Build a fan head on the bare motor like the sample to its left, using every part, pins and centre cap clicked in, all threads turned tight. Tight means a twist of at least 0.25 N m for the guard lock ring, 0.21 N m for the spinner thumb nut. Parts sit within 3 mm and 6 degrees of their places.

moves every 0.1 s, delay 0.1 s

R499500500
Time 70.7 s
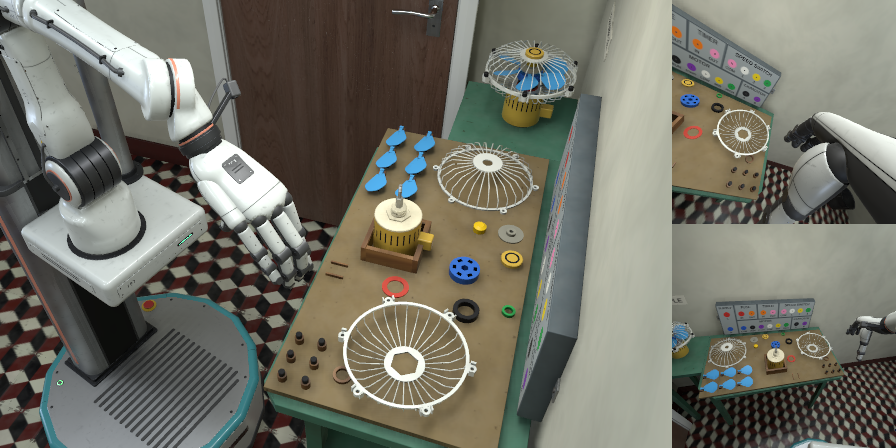C544 R466689434500600500580500440136t521485675i530648677m506649678r482650673l460647646e356618514

R499497500
R499490500e500491500
R500482500e500482500
R500479500e500478500
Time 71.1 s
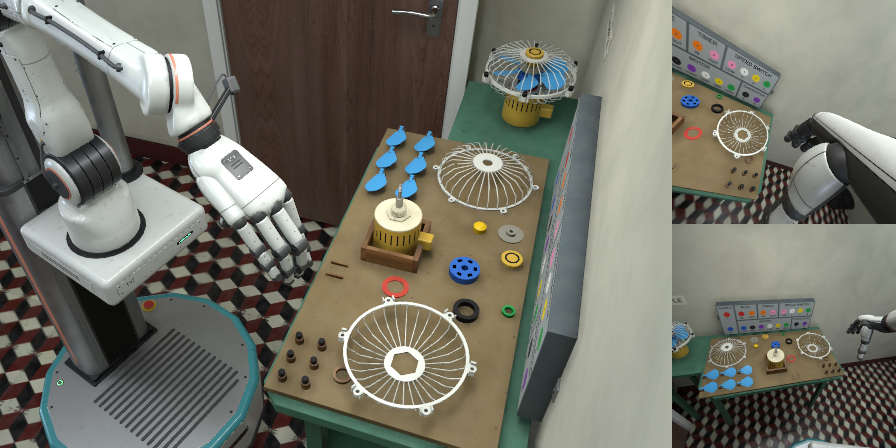C544 R466684434500600500580500440136t521485675i530648677m506649678r482650673l460647646e356614514

R499484500e500482500
R499491500e500489500
hold
hold
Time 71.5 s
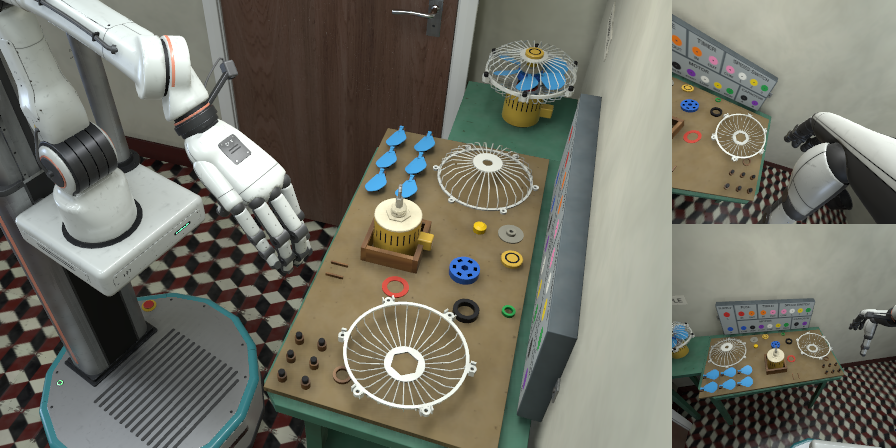C544 R466680434499600500580500440136t521485675i530648677m506649678r482650673l460647646e356609514

hold
hold
B501501502
B507508513
B516519529
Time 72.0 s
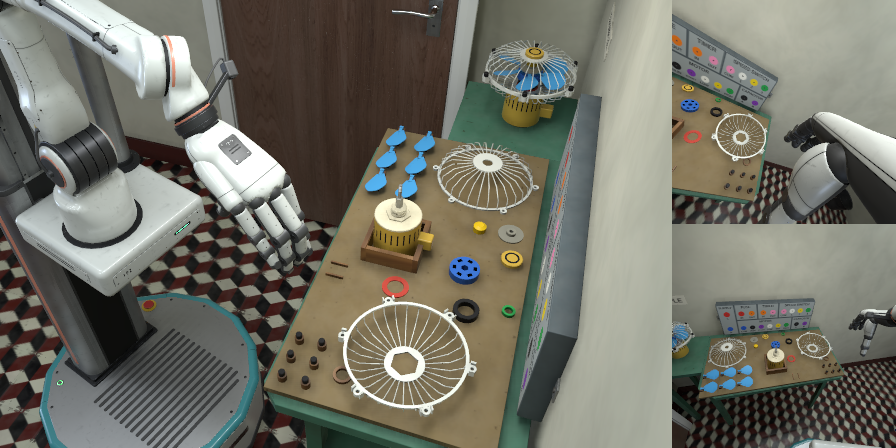C544 R467680435500600500581500441136t521485675i530648677m506649678r482650673l460647646e358609515

B525530546
B530537557
B532540562
B530538558
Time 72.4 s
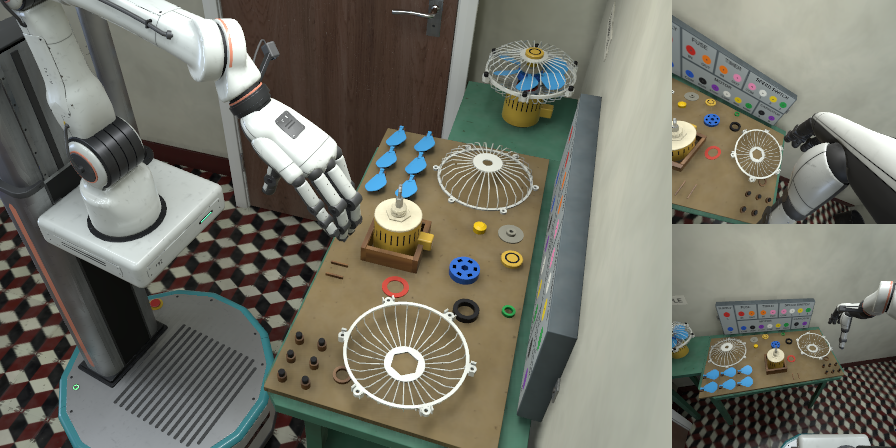C544 R494680457500600500588500453136t521484675i530648677m506649678r482650673l460647646e376609520

B526533552
B519523537
B510511519
hold
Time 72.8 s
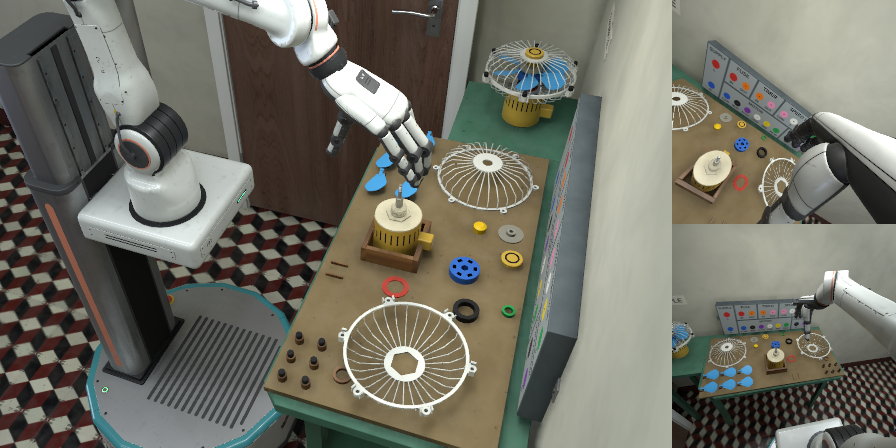C544 R517680481499600499594501466136t521484675i530648677m506649678r482650673l460647646e388609526

hold
hold
hold
hold
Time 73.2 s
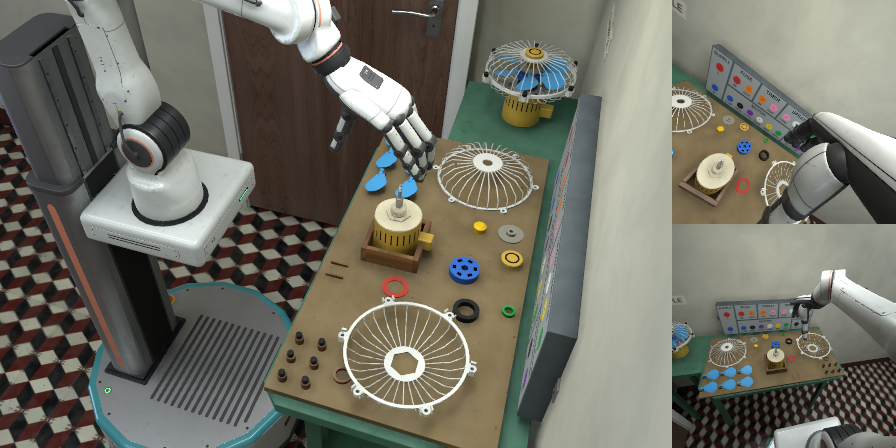C544 R516680481500600500594500466136t521484675i530648677m506649678r482650673l460647646e388609526

hold
Rt500498499i500504498
Rt498484494i501509497
Rt497474488
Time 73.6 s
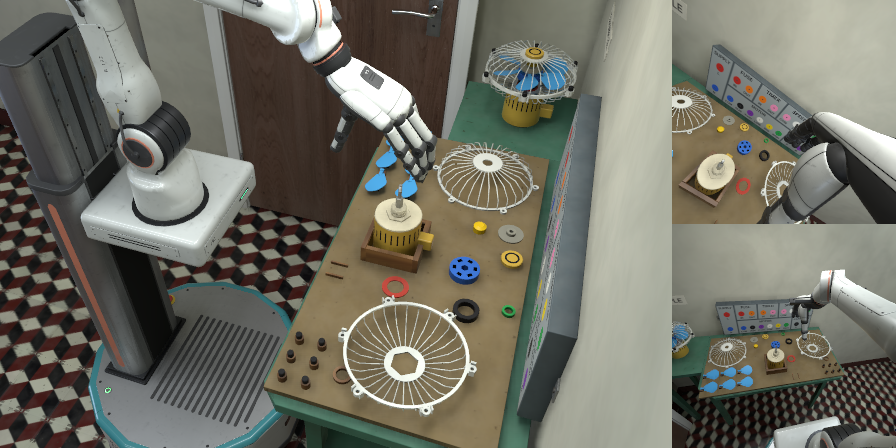C544 R516680481500600500594500466136t521483675i530650676m506649678r482650673l460647646e388609526

Rt498478489
hold
hold
hold
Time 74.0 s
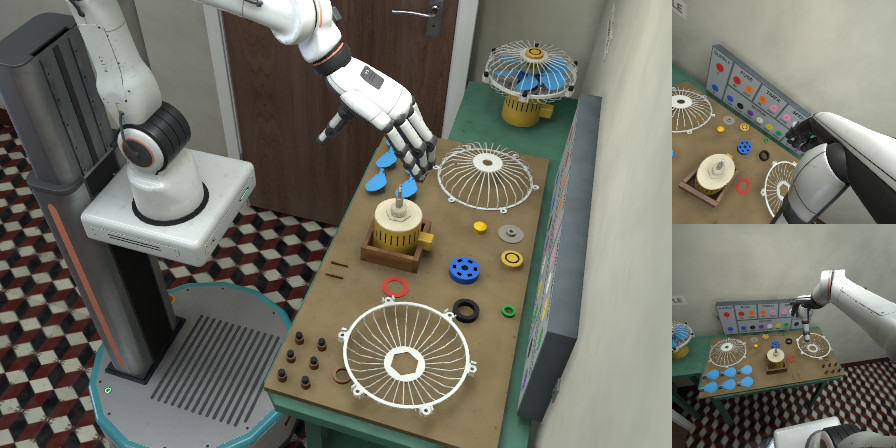C544 R516680481500600500594500466136t519458663i531657673m506649678r482650673l460647646e388609526

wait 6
R499499500
hold
hold
R499500499
R499501498
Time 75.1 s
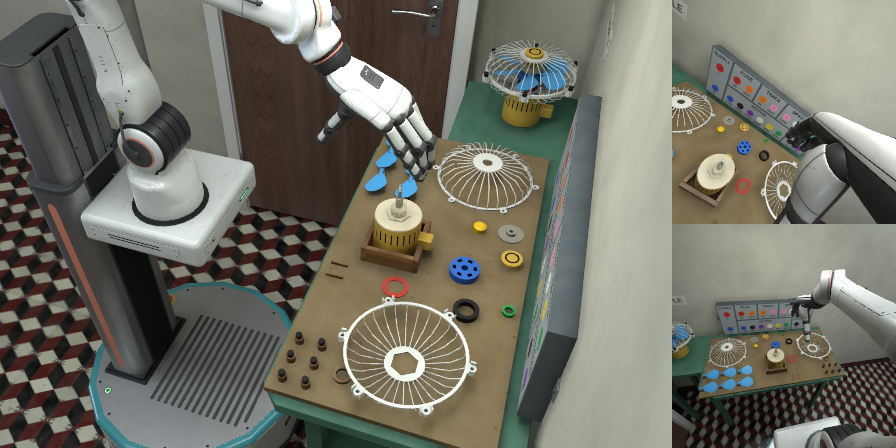C544 R516680481500600500594500466136t519458663i531657673m506649678r482650673l460647646e388609526

R500505495499499500500
R502512490499497500500
R504521483498495500500
R506529476497493500500
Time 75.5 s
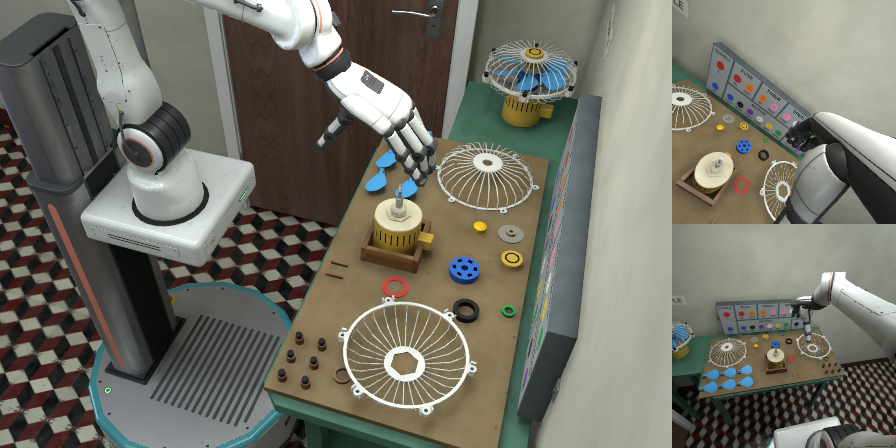C544 R517684478499600498595500469136t519458663i531657673m506649678r482650673l460647646e391609525

R508537471496491499500
R509544466496490499500
R509548462495490499500
R509549460495489499500
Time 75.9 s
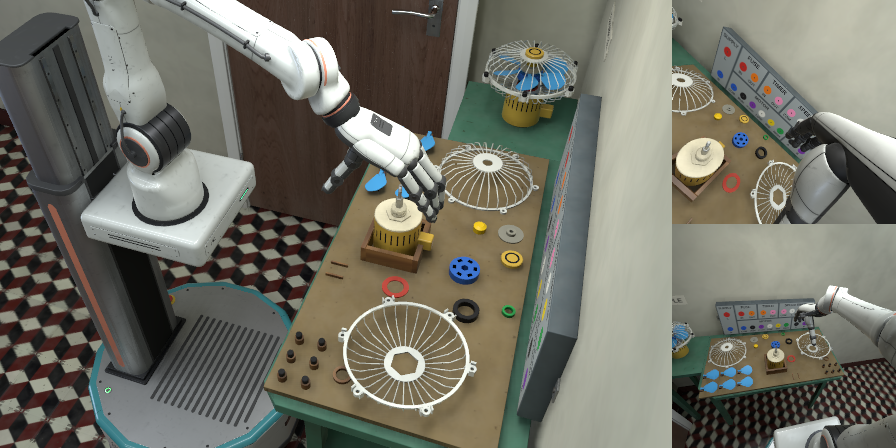C544 R520701464500600493599499483136t519458663i531657673m506649678r482650673l460647646e404608519

R508548461495489499500
R509548462495489499500
R509548462494489498500
R509549461494489498500
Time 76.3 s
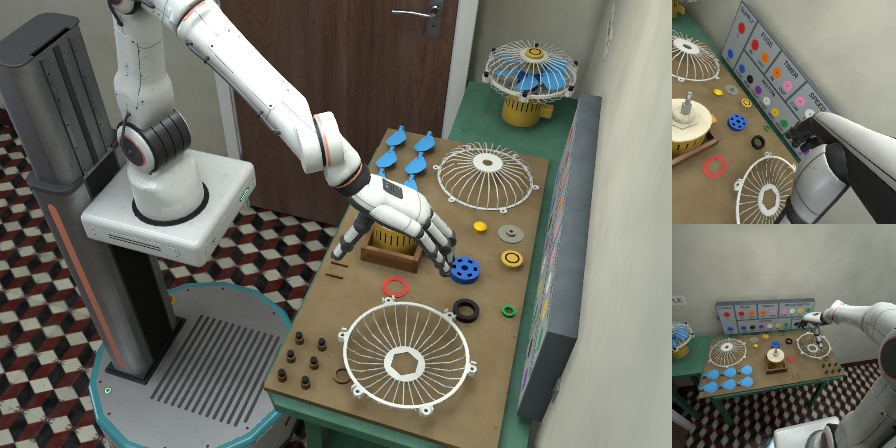C544 R525722447501599487600499501136t519458663i531657673m506649678r482650673l460647646e421611505

R509548462494490498500
R508544465495490499500
R507538470495491499500
R506529476496493498500
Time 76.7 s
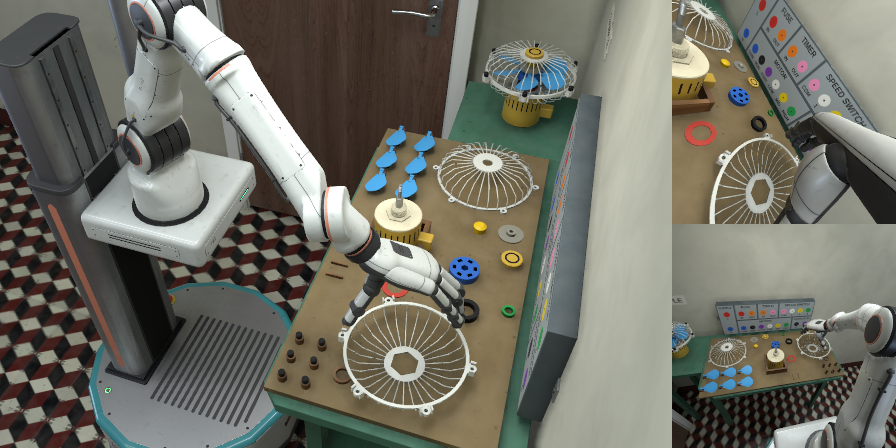C544 R528743431505598481599499517136t519458663i531657673m506649678r482650673l460647646e435619489

R504519484497495499500
R502512490498497499500
R501505495
hold
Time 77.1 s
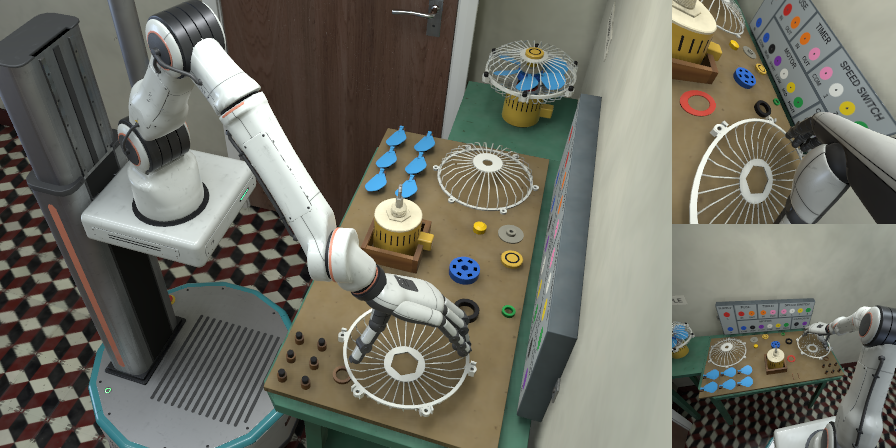C544 R530751424507597478597498524136t519458663i531657673m506649678r482650673l460647646e439624483

hold
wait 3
R499499501
R499498502
hold
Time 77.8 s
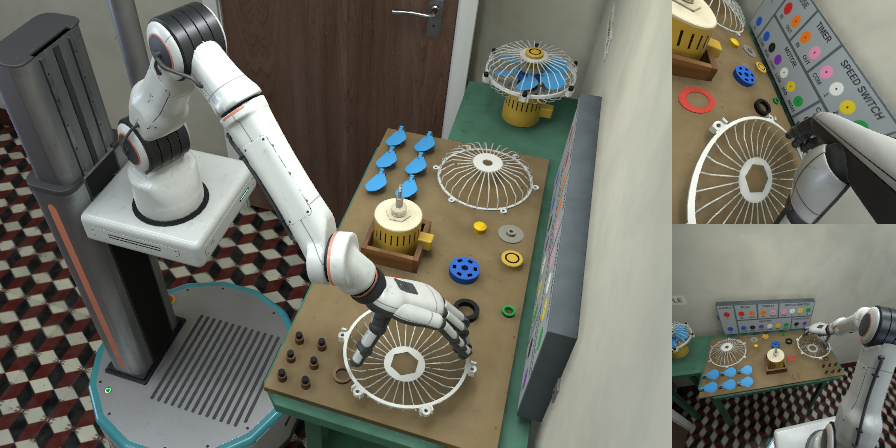C544 R530751424507597478597498523136t519458663i531657673m506649678r482650673l460647646e439623483

hold
hold
R500507501
R500515501499499500500
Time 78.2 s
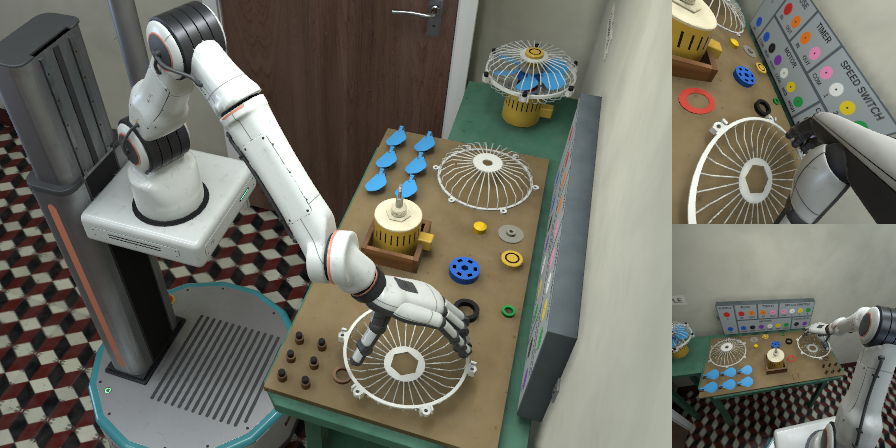C544 R530752424507597478597498523136t519458663i531657673m506649678r482650673l460647646e439624483

R500518501
R499515500
R499511500
R498508500
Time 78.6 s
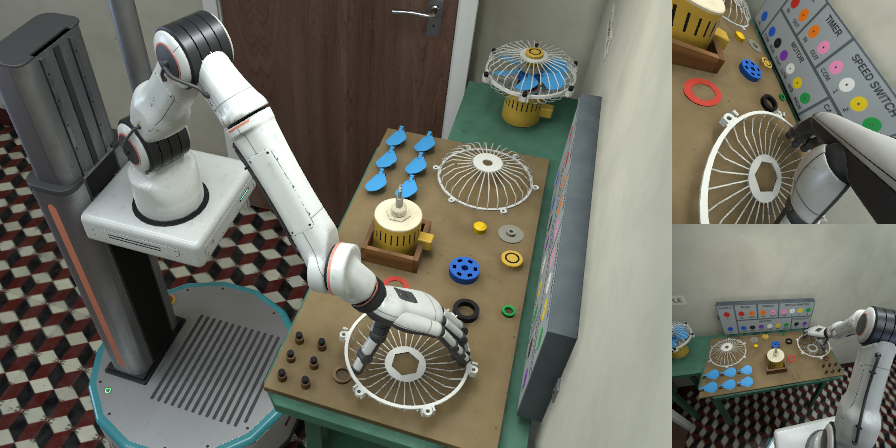C544 R531759424507597477597498524136t519458663i531657673m506649678r482650673l460647646e442626480

R496506500
R494505500i500499501
R494503499t496500500i499494503
R495503499t489501498
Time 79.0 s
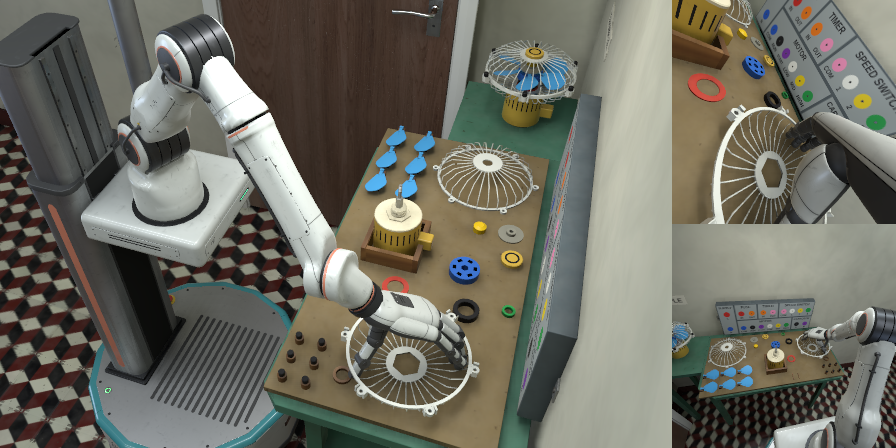C544 R529761424508597477597498524136t518458663i531656674m506649678r482650673l460647646e442627480

Rt487500497
Rt486501496i500501500
Rt501499500i501504499
R499500500t516498502i501507497
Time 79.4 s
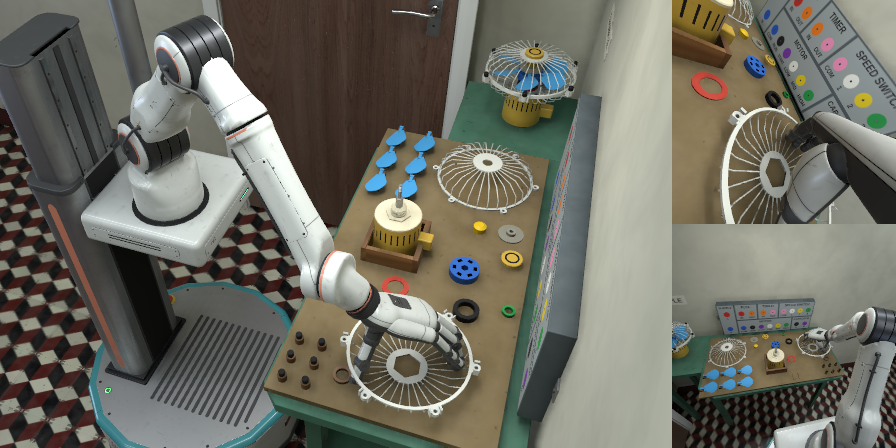C544 R528762424508597477597498525136t504461661i530653675m506649678r482650673l460647646e442627479

Rt521499503i502516493
Rt520501502i504520490
Rt517503502i503516491
Rt517506502i501512492
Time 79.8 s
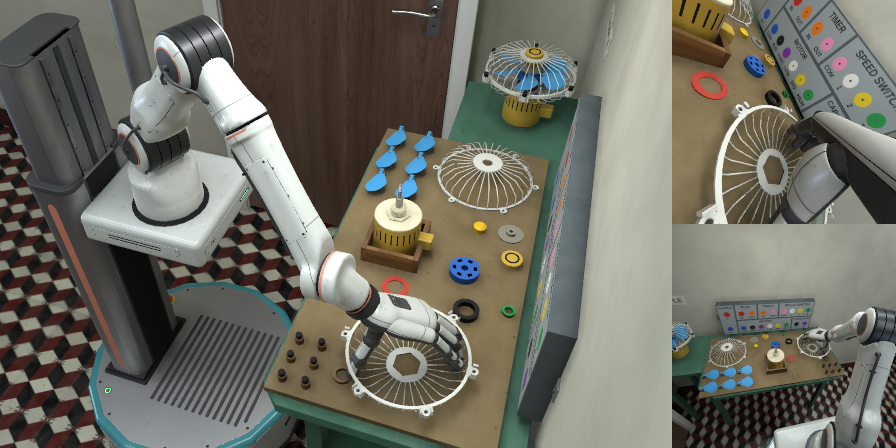C544 R528762423508597477597498524136t530461665i533673666m505649678r482650673l460647646e441627479

Rt508509504i501509494
Rt499509505i502509494
Rt492508505i503509494
Rt489503502i504507494
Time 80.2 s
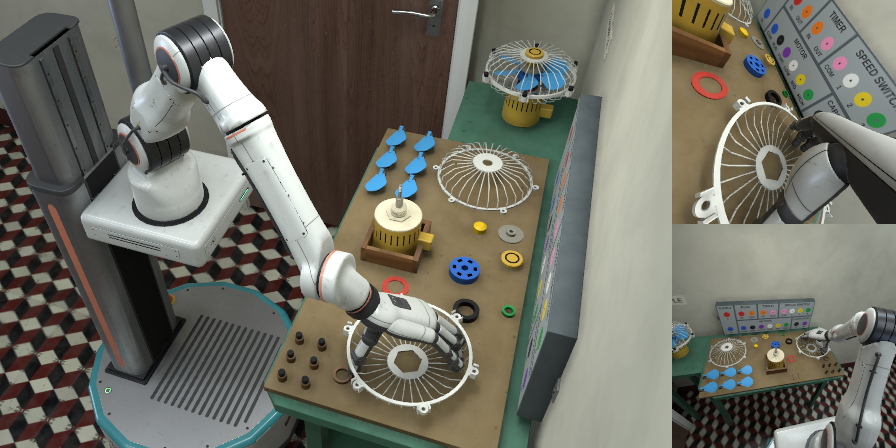C544 R528762424508597477597498524136t534468669i533681660m506651677r482650673l460647646e441627479

Rt490493496i504503498
hold
Rt495486491i497490507
Rt496488492i493487509
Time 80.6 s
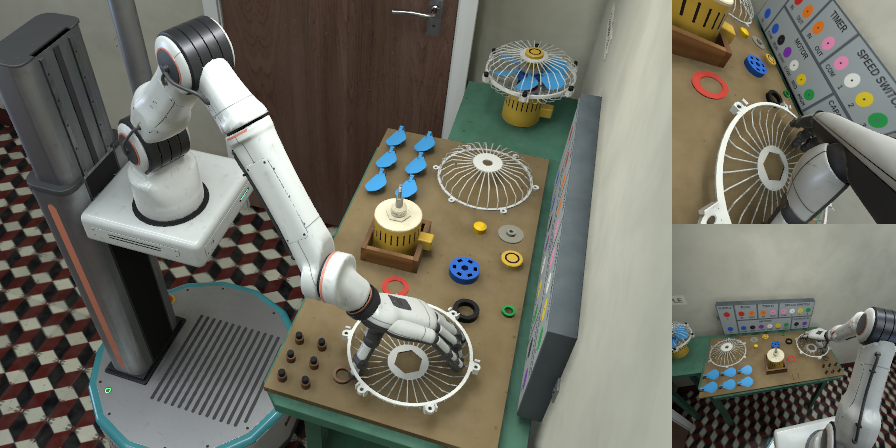C544 R528762424507597477597498524136t524461665i536681660m506649678r482650673l460647646e442627479

Rt495491493i493486508
Rt491495494i496489506
Rt489498496i499495503
Rt492502501i501516490
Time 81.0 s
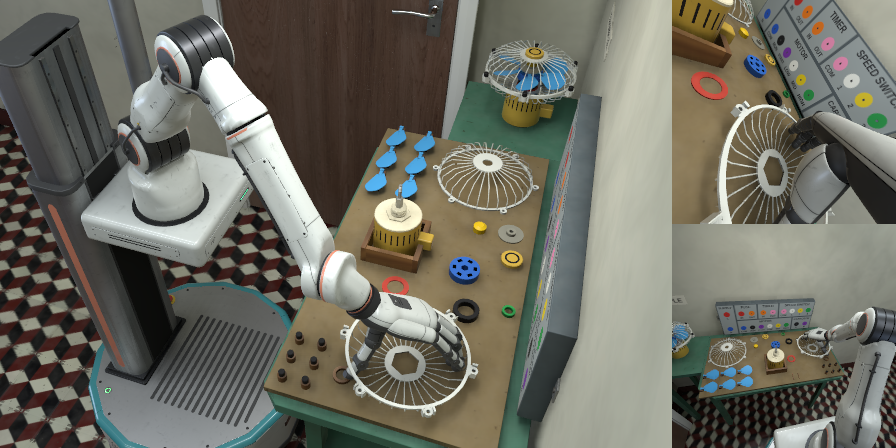C544 R528762424508597477597498524136t514452657i530667669m505648678r482650673l460647646e442627479

Rt494506504i502513492
Rt493508504i502510493
Rt494509504i503510492
Rt499510505i503508493
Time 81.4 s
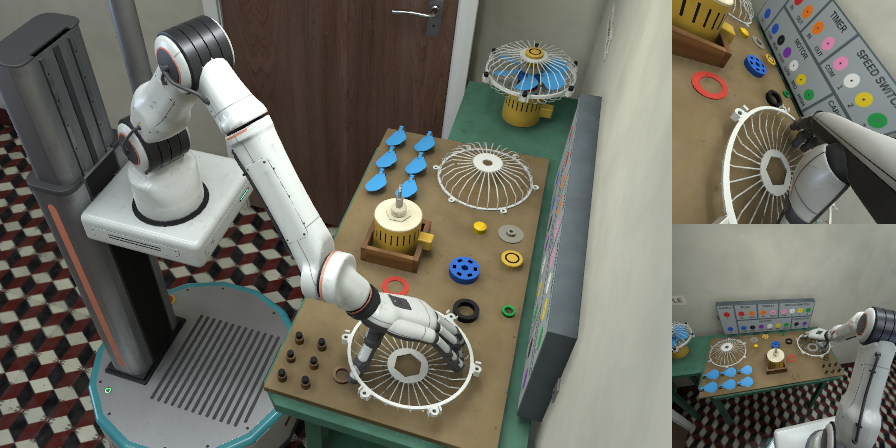C544 R528762424508597477597498524136t506461662i533680660m506652677r482650673l460647646e442627479

Rt510507506i502509492
Rt518498502i501512489
Rt518495500i500513489
hold
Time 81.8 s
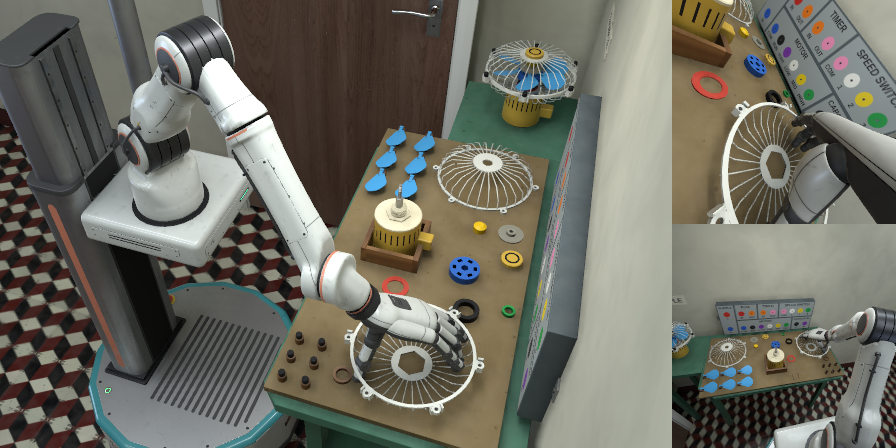C544 R528762424507597477597498524136t522468669i533688653m506650678r482650673l460647646e442627479

Rt504484490i498492507
Rt501482488i499492507
Ri499492507
Rt494496496i500493506
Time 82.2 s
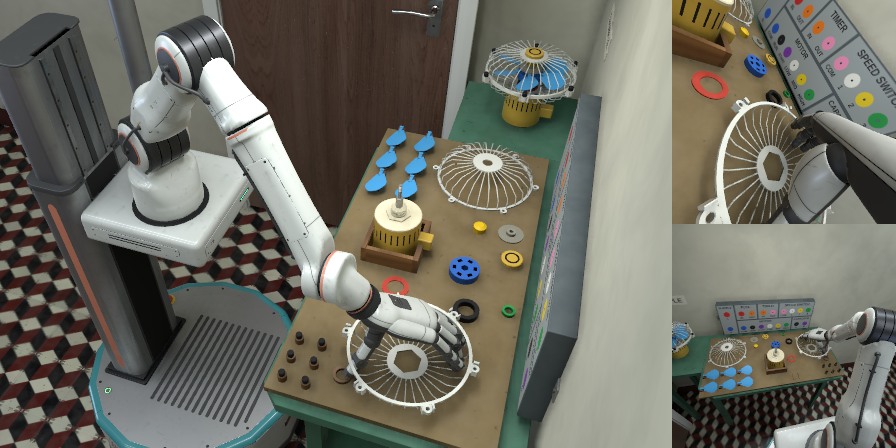C544 R528762424507597477597499524136t527453659i532680660m506649678r482650673l460647646e442627479

Rt490502501i500498502
R499498500t491505503i501504497
R499497500t492505503i501507495
R499496500t496505502i501509493
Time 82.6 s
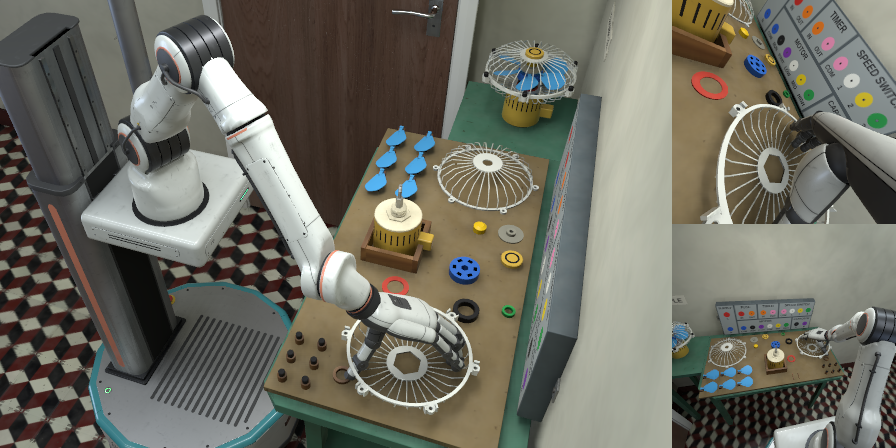C544 R528762424507597477597498524136t516458662i533679661m506649678r482650673l460647646e441627479

R499494501t502503502i500509493
R499491501t505499501i499508493
R500489501t505494498i499508493
R500488500t497491494i499508493
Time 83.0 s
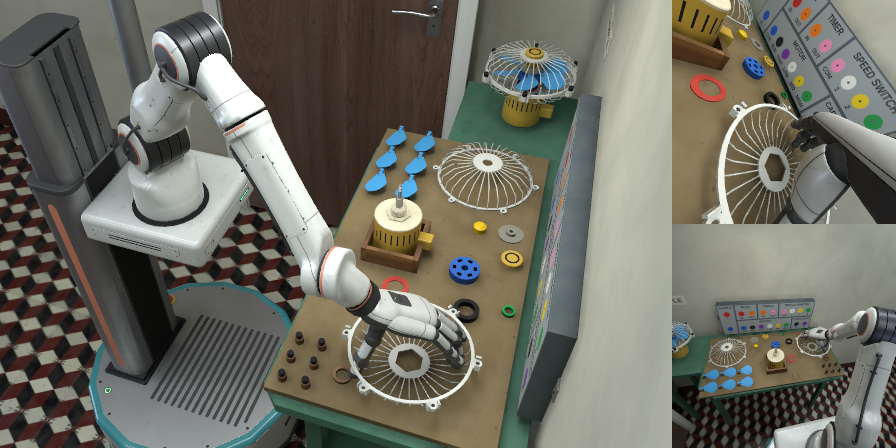C544 R528759424507597477597498524136t520461665i532684658m505649678r482650673l460647646e440626481

R499488500t489492491
R499489500t488493492
R499492501
hold
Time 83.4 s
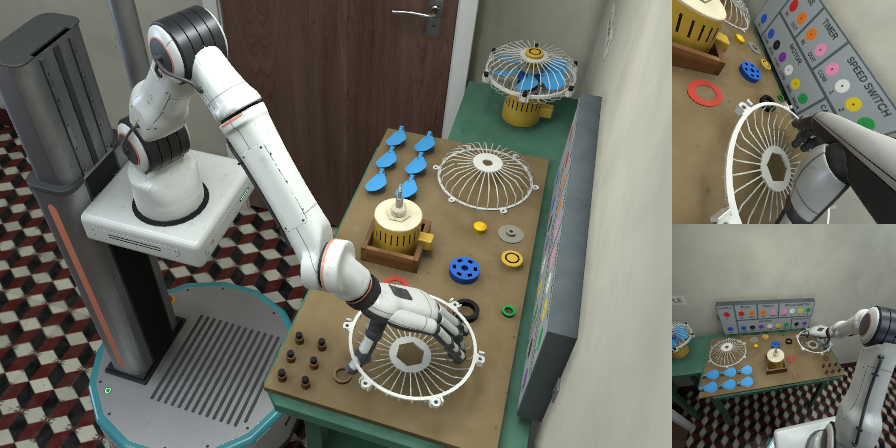C544 R528755424507597477597498524136t509456658i532686656m505649678r482650673l460647646e439624482

hold
hold
R499494504
R499489509500499500500
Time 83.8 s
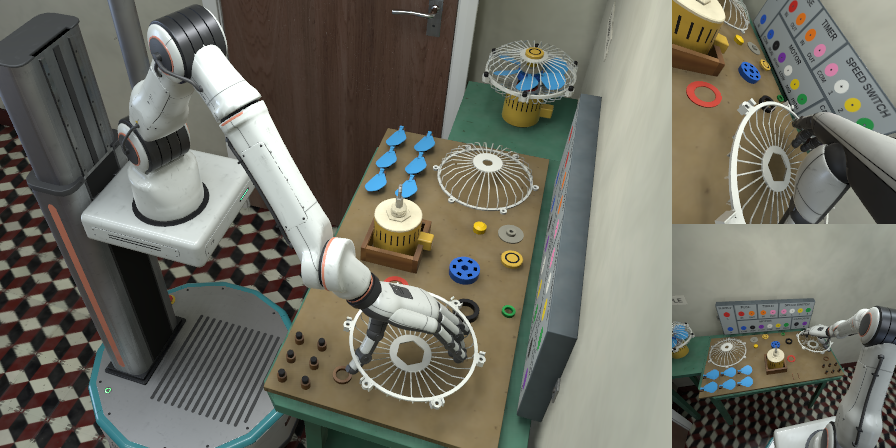C544 R528754424507597477597498524136t508456658i532686656m505649678r482650673l460647646e439624483

R499483514500498500500
R499479518500497500500
R499473523500496500500
R499468528500495500500
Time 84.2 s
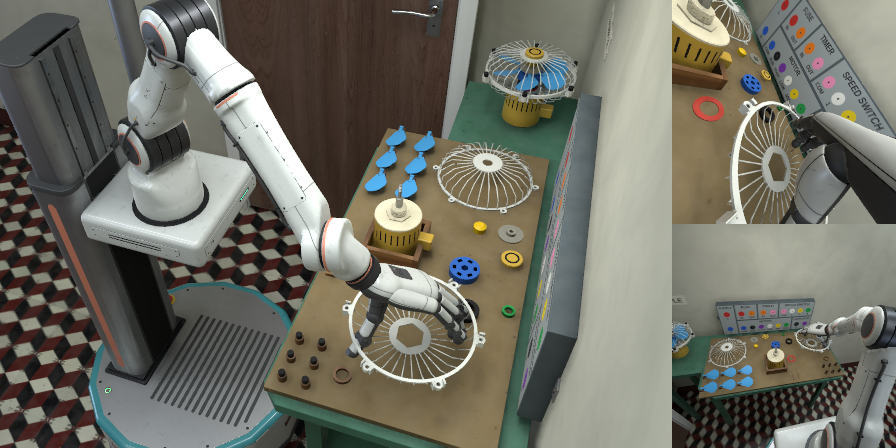C544 R528745432509597477596498529136t508456658i532686656m505649678r482650673l460647646e434619489

R498464531500495499500
R499462533501495499500
R499462533501494500500
R499462534501494500500
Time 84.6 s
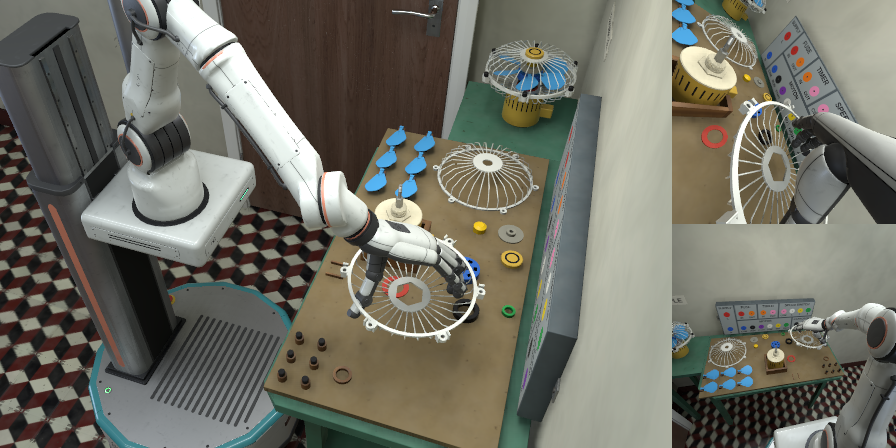C544 R529729446512597477593497537136t508456658i532687656m505649678r482650673l460647646e425613501

R498464535500494500500
R498468536500494500500
R499472539501493500500
R499477540501493500500
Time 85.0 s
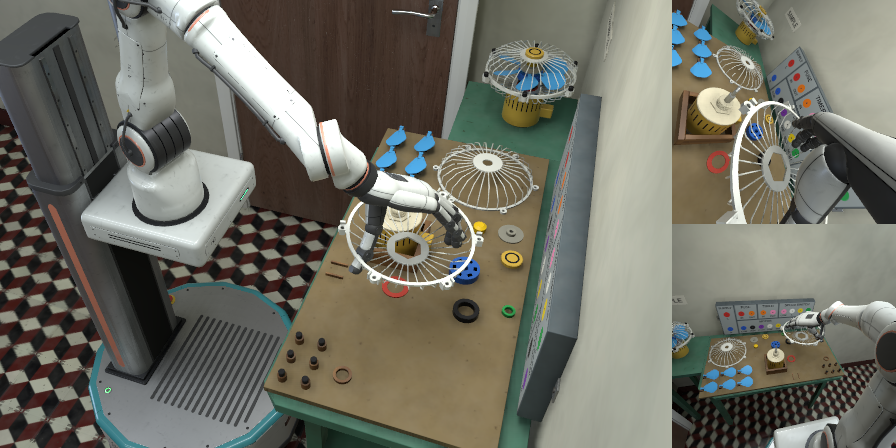C544 R528715462515596477589497545136t508456658i532687656m505649678r482650673l460647646e416609511

R499483543501493499500
R499487546501492499500
R499492548501491499500
R498497548501492500500
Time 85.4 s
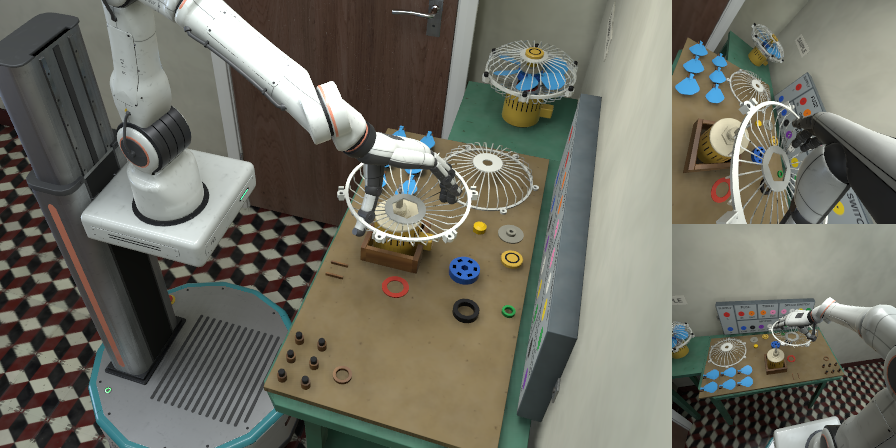C544 R529710481519596479583496555136t508456658i532687655m505649678r482650673l460647646e408608517

R498499545501492500500
R499500540501493499500
R499503529501495499500
R499506520502496499500
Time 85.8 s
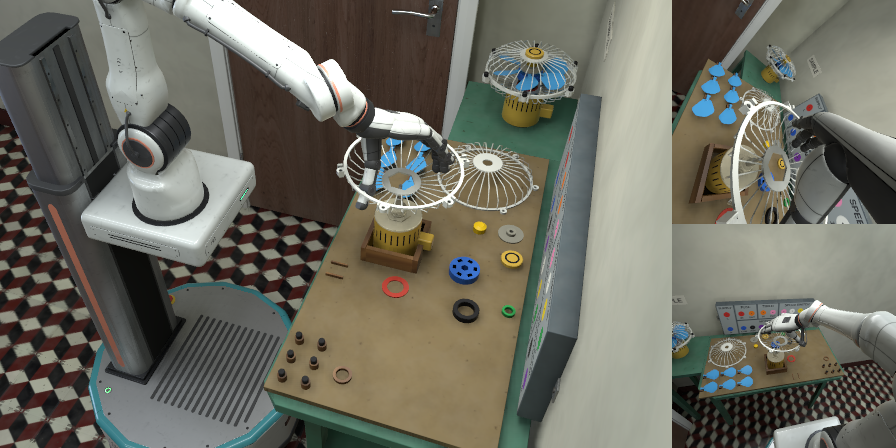C544 R529710498521596480577496563136t508456658i532687655m505649678r482650673l460647646e404608519

R499507511
R500507504501499500500
R500504500
hold
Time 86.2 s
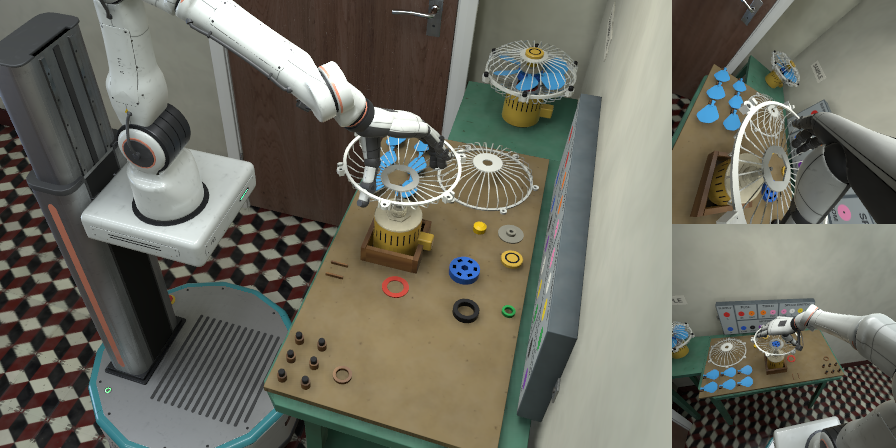C544 R529714502521596482576495565136t508456658i532687655m505649678r482650673l460647646e405608519

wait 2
R499499500
hold
R499500500499500498500
R499501500498500497500
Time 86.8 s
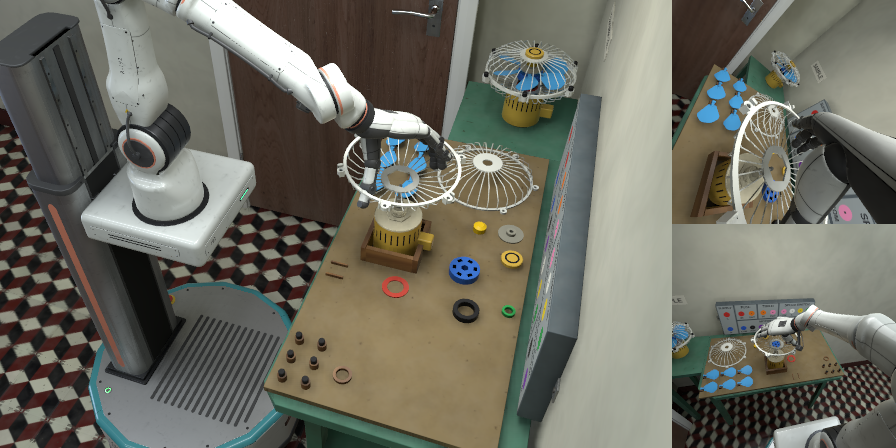C544 R529714501522596482576495565136t508456658i532687655m505649678r482650673l460647646e405608519

R499502500497500497500
R499502500497500497500
R499504500
R499508500
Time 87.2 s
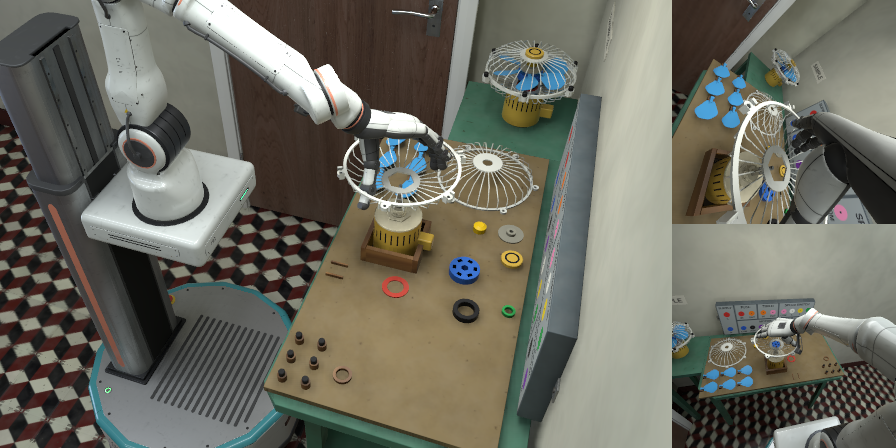C544 R529715501526594478576494565136t508456658i532687655m505649678r482650673l460647646e404608519

R500513500
R499517500
R499519500
R499520499
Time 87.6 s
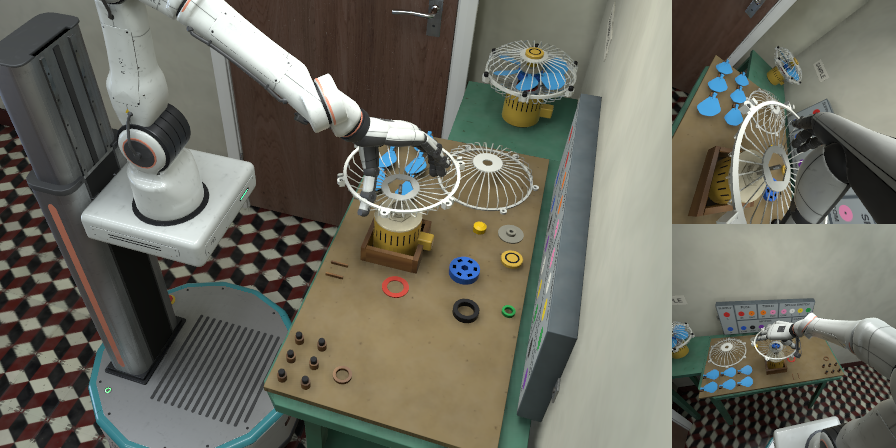C544 R529721502526594478576494565136t508456658i532687655m505649678r482650673l460647646e408608518

R499519500
R499515499
R499509500
R499505500
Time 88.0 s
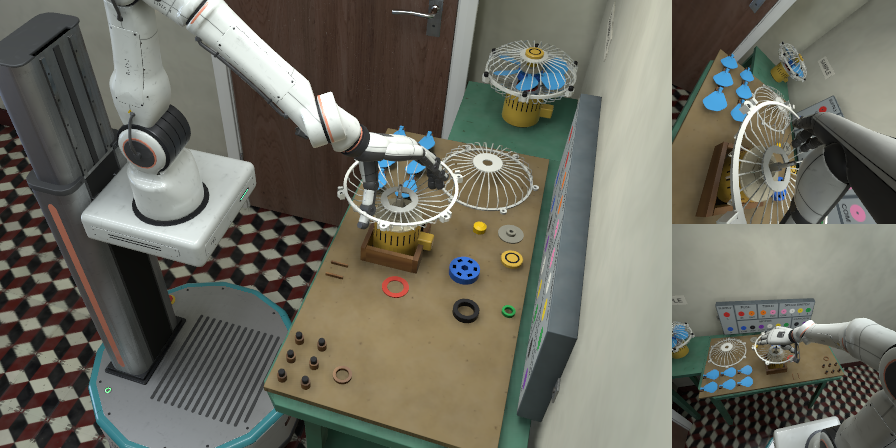C544 R529729501526594478576494565136t508456658i532687655m505649678r482650673l460647646e412608517

hold
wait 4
R499499499
hold
R499499499
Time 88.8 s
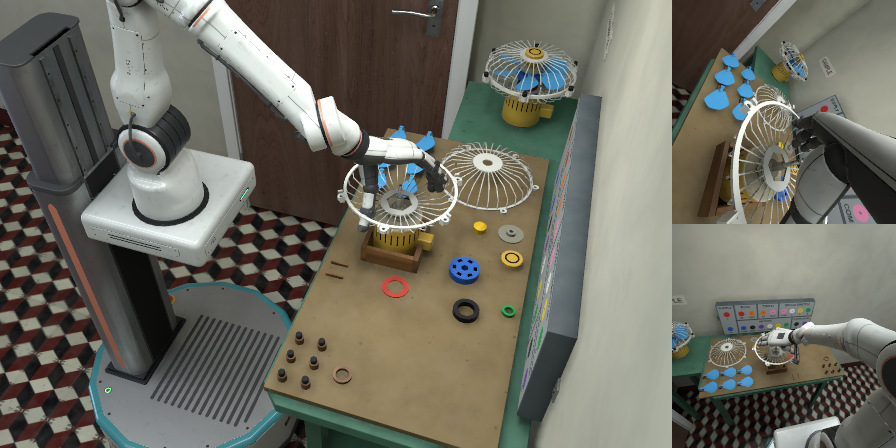C544 R529730501526594478576494565136t508456658i532687655m505649678r482650673l460647646e412608517

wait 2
R499500500
R499501500499500500500
R499502500
R499503500
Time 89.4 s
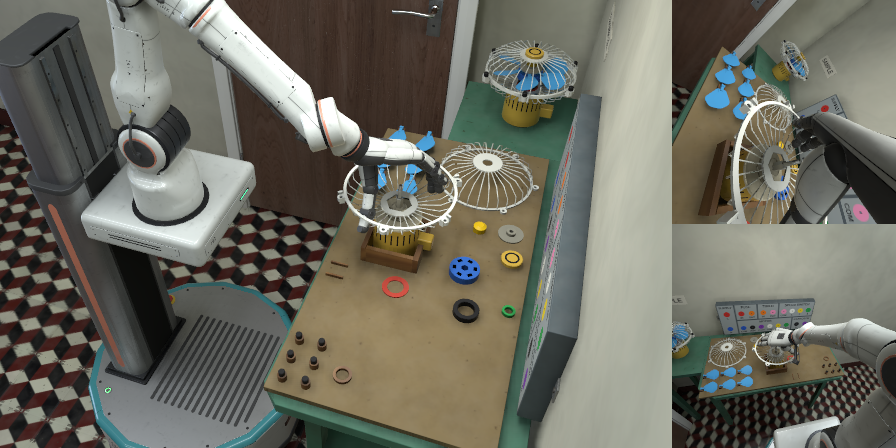C544 R529731501526594477576495565136t508456658i532687655m505649678r482650673l460647646e413608516

R499505500
R499507500
R499508500
R499508500
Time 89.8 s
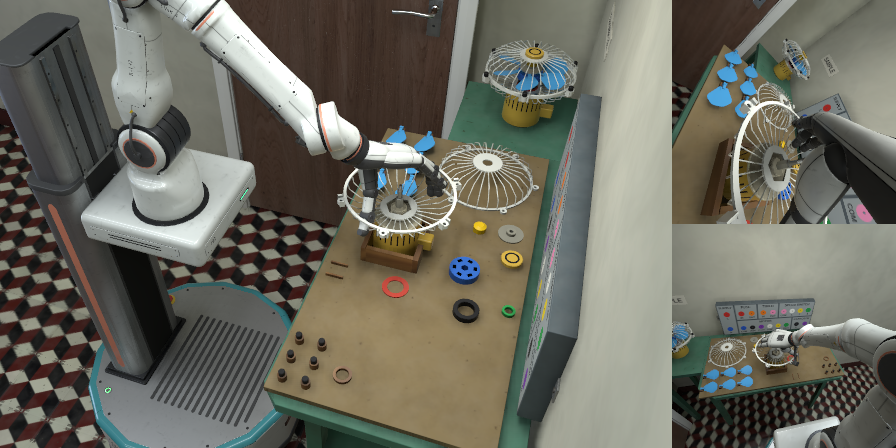C544 R529734501526594477576495565136t508456658i532687655m505649678r482650673l460647646e415609516

R499506500
R499504500
hold
hold
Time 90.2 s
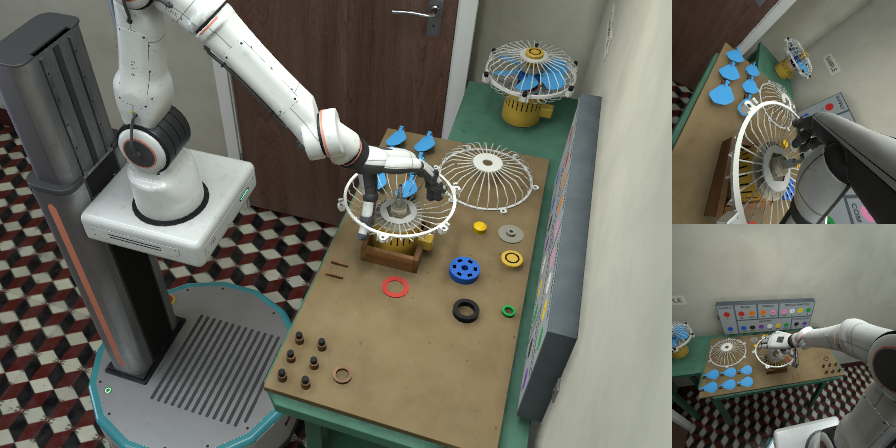C544 R529737501526594477576495565136t508456658i532687655m505649678r482650673l460647646e416609515

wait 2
R500499499
hold
R499500500
R499500500
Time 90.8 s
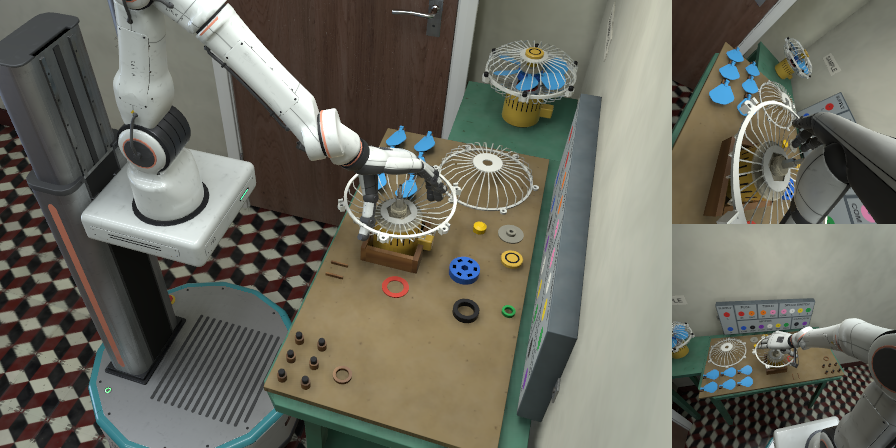C544 R529736501526594477576495565136t508456658i532687655m505649678r482650673l460647646e417609515

R499501500
R499501500
R499502500
hold
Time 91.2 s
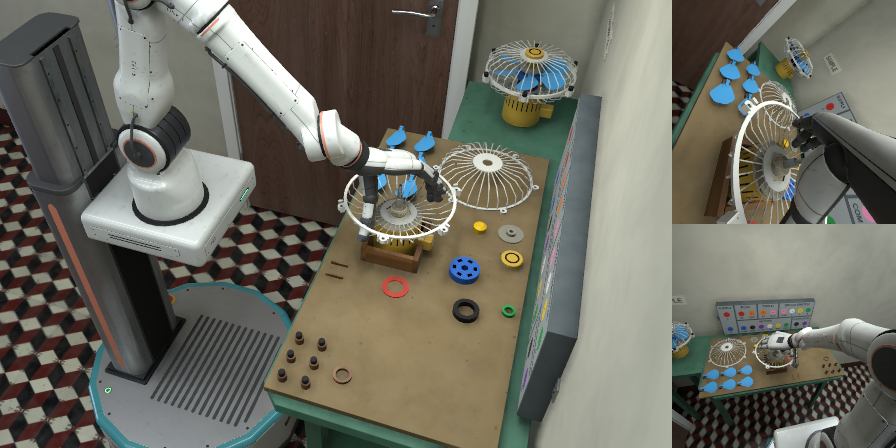C544 R529737501526594477576495565136t508456658i532687655m505649678r482650673l460647646e417609515

hold
hold
Rt480510502i501480513
Rt480511503
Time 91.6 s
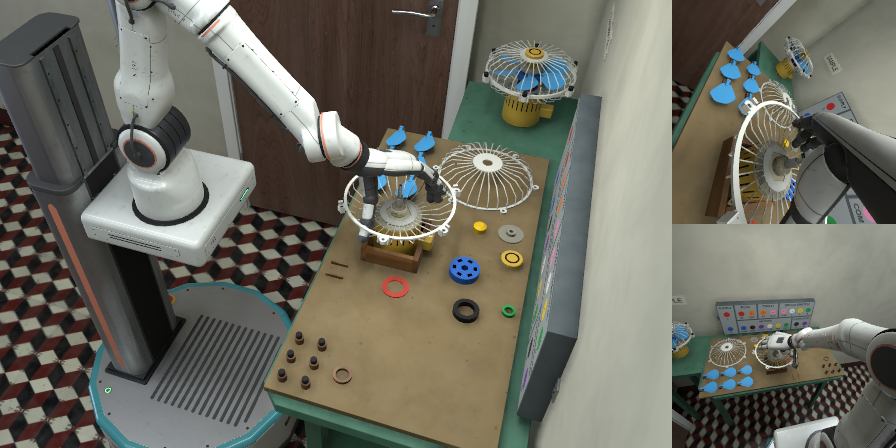C544 R529738501526594477576495565136t508456658i532686656m505649678r482650673l460647646e417609515

Rt484514504i500484510
Rt488515503
R502500497500500500500t486514501
Rt484510498
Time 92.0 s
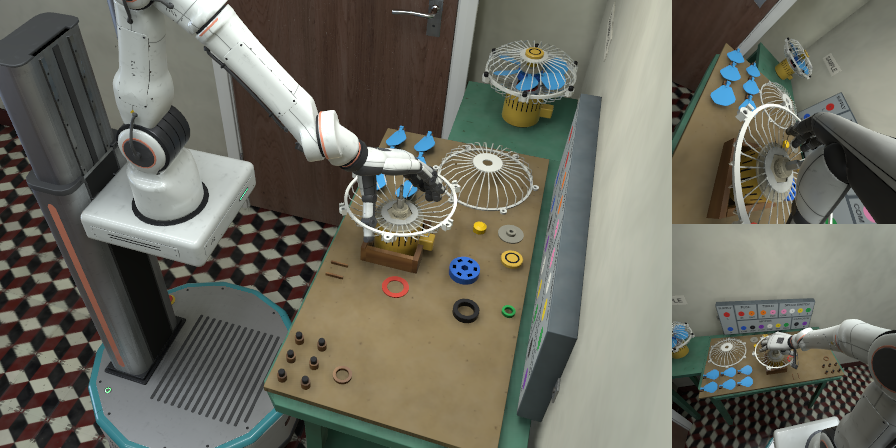C544 R528737502526594479576494565136t494467663i536665670m506649678r482650673l460647646e417609515

R502500496
hold
hold
hold
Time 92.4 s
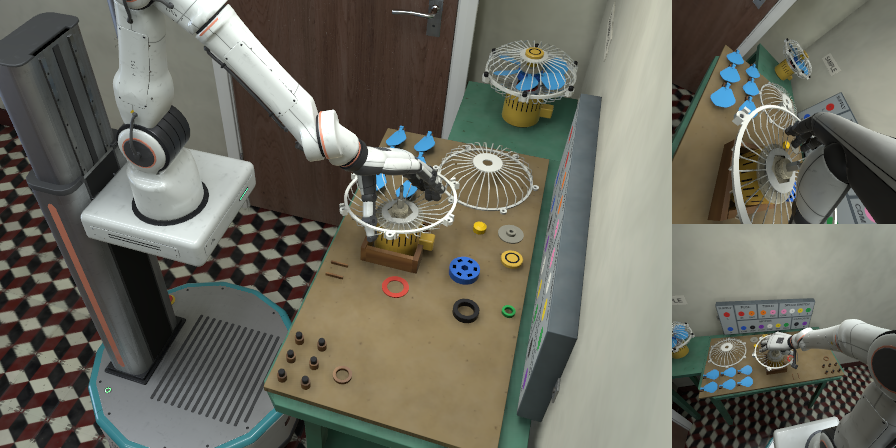C544 R528737503525594479576494565136t489469662i537664670m505649678r482650673l460647646e417609515

R502501496t497501499i497500500
R501501497
Rt496502500
Rt494503500
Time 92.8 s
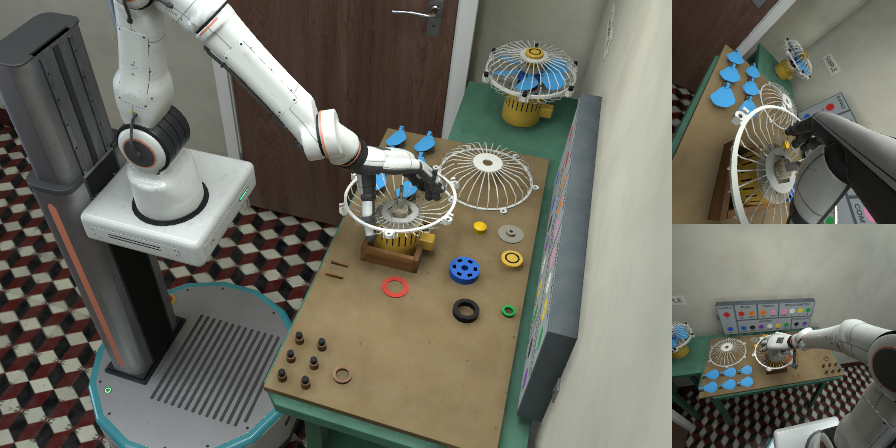C544 R528737503525594479576494565136t492467662i536663671m505649678r482650673l460647646e417609515

Rt493504500i498501500
Rt496503500i499501499
Rt500499499i501502499
hold
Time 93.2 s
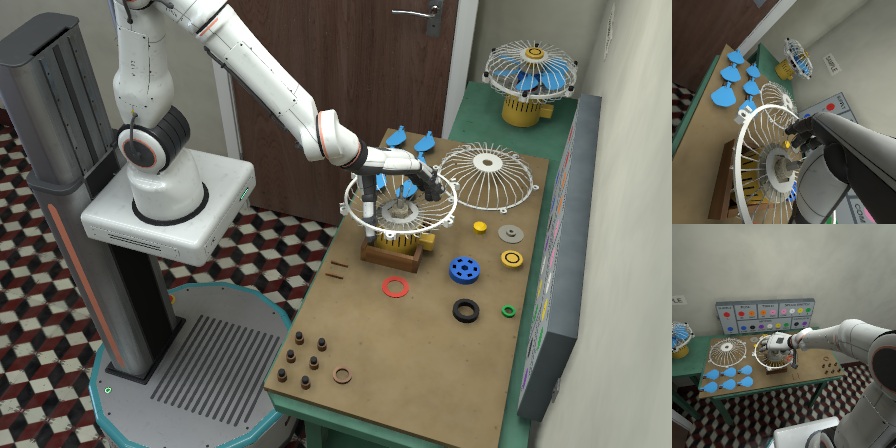C544 R528737502525594478576494565136t492468662i538665670m505649678r482650673l460647646e417609515

Rt498499499i500499501
Rt495500499i499503499
Rt498500500
Rt501499500
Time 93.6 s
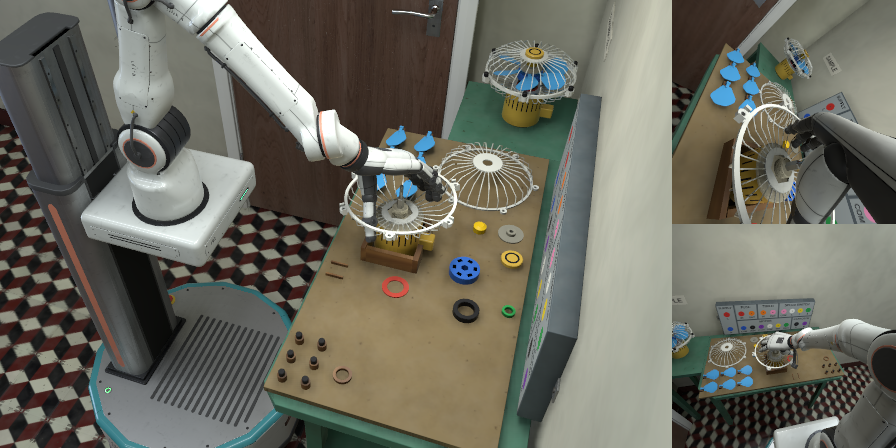C544 R528738502525594478576495565136t493467663i538666669m506649678r482650673l460647646e417609515

hold
hold
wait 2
Rt500498499i500501499
hold
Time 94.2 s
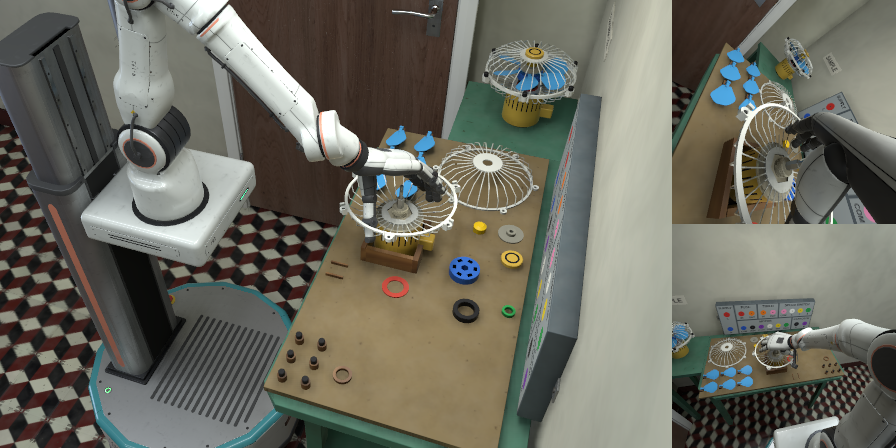C544 R529738502525594478576495565136t496466663i538666669m506649678r482650673l460647646e417609515

Ri500501499
Rt499499499i500501499
Ri500501499
Ri500501499
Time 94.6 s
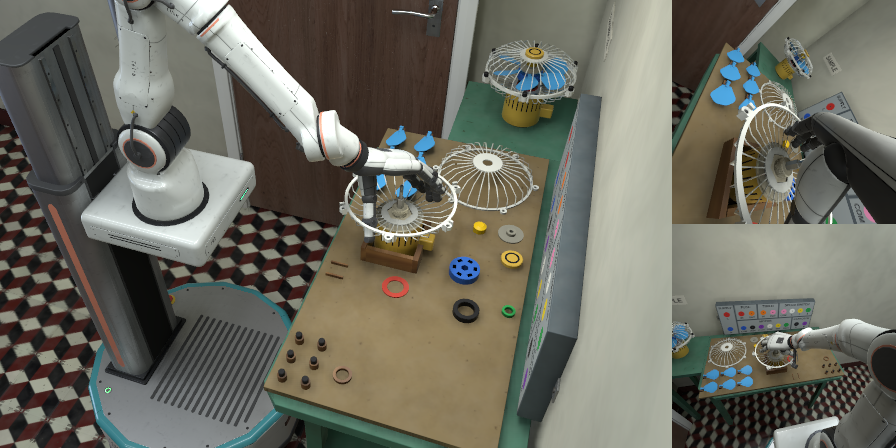C544 R529738502526594478576495565136t497465663i538661672m506649678r482650673l460647646e417609515

hold
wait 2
R499499499501501500500
R499498498505502501500
R499497497509503502500
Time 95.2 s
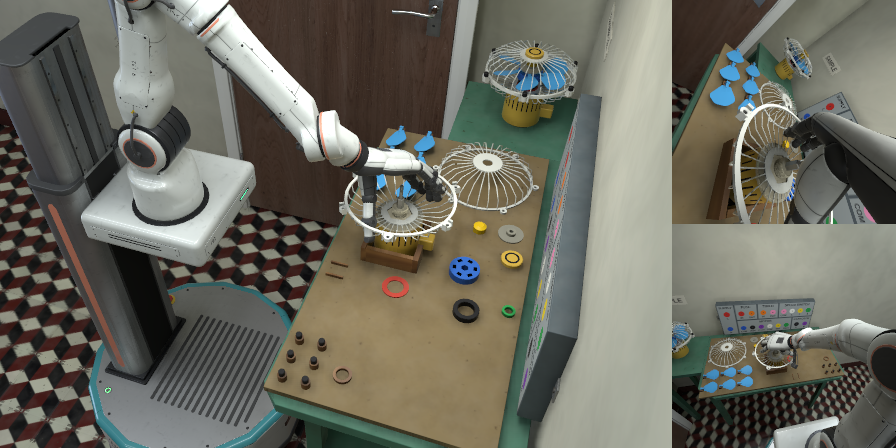C544 R529737502525595480576493564136t497465663i537658673m506649678r482650673l460647646e417609515

R499496497511503503500t500497499i500501500
R499496498511502505500
R500497498511501507500t501498499
R501497499511500508500t501499500i500503499
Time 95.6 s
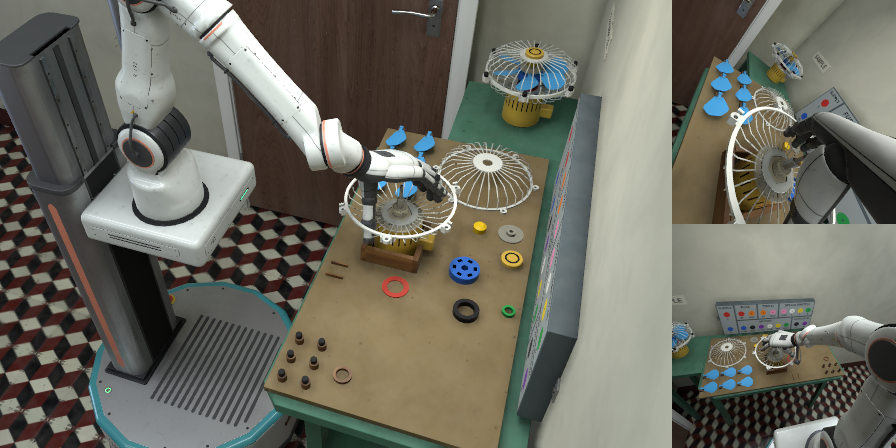C544 R528736502519598494579488560136t498470666i537658673m506649678r482650673l460647646e421610512

R500498499507500506500t500499500
R499499500t500498499i500503499
Rt500499500i500501500
R500499501i500502499
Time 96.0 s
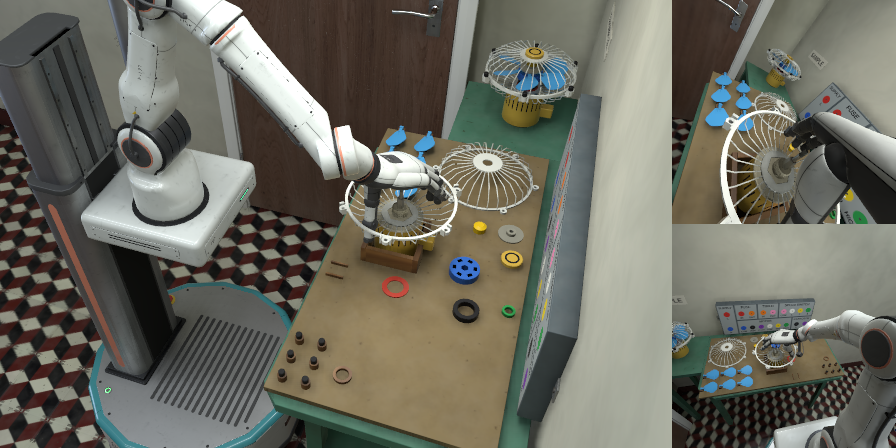C544 R528736502512599503580489559136t499470666i537661672m506649678r482650673l460647646e424611510

Rt500499500i500502499
R499499500501500501500t500499499i500501499
R500498500504499503500t500499499
R501497500505498504500t499498499
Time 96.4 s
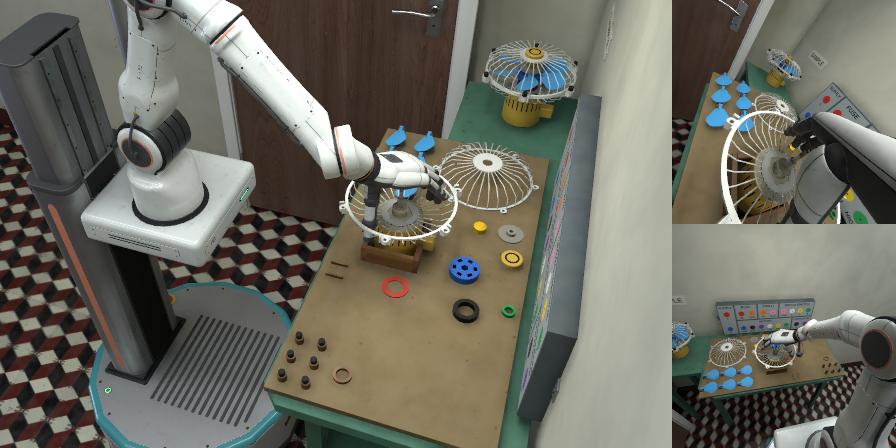C544 R528736503511599504580489559136t500473667i537658673m506649678r482650673l460647646e425611509

R500498499503499502500t497499499i500501500
Rt499498499i500501500
Rt501498499
Rt501498499i500502499
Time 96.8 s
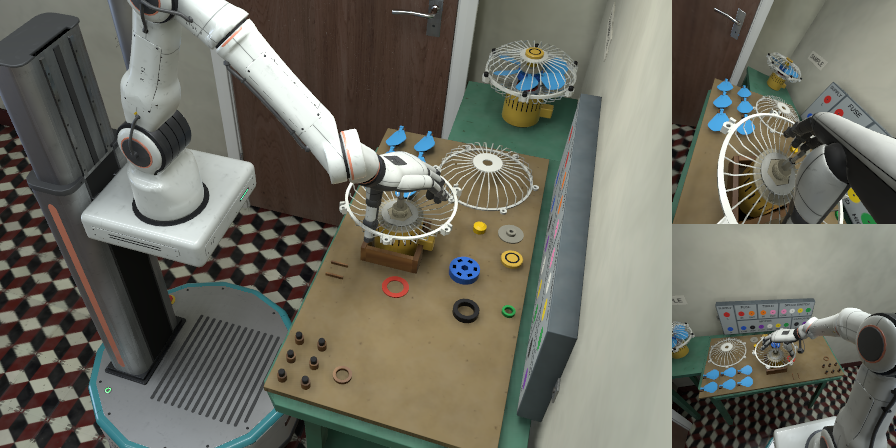C544 R528735503508599508580489559136t498471666i537656674m506649678r482650673l460647646e427612508

R499499499501500501500t500498499i500501499
R499499498503500503500t498498499
R498499498504500504500t500498499i500501500
R498498498503500504500t501498499i500501499
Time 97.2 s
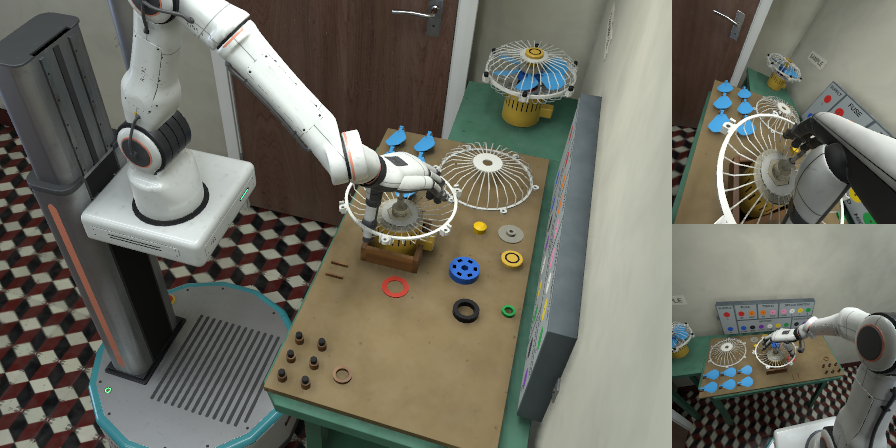C544 R528735503505599511580489559136t499471666i536652676m506649678r482650673l460647646e428612507

R499496498502500503500t502498499
R499494499502500502500t498498499i501503499
R499492500t496497498i501503499
R500490501t498498499i500503499
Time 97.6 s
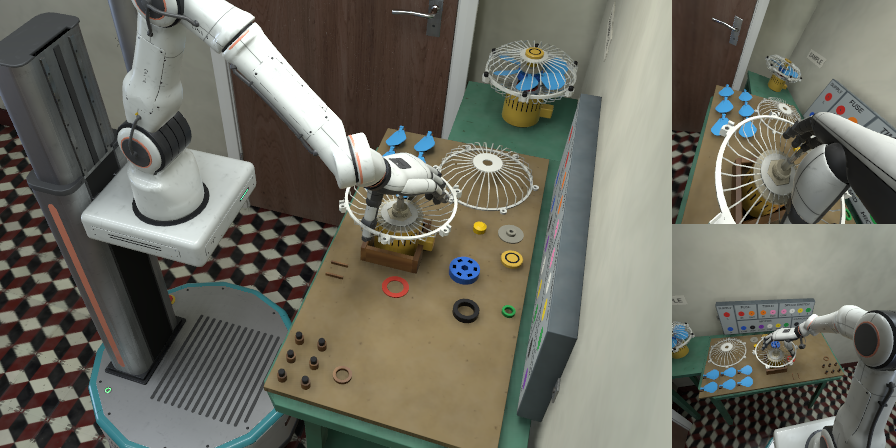C544 R528734502501599515580490559136t499471666i537656674m506649678r482650673l460647646e429612507

R501490502t505498500i500503499
hold
Rt504498500i500503499
Rt499498499i500502499
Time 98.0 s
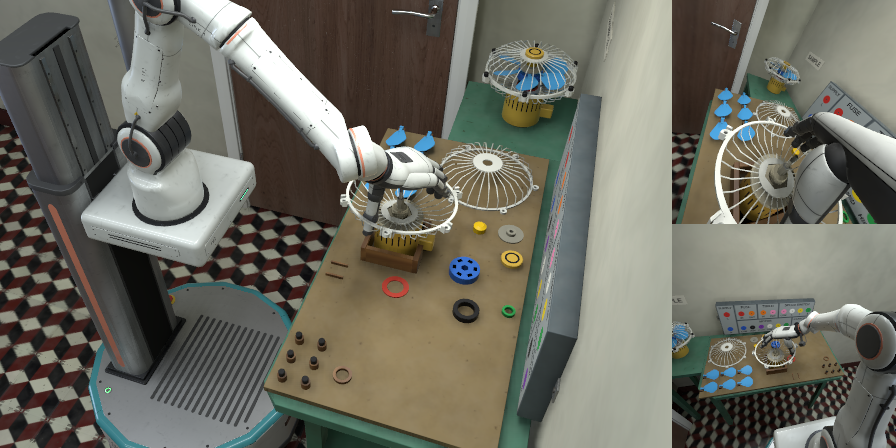C544 R528731503502599514580490559136t503470667i537658673m506649678r482650673l460647646e428612507

Rt498498499i500502499
Rt501498499i501502499
Rt503499500i501502499
R499499500i500502499
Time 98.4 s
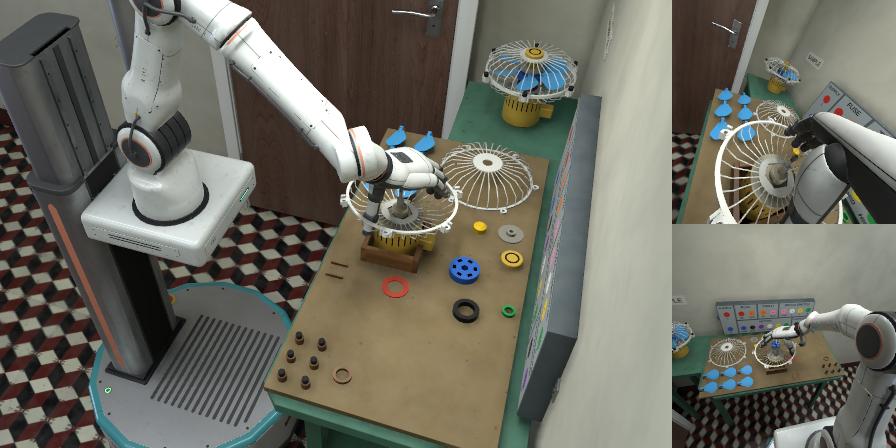C544 R528731503502599515580490559136t503470667i538661672m506649678r482650673l460647646e428612507

Rt500498499i500503499
hold
R499501500t500498499i500502499
R499503500500499500500t500498499i500501500
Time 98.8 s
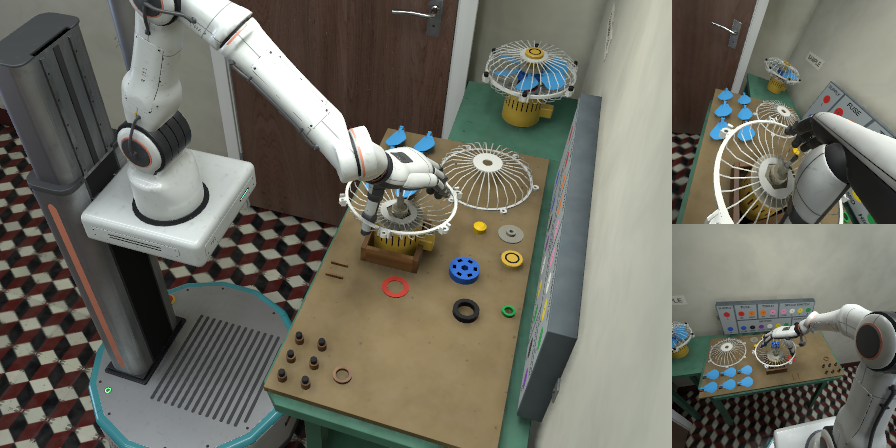C544 R528731503502599515580490559136t504468666i538663671m506649678r482650673l460647646e428612507

R499505500
R500506499499499500500t500498499i500502499
R499506499499499500500i500501500
R499505499499499500500
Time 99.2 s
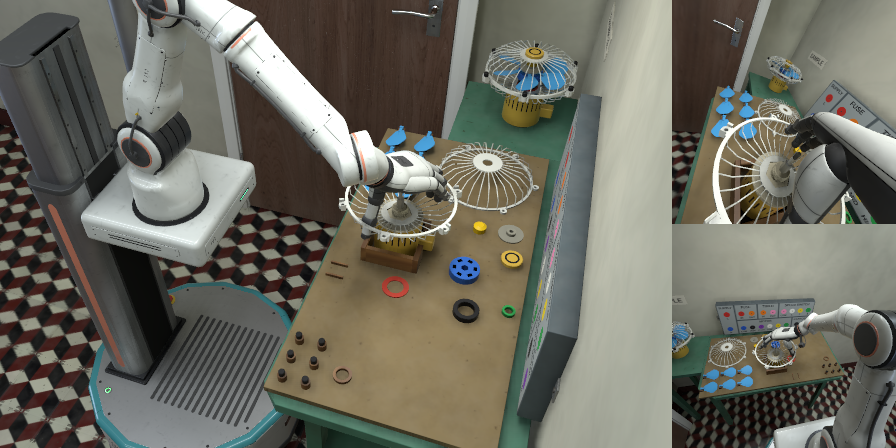C544 R528734503501599514579491560136t504467666i538666670m506649678r482650673l460647646e430613506

R499504500498499501500t501498499i500502499
R499502500498500502500i500502499
R499500500t500498499
R499500500i500502499
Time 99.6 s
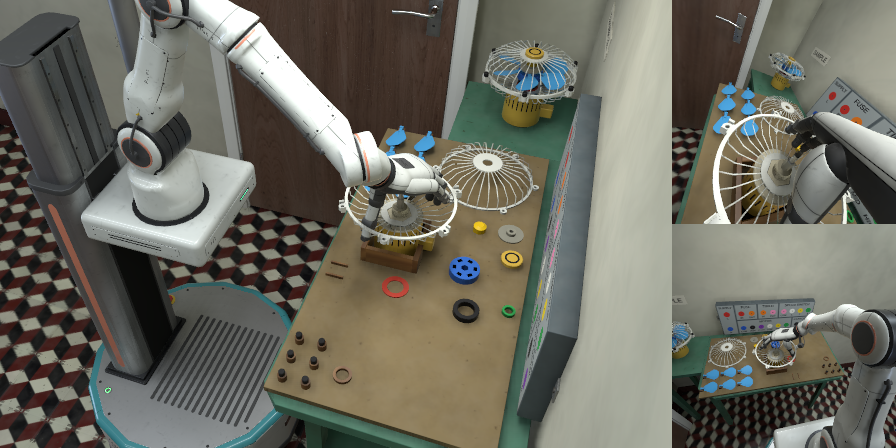C544 R528735503499599512579493561136t504465665i538668668m506649678r482650673l460647646e431613506

Rt500498499
Rt501498499
hold
R498500499t500498499
R497500498
R496500498
R497499498
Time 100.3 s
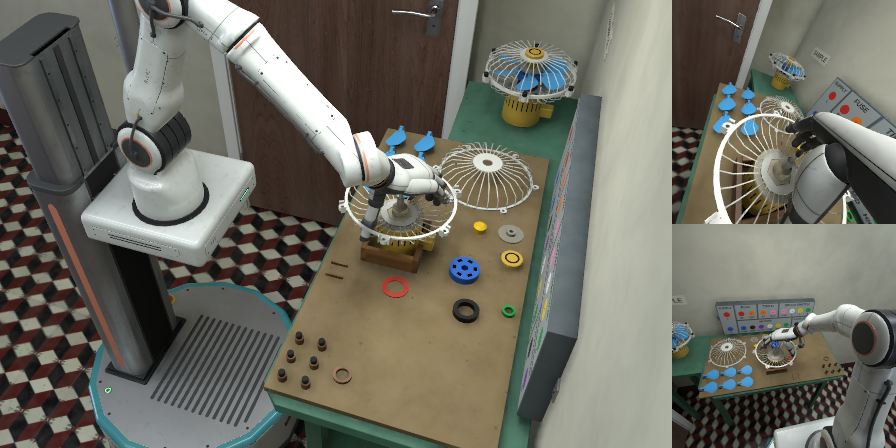C544 R528735502500599512579493561136t504465665i538669668m506650678r482650673l460647646e431613506

R498498498
R499497499t501496498
R499494500t501496498
R500492501
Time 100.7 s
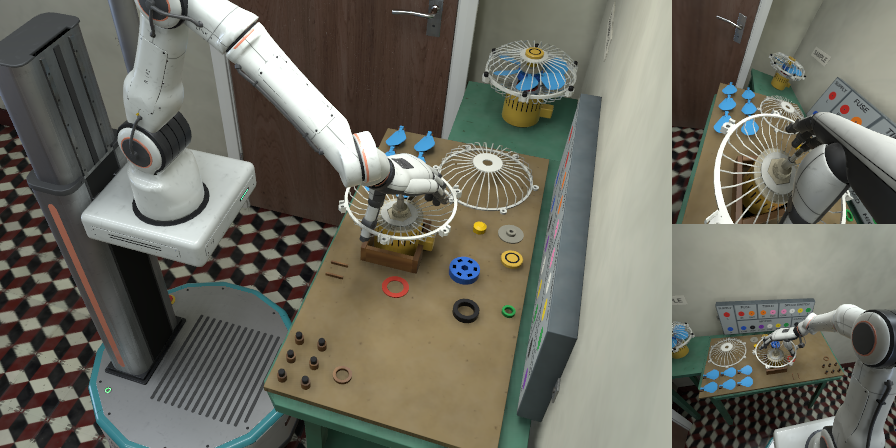C544 R528735502499599512579493561136t504466665i538669668m506649678r482650673l460647646e430613507

R500493501
R499495500
hold
hold
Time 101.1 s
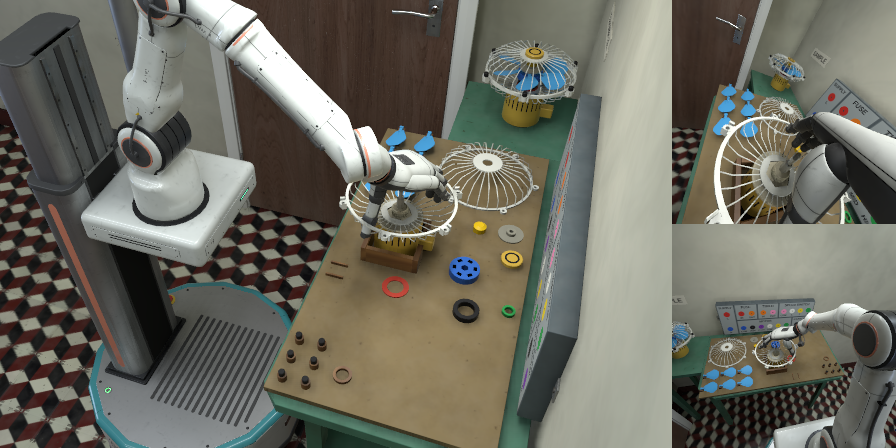C544 R528733503499599512579493561136t504466665i538669668m506649678r482650673l460647646e430613507

R499499500
hold
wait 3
R499495499
R499492499
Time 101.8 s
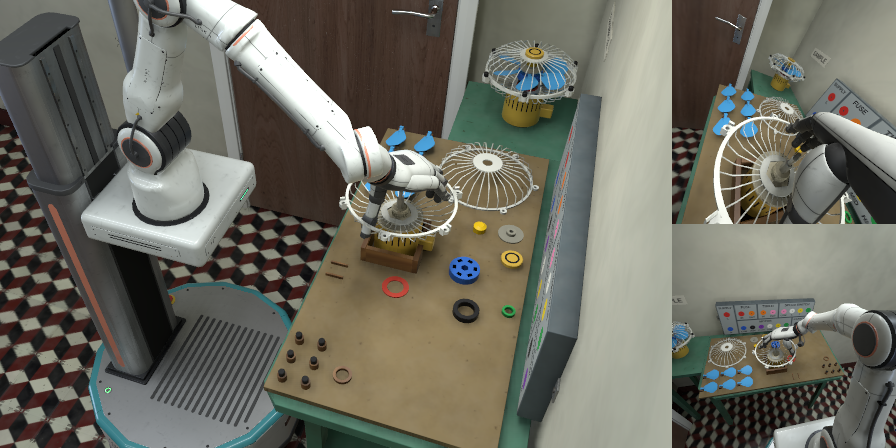C544 R528733503499599512579493561136t504465665i538669668m506649678r482650673l460647646e430613507

hold
R499496500t500497498
hold
Rt498499499
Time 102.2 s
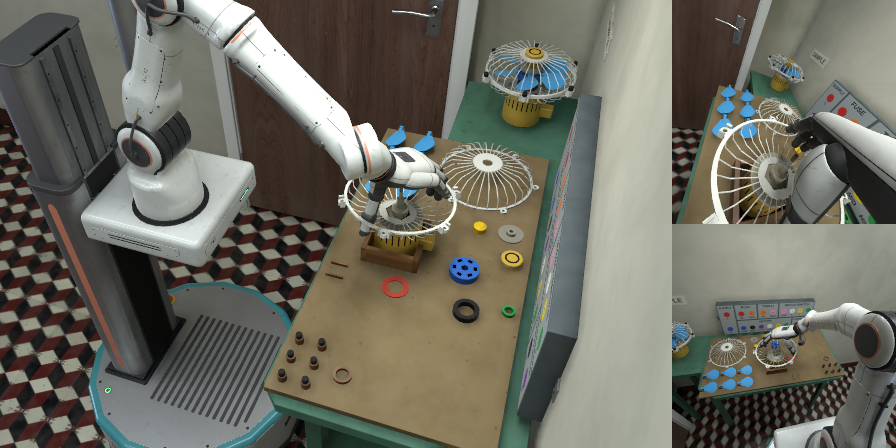C544 R528732503499599512579493561136t504462663i538669668m506649678r482650673l460647646e429612507

Rt496500499
Rt498500500
Rt501500500
Rt502499500
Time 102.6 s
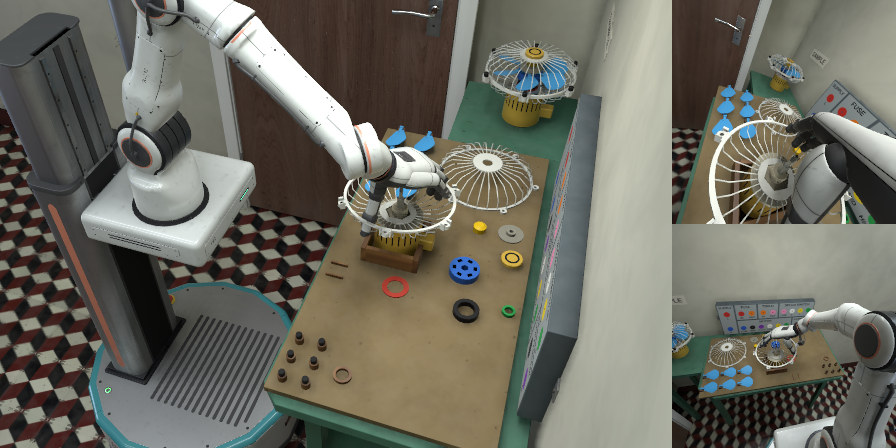C544 R528731503499599512579493561136t502463663i538669668m506649678r482650673l460647646e429612507

hold
hold
R500499501t503498500
R501500502501500499500t504498500
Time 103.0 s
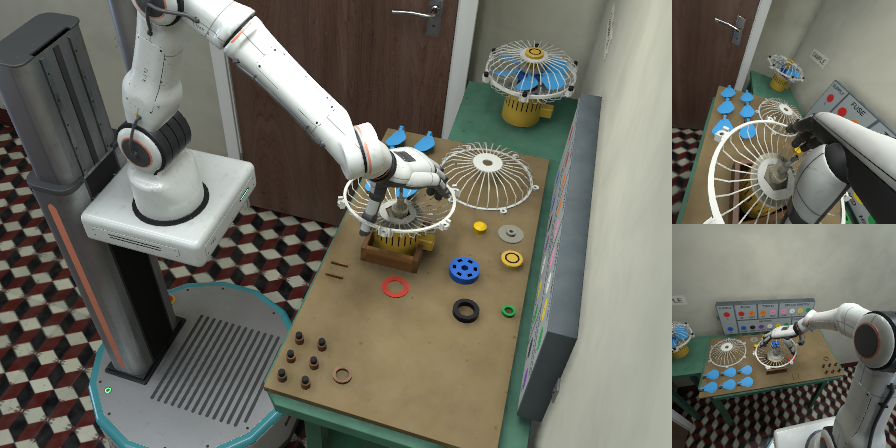C544 R529731503499599512579493561136t504463663i538669668m506649678r482650673l460647646e429612507

R501502502t503499500
R500503500502500500500t501499500
R500504499503501500500t499500500
R499505498503501500500
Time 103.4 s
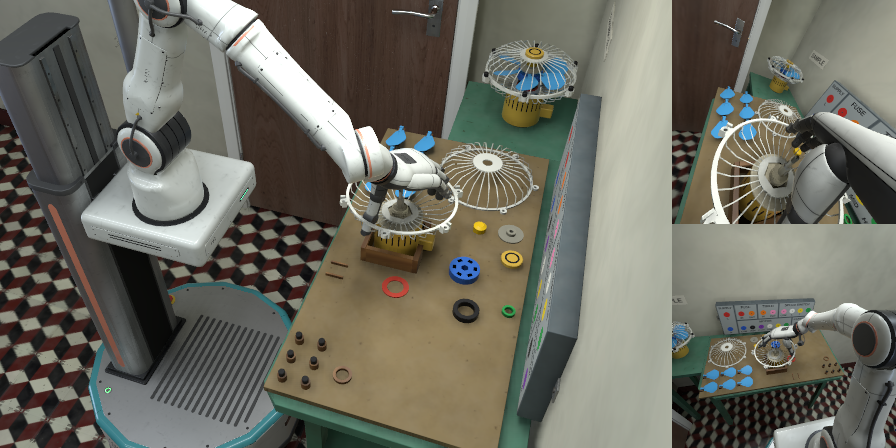C544 R529733503500599515580491560136t508468667i538669668m506649678r482650673l460647646e431613506

R498505498503501500500t499500500
R498505498502501500500t500499500
Rt500499500
R499502500500500501500t500499500
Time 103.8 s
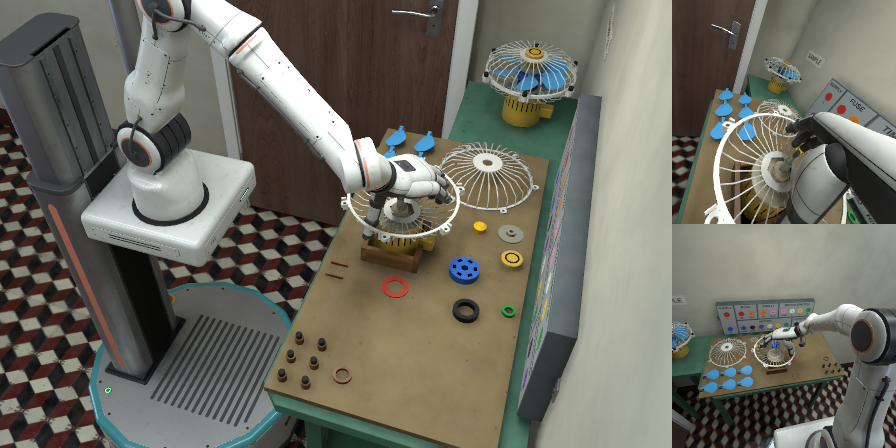C544 R529735503500598518580490559136t508473669i538669668m506649678r482650673l460647646e432614505

Rt500499500
Rt499500500
Rt500499500
Rt499497499
Rt500499499
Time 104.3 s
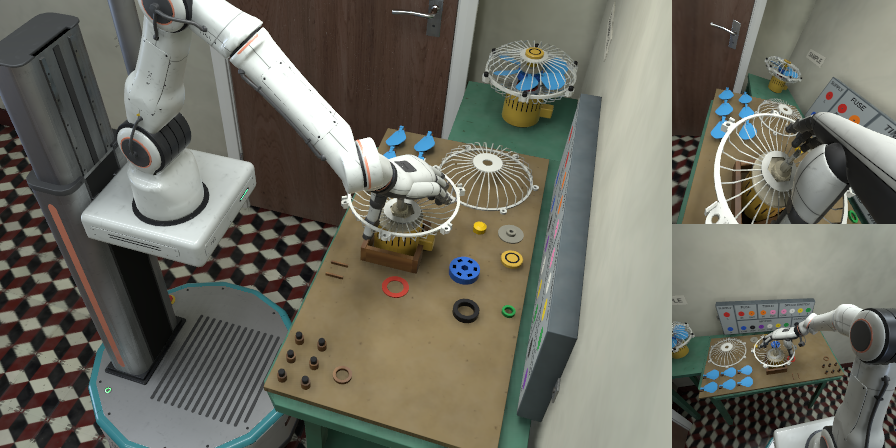C544 R529735503499598518580490559136t508475670i538669668m506650678r482650673l460647646e433614505

R499498500500498497500t499500500
R498496500500496494500t500499499
R497495499501495493500t500498499
R497495499502494493500t499497499
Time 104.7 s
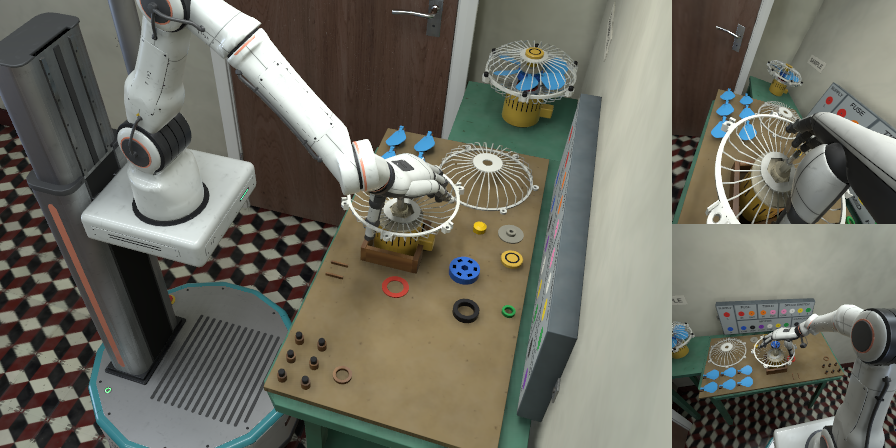C544 R529734503505598518576485563136t508473669i538669668m506649678r482650673l460647646e432614505

R498496499502496495500t498498499
R499498499t501498499
Rt502498499
R499499500500500500500t501498499
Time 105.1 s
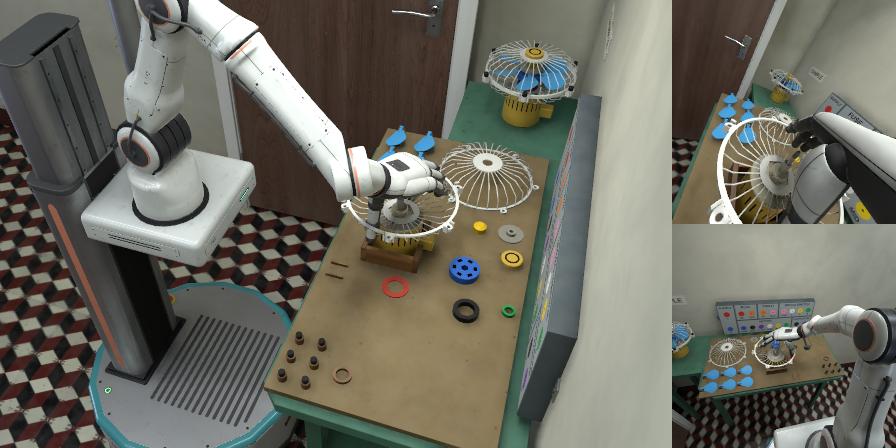C544 R529733503509598520573480565136t508470668i538669668m506649678r482650673l460647646e432614504

Rt500498499
hold
R499498499501499498500t501498499
R499497499501498497500
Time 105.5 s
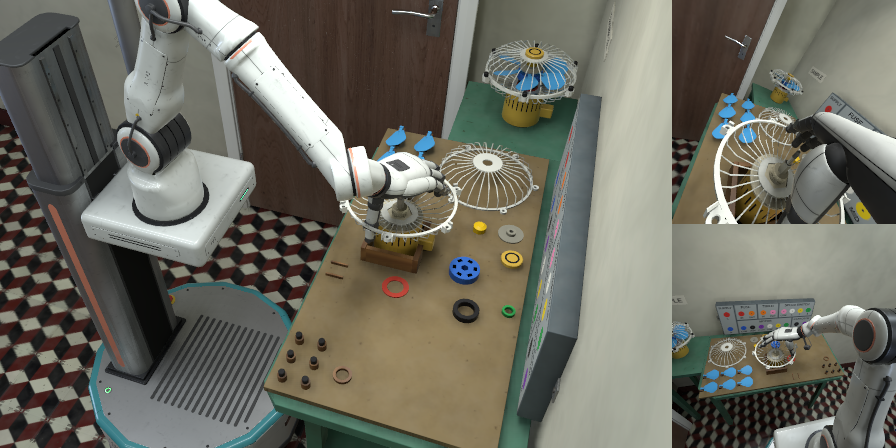C544 R529733503510597520573479565136t509468667i538669668m506649678r482650673l460647646e432614504

Rt500498499
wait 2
Rt500498499
Rt502495498i499504498m500503499r500501500
Rt504490494i496511491m500514491r500509495l500504498
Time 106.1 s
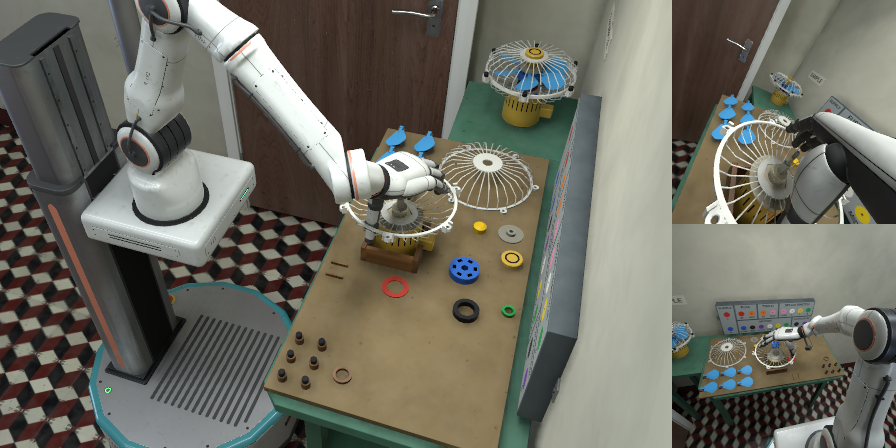C544 R529733503511597521572478566136t510466666i538669668m506649678r482650673l460647646e432614503

Rt507485489i494514485m500525482r500517488l499510493
Rt513485487i494511485m500525480r500526479l497522482
Rt511488488i496511485m500520481r500526478l497525478
Rt505493492i498503493m500512487r500514486l496523476
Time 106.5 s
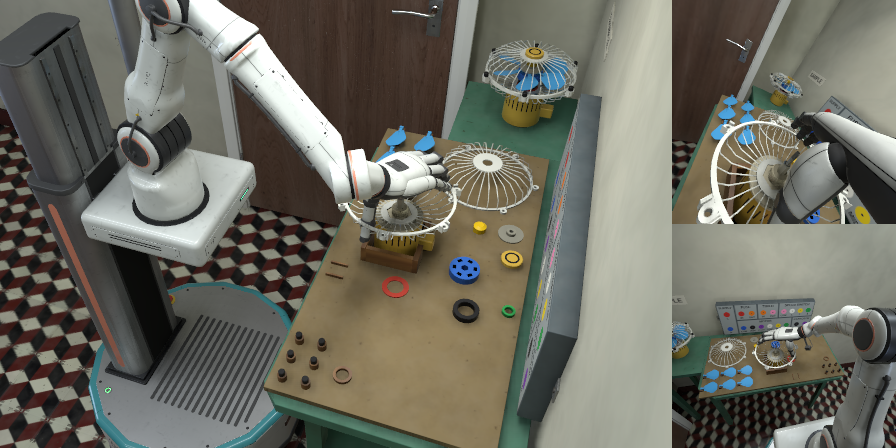C544 R529733503511597521572477566136t521453657i531683652m506676658r482673655l459662635e432614503

Rt502494491m500506493r500508491
Rt503496490l499506492
Rt493498492l499503496
Rt492497493
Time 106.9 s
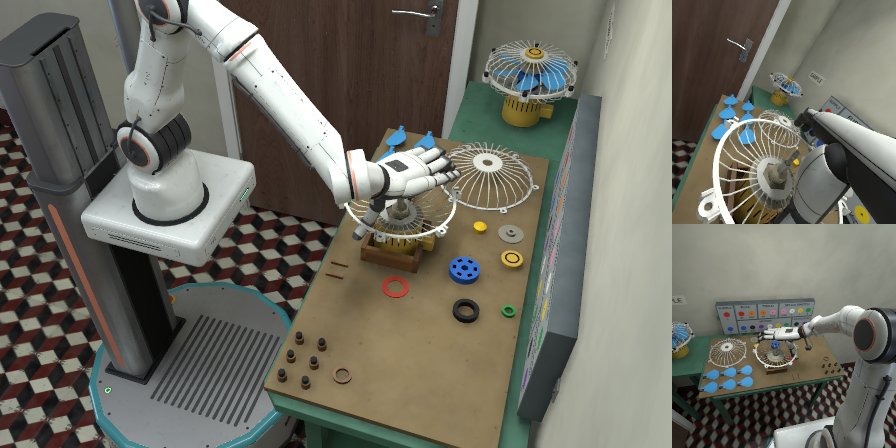C544 R529733502511597521572478566136t524449650i530684647m506685648r482685643l456678618e432614503

Rt495496492l499502497
Rt502494491
Rt505493491
Rt507492491
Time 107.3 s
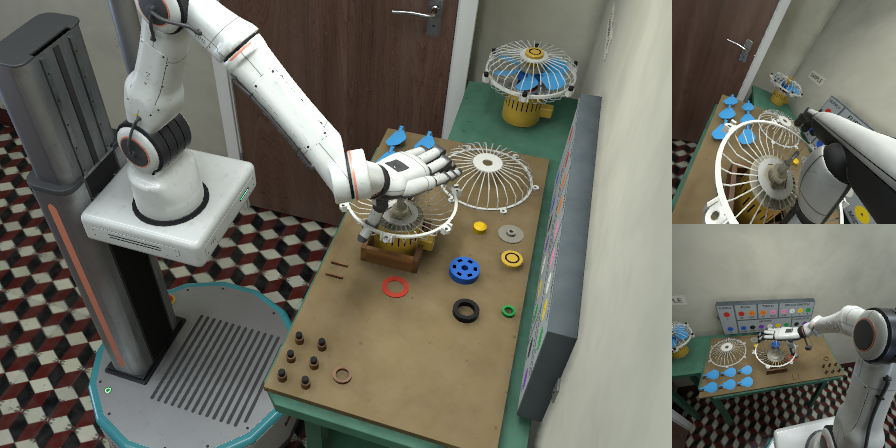C544 R529733502511597521572478566136t513451651i530684647m506685648r482686643l456679617e432614503

R499500501498500499500t508491490
R498503502495500498500t508491490
R498504504493500497500t507491490
R499505505493500497500t507491490
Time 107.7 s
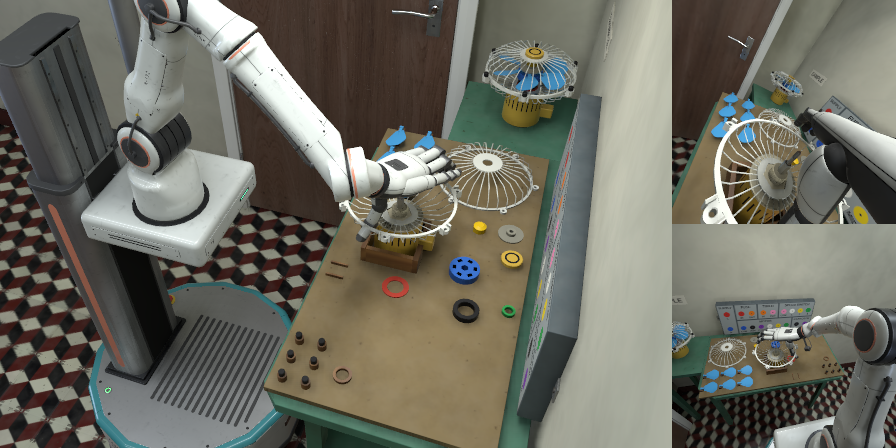C544 R529734503513598517571480567136t519449650i530684647m506685648r482686643l456678617e430613505

R499503504495499498500t506492490
R500500502497500500500
hold
R500498502499500500500
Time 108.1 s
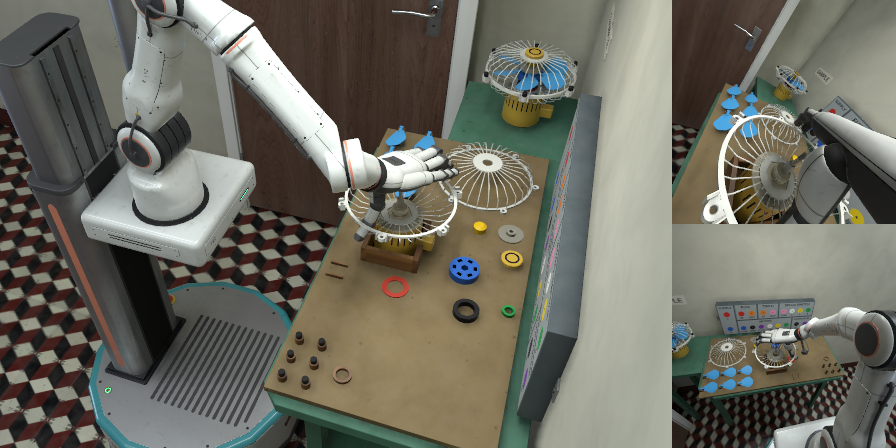C544 R529735504514599510571483569136t522447648i530684647m506685648r482686643l456678617e429612507

R501498502499500501500
R502498502499500501500t503494491
R502498502
R501497503
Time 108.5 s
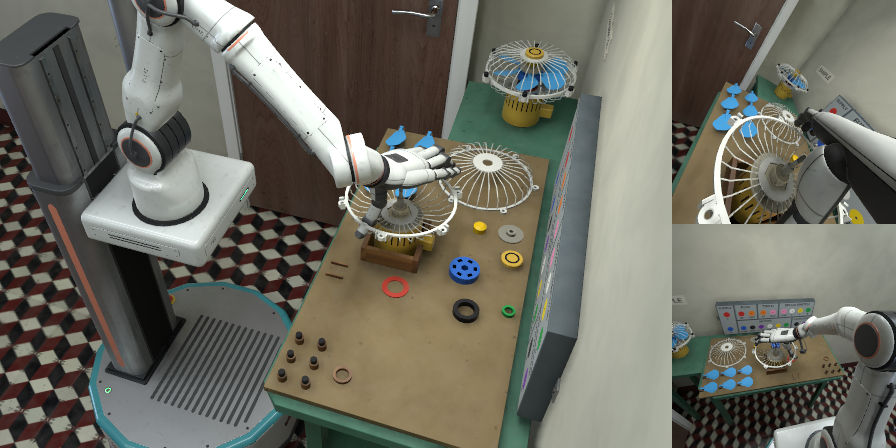C544 R530735504513599508571485569136t522447648i530684647m506685648r482686643l456678617e429612507

R502496504
R503495505
R503496504
R502496503t503494492
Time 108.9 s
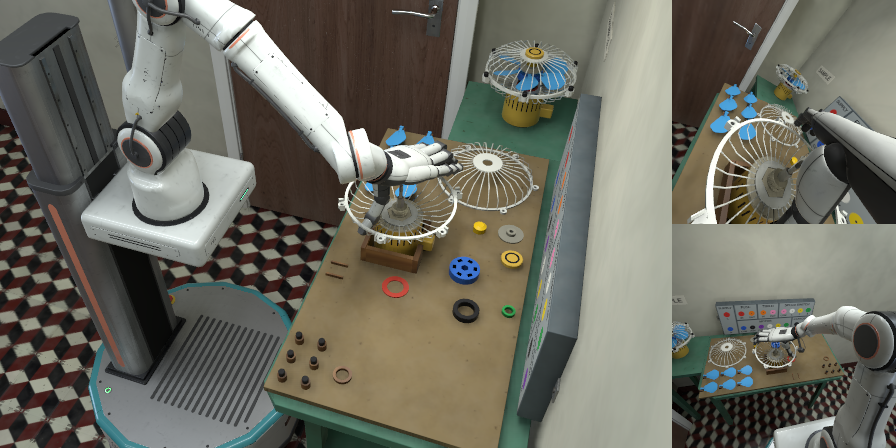C544 R532733506513599509571485569136t522447649i530684647m506685648r482686643l456678617e429612508

R501497502
R500498501t502494492
Rt500498498
Rt499500500
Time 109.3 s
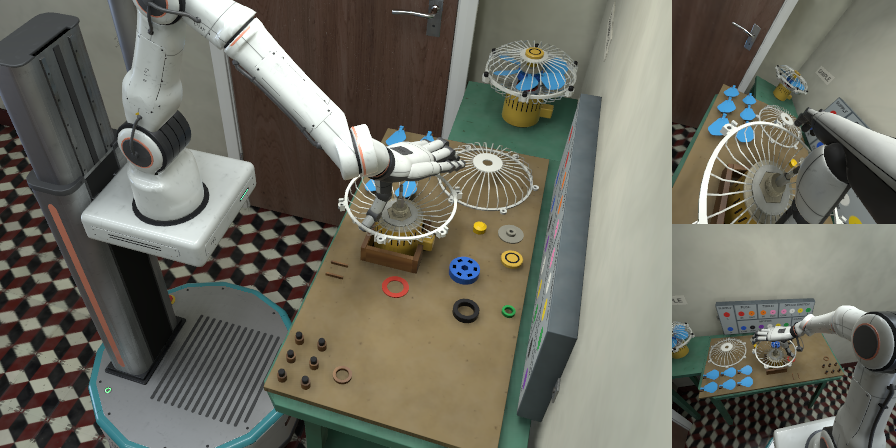C544 R533733507513599509571485569136t522447649i530684647m506685648r482686643l456678617e429612508

R499499500
R500498501
R501496502
R501492502
R501490501
R500488501
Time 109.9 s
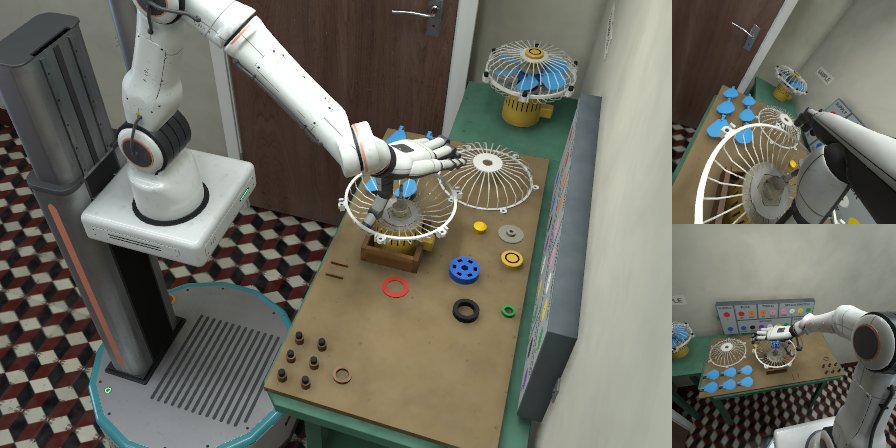C544 R533731508513599508571485569136t521447649i530684647m506685648r482686643l456678617e428612509

R499486500
R498480500
R499475499
R499470499
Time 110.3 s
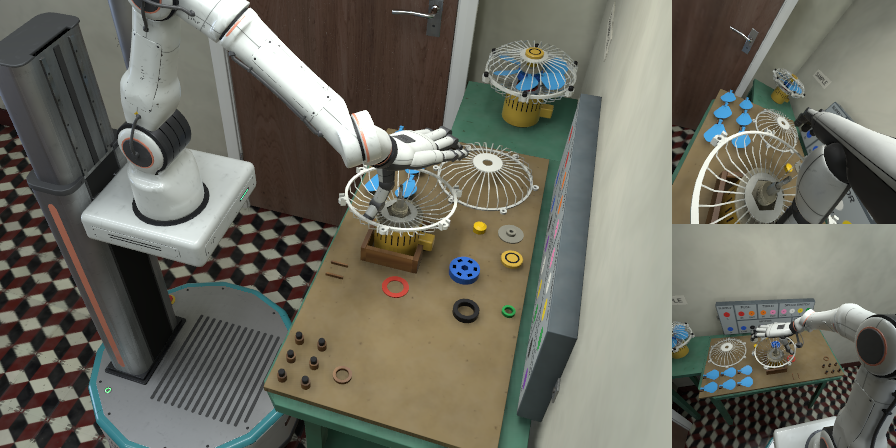C544 R534724508513599509571485569136t521448650i530684647m506685648r482686643l456678617e424611511

R499470500t500498498
R498474499t500495496
R498480499499500501500t500494494
R499488499t500495496
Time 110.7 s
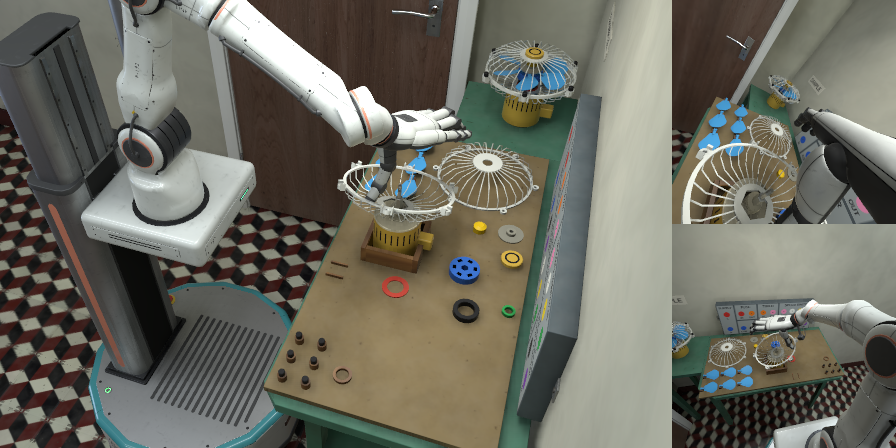C544 R534712508514599509571484569136t521449650i530684647m506685648r482686643l456678617e419609513

Rt500496496
hold
Rt500495496
R498499499
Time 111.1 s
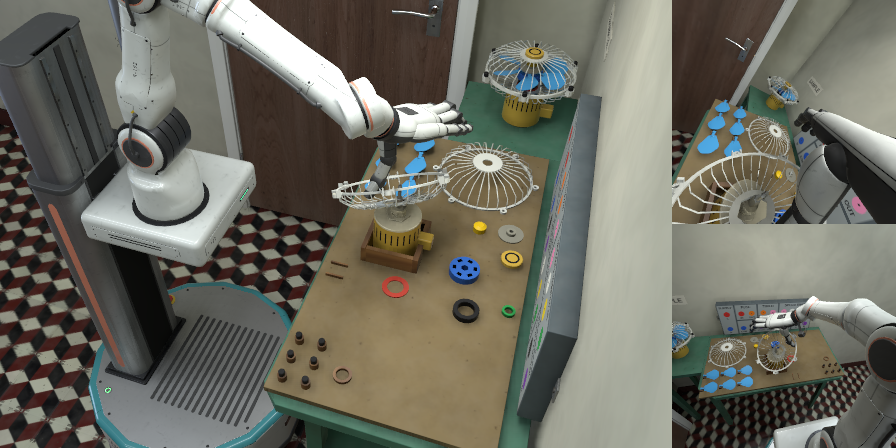C544 R534711508513599508571485569136t521447649i530685647m506685648r482686643l456678617e419609513

hold
Rt501496496
hold
Rt500500499
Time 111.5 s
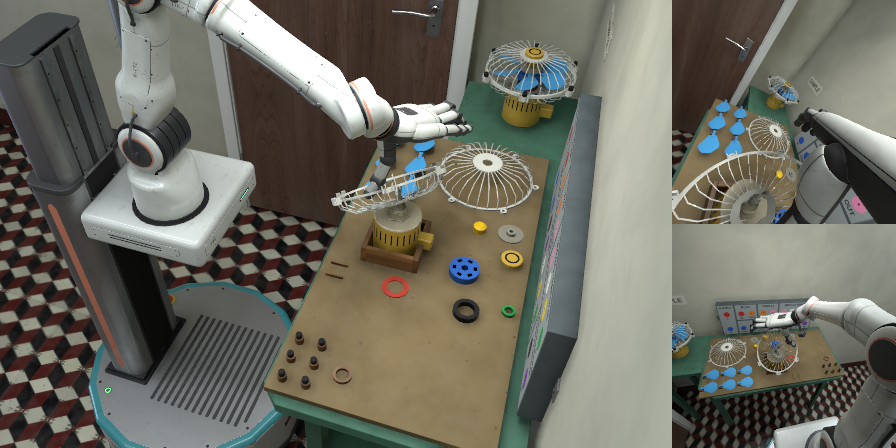C544 R534711508513599508571485569136t521447649i530685647m506685648r482686643l456679617e419609513

Rt500504505i498495507m500487506r500497503
Rt500513514i495484518m500445512r499466515l501489512
Rt499524520i494473524m501400489r500405505l507436532
Rt502528518i494474518m503401461r503385461l512390505
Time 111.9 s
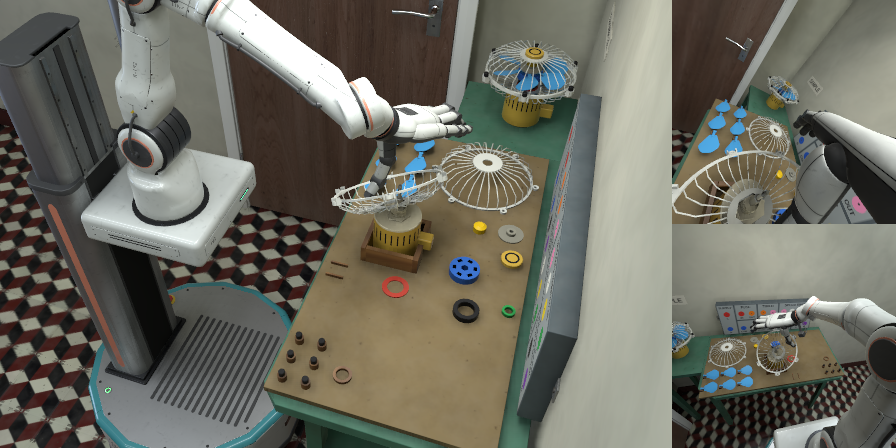C544 R534711508513599508571485569136t521457660i526675661m505644659r481660655l457669628e419609513

Rt501523512i497479511m503441448r504420436l511398453
Rm502479467r503471453l506451437
Rm501495488r501495483l502491463
Rm500499497r501499495
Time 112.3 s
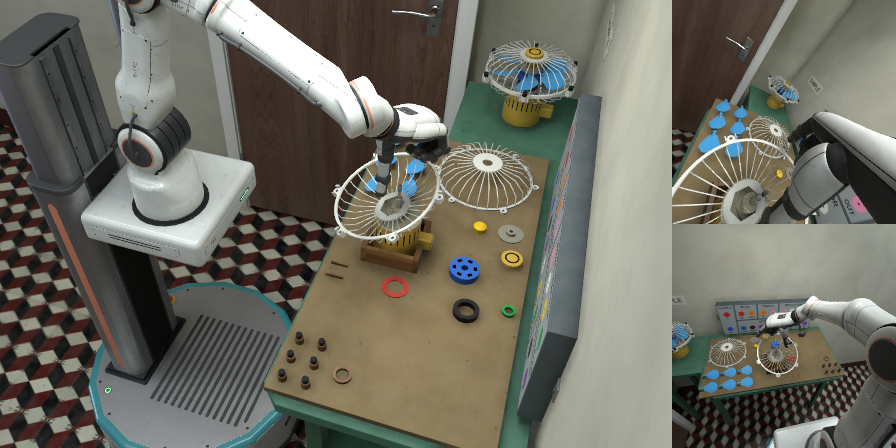C544 R534710508513599508571485569100t522484675i522650676m508562607r485557597l469555590e419609513

Rm500500499l501500497
hold
R499498500
R499493500e500493500
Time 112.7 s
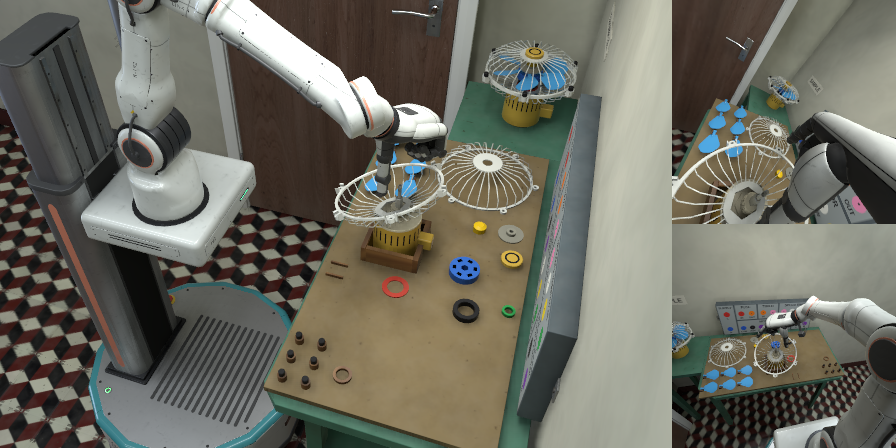C544 R534710508513599508571485569099t522484675i522649676m509562606r486557594l470555585e419609513

R499485500e500485500
R499480500e500480500
R499481500e501481500
R499487500e501486500
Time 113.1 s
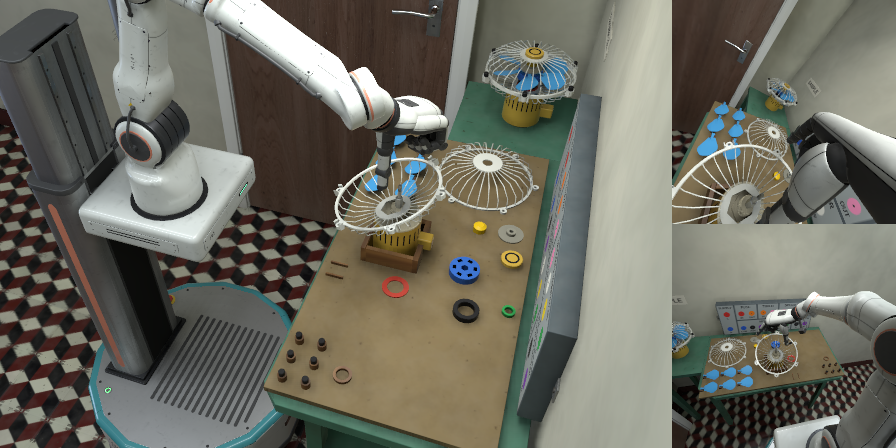C544 R534704508513599508571485569099t522484675i522649676m509562606r486557594l470555585e419602513

R499495499
hold
hold
hold
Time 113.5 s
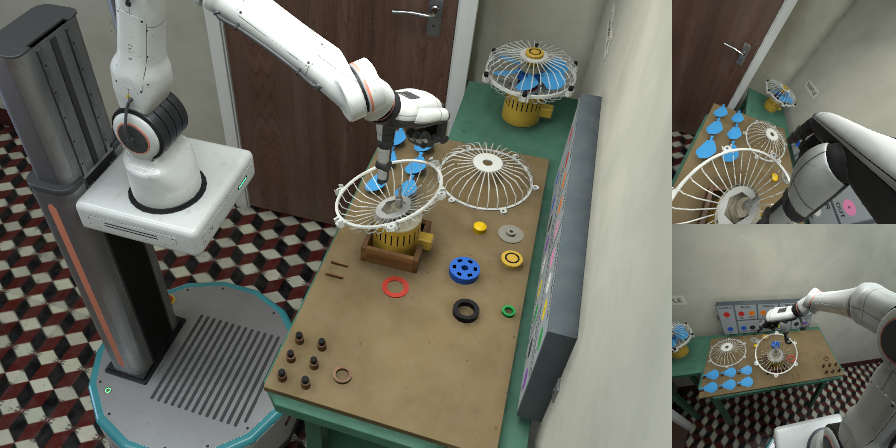C544 R534702508513599508571485569099t522484675i522649676m509562606r486557594l470555585e419601513

hold
R499499500
hold
hold
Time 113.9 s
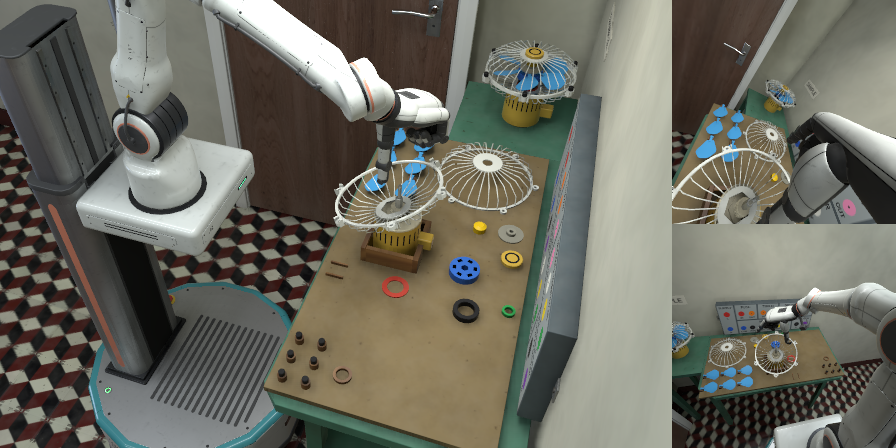C544 R534702508513599508571485569099t522484675i522649676m509562606r486557594l470555585e419601513

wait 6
R493496502500499501500t500509501i500496501
R486493505499497501500t500514501i500490502
R478489508498495502500t499515501i499489502
R472488510497494503500t499512500i499488500
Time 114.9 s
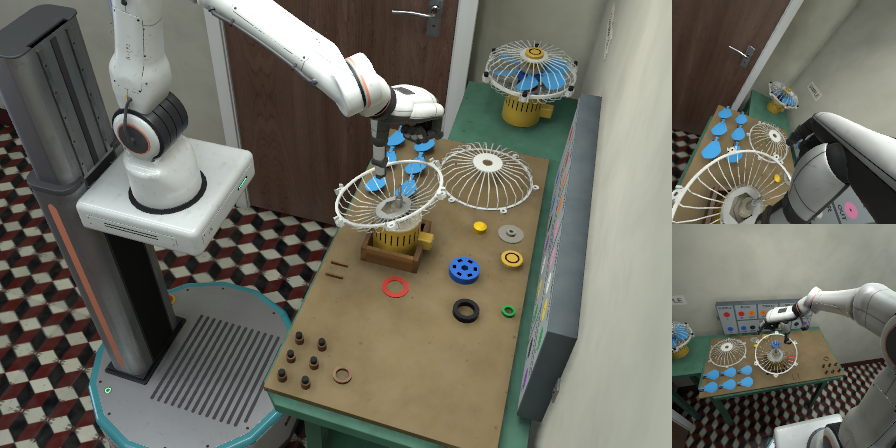C544 R528699510511599507568487572081t522498677i522639678m509562606r486557594l470555585e415600515

R470489511497494503500t500513500i500489500
R469492511498494503500t500513500i500490500
R469496511498493504500t500513500i500489500
R469501512498493504500t500511500i500489500
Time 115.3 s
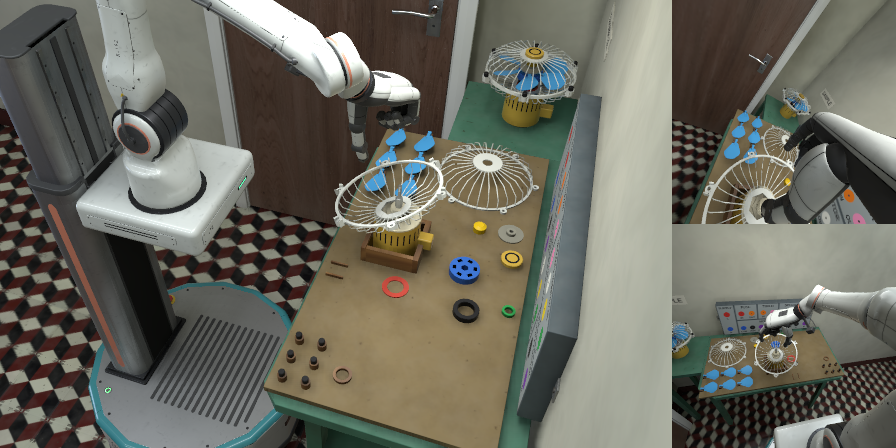C544 R515696515507600504561493579057t521515677i521624678m509562606r486557594l470555585e404599519

R471507512497493504500t500509500i500489500
R471512511497494504500t500509500i500488500
R475517509498495503500t500508500i500488500
R479522507499495503500t500509500i500488500
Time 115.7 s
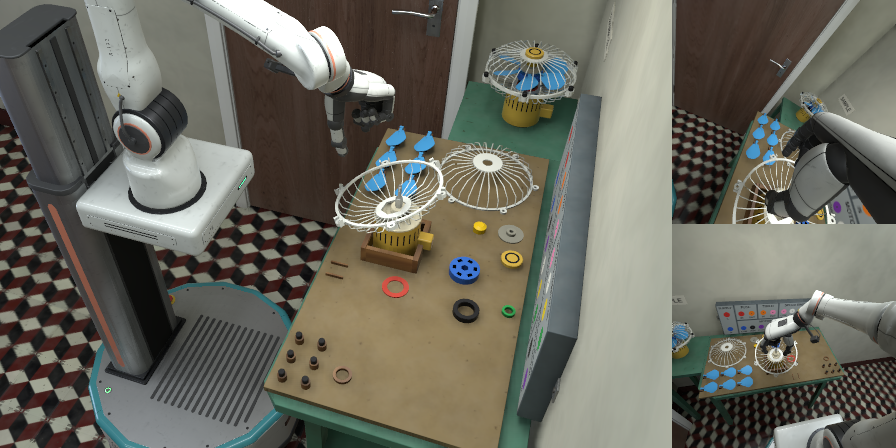C544 R503701519503600500554499584037t521526677i521608678m509562605r486557594l470555585e397599522

R485526505499496502500t500509500i500487500
R489529504499498502500t500509500i500494500
R492531503500499501500t500503500i500494500
R494532502500499501500t500499500i500498500
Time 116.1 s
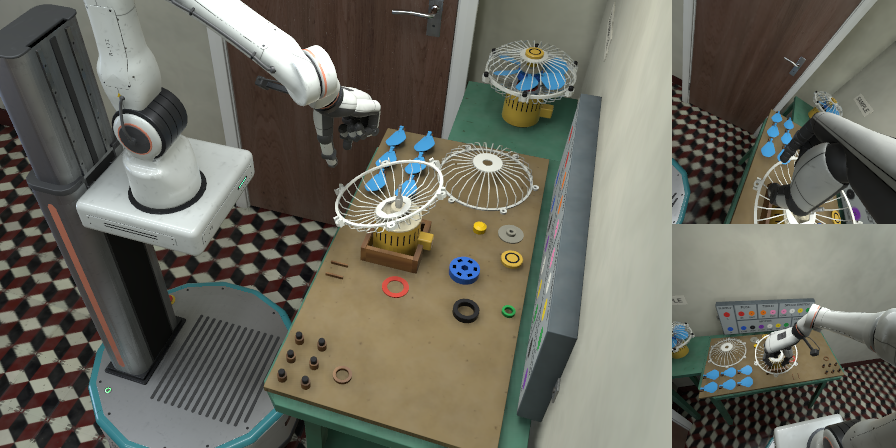C544 R498714522500600498551501586022t521536677i522598678m509562605r486557594l470555585e400599521

R496532500t501508498i501488497m500500498r500500498l500500498
R498531500t500502500i499498500m500501500r499500500l500500499
R499524500500500499500t501508498i501492498m500500499r500500499
R499515500t499498501i499504501m500500501r500500501l500500501
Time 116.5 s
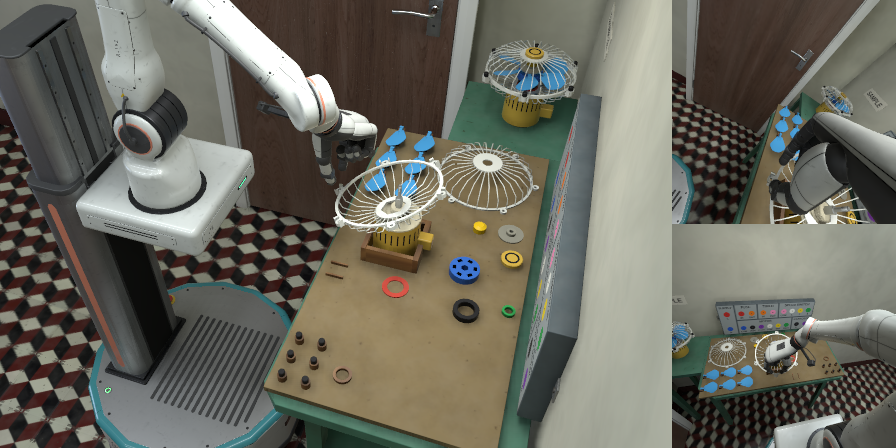C544 R497727522499600498550502586016t522540676i522592678m509562604r486557593l470555584e408599518

R499506499m500500501
hold
Rt500499500
hold
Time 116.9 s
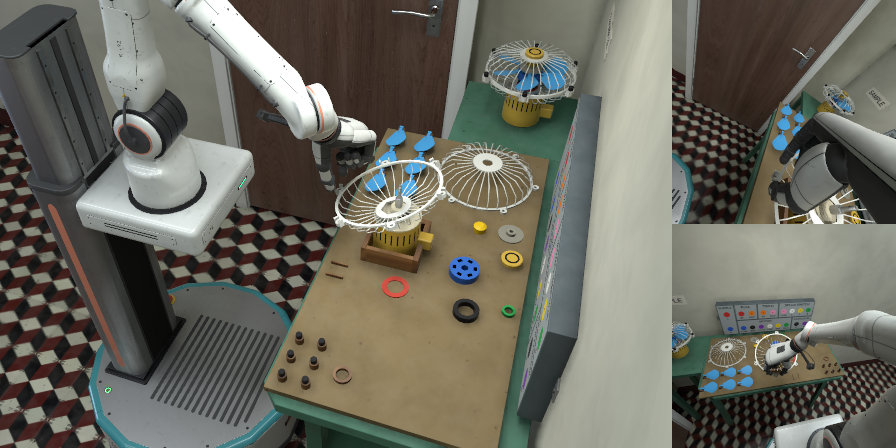C544 R496729522500600498550502586019t521538677i522595678m509562605r486557594l469555585e409599518

R499500500
R500504500501499500500
R502507499501499499500
R502509498
R500509499
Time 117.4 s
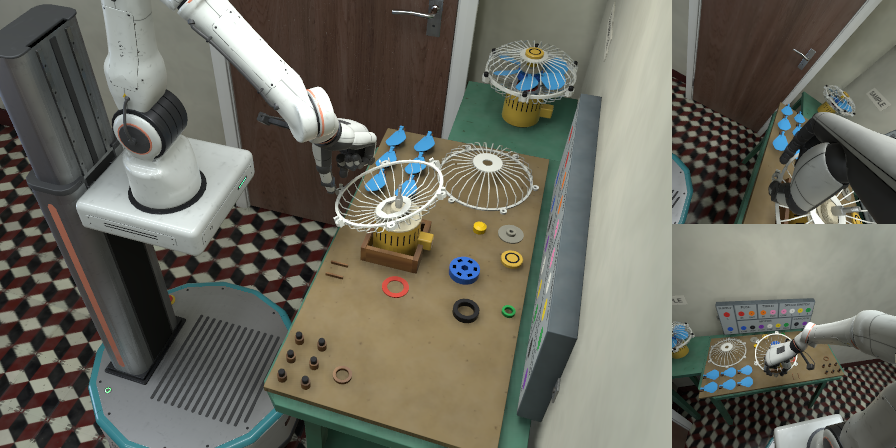C544 R497731522501600499549501587019t521538677i522595678m509562605r486557594l469555585e412599517

R499509500
R499507500
R499504500
R499502500
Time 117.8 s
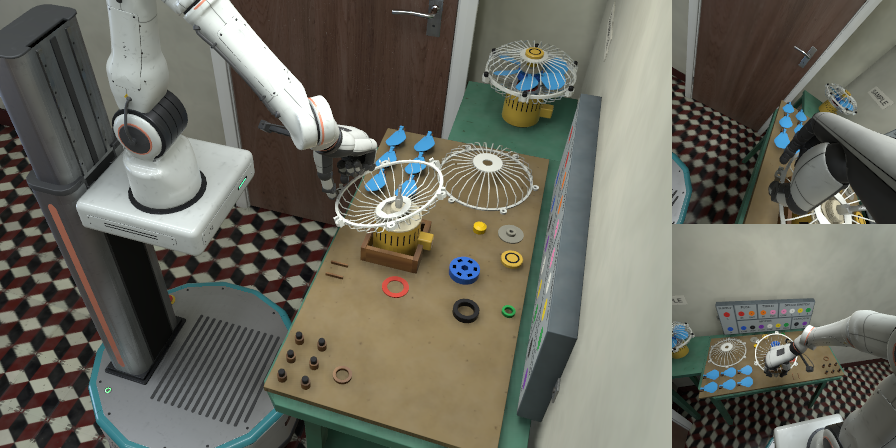C544 R497734522501600499549500587019t521538677i522595678m509562605r486557594l469555585e414600516

hold
hold
hold
Rt500506500i500495500
Rt500510500m499500500
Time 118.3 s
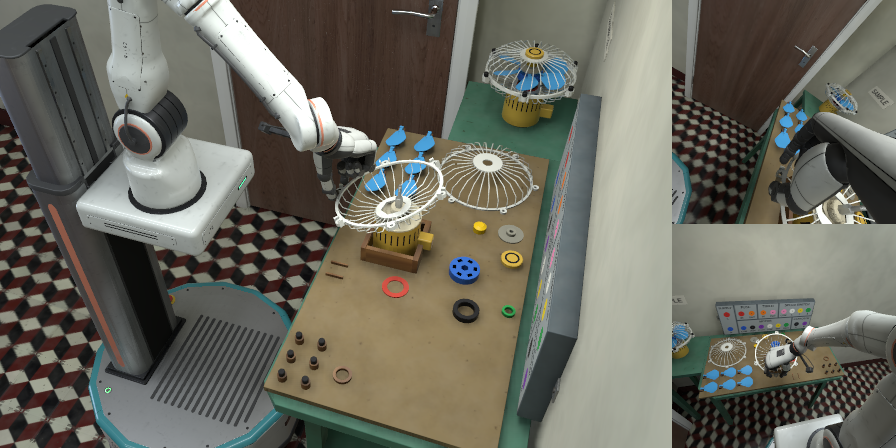C544 R497735522501600499549500587017t521539677i522594678m509562605r486557594l469555585e414600516

Rt500505500i501495500
Rt500504500i501494500
Rt500499500i500497500
Rt501506498i501494498m500500499r500500499l501500499
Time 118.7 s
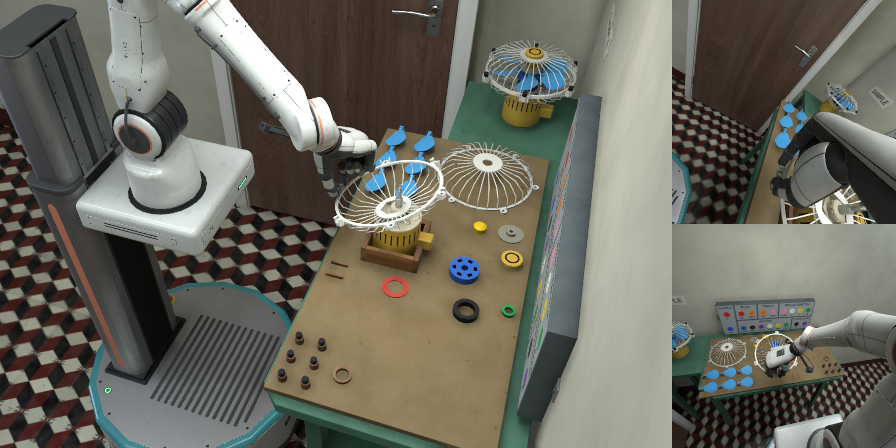C544 R497735522501600499549500587008t521545677i523588678m508562605r486557594l469555585e414600516

Rt501513496i501489496m500500495r500500496l501501496
Rt502518495i502485495m501500495
Rm501500495r500500496l501501496
Ri502485495m500500496r500500496l501501497
Rm500500496r500501496l501501497
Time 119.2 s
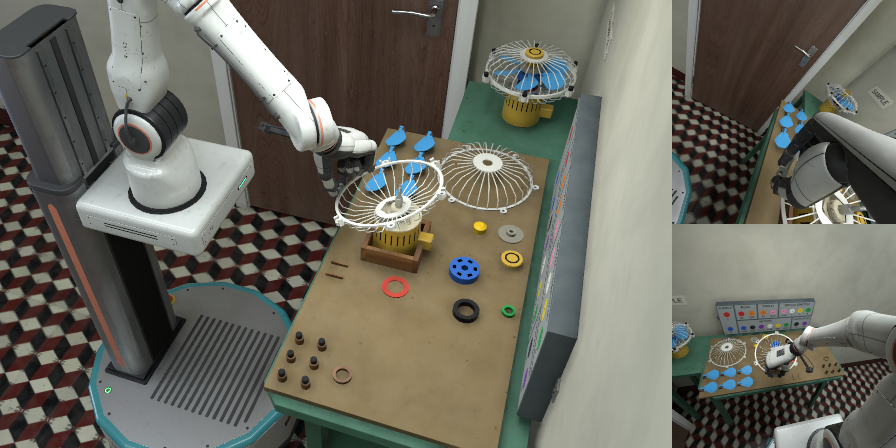C544 R497735522501600499549500587005t522548676i523586678m509562599r486557589l470557580e414600516

Rm500500496r500501496l500501497
Rm500500496r500501496l500501497
R500500498500499500500m500500496r500501496l500501497
R501500496501498500500m500500496r499501496l500501497
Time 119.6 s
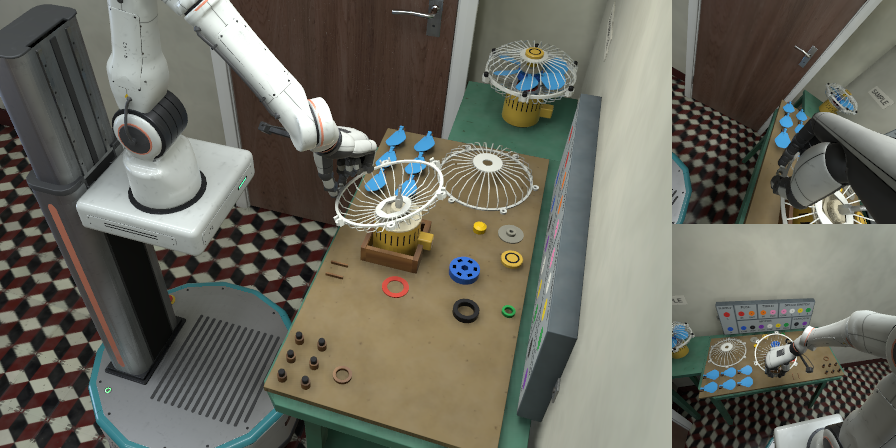C544 R497735522501600499549500587006t522548676i523586678m509562594r486558584l470558576e414600516

R504499497501500501500m500501496r499501497l500501497
R508499501500504501500
R511498507500509501500t501516495m500501498r500502499
R511498511501513501500
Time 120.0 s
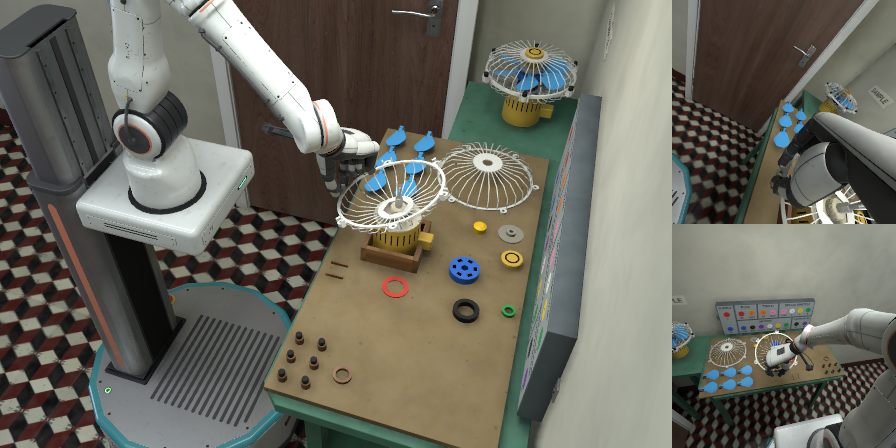C544 R500735522500600500552500585006t522548676i523586678m509563590r486559580l469559572e416600515

R511497513502515501500
R512496514502516502500
R512495512503514503500
R509495507504511503500
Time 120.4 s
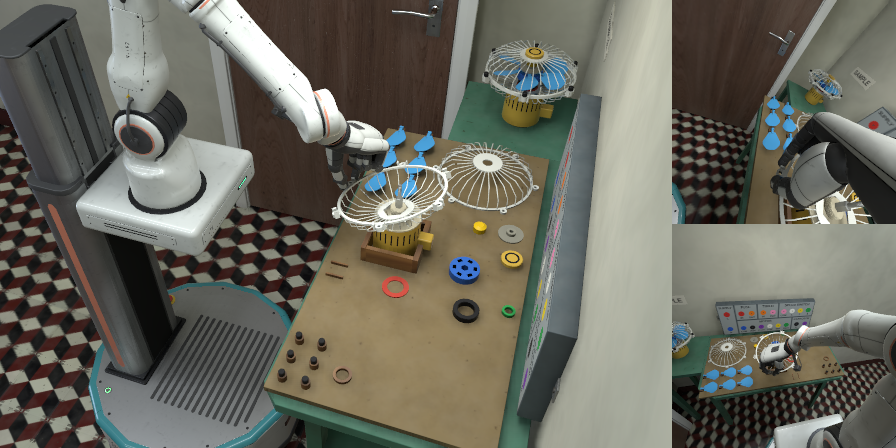C544 R505734527496600503570501571006t522548676i522586678m509564589r486560580l469559572e415600517

R507494503506507504500
R505492500507503505500
R503493497506501504500
R501495497505500503500
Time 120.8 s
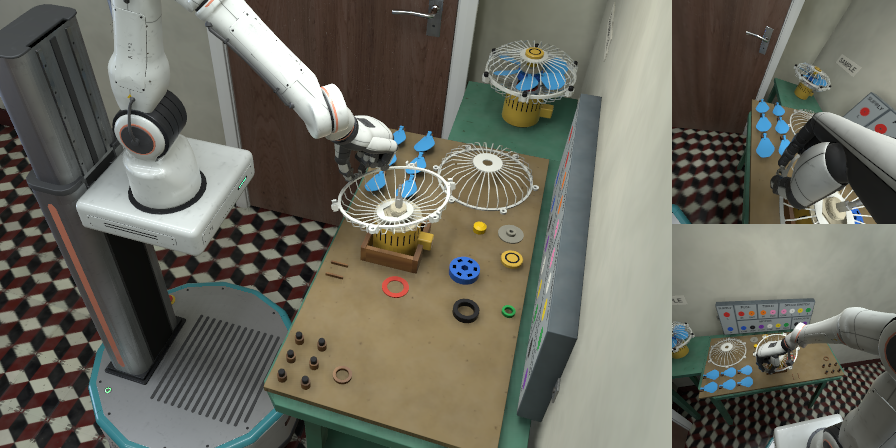C544 R508731529489599512577501564006t522548676i522586678m509564589r486560580l469559572e418600516

R500497498503500502500
R500498499501500501500
hold
hold
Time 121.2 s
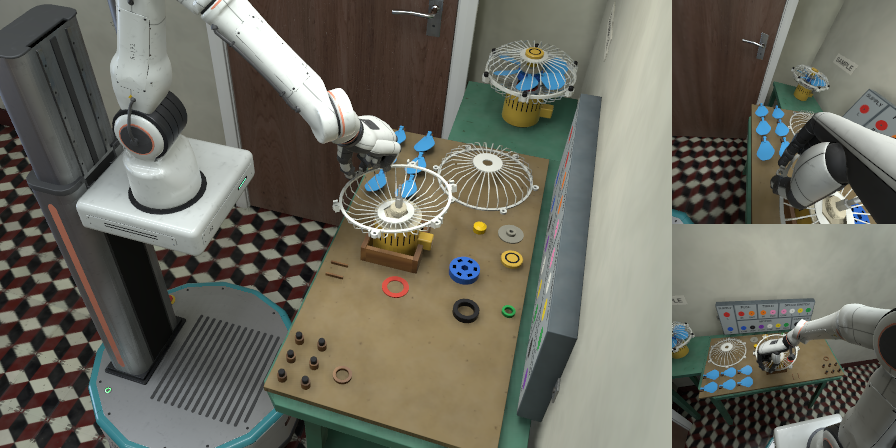C544 R508730529487598516577500564006t522548676i522586678m509564589r486560580l469559572e419600515

hold
hold
R500501500
Rt499516495r499501499
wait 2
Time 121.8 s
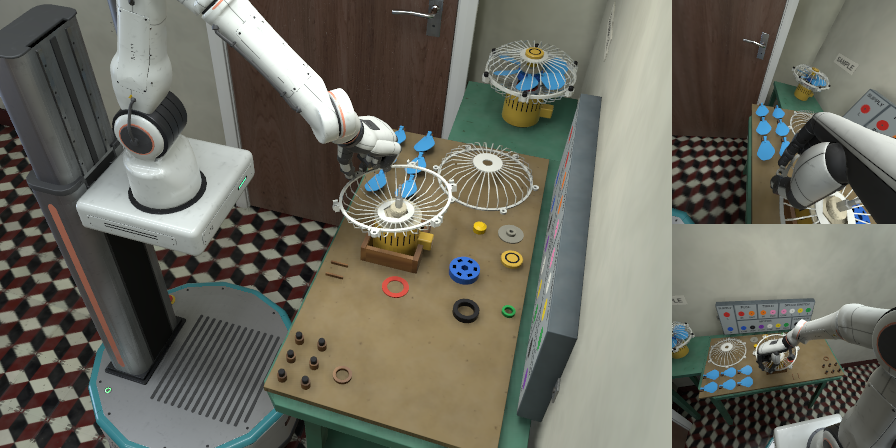C544 R508730529487598515577500564006t522548676i522586678m509564589r486560579l469559572e420601515

R498500499500497500500
R498500499500494501500
hold
R501499499501498501500
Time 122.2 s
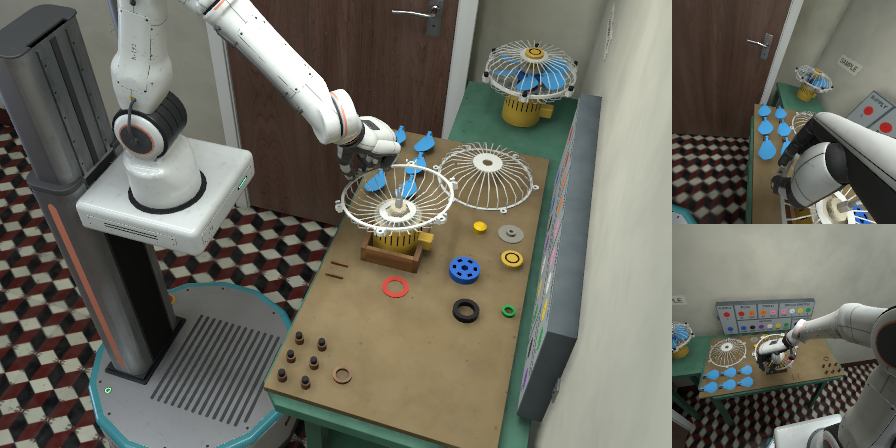C544 R508730529485598515573501568006t521548676i522586678m509564589r485561579l469559572e421601514

R501497498503499502500
R502496496504500503500
R502496497503500503500
R501497498503500503500
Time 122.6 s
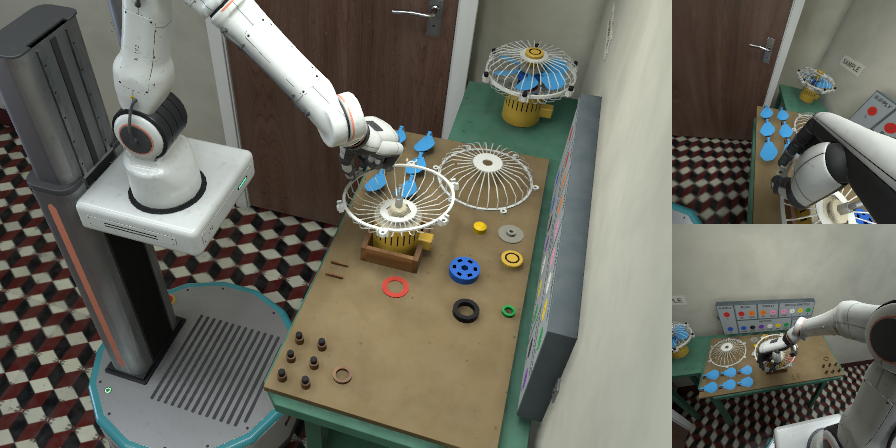C544 R508729528482597518573501569006t521548676i522587678m509564589r485561579l469559572e424602513

hold
hold
hold
R500499499501500501500
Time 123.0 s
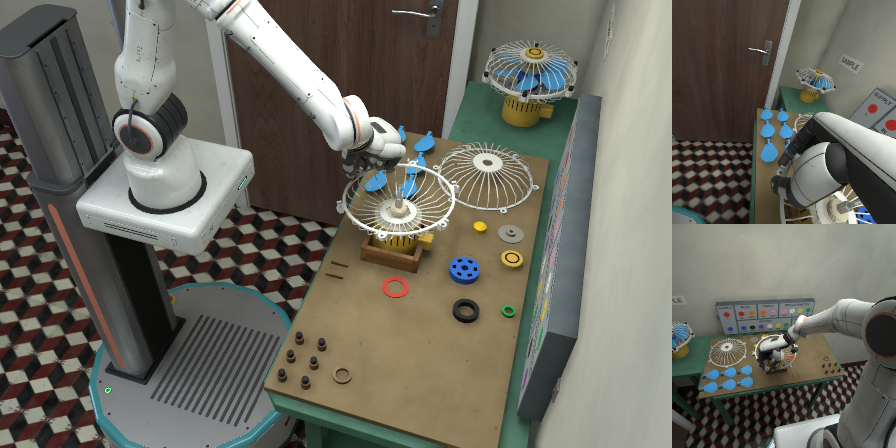C544 R508728528480596520573501568006t521548676i522586678m509564589r485561579l469559572e425602512

R500497498502500502500
R501497497503500502500
R501497498503500502500
R501498498503499502500
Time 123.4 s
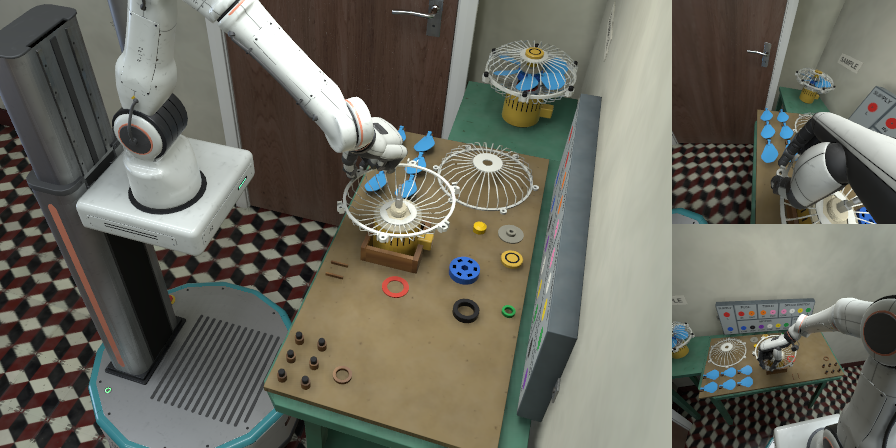C544 R509727527478595524573500568006t521548676i522586678m509564589r485561579l469559572e427603511

R501498498503499502500
hold
hold
hold
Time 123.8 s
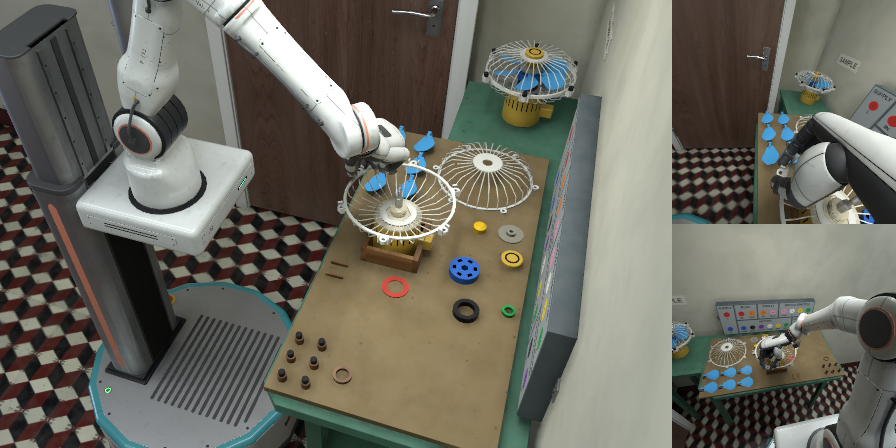C544 R509727527475593526573500569006t522548676i522586678m509564589r485561579l469559572e429603510

Rt499508498i501492498
Rt501500500i500499500
Rt500499500i500501500
Rt500499500i500502500
Rt499498500i500502500
Ri500502500
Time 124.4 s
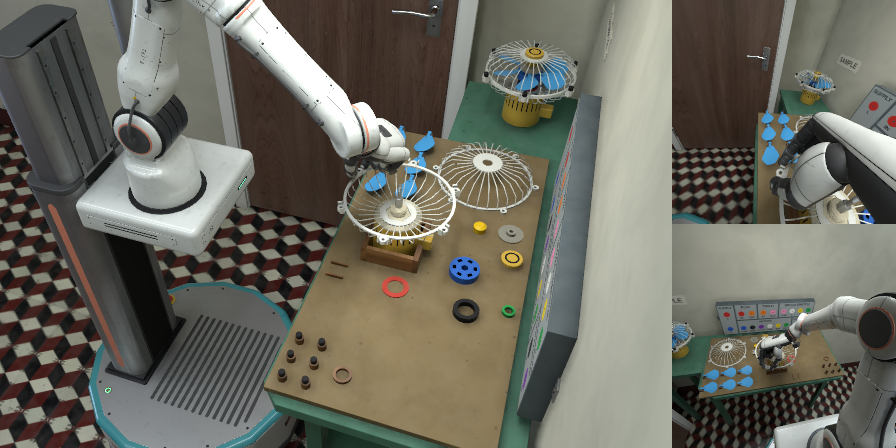C544 R509727527475593526573500569010t522545676i522589678m509564589r485561579l469559572e429603510

Rt499490500i499507500m500499506r500500504l501498504
Rt499489500r500498505l500498504
Rt499490500i499505500m500499511r500497510l501497508
Rt500496500m500500506l500499505
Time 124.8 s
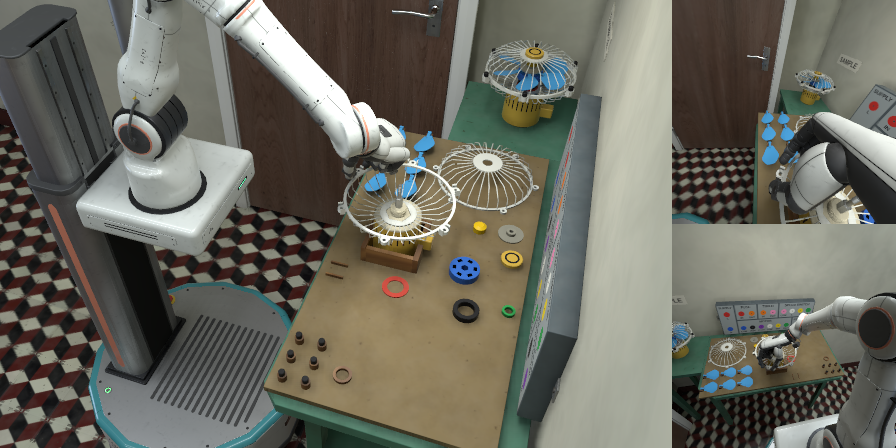C544 R509727527475593526573500569022t521535676i522596678m509563595r486559584l469557576e429603510

Rt500501500m499501505r500500505l501500504
R499498500m499500503r500500503l501500502
R499497500t500502500m500500503r500500503l501500502
R499497500m500500503l500500502
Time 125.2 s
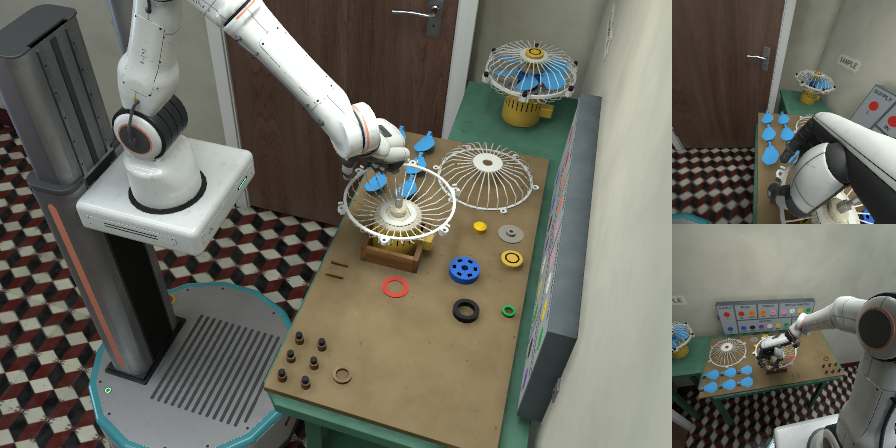C544 R509727527475593526573500569024t521535676i521597678m509562601r486558591l469556582e429603510

R499495499m500500503r500500502l500500502
R499493499m500500503
R499492500l501499501
R499492500
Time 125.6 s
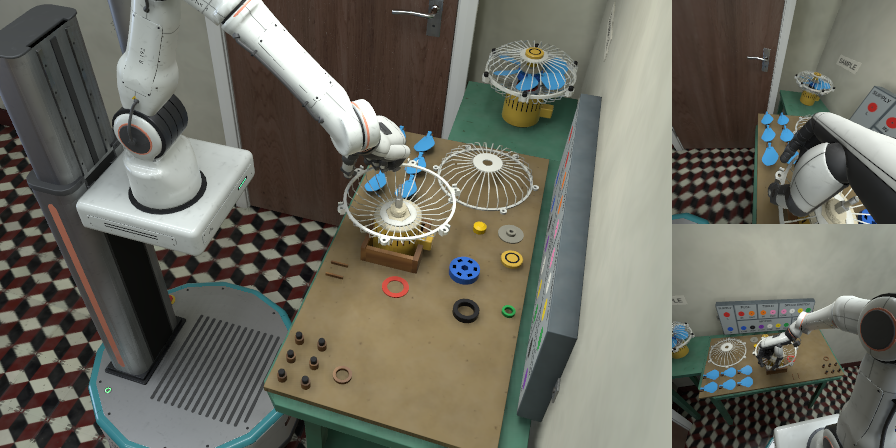C544 R509724527476593526573500569023t521535676i521597678m509562605r486558594l469556584e427603511

R499491500
R499491500
R499492500
hold
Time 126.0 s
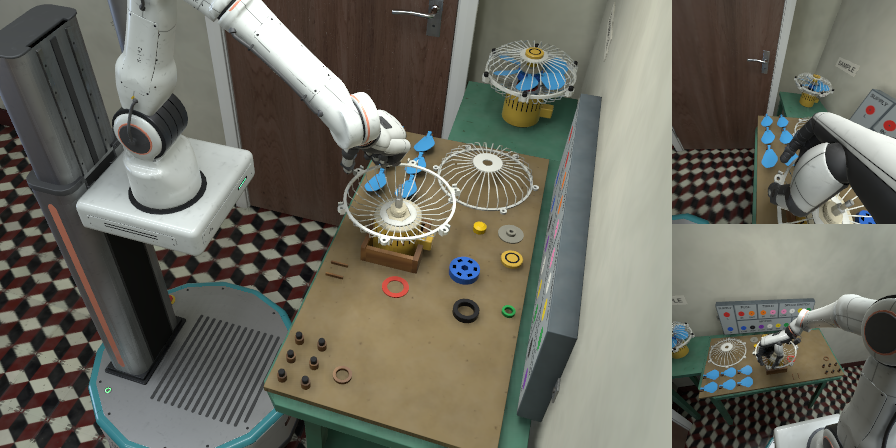C544 R509721527476593526573500569023t521535676i521597678m509562605r486557594l470555584e425602512

hold
hold
Rt500499501i500502501
Rt500488503i499515503
Rt500470503i499533502
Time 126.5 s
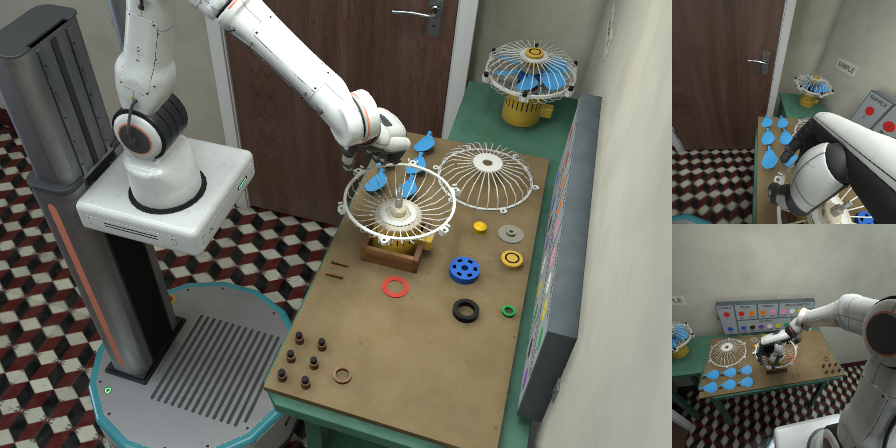C544 R509720527475593526573500569025t521534677i521600679m509562605r486557594l470555584e425602512

Rt500458499i500541498
Rt500463496i501533495
hold
hold
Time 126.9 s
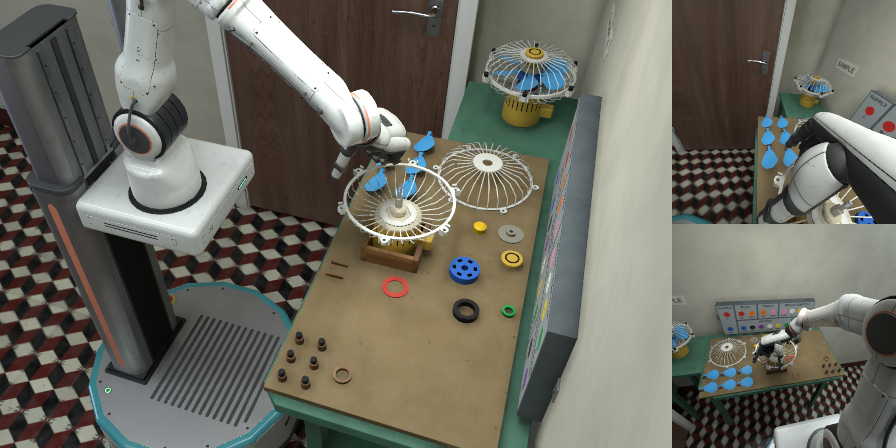C544 R509720527475593526573500569095t521488676i521646677m509562605r486557594l470555584e425602512

Rt500498499
hold
hold
hold
R499495499e500496500
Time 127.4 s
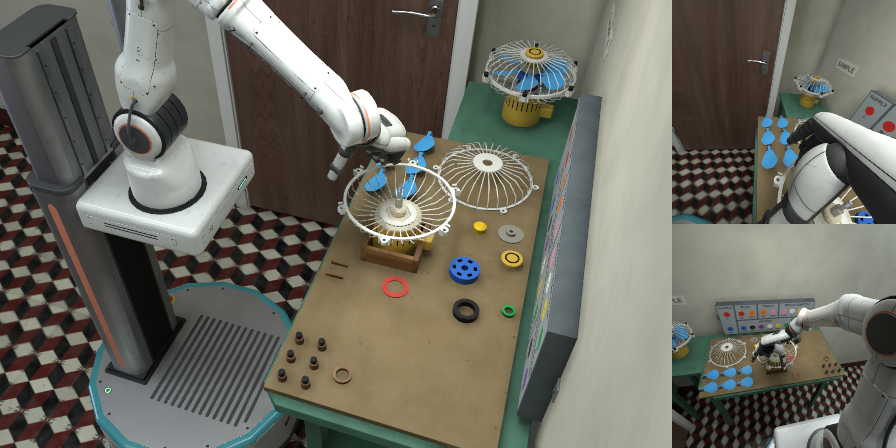C544 R509720527475593526573500569099t521485675i521648676m509562605r486557594l470555584e425602512

R499489499e500490500
R499484500e500485500
R499486500e500486500
Re500492500
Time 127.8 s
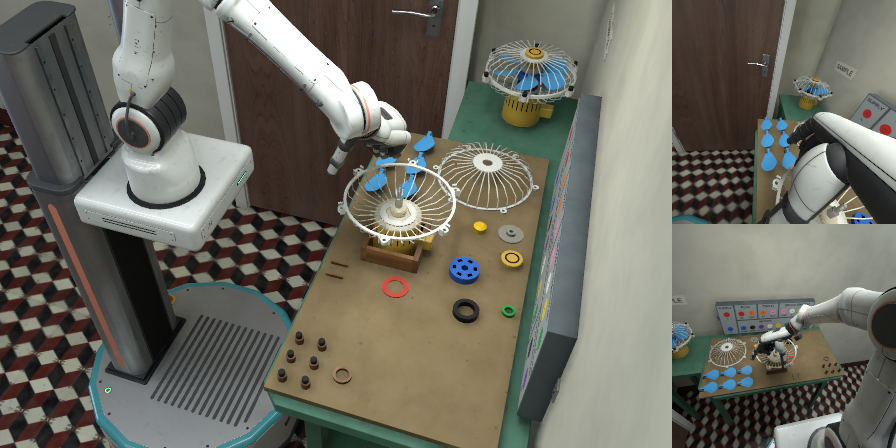C544 R509715527476593526573500569099t521485675i521648676m509562605r486557594l470555584e425597512

R499499500
hold
hold
hold
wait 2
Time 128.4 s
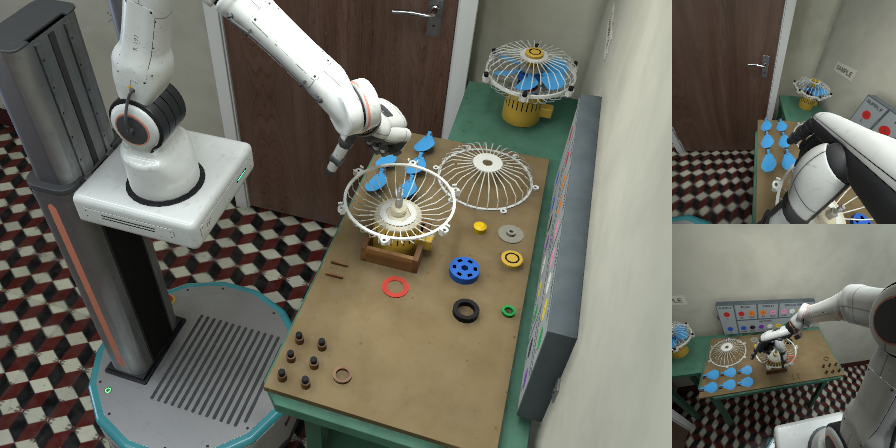C544 R509715527475593526573500569099t521485675i521648676m509562605r486557594l470555584e425596512

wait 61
R501499492499503500500t500511502i500495502
R504500483499506500500t500517502i500489502
R507500473499510500500t500516501i500489501
R509501465499512499500t500512500i500489500
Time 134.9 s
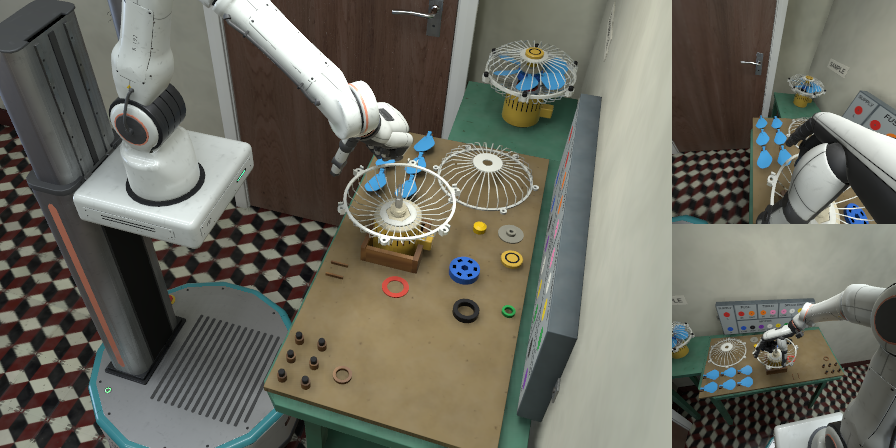C544 R511715521477594527578501562077t521501677i522637679m509562605r486557594l470555584e425596511

R512501454498515499500t500511500i500490500
R514501445498516499500t500514500i500489500
R514501442498515499500t500512500i500489500
R513501440497514499500t500509498i499490500
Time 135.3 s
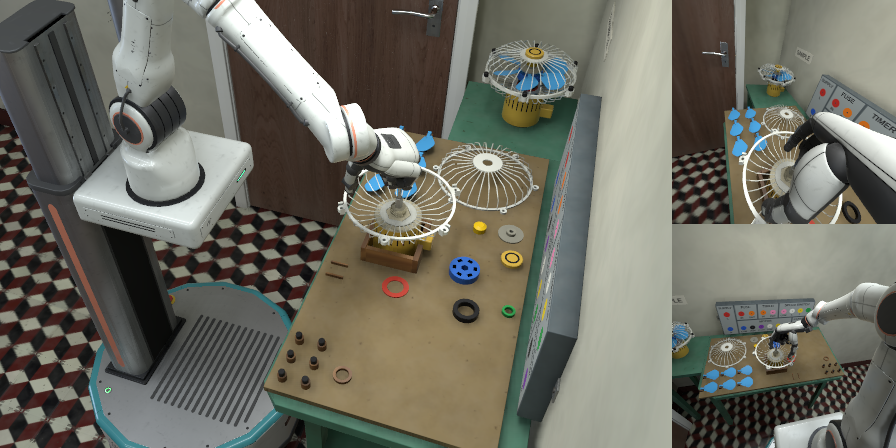C544 R517716498485594530590501543055t521516677i522623678m509562605r486557594l470555584e427598505

R513500440497513499500t500508493i499489497
R512501442497512499500t500509486i500489491
R511507446498511500500t501506488i501490487
R509514453498509500500t502507502i501493502m500500498r500500498l501500499
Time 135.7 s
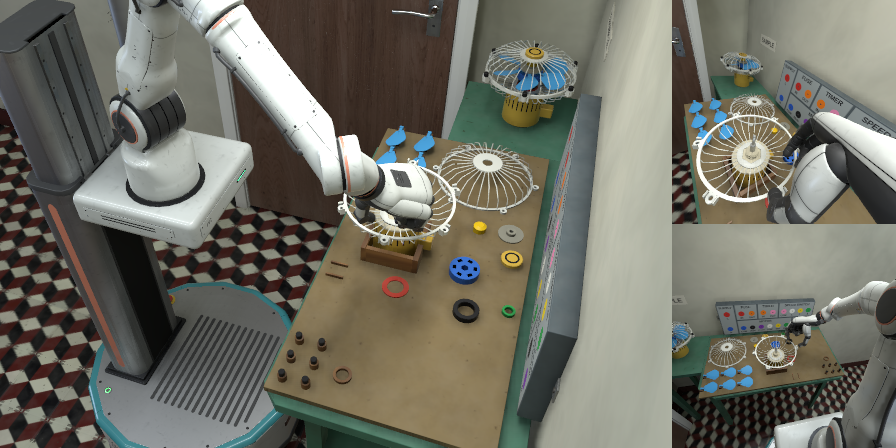C544 R523717473491595530597501525035t522528664i522607669m509562605r486557594l470555584e432601496

R507523465498507499500t501508495i502489489m499500500r500499500l501500500
R505532476498505499500t501503490i501498489m500500501l500500501
R503546490498503499500t499495495i500505493m500500501r500500501l500500501
R502555502t499493501i499507502
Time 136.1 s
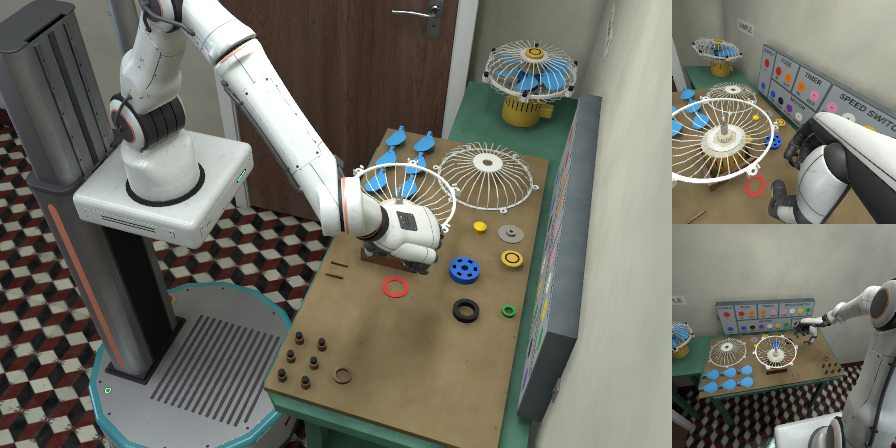C544 R526731461494595530598501518029t523532659i523603660m509562606r486557594l470555585e439607487

R500557513
R500551517
R500543520
R500532520
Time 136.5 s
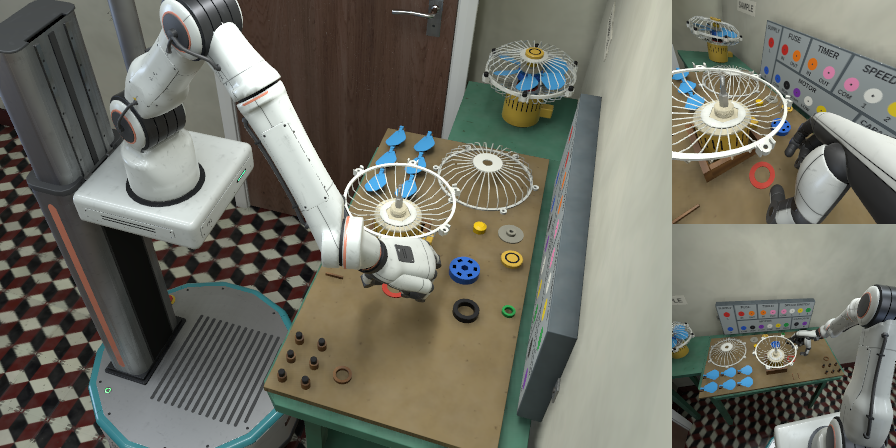C544 R526754467494595530598501517034t523528661i522605663m509562606r486557594l470555585e448615481

R500522517
R500514512
R500506506
hold
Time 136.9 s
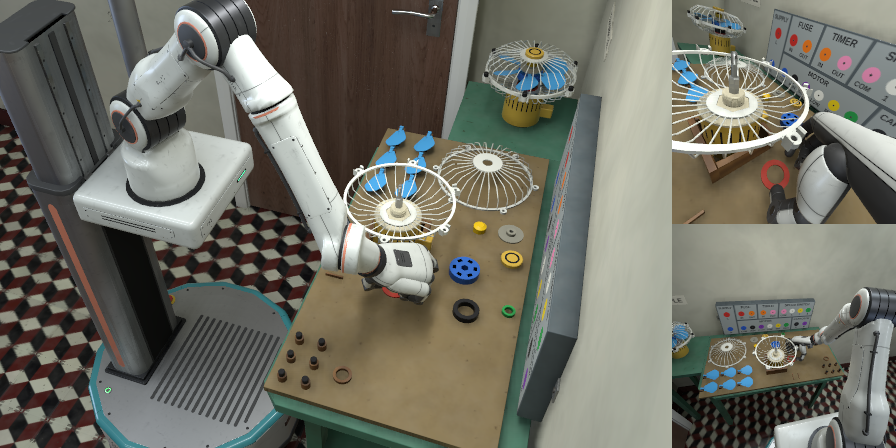C544 R527761472494596529598501518034t522528661i522605663m509562606r486557594l470555585e451618481

hold
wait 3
R499498501
hold
hold
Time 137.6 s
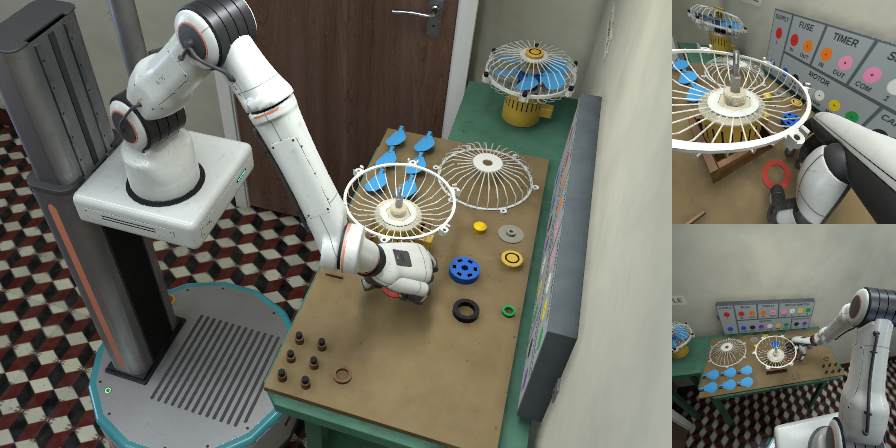C544 R527760473494596529598501517034t522528661i522605663m509562606r486557594l470555585e451617481

hold
R500503501
R500506502
R499508501
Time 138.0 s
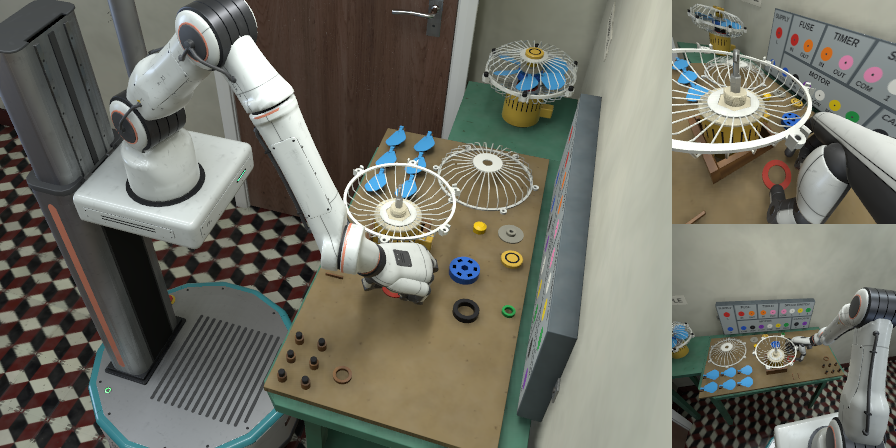C544 R527762473494595529598501517034t522528661i522605663m509562606r486557594l470555585e452618481

R499507500
R499506500
R499505500
R499503500
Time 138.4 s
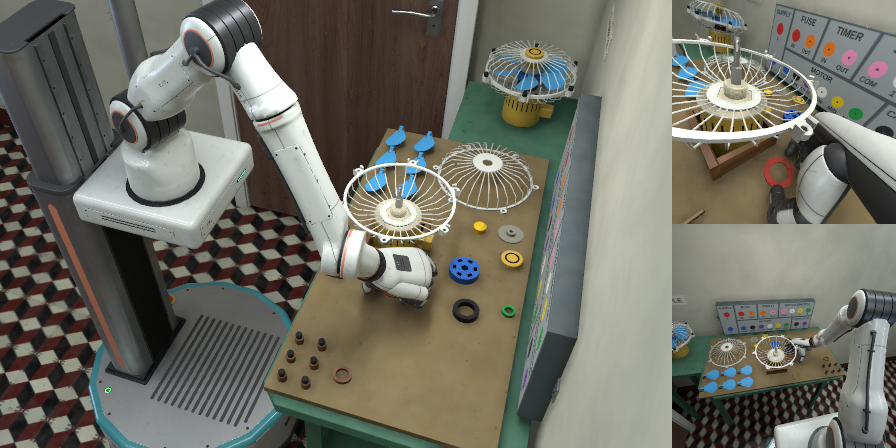C544 R527765473494595529598501517034t523528661i522605663m509562606r486557594l470555585e453620480

hold
Rt499500500
R499501501
Rt498500500
hold
Rt500503495i501497495
R499503500t501505494i501495494
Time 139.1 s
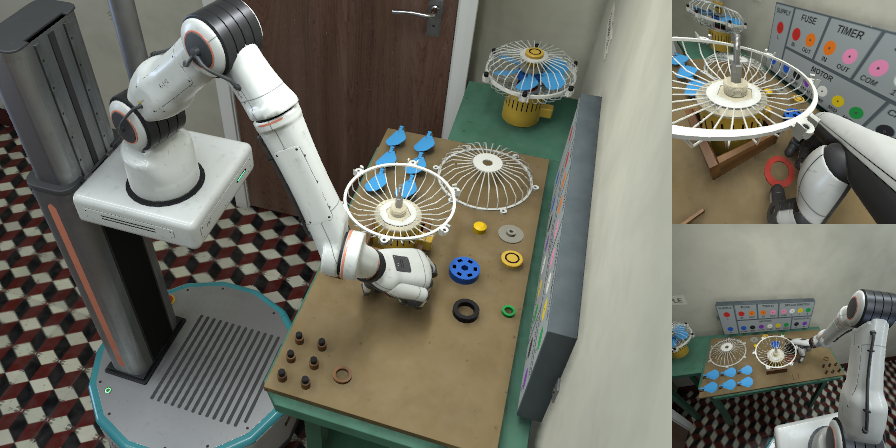C544 R527765473494596529598501517032t522529659i523604661m509562606r486557594l470555585e453620480

R499504500i501495495
R499503500t501503498i501496498
R499503501t499499503i500499500
Rt498501503i500497499m500500497r500500497l501500498
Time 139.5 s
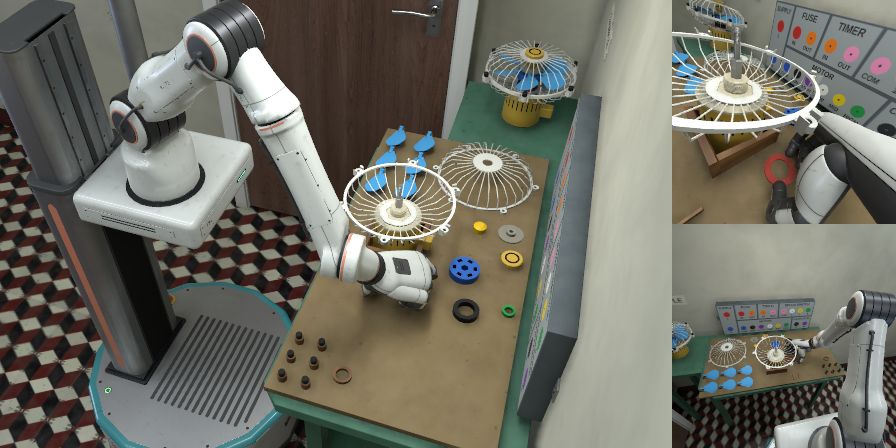C544 R527767473494596529598501517028t524532655i523601657m509562606r486557594l470555585e454621479

Rt498503503m500499495r500500496l501501496
Ri500497499r500500496
Rt499504499i501496498m500500495r500500496l501501496
Rm500500495r500500496l501501497
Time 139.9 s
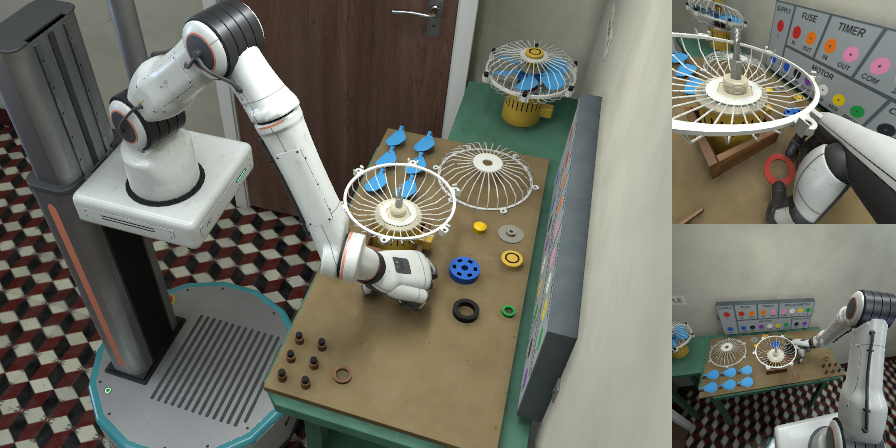C544 R527767473494596529599501517028t524532657i523601657m509561600r486557589l470556580e454621479

Rm500500496r500501496l501501497
Rm500500496r500501496l500501497
Rm500500496r500501496l500501497
Rm500500496r500501496l500501497
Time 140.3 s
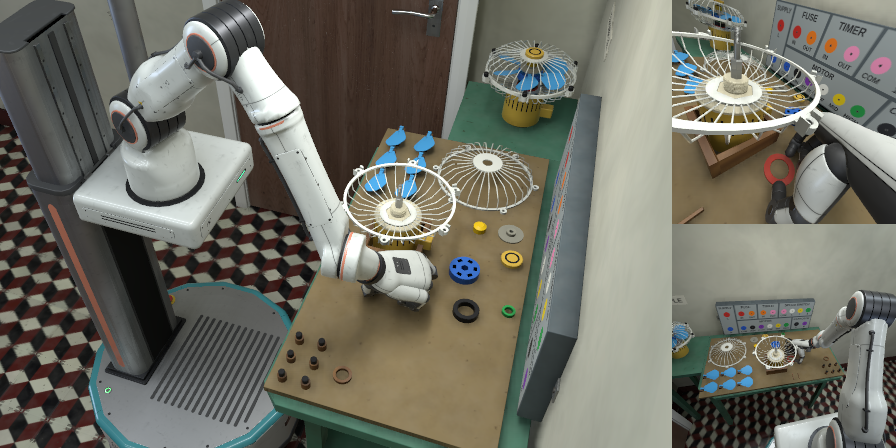C544 R527767473494596529598501517028t524532656i523601656m509562594r486558584l470558576e454621479

Rm500501496r500501496l500501497
R500501500
R500499500m500502498r499502498l500501498
R499492500
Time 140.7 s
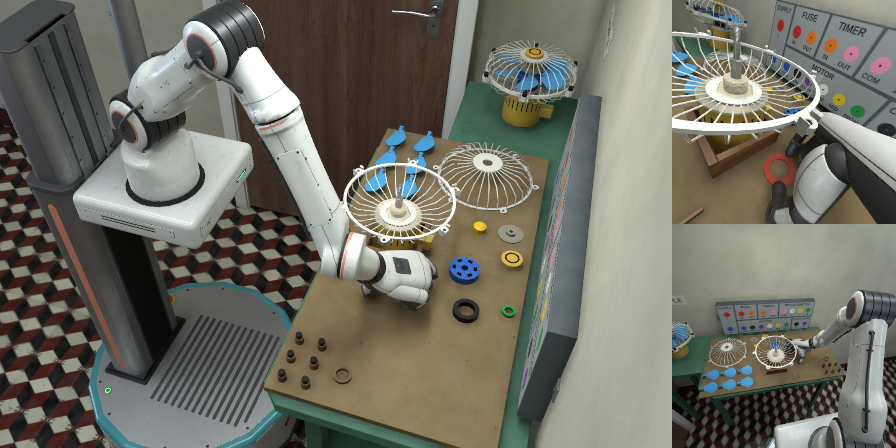C544 R527767473494596529598501517029t524532656i524600656m509563590r486559580l469559573e454621479

R499484499
R499475492
R498467485
R498458480500498500500t500505498r500502499
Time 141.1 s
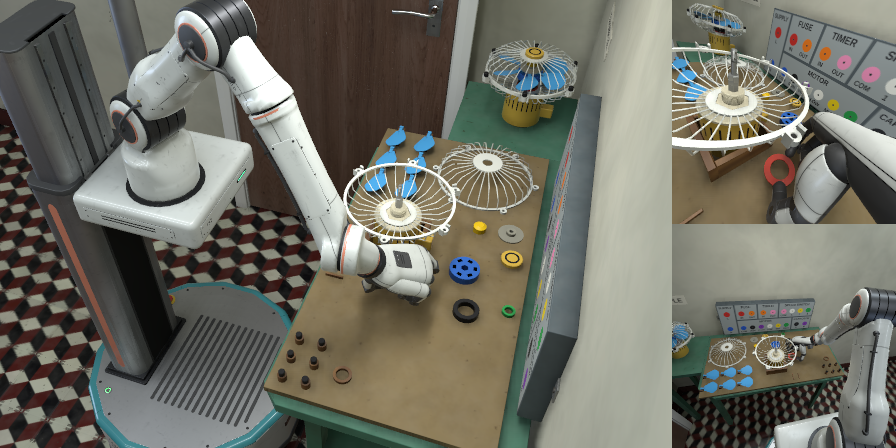C544 R527757469495596529599500517029t522532657i524600656m509564589r486560580l469560572e449616481

R498450479500495500500
R498444483500491501500
R499441490500487501500
R500443497501483501500
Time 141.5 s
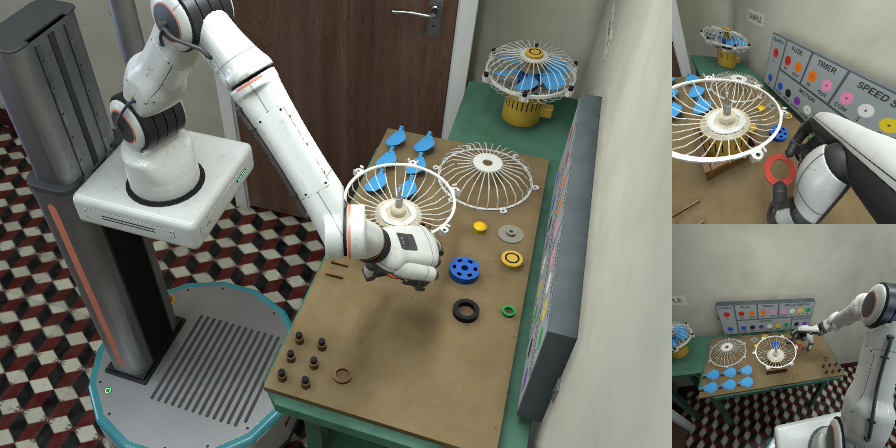C544 R526734462492596527596500529029t522532656i524601656m509564589r486561579l469560572e441610485

R501447504501480501500
R502456514501475501500
R502467523501472502500
R504477532501468502500
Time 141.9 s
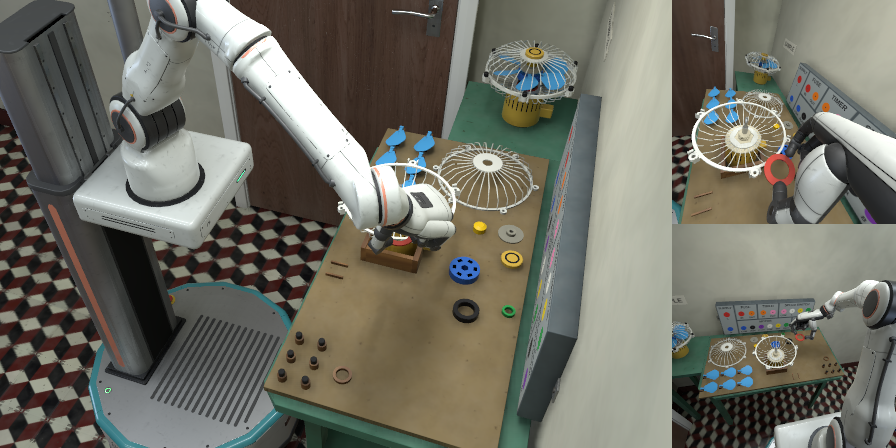C544 R527715467483596522580500561029t522532656i524601656m509564589r486561579l469560572e443609487

R505484540501465501500
R504490545501463501500
R504493548501462502500
R504496548501463502500t502505498i500496499
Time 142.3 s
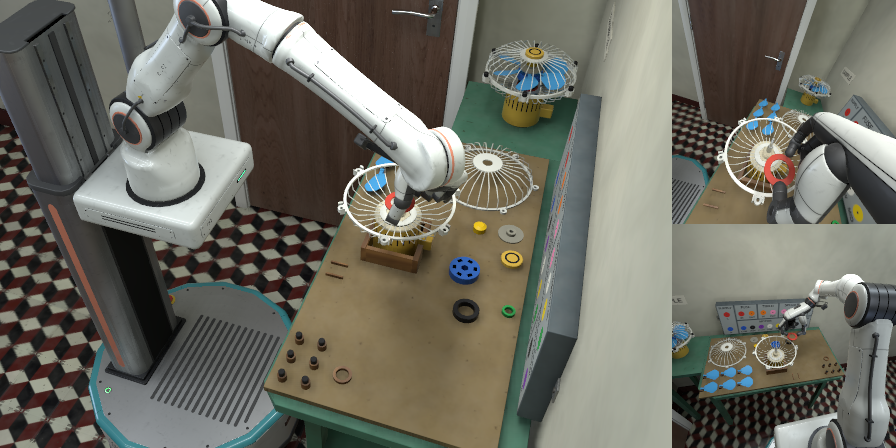C544 R528710484473596509536501593029t522532656i524601656m509564589r486561579l469560572e453614492

R504500547501464501500
R503506542501468501500
R502515535501473502500
R500530521501483501500
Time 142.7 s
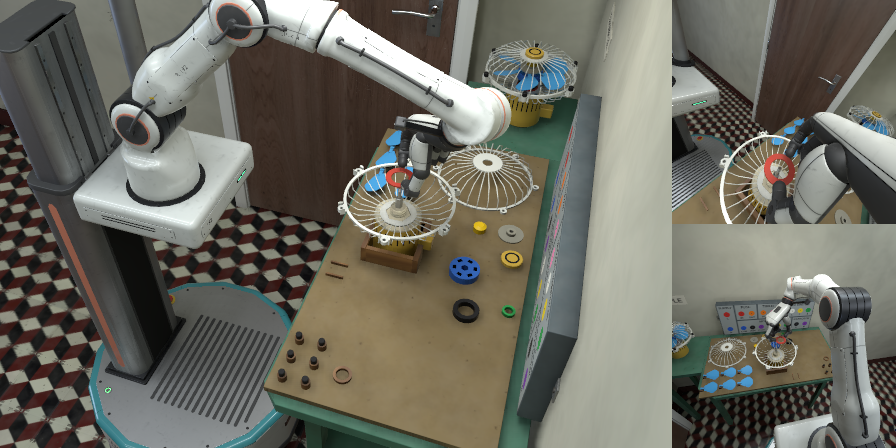C544 R530712501471596495489501599029t523532656i523601657m509564589r486561579l469560572e464620501

R500543511501492501500
R498543503
R499536500
R499525500
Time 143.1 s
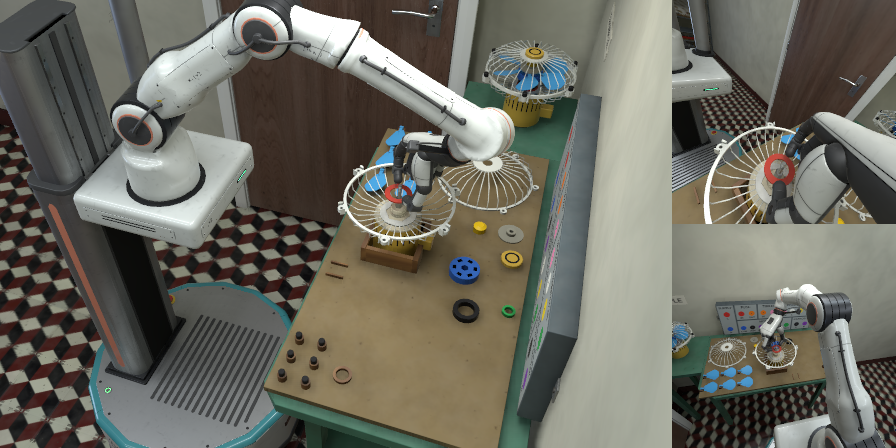C544 R530730504470595494481500598029t524532656i523601657m509564589r486562579l469560572e470627501

R499516500
R498507500
R498502499
hold
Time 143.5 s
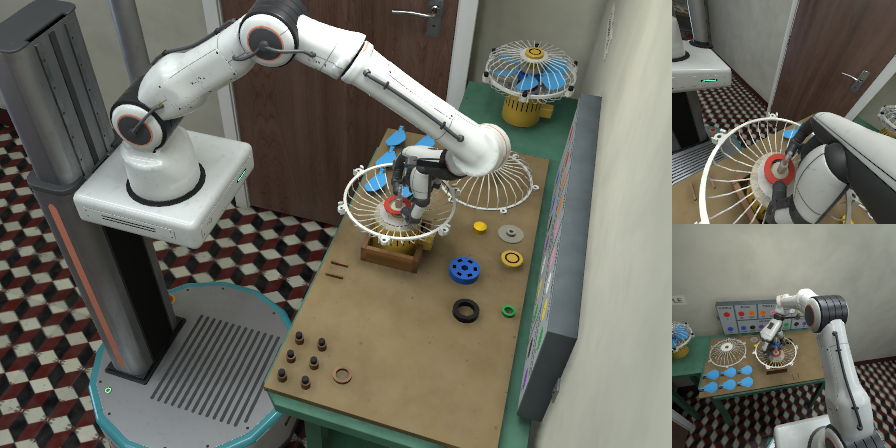C544 R530735504470595494482500598029t524532656i523601657m509564589r486562579l469560572e472628500

hold
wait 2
R500499500499500499500
R501499500498499499500
R501500500498499500500
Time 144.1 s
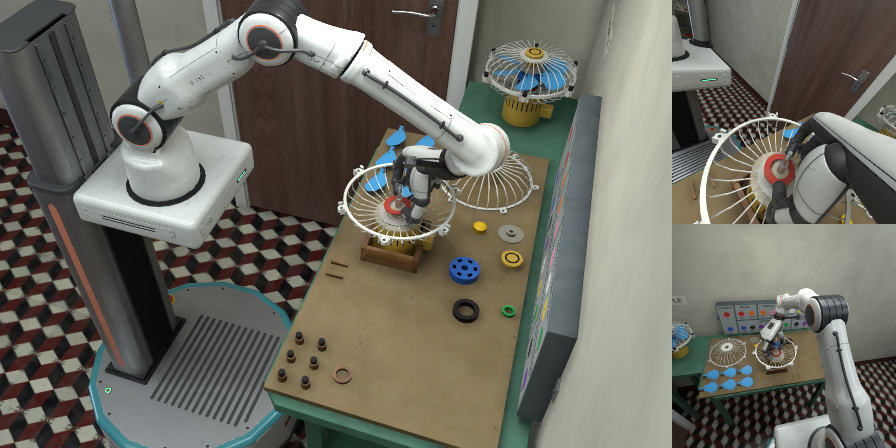C544 R531734504471596493482501598029t524532656i523601657m509564589r486562579l469560572e471628501

R500503500
R499505500
R499505500
R499504500
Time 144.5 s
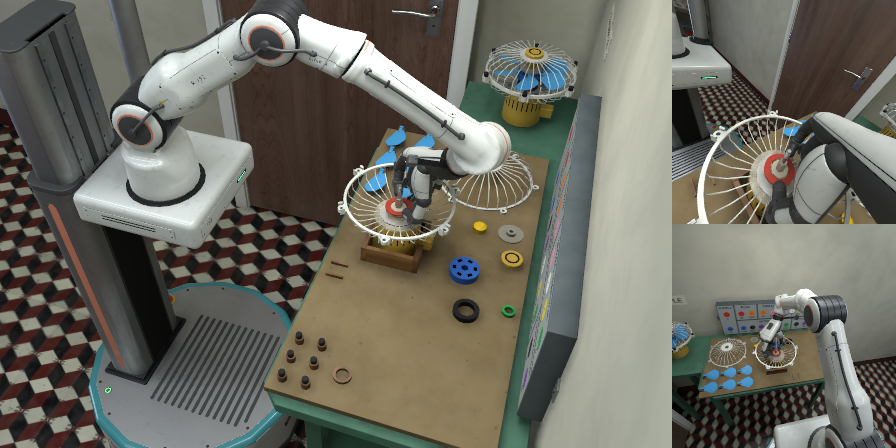C544 R531736504471595492481503598029t524532656i523601657m509564589r486562579l469560572e472629501

R499504500
R499504500
R498505500
hold
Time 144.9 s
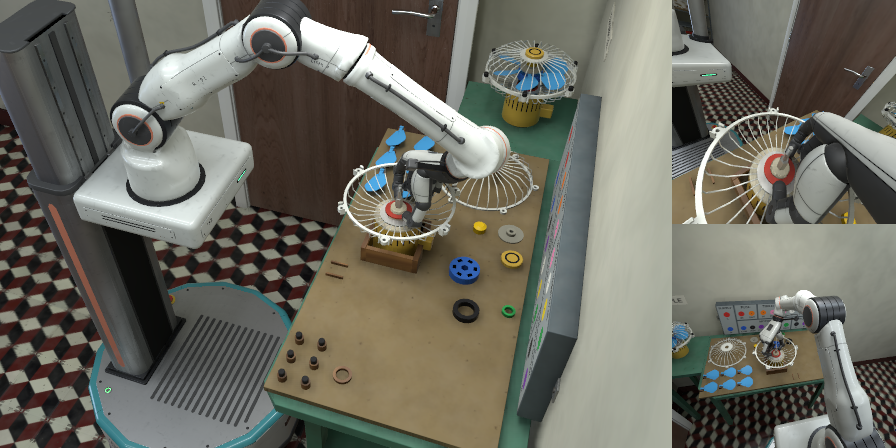C544 R531738504471595492481503598029t524532656i523601657m509564589r486562579l469560572e473630501

R499501499
hold
R499500500
hold
hold
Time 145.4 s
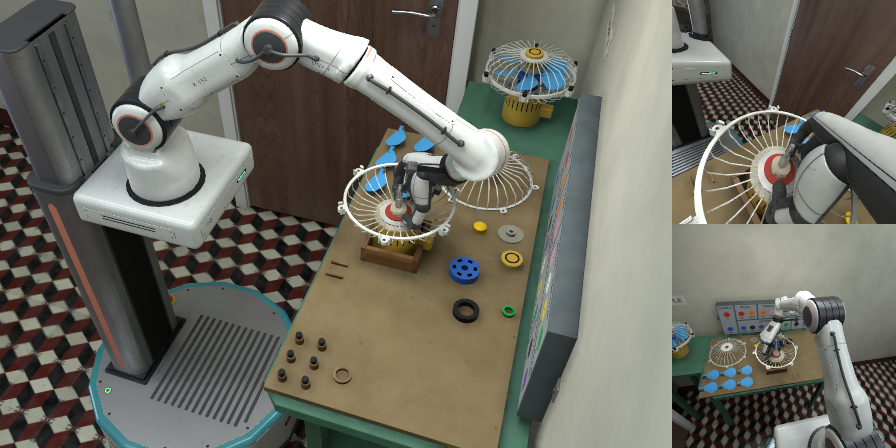C544 R531739504471595492481503598029t523532656i523601657m509564589r486562579l469560572e473630501

Rt500504499i501496499
Rt500501500i500499500
Rt500500501i500500501
Rt498499502i499501503
Rt497499503i499502504
Rt499498504i499503504
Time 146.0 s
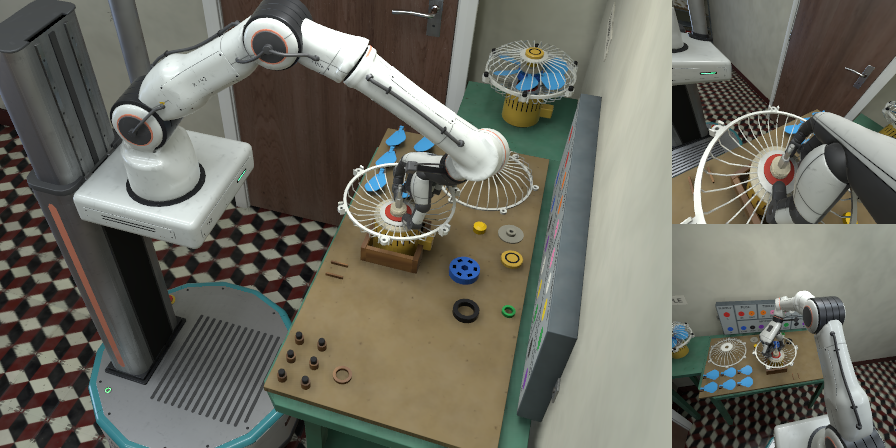C544 R531739504471595492481502598029t522531658i523601659m509564589r486562579l469560572e473630501

Rt498499502
Rt498498502i499504503
hold
R498502499t498497501i499505502
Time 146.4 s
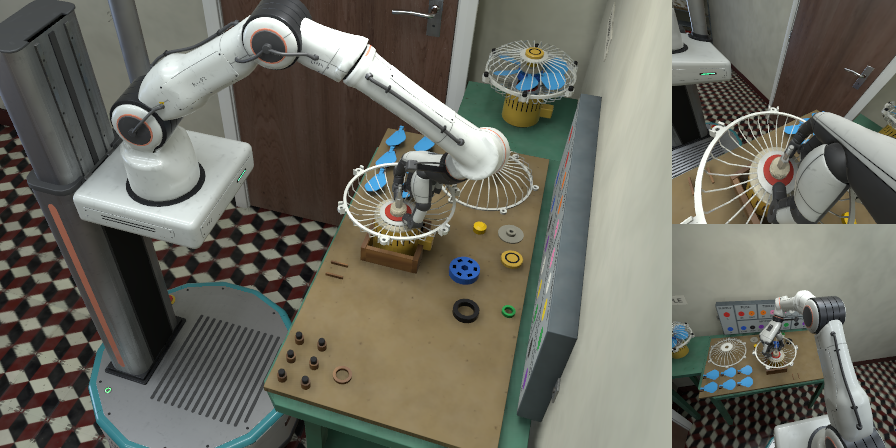C544 R531738504471595492481502598029t521532660i523601661m509564589r486562579l469560572e473630501

R498501499t498497501i499505502
R498500499t498496501i499505502
R498499500i499505502r501500500l499500500
R499498500t499499500
R499497500t501500499
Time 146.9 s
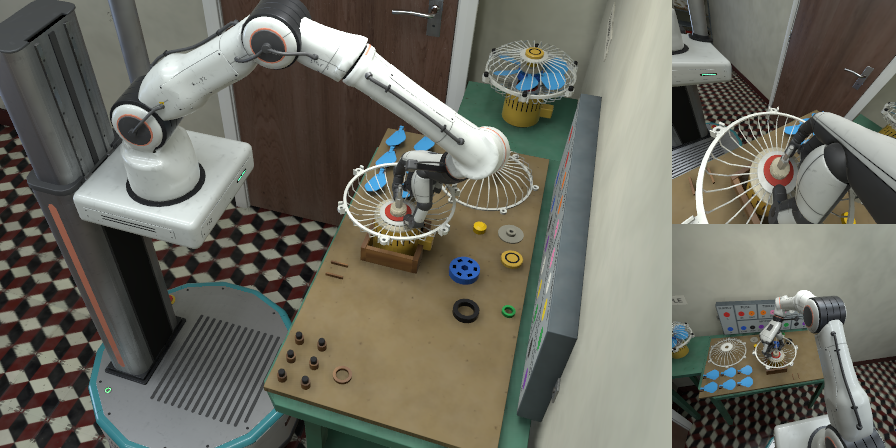C544 R531738504471595492481502598035t519528661i522605662m509564589r487561579l468560572e473629501

R499491500t504501500r499500500l501500500
R498484500i500499500m500500502r499499501l501499501
R499474500i500498499m500499508r499498506l502497506
R499467499t500499500m500499508r500498505l501498505
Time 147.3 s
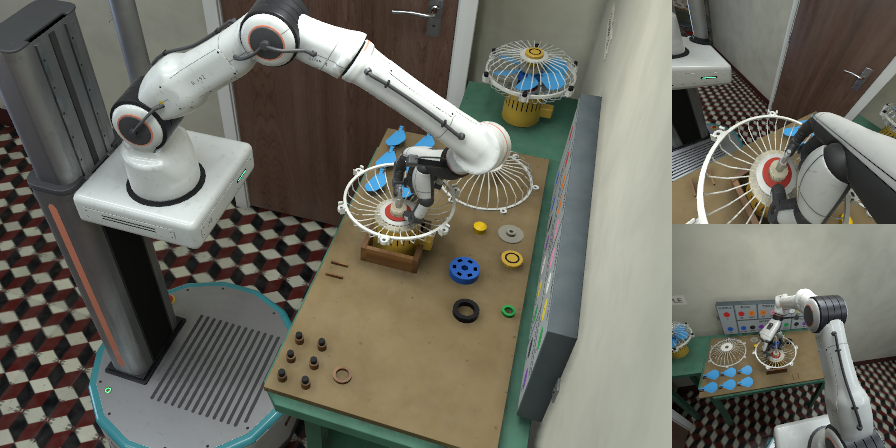C544 R531733504471595492481503598034t523530661i522606663m509564591r486561580l468559573e471627501

R499462499i500498499m500500509r500498508l501498508
R498462499i500499500m500499508r500500505
R499468500m500499506r499501505l501499506
R499478500m500499504r500500503l500500503
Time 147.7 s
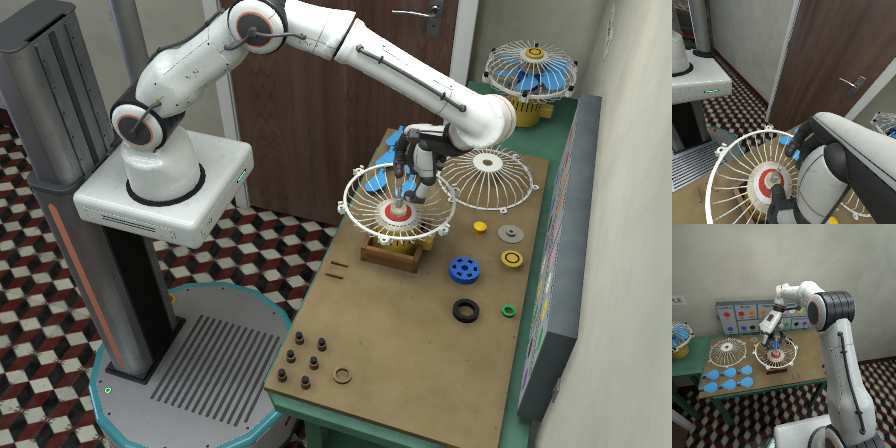C544 R531717503472596492481503598033t522529660i522604662m509562603r486559589l469556581e466621503

R499489500l501500502
Rr500499502
Rr500499502
hold
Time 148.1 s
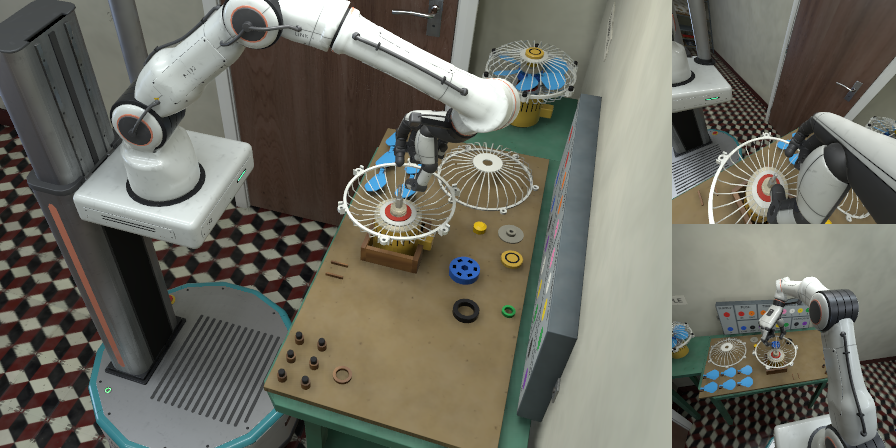C544 R531713504471595492481503598033t522529660i522604662m509561605r486558592l470556584e466621503

Rr500499501
hold
hold
R498499499
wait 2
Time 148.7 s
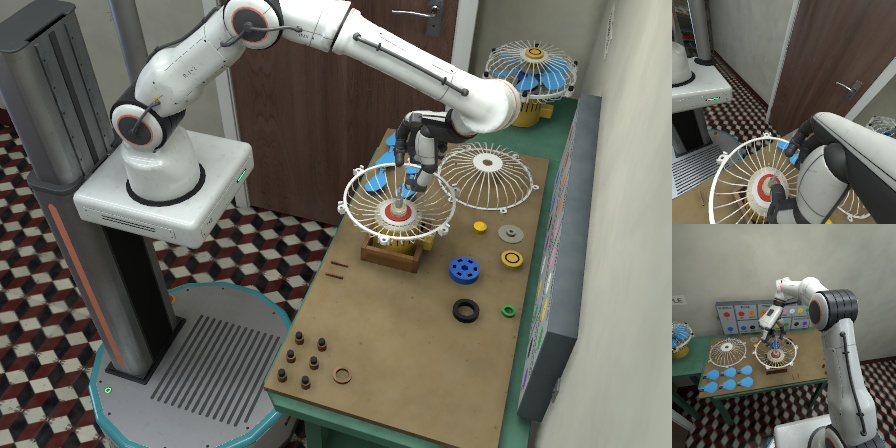C544 R531713503471595492481503598033t522529660i522604662m509561605r486557594l470556584e466621503

hold
Rt500499501i500501501
Rt501493507i501510509m499501513
Rt502478515i503526515m498516544
Rt499465514i505536512m499556566
Rt497467506i508529504m501575552
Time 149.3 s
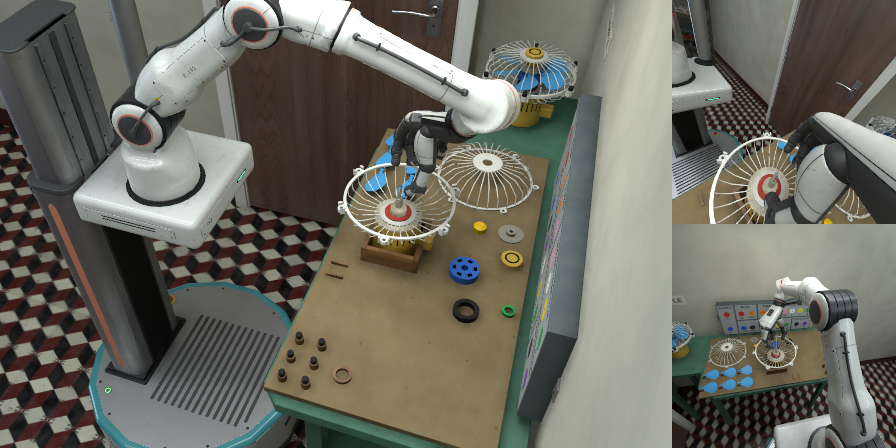C544 R531713503471595492481503598082t523505676i525634678m507581655r486557594l470556584e466621503

Rt499480499i505510500m501559522
Rt500492498i506504499m502534503
Rm501516500
hold
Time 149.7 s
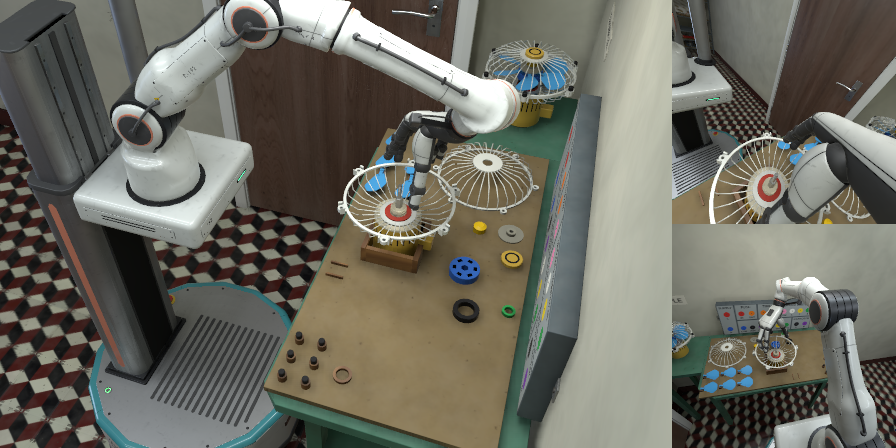C544 R531713503471595492481503598136t522485675i533647678m509647678r486557594l470556584e466621503

hold
R503499493500504498500t500505501i500499500m500499500
R508498485500509497500t500512501i500493500m500493500
R513498474500515496500t500516501i500489500m500488500
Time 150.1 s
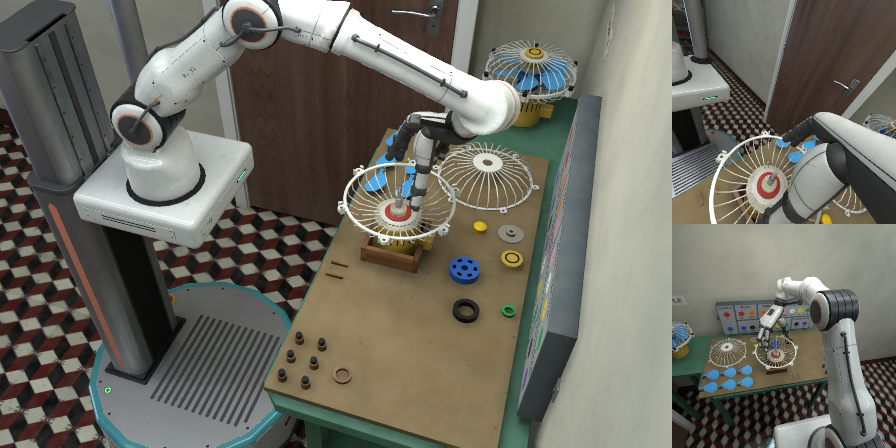C544 R533713501472596493487503599133t522491676i533643679m509647678r486557594l470556584e465621501

R518499466500521494500t500513500i501491499m500488500
R524501457500526492500t500512500i501491499m500488500
R528504451499529490500t499513500i500488500m500488500
R528511450498530490500t500515500i500487500m500488500
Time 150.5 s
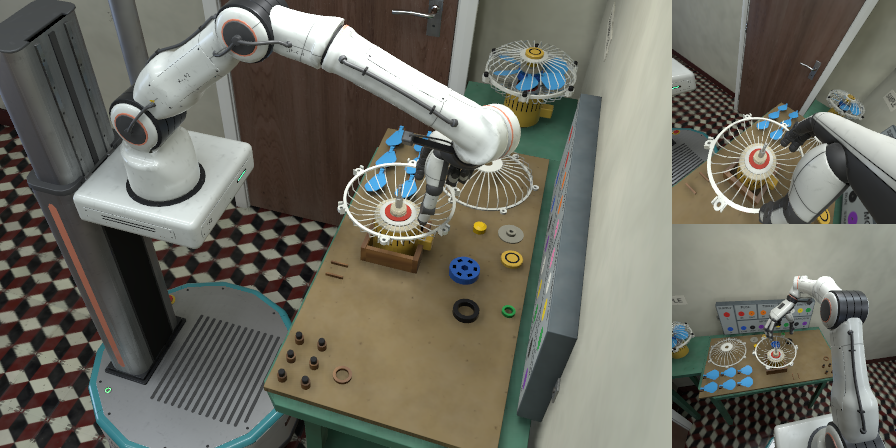C544 R544714484480598502525503597099t521509677i534628678m509630678r486557594l470556584e463623491

R528517450497531489500t500513500i500487500m500488500
R527526453496529490500t500503500i500488500m500488500
R524533458495526491500t500502500i500495500m500489500
R519537468495521492500t500502500i500496500m500495500
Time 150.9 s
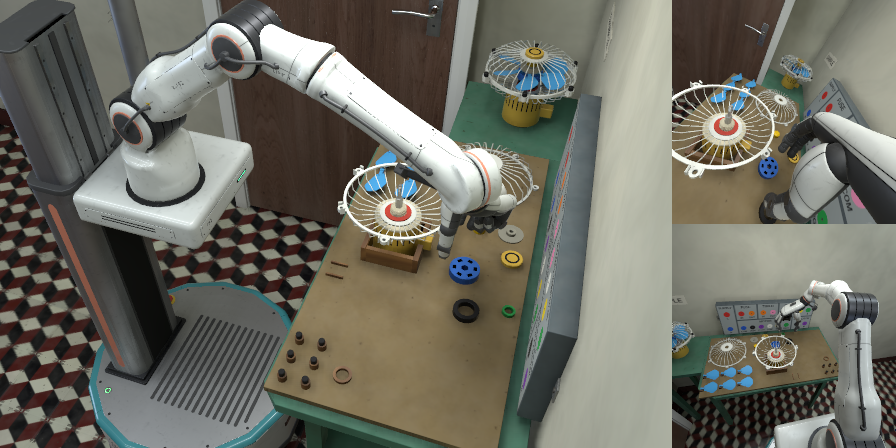C544 R556726464492600503563502577074t521519677i534613678m509614678r486557594l470556584e462625484

R513537478496515493500m500497500
R508538485497509495500t500503500i500497500m500498500
R506539490497506496500t501515498i499491499m500491498r500500497l500500498
R503539495498504497500t500504500i500498500m500498500r499500500l500499500
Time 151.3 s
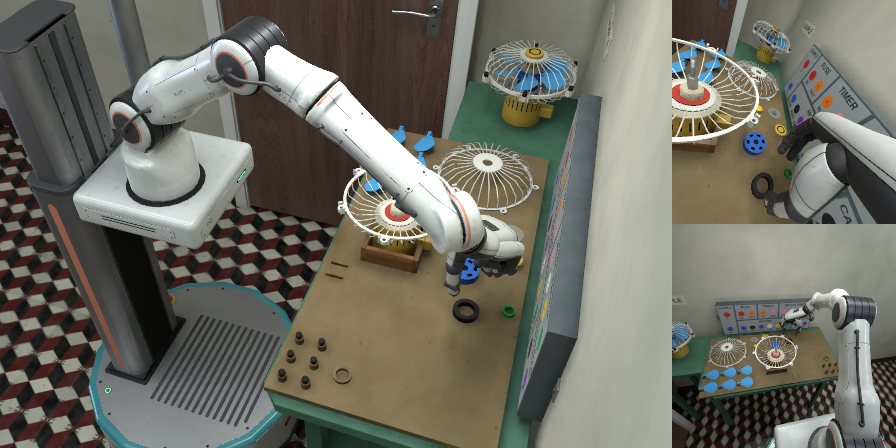C544 R561743456498600501576501565062t522526676i533608678m509609677r486557593l470556584e464630480

R500536498t500496500i500503500m500502500r500500501l500500501
R499527499m500505501
R499518500
R499507501
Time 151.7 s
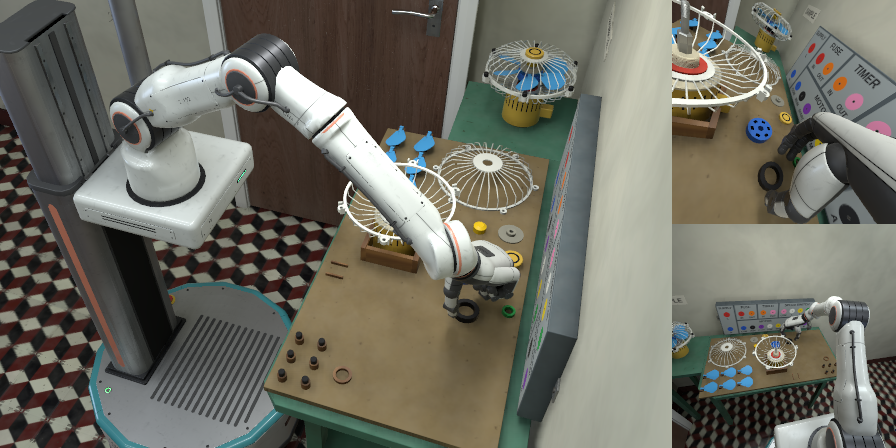C544 R562755455499600500577500564068t522522676i533611678m509611678r486557594l470556585e467636478

hold
hold
hold
R499504501
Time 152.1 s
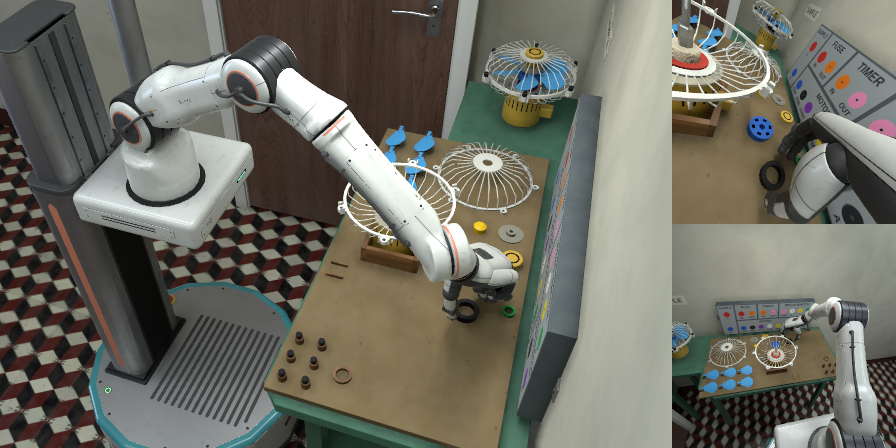C544 R562755455500600500577500564068t522522676i533611678m509611678r486557594l470556585e467636478

R499507502
R499510502
R500510501
R499509500
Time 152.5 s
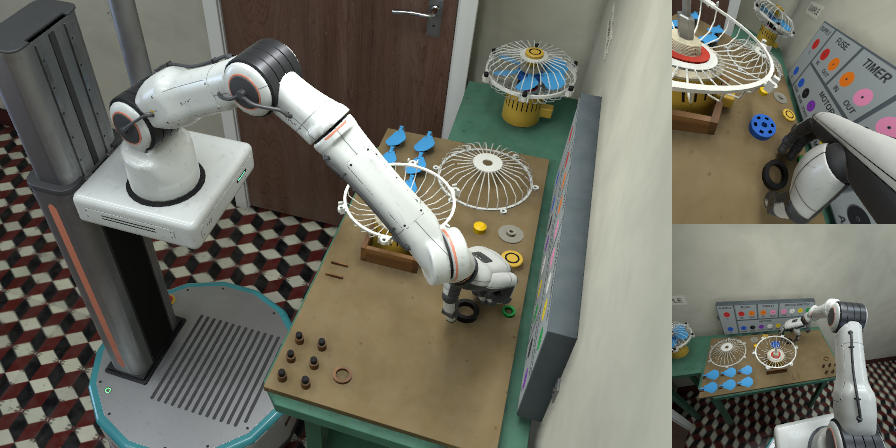C544 R562760456500600500577500564068t522522676i533611678m509611678r486557594l470556585e468638477

R499506500
R499503500
hold
R499500500
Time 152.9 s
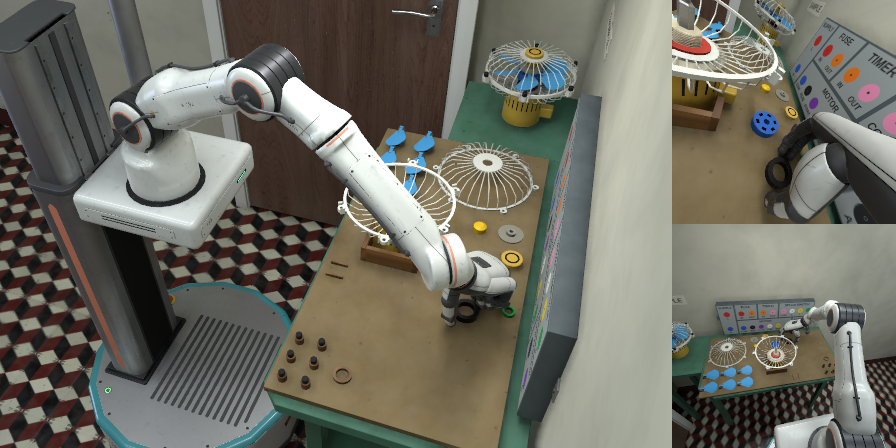C544 R562762456500600500577500564068t522522676i533611678m509611678r486557594l470556585e469639477

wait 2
Rt500507500i500495500m500494500
Rt500512500i500489500m500489500
Rt500513500i500489500m500488500
Rt500503500i500500501m500499500
Rt500509499i500498500m500497499r500500497l501500497
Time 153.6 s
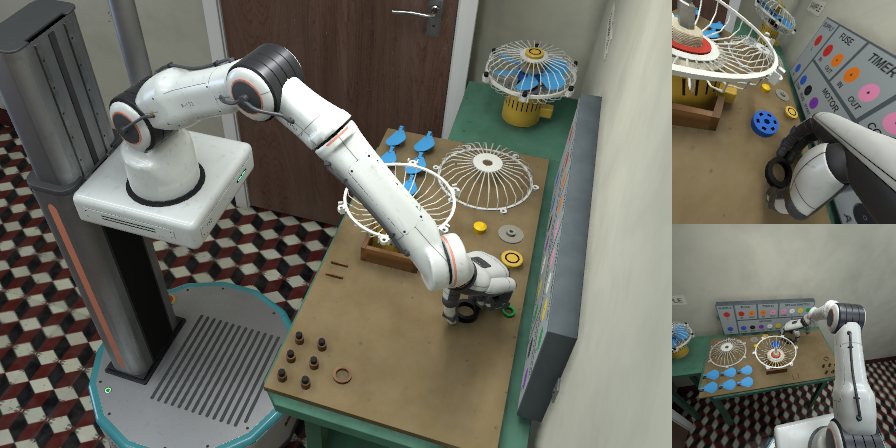C544 R561762455500600500577501564049t522530677i533601678m509600678r486557594l470556585e468639477

R500500501500500500500t501516497i499494499m500494498r500500496
Rt501519496i499491498m500491497r500500496l501501496
Ri499490498m500490497r500500496l501501496
R499495500r500500496
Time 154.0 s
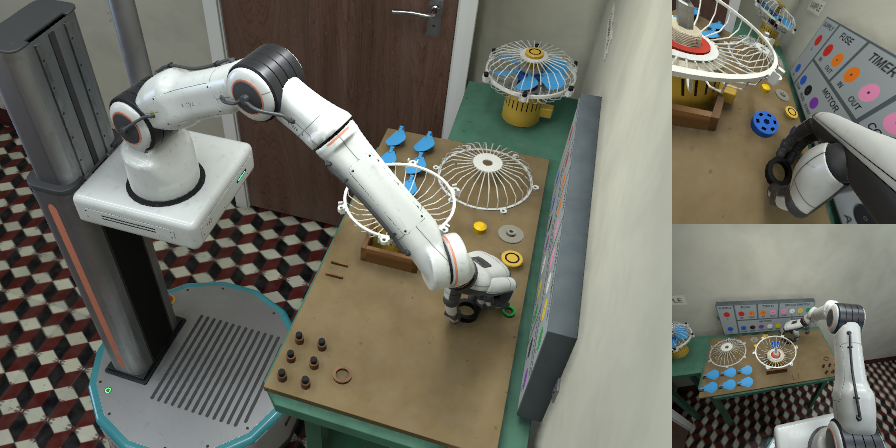C544 R562762456499600500577501564046t522534676i533601678m509601677r486557589l470556581e469639477

R499488500r500501496l500501497
R499477500r500501496l500501497
R499466500
R498457503500501500500r499501496l500501497
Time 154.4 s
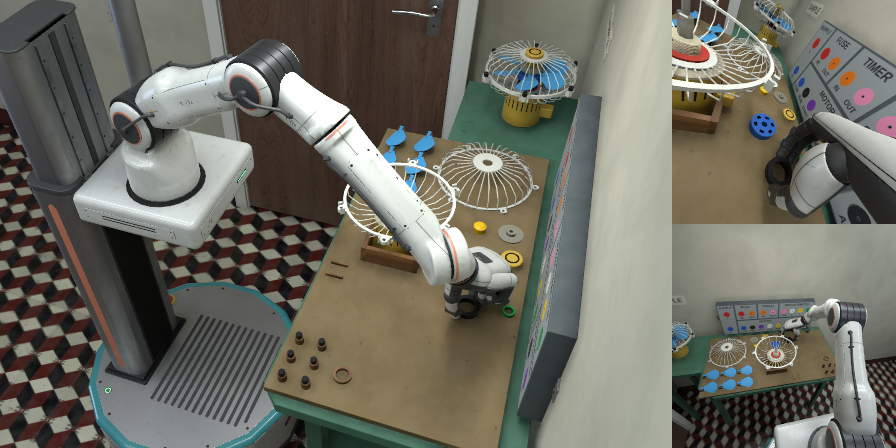C544 R562755455500600499577500564045t522534676i534601678m509600677r486558584l470558576e466634479

R496449506500504501500
R491445513500508501500r499501497l500501497
R486446520500513500500r500502498
R482452526500518500500
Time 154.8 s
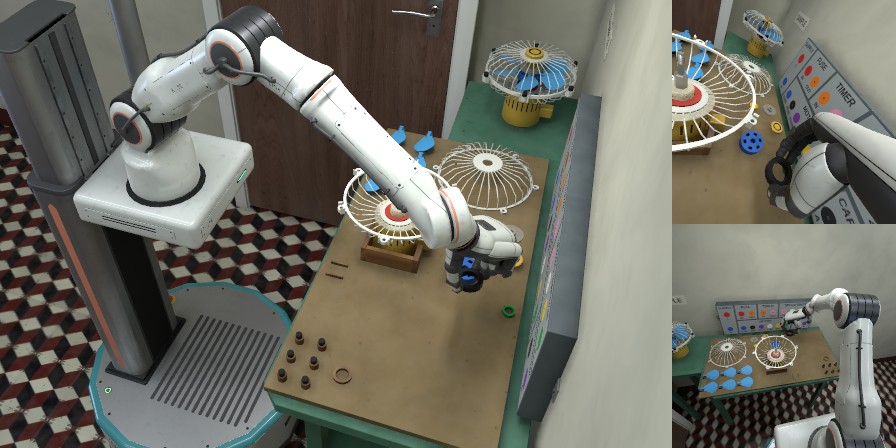C544 R559733459500600499582501557045t522534676i534601678m509600677r486559581l469559573e456618487

R479458530500521501500
R477463532500521501500
R478468532501522501500
R478472532500522501500
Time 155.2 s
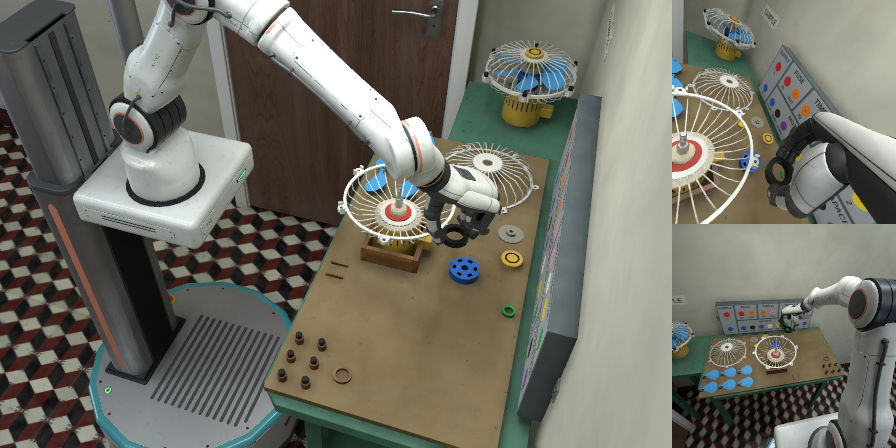C544 R550716472500600499596500528045t522534676i534601678m509600677r486560580l469559572e437602503

R480478529500519501500
R483483525500516500500
R485488521500514501500
R486490520500514501500
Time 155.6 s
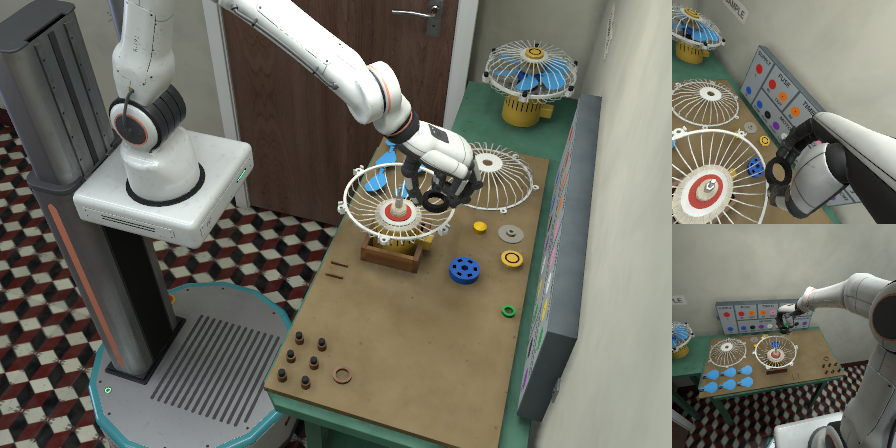C544 R542707484500600500600500500045t522534676i534601678m509600677r486560580l469559572e422596513

R486490519500514501500
R486492519500513501500
R486495519500513501500
R486498519500513501500
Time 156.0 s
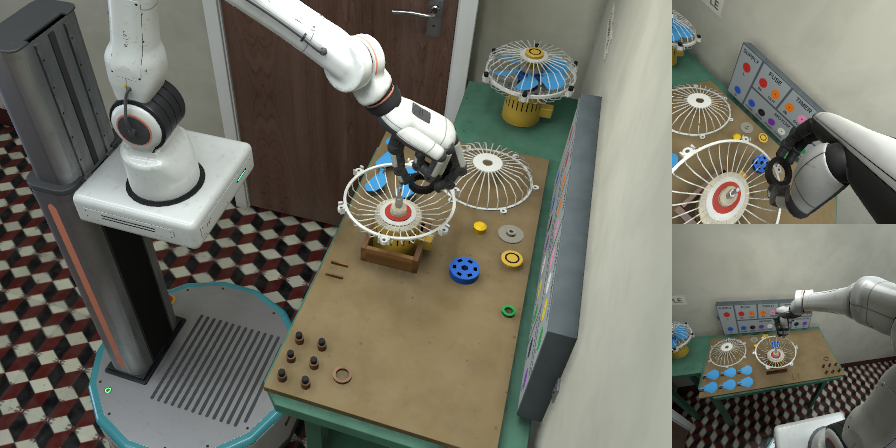C544 R537704493500600499598500479045t522534676i534601678m509600677r486560580l469559572e412594517

R487498519500513501500
R487501518500513501500
R488509516500513500500
R490522513500510500500
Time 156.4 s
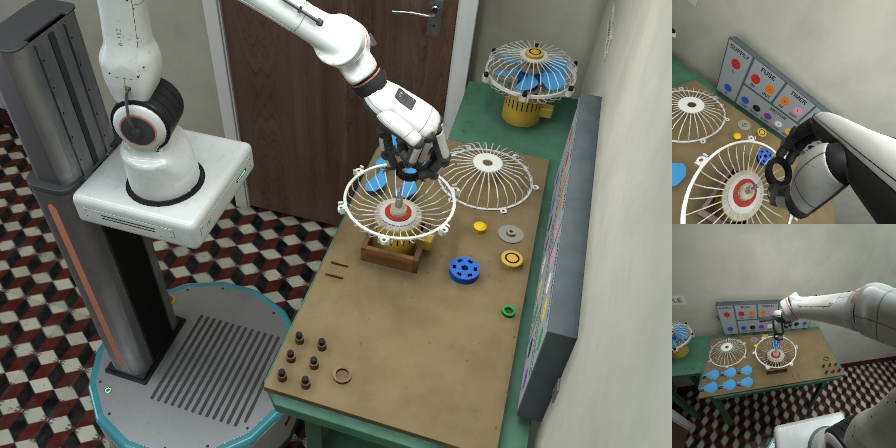C544 R531704501499600499592500460045t522534676i534601678m509600677r486560580l469559572e407593519

R495534507
R498542502501501501500
R499541499
R499534499
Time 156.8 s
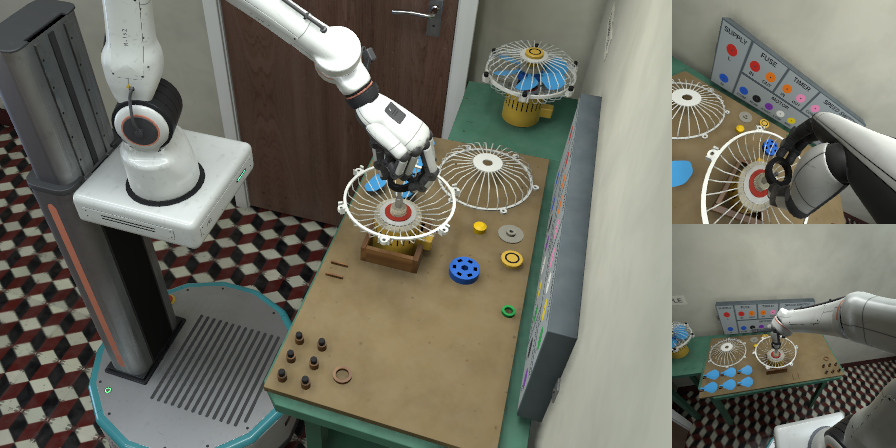C544 R529719504498600500589501454045t522534676i534600678m509600677r486560580l469559572e416594519

R499523499
R499514499
R499505499
hold
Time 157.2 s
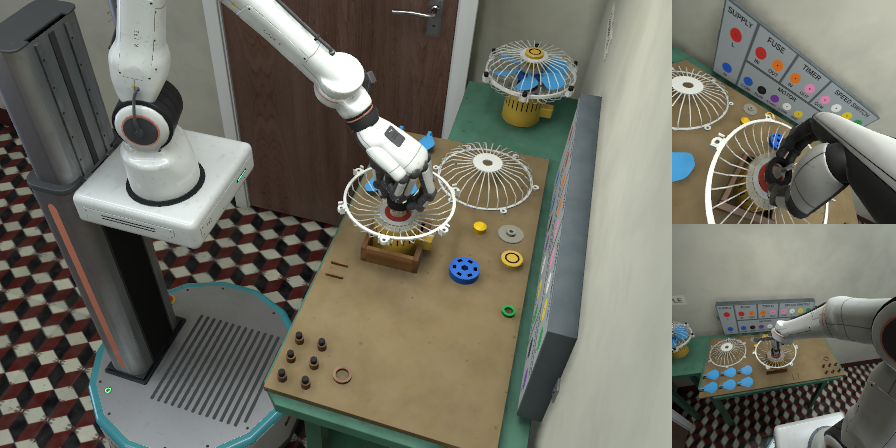C544 R529729504498600500589502454045t522534676i534600678m509600677r486560580l469559572e421595518

hold
hold
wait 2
R500499499
hold
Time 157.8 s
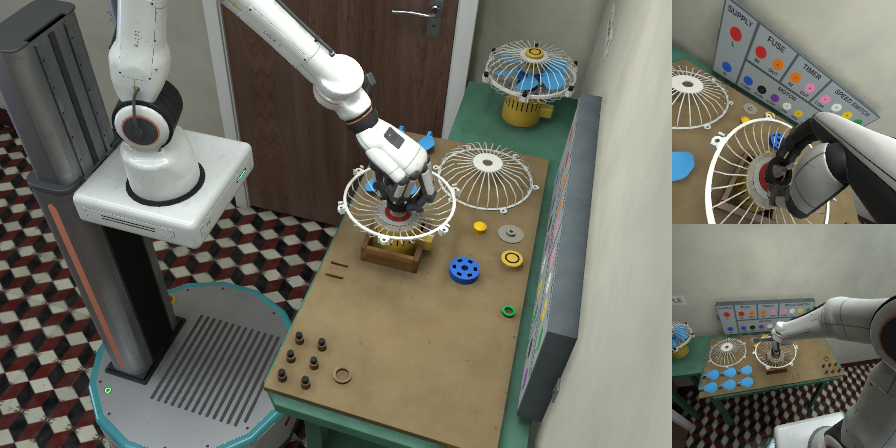C544 R529729504499600500589501454045t522534676i534600678m509600677r486560580l469559572e421595518

hold
hold
R499499499500501500500
R498500499501502499500
R497501499502502499500
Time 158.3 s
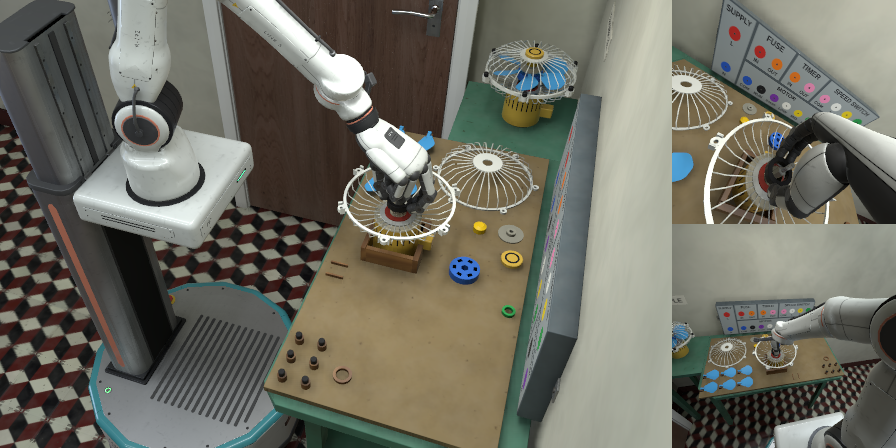C544 R529729504499600501588501453045t522534676i534600678m509600677r486560580l469559572e421595518

R498503499
R499503500
R499503500
R499503500
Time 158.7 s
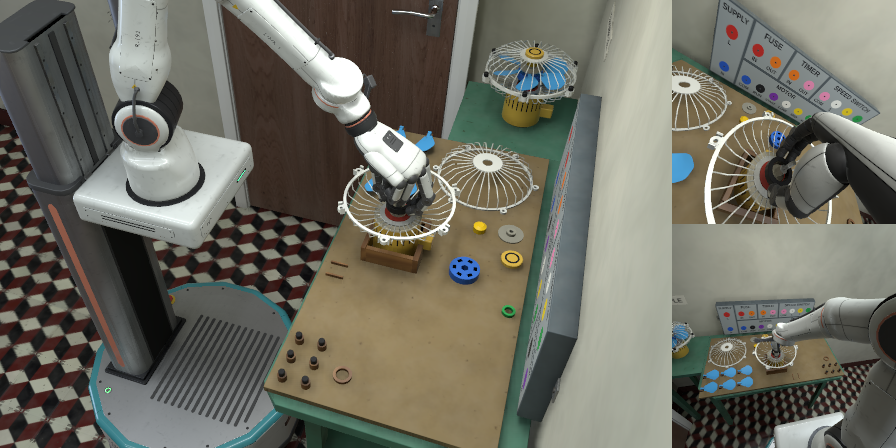C544 R529730504499600502588502452045t522534676i534600678m509600677r486560580l469559572e422595518

R499503499
R499503499
R499502500
R499502500
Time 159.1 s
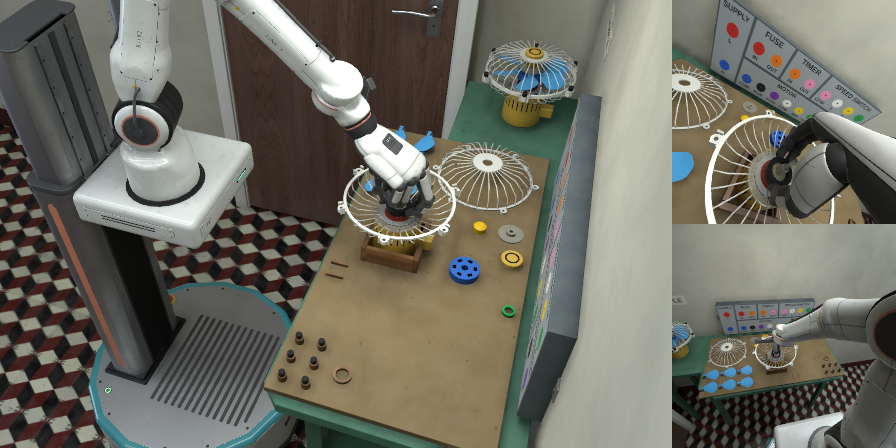C544 R529732504499600502588502452045t522534676i534600678m509600677r486560580l469559572e423595518

hold
R499501499
R499499500
Rt502518496m500492498r499501499
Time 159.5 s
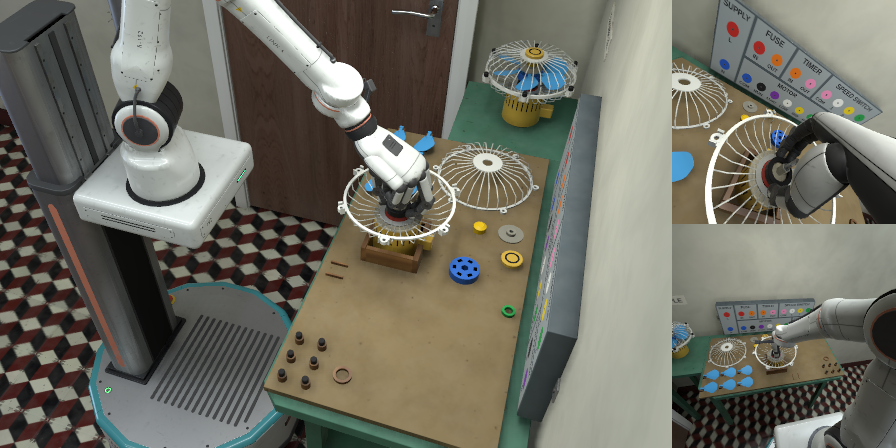C544 R529732504499600502588501452045t522534676i534600678m509600677r486560580l469559572e424596518

hold
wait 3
R499499500501513500500
R499500500501527500500
R500500500501538501500
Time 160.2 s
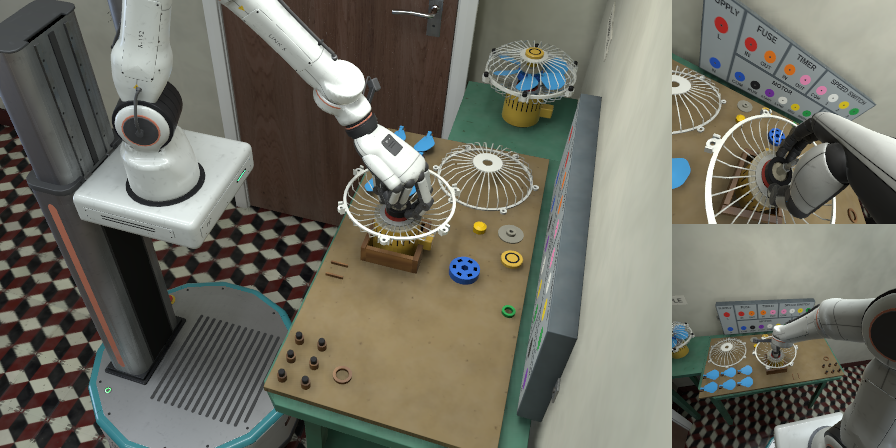C544 R529732504500600503577502436045t522534676i534600678m509600677r485561579l469559572e425596519

R500500500500545501500
R500500501500549501500
R500500501500552501500
R500500500500553501500
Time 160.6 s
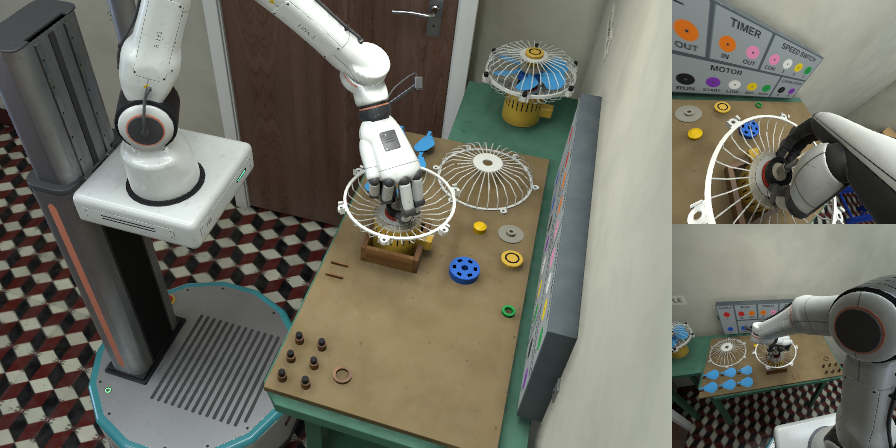C544 R529732504503600502515502401045t521533676i534600678m509600677r485561579l469559572e439601524

R500500500500553501500
R500500500501553501500
R500500499501552501500
R500500499501553501500
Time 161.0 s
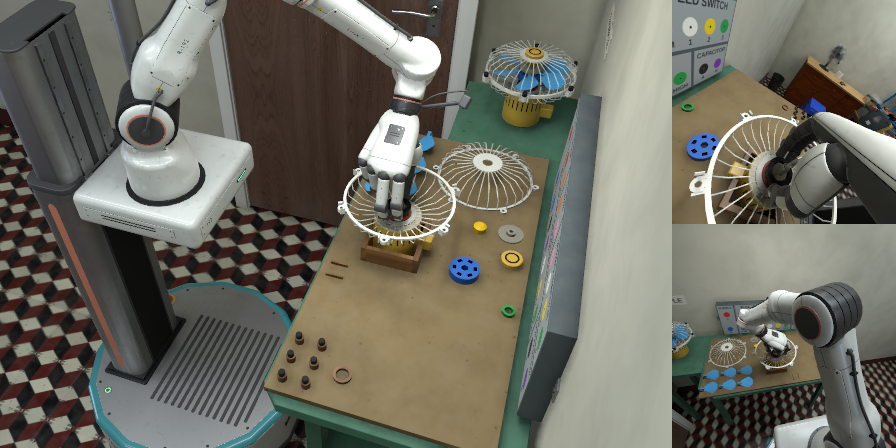C544 R529732503503600499439501421045t521533676i534600678m509600677r485561579l469559572e457612525

R500500499501553501500
R500500499501553500500
R500500498501552500500
R499500498502552499500
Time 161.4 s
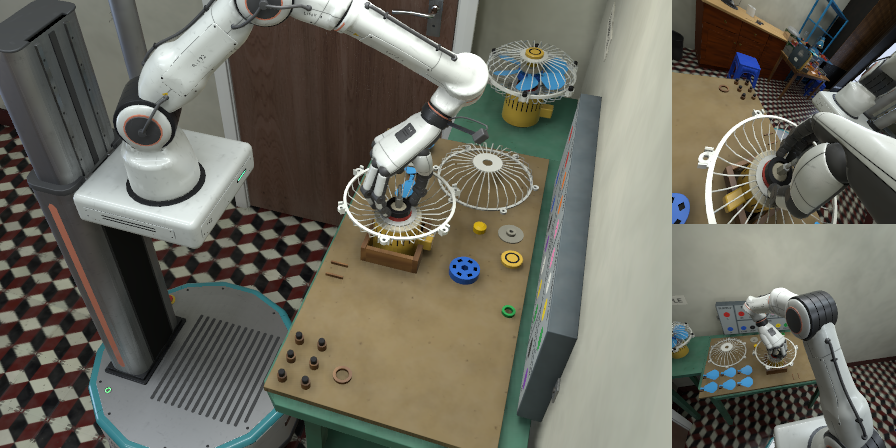C544 R530732503501600496401501488045t521533676i534600678m509600677r485561579l469559572e469622518

R499500498502552499500
R499500498501545499500
R499500498501536499500
R498499498501522499500
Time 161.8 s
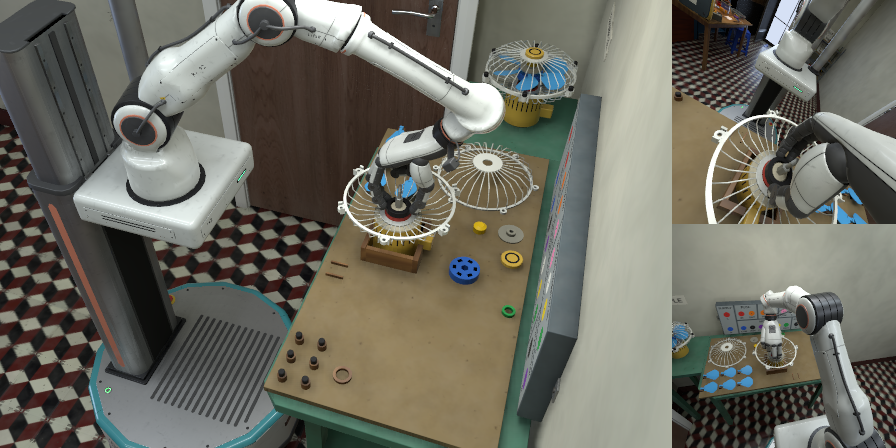C544 R530732503499600496416501554045t521533676i534600678m509600677r485561579l469559572e469623508

hold
R499500499501501499500
hold
hold
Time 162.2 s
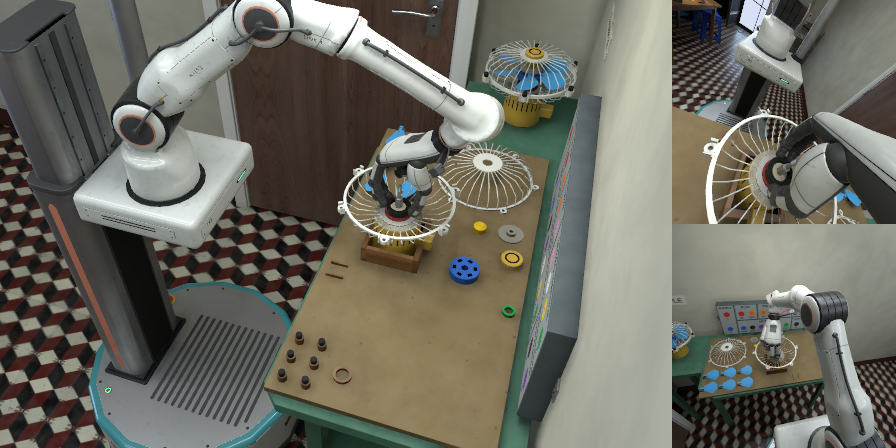C544 R530732503499600497419501559045t521533676i534600678m509600677r485561579l469559572e469623507

hold
Rt502511498i499495499m500495499
Rt500502500i500499500m500499500
Rt500499500i500501500m500501500
Rt500499500i500501500m500501500
Rt500498500i500502500m500502500
Rt500498500i500502500m500502500
Rt500496500i500504500m500504500
Rt500497500i500502500m500503500
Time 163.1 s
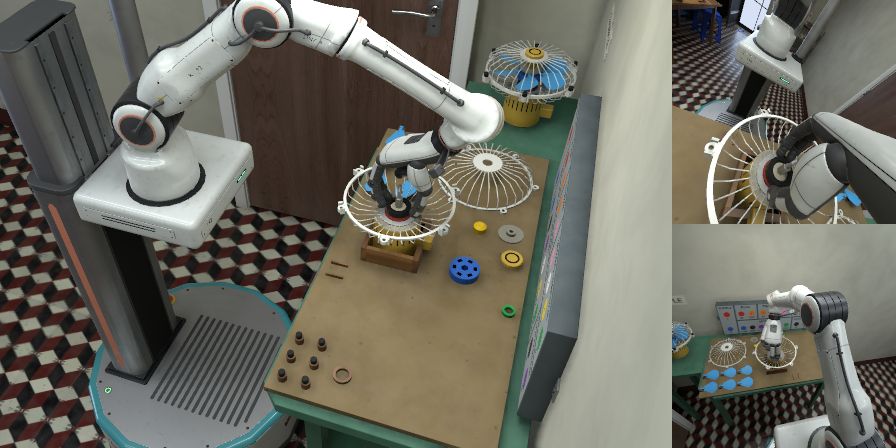C544 R530733503500600497419501559054t521529676i534604678m509604678r485561579l469559572e469623507

Ri500501500r500498503l500499502
Rt500499500r501497509l500497508
R498499499500495500500r501500507l500499506
R498499499500483500500r501499504l500499503
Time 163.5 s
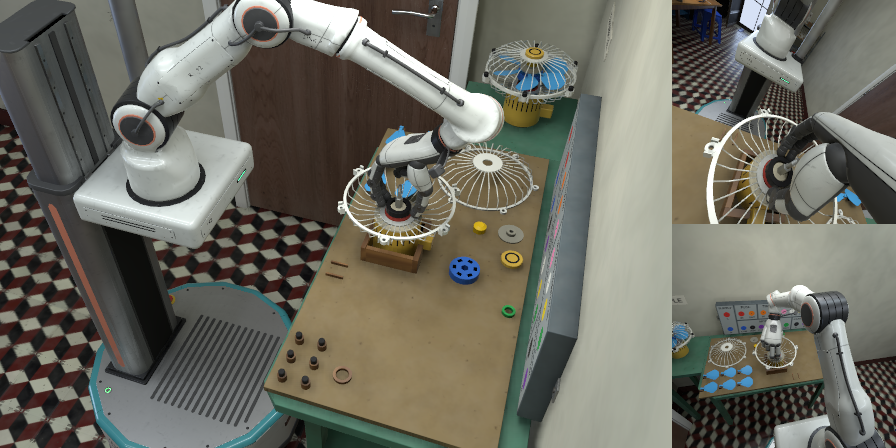C544 R530733503500600497418501557057t521528676i534606678m509606678r486558587l469557579e469623507

R499499499501469500500i500501500r500500503l502498504
R499499500501458500500l502498504
R499500500500451500500r499500503l501499504
R499500501499448501500r499500503
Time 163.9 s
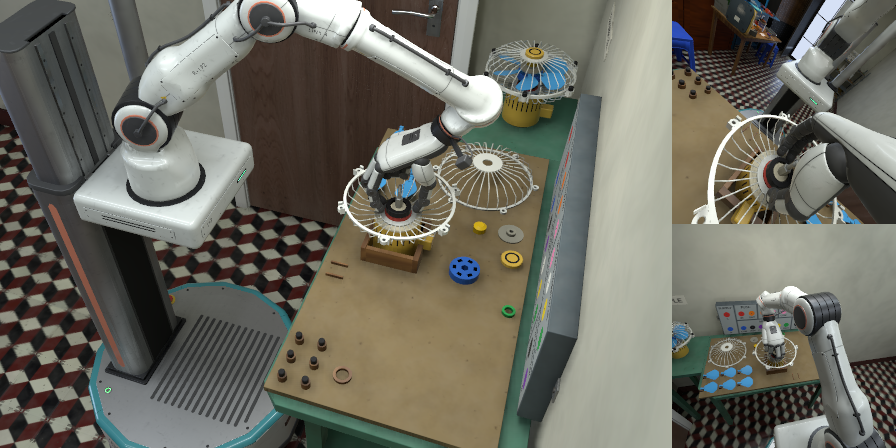C544 R530733503501600500400501501057t521527676i534606678m509606678r486558590l470555583e469623515

R498499500499446501500r500500503l500500502
R499499500499446501500r500499502
R499499500499447501500r500499502
R499499500499447500500
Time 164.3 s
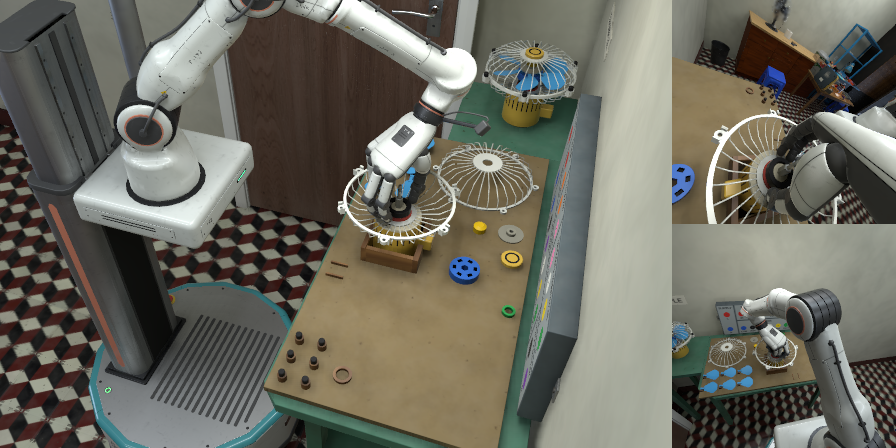C544 R530733503500600501430500428058t521527676i534607678m509606678r486557593l470555585e461615524

R499498499499447500500
R498498500499446500500
R498498500499447499500
R498498500500447499500
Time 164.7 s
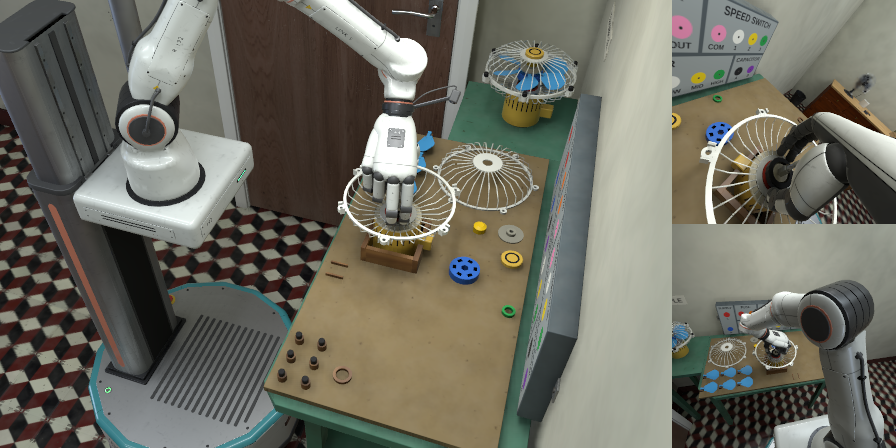C544 R529733503499600500503500400058t521527676i534607678m509606678r486557594l470555585e444603525

R498498500500447499500
R498498500500450499500
R498498500500454499500
R498499500500460499500
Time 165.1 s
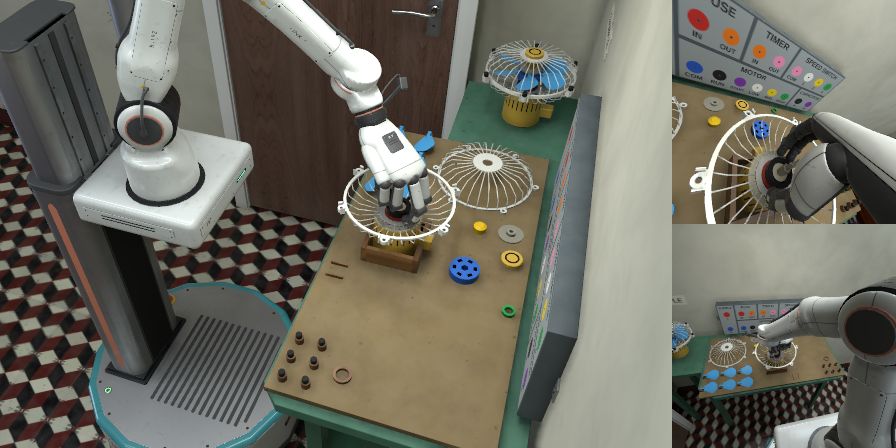C544 R529733503498600500572501430058t521527676i534607678m509606678r486557594l470555585e429597520

R498499499501469499500
R498498499501483499500
hold
R499498500500499499500
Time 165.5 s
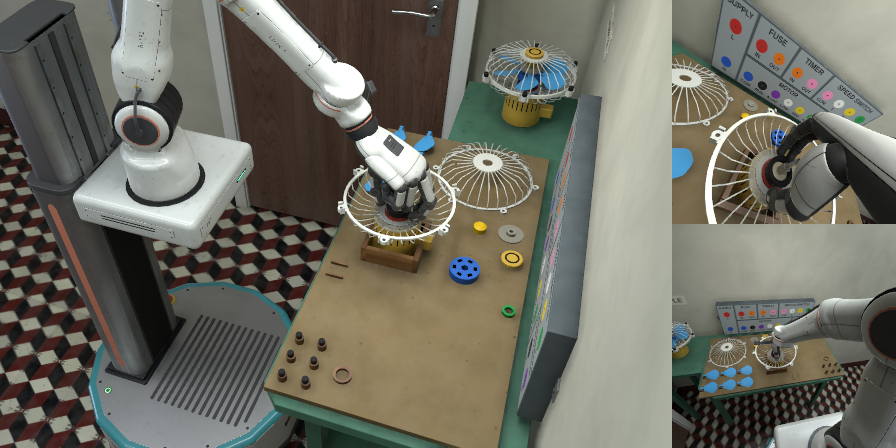C544 R529733503498600500589501454058t521527676i534607678m509606678r486557594l470555585e424596518

R500499499500500499500
R500499499
hold
Rt500503500i500497500m500497500
Rt500505500i500495500m500495500
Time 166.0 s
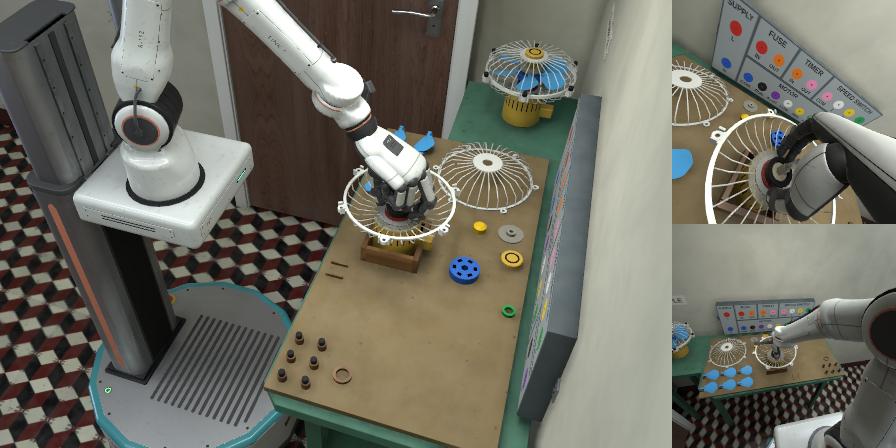C544 R529733503499600500589501454057t521527676i534606678m509606678r486557594l470555585e424596518

Ri500495500
Rt500499500i500495500m500495500
Rt501500500i499500500m499500500
Rt501508499i499497499m500497499r500500498l500501498
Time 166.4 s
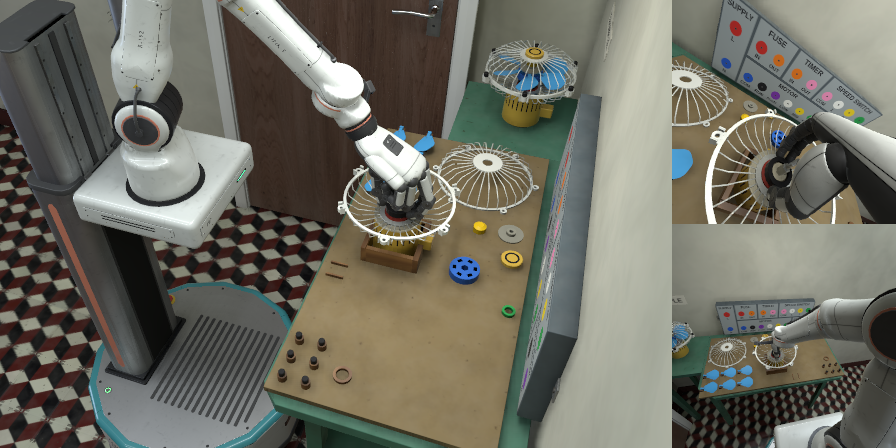C544 R529733503499600500589501454050t521530677i533601678m509601678r486557594l470555585e424596518

Rt501516497i499494498m500494498r500500496l501501496
Rt501519496i499491498m500492497r500500496
R499499500500503500500t501517497m500493498r500500496l501501496
R500499500501514500500t501517497i499491499m500492498r500500496l501501496
R500499500501527500500r500501496
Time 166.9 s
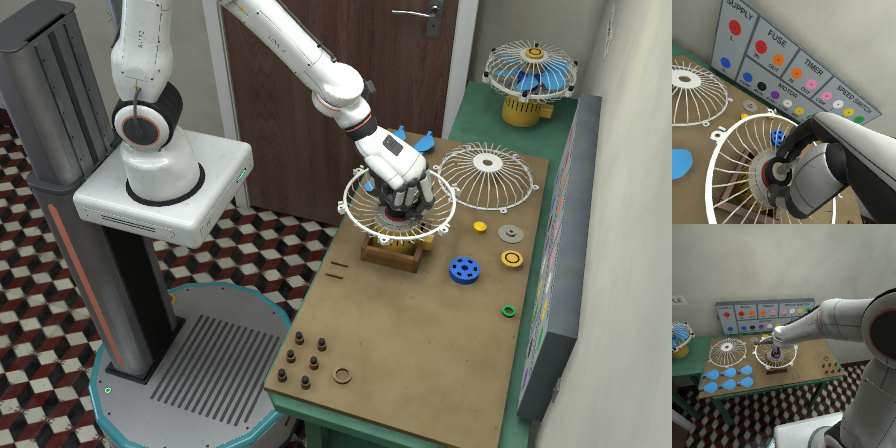C544 R529733503499600500587501450046t521532676i533600677m509600677r486557589l470557579e425596519

R500499500500539500500r500501496l500501497
R500499500499545500500t503518496r500501496l500501497
R500500500499550500500
R500500500500552501500r500501497l500501497
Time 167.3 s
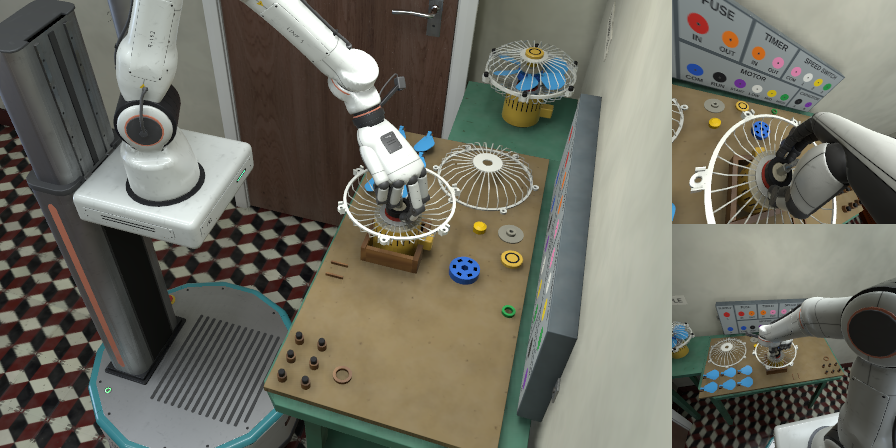C544 R529733503500600501543500410046t520532676i533599678m509599677r486558583l470558575e436600523

R500500500500553501500
R500500500500554501500r499502498l500501498
R500500500500553501500
R500500499501553501500
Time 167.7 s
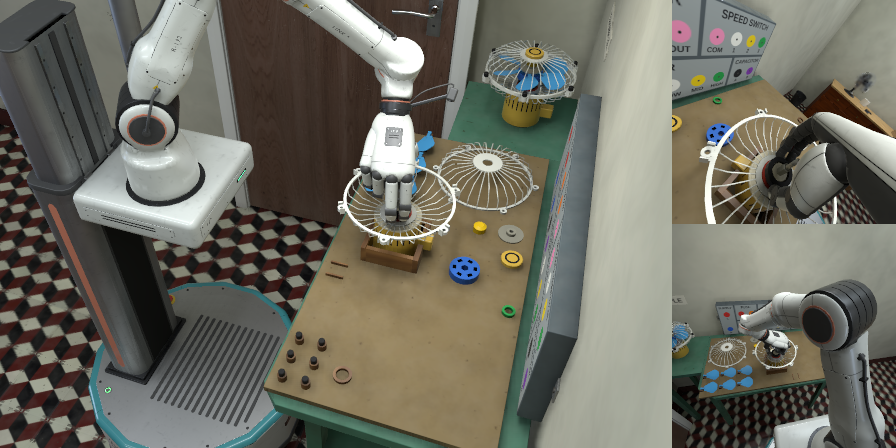C544 R529733503501600499464500407046t520532676i533600678m509600678r486559581l469559573e455610526

R500500499501553501500r500502499
R500500499501554501500
R499500498501553500500
R499500498501553500500
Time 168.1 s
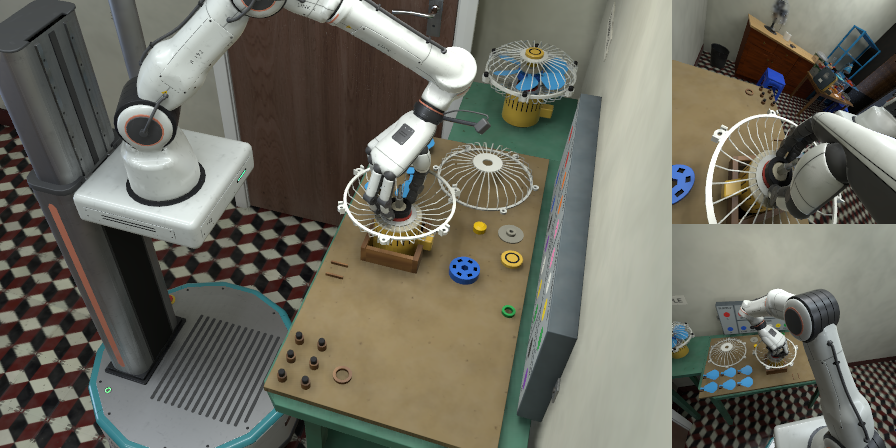C544 R530733503500600498408499462046t520533676i533600678m509600678r486561580l469559572e468621519

R499499498502552500500
R498499498502551500500
R498499498501544499500
R498499498501535499500
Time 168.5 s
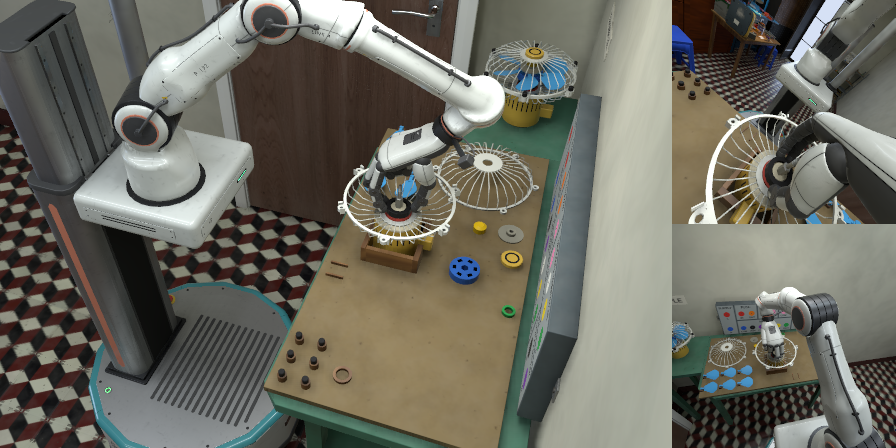C544 R530733503499600499407499537046t520532676i533600678m509600678r486561580l469559572e470624509

R498499498501521499500
hold
R498499499501501499500
hold
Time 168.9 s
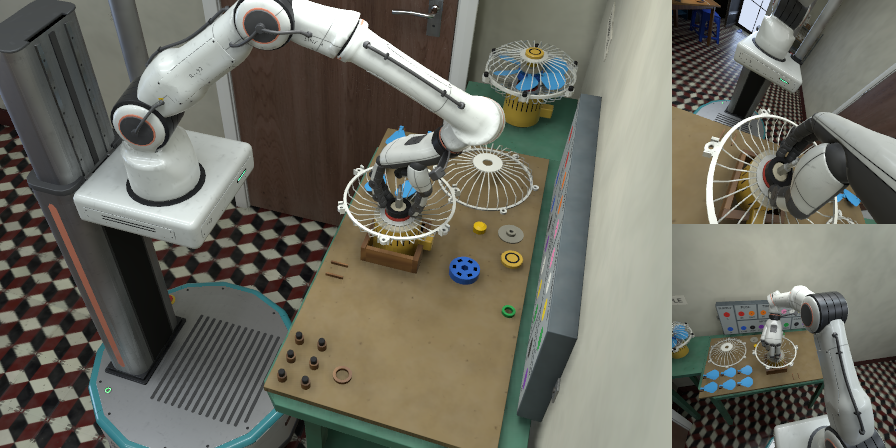C544 R530733503499600499420500559046t520532676i533600678m509600678r486561580l469559572e469623506

Rt504514497i500493498m499493498
Rt501505499i500497499m500497499
Rt500499500i500501500m500501500
Rt500499500i499502500
Rt500499500i500502500m500502500
R499499499t500498500i500502500m500502500
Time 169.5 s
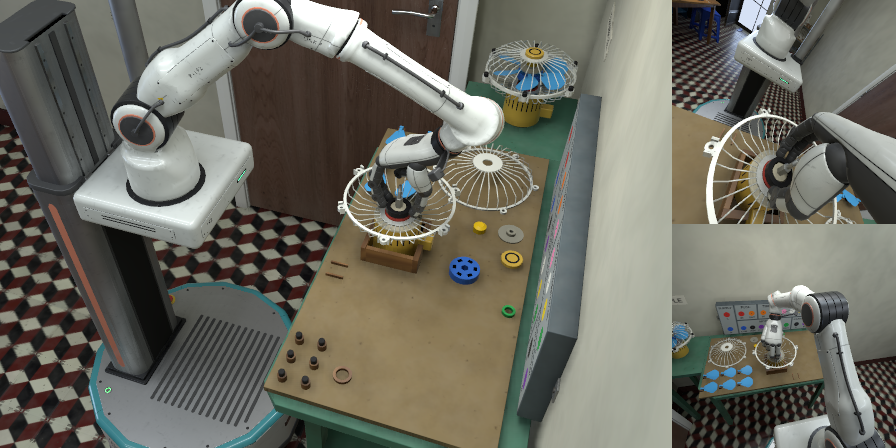C544 R529733503499600500420500559050t520530676i533602678m509602678r486561580l469559572e469623506

Rt500496500i500504500m500504500
Rt500497500
Rt501498500r500498503l501498503
Rt501500500i500501500m500501500r500496505l500498505
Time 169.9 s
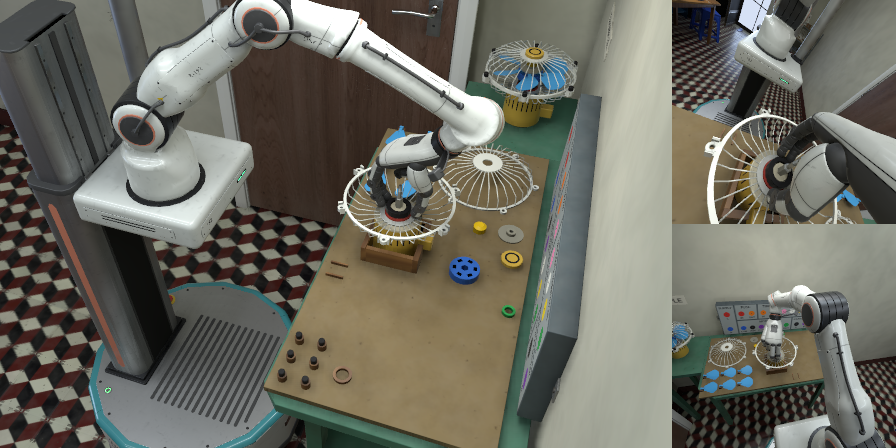C544 R530733503499600500420500559057t520527676i533606678m509605678r486561581l469559573e469623506

R499499500500499500500r500496506l501496506
R498499499501488500500t501500500r500499508l501498507
R498499499501475499500r500500506l500500505
R498499500501462499500r500501505l500501504
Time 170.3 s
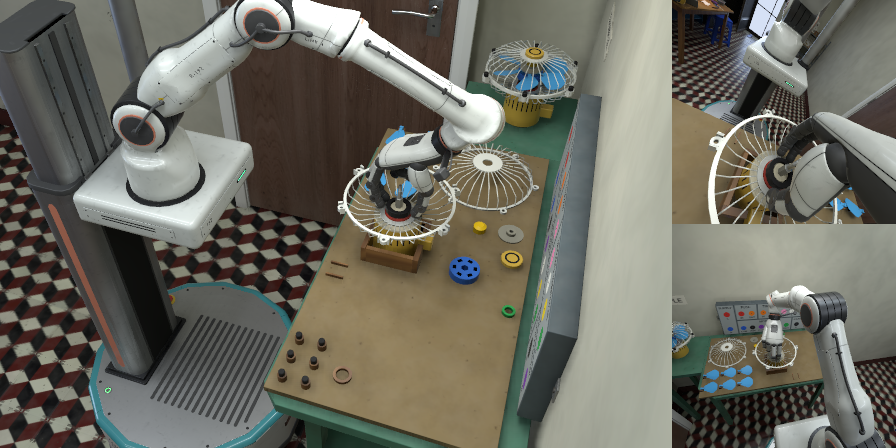C544 R529733503500600501410500543058t521527676i533606678m509606678r486557590l469555581e470624508

R499499500500453500500r500500503l501500503
R499499500499449500500r500500503l501500502
R499499500499447500500
R499499501499446500500
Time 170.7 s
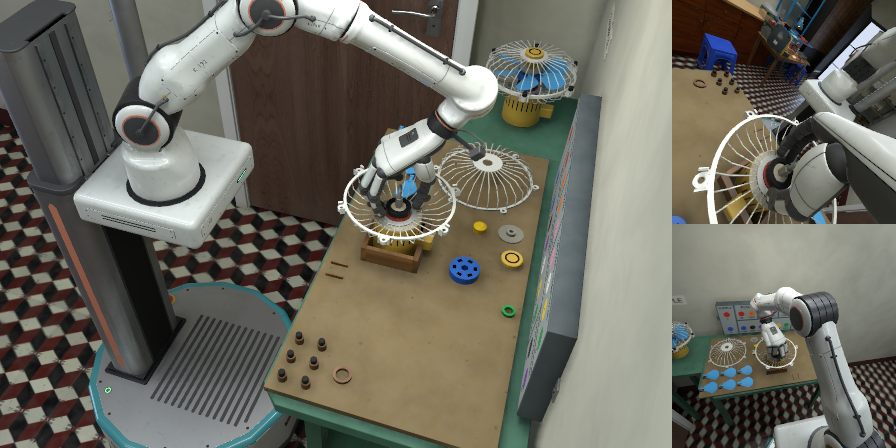C544 R529733503500600502405501470058t521527676i533606678m509606678r486557594l470556584e468621518

R499499501498446500500
R499498500498447500500
R499498500499448500500
R499498500499447500500
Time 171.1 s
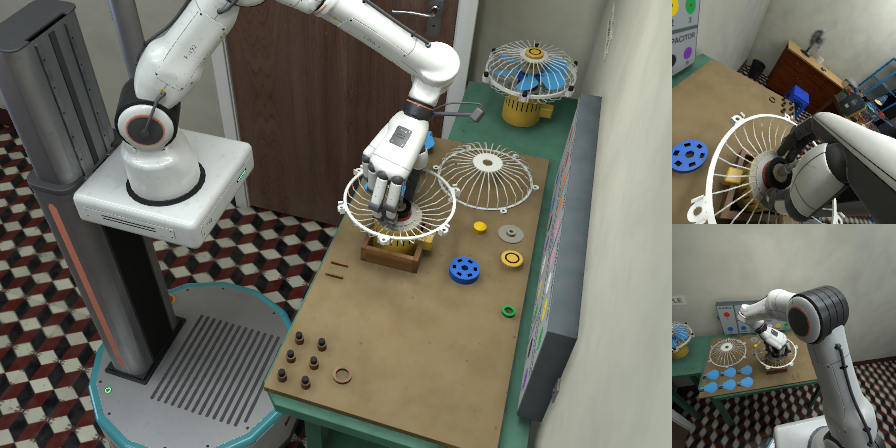C544 R530733503498600501456501410058t521527676i533606678m509606678r486557594l470556584e456610525

R498498500499446499500
R498498500500447499500
R498498500500448499500
R498498500500449499500
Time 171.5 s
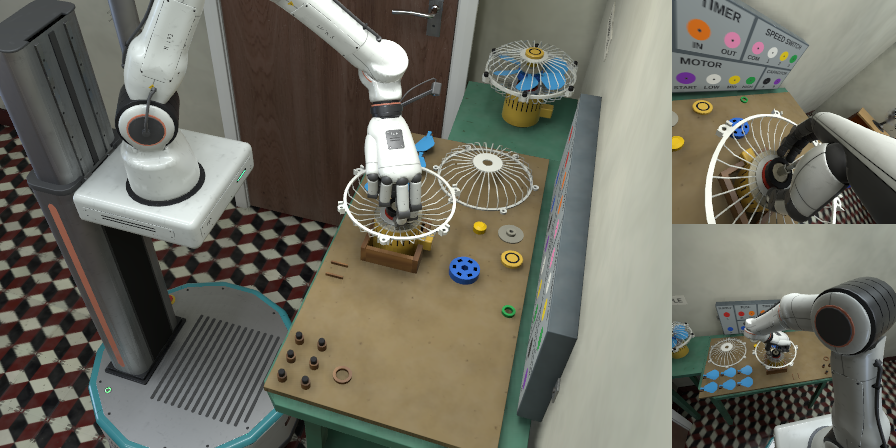C544 R530733503497600500535501406058t521527676i533606678m509606678r486557594l470556584e438600523

R497498500500451499500
R497499500500457498500
R497499500501465498500
R498498500501477499500
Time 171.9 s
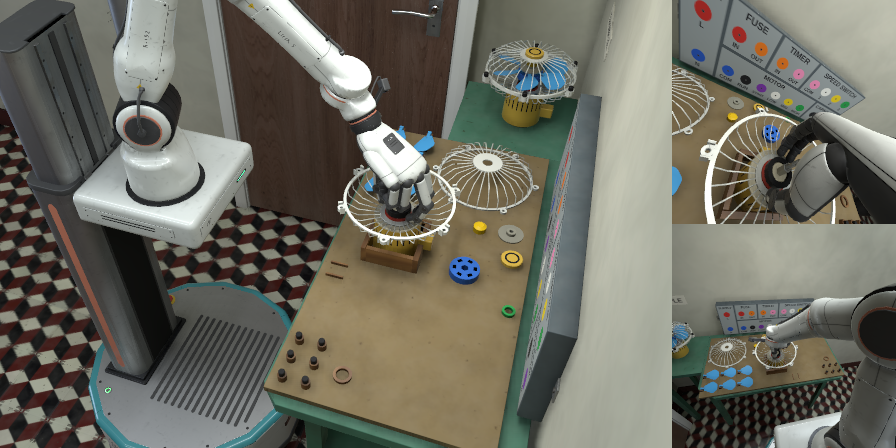C544 R529733503498600499585501447058t521527676i533606678m509606678r486557594l470556584e426596519

hold
hold
Ri500499500m500499500
R499499499t500504500i500496500m500495500
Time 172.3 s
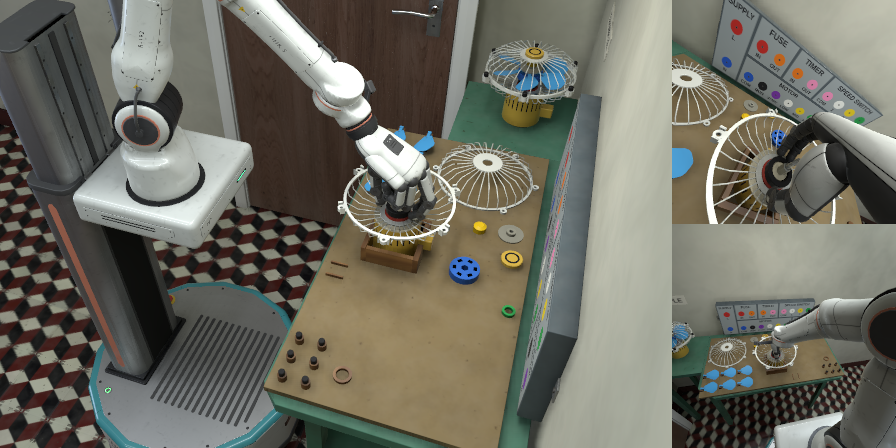C544 R529733504499600499589501454058t521527676i533606678m509606678r486557594l470556584e424596518

hold
Rt500504500i500496500m500495500
Rt500503500i500495500m500496500
Rt500503500i500501500m501500500
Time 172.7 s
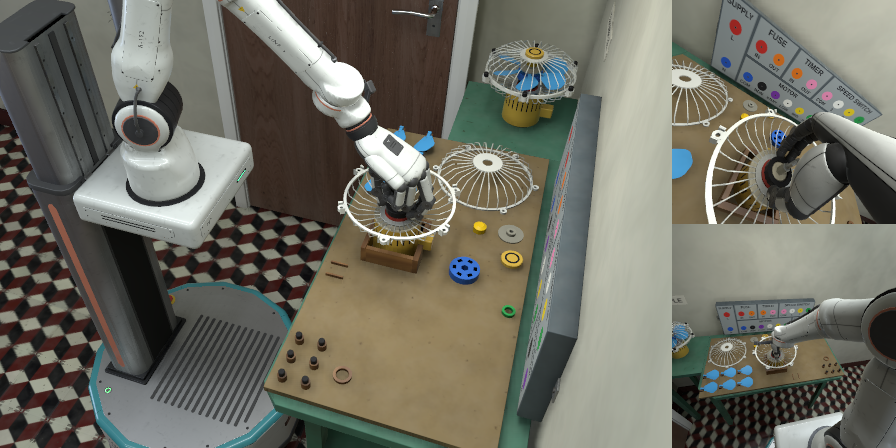C544 R529733503499600499588501453049t521531676i534603678m509601678r486557594l470556584e424596518

Rt500501500i500499500m500499500
Rt501508499i500496499m500495498r500500497l500500498
Rt501514497i499491498m499491497r500500496l501500496
Rt501517496i499490498m500490497r500500496
Rt501517496i499490498m500490497r500500496l501501496
R499499500500509499500r500500496l501501496
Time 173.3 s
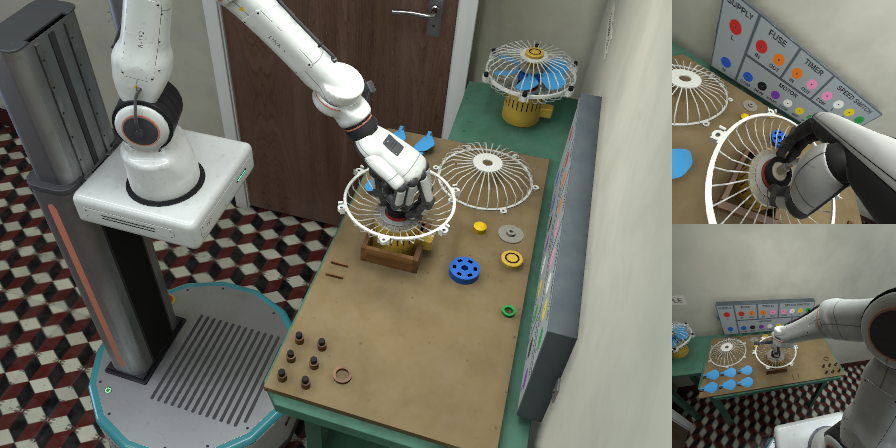C544 R529733503499600499589501453046t521533676i534601678m509600678r486557590l470556581e424596518

R500500500501522499500r500500496
R500500500501535499500r500501496l500501497
R500500500500544500500r499501496l500501497
R500500500499549500500
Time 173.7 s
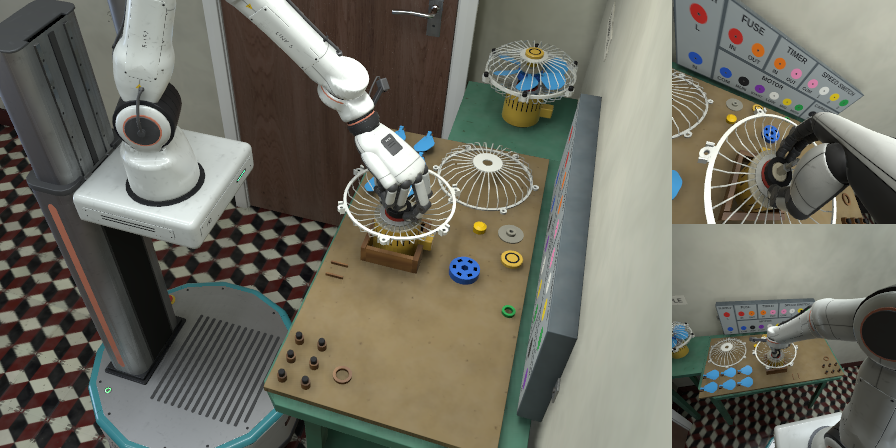C544 R529733503500600501564500423046t521532676i534600678m509599677r486558584l470558576e431598522

R500500500499551501500t503519497m499492498r499501497l500501497
R500500500500553501500
R500500500500553501500
R500500499500553501500r500502498l500501499
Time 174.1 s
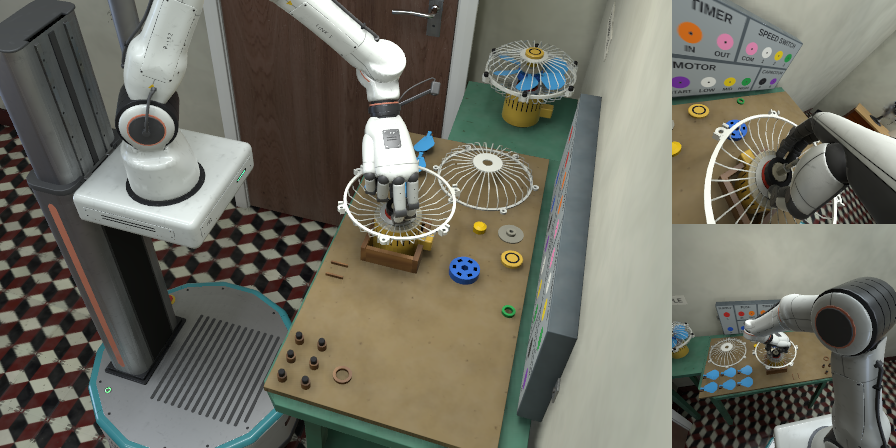C544 R529733503501600500492500400046t520532676i534600678m508599678r486558581l469559573e448606526

R500500499500554501500
R500500499500554501500
R500500498501553501500
R500500498501553500500
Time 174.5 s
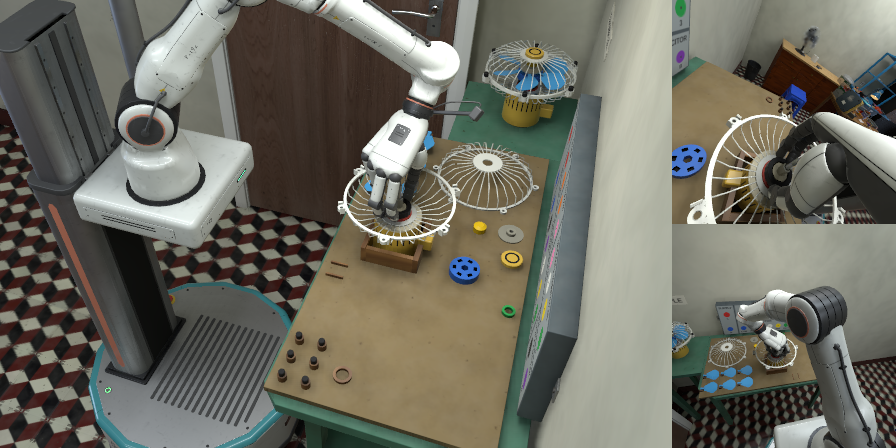C544 R529733503500600498422499438046t520532676i534600678m508599678r486560579l469560572e465618522

R499500498501553500500
R499500498501552500500
R499500498501553500500
R499500497502548500500
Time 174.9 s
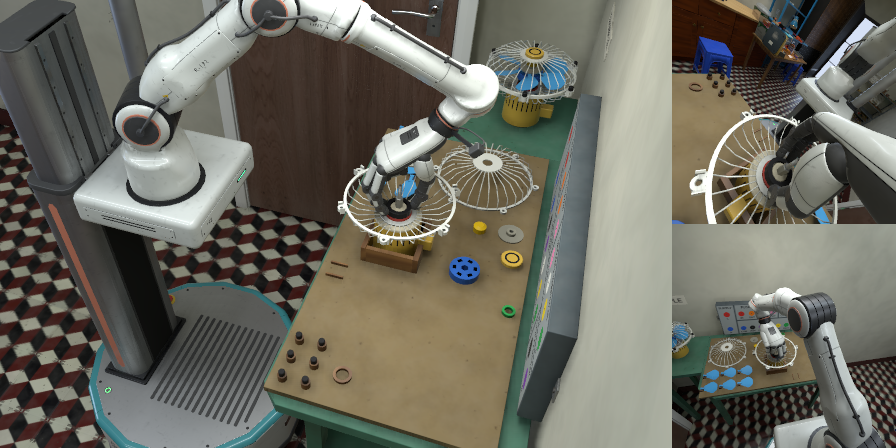C544 R530733503499600498401500513046t520533676i534600678m508599678r486560579l469560572e471625512

R499500497502539500500
R498499498501526500500
R498499498501512499500t505518496m500491497r500501500
hold
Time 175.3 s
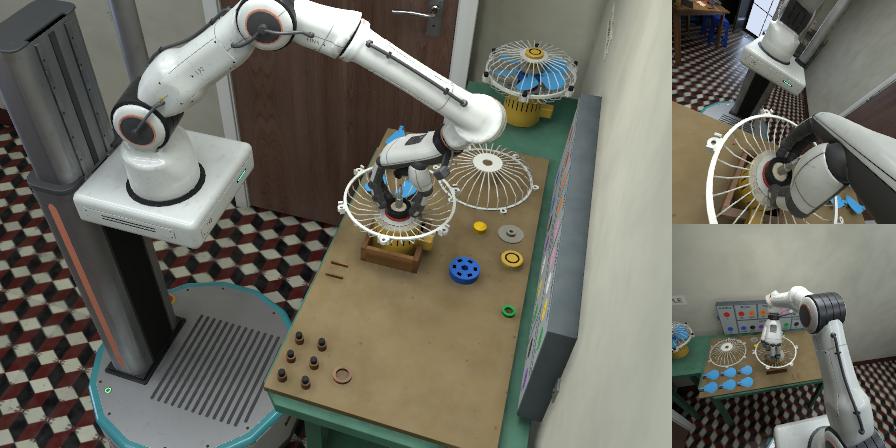C544 R530733503498600499419499559046t520533676i534600678m508599678r486560579l469560572e469624506

hold
R499499499500500500500
hold
hold
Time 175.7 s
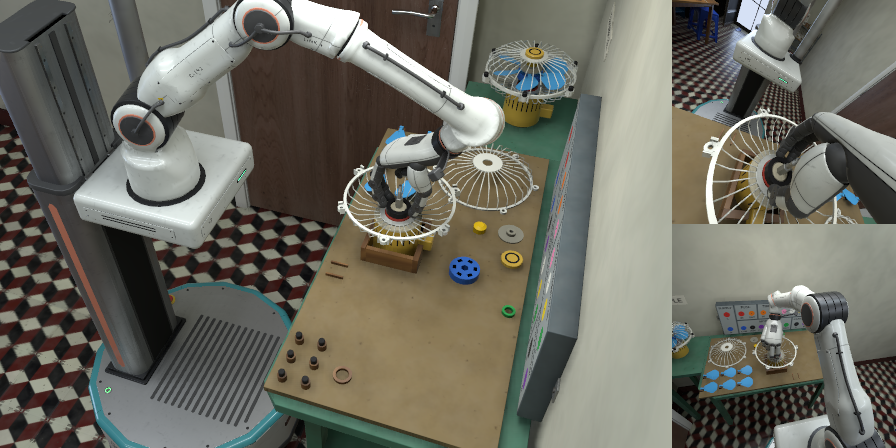C544 R530733503499600499420500560046t522533676i534600678m508599678r486561580l469560572e469624506

hold
Rt502515497i499492499m500492498
Rt501506499i499497499m500497499
Rt500499500i500501500m500501500
Rt500499500m500501500
Rt500499500i500501500m500502500
Rt500498500i500502500m500502500
Rt501496500i500505500m500505500r500500501l500500501
Rt500496500i500504500r500497504l500499502
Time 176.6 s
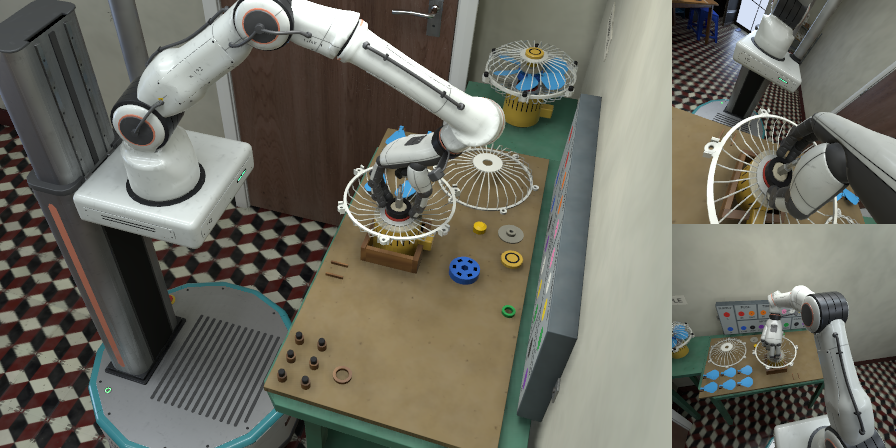C544 R530733503499600499420499560054t522529677i534605678m508603678r486561580l469560572e469624506

Ri500501500r500497509l501497507
Rr500500506l501497509
R499499500500499500500m501500500r500499504l501499505
R498499500501489500500r500500503l500500502
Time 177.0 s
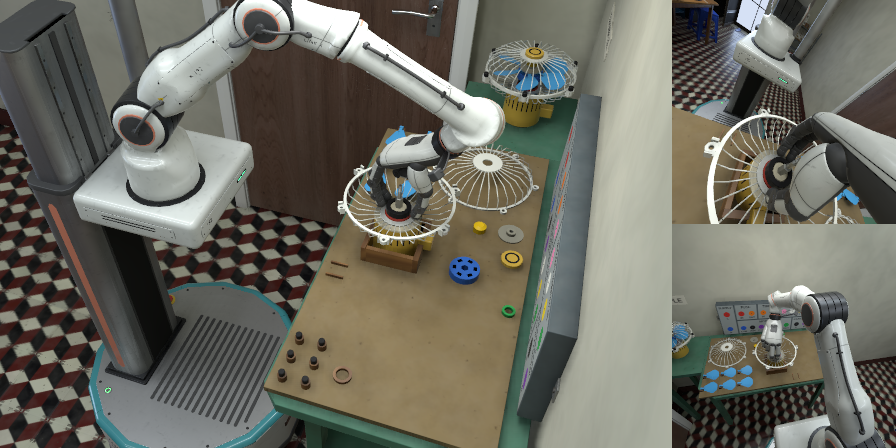C544 R530733503499600499420499560058t522526677i534606678m509606678r486558588l469557581e469624506

R498500499501477500500l500500502
R499500499500464500500r500500503
R499500500499454500500r500500503l501500502
R499499501499448500500l501499502
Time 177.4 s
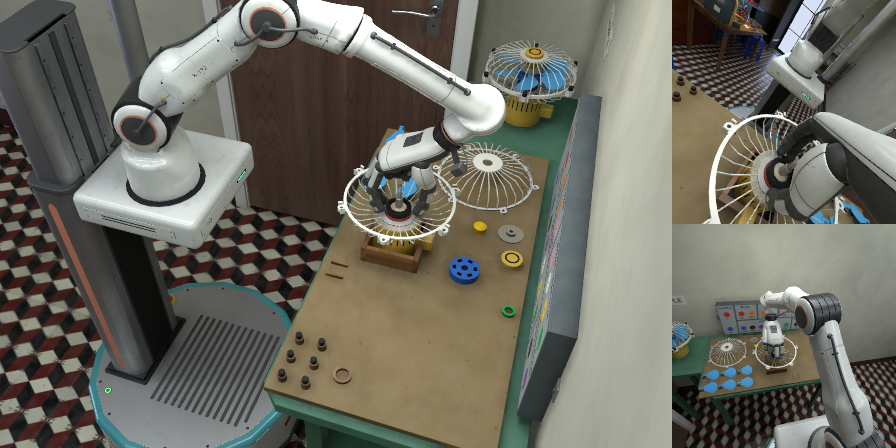C544 R530733503500600500401500513058t521526677i534606678m509606678r486558592l469557583e471624513

R498499501499447500500r500499502
R499499500499447500500i500501500
R499499500499447500500
R498498500498447500500
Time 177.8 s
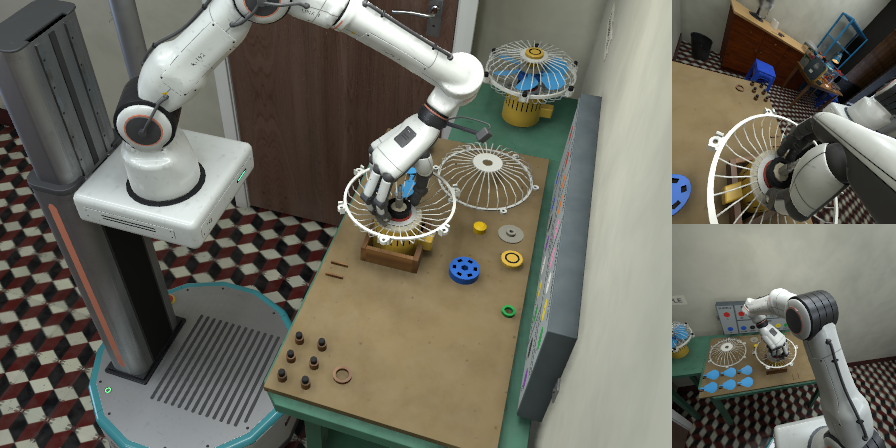C544 R530733503500600501422500437059t521526677i534606678m509606678r486557594l470556584e463617523

R498498500498447500500
R498498500499447499500
R498498500500447499500
R498498500500447499500
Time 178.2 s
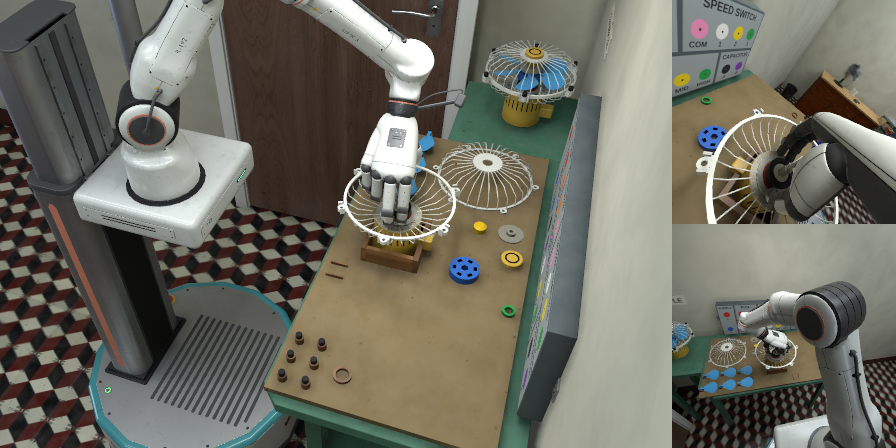C544 R530733503500600500492500400059t521526677i534607678m509606678r486557594l470556584e447605525

R498498500499446499500
R498498500499449499500
R498499500500452499500
R497499499501456499500
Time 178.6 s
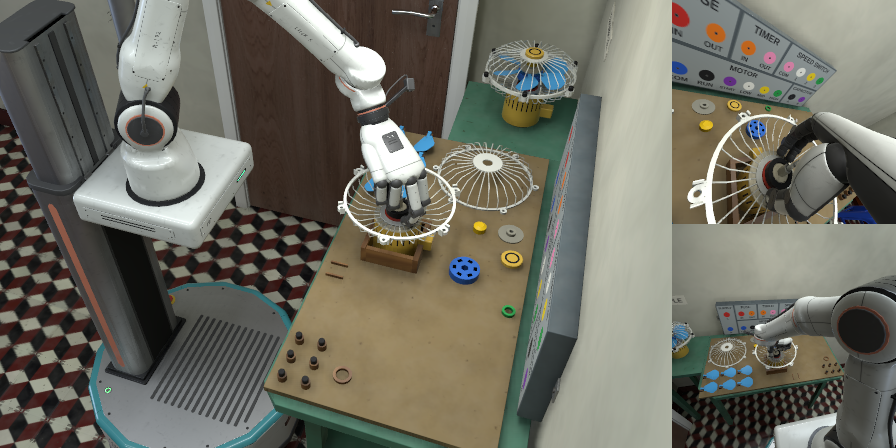C544 R530733503499600500565500424059t521526677i534607678m509606678r486557594l470556584e430597521

R497498499501464499500
R498498500500476499500
R498498500500490499500
hold
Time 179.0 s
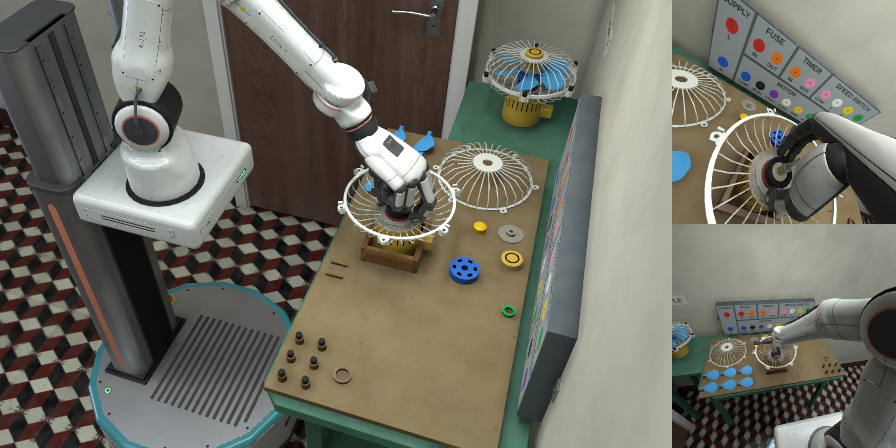C544 R529733503499600500588501453059t521526677i534607678m509606678r486557594l470556584e425596518

hold
Rt500501500m500499500
Rt500505500i500495500m500494500
hold
Rt500505500i500495500m500494500
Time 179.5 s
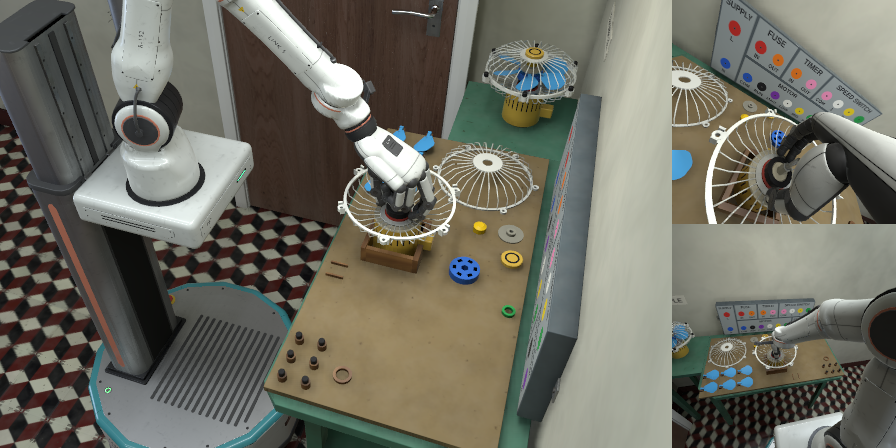C544 R529733503500600500588500453053t522529677i534604678m509602678r486557594l470556584e424596518

Rt500504500i500495500
Rt500502500i500499500m500498499
Rt500509498i499496499m499495498r500501497l500500498
R499500500t501516496i499493498m499492497r500500496l501500496
Rt501518496i499492498m500491497r500500496l501501496
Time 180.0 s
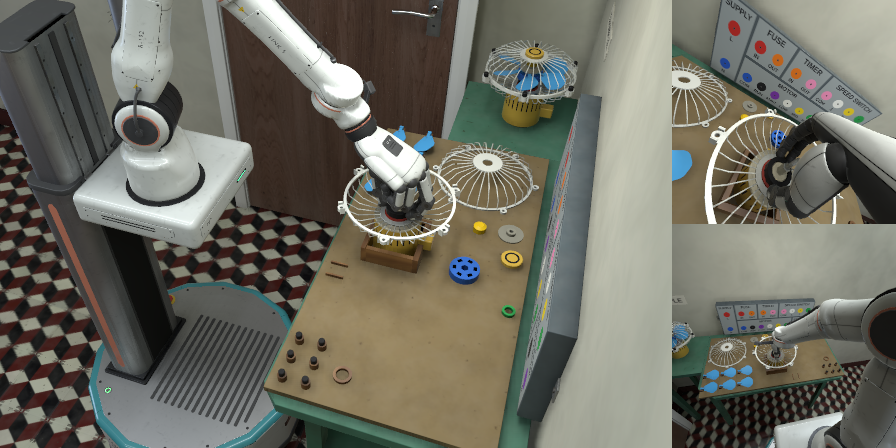C544 R529733503500600500588500453046t521532676i534600678m509599678r486557591l470556582e425596518

R500499499500508500500t501518496i499491498m500490497r500500496l501501496
R500499499501521500500r499500496l501501496
R500500500500534500500r499501496
R500500500500542500500r500501496l500501497
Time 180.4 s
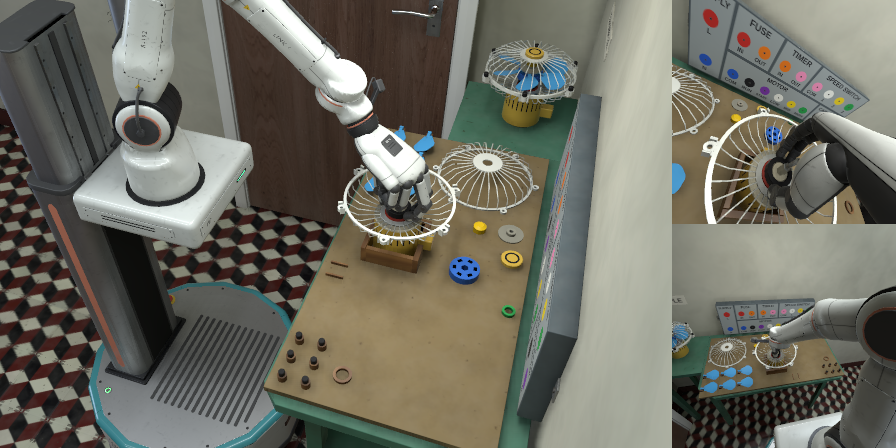C544 R529733503500600501571500430045t521532676i534599677m509599678r486557586l470557577e428597520

R500500500500547500500
R500500500499552501500r500501496l500501497
R500500500499553501500
R500500500500554501500t503519496i499493499r499501497l500501498
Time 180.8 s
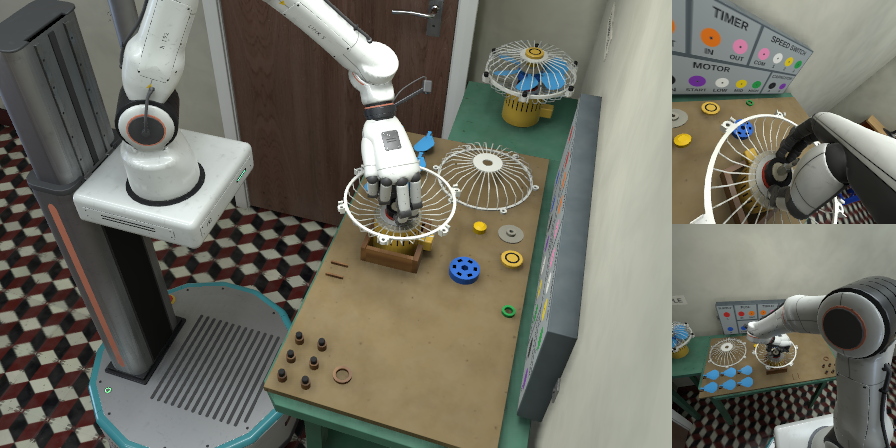C544 R529733503501600500503500400045t520532676i534599677m509598678r486558581l469558574e444603525

R500500499500553501500
R500500499501553501500r499502499l500501499
R500500499501553501500
R500500498501553501500
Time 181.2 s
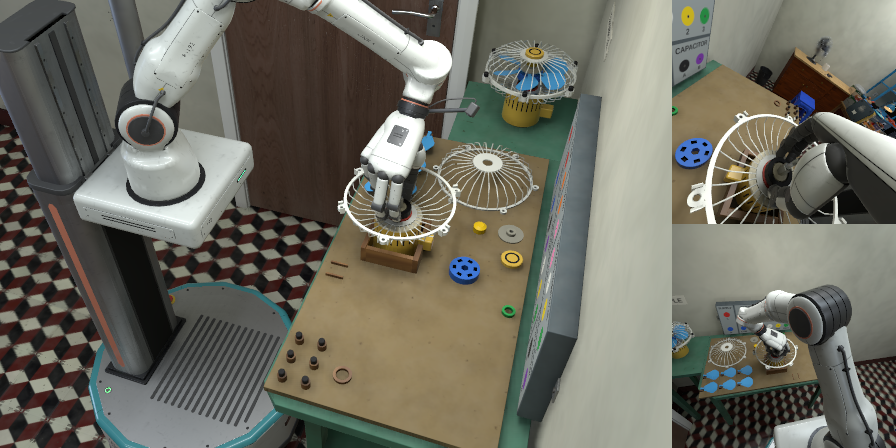C544 R530733503500600499429499429045t521532676i534599678m509598678r485560580l469560573e461615524

R500500498501553501500
R500500498501553500500
R499500498501553500500
R499500498501552500500
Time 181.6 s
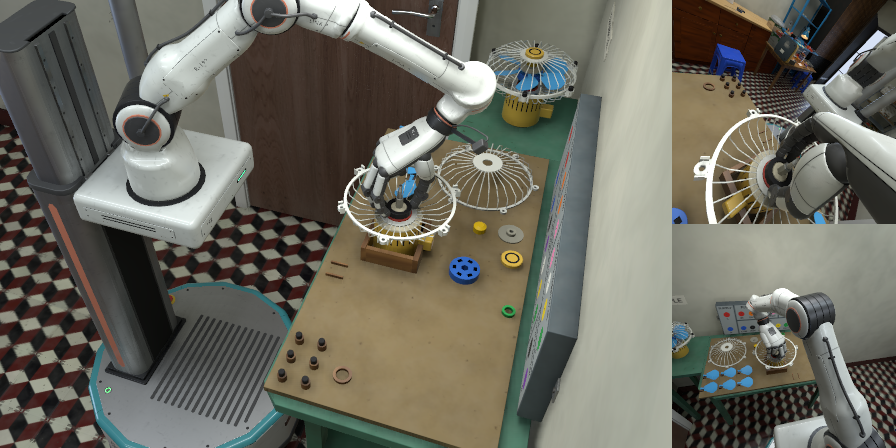C544 R530733503499600498400499502045t521532676i534599678m509599678r485560580l469560573e471624515

R499500498501549499500
R499499498501540499500
R499499498502528499500
R499499498502513499500
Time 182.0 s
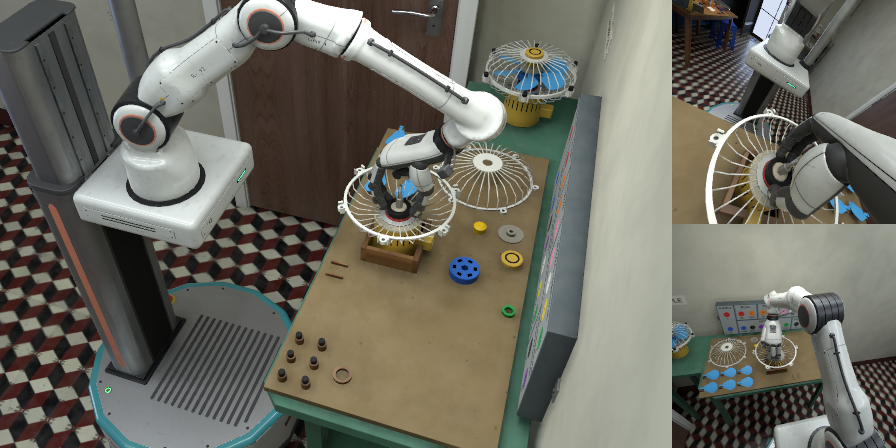C544 R530733503498600499418499558045t521532676i534600678m509599678r485560580l469560573e470624507

R498499498
hold
hold
Rt502510498i499495499m500495499
Rt500501500i500499500m500499500
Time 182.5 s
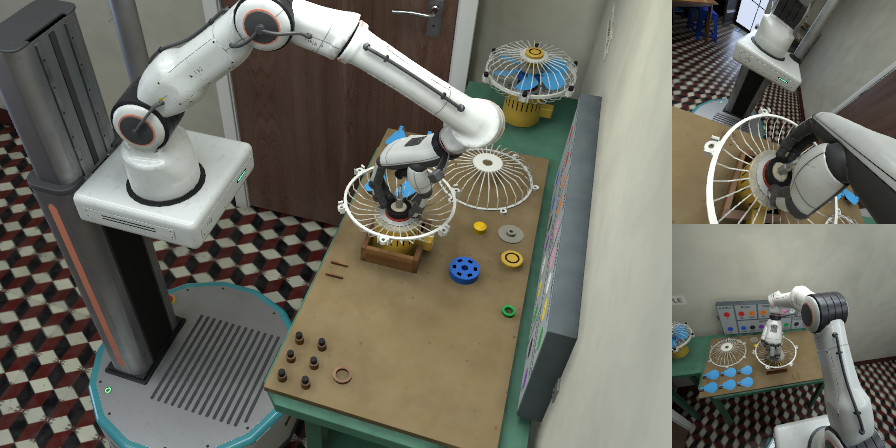C544 R530733503499600500420499560048t520531676i534600678m509600678r485560580l469560573e469624506

Rt500499500i500501500m500501500
Rt500499500i500502500m500502500
Rt500498500i500502500m500502500
Rt500498500i500503500m500502500
Rt500496500i500504500m500504500
Rt500498500
Rt501499500m500503500r500499502l501498503
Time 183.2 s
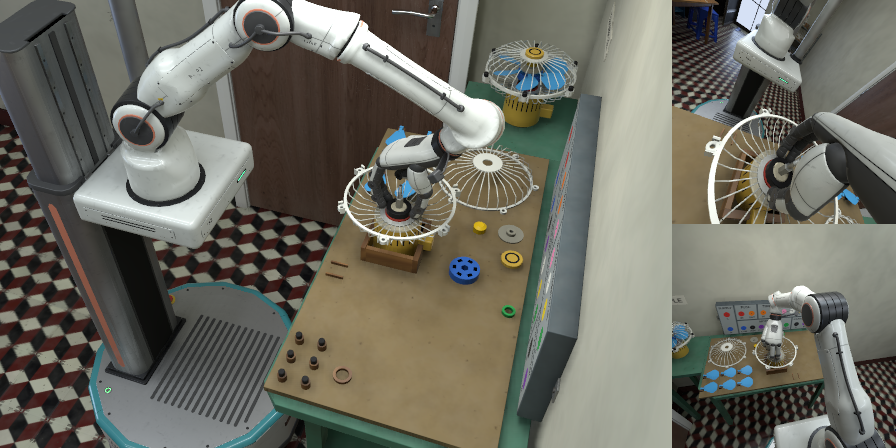C544 R530733503499600500420499560056t520528676i534605678m509604678r485560580l469560573e469624506

Rr500499505l500498504
R499499499500494500500r501499504l500497508
R498499499500482499500r500498509l500499505
R498500500500469499500l501501504
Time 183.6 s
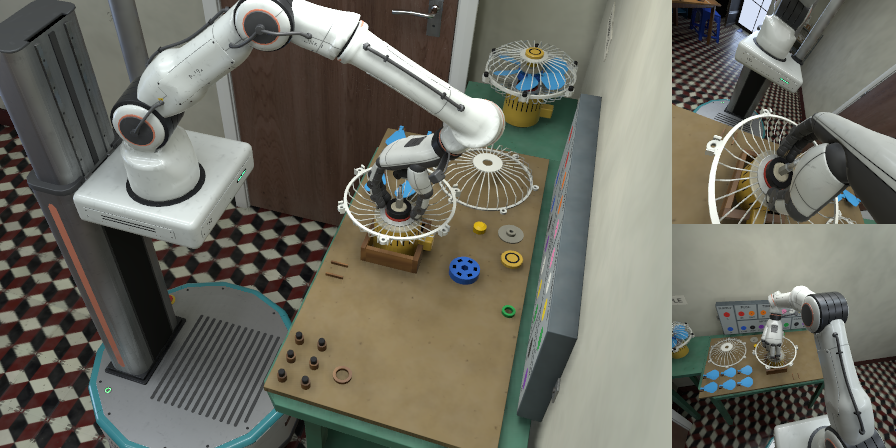C544 R530733503499600500416499554057t521527676i534606678m509606678r486559585l469556579e470624507

R499499500500457499500r500499506l501500502
R499499500500450500500r500500503l501500502
R499499501499447500500r500500502l500499502
R499499501498446500500l500499502
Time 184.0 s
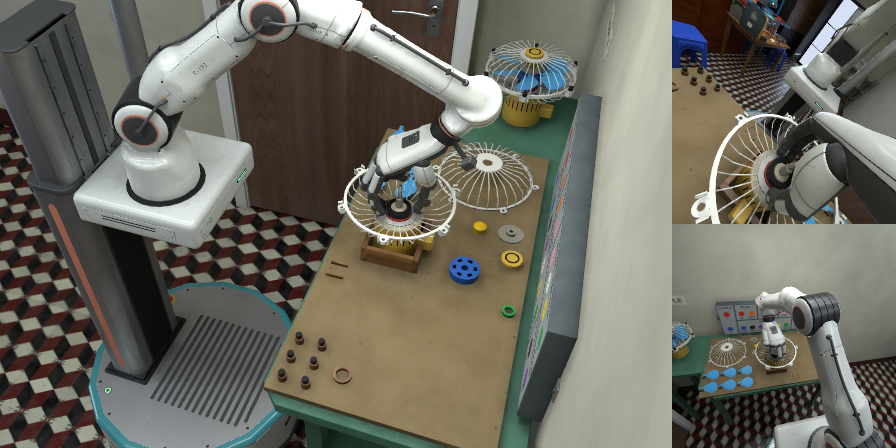C544 R530733502501600502400501491057t521527676i534606678m509606678r486557593l469557582e469622517

R499499500498447500500l501499501
R499499500499447500500l501499501
R499498500499447500500
R498498500499446500500
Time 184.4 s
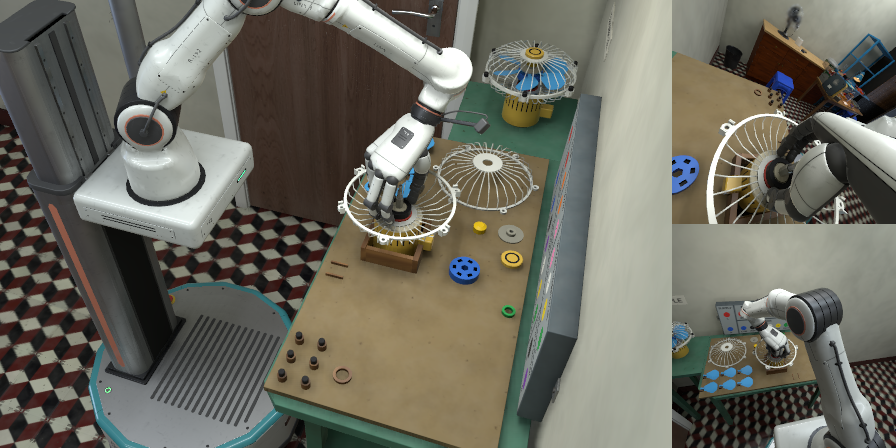C544 R530734503500600502438501422058t521527676i534606678m509606678r486557594l470555584e458612525

R498498500499446500500
R498498500499448499500
R498498501500446499500
R497499500500447499500
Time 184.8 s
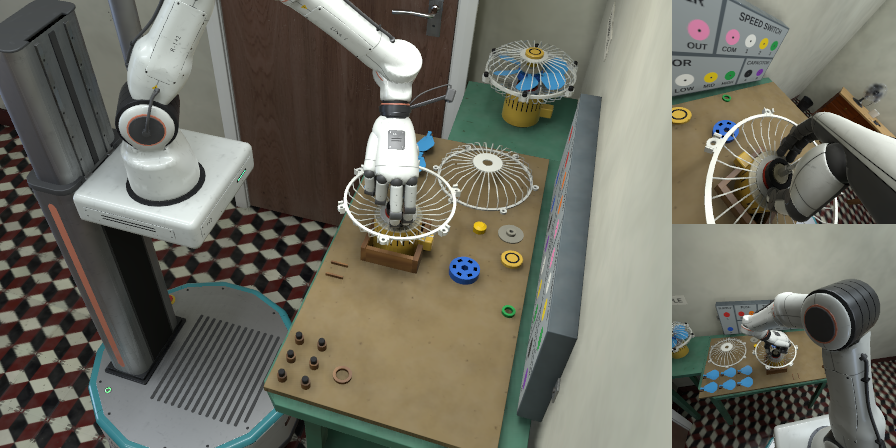C544 R530734503498600501514501401058t521527676i534606678m509606678r486557594l470555584e440601524

R497499500500451498500
R497499500500454498500
R498498500500461499500
R498498500501471499500
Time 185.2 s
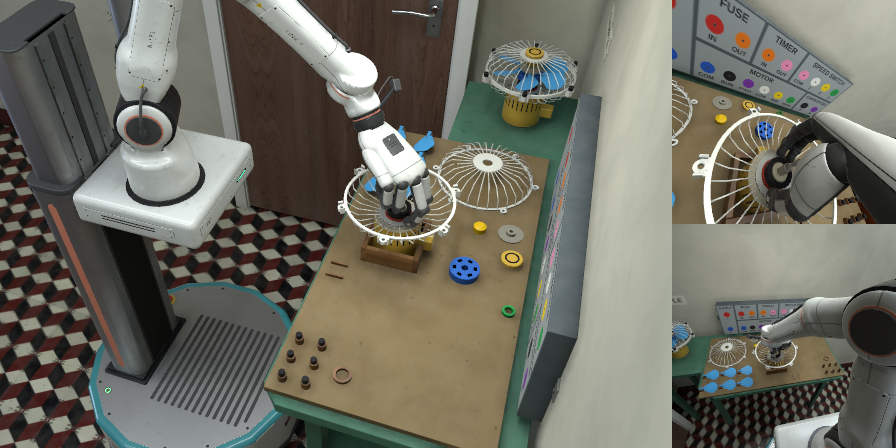C544 R529734503498600499577501436058t521527676i534606678m509606678r486557594l470555584e427596519

R498499500501484499500
hold
hold
R500498499i500499500m500498500
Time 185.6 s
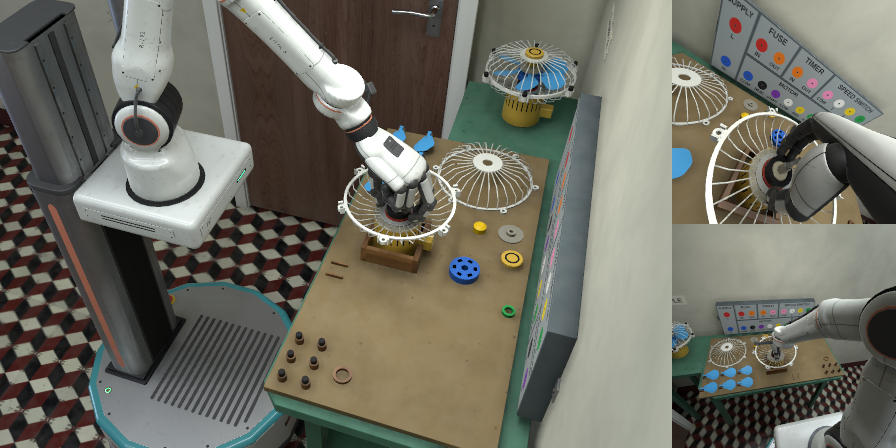C544 R529734503499600500588501453058t521527676i534606678m509606678r486557594l470555584e425596518

Rt500504501i500495500m500494500
hold
Rt500505500i500495500m500494500
Rt500501500i500499500m500499500
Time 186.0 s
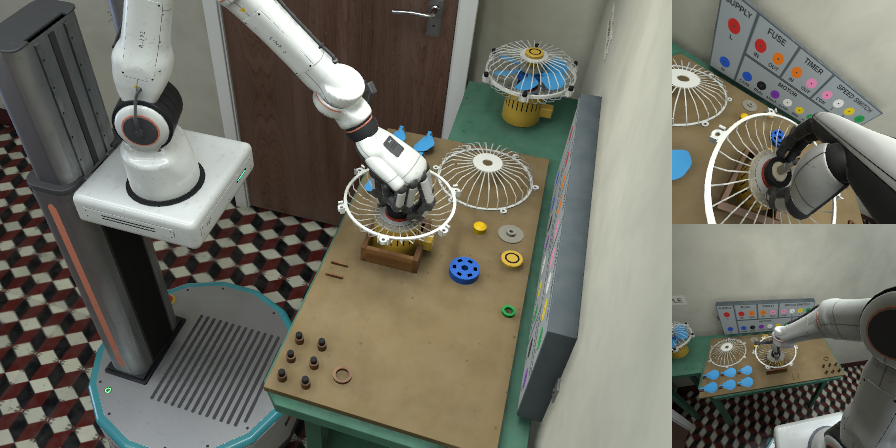C544 R529733503499600500588501453050t521530677i534602678m509601678r486557594l470555584e425596518

Rt501508498i500497499m500496498r500501498l501501499
Rt501515497i499493499m500494498r500500496l501501496
Rt501520496i499491498m500492497r500500496
Rt501518496r500500496l501501496
R500499500500510499500t502519496i499490498m500491497r500500496l501501497
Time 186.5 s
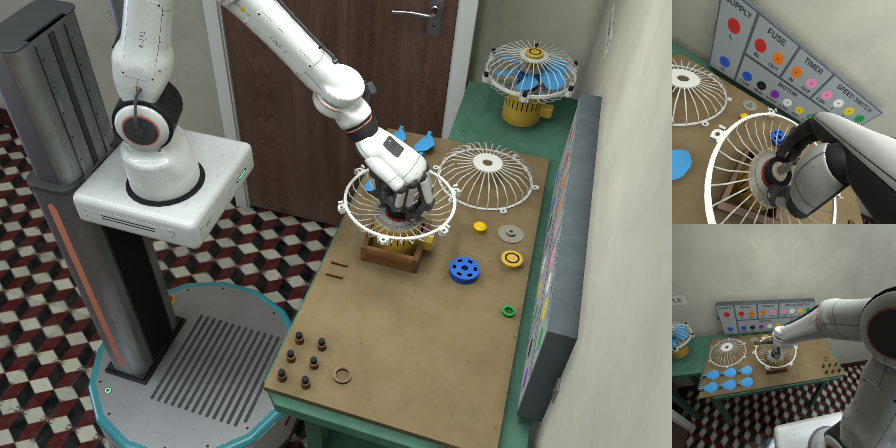C544 R529734503499600500588501453046t521532676i534600678m509599678r486557590l470556580e425596518

R500499500501523499500r500501496l501501497
R501498501500535499500m500491498r500501496l500501497
R501498500500543500500r500501496l500501497
R501499500500548500500
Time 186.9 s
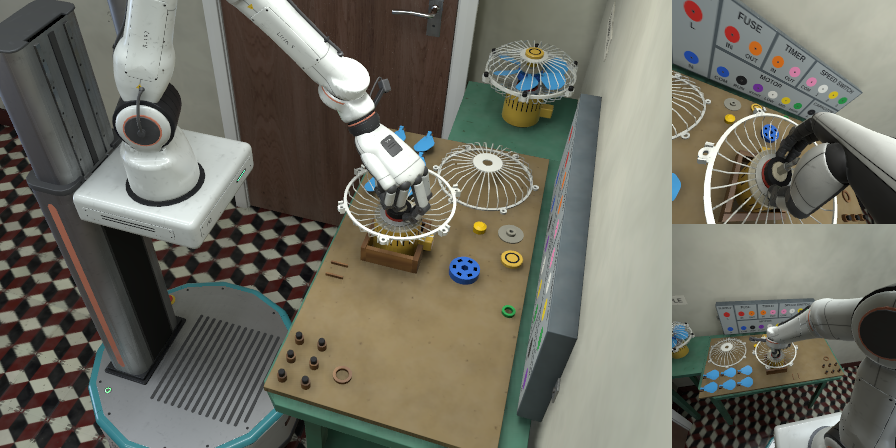C544 R529733503500600501563500422046t520532677i534600678m509599678r486558585l470558576e432598522

R501499500499551501500r499501497l500501497
R501499500499552501500
R501499500500553501500r499502498
R500499500500553501500
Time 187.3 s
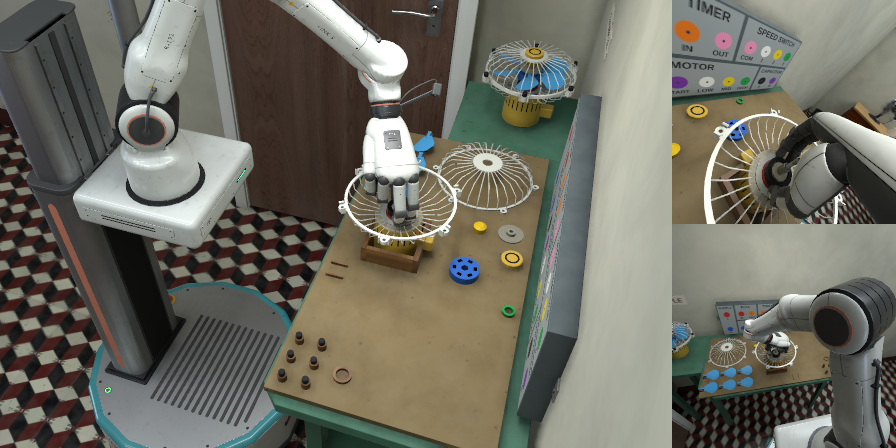C544 R530733503501600499491500400046t520532677i534599678m509598678r486559581l469559573e449606526

R500499499500554501500
R500499499501552501500t505520496r500502498l500500499
R500499498501553500500
R500499498501554500500
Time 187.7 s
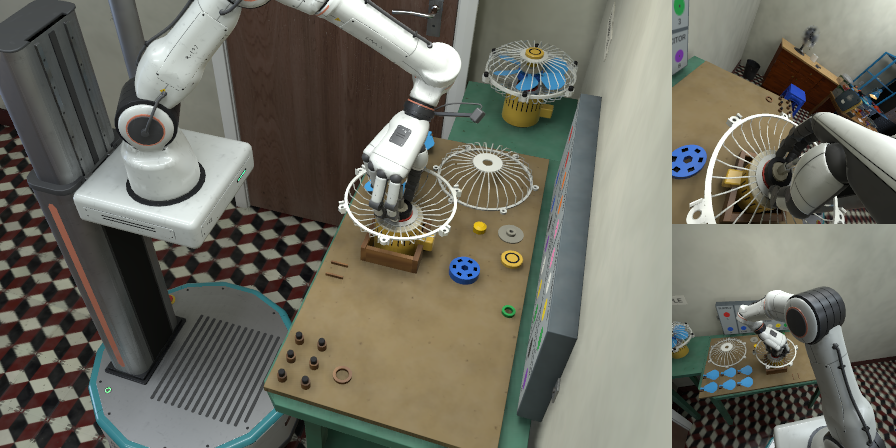C544 R530733503500600499422499438046t520532677i534599678m509598678r486561580l469559572e465618522

R500499498501554500500
R499499498501554500500
R499499497501553500500
R499499497501547500500
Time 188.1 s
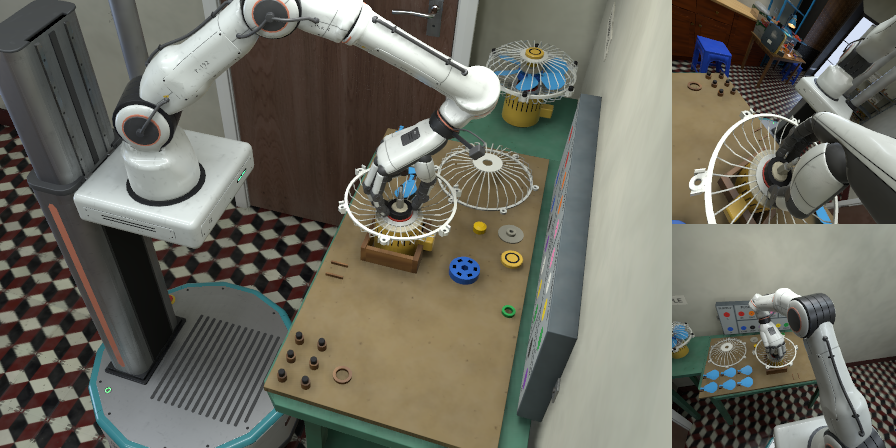C544 R530733503499600498401500514046t520532677i534599678m509598678r486561579l469559572e471625512

R498499497501540500500
R498498497502527499500
R498498498502512499500
hold
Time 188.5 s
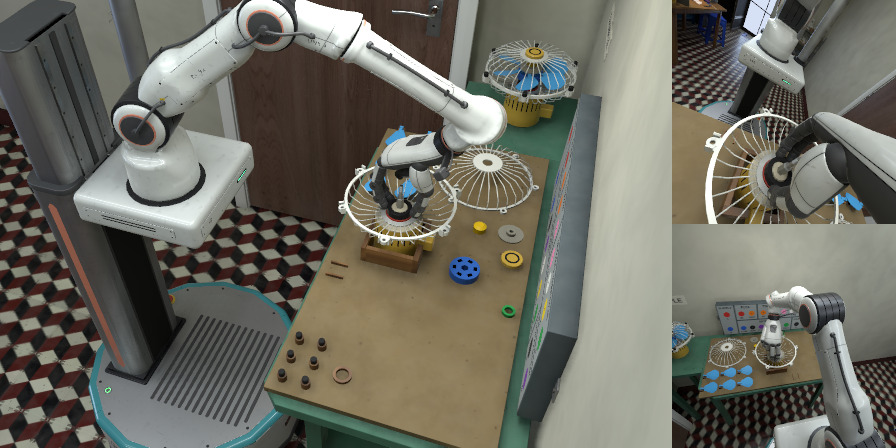C544 R530733503499600500420499560046t520532677i534599678m509599678r486561579l469559572e470624506

hold
R497498498500500500500t504515497i499493499m500494498
Rt501505499i500498499m500498499
Rt500499500i500501500m500501500
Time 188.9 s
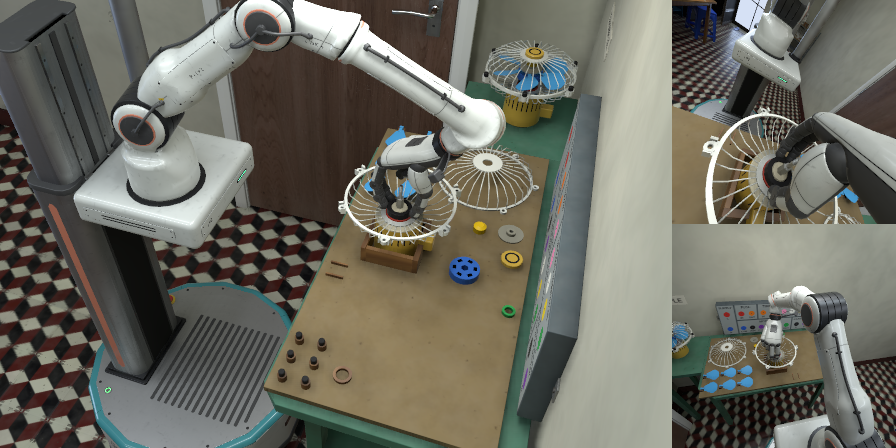C544 R530733503499600500421499561047t520531677i534600678m509599678r486561579l469559572e469624506

R498499498t500499500i500501500m500501500
Rt501499500i500502500m500502500
Rt501498500i500502500m500502500
Rt501495500i500505500m500506500r500499502l500499502
Rt501496500m500506499
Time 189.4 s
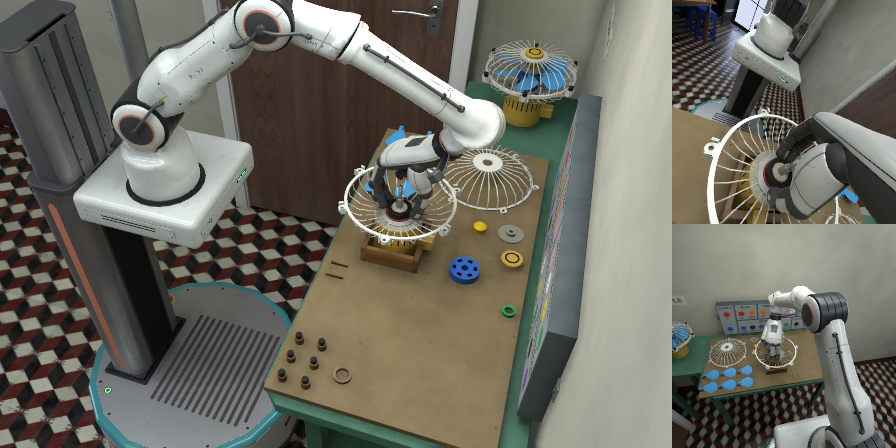C544 R530733503499600500421499561052t520529677i534603678m509602678r486561579l469559572e469624506

Rt501499500m500503500r500497508l500499506
Rr500498506l502496506
R499499500500498500500r500496506l502498507
R500499499500487500500r500497505l501499506
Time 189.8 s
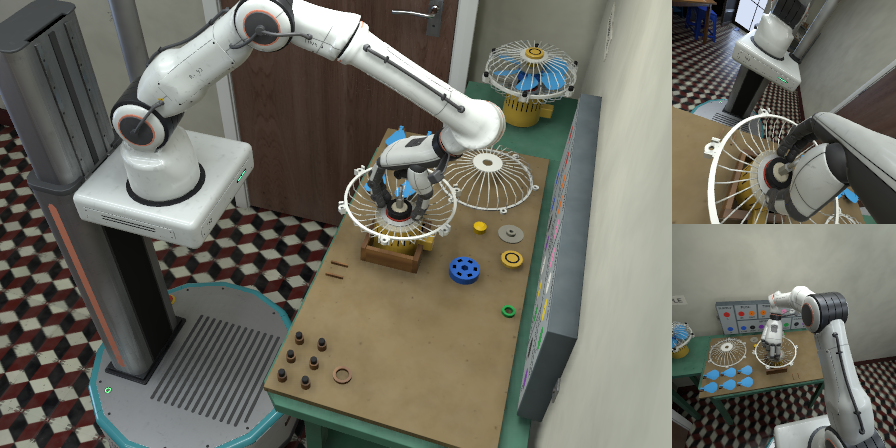C544 R530733503499600500421499561059t521526677i534606678m509607678r486558587l469556579e470624506

R500499499500474499500r500499504
R500499501500462499500
R499499501499452500500r500501502l501500501
R499500501499448500500r500501502
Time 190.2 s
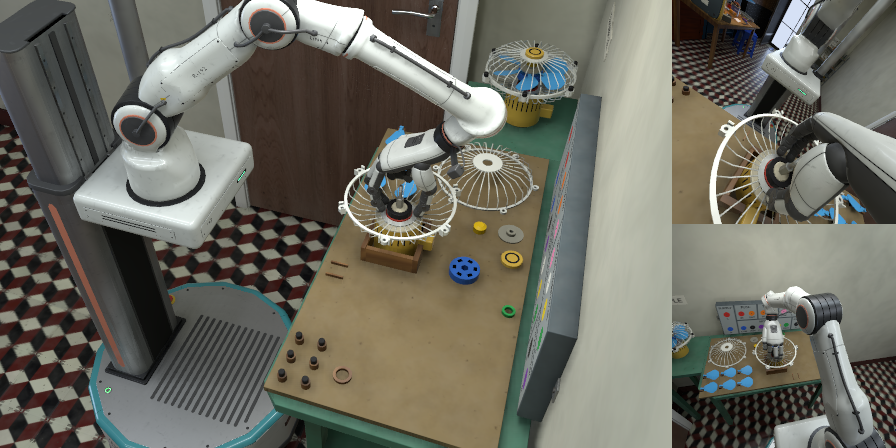C544 R530733503500600501402500519058t521527677i534606678m509606678r486556591l469556584e471624513

R499499501499448500500r500501502
R499499500498446500500
R498499500498447500500
R498498500499447500500
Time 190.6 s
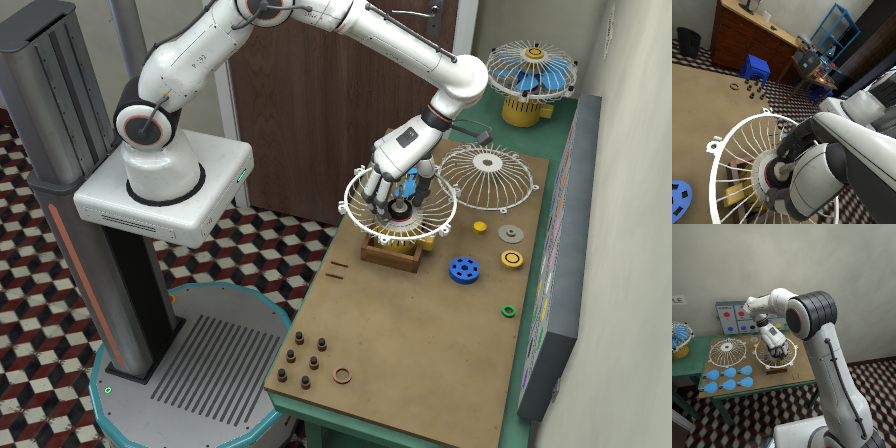C544 R530734503500600500418500442058t521527677i534606678m509606678r486557593l470556584e463616523

R498498500499447500500
R498498500499448500500
R498499500499446500500
R498498500499446499500
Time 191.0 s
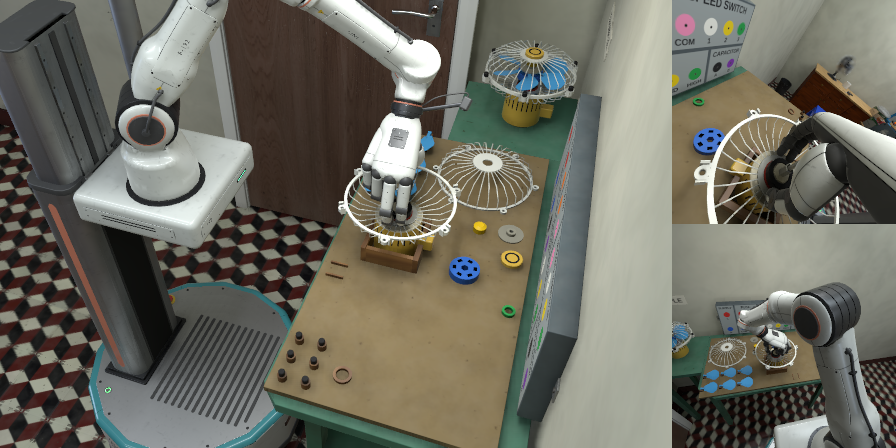C544 R530734503499600500485500401058t521527677i534606678m509606678r486557593l470556584e447605525

R498498500500448499500
R498498500500450499500
R497499500500452499500
R497499500500457499500
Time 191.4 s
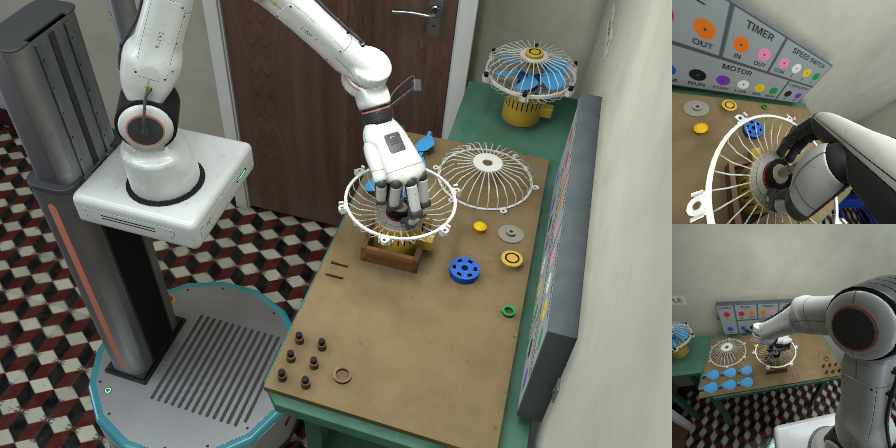C544 R530734503499600500559501420059t521527677i534606678m509606678r486557594l470556584e431598521

R497499500501465498500
R498498500501479498500
R498498500
hold
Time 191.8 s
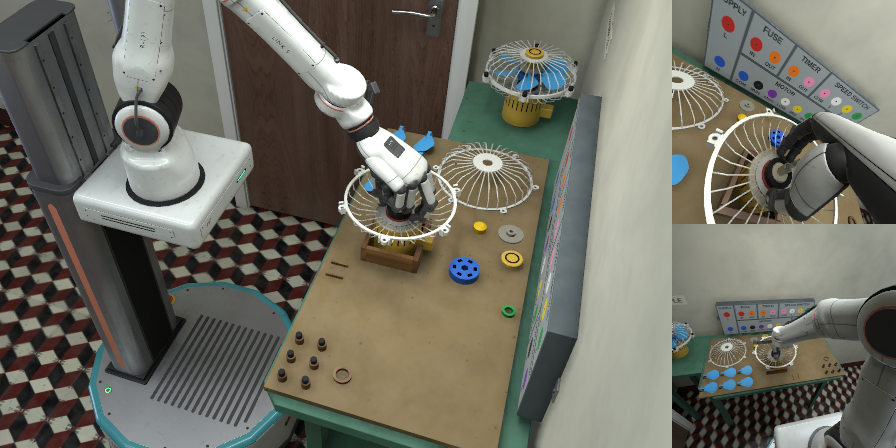C544 R530733503500600500588500452059t521527677i534606678m509606678r486557594l470556584e425596518

hold
Rt500502500i500498500m500498500
Rt500505500i500495500m500494500
Rt500505500i500495500
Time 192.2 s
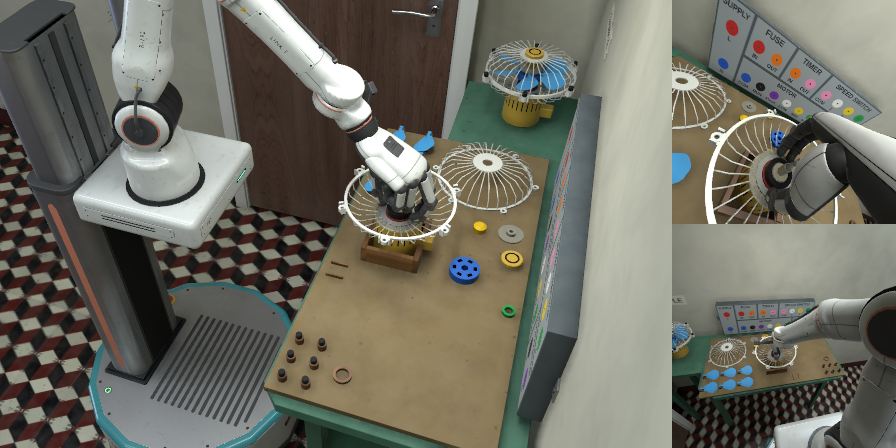C544 R530733503500600500588500452054t521529677i534604678m509604678r486557594l470556584e425596518

Rt500504500i500495500m500494500
Rt500502500i499499500m500499500
Rt501511498i499496499m500495498r500500498l500500498
Rt502523495i499491498m500490496r500500496l500500496
Rt502530492i499487497m500487495r500500496l501501496
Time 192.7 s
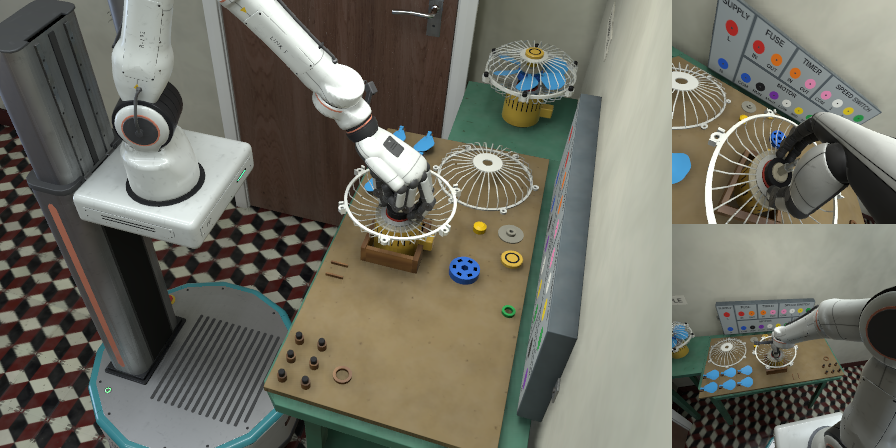C544 R530733503500600500588500452047t521531677i533600678m509599678r486557592l470556583e425596518

Rt502528493r500500496l501501496
R500500499500511501500t502530493i498486497m499486496r500500496l501501497
R500500499500525501500r500501496l501501497
R500500500500537501500t502530492r500501496l500501497
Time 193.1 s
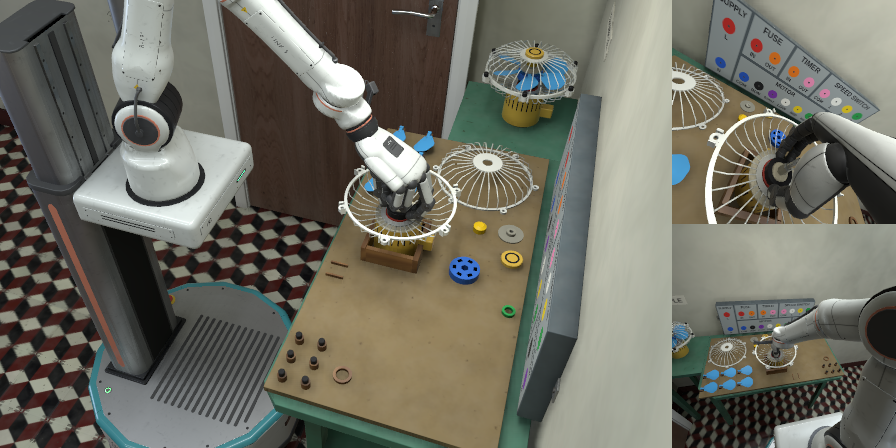C544 R530734503500600501581501442045t521532676i534599678m509598677r486557587l470557578e427597520

R500501499500545500500r500501496l500501497
R500501499499550501500
R500500499499553501500t503529492r499501497l500501497
R499501500500555501500
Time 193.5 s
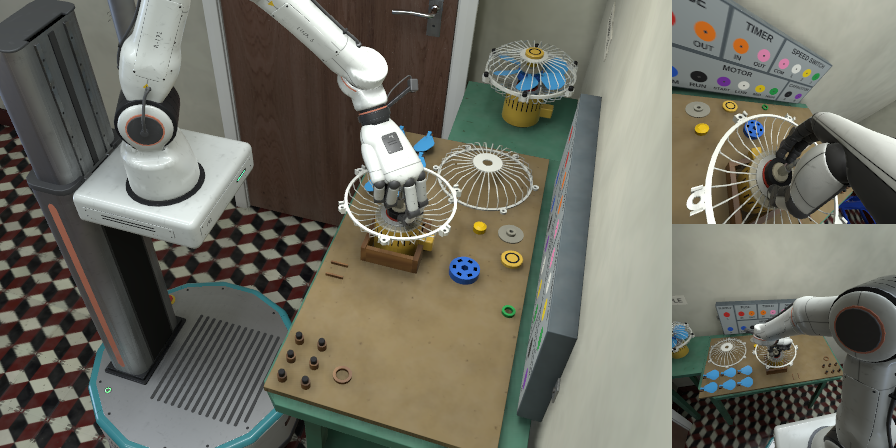C544 R530733503500600500526500403045t521532677i534598678m508598678r486558582l470558575e442602525

R499501500500555501500t503529493i499488497m500488496r499502498l500501498
R500501499500554502500
R500501499501555501500
R499501499501555501500t503528493r500502499
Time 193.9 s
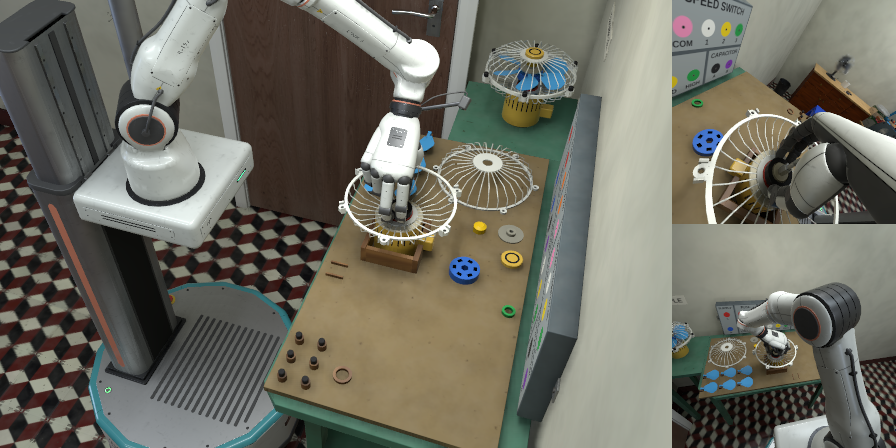C544 R530733503500600499446499416045t520533676i534599678m508599678r486560580l469559572e460614525

R499501499501555501500
R499501499501550500500t503527493
R499501498501545500500
R499500499501536500500t504528493
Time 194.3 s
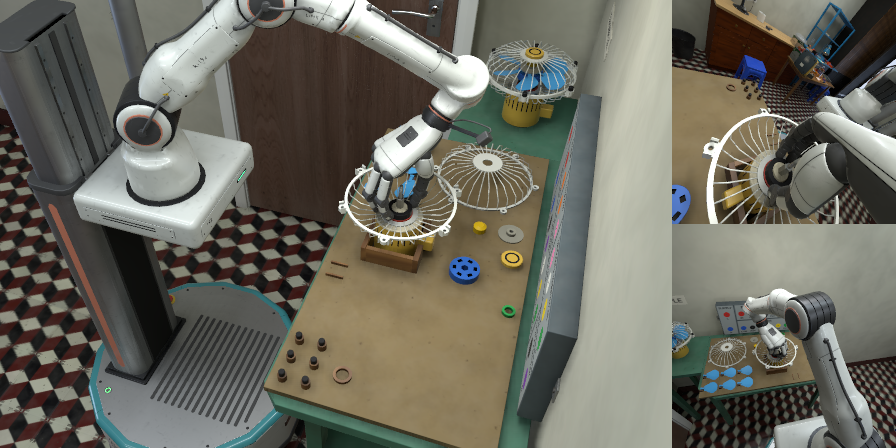C544 R530733503500600499402500479045t520533676i534599678m508599678r486561579l469559572e470624517

R499500499501526500500t504529493i498487497m500486496
R499500499501520500500t505529492
R499500499501518499500
R499500499501517499500
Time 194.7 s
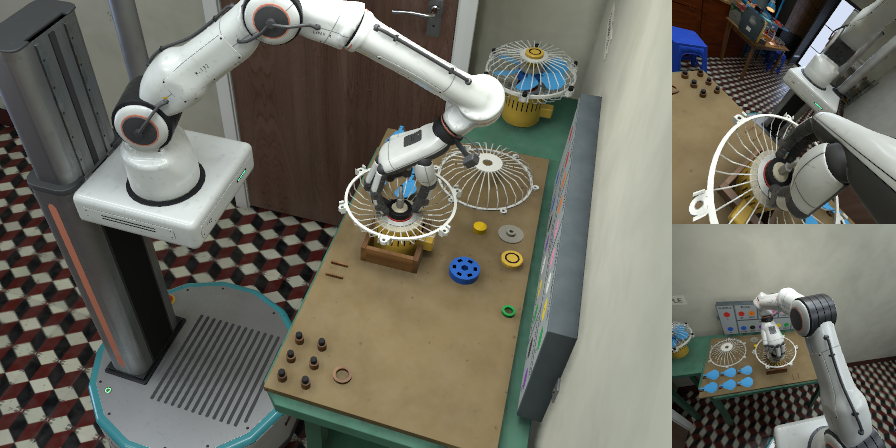C544 R530734503499600499402499518045t520533676i534599678m509599678r486561579l469559572e471625512

R499500499501517500500t505528493
R499500499501518500500
R499500499501517499500
R499500499500514499500t508527493
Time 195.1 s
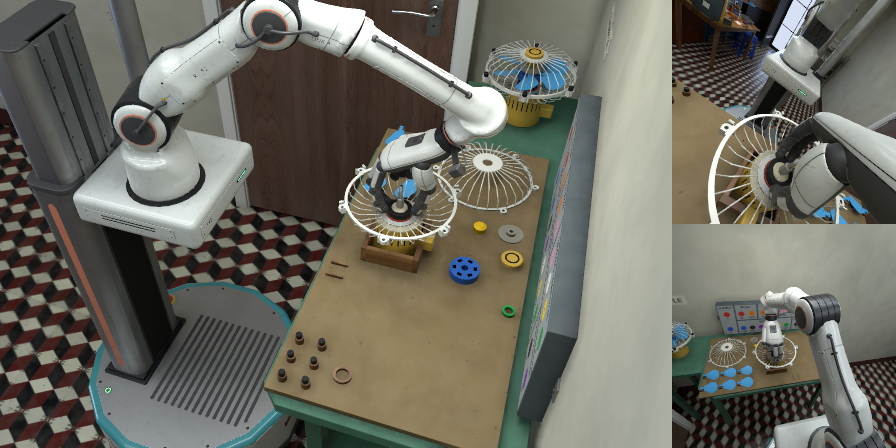C544 R530734503499600500409499542045t518533676i534599678m509600678r486561579l469559572e471625508

R499500499500510499500
R499500499500508499500t510526494i498488497m499485495
R499500499500507499500
R499500499500506499500t511526494
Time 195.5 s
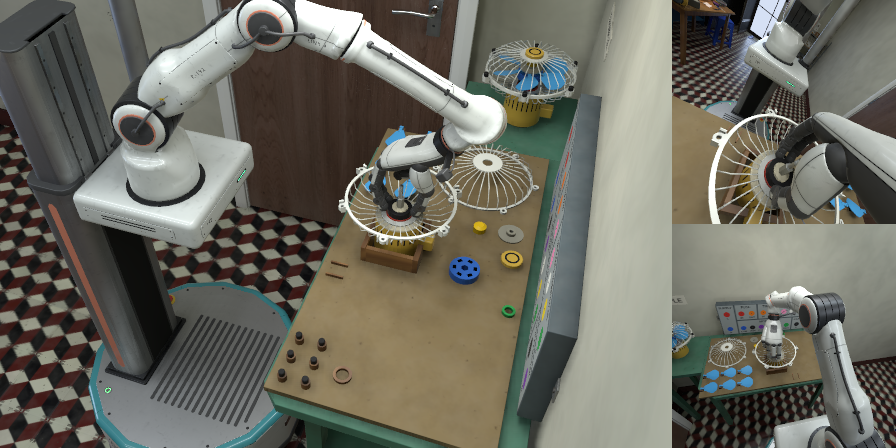C544 R530734503499600500416499554045t517533676i535599678m509600678r486561579l469559572e470625507

R499499500500498500500i497488497
hold
hold
hold
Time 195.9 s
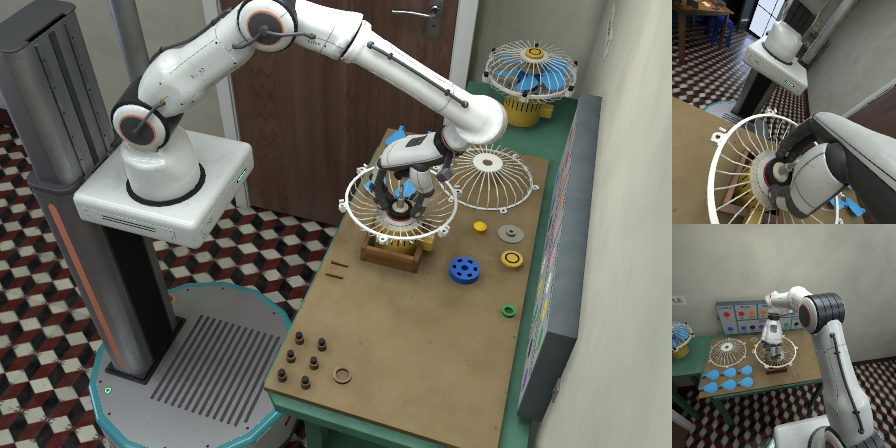C544 R530734503499600500415499553045t520533676i534599678m508599678r486561579l469559572e470625507

hold
Rt505516497i499492499m500492498
Rt501503500i500499500m500499500
Rt500499500i500501500m500501500
Rt500499500i500501500m500501500
Rt501498500i500502500m500502500
Rt501498500i500502500m500502500
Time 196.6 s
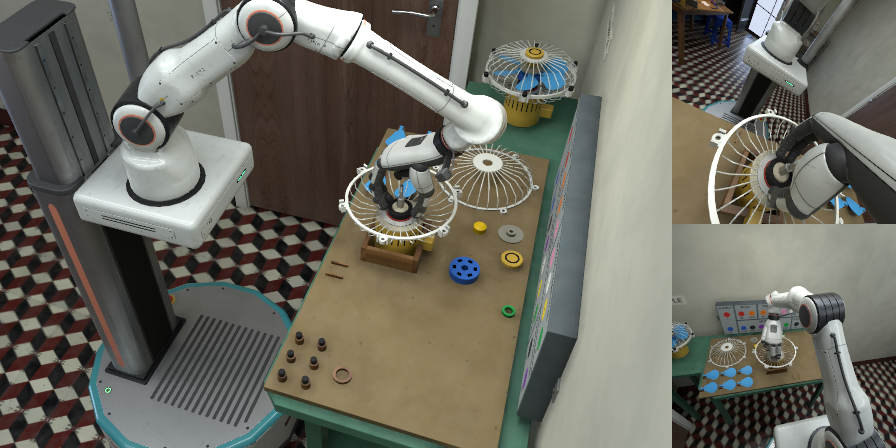C544 R530734503499600500416499553050t519530677i534601678m508602678r486561579l469559572e470625507

Rt501495500i500506500m500505500r500498503l501498503
Rt501497500i500504500r500496505l500498505
Rr500497508l501497505
Rr500499505l501498506
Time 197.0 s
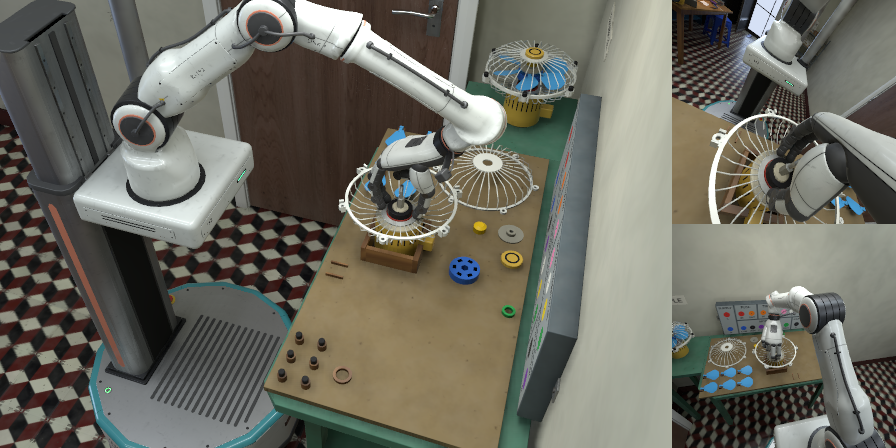C544 R530734503499600500416499554058t521526677i534606678m509607678r486557585l469557577e470625507

R499499499500495500500r500500503l500500505
R499500499500482499500r500500503l500500504
R499500500500467499500r500500503
R498499501500455500500r500500503l501500502
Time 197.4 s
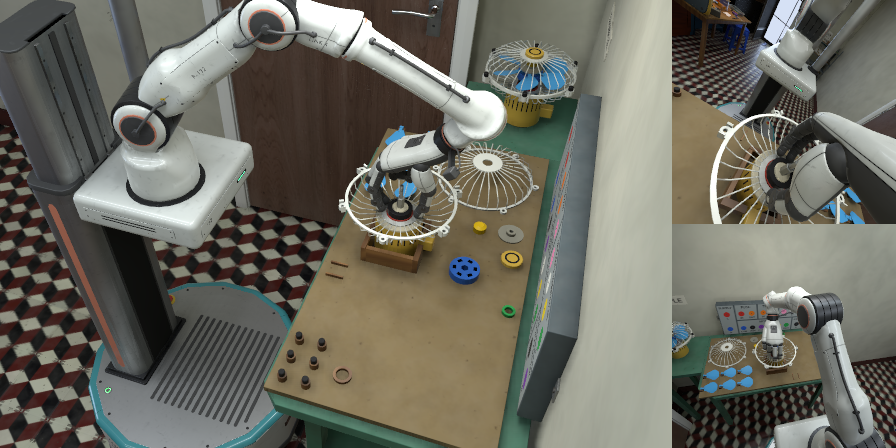C544 R530734503500600500404500529059t521526677i534606678m509607678r486557590l469556582e471625510

R499499501500452500500r500500503l501500502
R499499500499458500500r500500503
R499499500499470501500
R499499500499485501500
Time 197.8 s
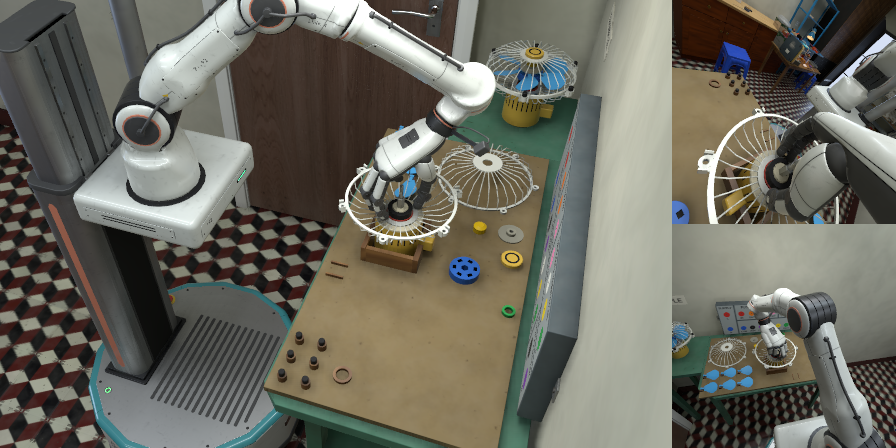C544 R530734503500600501405500469059t521526677i534606678m509607678r486557593l470556584e469622519

hold
hold
hold
hold
hold
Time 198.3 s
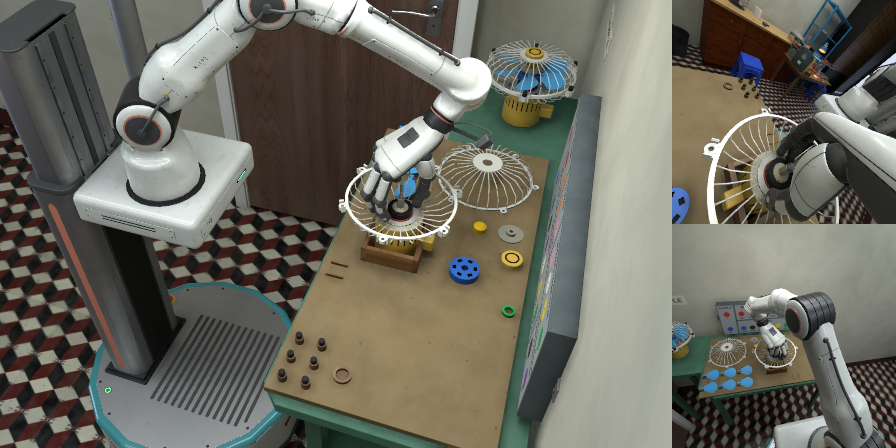C544 R530734503499600500406499466059t521526677i534606678m509607678r486557594l470556584e469622519

R498499500
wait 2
Rt501502500i499498500m500497499
Rt501505500i499495500m500494499
Ri500495500
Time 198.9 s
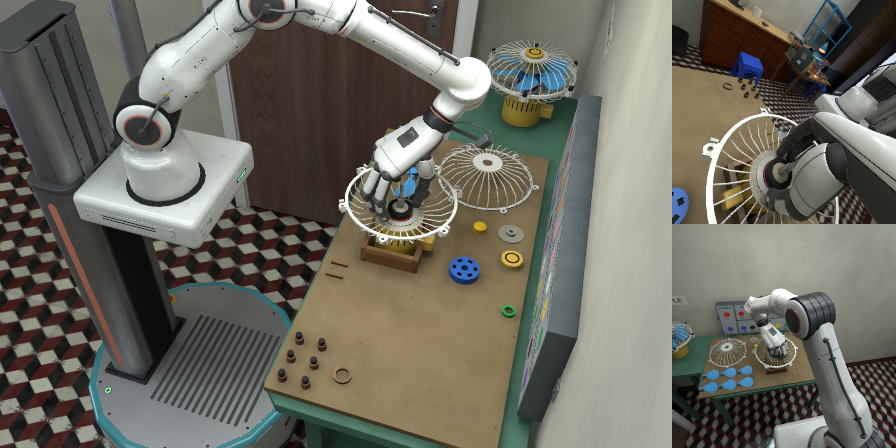C544 R530734503499600500406499466054t521528677i533604678m508604678r486557594l470556584e469621519

Rt500505500i500495500m500496500
Rt500501500i500499500m500501500
Rt500509498i500497499m500497499r500500498l500500499
Rt501520496i499492498m500492498r500500496l500500496
Rt502530492i499487497m500487496r500500496l501501496
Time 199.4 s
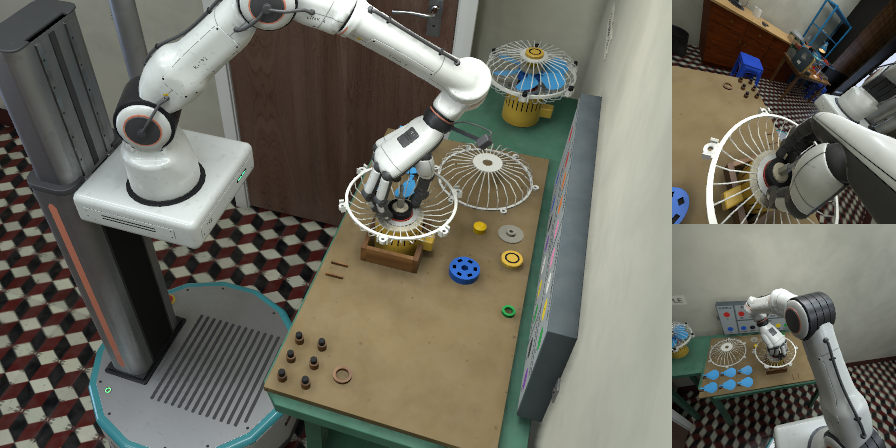C544 R530734503499600500406499466047t521531676i534599678m508600677r486557592l470556584e469622519

Rr500500496l501501496
R498499499500505500500t503530492i498486497m500487496r500500496l501501497
R499499499500511499500r500501496l501501497
R499499500500514499500r500501496l500501497
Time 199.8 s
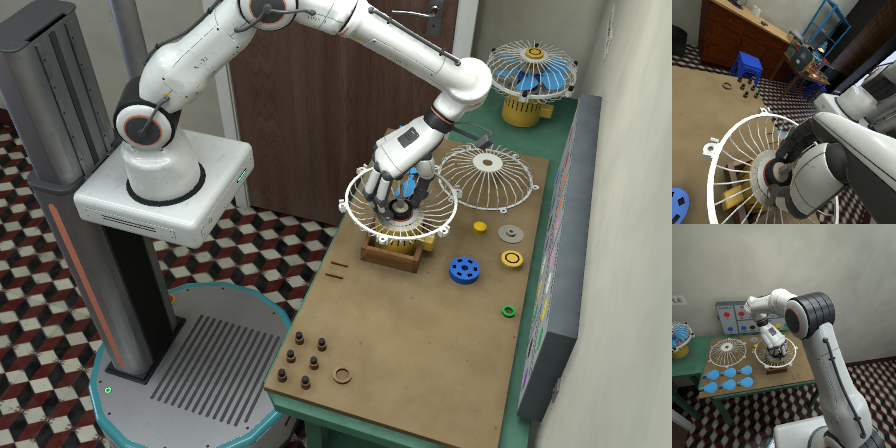C544 R530734503499600500404499471045t520533676i534598678m509599677r486557587l470557578e469622519

R498499500500515500500r499501496l500501497
R498499500501516500500t508529493r499501496l500501497
R498499501501516500500t510530493r499501497l500501497
R498499501500514499500
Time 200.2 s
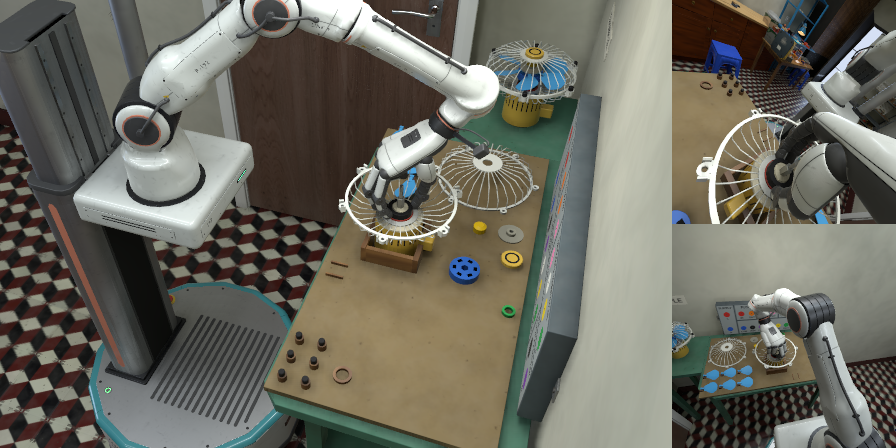C544 R530734502499600500400499491044t515533676i534597677m510600677r486558582l469559574e471624516

R499499500500498500500t514530493r500502498
hold
Rt515530492r500502499l500500499
hold
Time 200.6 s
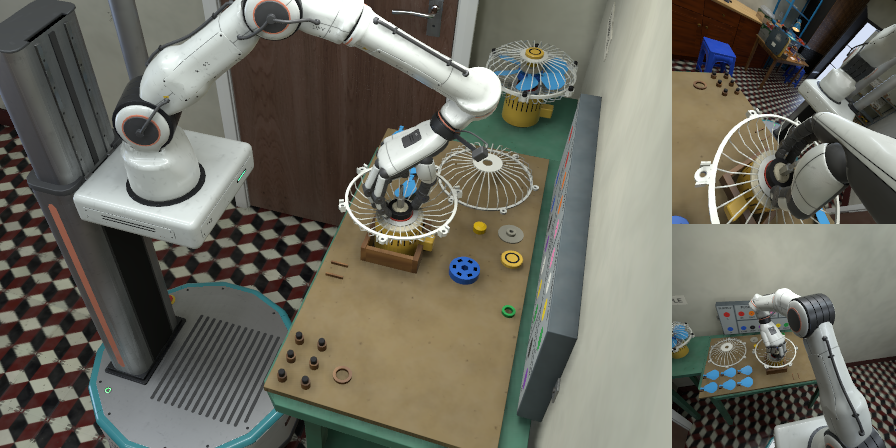C544 R530734503499600500400499490044t517533676i535597678m509600677r486560580l469559573e471624516

hold
Rt511523495i498490498m499489497
Rt504508499i499497499m500496499
Rt500499500i500501500m500501500
Rt500499500i500501500m500501500
Rt501499500i500502500m500502500
Rt501498500i500502500m500502500
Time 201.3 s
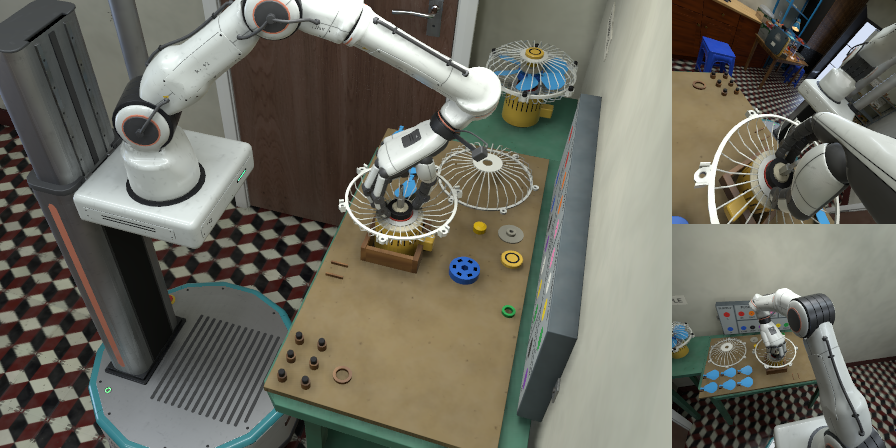C544 R530734503499600500400499491049t516530676i535600678m509602678r486561580l469559572e471624516

Rt502495500i499506500m500505500r500499502l500499502
Rt503493500i499508500m500506500r500500505
Rt503496500i499506500m500504500r500498505l501497507
Rt503499500r500497509l501499504
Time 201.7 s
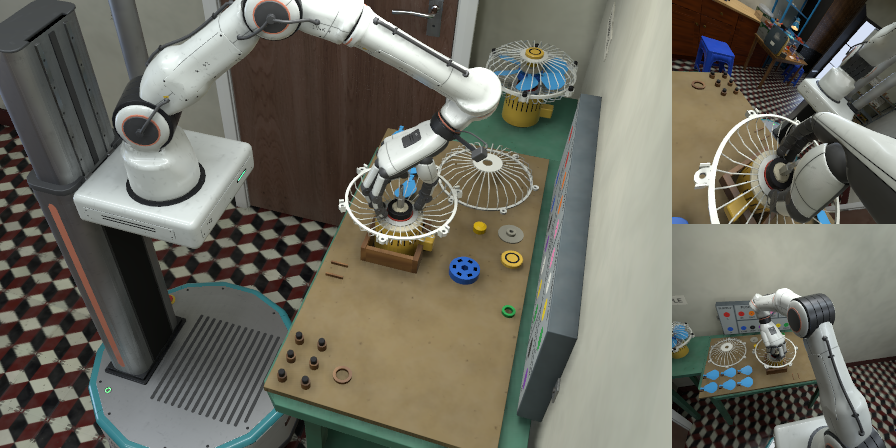C544 R530734503499600500400499492062t519524676i534608678m509608678r486560584l469557576e471624516

Rl502497505
R498498499r500499507l502498504
R498495499r500500503l501498504
R499491499r500500502
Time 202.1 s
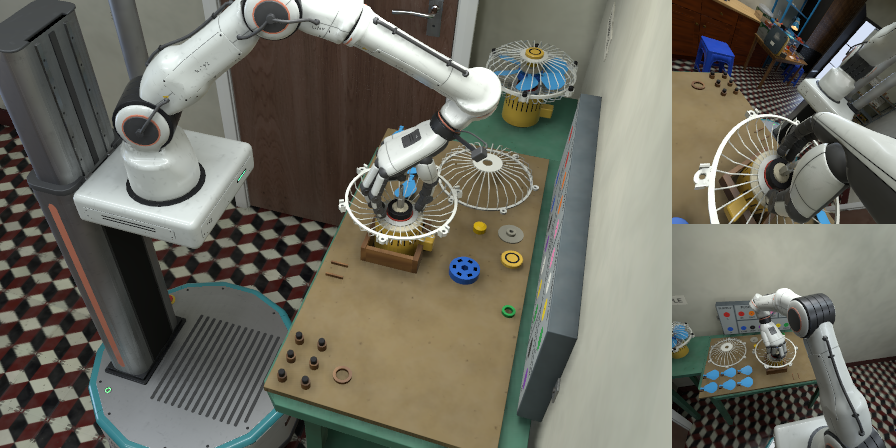C544 R530733503499600500400499492062t521525676i534608678m509608678r486557593l470554582e471624516

R499487500l500501502
R499479500r500500501
R499473500
R499470499l500500501
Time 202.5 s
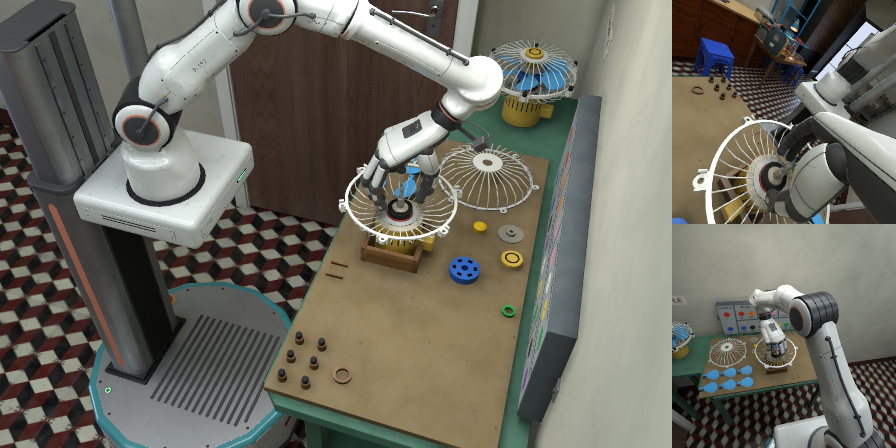C544 R530724503500600500400500492062t521525676i534608678m509608678r486557594l470555584e468621516

R498471499500500500500l500500501
R499475499
R499483500
R499492500
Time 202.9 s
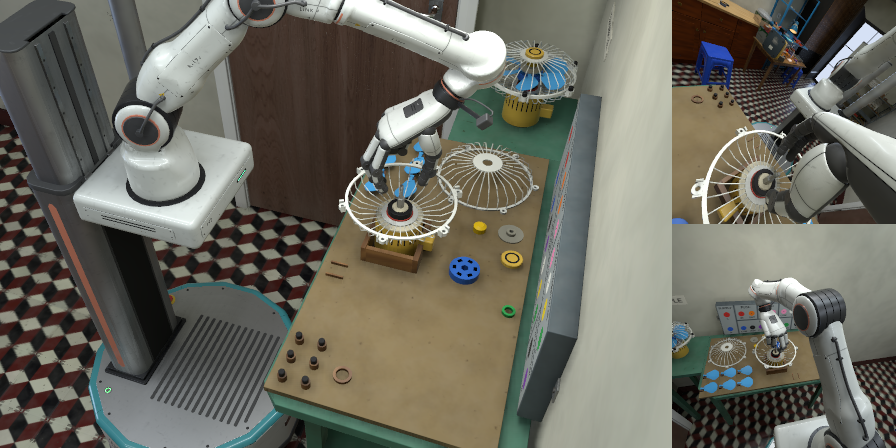C544 R530714503500600500400500492062t521525676i534608678m509608678r486557594l470555585e465618516

hold
hold
hold
hold
Rt500496501i499506501m499494498
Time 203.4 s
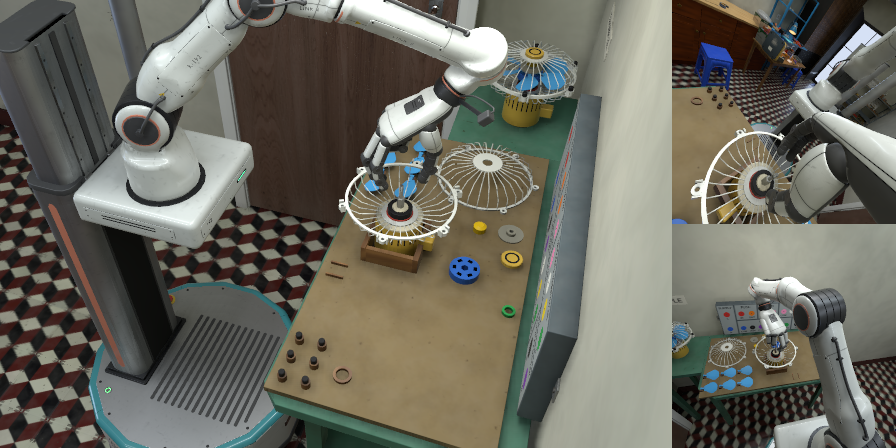C544 R530714503499600500400499492062t521525676i534608678m509608678r486557594l470555585e465618516

Rt500484503i495519503m498472482
Rt500470501i493527501m498461459
Rt501467498i492531497m500465441
Rt501477496i493520495m501486455
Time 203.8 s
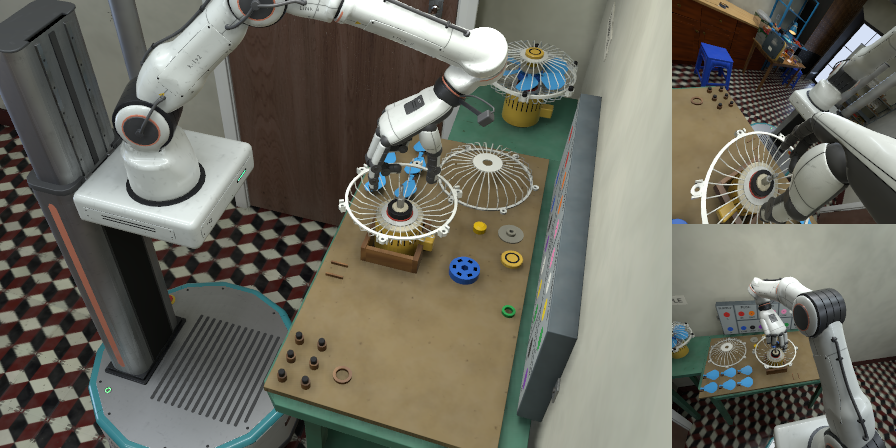C544 R530714503499600500400499492086t521495678i526639679m507566633r486557594l470555585e465618516

Rm501496479
Rm501498491
Rt500499500m501499494
hold
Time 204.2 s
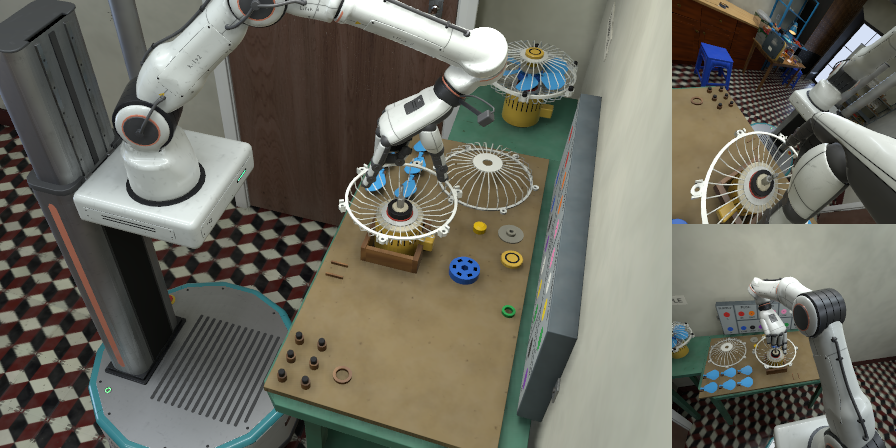C544 R530714503499600500400499492097t521484675i522642678m509561607r486557594l470555585e465618516

hold
R499492499t500510502i499499500
R499484499t500512502i499493500
R500477498500498500500t500512501i500493500
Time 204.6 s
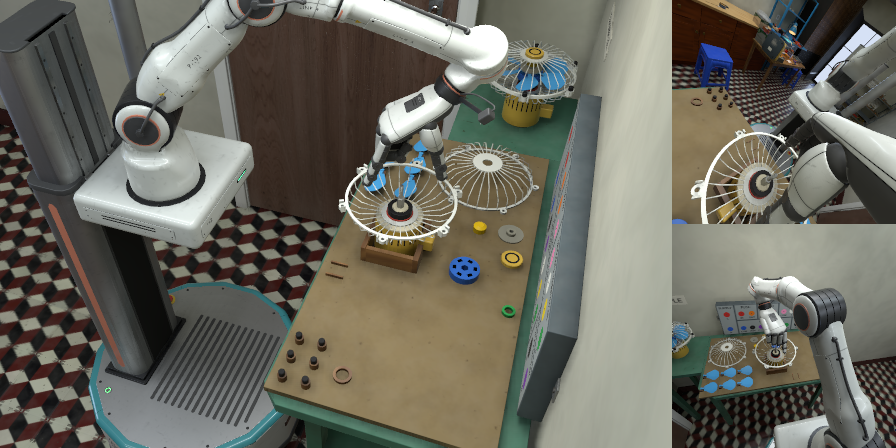C544 R531710503500600500400500492086t522493677i521638679m509562606r486557594l470555585e464617516

R502474496500496500500t500511500i500493499
R509475490499491500500t500509499i500492499
R516480484499485499500t500510499i500491499
R524490477498478499500t500511500i500490500
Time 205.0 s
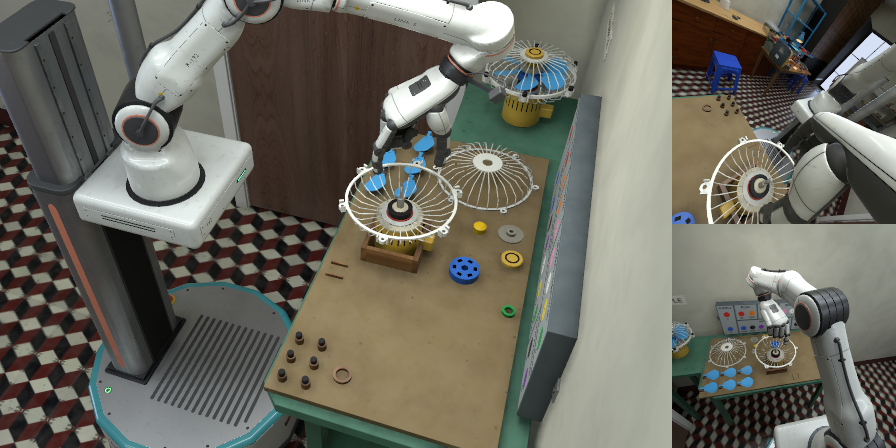C544 R535700499500600500402500478066t522506676i521626678m509562606r486557594l470555585e464617516

R530501472497472499500t500512500i500488500
R534512468497468499500t500511499i500488496
R536519466497466498500t500509495i500489490
R535526467498467497500t500509489i501488481
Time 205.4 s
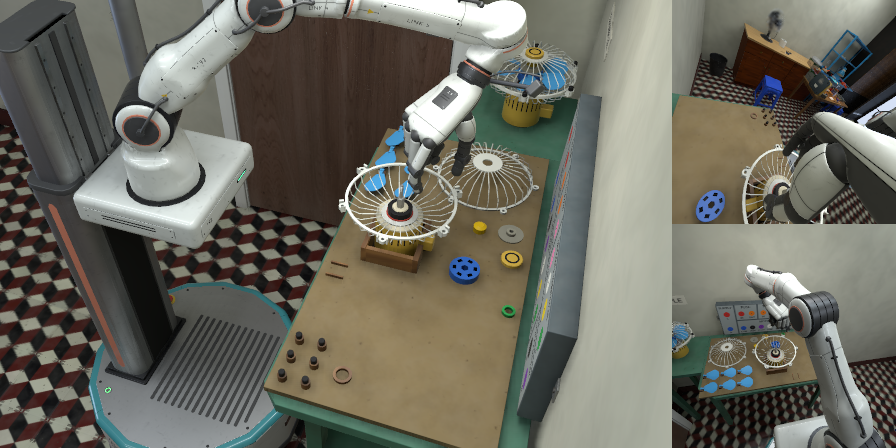C544 R550704485501600498423499437044t522521675i522609673m509562606r486557594l470555585e469623516

R532531470498470497500t501509483i502489483
R530537472498472496500t500504491i502490490
R528542474498474496500t501505490i501497497
R525545476499476496500t501505494i501496500
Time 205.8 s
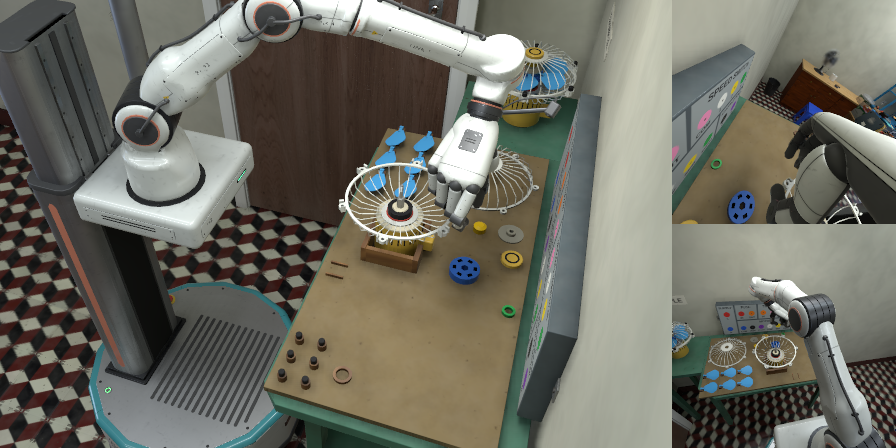C544 R563720473504600498455500411028t523530660i524597656m509562606r486557594l470555585e472626514

R523549477499477496500i500498500
R522549478499478496500
R522550479499478496500t500502500
R521547479500479496500t500504500
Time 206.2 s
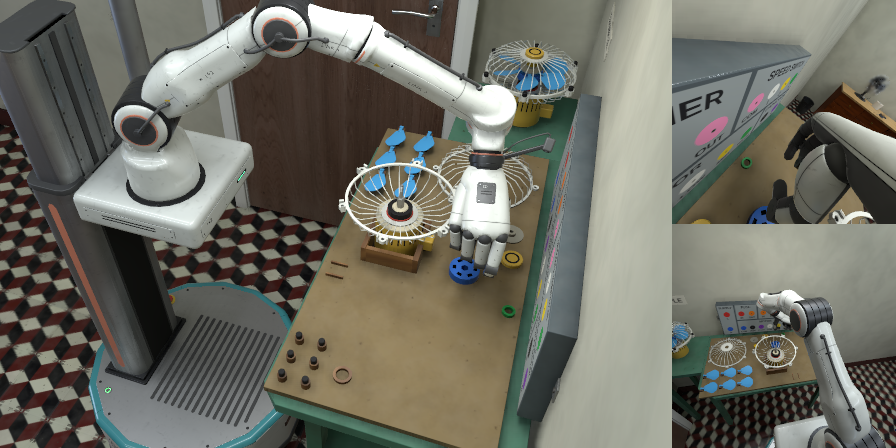C544 R574742463507600499488500401023t523534655i524595656m509562606r486557594l470555585e476632510

R520545481500481496500t500504499i500497499m500500499r500500499l500500499
R517538484499484496500t501510497i501491497m500500496r500501496l501501497
R513530488499487497500t500501500i500498500m499500500r499500500l501500500
R508521491500491497500t500499501i499503501r500500501l500500501
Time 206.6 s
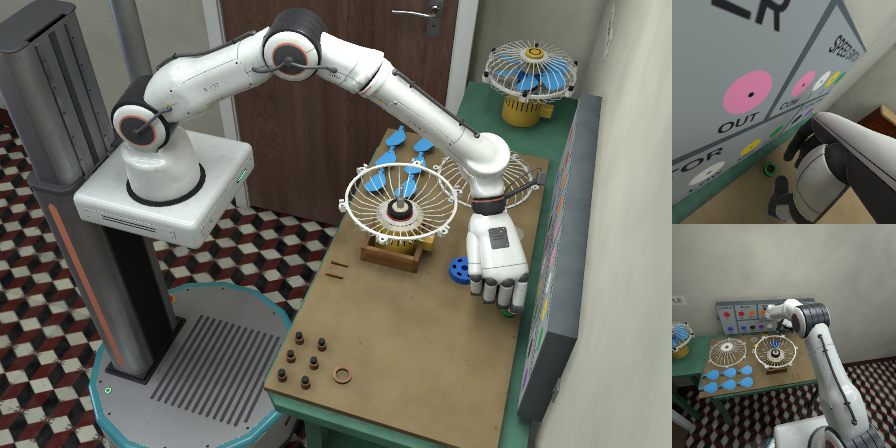C544 R582759456509600502513500401012t524542653i525589655m509562603r486557592l470556583e480640504

R505513494500494497500m500500502
R502506497r500500501
R500502499500499499500
hold
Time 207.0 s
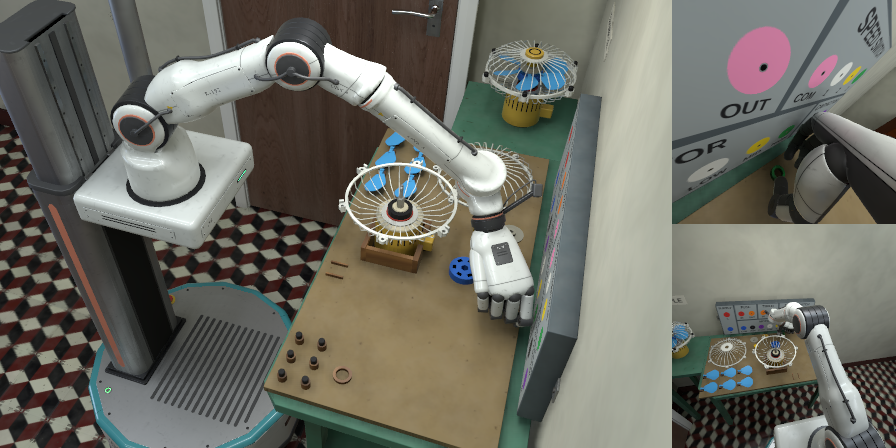C544 R583763455511599503518500402018t524539655i524594656m509562605r486557594l469555584e481642503

hold
R498502500
R498505500500501500500
R499508500
R499508500
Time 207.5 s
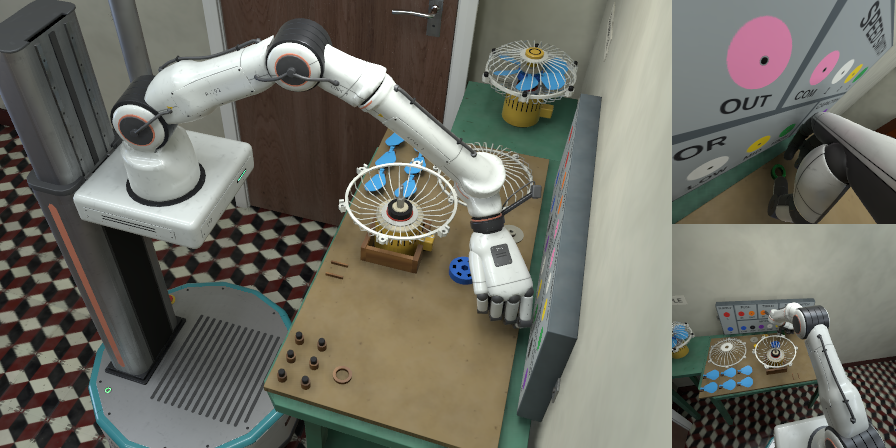C544 R583764454511599502518500402018t524539655i524594656m509562605r486557594l469555584e482643503

R499506500
R499504500
R499503500
hold
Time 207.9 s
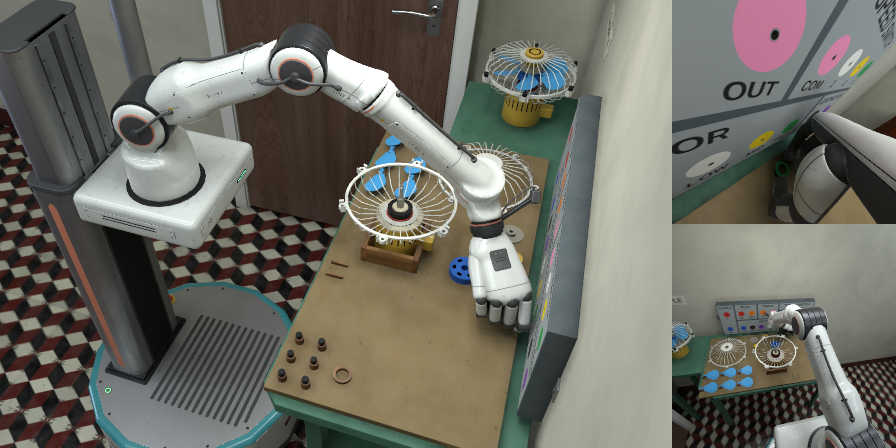C544 R583767455511599502517500402018t524539655i524594656m509562605r486557594l469555584e482645503

hold
Rt501504500i500498500
Rt501506500i501492500
Ri501490500
Ri500495500
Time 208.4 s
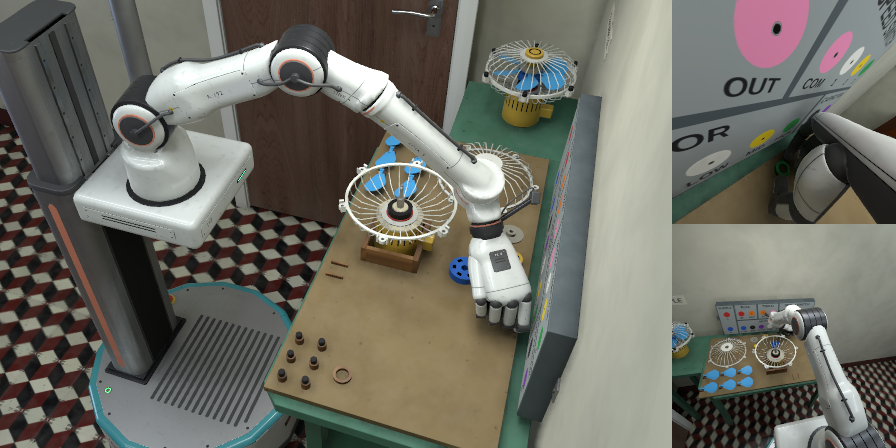C544 R583767455511599502517500402011t524543655i525590656m509562605r486557594l469555584e482645503

Rt500498500i500500499
Rt500501498i500499498m500500497r500500497l501500498
Rt500502498i500497498m500499495r500500496l501501496
Rm500500495r500500496
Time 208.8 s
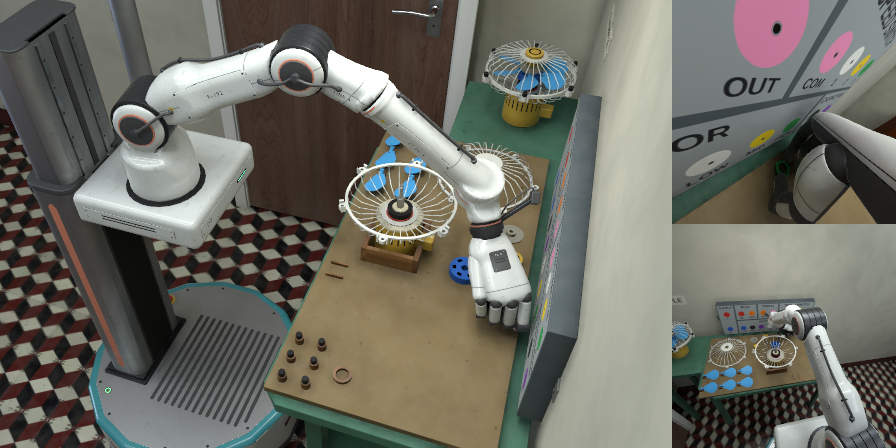C544 R583768455511599502517500402011t524543654i525588656m509562603r486557592l470555583e482645503

R499498500499499500500t500502500i500497500m500500495r500500496l501501496
R499496500i500499500m500500496r500500496l500501497
R500494500i500499500m500501496r500501496l500501497
R499493500i500498500m500501498
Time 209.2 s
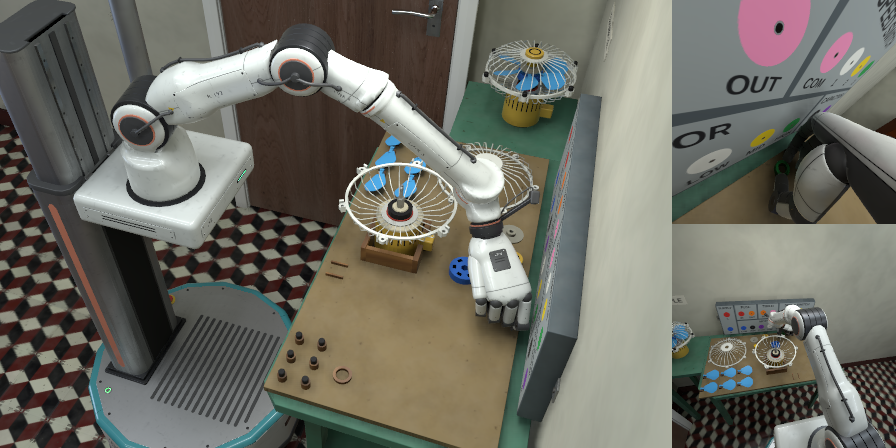C544 R583767455511599502518500402010t524543654i525587656m509562597r486557587l470557578e482644503

R499493500m500501500r500501499
R499494500i500498500m500500501
Rt500502500l501500501
Ri500498500
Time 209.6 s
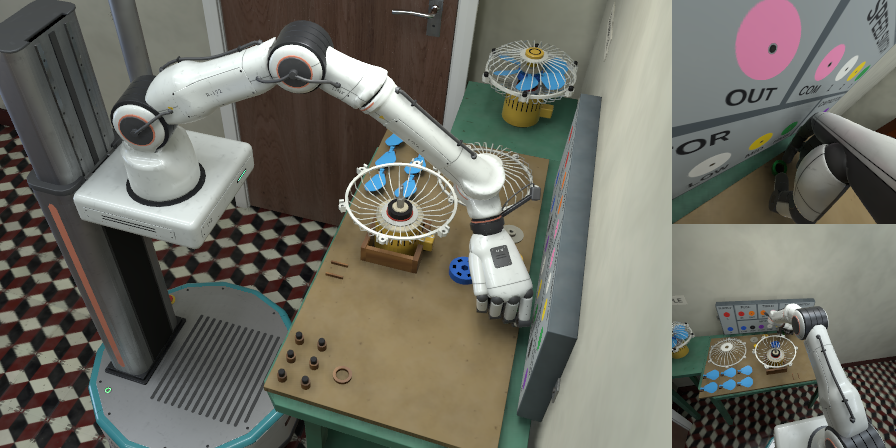C544 R583765455511599502518500402009t524544654i525586656m509562596r486558585l470557577e482643503

hold
hold
R499494499t500501500i500499500
R499488499t500499500i500501500
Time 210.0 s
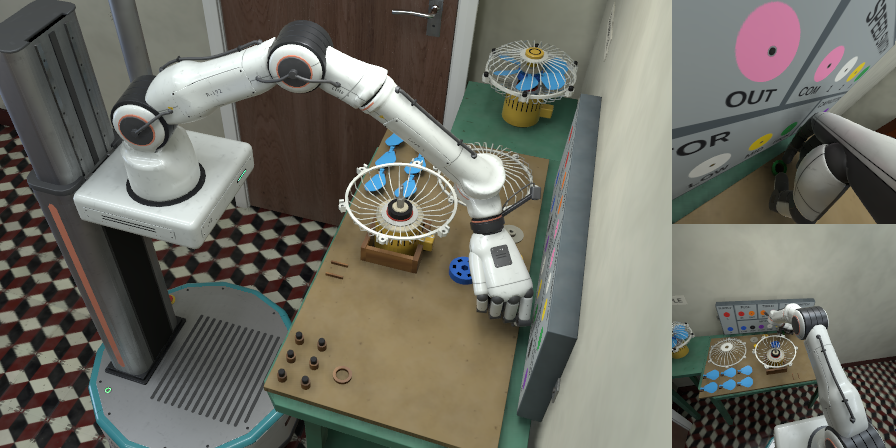C544 R583765455511599502518500402008t524545654i525586657m509562596r486558586l470558578e481642503

R499483499t500498500i500502500
R499483500t500497499i500503499
R501493498501500499500t500494500i499507500m500500503r500499503l500499502
R501506497t500496500m500499506
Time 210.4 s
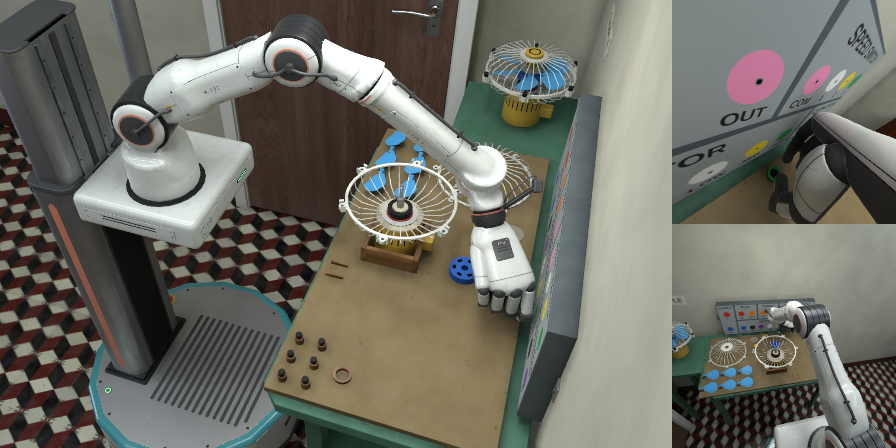C544 R584758454512599502518500402012t524542654i525588656m509562596r486558586l470557578e480639503

R500512497i499504500m500499507r500500503l500499502
R501509498r500500503l500500502
R500504499m500500503r500500503l500500502
Rr500500503l500500502
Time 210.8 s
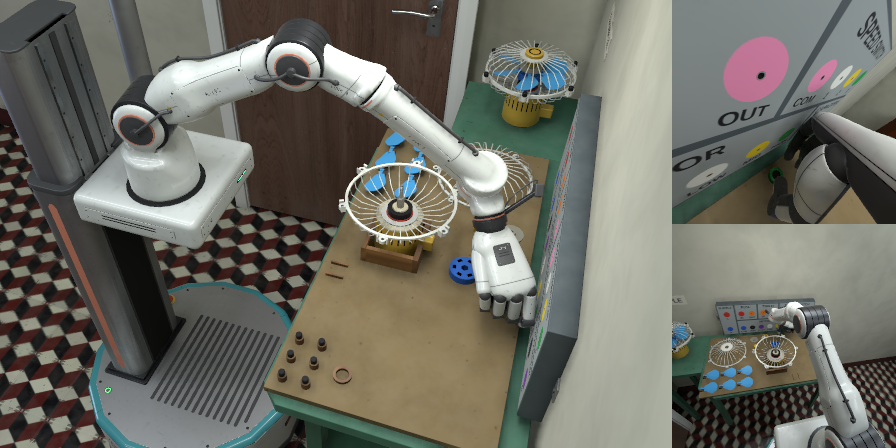C544 R584763453512599503518500402018t524539654i524594657m509561604r486557590l469556581e481642502

Rr500500503l500500502
Rl501500502
hold
R499498502l501499501
R500498504500501501500
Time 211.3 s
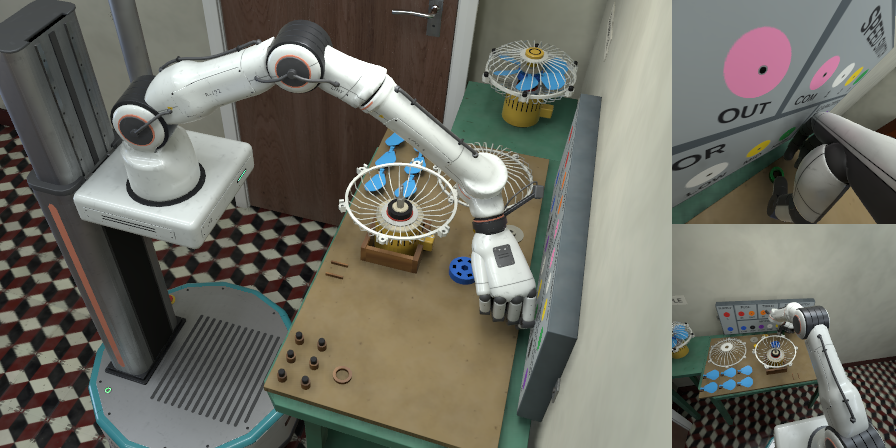C544 R584763454512599502518500402018t524539654i524594657m509561605r486557594l470556584e481642503

hold
hold
hold
hold
R498502500
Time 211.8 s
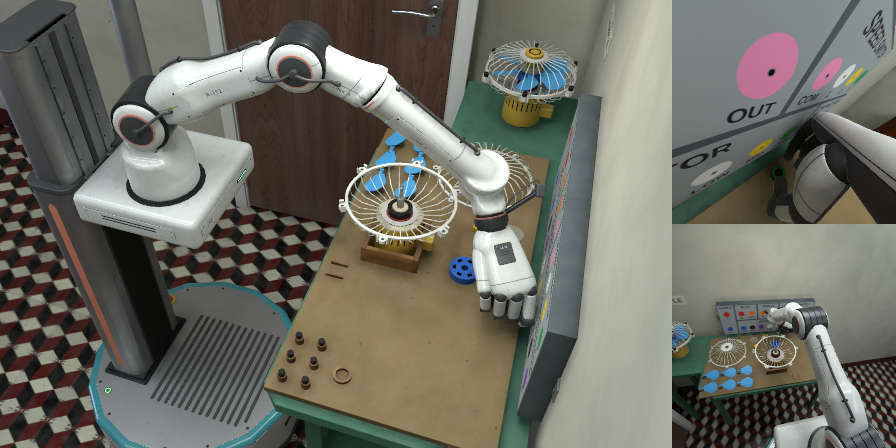C544 R585762454511599502517500402018t524539654i524594657m509561605r486557594l470555584e482643503

R498505500500499499500
R498508500
R499507500
R499506500
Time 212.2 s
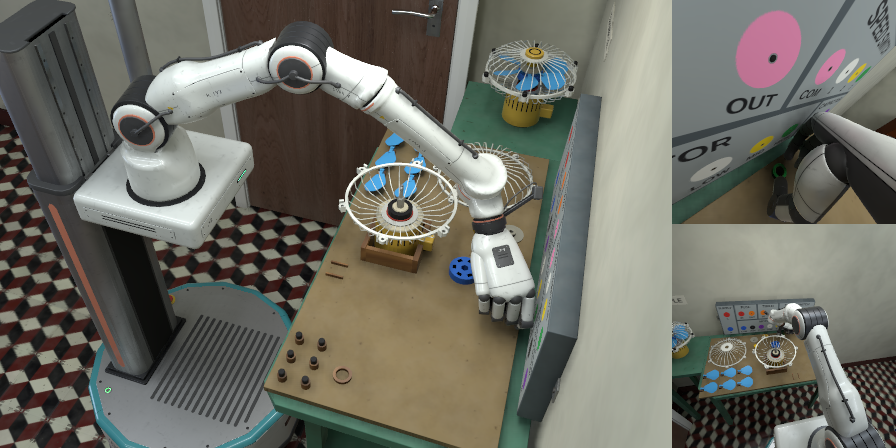C544 R584765455512599502518500402018t524539654i524594657m509561605r486557594l470555584e482644503

R499505500
R499503500
R499501500
hold
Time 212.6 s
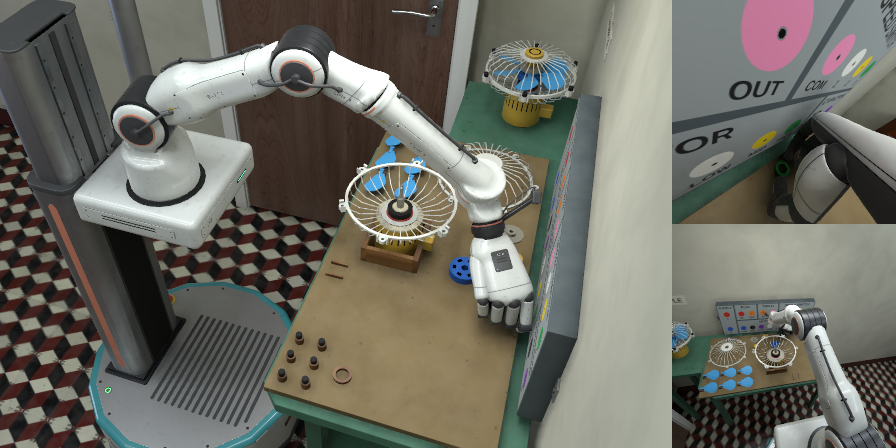C544 R584767455512599502518500402018t524539654i524594656m509561605r486557594l470555584e483645503

hold
Rt500503500i500497500
Rt500509500i501492500
Rt500501500i500499500
Rt500502499i500498499m500501498r500500498l500500499
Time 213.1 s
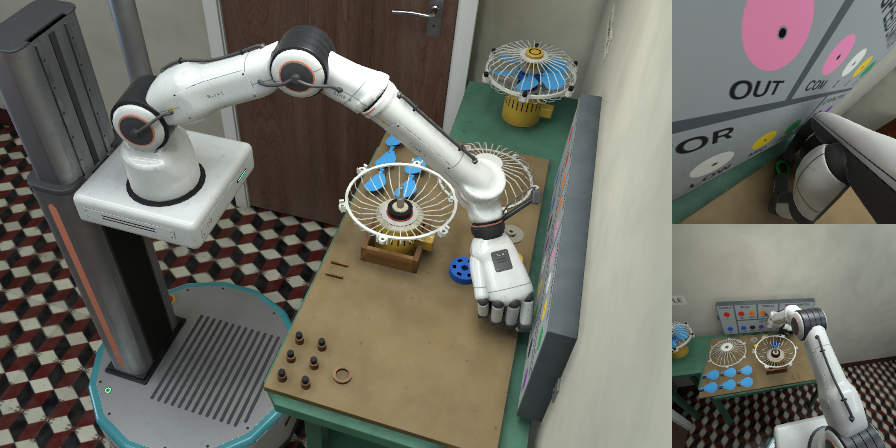C544 R584767455512599502518500402010t524544654i525590656m509561605r486557594l470555584e483645503

Rt500502498i500498498m500499495r500500496l501500496
Rm500500495r500500496
R500498500500501501500t500503499i500497499m500500495r500500496l501501496
R500496500t500501500i500498500m500500495r499500496l501501496
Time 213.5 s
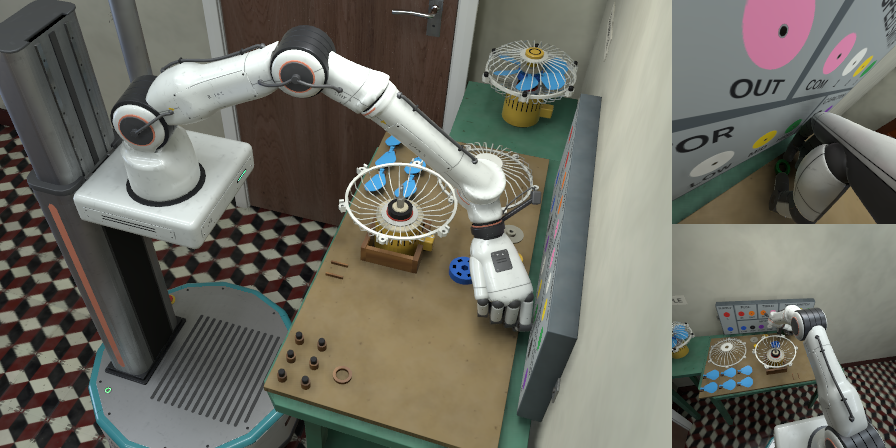C544 R584767455511599502518500402010t524544653i525589655m509562599r486557589l471556580e483646503

R499494500t500500501i500499501m500500496r499500496l500501497
R499492499t500501500m500501497r500501497
R499492499i500499500m500501500r500502499
Rt500502500
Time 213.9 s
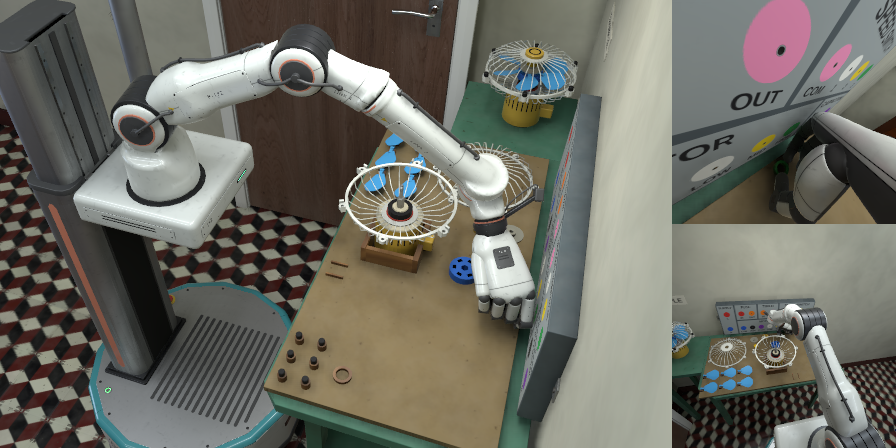C544 R585765455511599502517500402009t524545654i525588656m509562595r486558585l470557577e482644503

R499498500
Ri500498500m500500501l500500501
hold
R499498500i500499500
R499494500l501500500
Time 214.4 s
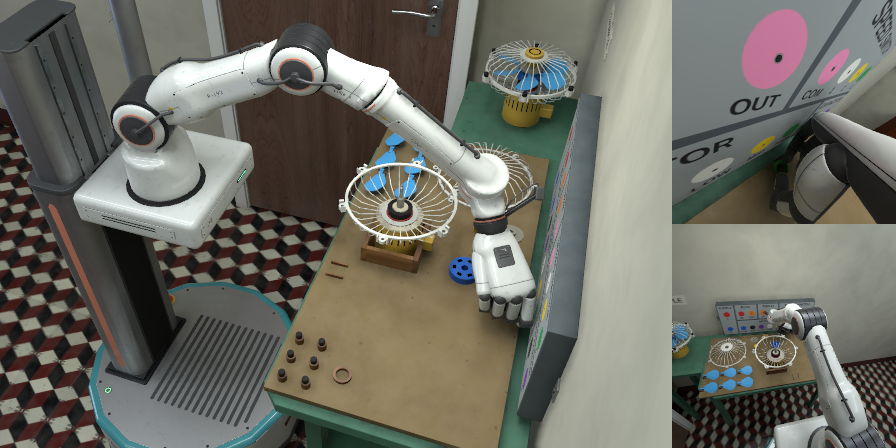C544 R585765455511599502517500402008t524545654i525587656m509562596r486559586l469557578e482644503

R498488500t500499500i500501500m500500499
R498483500i500502500l500500499
R497482501t500498500i500503500
R495494503t500495500i499505500m500500503r500499502l500499502
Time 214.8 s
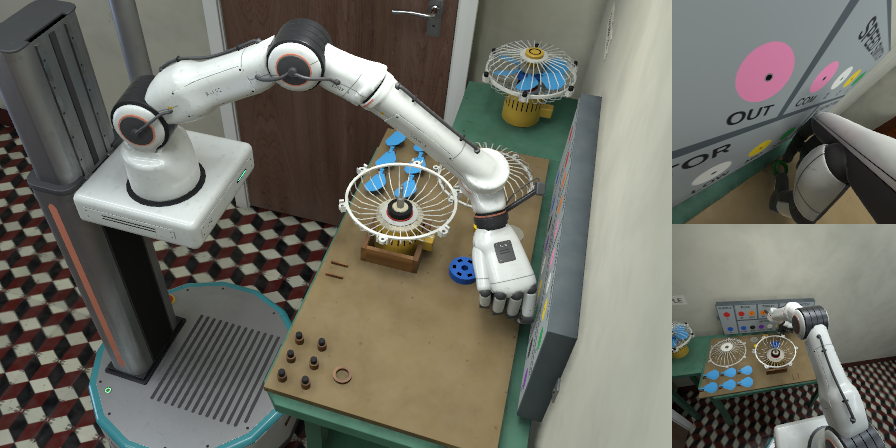C544 R584759455511599502517500402010t524544654i525589656m509562595r486559585l469557577e480640504

R493506505501499499500t500495500m500500506r500500503l500500502
R492512505m500500507r500501504l500500504
R494508504i500501500m499500506r500500503
R497504502i500501500r500500503l501500502
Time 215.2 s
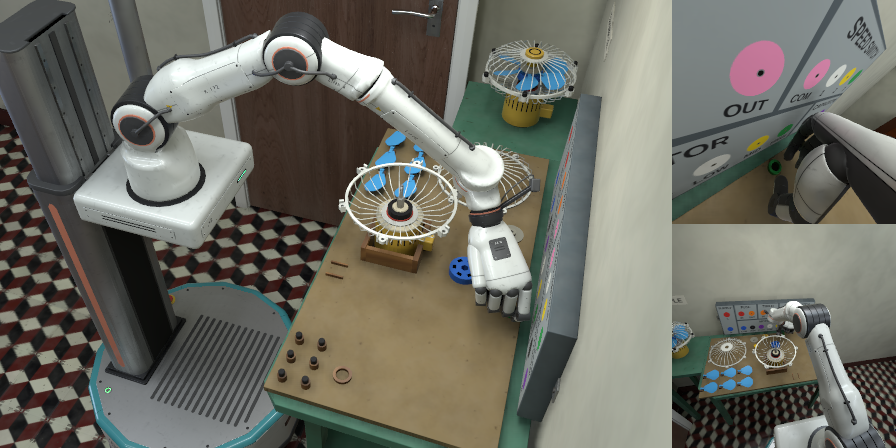C544 R582762457512599503518501402017t524539654i524593656m509562602r486559589l469557581e480639504

Rm500500502r500500503l501500502
Rr500499502
Rm500500501r500499502l500499502
hold
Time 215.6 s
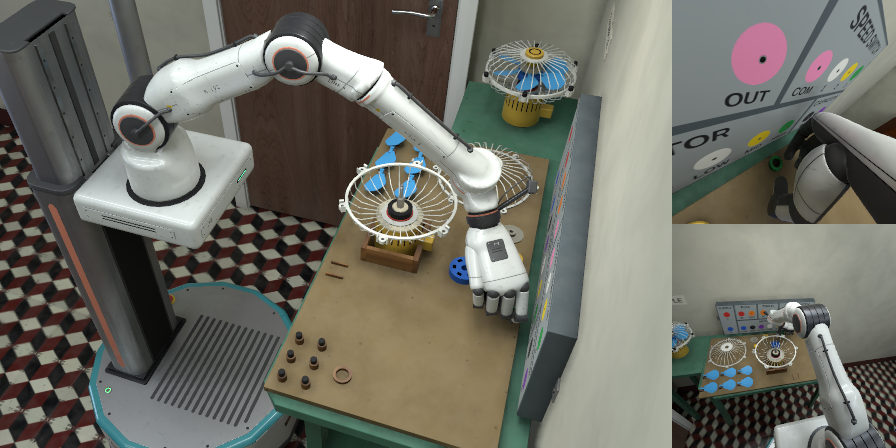C544 R582763457512599503518501402018t524539654i524595657m509562605r486558593l469556583e480640504

R500499498500503497500l501499501
R502499497500506494500
R503500495501509492500
R504501494501510491500
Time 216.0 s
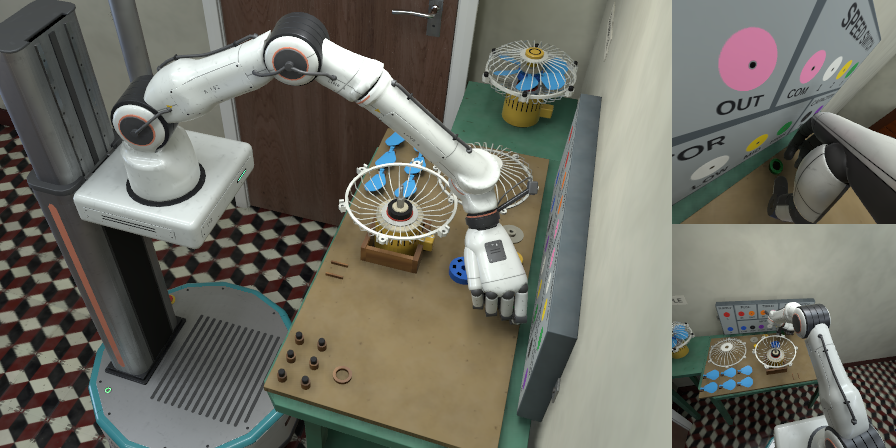C544 R583762456519598502510500401018t524539654i524595657m509562605r486557593l470555584e480640504

R503500494501509492500
R502499496500506494500
R500499498500503496500
hold
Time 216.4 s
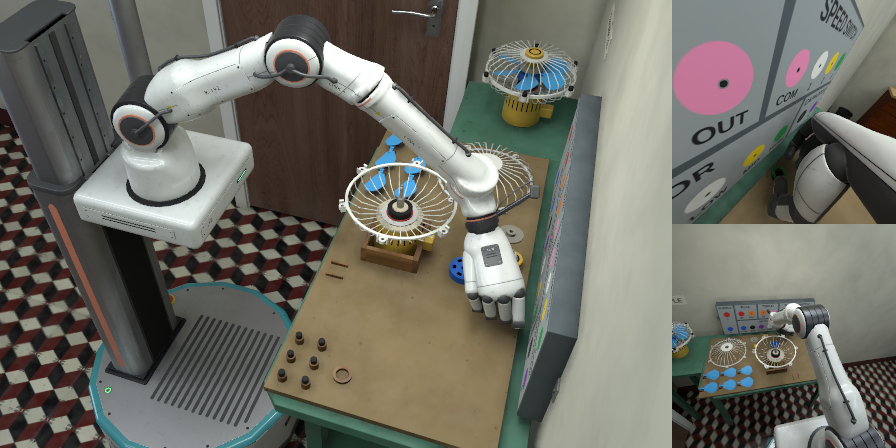C544 R585763454528596501501501400018t524539654i524595657m509562605r486557593l470555584e481640504

hold
hold
hold
R500501500
R500504501
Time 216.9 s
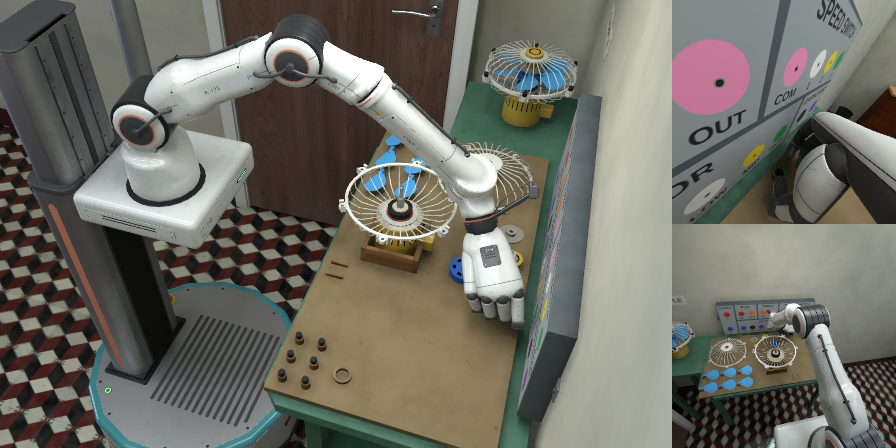C544 R585763454529596501501501400018t524539654i524595657m509562605r486557593l470555584e481641504

R499507501
R499507500
R499507500
R499505500
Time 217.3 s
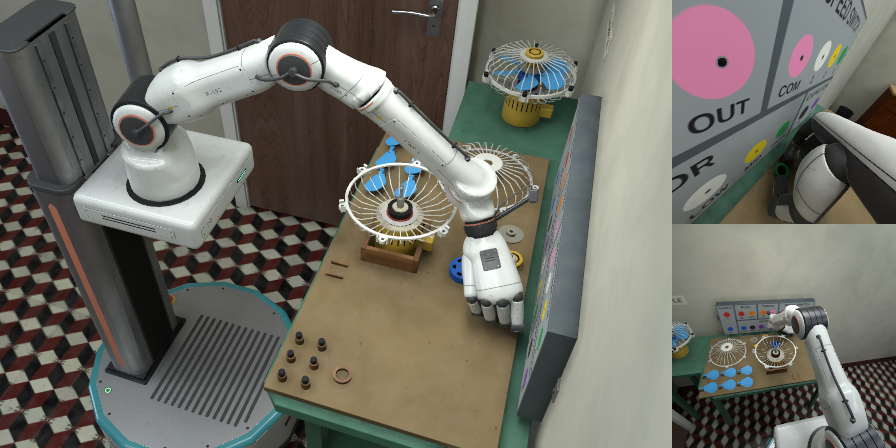C544 R585767454529596501501501400018t524539654i524595657m509562605r486557593l470555584e482643504

R499503500
hold
hold
R498501500
R498501500499500500500
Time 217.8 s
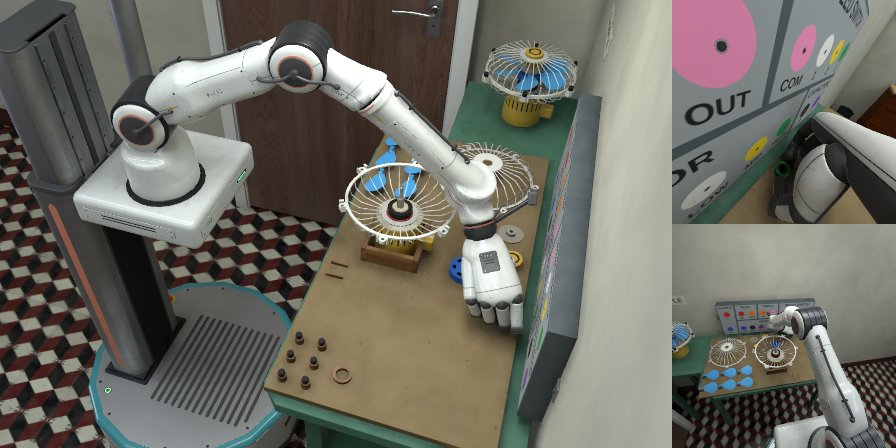C544 R585767454529596501501501400018t524539654i524594656m509562605r486557593l470555584e482643504

hold
R498501500
hold
Ri499500501
Rt500502501i500498501
Rt500508501i501492501
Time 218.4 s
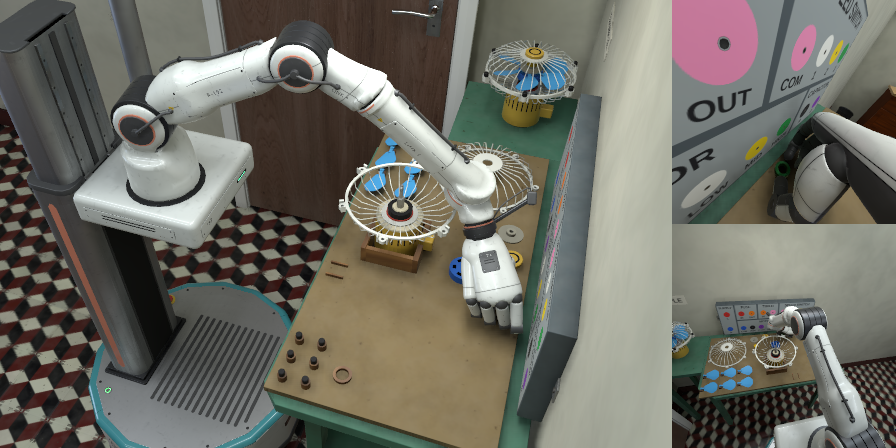C544 R585767454529596500501500400017t524539654i524594656m509562605r486557593l470555584e482643504

Rt500501500i500499500
Rt500502499i500497499m500500498r500500498l500501499
Rt500503498i500496498m500499495r500500496l501500496
R498500500r500500496l501501496
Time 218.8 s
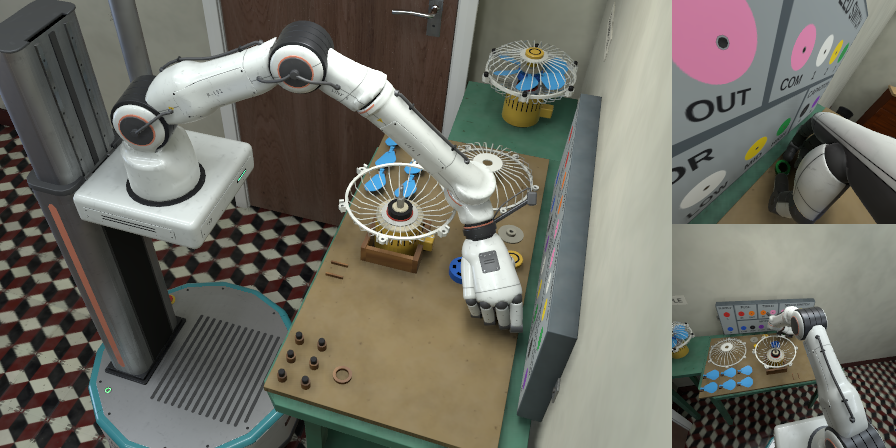C544 R585768454529596500501500400010t525544654i525589656m509562603r486557591l470556583e482643504

Rm500500495r500500496l501501496
R499497500m500500495r499500496l501501496
R499495500t500501500i500499500m500500496r499500496l500500497
R499493500m500501497r500501497l500501497
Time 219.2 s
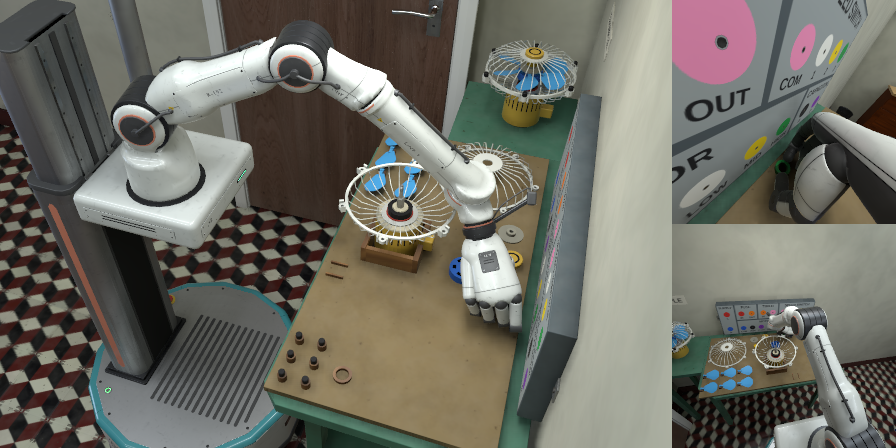C544 R585767454528596500501500400008t524545653i525588656m509561596r486557586l470557577e482643504

R499492500i500499500r500502498l500501499
Rt500501500m500501500r500502500
Rm500500501l500500501
R499499499t500502500i500499500
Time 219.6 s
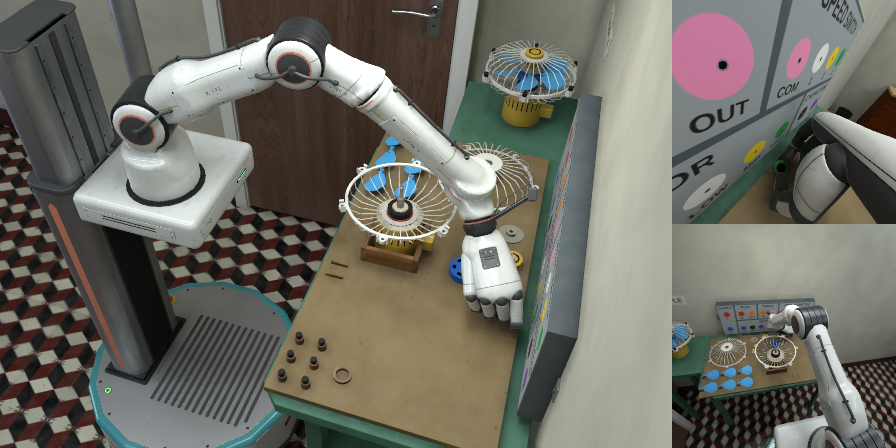C544 R585765454528596500501500400009t525545654i525588656m509562596r486559585l469558577e481642504

Rm500500501r500500501
Ri500498500
R499499500
R499495500
R499489500t500502499
R498479501500501500500
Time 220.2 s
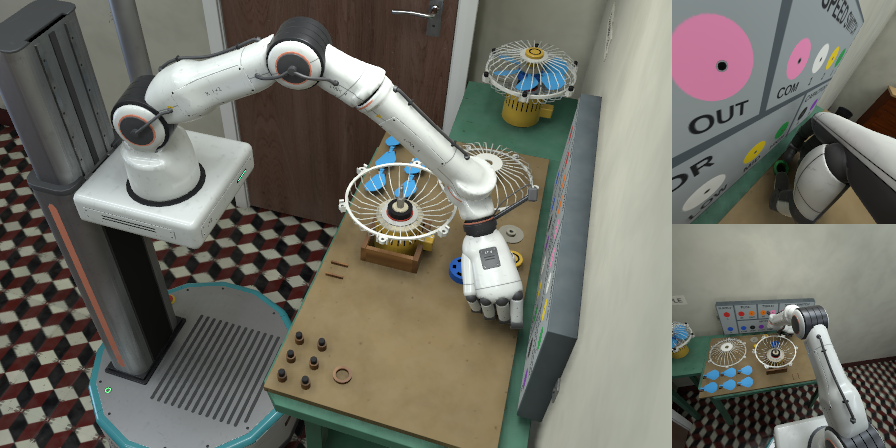C544 R585764454529596500501500400008t525546654i525588656m509562596r486559586l469558577e481641504

R496471503501502500500
R489465509502505500500
R480461517502510500500
R473459523502514499500
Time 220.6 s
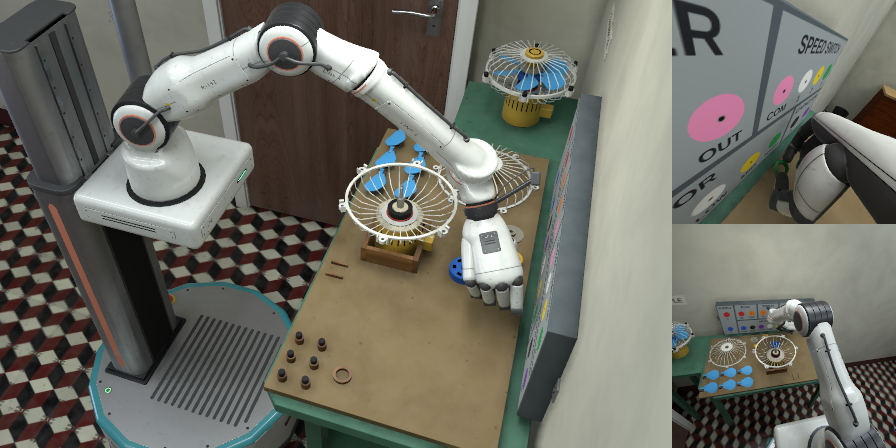C544 R582751457529596500495501400008t525546654i525588656m509562596r486559586l469558577e475630507

R469457527503516499500t500503499i500497499m500500499r499500499
R467457529504516500500m500500498r499501498l501500499
R467459529504516500500t501504499i501496499m500501497r500501497l501501498
R466460529503517500500i501496498m500501496r500501496l500501497
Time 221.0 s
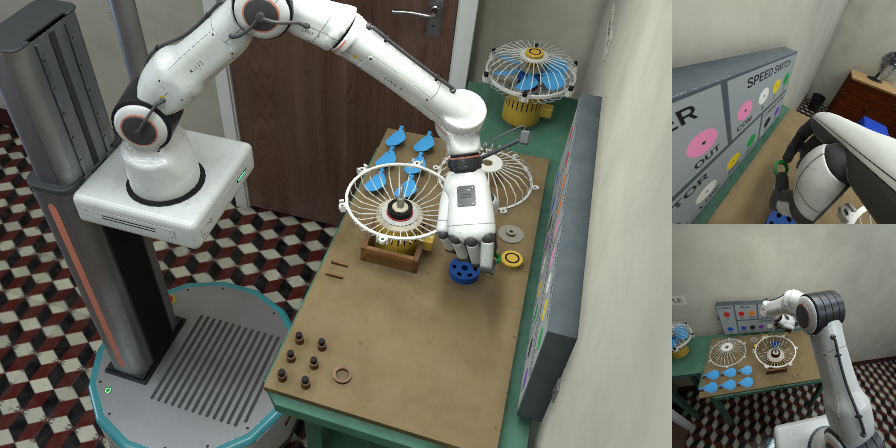C544 R569732469531595496472505404008t524546654i525588657m509562595r486559585l469558577e464617514

R464460531503518500500m500501496l500501497
R463464532504519500500t500505498i501495498r499501497
R462467533504520499500m500501498
R461470534504520499500
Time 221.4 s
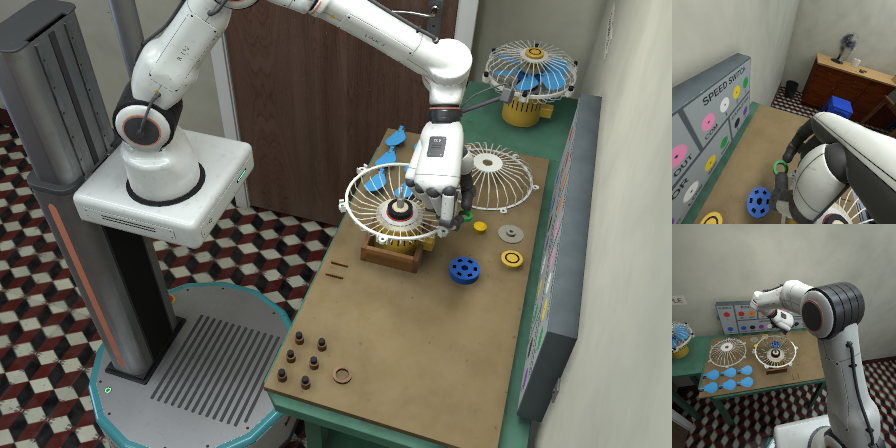C544 R554716482532594491447510416009t525546655i525587656m509564590r485560581l469559573e452608520

R460473536503520499500
R462479534503520499500
R464486531503519498500
R471497524503515499500
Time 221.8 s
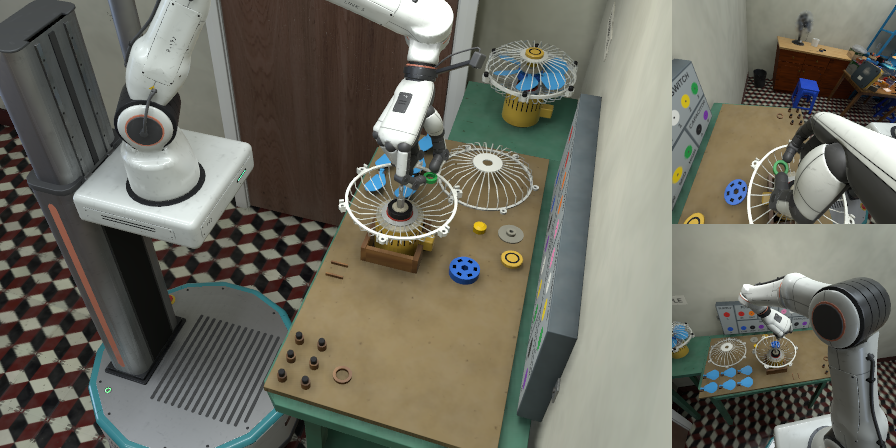C544 R538705497533593485425516435009t525546655i525587656m509564589r485560580l469559573e442602523

R478507518502511500500
R487519511501507501500
R493531505i500496498r500501499l500500499
R497536501501501500500t500503499i500498499m500499502r500500501l501500501
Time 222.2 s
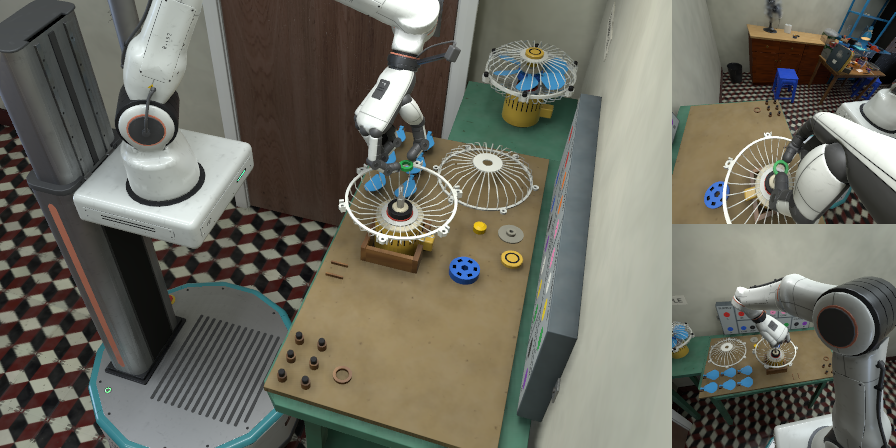C544 R530711504532593482417518447009t525546655i525587656m509564589r485560580l469559573e443603525

R498534500i500497499m500499503r500499502l501499502
R498527499t500504498
R498520499
R498510499t500505498i501496498m500500499r500501499l501500499
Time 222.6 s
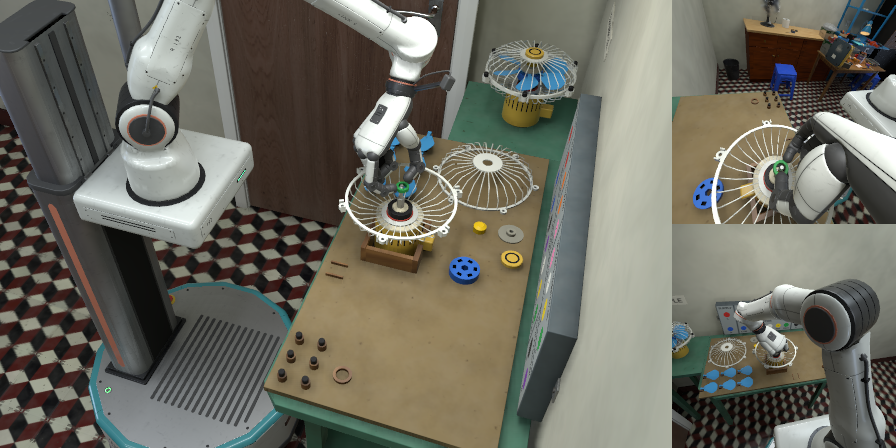C544 R530725504532593482417518448008t525546655i525587657m509563592r485559582l469558575e449606526

Rm500500498r500501498l500501499
Rt500504499i500497499m500500499r500501499
Rt500503499i500498499m500500502r500500501l501500501
Rm500499504r500499503l501499503
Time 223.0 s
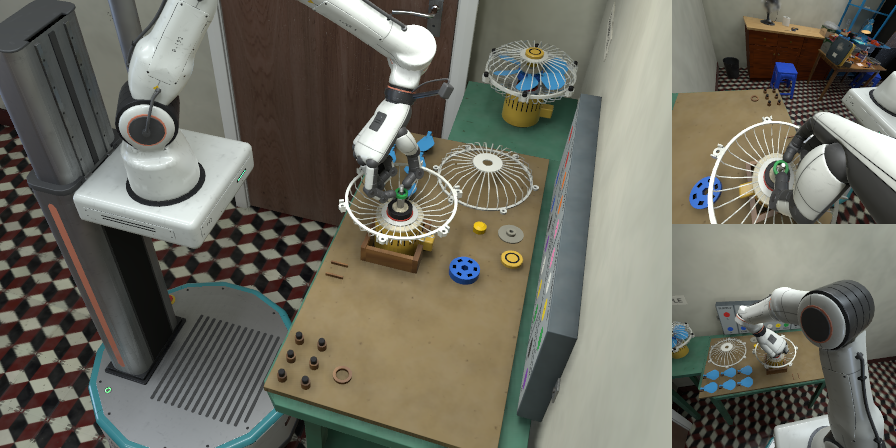C544 R530726504532593483417519447008t525546655i525588657m509563591r486560581l469559574e449606526

Rm500499504r500499503
Rr500499502l501499502
R499499499
hold
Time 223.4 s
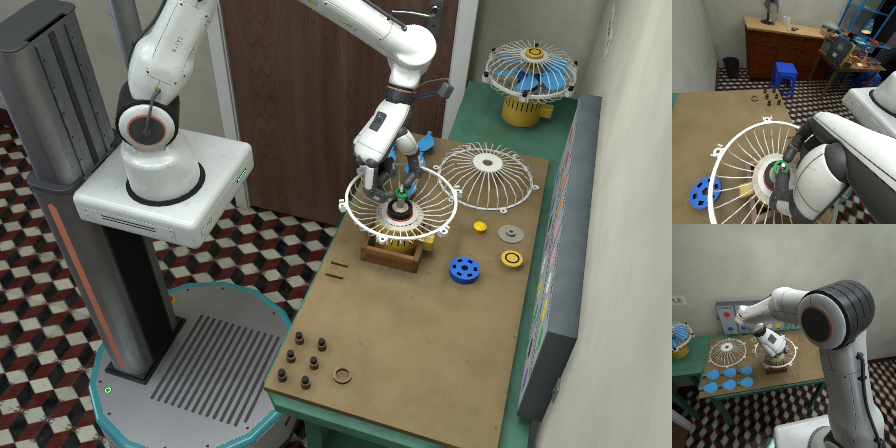C544 R530726504532593483417519447008t525546655i525588656m509562595r486559585l470557577e449606526

hold
R499501499
R499503500499499500500
R498503500
R498503500499500499500
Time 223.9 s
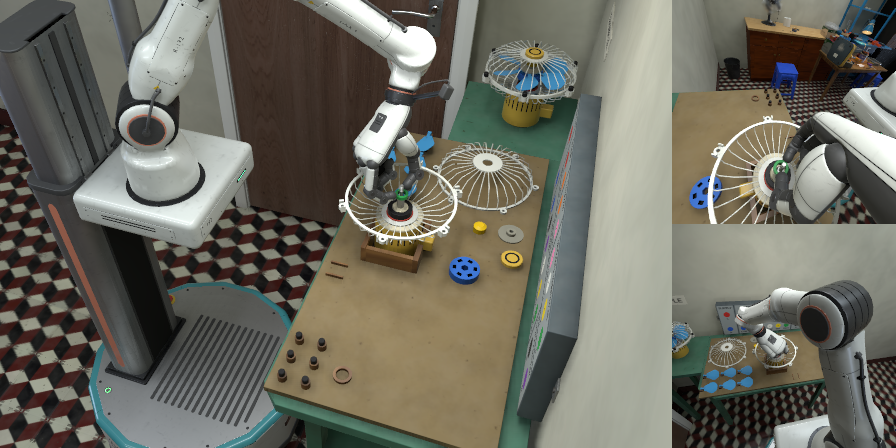C544 R530728504532593482417518446008t525546655i525588656m509562595r486559585l470557577e449606526

R499503499
R499504500500500500500
R499504500
R499504499
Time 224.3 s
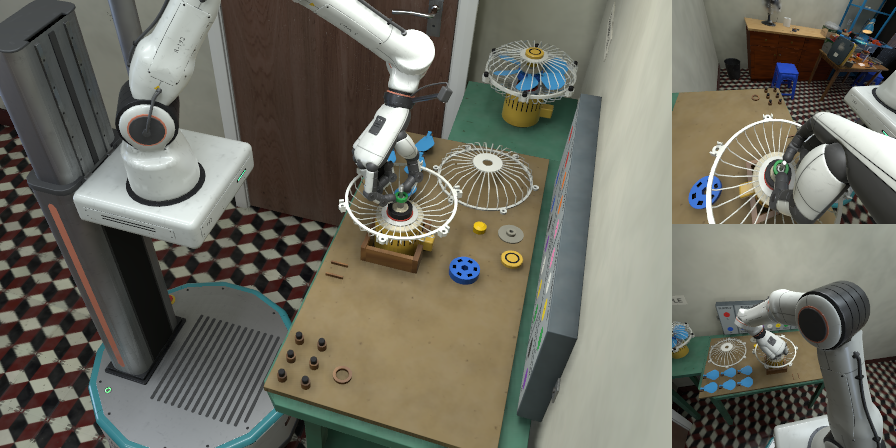C544 R530730504532593481417518447008t525546655i525588656m509562595r486559585l470557577e450607526

R498505499
R498505499
R499505499
R499505499
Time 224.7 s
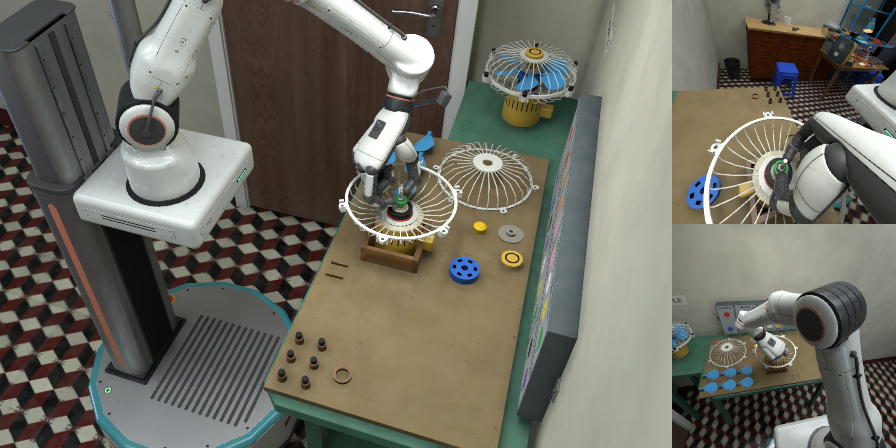C544 R530732504532593481417518447008t524546655i525588656m509562595r486559585l470557577e451608526

R499505499
R499504499
R498503499
R498502500
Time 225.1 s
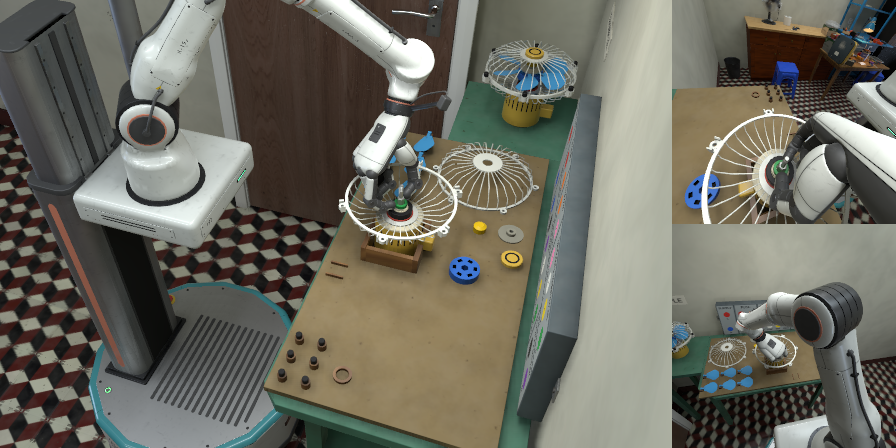C544 R530734504532593481417518447008t524546655i525588656m509562595r486559585l470557577e452608527

hold
hold
R499499499
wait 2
Rt500501500i500499500m500500501
Rt500501500i500499500m500500499
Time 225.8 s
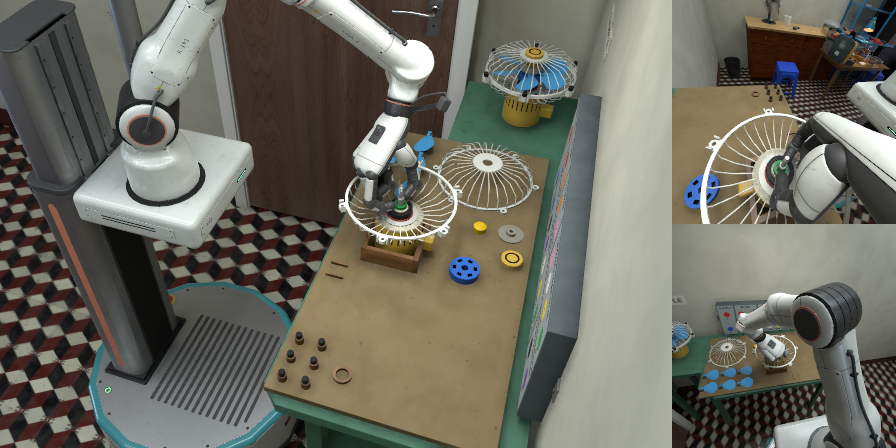C544 R530735504532593482417518447008t524546655i525588656m509562596r486559585l470557577e453608527

Rt500499500i500501500m500500499
Rt500498500i500502500m500500499
Rt500497500i500503500m500500501
Rt500497500i499504500
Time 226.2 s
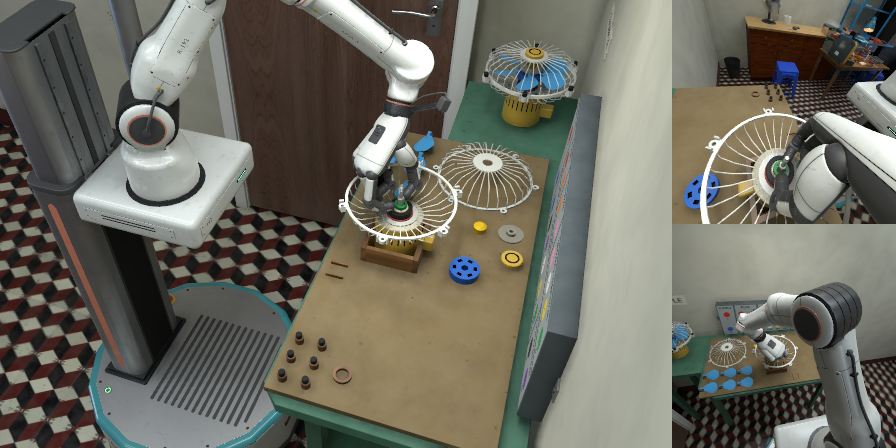C544 R530735504532593482417518447011t524544655i525589656m509562595r486559585l470557577e453608527

Rt500495500i499505500m500500504r500500503l500499502
Ri499505500m500499507r500499506l501498504
Rm500500507r500498507l501498504
Ri500503500m500500505l501499503
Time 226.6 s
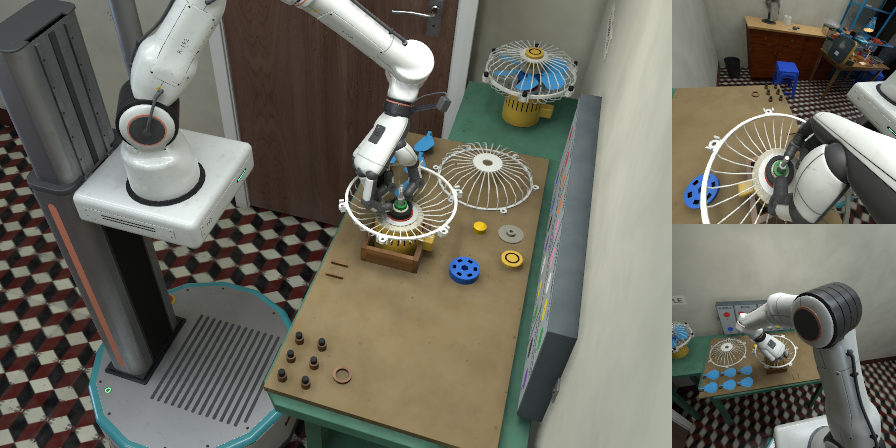C544 R530734504532593482417518447017t524539655i524595656m509561602r486558590l470555581e453608527

Rm500500503r500500503l500500503
R499497499m500500502
R499493499r500500501l500501502
R499488499i500499501
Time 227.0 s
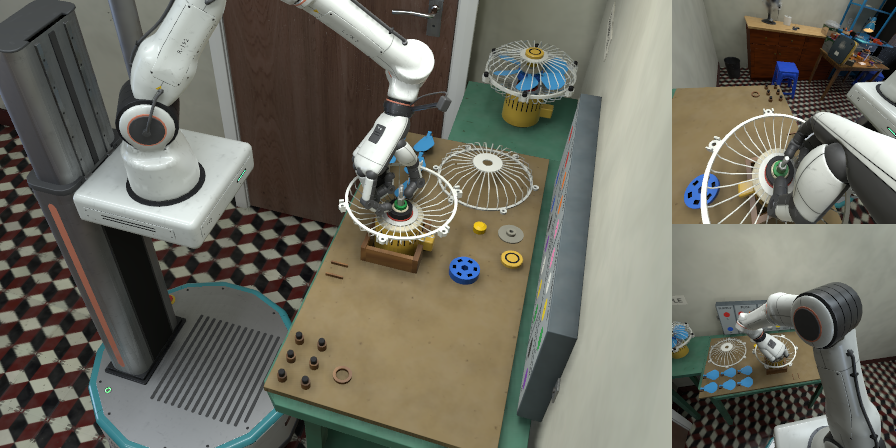C544 R530733504532593482417518447019t524539655i524596656m509562605r486557593l469555584e452608526

R499480499i500498500
R499471500i500498500
R499465500
R499463499
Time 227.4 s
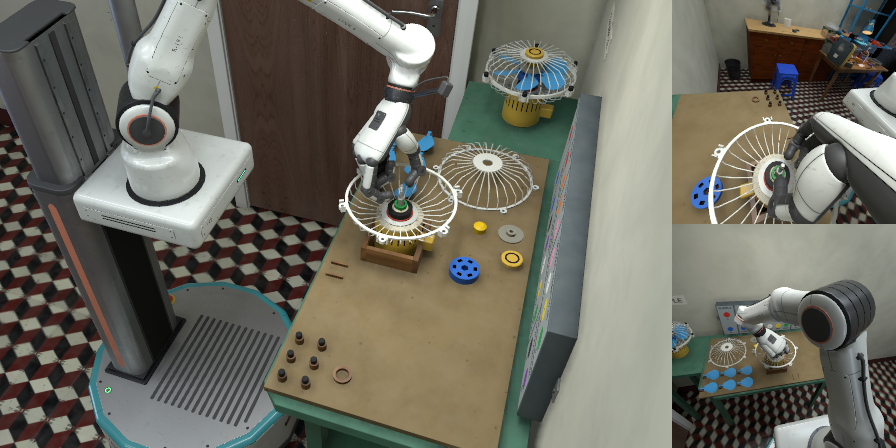C544 R530722504532593482418518446018t524539655i524595656m509562605r486557594l469556584e446605526

R499468499
R499476499
R499485499
hold
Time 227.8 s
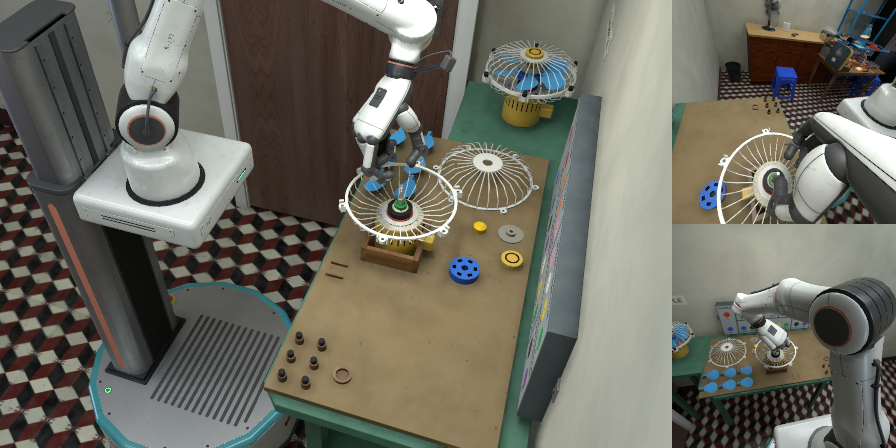C544 R530711504532593482418518446018t524539655i524595656m509562605r486557594l469556584e442602525

hold
hold
R499499500
hold
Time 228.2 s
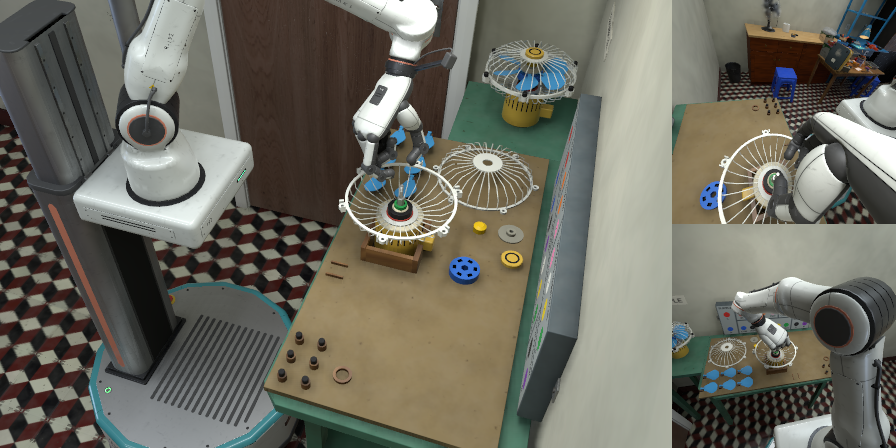C544 R530711504532593482417518447018t524539655i524595656m509562605r486557594l469556584e442602525

Rt500496505i498505507
Rt500482517i497522519
Rt500462521i496541519
Rt500456513i500539510
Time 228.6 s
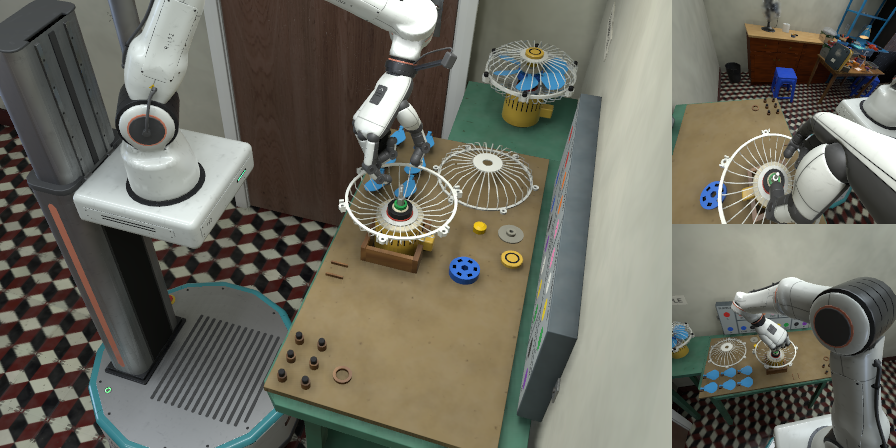C544 R530711504532593481417518447052t524518673i520621676m509562605r486557594l469556584e442602525

Rt497466502i501527500
hold
hold
hold
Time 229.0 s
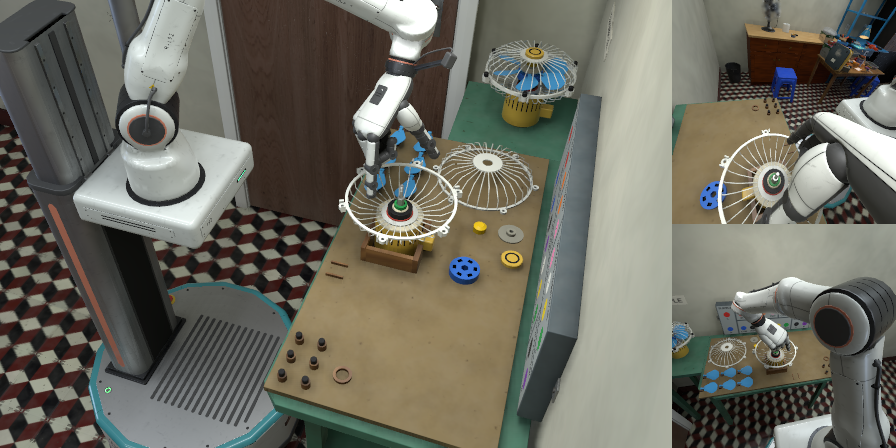C544 R530711504532593481417518447099t521484675i521648676m509562605r486557594l469556584e442602525

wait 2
R500499498500495500500t500508502i500491502
R502500496500490501500t500513502i500486502
R504500495499484502500t500515501i500485501
R506500493499478502500t500511500i500489500
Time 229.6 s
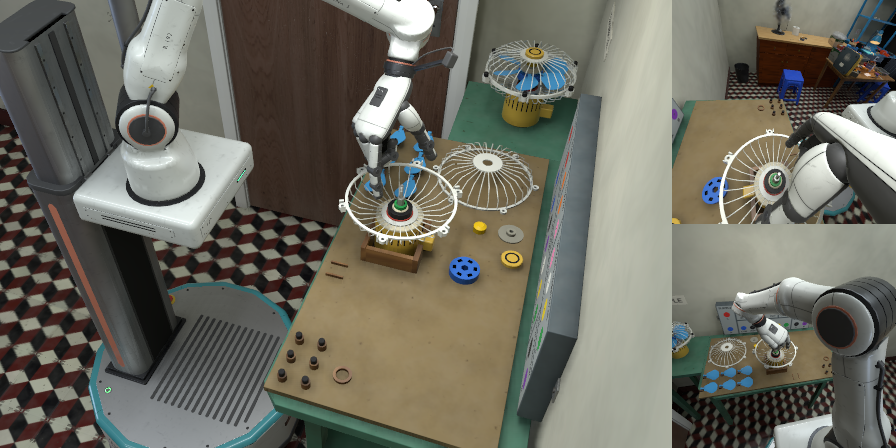C544 R531711503533593486426516435079t521497677i521633678m509562605r486557594l469556584e440601525

R508500492499471502500t500509500i500489500
R510499490498466503500t500510500i500489500
R511499489498464504500t500510500i500489500
R512499489498463503500t500509500i500496500
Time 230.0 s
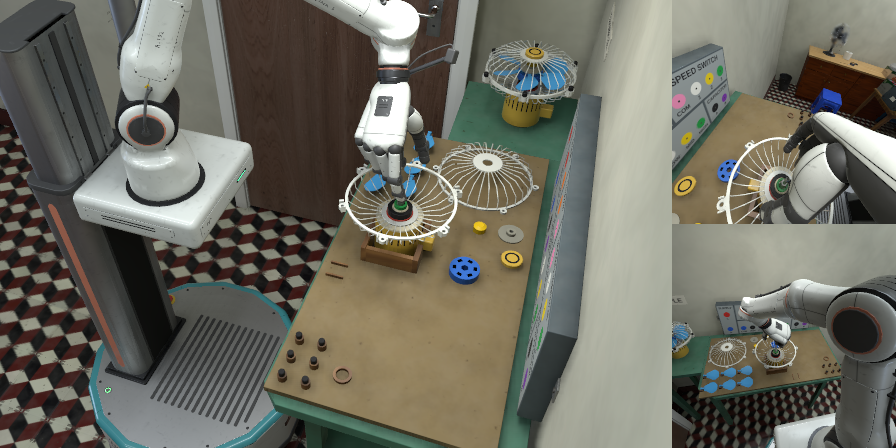C544 R536712500531595500464512407059t521510677i521619678m509562605r486557594l469556584e433599523

R513499490498462503500t500498500
R513500490498462503500t501508499i501489499m500500498r500500498l501500499
R513500490498463503500t500500499i500498500m500500501r500500501l501500500
R513499490498464503500t500504500m500500501r500500501
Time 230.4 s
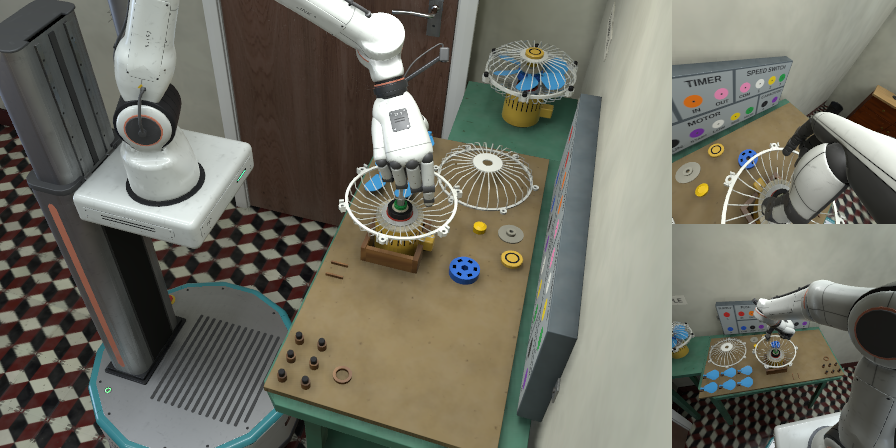C544 R542713497520597514521510403049t522516676i522611678m509562604r486557593l470556584e427597520

R512499491498467502500r500500501l500500501
R511499492499471501500
R509499494499473500500
R508498494499477499500
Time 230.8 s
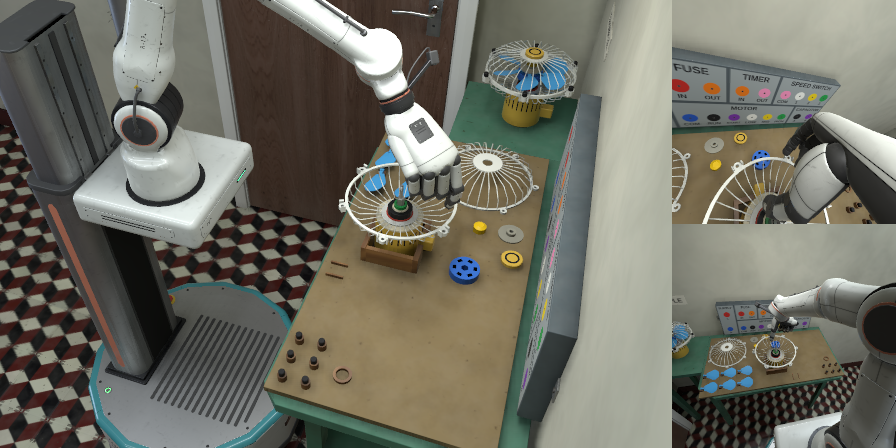C544 R546713494508598519562510422051t522517677i521616678m509562606r486557594l470556585e427597516

R507498495499480499500
R507499495499481499500
R506500495499481499500
R506500495499481499500
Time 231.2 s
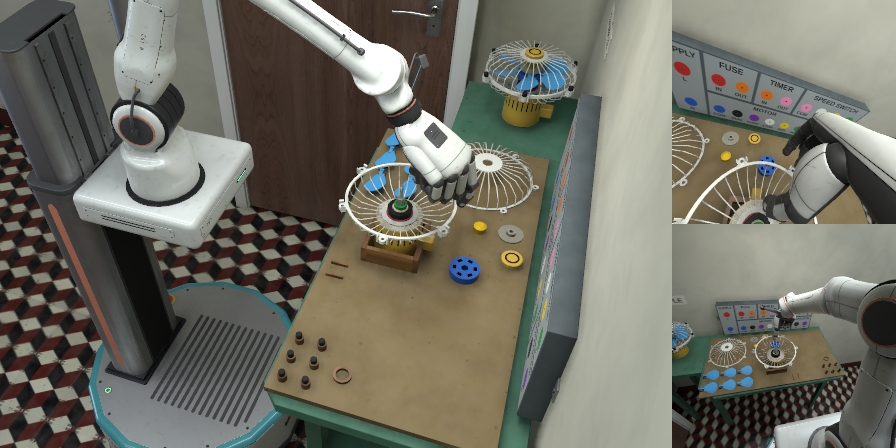C544 R549713492503598518583508444051t522517677i521616678m509562606r486557594l470556585e429597514

R506499496499482498500
R506499497499483498500
R506499496499483498500
R506499496499482498500
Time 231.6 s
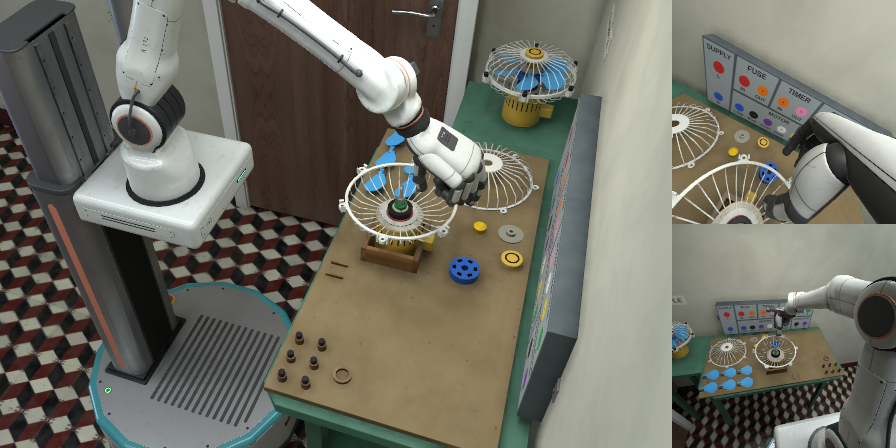C544 R552713491499599516595506468051t522517677i521616678m509562606r486557594l470556585e432599511

R506500496499482498500
R506500497499481498500
R506499497499480498500
R508499496499476497500
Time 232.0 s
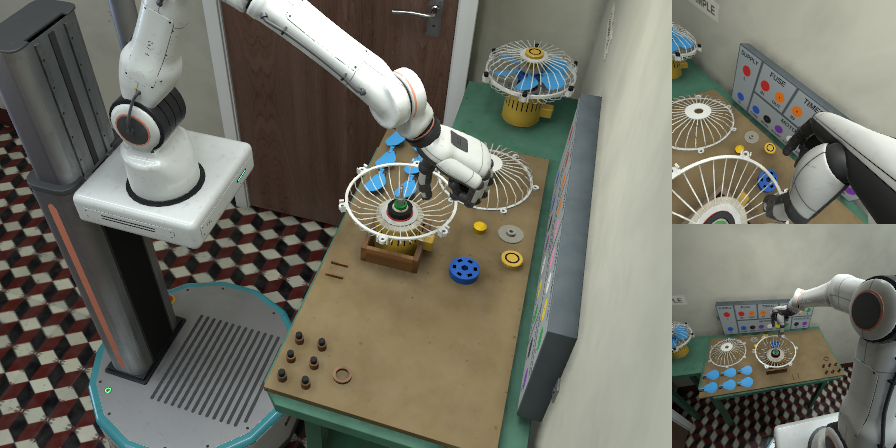C544 R555714489497599512600503498051t522517677i521616678m509562606r486557594l470556585e437601507

R509500495499473497500
R510500494499469497500
R511500494498466497500
R511501494498464497500
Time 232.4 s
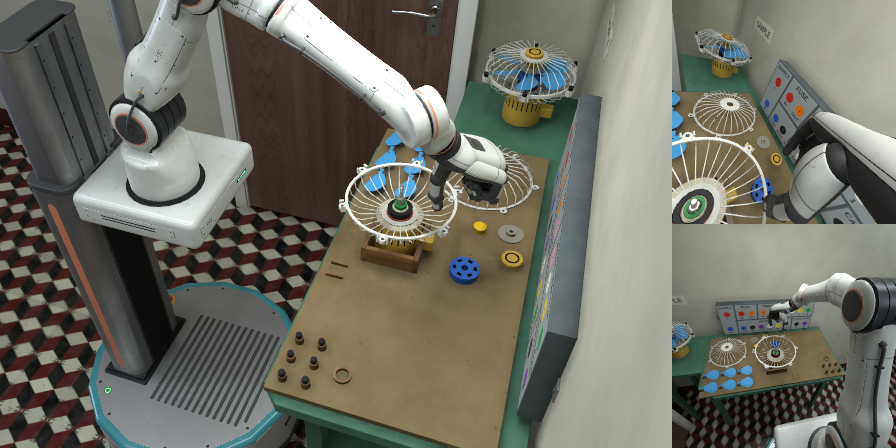C544 R559714486496600506590500543051t522517677i521616678m509562606r486557594l470556585e448607500

R511504494498464497500
R509509494499468498500
R507515495499474499500
R505521496499479499500
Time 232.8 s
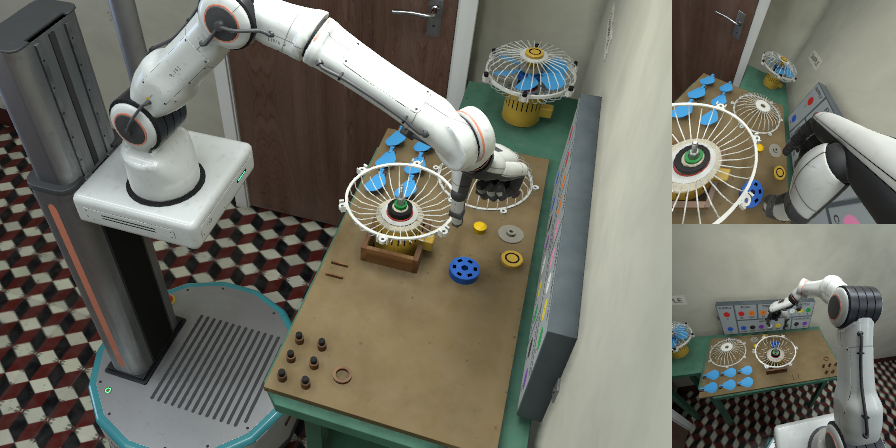C544 R564718483498600501560500580051t522517677i521616678m509562606r486557594l470556585e461620493

R504525498500486499500
R502528498500491499500
R501532499499493500500
R500537499500496500500
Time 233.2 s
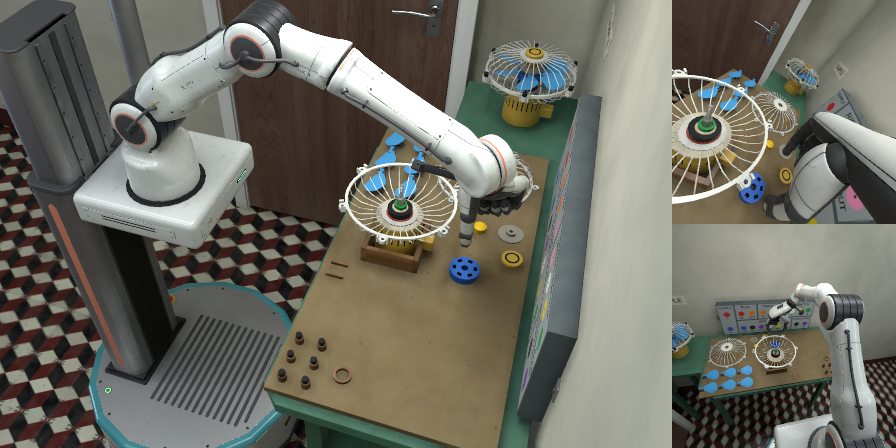C544 R566731482499600500545500589051t522517677i521616678m509562606r486557594l470556585e469629490

R499541500
R498540500500500499500
R498538500
R499530500
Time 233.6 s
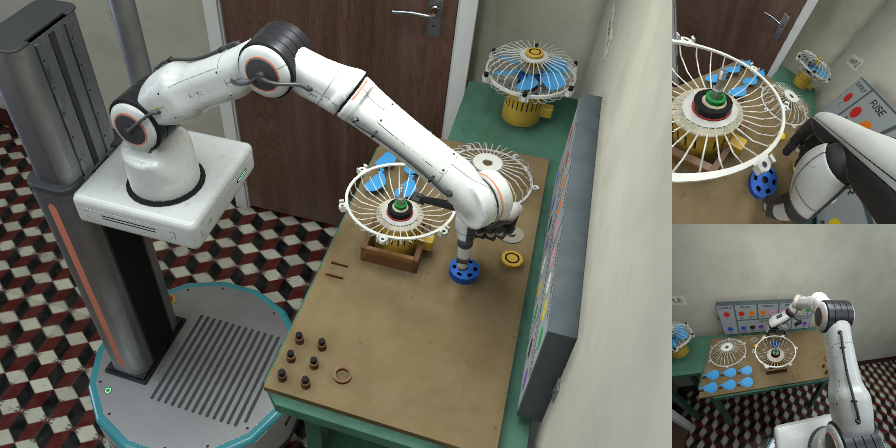C544 R566749482499600501543500590051t522517677i521616678m509562606r486557594l470556585e473637488

R499520500
R499510500
hold
hold
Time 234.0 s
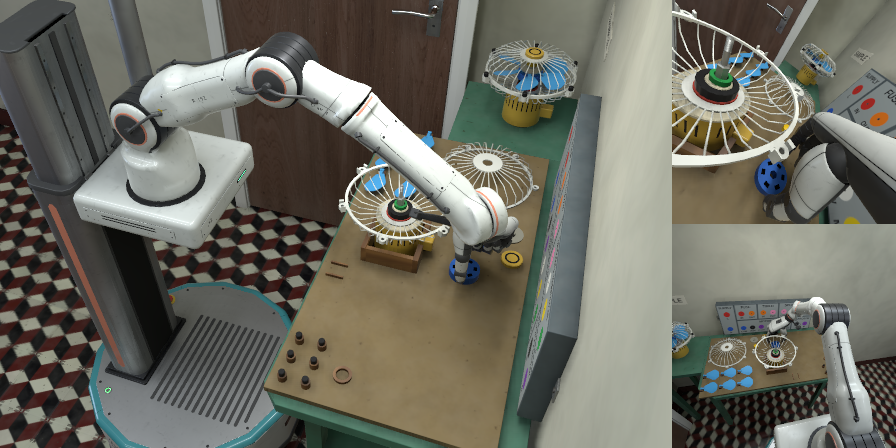C544 R566755482499600500543500590051t522517677i521616678m509562606r486557594l470556585e475640487

hold
R499499500
R499501500
R499505500
R499508501
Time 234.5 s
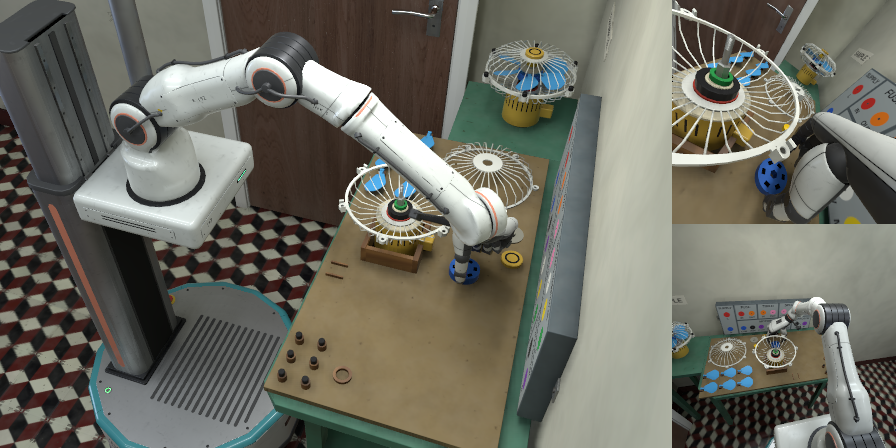C544 R566755482499600500543500590051t522517677i521616678m509562606r486557594l470556585e475640487

R499509501499500500500
R499508500
R499508500
R499506500
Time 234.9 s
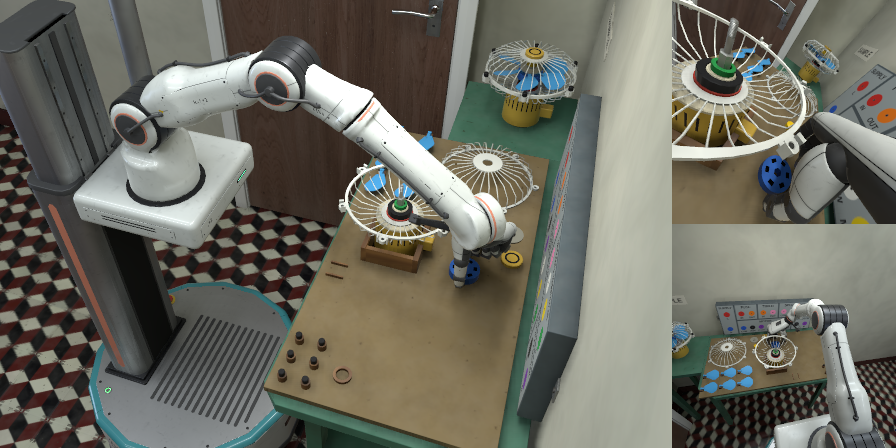C544 R566760482499600499543501590051t522517677i521616678m509562606r486557594l470556585e476642487

hold
R499500500
hold
hold
hold
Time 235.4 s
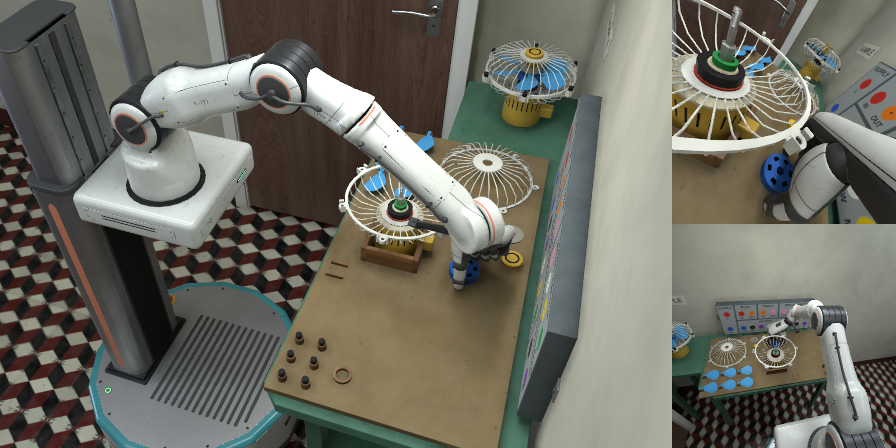C544 R566761482499600499543501590051t522517677i521616678m509562606r486557594l470556585e476643487

Rt500506500i500495500
Rt500512500i500489500
Rt500503500i500497500m500500499r500500499l500500499
Rt500507499i500493499m500500497r500500497l500500497
Rt500511498i501489498m500499495r500500496l501500496
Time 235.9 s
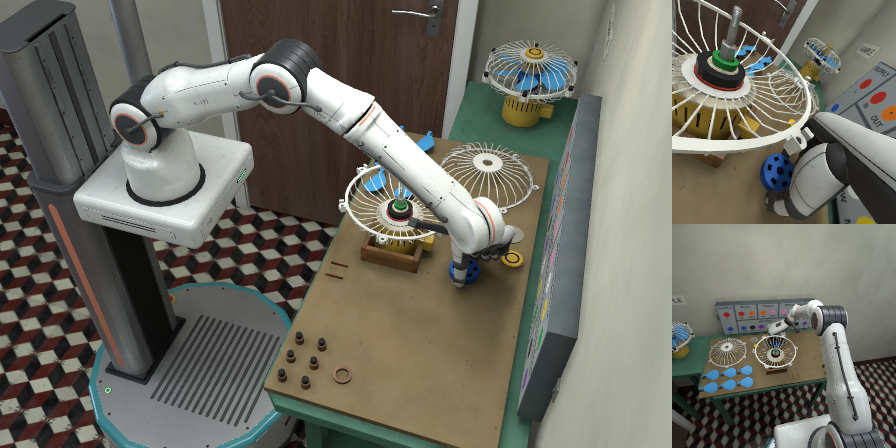C544 R566761482499600499543501590040t522524677i521609678m509562604r486557593l469556583e476643487

Rt500513498i501487498m500500495r500500496l501501496
R499498500t500513498i501487498m500500495r500500496l501501496
R499498500501499500500m500500496r500500496l501501497
R499493500t501512498m500500496r500501496l501501497
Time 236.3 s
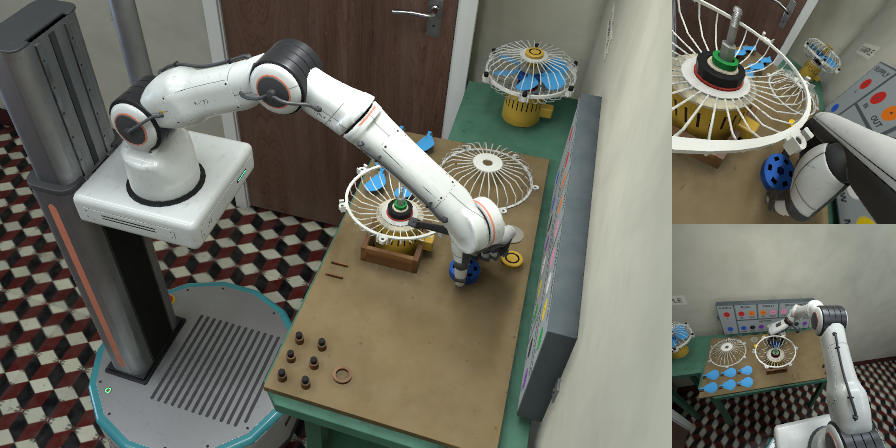C544 R566761483499600500543500590037t521526676i521608678m509562598r486557587l470557578e476643487

R499487500m500500496r500501496l500501497
R499476500m500500496r500501496l500501497
R499466500m500500496r499501496l500501497
R499454500
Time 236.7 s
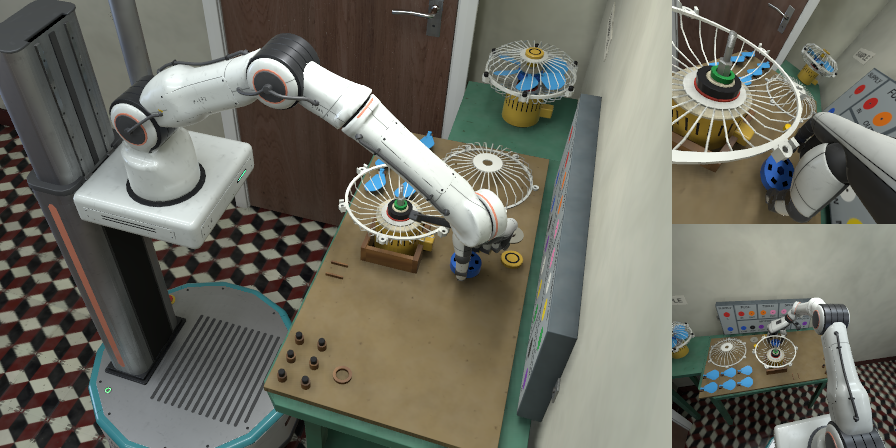C544 R566752483500600500543500590037t521526676i521607678m509562592r486558582l470558574e474638488

R499446500500500500500m500501497r499502498l500501498
R499440500
R499437500m500502498r500502498
R498437501500501501500
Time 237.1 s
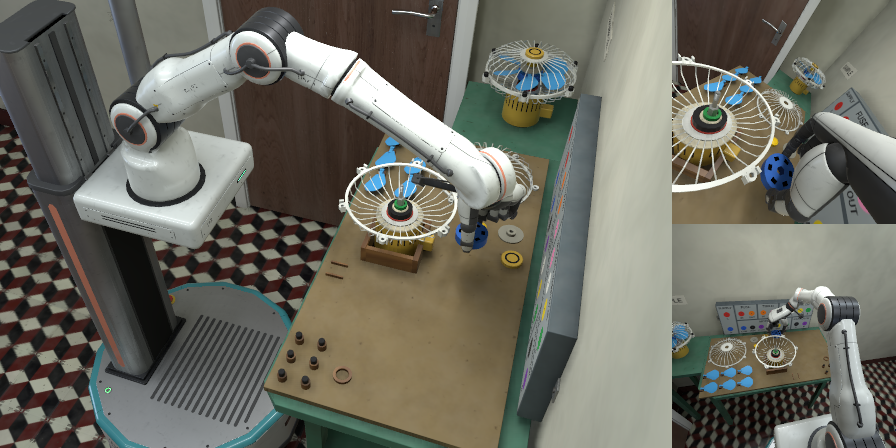C544 R566727483500600500543500590038t522526676i521607678m509563589r486560580l469559573e467628491

R494440502500503501500
R488445506501506501500
R480451511501510501500
R473460515500514501500
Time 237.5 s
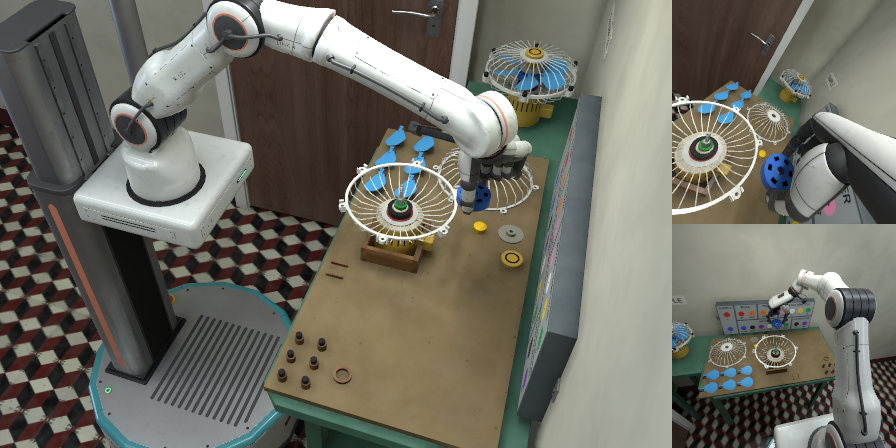C544 R561703485500600500551500586038t521526676i521607678m509564589r486560579l469559572e457615495

R468470518500517500500
R465477520500519500500
R462485521500520501500
R460490522500521501500
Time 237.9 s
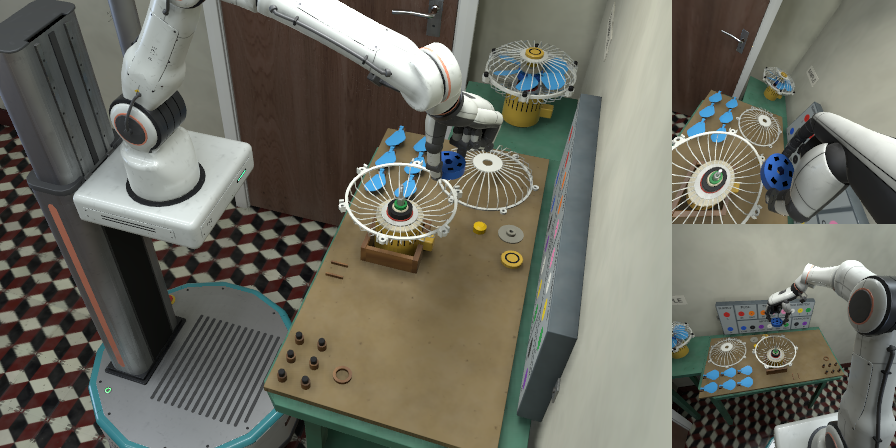C544 R546693494500600500573500568038t521526676i521607678m509564589r486560579l469559572e435600506

R462498521500519500500
R468505518500516500500
R477515512500512501500
R484523508500508501500
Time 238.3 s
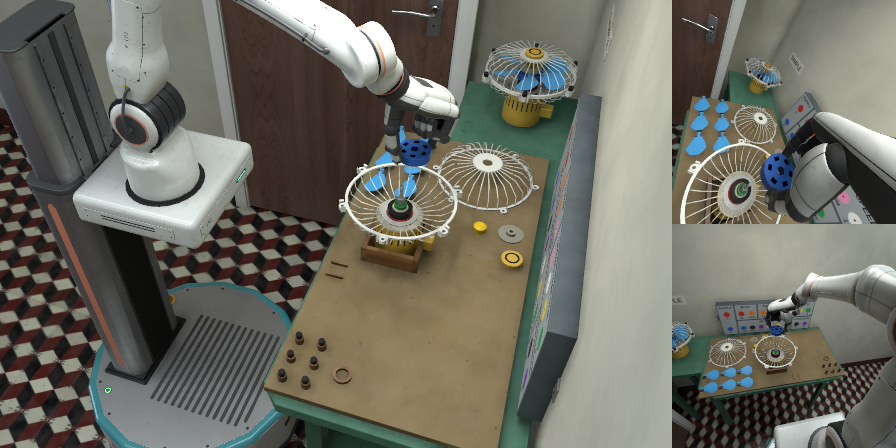C544 R533695502500600500588500547038t522526676i521607678m509564589r486560579l469559572e416594515

R490533505500504501500
R496539502
R499541500
R499538499
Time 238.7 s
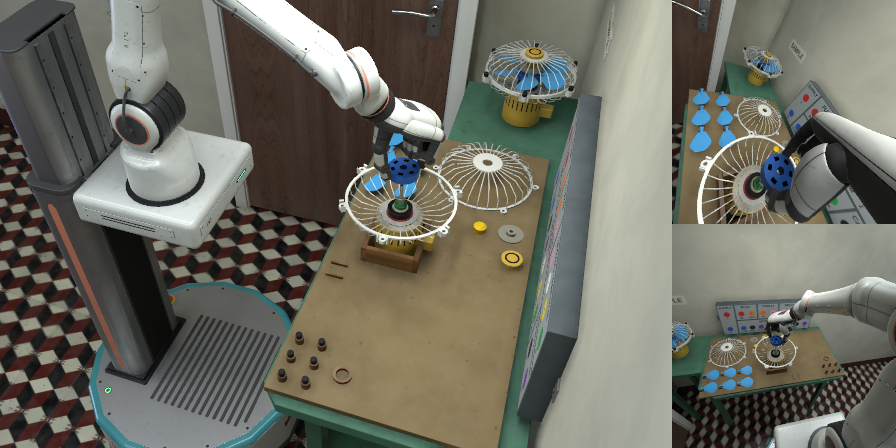C544 R530712503499600500590501543038t522526676i521607678m509564589r486560579l469559572e420595514

R499529499
R499519500
R499509500
hold
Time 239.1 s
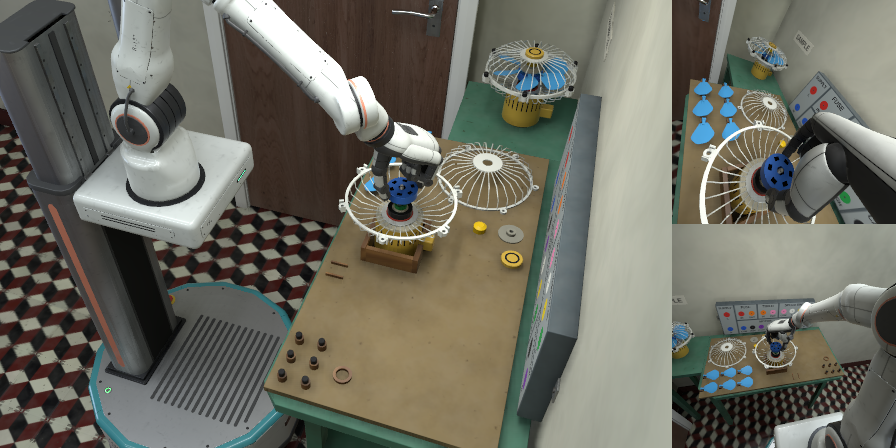C544 R530721503499600500590501544038t522526676i521607678m509564589r486560579l469559572e425596512

hold
R499499500
hold
R499501500
R498502500
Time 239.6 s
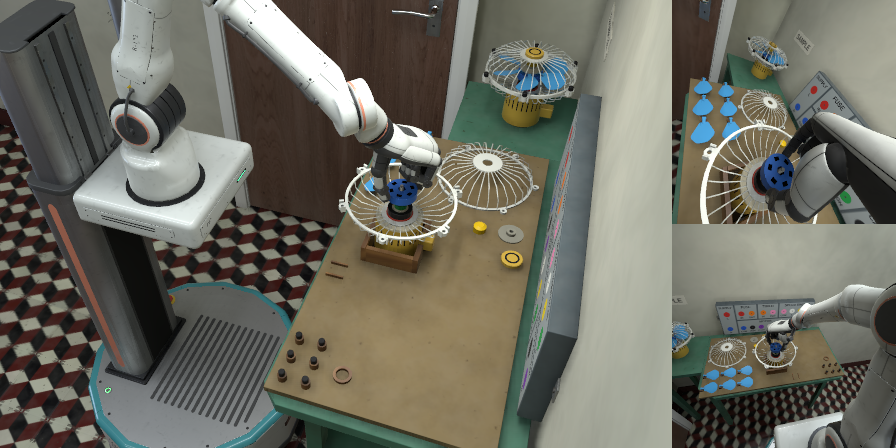C544 R530722503499600500590501544038t522526676i521607678m509564589r486560579l469559572e425596512

R498503500
R499502500
R499502499
R499502499
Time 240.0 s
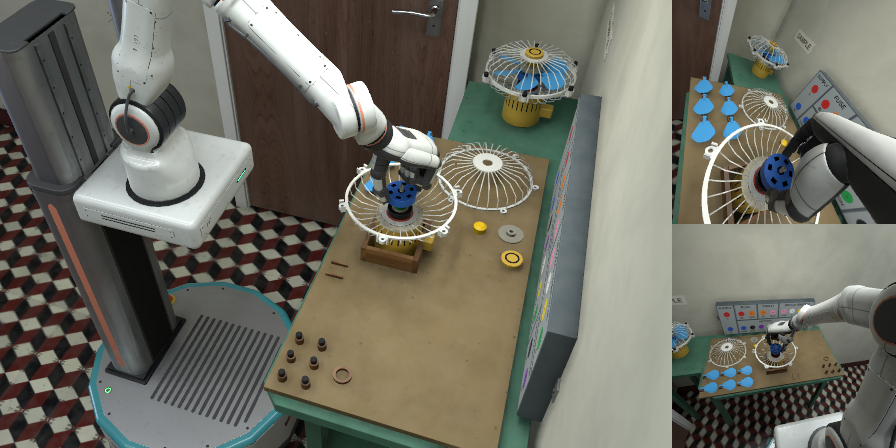C544 R530723503499600500590501544038t522526676i521607678m509564589r486560579l469559572e426596511

R499503500
R499504500
R499505500
R499505500
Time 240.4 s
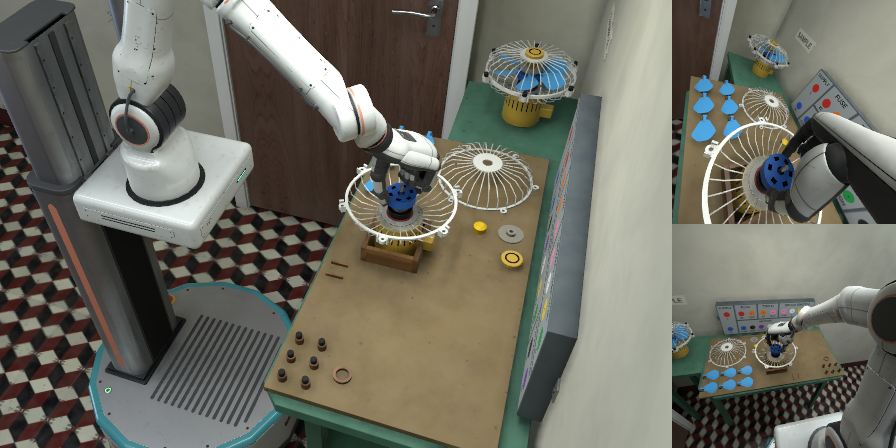C544 R530725503499600500590501544038t522526676i521607678m509564589r486560579l469559572e427597511

R499505500
R499504500
hold
hold
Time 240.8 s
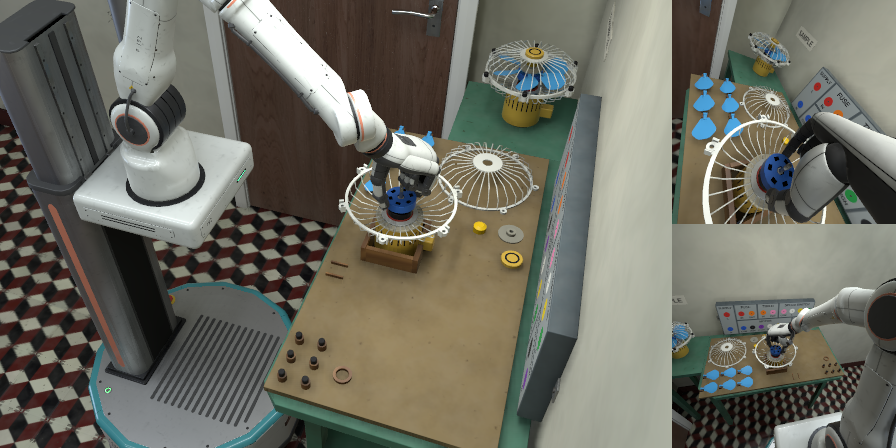C544 R530727503499600500590501544038t522526676i521607678m509564589r486560579l469559572e428597511

hold
hold
hold
R499500500
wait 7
Rt500512499r499501500
hold
hold
Rt500507499i501492499
Rt500501500i500499500
Rt500499500i500501500r501500500
Rt500499500i500501500
Rt500498500i500502500
Rt500497500i500502500r499500500
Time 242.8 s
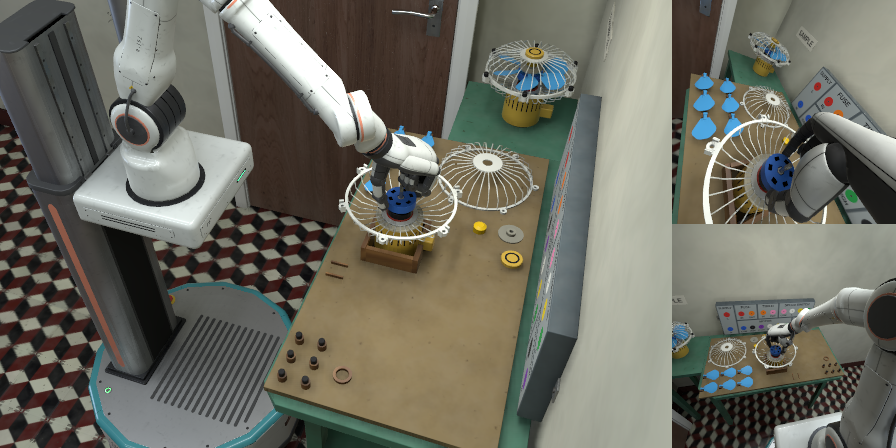C544 R530727503499600500590501544042t521523677i521610678m509564589r486561580l469559572e428597511

Rt500494500i500505500m500499505r499499502l500498503
Rt500496500i500504500m500498510r500495505l500498505
Rm500497511r500498508l501496505
Rm500500509r500499505l501498506
Rm500500506r500500503l501500505
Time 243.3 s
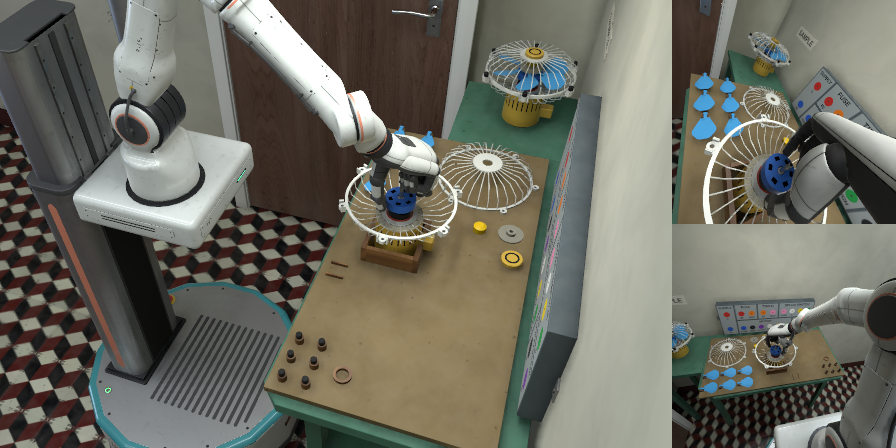C544 R530727503499600500590501544047t521519677i521614678m509561600r486557587l469556578e428597511

R499497500m500501504r500500503l501500505
R499494500r500500503l501500503
R499489500r500500503l500500502
R499488500r500500503
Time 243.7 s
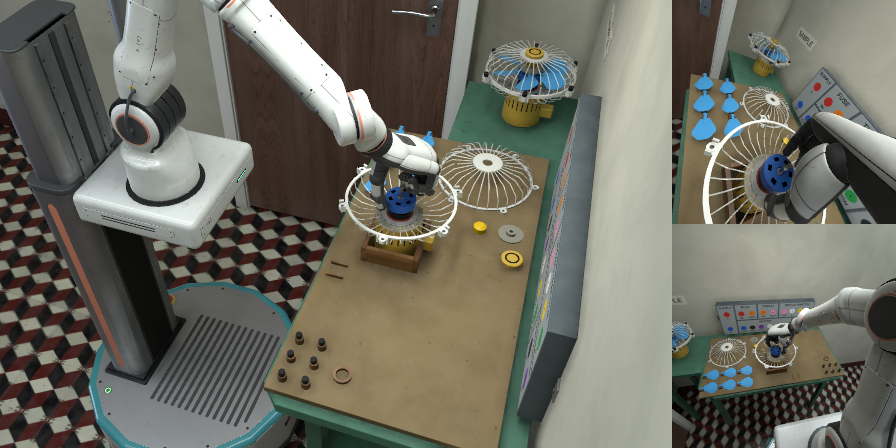C544 R530726503499600500590501544048t521519677i521614678m509562605r486557591l470556583e427597511

Rr500500503l500500501
R499498499
hold
hold
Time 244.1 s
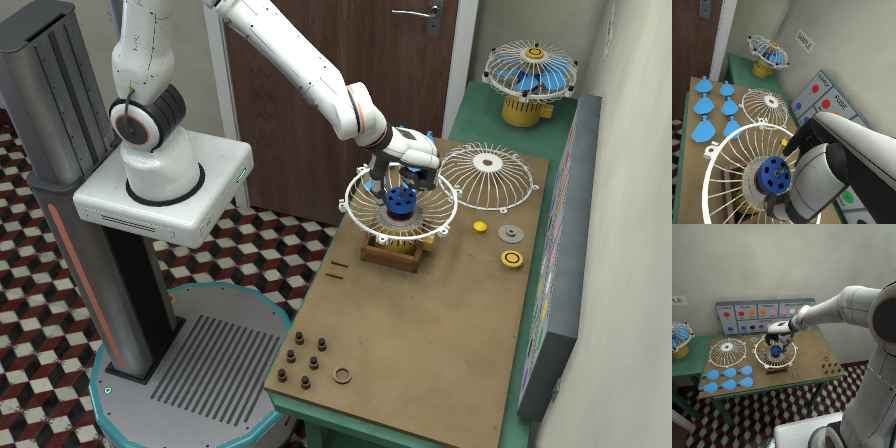C544 R530724503499600500590501544048t521519677i521614678m509562605r486557594l469556585e426596511

R499494502501501500500t501505500i501495500
R499488505501502500500t501511500i501490500
R498484514500505499500t500512500i500488500
R496484523500509500500t500511500i500489500
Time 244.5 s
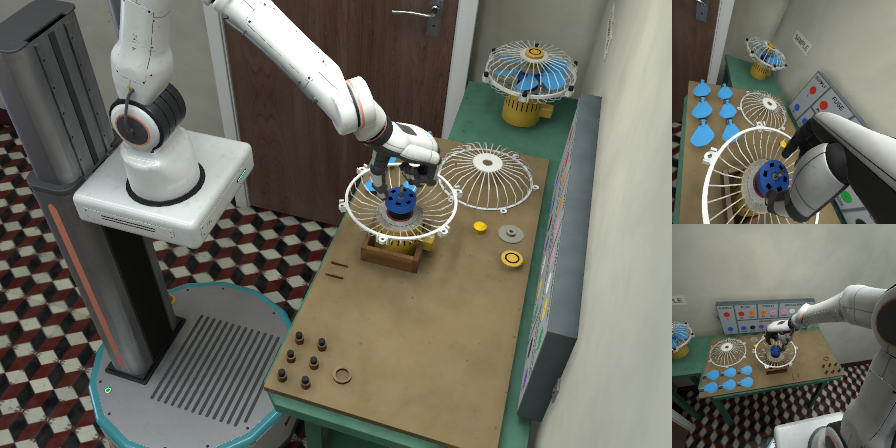C544 R530720506500600501592500540034t522528677i522605678m509562605r486557594l469556585e422595513

R496485528500511500500t500510500i500489500
R496488529499511500500t500510500i500489500
R496489529499511500500t500510500i500489500
R497491527500510500500t500505499i500495499r500500499
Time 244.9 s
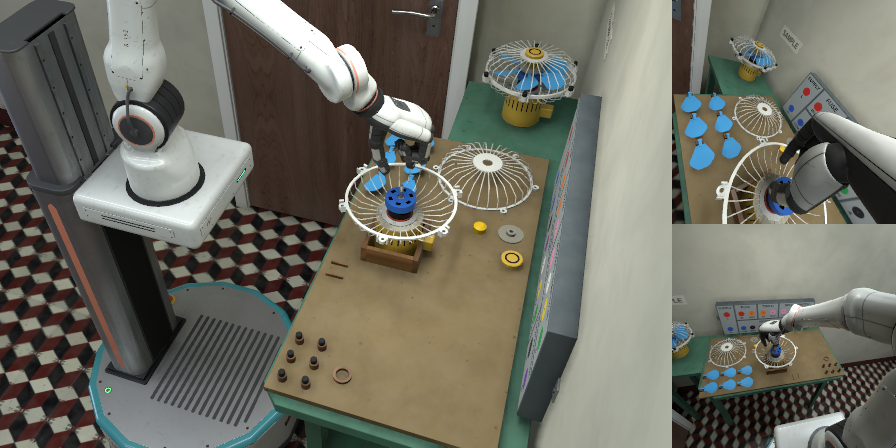C544 R529714518500600500597501524014t521541677i522591678m509562605r486557594l469556585e412594518

R497496523501508500500t500499500i500499500r499500500
R497499520501508500500t500502500i500499500r499500500
R497499519501508500500t501513497i502487497m500500498r500500498l501500498
R497500520500508500500t499500500i500501500m500499500r501500499l501500500
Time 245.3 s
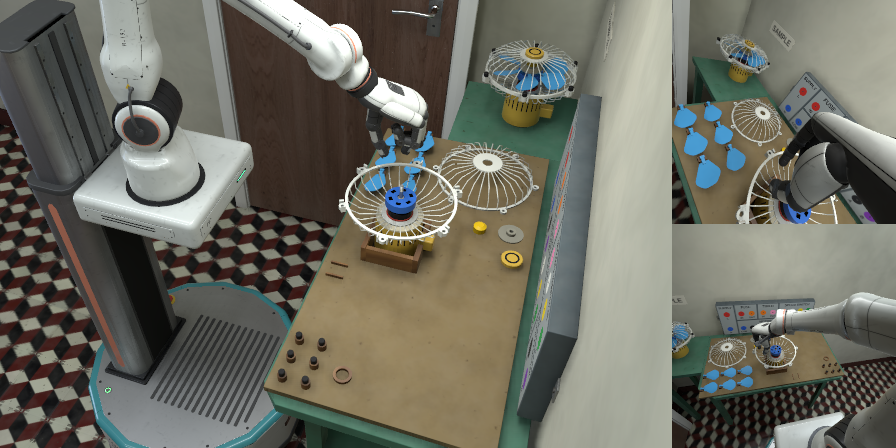C544 R528713528500600500599500512006t522546676i523585677m509562604r485557593l469556584e409593519

R497503519500507500500t500502500i500499500m500500501r500500501
R498506518500507500500t501513496i502488496m500500498r500501498l500500498
R498508517500507500500t500499501i499502501m500500501r500500501l500500501
R497508517501507500500l500500501
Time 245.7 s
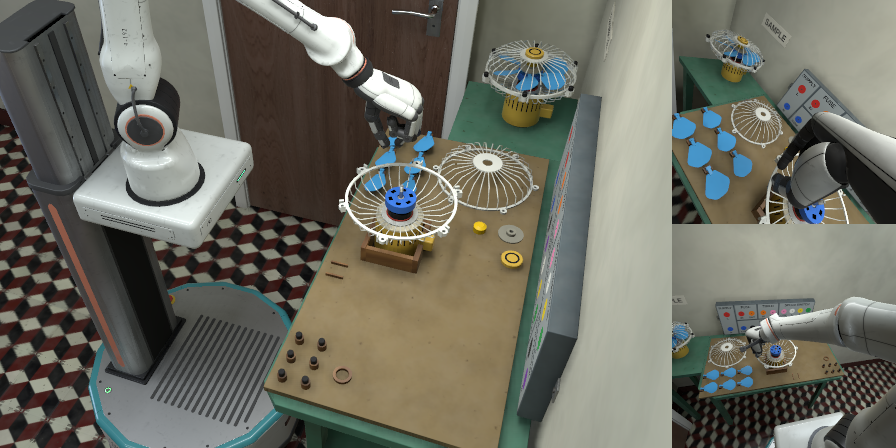C544 R527716536500600500600500501000t522555674i524578675m509562604r486557592l470556583e410593520

R497509518501507500500i498510503
R497512518500507499500
R498516518500507499500
R497519519500508500500
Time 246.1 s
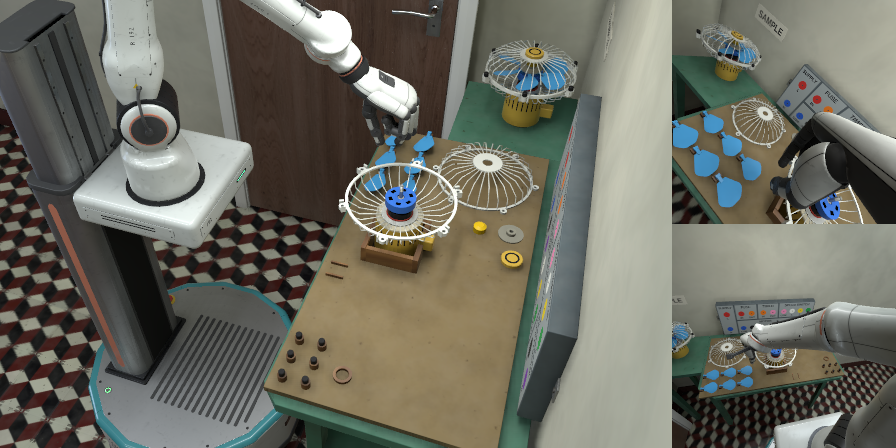C544 R526721545500600500600500491008t521545677i522587678m509562606r486557594l469556585e414594522

R498519520500508500500
R498523523500509499500
R497531526501510499500
R496536526501510500500
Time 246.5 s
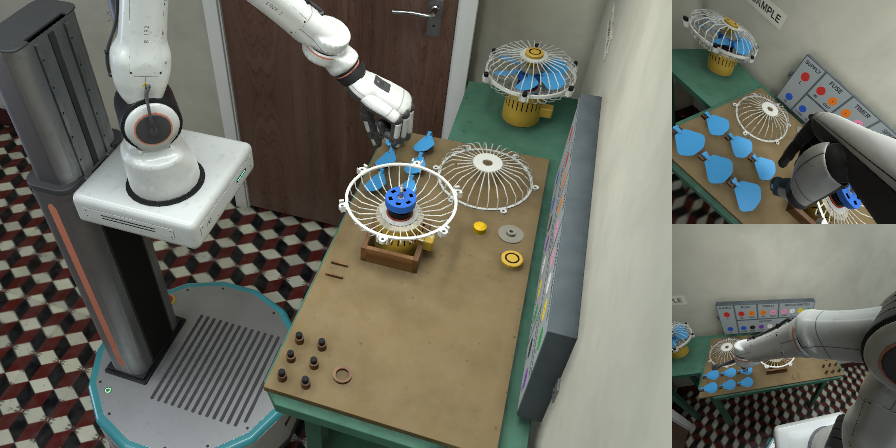C544 R526732555500600500597500477008t521545677i522587678m509562606r486557594l469556585e424596528

R497538524500509500500
R498536518500507499500
R498532511501505499500
R498525505501503500500
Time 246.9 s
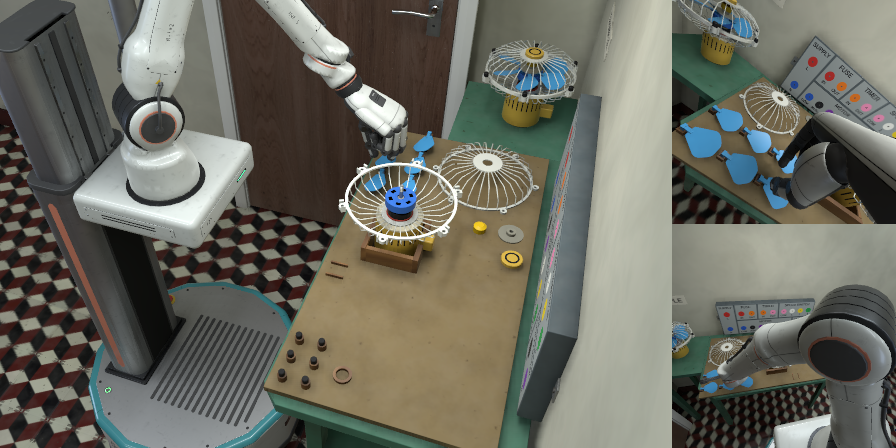C544 R525748563500600499594500466008t521545677i522587678m509562606r486557594l469556585e437602539

R498518501
R499510500
R499504499
R499500499
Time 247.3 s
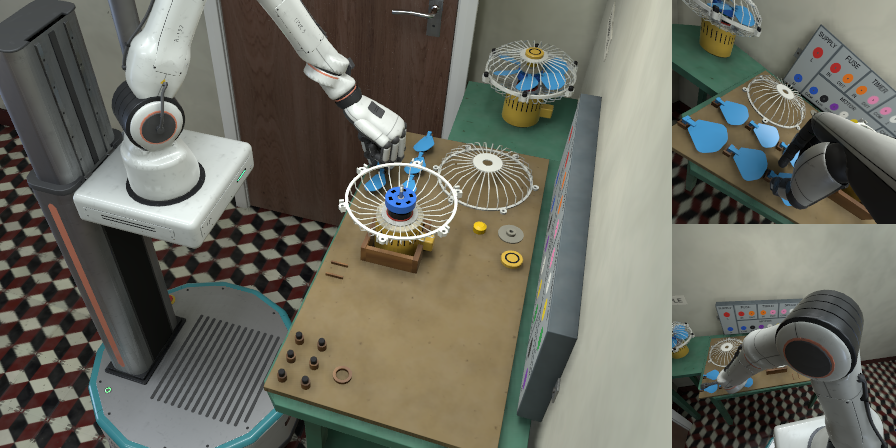C544 R525754564500600500594500466008t521545677i522587678m509562606r486557594l469556585e441605541

hold
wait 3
R500499498
hold
hold
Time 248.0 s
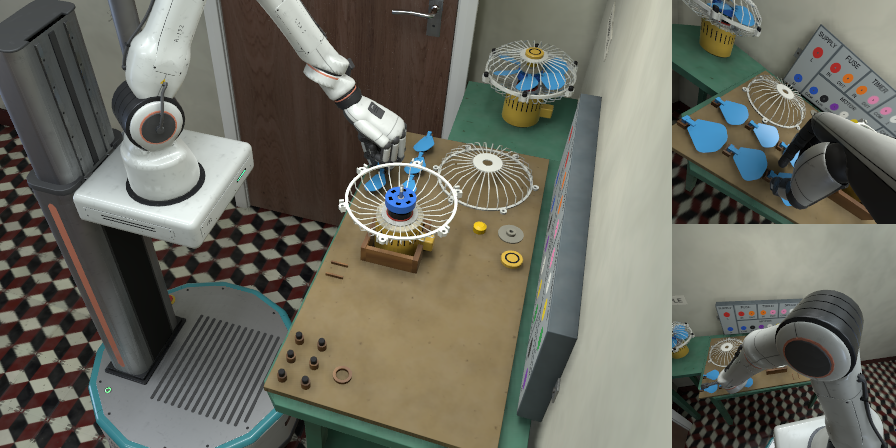C544 R525754563500600500594500465008t521545677i522587678m509562606r486557594l469556585e441605541

hold
R499502500500501500500
R499506500500503500500
R499508500
R499508500
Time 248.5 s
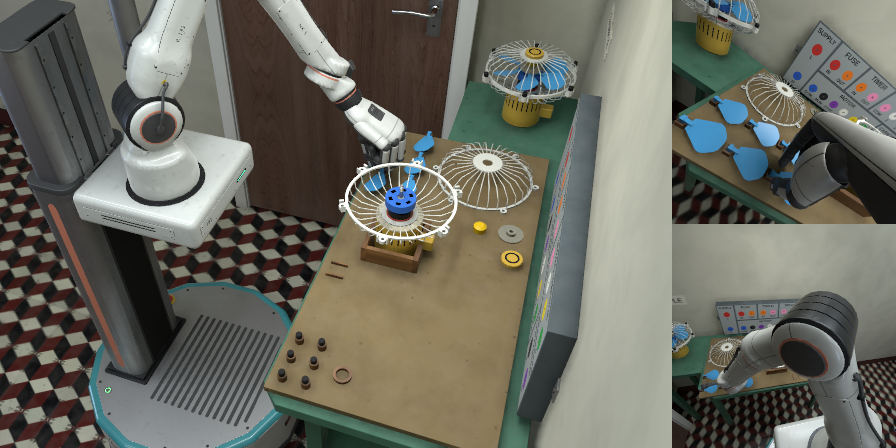C544 R525756564499600500593500463008t521545677i522587678m509562606r486557594l469556585e443606542

R499508500
R500506500
R500503500
R499501499
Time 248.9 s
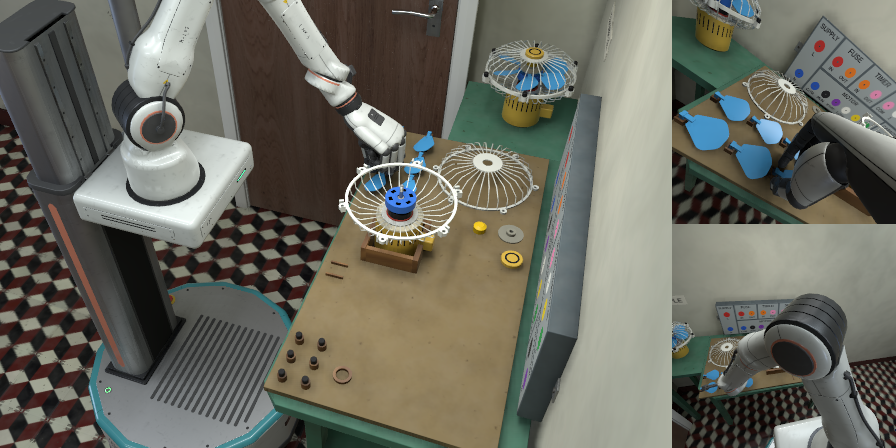C544 R525759564499600500593500463008t521545677i522587678m509562606r486557594l469556585e445607544

hold
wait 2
Rt500506500i500496500
hold
Rt500506500i501495500
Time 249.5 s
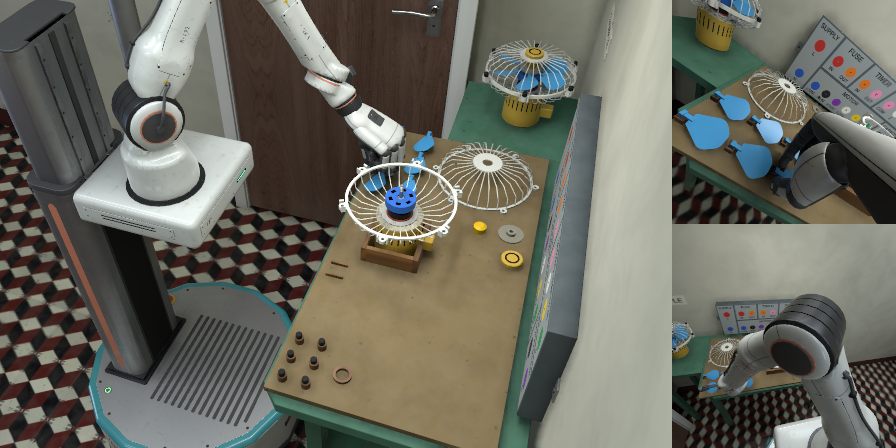C544 R525759564500600500593500463004t521548677i522585678m509562606r486557594l469556585e445607544

Rt500505500i501495500
Rt500505500i501495500
Rt500500499i500495500
Rt500504498i500497499m500500499r500500499
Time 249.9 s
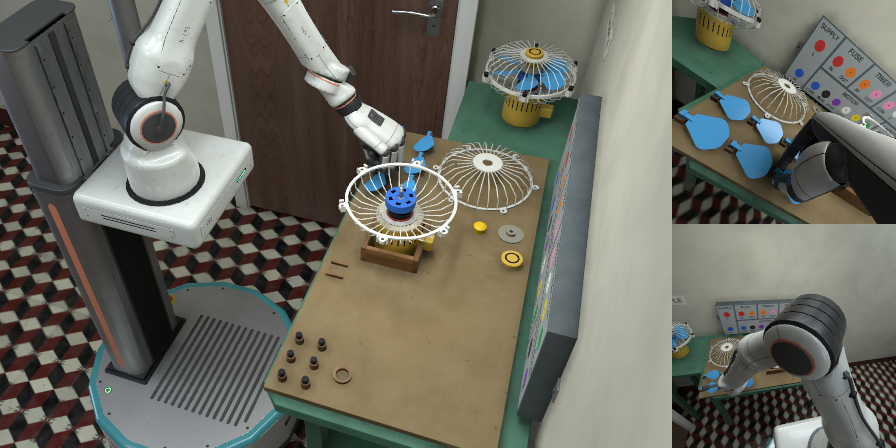C544 R525759564500600500593500463000t521552678i523581679m509562606r486557594l469556585e445607544

Rt501508497i501494497m500500496r500501497l501500497
Rt501510497i501493497m500499495r500500496l501501496
Rt501506499i501496499m500500495r500500496
R499495500t500504499m500500495r500500496l501501496
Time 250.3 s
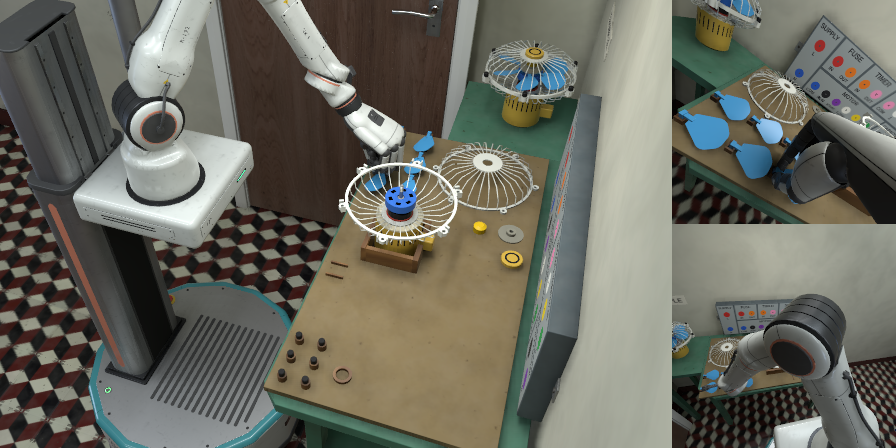C544 R525759564500600500593500463000t521554676i523580678m509561602r486557590l470556581e445607544

R500488500500501500500m500500495r500500496
R500478499m500500496r500501496l500501497
R499469499m500501497
R499460497500499501500
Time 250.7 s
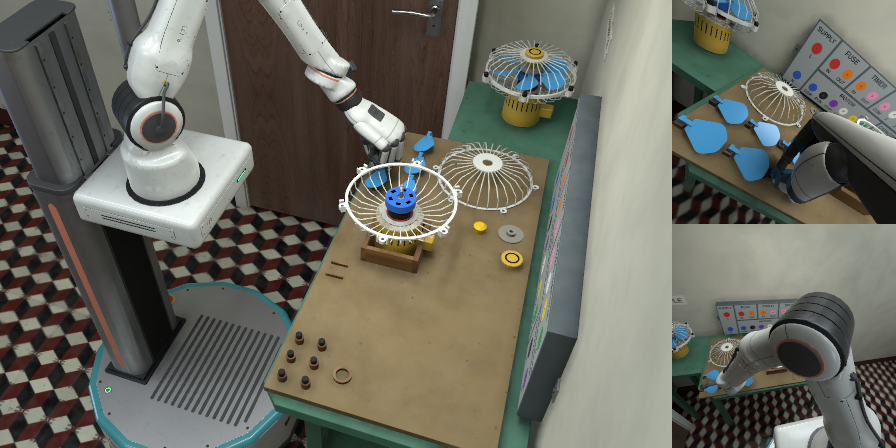C544 R525753564500600500593500462000t521553676i523580678m509562596r486558585l470557577e439604540

R500451494500497501500t500505499r499501499
R502448487500494500500t501506499i501495498m500500499r499501498l500500499
R503447479500490500500t501507498i501494498m500500498l500501498
R503454474500488501500t501508498i501493498m500500497r500501497l500501497
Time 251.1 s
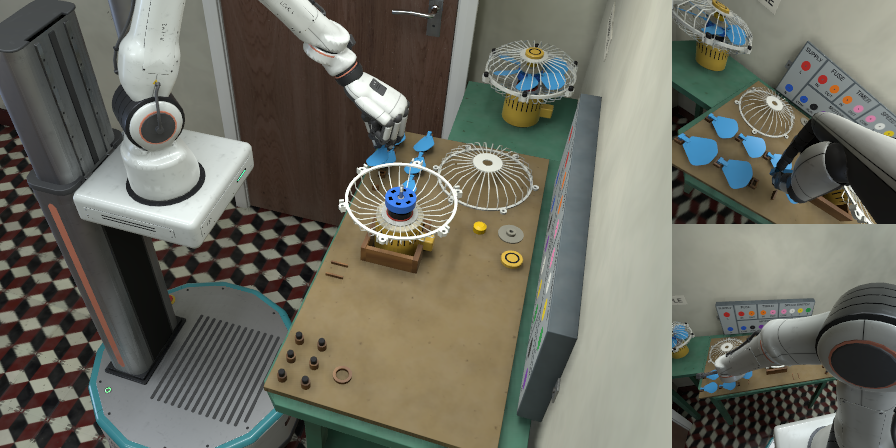C544 R526732560500600500595500469000t521554677i523580678m509563594r486559584l469558576e423596529

R504462474500488501500t501509497i501492497m500501496r500501497
R504467474500488500500t501509497i501491497r500501497l500501498
R503471475500489500500r500502498
R502476477499490500500m500500499
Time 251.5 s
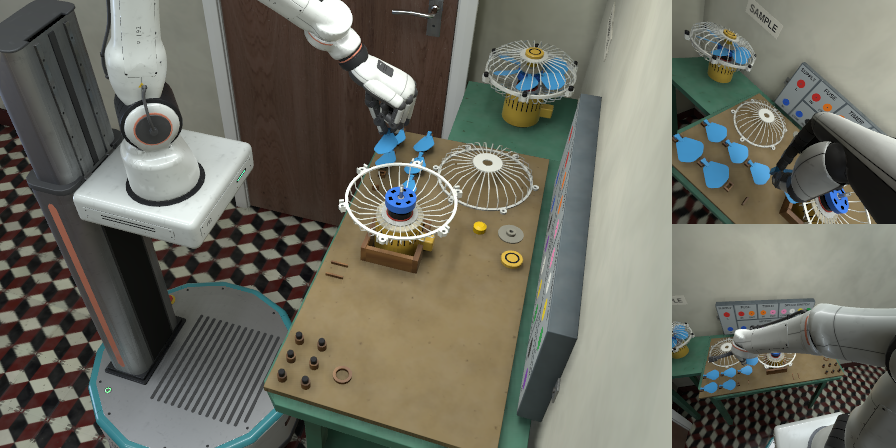C544 R527716549500600500599500486000t521554676i523579678m509564590r486560580l469559573e411594522

R503479478499490500500i501491497m500500499l501500499
R503481479500490500500
R503482479500490500500
R502485478500490501500
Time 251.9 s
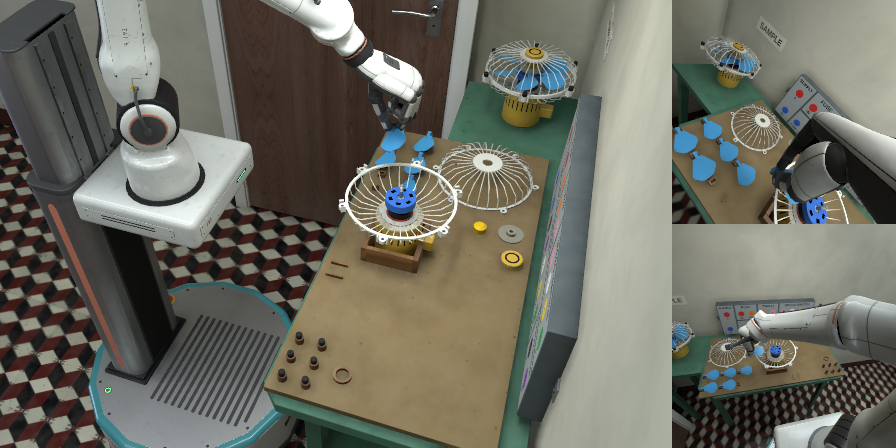C544 R529707540500600500600500501000t521554676i523579678m509564590r486561580l469560572e406593520

R502488478500490501500
R503489478500490500500
R503489478500489500500
R503493476500488500500
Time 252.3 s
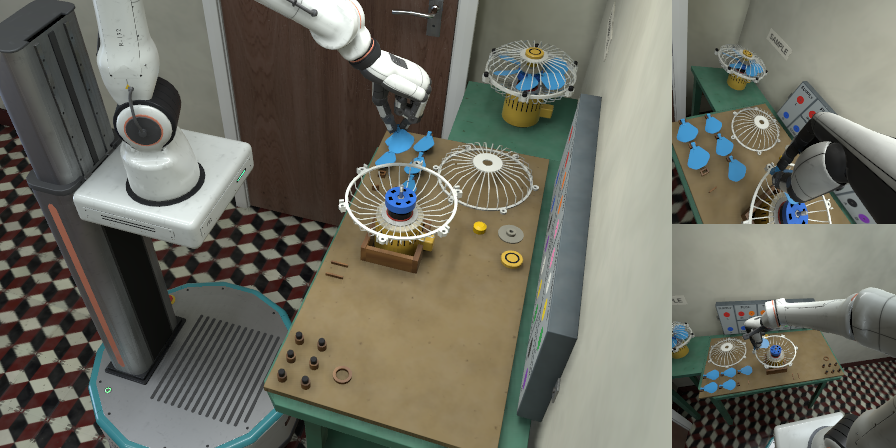C544 R530702530499600500599501516000t521554676i523579678m509564590r486561580l469560572e406593519

R503496473500488500500
R503499472500487500500
R504500471500486500500
R505506466500484500500
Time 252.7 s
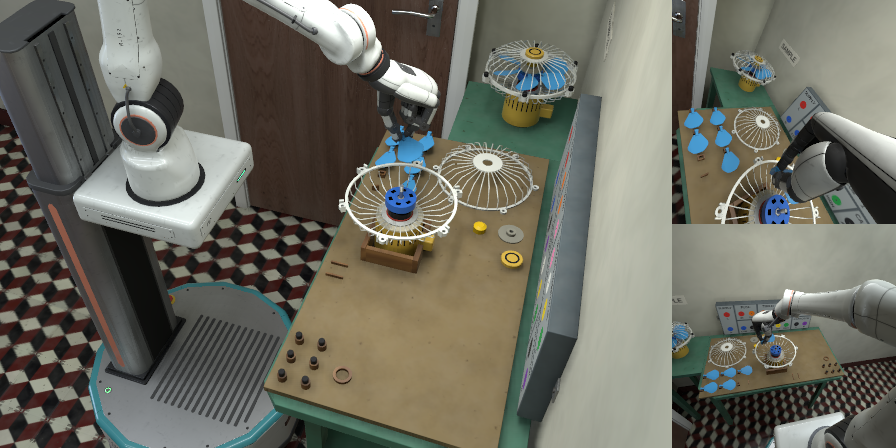C544 R532700519499600500594501535000t521554676i523579678m509564590r486561580l469560572e411594518

R505511463500483500500
R505515462500482500500
R504520465500484500500
R503525473499488500500
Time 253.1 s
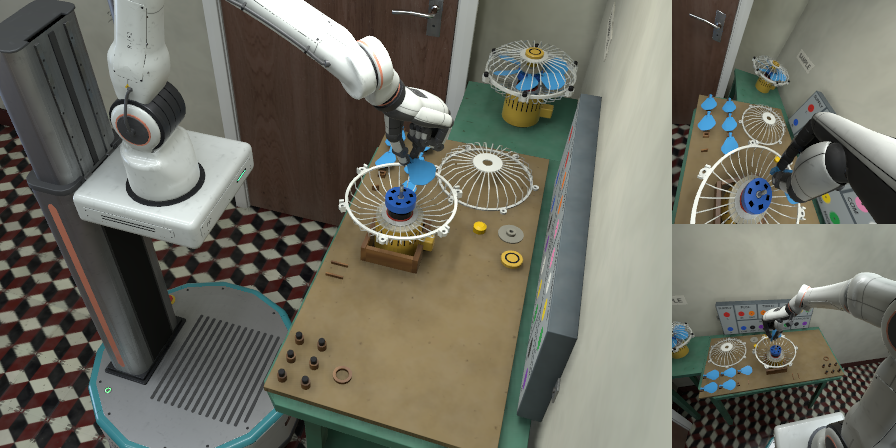C544 R534705504499600500582500557000t521554676i523579678m509564590r486561580l469560572e425596511

R501529486499493500500
R500528495
R499521499
R498512500
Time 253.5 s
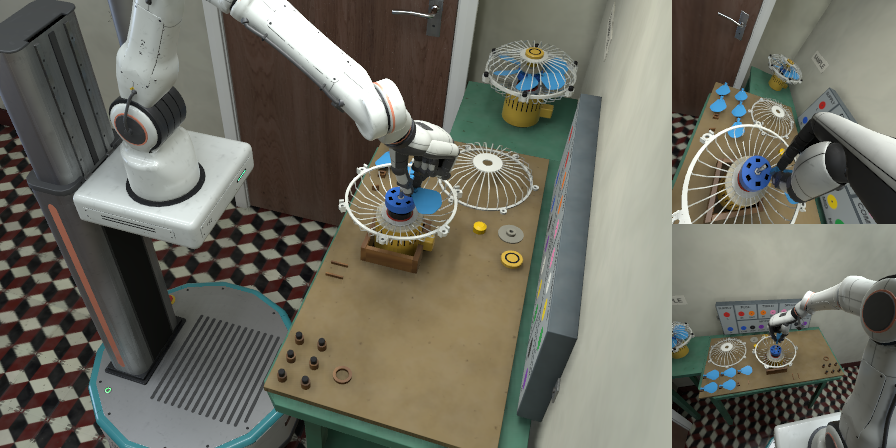C544 R535718498499600500576501565000t521554676i523579678m509564590r486561580l469560572e433599507

R498505500500500499500t501507498i501492497
Rt501504499i501495498
Rt501503499i501496499m500499502r499499501l501499502
Rm500499503r500499503l501499503
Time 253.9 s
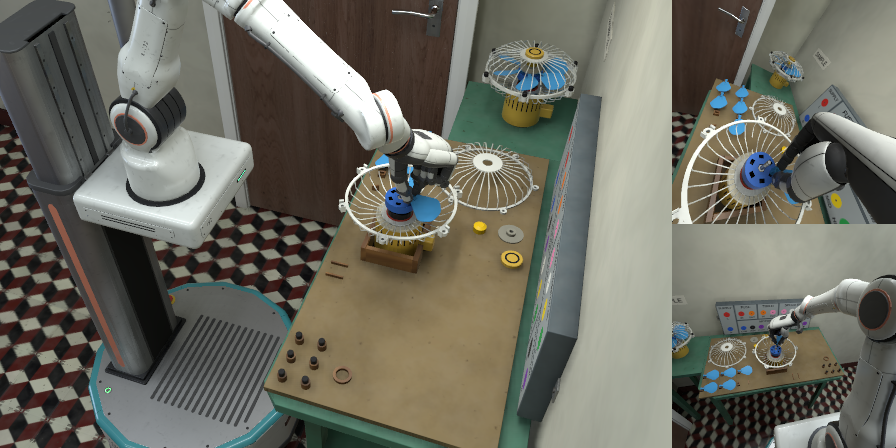C544 R535720498500600500576500565000t522554677i523579678m509564590r486561580l469560572e434600507

Rm500499504r500499503l501499503
Rt500504499i500496499r500499502l501499502
R498499501
hold
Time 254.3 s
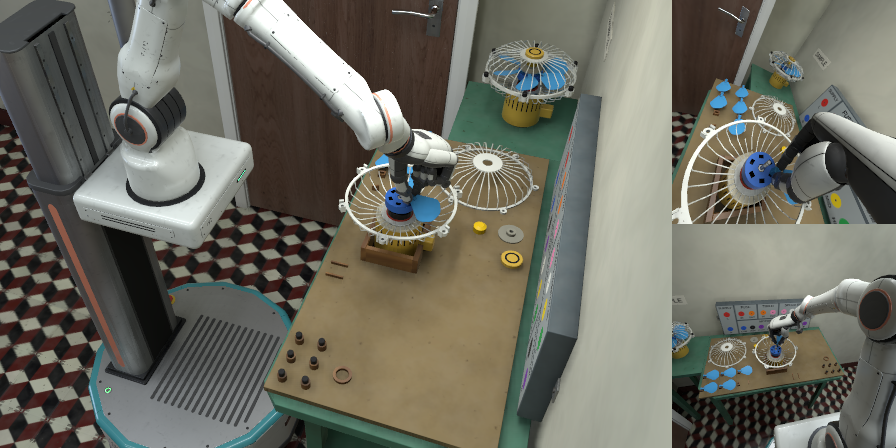C544 R535720498500600500576500565000t522553677i523580678m509563594r486559583l470558576e433599507

hold
hold
R499499500499499500500
R499499500497497500500
R500499501495496500500
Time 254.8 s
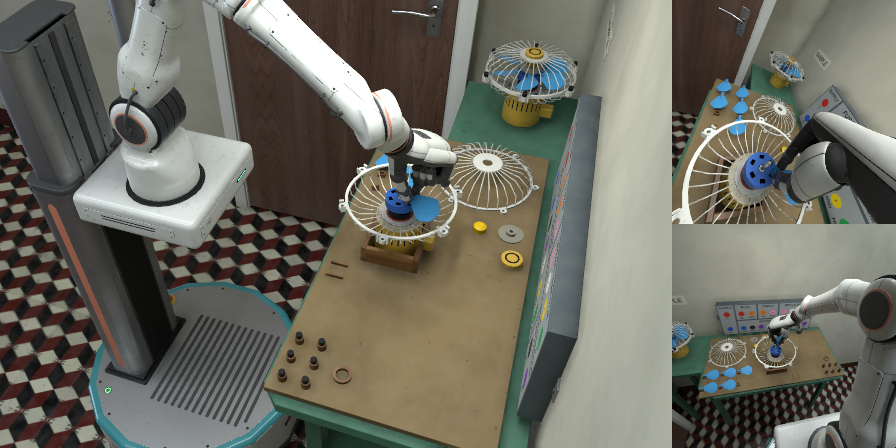C544 R535720498500600499576501566000t521553677i523580678m509563594r486559583l470558576e433599507

R500499501494496500500
R499499501495497500500
R499500501
R498502500
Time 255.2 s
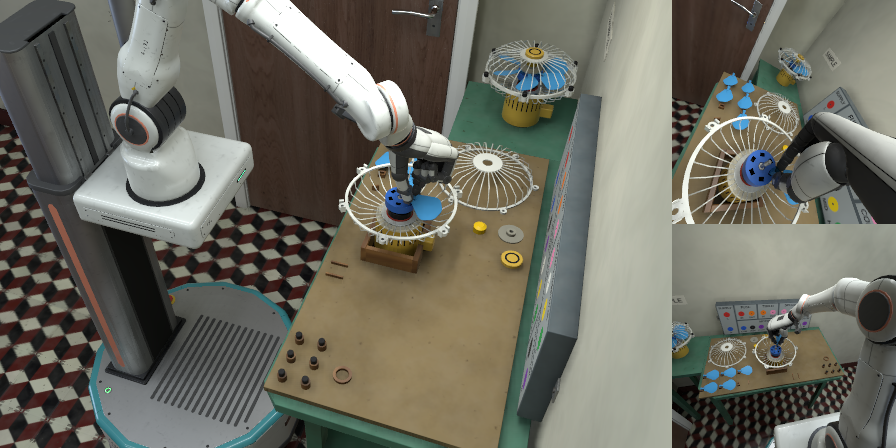C544 R535720498500600491572506569000t521553677i523580678m509563594r486559583l470558576e433599508

R499503499500500500500
R499503499
R499503500
R498503500
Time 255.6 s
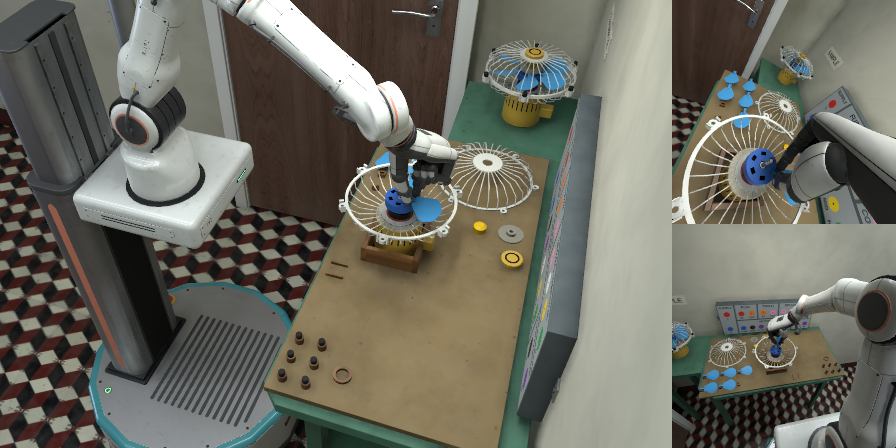C544 R535721498499600491572507569000t521553677i523580678m509563594r486559583l470558576e434599508

hold
hold
hold
Rt500503499i500498499m500500501r500500501
Rt500501500i500499500m500500501r500500501
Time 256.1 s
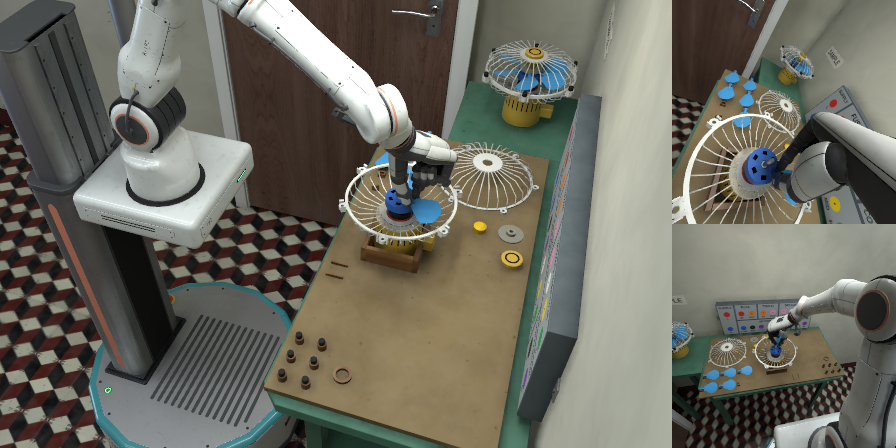C544 R535722498499600491572507569000t521553677i523580678m509563594r486559584l470558576e434600508

Rt500499500i500501500m500500499r500500499
Rt500498500i500501500m500500499r500500499
R499499500t500498500i500502500
Rt500497500i499503500
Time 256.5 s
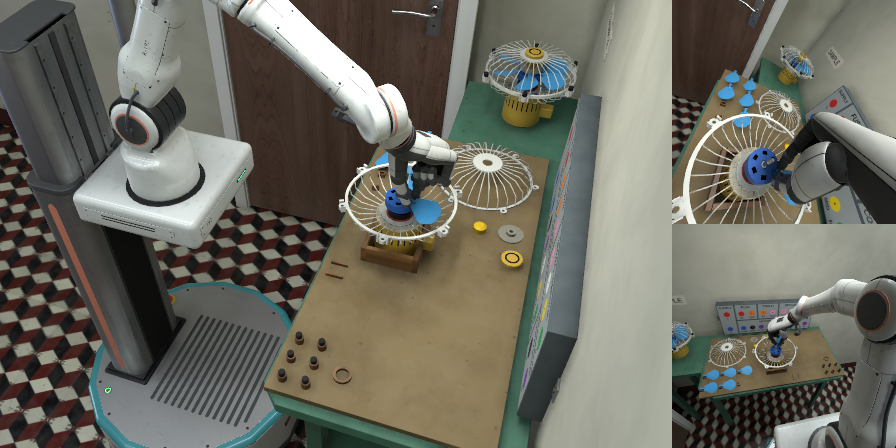C544 R535722498499600491572507569000t521551677i523581678m510563594r486559583l470558576e434600508

Rt500495500i499506500m500500503r500499503l500499502
Rm499501505r500497504l500500504
Rm499502505r500497505l500500504
Rm500500503r500498504l500500504
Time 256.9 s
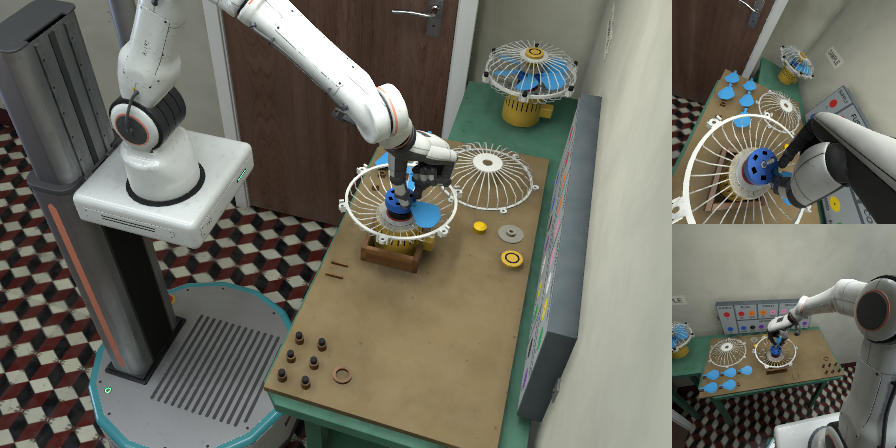C544 R535722498499600491572507569008t521546677i522587678m509564598r486556588l469557580e434600508

R499498500m500500503r500500503
R499494500m500500503r500500503l500500502
R497490499500501502500m500500503l501500502
R493489497499504507500r500501502
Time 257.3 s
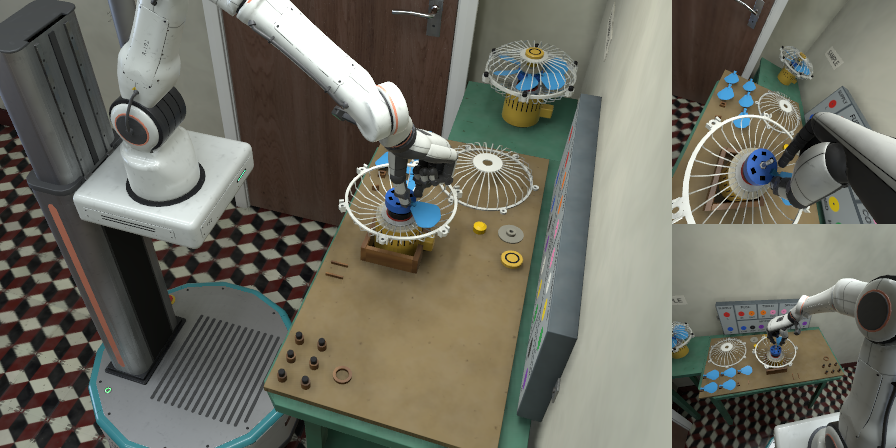C544 R535720498498600491572507569008t521546677i522587678m509564602r486556592l469557583e433599508

R490490495499506509500m500499502r500501502l501499501
R490494496499504506500l500499501
R493499497m500499502l500499501
R495502499
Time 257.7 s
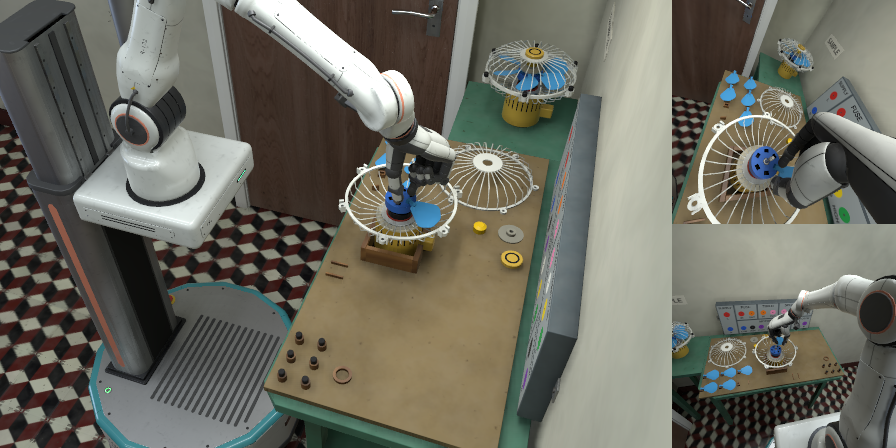C544 R531718496489599490575515564007t521546677i522587678m509563604r486557594l470556584e432599509

R498504499
R499505499
R499505500
R499504500
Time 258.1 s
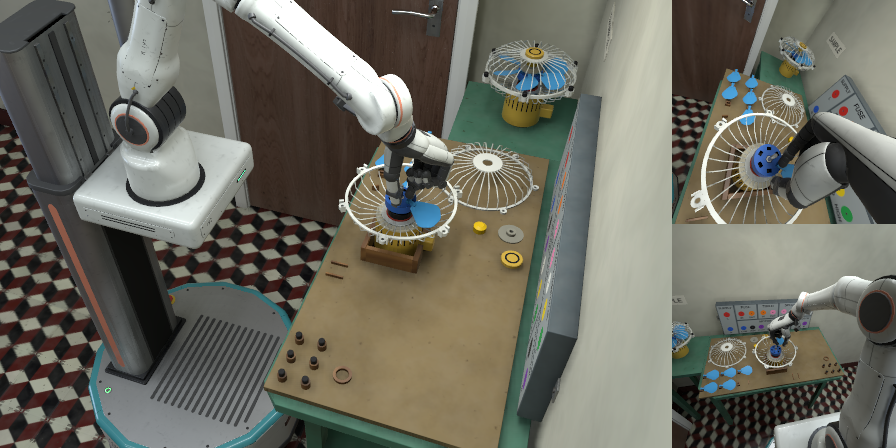C544 R530720496489599490575515564007t521546677i522587678m509562605r486557594l470556585e433599508

hold
R498502500
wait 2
R498499499t500499500i499503501
R498497499
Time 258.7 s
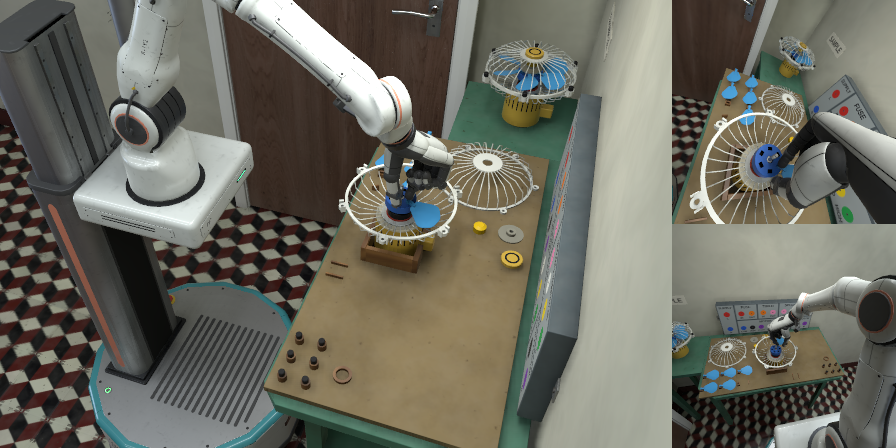C544 R531720496489599490575514564006t521546677i522586678m509562605r486557594l470556585e433599508

R499491500
R499485502500501500500
R501483509500503500500i500500499
R504484519501507499500
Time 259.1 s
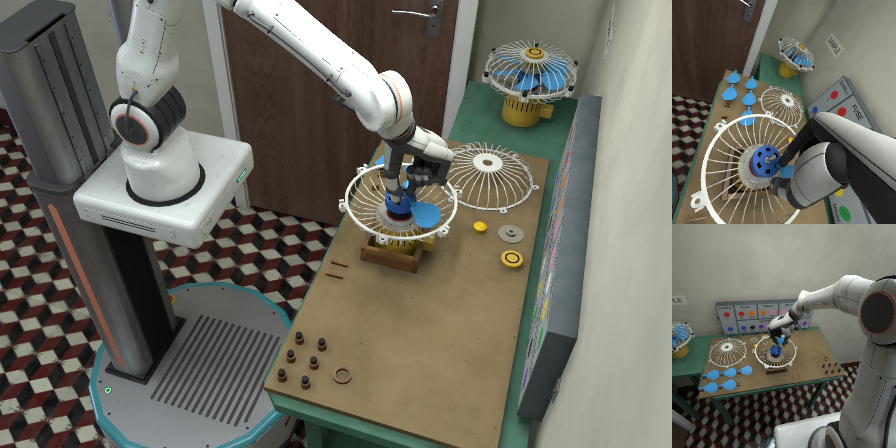C544 R530716497489599490576515563009t521545677i522588679m509562605r486557594l470556585e430598510

R508489534501512499500
R510494546501517498500
R510498550501518497500
R510499548501517497500
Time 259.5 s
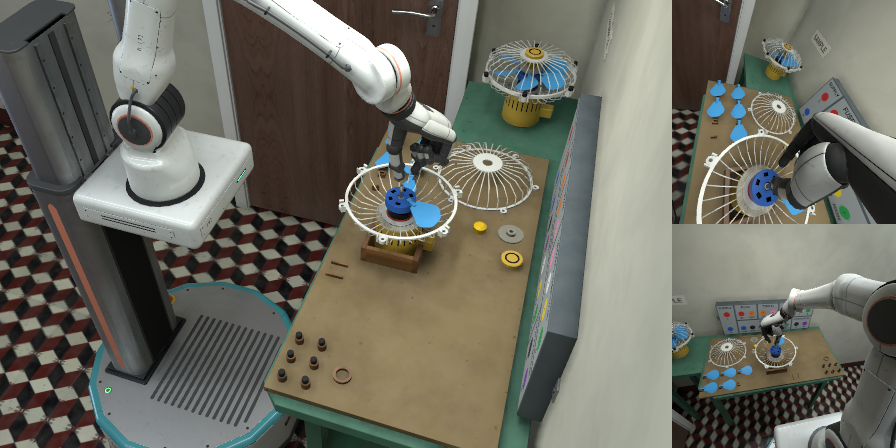C544 R535712513489599494588513547008t521545677i522588678m509562605r486557594l470556585e425596516

R509501544501516497500
R508505538501514497500
R507507535501513498500
R506510532500512498500
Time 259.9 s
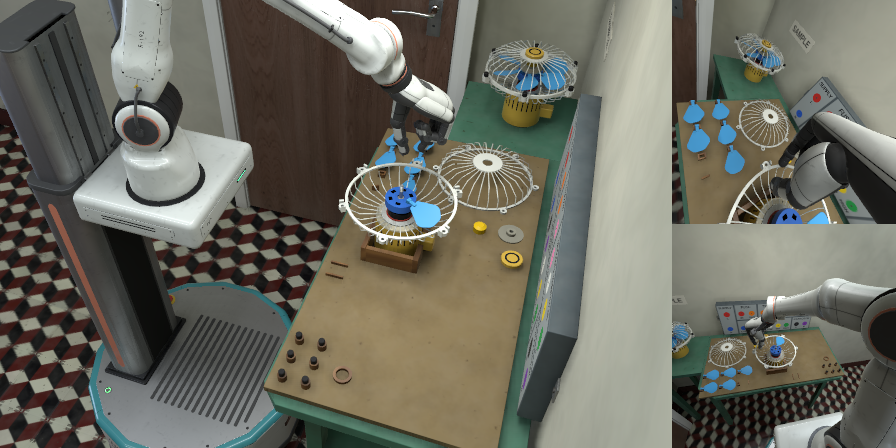C544 R539714531491600497596510525008t521545677i522588678m509562605r486557594l470556585e425596520

R506513529500510498500
R505515528501510498500
R505515526501510498500
R504517525500509498500
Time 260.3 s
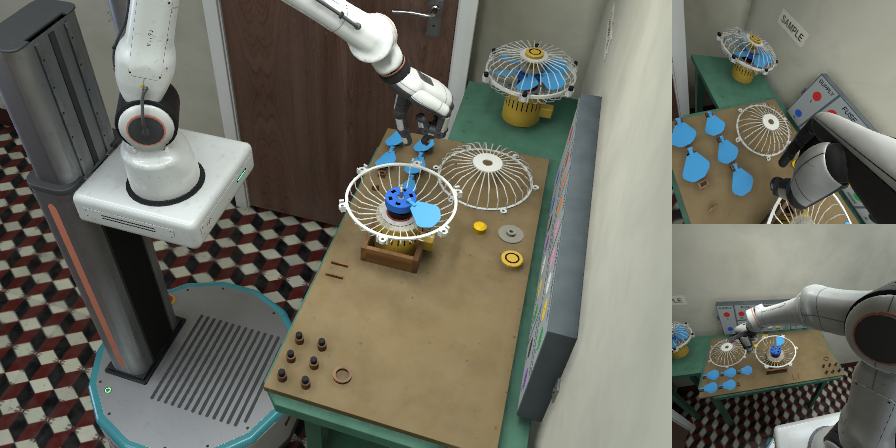C544 R543720544492600498599508509008t521545677i522588678m509562605r486557594l470556585e430597524

R505519524500508497500
R504521523501509498500
R504523525501510498500
R506525526500510498500
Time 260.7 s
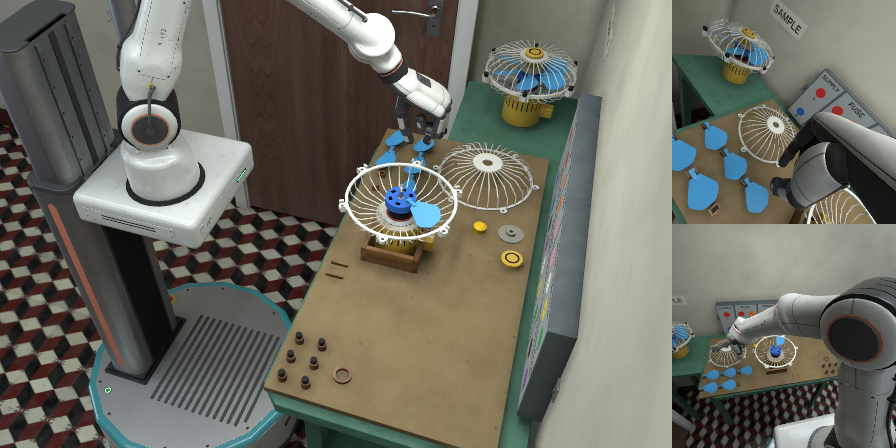C544 R545729555494600499600506496008t521545677i522588678m509562605r486557594l470556585e438601530

R506527527500510498500
R506531529500511498500
R507533532500513497500
R507531531500512497500
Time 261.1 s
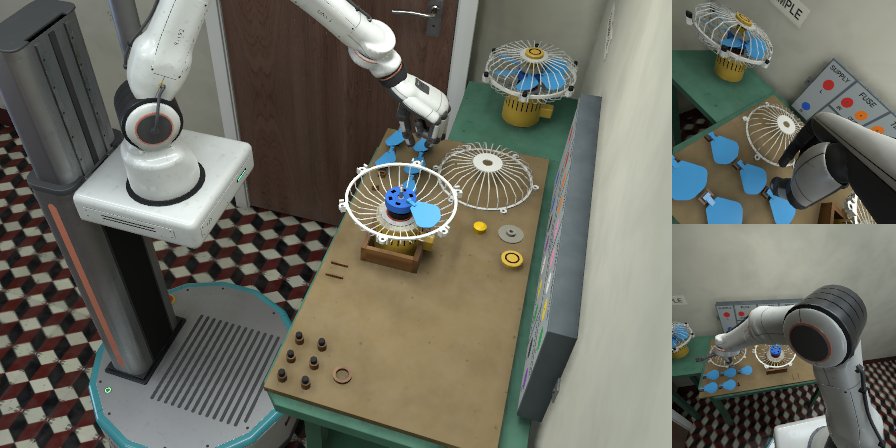C544 R548742568496600500598504480008t521545677i522588678m509562605r486557594l470556585e449609540

R505526527500510498500
R503518518500507498500
R502511511500504498500
R500505506500502499500
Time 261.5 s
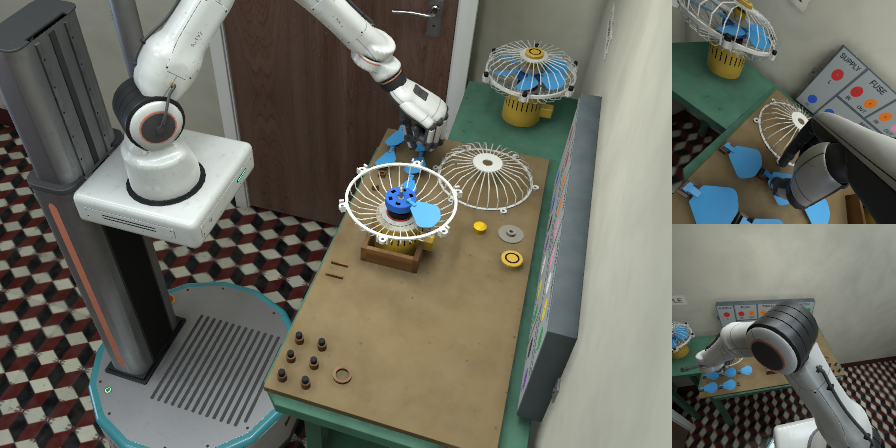C544 R551753578499600499594501467008t521545677i522588678m509562605r486557594l470556585e455616549

hold
hold
R499499499
hold
hold
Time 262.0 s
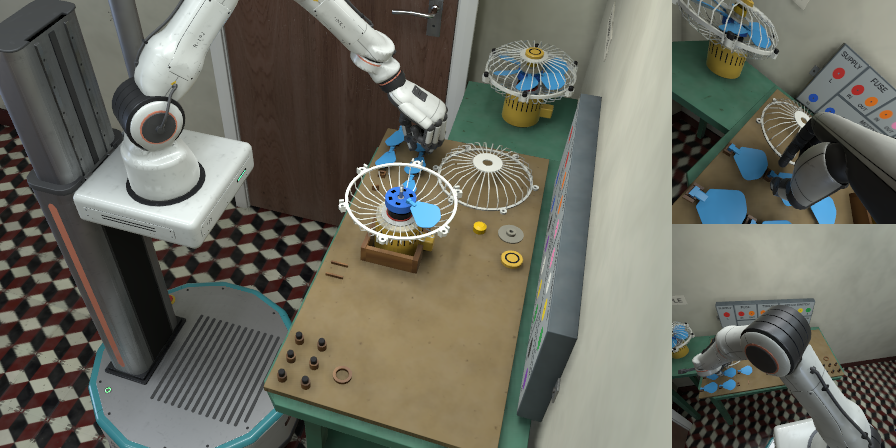C544 R551754579499600499594501466008t521545677i522588678m509562605r486557594l470556585e455617550

R500499499
hold
hold
R499502499501503500500
R498505499501505499500
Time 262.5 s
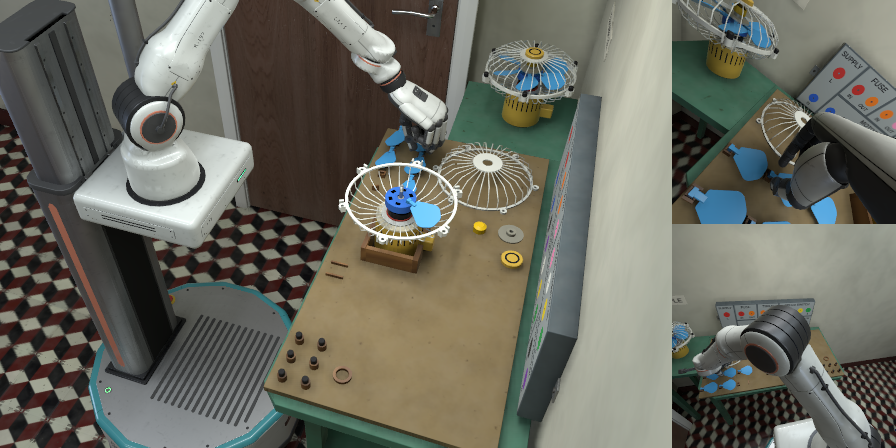C544 R552754579499600499594501466008t521545677i522588678m509562605r486557594l470556585e456617550

R498508499
R499509499500501500500
R499507499
R499505500
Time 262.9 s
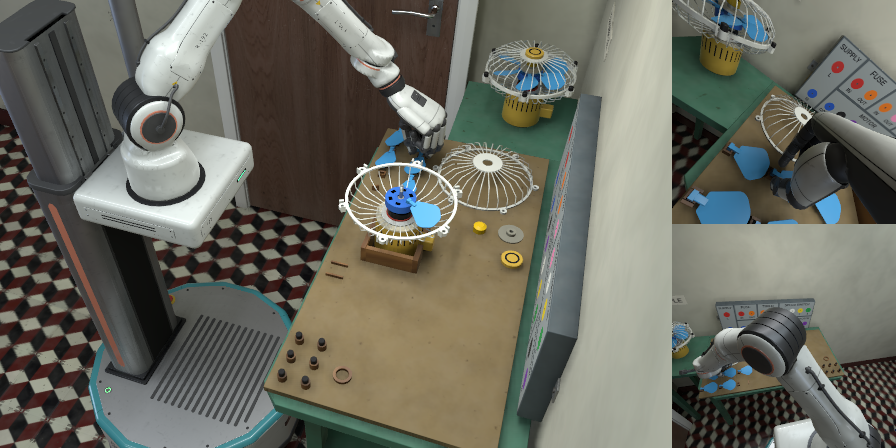C544 R552758579499600500592501462008t521545677i522588678m509562605r486557594l470556585e458619551

R499503500
hold
R499500499
hold
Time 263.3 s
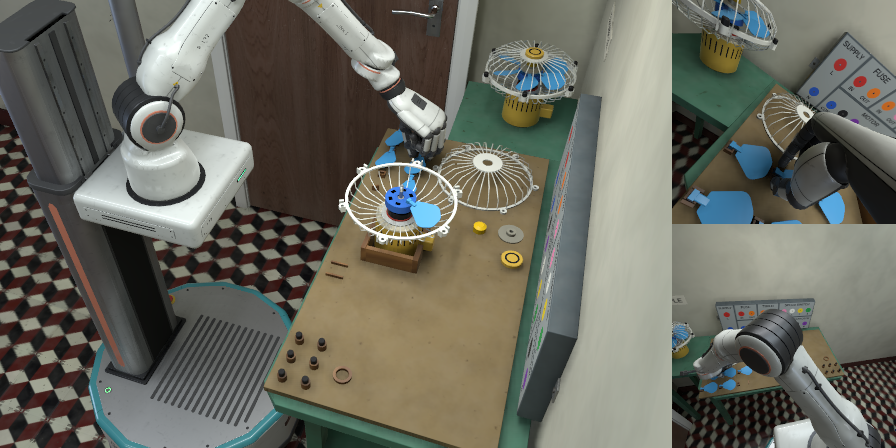C544 R552759579499600500592501462008t521545677i522588678m509562605r486557594l470556585e458620551

hold
hold
Rt500505500i500497500
hold
Rt500505500i500496500
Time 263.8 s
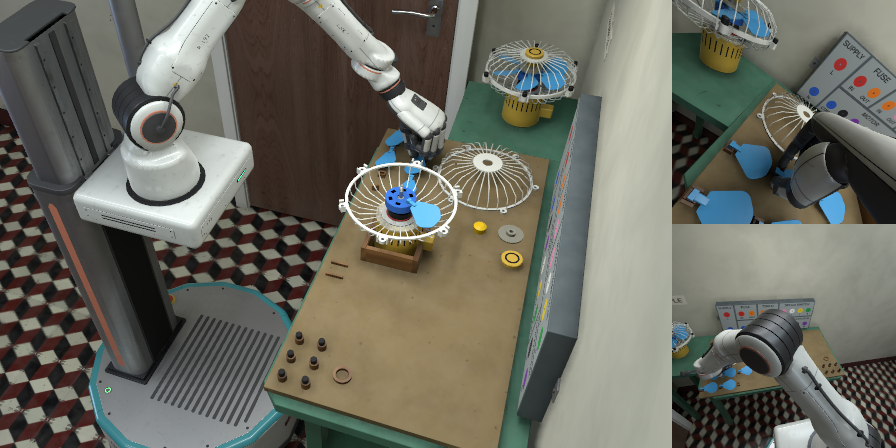C544 R552760579499600500592501462004t521549677i522586678m509562605r486557594l470556585e458620551

Rt500505500i500496500
Rt500502500i500496500
Rt500499499i500496500
Ri500496500
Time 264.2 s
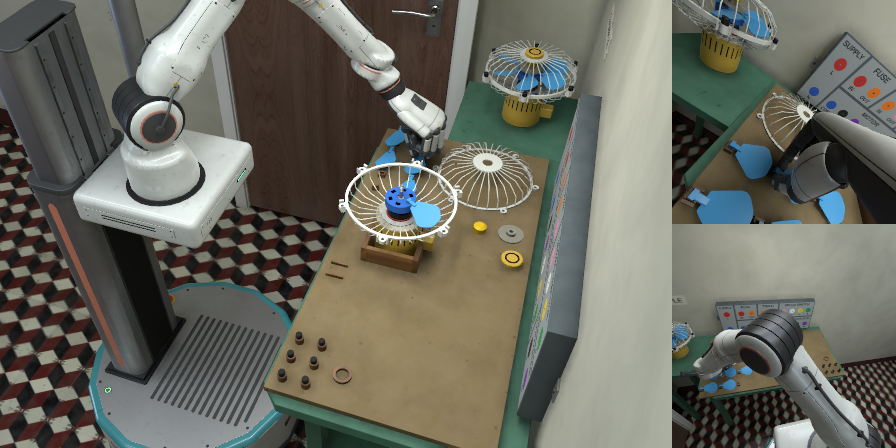C544 R551760579499600500592501462000t521551677i523581678m509562605r486557594l470556585e458620551

Rt500502500i500499500
Rt501506499i501497498m500499499r499501499l500500499
Rt501508499i501495498m500500495r500500496l501500496
Rm500499495r500500496
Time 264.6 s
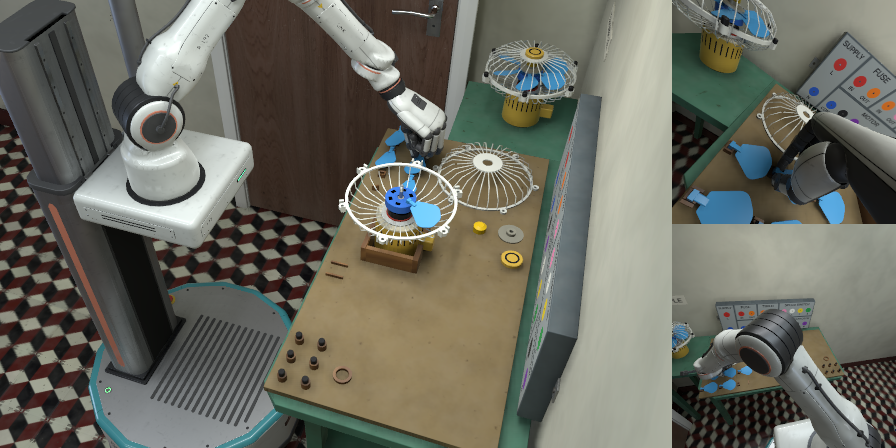C544 R551760579499600500592501462000t521552676i523580677m509562603r486557592l470556583e458620551

R499498500t501507498i501495498m500500495r500500496l501501496
R499494500t501508498i501493498m500500496r500500496l501501496
R499487500t500507498i500495498m500500496r500500496
R497479495499501500500t500503499i500497499m500500496r500501496l500501497
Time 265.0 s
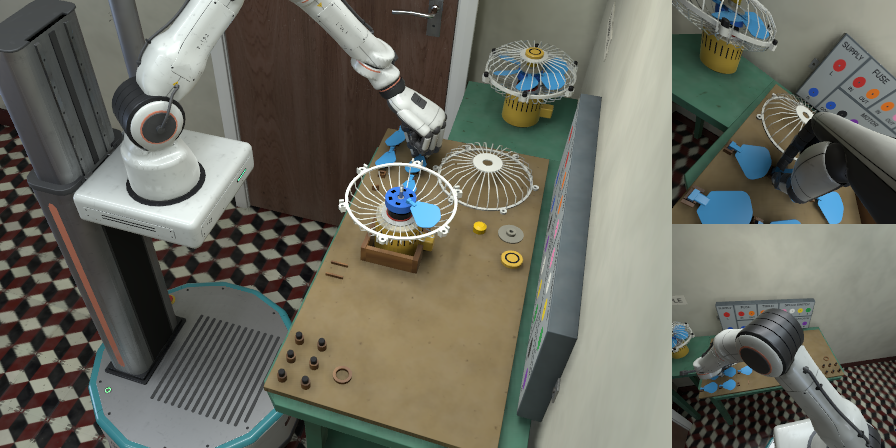C544 R551757579499600500592501462000t521553676i523580678m509562597r486557586l470557578e457618551

R495472488499504500500m500501496
R492465478500508500500t501504499i501496499m500501498r499502498
R488460468500511500500t501506499i501495499m500500499l500500499
R486457462500513500500t501507498i501494498m500500498r499502498l500501498
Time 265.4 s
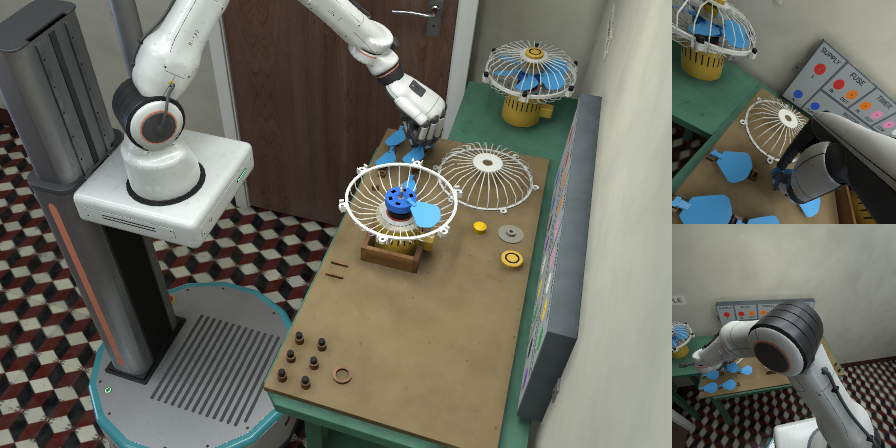C544 R548743571500600500588500452000t521553677i523580678m509563594r486558584l469558576e449610545

R485454460500515501500i501493498m500500497r500502498l500501498
R485455459500515501500t501508497i501492497m500501497r500501497l500501498
R485456458499516501500t501509497i501492497m500501497r500501497
R484459456499516501500l500500499
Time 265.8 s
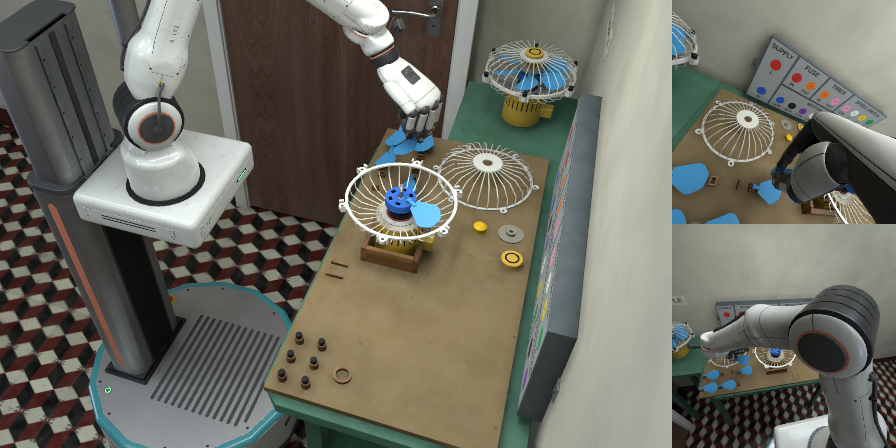C544 R542723553501600500575500433000t522553676i523579677m510564591r486560581l469559573e436601535

R483465454499517501500r500501499
R483472451499518501500i501492498
R482480449499519502500
R480487445499520502500
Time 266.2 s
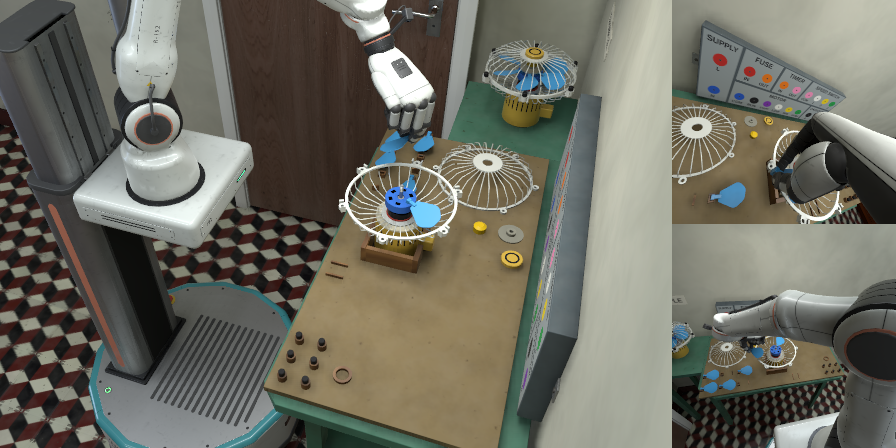C544 R535711533500600501555500416000t522554676i523579678m510564589r486561580l468559573e426597527

R479494442499521501500
R479500442499521500500
R481504446498520501500
R485510457498516501500
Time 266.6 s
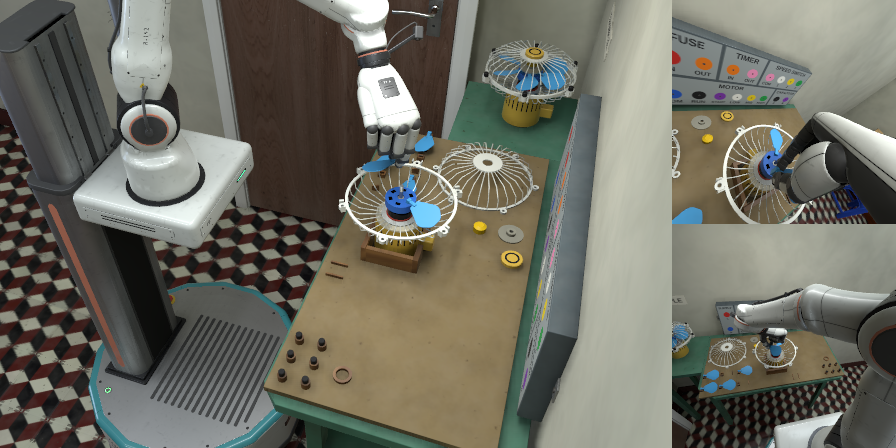C544 R526710509500600501527501404000t522554676i523579678m510564589r486561580l468559573e423596523

R490518474498510501500
R494521486
R498517495499502500500
R499511499
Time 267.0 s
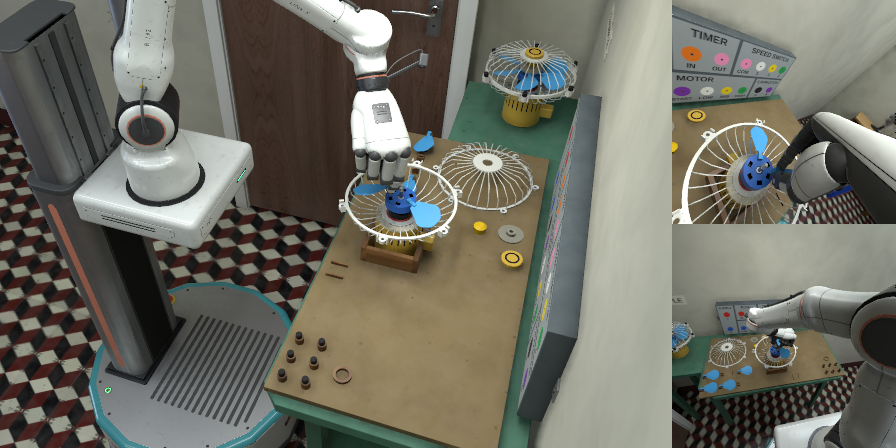C544 R523718502499600500518500402000t522554676i523579678m510564589r486561580l468559573e427597523

R499505500t500508498i501493498l501501499
Rt500505499i501496499l501500500
R499499499t500504499i500497499m500499502r500500502l501499501
Rm500499504r500499503l501499503
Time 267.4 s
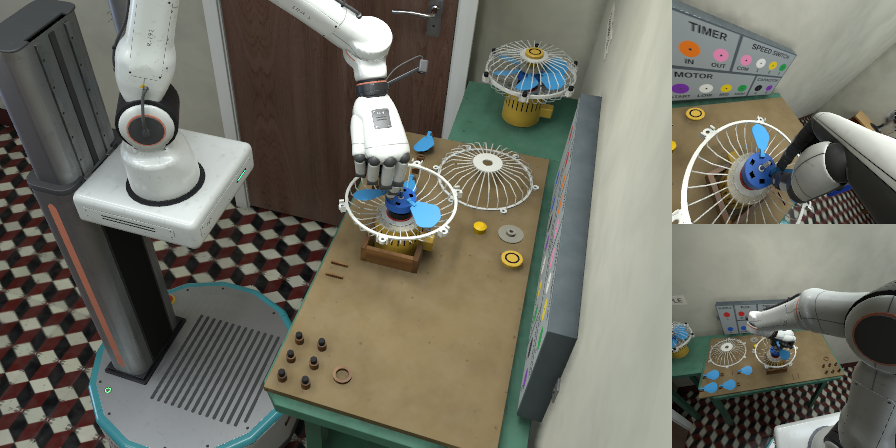C544 R523719502499600500518500402000t521553676i523580678m510564590r486561580l469559573e428597523

R499500500499500501500l501499503
R499501501498500502500i501496499m499500503r500499502
R500502501498499501500
R499503500
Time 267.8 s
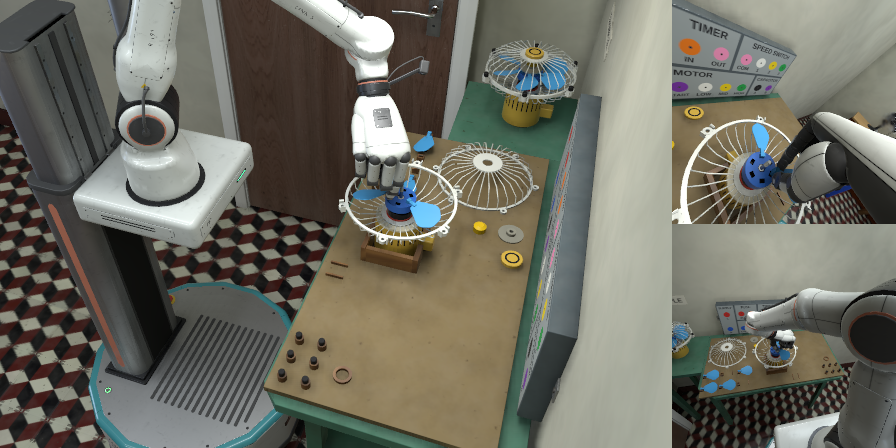C544 R523720502498600498518498402000t521554676i523580678m509563594r486559583l469558576e430597523

R498503499
R499503499
R499503499
R499503499
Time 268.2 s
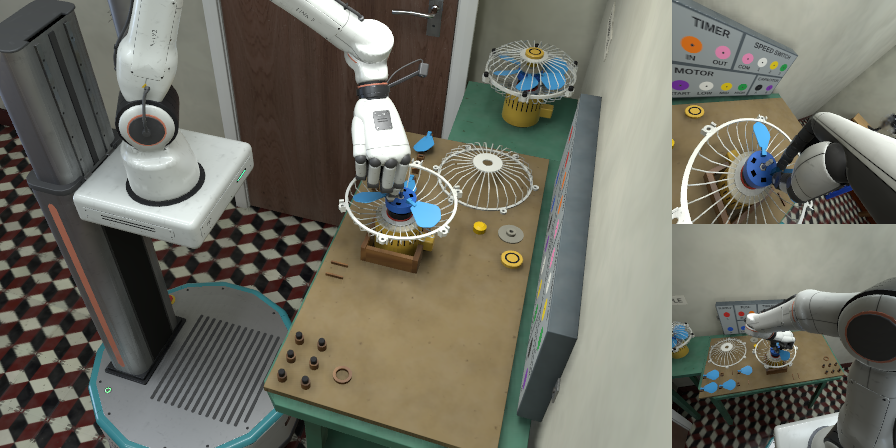C544 R523722502498600497518498402000t521554676i523580678m509563594r486559584l469558576e431598523

R499502499
hold
hold
R499499500
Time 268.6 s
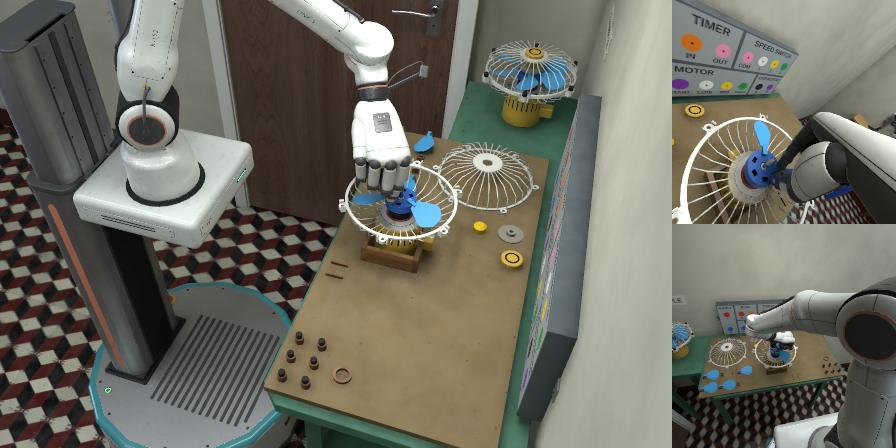C544 R523722502498600497518498402000t521554676i523580678m509563594r486559584l469558576e431598523

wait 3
Rt501503499i500497499r500500501
Rt500501500i500499500r500500501
Rt500499500i500501500r500500499
Rt500499500i500501500r500500499
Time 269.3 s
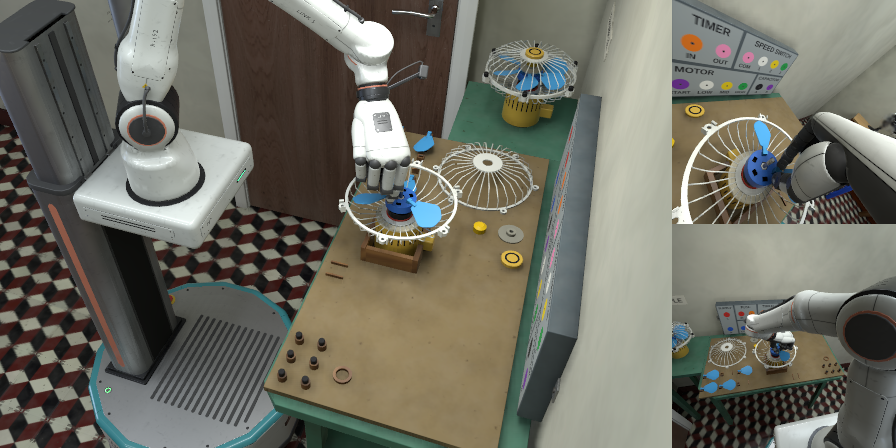C544 R523722502498600497518498402000t521553677i523581679m509563594r486559584l469558576e431598523

Rt500498500i500502500
Rt500498500i500503500
Rt500495500i499505500m500499502r500499502l500499501
Rm500498505r500499503l500499502
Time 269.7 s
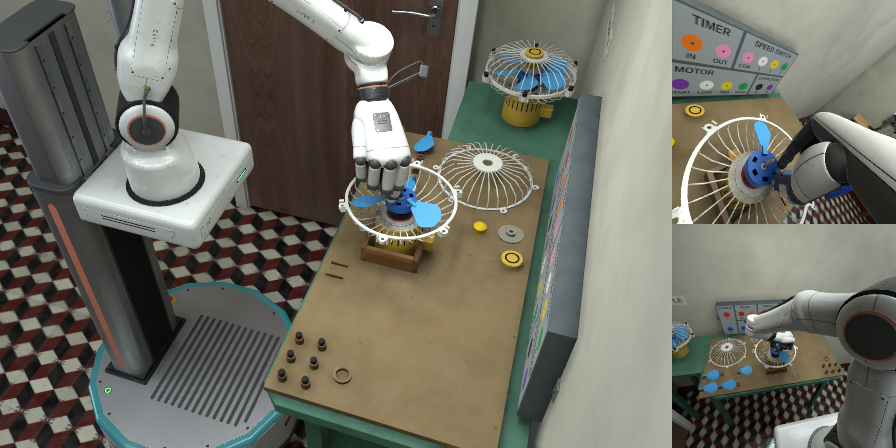C544 R523722502498600497518498402002t521550677i523584678m509563595r486559584l469557576e431598523

Rm500498506l500500504
Rm500498505r499500503l500500504
R499499499m500500503r499500503l500500504
R499495499m500500503r500500503
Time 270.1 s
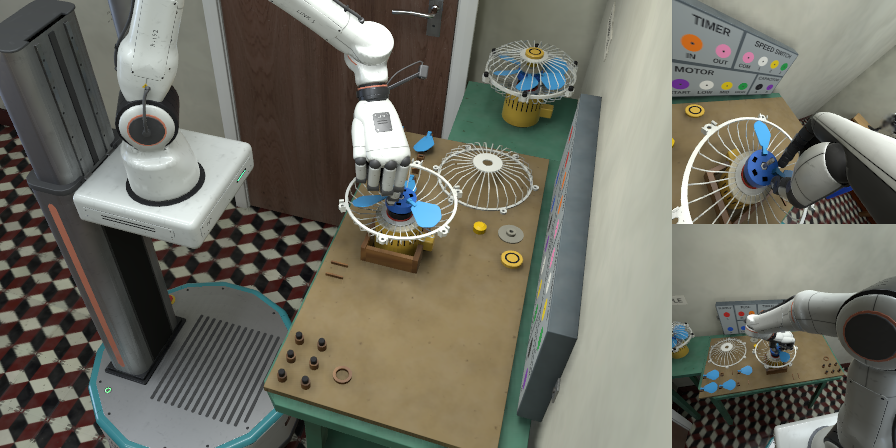C544 R523722502498600497518498402005t521547677i522587678m509560602r486558588l469557581e431598523

R499491500501500501500m500501503r500500503l501500502
R500489503509500501500r500500503
R501489506515500501500m500501502r500500503l501499502
R501492507511499501500r500499502
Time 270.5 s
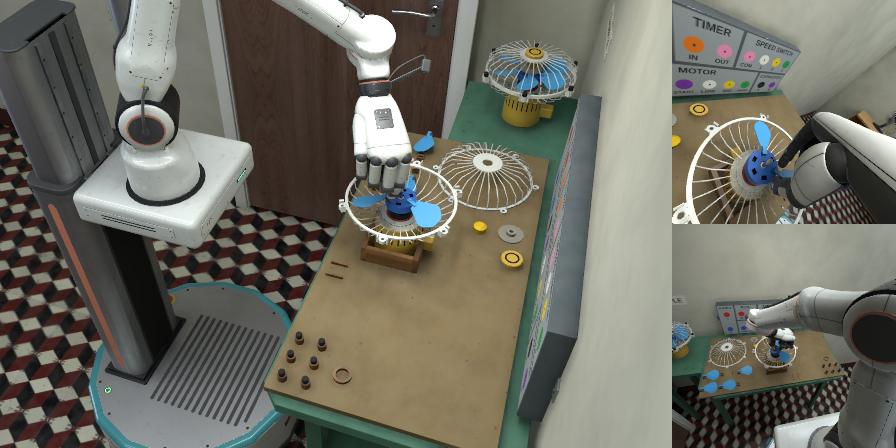C544 R523719504496600509518509402006t521547677i522587678m509561605r486558592l469556583e427597522

R501496507505499500500r500499502
R500501504
R499503501
R498505499
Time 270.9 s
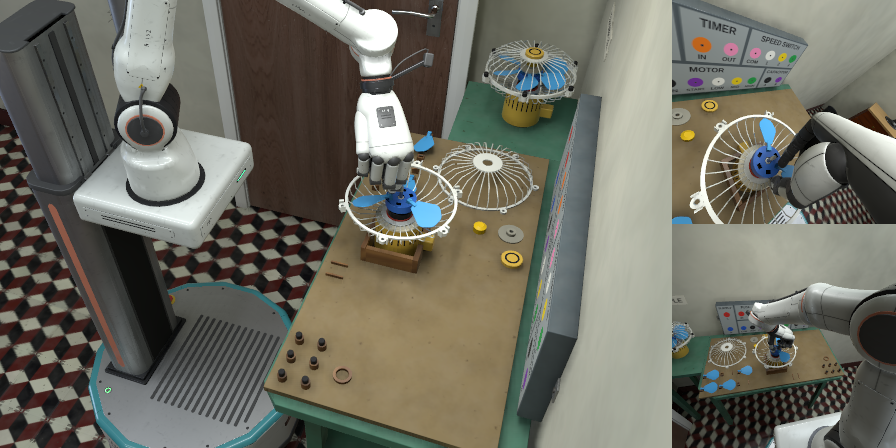C544 R524719506496599513519513403006t521547677i522587678m509562606r486557594l470556584e427597522

R498505499
R499504499
R499503500
hold
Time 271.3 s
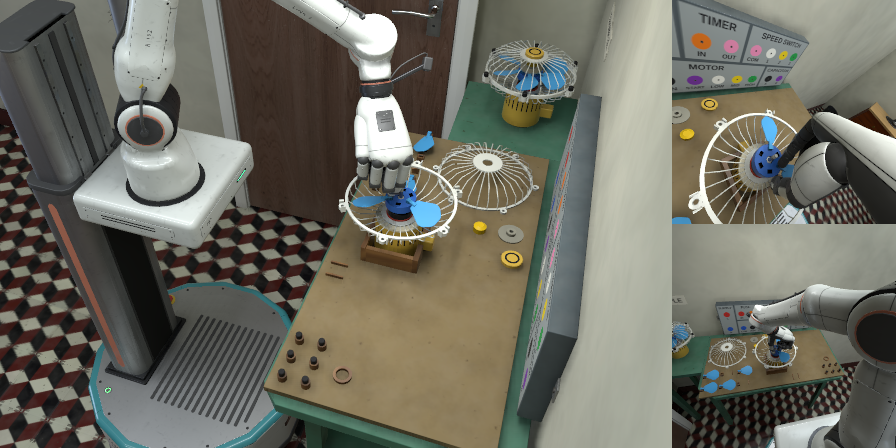C544 R524720506496599513519513403005t521547677i522586678m509562606r486557594l470556584e428597522

hold
R499499499t500498500i499503500
R499497499
R499490500i499503500
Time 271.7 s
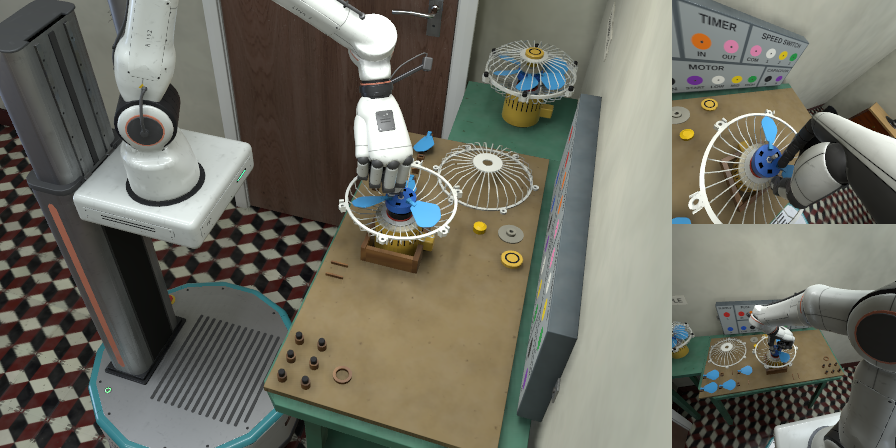C544 R524720506496599513519513403008t521545677i522587678m509562606r486557594l470556584e428597522

R499484501i500501500
R499479505500498500500
R500481513500495500500
R503492529499489500500
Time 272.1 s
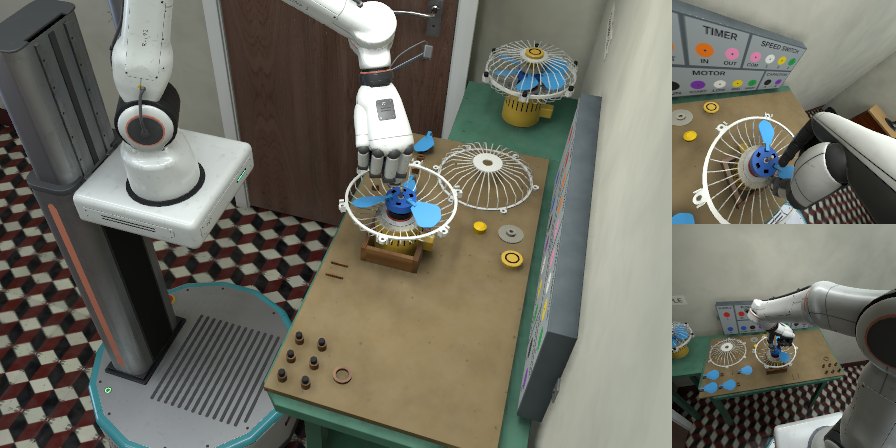C544 R524712509496599513522513403008t521545677i522588678m509562606r486557594l470556584e423596522

R505505545498484499500
R505515555497480499500
R505519558498478499500
R505522558499478498500
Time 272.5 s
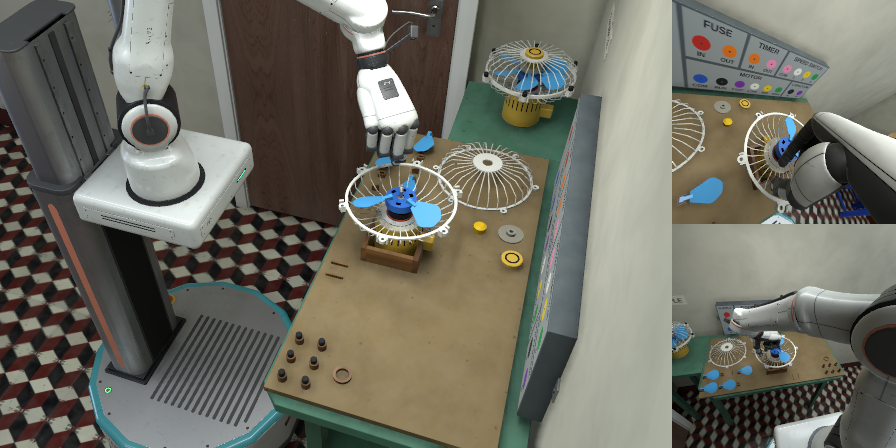C544 R527717531494600507549509413008t521545677i522588678m509562606r486557594l470556584e426596527

R505524556499479498500
R504528554499480498500
R505532552500481498500
R505535551500481497500
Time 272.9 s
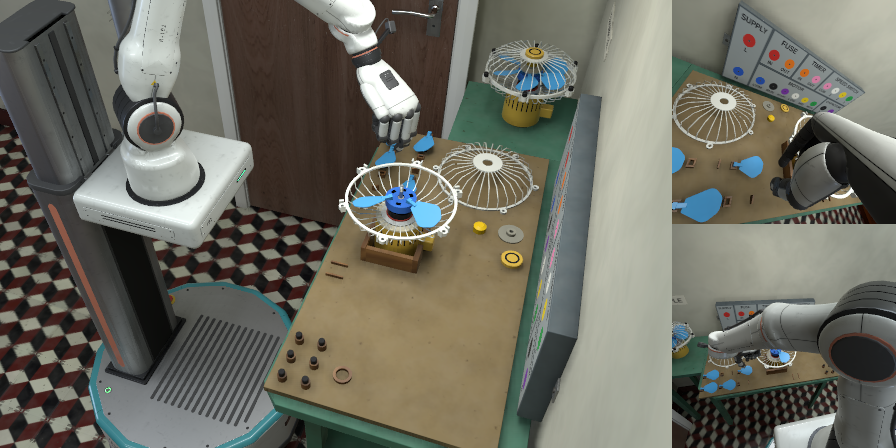C544 R530730555494600501573505432008t521545677i522588678m509562606r486557594l470556584e433600535

R504536549500482497500
R503537546501483497500
R503535543501483497500
R503530537501485498500
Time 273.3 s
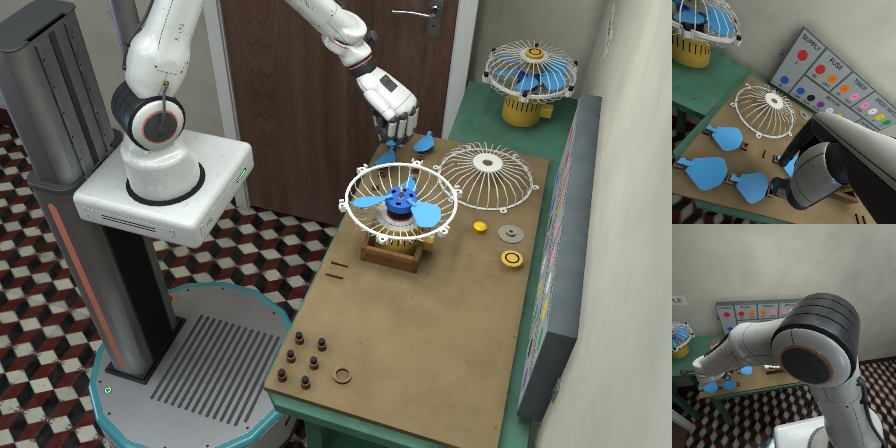C544 R532746575497600499588502453008t521545677i522588678m509562606r486557594l470556584e442607546

R502523529501489498500
R501517521501492498500
R501510513501495499500
R500505505
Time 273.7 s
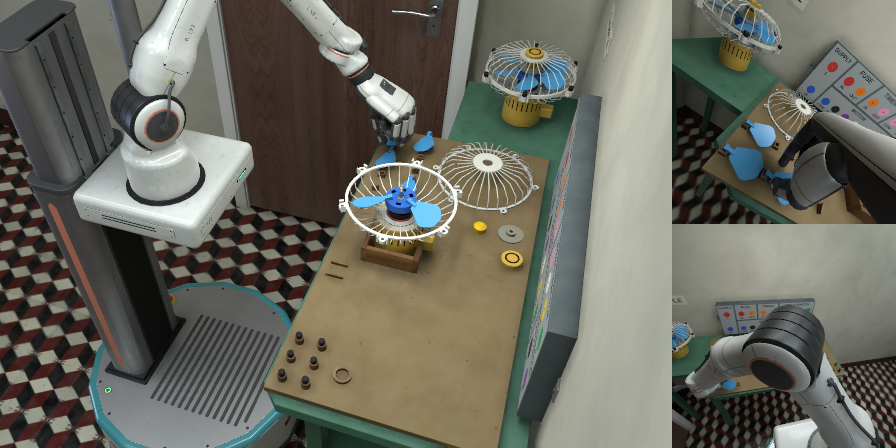C544 R533754586499600498594500465008t521545677i522588678m509562606r486557594l470556584e446611552

hold
R499499499
hold
hold
R500502499501502499500
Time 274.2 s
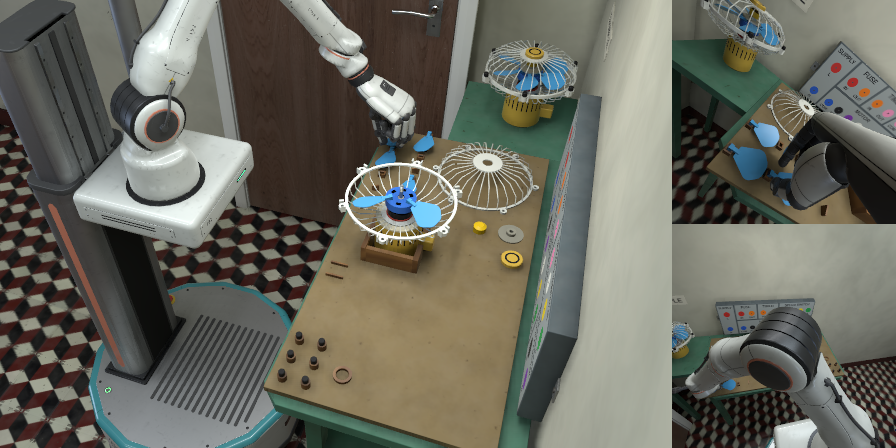C544 R533754586499600499594501465008t521545677i522588678m509562606r486557594l470556584e446612552

R500505499501503499500
R500508499
R500509500
R499508500
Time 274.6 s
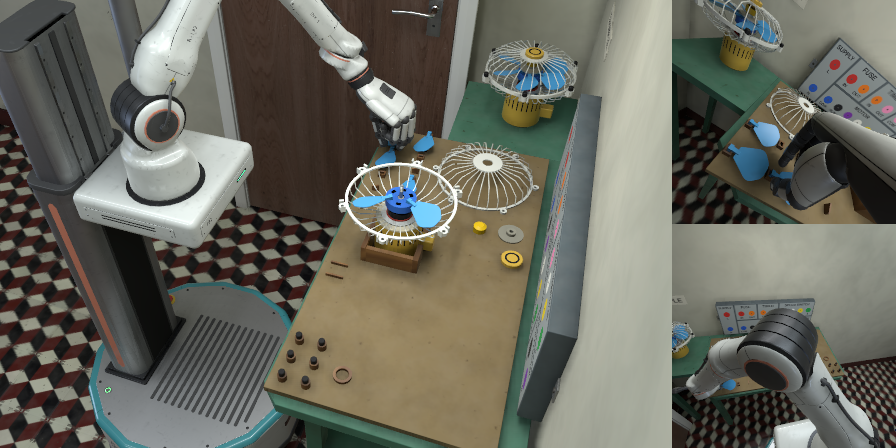C544 R533757586500600500593500463008t521545677i522588678m509562606r486557594l470556584e448613554

R499505500
R499503499
hold
hold
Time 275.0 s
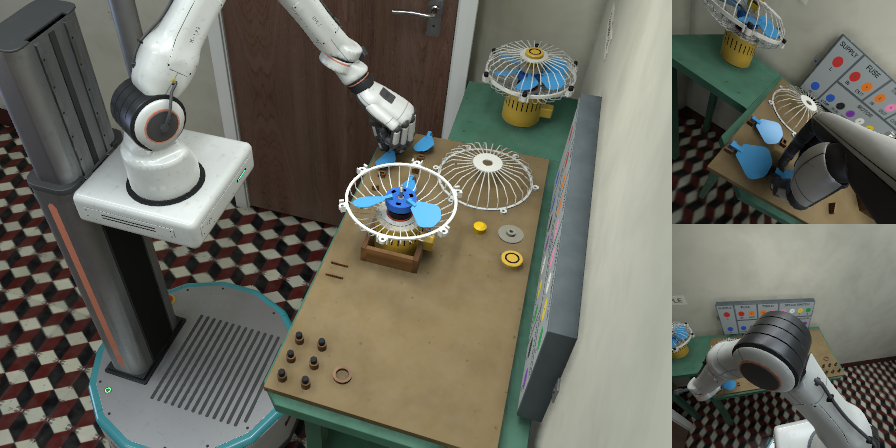C544 R533759586500600500593500463008t521545677i522588678m509562606r486557594l470556584e449614554

hold
Rt500505500i500496500
hold
Rt500505500i500495500
Rt500504500i500495500
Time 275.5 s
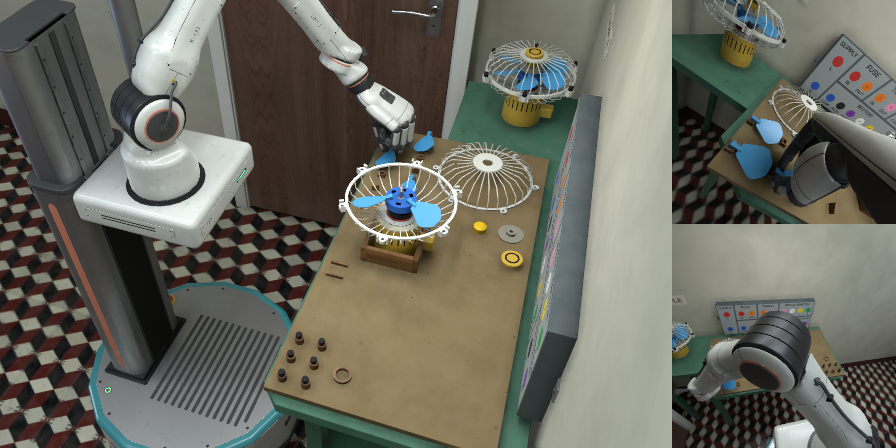C544 R533759586500600500593500463002t521550677i522584678m509562606r486557594l470556584e449614554

Rt500504500i500495500
Rt500504500i500495500
Rt500501500i500499500
Rt501504498i501496498m500500499r500500499
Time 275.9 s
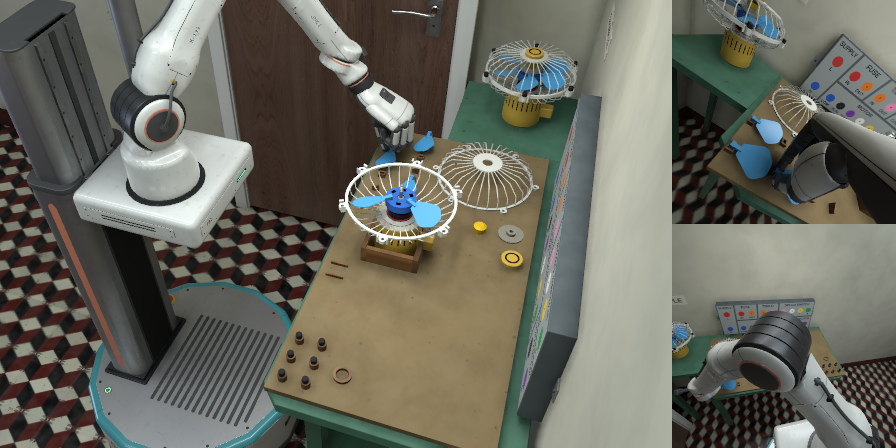C544 R533759586500600500593500463000t521552677i523580679m509562606r486557594l470556584e449614554

Rt501508497i501492497m500499495r500500496l501500496
Rt501510497i502490497
Rt501506498i501494498m500500495r500500496l501501496
R499499500500501500500t500503499i500497499m500500495r500500496l501501496
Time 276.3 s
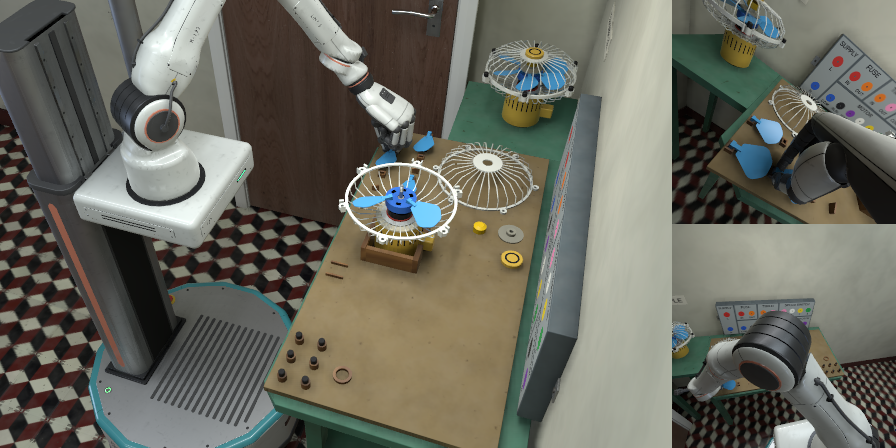C544 R533759586500600500593500463000t521553676i523579678m509561600r486557590l470556580e449614554

R499495500i500497499r500500496
R499488500m500500496r500501497l500501497
R499480496500504500500m500501497
R499475490500510501500r499502498
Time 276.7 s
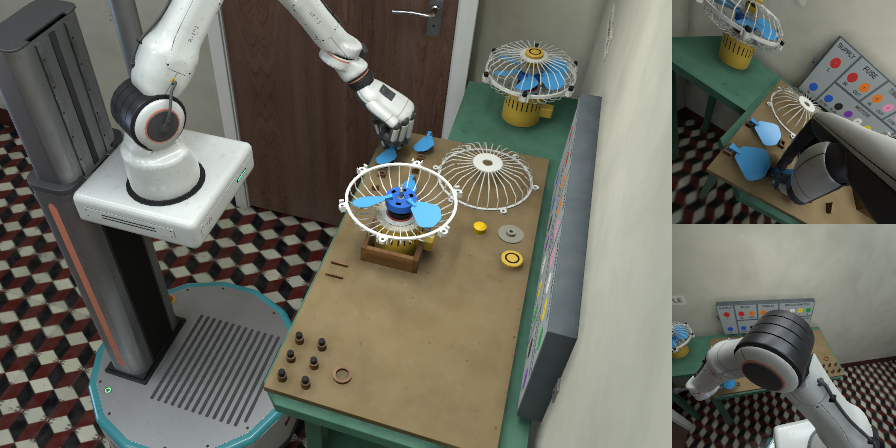C544 R533755585500600500592500460000t521552676i523579678m509562595r486558585l470558576e447612553

R500470483500519500500t501504499
R500467475500528500500t501505499i501495499m500500499
R499466469499534501500t501507498i501494498m500500498r500501498l500500499
R499465467499537501500i501493498m500501496r500501497l500501498
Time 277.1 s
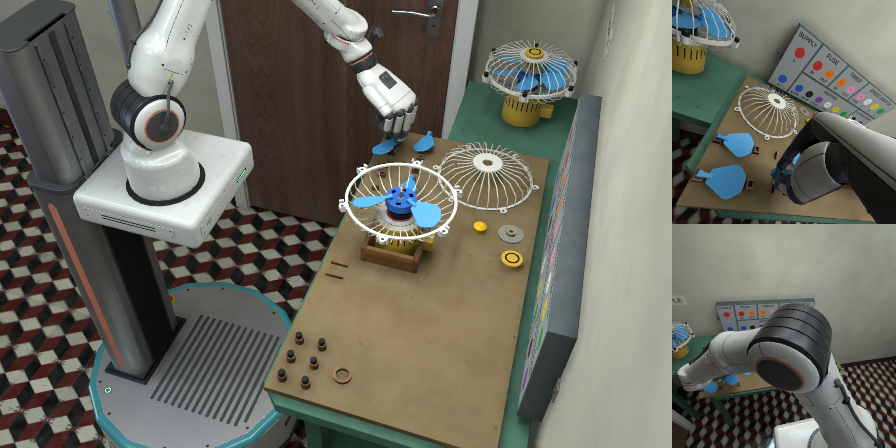C544 R533741576500600500570500429000t521553676i523579678m509563594r486559584l469558576e444609549

R500464466499539501500t501508497i501492497r500501497l500501497
R500464466499539501500t501509497m500501497r500501497
R499465466499539502500r500502498
R499465466499539502500i501492497
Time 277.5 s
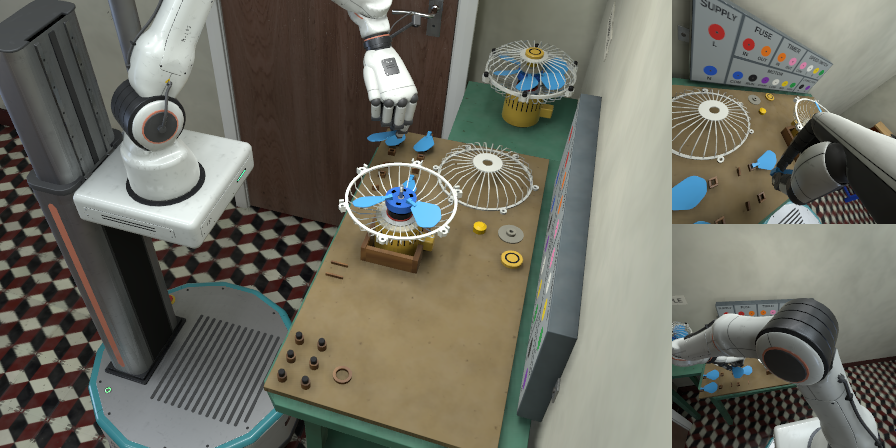C544 R533725561500600500519500402000t521553676i523578678m509564590r486560580l469559573e446609546

R499470466499538501500m500500499
R499474465499539501500
R499480466499539501500
R500485465499539501500
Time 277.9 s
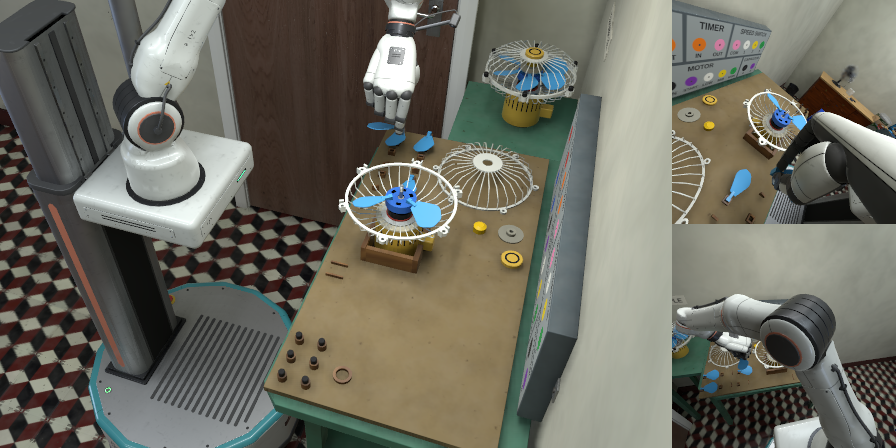C544 R533714547500600500461500408000t521553676i523578678m509564589r486561580l469559573e453611541

R500492466500538501500
R499497465500539501500
R499501465500538501500
R499502465500538501500
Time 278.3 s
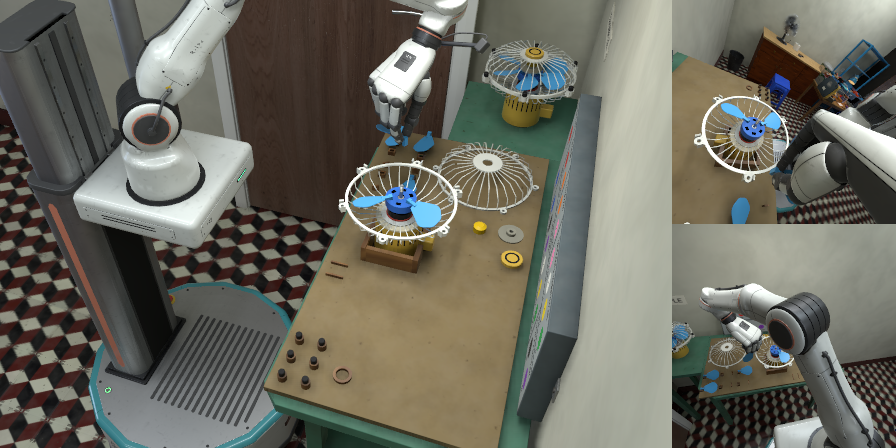C544 R533712533500600500417500444000t521553676i523578677m509564589r486561580l469559573e462616533

R498502466500538501500
R498502466500538501500
R499502467500537500500
R499502469500535500500
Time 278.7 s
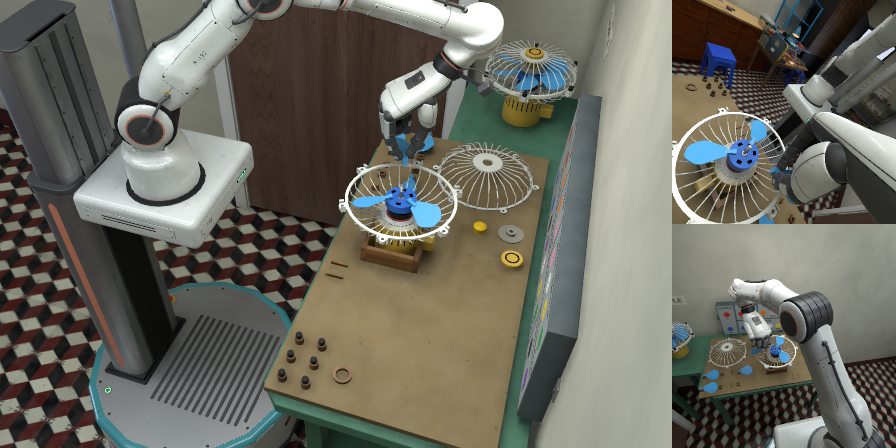C544 R533713519499600500400499499000t521553676i523578677m509564589r486561580l469559573e467620521

R498504474500530500500
R498508481500520499500
R498512489500512499500
R499513495
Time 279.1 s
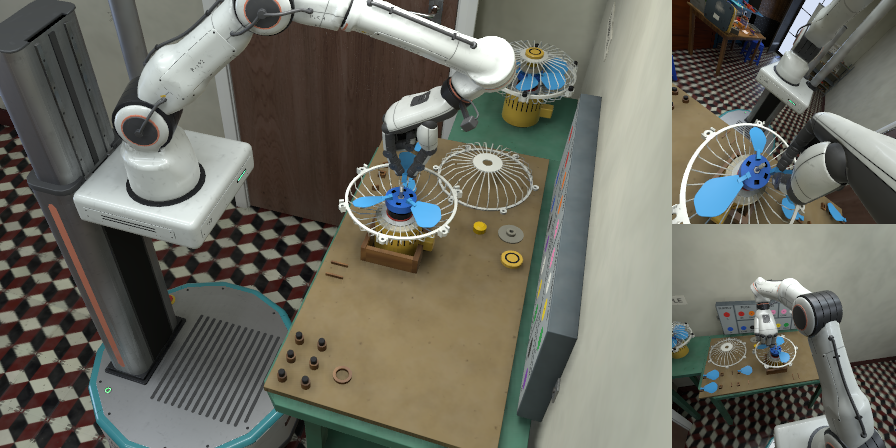C544 R533717510499600500406499533000t521553676i523578677m509564589r486561580l469559573e468621514

R499510498
hold
hold
hold
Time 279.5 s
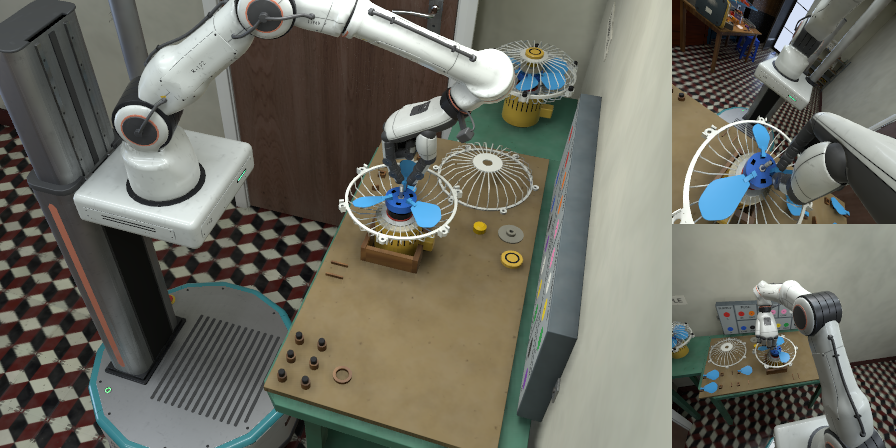C544 R533720510499600500406500534000t521553676i523578677m509564589r486561580l469559573e469622513

hold
hold
hold
R498499500
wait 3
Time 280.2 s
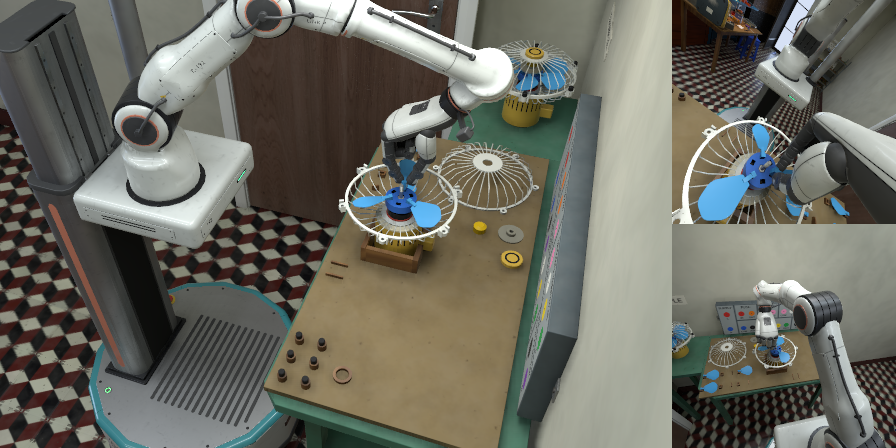C544 R533719510500600500406500533000t521553676i523578677m509564589r486561580l469559573e469622513

R498499500501500499500
R498499500503499498500
R498499499504498497500
R498500499504498497500
R498501500503498497500
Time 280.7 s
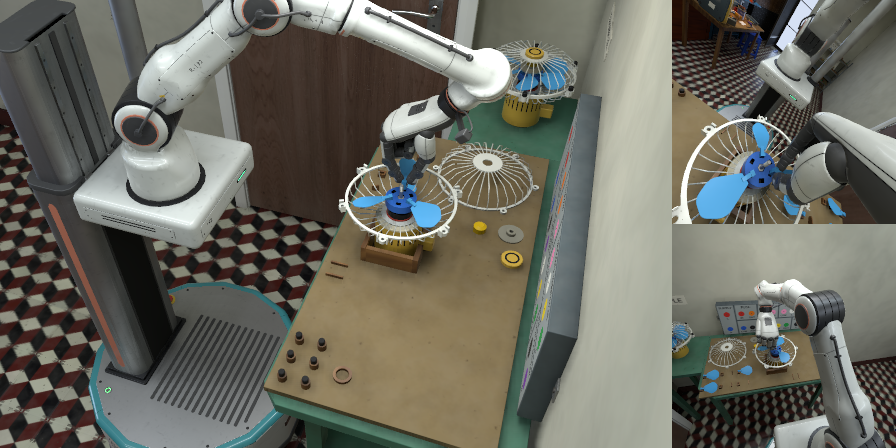C544 R532720510503600504405501532000t521553676i523578677m509564589r486561580l469559573e467620513

R498502500
R498502499
R499503499
R499503500
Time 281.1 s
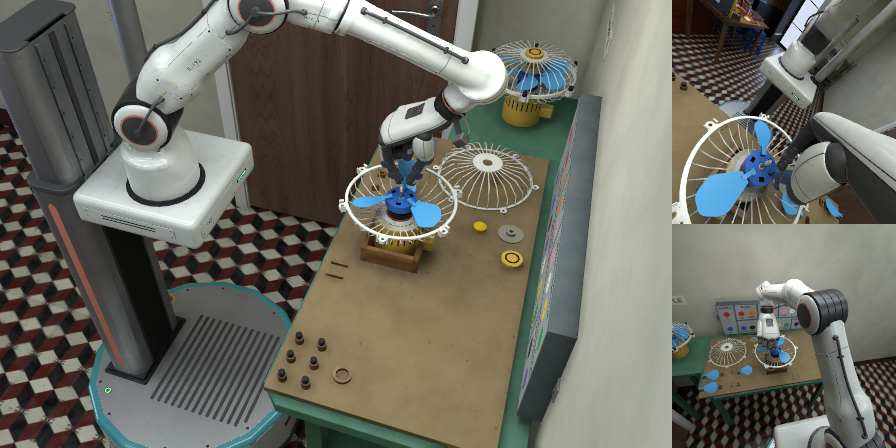C544 R532721510505600506405503530000t521553676i523578677m509564589r486561580l469559573e466620512

R499503500
hold
R499500499
hold
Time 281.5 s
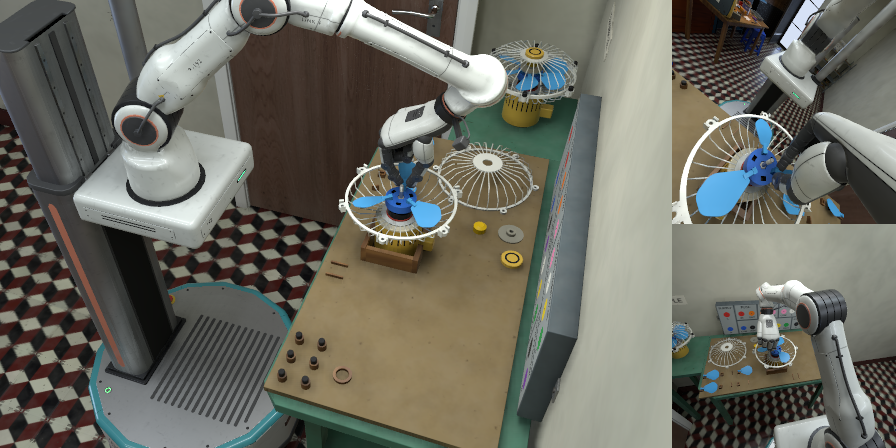C544 R532722511505600506405503530000t521553676i523578677m509564589r486561580l469559573e467620513

hold
Rt501505499i501496499
Rt501500500i500499500
Rt500499500i500501500
Rt500498500i500501500
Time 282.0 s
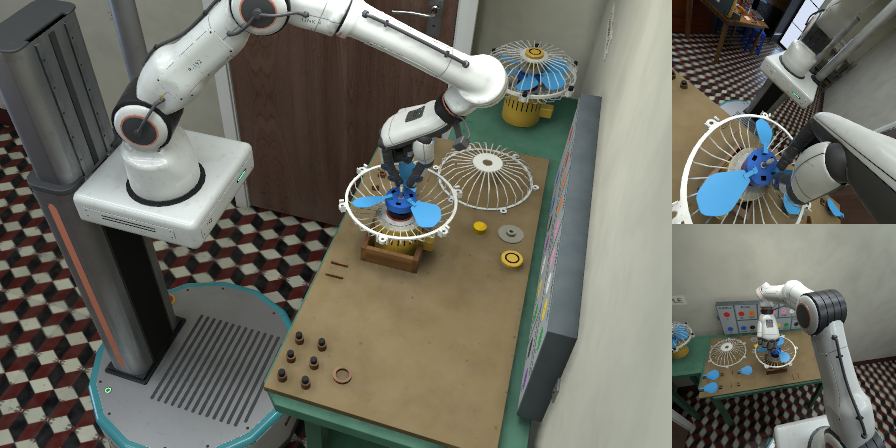C544 R532722510505600506405503530000t522552676i523579678m509564589r486561580l469559573e467620512

Rt500498500i500502500
Rt500498500i499503500
Rt500497500i499504500
Rt500498500i499505500m500500503r500498503l501498503
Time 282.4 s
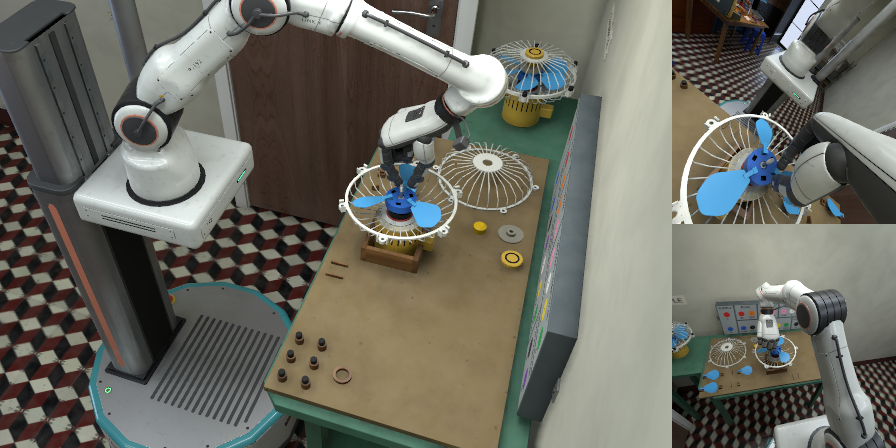C544 R532722510505600506405503530002t521549676i523581678m509564589r486561580l469559573e467620512

Rt500498500m500498509r500499505l500499505
Rm500499506r500499504l501496506
R498497500i500502500m499499509r500498509l501498507
R498493500m499499507l501499506
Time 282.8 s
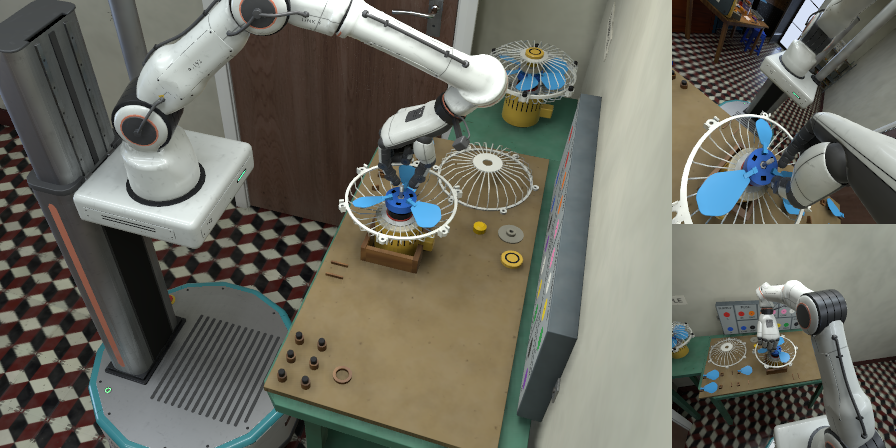C544 R532722510505600506405503530006t521547676i522586678m509563597r486559585l469555579e467620513

R501490498498501497500m500499507r500499506
R505488495492502493500m500500503l500500502
R506489493491502493500m500500502r500500502
R505494494495501496500
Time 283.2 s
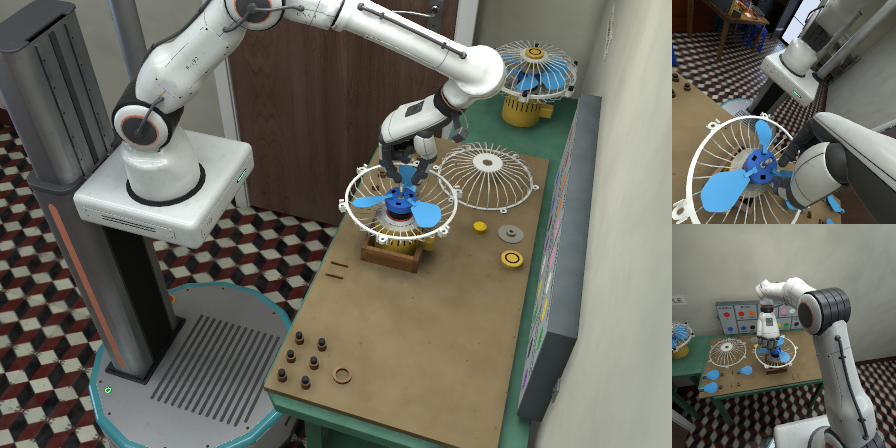C544 R534718509511599498406511532006t521547676i522587678m509562604r486558593l469555584e463616514

R504499494
R501503497
R499504499
R498505500
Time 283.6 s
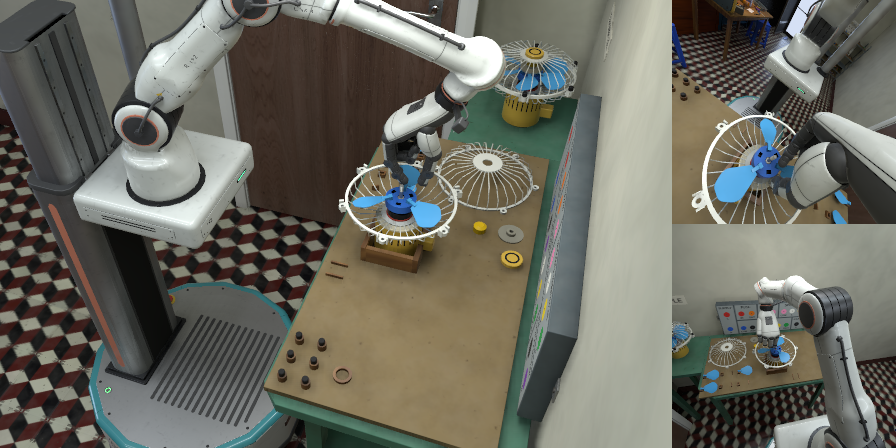C544 R536718507513599496406514532006t521547676i522587678m509561605r486557594l469555584e464617514

R498505500
R498504500
R499502499
Ri499500501
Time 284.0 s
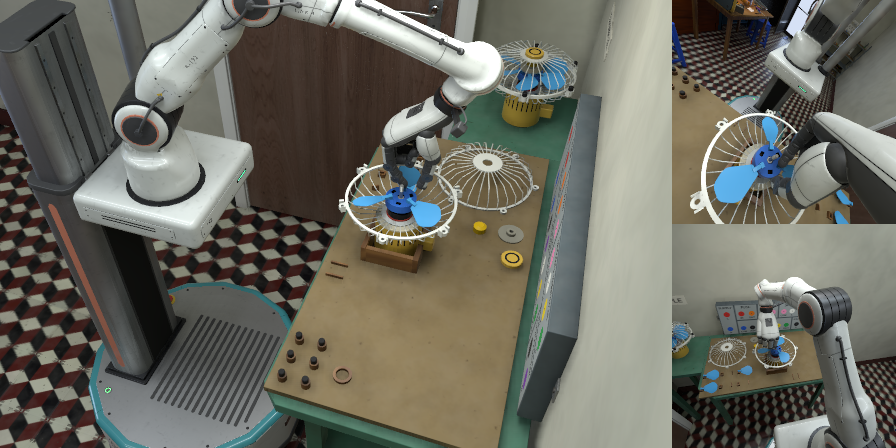C544 R536720507513599496406514532006t521547676i522586678m509561605r486557594l469555584e464617514

hold
Ri499501501
hold
R499500500t500498500i499503500
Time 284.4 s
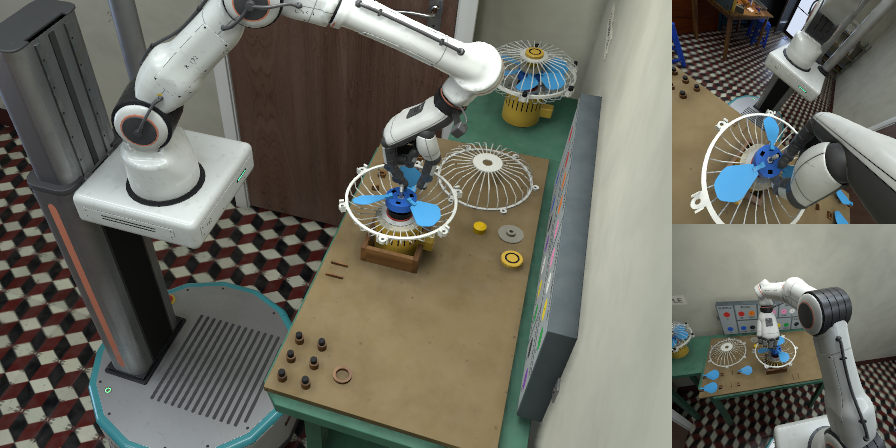C544 R536720507513599496406513532005t521547676i522586678m509561605r486557594l469555584e464617514

R499499500
R499494500i499503500
R498487499
R499483503500497500500i500501500
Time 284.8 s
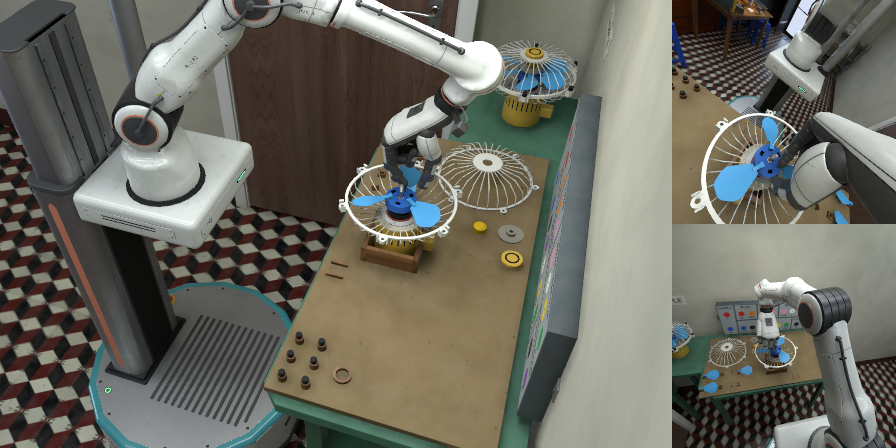C544 R536719507513599496406514532008t521545676i522588678m509562605r486557594l469555584e463617514

R501483509500491501500
R504488518500483501500i500499500
R506494528499473501500
R507497535499466501500
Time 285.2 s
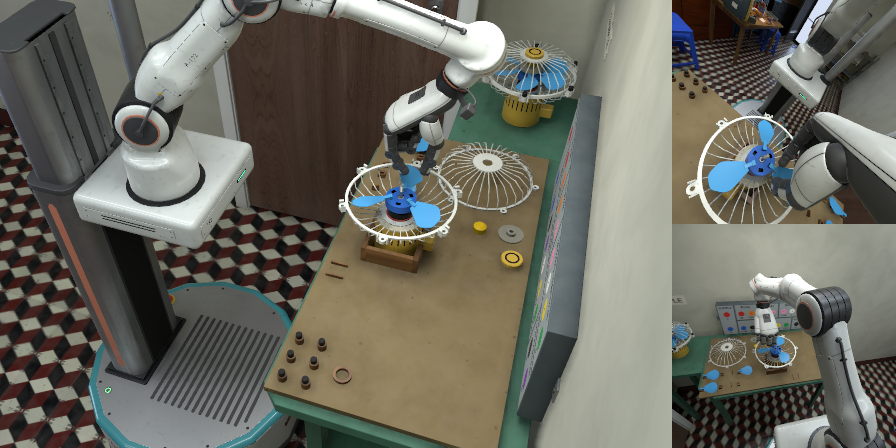C544 R538713513513599499402513513008t521545676i522587678m509562605r486557594l469555584e464617519

R509498538499464502500i500501500
R509498538499463502500
R509498539499463501500
R508498538499463501500
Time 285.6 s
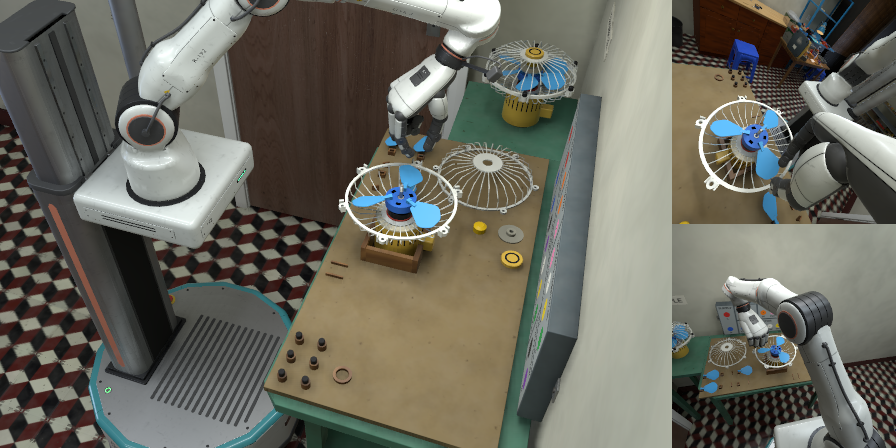C544 R542712530509600504409510459008t521545676i522587678m509562605r486557594l469555584e465619531

R509499538499464501500
R509501539499463501500
R509505539499463500500
R508510539499463500500
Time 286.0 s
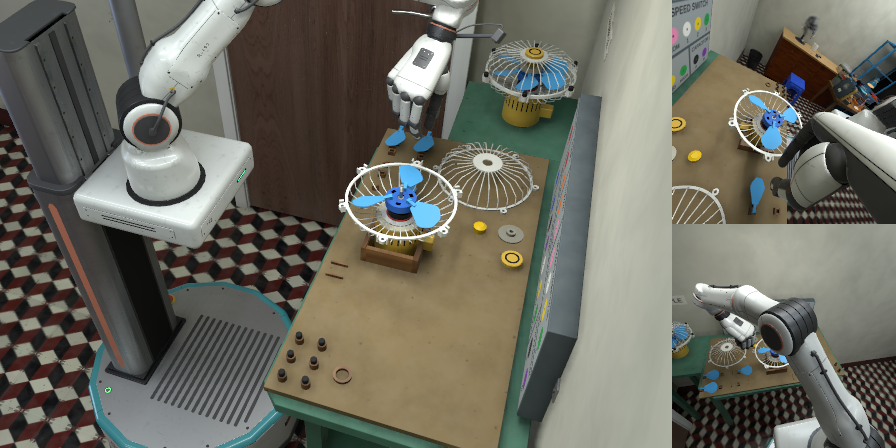C544 R546713547503600506446507416008t521545676i522587678m509562605r486557594l469555584e463620542

R508515538499464499500
R509521538499464498500
R508526538499464498500
R508530539499463498500
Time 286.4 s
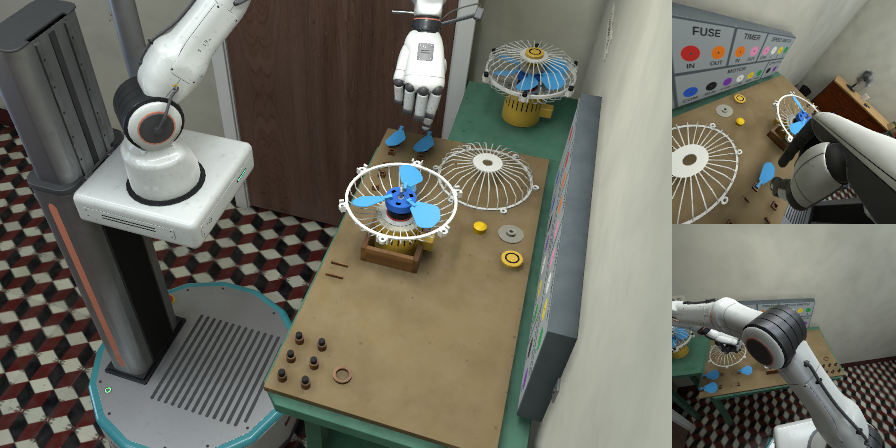C544 R551721564499600504499504400008t521545676i522587678m509562605r486557594l469555584e460620550

R508533539500463498500
R508534539500464498500
R508534539500464498500
R507533537500465498500
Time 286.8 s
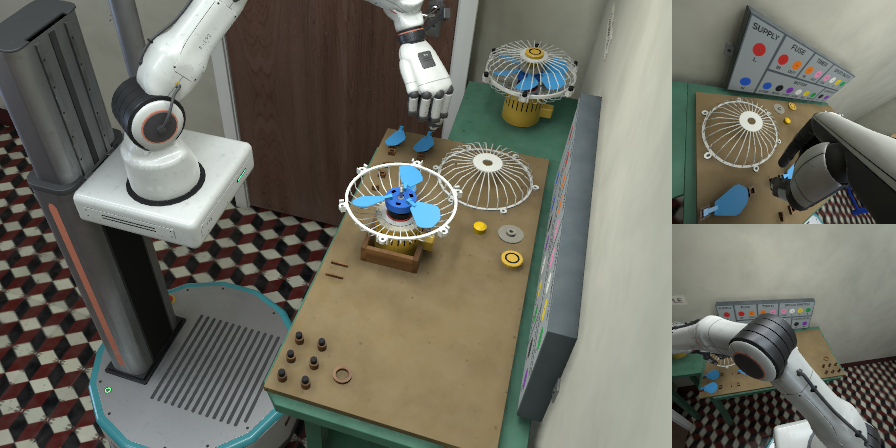C544 R555736581497600501553502415008t521545676i522587678m509562605r486557594l469555584e458623556

R507532535501466498500
R506528531501470498500
R505523526501475498500
R503517519502482498500
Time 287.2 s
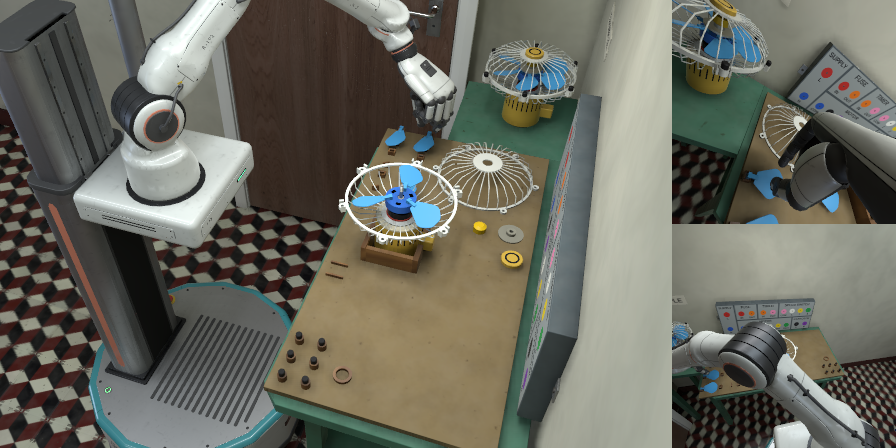C544 R558749597498600498587501451008t521545676i522587678m509562605r486557594l469555584e459626560

R502511512502488498500
R501505506502493499500
hold
hold
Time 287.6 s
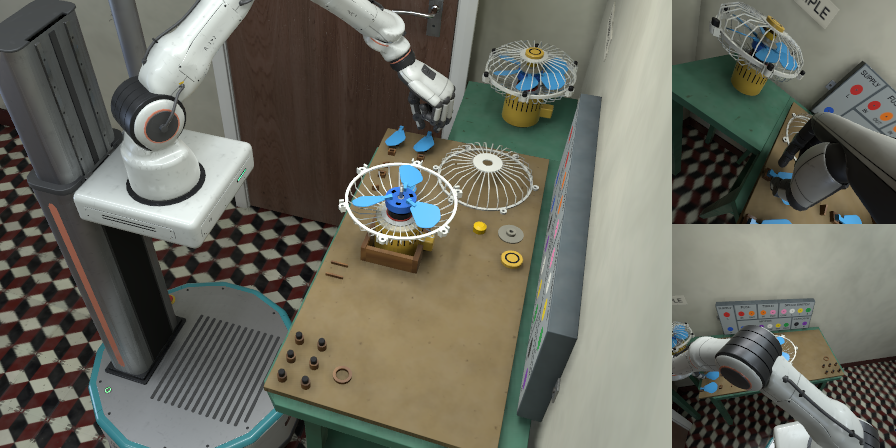C544 R559754602499600498594501466008t521545676i522587678m509562605r486557594l469555584e460627561

R499499498501501499500
R499499499
hold
R500500499500501500500
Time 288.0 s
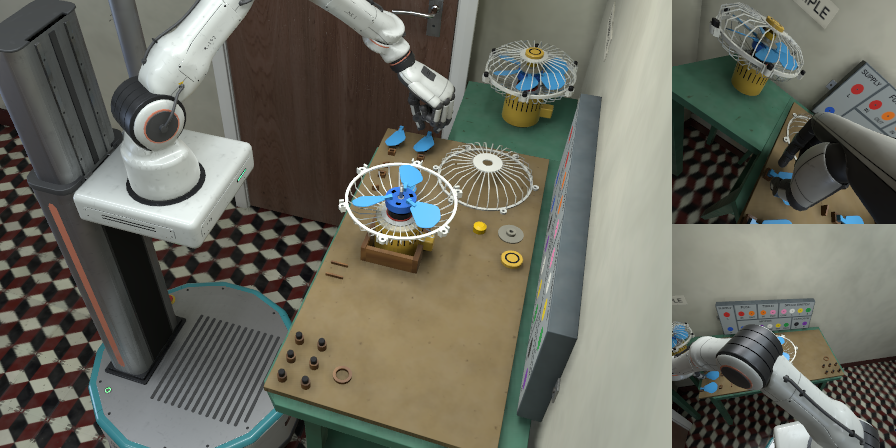C544 R559754602499600499594500466008t521545676i522587678m509562605r486557594l469555584e460627560

R501504499500503500500
R500507499501504500500
R499508500
R499507500
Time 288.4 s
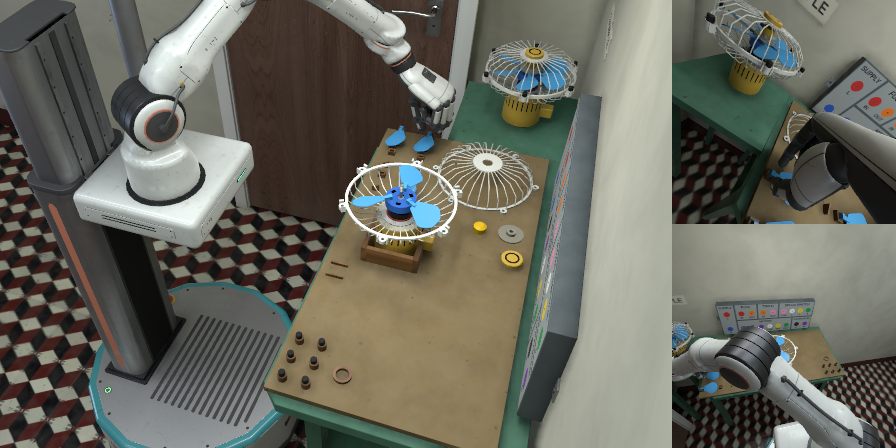C544 R560757602499600500592501462008t521545676i522587678m509562605r486557594l469555584e461629561

R499506499
R499504499
R499502499
hold
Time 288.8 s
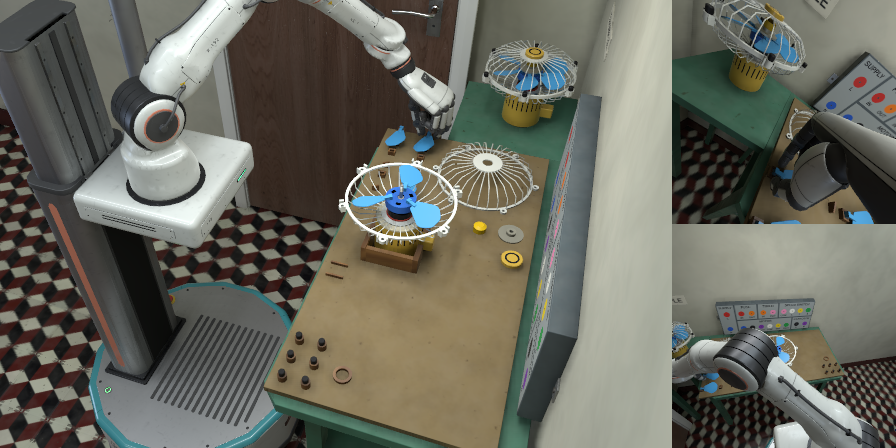C544 R560759602499600500593501462008t521545676i522587678m509562605r486557594l469555584e462630562

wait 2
Rt500504500i500495500
hold
Ri500495500
Rt500503500i501495500
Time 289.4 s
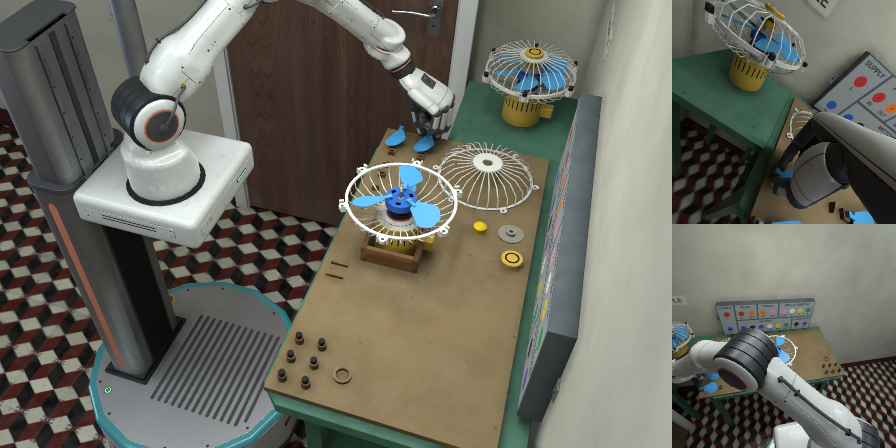C544 R560760602499600500593501462002t521549676i522583678m509561605r486557594l469555584e462630562

Rt500503500i501495500
Rt500503501
Rt500503500i500500499
Rt500501500i500496499
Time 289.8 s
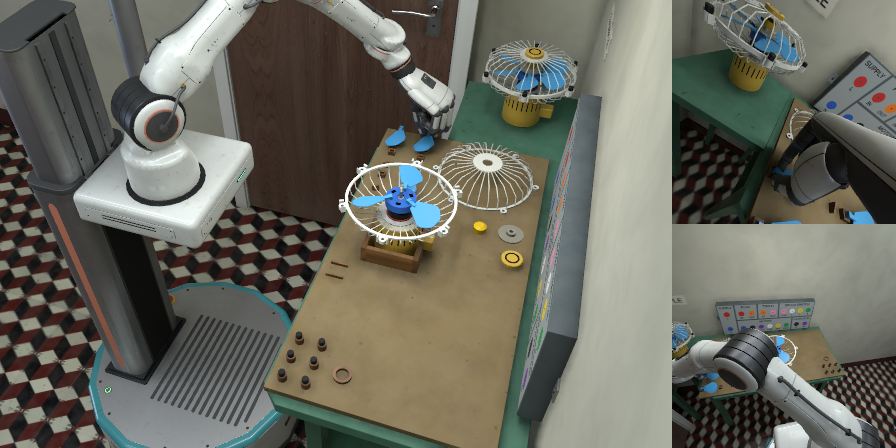C544 R560759602499600500593501462000t521551677i523580679m509561605r486557594l469555584e462630562

Rt501504498i501493498m500500498r500500498l501501499
Rt501506498i502490498m500499495r500500496l501501496
Rt501508497i502490497r500500496
R498499499500499500500t500509498i501490497m500500495r500500496l501501496
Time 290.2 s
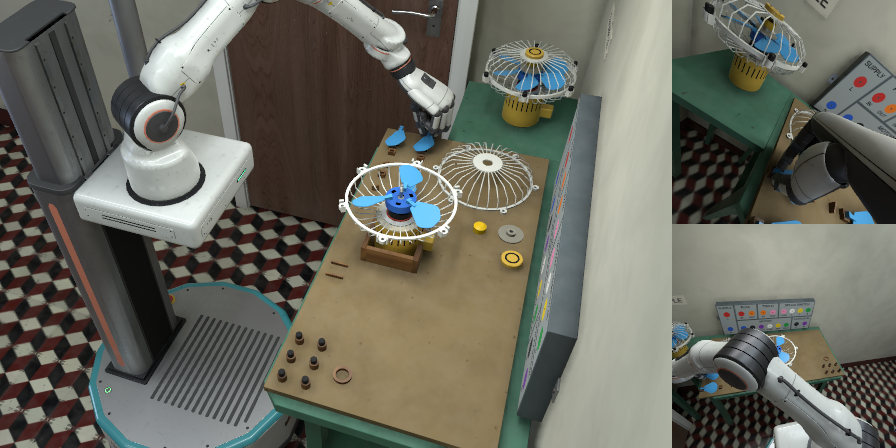C544 R560759602499600500593501462000t522552676i523578679m509561602r486558591l470556582e462630562

R498495499t501510497i501490496m500500495r500500496l501501497
R498488500r499500496l501501497
R498478499500501499500t500506498i501493498m500500496r499501496l500501497
R498469496500502499500t500503499i501495499m500500496r500501496l500501497
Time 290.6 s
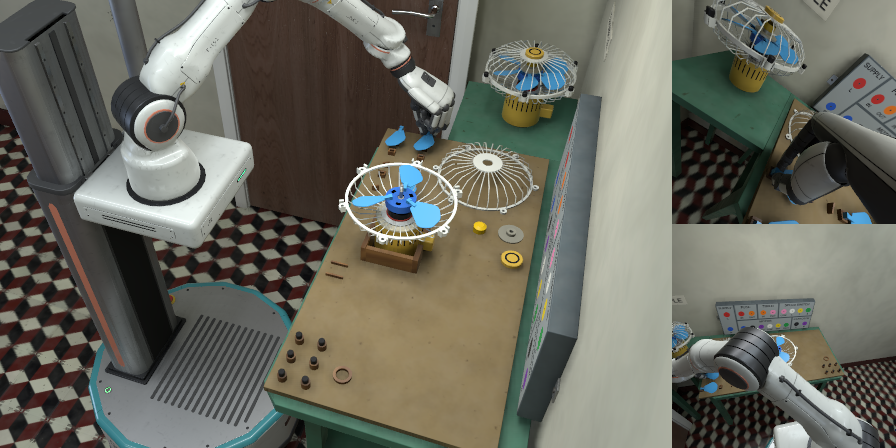C544 R560756602499600500593500463000t521552676i523578678m509561596r486558586l470557577e460628561

R495463488500507500500t501504499m500501497
R491462475499515501500t501505499m500502499r500502499
R486464463500522501500r499501500l500500501
R483467455500528501500t501507498i501494498
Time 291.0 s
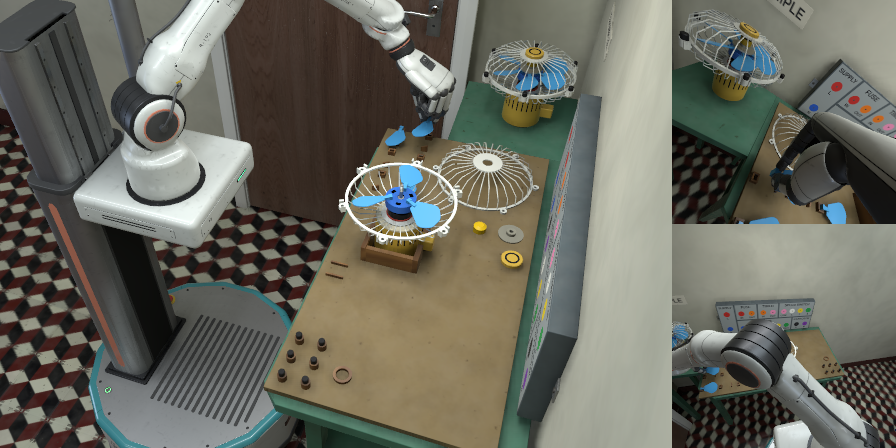C544 R557741594500600500586500448000t522551677i523578679m509563593r486559583l470558575e454619556

R482468450499532501500i501493498m500500499r500501499l500500499
R481470448499533501500t501508497i501492497m500500498r500501497
R481471446499533501500t501509497i501491497m500501497r500501497l500501498
R480473446498534502500t501510497i502490497r500501498l500501498
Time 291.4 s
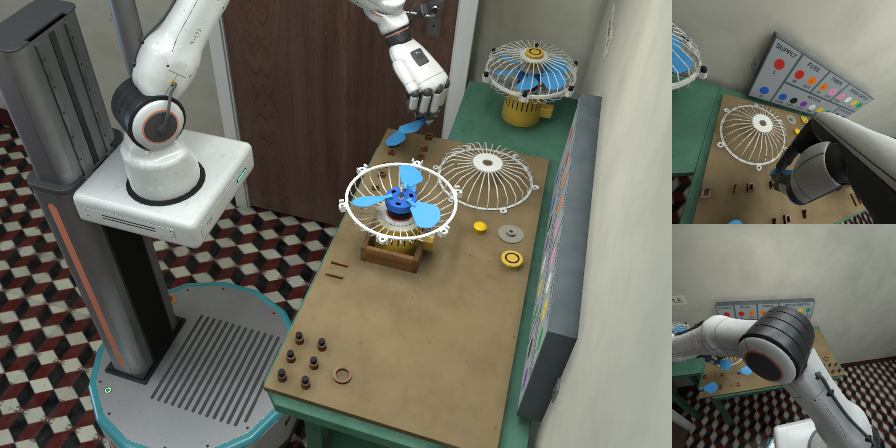C544 R549727573501600501552500415000t522551676i523577678m509563592r486560582l469558574e450612548

R480476446498534502500m500500498r500501498
R480480445499535502500i501491497
R479483442499536502500m500500499
R479485441499536501500
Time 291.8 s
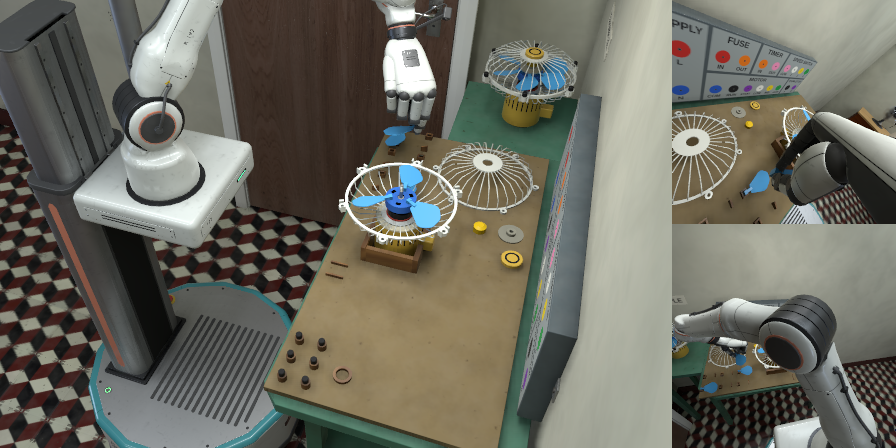C544 R540717549500600501503501400000t522552676i523577678m509564589r486561580l469559573e449609540

R479488441499537501500
R478490440499538502500
R479493443499536502500
R481495447499533502500
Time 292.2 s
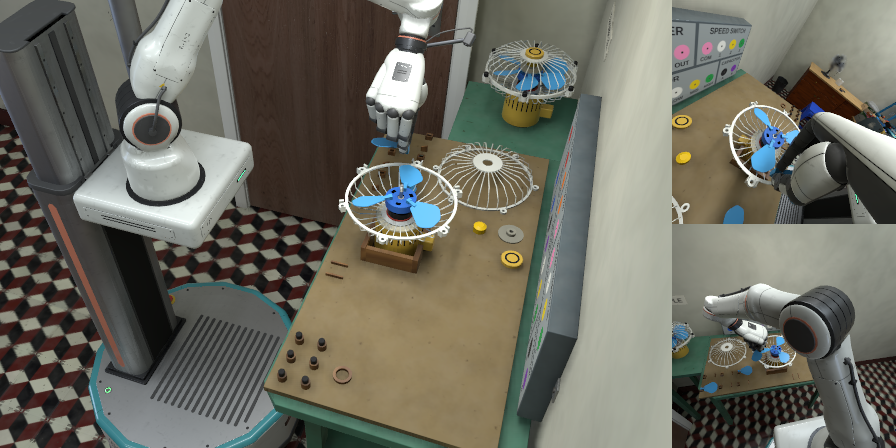C544 R531712524500600501450501413000t522552676i523577678m509564589r486561580l469559572e451608530

R485503458499526502500
R490513473499517501500
R494519487498509501500
R497517495
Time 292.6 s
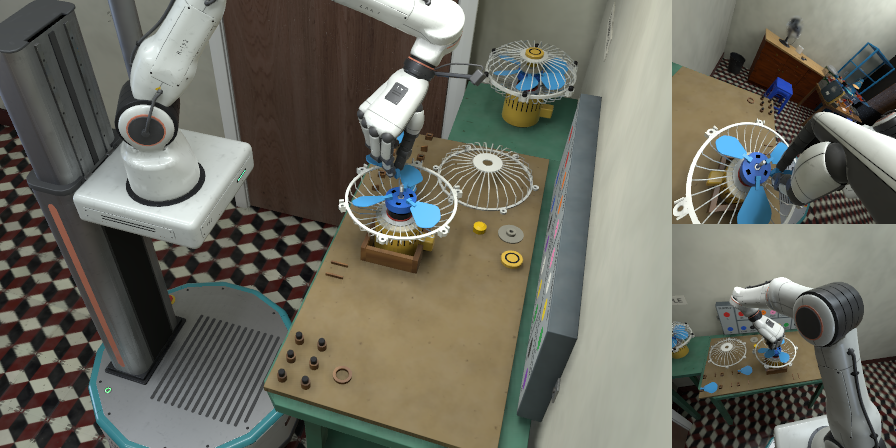C544 R526715509500600501424500435000t522552676i523577678m509564589r486561580l469559572e454609525

R498511498
R499504499
hold
hold
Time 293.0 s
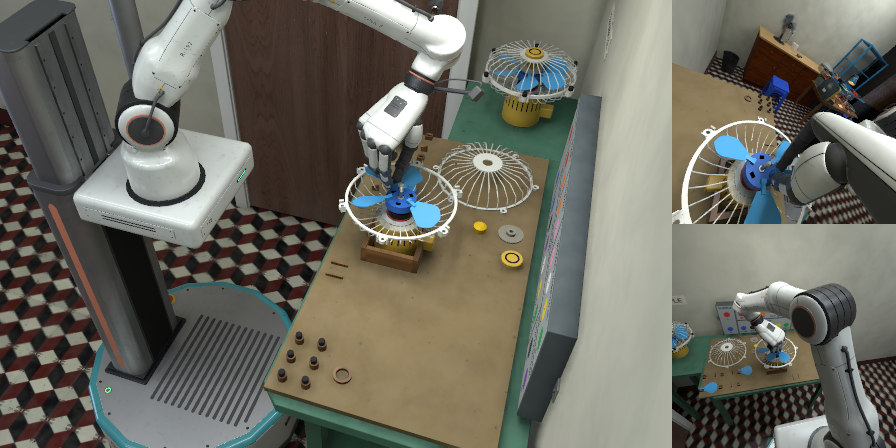C544 R526720508499600499424499435000t522552676i523577678m509564589r486561580l469559572e456611525

hold
R498499499501500501500
R498500500501501503500
R498501500500502504500
R498502499
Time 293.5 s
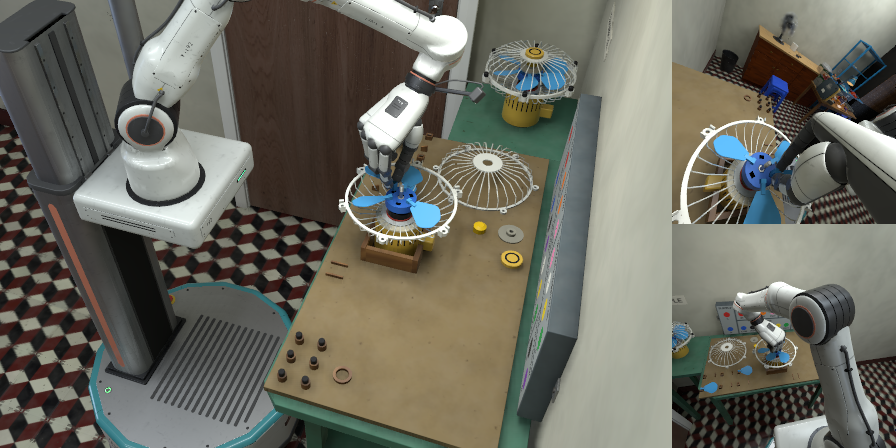C544 R525720509496600500423497436000t522552676i523577678m509564589r486561580l469559572e458612525

R499502499
R498503499
R498503499
R498503499
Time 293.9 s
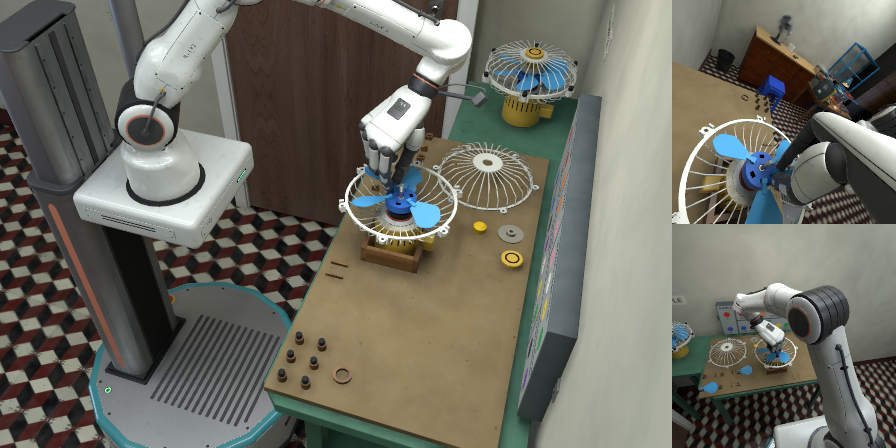C544 R525721508494600500423496437000t522552676i523577678m509564589r486561580l469559572e459613525

hold
R499500500
Rt501509498i501493498
Rt501506499i501496499
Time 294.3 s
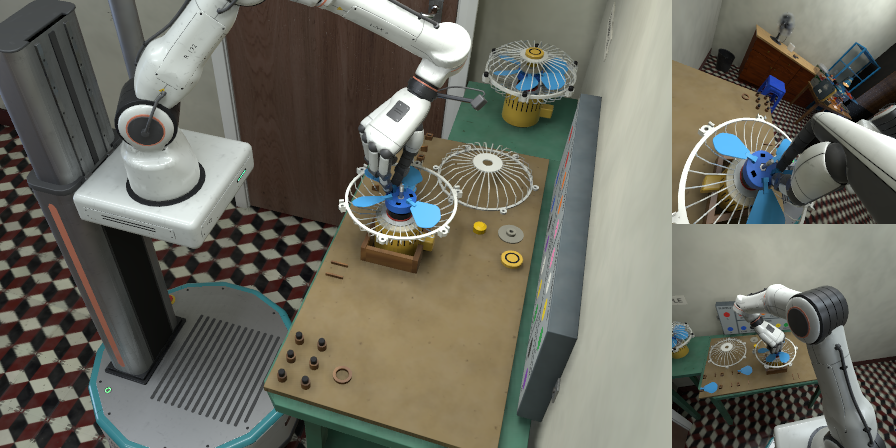C544 R525722509495600500423496437000t522552676i523577678m509564589r486561580l469559572e459613525

Rt500505499m500499502r500500502l501499502
Rt500502499i500498499m500500501r500500501l501500501
Rt500500499i500499500m500500499r500500499l500500499
Rt500499500i500500499l500501499
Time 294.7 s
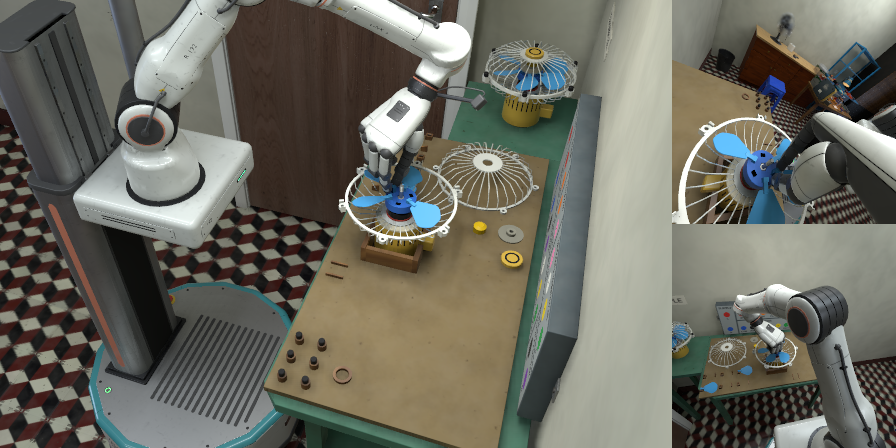C544 R525722509495600500423496437000t521551676i523579679m509564590r486561581l469559573e459613525

Rt500499500i500501500m500500499r500500499
Rt500498500i499502500
Rt500498500i499503500
Rt500494500i499508499m500499506r500500504l501497503
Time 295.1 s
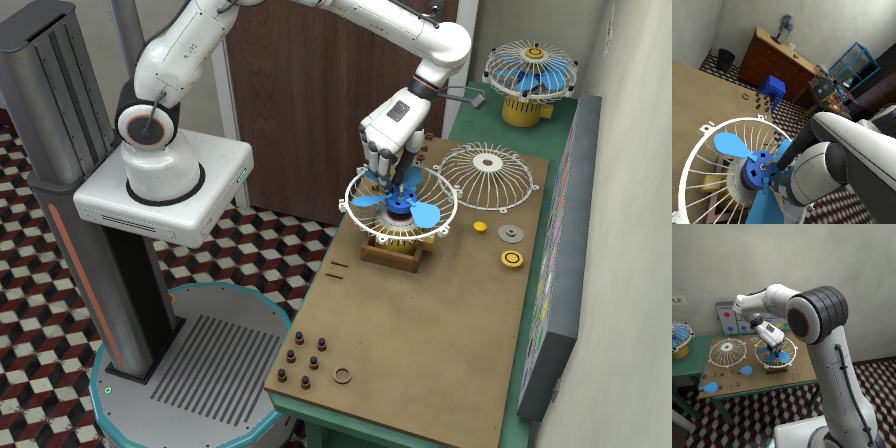C544 R525722509495600500423496437002t521549676i523580679m509564589r486561580l469560573e459613525

Rt500496500r500498505l500498504
Rt500498500i499505500m500498510r500496506l501498508
Rt500501500m499500506r500498508l501500505
R498497499m499502505l501500503
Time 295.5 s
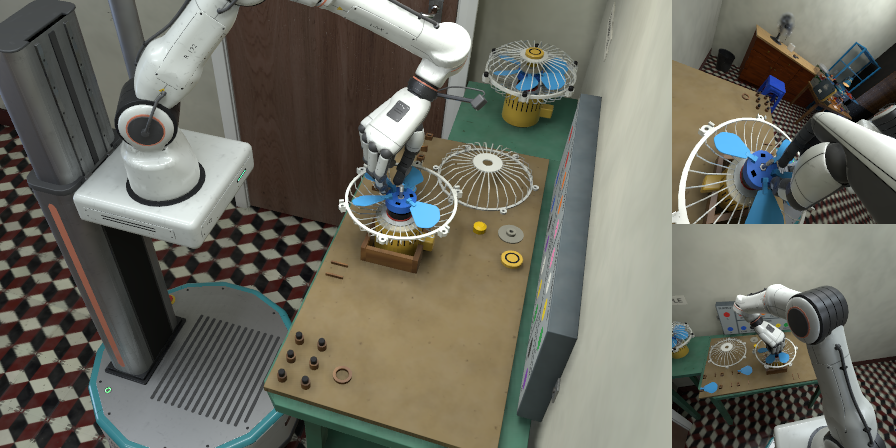C544 R525722509495600500423496437008t521545676i522587678m509562599r486557588l469557580e459613525

R498493499m500500503r499501505l500500502
R501489500503499495500m500500503r499500503l500500502
R506487501507499487500m500500503l500500502
R507489502508500486500i501500500m499500503l501499502
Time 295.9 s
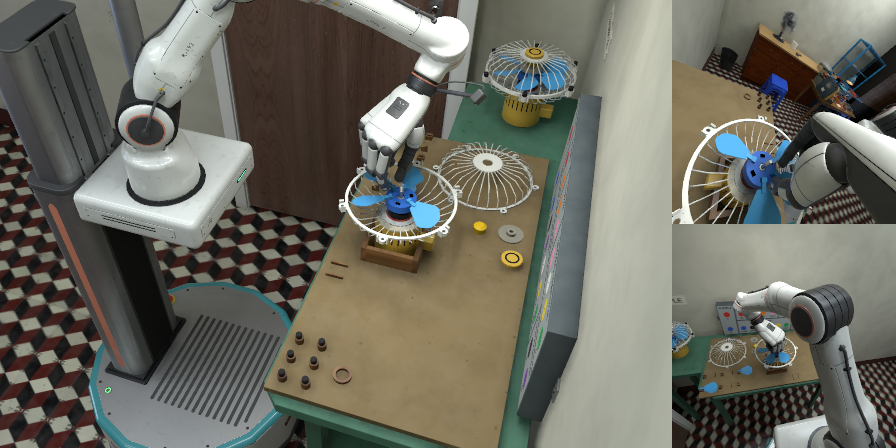C544 R527719509503600505423506436007t521546676i522587678m509563603r486557593l469557582e454609524

R507493502505500492500r500500501
R505499501
R501503500l501499501
R499504500
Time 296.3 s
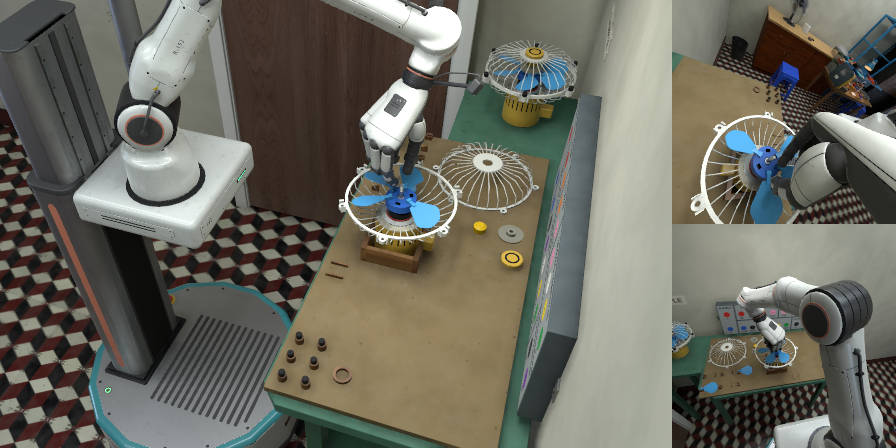C544 R530718510510599509424514436007t521546676i523587678m508562605r486557594l470556584e451607523

R498505499
R498505499
R499503499
R499501500
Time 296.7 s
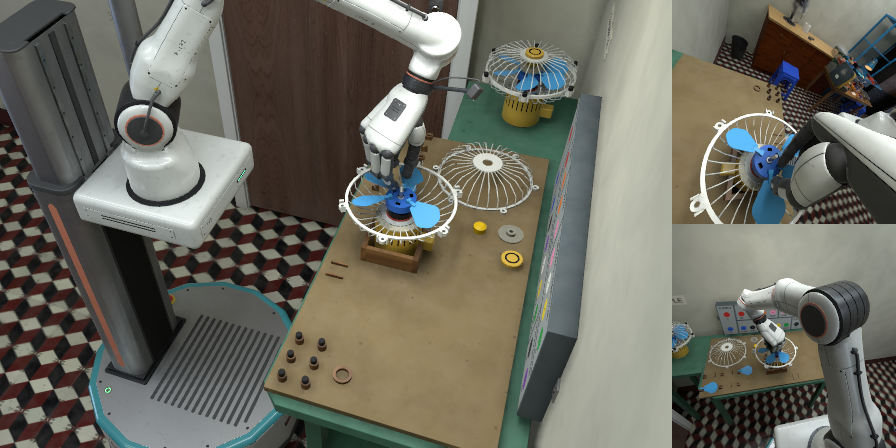C544 R530720510510599509424514436007t521546676i523587678m508562605r486557594l470555585e452608523

Ri499500500
Ri498500500m501499500
Ri499500500m500499500
hold
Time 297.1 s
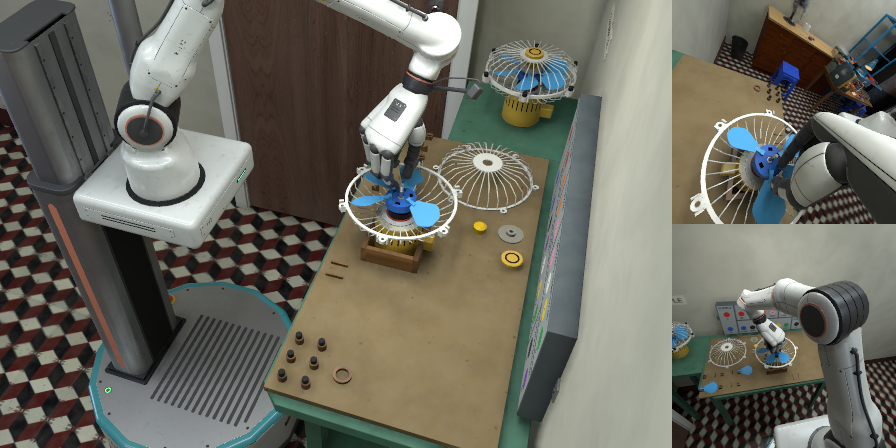C544 R530720510510599509424513436006t521546676i522586678m509562605r486557594l470555585e452608523

hold
R498498499t500499500i499502500
R498495499i499503500
R499489499500500500500
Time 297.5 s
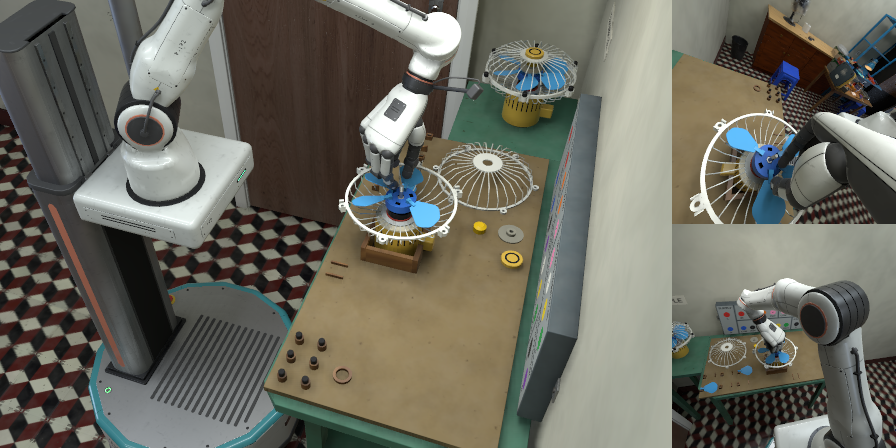C544 R530719510510599509424513436007t521545676i522587678m508562605r486557594l470555585e452608523

R499483500500499500500i500501500m499500500
R499480506500496500500i501501500
R501481515499491500500
R503491531498481501500
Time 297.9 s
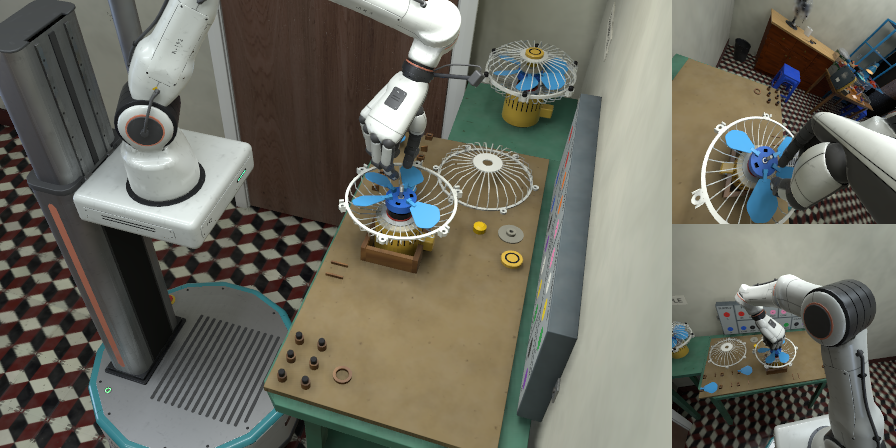C544 R530712513510599509429513431008t521545676i523587677m508562606r486557594l470555585e449606524

R505504547498471501500m499500500
R506512557498465501500i500501500
R506514561498463500500m499500500
R505517560498463500500i501501501
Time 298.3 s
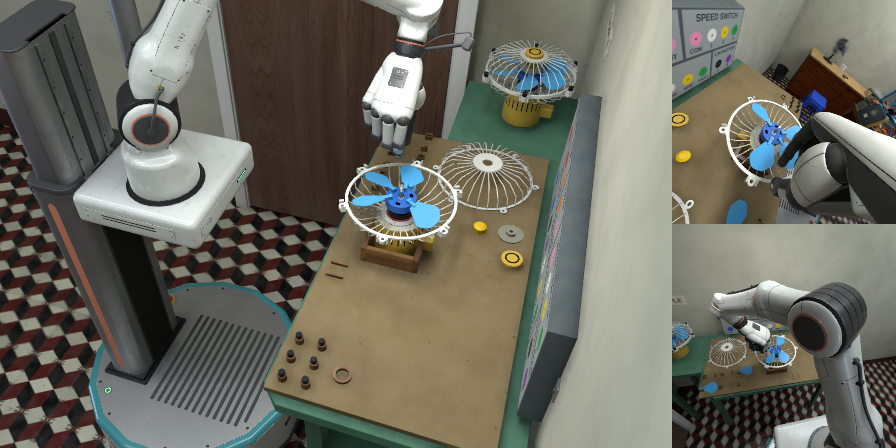C544 R533716536503600509470509405008t521545676i524587677m507562606r486557594l470555585e447606534

R505518560498463500500
R505520558499465499500i501501500
R505524558499464499500m499500499
R505528557499465499500
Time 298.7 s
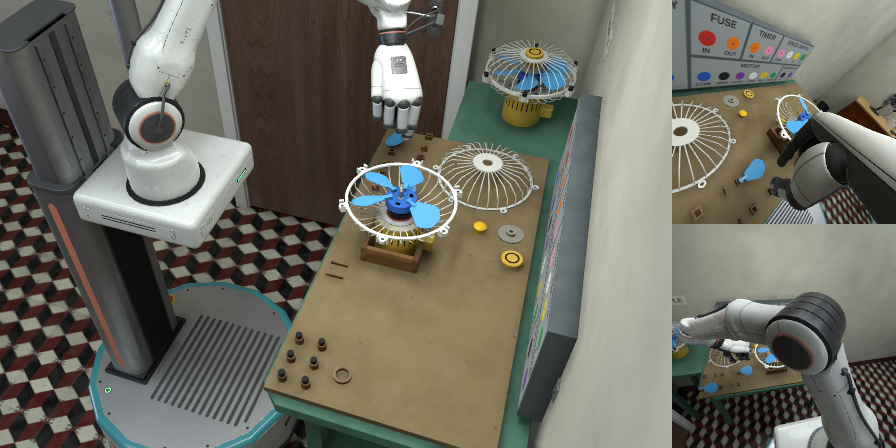C544 R536725562498600505524505403008t521545676i525587678m506562606r486557594l470555585e447609545

R505530555500466498500
R505532554500467498500m499499500
R504533553500468498500
R504533551501469498500
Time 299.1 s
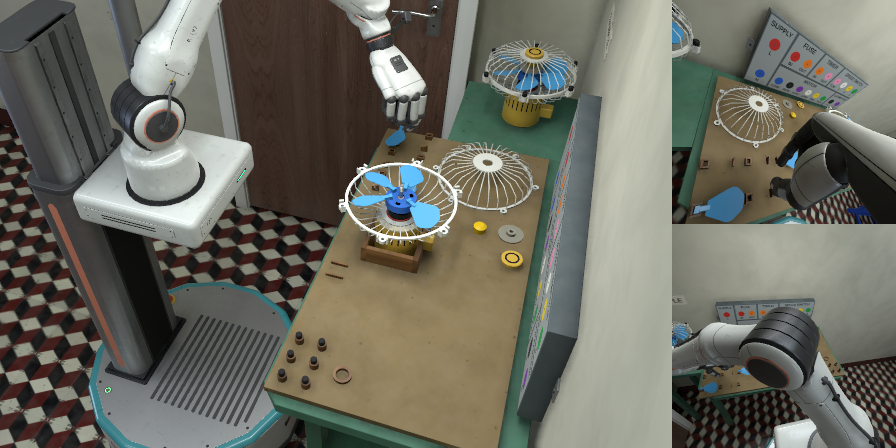C544 R539739586497600500568503427008t521545676i525587678m506562606r486557594l470555585e448614555

R504531548501470497500i500501500m499500499
R503527541501474497500i501501500
R502521533501480498500i501501501m498500499
R502514522501486499500
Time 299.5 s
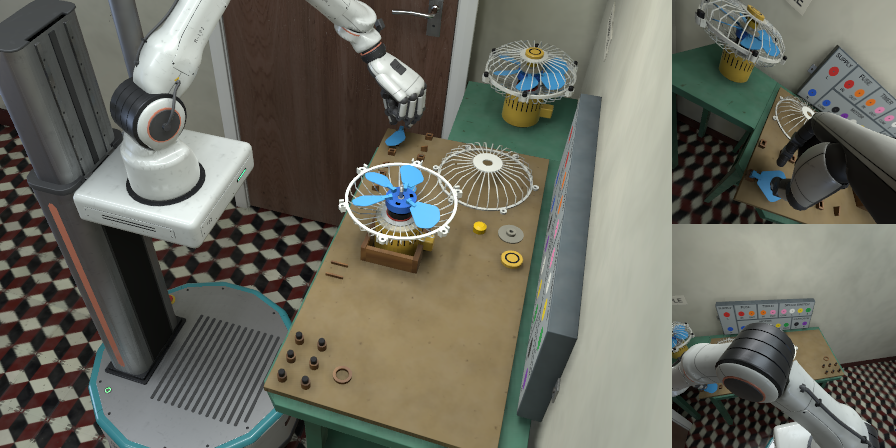C544 R541752604498600498591501458008t521545676i527587678m505563606r486557594l470555585e451620562

R501509514501490499500i500501500
R501504506i501501500m499499500
R500501501m498499500
hold
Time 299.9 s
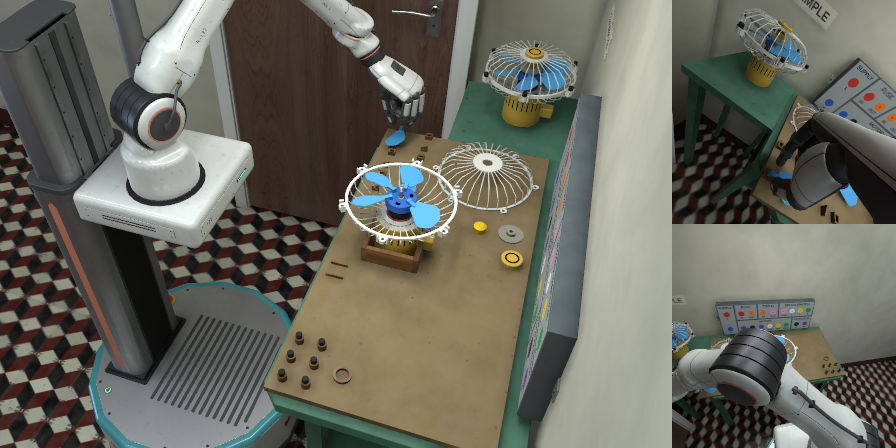C544 R541754608499600498594500466008t521545676i528586678m503562606r486557594l470555585e451621563

Ri501501500
R499499499m498500500
Ri501501500
R499500499501501500500
R500503499501503500500
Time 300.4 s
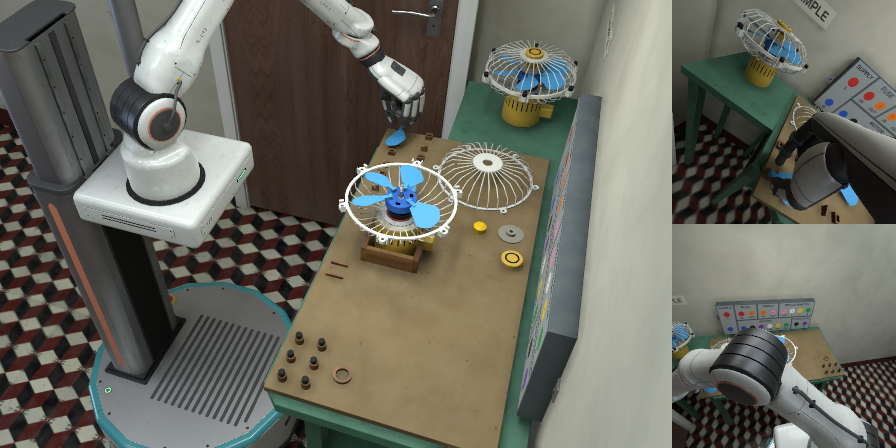C544 R541754608499600499594501465007t521545676i530586678m502562606r486557594l470555585e451621563

R500506499501503499500
R500508500
R499508499
R499506499500500500500
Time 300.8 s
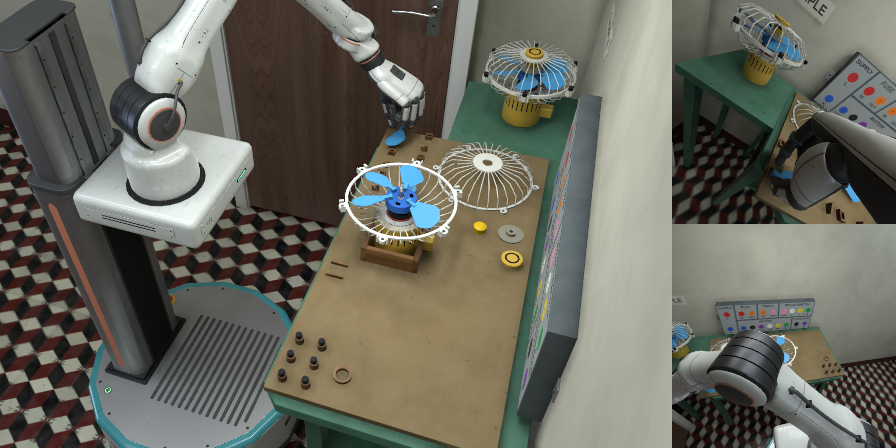C544 R542758608500600500593500463007t521545676i530586678m502562606r486557594l470555585e453623564

R499505499
hold
hold
hold
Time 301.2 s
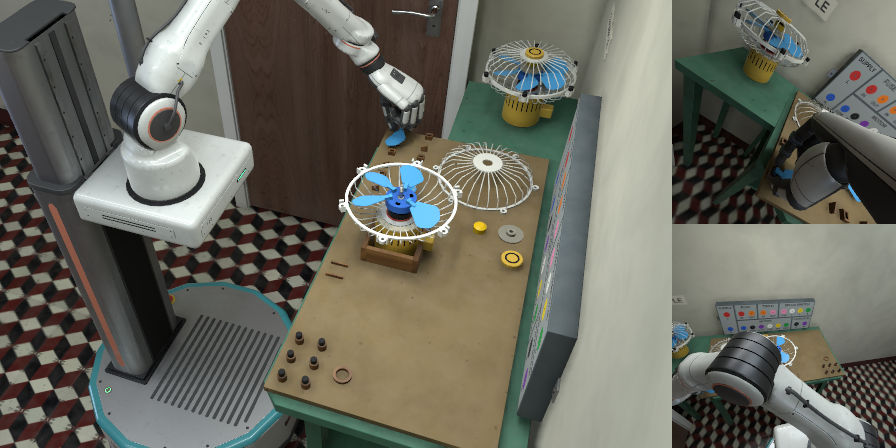C544 R541759608500600500593500463007t521545676i530586678m502562606r486557594l470555585e453624565

Ri498502500m495498491r500498493l500499494
Ri497502500m497498491
Ri496502500m498499491r500498494l501499494
Ri496500500m499498491r501497495
Ri496500500m500499492
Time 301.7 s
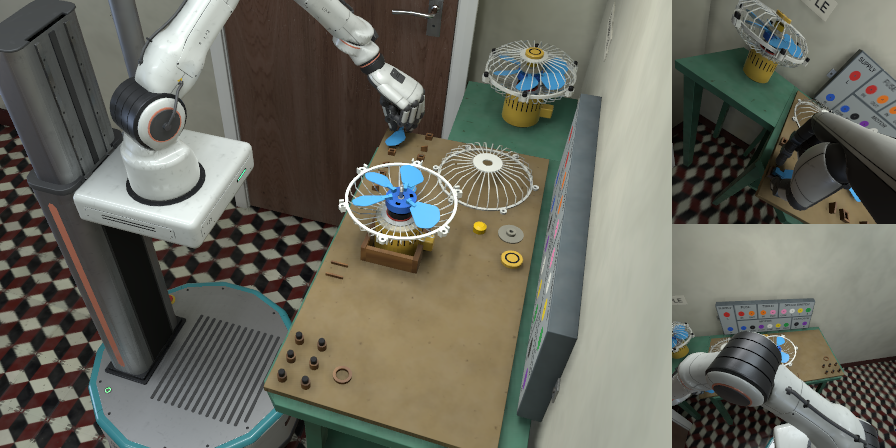C544 R541759608500600500593500463007t521545676i528588678m500558598r485556586l470554578e453624565

Rm501499494
Ri498499500m502500497
Rm502500499
Rm503500499
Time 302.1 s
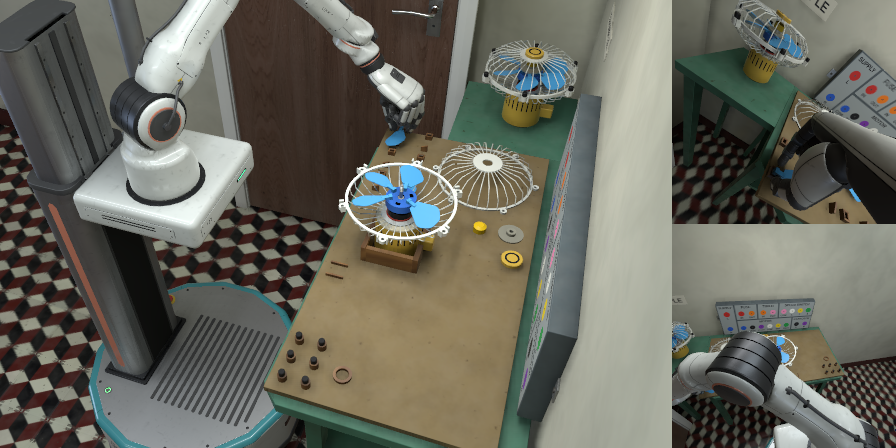C544 R541759608500600500593500463006t521545676i524588678m505557591r486554583l470554577e453624565

Ri499499500m503500500
Rm503500500
Ri499499500
Rt500502500i499497500m503505515r500503510l500502508
Rt500504500i499495500
Ri500494500
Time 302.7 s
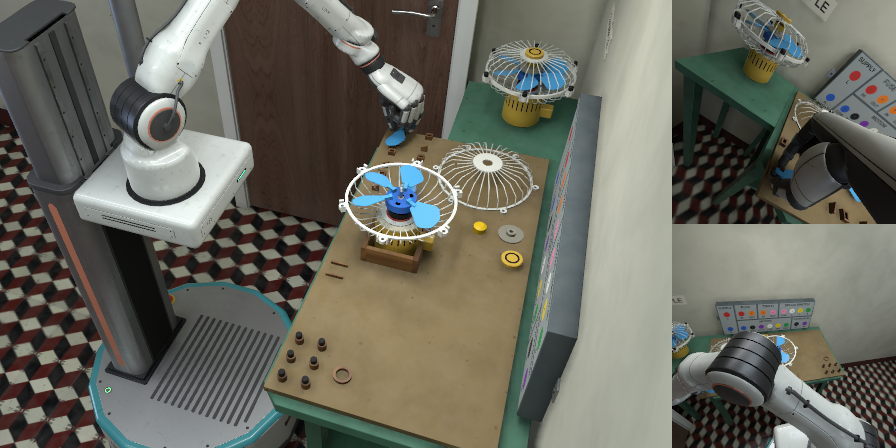C544 R541759608500600500593500463005t521547676i522586678m509560603r486556592l469555583e453624565

Rt500504500i500494500
Rt500503500i501494500
Rt500503500i501494500
Rt500503500i500499499
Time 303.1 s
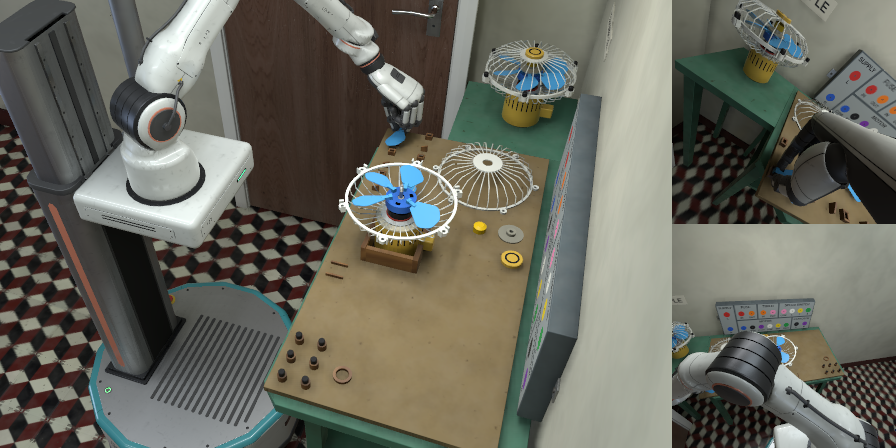C544 R542759608500600500593500463000t521551676i523580679m509562606r486557593l469556585e453624565

Rt500499500i500497499
Rt500503499i501493498m500500499r500500499l501500499
Rt501507498i502489497m500499495r500500496l501500496
Rt501509498i502489497
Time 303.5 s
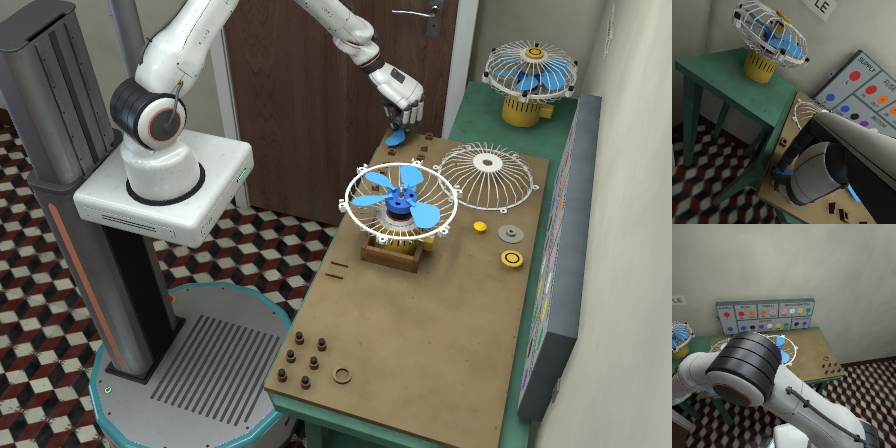C544 R542759608500600500593500463000t521551676i523578678m509562604r486557592l470556583e453624565

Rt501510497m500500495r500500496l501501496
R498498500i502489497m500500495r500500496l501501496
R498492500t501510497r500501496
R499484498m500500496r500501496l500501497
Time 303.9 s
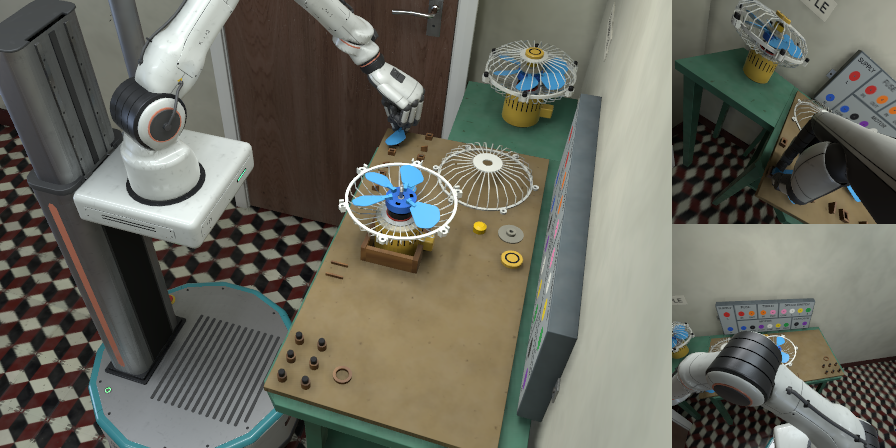C544 R541758608500600500593500463000t521553676i524578679m509561597r486557586l470557578e453623565

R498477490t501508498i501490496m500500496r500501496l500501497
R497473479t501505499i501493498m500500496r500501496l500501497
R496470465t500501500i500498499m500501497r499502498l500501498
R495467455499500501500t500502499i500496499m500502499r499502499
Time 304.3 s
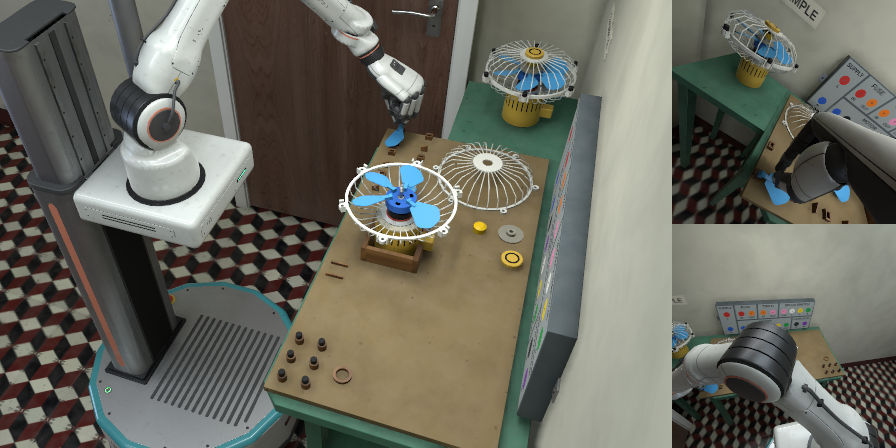C544 R540747600500600500593500463000t522555676i524573678m509562592r486558582l470558574e448615557

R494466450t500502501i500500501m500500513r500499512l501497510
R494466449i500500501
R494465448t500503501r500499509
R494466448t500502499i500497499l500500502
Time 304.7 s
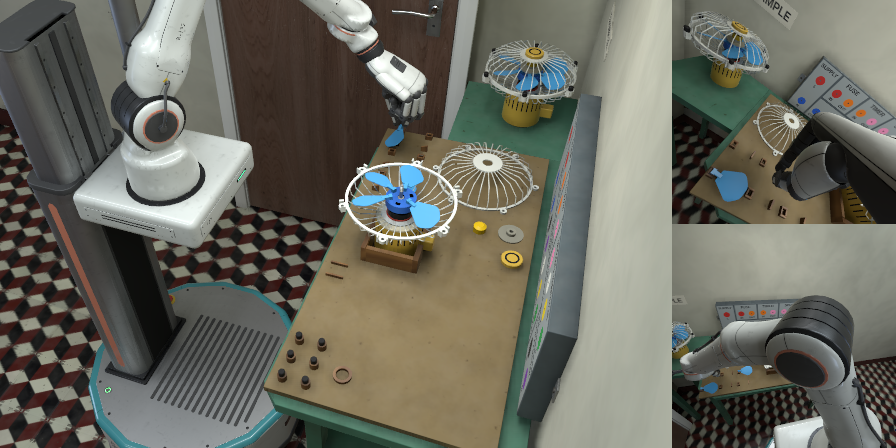C544 R538732578500600500593500463000t521556677i524575679m509562605r486557593l470555584e437603541

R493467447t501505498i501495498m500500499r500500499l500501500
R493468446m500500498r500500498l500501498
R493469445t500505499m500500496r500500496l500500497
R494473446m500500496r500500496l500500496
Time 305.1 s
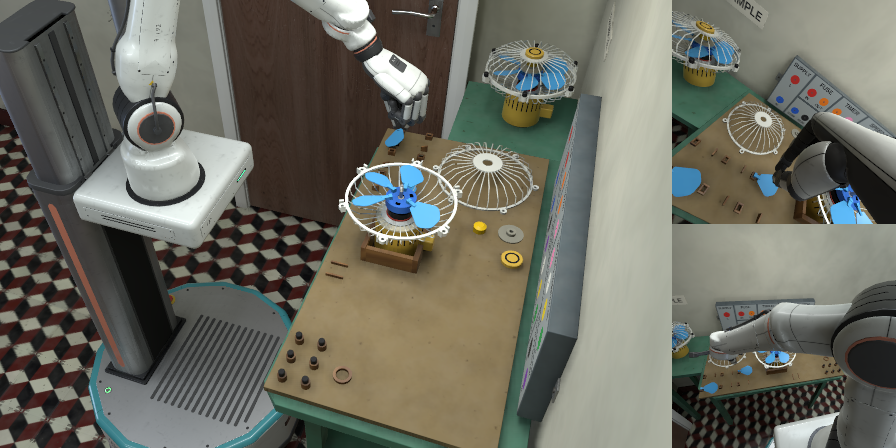C544 R535719555500600500593500463000t521557676i524574678m509562603r486557591l470556582e424596528

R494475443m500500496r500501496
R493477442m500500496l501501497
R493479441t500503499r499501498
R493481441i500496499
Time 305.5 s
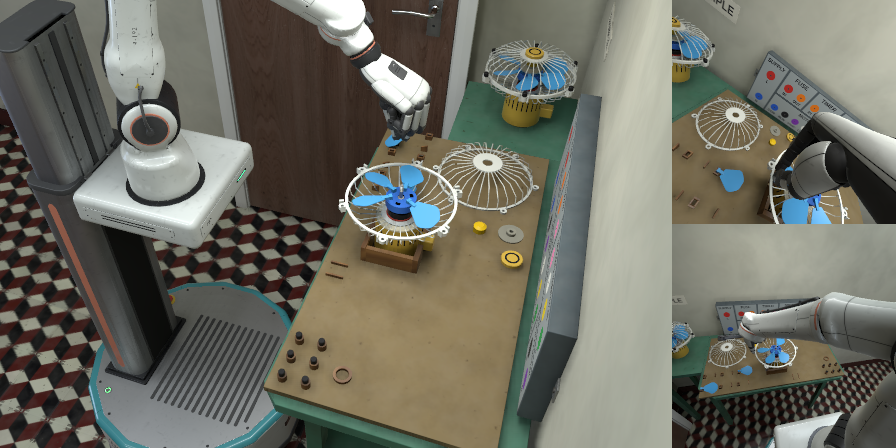C544 R532709530499600500593501463000t521557677i524574678m509562598r486558587l470557579e411594521

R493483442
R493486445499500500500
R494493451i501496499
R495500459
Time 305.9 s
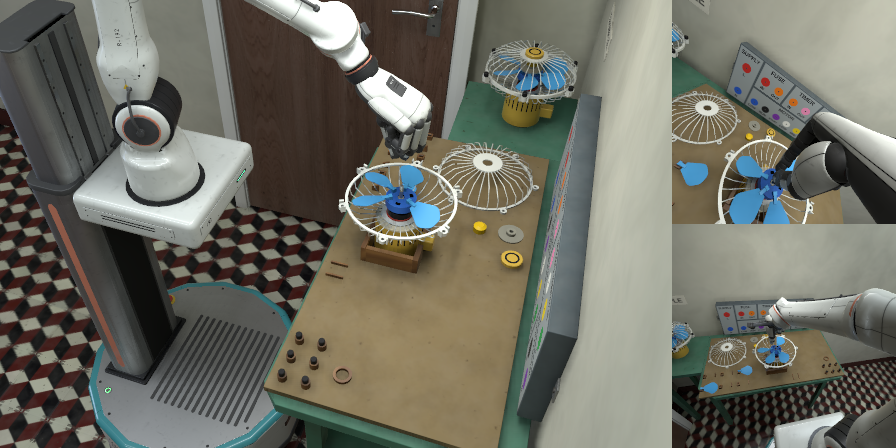C544 R529703506499600501593501463000t521557677i523574679m509562597r486558587l470557578e404593519

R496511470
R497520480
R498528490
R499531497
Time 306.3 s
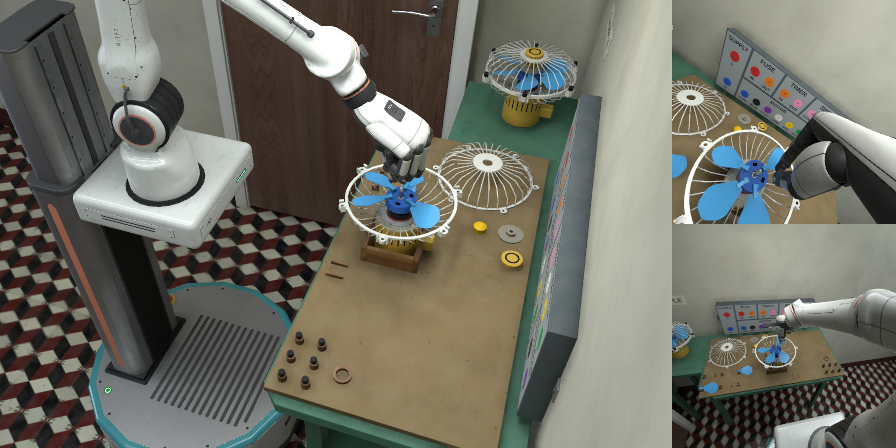C544 R528711497499600500593501463000t521556677i524574679m509562597r486558587l470557578e408593519

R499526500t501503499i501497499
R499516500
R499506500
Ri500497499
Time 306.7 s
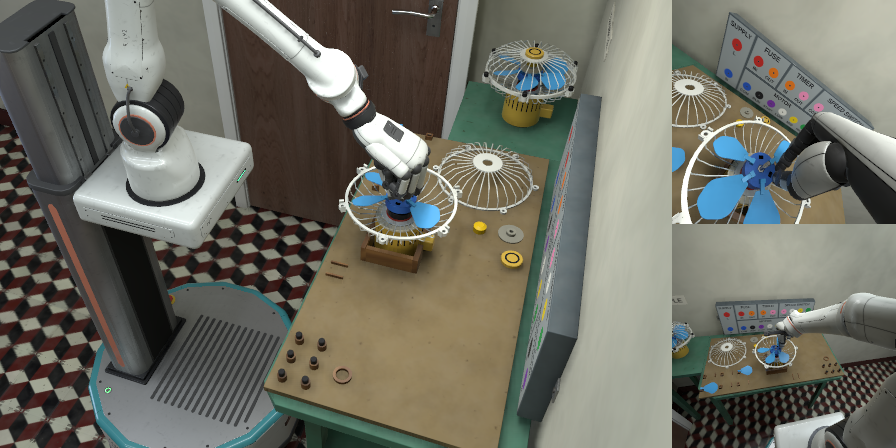C544 R528720497499600500593501463000t521556677i524574679m509562597r486558587l470557578e413594518

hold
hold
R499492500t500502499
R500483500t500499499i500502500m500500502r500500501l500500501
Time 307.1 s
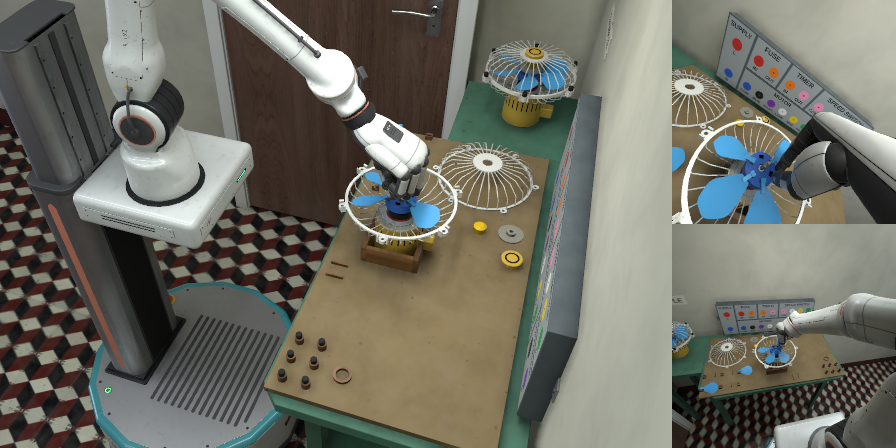C544 R528718497499600500593501463000t521556677i524574679m509562597r486558587l470557578e412594518

R500475504t500492499i499510500m500500505r500500503l500500502
R500475511t500488500i498514500m500500508l500500504
R502485527i498512500r500500503l500500502
R505499545r500500503l500500502
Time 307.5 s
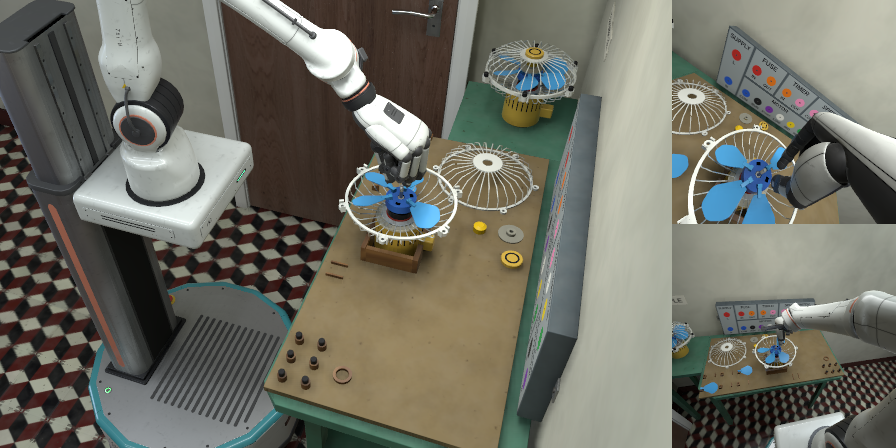C544 R528709503500600500593500463008t521545676i522587678m509562605r486558590l469557582e407593519

R506510557t500499500r500500503l500500502
R506514561
R506516562r500499502l501499501
R506516560l501499501
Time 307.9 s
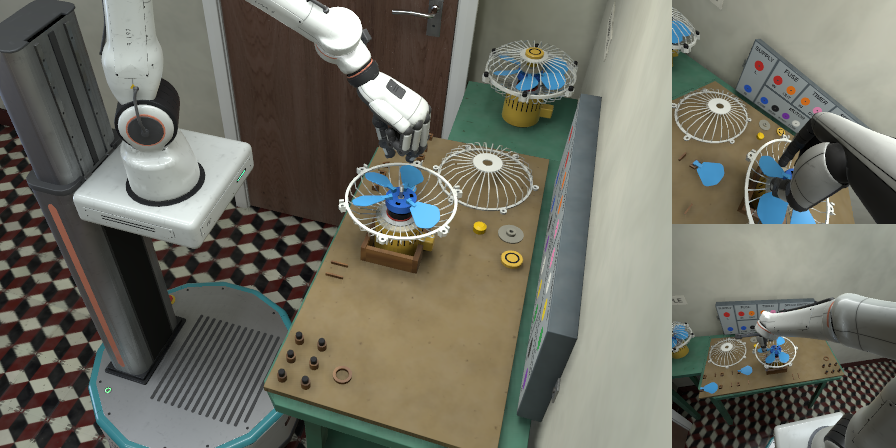C544 R532715528499600498593500463010t521544676i522588678m509562606r486558593l469556584e414594521

R506518560t500501500
R506519559
R506522558
R506525557
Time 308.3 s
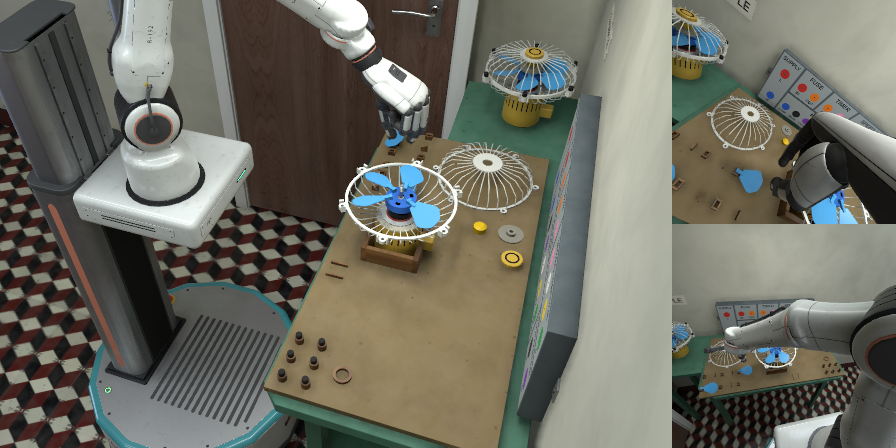C544 R535723555499600498593500463009t521545676i522588678m509562606r486557594l470556584e427597530

R505528556
R505531555
R505532554
R505532554
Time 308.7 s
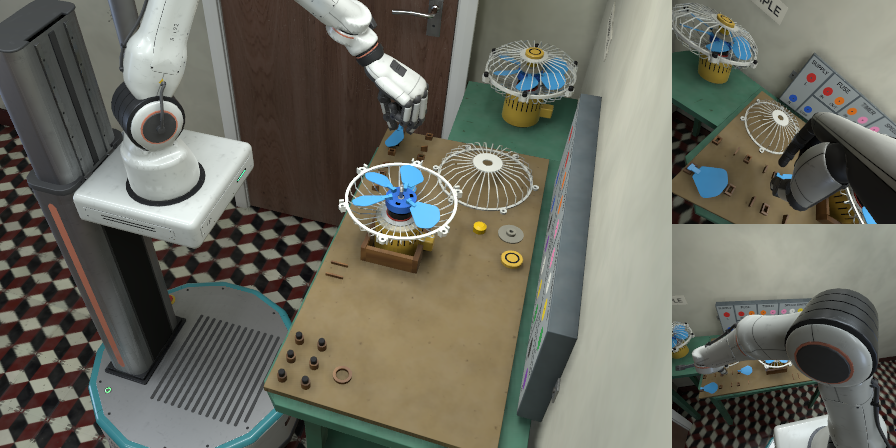C544 R538737579499600498593500463009t521545676i522588678m509562606r486557594l470556584e440605544

R505530552502500499500
R505529548
R504525541
R503519533
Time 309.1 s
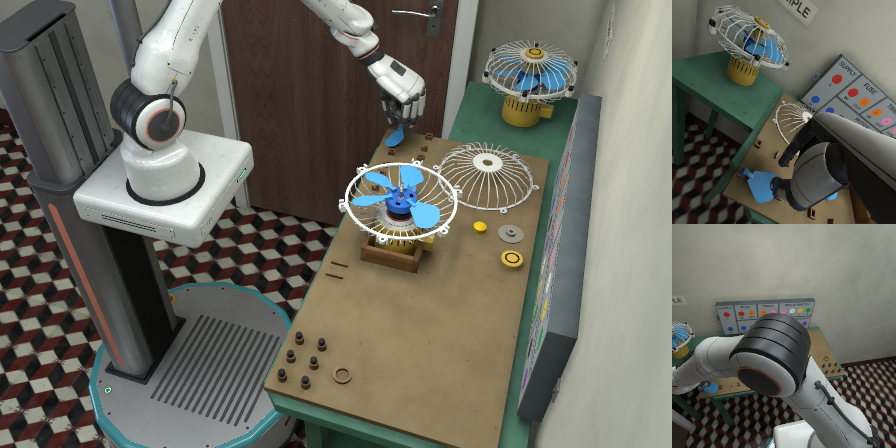C544 R540750601499600499593500463009t521545676i522588678m509562606r486557594l470556584e449617559

R503513523
R502508514
R500503506
hold
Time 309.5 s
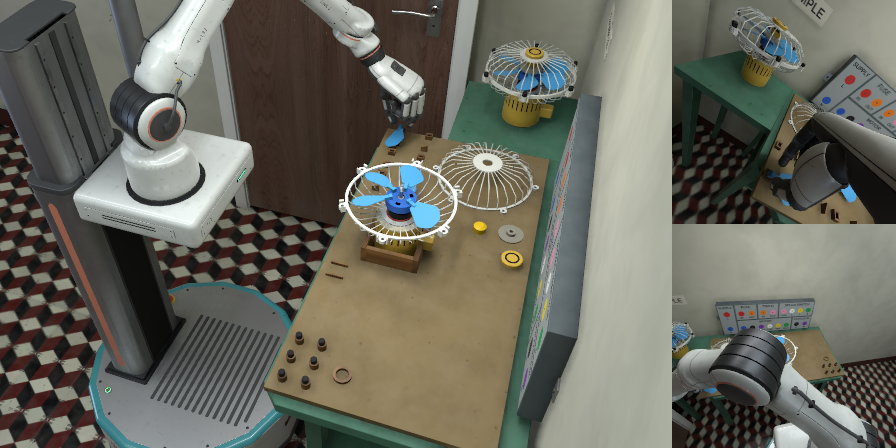C544 R541754608500600499593500463009t521545676i522588678m509562606r486557594l470556584e451622564

hold
R500499499500500500500
hold
hold
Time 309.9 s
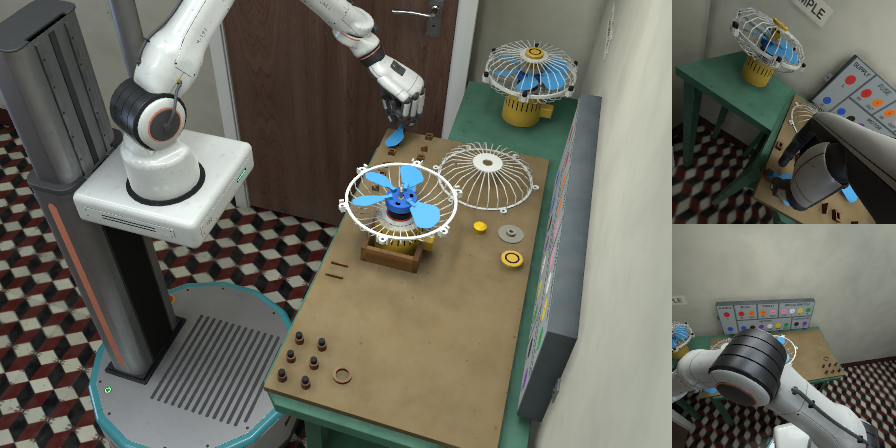C544 R541754608500600500593500463009t521545676i522588678m509562606r486557594l470556584e451622564

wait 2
R497499497503501494500
R494500496505502489500
R492503496505501488500
R494506498505501490500
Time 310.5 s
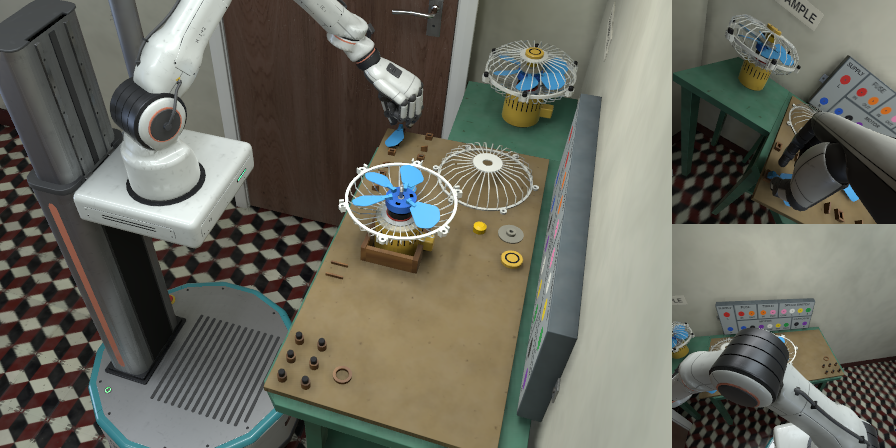C544 R541754608510599504592493461009t521545676i522588678m509562606r486557594l470556584e449619563

R497507499503501494500
R499506500
R500504500
R500502499
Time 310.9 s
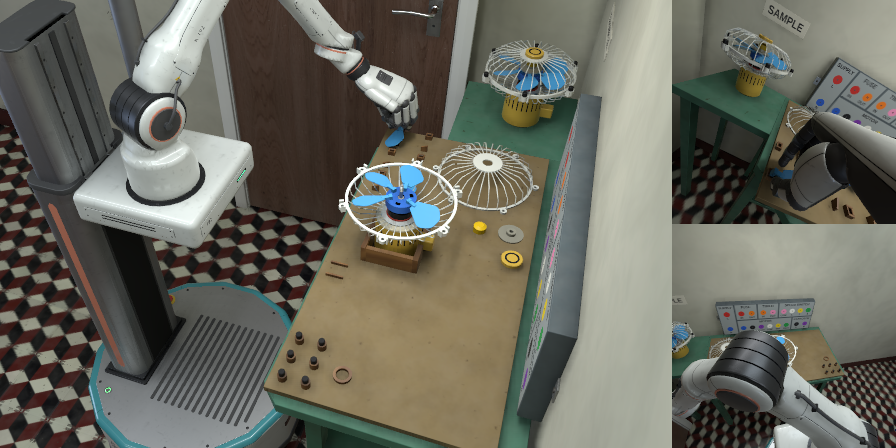C544 R540758608517598507591487460009t521545676i522588678m509562606r486557594l470556584e449621565

hold
hold
hold
Rt500503500i500496500
hold
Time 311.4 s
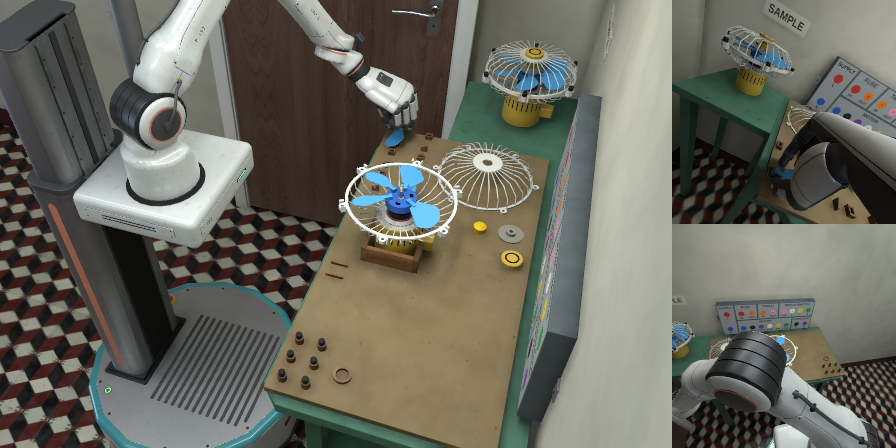C544 R540758608517598507591487460008t521546676i522588678m509562606r486557594l470556584e449621565

Rt500503500i501495500
Rt500503500i501495500
Ri501496500
Rt500503501i500495500
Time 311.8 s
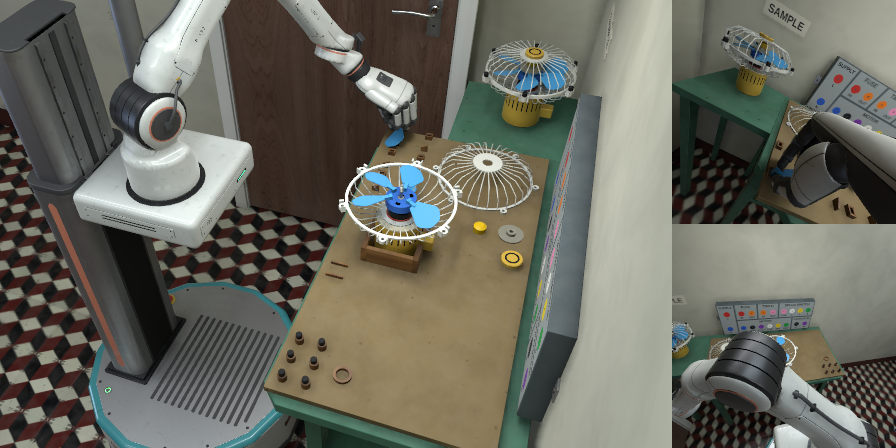C544 R540758608517598507591487460000t522550676i523581679m509562606r486557594l470556584e449621565

Rt500503501i500495500
Rt500504500i501494500
Rt500502499i501497499
Rt500506498i501493497m500500498r500500498l501500499
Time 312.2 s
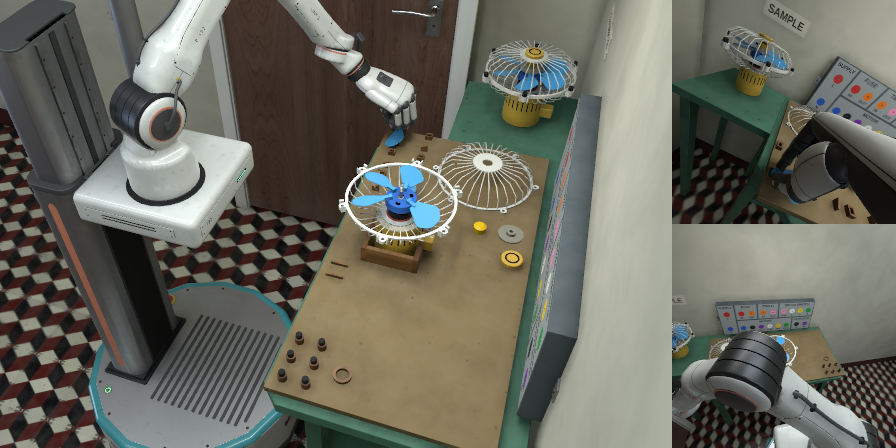C544 R540758608517598507591487460000t521551677i523578679m509562606r486557594l470556584e449621565

Rt501509497i501490496m500499495r500500496l501501496
Rt501506498i501494498r500500496
Rt501505499i501496499m500500495r500500496l501501496
Rm500500495r500500496l500501497
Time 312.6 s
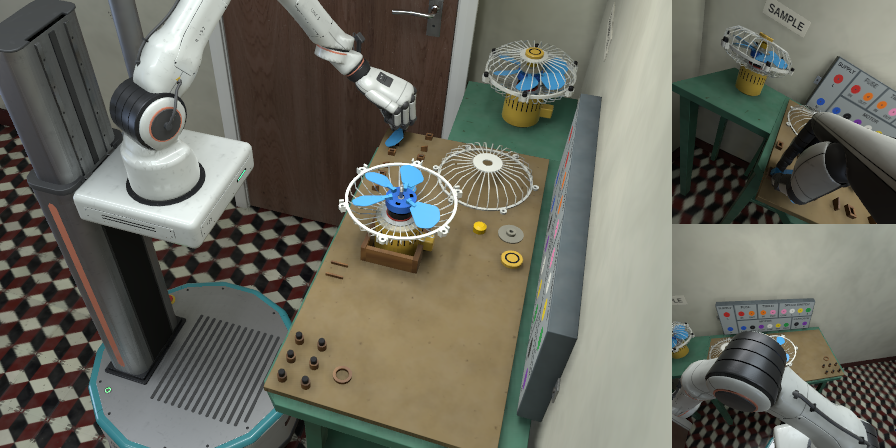C544 R540758608517598507591487460000t521552677i523578679m509561600r486557589l470557580e449621565

Rt500504499r500501496l500501497
Ri500494498m500501497
hold
R500498499t501504499r500501499
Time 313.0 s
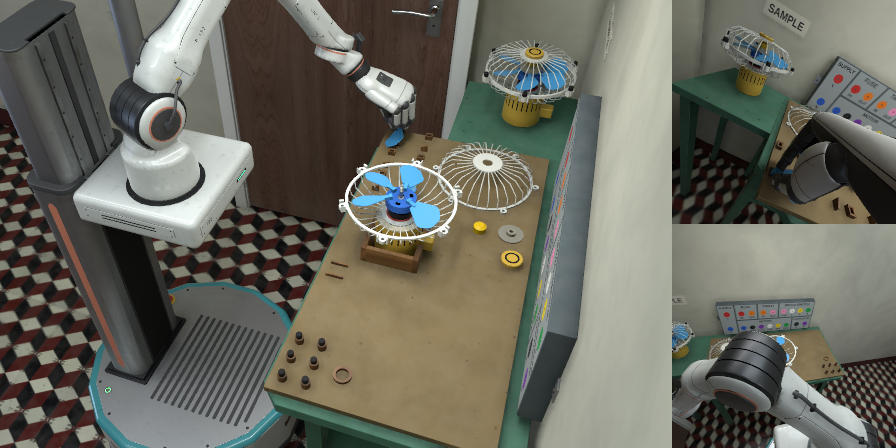C544 R540758608517598507591487460000t521551677i523578679m509562596r486558586l470558577e449621565

R499497499
R499495499
R499494499
R499492499
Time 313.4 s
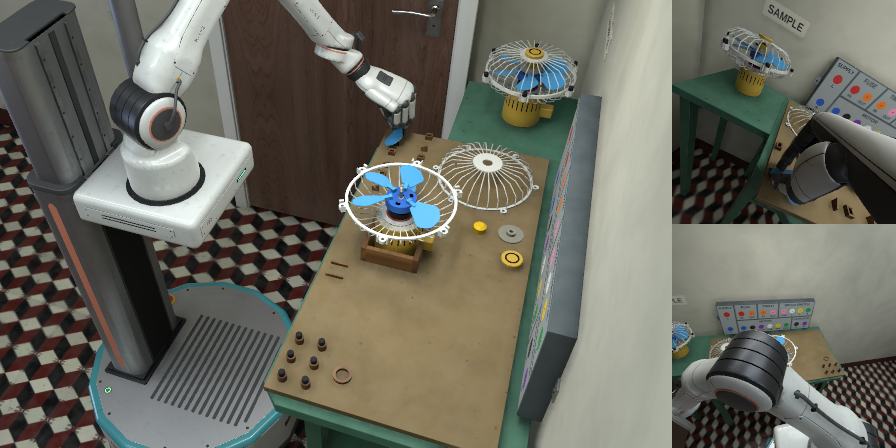C544 R540757608517598507591487460000t522551677i523578679m509562595r486558585l470558577e449620564

R499493499
hold
hold
hold
hold
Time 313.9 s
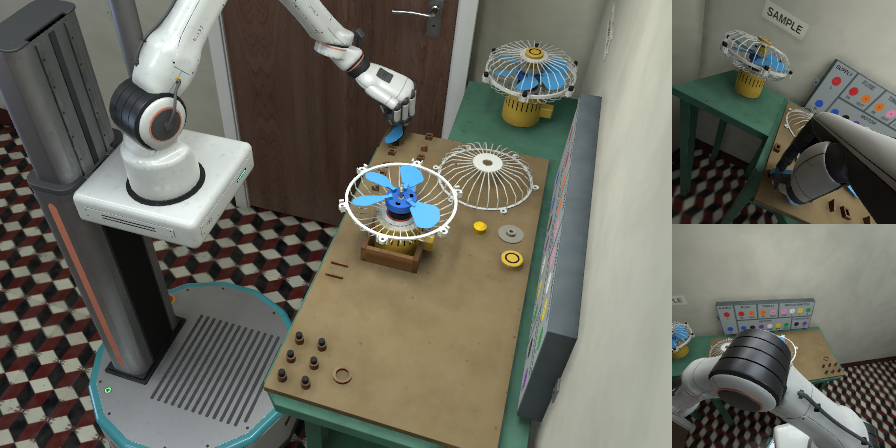C544 R540755607517598507591487460000t522551677i523578679m509562595r486558585l470558577e448619563

R499492500
R499482500
R499471499t500506498
R499462499t500505498i501495498
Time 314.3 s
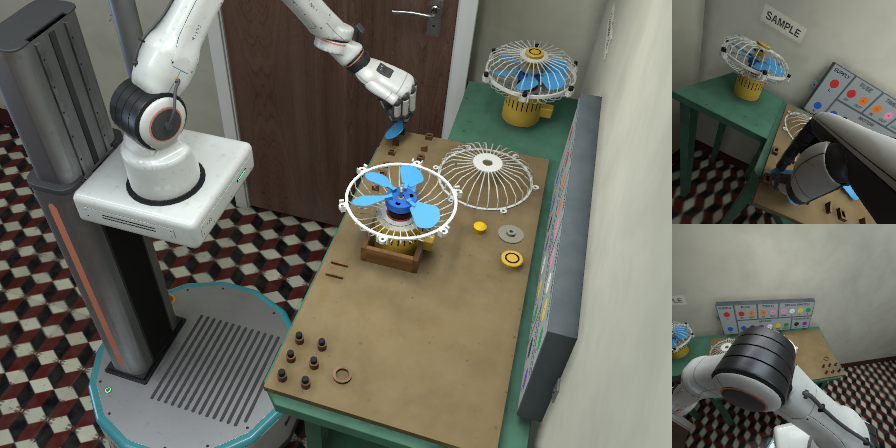C544 R540748608517598507591487460000t522551677i523578679m509562595r486558585l470558577e446616561

R500451499
R500444499t501506498m500500499r500501499l500500499
R499439499t501507498i501494498m500500498r499501498l500500498
R499438499t501508498i501492498m500501497r499501497l500501497
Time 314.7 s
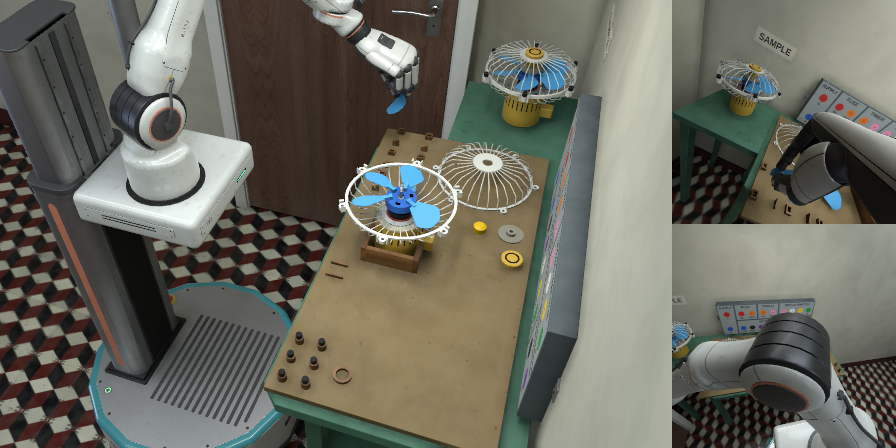C544 R540725607517598507591487460000t522552676i523578678m509563594r486559584l469558576e437607552

R500437497500498500500t501509498m500501496r500501497
R500441492499495500500i502490497r500501497l500501498
R500447483499491501500t501510497m500500497r500502498
R500452475499486501500r500501498l501501499
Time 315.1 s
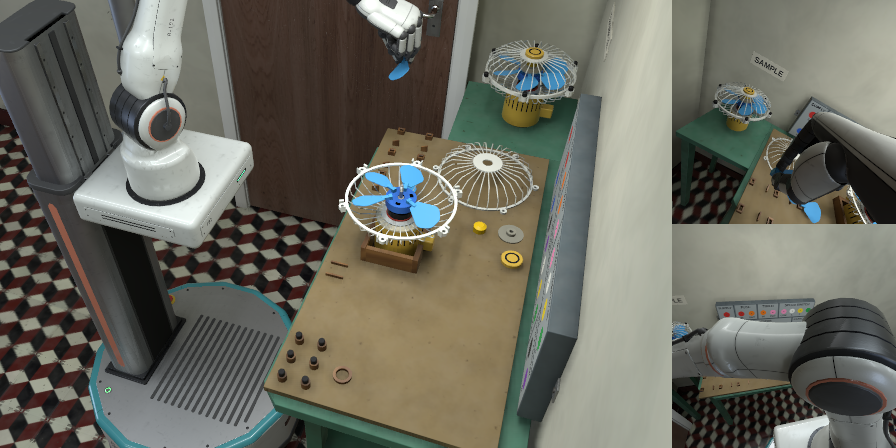C544 R540700604517598508593487467000t522552676i524577679m509564590r486560581l469559573e427599541

R500462468499482501500
R499469464499480502500
R499477466499481502500
R500485473499485501500
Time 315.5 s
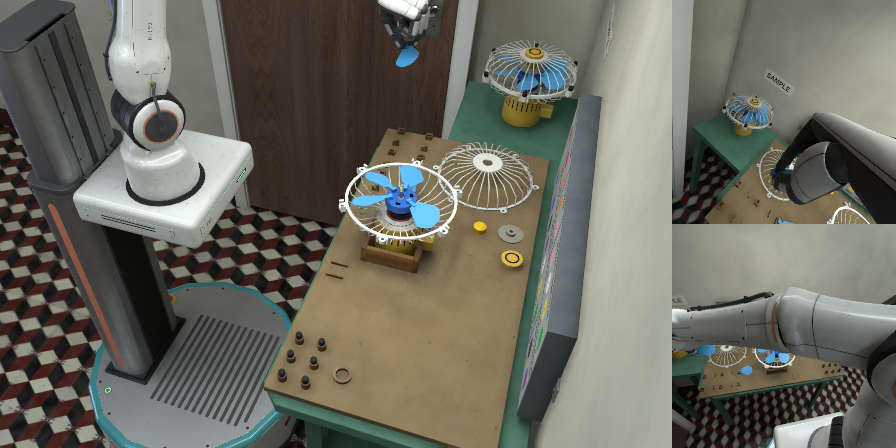C544 R540686590512599510599489495000t522552676i524578679m509564589r486561580l469560573e416595527

R500490476499487500500
R500491476499487501500
R499490476499487501500
R499491477499487501500
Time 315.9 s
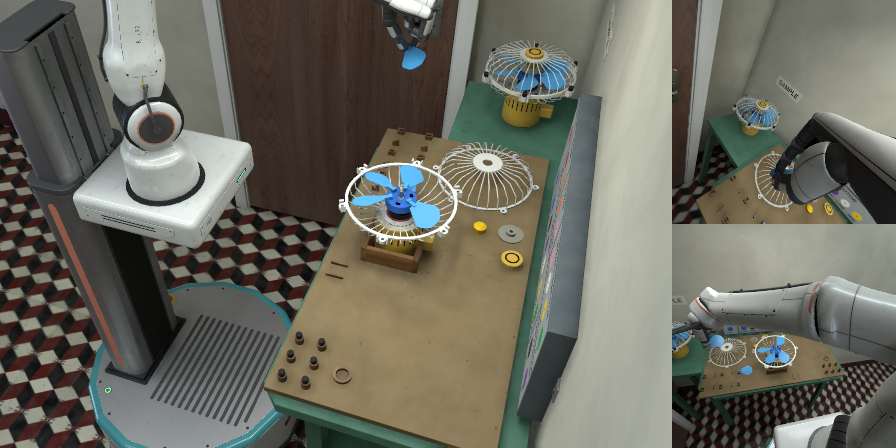C544 R540682580509599511598490515000t522552676i524578679m509564589r486561580l469560573e411594523

R499493477499487501500
R499494477499486500500
R499493477499486500500
R499493476499487501500
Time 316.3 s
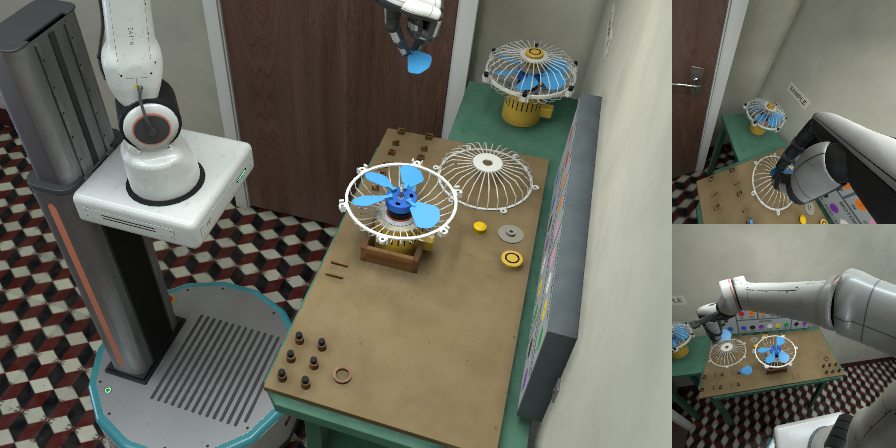C544 R539679570506599510593491535000t522552676i524578679m509564589r486561580l469560573e410594521

R500494475499486501500
R500497472499483501500
R499499469499482500500
R499500468498481500500
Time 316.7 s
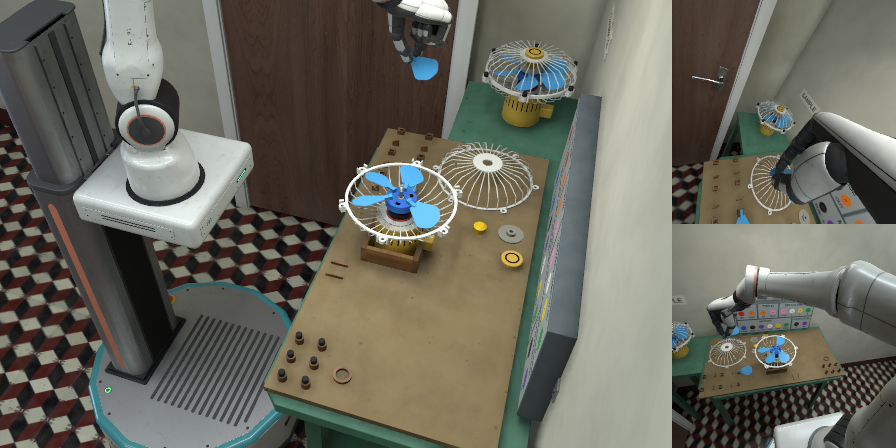C544 R539678559503599510583492556000t522552676i524578679m509564589r486561580l469560573e413594520

R499502463498479501500
R499508458498476501500
R499514453497473500500
R498520450497470500500
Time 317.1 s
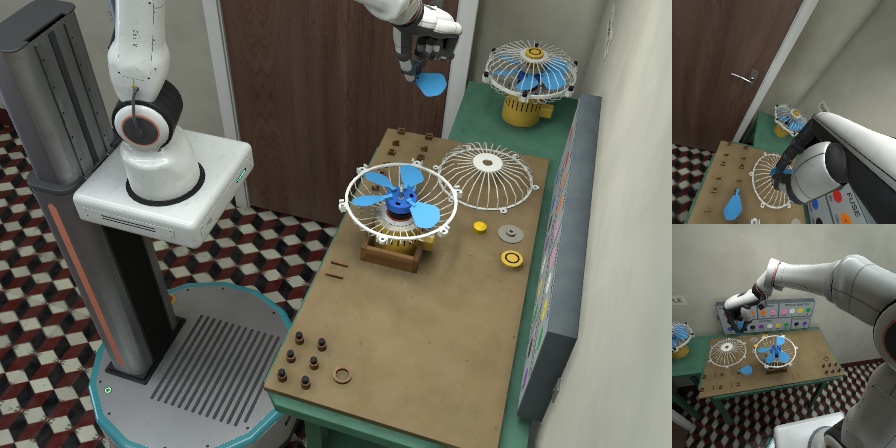C544 R539681541501600507558494581000t522552676i524578679m509564589r486561580l469560573e424596517

R498525447497469501500
R498529445496468501500
R498531447496469500500
R497533453497472501500
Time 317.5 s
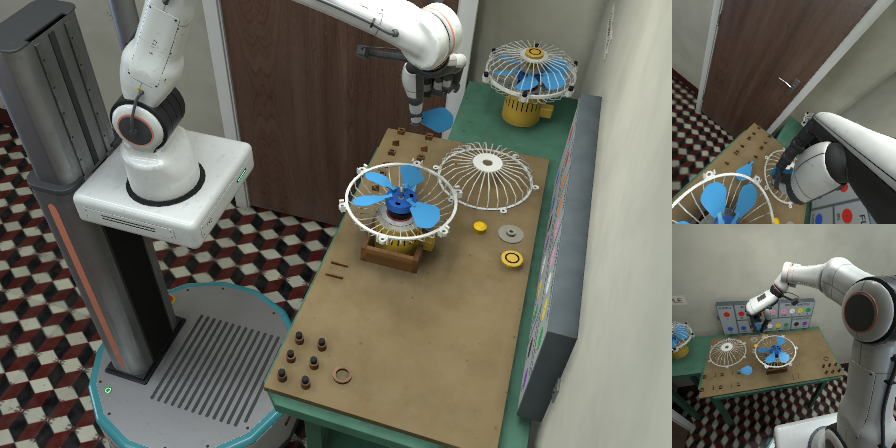C544 R538692518501600503514496599000t522552676i524578679m509564589r486561580l469560573e442603509

R497534461497477501500
R498535471497483501500
R498535481497488501500
R498537490t502509497
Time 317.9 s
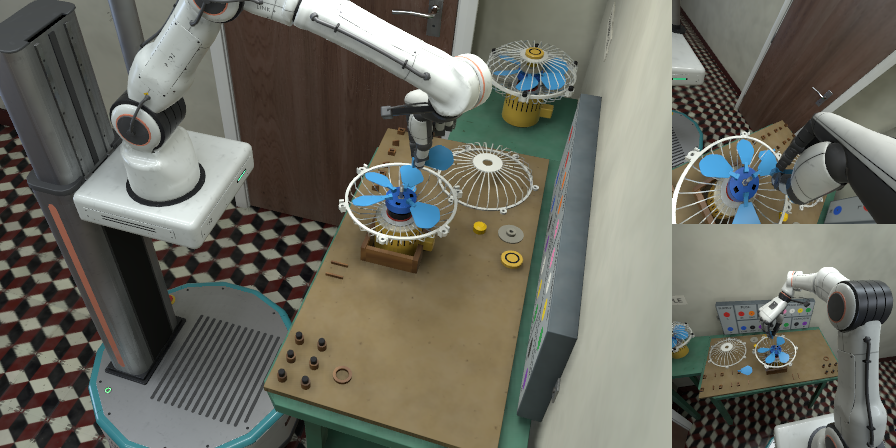C544 R538707505500600502487498599000t522552676i524578679m509564589r486561580l469560573e454611503

R498535497498498501500
R498527499t502508498i501491497
R499517500t502509497i501490496
R498507500
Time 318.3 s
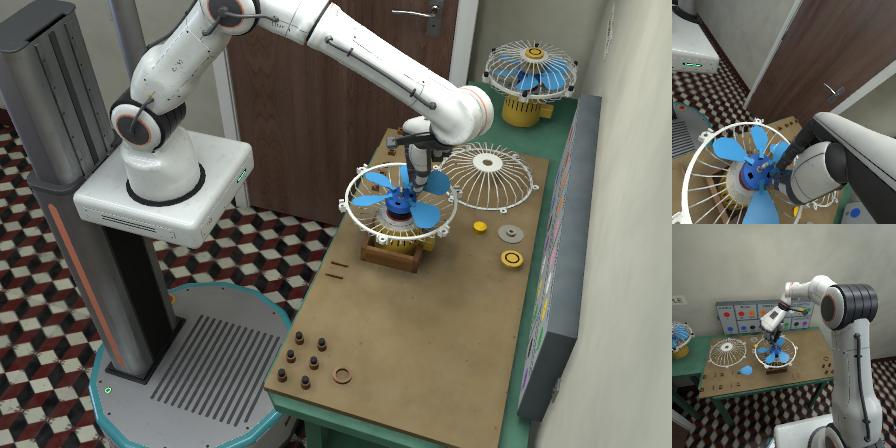C544 R538719504499600500485500599000t522552676i523577678m509564589r486561580l469560573e458614502

R498501500t501507498i501494498
Rt500504499i500497499m500500501r500500501l500499501
Rm500500503r500499502l501499502
Rm500499504r500499503l501498503
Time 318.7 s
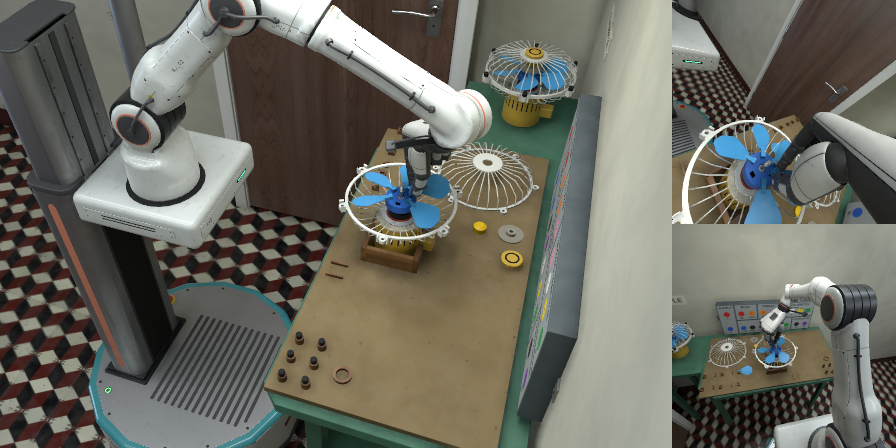C544 R538720505499600500485500599000t522551676i523578678m509563591r486560581l469559574e458614502

R499499500499499499500t501505499i501495499
R499499501498498498500
R498500502497497497500
R498500501497497497500m500500501r500500501l500500501
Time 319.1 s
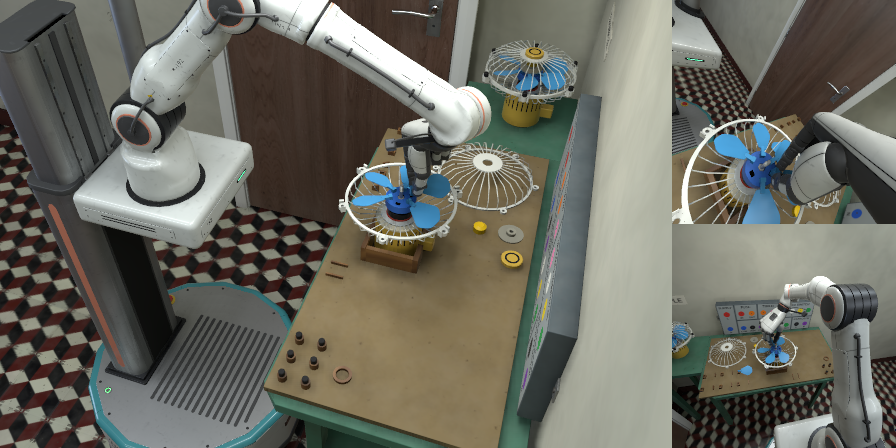C544 R538720505502600497483503598000t522552676i523578679m509563593r486560583l470558576e457613503

R499501500
R499502500499500500500
R499503500
R499502500
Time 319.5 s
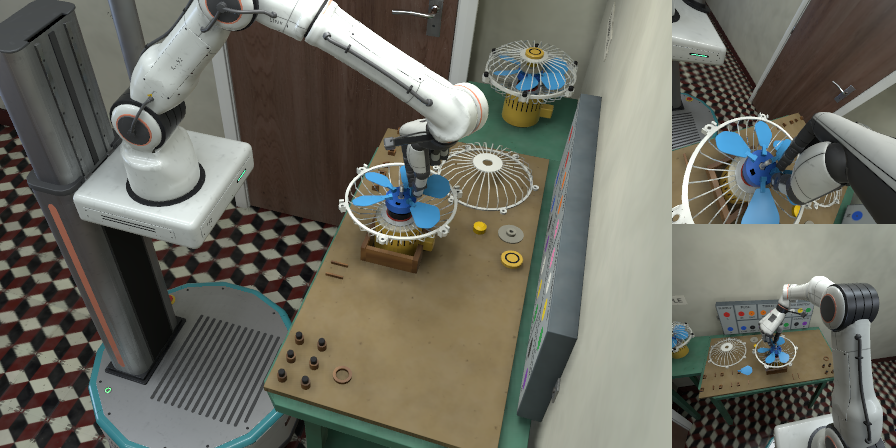C544 R538721505503600495482505598000t522552676i523578679m509563594r486560584l469558576e457613503

R499503500
R499503500
hold
hold
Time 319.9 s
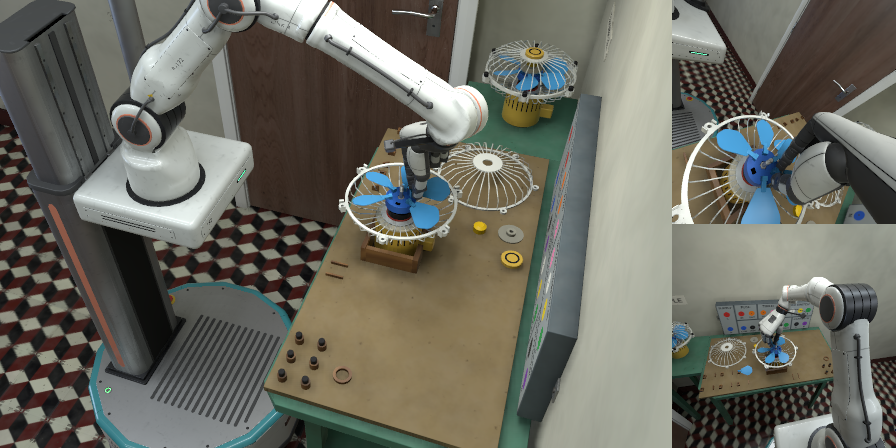C544 R538722505503600495482505598000t522552676i523578679m509563594r486560584l469558576e458613503

Rt500503499i500496498
Rt500501500i500499500
Rt500499500i500501500
Rt500499500i500501500
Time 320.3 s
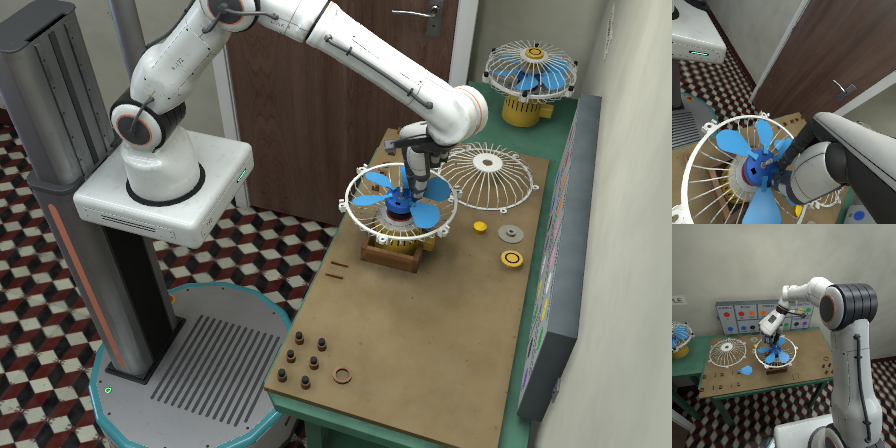C544 R538722505503600495482505598000t522550677i523578679m509563594r486560584l469558576e458613503

Rt500498500i500502500
Rt501498500i500503500
Rt500495500i499508500m500500502r500499501l500500501
Ri499509500m500500503r500499503l500499502
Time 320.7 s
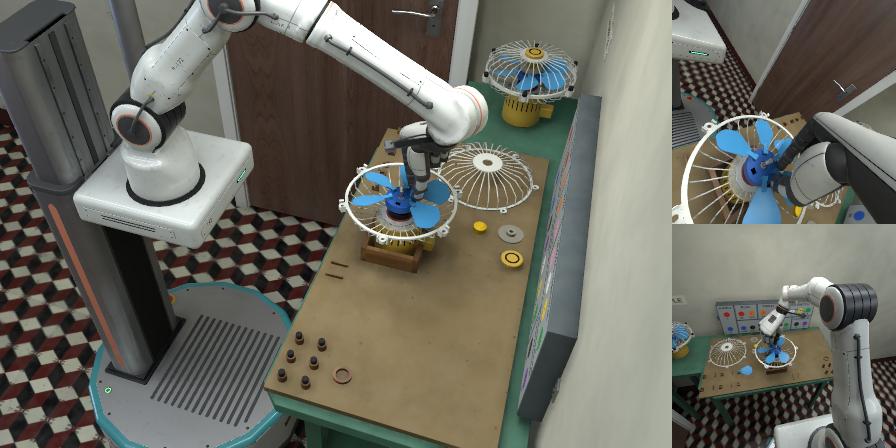C544 R538722505503600495482505598004t522547677i523582678m509563595r486559584l469558577e457613503

Rt499498500i499506500m500500503r499501505
Rt499500500m499500503r499501505l500500502
Rt499501500i499500500m499500503r500500503l501500502
R498495499i500499500m500500503r500499502l501500502
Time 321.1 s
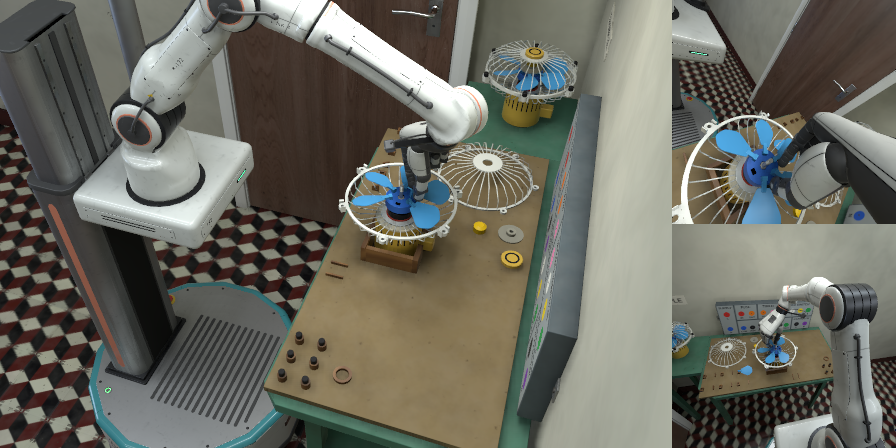C544 R538722505503600495482505598008t521546677i522588678m509563599r486560590l469557579e458613503

R498491498m500500503r500499502l501500502
R497488494495504500500m500500503r500499502l500500502
R496488489491507500500m500500503r500499502l500500502
R496491489493505500500m500500503l500500502
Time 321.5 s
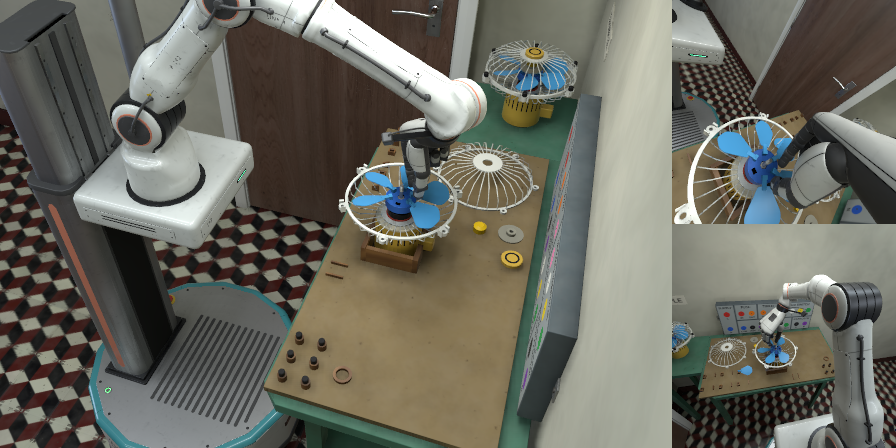C544 R537718502502599488487512598007t521546677i522587678m509562603r486558592l469557582e454610505

R497497491r500499501
R498502494m500499501l501499501
R498504498l501499501
R498505500l501499501
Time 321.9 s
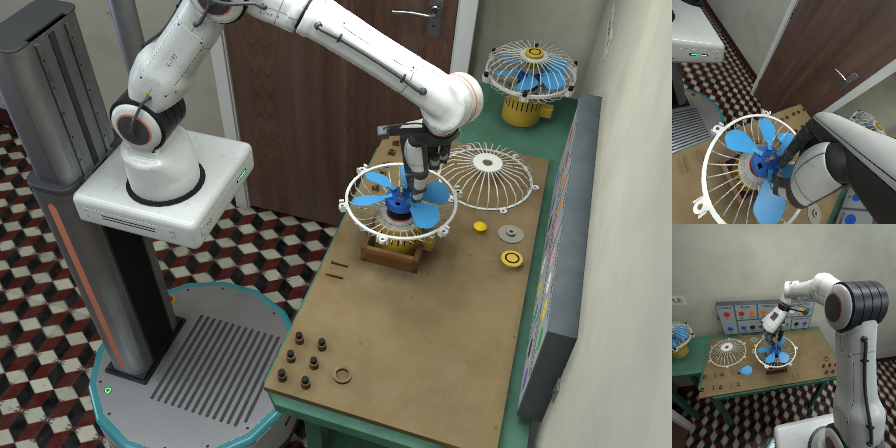C544 R536719499502599486488514598006t521546677i522586678m509562605r486557594l470556584e453610504

R499506500
R499505500
R498503500
R498502499500500500500
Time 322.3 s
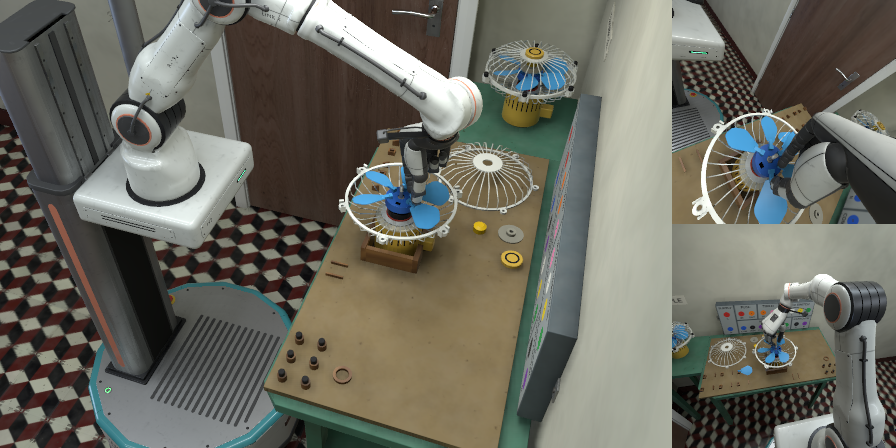C544 R536720500502599486488514598006t521546677i523585678m509562605r486557594l470555584e454611504

R499502499i499502500
Ri499503500
hold
Rt500499500i499504501
R499499499i499505501
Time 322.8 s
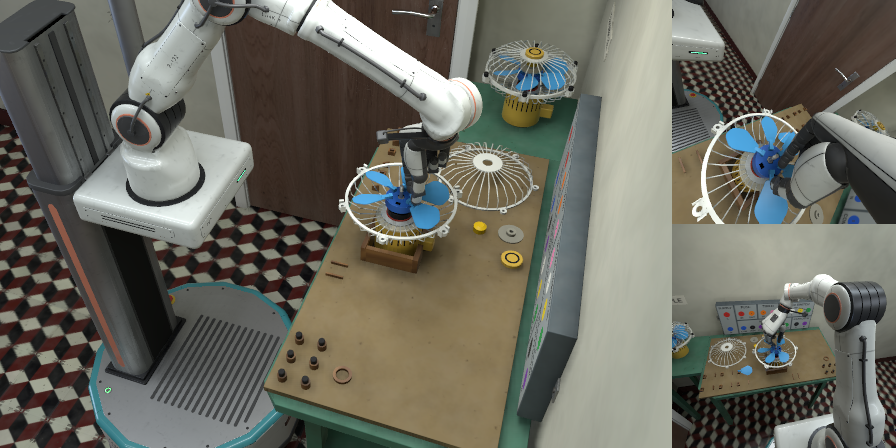C544 R536721500501599487488513598006t521546677i522585677m509562605r486557594l470555584e454611504

R499497499
R499491499
R499484501500501500500i499503501
R499478506500507500500i500499500
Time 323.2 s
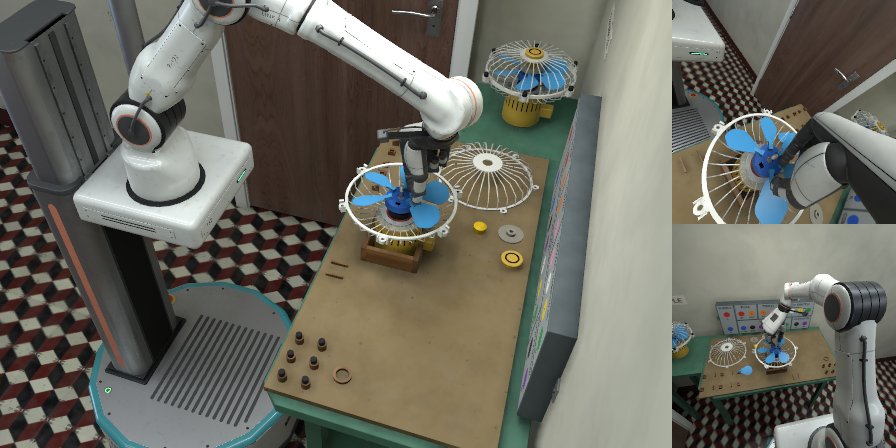C544 R536718500501599486488514598009t521545677i522589678m509562605r486557594l470555584e453610504

R500477514501514500500
R502476523502523499500
R504476531502532498500i500499500
R503476536502537498500
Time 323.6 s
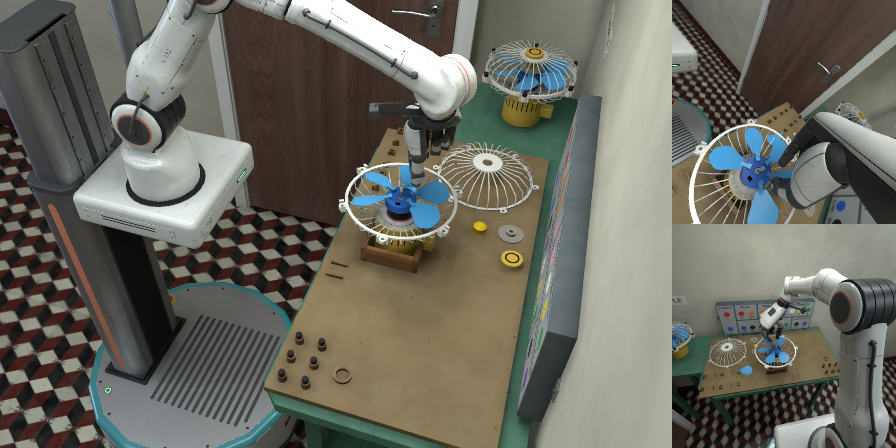C544 R537709507498599488515512598008t521545677i522588678m509562605r486557594l470555584e443603509

R503478537502538498500
R503484535502536498500
R503490533503534497500
R502497529502530496500
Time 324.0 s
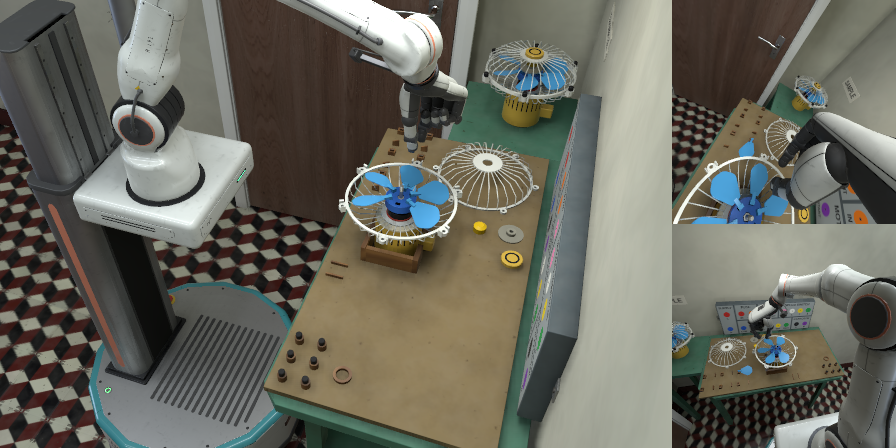C544 R539701523493599492565510575008t521545677i522588678m509561605r486557594l470555584e429597516

R501502525501525497500
R501506522501523497500
R501508520500521497500
R501508517500518498500
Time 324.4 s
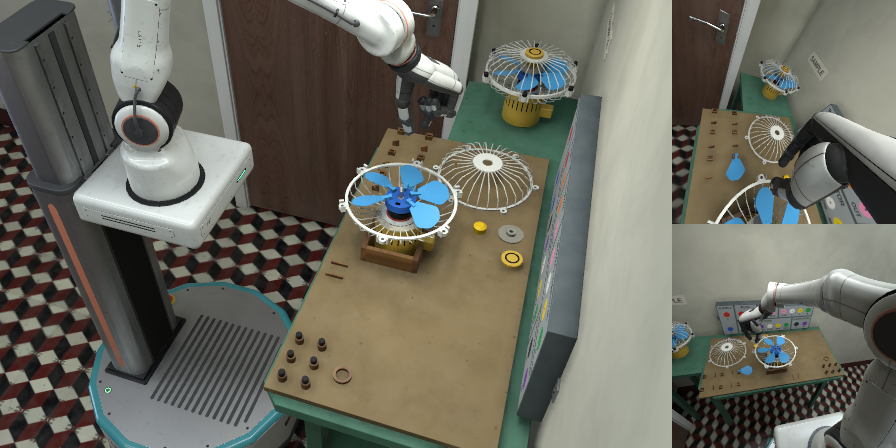C544 R540703534494600496589507544008t521545677i522588678m509561605r486557594l470555584e422595519

R501509515500515498500
R501510514500514498500
R500510514500514498500
R500510513500514498500
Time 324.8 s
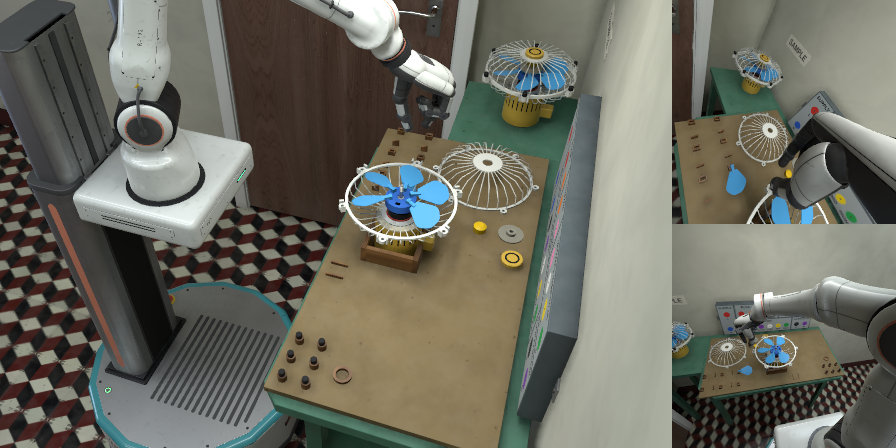C544 R541707541495600497597505522008t521545677i522588678m509561605r486557594l470555584e421595521

R500512513500513498500
R500515513500513499500
R500516513500513499500
R501515512500514499500
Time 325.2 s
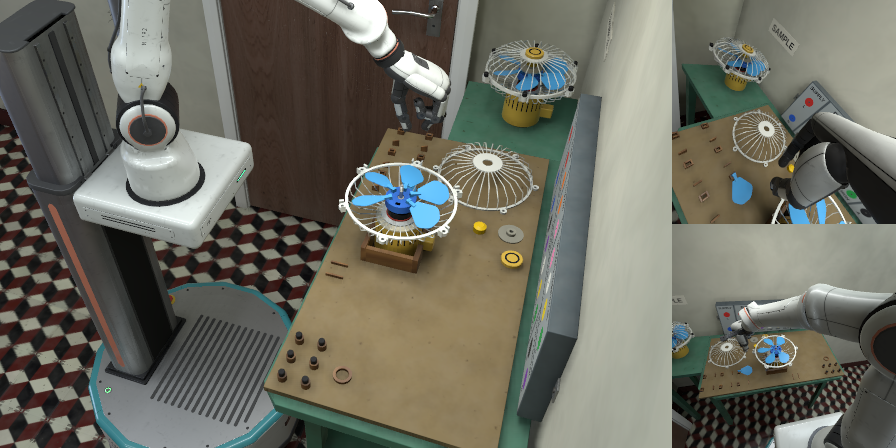C544 R542713547496600498600504502008t521545677i522588678m509561605r486557594l470555584e424596524

R501516512500514498500
R500523513500514498500
R500529514500514499500
R501532512500513499500
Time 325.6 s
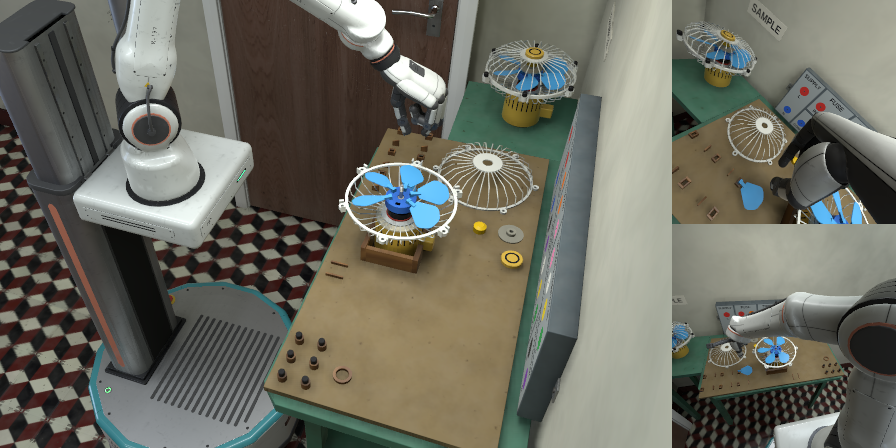C544 R543723553498600499598502481008t521545677i522588678m509561605r486557594l470555584e432598529

R501535509500511498500
R500537506500508498500
R499540504500505499500
R499538502
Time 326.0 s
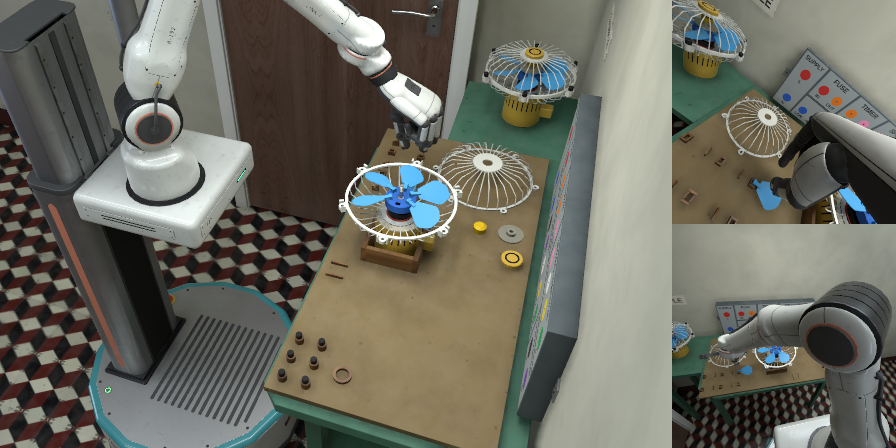C544 R543739557499600499594501467008t521545677i522588678m509561605r486557594l470555584e443604536

R498535500
R498526499
R499517499
R499508499
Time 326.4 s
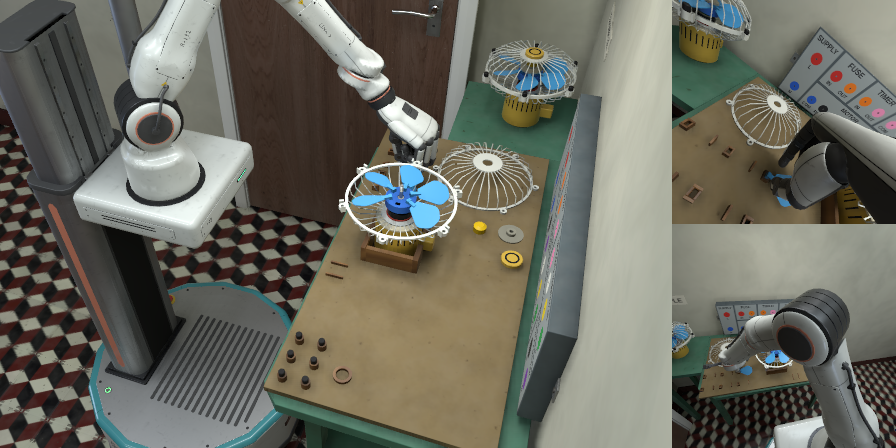C544 R543753557499600499594501467008t521545677i522588678m509561605r486557594l470555584e450609539

R498502499500501500500
R499499499
hold
R499499499
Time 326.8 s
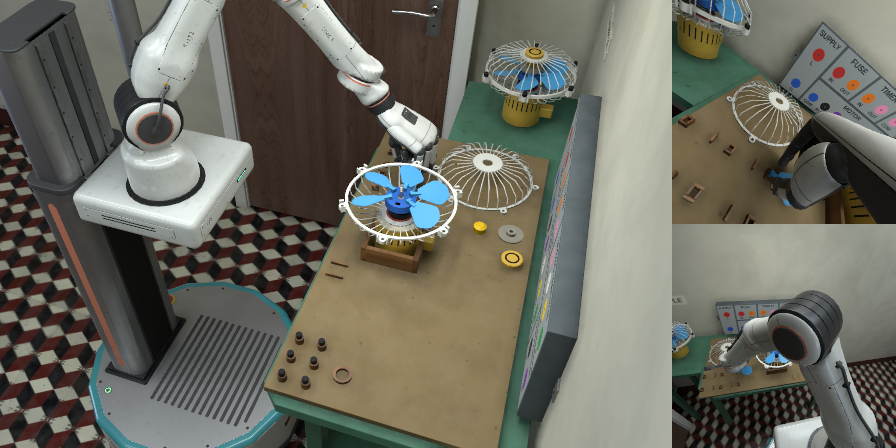C544 R543754557499600499594501466008t521545677i522588678m509561605r486557594l470555584e451610539

hold
R499500499501501499500
R500503499501504499500
R499506499501506499500
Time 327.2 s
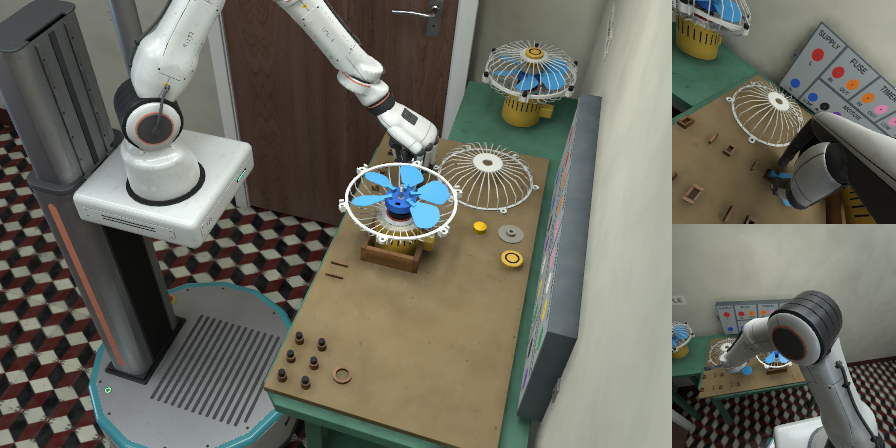C544 R543755557499600500593500463008t521545677i522588678m509561605r486557594l470555584e451610540

R499508499
R499509499
R499507499
R499504500
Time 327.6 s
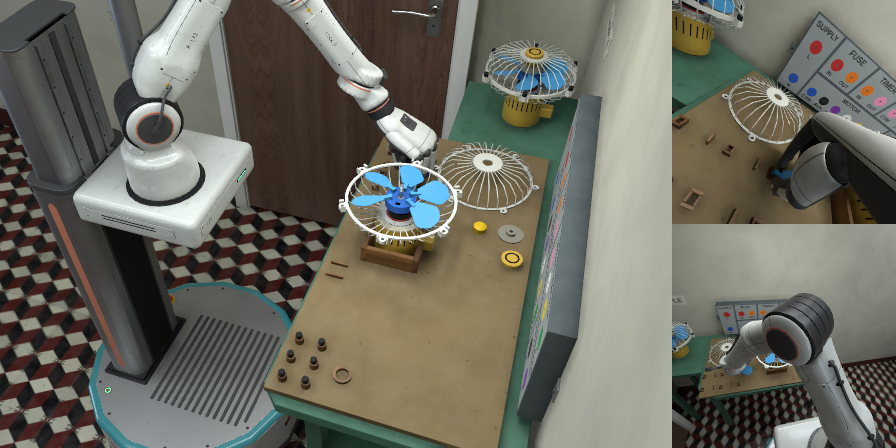C544 R543759557500600500592500460008t521545677i522588678m509561605r486557594l470555584e454612541

R499502500
hold
hold
R499499499t500502500i500498500
Rt500505500i501494500
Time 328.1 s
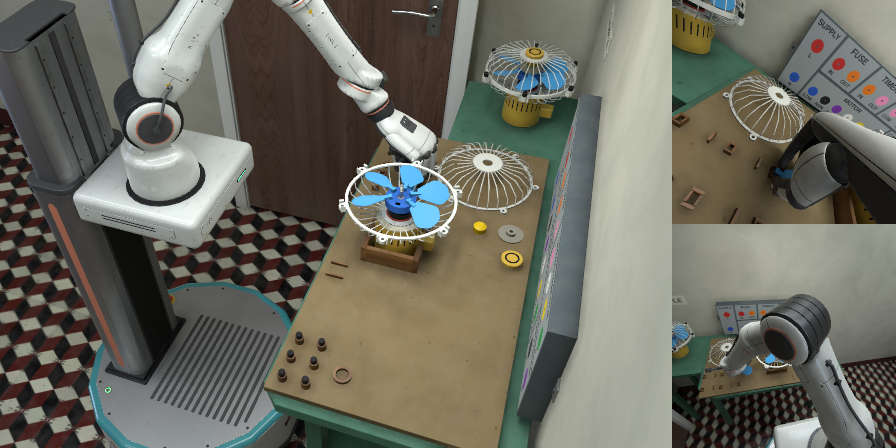C544 R543760557500600500592500460007t521546677i522587678m509561605r486557594l470555584e454612541

Rt500505500
Rt500505500i501494500
Rt500505500i500494500
Rt500499500i500496500
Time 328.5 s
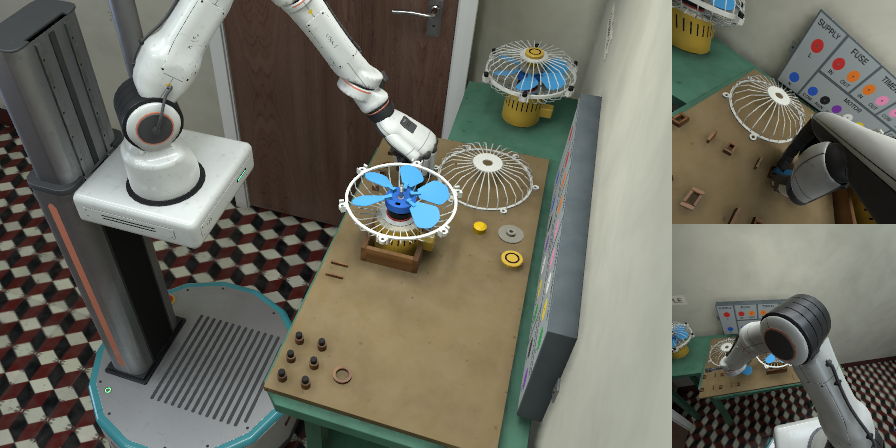C544 R543760557500600500592500460000t521551677i523581679m509561605r486557594l470555584e454612541

Rt500503498i500496498
Rt501507497i501494497m500500497r500501497l500501497
Rt501507498m500499495r500500496l501500496
Rt501507498i501494498r500500496l501501496
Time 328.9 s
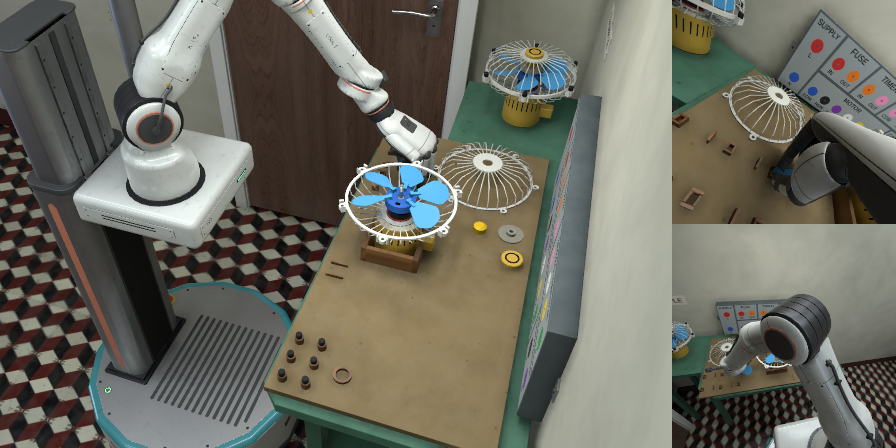C544 R543760557500600500592500460000t521552676i523579678m509561602r486558591l470556582e454612541

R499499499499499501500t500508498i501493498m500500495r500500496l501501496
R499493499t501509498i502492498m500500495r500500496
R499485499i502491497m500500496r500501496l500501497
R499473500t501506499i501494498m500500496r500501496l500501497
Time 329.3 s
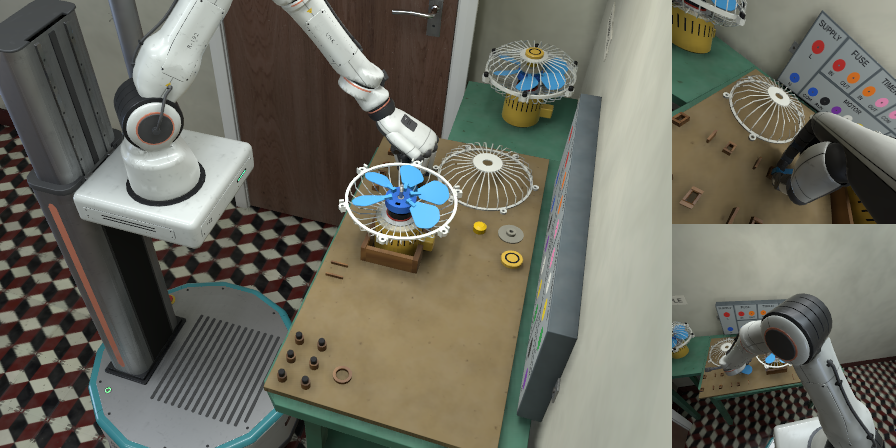C544 R543757557499600499592501461000t521553676i524579678m509561596r486557586l470557577e453611540

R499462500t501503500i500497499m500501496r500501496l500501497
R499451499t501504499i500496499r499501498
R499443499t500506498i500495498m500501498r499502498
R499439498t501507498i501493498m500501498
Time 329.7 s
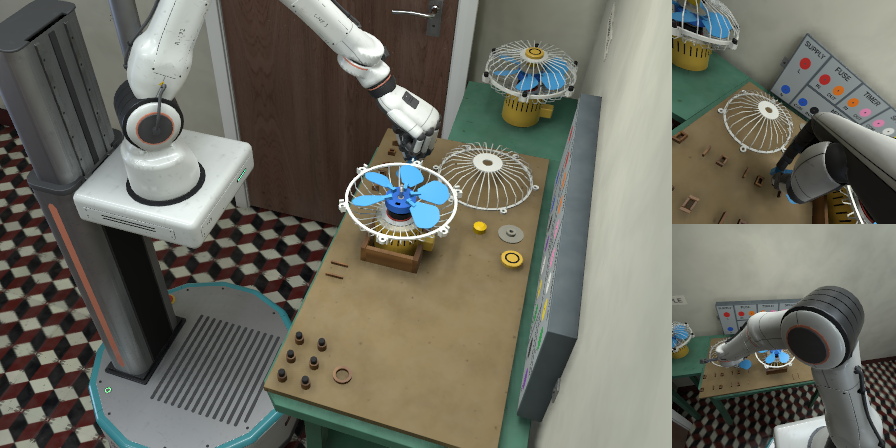C544 R543737557500600499592500461000t521553676i523579678m509562592r486559582l469558574e441603535

R499437497t501508498m500501498r500502498l500501499
R497443490t501509497i501492497m500501498r500501498l500501498
R495447483i501491497r500501498
R492454472m500500499
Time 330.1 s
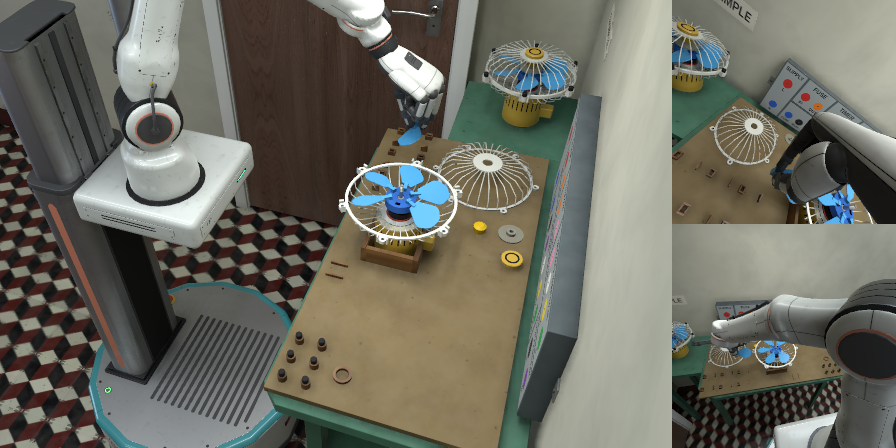C544 R543712553500600499592500461000t521553676i523578678m509564590r486560580l469559573e426597529

R490462462m500500499
R488473452500499501500
R486481444
R485490440
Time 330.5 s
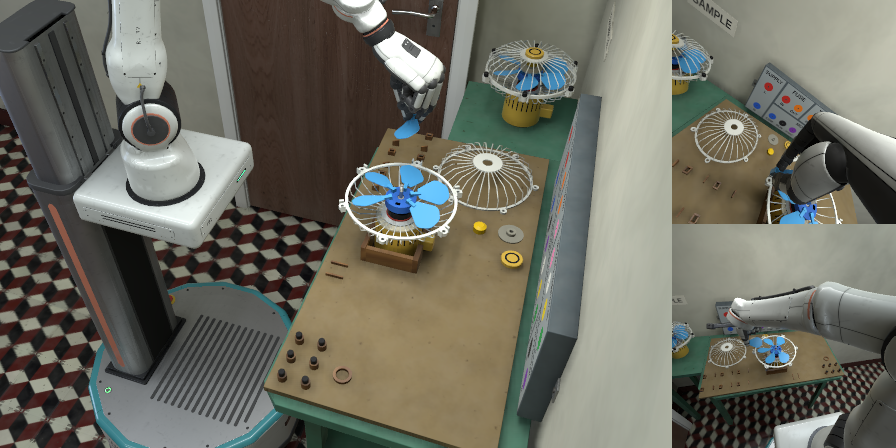C544 R538700533499600500593500462000t521553676i523578678m509564590r486561580l469559572e413594521

R485498440
R485507441499500500500
R485515442
R487521450499500500500
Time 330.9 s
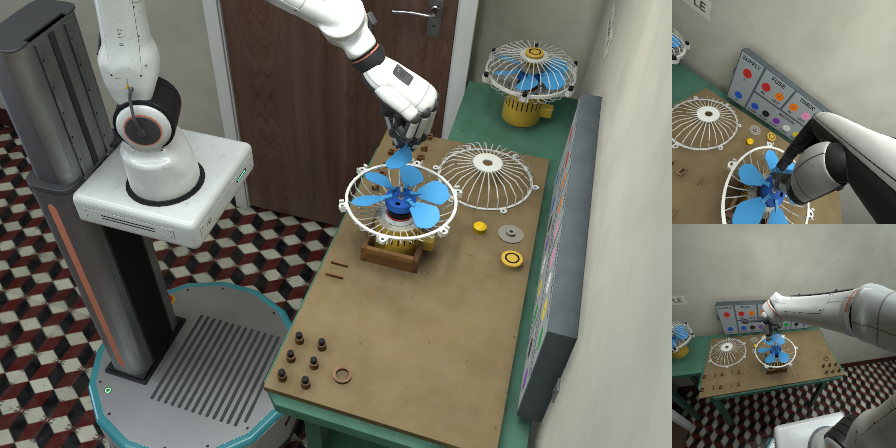C544 R531702508499600500593501463000t521553676i523578678m509564590r486561580l469559572e406593519

R490524461
R493529475
R496531489
R498527497
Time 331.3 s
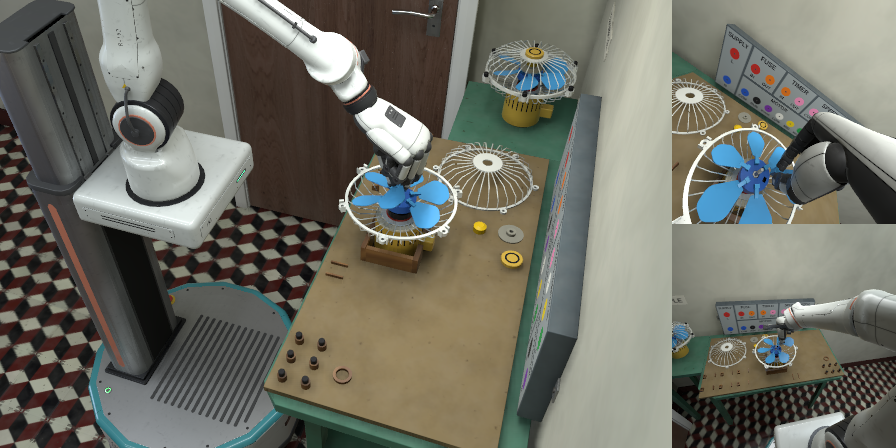C544 R528714496499600500593501463000t521553676i523578678m509564589r486561580l469559572e410594518

R499519500
R499509500
R499502500t501506498i501495498r500501499
Rt501503499i500497499m500500501r499500500l501500501
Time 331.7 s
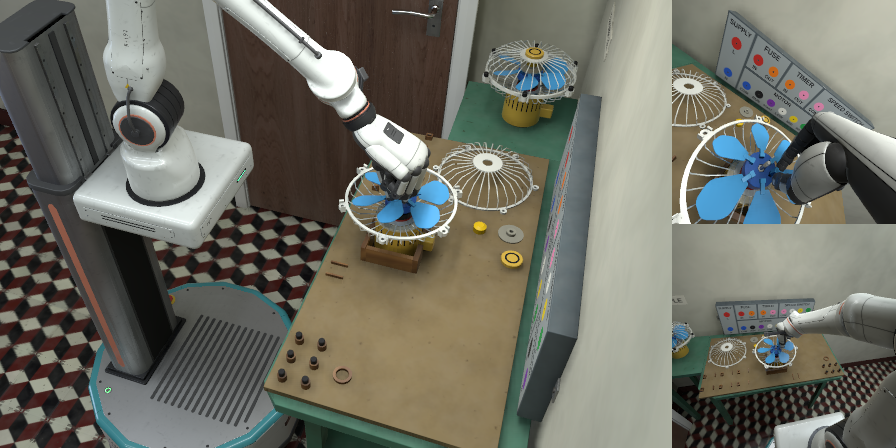C544 R528720496499600500593501463000t521553676i523578678m509564590r486561580l469559572e414594518

Rm500499503r500499502l501499502
Rm500499504r500499503l501499503
R499500500500499501500r500499503
R500500500499499502500
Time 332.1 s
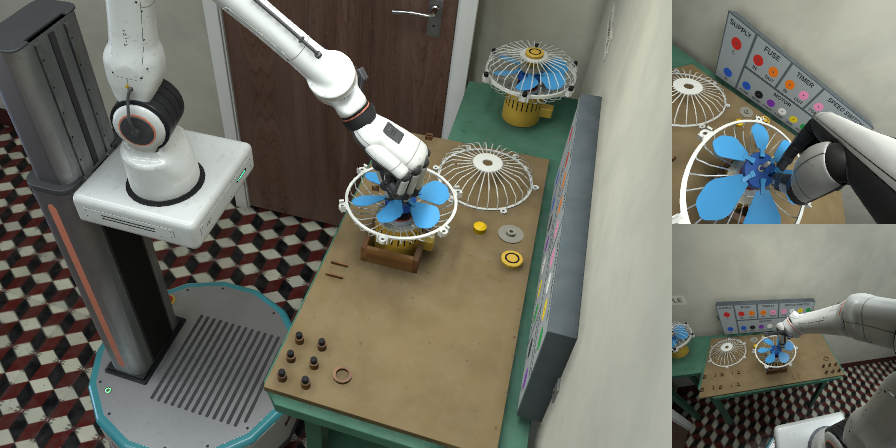C544 R528720497499600499593501463000t521552676i523579678m510563593r486560583l469558575e414594518

R500500500498500503500t501504499
R500500500498500504500i501496499
R500501500t501505499
R499502500i501495499r500500499
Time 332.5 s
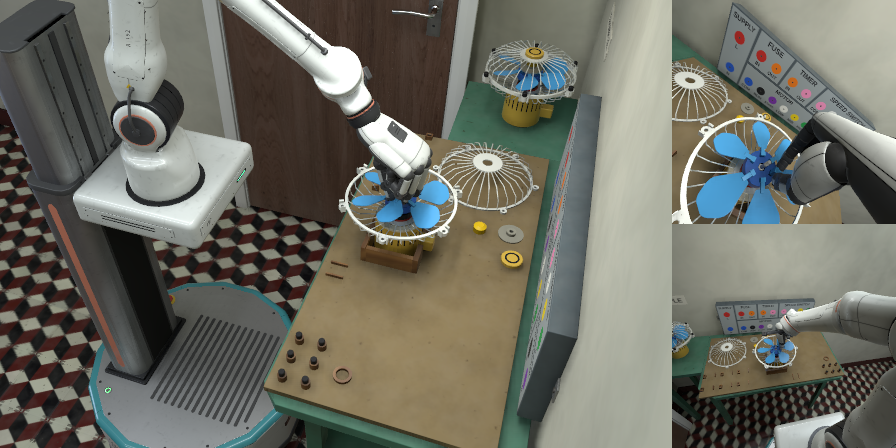C544 R528720497494600497593505463000t522552676i523579678m509563594r486559584l469558576e416594518

R499502500m500500499
R499503499t501506499i501494498
R499503499r500501499l500500499
R499503500
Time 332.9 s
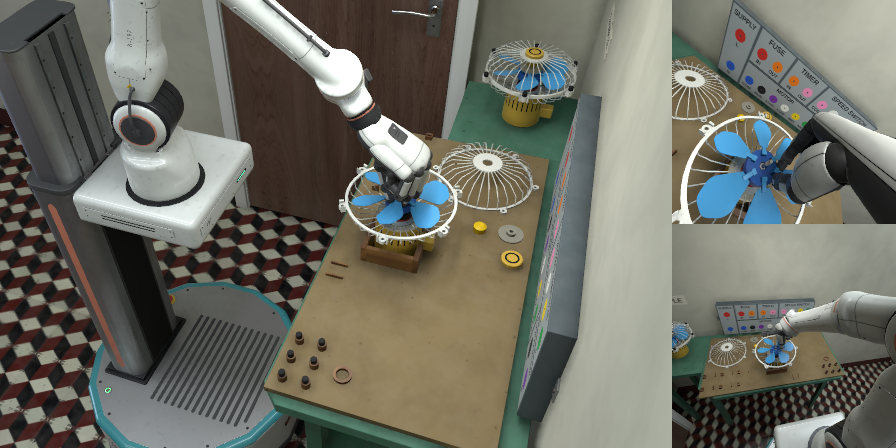C544 R528722496494600497593504463000t522553677i523578678m510563593r486560583l469558575e417594518

R499502500m500500499
Rr500500499
Rt501504499i500496499l501500500
Rm500500501r500499501l501500501
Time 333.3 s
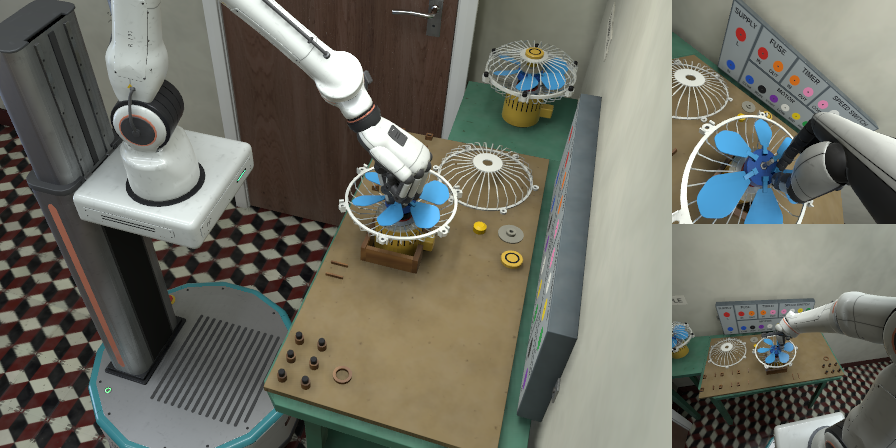C544 R528723497494600497593504463000t522553677i523579678m510563592r486560582l469558574e417594517

hold
Rt500502499i500498499r500500501
Rt500499500i501500500m500500499r500501499l500500499
Rt500499500i500501500
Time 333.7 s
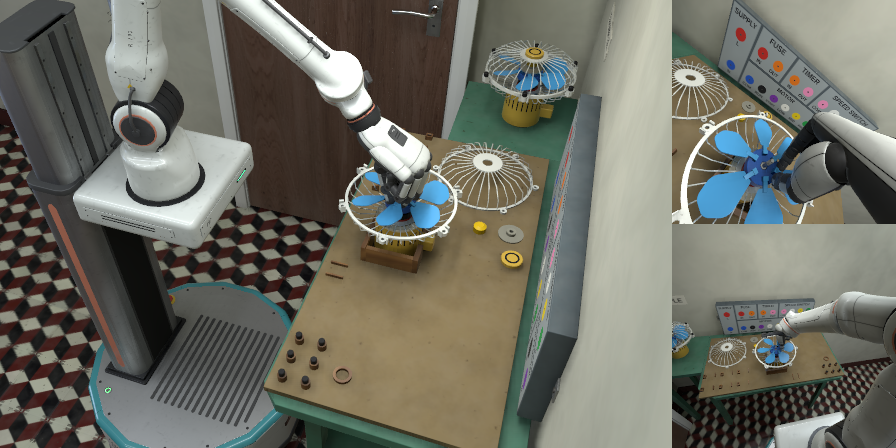C544 R528723497494600497593504463000t521552677i523579678m510563593r486560583l469558575e417594517

Rt500498500i500502500
Rt500498500i499503500
Rt500496500i499506500m500500501l500500501
Rt500496500i499506500m500501504r500499503l500500504
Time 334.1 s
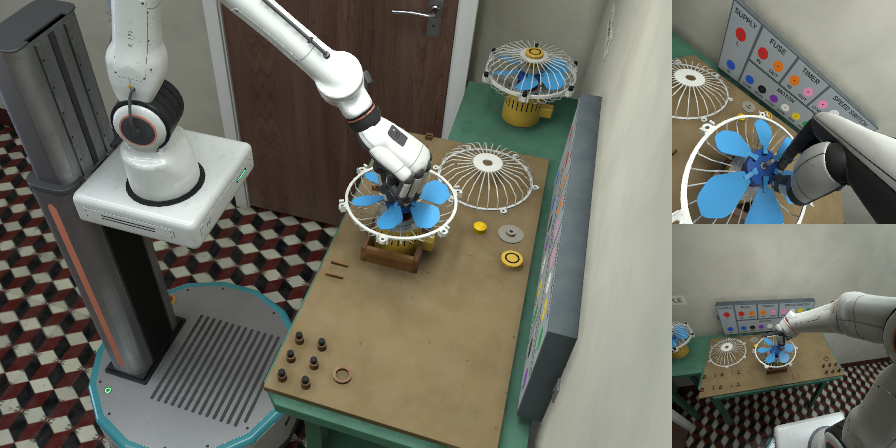C544 R528723497494600497593504463003t521549677i523582678m510563592r486560582l469558575e417594517

Rm499502506r499501505l500499505
Rm499498509r500498508l500500504
Rm500497506r500498506l500500502
R499496500m500500503r500498505l501500502
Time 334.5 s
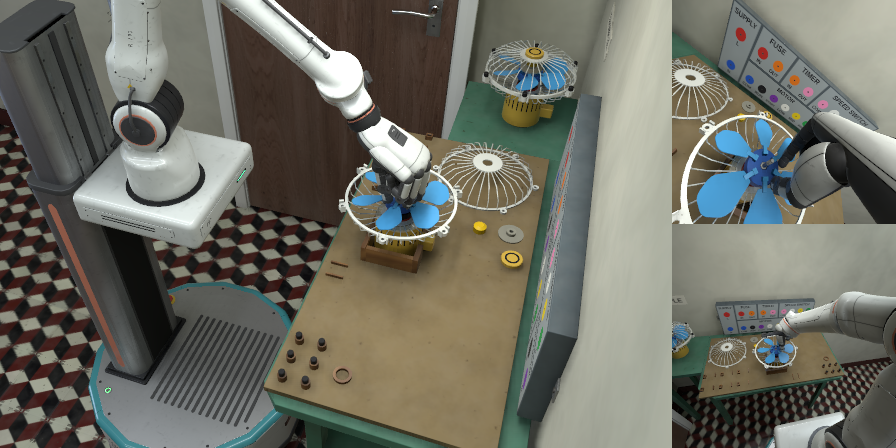C544 R528723497494600497593504463007t521546677i522587678m509562602r486558590l468558580e417594517

R499492500m500500503l501500502
R496489501503500503500r500499502l501500502
R492489504507501507500l500499502
R492491506506500506500m500500501r500500501
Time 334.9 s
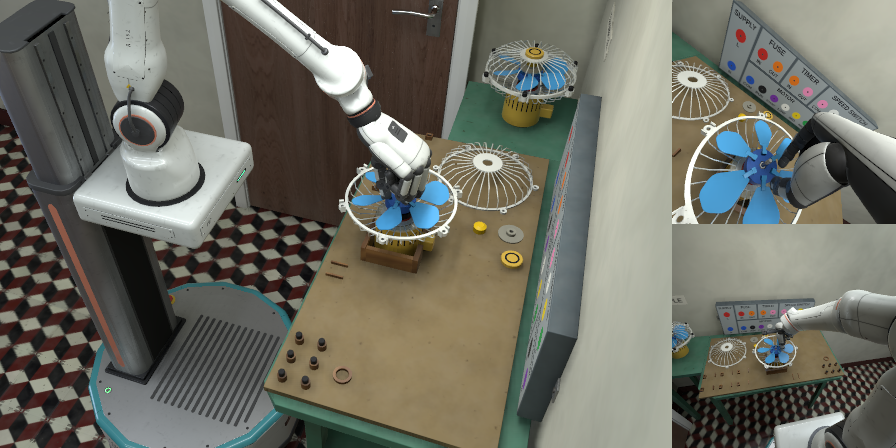C544 R526719498489599502592511463007t521546677i522587678m509562604r486557593l469557582e415594518

R493496506503500503500
R495500504l501499501
R497504502
R499505500l501499501
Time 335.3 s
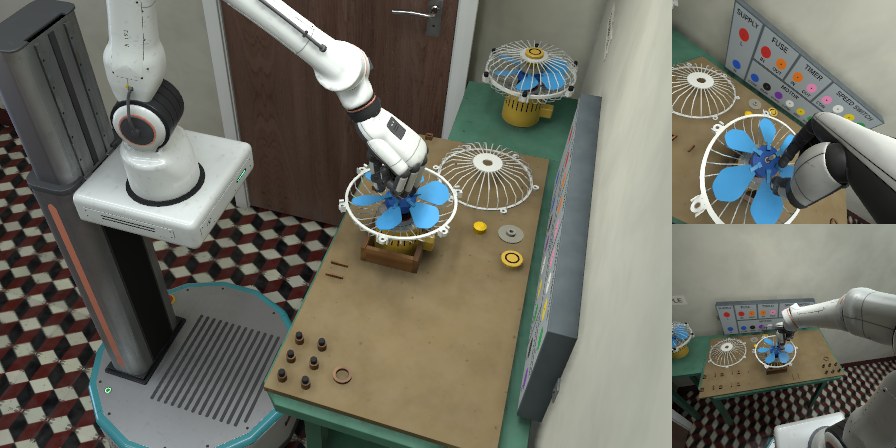C544 R524719500487599504592514463007t521546677i522587678m509562605r486557594l469556584e414594518

R500505499
R499504499
R499503500
R498503500
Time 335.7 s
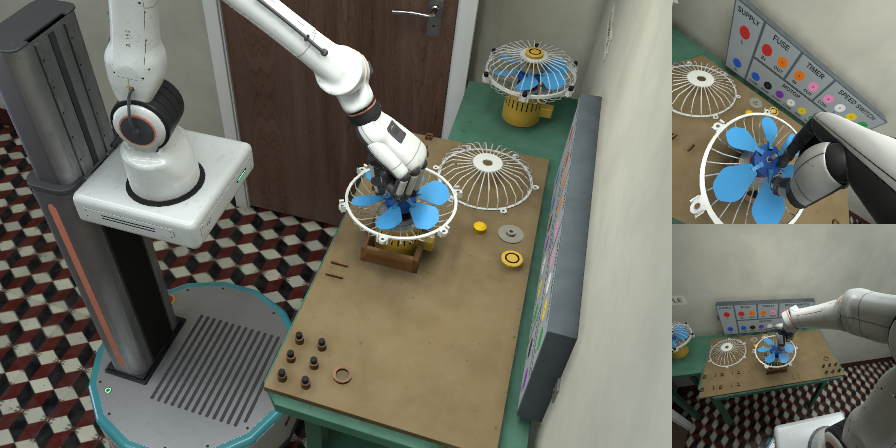C544 R524720500487599504592514463006t521546677i522586678m509562605r486557594l470555584e416594518

hold
Ri499502500
hold
Rt500499500i499503501
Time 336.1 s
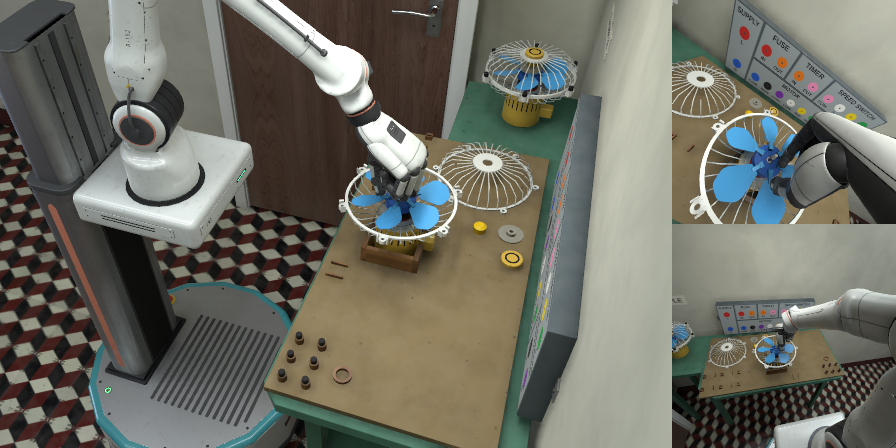C544 R524720500487599504592513463006t521546677i522586678m509562605r486557594l470555584e416594518

R498500500i499503501
R498498500
R498493500i499503501
R499486499i499503500
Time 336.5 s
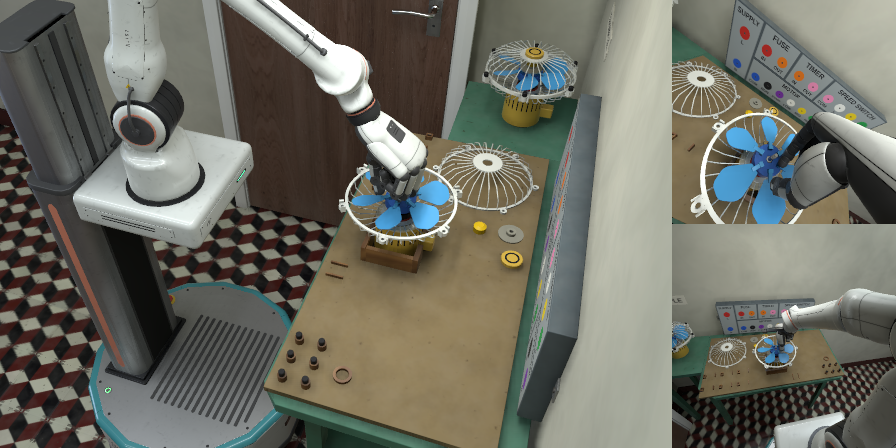C544 R524719500487599504592514463009t521545677i522588679m509562605r486557594l470555584e415594518

R499481499i500500499
R499481500
R500486500i500499500
hold
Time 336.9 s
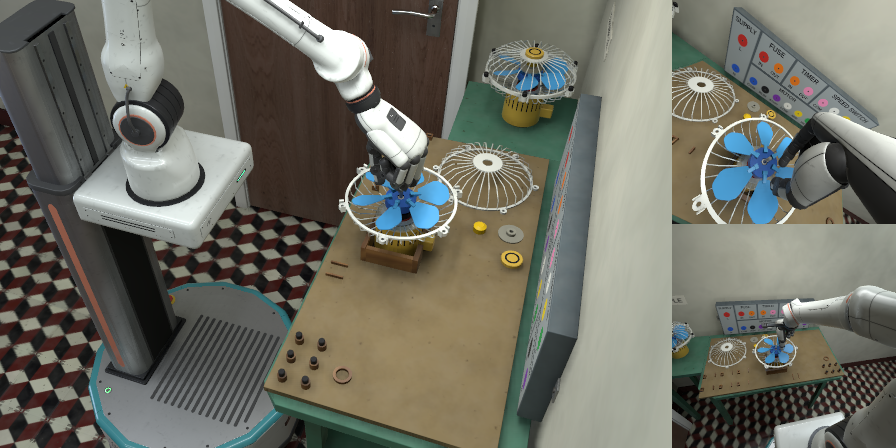C544 R524712500487599504592514463008t521545677i522588678m509562605r486557594l470555584e411594518

hold
hold
hold
Rt500496501i499506502
Rt499480503i498524503
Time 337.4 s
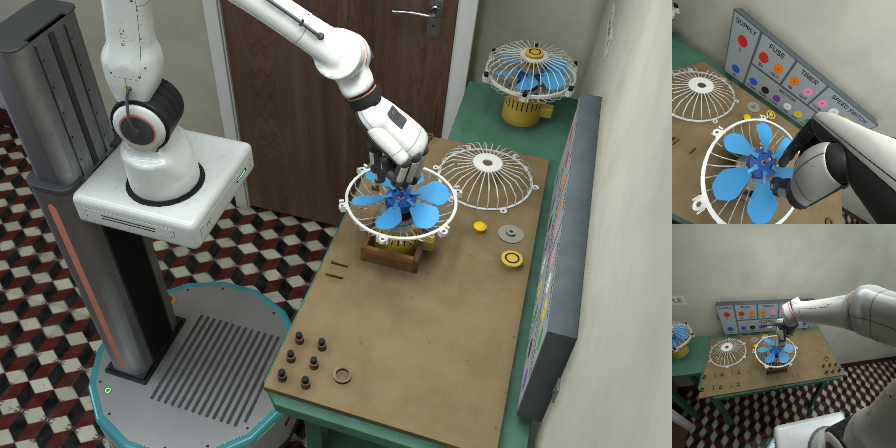C544 R524712500487599504592514463010t521544677i522589679m509562605r486557594l470555584e411594518

Rt500459502i499544501
Rt501449498i500549496
Rt501461496i501534495
Rt500479496
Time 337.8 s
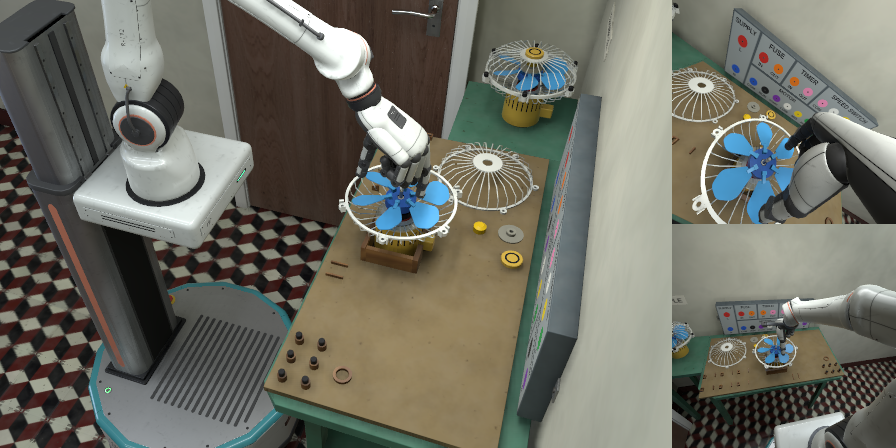C544 R524712500487599504592514463091t521491677i521644677m509562605r486557594l470555584e411594518

hold
hold
hold
hold
R506500501500502500500t500509502i500491502
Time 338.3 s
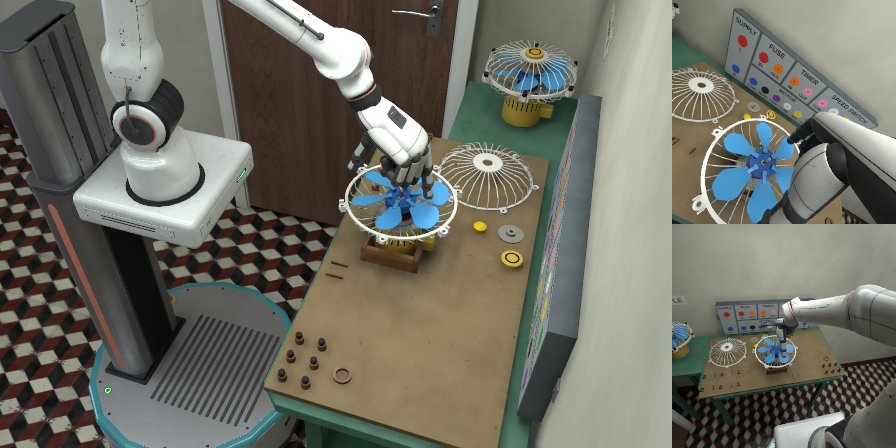C544 R524712500487599504592514463100t521484675i521648676m509562605r486557594l470555584e411594518

R514501502500506499500t500514502i500486502
R524503503500510498500t500516501i500485501
R532504505500513497500t500512500i500489500
R542505507499517496500t500510500i500490500
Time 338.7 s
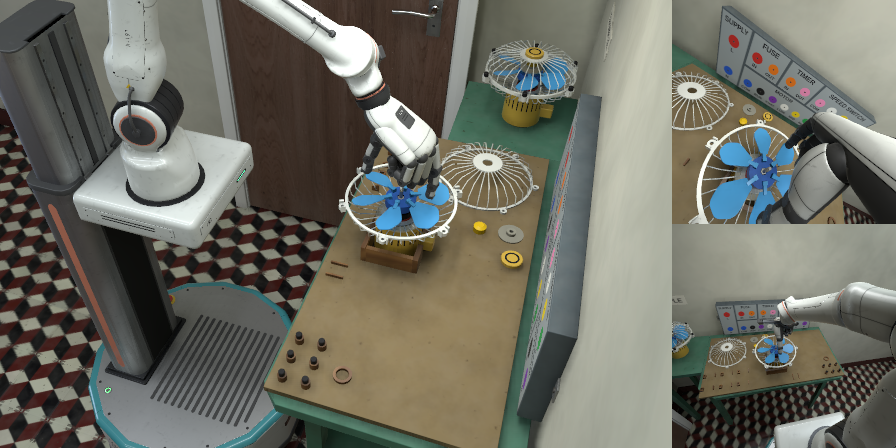C544 R532713501489599506587513453075t521500677i521631678m509562605r486557594l470555584e420595518

R549506508499521496500t500512500i500489500
R554507509499523495500t500512500i500489500
R557508509498524495500t500510500i500489498
R557507509498523495500t500508497i500489490
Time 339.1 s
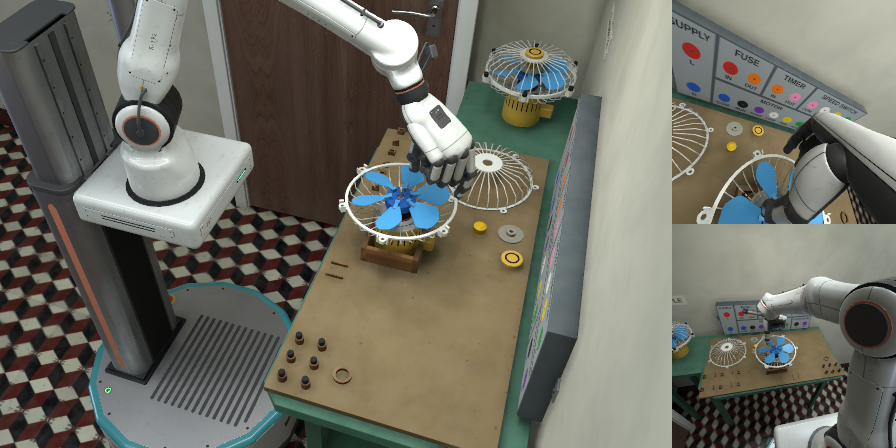C544 R555716504496600507568508428054t521514677i521617678m509562605r486557594l470555584e443602520

R557507509498523494500t500509491i501488482
R553510509499522494500t501510484i502489482
R549514509499521495500t500506488i502490489
R541519507499517496500t500503492i502490496
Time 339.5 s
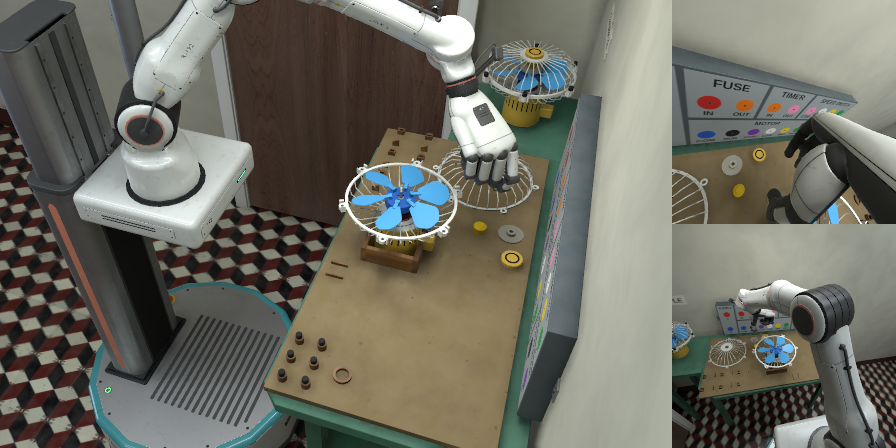C544 R580720508505600505540503408032t522528664i523600658m509562605r486557594l470555584e466619525

R532523506499513496500t502507492i501494499
R523526503499510496500t502512494i500496500
R515527502500506497500
R510531502500504498500t499498501i500498499
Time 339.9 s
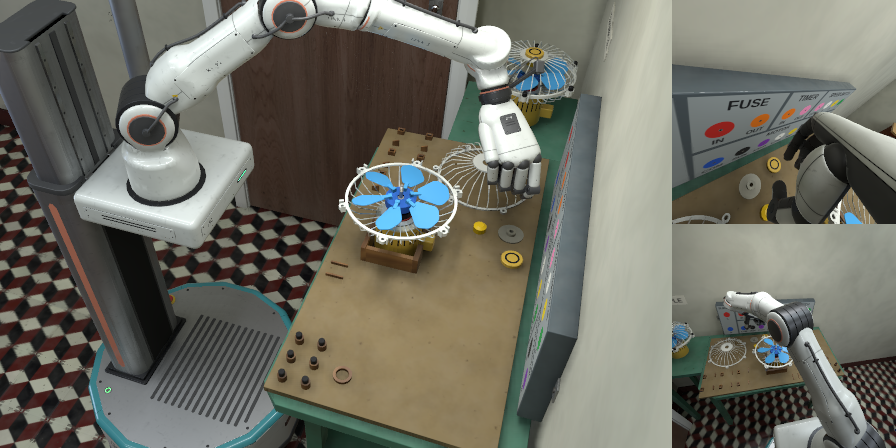C544 R594731510510599502522500402018t524537655i524593656m509562605r486557594l470555584e479635528

R506534501500503499500t501505497i502490496m500500497r500500497l500501498
R502538500t501503499i500499500m500500501r500500499l500500501
R500540499500500499500t501509497i501495499m500500499r500500499l500500499
R499537499t500500501i499505502m500500502r500500502l501500501
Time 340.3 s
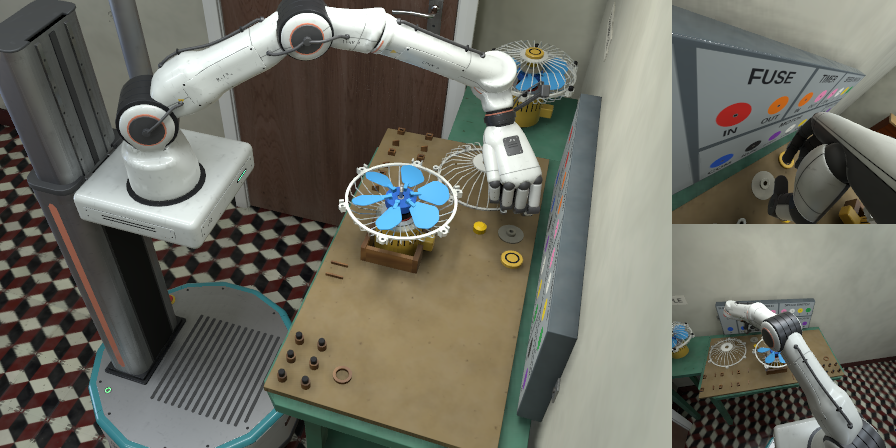C544 R596747510510599502518500402012t524542654i525588655m509562604r486557593l470556584e484646529

R499533500t500499501r500500501
R499523500
R498514500
R498506499
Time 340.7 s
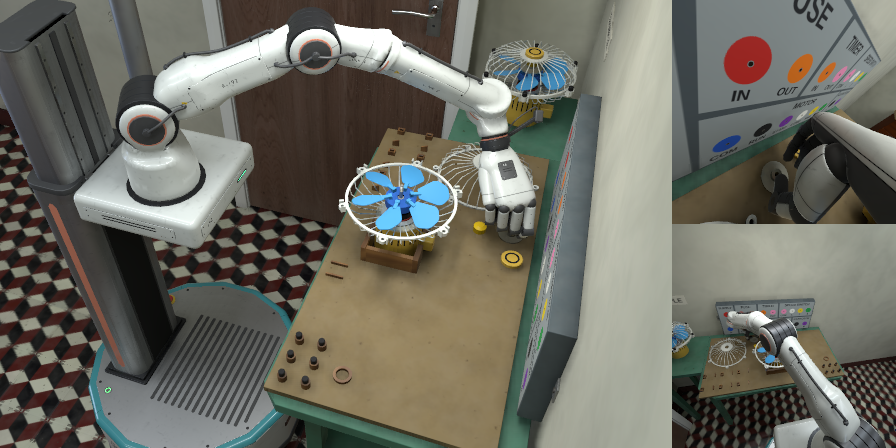C544 R597761511511599502518500402013t524542654i525591656m509562605r486557594l470556584e486651530

hold
hold
hold
R499501500
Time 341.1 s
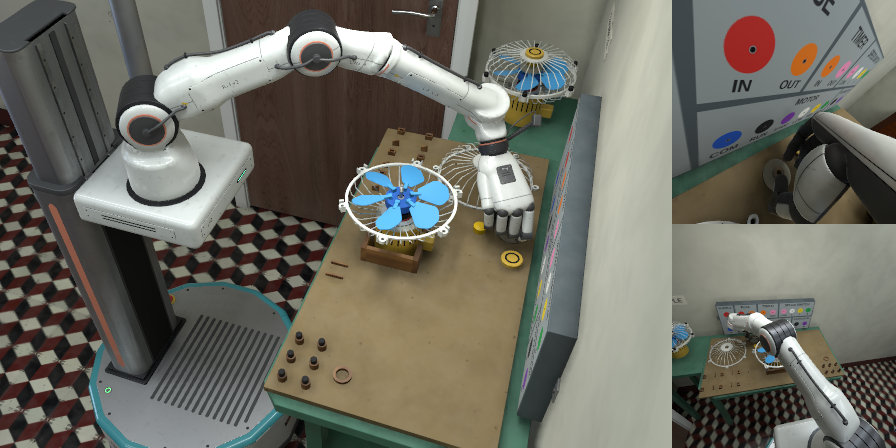C544 R596762510511599502518500402013t524542655i525591656m509562605r486557594l470556584e486651530

R499504500500501499500
R498506500
R498507499
R499506499
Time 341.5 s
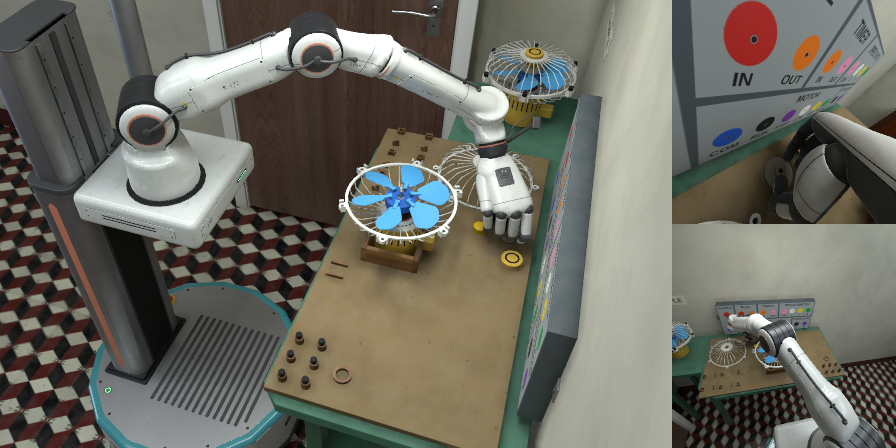C544 R596765511512599502518500402013t524542655i525591656m509562605r486557594l470556584e487653530

R499504499
R499502500
R499501500
hold
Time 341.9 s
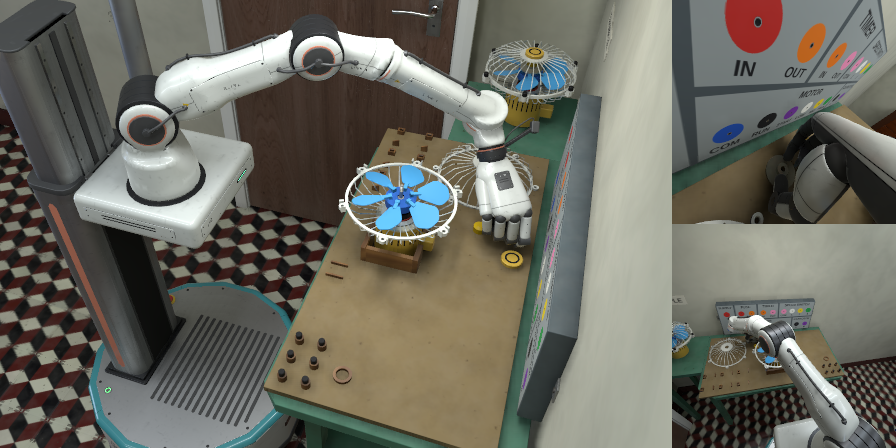C544 R596766511512599502518500402013t524542655i525591656m509562605r486557594l470556584e487654530

hold
Rt500504500i500498500
Rt500506500i500495500
hold
Ri501495500
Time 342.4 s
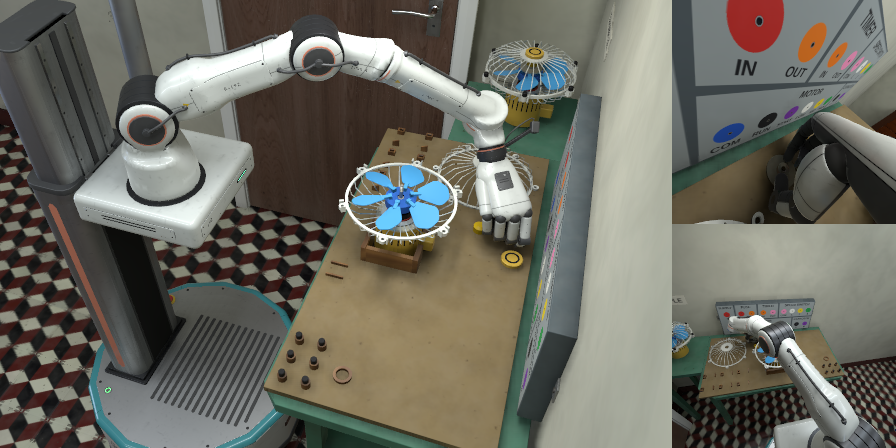C544 R596766511512599502518500402007t524546655i525588656m509562605r486557594l470556584e487654530

Rt500497500i500499500
Rt500499499i500499499m499500499
Rt500502498i500497498m500500496r500500496l500500497
Rt501505498i501494498m500499495l501500496
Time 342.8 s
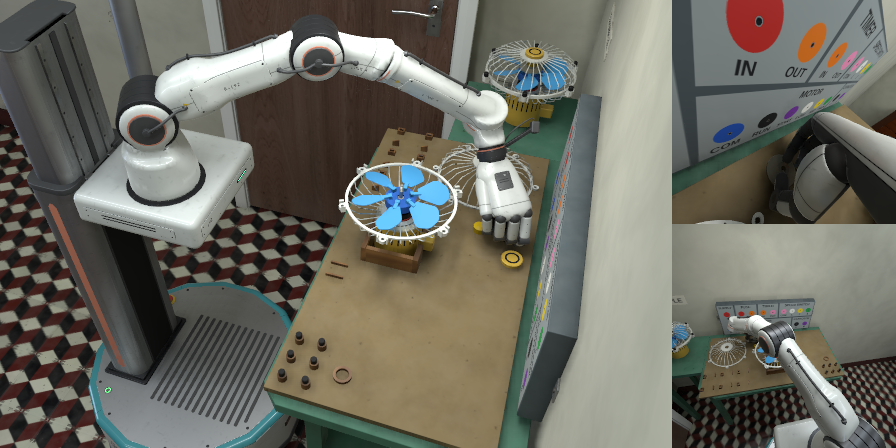C544 R596766511512599502518500402006t524546654i525586656m509562604r486557593l470556583e487654530

Rm500500495r500500496
Rm500500495r500500496l501501496
Rt500503500i500498500m500500496r500500496
Rm500500496r500501496l500501497
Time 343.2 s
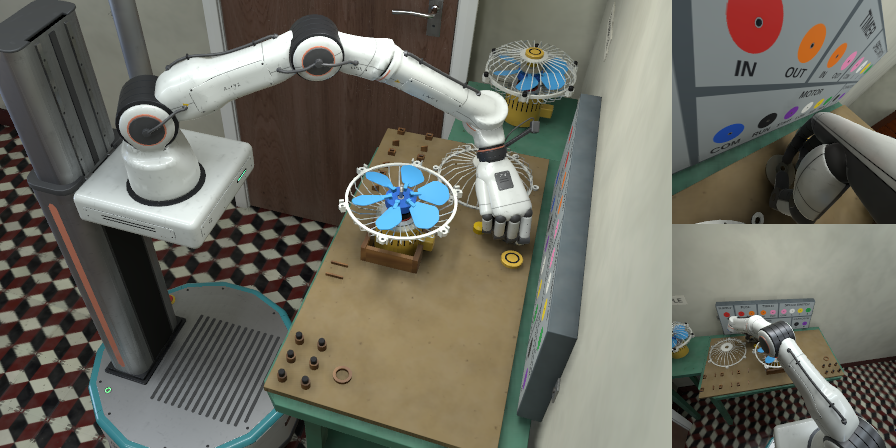C544 R596766511512599502518500402004t525547654i525584656m509561597r486557587l470557578e487654530

Ri500498499m500501497l500501498
hold
R498498499500499501500t500502499r499502499
R498491499
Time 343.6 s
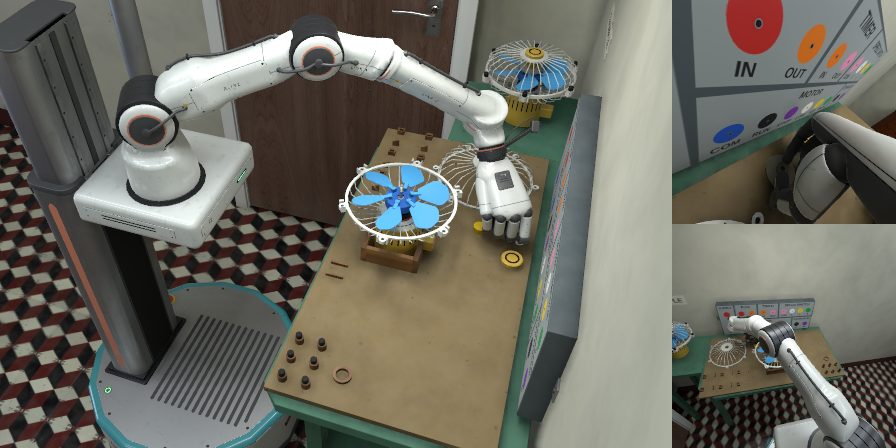C544 R596766511511599502518500402005t525548654i525584656m509562594r486558584l470558576e487654530

R499482499500500500500
R499470500t500503499i500497499r500501499
R498461500m500501498r500501498l500500498
R493452499500502500500t500502500i500498500m500501499l500500499
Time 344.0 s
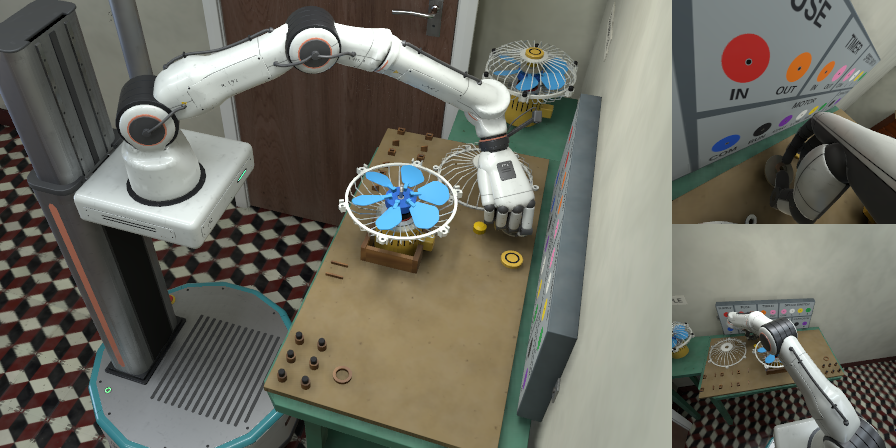C544 R596755511511599502518500402004t525548654i525584656m509563593r486559583l469558576e485647530

R486447498500504500500r499500500
R476448497500507500500m500499502r500500501l501500501
R466453495500510500500
R457459494500512499500t500503499i500497499m500500501
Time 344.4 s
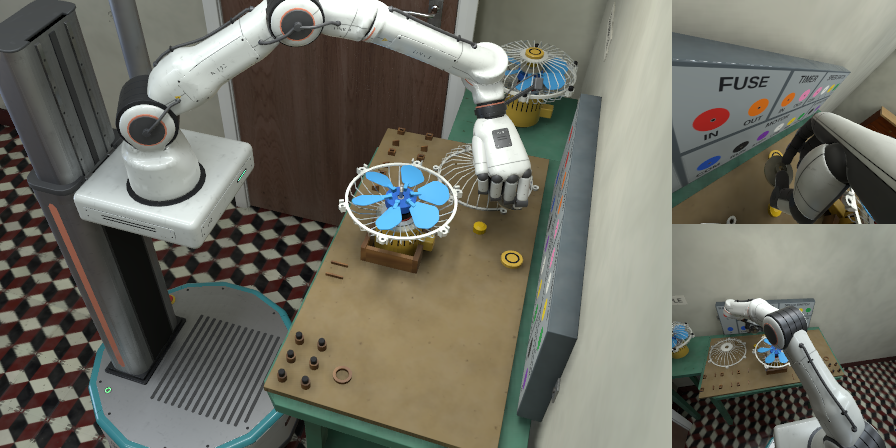C544 R587733509513599501508500400004t525548654i525584656m509562594r486560584l469558576e476631529

R449461493500514499500i501497498m500501498r500500498l500500499
R446467493500516500500t500504498i501496498m500501497r499501497l500501498
R443471493500517500500m500501496l500501497
R441477493499518500500r500501498
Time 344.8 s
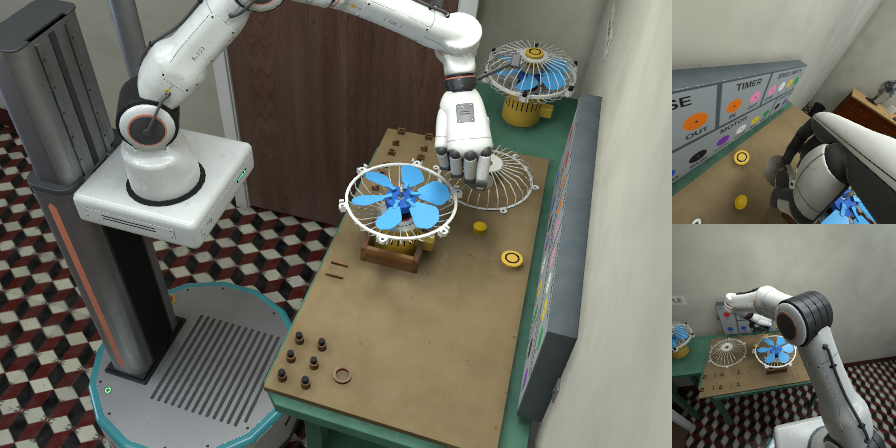C544 R564718507516599498486500401004t524548654i526584656m509564591r485560581l469559574e460614528

R440482493499518500500t501505498i501495498r500501498
R439488493499518501500m500500499
R441493493500518501500
R452499494500515501500
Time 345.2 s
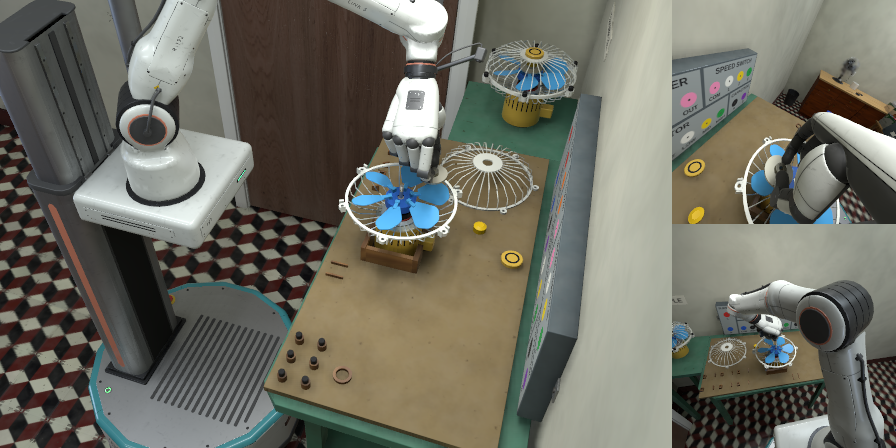C544 R539713504517598493461500408004t525548654i526584657m509564589r486561580l469559573e445604526

R465503495499511501500
R480509497
R492512498500502501500
R498509498
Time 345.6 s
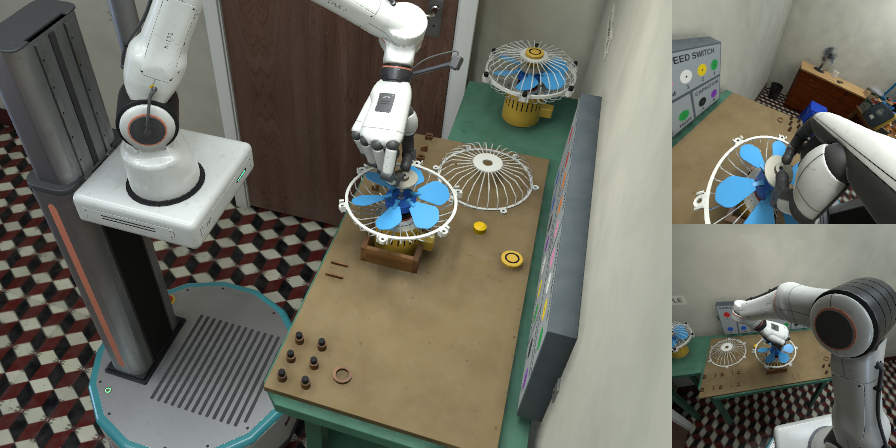C544 R529716503517598491452500412004t525548654i526584657m509564589r486561580l469559573e442602526

R500502499500501501500t500503499i500497499m500500501r500500501
Rt500502499m500499503r500499502l501500502
Rm500499504r500499503l501499503
Rm500499504r500499503l501499503
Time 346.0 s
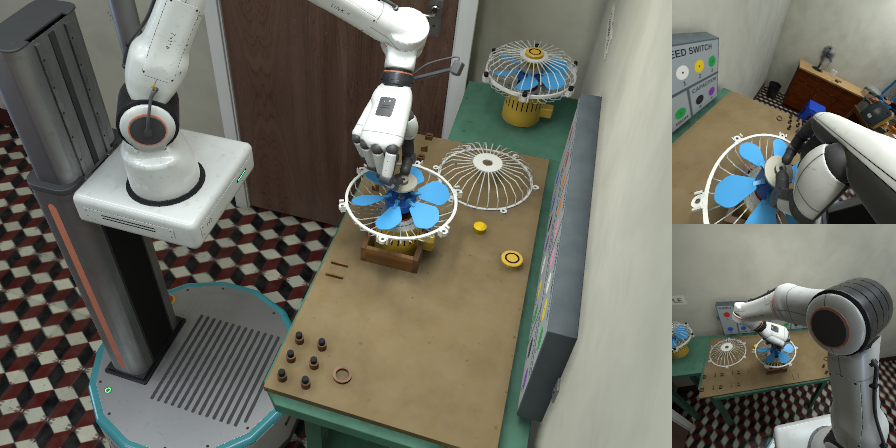C544 R529717503516598490451499413004t525548654i525583657m509563592r486560582l469558574e443603526

R498500500500499503500m500500503r500499503l501499502
R499501501500499505500
R500502501500500506500
R500502501500500505500
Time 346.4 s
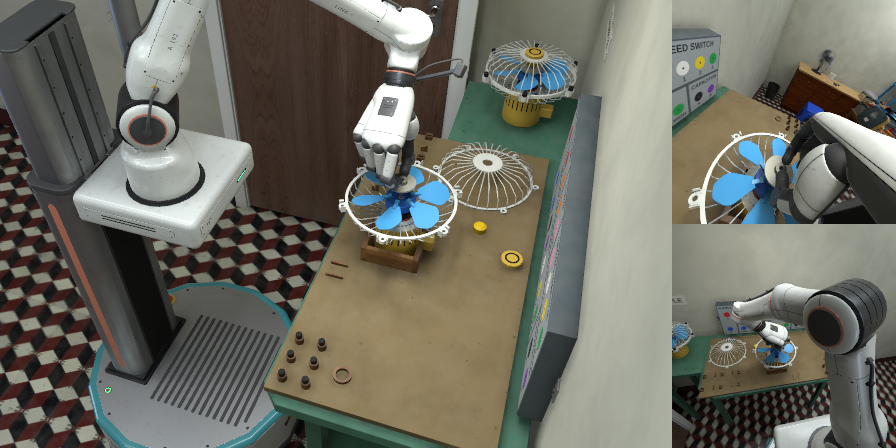C544 R529717504510599490452496412004t525548654i525583657m509563595r486559585l470557576e446604527

R499502500500500503500
R498502500
R498502499
R498503499
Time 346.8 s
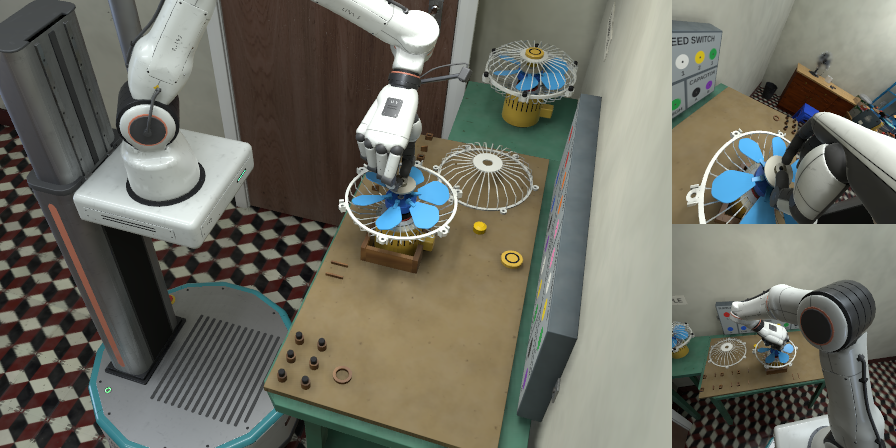C544 R529719504507599490452495412004t525548654i525583657m509563595r486559585l470557576e448605527

R499504499
R499505500
R499505500
R498505500
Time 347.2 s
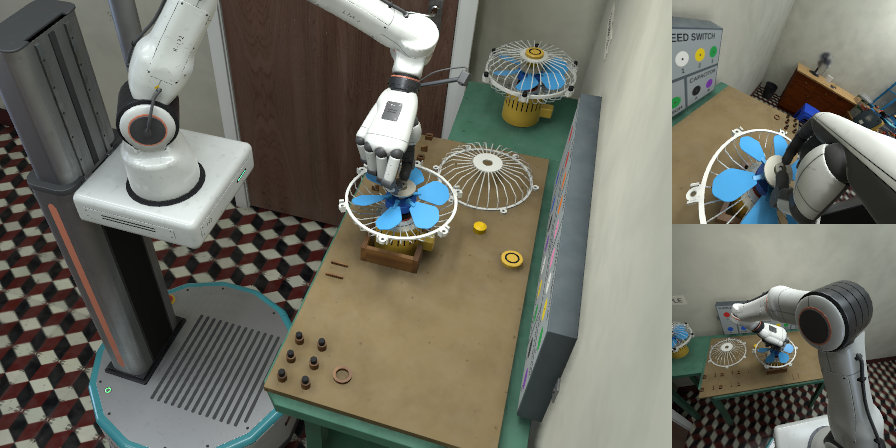C544 R529721504507599490452495412004t525548654i525583657m509563595r486559585l470557576e449606527

R498505499
R499504499
R499504499
R499503500
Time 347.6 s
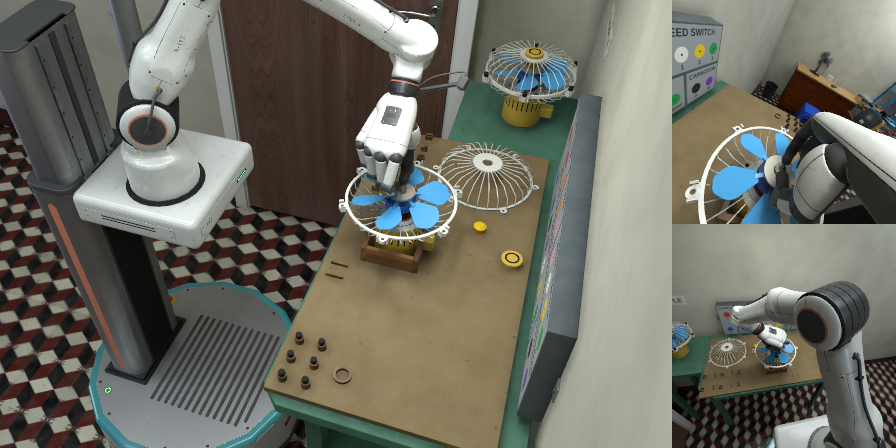C544 R529723504507599490452495412004t525548654i525583657m509563595r486559585l470557576e450607527

R499502499
R499501499
hold
hold
Rt500501500i500499499m500500501l500500501
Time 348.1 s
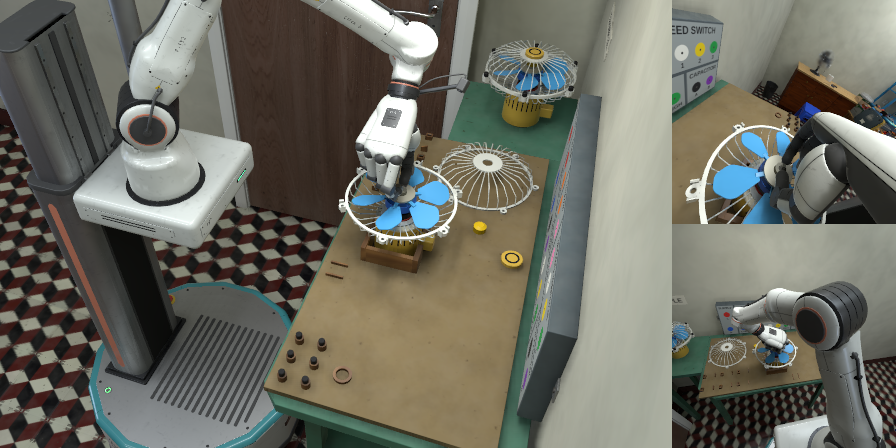C544 R529724504507599490452495412004t525548654i525584657m509563595r486559585l469557577e450607527

Rt500501500i500499500m500500501l500500501
Rt500499500i500501500m500500499l500500499
Rt500498500i500502500m500500499l500500499
Rt500497500i500503500
Rt500495500i499506500m500500503r500499502l501500502
Rm500499507r500500503l500500504
Rt500498500m500499508r500501505
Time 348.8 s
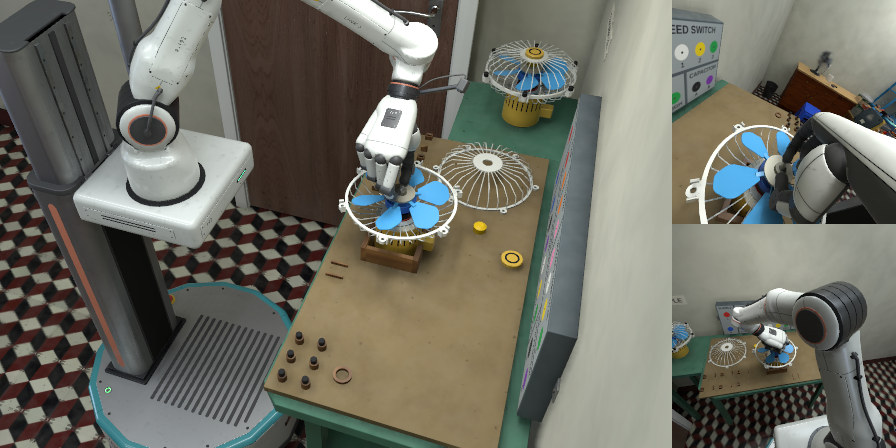C544 R529724504507599490452495412011t525543654i525590657m509562598r486558587l469557578e450607527

Rm500500503r500500503l500500502
Rm500500503r500500503l501500502
Rm499500503r500499502l501500502
R499497500r500499502l500500502
R499494500r500499502l500499502
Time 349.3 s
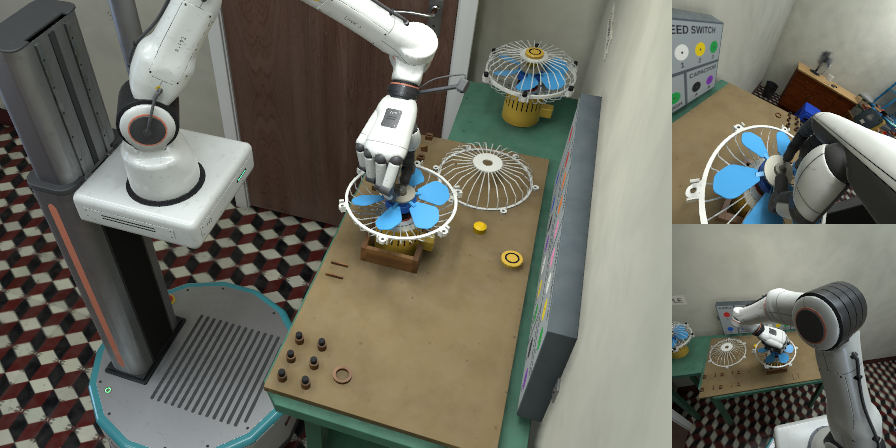C544 R529724504507599490452495412012t525543654i524591657m509561604r486558592l469557582e450607527

R498490499r500499502
R498485499l501499501
R499479499l501499501
R499478499
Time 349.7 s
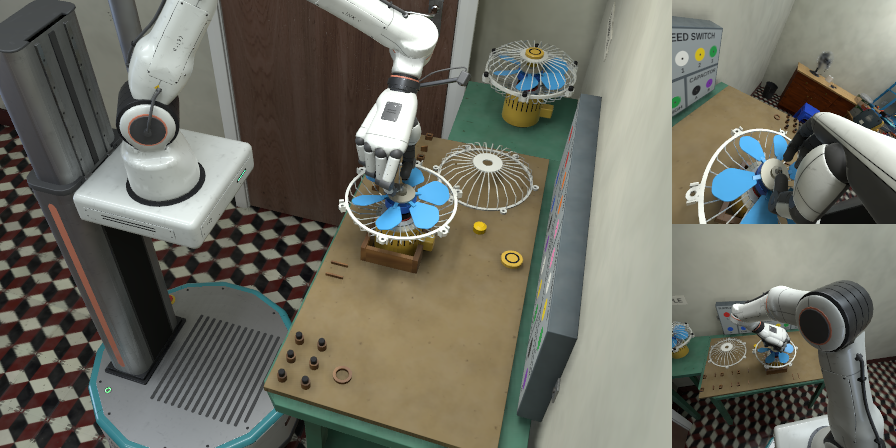C544 R529718504507599490452495412012t525543654i525591657m508561605r486557594l470556584e447605527

R498482499
R498487499
R499493500
hold
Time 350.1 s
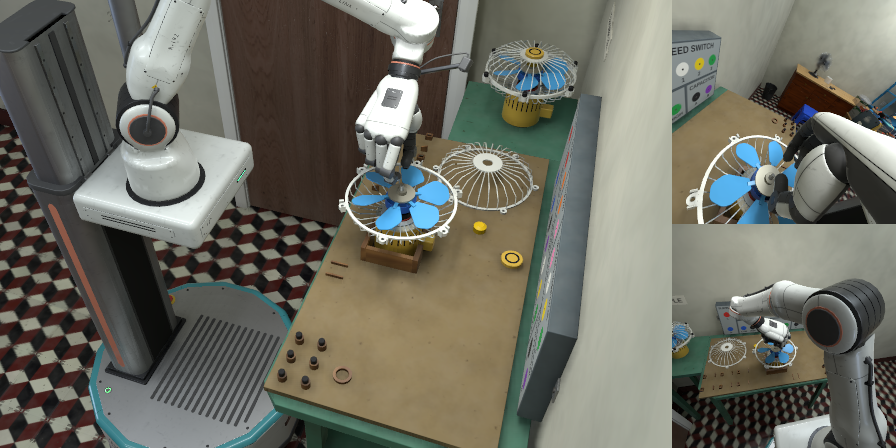C544 R529712504507599491452495412012t525543654i525591657m508561605r486557594l470555584e445604526

hold
R499500499
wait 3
R499500499
hold
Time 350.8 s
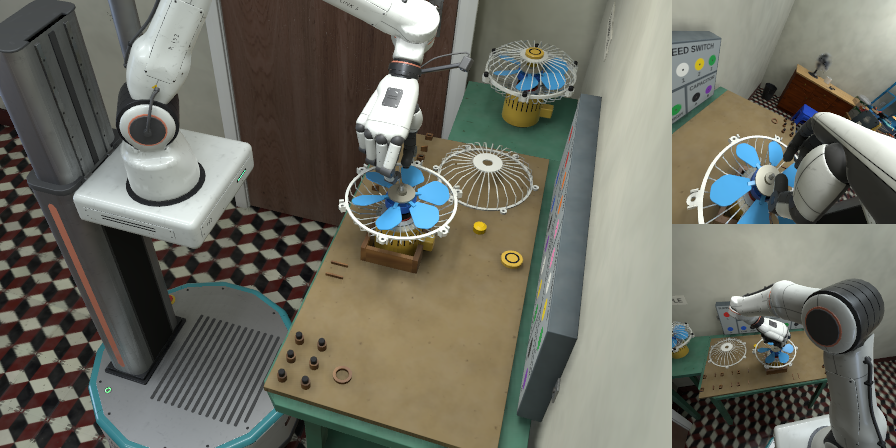C544 R529713504507599490452495412012t525543654i525591657m508561605r486557594l470555584e445604527

R499499499
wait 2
Rt500497505i500504505m500500505
Rt500483517i499521518m499505528
Rt500464522i501541521m498534559
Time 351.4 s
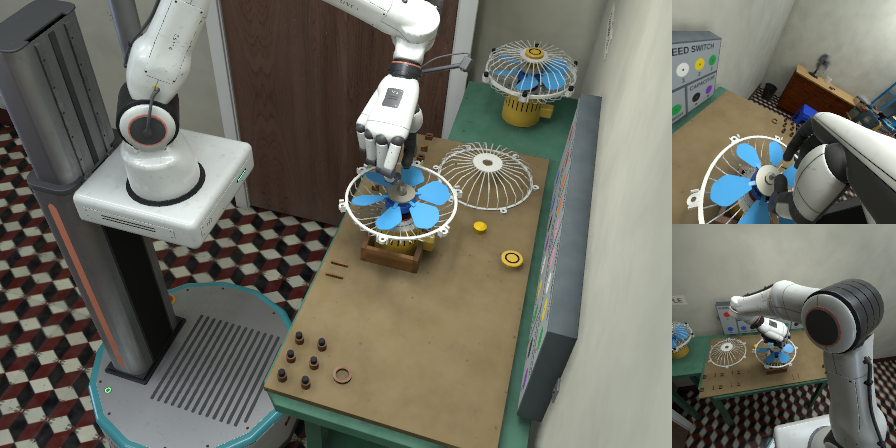C544 R529713504507599490452495412022t525537662i524599666m508561615r486557594l470555584e445604526

Rt499456515i507547511m498568562
Rt498462503i508528502m499578538
Rt497479498i507514498m503547510
Rt498490498m503523500
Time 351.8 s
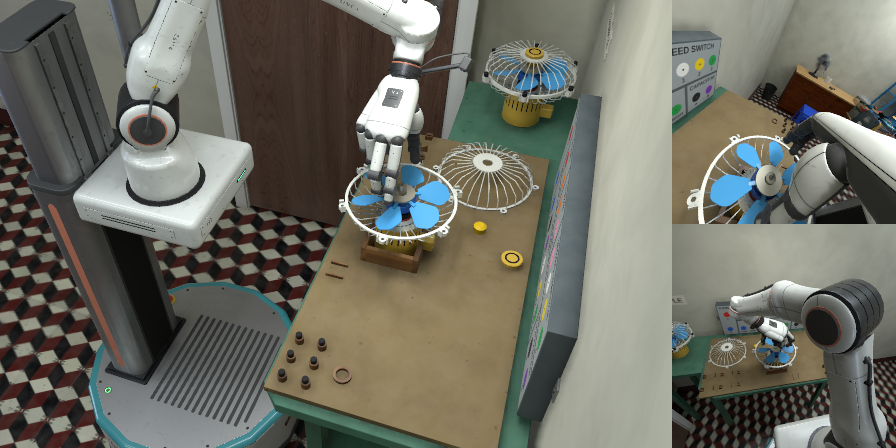C544 R529713504507599490452495412135t522488676i532646678m507641678r486557594l470555584e445604526

hold
hold
R506499501500496501500t500502501i501498501m500496501
R515498502501492502500t500508501i501492500m500490500
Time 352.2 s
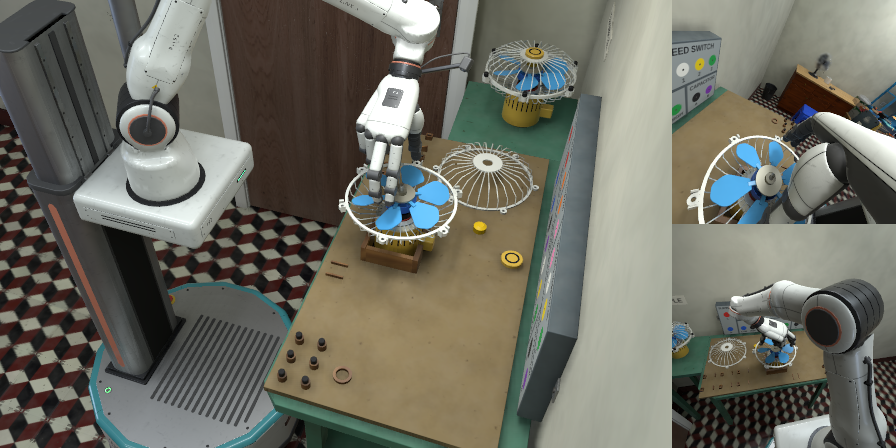C544 R530712504507599491454495411136t521485675i533647678m509648678r486557594l470555584e446604527

R525499505502488504500t500513501i500488500m500488500
R534499507502484505500t500513501i500489500m500489500
R543502509503479505500i500489500m500488500
R550506511503476506500i500487500m500488500
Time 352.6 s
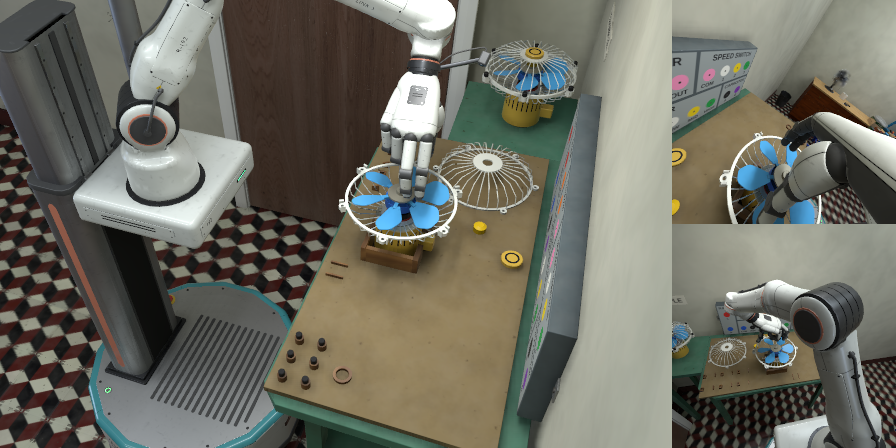C544 R545713507500600495477495403111t521500679i534632678m509632678r486557594l470555584e454609528

R553513512503475507500i500488500m500488500
R553520513502474506500t500502498i500488500m500488500
R549529511501476505500t500508499i500488500m500488500
R543535510501479505500t500511500i500488500m500488500
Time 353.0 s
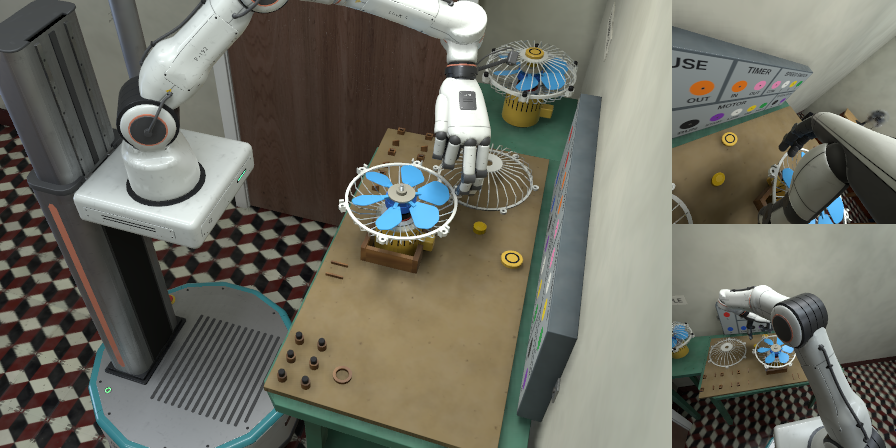C544 R567722512489599496514497401090t522504677i534615678m509616678r486557594l470555584e469623531

R533538508501484503500t500512500i500488500m500488500
R522537505501489501500t500512500i500488500m500488500
R513537503501492499500t500511500i500495500m500495500
R509537502501495499500t500511500i500496500m500495500
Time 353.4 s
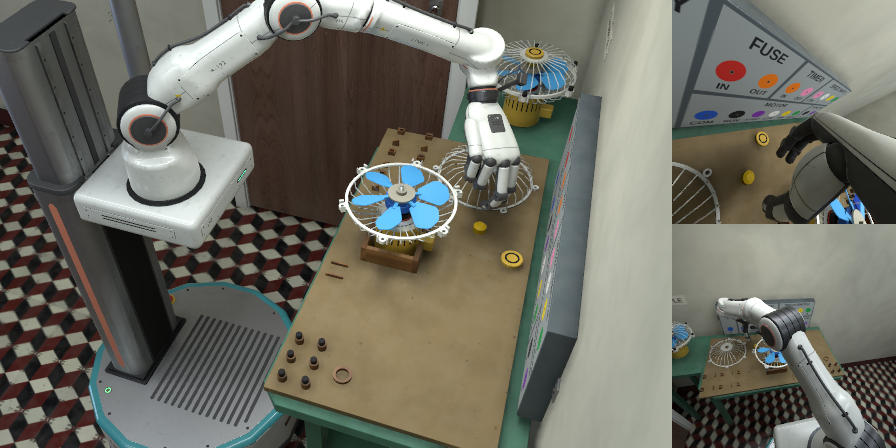C544 R578738515484598494533500405060t522520677i534601678m509602678r486557594l470555584e478636532

R504537501t500511500
R501534500500499499500t500511500m500498500
R499525500t500509499i500495499m500495499r500500499l500500499
R499515500t500501500i500501500m501500500r499500500l501500500
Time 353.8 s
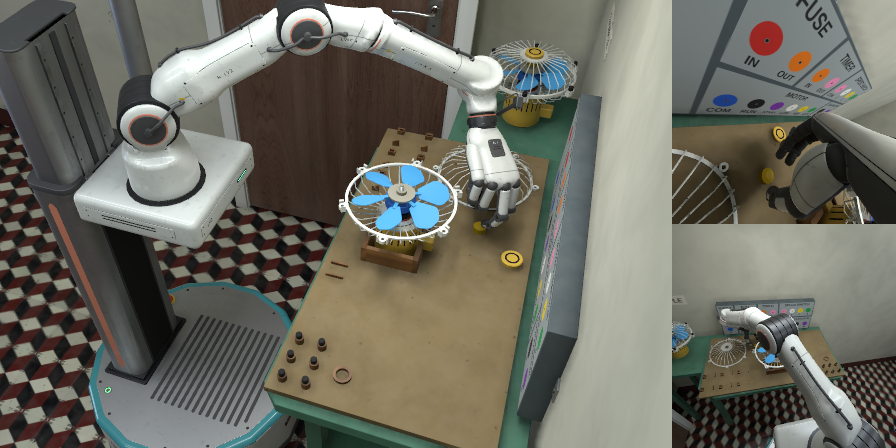C544 R580753516483598494535500406044t522533677i534598678m509598678r486557593l470555584e482643533

R499506500t500503500i500499500m500499500
Rt499500500i500502500m500502500r500500501l500500501
R499499499i500501500
hold
R499500499
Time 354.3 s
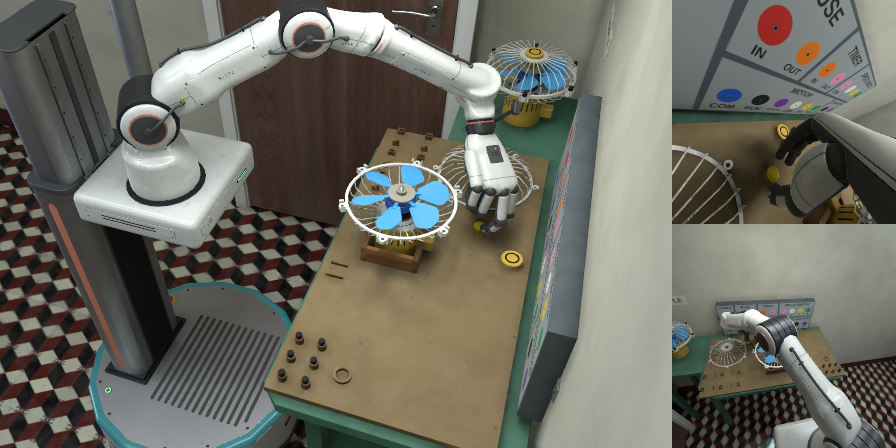C544 R580755516484599494535500406043t521534676i534599678m509599678r486557594l469555585e483644533

R499503500501500499500
R499506500
R499508499
R499509499
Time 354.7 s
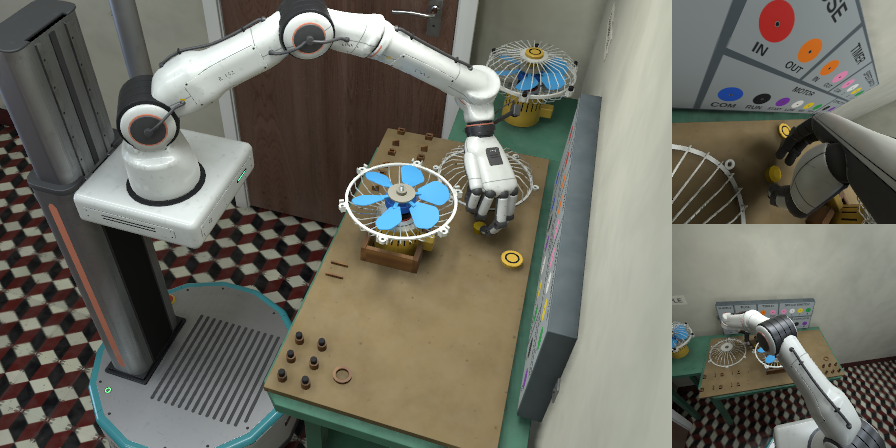C544 R580757516485599495535500406044t521534676i534599678m509599678r486557594l469555585e483645533

R499508499
R499506499
R499503500
R499501500
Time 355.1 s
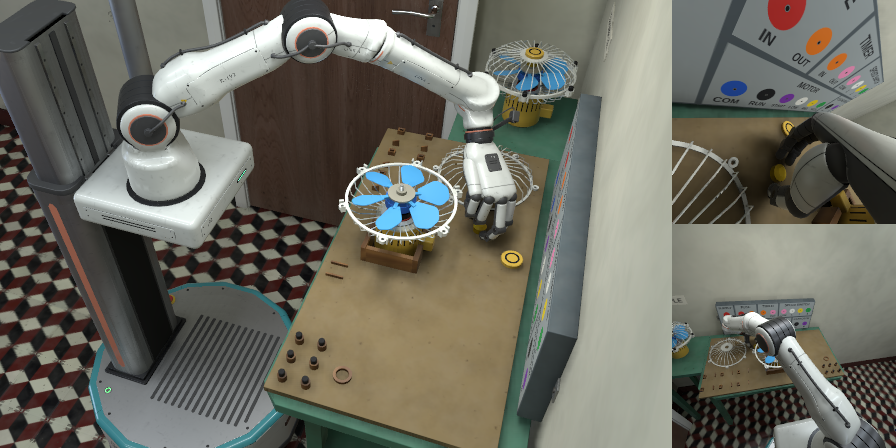C544 R580761516485599495535500406044t521534676i533599678m509599678r486557594l469555585e484647533

R498501500
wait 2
R498502500
R498502500500500501500
Ri501501501
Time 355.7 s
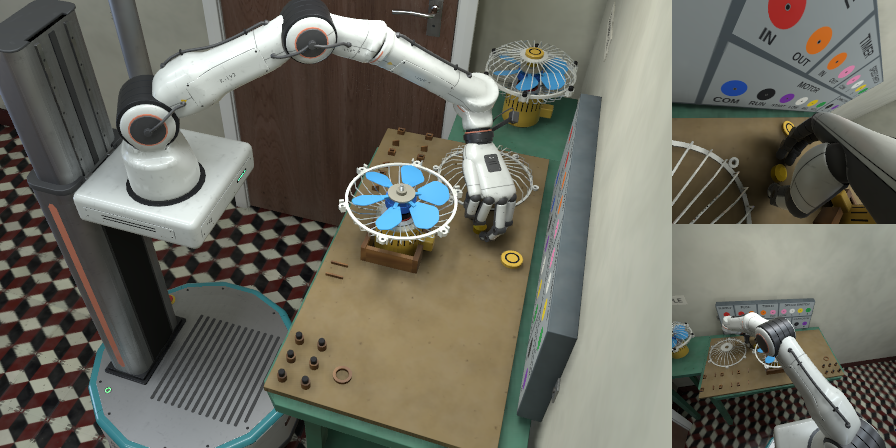C544 R580761516485599494535500406044t521534676i533599678m509599678r486557594l469555585e484647534

hold
hold
Rt500505500i500496500m500495500
Rt500511500i500490500m500489500
Rt500511500i500487500m500489500
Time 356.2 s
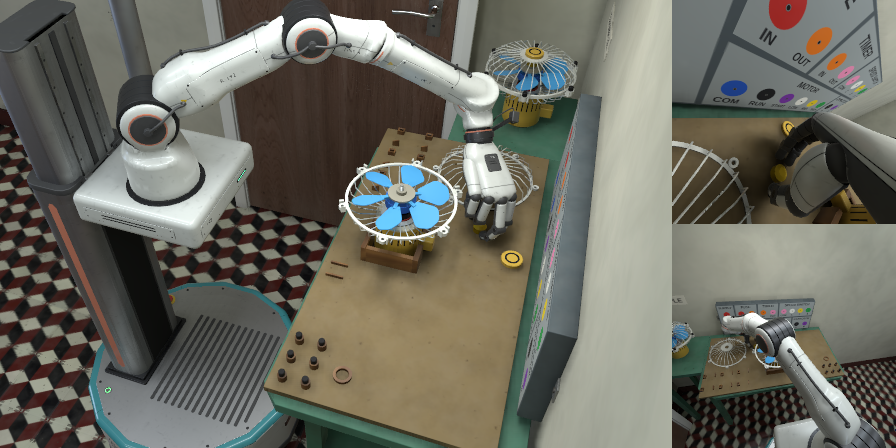C544 R580761515485599494535499406035t521539676i534597679m509593678r486557594l469555585e484647534

Rt500499500i500497499m499500500
Rt501503499i499495498m500499499r500500498l501500499
Rt501508498i499494498m500496498r500500496l501501496
Rt501513497i499491498m500493498r500500496
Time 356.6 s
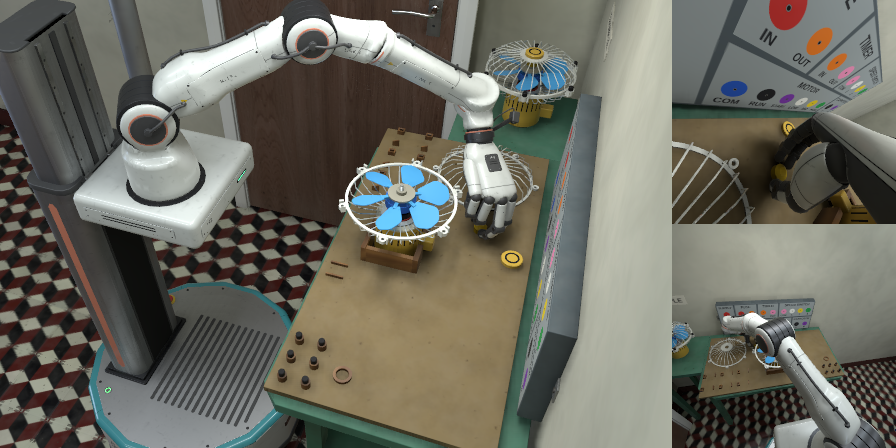C544 R581761515485599494535499406024t522545676i533591678m509589677r486557592l470556583e484647534

Rr500500496l501501496
Ri500496499m500494498r500500496l501501496
Rr500500496
R497497500t500508498r500501496l500501497
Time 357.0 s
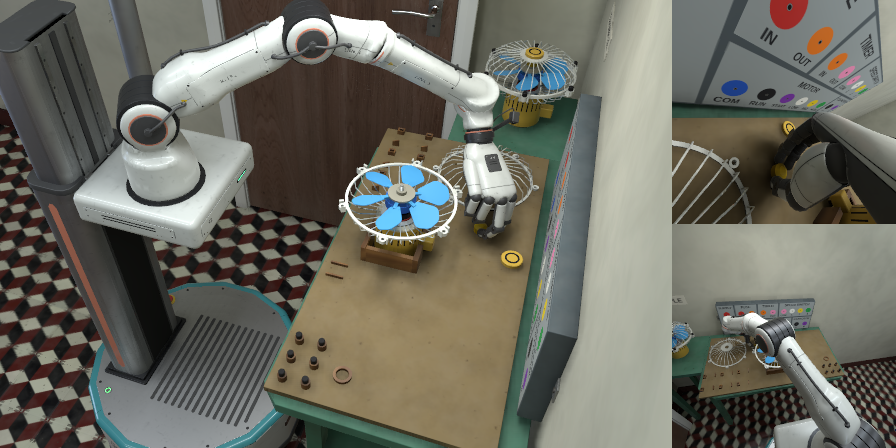C544 R580761516485599494535499406021t522546675i533588677m509589677r486557587l470557578e484647534

R497490500r500501496l500501497
R498480500
R499469500t500509498m499494498r499501496l500501497
R499459499
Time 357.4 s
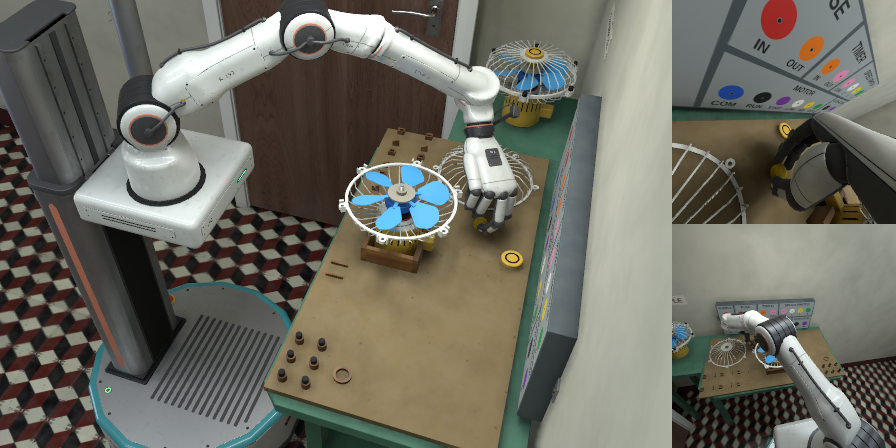C544 R580754516485599494535500406021t522546676i534588677m509589677r486558582l470558574e482643533

R498451499500499500500
R493447498500497501500i499495499m500496499r500502499l500501499
R487446497500494501500
R480450495500490500500t501507498r500502499
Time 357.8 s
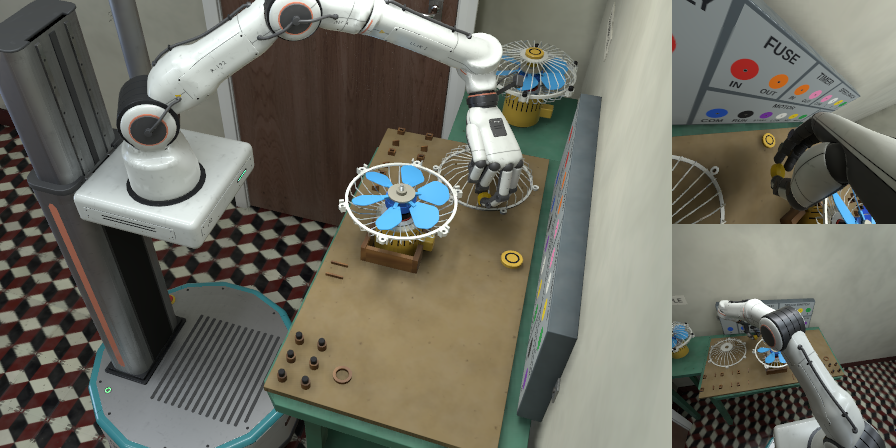C544 R578731515485599494539500408019t521547676i534588678m508586677r486560580l469560573e474629532

R473456493500486500500t501508498r499502499
R466461492500482501500
R461467491500480501500t501509498i499494499m500496499
R458473490500479500500
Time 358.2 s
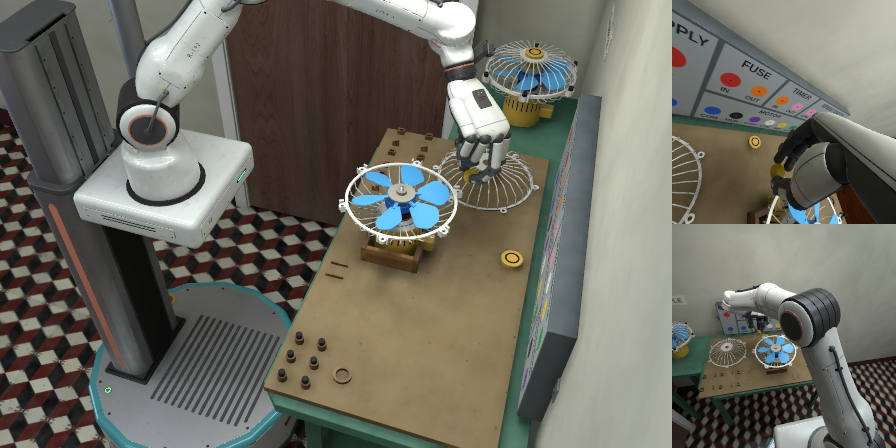C544 R564715512487599490562500421019t521547676i534588678m508586677r485561579l469560572e454609527

R456480489500478500500
R453485489500476501500
R451492489501475501500
R449497488501474501500
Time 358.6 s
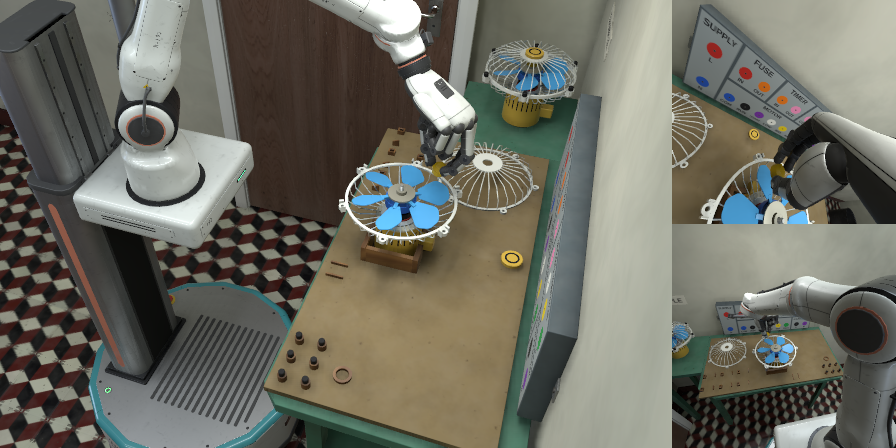C544 R544708508492599486586500449018t521547676i534588678m508586677r485561580l469560572e427596522

R455502489500478500500
R467507492500484500500
R482511495501491501500
R494512497501497501500
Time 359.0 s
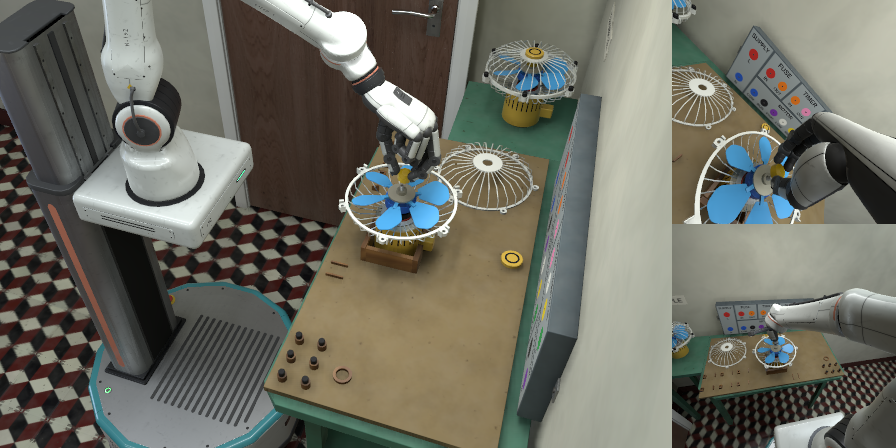C544 R530711504496599484596499474018t521547676i534588678m508586677r485561580l469560572e411594519

R498509499
R499504500t501507498
Rt501505499i499495499m500497499
R499500500500500501500
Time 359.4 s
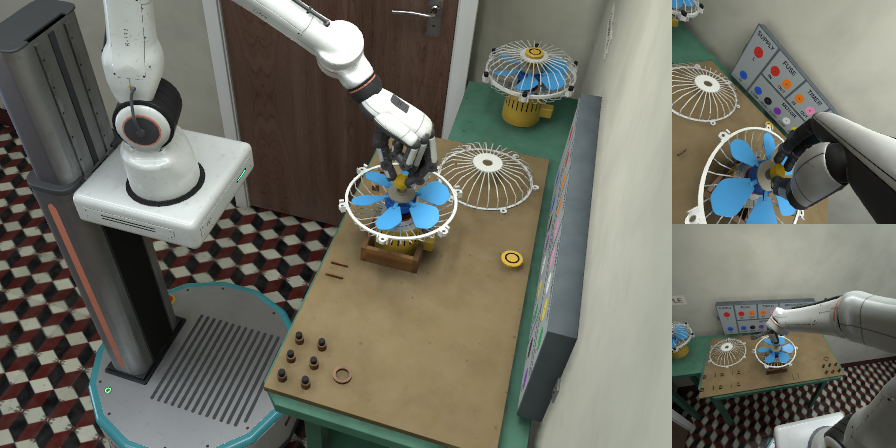C544 R530713504496599484597500474019t521547676i534588678m508586677r485561580l469560572e412594519

Rt501507498i499495498
Rt501506498
Rt501508498
R499500500499500500500t501509497i499494498m500496498
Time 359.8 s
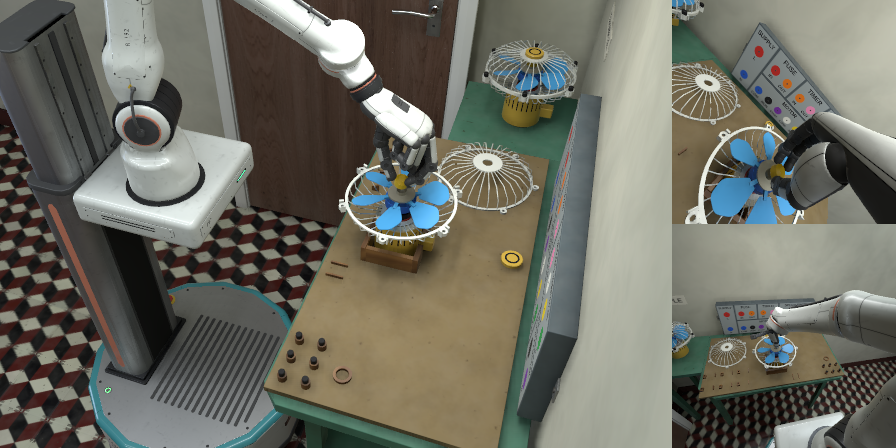C544 R530713504495599484597501474019t521547676i534588678m508586677r485561580l469560572e412594519

R499500500496501499500t501508498i499495499m500496499
R498500501494501498500t501506499m500497499
R498500502494500498500t501507499
R499500501495500498500t501508498i499494498m500496498
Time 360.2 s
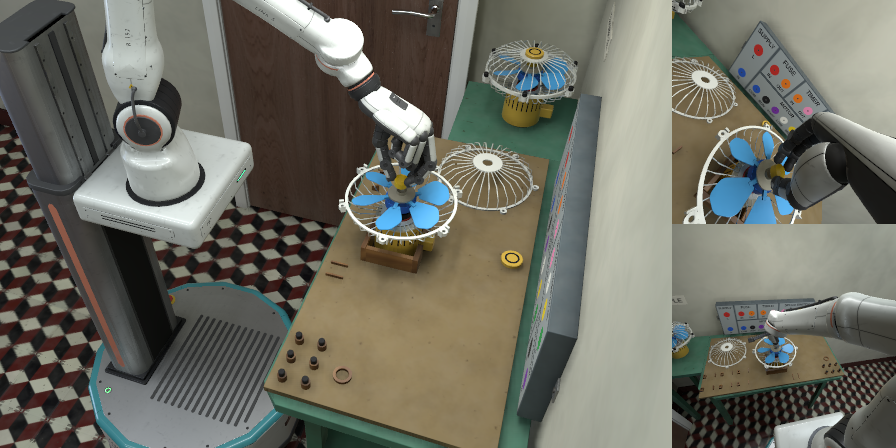C544 R529713505497597477596497473019t521547676i534588678m508586677r485561580l469560572e412594520

R499500501494500498500t501506499i499496499m500497499
R499500501494500498500t501506498
R499499502494500499500t501507498
R499499501494500499500t501508497i499495498
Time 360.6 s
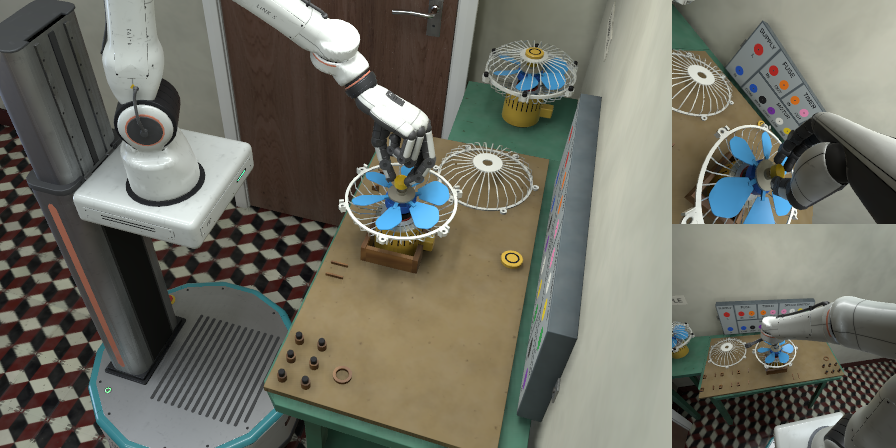C544 R529713505499595468596492474019t521547676i533588678m508586678r485561580l469560572e413594520

R499500501495500498500t501509497i499494498m500496498
R499501501496500498500t501506499i499495499m500497499
R499502500
R499504499
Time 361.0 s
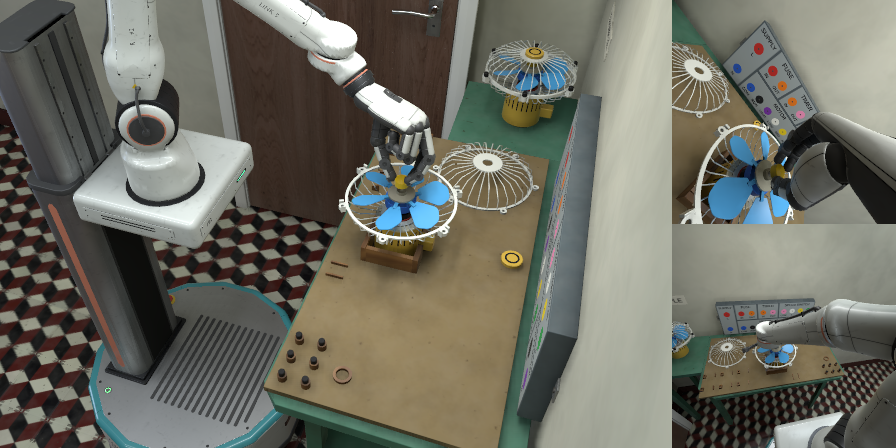C544 R530714505501593463596489474019t521546676i533588678m508586678r485561580l469560572e414594521

R499505499
R499504499
R499503500
R499502500
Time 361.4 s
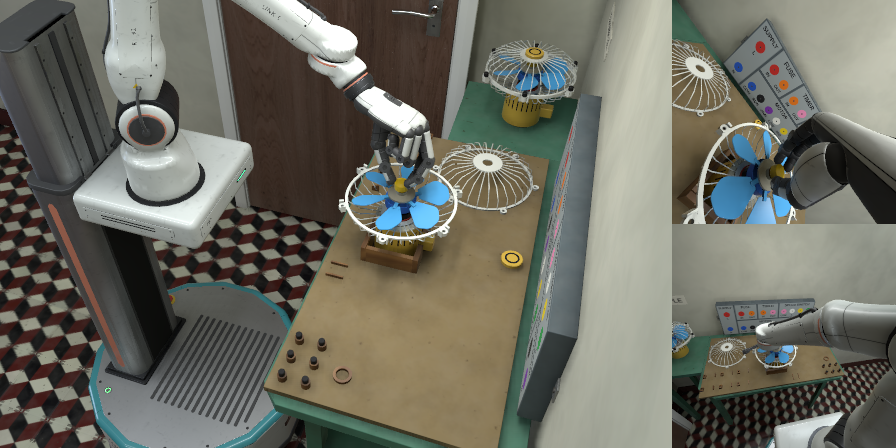C544 R530716505501593463596489474019t521547676i533588678m508586678r485561580l469560572e415594521

R499499499t501508498m500497498
Ri499495498
hold
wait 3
R501499499500514500500
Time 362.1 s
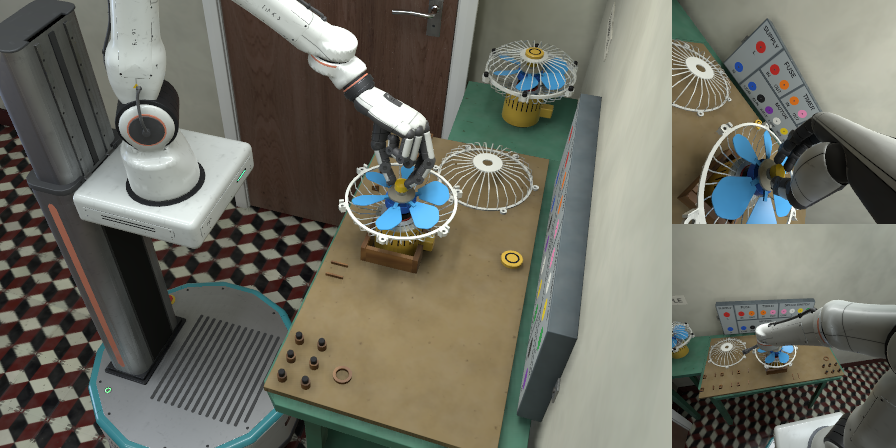C544 R530716505501593463596489474019t521547676i533588678m508586677r485561580l469560572e415594521

R503499499500529500500t501509497i499494498m500496498
R505499499499537500500t502512496i499493498m500495498
R505499498499542501500t502514496i499492498m500494498
R505499497500546501500t502515496
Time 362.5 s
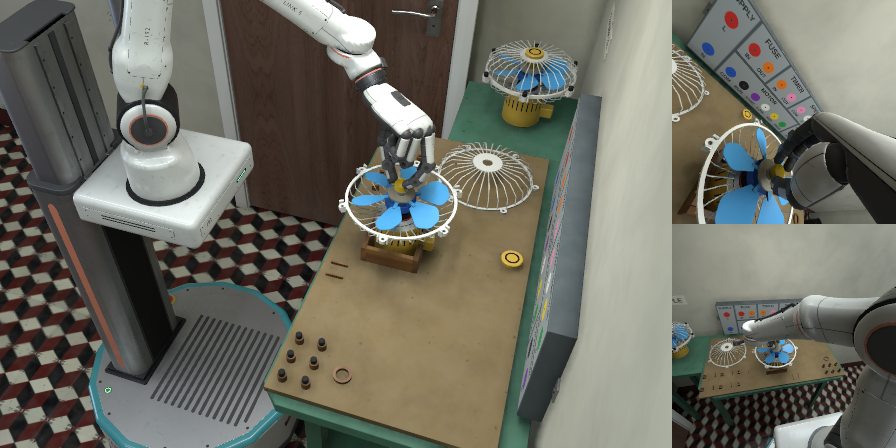C544 R530716505486593466576488436018t521547676i533587678m509585677r485561580l469560572e433598526

R505499496500549501500
R504500495499549501500t502516495i498491497m500493497
R503500494499549501500
R502500493500549501500
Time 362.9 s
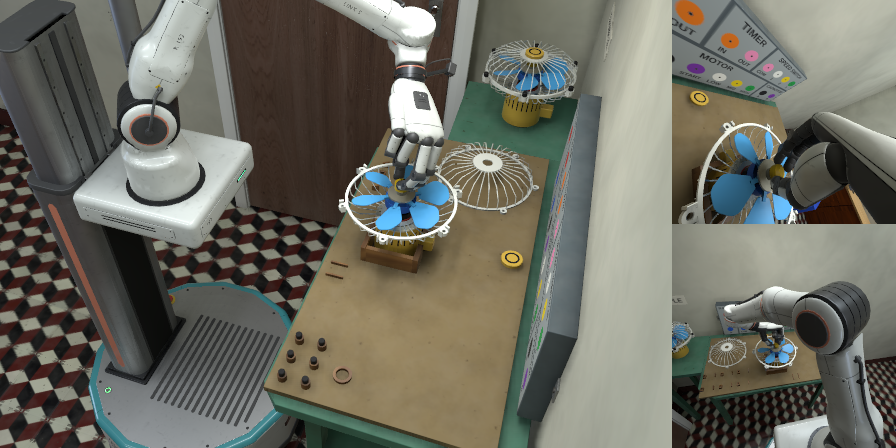C544 R532715504466593484514488402018t521547676i534587678m509585677r485561580l469560572e456611529

R501500492500550501500
R500500492500550501500
R498500492500550500500
R497500492501550500500
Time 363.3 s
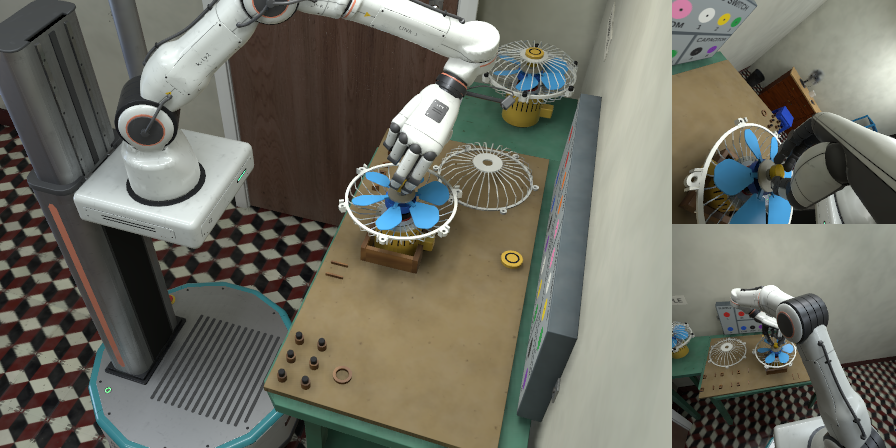C544 R532715503464593511442487419018t521547676i533587678m509586677r485561580l469560572e473627521

R497500493501543500500
R496500495501535500500
R497500497501521500500
R498500498501507500500
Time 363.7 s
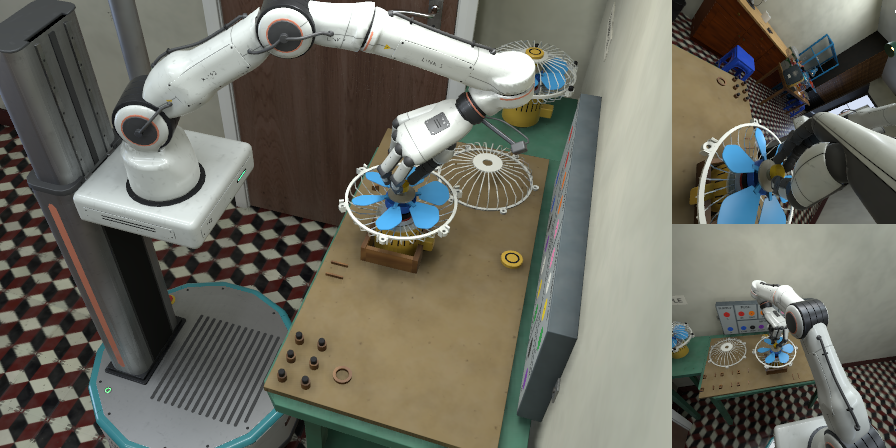C544 R532716502477593529407488466018t521547676i533587678m509586677r485561580l469560572e477632511

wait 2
Rt503513497i499493498m500494498
Rt501505499i500497499m500498499
Rt500499500i500501500m500501500
Rm500502500
R499499499t500498500i499502500m500502500
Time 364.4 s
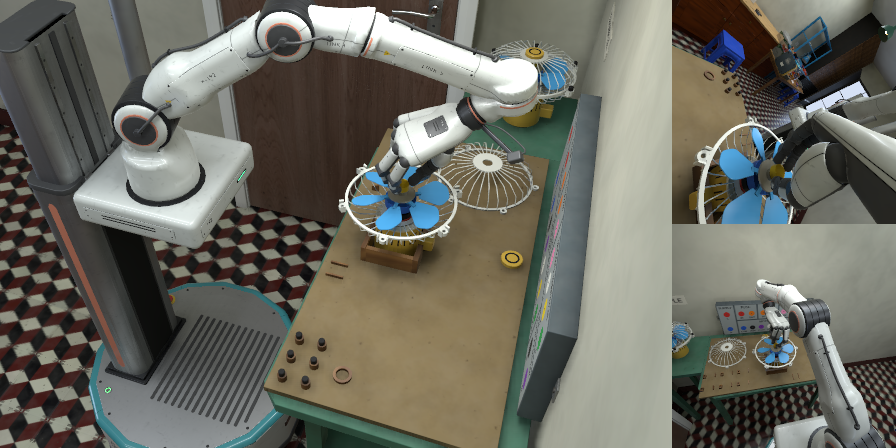C544 R532716502478593530406488468021t520545676i534588678m509587677r485561580l469560572e477632511

Rt500498500i500502500m500503500
Rt500495500i500505500m500506500r500499501l500499501
Rr501496504l501497504
Rt501496500r501496506l502496506
Rr500498508l501499505
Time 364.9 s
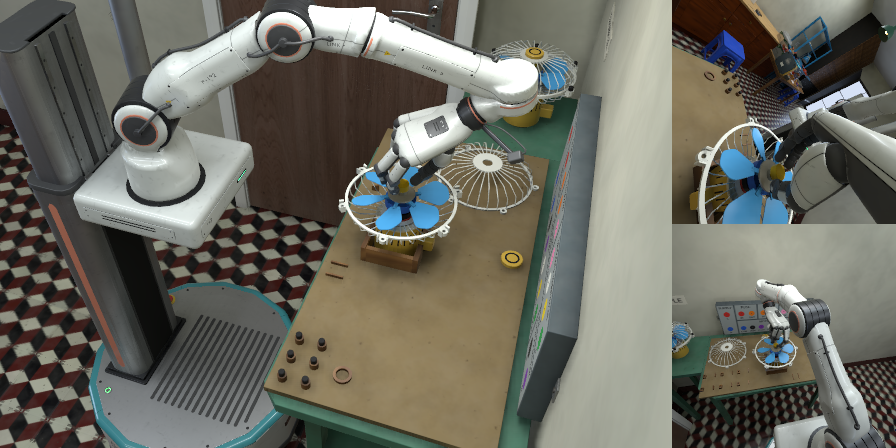C544 R532716502478593530406488468031t520540676i533593678m509593677r486558583l469557575e477632511

R498499499500499500500m500501501l500499503
R498499501498489498500r500499504l500500502
R498499503496477495500r500500503l501500502
R498499505494470493500r500500503l501500502
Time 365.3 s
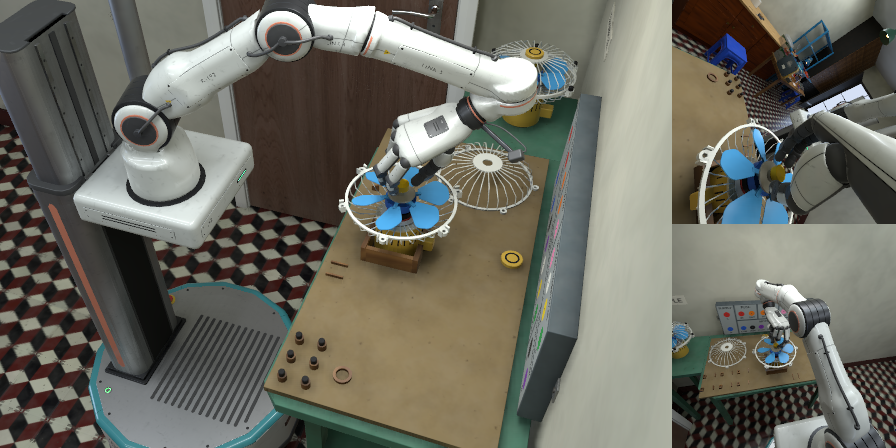C544 R532716502476594526410489457033t521539676i533594678m509594678r486556590l469556580e474629515

R498499504494467491500r500500503l501500502
R498499505495465490500r500500503l500500502
R496499504496464489500l500500503
R495499503496463489500
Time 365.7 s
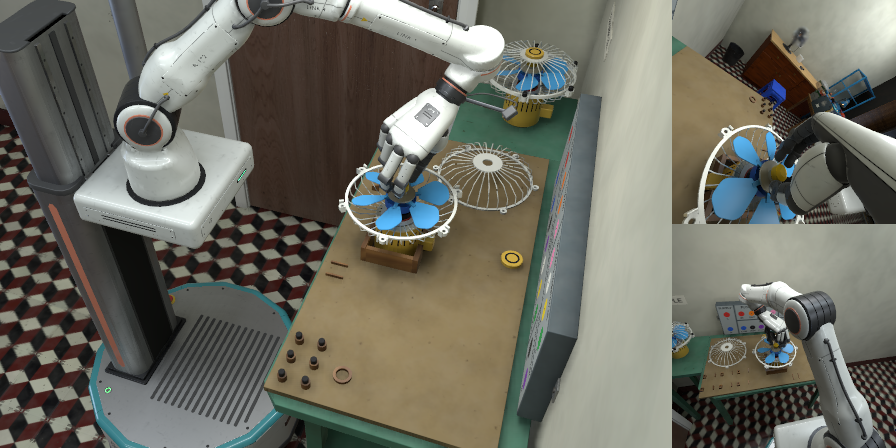C544 R531717503480598508441494419034t521539676i533594678m509594678r486556594l469556583e461614524

R495499502498463489500
R495499501500462489500
R495499500502460489500
R495498500502456493500
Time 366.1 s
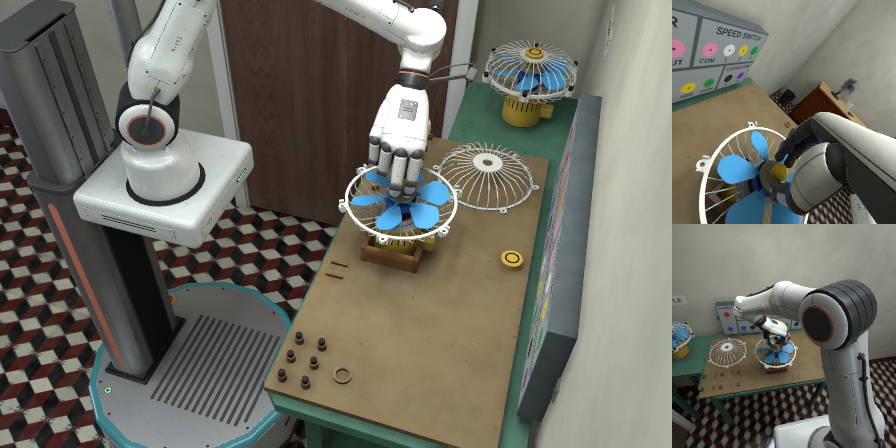C544 R531717503494600499494499400034t521539676i533594678m509594678r486557594l469556584e439601524

R496498500501452497500
R497499499501452498500
R497499499501453499500
R498498499500460499500
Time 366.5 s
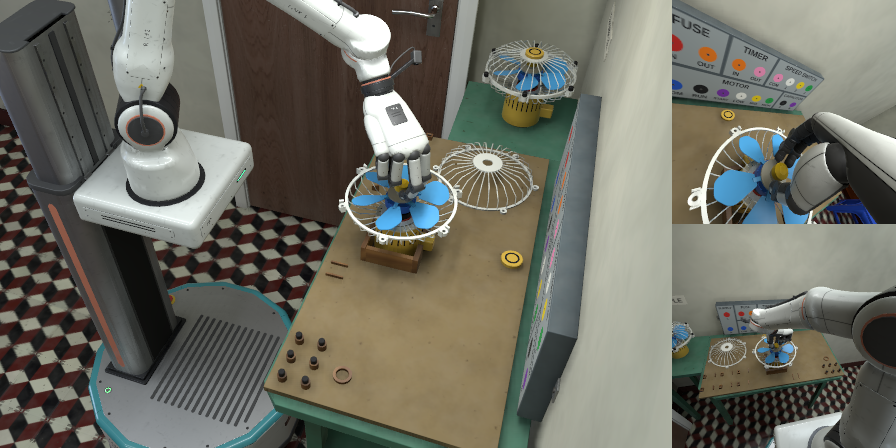C544 R530718504498600500561501421034t521539676i533594678m509594678r486557594l469556584e420595520

R498497499500469498500
R498498499500475499500
R498499498500478499500
R499499498501483499500
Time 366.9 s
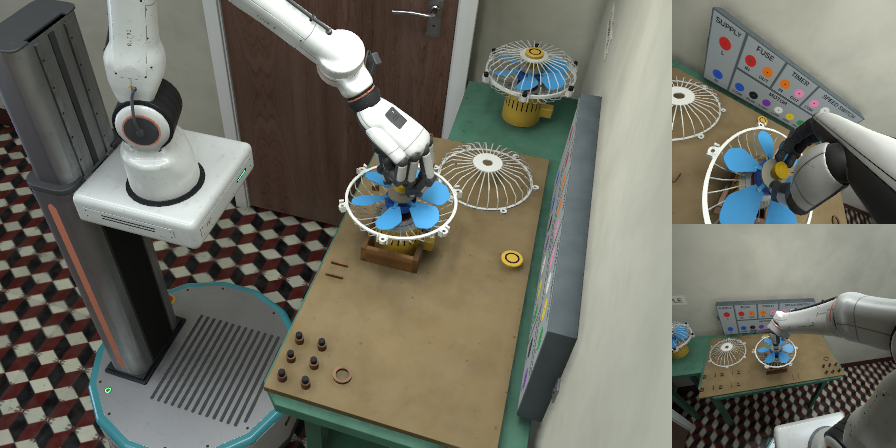C544 R529717504498600499590501457034t521539676i533594678m509594678r486557594l469556584e413594519

R499498498501486499500
R500498498500490499500
hold
hold
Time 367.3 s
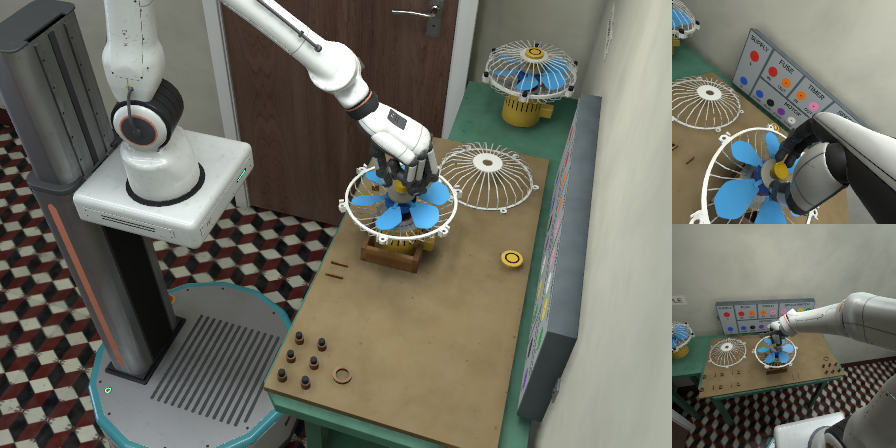C544 R530717503500600499597500474034t521539676i533594678m509594678r486557594l469556584e413594518

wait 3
R499499500
hold
hold
Rm500499500
Rt500504501i500495500m500494500
hold
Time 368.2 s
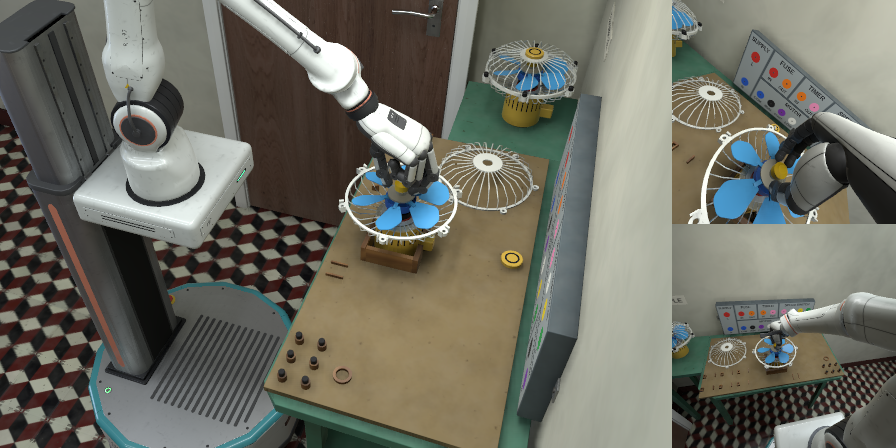C544 R530717503500600499597500474033t521539676i533594678m509593678r486557594l469556584e412594518

Rt500504500i500495500m500494500
Rt500506500i500499500m500496500
Rt500504499i500498499m500498499r500501499
Rt501509497i499495498m500496497r500501496l501500497
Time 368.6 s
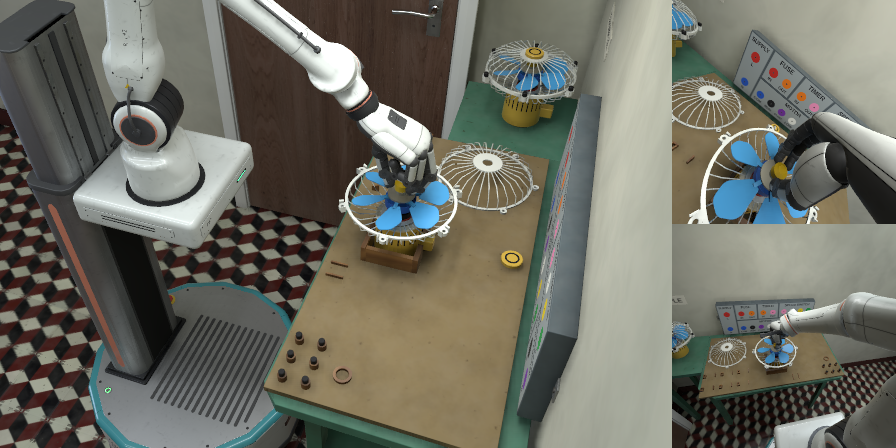C544 R530717503500600499597500474023t521544677i534589678m509588679r486557594l469556584e413594518

Rt501514495i499492497m500493496r500500496l501501496
Rt501513496i499493498r500500496
R499499500501503500500t501513496i499493498m500493497r500500496l501501496
R499499501501509500500r500500496
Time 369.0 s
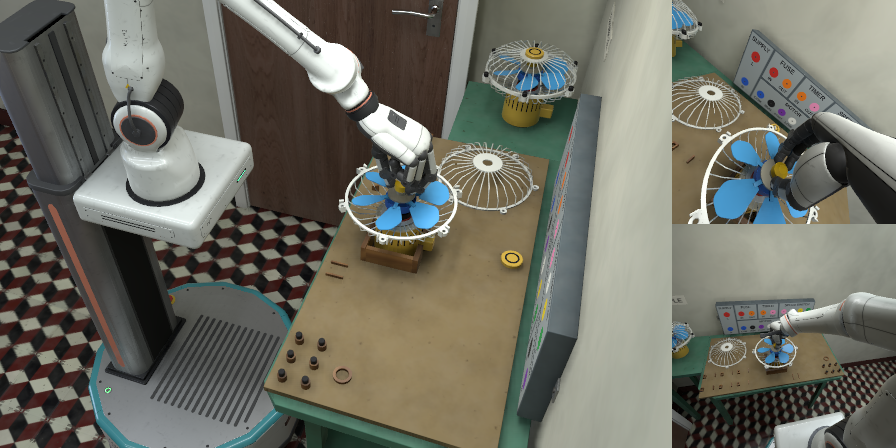C544 R530717503500600499596500473021t521546676i534588677m509588677r486557589l470557580e413594518

R499499501500513500500t502513496m499492497r500501496l500501497
R499499501500516500500t502515496i499492498r500501496l500501497
R499499501500521501500r500501496l500501497
R499499501499524501500r499501496l500501497
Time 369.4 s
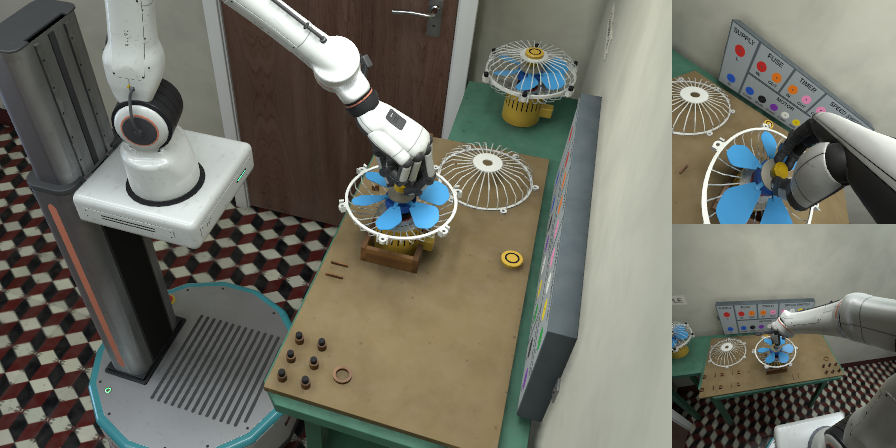C544 R530717504499600501589501454020t521546676i534588678m508588678r486558584l470558576e414594519

R500499501499526500500m500491497l500501497
R500499501500534500500r499502498
R500499500500542500500
R500500500499547501500
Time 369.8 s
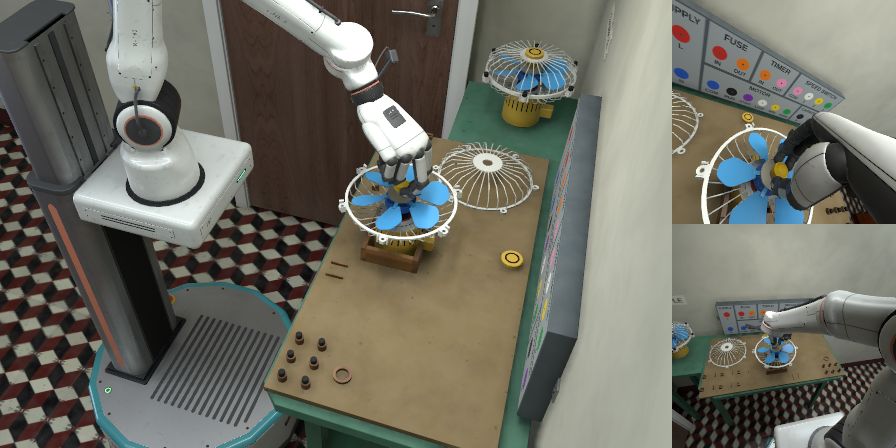C544 R530717504500600501558501418020t521546676i534588678m508588678r486559580l469559573e423595521

R501499501499550501500m500492497r500502499
R501499500500551501500
R501500500500552501500
R500500500500554501500
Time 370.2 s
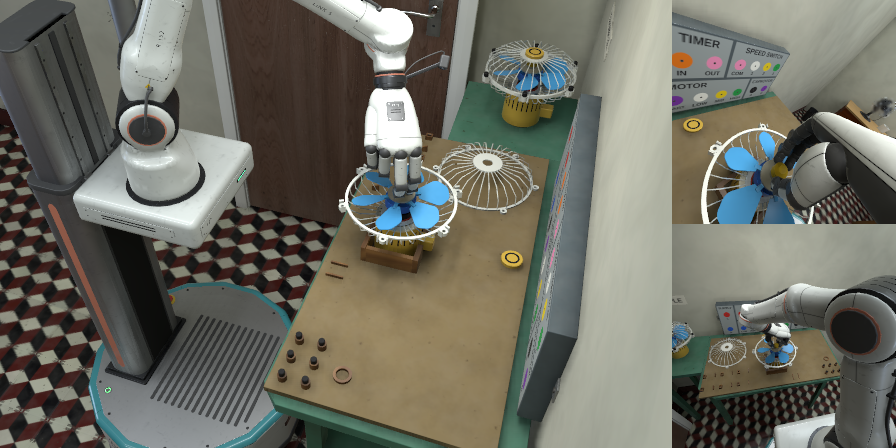C544 R530717504501600500486500401020t521546676i534587678m509587678r486561580l469559572e443603525

R500499499501554501500
R500499498501554501500
R500500498501554501500
R500500498501553500500
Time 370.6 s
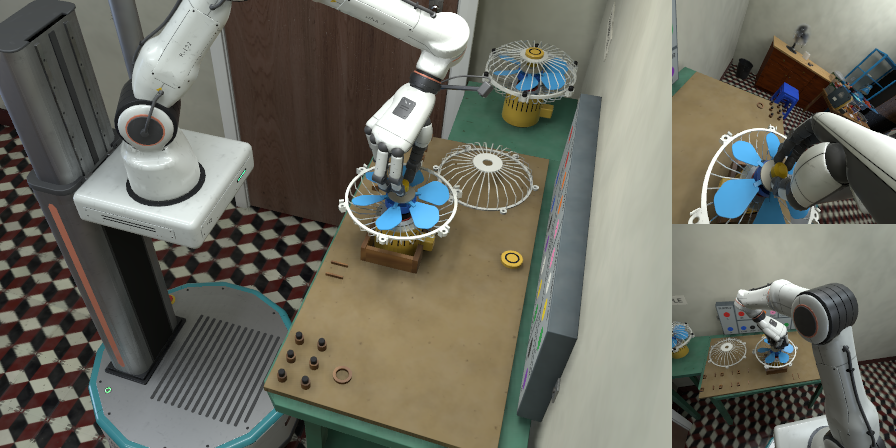C544 R531717503500600499418499443020t521546676i534587678m509587678r486561580l469559572e461615522

R499499498502554500500
R499499498502554500500
R499500498501553500500t503515496
R498499498501549499500
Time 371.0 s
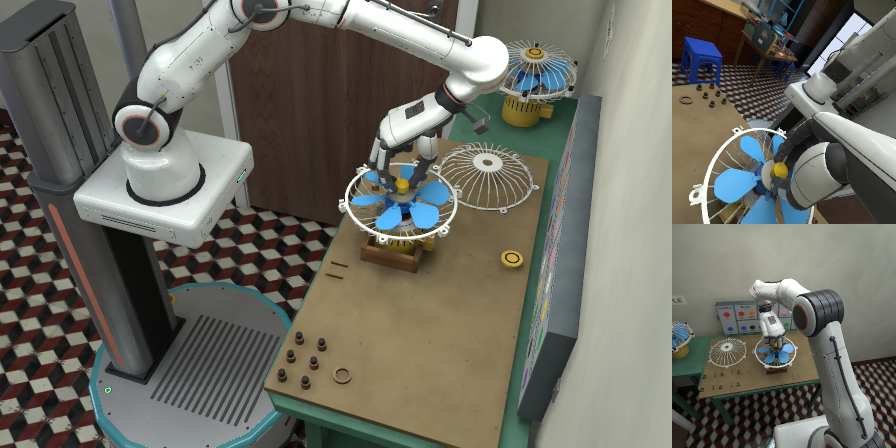C544 R531717503499600499402500520020t521546676i534588678m509587678r486561580l469559572e467621512

R498499498501540499500
R498499499502527499500
hold
R498499499501503499500
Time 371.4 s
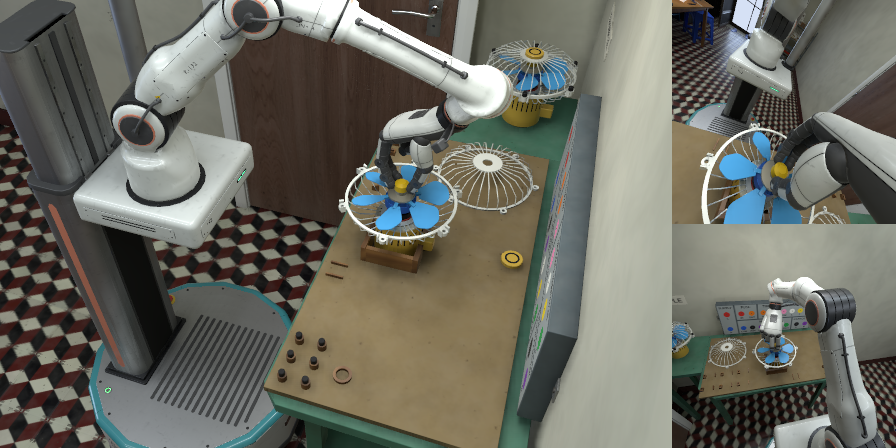C544 R531717503499600499425500566020t522546676i534587678m509587678r486561580l469559572e464619506

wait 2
Rt501508498i499496499m500496499
Rt500499500i500499500m500499500
Ri500501500m500501500
Rt500499500i500502500m500502500
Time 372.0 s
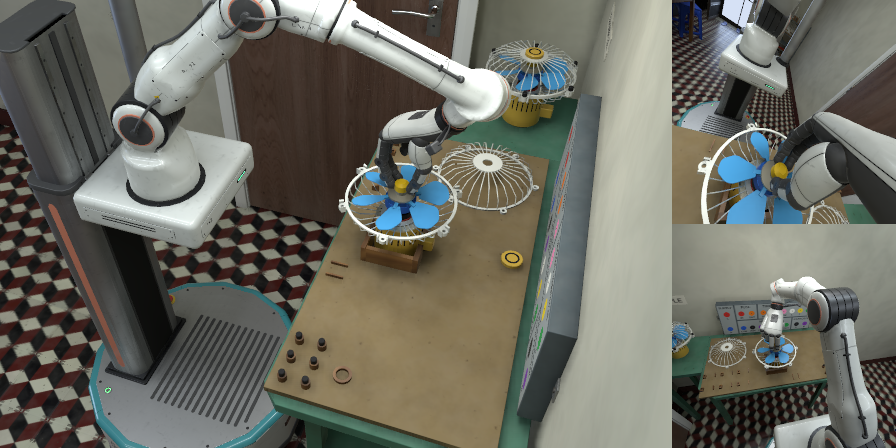C544 R530717503500600500426500567024t521543676i534588678m509588678r486561580l469559572e464618506

Rt500499500i500503500m500502500
Rt500498500i500503500m500503500
Rt500496500i500503500m500504500
Rr500499502l500499502
Rm500502500r500497505l501497504
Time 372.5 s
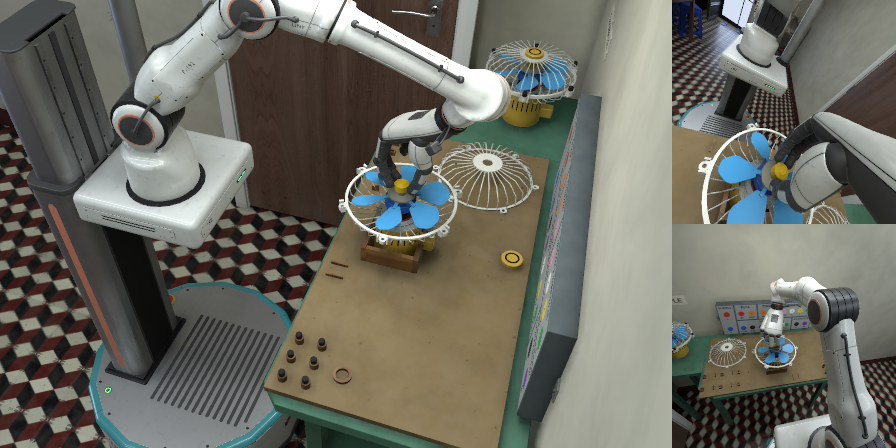C544 R530717503500600500426500567031t521540676i534592678m509592678r486561580l469559572e464618506

Ri500501500m500501500r500495506l501496506
R499499499500493500500r500498508l501498507
R499499498501480499500
R499500500501466499500r500501505l501500505
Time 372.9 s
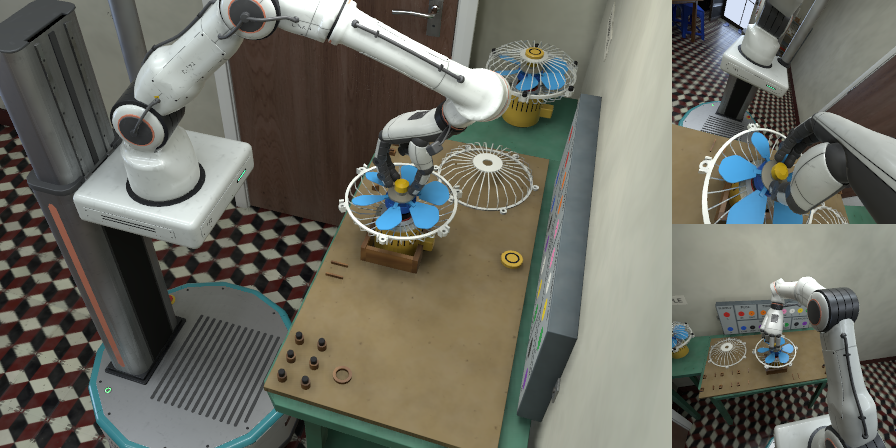C544 R531717503500600500420500561033t521539676i534593678m509594678r486557588l469555580e465619507

R498500501500455500500r500500503
R499500502499448501500r500500503
R499499501499447501500l500500501
R499499501499446500500
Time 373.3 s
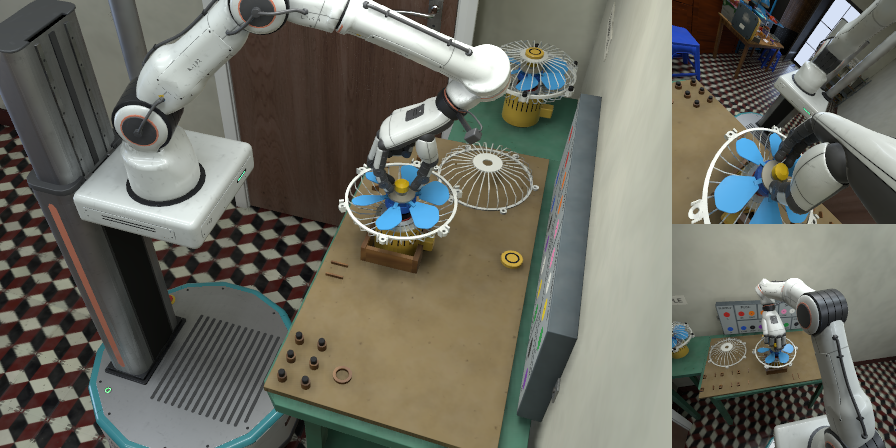C544 R531717503500600502400500496033t521539676i534593678m509594678r486557593l470555584e465618516

R498499501499445500500
R498498501498447500500
R498498500498445500500
R498498500499446500500
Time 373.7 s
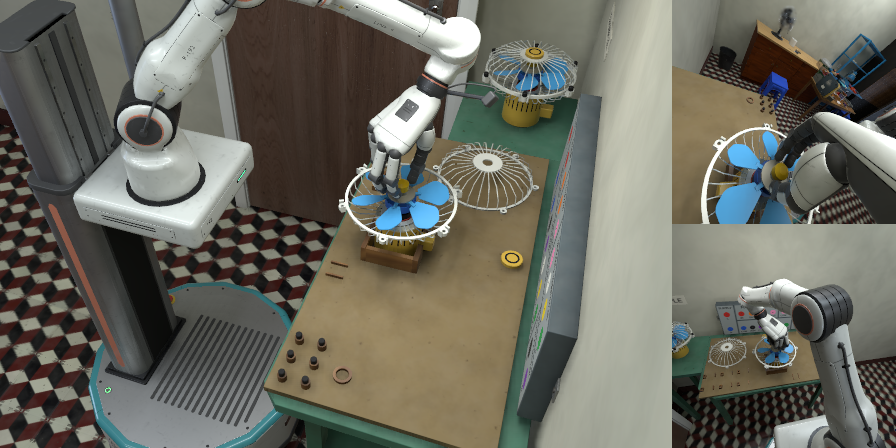C544 R531717503499600501435501424033t521539676i534593678m509594678r486558593l470555584e453608524

R498499501499446500500
R498499501499446499500
R497498500500448499500
R496498499500450499500
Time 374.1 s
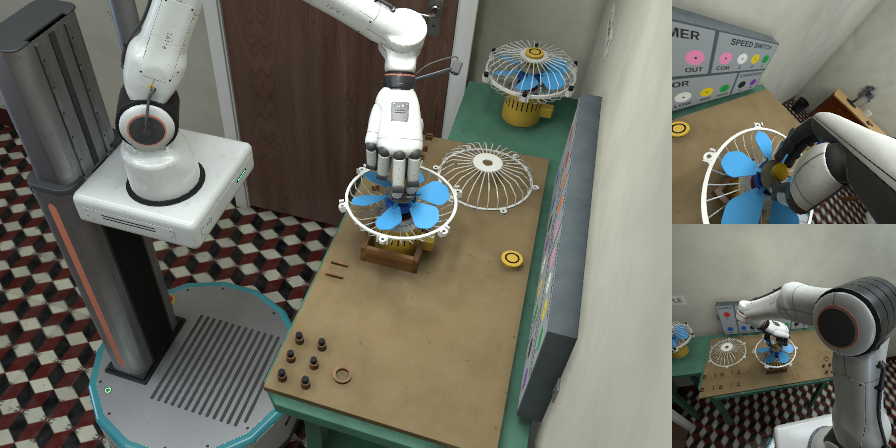C544 R530718504498600500511500401033t521539676i534593678m509594678r486558593l470555584e433598523

R496499500500451499500
R497499500500454499500
R498498499500463499500
R498499499501471499500
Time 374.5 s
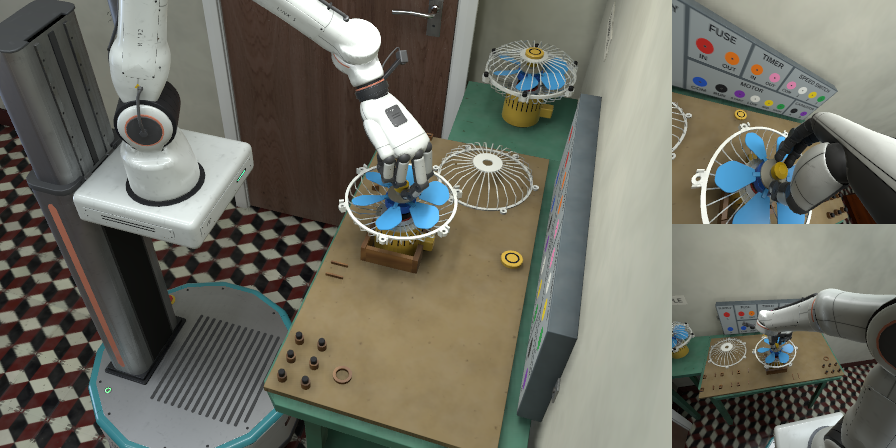C544 R530718503497600499573501432033t521539676i534593678m509594678r486558593l470555584e417594520

R498499500501474499500
R498499499501478498500
R499499499501483498500
R499499499501486499500
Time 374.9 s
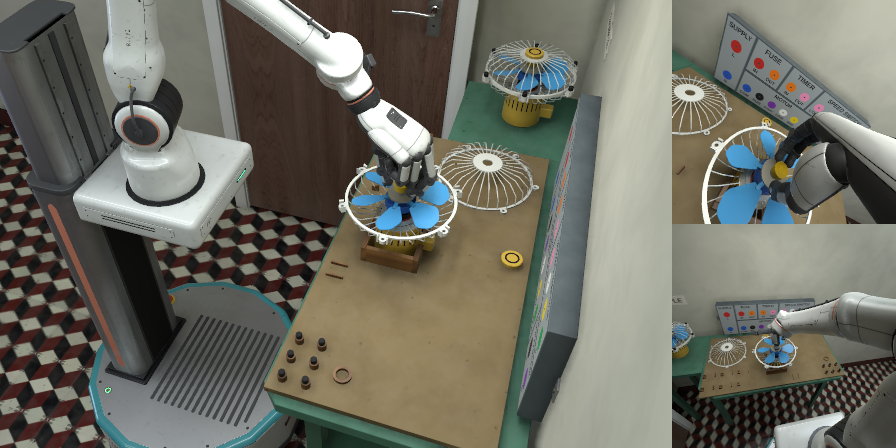C544 R529718504499600499593501463033t521539676i534593678m509594678r486558593l470555584e413594519

R499498498500490500500
hold
R499499500501499499500
hold
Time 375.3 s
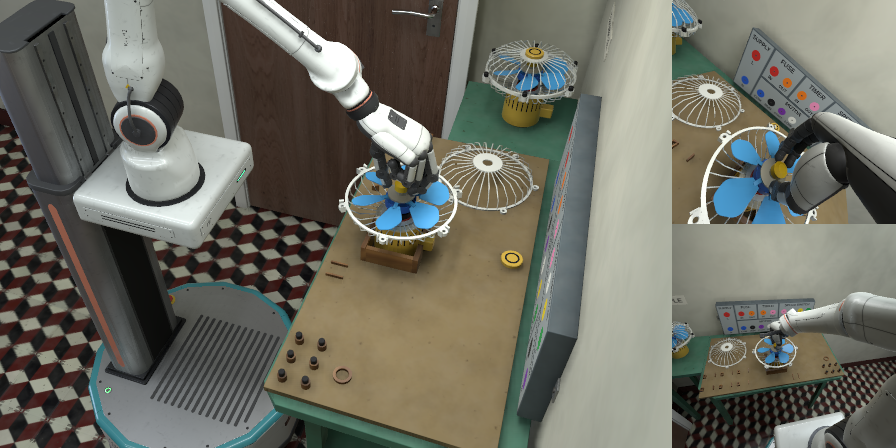C544 R529717503499600498597501474033t521539676i534593678m509594678r486558593l470555584e413594518

hold
Rm500499500
Rt500505500i500496500m500495500
Rm500495500
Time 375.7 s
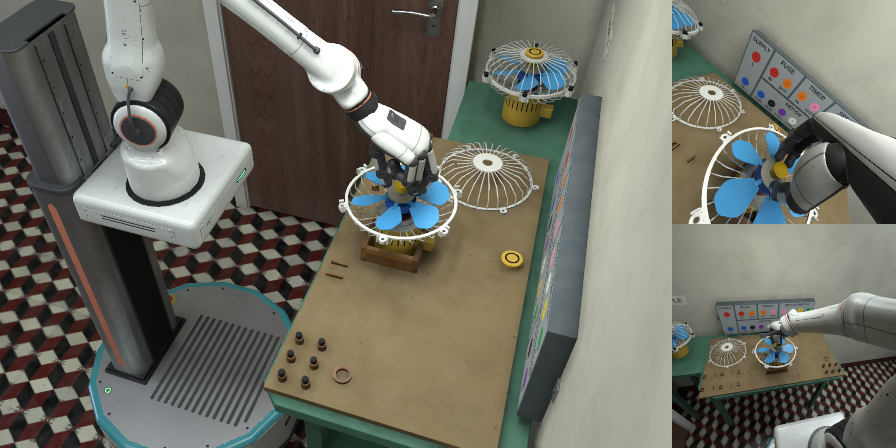C544 R529717504499600499597500474031t521540676i534593678m509592678r486558593l470555584e412594518

Ri500496500m500494500
Rt500504500i499500500m500499499
Rm500500499
Rt500503499i499498499m500496498
Rt501508498i499493499m500492498r500500497l501501497
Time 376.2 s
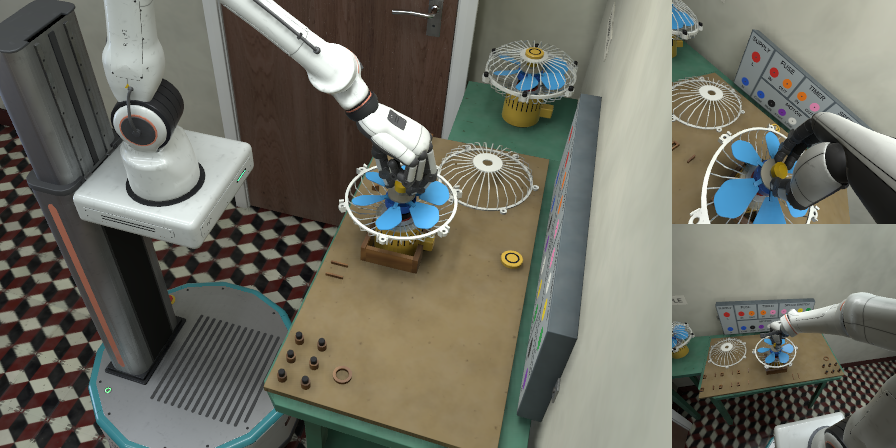C544 R529717504499600499597500474023t521546677i533591678m509590678r486558593l470555584e412594518

Rt501509497i499493498m500491497r500500496l501501496
R499500499500504500500t501510497i499493498r500500496
R499500500500510500500t501512496r500500496l501501496
R499500500500513500500t501514496i499493498m499491497r500500496
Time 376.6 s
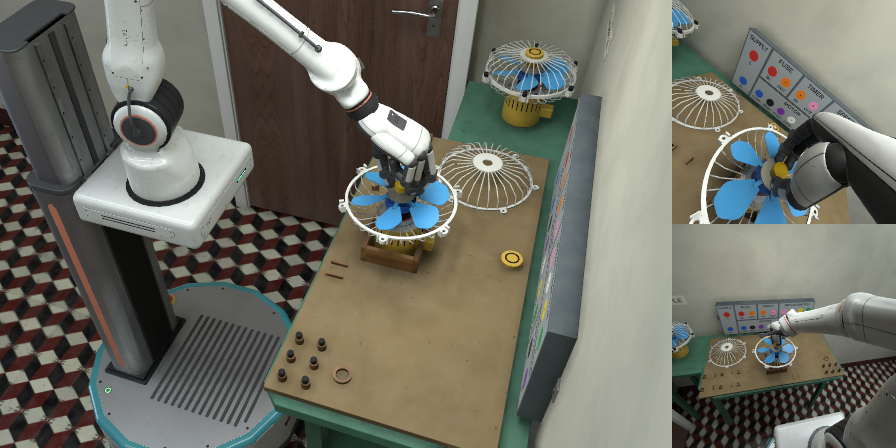C544 R530718504499600499595500468021t521546676i533589678m509588678r486558588l470557580e413594519

R499500500500518500500r500501496l501501497
R499500500500523500500r500501496l500501497
R500500500500525500500t501514496m500492497r499501496l500501497
R500499500500528501500
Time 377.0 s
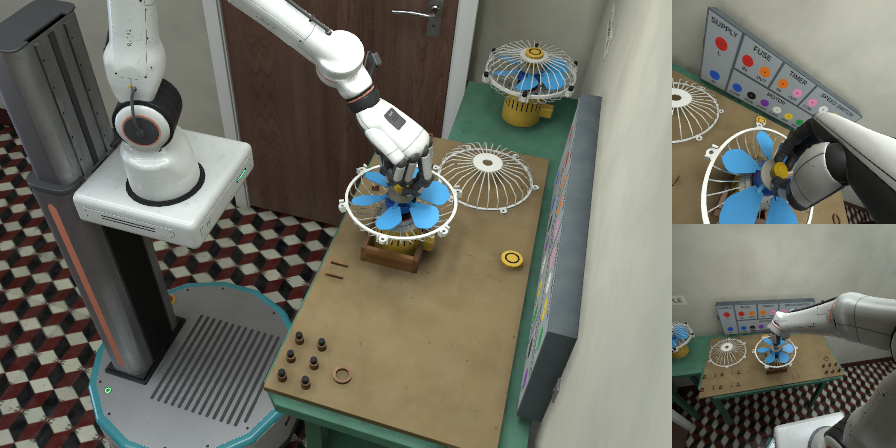C544 R530718504500600500580500440021t521546676i533588677m508587678r486558583l470558575e416594519

R500499500499536501500i499493498r499501497l500501497
R500500500499544501500
R501500500500548501500
R501500500500550501500r500502499l500500499
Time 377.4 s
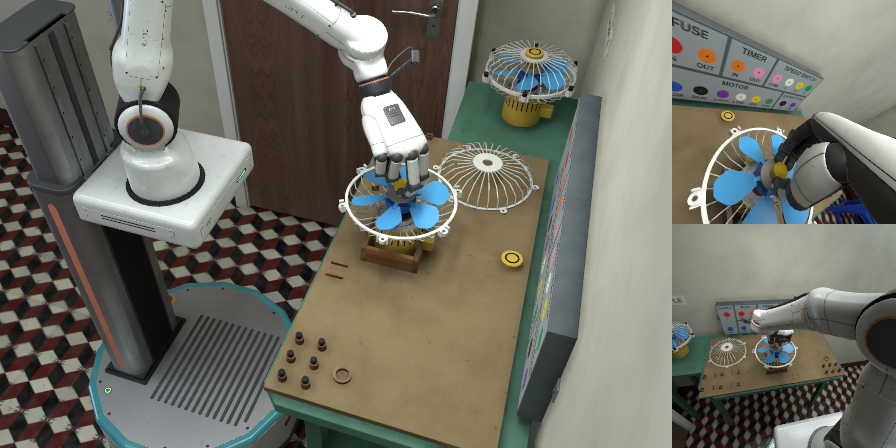C544 R530717504500600500529500404021t521545676i533588677m509587678r486559580l469559573e429597523

R501500500500553501500
R501500499500554501500
R501500499500553501500
R500500499501554501500
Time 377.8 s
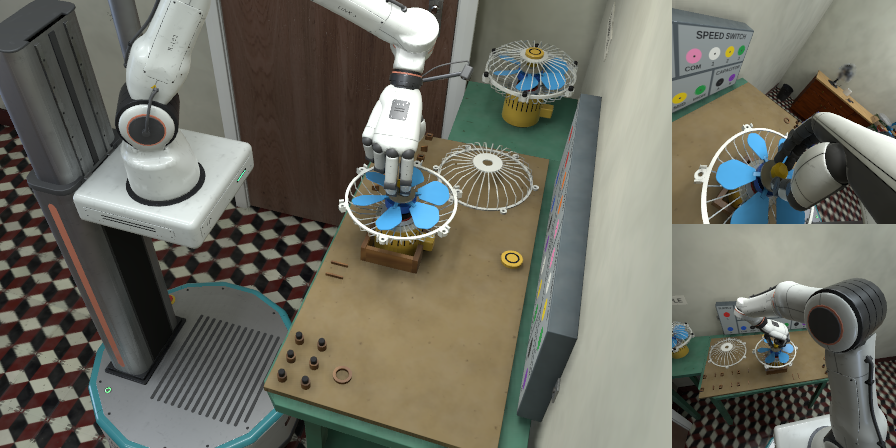C544 R530717504500600499451500413021t520546676i533588677m509587678r486561580l469559572e450607525

R500500498501555501500
R500500498501555501500
R500500498501555500500
R499500497502553500500
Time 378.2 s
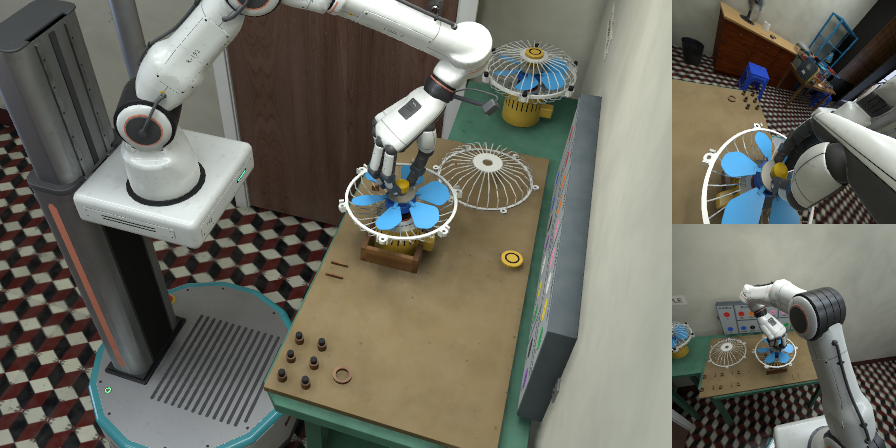C544 R531717503500600499403499477021t520546676i533588677m509587678r486561580l469559572e465618518

R499500497502553500500
R499500497502553499500
R498500498501546499500
R498499498501537499500
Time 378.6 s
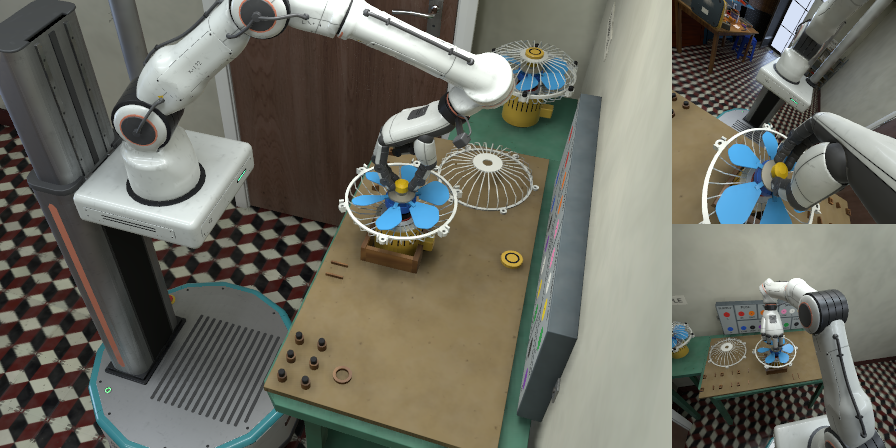C544 R531718503499600499414500552021t520546676i533588677m509587678r486561580l469559572e466620508

R499499498502522499500
hold
hold
R498499499500500499500t503513497i499495499m500493498
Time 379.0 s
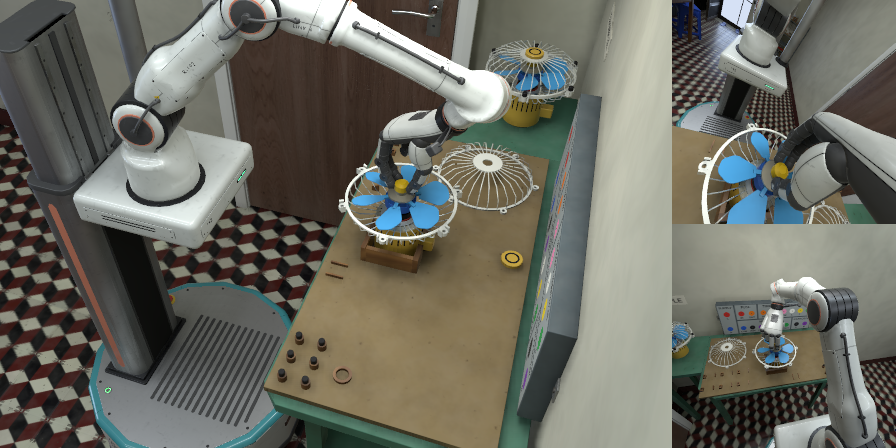C544 R531718503499600500426499567021t520546676i533588677m509587678r486561580l469559572e464619506

Rt501505499i500498500m500497499
R499500499t500499500i500501500m500501500
hold
Rt500499500i500502500m500502500
Rt500498500i500502500m500502500
R499499499t500496500i500504500m500503500
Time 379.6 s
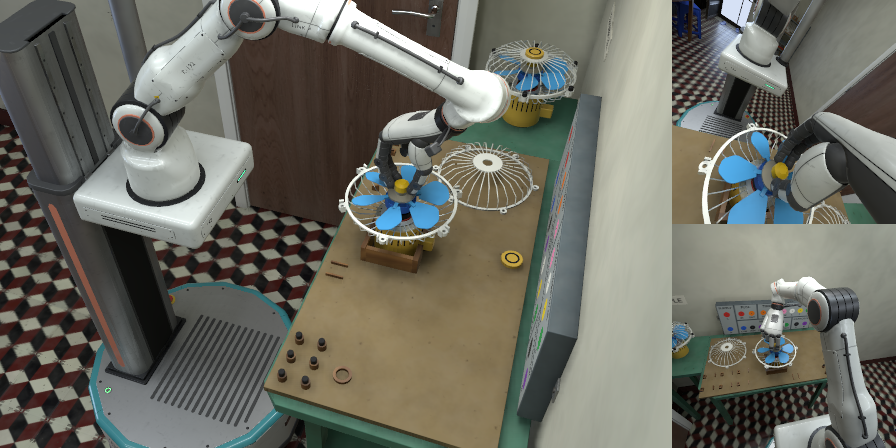C544 R531718503500600500426500567025t520544676i534590678m509590678r486561580l469559572e464619506

Rt500497500i500502500
hold
Rt501499500m500502500r500499502l501498505
R499499500500499499500i500501500r500497509
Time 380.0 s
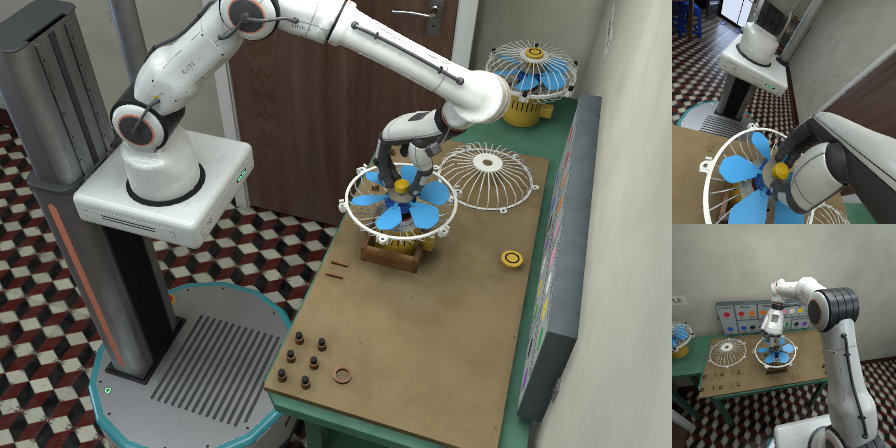C544 R531718503500600500426500567031t520540676i534592678m509593678r486560580l469558573e464619506

R498499500501489499500t501499500r500498506l501498508
R498499499501476499500
R499499500500463499500r500500503l500500504
R499500501499452500500l500500502
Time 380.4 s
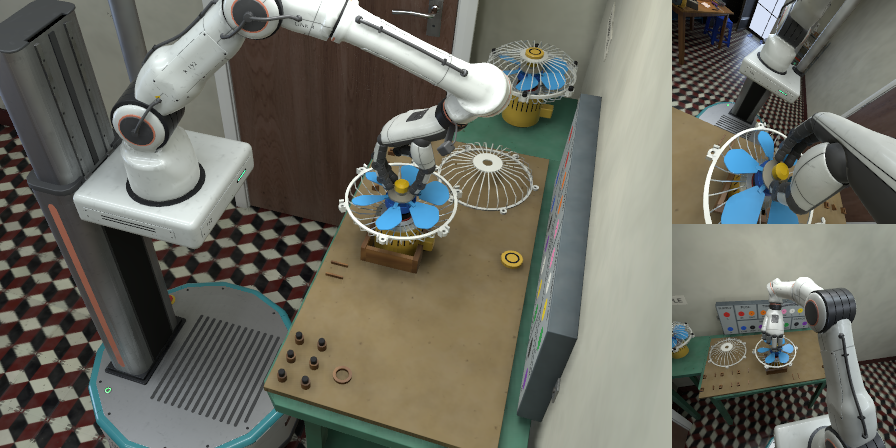C544 R531717502502600502408501539033t521540676i534593678m509594678r486558588l469556581e466619509

R499500501499447501500r500500503l501500502
R499499501499446501500r500500503l501500502
R499499501499445501500r500500503
R498499501498445500500l501499501
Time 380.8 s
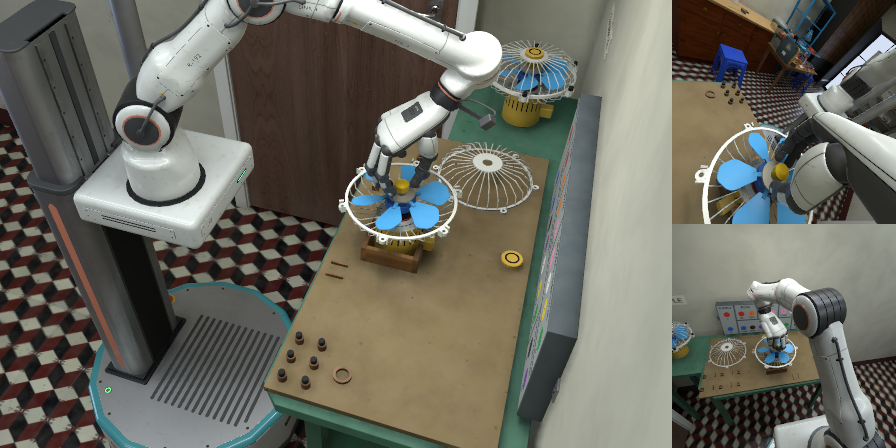C544 R531718503500600503408501460033t521540676i534593678m509594678r486558592l469556584e463616519

R498499501498446500500r500499502
R498498501499447500500
R498498500499446500500
R498498500499446500500
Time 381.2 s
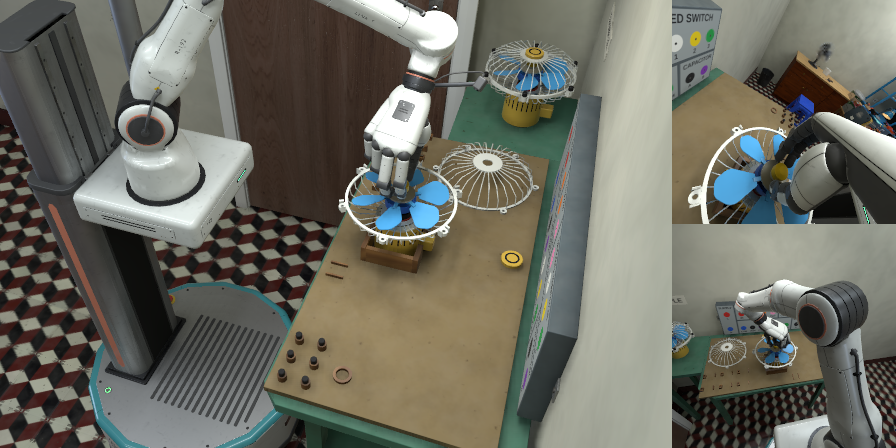C544 R530718503498600502467501406033t521540676i534593678m509594678r486557594l470555584e447605525

R497499500499447499500
R497499500500449499500
R497498500500450499500
R497498500500450499500
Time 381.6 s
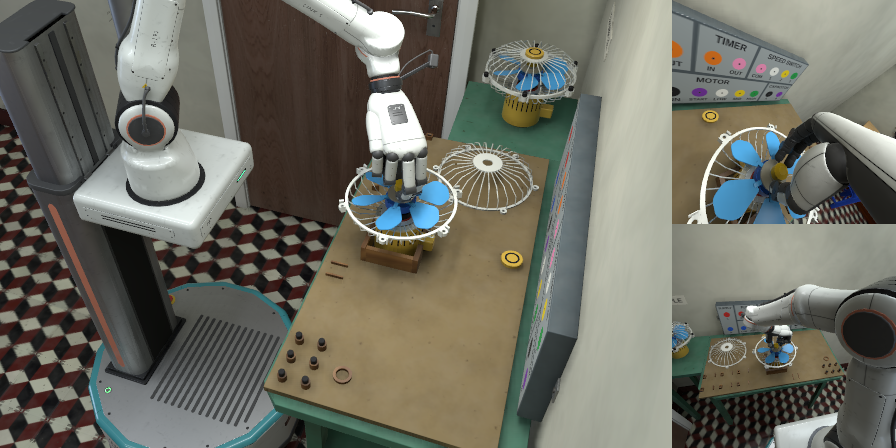C544 R530718503497600500544501410033t521540676i534593678m509594678r486557594l470555584e427596522

R497499500500456499500
R497499499501465499500
R498499499501471499500
R498499499501474499500
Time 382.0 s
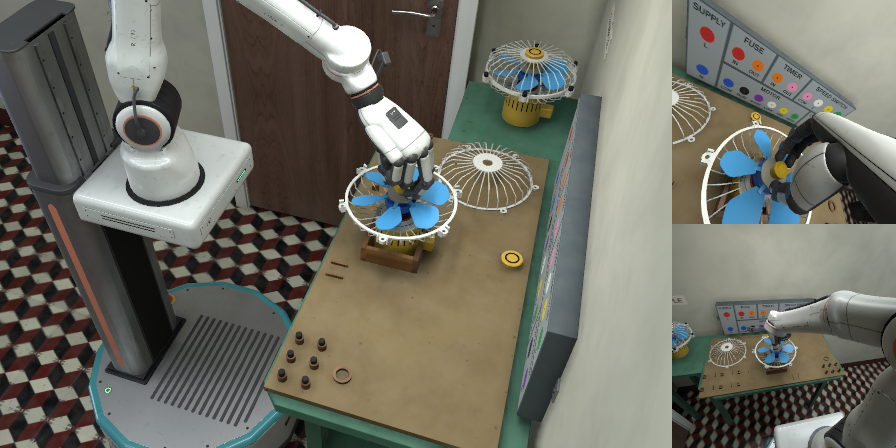C544 R529718504497600499585502448033t521540676i534593678m509594678r486557594l470555584e416594519

R498499499501479499500
R499498498501484498500
R500499498500488499500
R500499499500493499500
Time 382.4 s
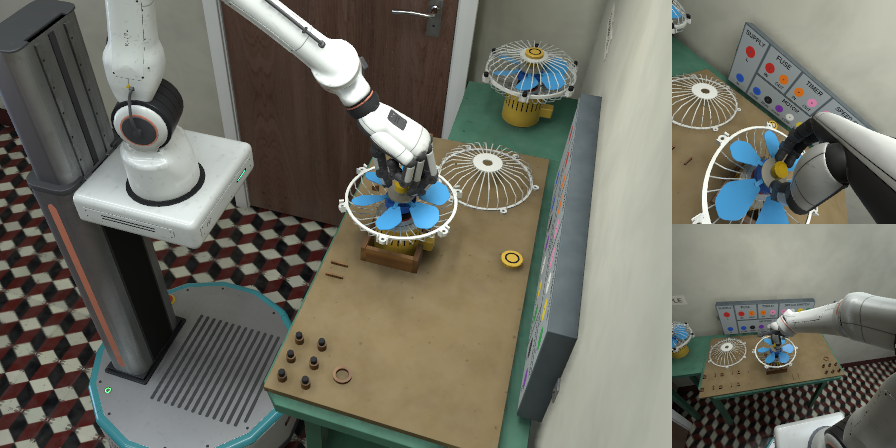C544 R529718503498600498596501472033t521540676i534593678m509594678r486557594l470555584e413594518

hold
hold
R499499499m500498499
Rt501504500i500496500m500494499
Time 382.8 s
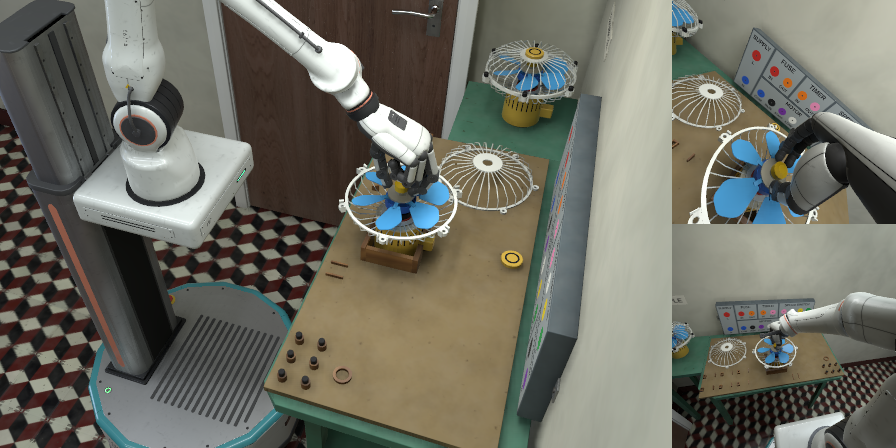C544 R529718503499600498597501474033t521540676i534593678m509594678r486557594l470555584e413594518

Rm500495500
Ri500496500m500496500
Rt500503500i500501500m500496500
hold
Rt500498500i500499500m501500500
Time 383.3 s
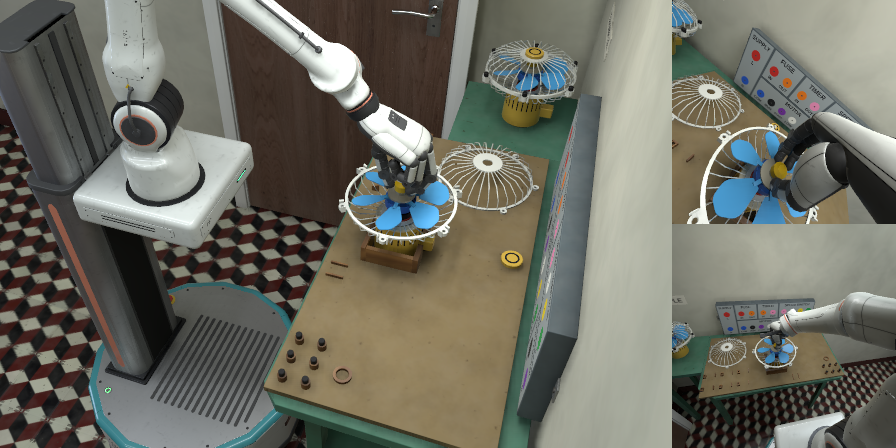C544 R530718503499600498597501474025t521543676i534591678m509588678r486557594l470555584e413594518

Rt500504499i499496499m500498499r500500499l500500499
Rt501510498i499493499m500495498r500500496l500500497
Rt501513497i499493498m499493497l501501496
Rt501509498m500495498r500500496l501501496
R498499500501505500500t501510497i499493498m500494498r500500496l501501496
R498499501501511500500r500501496
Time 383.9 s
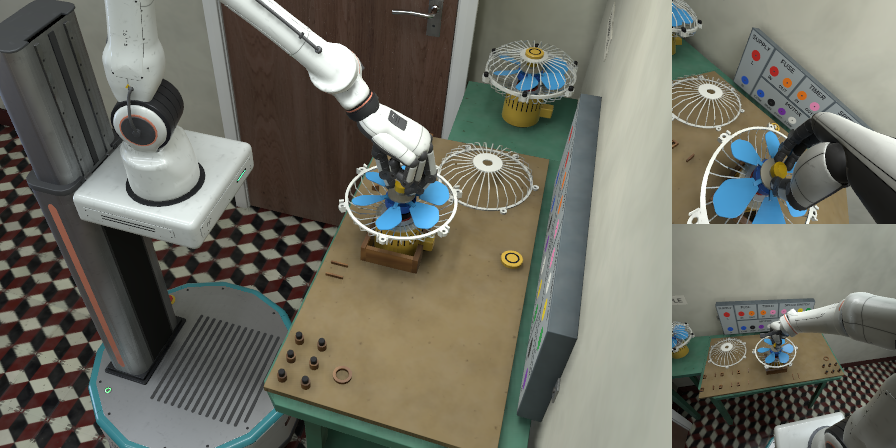C544 R529718503499600499596501473021t521546676i534590678m509587678r486557589l470556580e413594518

R499499501501515499500t501511497i499492498m499493498r500501496l500501497
R499499501500519499500t502513497i499491498m499492497r500501496l500501497
R499499501500523500500t503515496m500491497r499501496l500501497
R500499501500525500500r499501497l500501497
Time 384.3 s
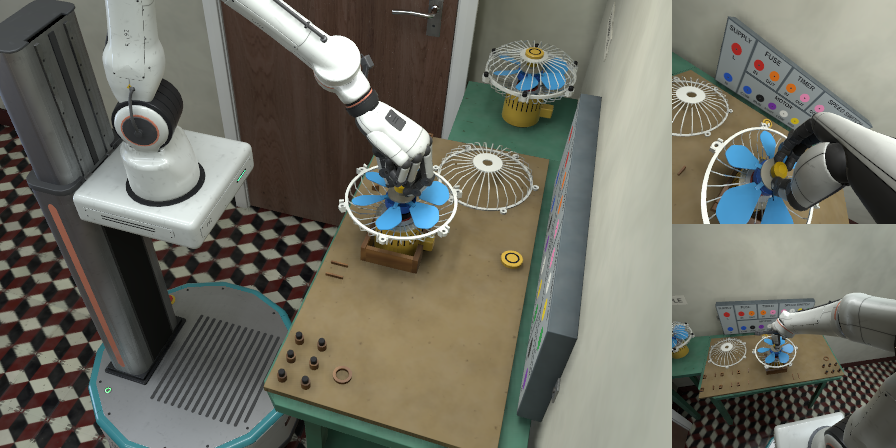C544 R529718504500600500587501450020t520546676i534589678m508587678r486558583l470558575e414594519

R500499500500530500500t503514496i498491497r499501497
R500499501499538500500i498491497r500502498l500501498
R501499501499545501500
R501499501500549501500
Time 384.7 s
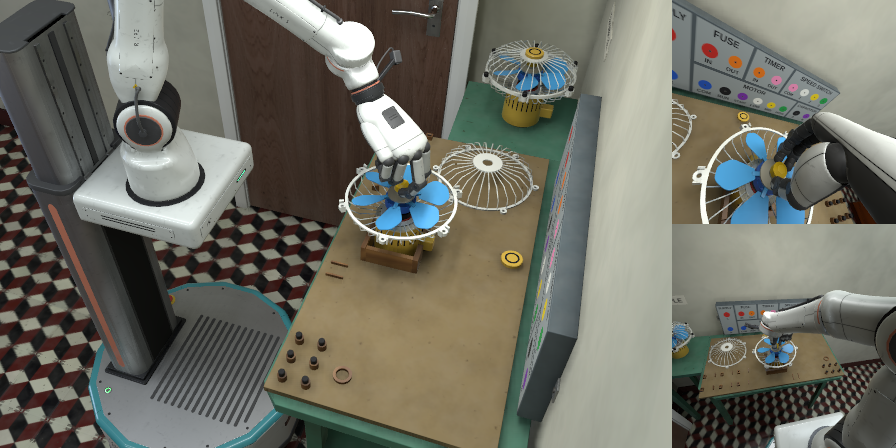C544 R529718503500600500551500414020t521546676i534589678m509586678r486559580l469559572e425596522

R501499500500551501500m499493497r499502499
R502499500500553501500
R502499499500555501500
R501499498500555501500
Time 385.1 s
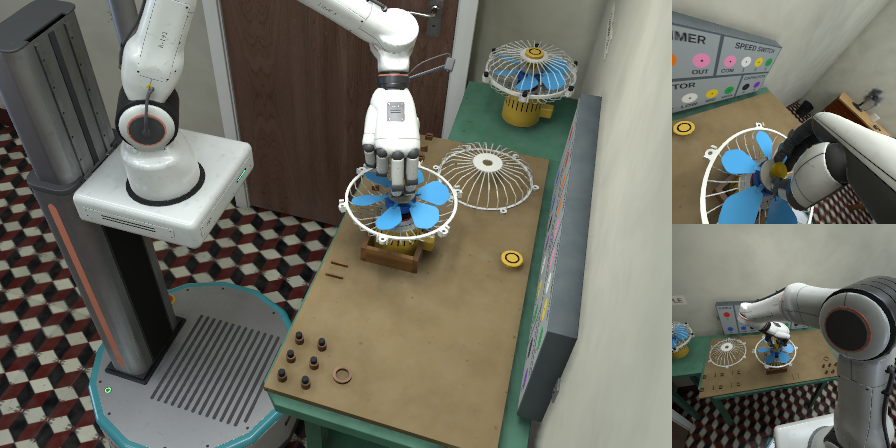C544 R530717504501600500476500403020t520546676i534589678m508586678r485561579l469559572e446604525

R500500498500554501500
R500500498501554501500
R500499497501554500500
R500499497501554500500
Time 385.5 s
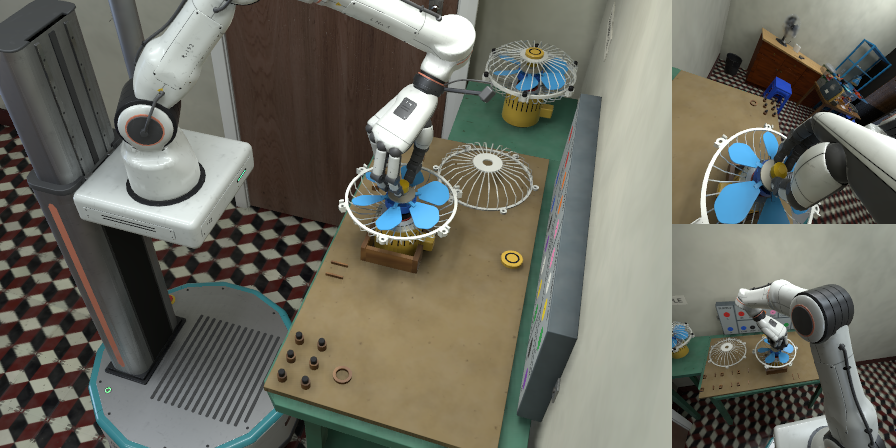C544 R530717504500600499412500452020t520546676i534589678m508586678r485561579l469559572e463616520

R499499497501554500500
R499499497501554500500t504516496
R498499497501553500500
R498499497501545500500
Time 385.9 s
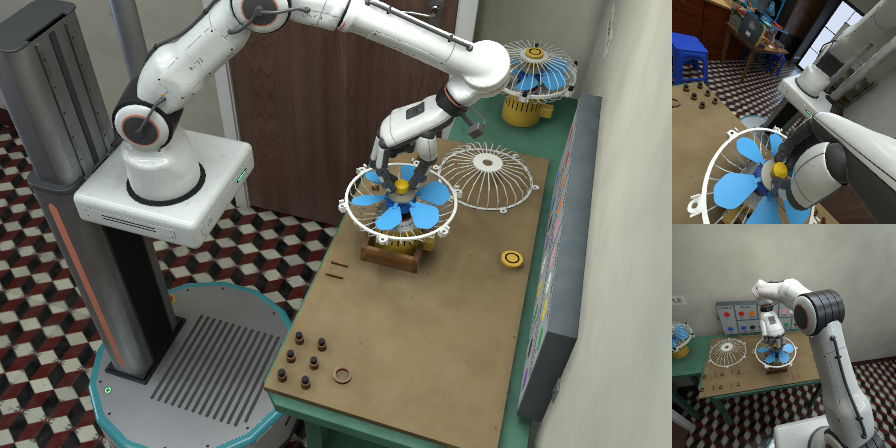C544 R531718503499600498405500530020t520546676i534589678m508586678r485561579l469559572e467620510

R498499497502535499500
R498499497502520499500
hold
hold
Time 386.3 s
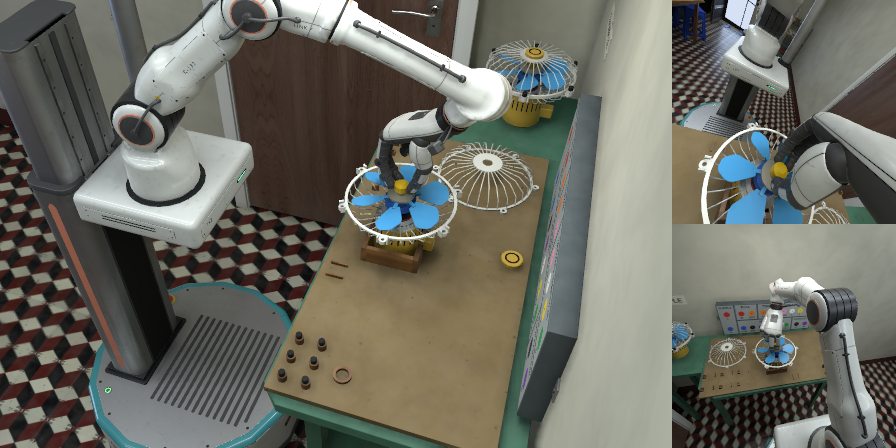C544 R531718503499600500426499567020t520546676i534589678m508586678r485561579l469559572e464619506

Rt503512497i499493498m500495498
Rt501504499i500498499m500498499
Rt500499500i500501500m500501500
Rt500499500i500501500m500501500
Rt500498500i500502500m500502500
Rt500498500i500502500m500502500
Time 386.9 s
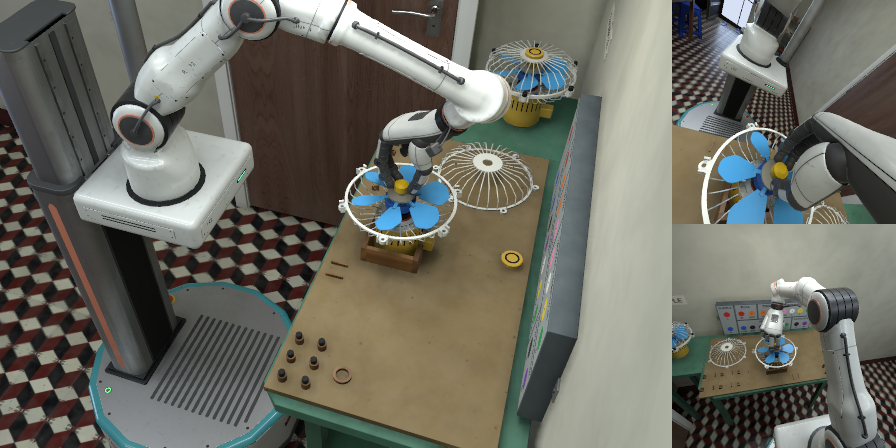C544 R531718503499600500426499567025t520544676i534591678m508588678r485561579l469559572e464619506

Rt501495500i500504500m500506500r500499502l500499502
Rt501496500i500502500m501506499
Rr500497508l501497507
Rm501501500r500498505l501499504
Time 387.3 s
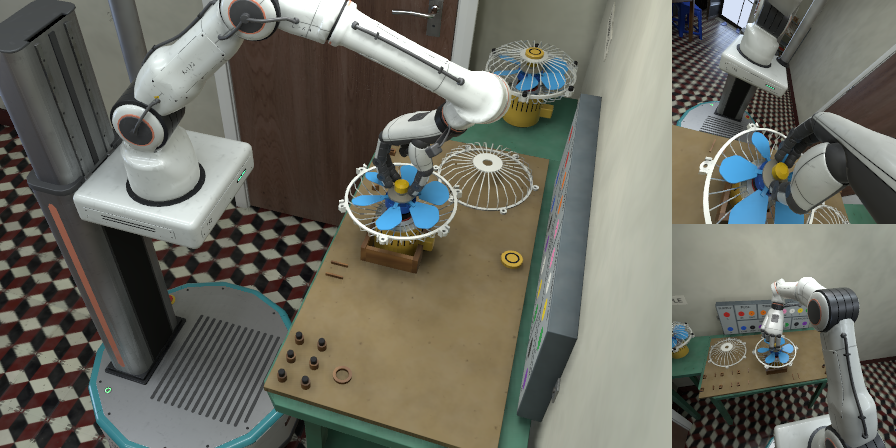C544 R530718502499600500426499567034t521539676i534594678m509595677r485559583l469557575e464619506

R499499500500498500500r501496506l501498507
R498499500500486500500r501498505l501499506
R498499500500472499500r500498504
R499500500500459499500r500500503
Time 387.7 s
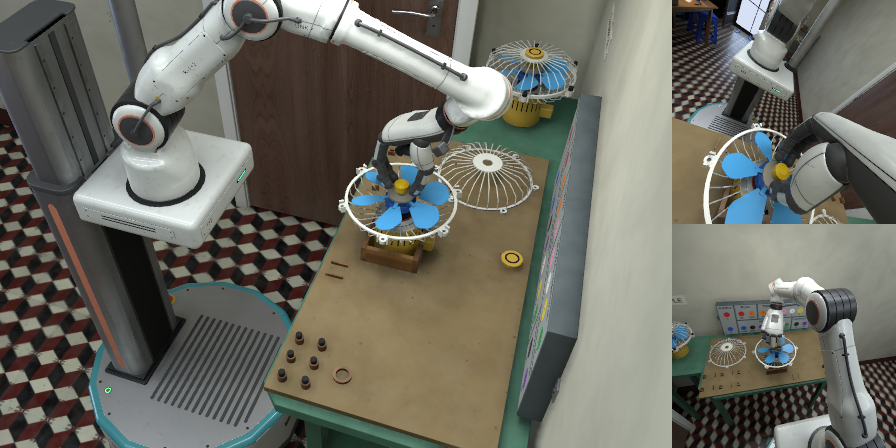C544 R530717502500600500413500550034t521539676i534594678m509595678r486556591l469555583e466619508

R499500501499450500500r500501502l501500501
R499500502498446501500r500501502
R499499502498446501500
R498499501499447501500
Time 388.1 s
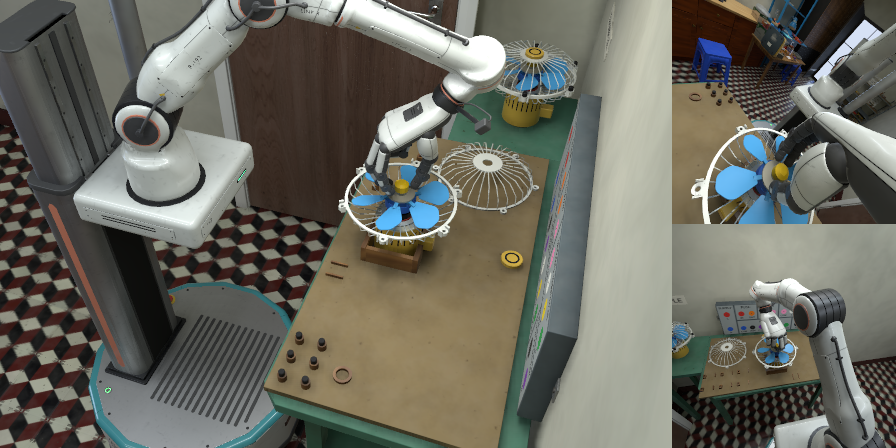C544 R530718503500600501404500474034t521539676i534594678m509595678r486556593l470555584e464617518

R498498500499446500500r500501501
R498498500499445500500
R498498500499446500500
R498499500499445500500
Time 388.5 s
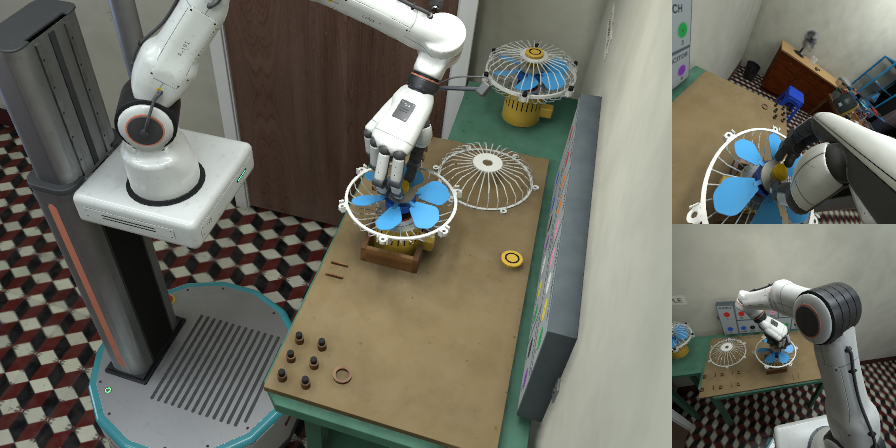C544 R530718503499600501453500412034t521539676i534594678m509595678r486557594l470555584e450607525

R497498500499445499500
R497498500500446499500
R497498500500449499500
R497499500500450499500
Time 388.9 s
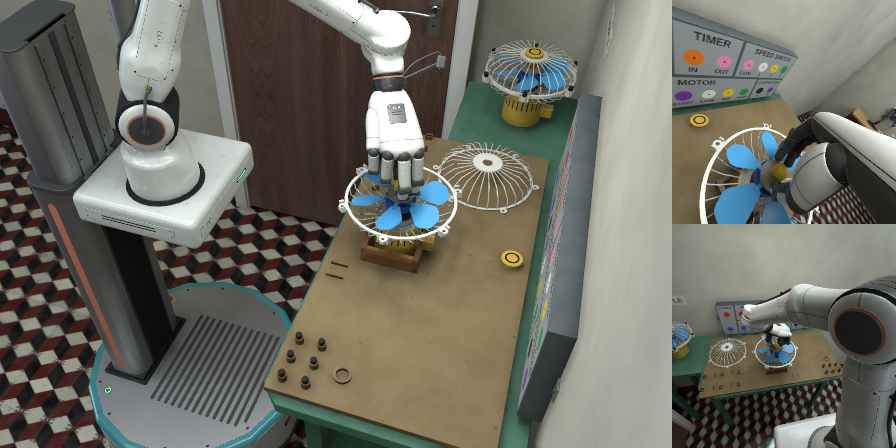C544 R530718503498600500532501405034t521539676i534594678m509595678r486557594l470555584e429597523

R497499500500451499500
R497498499500459498500
R498498499501469498500
R498499499501476499500
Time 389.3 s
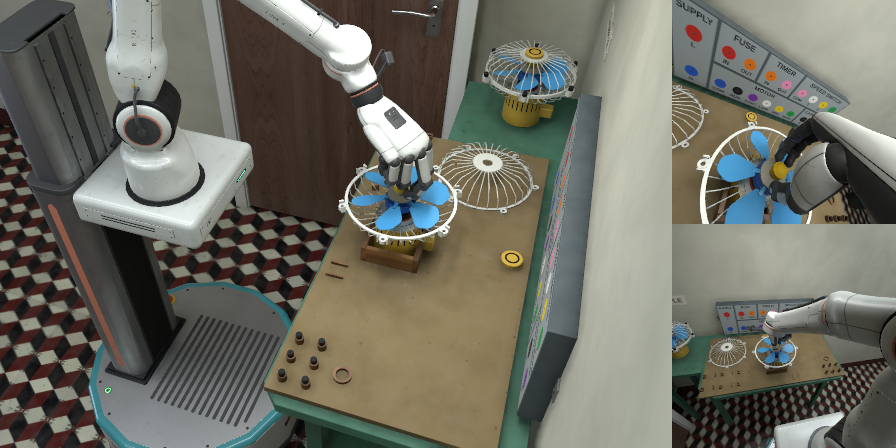C544 R529718503498600500582501442034t521539676i534594678m509595678r486557594l470555584e416594519

R498499499501478499500
R499499499501481499500
R499499498501485499500
R499498499501488499500
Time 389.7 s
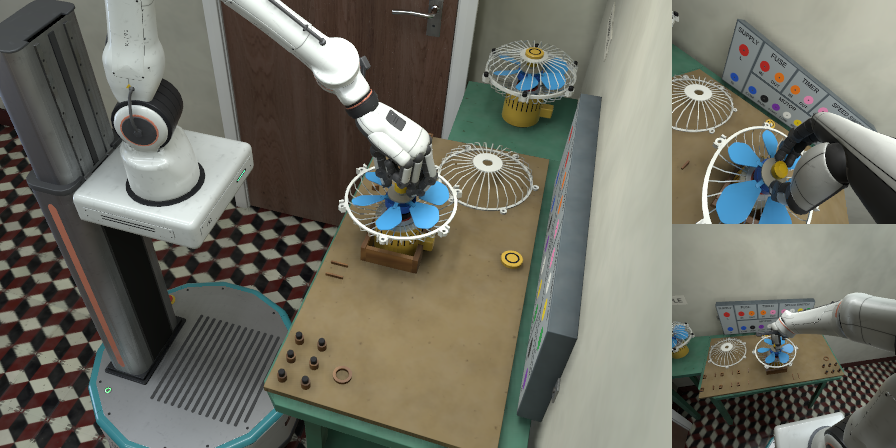C544 R529718503499600500595501468034t521539676i534594678m509595678r486557594l470555584e413594518

R499498499500492499500
hold
hold
Rt501501500i499499500m500498500
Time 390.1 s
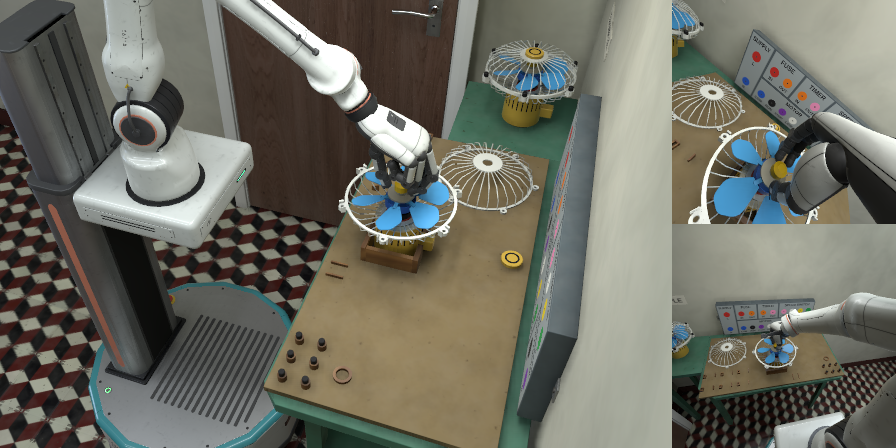C544 R529718503499600499597500475034t521539676i534594678m509595678r486557594l470555584e412594518

Rt501504500i499496500m500495500
Ri500496500
Rt500504500i500501500m500495500
Rt500503500i500501500m500495500
Rt500503500m499500500
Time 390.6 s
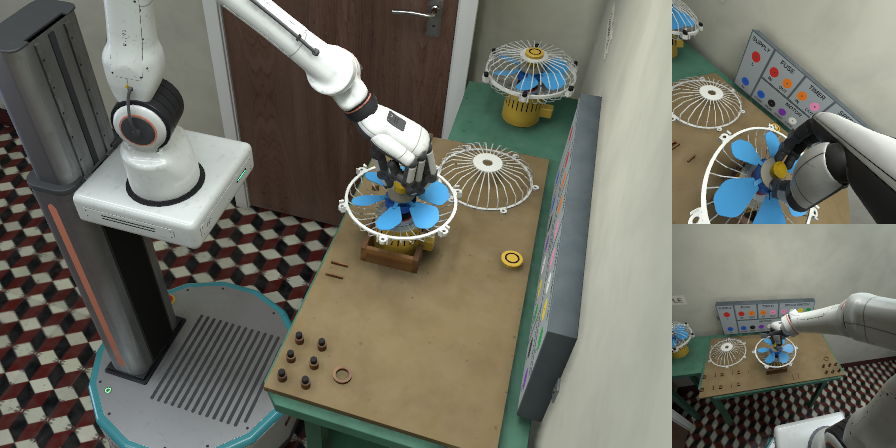C544 R529718503500600500597500475026t522544676i534592678m509589678r486557594l470555584e412594518

Rt500503500
Rt500503499i500497499m500496498r499500499
Rt500508498i499494499m500492498r499500496l500500497
Rt501509497l501500496
Rt501510497i499494499r500500496l501501496
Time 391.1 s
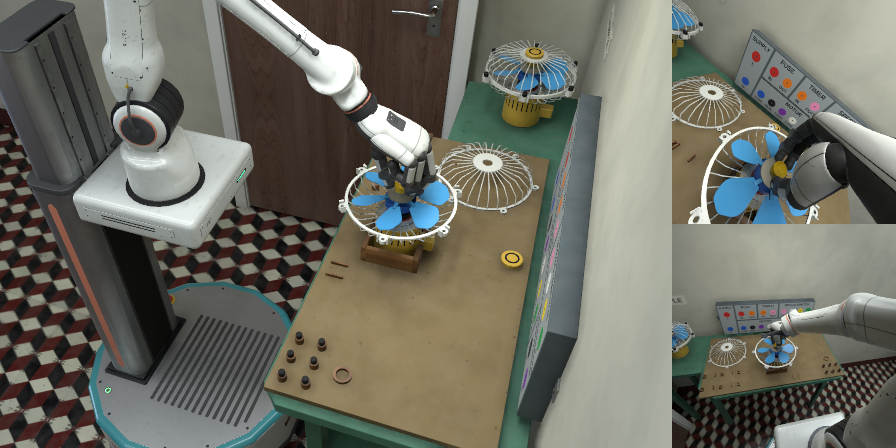C544 R529718503500600500597500475022t522546676i533591678m509588678r486557591l470556582e412594518

R499500500501504500500m500493497r500500496l501501496
R500500500501510500500r500501496
R500500501500513500500t501511497r500501496l500501497
R500500501500516500500t501514496i499494498m499492497r500501496l500501497
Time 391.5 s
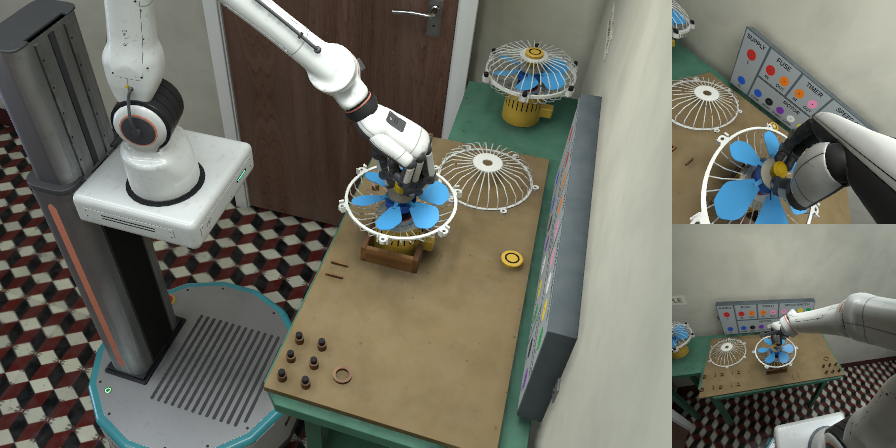C544 R529718503499600501594501465021t521546676i533590678m509587678r486557586l470557578e413594519

R500500501500520500500t502516496i499493498r500501496l500501497
R500500501499523500500r500501496l500501497
R500500500499524500500m500492497l500501497
R501500500500532500500t503516495r499502498l500501498
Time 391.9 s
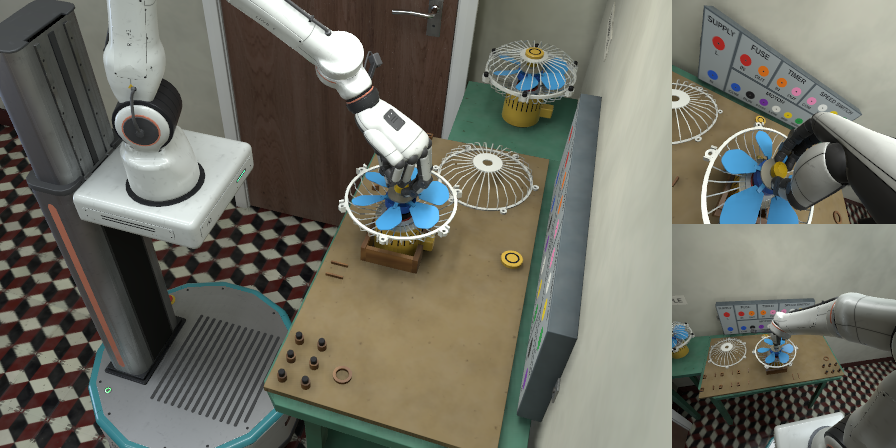C544 R529718504500600500579500439020t521547676i533590678m508587678r486558581l469558574e416594520

R501500500500542500500
R501500500499548501500
R502500500499550501500r500502499
R502500500500551501500
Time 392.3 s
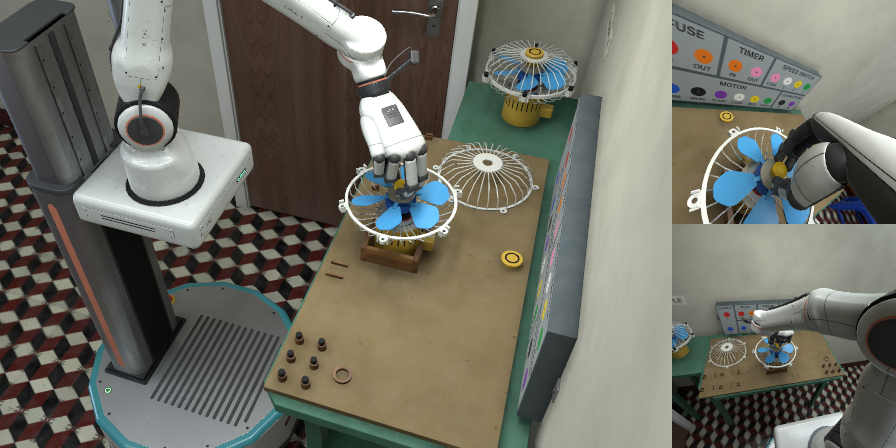C544 R530718504501600500527500404020t521546676i533590678m508586677r485560580l469559572e432598523

R501501499500553501500
R501501499500554501500
R501501498501554501500
R500501497501554501500
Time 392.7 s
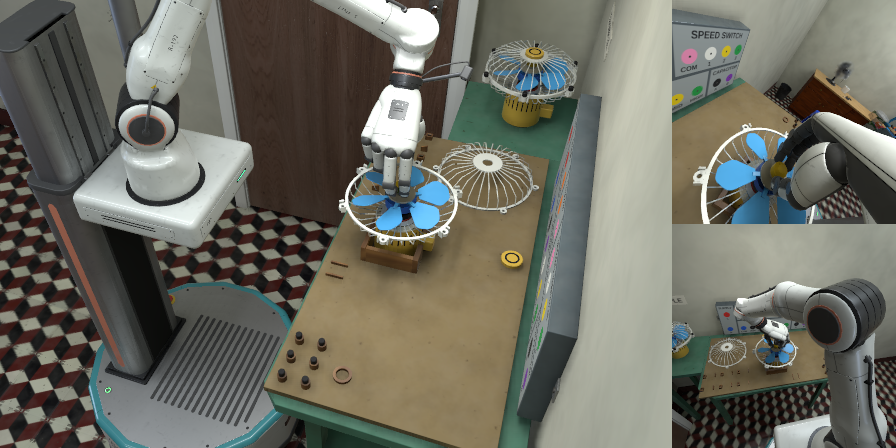C544 R530718504501600499449500414020t521546676i533590678m508586678r486561579l469559572e453608525

R500501497501555501500
R500501498501554501500
R499501497501554500500
R499500496501554500500
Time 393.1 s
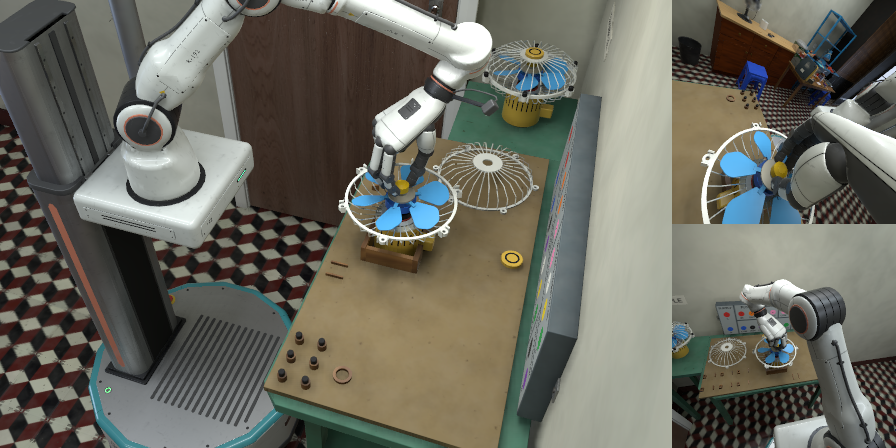C544 R531718504500600498402499479020t520546676i533590678m508586678r486561579l469559572e466619517

R498500496502555500500
R498500497502549499500
R497500497501540499500t504516495
R497500497501527499500
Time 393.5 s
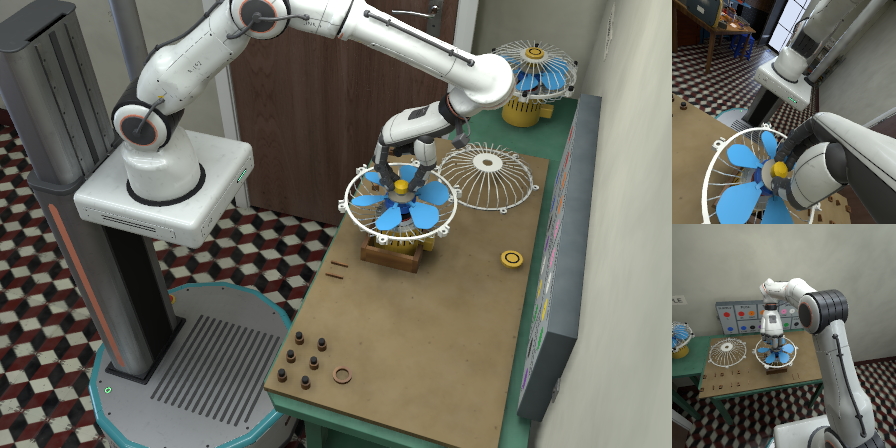C544 R531718503499600498415500552020t520546676i533590678m508586678r486561579l469559572e466620508

R498500498502512499500
hold
hold
R498500498500500500500
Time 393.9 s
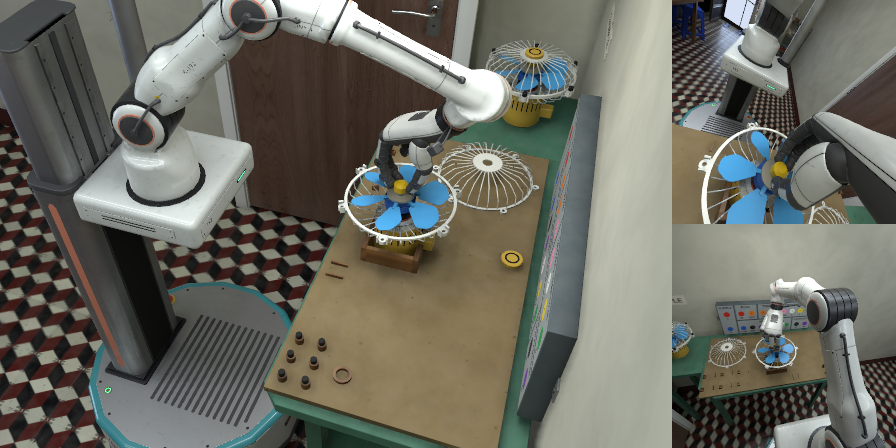C544 R531718503499600500425500566020t521546676i533590678m508586678r486561579l469559572e465619506

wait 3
R499499499
hold
hold
R498499499
Rt504514496i499494498m500493497
Rt502507498i500497499m500497499
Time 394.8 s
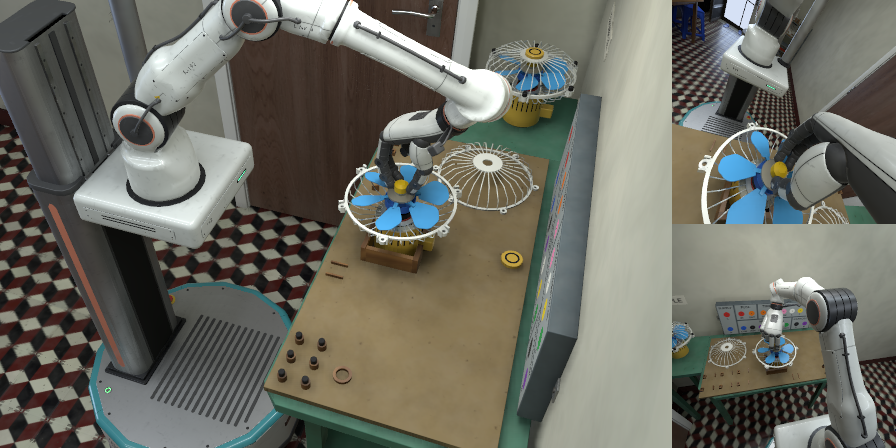C544 R531718503499600500425500566020t521546676i533590678m508586678r486561579l469559572e465619506

Rt499500500i500501500m500501500
Rt500499500
Rt500499500i500502500m500502500
Rt501498500i500502500m500502500
Rt501497500i500504500m500503500
Ri500501500m500503500
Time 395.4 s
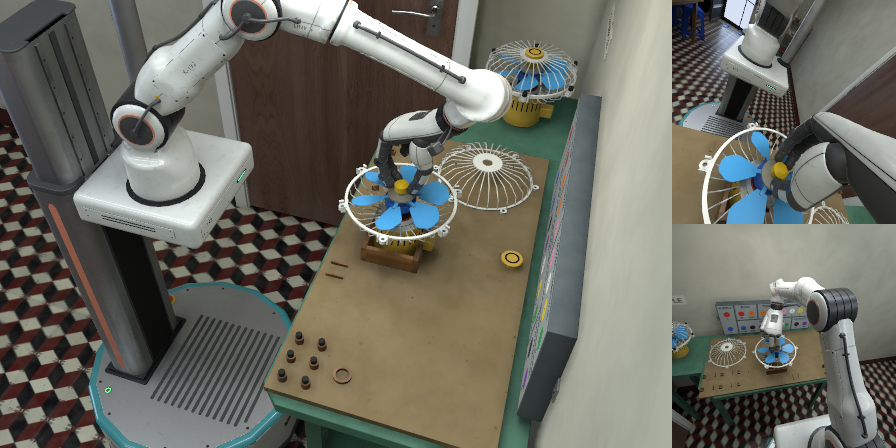C544 R531718503499600500425500566027t521543676i534593678m508590678r486561579l469559572e465619506

hold
Rt500499500m500502500r500499501l500499501
Rt500499500m500502500r501496504l500498505
R498500500500490500500t500498500r501497509l500498504
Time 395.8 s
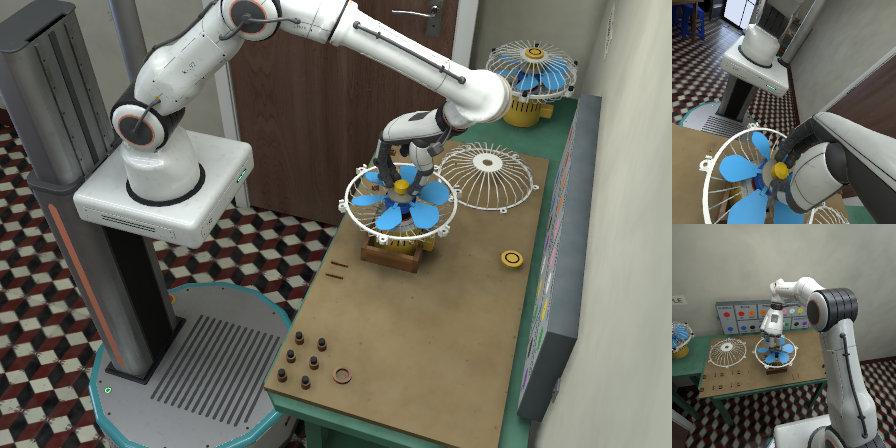C544 R531718503499600500425500566031t521541676i534593678m508593678r486559581l468558574e465619506

R498501500500476499500r500498508l501498508
R498501500500463499500i500501500l501500505
R499500501499453500500r499500503l501500504
R500499501499447501500r500500503l501500502
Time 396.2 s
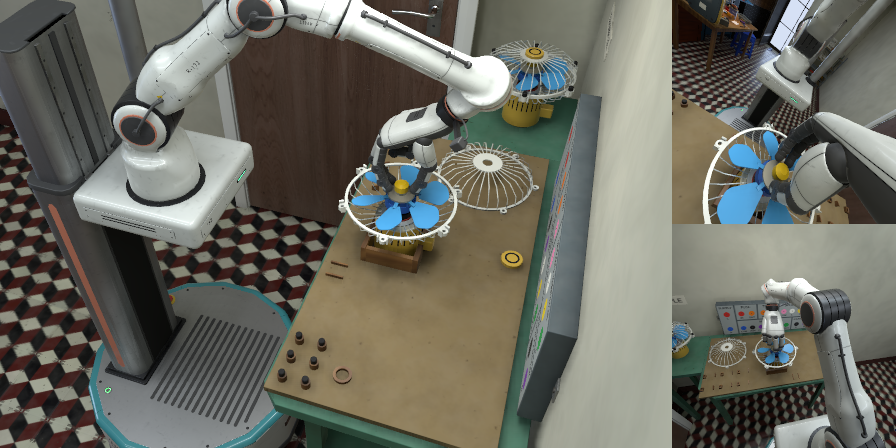C544 R530718503501600500402501520033t521539676i534594678m508594678r486557590l469557581e467620512

R499498502499445501500r500500503l500500502
R498498501498445500500r500500503l500500502
R498499500498445500500l500499502
R498498500499445500500l501499501
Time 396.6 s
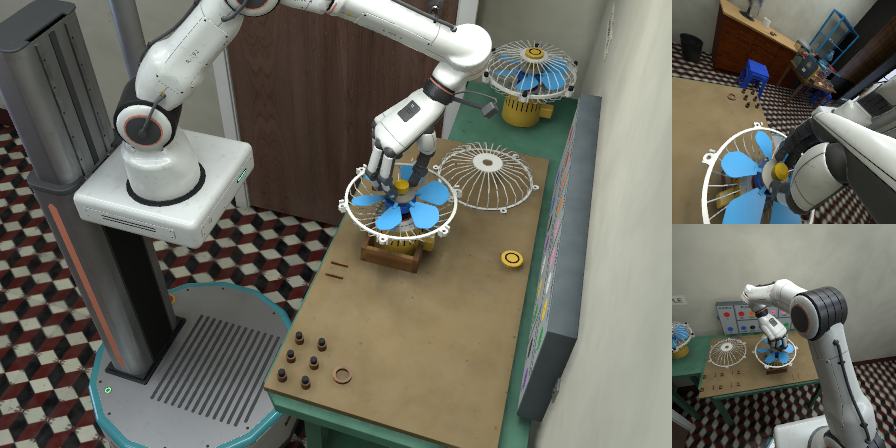C544 R530718503500600500419500441033t521539676i534594678m508594678r486557593l469556584e459613522

R499498500499445500500
R498498501499445500500
R498498501499445499500
R498498500499446499500
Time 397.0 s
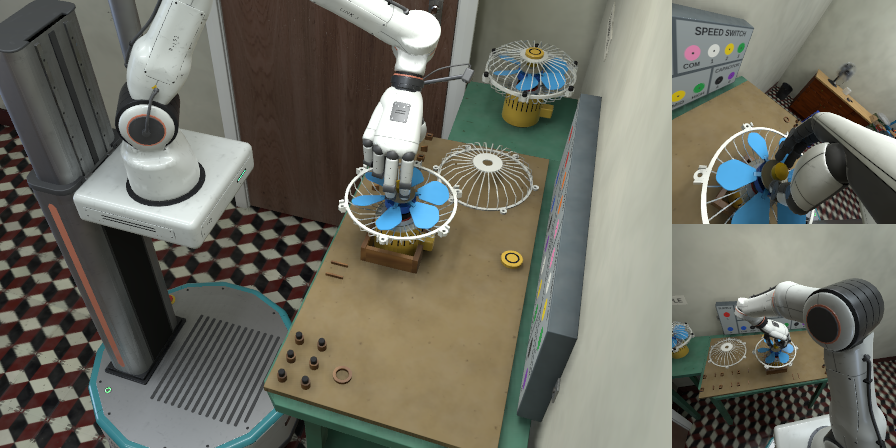C544 R530718503499600500489500401033t521539676i534594678m508594678r486557594l470556584e441602525

R497498500500447499500
R497498500500450499500
R497498499500451499500
R497499499500456498500
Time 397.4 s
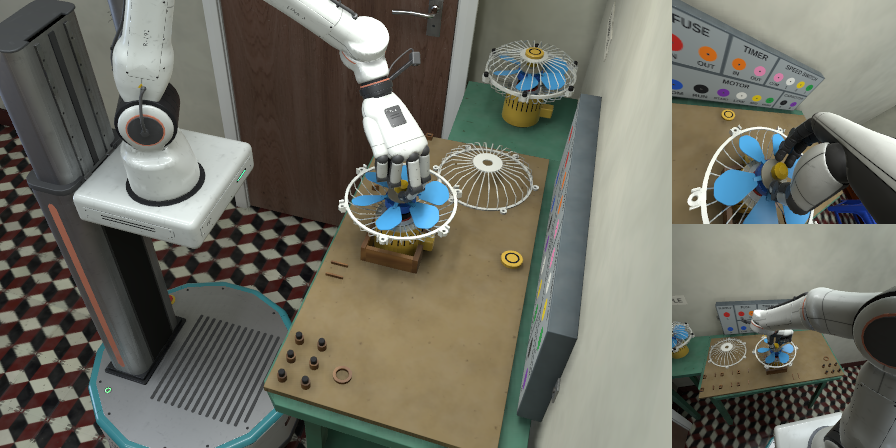C544 R530718504498600500562501422033t521539676i534594678m508594678r486557594l470556584e421595521

R498498499501467498500
R498498500501475499500
R499499500500479499500
R499499499500480499500
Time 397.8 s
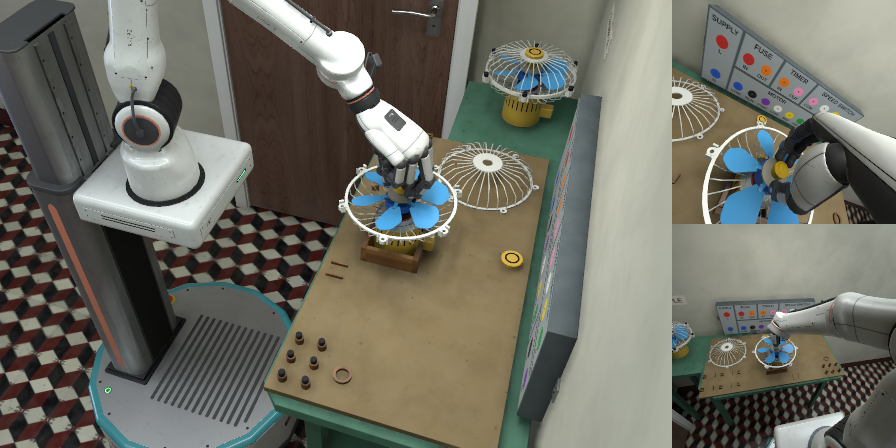C544 R529718504499600500589501455033t521539676i534594678m508594678r486557594l470556584e414594519

R498499498501484499500
R499498498501487499500
R500498499501490499500
hold
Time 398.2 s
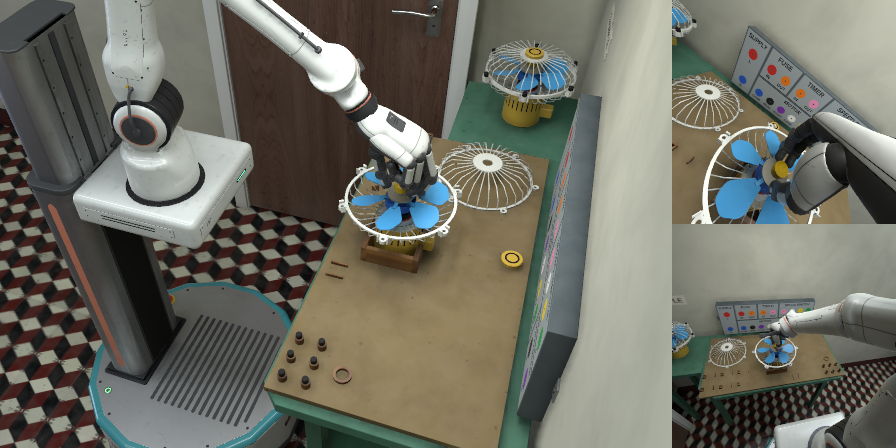C544 R529718503499600500597501474033t521539676i534594678m508594678r486557594l470556584e413594518

R499499500500499500500
hold
hold
Rt500502501i500497500m501496500
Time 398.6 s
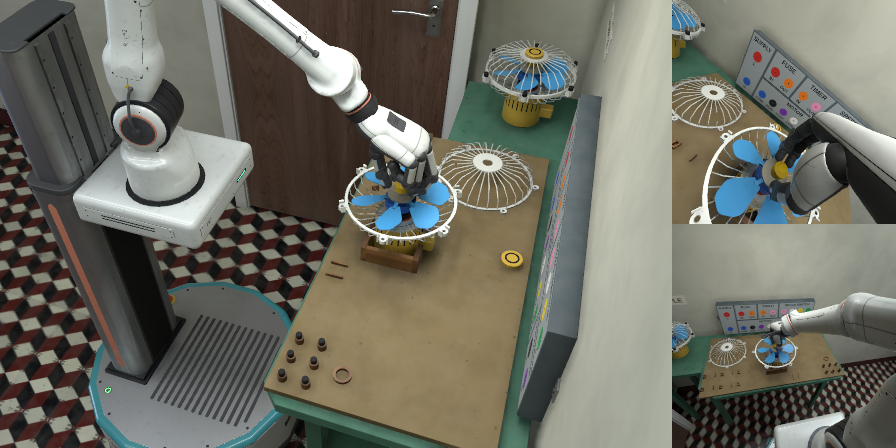C544 R529718504499600500597501475033t521539676i534594678m508594678r486557594l470556584e413594518

Rt500503501i500496500m501495500
Rt500504500i500496500m500495500
Rt500505500i500496500m500499500
Rt500501499i499500500m500499499
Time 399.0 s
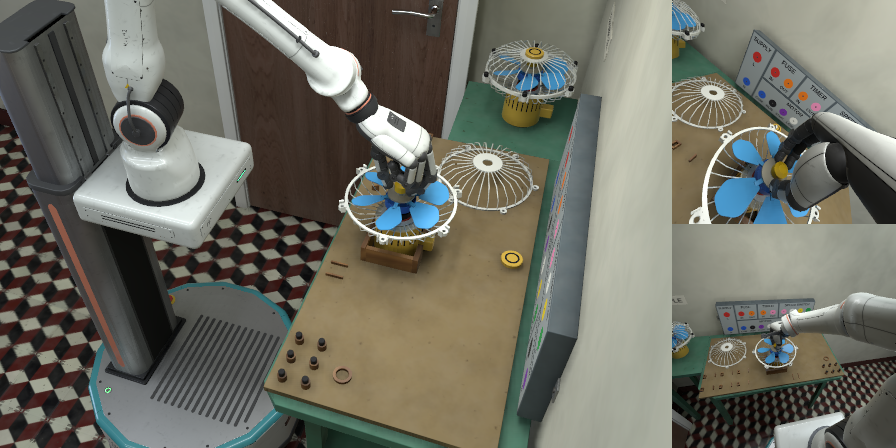C544 R529718503499600500597501475025t521544677i534590678m509590678r486557594l470556584e413594518

Rt500505498i499498499m500497498r500500499l500500499
Rt501510497i499495498m499493497r500500496l500500497
Rt501515496i499493498m499491497l501501496
R499499499500501500500t501512497m500493498r500500496l501501496
R499499499500506500500r500500496l501501496
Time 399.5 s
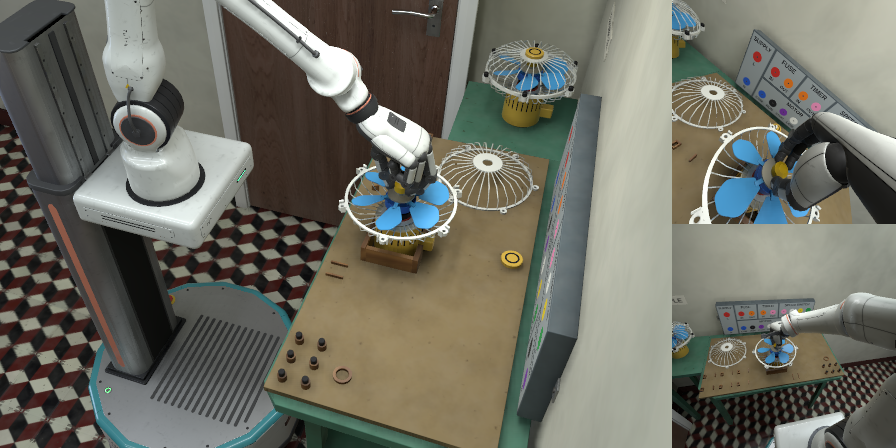C544 R529718504499600500597501475021t522547676i533590678m508588677r486557590l470556581e413594518

R499499500500510499500t501512497m500493498r500500496
R499499500500512499500t501513496i499493498r500501496l500501497
R499499500499516500500t502514496m499492497r500501496l500501497
R499499500499520501500r500501496l500501497
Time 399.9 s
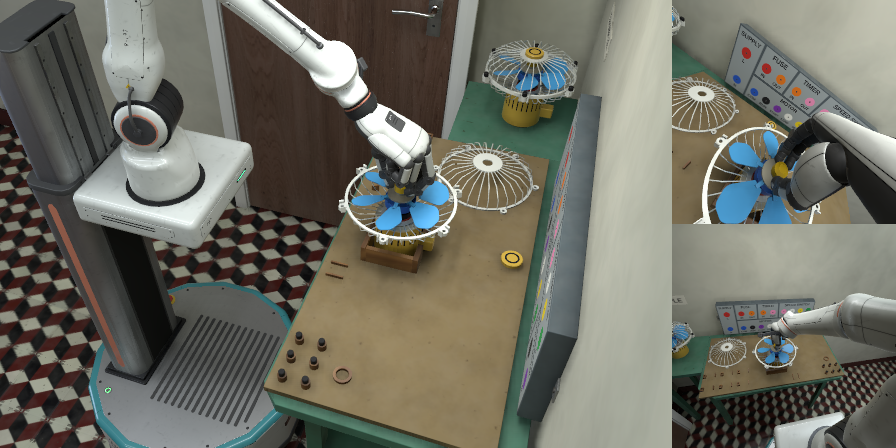C544 R529718504500600500592500460021t521547676i533590677m509588678r486558585l470557576e413594519

R500499499500522500500r499501496l500501497
R500499499500525500500
R500499499500534500500m500493497r499502498l500501498
R500499500499543500500
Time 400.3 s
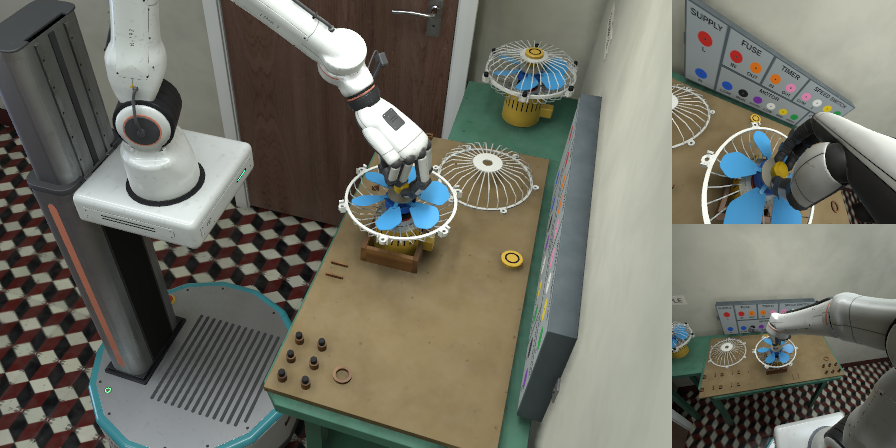C544 R529718504500600500571500430020t522547676i533590677m508588678r486558580l469559573e419595520

R501499500499548501500
R501500500500551501500t501514496r500502499
R500500499500551501500
R500500499500553501500
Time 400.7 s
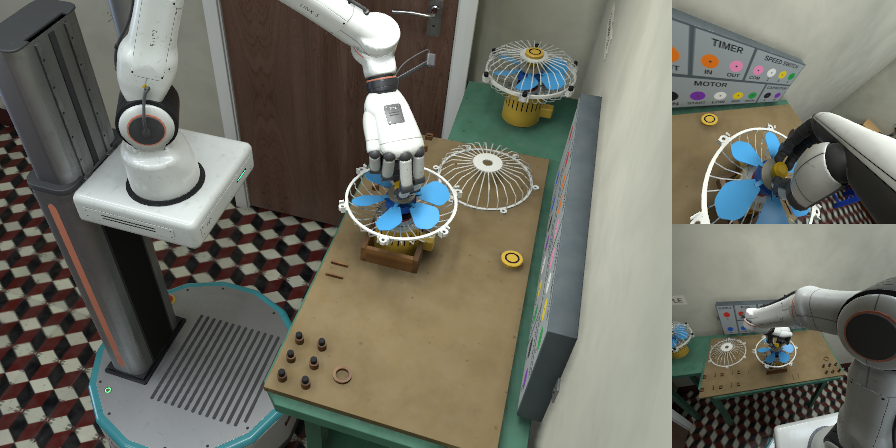C544 R530718503501600499505499400020t521546676i533589677m508588677r486561579l469559572e438601525

R500500499501554501500
R500500498501554501500
R500500498501555501500
R500500498502555501500
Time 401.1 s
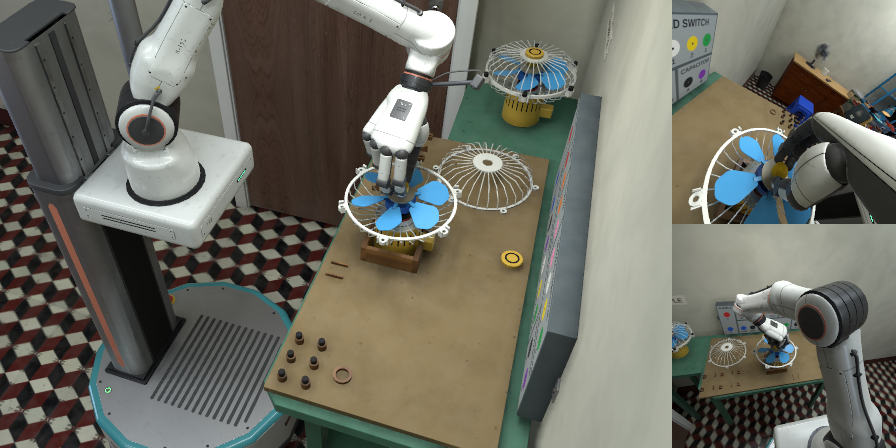C544 R530718503500600498430499429020t520546676i533589677m508588677r486561579l469559572e458612523

R499500498502554501500
R498500497502554500500
R498500497502553500500
R498500497502553499500
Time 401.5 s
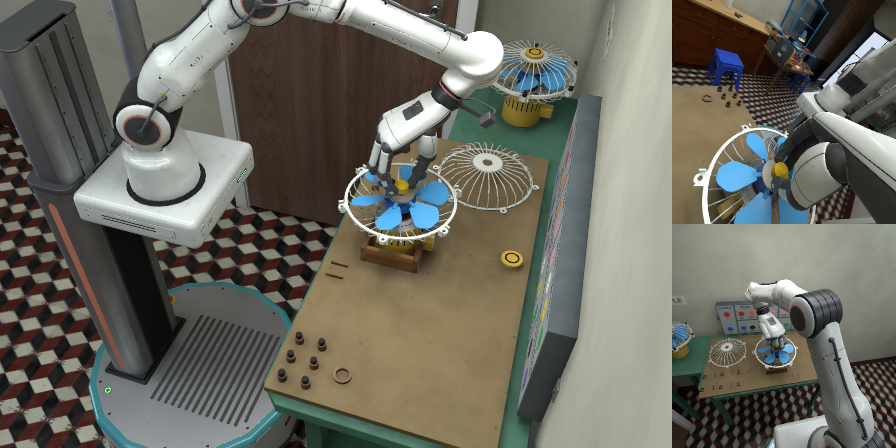C544 R531718503499600498400499503020t520546676i533589677m508587677r486561579l469559572e467621514

R498499498502547499500
R498499498502538499500
R498499498502524499500
Rt504515496
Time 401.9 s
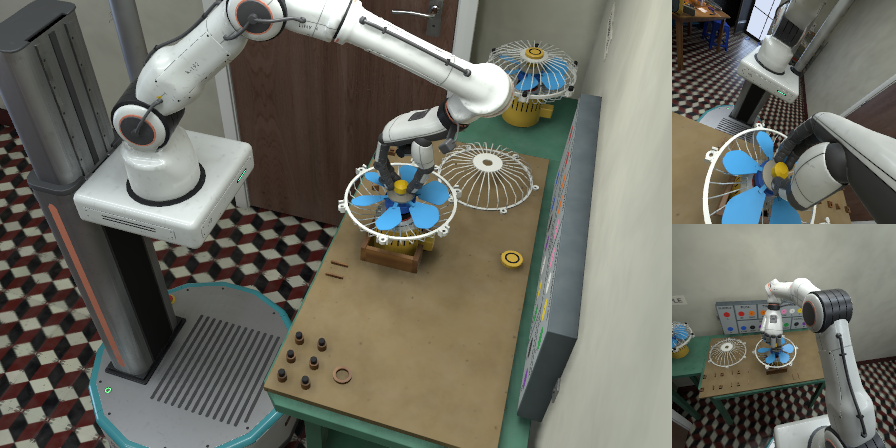C544 R530718503498600499422500563020t520546676i533589677m508588677r486561579l469559572e465619506

hold
hold
R499500499501500499500t503510497i499496499m500495498
Rt501502500i500499500m500499500
Rt500499500i500501500m500501500
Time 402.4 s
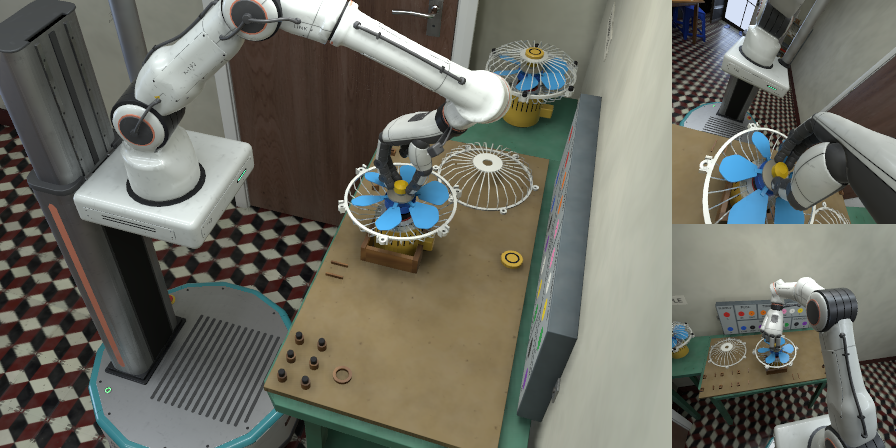C544 R530718503499600499425499566022t520545676i533589677m508588678r486561579l469559572e465619506

Rt500499500i500502500m500502500
Rt500499500i500502500m500502500
Rt500498500i500503500m500502500
Rt500497500i500502500m500502500
Rt500498500i500499500m500502500
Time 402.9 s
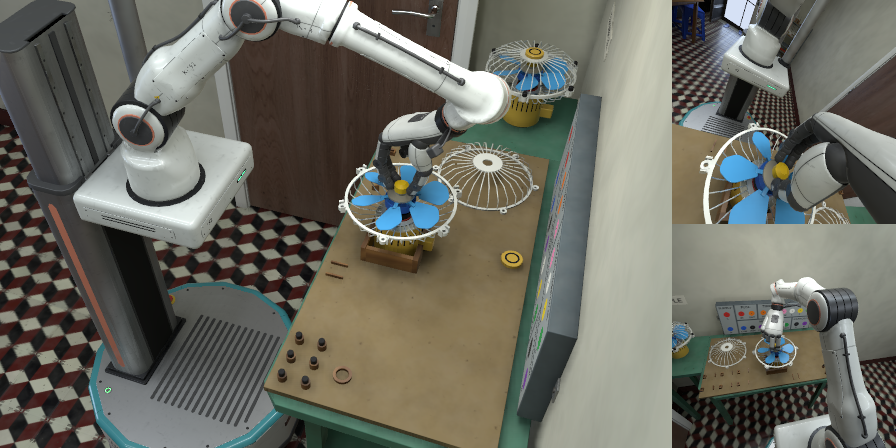C544 R530718502499600500425499566027t519543676i533592677m508591678r486561579l469559572e465619506

Rt501498500i500499500m500502500r500499501l500499501
Rt501498500i500501500r500498506l501498505
R499499500500496500500t501498500r500498505l500498504
R499499500500483500500t501499500r500498509l501498507
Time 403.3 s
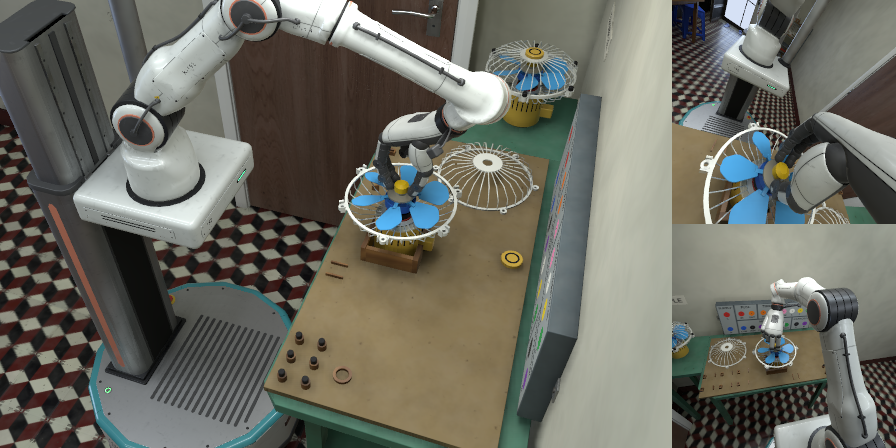C544 R530718502499600500424499565031t520540676i533592677m508593678r486559583l469558575e465619506

R499499501500470500500i500501500r500500506
R499500501500457500500t501499500m501501500r500500505l501500504
R499499501499449500500r500500503l501500502
R499499502499446500500l500500502
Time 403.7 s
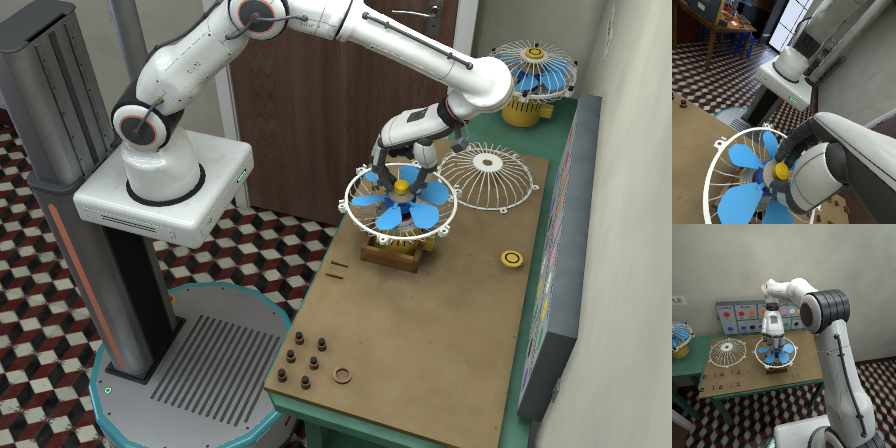C544 R530718503500600501402500520033t521539676i533593677m509594678r486558590l469556581e467620514

R499499501499445500500r500499502l500500502
R498499500498445501500r500499502l500500502
R498498500498444500500
R498498501499446500500l501499501
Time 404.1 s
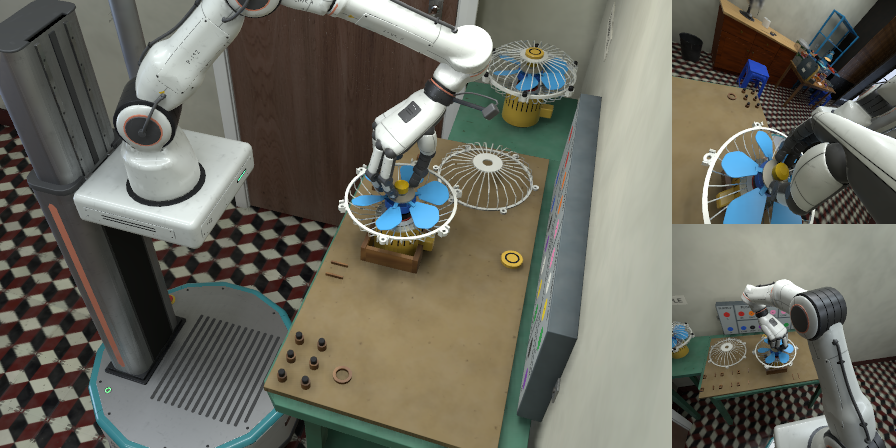C544 R530718503499600500420500440034t521539676i533594677m509594678r486557593l469556584e457612523

R498498501499446500500
R498498500499445500500
R497498500499447499500
R497498500500447499500
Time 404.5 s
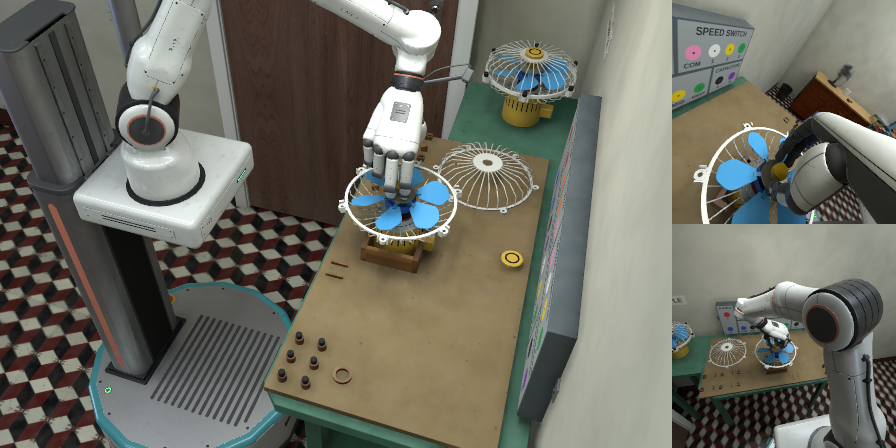C544 R530718503498600500489500401034t521539676i533594677m509594678r486557594l470555584e439601524

R497498500500449499500
R497498499500452499500
R497499499500453499500
R498498499501461498500
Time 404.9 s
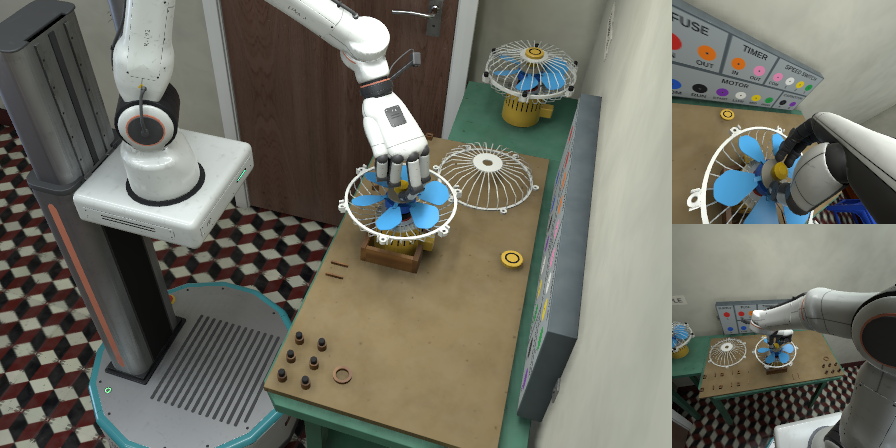C544 R530718503498600499561501421034t521539676i533594677m509594678r486557594l470555584e420595520

R498498500501471498500
R498499500501476499500
R498499499501479499500
R499499498501482499500
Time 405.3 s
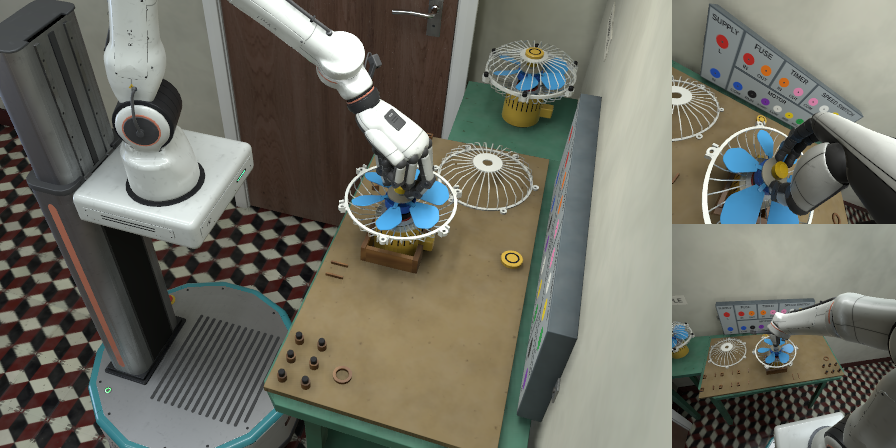C544 R529719504499600499589501455034t521539676i533594677m509594678r486557594l470555584e414594519

R499499499501486499500
R499498499500488499500
R499498499500492499500
hold
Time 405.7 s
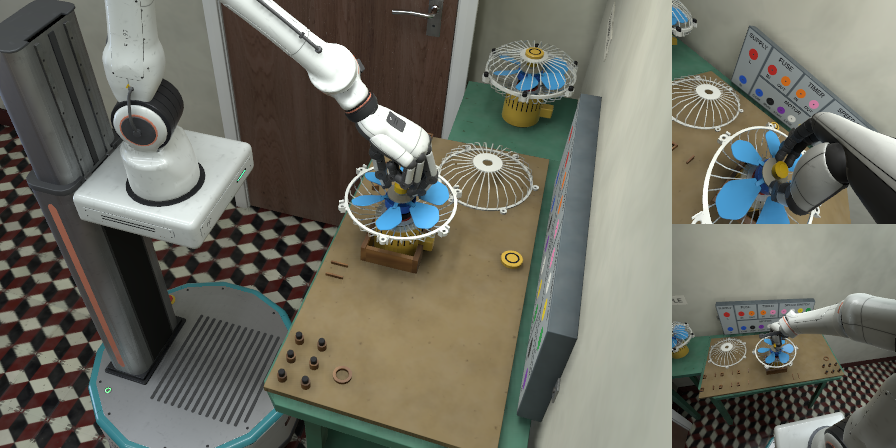C544 R529718503500600499597500475034t521539676i533594677m509594678r486557594l470555584e413594518

hold
Ri500501500m500499500
Rt500505500i500495500m500495500
Rt500509500i500492500
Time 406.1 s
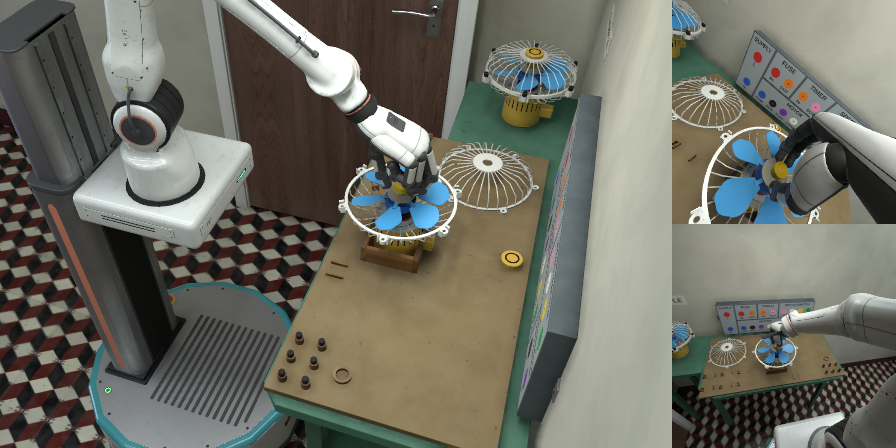C544 R529718503500600499597500476031t521540676i533593677m509593678r486557594l470555584e413594518

Rt500503500i500497500m500495500
Rt500503500i500503500m500495500
Ri500498499m499498499
Rt501508498i500494499m499496498r500501496l500501497
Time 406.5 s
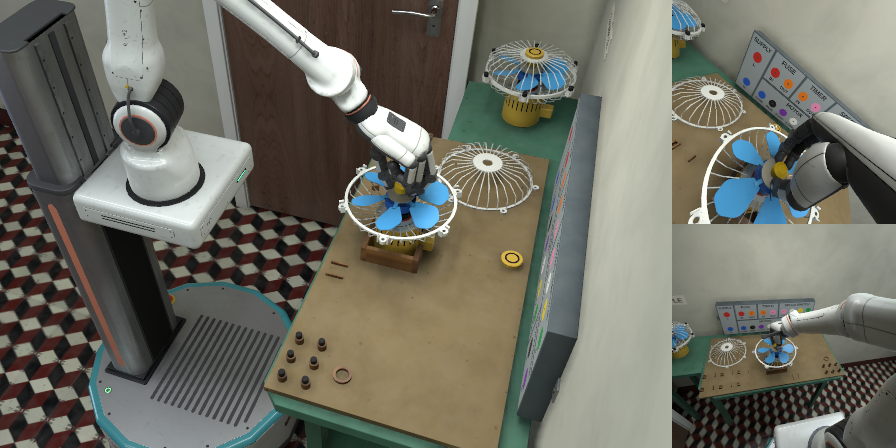C544 R529718503500600500597500476024t521545676i533591678m509589678r486557594l470555584e413594518

Rt501507498r500500496l501501496
Rr500500496
R499500500500504500500t500507498i499495499m500496498r500500496l501501496
R499500500500509500500t500509498m500495498r500500496
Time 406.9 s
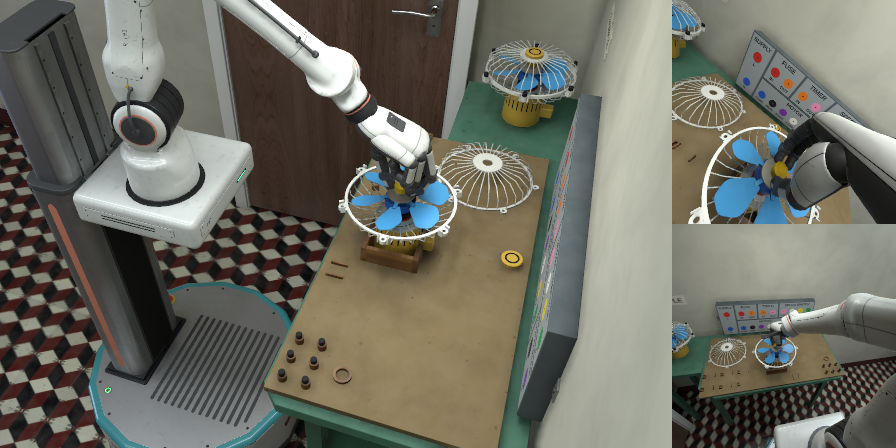C544 R529718503500600500596500473021t521546676i534589678m509588678r486557588l470557580e413594518

R499499500500511500500t501510497i499494498r500501496l500501497
R499499500500514501500t502512496i499493498m500493497r500501496l500501497
R499500500500519501500t502514496i498492498r499501496l500501497
R499499500500521500500r499501496l500501497
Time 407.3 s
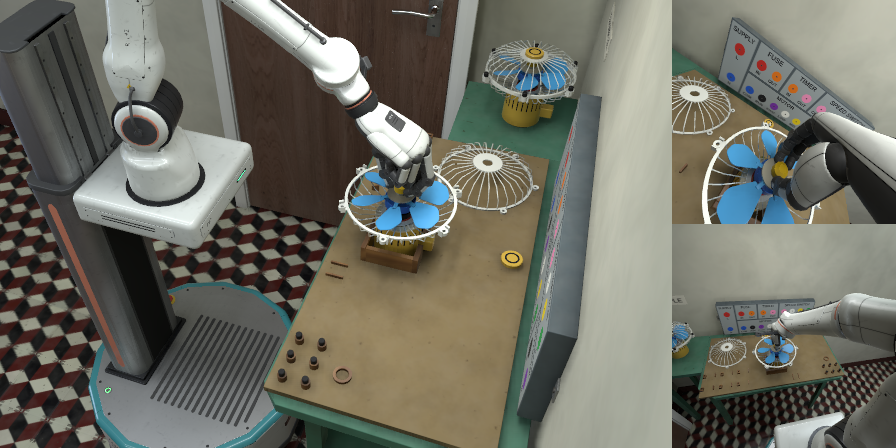C544 R529718504499600500588501453020t521547676i534589678m509588677r486558583l470558575e414594519

R499499500500523500500l500501497
R500500500499531500500r500502498l500501498
R500499500499540500500
R500499500500547501500
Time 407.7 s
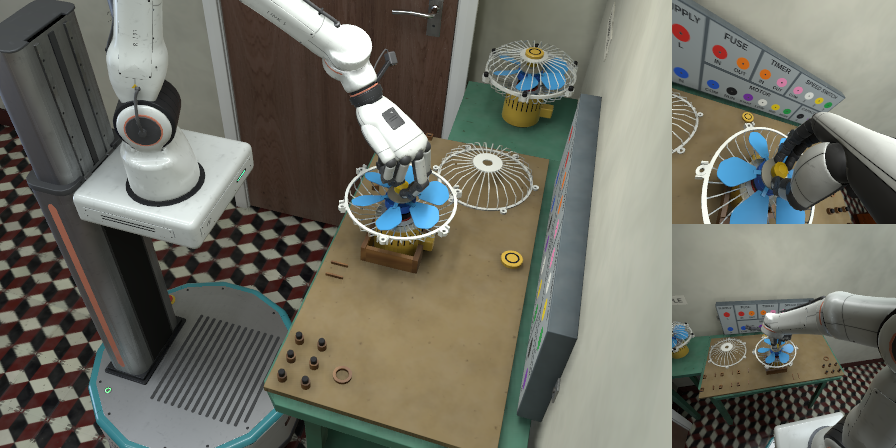C544 R530718504501600500557500418020t521546676i533588678m509588677r486560580l469559573e422595521

R500500499500548501500t502514496m500494498r499502499
R500500499500550501500
R500500499500552501500
R500500499501554502500
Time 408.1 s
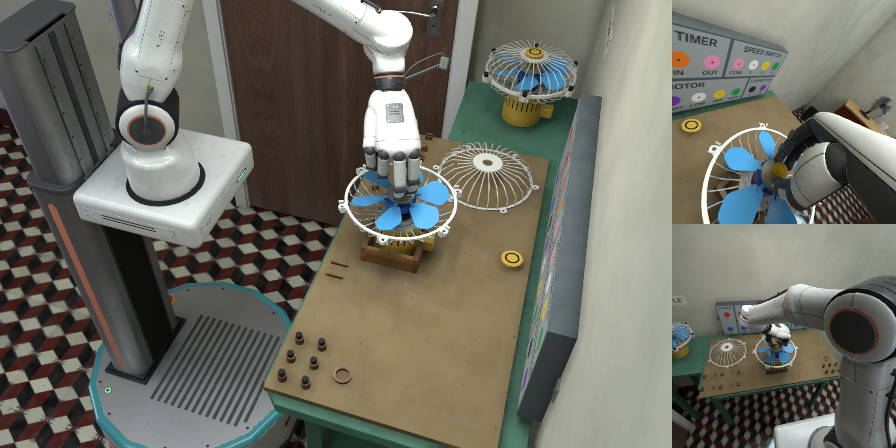C544 R530718503501600499483500401020t521546676i533588678m509588677r485561580l469560572e441602525

R500500499501553502500
R500500498501555501500
R500500498501555501500
R499500497502554501500
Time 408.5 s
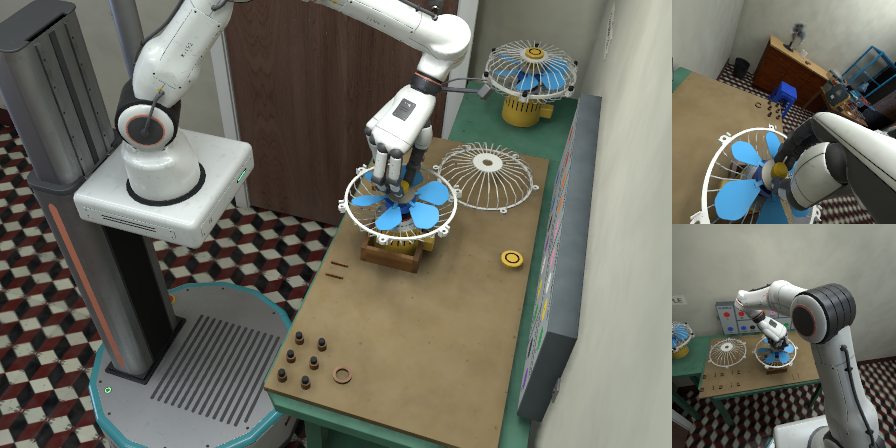C544 R530718503500600498416499446020t521546676i533588678m509588677r485561580l469560572e460614522

R499500497502554500500
R498500497502554499500
R498500498502555499500
R498500497502551500500
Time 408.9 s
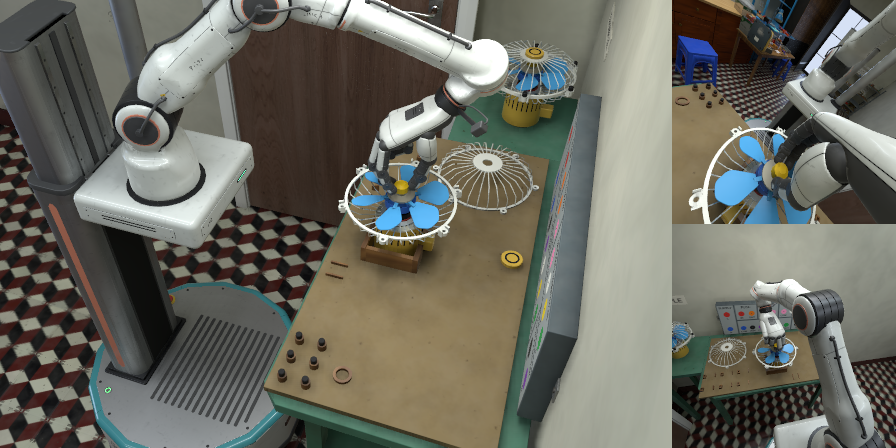C544 R530718503499600498403500525020t520546676i533587678m509588677r485561580l469560572e467620512

R498500498502542499500
R498499498502530499500
R498499498502515498500t505515496
hold
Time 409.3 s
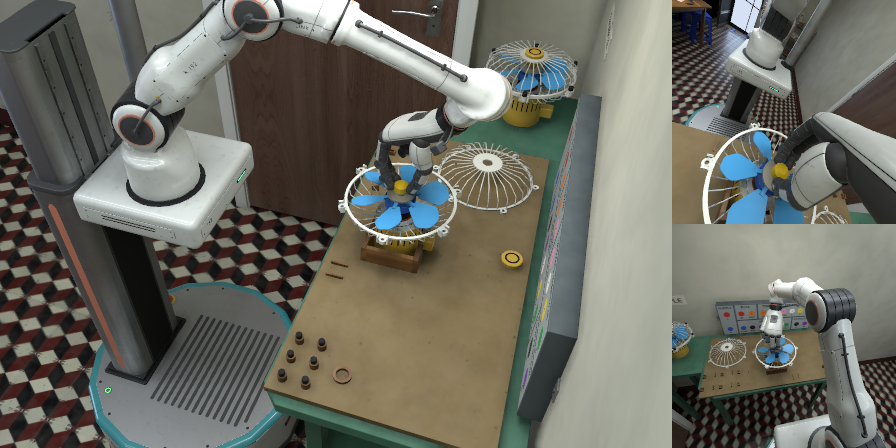C544 R530718503499600499425500566020t519546676i533587678m509588677r485561580l469560572e465619506

hold
R499499500500500500500
Rt506515496
hold
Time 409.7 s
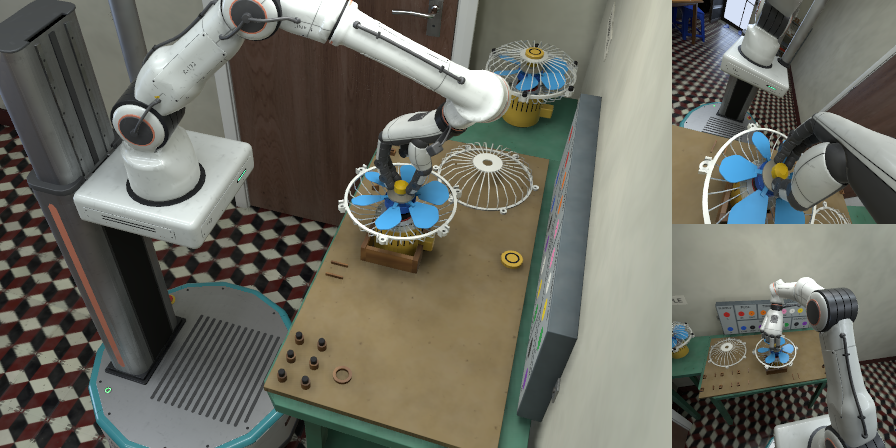C544 R530718503498600498425500566020t519546676i533587678m509588677r485561580l469560572e465619506

hold
Rt506515496m499495498
R498499499501500499500t503507498i500497499m500498499
R498500498t499500500i500501500m501500500
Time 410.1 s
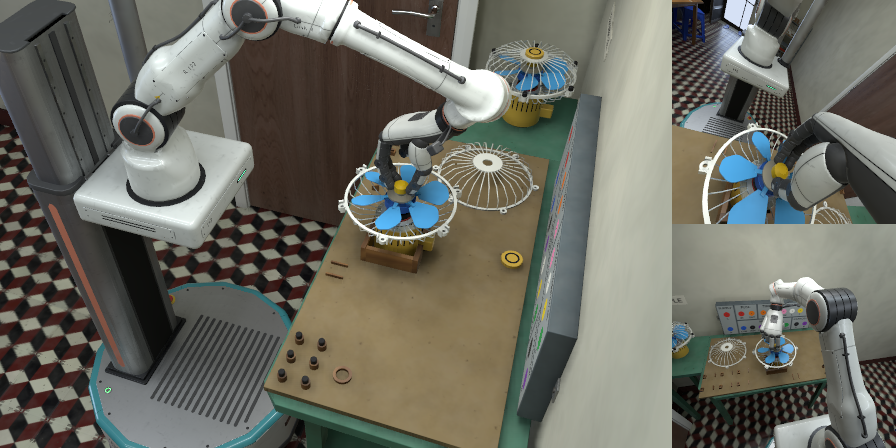C544 R530718503498600499425500566021t519545676i533587678m509588677r485561580l469560572e465619506

R499500498502500499500t500499500m500501500
Rt500499500i500502500m500502500
Rt501499500i500503500m500503500r501500500l499500500
R499499499500499499500t501497500i500504500m500504500
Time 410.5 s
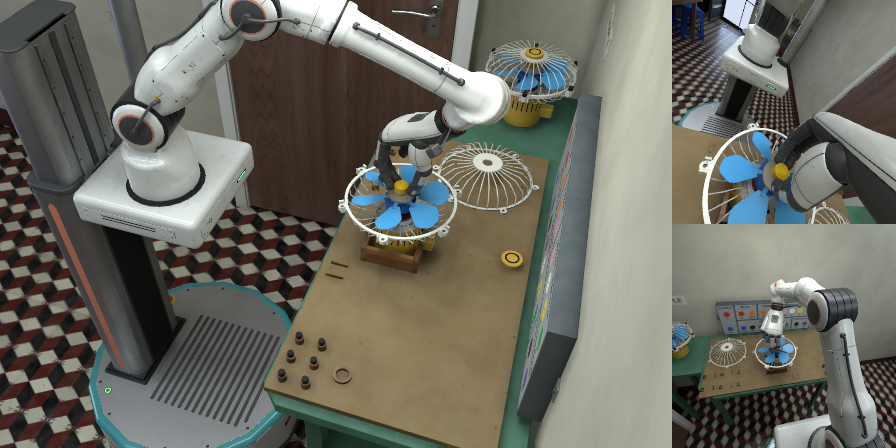C544 R530718503499600500425499566026t519543676i533589678m509590678r486561580l468560572e465619506

hold
R499499500t501498500i500502500r500499502l500500502
Rt501498500m500501500r500495505l502496505
Rt501499500i500501500r499499507l503495506
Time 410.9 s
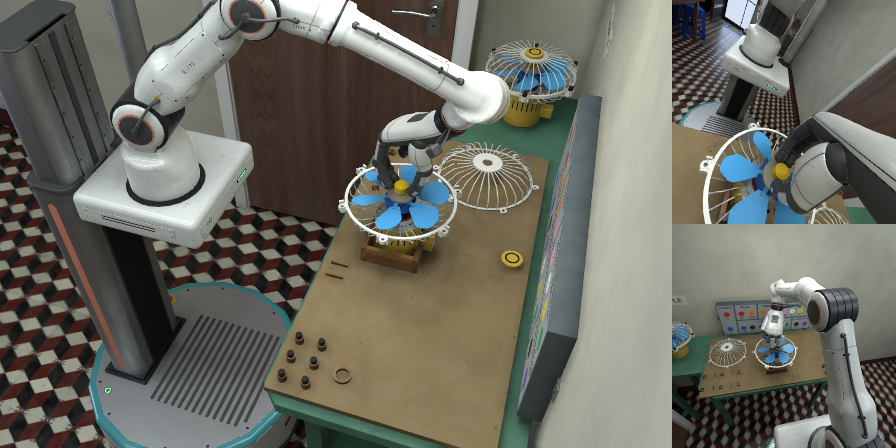C544 R530718503499600500425500566032t520540676i533593678m509593678r486559582l468558575e464619506

R499499500500493500500t501499500r499499505l502498507
R500499500500482500500r500500503
R500499501500469500500i500501500r500500503l500501504
R499500501500458500500r500500503
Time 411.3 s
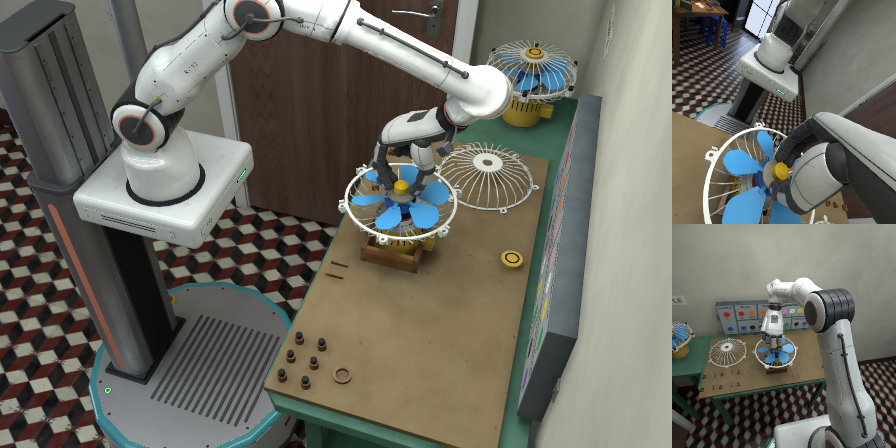C544 R530718503500600500410500544033t521539676i533593678m509594678r486558588l469556582e466620509

R499499501499452500500r500500503l500500502
R499499501499450500500r500500503l501500502
R499499501499450500500
R499499501499449501500r500499502
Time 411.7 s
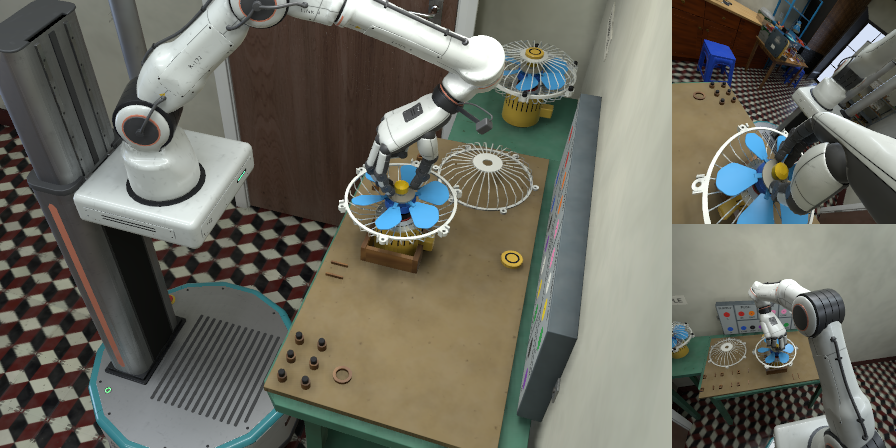C544 R531718503500600501404501471033t521539676i533594678m509594678r486558592l470556585e464617519

R499498500498449500500
R498499500498449500500r500499501
R497498500499450500500
R498498500499449500500
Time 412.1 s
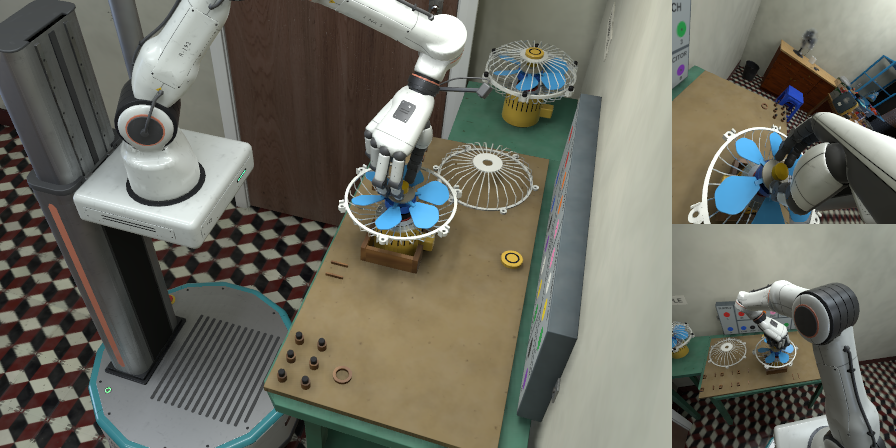C544 R530718503499600500452500412033t521539676i533594678m509594678r486557594l470556585e451607525

R498498500499450499500
R498499500500449499500
R497498500500451499500
R497498500500452499500
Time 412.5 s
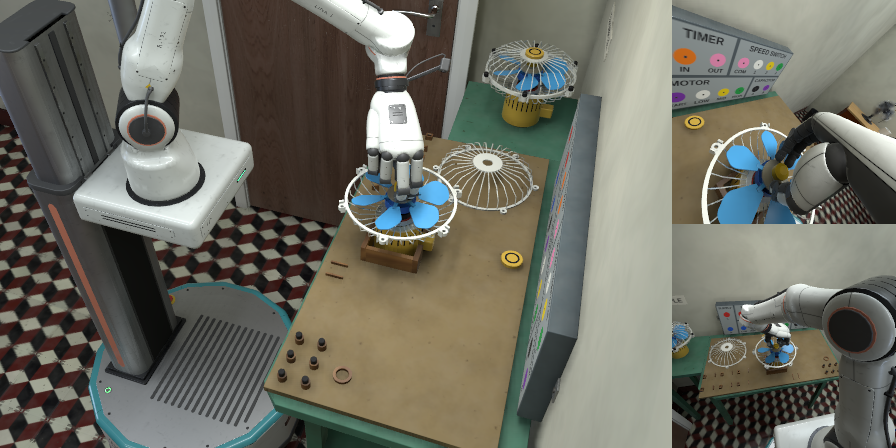C544 R530718503499600500526500403033t521539676i533594678m509594678r486557594l470556585e432598523

R497499500500453499500
R497499499500454499500
R497498499501458498500
R498498499501468498500
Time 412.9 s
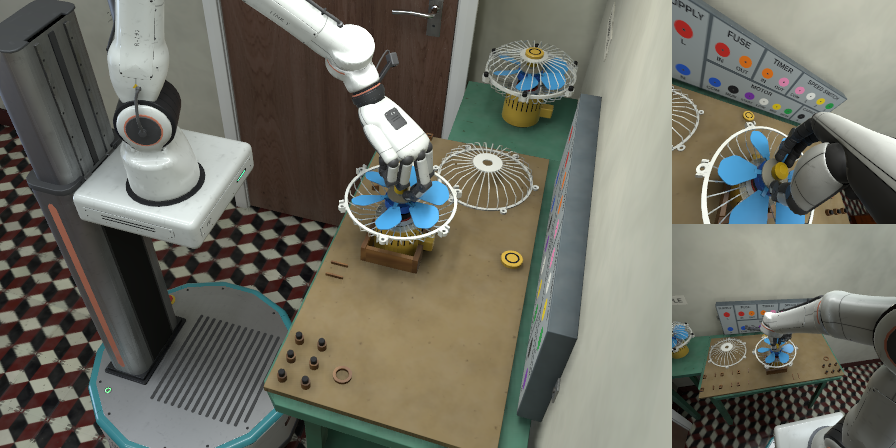C544 R530719504498600500581501442033t521539676i533594678m509594678r486557594l470556585e416594519

R498499499501477499500
R499499499501484499500
hold
R499498499500498499500
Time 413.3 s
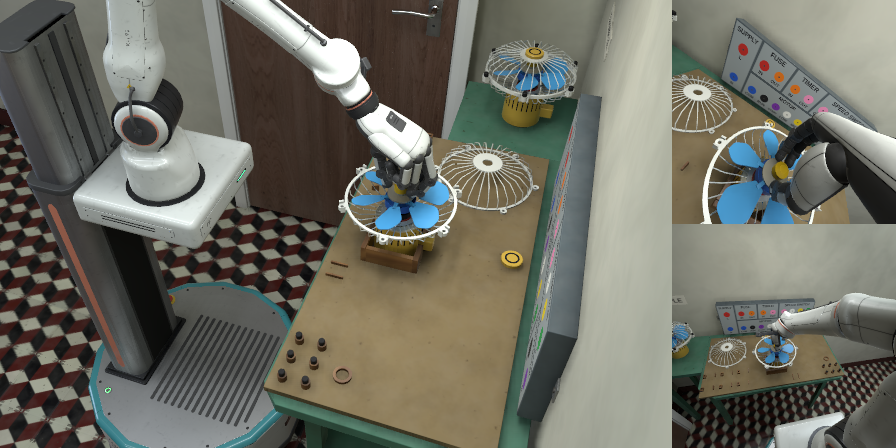C544 R529719504499600500593501464033t521539676i533594678m509594678r486557594l470556585e414594519

hold
hold
Rt501503500i500496500m500496500
Ri500491500
Rt500503500i500496500m500496500
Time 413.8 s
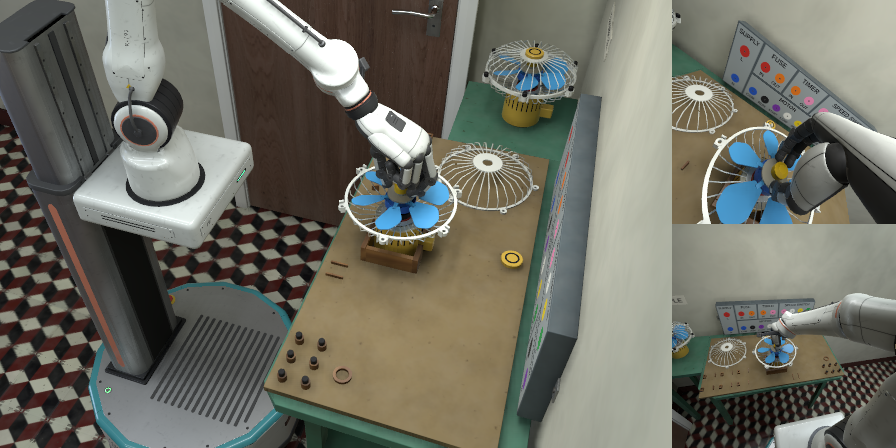C544 R529718504500600500593500464029t521541676i533592678m509592678r486557594l470556585e413594519

Rt500503500i500501500m500495500
hold
Rt500503501m500501500
Rt500503499i500497499m500497498
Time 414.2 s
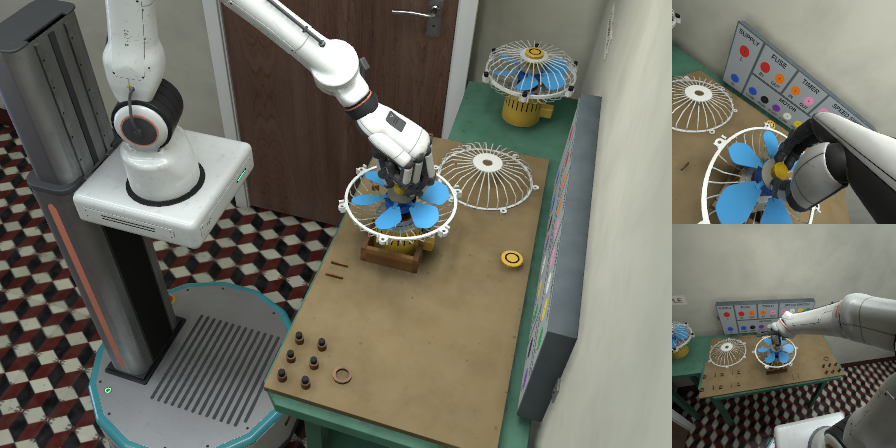C544 R529718504500600500593500464025t521544677i534591678m509590678r486557594l470556585e413594519

Rt502517495i499490498m499490496r500500497l500500497
Rt502524492i498487497m499486495r500500496l501500496
Rr500500496
R499499500500504500500t502523492i498488496m500487495r500500496l501501496
R499499500501512500500r500500496
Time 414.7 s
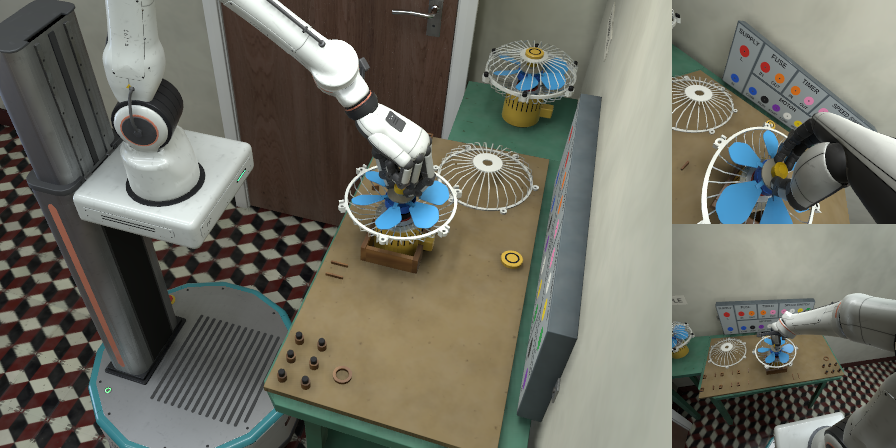C544 R529718504500600500593500463020t521546676i533589678m508587677r486557589l470556581e413594519

R499499500500519500500r500501496l500501497
R499499500500526500500t504527491i498487496m499485494r500501496l500501497
R500499500500537500500t505530489i498485495m499484493r500501496l500501497
R500499499500545501500t505534487i497483494m499482492r499501496l500501497
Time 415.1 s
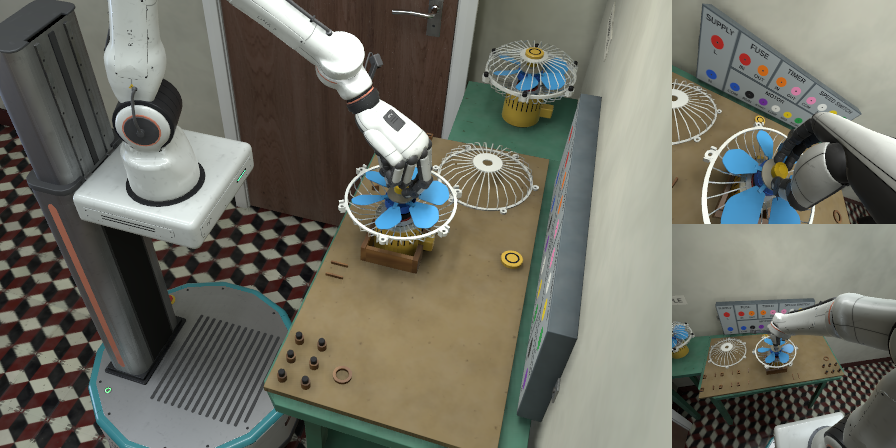C544 R529718504500600501576500435020t520546676i534588678m509587678r486558584l470558576e418594520

R500499500499549501500t506534487l500501497
R500499500499550501500i497485495r499502498
R500499499500550501500l500501498
R500499499500548501500
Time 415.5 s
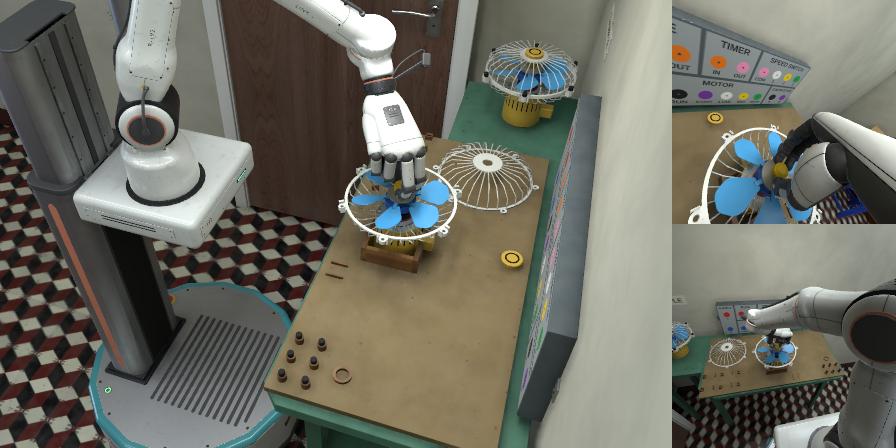C544 R530718504501600500513500401019t518546676i534586677m509587678r486559580l469559573e436600524

R500499499500541502500t509534487r500502499
R499499499501532502500
R498499499501525501500t512533487i497487495
R498499499501519500500
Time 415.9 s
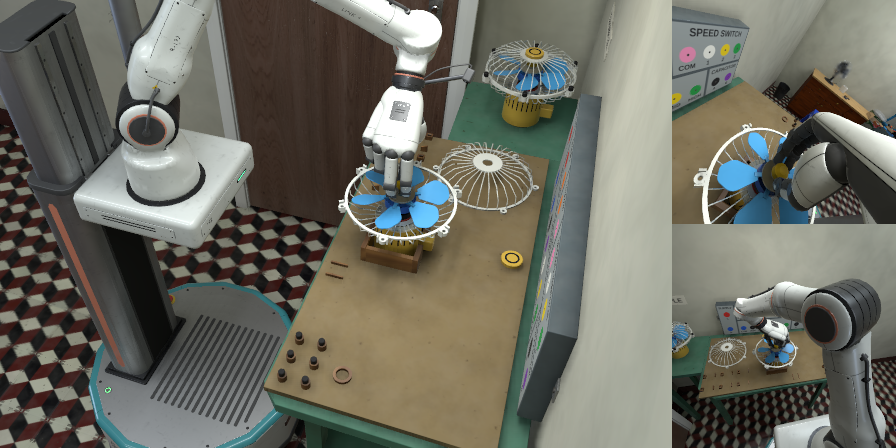C544 R531718503500600499457499410018t516546676i534585677m509587678r486561580l469560572e450607525

R499499499500517500500
R499499499500516500500
R499499499501517500500t513533487
R499499499501517500500
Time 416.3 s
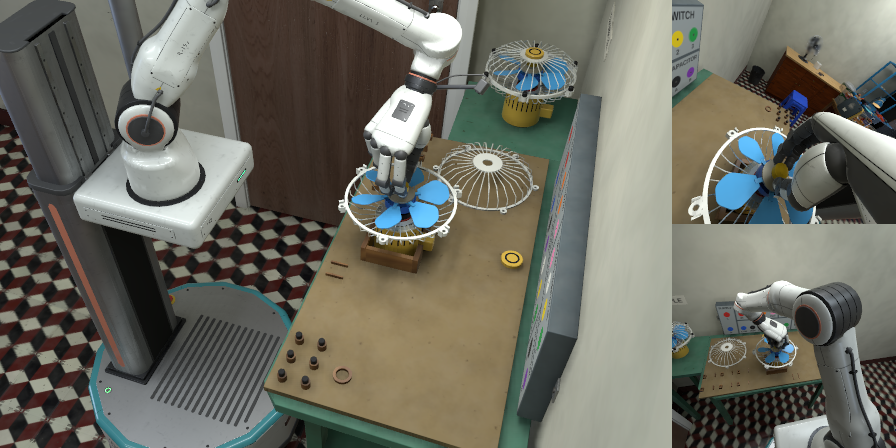C544 R531718503500600499436499423018t517547675i534585677m509587678r486561580l469560572e456610524

R499499499500517500500
R499499499500516500500
R499499499501516500500
R498499499501516500500
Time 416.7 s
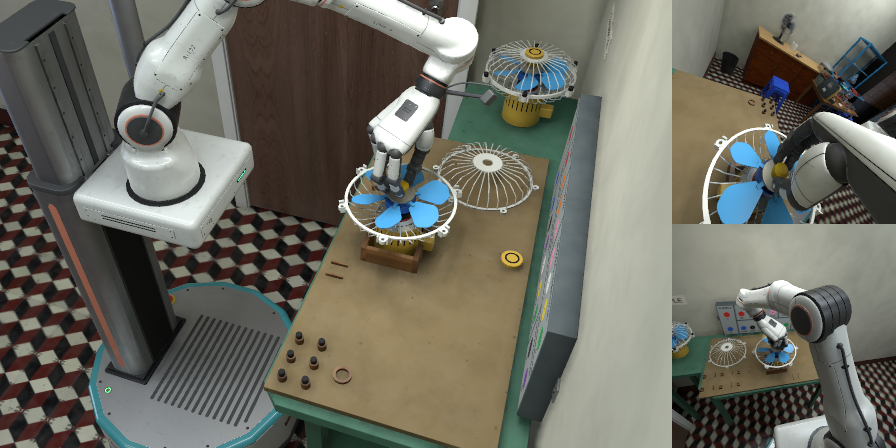C544 R531718503500600499419499441018t518547675i534586677m509588678r486561580l469560572e460614522

R498499499501512500500t513534487i496486495m498481492
R498499499500508500500
R498499500500507500500
R498499500500506500500
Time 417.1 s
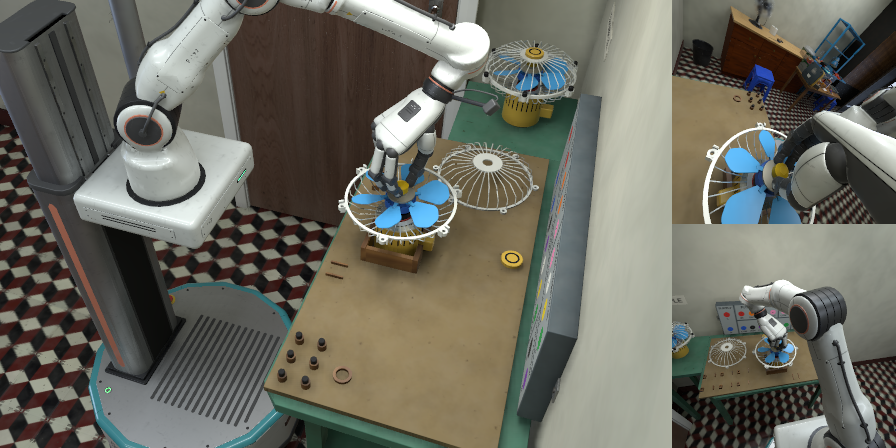C544 R531718503499600499411499455018t519547676i533586677m508587678r486561580l469560572e463616521

R498499500501506500500
R499499499500500500500
R499499499
hold
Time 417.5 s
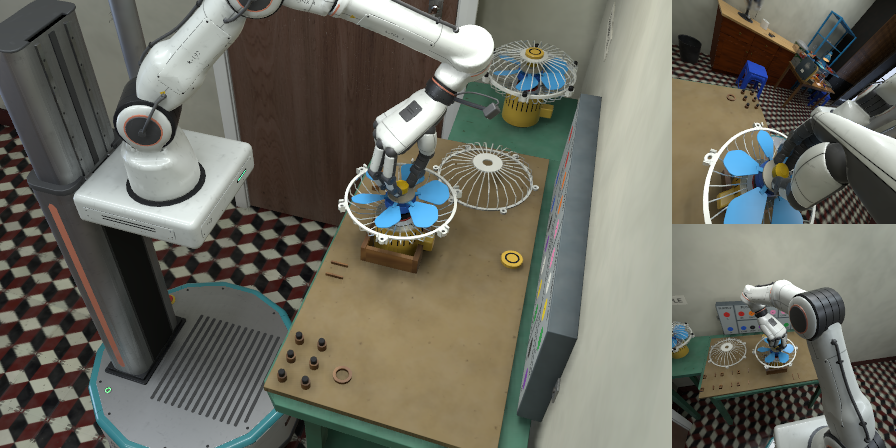C544 R531718503499600499410499457018t520547676i533586677m507587678r486561580l469560572e463616521

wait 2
Rt510531488i498487495m500483492
Rt505514496i499494498m500492497
Rt500499500i500501500m500500501
Rm500501500
Rt501499500i500502500m500501500
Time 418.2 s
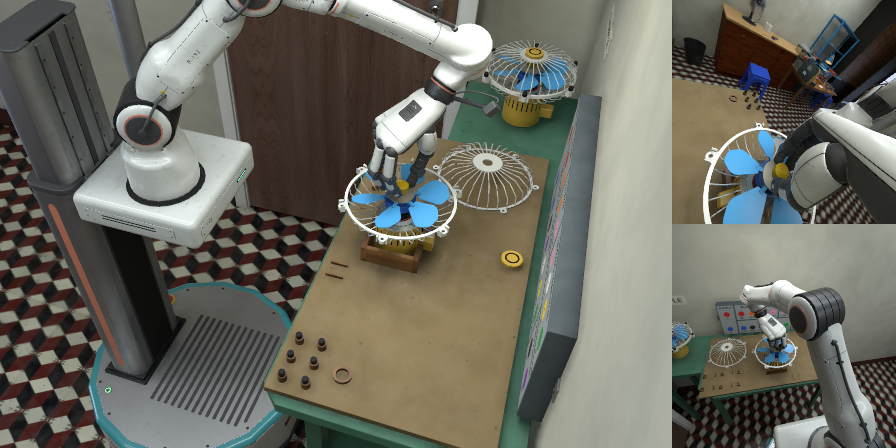C544 R531718503499600499410499457022t519544676i534588677m507589679r486561580l469560572e463616521

Rt501499500i500502500m500502499
Rt501497500i500504500m500503500
Rt501491500i500508500m501508499r500497504l501498505
Rm501507500r500496506l500498504
Rt501495501m501504500r500499507l501497508
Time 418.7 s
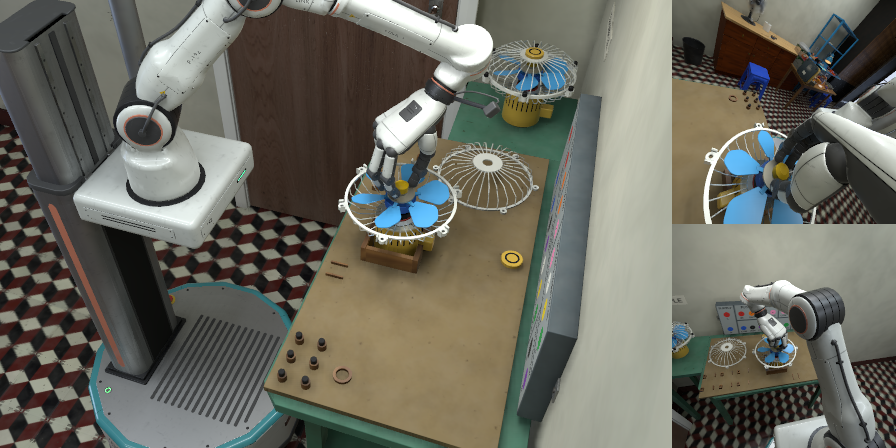C544 R531718503499600499409499457035t521538676i534594677m508595678r486559582l469558575e463616521

Rr500499505l500499505
R498498500l500500504
R498496500i500500501r500500503l501500502
R499493499r500500503l501500502
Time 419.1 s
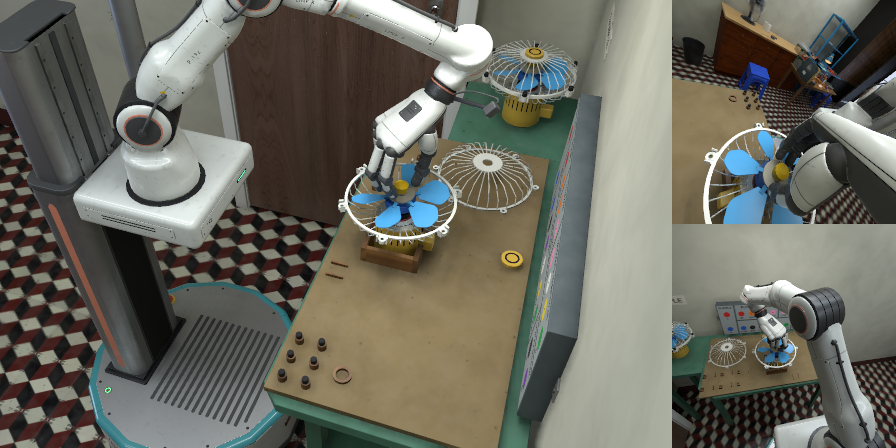C544 R531718503499600499409499458040t521535677i534597677m508597678r486557589l469557581e463616521

R499490499r500500503l501500502
R499487499r500500503l500500502
R498486499r500500503l500499502
R499490500l501499501
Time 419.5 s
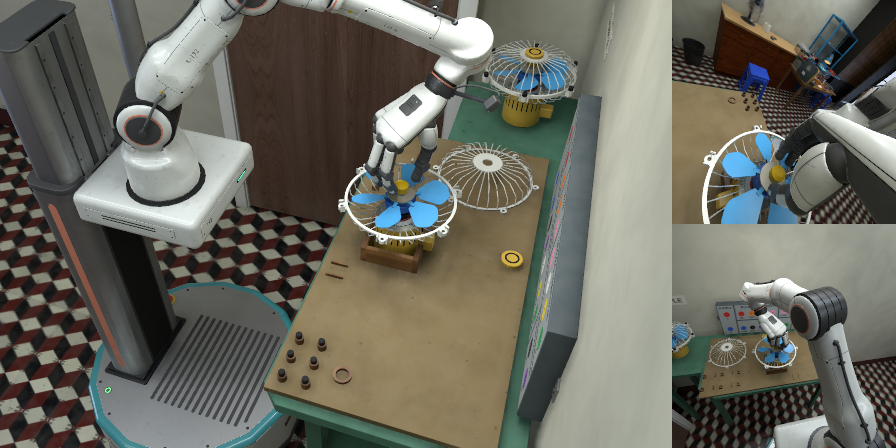C544 R531713503499600499410499457040t521535677i534597678m508597678r486557593l469556584e461615521

R499495500
hold
hold
hold
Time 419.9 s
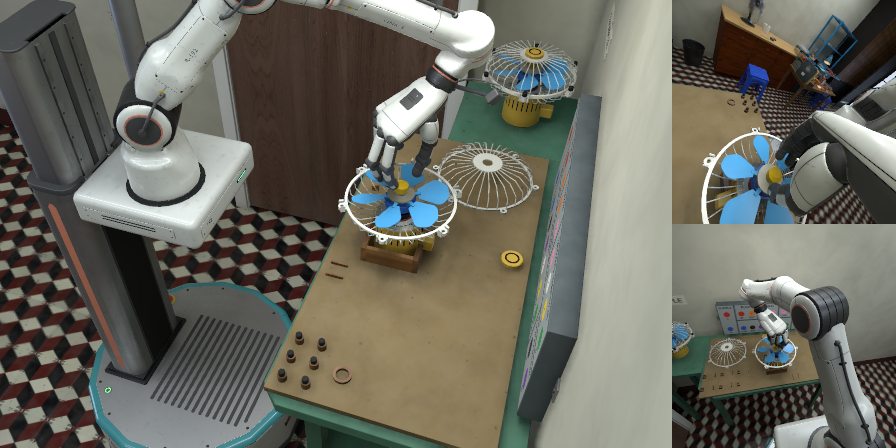C544 R531712503499600499409499457040t521535677i534597678m508597678r486557594l470556584e461615521

hold
Ri500501500
Rt500493501i499511502m500492495
Rt499476503i495529503m499475476
Rt500460500i493539500m499468452
Rt501459496i491537495m500475445
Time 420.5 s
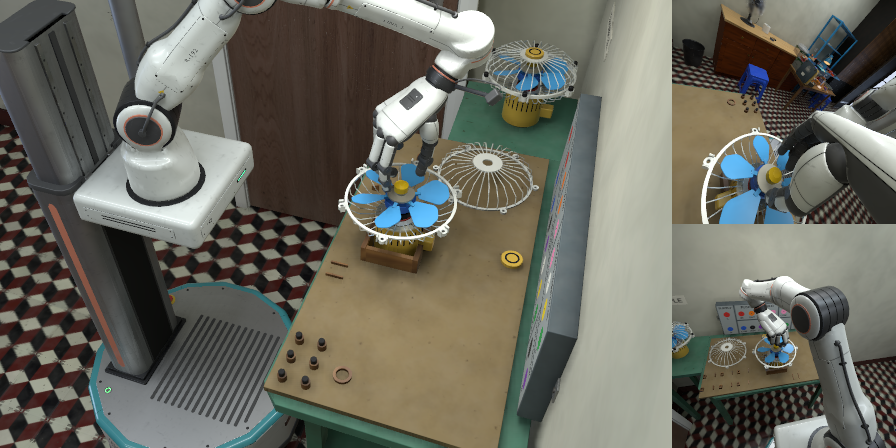C544 R531712503499600499409499457066t521511680i529627681m507570649r486557594l470556584e461615521

Ri493522495m501494462
Rm501498483
Rm501499492
Ri499500500m501499494
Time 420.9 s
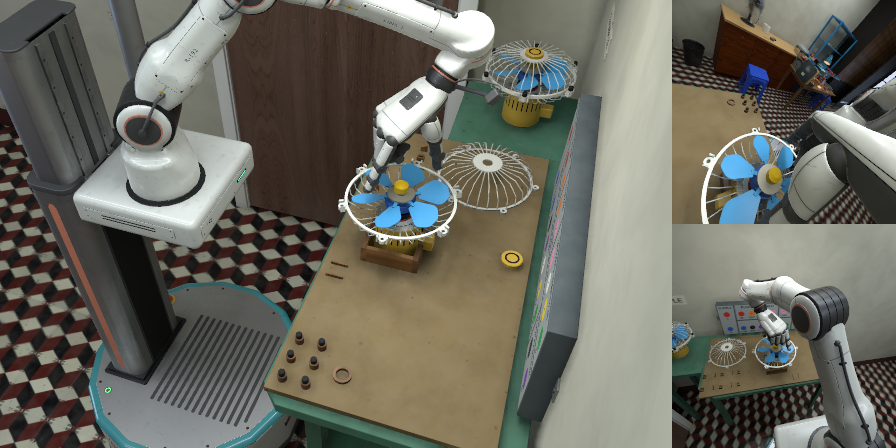C544 R531712503499600499409499458099t522485675i522649676m508561610r486557594l470556584e461615521

hold
Rm500501498
R499498499t500511502i500496502
R501493499500498500500t500517502i500490502
R506490497500495499500t499516501i500489501
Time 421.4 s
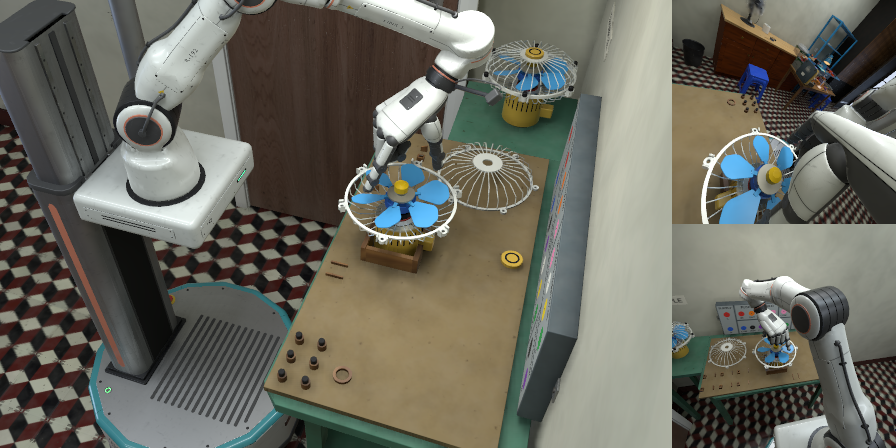C544 R531711503499600499410499457091t522491676i522645677m509562605r486557594l470556584e461615521

R516491496500490499500t499512500i500488500
R528495493499482499500t500511500i500488500
R539500491498475498500t500514500i500487500
R547504490498470497500t500513499i500487500
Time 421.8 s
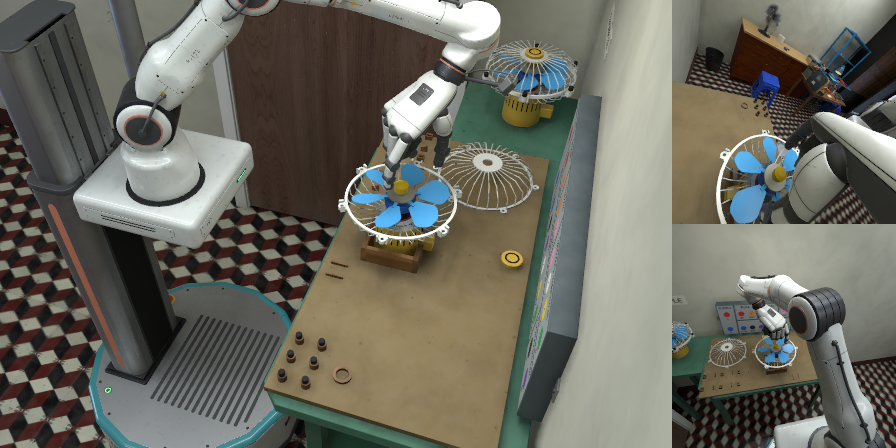C544 R541708501500600499420499439064t521509677i522628678m509562605r486557594l470556584e465618522

R548510489498469497500t500510496i500488500
R545518489498471496500t500508493i500488493
R541526490499474496500t500508486i500488486
R538533491499476496500t501507485i502488480
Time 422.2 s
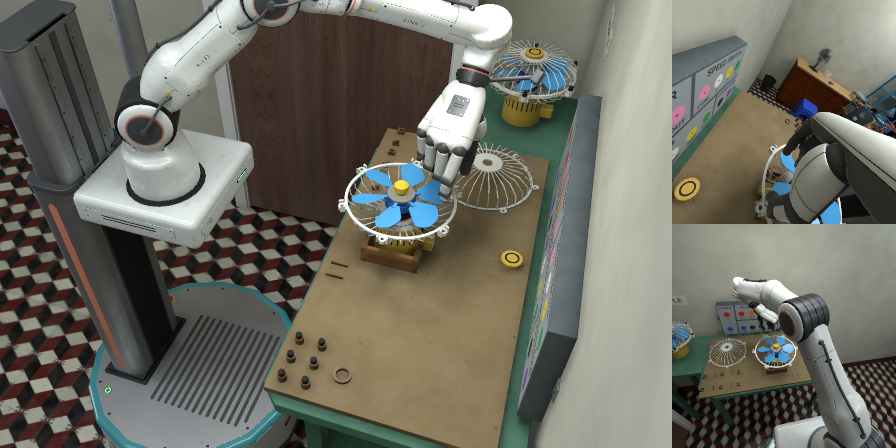C544 R561715496503600498454499411040t522524671i522610673m509562605r486557594l470556584e471625524

R536540492499477495500t500503492i500496491
R532544492500479495500t501504493i500498496
R530546492500480496500t501503495i500499497
R530547492500480496500
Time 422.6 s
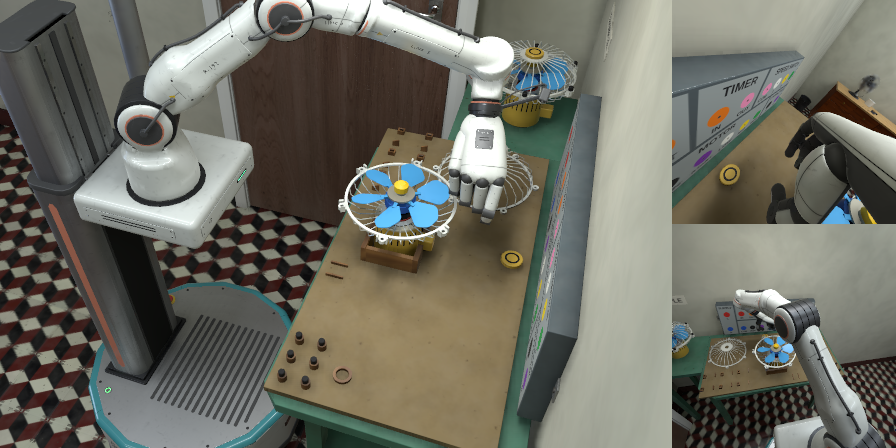C544 R577733492506600499486500401029t523531657i523602659m509562605r486557594l470556584e477633523

R529543493500481496500t502500499
R525539494500484496500t500500499
R518533495501488496500t499500500
R511526496501492497500t499500500
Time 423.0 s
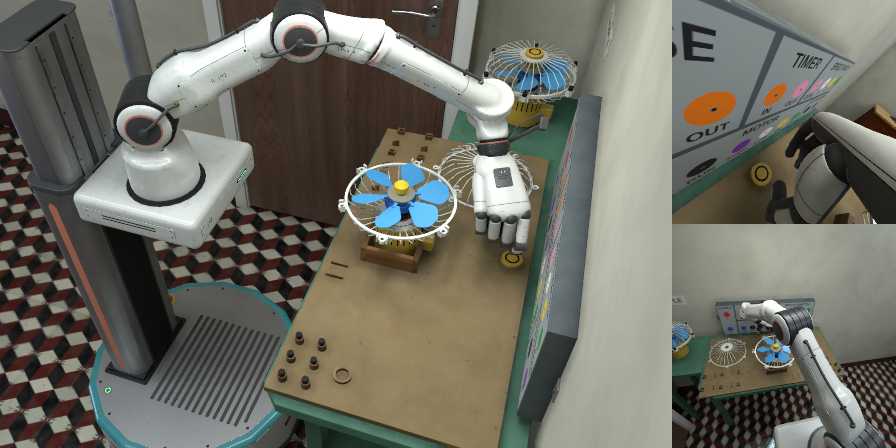C544 R589752490509600501512500401028t524532654i523601656m509562605r486557594l470556584e483642520

R506518497500496497500
R502511499500498498500
R499505500
R498501499
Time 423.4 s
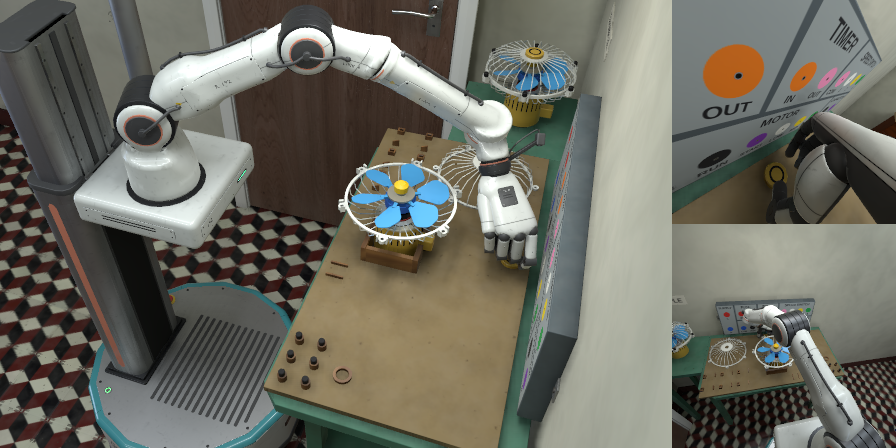C544 R592759489510599502519500402028t523532654i523601656m509562605r486557594l470556584e484644520

hold
hold
R499503500500501499500
R499506500
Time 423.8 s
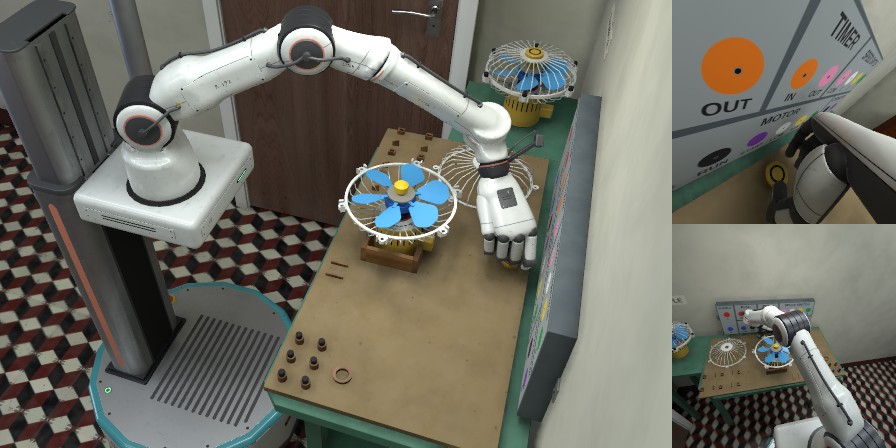C544 R592760489511599502518500402028t523532654i523601656m509562605r486557594l470556584e484645520

R499509500
R500509499
R499508499
R499506499
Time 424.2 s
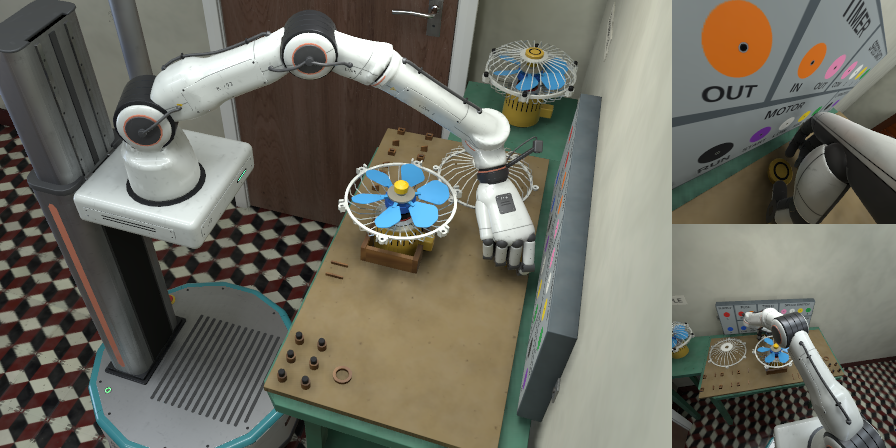C544 R592764489511599502518500402028t523532654i523601656m509562605r486557594l470556584e485647520

R499503500
R499501500
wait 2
Rt501507500i501495500
Ri501490500
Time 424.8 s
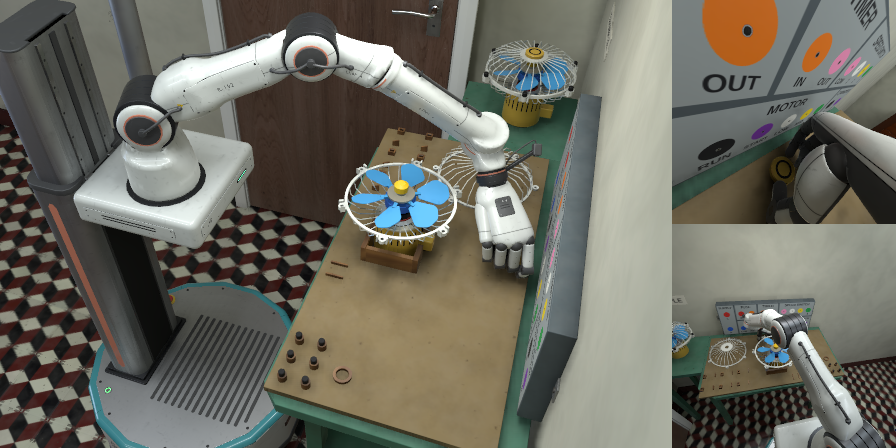C544 R592765489512599502518500402027t523532654i523600656m509562605r486557594l470556584e486648520

Rt501506500i501495500
Rt500502499i500500499r500500499
Rt500504498i500499498m500500497r500500497l500500497
Rm500499495r500500496l500500496
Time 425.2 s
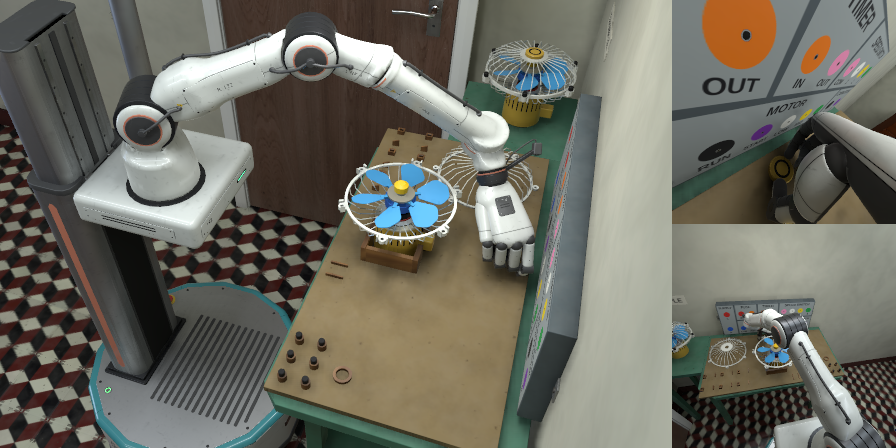C544 R592765489512599502518500402022t524536655i524597656m509562605r486557593l470556584e486648520

Rt500504499i500497499r500500496
Ri500496499m500500496r500500496l501501497
Rt501505499i501495499m500500496r500501496l501501497
Rm500500496r500501496l500501497
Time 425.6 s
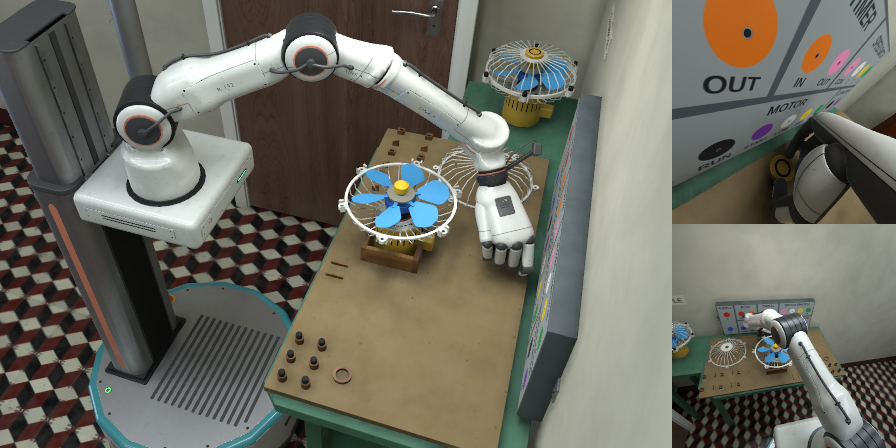C544 R592765489512599502518500402022t524536654i524597656m509561599r486557588l470556579e486648520

Rt501506499i501494499m500500496r500501496l500501497
R498499499
R498495499t500508498i501493498m500501496r499501497l500501497
R499488499
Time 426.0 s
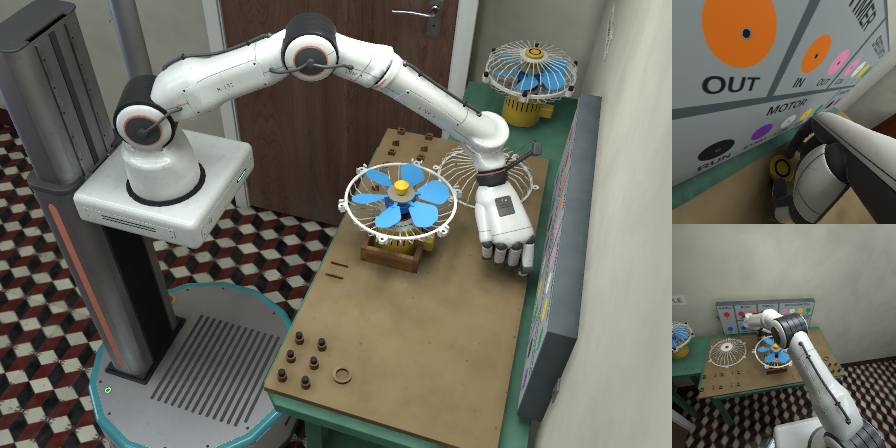C544 R592765489511599502518500402022t524536655i524597656m509562595r486558584l470558576e485647520

R499479502500498500500m500501497r499501497l500501498
R498473507500494500500t501508497m500501497r500502498l500501498
R498471518500485500500
R499472531500475500500m500501498r500502498
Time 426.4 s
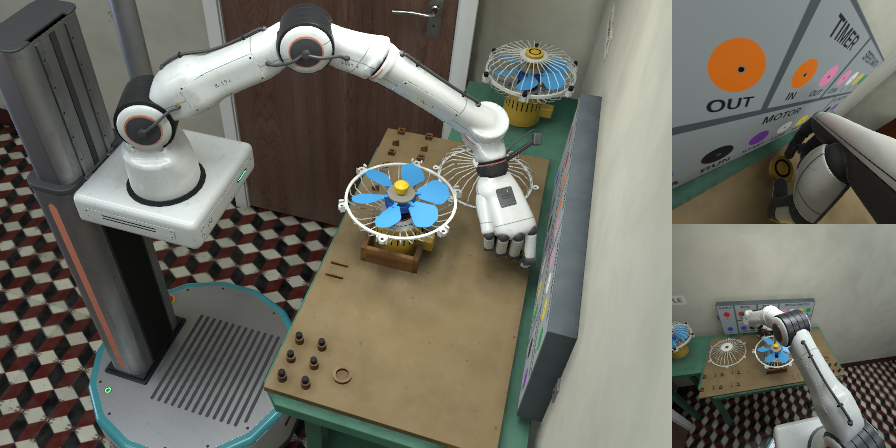C544 R592756492511599503525500403023t524536655i524597656m509563590r486560581l469559573e481638521

R498476541500468500500
R498477547501463500500
R498481545501464500500
R498485539501467500500
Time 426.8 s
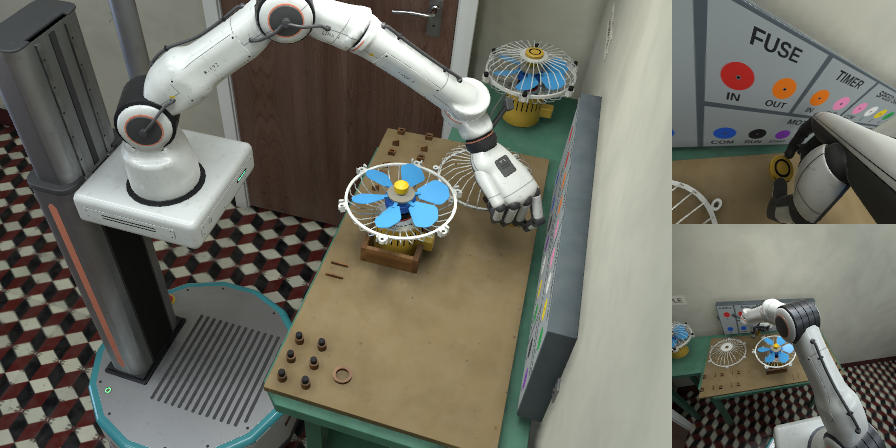C544 R592746510508599507568500427023t524536655i524597656m509564589r486561579l469559572e472626523

R498489537501470500500
R498491531502475500500
R499495525502480500500
R499497520502483500500
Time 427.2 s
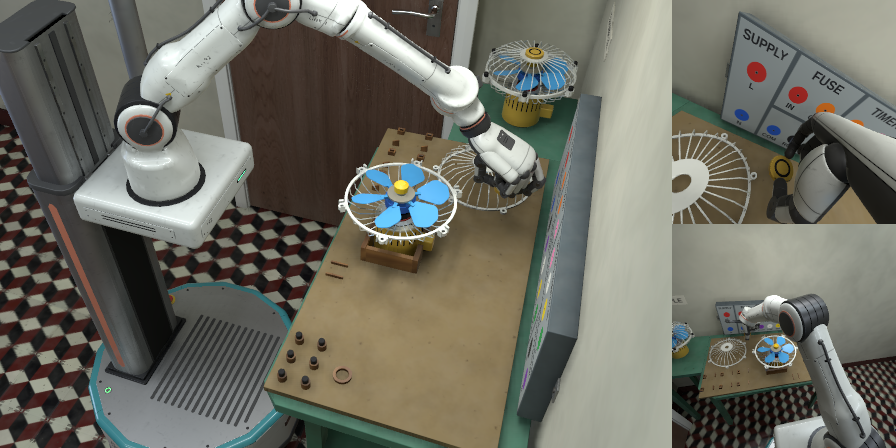C544 R591742526504599509592500461023t524536655i524597656m509564589r486561579l469559572e469622523

R499497521502483500500
R499497521502483500500
R499499520501484500500
R499500520501484500500
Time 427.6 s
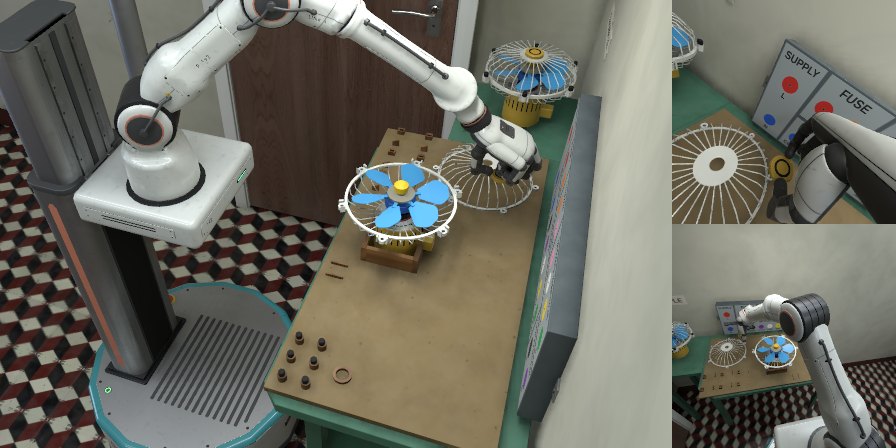C544 R591741535501599511599501485023t524536655i524597656m509564589r486561579l469559572e470623523

R499501521502483500500
R499501521502483500500
R499502523502482500500
R499502528502479500500
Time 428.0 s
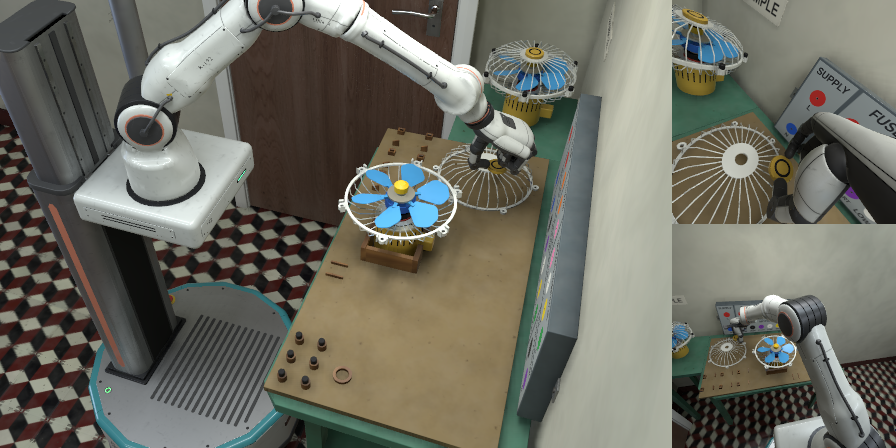C544 R591742544498599510599501511023t524536655i524597656m509564589r486561579l469559572e472625523

R499503530502477500500
R499504529502478499500
R499507526502480499500
R499510519502486500500
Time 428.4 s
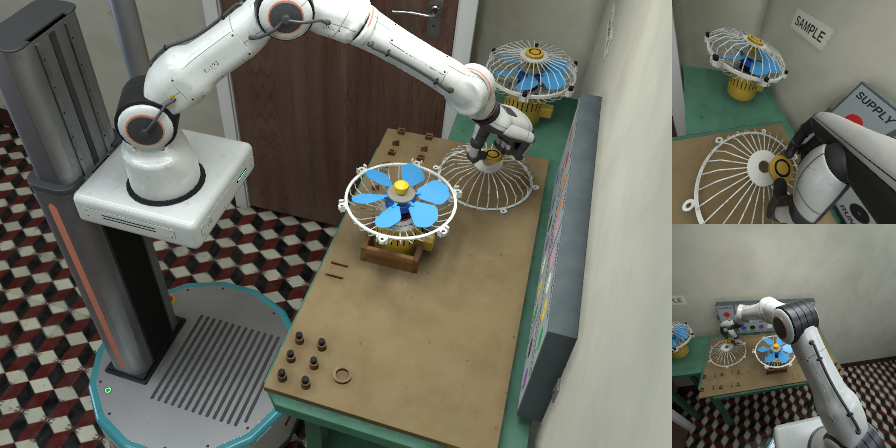C544 R591744556495599509590501543023t524536655i524597656m509564589r486561579l469559572e477632525

R499512509502493500500
R499510502
R499504499
hold
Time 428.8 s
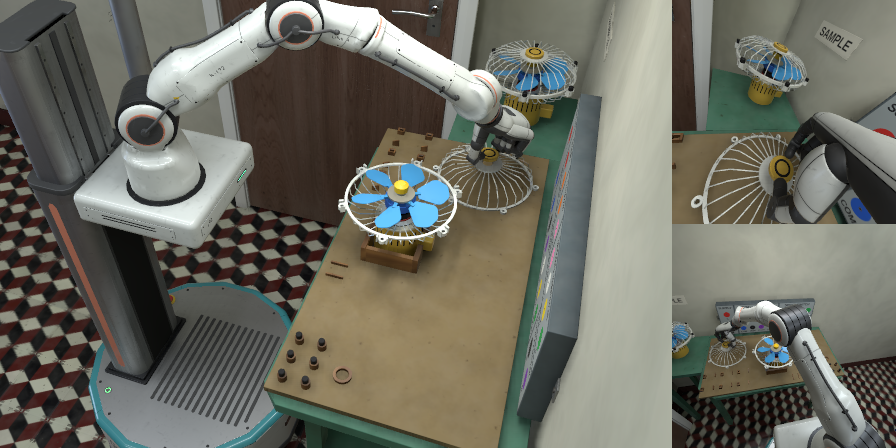C544 R591749560494599510586501552023t524536655i524597656m509564589r486561579l469559572e479635525

hold
hold
hold
R499500499
R499503499
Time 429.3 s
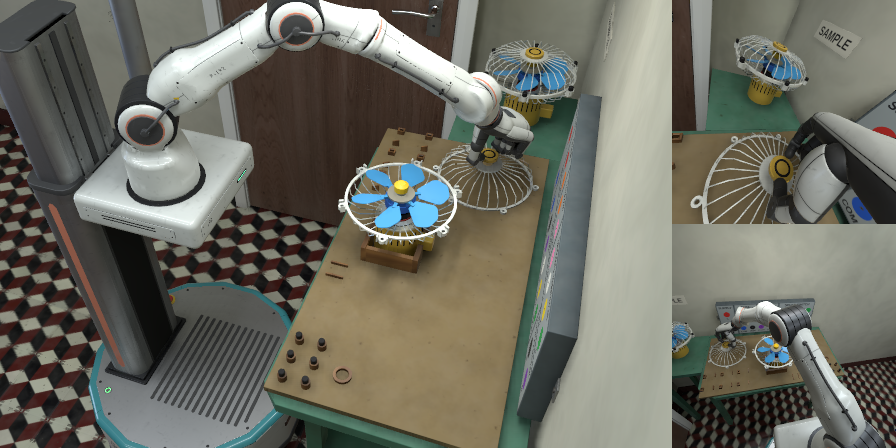C544 R591749560494599510586500551023t524536655i524597656m509564589r486561579l469559572e479635525

R499504499500501500500
R499503499
R499502500
R499502500
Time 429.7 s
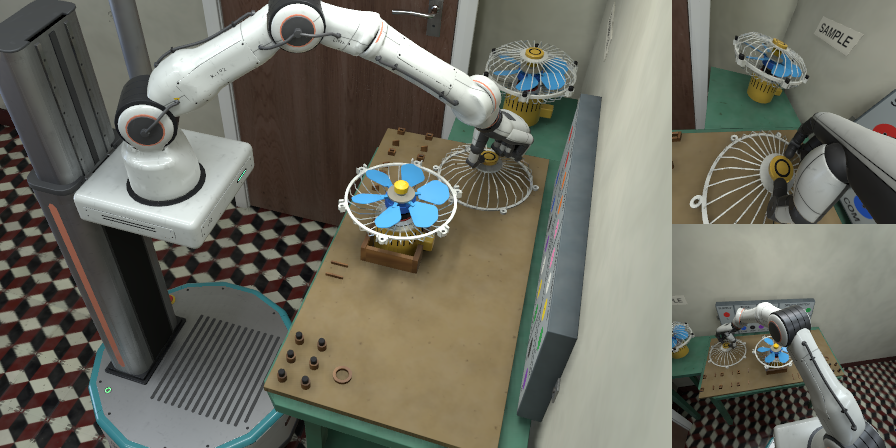C544 R591751560494599510586500550023t524536655i524597656m509564589r486561579l469559572e479636525

R499501499
R499501499
hold
hold
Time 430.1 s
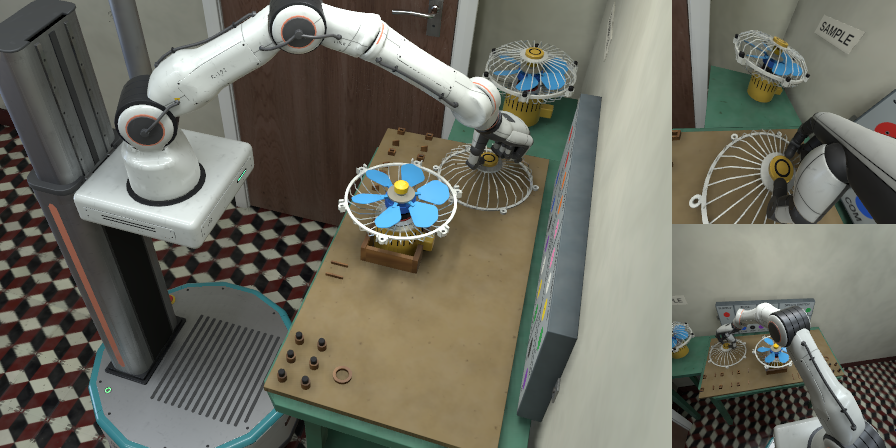C544 R591752560494599510586500551023t524536655i524597656m509564589r486561579l469559572e480637525

hold
hold
R498504499500499499500
R497508499
R496510499
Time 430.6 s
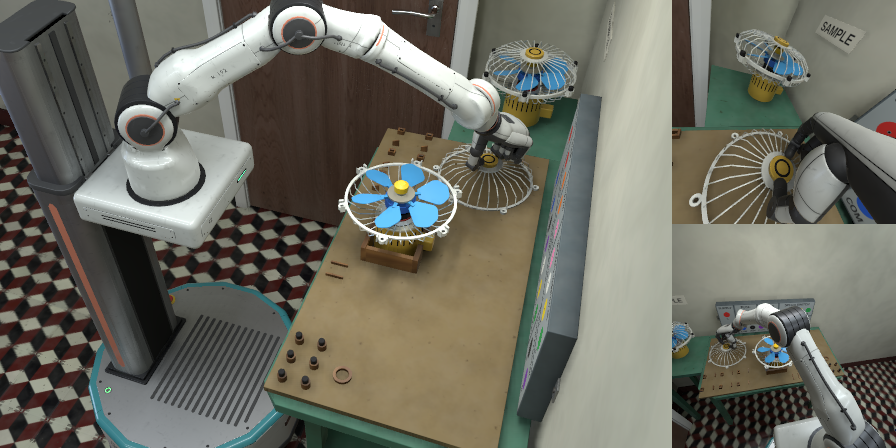C544 R591753560495599510586499551023t524536654i524597656m509564589r486561579l469559572e480637525

R496513499
R495517499499499502500
R494520499
R494520499
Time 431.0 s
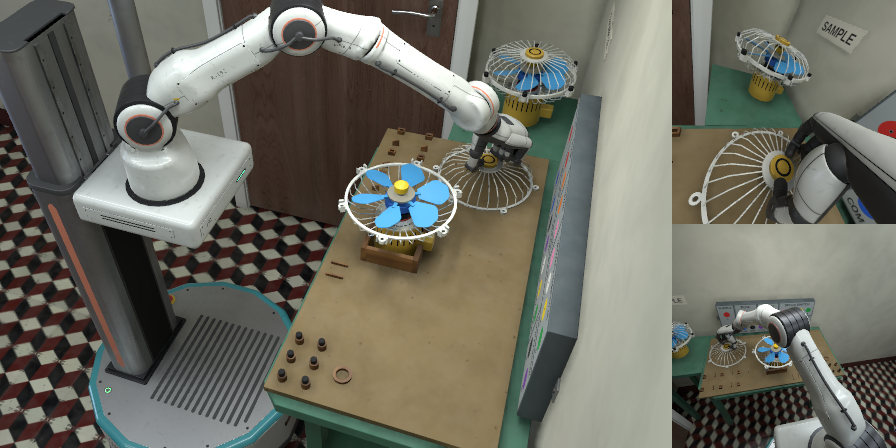C544 R591754560495599510586499552024t524536653i524598654m509564589r486561579l469559572e481638525

R494518498
R496509499500500501500
R497500499
R498499499
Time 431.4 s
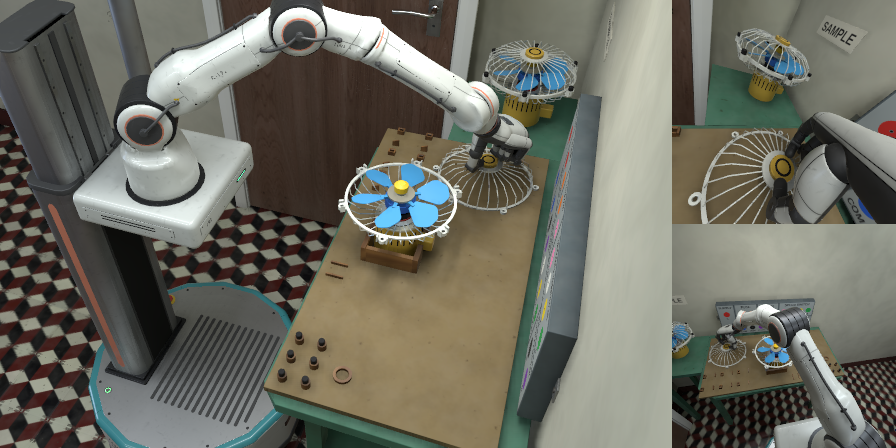C544 R591754560495599510586499551023t524536654i524598655m509564589r486561579l469559572e480638525

R498500500500500500500t500507499i500494500
Rm500500502r500500501l501500501
Rt500506499i500496500
Rt500505499m500499504r500499503l501499503
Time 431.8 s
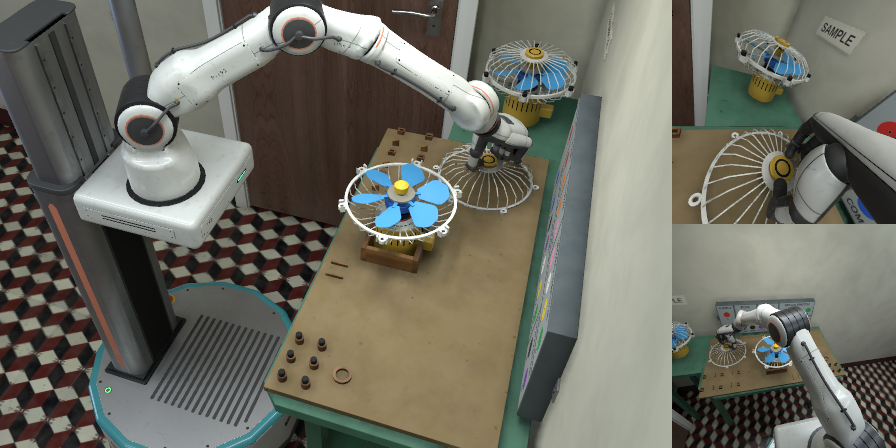C544 R591753560495599510586499551023t524536655i524597656m509564590r486561580l469559573e480637525

R498501499m500499505r500498504l501498504
R498500499m500499506r500498505l501498504
R498498499r500499504l501499504
R498496499m500499503r500499503
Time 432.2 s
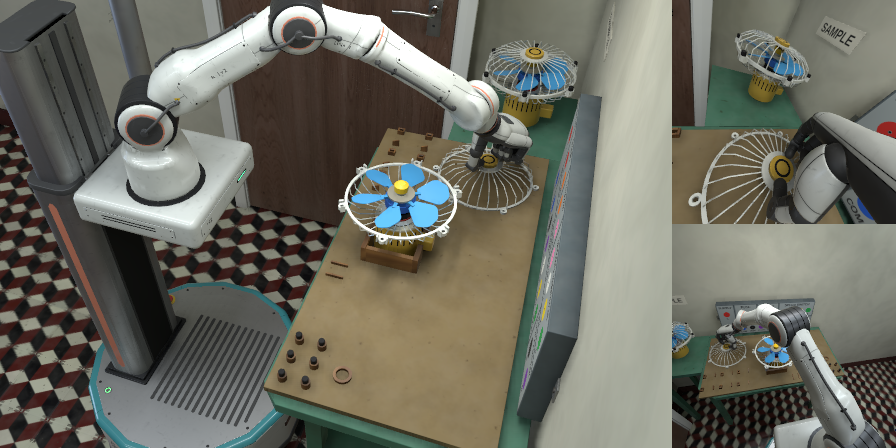C544 R591753560495599510586499551022t524536655i524597656m509562597r486559586l470557578e480637525

R499492499500500499500
R499487500
R499480500t501506498i501494498
R498474500
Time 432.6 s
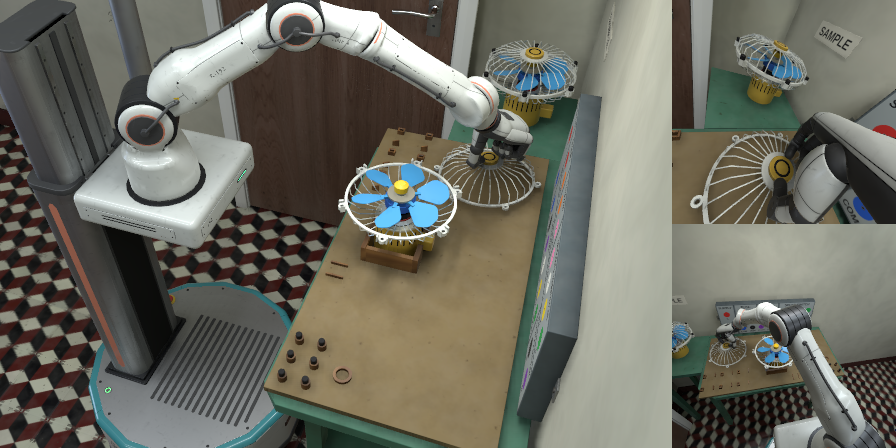C544 R591748560496599510586498551022t524537655i524597657m509562598r486558588l470557579e478634525

R498468499t501507498i501493497m500501499r500500498l500500499
R497463497
R493460493499498501500t500508497i501492496m500500498r500501498l500500498
R488460488499497501500
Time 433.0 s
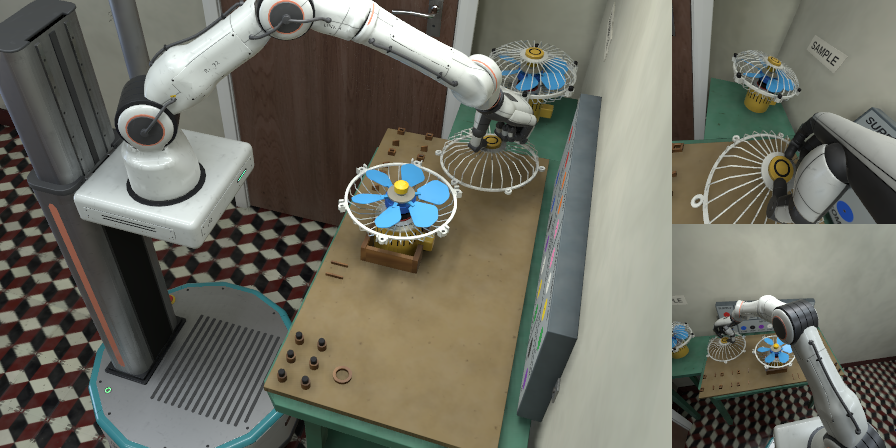C544 R590734559496599510585499552022t524536655i524597657m509562597r486558586l469557578e473627524

R483460483500496501500t501510497i502491497m500500498r499501498l501501498
R478461479500494501500
R475462476500493501500t501511496i502490496m500501498r500501498
R473464475501493501500
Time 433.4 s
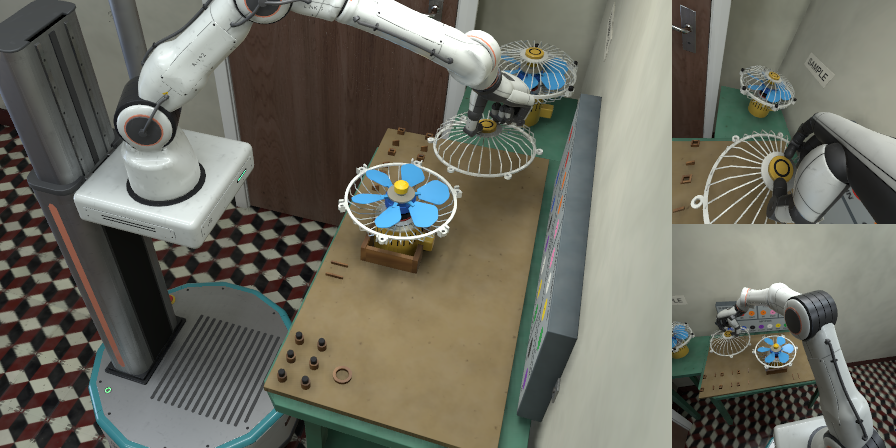C544 R581717550495599509581499559022t524537655i524597657m509563595r486559584l470558576e464617520

R471465473500493501500t501512496i502488495m500500498r500501498l500500499
R470466472500492501500
R470469472500492501500t501513496i502487495m500500498r499500498l500501498
R470474471500492502500
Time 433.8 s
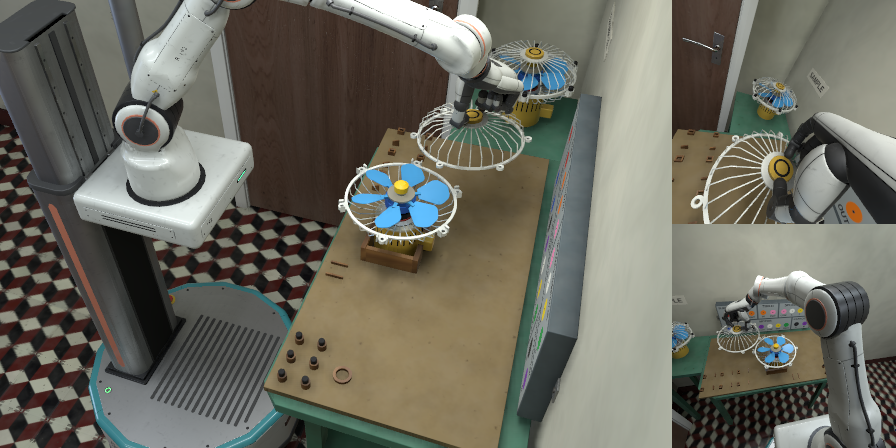C544 R569703539495599509574498567022t524537655i524597657m509563593r486560582l469558575e453608515

R468479470500491502500t501514495i502486494m500501498r500501498
R467484469500491502500
R467491468500491502500
R465496467500491502500m500500498r500501499l500501499
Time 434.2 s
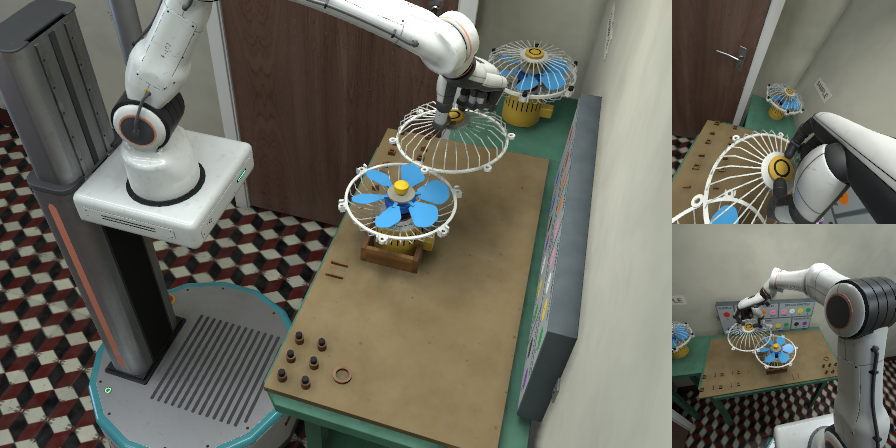C544 R555696525493599508565498576022t524537656i524597657m509564591r486561581l469559573e444604511

R464502466500491501500
R464507465500490501500
R464509466500490502500
R467510469500491502500
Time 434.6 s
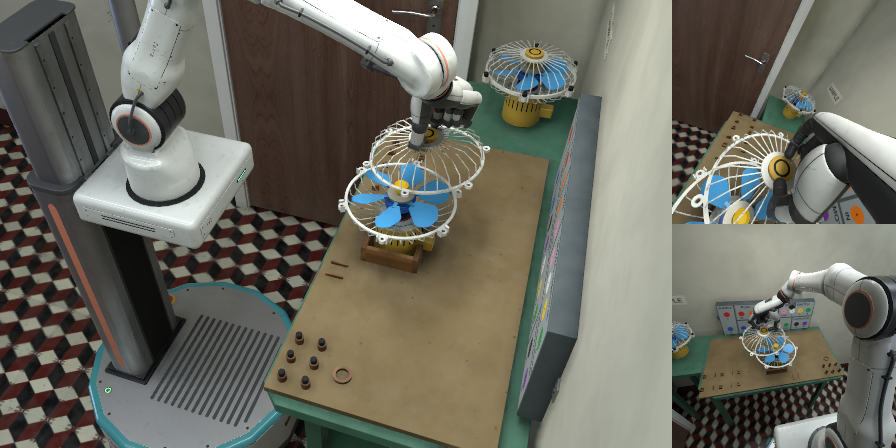C544 R540698511493599507554498584022t524537656i524597657m509564589r486561580l468560573e439601507

R473511475500493502500
R480513482500495502500
R489517490
R495519496
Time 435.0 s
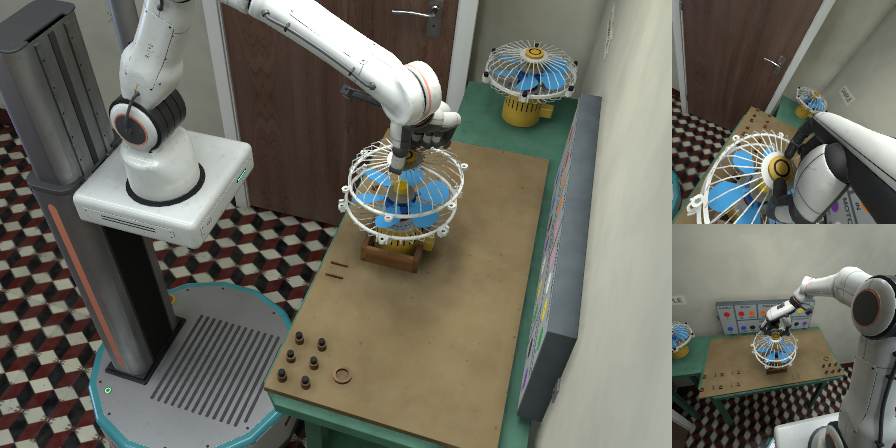C544 R531705503491599507548498588022t524537656i524597657m509564589r486561580l468560573e438602505

R499516500
R499510501
R499504500
hold
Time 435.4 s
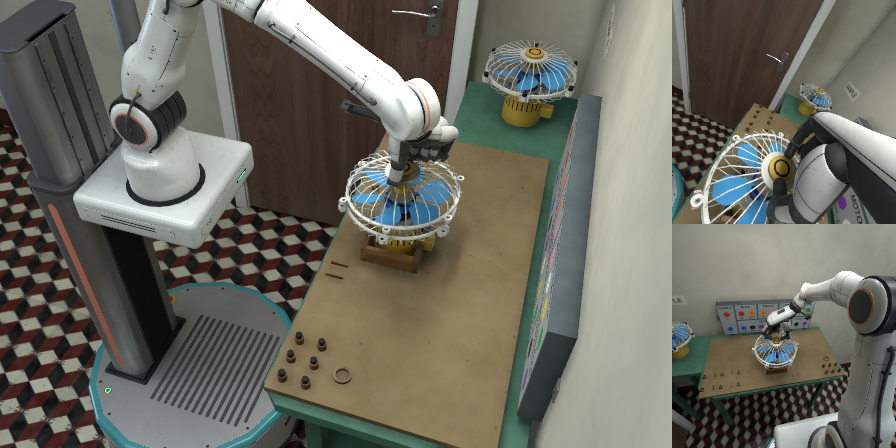C544 R531710503490599507548499588022t524537656i524597657m509564589r486561580l468560573e440603504

hold
R499500499501499501500
R500501499502499503500
R500502499502499504500
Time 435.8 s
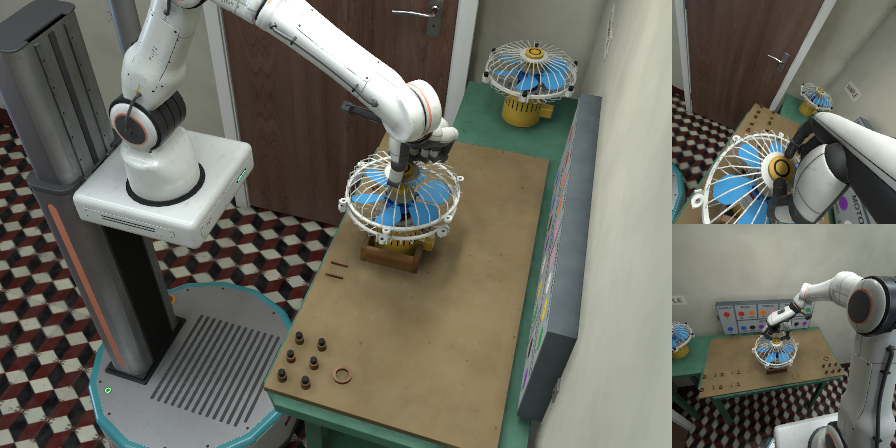C544 R531710503488599508547499588022t524537656i524597657m509564589r486561580l468560573e442604503

R500502500502499504500
R500502500
R499502500500500501500
R498501500
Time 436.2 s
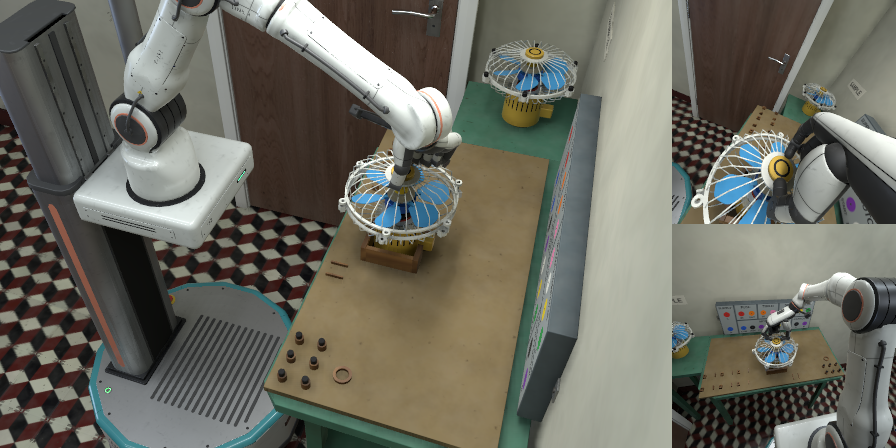C544 R531712503484598509546499589022t524537656i524597657m509564589r486561580l468560573e445605502

hold
hold
hold
hold
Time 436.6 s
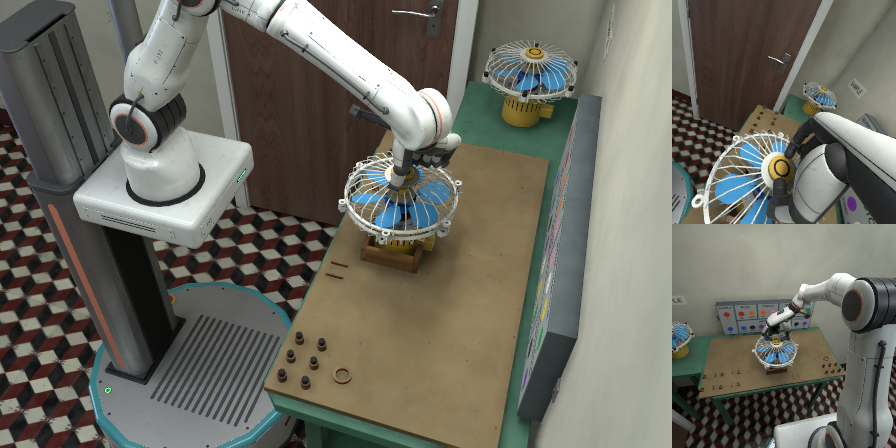C544 R531712503484598509546499589022t524537656i524597657m509564589r486561580l468560573e445605502

hold
R499499500501500500500
R500501500
R500502500
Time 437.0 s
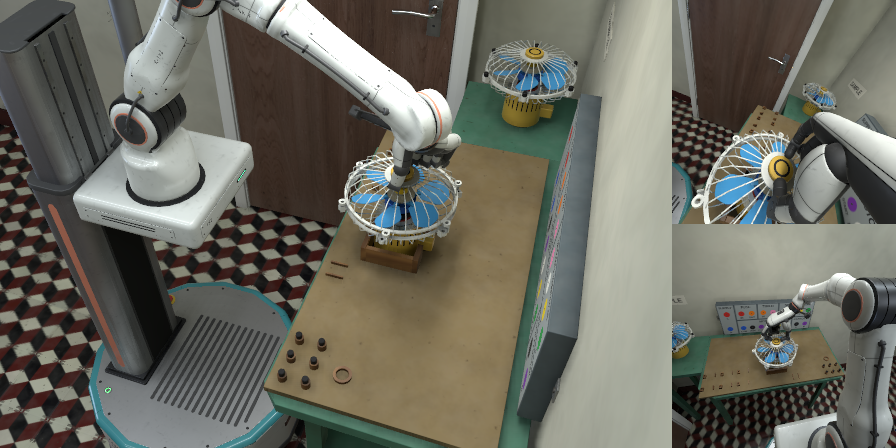C544 R531712503484598510546499589022t524537656i524597657m509564589r486561580l468560573e445606501

R499503500
R498502500
R499502500
R499502500
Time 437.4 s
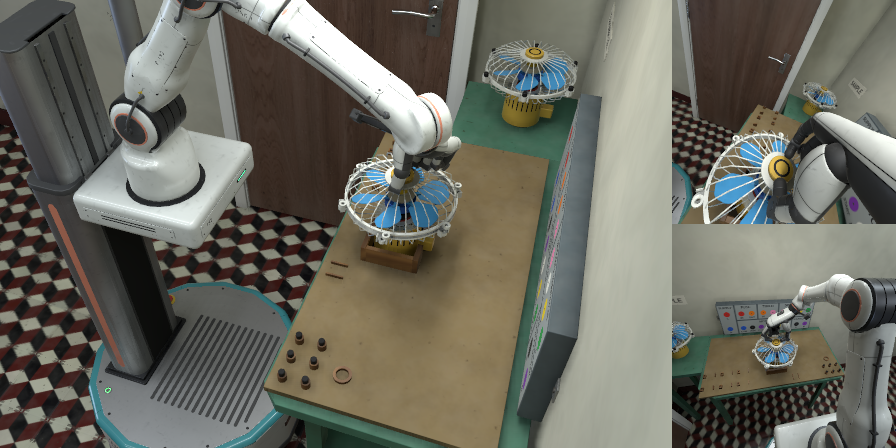C544 R531714503484598510546499589022t524537655i524597656m509564589r486561580l468560573e446606501

R499503500
R499499500
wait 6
R498498500500501501500
R498497500
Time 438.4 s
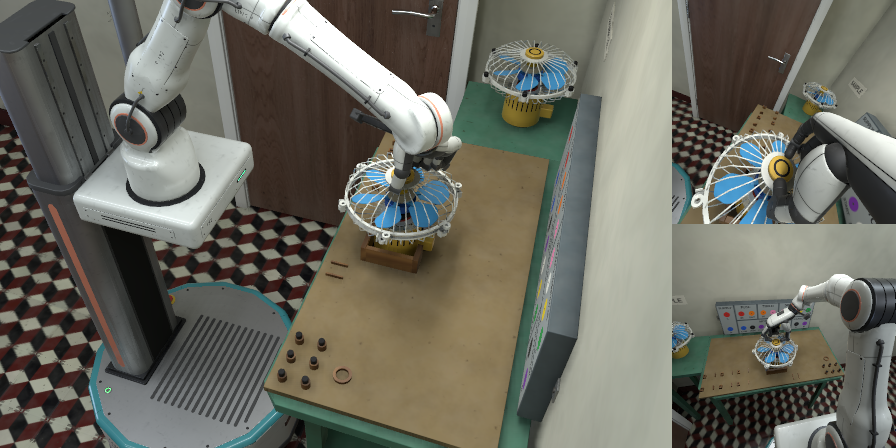C544 R531714503483598510547499588023t524537655i524597656m509564589r486561580l468560573e446606501

R498497500
hold
R499500499
R499502500
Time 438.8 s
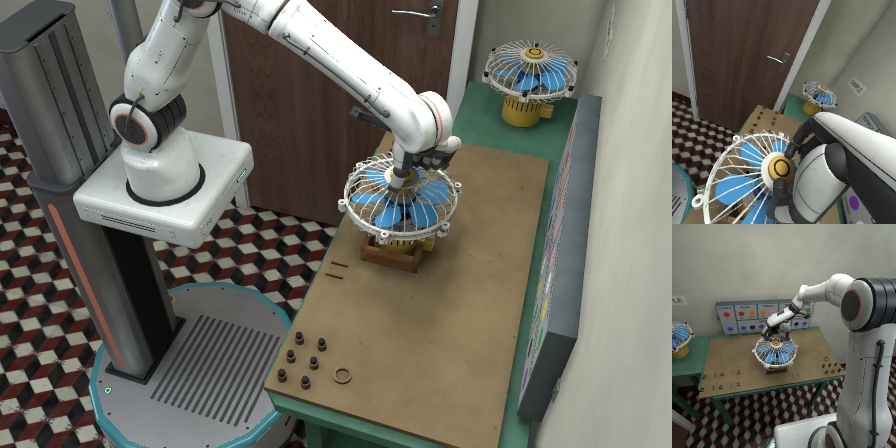C544 R531713503483598510547499588022t524537655i524597656m509564589r486561580l468560573e446606501

R499503500
R498503500
R498504500
R499499500
hold
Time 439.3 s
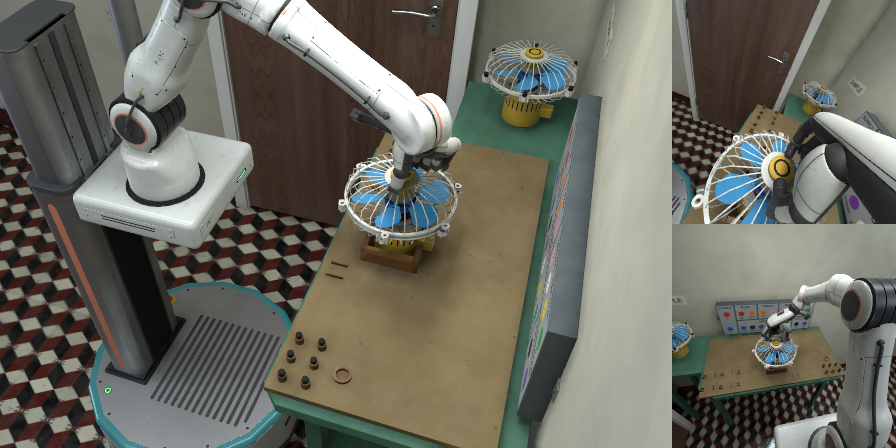C544 R531714503483598510547499588023t524536655i524597656m509564589r486561580l468560573e446606501

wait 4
R498499500
R498498500
R498497501
hold
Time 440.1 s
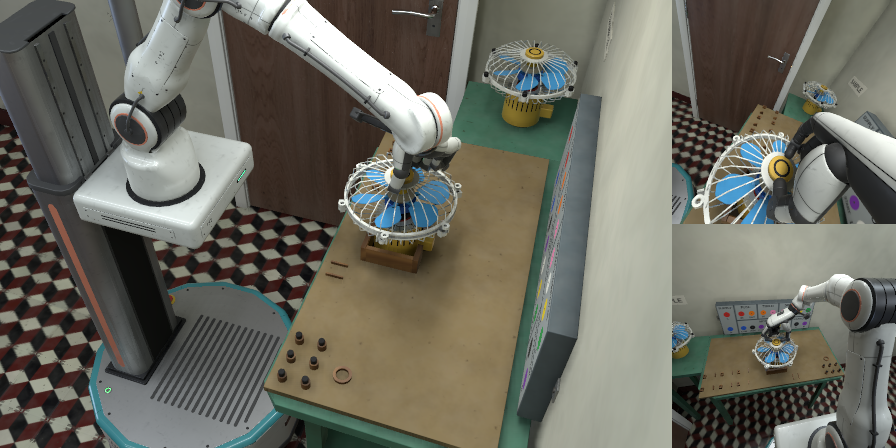C544 R531713503483598510547499588023t524536655i524597656m509564589r486561580l468560573e446606501

R499499500
R499502499
R499503500
R499503500
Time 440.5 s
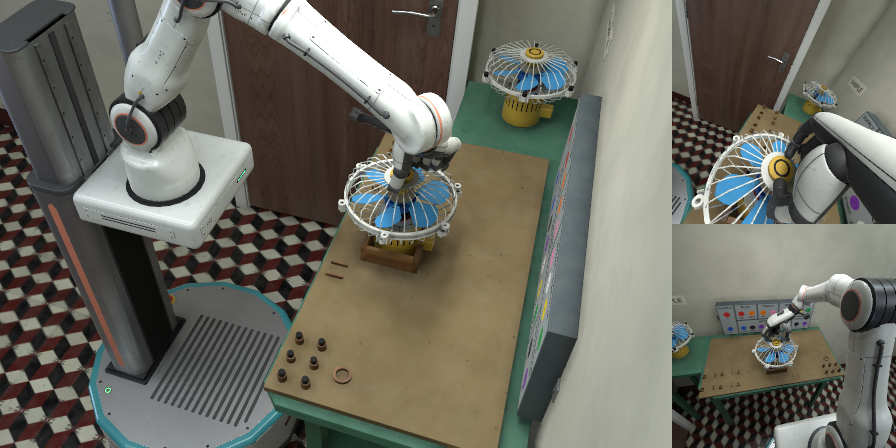C544 R531714503483598510547499588023t524536655i524597656m509564589r486561580l468560573e446606501

R498504500
R499499500
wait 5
R498499500
R498498499501499499500
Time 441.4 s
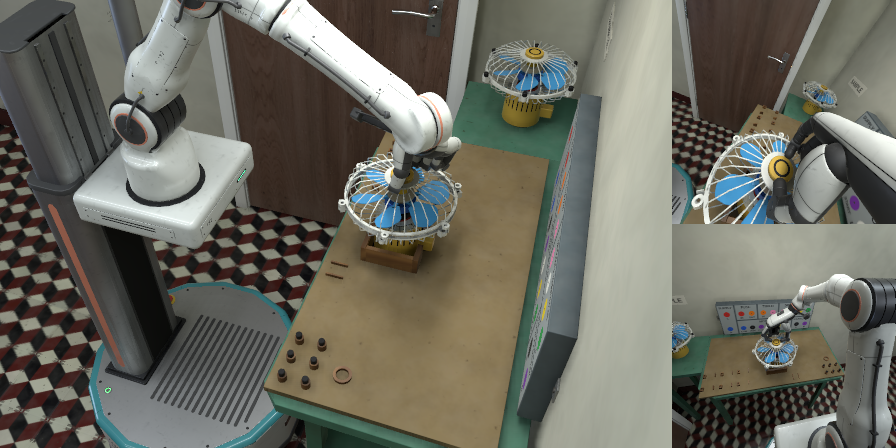C544 R531714503483598510547499588023t524536655i524597656m509564589r486561580l468560573e446606501

R498497499
hold
hold
R499501500
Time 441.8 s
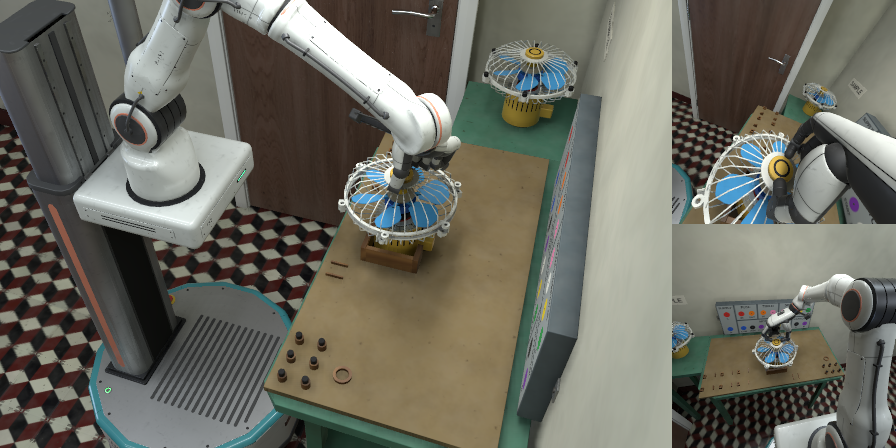C544 R531713503483598511546498589023t524536655i524597656m509564589r486561580l468560573e446606501

R499503500
R499503500
R499504500
R499505500
R499499500
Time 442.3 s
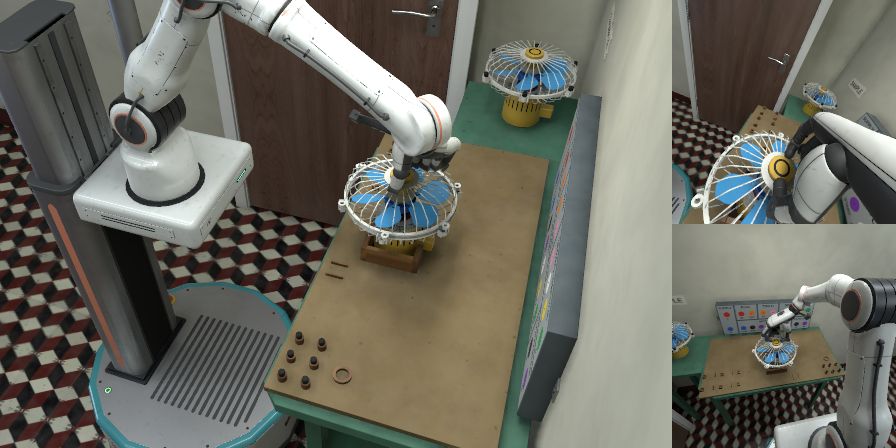C544 R531714503484598511547498589023t525536655i524597656m509564589r486561580l468560573e446606501

hold
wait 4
R498499500500501500500
R498498500500503500500
R499498500500504500500
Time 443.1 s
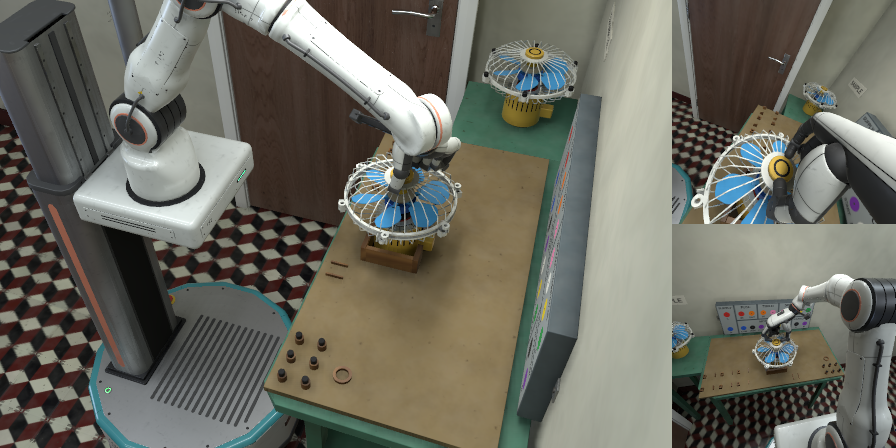C544 R531714503483598511547499588023t524536655i524597656m509564589r486561580l468560573e445606501

hold
hold
R499500500500500499500
R499501500
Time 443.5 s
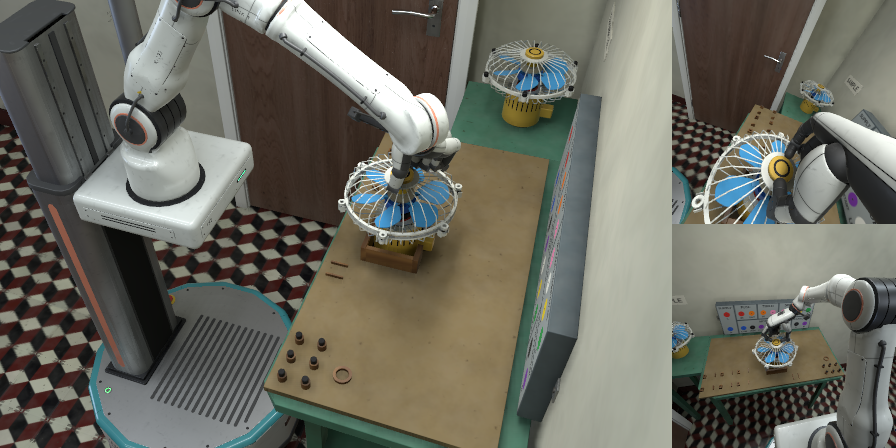C544 R531714503484598511550499587023t524536655i524597656m509564589r486561580l468560573e445605501

R499501500
R499501499
R499502500
R498502500
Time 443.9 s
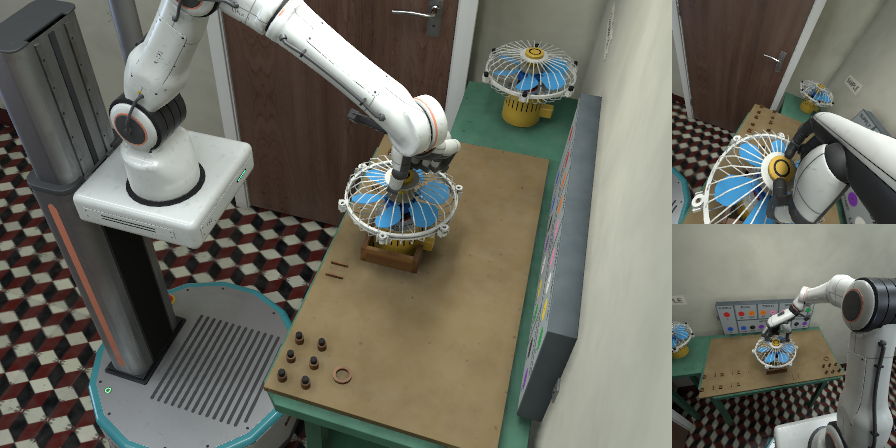C544 R531715503484598511550498587023t524536655i524597656m509564589r486561580l468560573e445606501

R498501500
R499500500i502485493
R499500500
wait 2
Rt500508498i501492497
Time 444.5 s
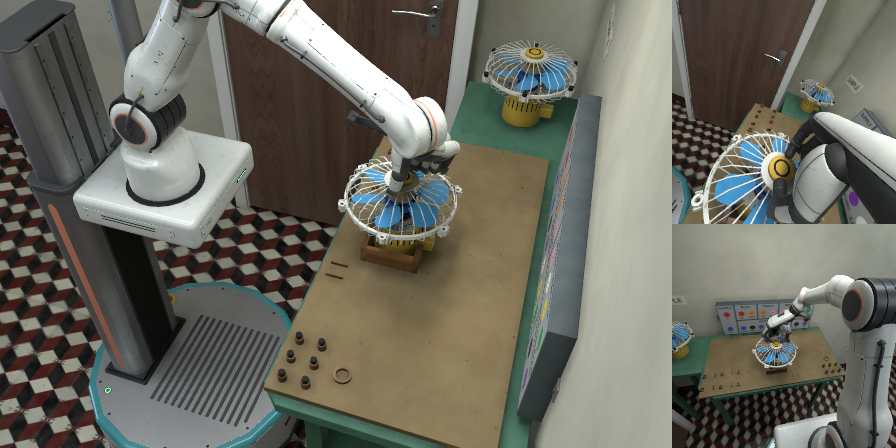C544 R531715503484598511550498587023t525536655i524597656m509564589r486561580l468560573e445606501

Rt500501500i500499500
Rt500499500i500501500
Rt500498500i500502500
Rt500497500i500503500
R499500500t499497500i499503500
Rt499496502i499503502m500499505r500498503l501498503
Rm500499508r500498504l500498504
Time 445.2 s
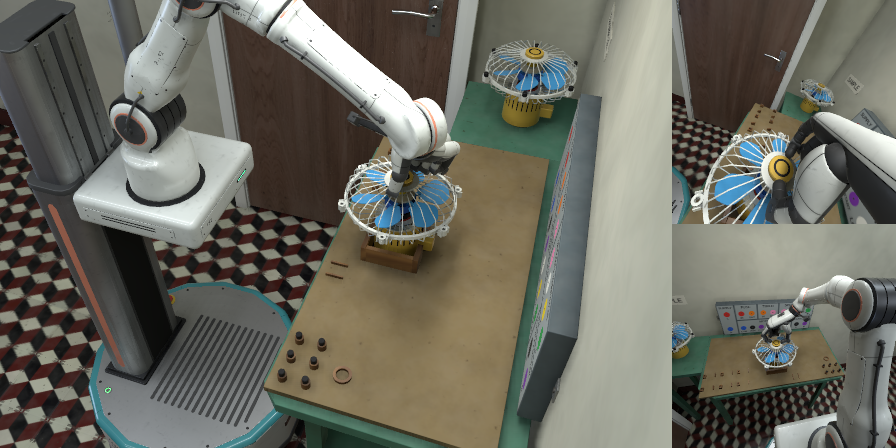C544 R531716503484598511550498587028t524532656i523601657m509563590r486561581l469559573e445606501

Rt499498501m500499508r500497509l501497507
Rm500499508
R498499500r500499506l501498504
R498498500l501500502
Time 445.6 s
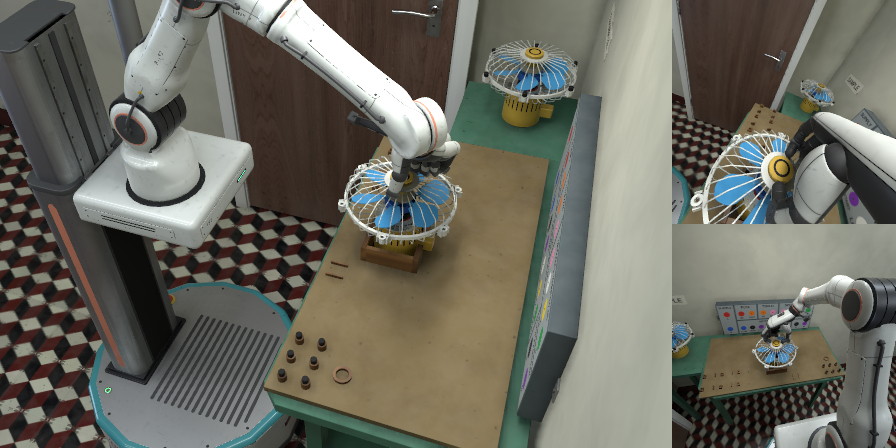C544 R531716503484598511550498587029t523531657i523602658m509561601r486558590l469556581e445606501

R499495500r500500501
R499491500m500500502r500500501l501500502
R499487500m500500503r500500502
R498483500l500500502
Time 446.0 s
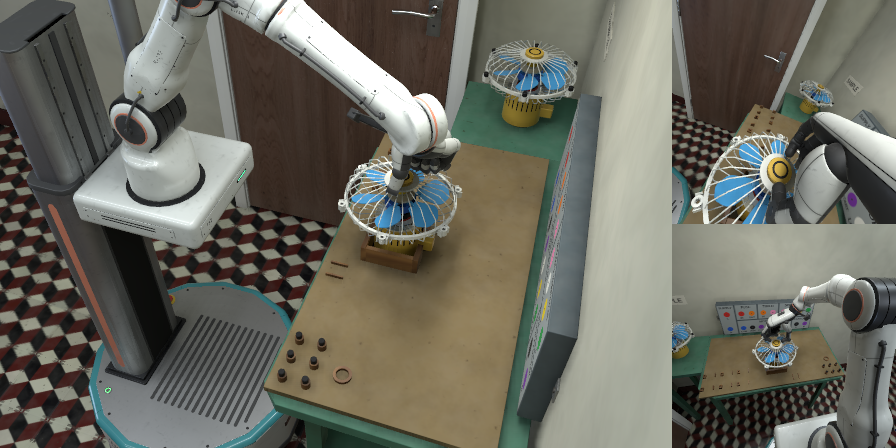C544 R531712503484598511550498587030t523531657i523602658m509561604r486558592l470556583e444605502

R499482499r500499502
R499484500m500500501l500500501
R499490500
R499494500
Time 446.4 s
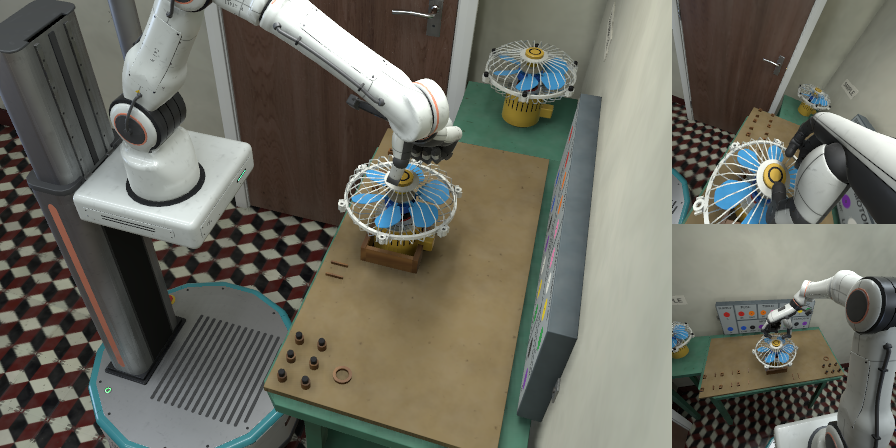C544 R531706503484598511550498587030t523530657i523602658m509561605r486557594l469556584e442604503

hold
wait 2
Rt500500501i500502502
Rt500493509i498510511
Rt500478518i497526518
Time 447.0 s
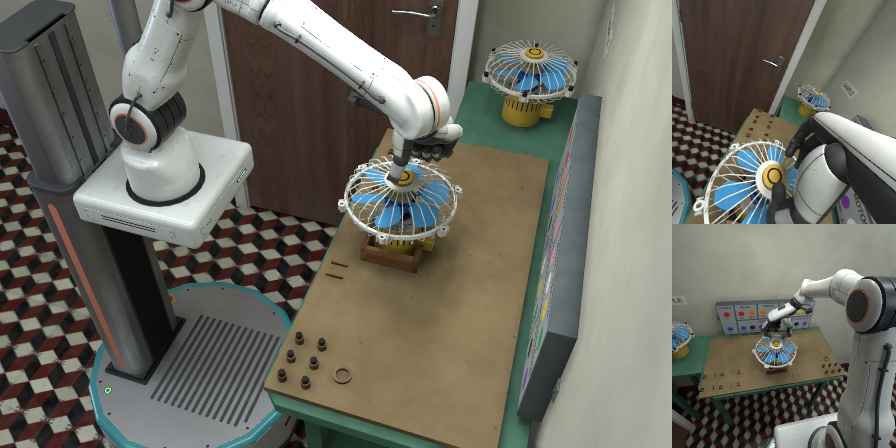C544 R531706503484598511550498587031t523530658i523604660m509561605r486557594l469556584e442604503

Rt502463517i499535515
Rt499464508i501527506
Rt498478500i502517499
hold
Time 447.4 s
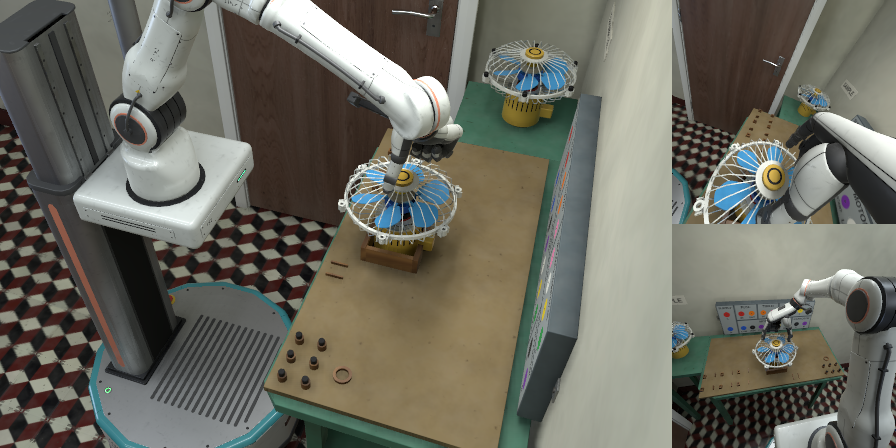C544 R531706503484598511550498587092t523489677i521643678m509561605r486557594l469556584e442604503

hold
hold
R496499497500505500500t500505501i500495501
R494500493499510500500t500511501i500489501
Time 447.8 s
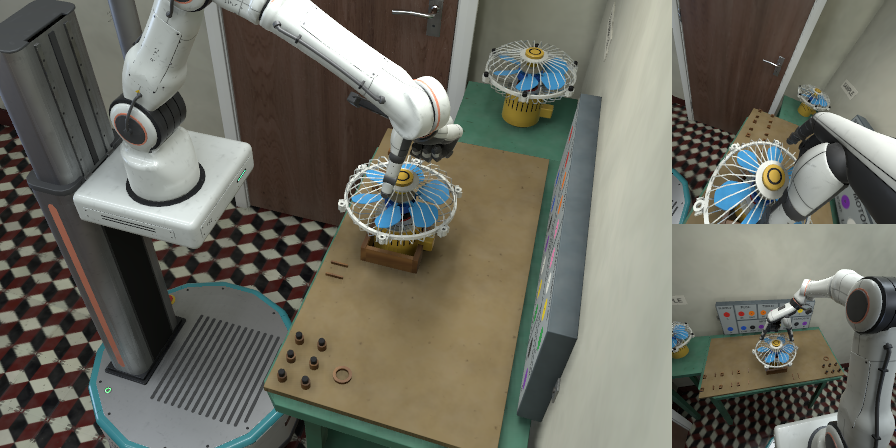C544 R531706503484598511552498585095t522486676i522645678m509561605r486557594l469556584e441603503

R491499489498516500500t500515501i500489501
R489500485498522500500t500512500i500491499
R486499481497529499500t500511500i500491499
R483500478496534499500t499512500i499490500
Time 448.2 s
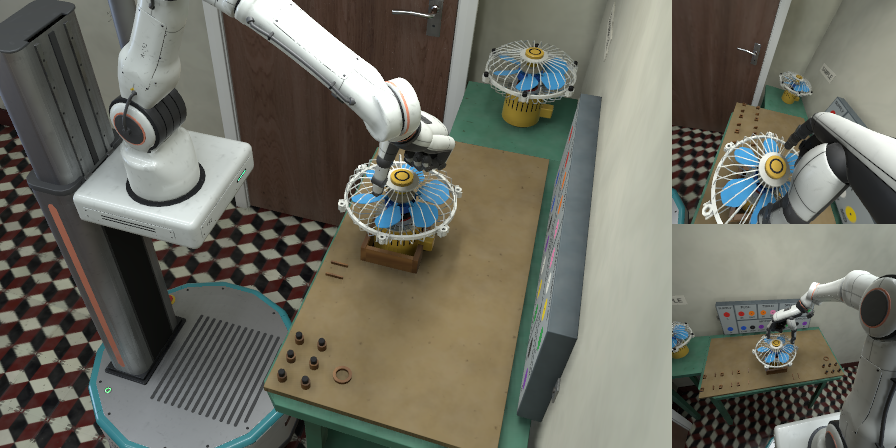C544 R527706496488598513577501563071t522503677i522629678m509561605r486557594l469556584e430598506

R482499477496536499500t500512500i500488500
R482500476496537499500t500511500i500488500
R483500477495536500500t500510500i500489500
R484500479495534500500t500510500i500488500
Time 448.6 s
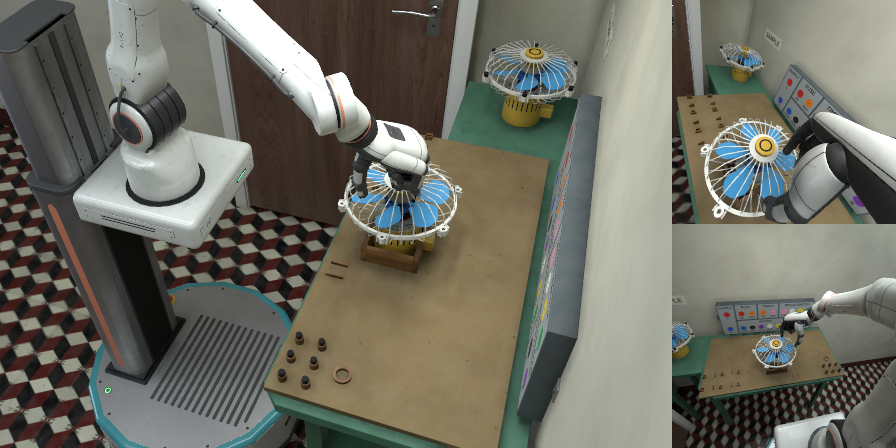C544 R520707486495599513599503513048t521518677i521614678m509561605r486557594l469556584e412594514

R487499482496529500500t500509500i500488500
R489500486496523500500t500509500i500488500
R491500488496520500500t500509500i500488500
R491500488496519500500t500510500i500487500
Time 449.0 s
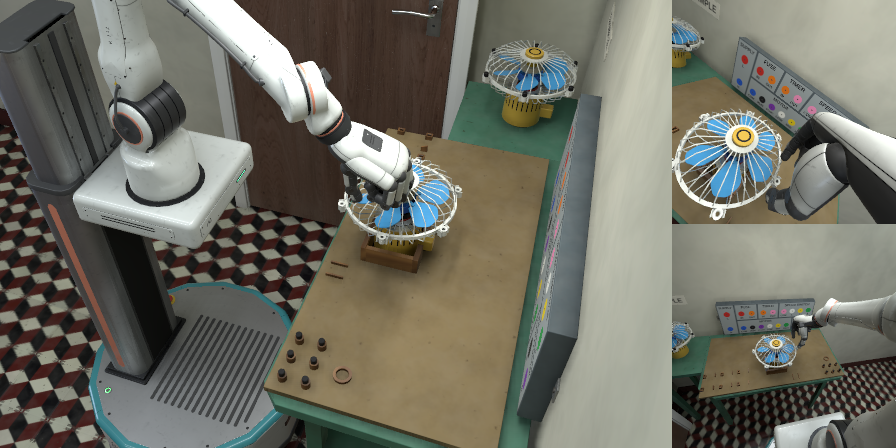C544 R515707479500600510597502474029t521530677i522599678m509561605r486557594l469556584e402593520

R492501489497517501500t500511500i500489500
R492503490497516501500t500511500i500494500
R493503489497516501500t500502499i500496499
R493503490498515501500t501513496i502485495m500500497r500501497l501500498
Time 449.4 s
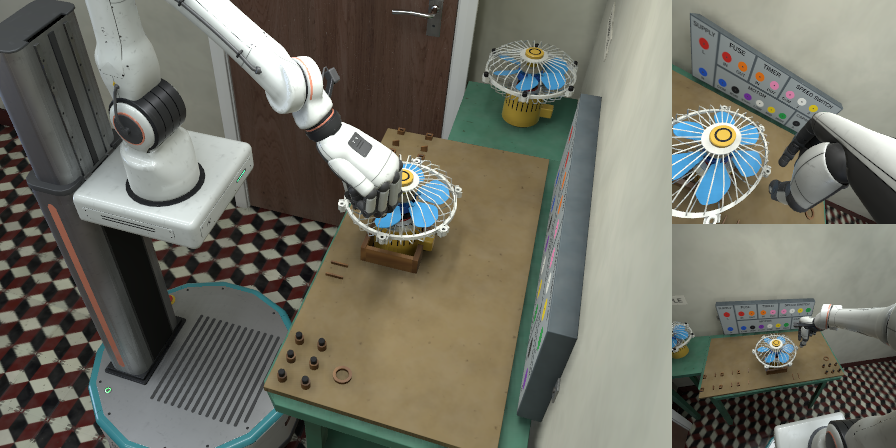C544 R512708475502600507587502450012t522542677i522588678m509561605r486557594l469556584e398593522

R493503490498515501500t500503500i500499500m500501500r500501500l501500500
R493505489498517501500r500500501
R493507489498517501500t499496501i499505501
R493508488498517502500t500500501i500502500l500500501
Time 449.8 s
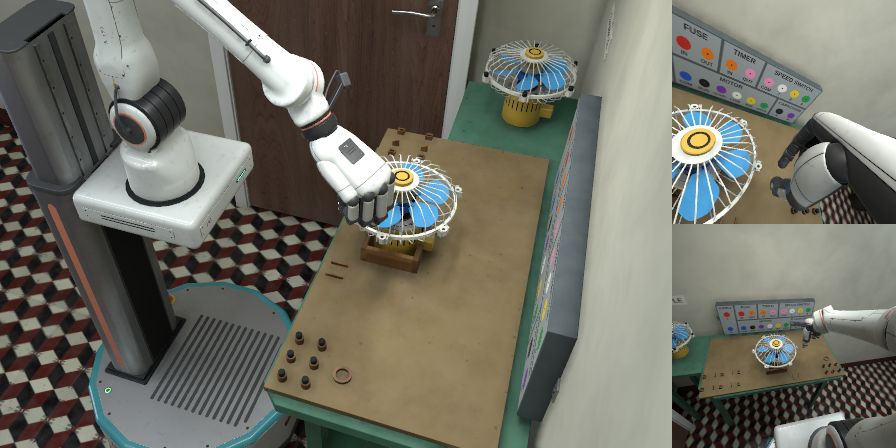C544 R509710470503600505572501430008t521545676i522586678m509562605r486557594l470556584e398593522

R493508488498518502500t500501500
R491513485498523502500
R488519481499528503500m500499500
R487525477499533504500
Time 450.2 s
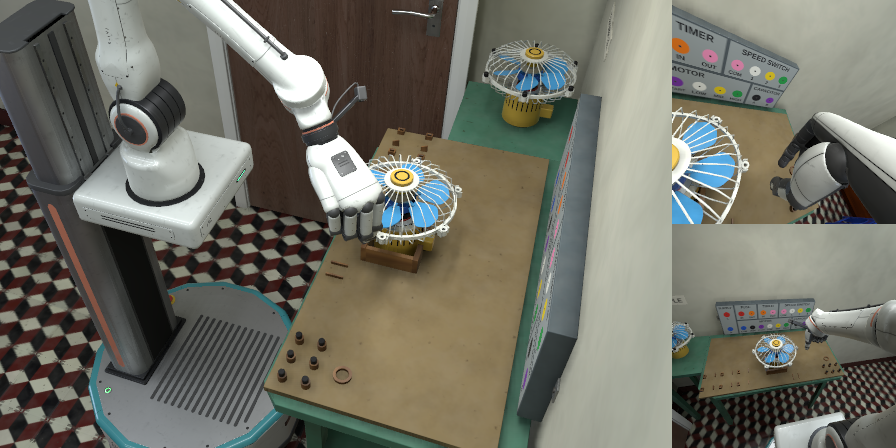C544 R505716464501600504545503411007t522546676i522586678m509562605r486557594l470556585e404593519

R486530475499537504500
R485532475499538504500
R485533475499538505500
R485534474500538505500
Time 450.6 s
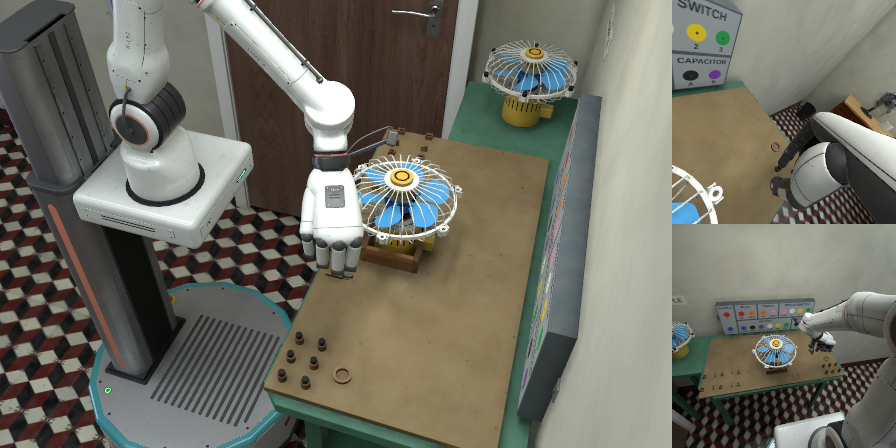C544 R498729453498600504489504401007t522546676i522586678m509562605r486557594l470556585e425596512

R484534474500538505500
R483534475500538505500
R484532476500537505500
R486529478500533504500
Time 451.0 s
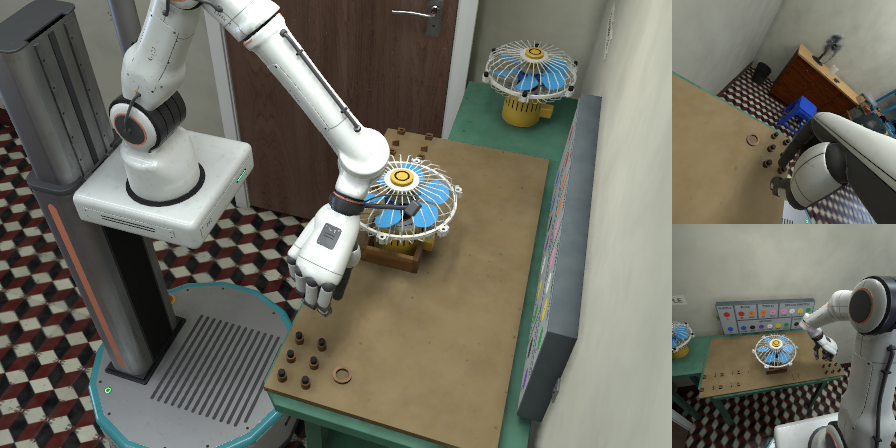C544 R491744442495600508436503423007t522546676i522586678m509562605r486557594l470556585e445606499

R489523482500526503500
R490518487500520503500
R493512492500513502500
R496506495500508501500
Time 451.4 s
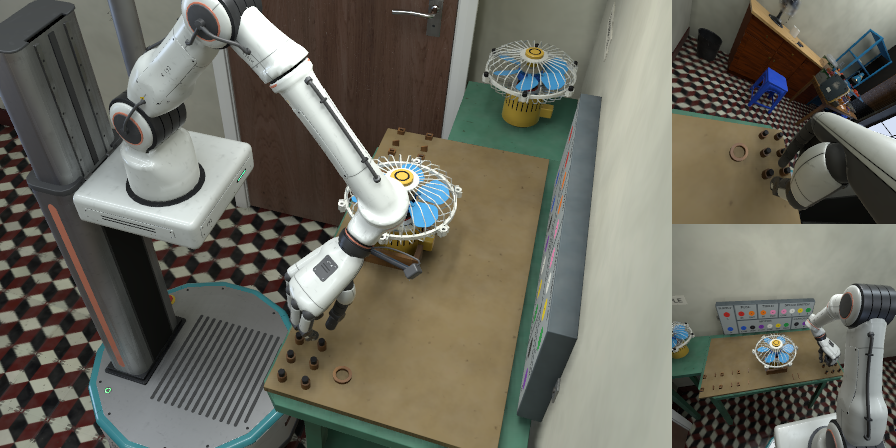C544 R487753437494599510415500447007t522546676i522586678m509562605r486557594l470556585e454615490

hold
R499500500
hold
hold
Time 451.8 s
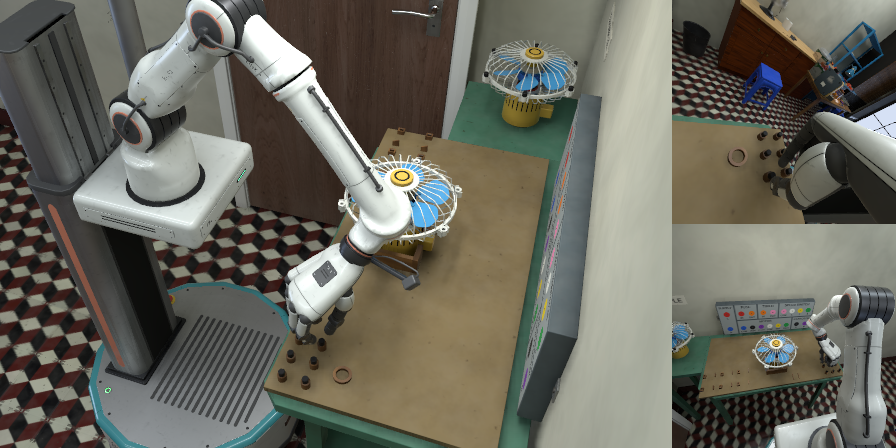C544 R487753436494599510414500450007t522546676i522586678m509562605r486557594l470556585e454616489

R500502500
R500505500499499499500
R500507500
R499508501
R499507501
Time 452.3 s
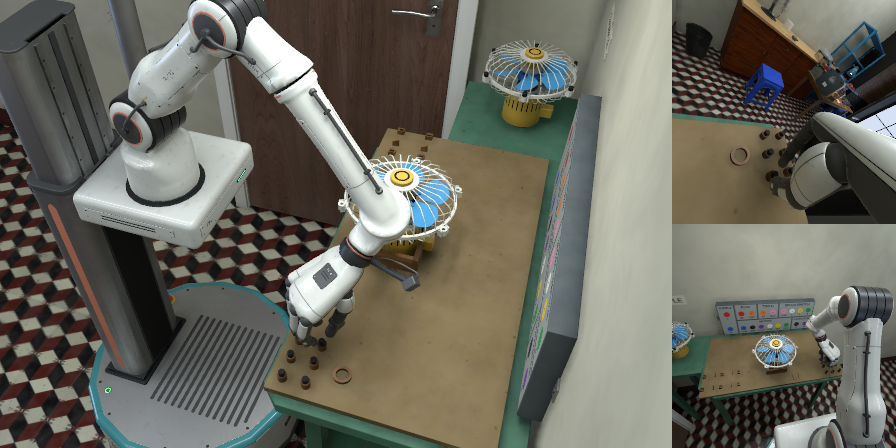C544 R487756436494599509414500449007t522546676i522586678m509562605r486557594l470556585e456617488

R499506500
R499503500
R499501500
hold
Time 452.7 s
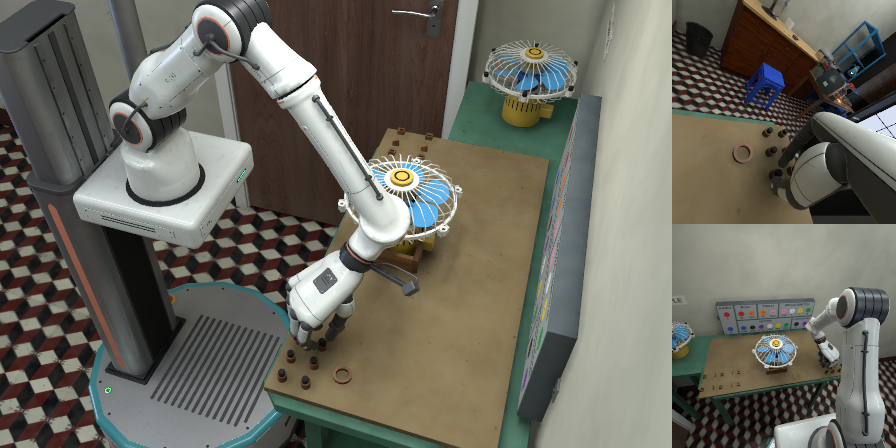C544 R487758436494599509414500449007t522546676i522586678m509562605r486557594l470556585e457618488

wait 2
Rt500504500i500497500
hold
Rt500504500
Rt500504500i500497500
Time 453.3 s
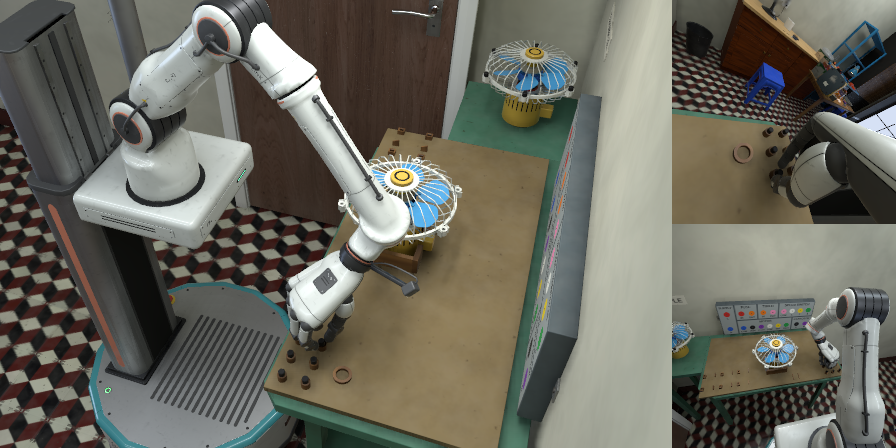C544 R487758436494599509414500449002t522549676i523584678m509562605r486557594l470556585e457618488

hold
Rt499499500i500497500
Rt500502499i500499499r500500499
Rt501506498i501496498m500500497r500501497l500500497
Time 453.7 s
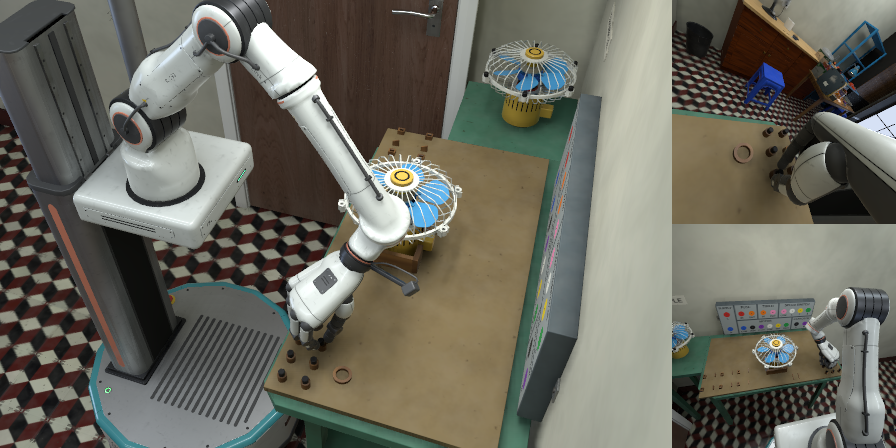C544 R487758436495599509414500449000t521550677i523582678m509562605r486557594l470556585e457618488

Ri500498499m500499495r500500496l501500496
Rt500505499r500500496
Ri500497500m500500495r500500496l501501496
Rm500500495r499500496
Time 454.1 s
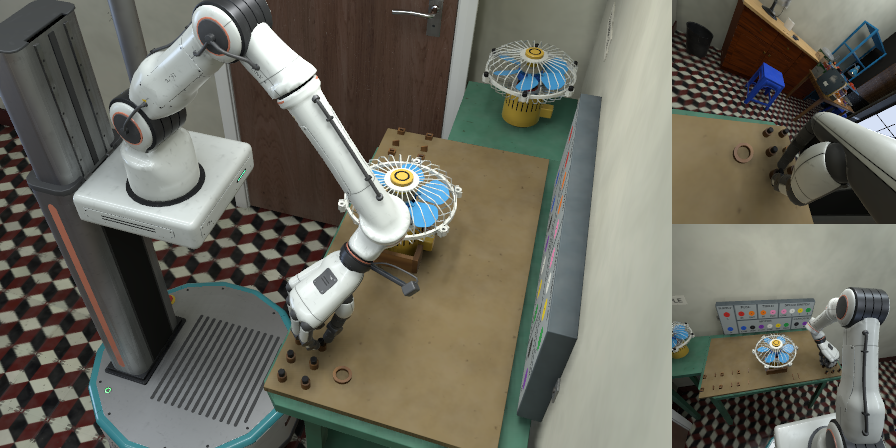C544 R487758436495599509414500449000t522552676i523582678m509561600r486557589l470556580e457618488

Rt500505499i500496499m500500496r499500496l500501497
R498499501t501506498i501495498m500500496r500501496l500501497
R498497501501501500500m500500496r500501496l500501497
R498495501t501507498m500501496r500501497l500501497
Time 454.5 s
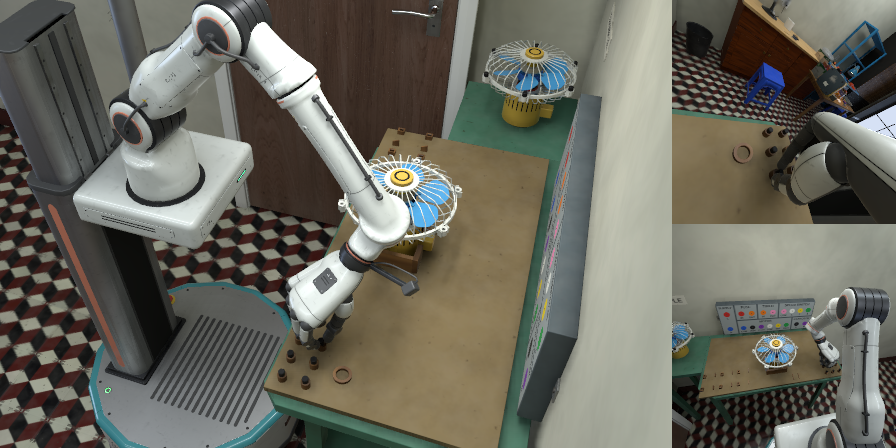C544 R487758436494599510414500449000t522551676i523581677m510562594r486558584l469558576e456618488

R499492500500500500500t500507498r499502498l500501498
R499491500m500501497r500502498l500501498
R499489500i501494499m500501498r500502498
R499486500m500501498r500502498
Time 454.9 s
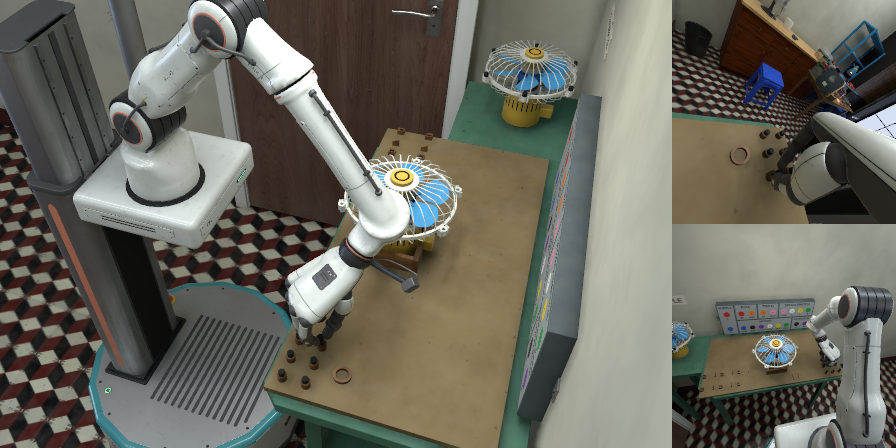C544 R487754436494599510414500449000t522552676i523582678m510563590r486560581l469559573e455616489

R501486503500501500500t501507498
R504488507500504501500
R509486512500508501500t501508498i501493497
R513482517500512500500i501492497
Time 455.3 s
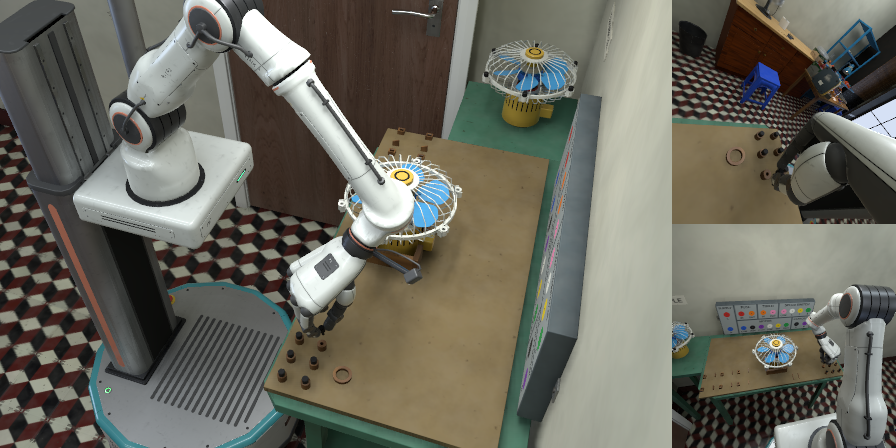C544 R489748439494599510411499455000t522552676i523581678m510564590r486561580l469559573e454615490

R517476523500515500500t501509498i501492497l500501499
R522470529500519501500
R525467532501522501500
R526465534501523501500
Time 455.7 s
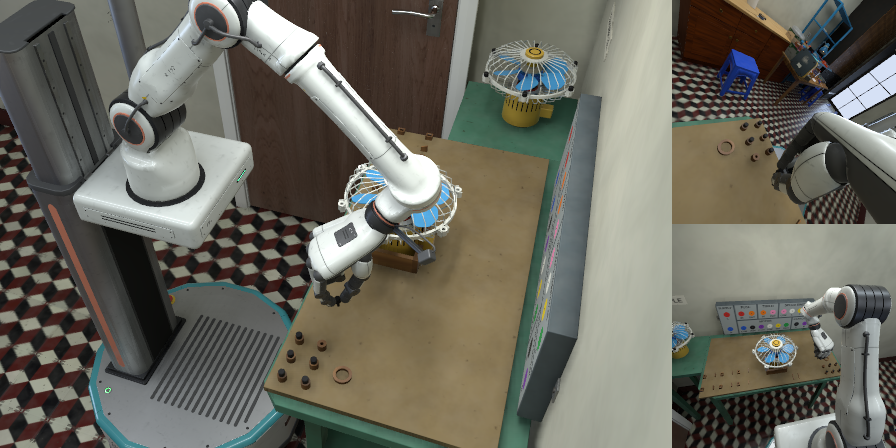C544 R499736450496599510402498481000t522552676i523581678m510564590r486561580l468560572e456615494

R527464535501523501500
R527464536501523501500
R526464535502523501500
R525467533502522501500
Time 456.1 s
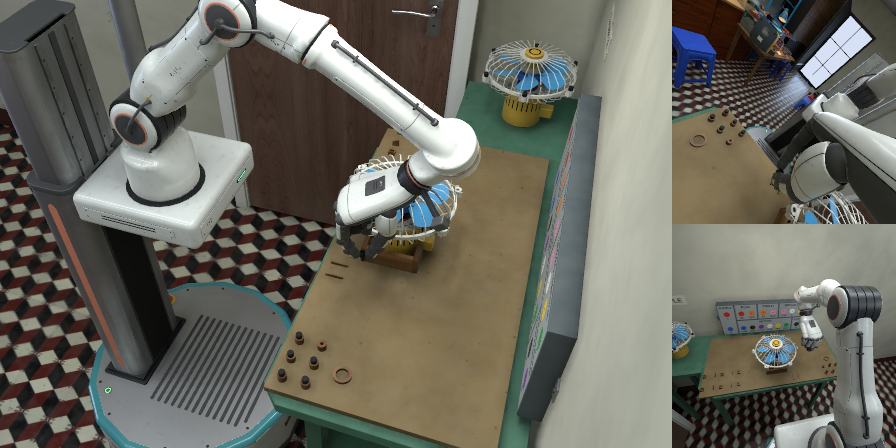C544 R511720466498599510401496516000t522552676i523581678m510564590r486561580l468560572e459616496

R520477526501518500500
R513491518501512500500
R506504509501506500500
R502511503501503500500
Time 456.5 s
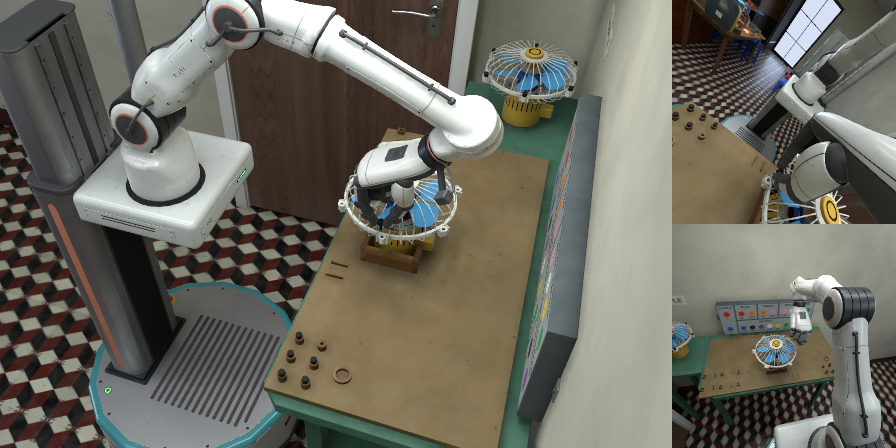C544 R518715474499599510406495535000t522552676i523581678m510564590r486561580l468560572e461618497

R499509500501501499500
R498504499
hold
hold
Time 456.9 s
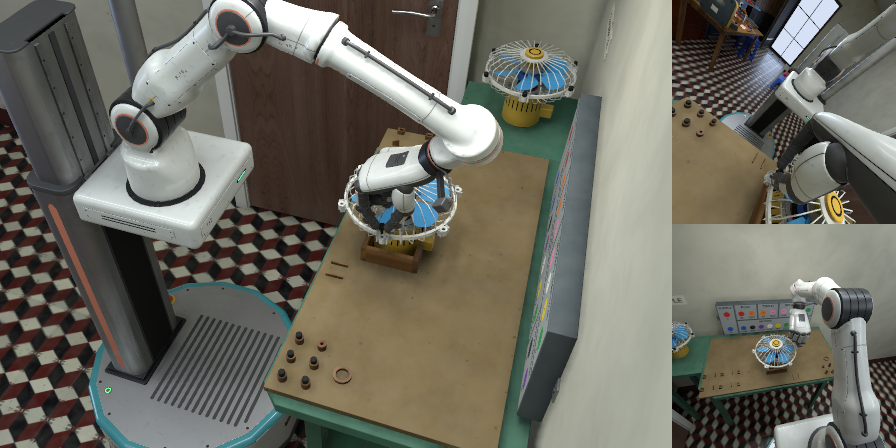C544 R518718474500599511407496536000t522552676i523581678m510564590r486561580l468560572e462619496

R499500499502500499500t502513496i502488496
R499501499504500499500t502514496i502487496
R499502498504500499500
R499502498504500499500
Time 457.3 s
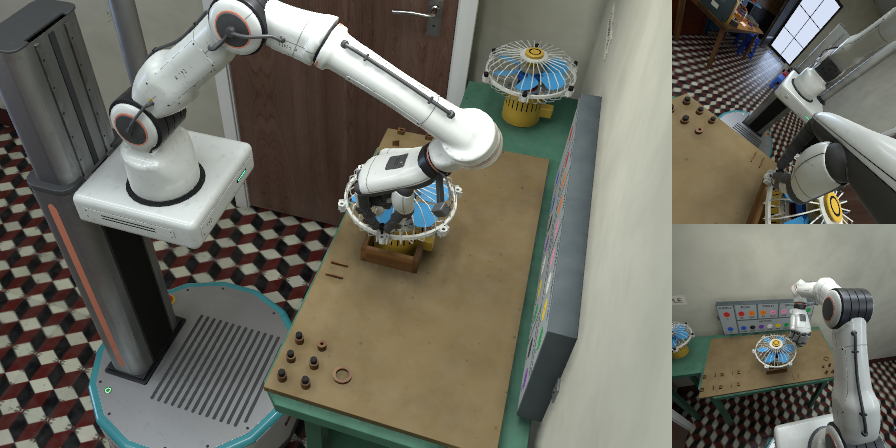C544 R518719474501599516407495536000t522553676i523581678m510564590r486561580l468560572e462620495

R499502499
R499503500
R499503501
R499502501
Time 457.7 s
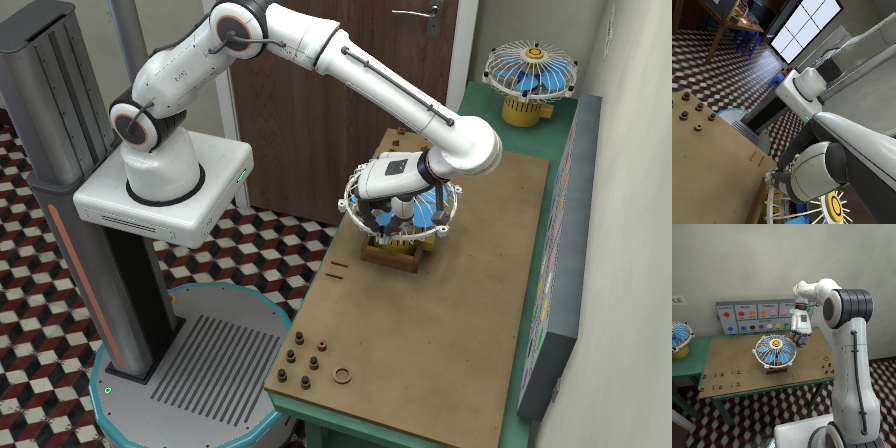C544 R518720474501598518407495536000t522553676i523581678m510564590r486561580l468560572e462620494

R499502500
hold
Rt500511496i501490496
R499500500t500509497
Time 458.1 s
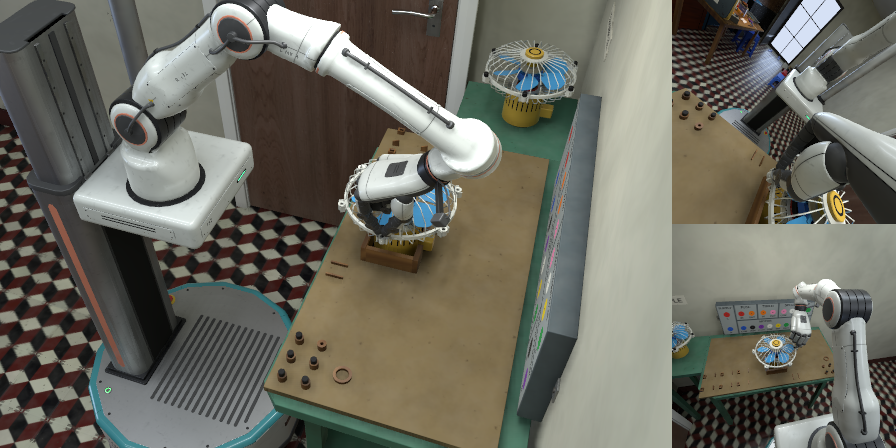C544 R518721474501598518407495536000t522559675i524575676m510564589r486561580l468560572e462621494

Rt499496502i499505502m499498516r500496514l502496513
Rt499499502i499502502
Rt499501501
Rt500498500i500501500
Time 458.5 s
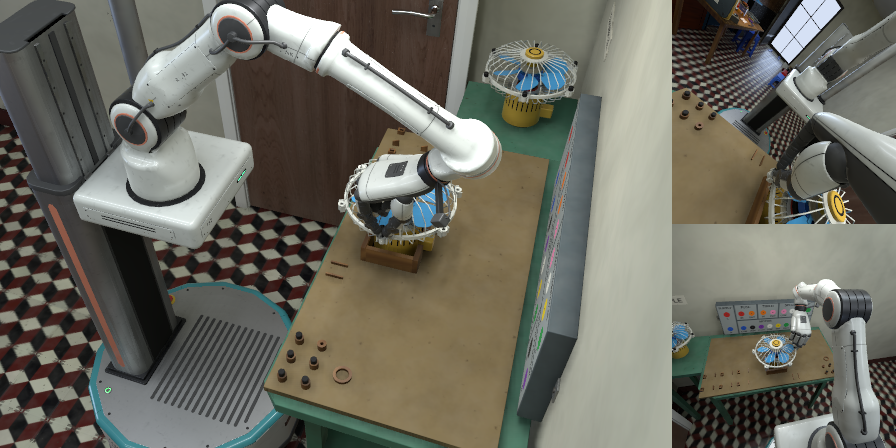C544 R518721474501598518407495536000t521558677i523578678m509561605r486557593l470556584e462621494

R499498500t500489500i499507500
R499496499t500486500i499511500
R498493499
R498489499
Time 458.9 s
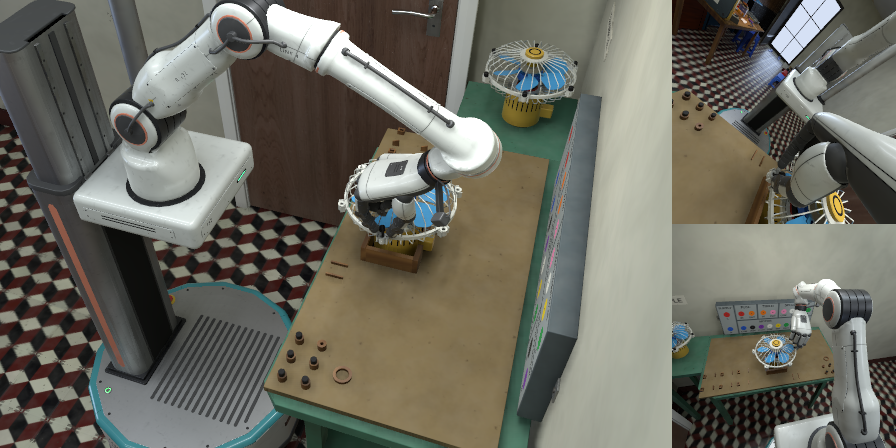C544 R518720473501598518407495535008t521545676i522587678m509562606r486557594l470556585e462620494

R499487500
R499488500
R499491500
R499494500
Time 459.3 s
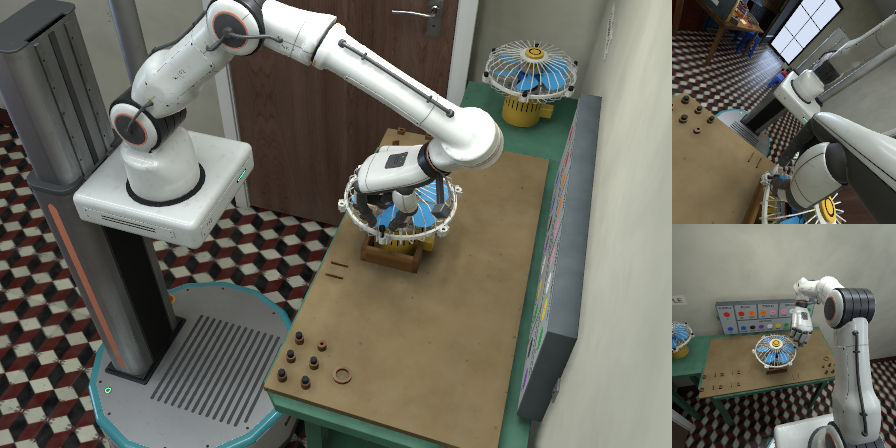C544 R518715473502598518407495536010t521544676i522589678m509562606r486557594l470556585e461619494

R499497500
hold
R498499500
hold
R499499500
hold
Rt500499500i500502500
Rt500491502i499513503
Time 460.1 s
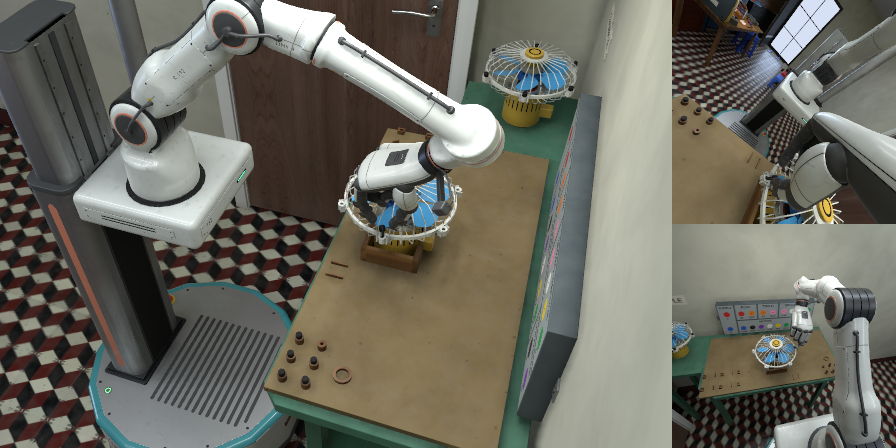C544 R518714473501598518407495536010t521544676i522589678m509562606r486557594l470556585e461619494

Rt499472504i498533504
Rt500454501i499548500
Rt501453497i501543495
Rt501469495
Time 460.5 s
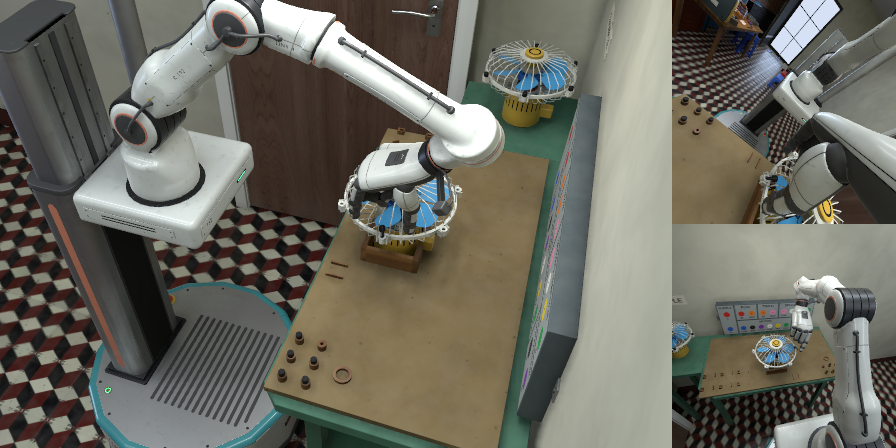C544 R518714473501598518407495536081t521498679i521639679m509562605r486557594l470556585e461619494

Ri500510497
hold
hold
R499500500501500499500t500504501i500496501
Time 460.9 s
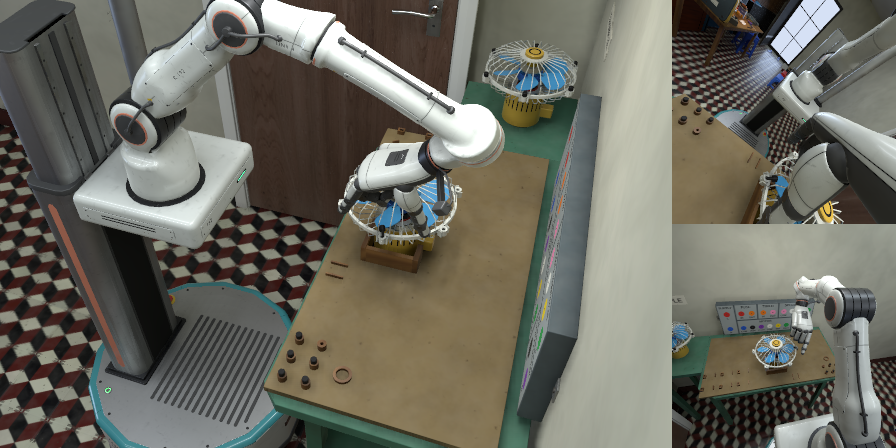C544 R518714473501598518407495536100t521484675i521649676m509562605r486557594l470556585e461619494

Rt500510501i500491502
R498500500502500499500t500515501i500489501
R498500500502500498500t500513500i500488500
R498500499502500498500t500512500i500488500
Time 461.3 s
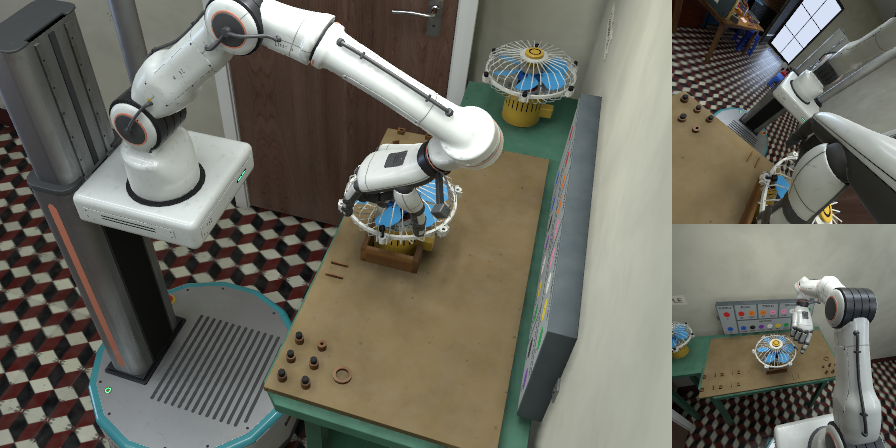C544 R518715473503598520407496535077t522500677i521635678m509562605r486557594l470556585e460618494

Rt500513500i500487500
R499499499502501499500t500514500i500487500
R499499500502501498500t500512500i500487500
R499500500502500498500t500509498i500487493
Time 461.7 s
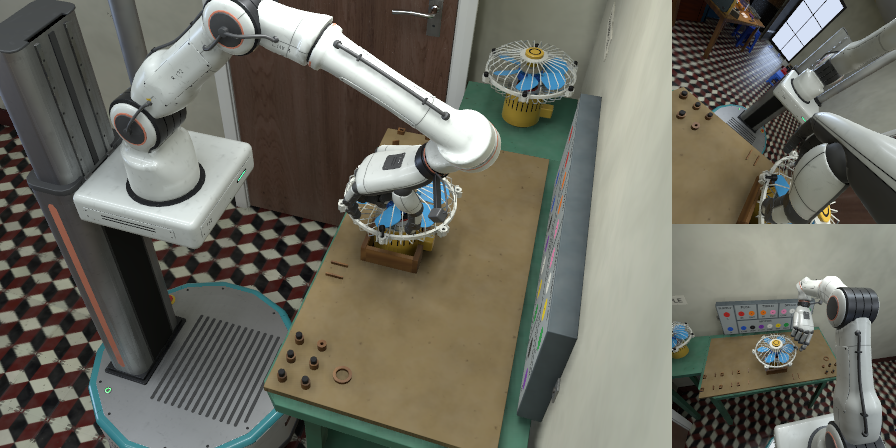C544 R518715473505597523407497536052t522516677i521618678m509562605r486557594l470556585e459618493

Rt500509492i500488486
R499500500502500499500t500510484i502488480
R498500500502500498500t500506487i502490486
R498500499502500498500t500503492i502490494
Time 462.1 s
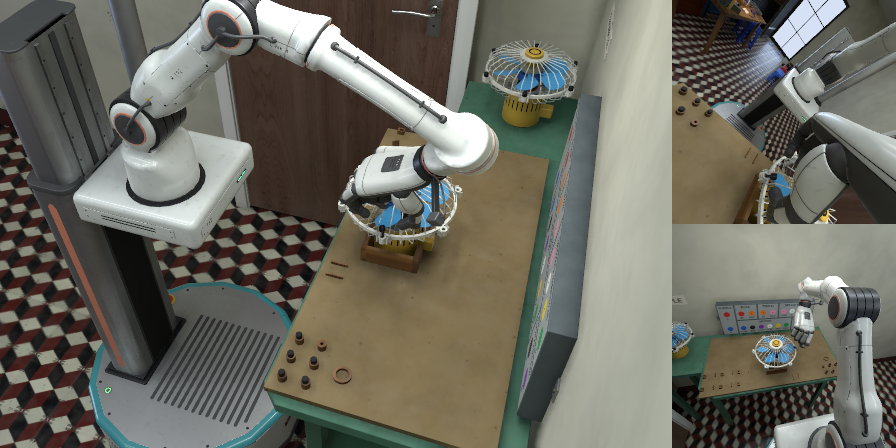C544 R518715473507596525407498536031t522529662i523599657m509562605r486557594l470556585e459618493

R498499500502500499500t501506492i501490499
R499500500502500499500t502512494i501488500
R499500500i501495500
R498500499502500499500t502507499i501495500
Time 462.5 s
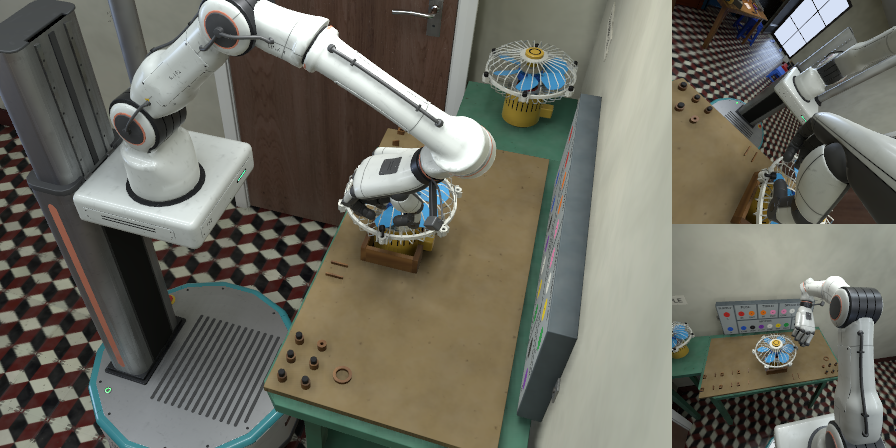C544 R518715473509596528407498536014t524539655i525588657m509561605r486557594l470556585e458618492

R498500500502501498500t501505500i501496500
R498500500502501498500t500509500i500496500
R499500500t500503498i501494497m500500499r500500499l500500499
R499500500501500499500t500499500i500499500m500500501r500500501l500499500
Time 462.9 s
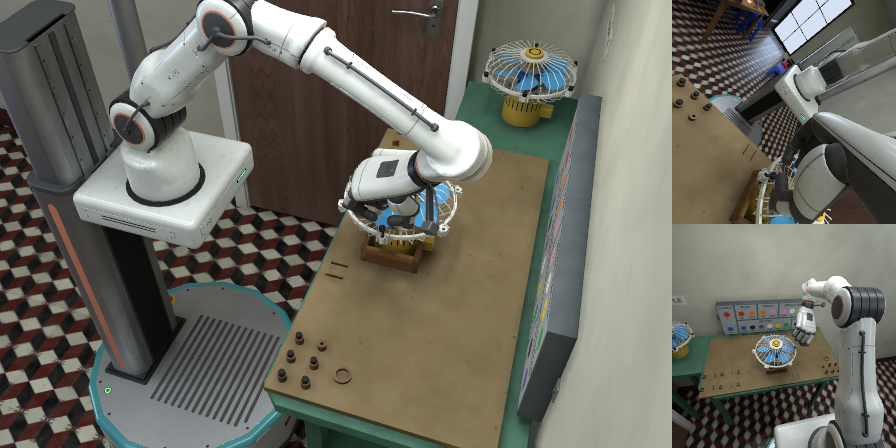C544 R518715473511595530407499537004t524547654i526583656m509561605r486557593l470556585e458618491

Rt500502500m500500501
Rt501507498i501494498m500500499r500500499l500500499
Rt500502500i500501500m500501500r500500499l500501500
R499500500t499501501
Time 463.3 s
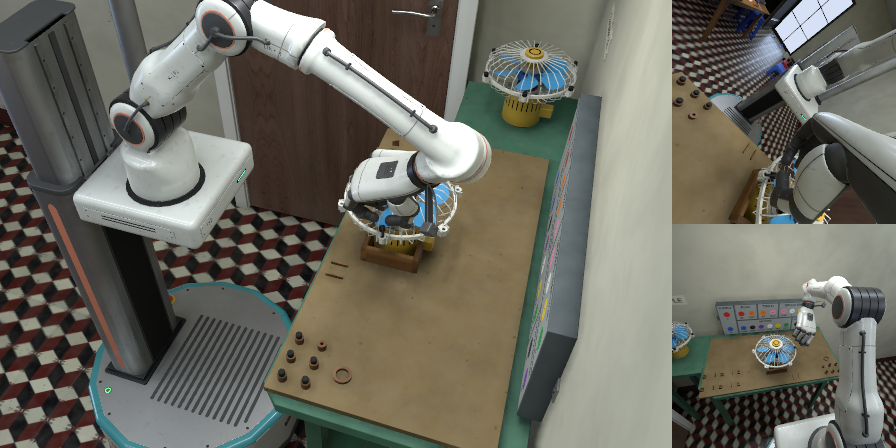C544 R518716474512594531407500537000t525550653i527580655m509561604r486557593l470556584e457617491

Rt499499501r500500501
Rl501500500
R499500501i499500500
hold
R499500500
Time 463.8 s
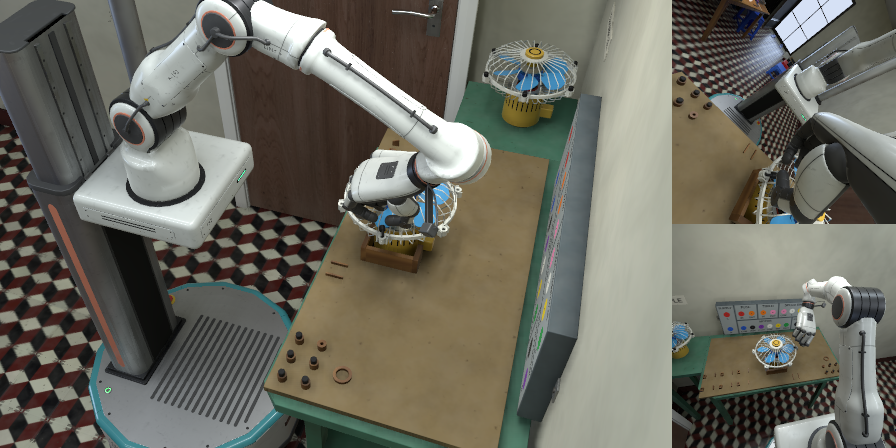C544 R518716474512594531407500537002t524549654i525584656m509562605r486557594l470556585e458617491

R499501500
R499502501
R499503501
R500503501
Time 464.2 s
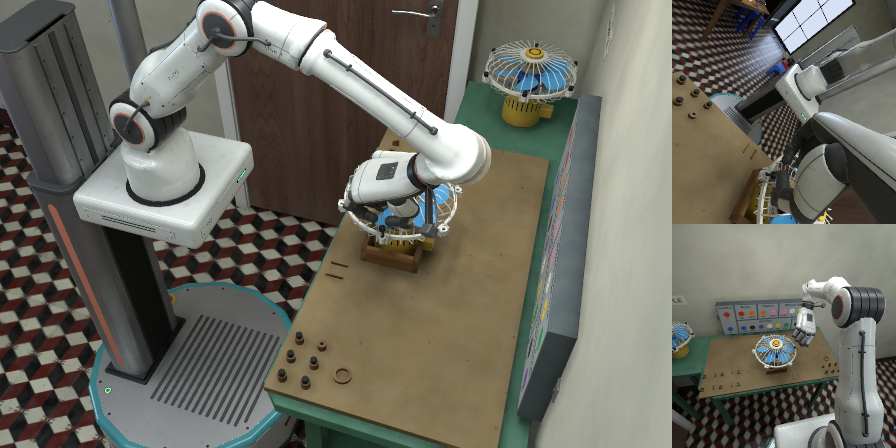C544 R518717474512594531407500537002t524549654i525584657m509562605r486557594l470556585e458618491

R500503501
R499502501
R499502501
R499502501
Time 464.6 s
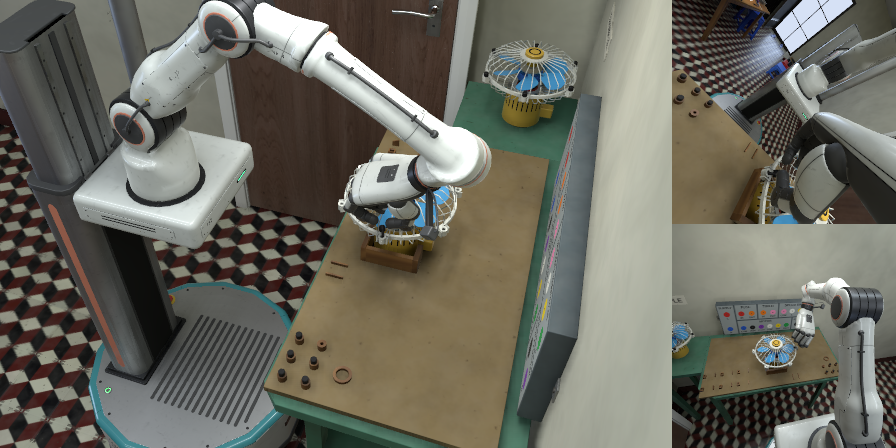C544 R518718474512594531407500537002t524549654i525584657m509562605r486557594l470556585e458618491

R499503501
R499503501
R499502501i501500500
R499502501m499500500
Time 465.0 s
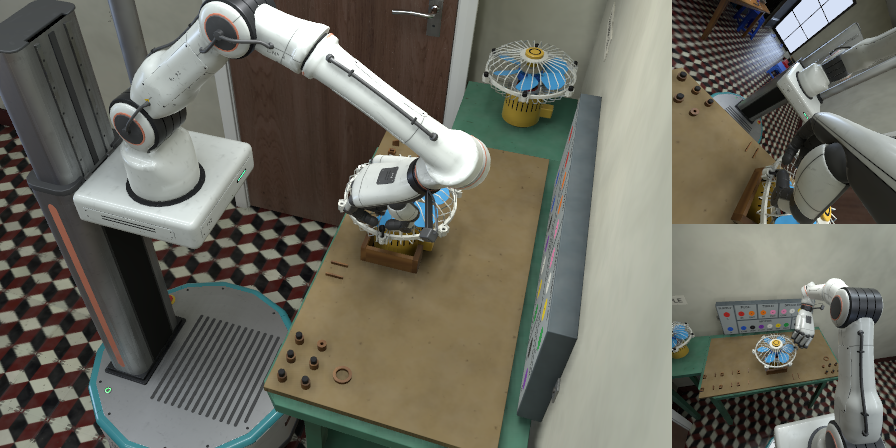C544 R518720475512594531407500537002t524549654i525584657m509562605r486557594l470556585e459619491

R499503501
R499503501i499500500m500499500
R499502501
R499502501
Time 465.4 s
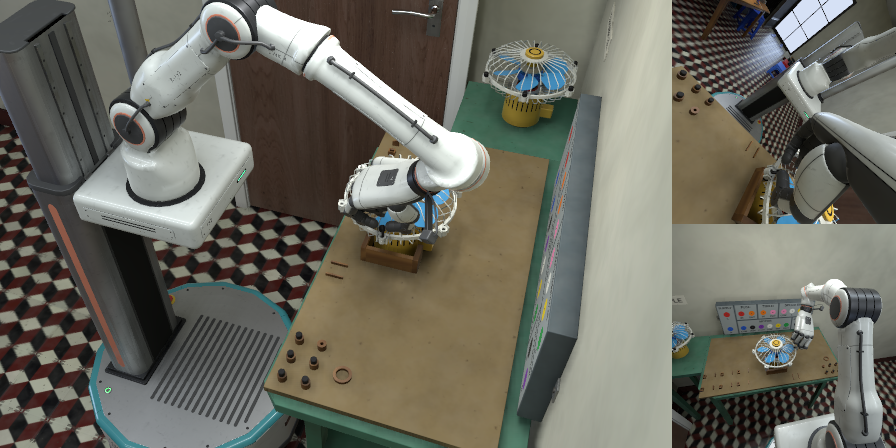C544 R518721475512594531407500537002t524549654i526584657m508562605r486557594l470556585e459619491

R499503500
R499503500
hold
hold
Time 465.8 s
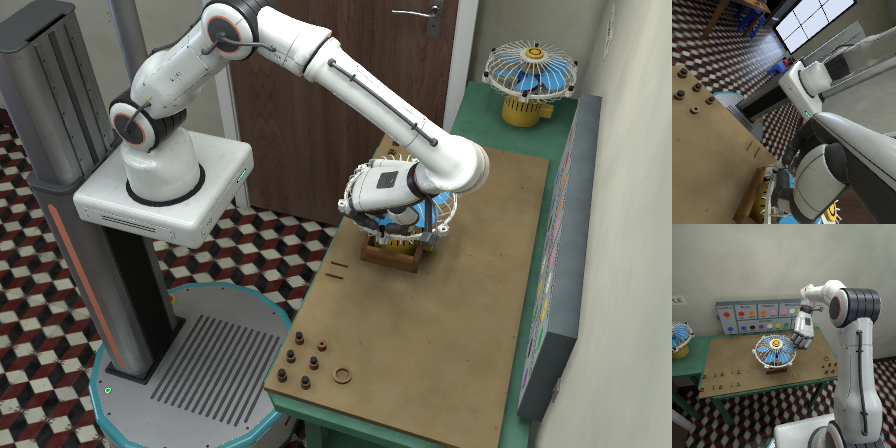C544 R519723475512594531407500536002t524549654i525584657m509561605r486557594l470556585e460619491

hold
R499501499504500498500i500499500
R498502498509500497500t501506498i502494498m499500498r500500498l500500499
R498504497510499496500t500502500i501498500m499500500r499500500l500499500
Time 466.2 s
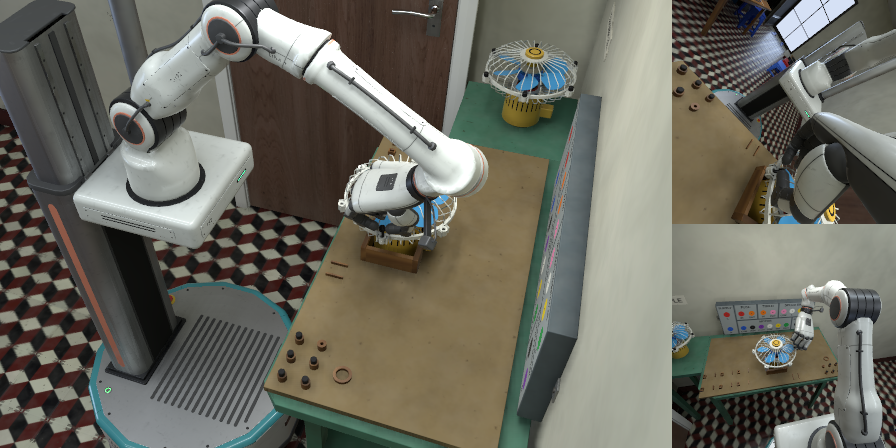C544 R518723475514592537407499536000t524551654i526582656m508561605r486557593l470556584e460620489

R498504499508499496500t501504499i501497499m500501500r500500499
R499503501505500498500t501511495i502489494m500501497r500501497l500500497
R499503501t500499500i500499500m500500501r500500501l500501500
Rt501506498i500494498m501500499r500500499l500501499
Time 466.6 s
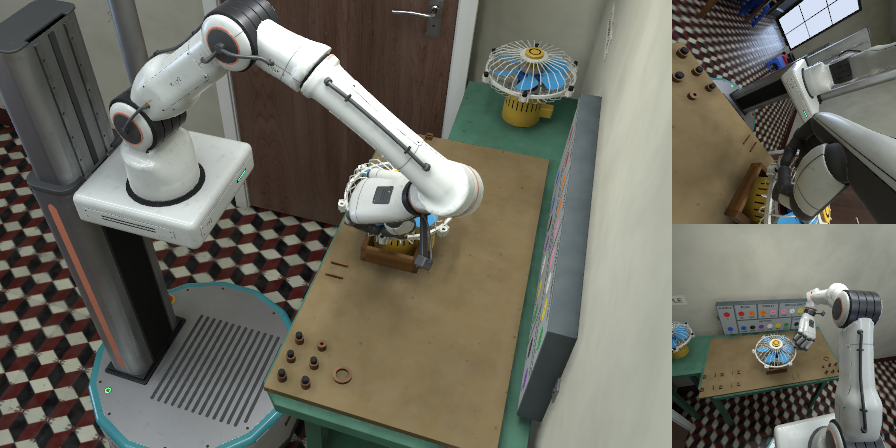C544 R519725475517588544407499536000t525557651i528576653m508562603r486557592l470556583e460622487

Rt499496503i498505503m501500502r500500502l500500502
hold
Ri499504502
Rl501500500
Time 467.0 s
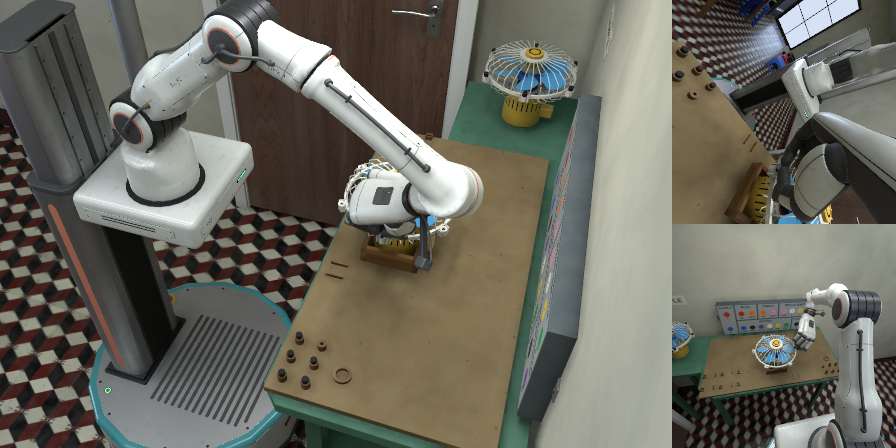C544 R519725475517588544407500536000t524553654i526580656m509562605r486557593l470556585e460622487

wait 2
R499500501
R499502501
R499503501
R499502501
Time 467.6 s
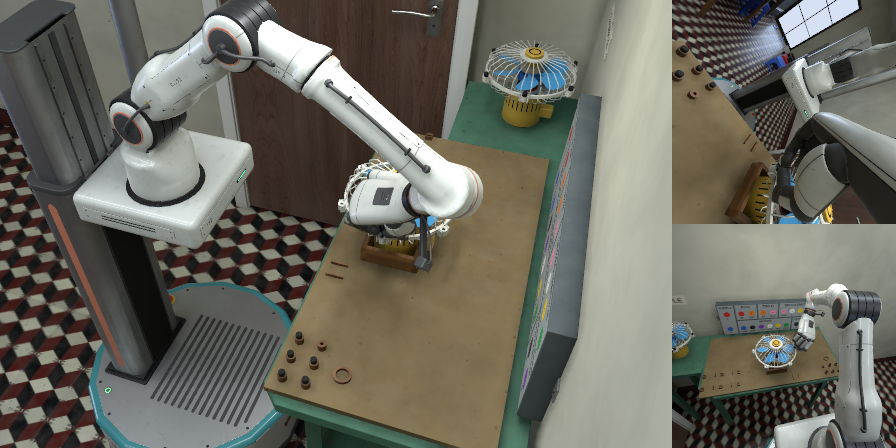C544 R519726476516588544407499536000t524553654i526580656m509562605r486557593l470556584e460622487

R499501502
R499501501
hold
R499500500
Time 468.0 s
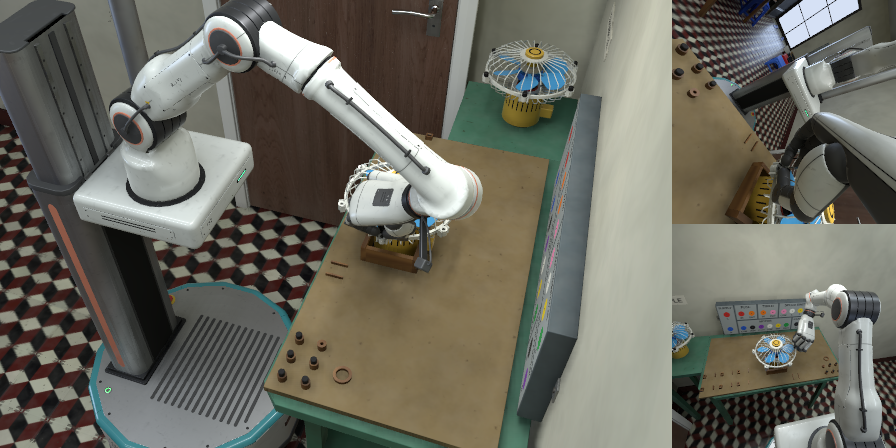C544 R519727476517588544407500536000t524553654i526580656m509562605r486557593l470556584e460622487

R499500501
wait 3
Ri499501501
hold
hold
R500500500
hold
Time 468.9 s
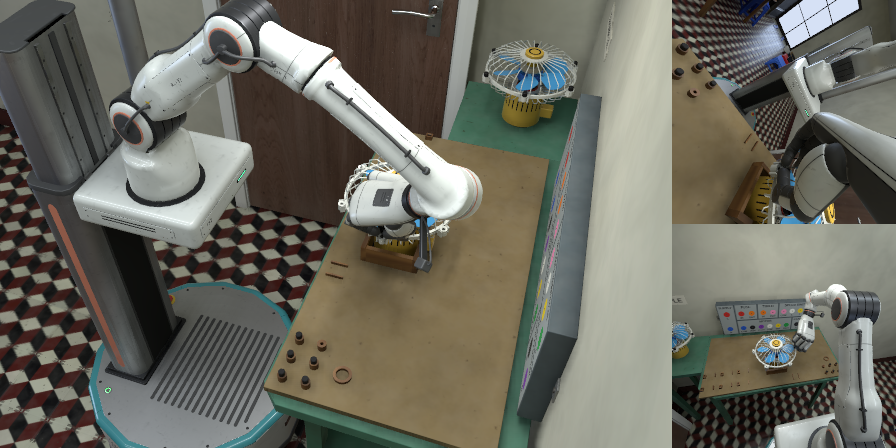C544 R519727476517588544407500536000t524553654i526580656m509562605r486557593l470556584e461622487

R500501501
hold
hold
hold
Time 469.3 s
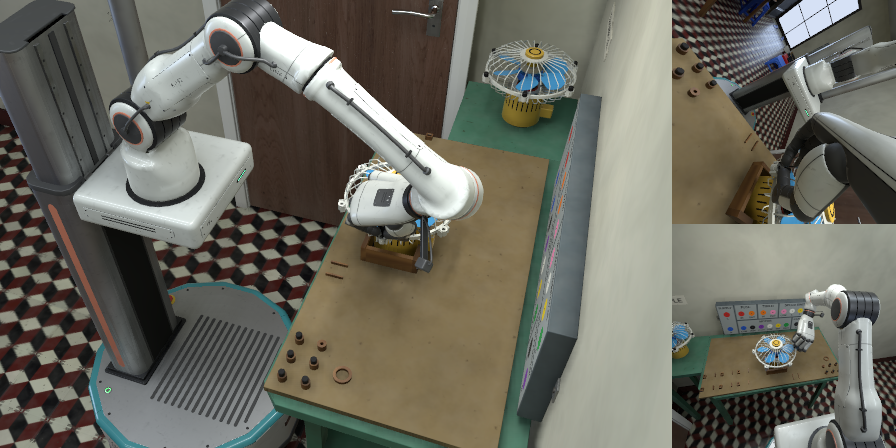C544 R519727476516588544407499536000t524553654i526580656m509562605r486557593l470556584e461623487

hold
hold
Rt500505500i500496501
hold
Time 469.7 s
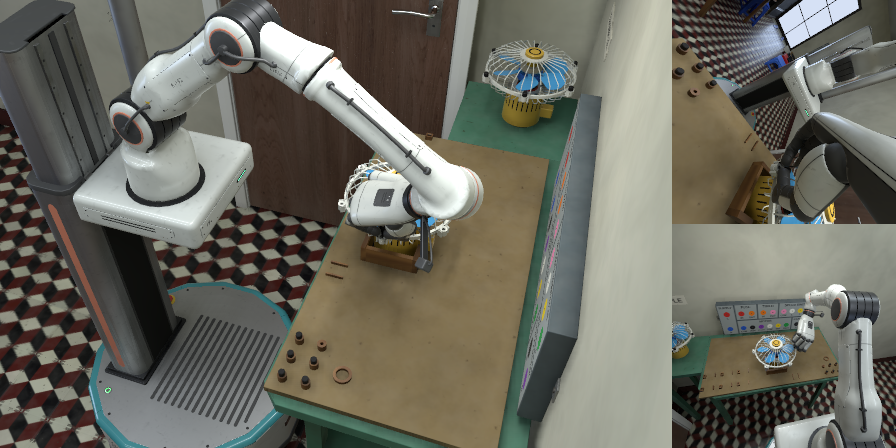C544 R519727476516588544407499536000t524553654i526580656m509562605r486557593l470556584e461623487

Rt500504500i500495500
Rt500500499i500499499
Rt501502498i501497498m500500498r500500498l500500498
Rt501503498i501496498m500500495r500500496l500500496
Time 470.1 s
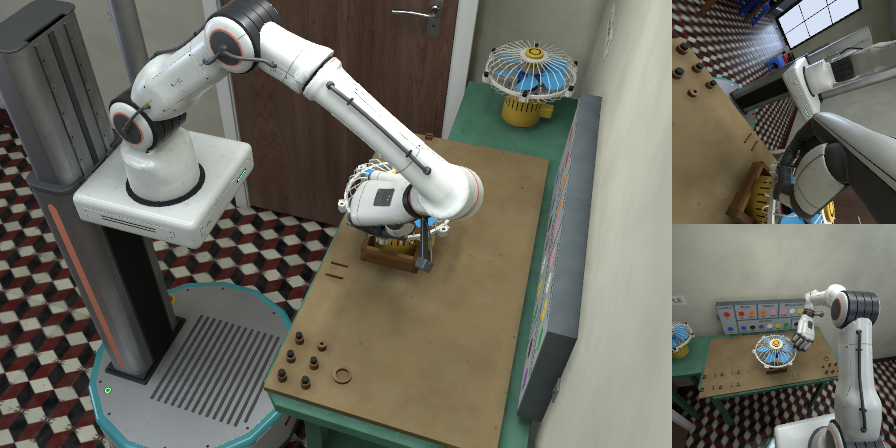C544 R519727476517588544407500536000t524557654i526576656m509562605r486557593l470556584e461623487

Rr500500496
Rm500500495r500500496l501501496
Rt500504499i500497499m500500496r500500496l501501497
Rm500500496r500501496l501501497
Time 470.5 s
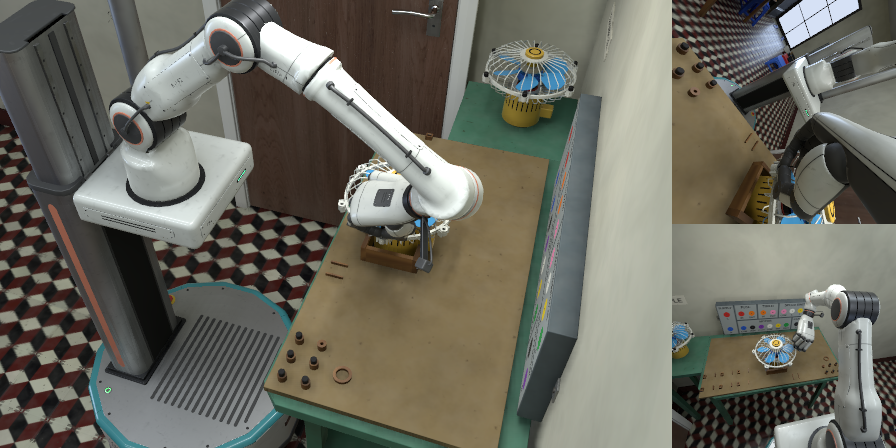C544 R519727476517588544407500536000t525557654i527575656m509562598r486557588l470557579e461623487

Rm500500496r500501496l500501497
Rm500500496r500501496l500501497
Ri501496498m500500496r500501496l500501497
Rm500501496l500501497
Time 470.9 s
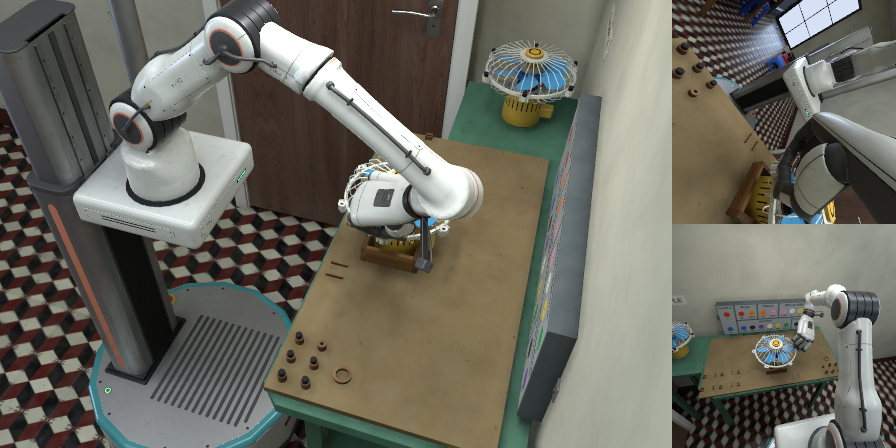C544 R519727476517588544407500536000t524558654i527575656m510562593r486558583l470558575e461623487

Rr499502498
Rm500502498r499502498
Rl500501499
Rr500502499
hold
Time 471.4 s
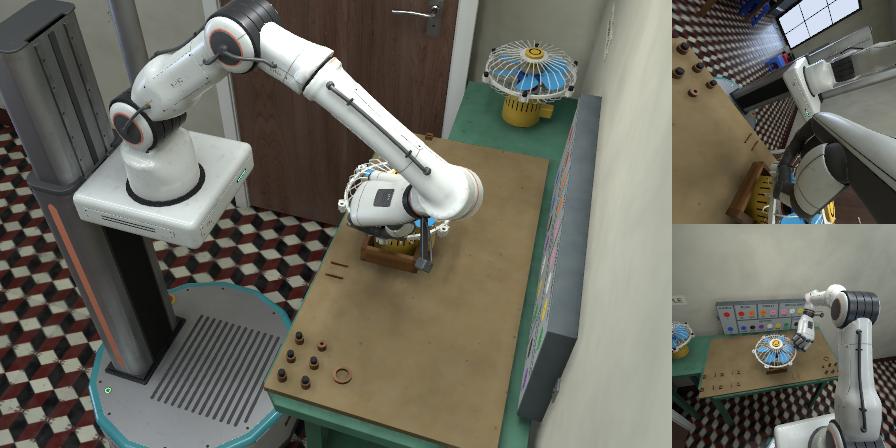C544 R519727476517588544407500536000t524558654i527575656m510564589r486561580l469560572e461623487

Rt501505498i501495498
R499499501i501494497
R499498500t501506497
R499498500t501505498i501495498
R499497499t501504498i501496498
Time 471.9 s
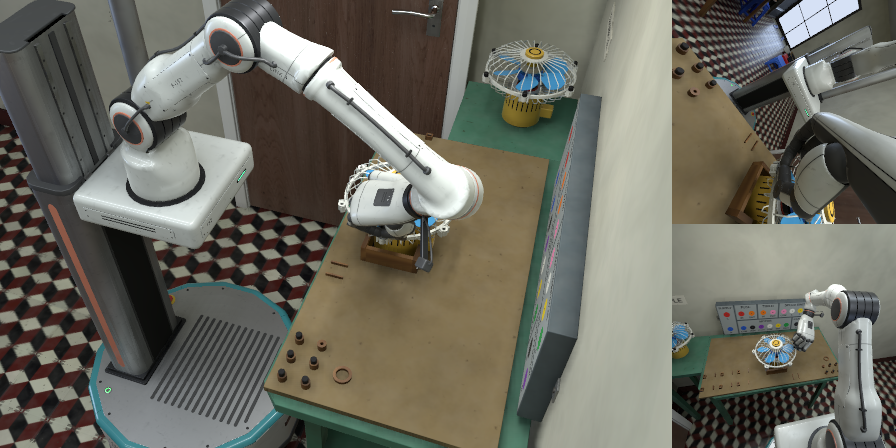C544 R519727476517588544407500536000t524558654i527575656m510564589r486561580l469560572e461622487

R498497499t501505498i501495498
hold
Rt501506497i501494497
R499499500
hold
Rt501504498i500496498m500500498r499501498l500500499
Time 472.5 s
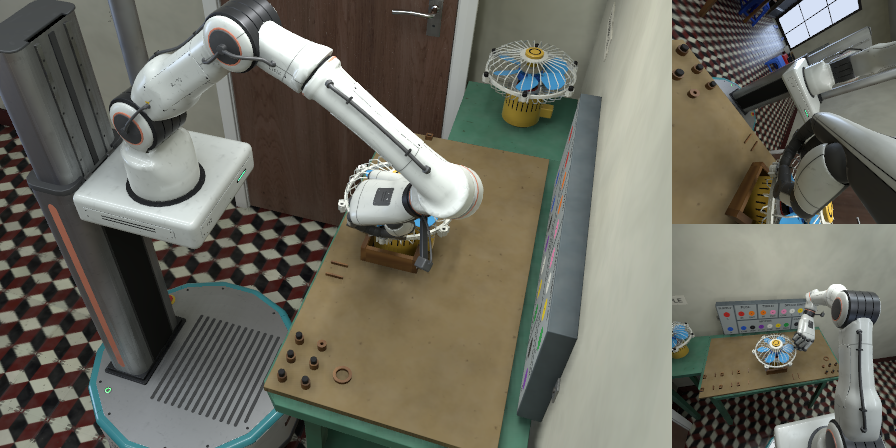C544 R519726476517588544407500536000t525558654i527575656m510564589r486562579l469560572e460622487

Rt500500499i499500500m500500499r499500499
Rt500499500m500499503r500499502l501499502
R499499500499500500500i500501500m500499505r500498503l501498503
R499497499497500501500t500498500i500503500m500500503r500498506l501498505
R499495499494500503500t500496500i499505500m499500507r500497510l501497508
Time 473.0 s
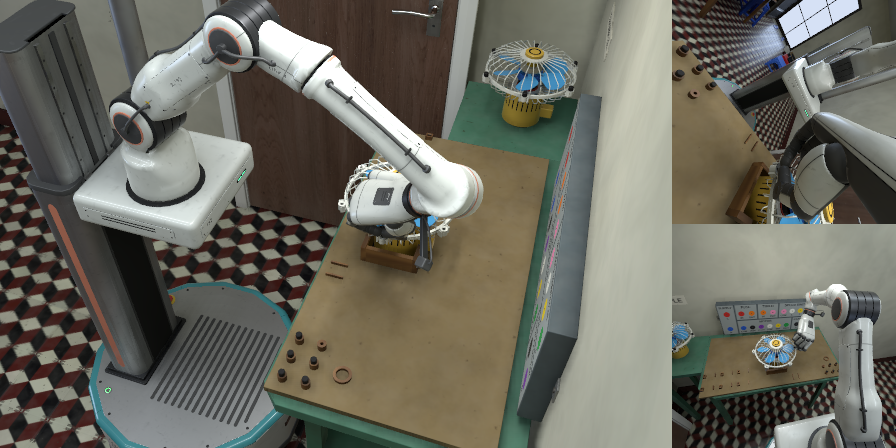C544 R519726475516589542407500536000t524556654i527577656m510563592r486559583l469558575e460622487

R500495501491500504500t500495501i499505501m499498512r500498506l500499505
R500496502489500506500t500497501r500500503l500500502
R500496502487500507500i500501500m500500507r500500503l501500502
R500497501487499507500
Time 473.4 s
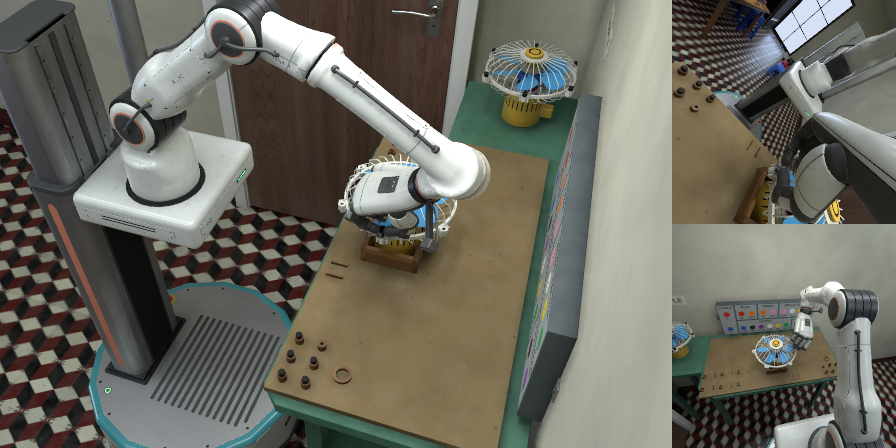C544 R519724475508596527407498536000t524552655i526582657m509561604r486558590l469556581e461621492

R500498502489499506500r500500503l501500502
R500499501493500504500r500500502l500500502
hold
R499499500499500500500l501499502
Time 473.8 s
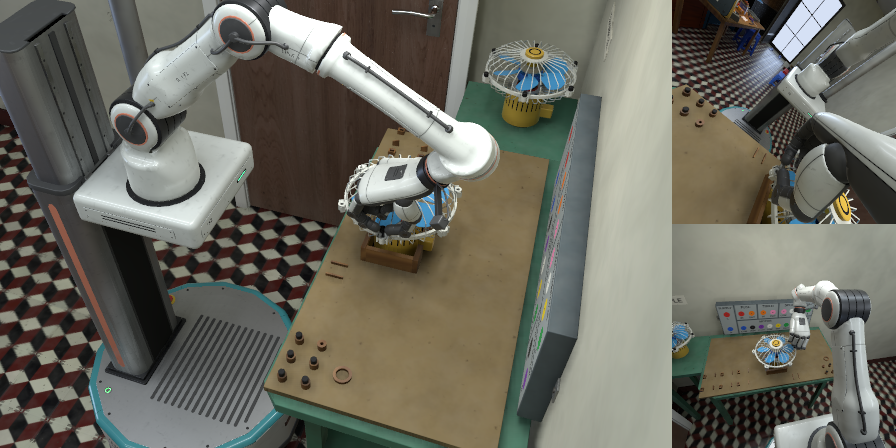C544 R519724475502599516407496536000t524552655i526582657m509562605r486558593l469556583e463621494

hold
hold
hold
R498502500
R498505500501499500500t500501500
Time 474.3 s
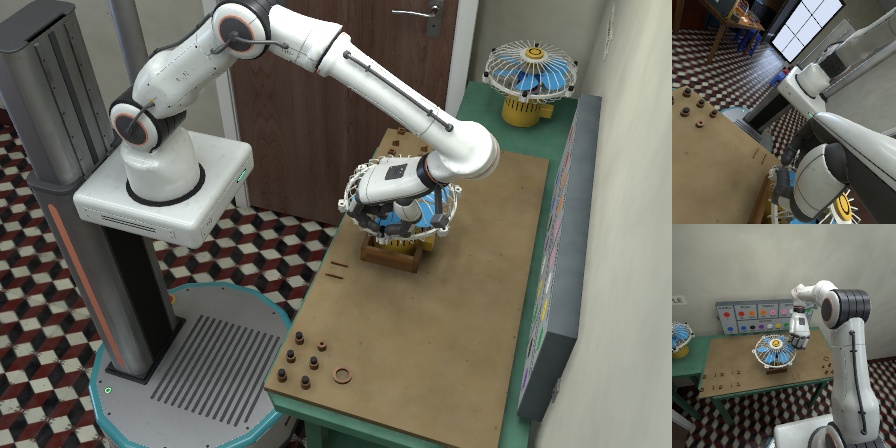C544 R519724475502599516407496536000t524552655i526582657m509562605r486557593l470555585e463621495

R499506501
R500505501
R499504502
R499503501
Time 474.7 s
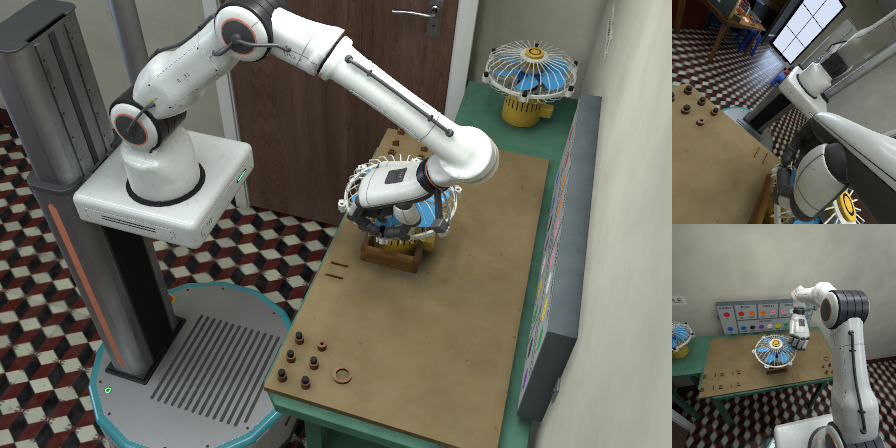C544 R519727475501599517406495535000t524553655i526582657m509562605r486558593l470555585e464622494

R499502501
R499501500
R499501500
hold
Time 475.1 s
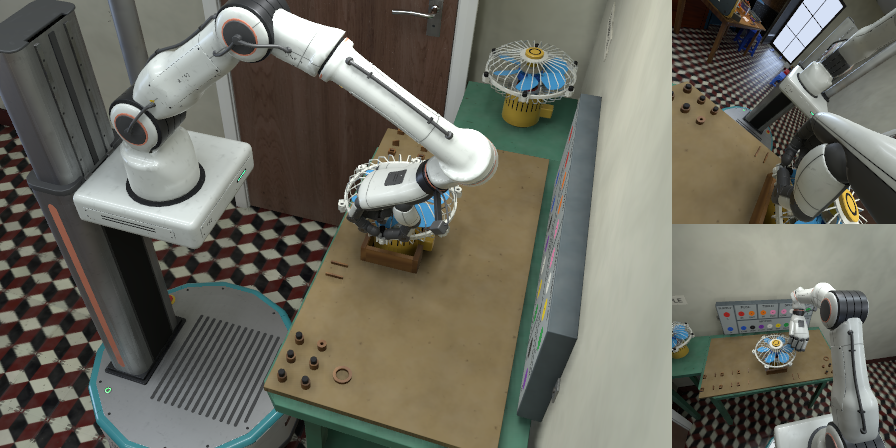C544 R519728475502599517406496535000t524553655i526581656m509562605r486558593l470555585e464622494

Ri499499501
R499501500
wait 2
R500501501t500505500i500496501
R500501501500500500500
Ri500495501
Rt500500499i500499500
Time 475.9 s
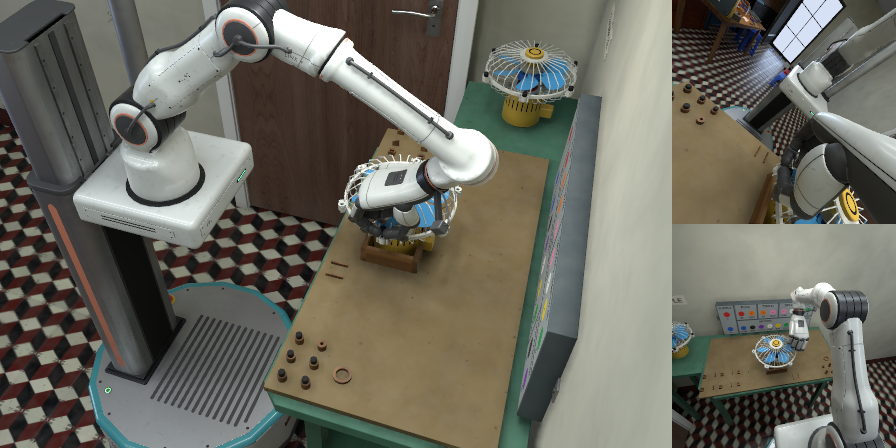C544 R519728475501599516407495535000t524556655i526578657m509562605r486558593l470555585e464622494

Rt501502498i501498498m500500498r500500499l500500499
Rt501505497i501496497m500499495r500500496l501500496
hold
Rm500500495r500500496l501501496
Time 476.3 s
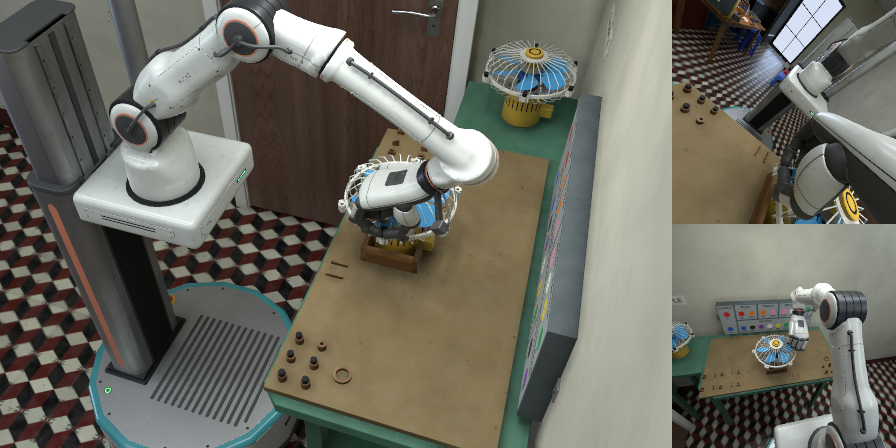C544 R519728475501599517406495535000t525556654i527577656m509562602r486557591l470555582e464622494

Rm500500495r500500496l501501496
Rm500500496r500501496
Rm500500496r500501496l500501497
Rm500500496r500501496l500501497
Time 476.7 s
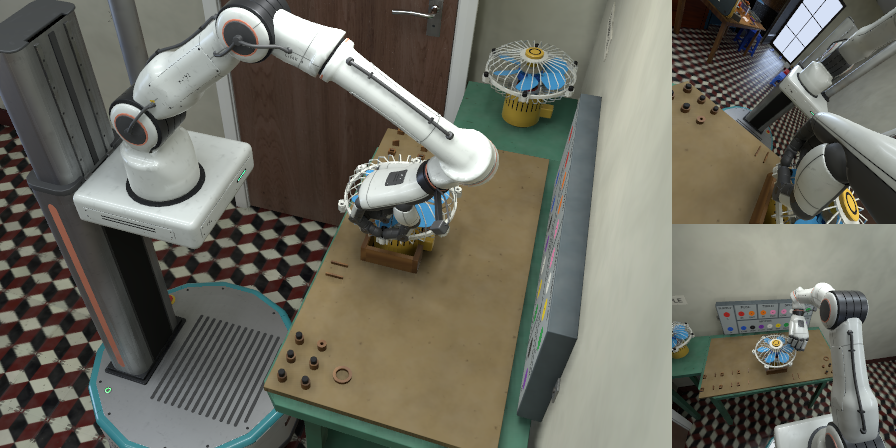C544 R519728475501599517406495535000t525556654i526577656m509562596r486558586l470556577e464622494

Rm500500496r499501496l500501497
Rm500501496r499501496l500501497
hold
Rm500502498r500502498l500501498
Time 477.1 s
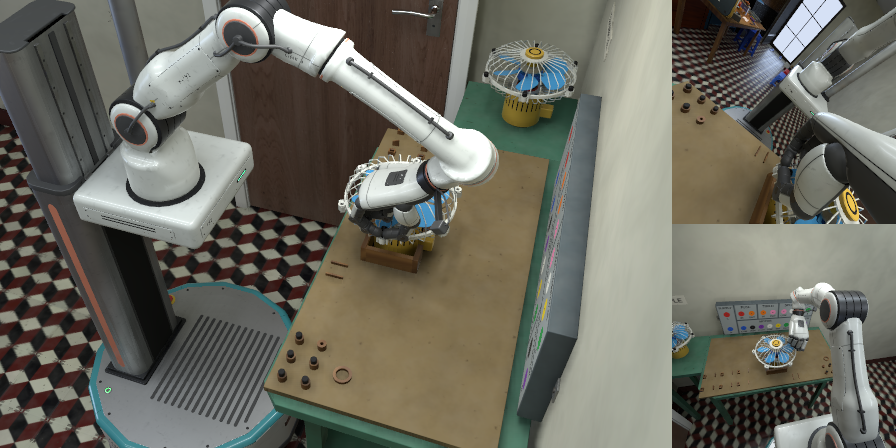C544 R519728475501599517406496535000t525556654i526577656m509562591r486559581l469558573e464622494

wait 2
R499500500
R499499500
R499498500
R499497499
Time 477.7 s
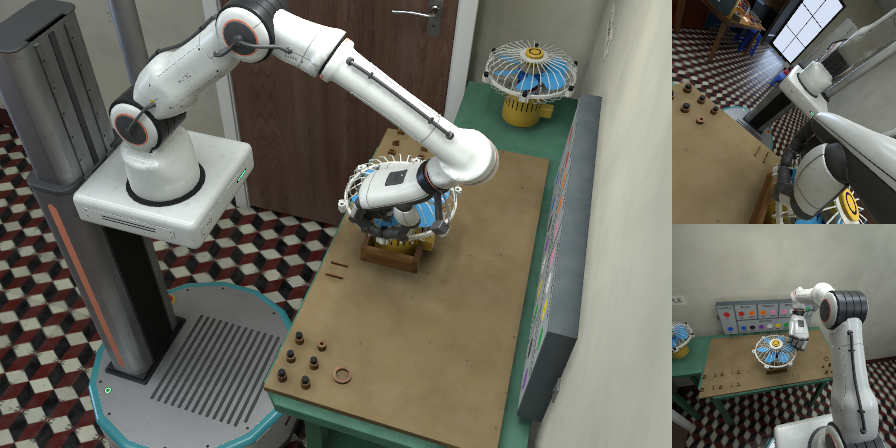C544 R519728475501599517406495535000t525556655i526577656m509564589r486560580l469559572e464622494

R499497499
R499497499
R498498498
R498498497
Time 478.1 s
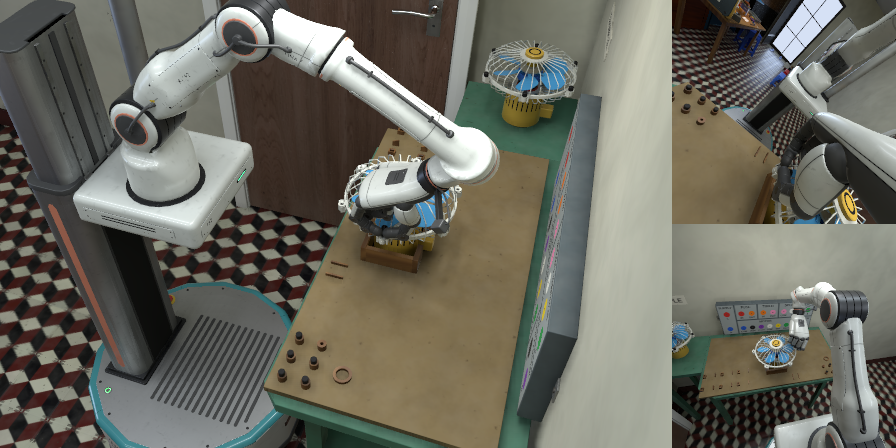C544 R519727475501599517406496535000t525556655i526577656m509564589r486560580l469559572e464622494

R497499496
R497499496
R497499496
R498499496
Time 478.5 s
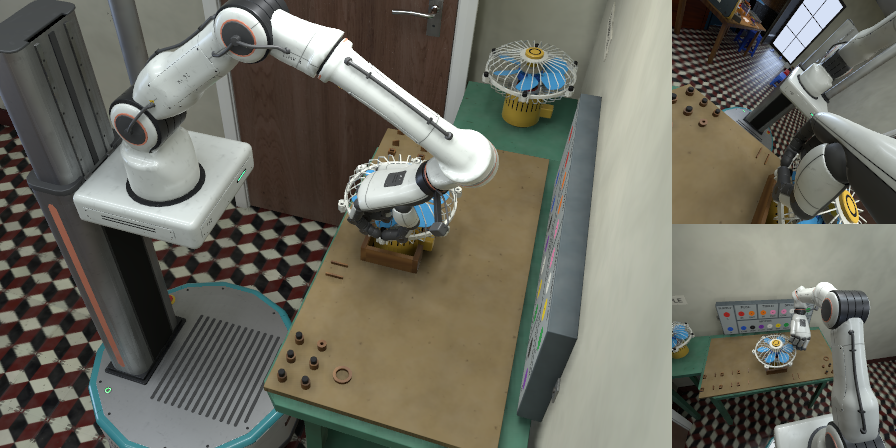C544 R518727473502599517406495535000t525556655i526577656m509564589r486560580l469559572e464622493

R498499498
hold
hold
hold
R498499496
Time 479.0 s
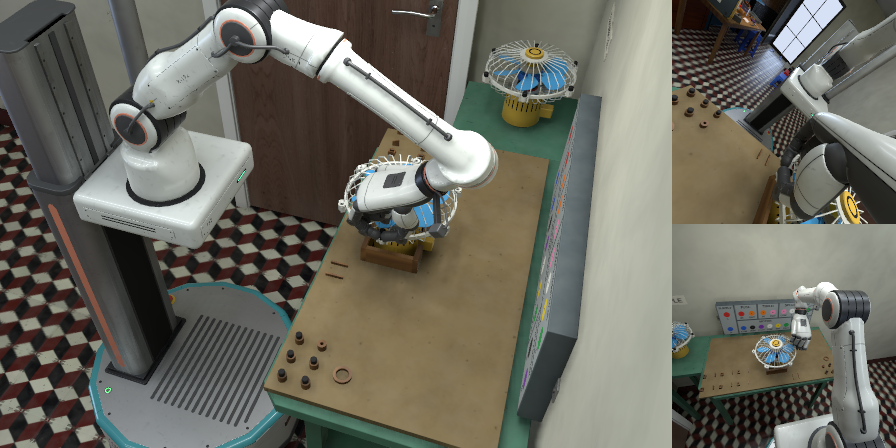C544 R518727473501599517406495535000t525556655i526577656m509564589r486560580l469559572e463622493

R496499491
R494500486
R494501482499501500500
R495504478498501501500
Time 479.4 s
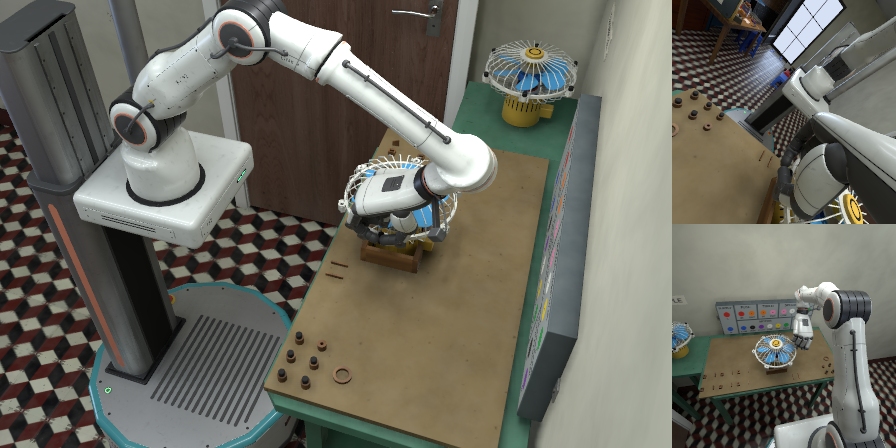C544 R516727468501599517407495535000t525556655i526577656m509564589r486560580l469559572e463623491

R498509475497501501500
R501514473496501501500
R503518471495502501500
R506522472494503501500
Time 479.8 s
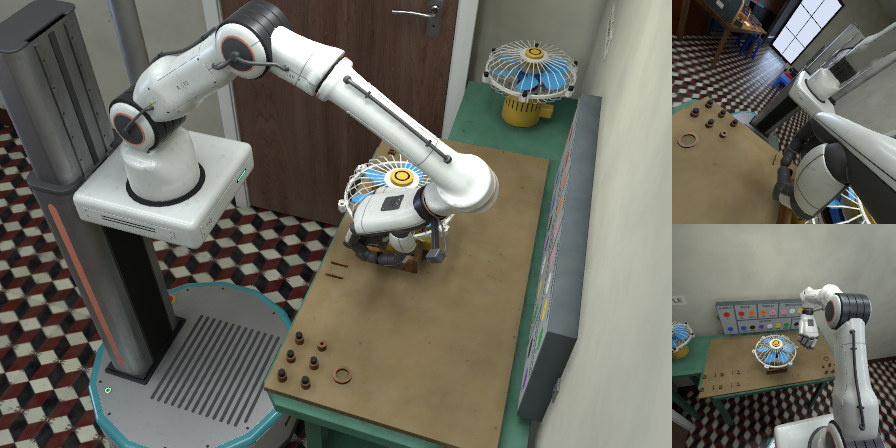C544 R516732457500599512407495537000t525556655i526577656m509564589r486560580l469559572e466629485

R509525472493503501500
R510526474492502501500
R510527475492502501500
R510527477493502500500
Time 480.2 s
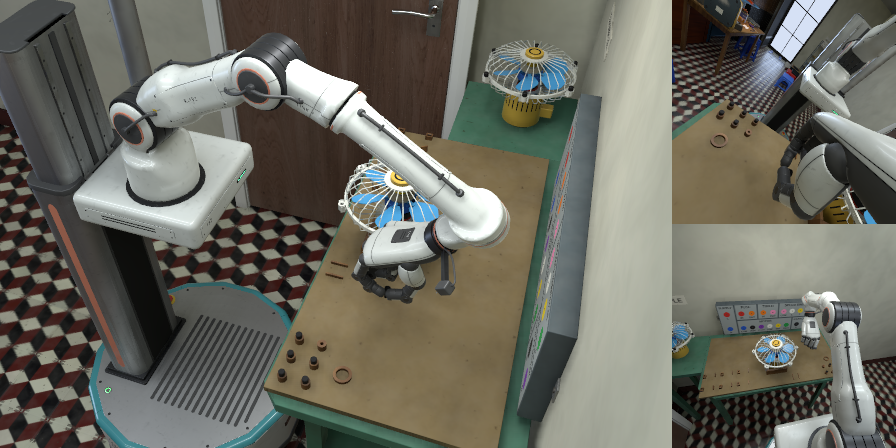C544 R520743444497600503409496541000t525556655i526577656m509564589r486560580l469559572e472642480

R508526480494502500500
R506523485495502500500
R505520489
R504517492497500499500
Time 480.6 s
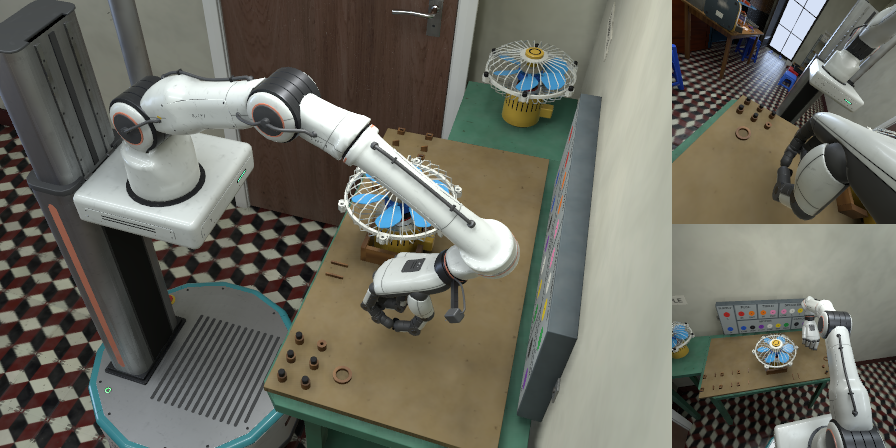C544 R523754435495600496411497545000t525556655i526577656m509564589r486560580l469559572e476654477

R502517494497500499500
R501516497
R501516498
R500513500
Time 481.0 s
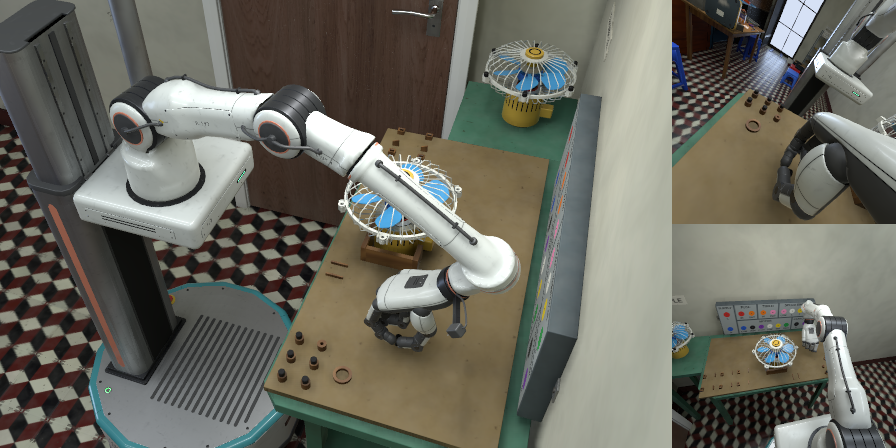C544 R524762433495600493411499545000t525556655i526577656m509564589r486560580l469559572e478660476

R500509500
hold
R499500501
hold
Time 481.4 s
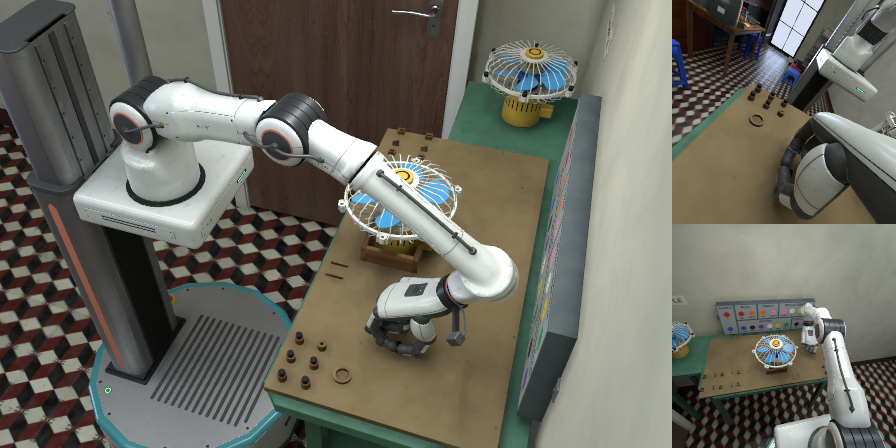C544 R525766433496600493411499545000t525556655i526577656m509564589r486560580l469559572e478661476

hold
R499500500
hold
R499500500
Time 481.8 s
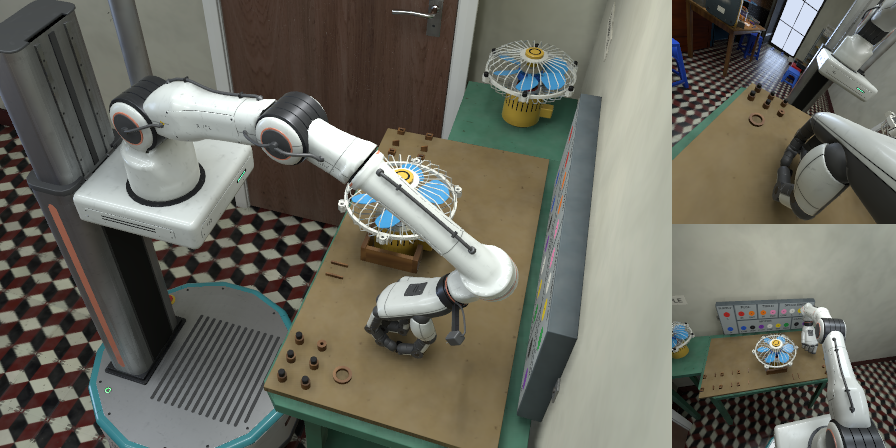C544 R525766433496600493411499545000t525556655i526577656m509564589r486560580l469559572e478661476

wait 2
Rt500503498i500498499
Rt500499500i500499500
Ri500501500
Rt500498500i500502500
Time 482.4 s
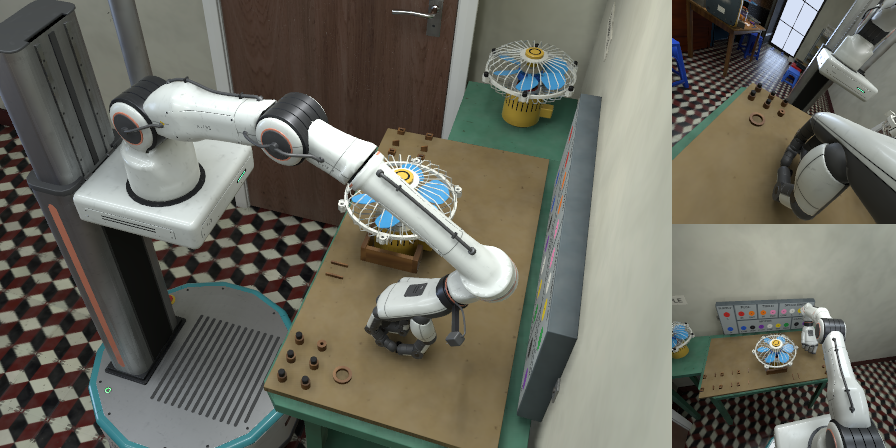C544 R525766433496600493411499545000t524556655i526577656m509564589r486560580l469559572e478661475

Rt500495500i499505500m500500503r500499502l500499502
Rt500490500i499510500m500498509r500496505l501497507
Rt500490500i499510500m500496508r500498508l501498505
Rm500500504r500499505l502497505
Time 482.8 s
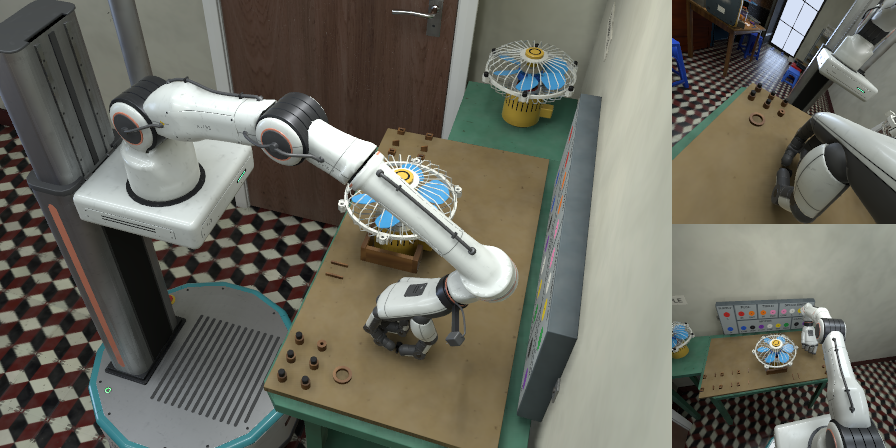C544 R525766433496600493411499545005t524548655i525585656m509562596r486557584l469556577e478661475

Rm499500507r500500503l501499506
Rm499501507r500500503
Rm500500506r500500503l500501504
Rr500500503
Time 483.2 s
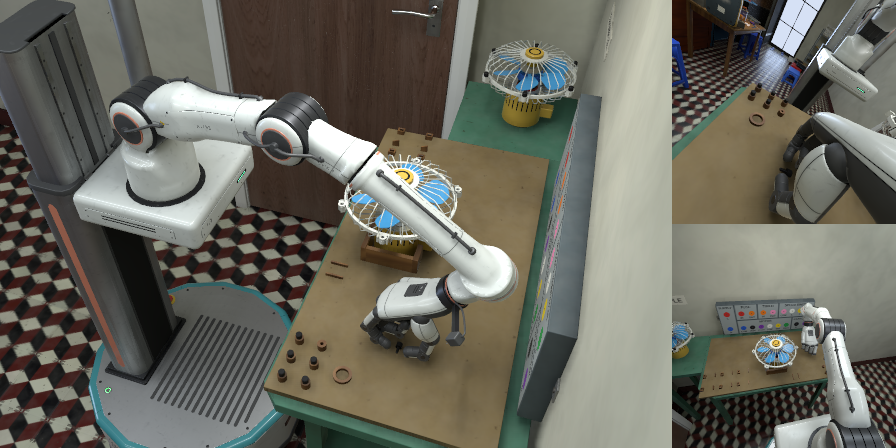C544 R525766433496600493411499545011t524543655i525590656m509562604r486557590l470555583e478661475

Rr500500503
R499497500r500500503
R499496501498500501500
R500497502495499502500
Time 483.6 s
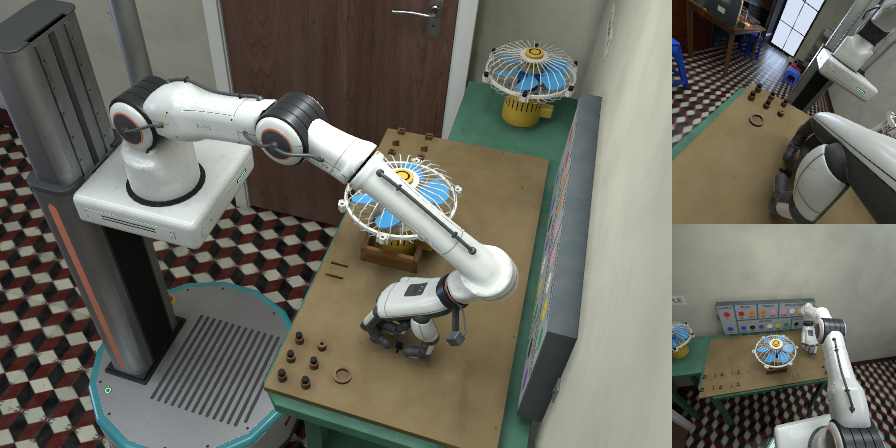C544 R525765432495600492411499545011t524543655i525590656m509562605r486557594l470556584e478660476

R501498504491498504500
R500498505488497505500
R500498506486496506500
R501498506484495506500
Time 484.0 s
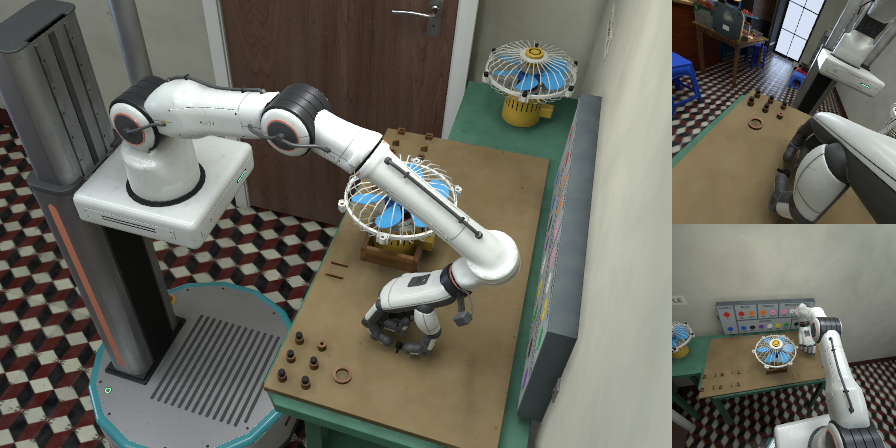C544 R525764433489596475409500540011t524543655i525590656m509562605r486557594l470556584e481659482

R501498506484496506500
R500498506485496506500
R500499505488497506500
R500499503491498504500
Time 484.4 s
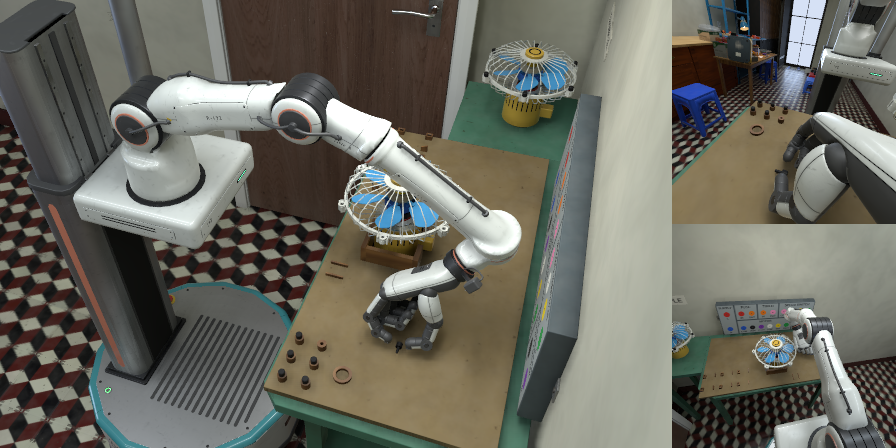C544 R525763434483587454406500535011t524543655i525590656m509562605r486557594l470556584e484660489

R499499502495499502500
R499499501
hold
R499500500500500500500
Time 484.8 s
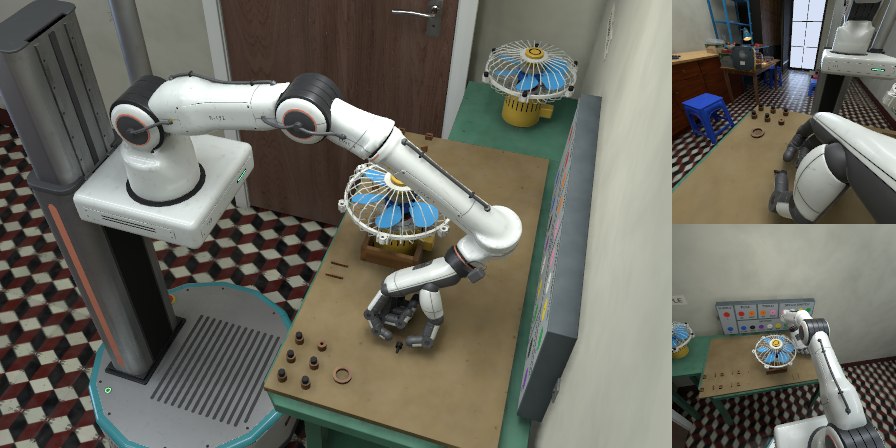C544 R525763435482585450406500534011t524543655i525590656m509562605r486557594l470556584e485661490

hold
R499501500
R499503499
R498505499
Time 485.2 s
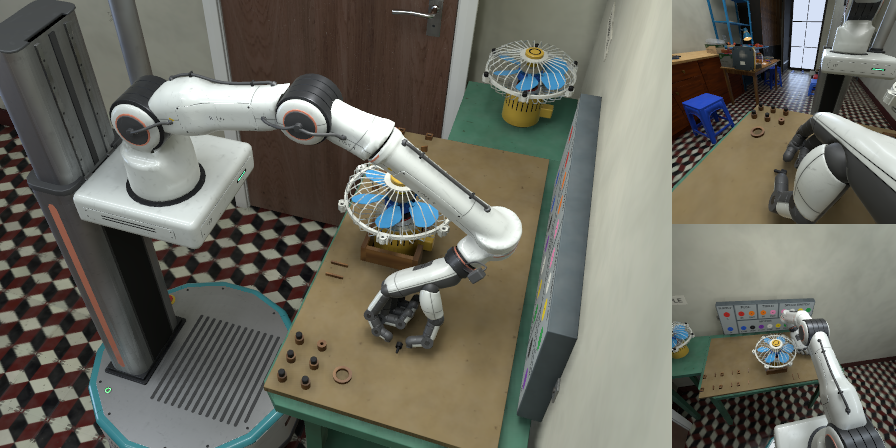C544 R525764435482585450406499534011t524543655i525590656m509562605r486557594l470556584e485662490

R498505499
R499505500
R499504500
hold
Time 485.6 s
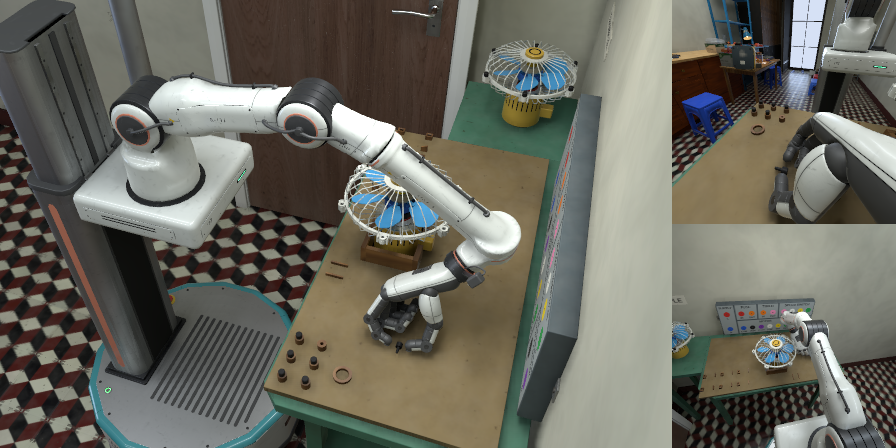C544 R525767434482585450406499534011t524543655i525590656m509562605r486557594l470556584e485664490

hold
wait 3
R499500500
R499501500
hold
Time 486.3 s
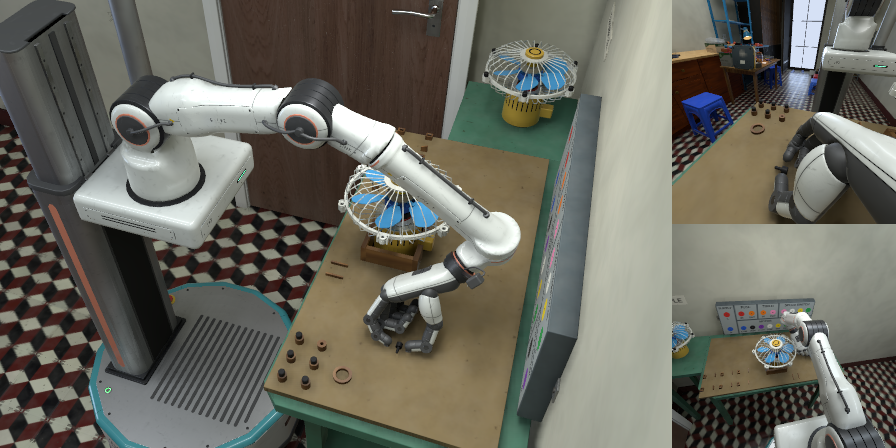C544 R525767434482585450406499534011t524543655i525590656m509562605r486557594l470556584e485664490

R499501501
hold
R499500500
Ri499500501
hold
Rt499500501
hold
Rt499502500i500497500
Rt500505500i501495500
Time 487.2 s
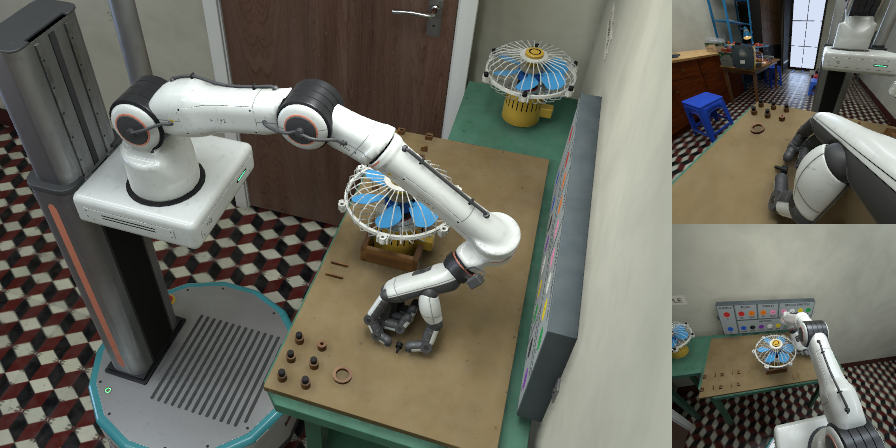C544 R525767434482585450406500534010t525544655i525590657m509562605r486557594l470556584e485664490

hold
Ri501495500
Rt499503500i500495500
Ri500495500
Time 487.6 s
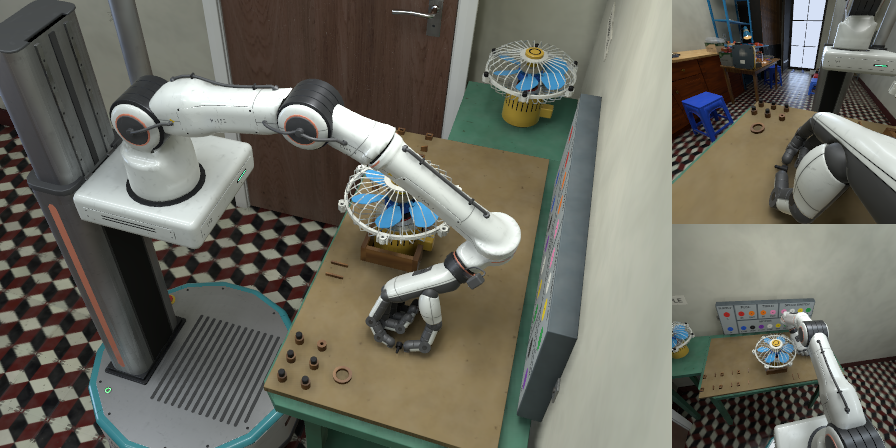C544 R525767434482585450406500534003t525548655i526583657m509562605r486557594l470556584e485664490

Rt499503500i500495500
Rt499504500i500495500
Rt499504500i500498500
Rt499501499i500498499r500500499
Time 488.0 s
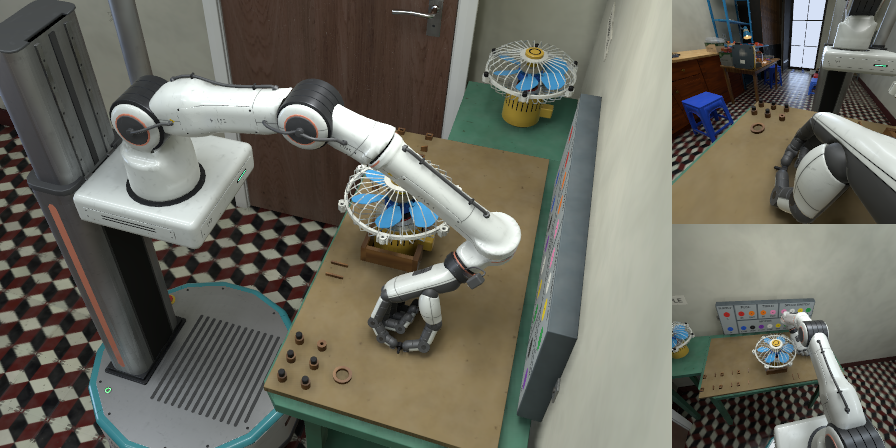C544 R525767434482585450406500534000t525550655i526579658m509562605r486557594l470556584e485664490

Rt500503497i501496497m500500496r500500496l500500497
R498500500l501501496
Rt500505498i501495498m500500495r500500496
R499500500t500503499i500497499m500500495r500500496l501501496
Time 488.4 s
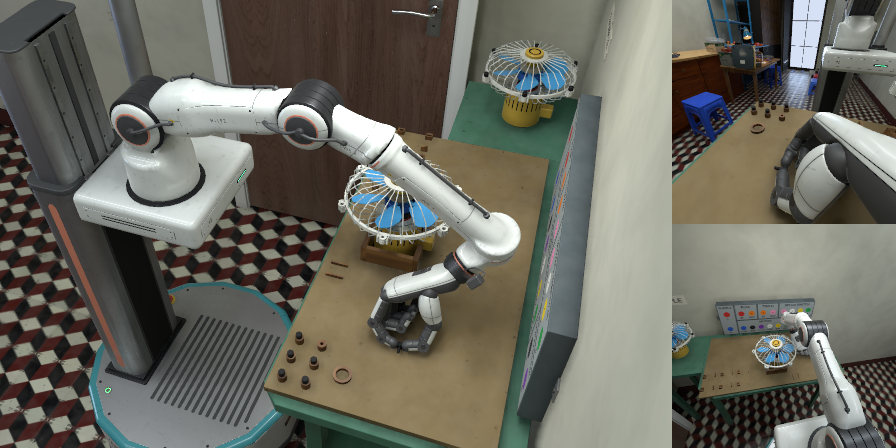C544 R525767434482585450406500534000t525550654i526578656m509562601r486557590l470557581e485664490

Rt500502500i500498500r500500496
Rm500501496r499501497l500501497
R499501500t500503500i500498499r499502498
Rt500503499i501497498
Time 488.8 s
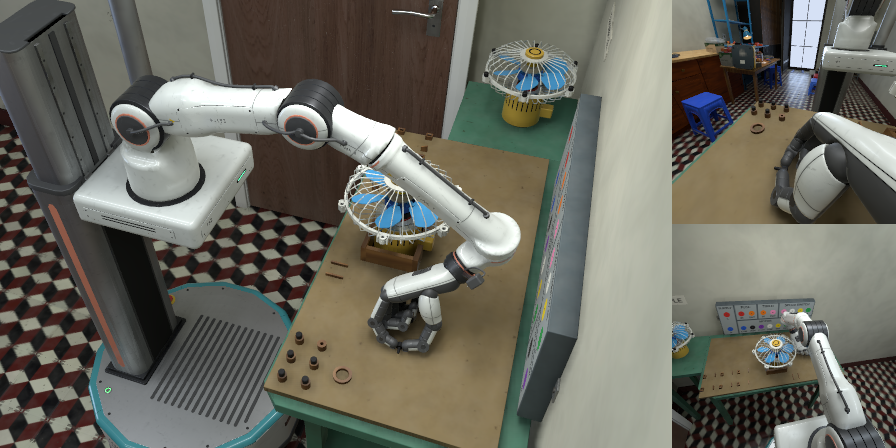C544 R525767434482585450406500534000t525550654i526578657m509563595r486558585l470558577e485664490

Rm500500498r500502498l500500499
R499500500t500504499i501496498m500500498r500501497l500500498
Rm500501497r500501497l500501497
Rm500501497r500501497
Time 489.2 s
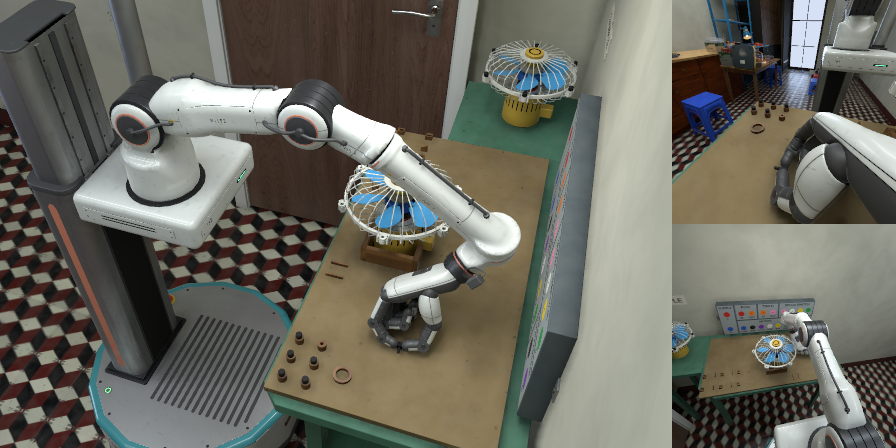C544 R525767434482585450406500534000t525551654i526578656m509563593r486559582l469558575e485664490

R498501500m500501497l500501498
Rr499501498
hold
hold
R498499500
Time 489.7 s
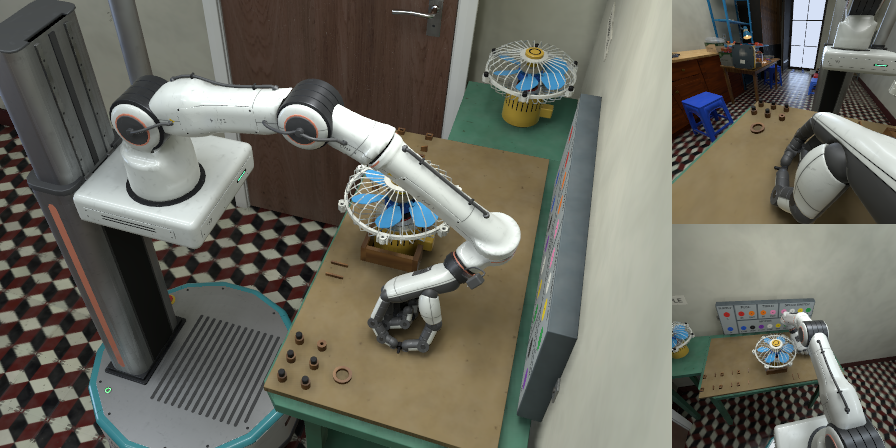C544 R525767434482585450406500534000t525550654i526578656m509564590r485560580l468559573e485664490

R498496500
R499493500
R499490500t501502499i500498499m500499501r500500501l501499501
R499489500m500499503r500499503l501499502
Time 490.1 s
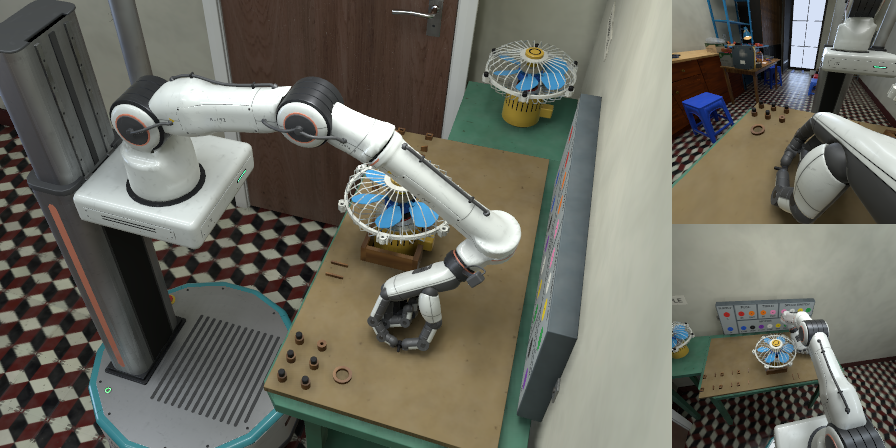C544 R525765434482585450406500534000t525550655i526578656m509564590r485560580l469559573e485662490

R499489500m500499505r500499504l501499503
R499493500l501499503
hold
Rm499500502r500500502
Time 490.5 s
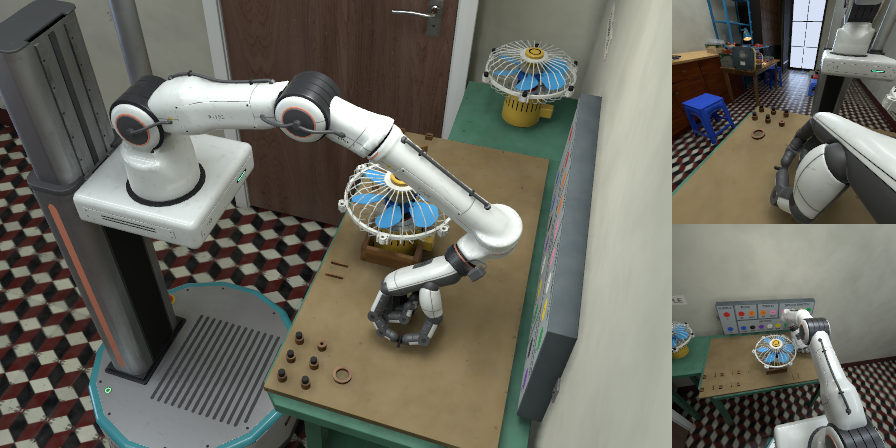C544 R525762434482585450406500534000t525550655i526579657m510563595r485559584l469558577e485660490

hold
R499499500501501500500
R496497500504502500500
R493494499507503499500
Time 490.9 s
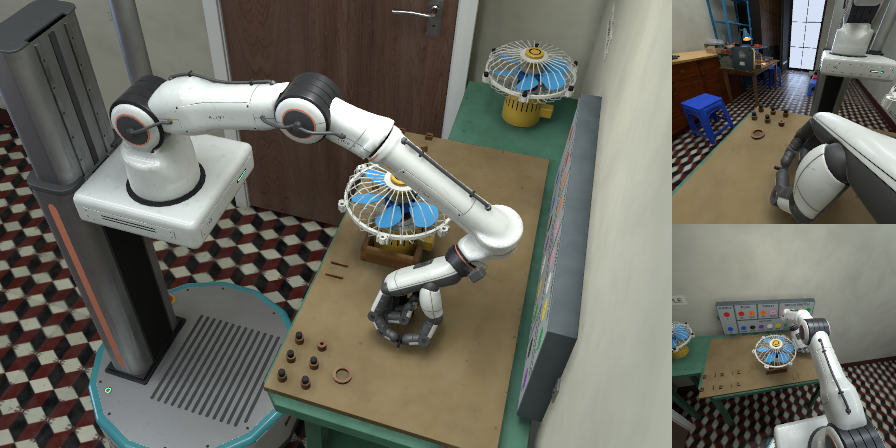C544 R525762435481586453406498535000t525550655i526579657m509562596r486559586l469557577e484660489

R490491498513506498500
R486489497518508498500
R483488496521510497500
R481488495522511495500
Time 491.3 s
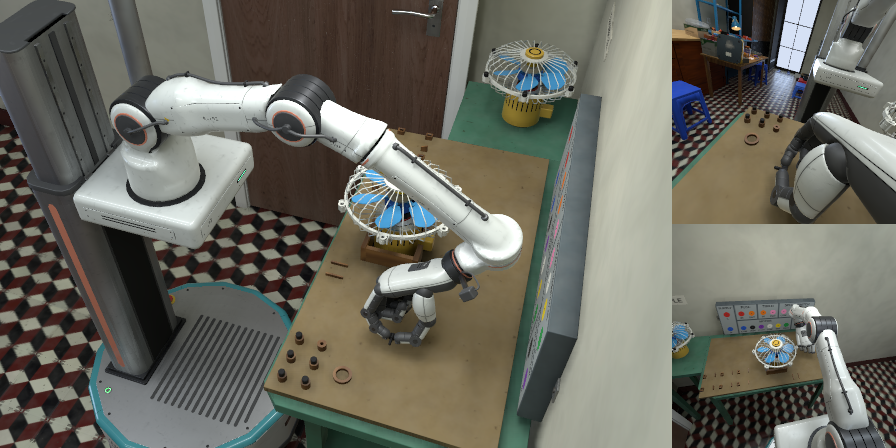C544 R519758435480595477411492544000t525550655i526579657m509562596r486559586l469557577e480657482

R480489495523512494500
R480490496523512493500t500503499i500497499m500500499r500500499
R479491496521511492500t500504499i500496499m500500498r500500498l501500499
R478492497520511491500i501496498m500501497r500501497l501501498
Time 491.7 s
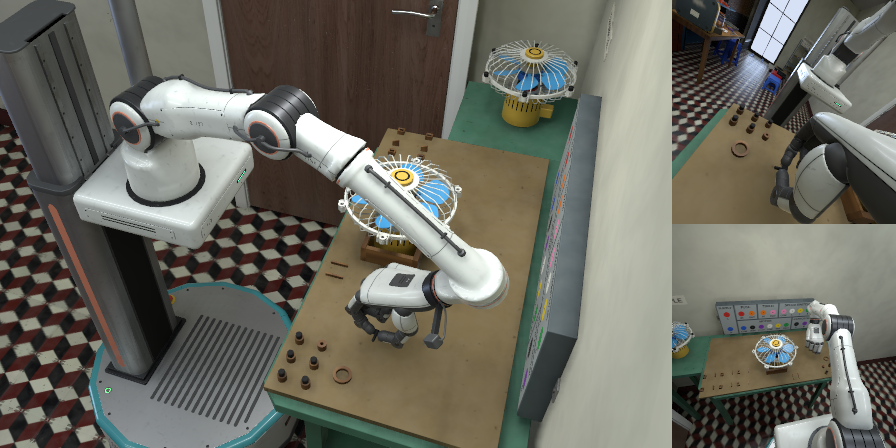C544 R511754435490599512418485555000t525550655i526579657m509562595r486559585l469557577e472654469

R478494498520512489500t501504498m500501496r500501497l500501497
R478496498519513487500i501496498r500501497
R477498499517514486500t501505498i501495498m500500497r500501497l500501498
R477498500515514485500
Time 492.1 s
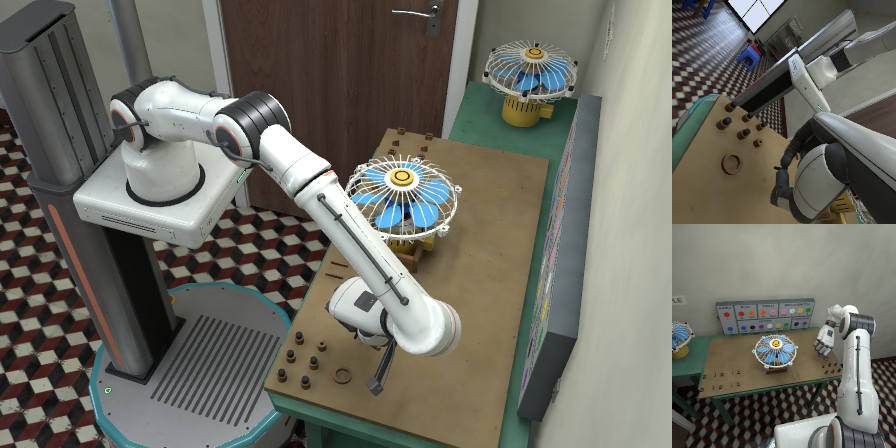C544 R503752436514591539427483566000t525551654i526578657m509563591r486560581l469559574e460649459

R476499500513514484500i500496498
R476500501512515483500i500495498
R477502502510515482500
R477503502509515482500
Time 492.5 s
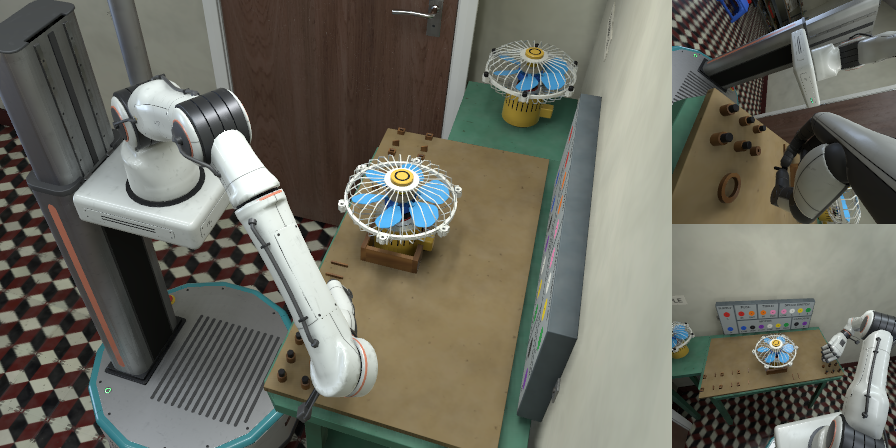C544 R496752437547575547440488579000t525551655i526578657m509563590r486561580l469559573e446642452

R479504502508515483500
R482504503507512486500
R487506503505508490500i501496498
R492509502503505494500t501504499
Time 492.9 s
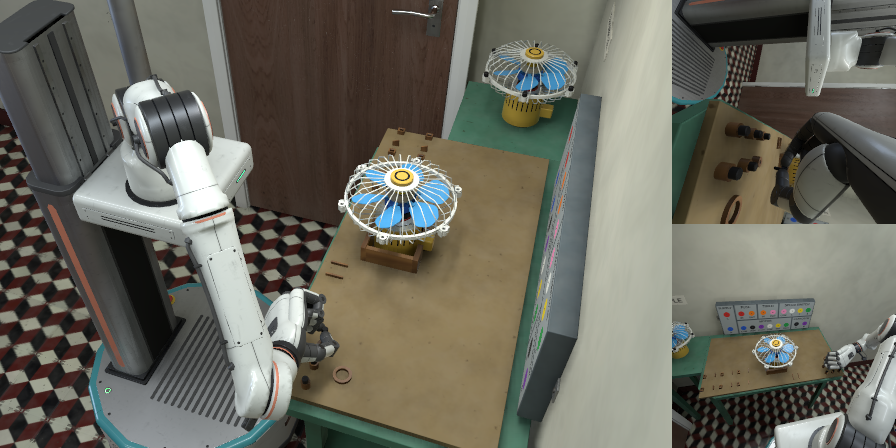C544 R489753437570557543453491588000t525551655i526578657m509563590r486561580l469559573e435640447

R497511501t500503499i500498498m500500503r500499502l501499502
R499510501m500499504r500499503l501498503
R500507502m500499505r500499504l501498503
Rl501499503
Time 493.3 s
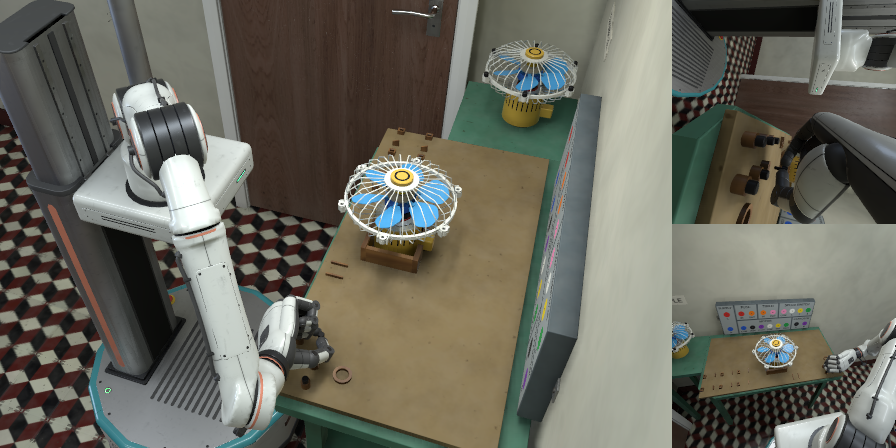C544 R489757438572555543455491589000t525550655i526579657m509562593r486559583l469557576e434644446

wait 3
Rm500500502r500499501
hold
R500499502
hold
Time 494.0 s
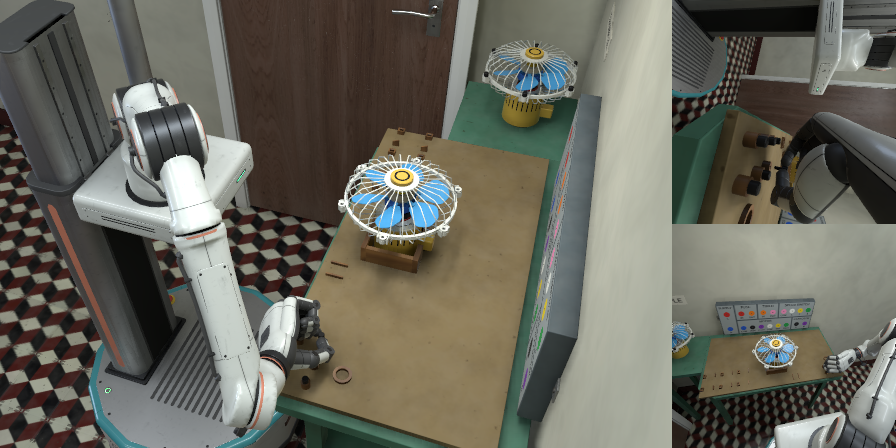C544 R489757438571556542455491589000t525551655i526579657m509562596r486558586l470557578e435643446

hold
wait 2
R500501501
R500502501499499500500
R500502501
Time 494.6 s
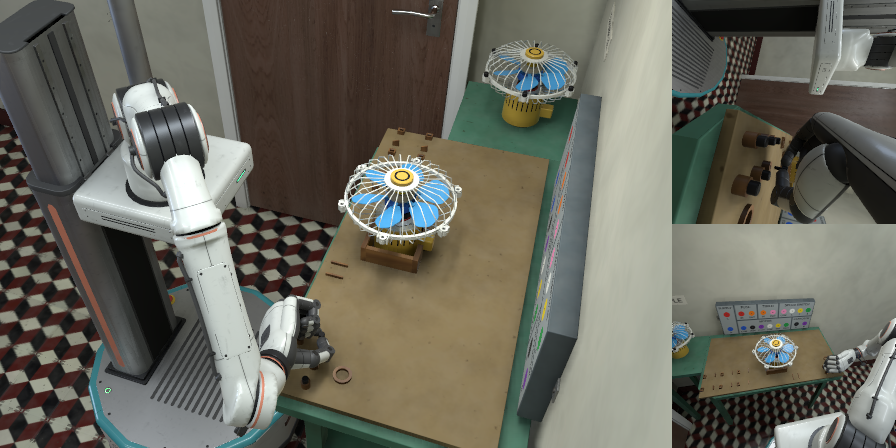C544 R489758438571556543454491589000t525551655i526579657m509562596r486558586l470557578e435644446

R500502501
R500502501
R499502501
R499502501
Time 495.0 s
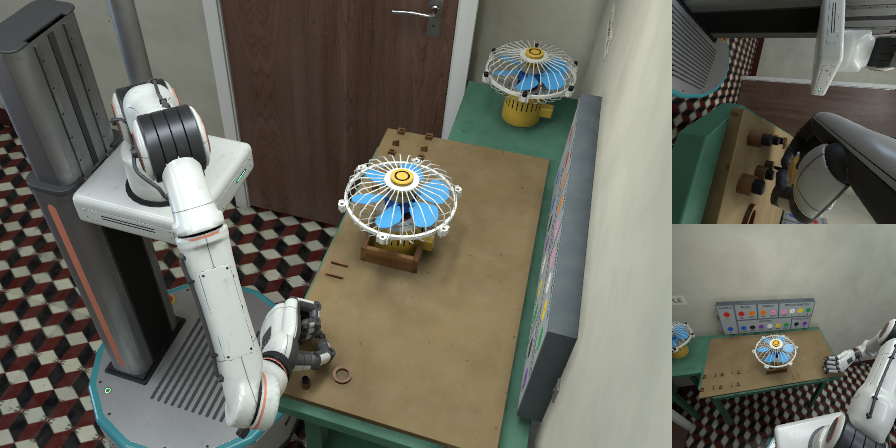C544 R489759438571556543454491588000t525551655i526579657m509562596r486558586l470557578e435645445

R499503501
R500503501
R500502501
R499501501
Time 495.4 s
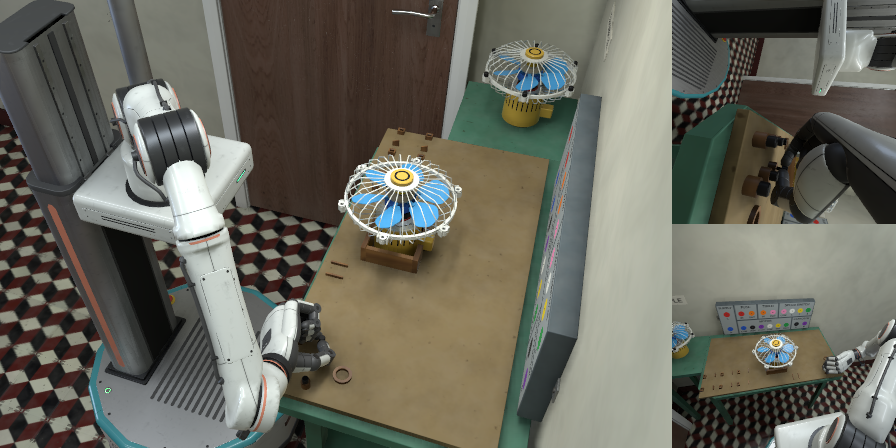C544 R489761438571556543454491588000t525551655i526579657m509562596r486558586l470557578e435646445

R499501501
hold
hold
R500499501t502503499i501496499m500501500
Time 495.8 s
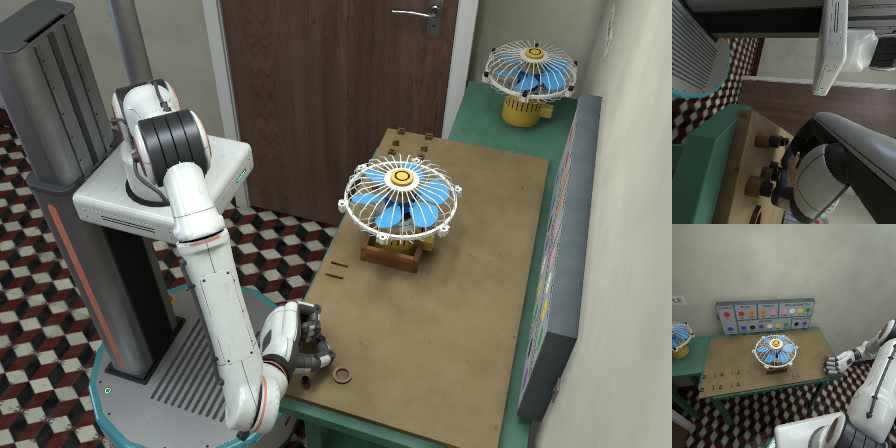C544 R489761438571556543454491588000t524551655i526579657m509562596r486558586l470557578e435646445

Rm500501499r499501499l500500499
hold
Rm500500499r500501498
hold
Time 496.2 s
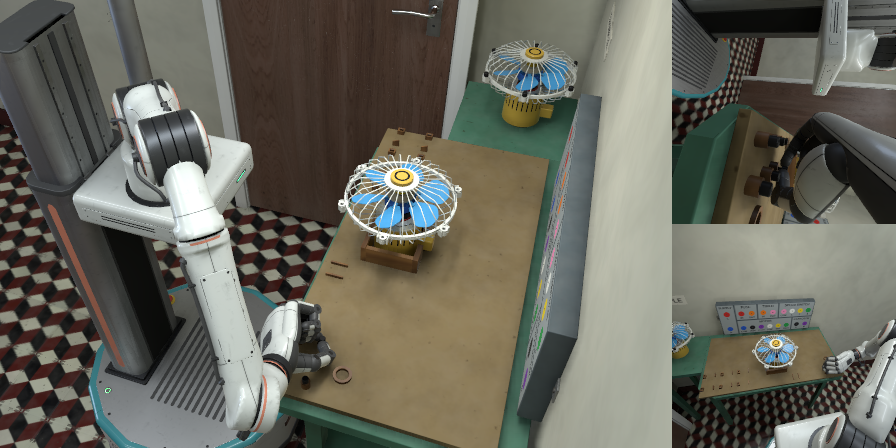C544 R489761438571556543454491588000t525551655i526579657m509562595r486559584l469557577e435646445

hold
Rt501502499i500498499
Rt500501500i500499500r500500501
Rt500499500i500501500
Rt500498500i500502500
Rt500497500i500502499
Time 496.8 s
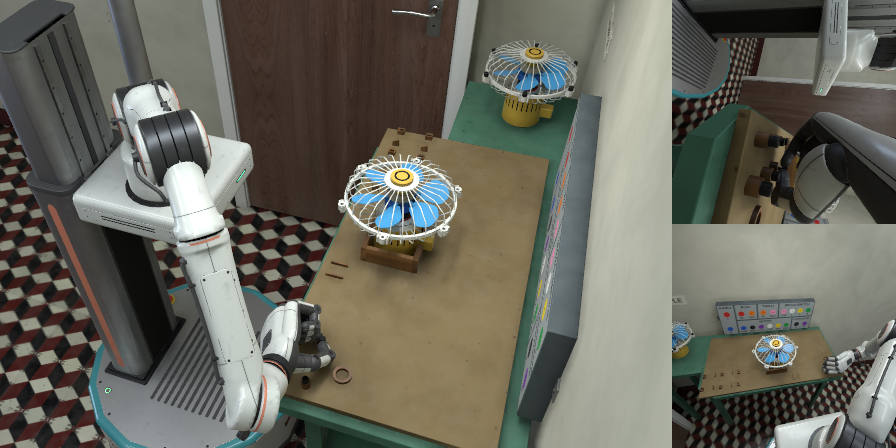C544 R489761438571556543454491588000t524550655i526580658m509562595r486559585l469557577e435646445

Rt501496500i500503500
Rt501493500i499507500m500500503r500499502l500500502
Rt500496500m500499507r500498504l500500504
R499499501t499499500m500499508r500498507l500500504
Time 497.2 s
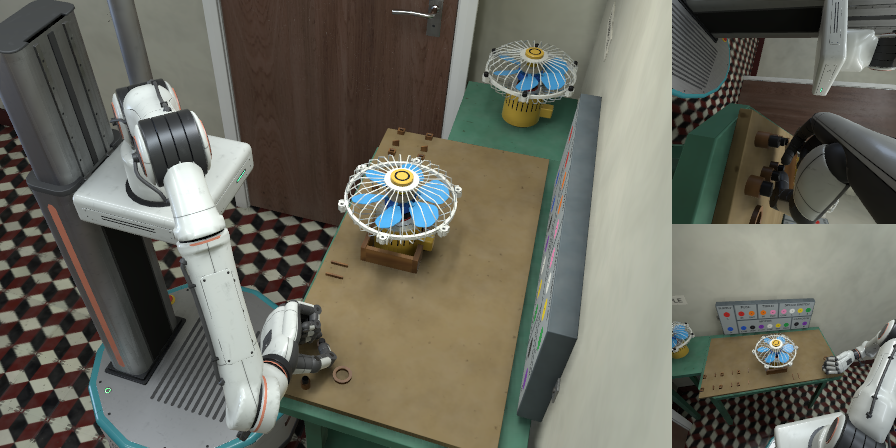C544 R489761438571556543454491588008t525544654i526586657m509562597r486559586l469557578e435646445

Rm500500503r500499506
R499498501i500500499m500500503r500500503l501500502
R500496501t500501500m500500503r500500502l501500502
R499493501
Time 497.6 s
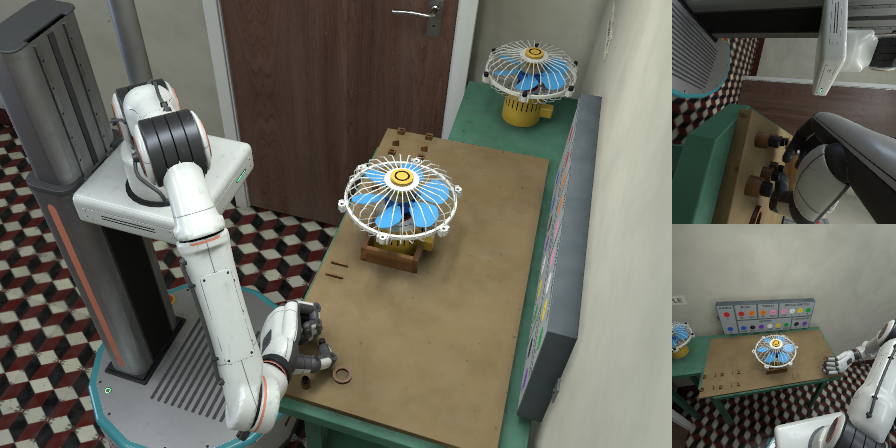C544 R489761438571556543454491588009t524545654i525588657m509561603r486557593l469557582e435645445

R498489500l500499502
R498486500498497502500
R499485499496493505500
R501485499493488508500
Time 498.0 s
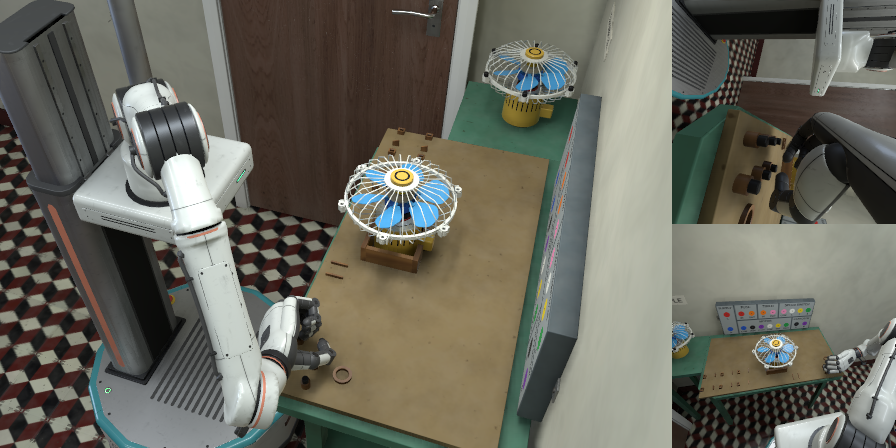C544 R488756438569558544451492587008t524545654i525588656m509561605r486557594l469556584e436641447

R502487499490483511500l501500501
R503487500487480514500
R503489501484478515500
R503491501482478514500
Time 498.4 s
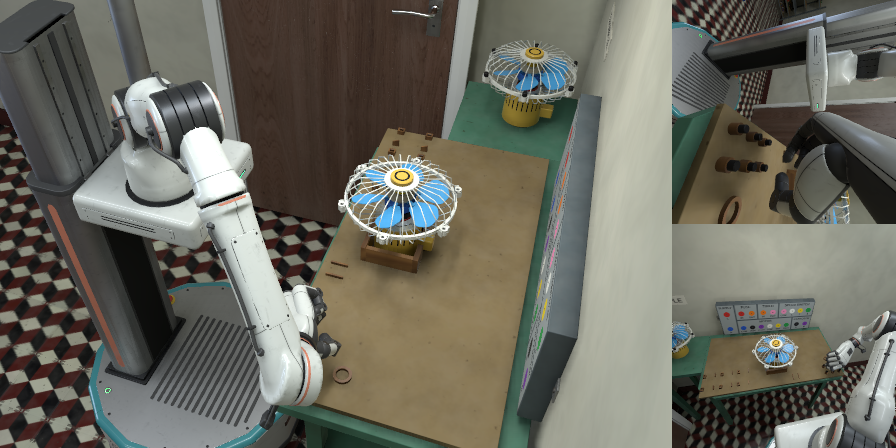C544 R488752437545576547432495573008t524545654i525588656m509561605r486557594l470556585e444636456

R503493502481479513500
R503494503480480511500
R502495504480480510500
R501496504481482508500
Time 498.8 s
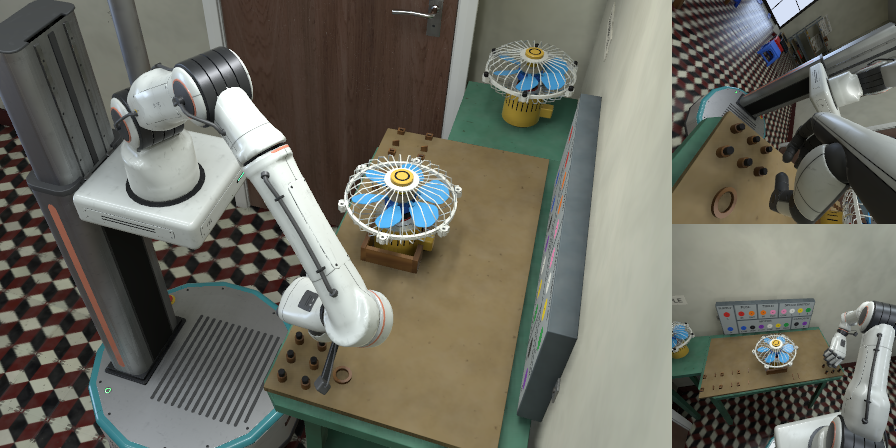C544 R487750436517593532413499549008t524545654i525588656m509561605r486557594l470556585e452628468

R500498503484486506500
R499499502488490504500
R499499502492493503500
R500499501495496502500
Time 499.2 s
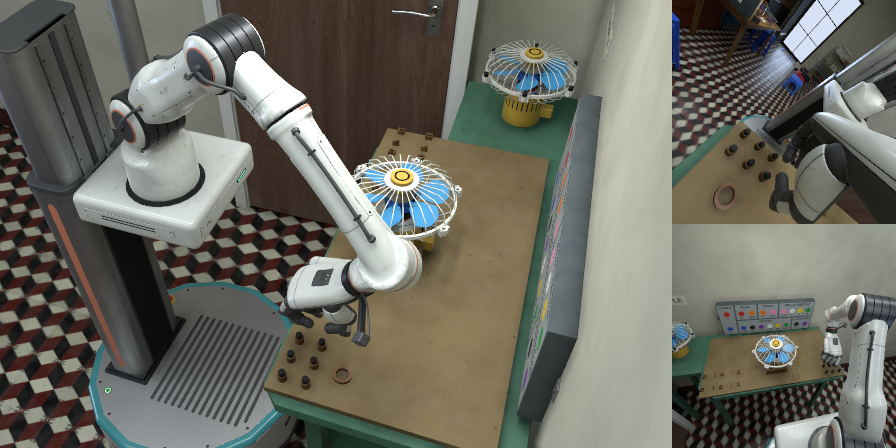C544 R487750436505599514405500531008t524545654i525588656m509561605r486557594l470556585e455623477

R500499501498498501500
hold
hold
hold
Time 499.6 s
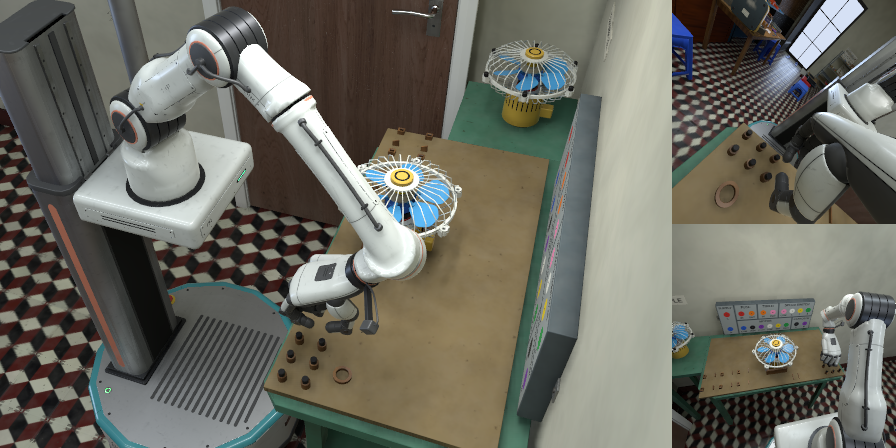C544 R487749436503599511404500528008t524545654i525588656m509561605r486557594l470556585e455623477

hold
hold
R498500500
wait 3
Rt500499501i499502502
Rt500491510i497512513
Rt499471521i495534521
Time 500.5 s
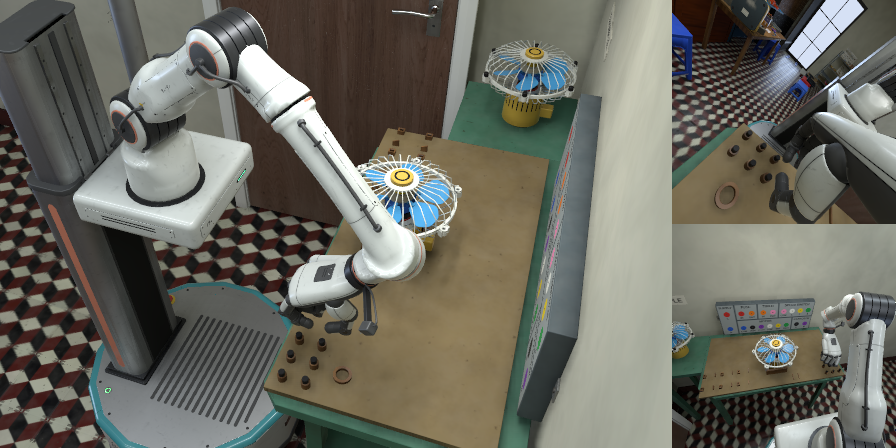C544 R487750436503599511404500528010t524544656i525590658m509561605r486557594l470556585e455623477

Rt499457520i496546516
Rt498452508i500538505
Ri502521499
Ri501511498
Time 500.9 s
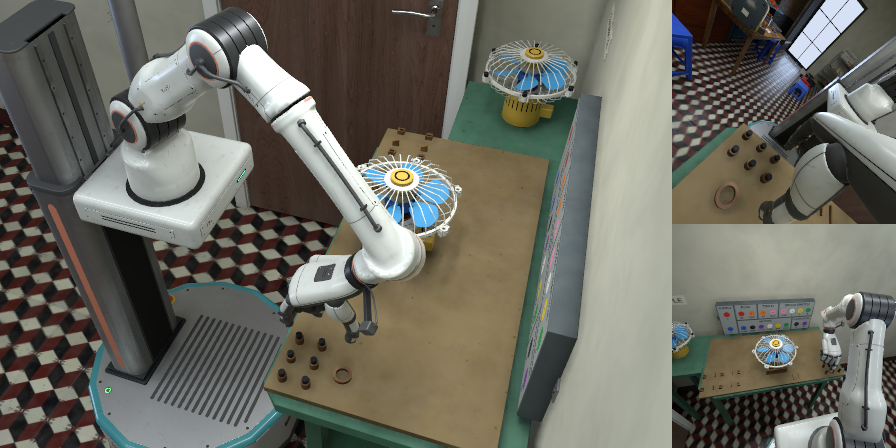C544 R487750436503599511404500528087t522493677i521641678m509561605r486557594l470556585e455623477

Rt499496499
hold
hold
R499500501t500503501i500497501
R499503501t500511502i500488502
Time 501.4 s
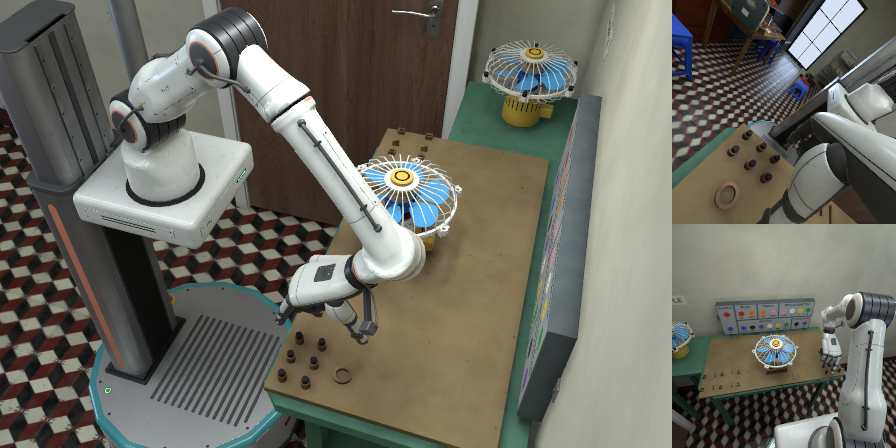C544 R487750436503599511404500528098t521485675i521648676m509561605r486557594l470556585e455623477

R499506501t500516501i500483501
R499507500t500513500i500486500
R499506500t500509500i500489500
Rt500510500i500488500
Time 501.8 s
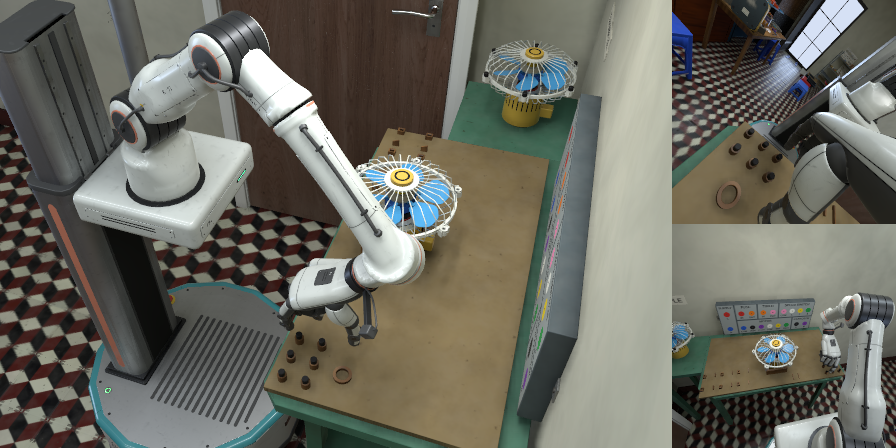C544 R487753436503599511404500528071t522502677i521628678m509561605r486557594l470556585e456625476

R500500501t500513500i500487500
Rt500511500i500488500
Rt500510500i500488500
Rt500509500i500488500
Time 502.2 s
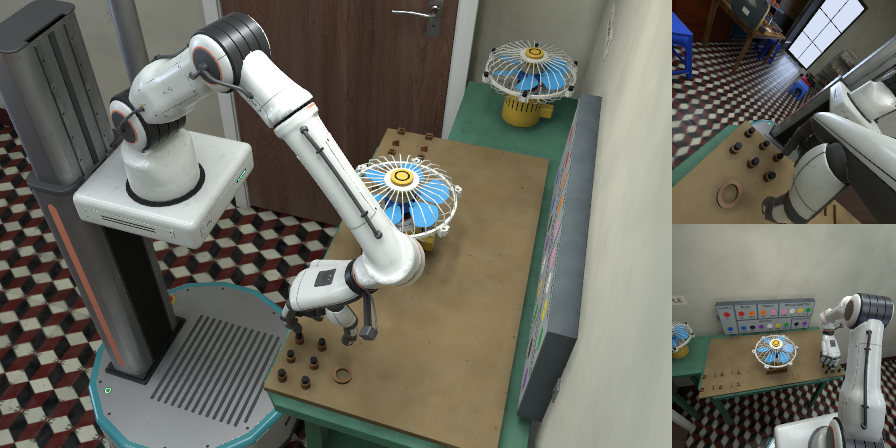C544 R487753436503599511404500528049t522516677i521611678m509561605r486557594l470556585e456625476

Rt500509500i500488500
Rt500510500i500488500
Rt500510500i500488500
Rt500511500i500488500
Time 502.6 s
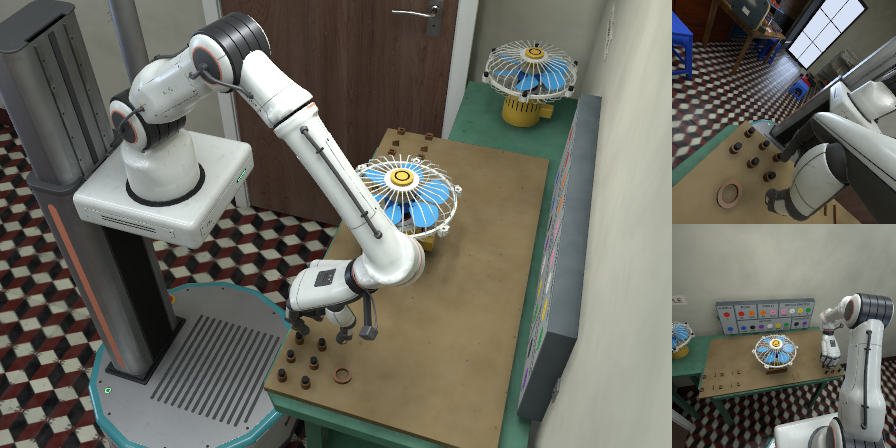C544 R487753436503599511404500528028t522529677i522596678m509561605r486557594l470556585e456625476

Rt500511500i500495500
Rt500512500i500496500
Rt500503499i501495499
Rt501514496i503482495m500500497r500501497l500500497
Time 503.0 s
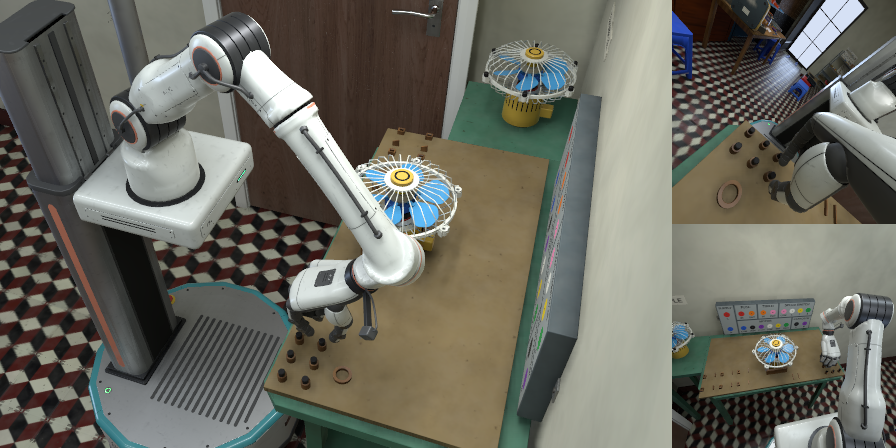C544 R487753436503599511404500528012t522542677i522588678m509561605r486557594l470556585e456625476

Rt500504500i500499500m500501500r499500500l500499500
Rt501511498i501493498m500500499r500500499l500500499
Rt499495502i498509503m500500502r500500502l500500501
Rt499497501r500500501
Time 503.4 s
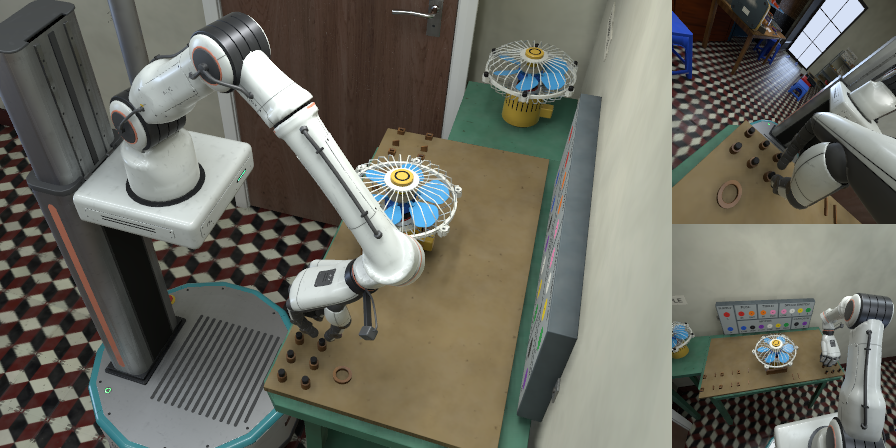C544 R487753436503599511404500528000t522550675i523580676m509562604r486557593l470556584e456625476

hold
hold
Ri500501500
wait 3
R499502500
R499505500499500500500
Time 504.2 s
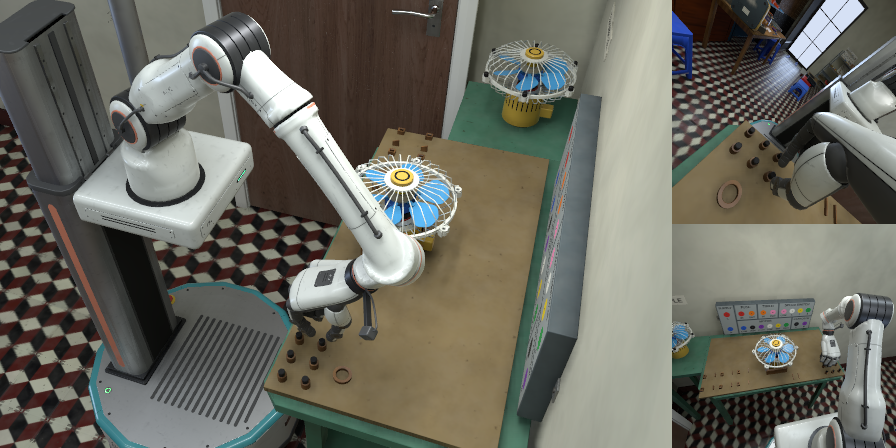C544 R487753436503599511404500528008t521546676i522587678m509562606r486557594l470556584e456625476

R499508500
R500509501
R499508501
R499505500
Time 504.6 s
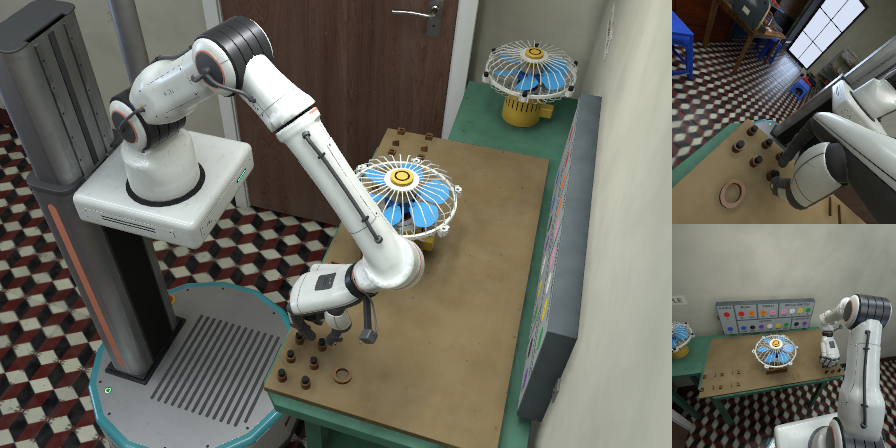C544 R487757436503599510404500528008t521546676i522587678m509562606r486557594l470556584e458627476

R499503500
hold
hold
hold
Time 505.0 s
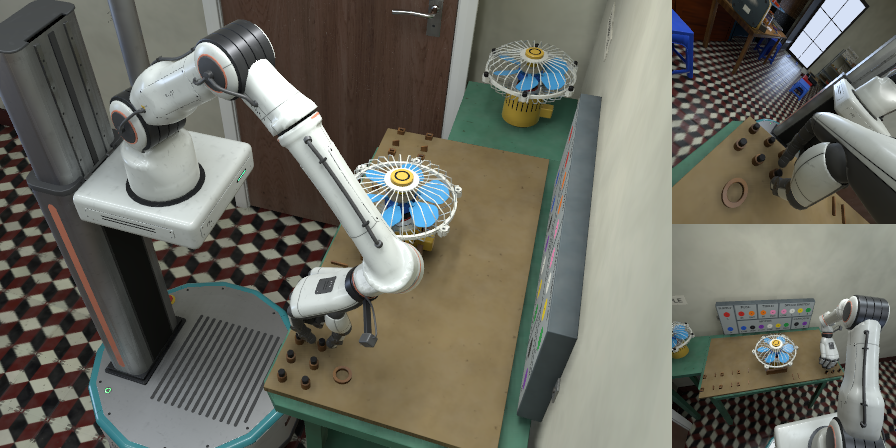C544 R487758436503599510404500528008t521546676i522587678m509562606r486557594l470556584e458627475

Rt500505500i500494500
R500500501501500500500
Rt500505500i501494500
Rt500504500i501494500
Rt500502500i501496499
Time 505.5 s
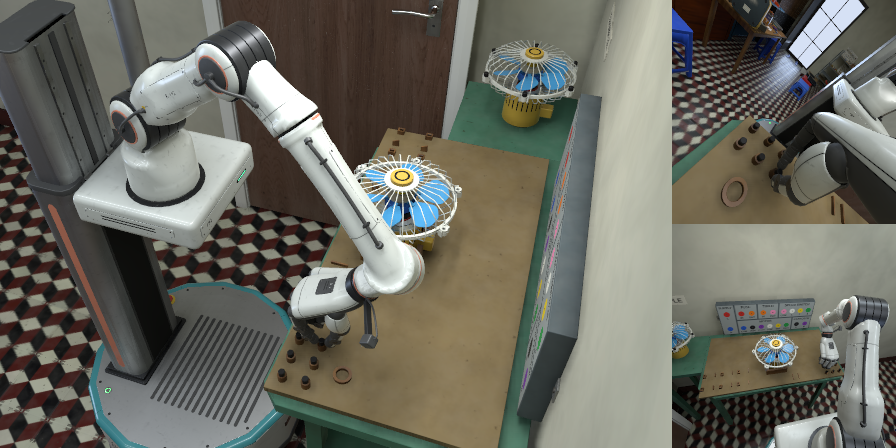C544 R487759436503599511404499528000t521550677i523582679m509562606r486557594l470556584e458628475

Rt501506498i501492497m500500497r500500498l501500498
Rt501511496i502488495m500499495r500500496l501501496
Rt501512496r500500496
Rt501513496i502488496m500500495r500500496l501501496
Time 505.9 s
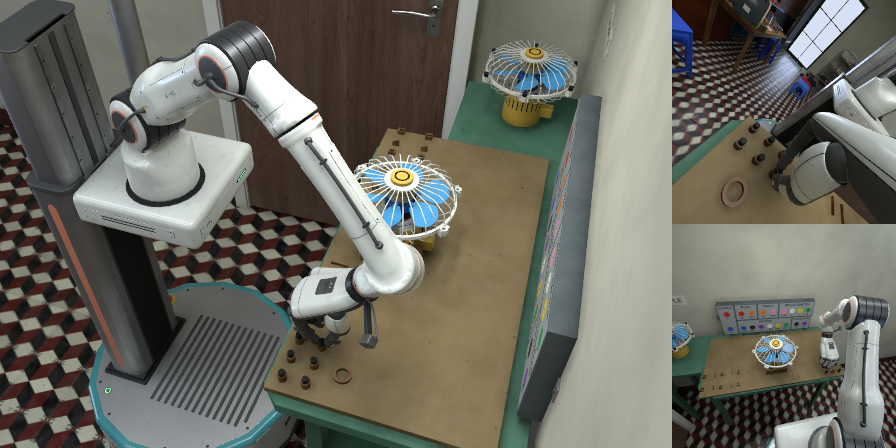C544 R487759436503599511404499528000t521551676i523580678m509561601r486557590l470556581e458628475

Rm500500495r500500496l501501497
R499498500m500500496r500501496l501501497
Ri502487496m500500496r500501496l500501497
R499496500t502512496m500500496r500501496l500500497
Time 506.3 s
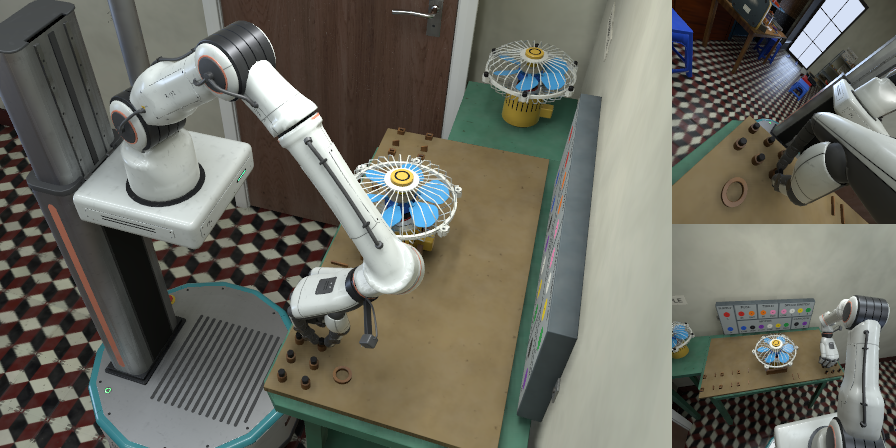C544 R487758436503599511404499528000t521551676i523580678m509561596r486558585l470558577e458628475

R500494501m500500496r500501496l500501497
R500491501m500500496r499501497l500501497
R499489500
R499487500m500502498r499502498
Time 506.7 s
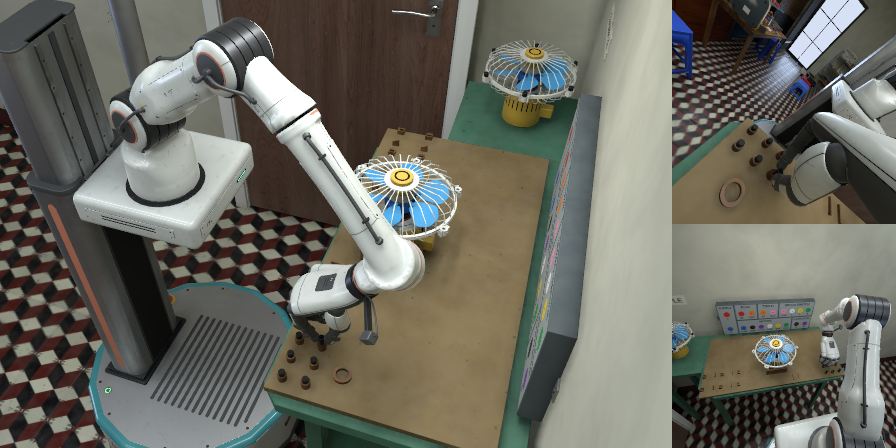C544 R487755436503599511404500528000t521551676i523580678m510562591r486558581l469559573e457626476

R500486501
R503487505
R506487510500501501500
R511485515
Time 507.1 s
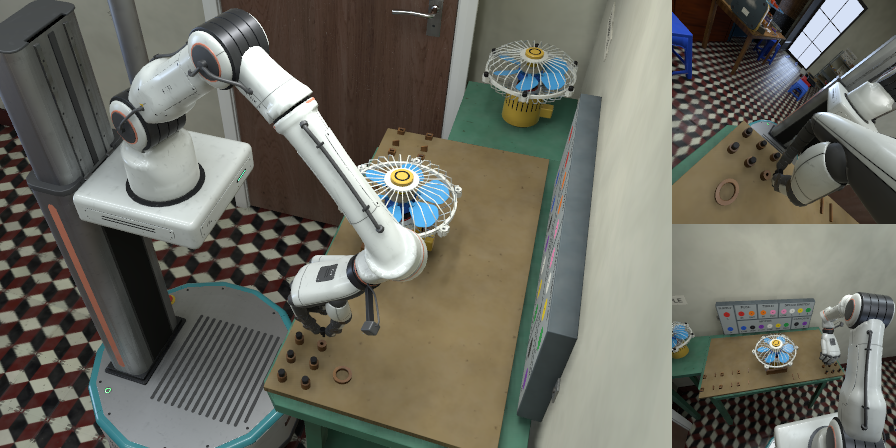C544 R489749438502599511404499529000t521551676i523580678m510564590r485560580l469559573e456623478

R516480520500501501500
R520473527
R524467531501502500500
R526465534501502501500t503513497i502488496m500501499r500501499
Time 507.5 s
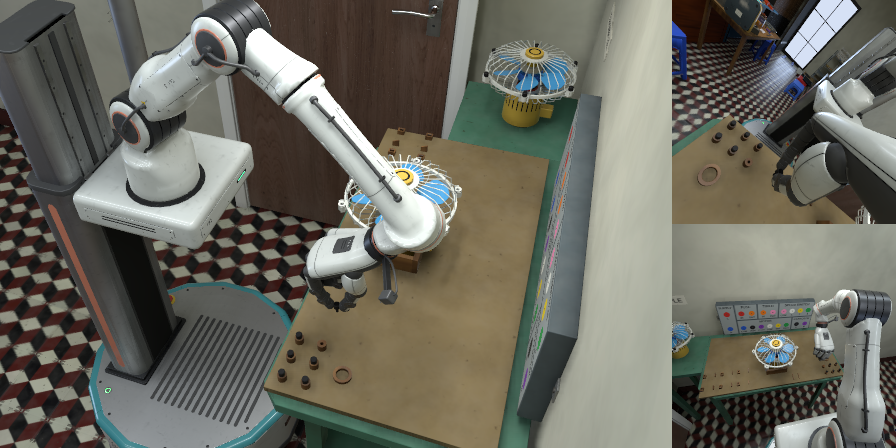C544 R498738449502599510405499531000t521551676i523580678m510564590r485560580l469559573e457620485

R527464535501502501500
R527464536501502501500
R527464535501502501500
R527465534501502501500
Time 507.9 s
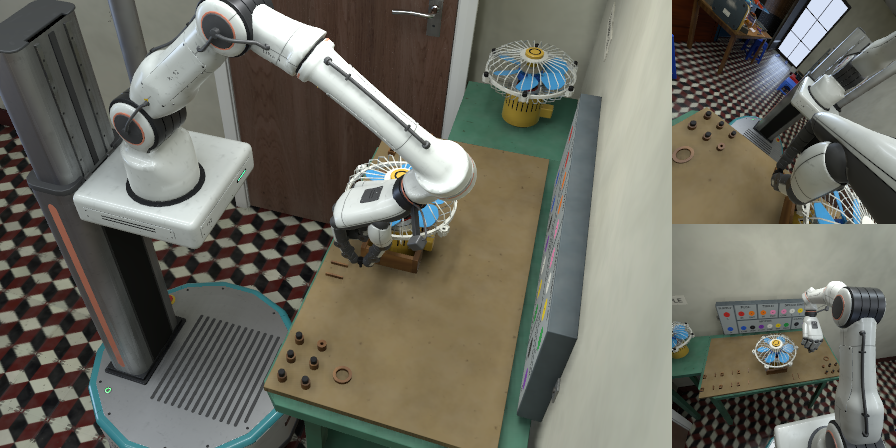C544 R510722464500599510406497533000t522551677i523580678m510565589r486561580l469559573e458617493

R524470531501502501500
R517484523
R509500513
R503509505
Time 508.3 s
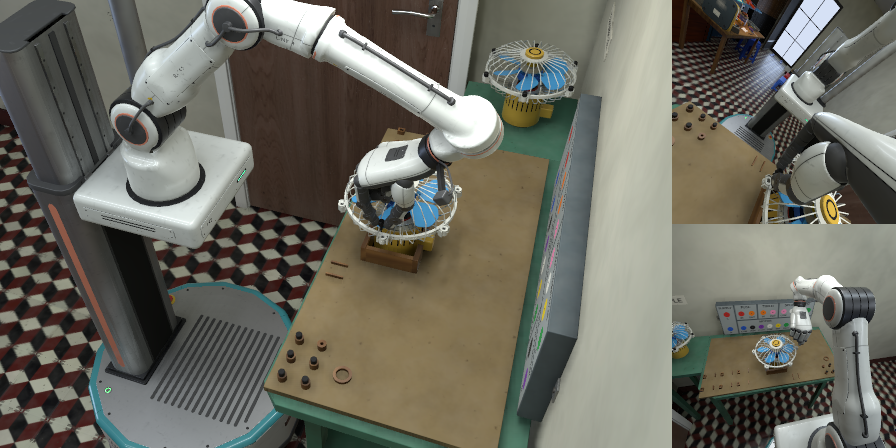C544 R518715474499599511406495535000t522551677i523580678m510565589r486561580l469559573e461618497

R500510501
R499507500
hold
R499499500501501500500
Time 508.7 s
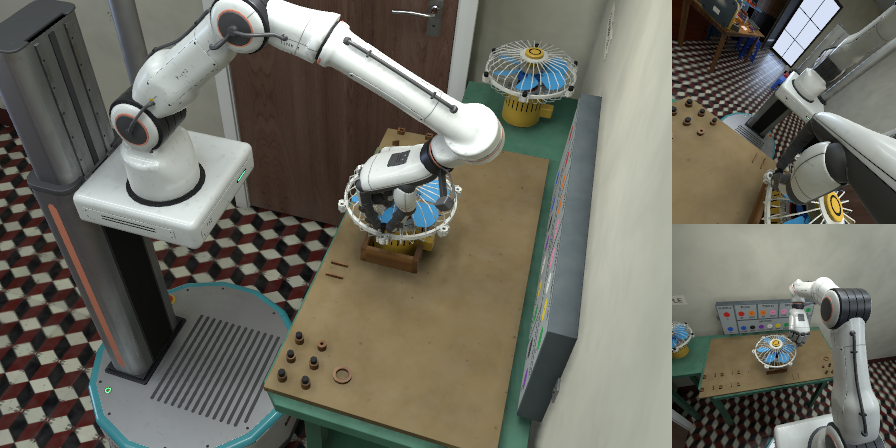C544 R519718474499599511406495535000t522551677i523580678m510565589r486561580l469559573e462619496

hold
hold
R499502499501499500500
R498504498
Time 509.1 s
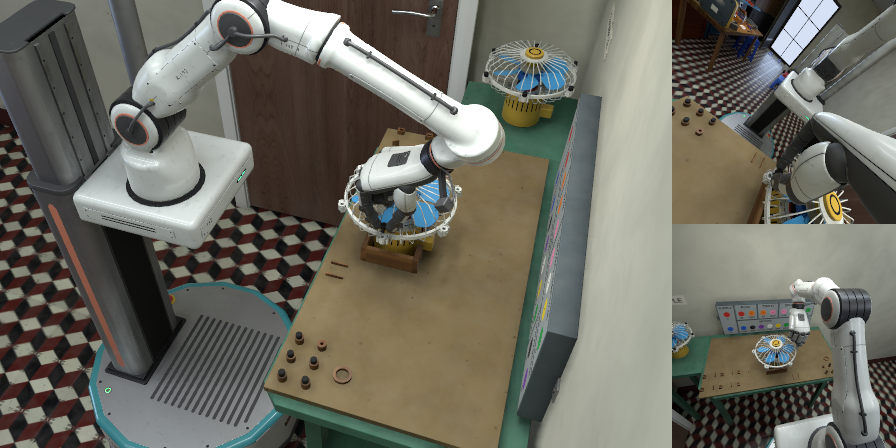C544 R519718474499599512407495535000t522551677i523580678m510565589r486561580l469559573e462620496

R498504499
R499503500
R499502500
R499502500
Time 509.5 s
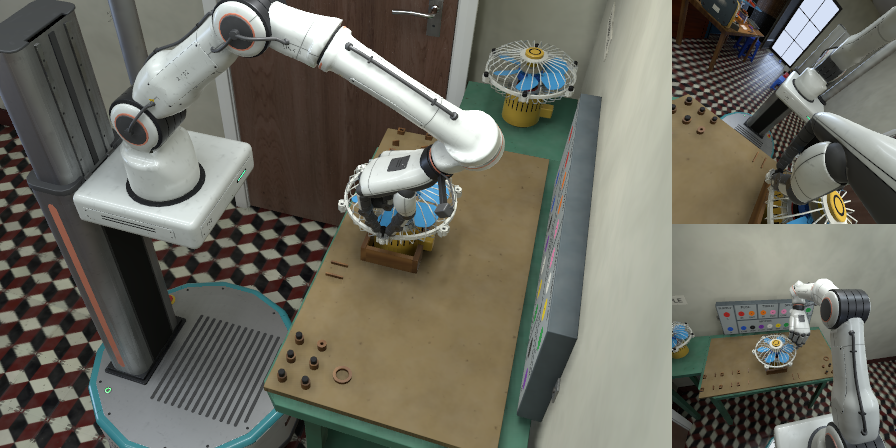C544 R519720474499599513406494535000t522551677i523580678m510565589r486561580l469559573e463621495

R499502500
R499502500
hold
hold
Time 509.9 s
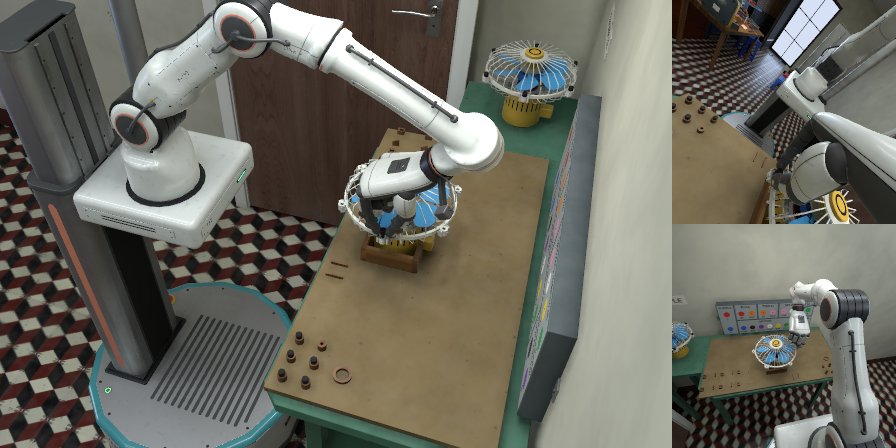C544 R519721474499599513406494535000t522551677i523580678m510565589r486561580l469559573e463621495

hold
R499501500500500501500t502516494i502484494
R499503500500500502500t502517494i502483494
R499505500
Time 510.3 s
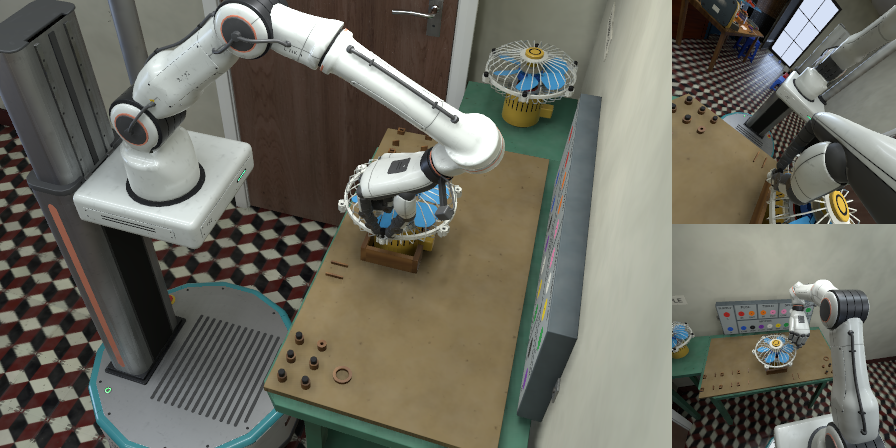C544 R519722474497599513407493535000t522552676i523580678m510565589r486561580l469559573e464622495

R498505501
R498504500
R498502500
R499500500
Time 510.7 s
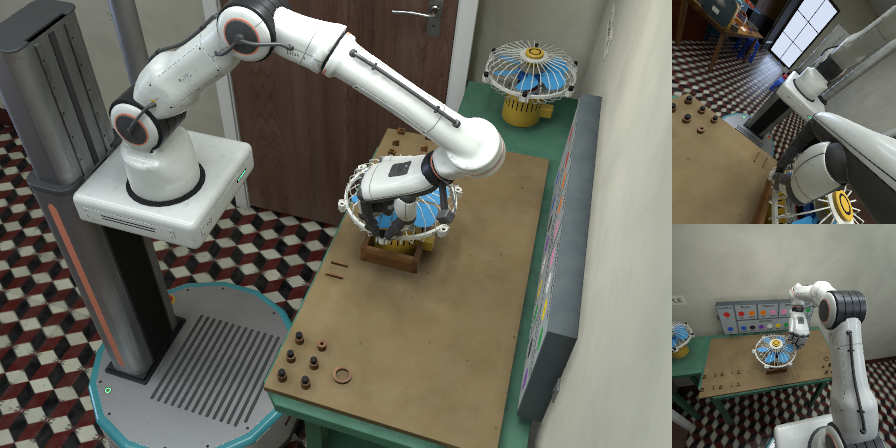C544 R518723474497599513407493535000t522552676i523580679m510565589r486561580l469559573e465622495

R499498501
R499498501
hold
hold
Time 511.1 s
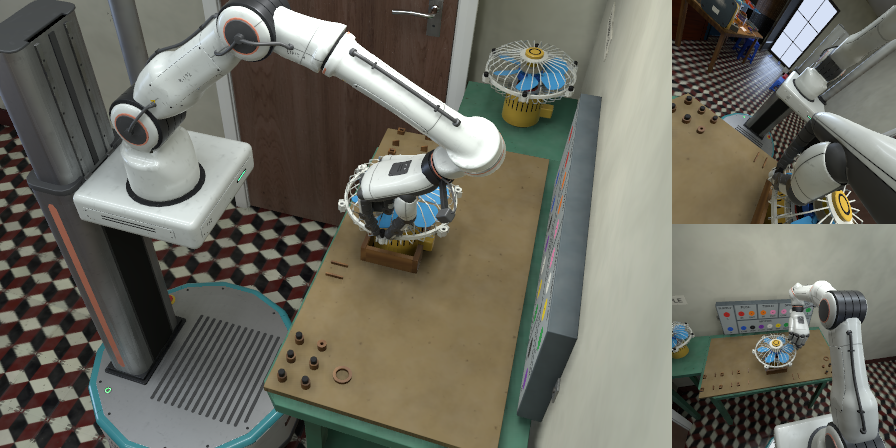C544 R519723474497599513407493535000t522552676i523580679m510565589r486561580l469559573e464622495

Rt501508498i501491497
R499499500t500499500i500499500
Ri500501500
Rt500499500i500501500
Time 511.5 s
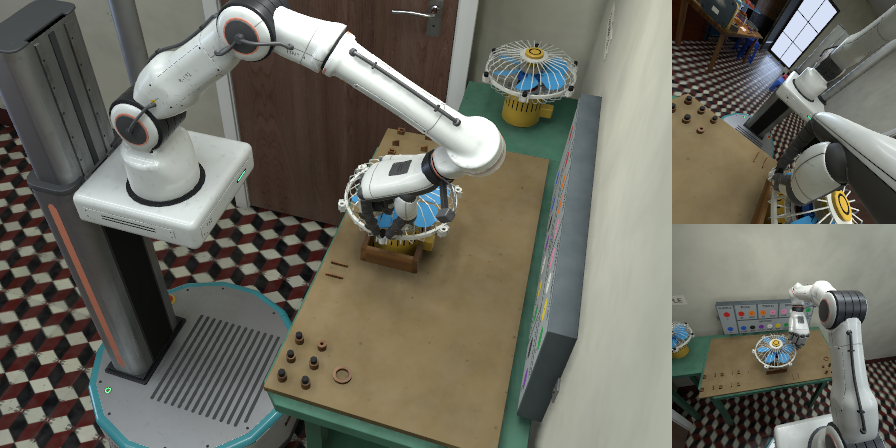C544 R519722474497599513407493535002t521550676i522582679m510565589r486561580l469559573e464622495

Rt500499500i500502500
Rt500498500i499503500
Rt500491500i498510499m500497504r500500504l500500503
Rt500485500i499514499m500499505r500498505l500499505
Rt500485500i499514499m499498510r500497510l501496506
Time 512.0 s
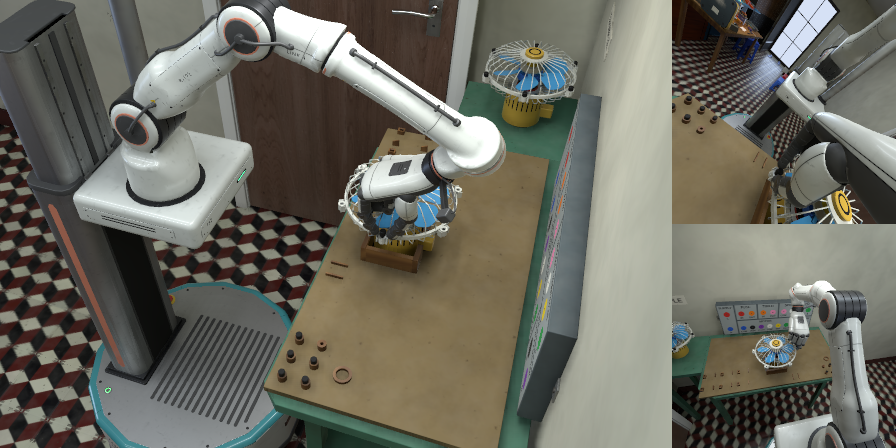C544 R519722474497599513407493535010t521544676i522589678m510563592r486560582l469559574e464622495

Rt500492500i500508500m499500507l501498506
Rm500500503r500501505l500500504
Rm500500503r500500503l500501504
R498497498m500500503r500500503
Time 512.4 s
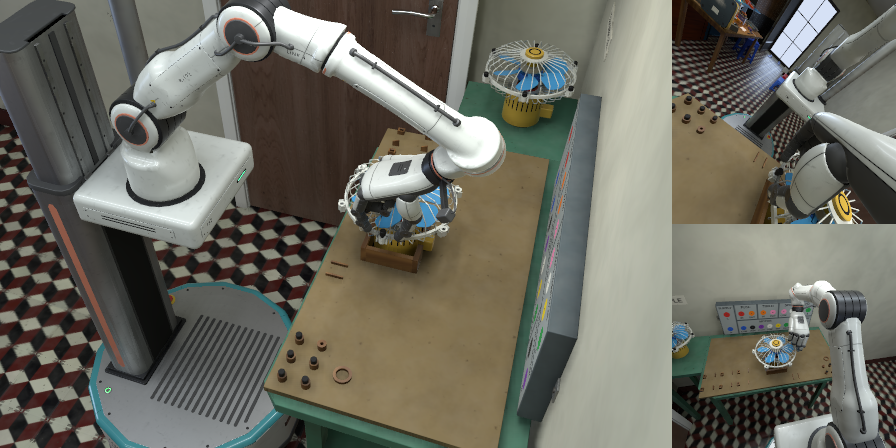C544 R519722474497599513407493535027t521533676i521600678m509562599r486558591l469557581e464622495

R496494494m500500503
R494494491501498496500m500500503r500499502l501499501
R493497490502494490500m500500503r500499501
R491499491503491484500m500500503l501499501
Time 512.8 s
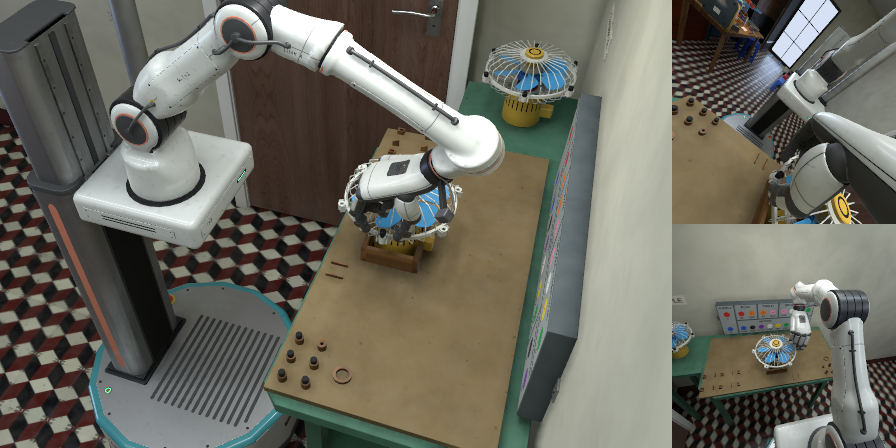C544 R517721472501599514405496532026t521533676i521600678m509562603r486557594l469556584e460618495

R490502492504488478500
R489504493505486473500
R489505492505485472500
R490505492505485471500
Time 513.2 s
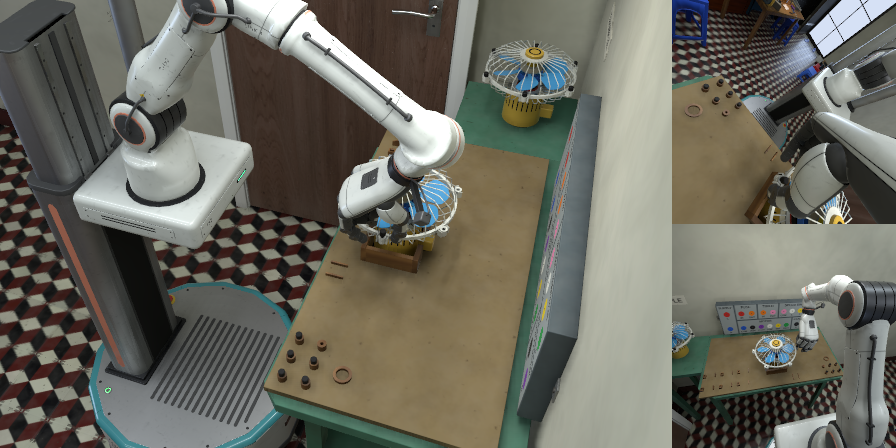C544 R515723469531592523405528515026t521533676i522600678m509562605r486557594l470555585e443606498

R491506492505484471500
R491507492505484471500
R493507493506484471500
R494506494505485472500
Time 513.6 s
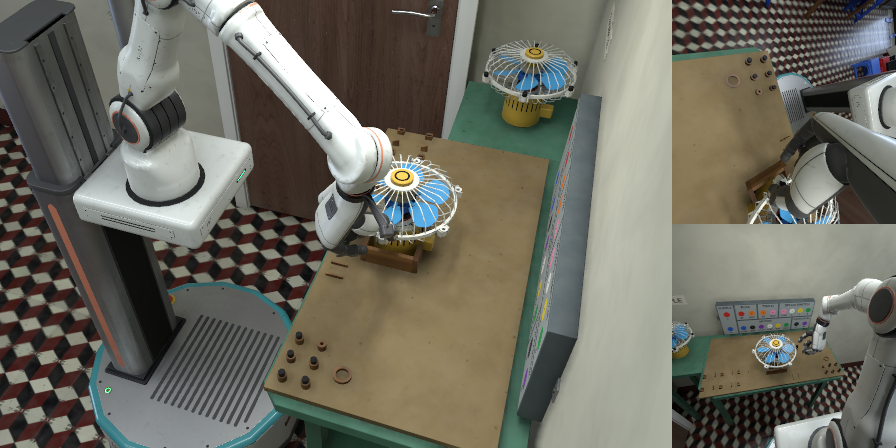C544 R513725467560569541425566499026t521533676i522600678m509562605r486557594l470555585e430600498

R495506495505486473500
R496506497505486475500
R498507497504486475500
R499507497504487475500
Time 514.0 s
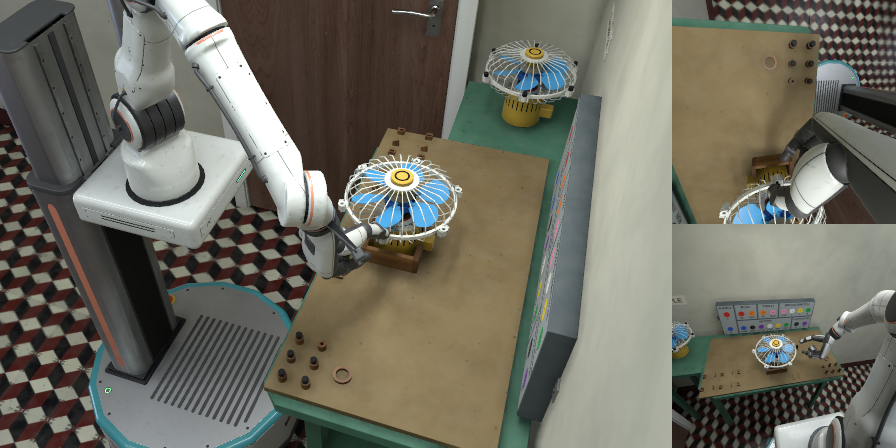C544 R513726467570538561459591492026t521533676i522600678m509562605r486557594l470555585e428602490

R499505499504489478500
R500504500504491482500
R500503501503494487500
R500502501502496492500
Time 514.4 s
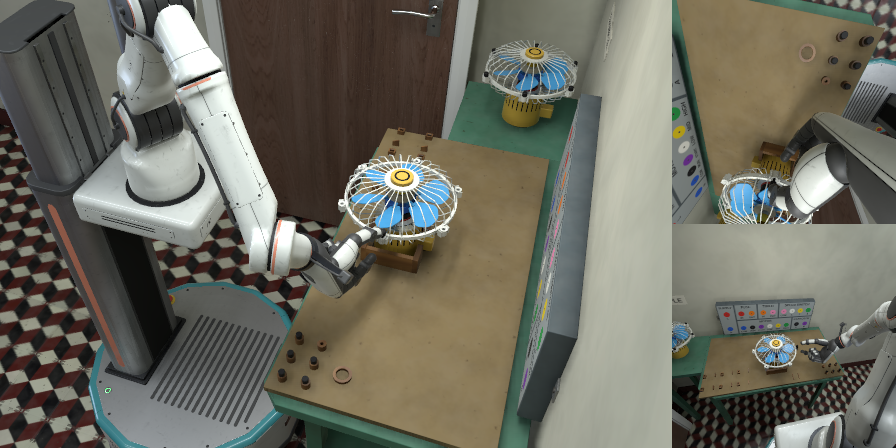C544 R513727467567513573489599493026t521533676i522600678m509562605r486557594l470555585e431608480

R500500501
hold
hold
R500499502i500499500
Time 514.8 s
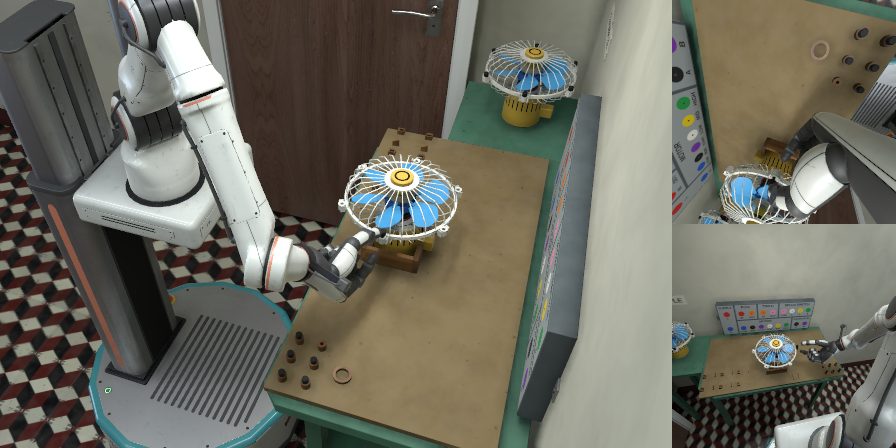C544 R513727467566509575494600494026t521533676i521600678m509562605r486557594l470555585e432609478

R503500507
R506500511t501510499i501489498m500500498r500500498l500500498
R506500512t500501500i500498500m499500500r500500499l501500500
R506499512t500507499i500492499m499500500l500500499
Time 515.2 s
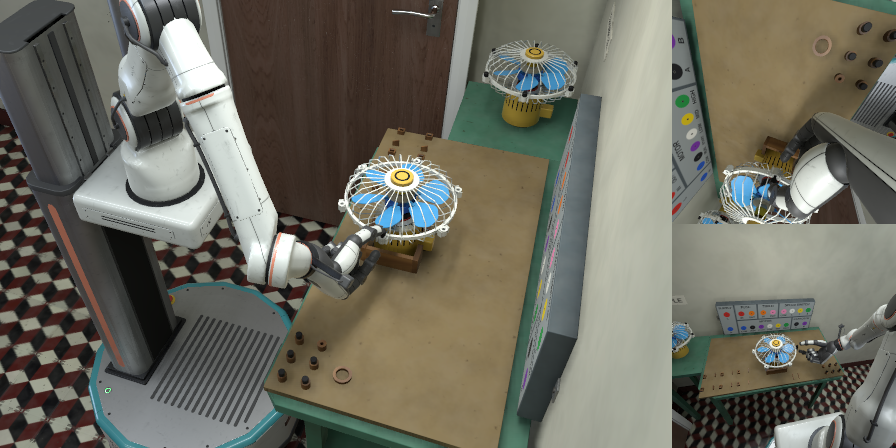C544 R515727470566509575494600494018t522538676i522594677m509562604r486557593l470555584e433608480

R504499509t499497501i499503501m500500501r500500501l500500501
R503499506t500498501
hold
hold
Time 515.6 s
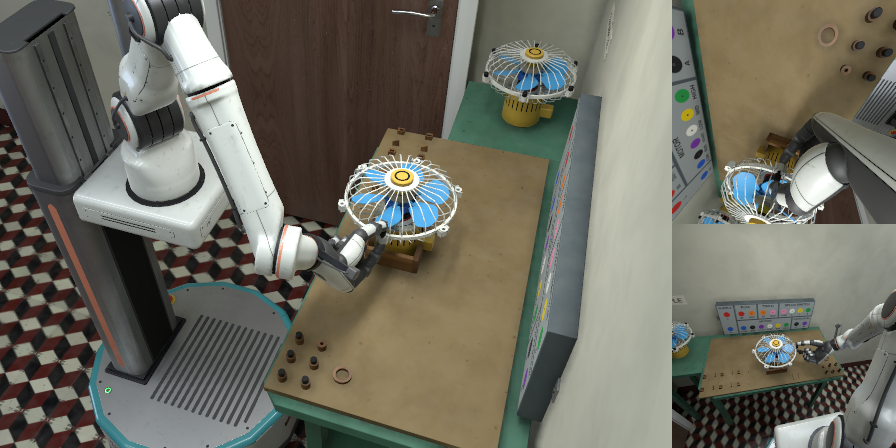C544 R517728473566509575494600494021t521536677i522596678m509561605r486557594l470555584e433608481

Ri500501500
hold
Rt500504500i500497500
Rt500506500i500495500
Rt500506500i500494500
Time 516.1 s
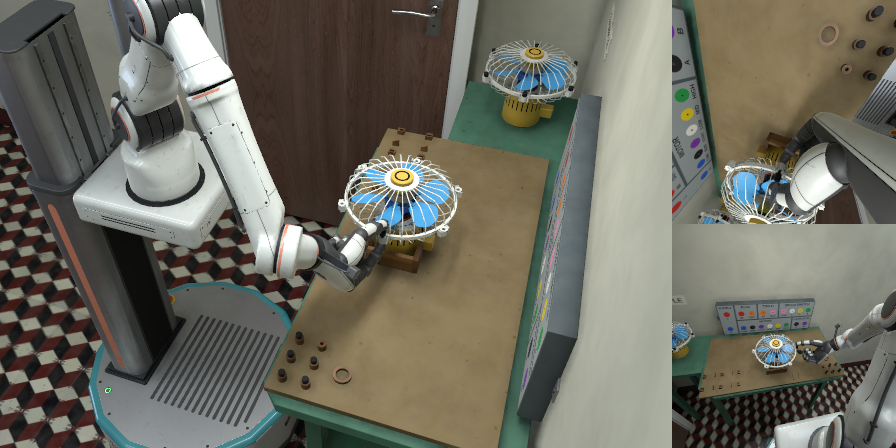C544 R517728473566509575494600494017t522539677i522594678m509561605r486557594l470555585e433608481

R499500500t500505500i500494500
R499500500499500500500t500500499i500494500
Rt500504499i500497499
Rt501514496i501489496m500500498r500501497l501500498
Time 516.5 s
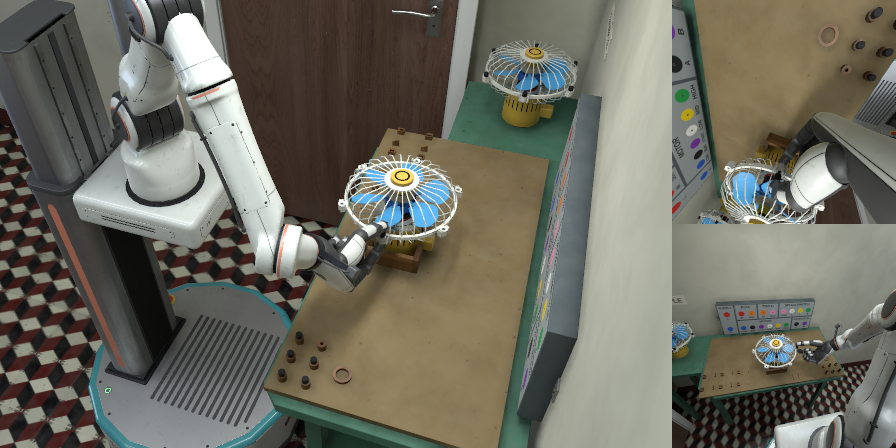C544 R517728473566509575494600493014t521540677i522590679m509561605r486557594l470555585e433607481

Rt502524493i503480493m500499495r500500496l501501496
Rt503531490i505472490m500500495r500500496
Rm500500495r500500496l501501496
R499500499i504472490m500500495r500500496l501501497
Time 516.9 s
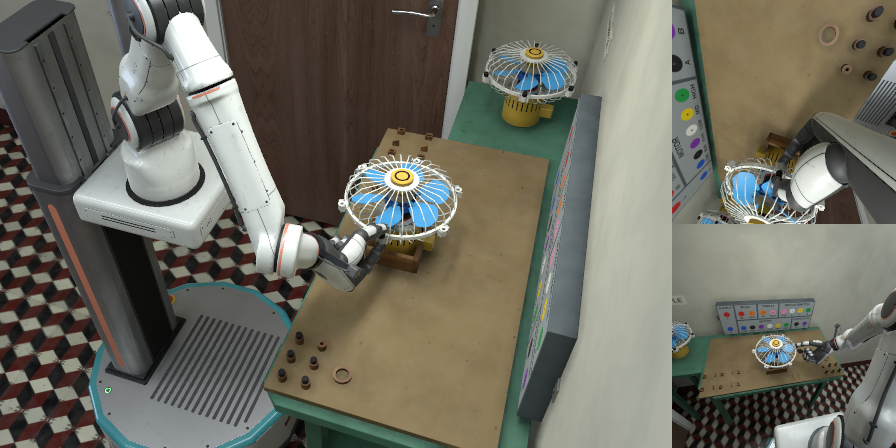C544 R517728474566509575494600493006t521547675i523587678m509562599r486557589l470556580e433608482

Rt503524492m500500496r500500496l501501497
Rm500500496r500501496l500501497
Rm500500496r500501496l500501497
Rm500500496r499501496l500501497
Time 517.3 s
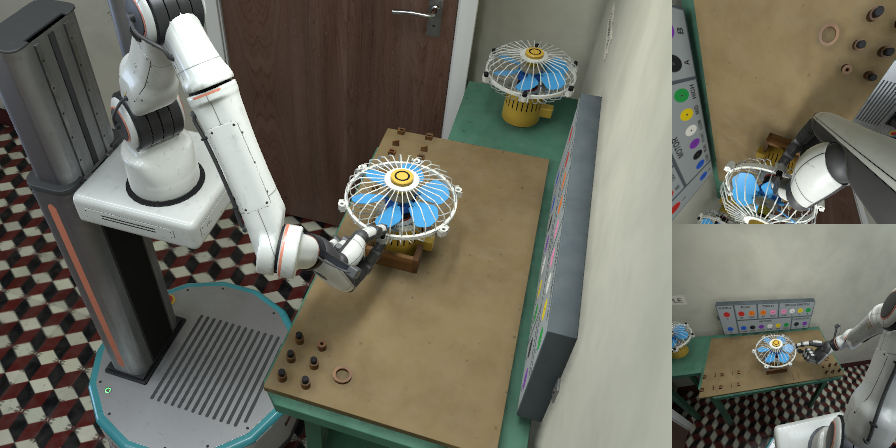C544 R517728473566509575494600493006t521547676i522586678m510562594r486558584l470558576e433608481

Rt502519494i503480493
Rt501507498i501493498m500500501r500500501l500500501
Rt500499500i500501500m500500503r501500503
Rt500499500i500501500
Rt500498500i500501500r500500501
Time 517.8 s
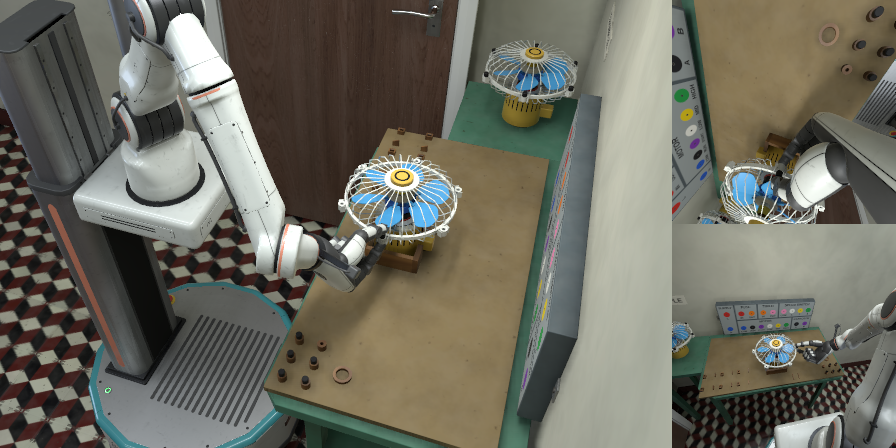C544 R517728473566509575494600493009t521545676i522589678m510562594r487558584l469558576e433608481

Rt500498500i500501500
Rt501497500i500502500
Rt500498500
Rt500499500l501499501
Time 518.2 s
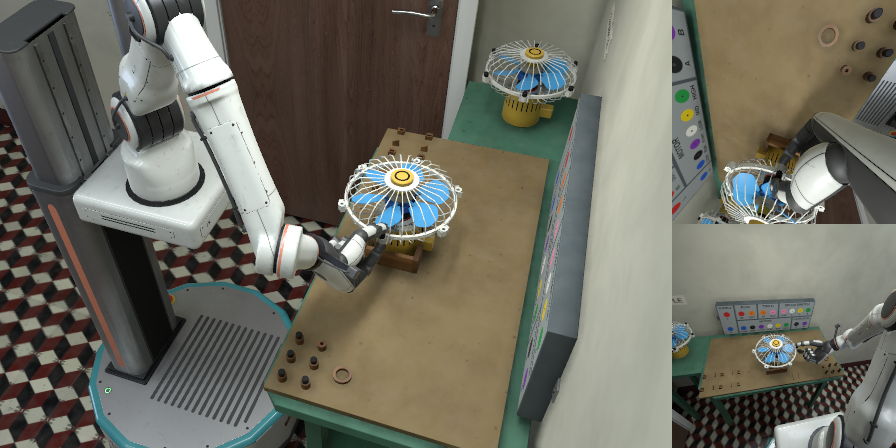C544 R517728473566509575494600493013t521542676i522591678m510562595r487558584l469558576e433608481

Rt500499501i499501500m500500503r500499503l501498504
R498499500t500498501i499501500r500499506l500498505
R496499495m499500503r499500506l500499506
R492499489500500501500i500501500m499500503r499501505l500499503
R489500484498501503500m499500503r500500503l500500503
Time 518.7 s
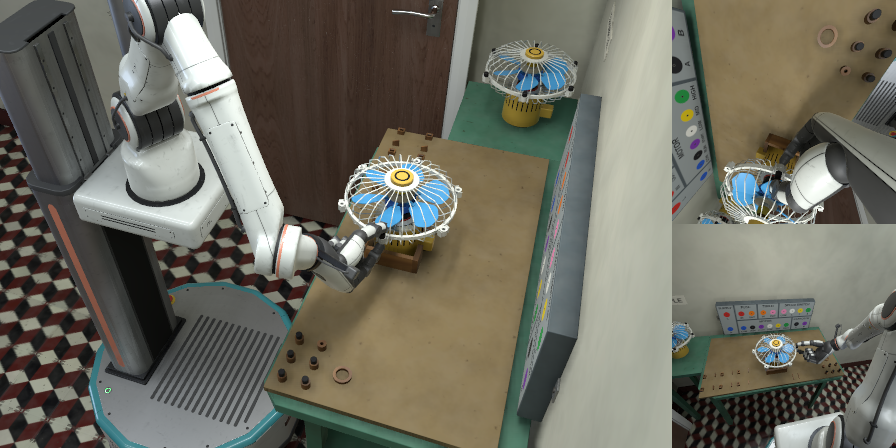C544 R516728471566510575494600493015t521540677i521593678m509561598r486557591l470556582e433608480

R487500480496502506500m500500503r500500502
R485501480492503513500m500500503
R485502481488504520500m500500503l501500501
R486501482485506524500m500500503
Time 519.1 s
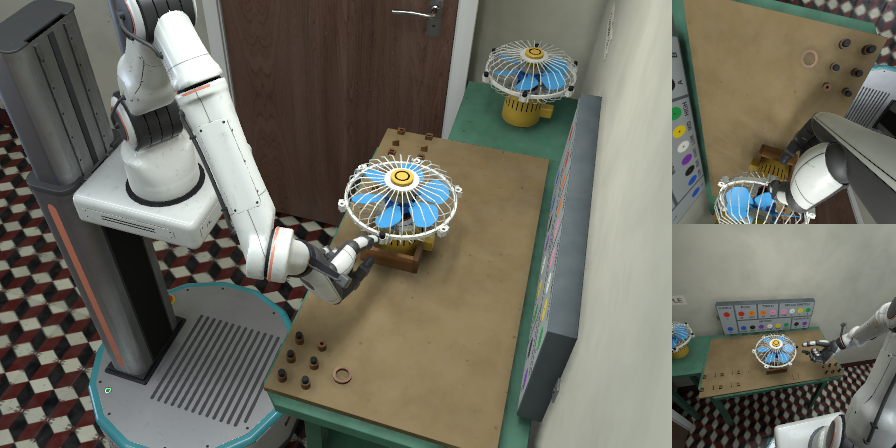C544 R509729463566526571479597485016t521540677i521594678m509561601r486557593l469556584e429604485

R487502482484507526500m500500503
R487503481483506528500m500501503
R486505479483506528500
R484508475483506527500
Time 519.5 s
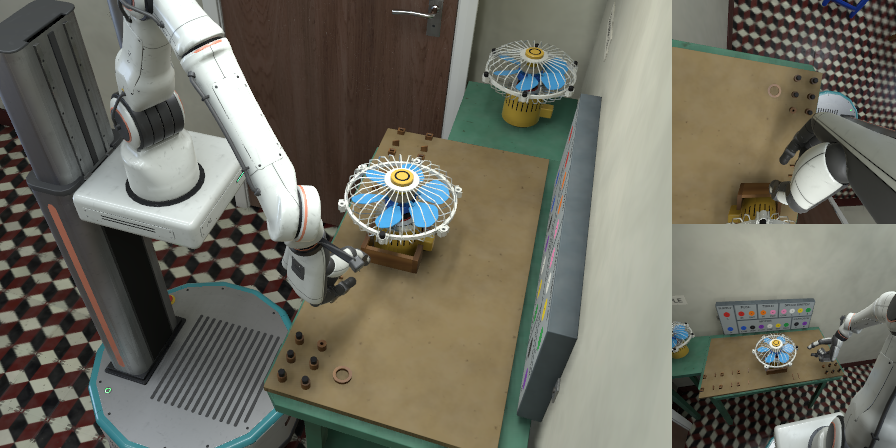C544 R502733453554564554442575469016t521540677i521594678m509561605r486557594l470556585e430602492

R481512470482506528500
R479514467482507528500
R478515466483507528500
R479517468484506526500
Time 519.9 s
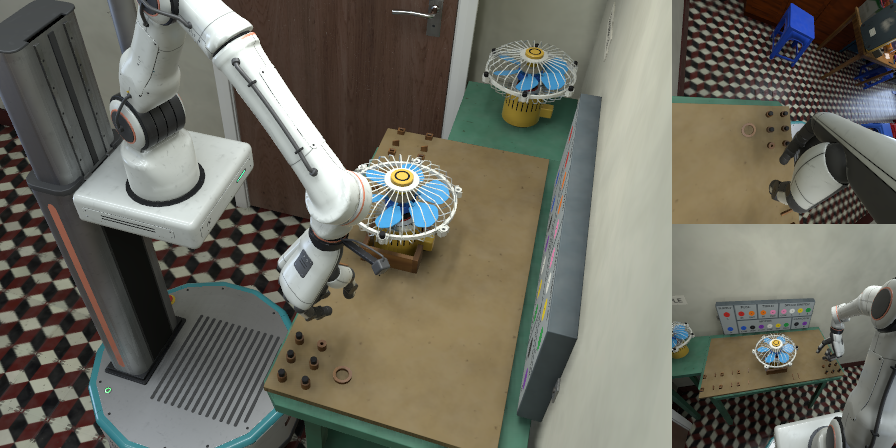C544 R492739438526592530415537462016t521540677i521594678m509562605r486557594l470556585e440607489

R482518472486505523500
R487520480489504517500
R492521488493503510500
R495519495496501505500
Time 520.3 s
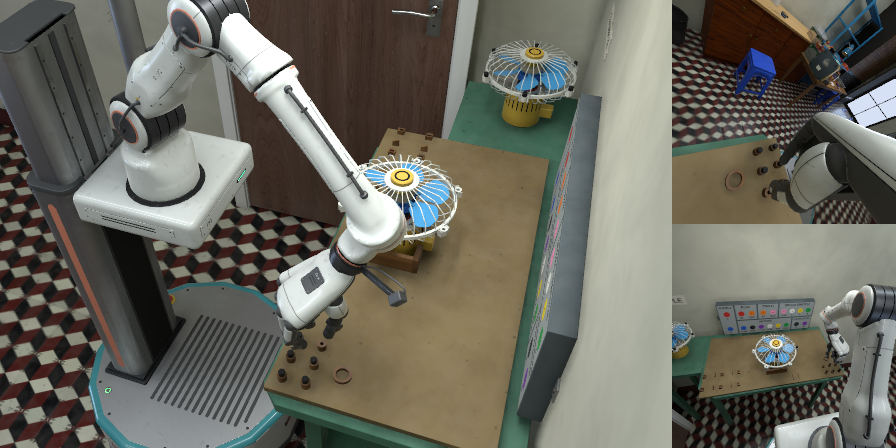C544 R484748426499599513407504465016t521540677i521594678m509562605r486557594l470556585e452617483

R498514499498500502500
R499507500
hold
R499499501
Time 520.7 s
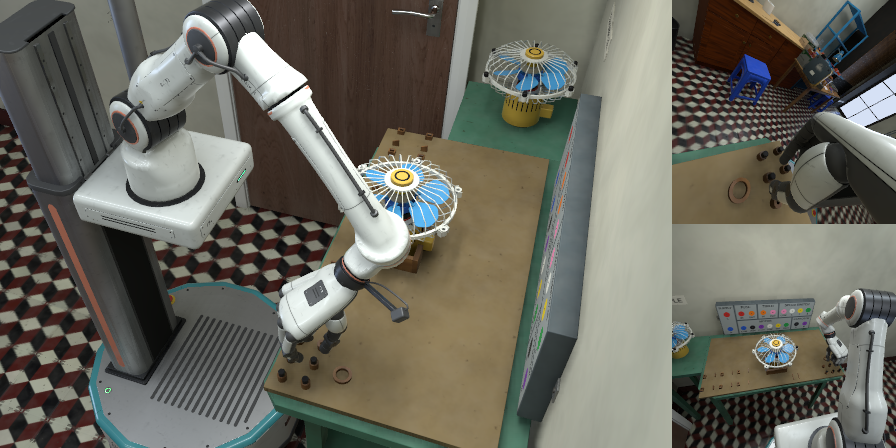C544 R483753425496599510406500465016t521540677i521594678m509562605r486557594l470556585e454620481

hold
hold
hold
R500503501t500505500i500494500
R500506501
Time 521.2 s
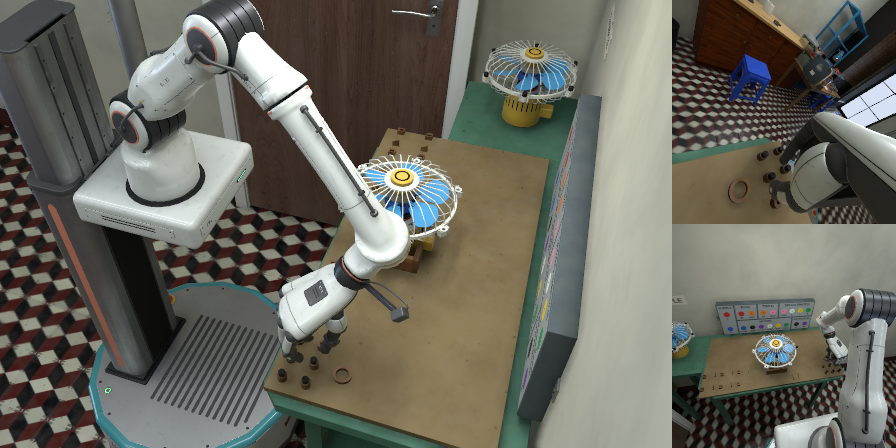C544 R483753425496599510406500465015t521541677i522592678m509562605r486557594l470556585e454620481

R500508501t500502500i500498500
R500508501t501511497i501490497m500500498r500500498l500500498
R499507501t500501500i500499500m499500500r500500501l500499500
R499506501r500500501
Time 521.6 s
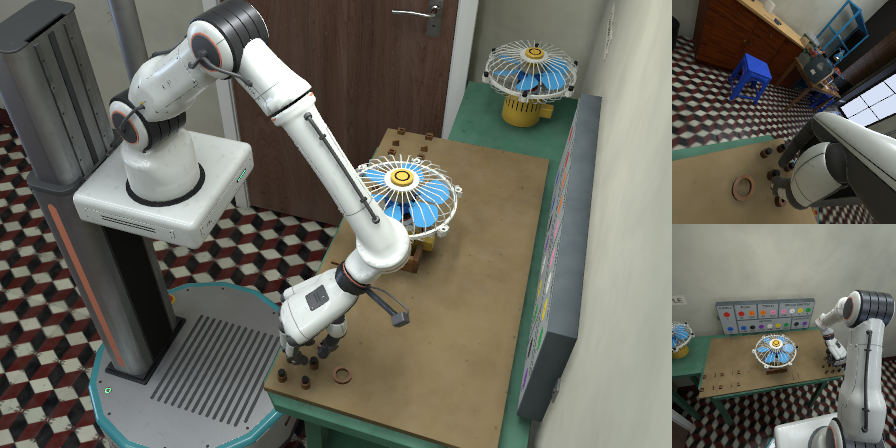C544 R483757425496599510406500465002t522550675i522584677m509562604r486557593l470555584e456622480

R499504500m500500501l500500501
hold
hold
R499499501
hold
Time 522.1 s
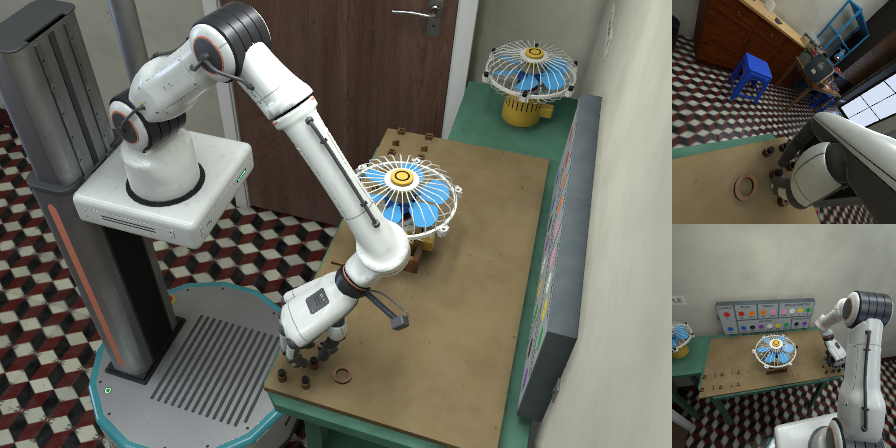C544 R483758425496599510406500465008t521545677i522588678m509562605r486557594l469555585e456622480

hold
Rt500504500i500497500
Rt500506500i500494500
Rt500506500
Rt500505500i501494500
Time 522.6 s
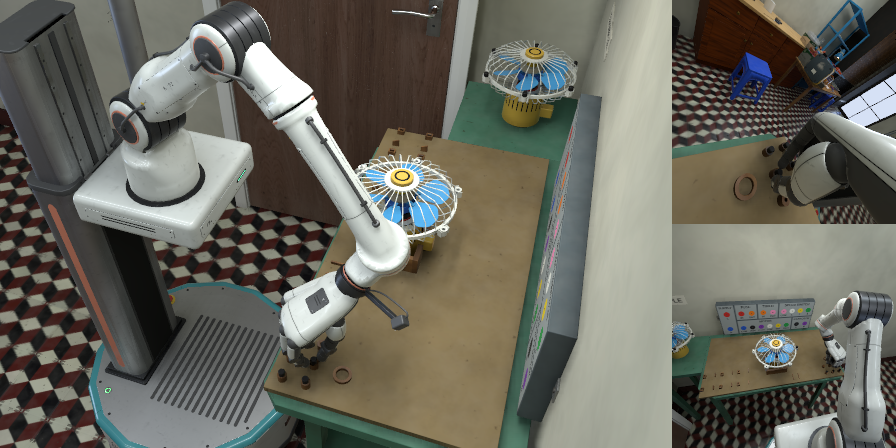C544 R483758425496599510406500465001t521550677i522583679m509562605r486557594l469555585e456622480

Rt500501499i500498499
Rt501505498i501494498m500500499r500500498l501500499
Rt501510496i502490496m500499495r500500496l501501496
Rt501513496i502488496r500500496
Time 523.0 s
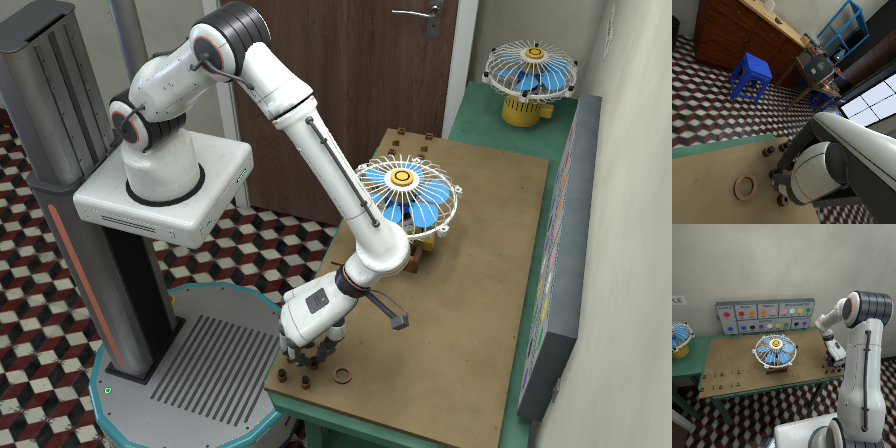C544 R483758425496599510406500465000t521551676i523581678m509562604r486557592l470556583e456622480

Rm500500495r500500496l501501496
Rm500500495r500500496l501501496
R499498500r500500496
Rm500500496r500501496l500501497
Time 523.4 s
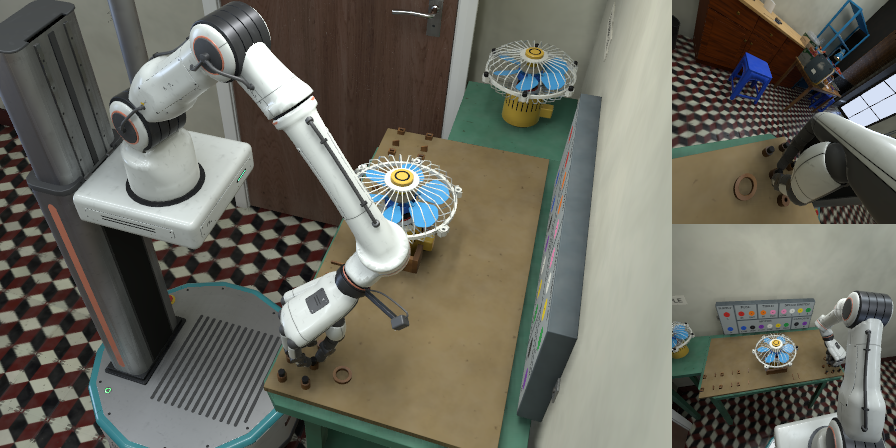C544 R483758425496599510406500465000t521552676i523581678m509562597r486557587l470557578e456622480

R499496501m500500496r500501496l500501497
R499494501
R499491500m500500496r499501496l500501497
R499490500
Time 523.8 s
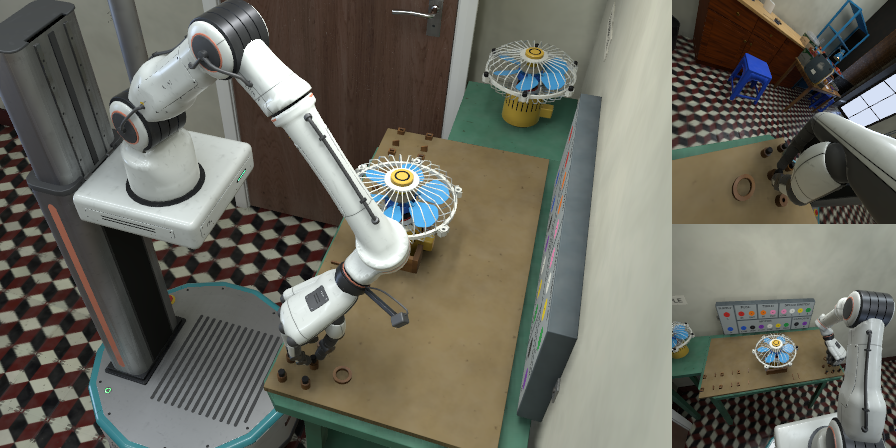C544 R483756425496599510406500465000t521552676i523581678m509562593r486558582l470558574e455621481

R499488500m500501497r499502498l500501498
R500486501
R504487505m500502498r500502499
R510489510500499500500
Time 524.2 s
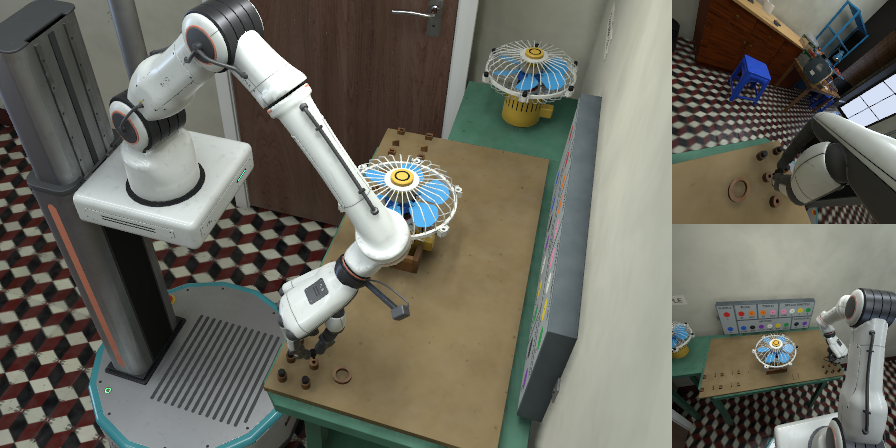C544 R484751426496599510406500465000t521552676i523581678m509563590r486560580l469559573e454619483

R517486515500497501500
R523482520500496501500
R531477526500496500500
R536473531500495500500
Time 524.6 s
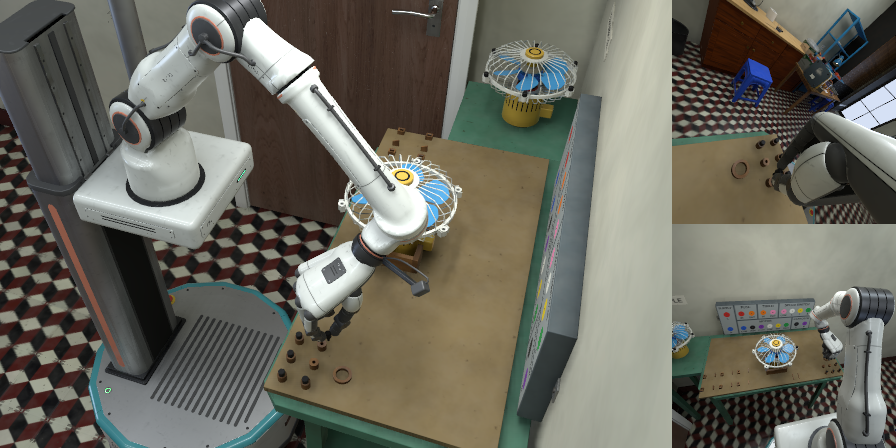C544 R494743434495599509408499460000t521552676i523581678m509564589r486561580l469559572e456617489

R538470533500494501500
R540469534500494501500
R541469535500494500500
R540470534500494500500
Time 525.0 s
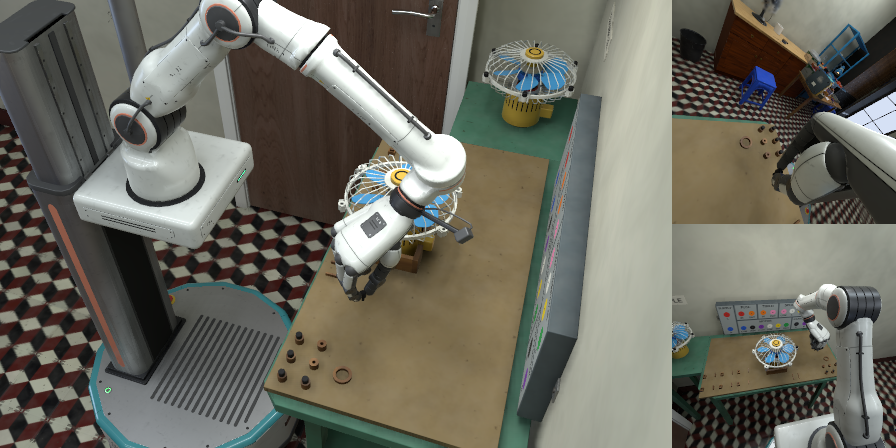C544 R512730449493599508412497452000t521552676i523581678m509564589r486561580l469559572e460617498

R540470534501494500500
R541470534501495500500
R540470534500495500500
R540471534500494500500
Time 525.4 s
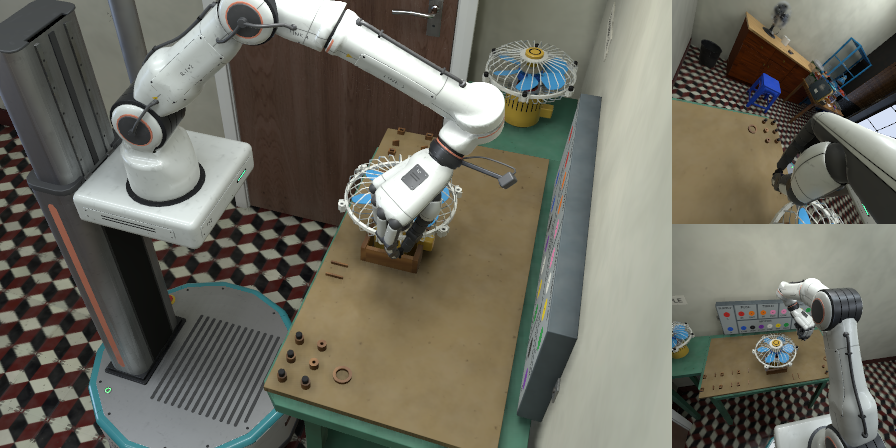C544 R530717463491599506417496445000t521552676i523581678m509564589r486561580l469559572e466620505

R539474533501494500500
R536478530501495500500
R529489524500496500500
R521501517500496500500
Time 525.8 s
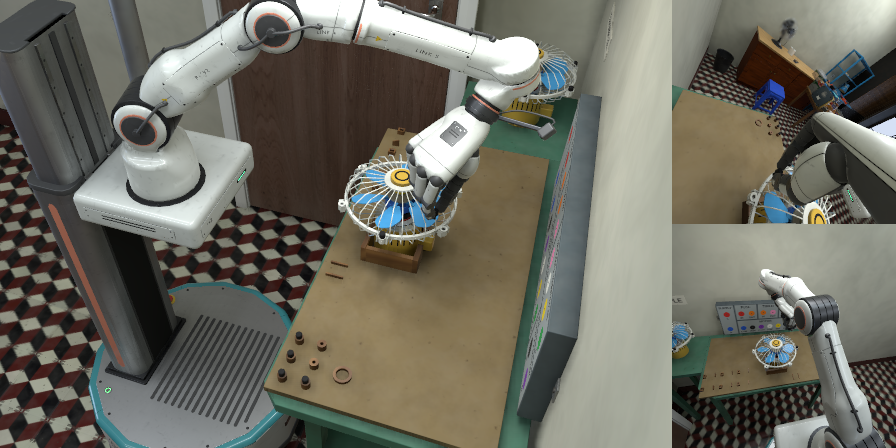C544 R546707476489599506421495439000t521552676i523581678m509564589r486561580l469559572e475629510

R512515509
R504523502
R500523499
R499515499
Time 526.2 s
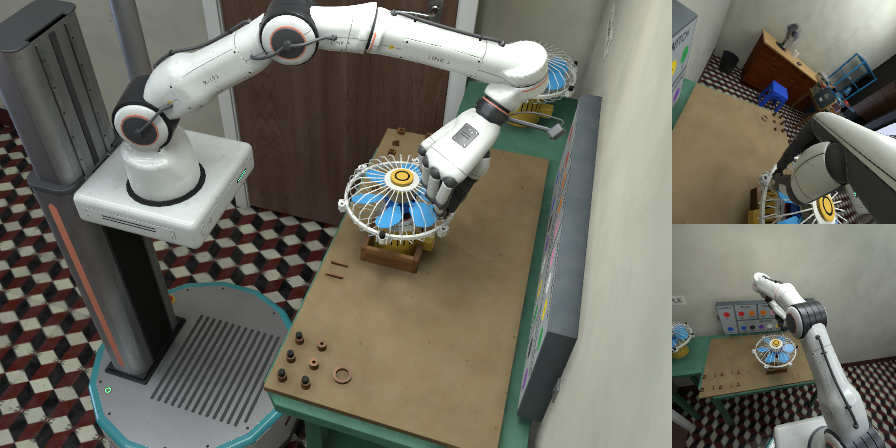C544 R550716479489599505422495437000t521552676i523581678m509564589r486561580l469559572e478635511

R498507499
hold
R499499499
hold
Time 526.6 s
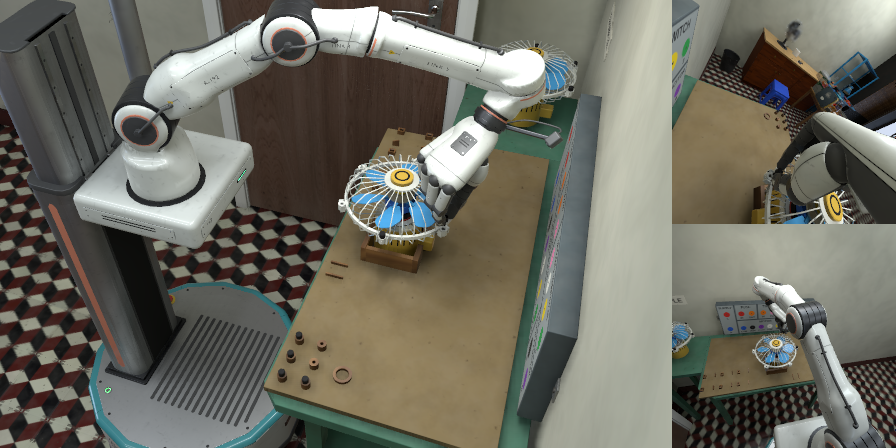C544 R550718479489599506422495437000t521552676i523581678m509564589r486561580l469559572e478635511

hold
R498501500t502512497
R498503499
R499503499
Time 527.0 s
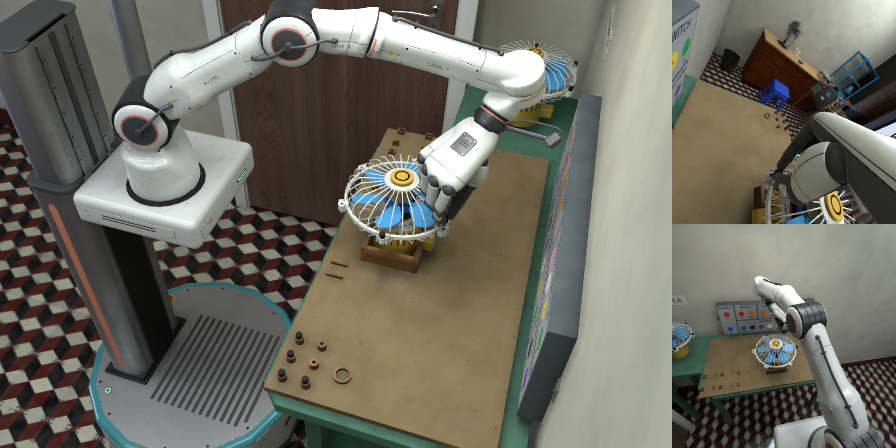C544 R550719479489599506422495437000t522552676i523581678m509564589r486561580l469559572e478635511

R499503499
R499502500
R498502500
R498502500
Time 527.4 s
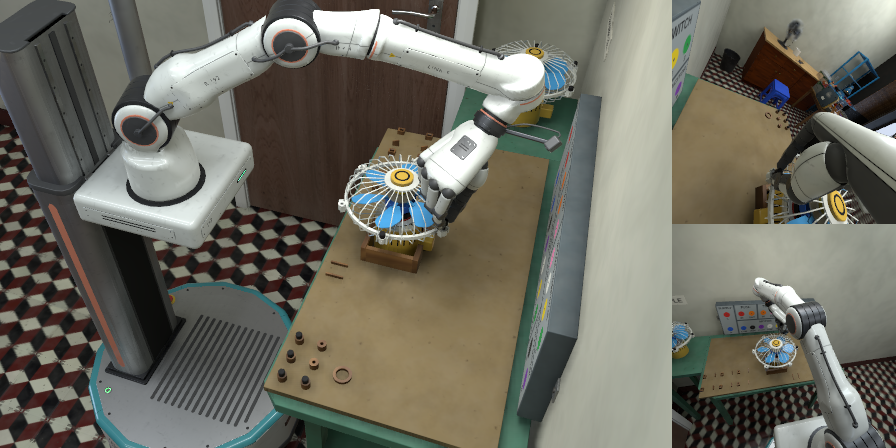C544 R550720479489599506422495437000t522552676i523581678m509564589r486561580l469559572e479635511

hold
R499501499
hold
hold
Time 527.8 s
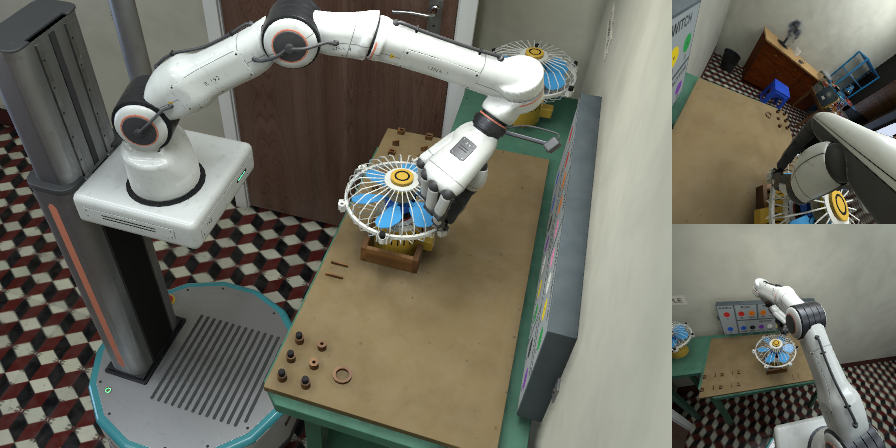C544 R550721479489599506422495437000t522552676i523581678m509564589r486561580l469559572e479636511

hold
R498501500t502515495i502485495
R498503500499500501500t502516494i502484494
R498504500i503484494
R499506500t502516495
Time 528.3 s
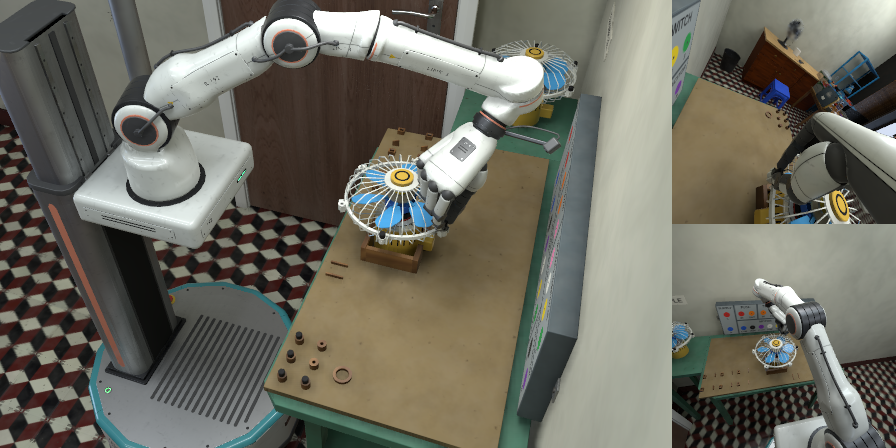C544 R550721479489599505422494437000t522553676i523581678m509564589r486561580l469559572e479636511

R499506500
hold
R498500500
R498498500
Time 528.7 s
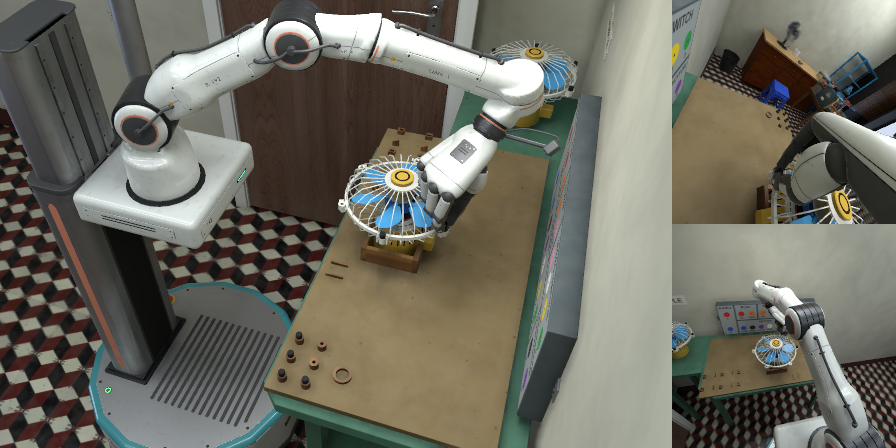C544 R550722479489599505422494437000t522552676i523581678m509564589r486561580l469559572e479637511

R499498499
hold
hold
hold
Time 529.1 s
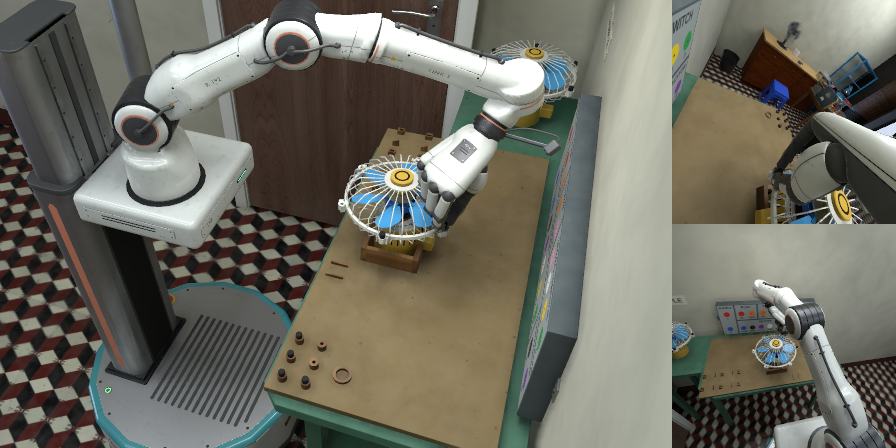C544 R550722479488599505422494437000t522552676i523580678m509564589r486561580l469559572e479637511

hold
hold
R498498499
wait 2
Rt502513496i502488496
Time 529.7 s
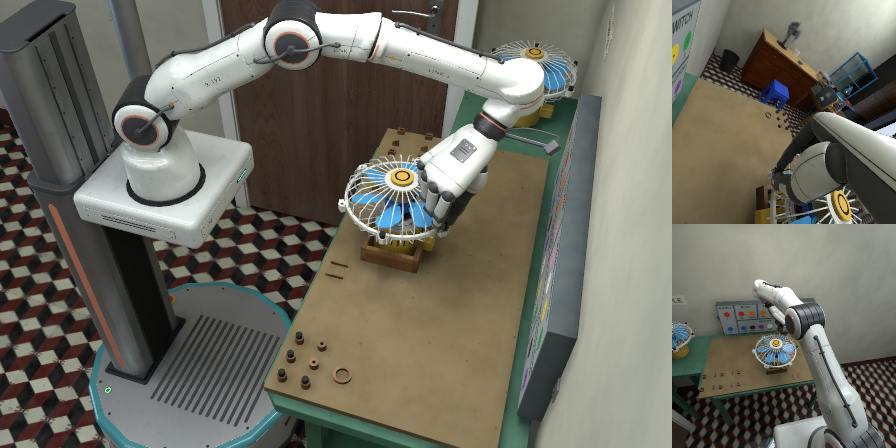C544 R550722479488599505422494437000t522552676i523580678m509564589r486561580l469559572e479636511

R499498499t501504499i501496499
Rt500499500i500501500
Rt500499500
Rt500498500i500501500
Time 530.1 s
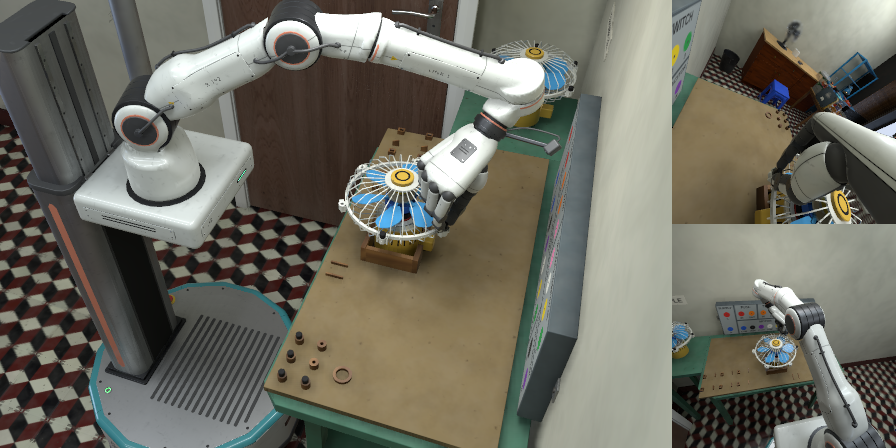C544 R550722478489599505422494437002t522549677i523582678m509564589r486561580l469559572e479637511

Rt500498500i499502500
Rt500494500i499506500m500499502r500499502l500499502
Rt500489500i499512500m500501505r500498506l500500504
Rt500487500i499514500m500500507r500499505l501497507
Rm500496508r500498509l500498504
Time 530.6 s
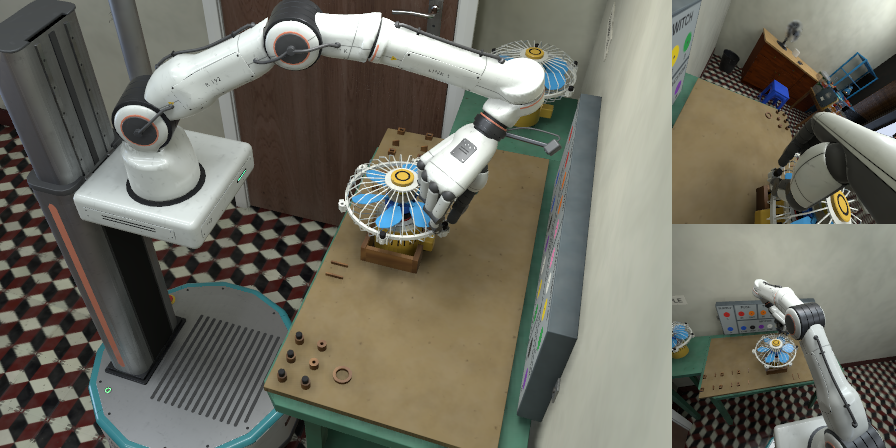C544 R550722478489599505422494437019t522539677i522594678m510564594r486559585l469558577e479637511

Rm499498509l501497505
Rm499499507r500499506l501498504
R499499499m500500503l501499504
R501495496500500499500m500500503r500500502
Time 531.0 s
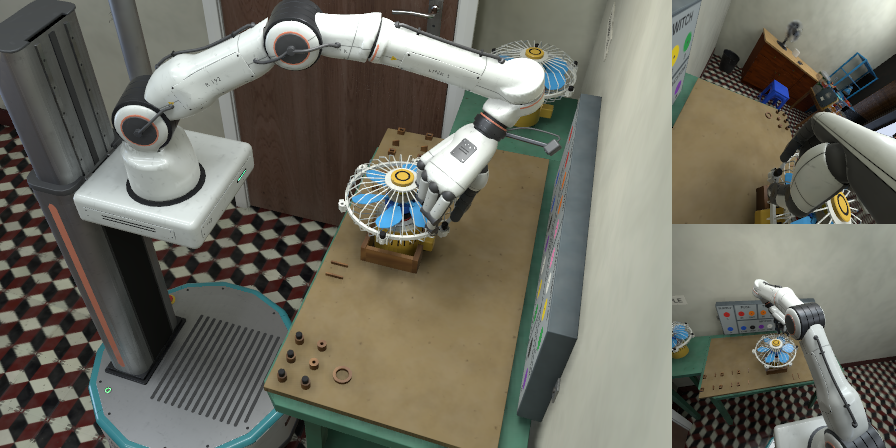C544 R550722478488599505422494437024t521534677i522599678m509561603r486557593l470555583e480637511

R503493493502499498500l500501502
R503494490507497495500
R501498488513495491500
R499500487520493486500
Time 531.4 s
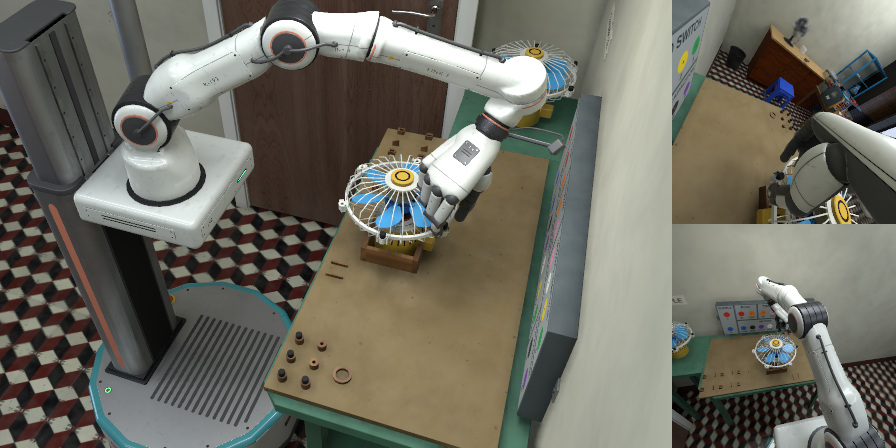C544 R552720475495599515425506434025t521534677i522599678m509561605r486557594l469556585e476633508

R498502487524492483500
R497503487527491481500
R497505489528490480500
R497506488529490479500
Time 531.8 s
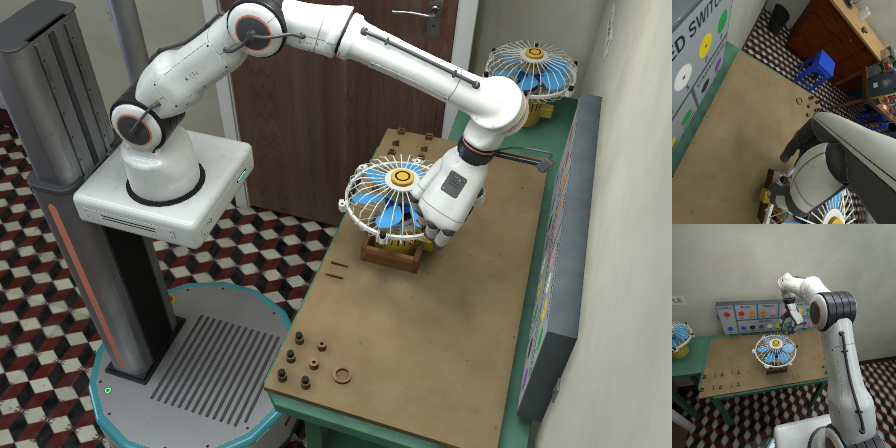C544 R552722473515584552442550436025t521534677i522599678m509561605r486557594l469556585e465622497

R497507489529490480500
R496509489529490480500
R497511489528491480500
R497512490527491480500
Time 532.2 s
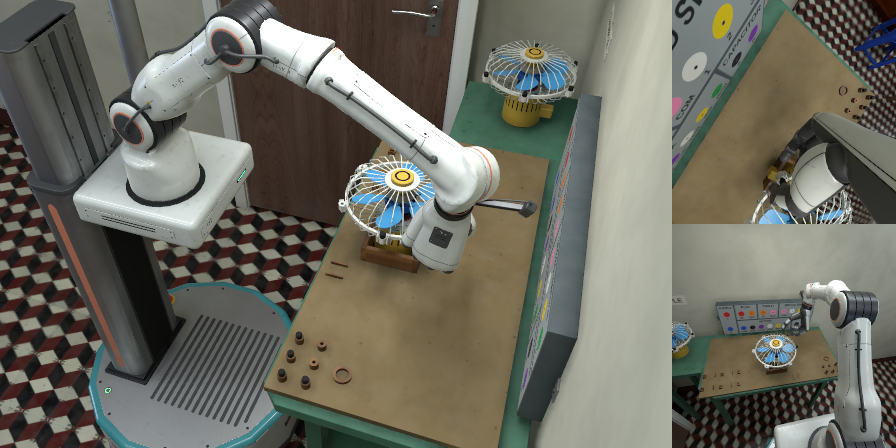C544 R552725470524548584470586459025t521534677i522599678m509561605r486557594l469556585e461625483

R497511493525492481500
R496508499521494485500
R495506504516496489500
R495503509510497493500
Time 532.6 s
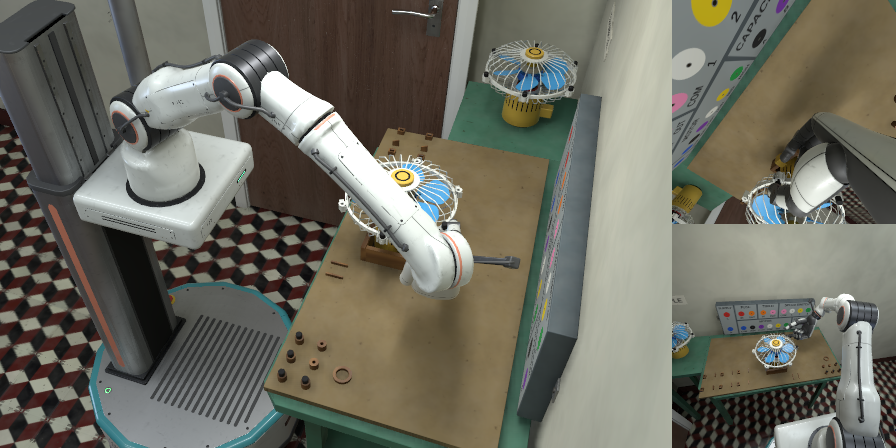C544 R551727470521515597494599486025t522534677i522599678m509561605r486557594l469556585e463636472

R495502512505498496500
R495501513502500498500
R496500512501500499500
R498499507
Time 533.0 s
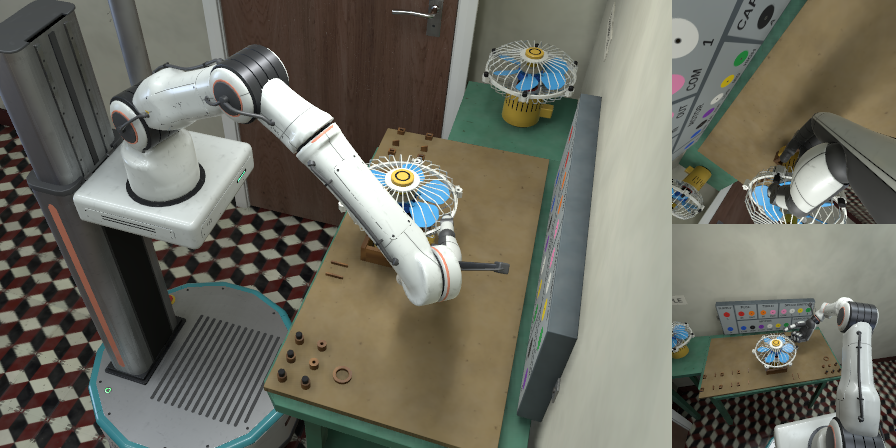C544 R549727475520508598498600492025t522534677i522599678m509561605r486557594l469556585e463635472

R499499503
hold
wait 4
R500500501
hold
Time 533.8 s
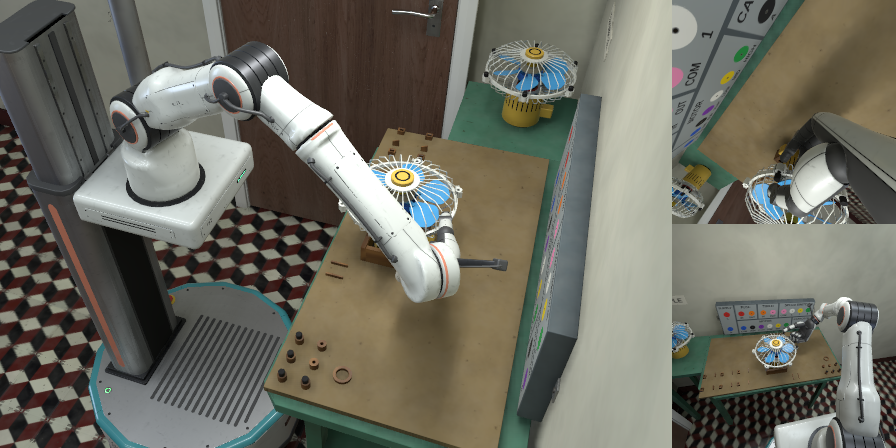C544 R549727476520509598498600492025t522534677i522599678m509561605r486557594l469556585e463635472

hold
hold
R499499502t500505500i500495500
R498499503
Rt499505500i499495500
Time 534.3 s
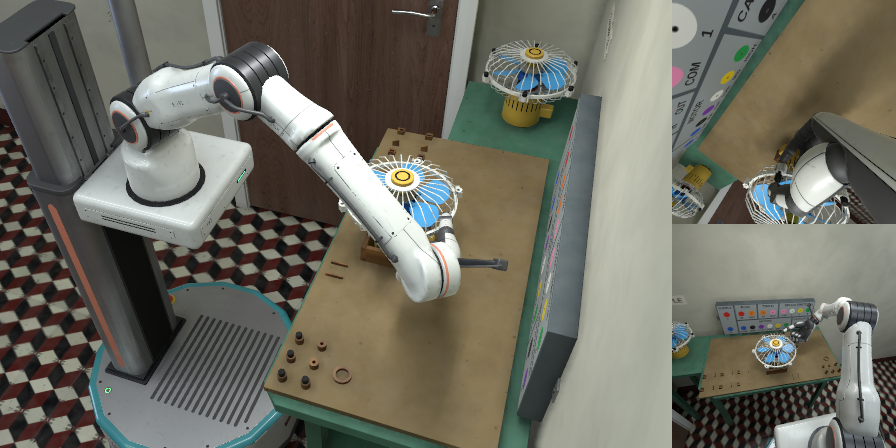C544 R549727476520509598498600492019t522538677i522595678m509561605r486557594l469556585e463635473

R499499501t499504500i499495500
Rt500504500i500495500
Rt500504500i500494500
Rt501500500i500498500
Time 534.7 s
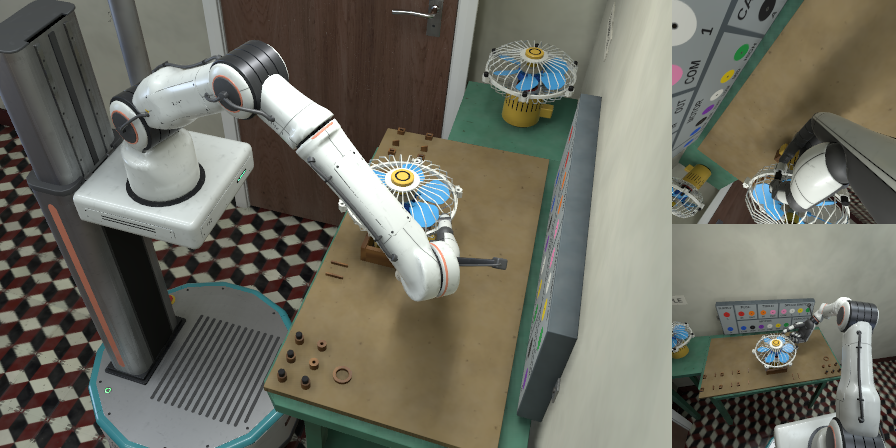C544 R549727477520509598498600492013t521541677i522591679m509561605r486557594l469556585e463635473

Rt501508498i501491497m500500499r500500498l501500499
R499500500t502519495i503481494m500500496r500500496l501500496
Rt503530490i505471489m500500495r500500496
Rt503531489i505470489m500500495r500500496l501501496
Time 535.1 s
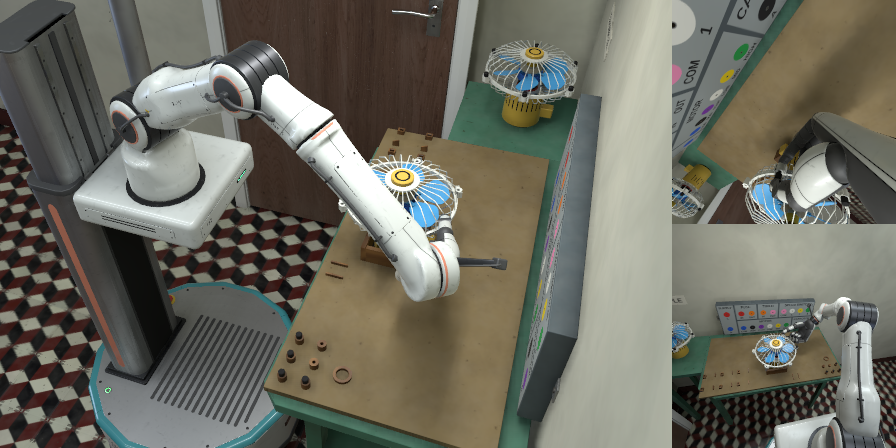C544 R549728477520508598498600492010t521544676i522588678m509562602r486557590l470556581e463635473

Rt503531489i505470488m500500495r500500496l501501496
Ri505470488m500500496r500500496
Rm500500496r500501496l500501497
Rt504527490m500500496r500501496l500501497
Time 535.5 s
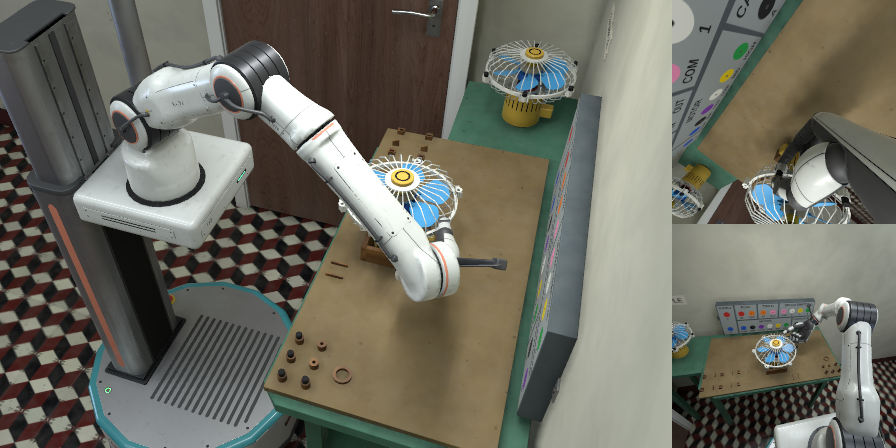C544 R549728477520508598498600492006t521547675i522587677m509562596r486557585l470557577e463635473

Rm500500496r500501496l500501497
Rt502520493i503477492
Rt501507498i501492498m500500501r500500501l500500501
Rt500499500i500501500m500500503r500500503
Rt500499500
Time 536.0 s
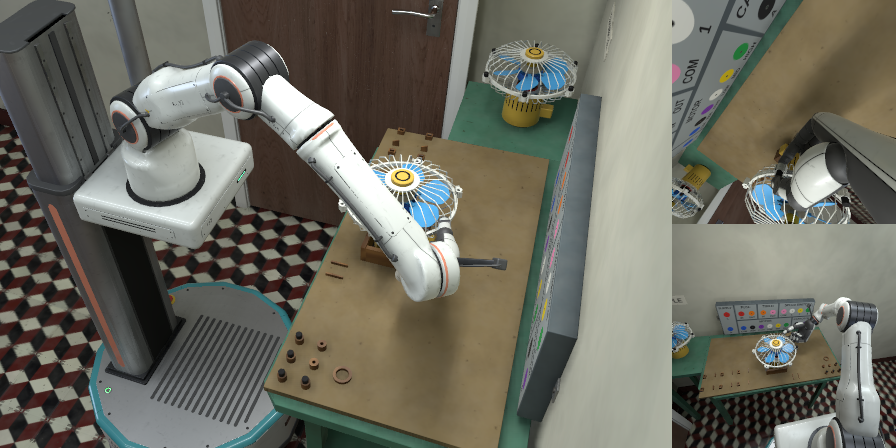C544 R549728477520509598498600492007t521547675i522588678m509562593r487558583l470558575e463635473

Rt500498500i500501500r500500501
R499499500t500498500i500501500
Rt500498500
Ri500501499
R499499500i500500499
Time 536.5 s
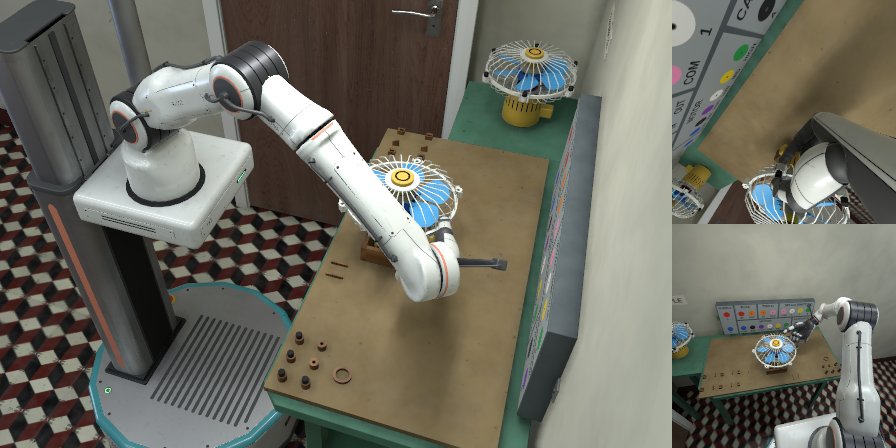C544 R549728476520509598498600492011t521544675i522591678m509562595r487558585l469558576e463635473

R501499494
R501500486500499499500
R498501481498496496500
R493502479496492492500t501498501i500501501m500500503r500499503l501498503
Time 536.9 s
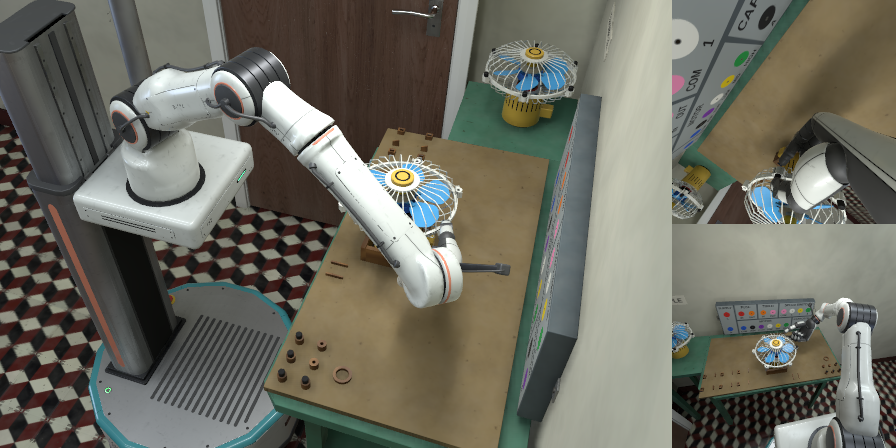C544 R549728471517509598501600490012t521544675i522591677m509562595r487558585l469558576e463638470

R484503480494485487500t500497501i499501501r499499506l501497504
R477504482491480482500t500497501m500500503r499500506l501498504
R472505485490478479500i499500500m499500503r499501505l500499503
R469504487489476478500m499500503r500500503l500500503
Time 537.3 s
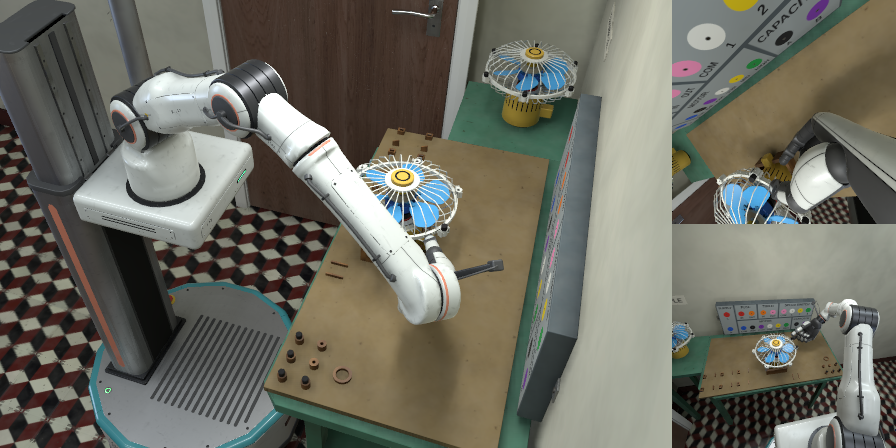C544 R539731463494520598529594483015t521541677i521593678m509562599r486557591l470555581e461639467

R468505488488475478500m500500503r500500502
R467504488488474477500m500500503l500500502
R467504489489475478500m500500503r500500501l500500502
R467504490489475478500m500500503
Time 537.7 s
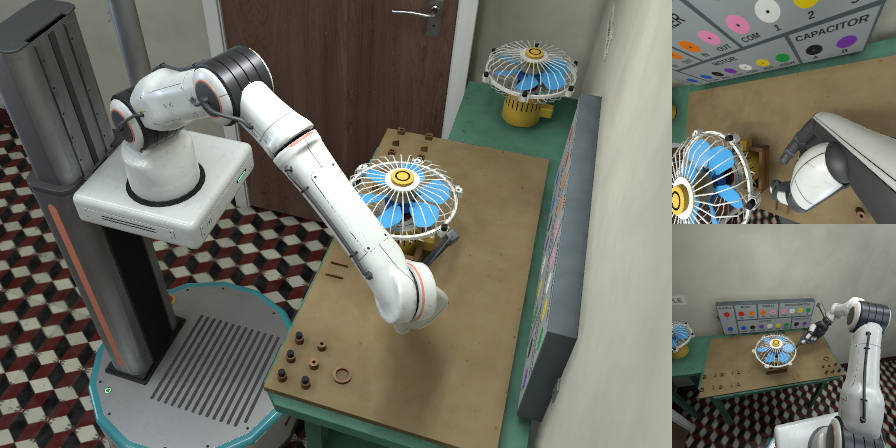C544 R523734457469543585565575486016t521540677i521593678m509561603r486557593l469555584e455632468

R466504490488475478500m500501503
R465504490488475478500
R463504490488475478500
R463504491489475478500
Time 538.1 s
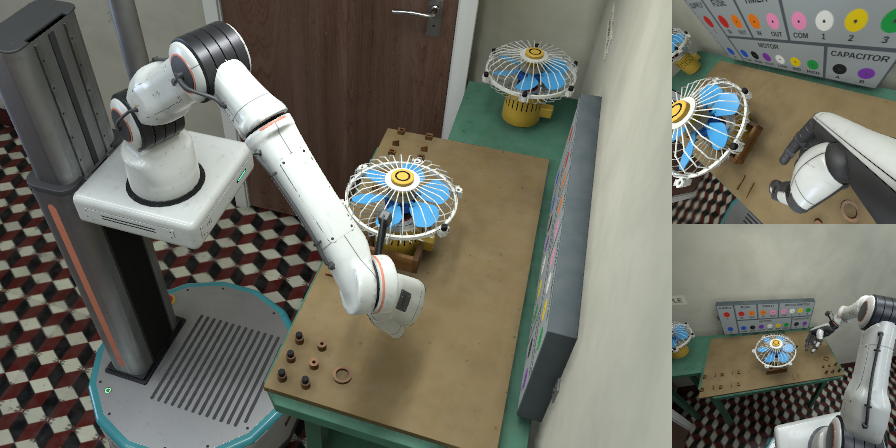C544 R508738451460569560588547505016t521540677i521593678m509562605r486557594l469555585e447622470

R463504490489474478500
R463505490489474479500
R461506490488474478500
R462506491489475479500
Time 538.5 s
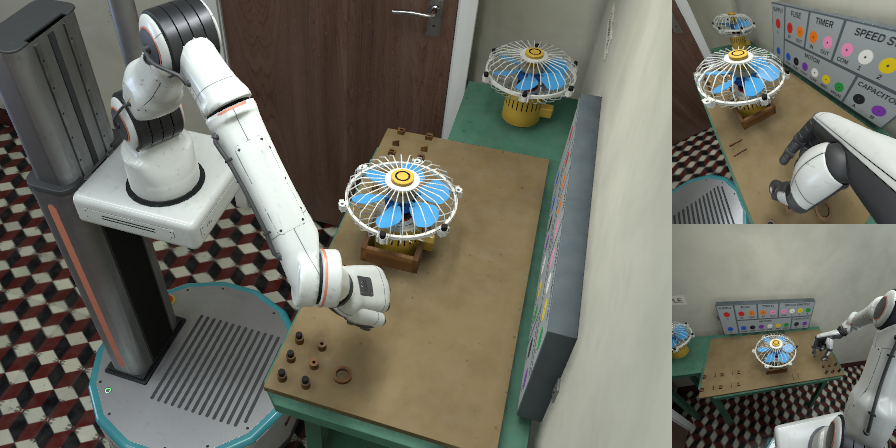C544 R492742445469590531592519535016t521540677i521593678m509562605r486557594l469555585e436614473

R463507491490477480500
R466510491491479482500
R473514493493483486500i501500500m499500500
R483516496496488491500
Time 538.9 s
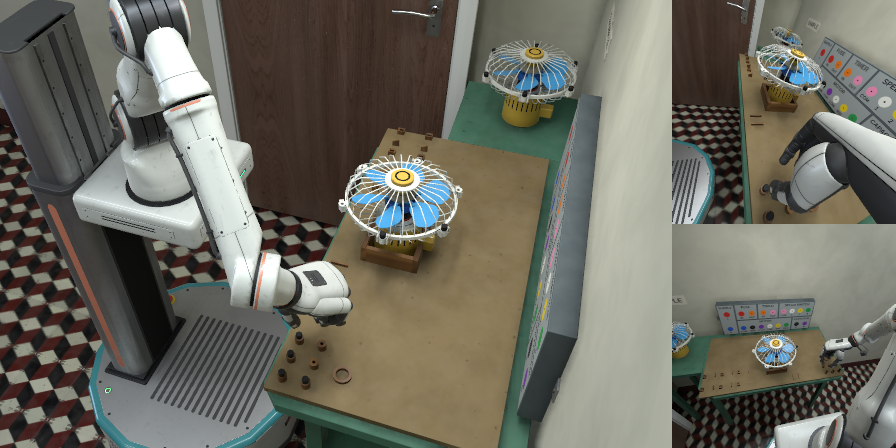C544 R479747441490599511580502560016t521540677i522593678m509562605r486557594l469555585e428610473

R491517498498493496500
R496515499
R499508501
hold
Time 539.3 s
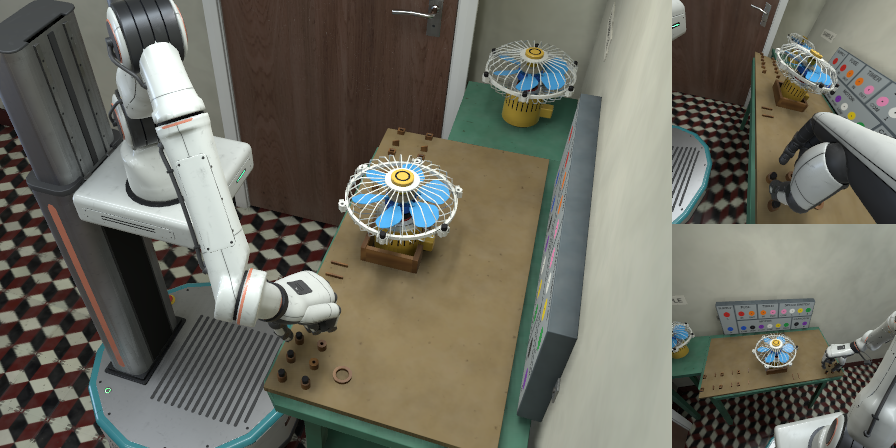C544 R476753440493599509576500565016t521540677i522593678m508562605r486557594l469555585e429613470

R500499501499500500500
hold
hold
R500502501t501503500i500497500
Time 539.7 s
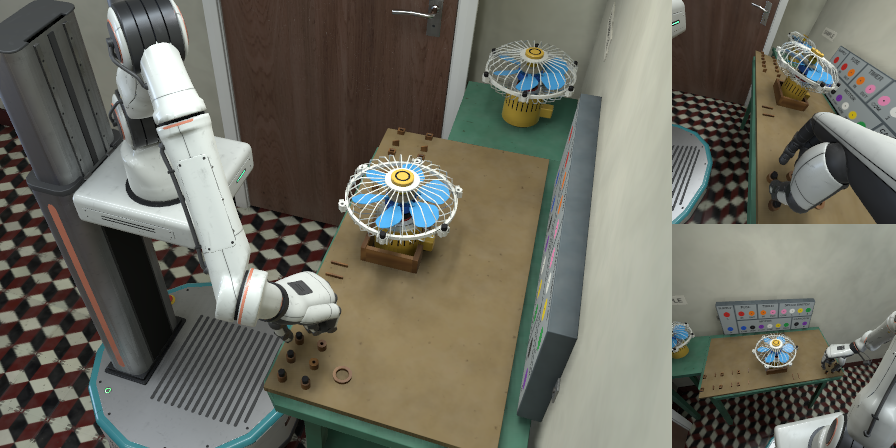C544 R476753440493599508576500565016t521540677i522593678m508562605r486557594l469555585e429613470

R500506501t500505500i500495500
R500508501t501501500i500499500
R499508501t501510497i501489497m500500498r500500498l501501499
R499508501t500502500i500498500m499500500r500501500l501500500
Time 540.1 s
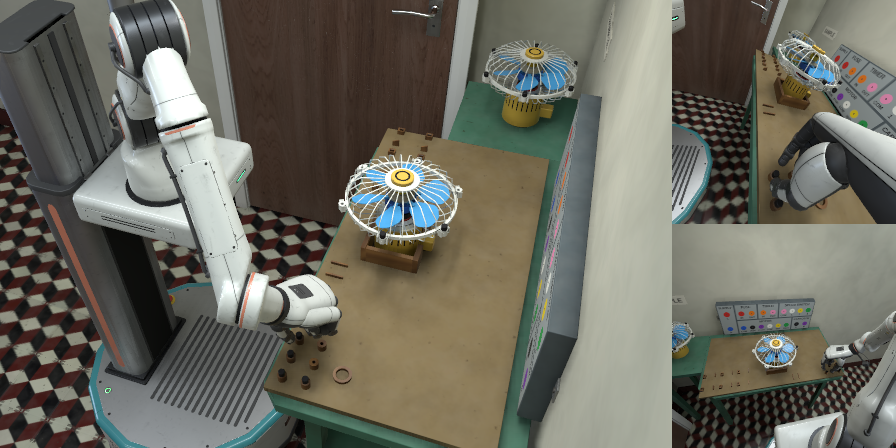C544 R476756440492599509576500565008t522545676i523588678m508562605r486557593l470555584e429614468

R499506501t501511497i502489497m499500499r500500499l501500499
R500503501t502522493i504478492m500500496r500500496l500500497
R500501501t499496501i499504501m500500501r500500501l500500501
Rt499491503i498509503l500500502
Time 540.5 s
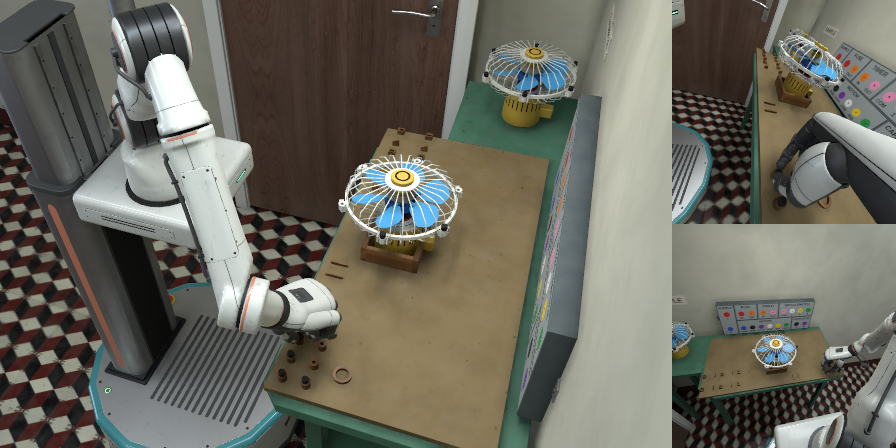C544 R477758440493599508576500565000t522553674i525581676m508562603r486557591l470555583e430615467

Rt499490503i496510502m500500503
Rt500496501i498504501
Rt501500500i499500500
Rt501506500i501496500
R499499501500500499500t500507500i501493500
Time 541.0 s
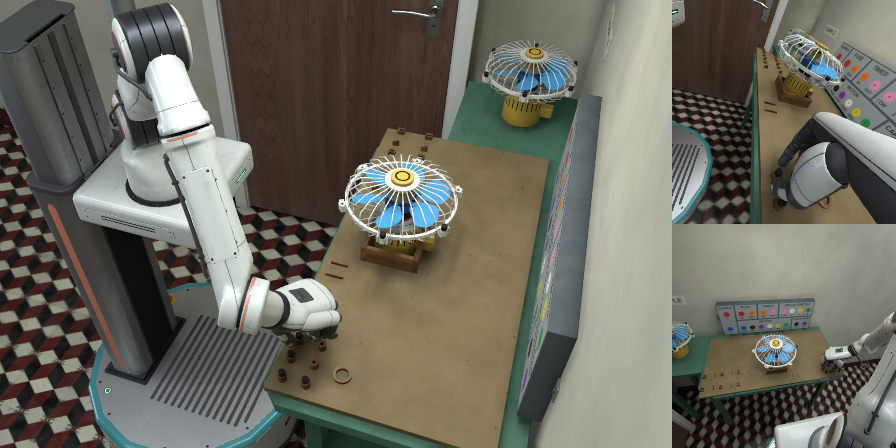C544 R477758440493599508576500565009t521545677i522588679m508562606r486557594l470555585e430615467

R499500501t500506500i501493500
R499500501499501499500t500506500i501493500
Rt500501499i500497499
Rt500505498i500494498m500500499r500500499l500500499
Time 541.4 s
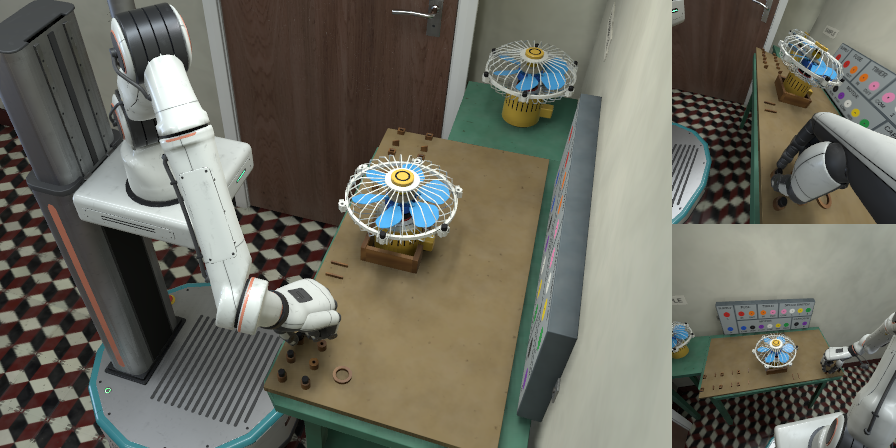C544 R477758440494600508577500564000t521551678i524582679m508562605r486557594l470555585e430615468

Rt501510496i501490496m501500495r500500496l501500496
R499499500t501514496i501488496
Rm501500495r500500496l501501496
Ri502488496m500500496r500500496l501501496
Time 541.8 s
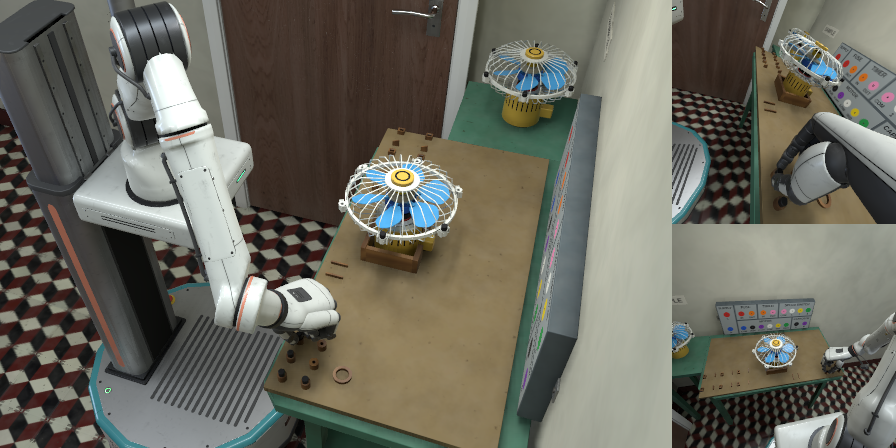C544 R476759440494600508577500564000t521552676i523581678m509562601r486557590l470556581e429615468

Rm500500496r500500496
Rm500500496r500501496l500501497
R500498501m500500496r500501496l500501497
R500496501m500500496r500501496l500501497
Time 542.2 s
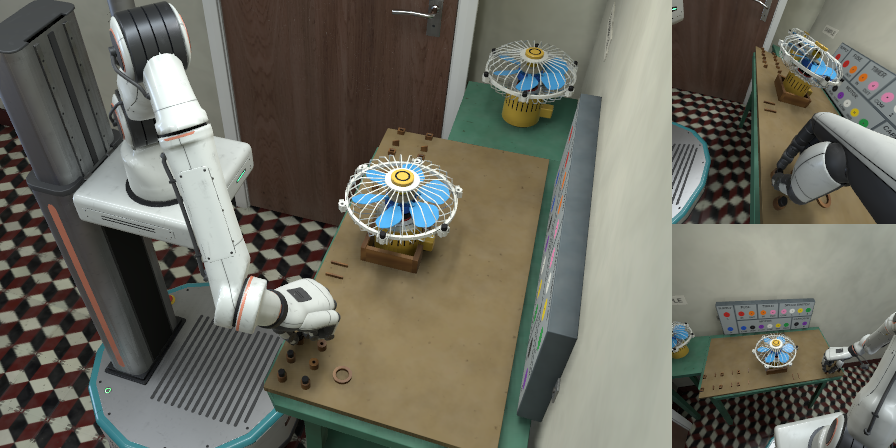C544 R476758440494600508577500564000t521552676i523581678m509563596r486558585l470557577e429615468

R499494501m500500496r499501496l500501497
R499492501m500500496
R499490500m500501497r499502498l500501498
R500487500
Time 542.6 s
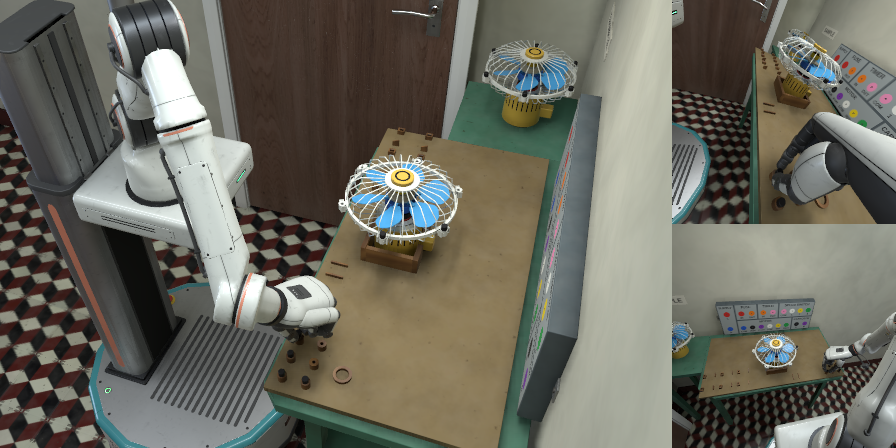C544 R476756440494600508577500564000t521552676i523581678m509563591r486558581l469558573e428613469

R501486501
R504486505500498500500m500500499r500502499
R508487509501496501500
R515482513501494500500
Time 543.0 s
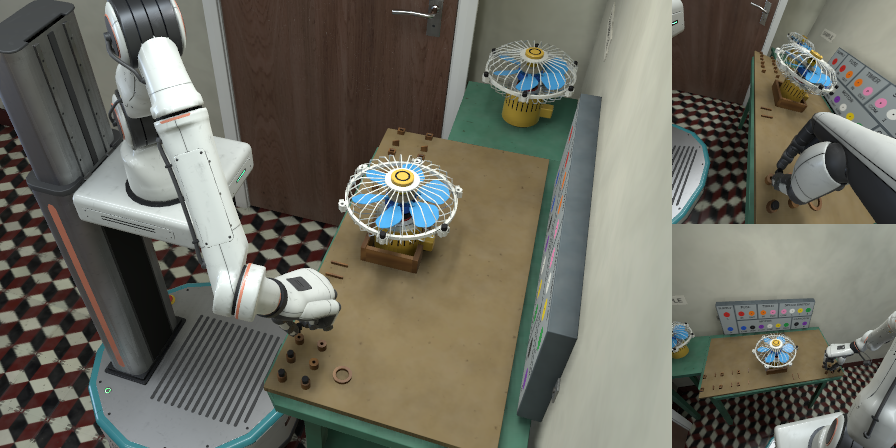C544 R478750441494600507575500566000t521552676i523581678m509564589r486561580l469559572e428611473

R521476517500493500500
R527469523500491500500
R532464527501489500500
R535461529501488500500
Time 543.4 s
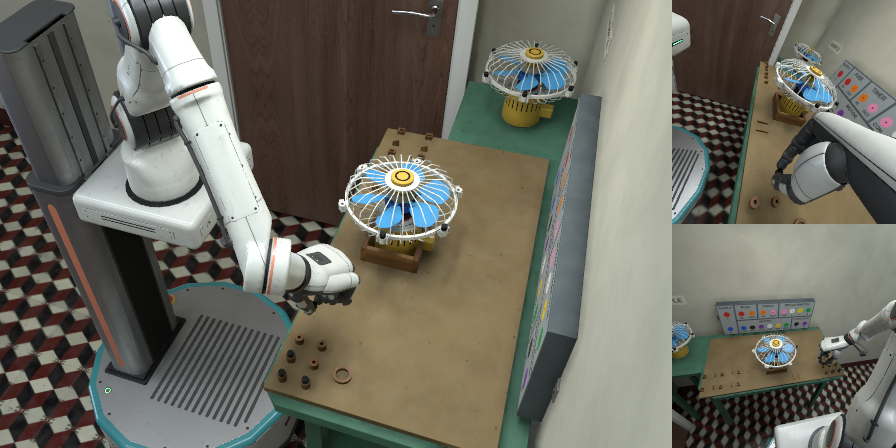C544 R488739449493600507567500575000t521552676i523581678m509564589r486561580l469559572e431607482

R535460530501488500500
R536459531501488499500
R536461530502488499500
R537463531502487499500
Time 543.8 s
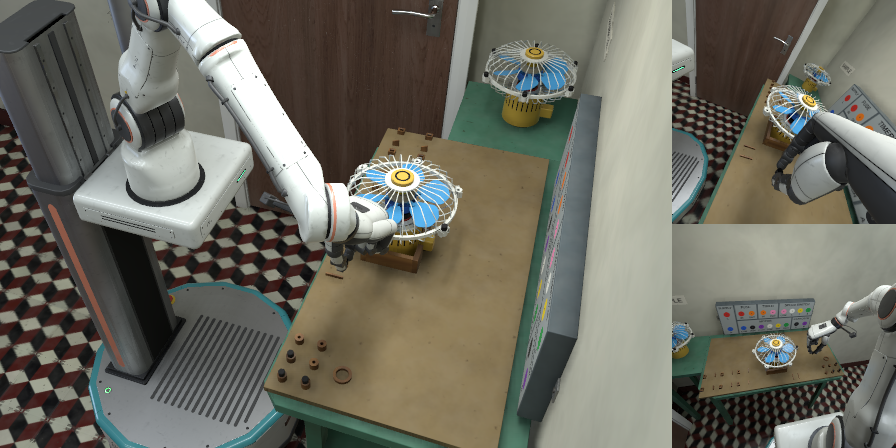C544 R504721462492600505551500586000t521552676i523581678m509564589r486561580l469559572e435604490

R537468531502487500500
R539474533502487500500
R542479535502486500500
R543485536501485500500
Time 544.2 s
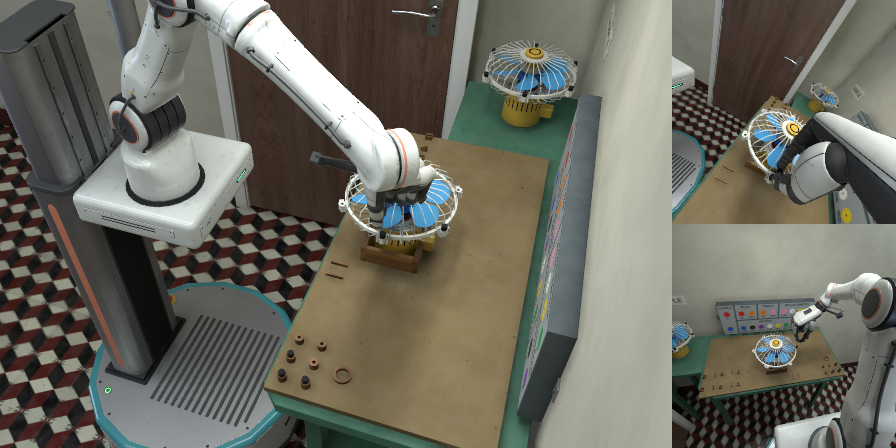C544 R521708476491599505533498594000t521552676i523581678m509564589r486561580l469559572e444607493

R545489538501485499500
R546494538502485499500
R546497538502484499500
R542501536501485499500
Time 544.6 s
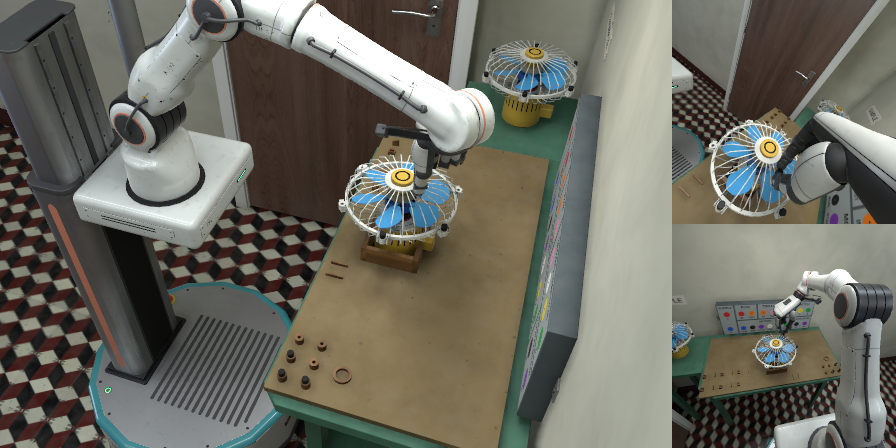C544 R542704492489599504509497600000t521552676i523581678m509564589r486561580l469559572e461619496

R539502533501487499500
R533507527501489499500
R526514521501491499500
R515522513501494499500
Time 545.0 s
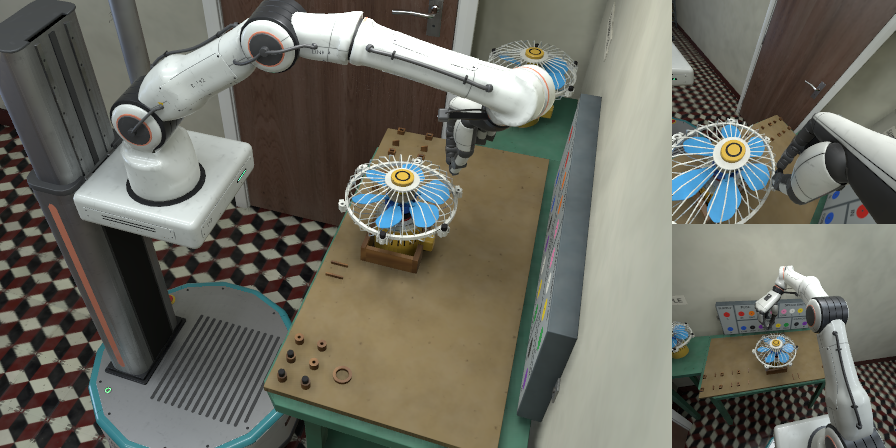C544 R559706505488599502490496599000t521552676i523581678m509564589r486561580l469559572e477636500

R506528505
R501525500
R499517499
R499508498
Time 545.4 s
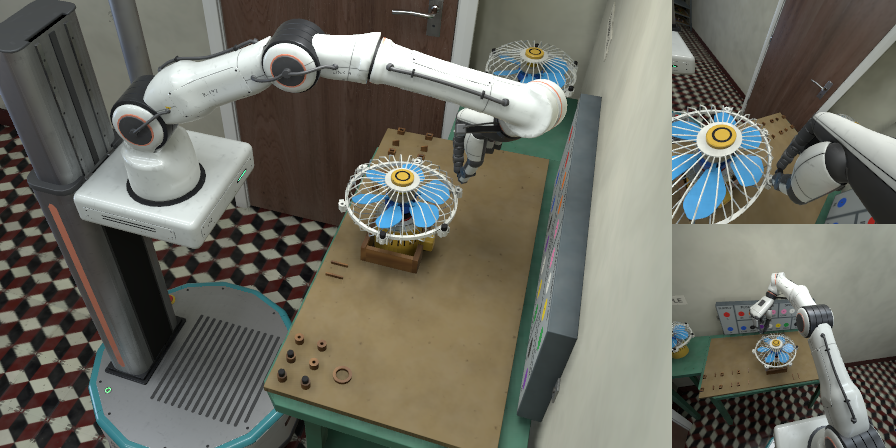C544 R562717508488599503486496599000t521552676i523581678m509564589r486561580l469559572e480641500

hold
R498499499500500499500
hold
hold
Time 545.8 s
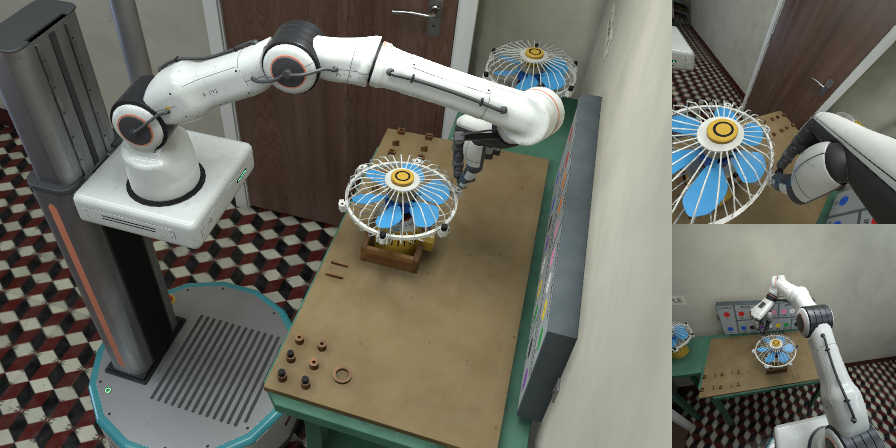C544 R562718508489599503486496599000t521552676i523581678m509564589r486561580l469559572e480640500

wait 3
R499499499
hold
R498499499
R498499499
hold
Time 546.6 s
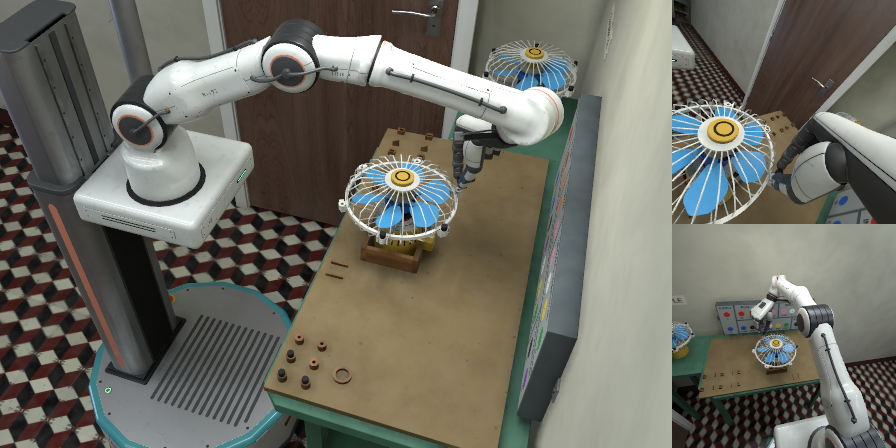C544 R562718508489599503486496599000t521552676i523581678m509564589r486561580l469559572e480640500

R499500500
R499501500
R499502500
R499503500
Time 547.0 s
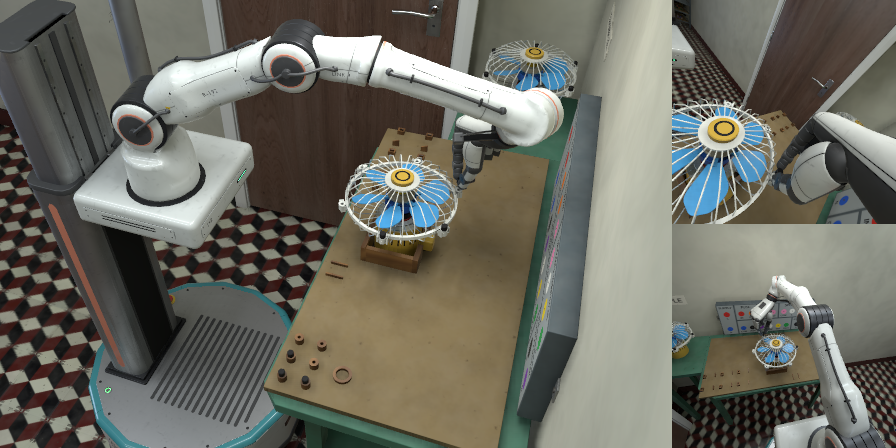C544 R562719508489599503486496599000t521552676i523581678m509564589r486561580l469559572e480641500

R498503500
R498503500
R499502500
R499502500
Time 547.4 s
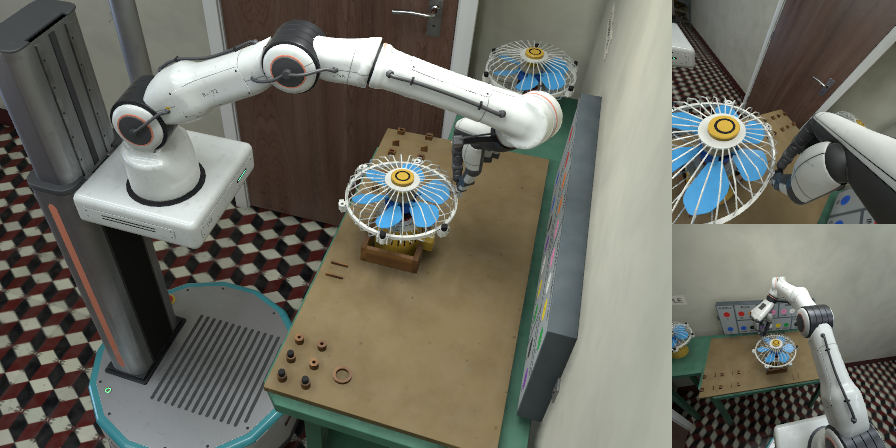C544 R562721508489599503486496599000t521552676i523581678m509564589r486561580l469559572e480641500

hold
R498500499
hold
hold
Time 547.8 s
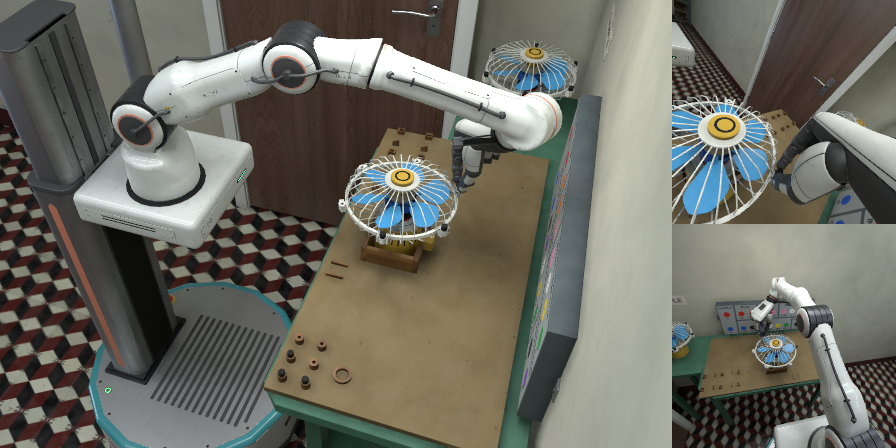C544 R562721508489599503486496599000t521552676i523581678m509564589r486561580l469559572e480641500

R499502500501500501500
R499505499502499501500t502516495i502484494
R499507499t503517495i503483494
R499507499500500500500
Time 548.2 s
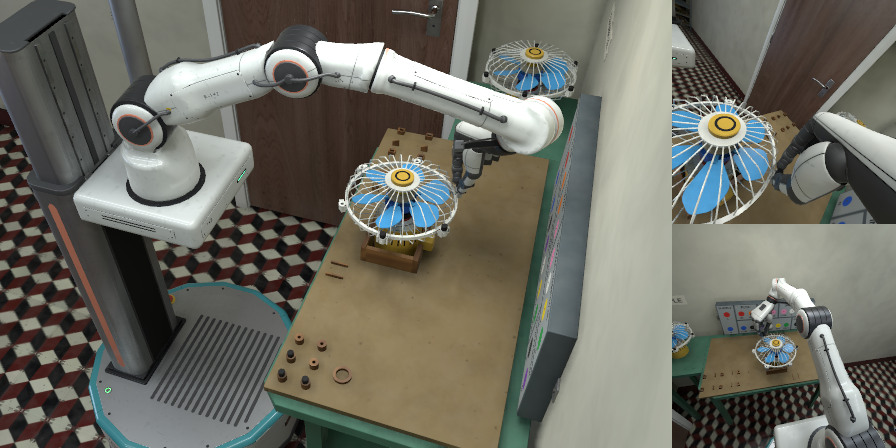C544 R562722508489599504485494599000t521552677i523580678m509564589r486561580l469559572e481643499

R499506499t503517494
R499504499
R498501499
R498498499
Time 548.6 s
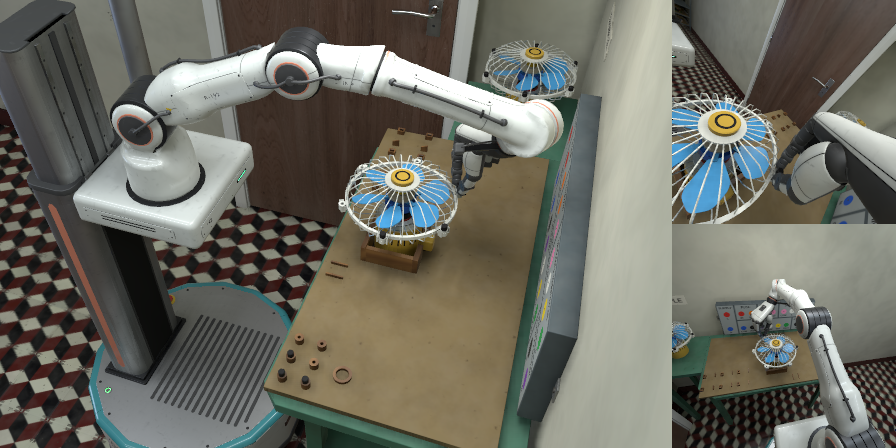C544 R562723508488599504486494599000t521552676i524580678m509564589r486561580l469559572e481644499

R498498499
hold
R499499500
hold
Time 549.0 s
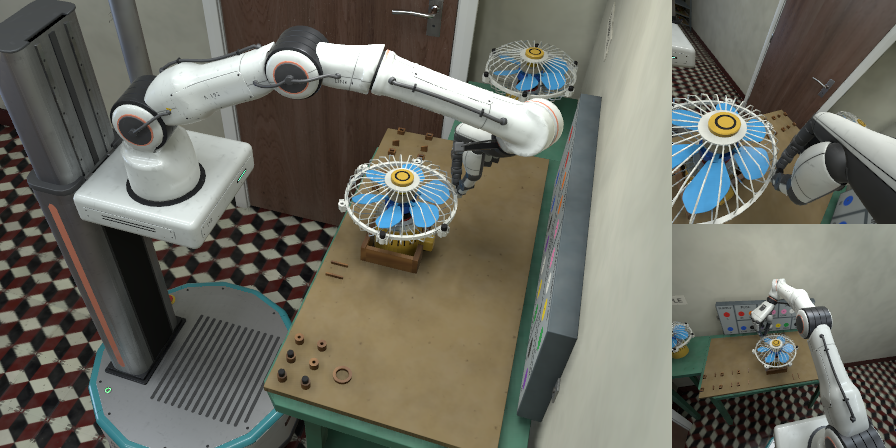C544 R562723508488599504486494599000t520552676i524580678m509564589r486561580l469559572e481643499

Rt503513496i501487495
Rt501504499i500496499
Rt500499500i500501500
hold
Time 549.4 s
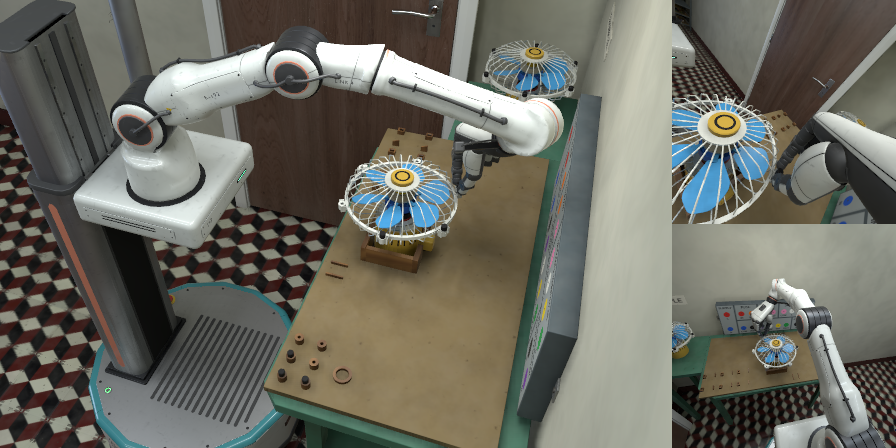C544 R562723508488599504485494599001t521550677i524581678m509564589r486561580l469559572e481643499

Rt500499500i500502500
Rt500498500i500502500
Rt500495500i499506500m500499502r500499502l500499502
Rt500489500i498511500m500500503r500500505
Rt501487500i498514500m500499510r500499506l501497507
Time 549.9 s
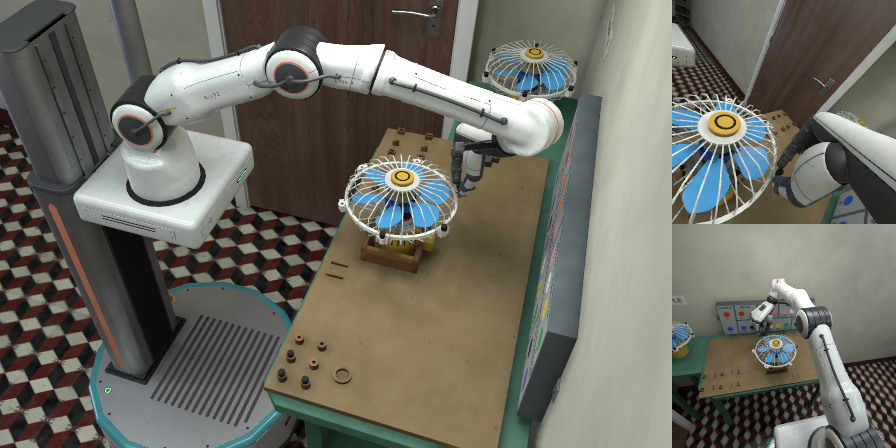C544 R562723508488599504485494599010t520544677i523588678m509563591r486560582l469558574e481643499

Rm500499506r500495506l501498505
Rm500497507r500496506
Rm500498506r500499507l501500502
Rt500499500l501500502
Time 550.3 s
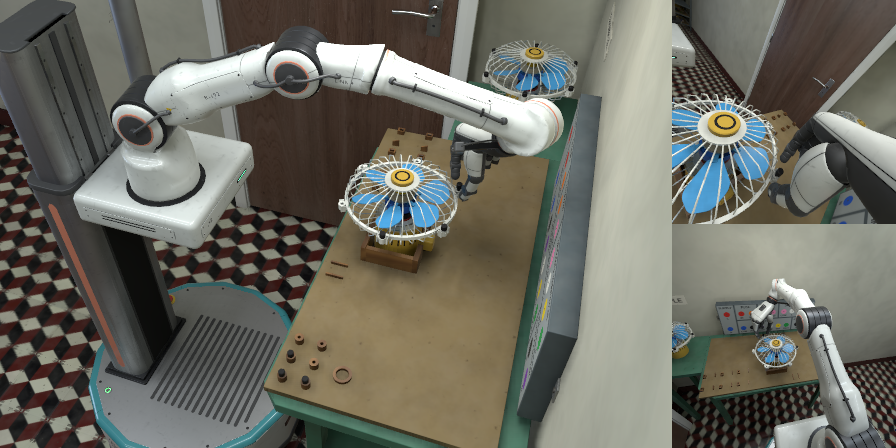C544 R562723508488599504485494599023t521535677i522598678m509560601r486556590l469556579e481643499

Rr500500503l500500502
R499498499m499501502r500500501l500500502
R503495500l500500502
R506493501499500500500m500501502l501500503
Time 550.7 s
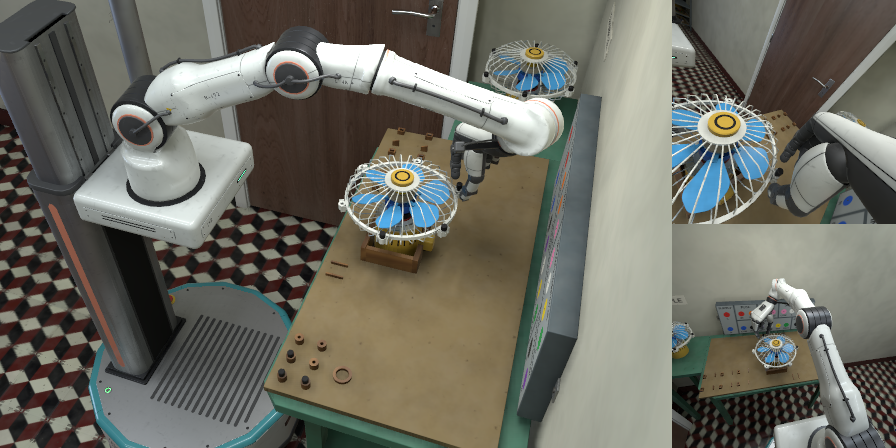C544 R563722508488599504486494599024t521535677i522599678m509561604r486557594l469556582e481644499

R507495504492501500500m500501502
R507497507485502499500m500501501
R506499510476502498500
R503502510470503498500
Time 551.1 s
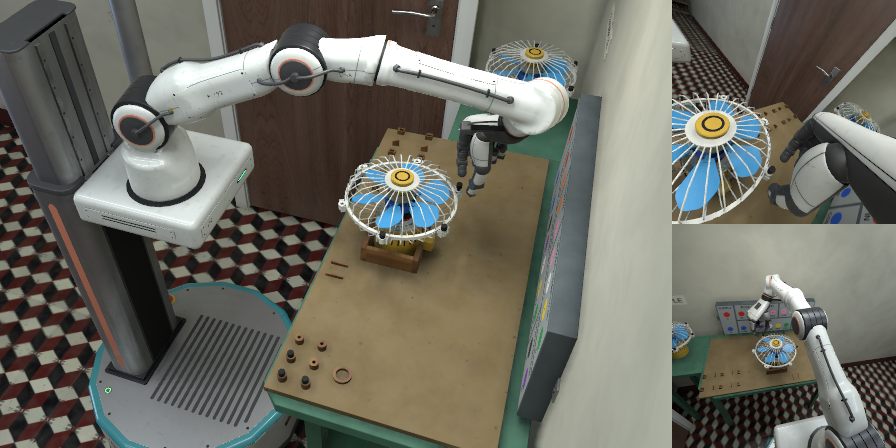C544 R566721509488598483488515598024t521534677i522599678m509561605r486557594l470556584e482642506

R502504511467503497500
R502505510466503497500
R502506511466503497500
R502508511465503497500
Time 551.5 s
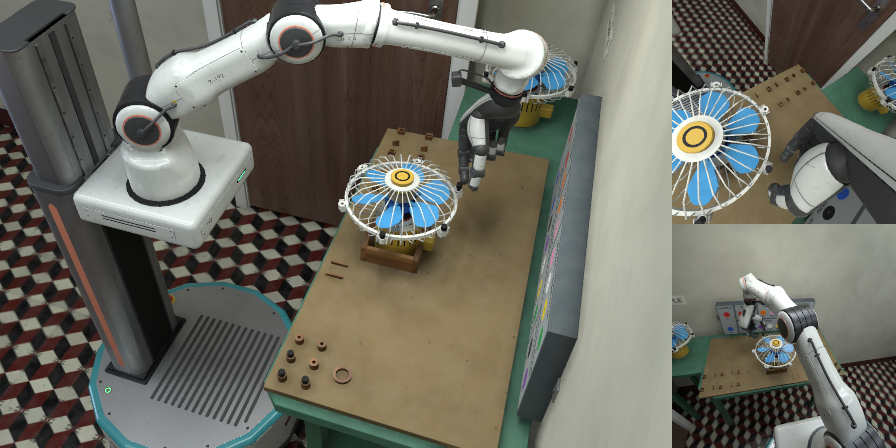C544 R568723511488578438493561579024t521534677i522599678m509561605r486557594l470556584e480637522

R501510510465503497500
R500511510466503498500
R499511509467503498500
R498511507469502498500
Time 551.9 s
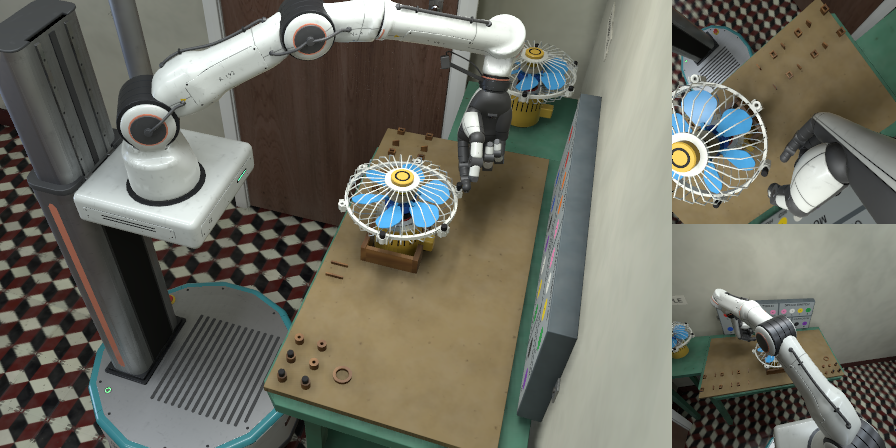C544 R568725514486538409499592539024t521534677i522599678m509561605r486557594l470556584e484649537

R495508503476501498500
R492507499482501499500
R489503495488501500500
R488502493493501500500
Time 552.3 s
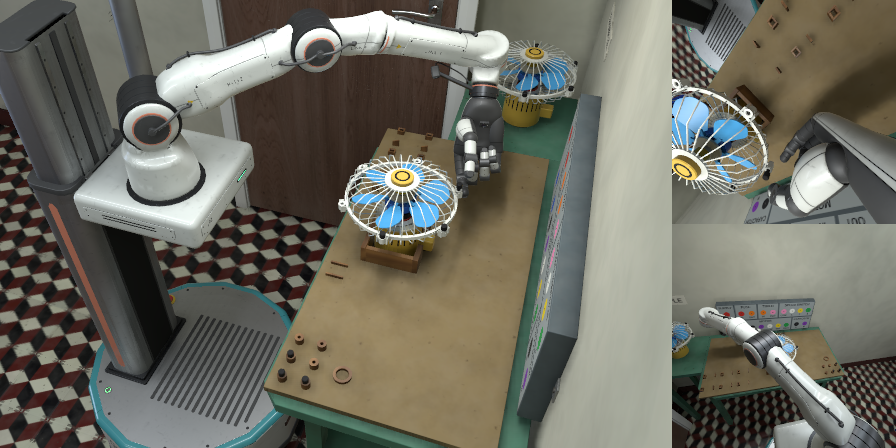C544 R566727513484511402501599511024t521534677i522599678m509561605r486557594l470556584e486658544

R489500491
R490500491499500500500
R494499494
hold
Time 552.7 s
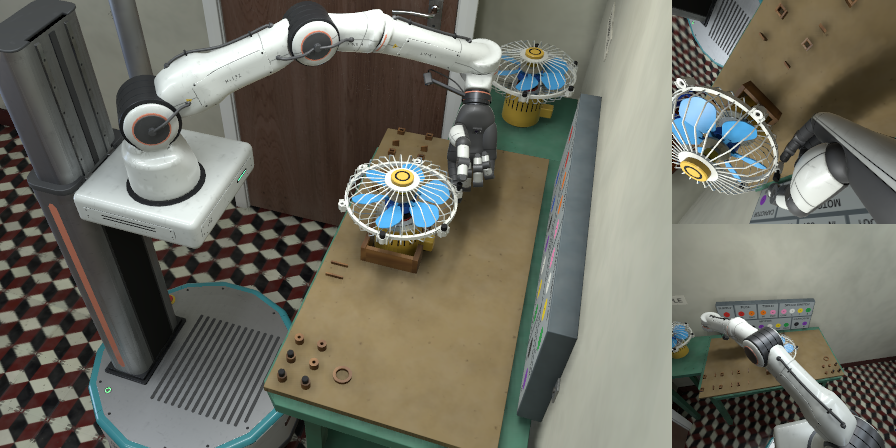C544 R563727510484508402501600508024t521534677i522599678m509561605r486557594l470556584e484653543

hold
hold
Rt500503500i499496500
R498499499t500505500i499494500
Ri500494500
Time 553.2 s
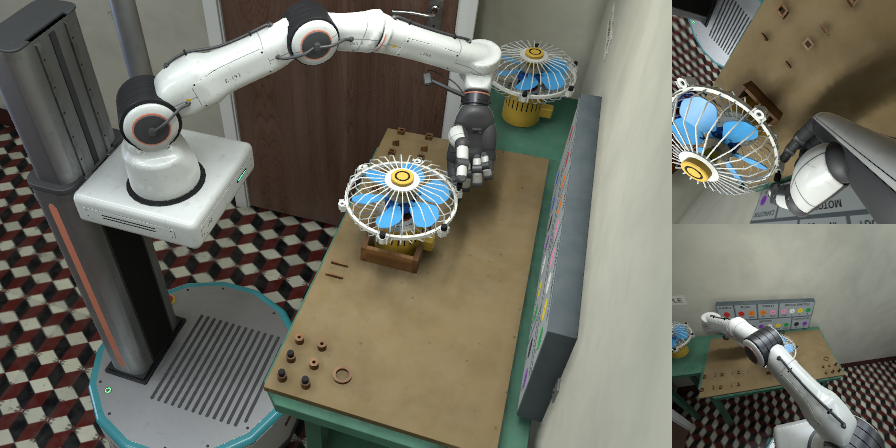C544 R563727510484508402501600508020t521537677i521596679m509561605r486557594l470556584e484653543

Rt500504500i500493499
Rt500504500i500493500
Rt500504500i500494500
Rt500502499i500497499
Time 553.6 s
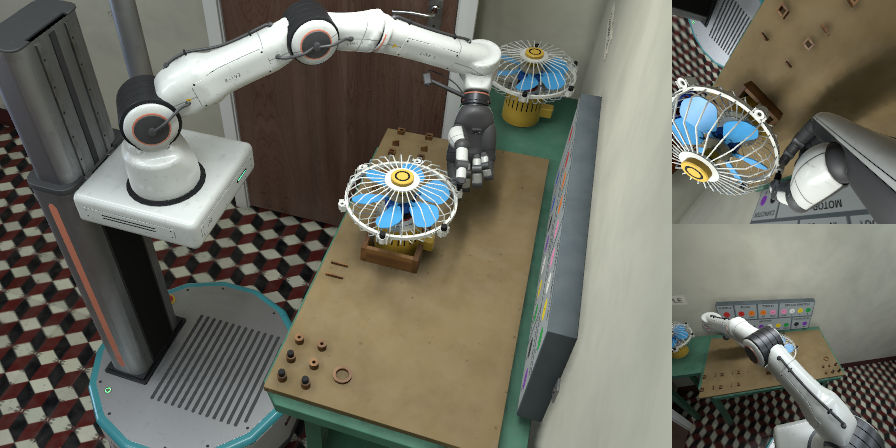C544 R563727510484509402501600509014t521541677i521590679m509561605r486557594l470556584e484653543

Rt501511497i502488496m500500497r500500498l500500498
R498499499t502523493i504477492m500499495r500500496l500500496
Rt503531490i505469488m500500495r500500496l501501496
Ri505470488m500500495r500500496l501501496
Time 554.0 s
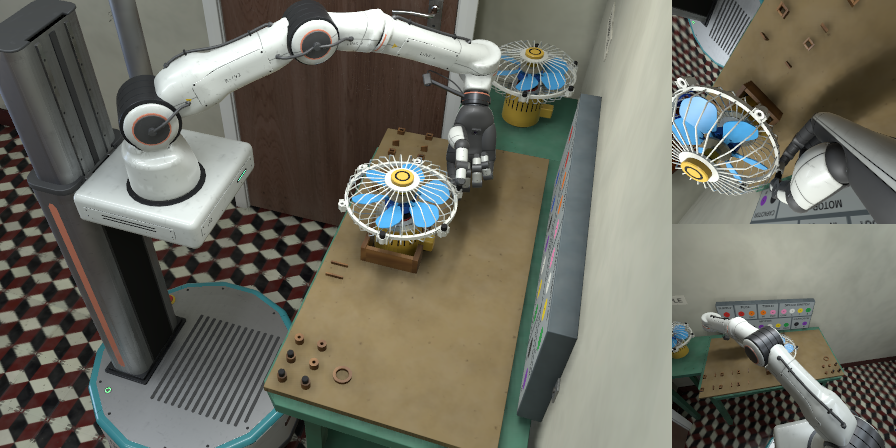C544 R562727510484508402501600508010t522544676i522588678m509561601r486557590l470556581e484653543

Rt503529490i506469488m499500495r500500496l501501497
Rm499500496r500501496l501501497
Rm500500496r500501496l500501497
Rm501500496r500501496l500501497
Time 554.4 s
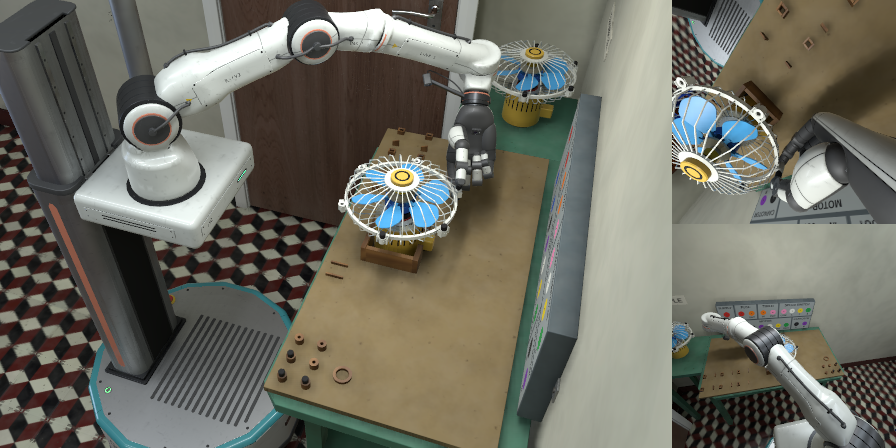C544 R563727510484508402501600508009t522545675i525588678m508562595r486558585l470558576e484653543

Rm501500496r499501496l500501497
Rm500501496r499501497l500501497
Rr499502498
Rm500502498r500502498
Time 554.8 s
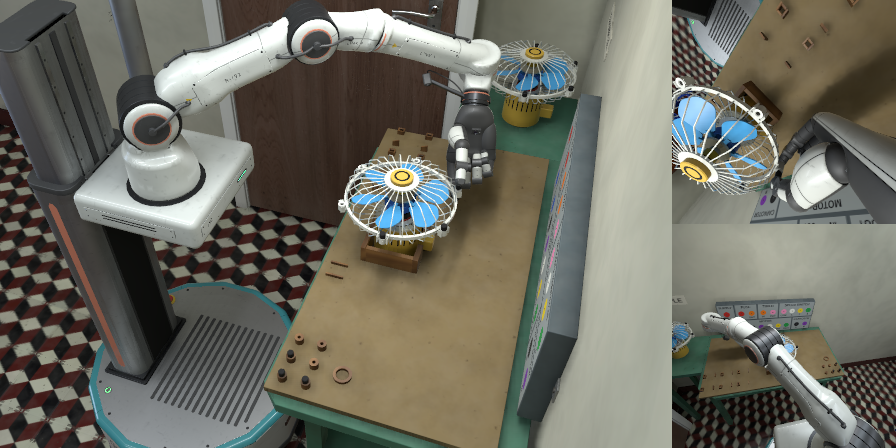C544 R563727511484508402501600508009t522545675i525588678m509563590r486560580l469559573e484653543

Rt503528491l500500499
Rt504528491r500502499
hold
Ri502468487
hold
Ri505469488
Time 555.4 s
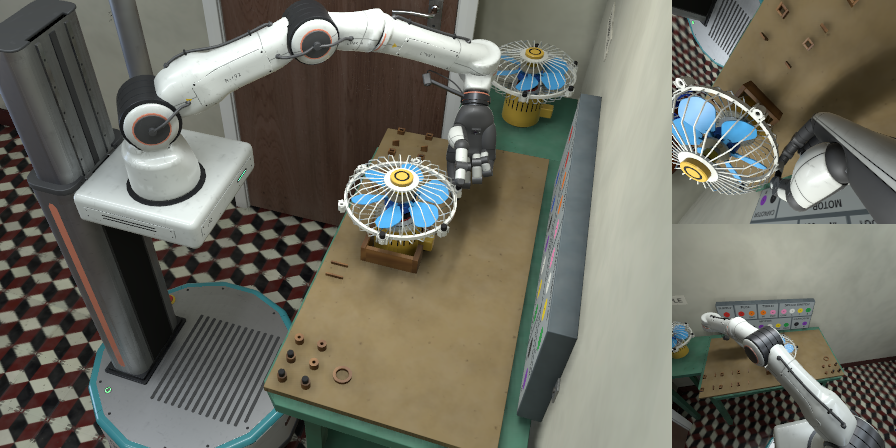C544 R562727511484508402501600508010t522545676i522588678m509564589r486561580l469559572e484653543

Rt503526491
Rt503525491
hold
hold
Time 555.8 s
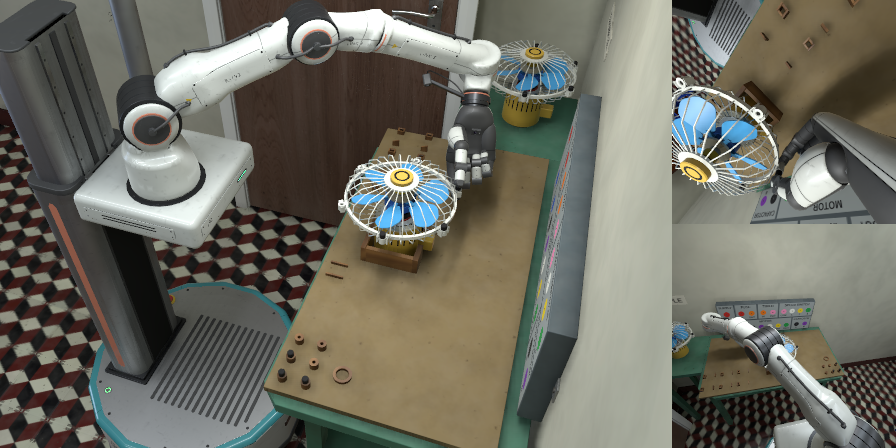C544 R562727510484509402501600509007t523548675i524587678m509564589r486561580l469559572e484653543

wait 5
R499499500
hold
R498499499
hold
hold
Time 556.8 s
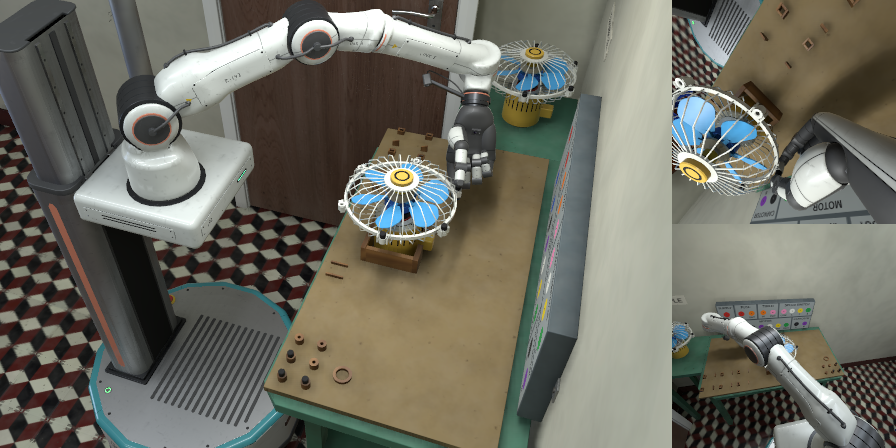C544 R562727510484509402501600509007t523547675i524587678m509564589r486561580l469559572e484653543

Rt502519494i502477492
Rt501507498i501492498
Rt500499500i501500500
Rt500499500i501501500
Rt500498500i500501500
Rt500498500i500502500
Rt500498500
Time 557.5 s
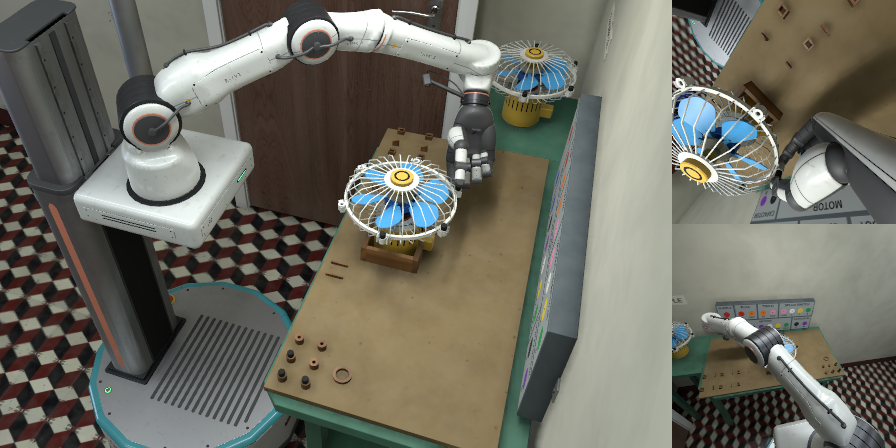C544 R562727510484509402501600509012t523544676i524591678m509564589r486561580l469559572e484653543

hold
R500499500t500498500i499501500m500499505r500499502l500499502
R504499505t499497501m500498510r500500506l501497508
R508498509i498501500m500497511r500498506l501498505
R513495509501501499500m500497506r500495506l502497505
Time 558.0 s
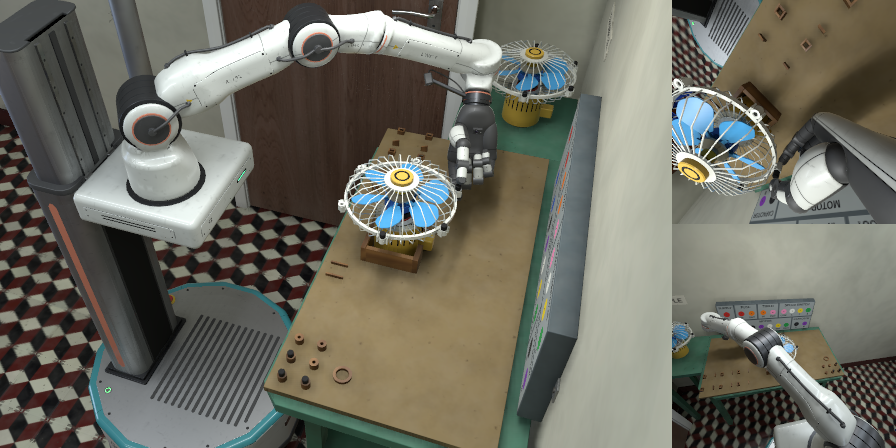C544 R565727513484509402501600509015t522541677i522592678m509561599r486560585l469557578e485657544

R515489503504502497500i499501500m500499504r500497506l501498504
R513480490508503495500t500499500m500500503r500499507
R509470477511504493500l500500503
R503465467513505491500m499501502
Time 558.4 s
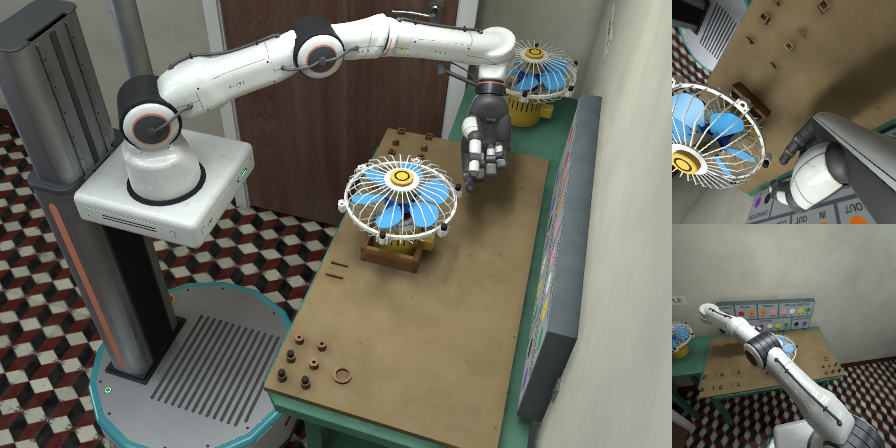C544 R571720509480520404508598519016t522540677i522594678m509560603r486557593l470555582e486656540

R497467462514505491500m499501502l500501502
R491469460515505490500
R485473458516506490500m500501502
R478477457516506490500m500501501
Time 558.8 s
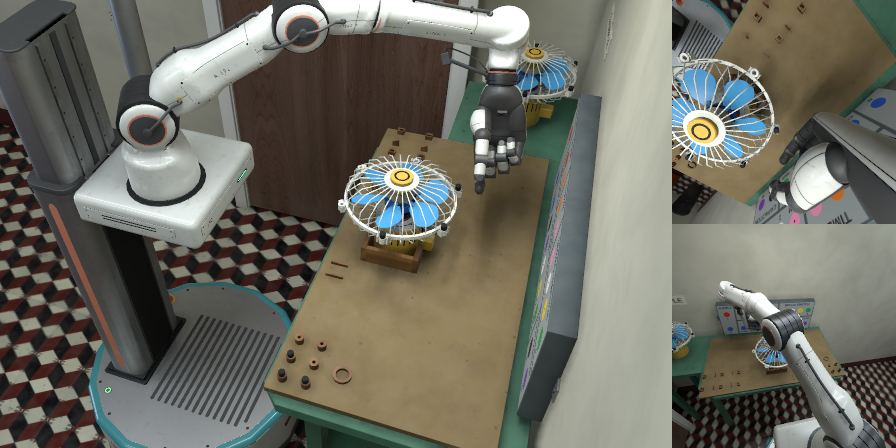C544 R567709493477543413524589538017t522539677i522594678m509561605r486557594l469555584e477633526

R472483454517506489500
R466488453517507489500
R461495452517507489500
R458501453517506489500
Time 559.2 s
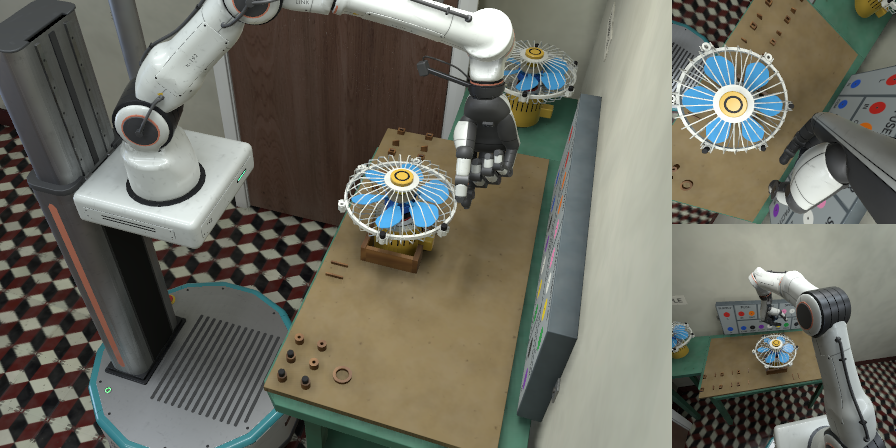C544 R553705474478567429542572555017t522539677i522594678m509562605r486557594l469556584e458613512

R456505454516506490500
R456509455515506491500
R457513458514506492500
R456516459514505492500
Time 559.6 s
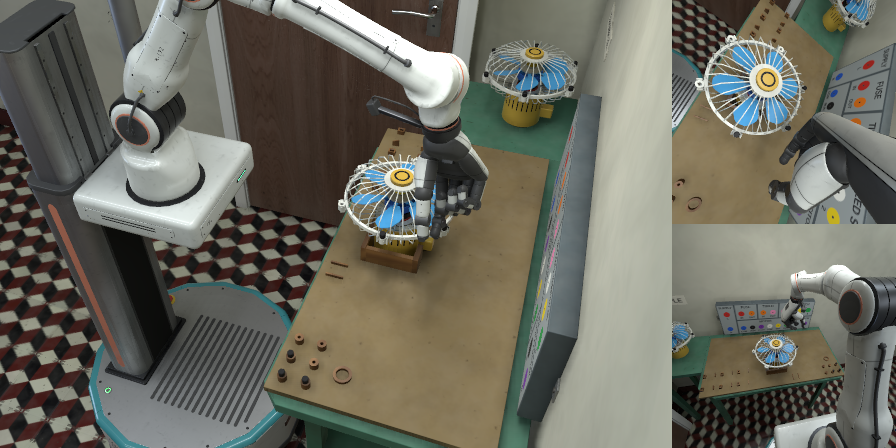C544 R534711456484584448556551565017t522539677i522594678m509562605r486557594l469556584e441603503

R456519460513505492500m499500500
R456521461512505493500
R455524463511505494500
R456526465510504494500i501500500
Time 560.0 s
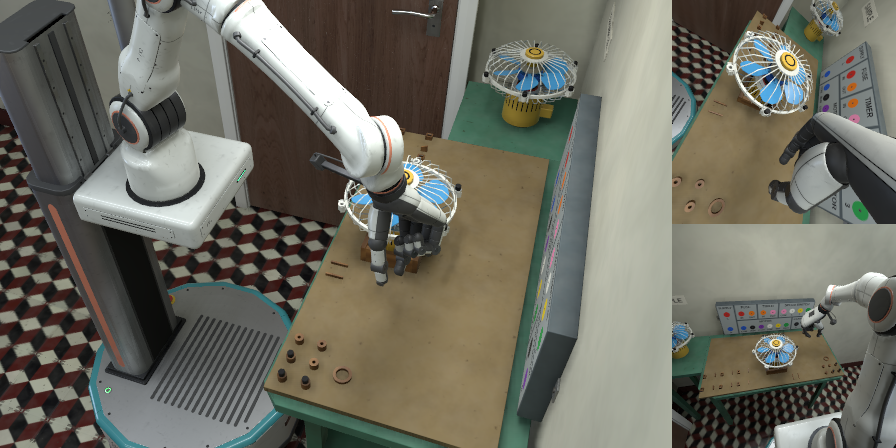C544 R515720440492593465566531568017t522539677i522594678m508561605r486557594l469556584e433602495

R455528467510504494500
R456528468509504495500
R455530468509504495500
R457530470509503495500
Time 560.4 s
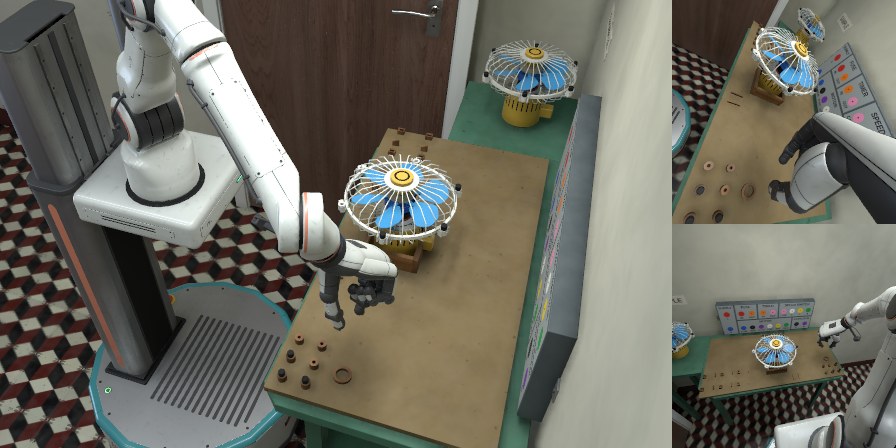C544 R497733427499598480573514567017t522539677i523594678m508561605r486557594l469556584e429605483

R459530471508503495500
R464529475506503496500m499500500
R473528482505502498500
R483525489503501499500
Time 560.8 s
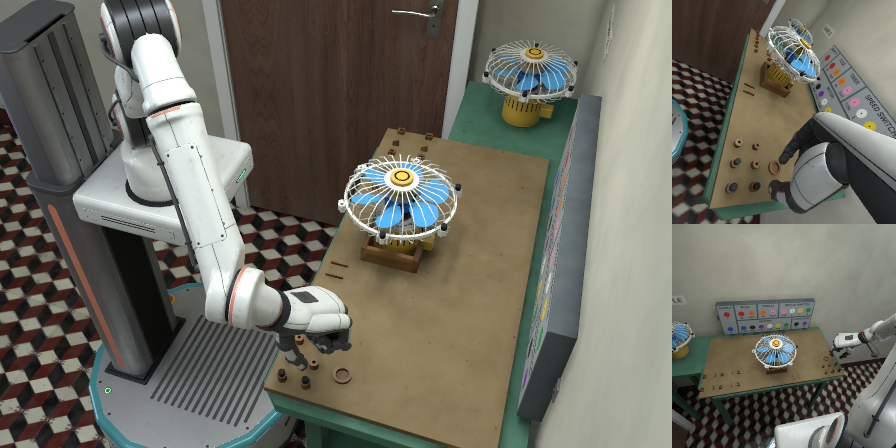C544 R482746417506599492576501565017t522539677i523593678m507561605r486557594l469556584e426614468

R492520495501501500500m499500500
R497514499
Rm499500500
R500500501i501500500m499500500
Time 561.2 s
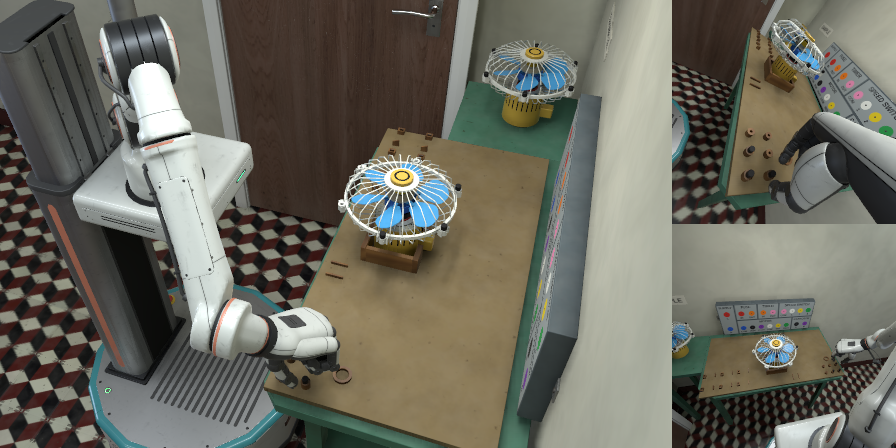C544 R479753415506600493576500565017t522539677i523593678m507562605r486557594l469556584e426617463

hold
Ri501500500m498500500
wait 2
R500499502m499500500
Ri500501500
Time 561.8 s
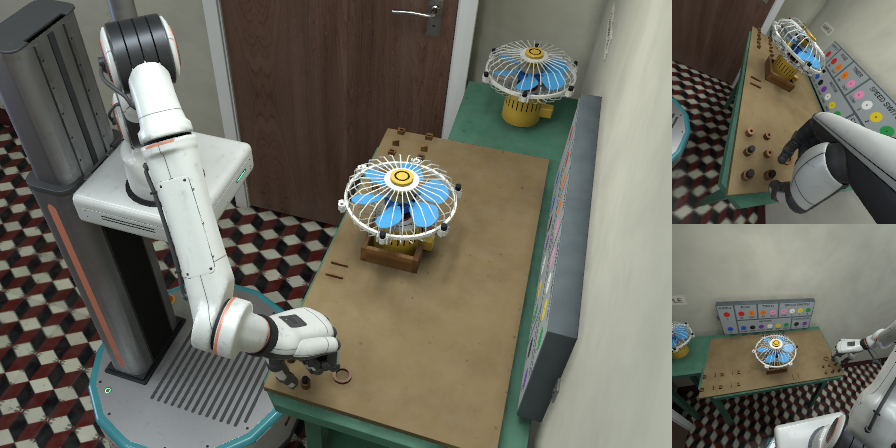C544 R479753415506600492576500565016t522539677i525593678m505562605r486557594l469556584e426617463

R500499502i501500500m498500500
hold
hold
R500500501t500501500i500502500
R500503501t499505500i500498500
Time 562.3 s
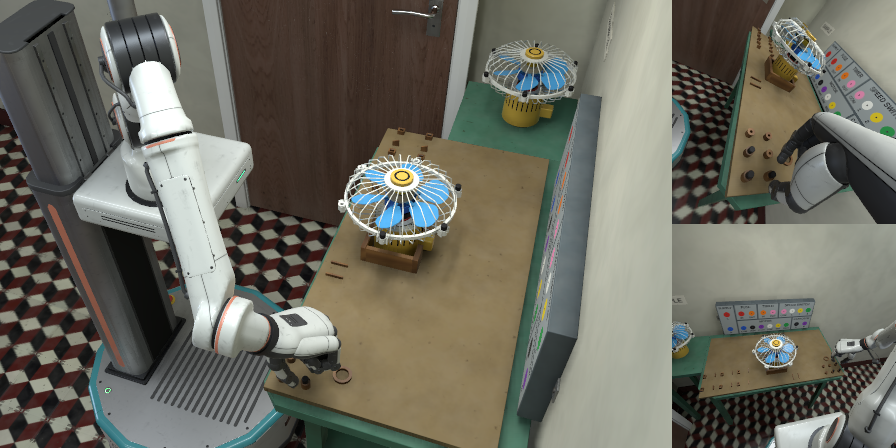C544 R480753415506600492576500565016t522539677i527593678m504562605r486557594l469556584e426617464

R500506501499500499500t500505500m499500500
R500509501t500504500i501498500m498500500
R499509501i501498500
R499508501
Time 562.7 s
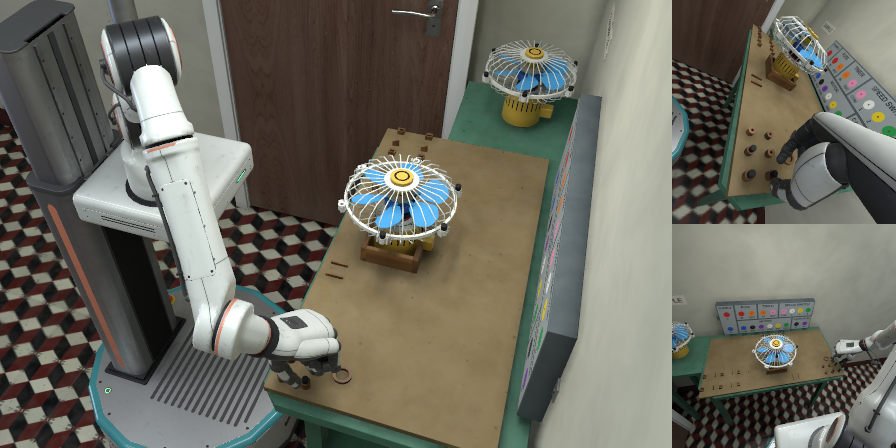C544 R480756415507599492576500565010t522545677i529591678m502561605r486557594l469556584e427619462

R500505500i500499500m499500500
R500503501i500498500
hold
R499500501
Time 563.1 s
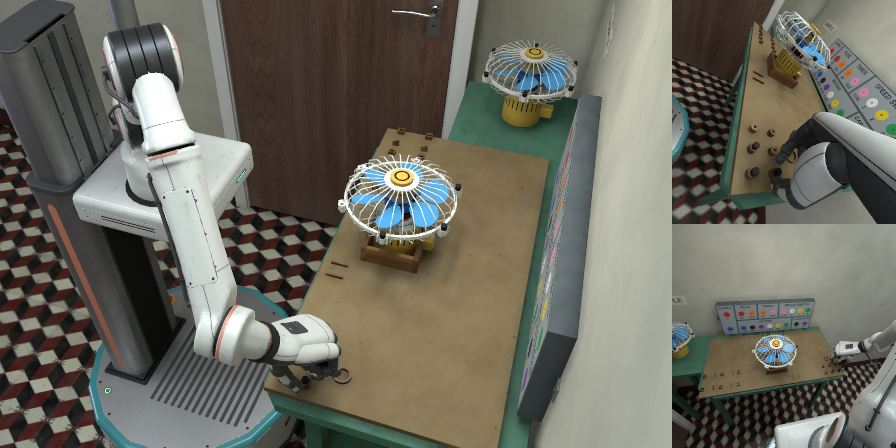C544 R480759415507599492576500565009t522545677i530590679m502561605r486557594l469556584e427619461

Rt500504499i500498499l501500500
Rt501512497i501491497m499501497r500500497l501500498
Rt500503499i500497499m499501500r499500500l501500500
Rt501511496i501488496m499500498r500500498l500500499
Rt502523491i503477491m500500496r500500496l500501497
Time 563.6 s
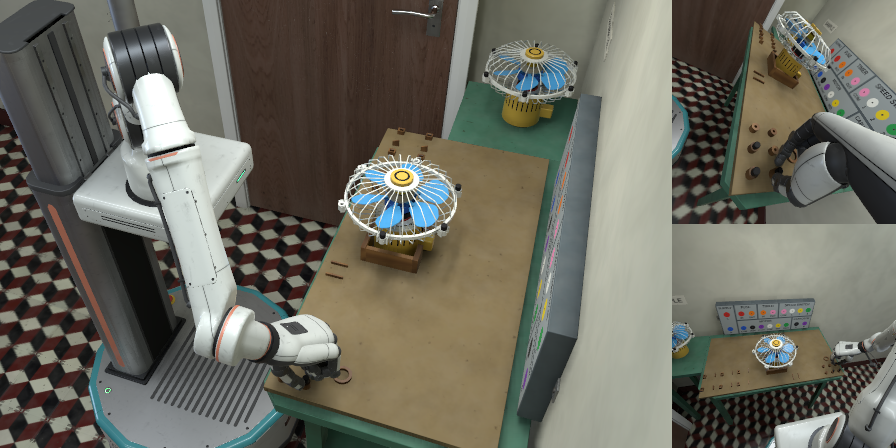C544 R480759415507599492576500565000t522551675i531584677m501561604r485558593l470556584e427619461

Rt504534485i502466483m500499495l501501496
Rt504531487i496474487m496498492r500497495l502498495
Rt506529487i499477488m497497492r500496495
Rm499498493r500497496
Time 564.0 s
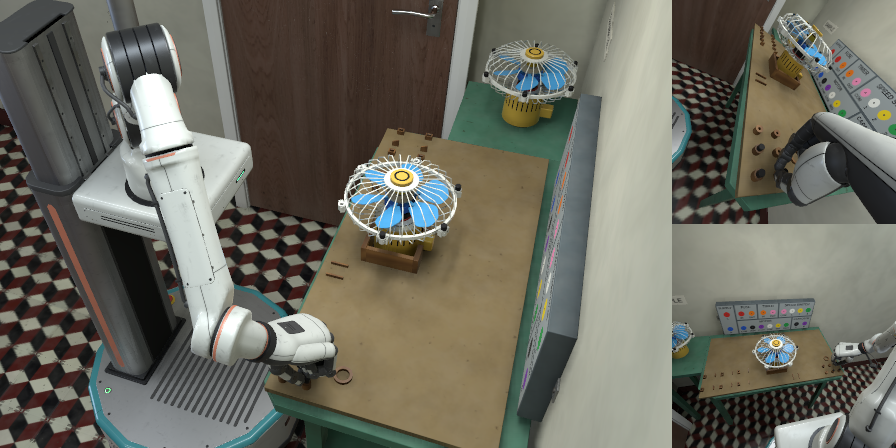C544 R478759417506600493576500565000t520559673i525572673m501559596r485556587l470555578e427619461

Rt506528487i506489494m500499497
Ri505489494m501500498
Rm502500499
Ri496487494
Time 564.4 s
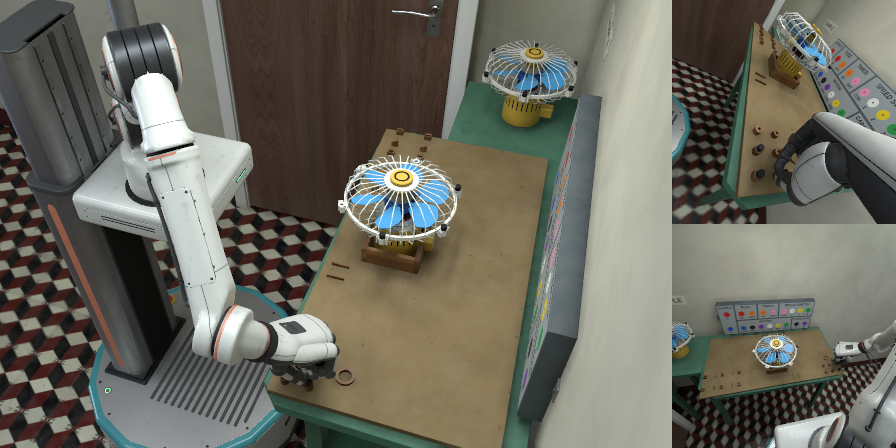C544 R479759415507599492576500565000t523561672i533573673m503557592r486554584l470554577e427620461

Ri495486493m502500499
Rm502500499
Rm502500499
Ri499485493
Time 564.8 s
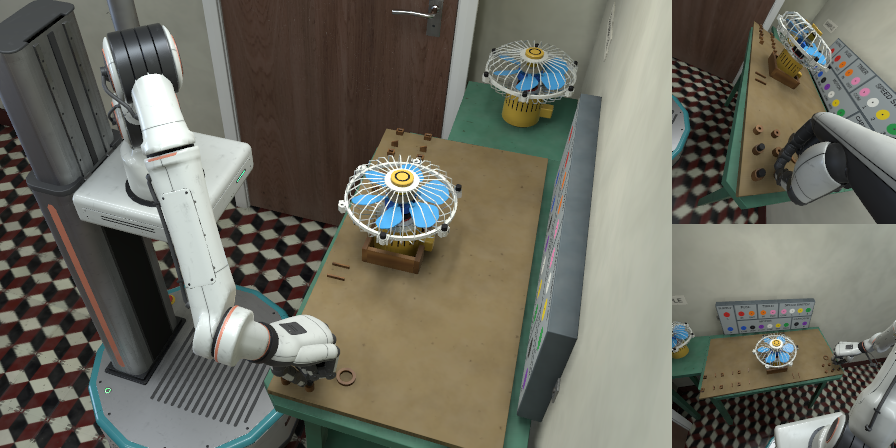C544 R479759415507599492576500565000t521561672i529574674m506558591r486554584l470554577e427620461

hold
Ri499485493m501500500
hold
R501498501t501484505i497514505m501504511r500503509l500501505
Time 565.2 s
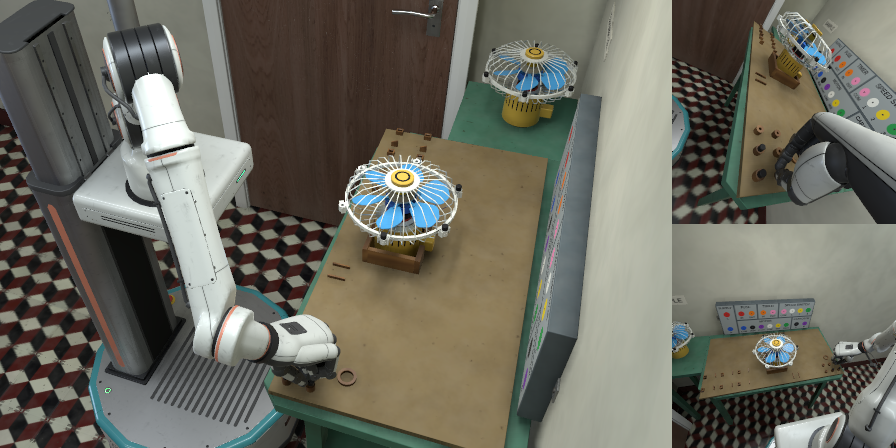C544 R480759415507599492576500565000t520561672i526574674m507557590r486554584l470554577e427620461

R500497502t502483505i498514505m501503512
R499495503i498513504m501503508l500500504
R498493502t500493501m501500503l501500502
R500490500i499501500m500501503l501500502
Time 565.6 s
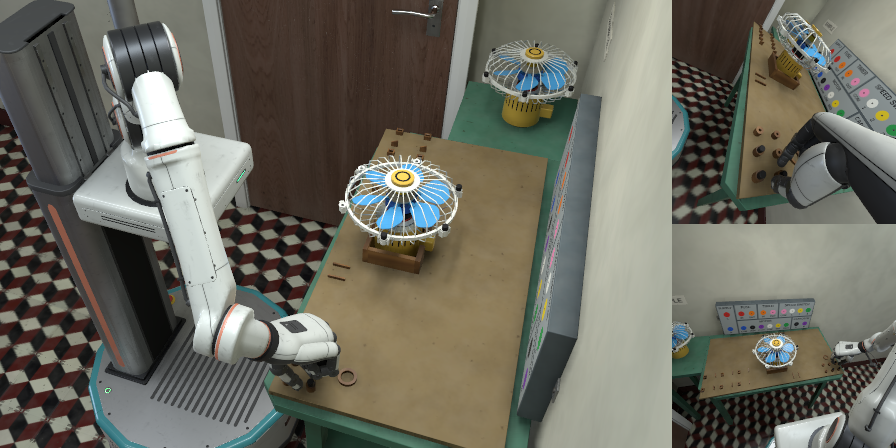C544 R480758416507599492576500565008t521545677i524588679m509561601r486557593l470554582e427618462

R502488498i499500500r500500501
R503490497t500501500i498500500m500501502l500501502
R503493496m500501502
R503496497
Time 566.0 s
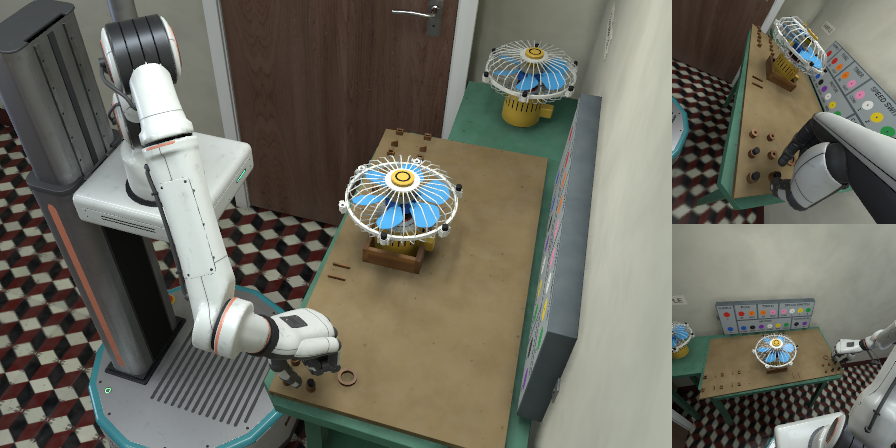C544 R480754415507599492576500565009t521545676i522589679m509561604r486557594l470555584e426617463

R502498499
hold
hold
R502500500500499500500
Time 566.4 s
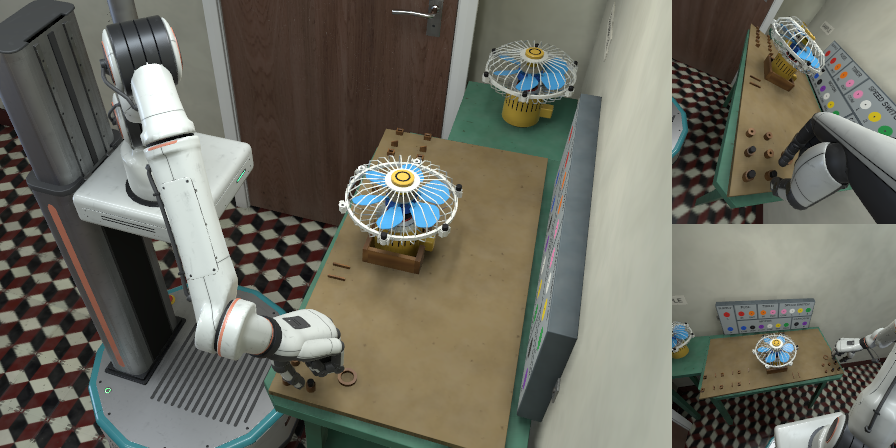C544 R481753414507599492576500565009t521545676i522589679m509562606r486557594l470555585e427618463

R504502500
R503503500500499500500
R501504501
R499506501
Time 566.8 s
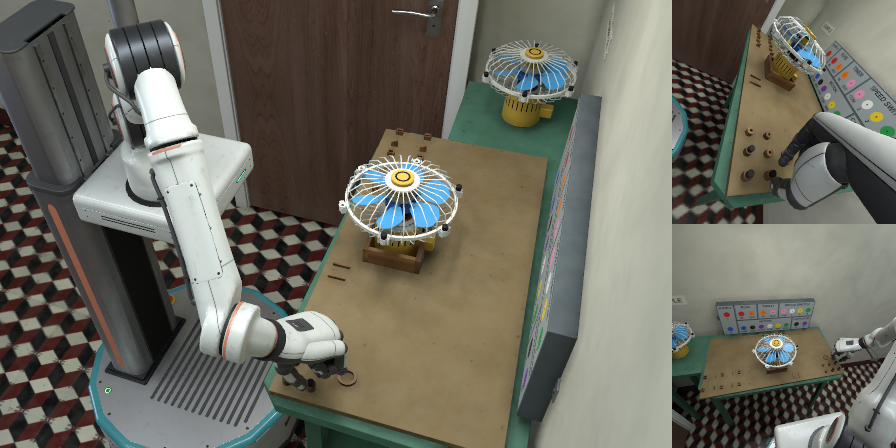C544 R483755414507599492575500566009t521545676i522589679m509562606r486557594l470555585e428619462

R499508501500500500500
R500507501
R500505501
R500503501
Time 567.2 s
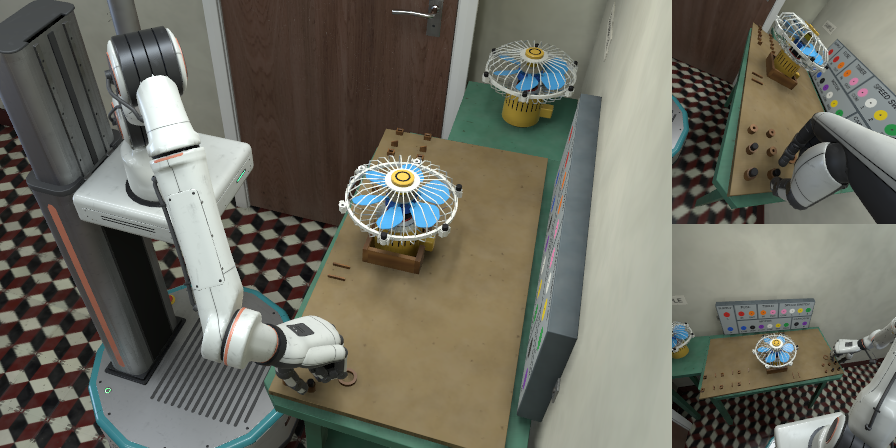C544 R483758414507599492575500566009t521545676i522589679m509562606r486557594l470555585e429621460

R499501500
hold
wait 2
R499500502
R499500503
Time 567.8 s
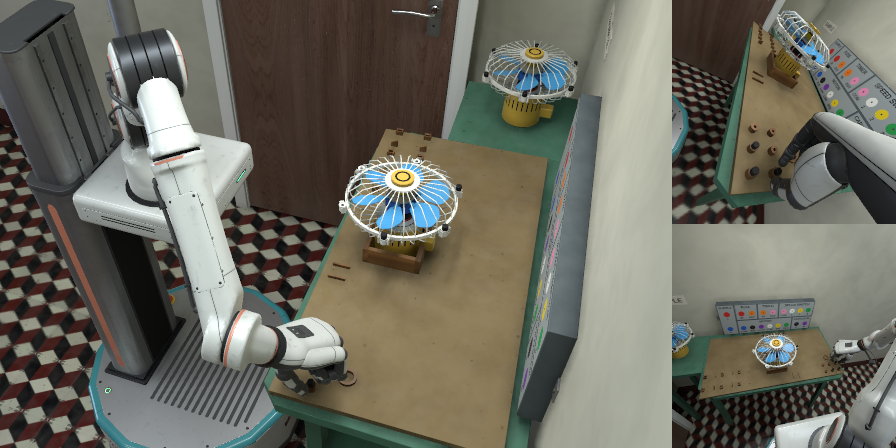C544 R482759413507599492575500566009t521545676i522589679m509562606r486557594l470555585e429621460

hold
hold
hold
Rt500504500i501495500
hold
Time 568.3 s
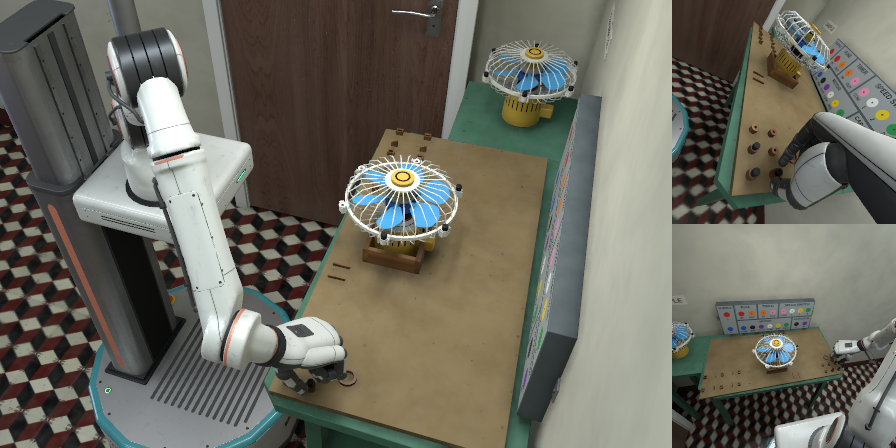C544 R482759414507599492575500566007t521546676i522588679m509562606r486557594l470555585e429621460

Rt500504500i501494500
Rt500504500i500495500
Rt500504500i500495500
Rt500499500i500498499
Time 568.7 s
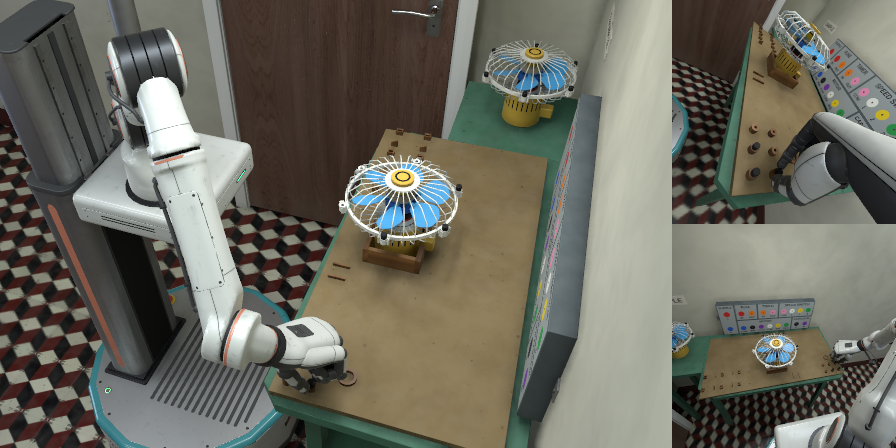C544 R482759414507599492575500566000t521550677i523582679m509562606r486557594l470555585e429621460

Rt501504499i501494498m500500498r500500498l500500499
Rt501509497i502490496m500499495r500500496l501500496
Rt501513496i502488496r500500496l501501496
Rm500500495r500500496l501501496
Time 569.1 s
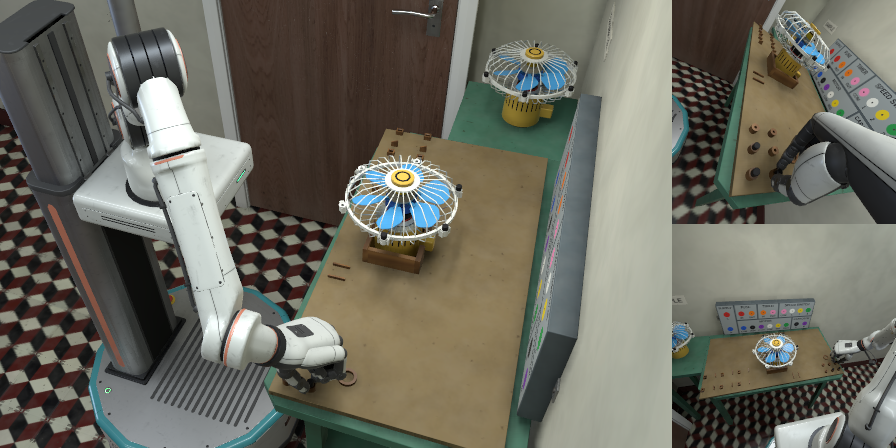C544 R482759414507599492575500566000t522551676i523580678m509561602r486557591l470556581e428621460

Rt501512496i502488496m500500495r500500496l501501496
R499498501r500500496
R499496501m500500496r500501496l500501497
R499494501m500500496r500501496l500501497
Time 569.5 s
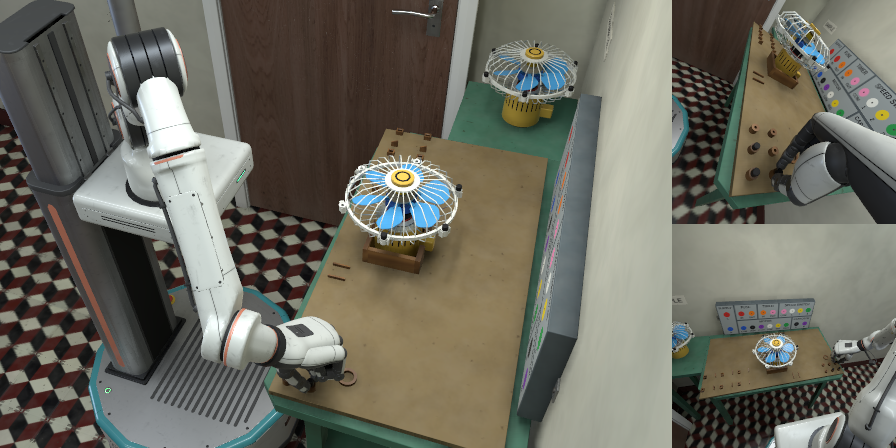C544 R482758414507599492575500566000t522551676i524580678m509562596r486557586l470557577e428621460

R500491501
R500489501m500500496r499501497l500501497
R499487501
R499486502m500501497r500502498l500501498
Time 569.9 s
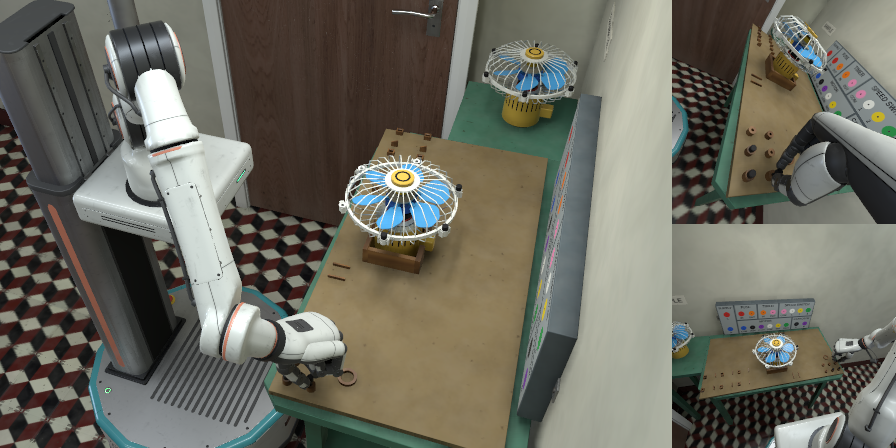C544 R482754414507599492575500566000t522551676i524580678m509562591r486558582l469559574e428618462

R501486506
R503487512m500502498r500502498
R504484520
R506478527
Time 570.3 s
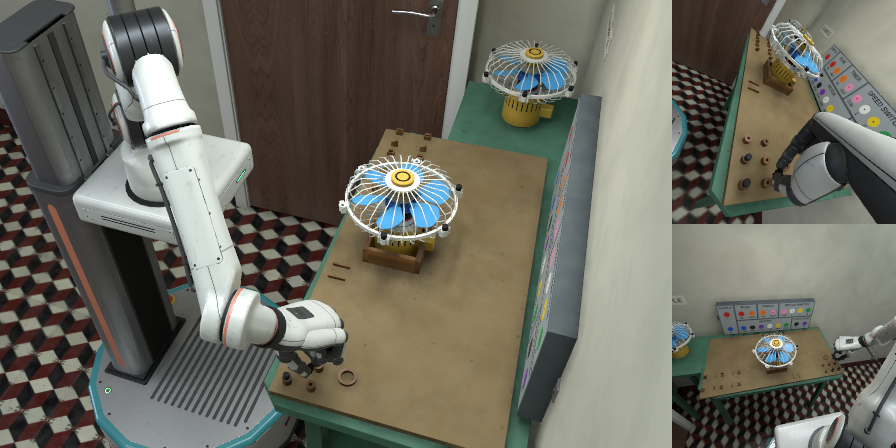C544 R484748419507599492575500566000t522551676i524580678m509564589r486560580l469559572e427614468

R507472534501500500500
R509467541
R510464544
R510462546
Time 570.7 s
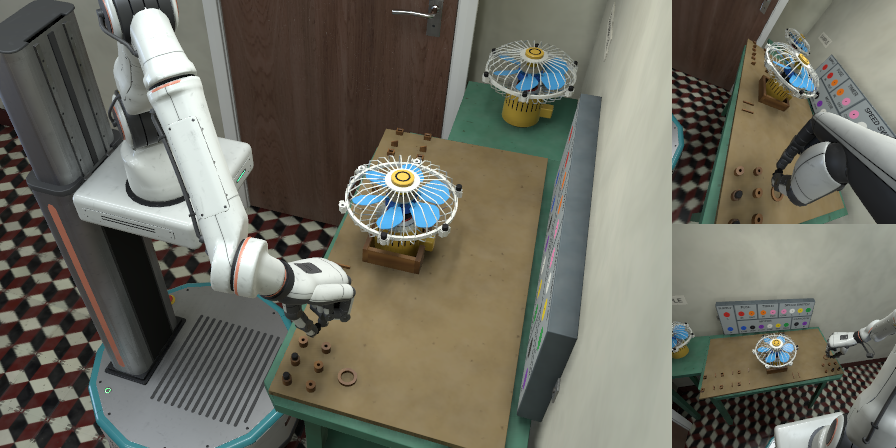C544 R488734435507599492576500566000t522551676i524580678m509564589r486560580l469559572e423603484

R510462546
R510463546502500499500
R510464547
R510466547
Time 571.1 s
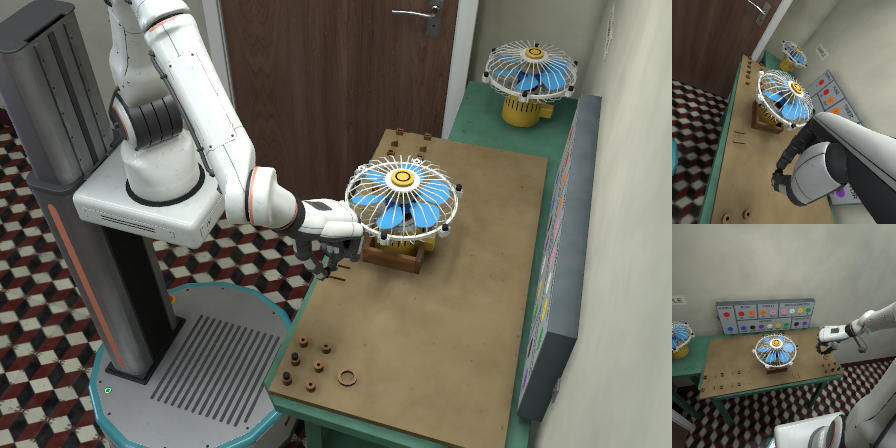C544 R492718456507599492576500565000t522551676i524580678m509564589r486560580l469559572e415596503

R511470548
R512475549
R512480552502501499500
R512485555
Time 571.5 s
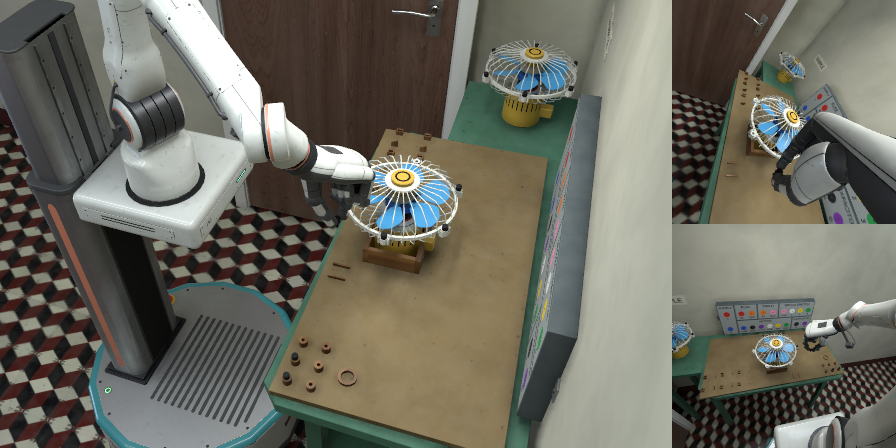C544 R498707477507599492576500565000t522551676i524580678m509564589r486560580l469559572e405593518

R512490556
R513494557
R513496557
R514497557502500498500
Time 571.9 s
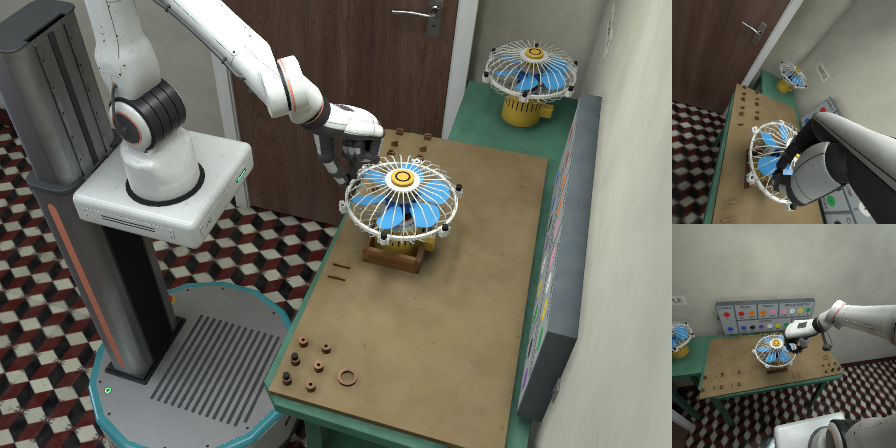C544 R504704502507599492576500564000t522551676i524580678m509564589r486560580l469559572e395594524

R513500555
R512503552
R509509542502500498500
R506515529
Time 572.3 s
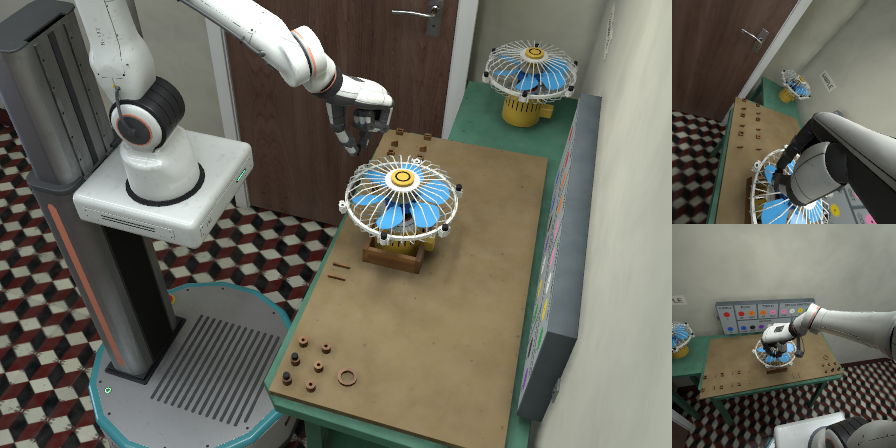C544 R509706523508599493577499564000t522551676i524580678m509564589r486560580l469559572e393594522

R503523516
R501527506
R501523501
R500516499
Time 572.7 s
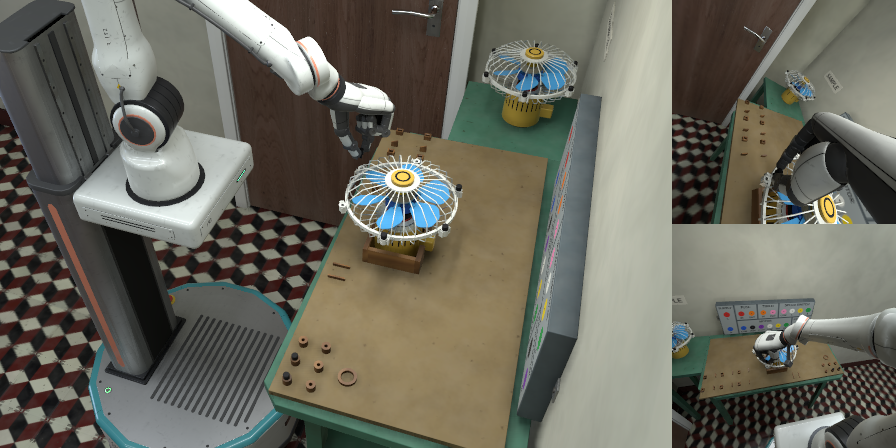C544 R510716528509599494577497564000t522551676i524580678m509564589r486560580l469559572e399593520

R499508499
Rt502512497i501488496r499501499
hold
hold
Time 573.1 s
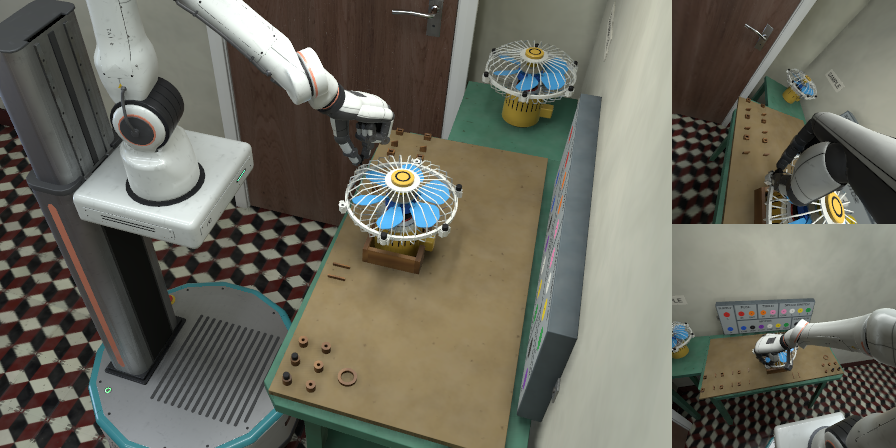C544 R510719528509599494577497564000t522551676i523580678m509564589r486561579l469559572e401593520

hold
hold
R500499499
hold
hold
R499500499
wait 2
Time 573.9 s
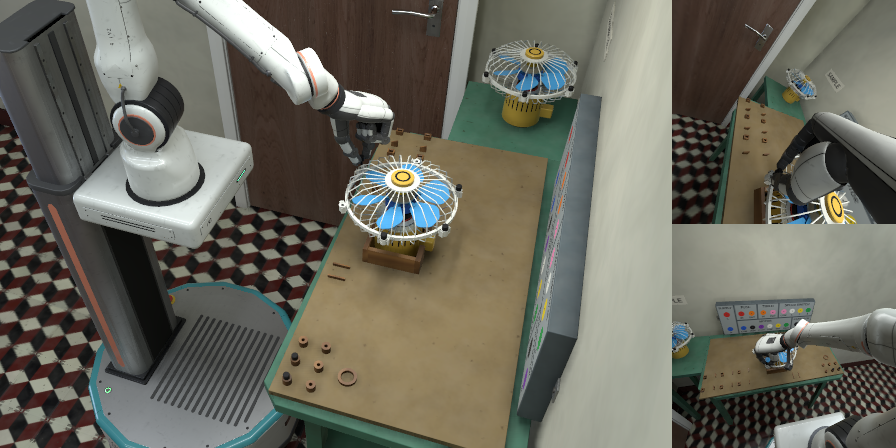C544 R510719528509599494577497564000t522552676i523580678m509564589r485561579l469559572e401593520

R500501499499501501500
R501503499498501501500
R501504499
R500503499
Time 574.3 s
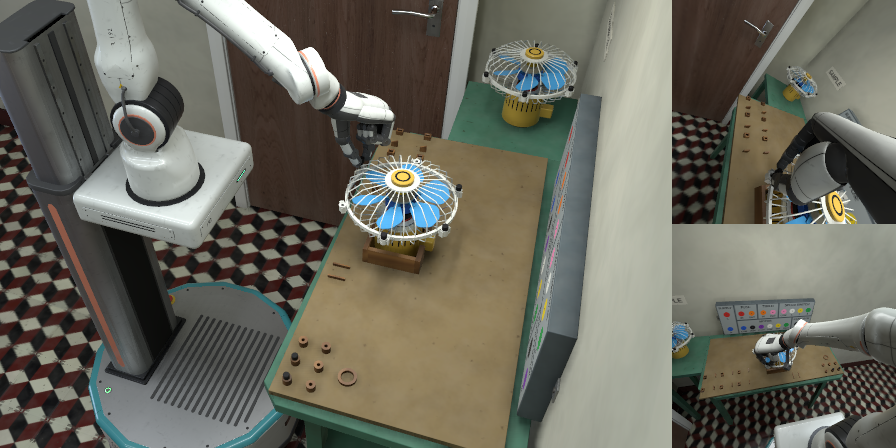C544 R510720527508599492577499564000t522552676i523580678m509564589r485561579l469559572e402593520

R499502499
R499502499
R499503500
hold
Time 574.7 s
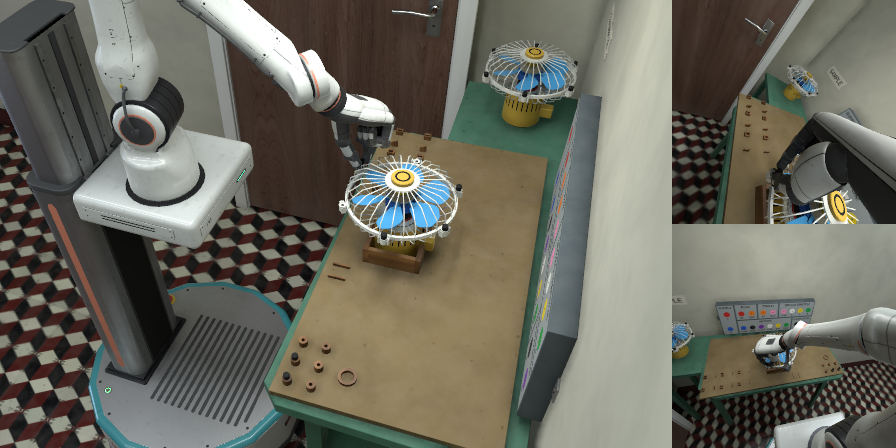C544 R510721527508599492577499564000t522552676i523580678m509564589r485561579l469559572e403593520

R499501500
hold
hold
hold
R499502499501500499500t501516495i502484495r500501500
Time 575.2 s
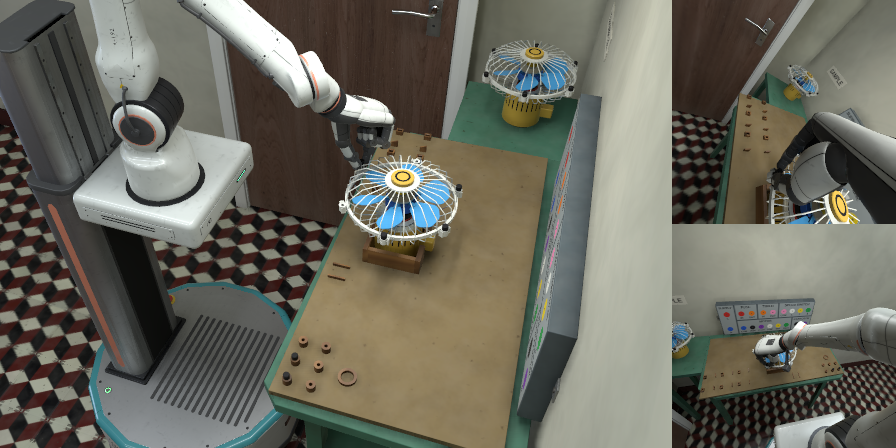C544 R510721527508599492577498564000t522552676i523580678m509564589r485561579l469559572e403593520

R499503499501500498500i502483494
R498505499t501517494i503483494
R498505499
R498504499
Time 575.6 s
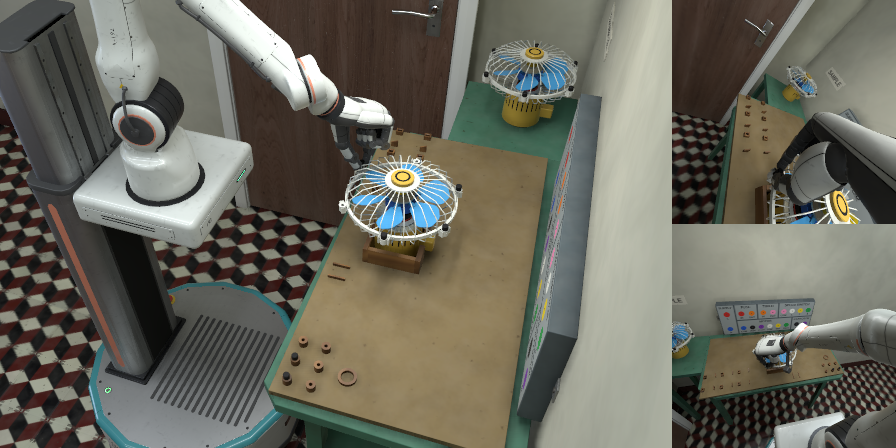C544 R510723528510599493577497564000t521552676i523580678m509564589r486561580l469559572e404593519

R498503499
R499501499
R501498499
hold
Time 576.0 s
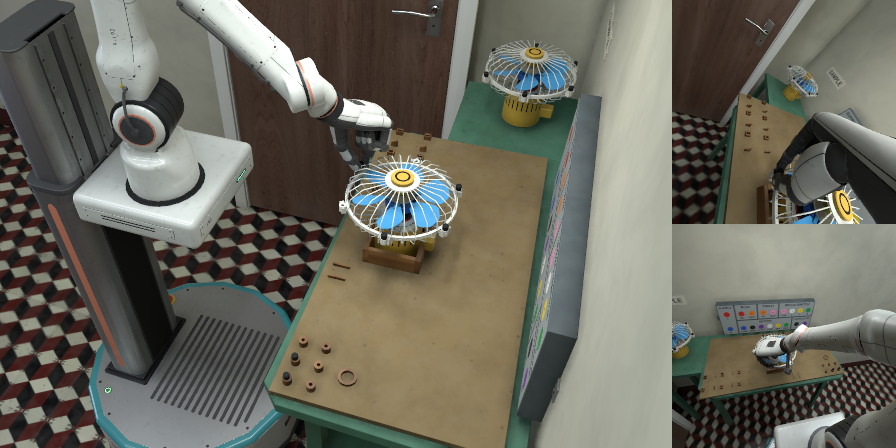C544 R510723527510599493577497564000t521552676i523580678m509564589r486561580l469559572e404593519

hold
hold
Rt502512496i502487495
Rt501504499i501496499
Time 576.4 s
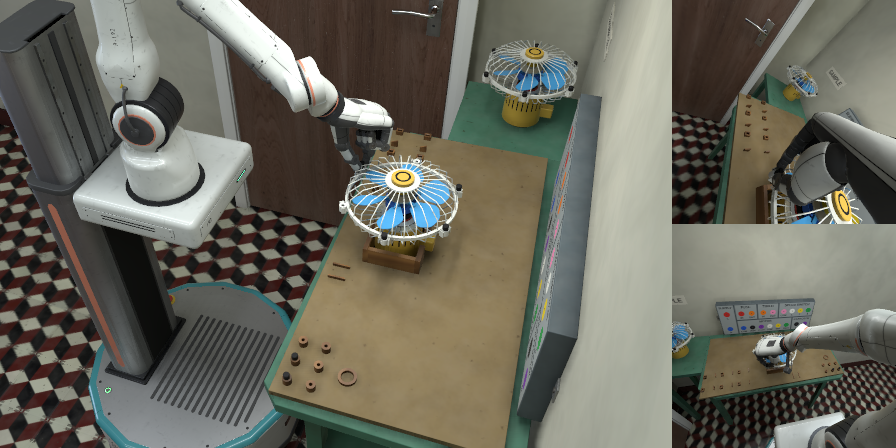C544 R510723527510599493577497564000t521552676i523580678m509564589r486561580l469559572e404593519

Rt500499500i500501500
Rt500499500i500501500
Rt500498500i500501500
Rt500498500i499502500
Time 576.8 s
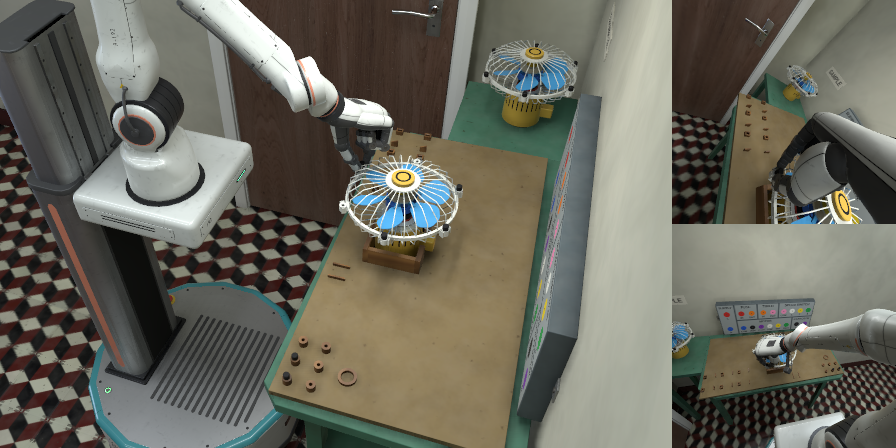C544 R510723527510599493577497564002t521550676i523583679m509564589r486561580l469559572e404593519

Rt500494500i499506499m500499502r500499502l500499502
Rt500489500i498512499m500501505r500500505
R499499500t501486501i499514500m500499507r500499506l501498507
Rt501491500m500498511r500499504l501499504
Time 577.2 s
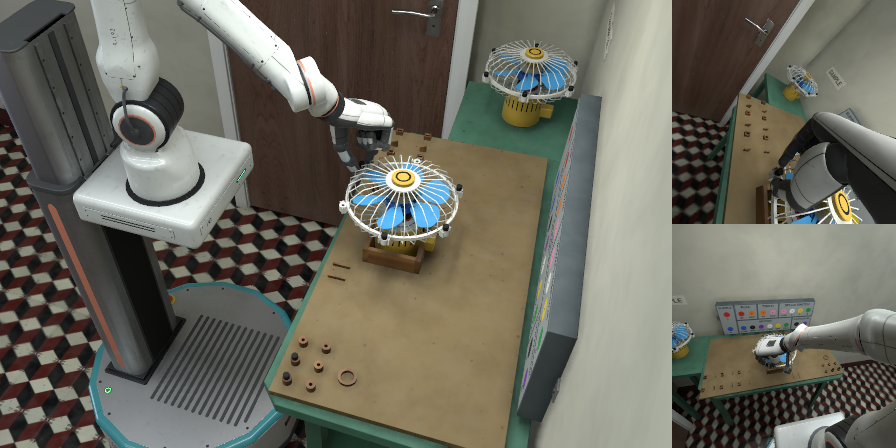C544 R510723527510599493577497564019t521539676i522594678m509564594r486560584l469558576e404593519

Rr500496506l502497505
Rt500499500m500501505r500497505l501498504
Rm500500503r500498505l501498504
Rm500500503r500500503
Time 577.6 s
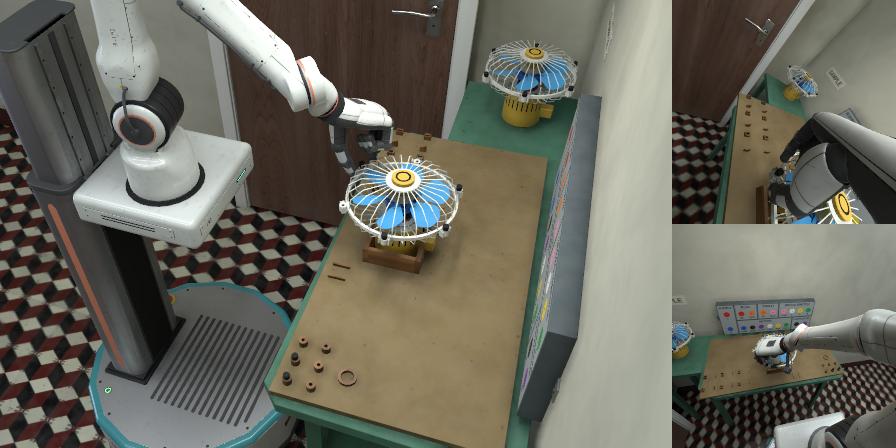C544 R510723527510599493577497564025t521535677i522599678m509563603r486557591l470555582e404593519

R499499500r500500503l500501502
R497496502m499500502
R495493505500499501500l500501501
R495494507499494504500m500500501
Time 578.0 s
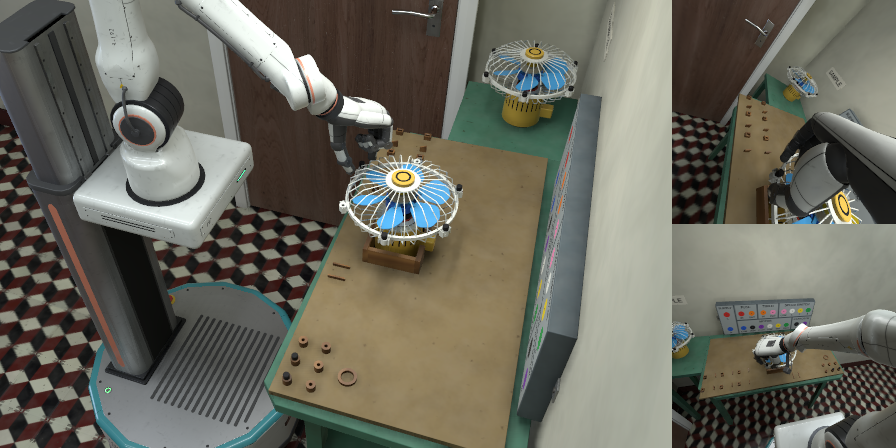C544 R509722529510599493577497564024t521535677i522599678m509562605r486557594l470555584e402593520

R497496508498489508500
R499500507496484514500
R501502506495480518500
R502503506492478520500
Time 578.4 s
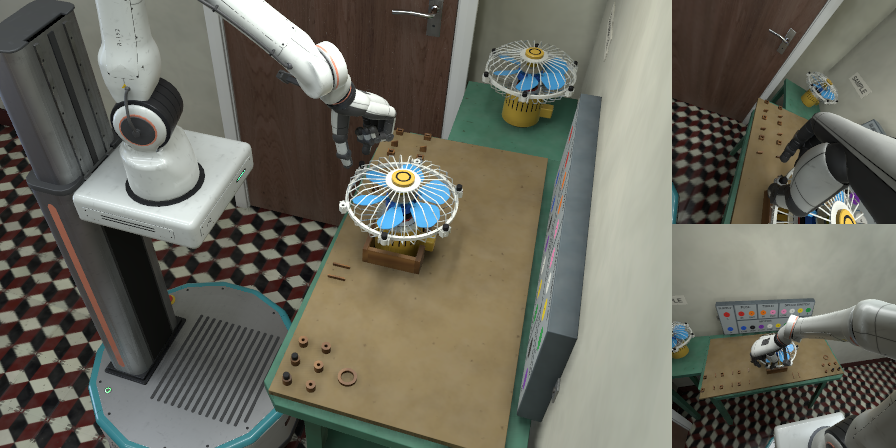C544 R508721532494599488559513580024t521535677i522599678m509562605r486557594l470555584e412594519

R502504506489478521500
R501504507485480521500
R501505508481482520500
R501506510477483517500
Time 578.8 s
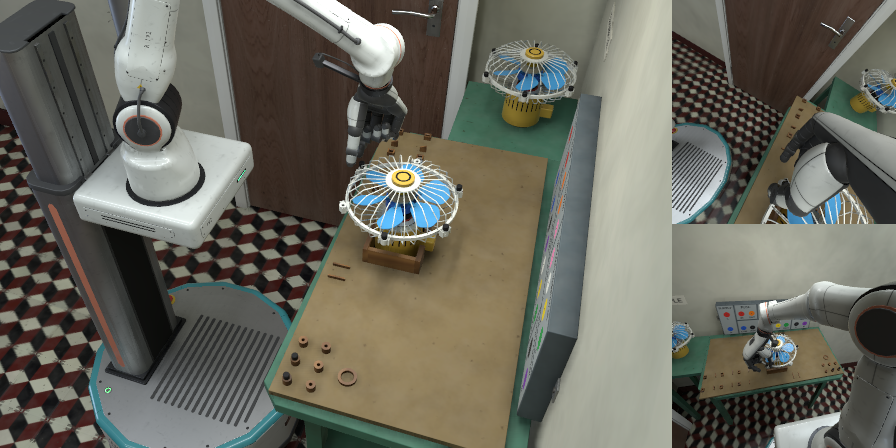C544 R507722533472588462524545586024t521535677i522599678m509562605r486557594l470555584e434599521

R500507510475485514500
R499508510473486511500
R498509509471487507500
R498510508470489503500
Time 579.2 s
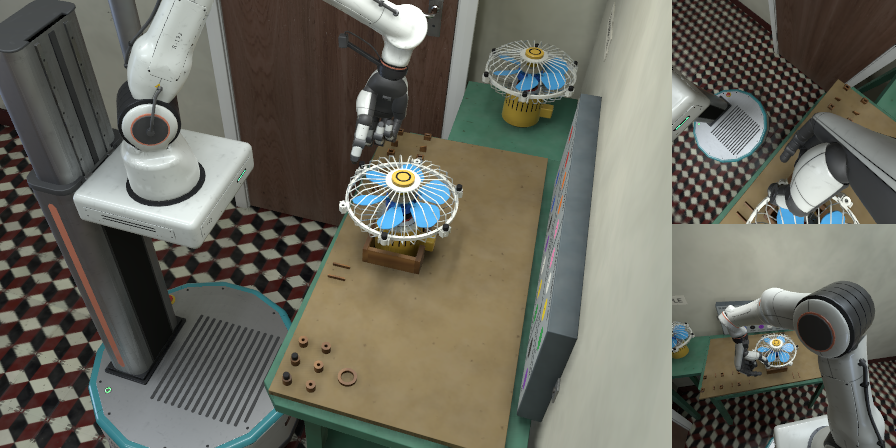C544 R508724535470560426498577563024t521535677i522599678m509562605r486557594l470555584e449607534

R498510507469490499500
R498509505472490495500
R498509503475490493500
R499506498480493494500
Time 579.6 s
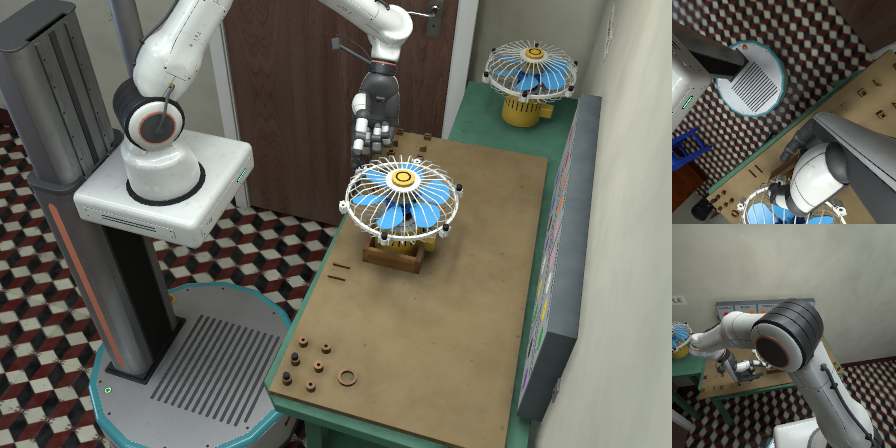C544 R509726536484524404496597525024t521535677i522599678m509562606r486557594l470555584e454615548

R501505494486495496500
R502503491491496497500
R502502490495498498500
R502501489498499499500
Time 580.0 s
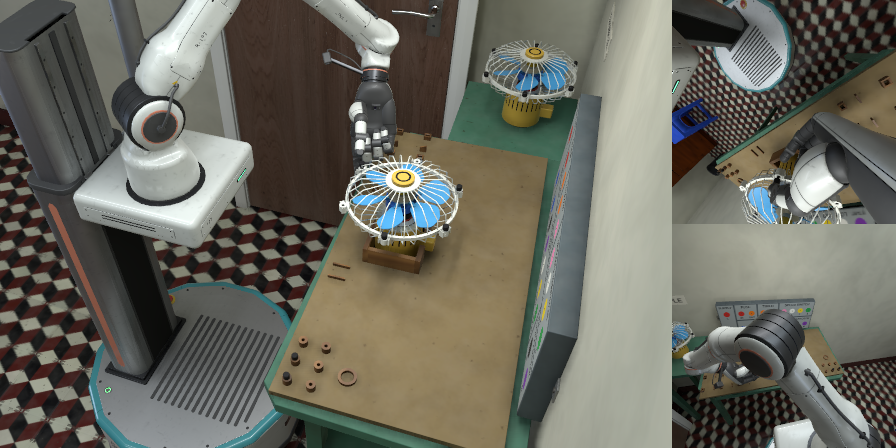C544 R510727533490509401500600510024t521535677i522599678m509562606r486557594l470555584e456618552

R502500489499499500500
R501499493
R500499497
hold
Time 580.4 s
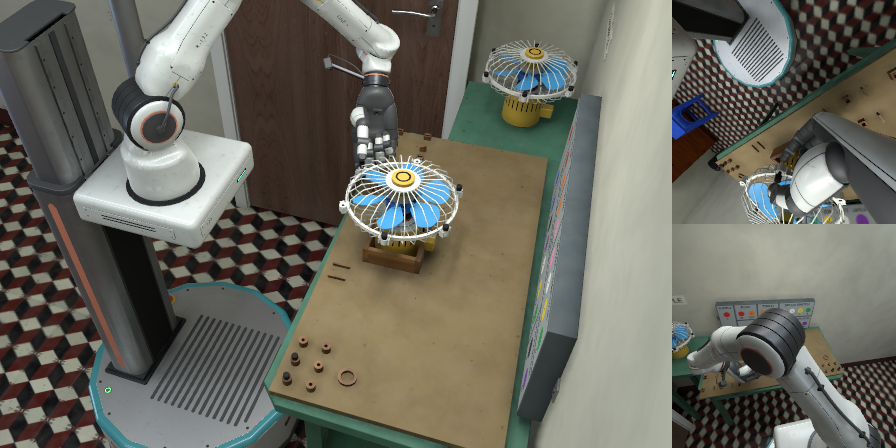C544 R511727530491509401500600509024t521535677i522599678m509562606r486557594l470555584e457618551

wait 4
R498499499
hold
hold
hold
R500499499t500505500i499494500
R500498499
Rt500505500i500494500
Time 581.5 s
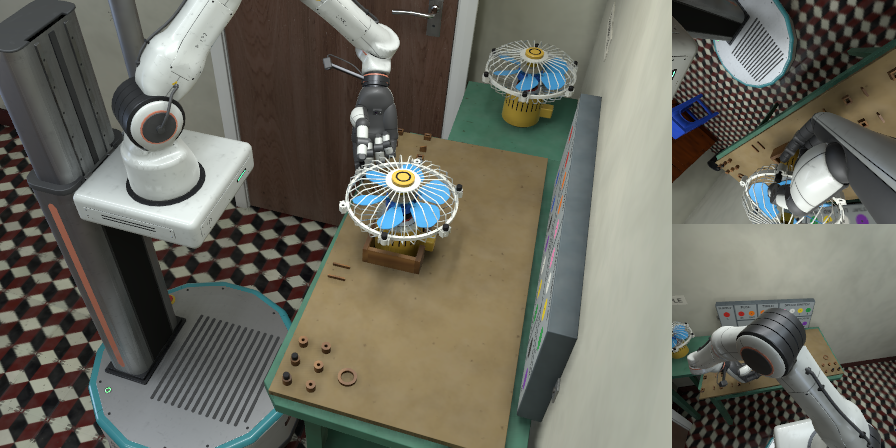C544 R511727530491509401500600509020t521537677i521596679m509562605r486557594l470555584e457618551

Rt500504500i501493500
Rt500504500i501493500
Rt500504500i500498499
Rt500503499i500493498
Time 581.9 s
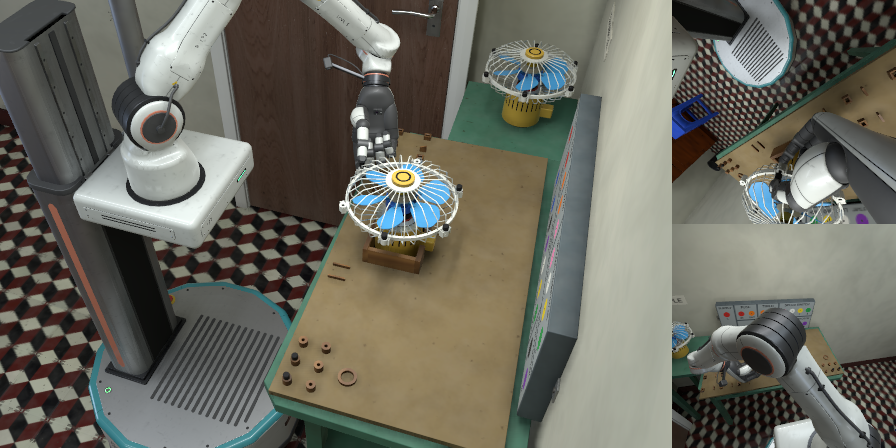C544 R511727530491509401500600509014t521542677i522591679m509562606r486557594l470555584e457618551

R499500499t501512496i502484495m500500497r500501497l501500498
Rt502523493i504473492m500499495r500500496l501501496
Rt503531489i506466487r500500496
Rm500500495r500500496l501501496
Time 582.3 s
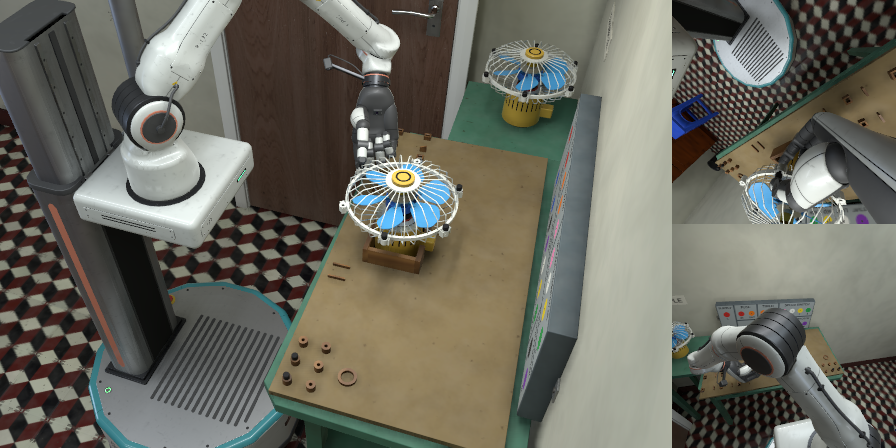C544 R511727530491509401500600509007t522546676i522588678m509562602r486557591l470556581e457618551

Rt502526491i506468487m500500495r500500496l501501497
Ri506467487m500500496r500501496l501501497
Rm500500496r500501496l500501497
Rm500500496r500501496l500501497
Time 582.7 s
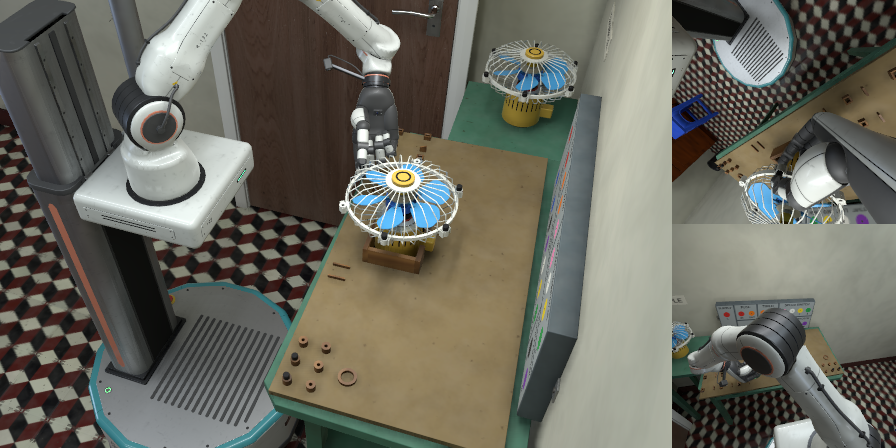C544 R511727530491509401500600509006t522548675i523587678m509562597r486558586l470557577e457618551

Rm500500496r499501496l500501497
Rm500500496r499501497l500501497
hold
Rm500501497r500502498l500501499
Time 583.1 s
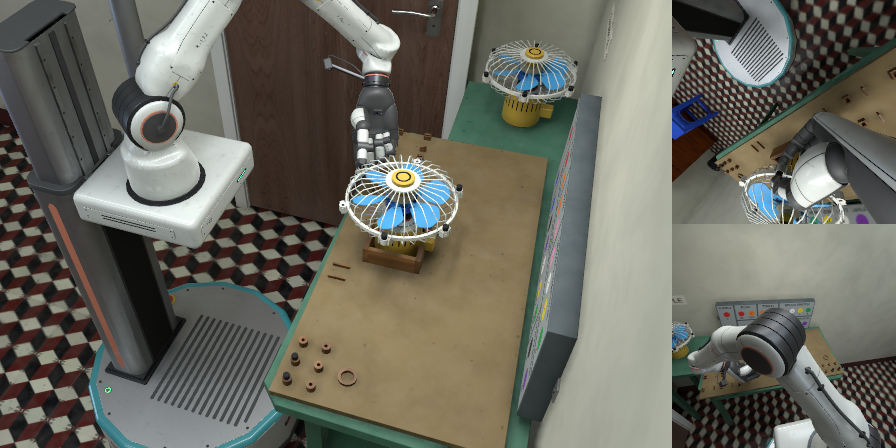C544 R511727530491509401500600509006t522548675i523587678m510562591r486559581l469559573e457618551

R498498500
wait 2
Rt502520493i503475491m500501500r500501499
Rt501507498i501491498
R499498500t500499500i501500500m500499500r500499500
Ri501501500m500499500r500499500
Rt500498500i500500499
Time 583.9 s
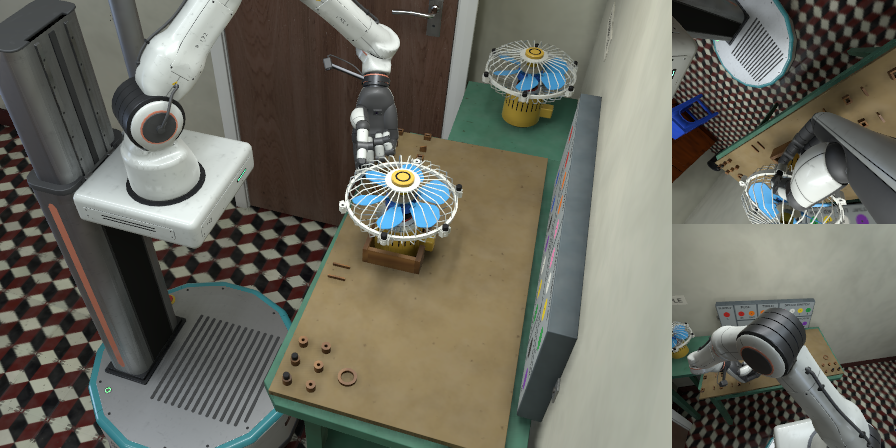C544 R511727530491509401500600509008t522547675i522590679m510563589r486560580l469560572e457618551

Rt500497500i500500499
Rt500496500i500501499
Ri500501500
R498499501t500499500i500501500
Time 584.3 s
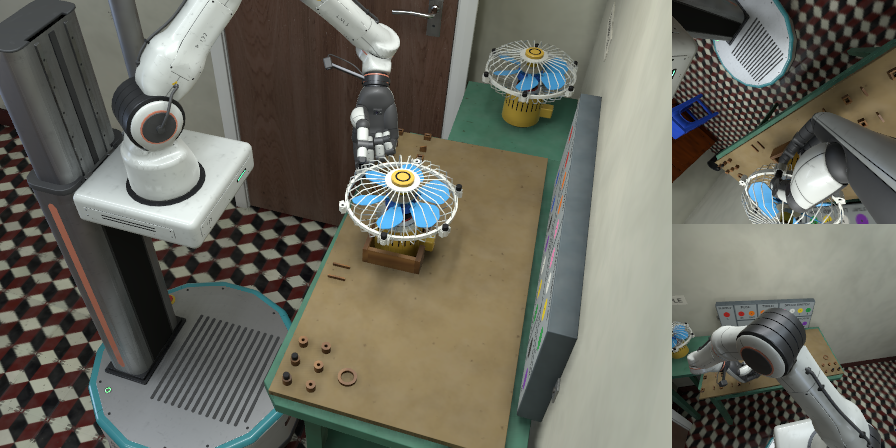C544 R511727530491509401500600509013t522543675i522592678m510563589r486560580l469560572e457618551

R497499507
R494499512500501499500
R491496515500504497500m500500501r500500501l500500501
R489492513499507495500t500499501m500499508r500499502l500500504
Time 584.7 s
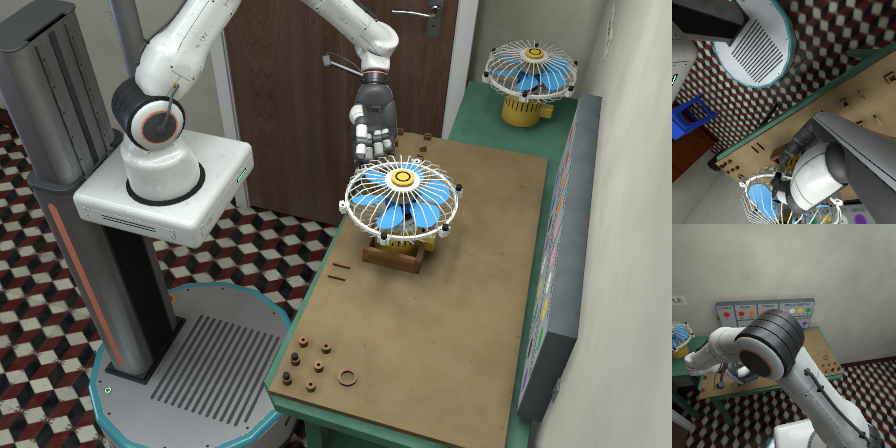C544 R509727534490509401501600508014t522543675i522593678m510563589r486560580l469560573e456618553

R487484504499513491500t500498501i499500500m499500510r500498509l501497507
R485476494498520486500t500498501m499502507r500498507l502495506
R485469484498525483500t500498500m499500507l501497505
R485466477497527482500m500498506r500500503l501498504
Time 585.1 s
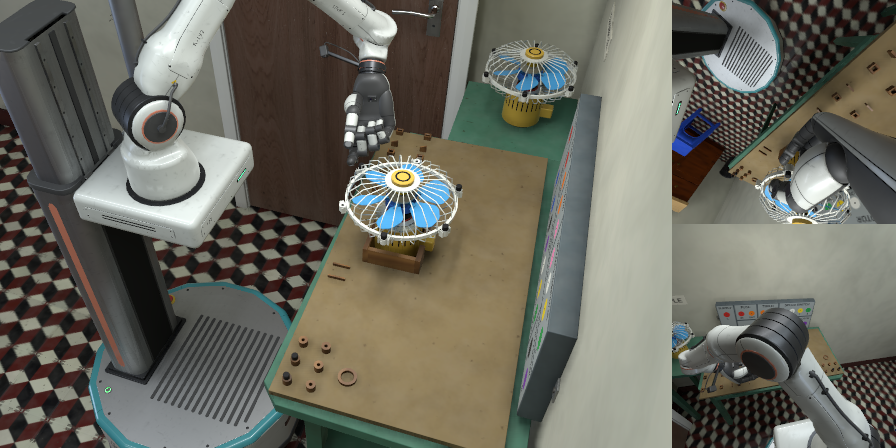C544 R503719535469510406519598504016t521541676i522594678m509563598r486557588l470556580e452613548

R485467472496528481500t500499500m500499505l500500503
R485470470495529481500m500501503r499500503l500500502
R486474468495529481500m500501502r499500503l500501502
R486478466494529481500r500500503
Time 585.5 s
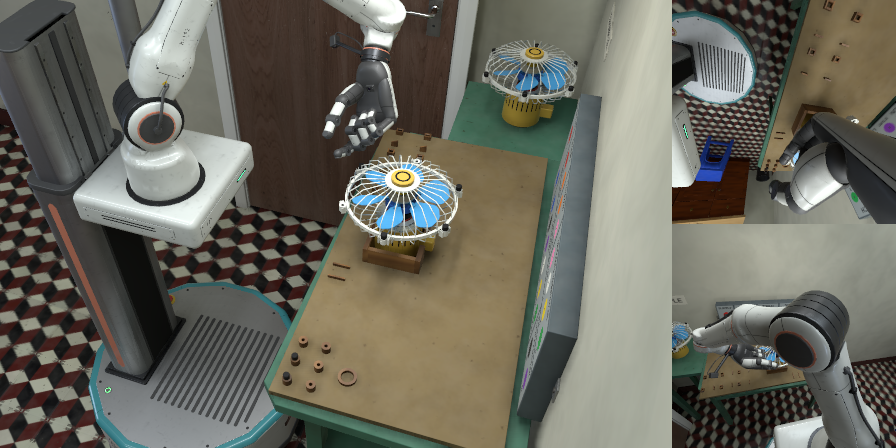C544 R495706524436520426545588485017t521540676i522594678m509562605r486557591l469555583e443605536

R487484464493529482500r500500502
R487490463492529483500
R488494462492529483500
R488497461491528483500
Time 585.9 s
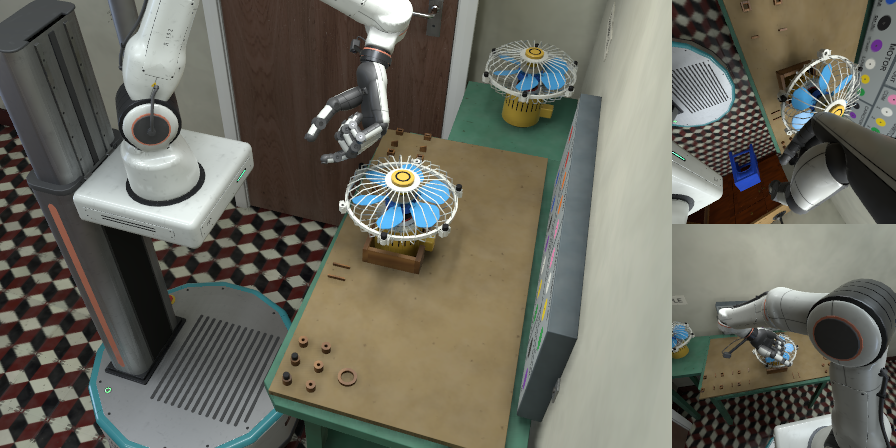C544 R488701510417535457554571454017t521540676i522593678m509562605r486557594l469556585e436600527

R487501459490528483500
R487504459490528484500
R488506458489529484500
R488509458489528485500
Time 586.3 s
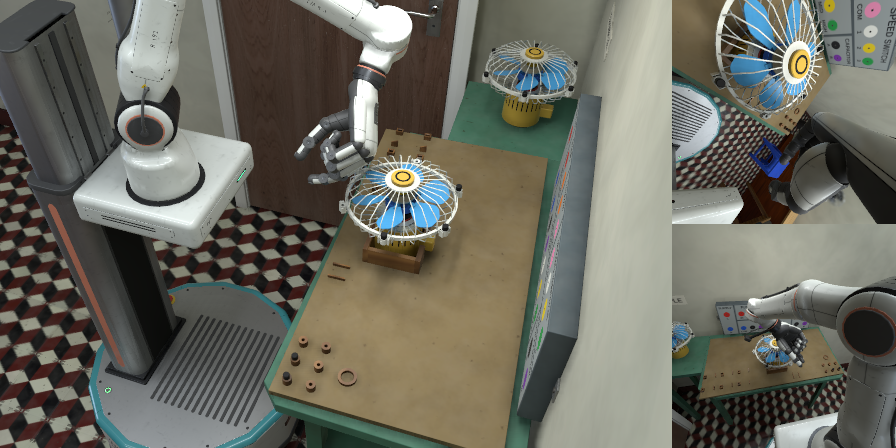C544 R482703495416553490541550423017t521540676i522593678m509562605r486557594l469556585e430597520

R488513458489528485500
R488515457488529485500
R489517456487529486500
R489519457487529487500
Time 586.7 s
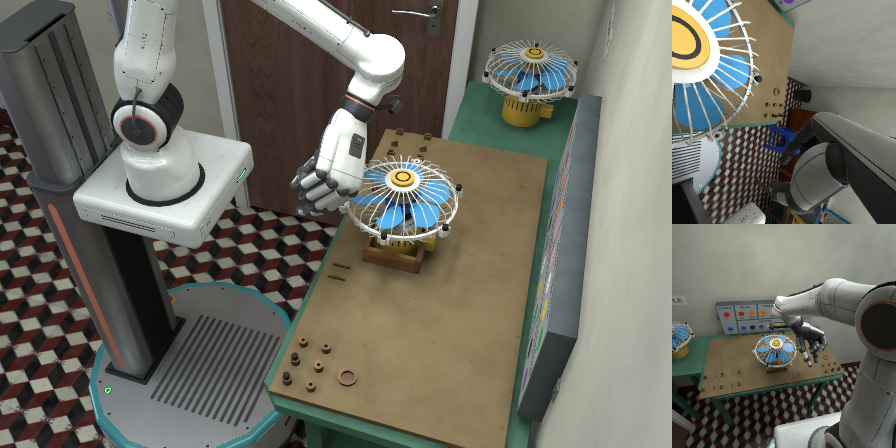C544 R478709478432572515510529405017t521540676i522593678m509562605r486557594l469556585e428597514

R490521457486528488500
R491523455485529488500
R492527455485529488500
R492531454485530488500
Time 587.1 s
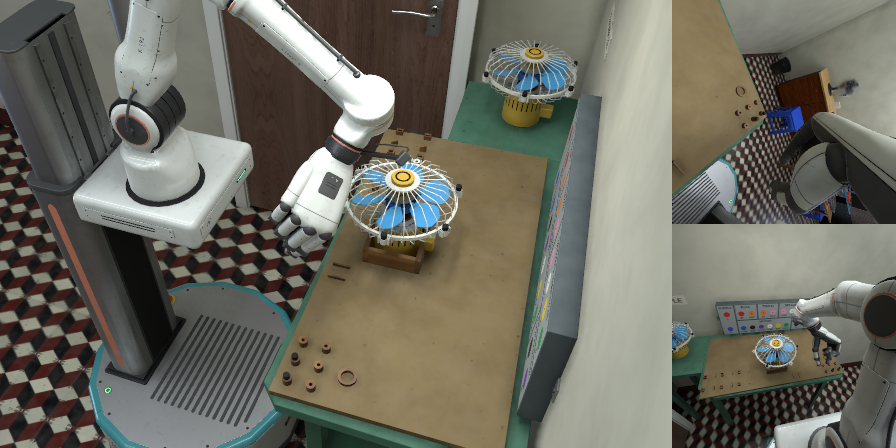C544 R475720460456586525470512405017t521540676i522593678m509562605r486557594l469556585e432599507

R493534454485530489500
R495536454485529490500
R496537457485528491500
R496536461486525492500
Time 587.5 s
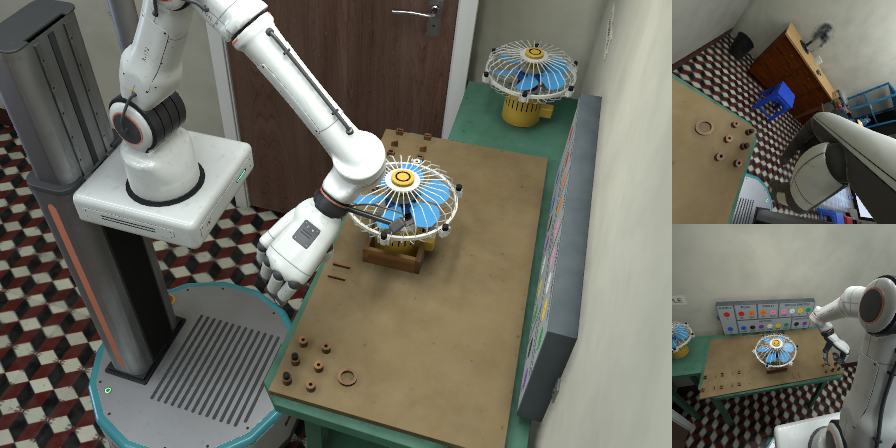C544 R474735440481596520432502427017t521540676i522593678m509562605r486557594l469556585e441605495

R497533471490519493500m499500500
R498530480493513495500
R498524490495507497500
R499516497i501500500
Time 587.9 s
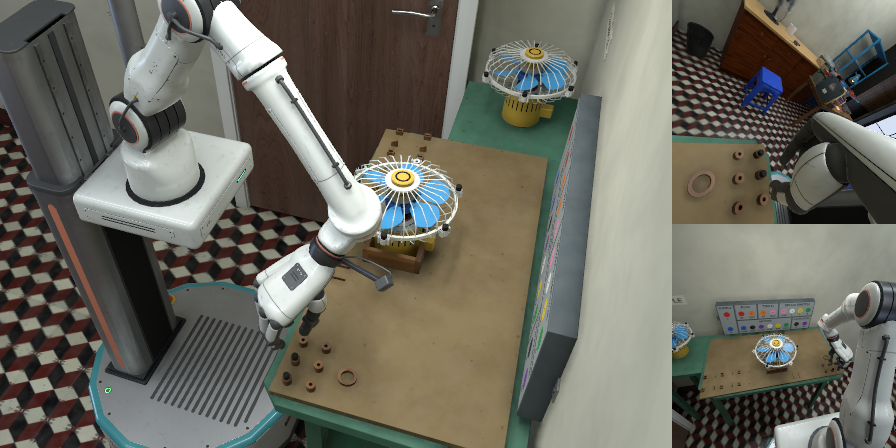C544 R474749428494599511415500448017t521540676i522593678m508562605r486557594l469556585e447612487

R499508500
hold
hold
hold
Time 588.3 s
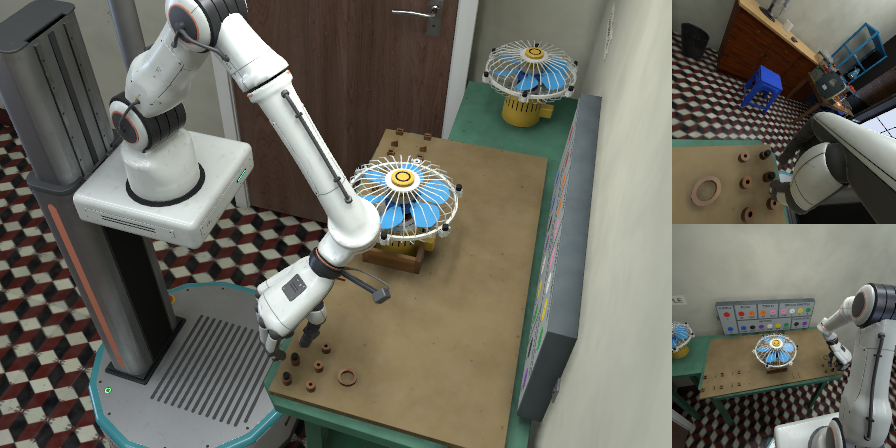C544 R474753428494599509415500448016t521540676i523593678m508562605r486557594l469556585e448613486

Rm499500500
hold
R500500501
hold
Rm499500500
hold
Rm499500500
Rm499496494r500498493l501499494
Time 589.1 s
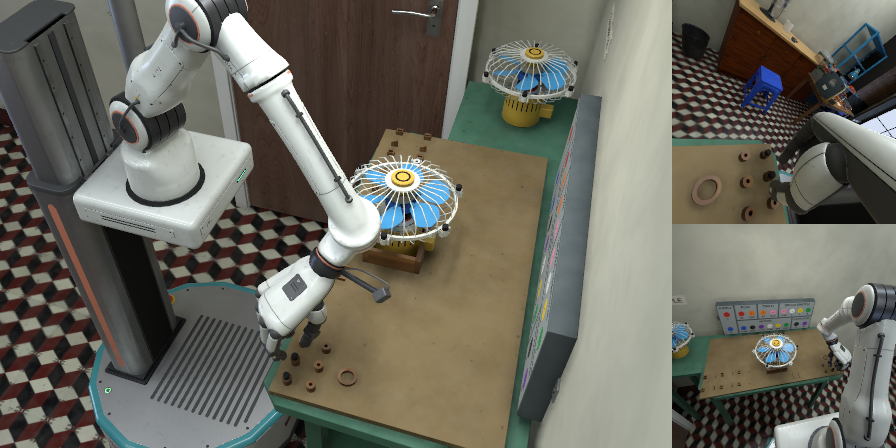C544 R474753428494599509415500448017t521540676i523593678m507562605r486557594l469556585e448613486

Rm499499491
Rm500499491r500498494l501498495
Ri499500500m500498492r500498495l501499497
Rm501497494
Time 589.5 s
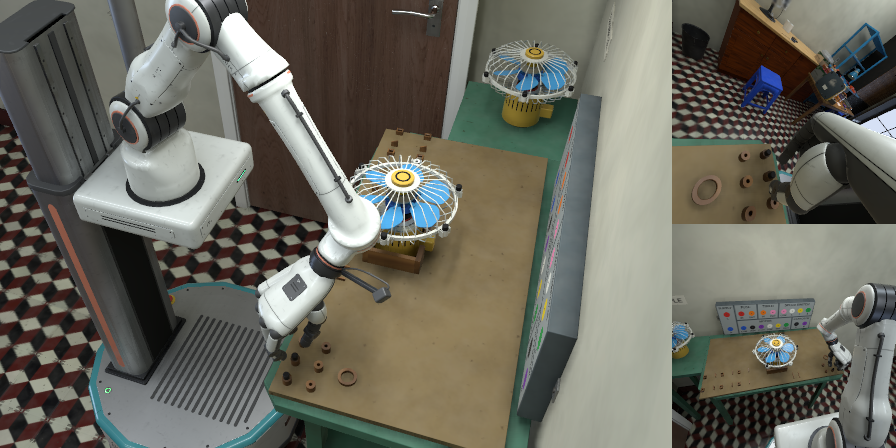C544 R474753428494599509415500448015t521540676i523593678m507559594r486554586l470554578e448613486

hold
Ri499500500
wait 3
R499503500
R498507500
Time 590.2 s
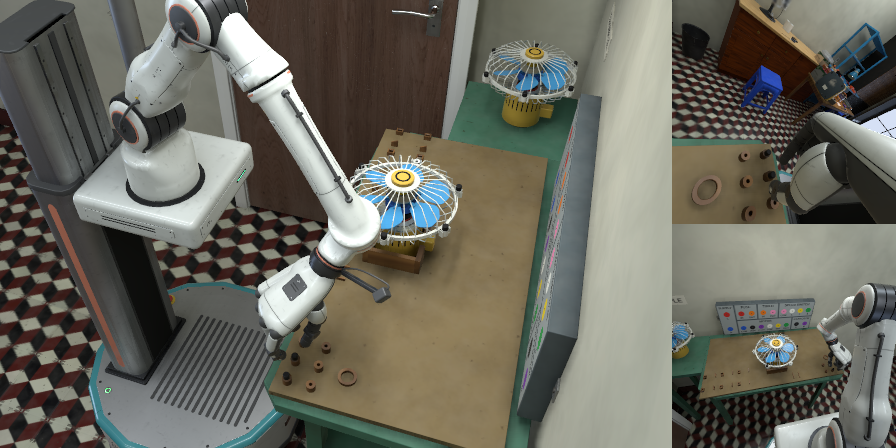C544 R474753428494599509415500448014t521540676i522593678m507557591r486553584l470554577e448613486

R498509500
R499509501
R499508501
R499505500500500500500
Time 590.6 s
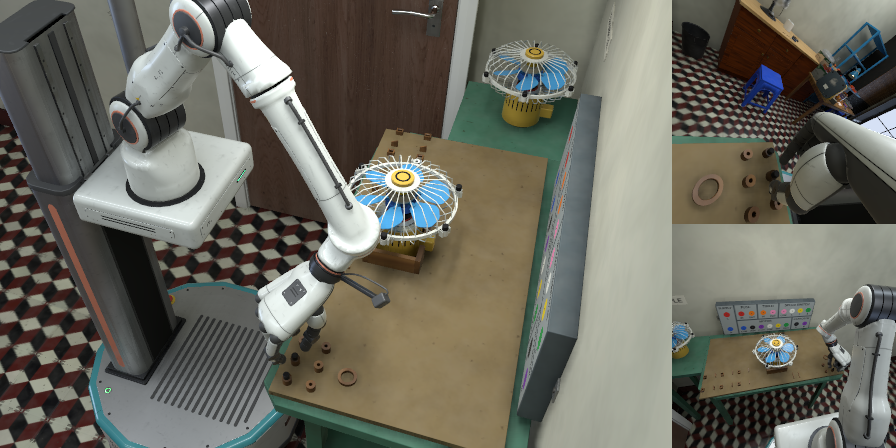C544 R474757428494599510415500448014t521540676i522593678m507557591r486553584l470554577e450615484

R499503500
hold
hold
hold
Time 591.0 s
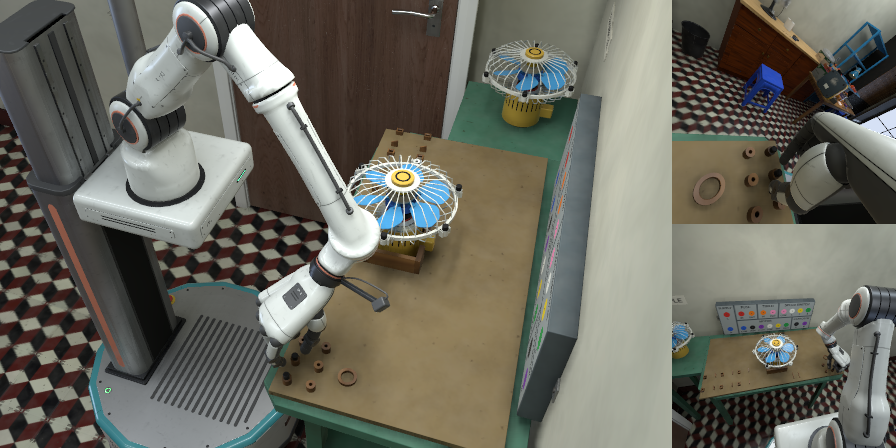C544 R474759428494599510415500448014t521540676i522593678m507557591r486553584l470554577e450615484

R500499500t500504500i500494500m501505515r500504510l500501508
hold
Rt500504500i501493499
Rt500504500i501493499
Ri500495500
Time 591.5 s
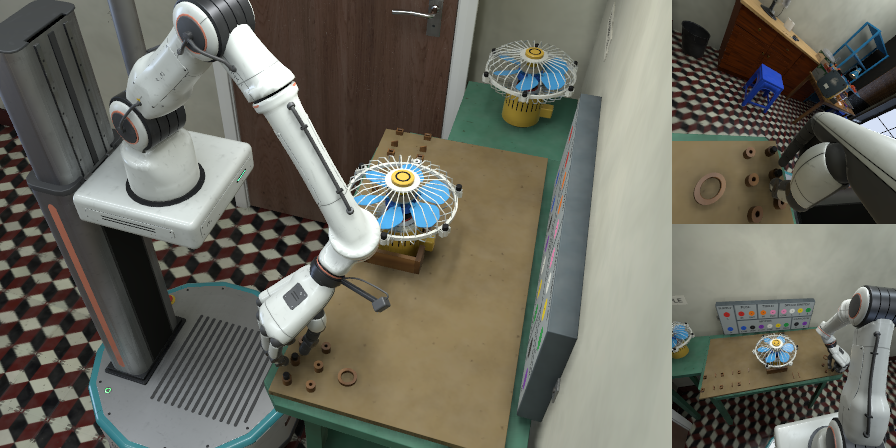C544 R474759428494599510415500448009t522544676i522587678m509562605r486557593l470555584e450616484

Rt500503500
Rt500504500i500496500
Rt500504500i501495500
Rt500504500i501495500
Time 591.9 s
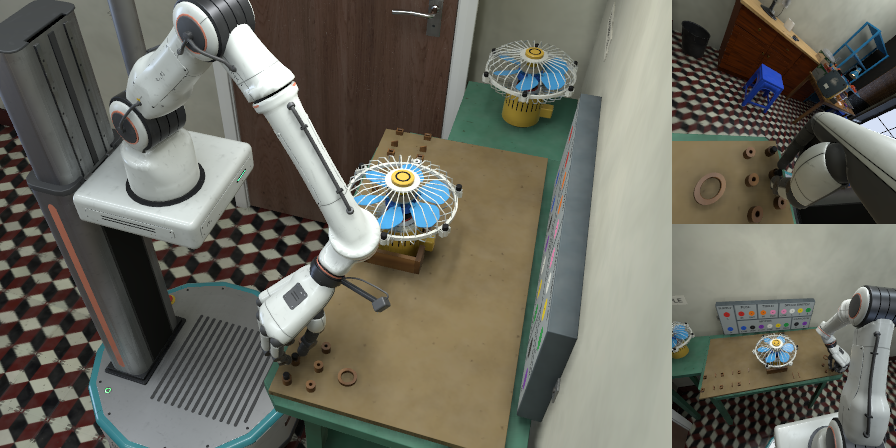C544 R474759428494599510415500448002t522548676i523581678m509562606r486557594l470555585e450616484

Rt500501499i500498499
Rt500506498i501494497m500500497r500500498l500501498
Rt501511497i502490496m500499495r500500496l501501496
Rt501512496i502489496m500500495r500500496
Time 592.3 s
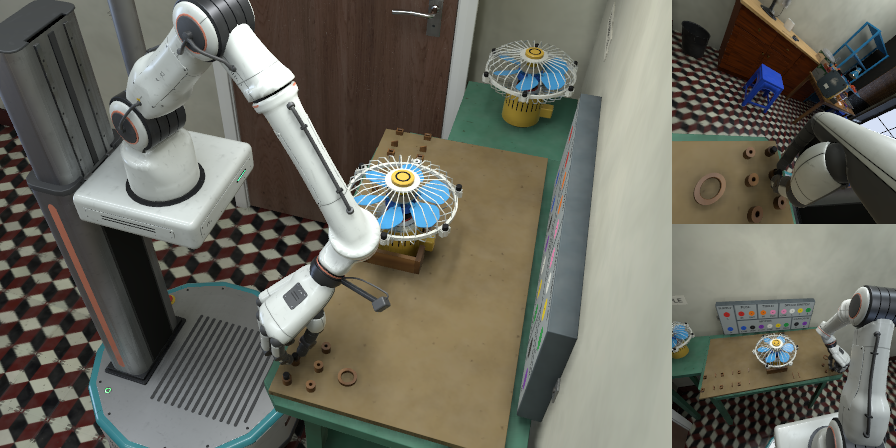C544 R474759428494599510415500448000t521549676i523579678m509562604r486557592l470556583e450616484

Rm500500495r499500496l501501496
Rm500500496r499500496l501501496
Rt502511497m500500496r500501496
Rm500500496r500501496l500501497
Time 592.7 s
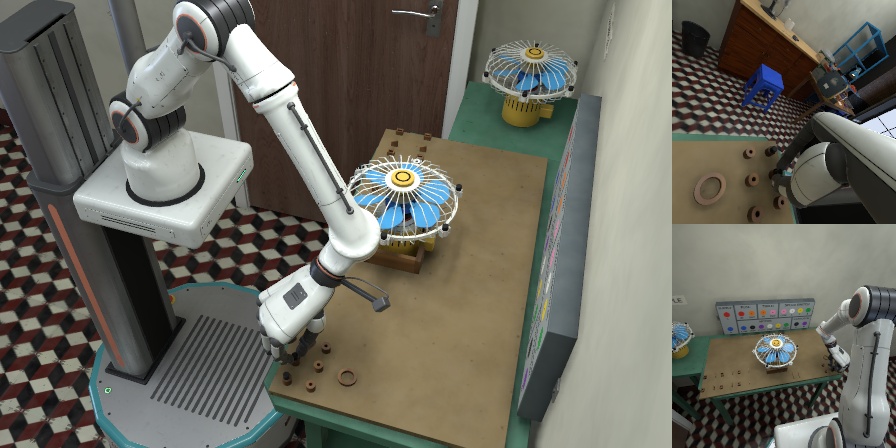C544 R474759428494599510415500448000t521550676i523579677m509562598r486557587l470557578e450616484

Rm500500496r500501496l500501497
R500499500m500500496r500501496l500501497
R500498500m500500496r500501497l500501497
R500496501m500501496r499502498
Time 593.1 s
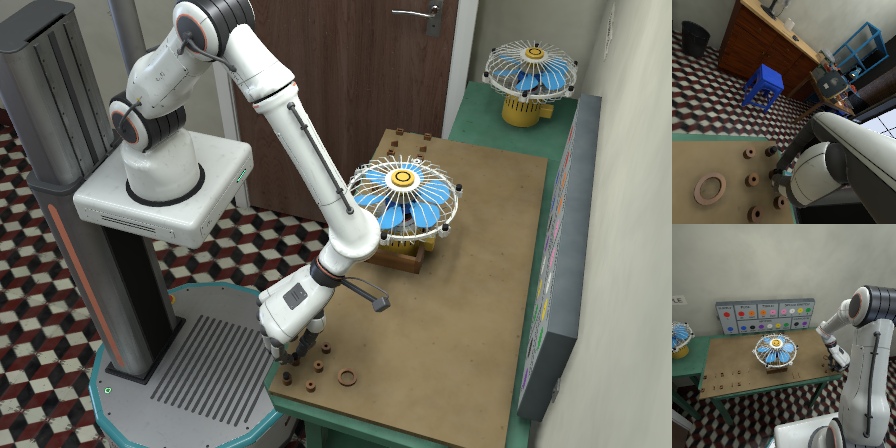C544 R474758428494599510415500448000t521550676i523579677m509563593r486559582l469558574e450616484

R499494501
R499492500m500501498r499502498l500501499
R499489500
R499487501
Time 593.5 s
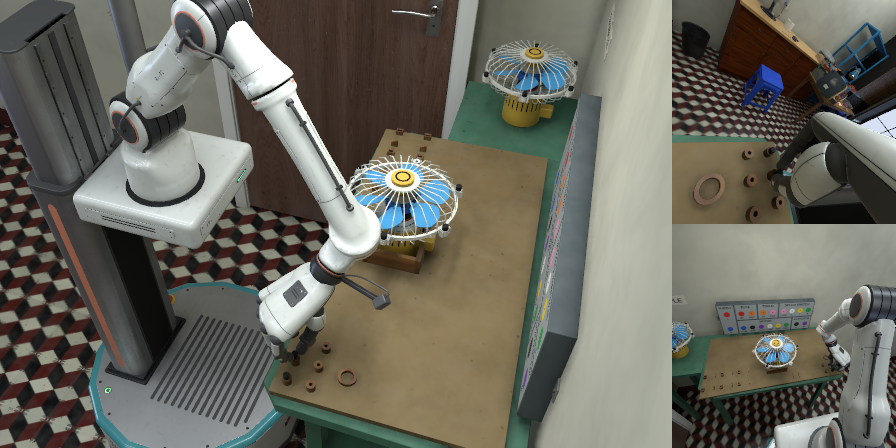C544 R474756428494599509415500448000t521550676i523579677m509564589r485561580l469560572e449614485

R499485501
R500484501500499500500
R501482503500498500500
R505477509500495500500
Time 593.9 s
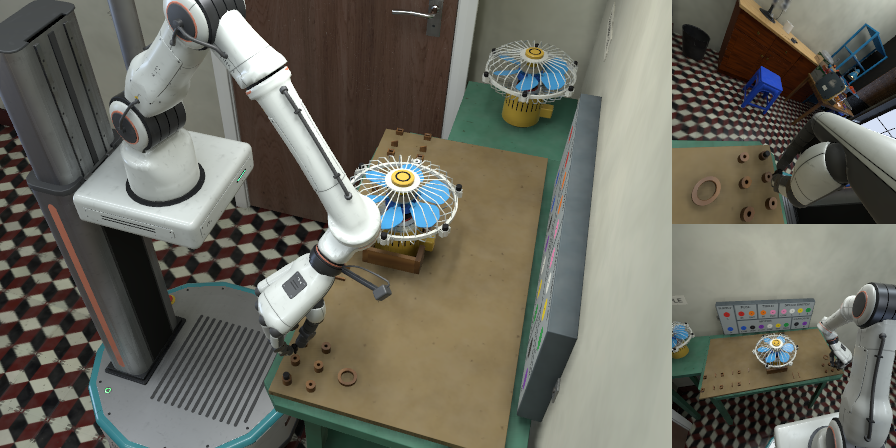C544 R474749428494599509415500447000t521550676i523579677m509564589r485561579l469560572e446610488

R510471517500490500500
R517467529500484501500
R522465538500478501500
R526464542500475500500
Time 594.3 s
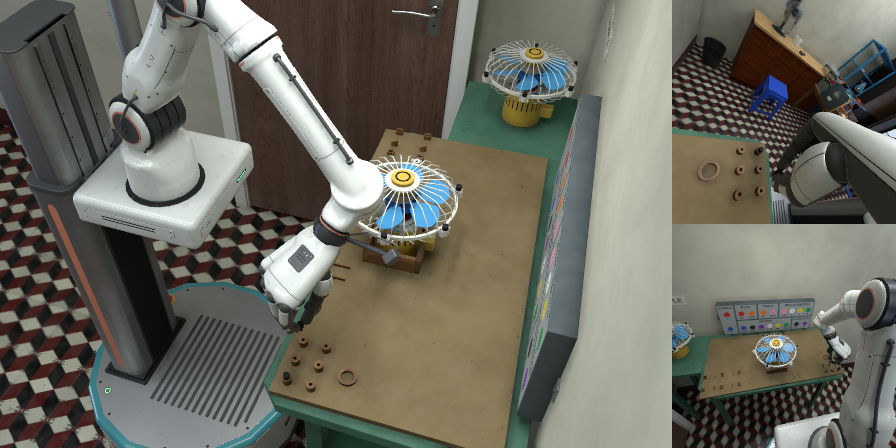C544 R480737437492599508427499432000t521550676i523579677m509564589r485561579l469560572e439603500

R527464544500474500500
R528463546500473500500
R528464546500472500500
R527465545501473500500t503511497i501490497
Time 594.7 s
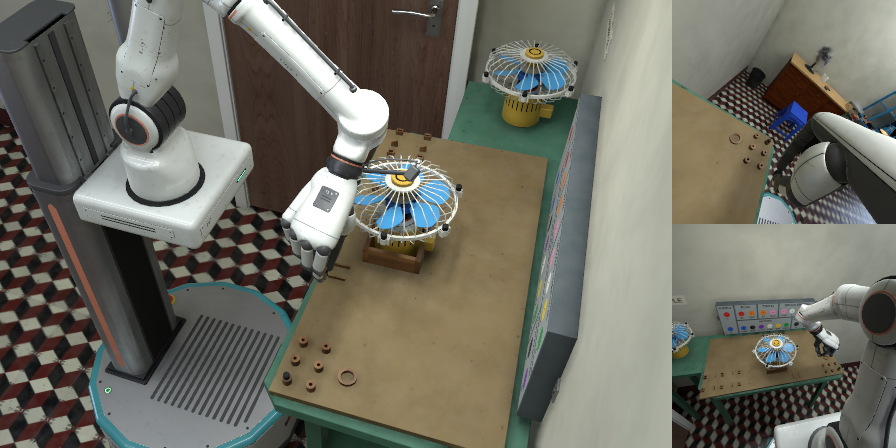C544 R492721456489599502459498409000t521550676i523579677m509564589r485561579l469560572e426597513

R528466546501473500500
R528470547501472500500
R529475548501471500500
R530481548501471499500
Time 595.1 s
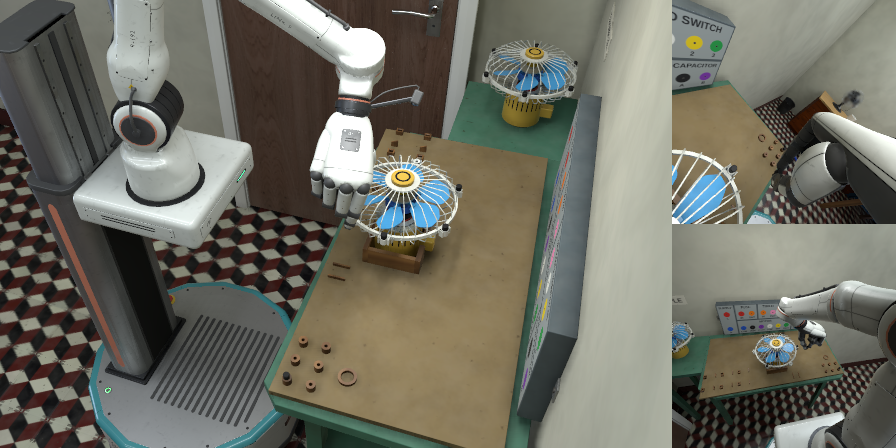C544 R505707476488599497501497400000t522550676i523579678m509564589r485561579l469560572e416594519

R531486550501470499500
R532492553501468499500
R532498553502467499500
R533500553502467499500
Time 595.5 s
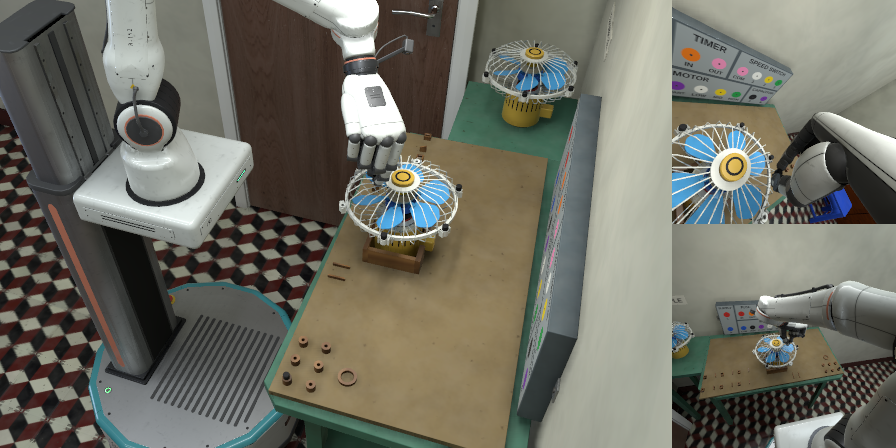C544 R519702498490599491546496411000t522550676i523579678m509564589r485561579l469560572e413594521

R533501554502467499500
R532504552502468498500
R531506550502469498500
R525510541502475498500
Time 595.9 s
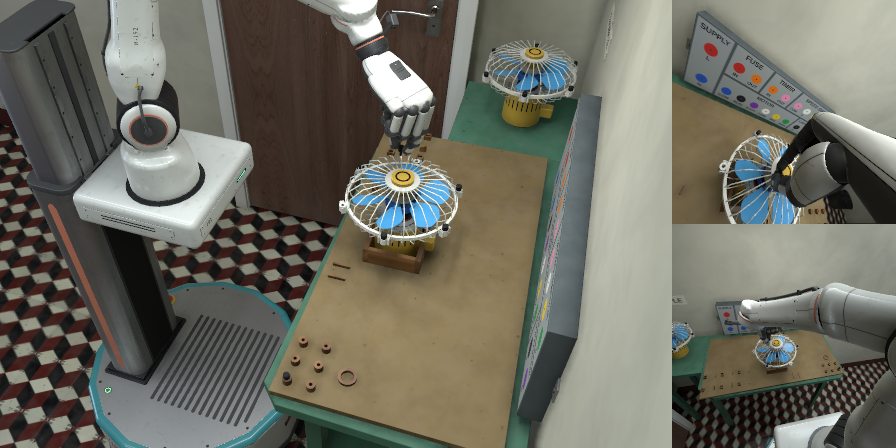C544 R534703521495599488582497443000t522550676i523579678m509564589r485561579l469560572e417594523

R519516531502481498500
R511524518502488498500
R505529506502495499500
R501525500
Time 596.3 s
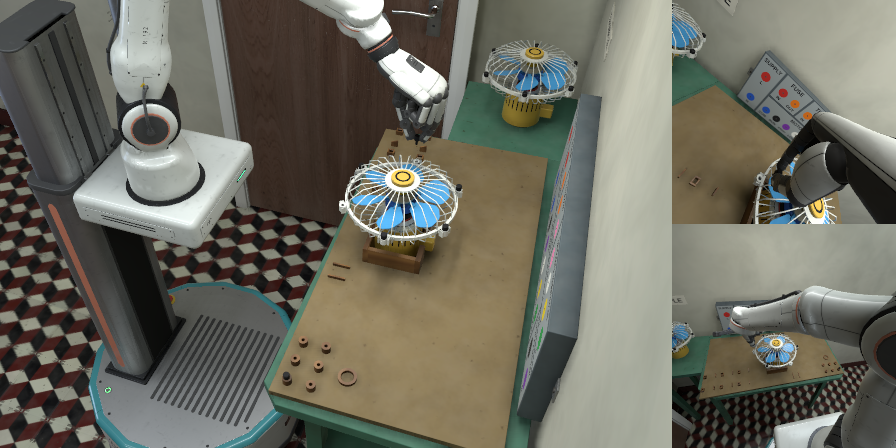C544 R541712533498599487594497465000t522550676i523579678m509564589r485561579l469560572e424596525

R500518499
R499508499
hold
R499499499500500499500
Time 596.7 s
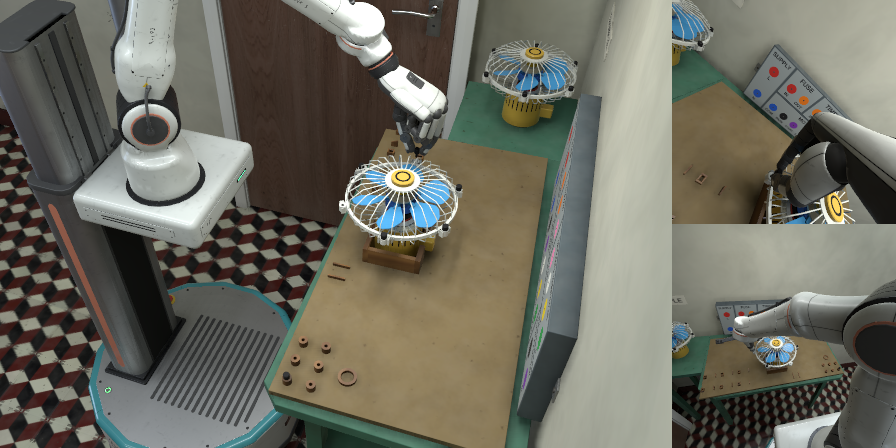C544 R542718533499599488594497465000t522550676i523579678m509564589r485561579l469560572e427597526

hold
hold
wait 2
R499499498
R499499497
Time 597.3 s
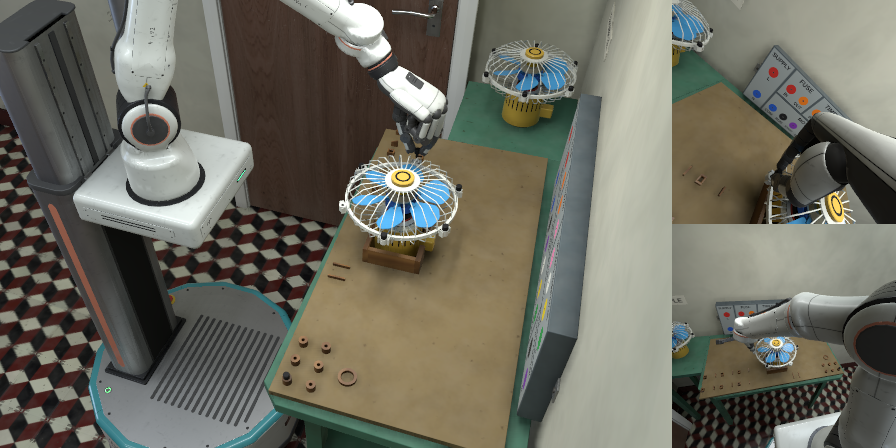C544 R542718533499599488594497466000t522550676i523579678m509564589r485561579l469560572e427597526

hold
hold
hold
R499501500
R499502499500499499500
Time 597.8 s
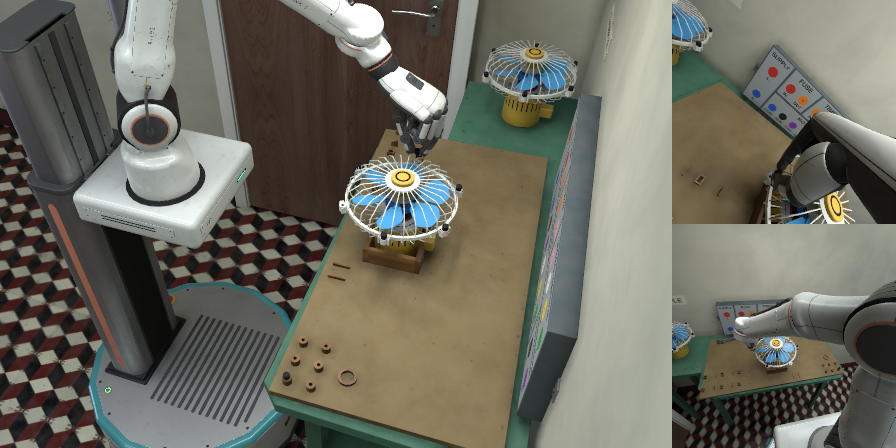C544 R542718533499599488594497465000t522550676i523579678m509564589r485561579l469560572e427597525

R499503499
R498503499500500499500
R498503499
R499502499
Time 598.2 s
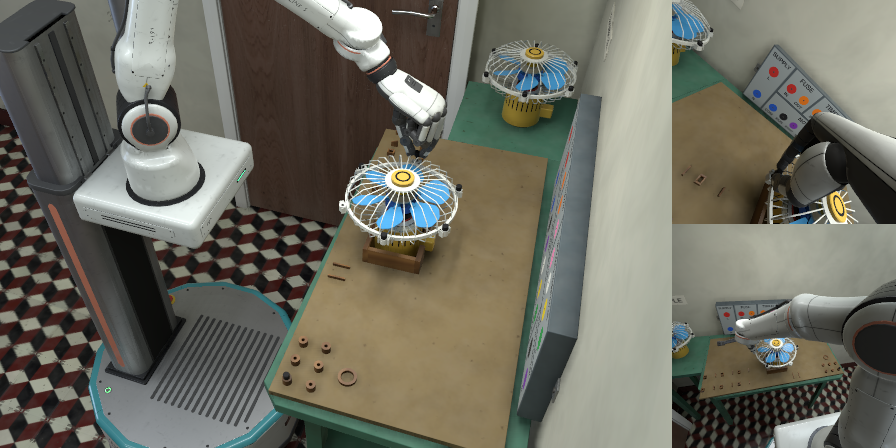C544 R542720532501599488594495466000t522550676i523579678m509564589r485561579l469560572e427597526

R499502499
R499502500
hold
Rt500510497i502488496
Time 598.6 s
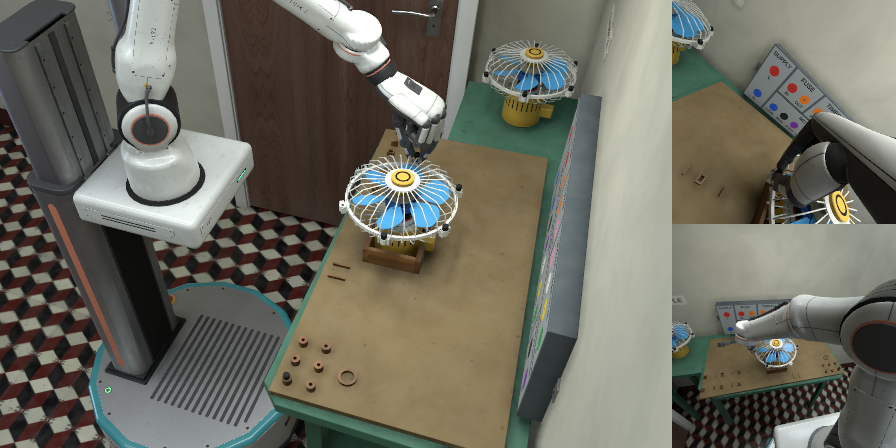C544 R542721533501599488594495466000t523551676i523580678m509564589r485561579l469560572e428597526

hold
hold
R499501498t502514496i503485494
R498503498501500500500t502515496i503484494
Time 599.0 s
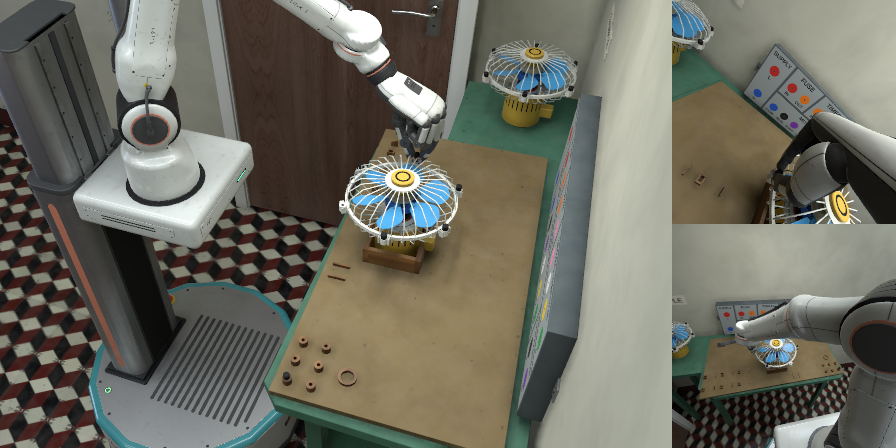C544 R542721532501599488594495466000t522551676i523579678m509564589r485561579l469560572e428597526

R498505499
R498505499
R498506499
R498504499
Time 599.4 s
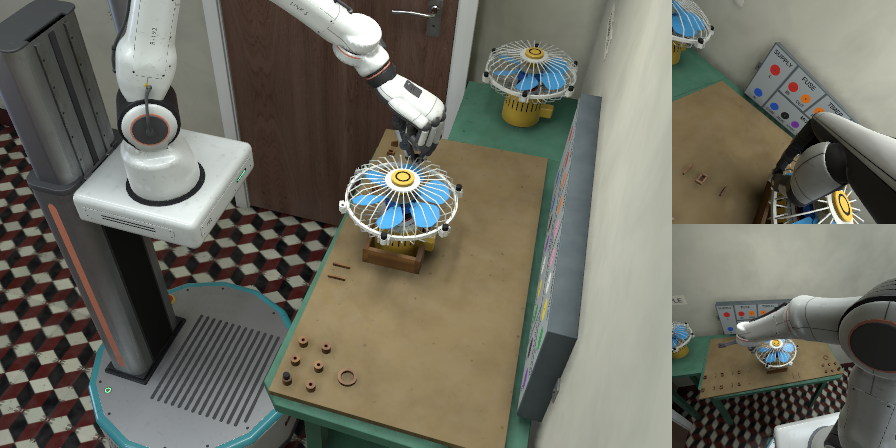C544 R542723532501599489594495466000t522550676i524579678m509564589r485561579l469560572e428597526

R499501499
R499498499500500499500
R499498499
hold
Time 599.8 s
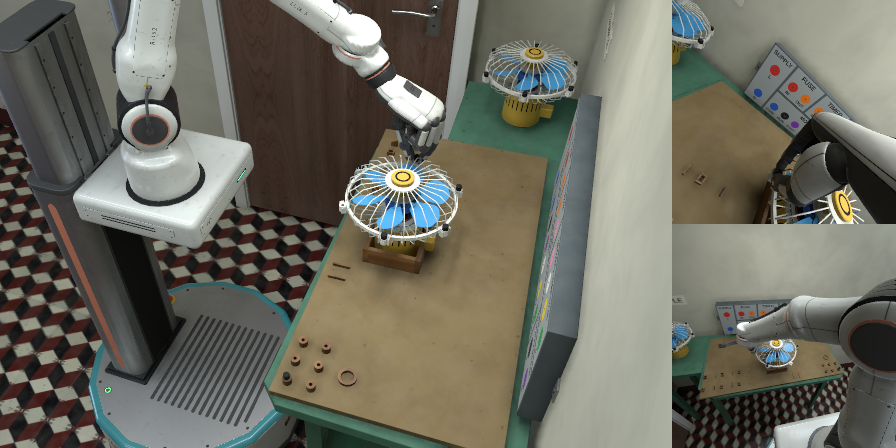C544 R542723532502599489594495466000t522550676i524579678m509564589r485561579l469560572e428597526

hold
Rt502508498i501492498
Rt500499500i500499500
Ri500501500
R499499499t500498500i500501499
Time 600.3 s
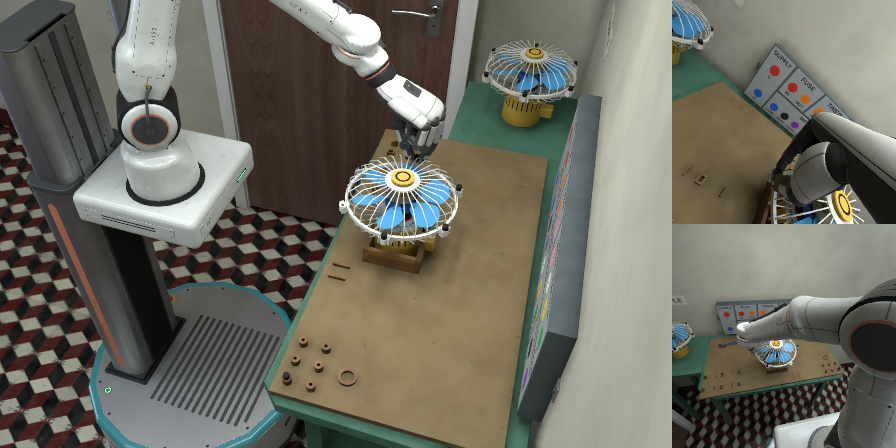C544 R542722532502599489594495466002t522549676i523580678m509564589r485561579l469560572e428597526

Rt500498500i500502500
Rt500498500i499503500
Rt500492500i498510500m500499506r500498505l501498504
Rt500487500i498515500l500499505
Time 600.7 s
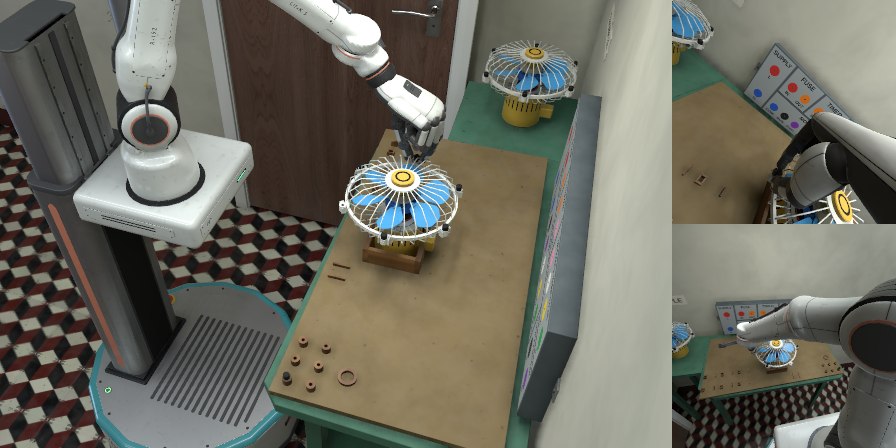C544 R542722532502599489594495466006t521546677i523583678m509564589r485561579l469560572e428597526

Rt500490500i499514500m500498511r501496506l500498504
Rm500500506r500499507l501497505
Rm500502505r500499506l502497505
Rt500499500m500500503r500501505l501500503
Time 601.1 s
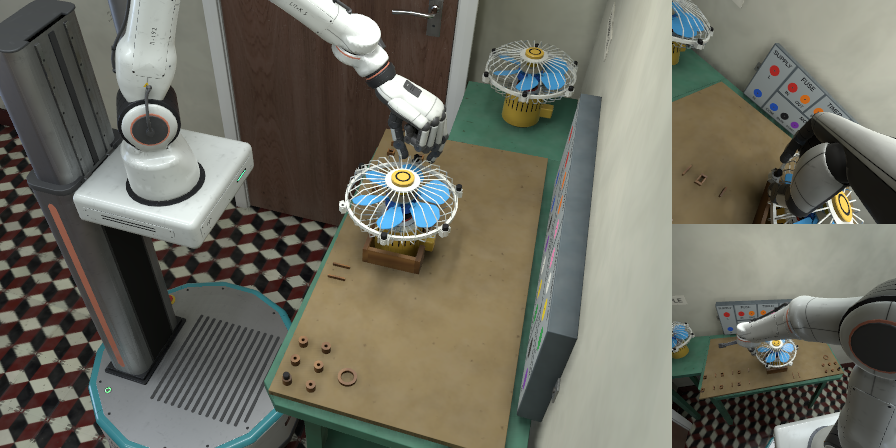C544 R542722532502599489594495466024t521535676i522598678m509562600r486557589l469556579e428597526

R500497501m500500503r500500503l501500502
R501494505m500500503r500500503l500500503
R502493508498497502500m500500503
R503495510495493506500l500500502
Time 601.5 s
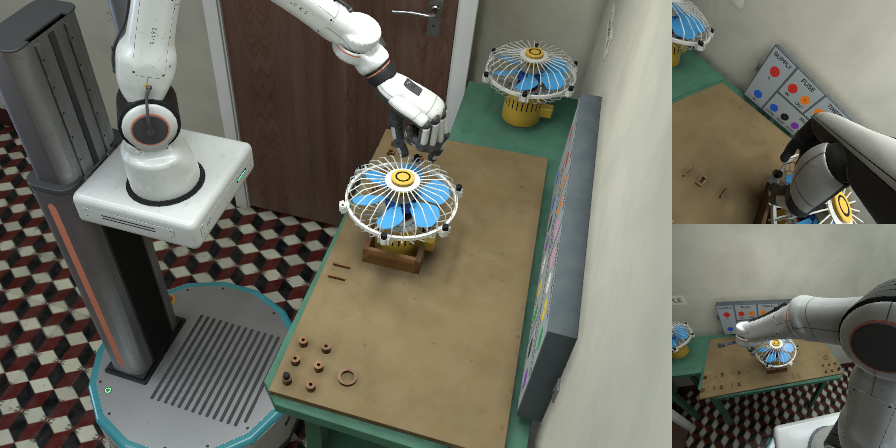C544 R542721534501599489594495467025t521535676i522599678m509563604r486557593l470555583e428597526

R503498510491488510500
R503501509487483513500
R502502508485479516500
R502503508484477517500
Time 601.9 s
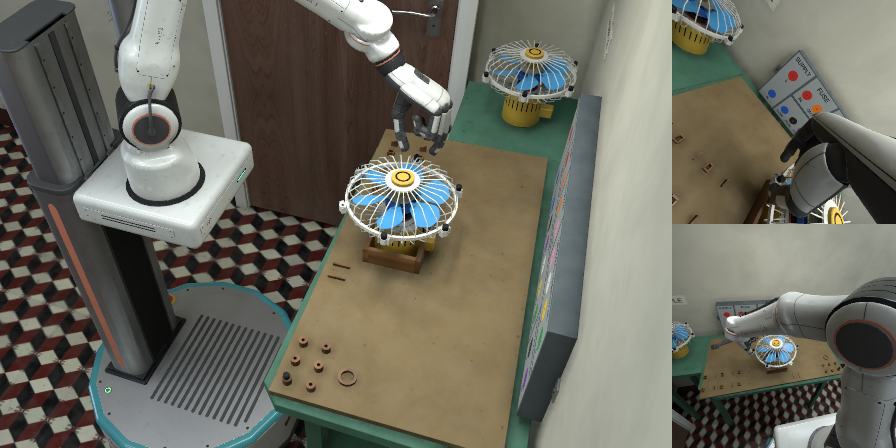C544 R543721537489595472599508487025t521534676i522599678m509562605r486557594l469555584e435600530

R501503508483477517500
R500504508483477517500
R499504508483477517500
R498505507483476518500
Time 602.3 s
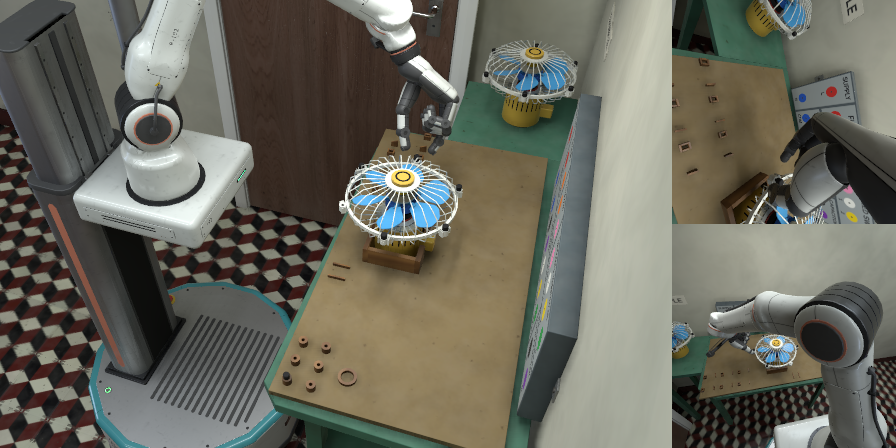C544 R544722540480580443593534515025t521534676i522599678m509562605r486557594l469555584e445605536

R498505506483477518500
R497505505483478517500
R496506505483477517500
R495506505483477517500
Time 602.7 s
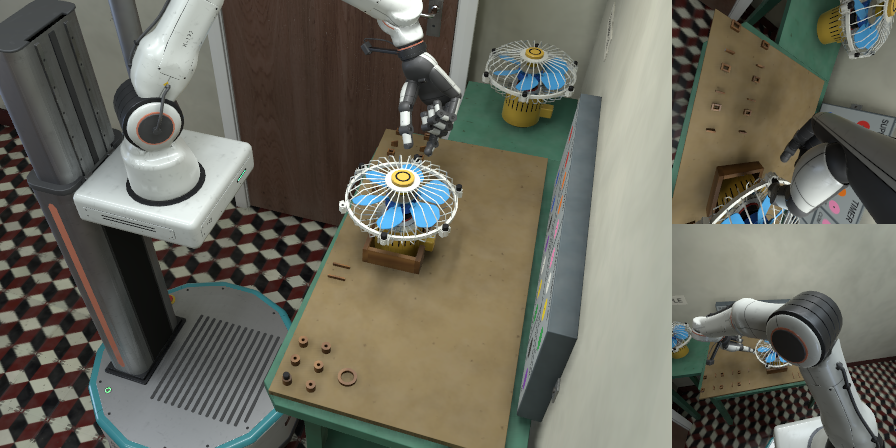C544 R543723541486557419571563532025t521534676i522599678m509562605r486557594l469555584e452612543

R494506504483477518500
R493507503483477518500
R494506502483478517500
R493506501483478517500
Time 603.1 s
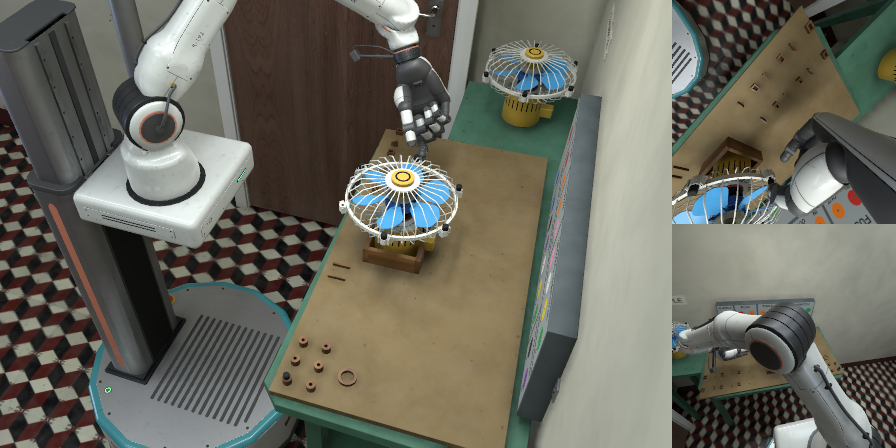C544 R543725542505532406538587532025t521534676i522599678m509562605r486557594l469555585e456617550

R493506500484478517500
R493505498485479515500
R493504495487483513500
R494503492490488510500
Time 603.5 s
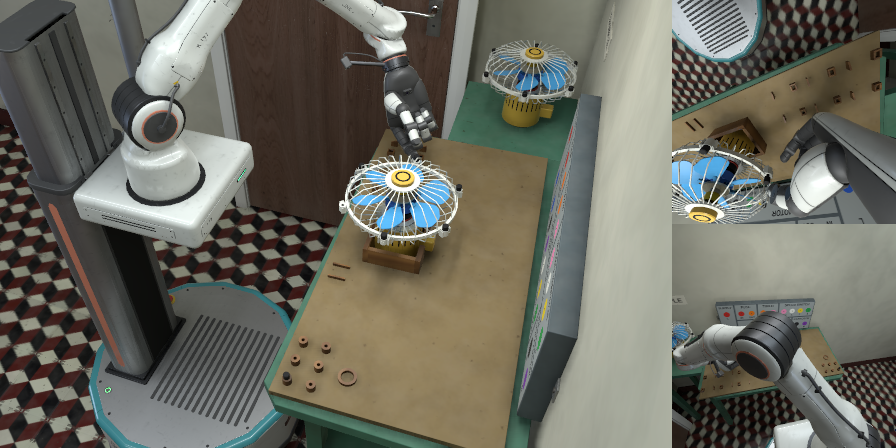C544 R541726542531514406507598517025t521534676i522599678m509562605r486557594l469555585e456620554

R496502490493492506500
R497501488496495504500
R498499487498497502500
R499499487
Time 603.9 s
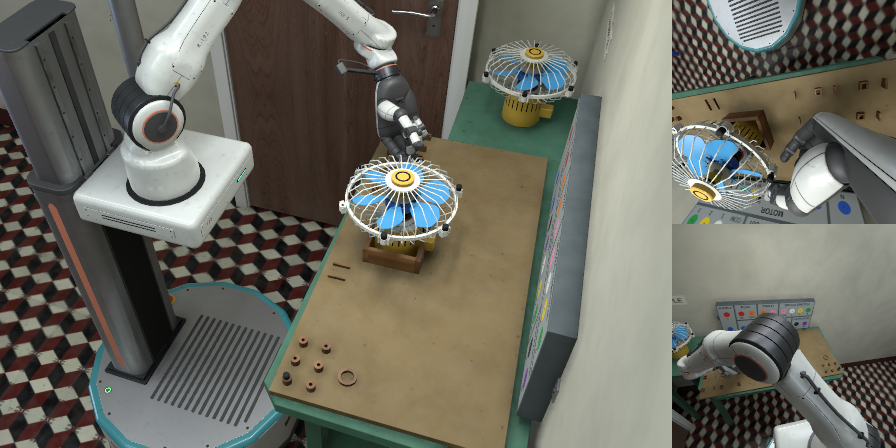C544 R541727538541509409496600508025t521534676i522599678m509562605r486557594l469555585e456619554

R499499490
hold
R499499499500500500500
hold
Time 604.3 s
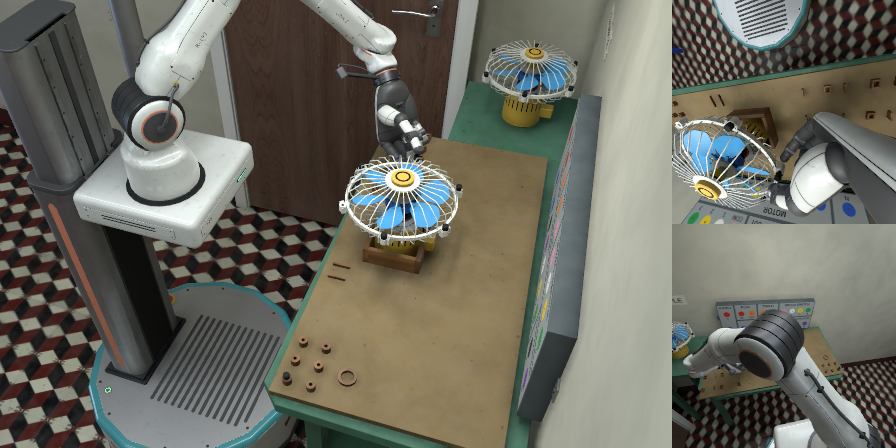C544 R541727535541508409496600507025t521534676i522599678m509562605r486557594l469555585e456618552

hold
R500499499t500505500i499496500
R500499498
R499500498i500496500
Rt500504500i500495500
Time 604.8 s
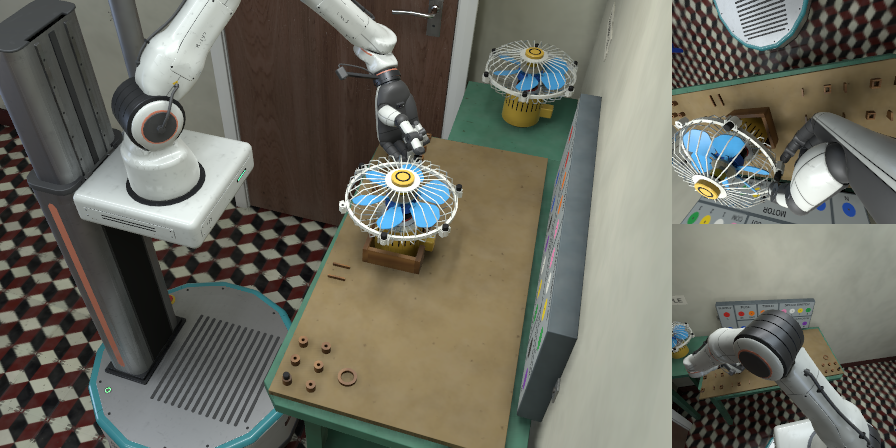C544 R541727535541508409496600507019t521539676i521596678m509562605r486557594l469555585e456618552

hold
Rt500504500i500495500
Rt500499500i500495500
Ri500495500
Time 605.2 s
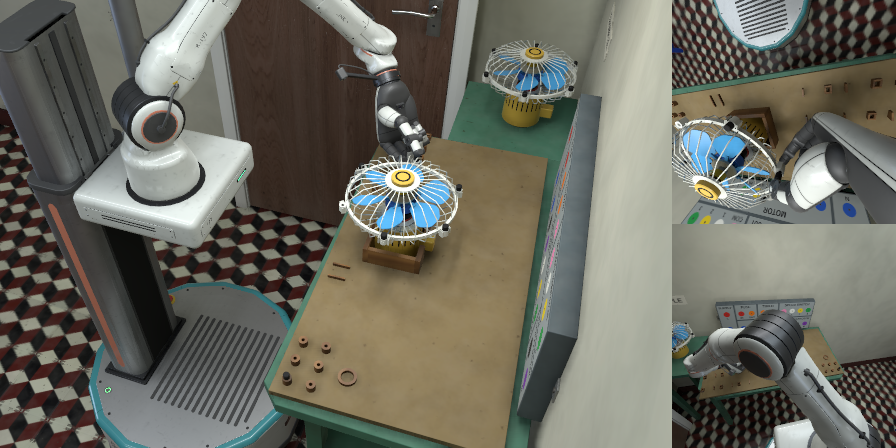C544 R541727535541508409496600507014t521541677i522591678m509562605r486557594l469555585e456618552

Rt500504499i500496499
R499500499t501515497i502487496m500500497r500500497l501500497
Rt502525493i504477492m500499495r500500496l501501496
Rt503532489i505470488m500500495r500500496
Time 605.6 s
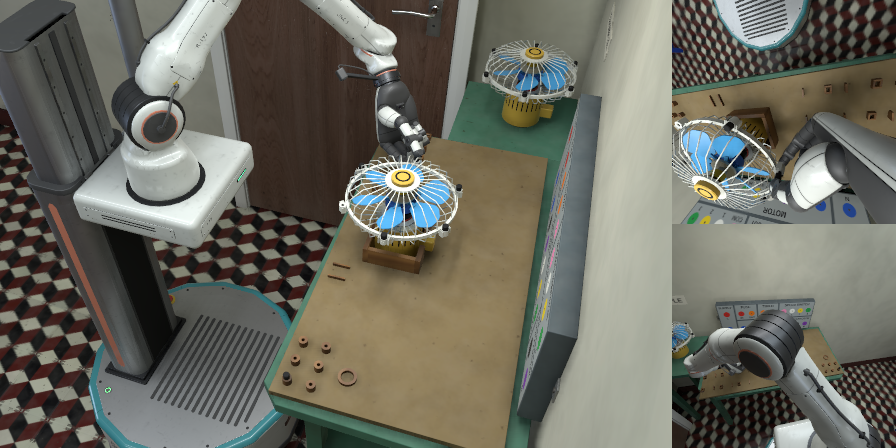C544 R541727534541508409496600507011t521543676i522588678m509562602r486557591l470556582e456619552

Rm500500495r500500496l501501496
Ri505470488m500500496r500500496
Rm500500496r500501496l501501497
Rm500500496r500501496l500501497
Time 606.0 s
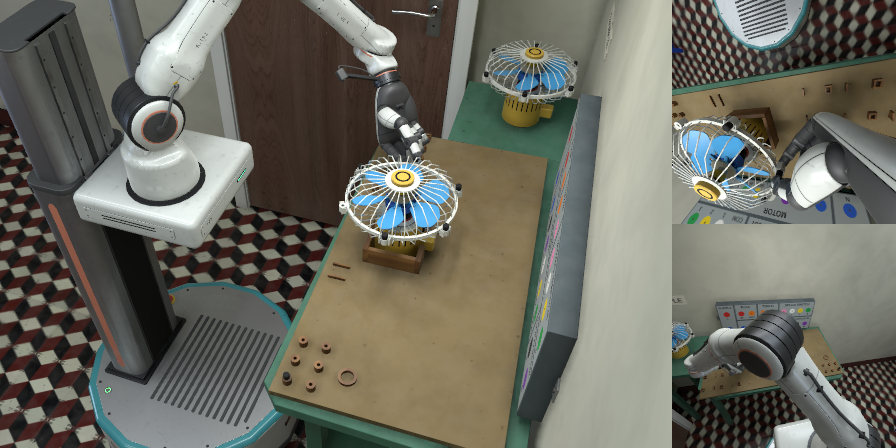C544 R541728534541508409496600507006t522547675i522587677m510562597r486557586l470557578e456619552

Rm500500496r500501496l500501497
Rm500500496r499501496l500501497
Rt501514496i502485495m500500499r500500499l500500499
Rt500499500i500499500m500500502r500500502l500499502
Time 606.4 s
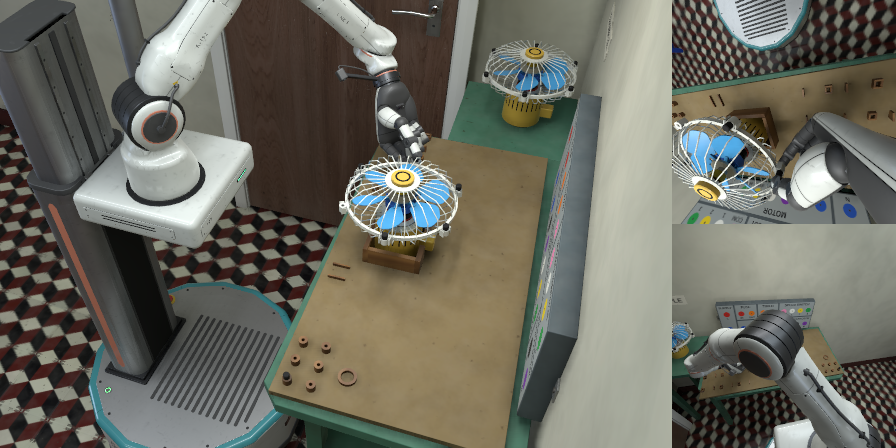C544 R541728534541508409496600507006t522547675i522587677m510562592r486558582l470558574e456619552

Ri500501500m500500503l500500502
Rt500499500i500501500r500500502l501500502
Rt500498500i500501500
Ri500501500
Rt500498500
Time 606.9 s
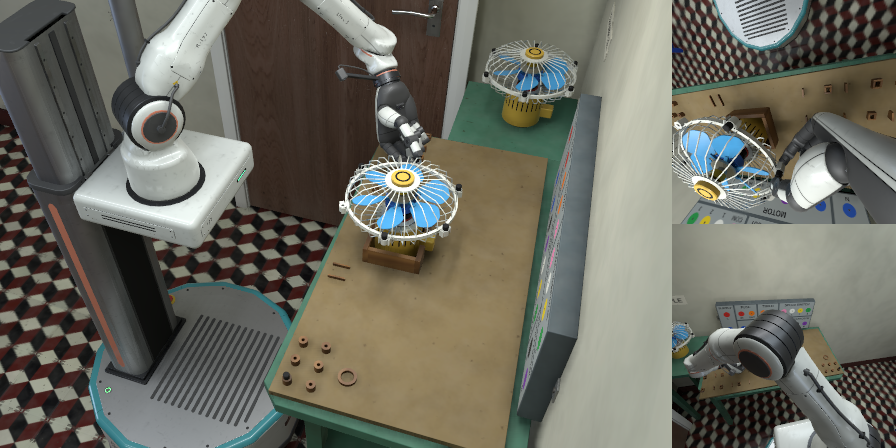C544 R541728535541508409496600507011t521544676i522590678m510562595r486558585l470558577e456619552

hold
R499499503
R498499511
R498498517501502499500
R497495519501506497500m500500501r500500501
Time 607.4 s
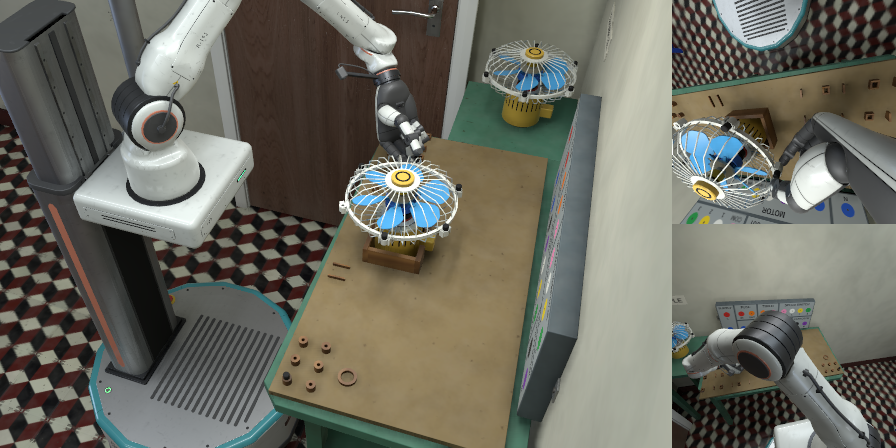C544 R541727538541508409496600508012t521543676i522591678m510563595r486558585l470558577e456620554

R497490515502511493500t500498501i499501500m499500503r500500503l500499502
R497483509504517489500i499502500r500499506l499500504
R497477500505523485500t500498501m499500503r499499506l499500504
R497474493505526483500i500501500m500500503r499500503l500500502
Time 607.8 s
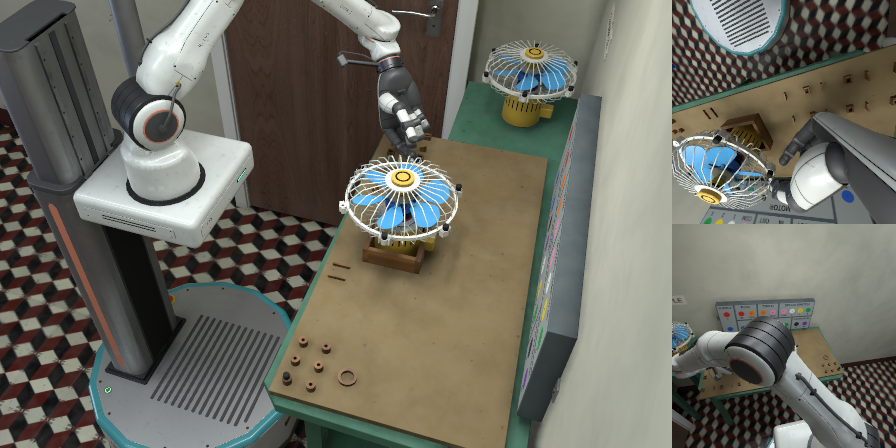C544 R539722543523509403511599511015t521541677i521592678m509562598r486557590l469557580e457621556

R497471489506528482500t500499500m500500503r500500503l500500502
R496471487506529482500m500500503
R496471485505530481500m500500503l501499502
R495475483504529481500m500500503
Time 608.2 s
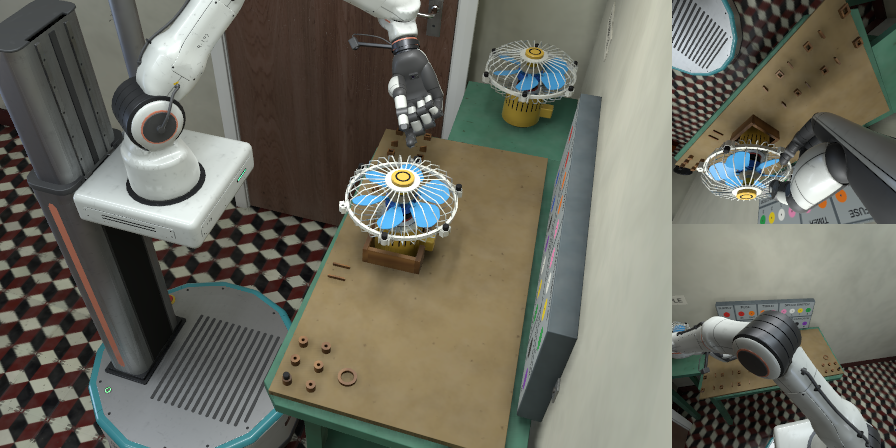C544 R536710539483517403542590508017t521540677i522594678m509562601r486557594l469557582e458619550

R494478481502529481500m500500503
R493481479501530482500m500500503l501499501
R492485478501529482500
R491488476500529481500
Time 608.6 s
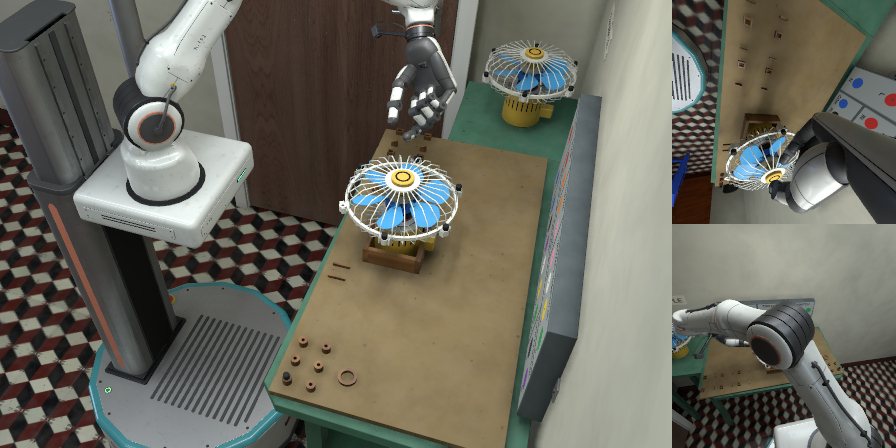C544 R531702531449531420566574487016t521540677i522594678m509562605r486557594l470556584e457615543

R490491474499529482500
R490492474498529483500
R488494472498529482500
R485496469497529482500
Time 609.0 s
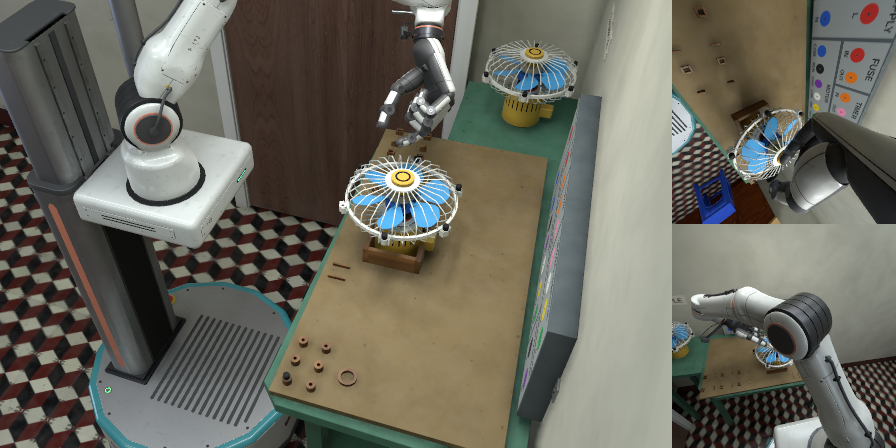C544 R526700522429548448571554454016t521540677i522594678m509562605r486557594l470556584e455611535

R483498465496529483500
R481501461496529483500
R478504456495529483500
R475507453493529484500
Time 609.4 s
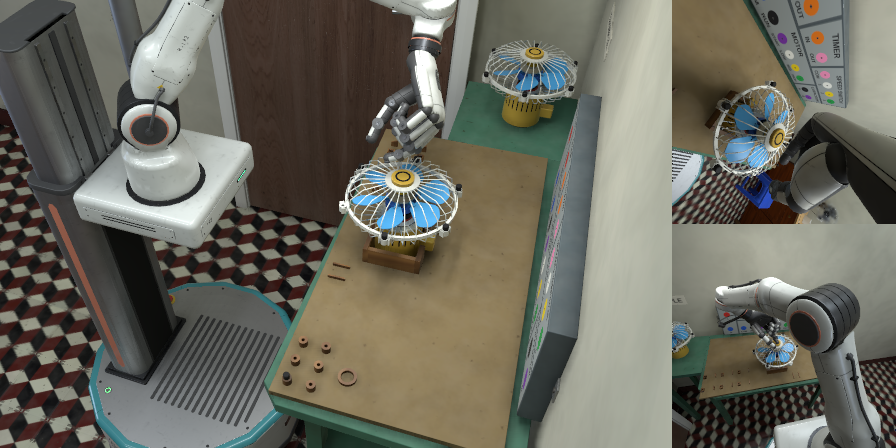C544 R518701507428566478554533422016t521540677i522594678m509562606r486557594l470556584e448605526

R473509451493530484500
R472510449493530485500
R470512447492530485500
R470515447491530485500
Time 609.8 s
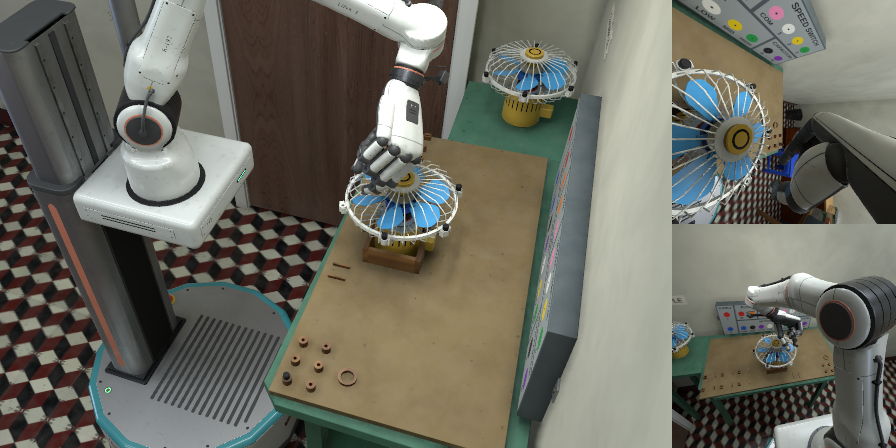C544 R507706487442581502518515403016t521540677i522594678m509562606r486557594l470556584e440601518

R470517449490529486500
R470520449490528487500
R470524449490528488500
R470528449489528489500
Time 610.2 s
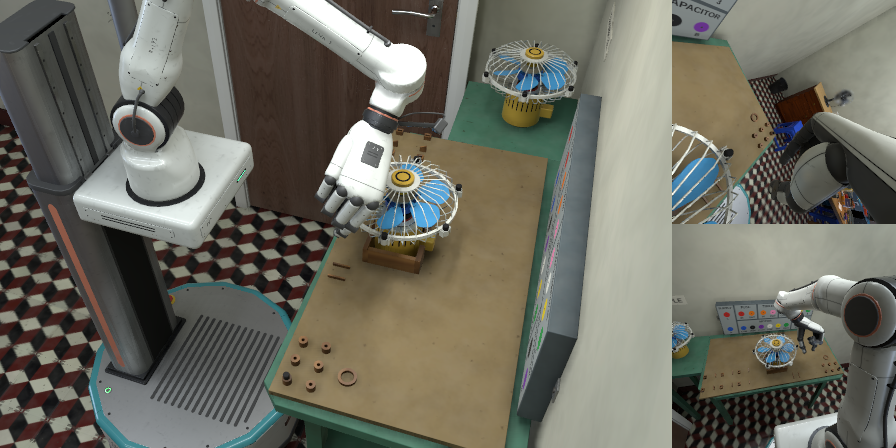C544 R496715466465593512475503403016t521540677i522594678m509562606r486557594l470556584e435600511

R471530451489527490500
R471531452488526490500
R471532451488527491500
R471533451488527491500
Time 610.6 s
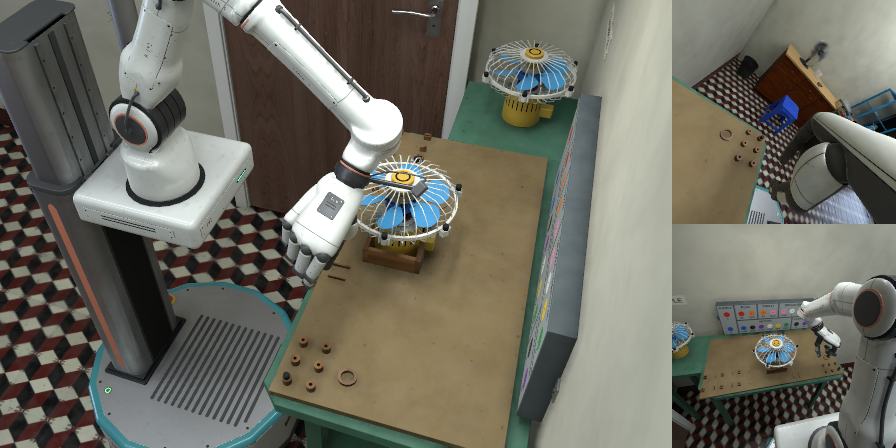C544 R484728444485599508437497422016t521540677i522594678m509562606r486557594l470556584e438602502

R474532453489526491500
R475532456489525491500
R478530463491520493500
R484528474493514495500
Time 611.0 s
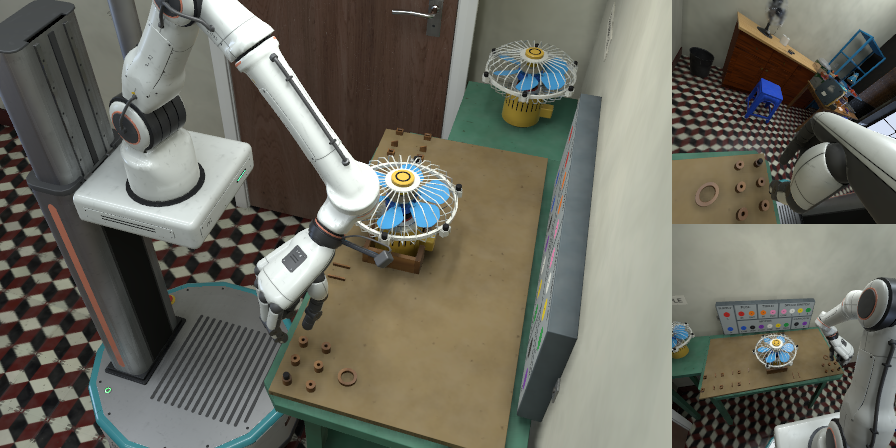C544 R473743424500600496411498454016t521540677i522594678m509562606r486557594l470556584e442608489

R491523485495508497500
R496519494498504499500
R500512499
hold
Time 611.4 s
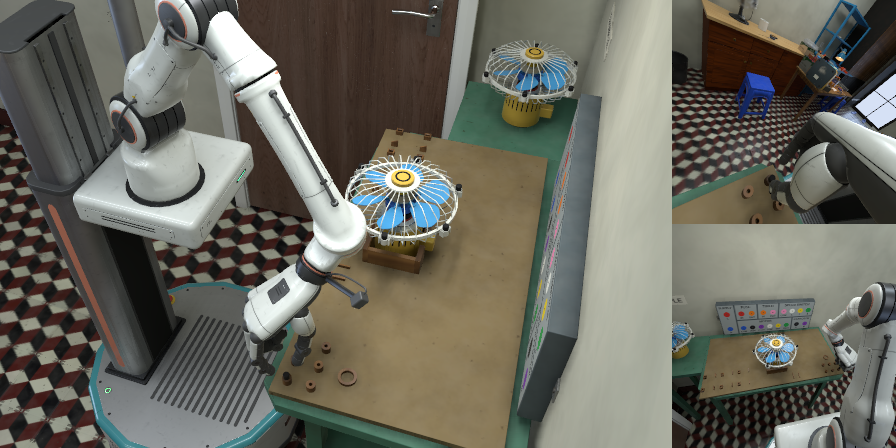C544 R470752418503600492407499464016t521540677i522594678m509562606r486557594l470556584e446612484

R499500501499499500500
R499499501
hold
hold
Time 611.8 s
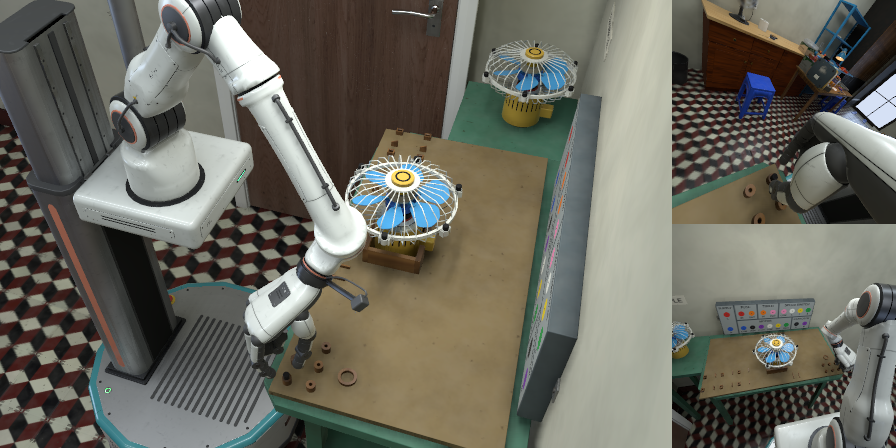C544 R470753418503600491407499464016t521540677i522594678m509562606r486557594l470556584e446612484

hold
hold
R499499502
hold
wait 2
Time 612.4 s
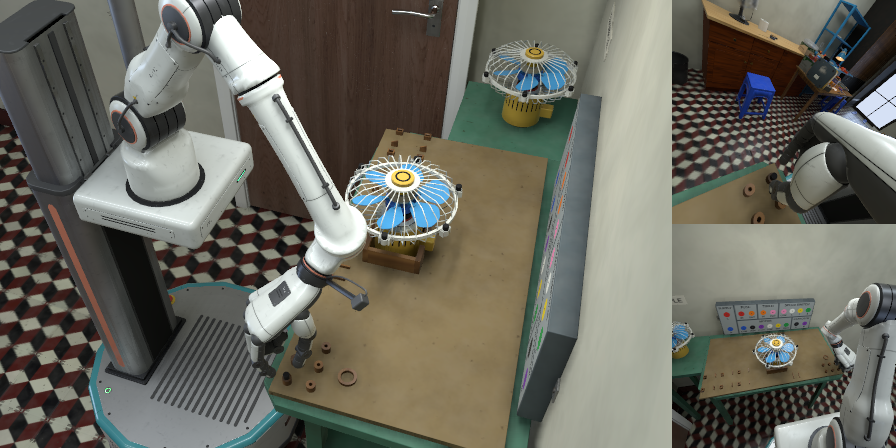C544 R470753418503600491407499463016t521540677i522594678m509562606r486557594l470556584e446612485

R500503500
R500506499500500499500
R500508499
R499509500
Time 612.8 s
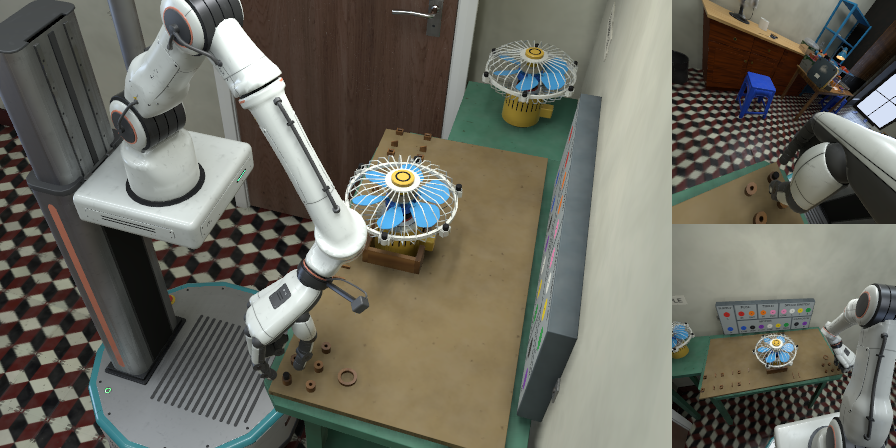C544 R471755418503600491407500464016t521540677i522594678m509562606r486557594l470556584e447613483

R499508501
R499506501
hold
R500501500
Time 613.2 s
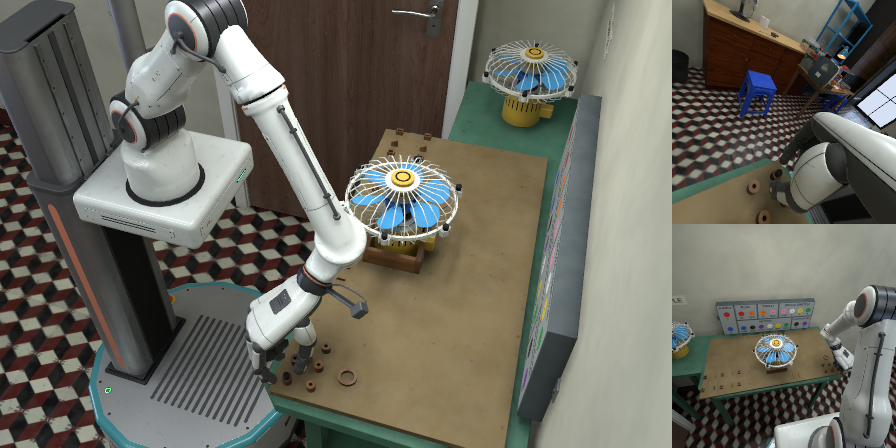C544 R470758418503600491407500464016t521540677i522594678m509562606r486557594l470556584e448615482

hold
hold
hold
R498499501t500505500i500495500
R498499501501500500500
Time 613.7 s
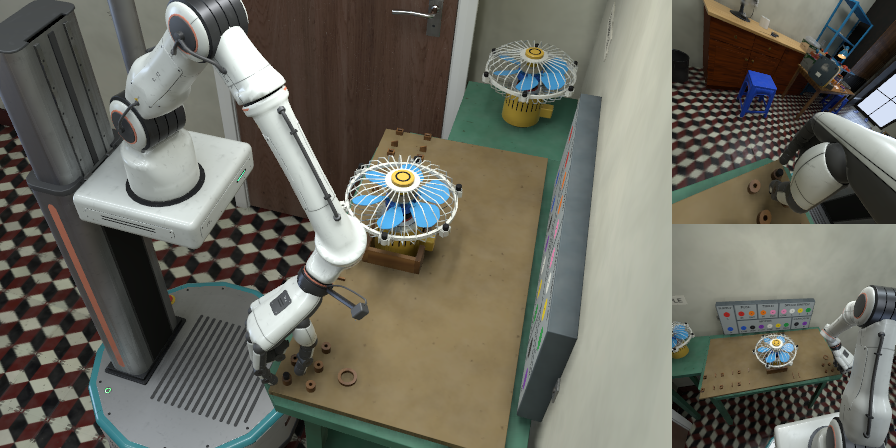C544 R470759418503600491407500463015t521541677i522592678m509562606r486557594l470556584e448615482

Rt500505500i500495500
Rt500504500i500495500
Rt500504500i500495500
Rt500504500i501494500
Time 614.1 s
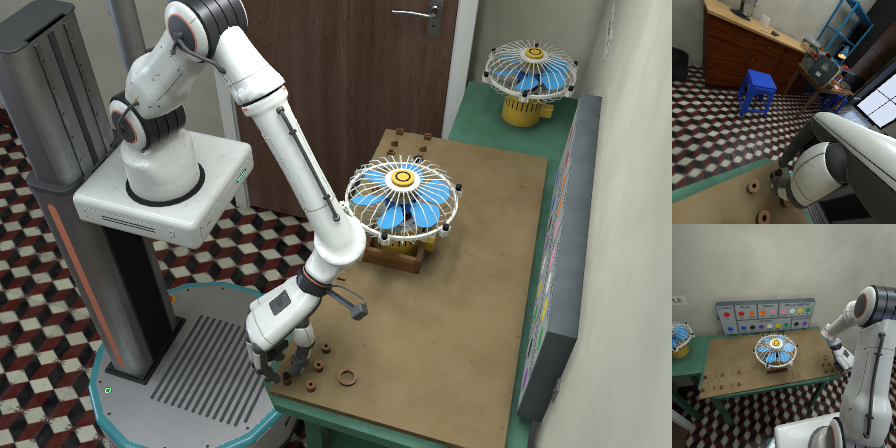C544 R470758418503600492407500463005t521547677i522585678m509562606r486557594l470556584e448615482

Rt500505500i501494500
Rt500505500i501494500
Rt500501500i500498500
Rt501505498i501495498m500500499r500500499
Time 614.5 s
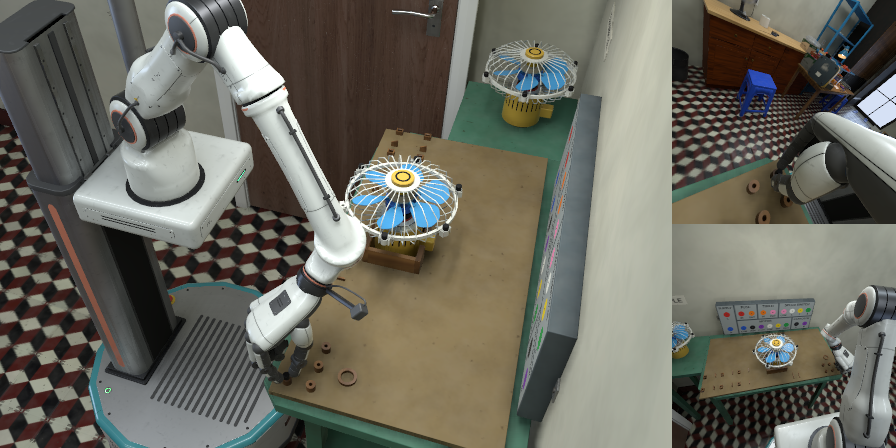C544 R470758418503600492407500463000t521550677i523581679m509562606r486557594l470556584e448615482

Rt501510496i502490496m500500495r500500496l500500497
Rt501513496i502488496l501500496
Rm500500495r500500496
Rm500500495r500500496l501501496
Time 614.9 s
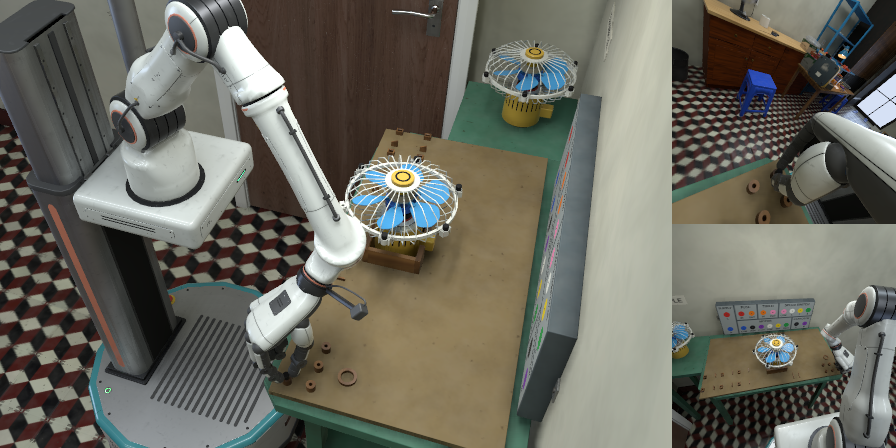C544 R470758418503600492407500463000t522551676i523580678m509562600r486556590l471556581e448615482

Ri502488496r500500496
R499498500m500500496r500501496l500501497
R499496500m500500496r499501496l500501497
R499494501
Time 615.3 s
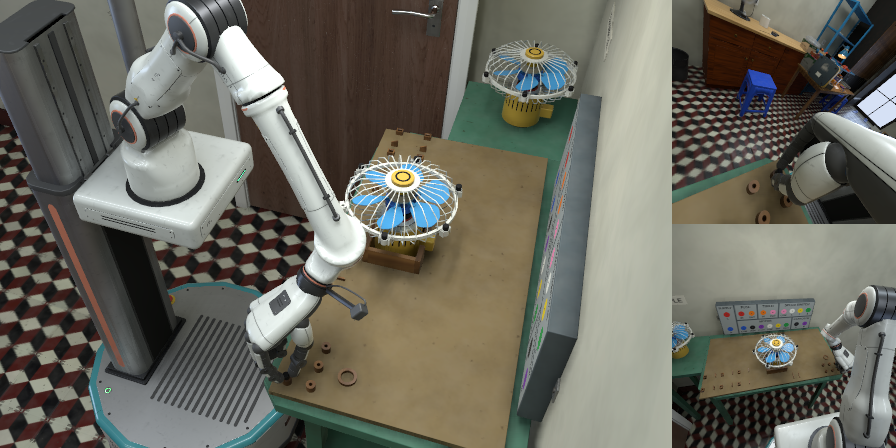C544 R470758418503600492407500463000t521551676i523580678m509562595r486557585l470557576e448614482

R499491501m500500496r499501496l500501497
R499489500
R499488500m500501497r500502498l500501498
R500486502
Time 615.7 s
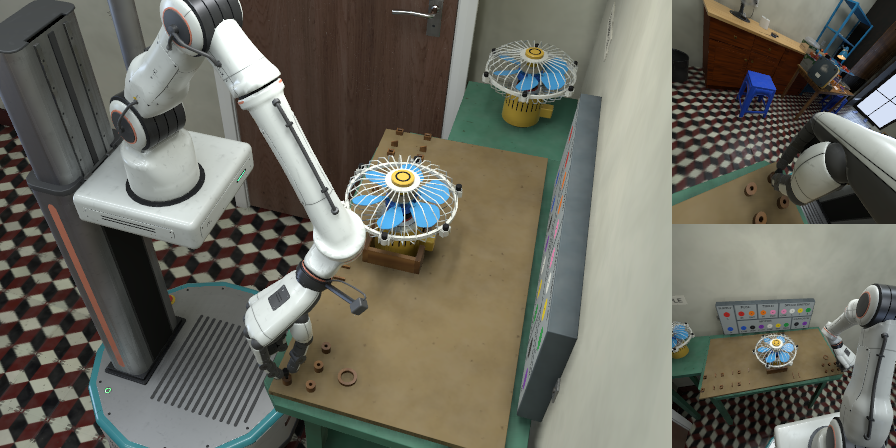C544 R470754418503600492407500463000t521551676i523580678m509563591r486558581l469559573e446612484

R502487507500497500500m500502498r500502499l500501499
R504489513500494500500
R506487521499490500500r499502499
R509482530499486500500
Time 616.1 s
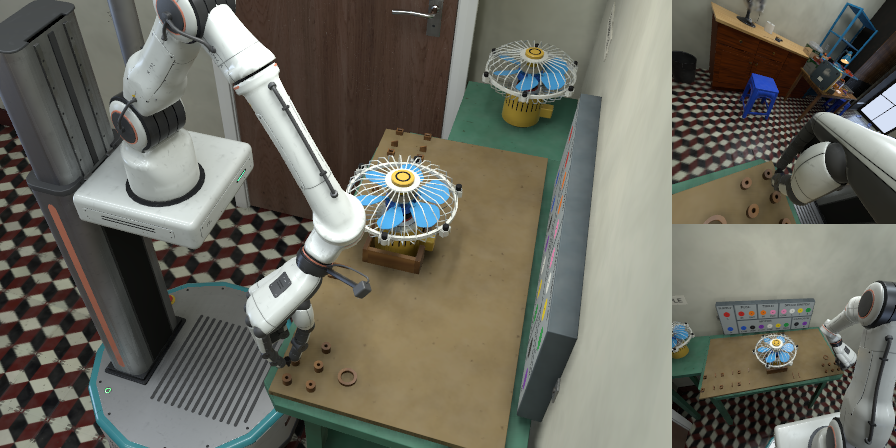C544 R472748423504600491411500455000t521551676i523580678m509565589r486560580l469560572e442608490

R512476539500482500500
R514473545500479501500
R515471548500477501500
R516470550500475500500
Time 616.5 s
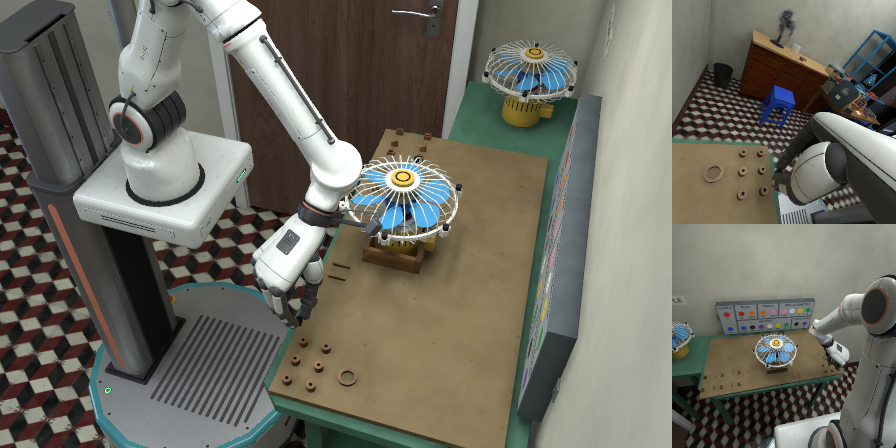C544 R479737442506599492429498430000t521551676i523580678m509565589r485561580l469560572e432599505

R516469551500475500500
R516470550500476500500
R517470549501476500500
R517470550501475501500
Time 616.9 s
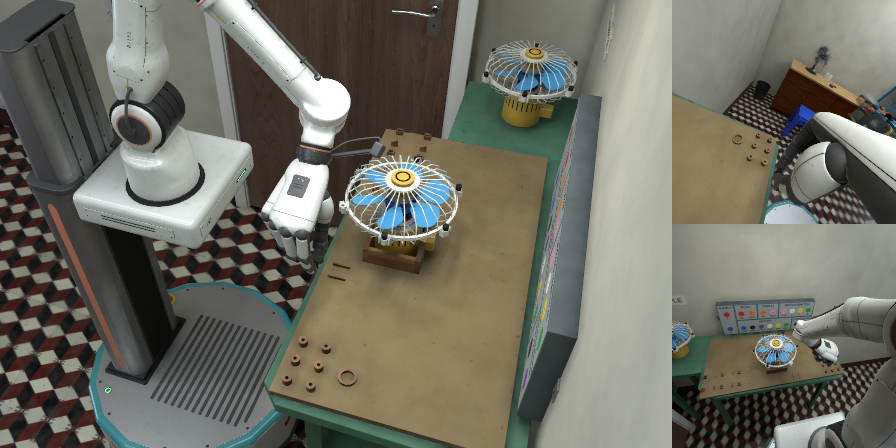C544 R486724463508599492459496409000t521551676i523580678m509565589r485561580l469560572e414594517

R517469551501475501500
R517471549502476500500
R516474546502476500500
R516477544501477500500
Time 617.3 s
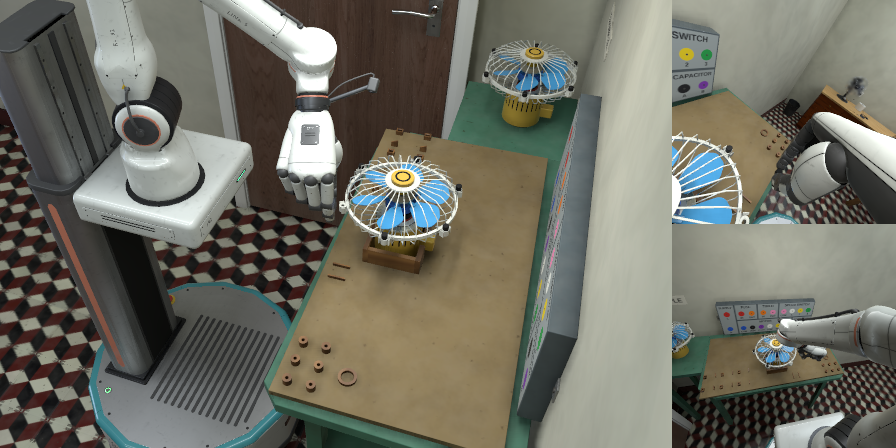C544 R494711485509599495495495400000t521551676i523580678m509565589r485561580l469560572e398593519

R513488536501482500500
R510499527502487500500t502511497r500501499
R506514515502492500500
R503524505
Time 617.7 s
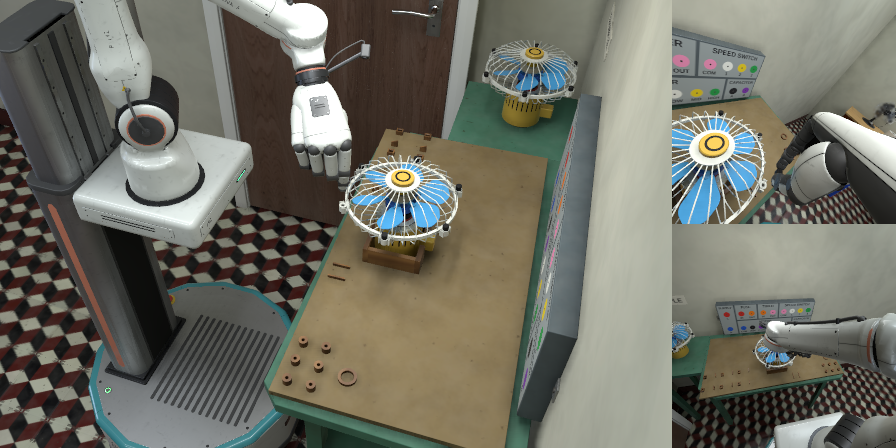C544 R499710498510599497516495401000t522551676i523580678m509565589r486561579l469560572e396594518

R501524501501499500500
R500516499
R499507499
hold
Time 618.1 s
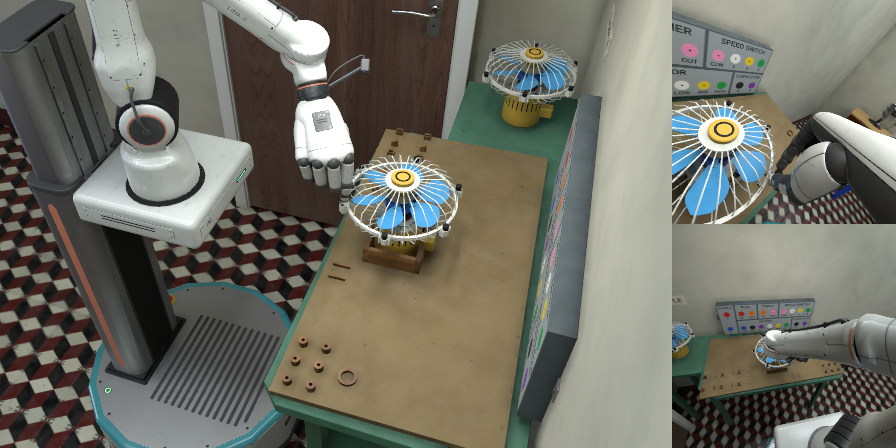C544 R499718498509600497517496402000t522551676i523580678m509565589r486561579l469560572e401593519

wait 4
R500500499
hold
R500500499
hold
hold
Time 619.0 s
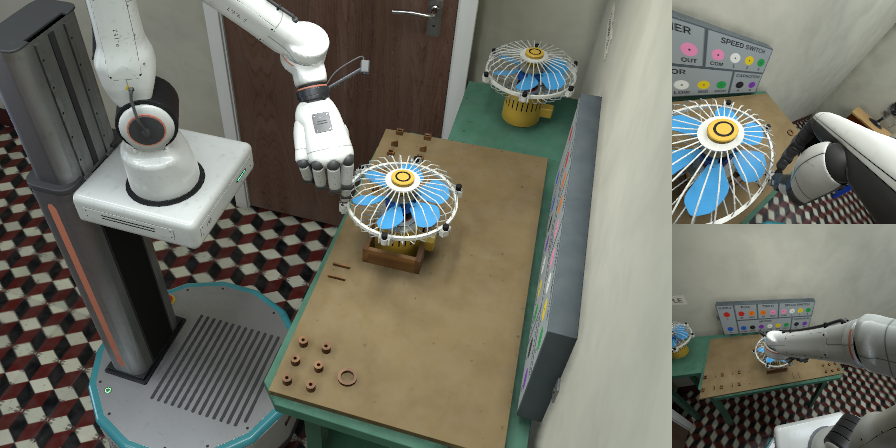C544 R499718498510600498517496402000t522551676i523580678m509565589r486561579l469560572e401593519

R499501499
R499503498500499501500
R500504498
R500503499
R499503500
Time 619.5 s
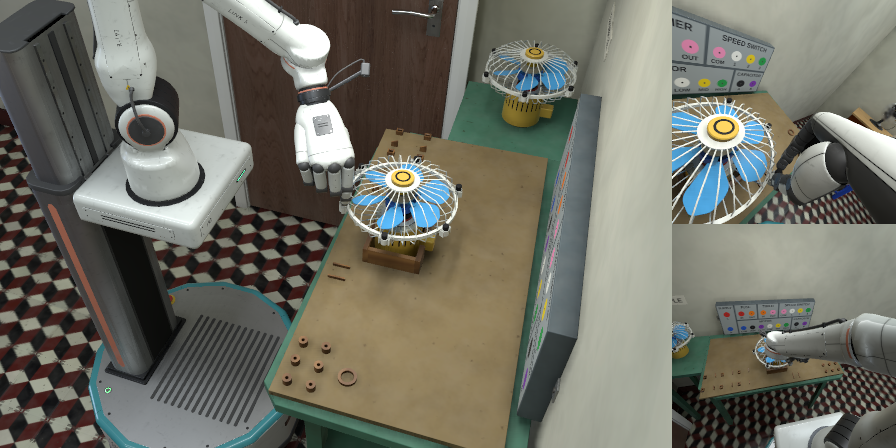C544 R499720497508600498518496402000t522551676i523580678m509565589r486561579l469560572e403593519

R499503500
R499502499
R499502499
hold
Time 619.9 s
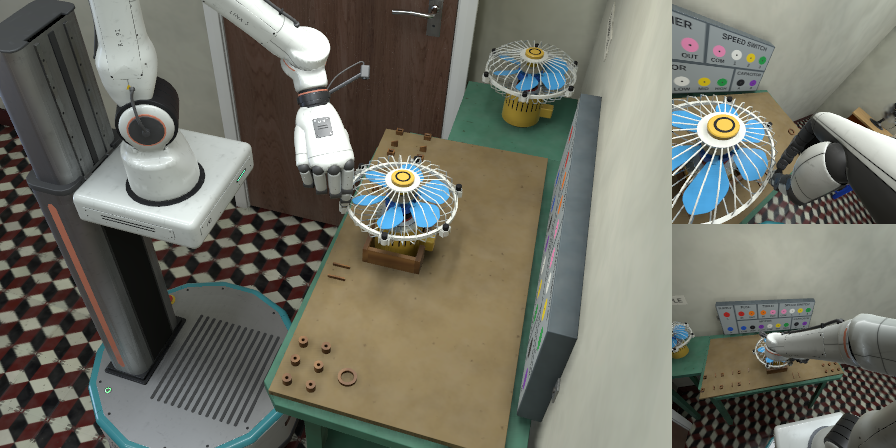C544 R499721497509600498518496402000t522551676i523580678m509565589r486561579l469560572e403593519

hold
hold
R500502500499501500500t503515495i502484494
R500503500t503516495
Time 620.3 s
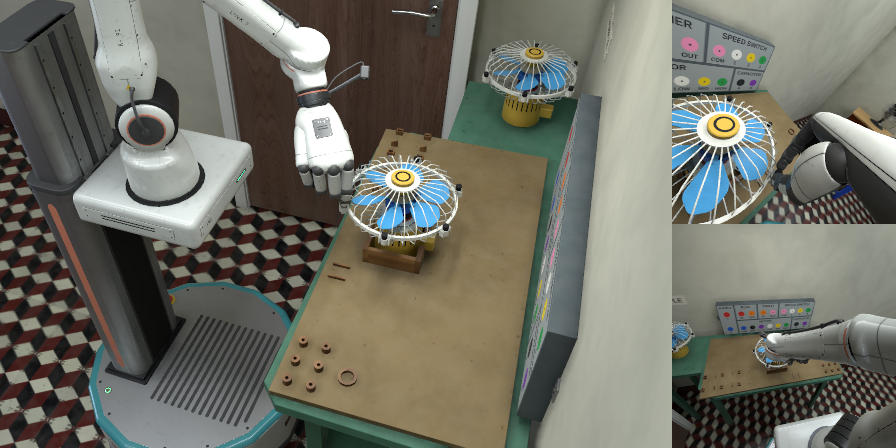C544 R499721497509600497517496402000t522551676i523580678m509565589r486561579l469560572e404593520

R499504500i502484494
R498505499500500501500t502516495
R498505499
R499504499
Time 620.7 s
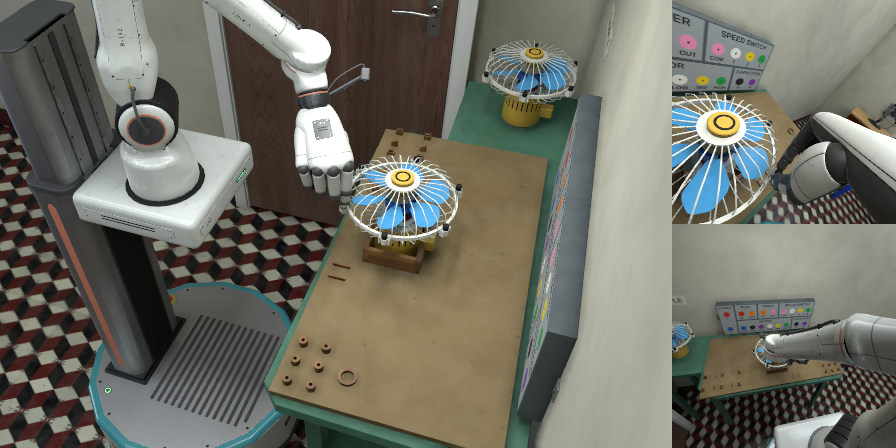C544 R499722497508600497517495402000t523551676i523580678m509565589r486561579l469560572e405593520

R500501499
R500500499
R500500500
hold
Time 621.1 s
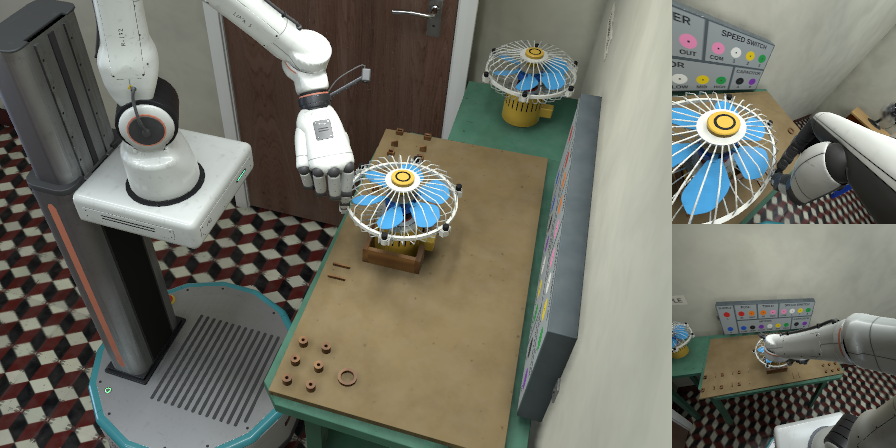C544 R499722497508600497517495402000t523551676i523580678m509565589r486561579l469560572e405593520

R500500499
hold
R500500499500500499500t501512496i502488496
Rt500504499i501496499
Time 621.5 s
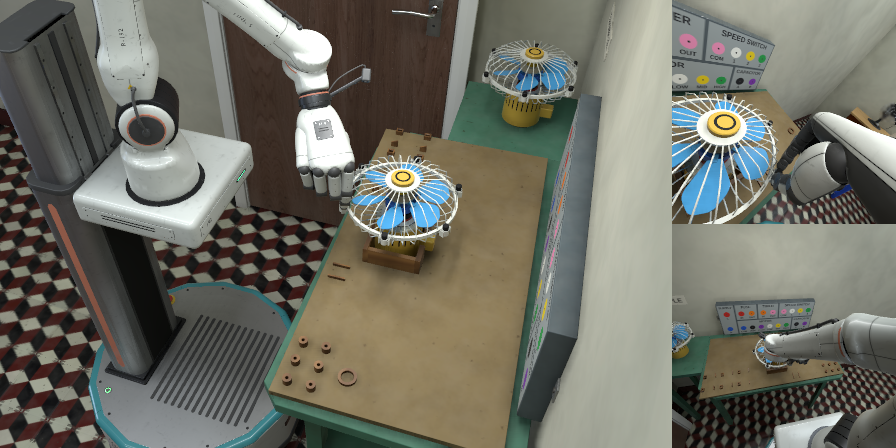C544 R499722497508600497517495402000t523551676i523580678m509565589r486561579l469560572e405593520

Rt500499500i500501500
Rt500499500i500501500
Rt500498500i499502500
Rt500498500i499502500
R499499500t500495500i499507500m500499502r500499502l500499502
Rt500490500i499512500m500501505l500500504
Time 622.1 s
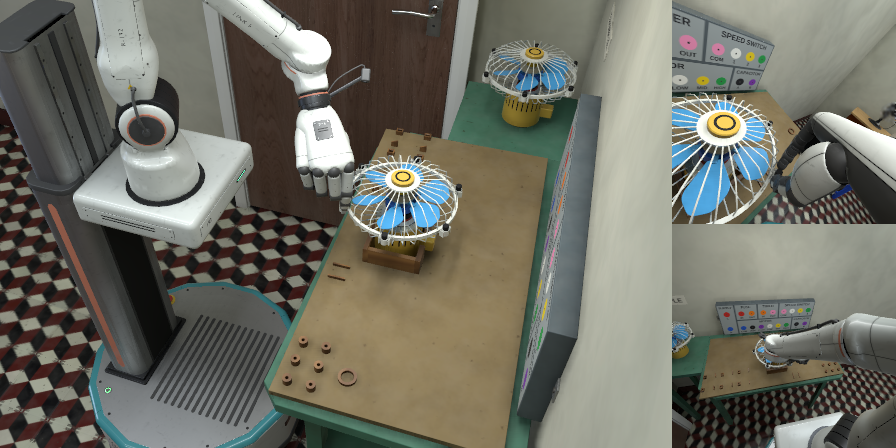C544 R499722497509600497517495402005t522548677i522583678m510565589r486561579l469560572e405593520

Rt499487500i499515500m499499507r500497508l500498505
Rt499491500m499498511r500498505l502497508
Rr500496506
Rm500500503r500497505l501500502
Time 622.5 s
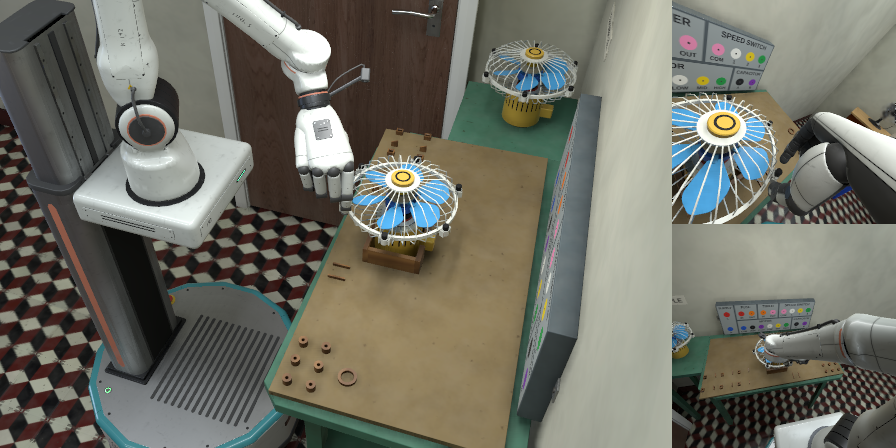C544 R499722497509600497517495402024t521535677i522598678m509562600r486558587l469556580e405593520

Rm500500503l500500503
Rm500500503r500500503
R499499499r500501502
R496496499m500500502l501499501
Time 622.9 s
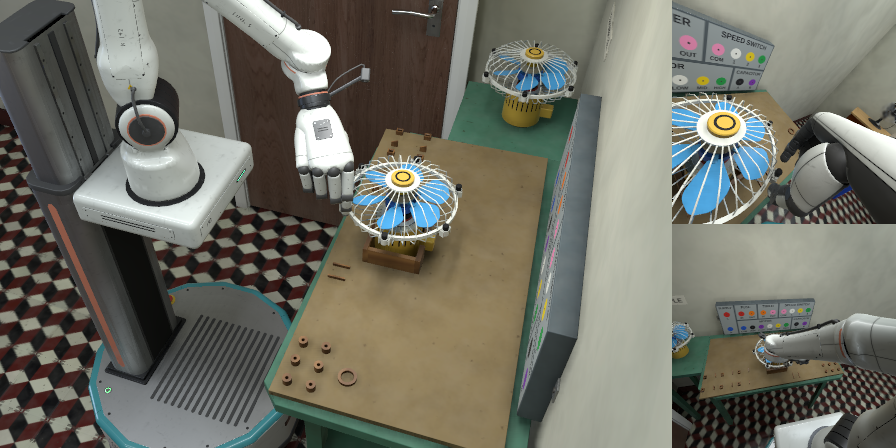C544 R499722497509600497517495402025t521534677i521599678m509562604r486555592l469556584e405593520

R491494498502500500500r500501502
R489495495508502500500r500501501
R489498492515504499500
R491501491521506498500
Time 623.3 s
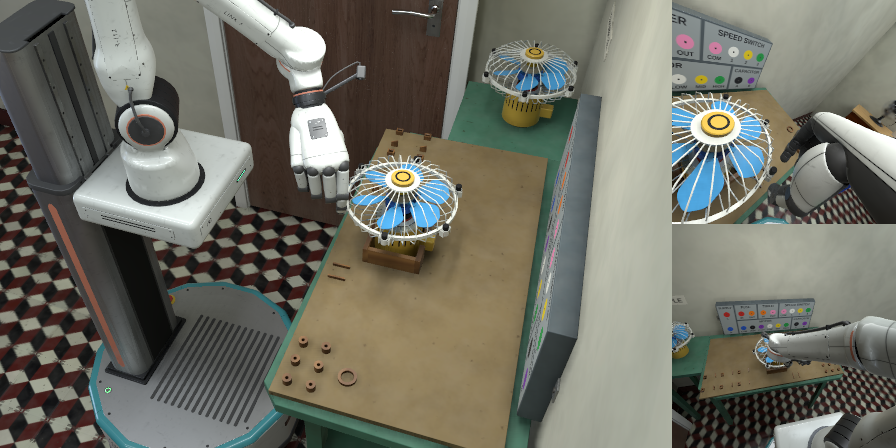C544 R495721497509600505515503401025t521534677i521599678m509562605r486556594l470555585e397594519

R493502491524507498500
R495503492524507498500
R496503492524507498500
R495504492525507498500
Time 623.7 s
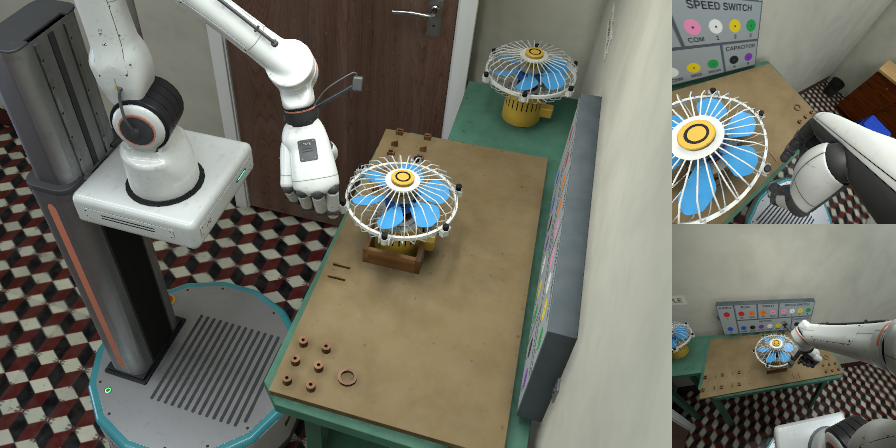C544 R493722495514591538505538408025t521534677i521599678m509562605r486557594l470555585e394594522

R495506492526507498500
R495508492528508498500
R496509492530508497500
R497511491532509497500
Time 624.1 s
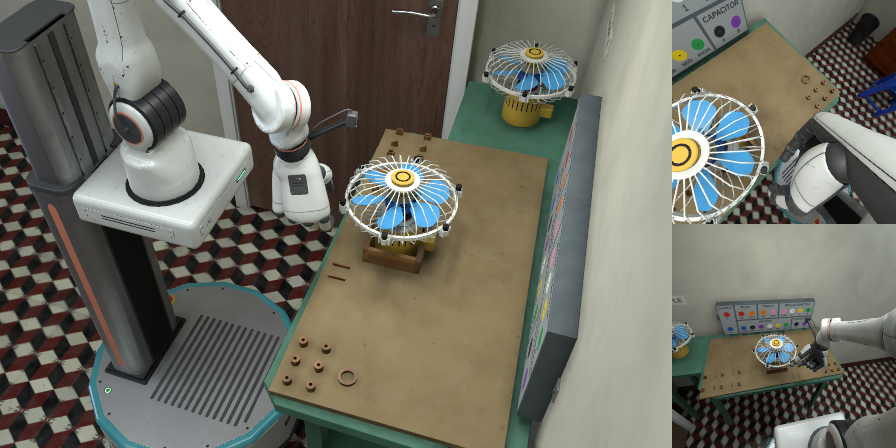C544 R491723494524568569498572430025t521534677i521599678m509562605r486557594l470555585e407593517

R497512492533509497500
R498512494531509497500
R500510496527508497500
R503508500520506498500
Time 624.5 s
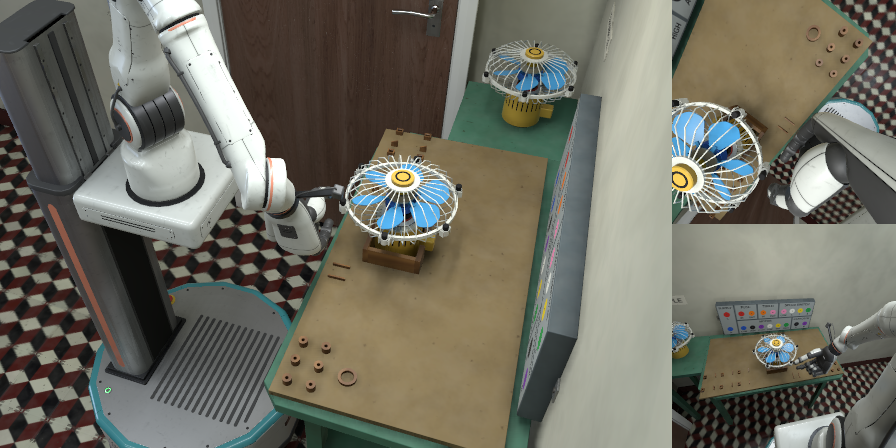C544 R491726492537528589495596472025t521534677i521599678m509562605r486557594l470555585e423599495

R507505503513503498500
R510503506508502499500
R510501508504501500500
R509500509502501500500
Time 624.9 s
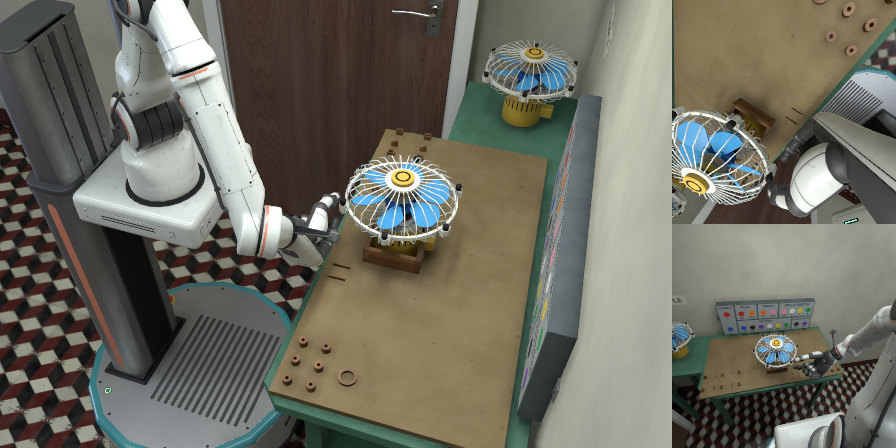C544 R495727493542510590496600491025t521534677i521599678m509562605r486557594l470555585e429603487

R507500507
hold
hold
hold
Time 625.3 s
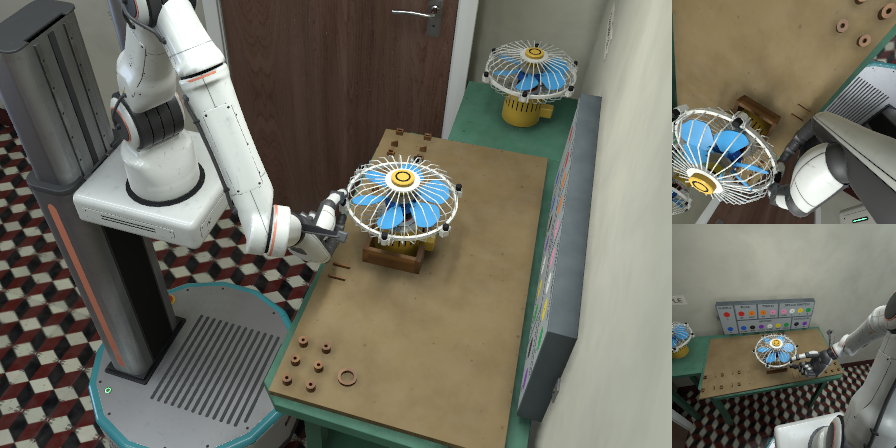C544 R498727495543509590496600492025t521534677i521599678m509562605r486557594l470555585e430604487

hold
hold
R499499501
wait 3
R499499501t500505500i500494500
R500499502
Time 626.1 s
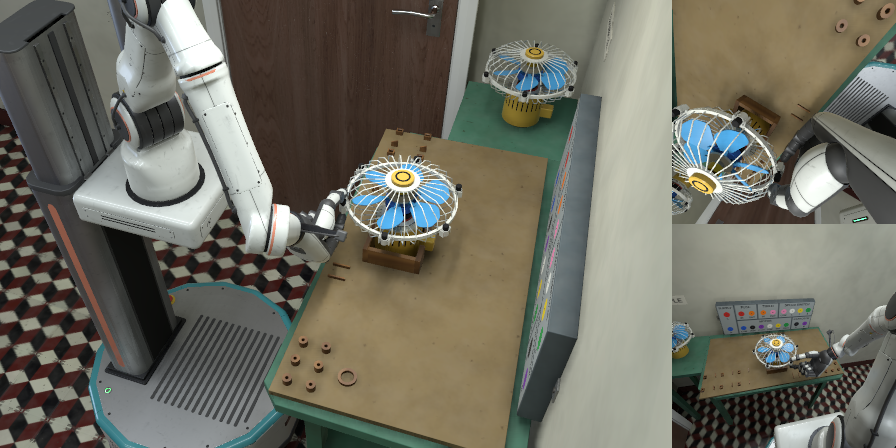C544 R498727496543509590496600492025t521535677i521599678m509562605r486557594l470555585e430603488

Rt500505500i500494500
Rt500504500i500494500
Rt500504500i500494500
R499500500t500504500i500493500
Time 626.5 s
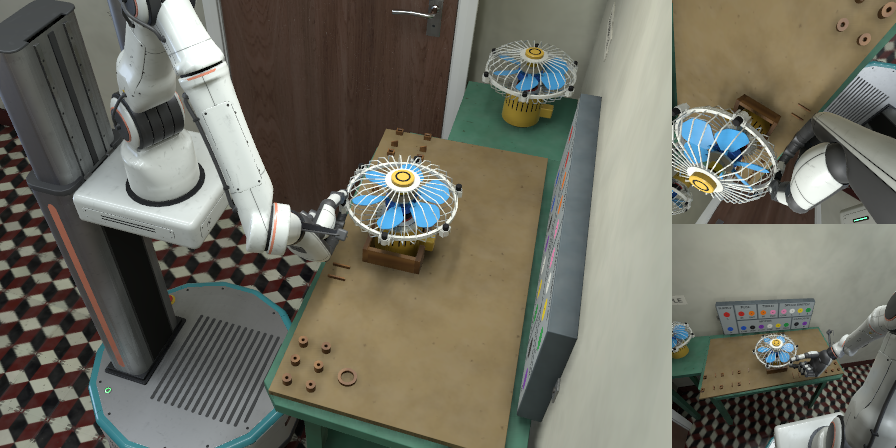C544 R498727496543509590496600492014t522541677i522592679m509562605r486557594l470555585e430603488

Rt500501500i500496499
Rt500508498i501490497m500500499r500501499l500500499
Rt501519494i503480493m500500496r500500496l500500496
R499500501t502530490i505470489m500500495r500500496l501501496
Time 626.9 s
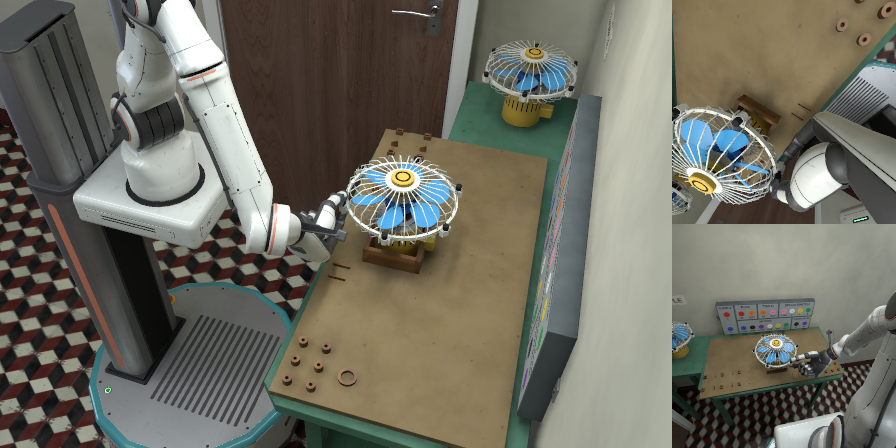C544 R498727496543509590496600492011t521543676i522589678m509562604r486557592l470555583e430603488

Rt503531489i506468488m500500495r500500496l501501496
Rt504530489i506468487m500500496r500500496l501501496
Rt503526490i505469487m500500496r500501496
Rt503526491m500500496r500501496l500501497
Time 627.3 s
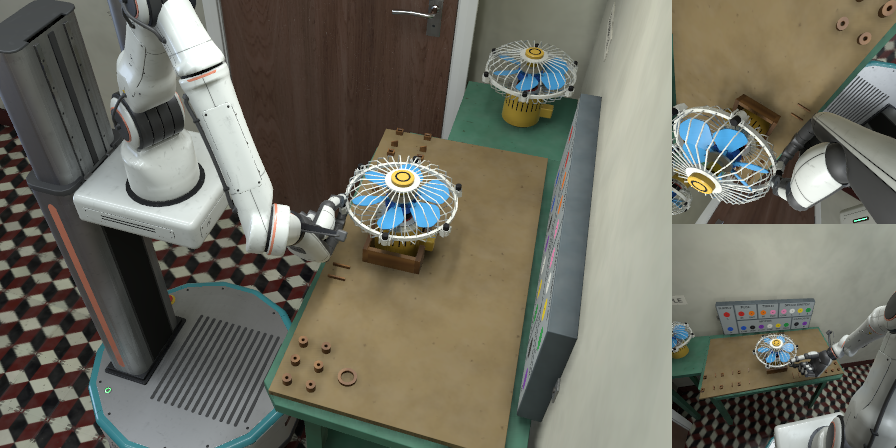C544 R498728496543509590496600492006t522548675i523587678m509562598r486557586l470557578e430603488

Ri504469488m500500496r500501496l500501497
R499499500m500500496r499501496l500501497
Rm500500496r499501497l500501497
Rm500501496r499502498
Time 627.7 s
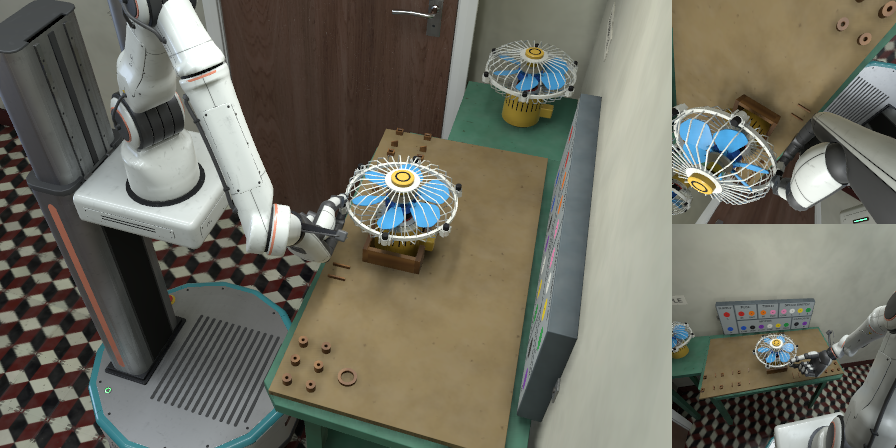C544 R498728496543509590496600492006t522547675i522587678m509562592r486558582l469558574e430603488

hold
R499498500m500501498r500502498l500501499
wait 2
Rt502520493i504476491
Rt500507498i501492498
Rt500499500i500501500
Rt500498500i500501500
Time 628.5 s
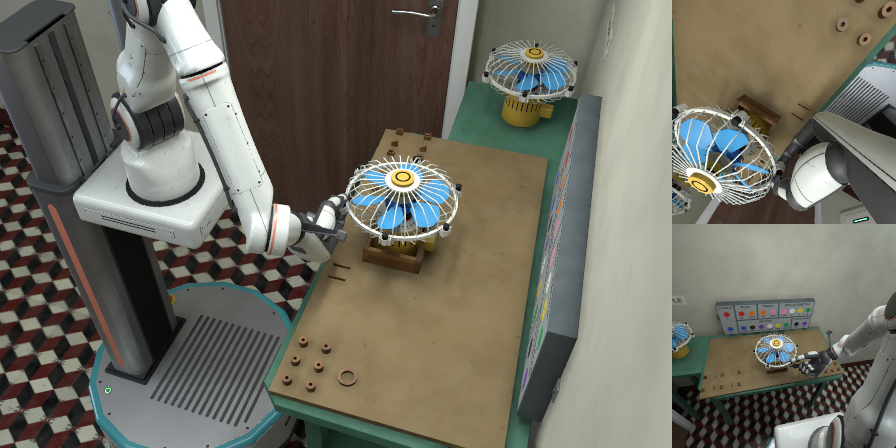C544 R498728496543509590496600492007t522547675i522588678m509564589r486560579l469559572e430603488

Rt500498500i500501500
Rt501498500i500501499
Rt500494500i499504499m500499503r500499502l500499502
Rt500491501i500509500l501497504
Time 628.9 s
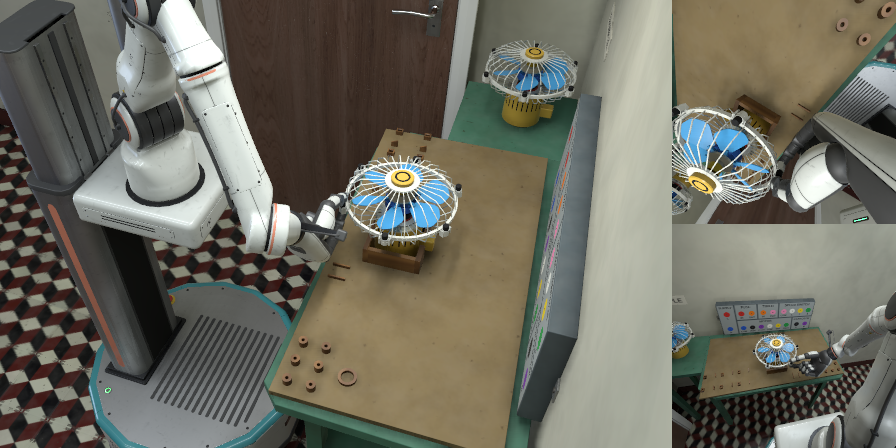C544 R498727496543509590496600492012t522545675i522591678m509564589r486560579l469559572e430603488

Rt500492501m500499509r500498509l501497508
Rt500495501i500504500m500499506r500498506l501499505
Rm499500509r500499504l501500503
Rt500498500i500499500m499500508r500500503l501500502
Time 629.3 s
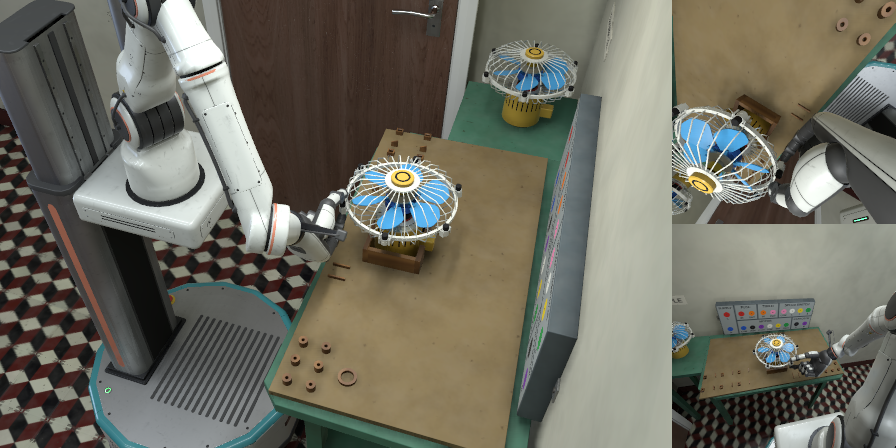C544 R498727496543509590496600492024t522536676i521600678m509562598r486558587l469556579e430603488

R498500500m500499505r500500503l500500502
R493499496m500500503r500500503l500500502
R488498491r500500503l500500502
R482495484r500500503l501500502
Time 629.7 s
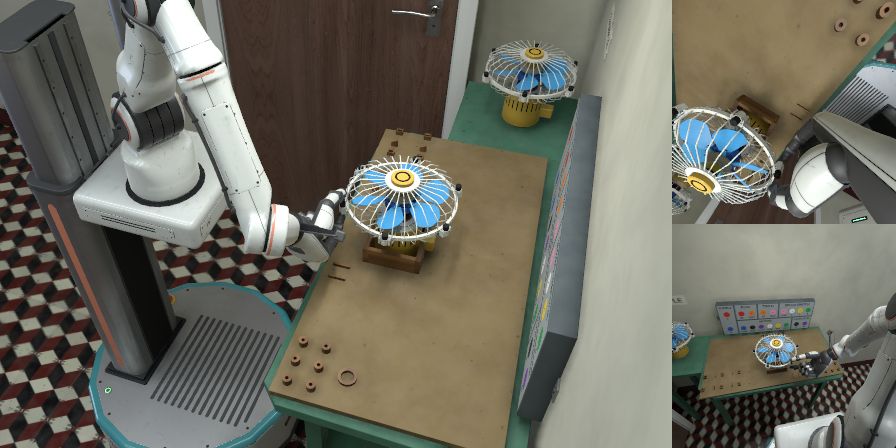C544 R496727495543509590496600492025t522534676i522599678m509561604r486558591l469556582e429603487

R478490478l501500502
R477482472l501499501
R477474468l500499501
R481471469
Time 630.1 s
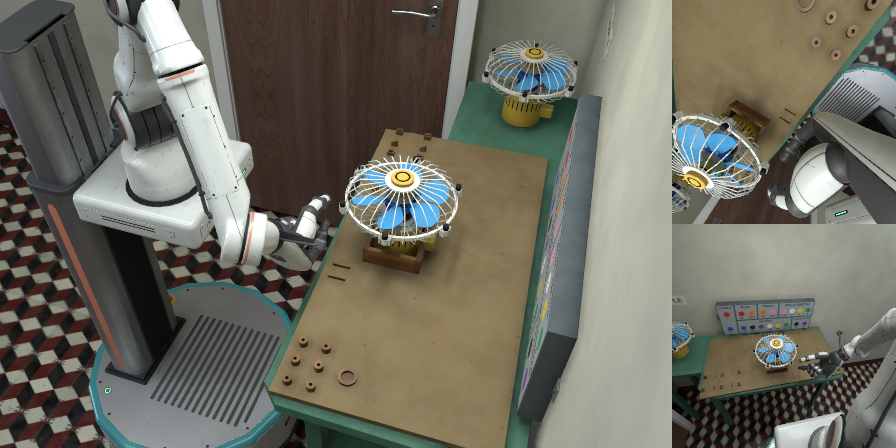C544 R487722484543509590496600492025t522534676i522599678m509562605r486558593l470556584e422601487

R485473474
R490479481
R494484486
R497491493
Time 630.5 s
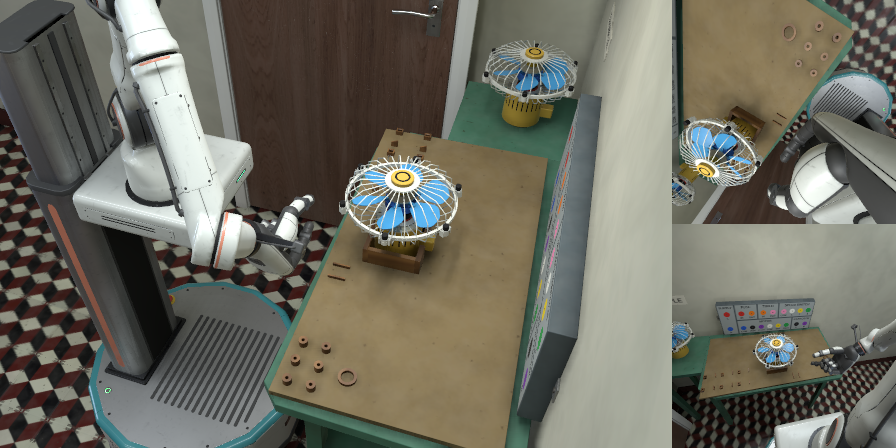C544 R481711474543510590496600491025t522534676i522599678m509562605r486558593l469555584e418600488

hold
hold
hold
hold
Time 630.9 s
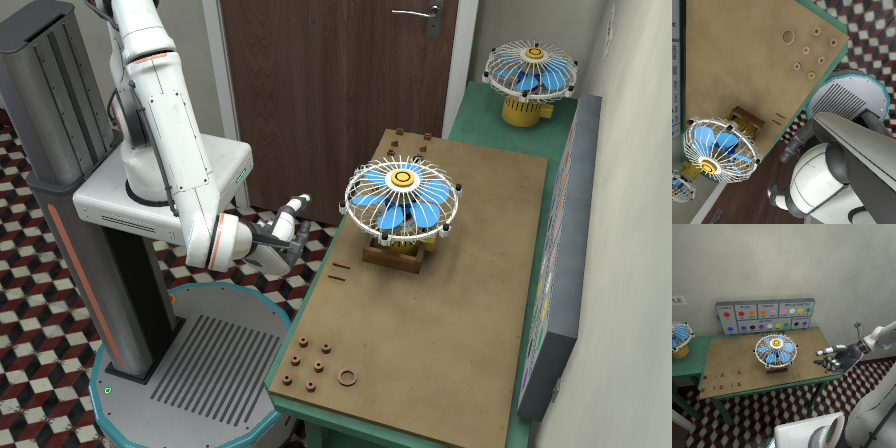C544 R480710473543509590496600492025t522534676i522599678m509562605r486558593l469555584e418600488

hold
R500500500
R501500501
hold
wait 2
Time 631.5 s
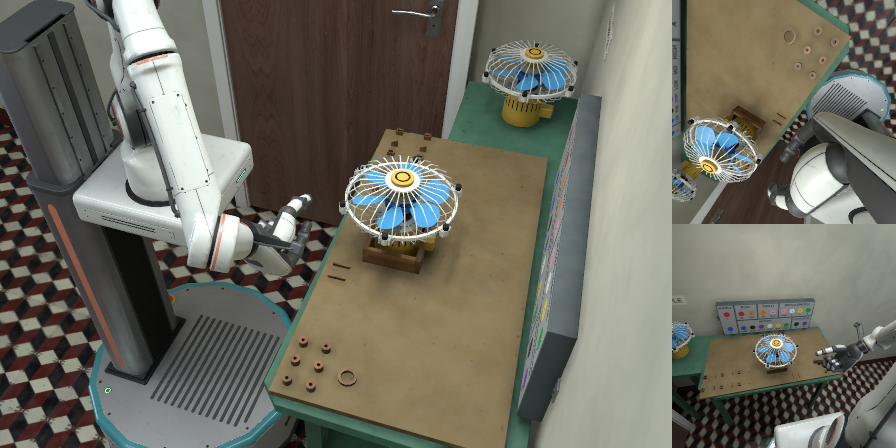C544 R481710473543509590496600492025t522534676i522599678m509562605r486558593l469555584e418600488

hold
hold
hold
hold
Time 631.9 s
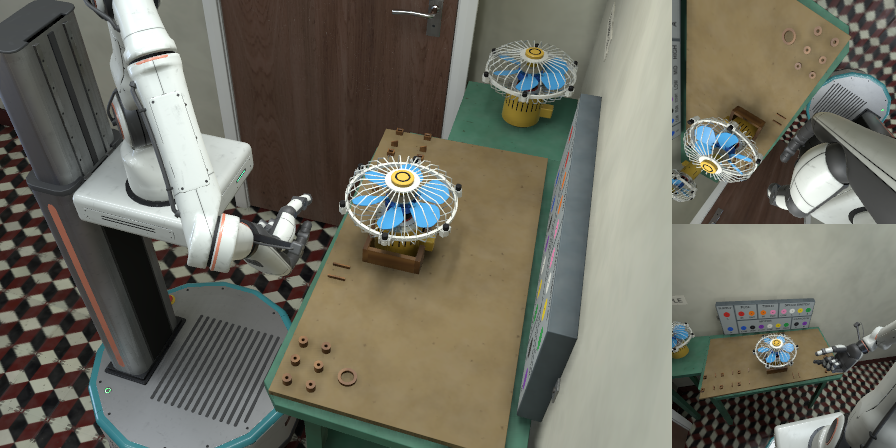C544 R481710473543509590496600492025t522534676i522599678m509562605r486558593l469555584e418600488

hold
hold
hold
hold
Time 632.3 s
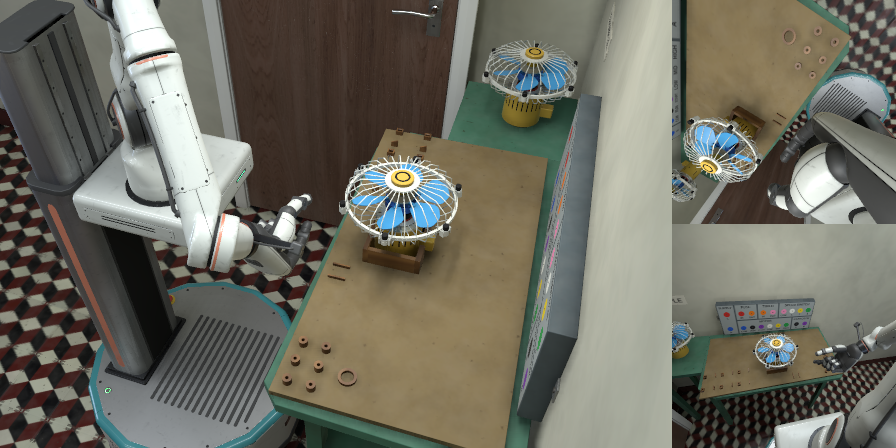C544 R481710473543509590496600492025t522534676i522599678m509562605r486558593l469555584e418600488

done
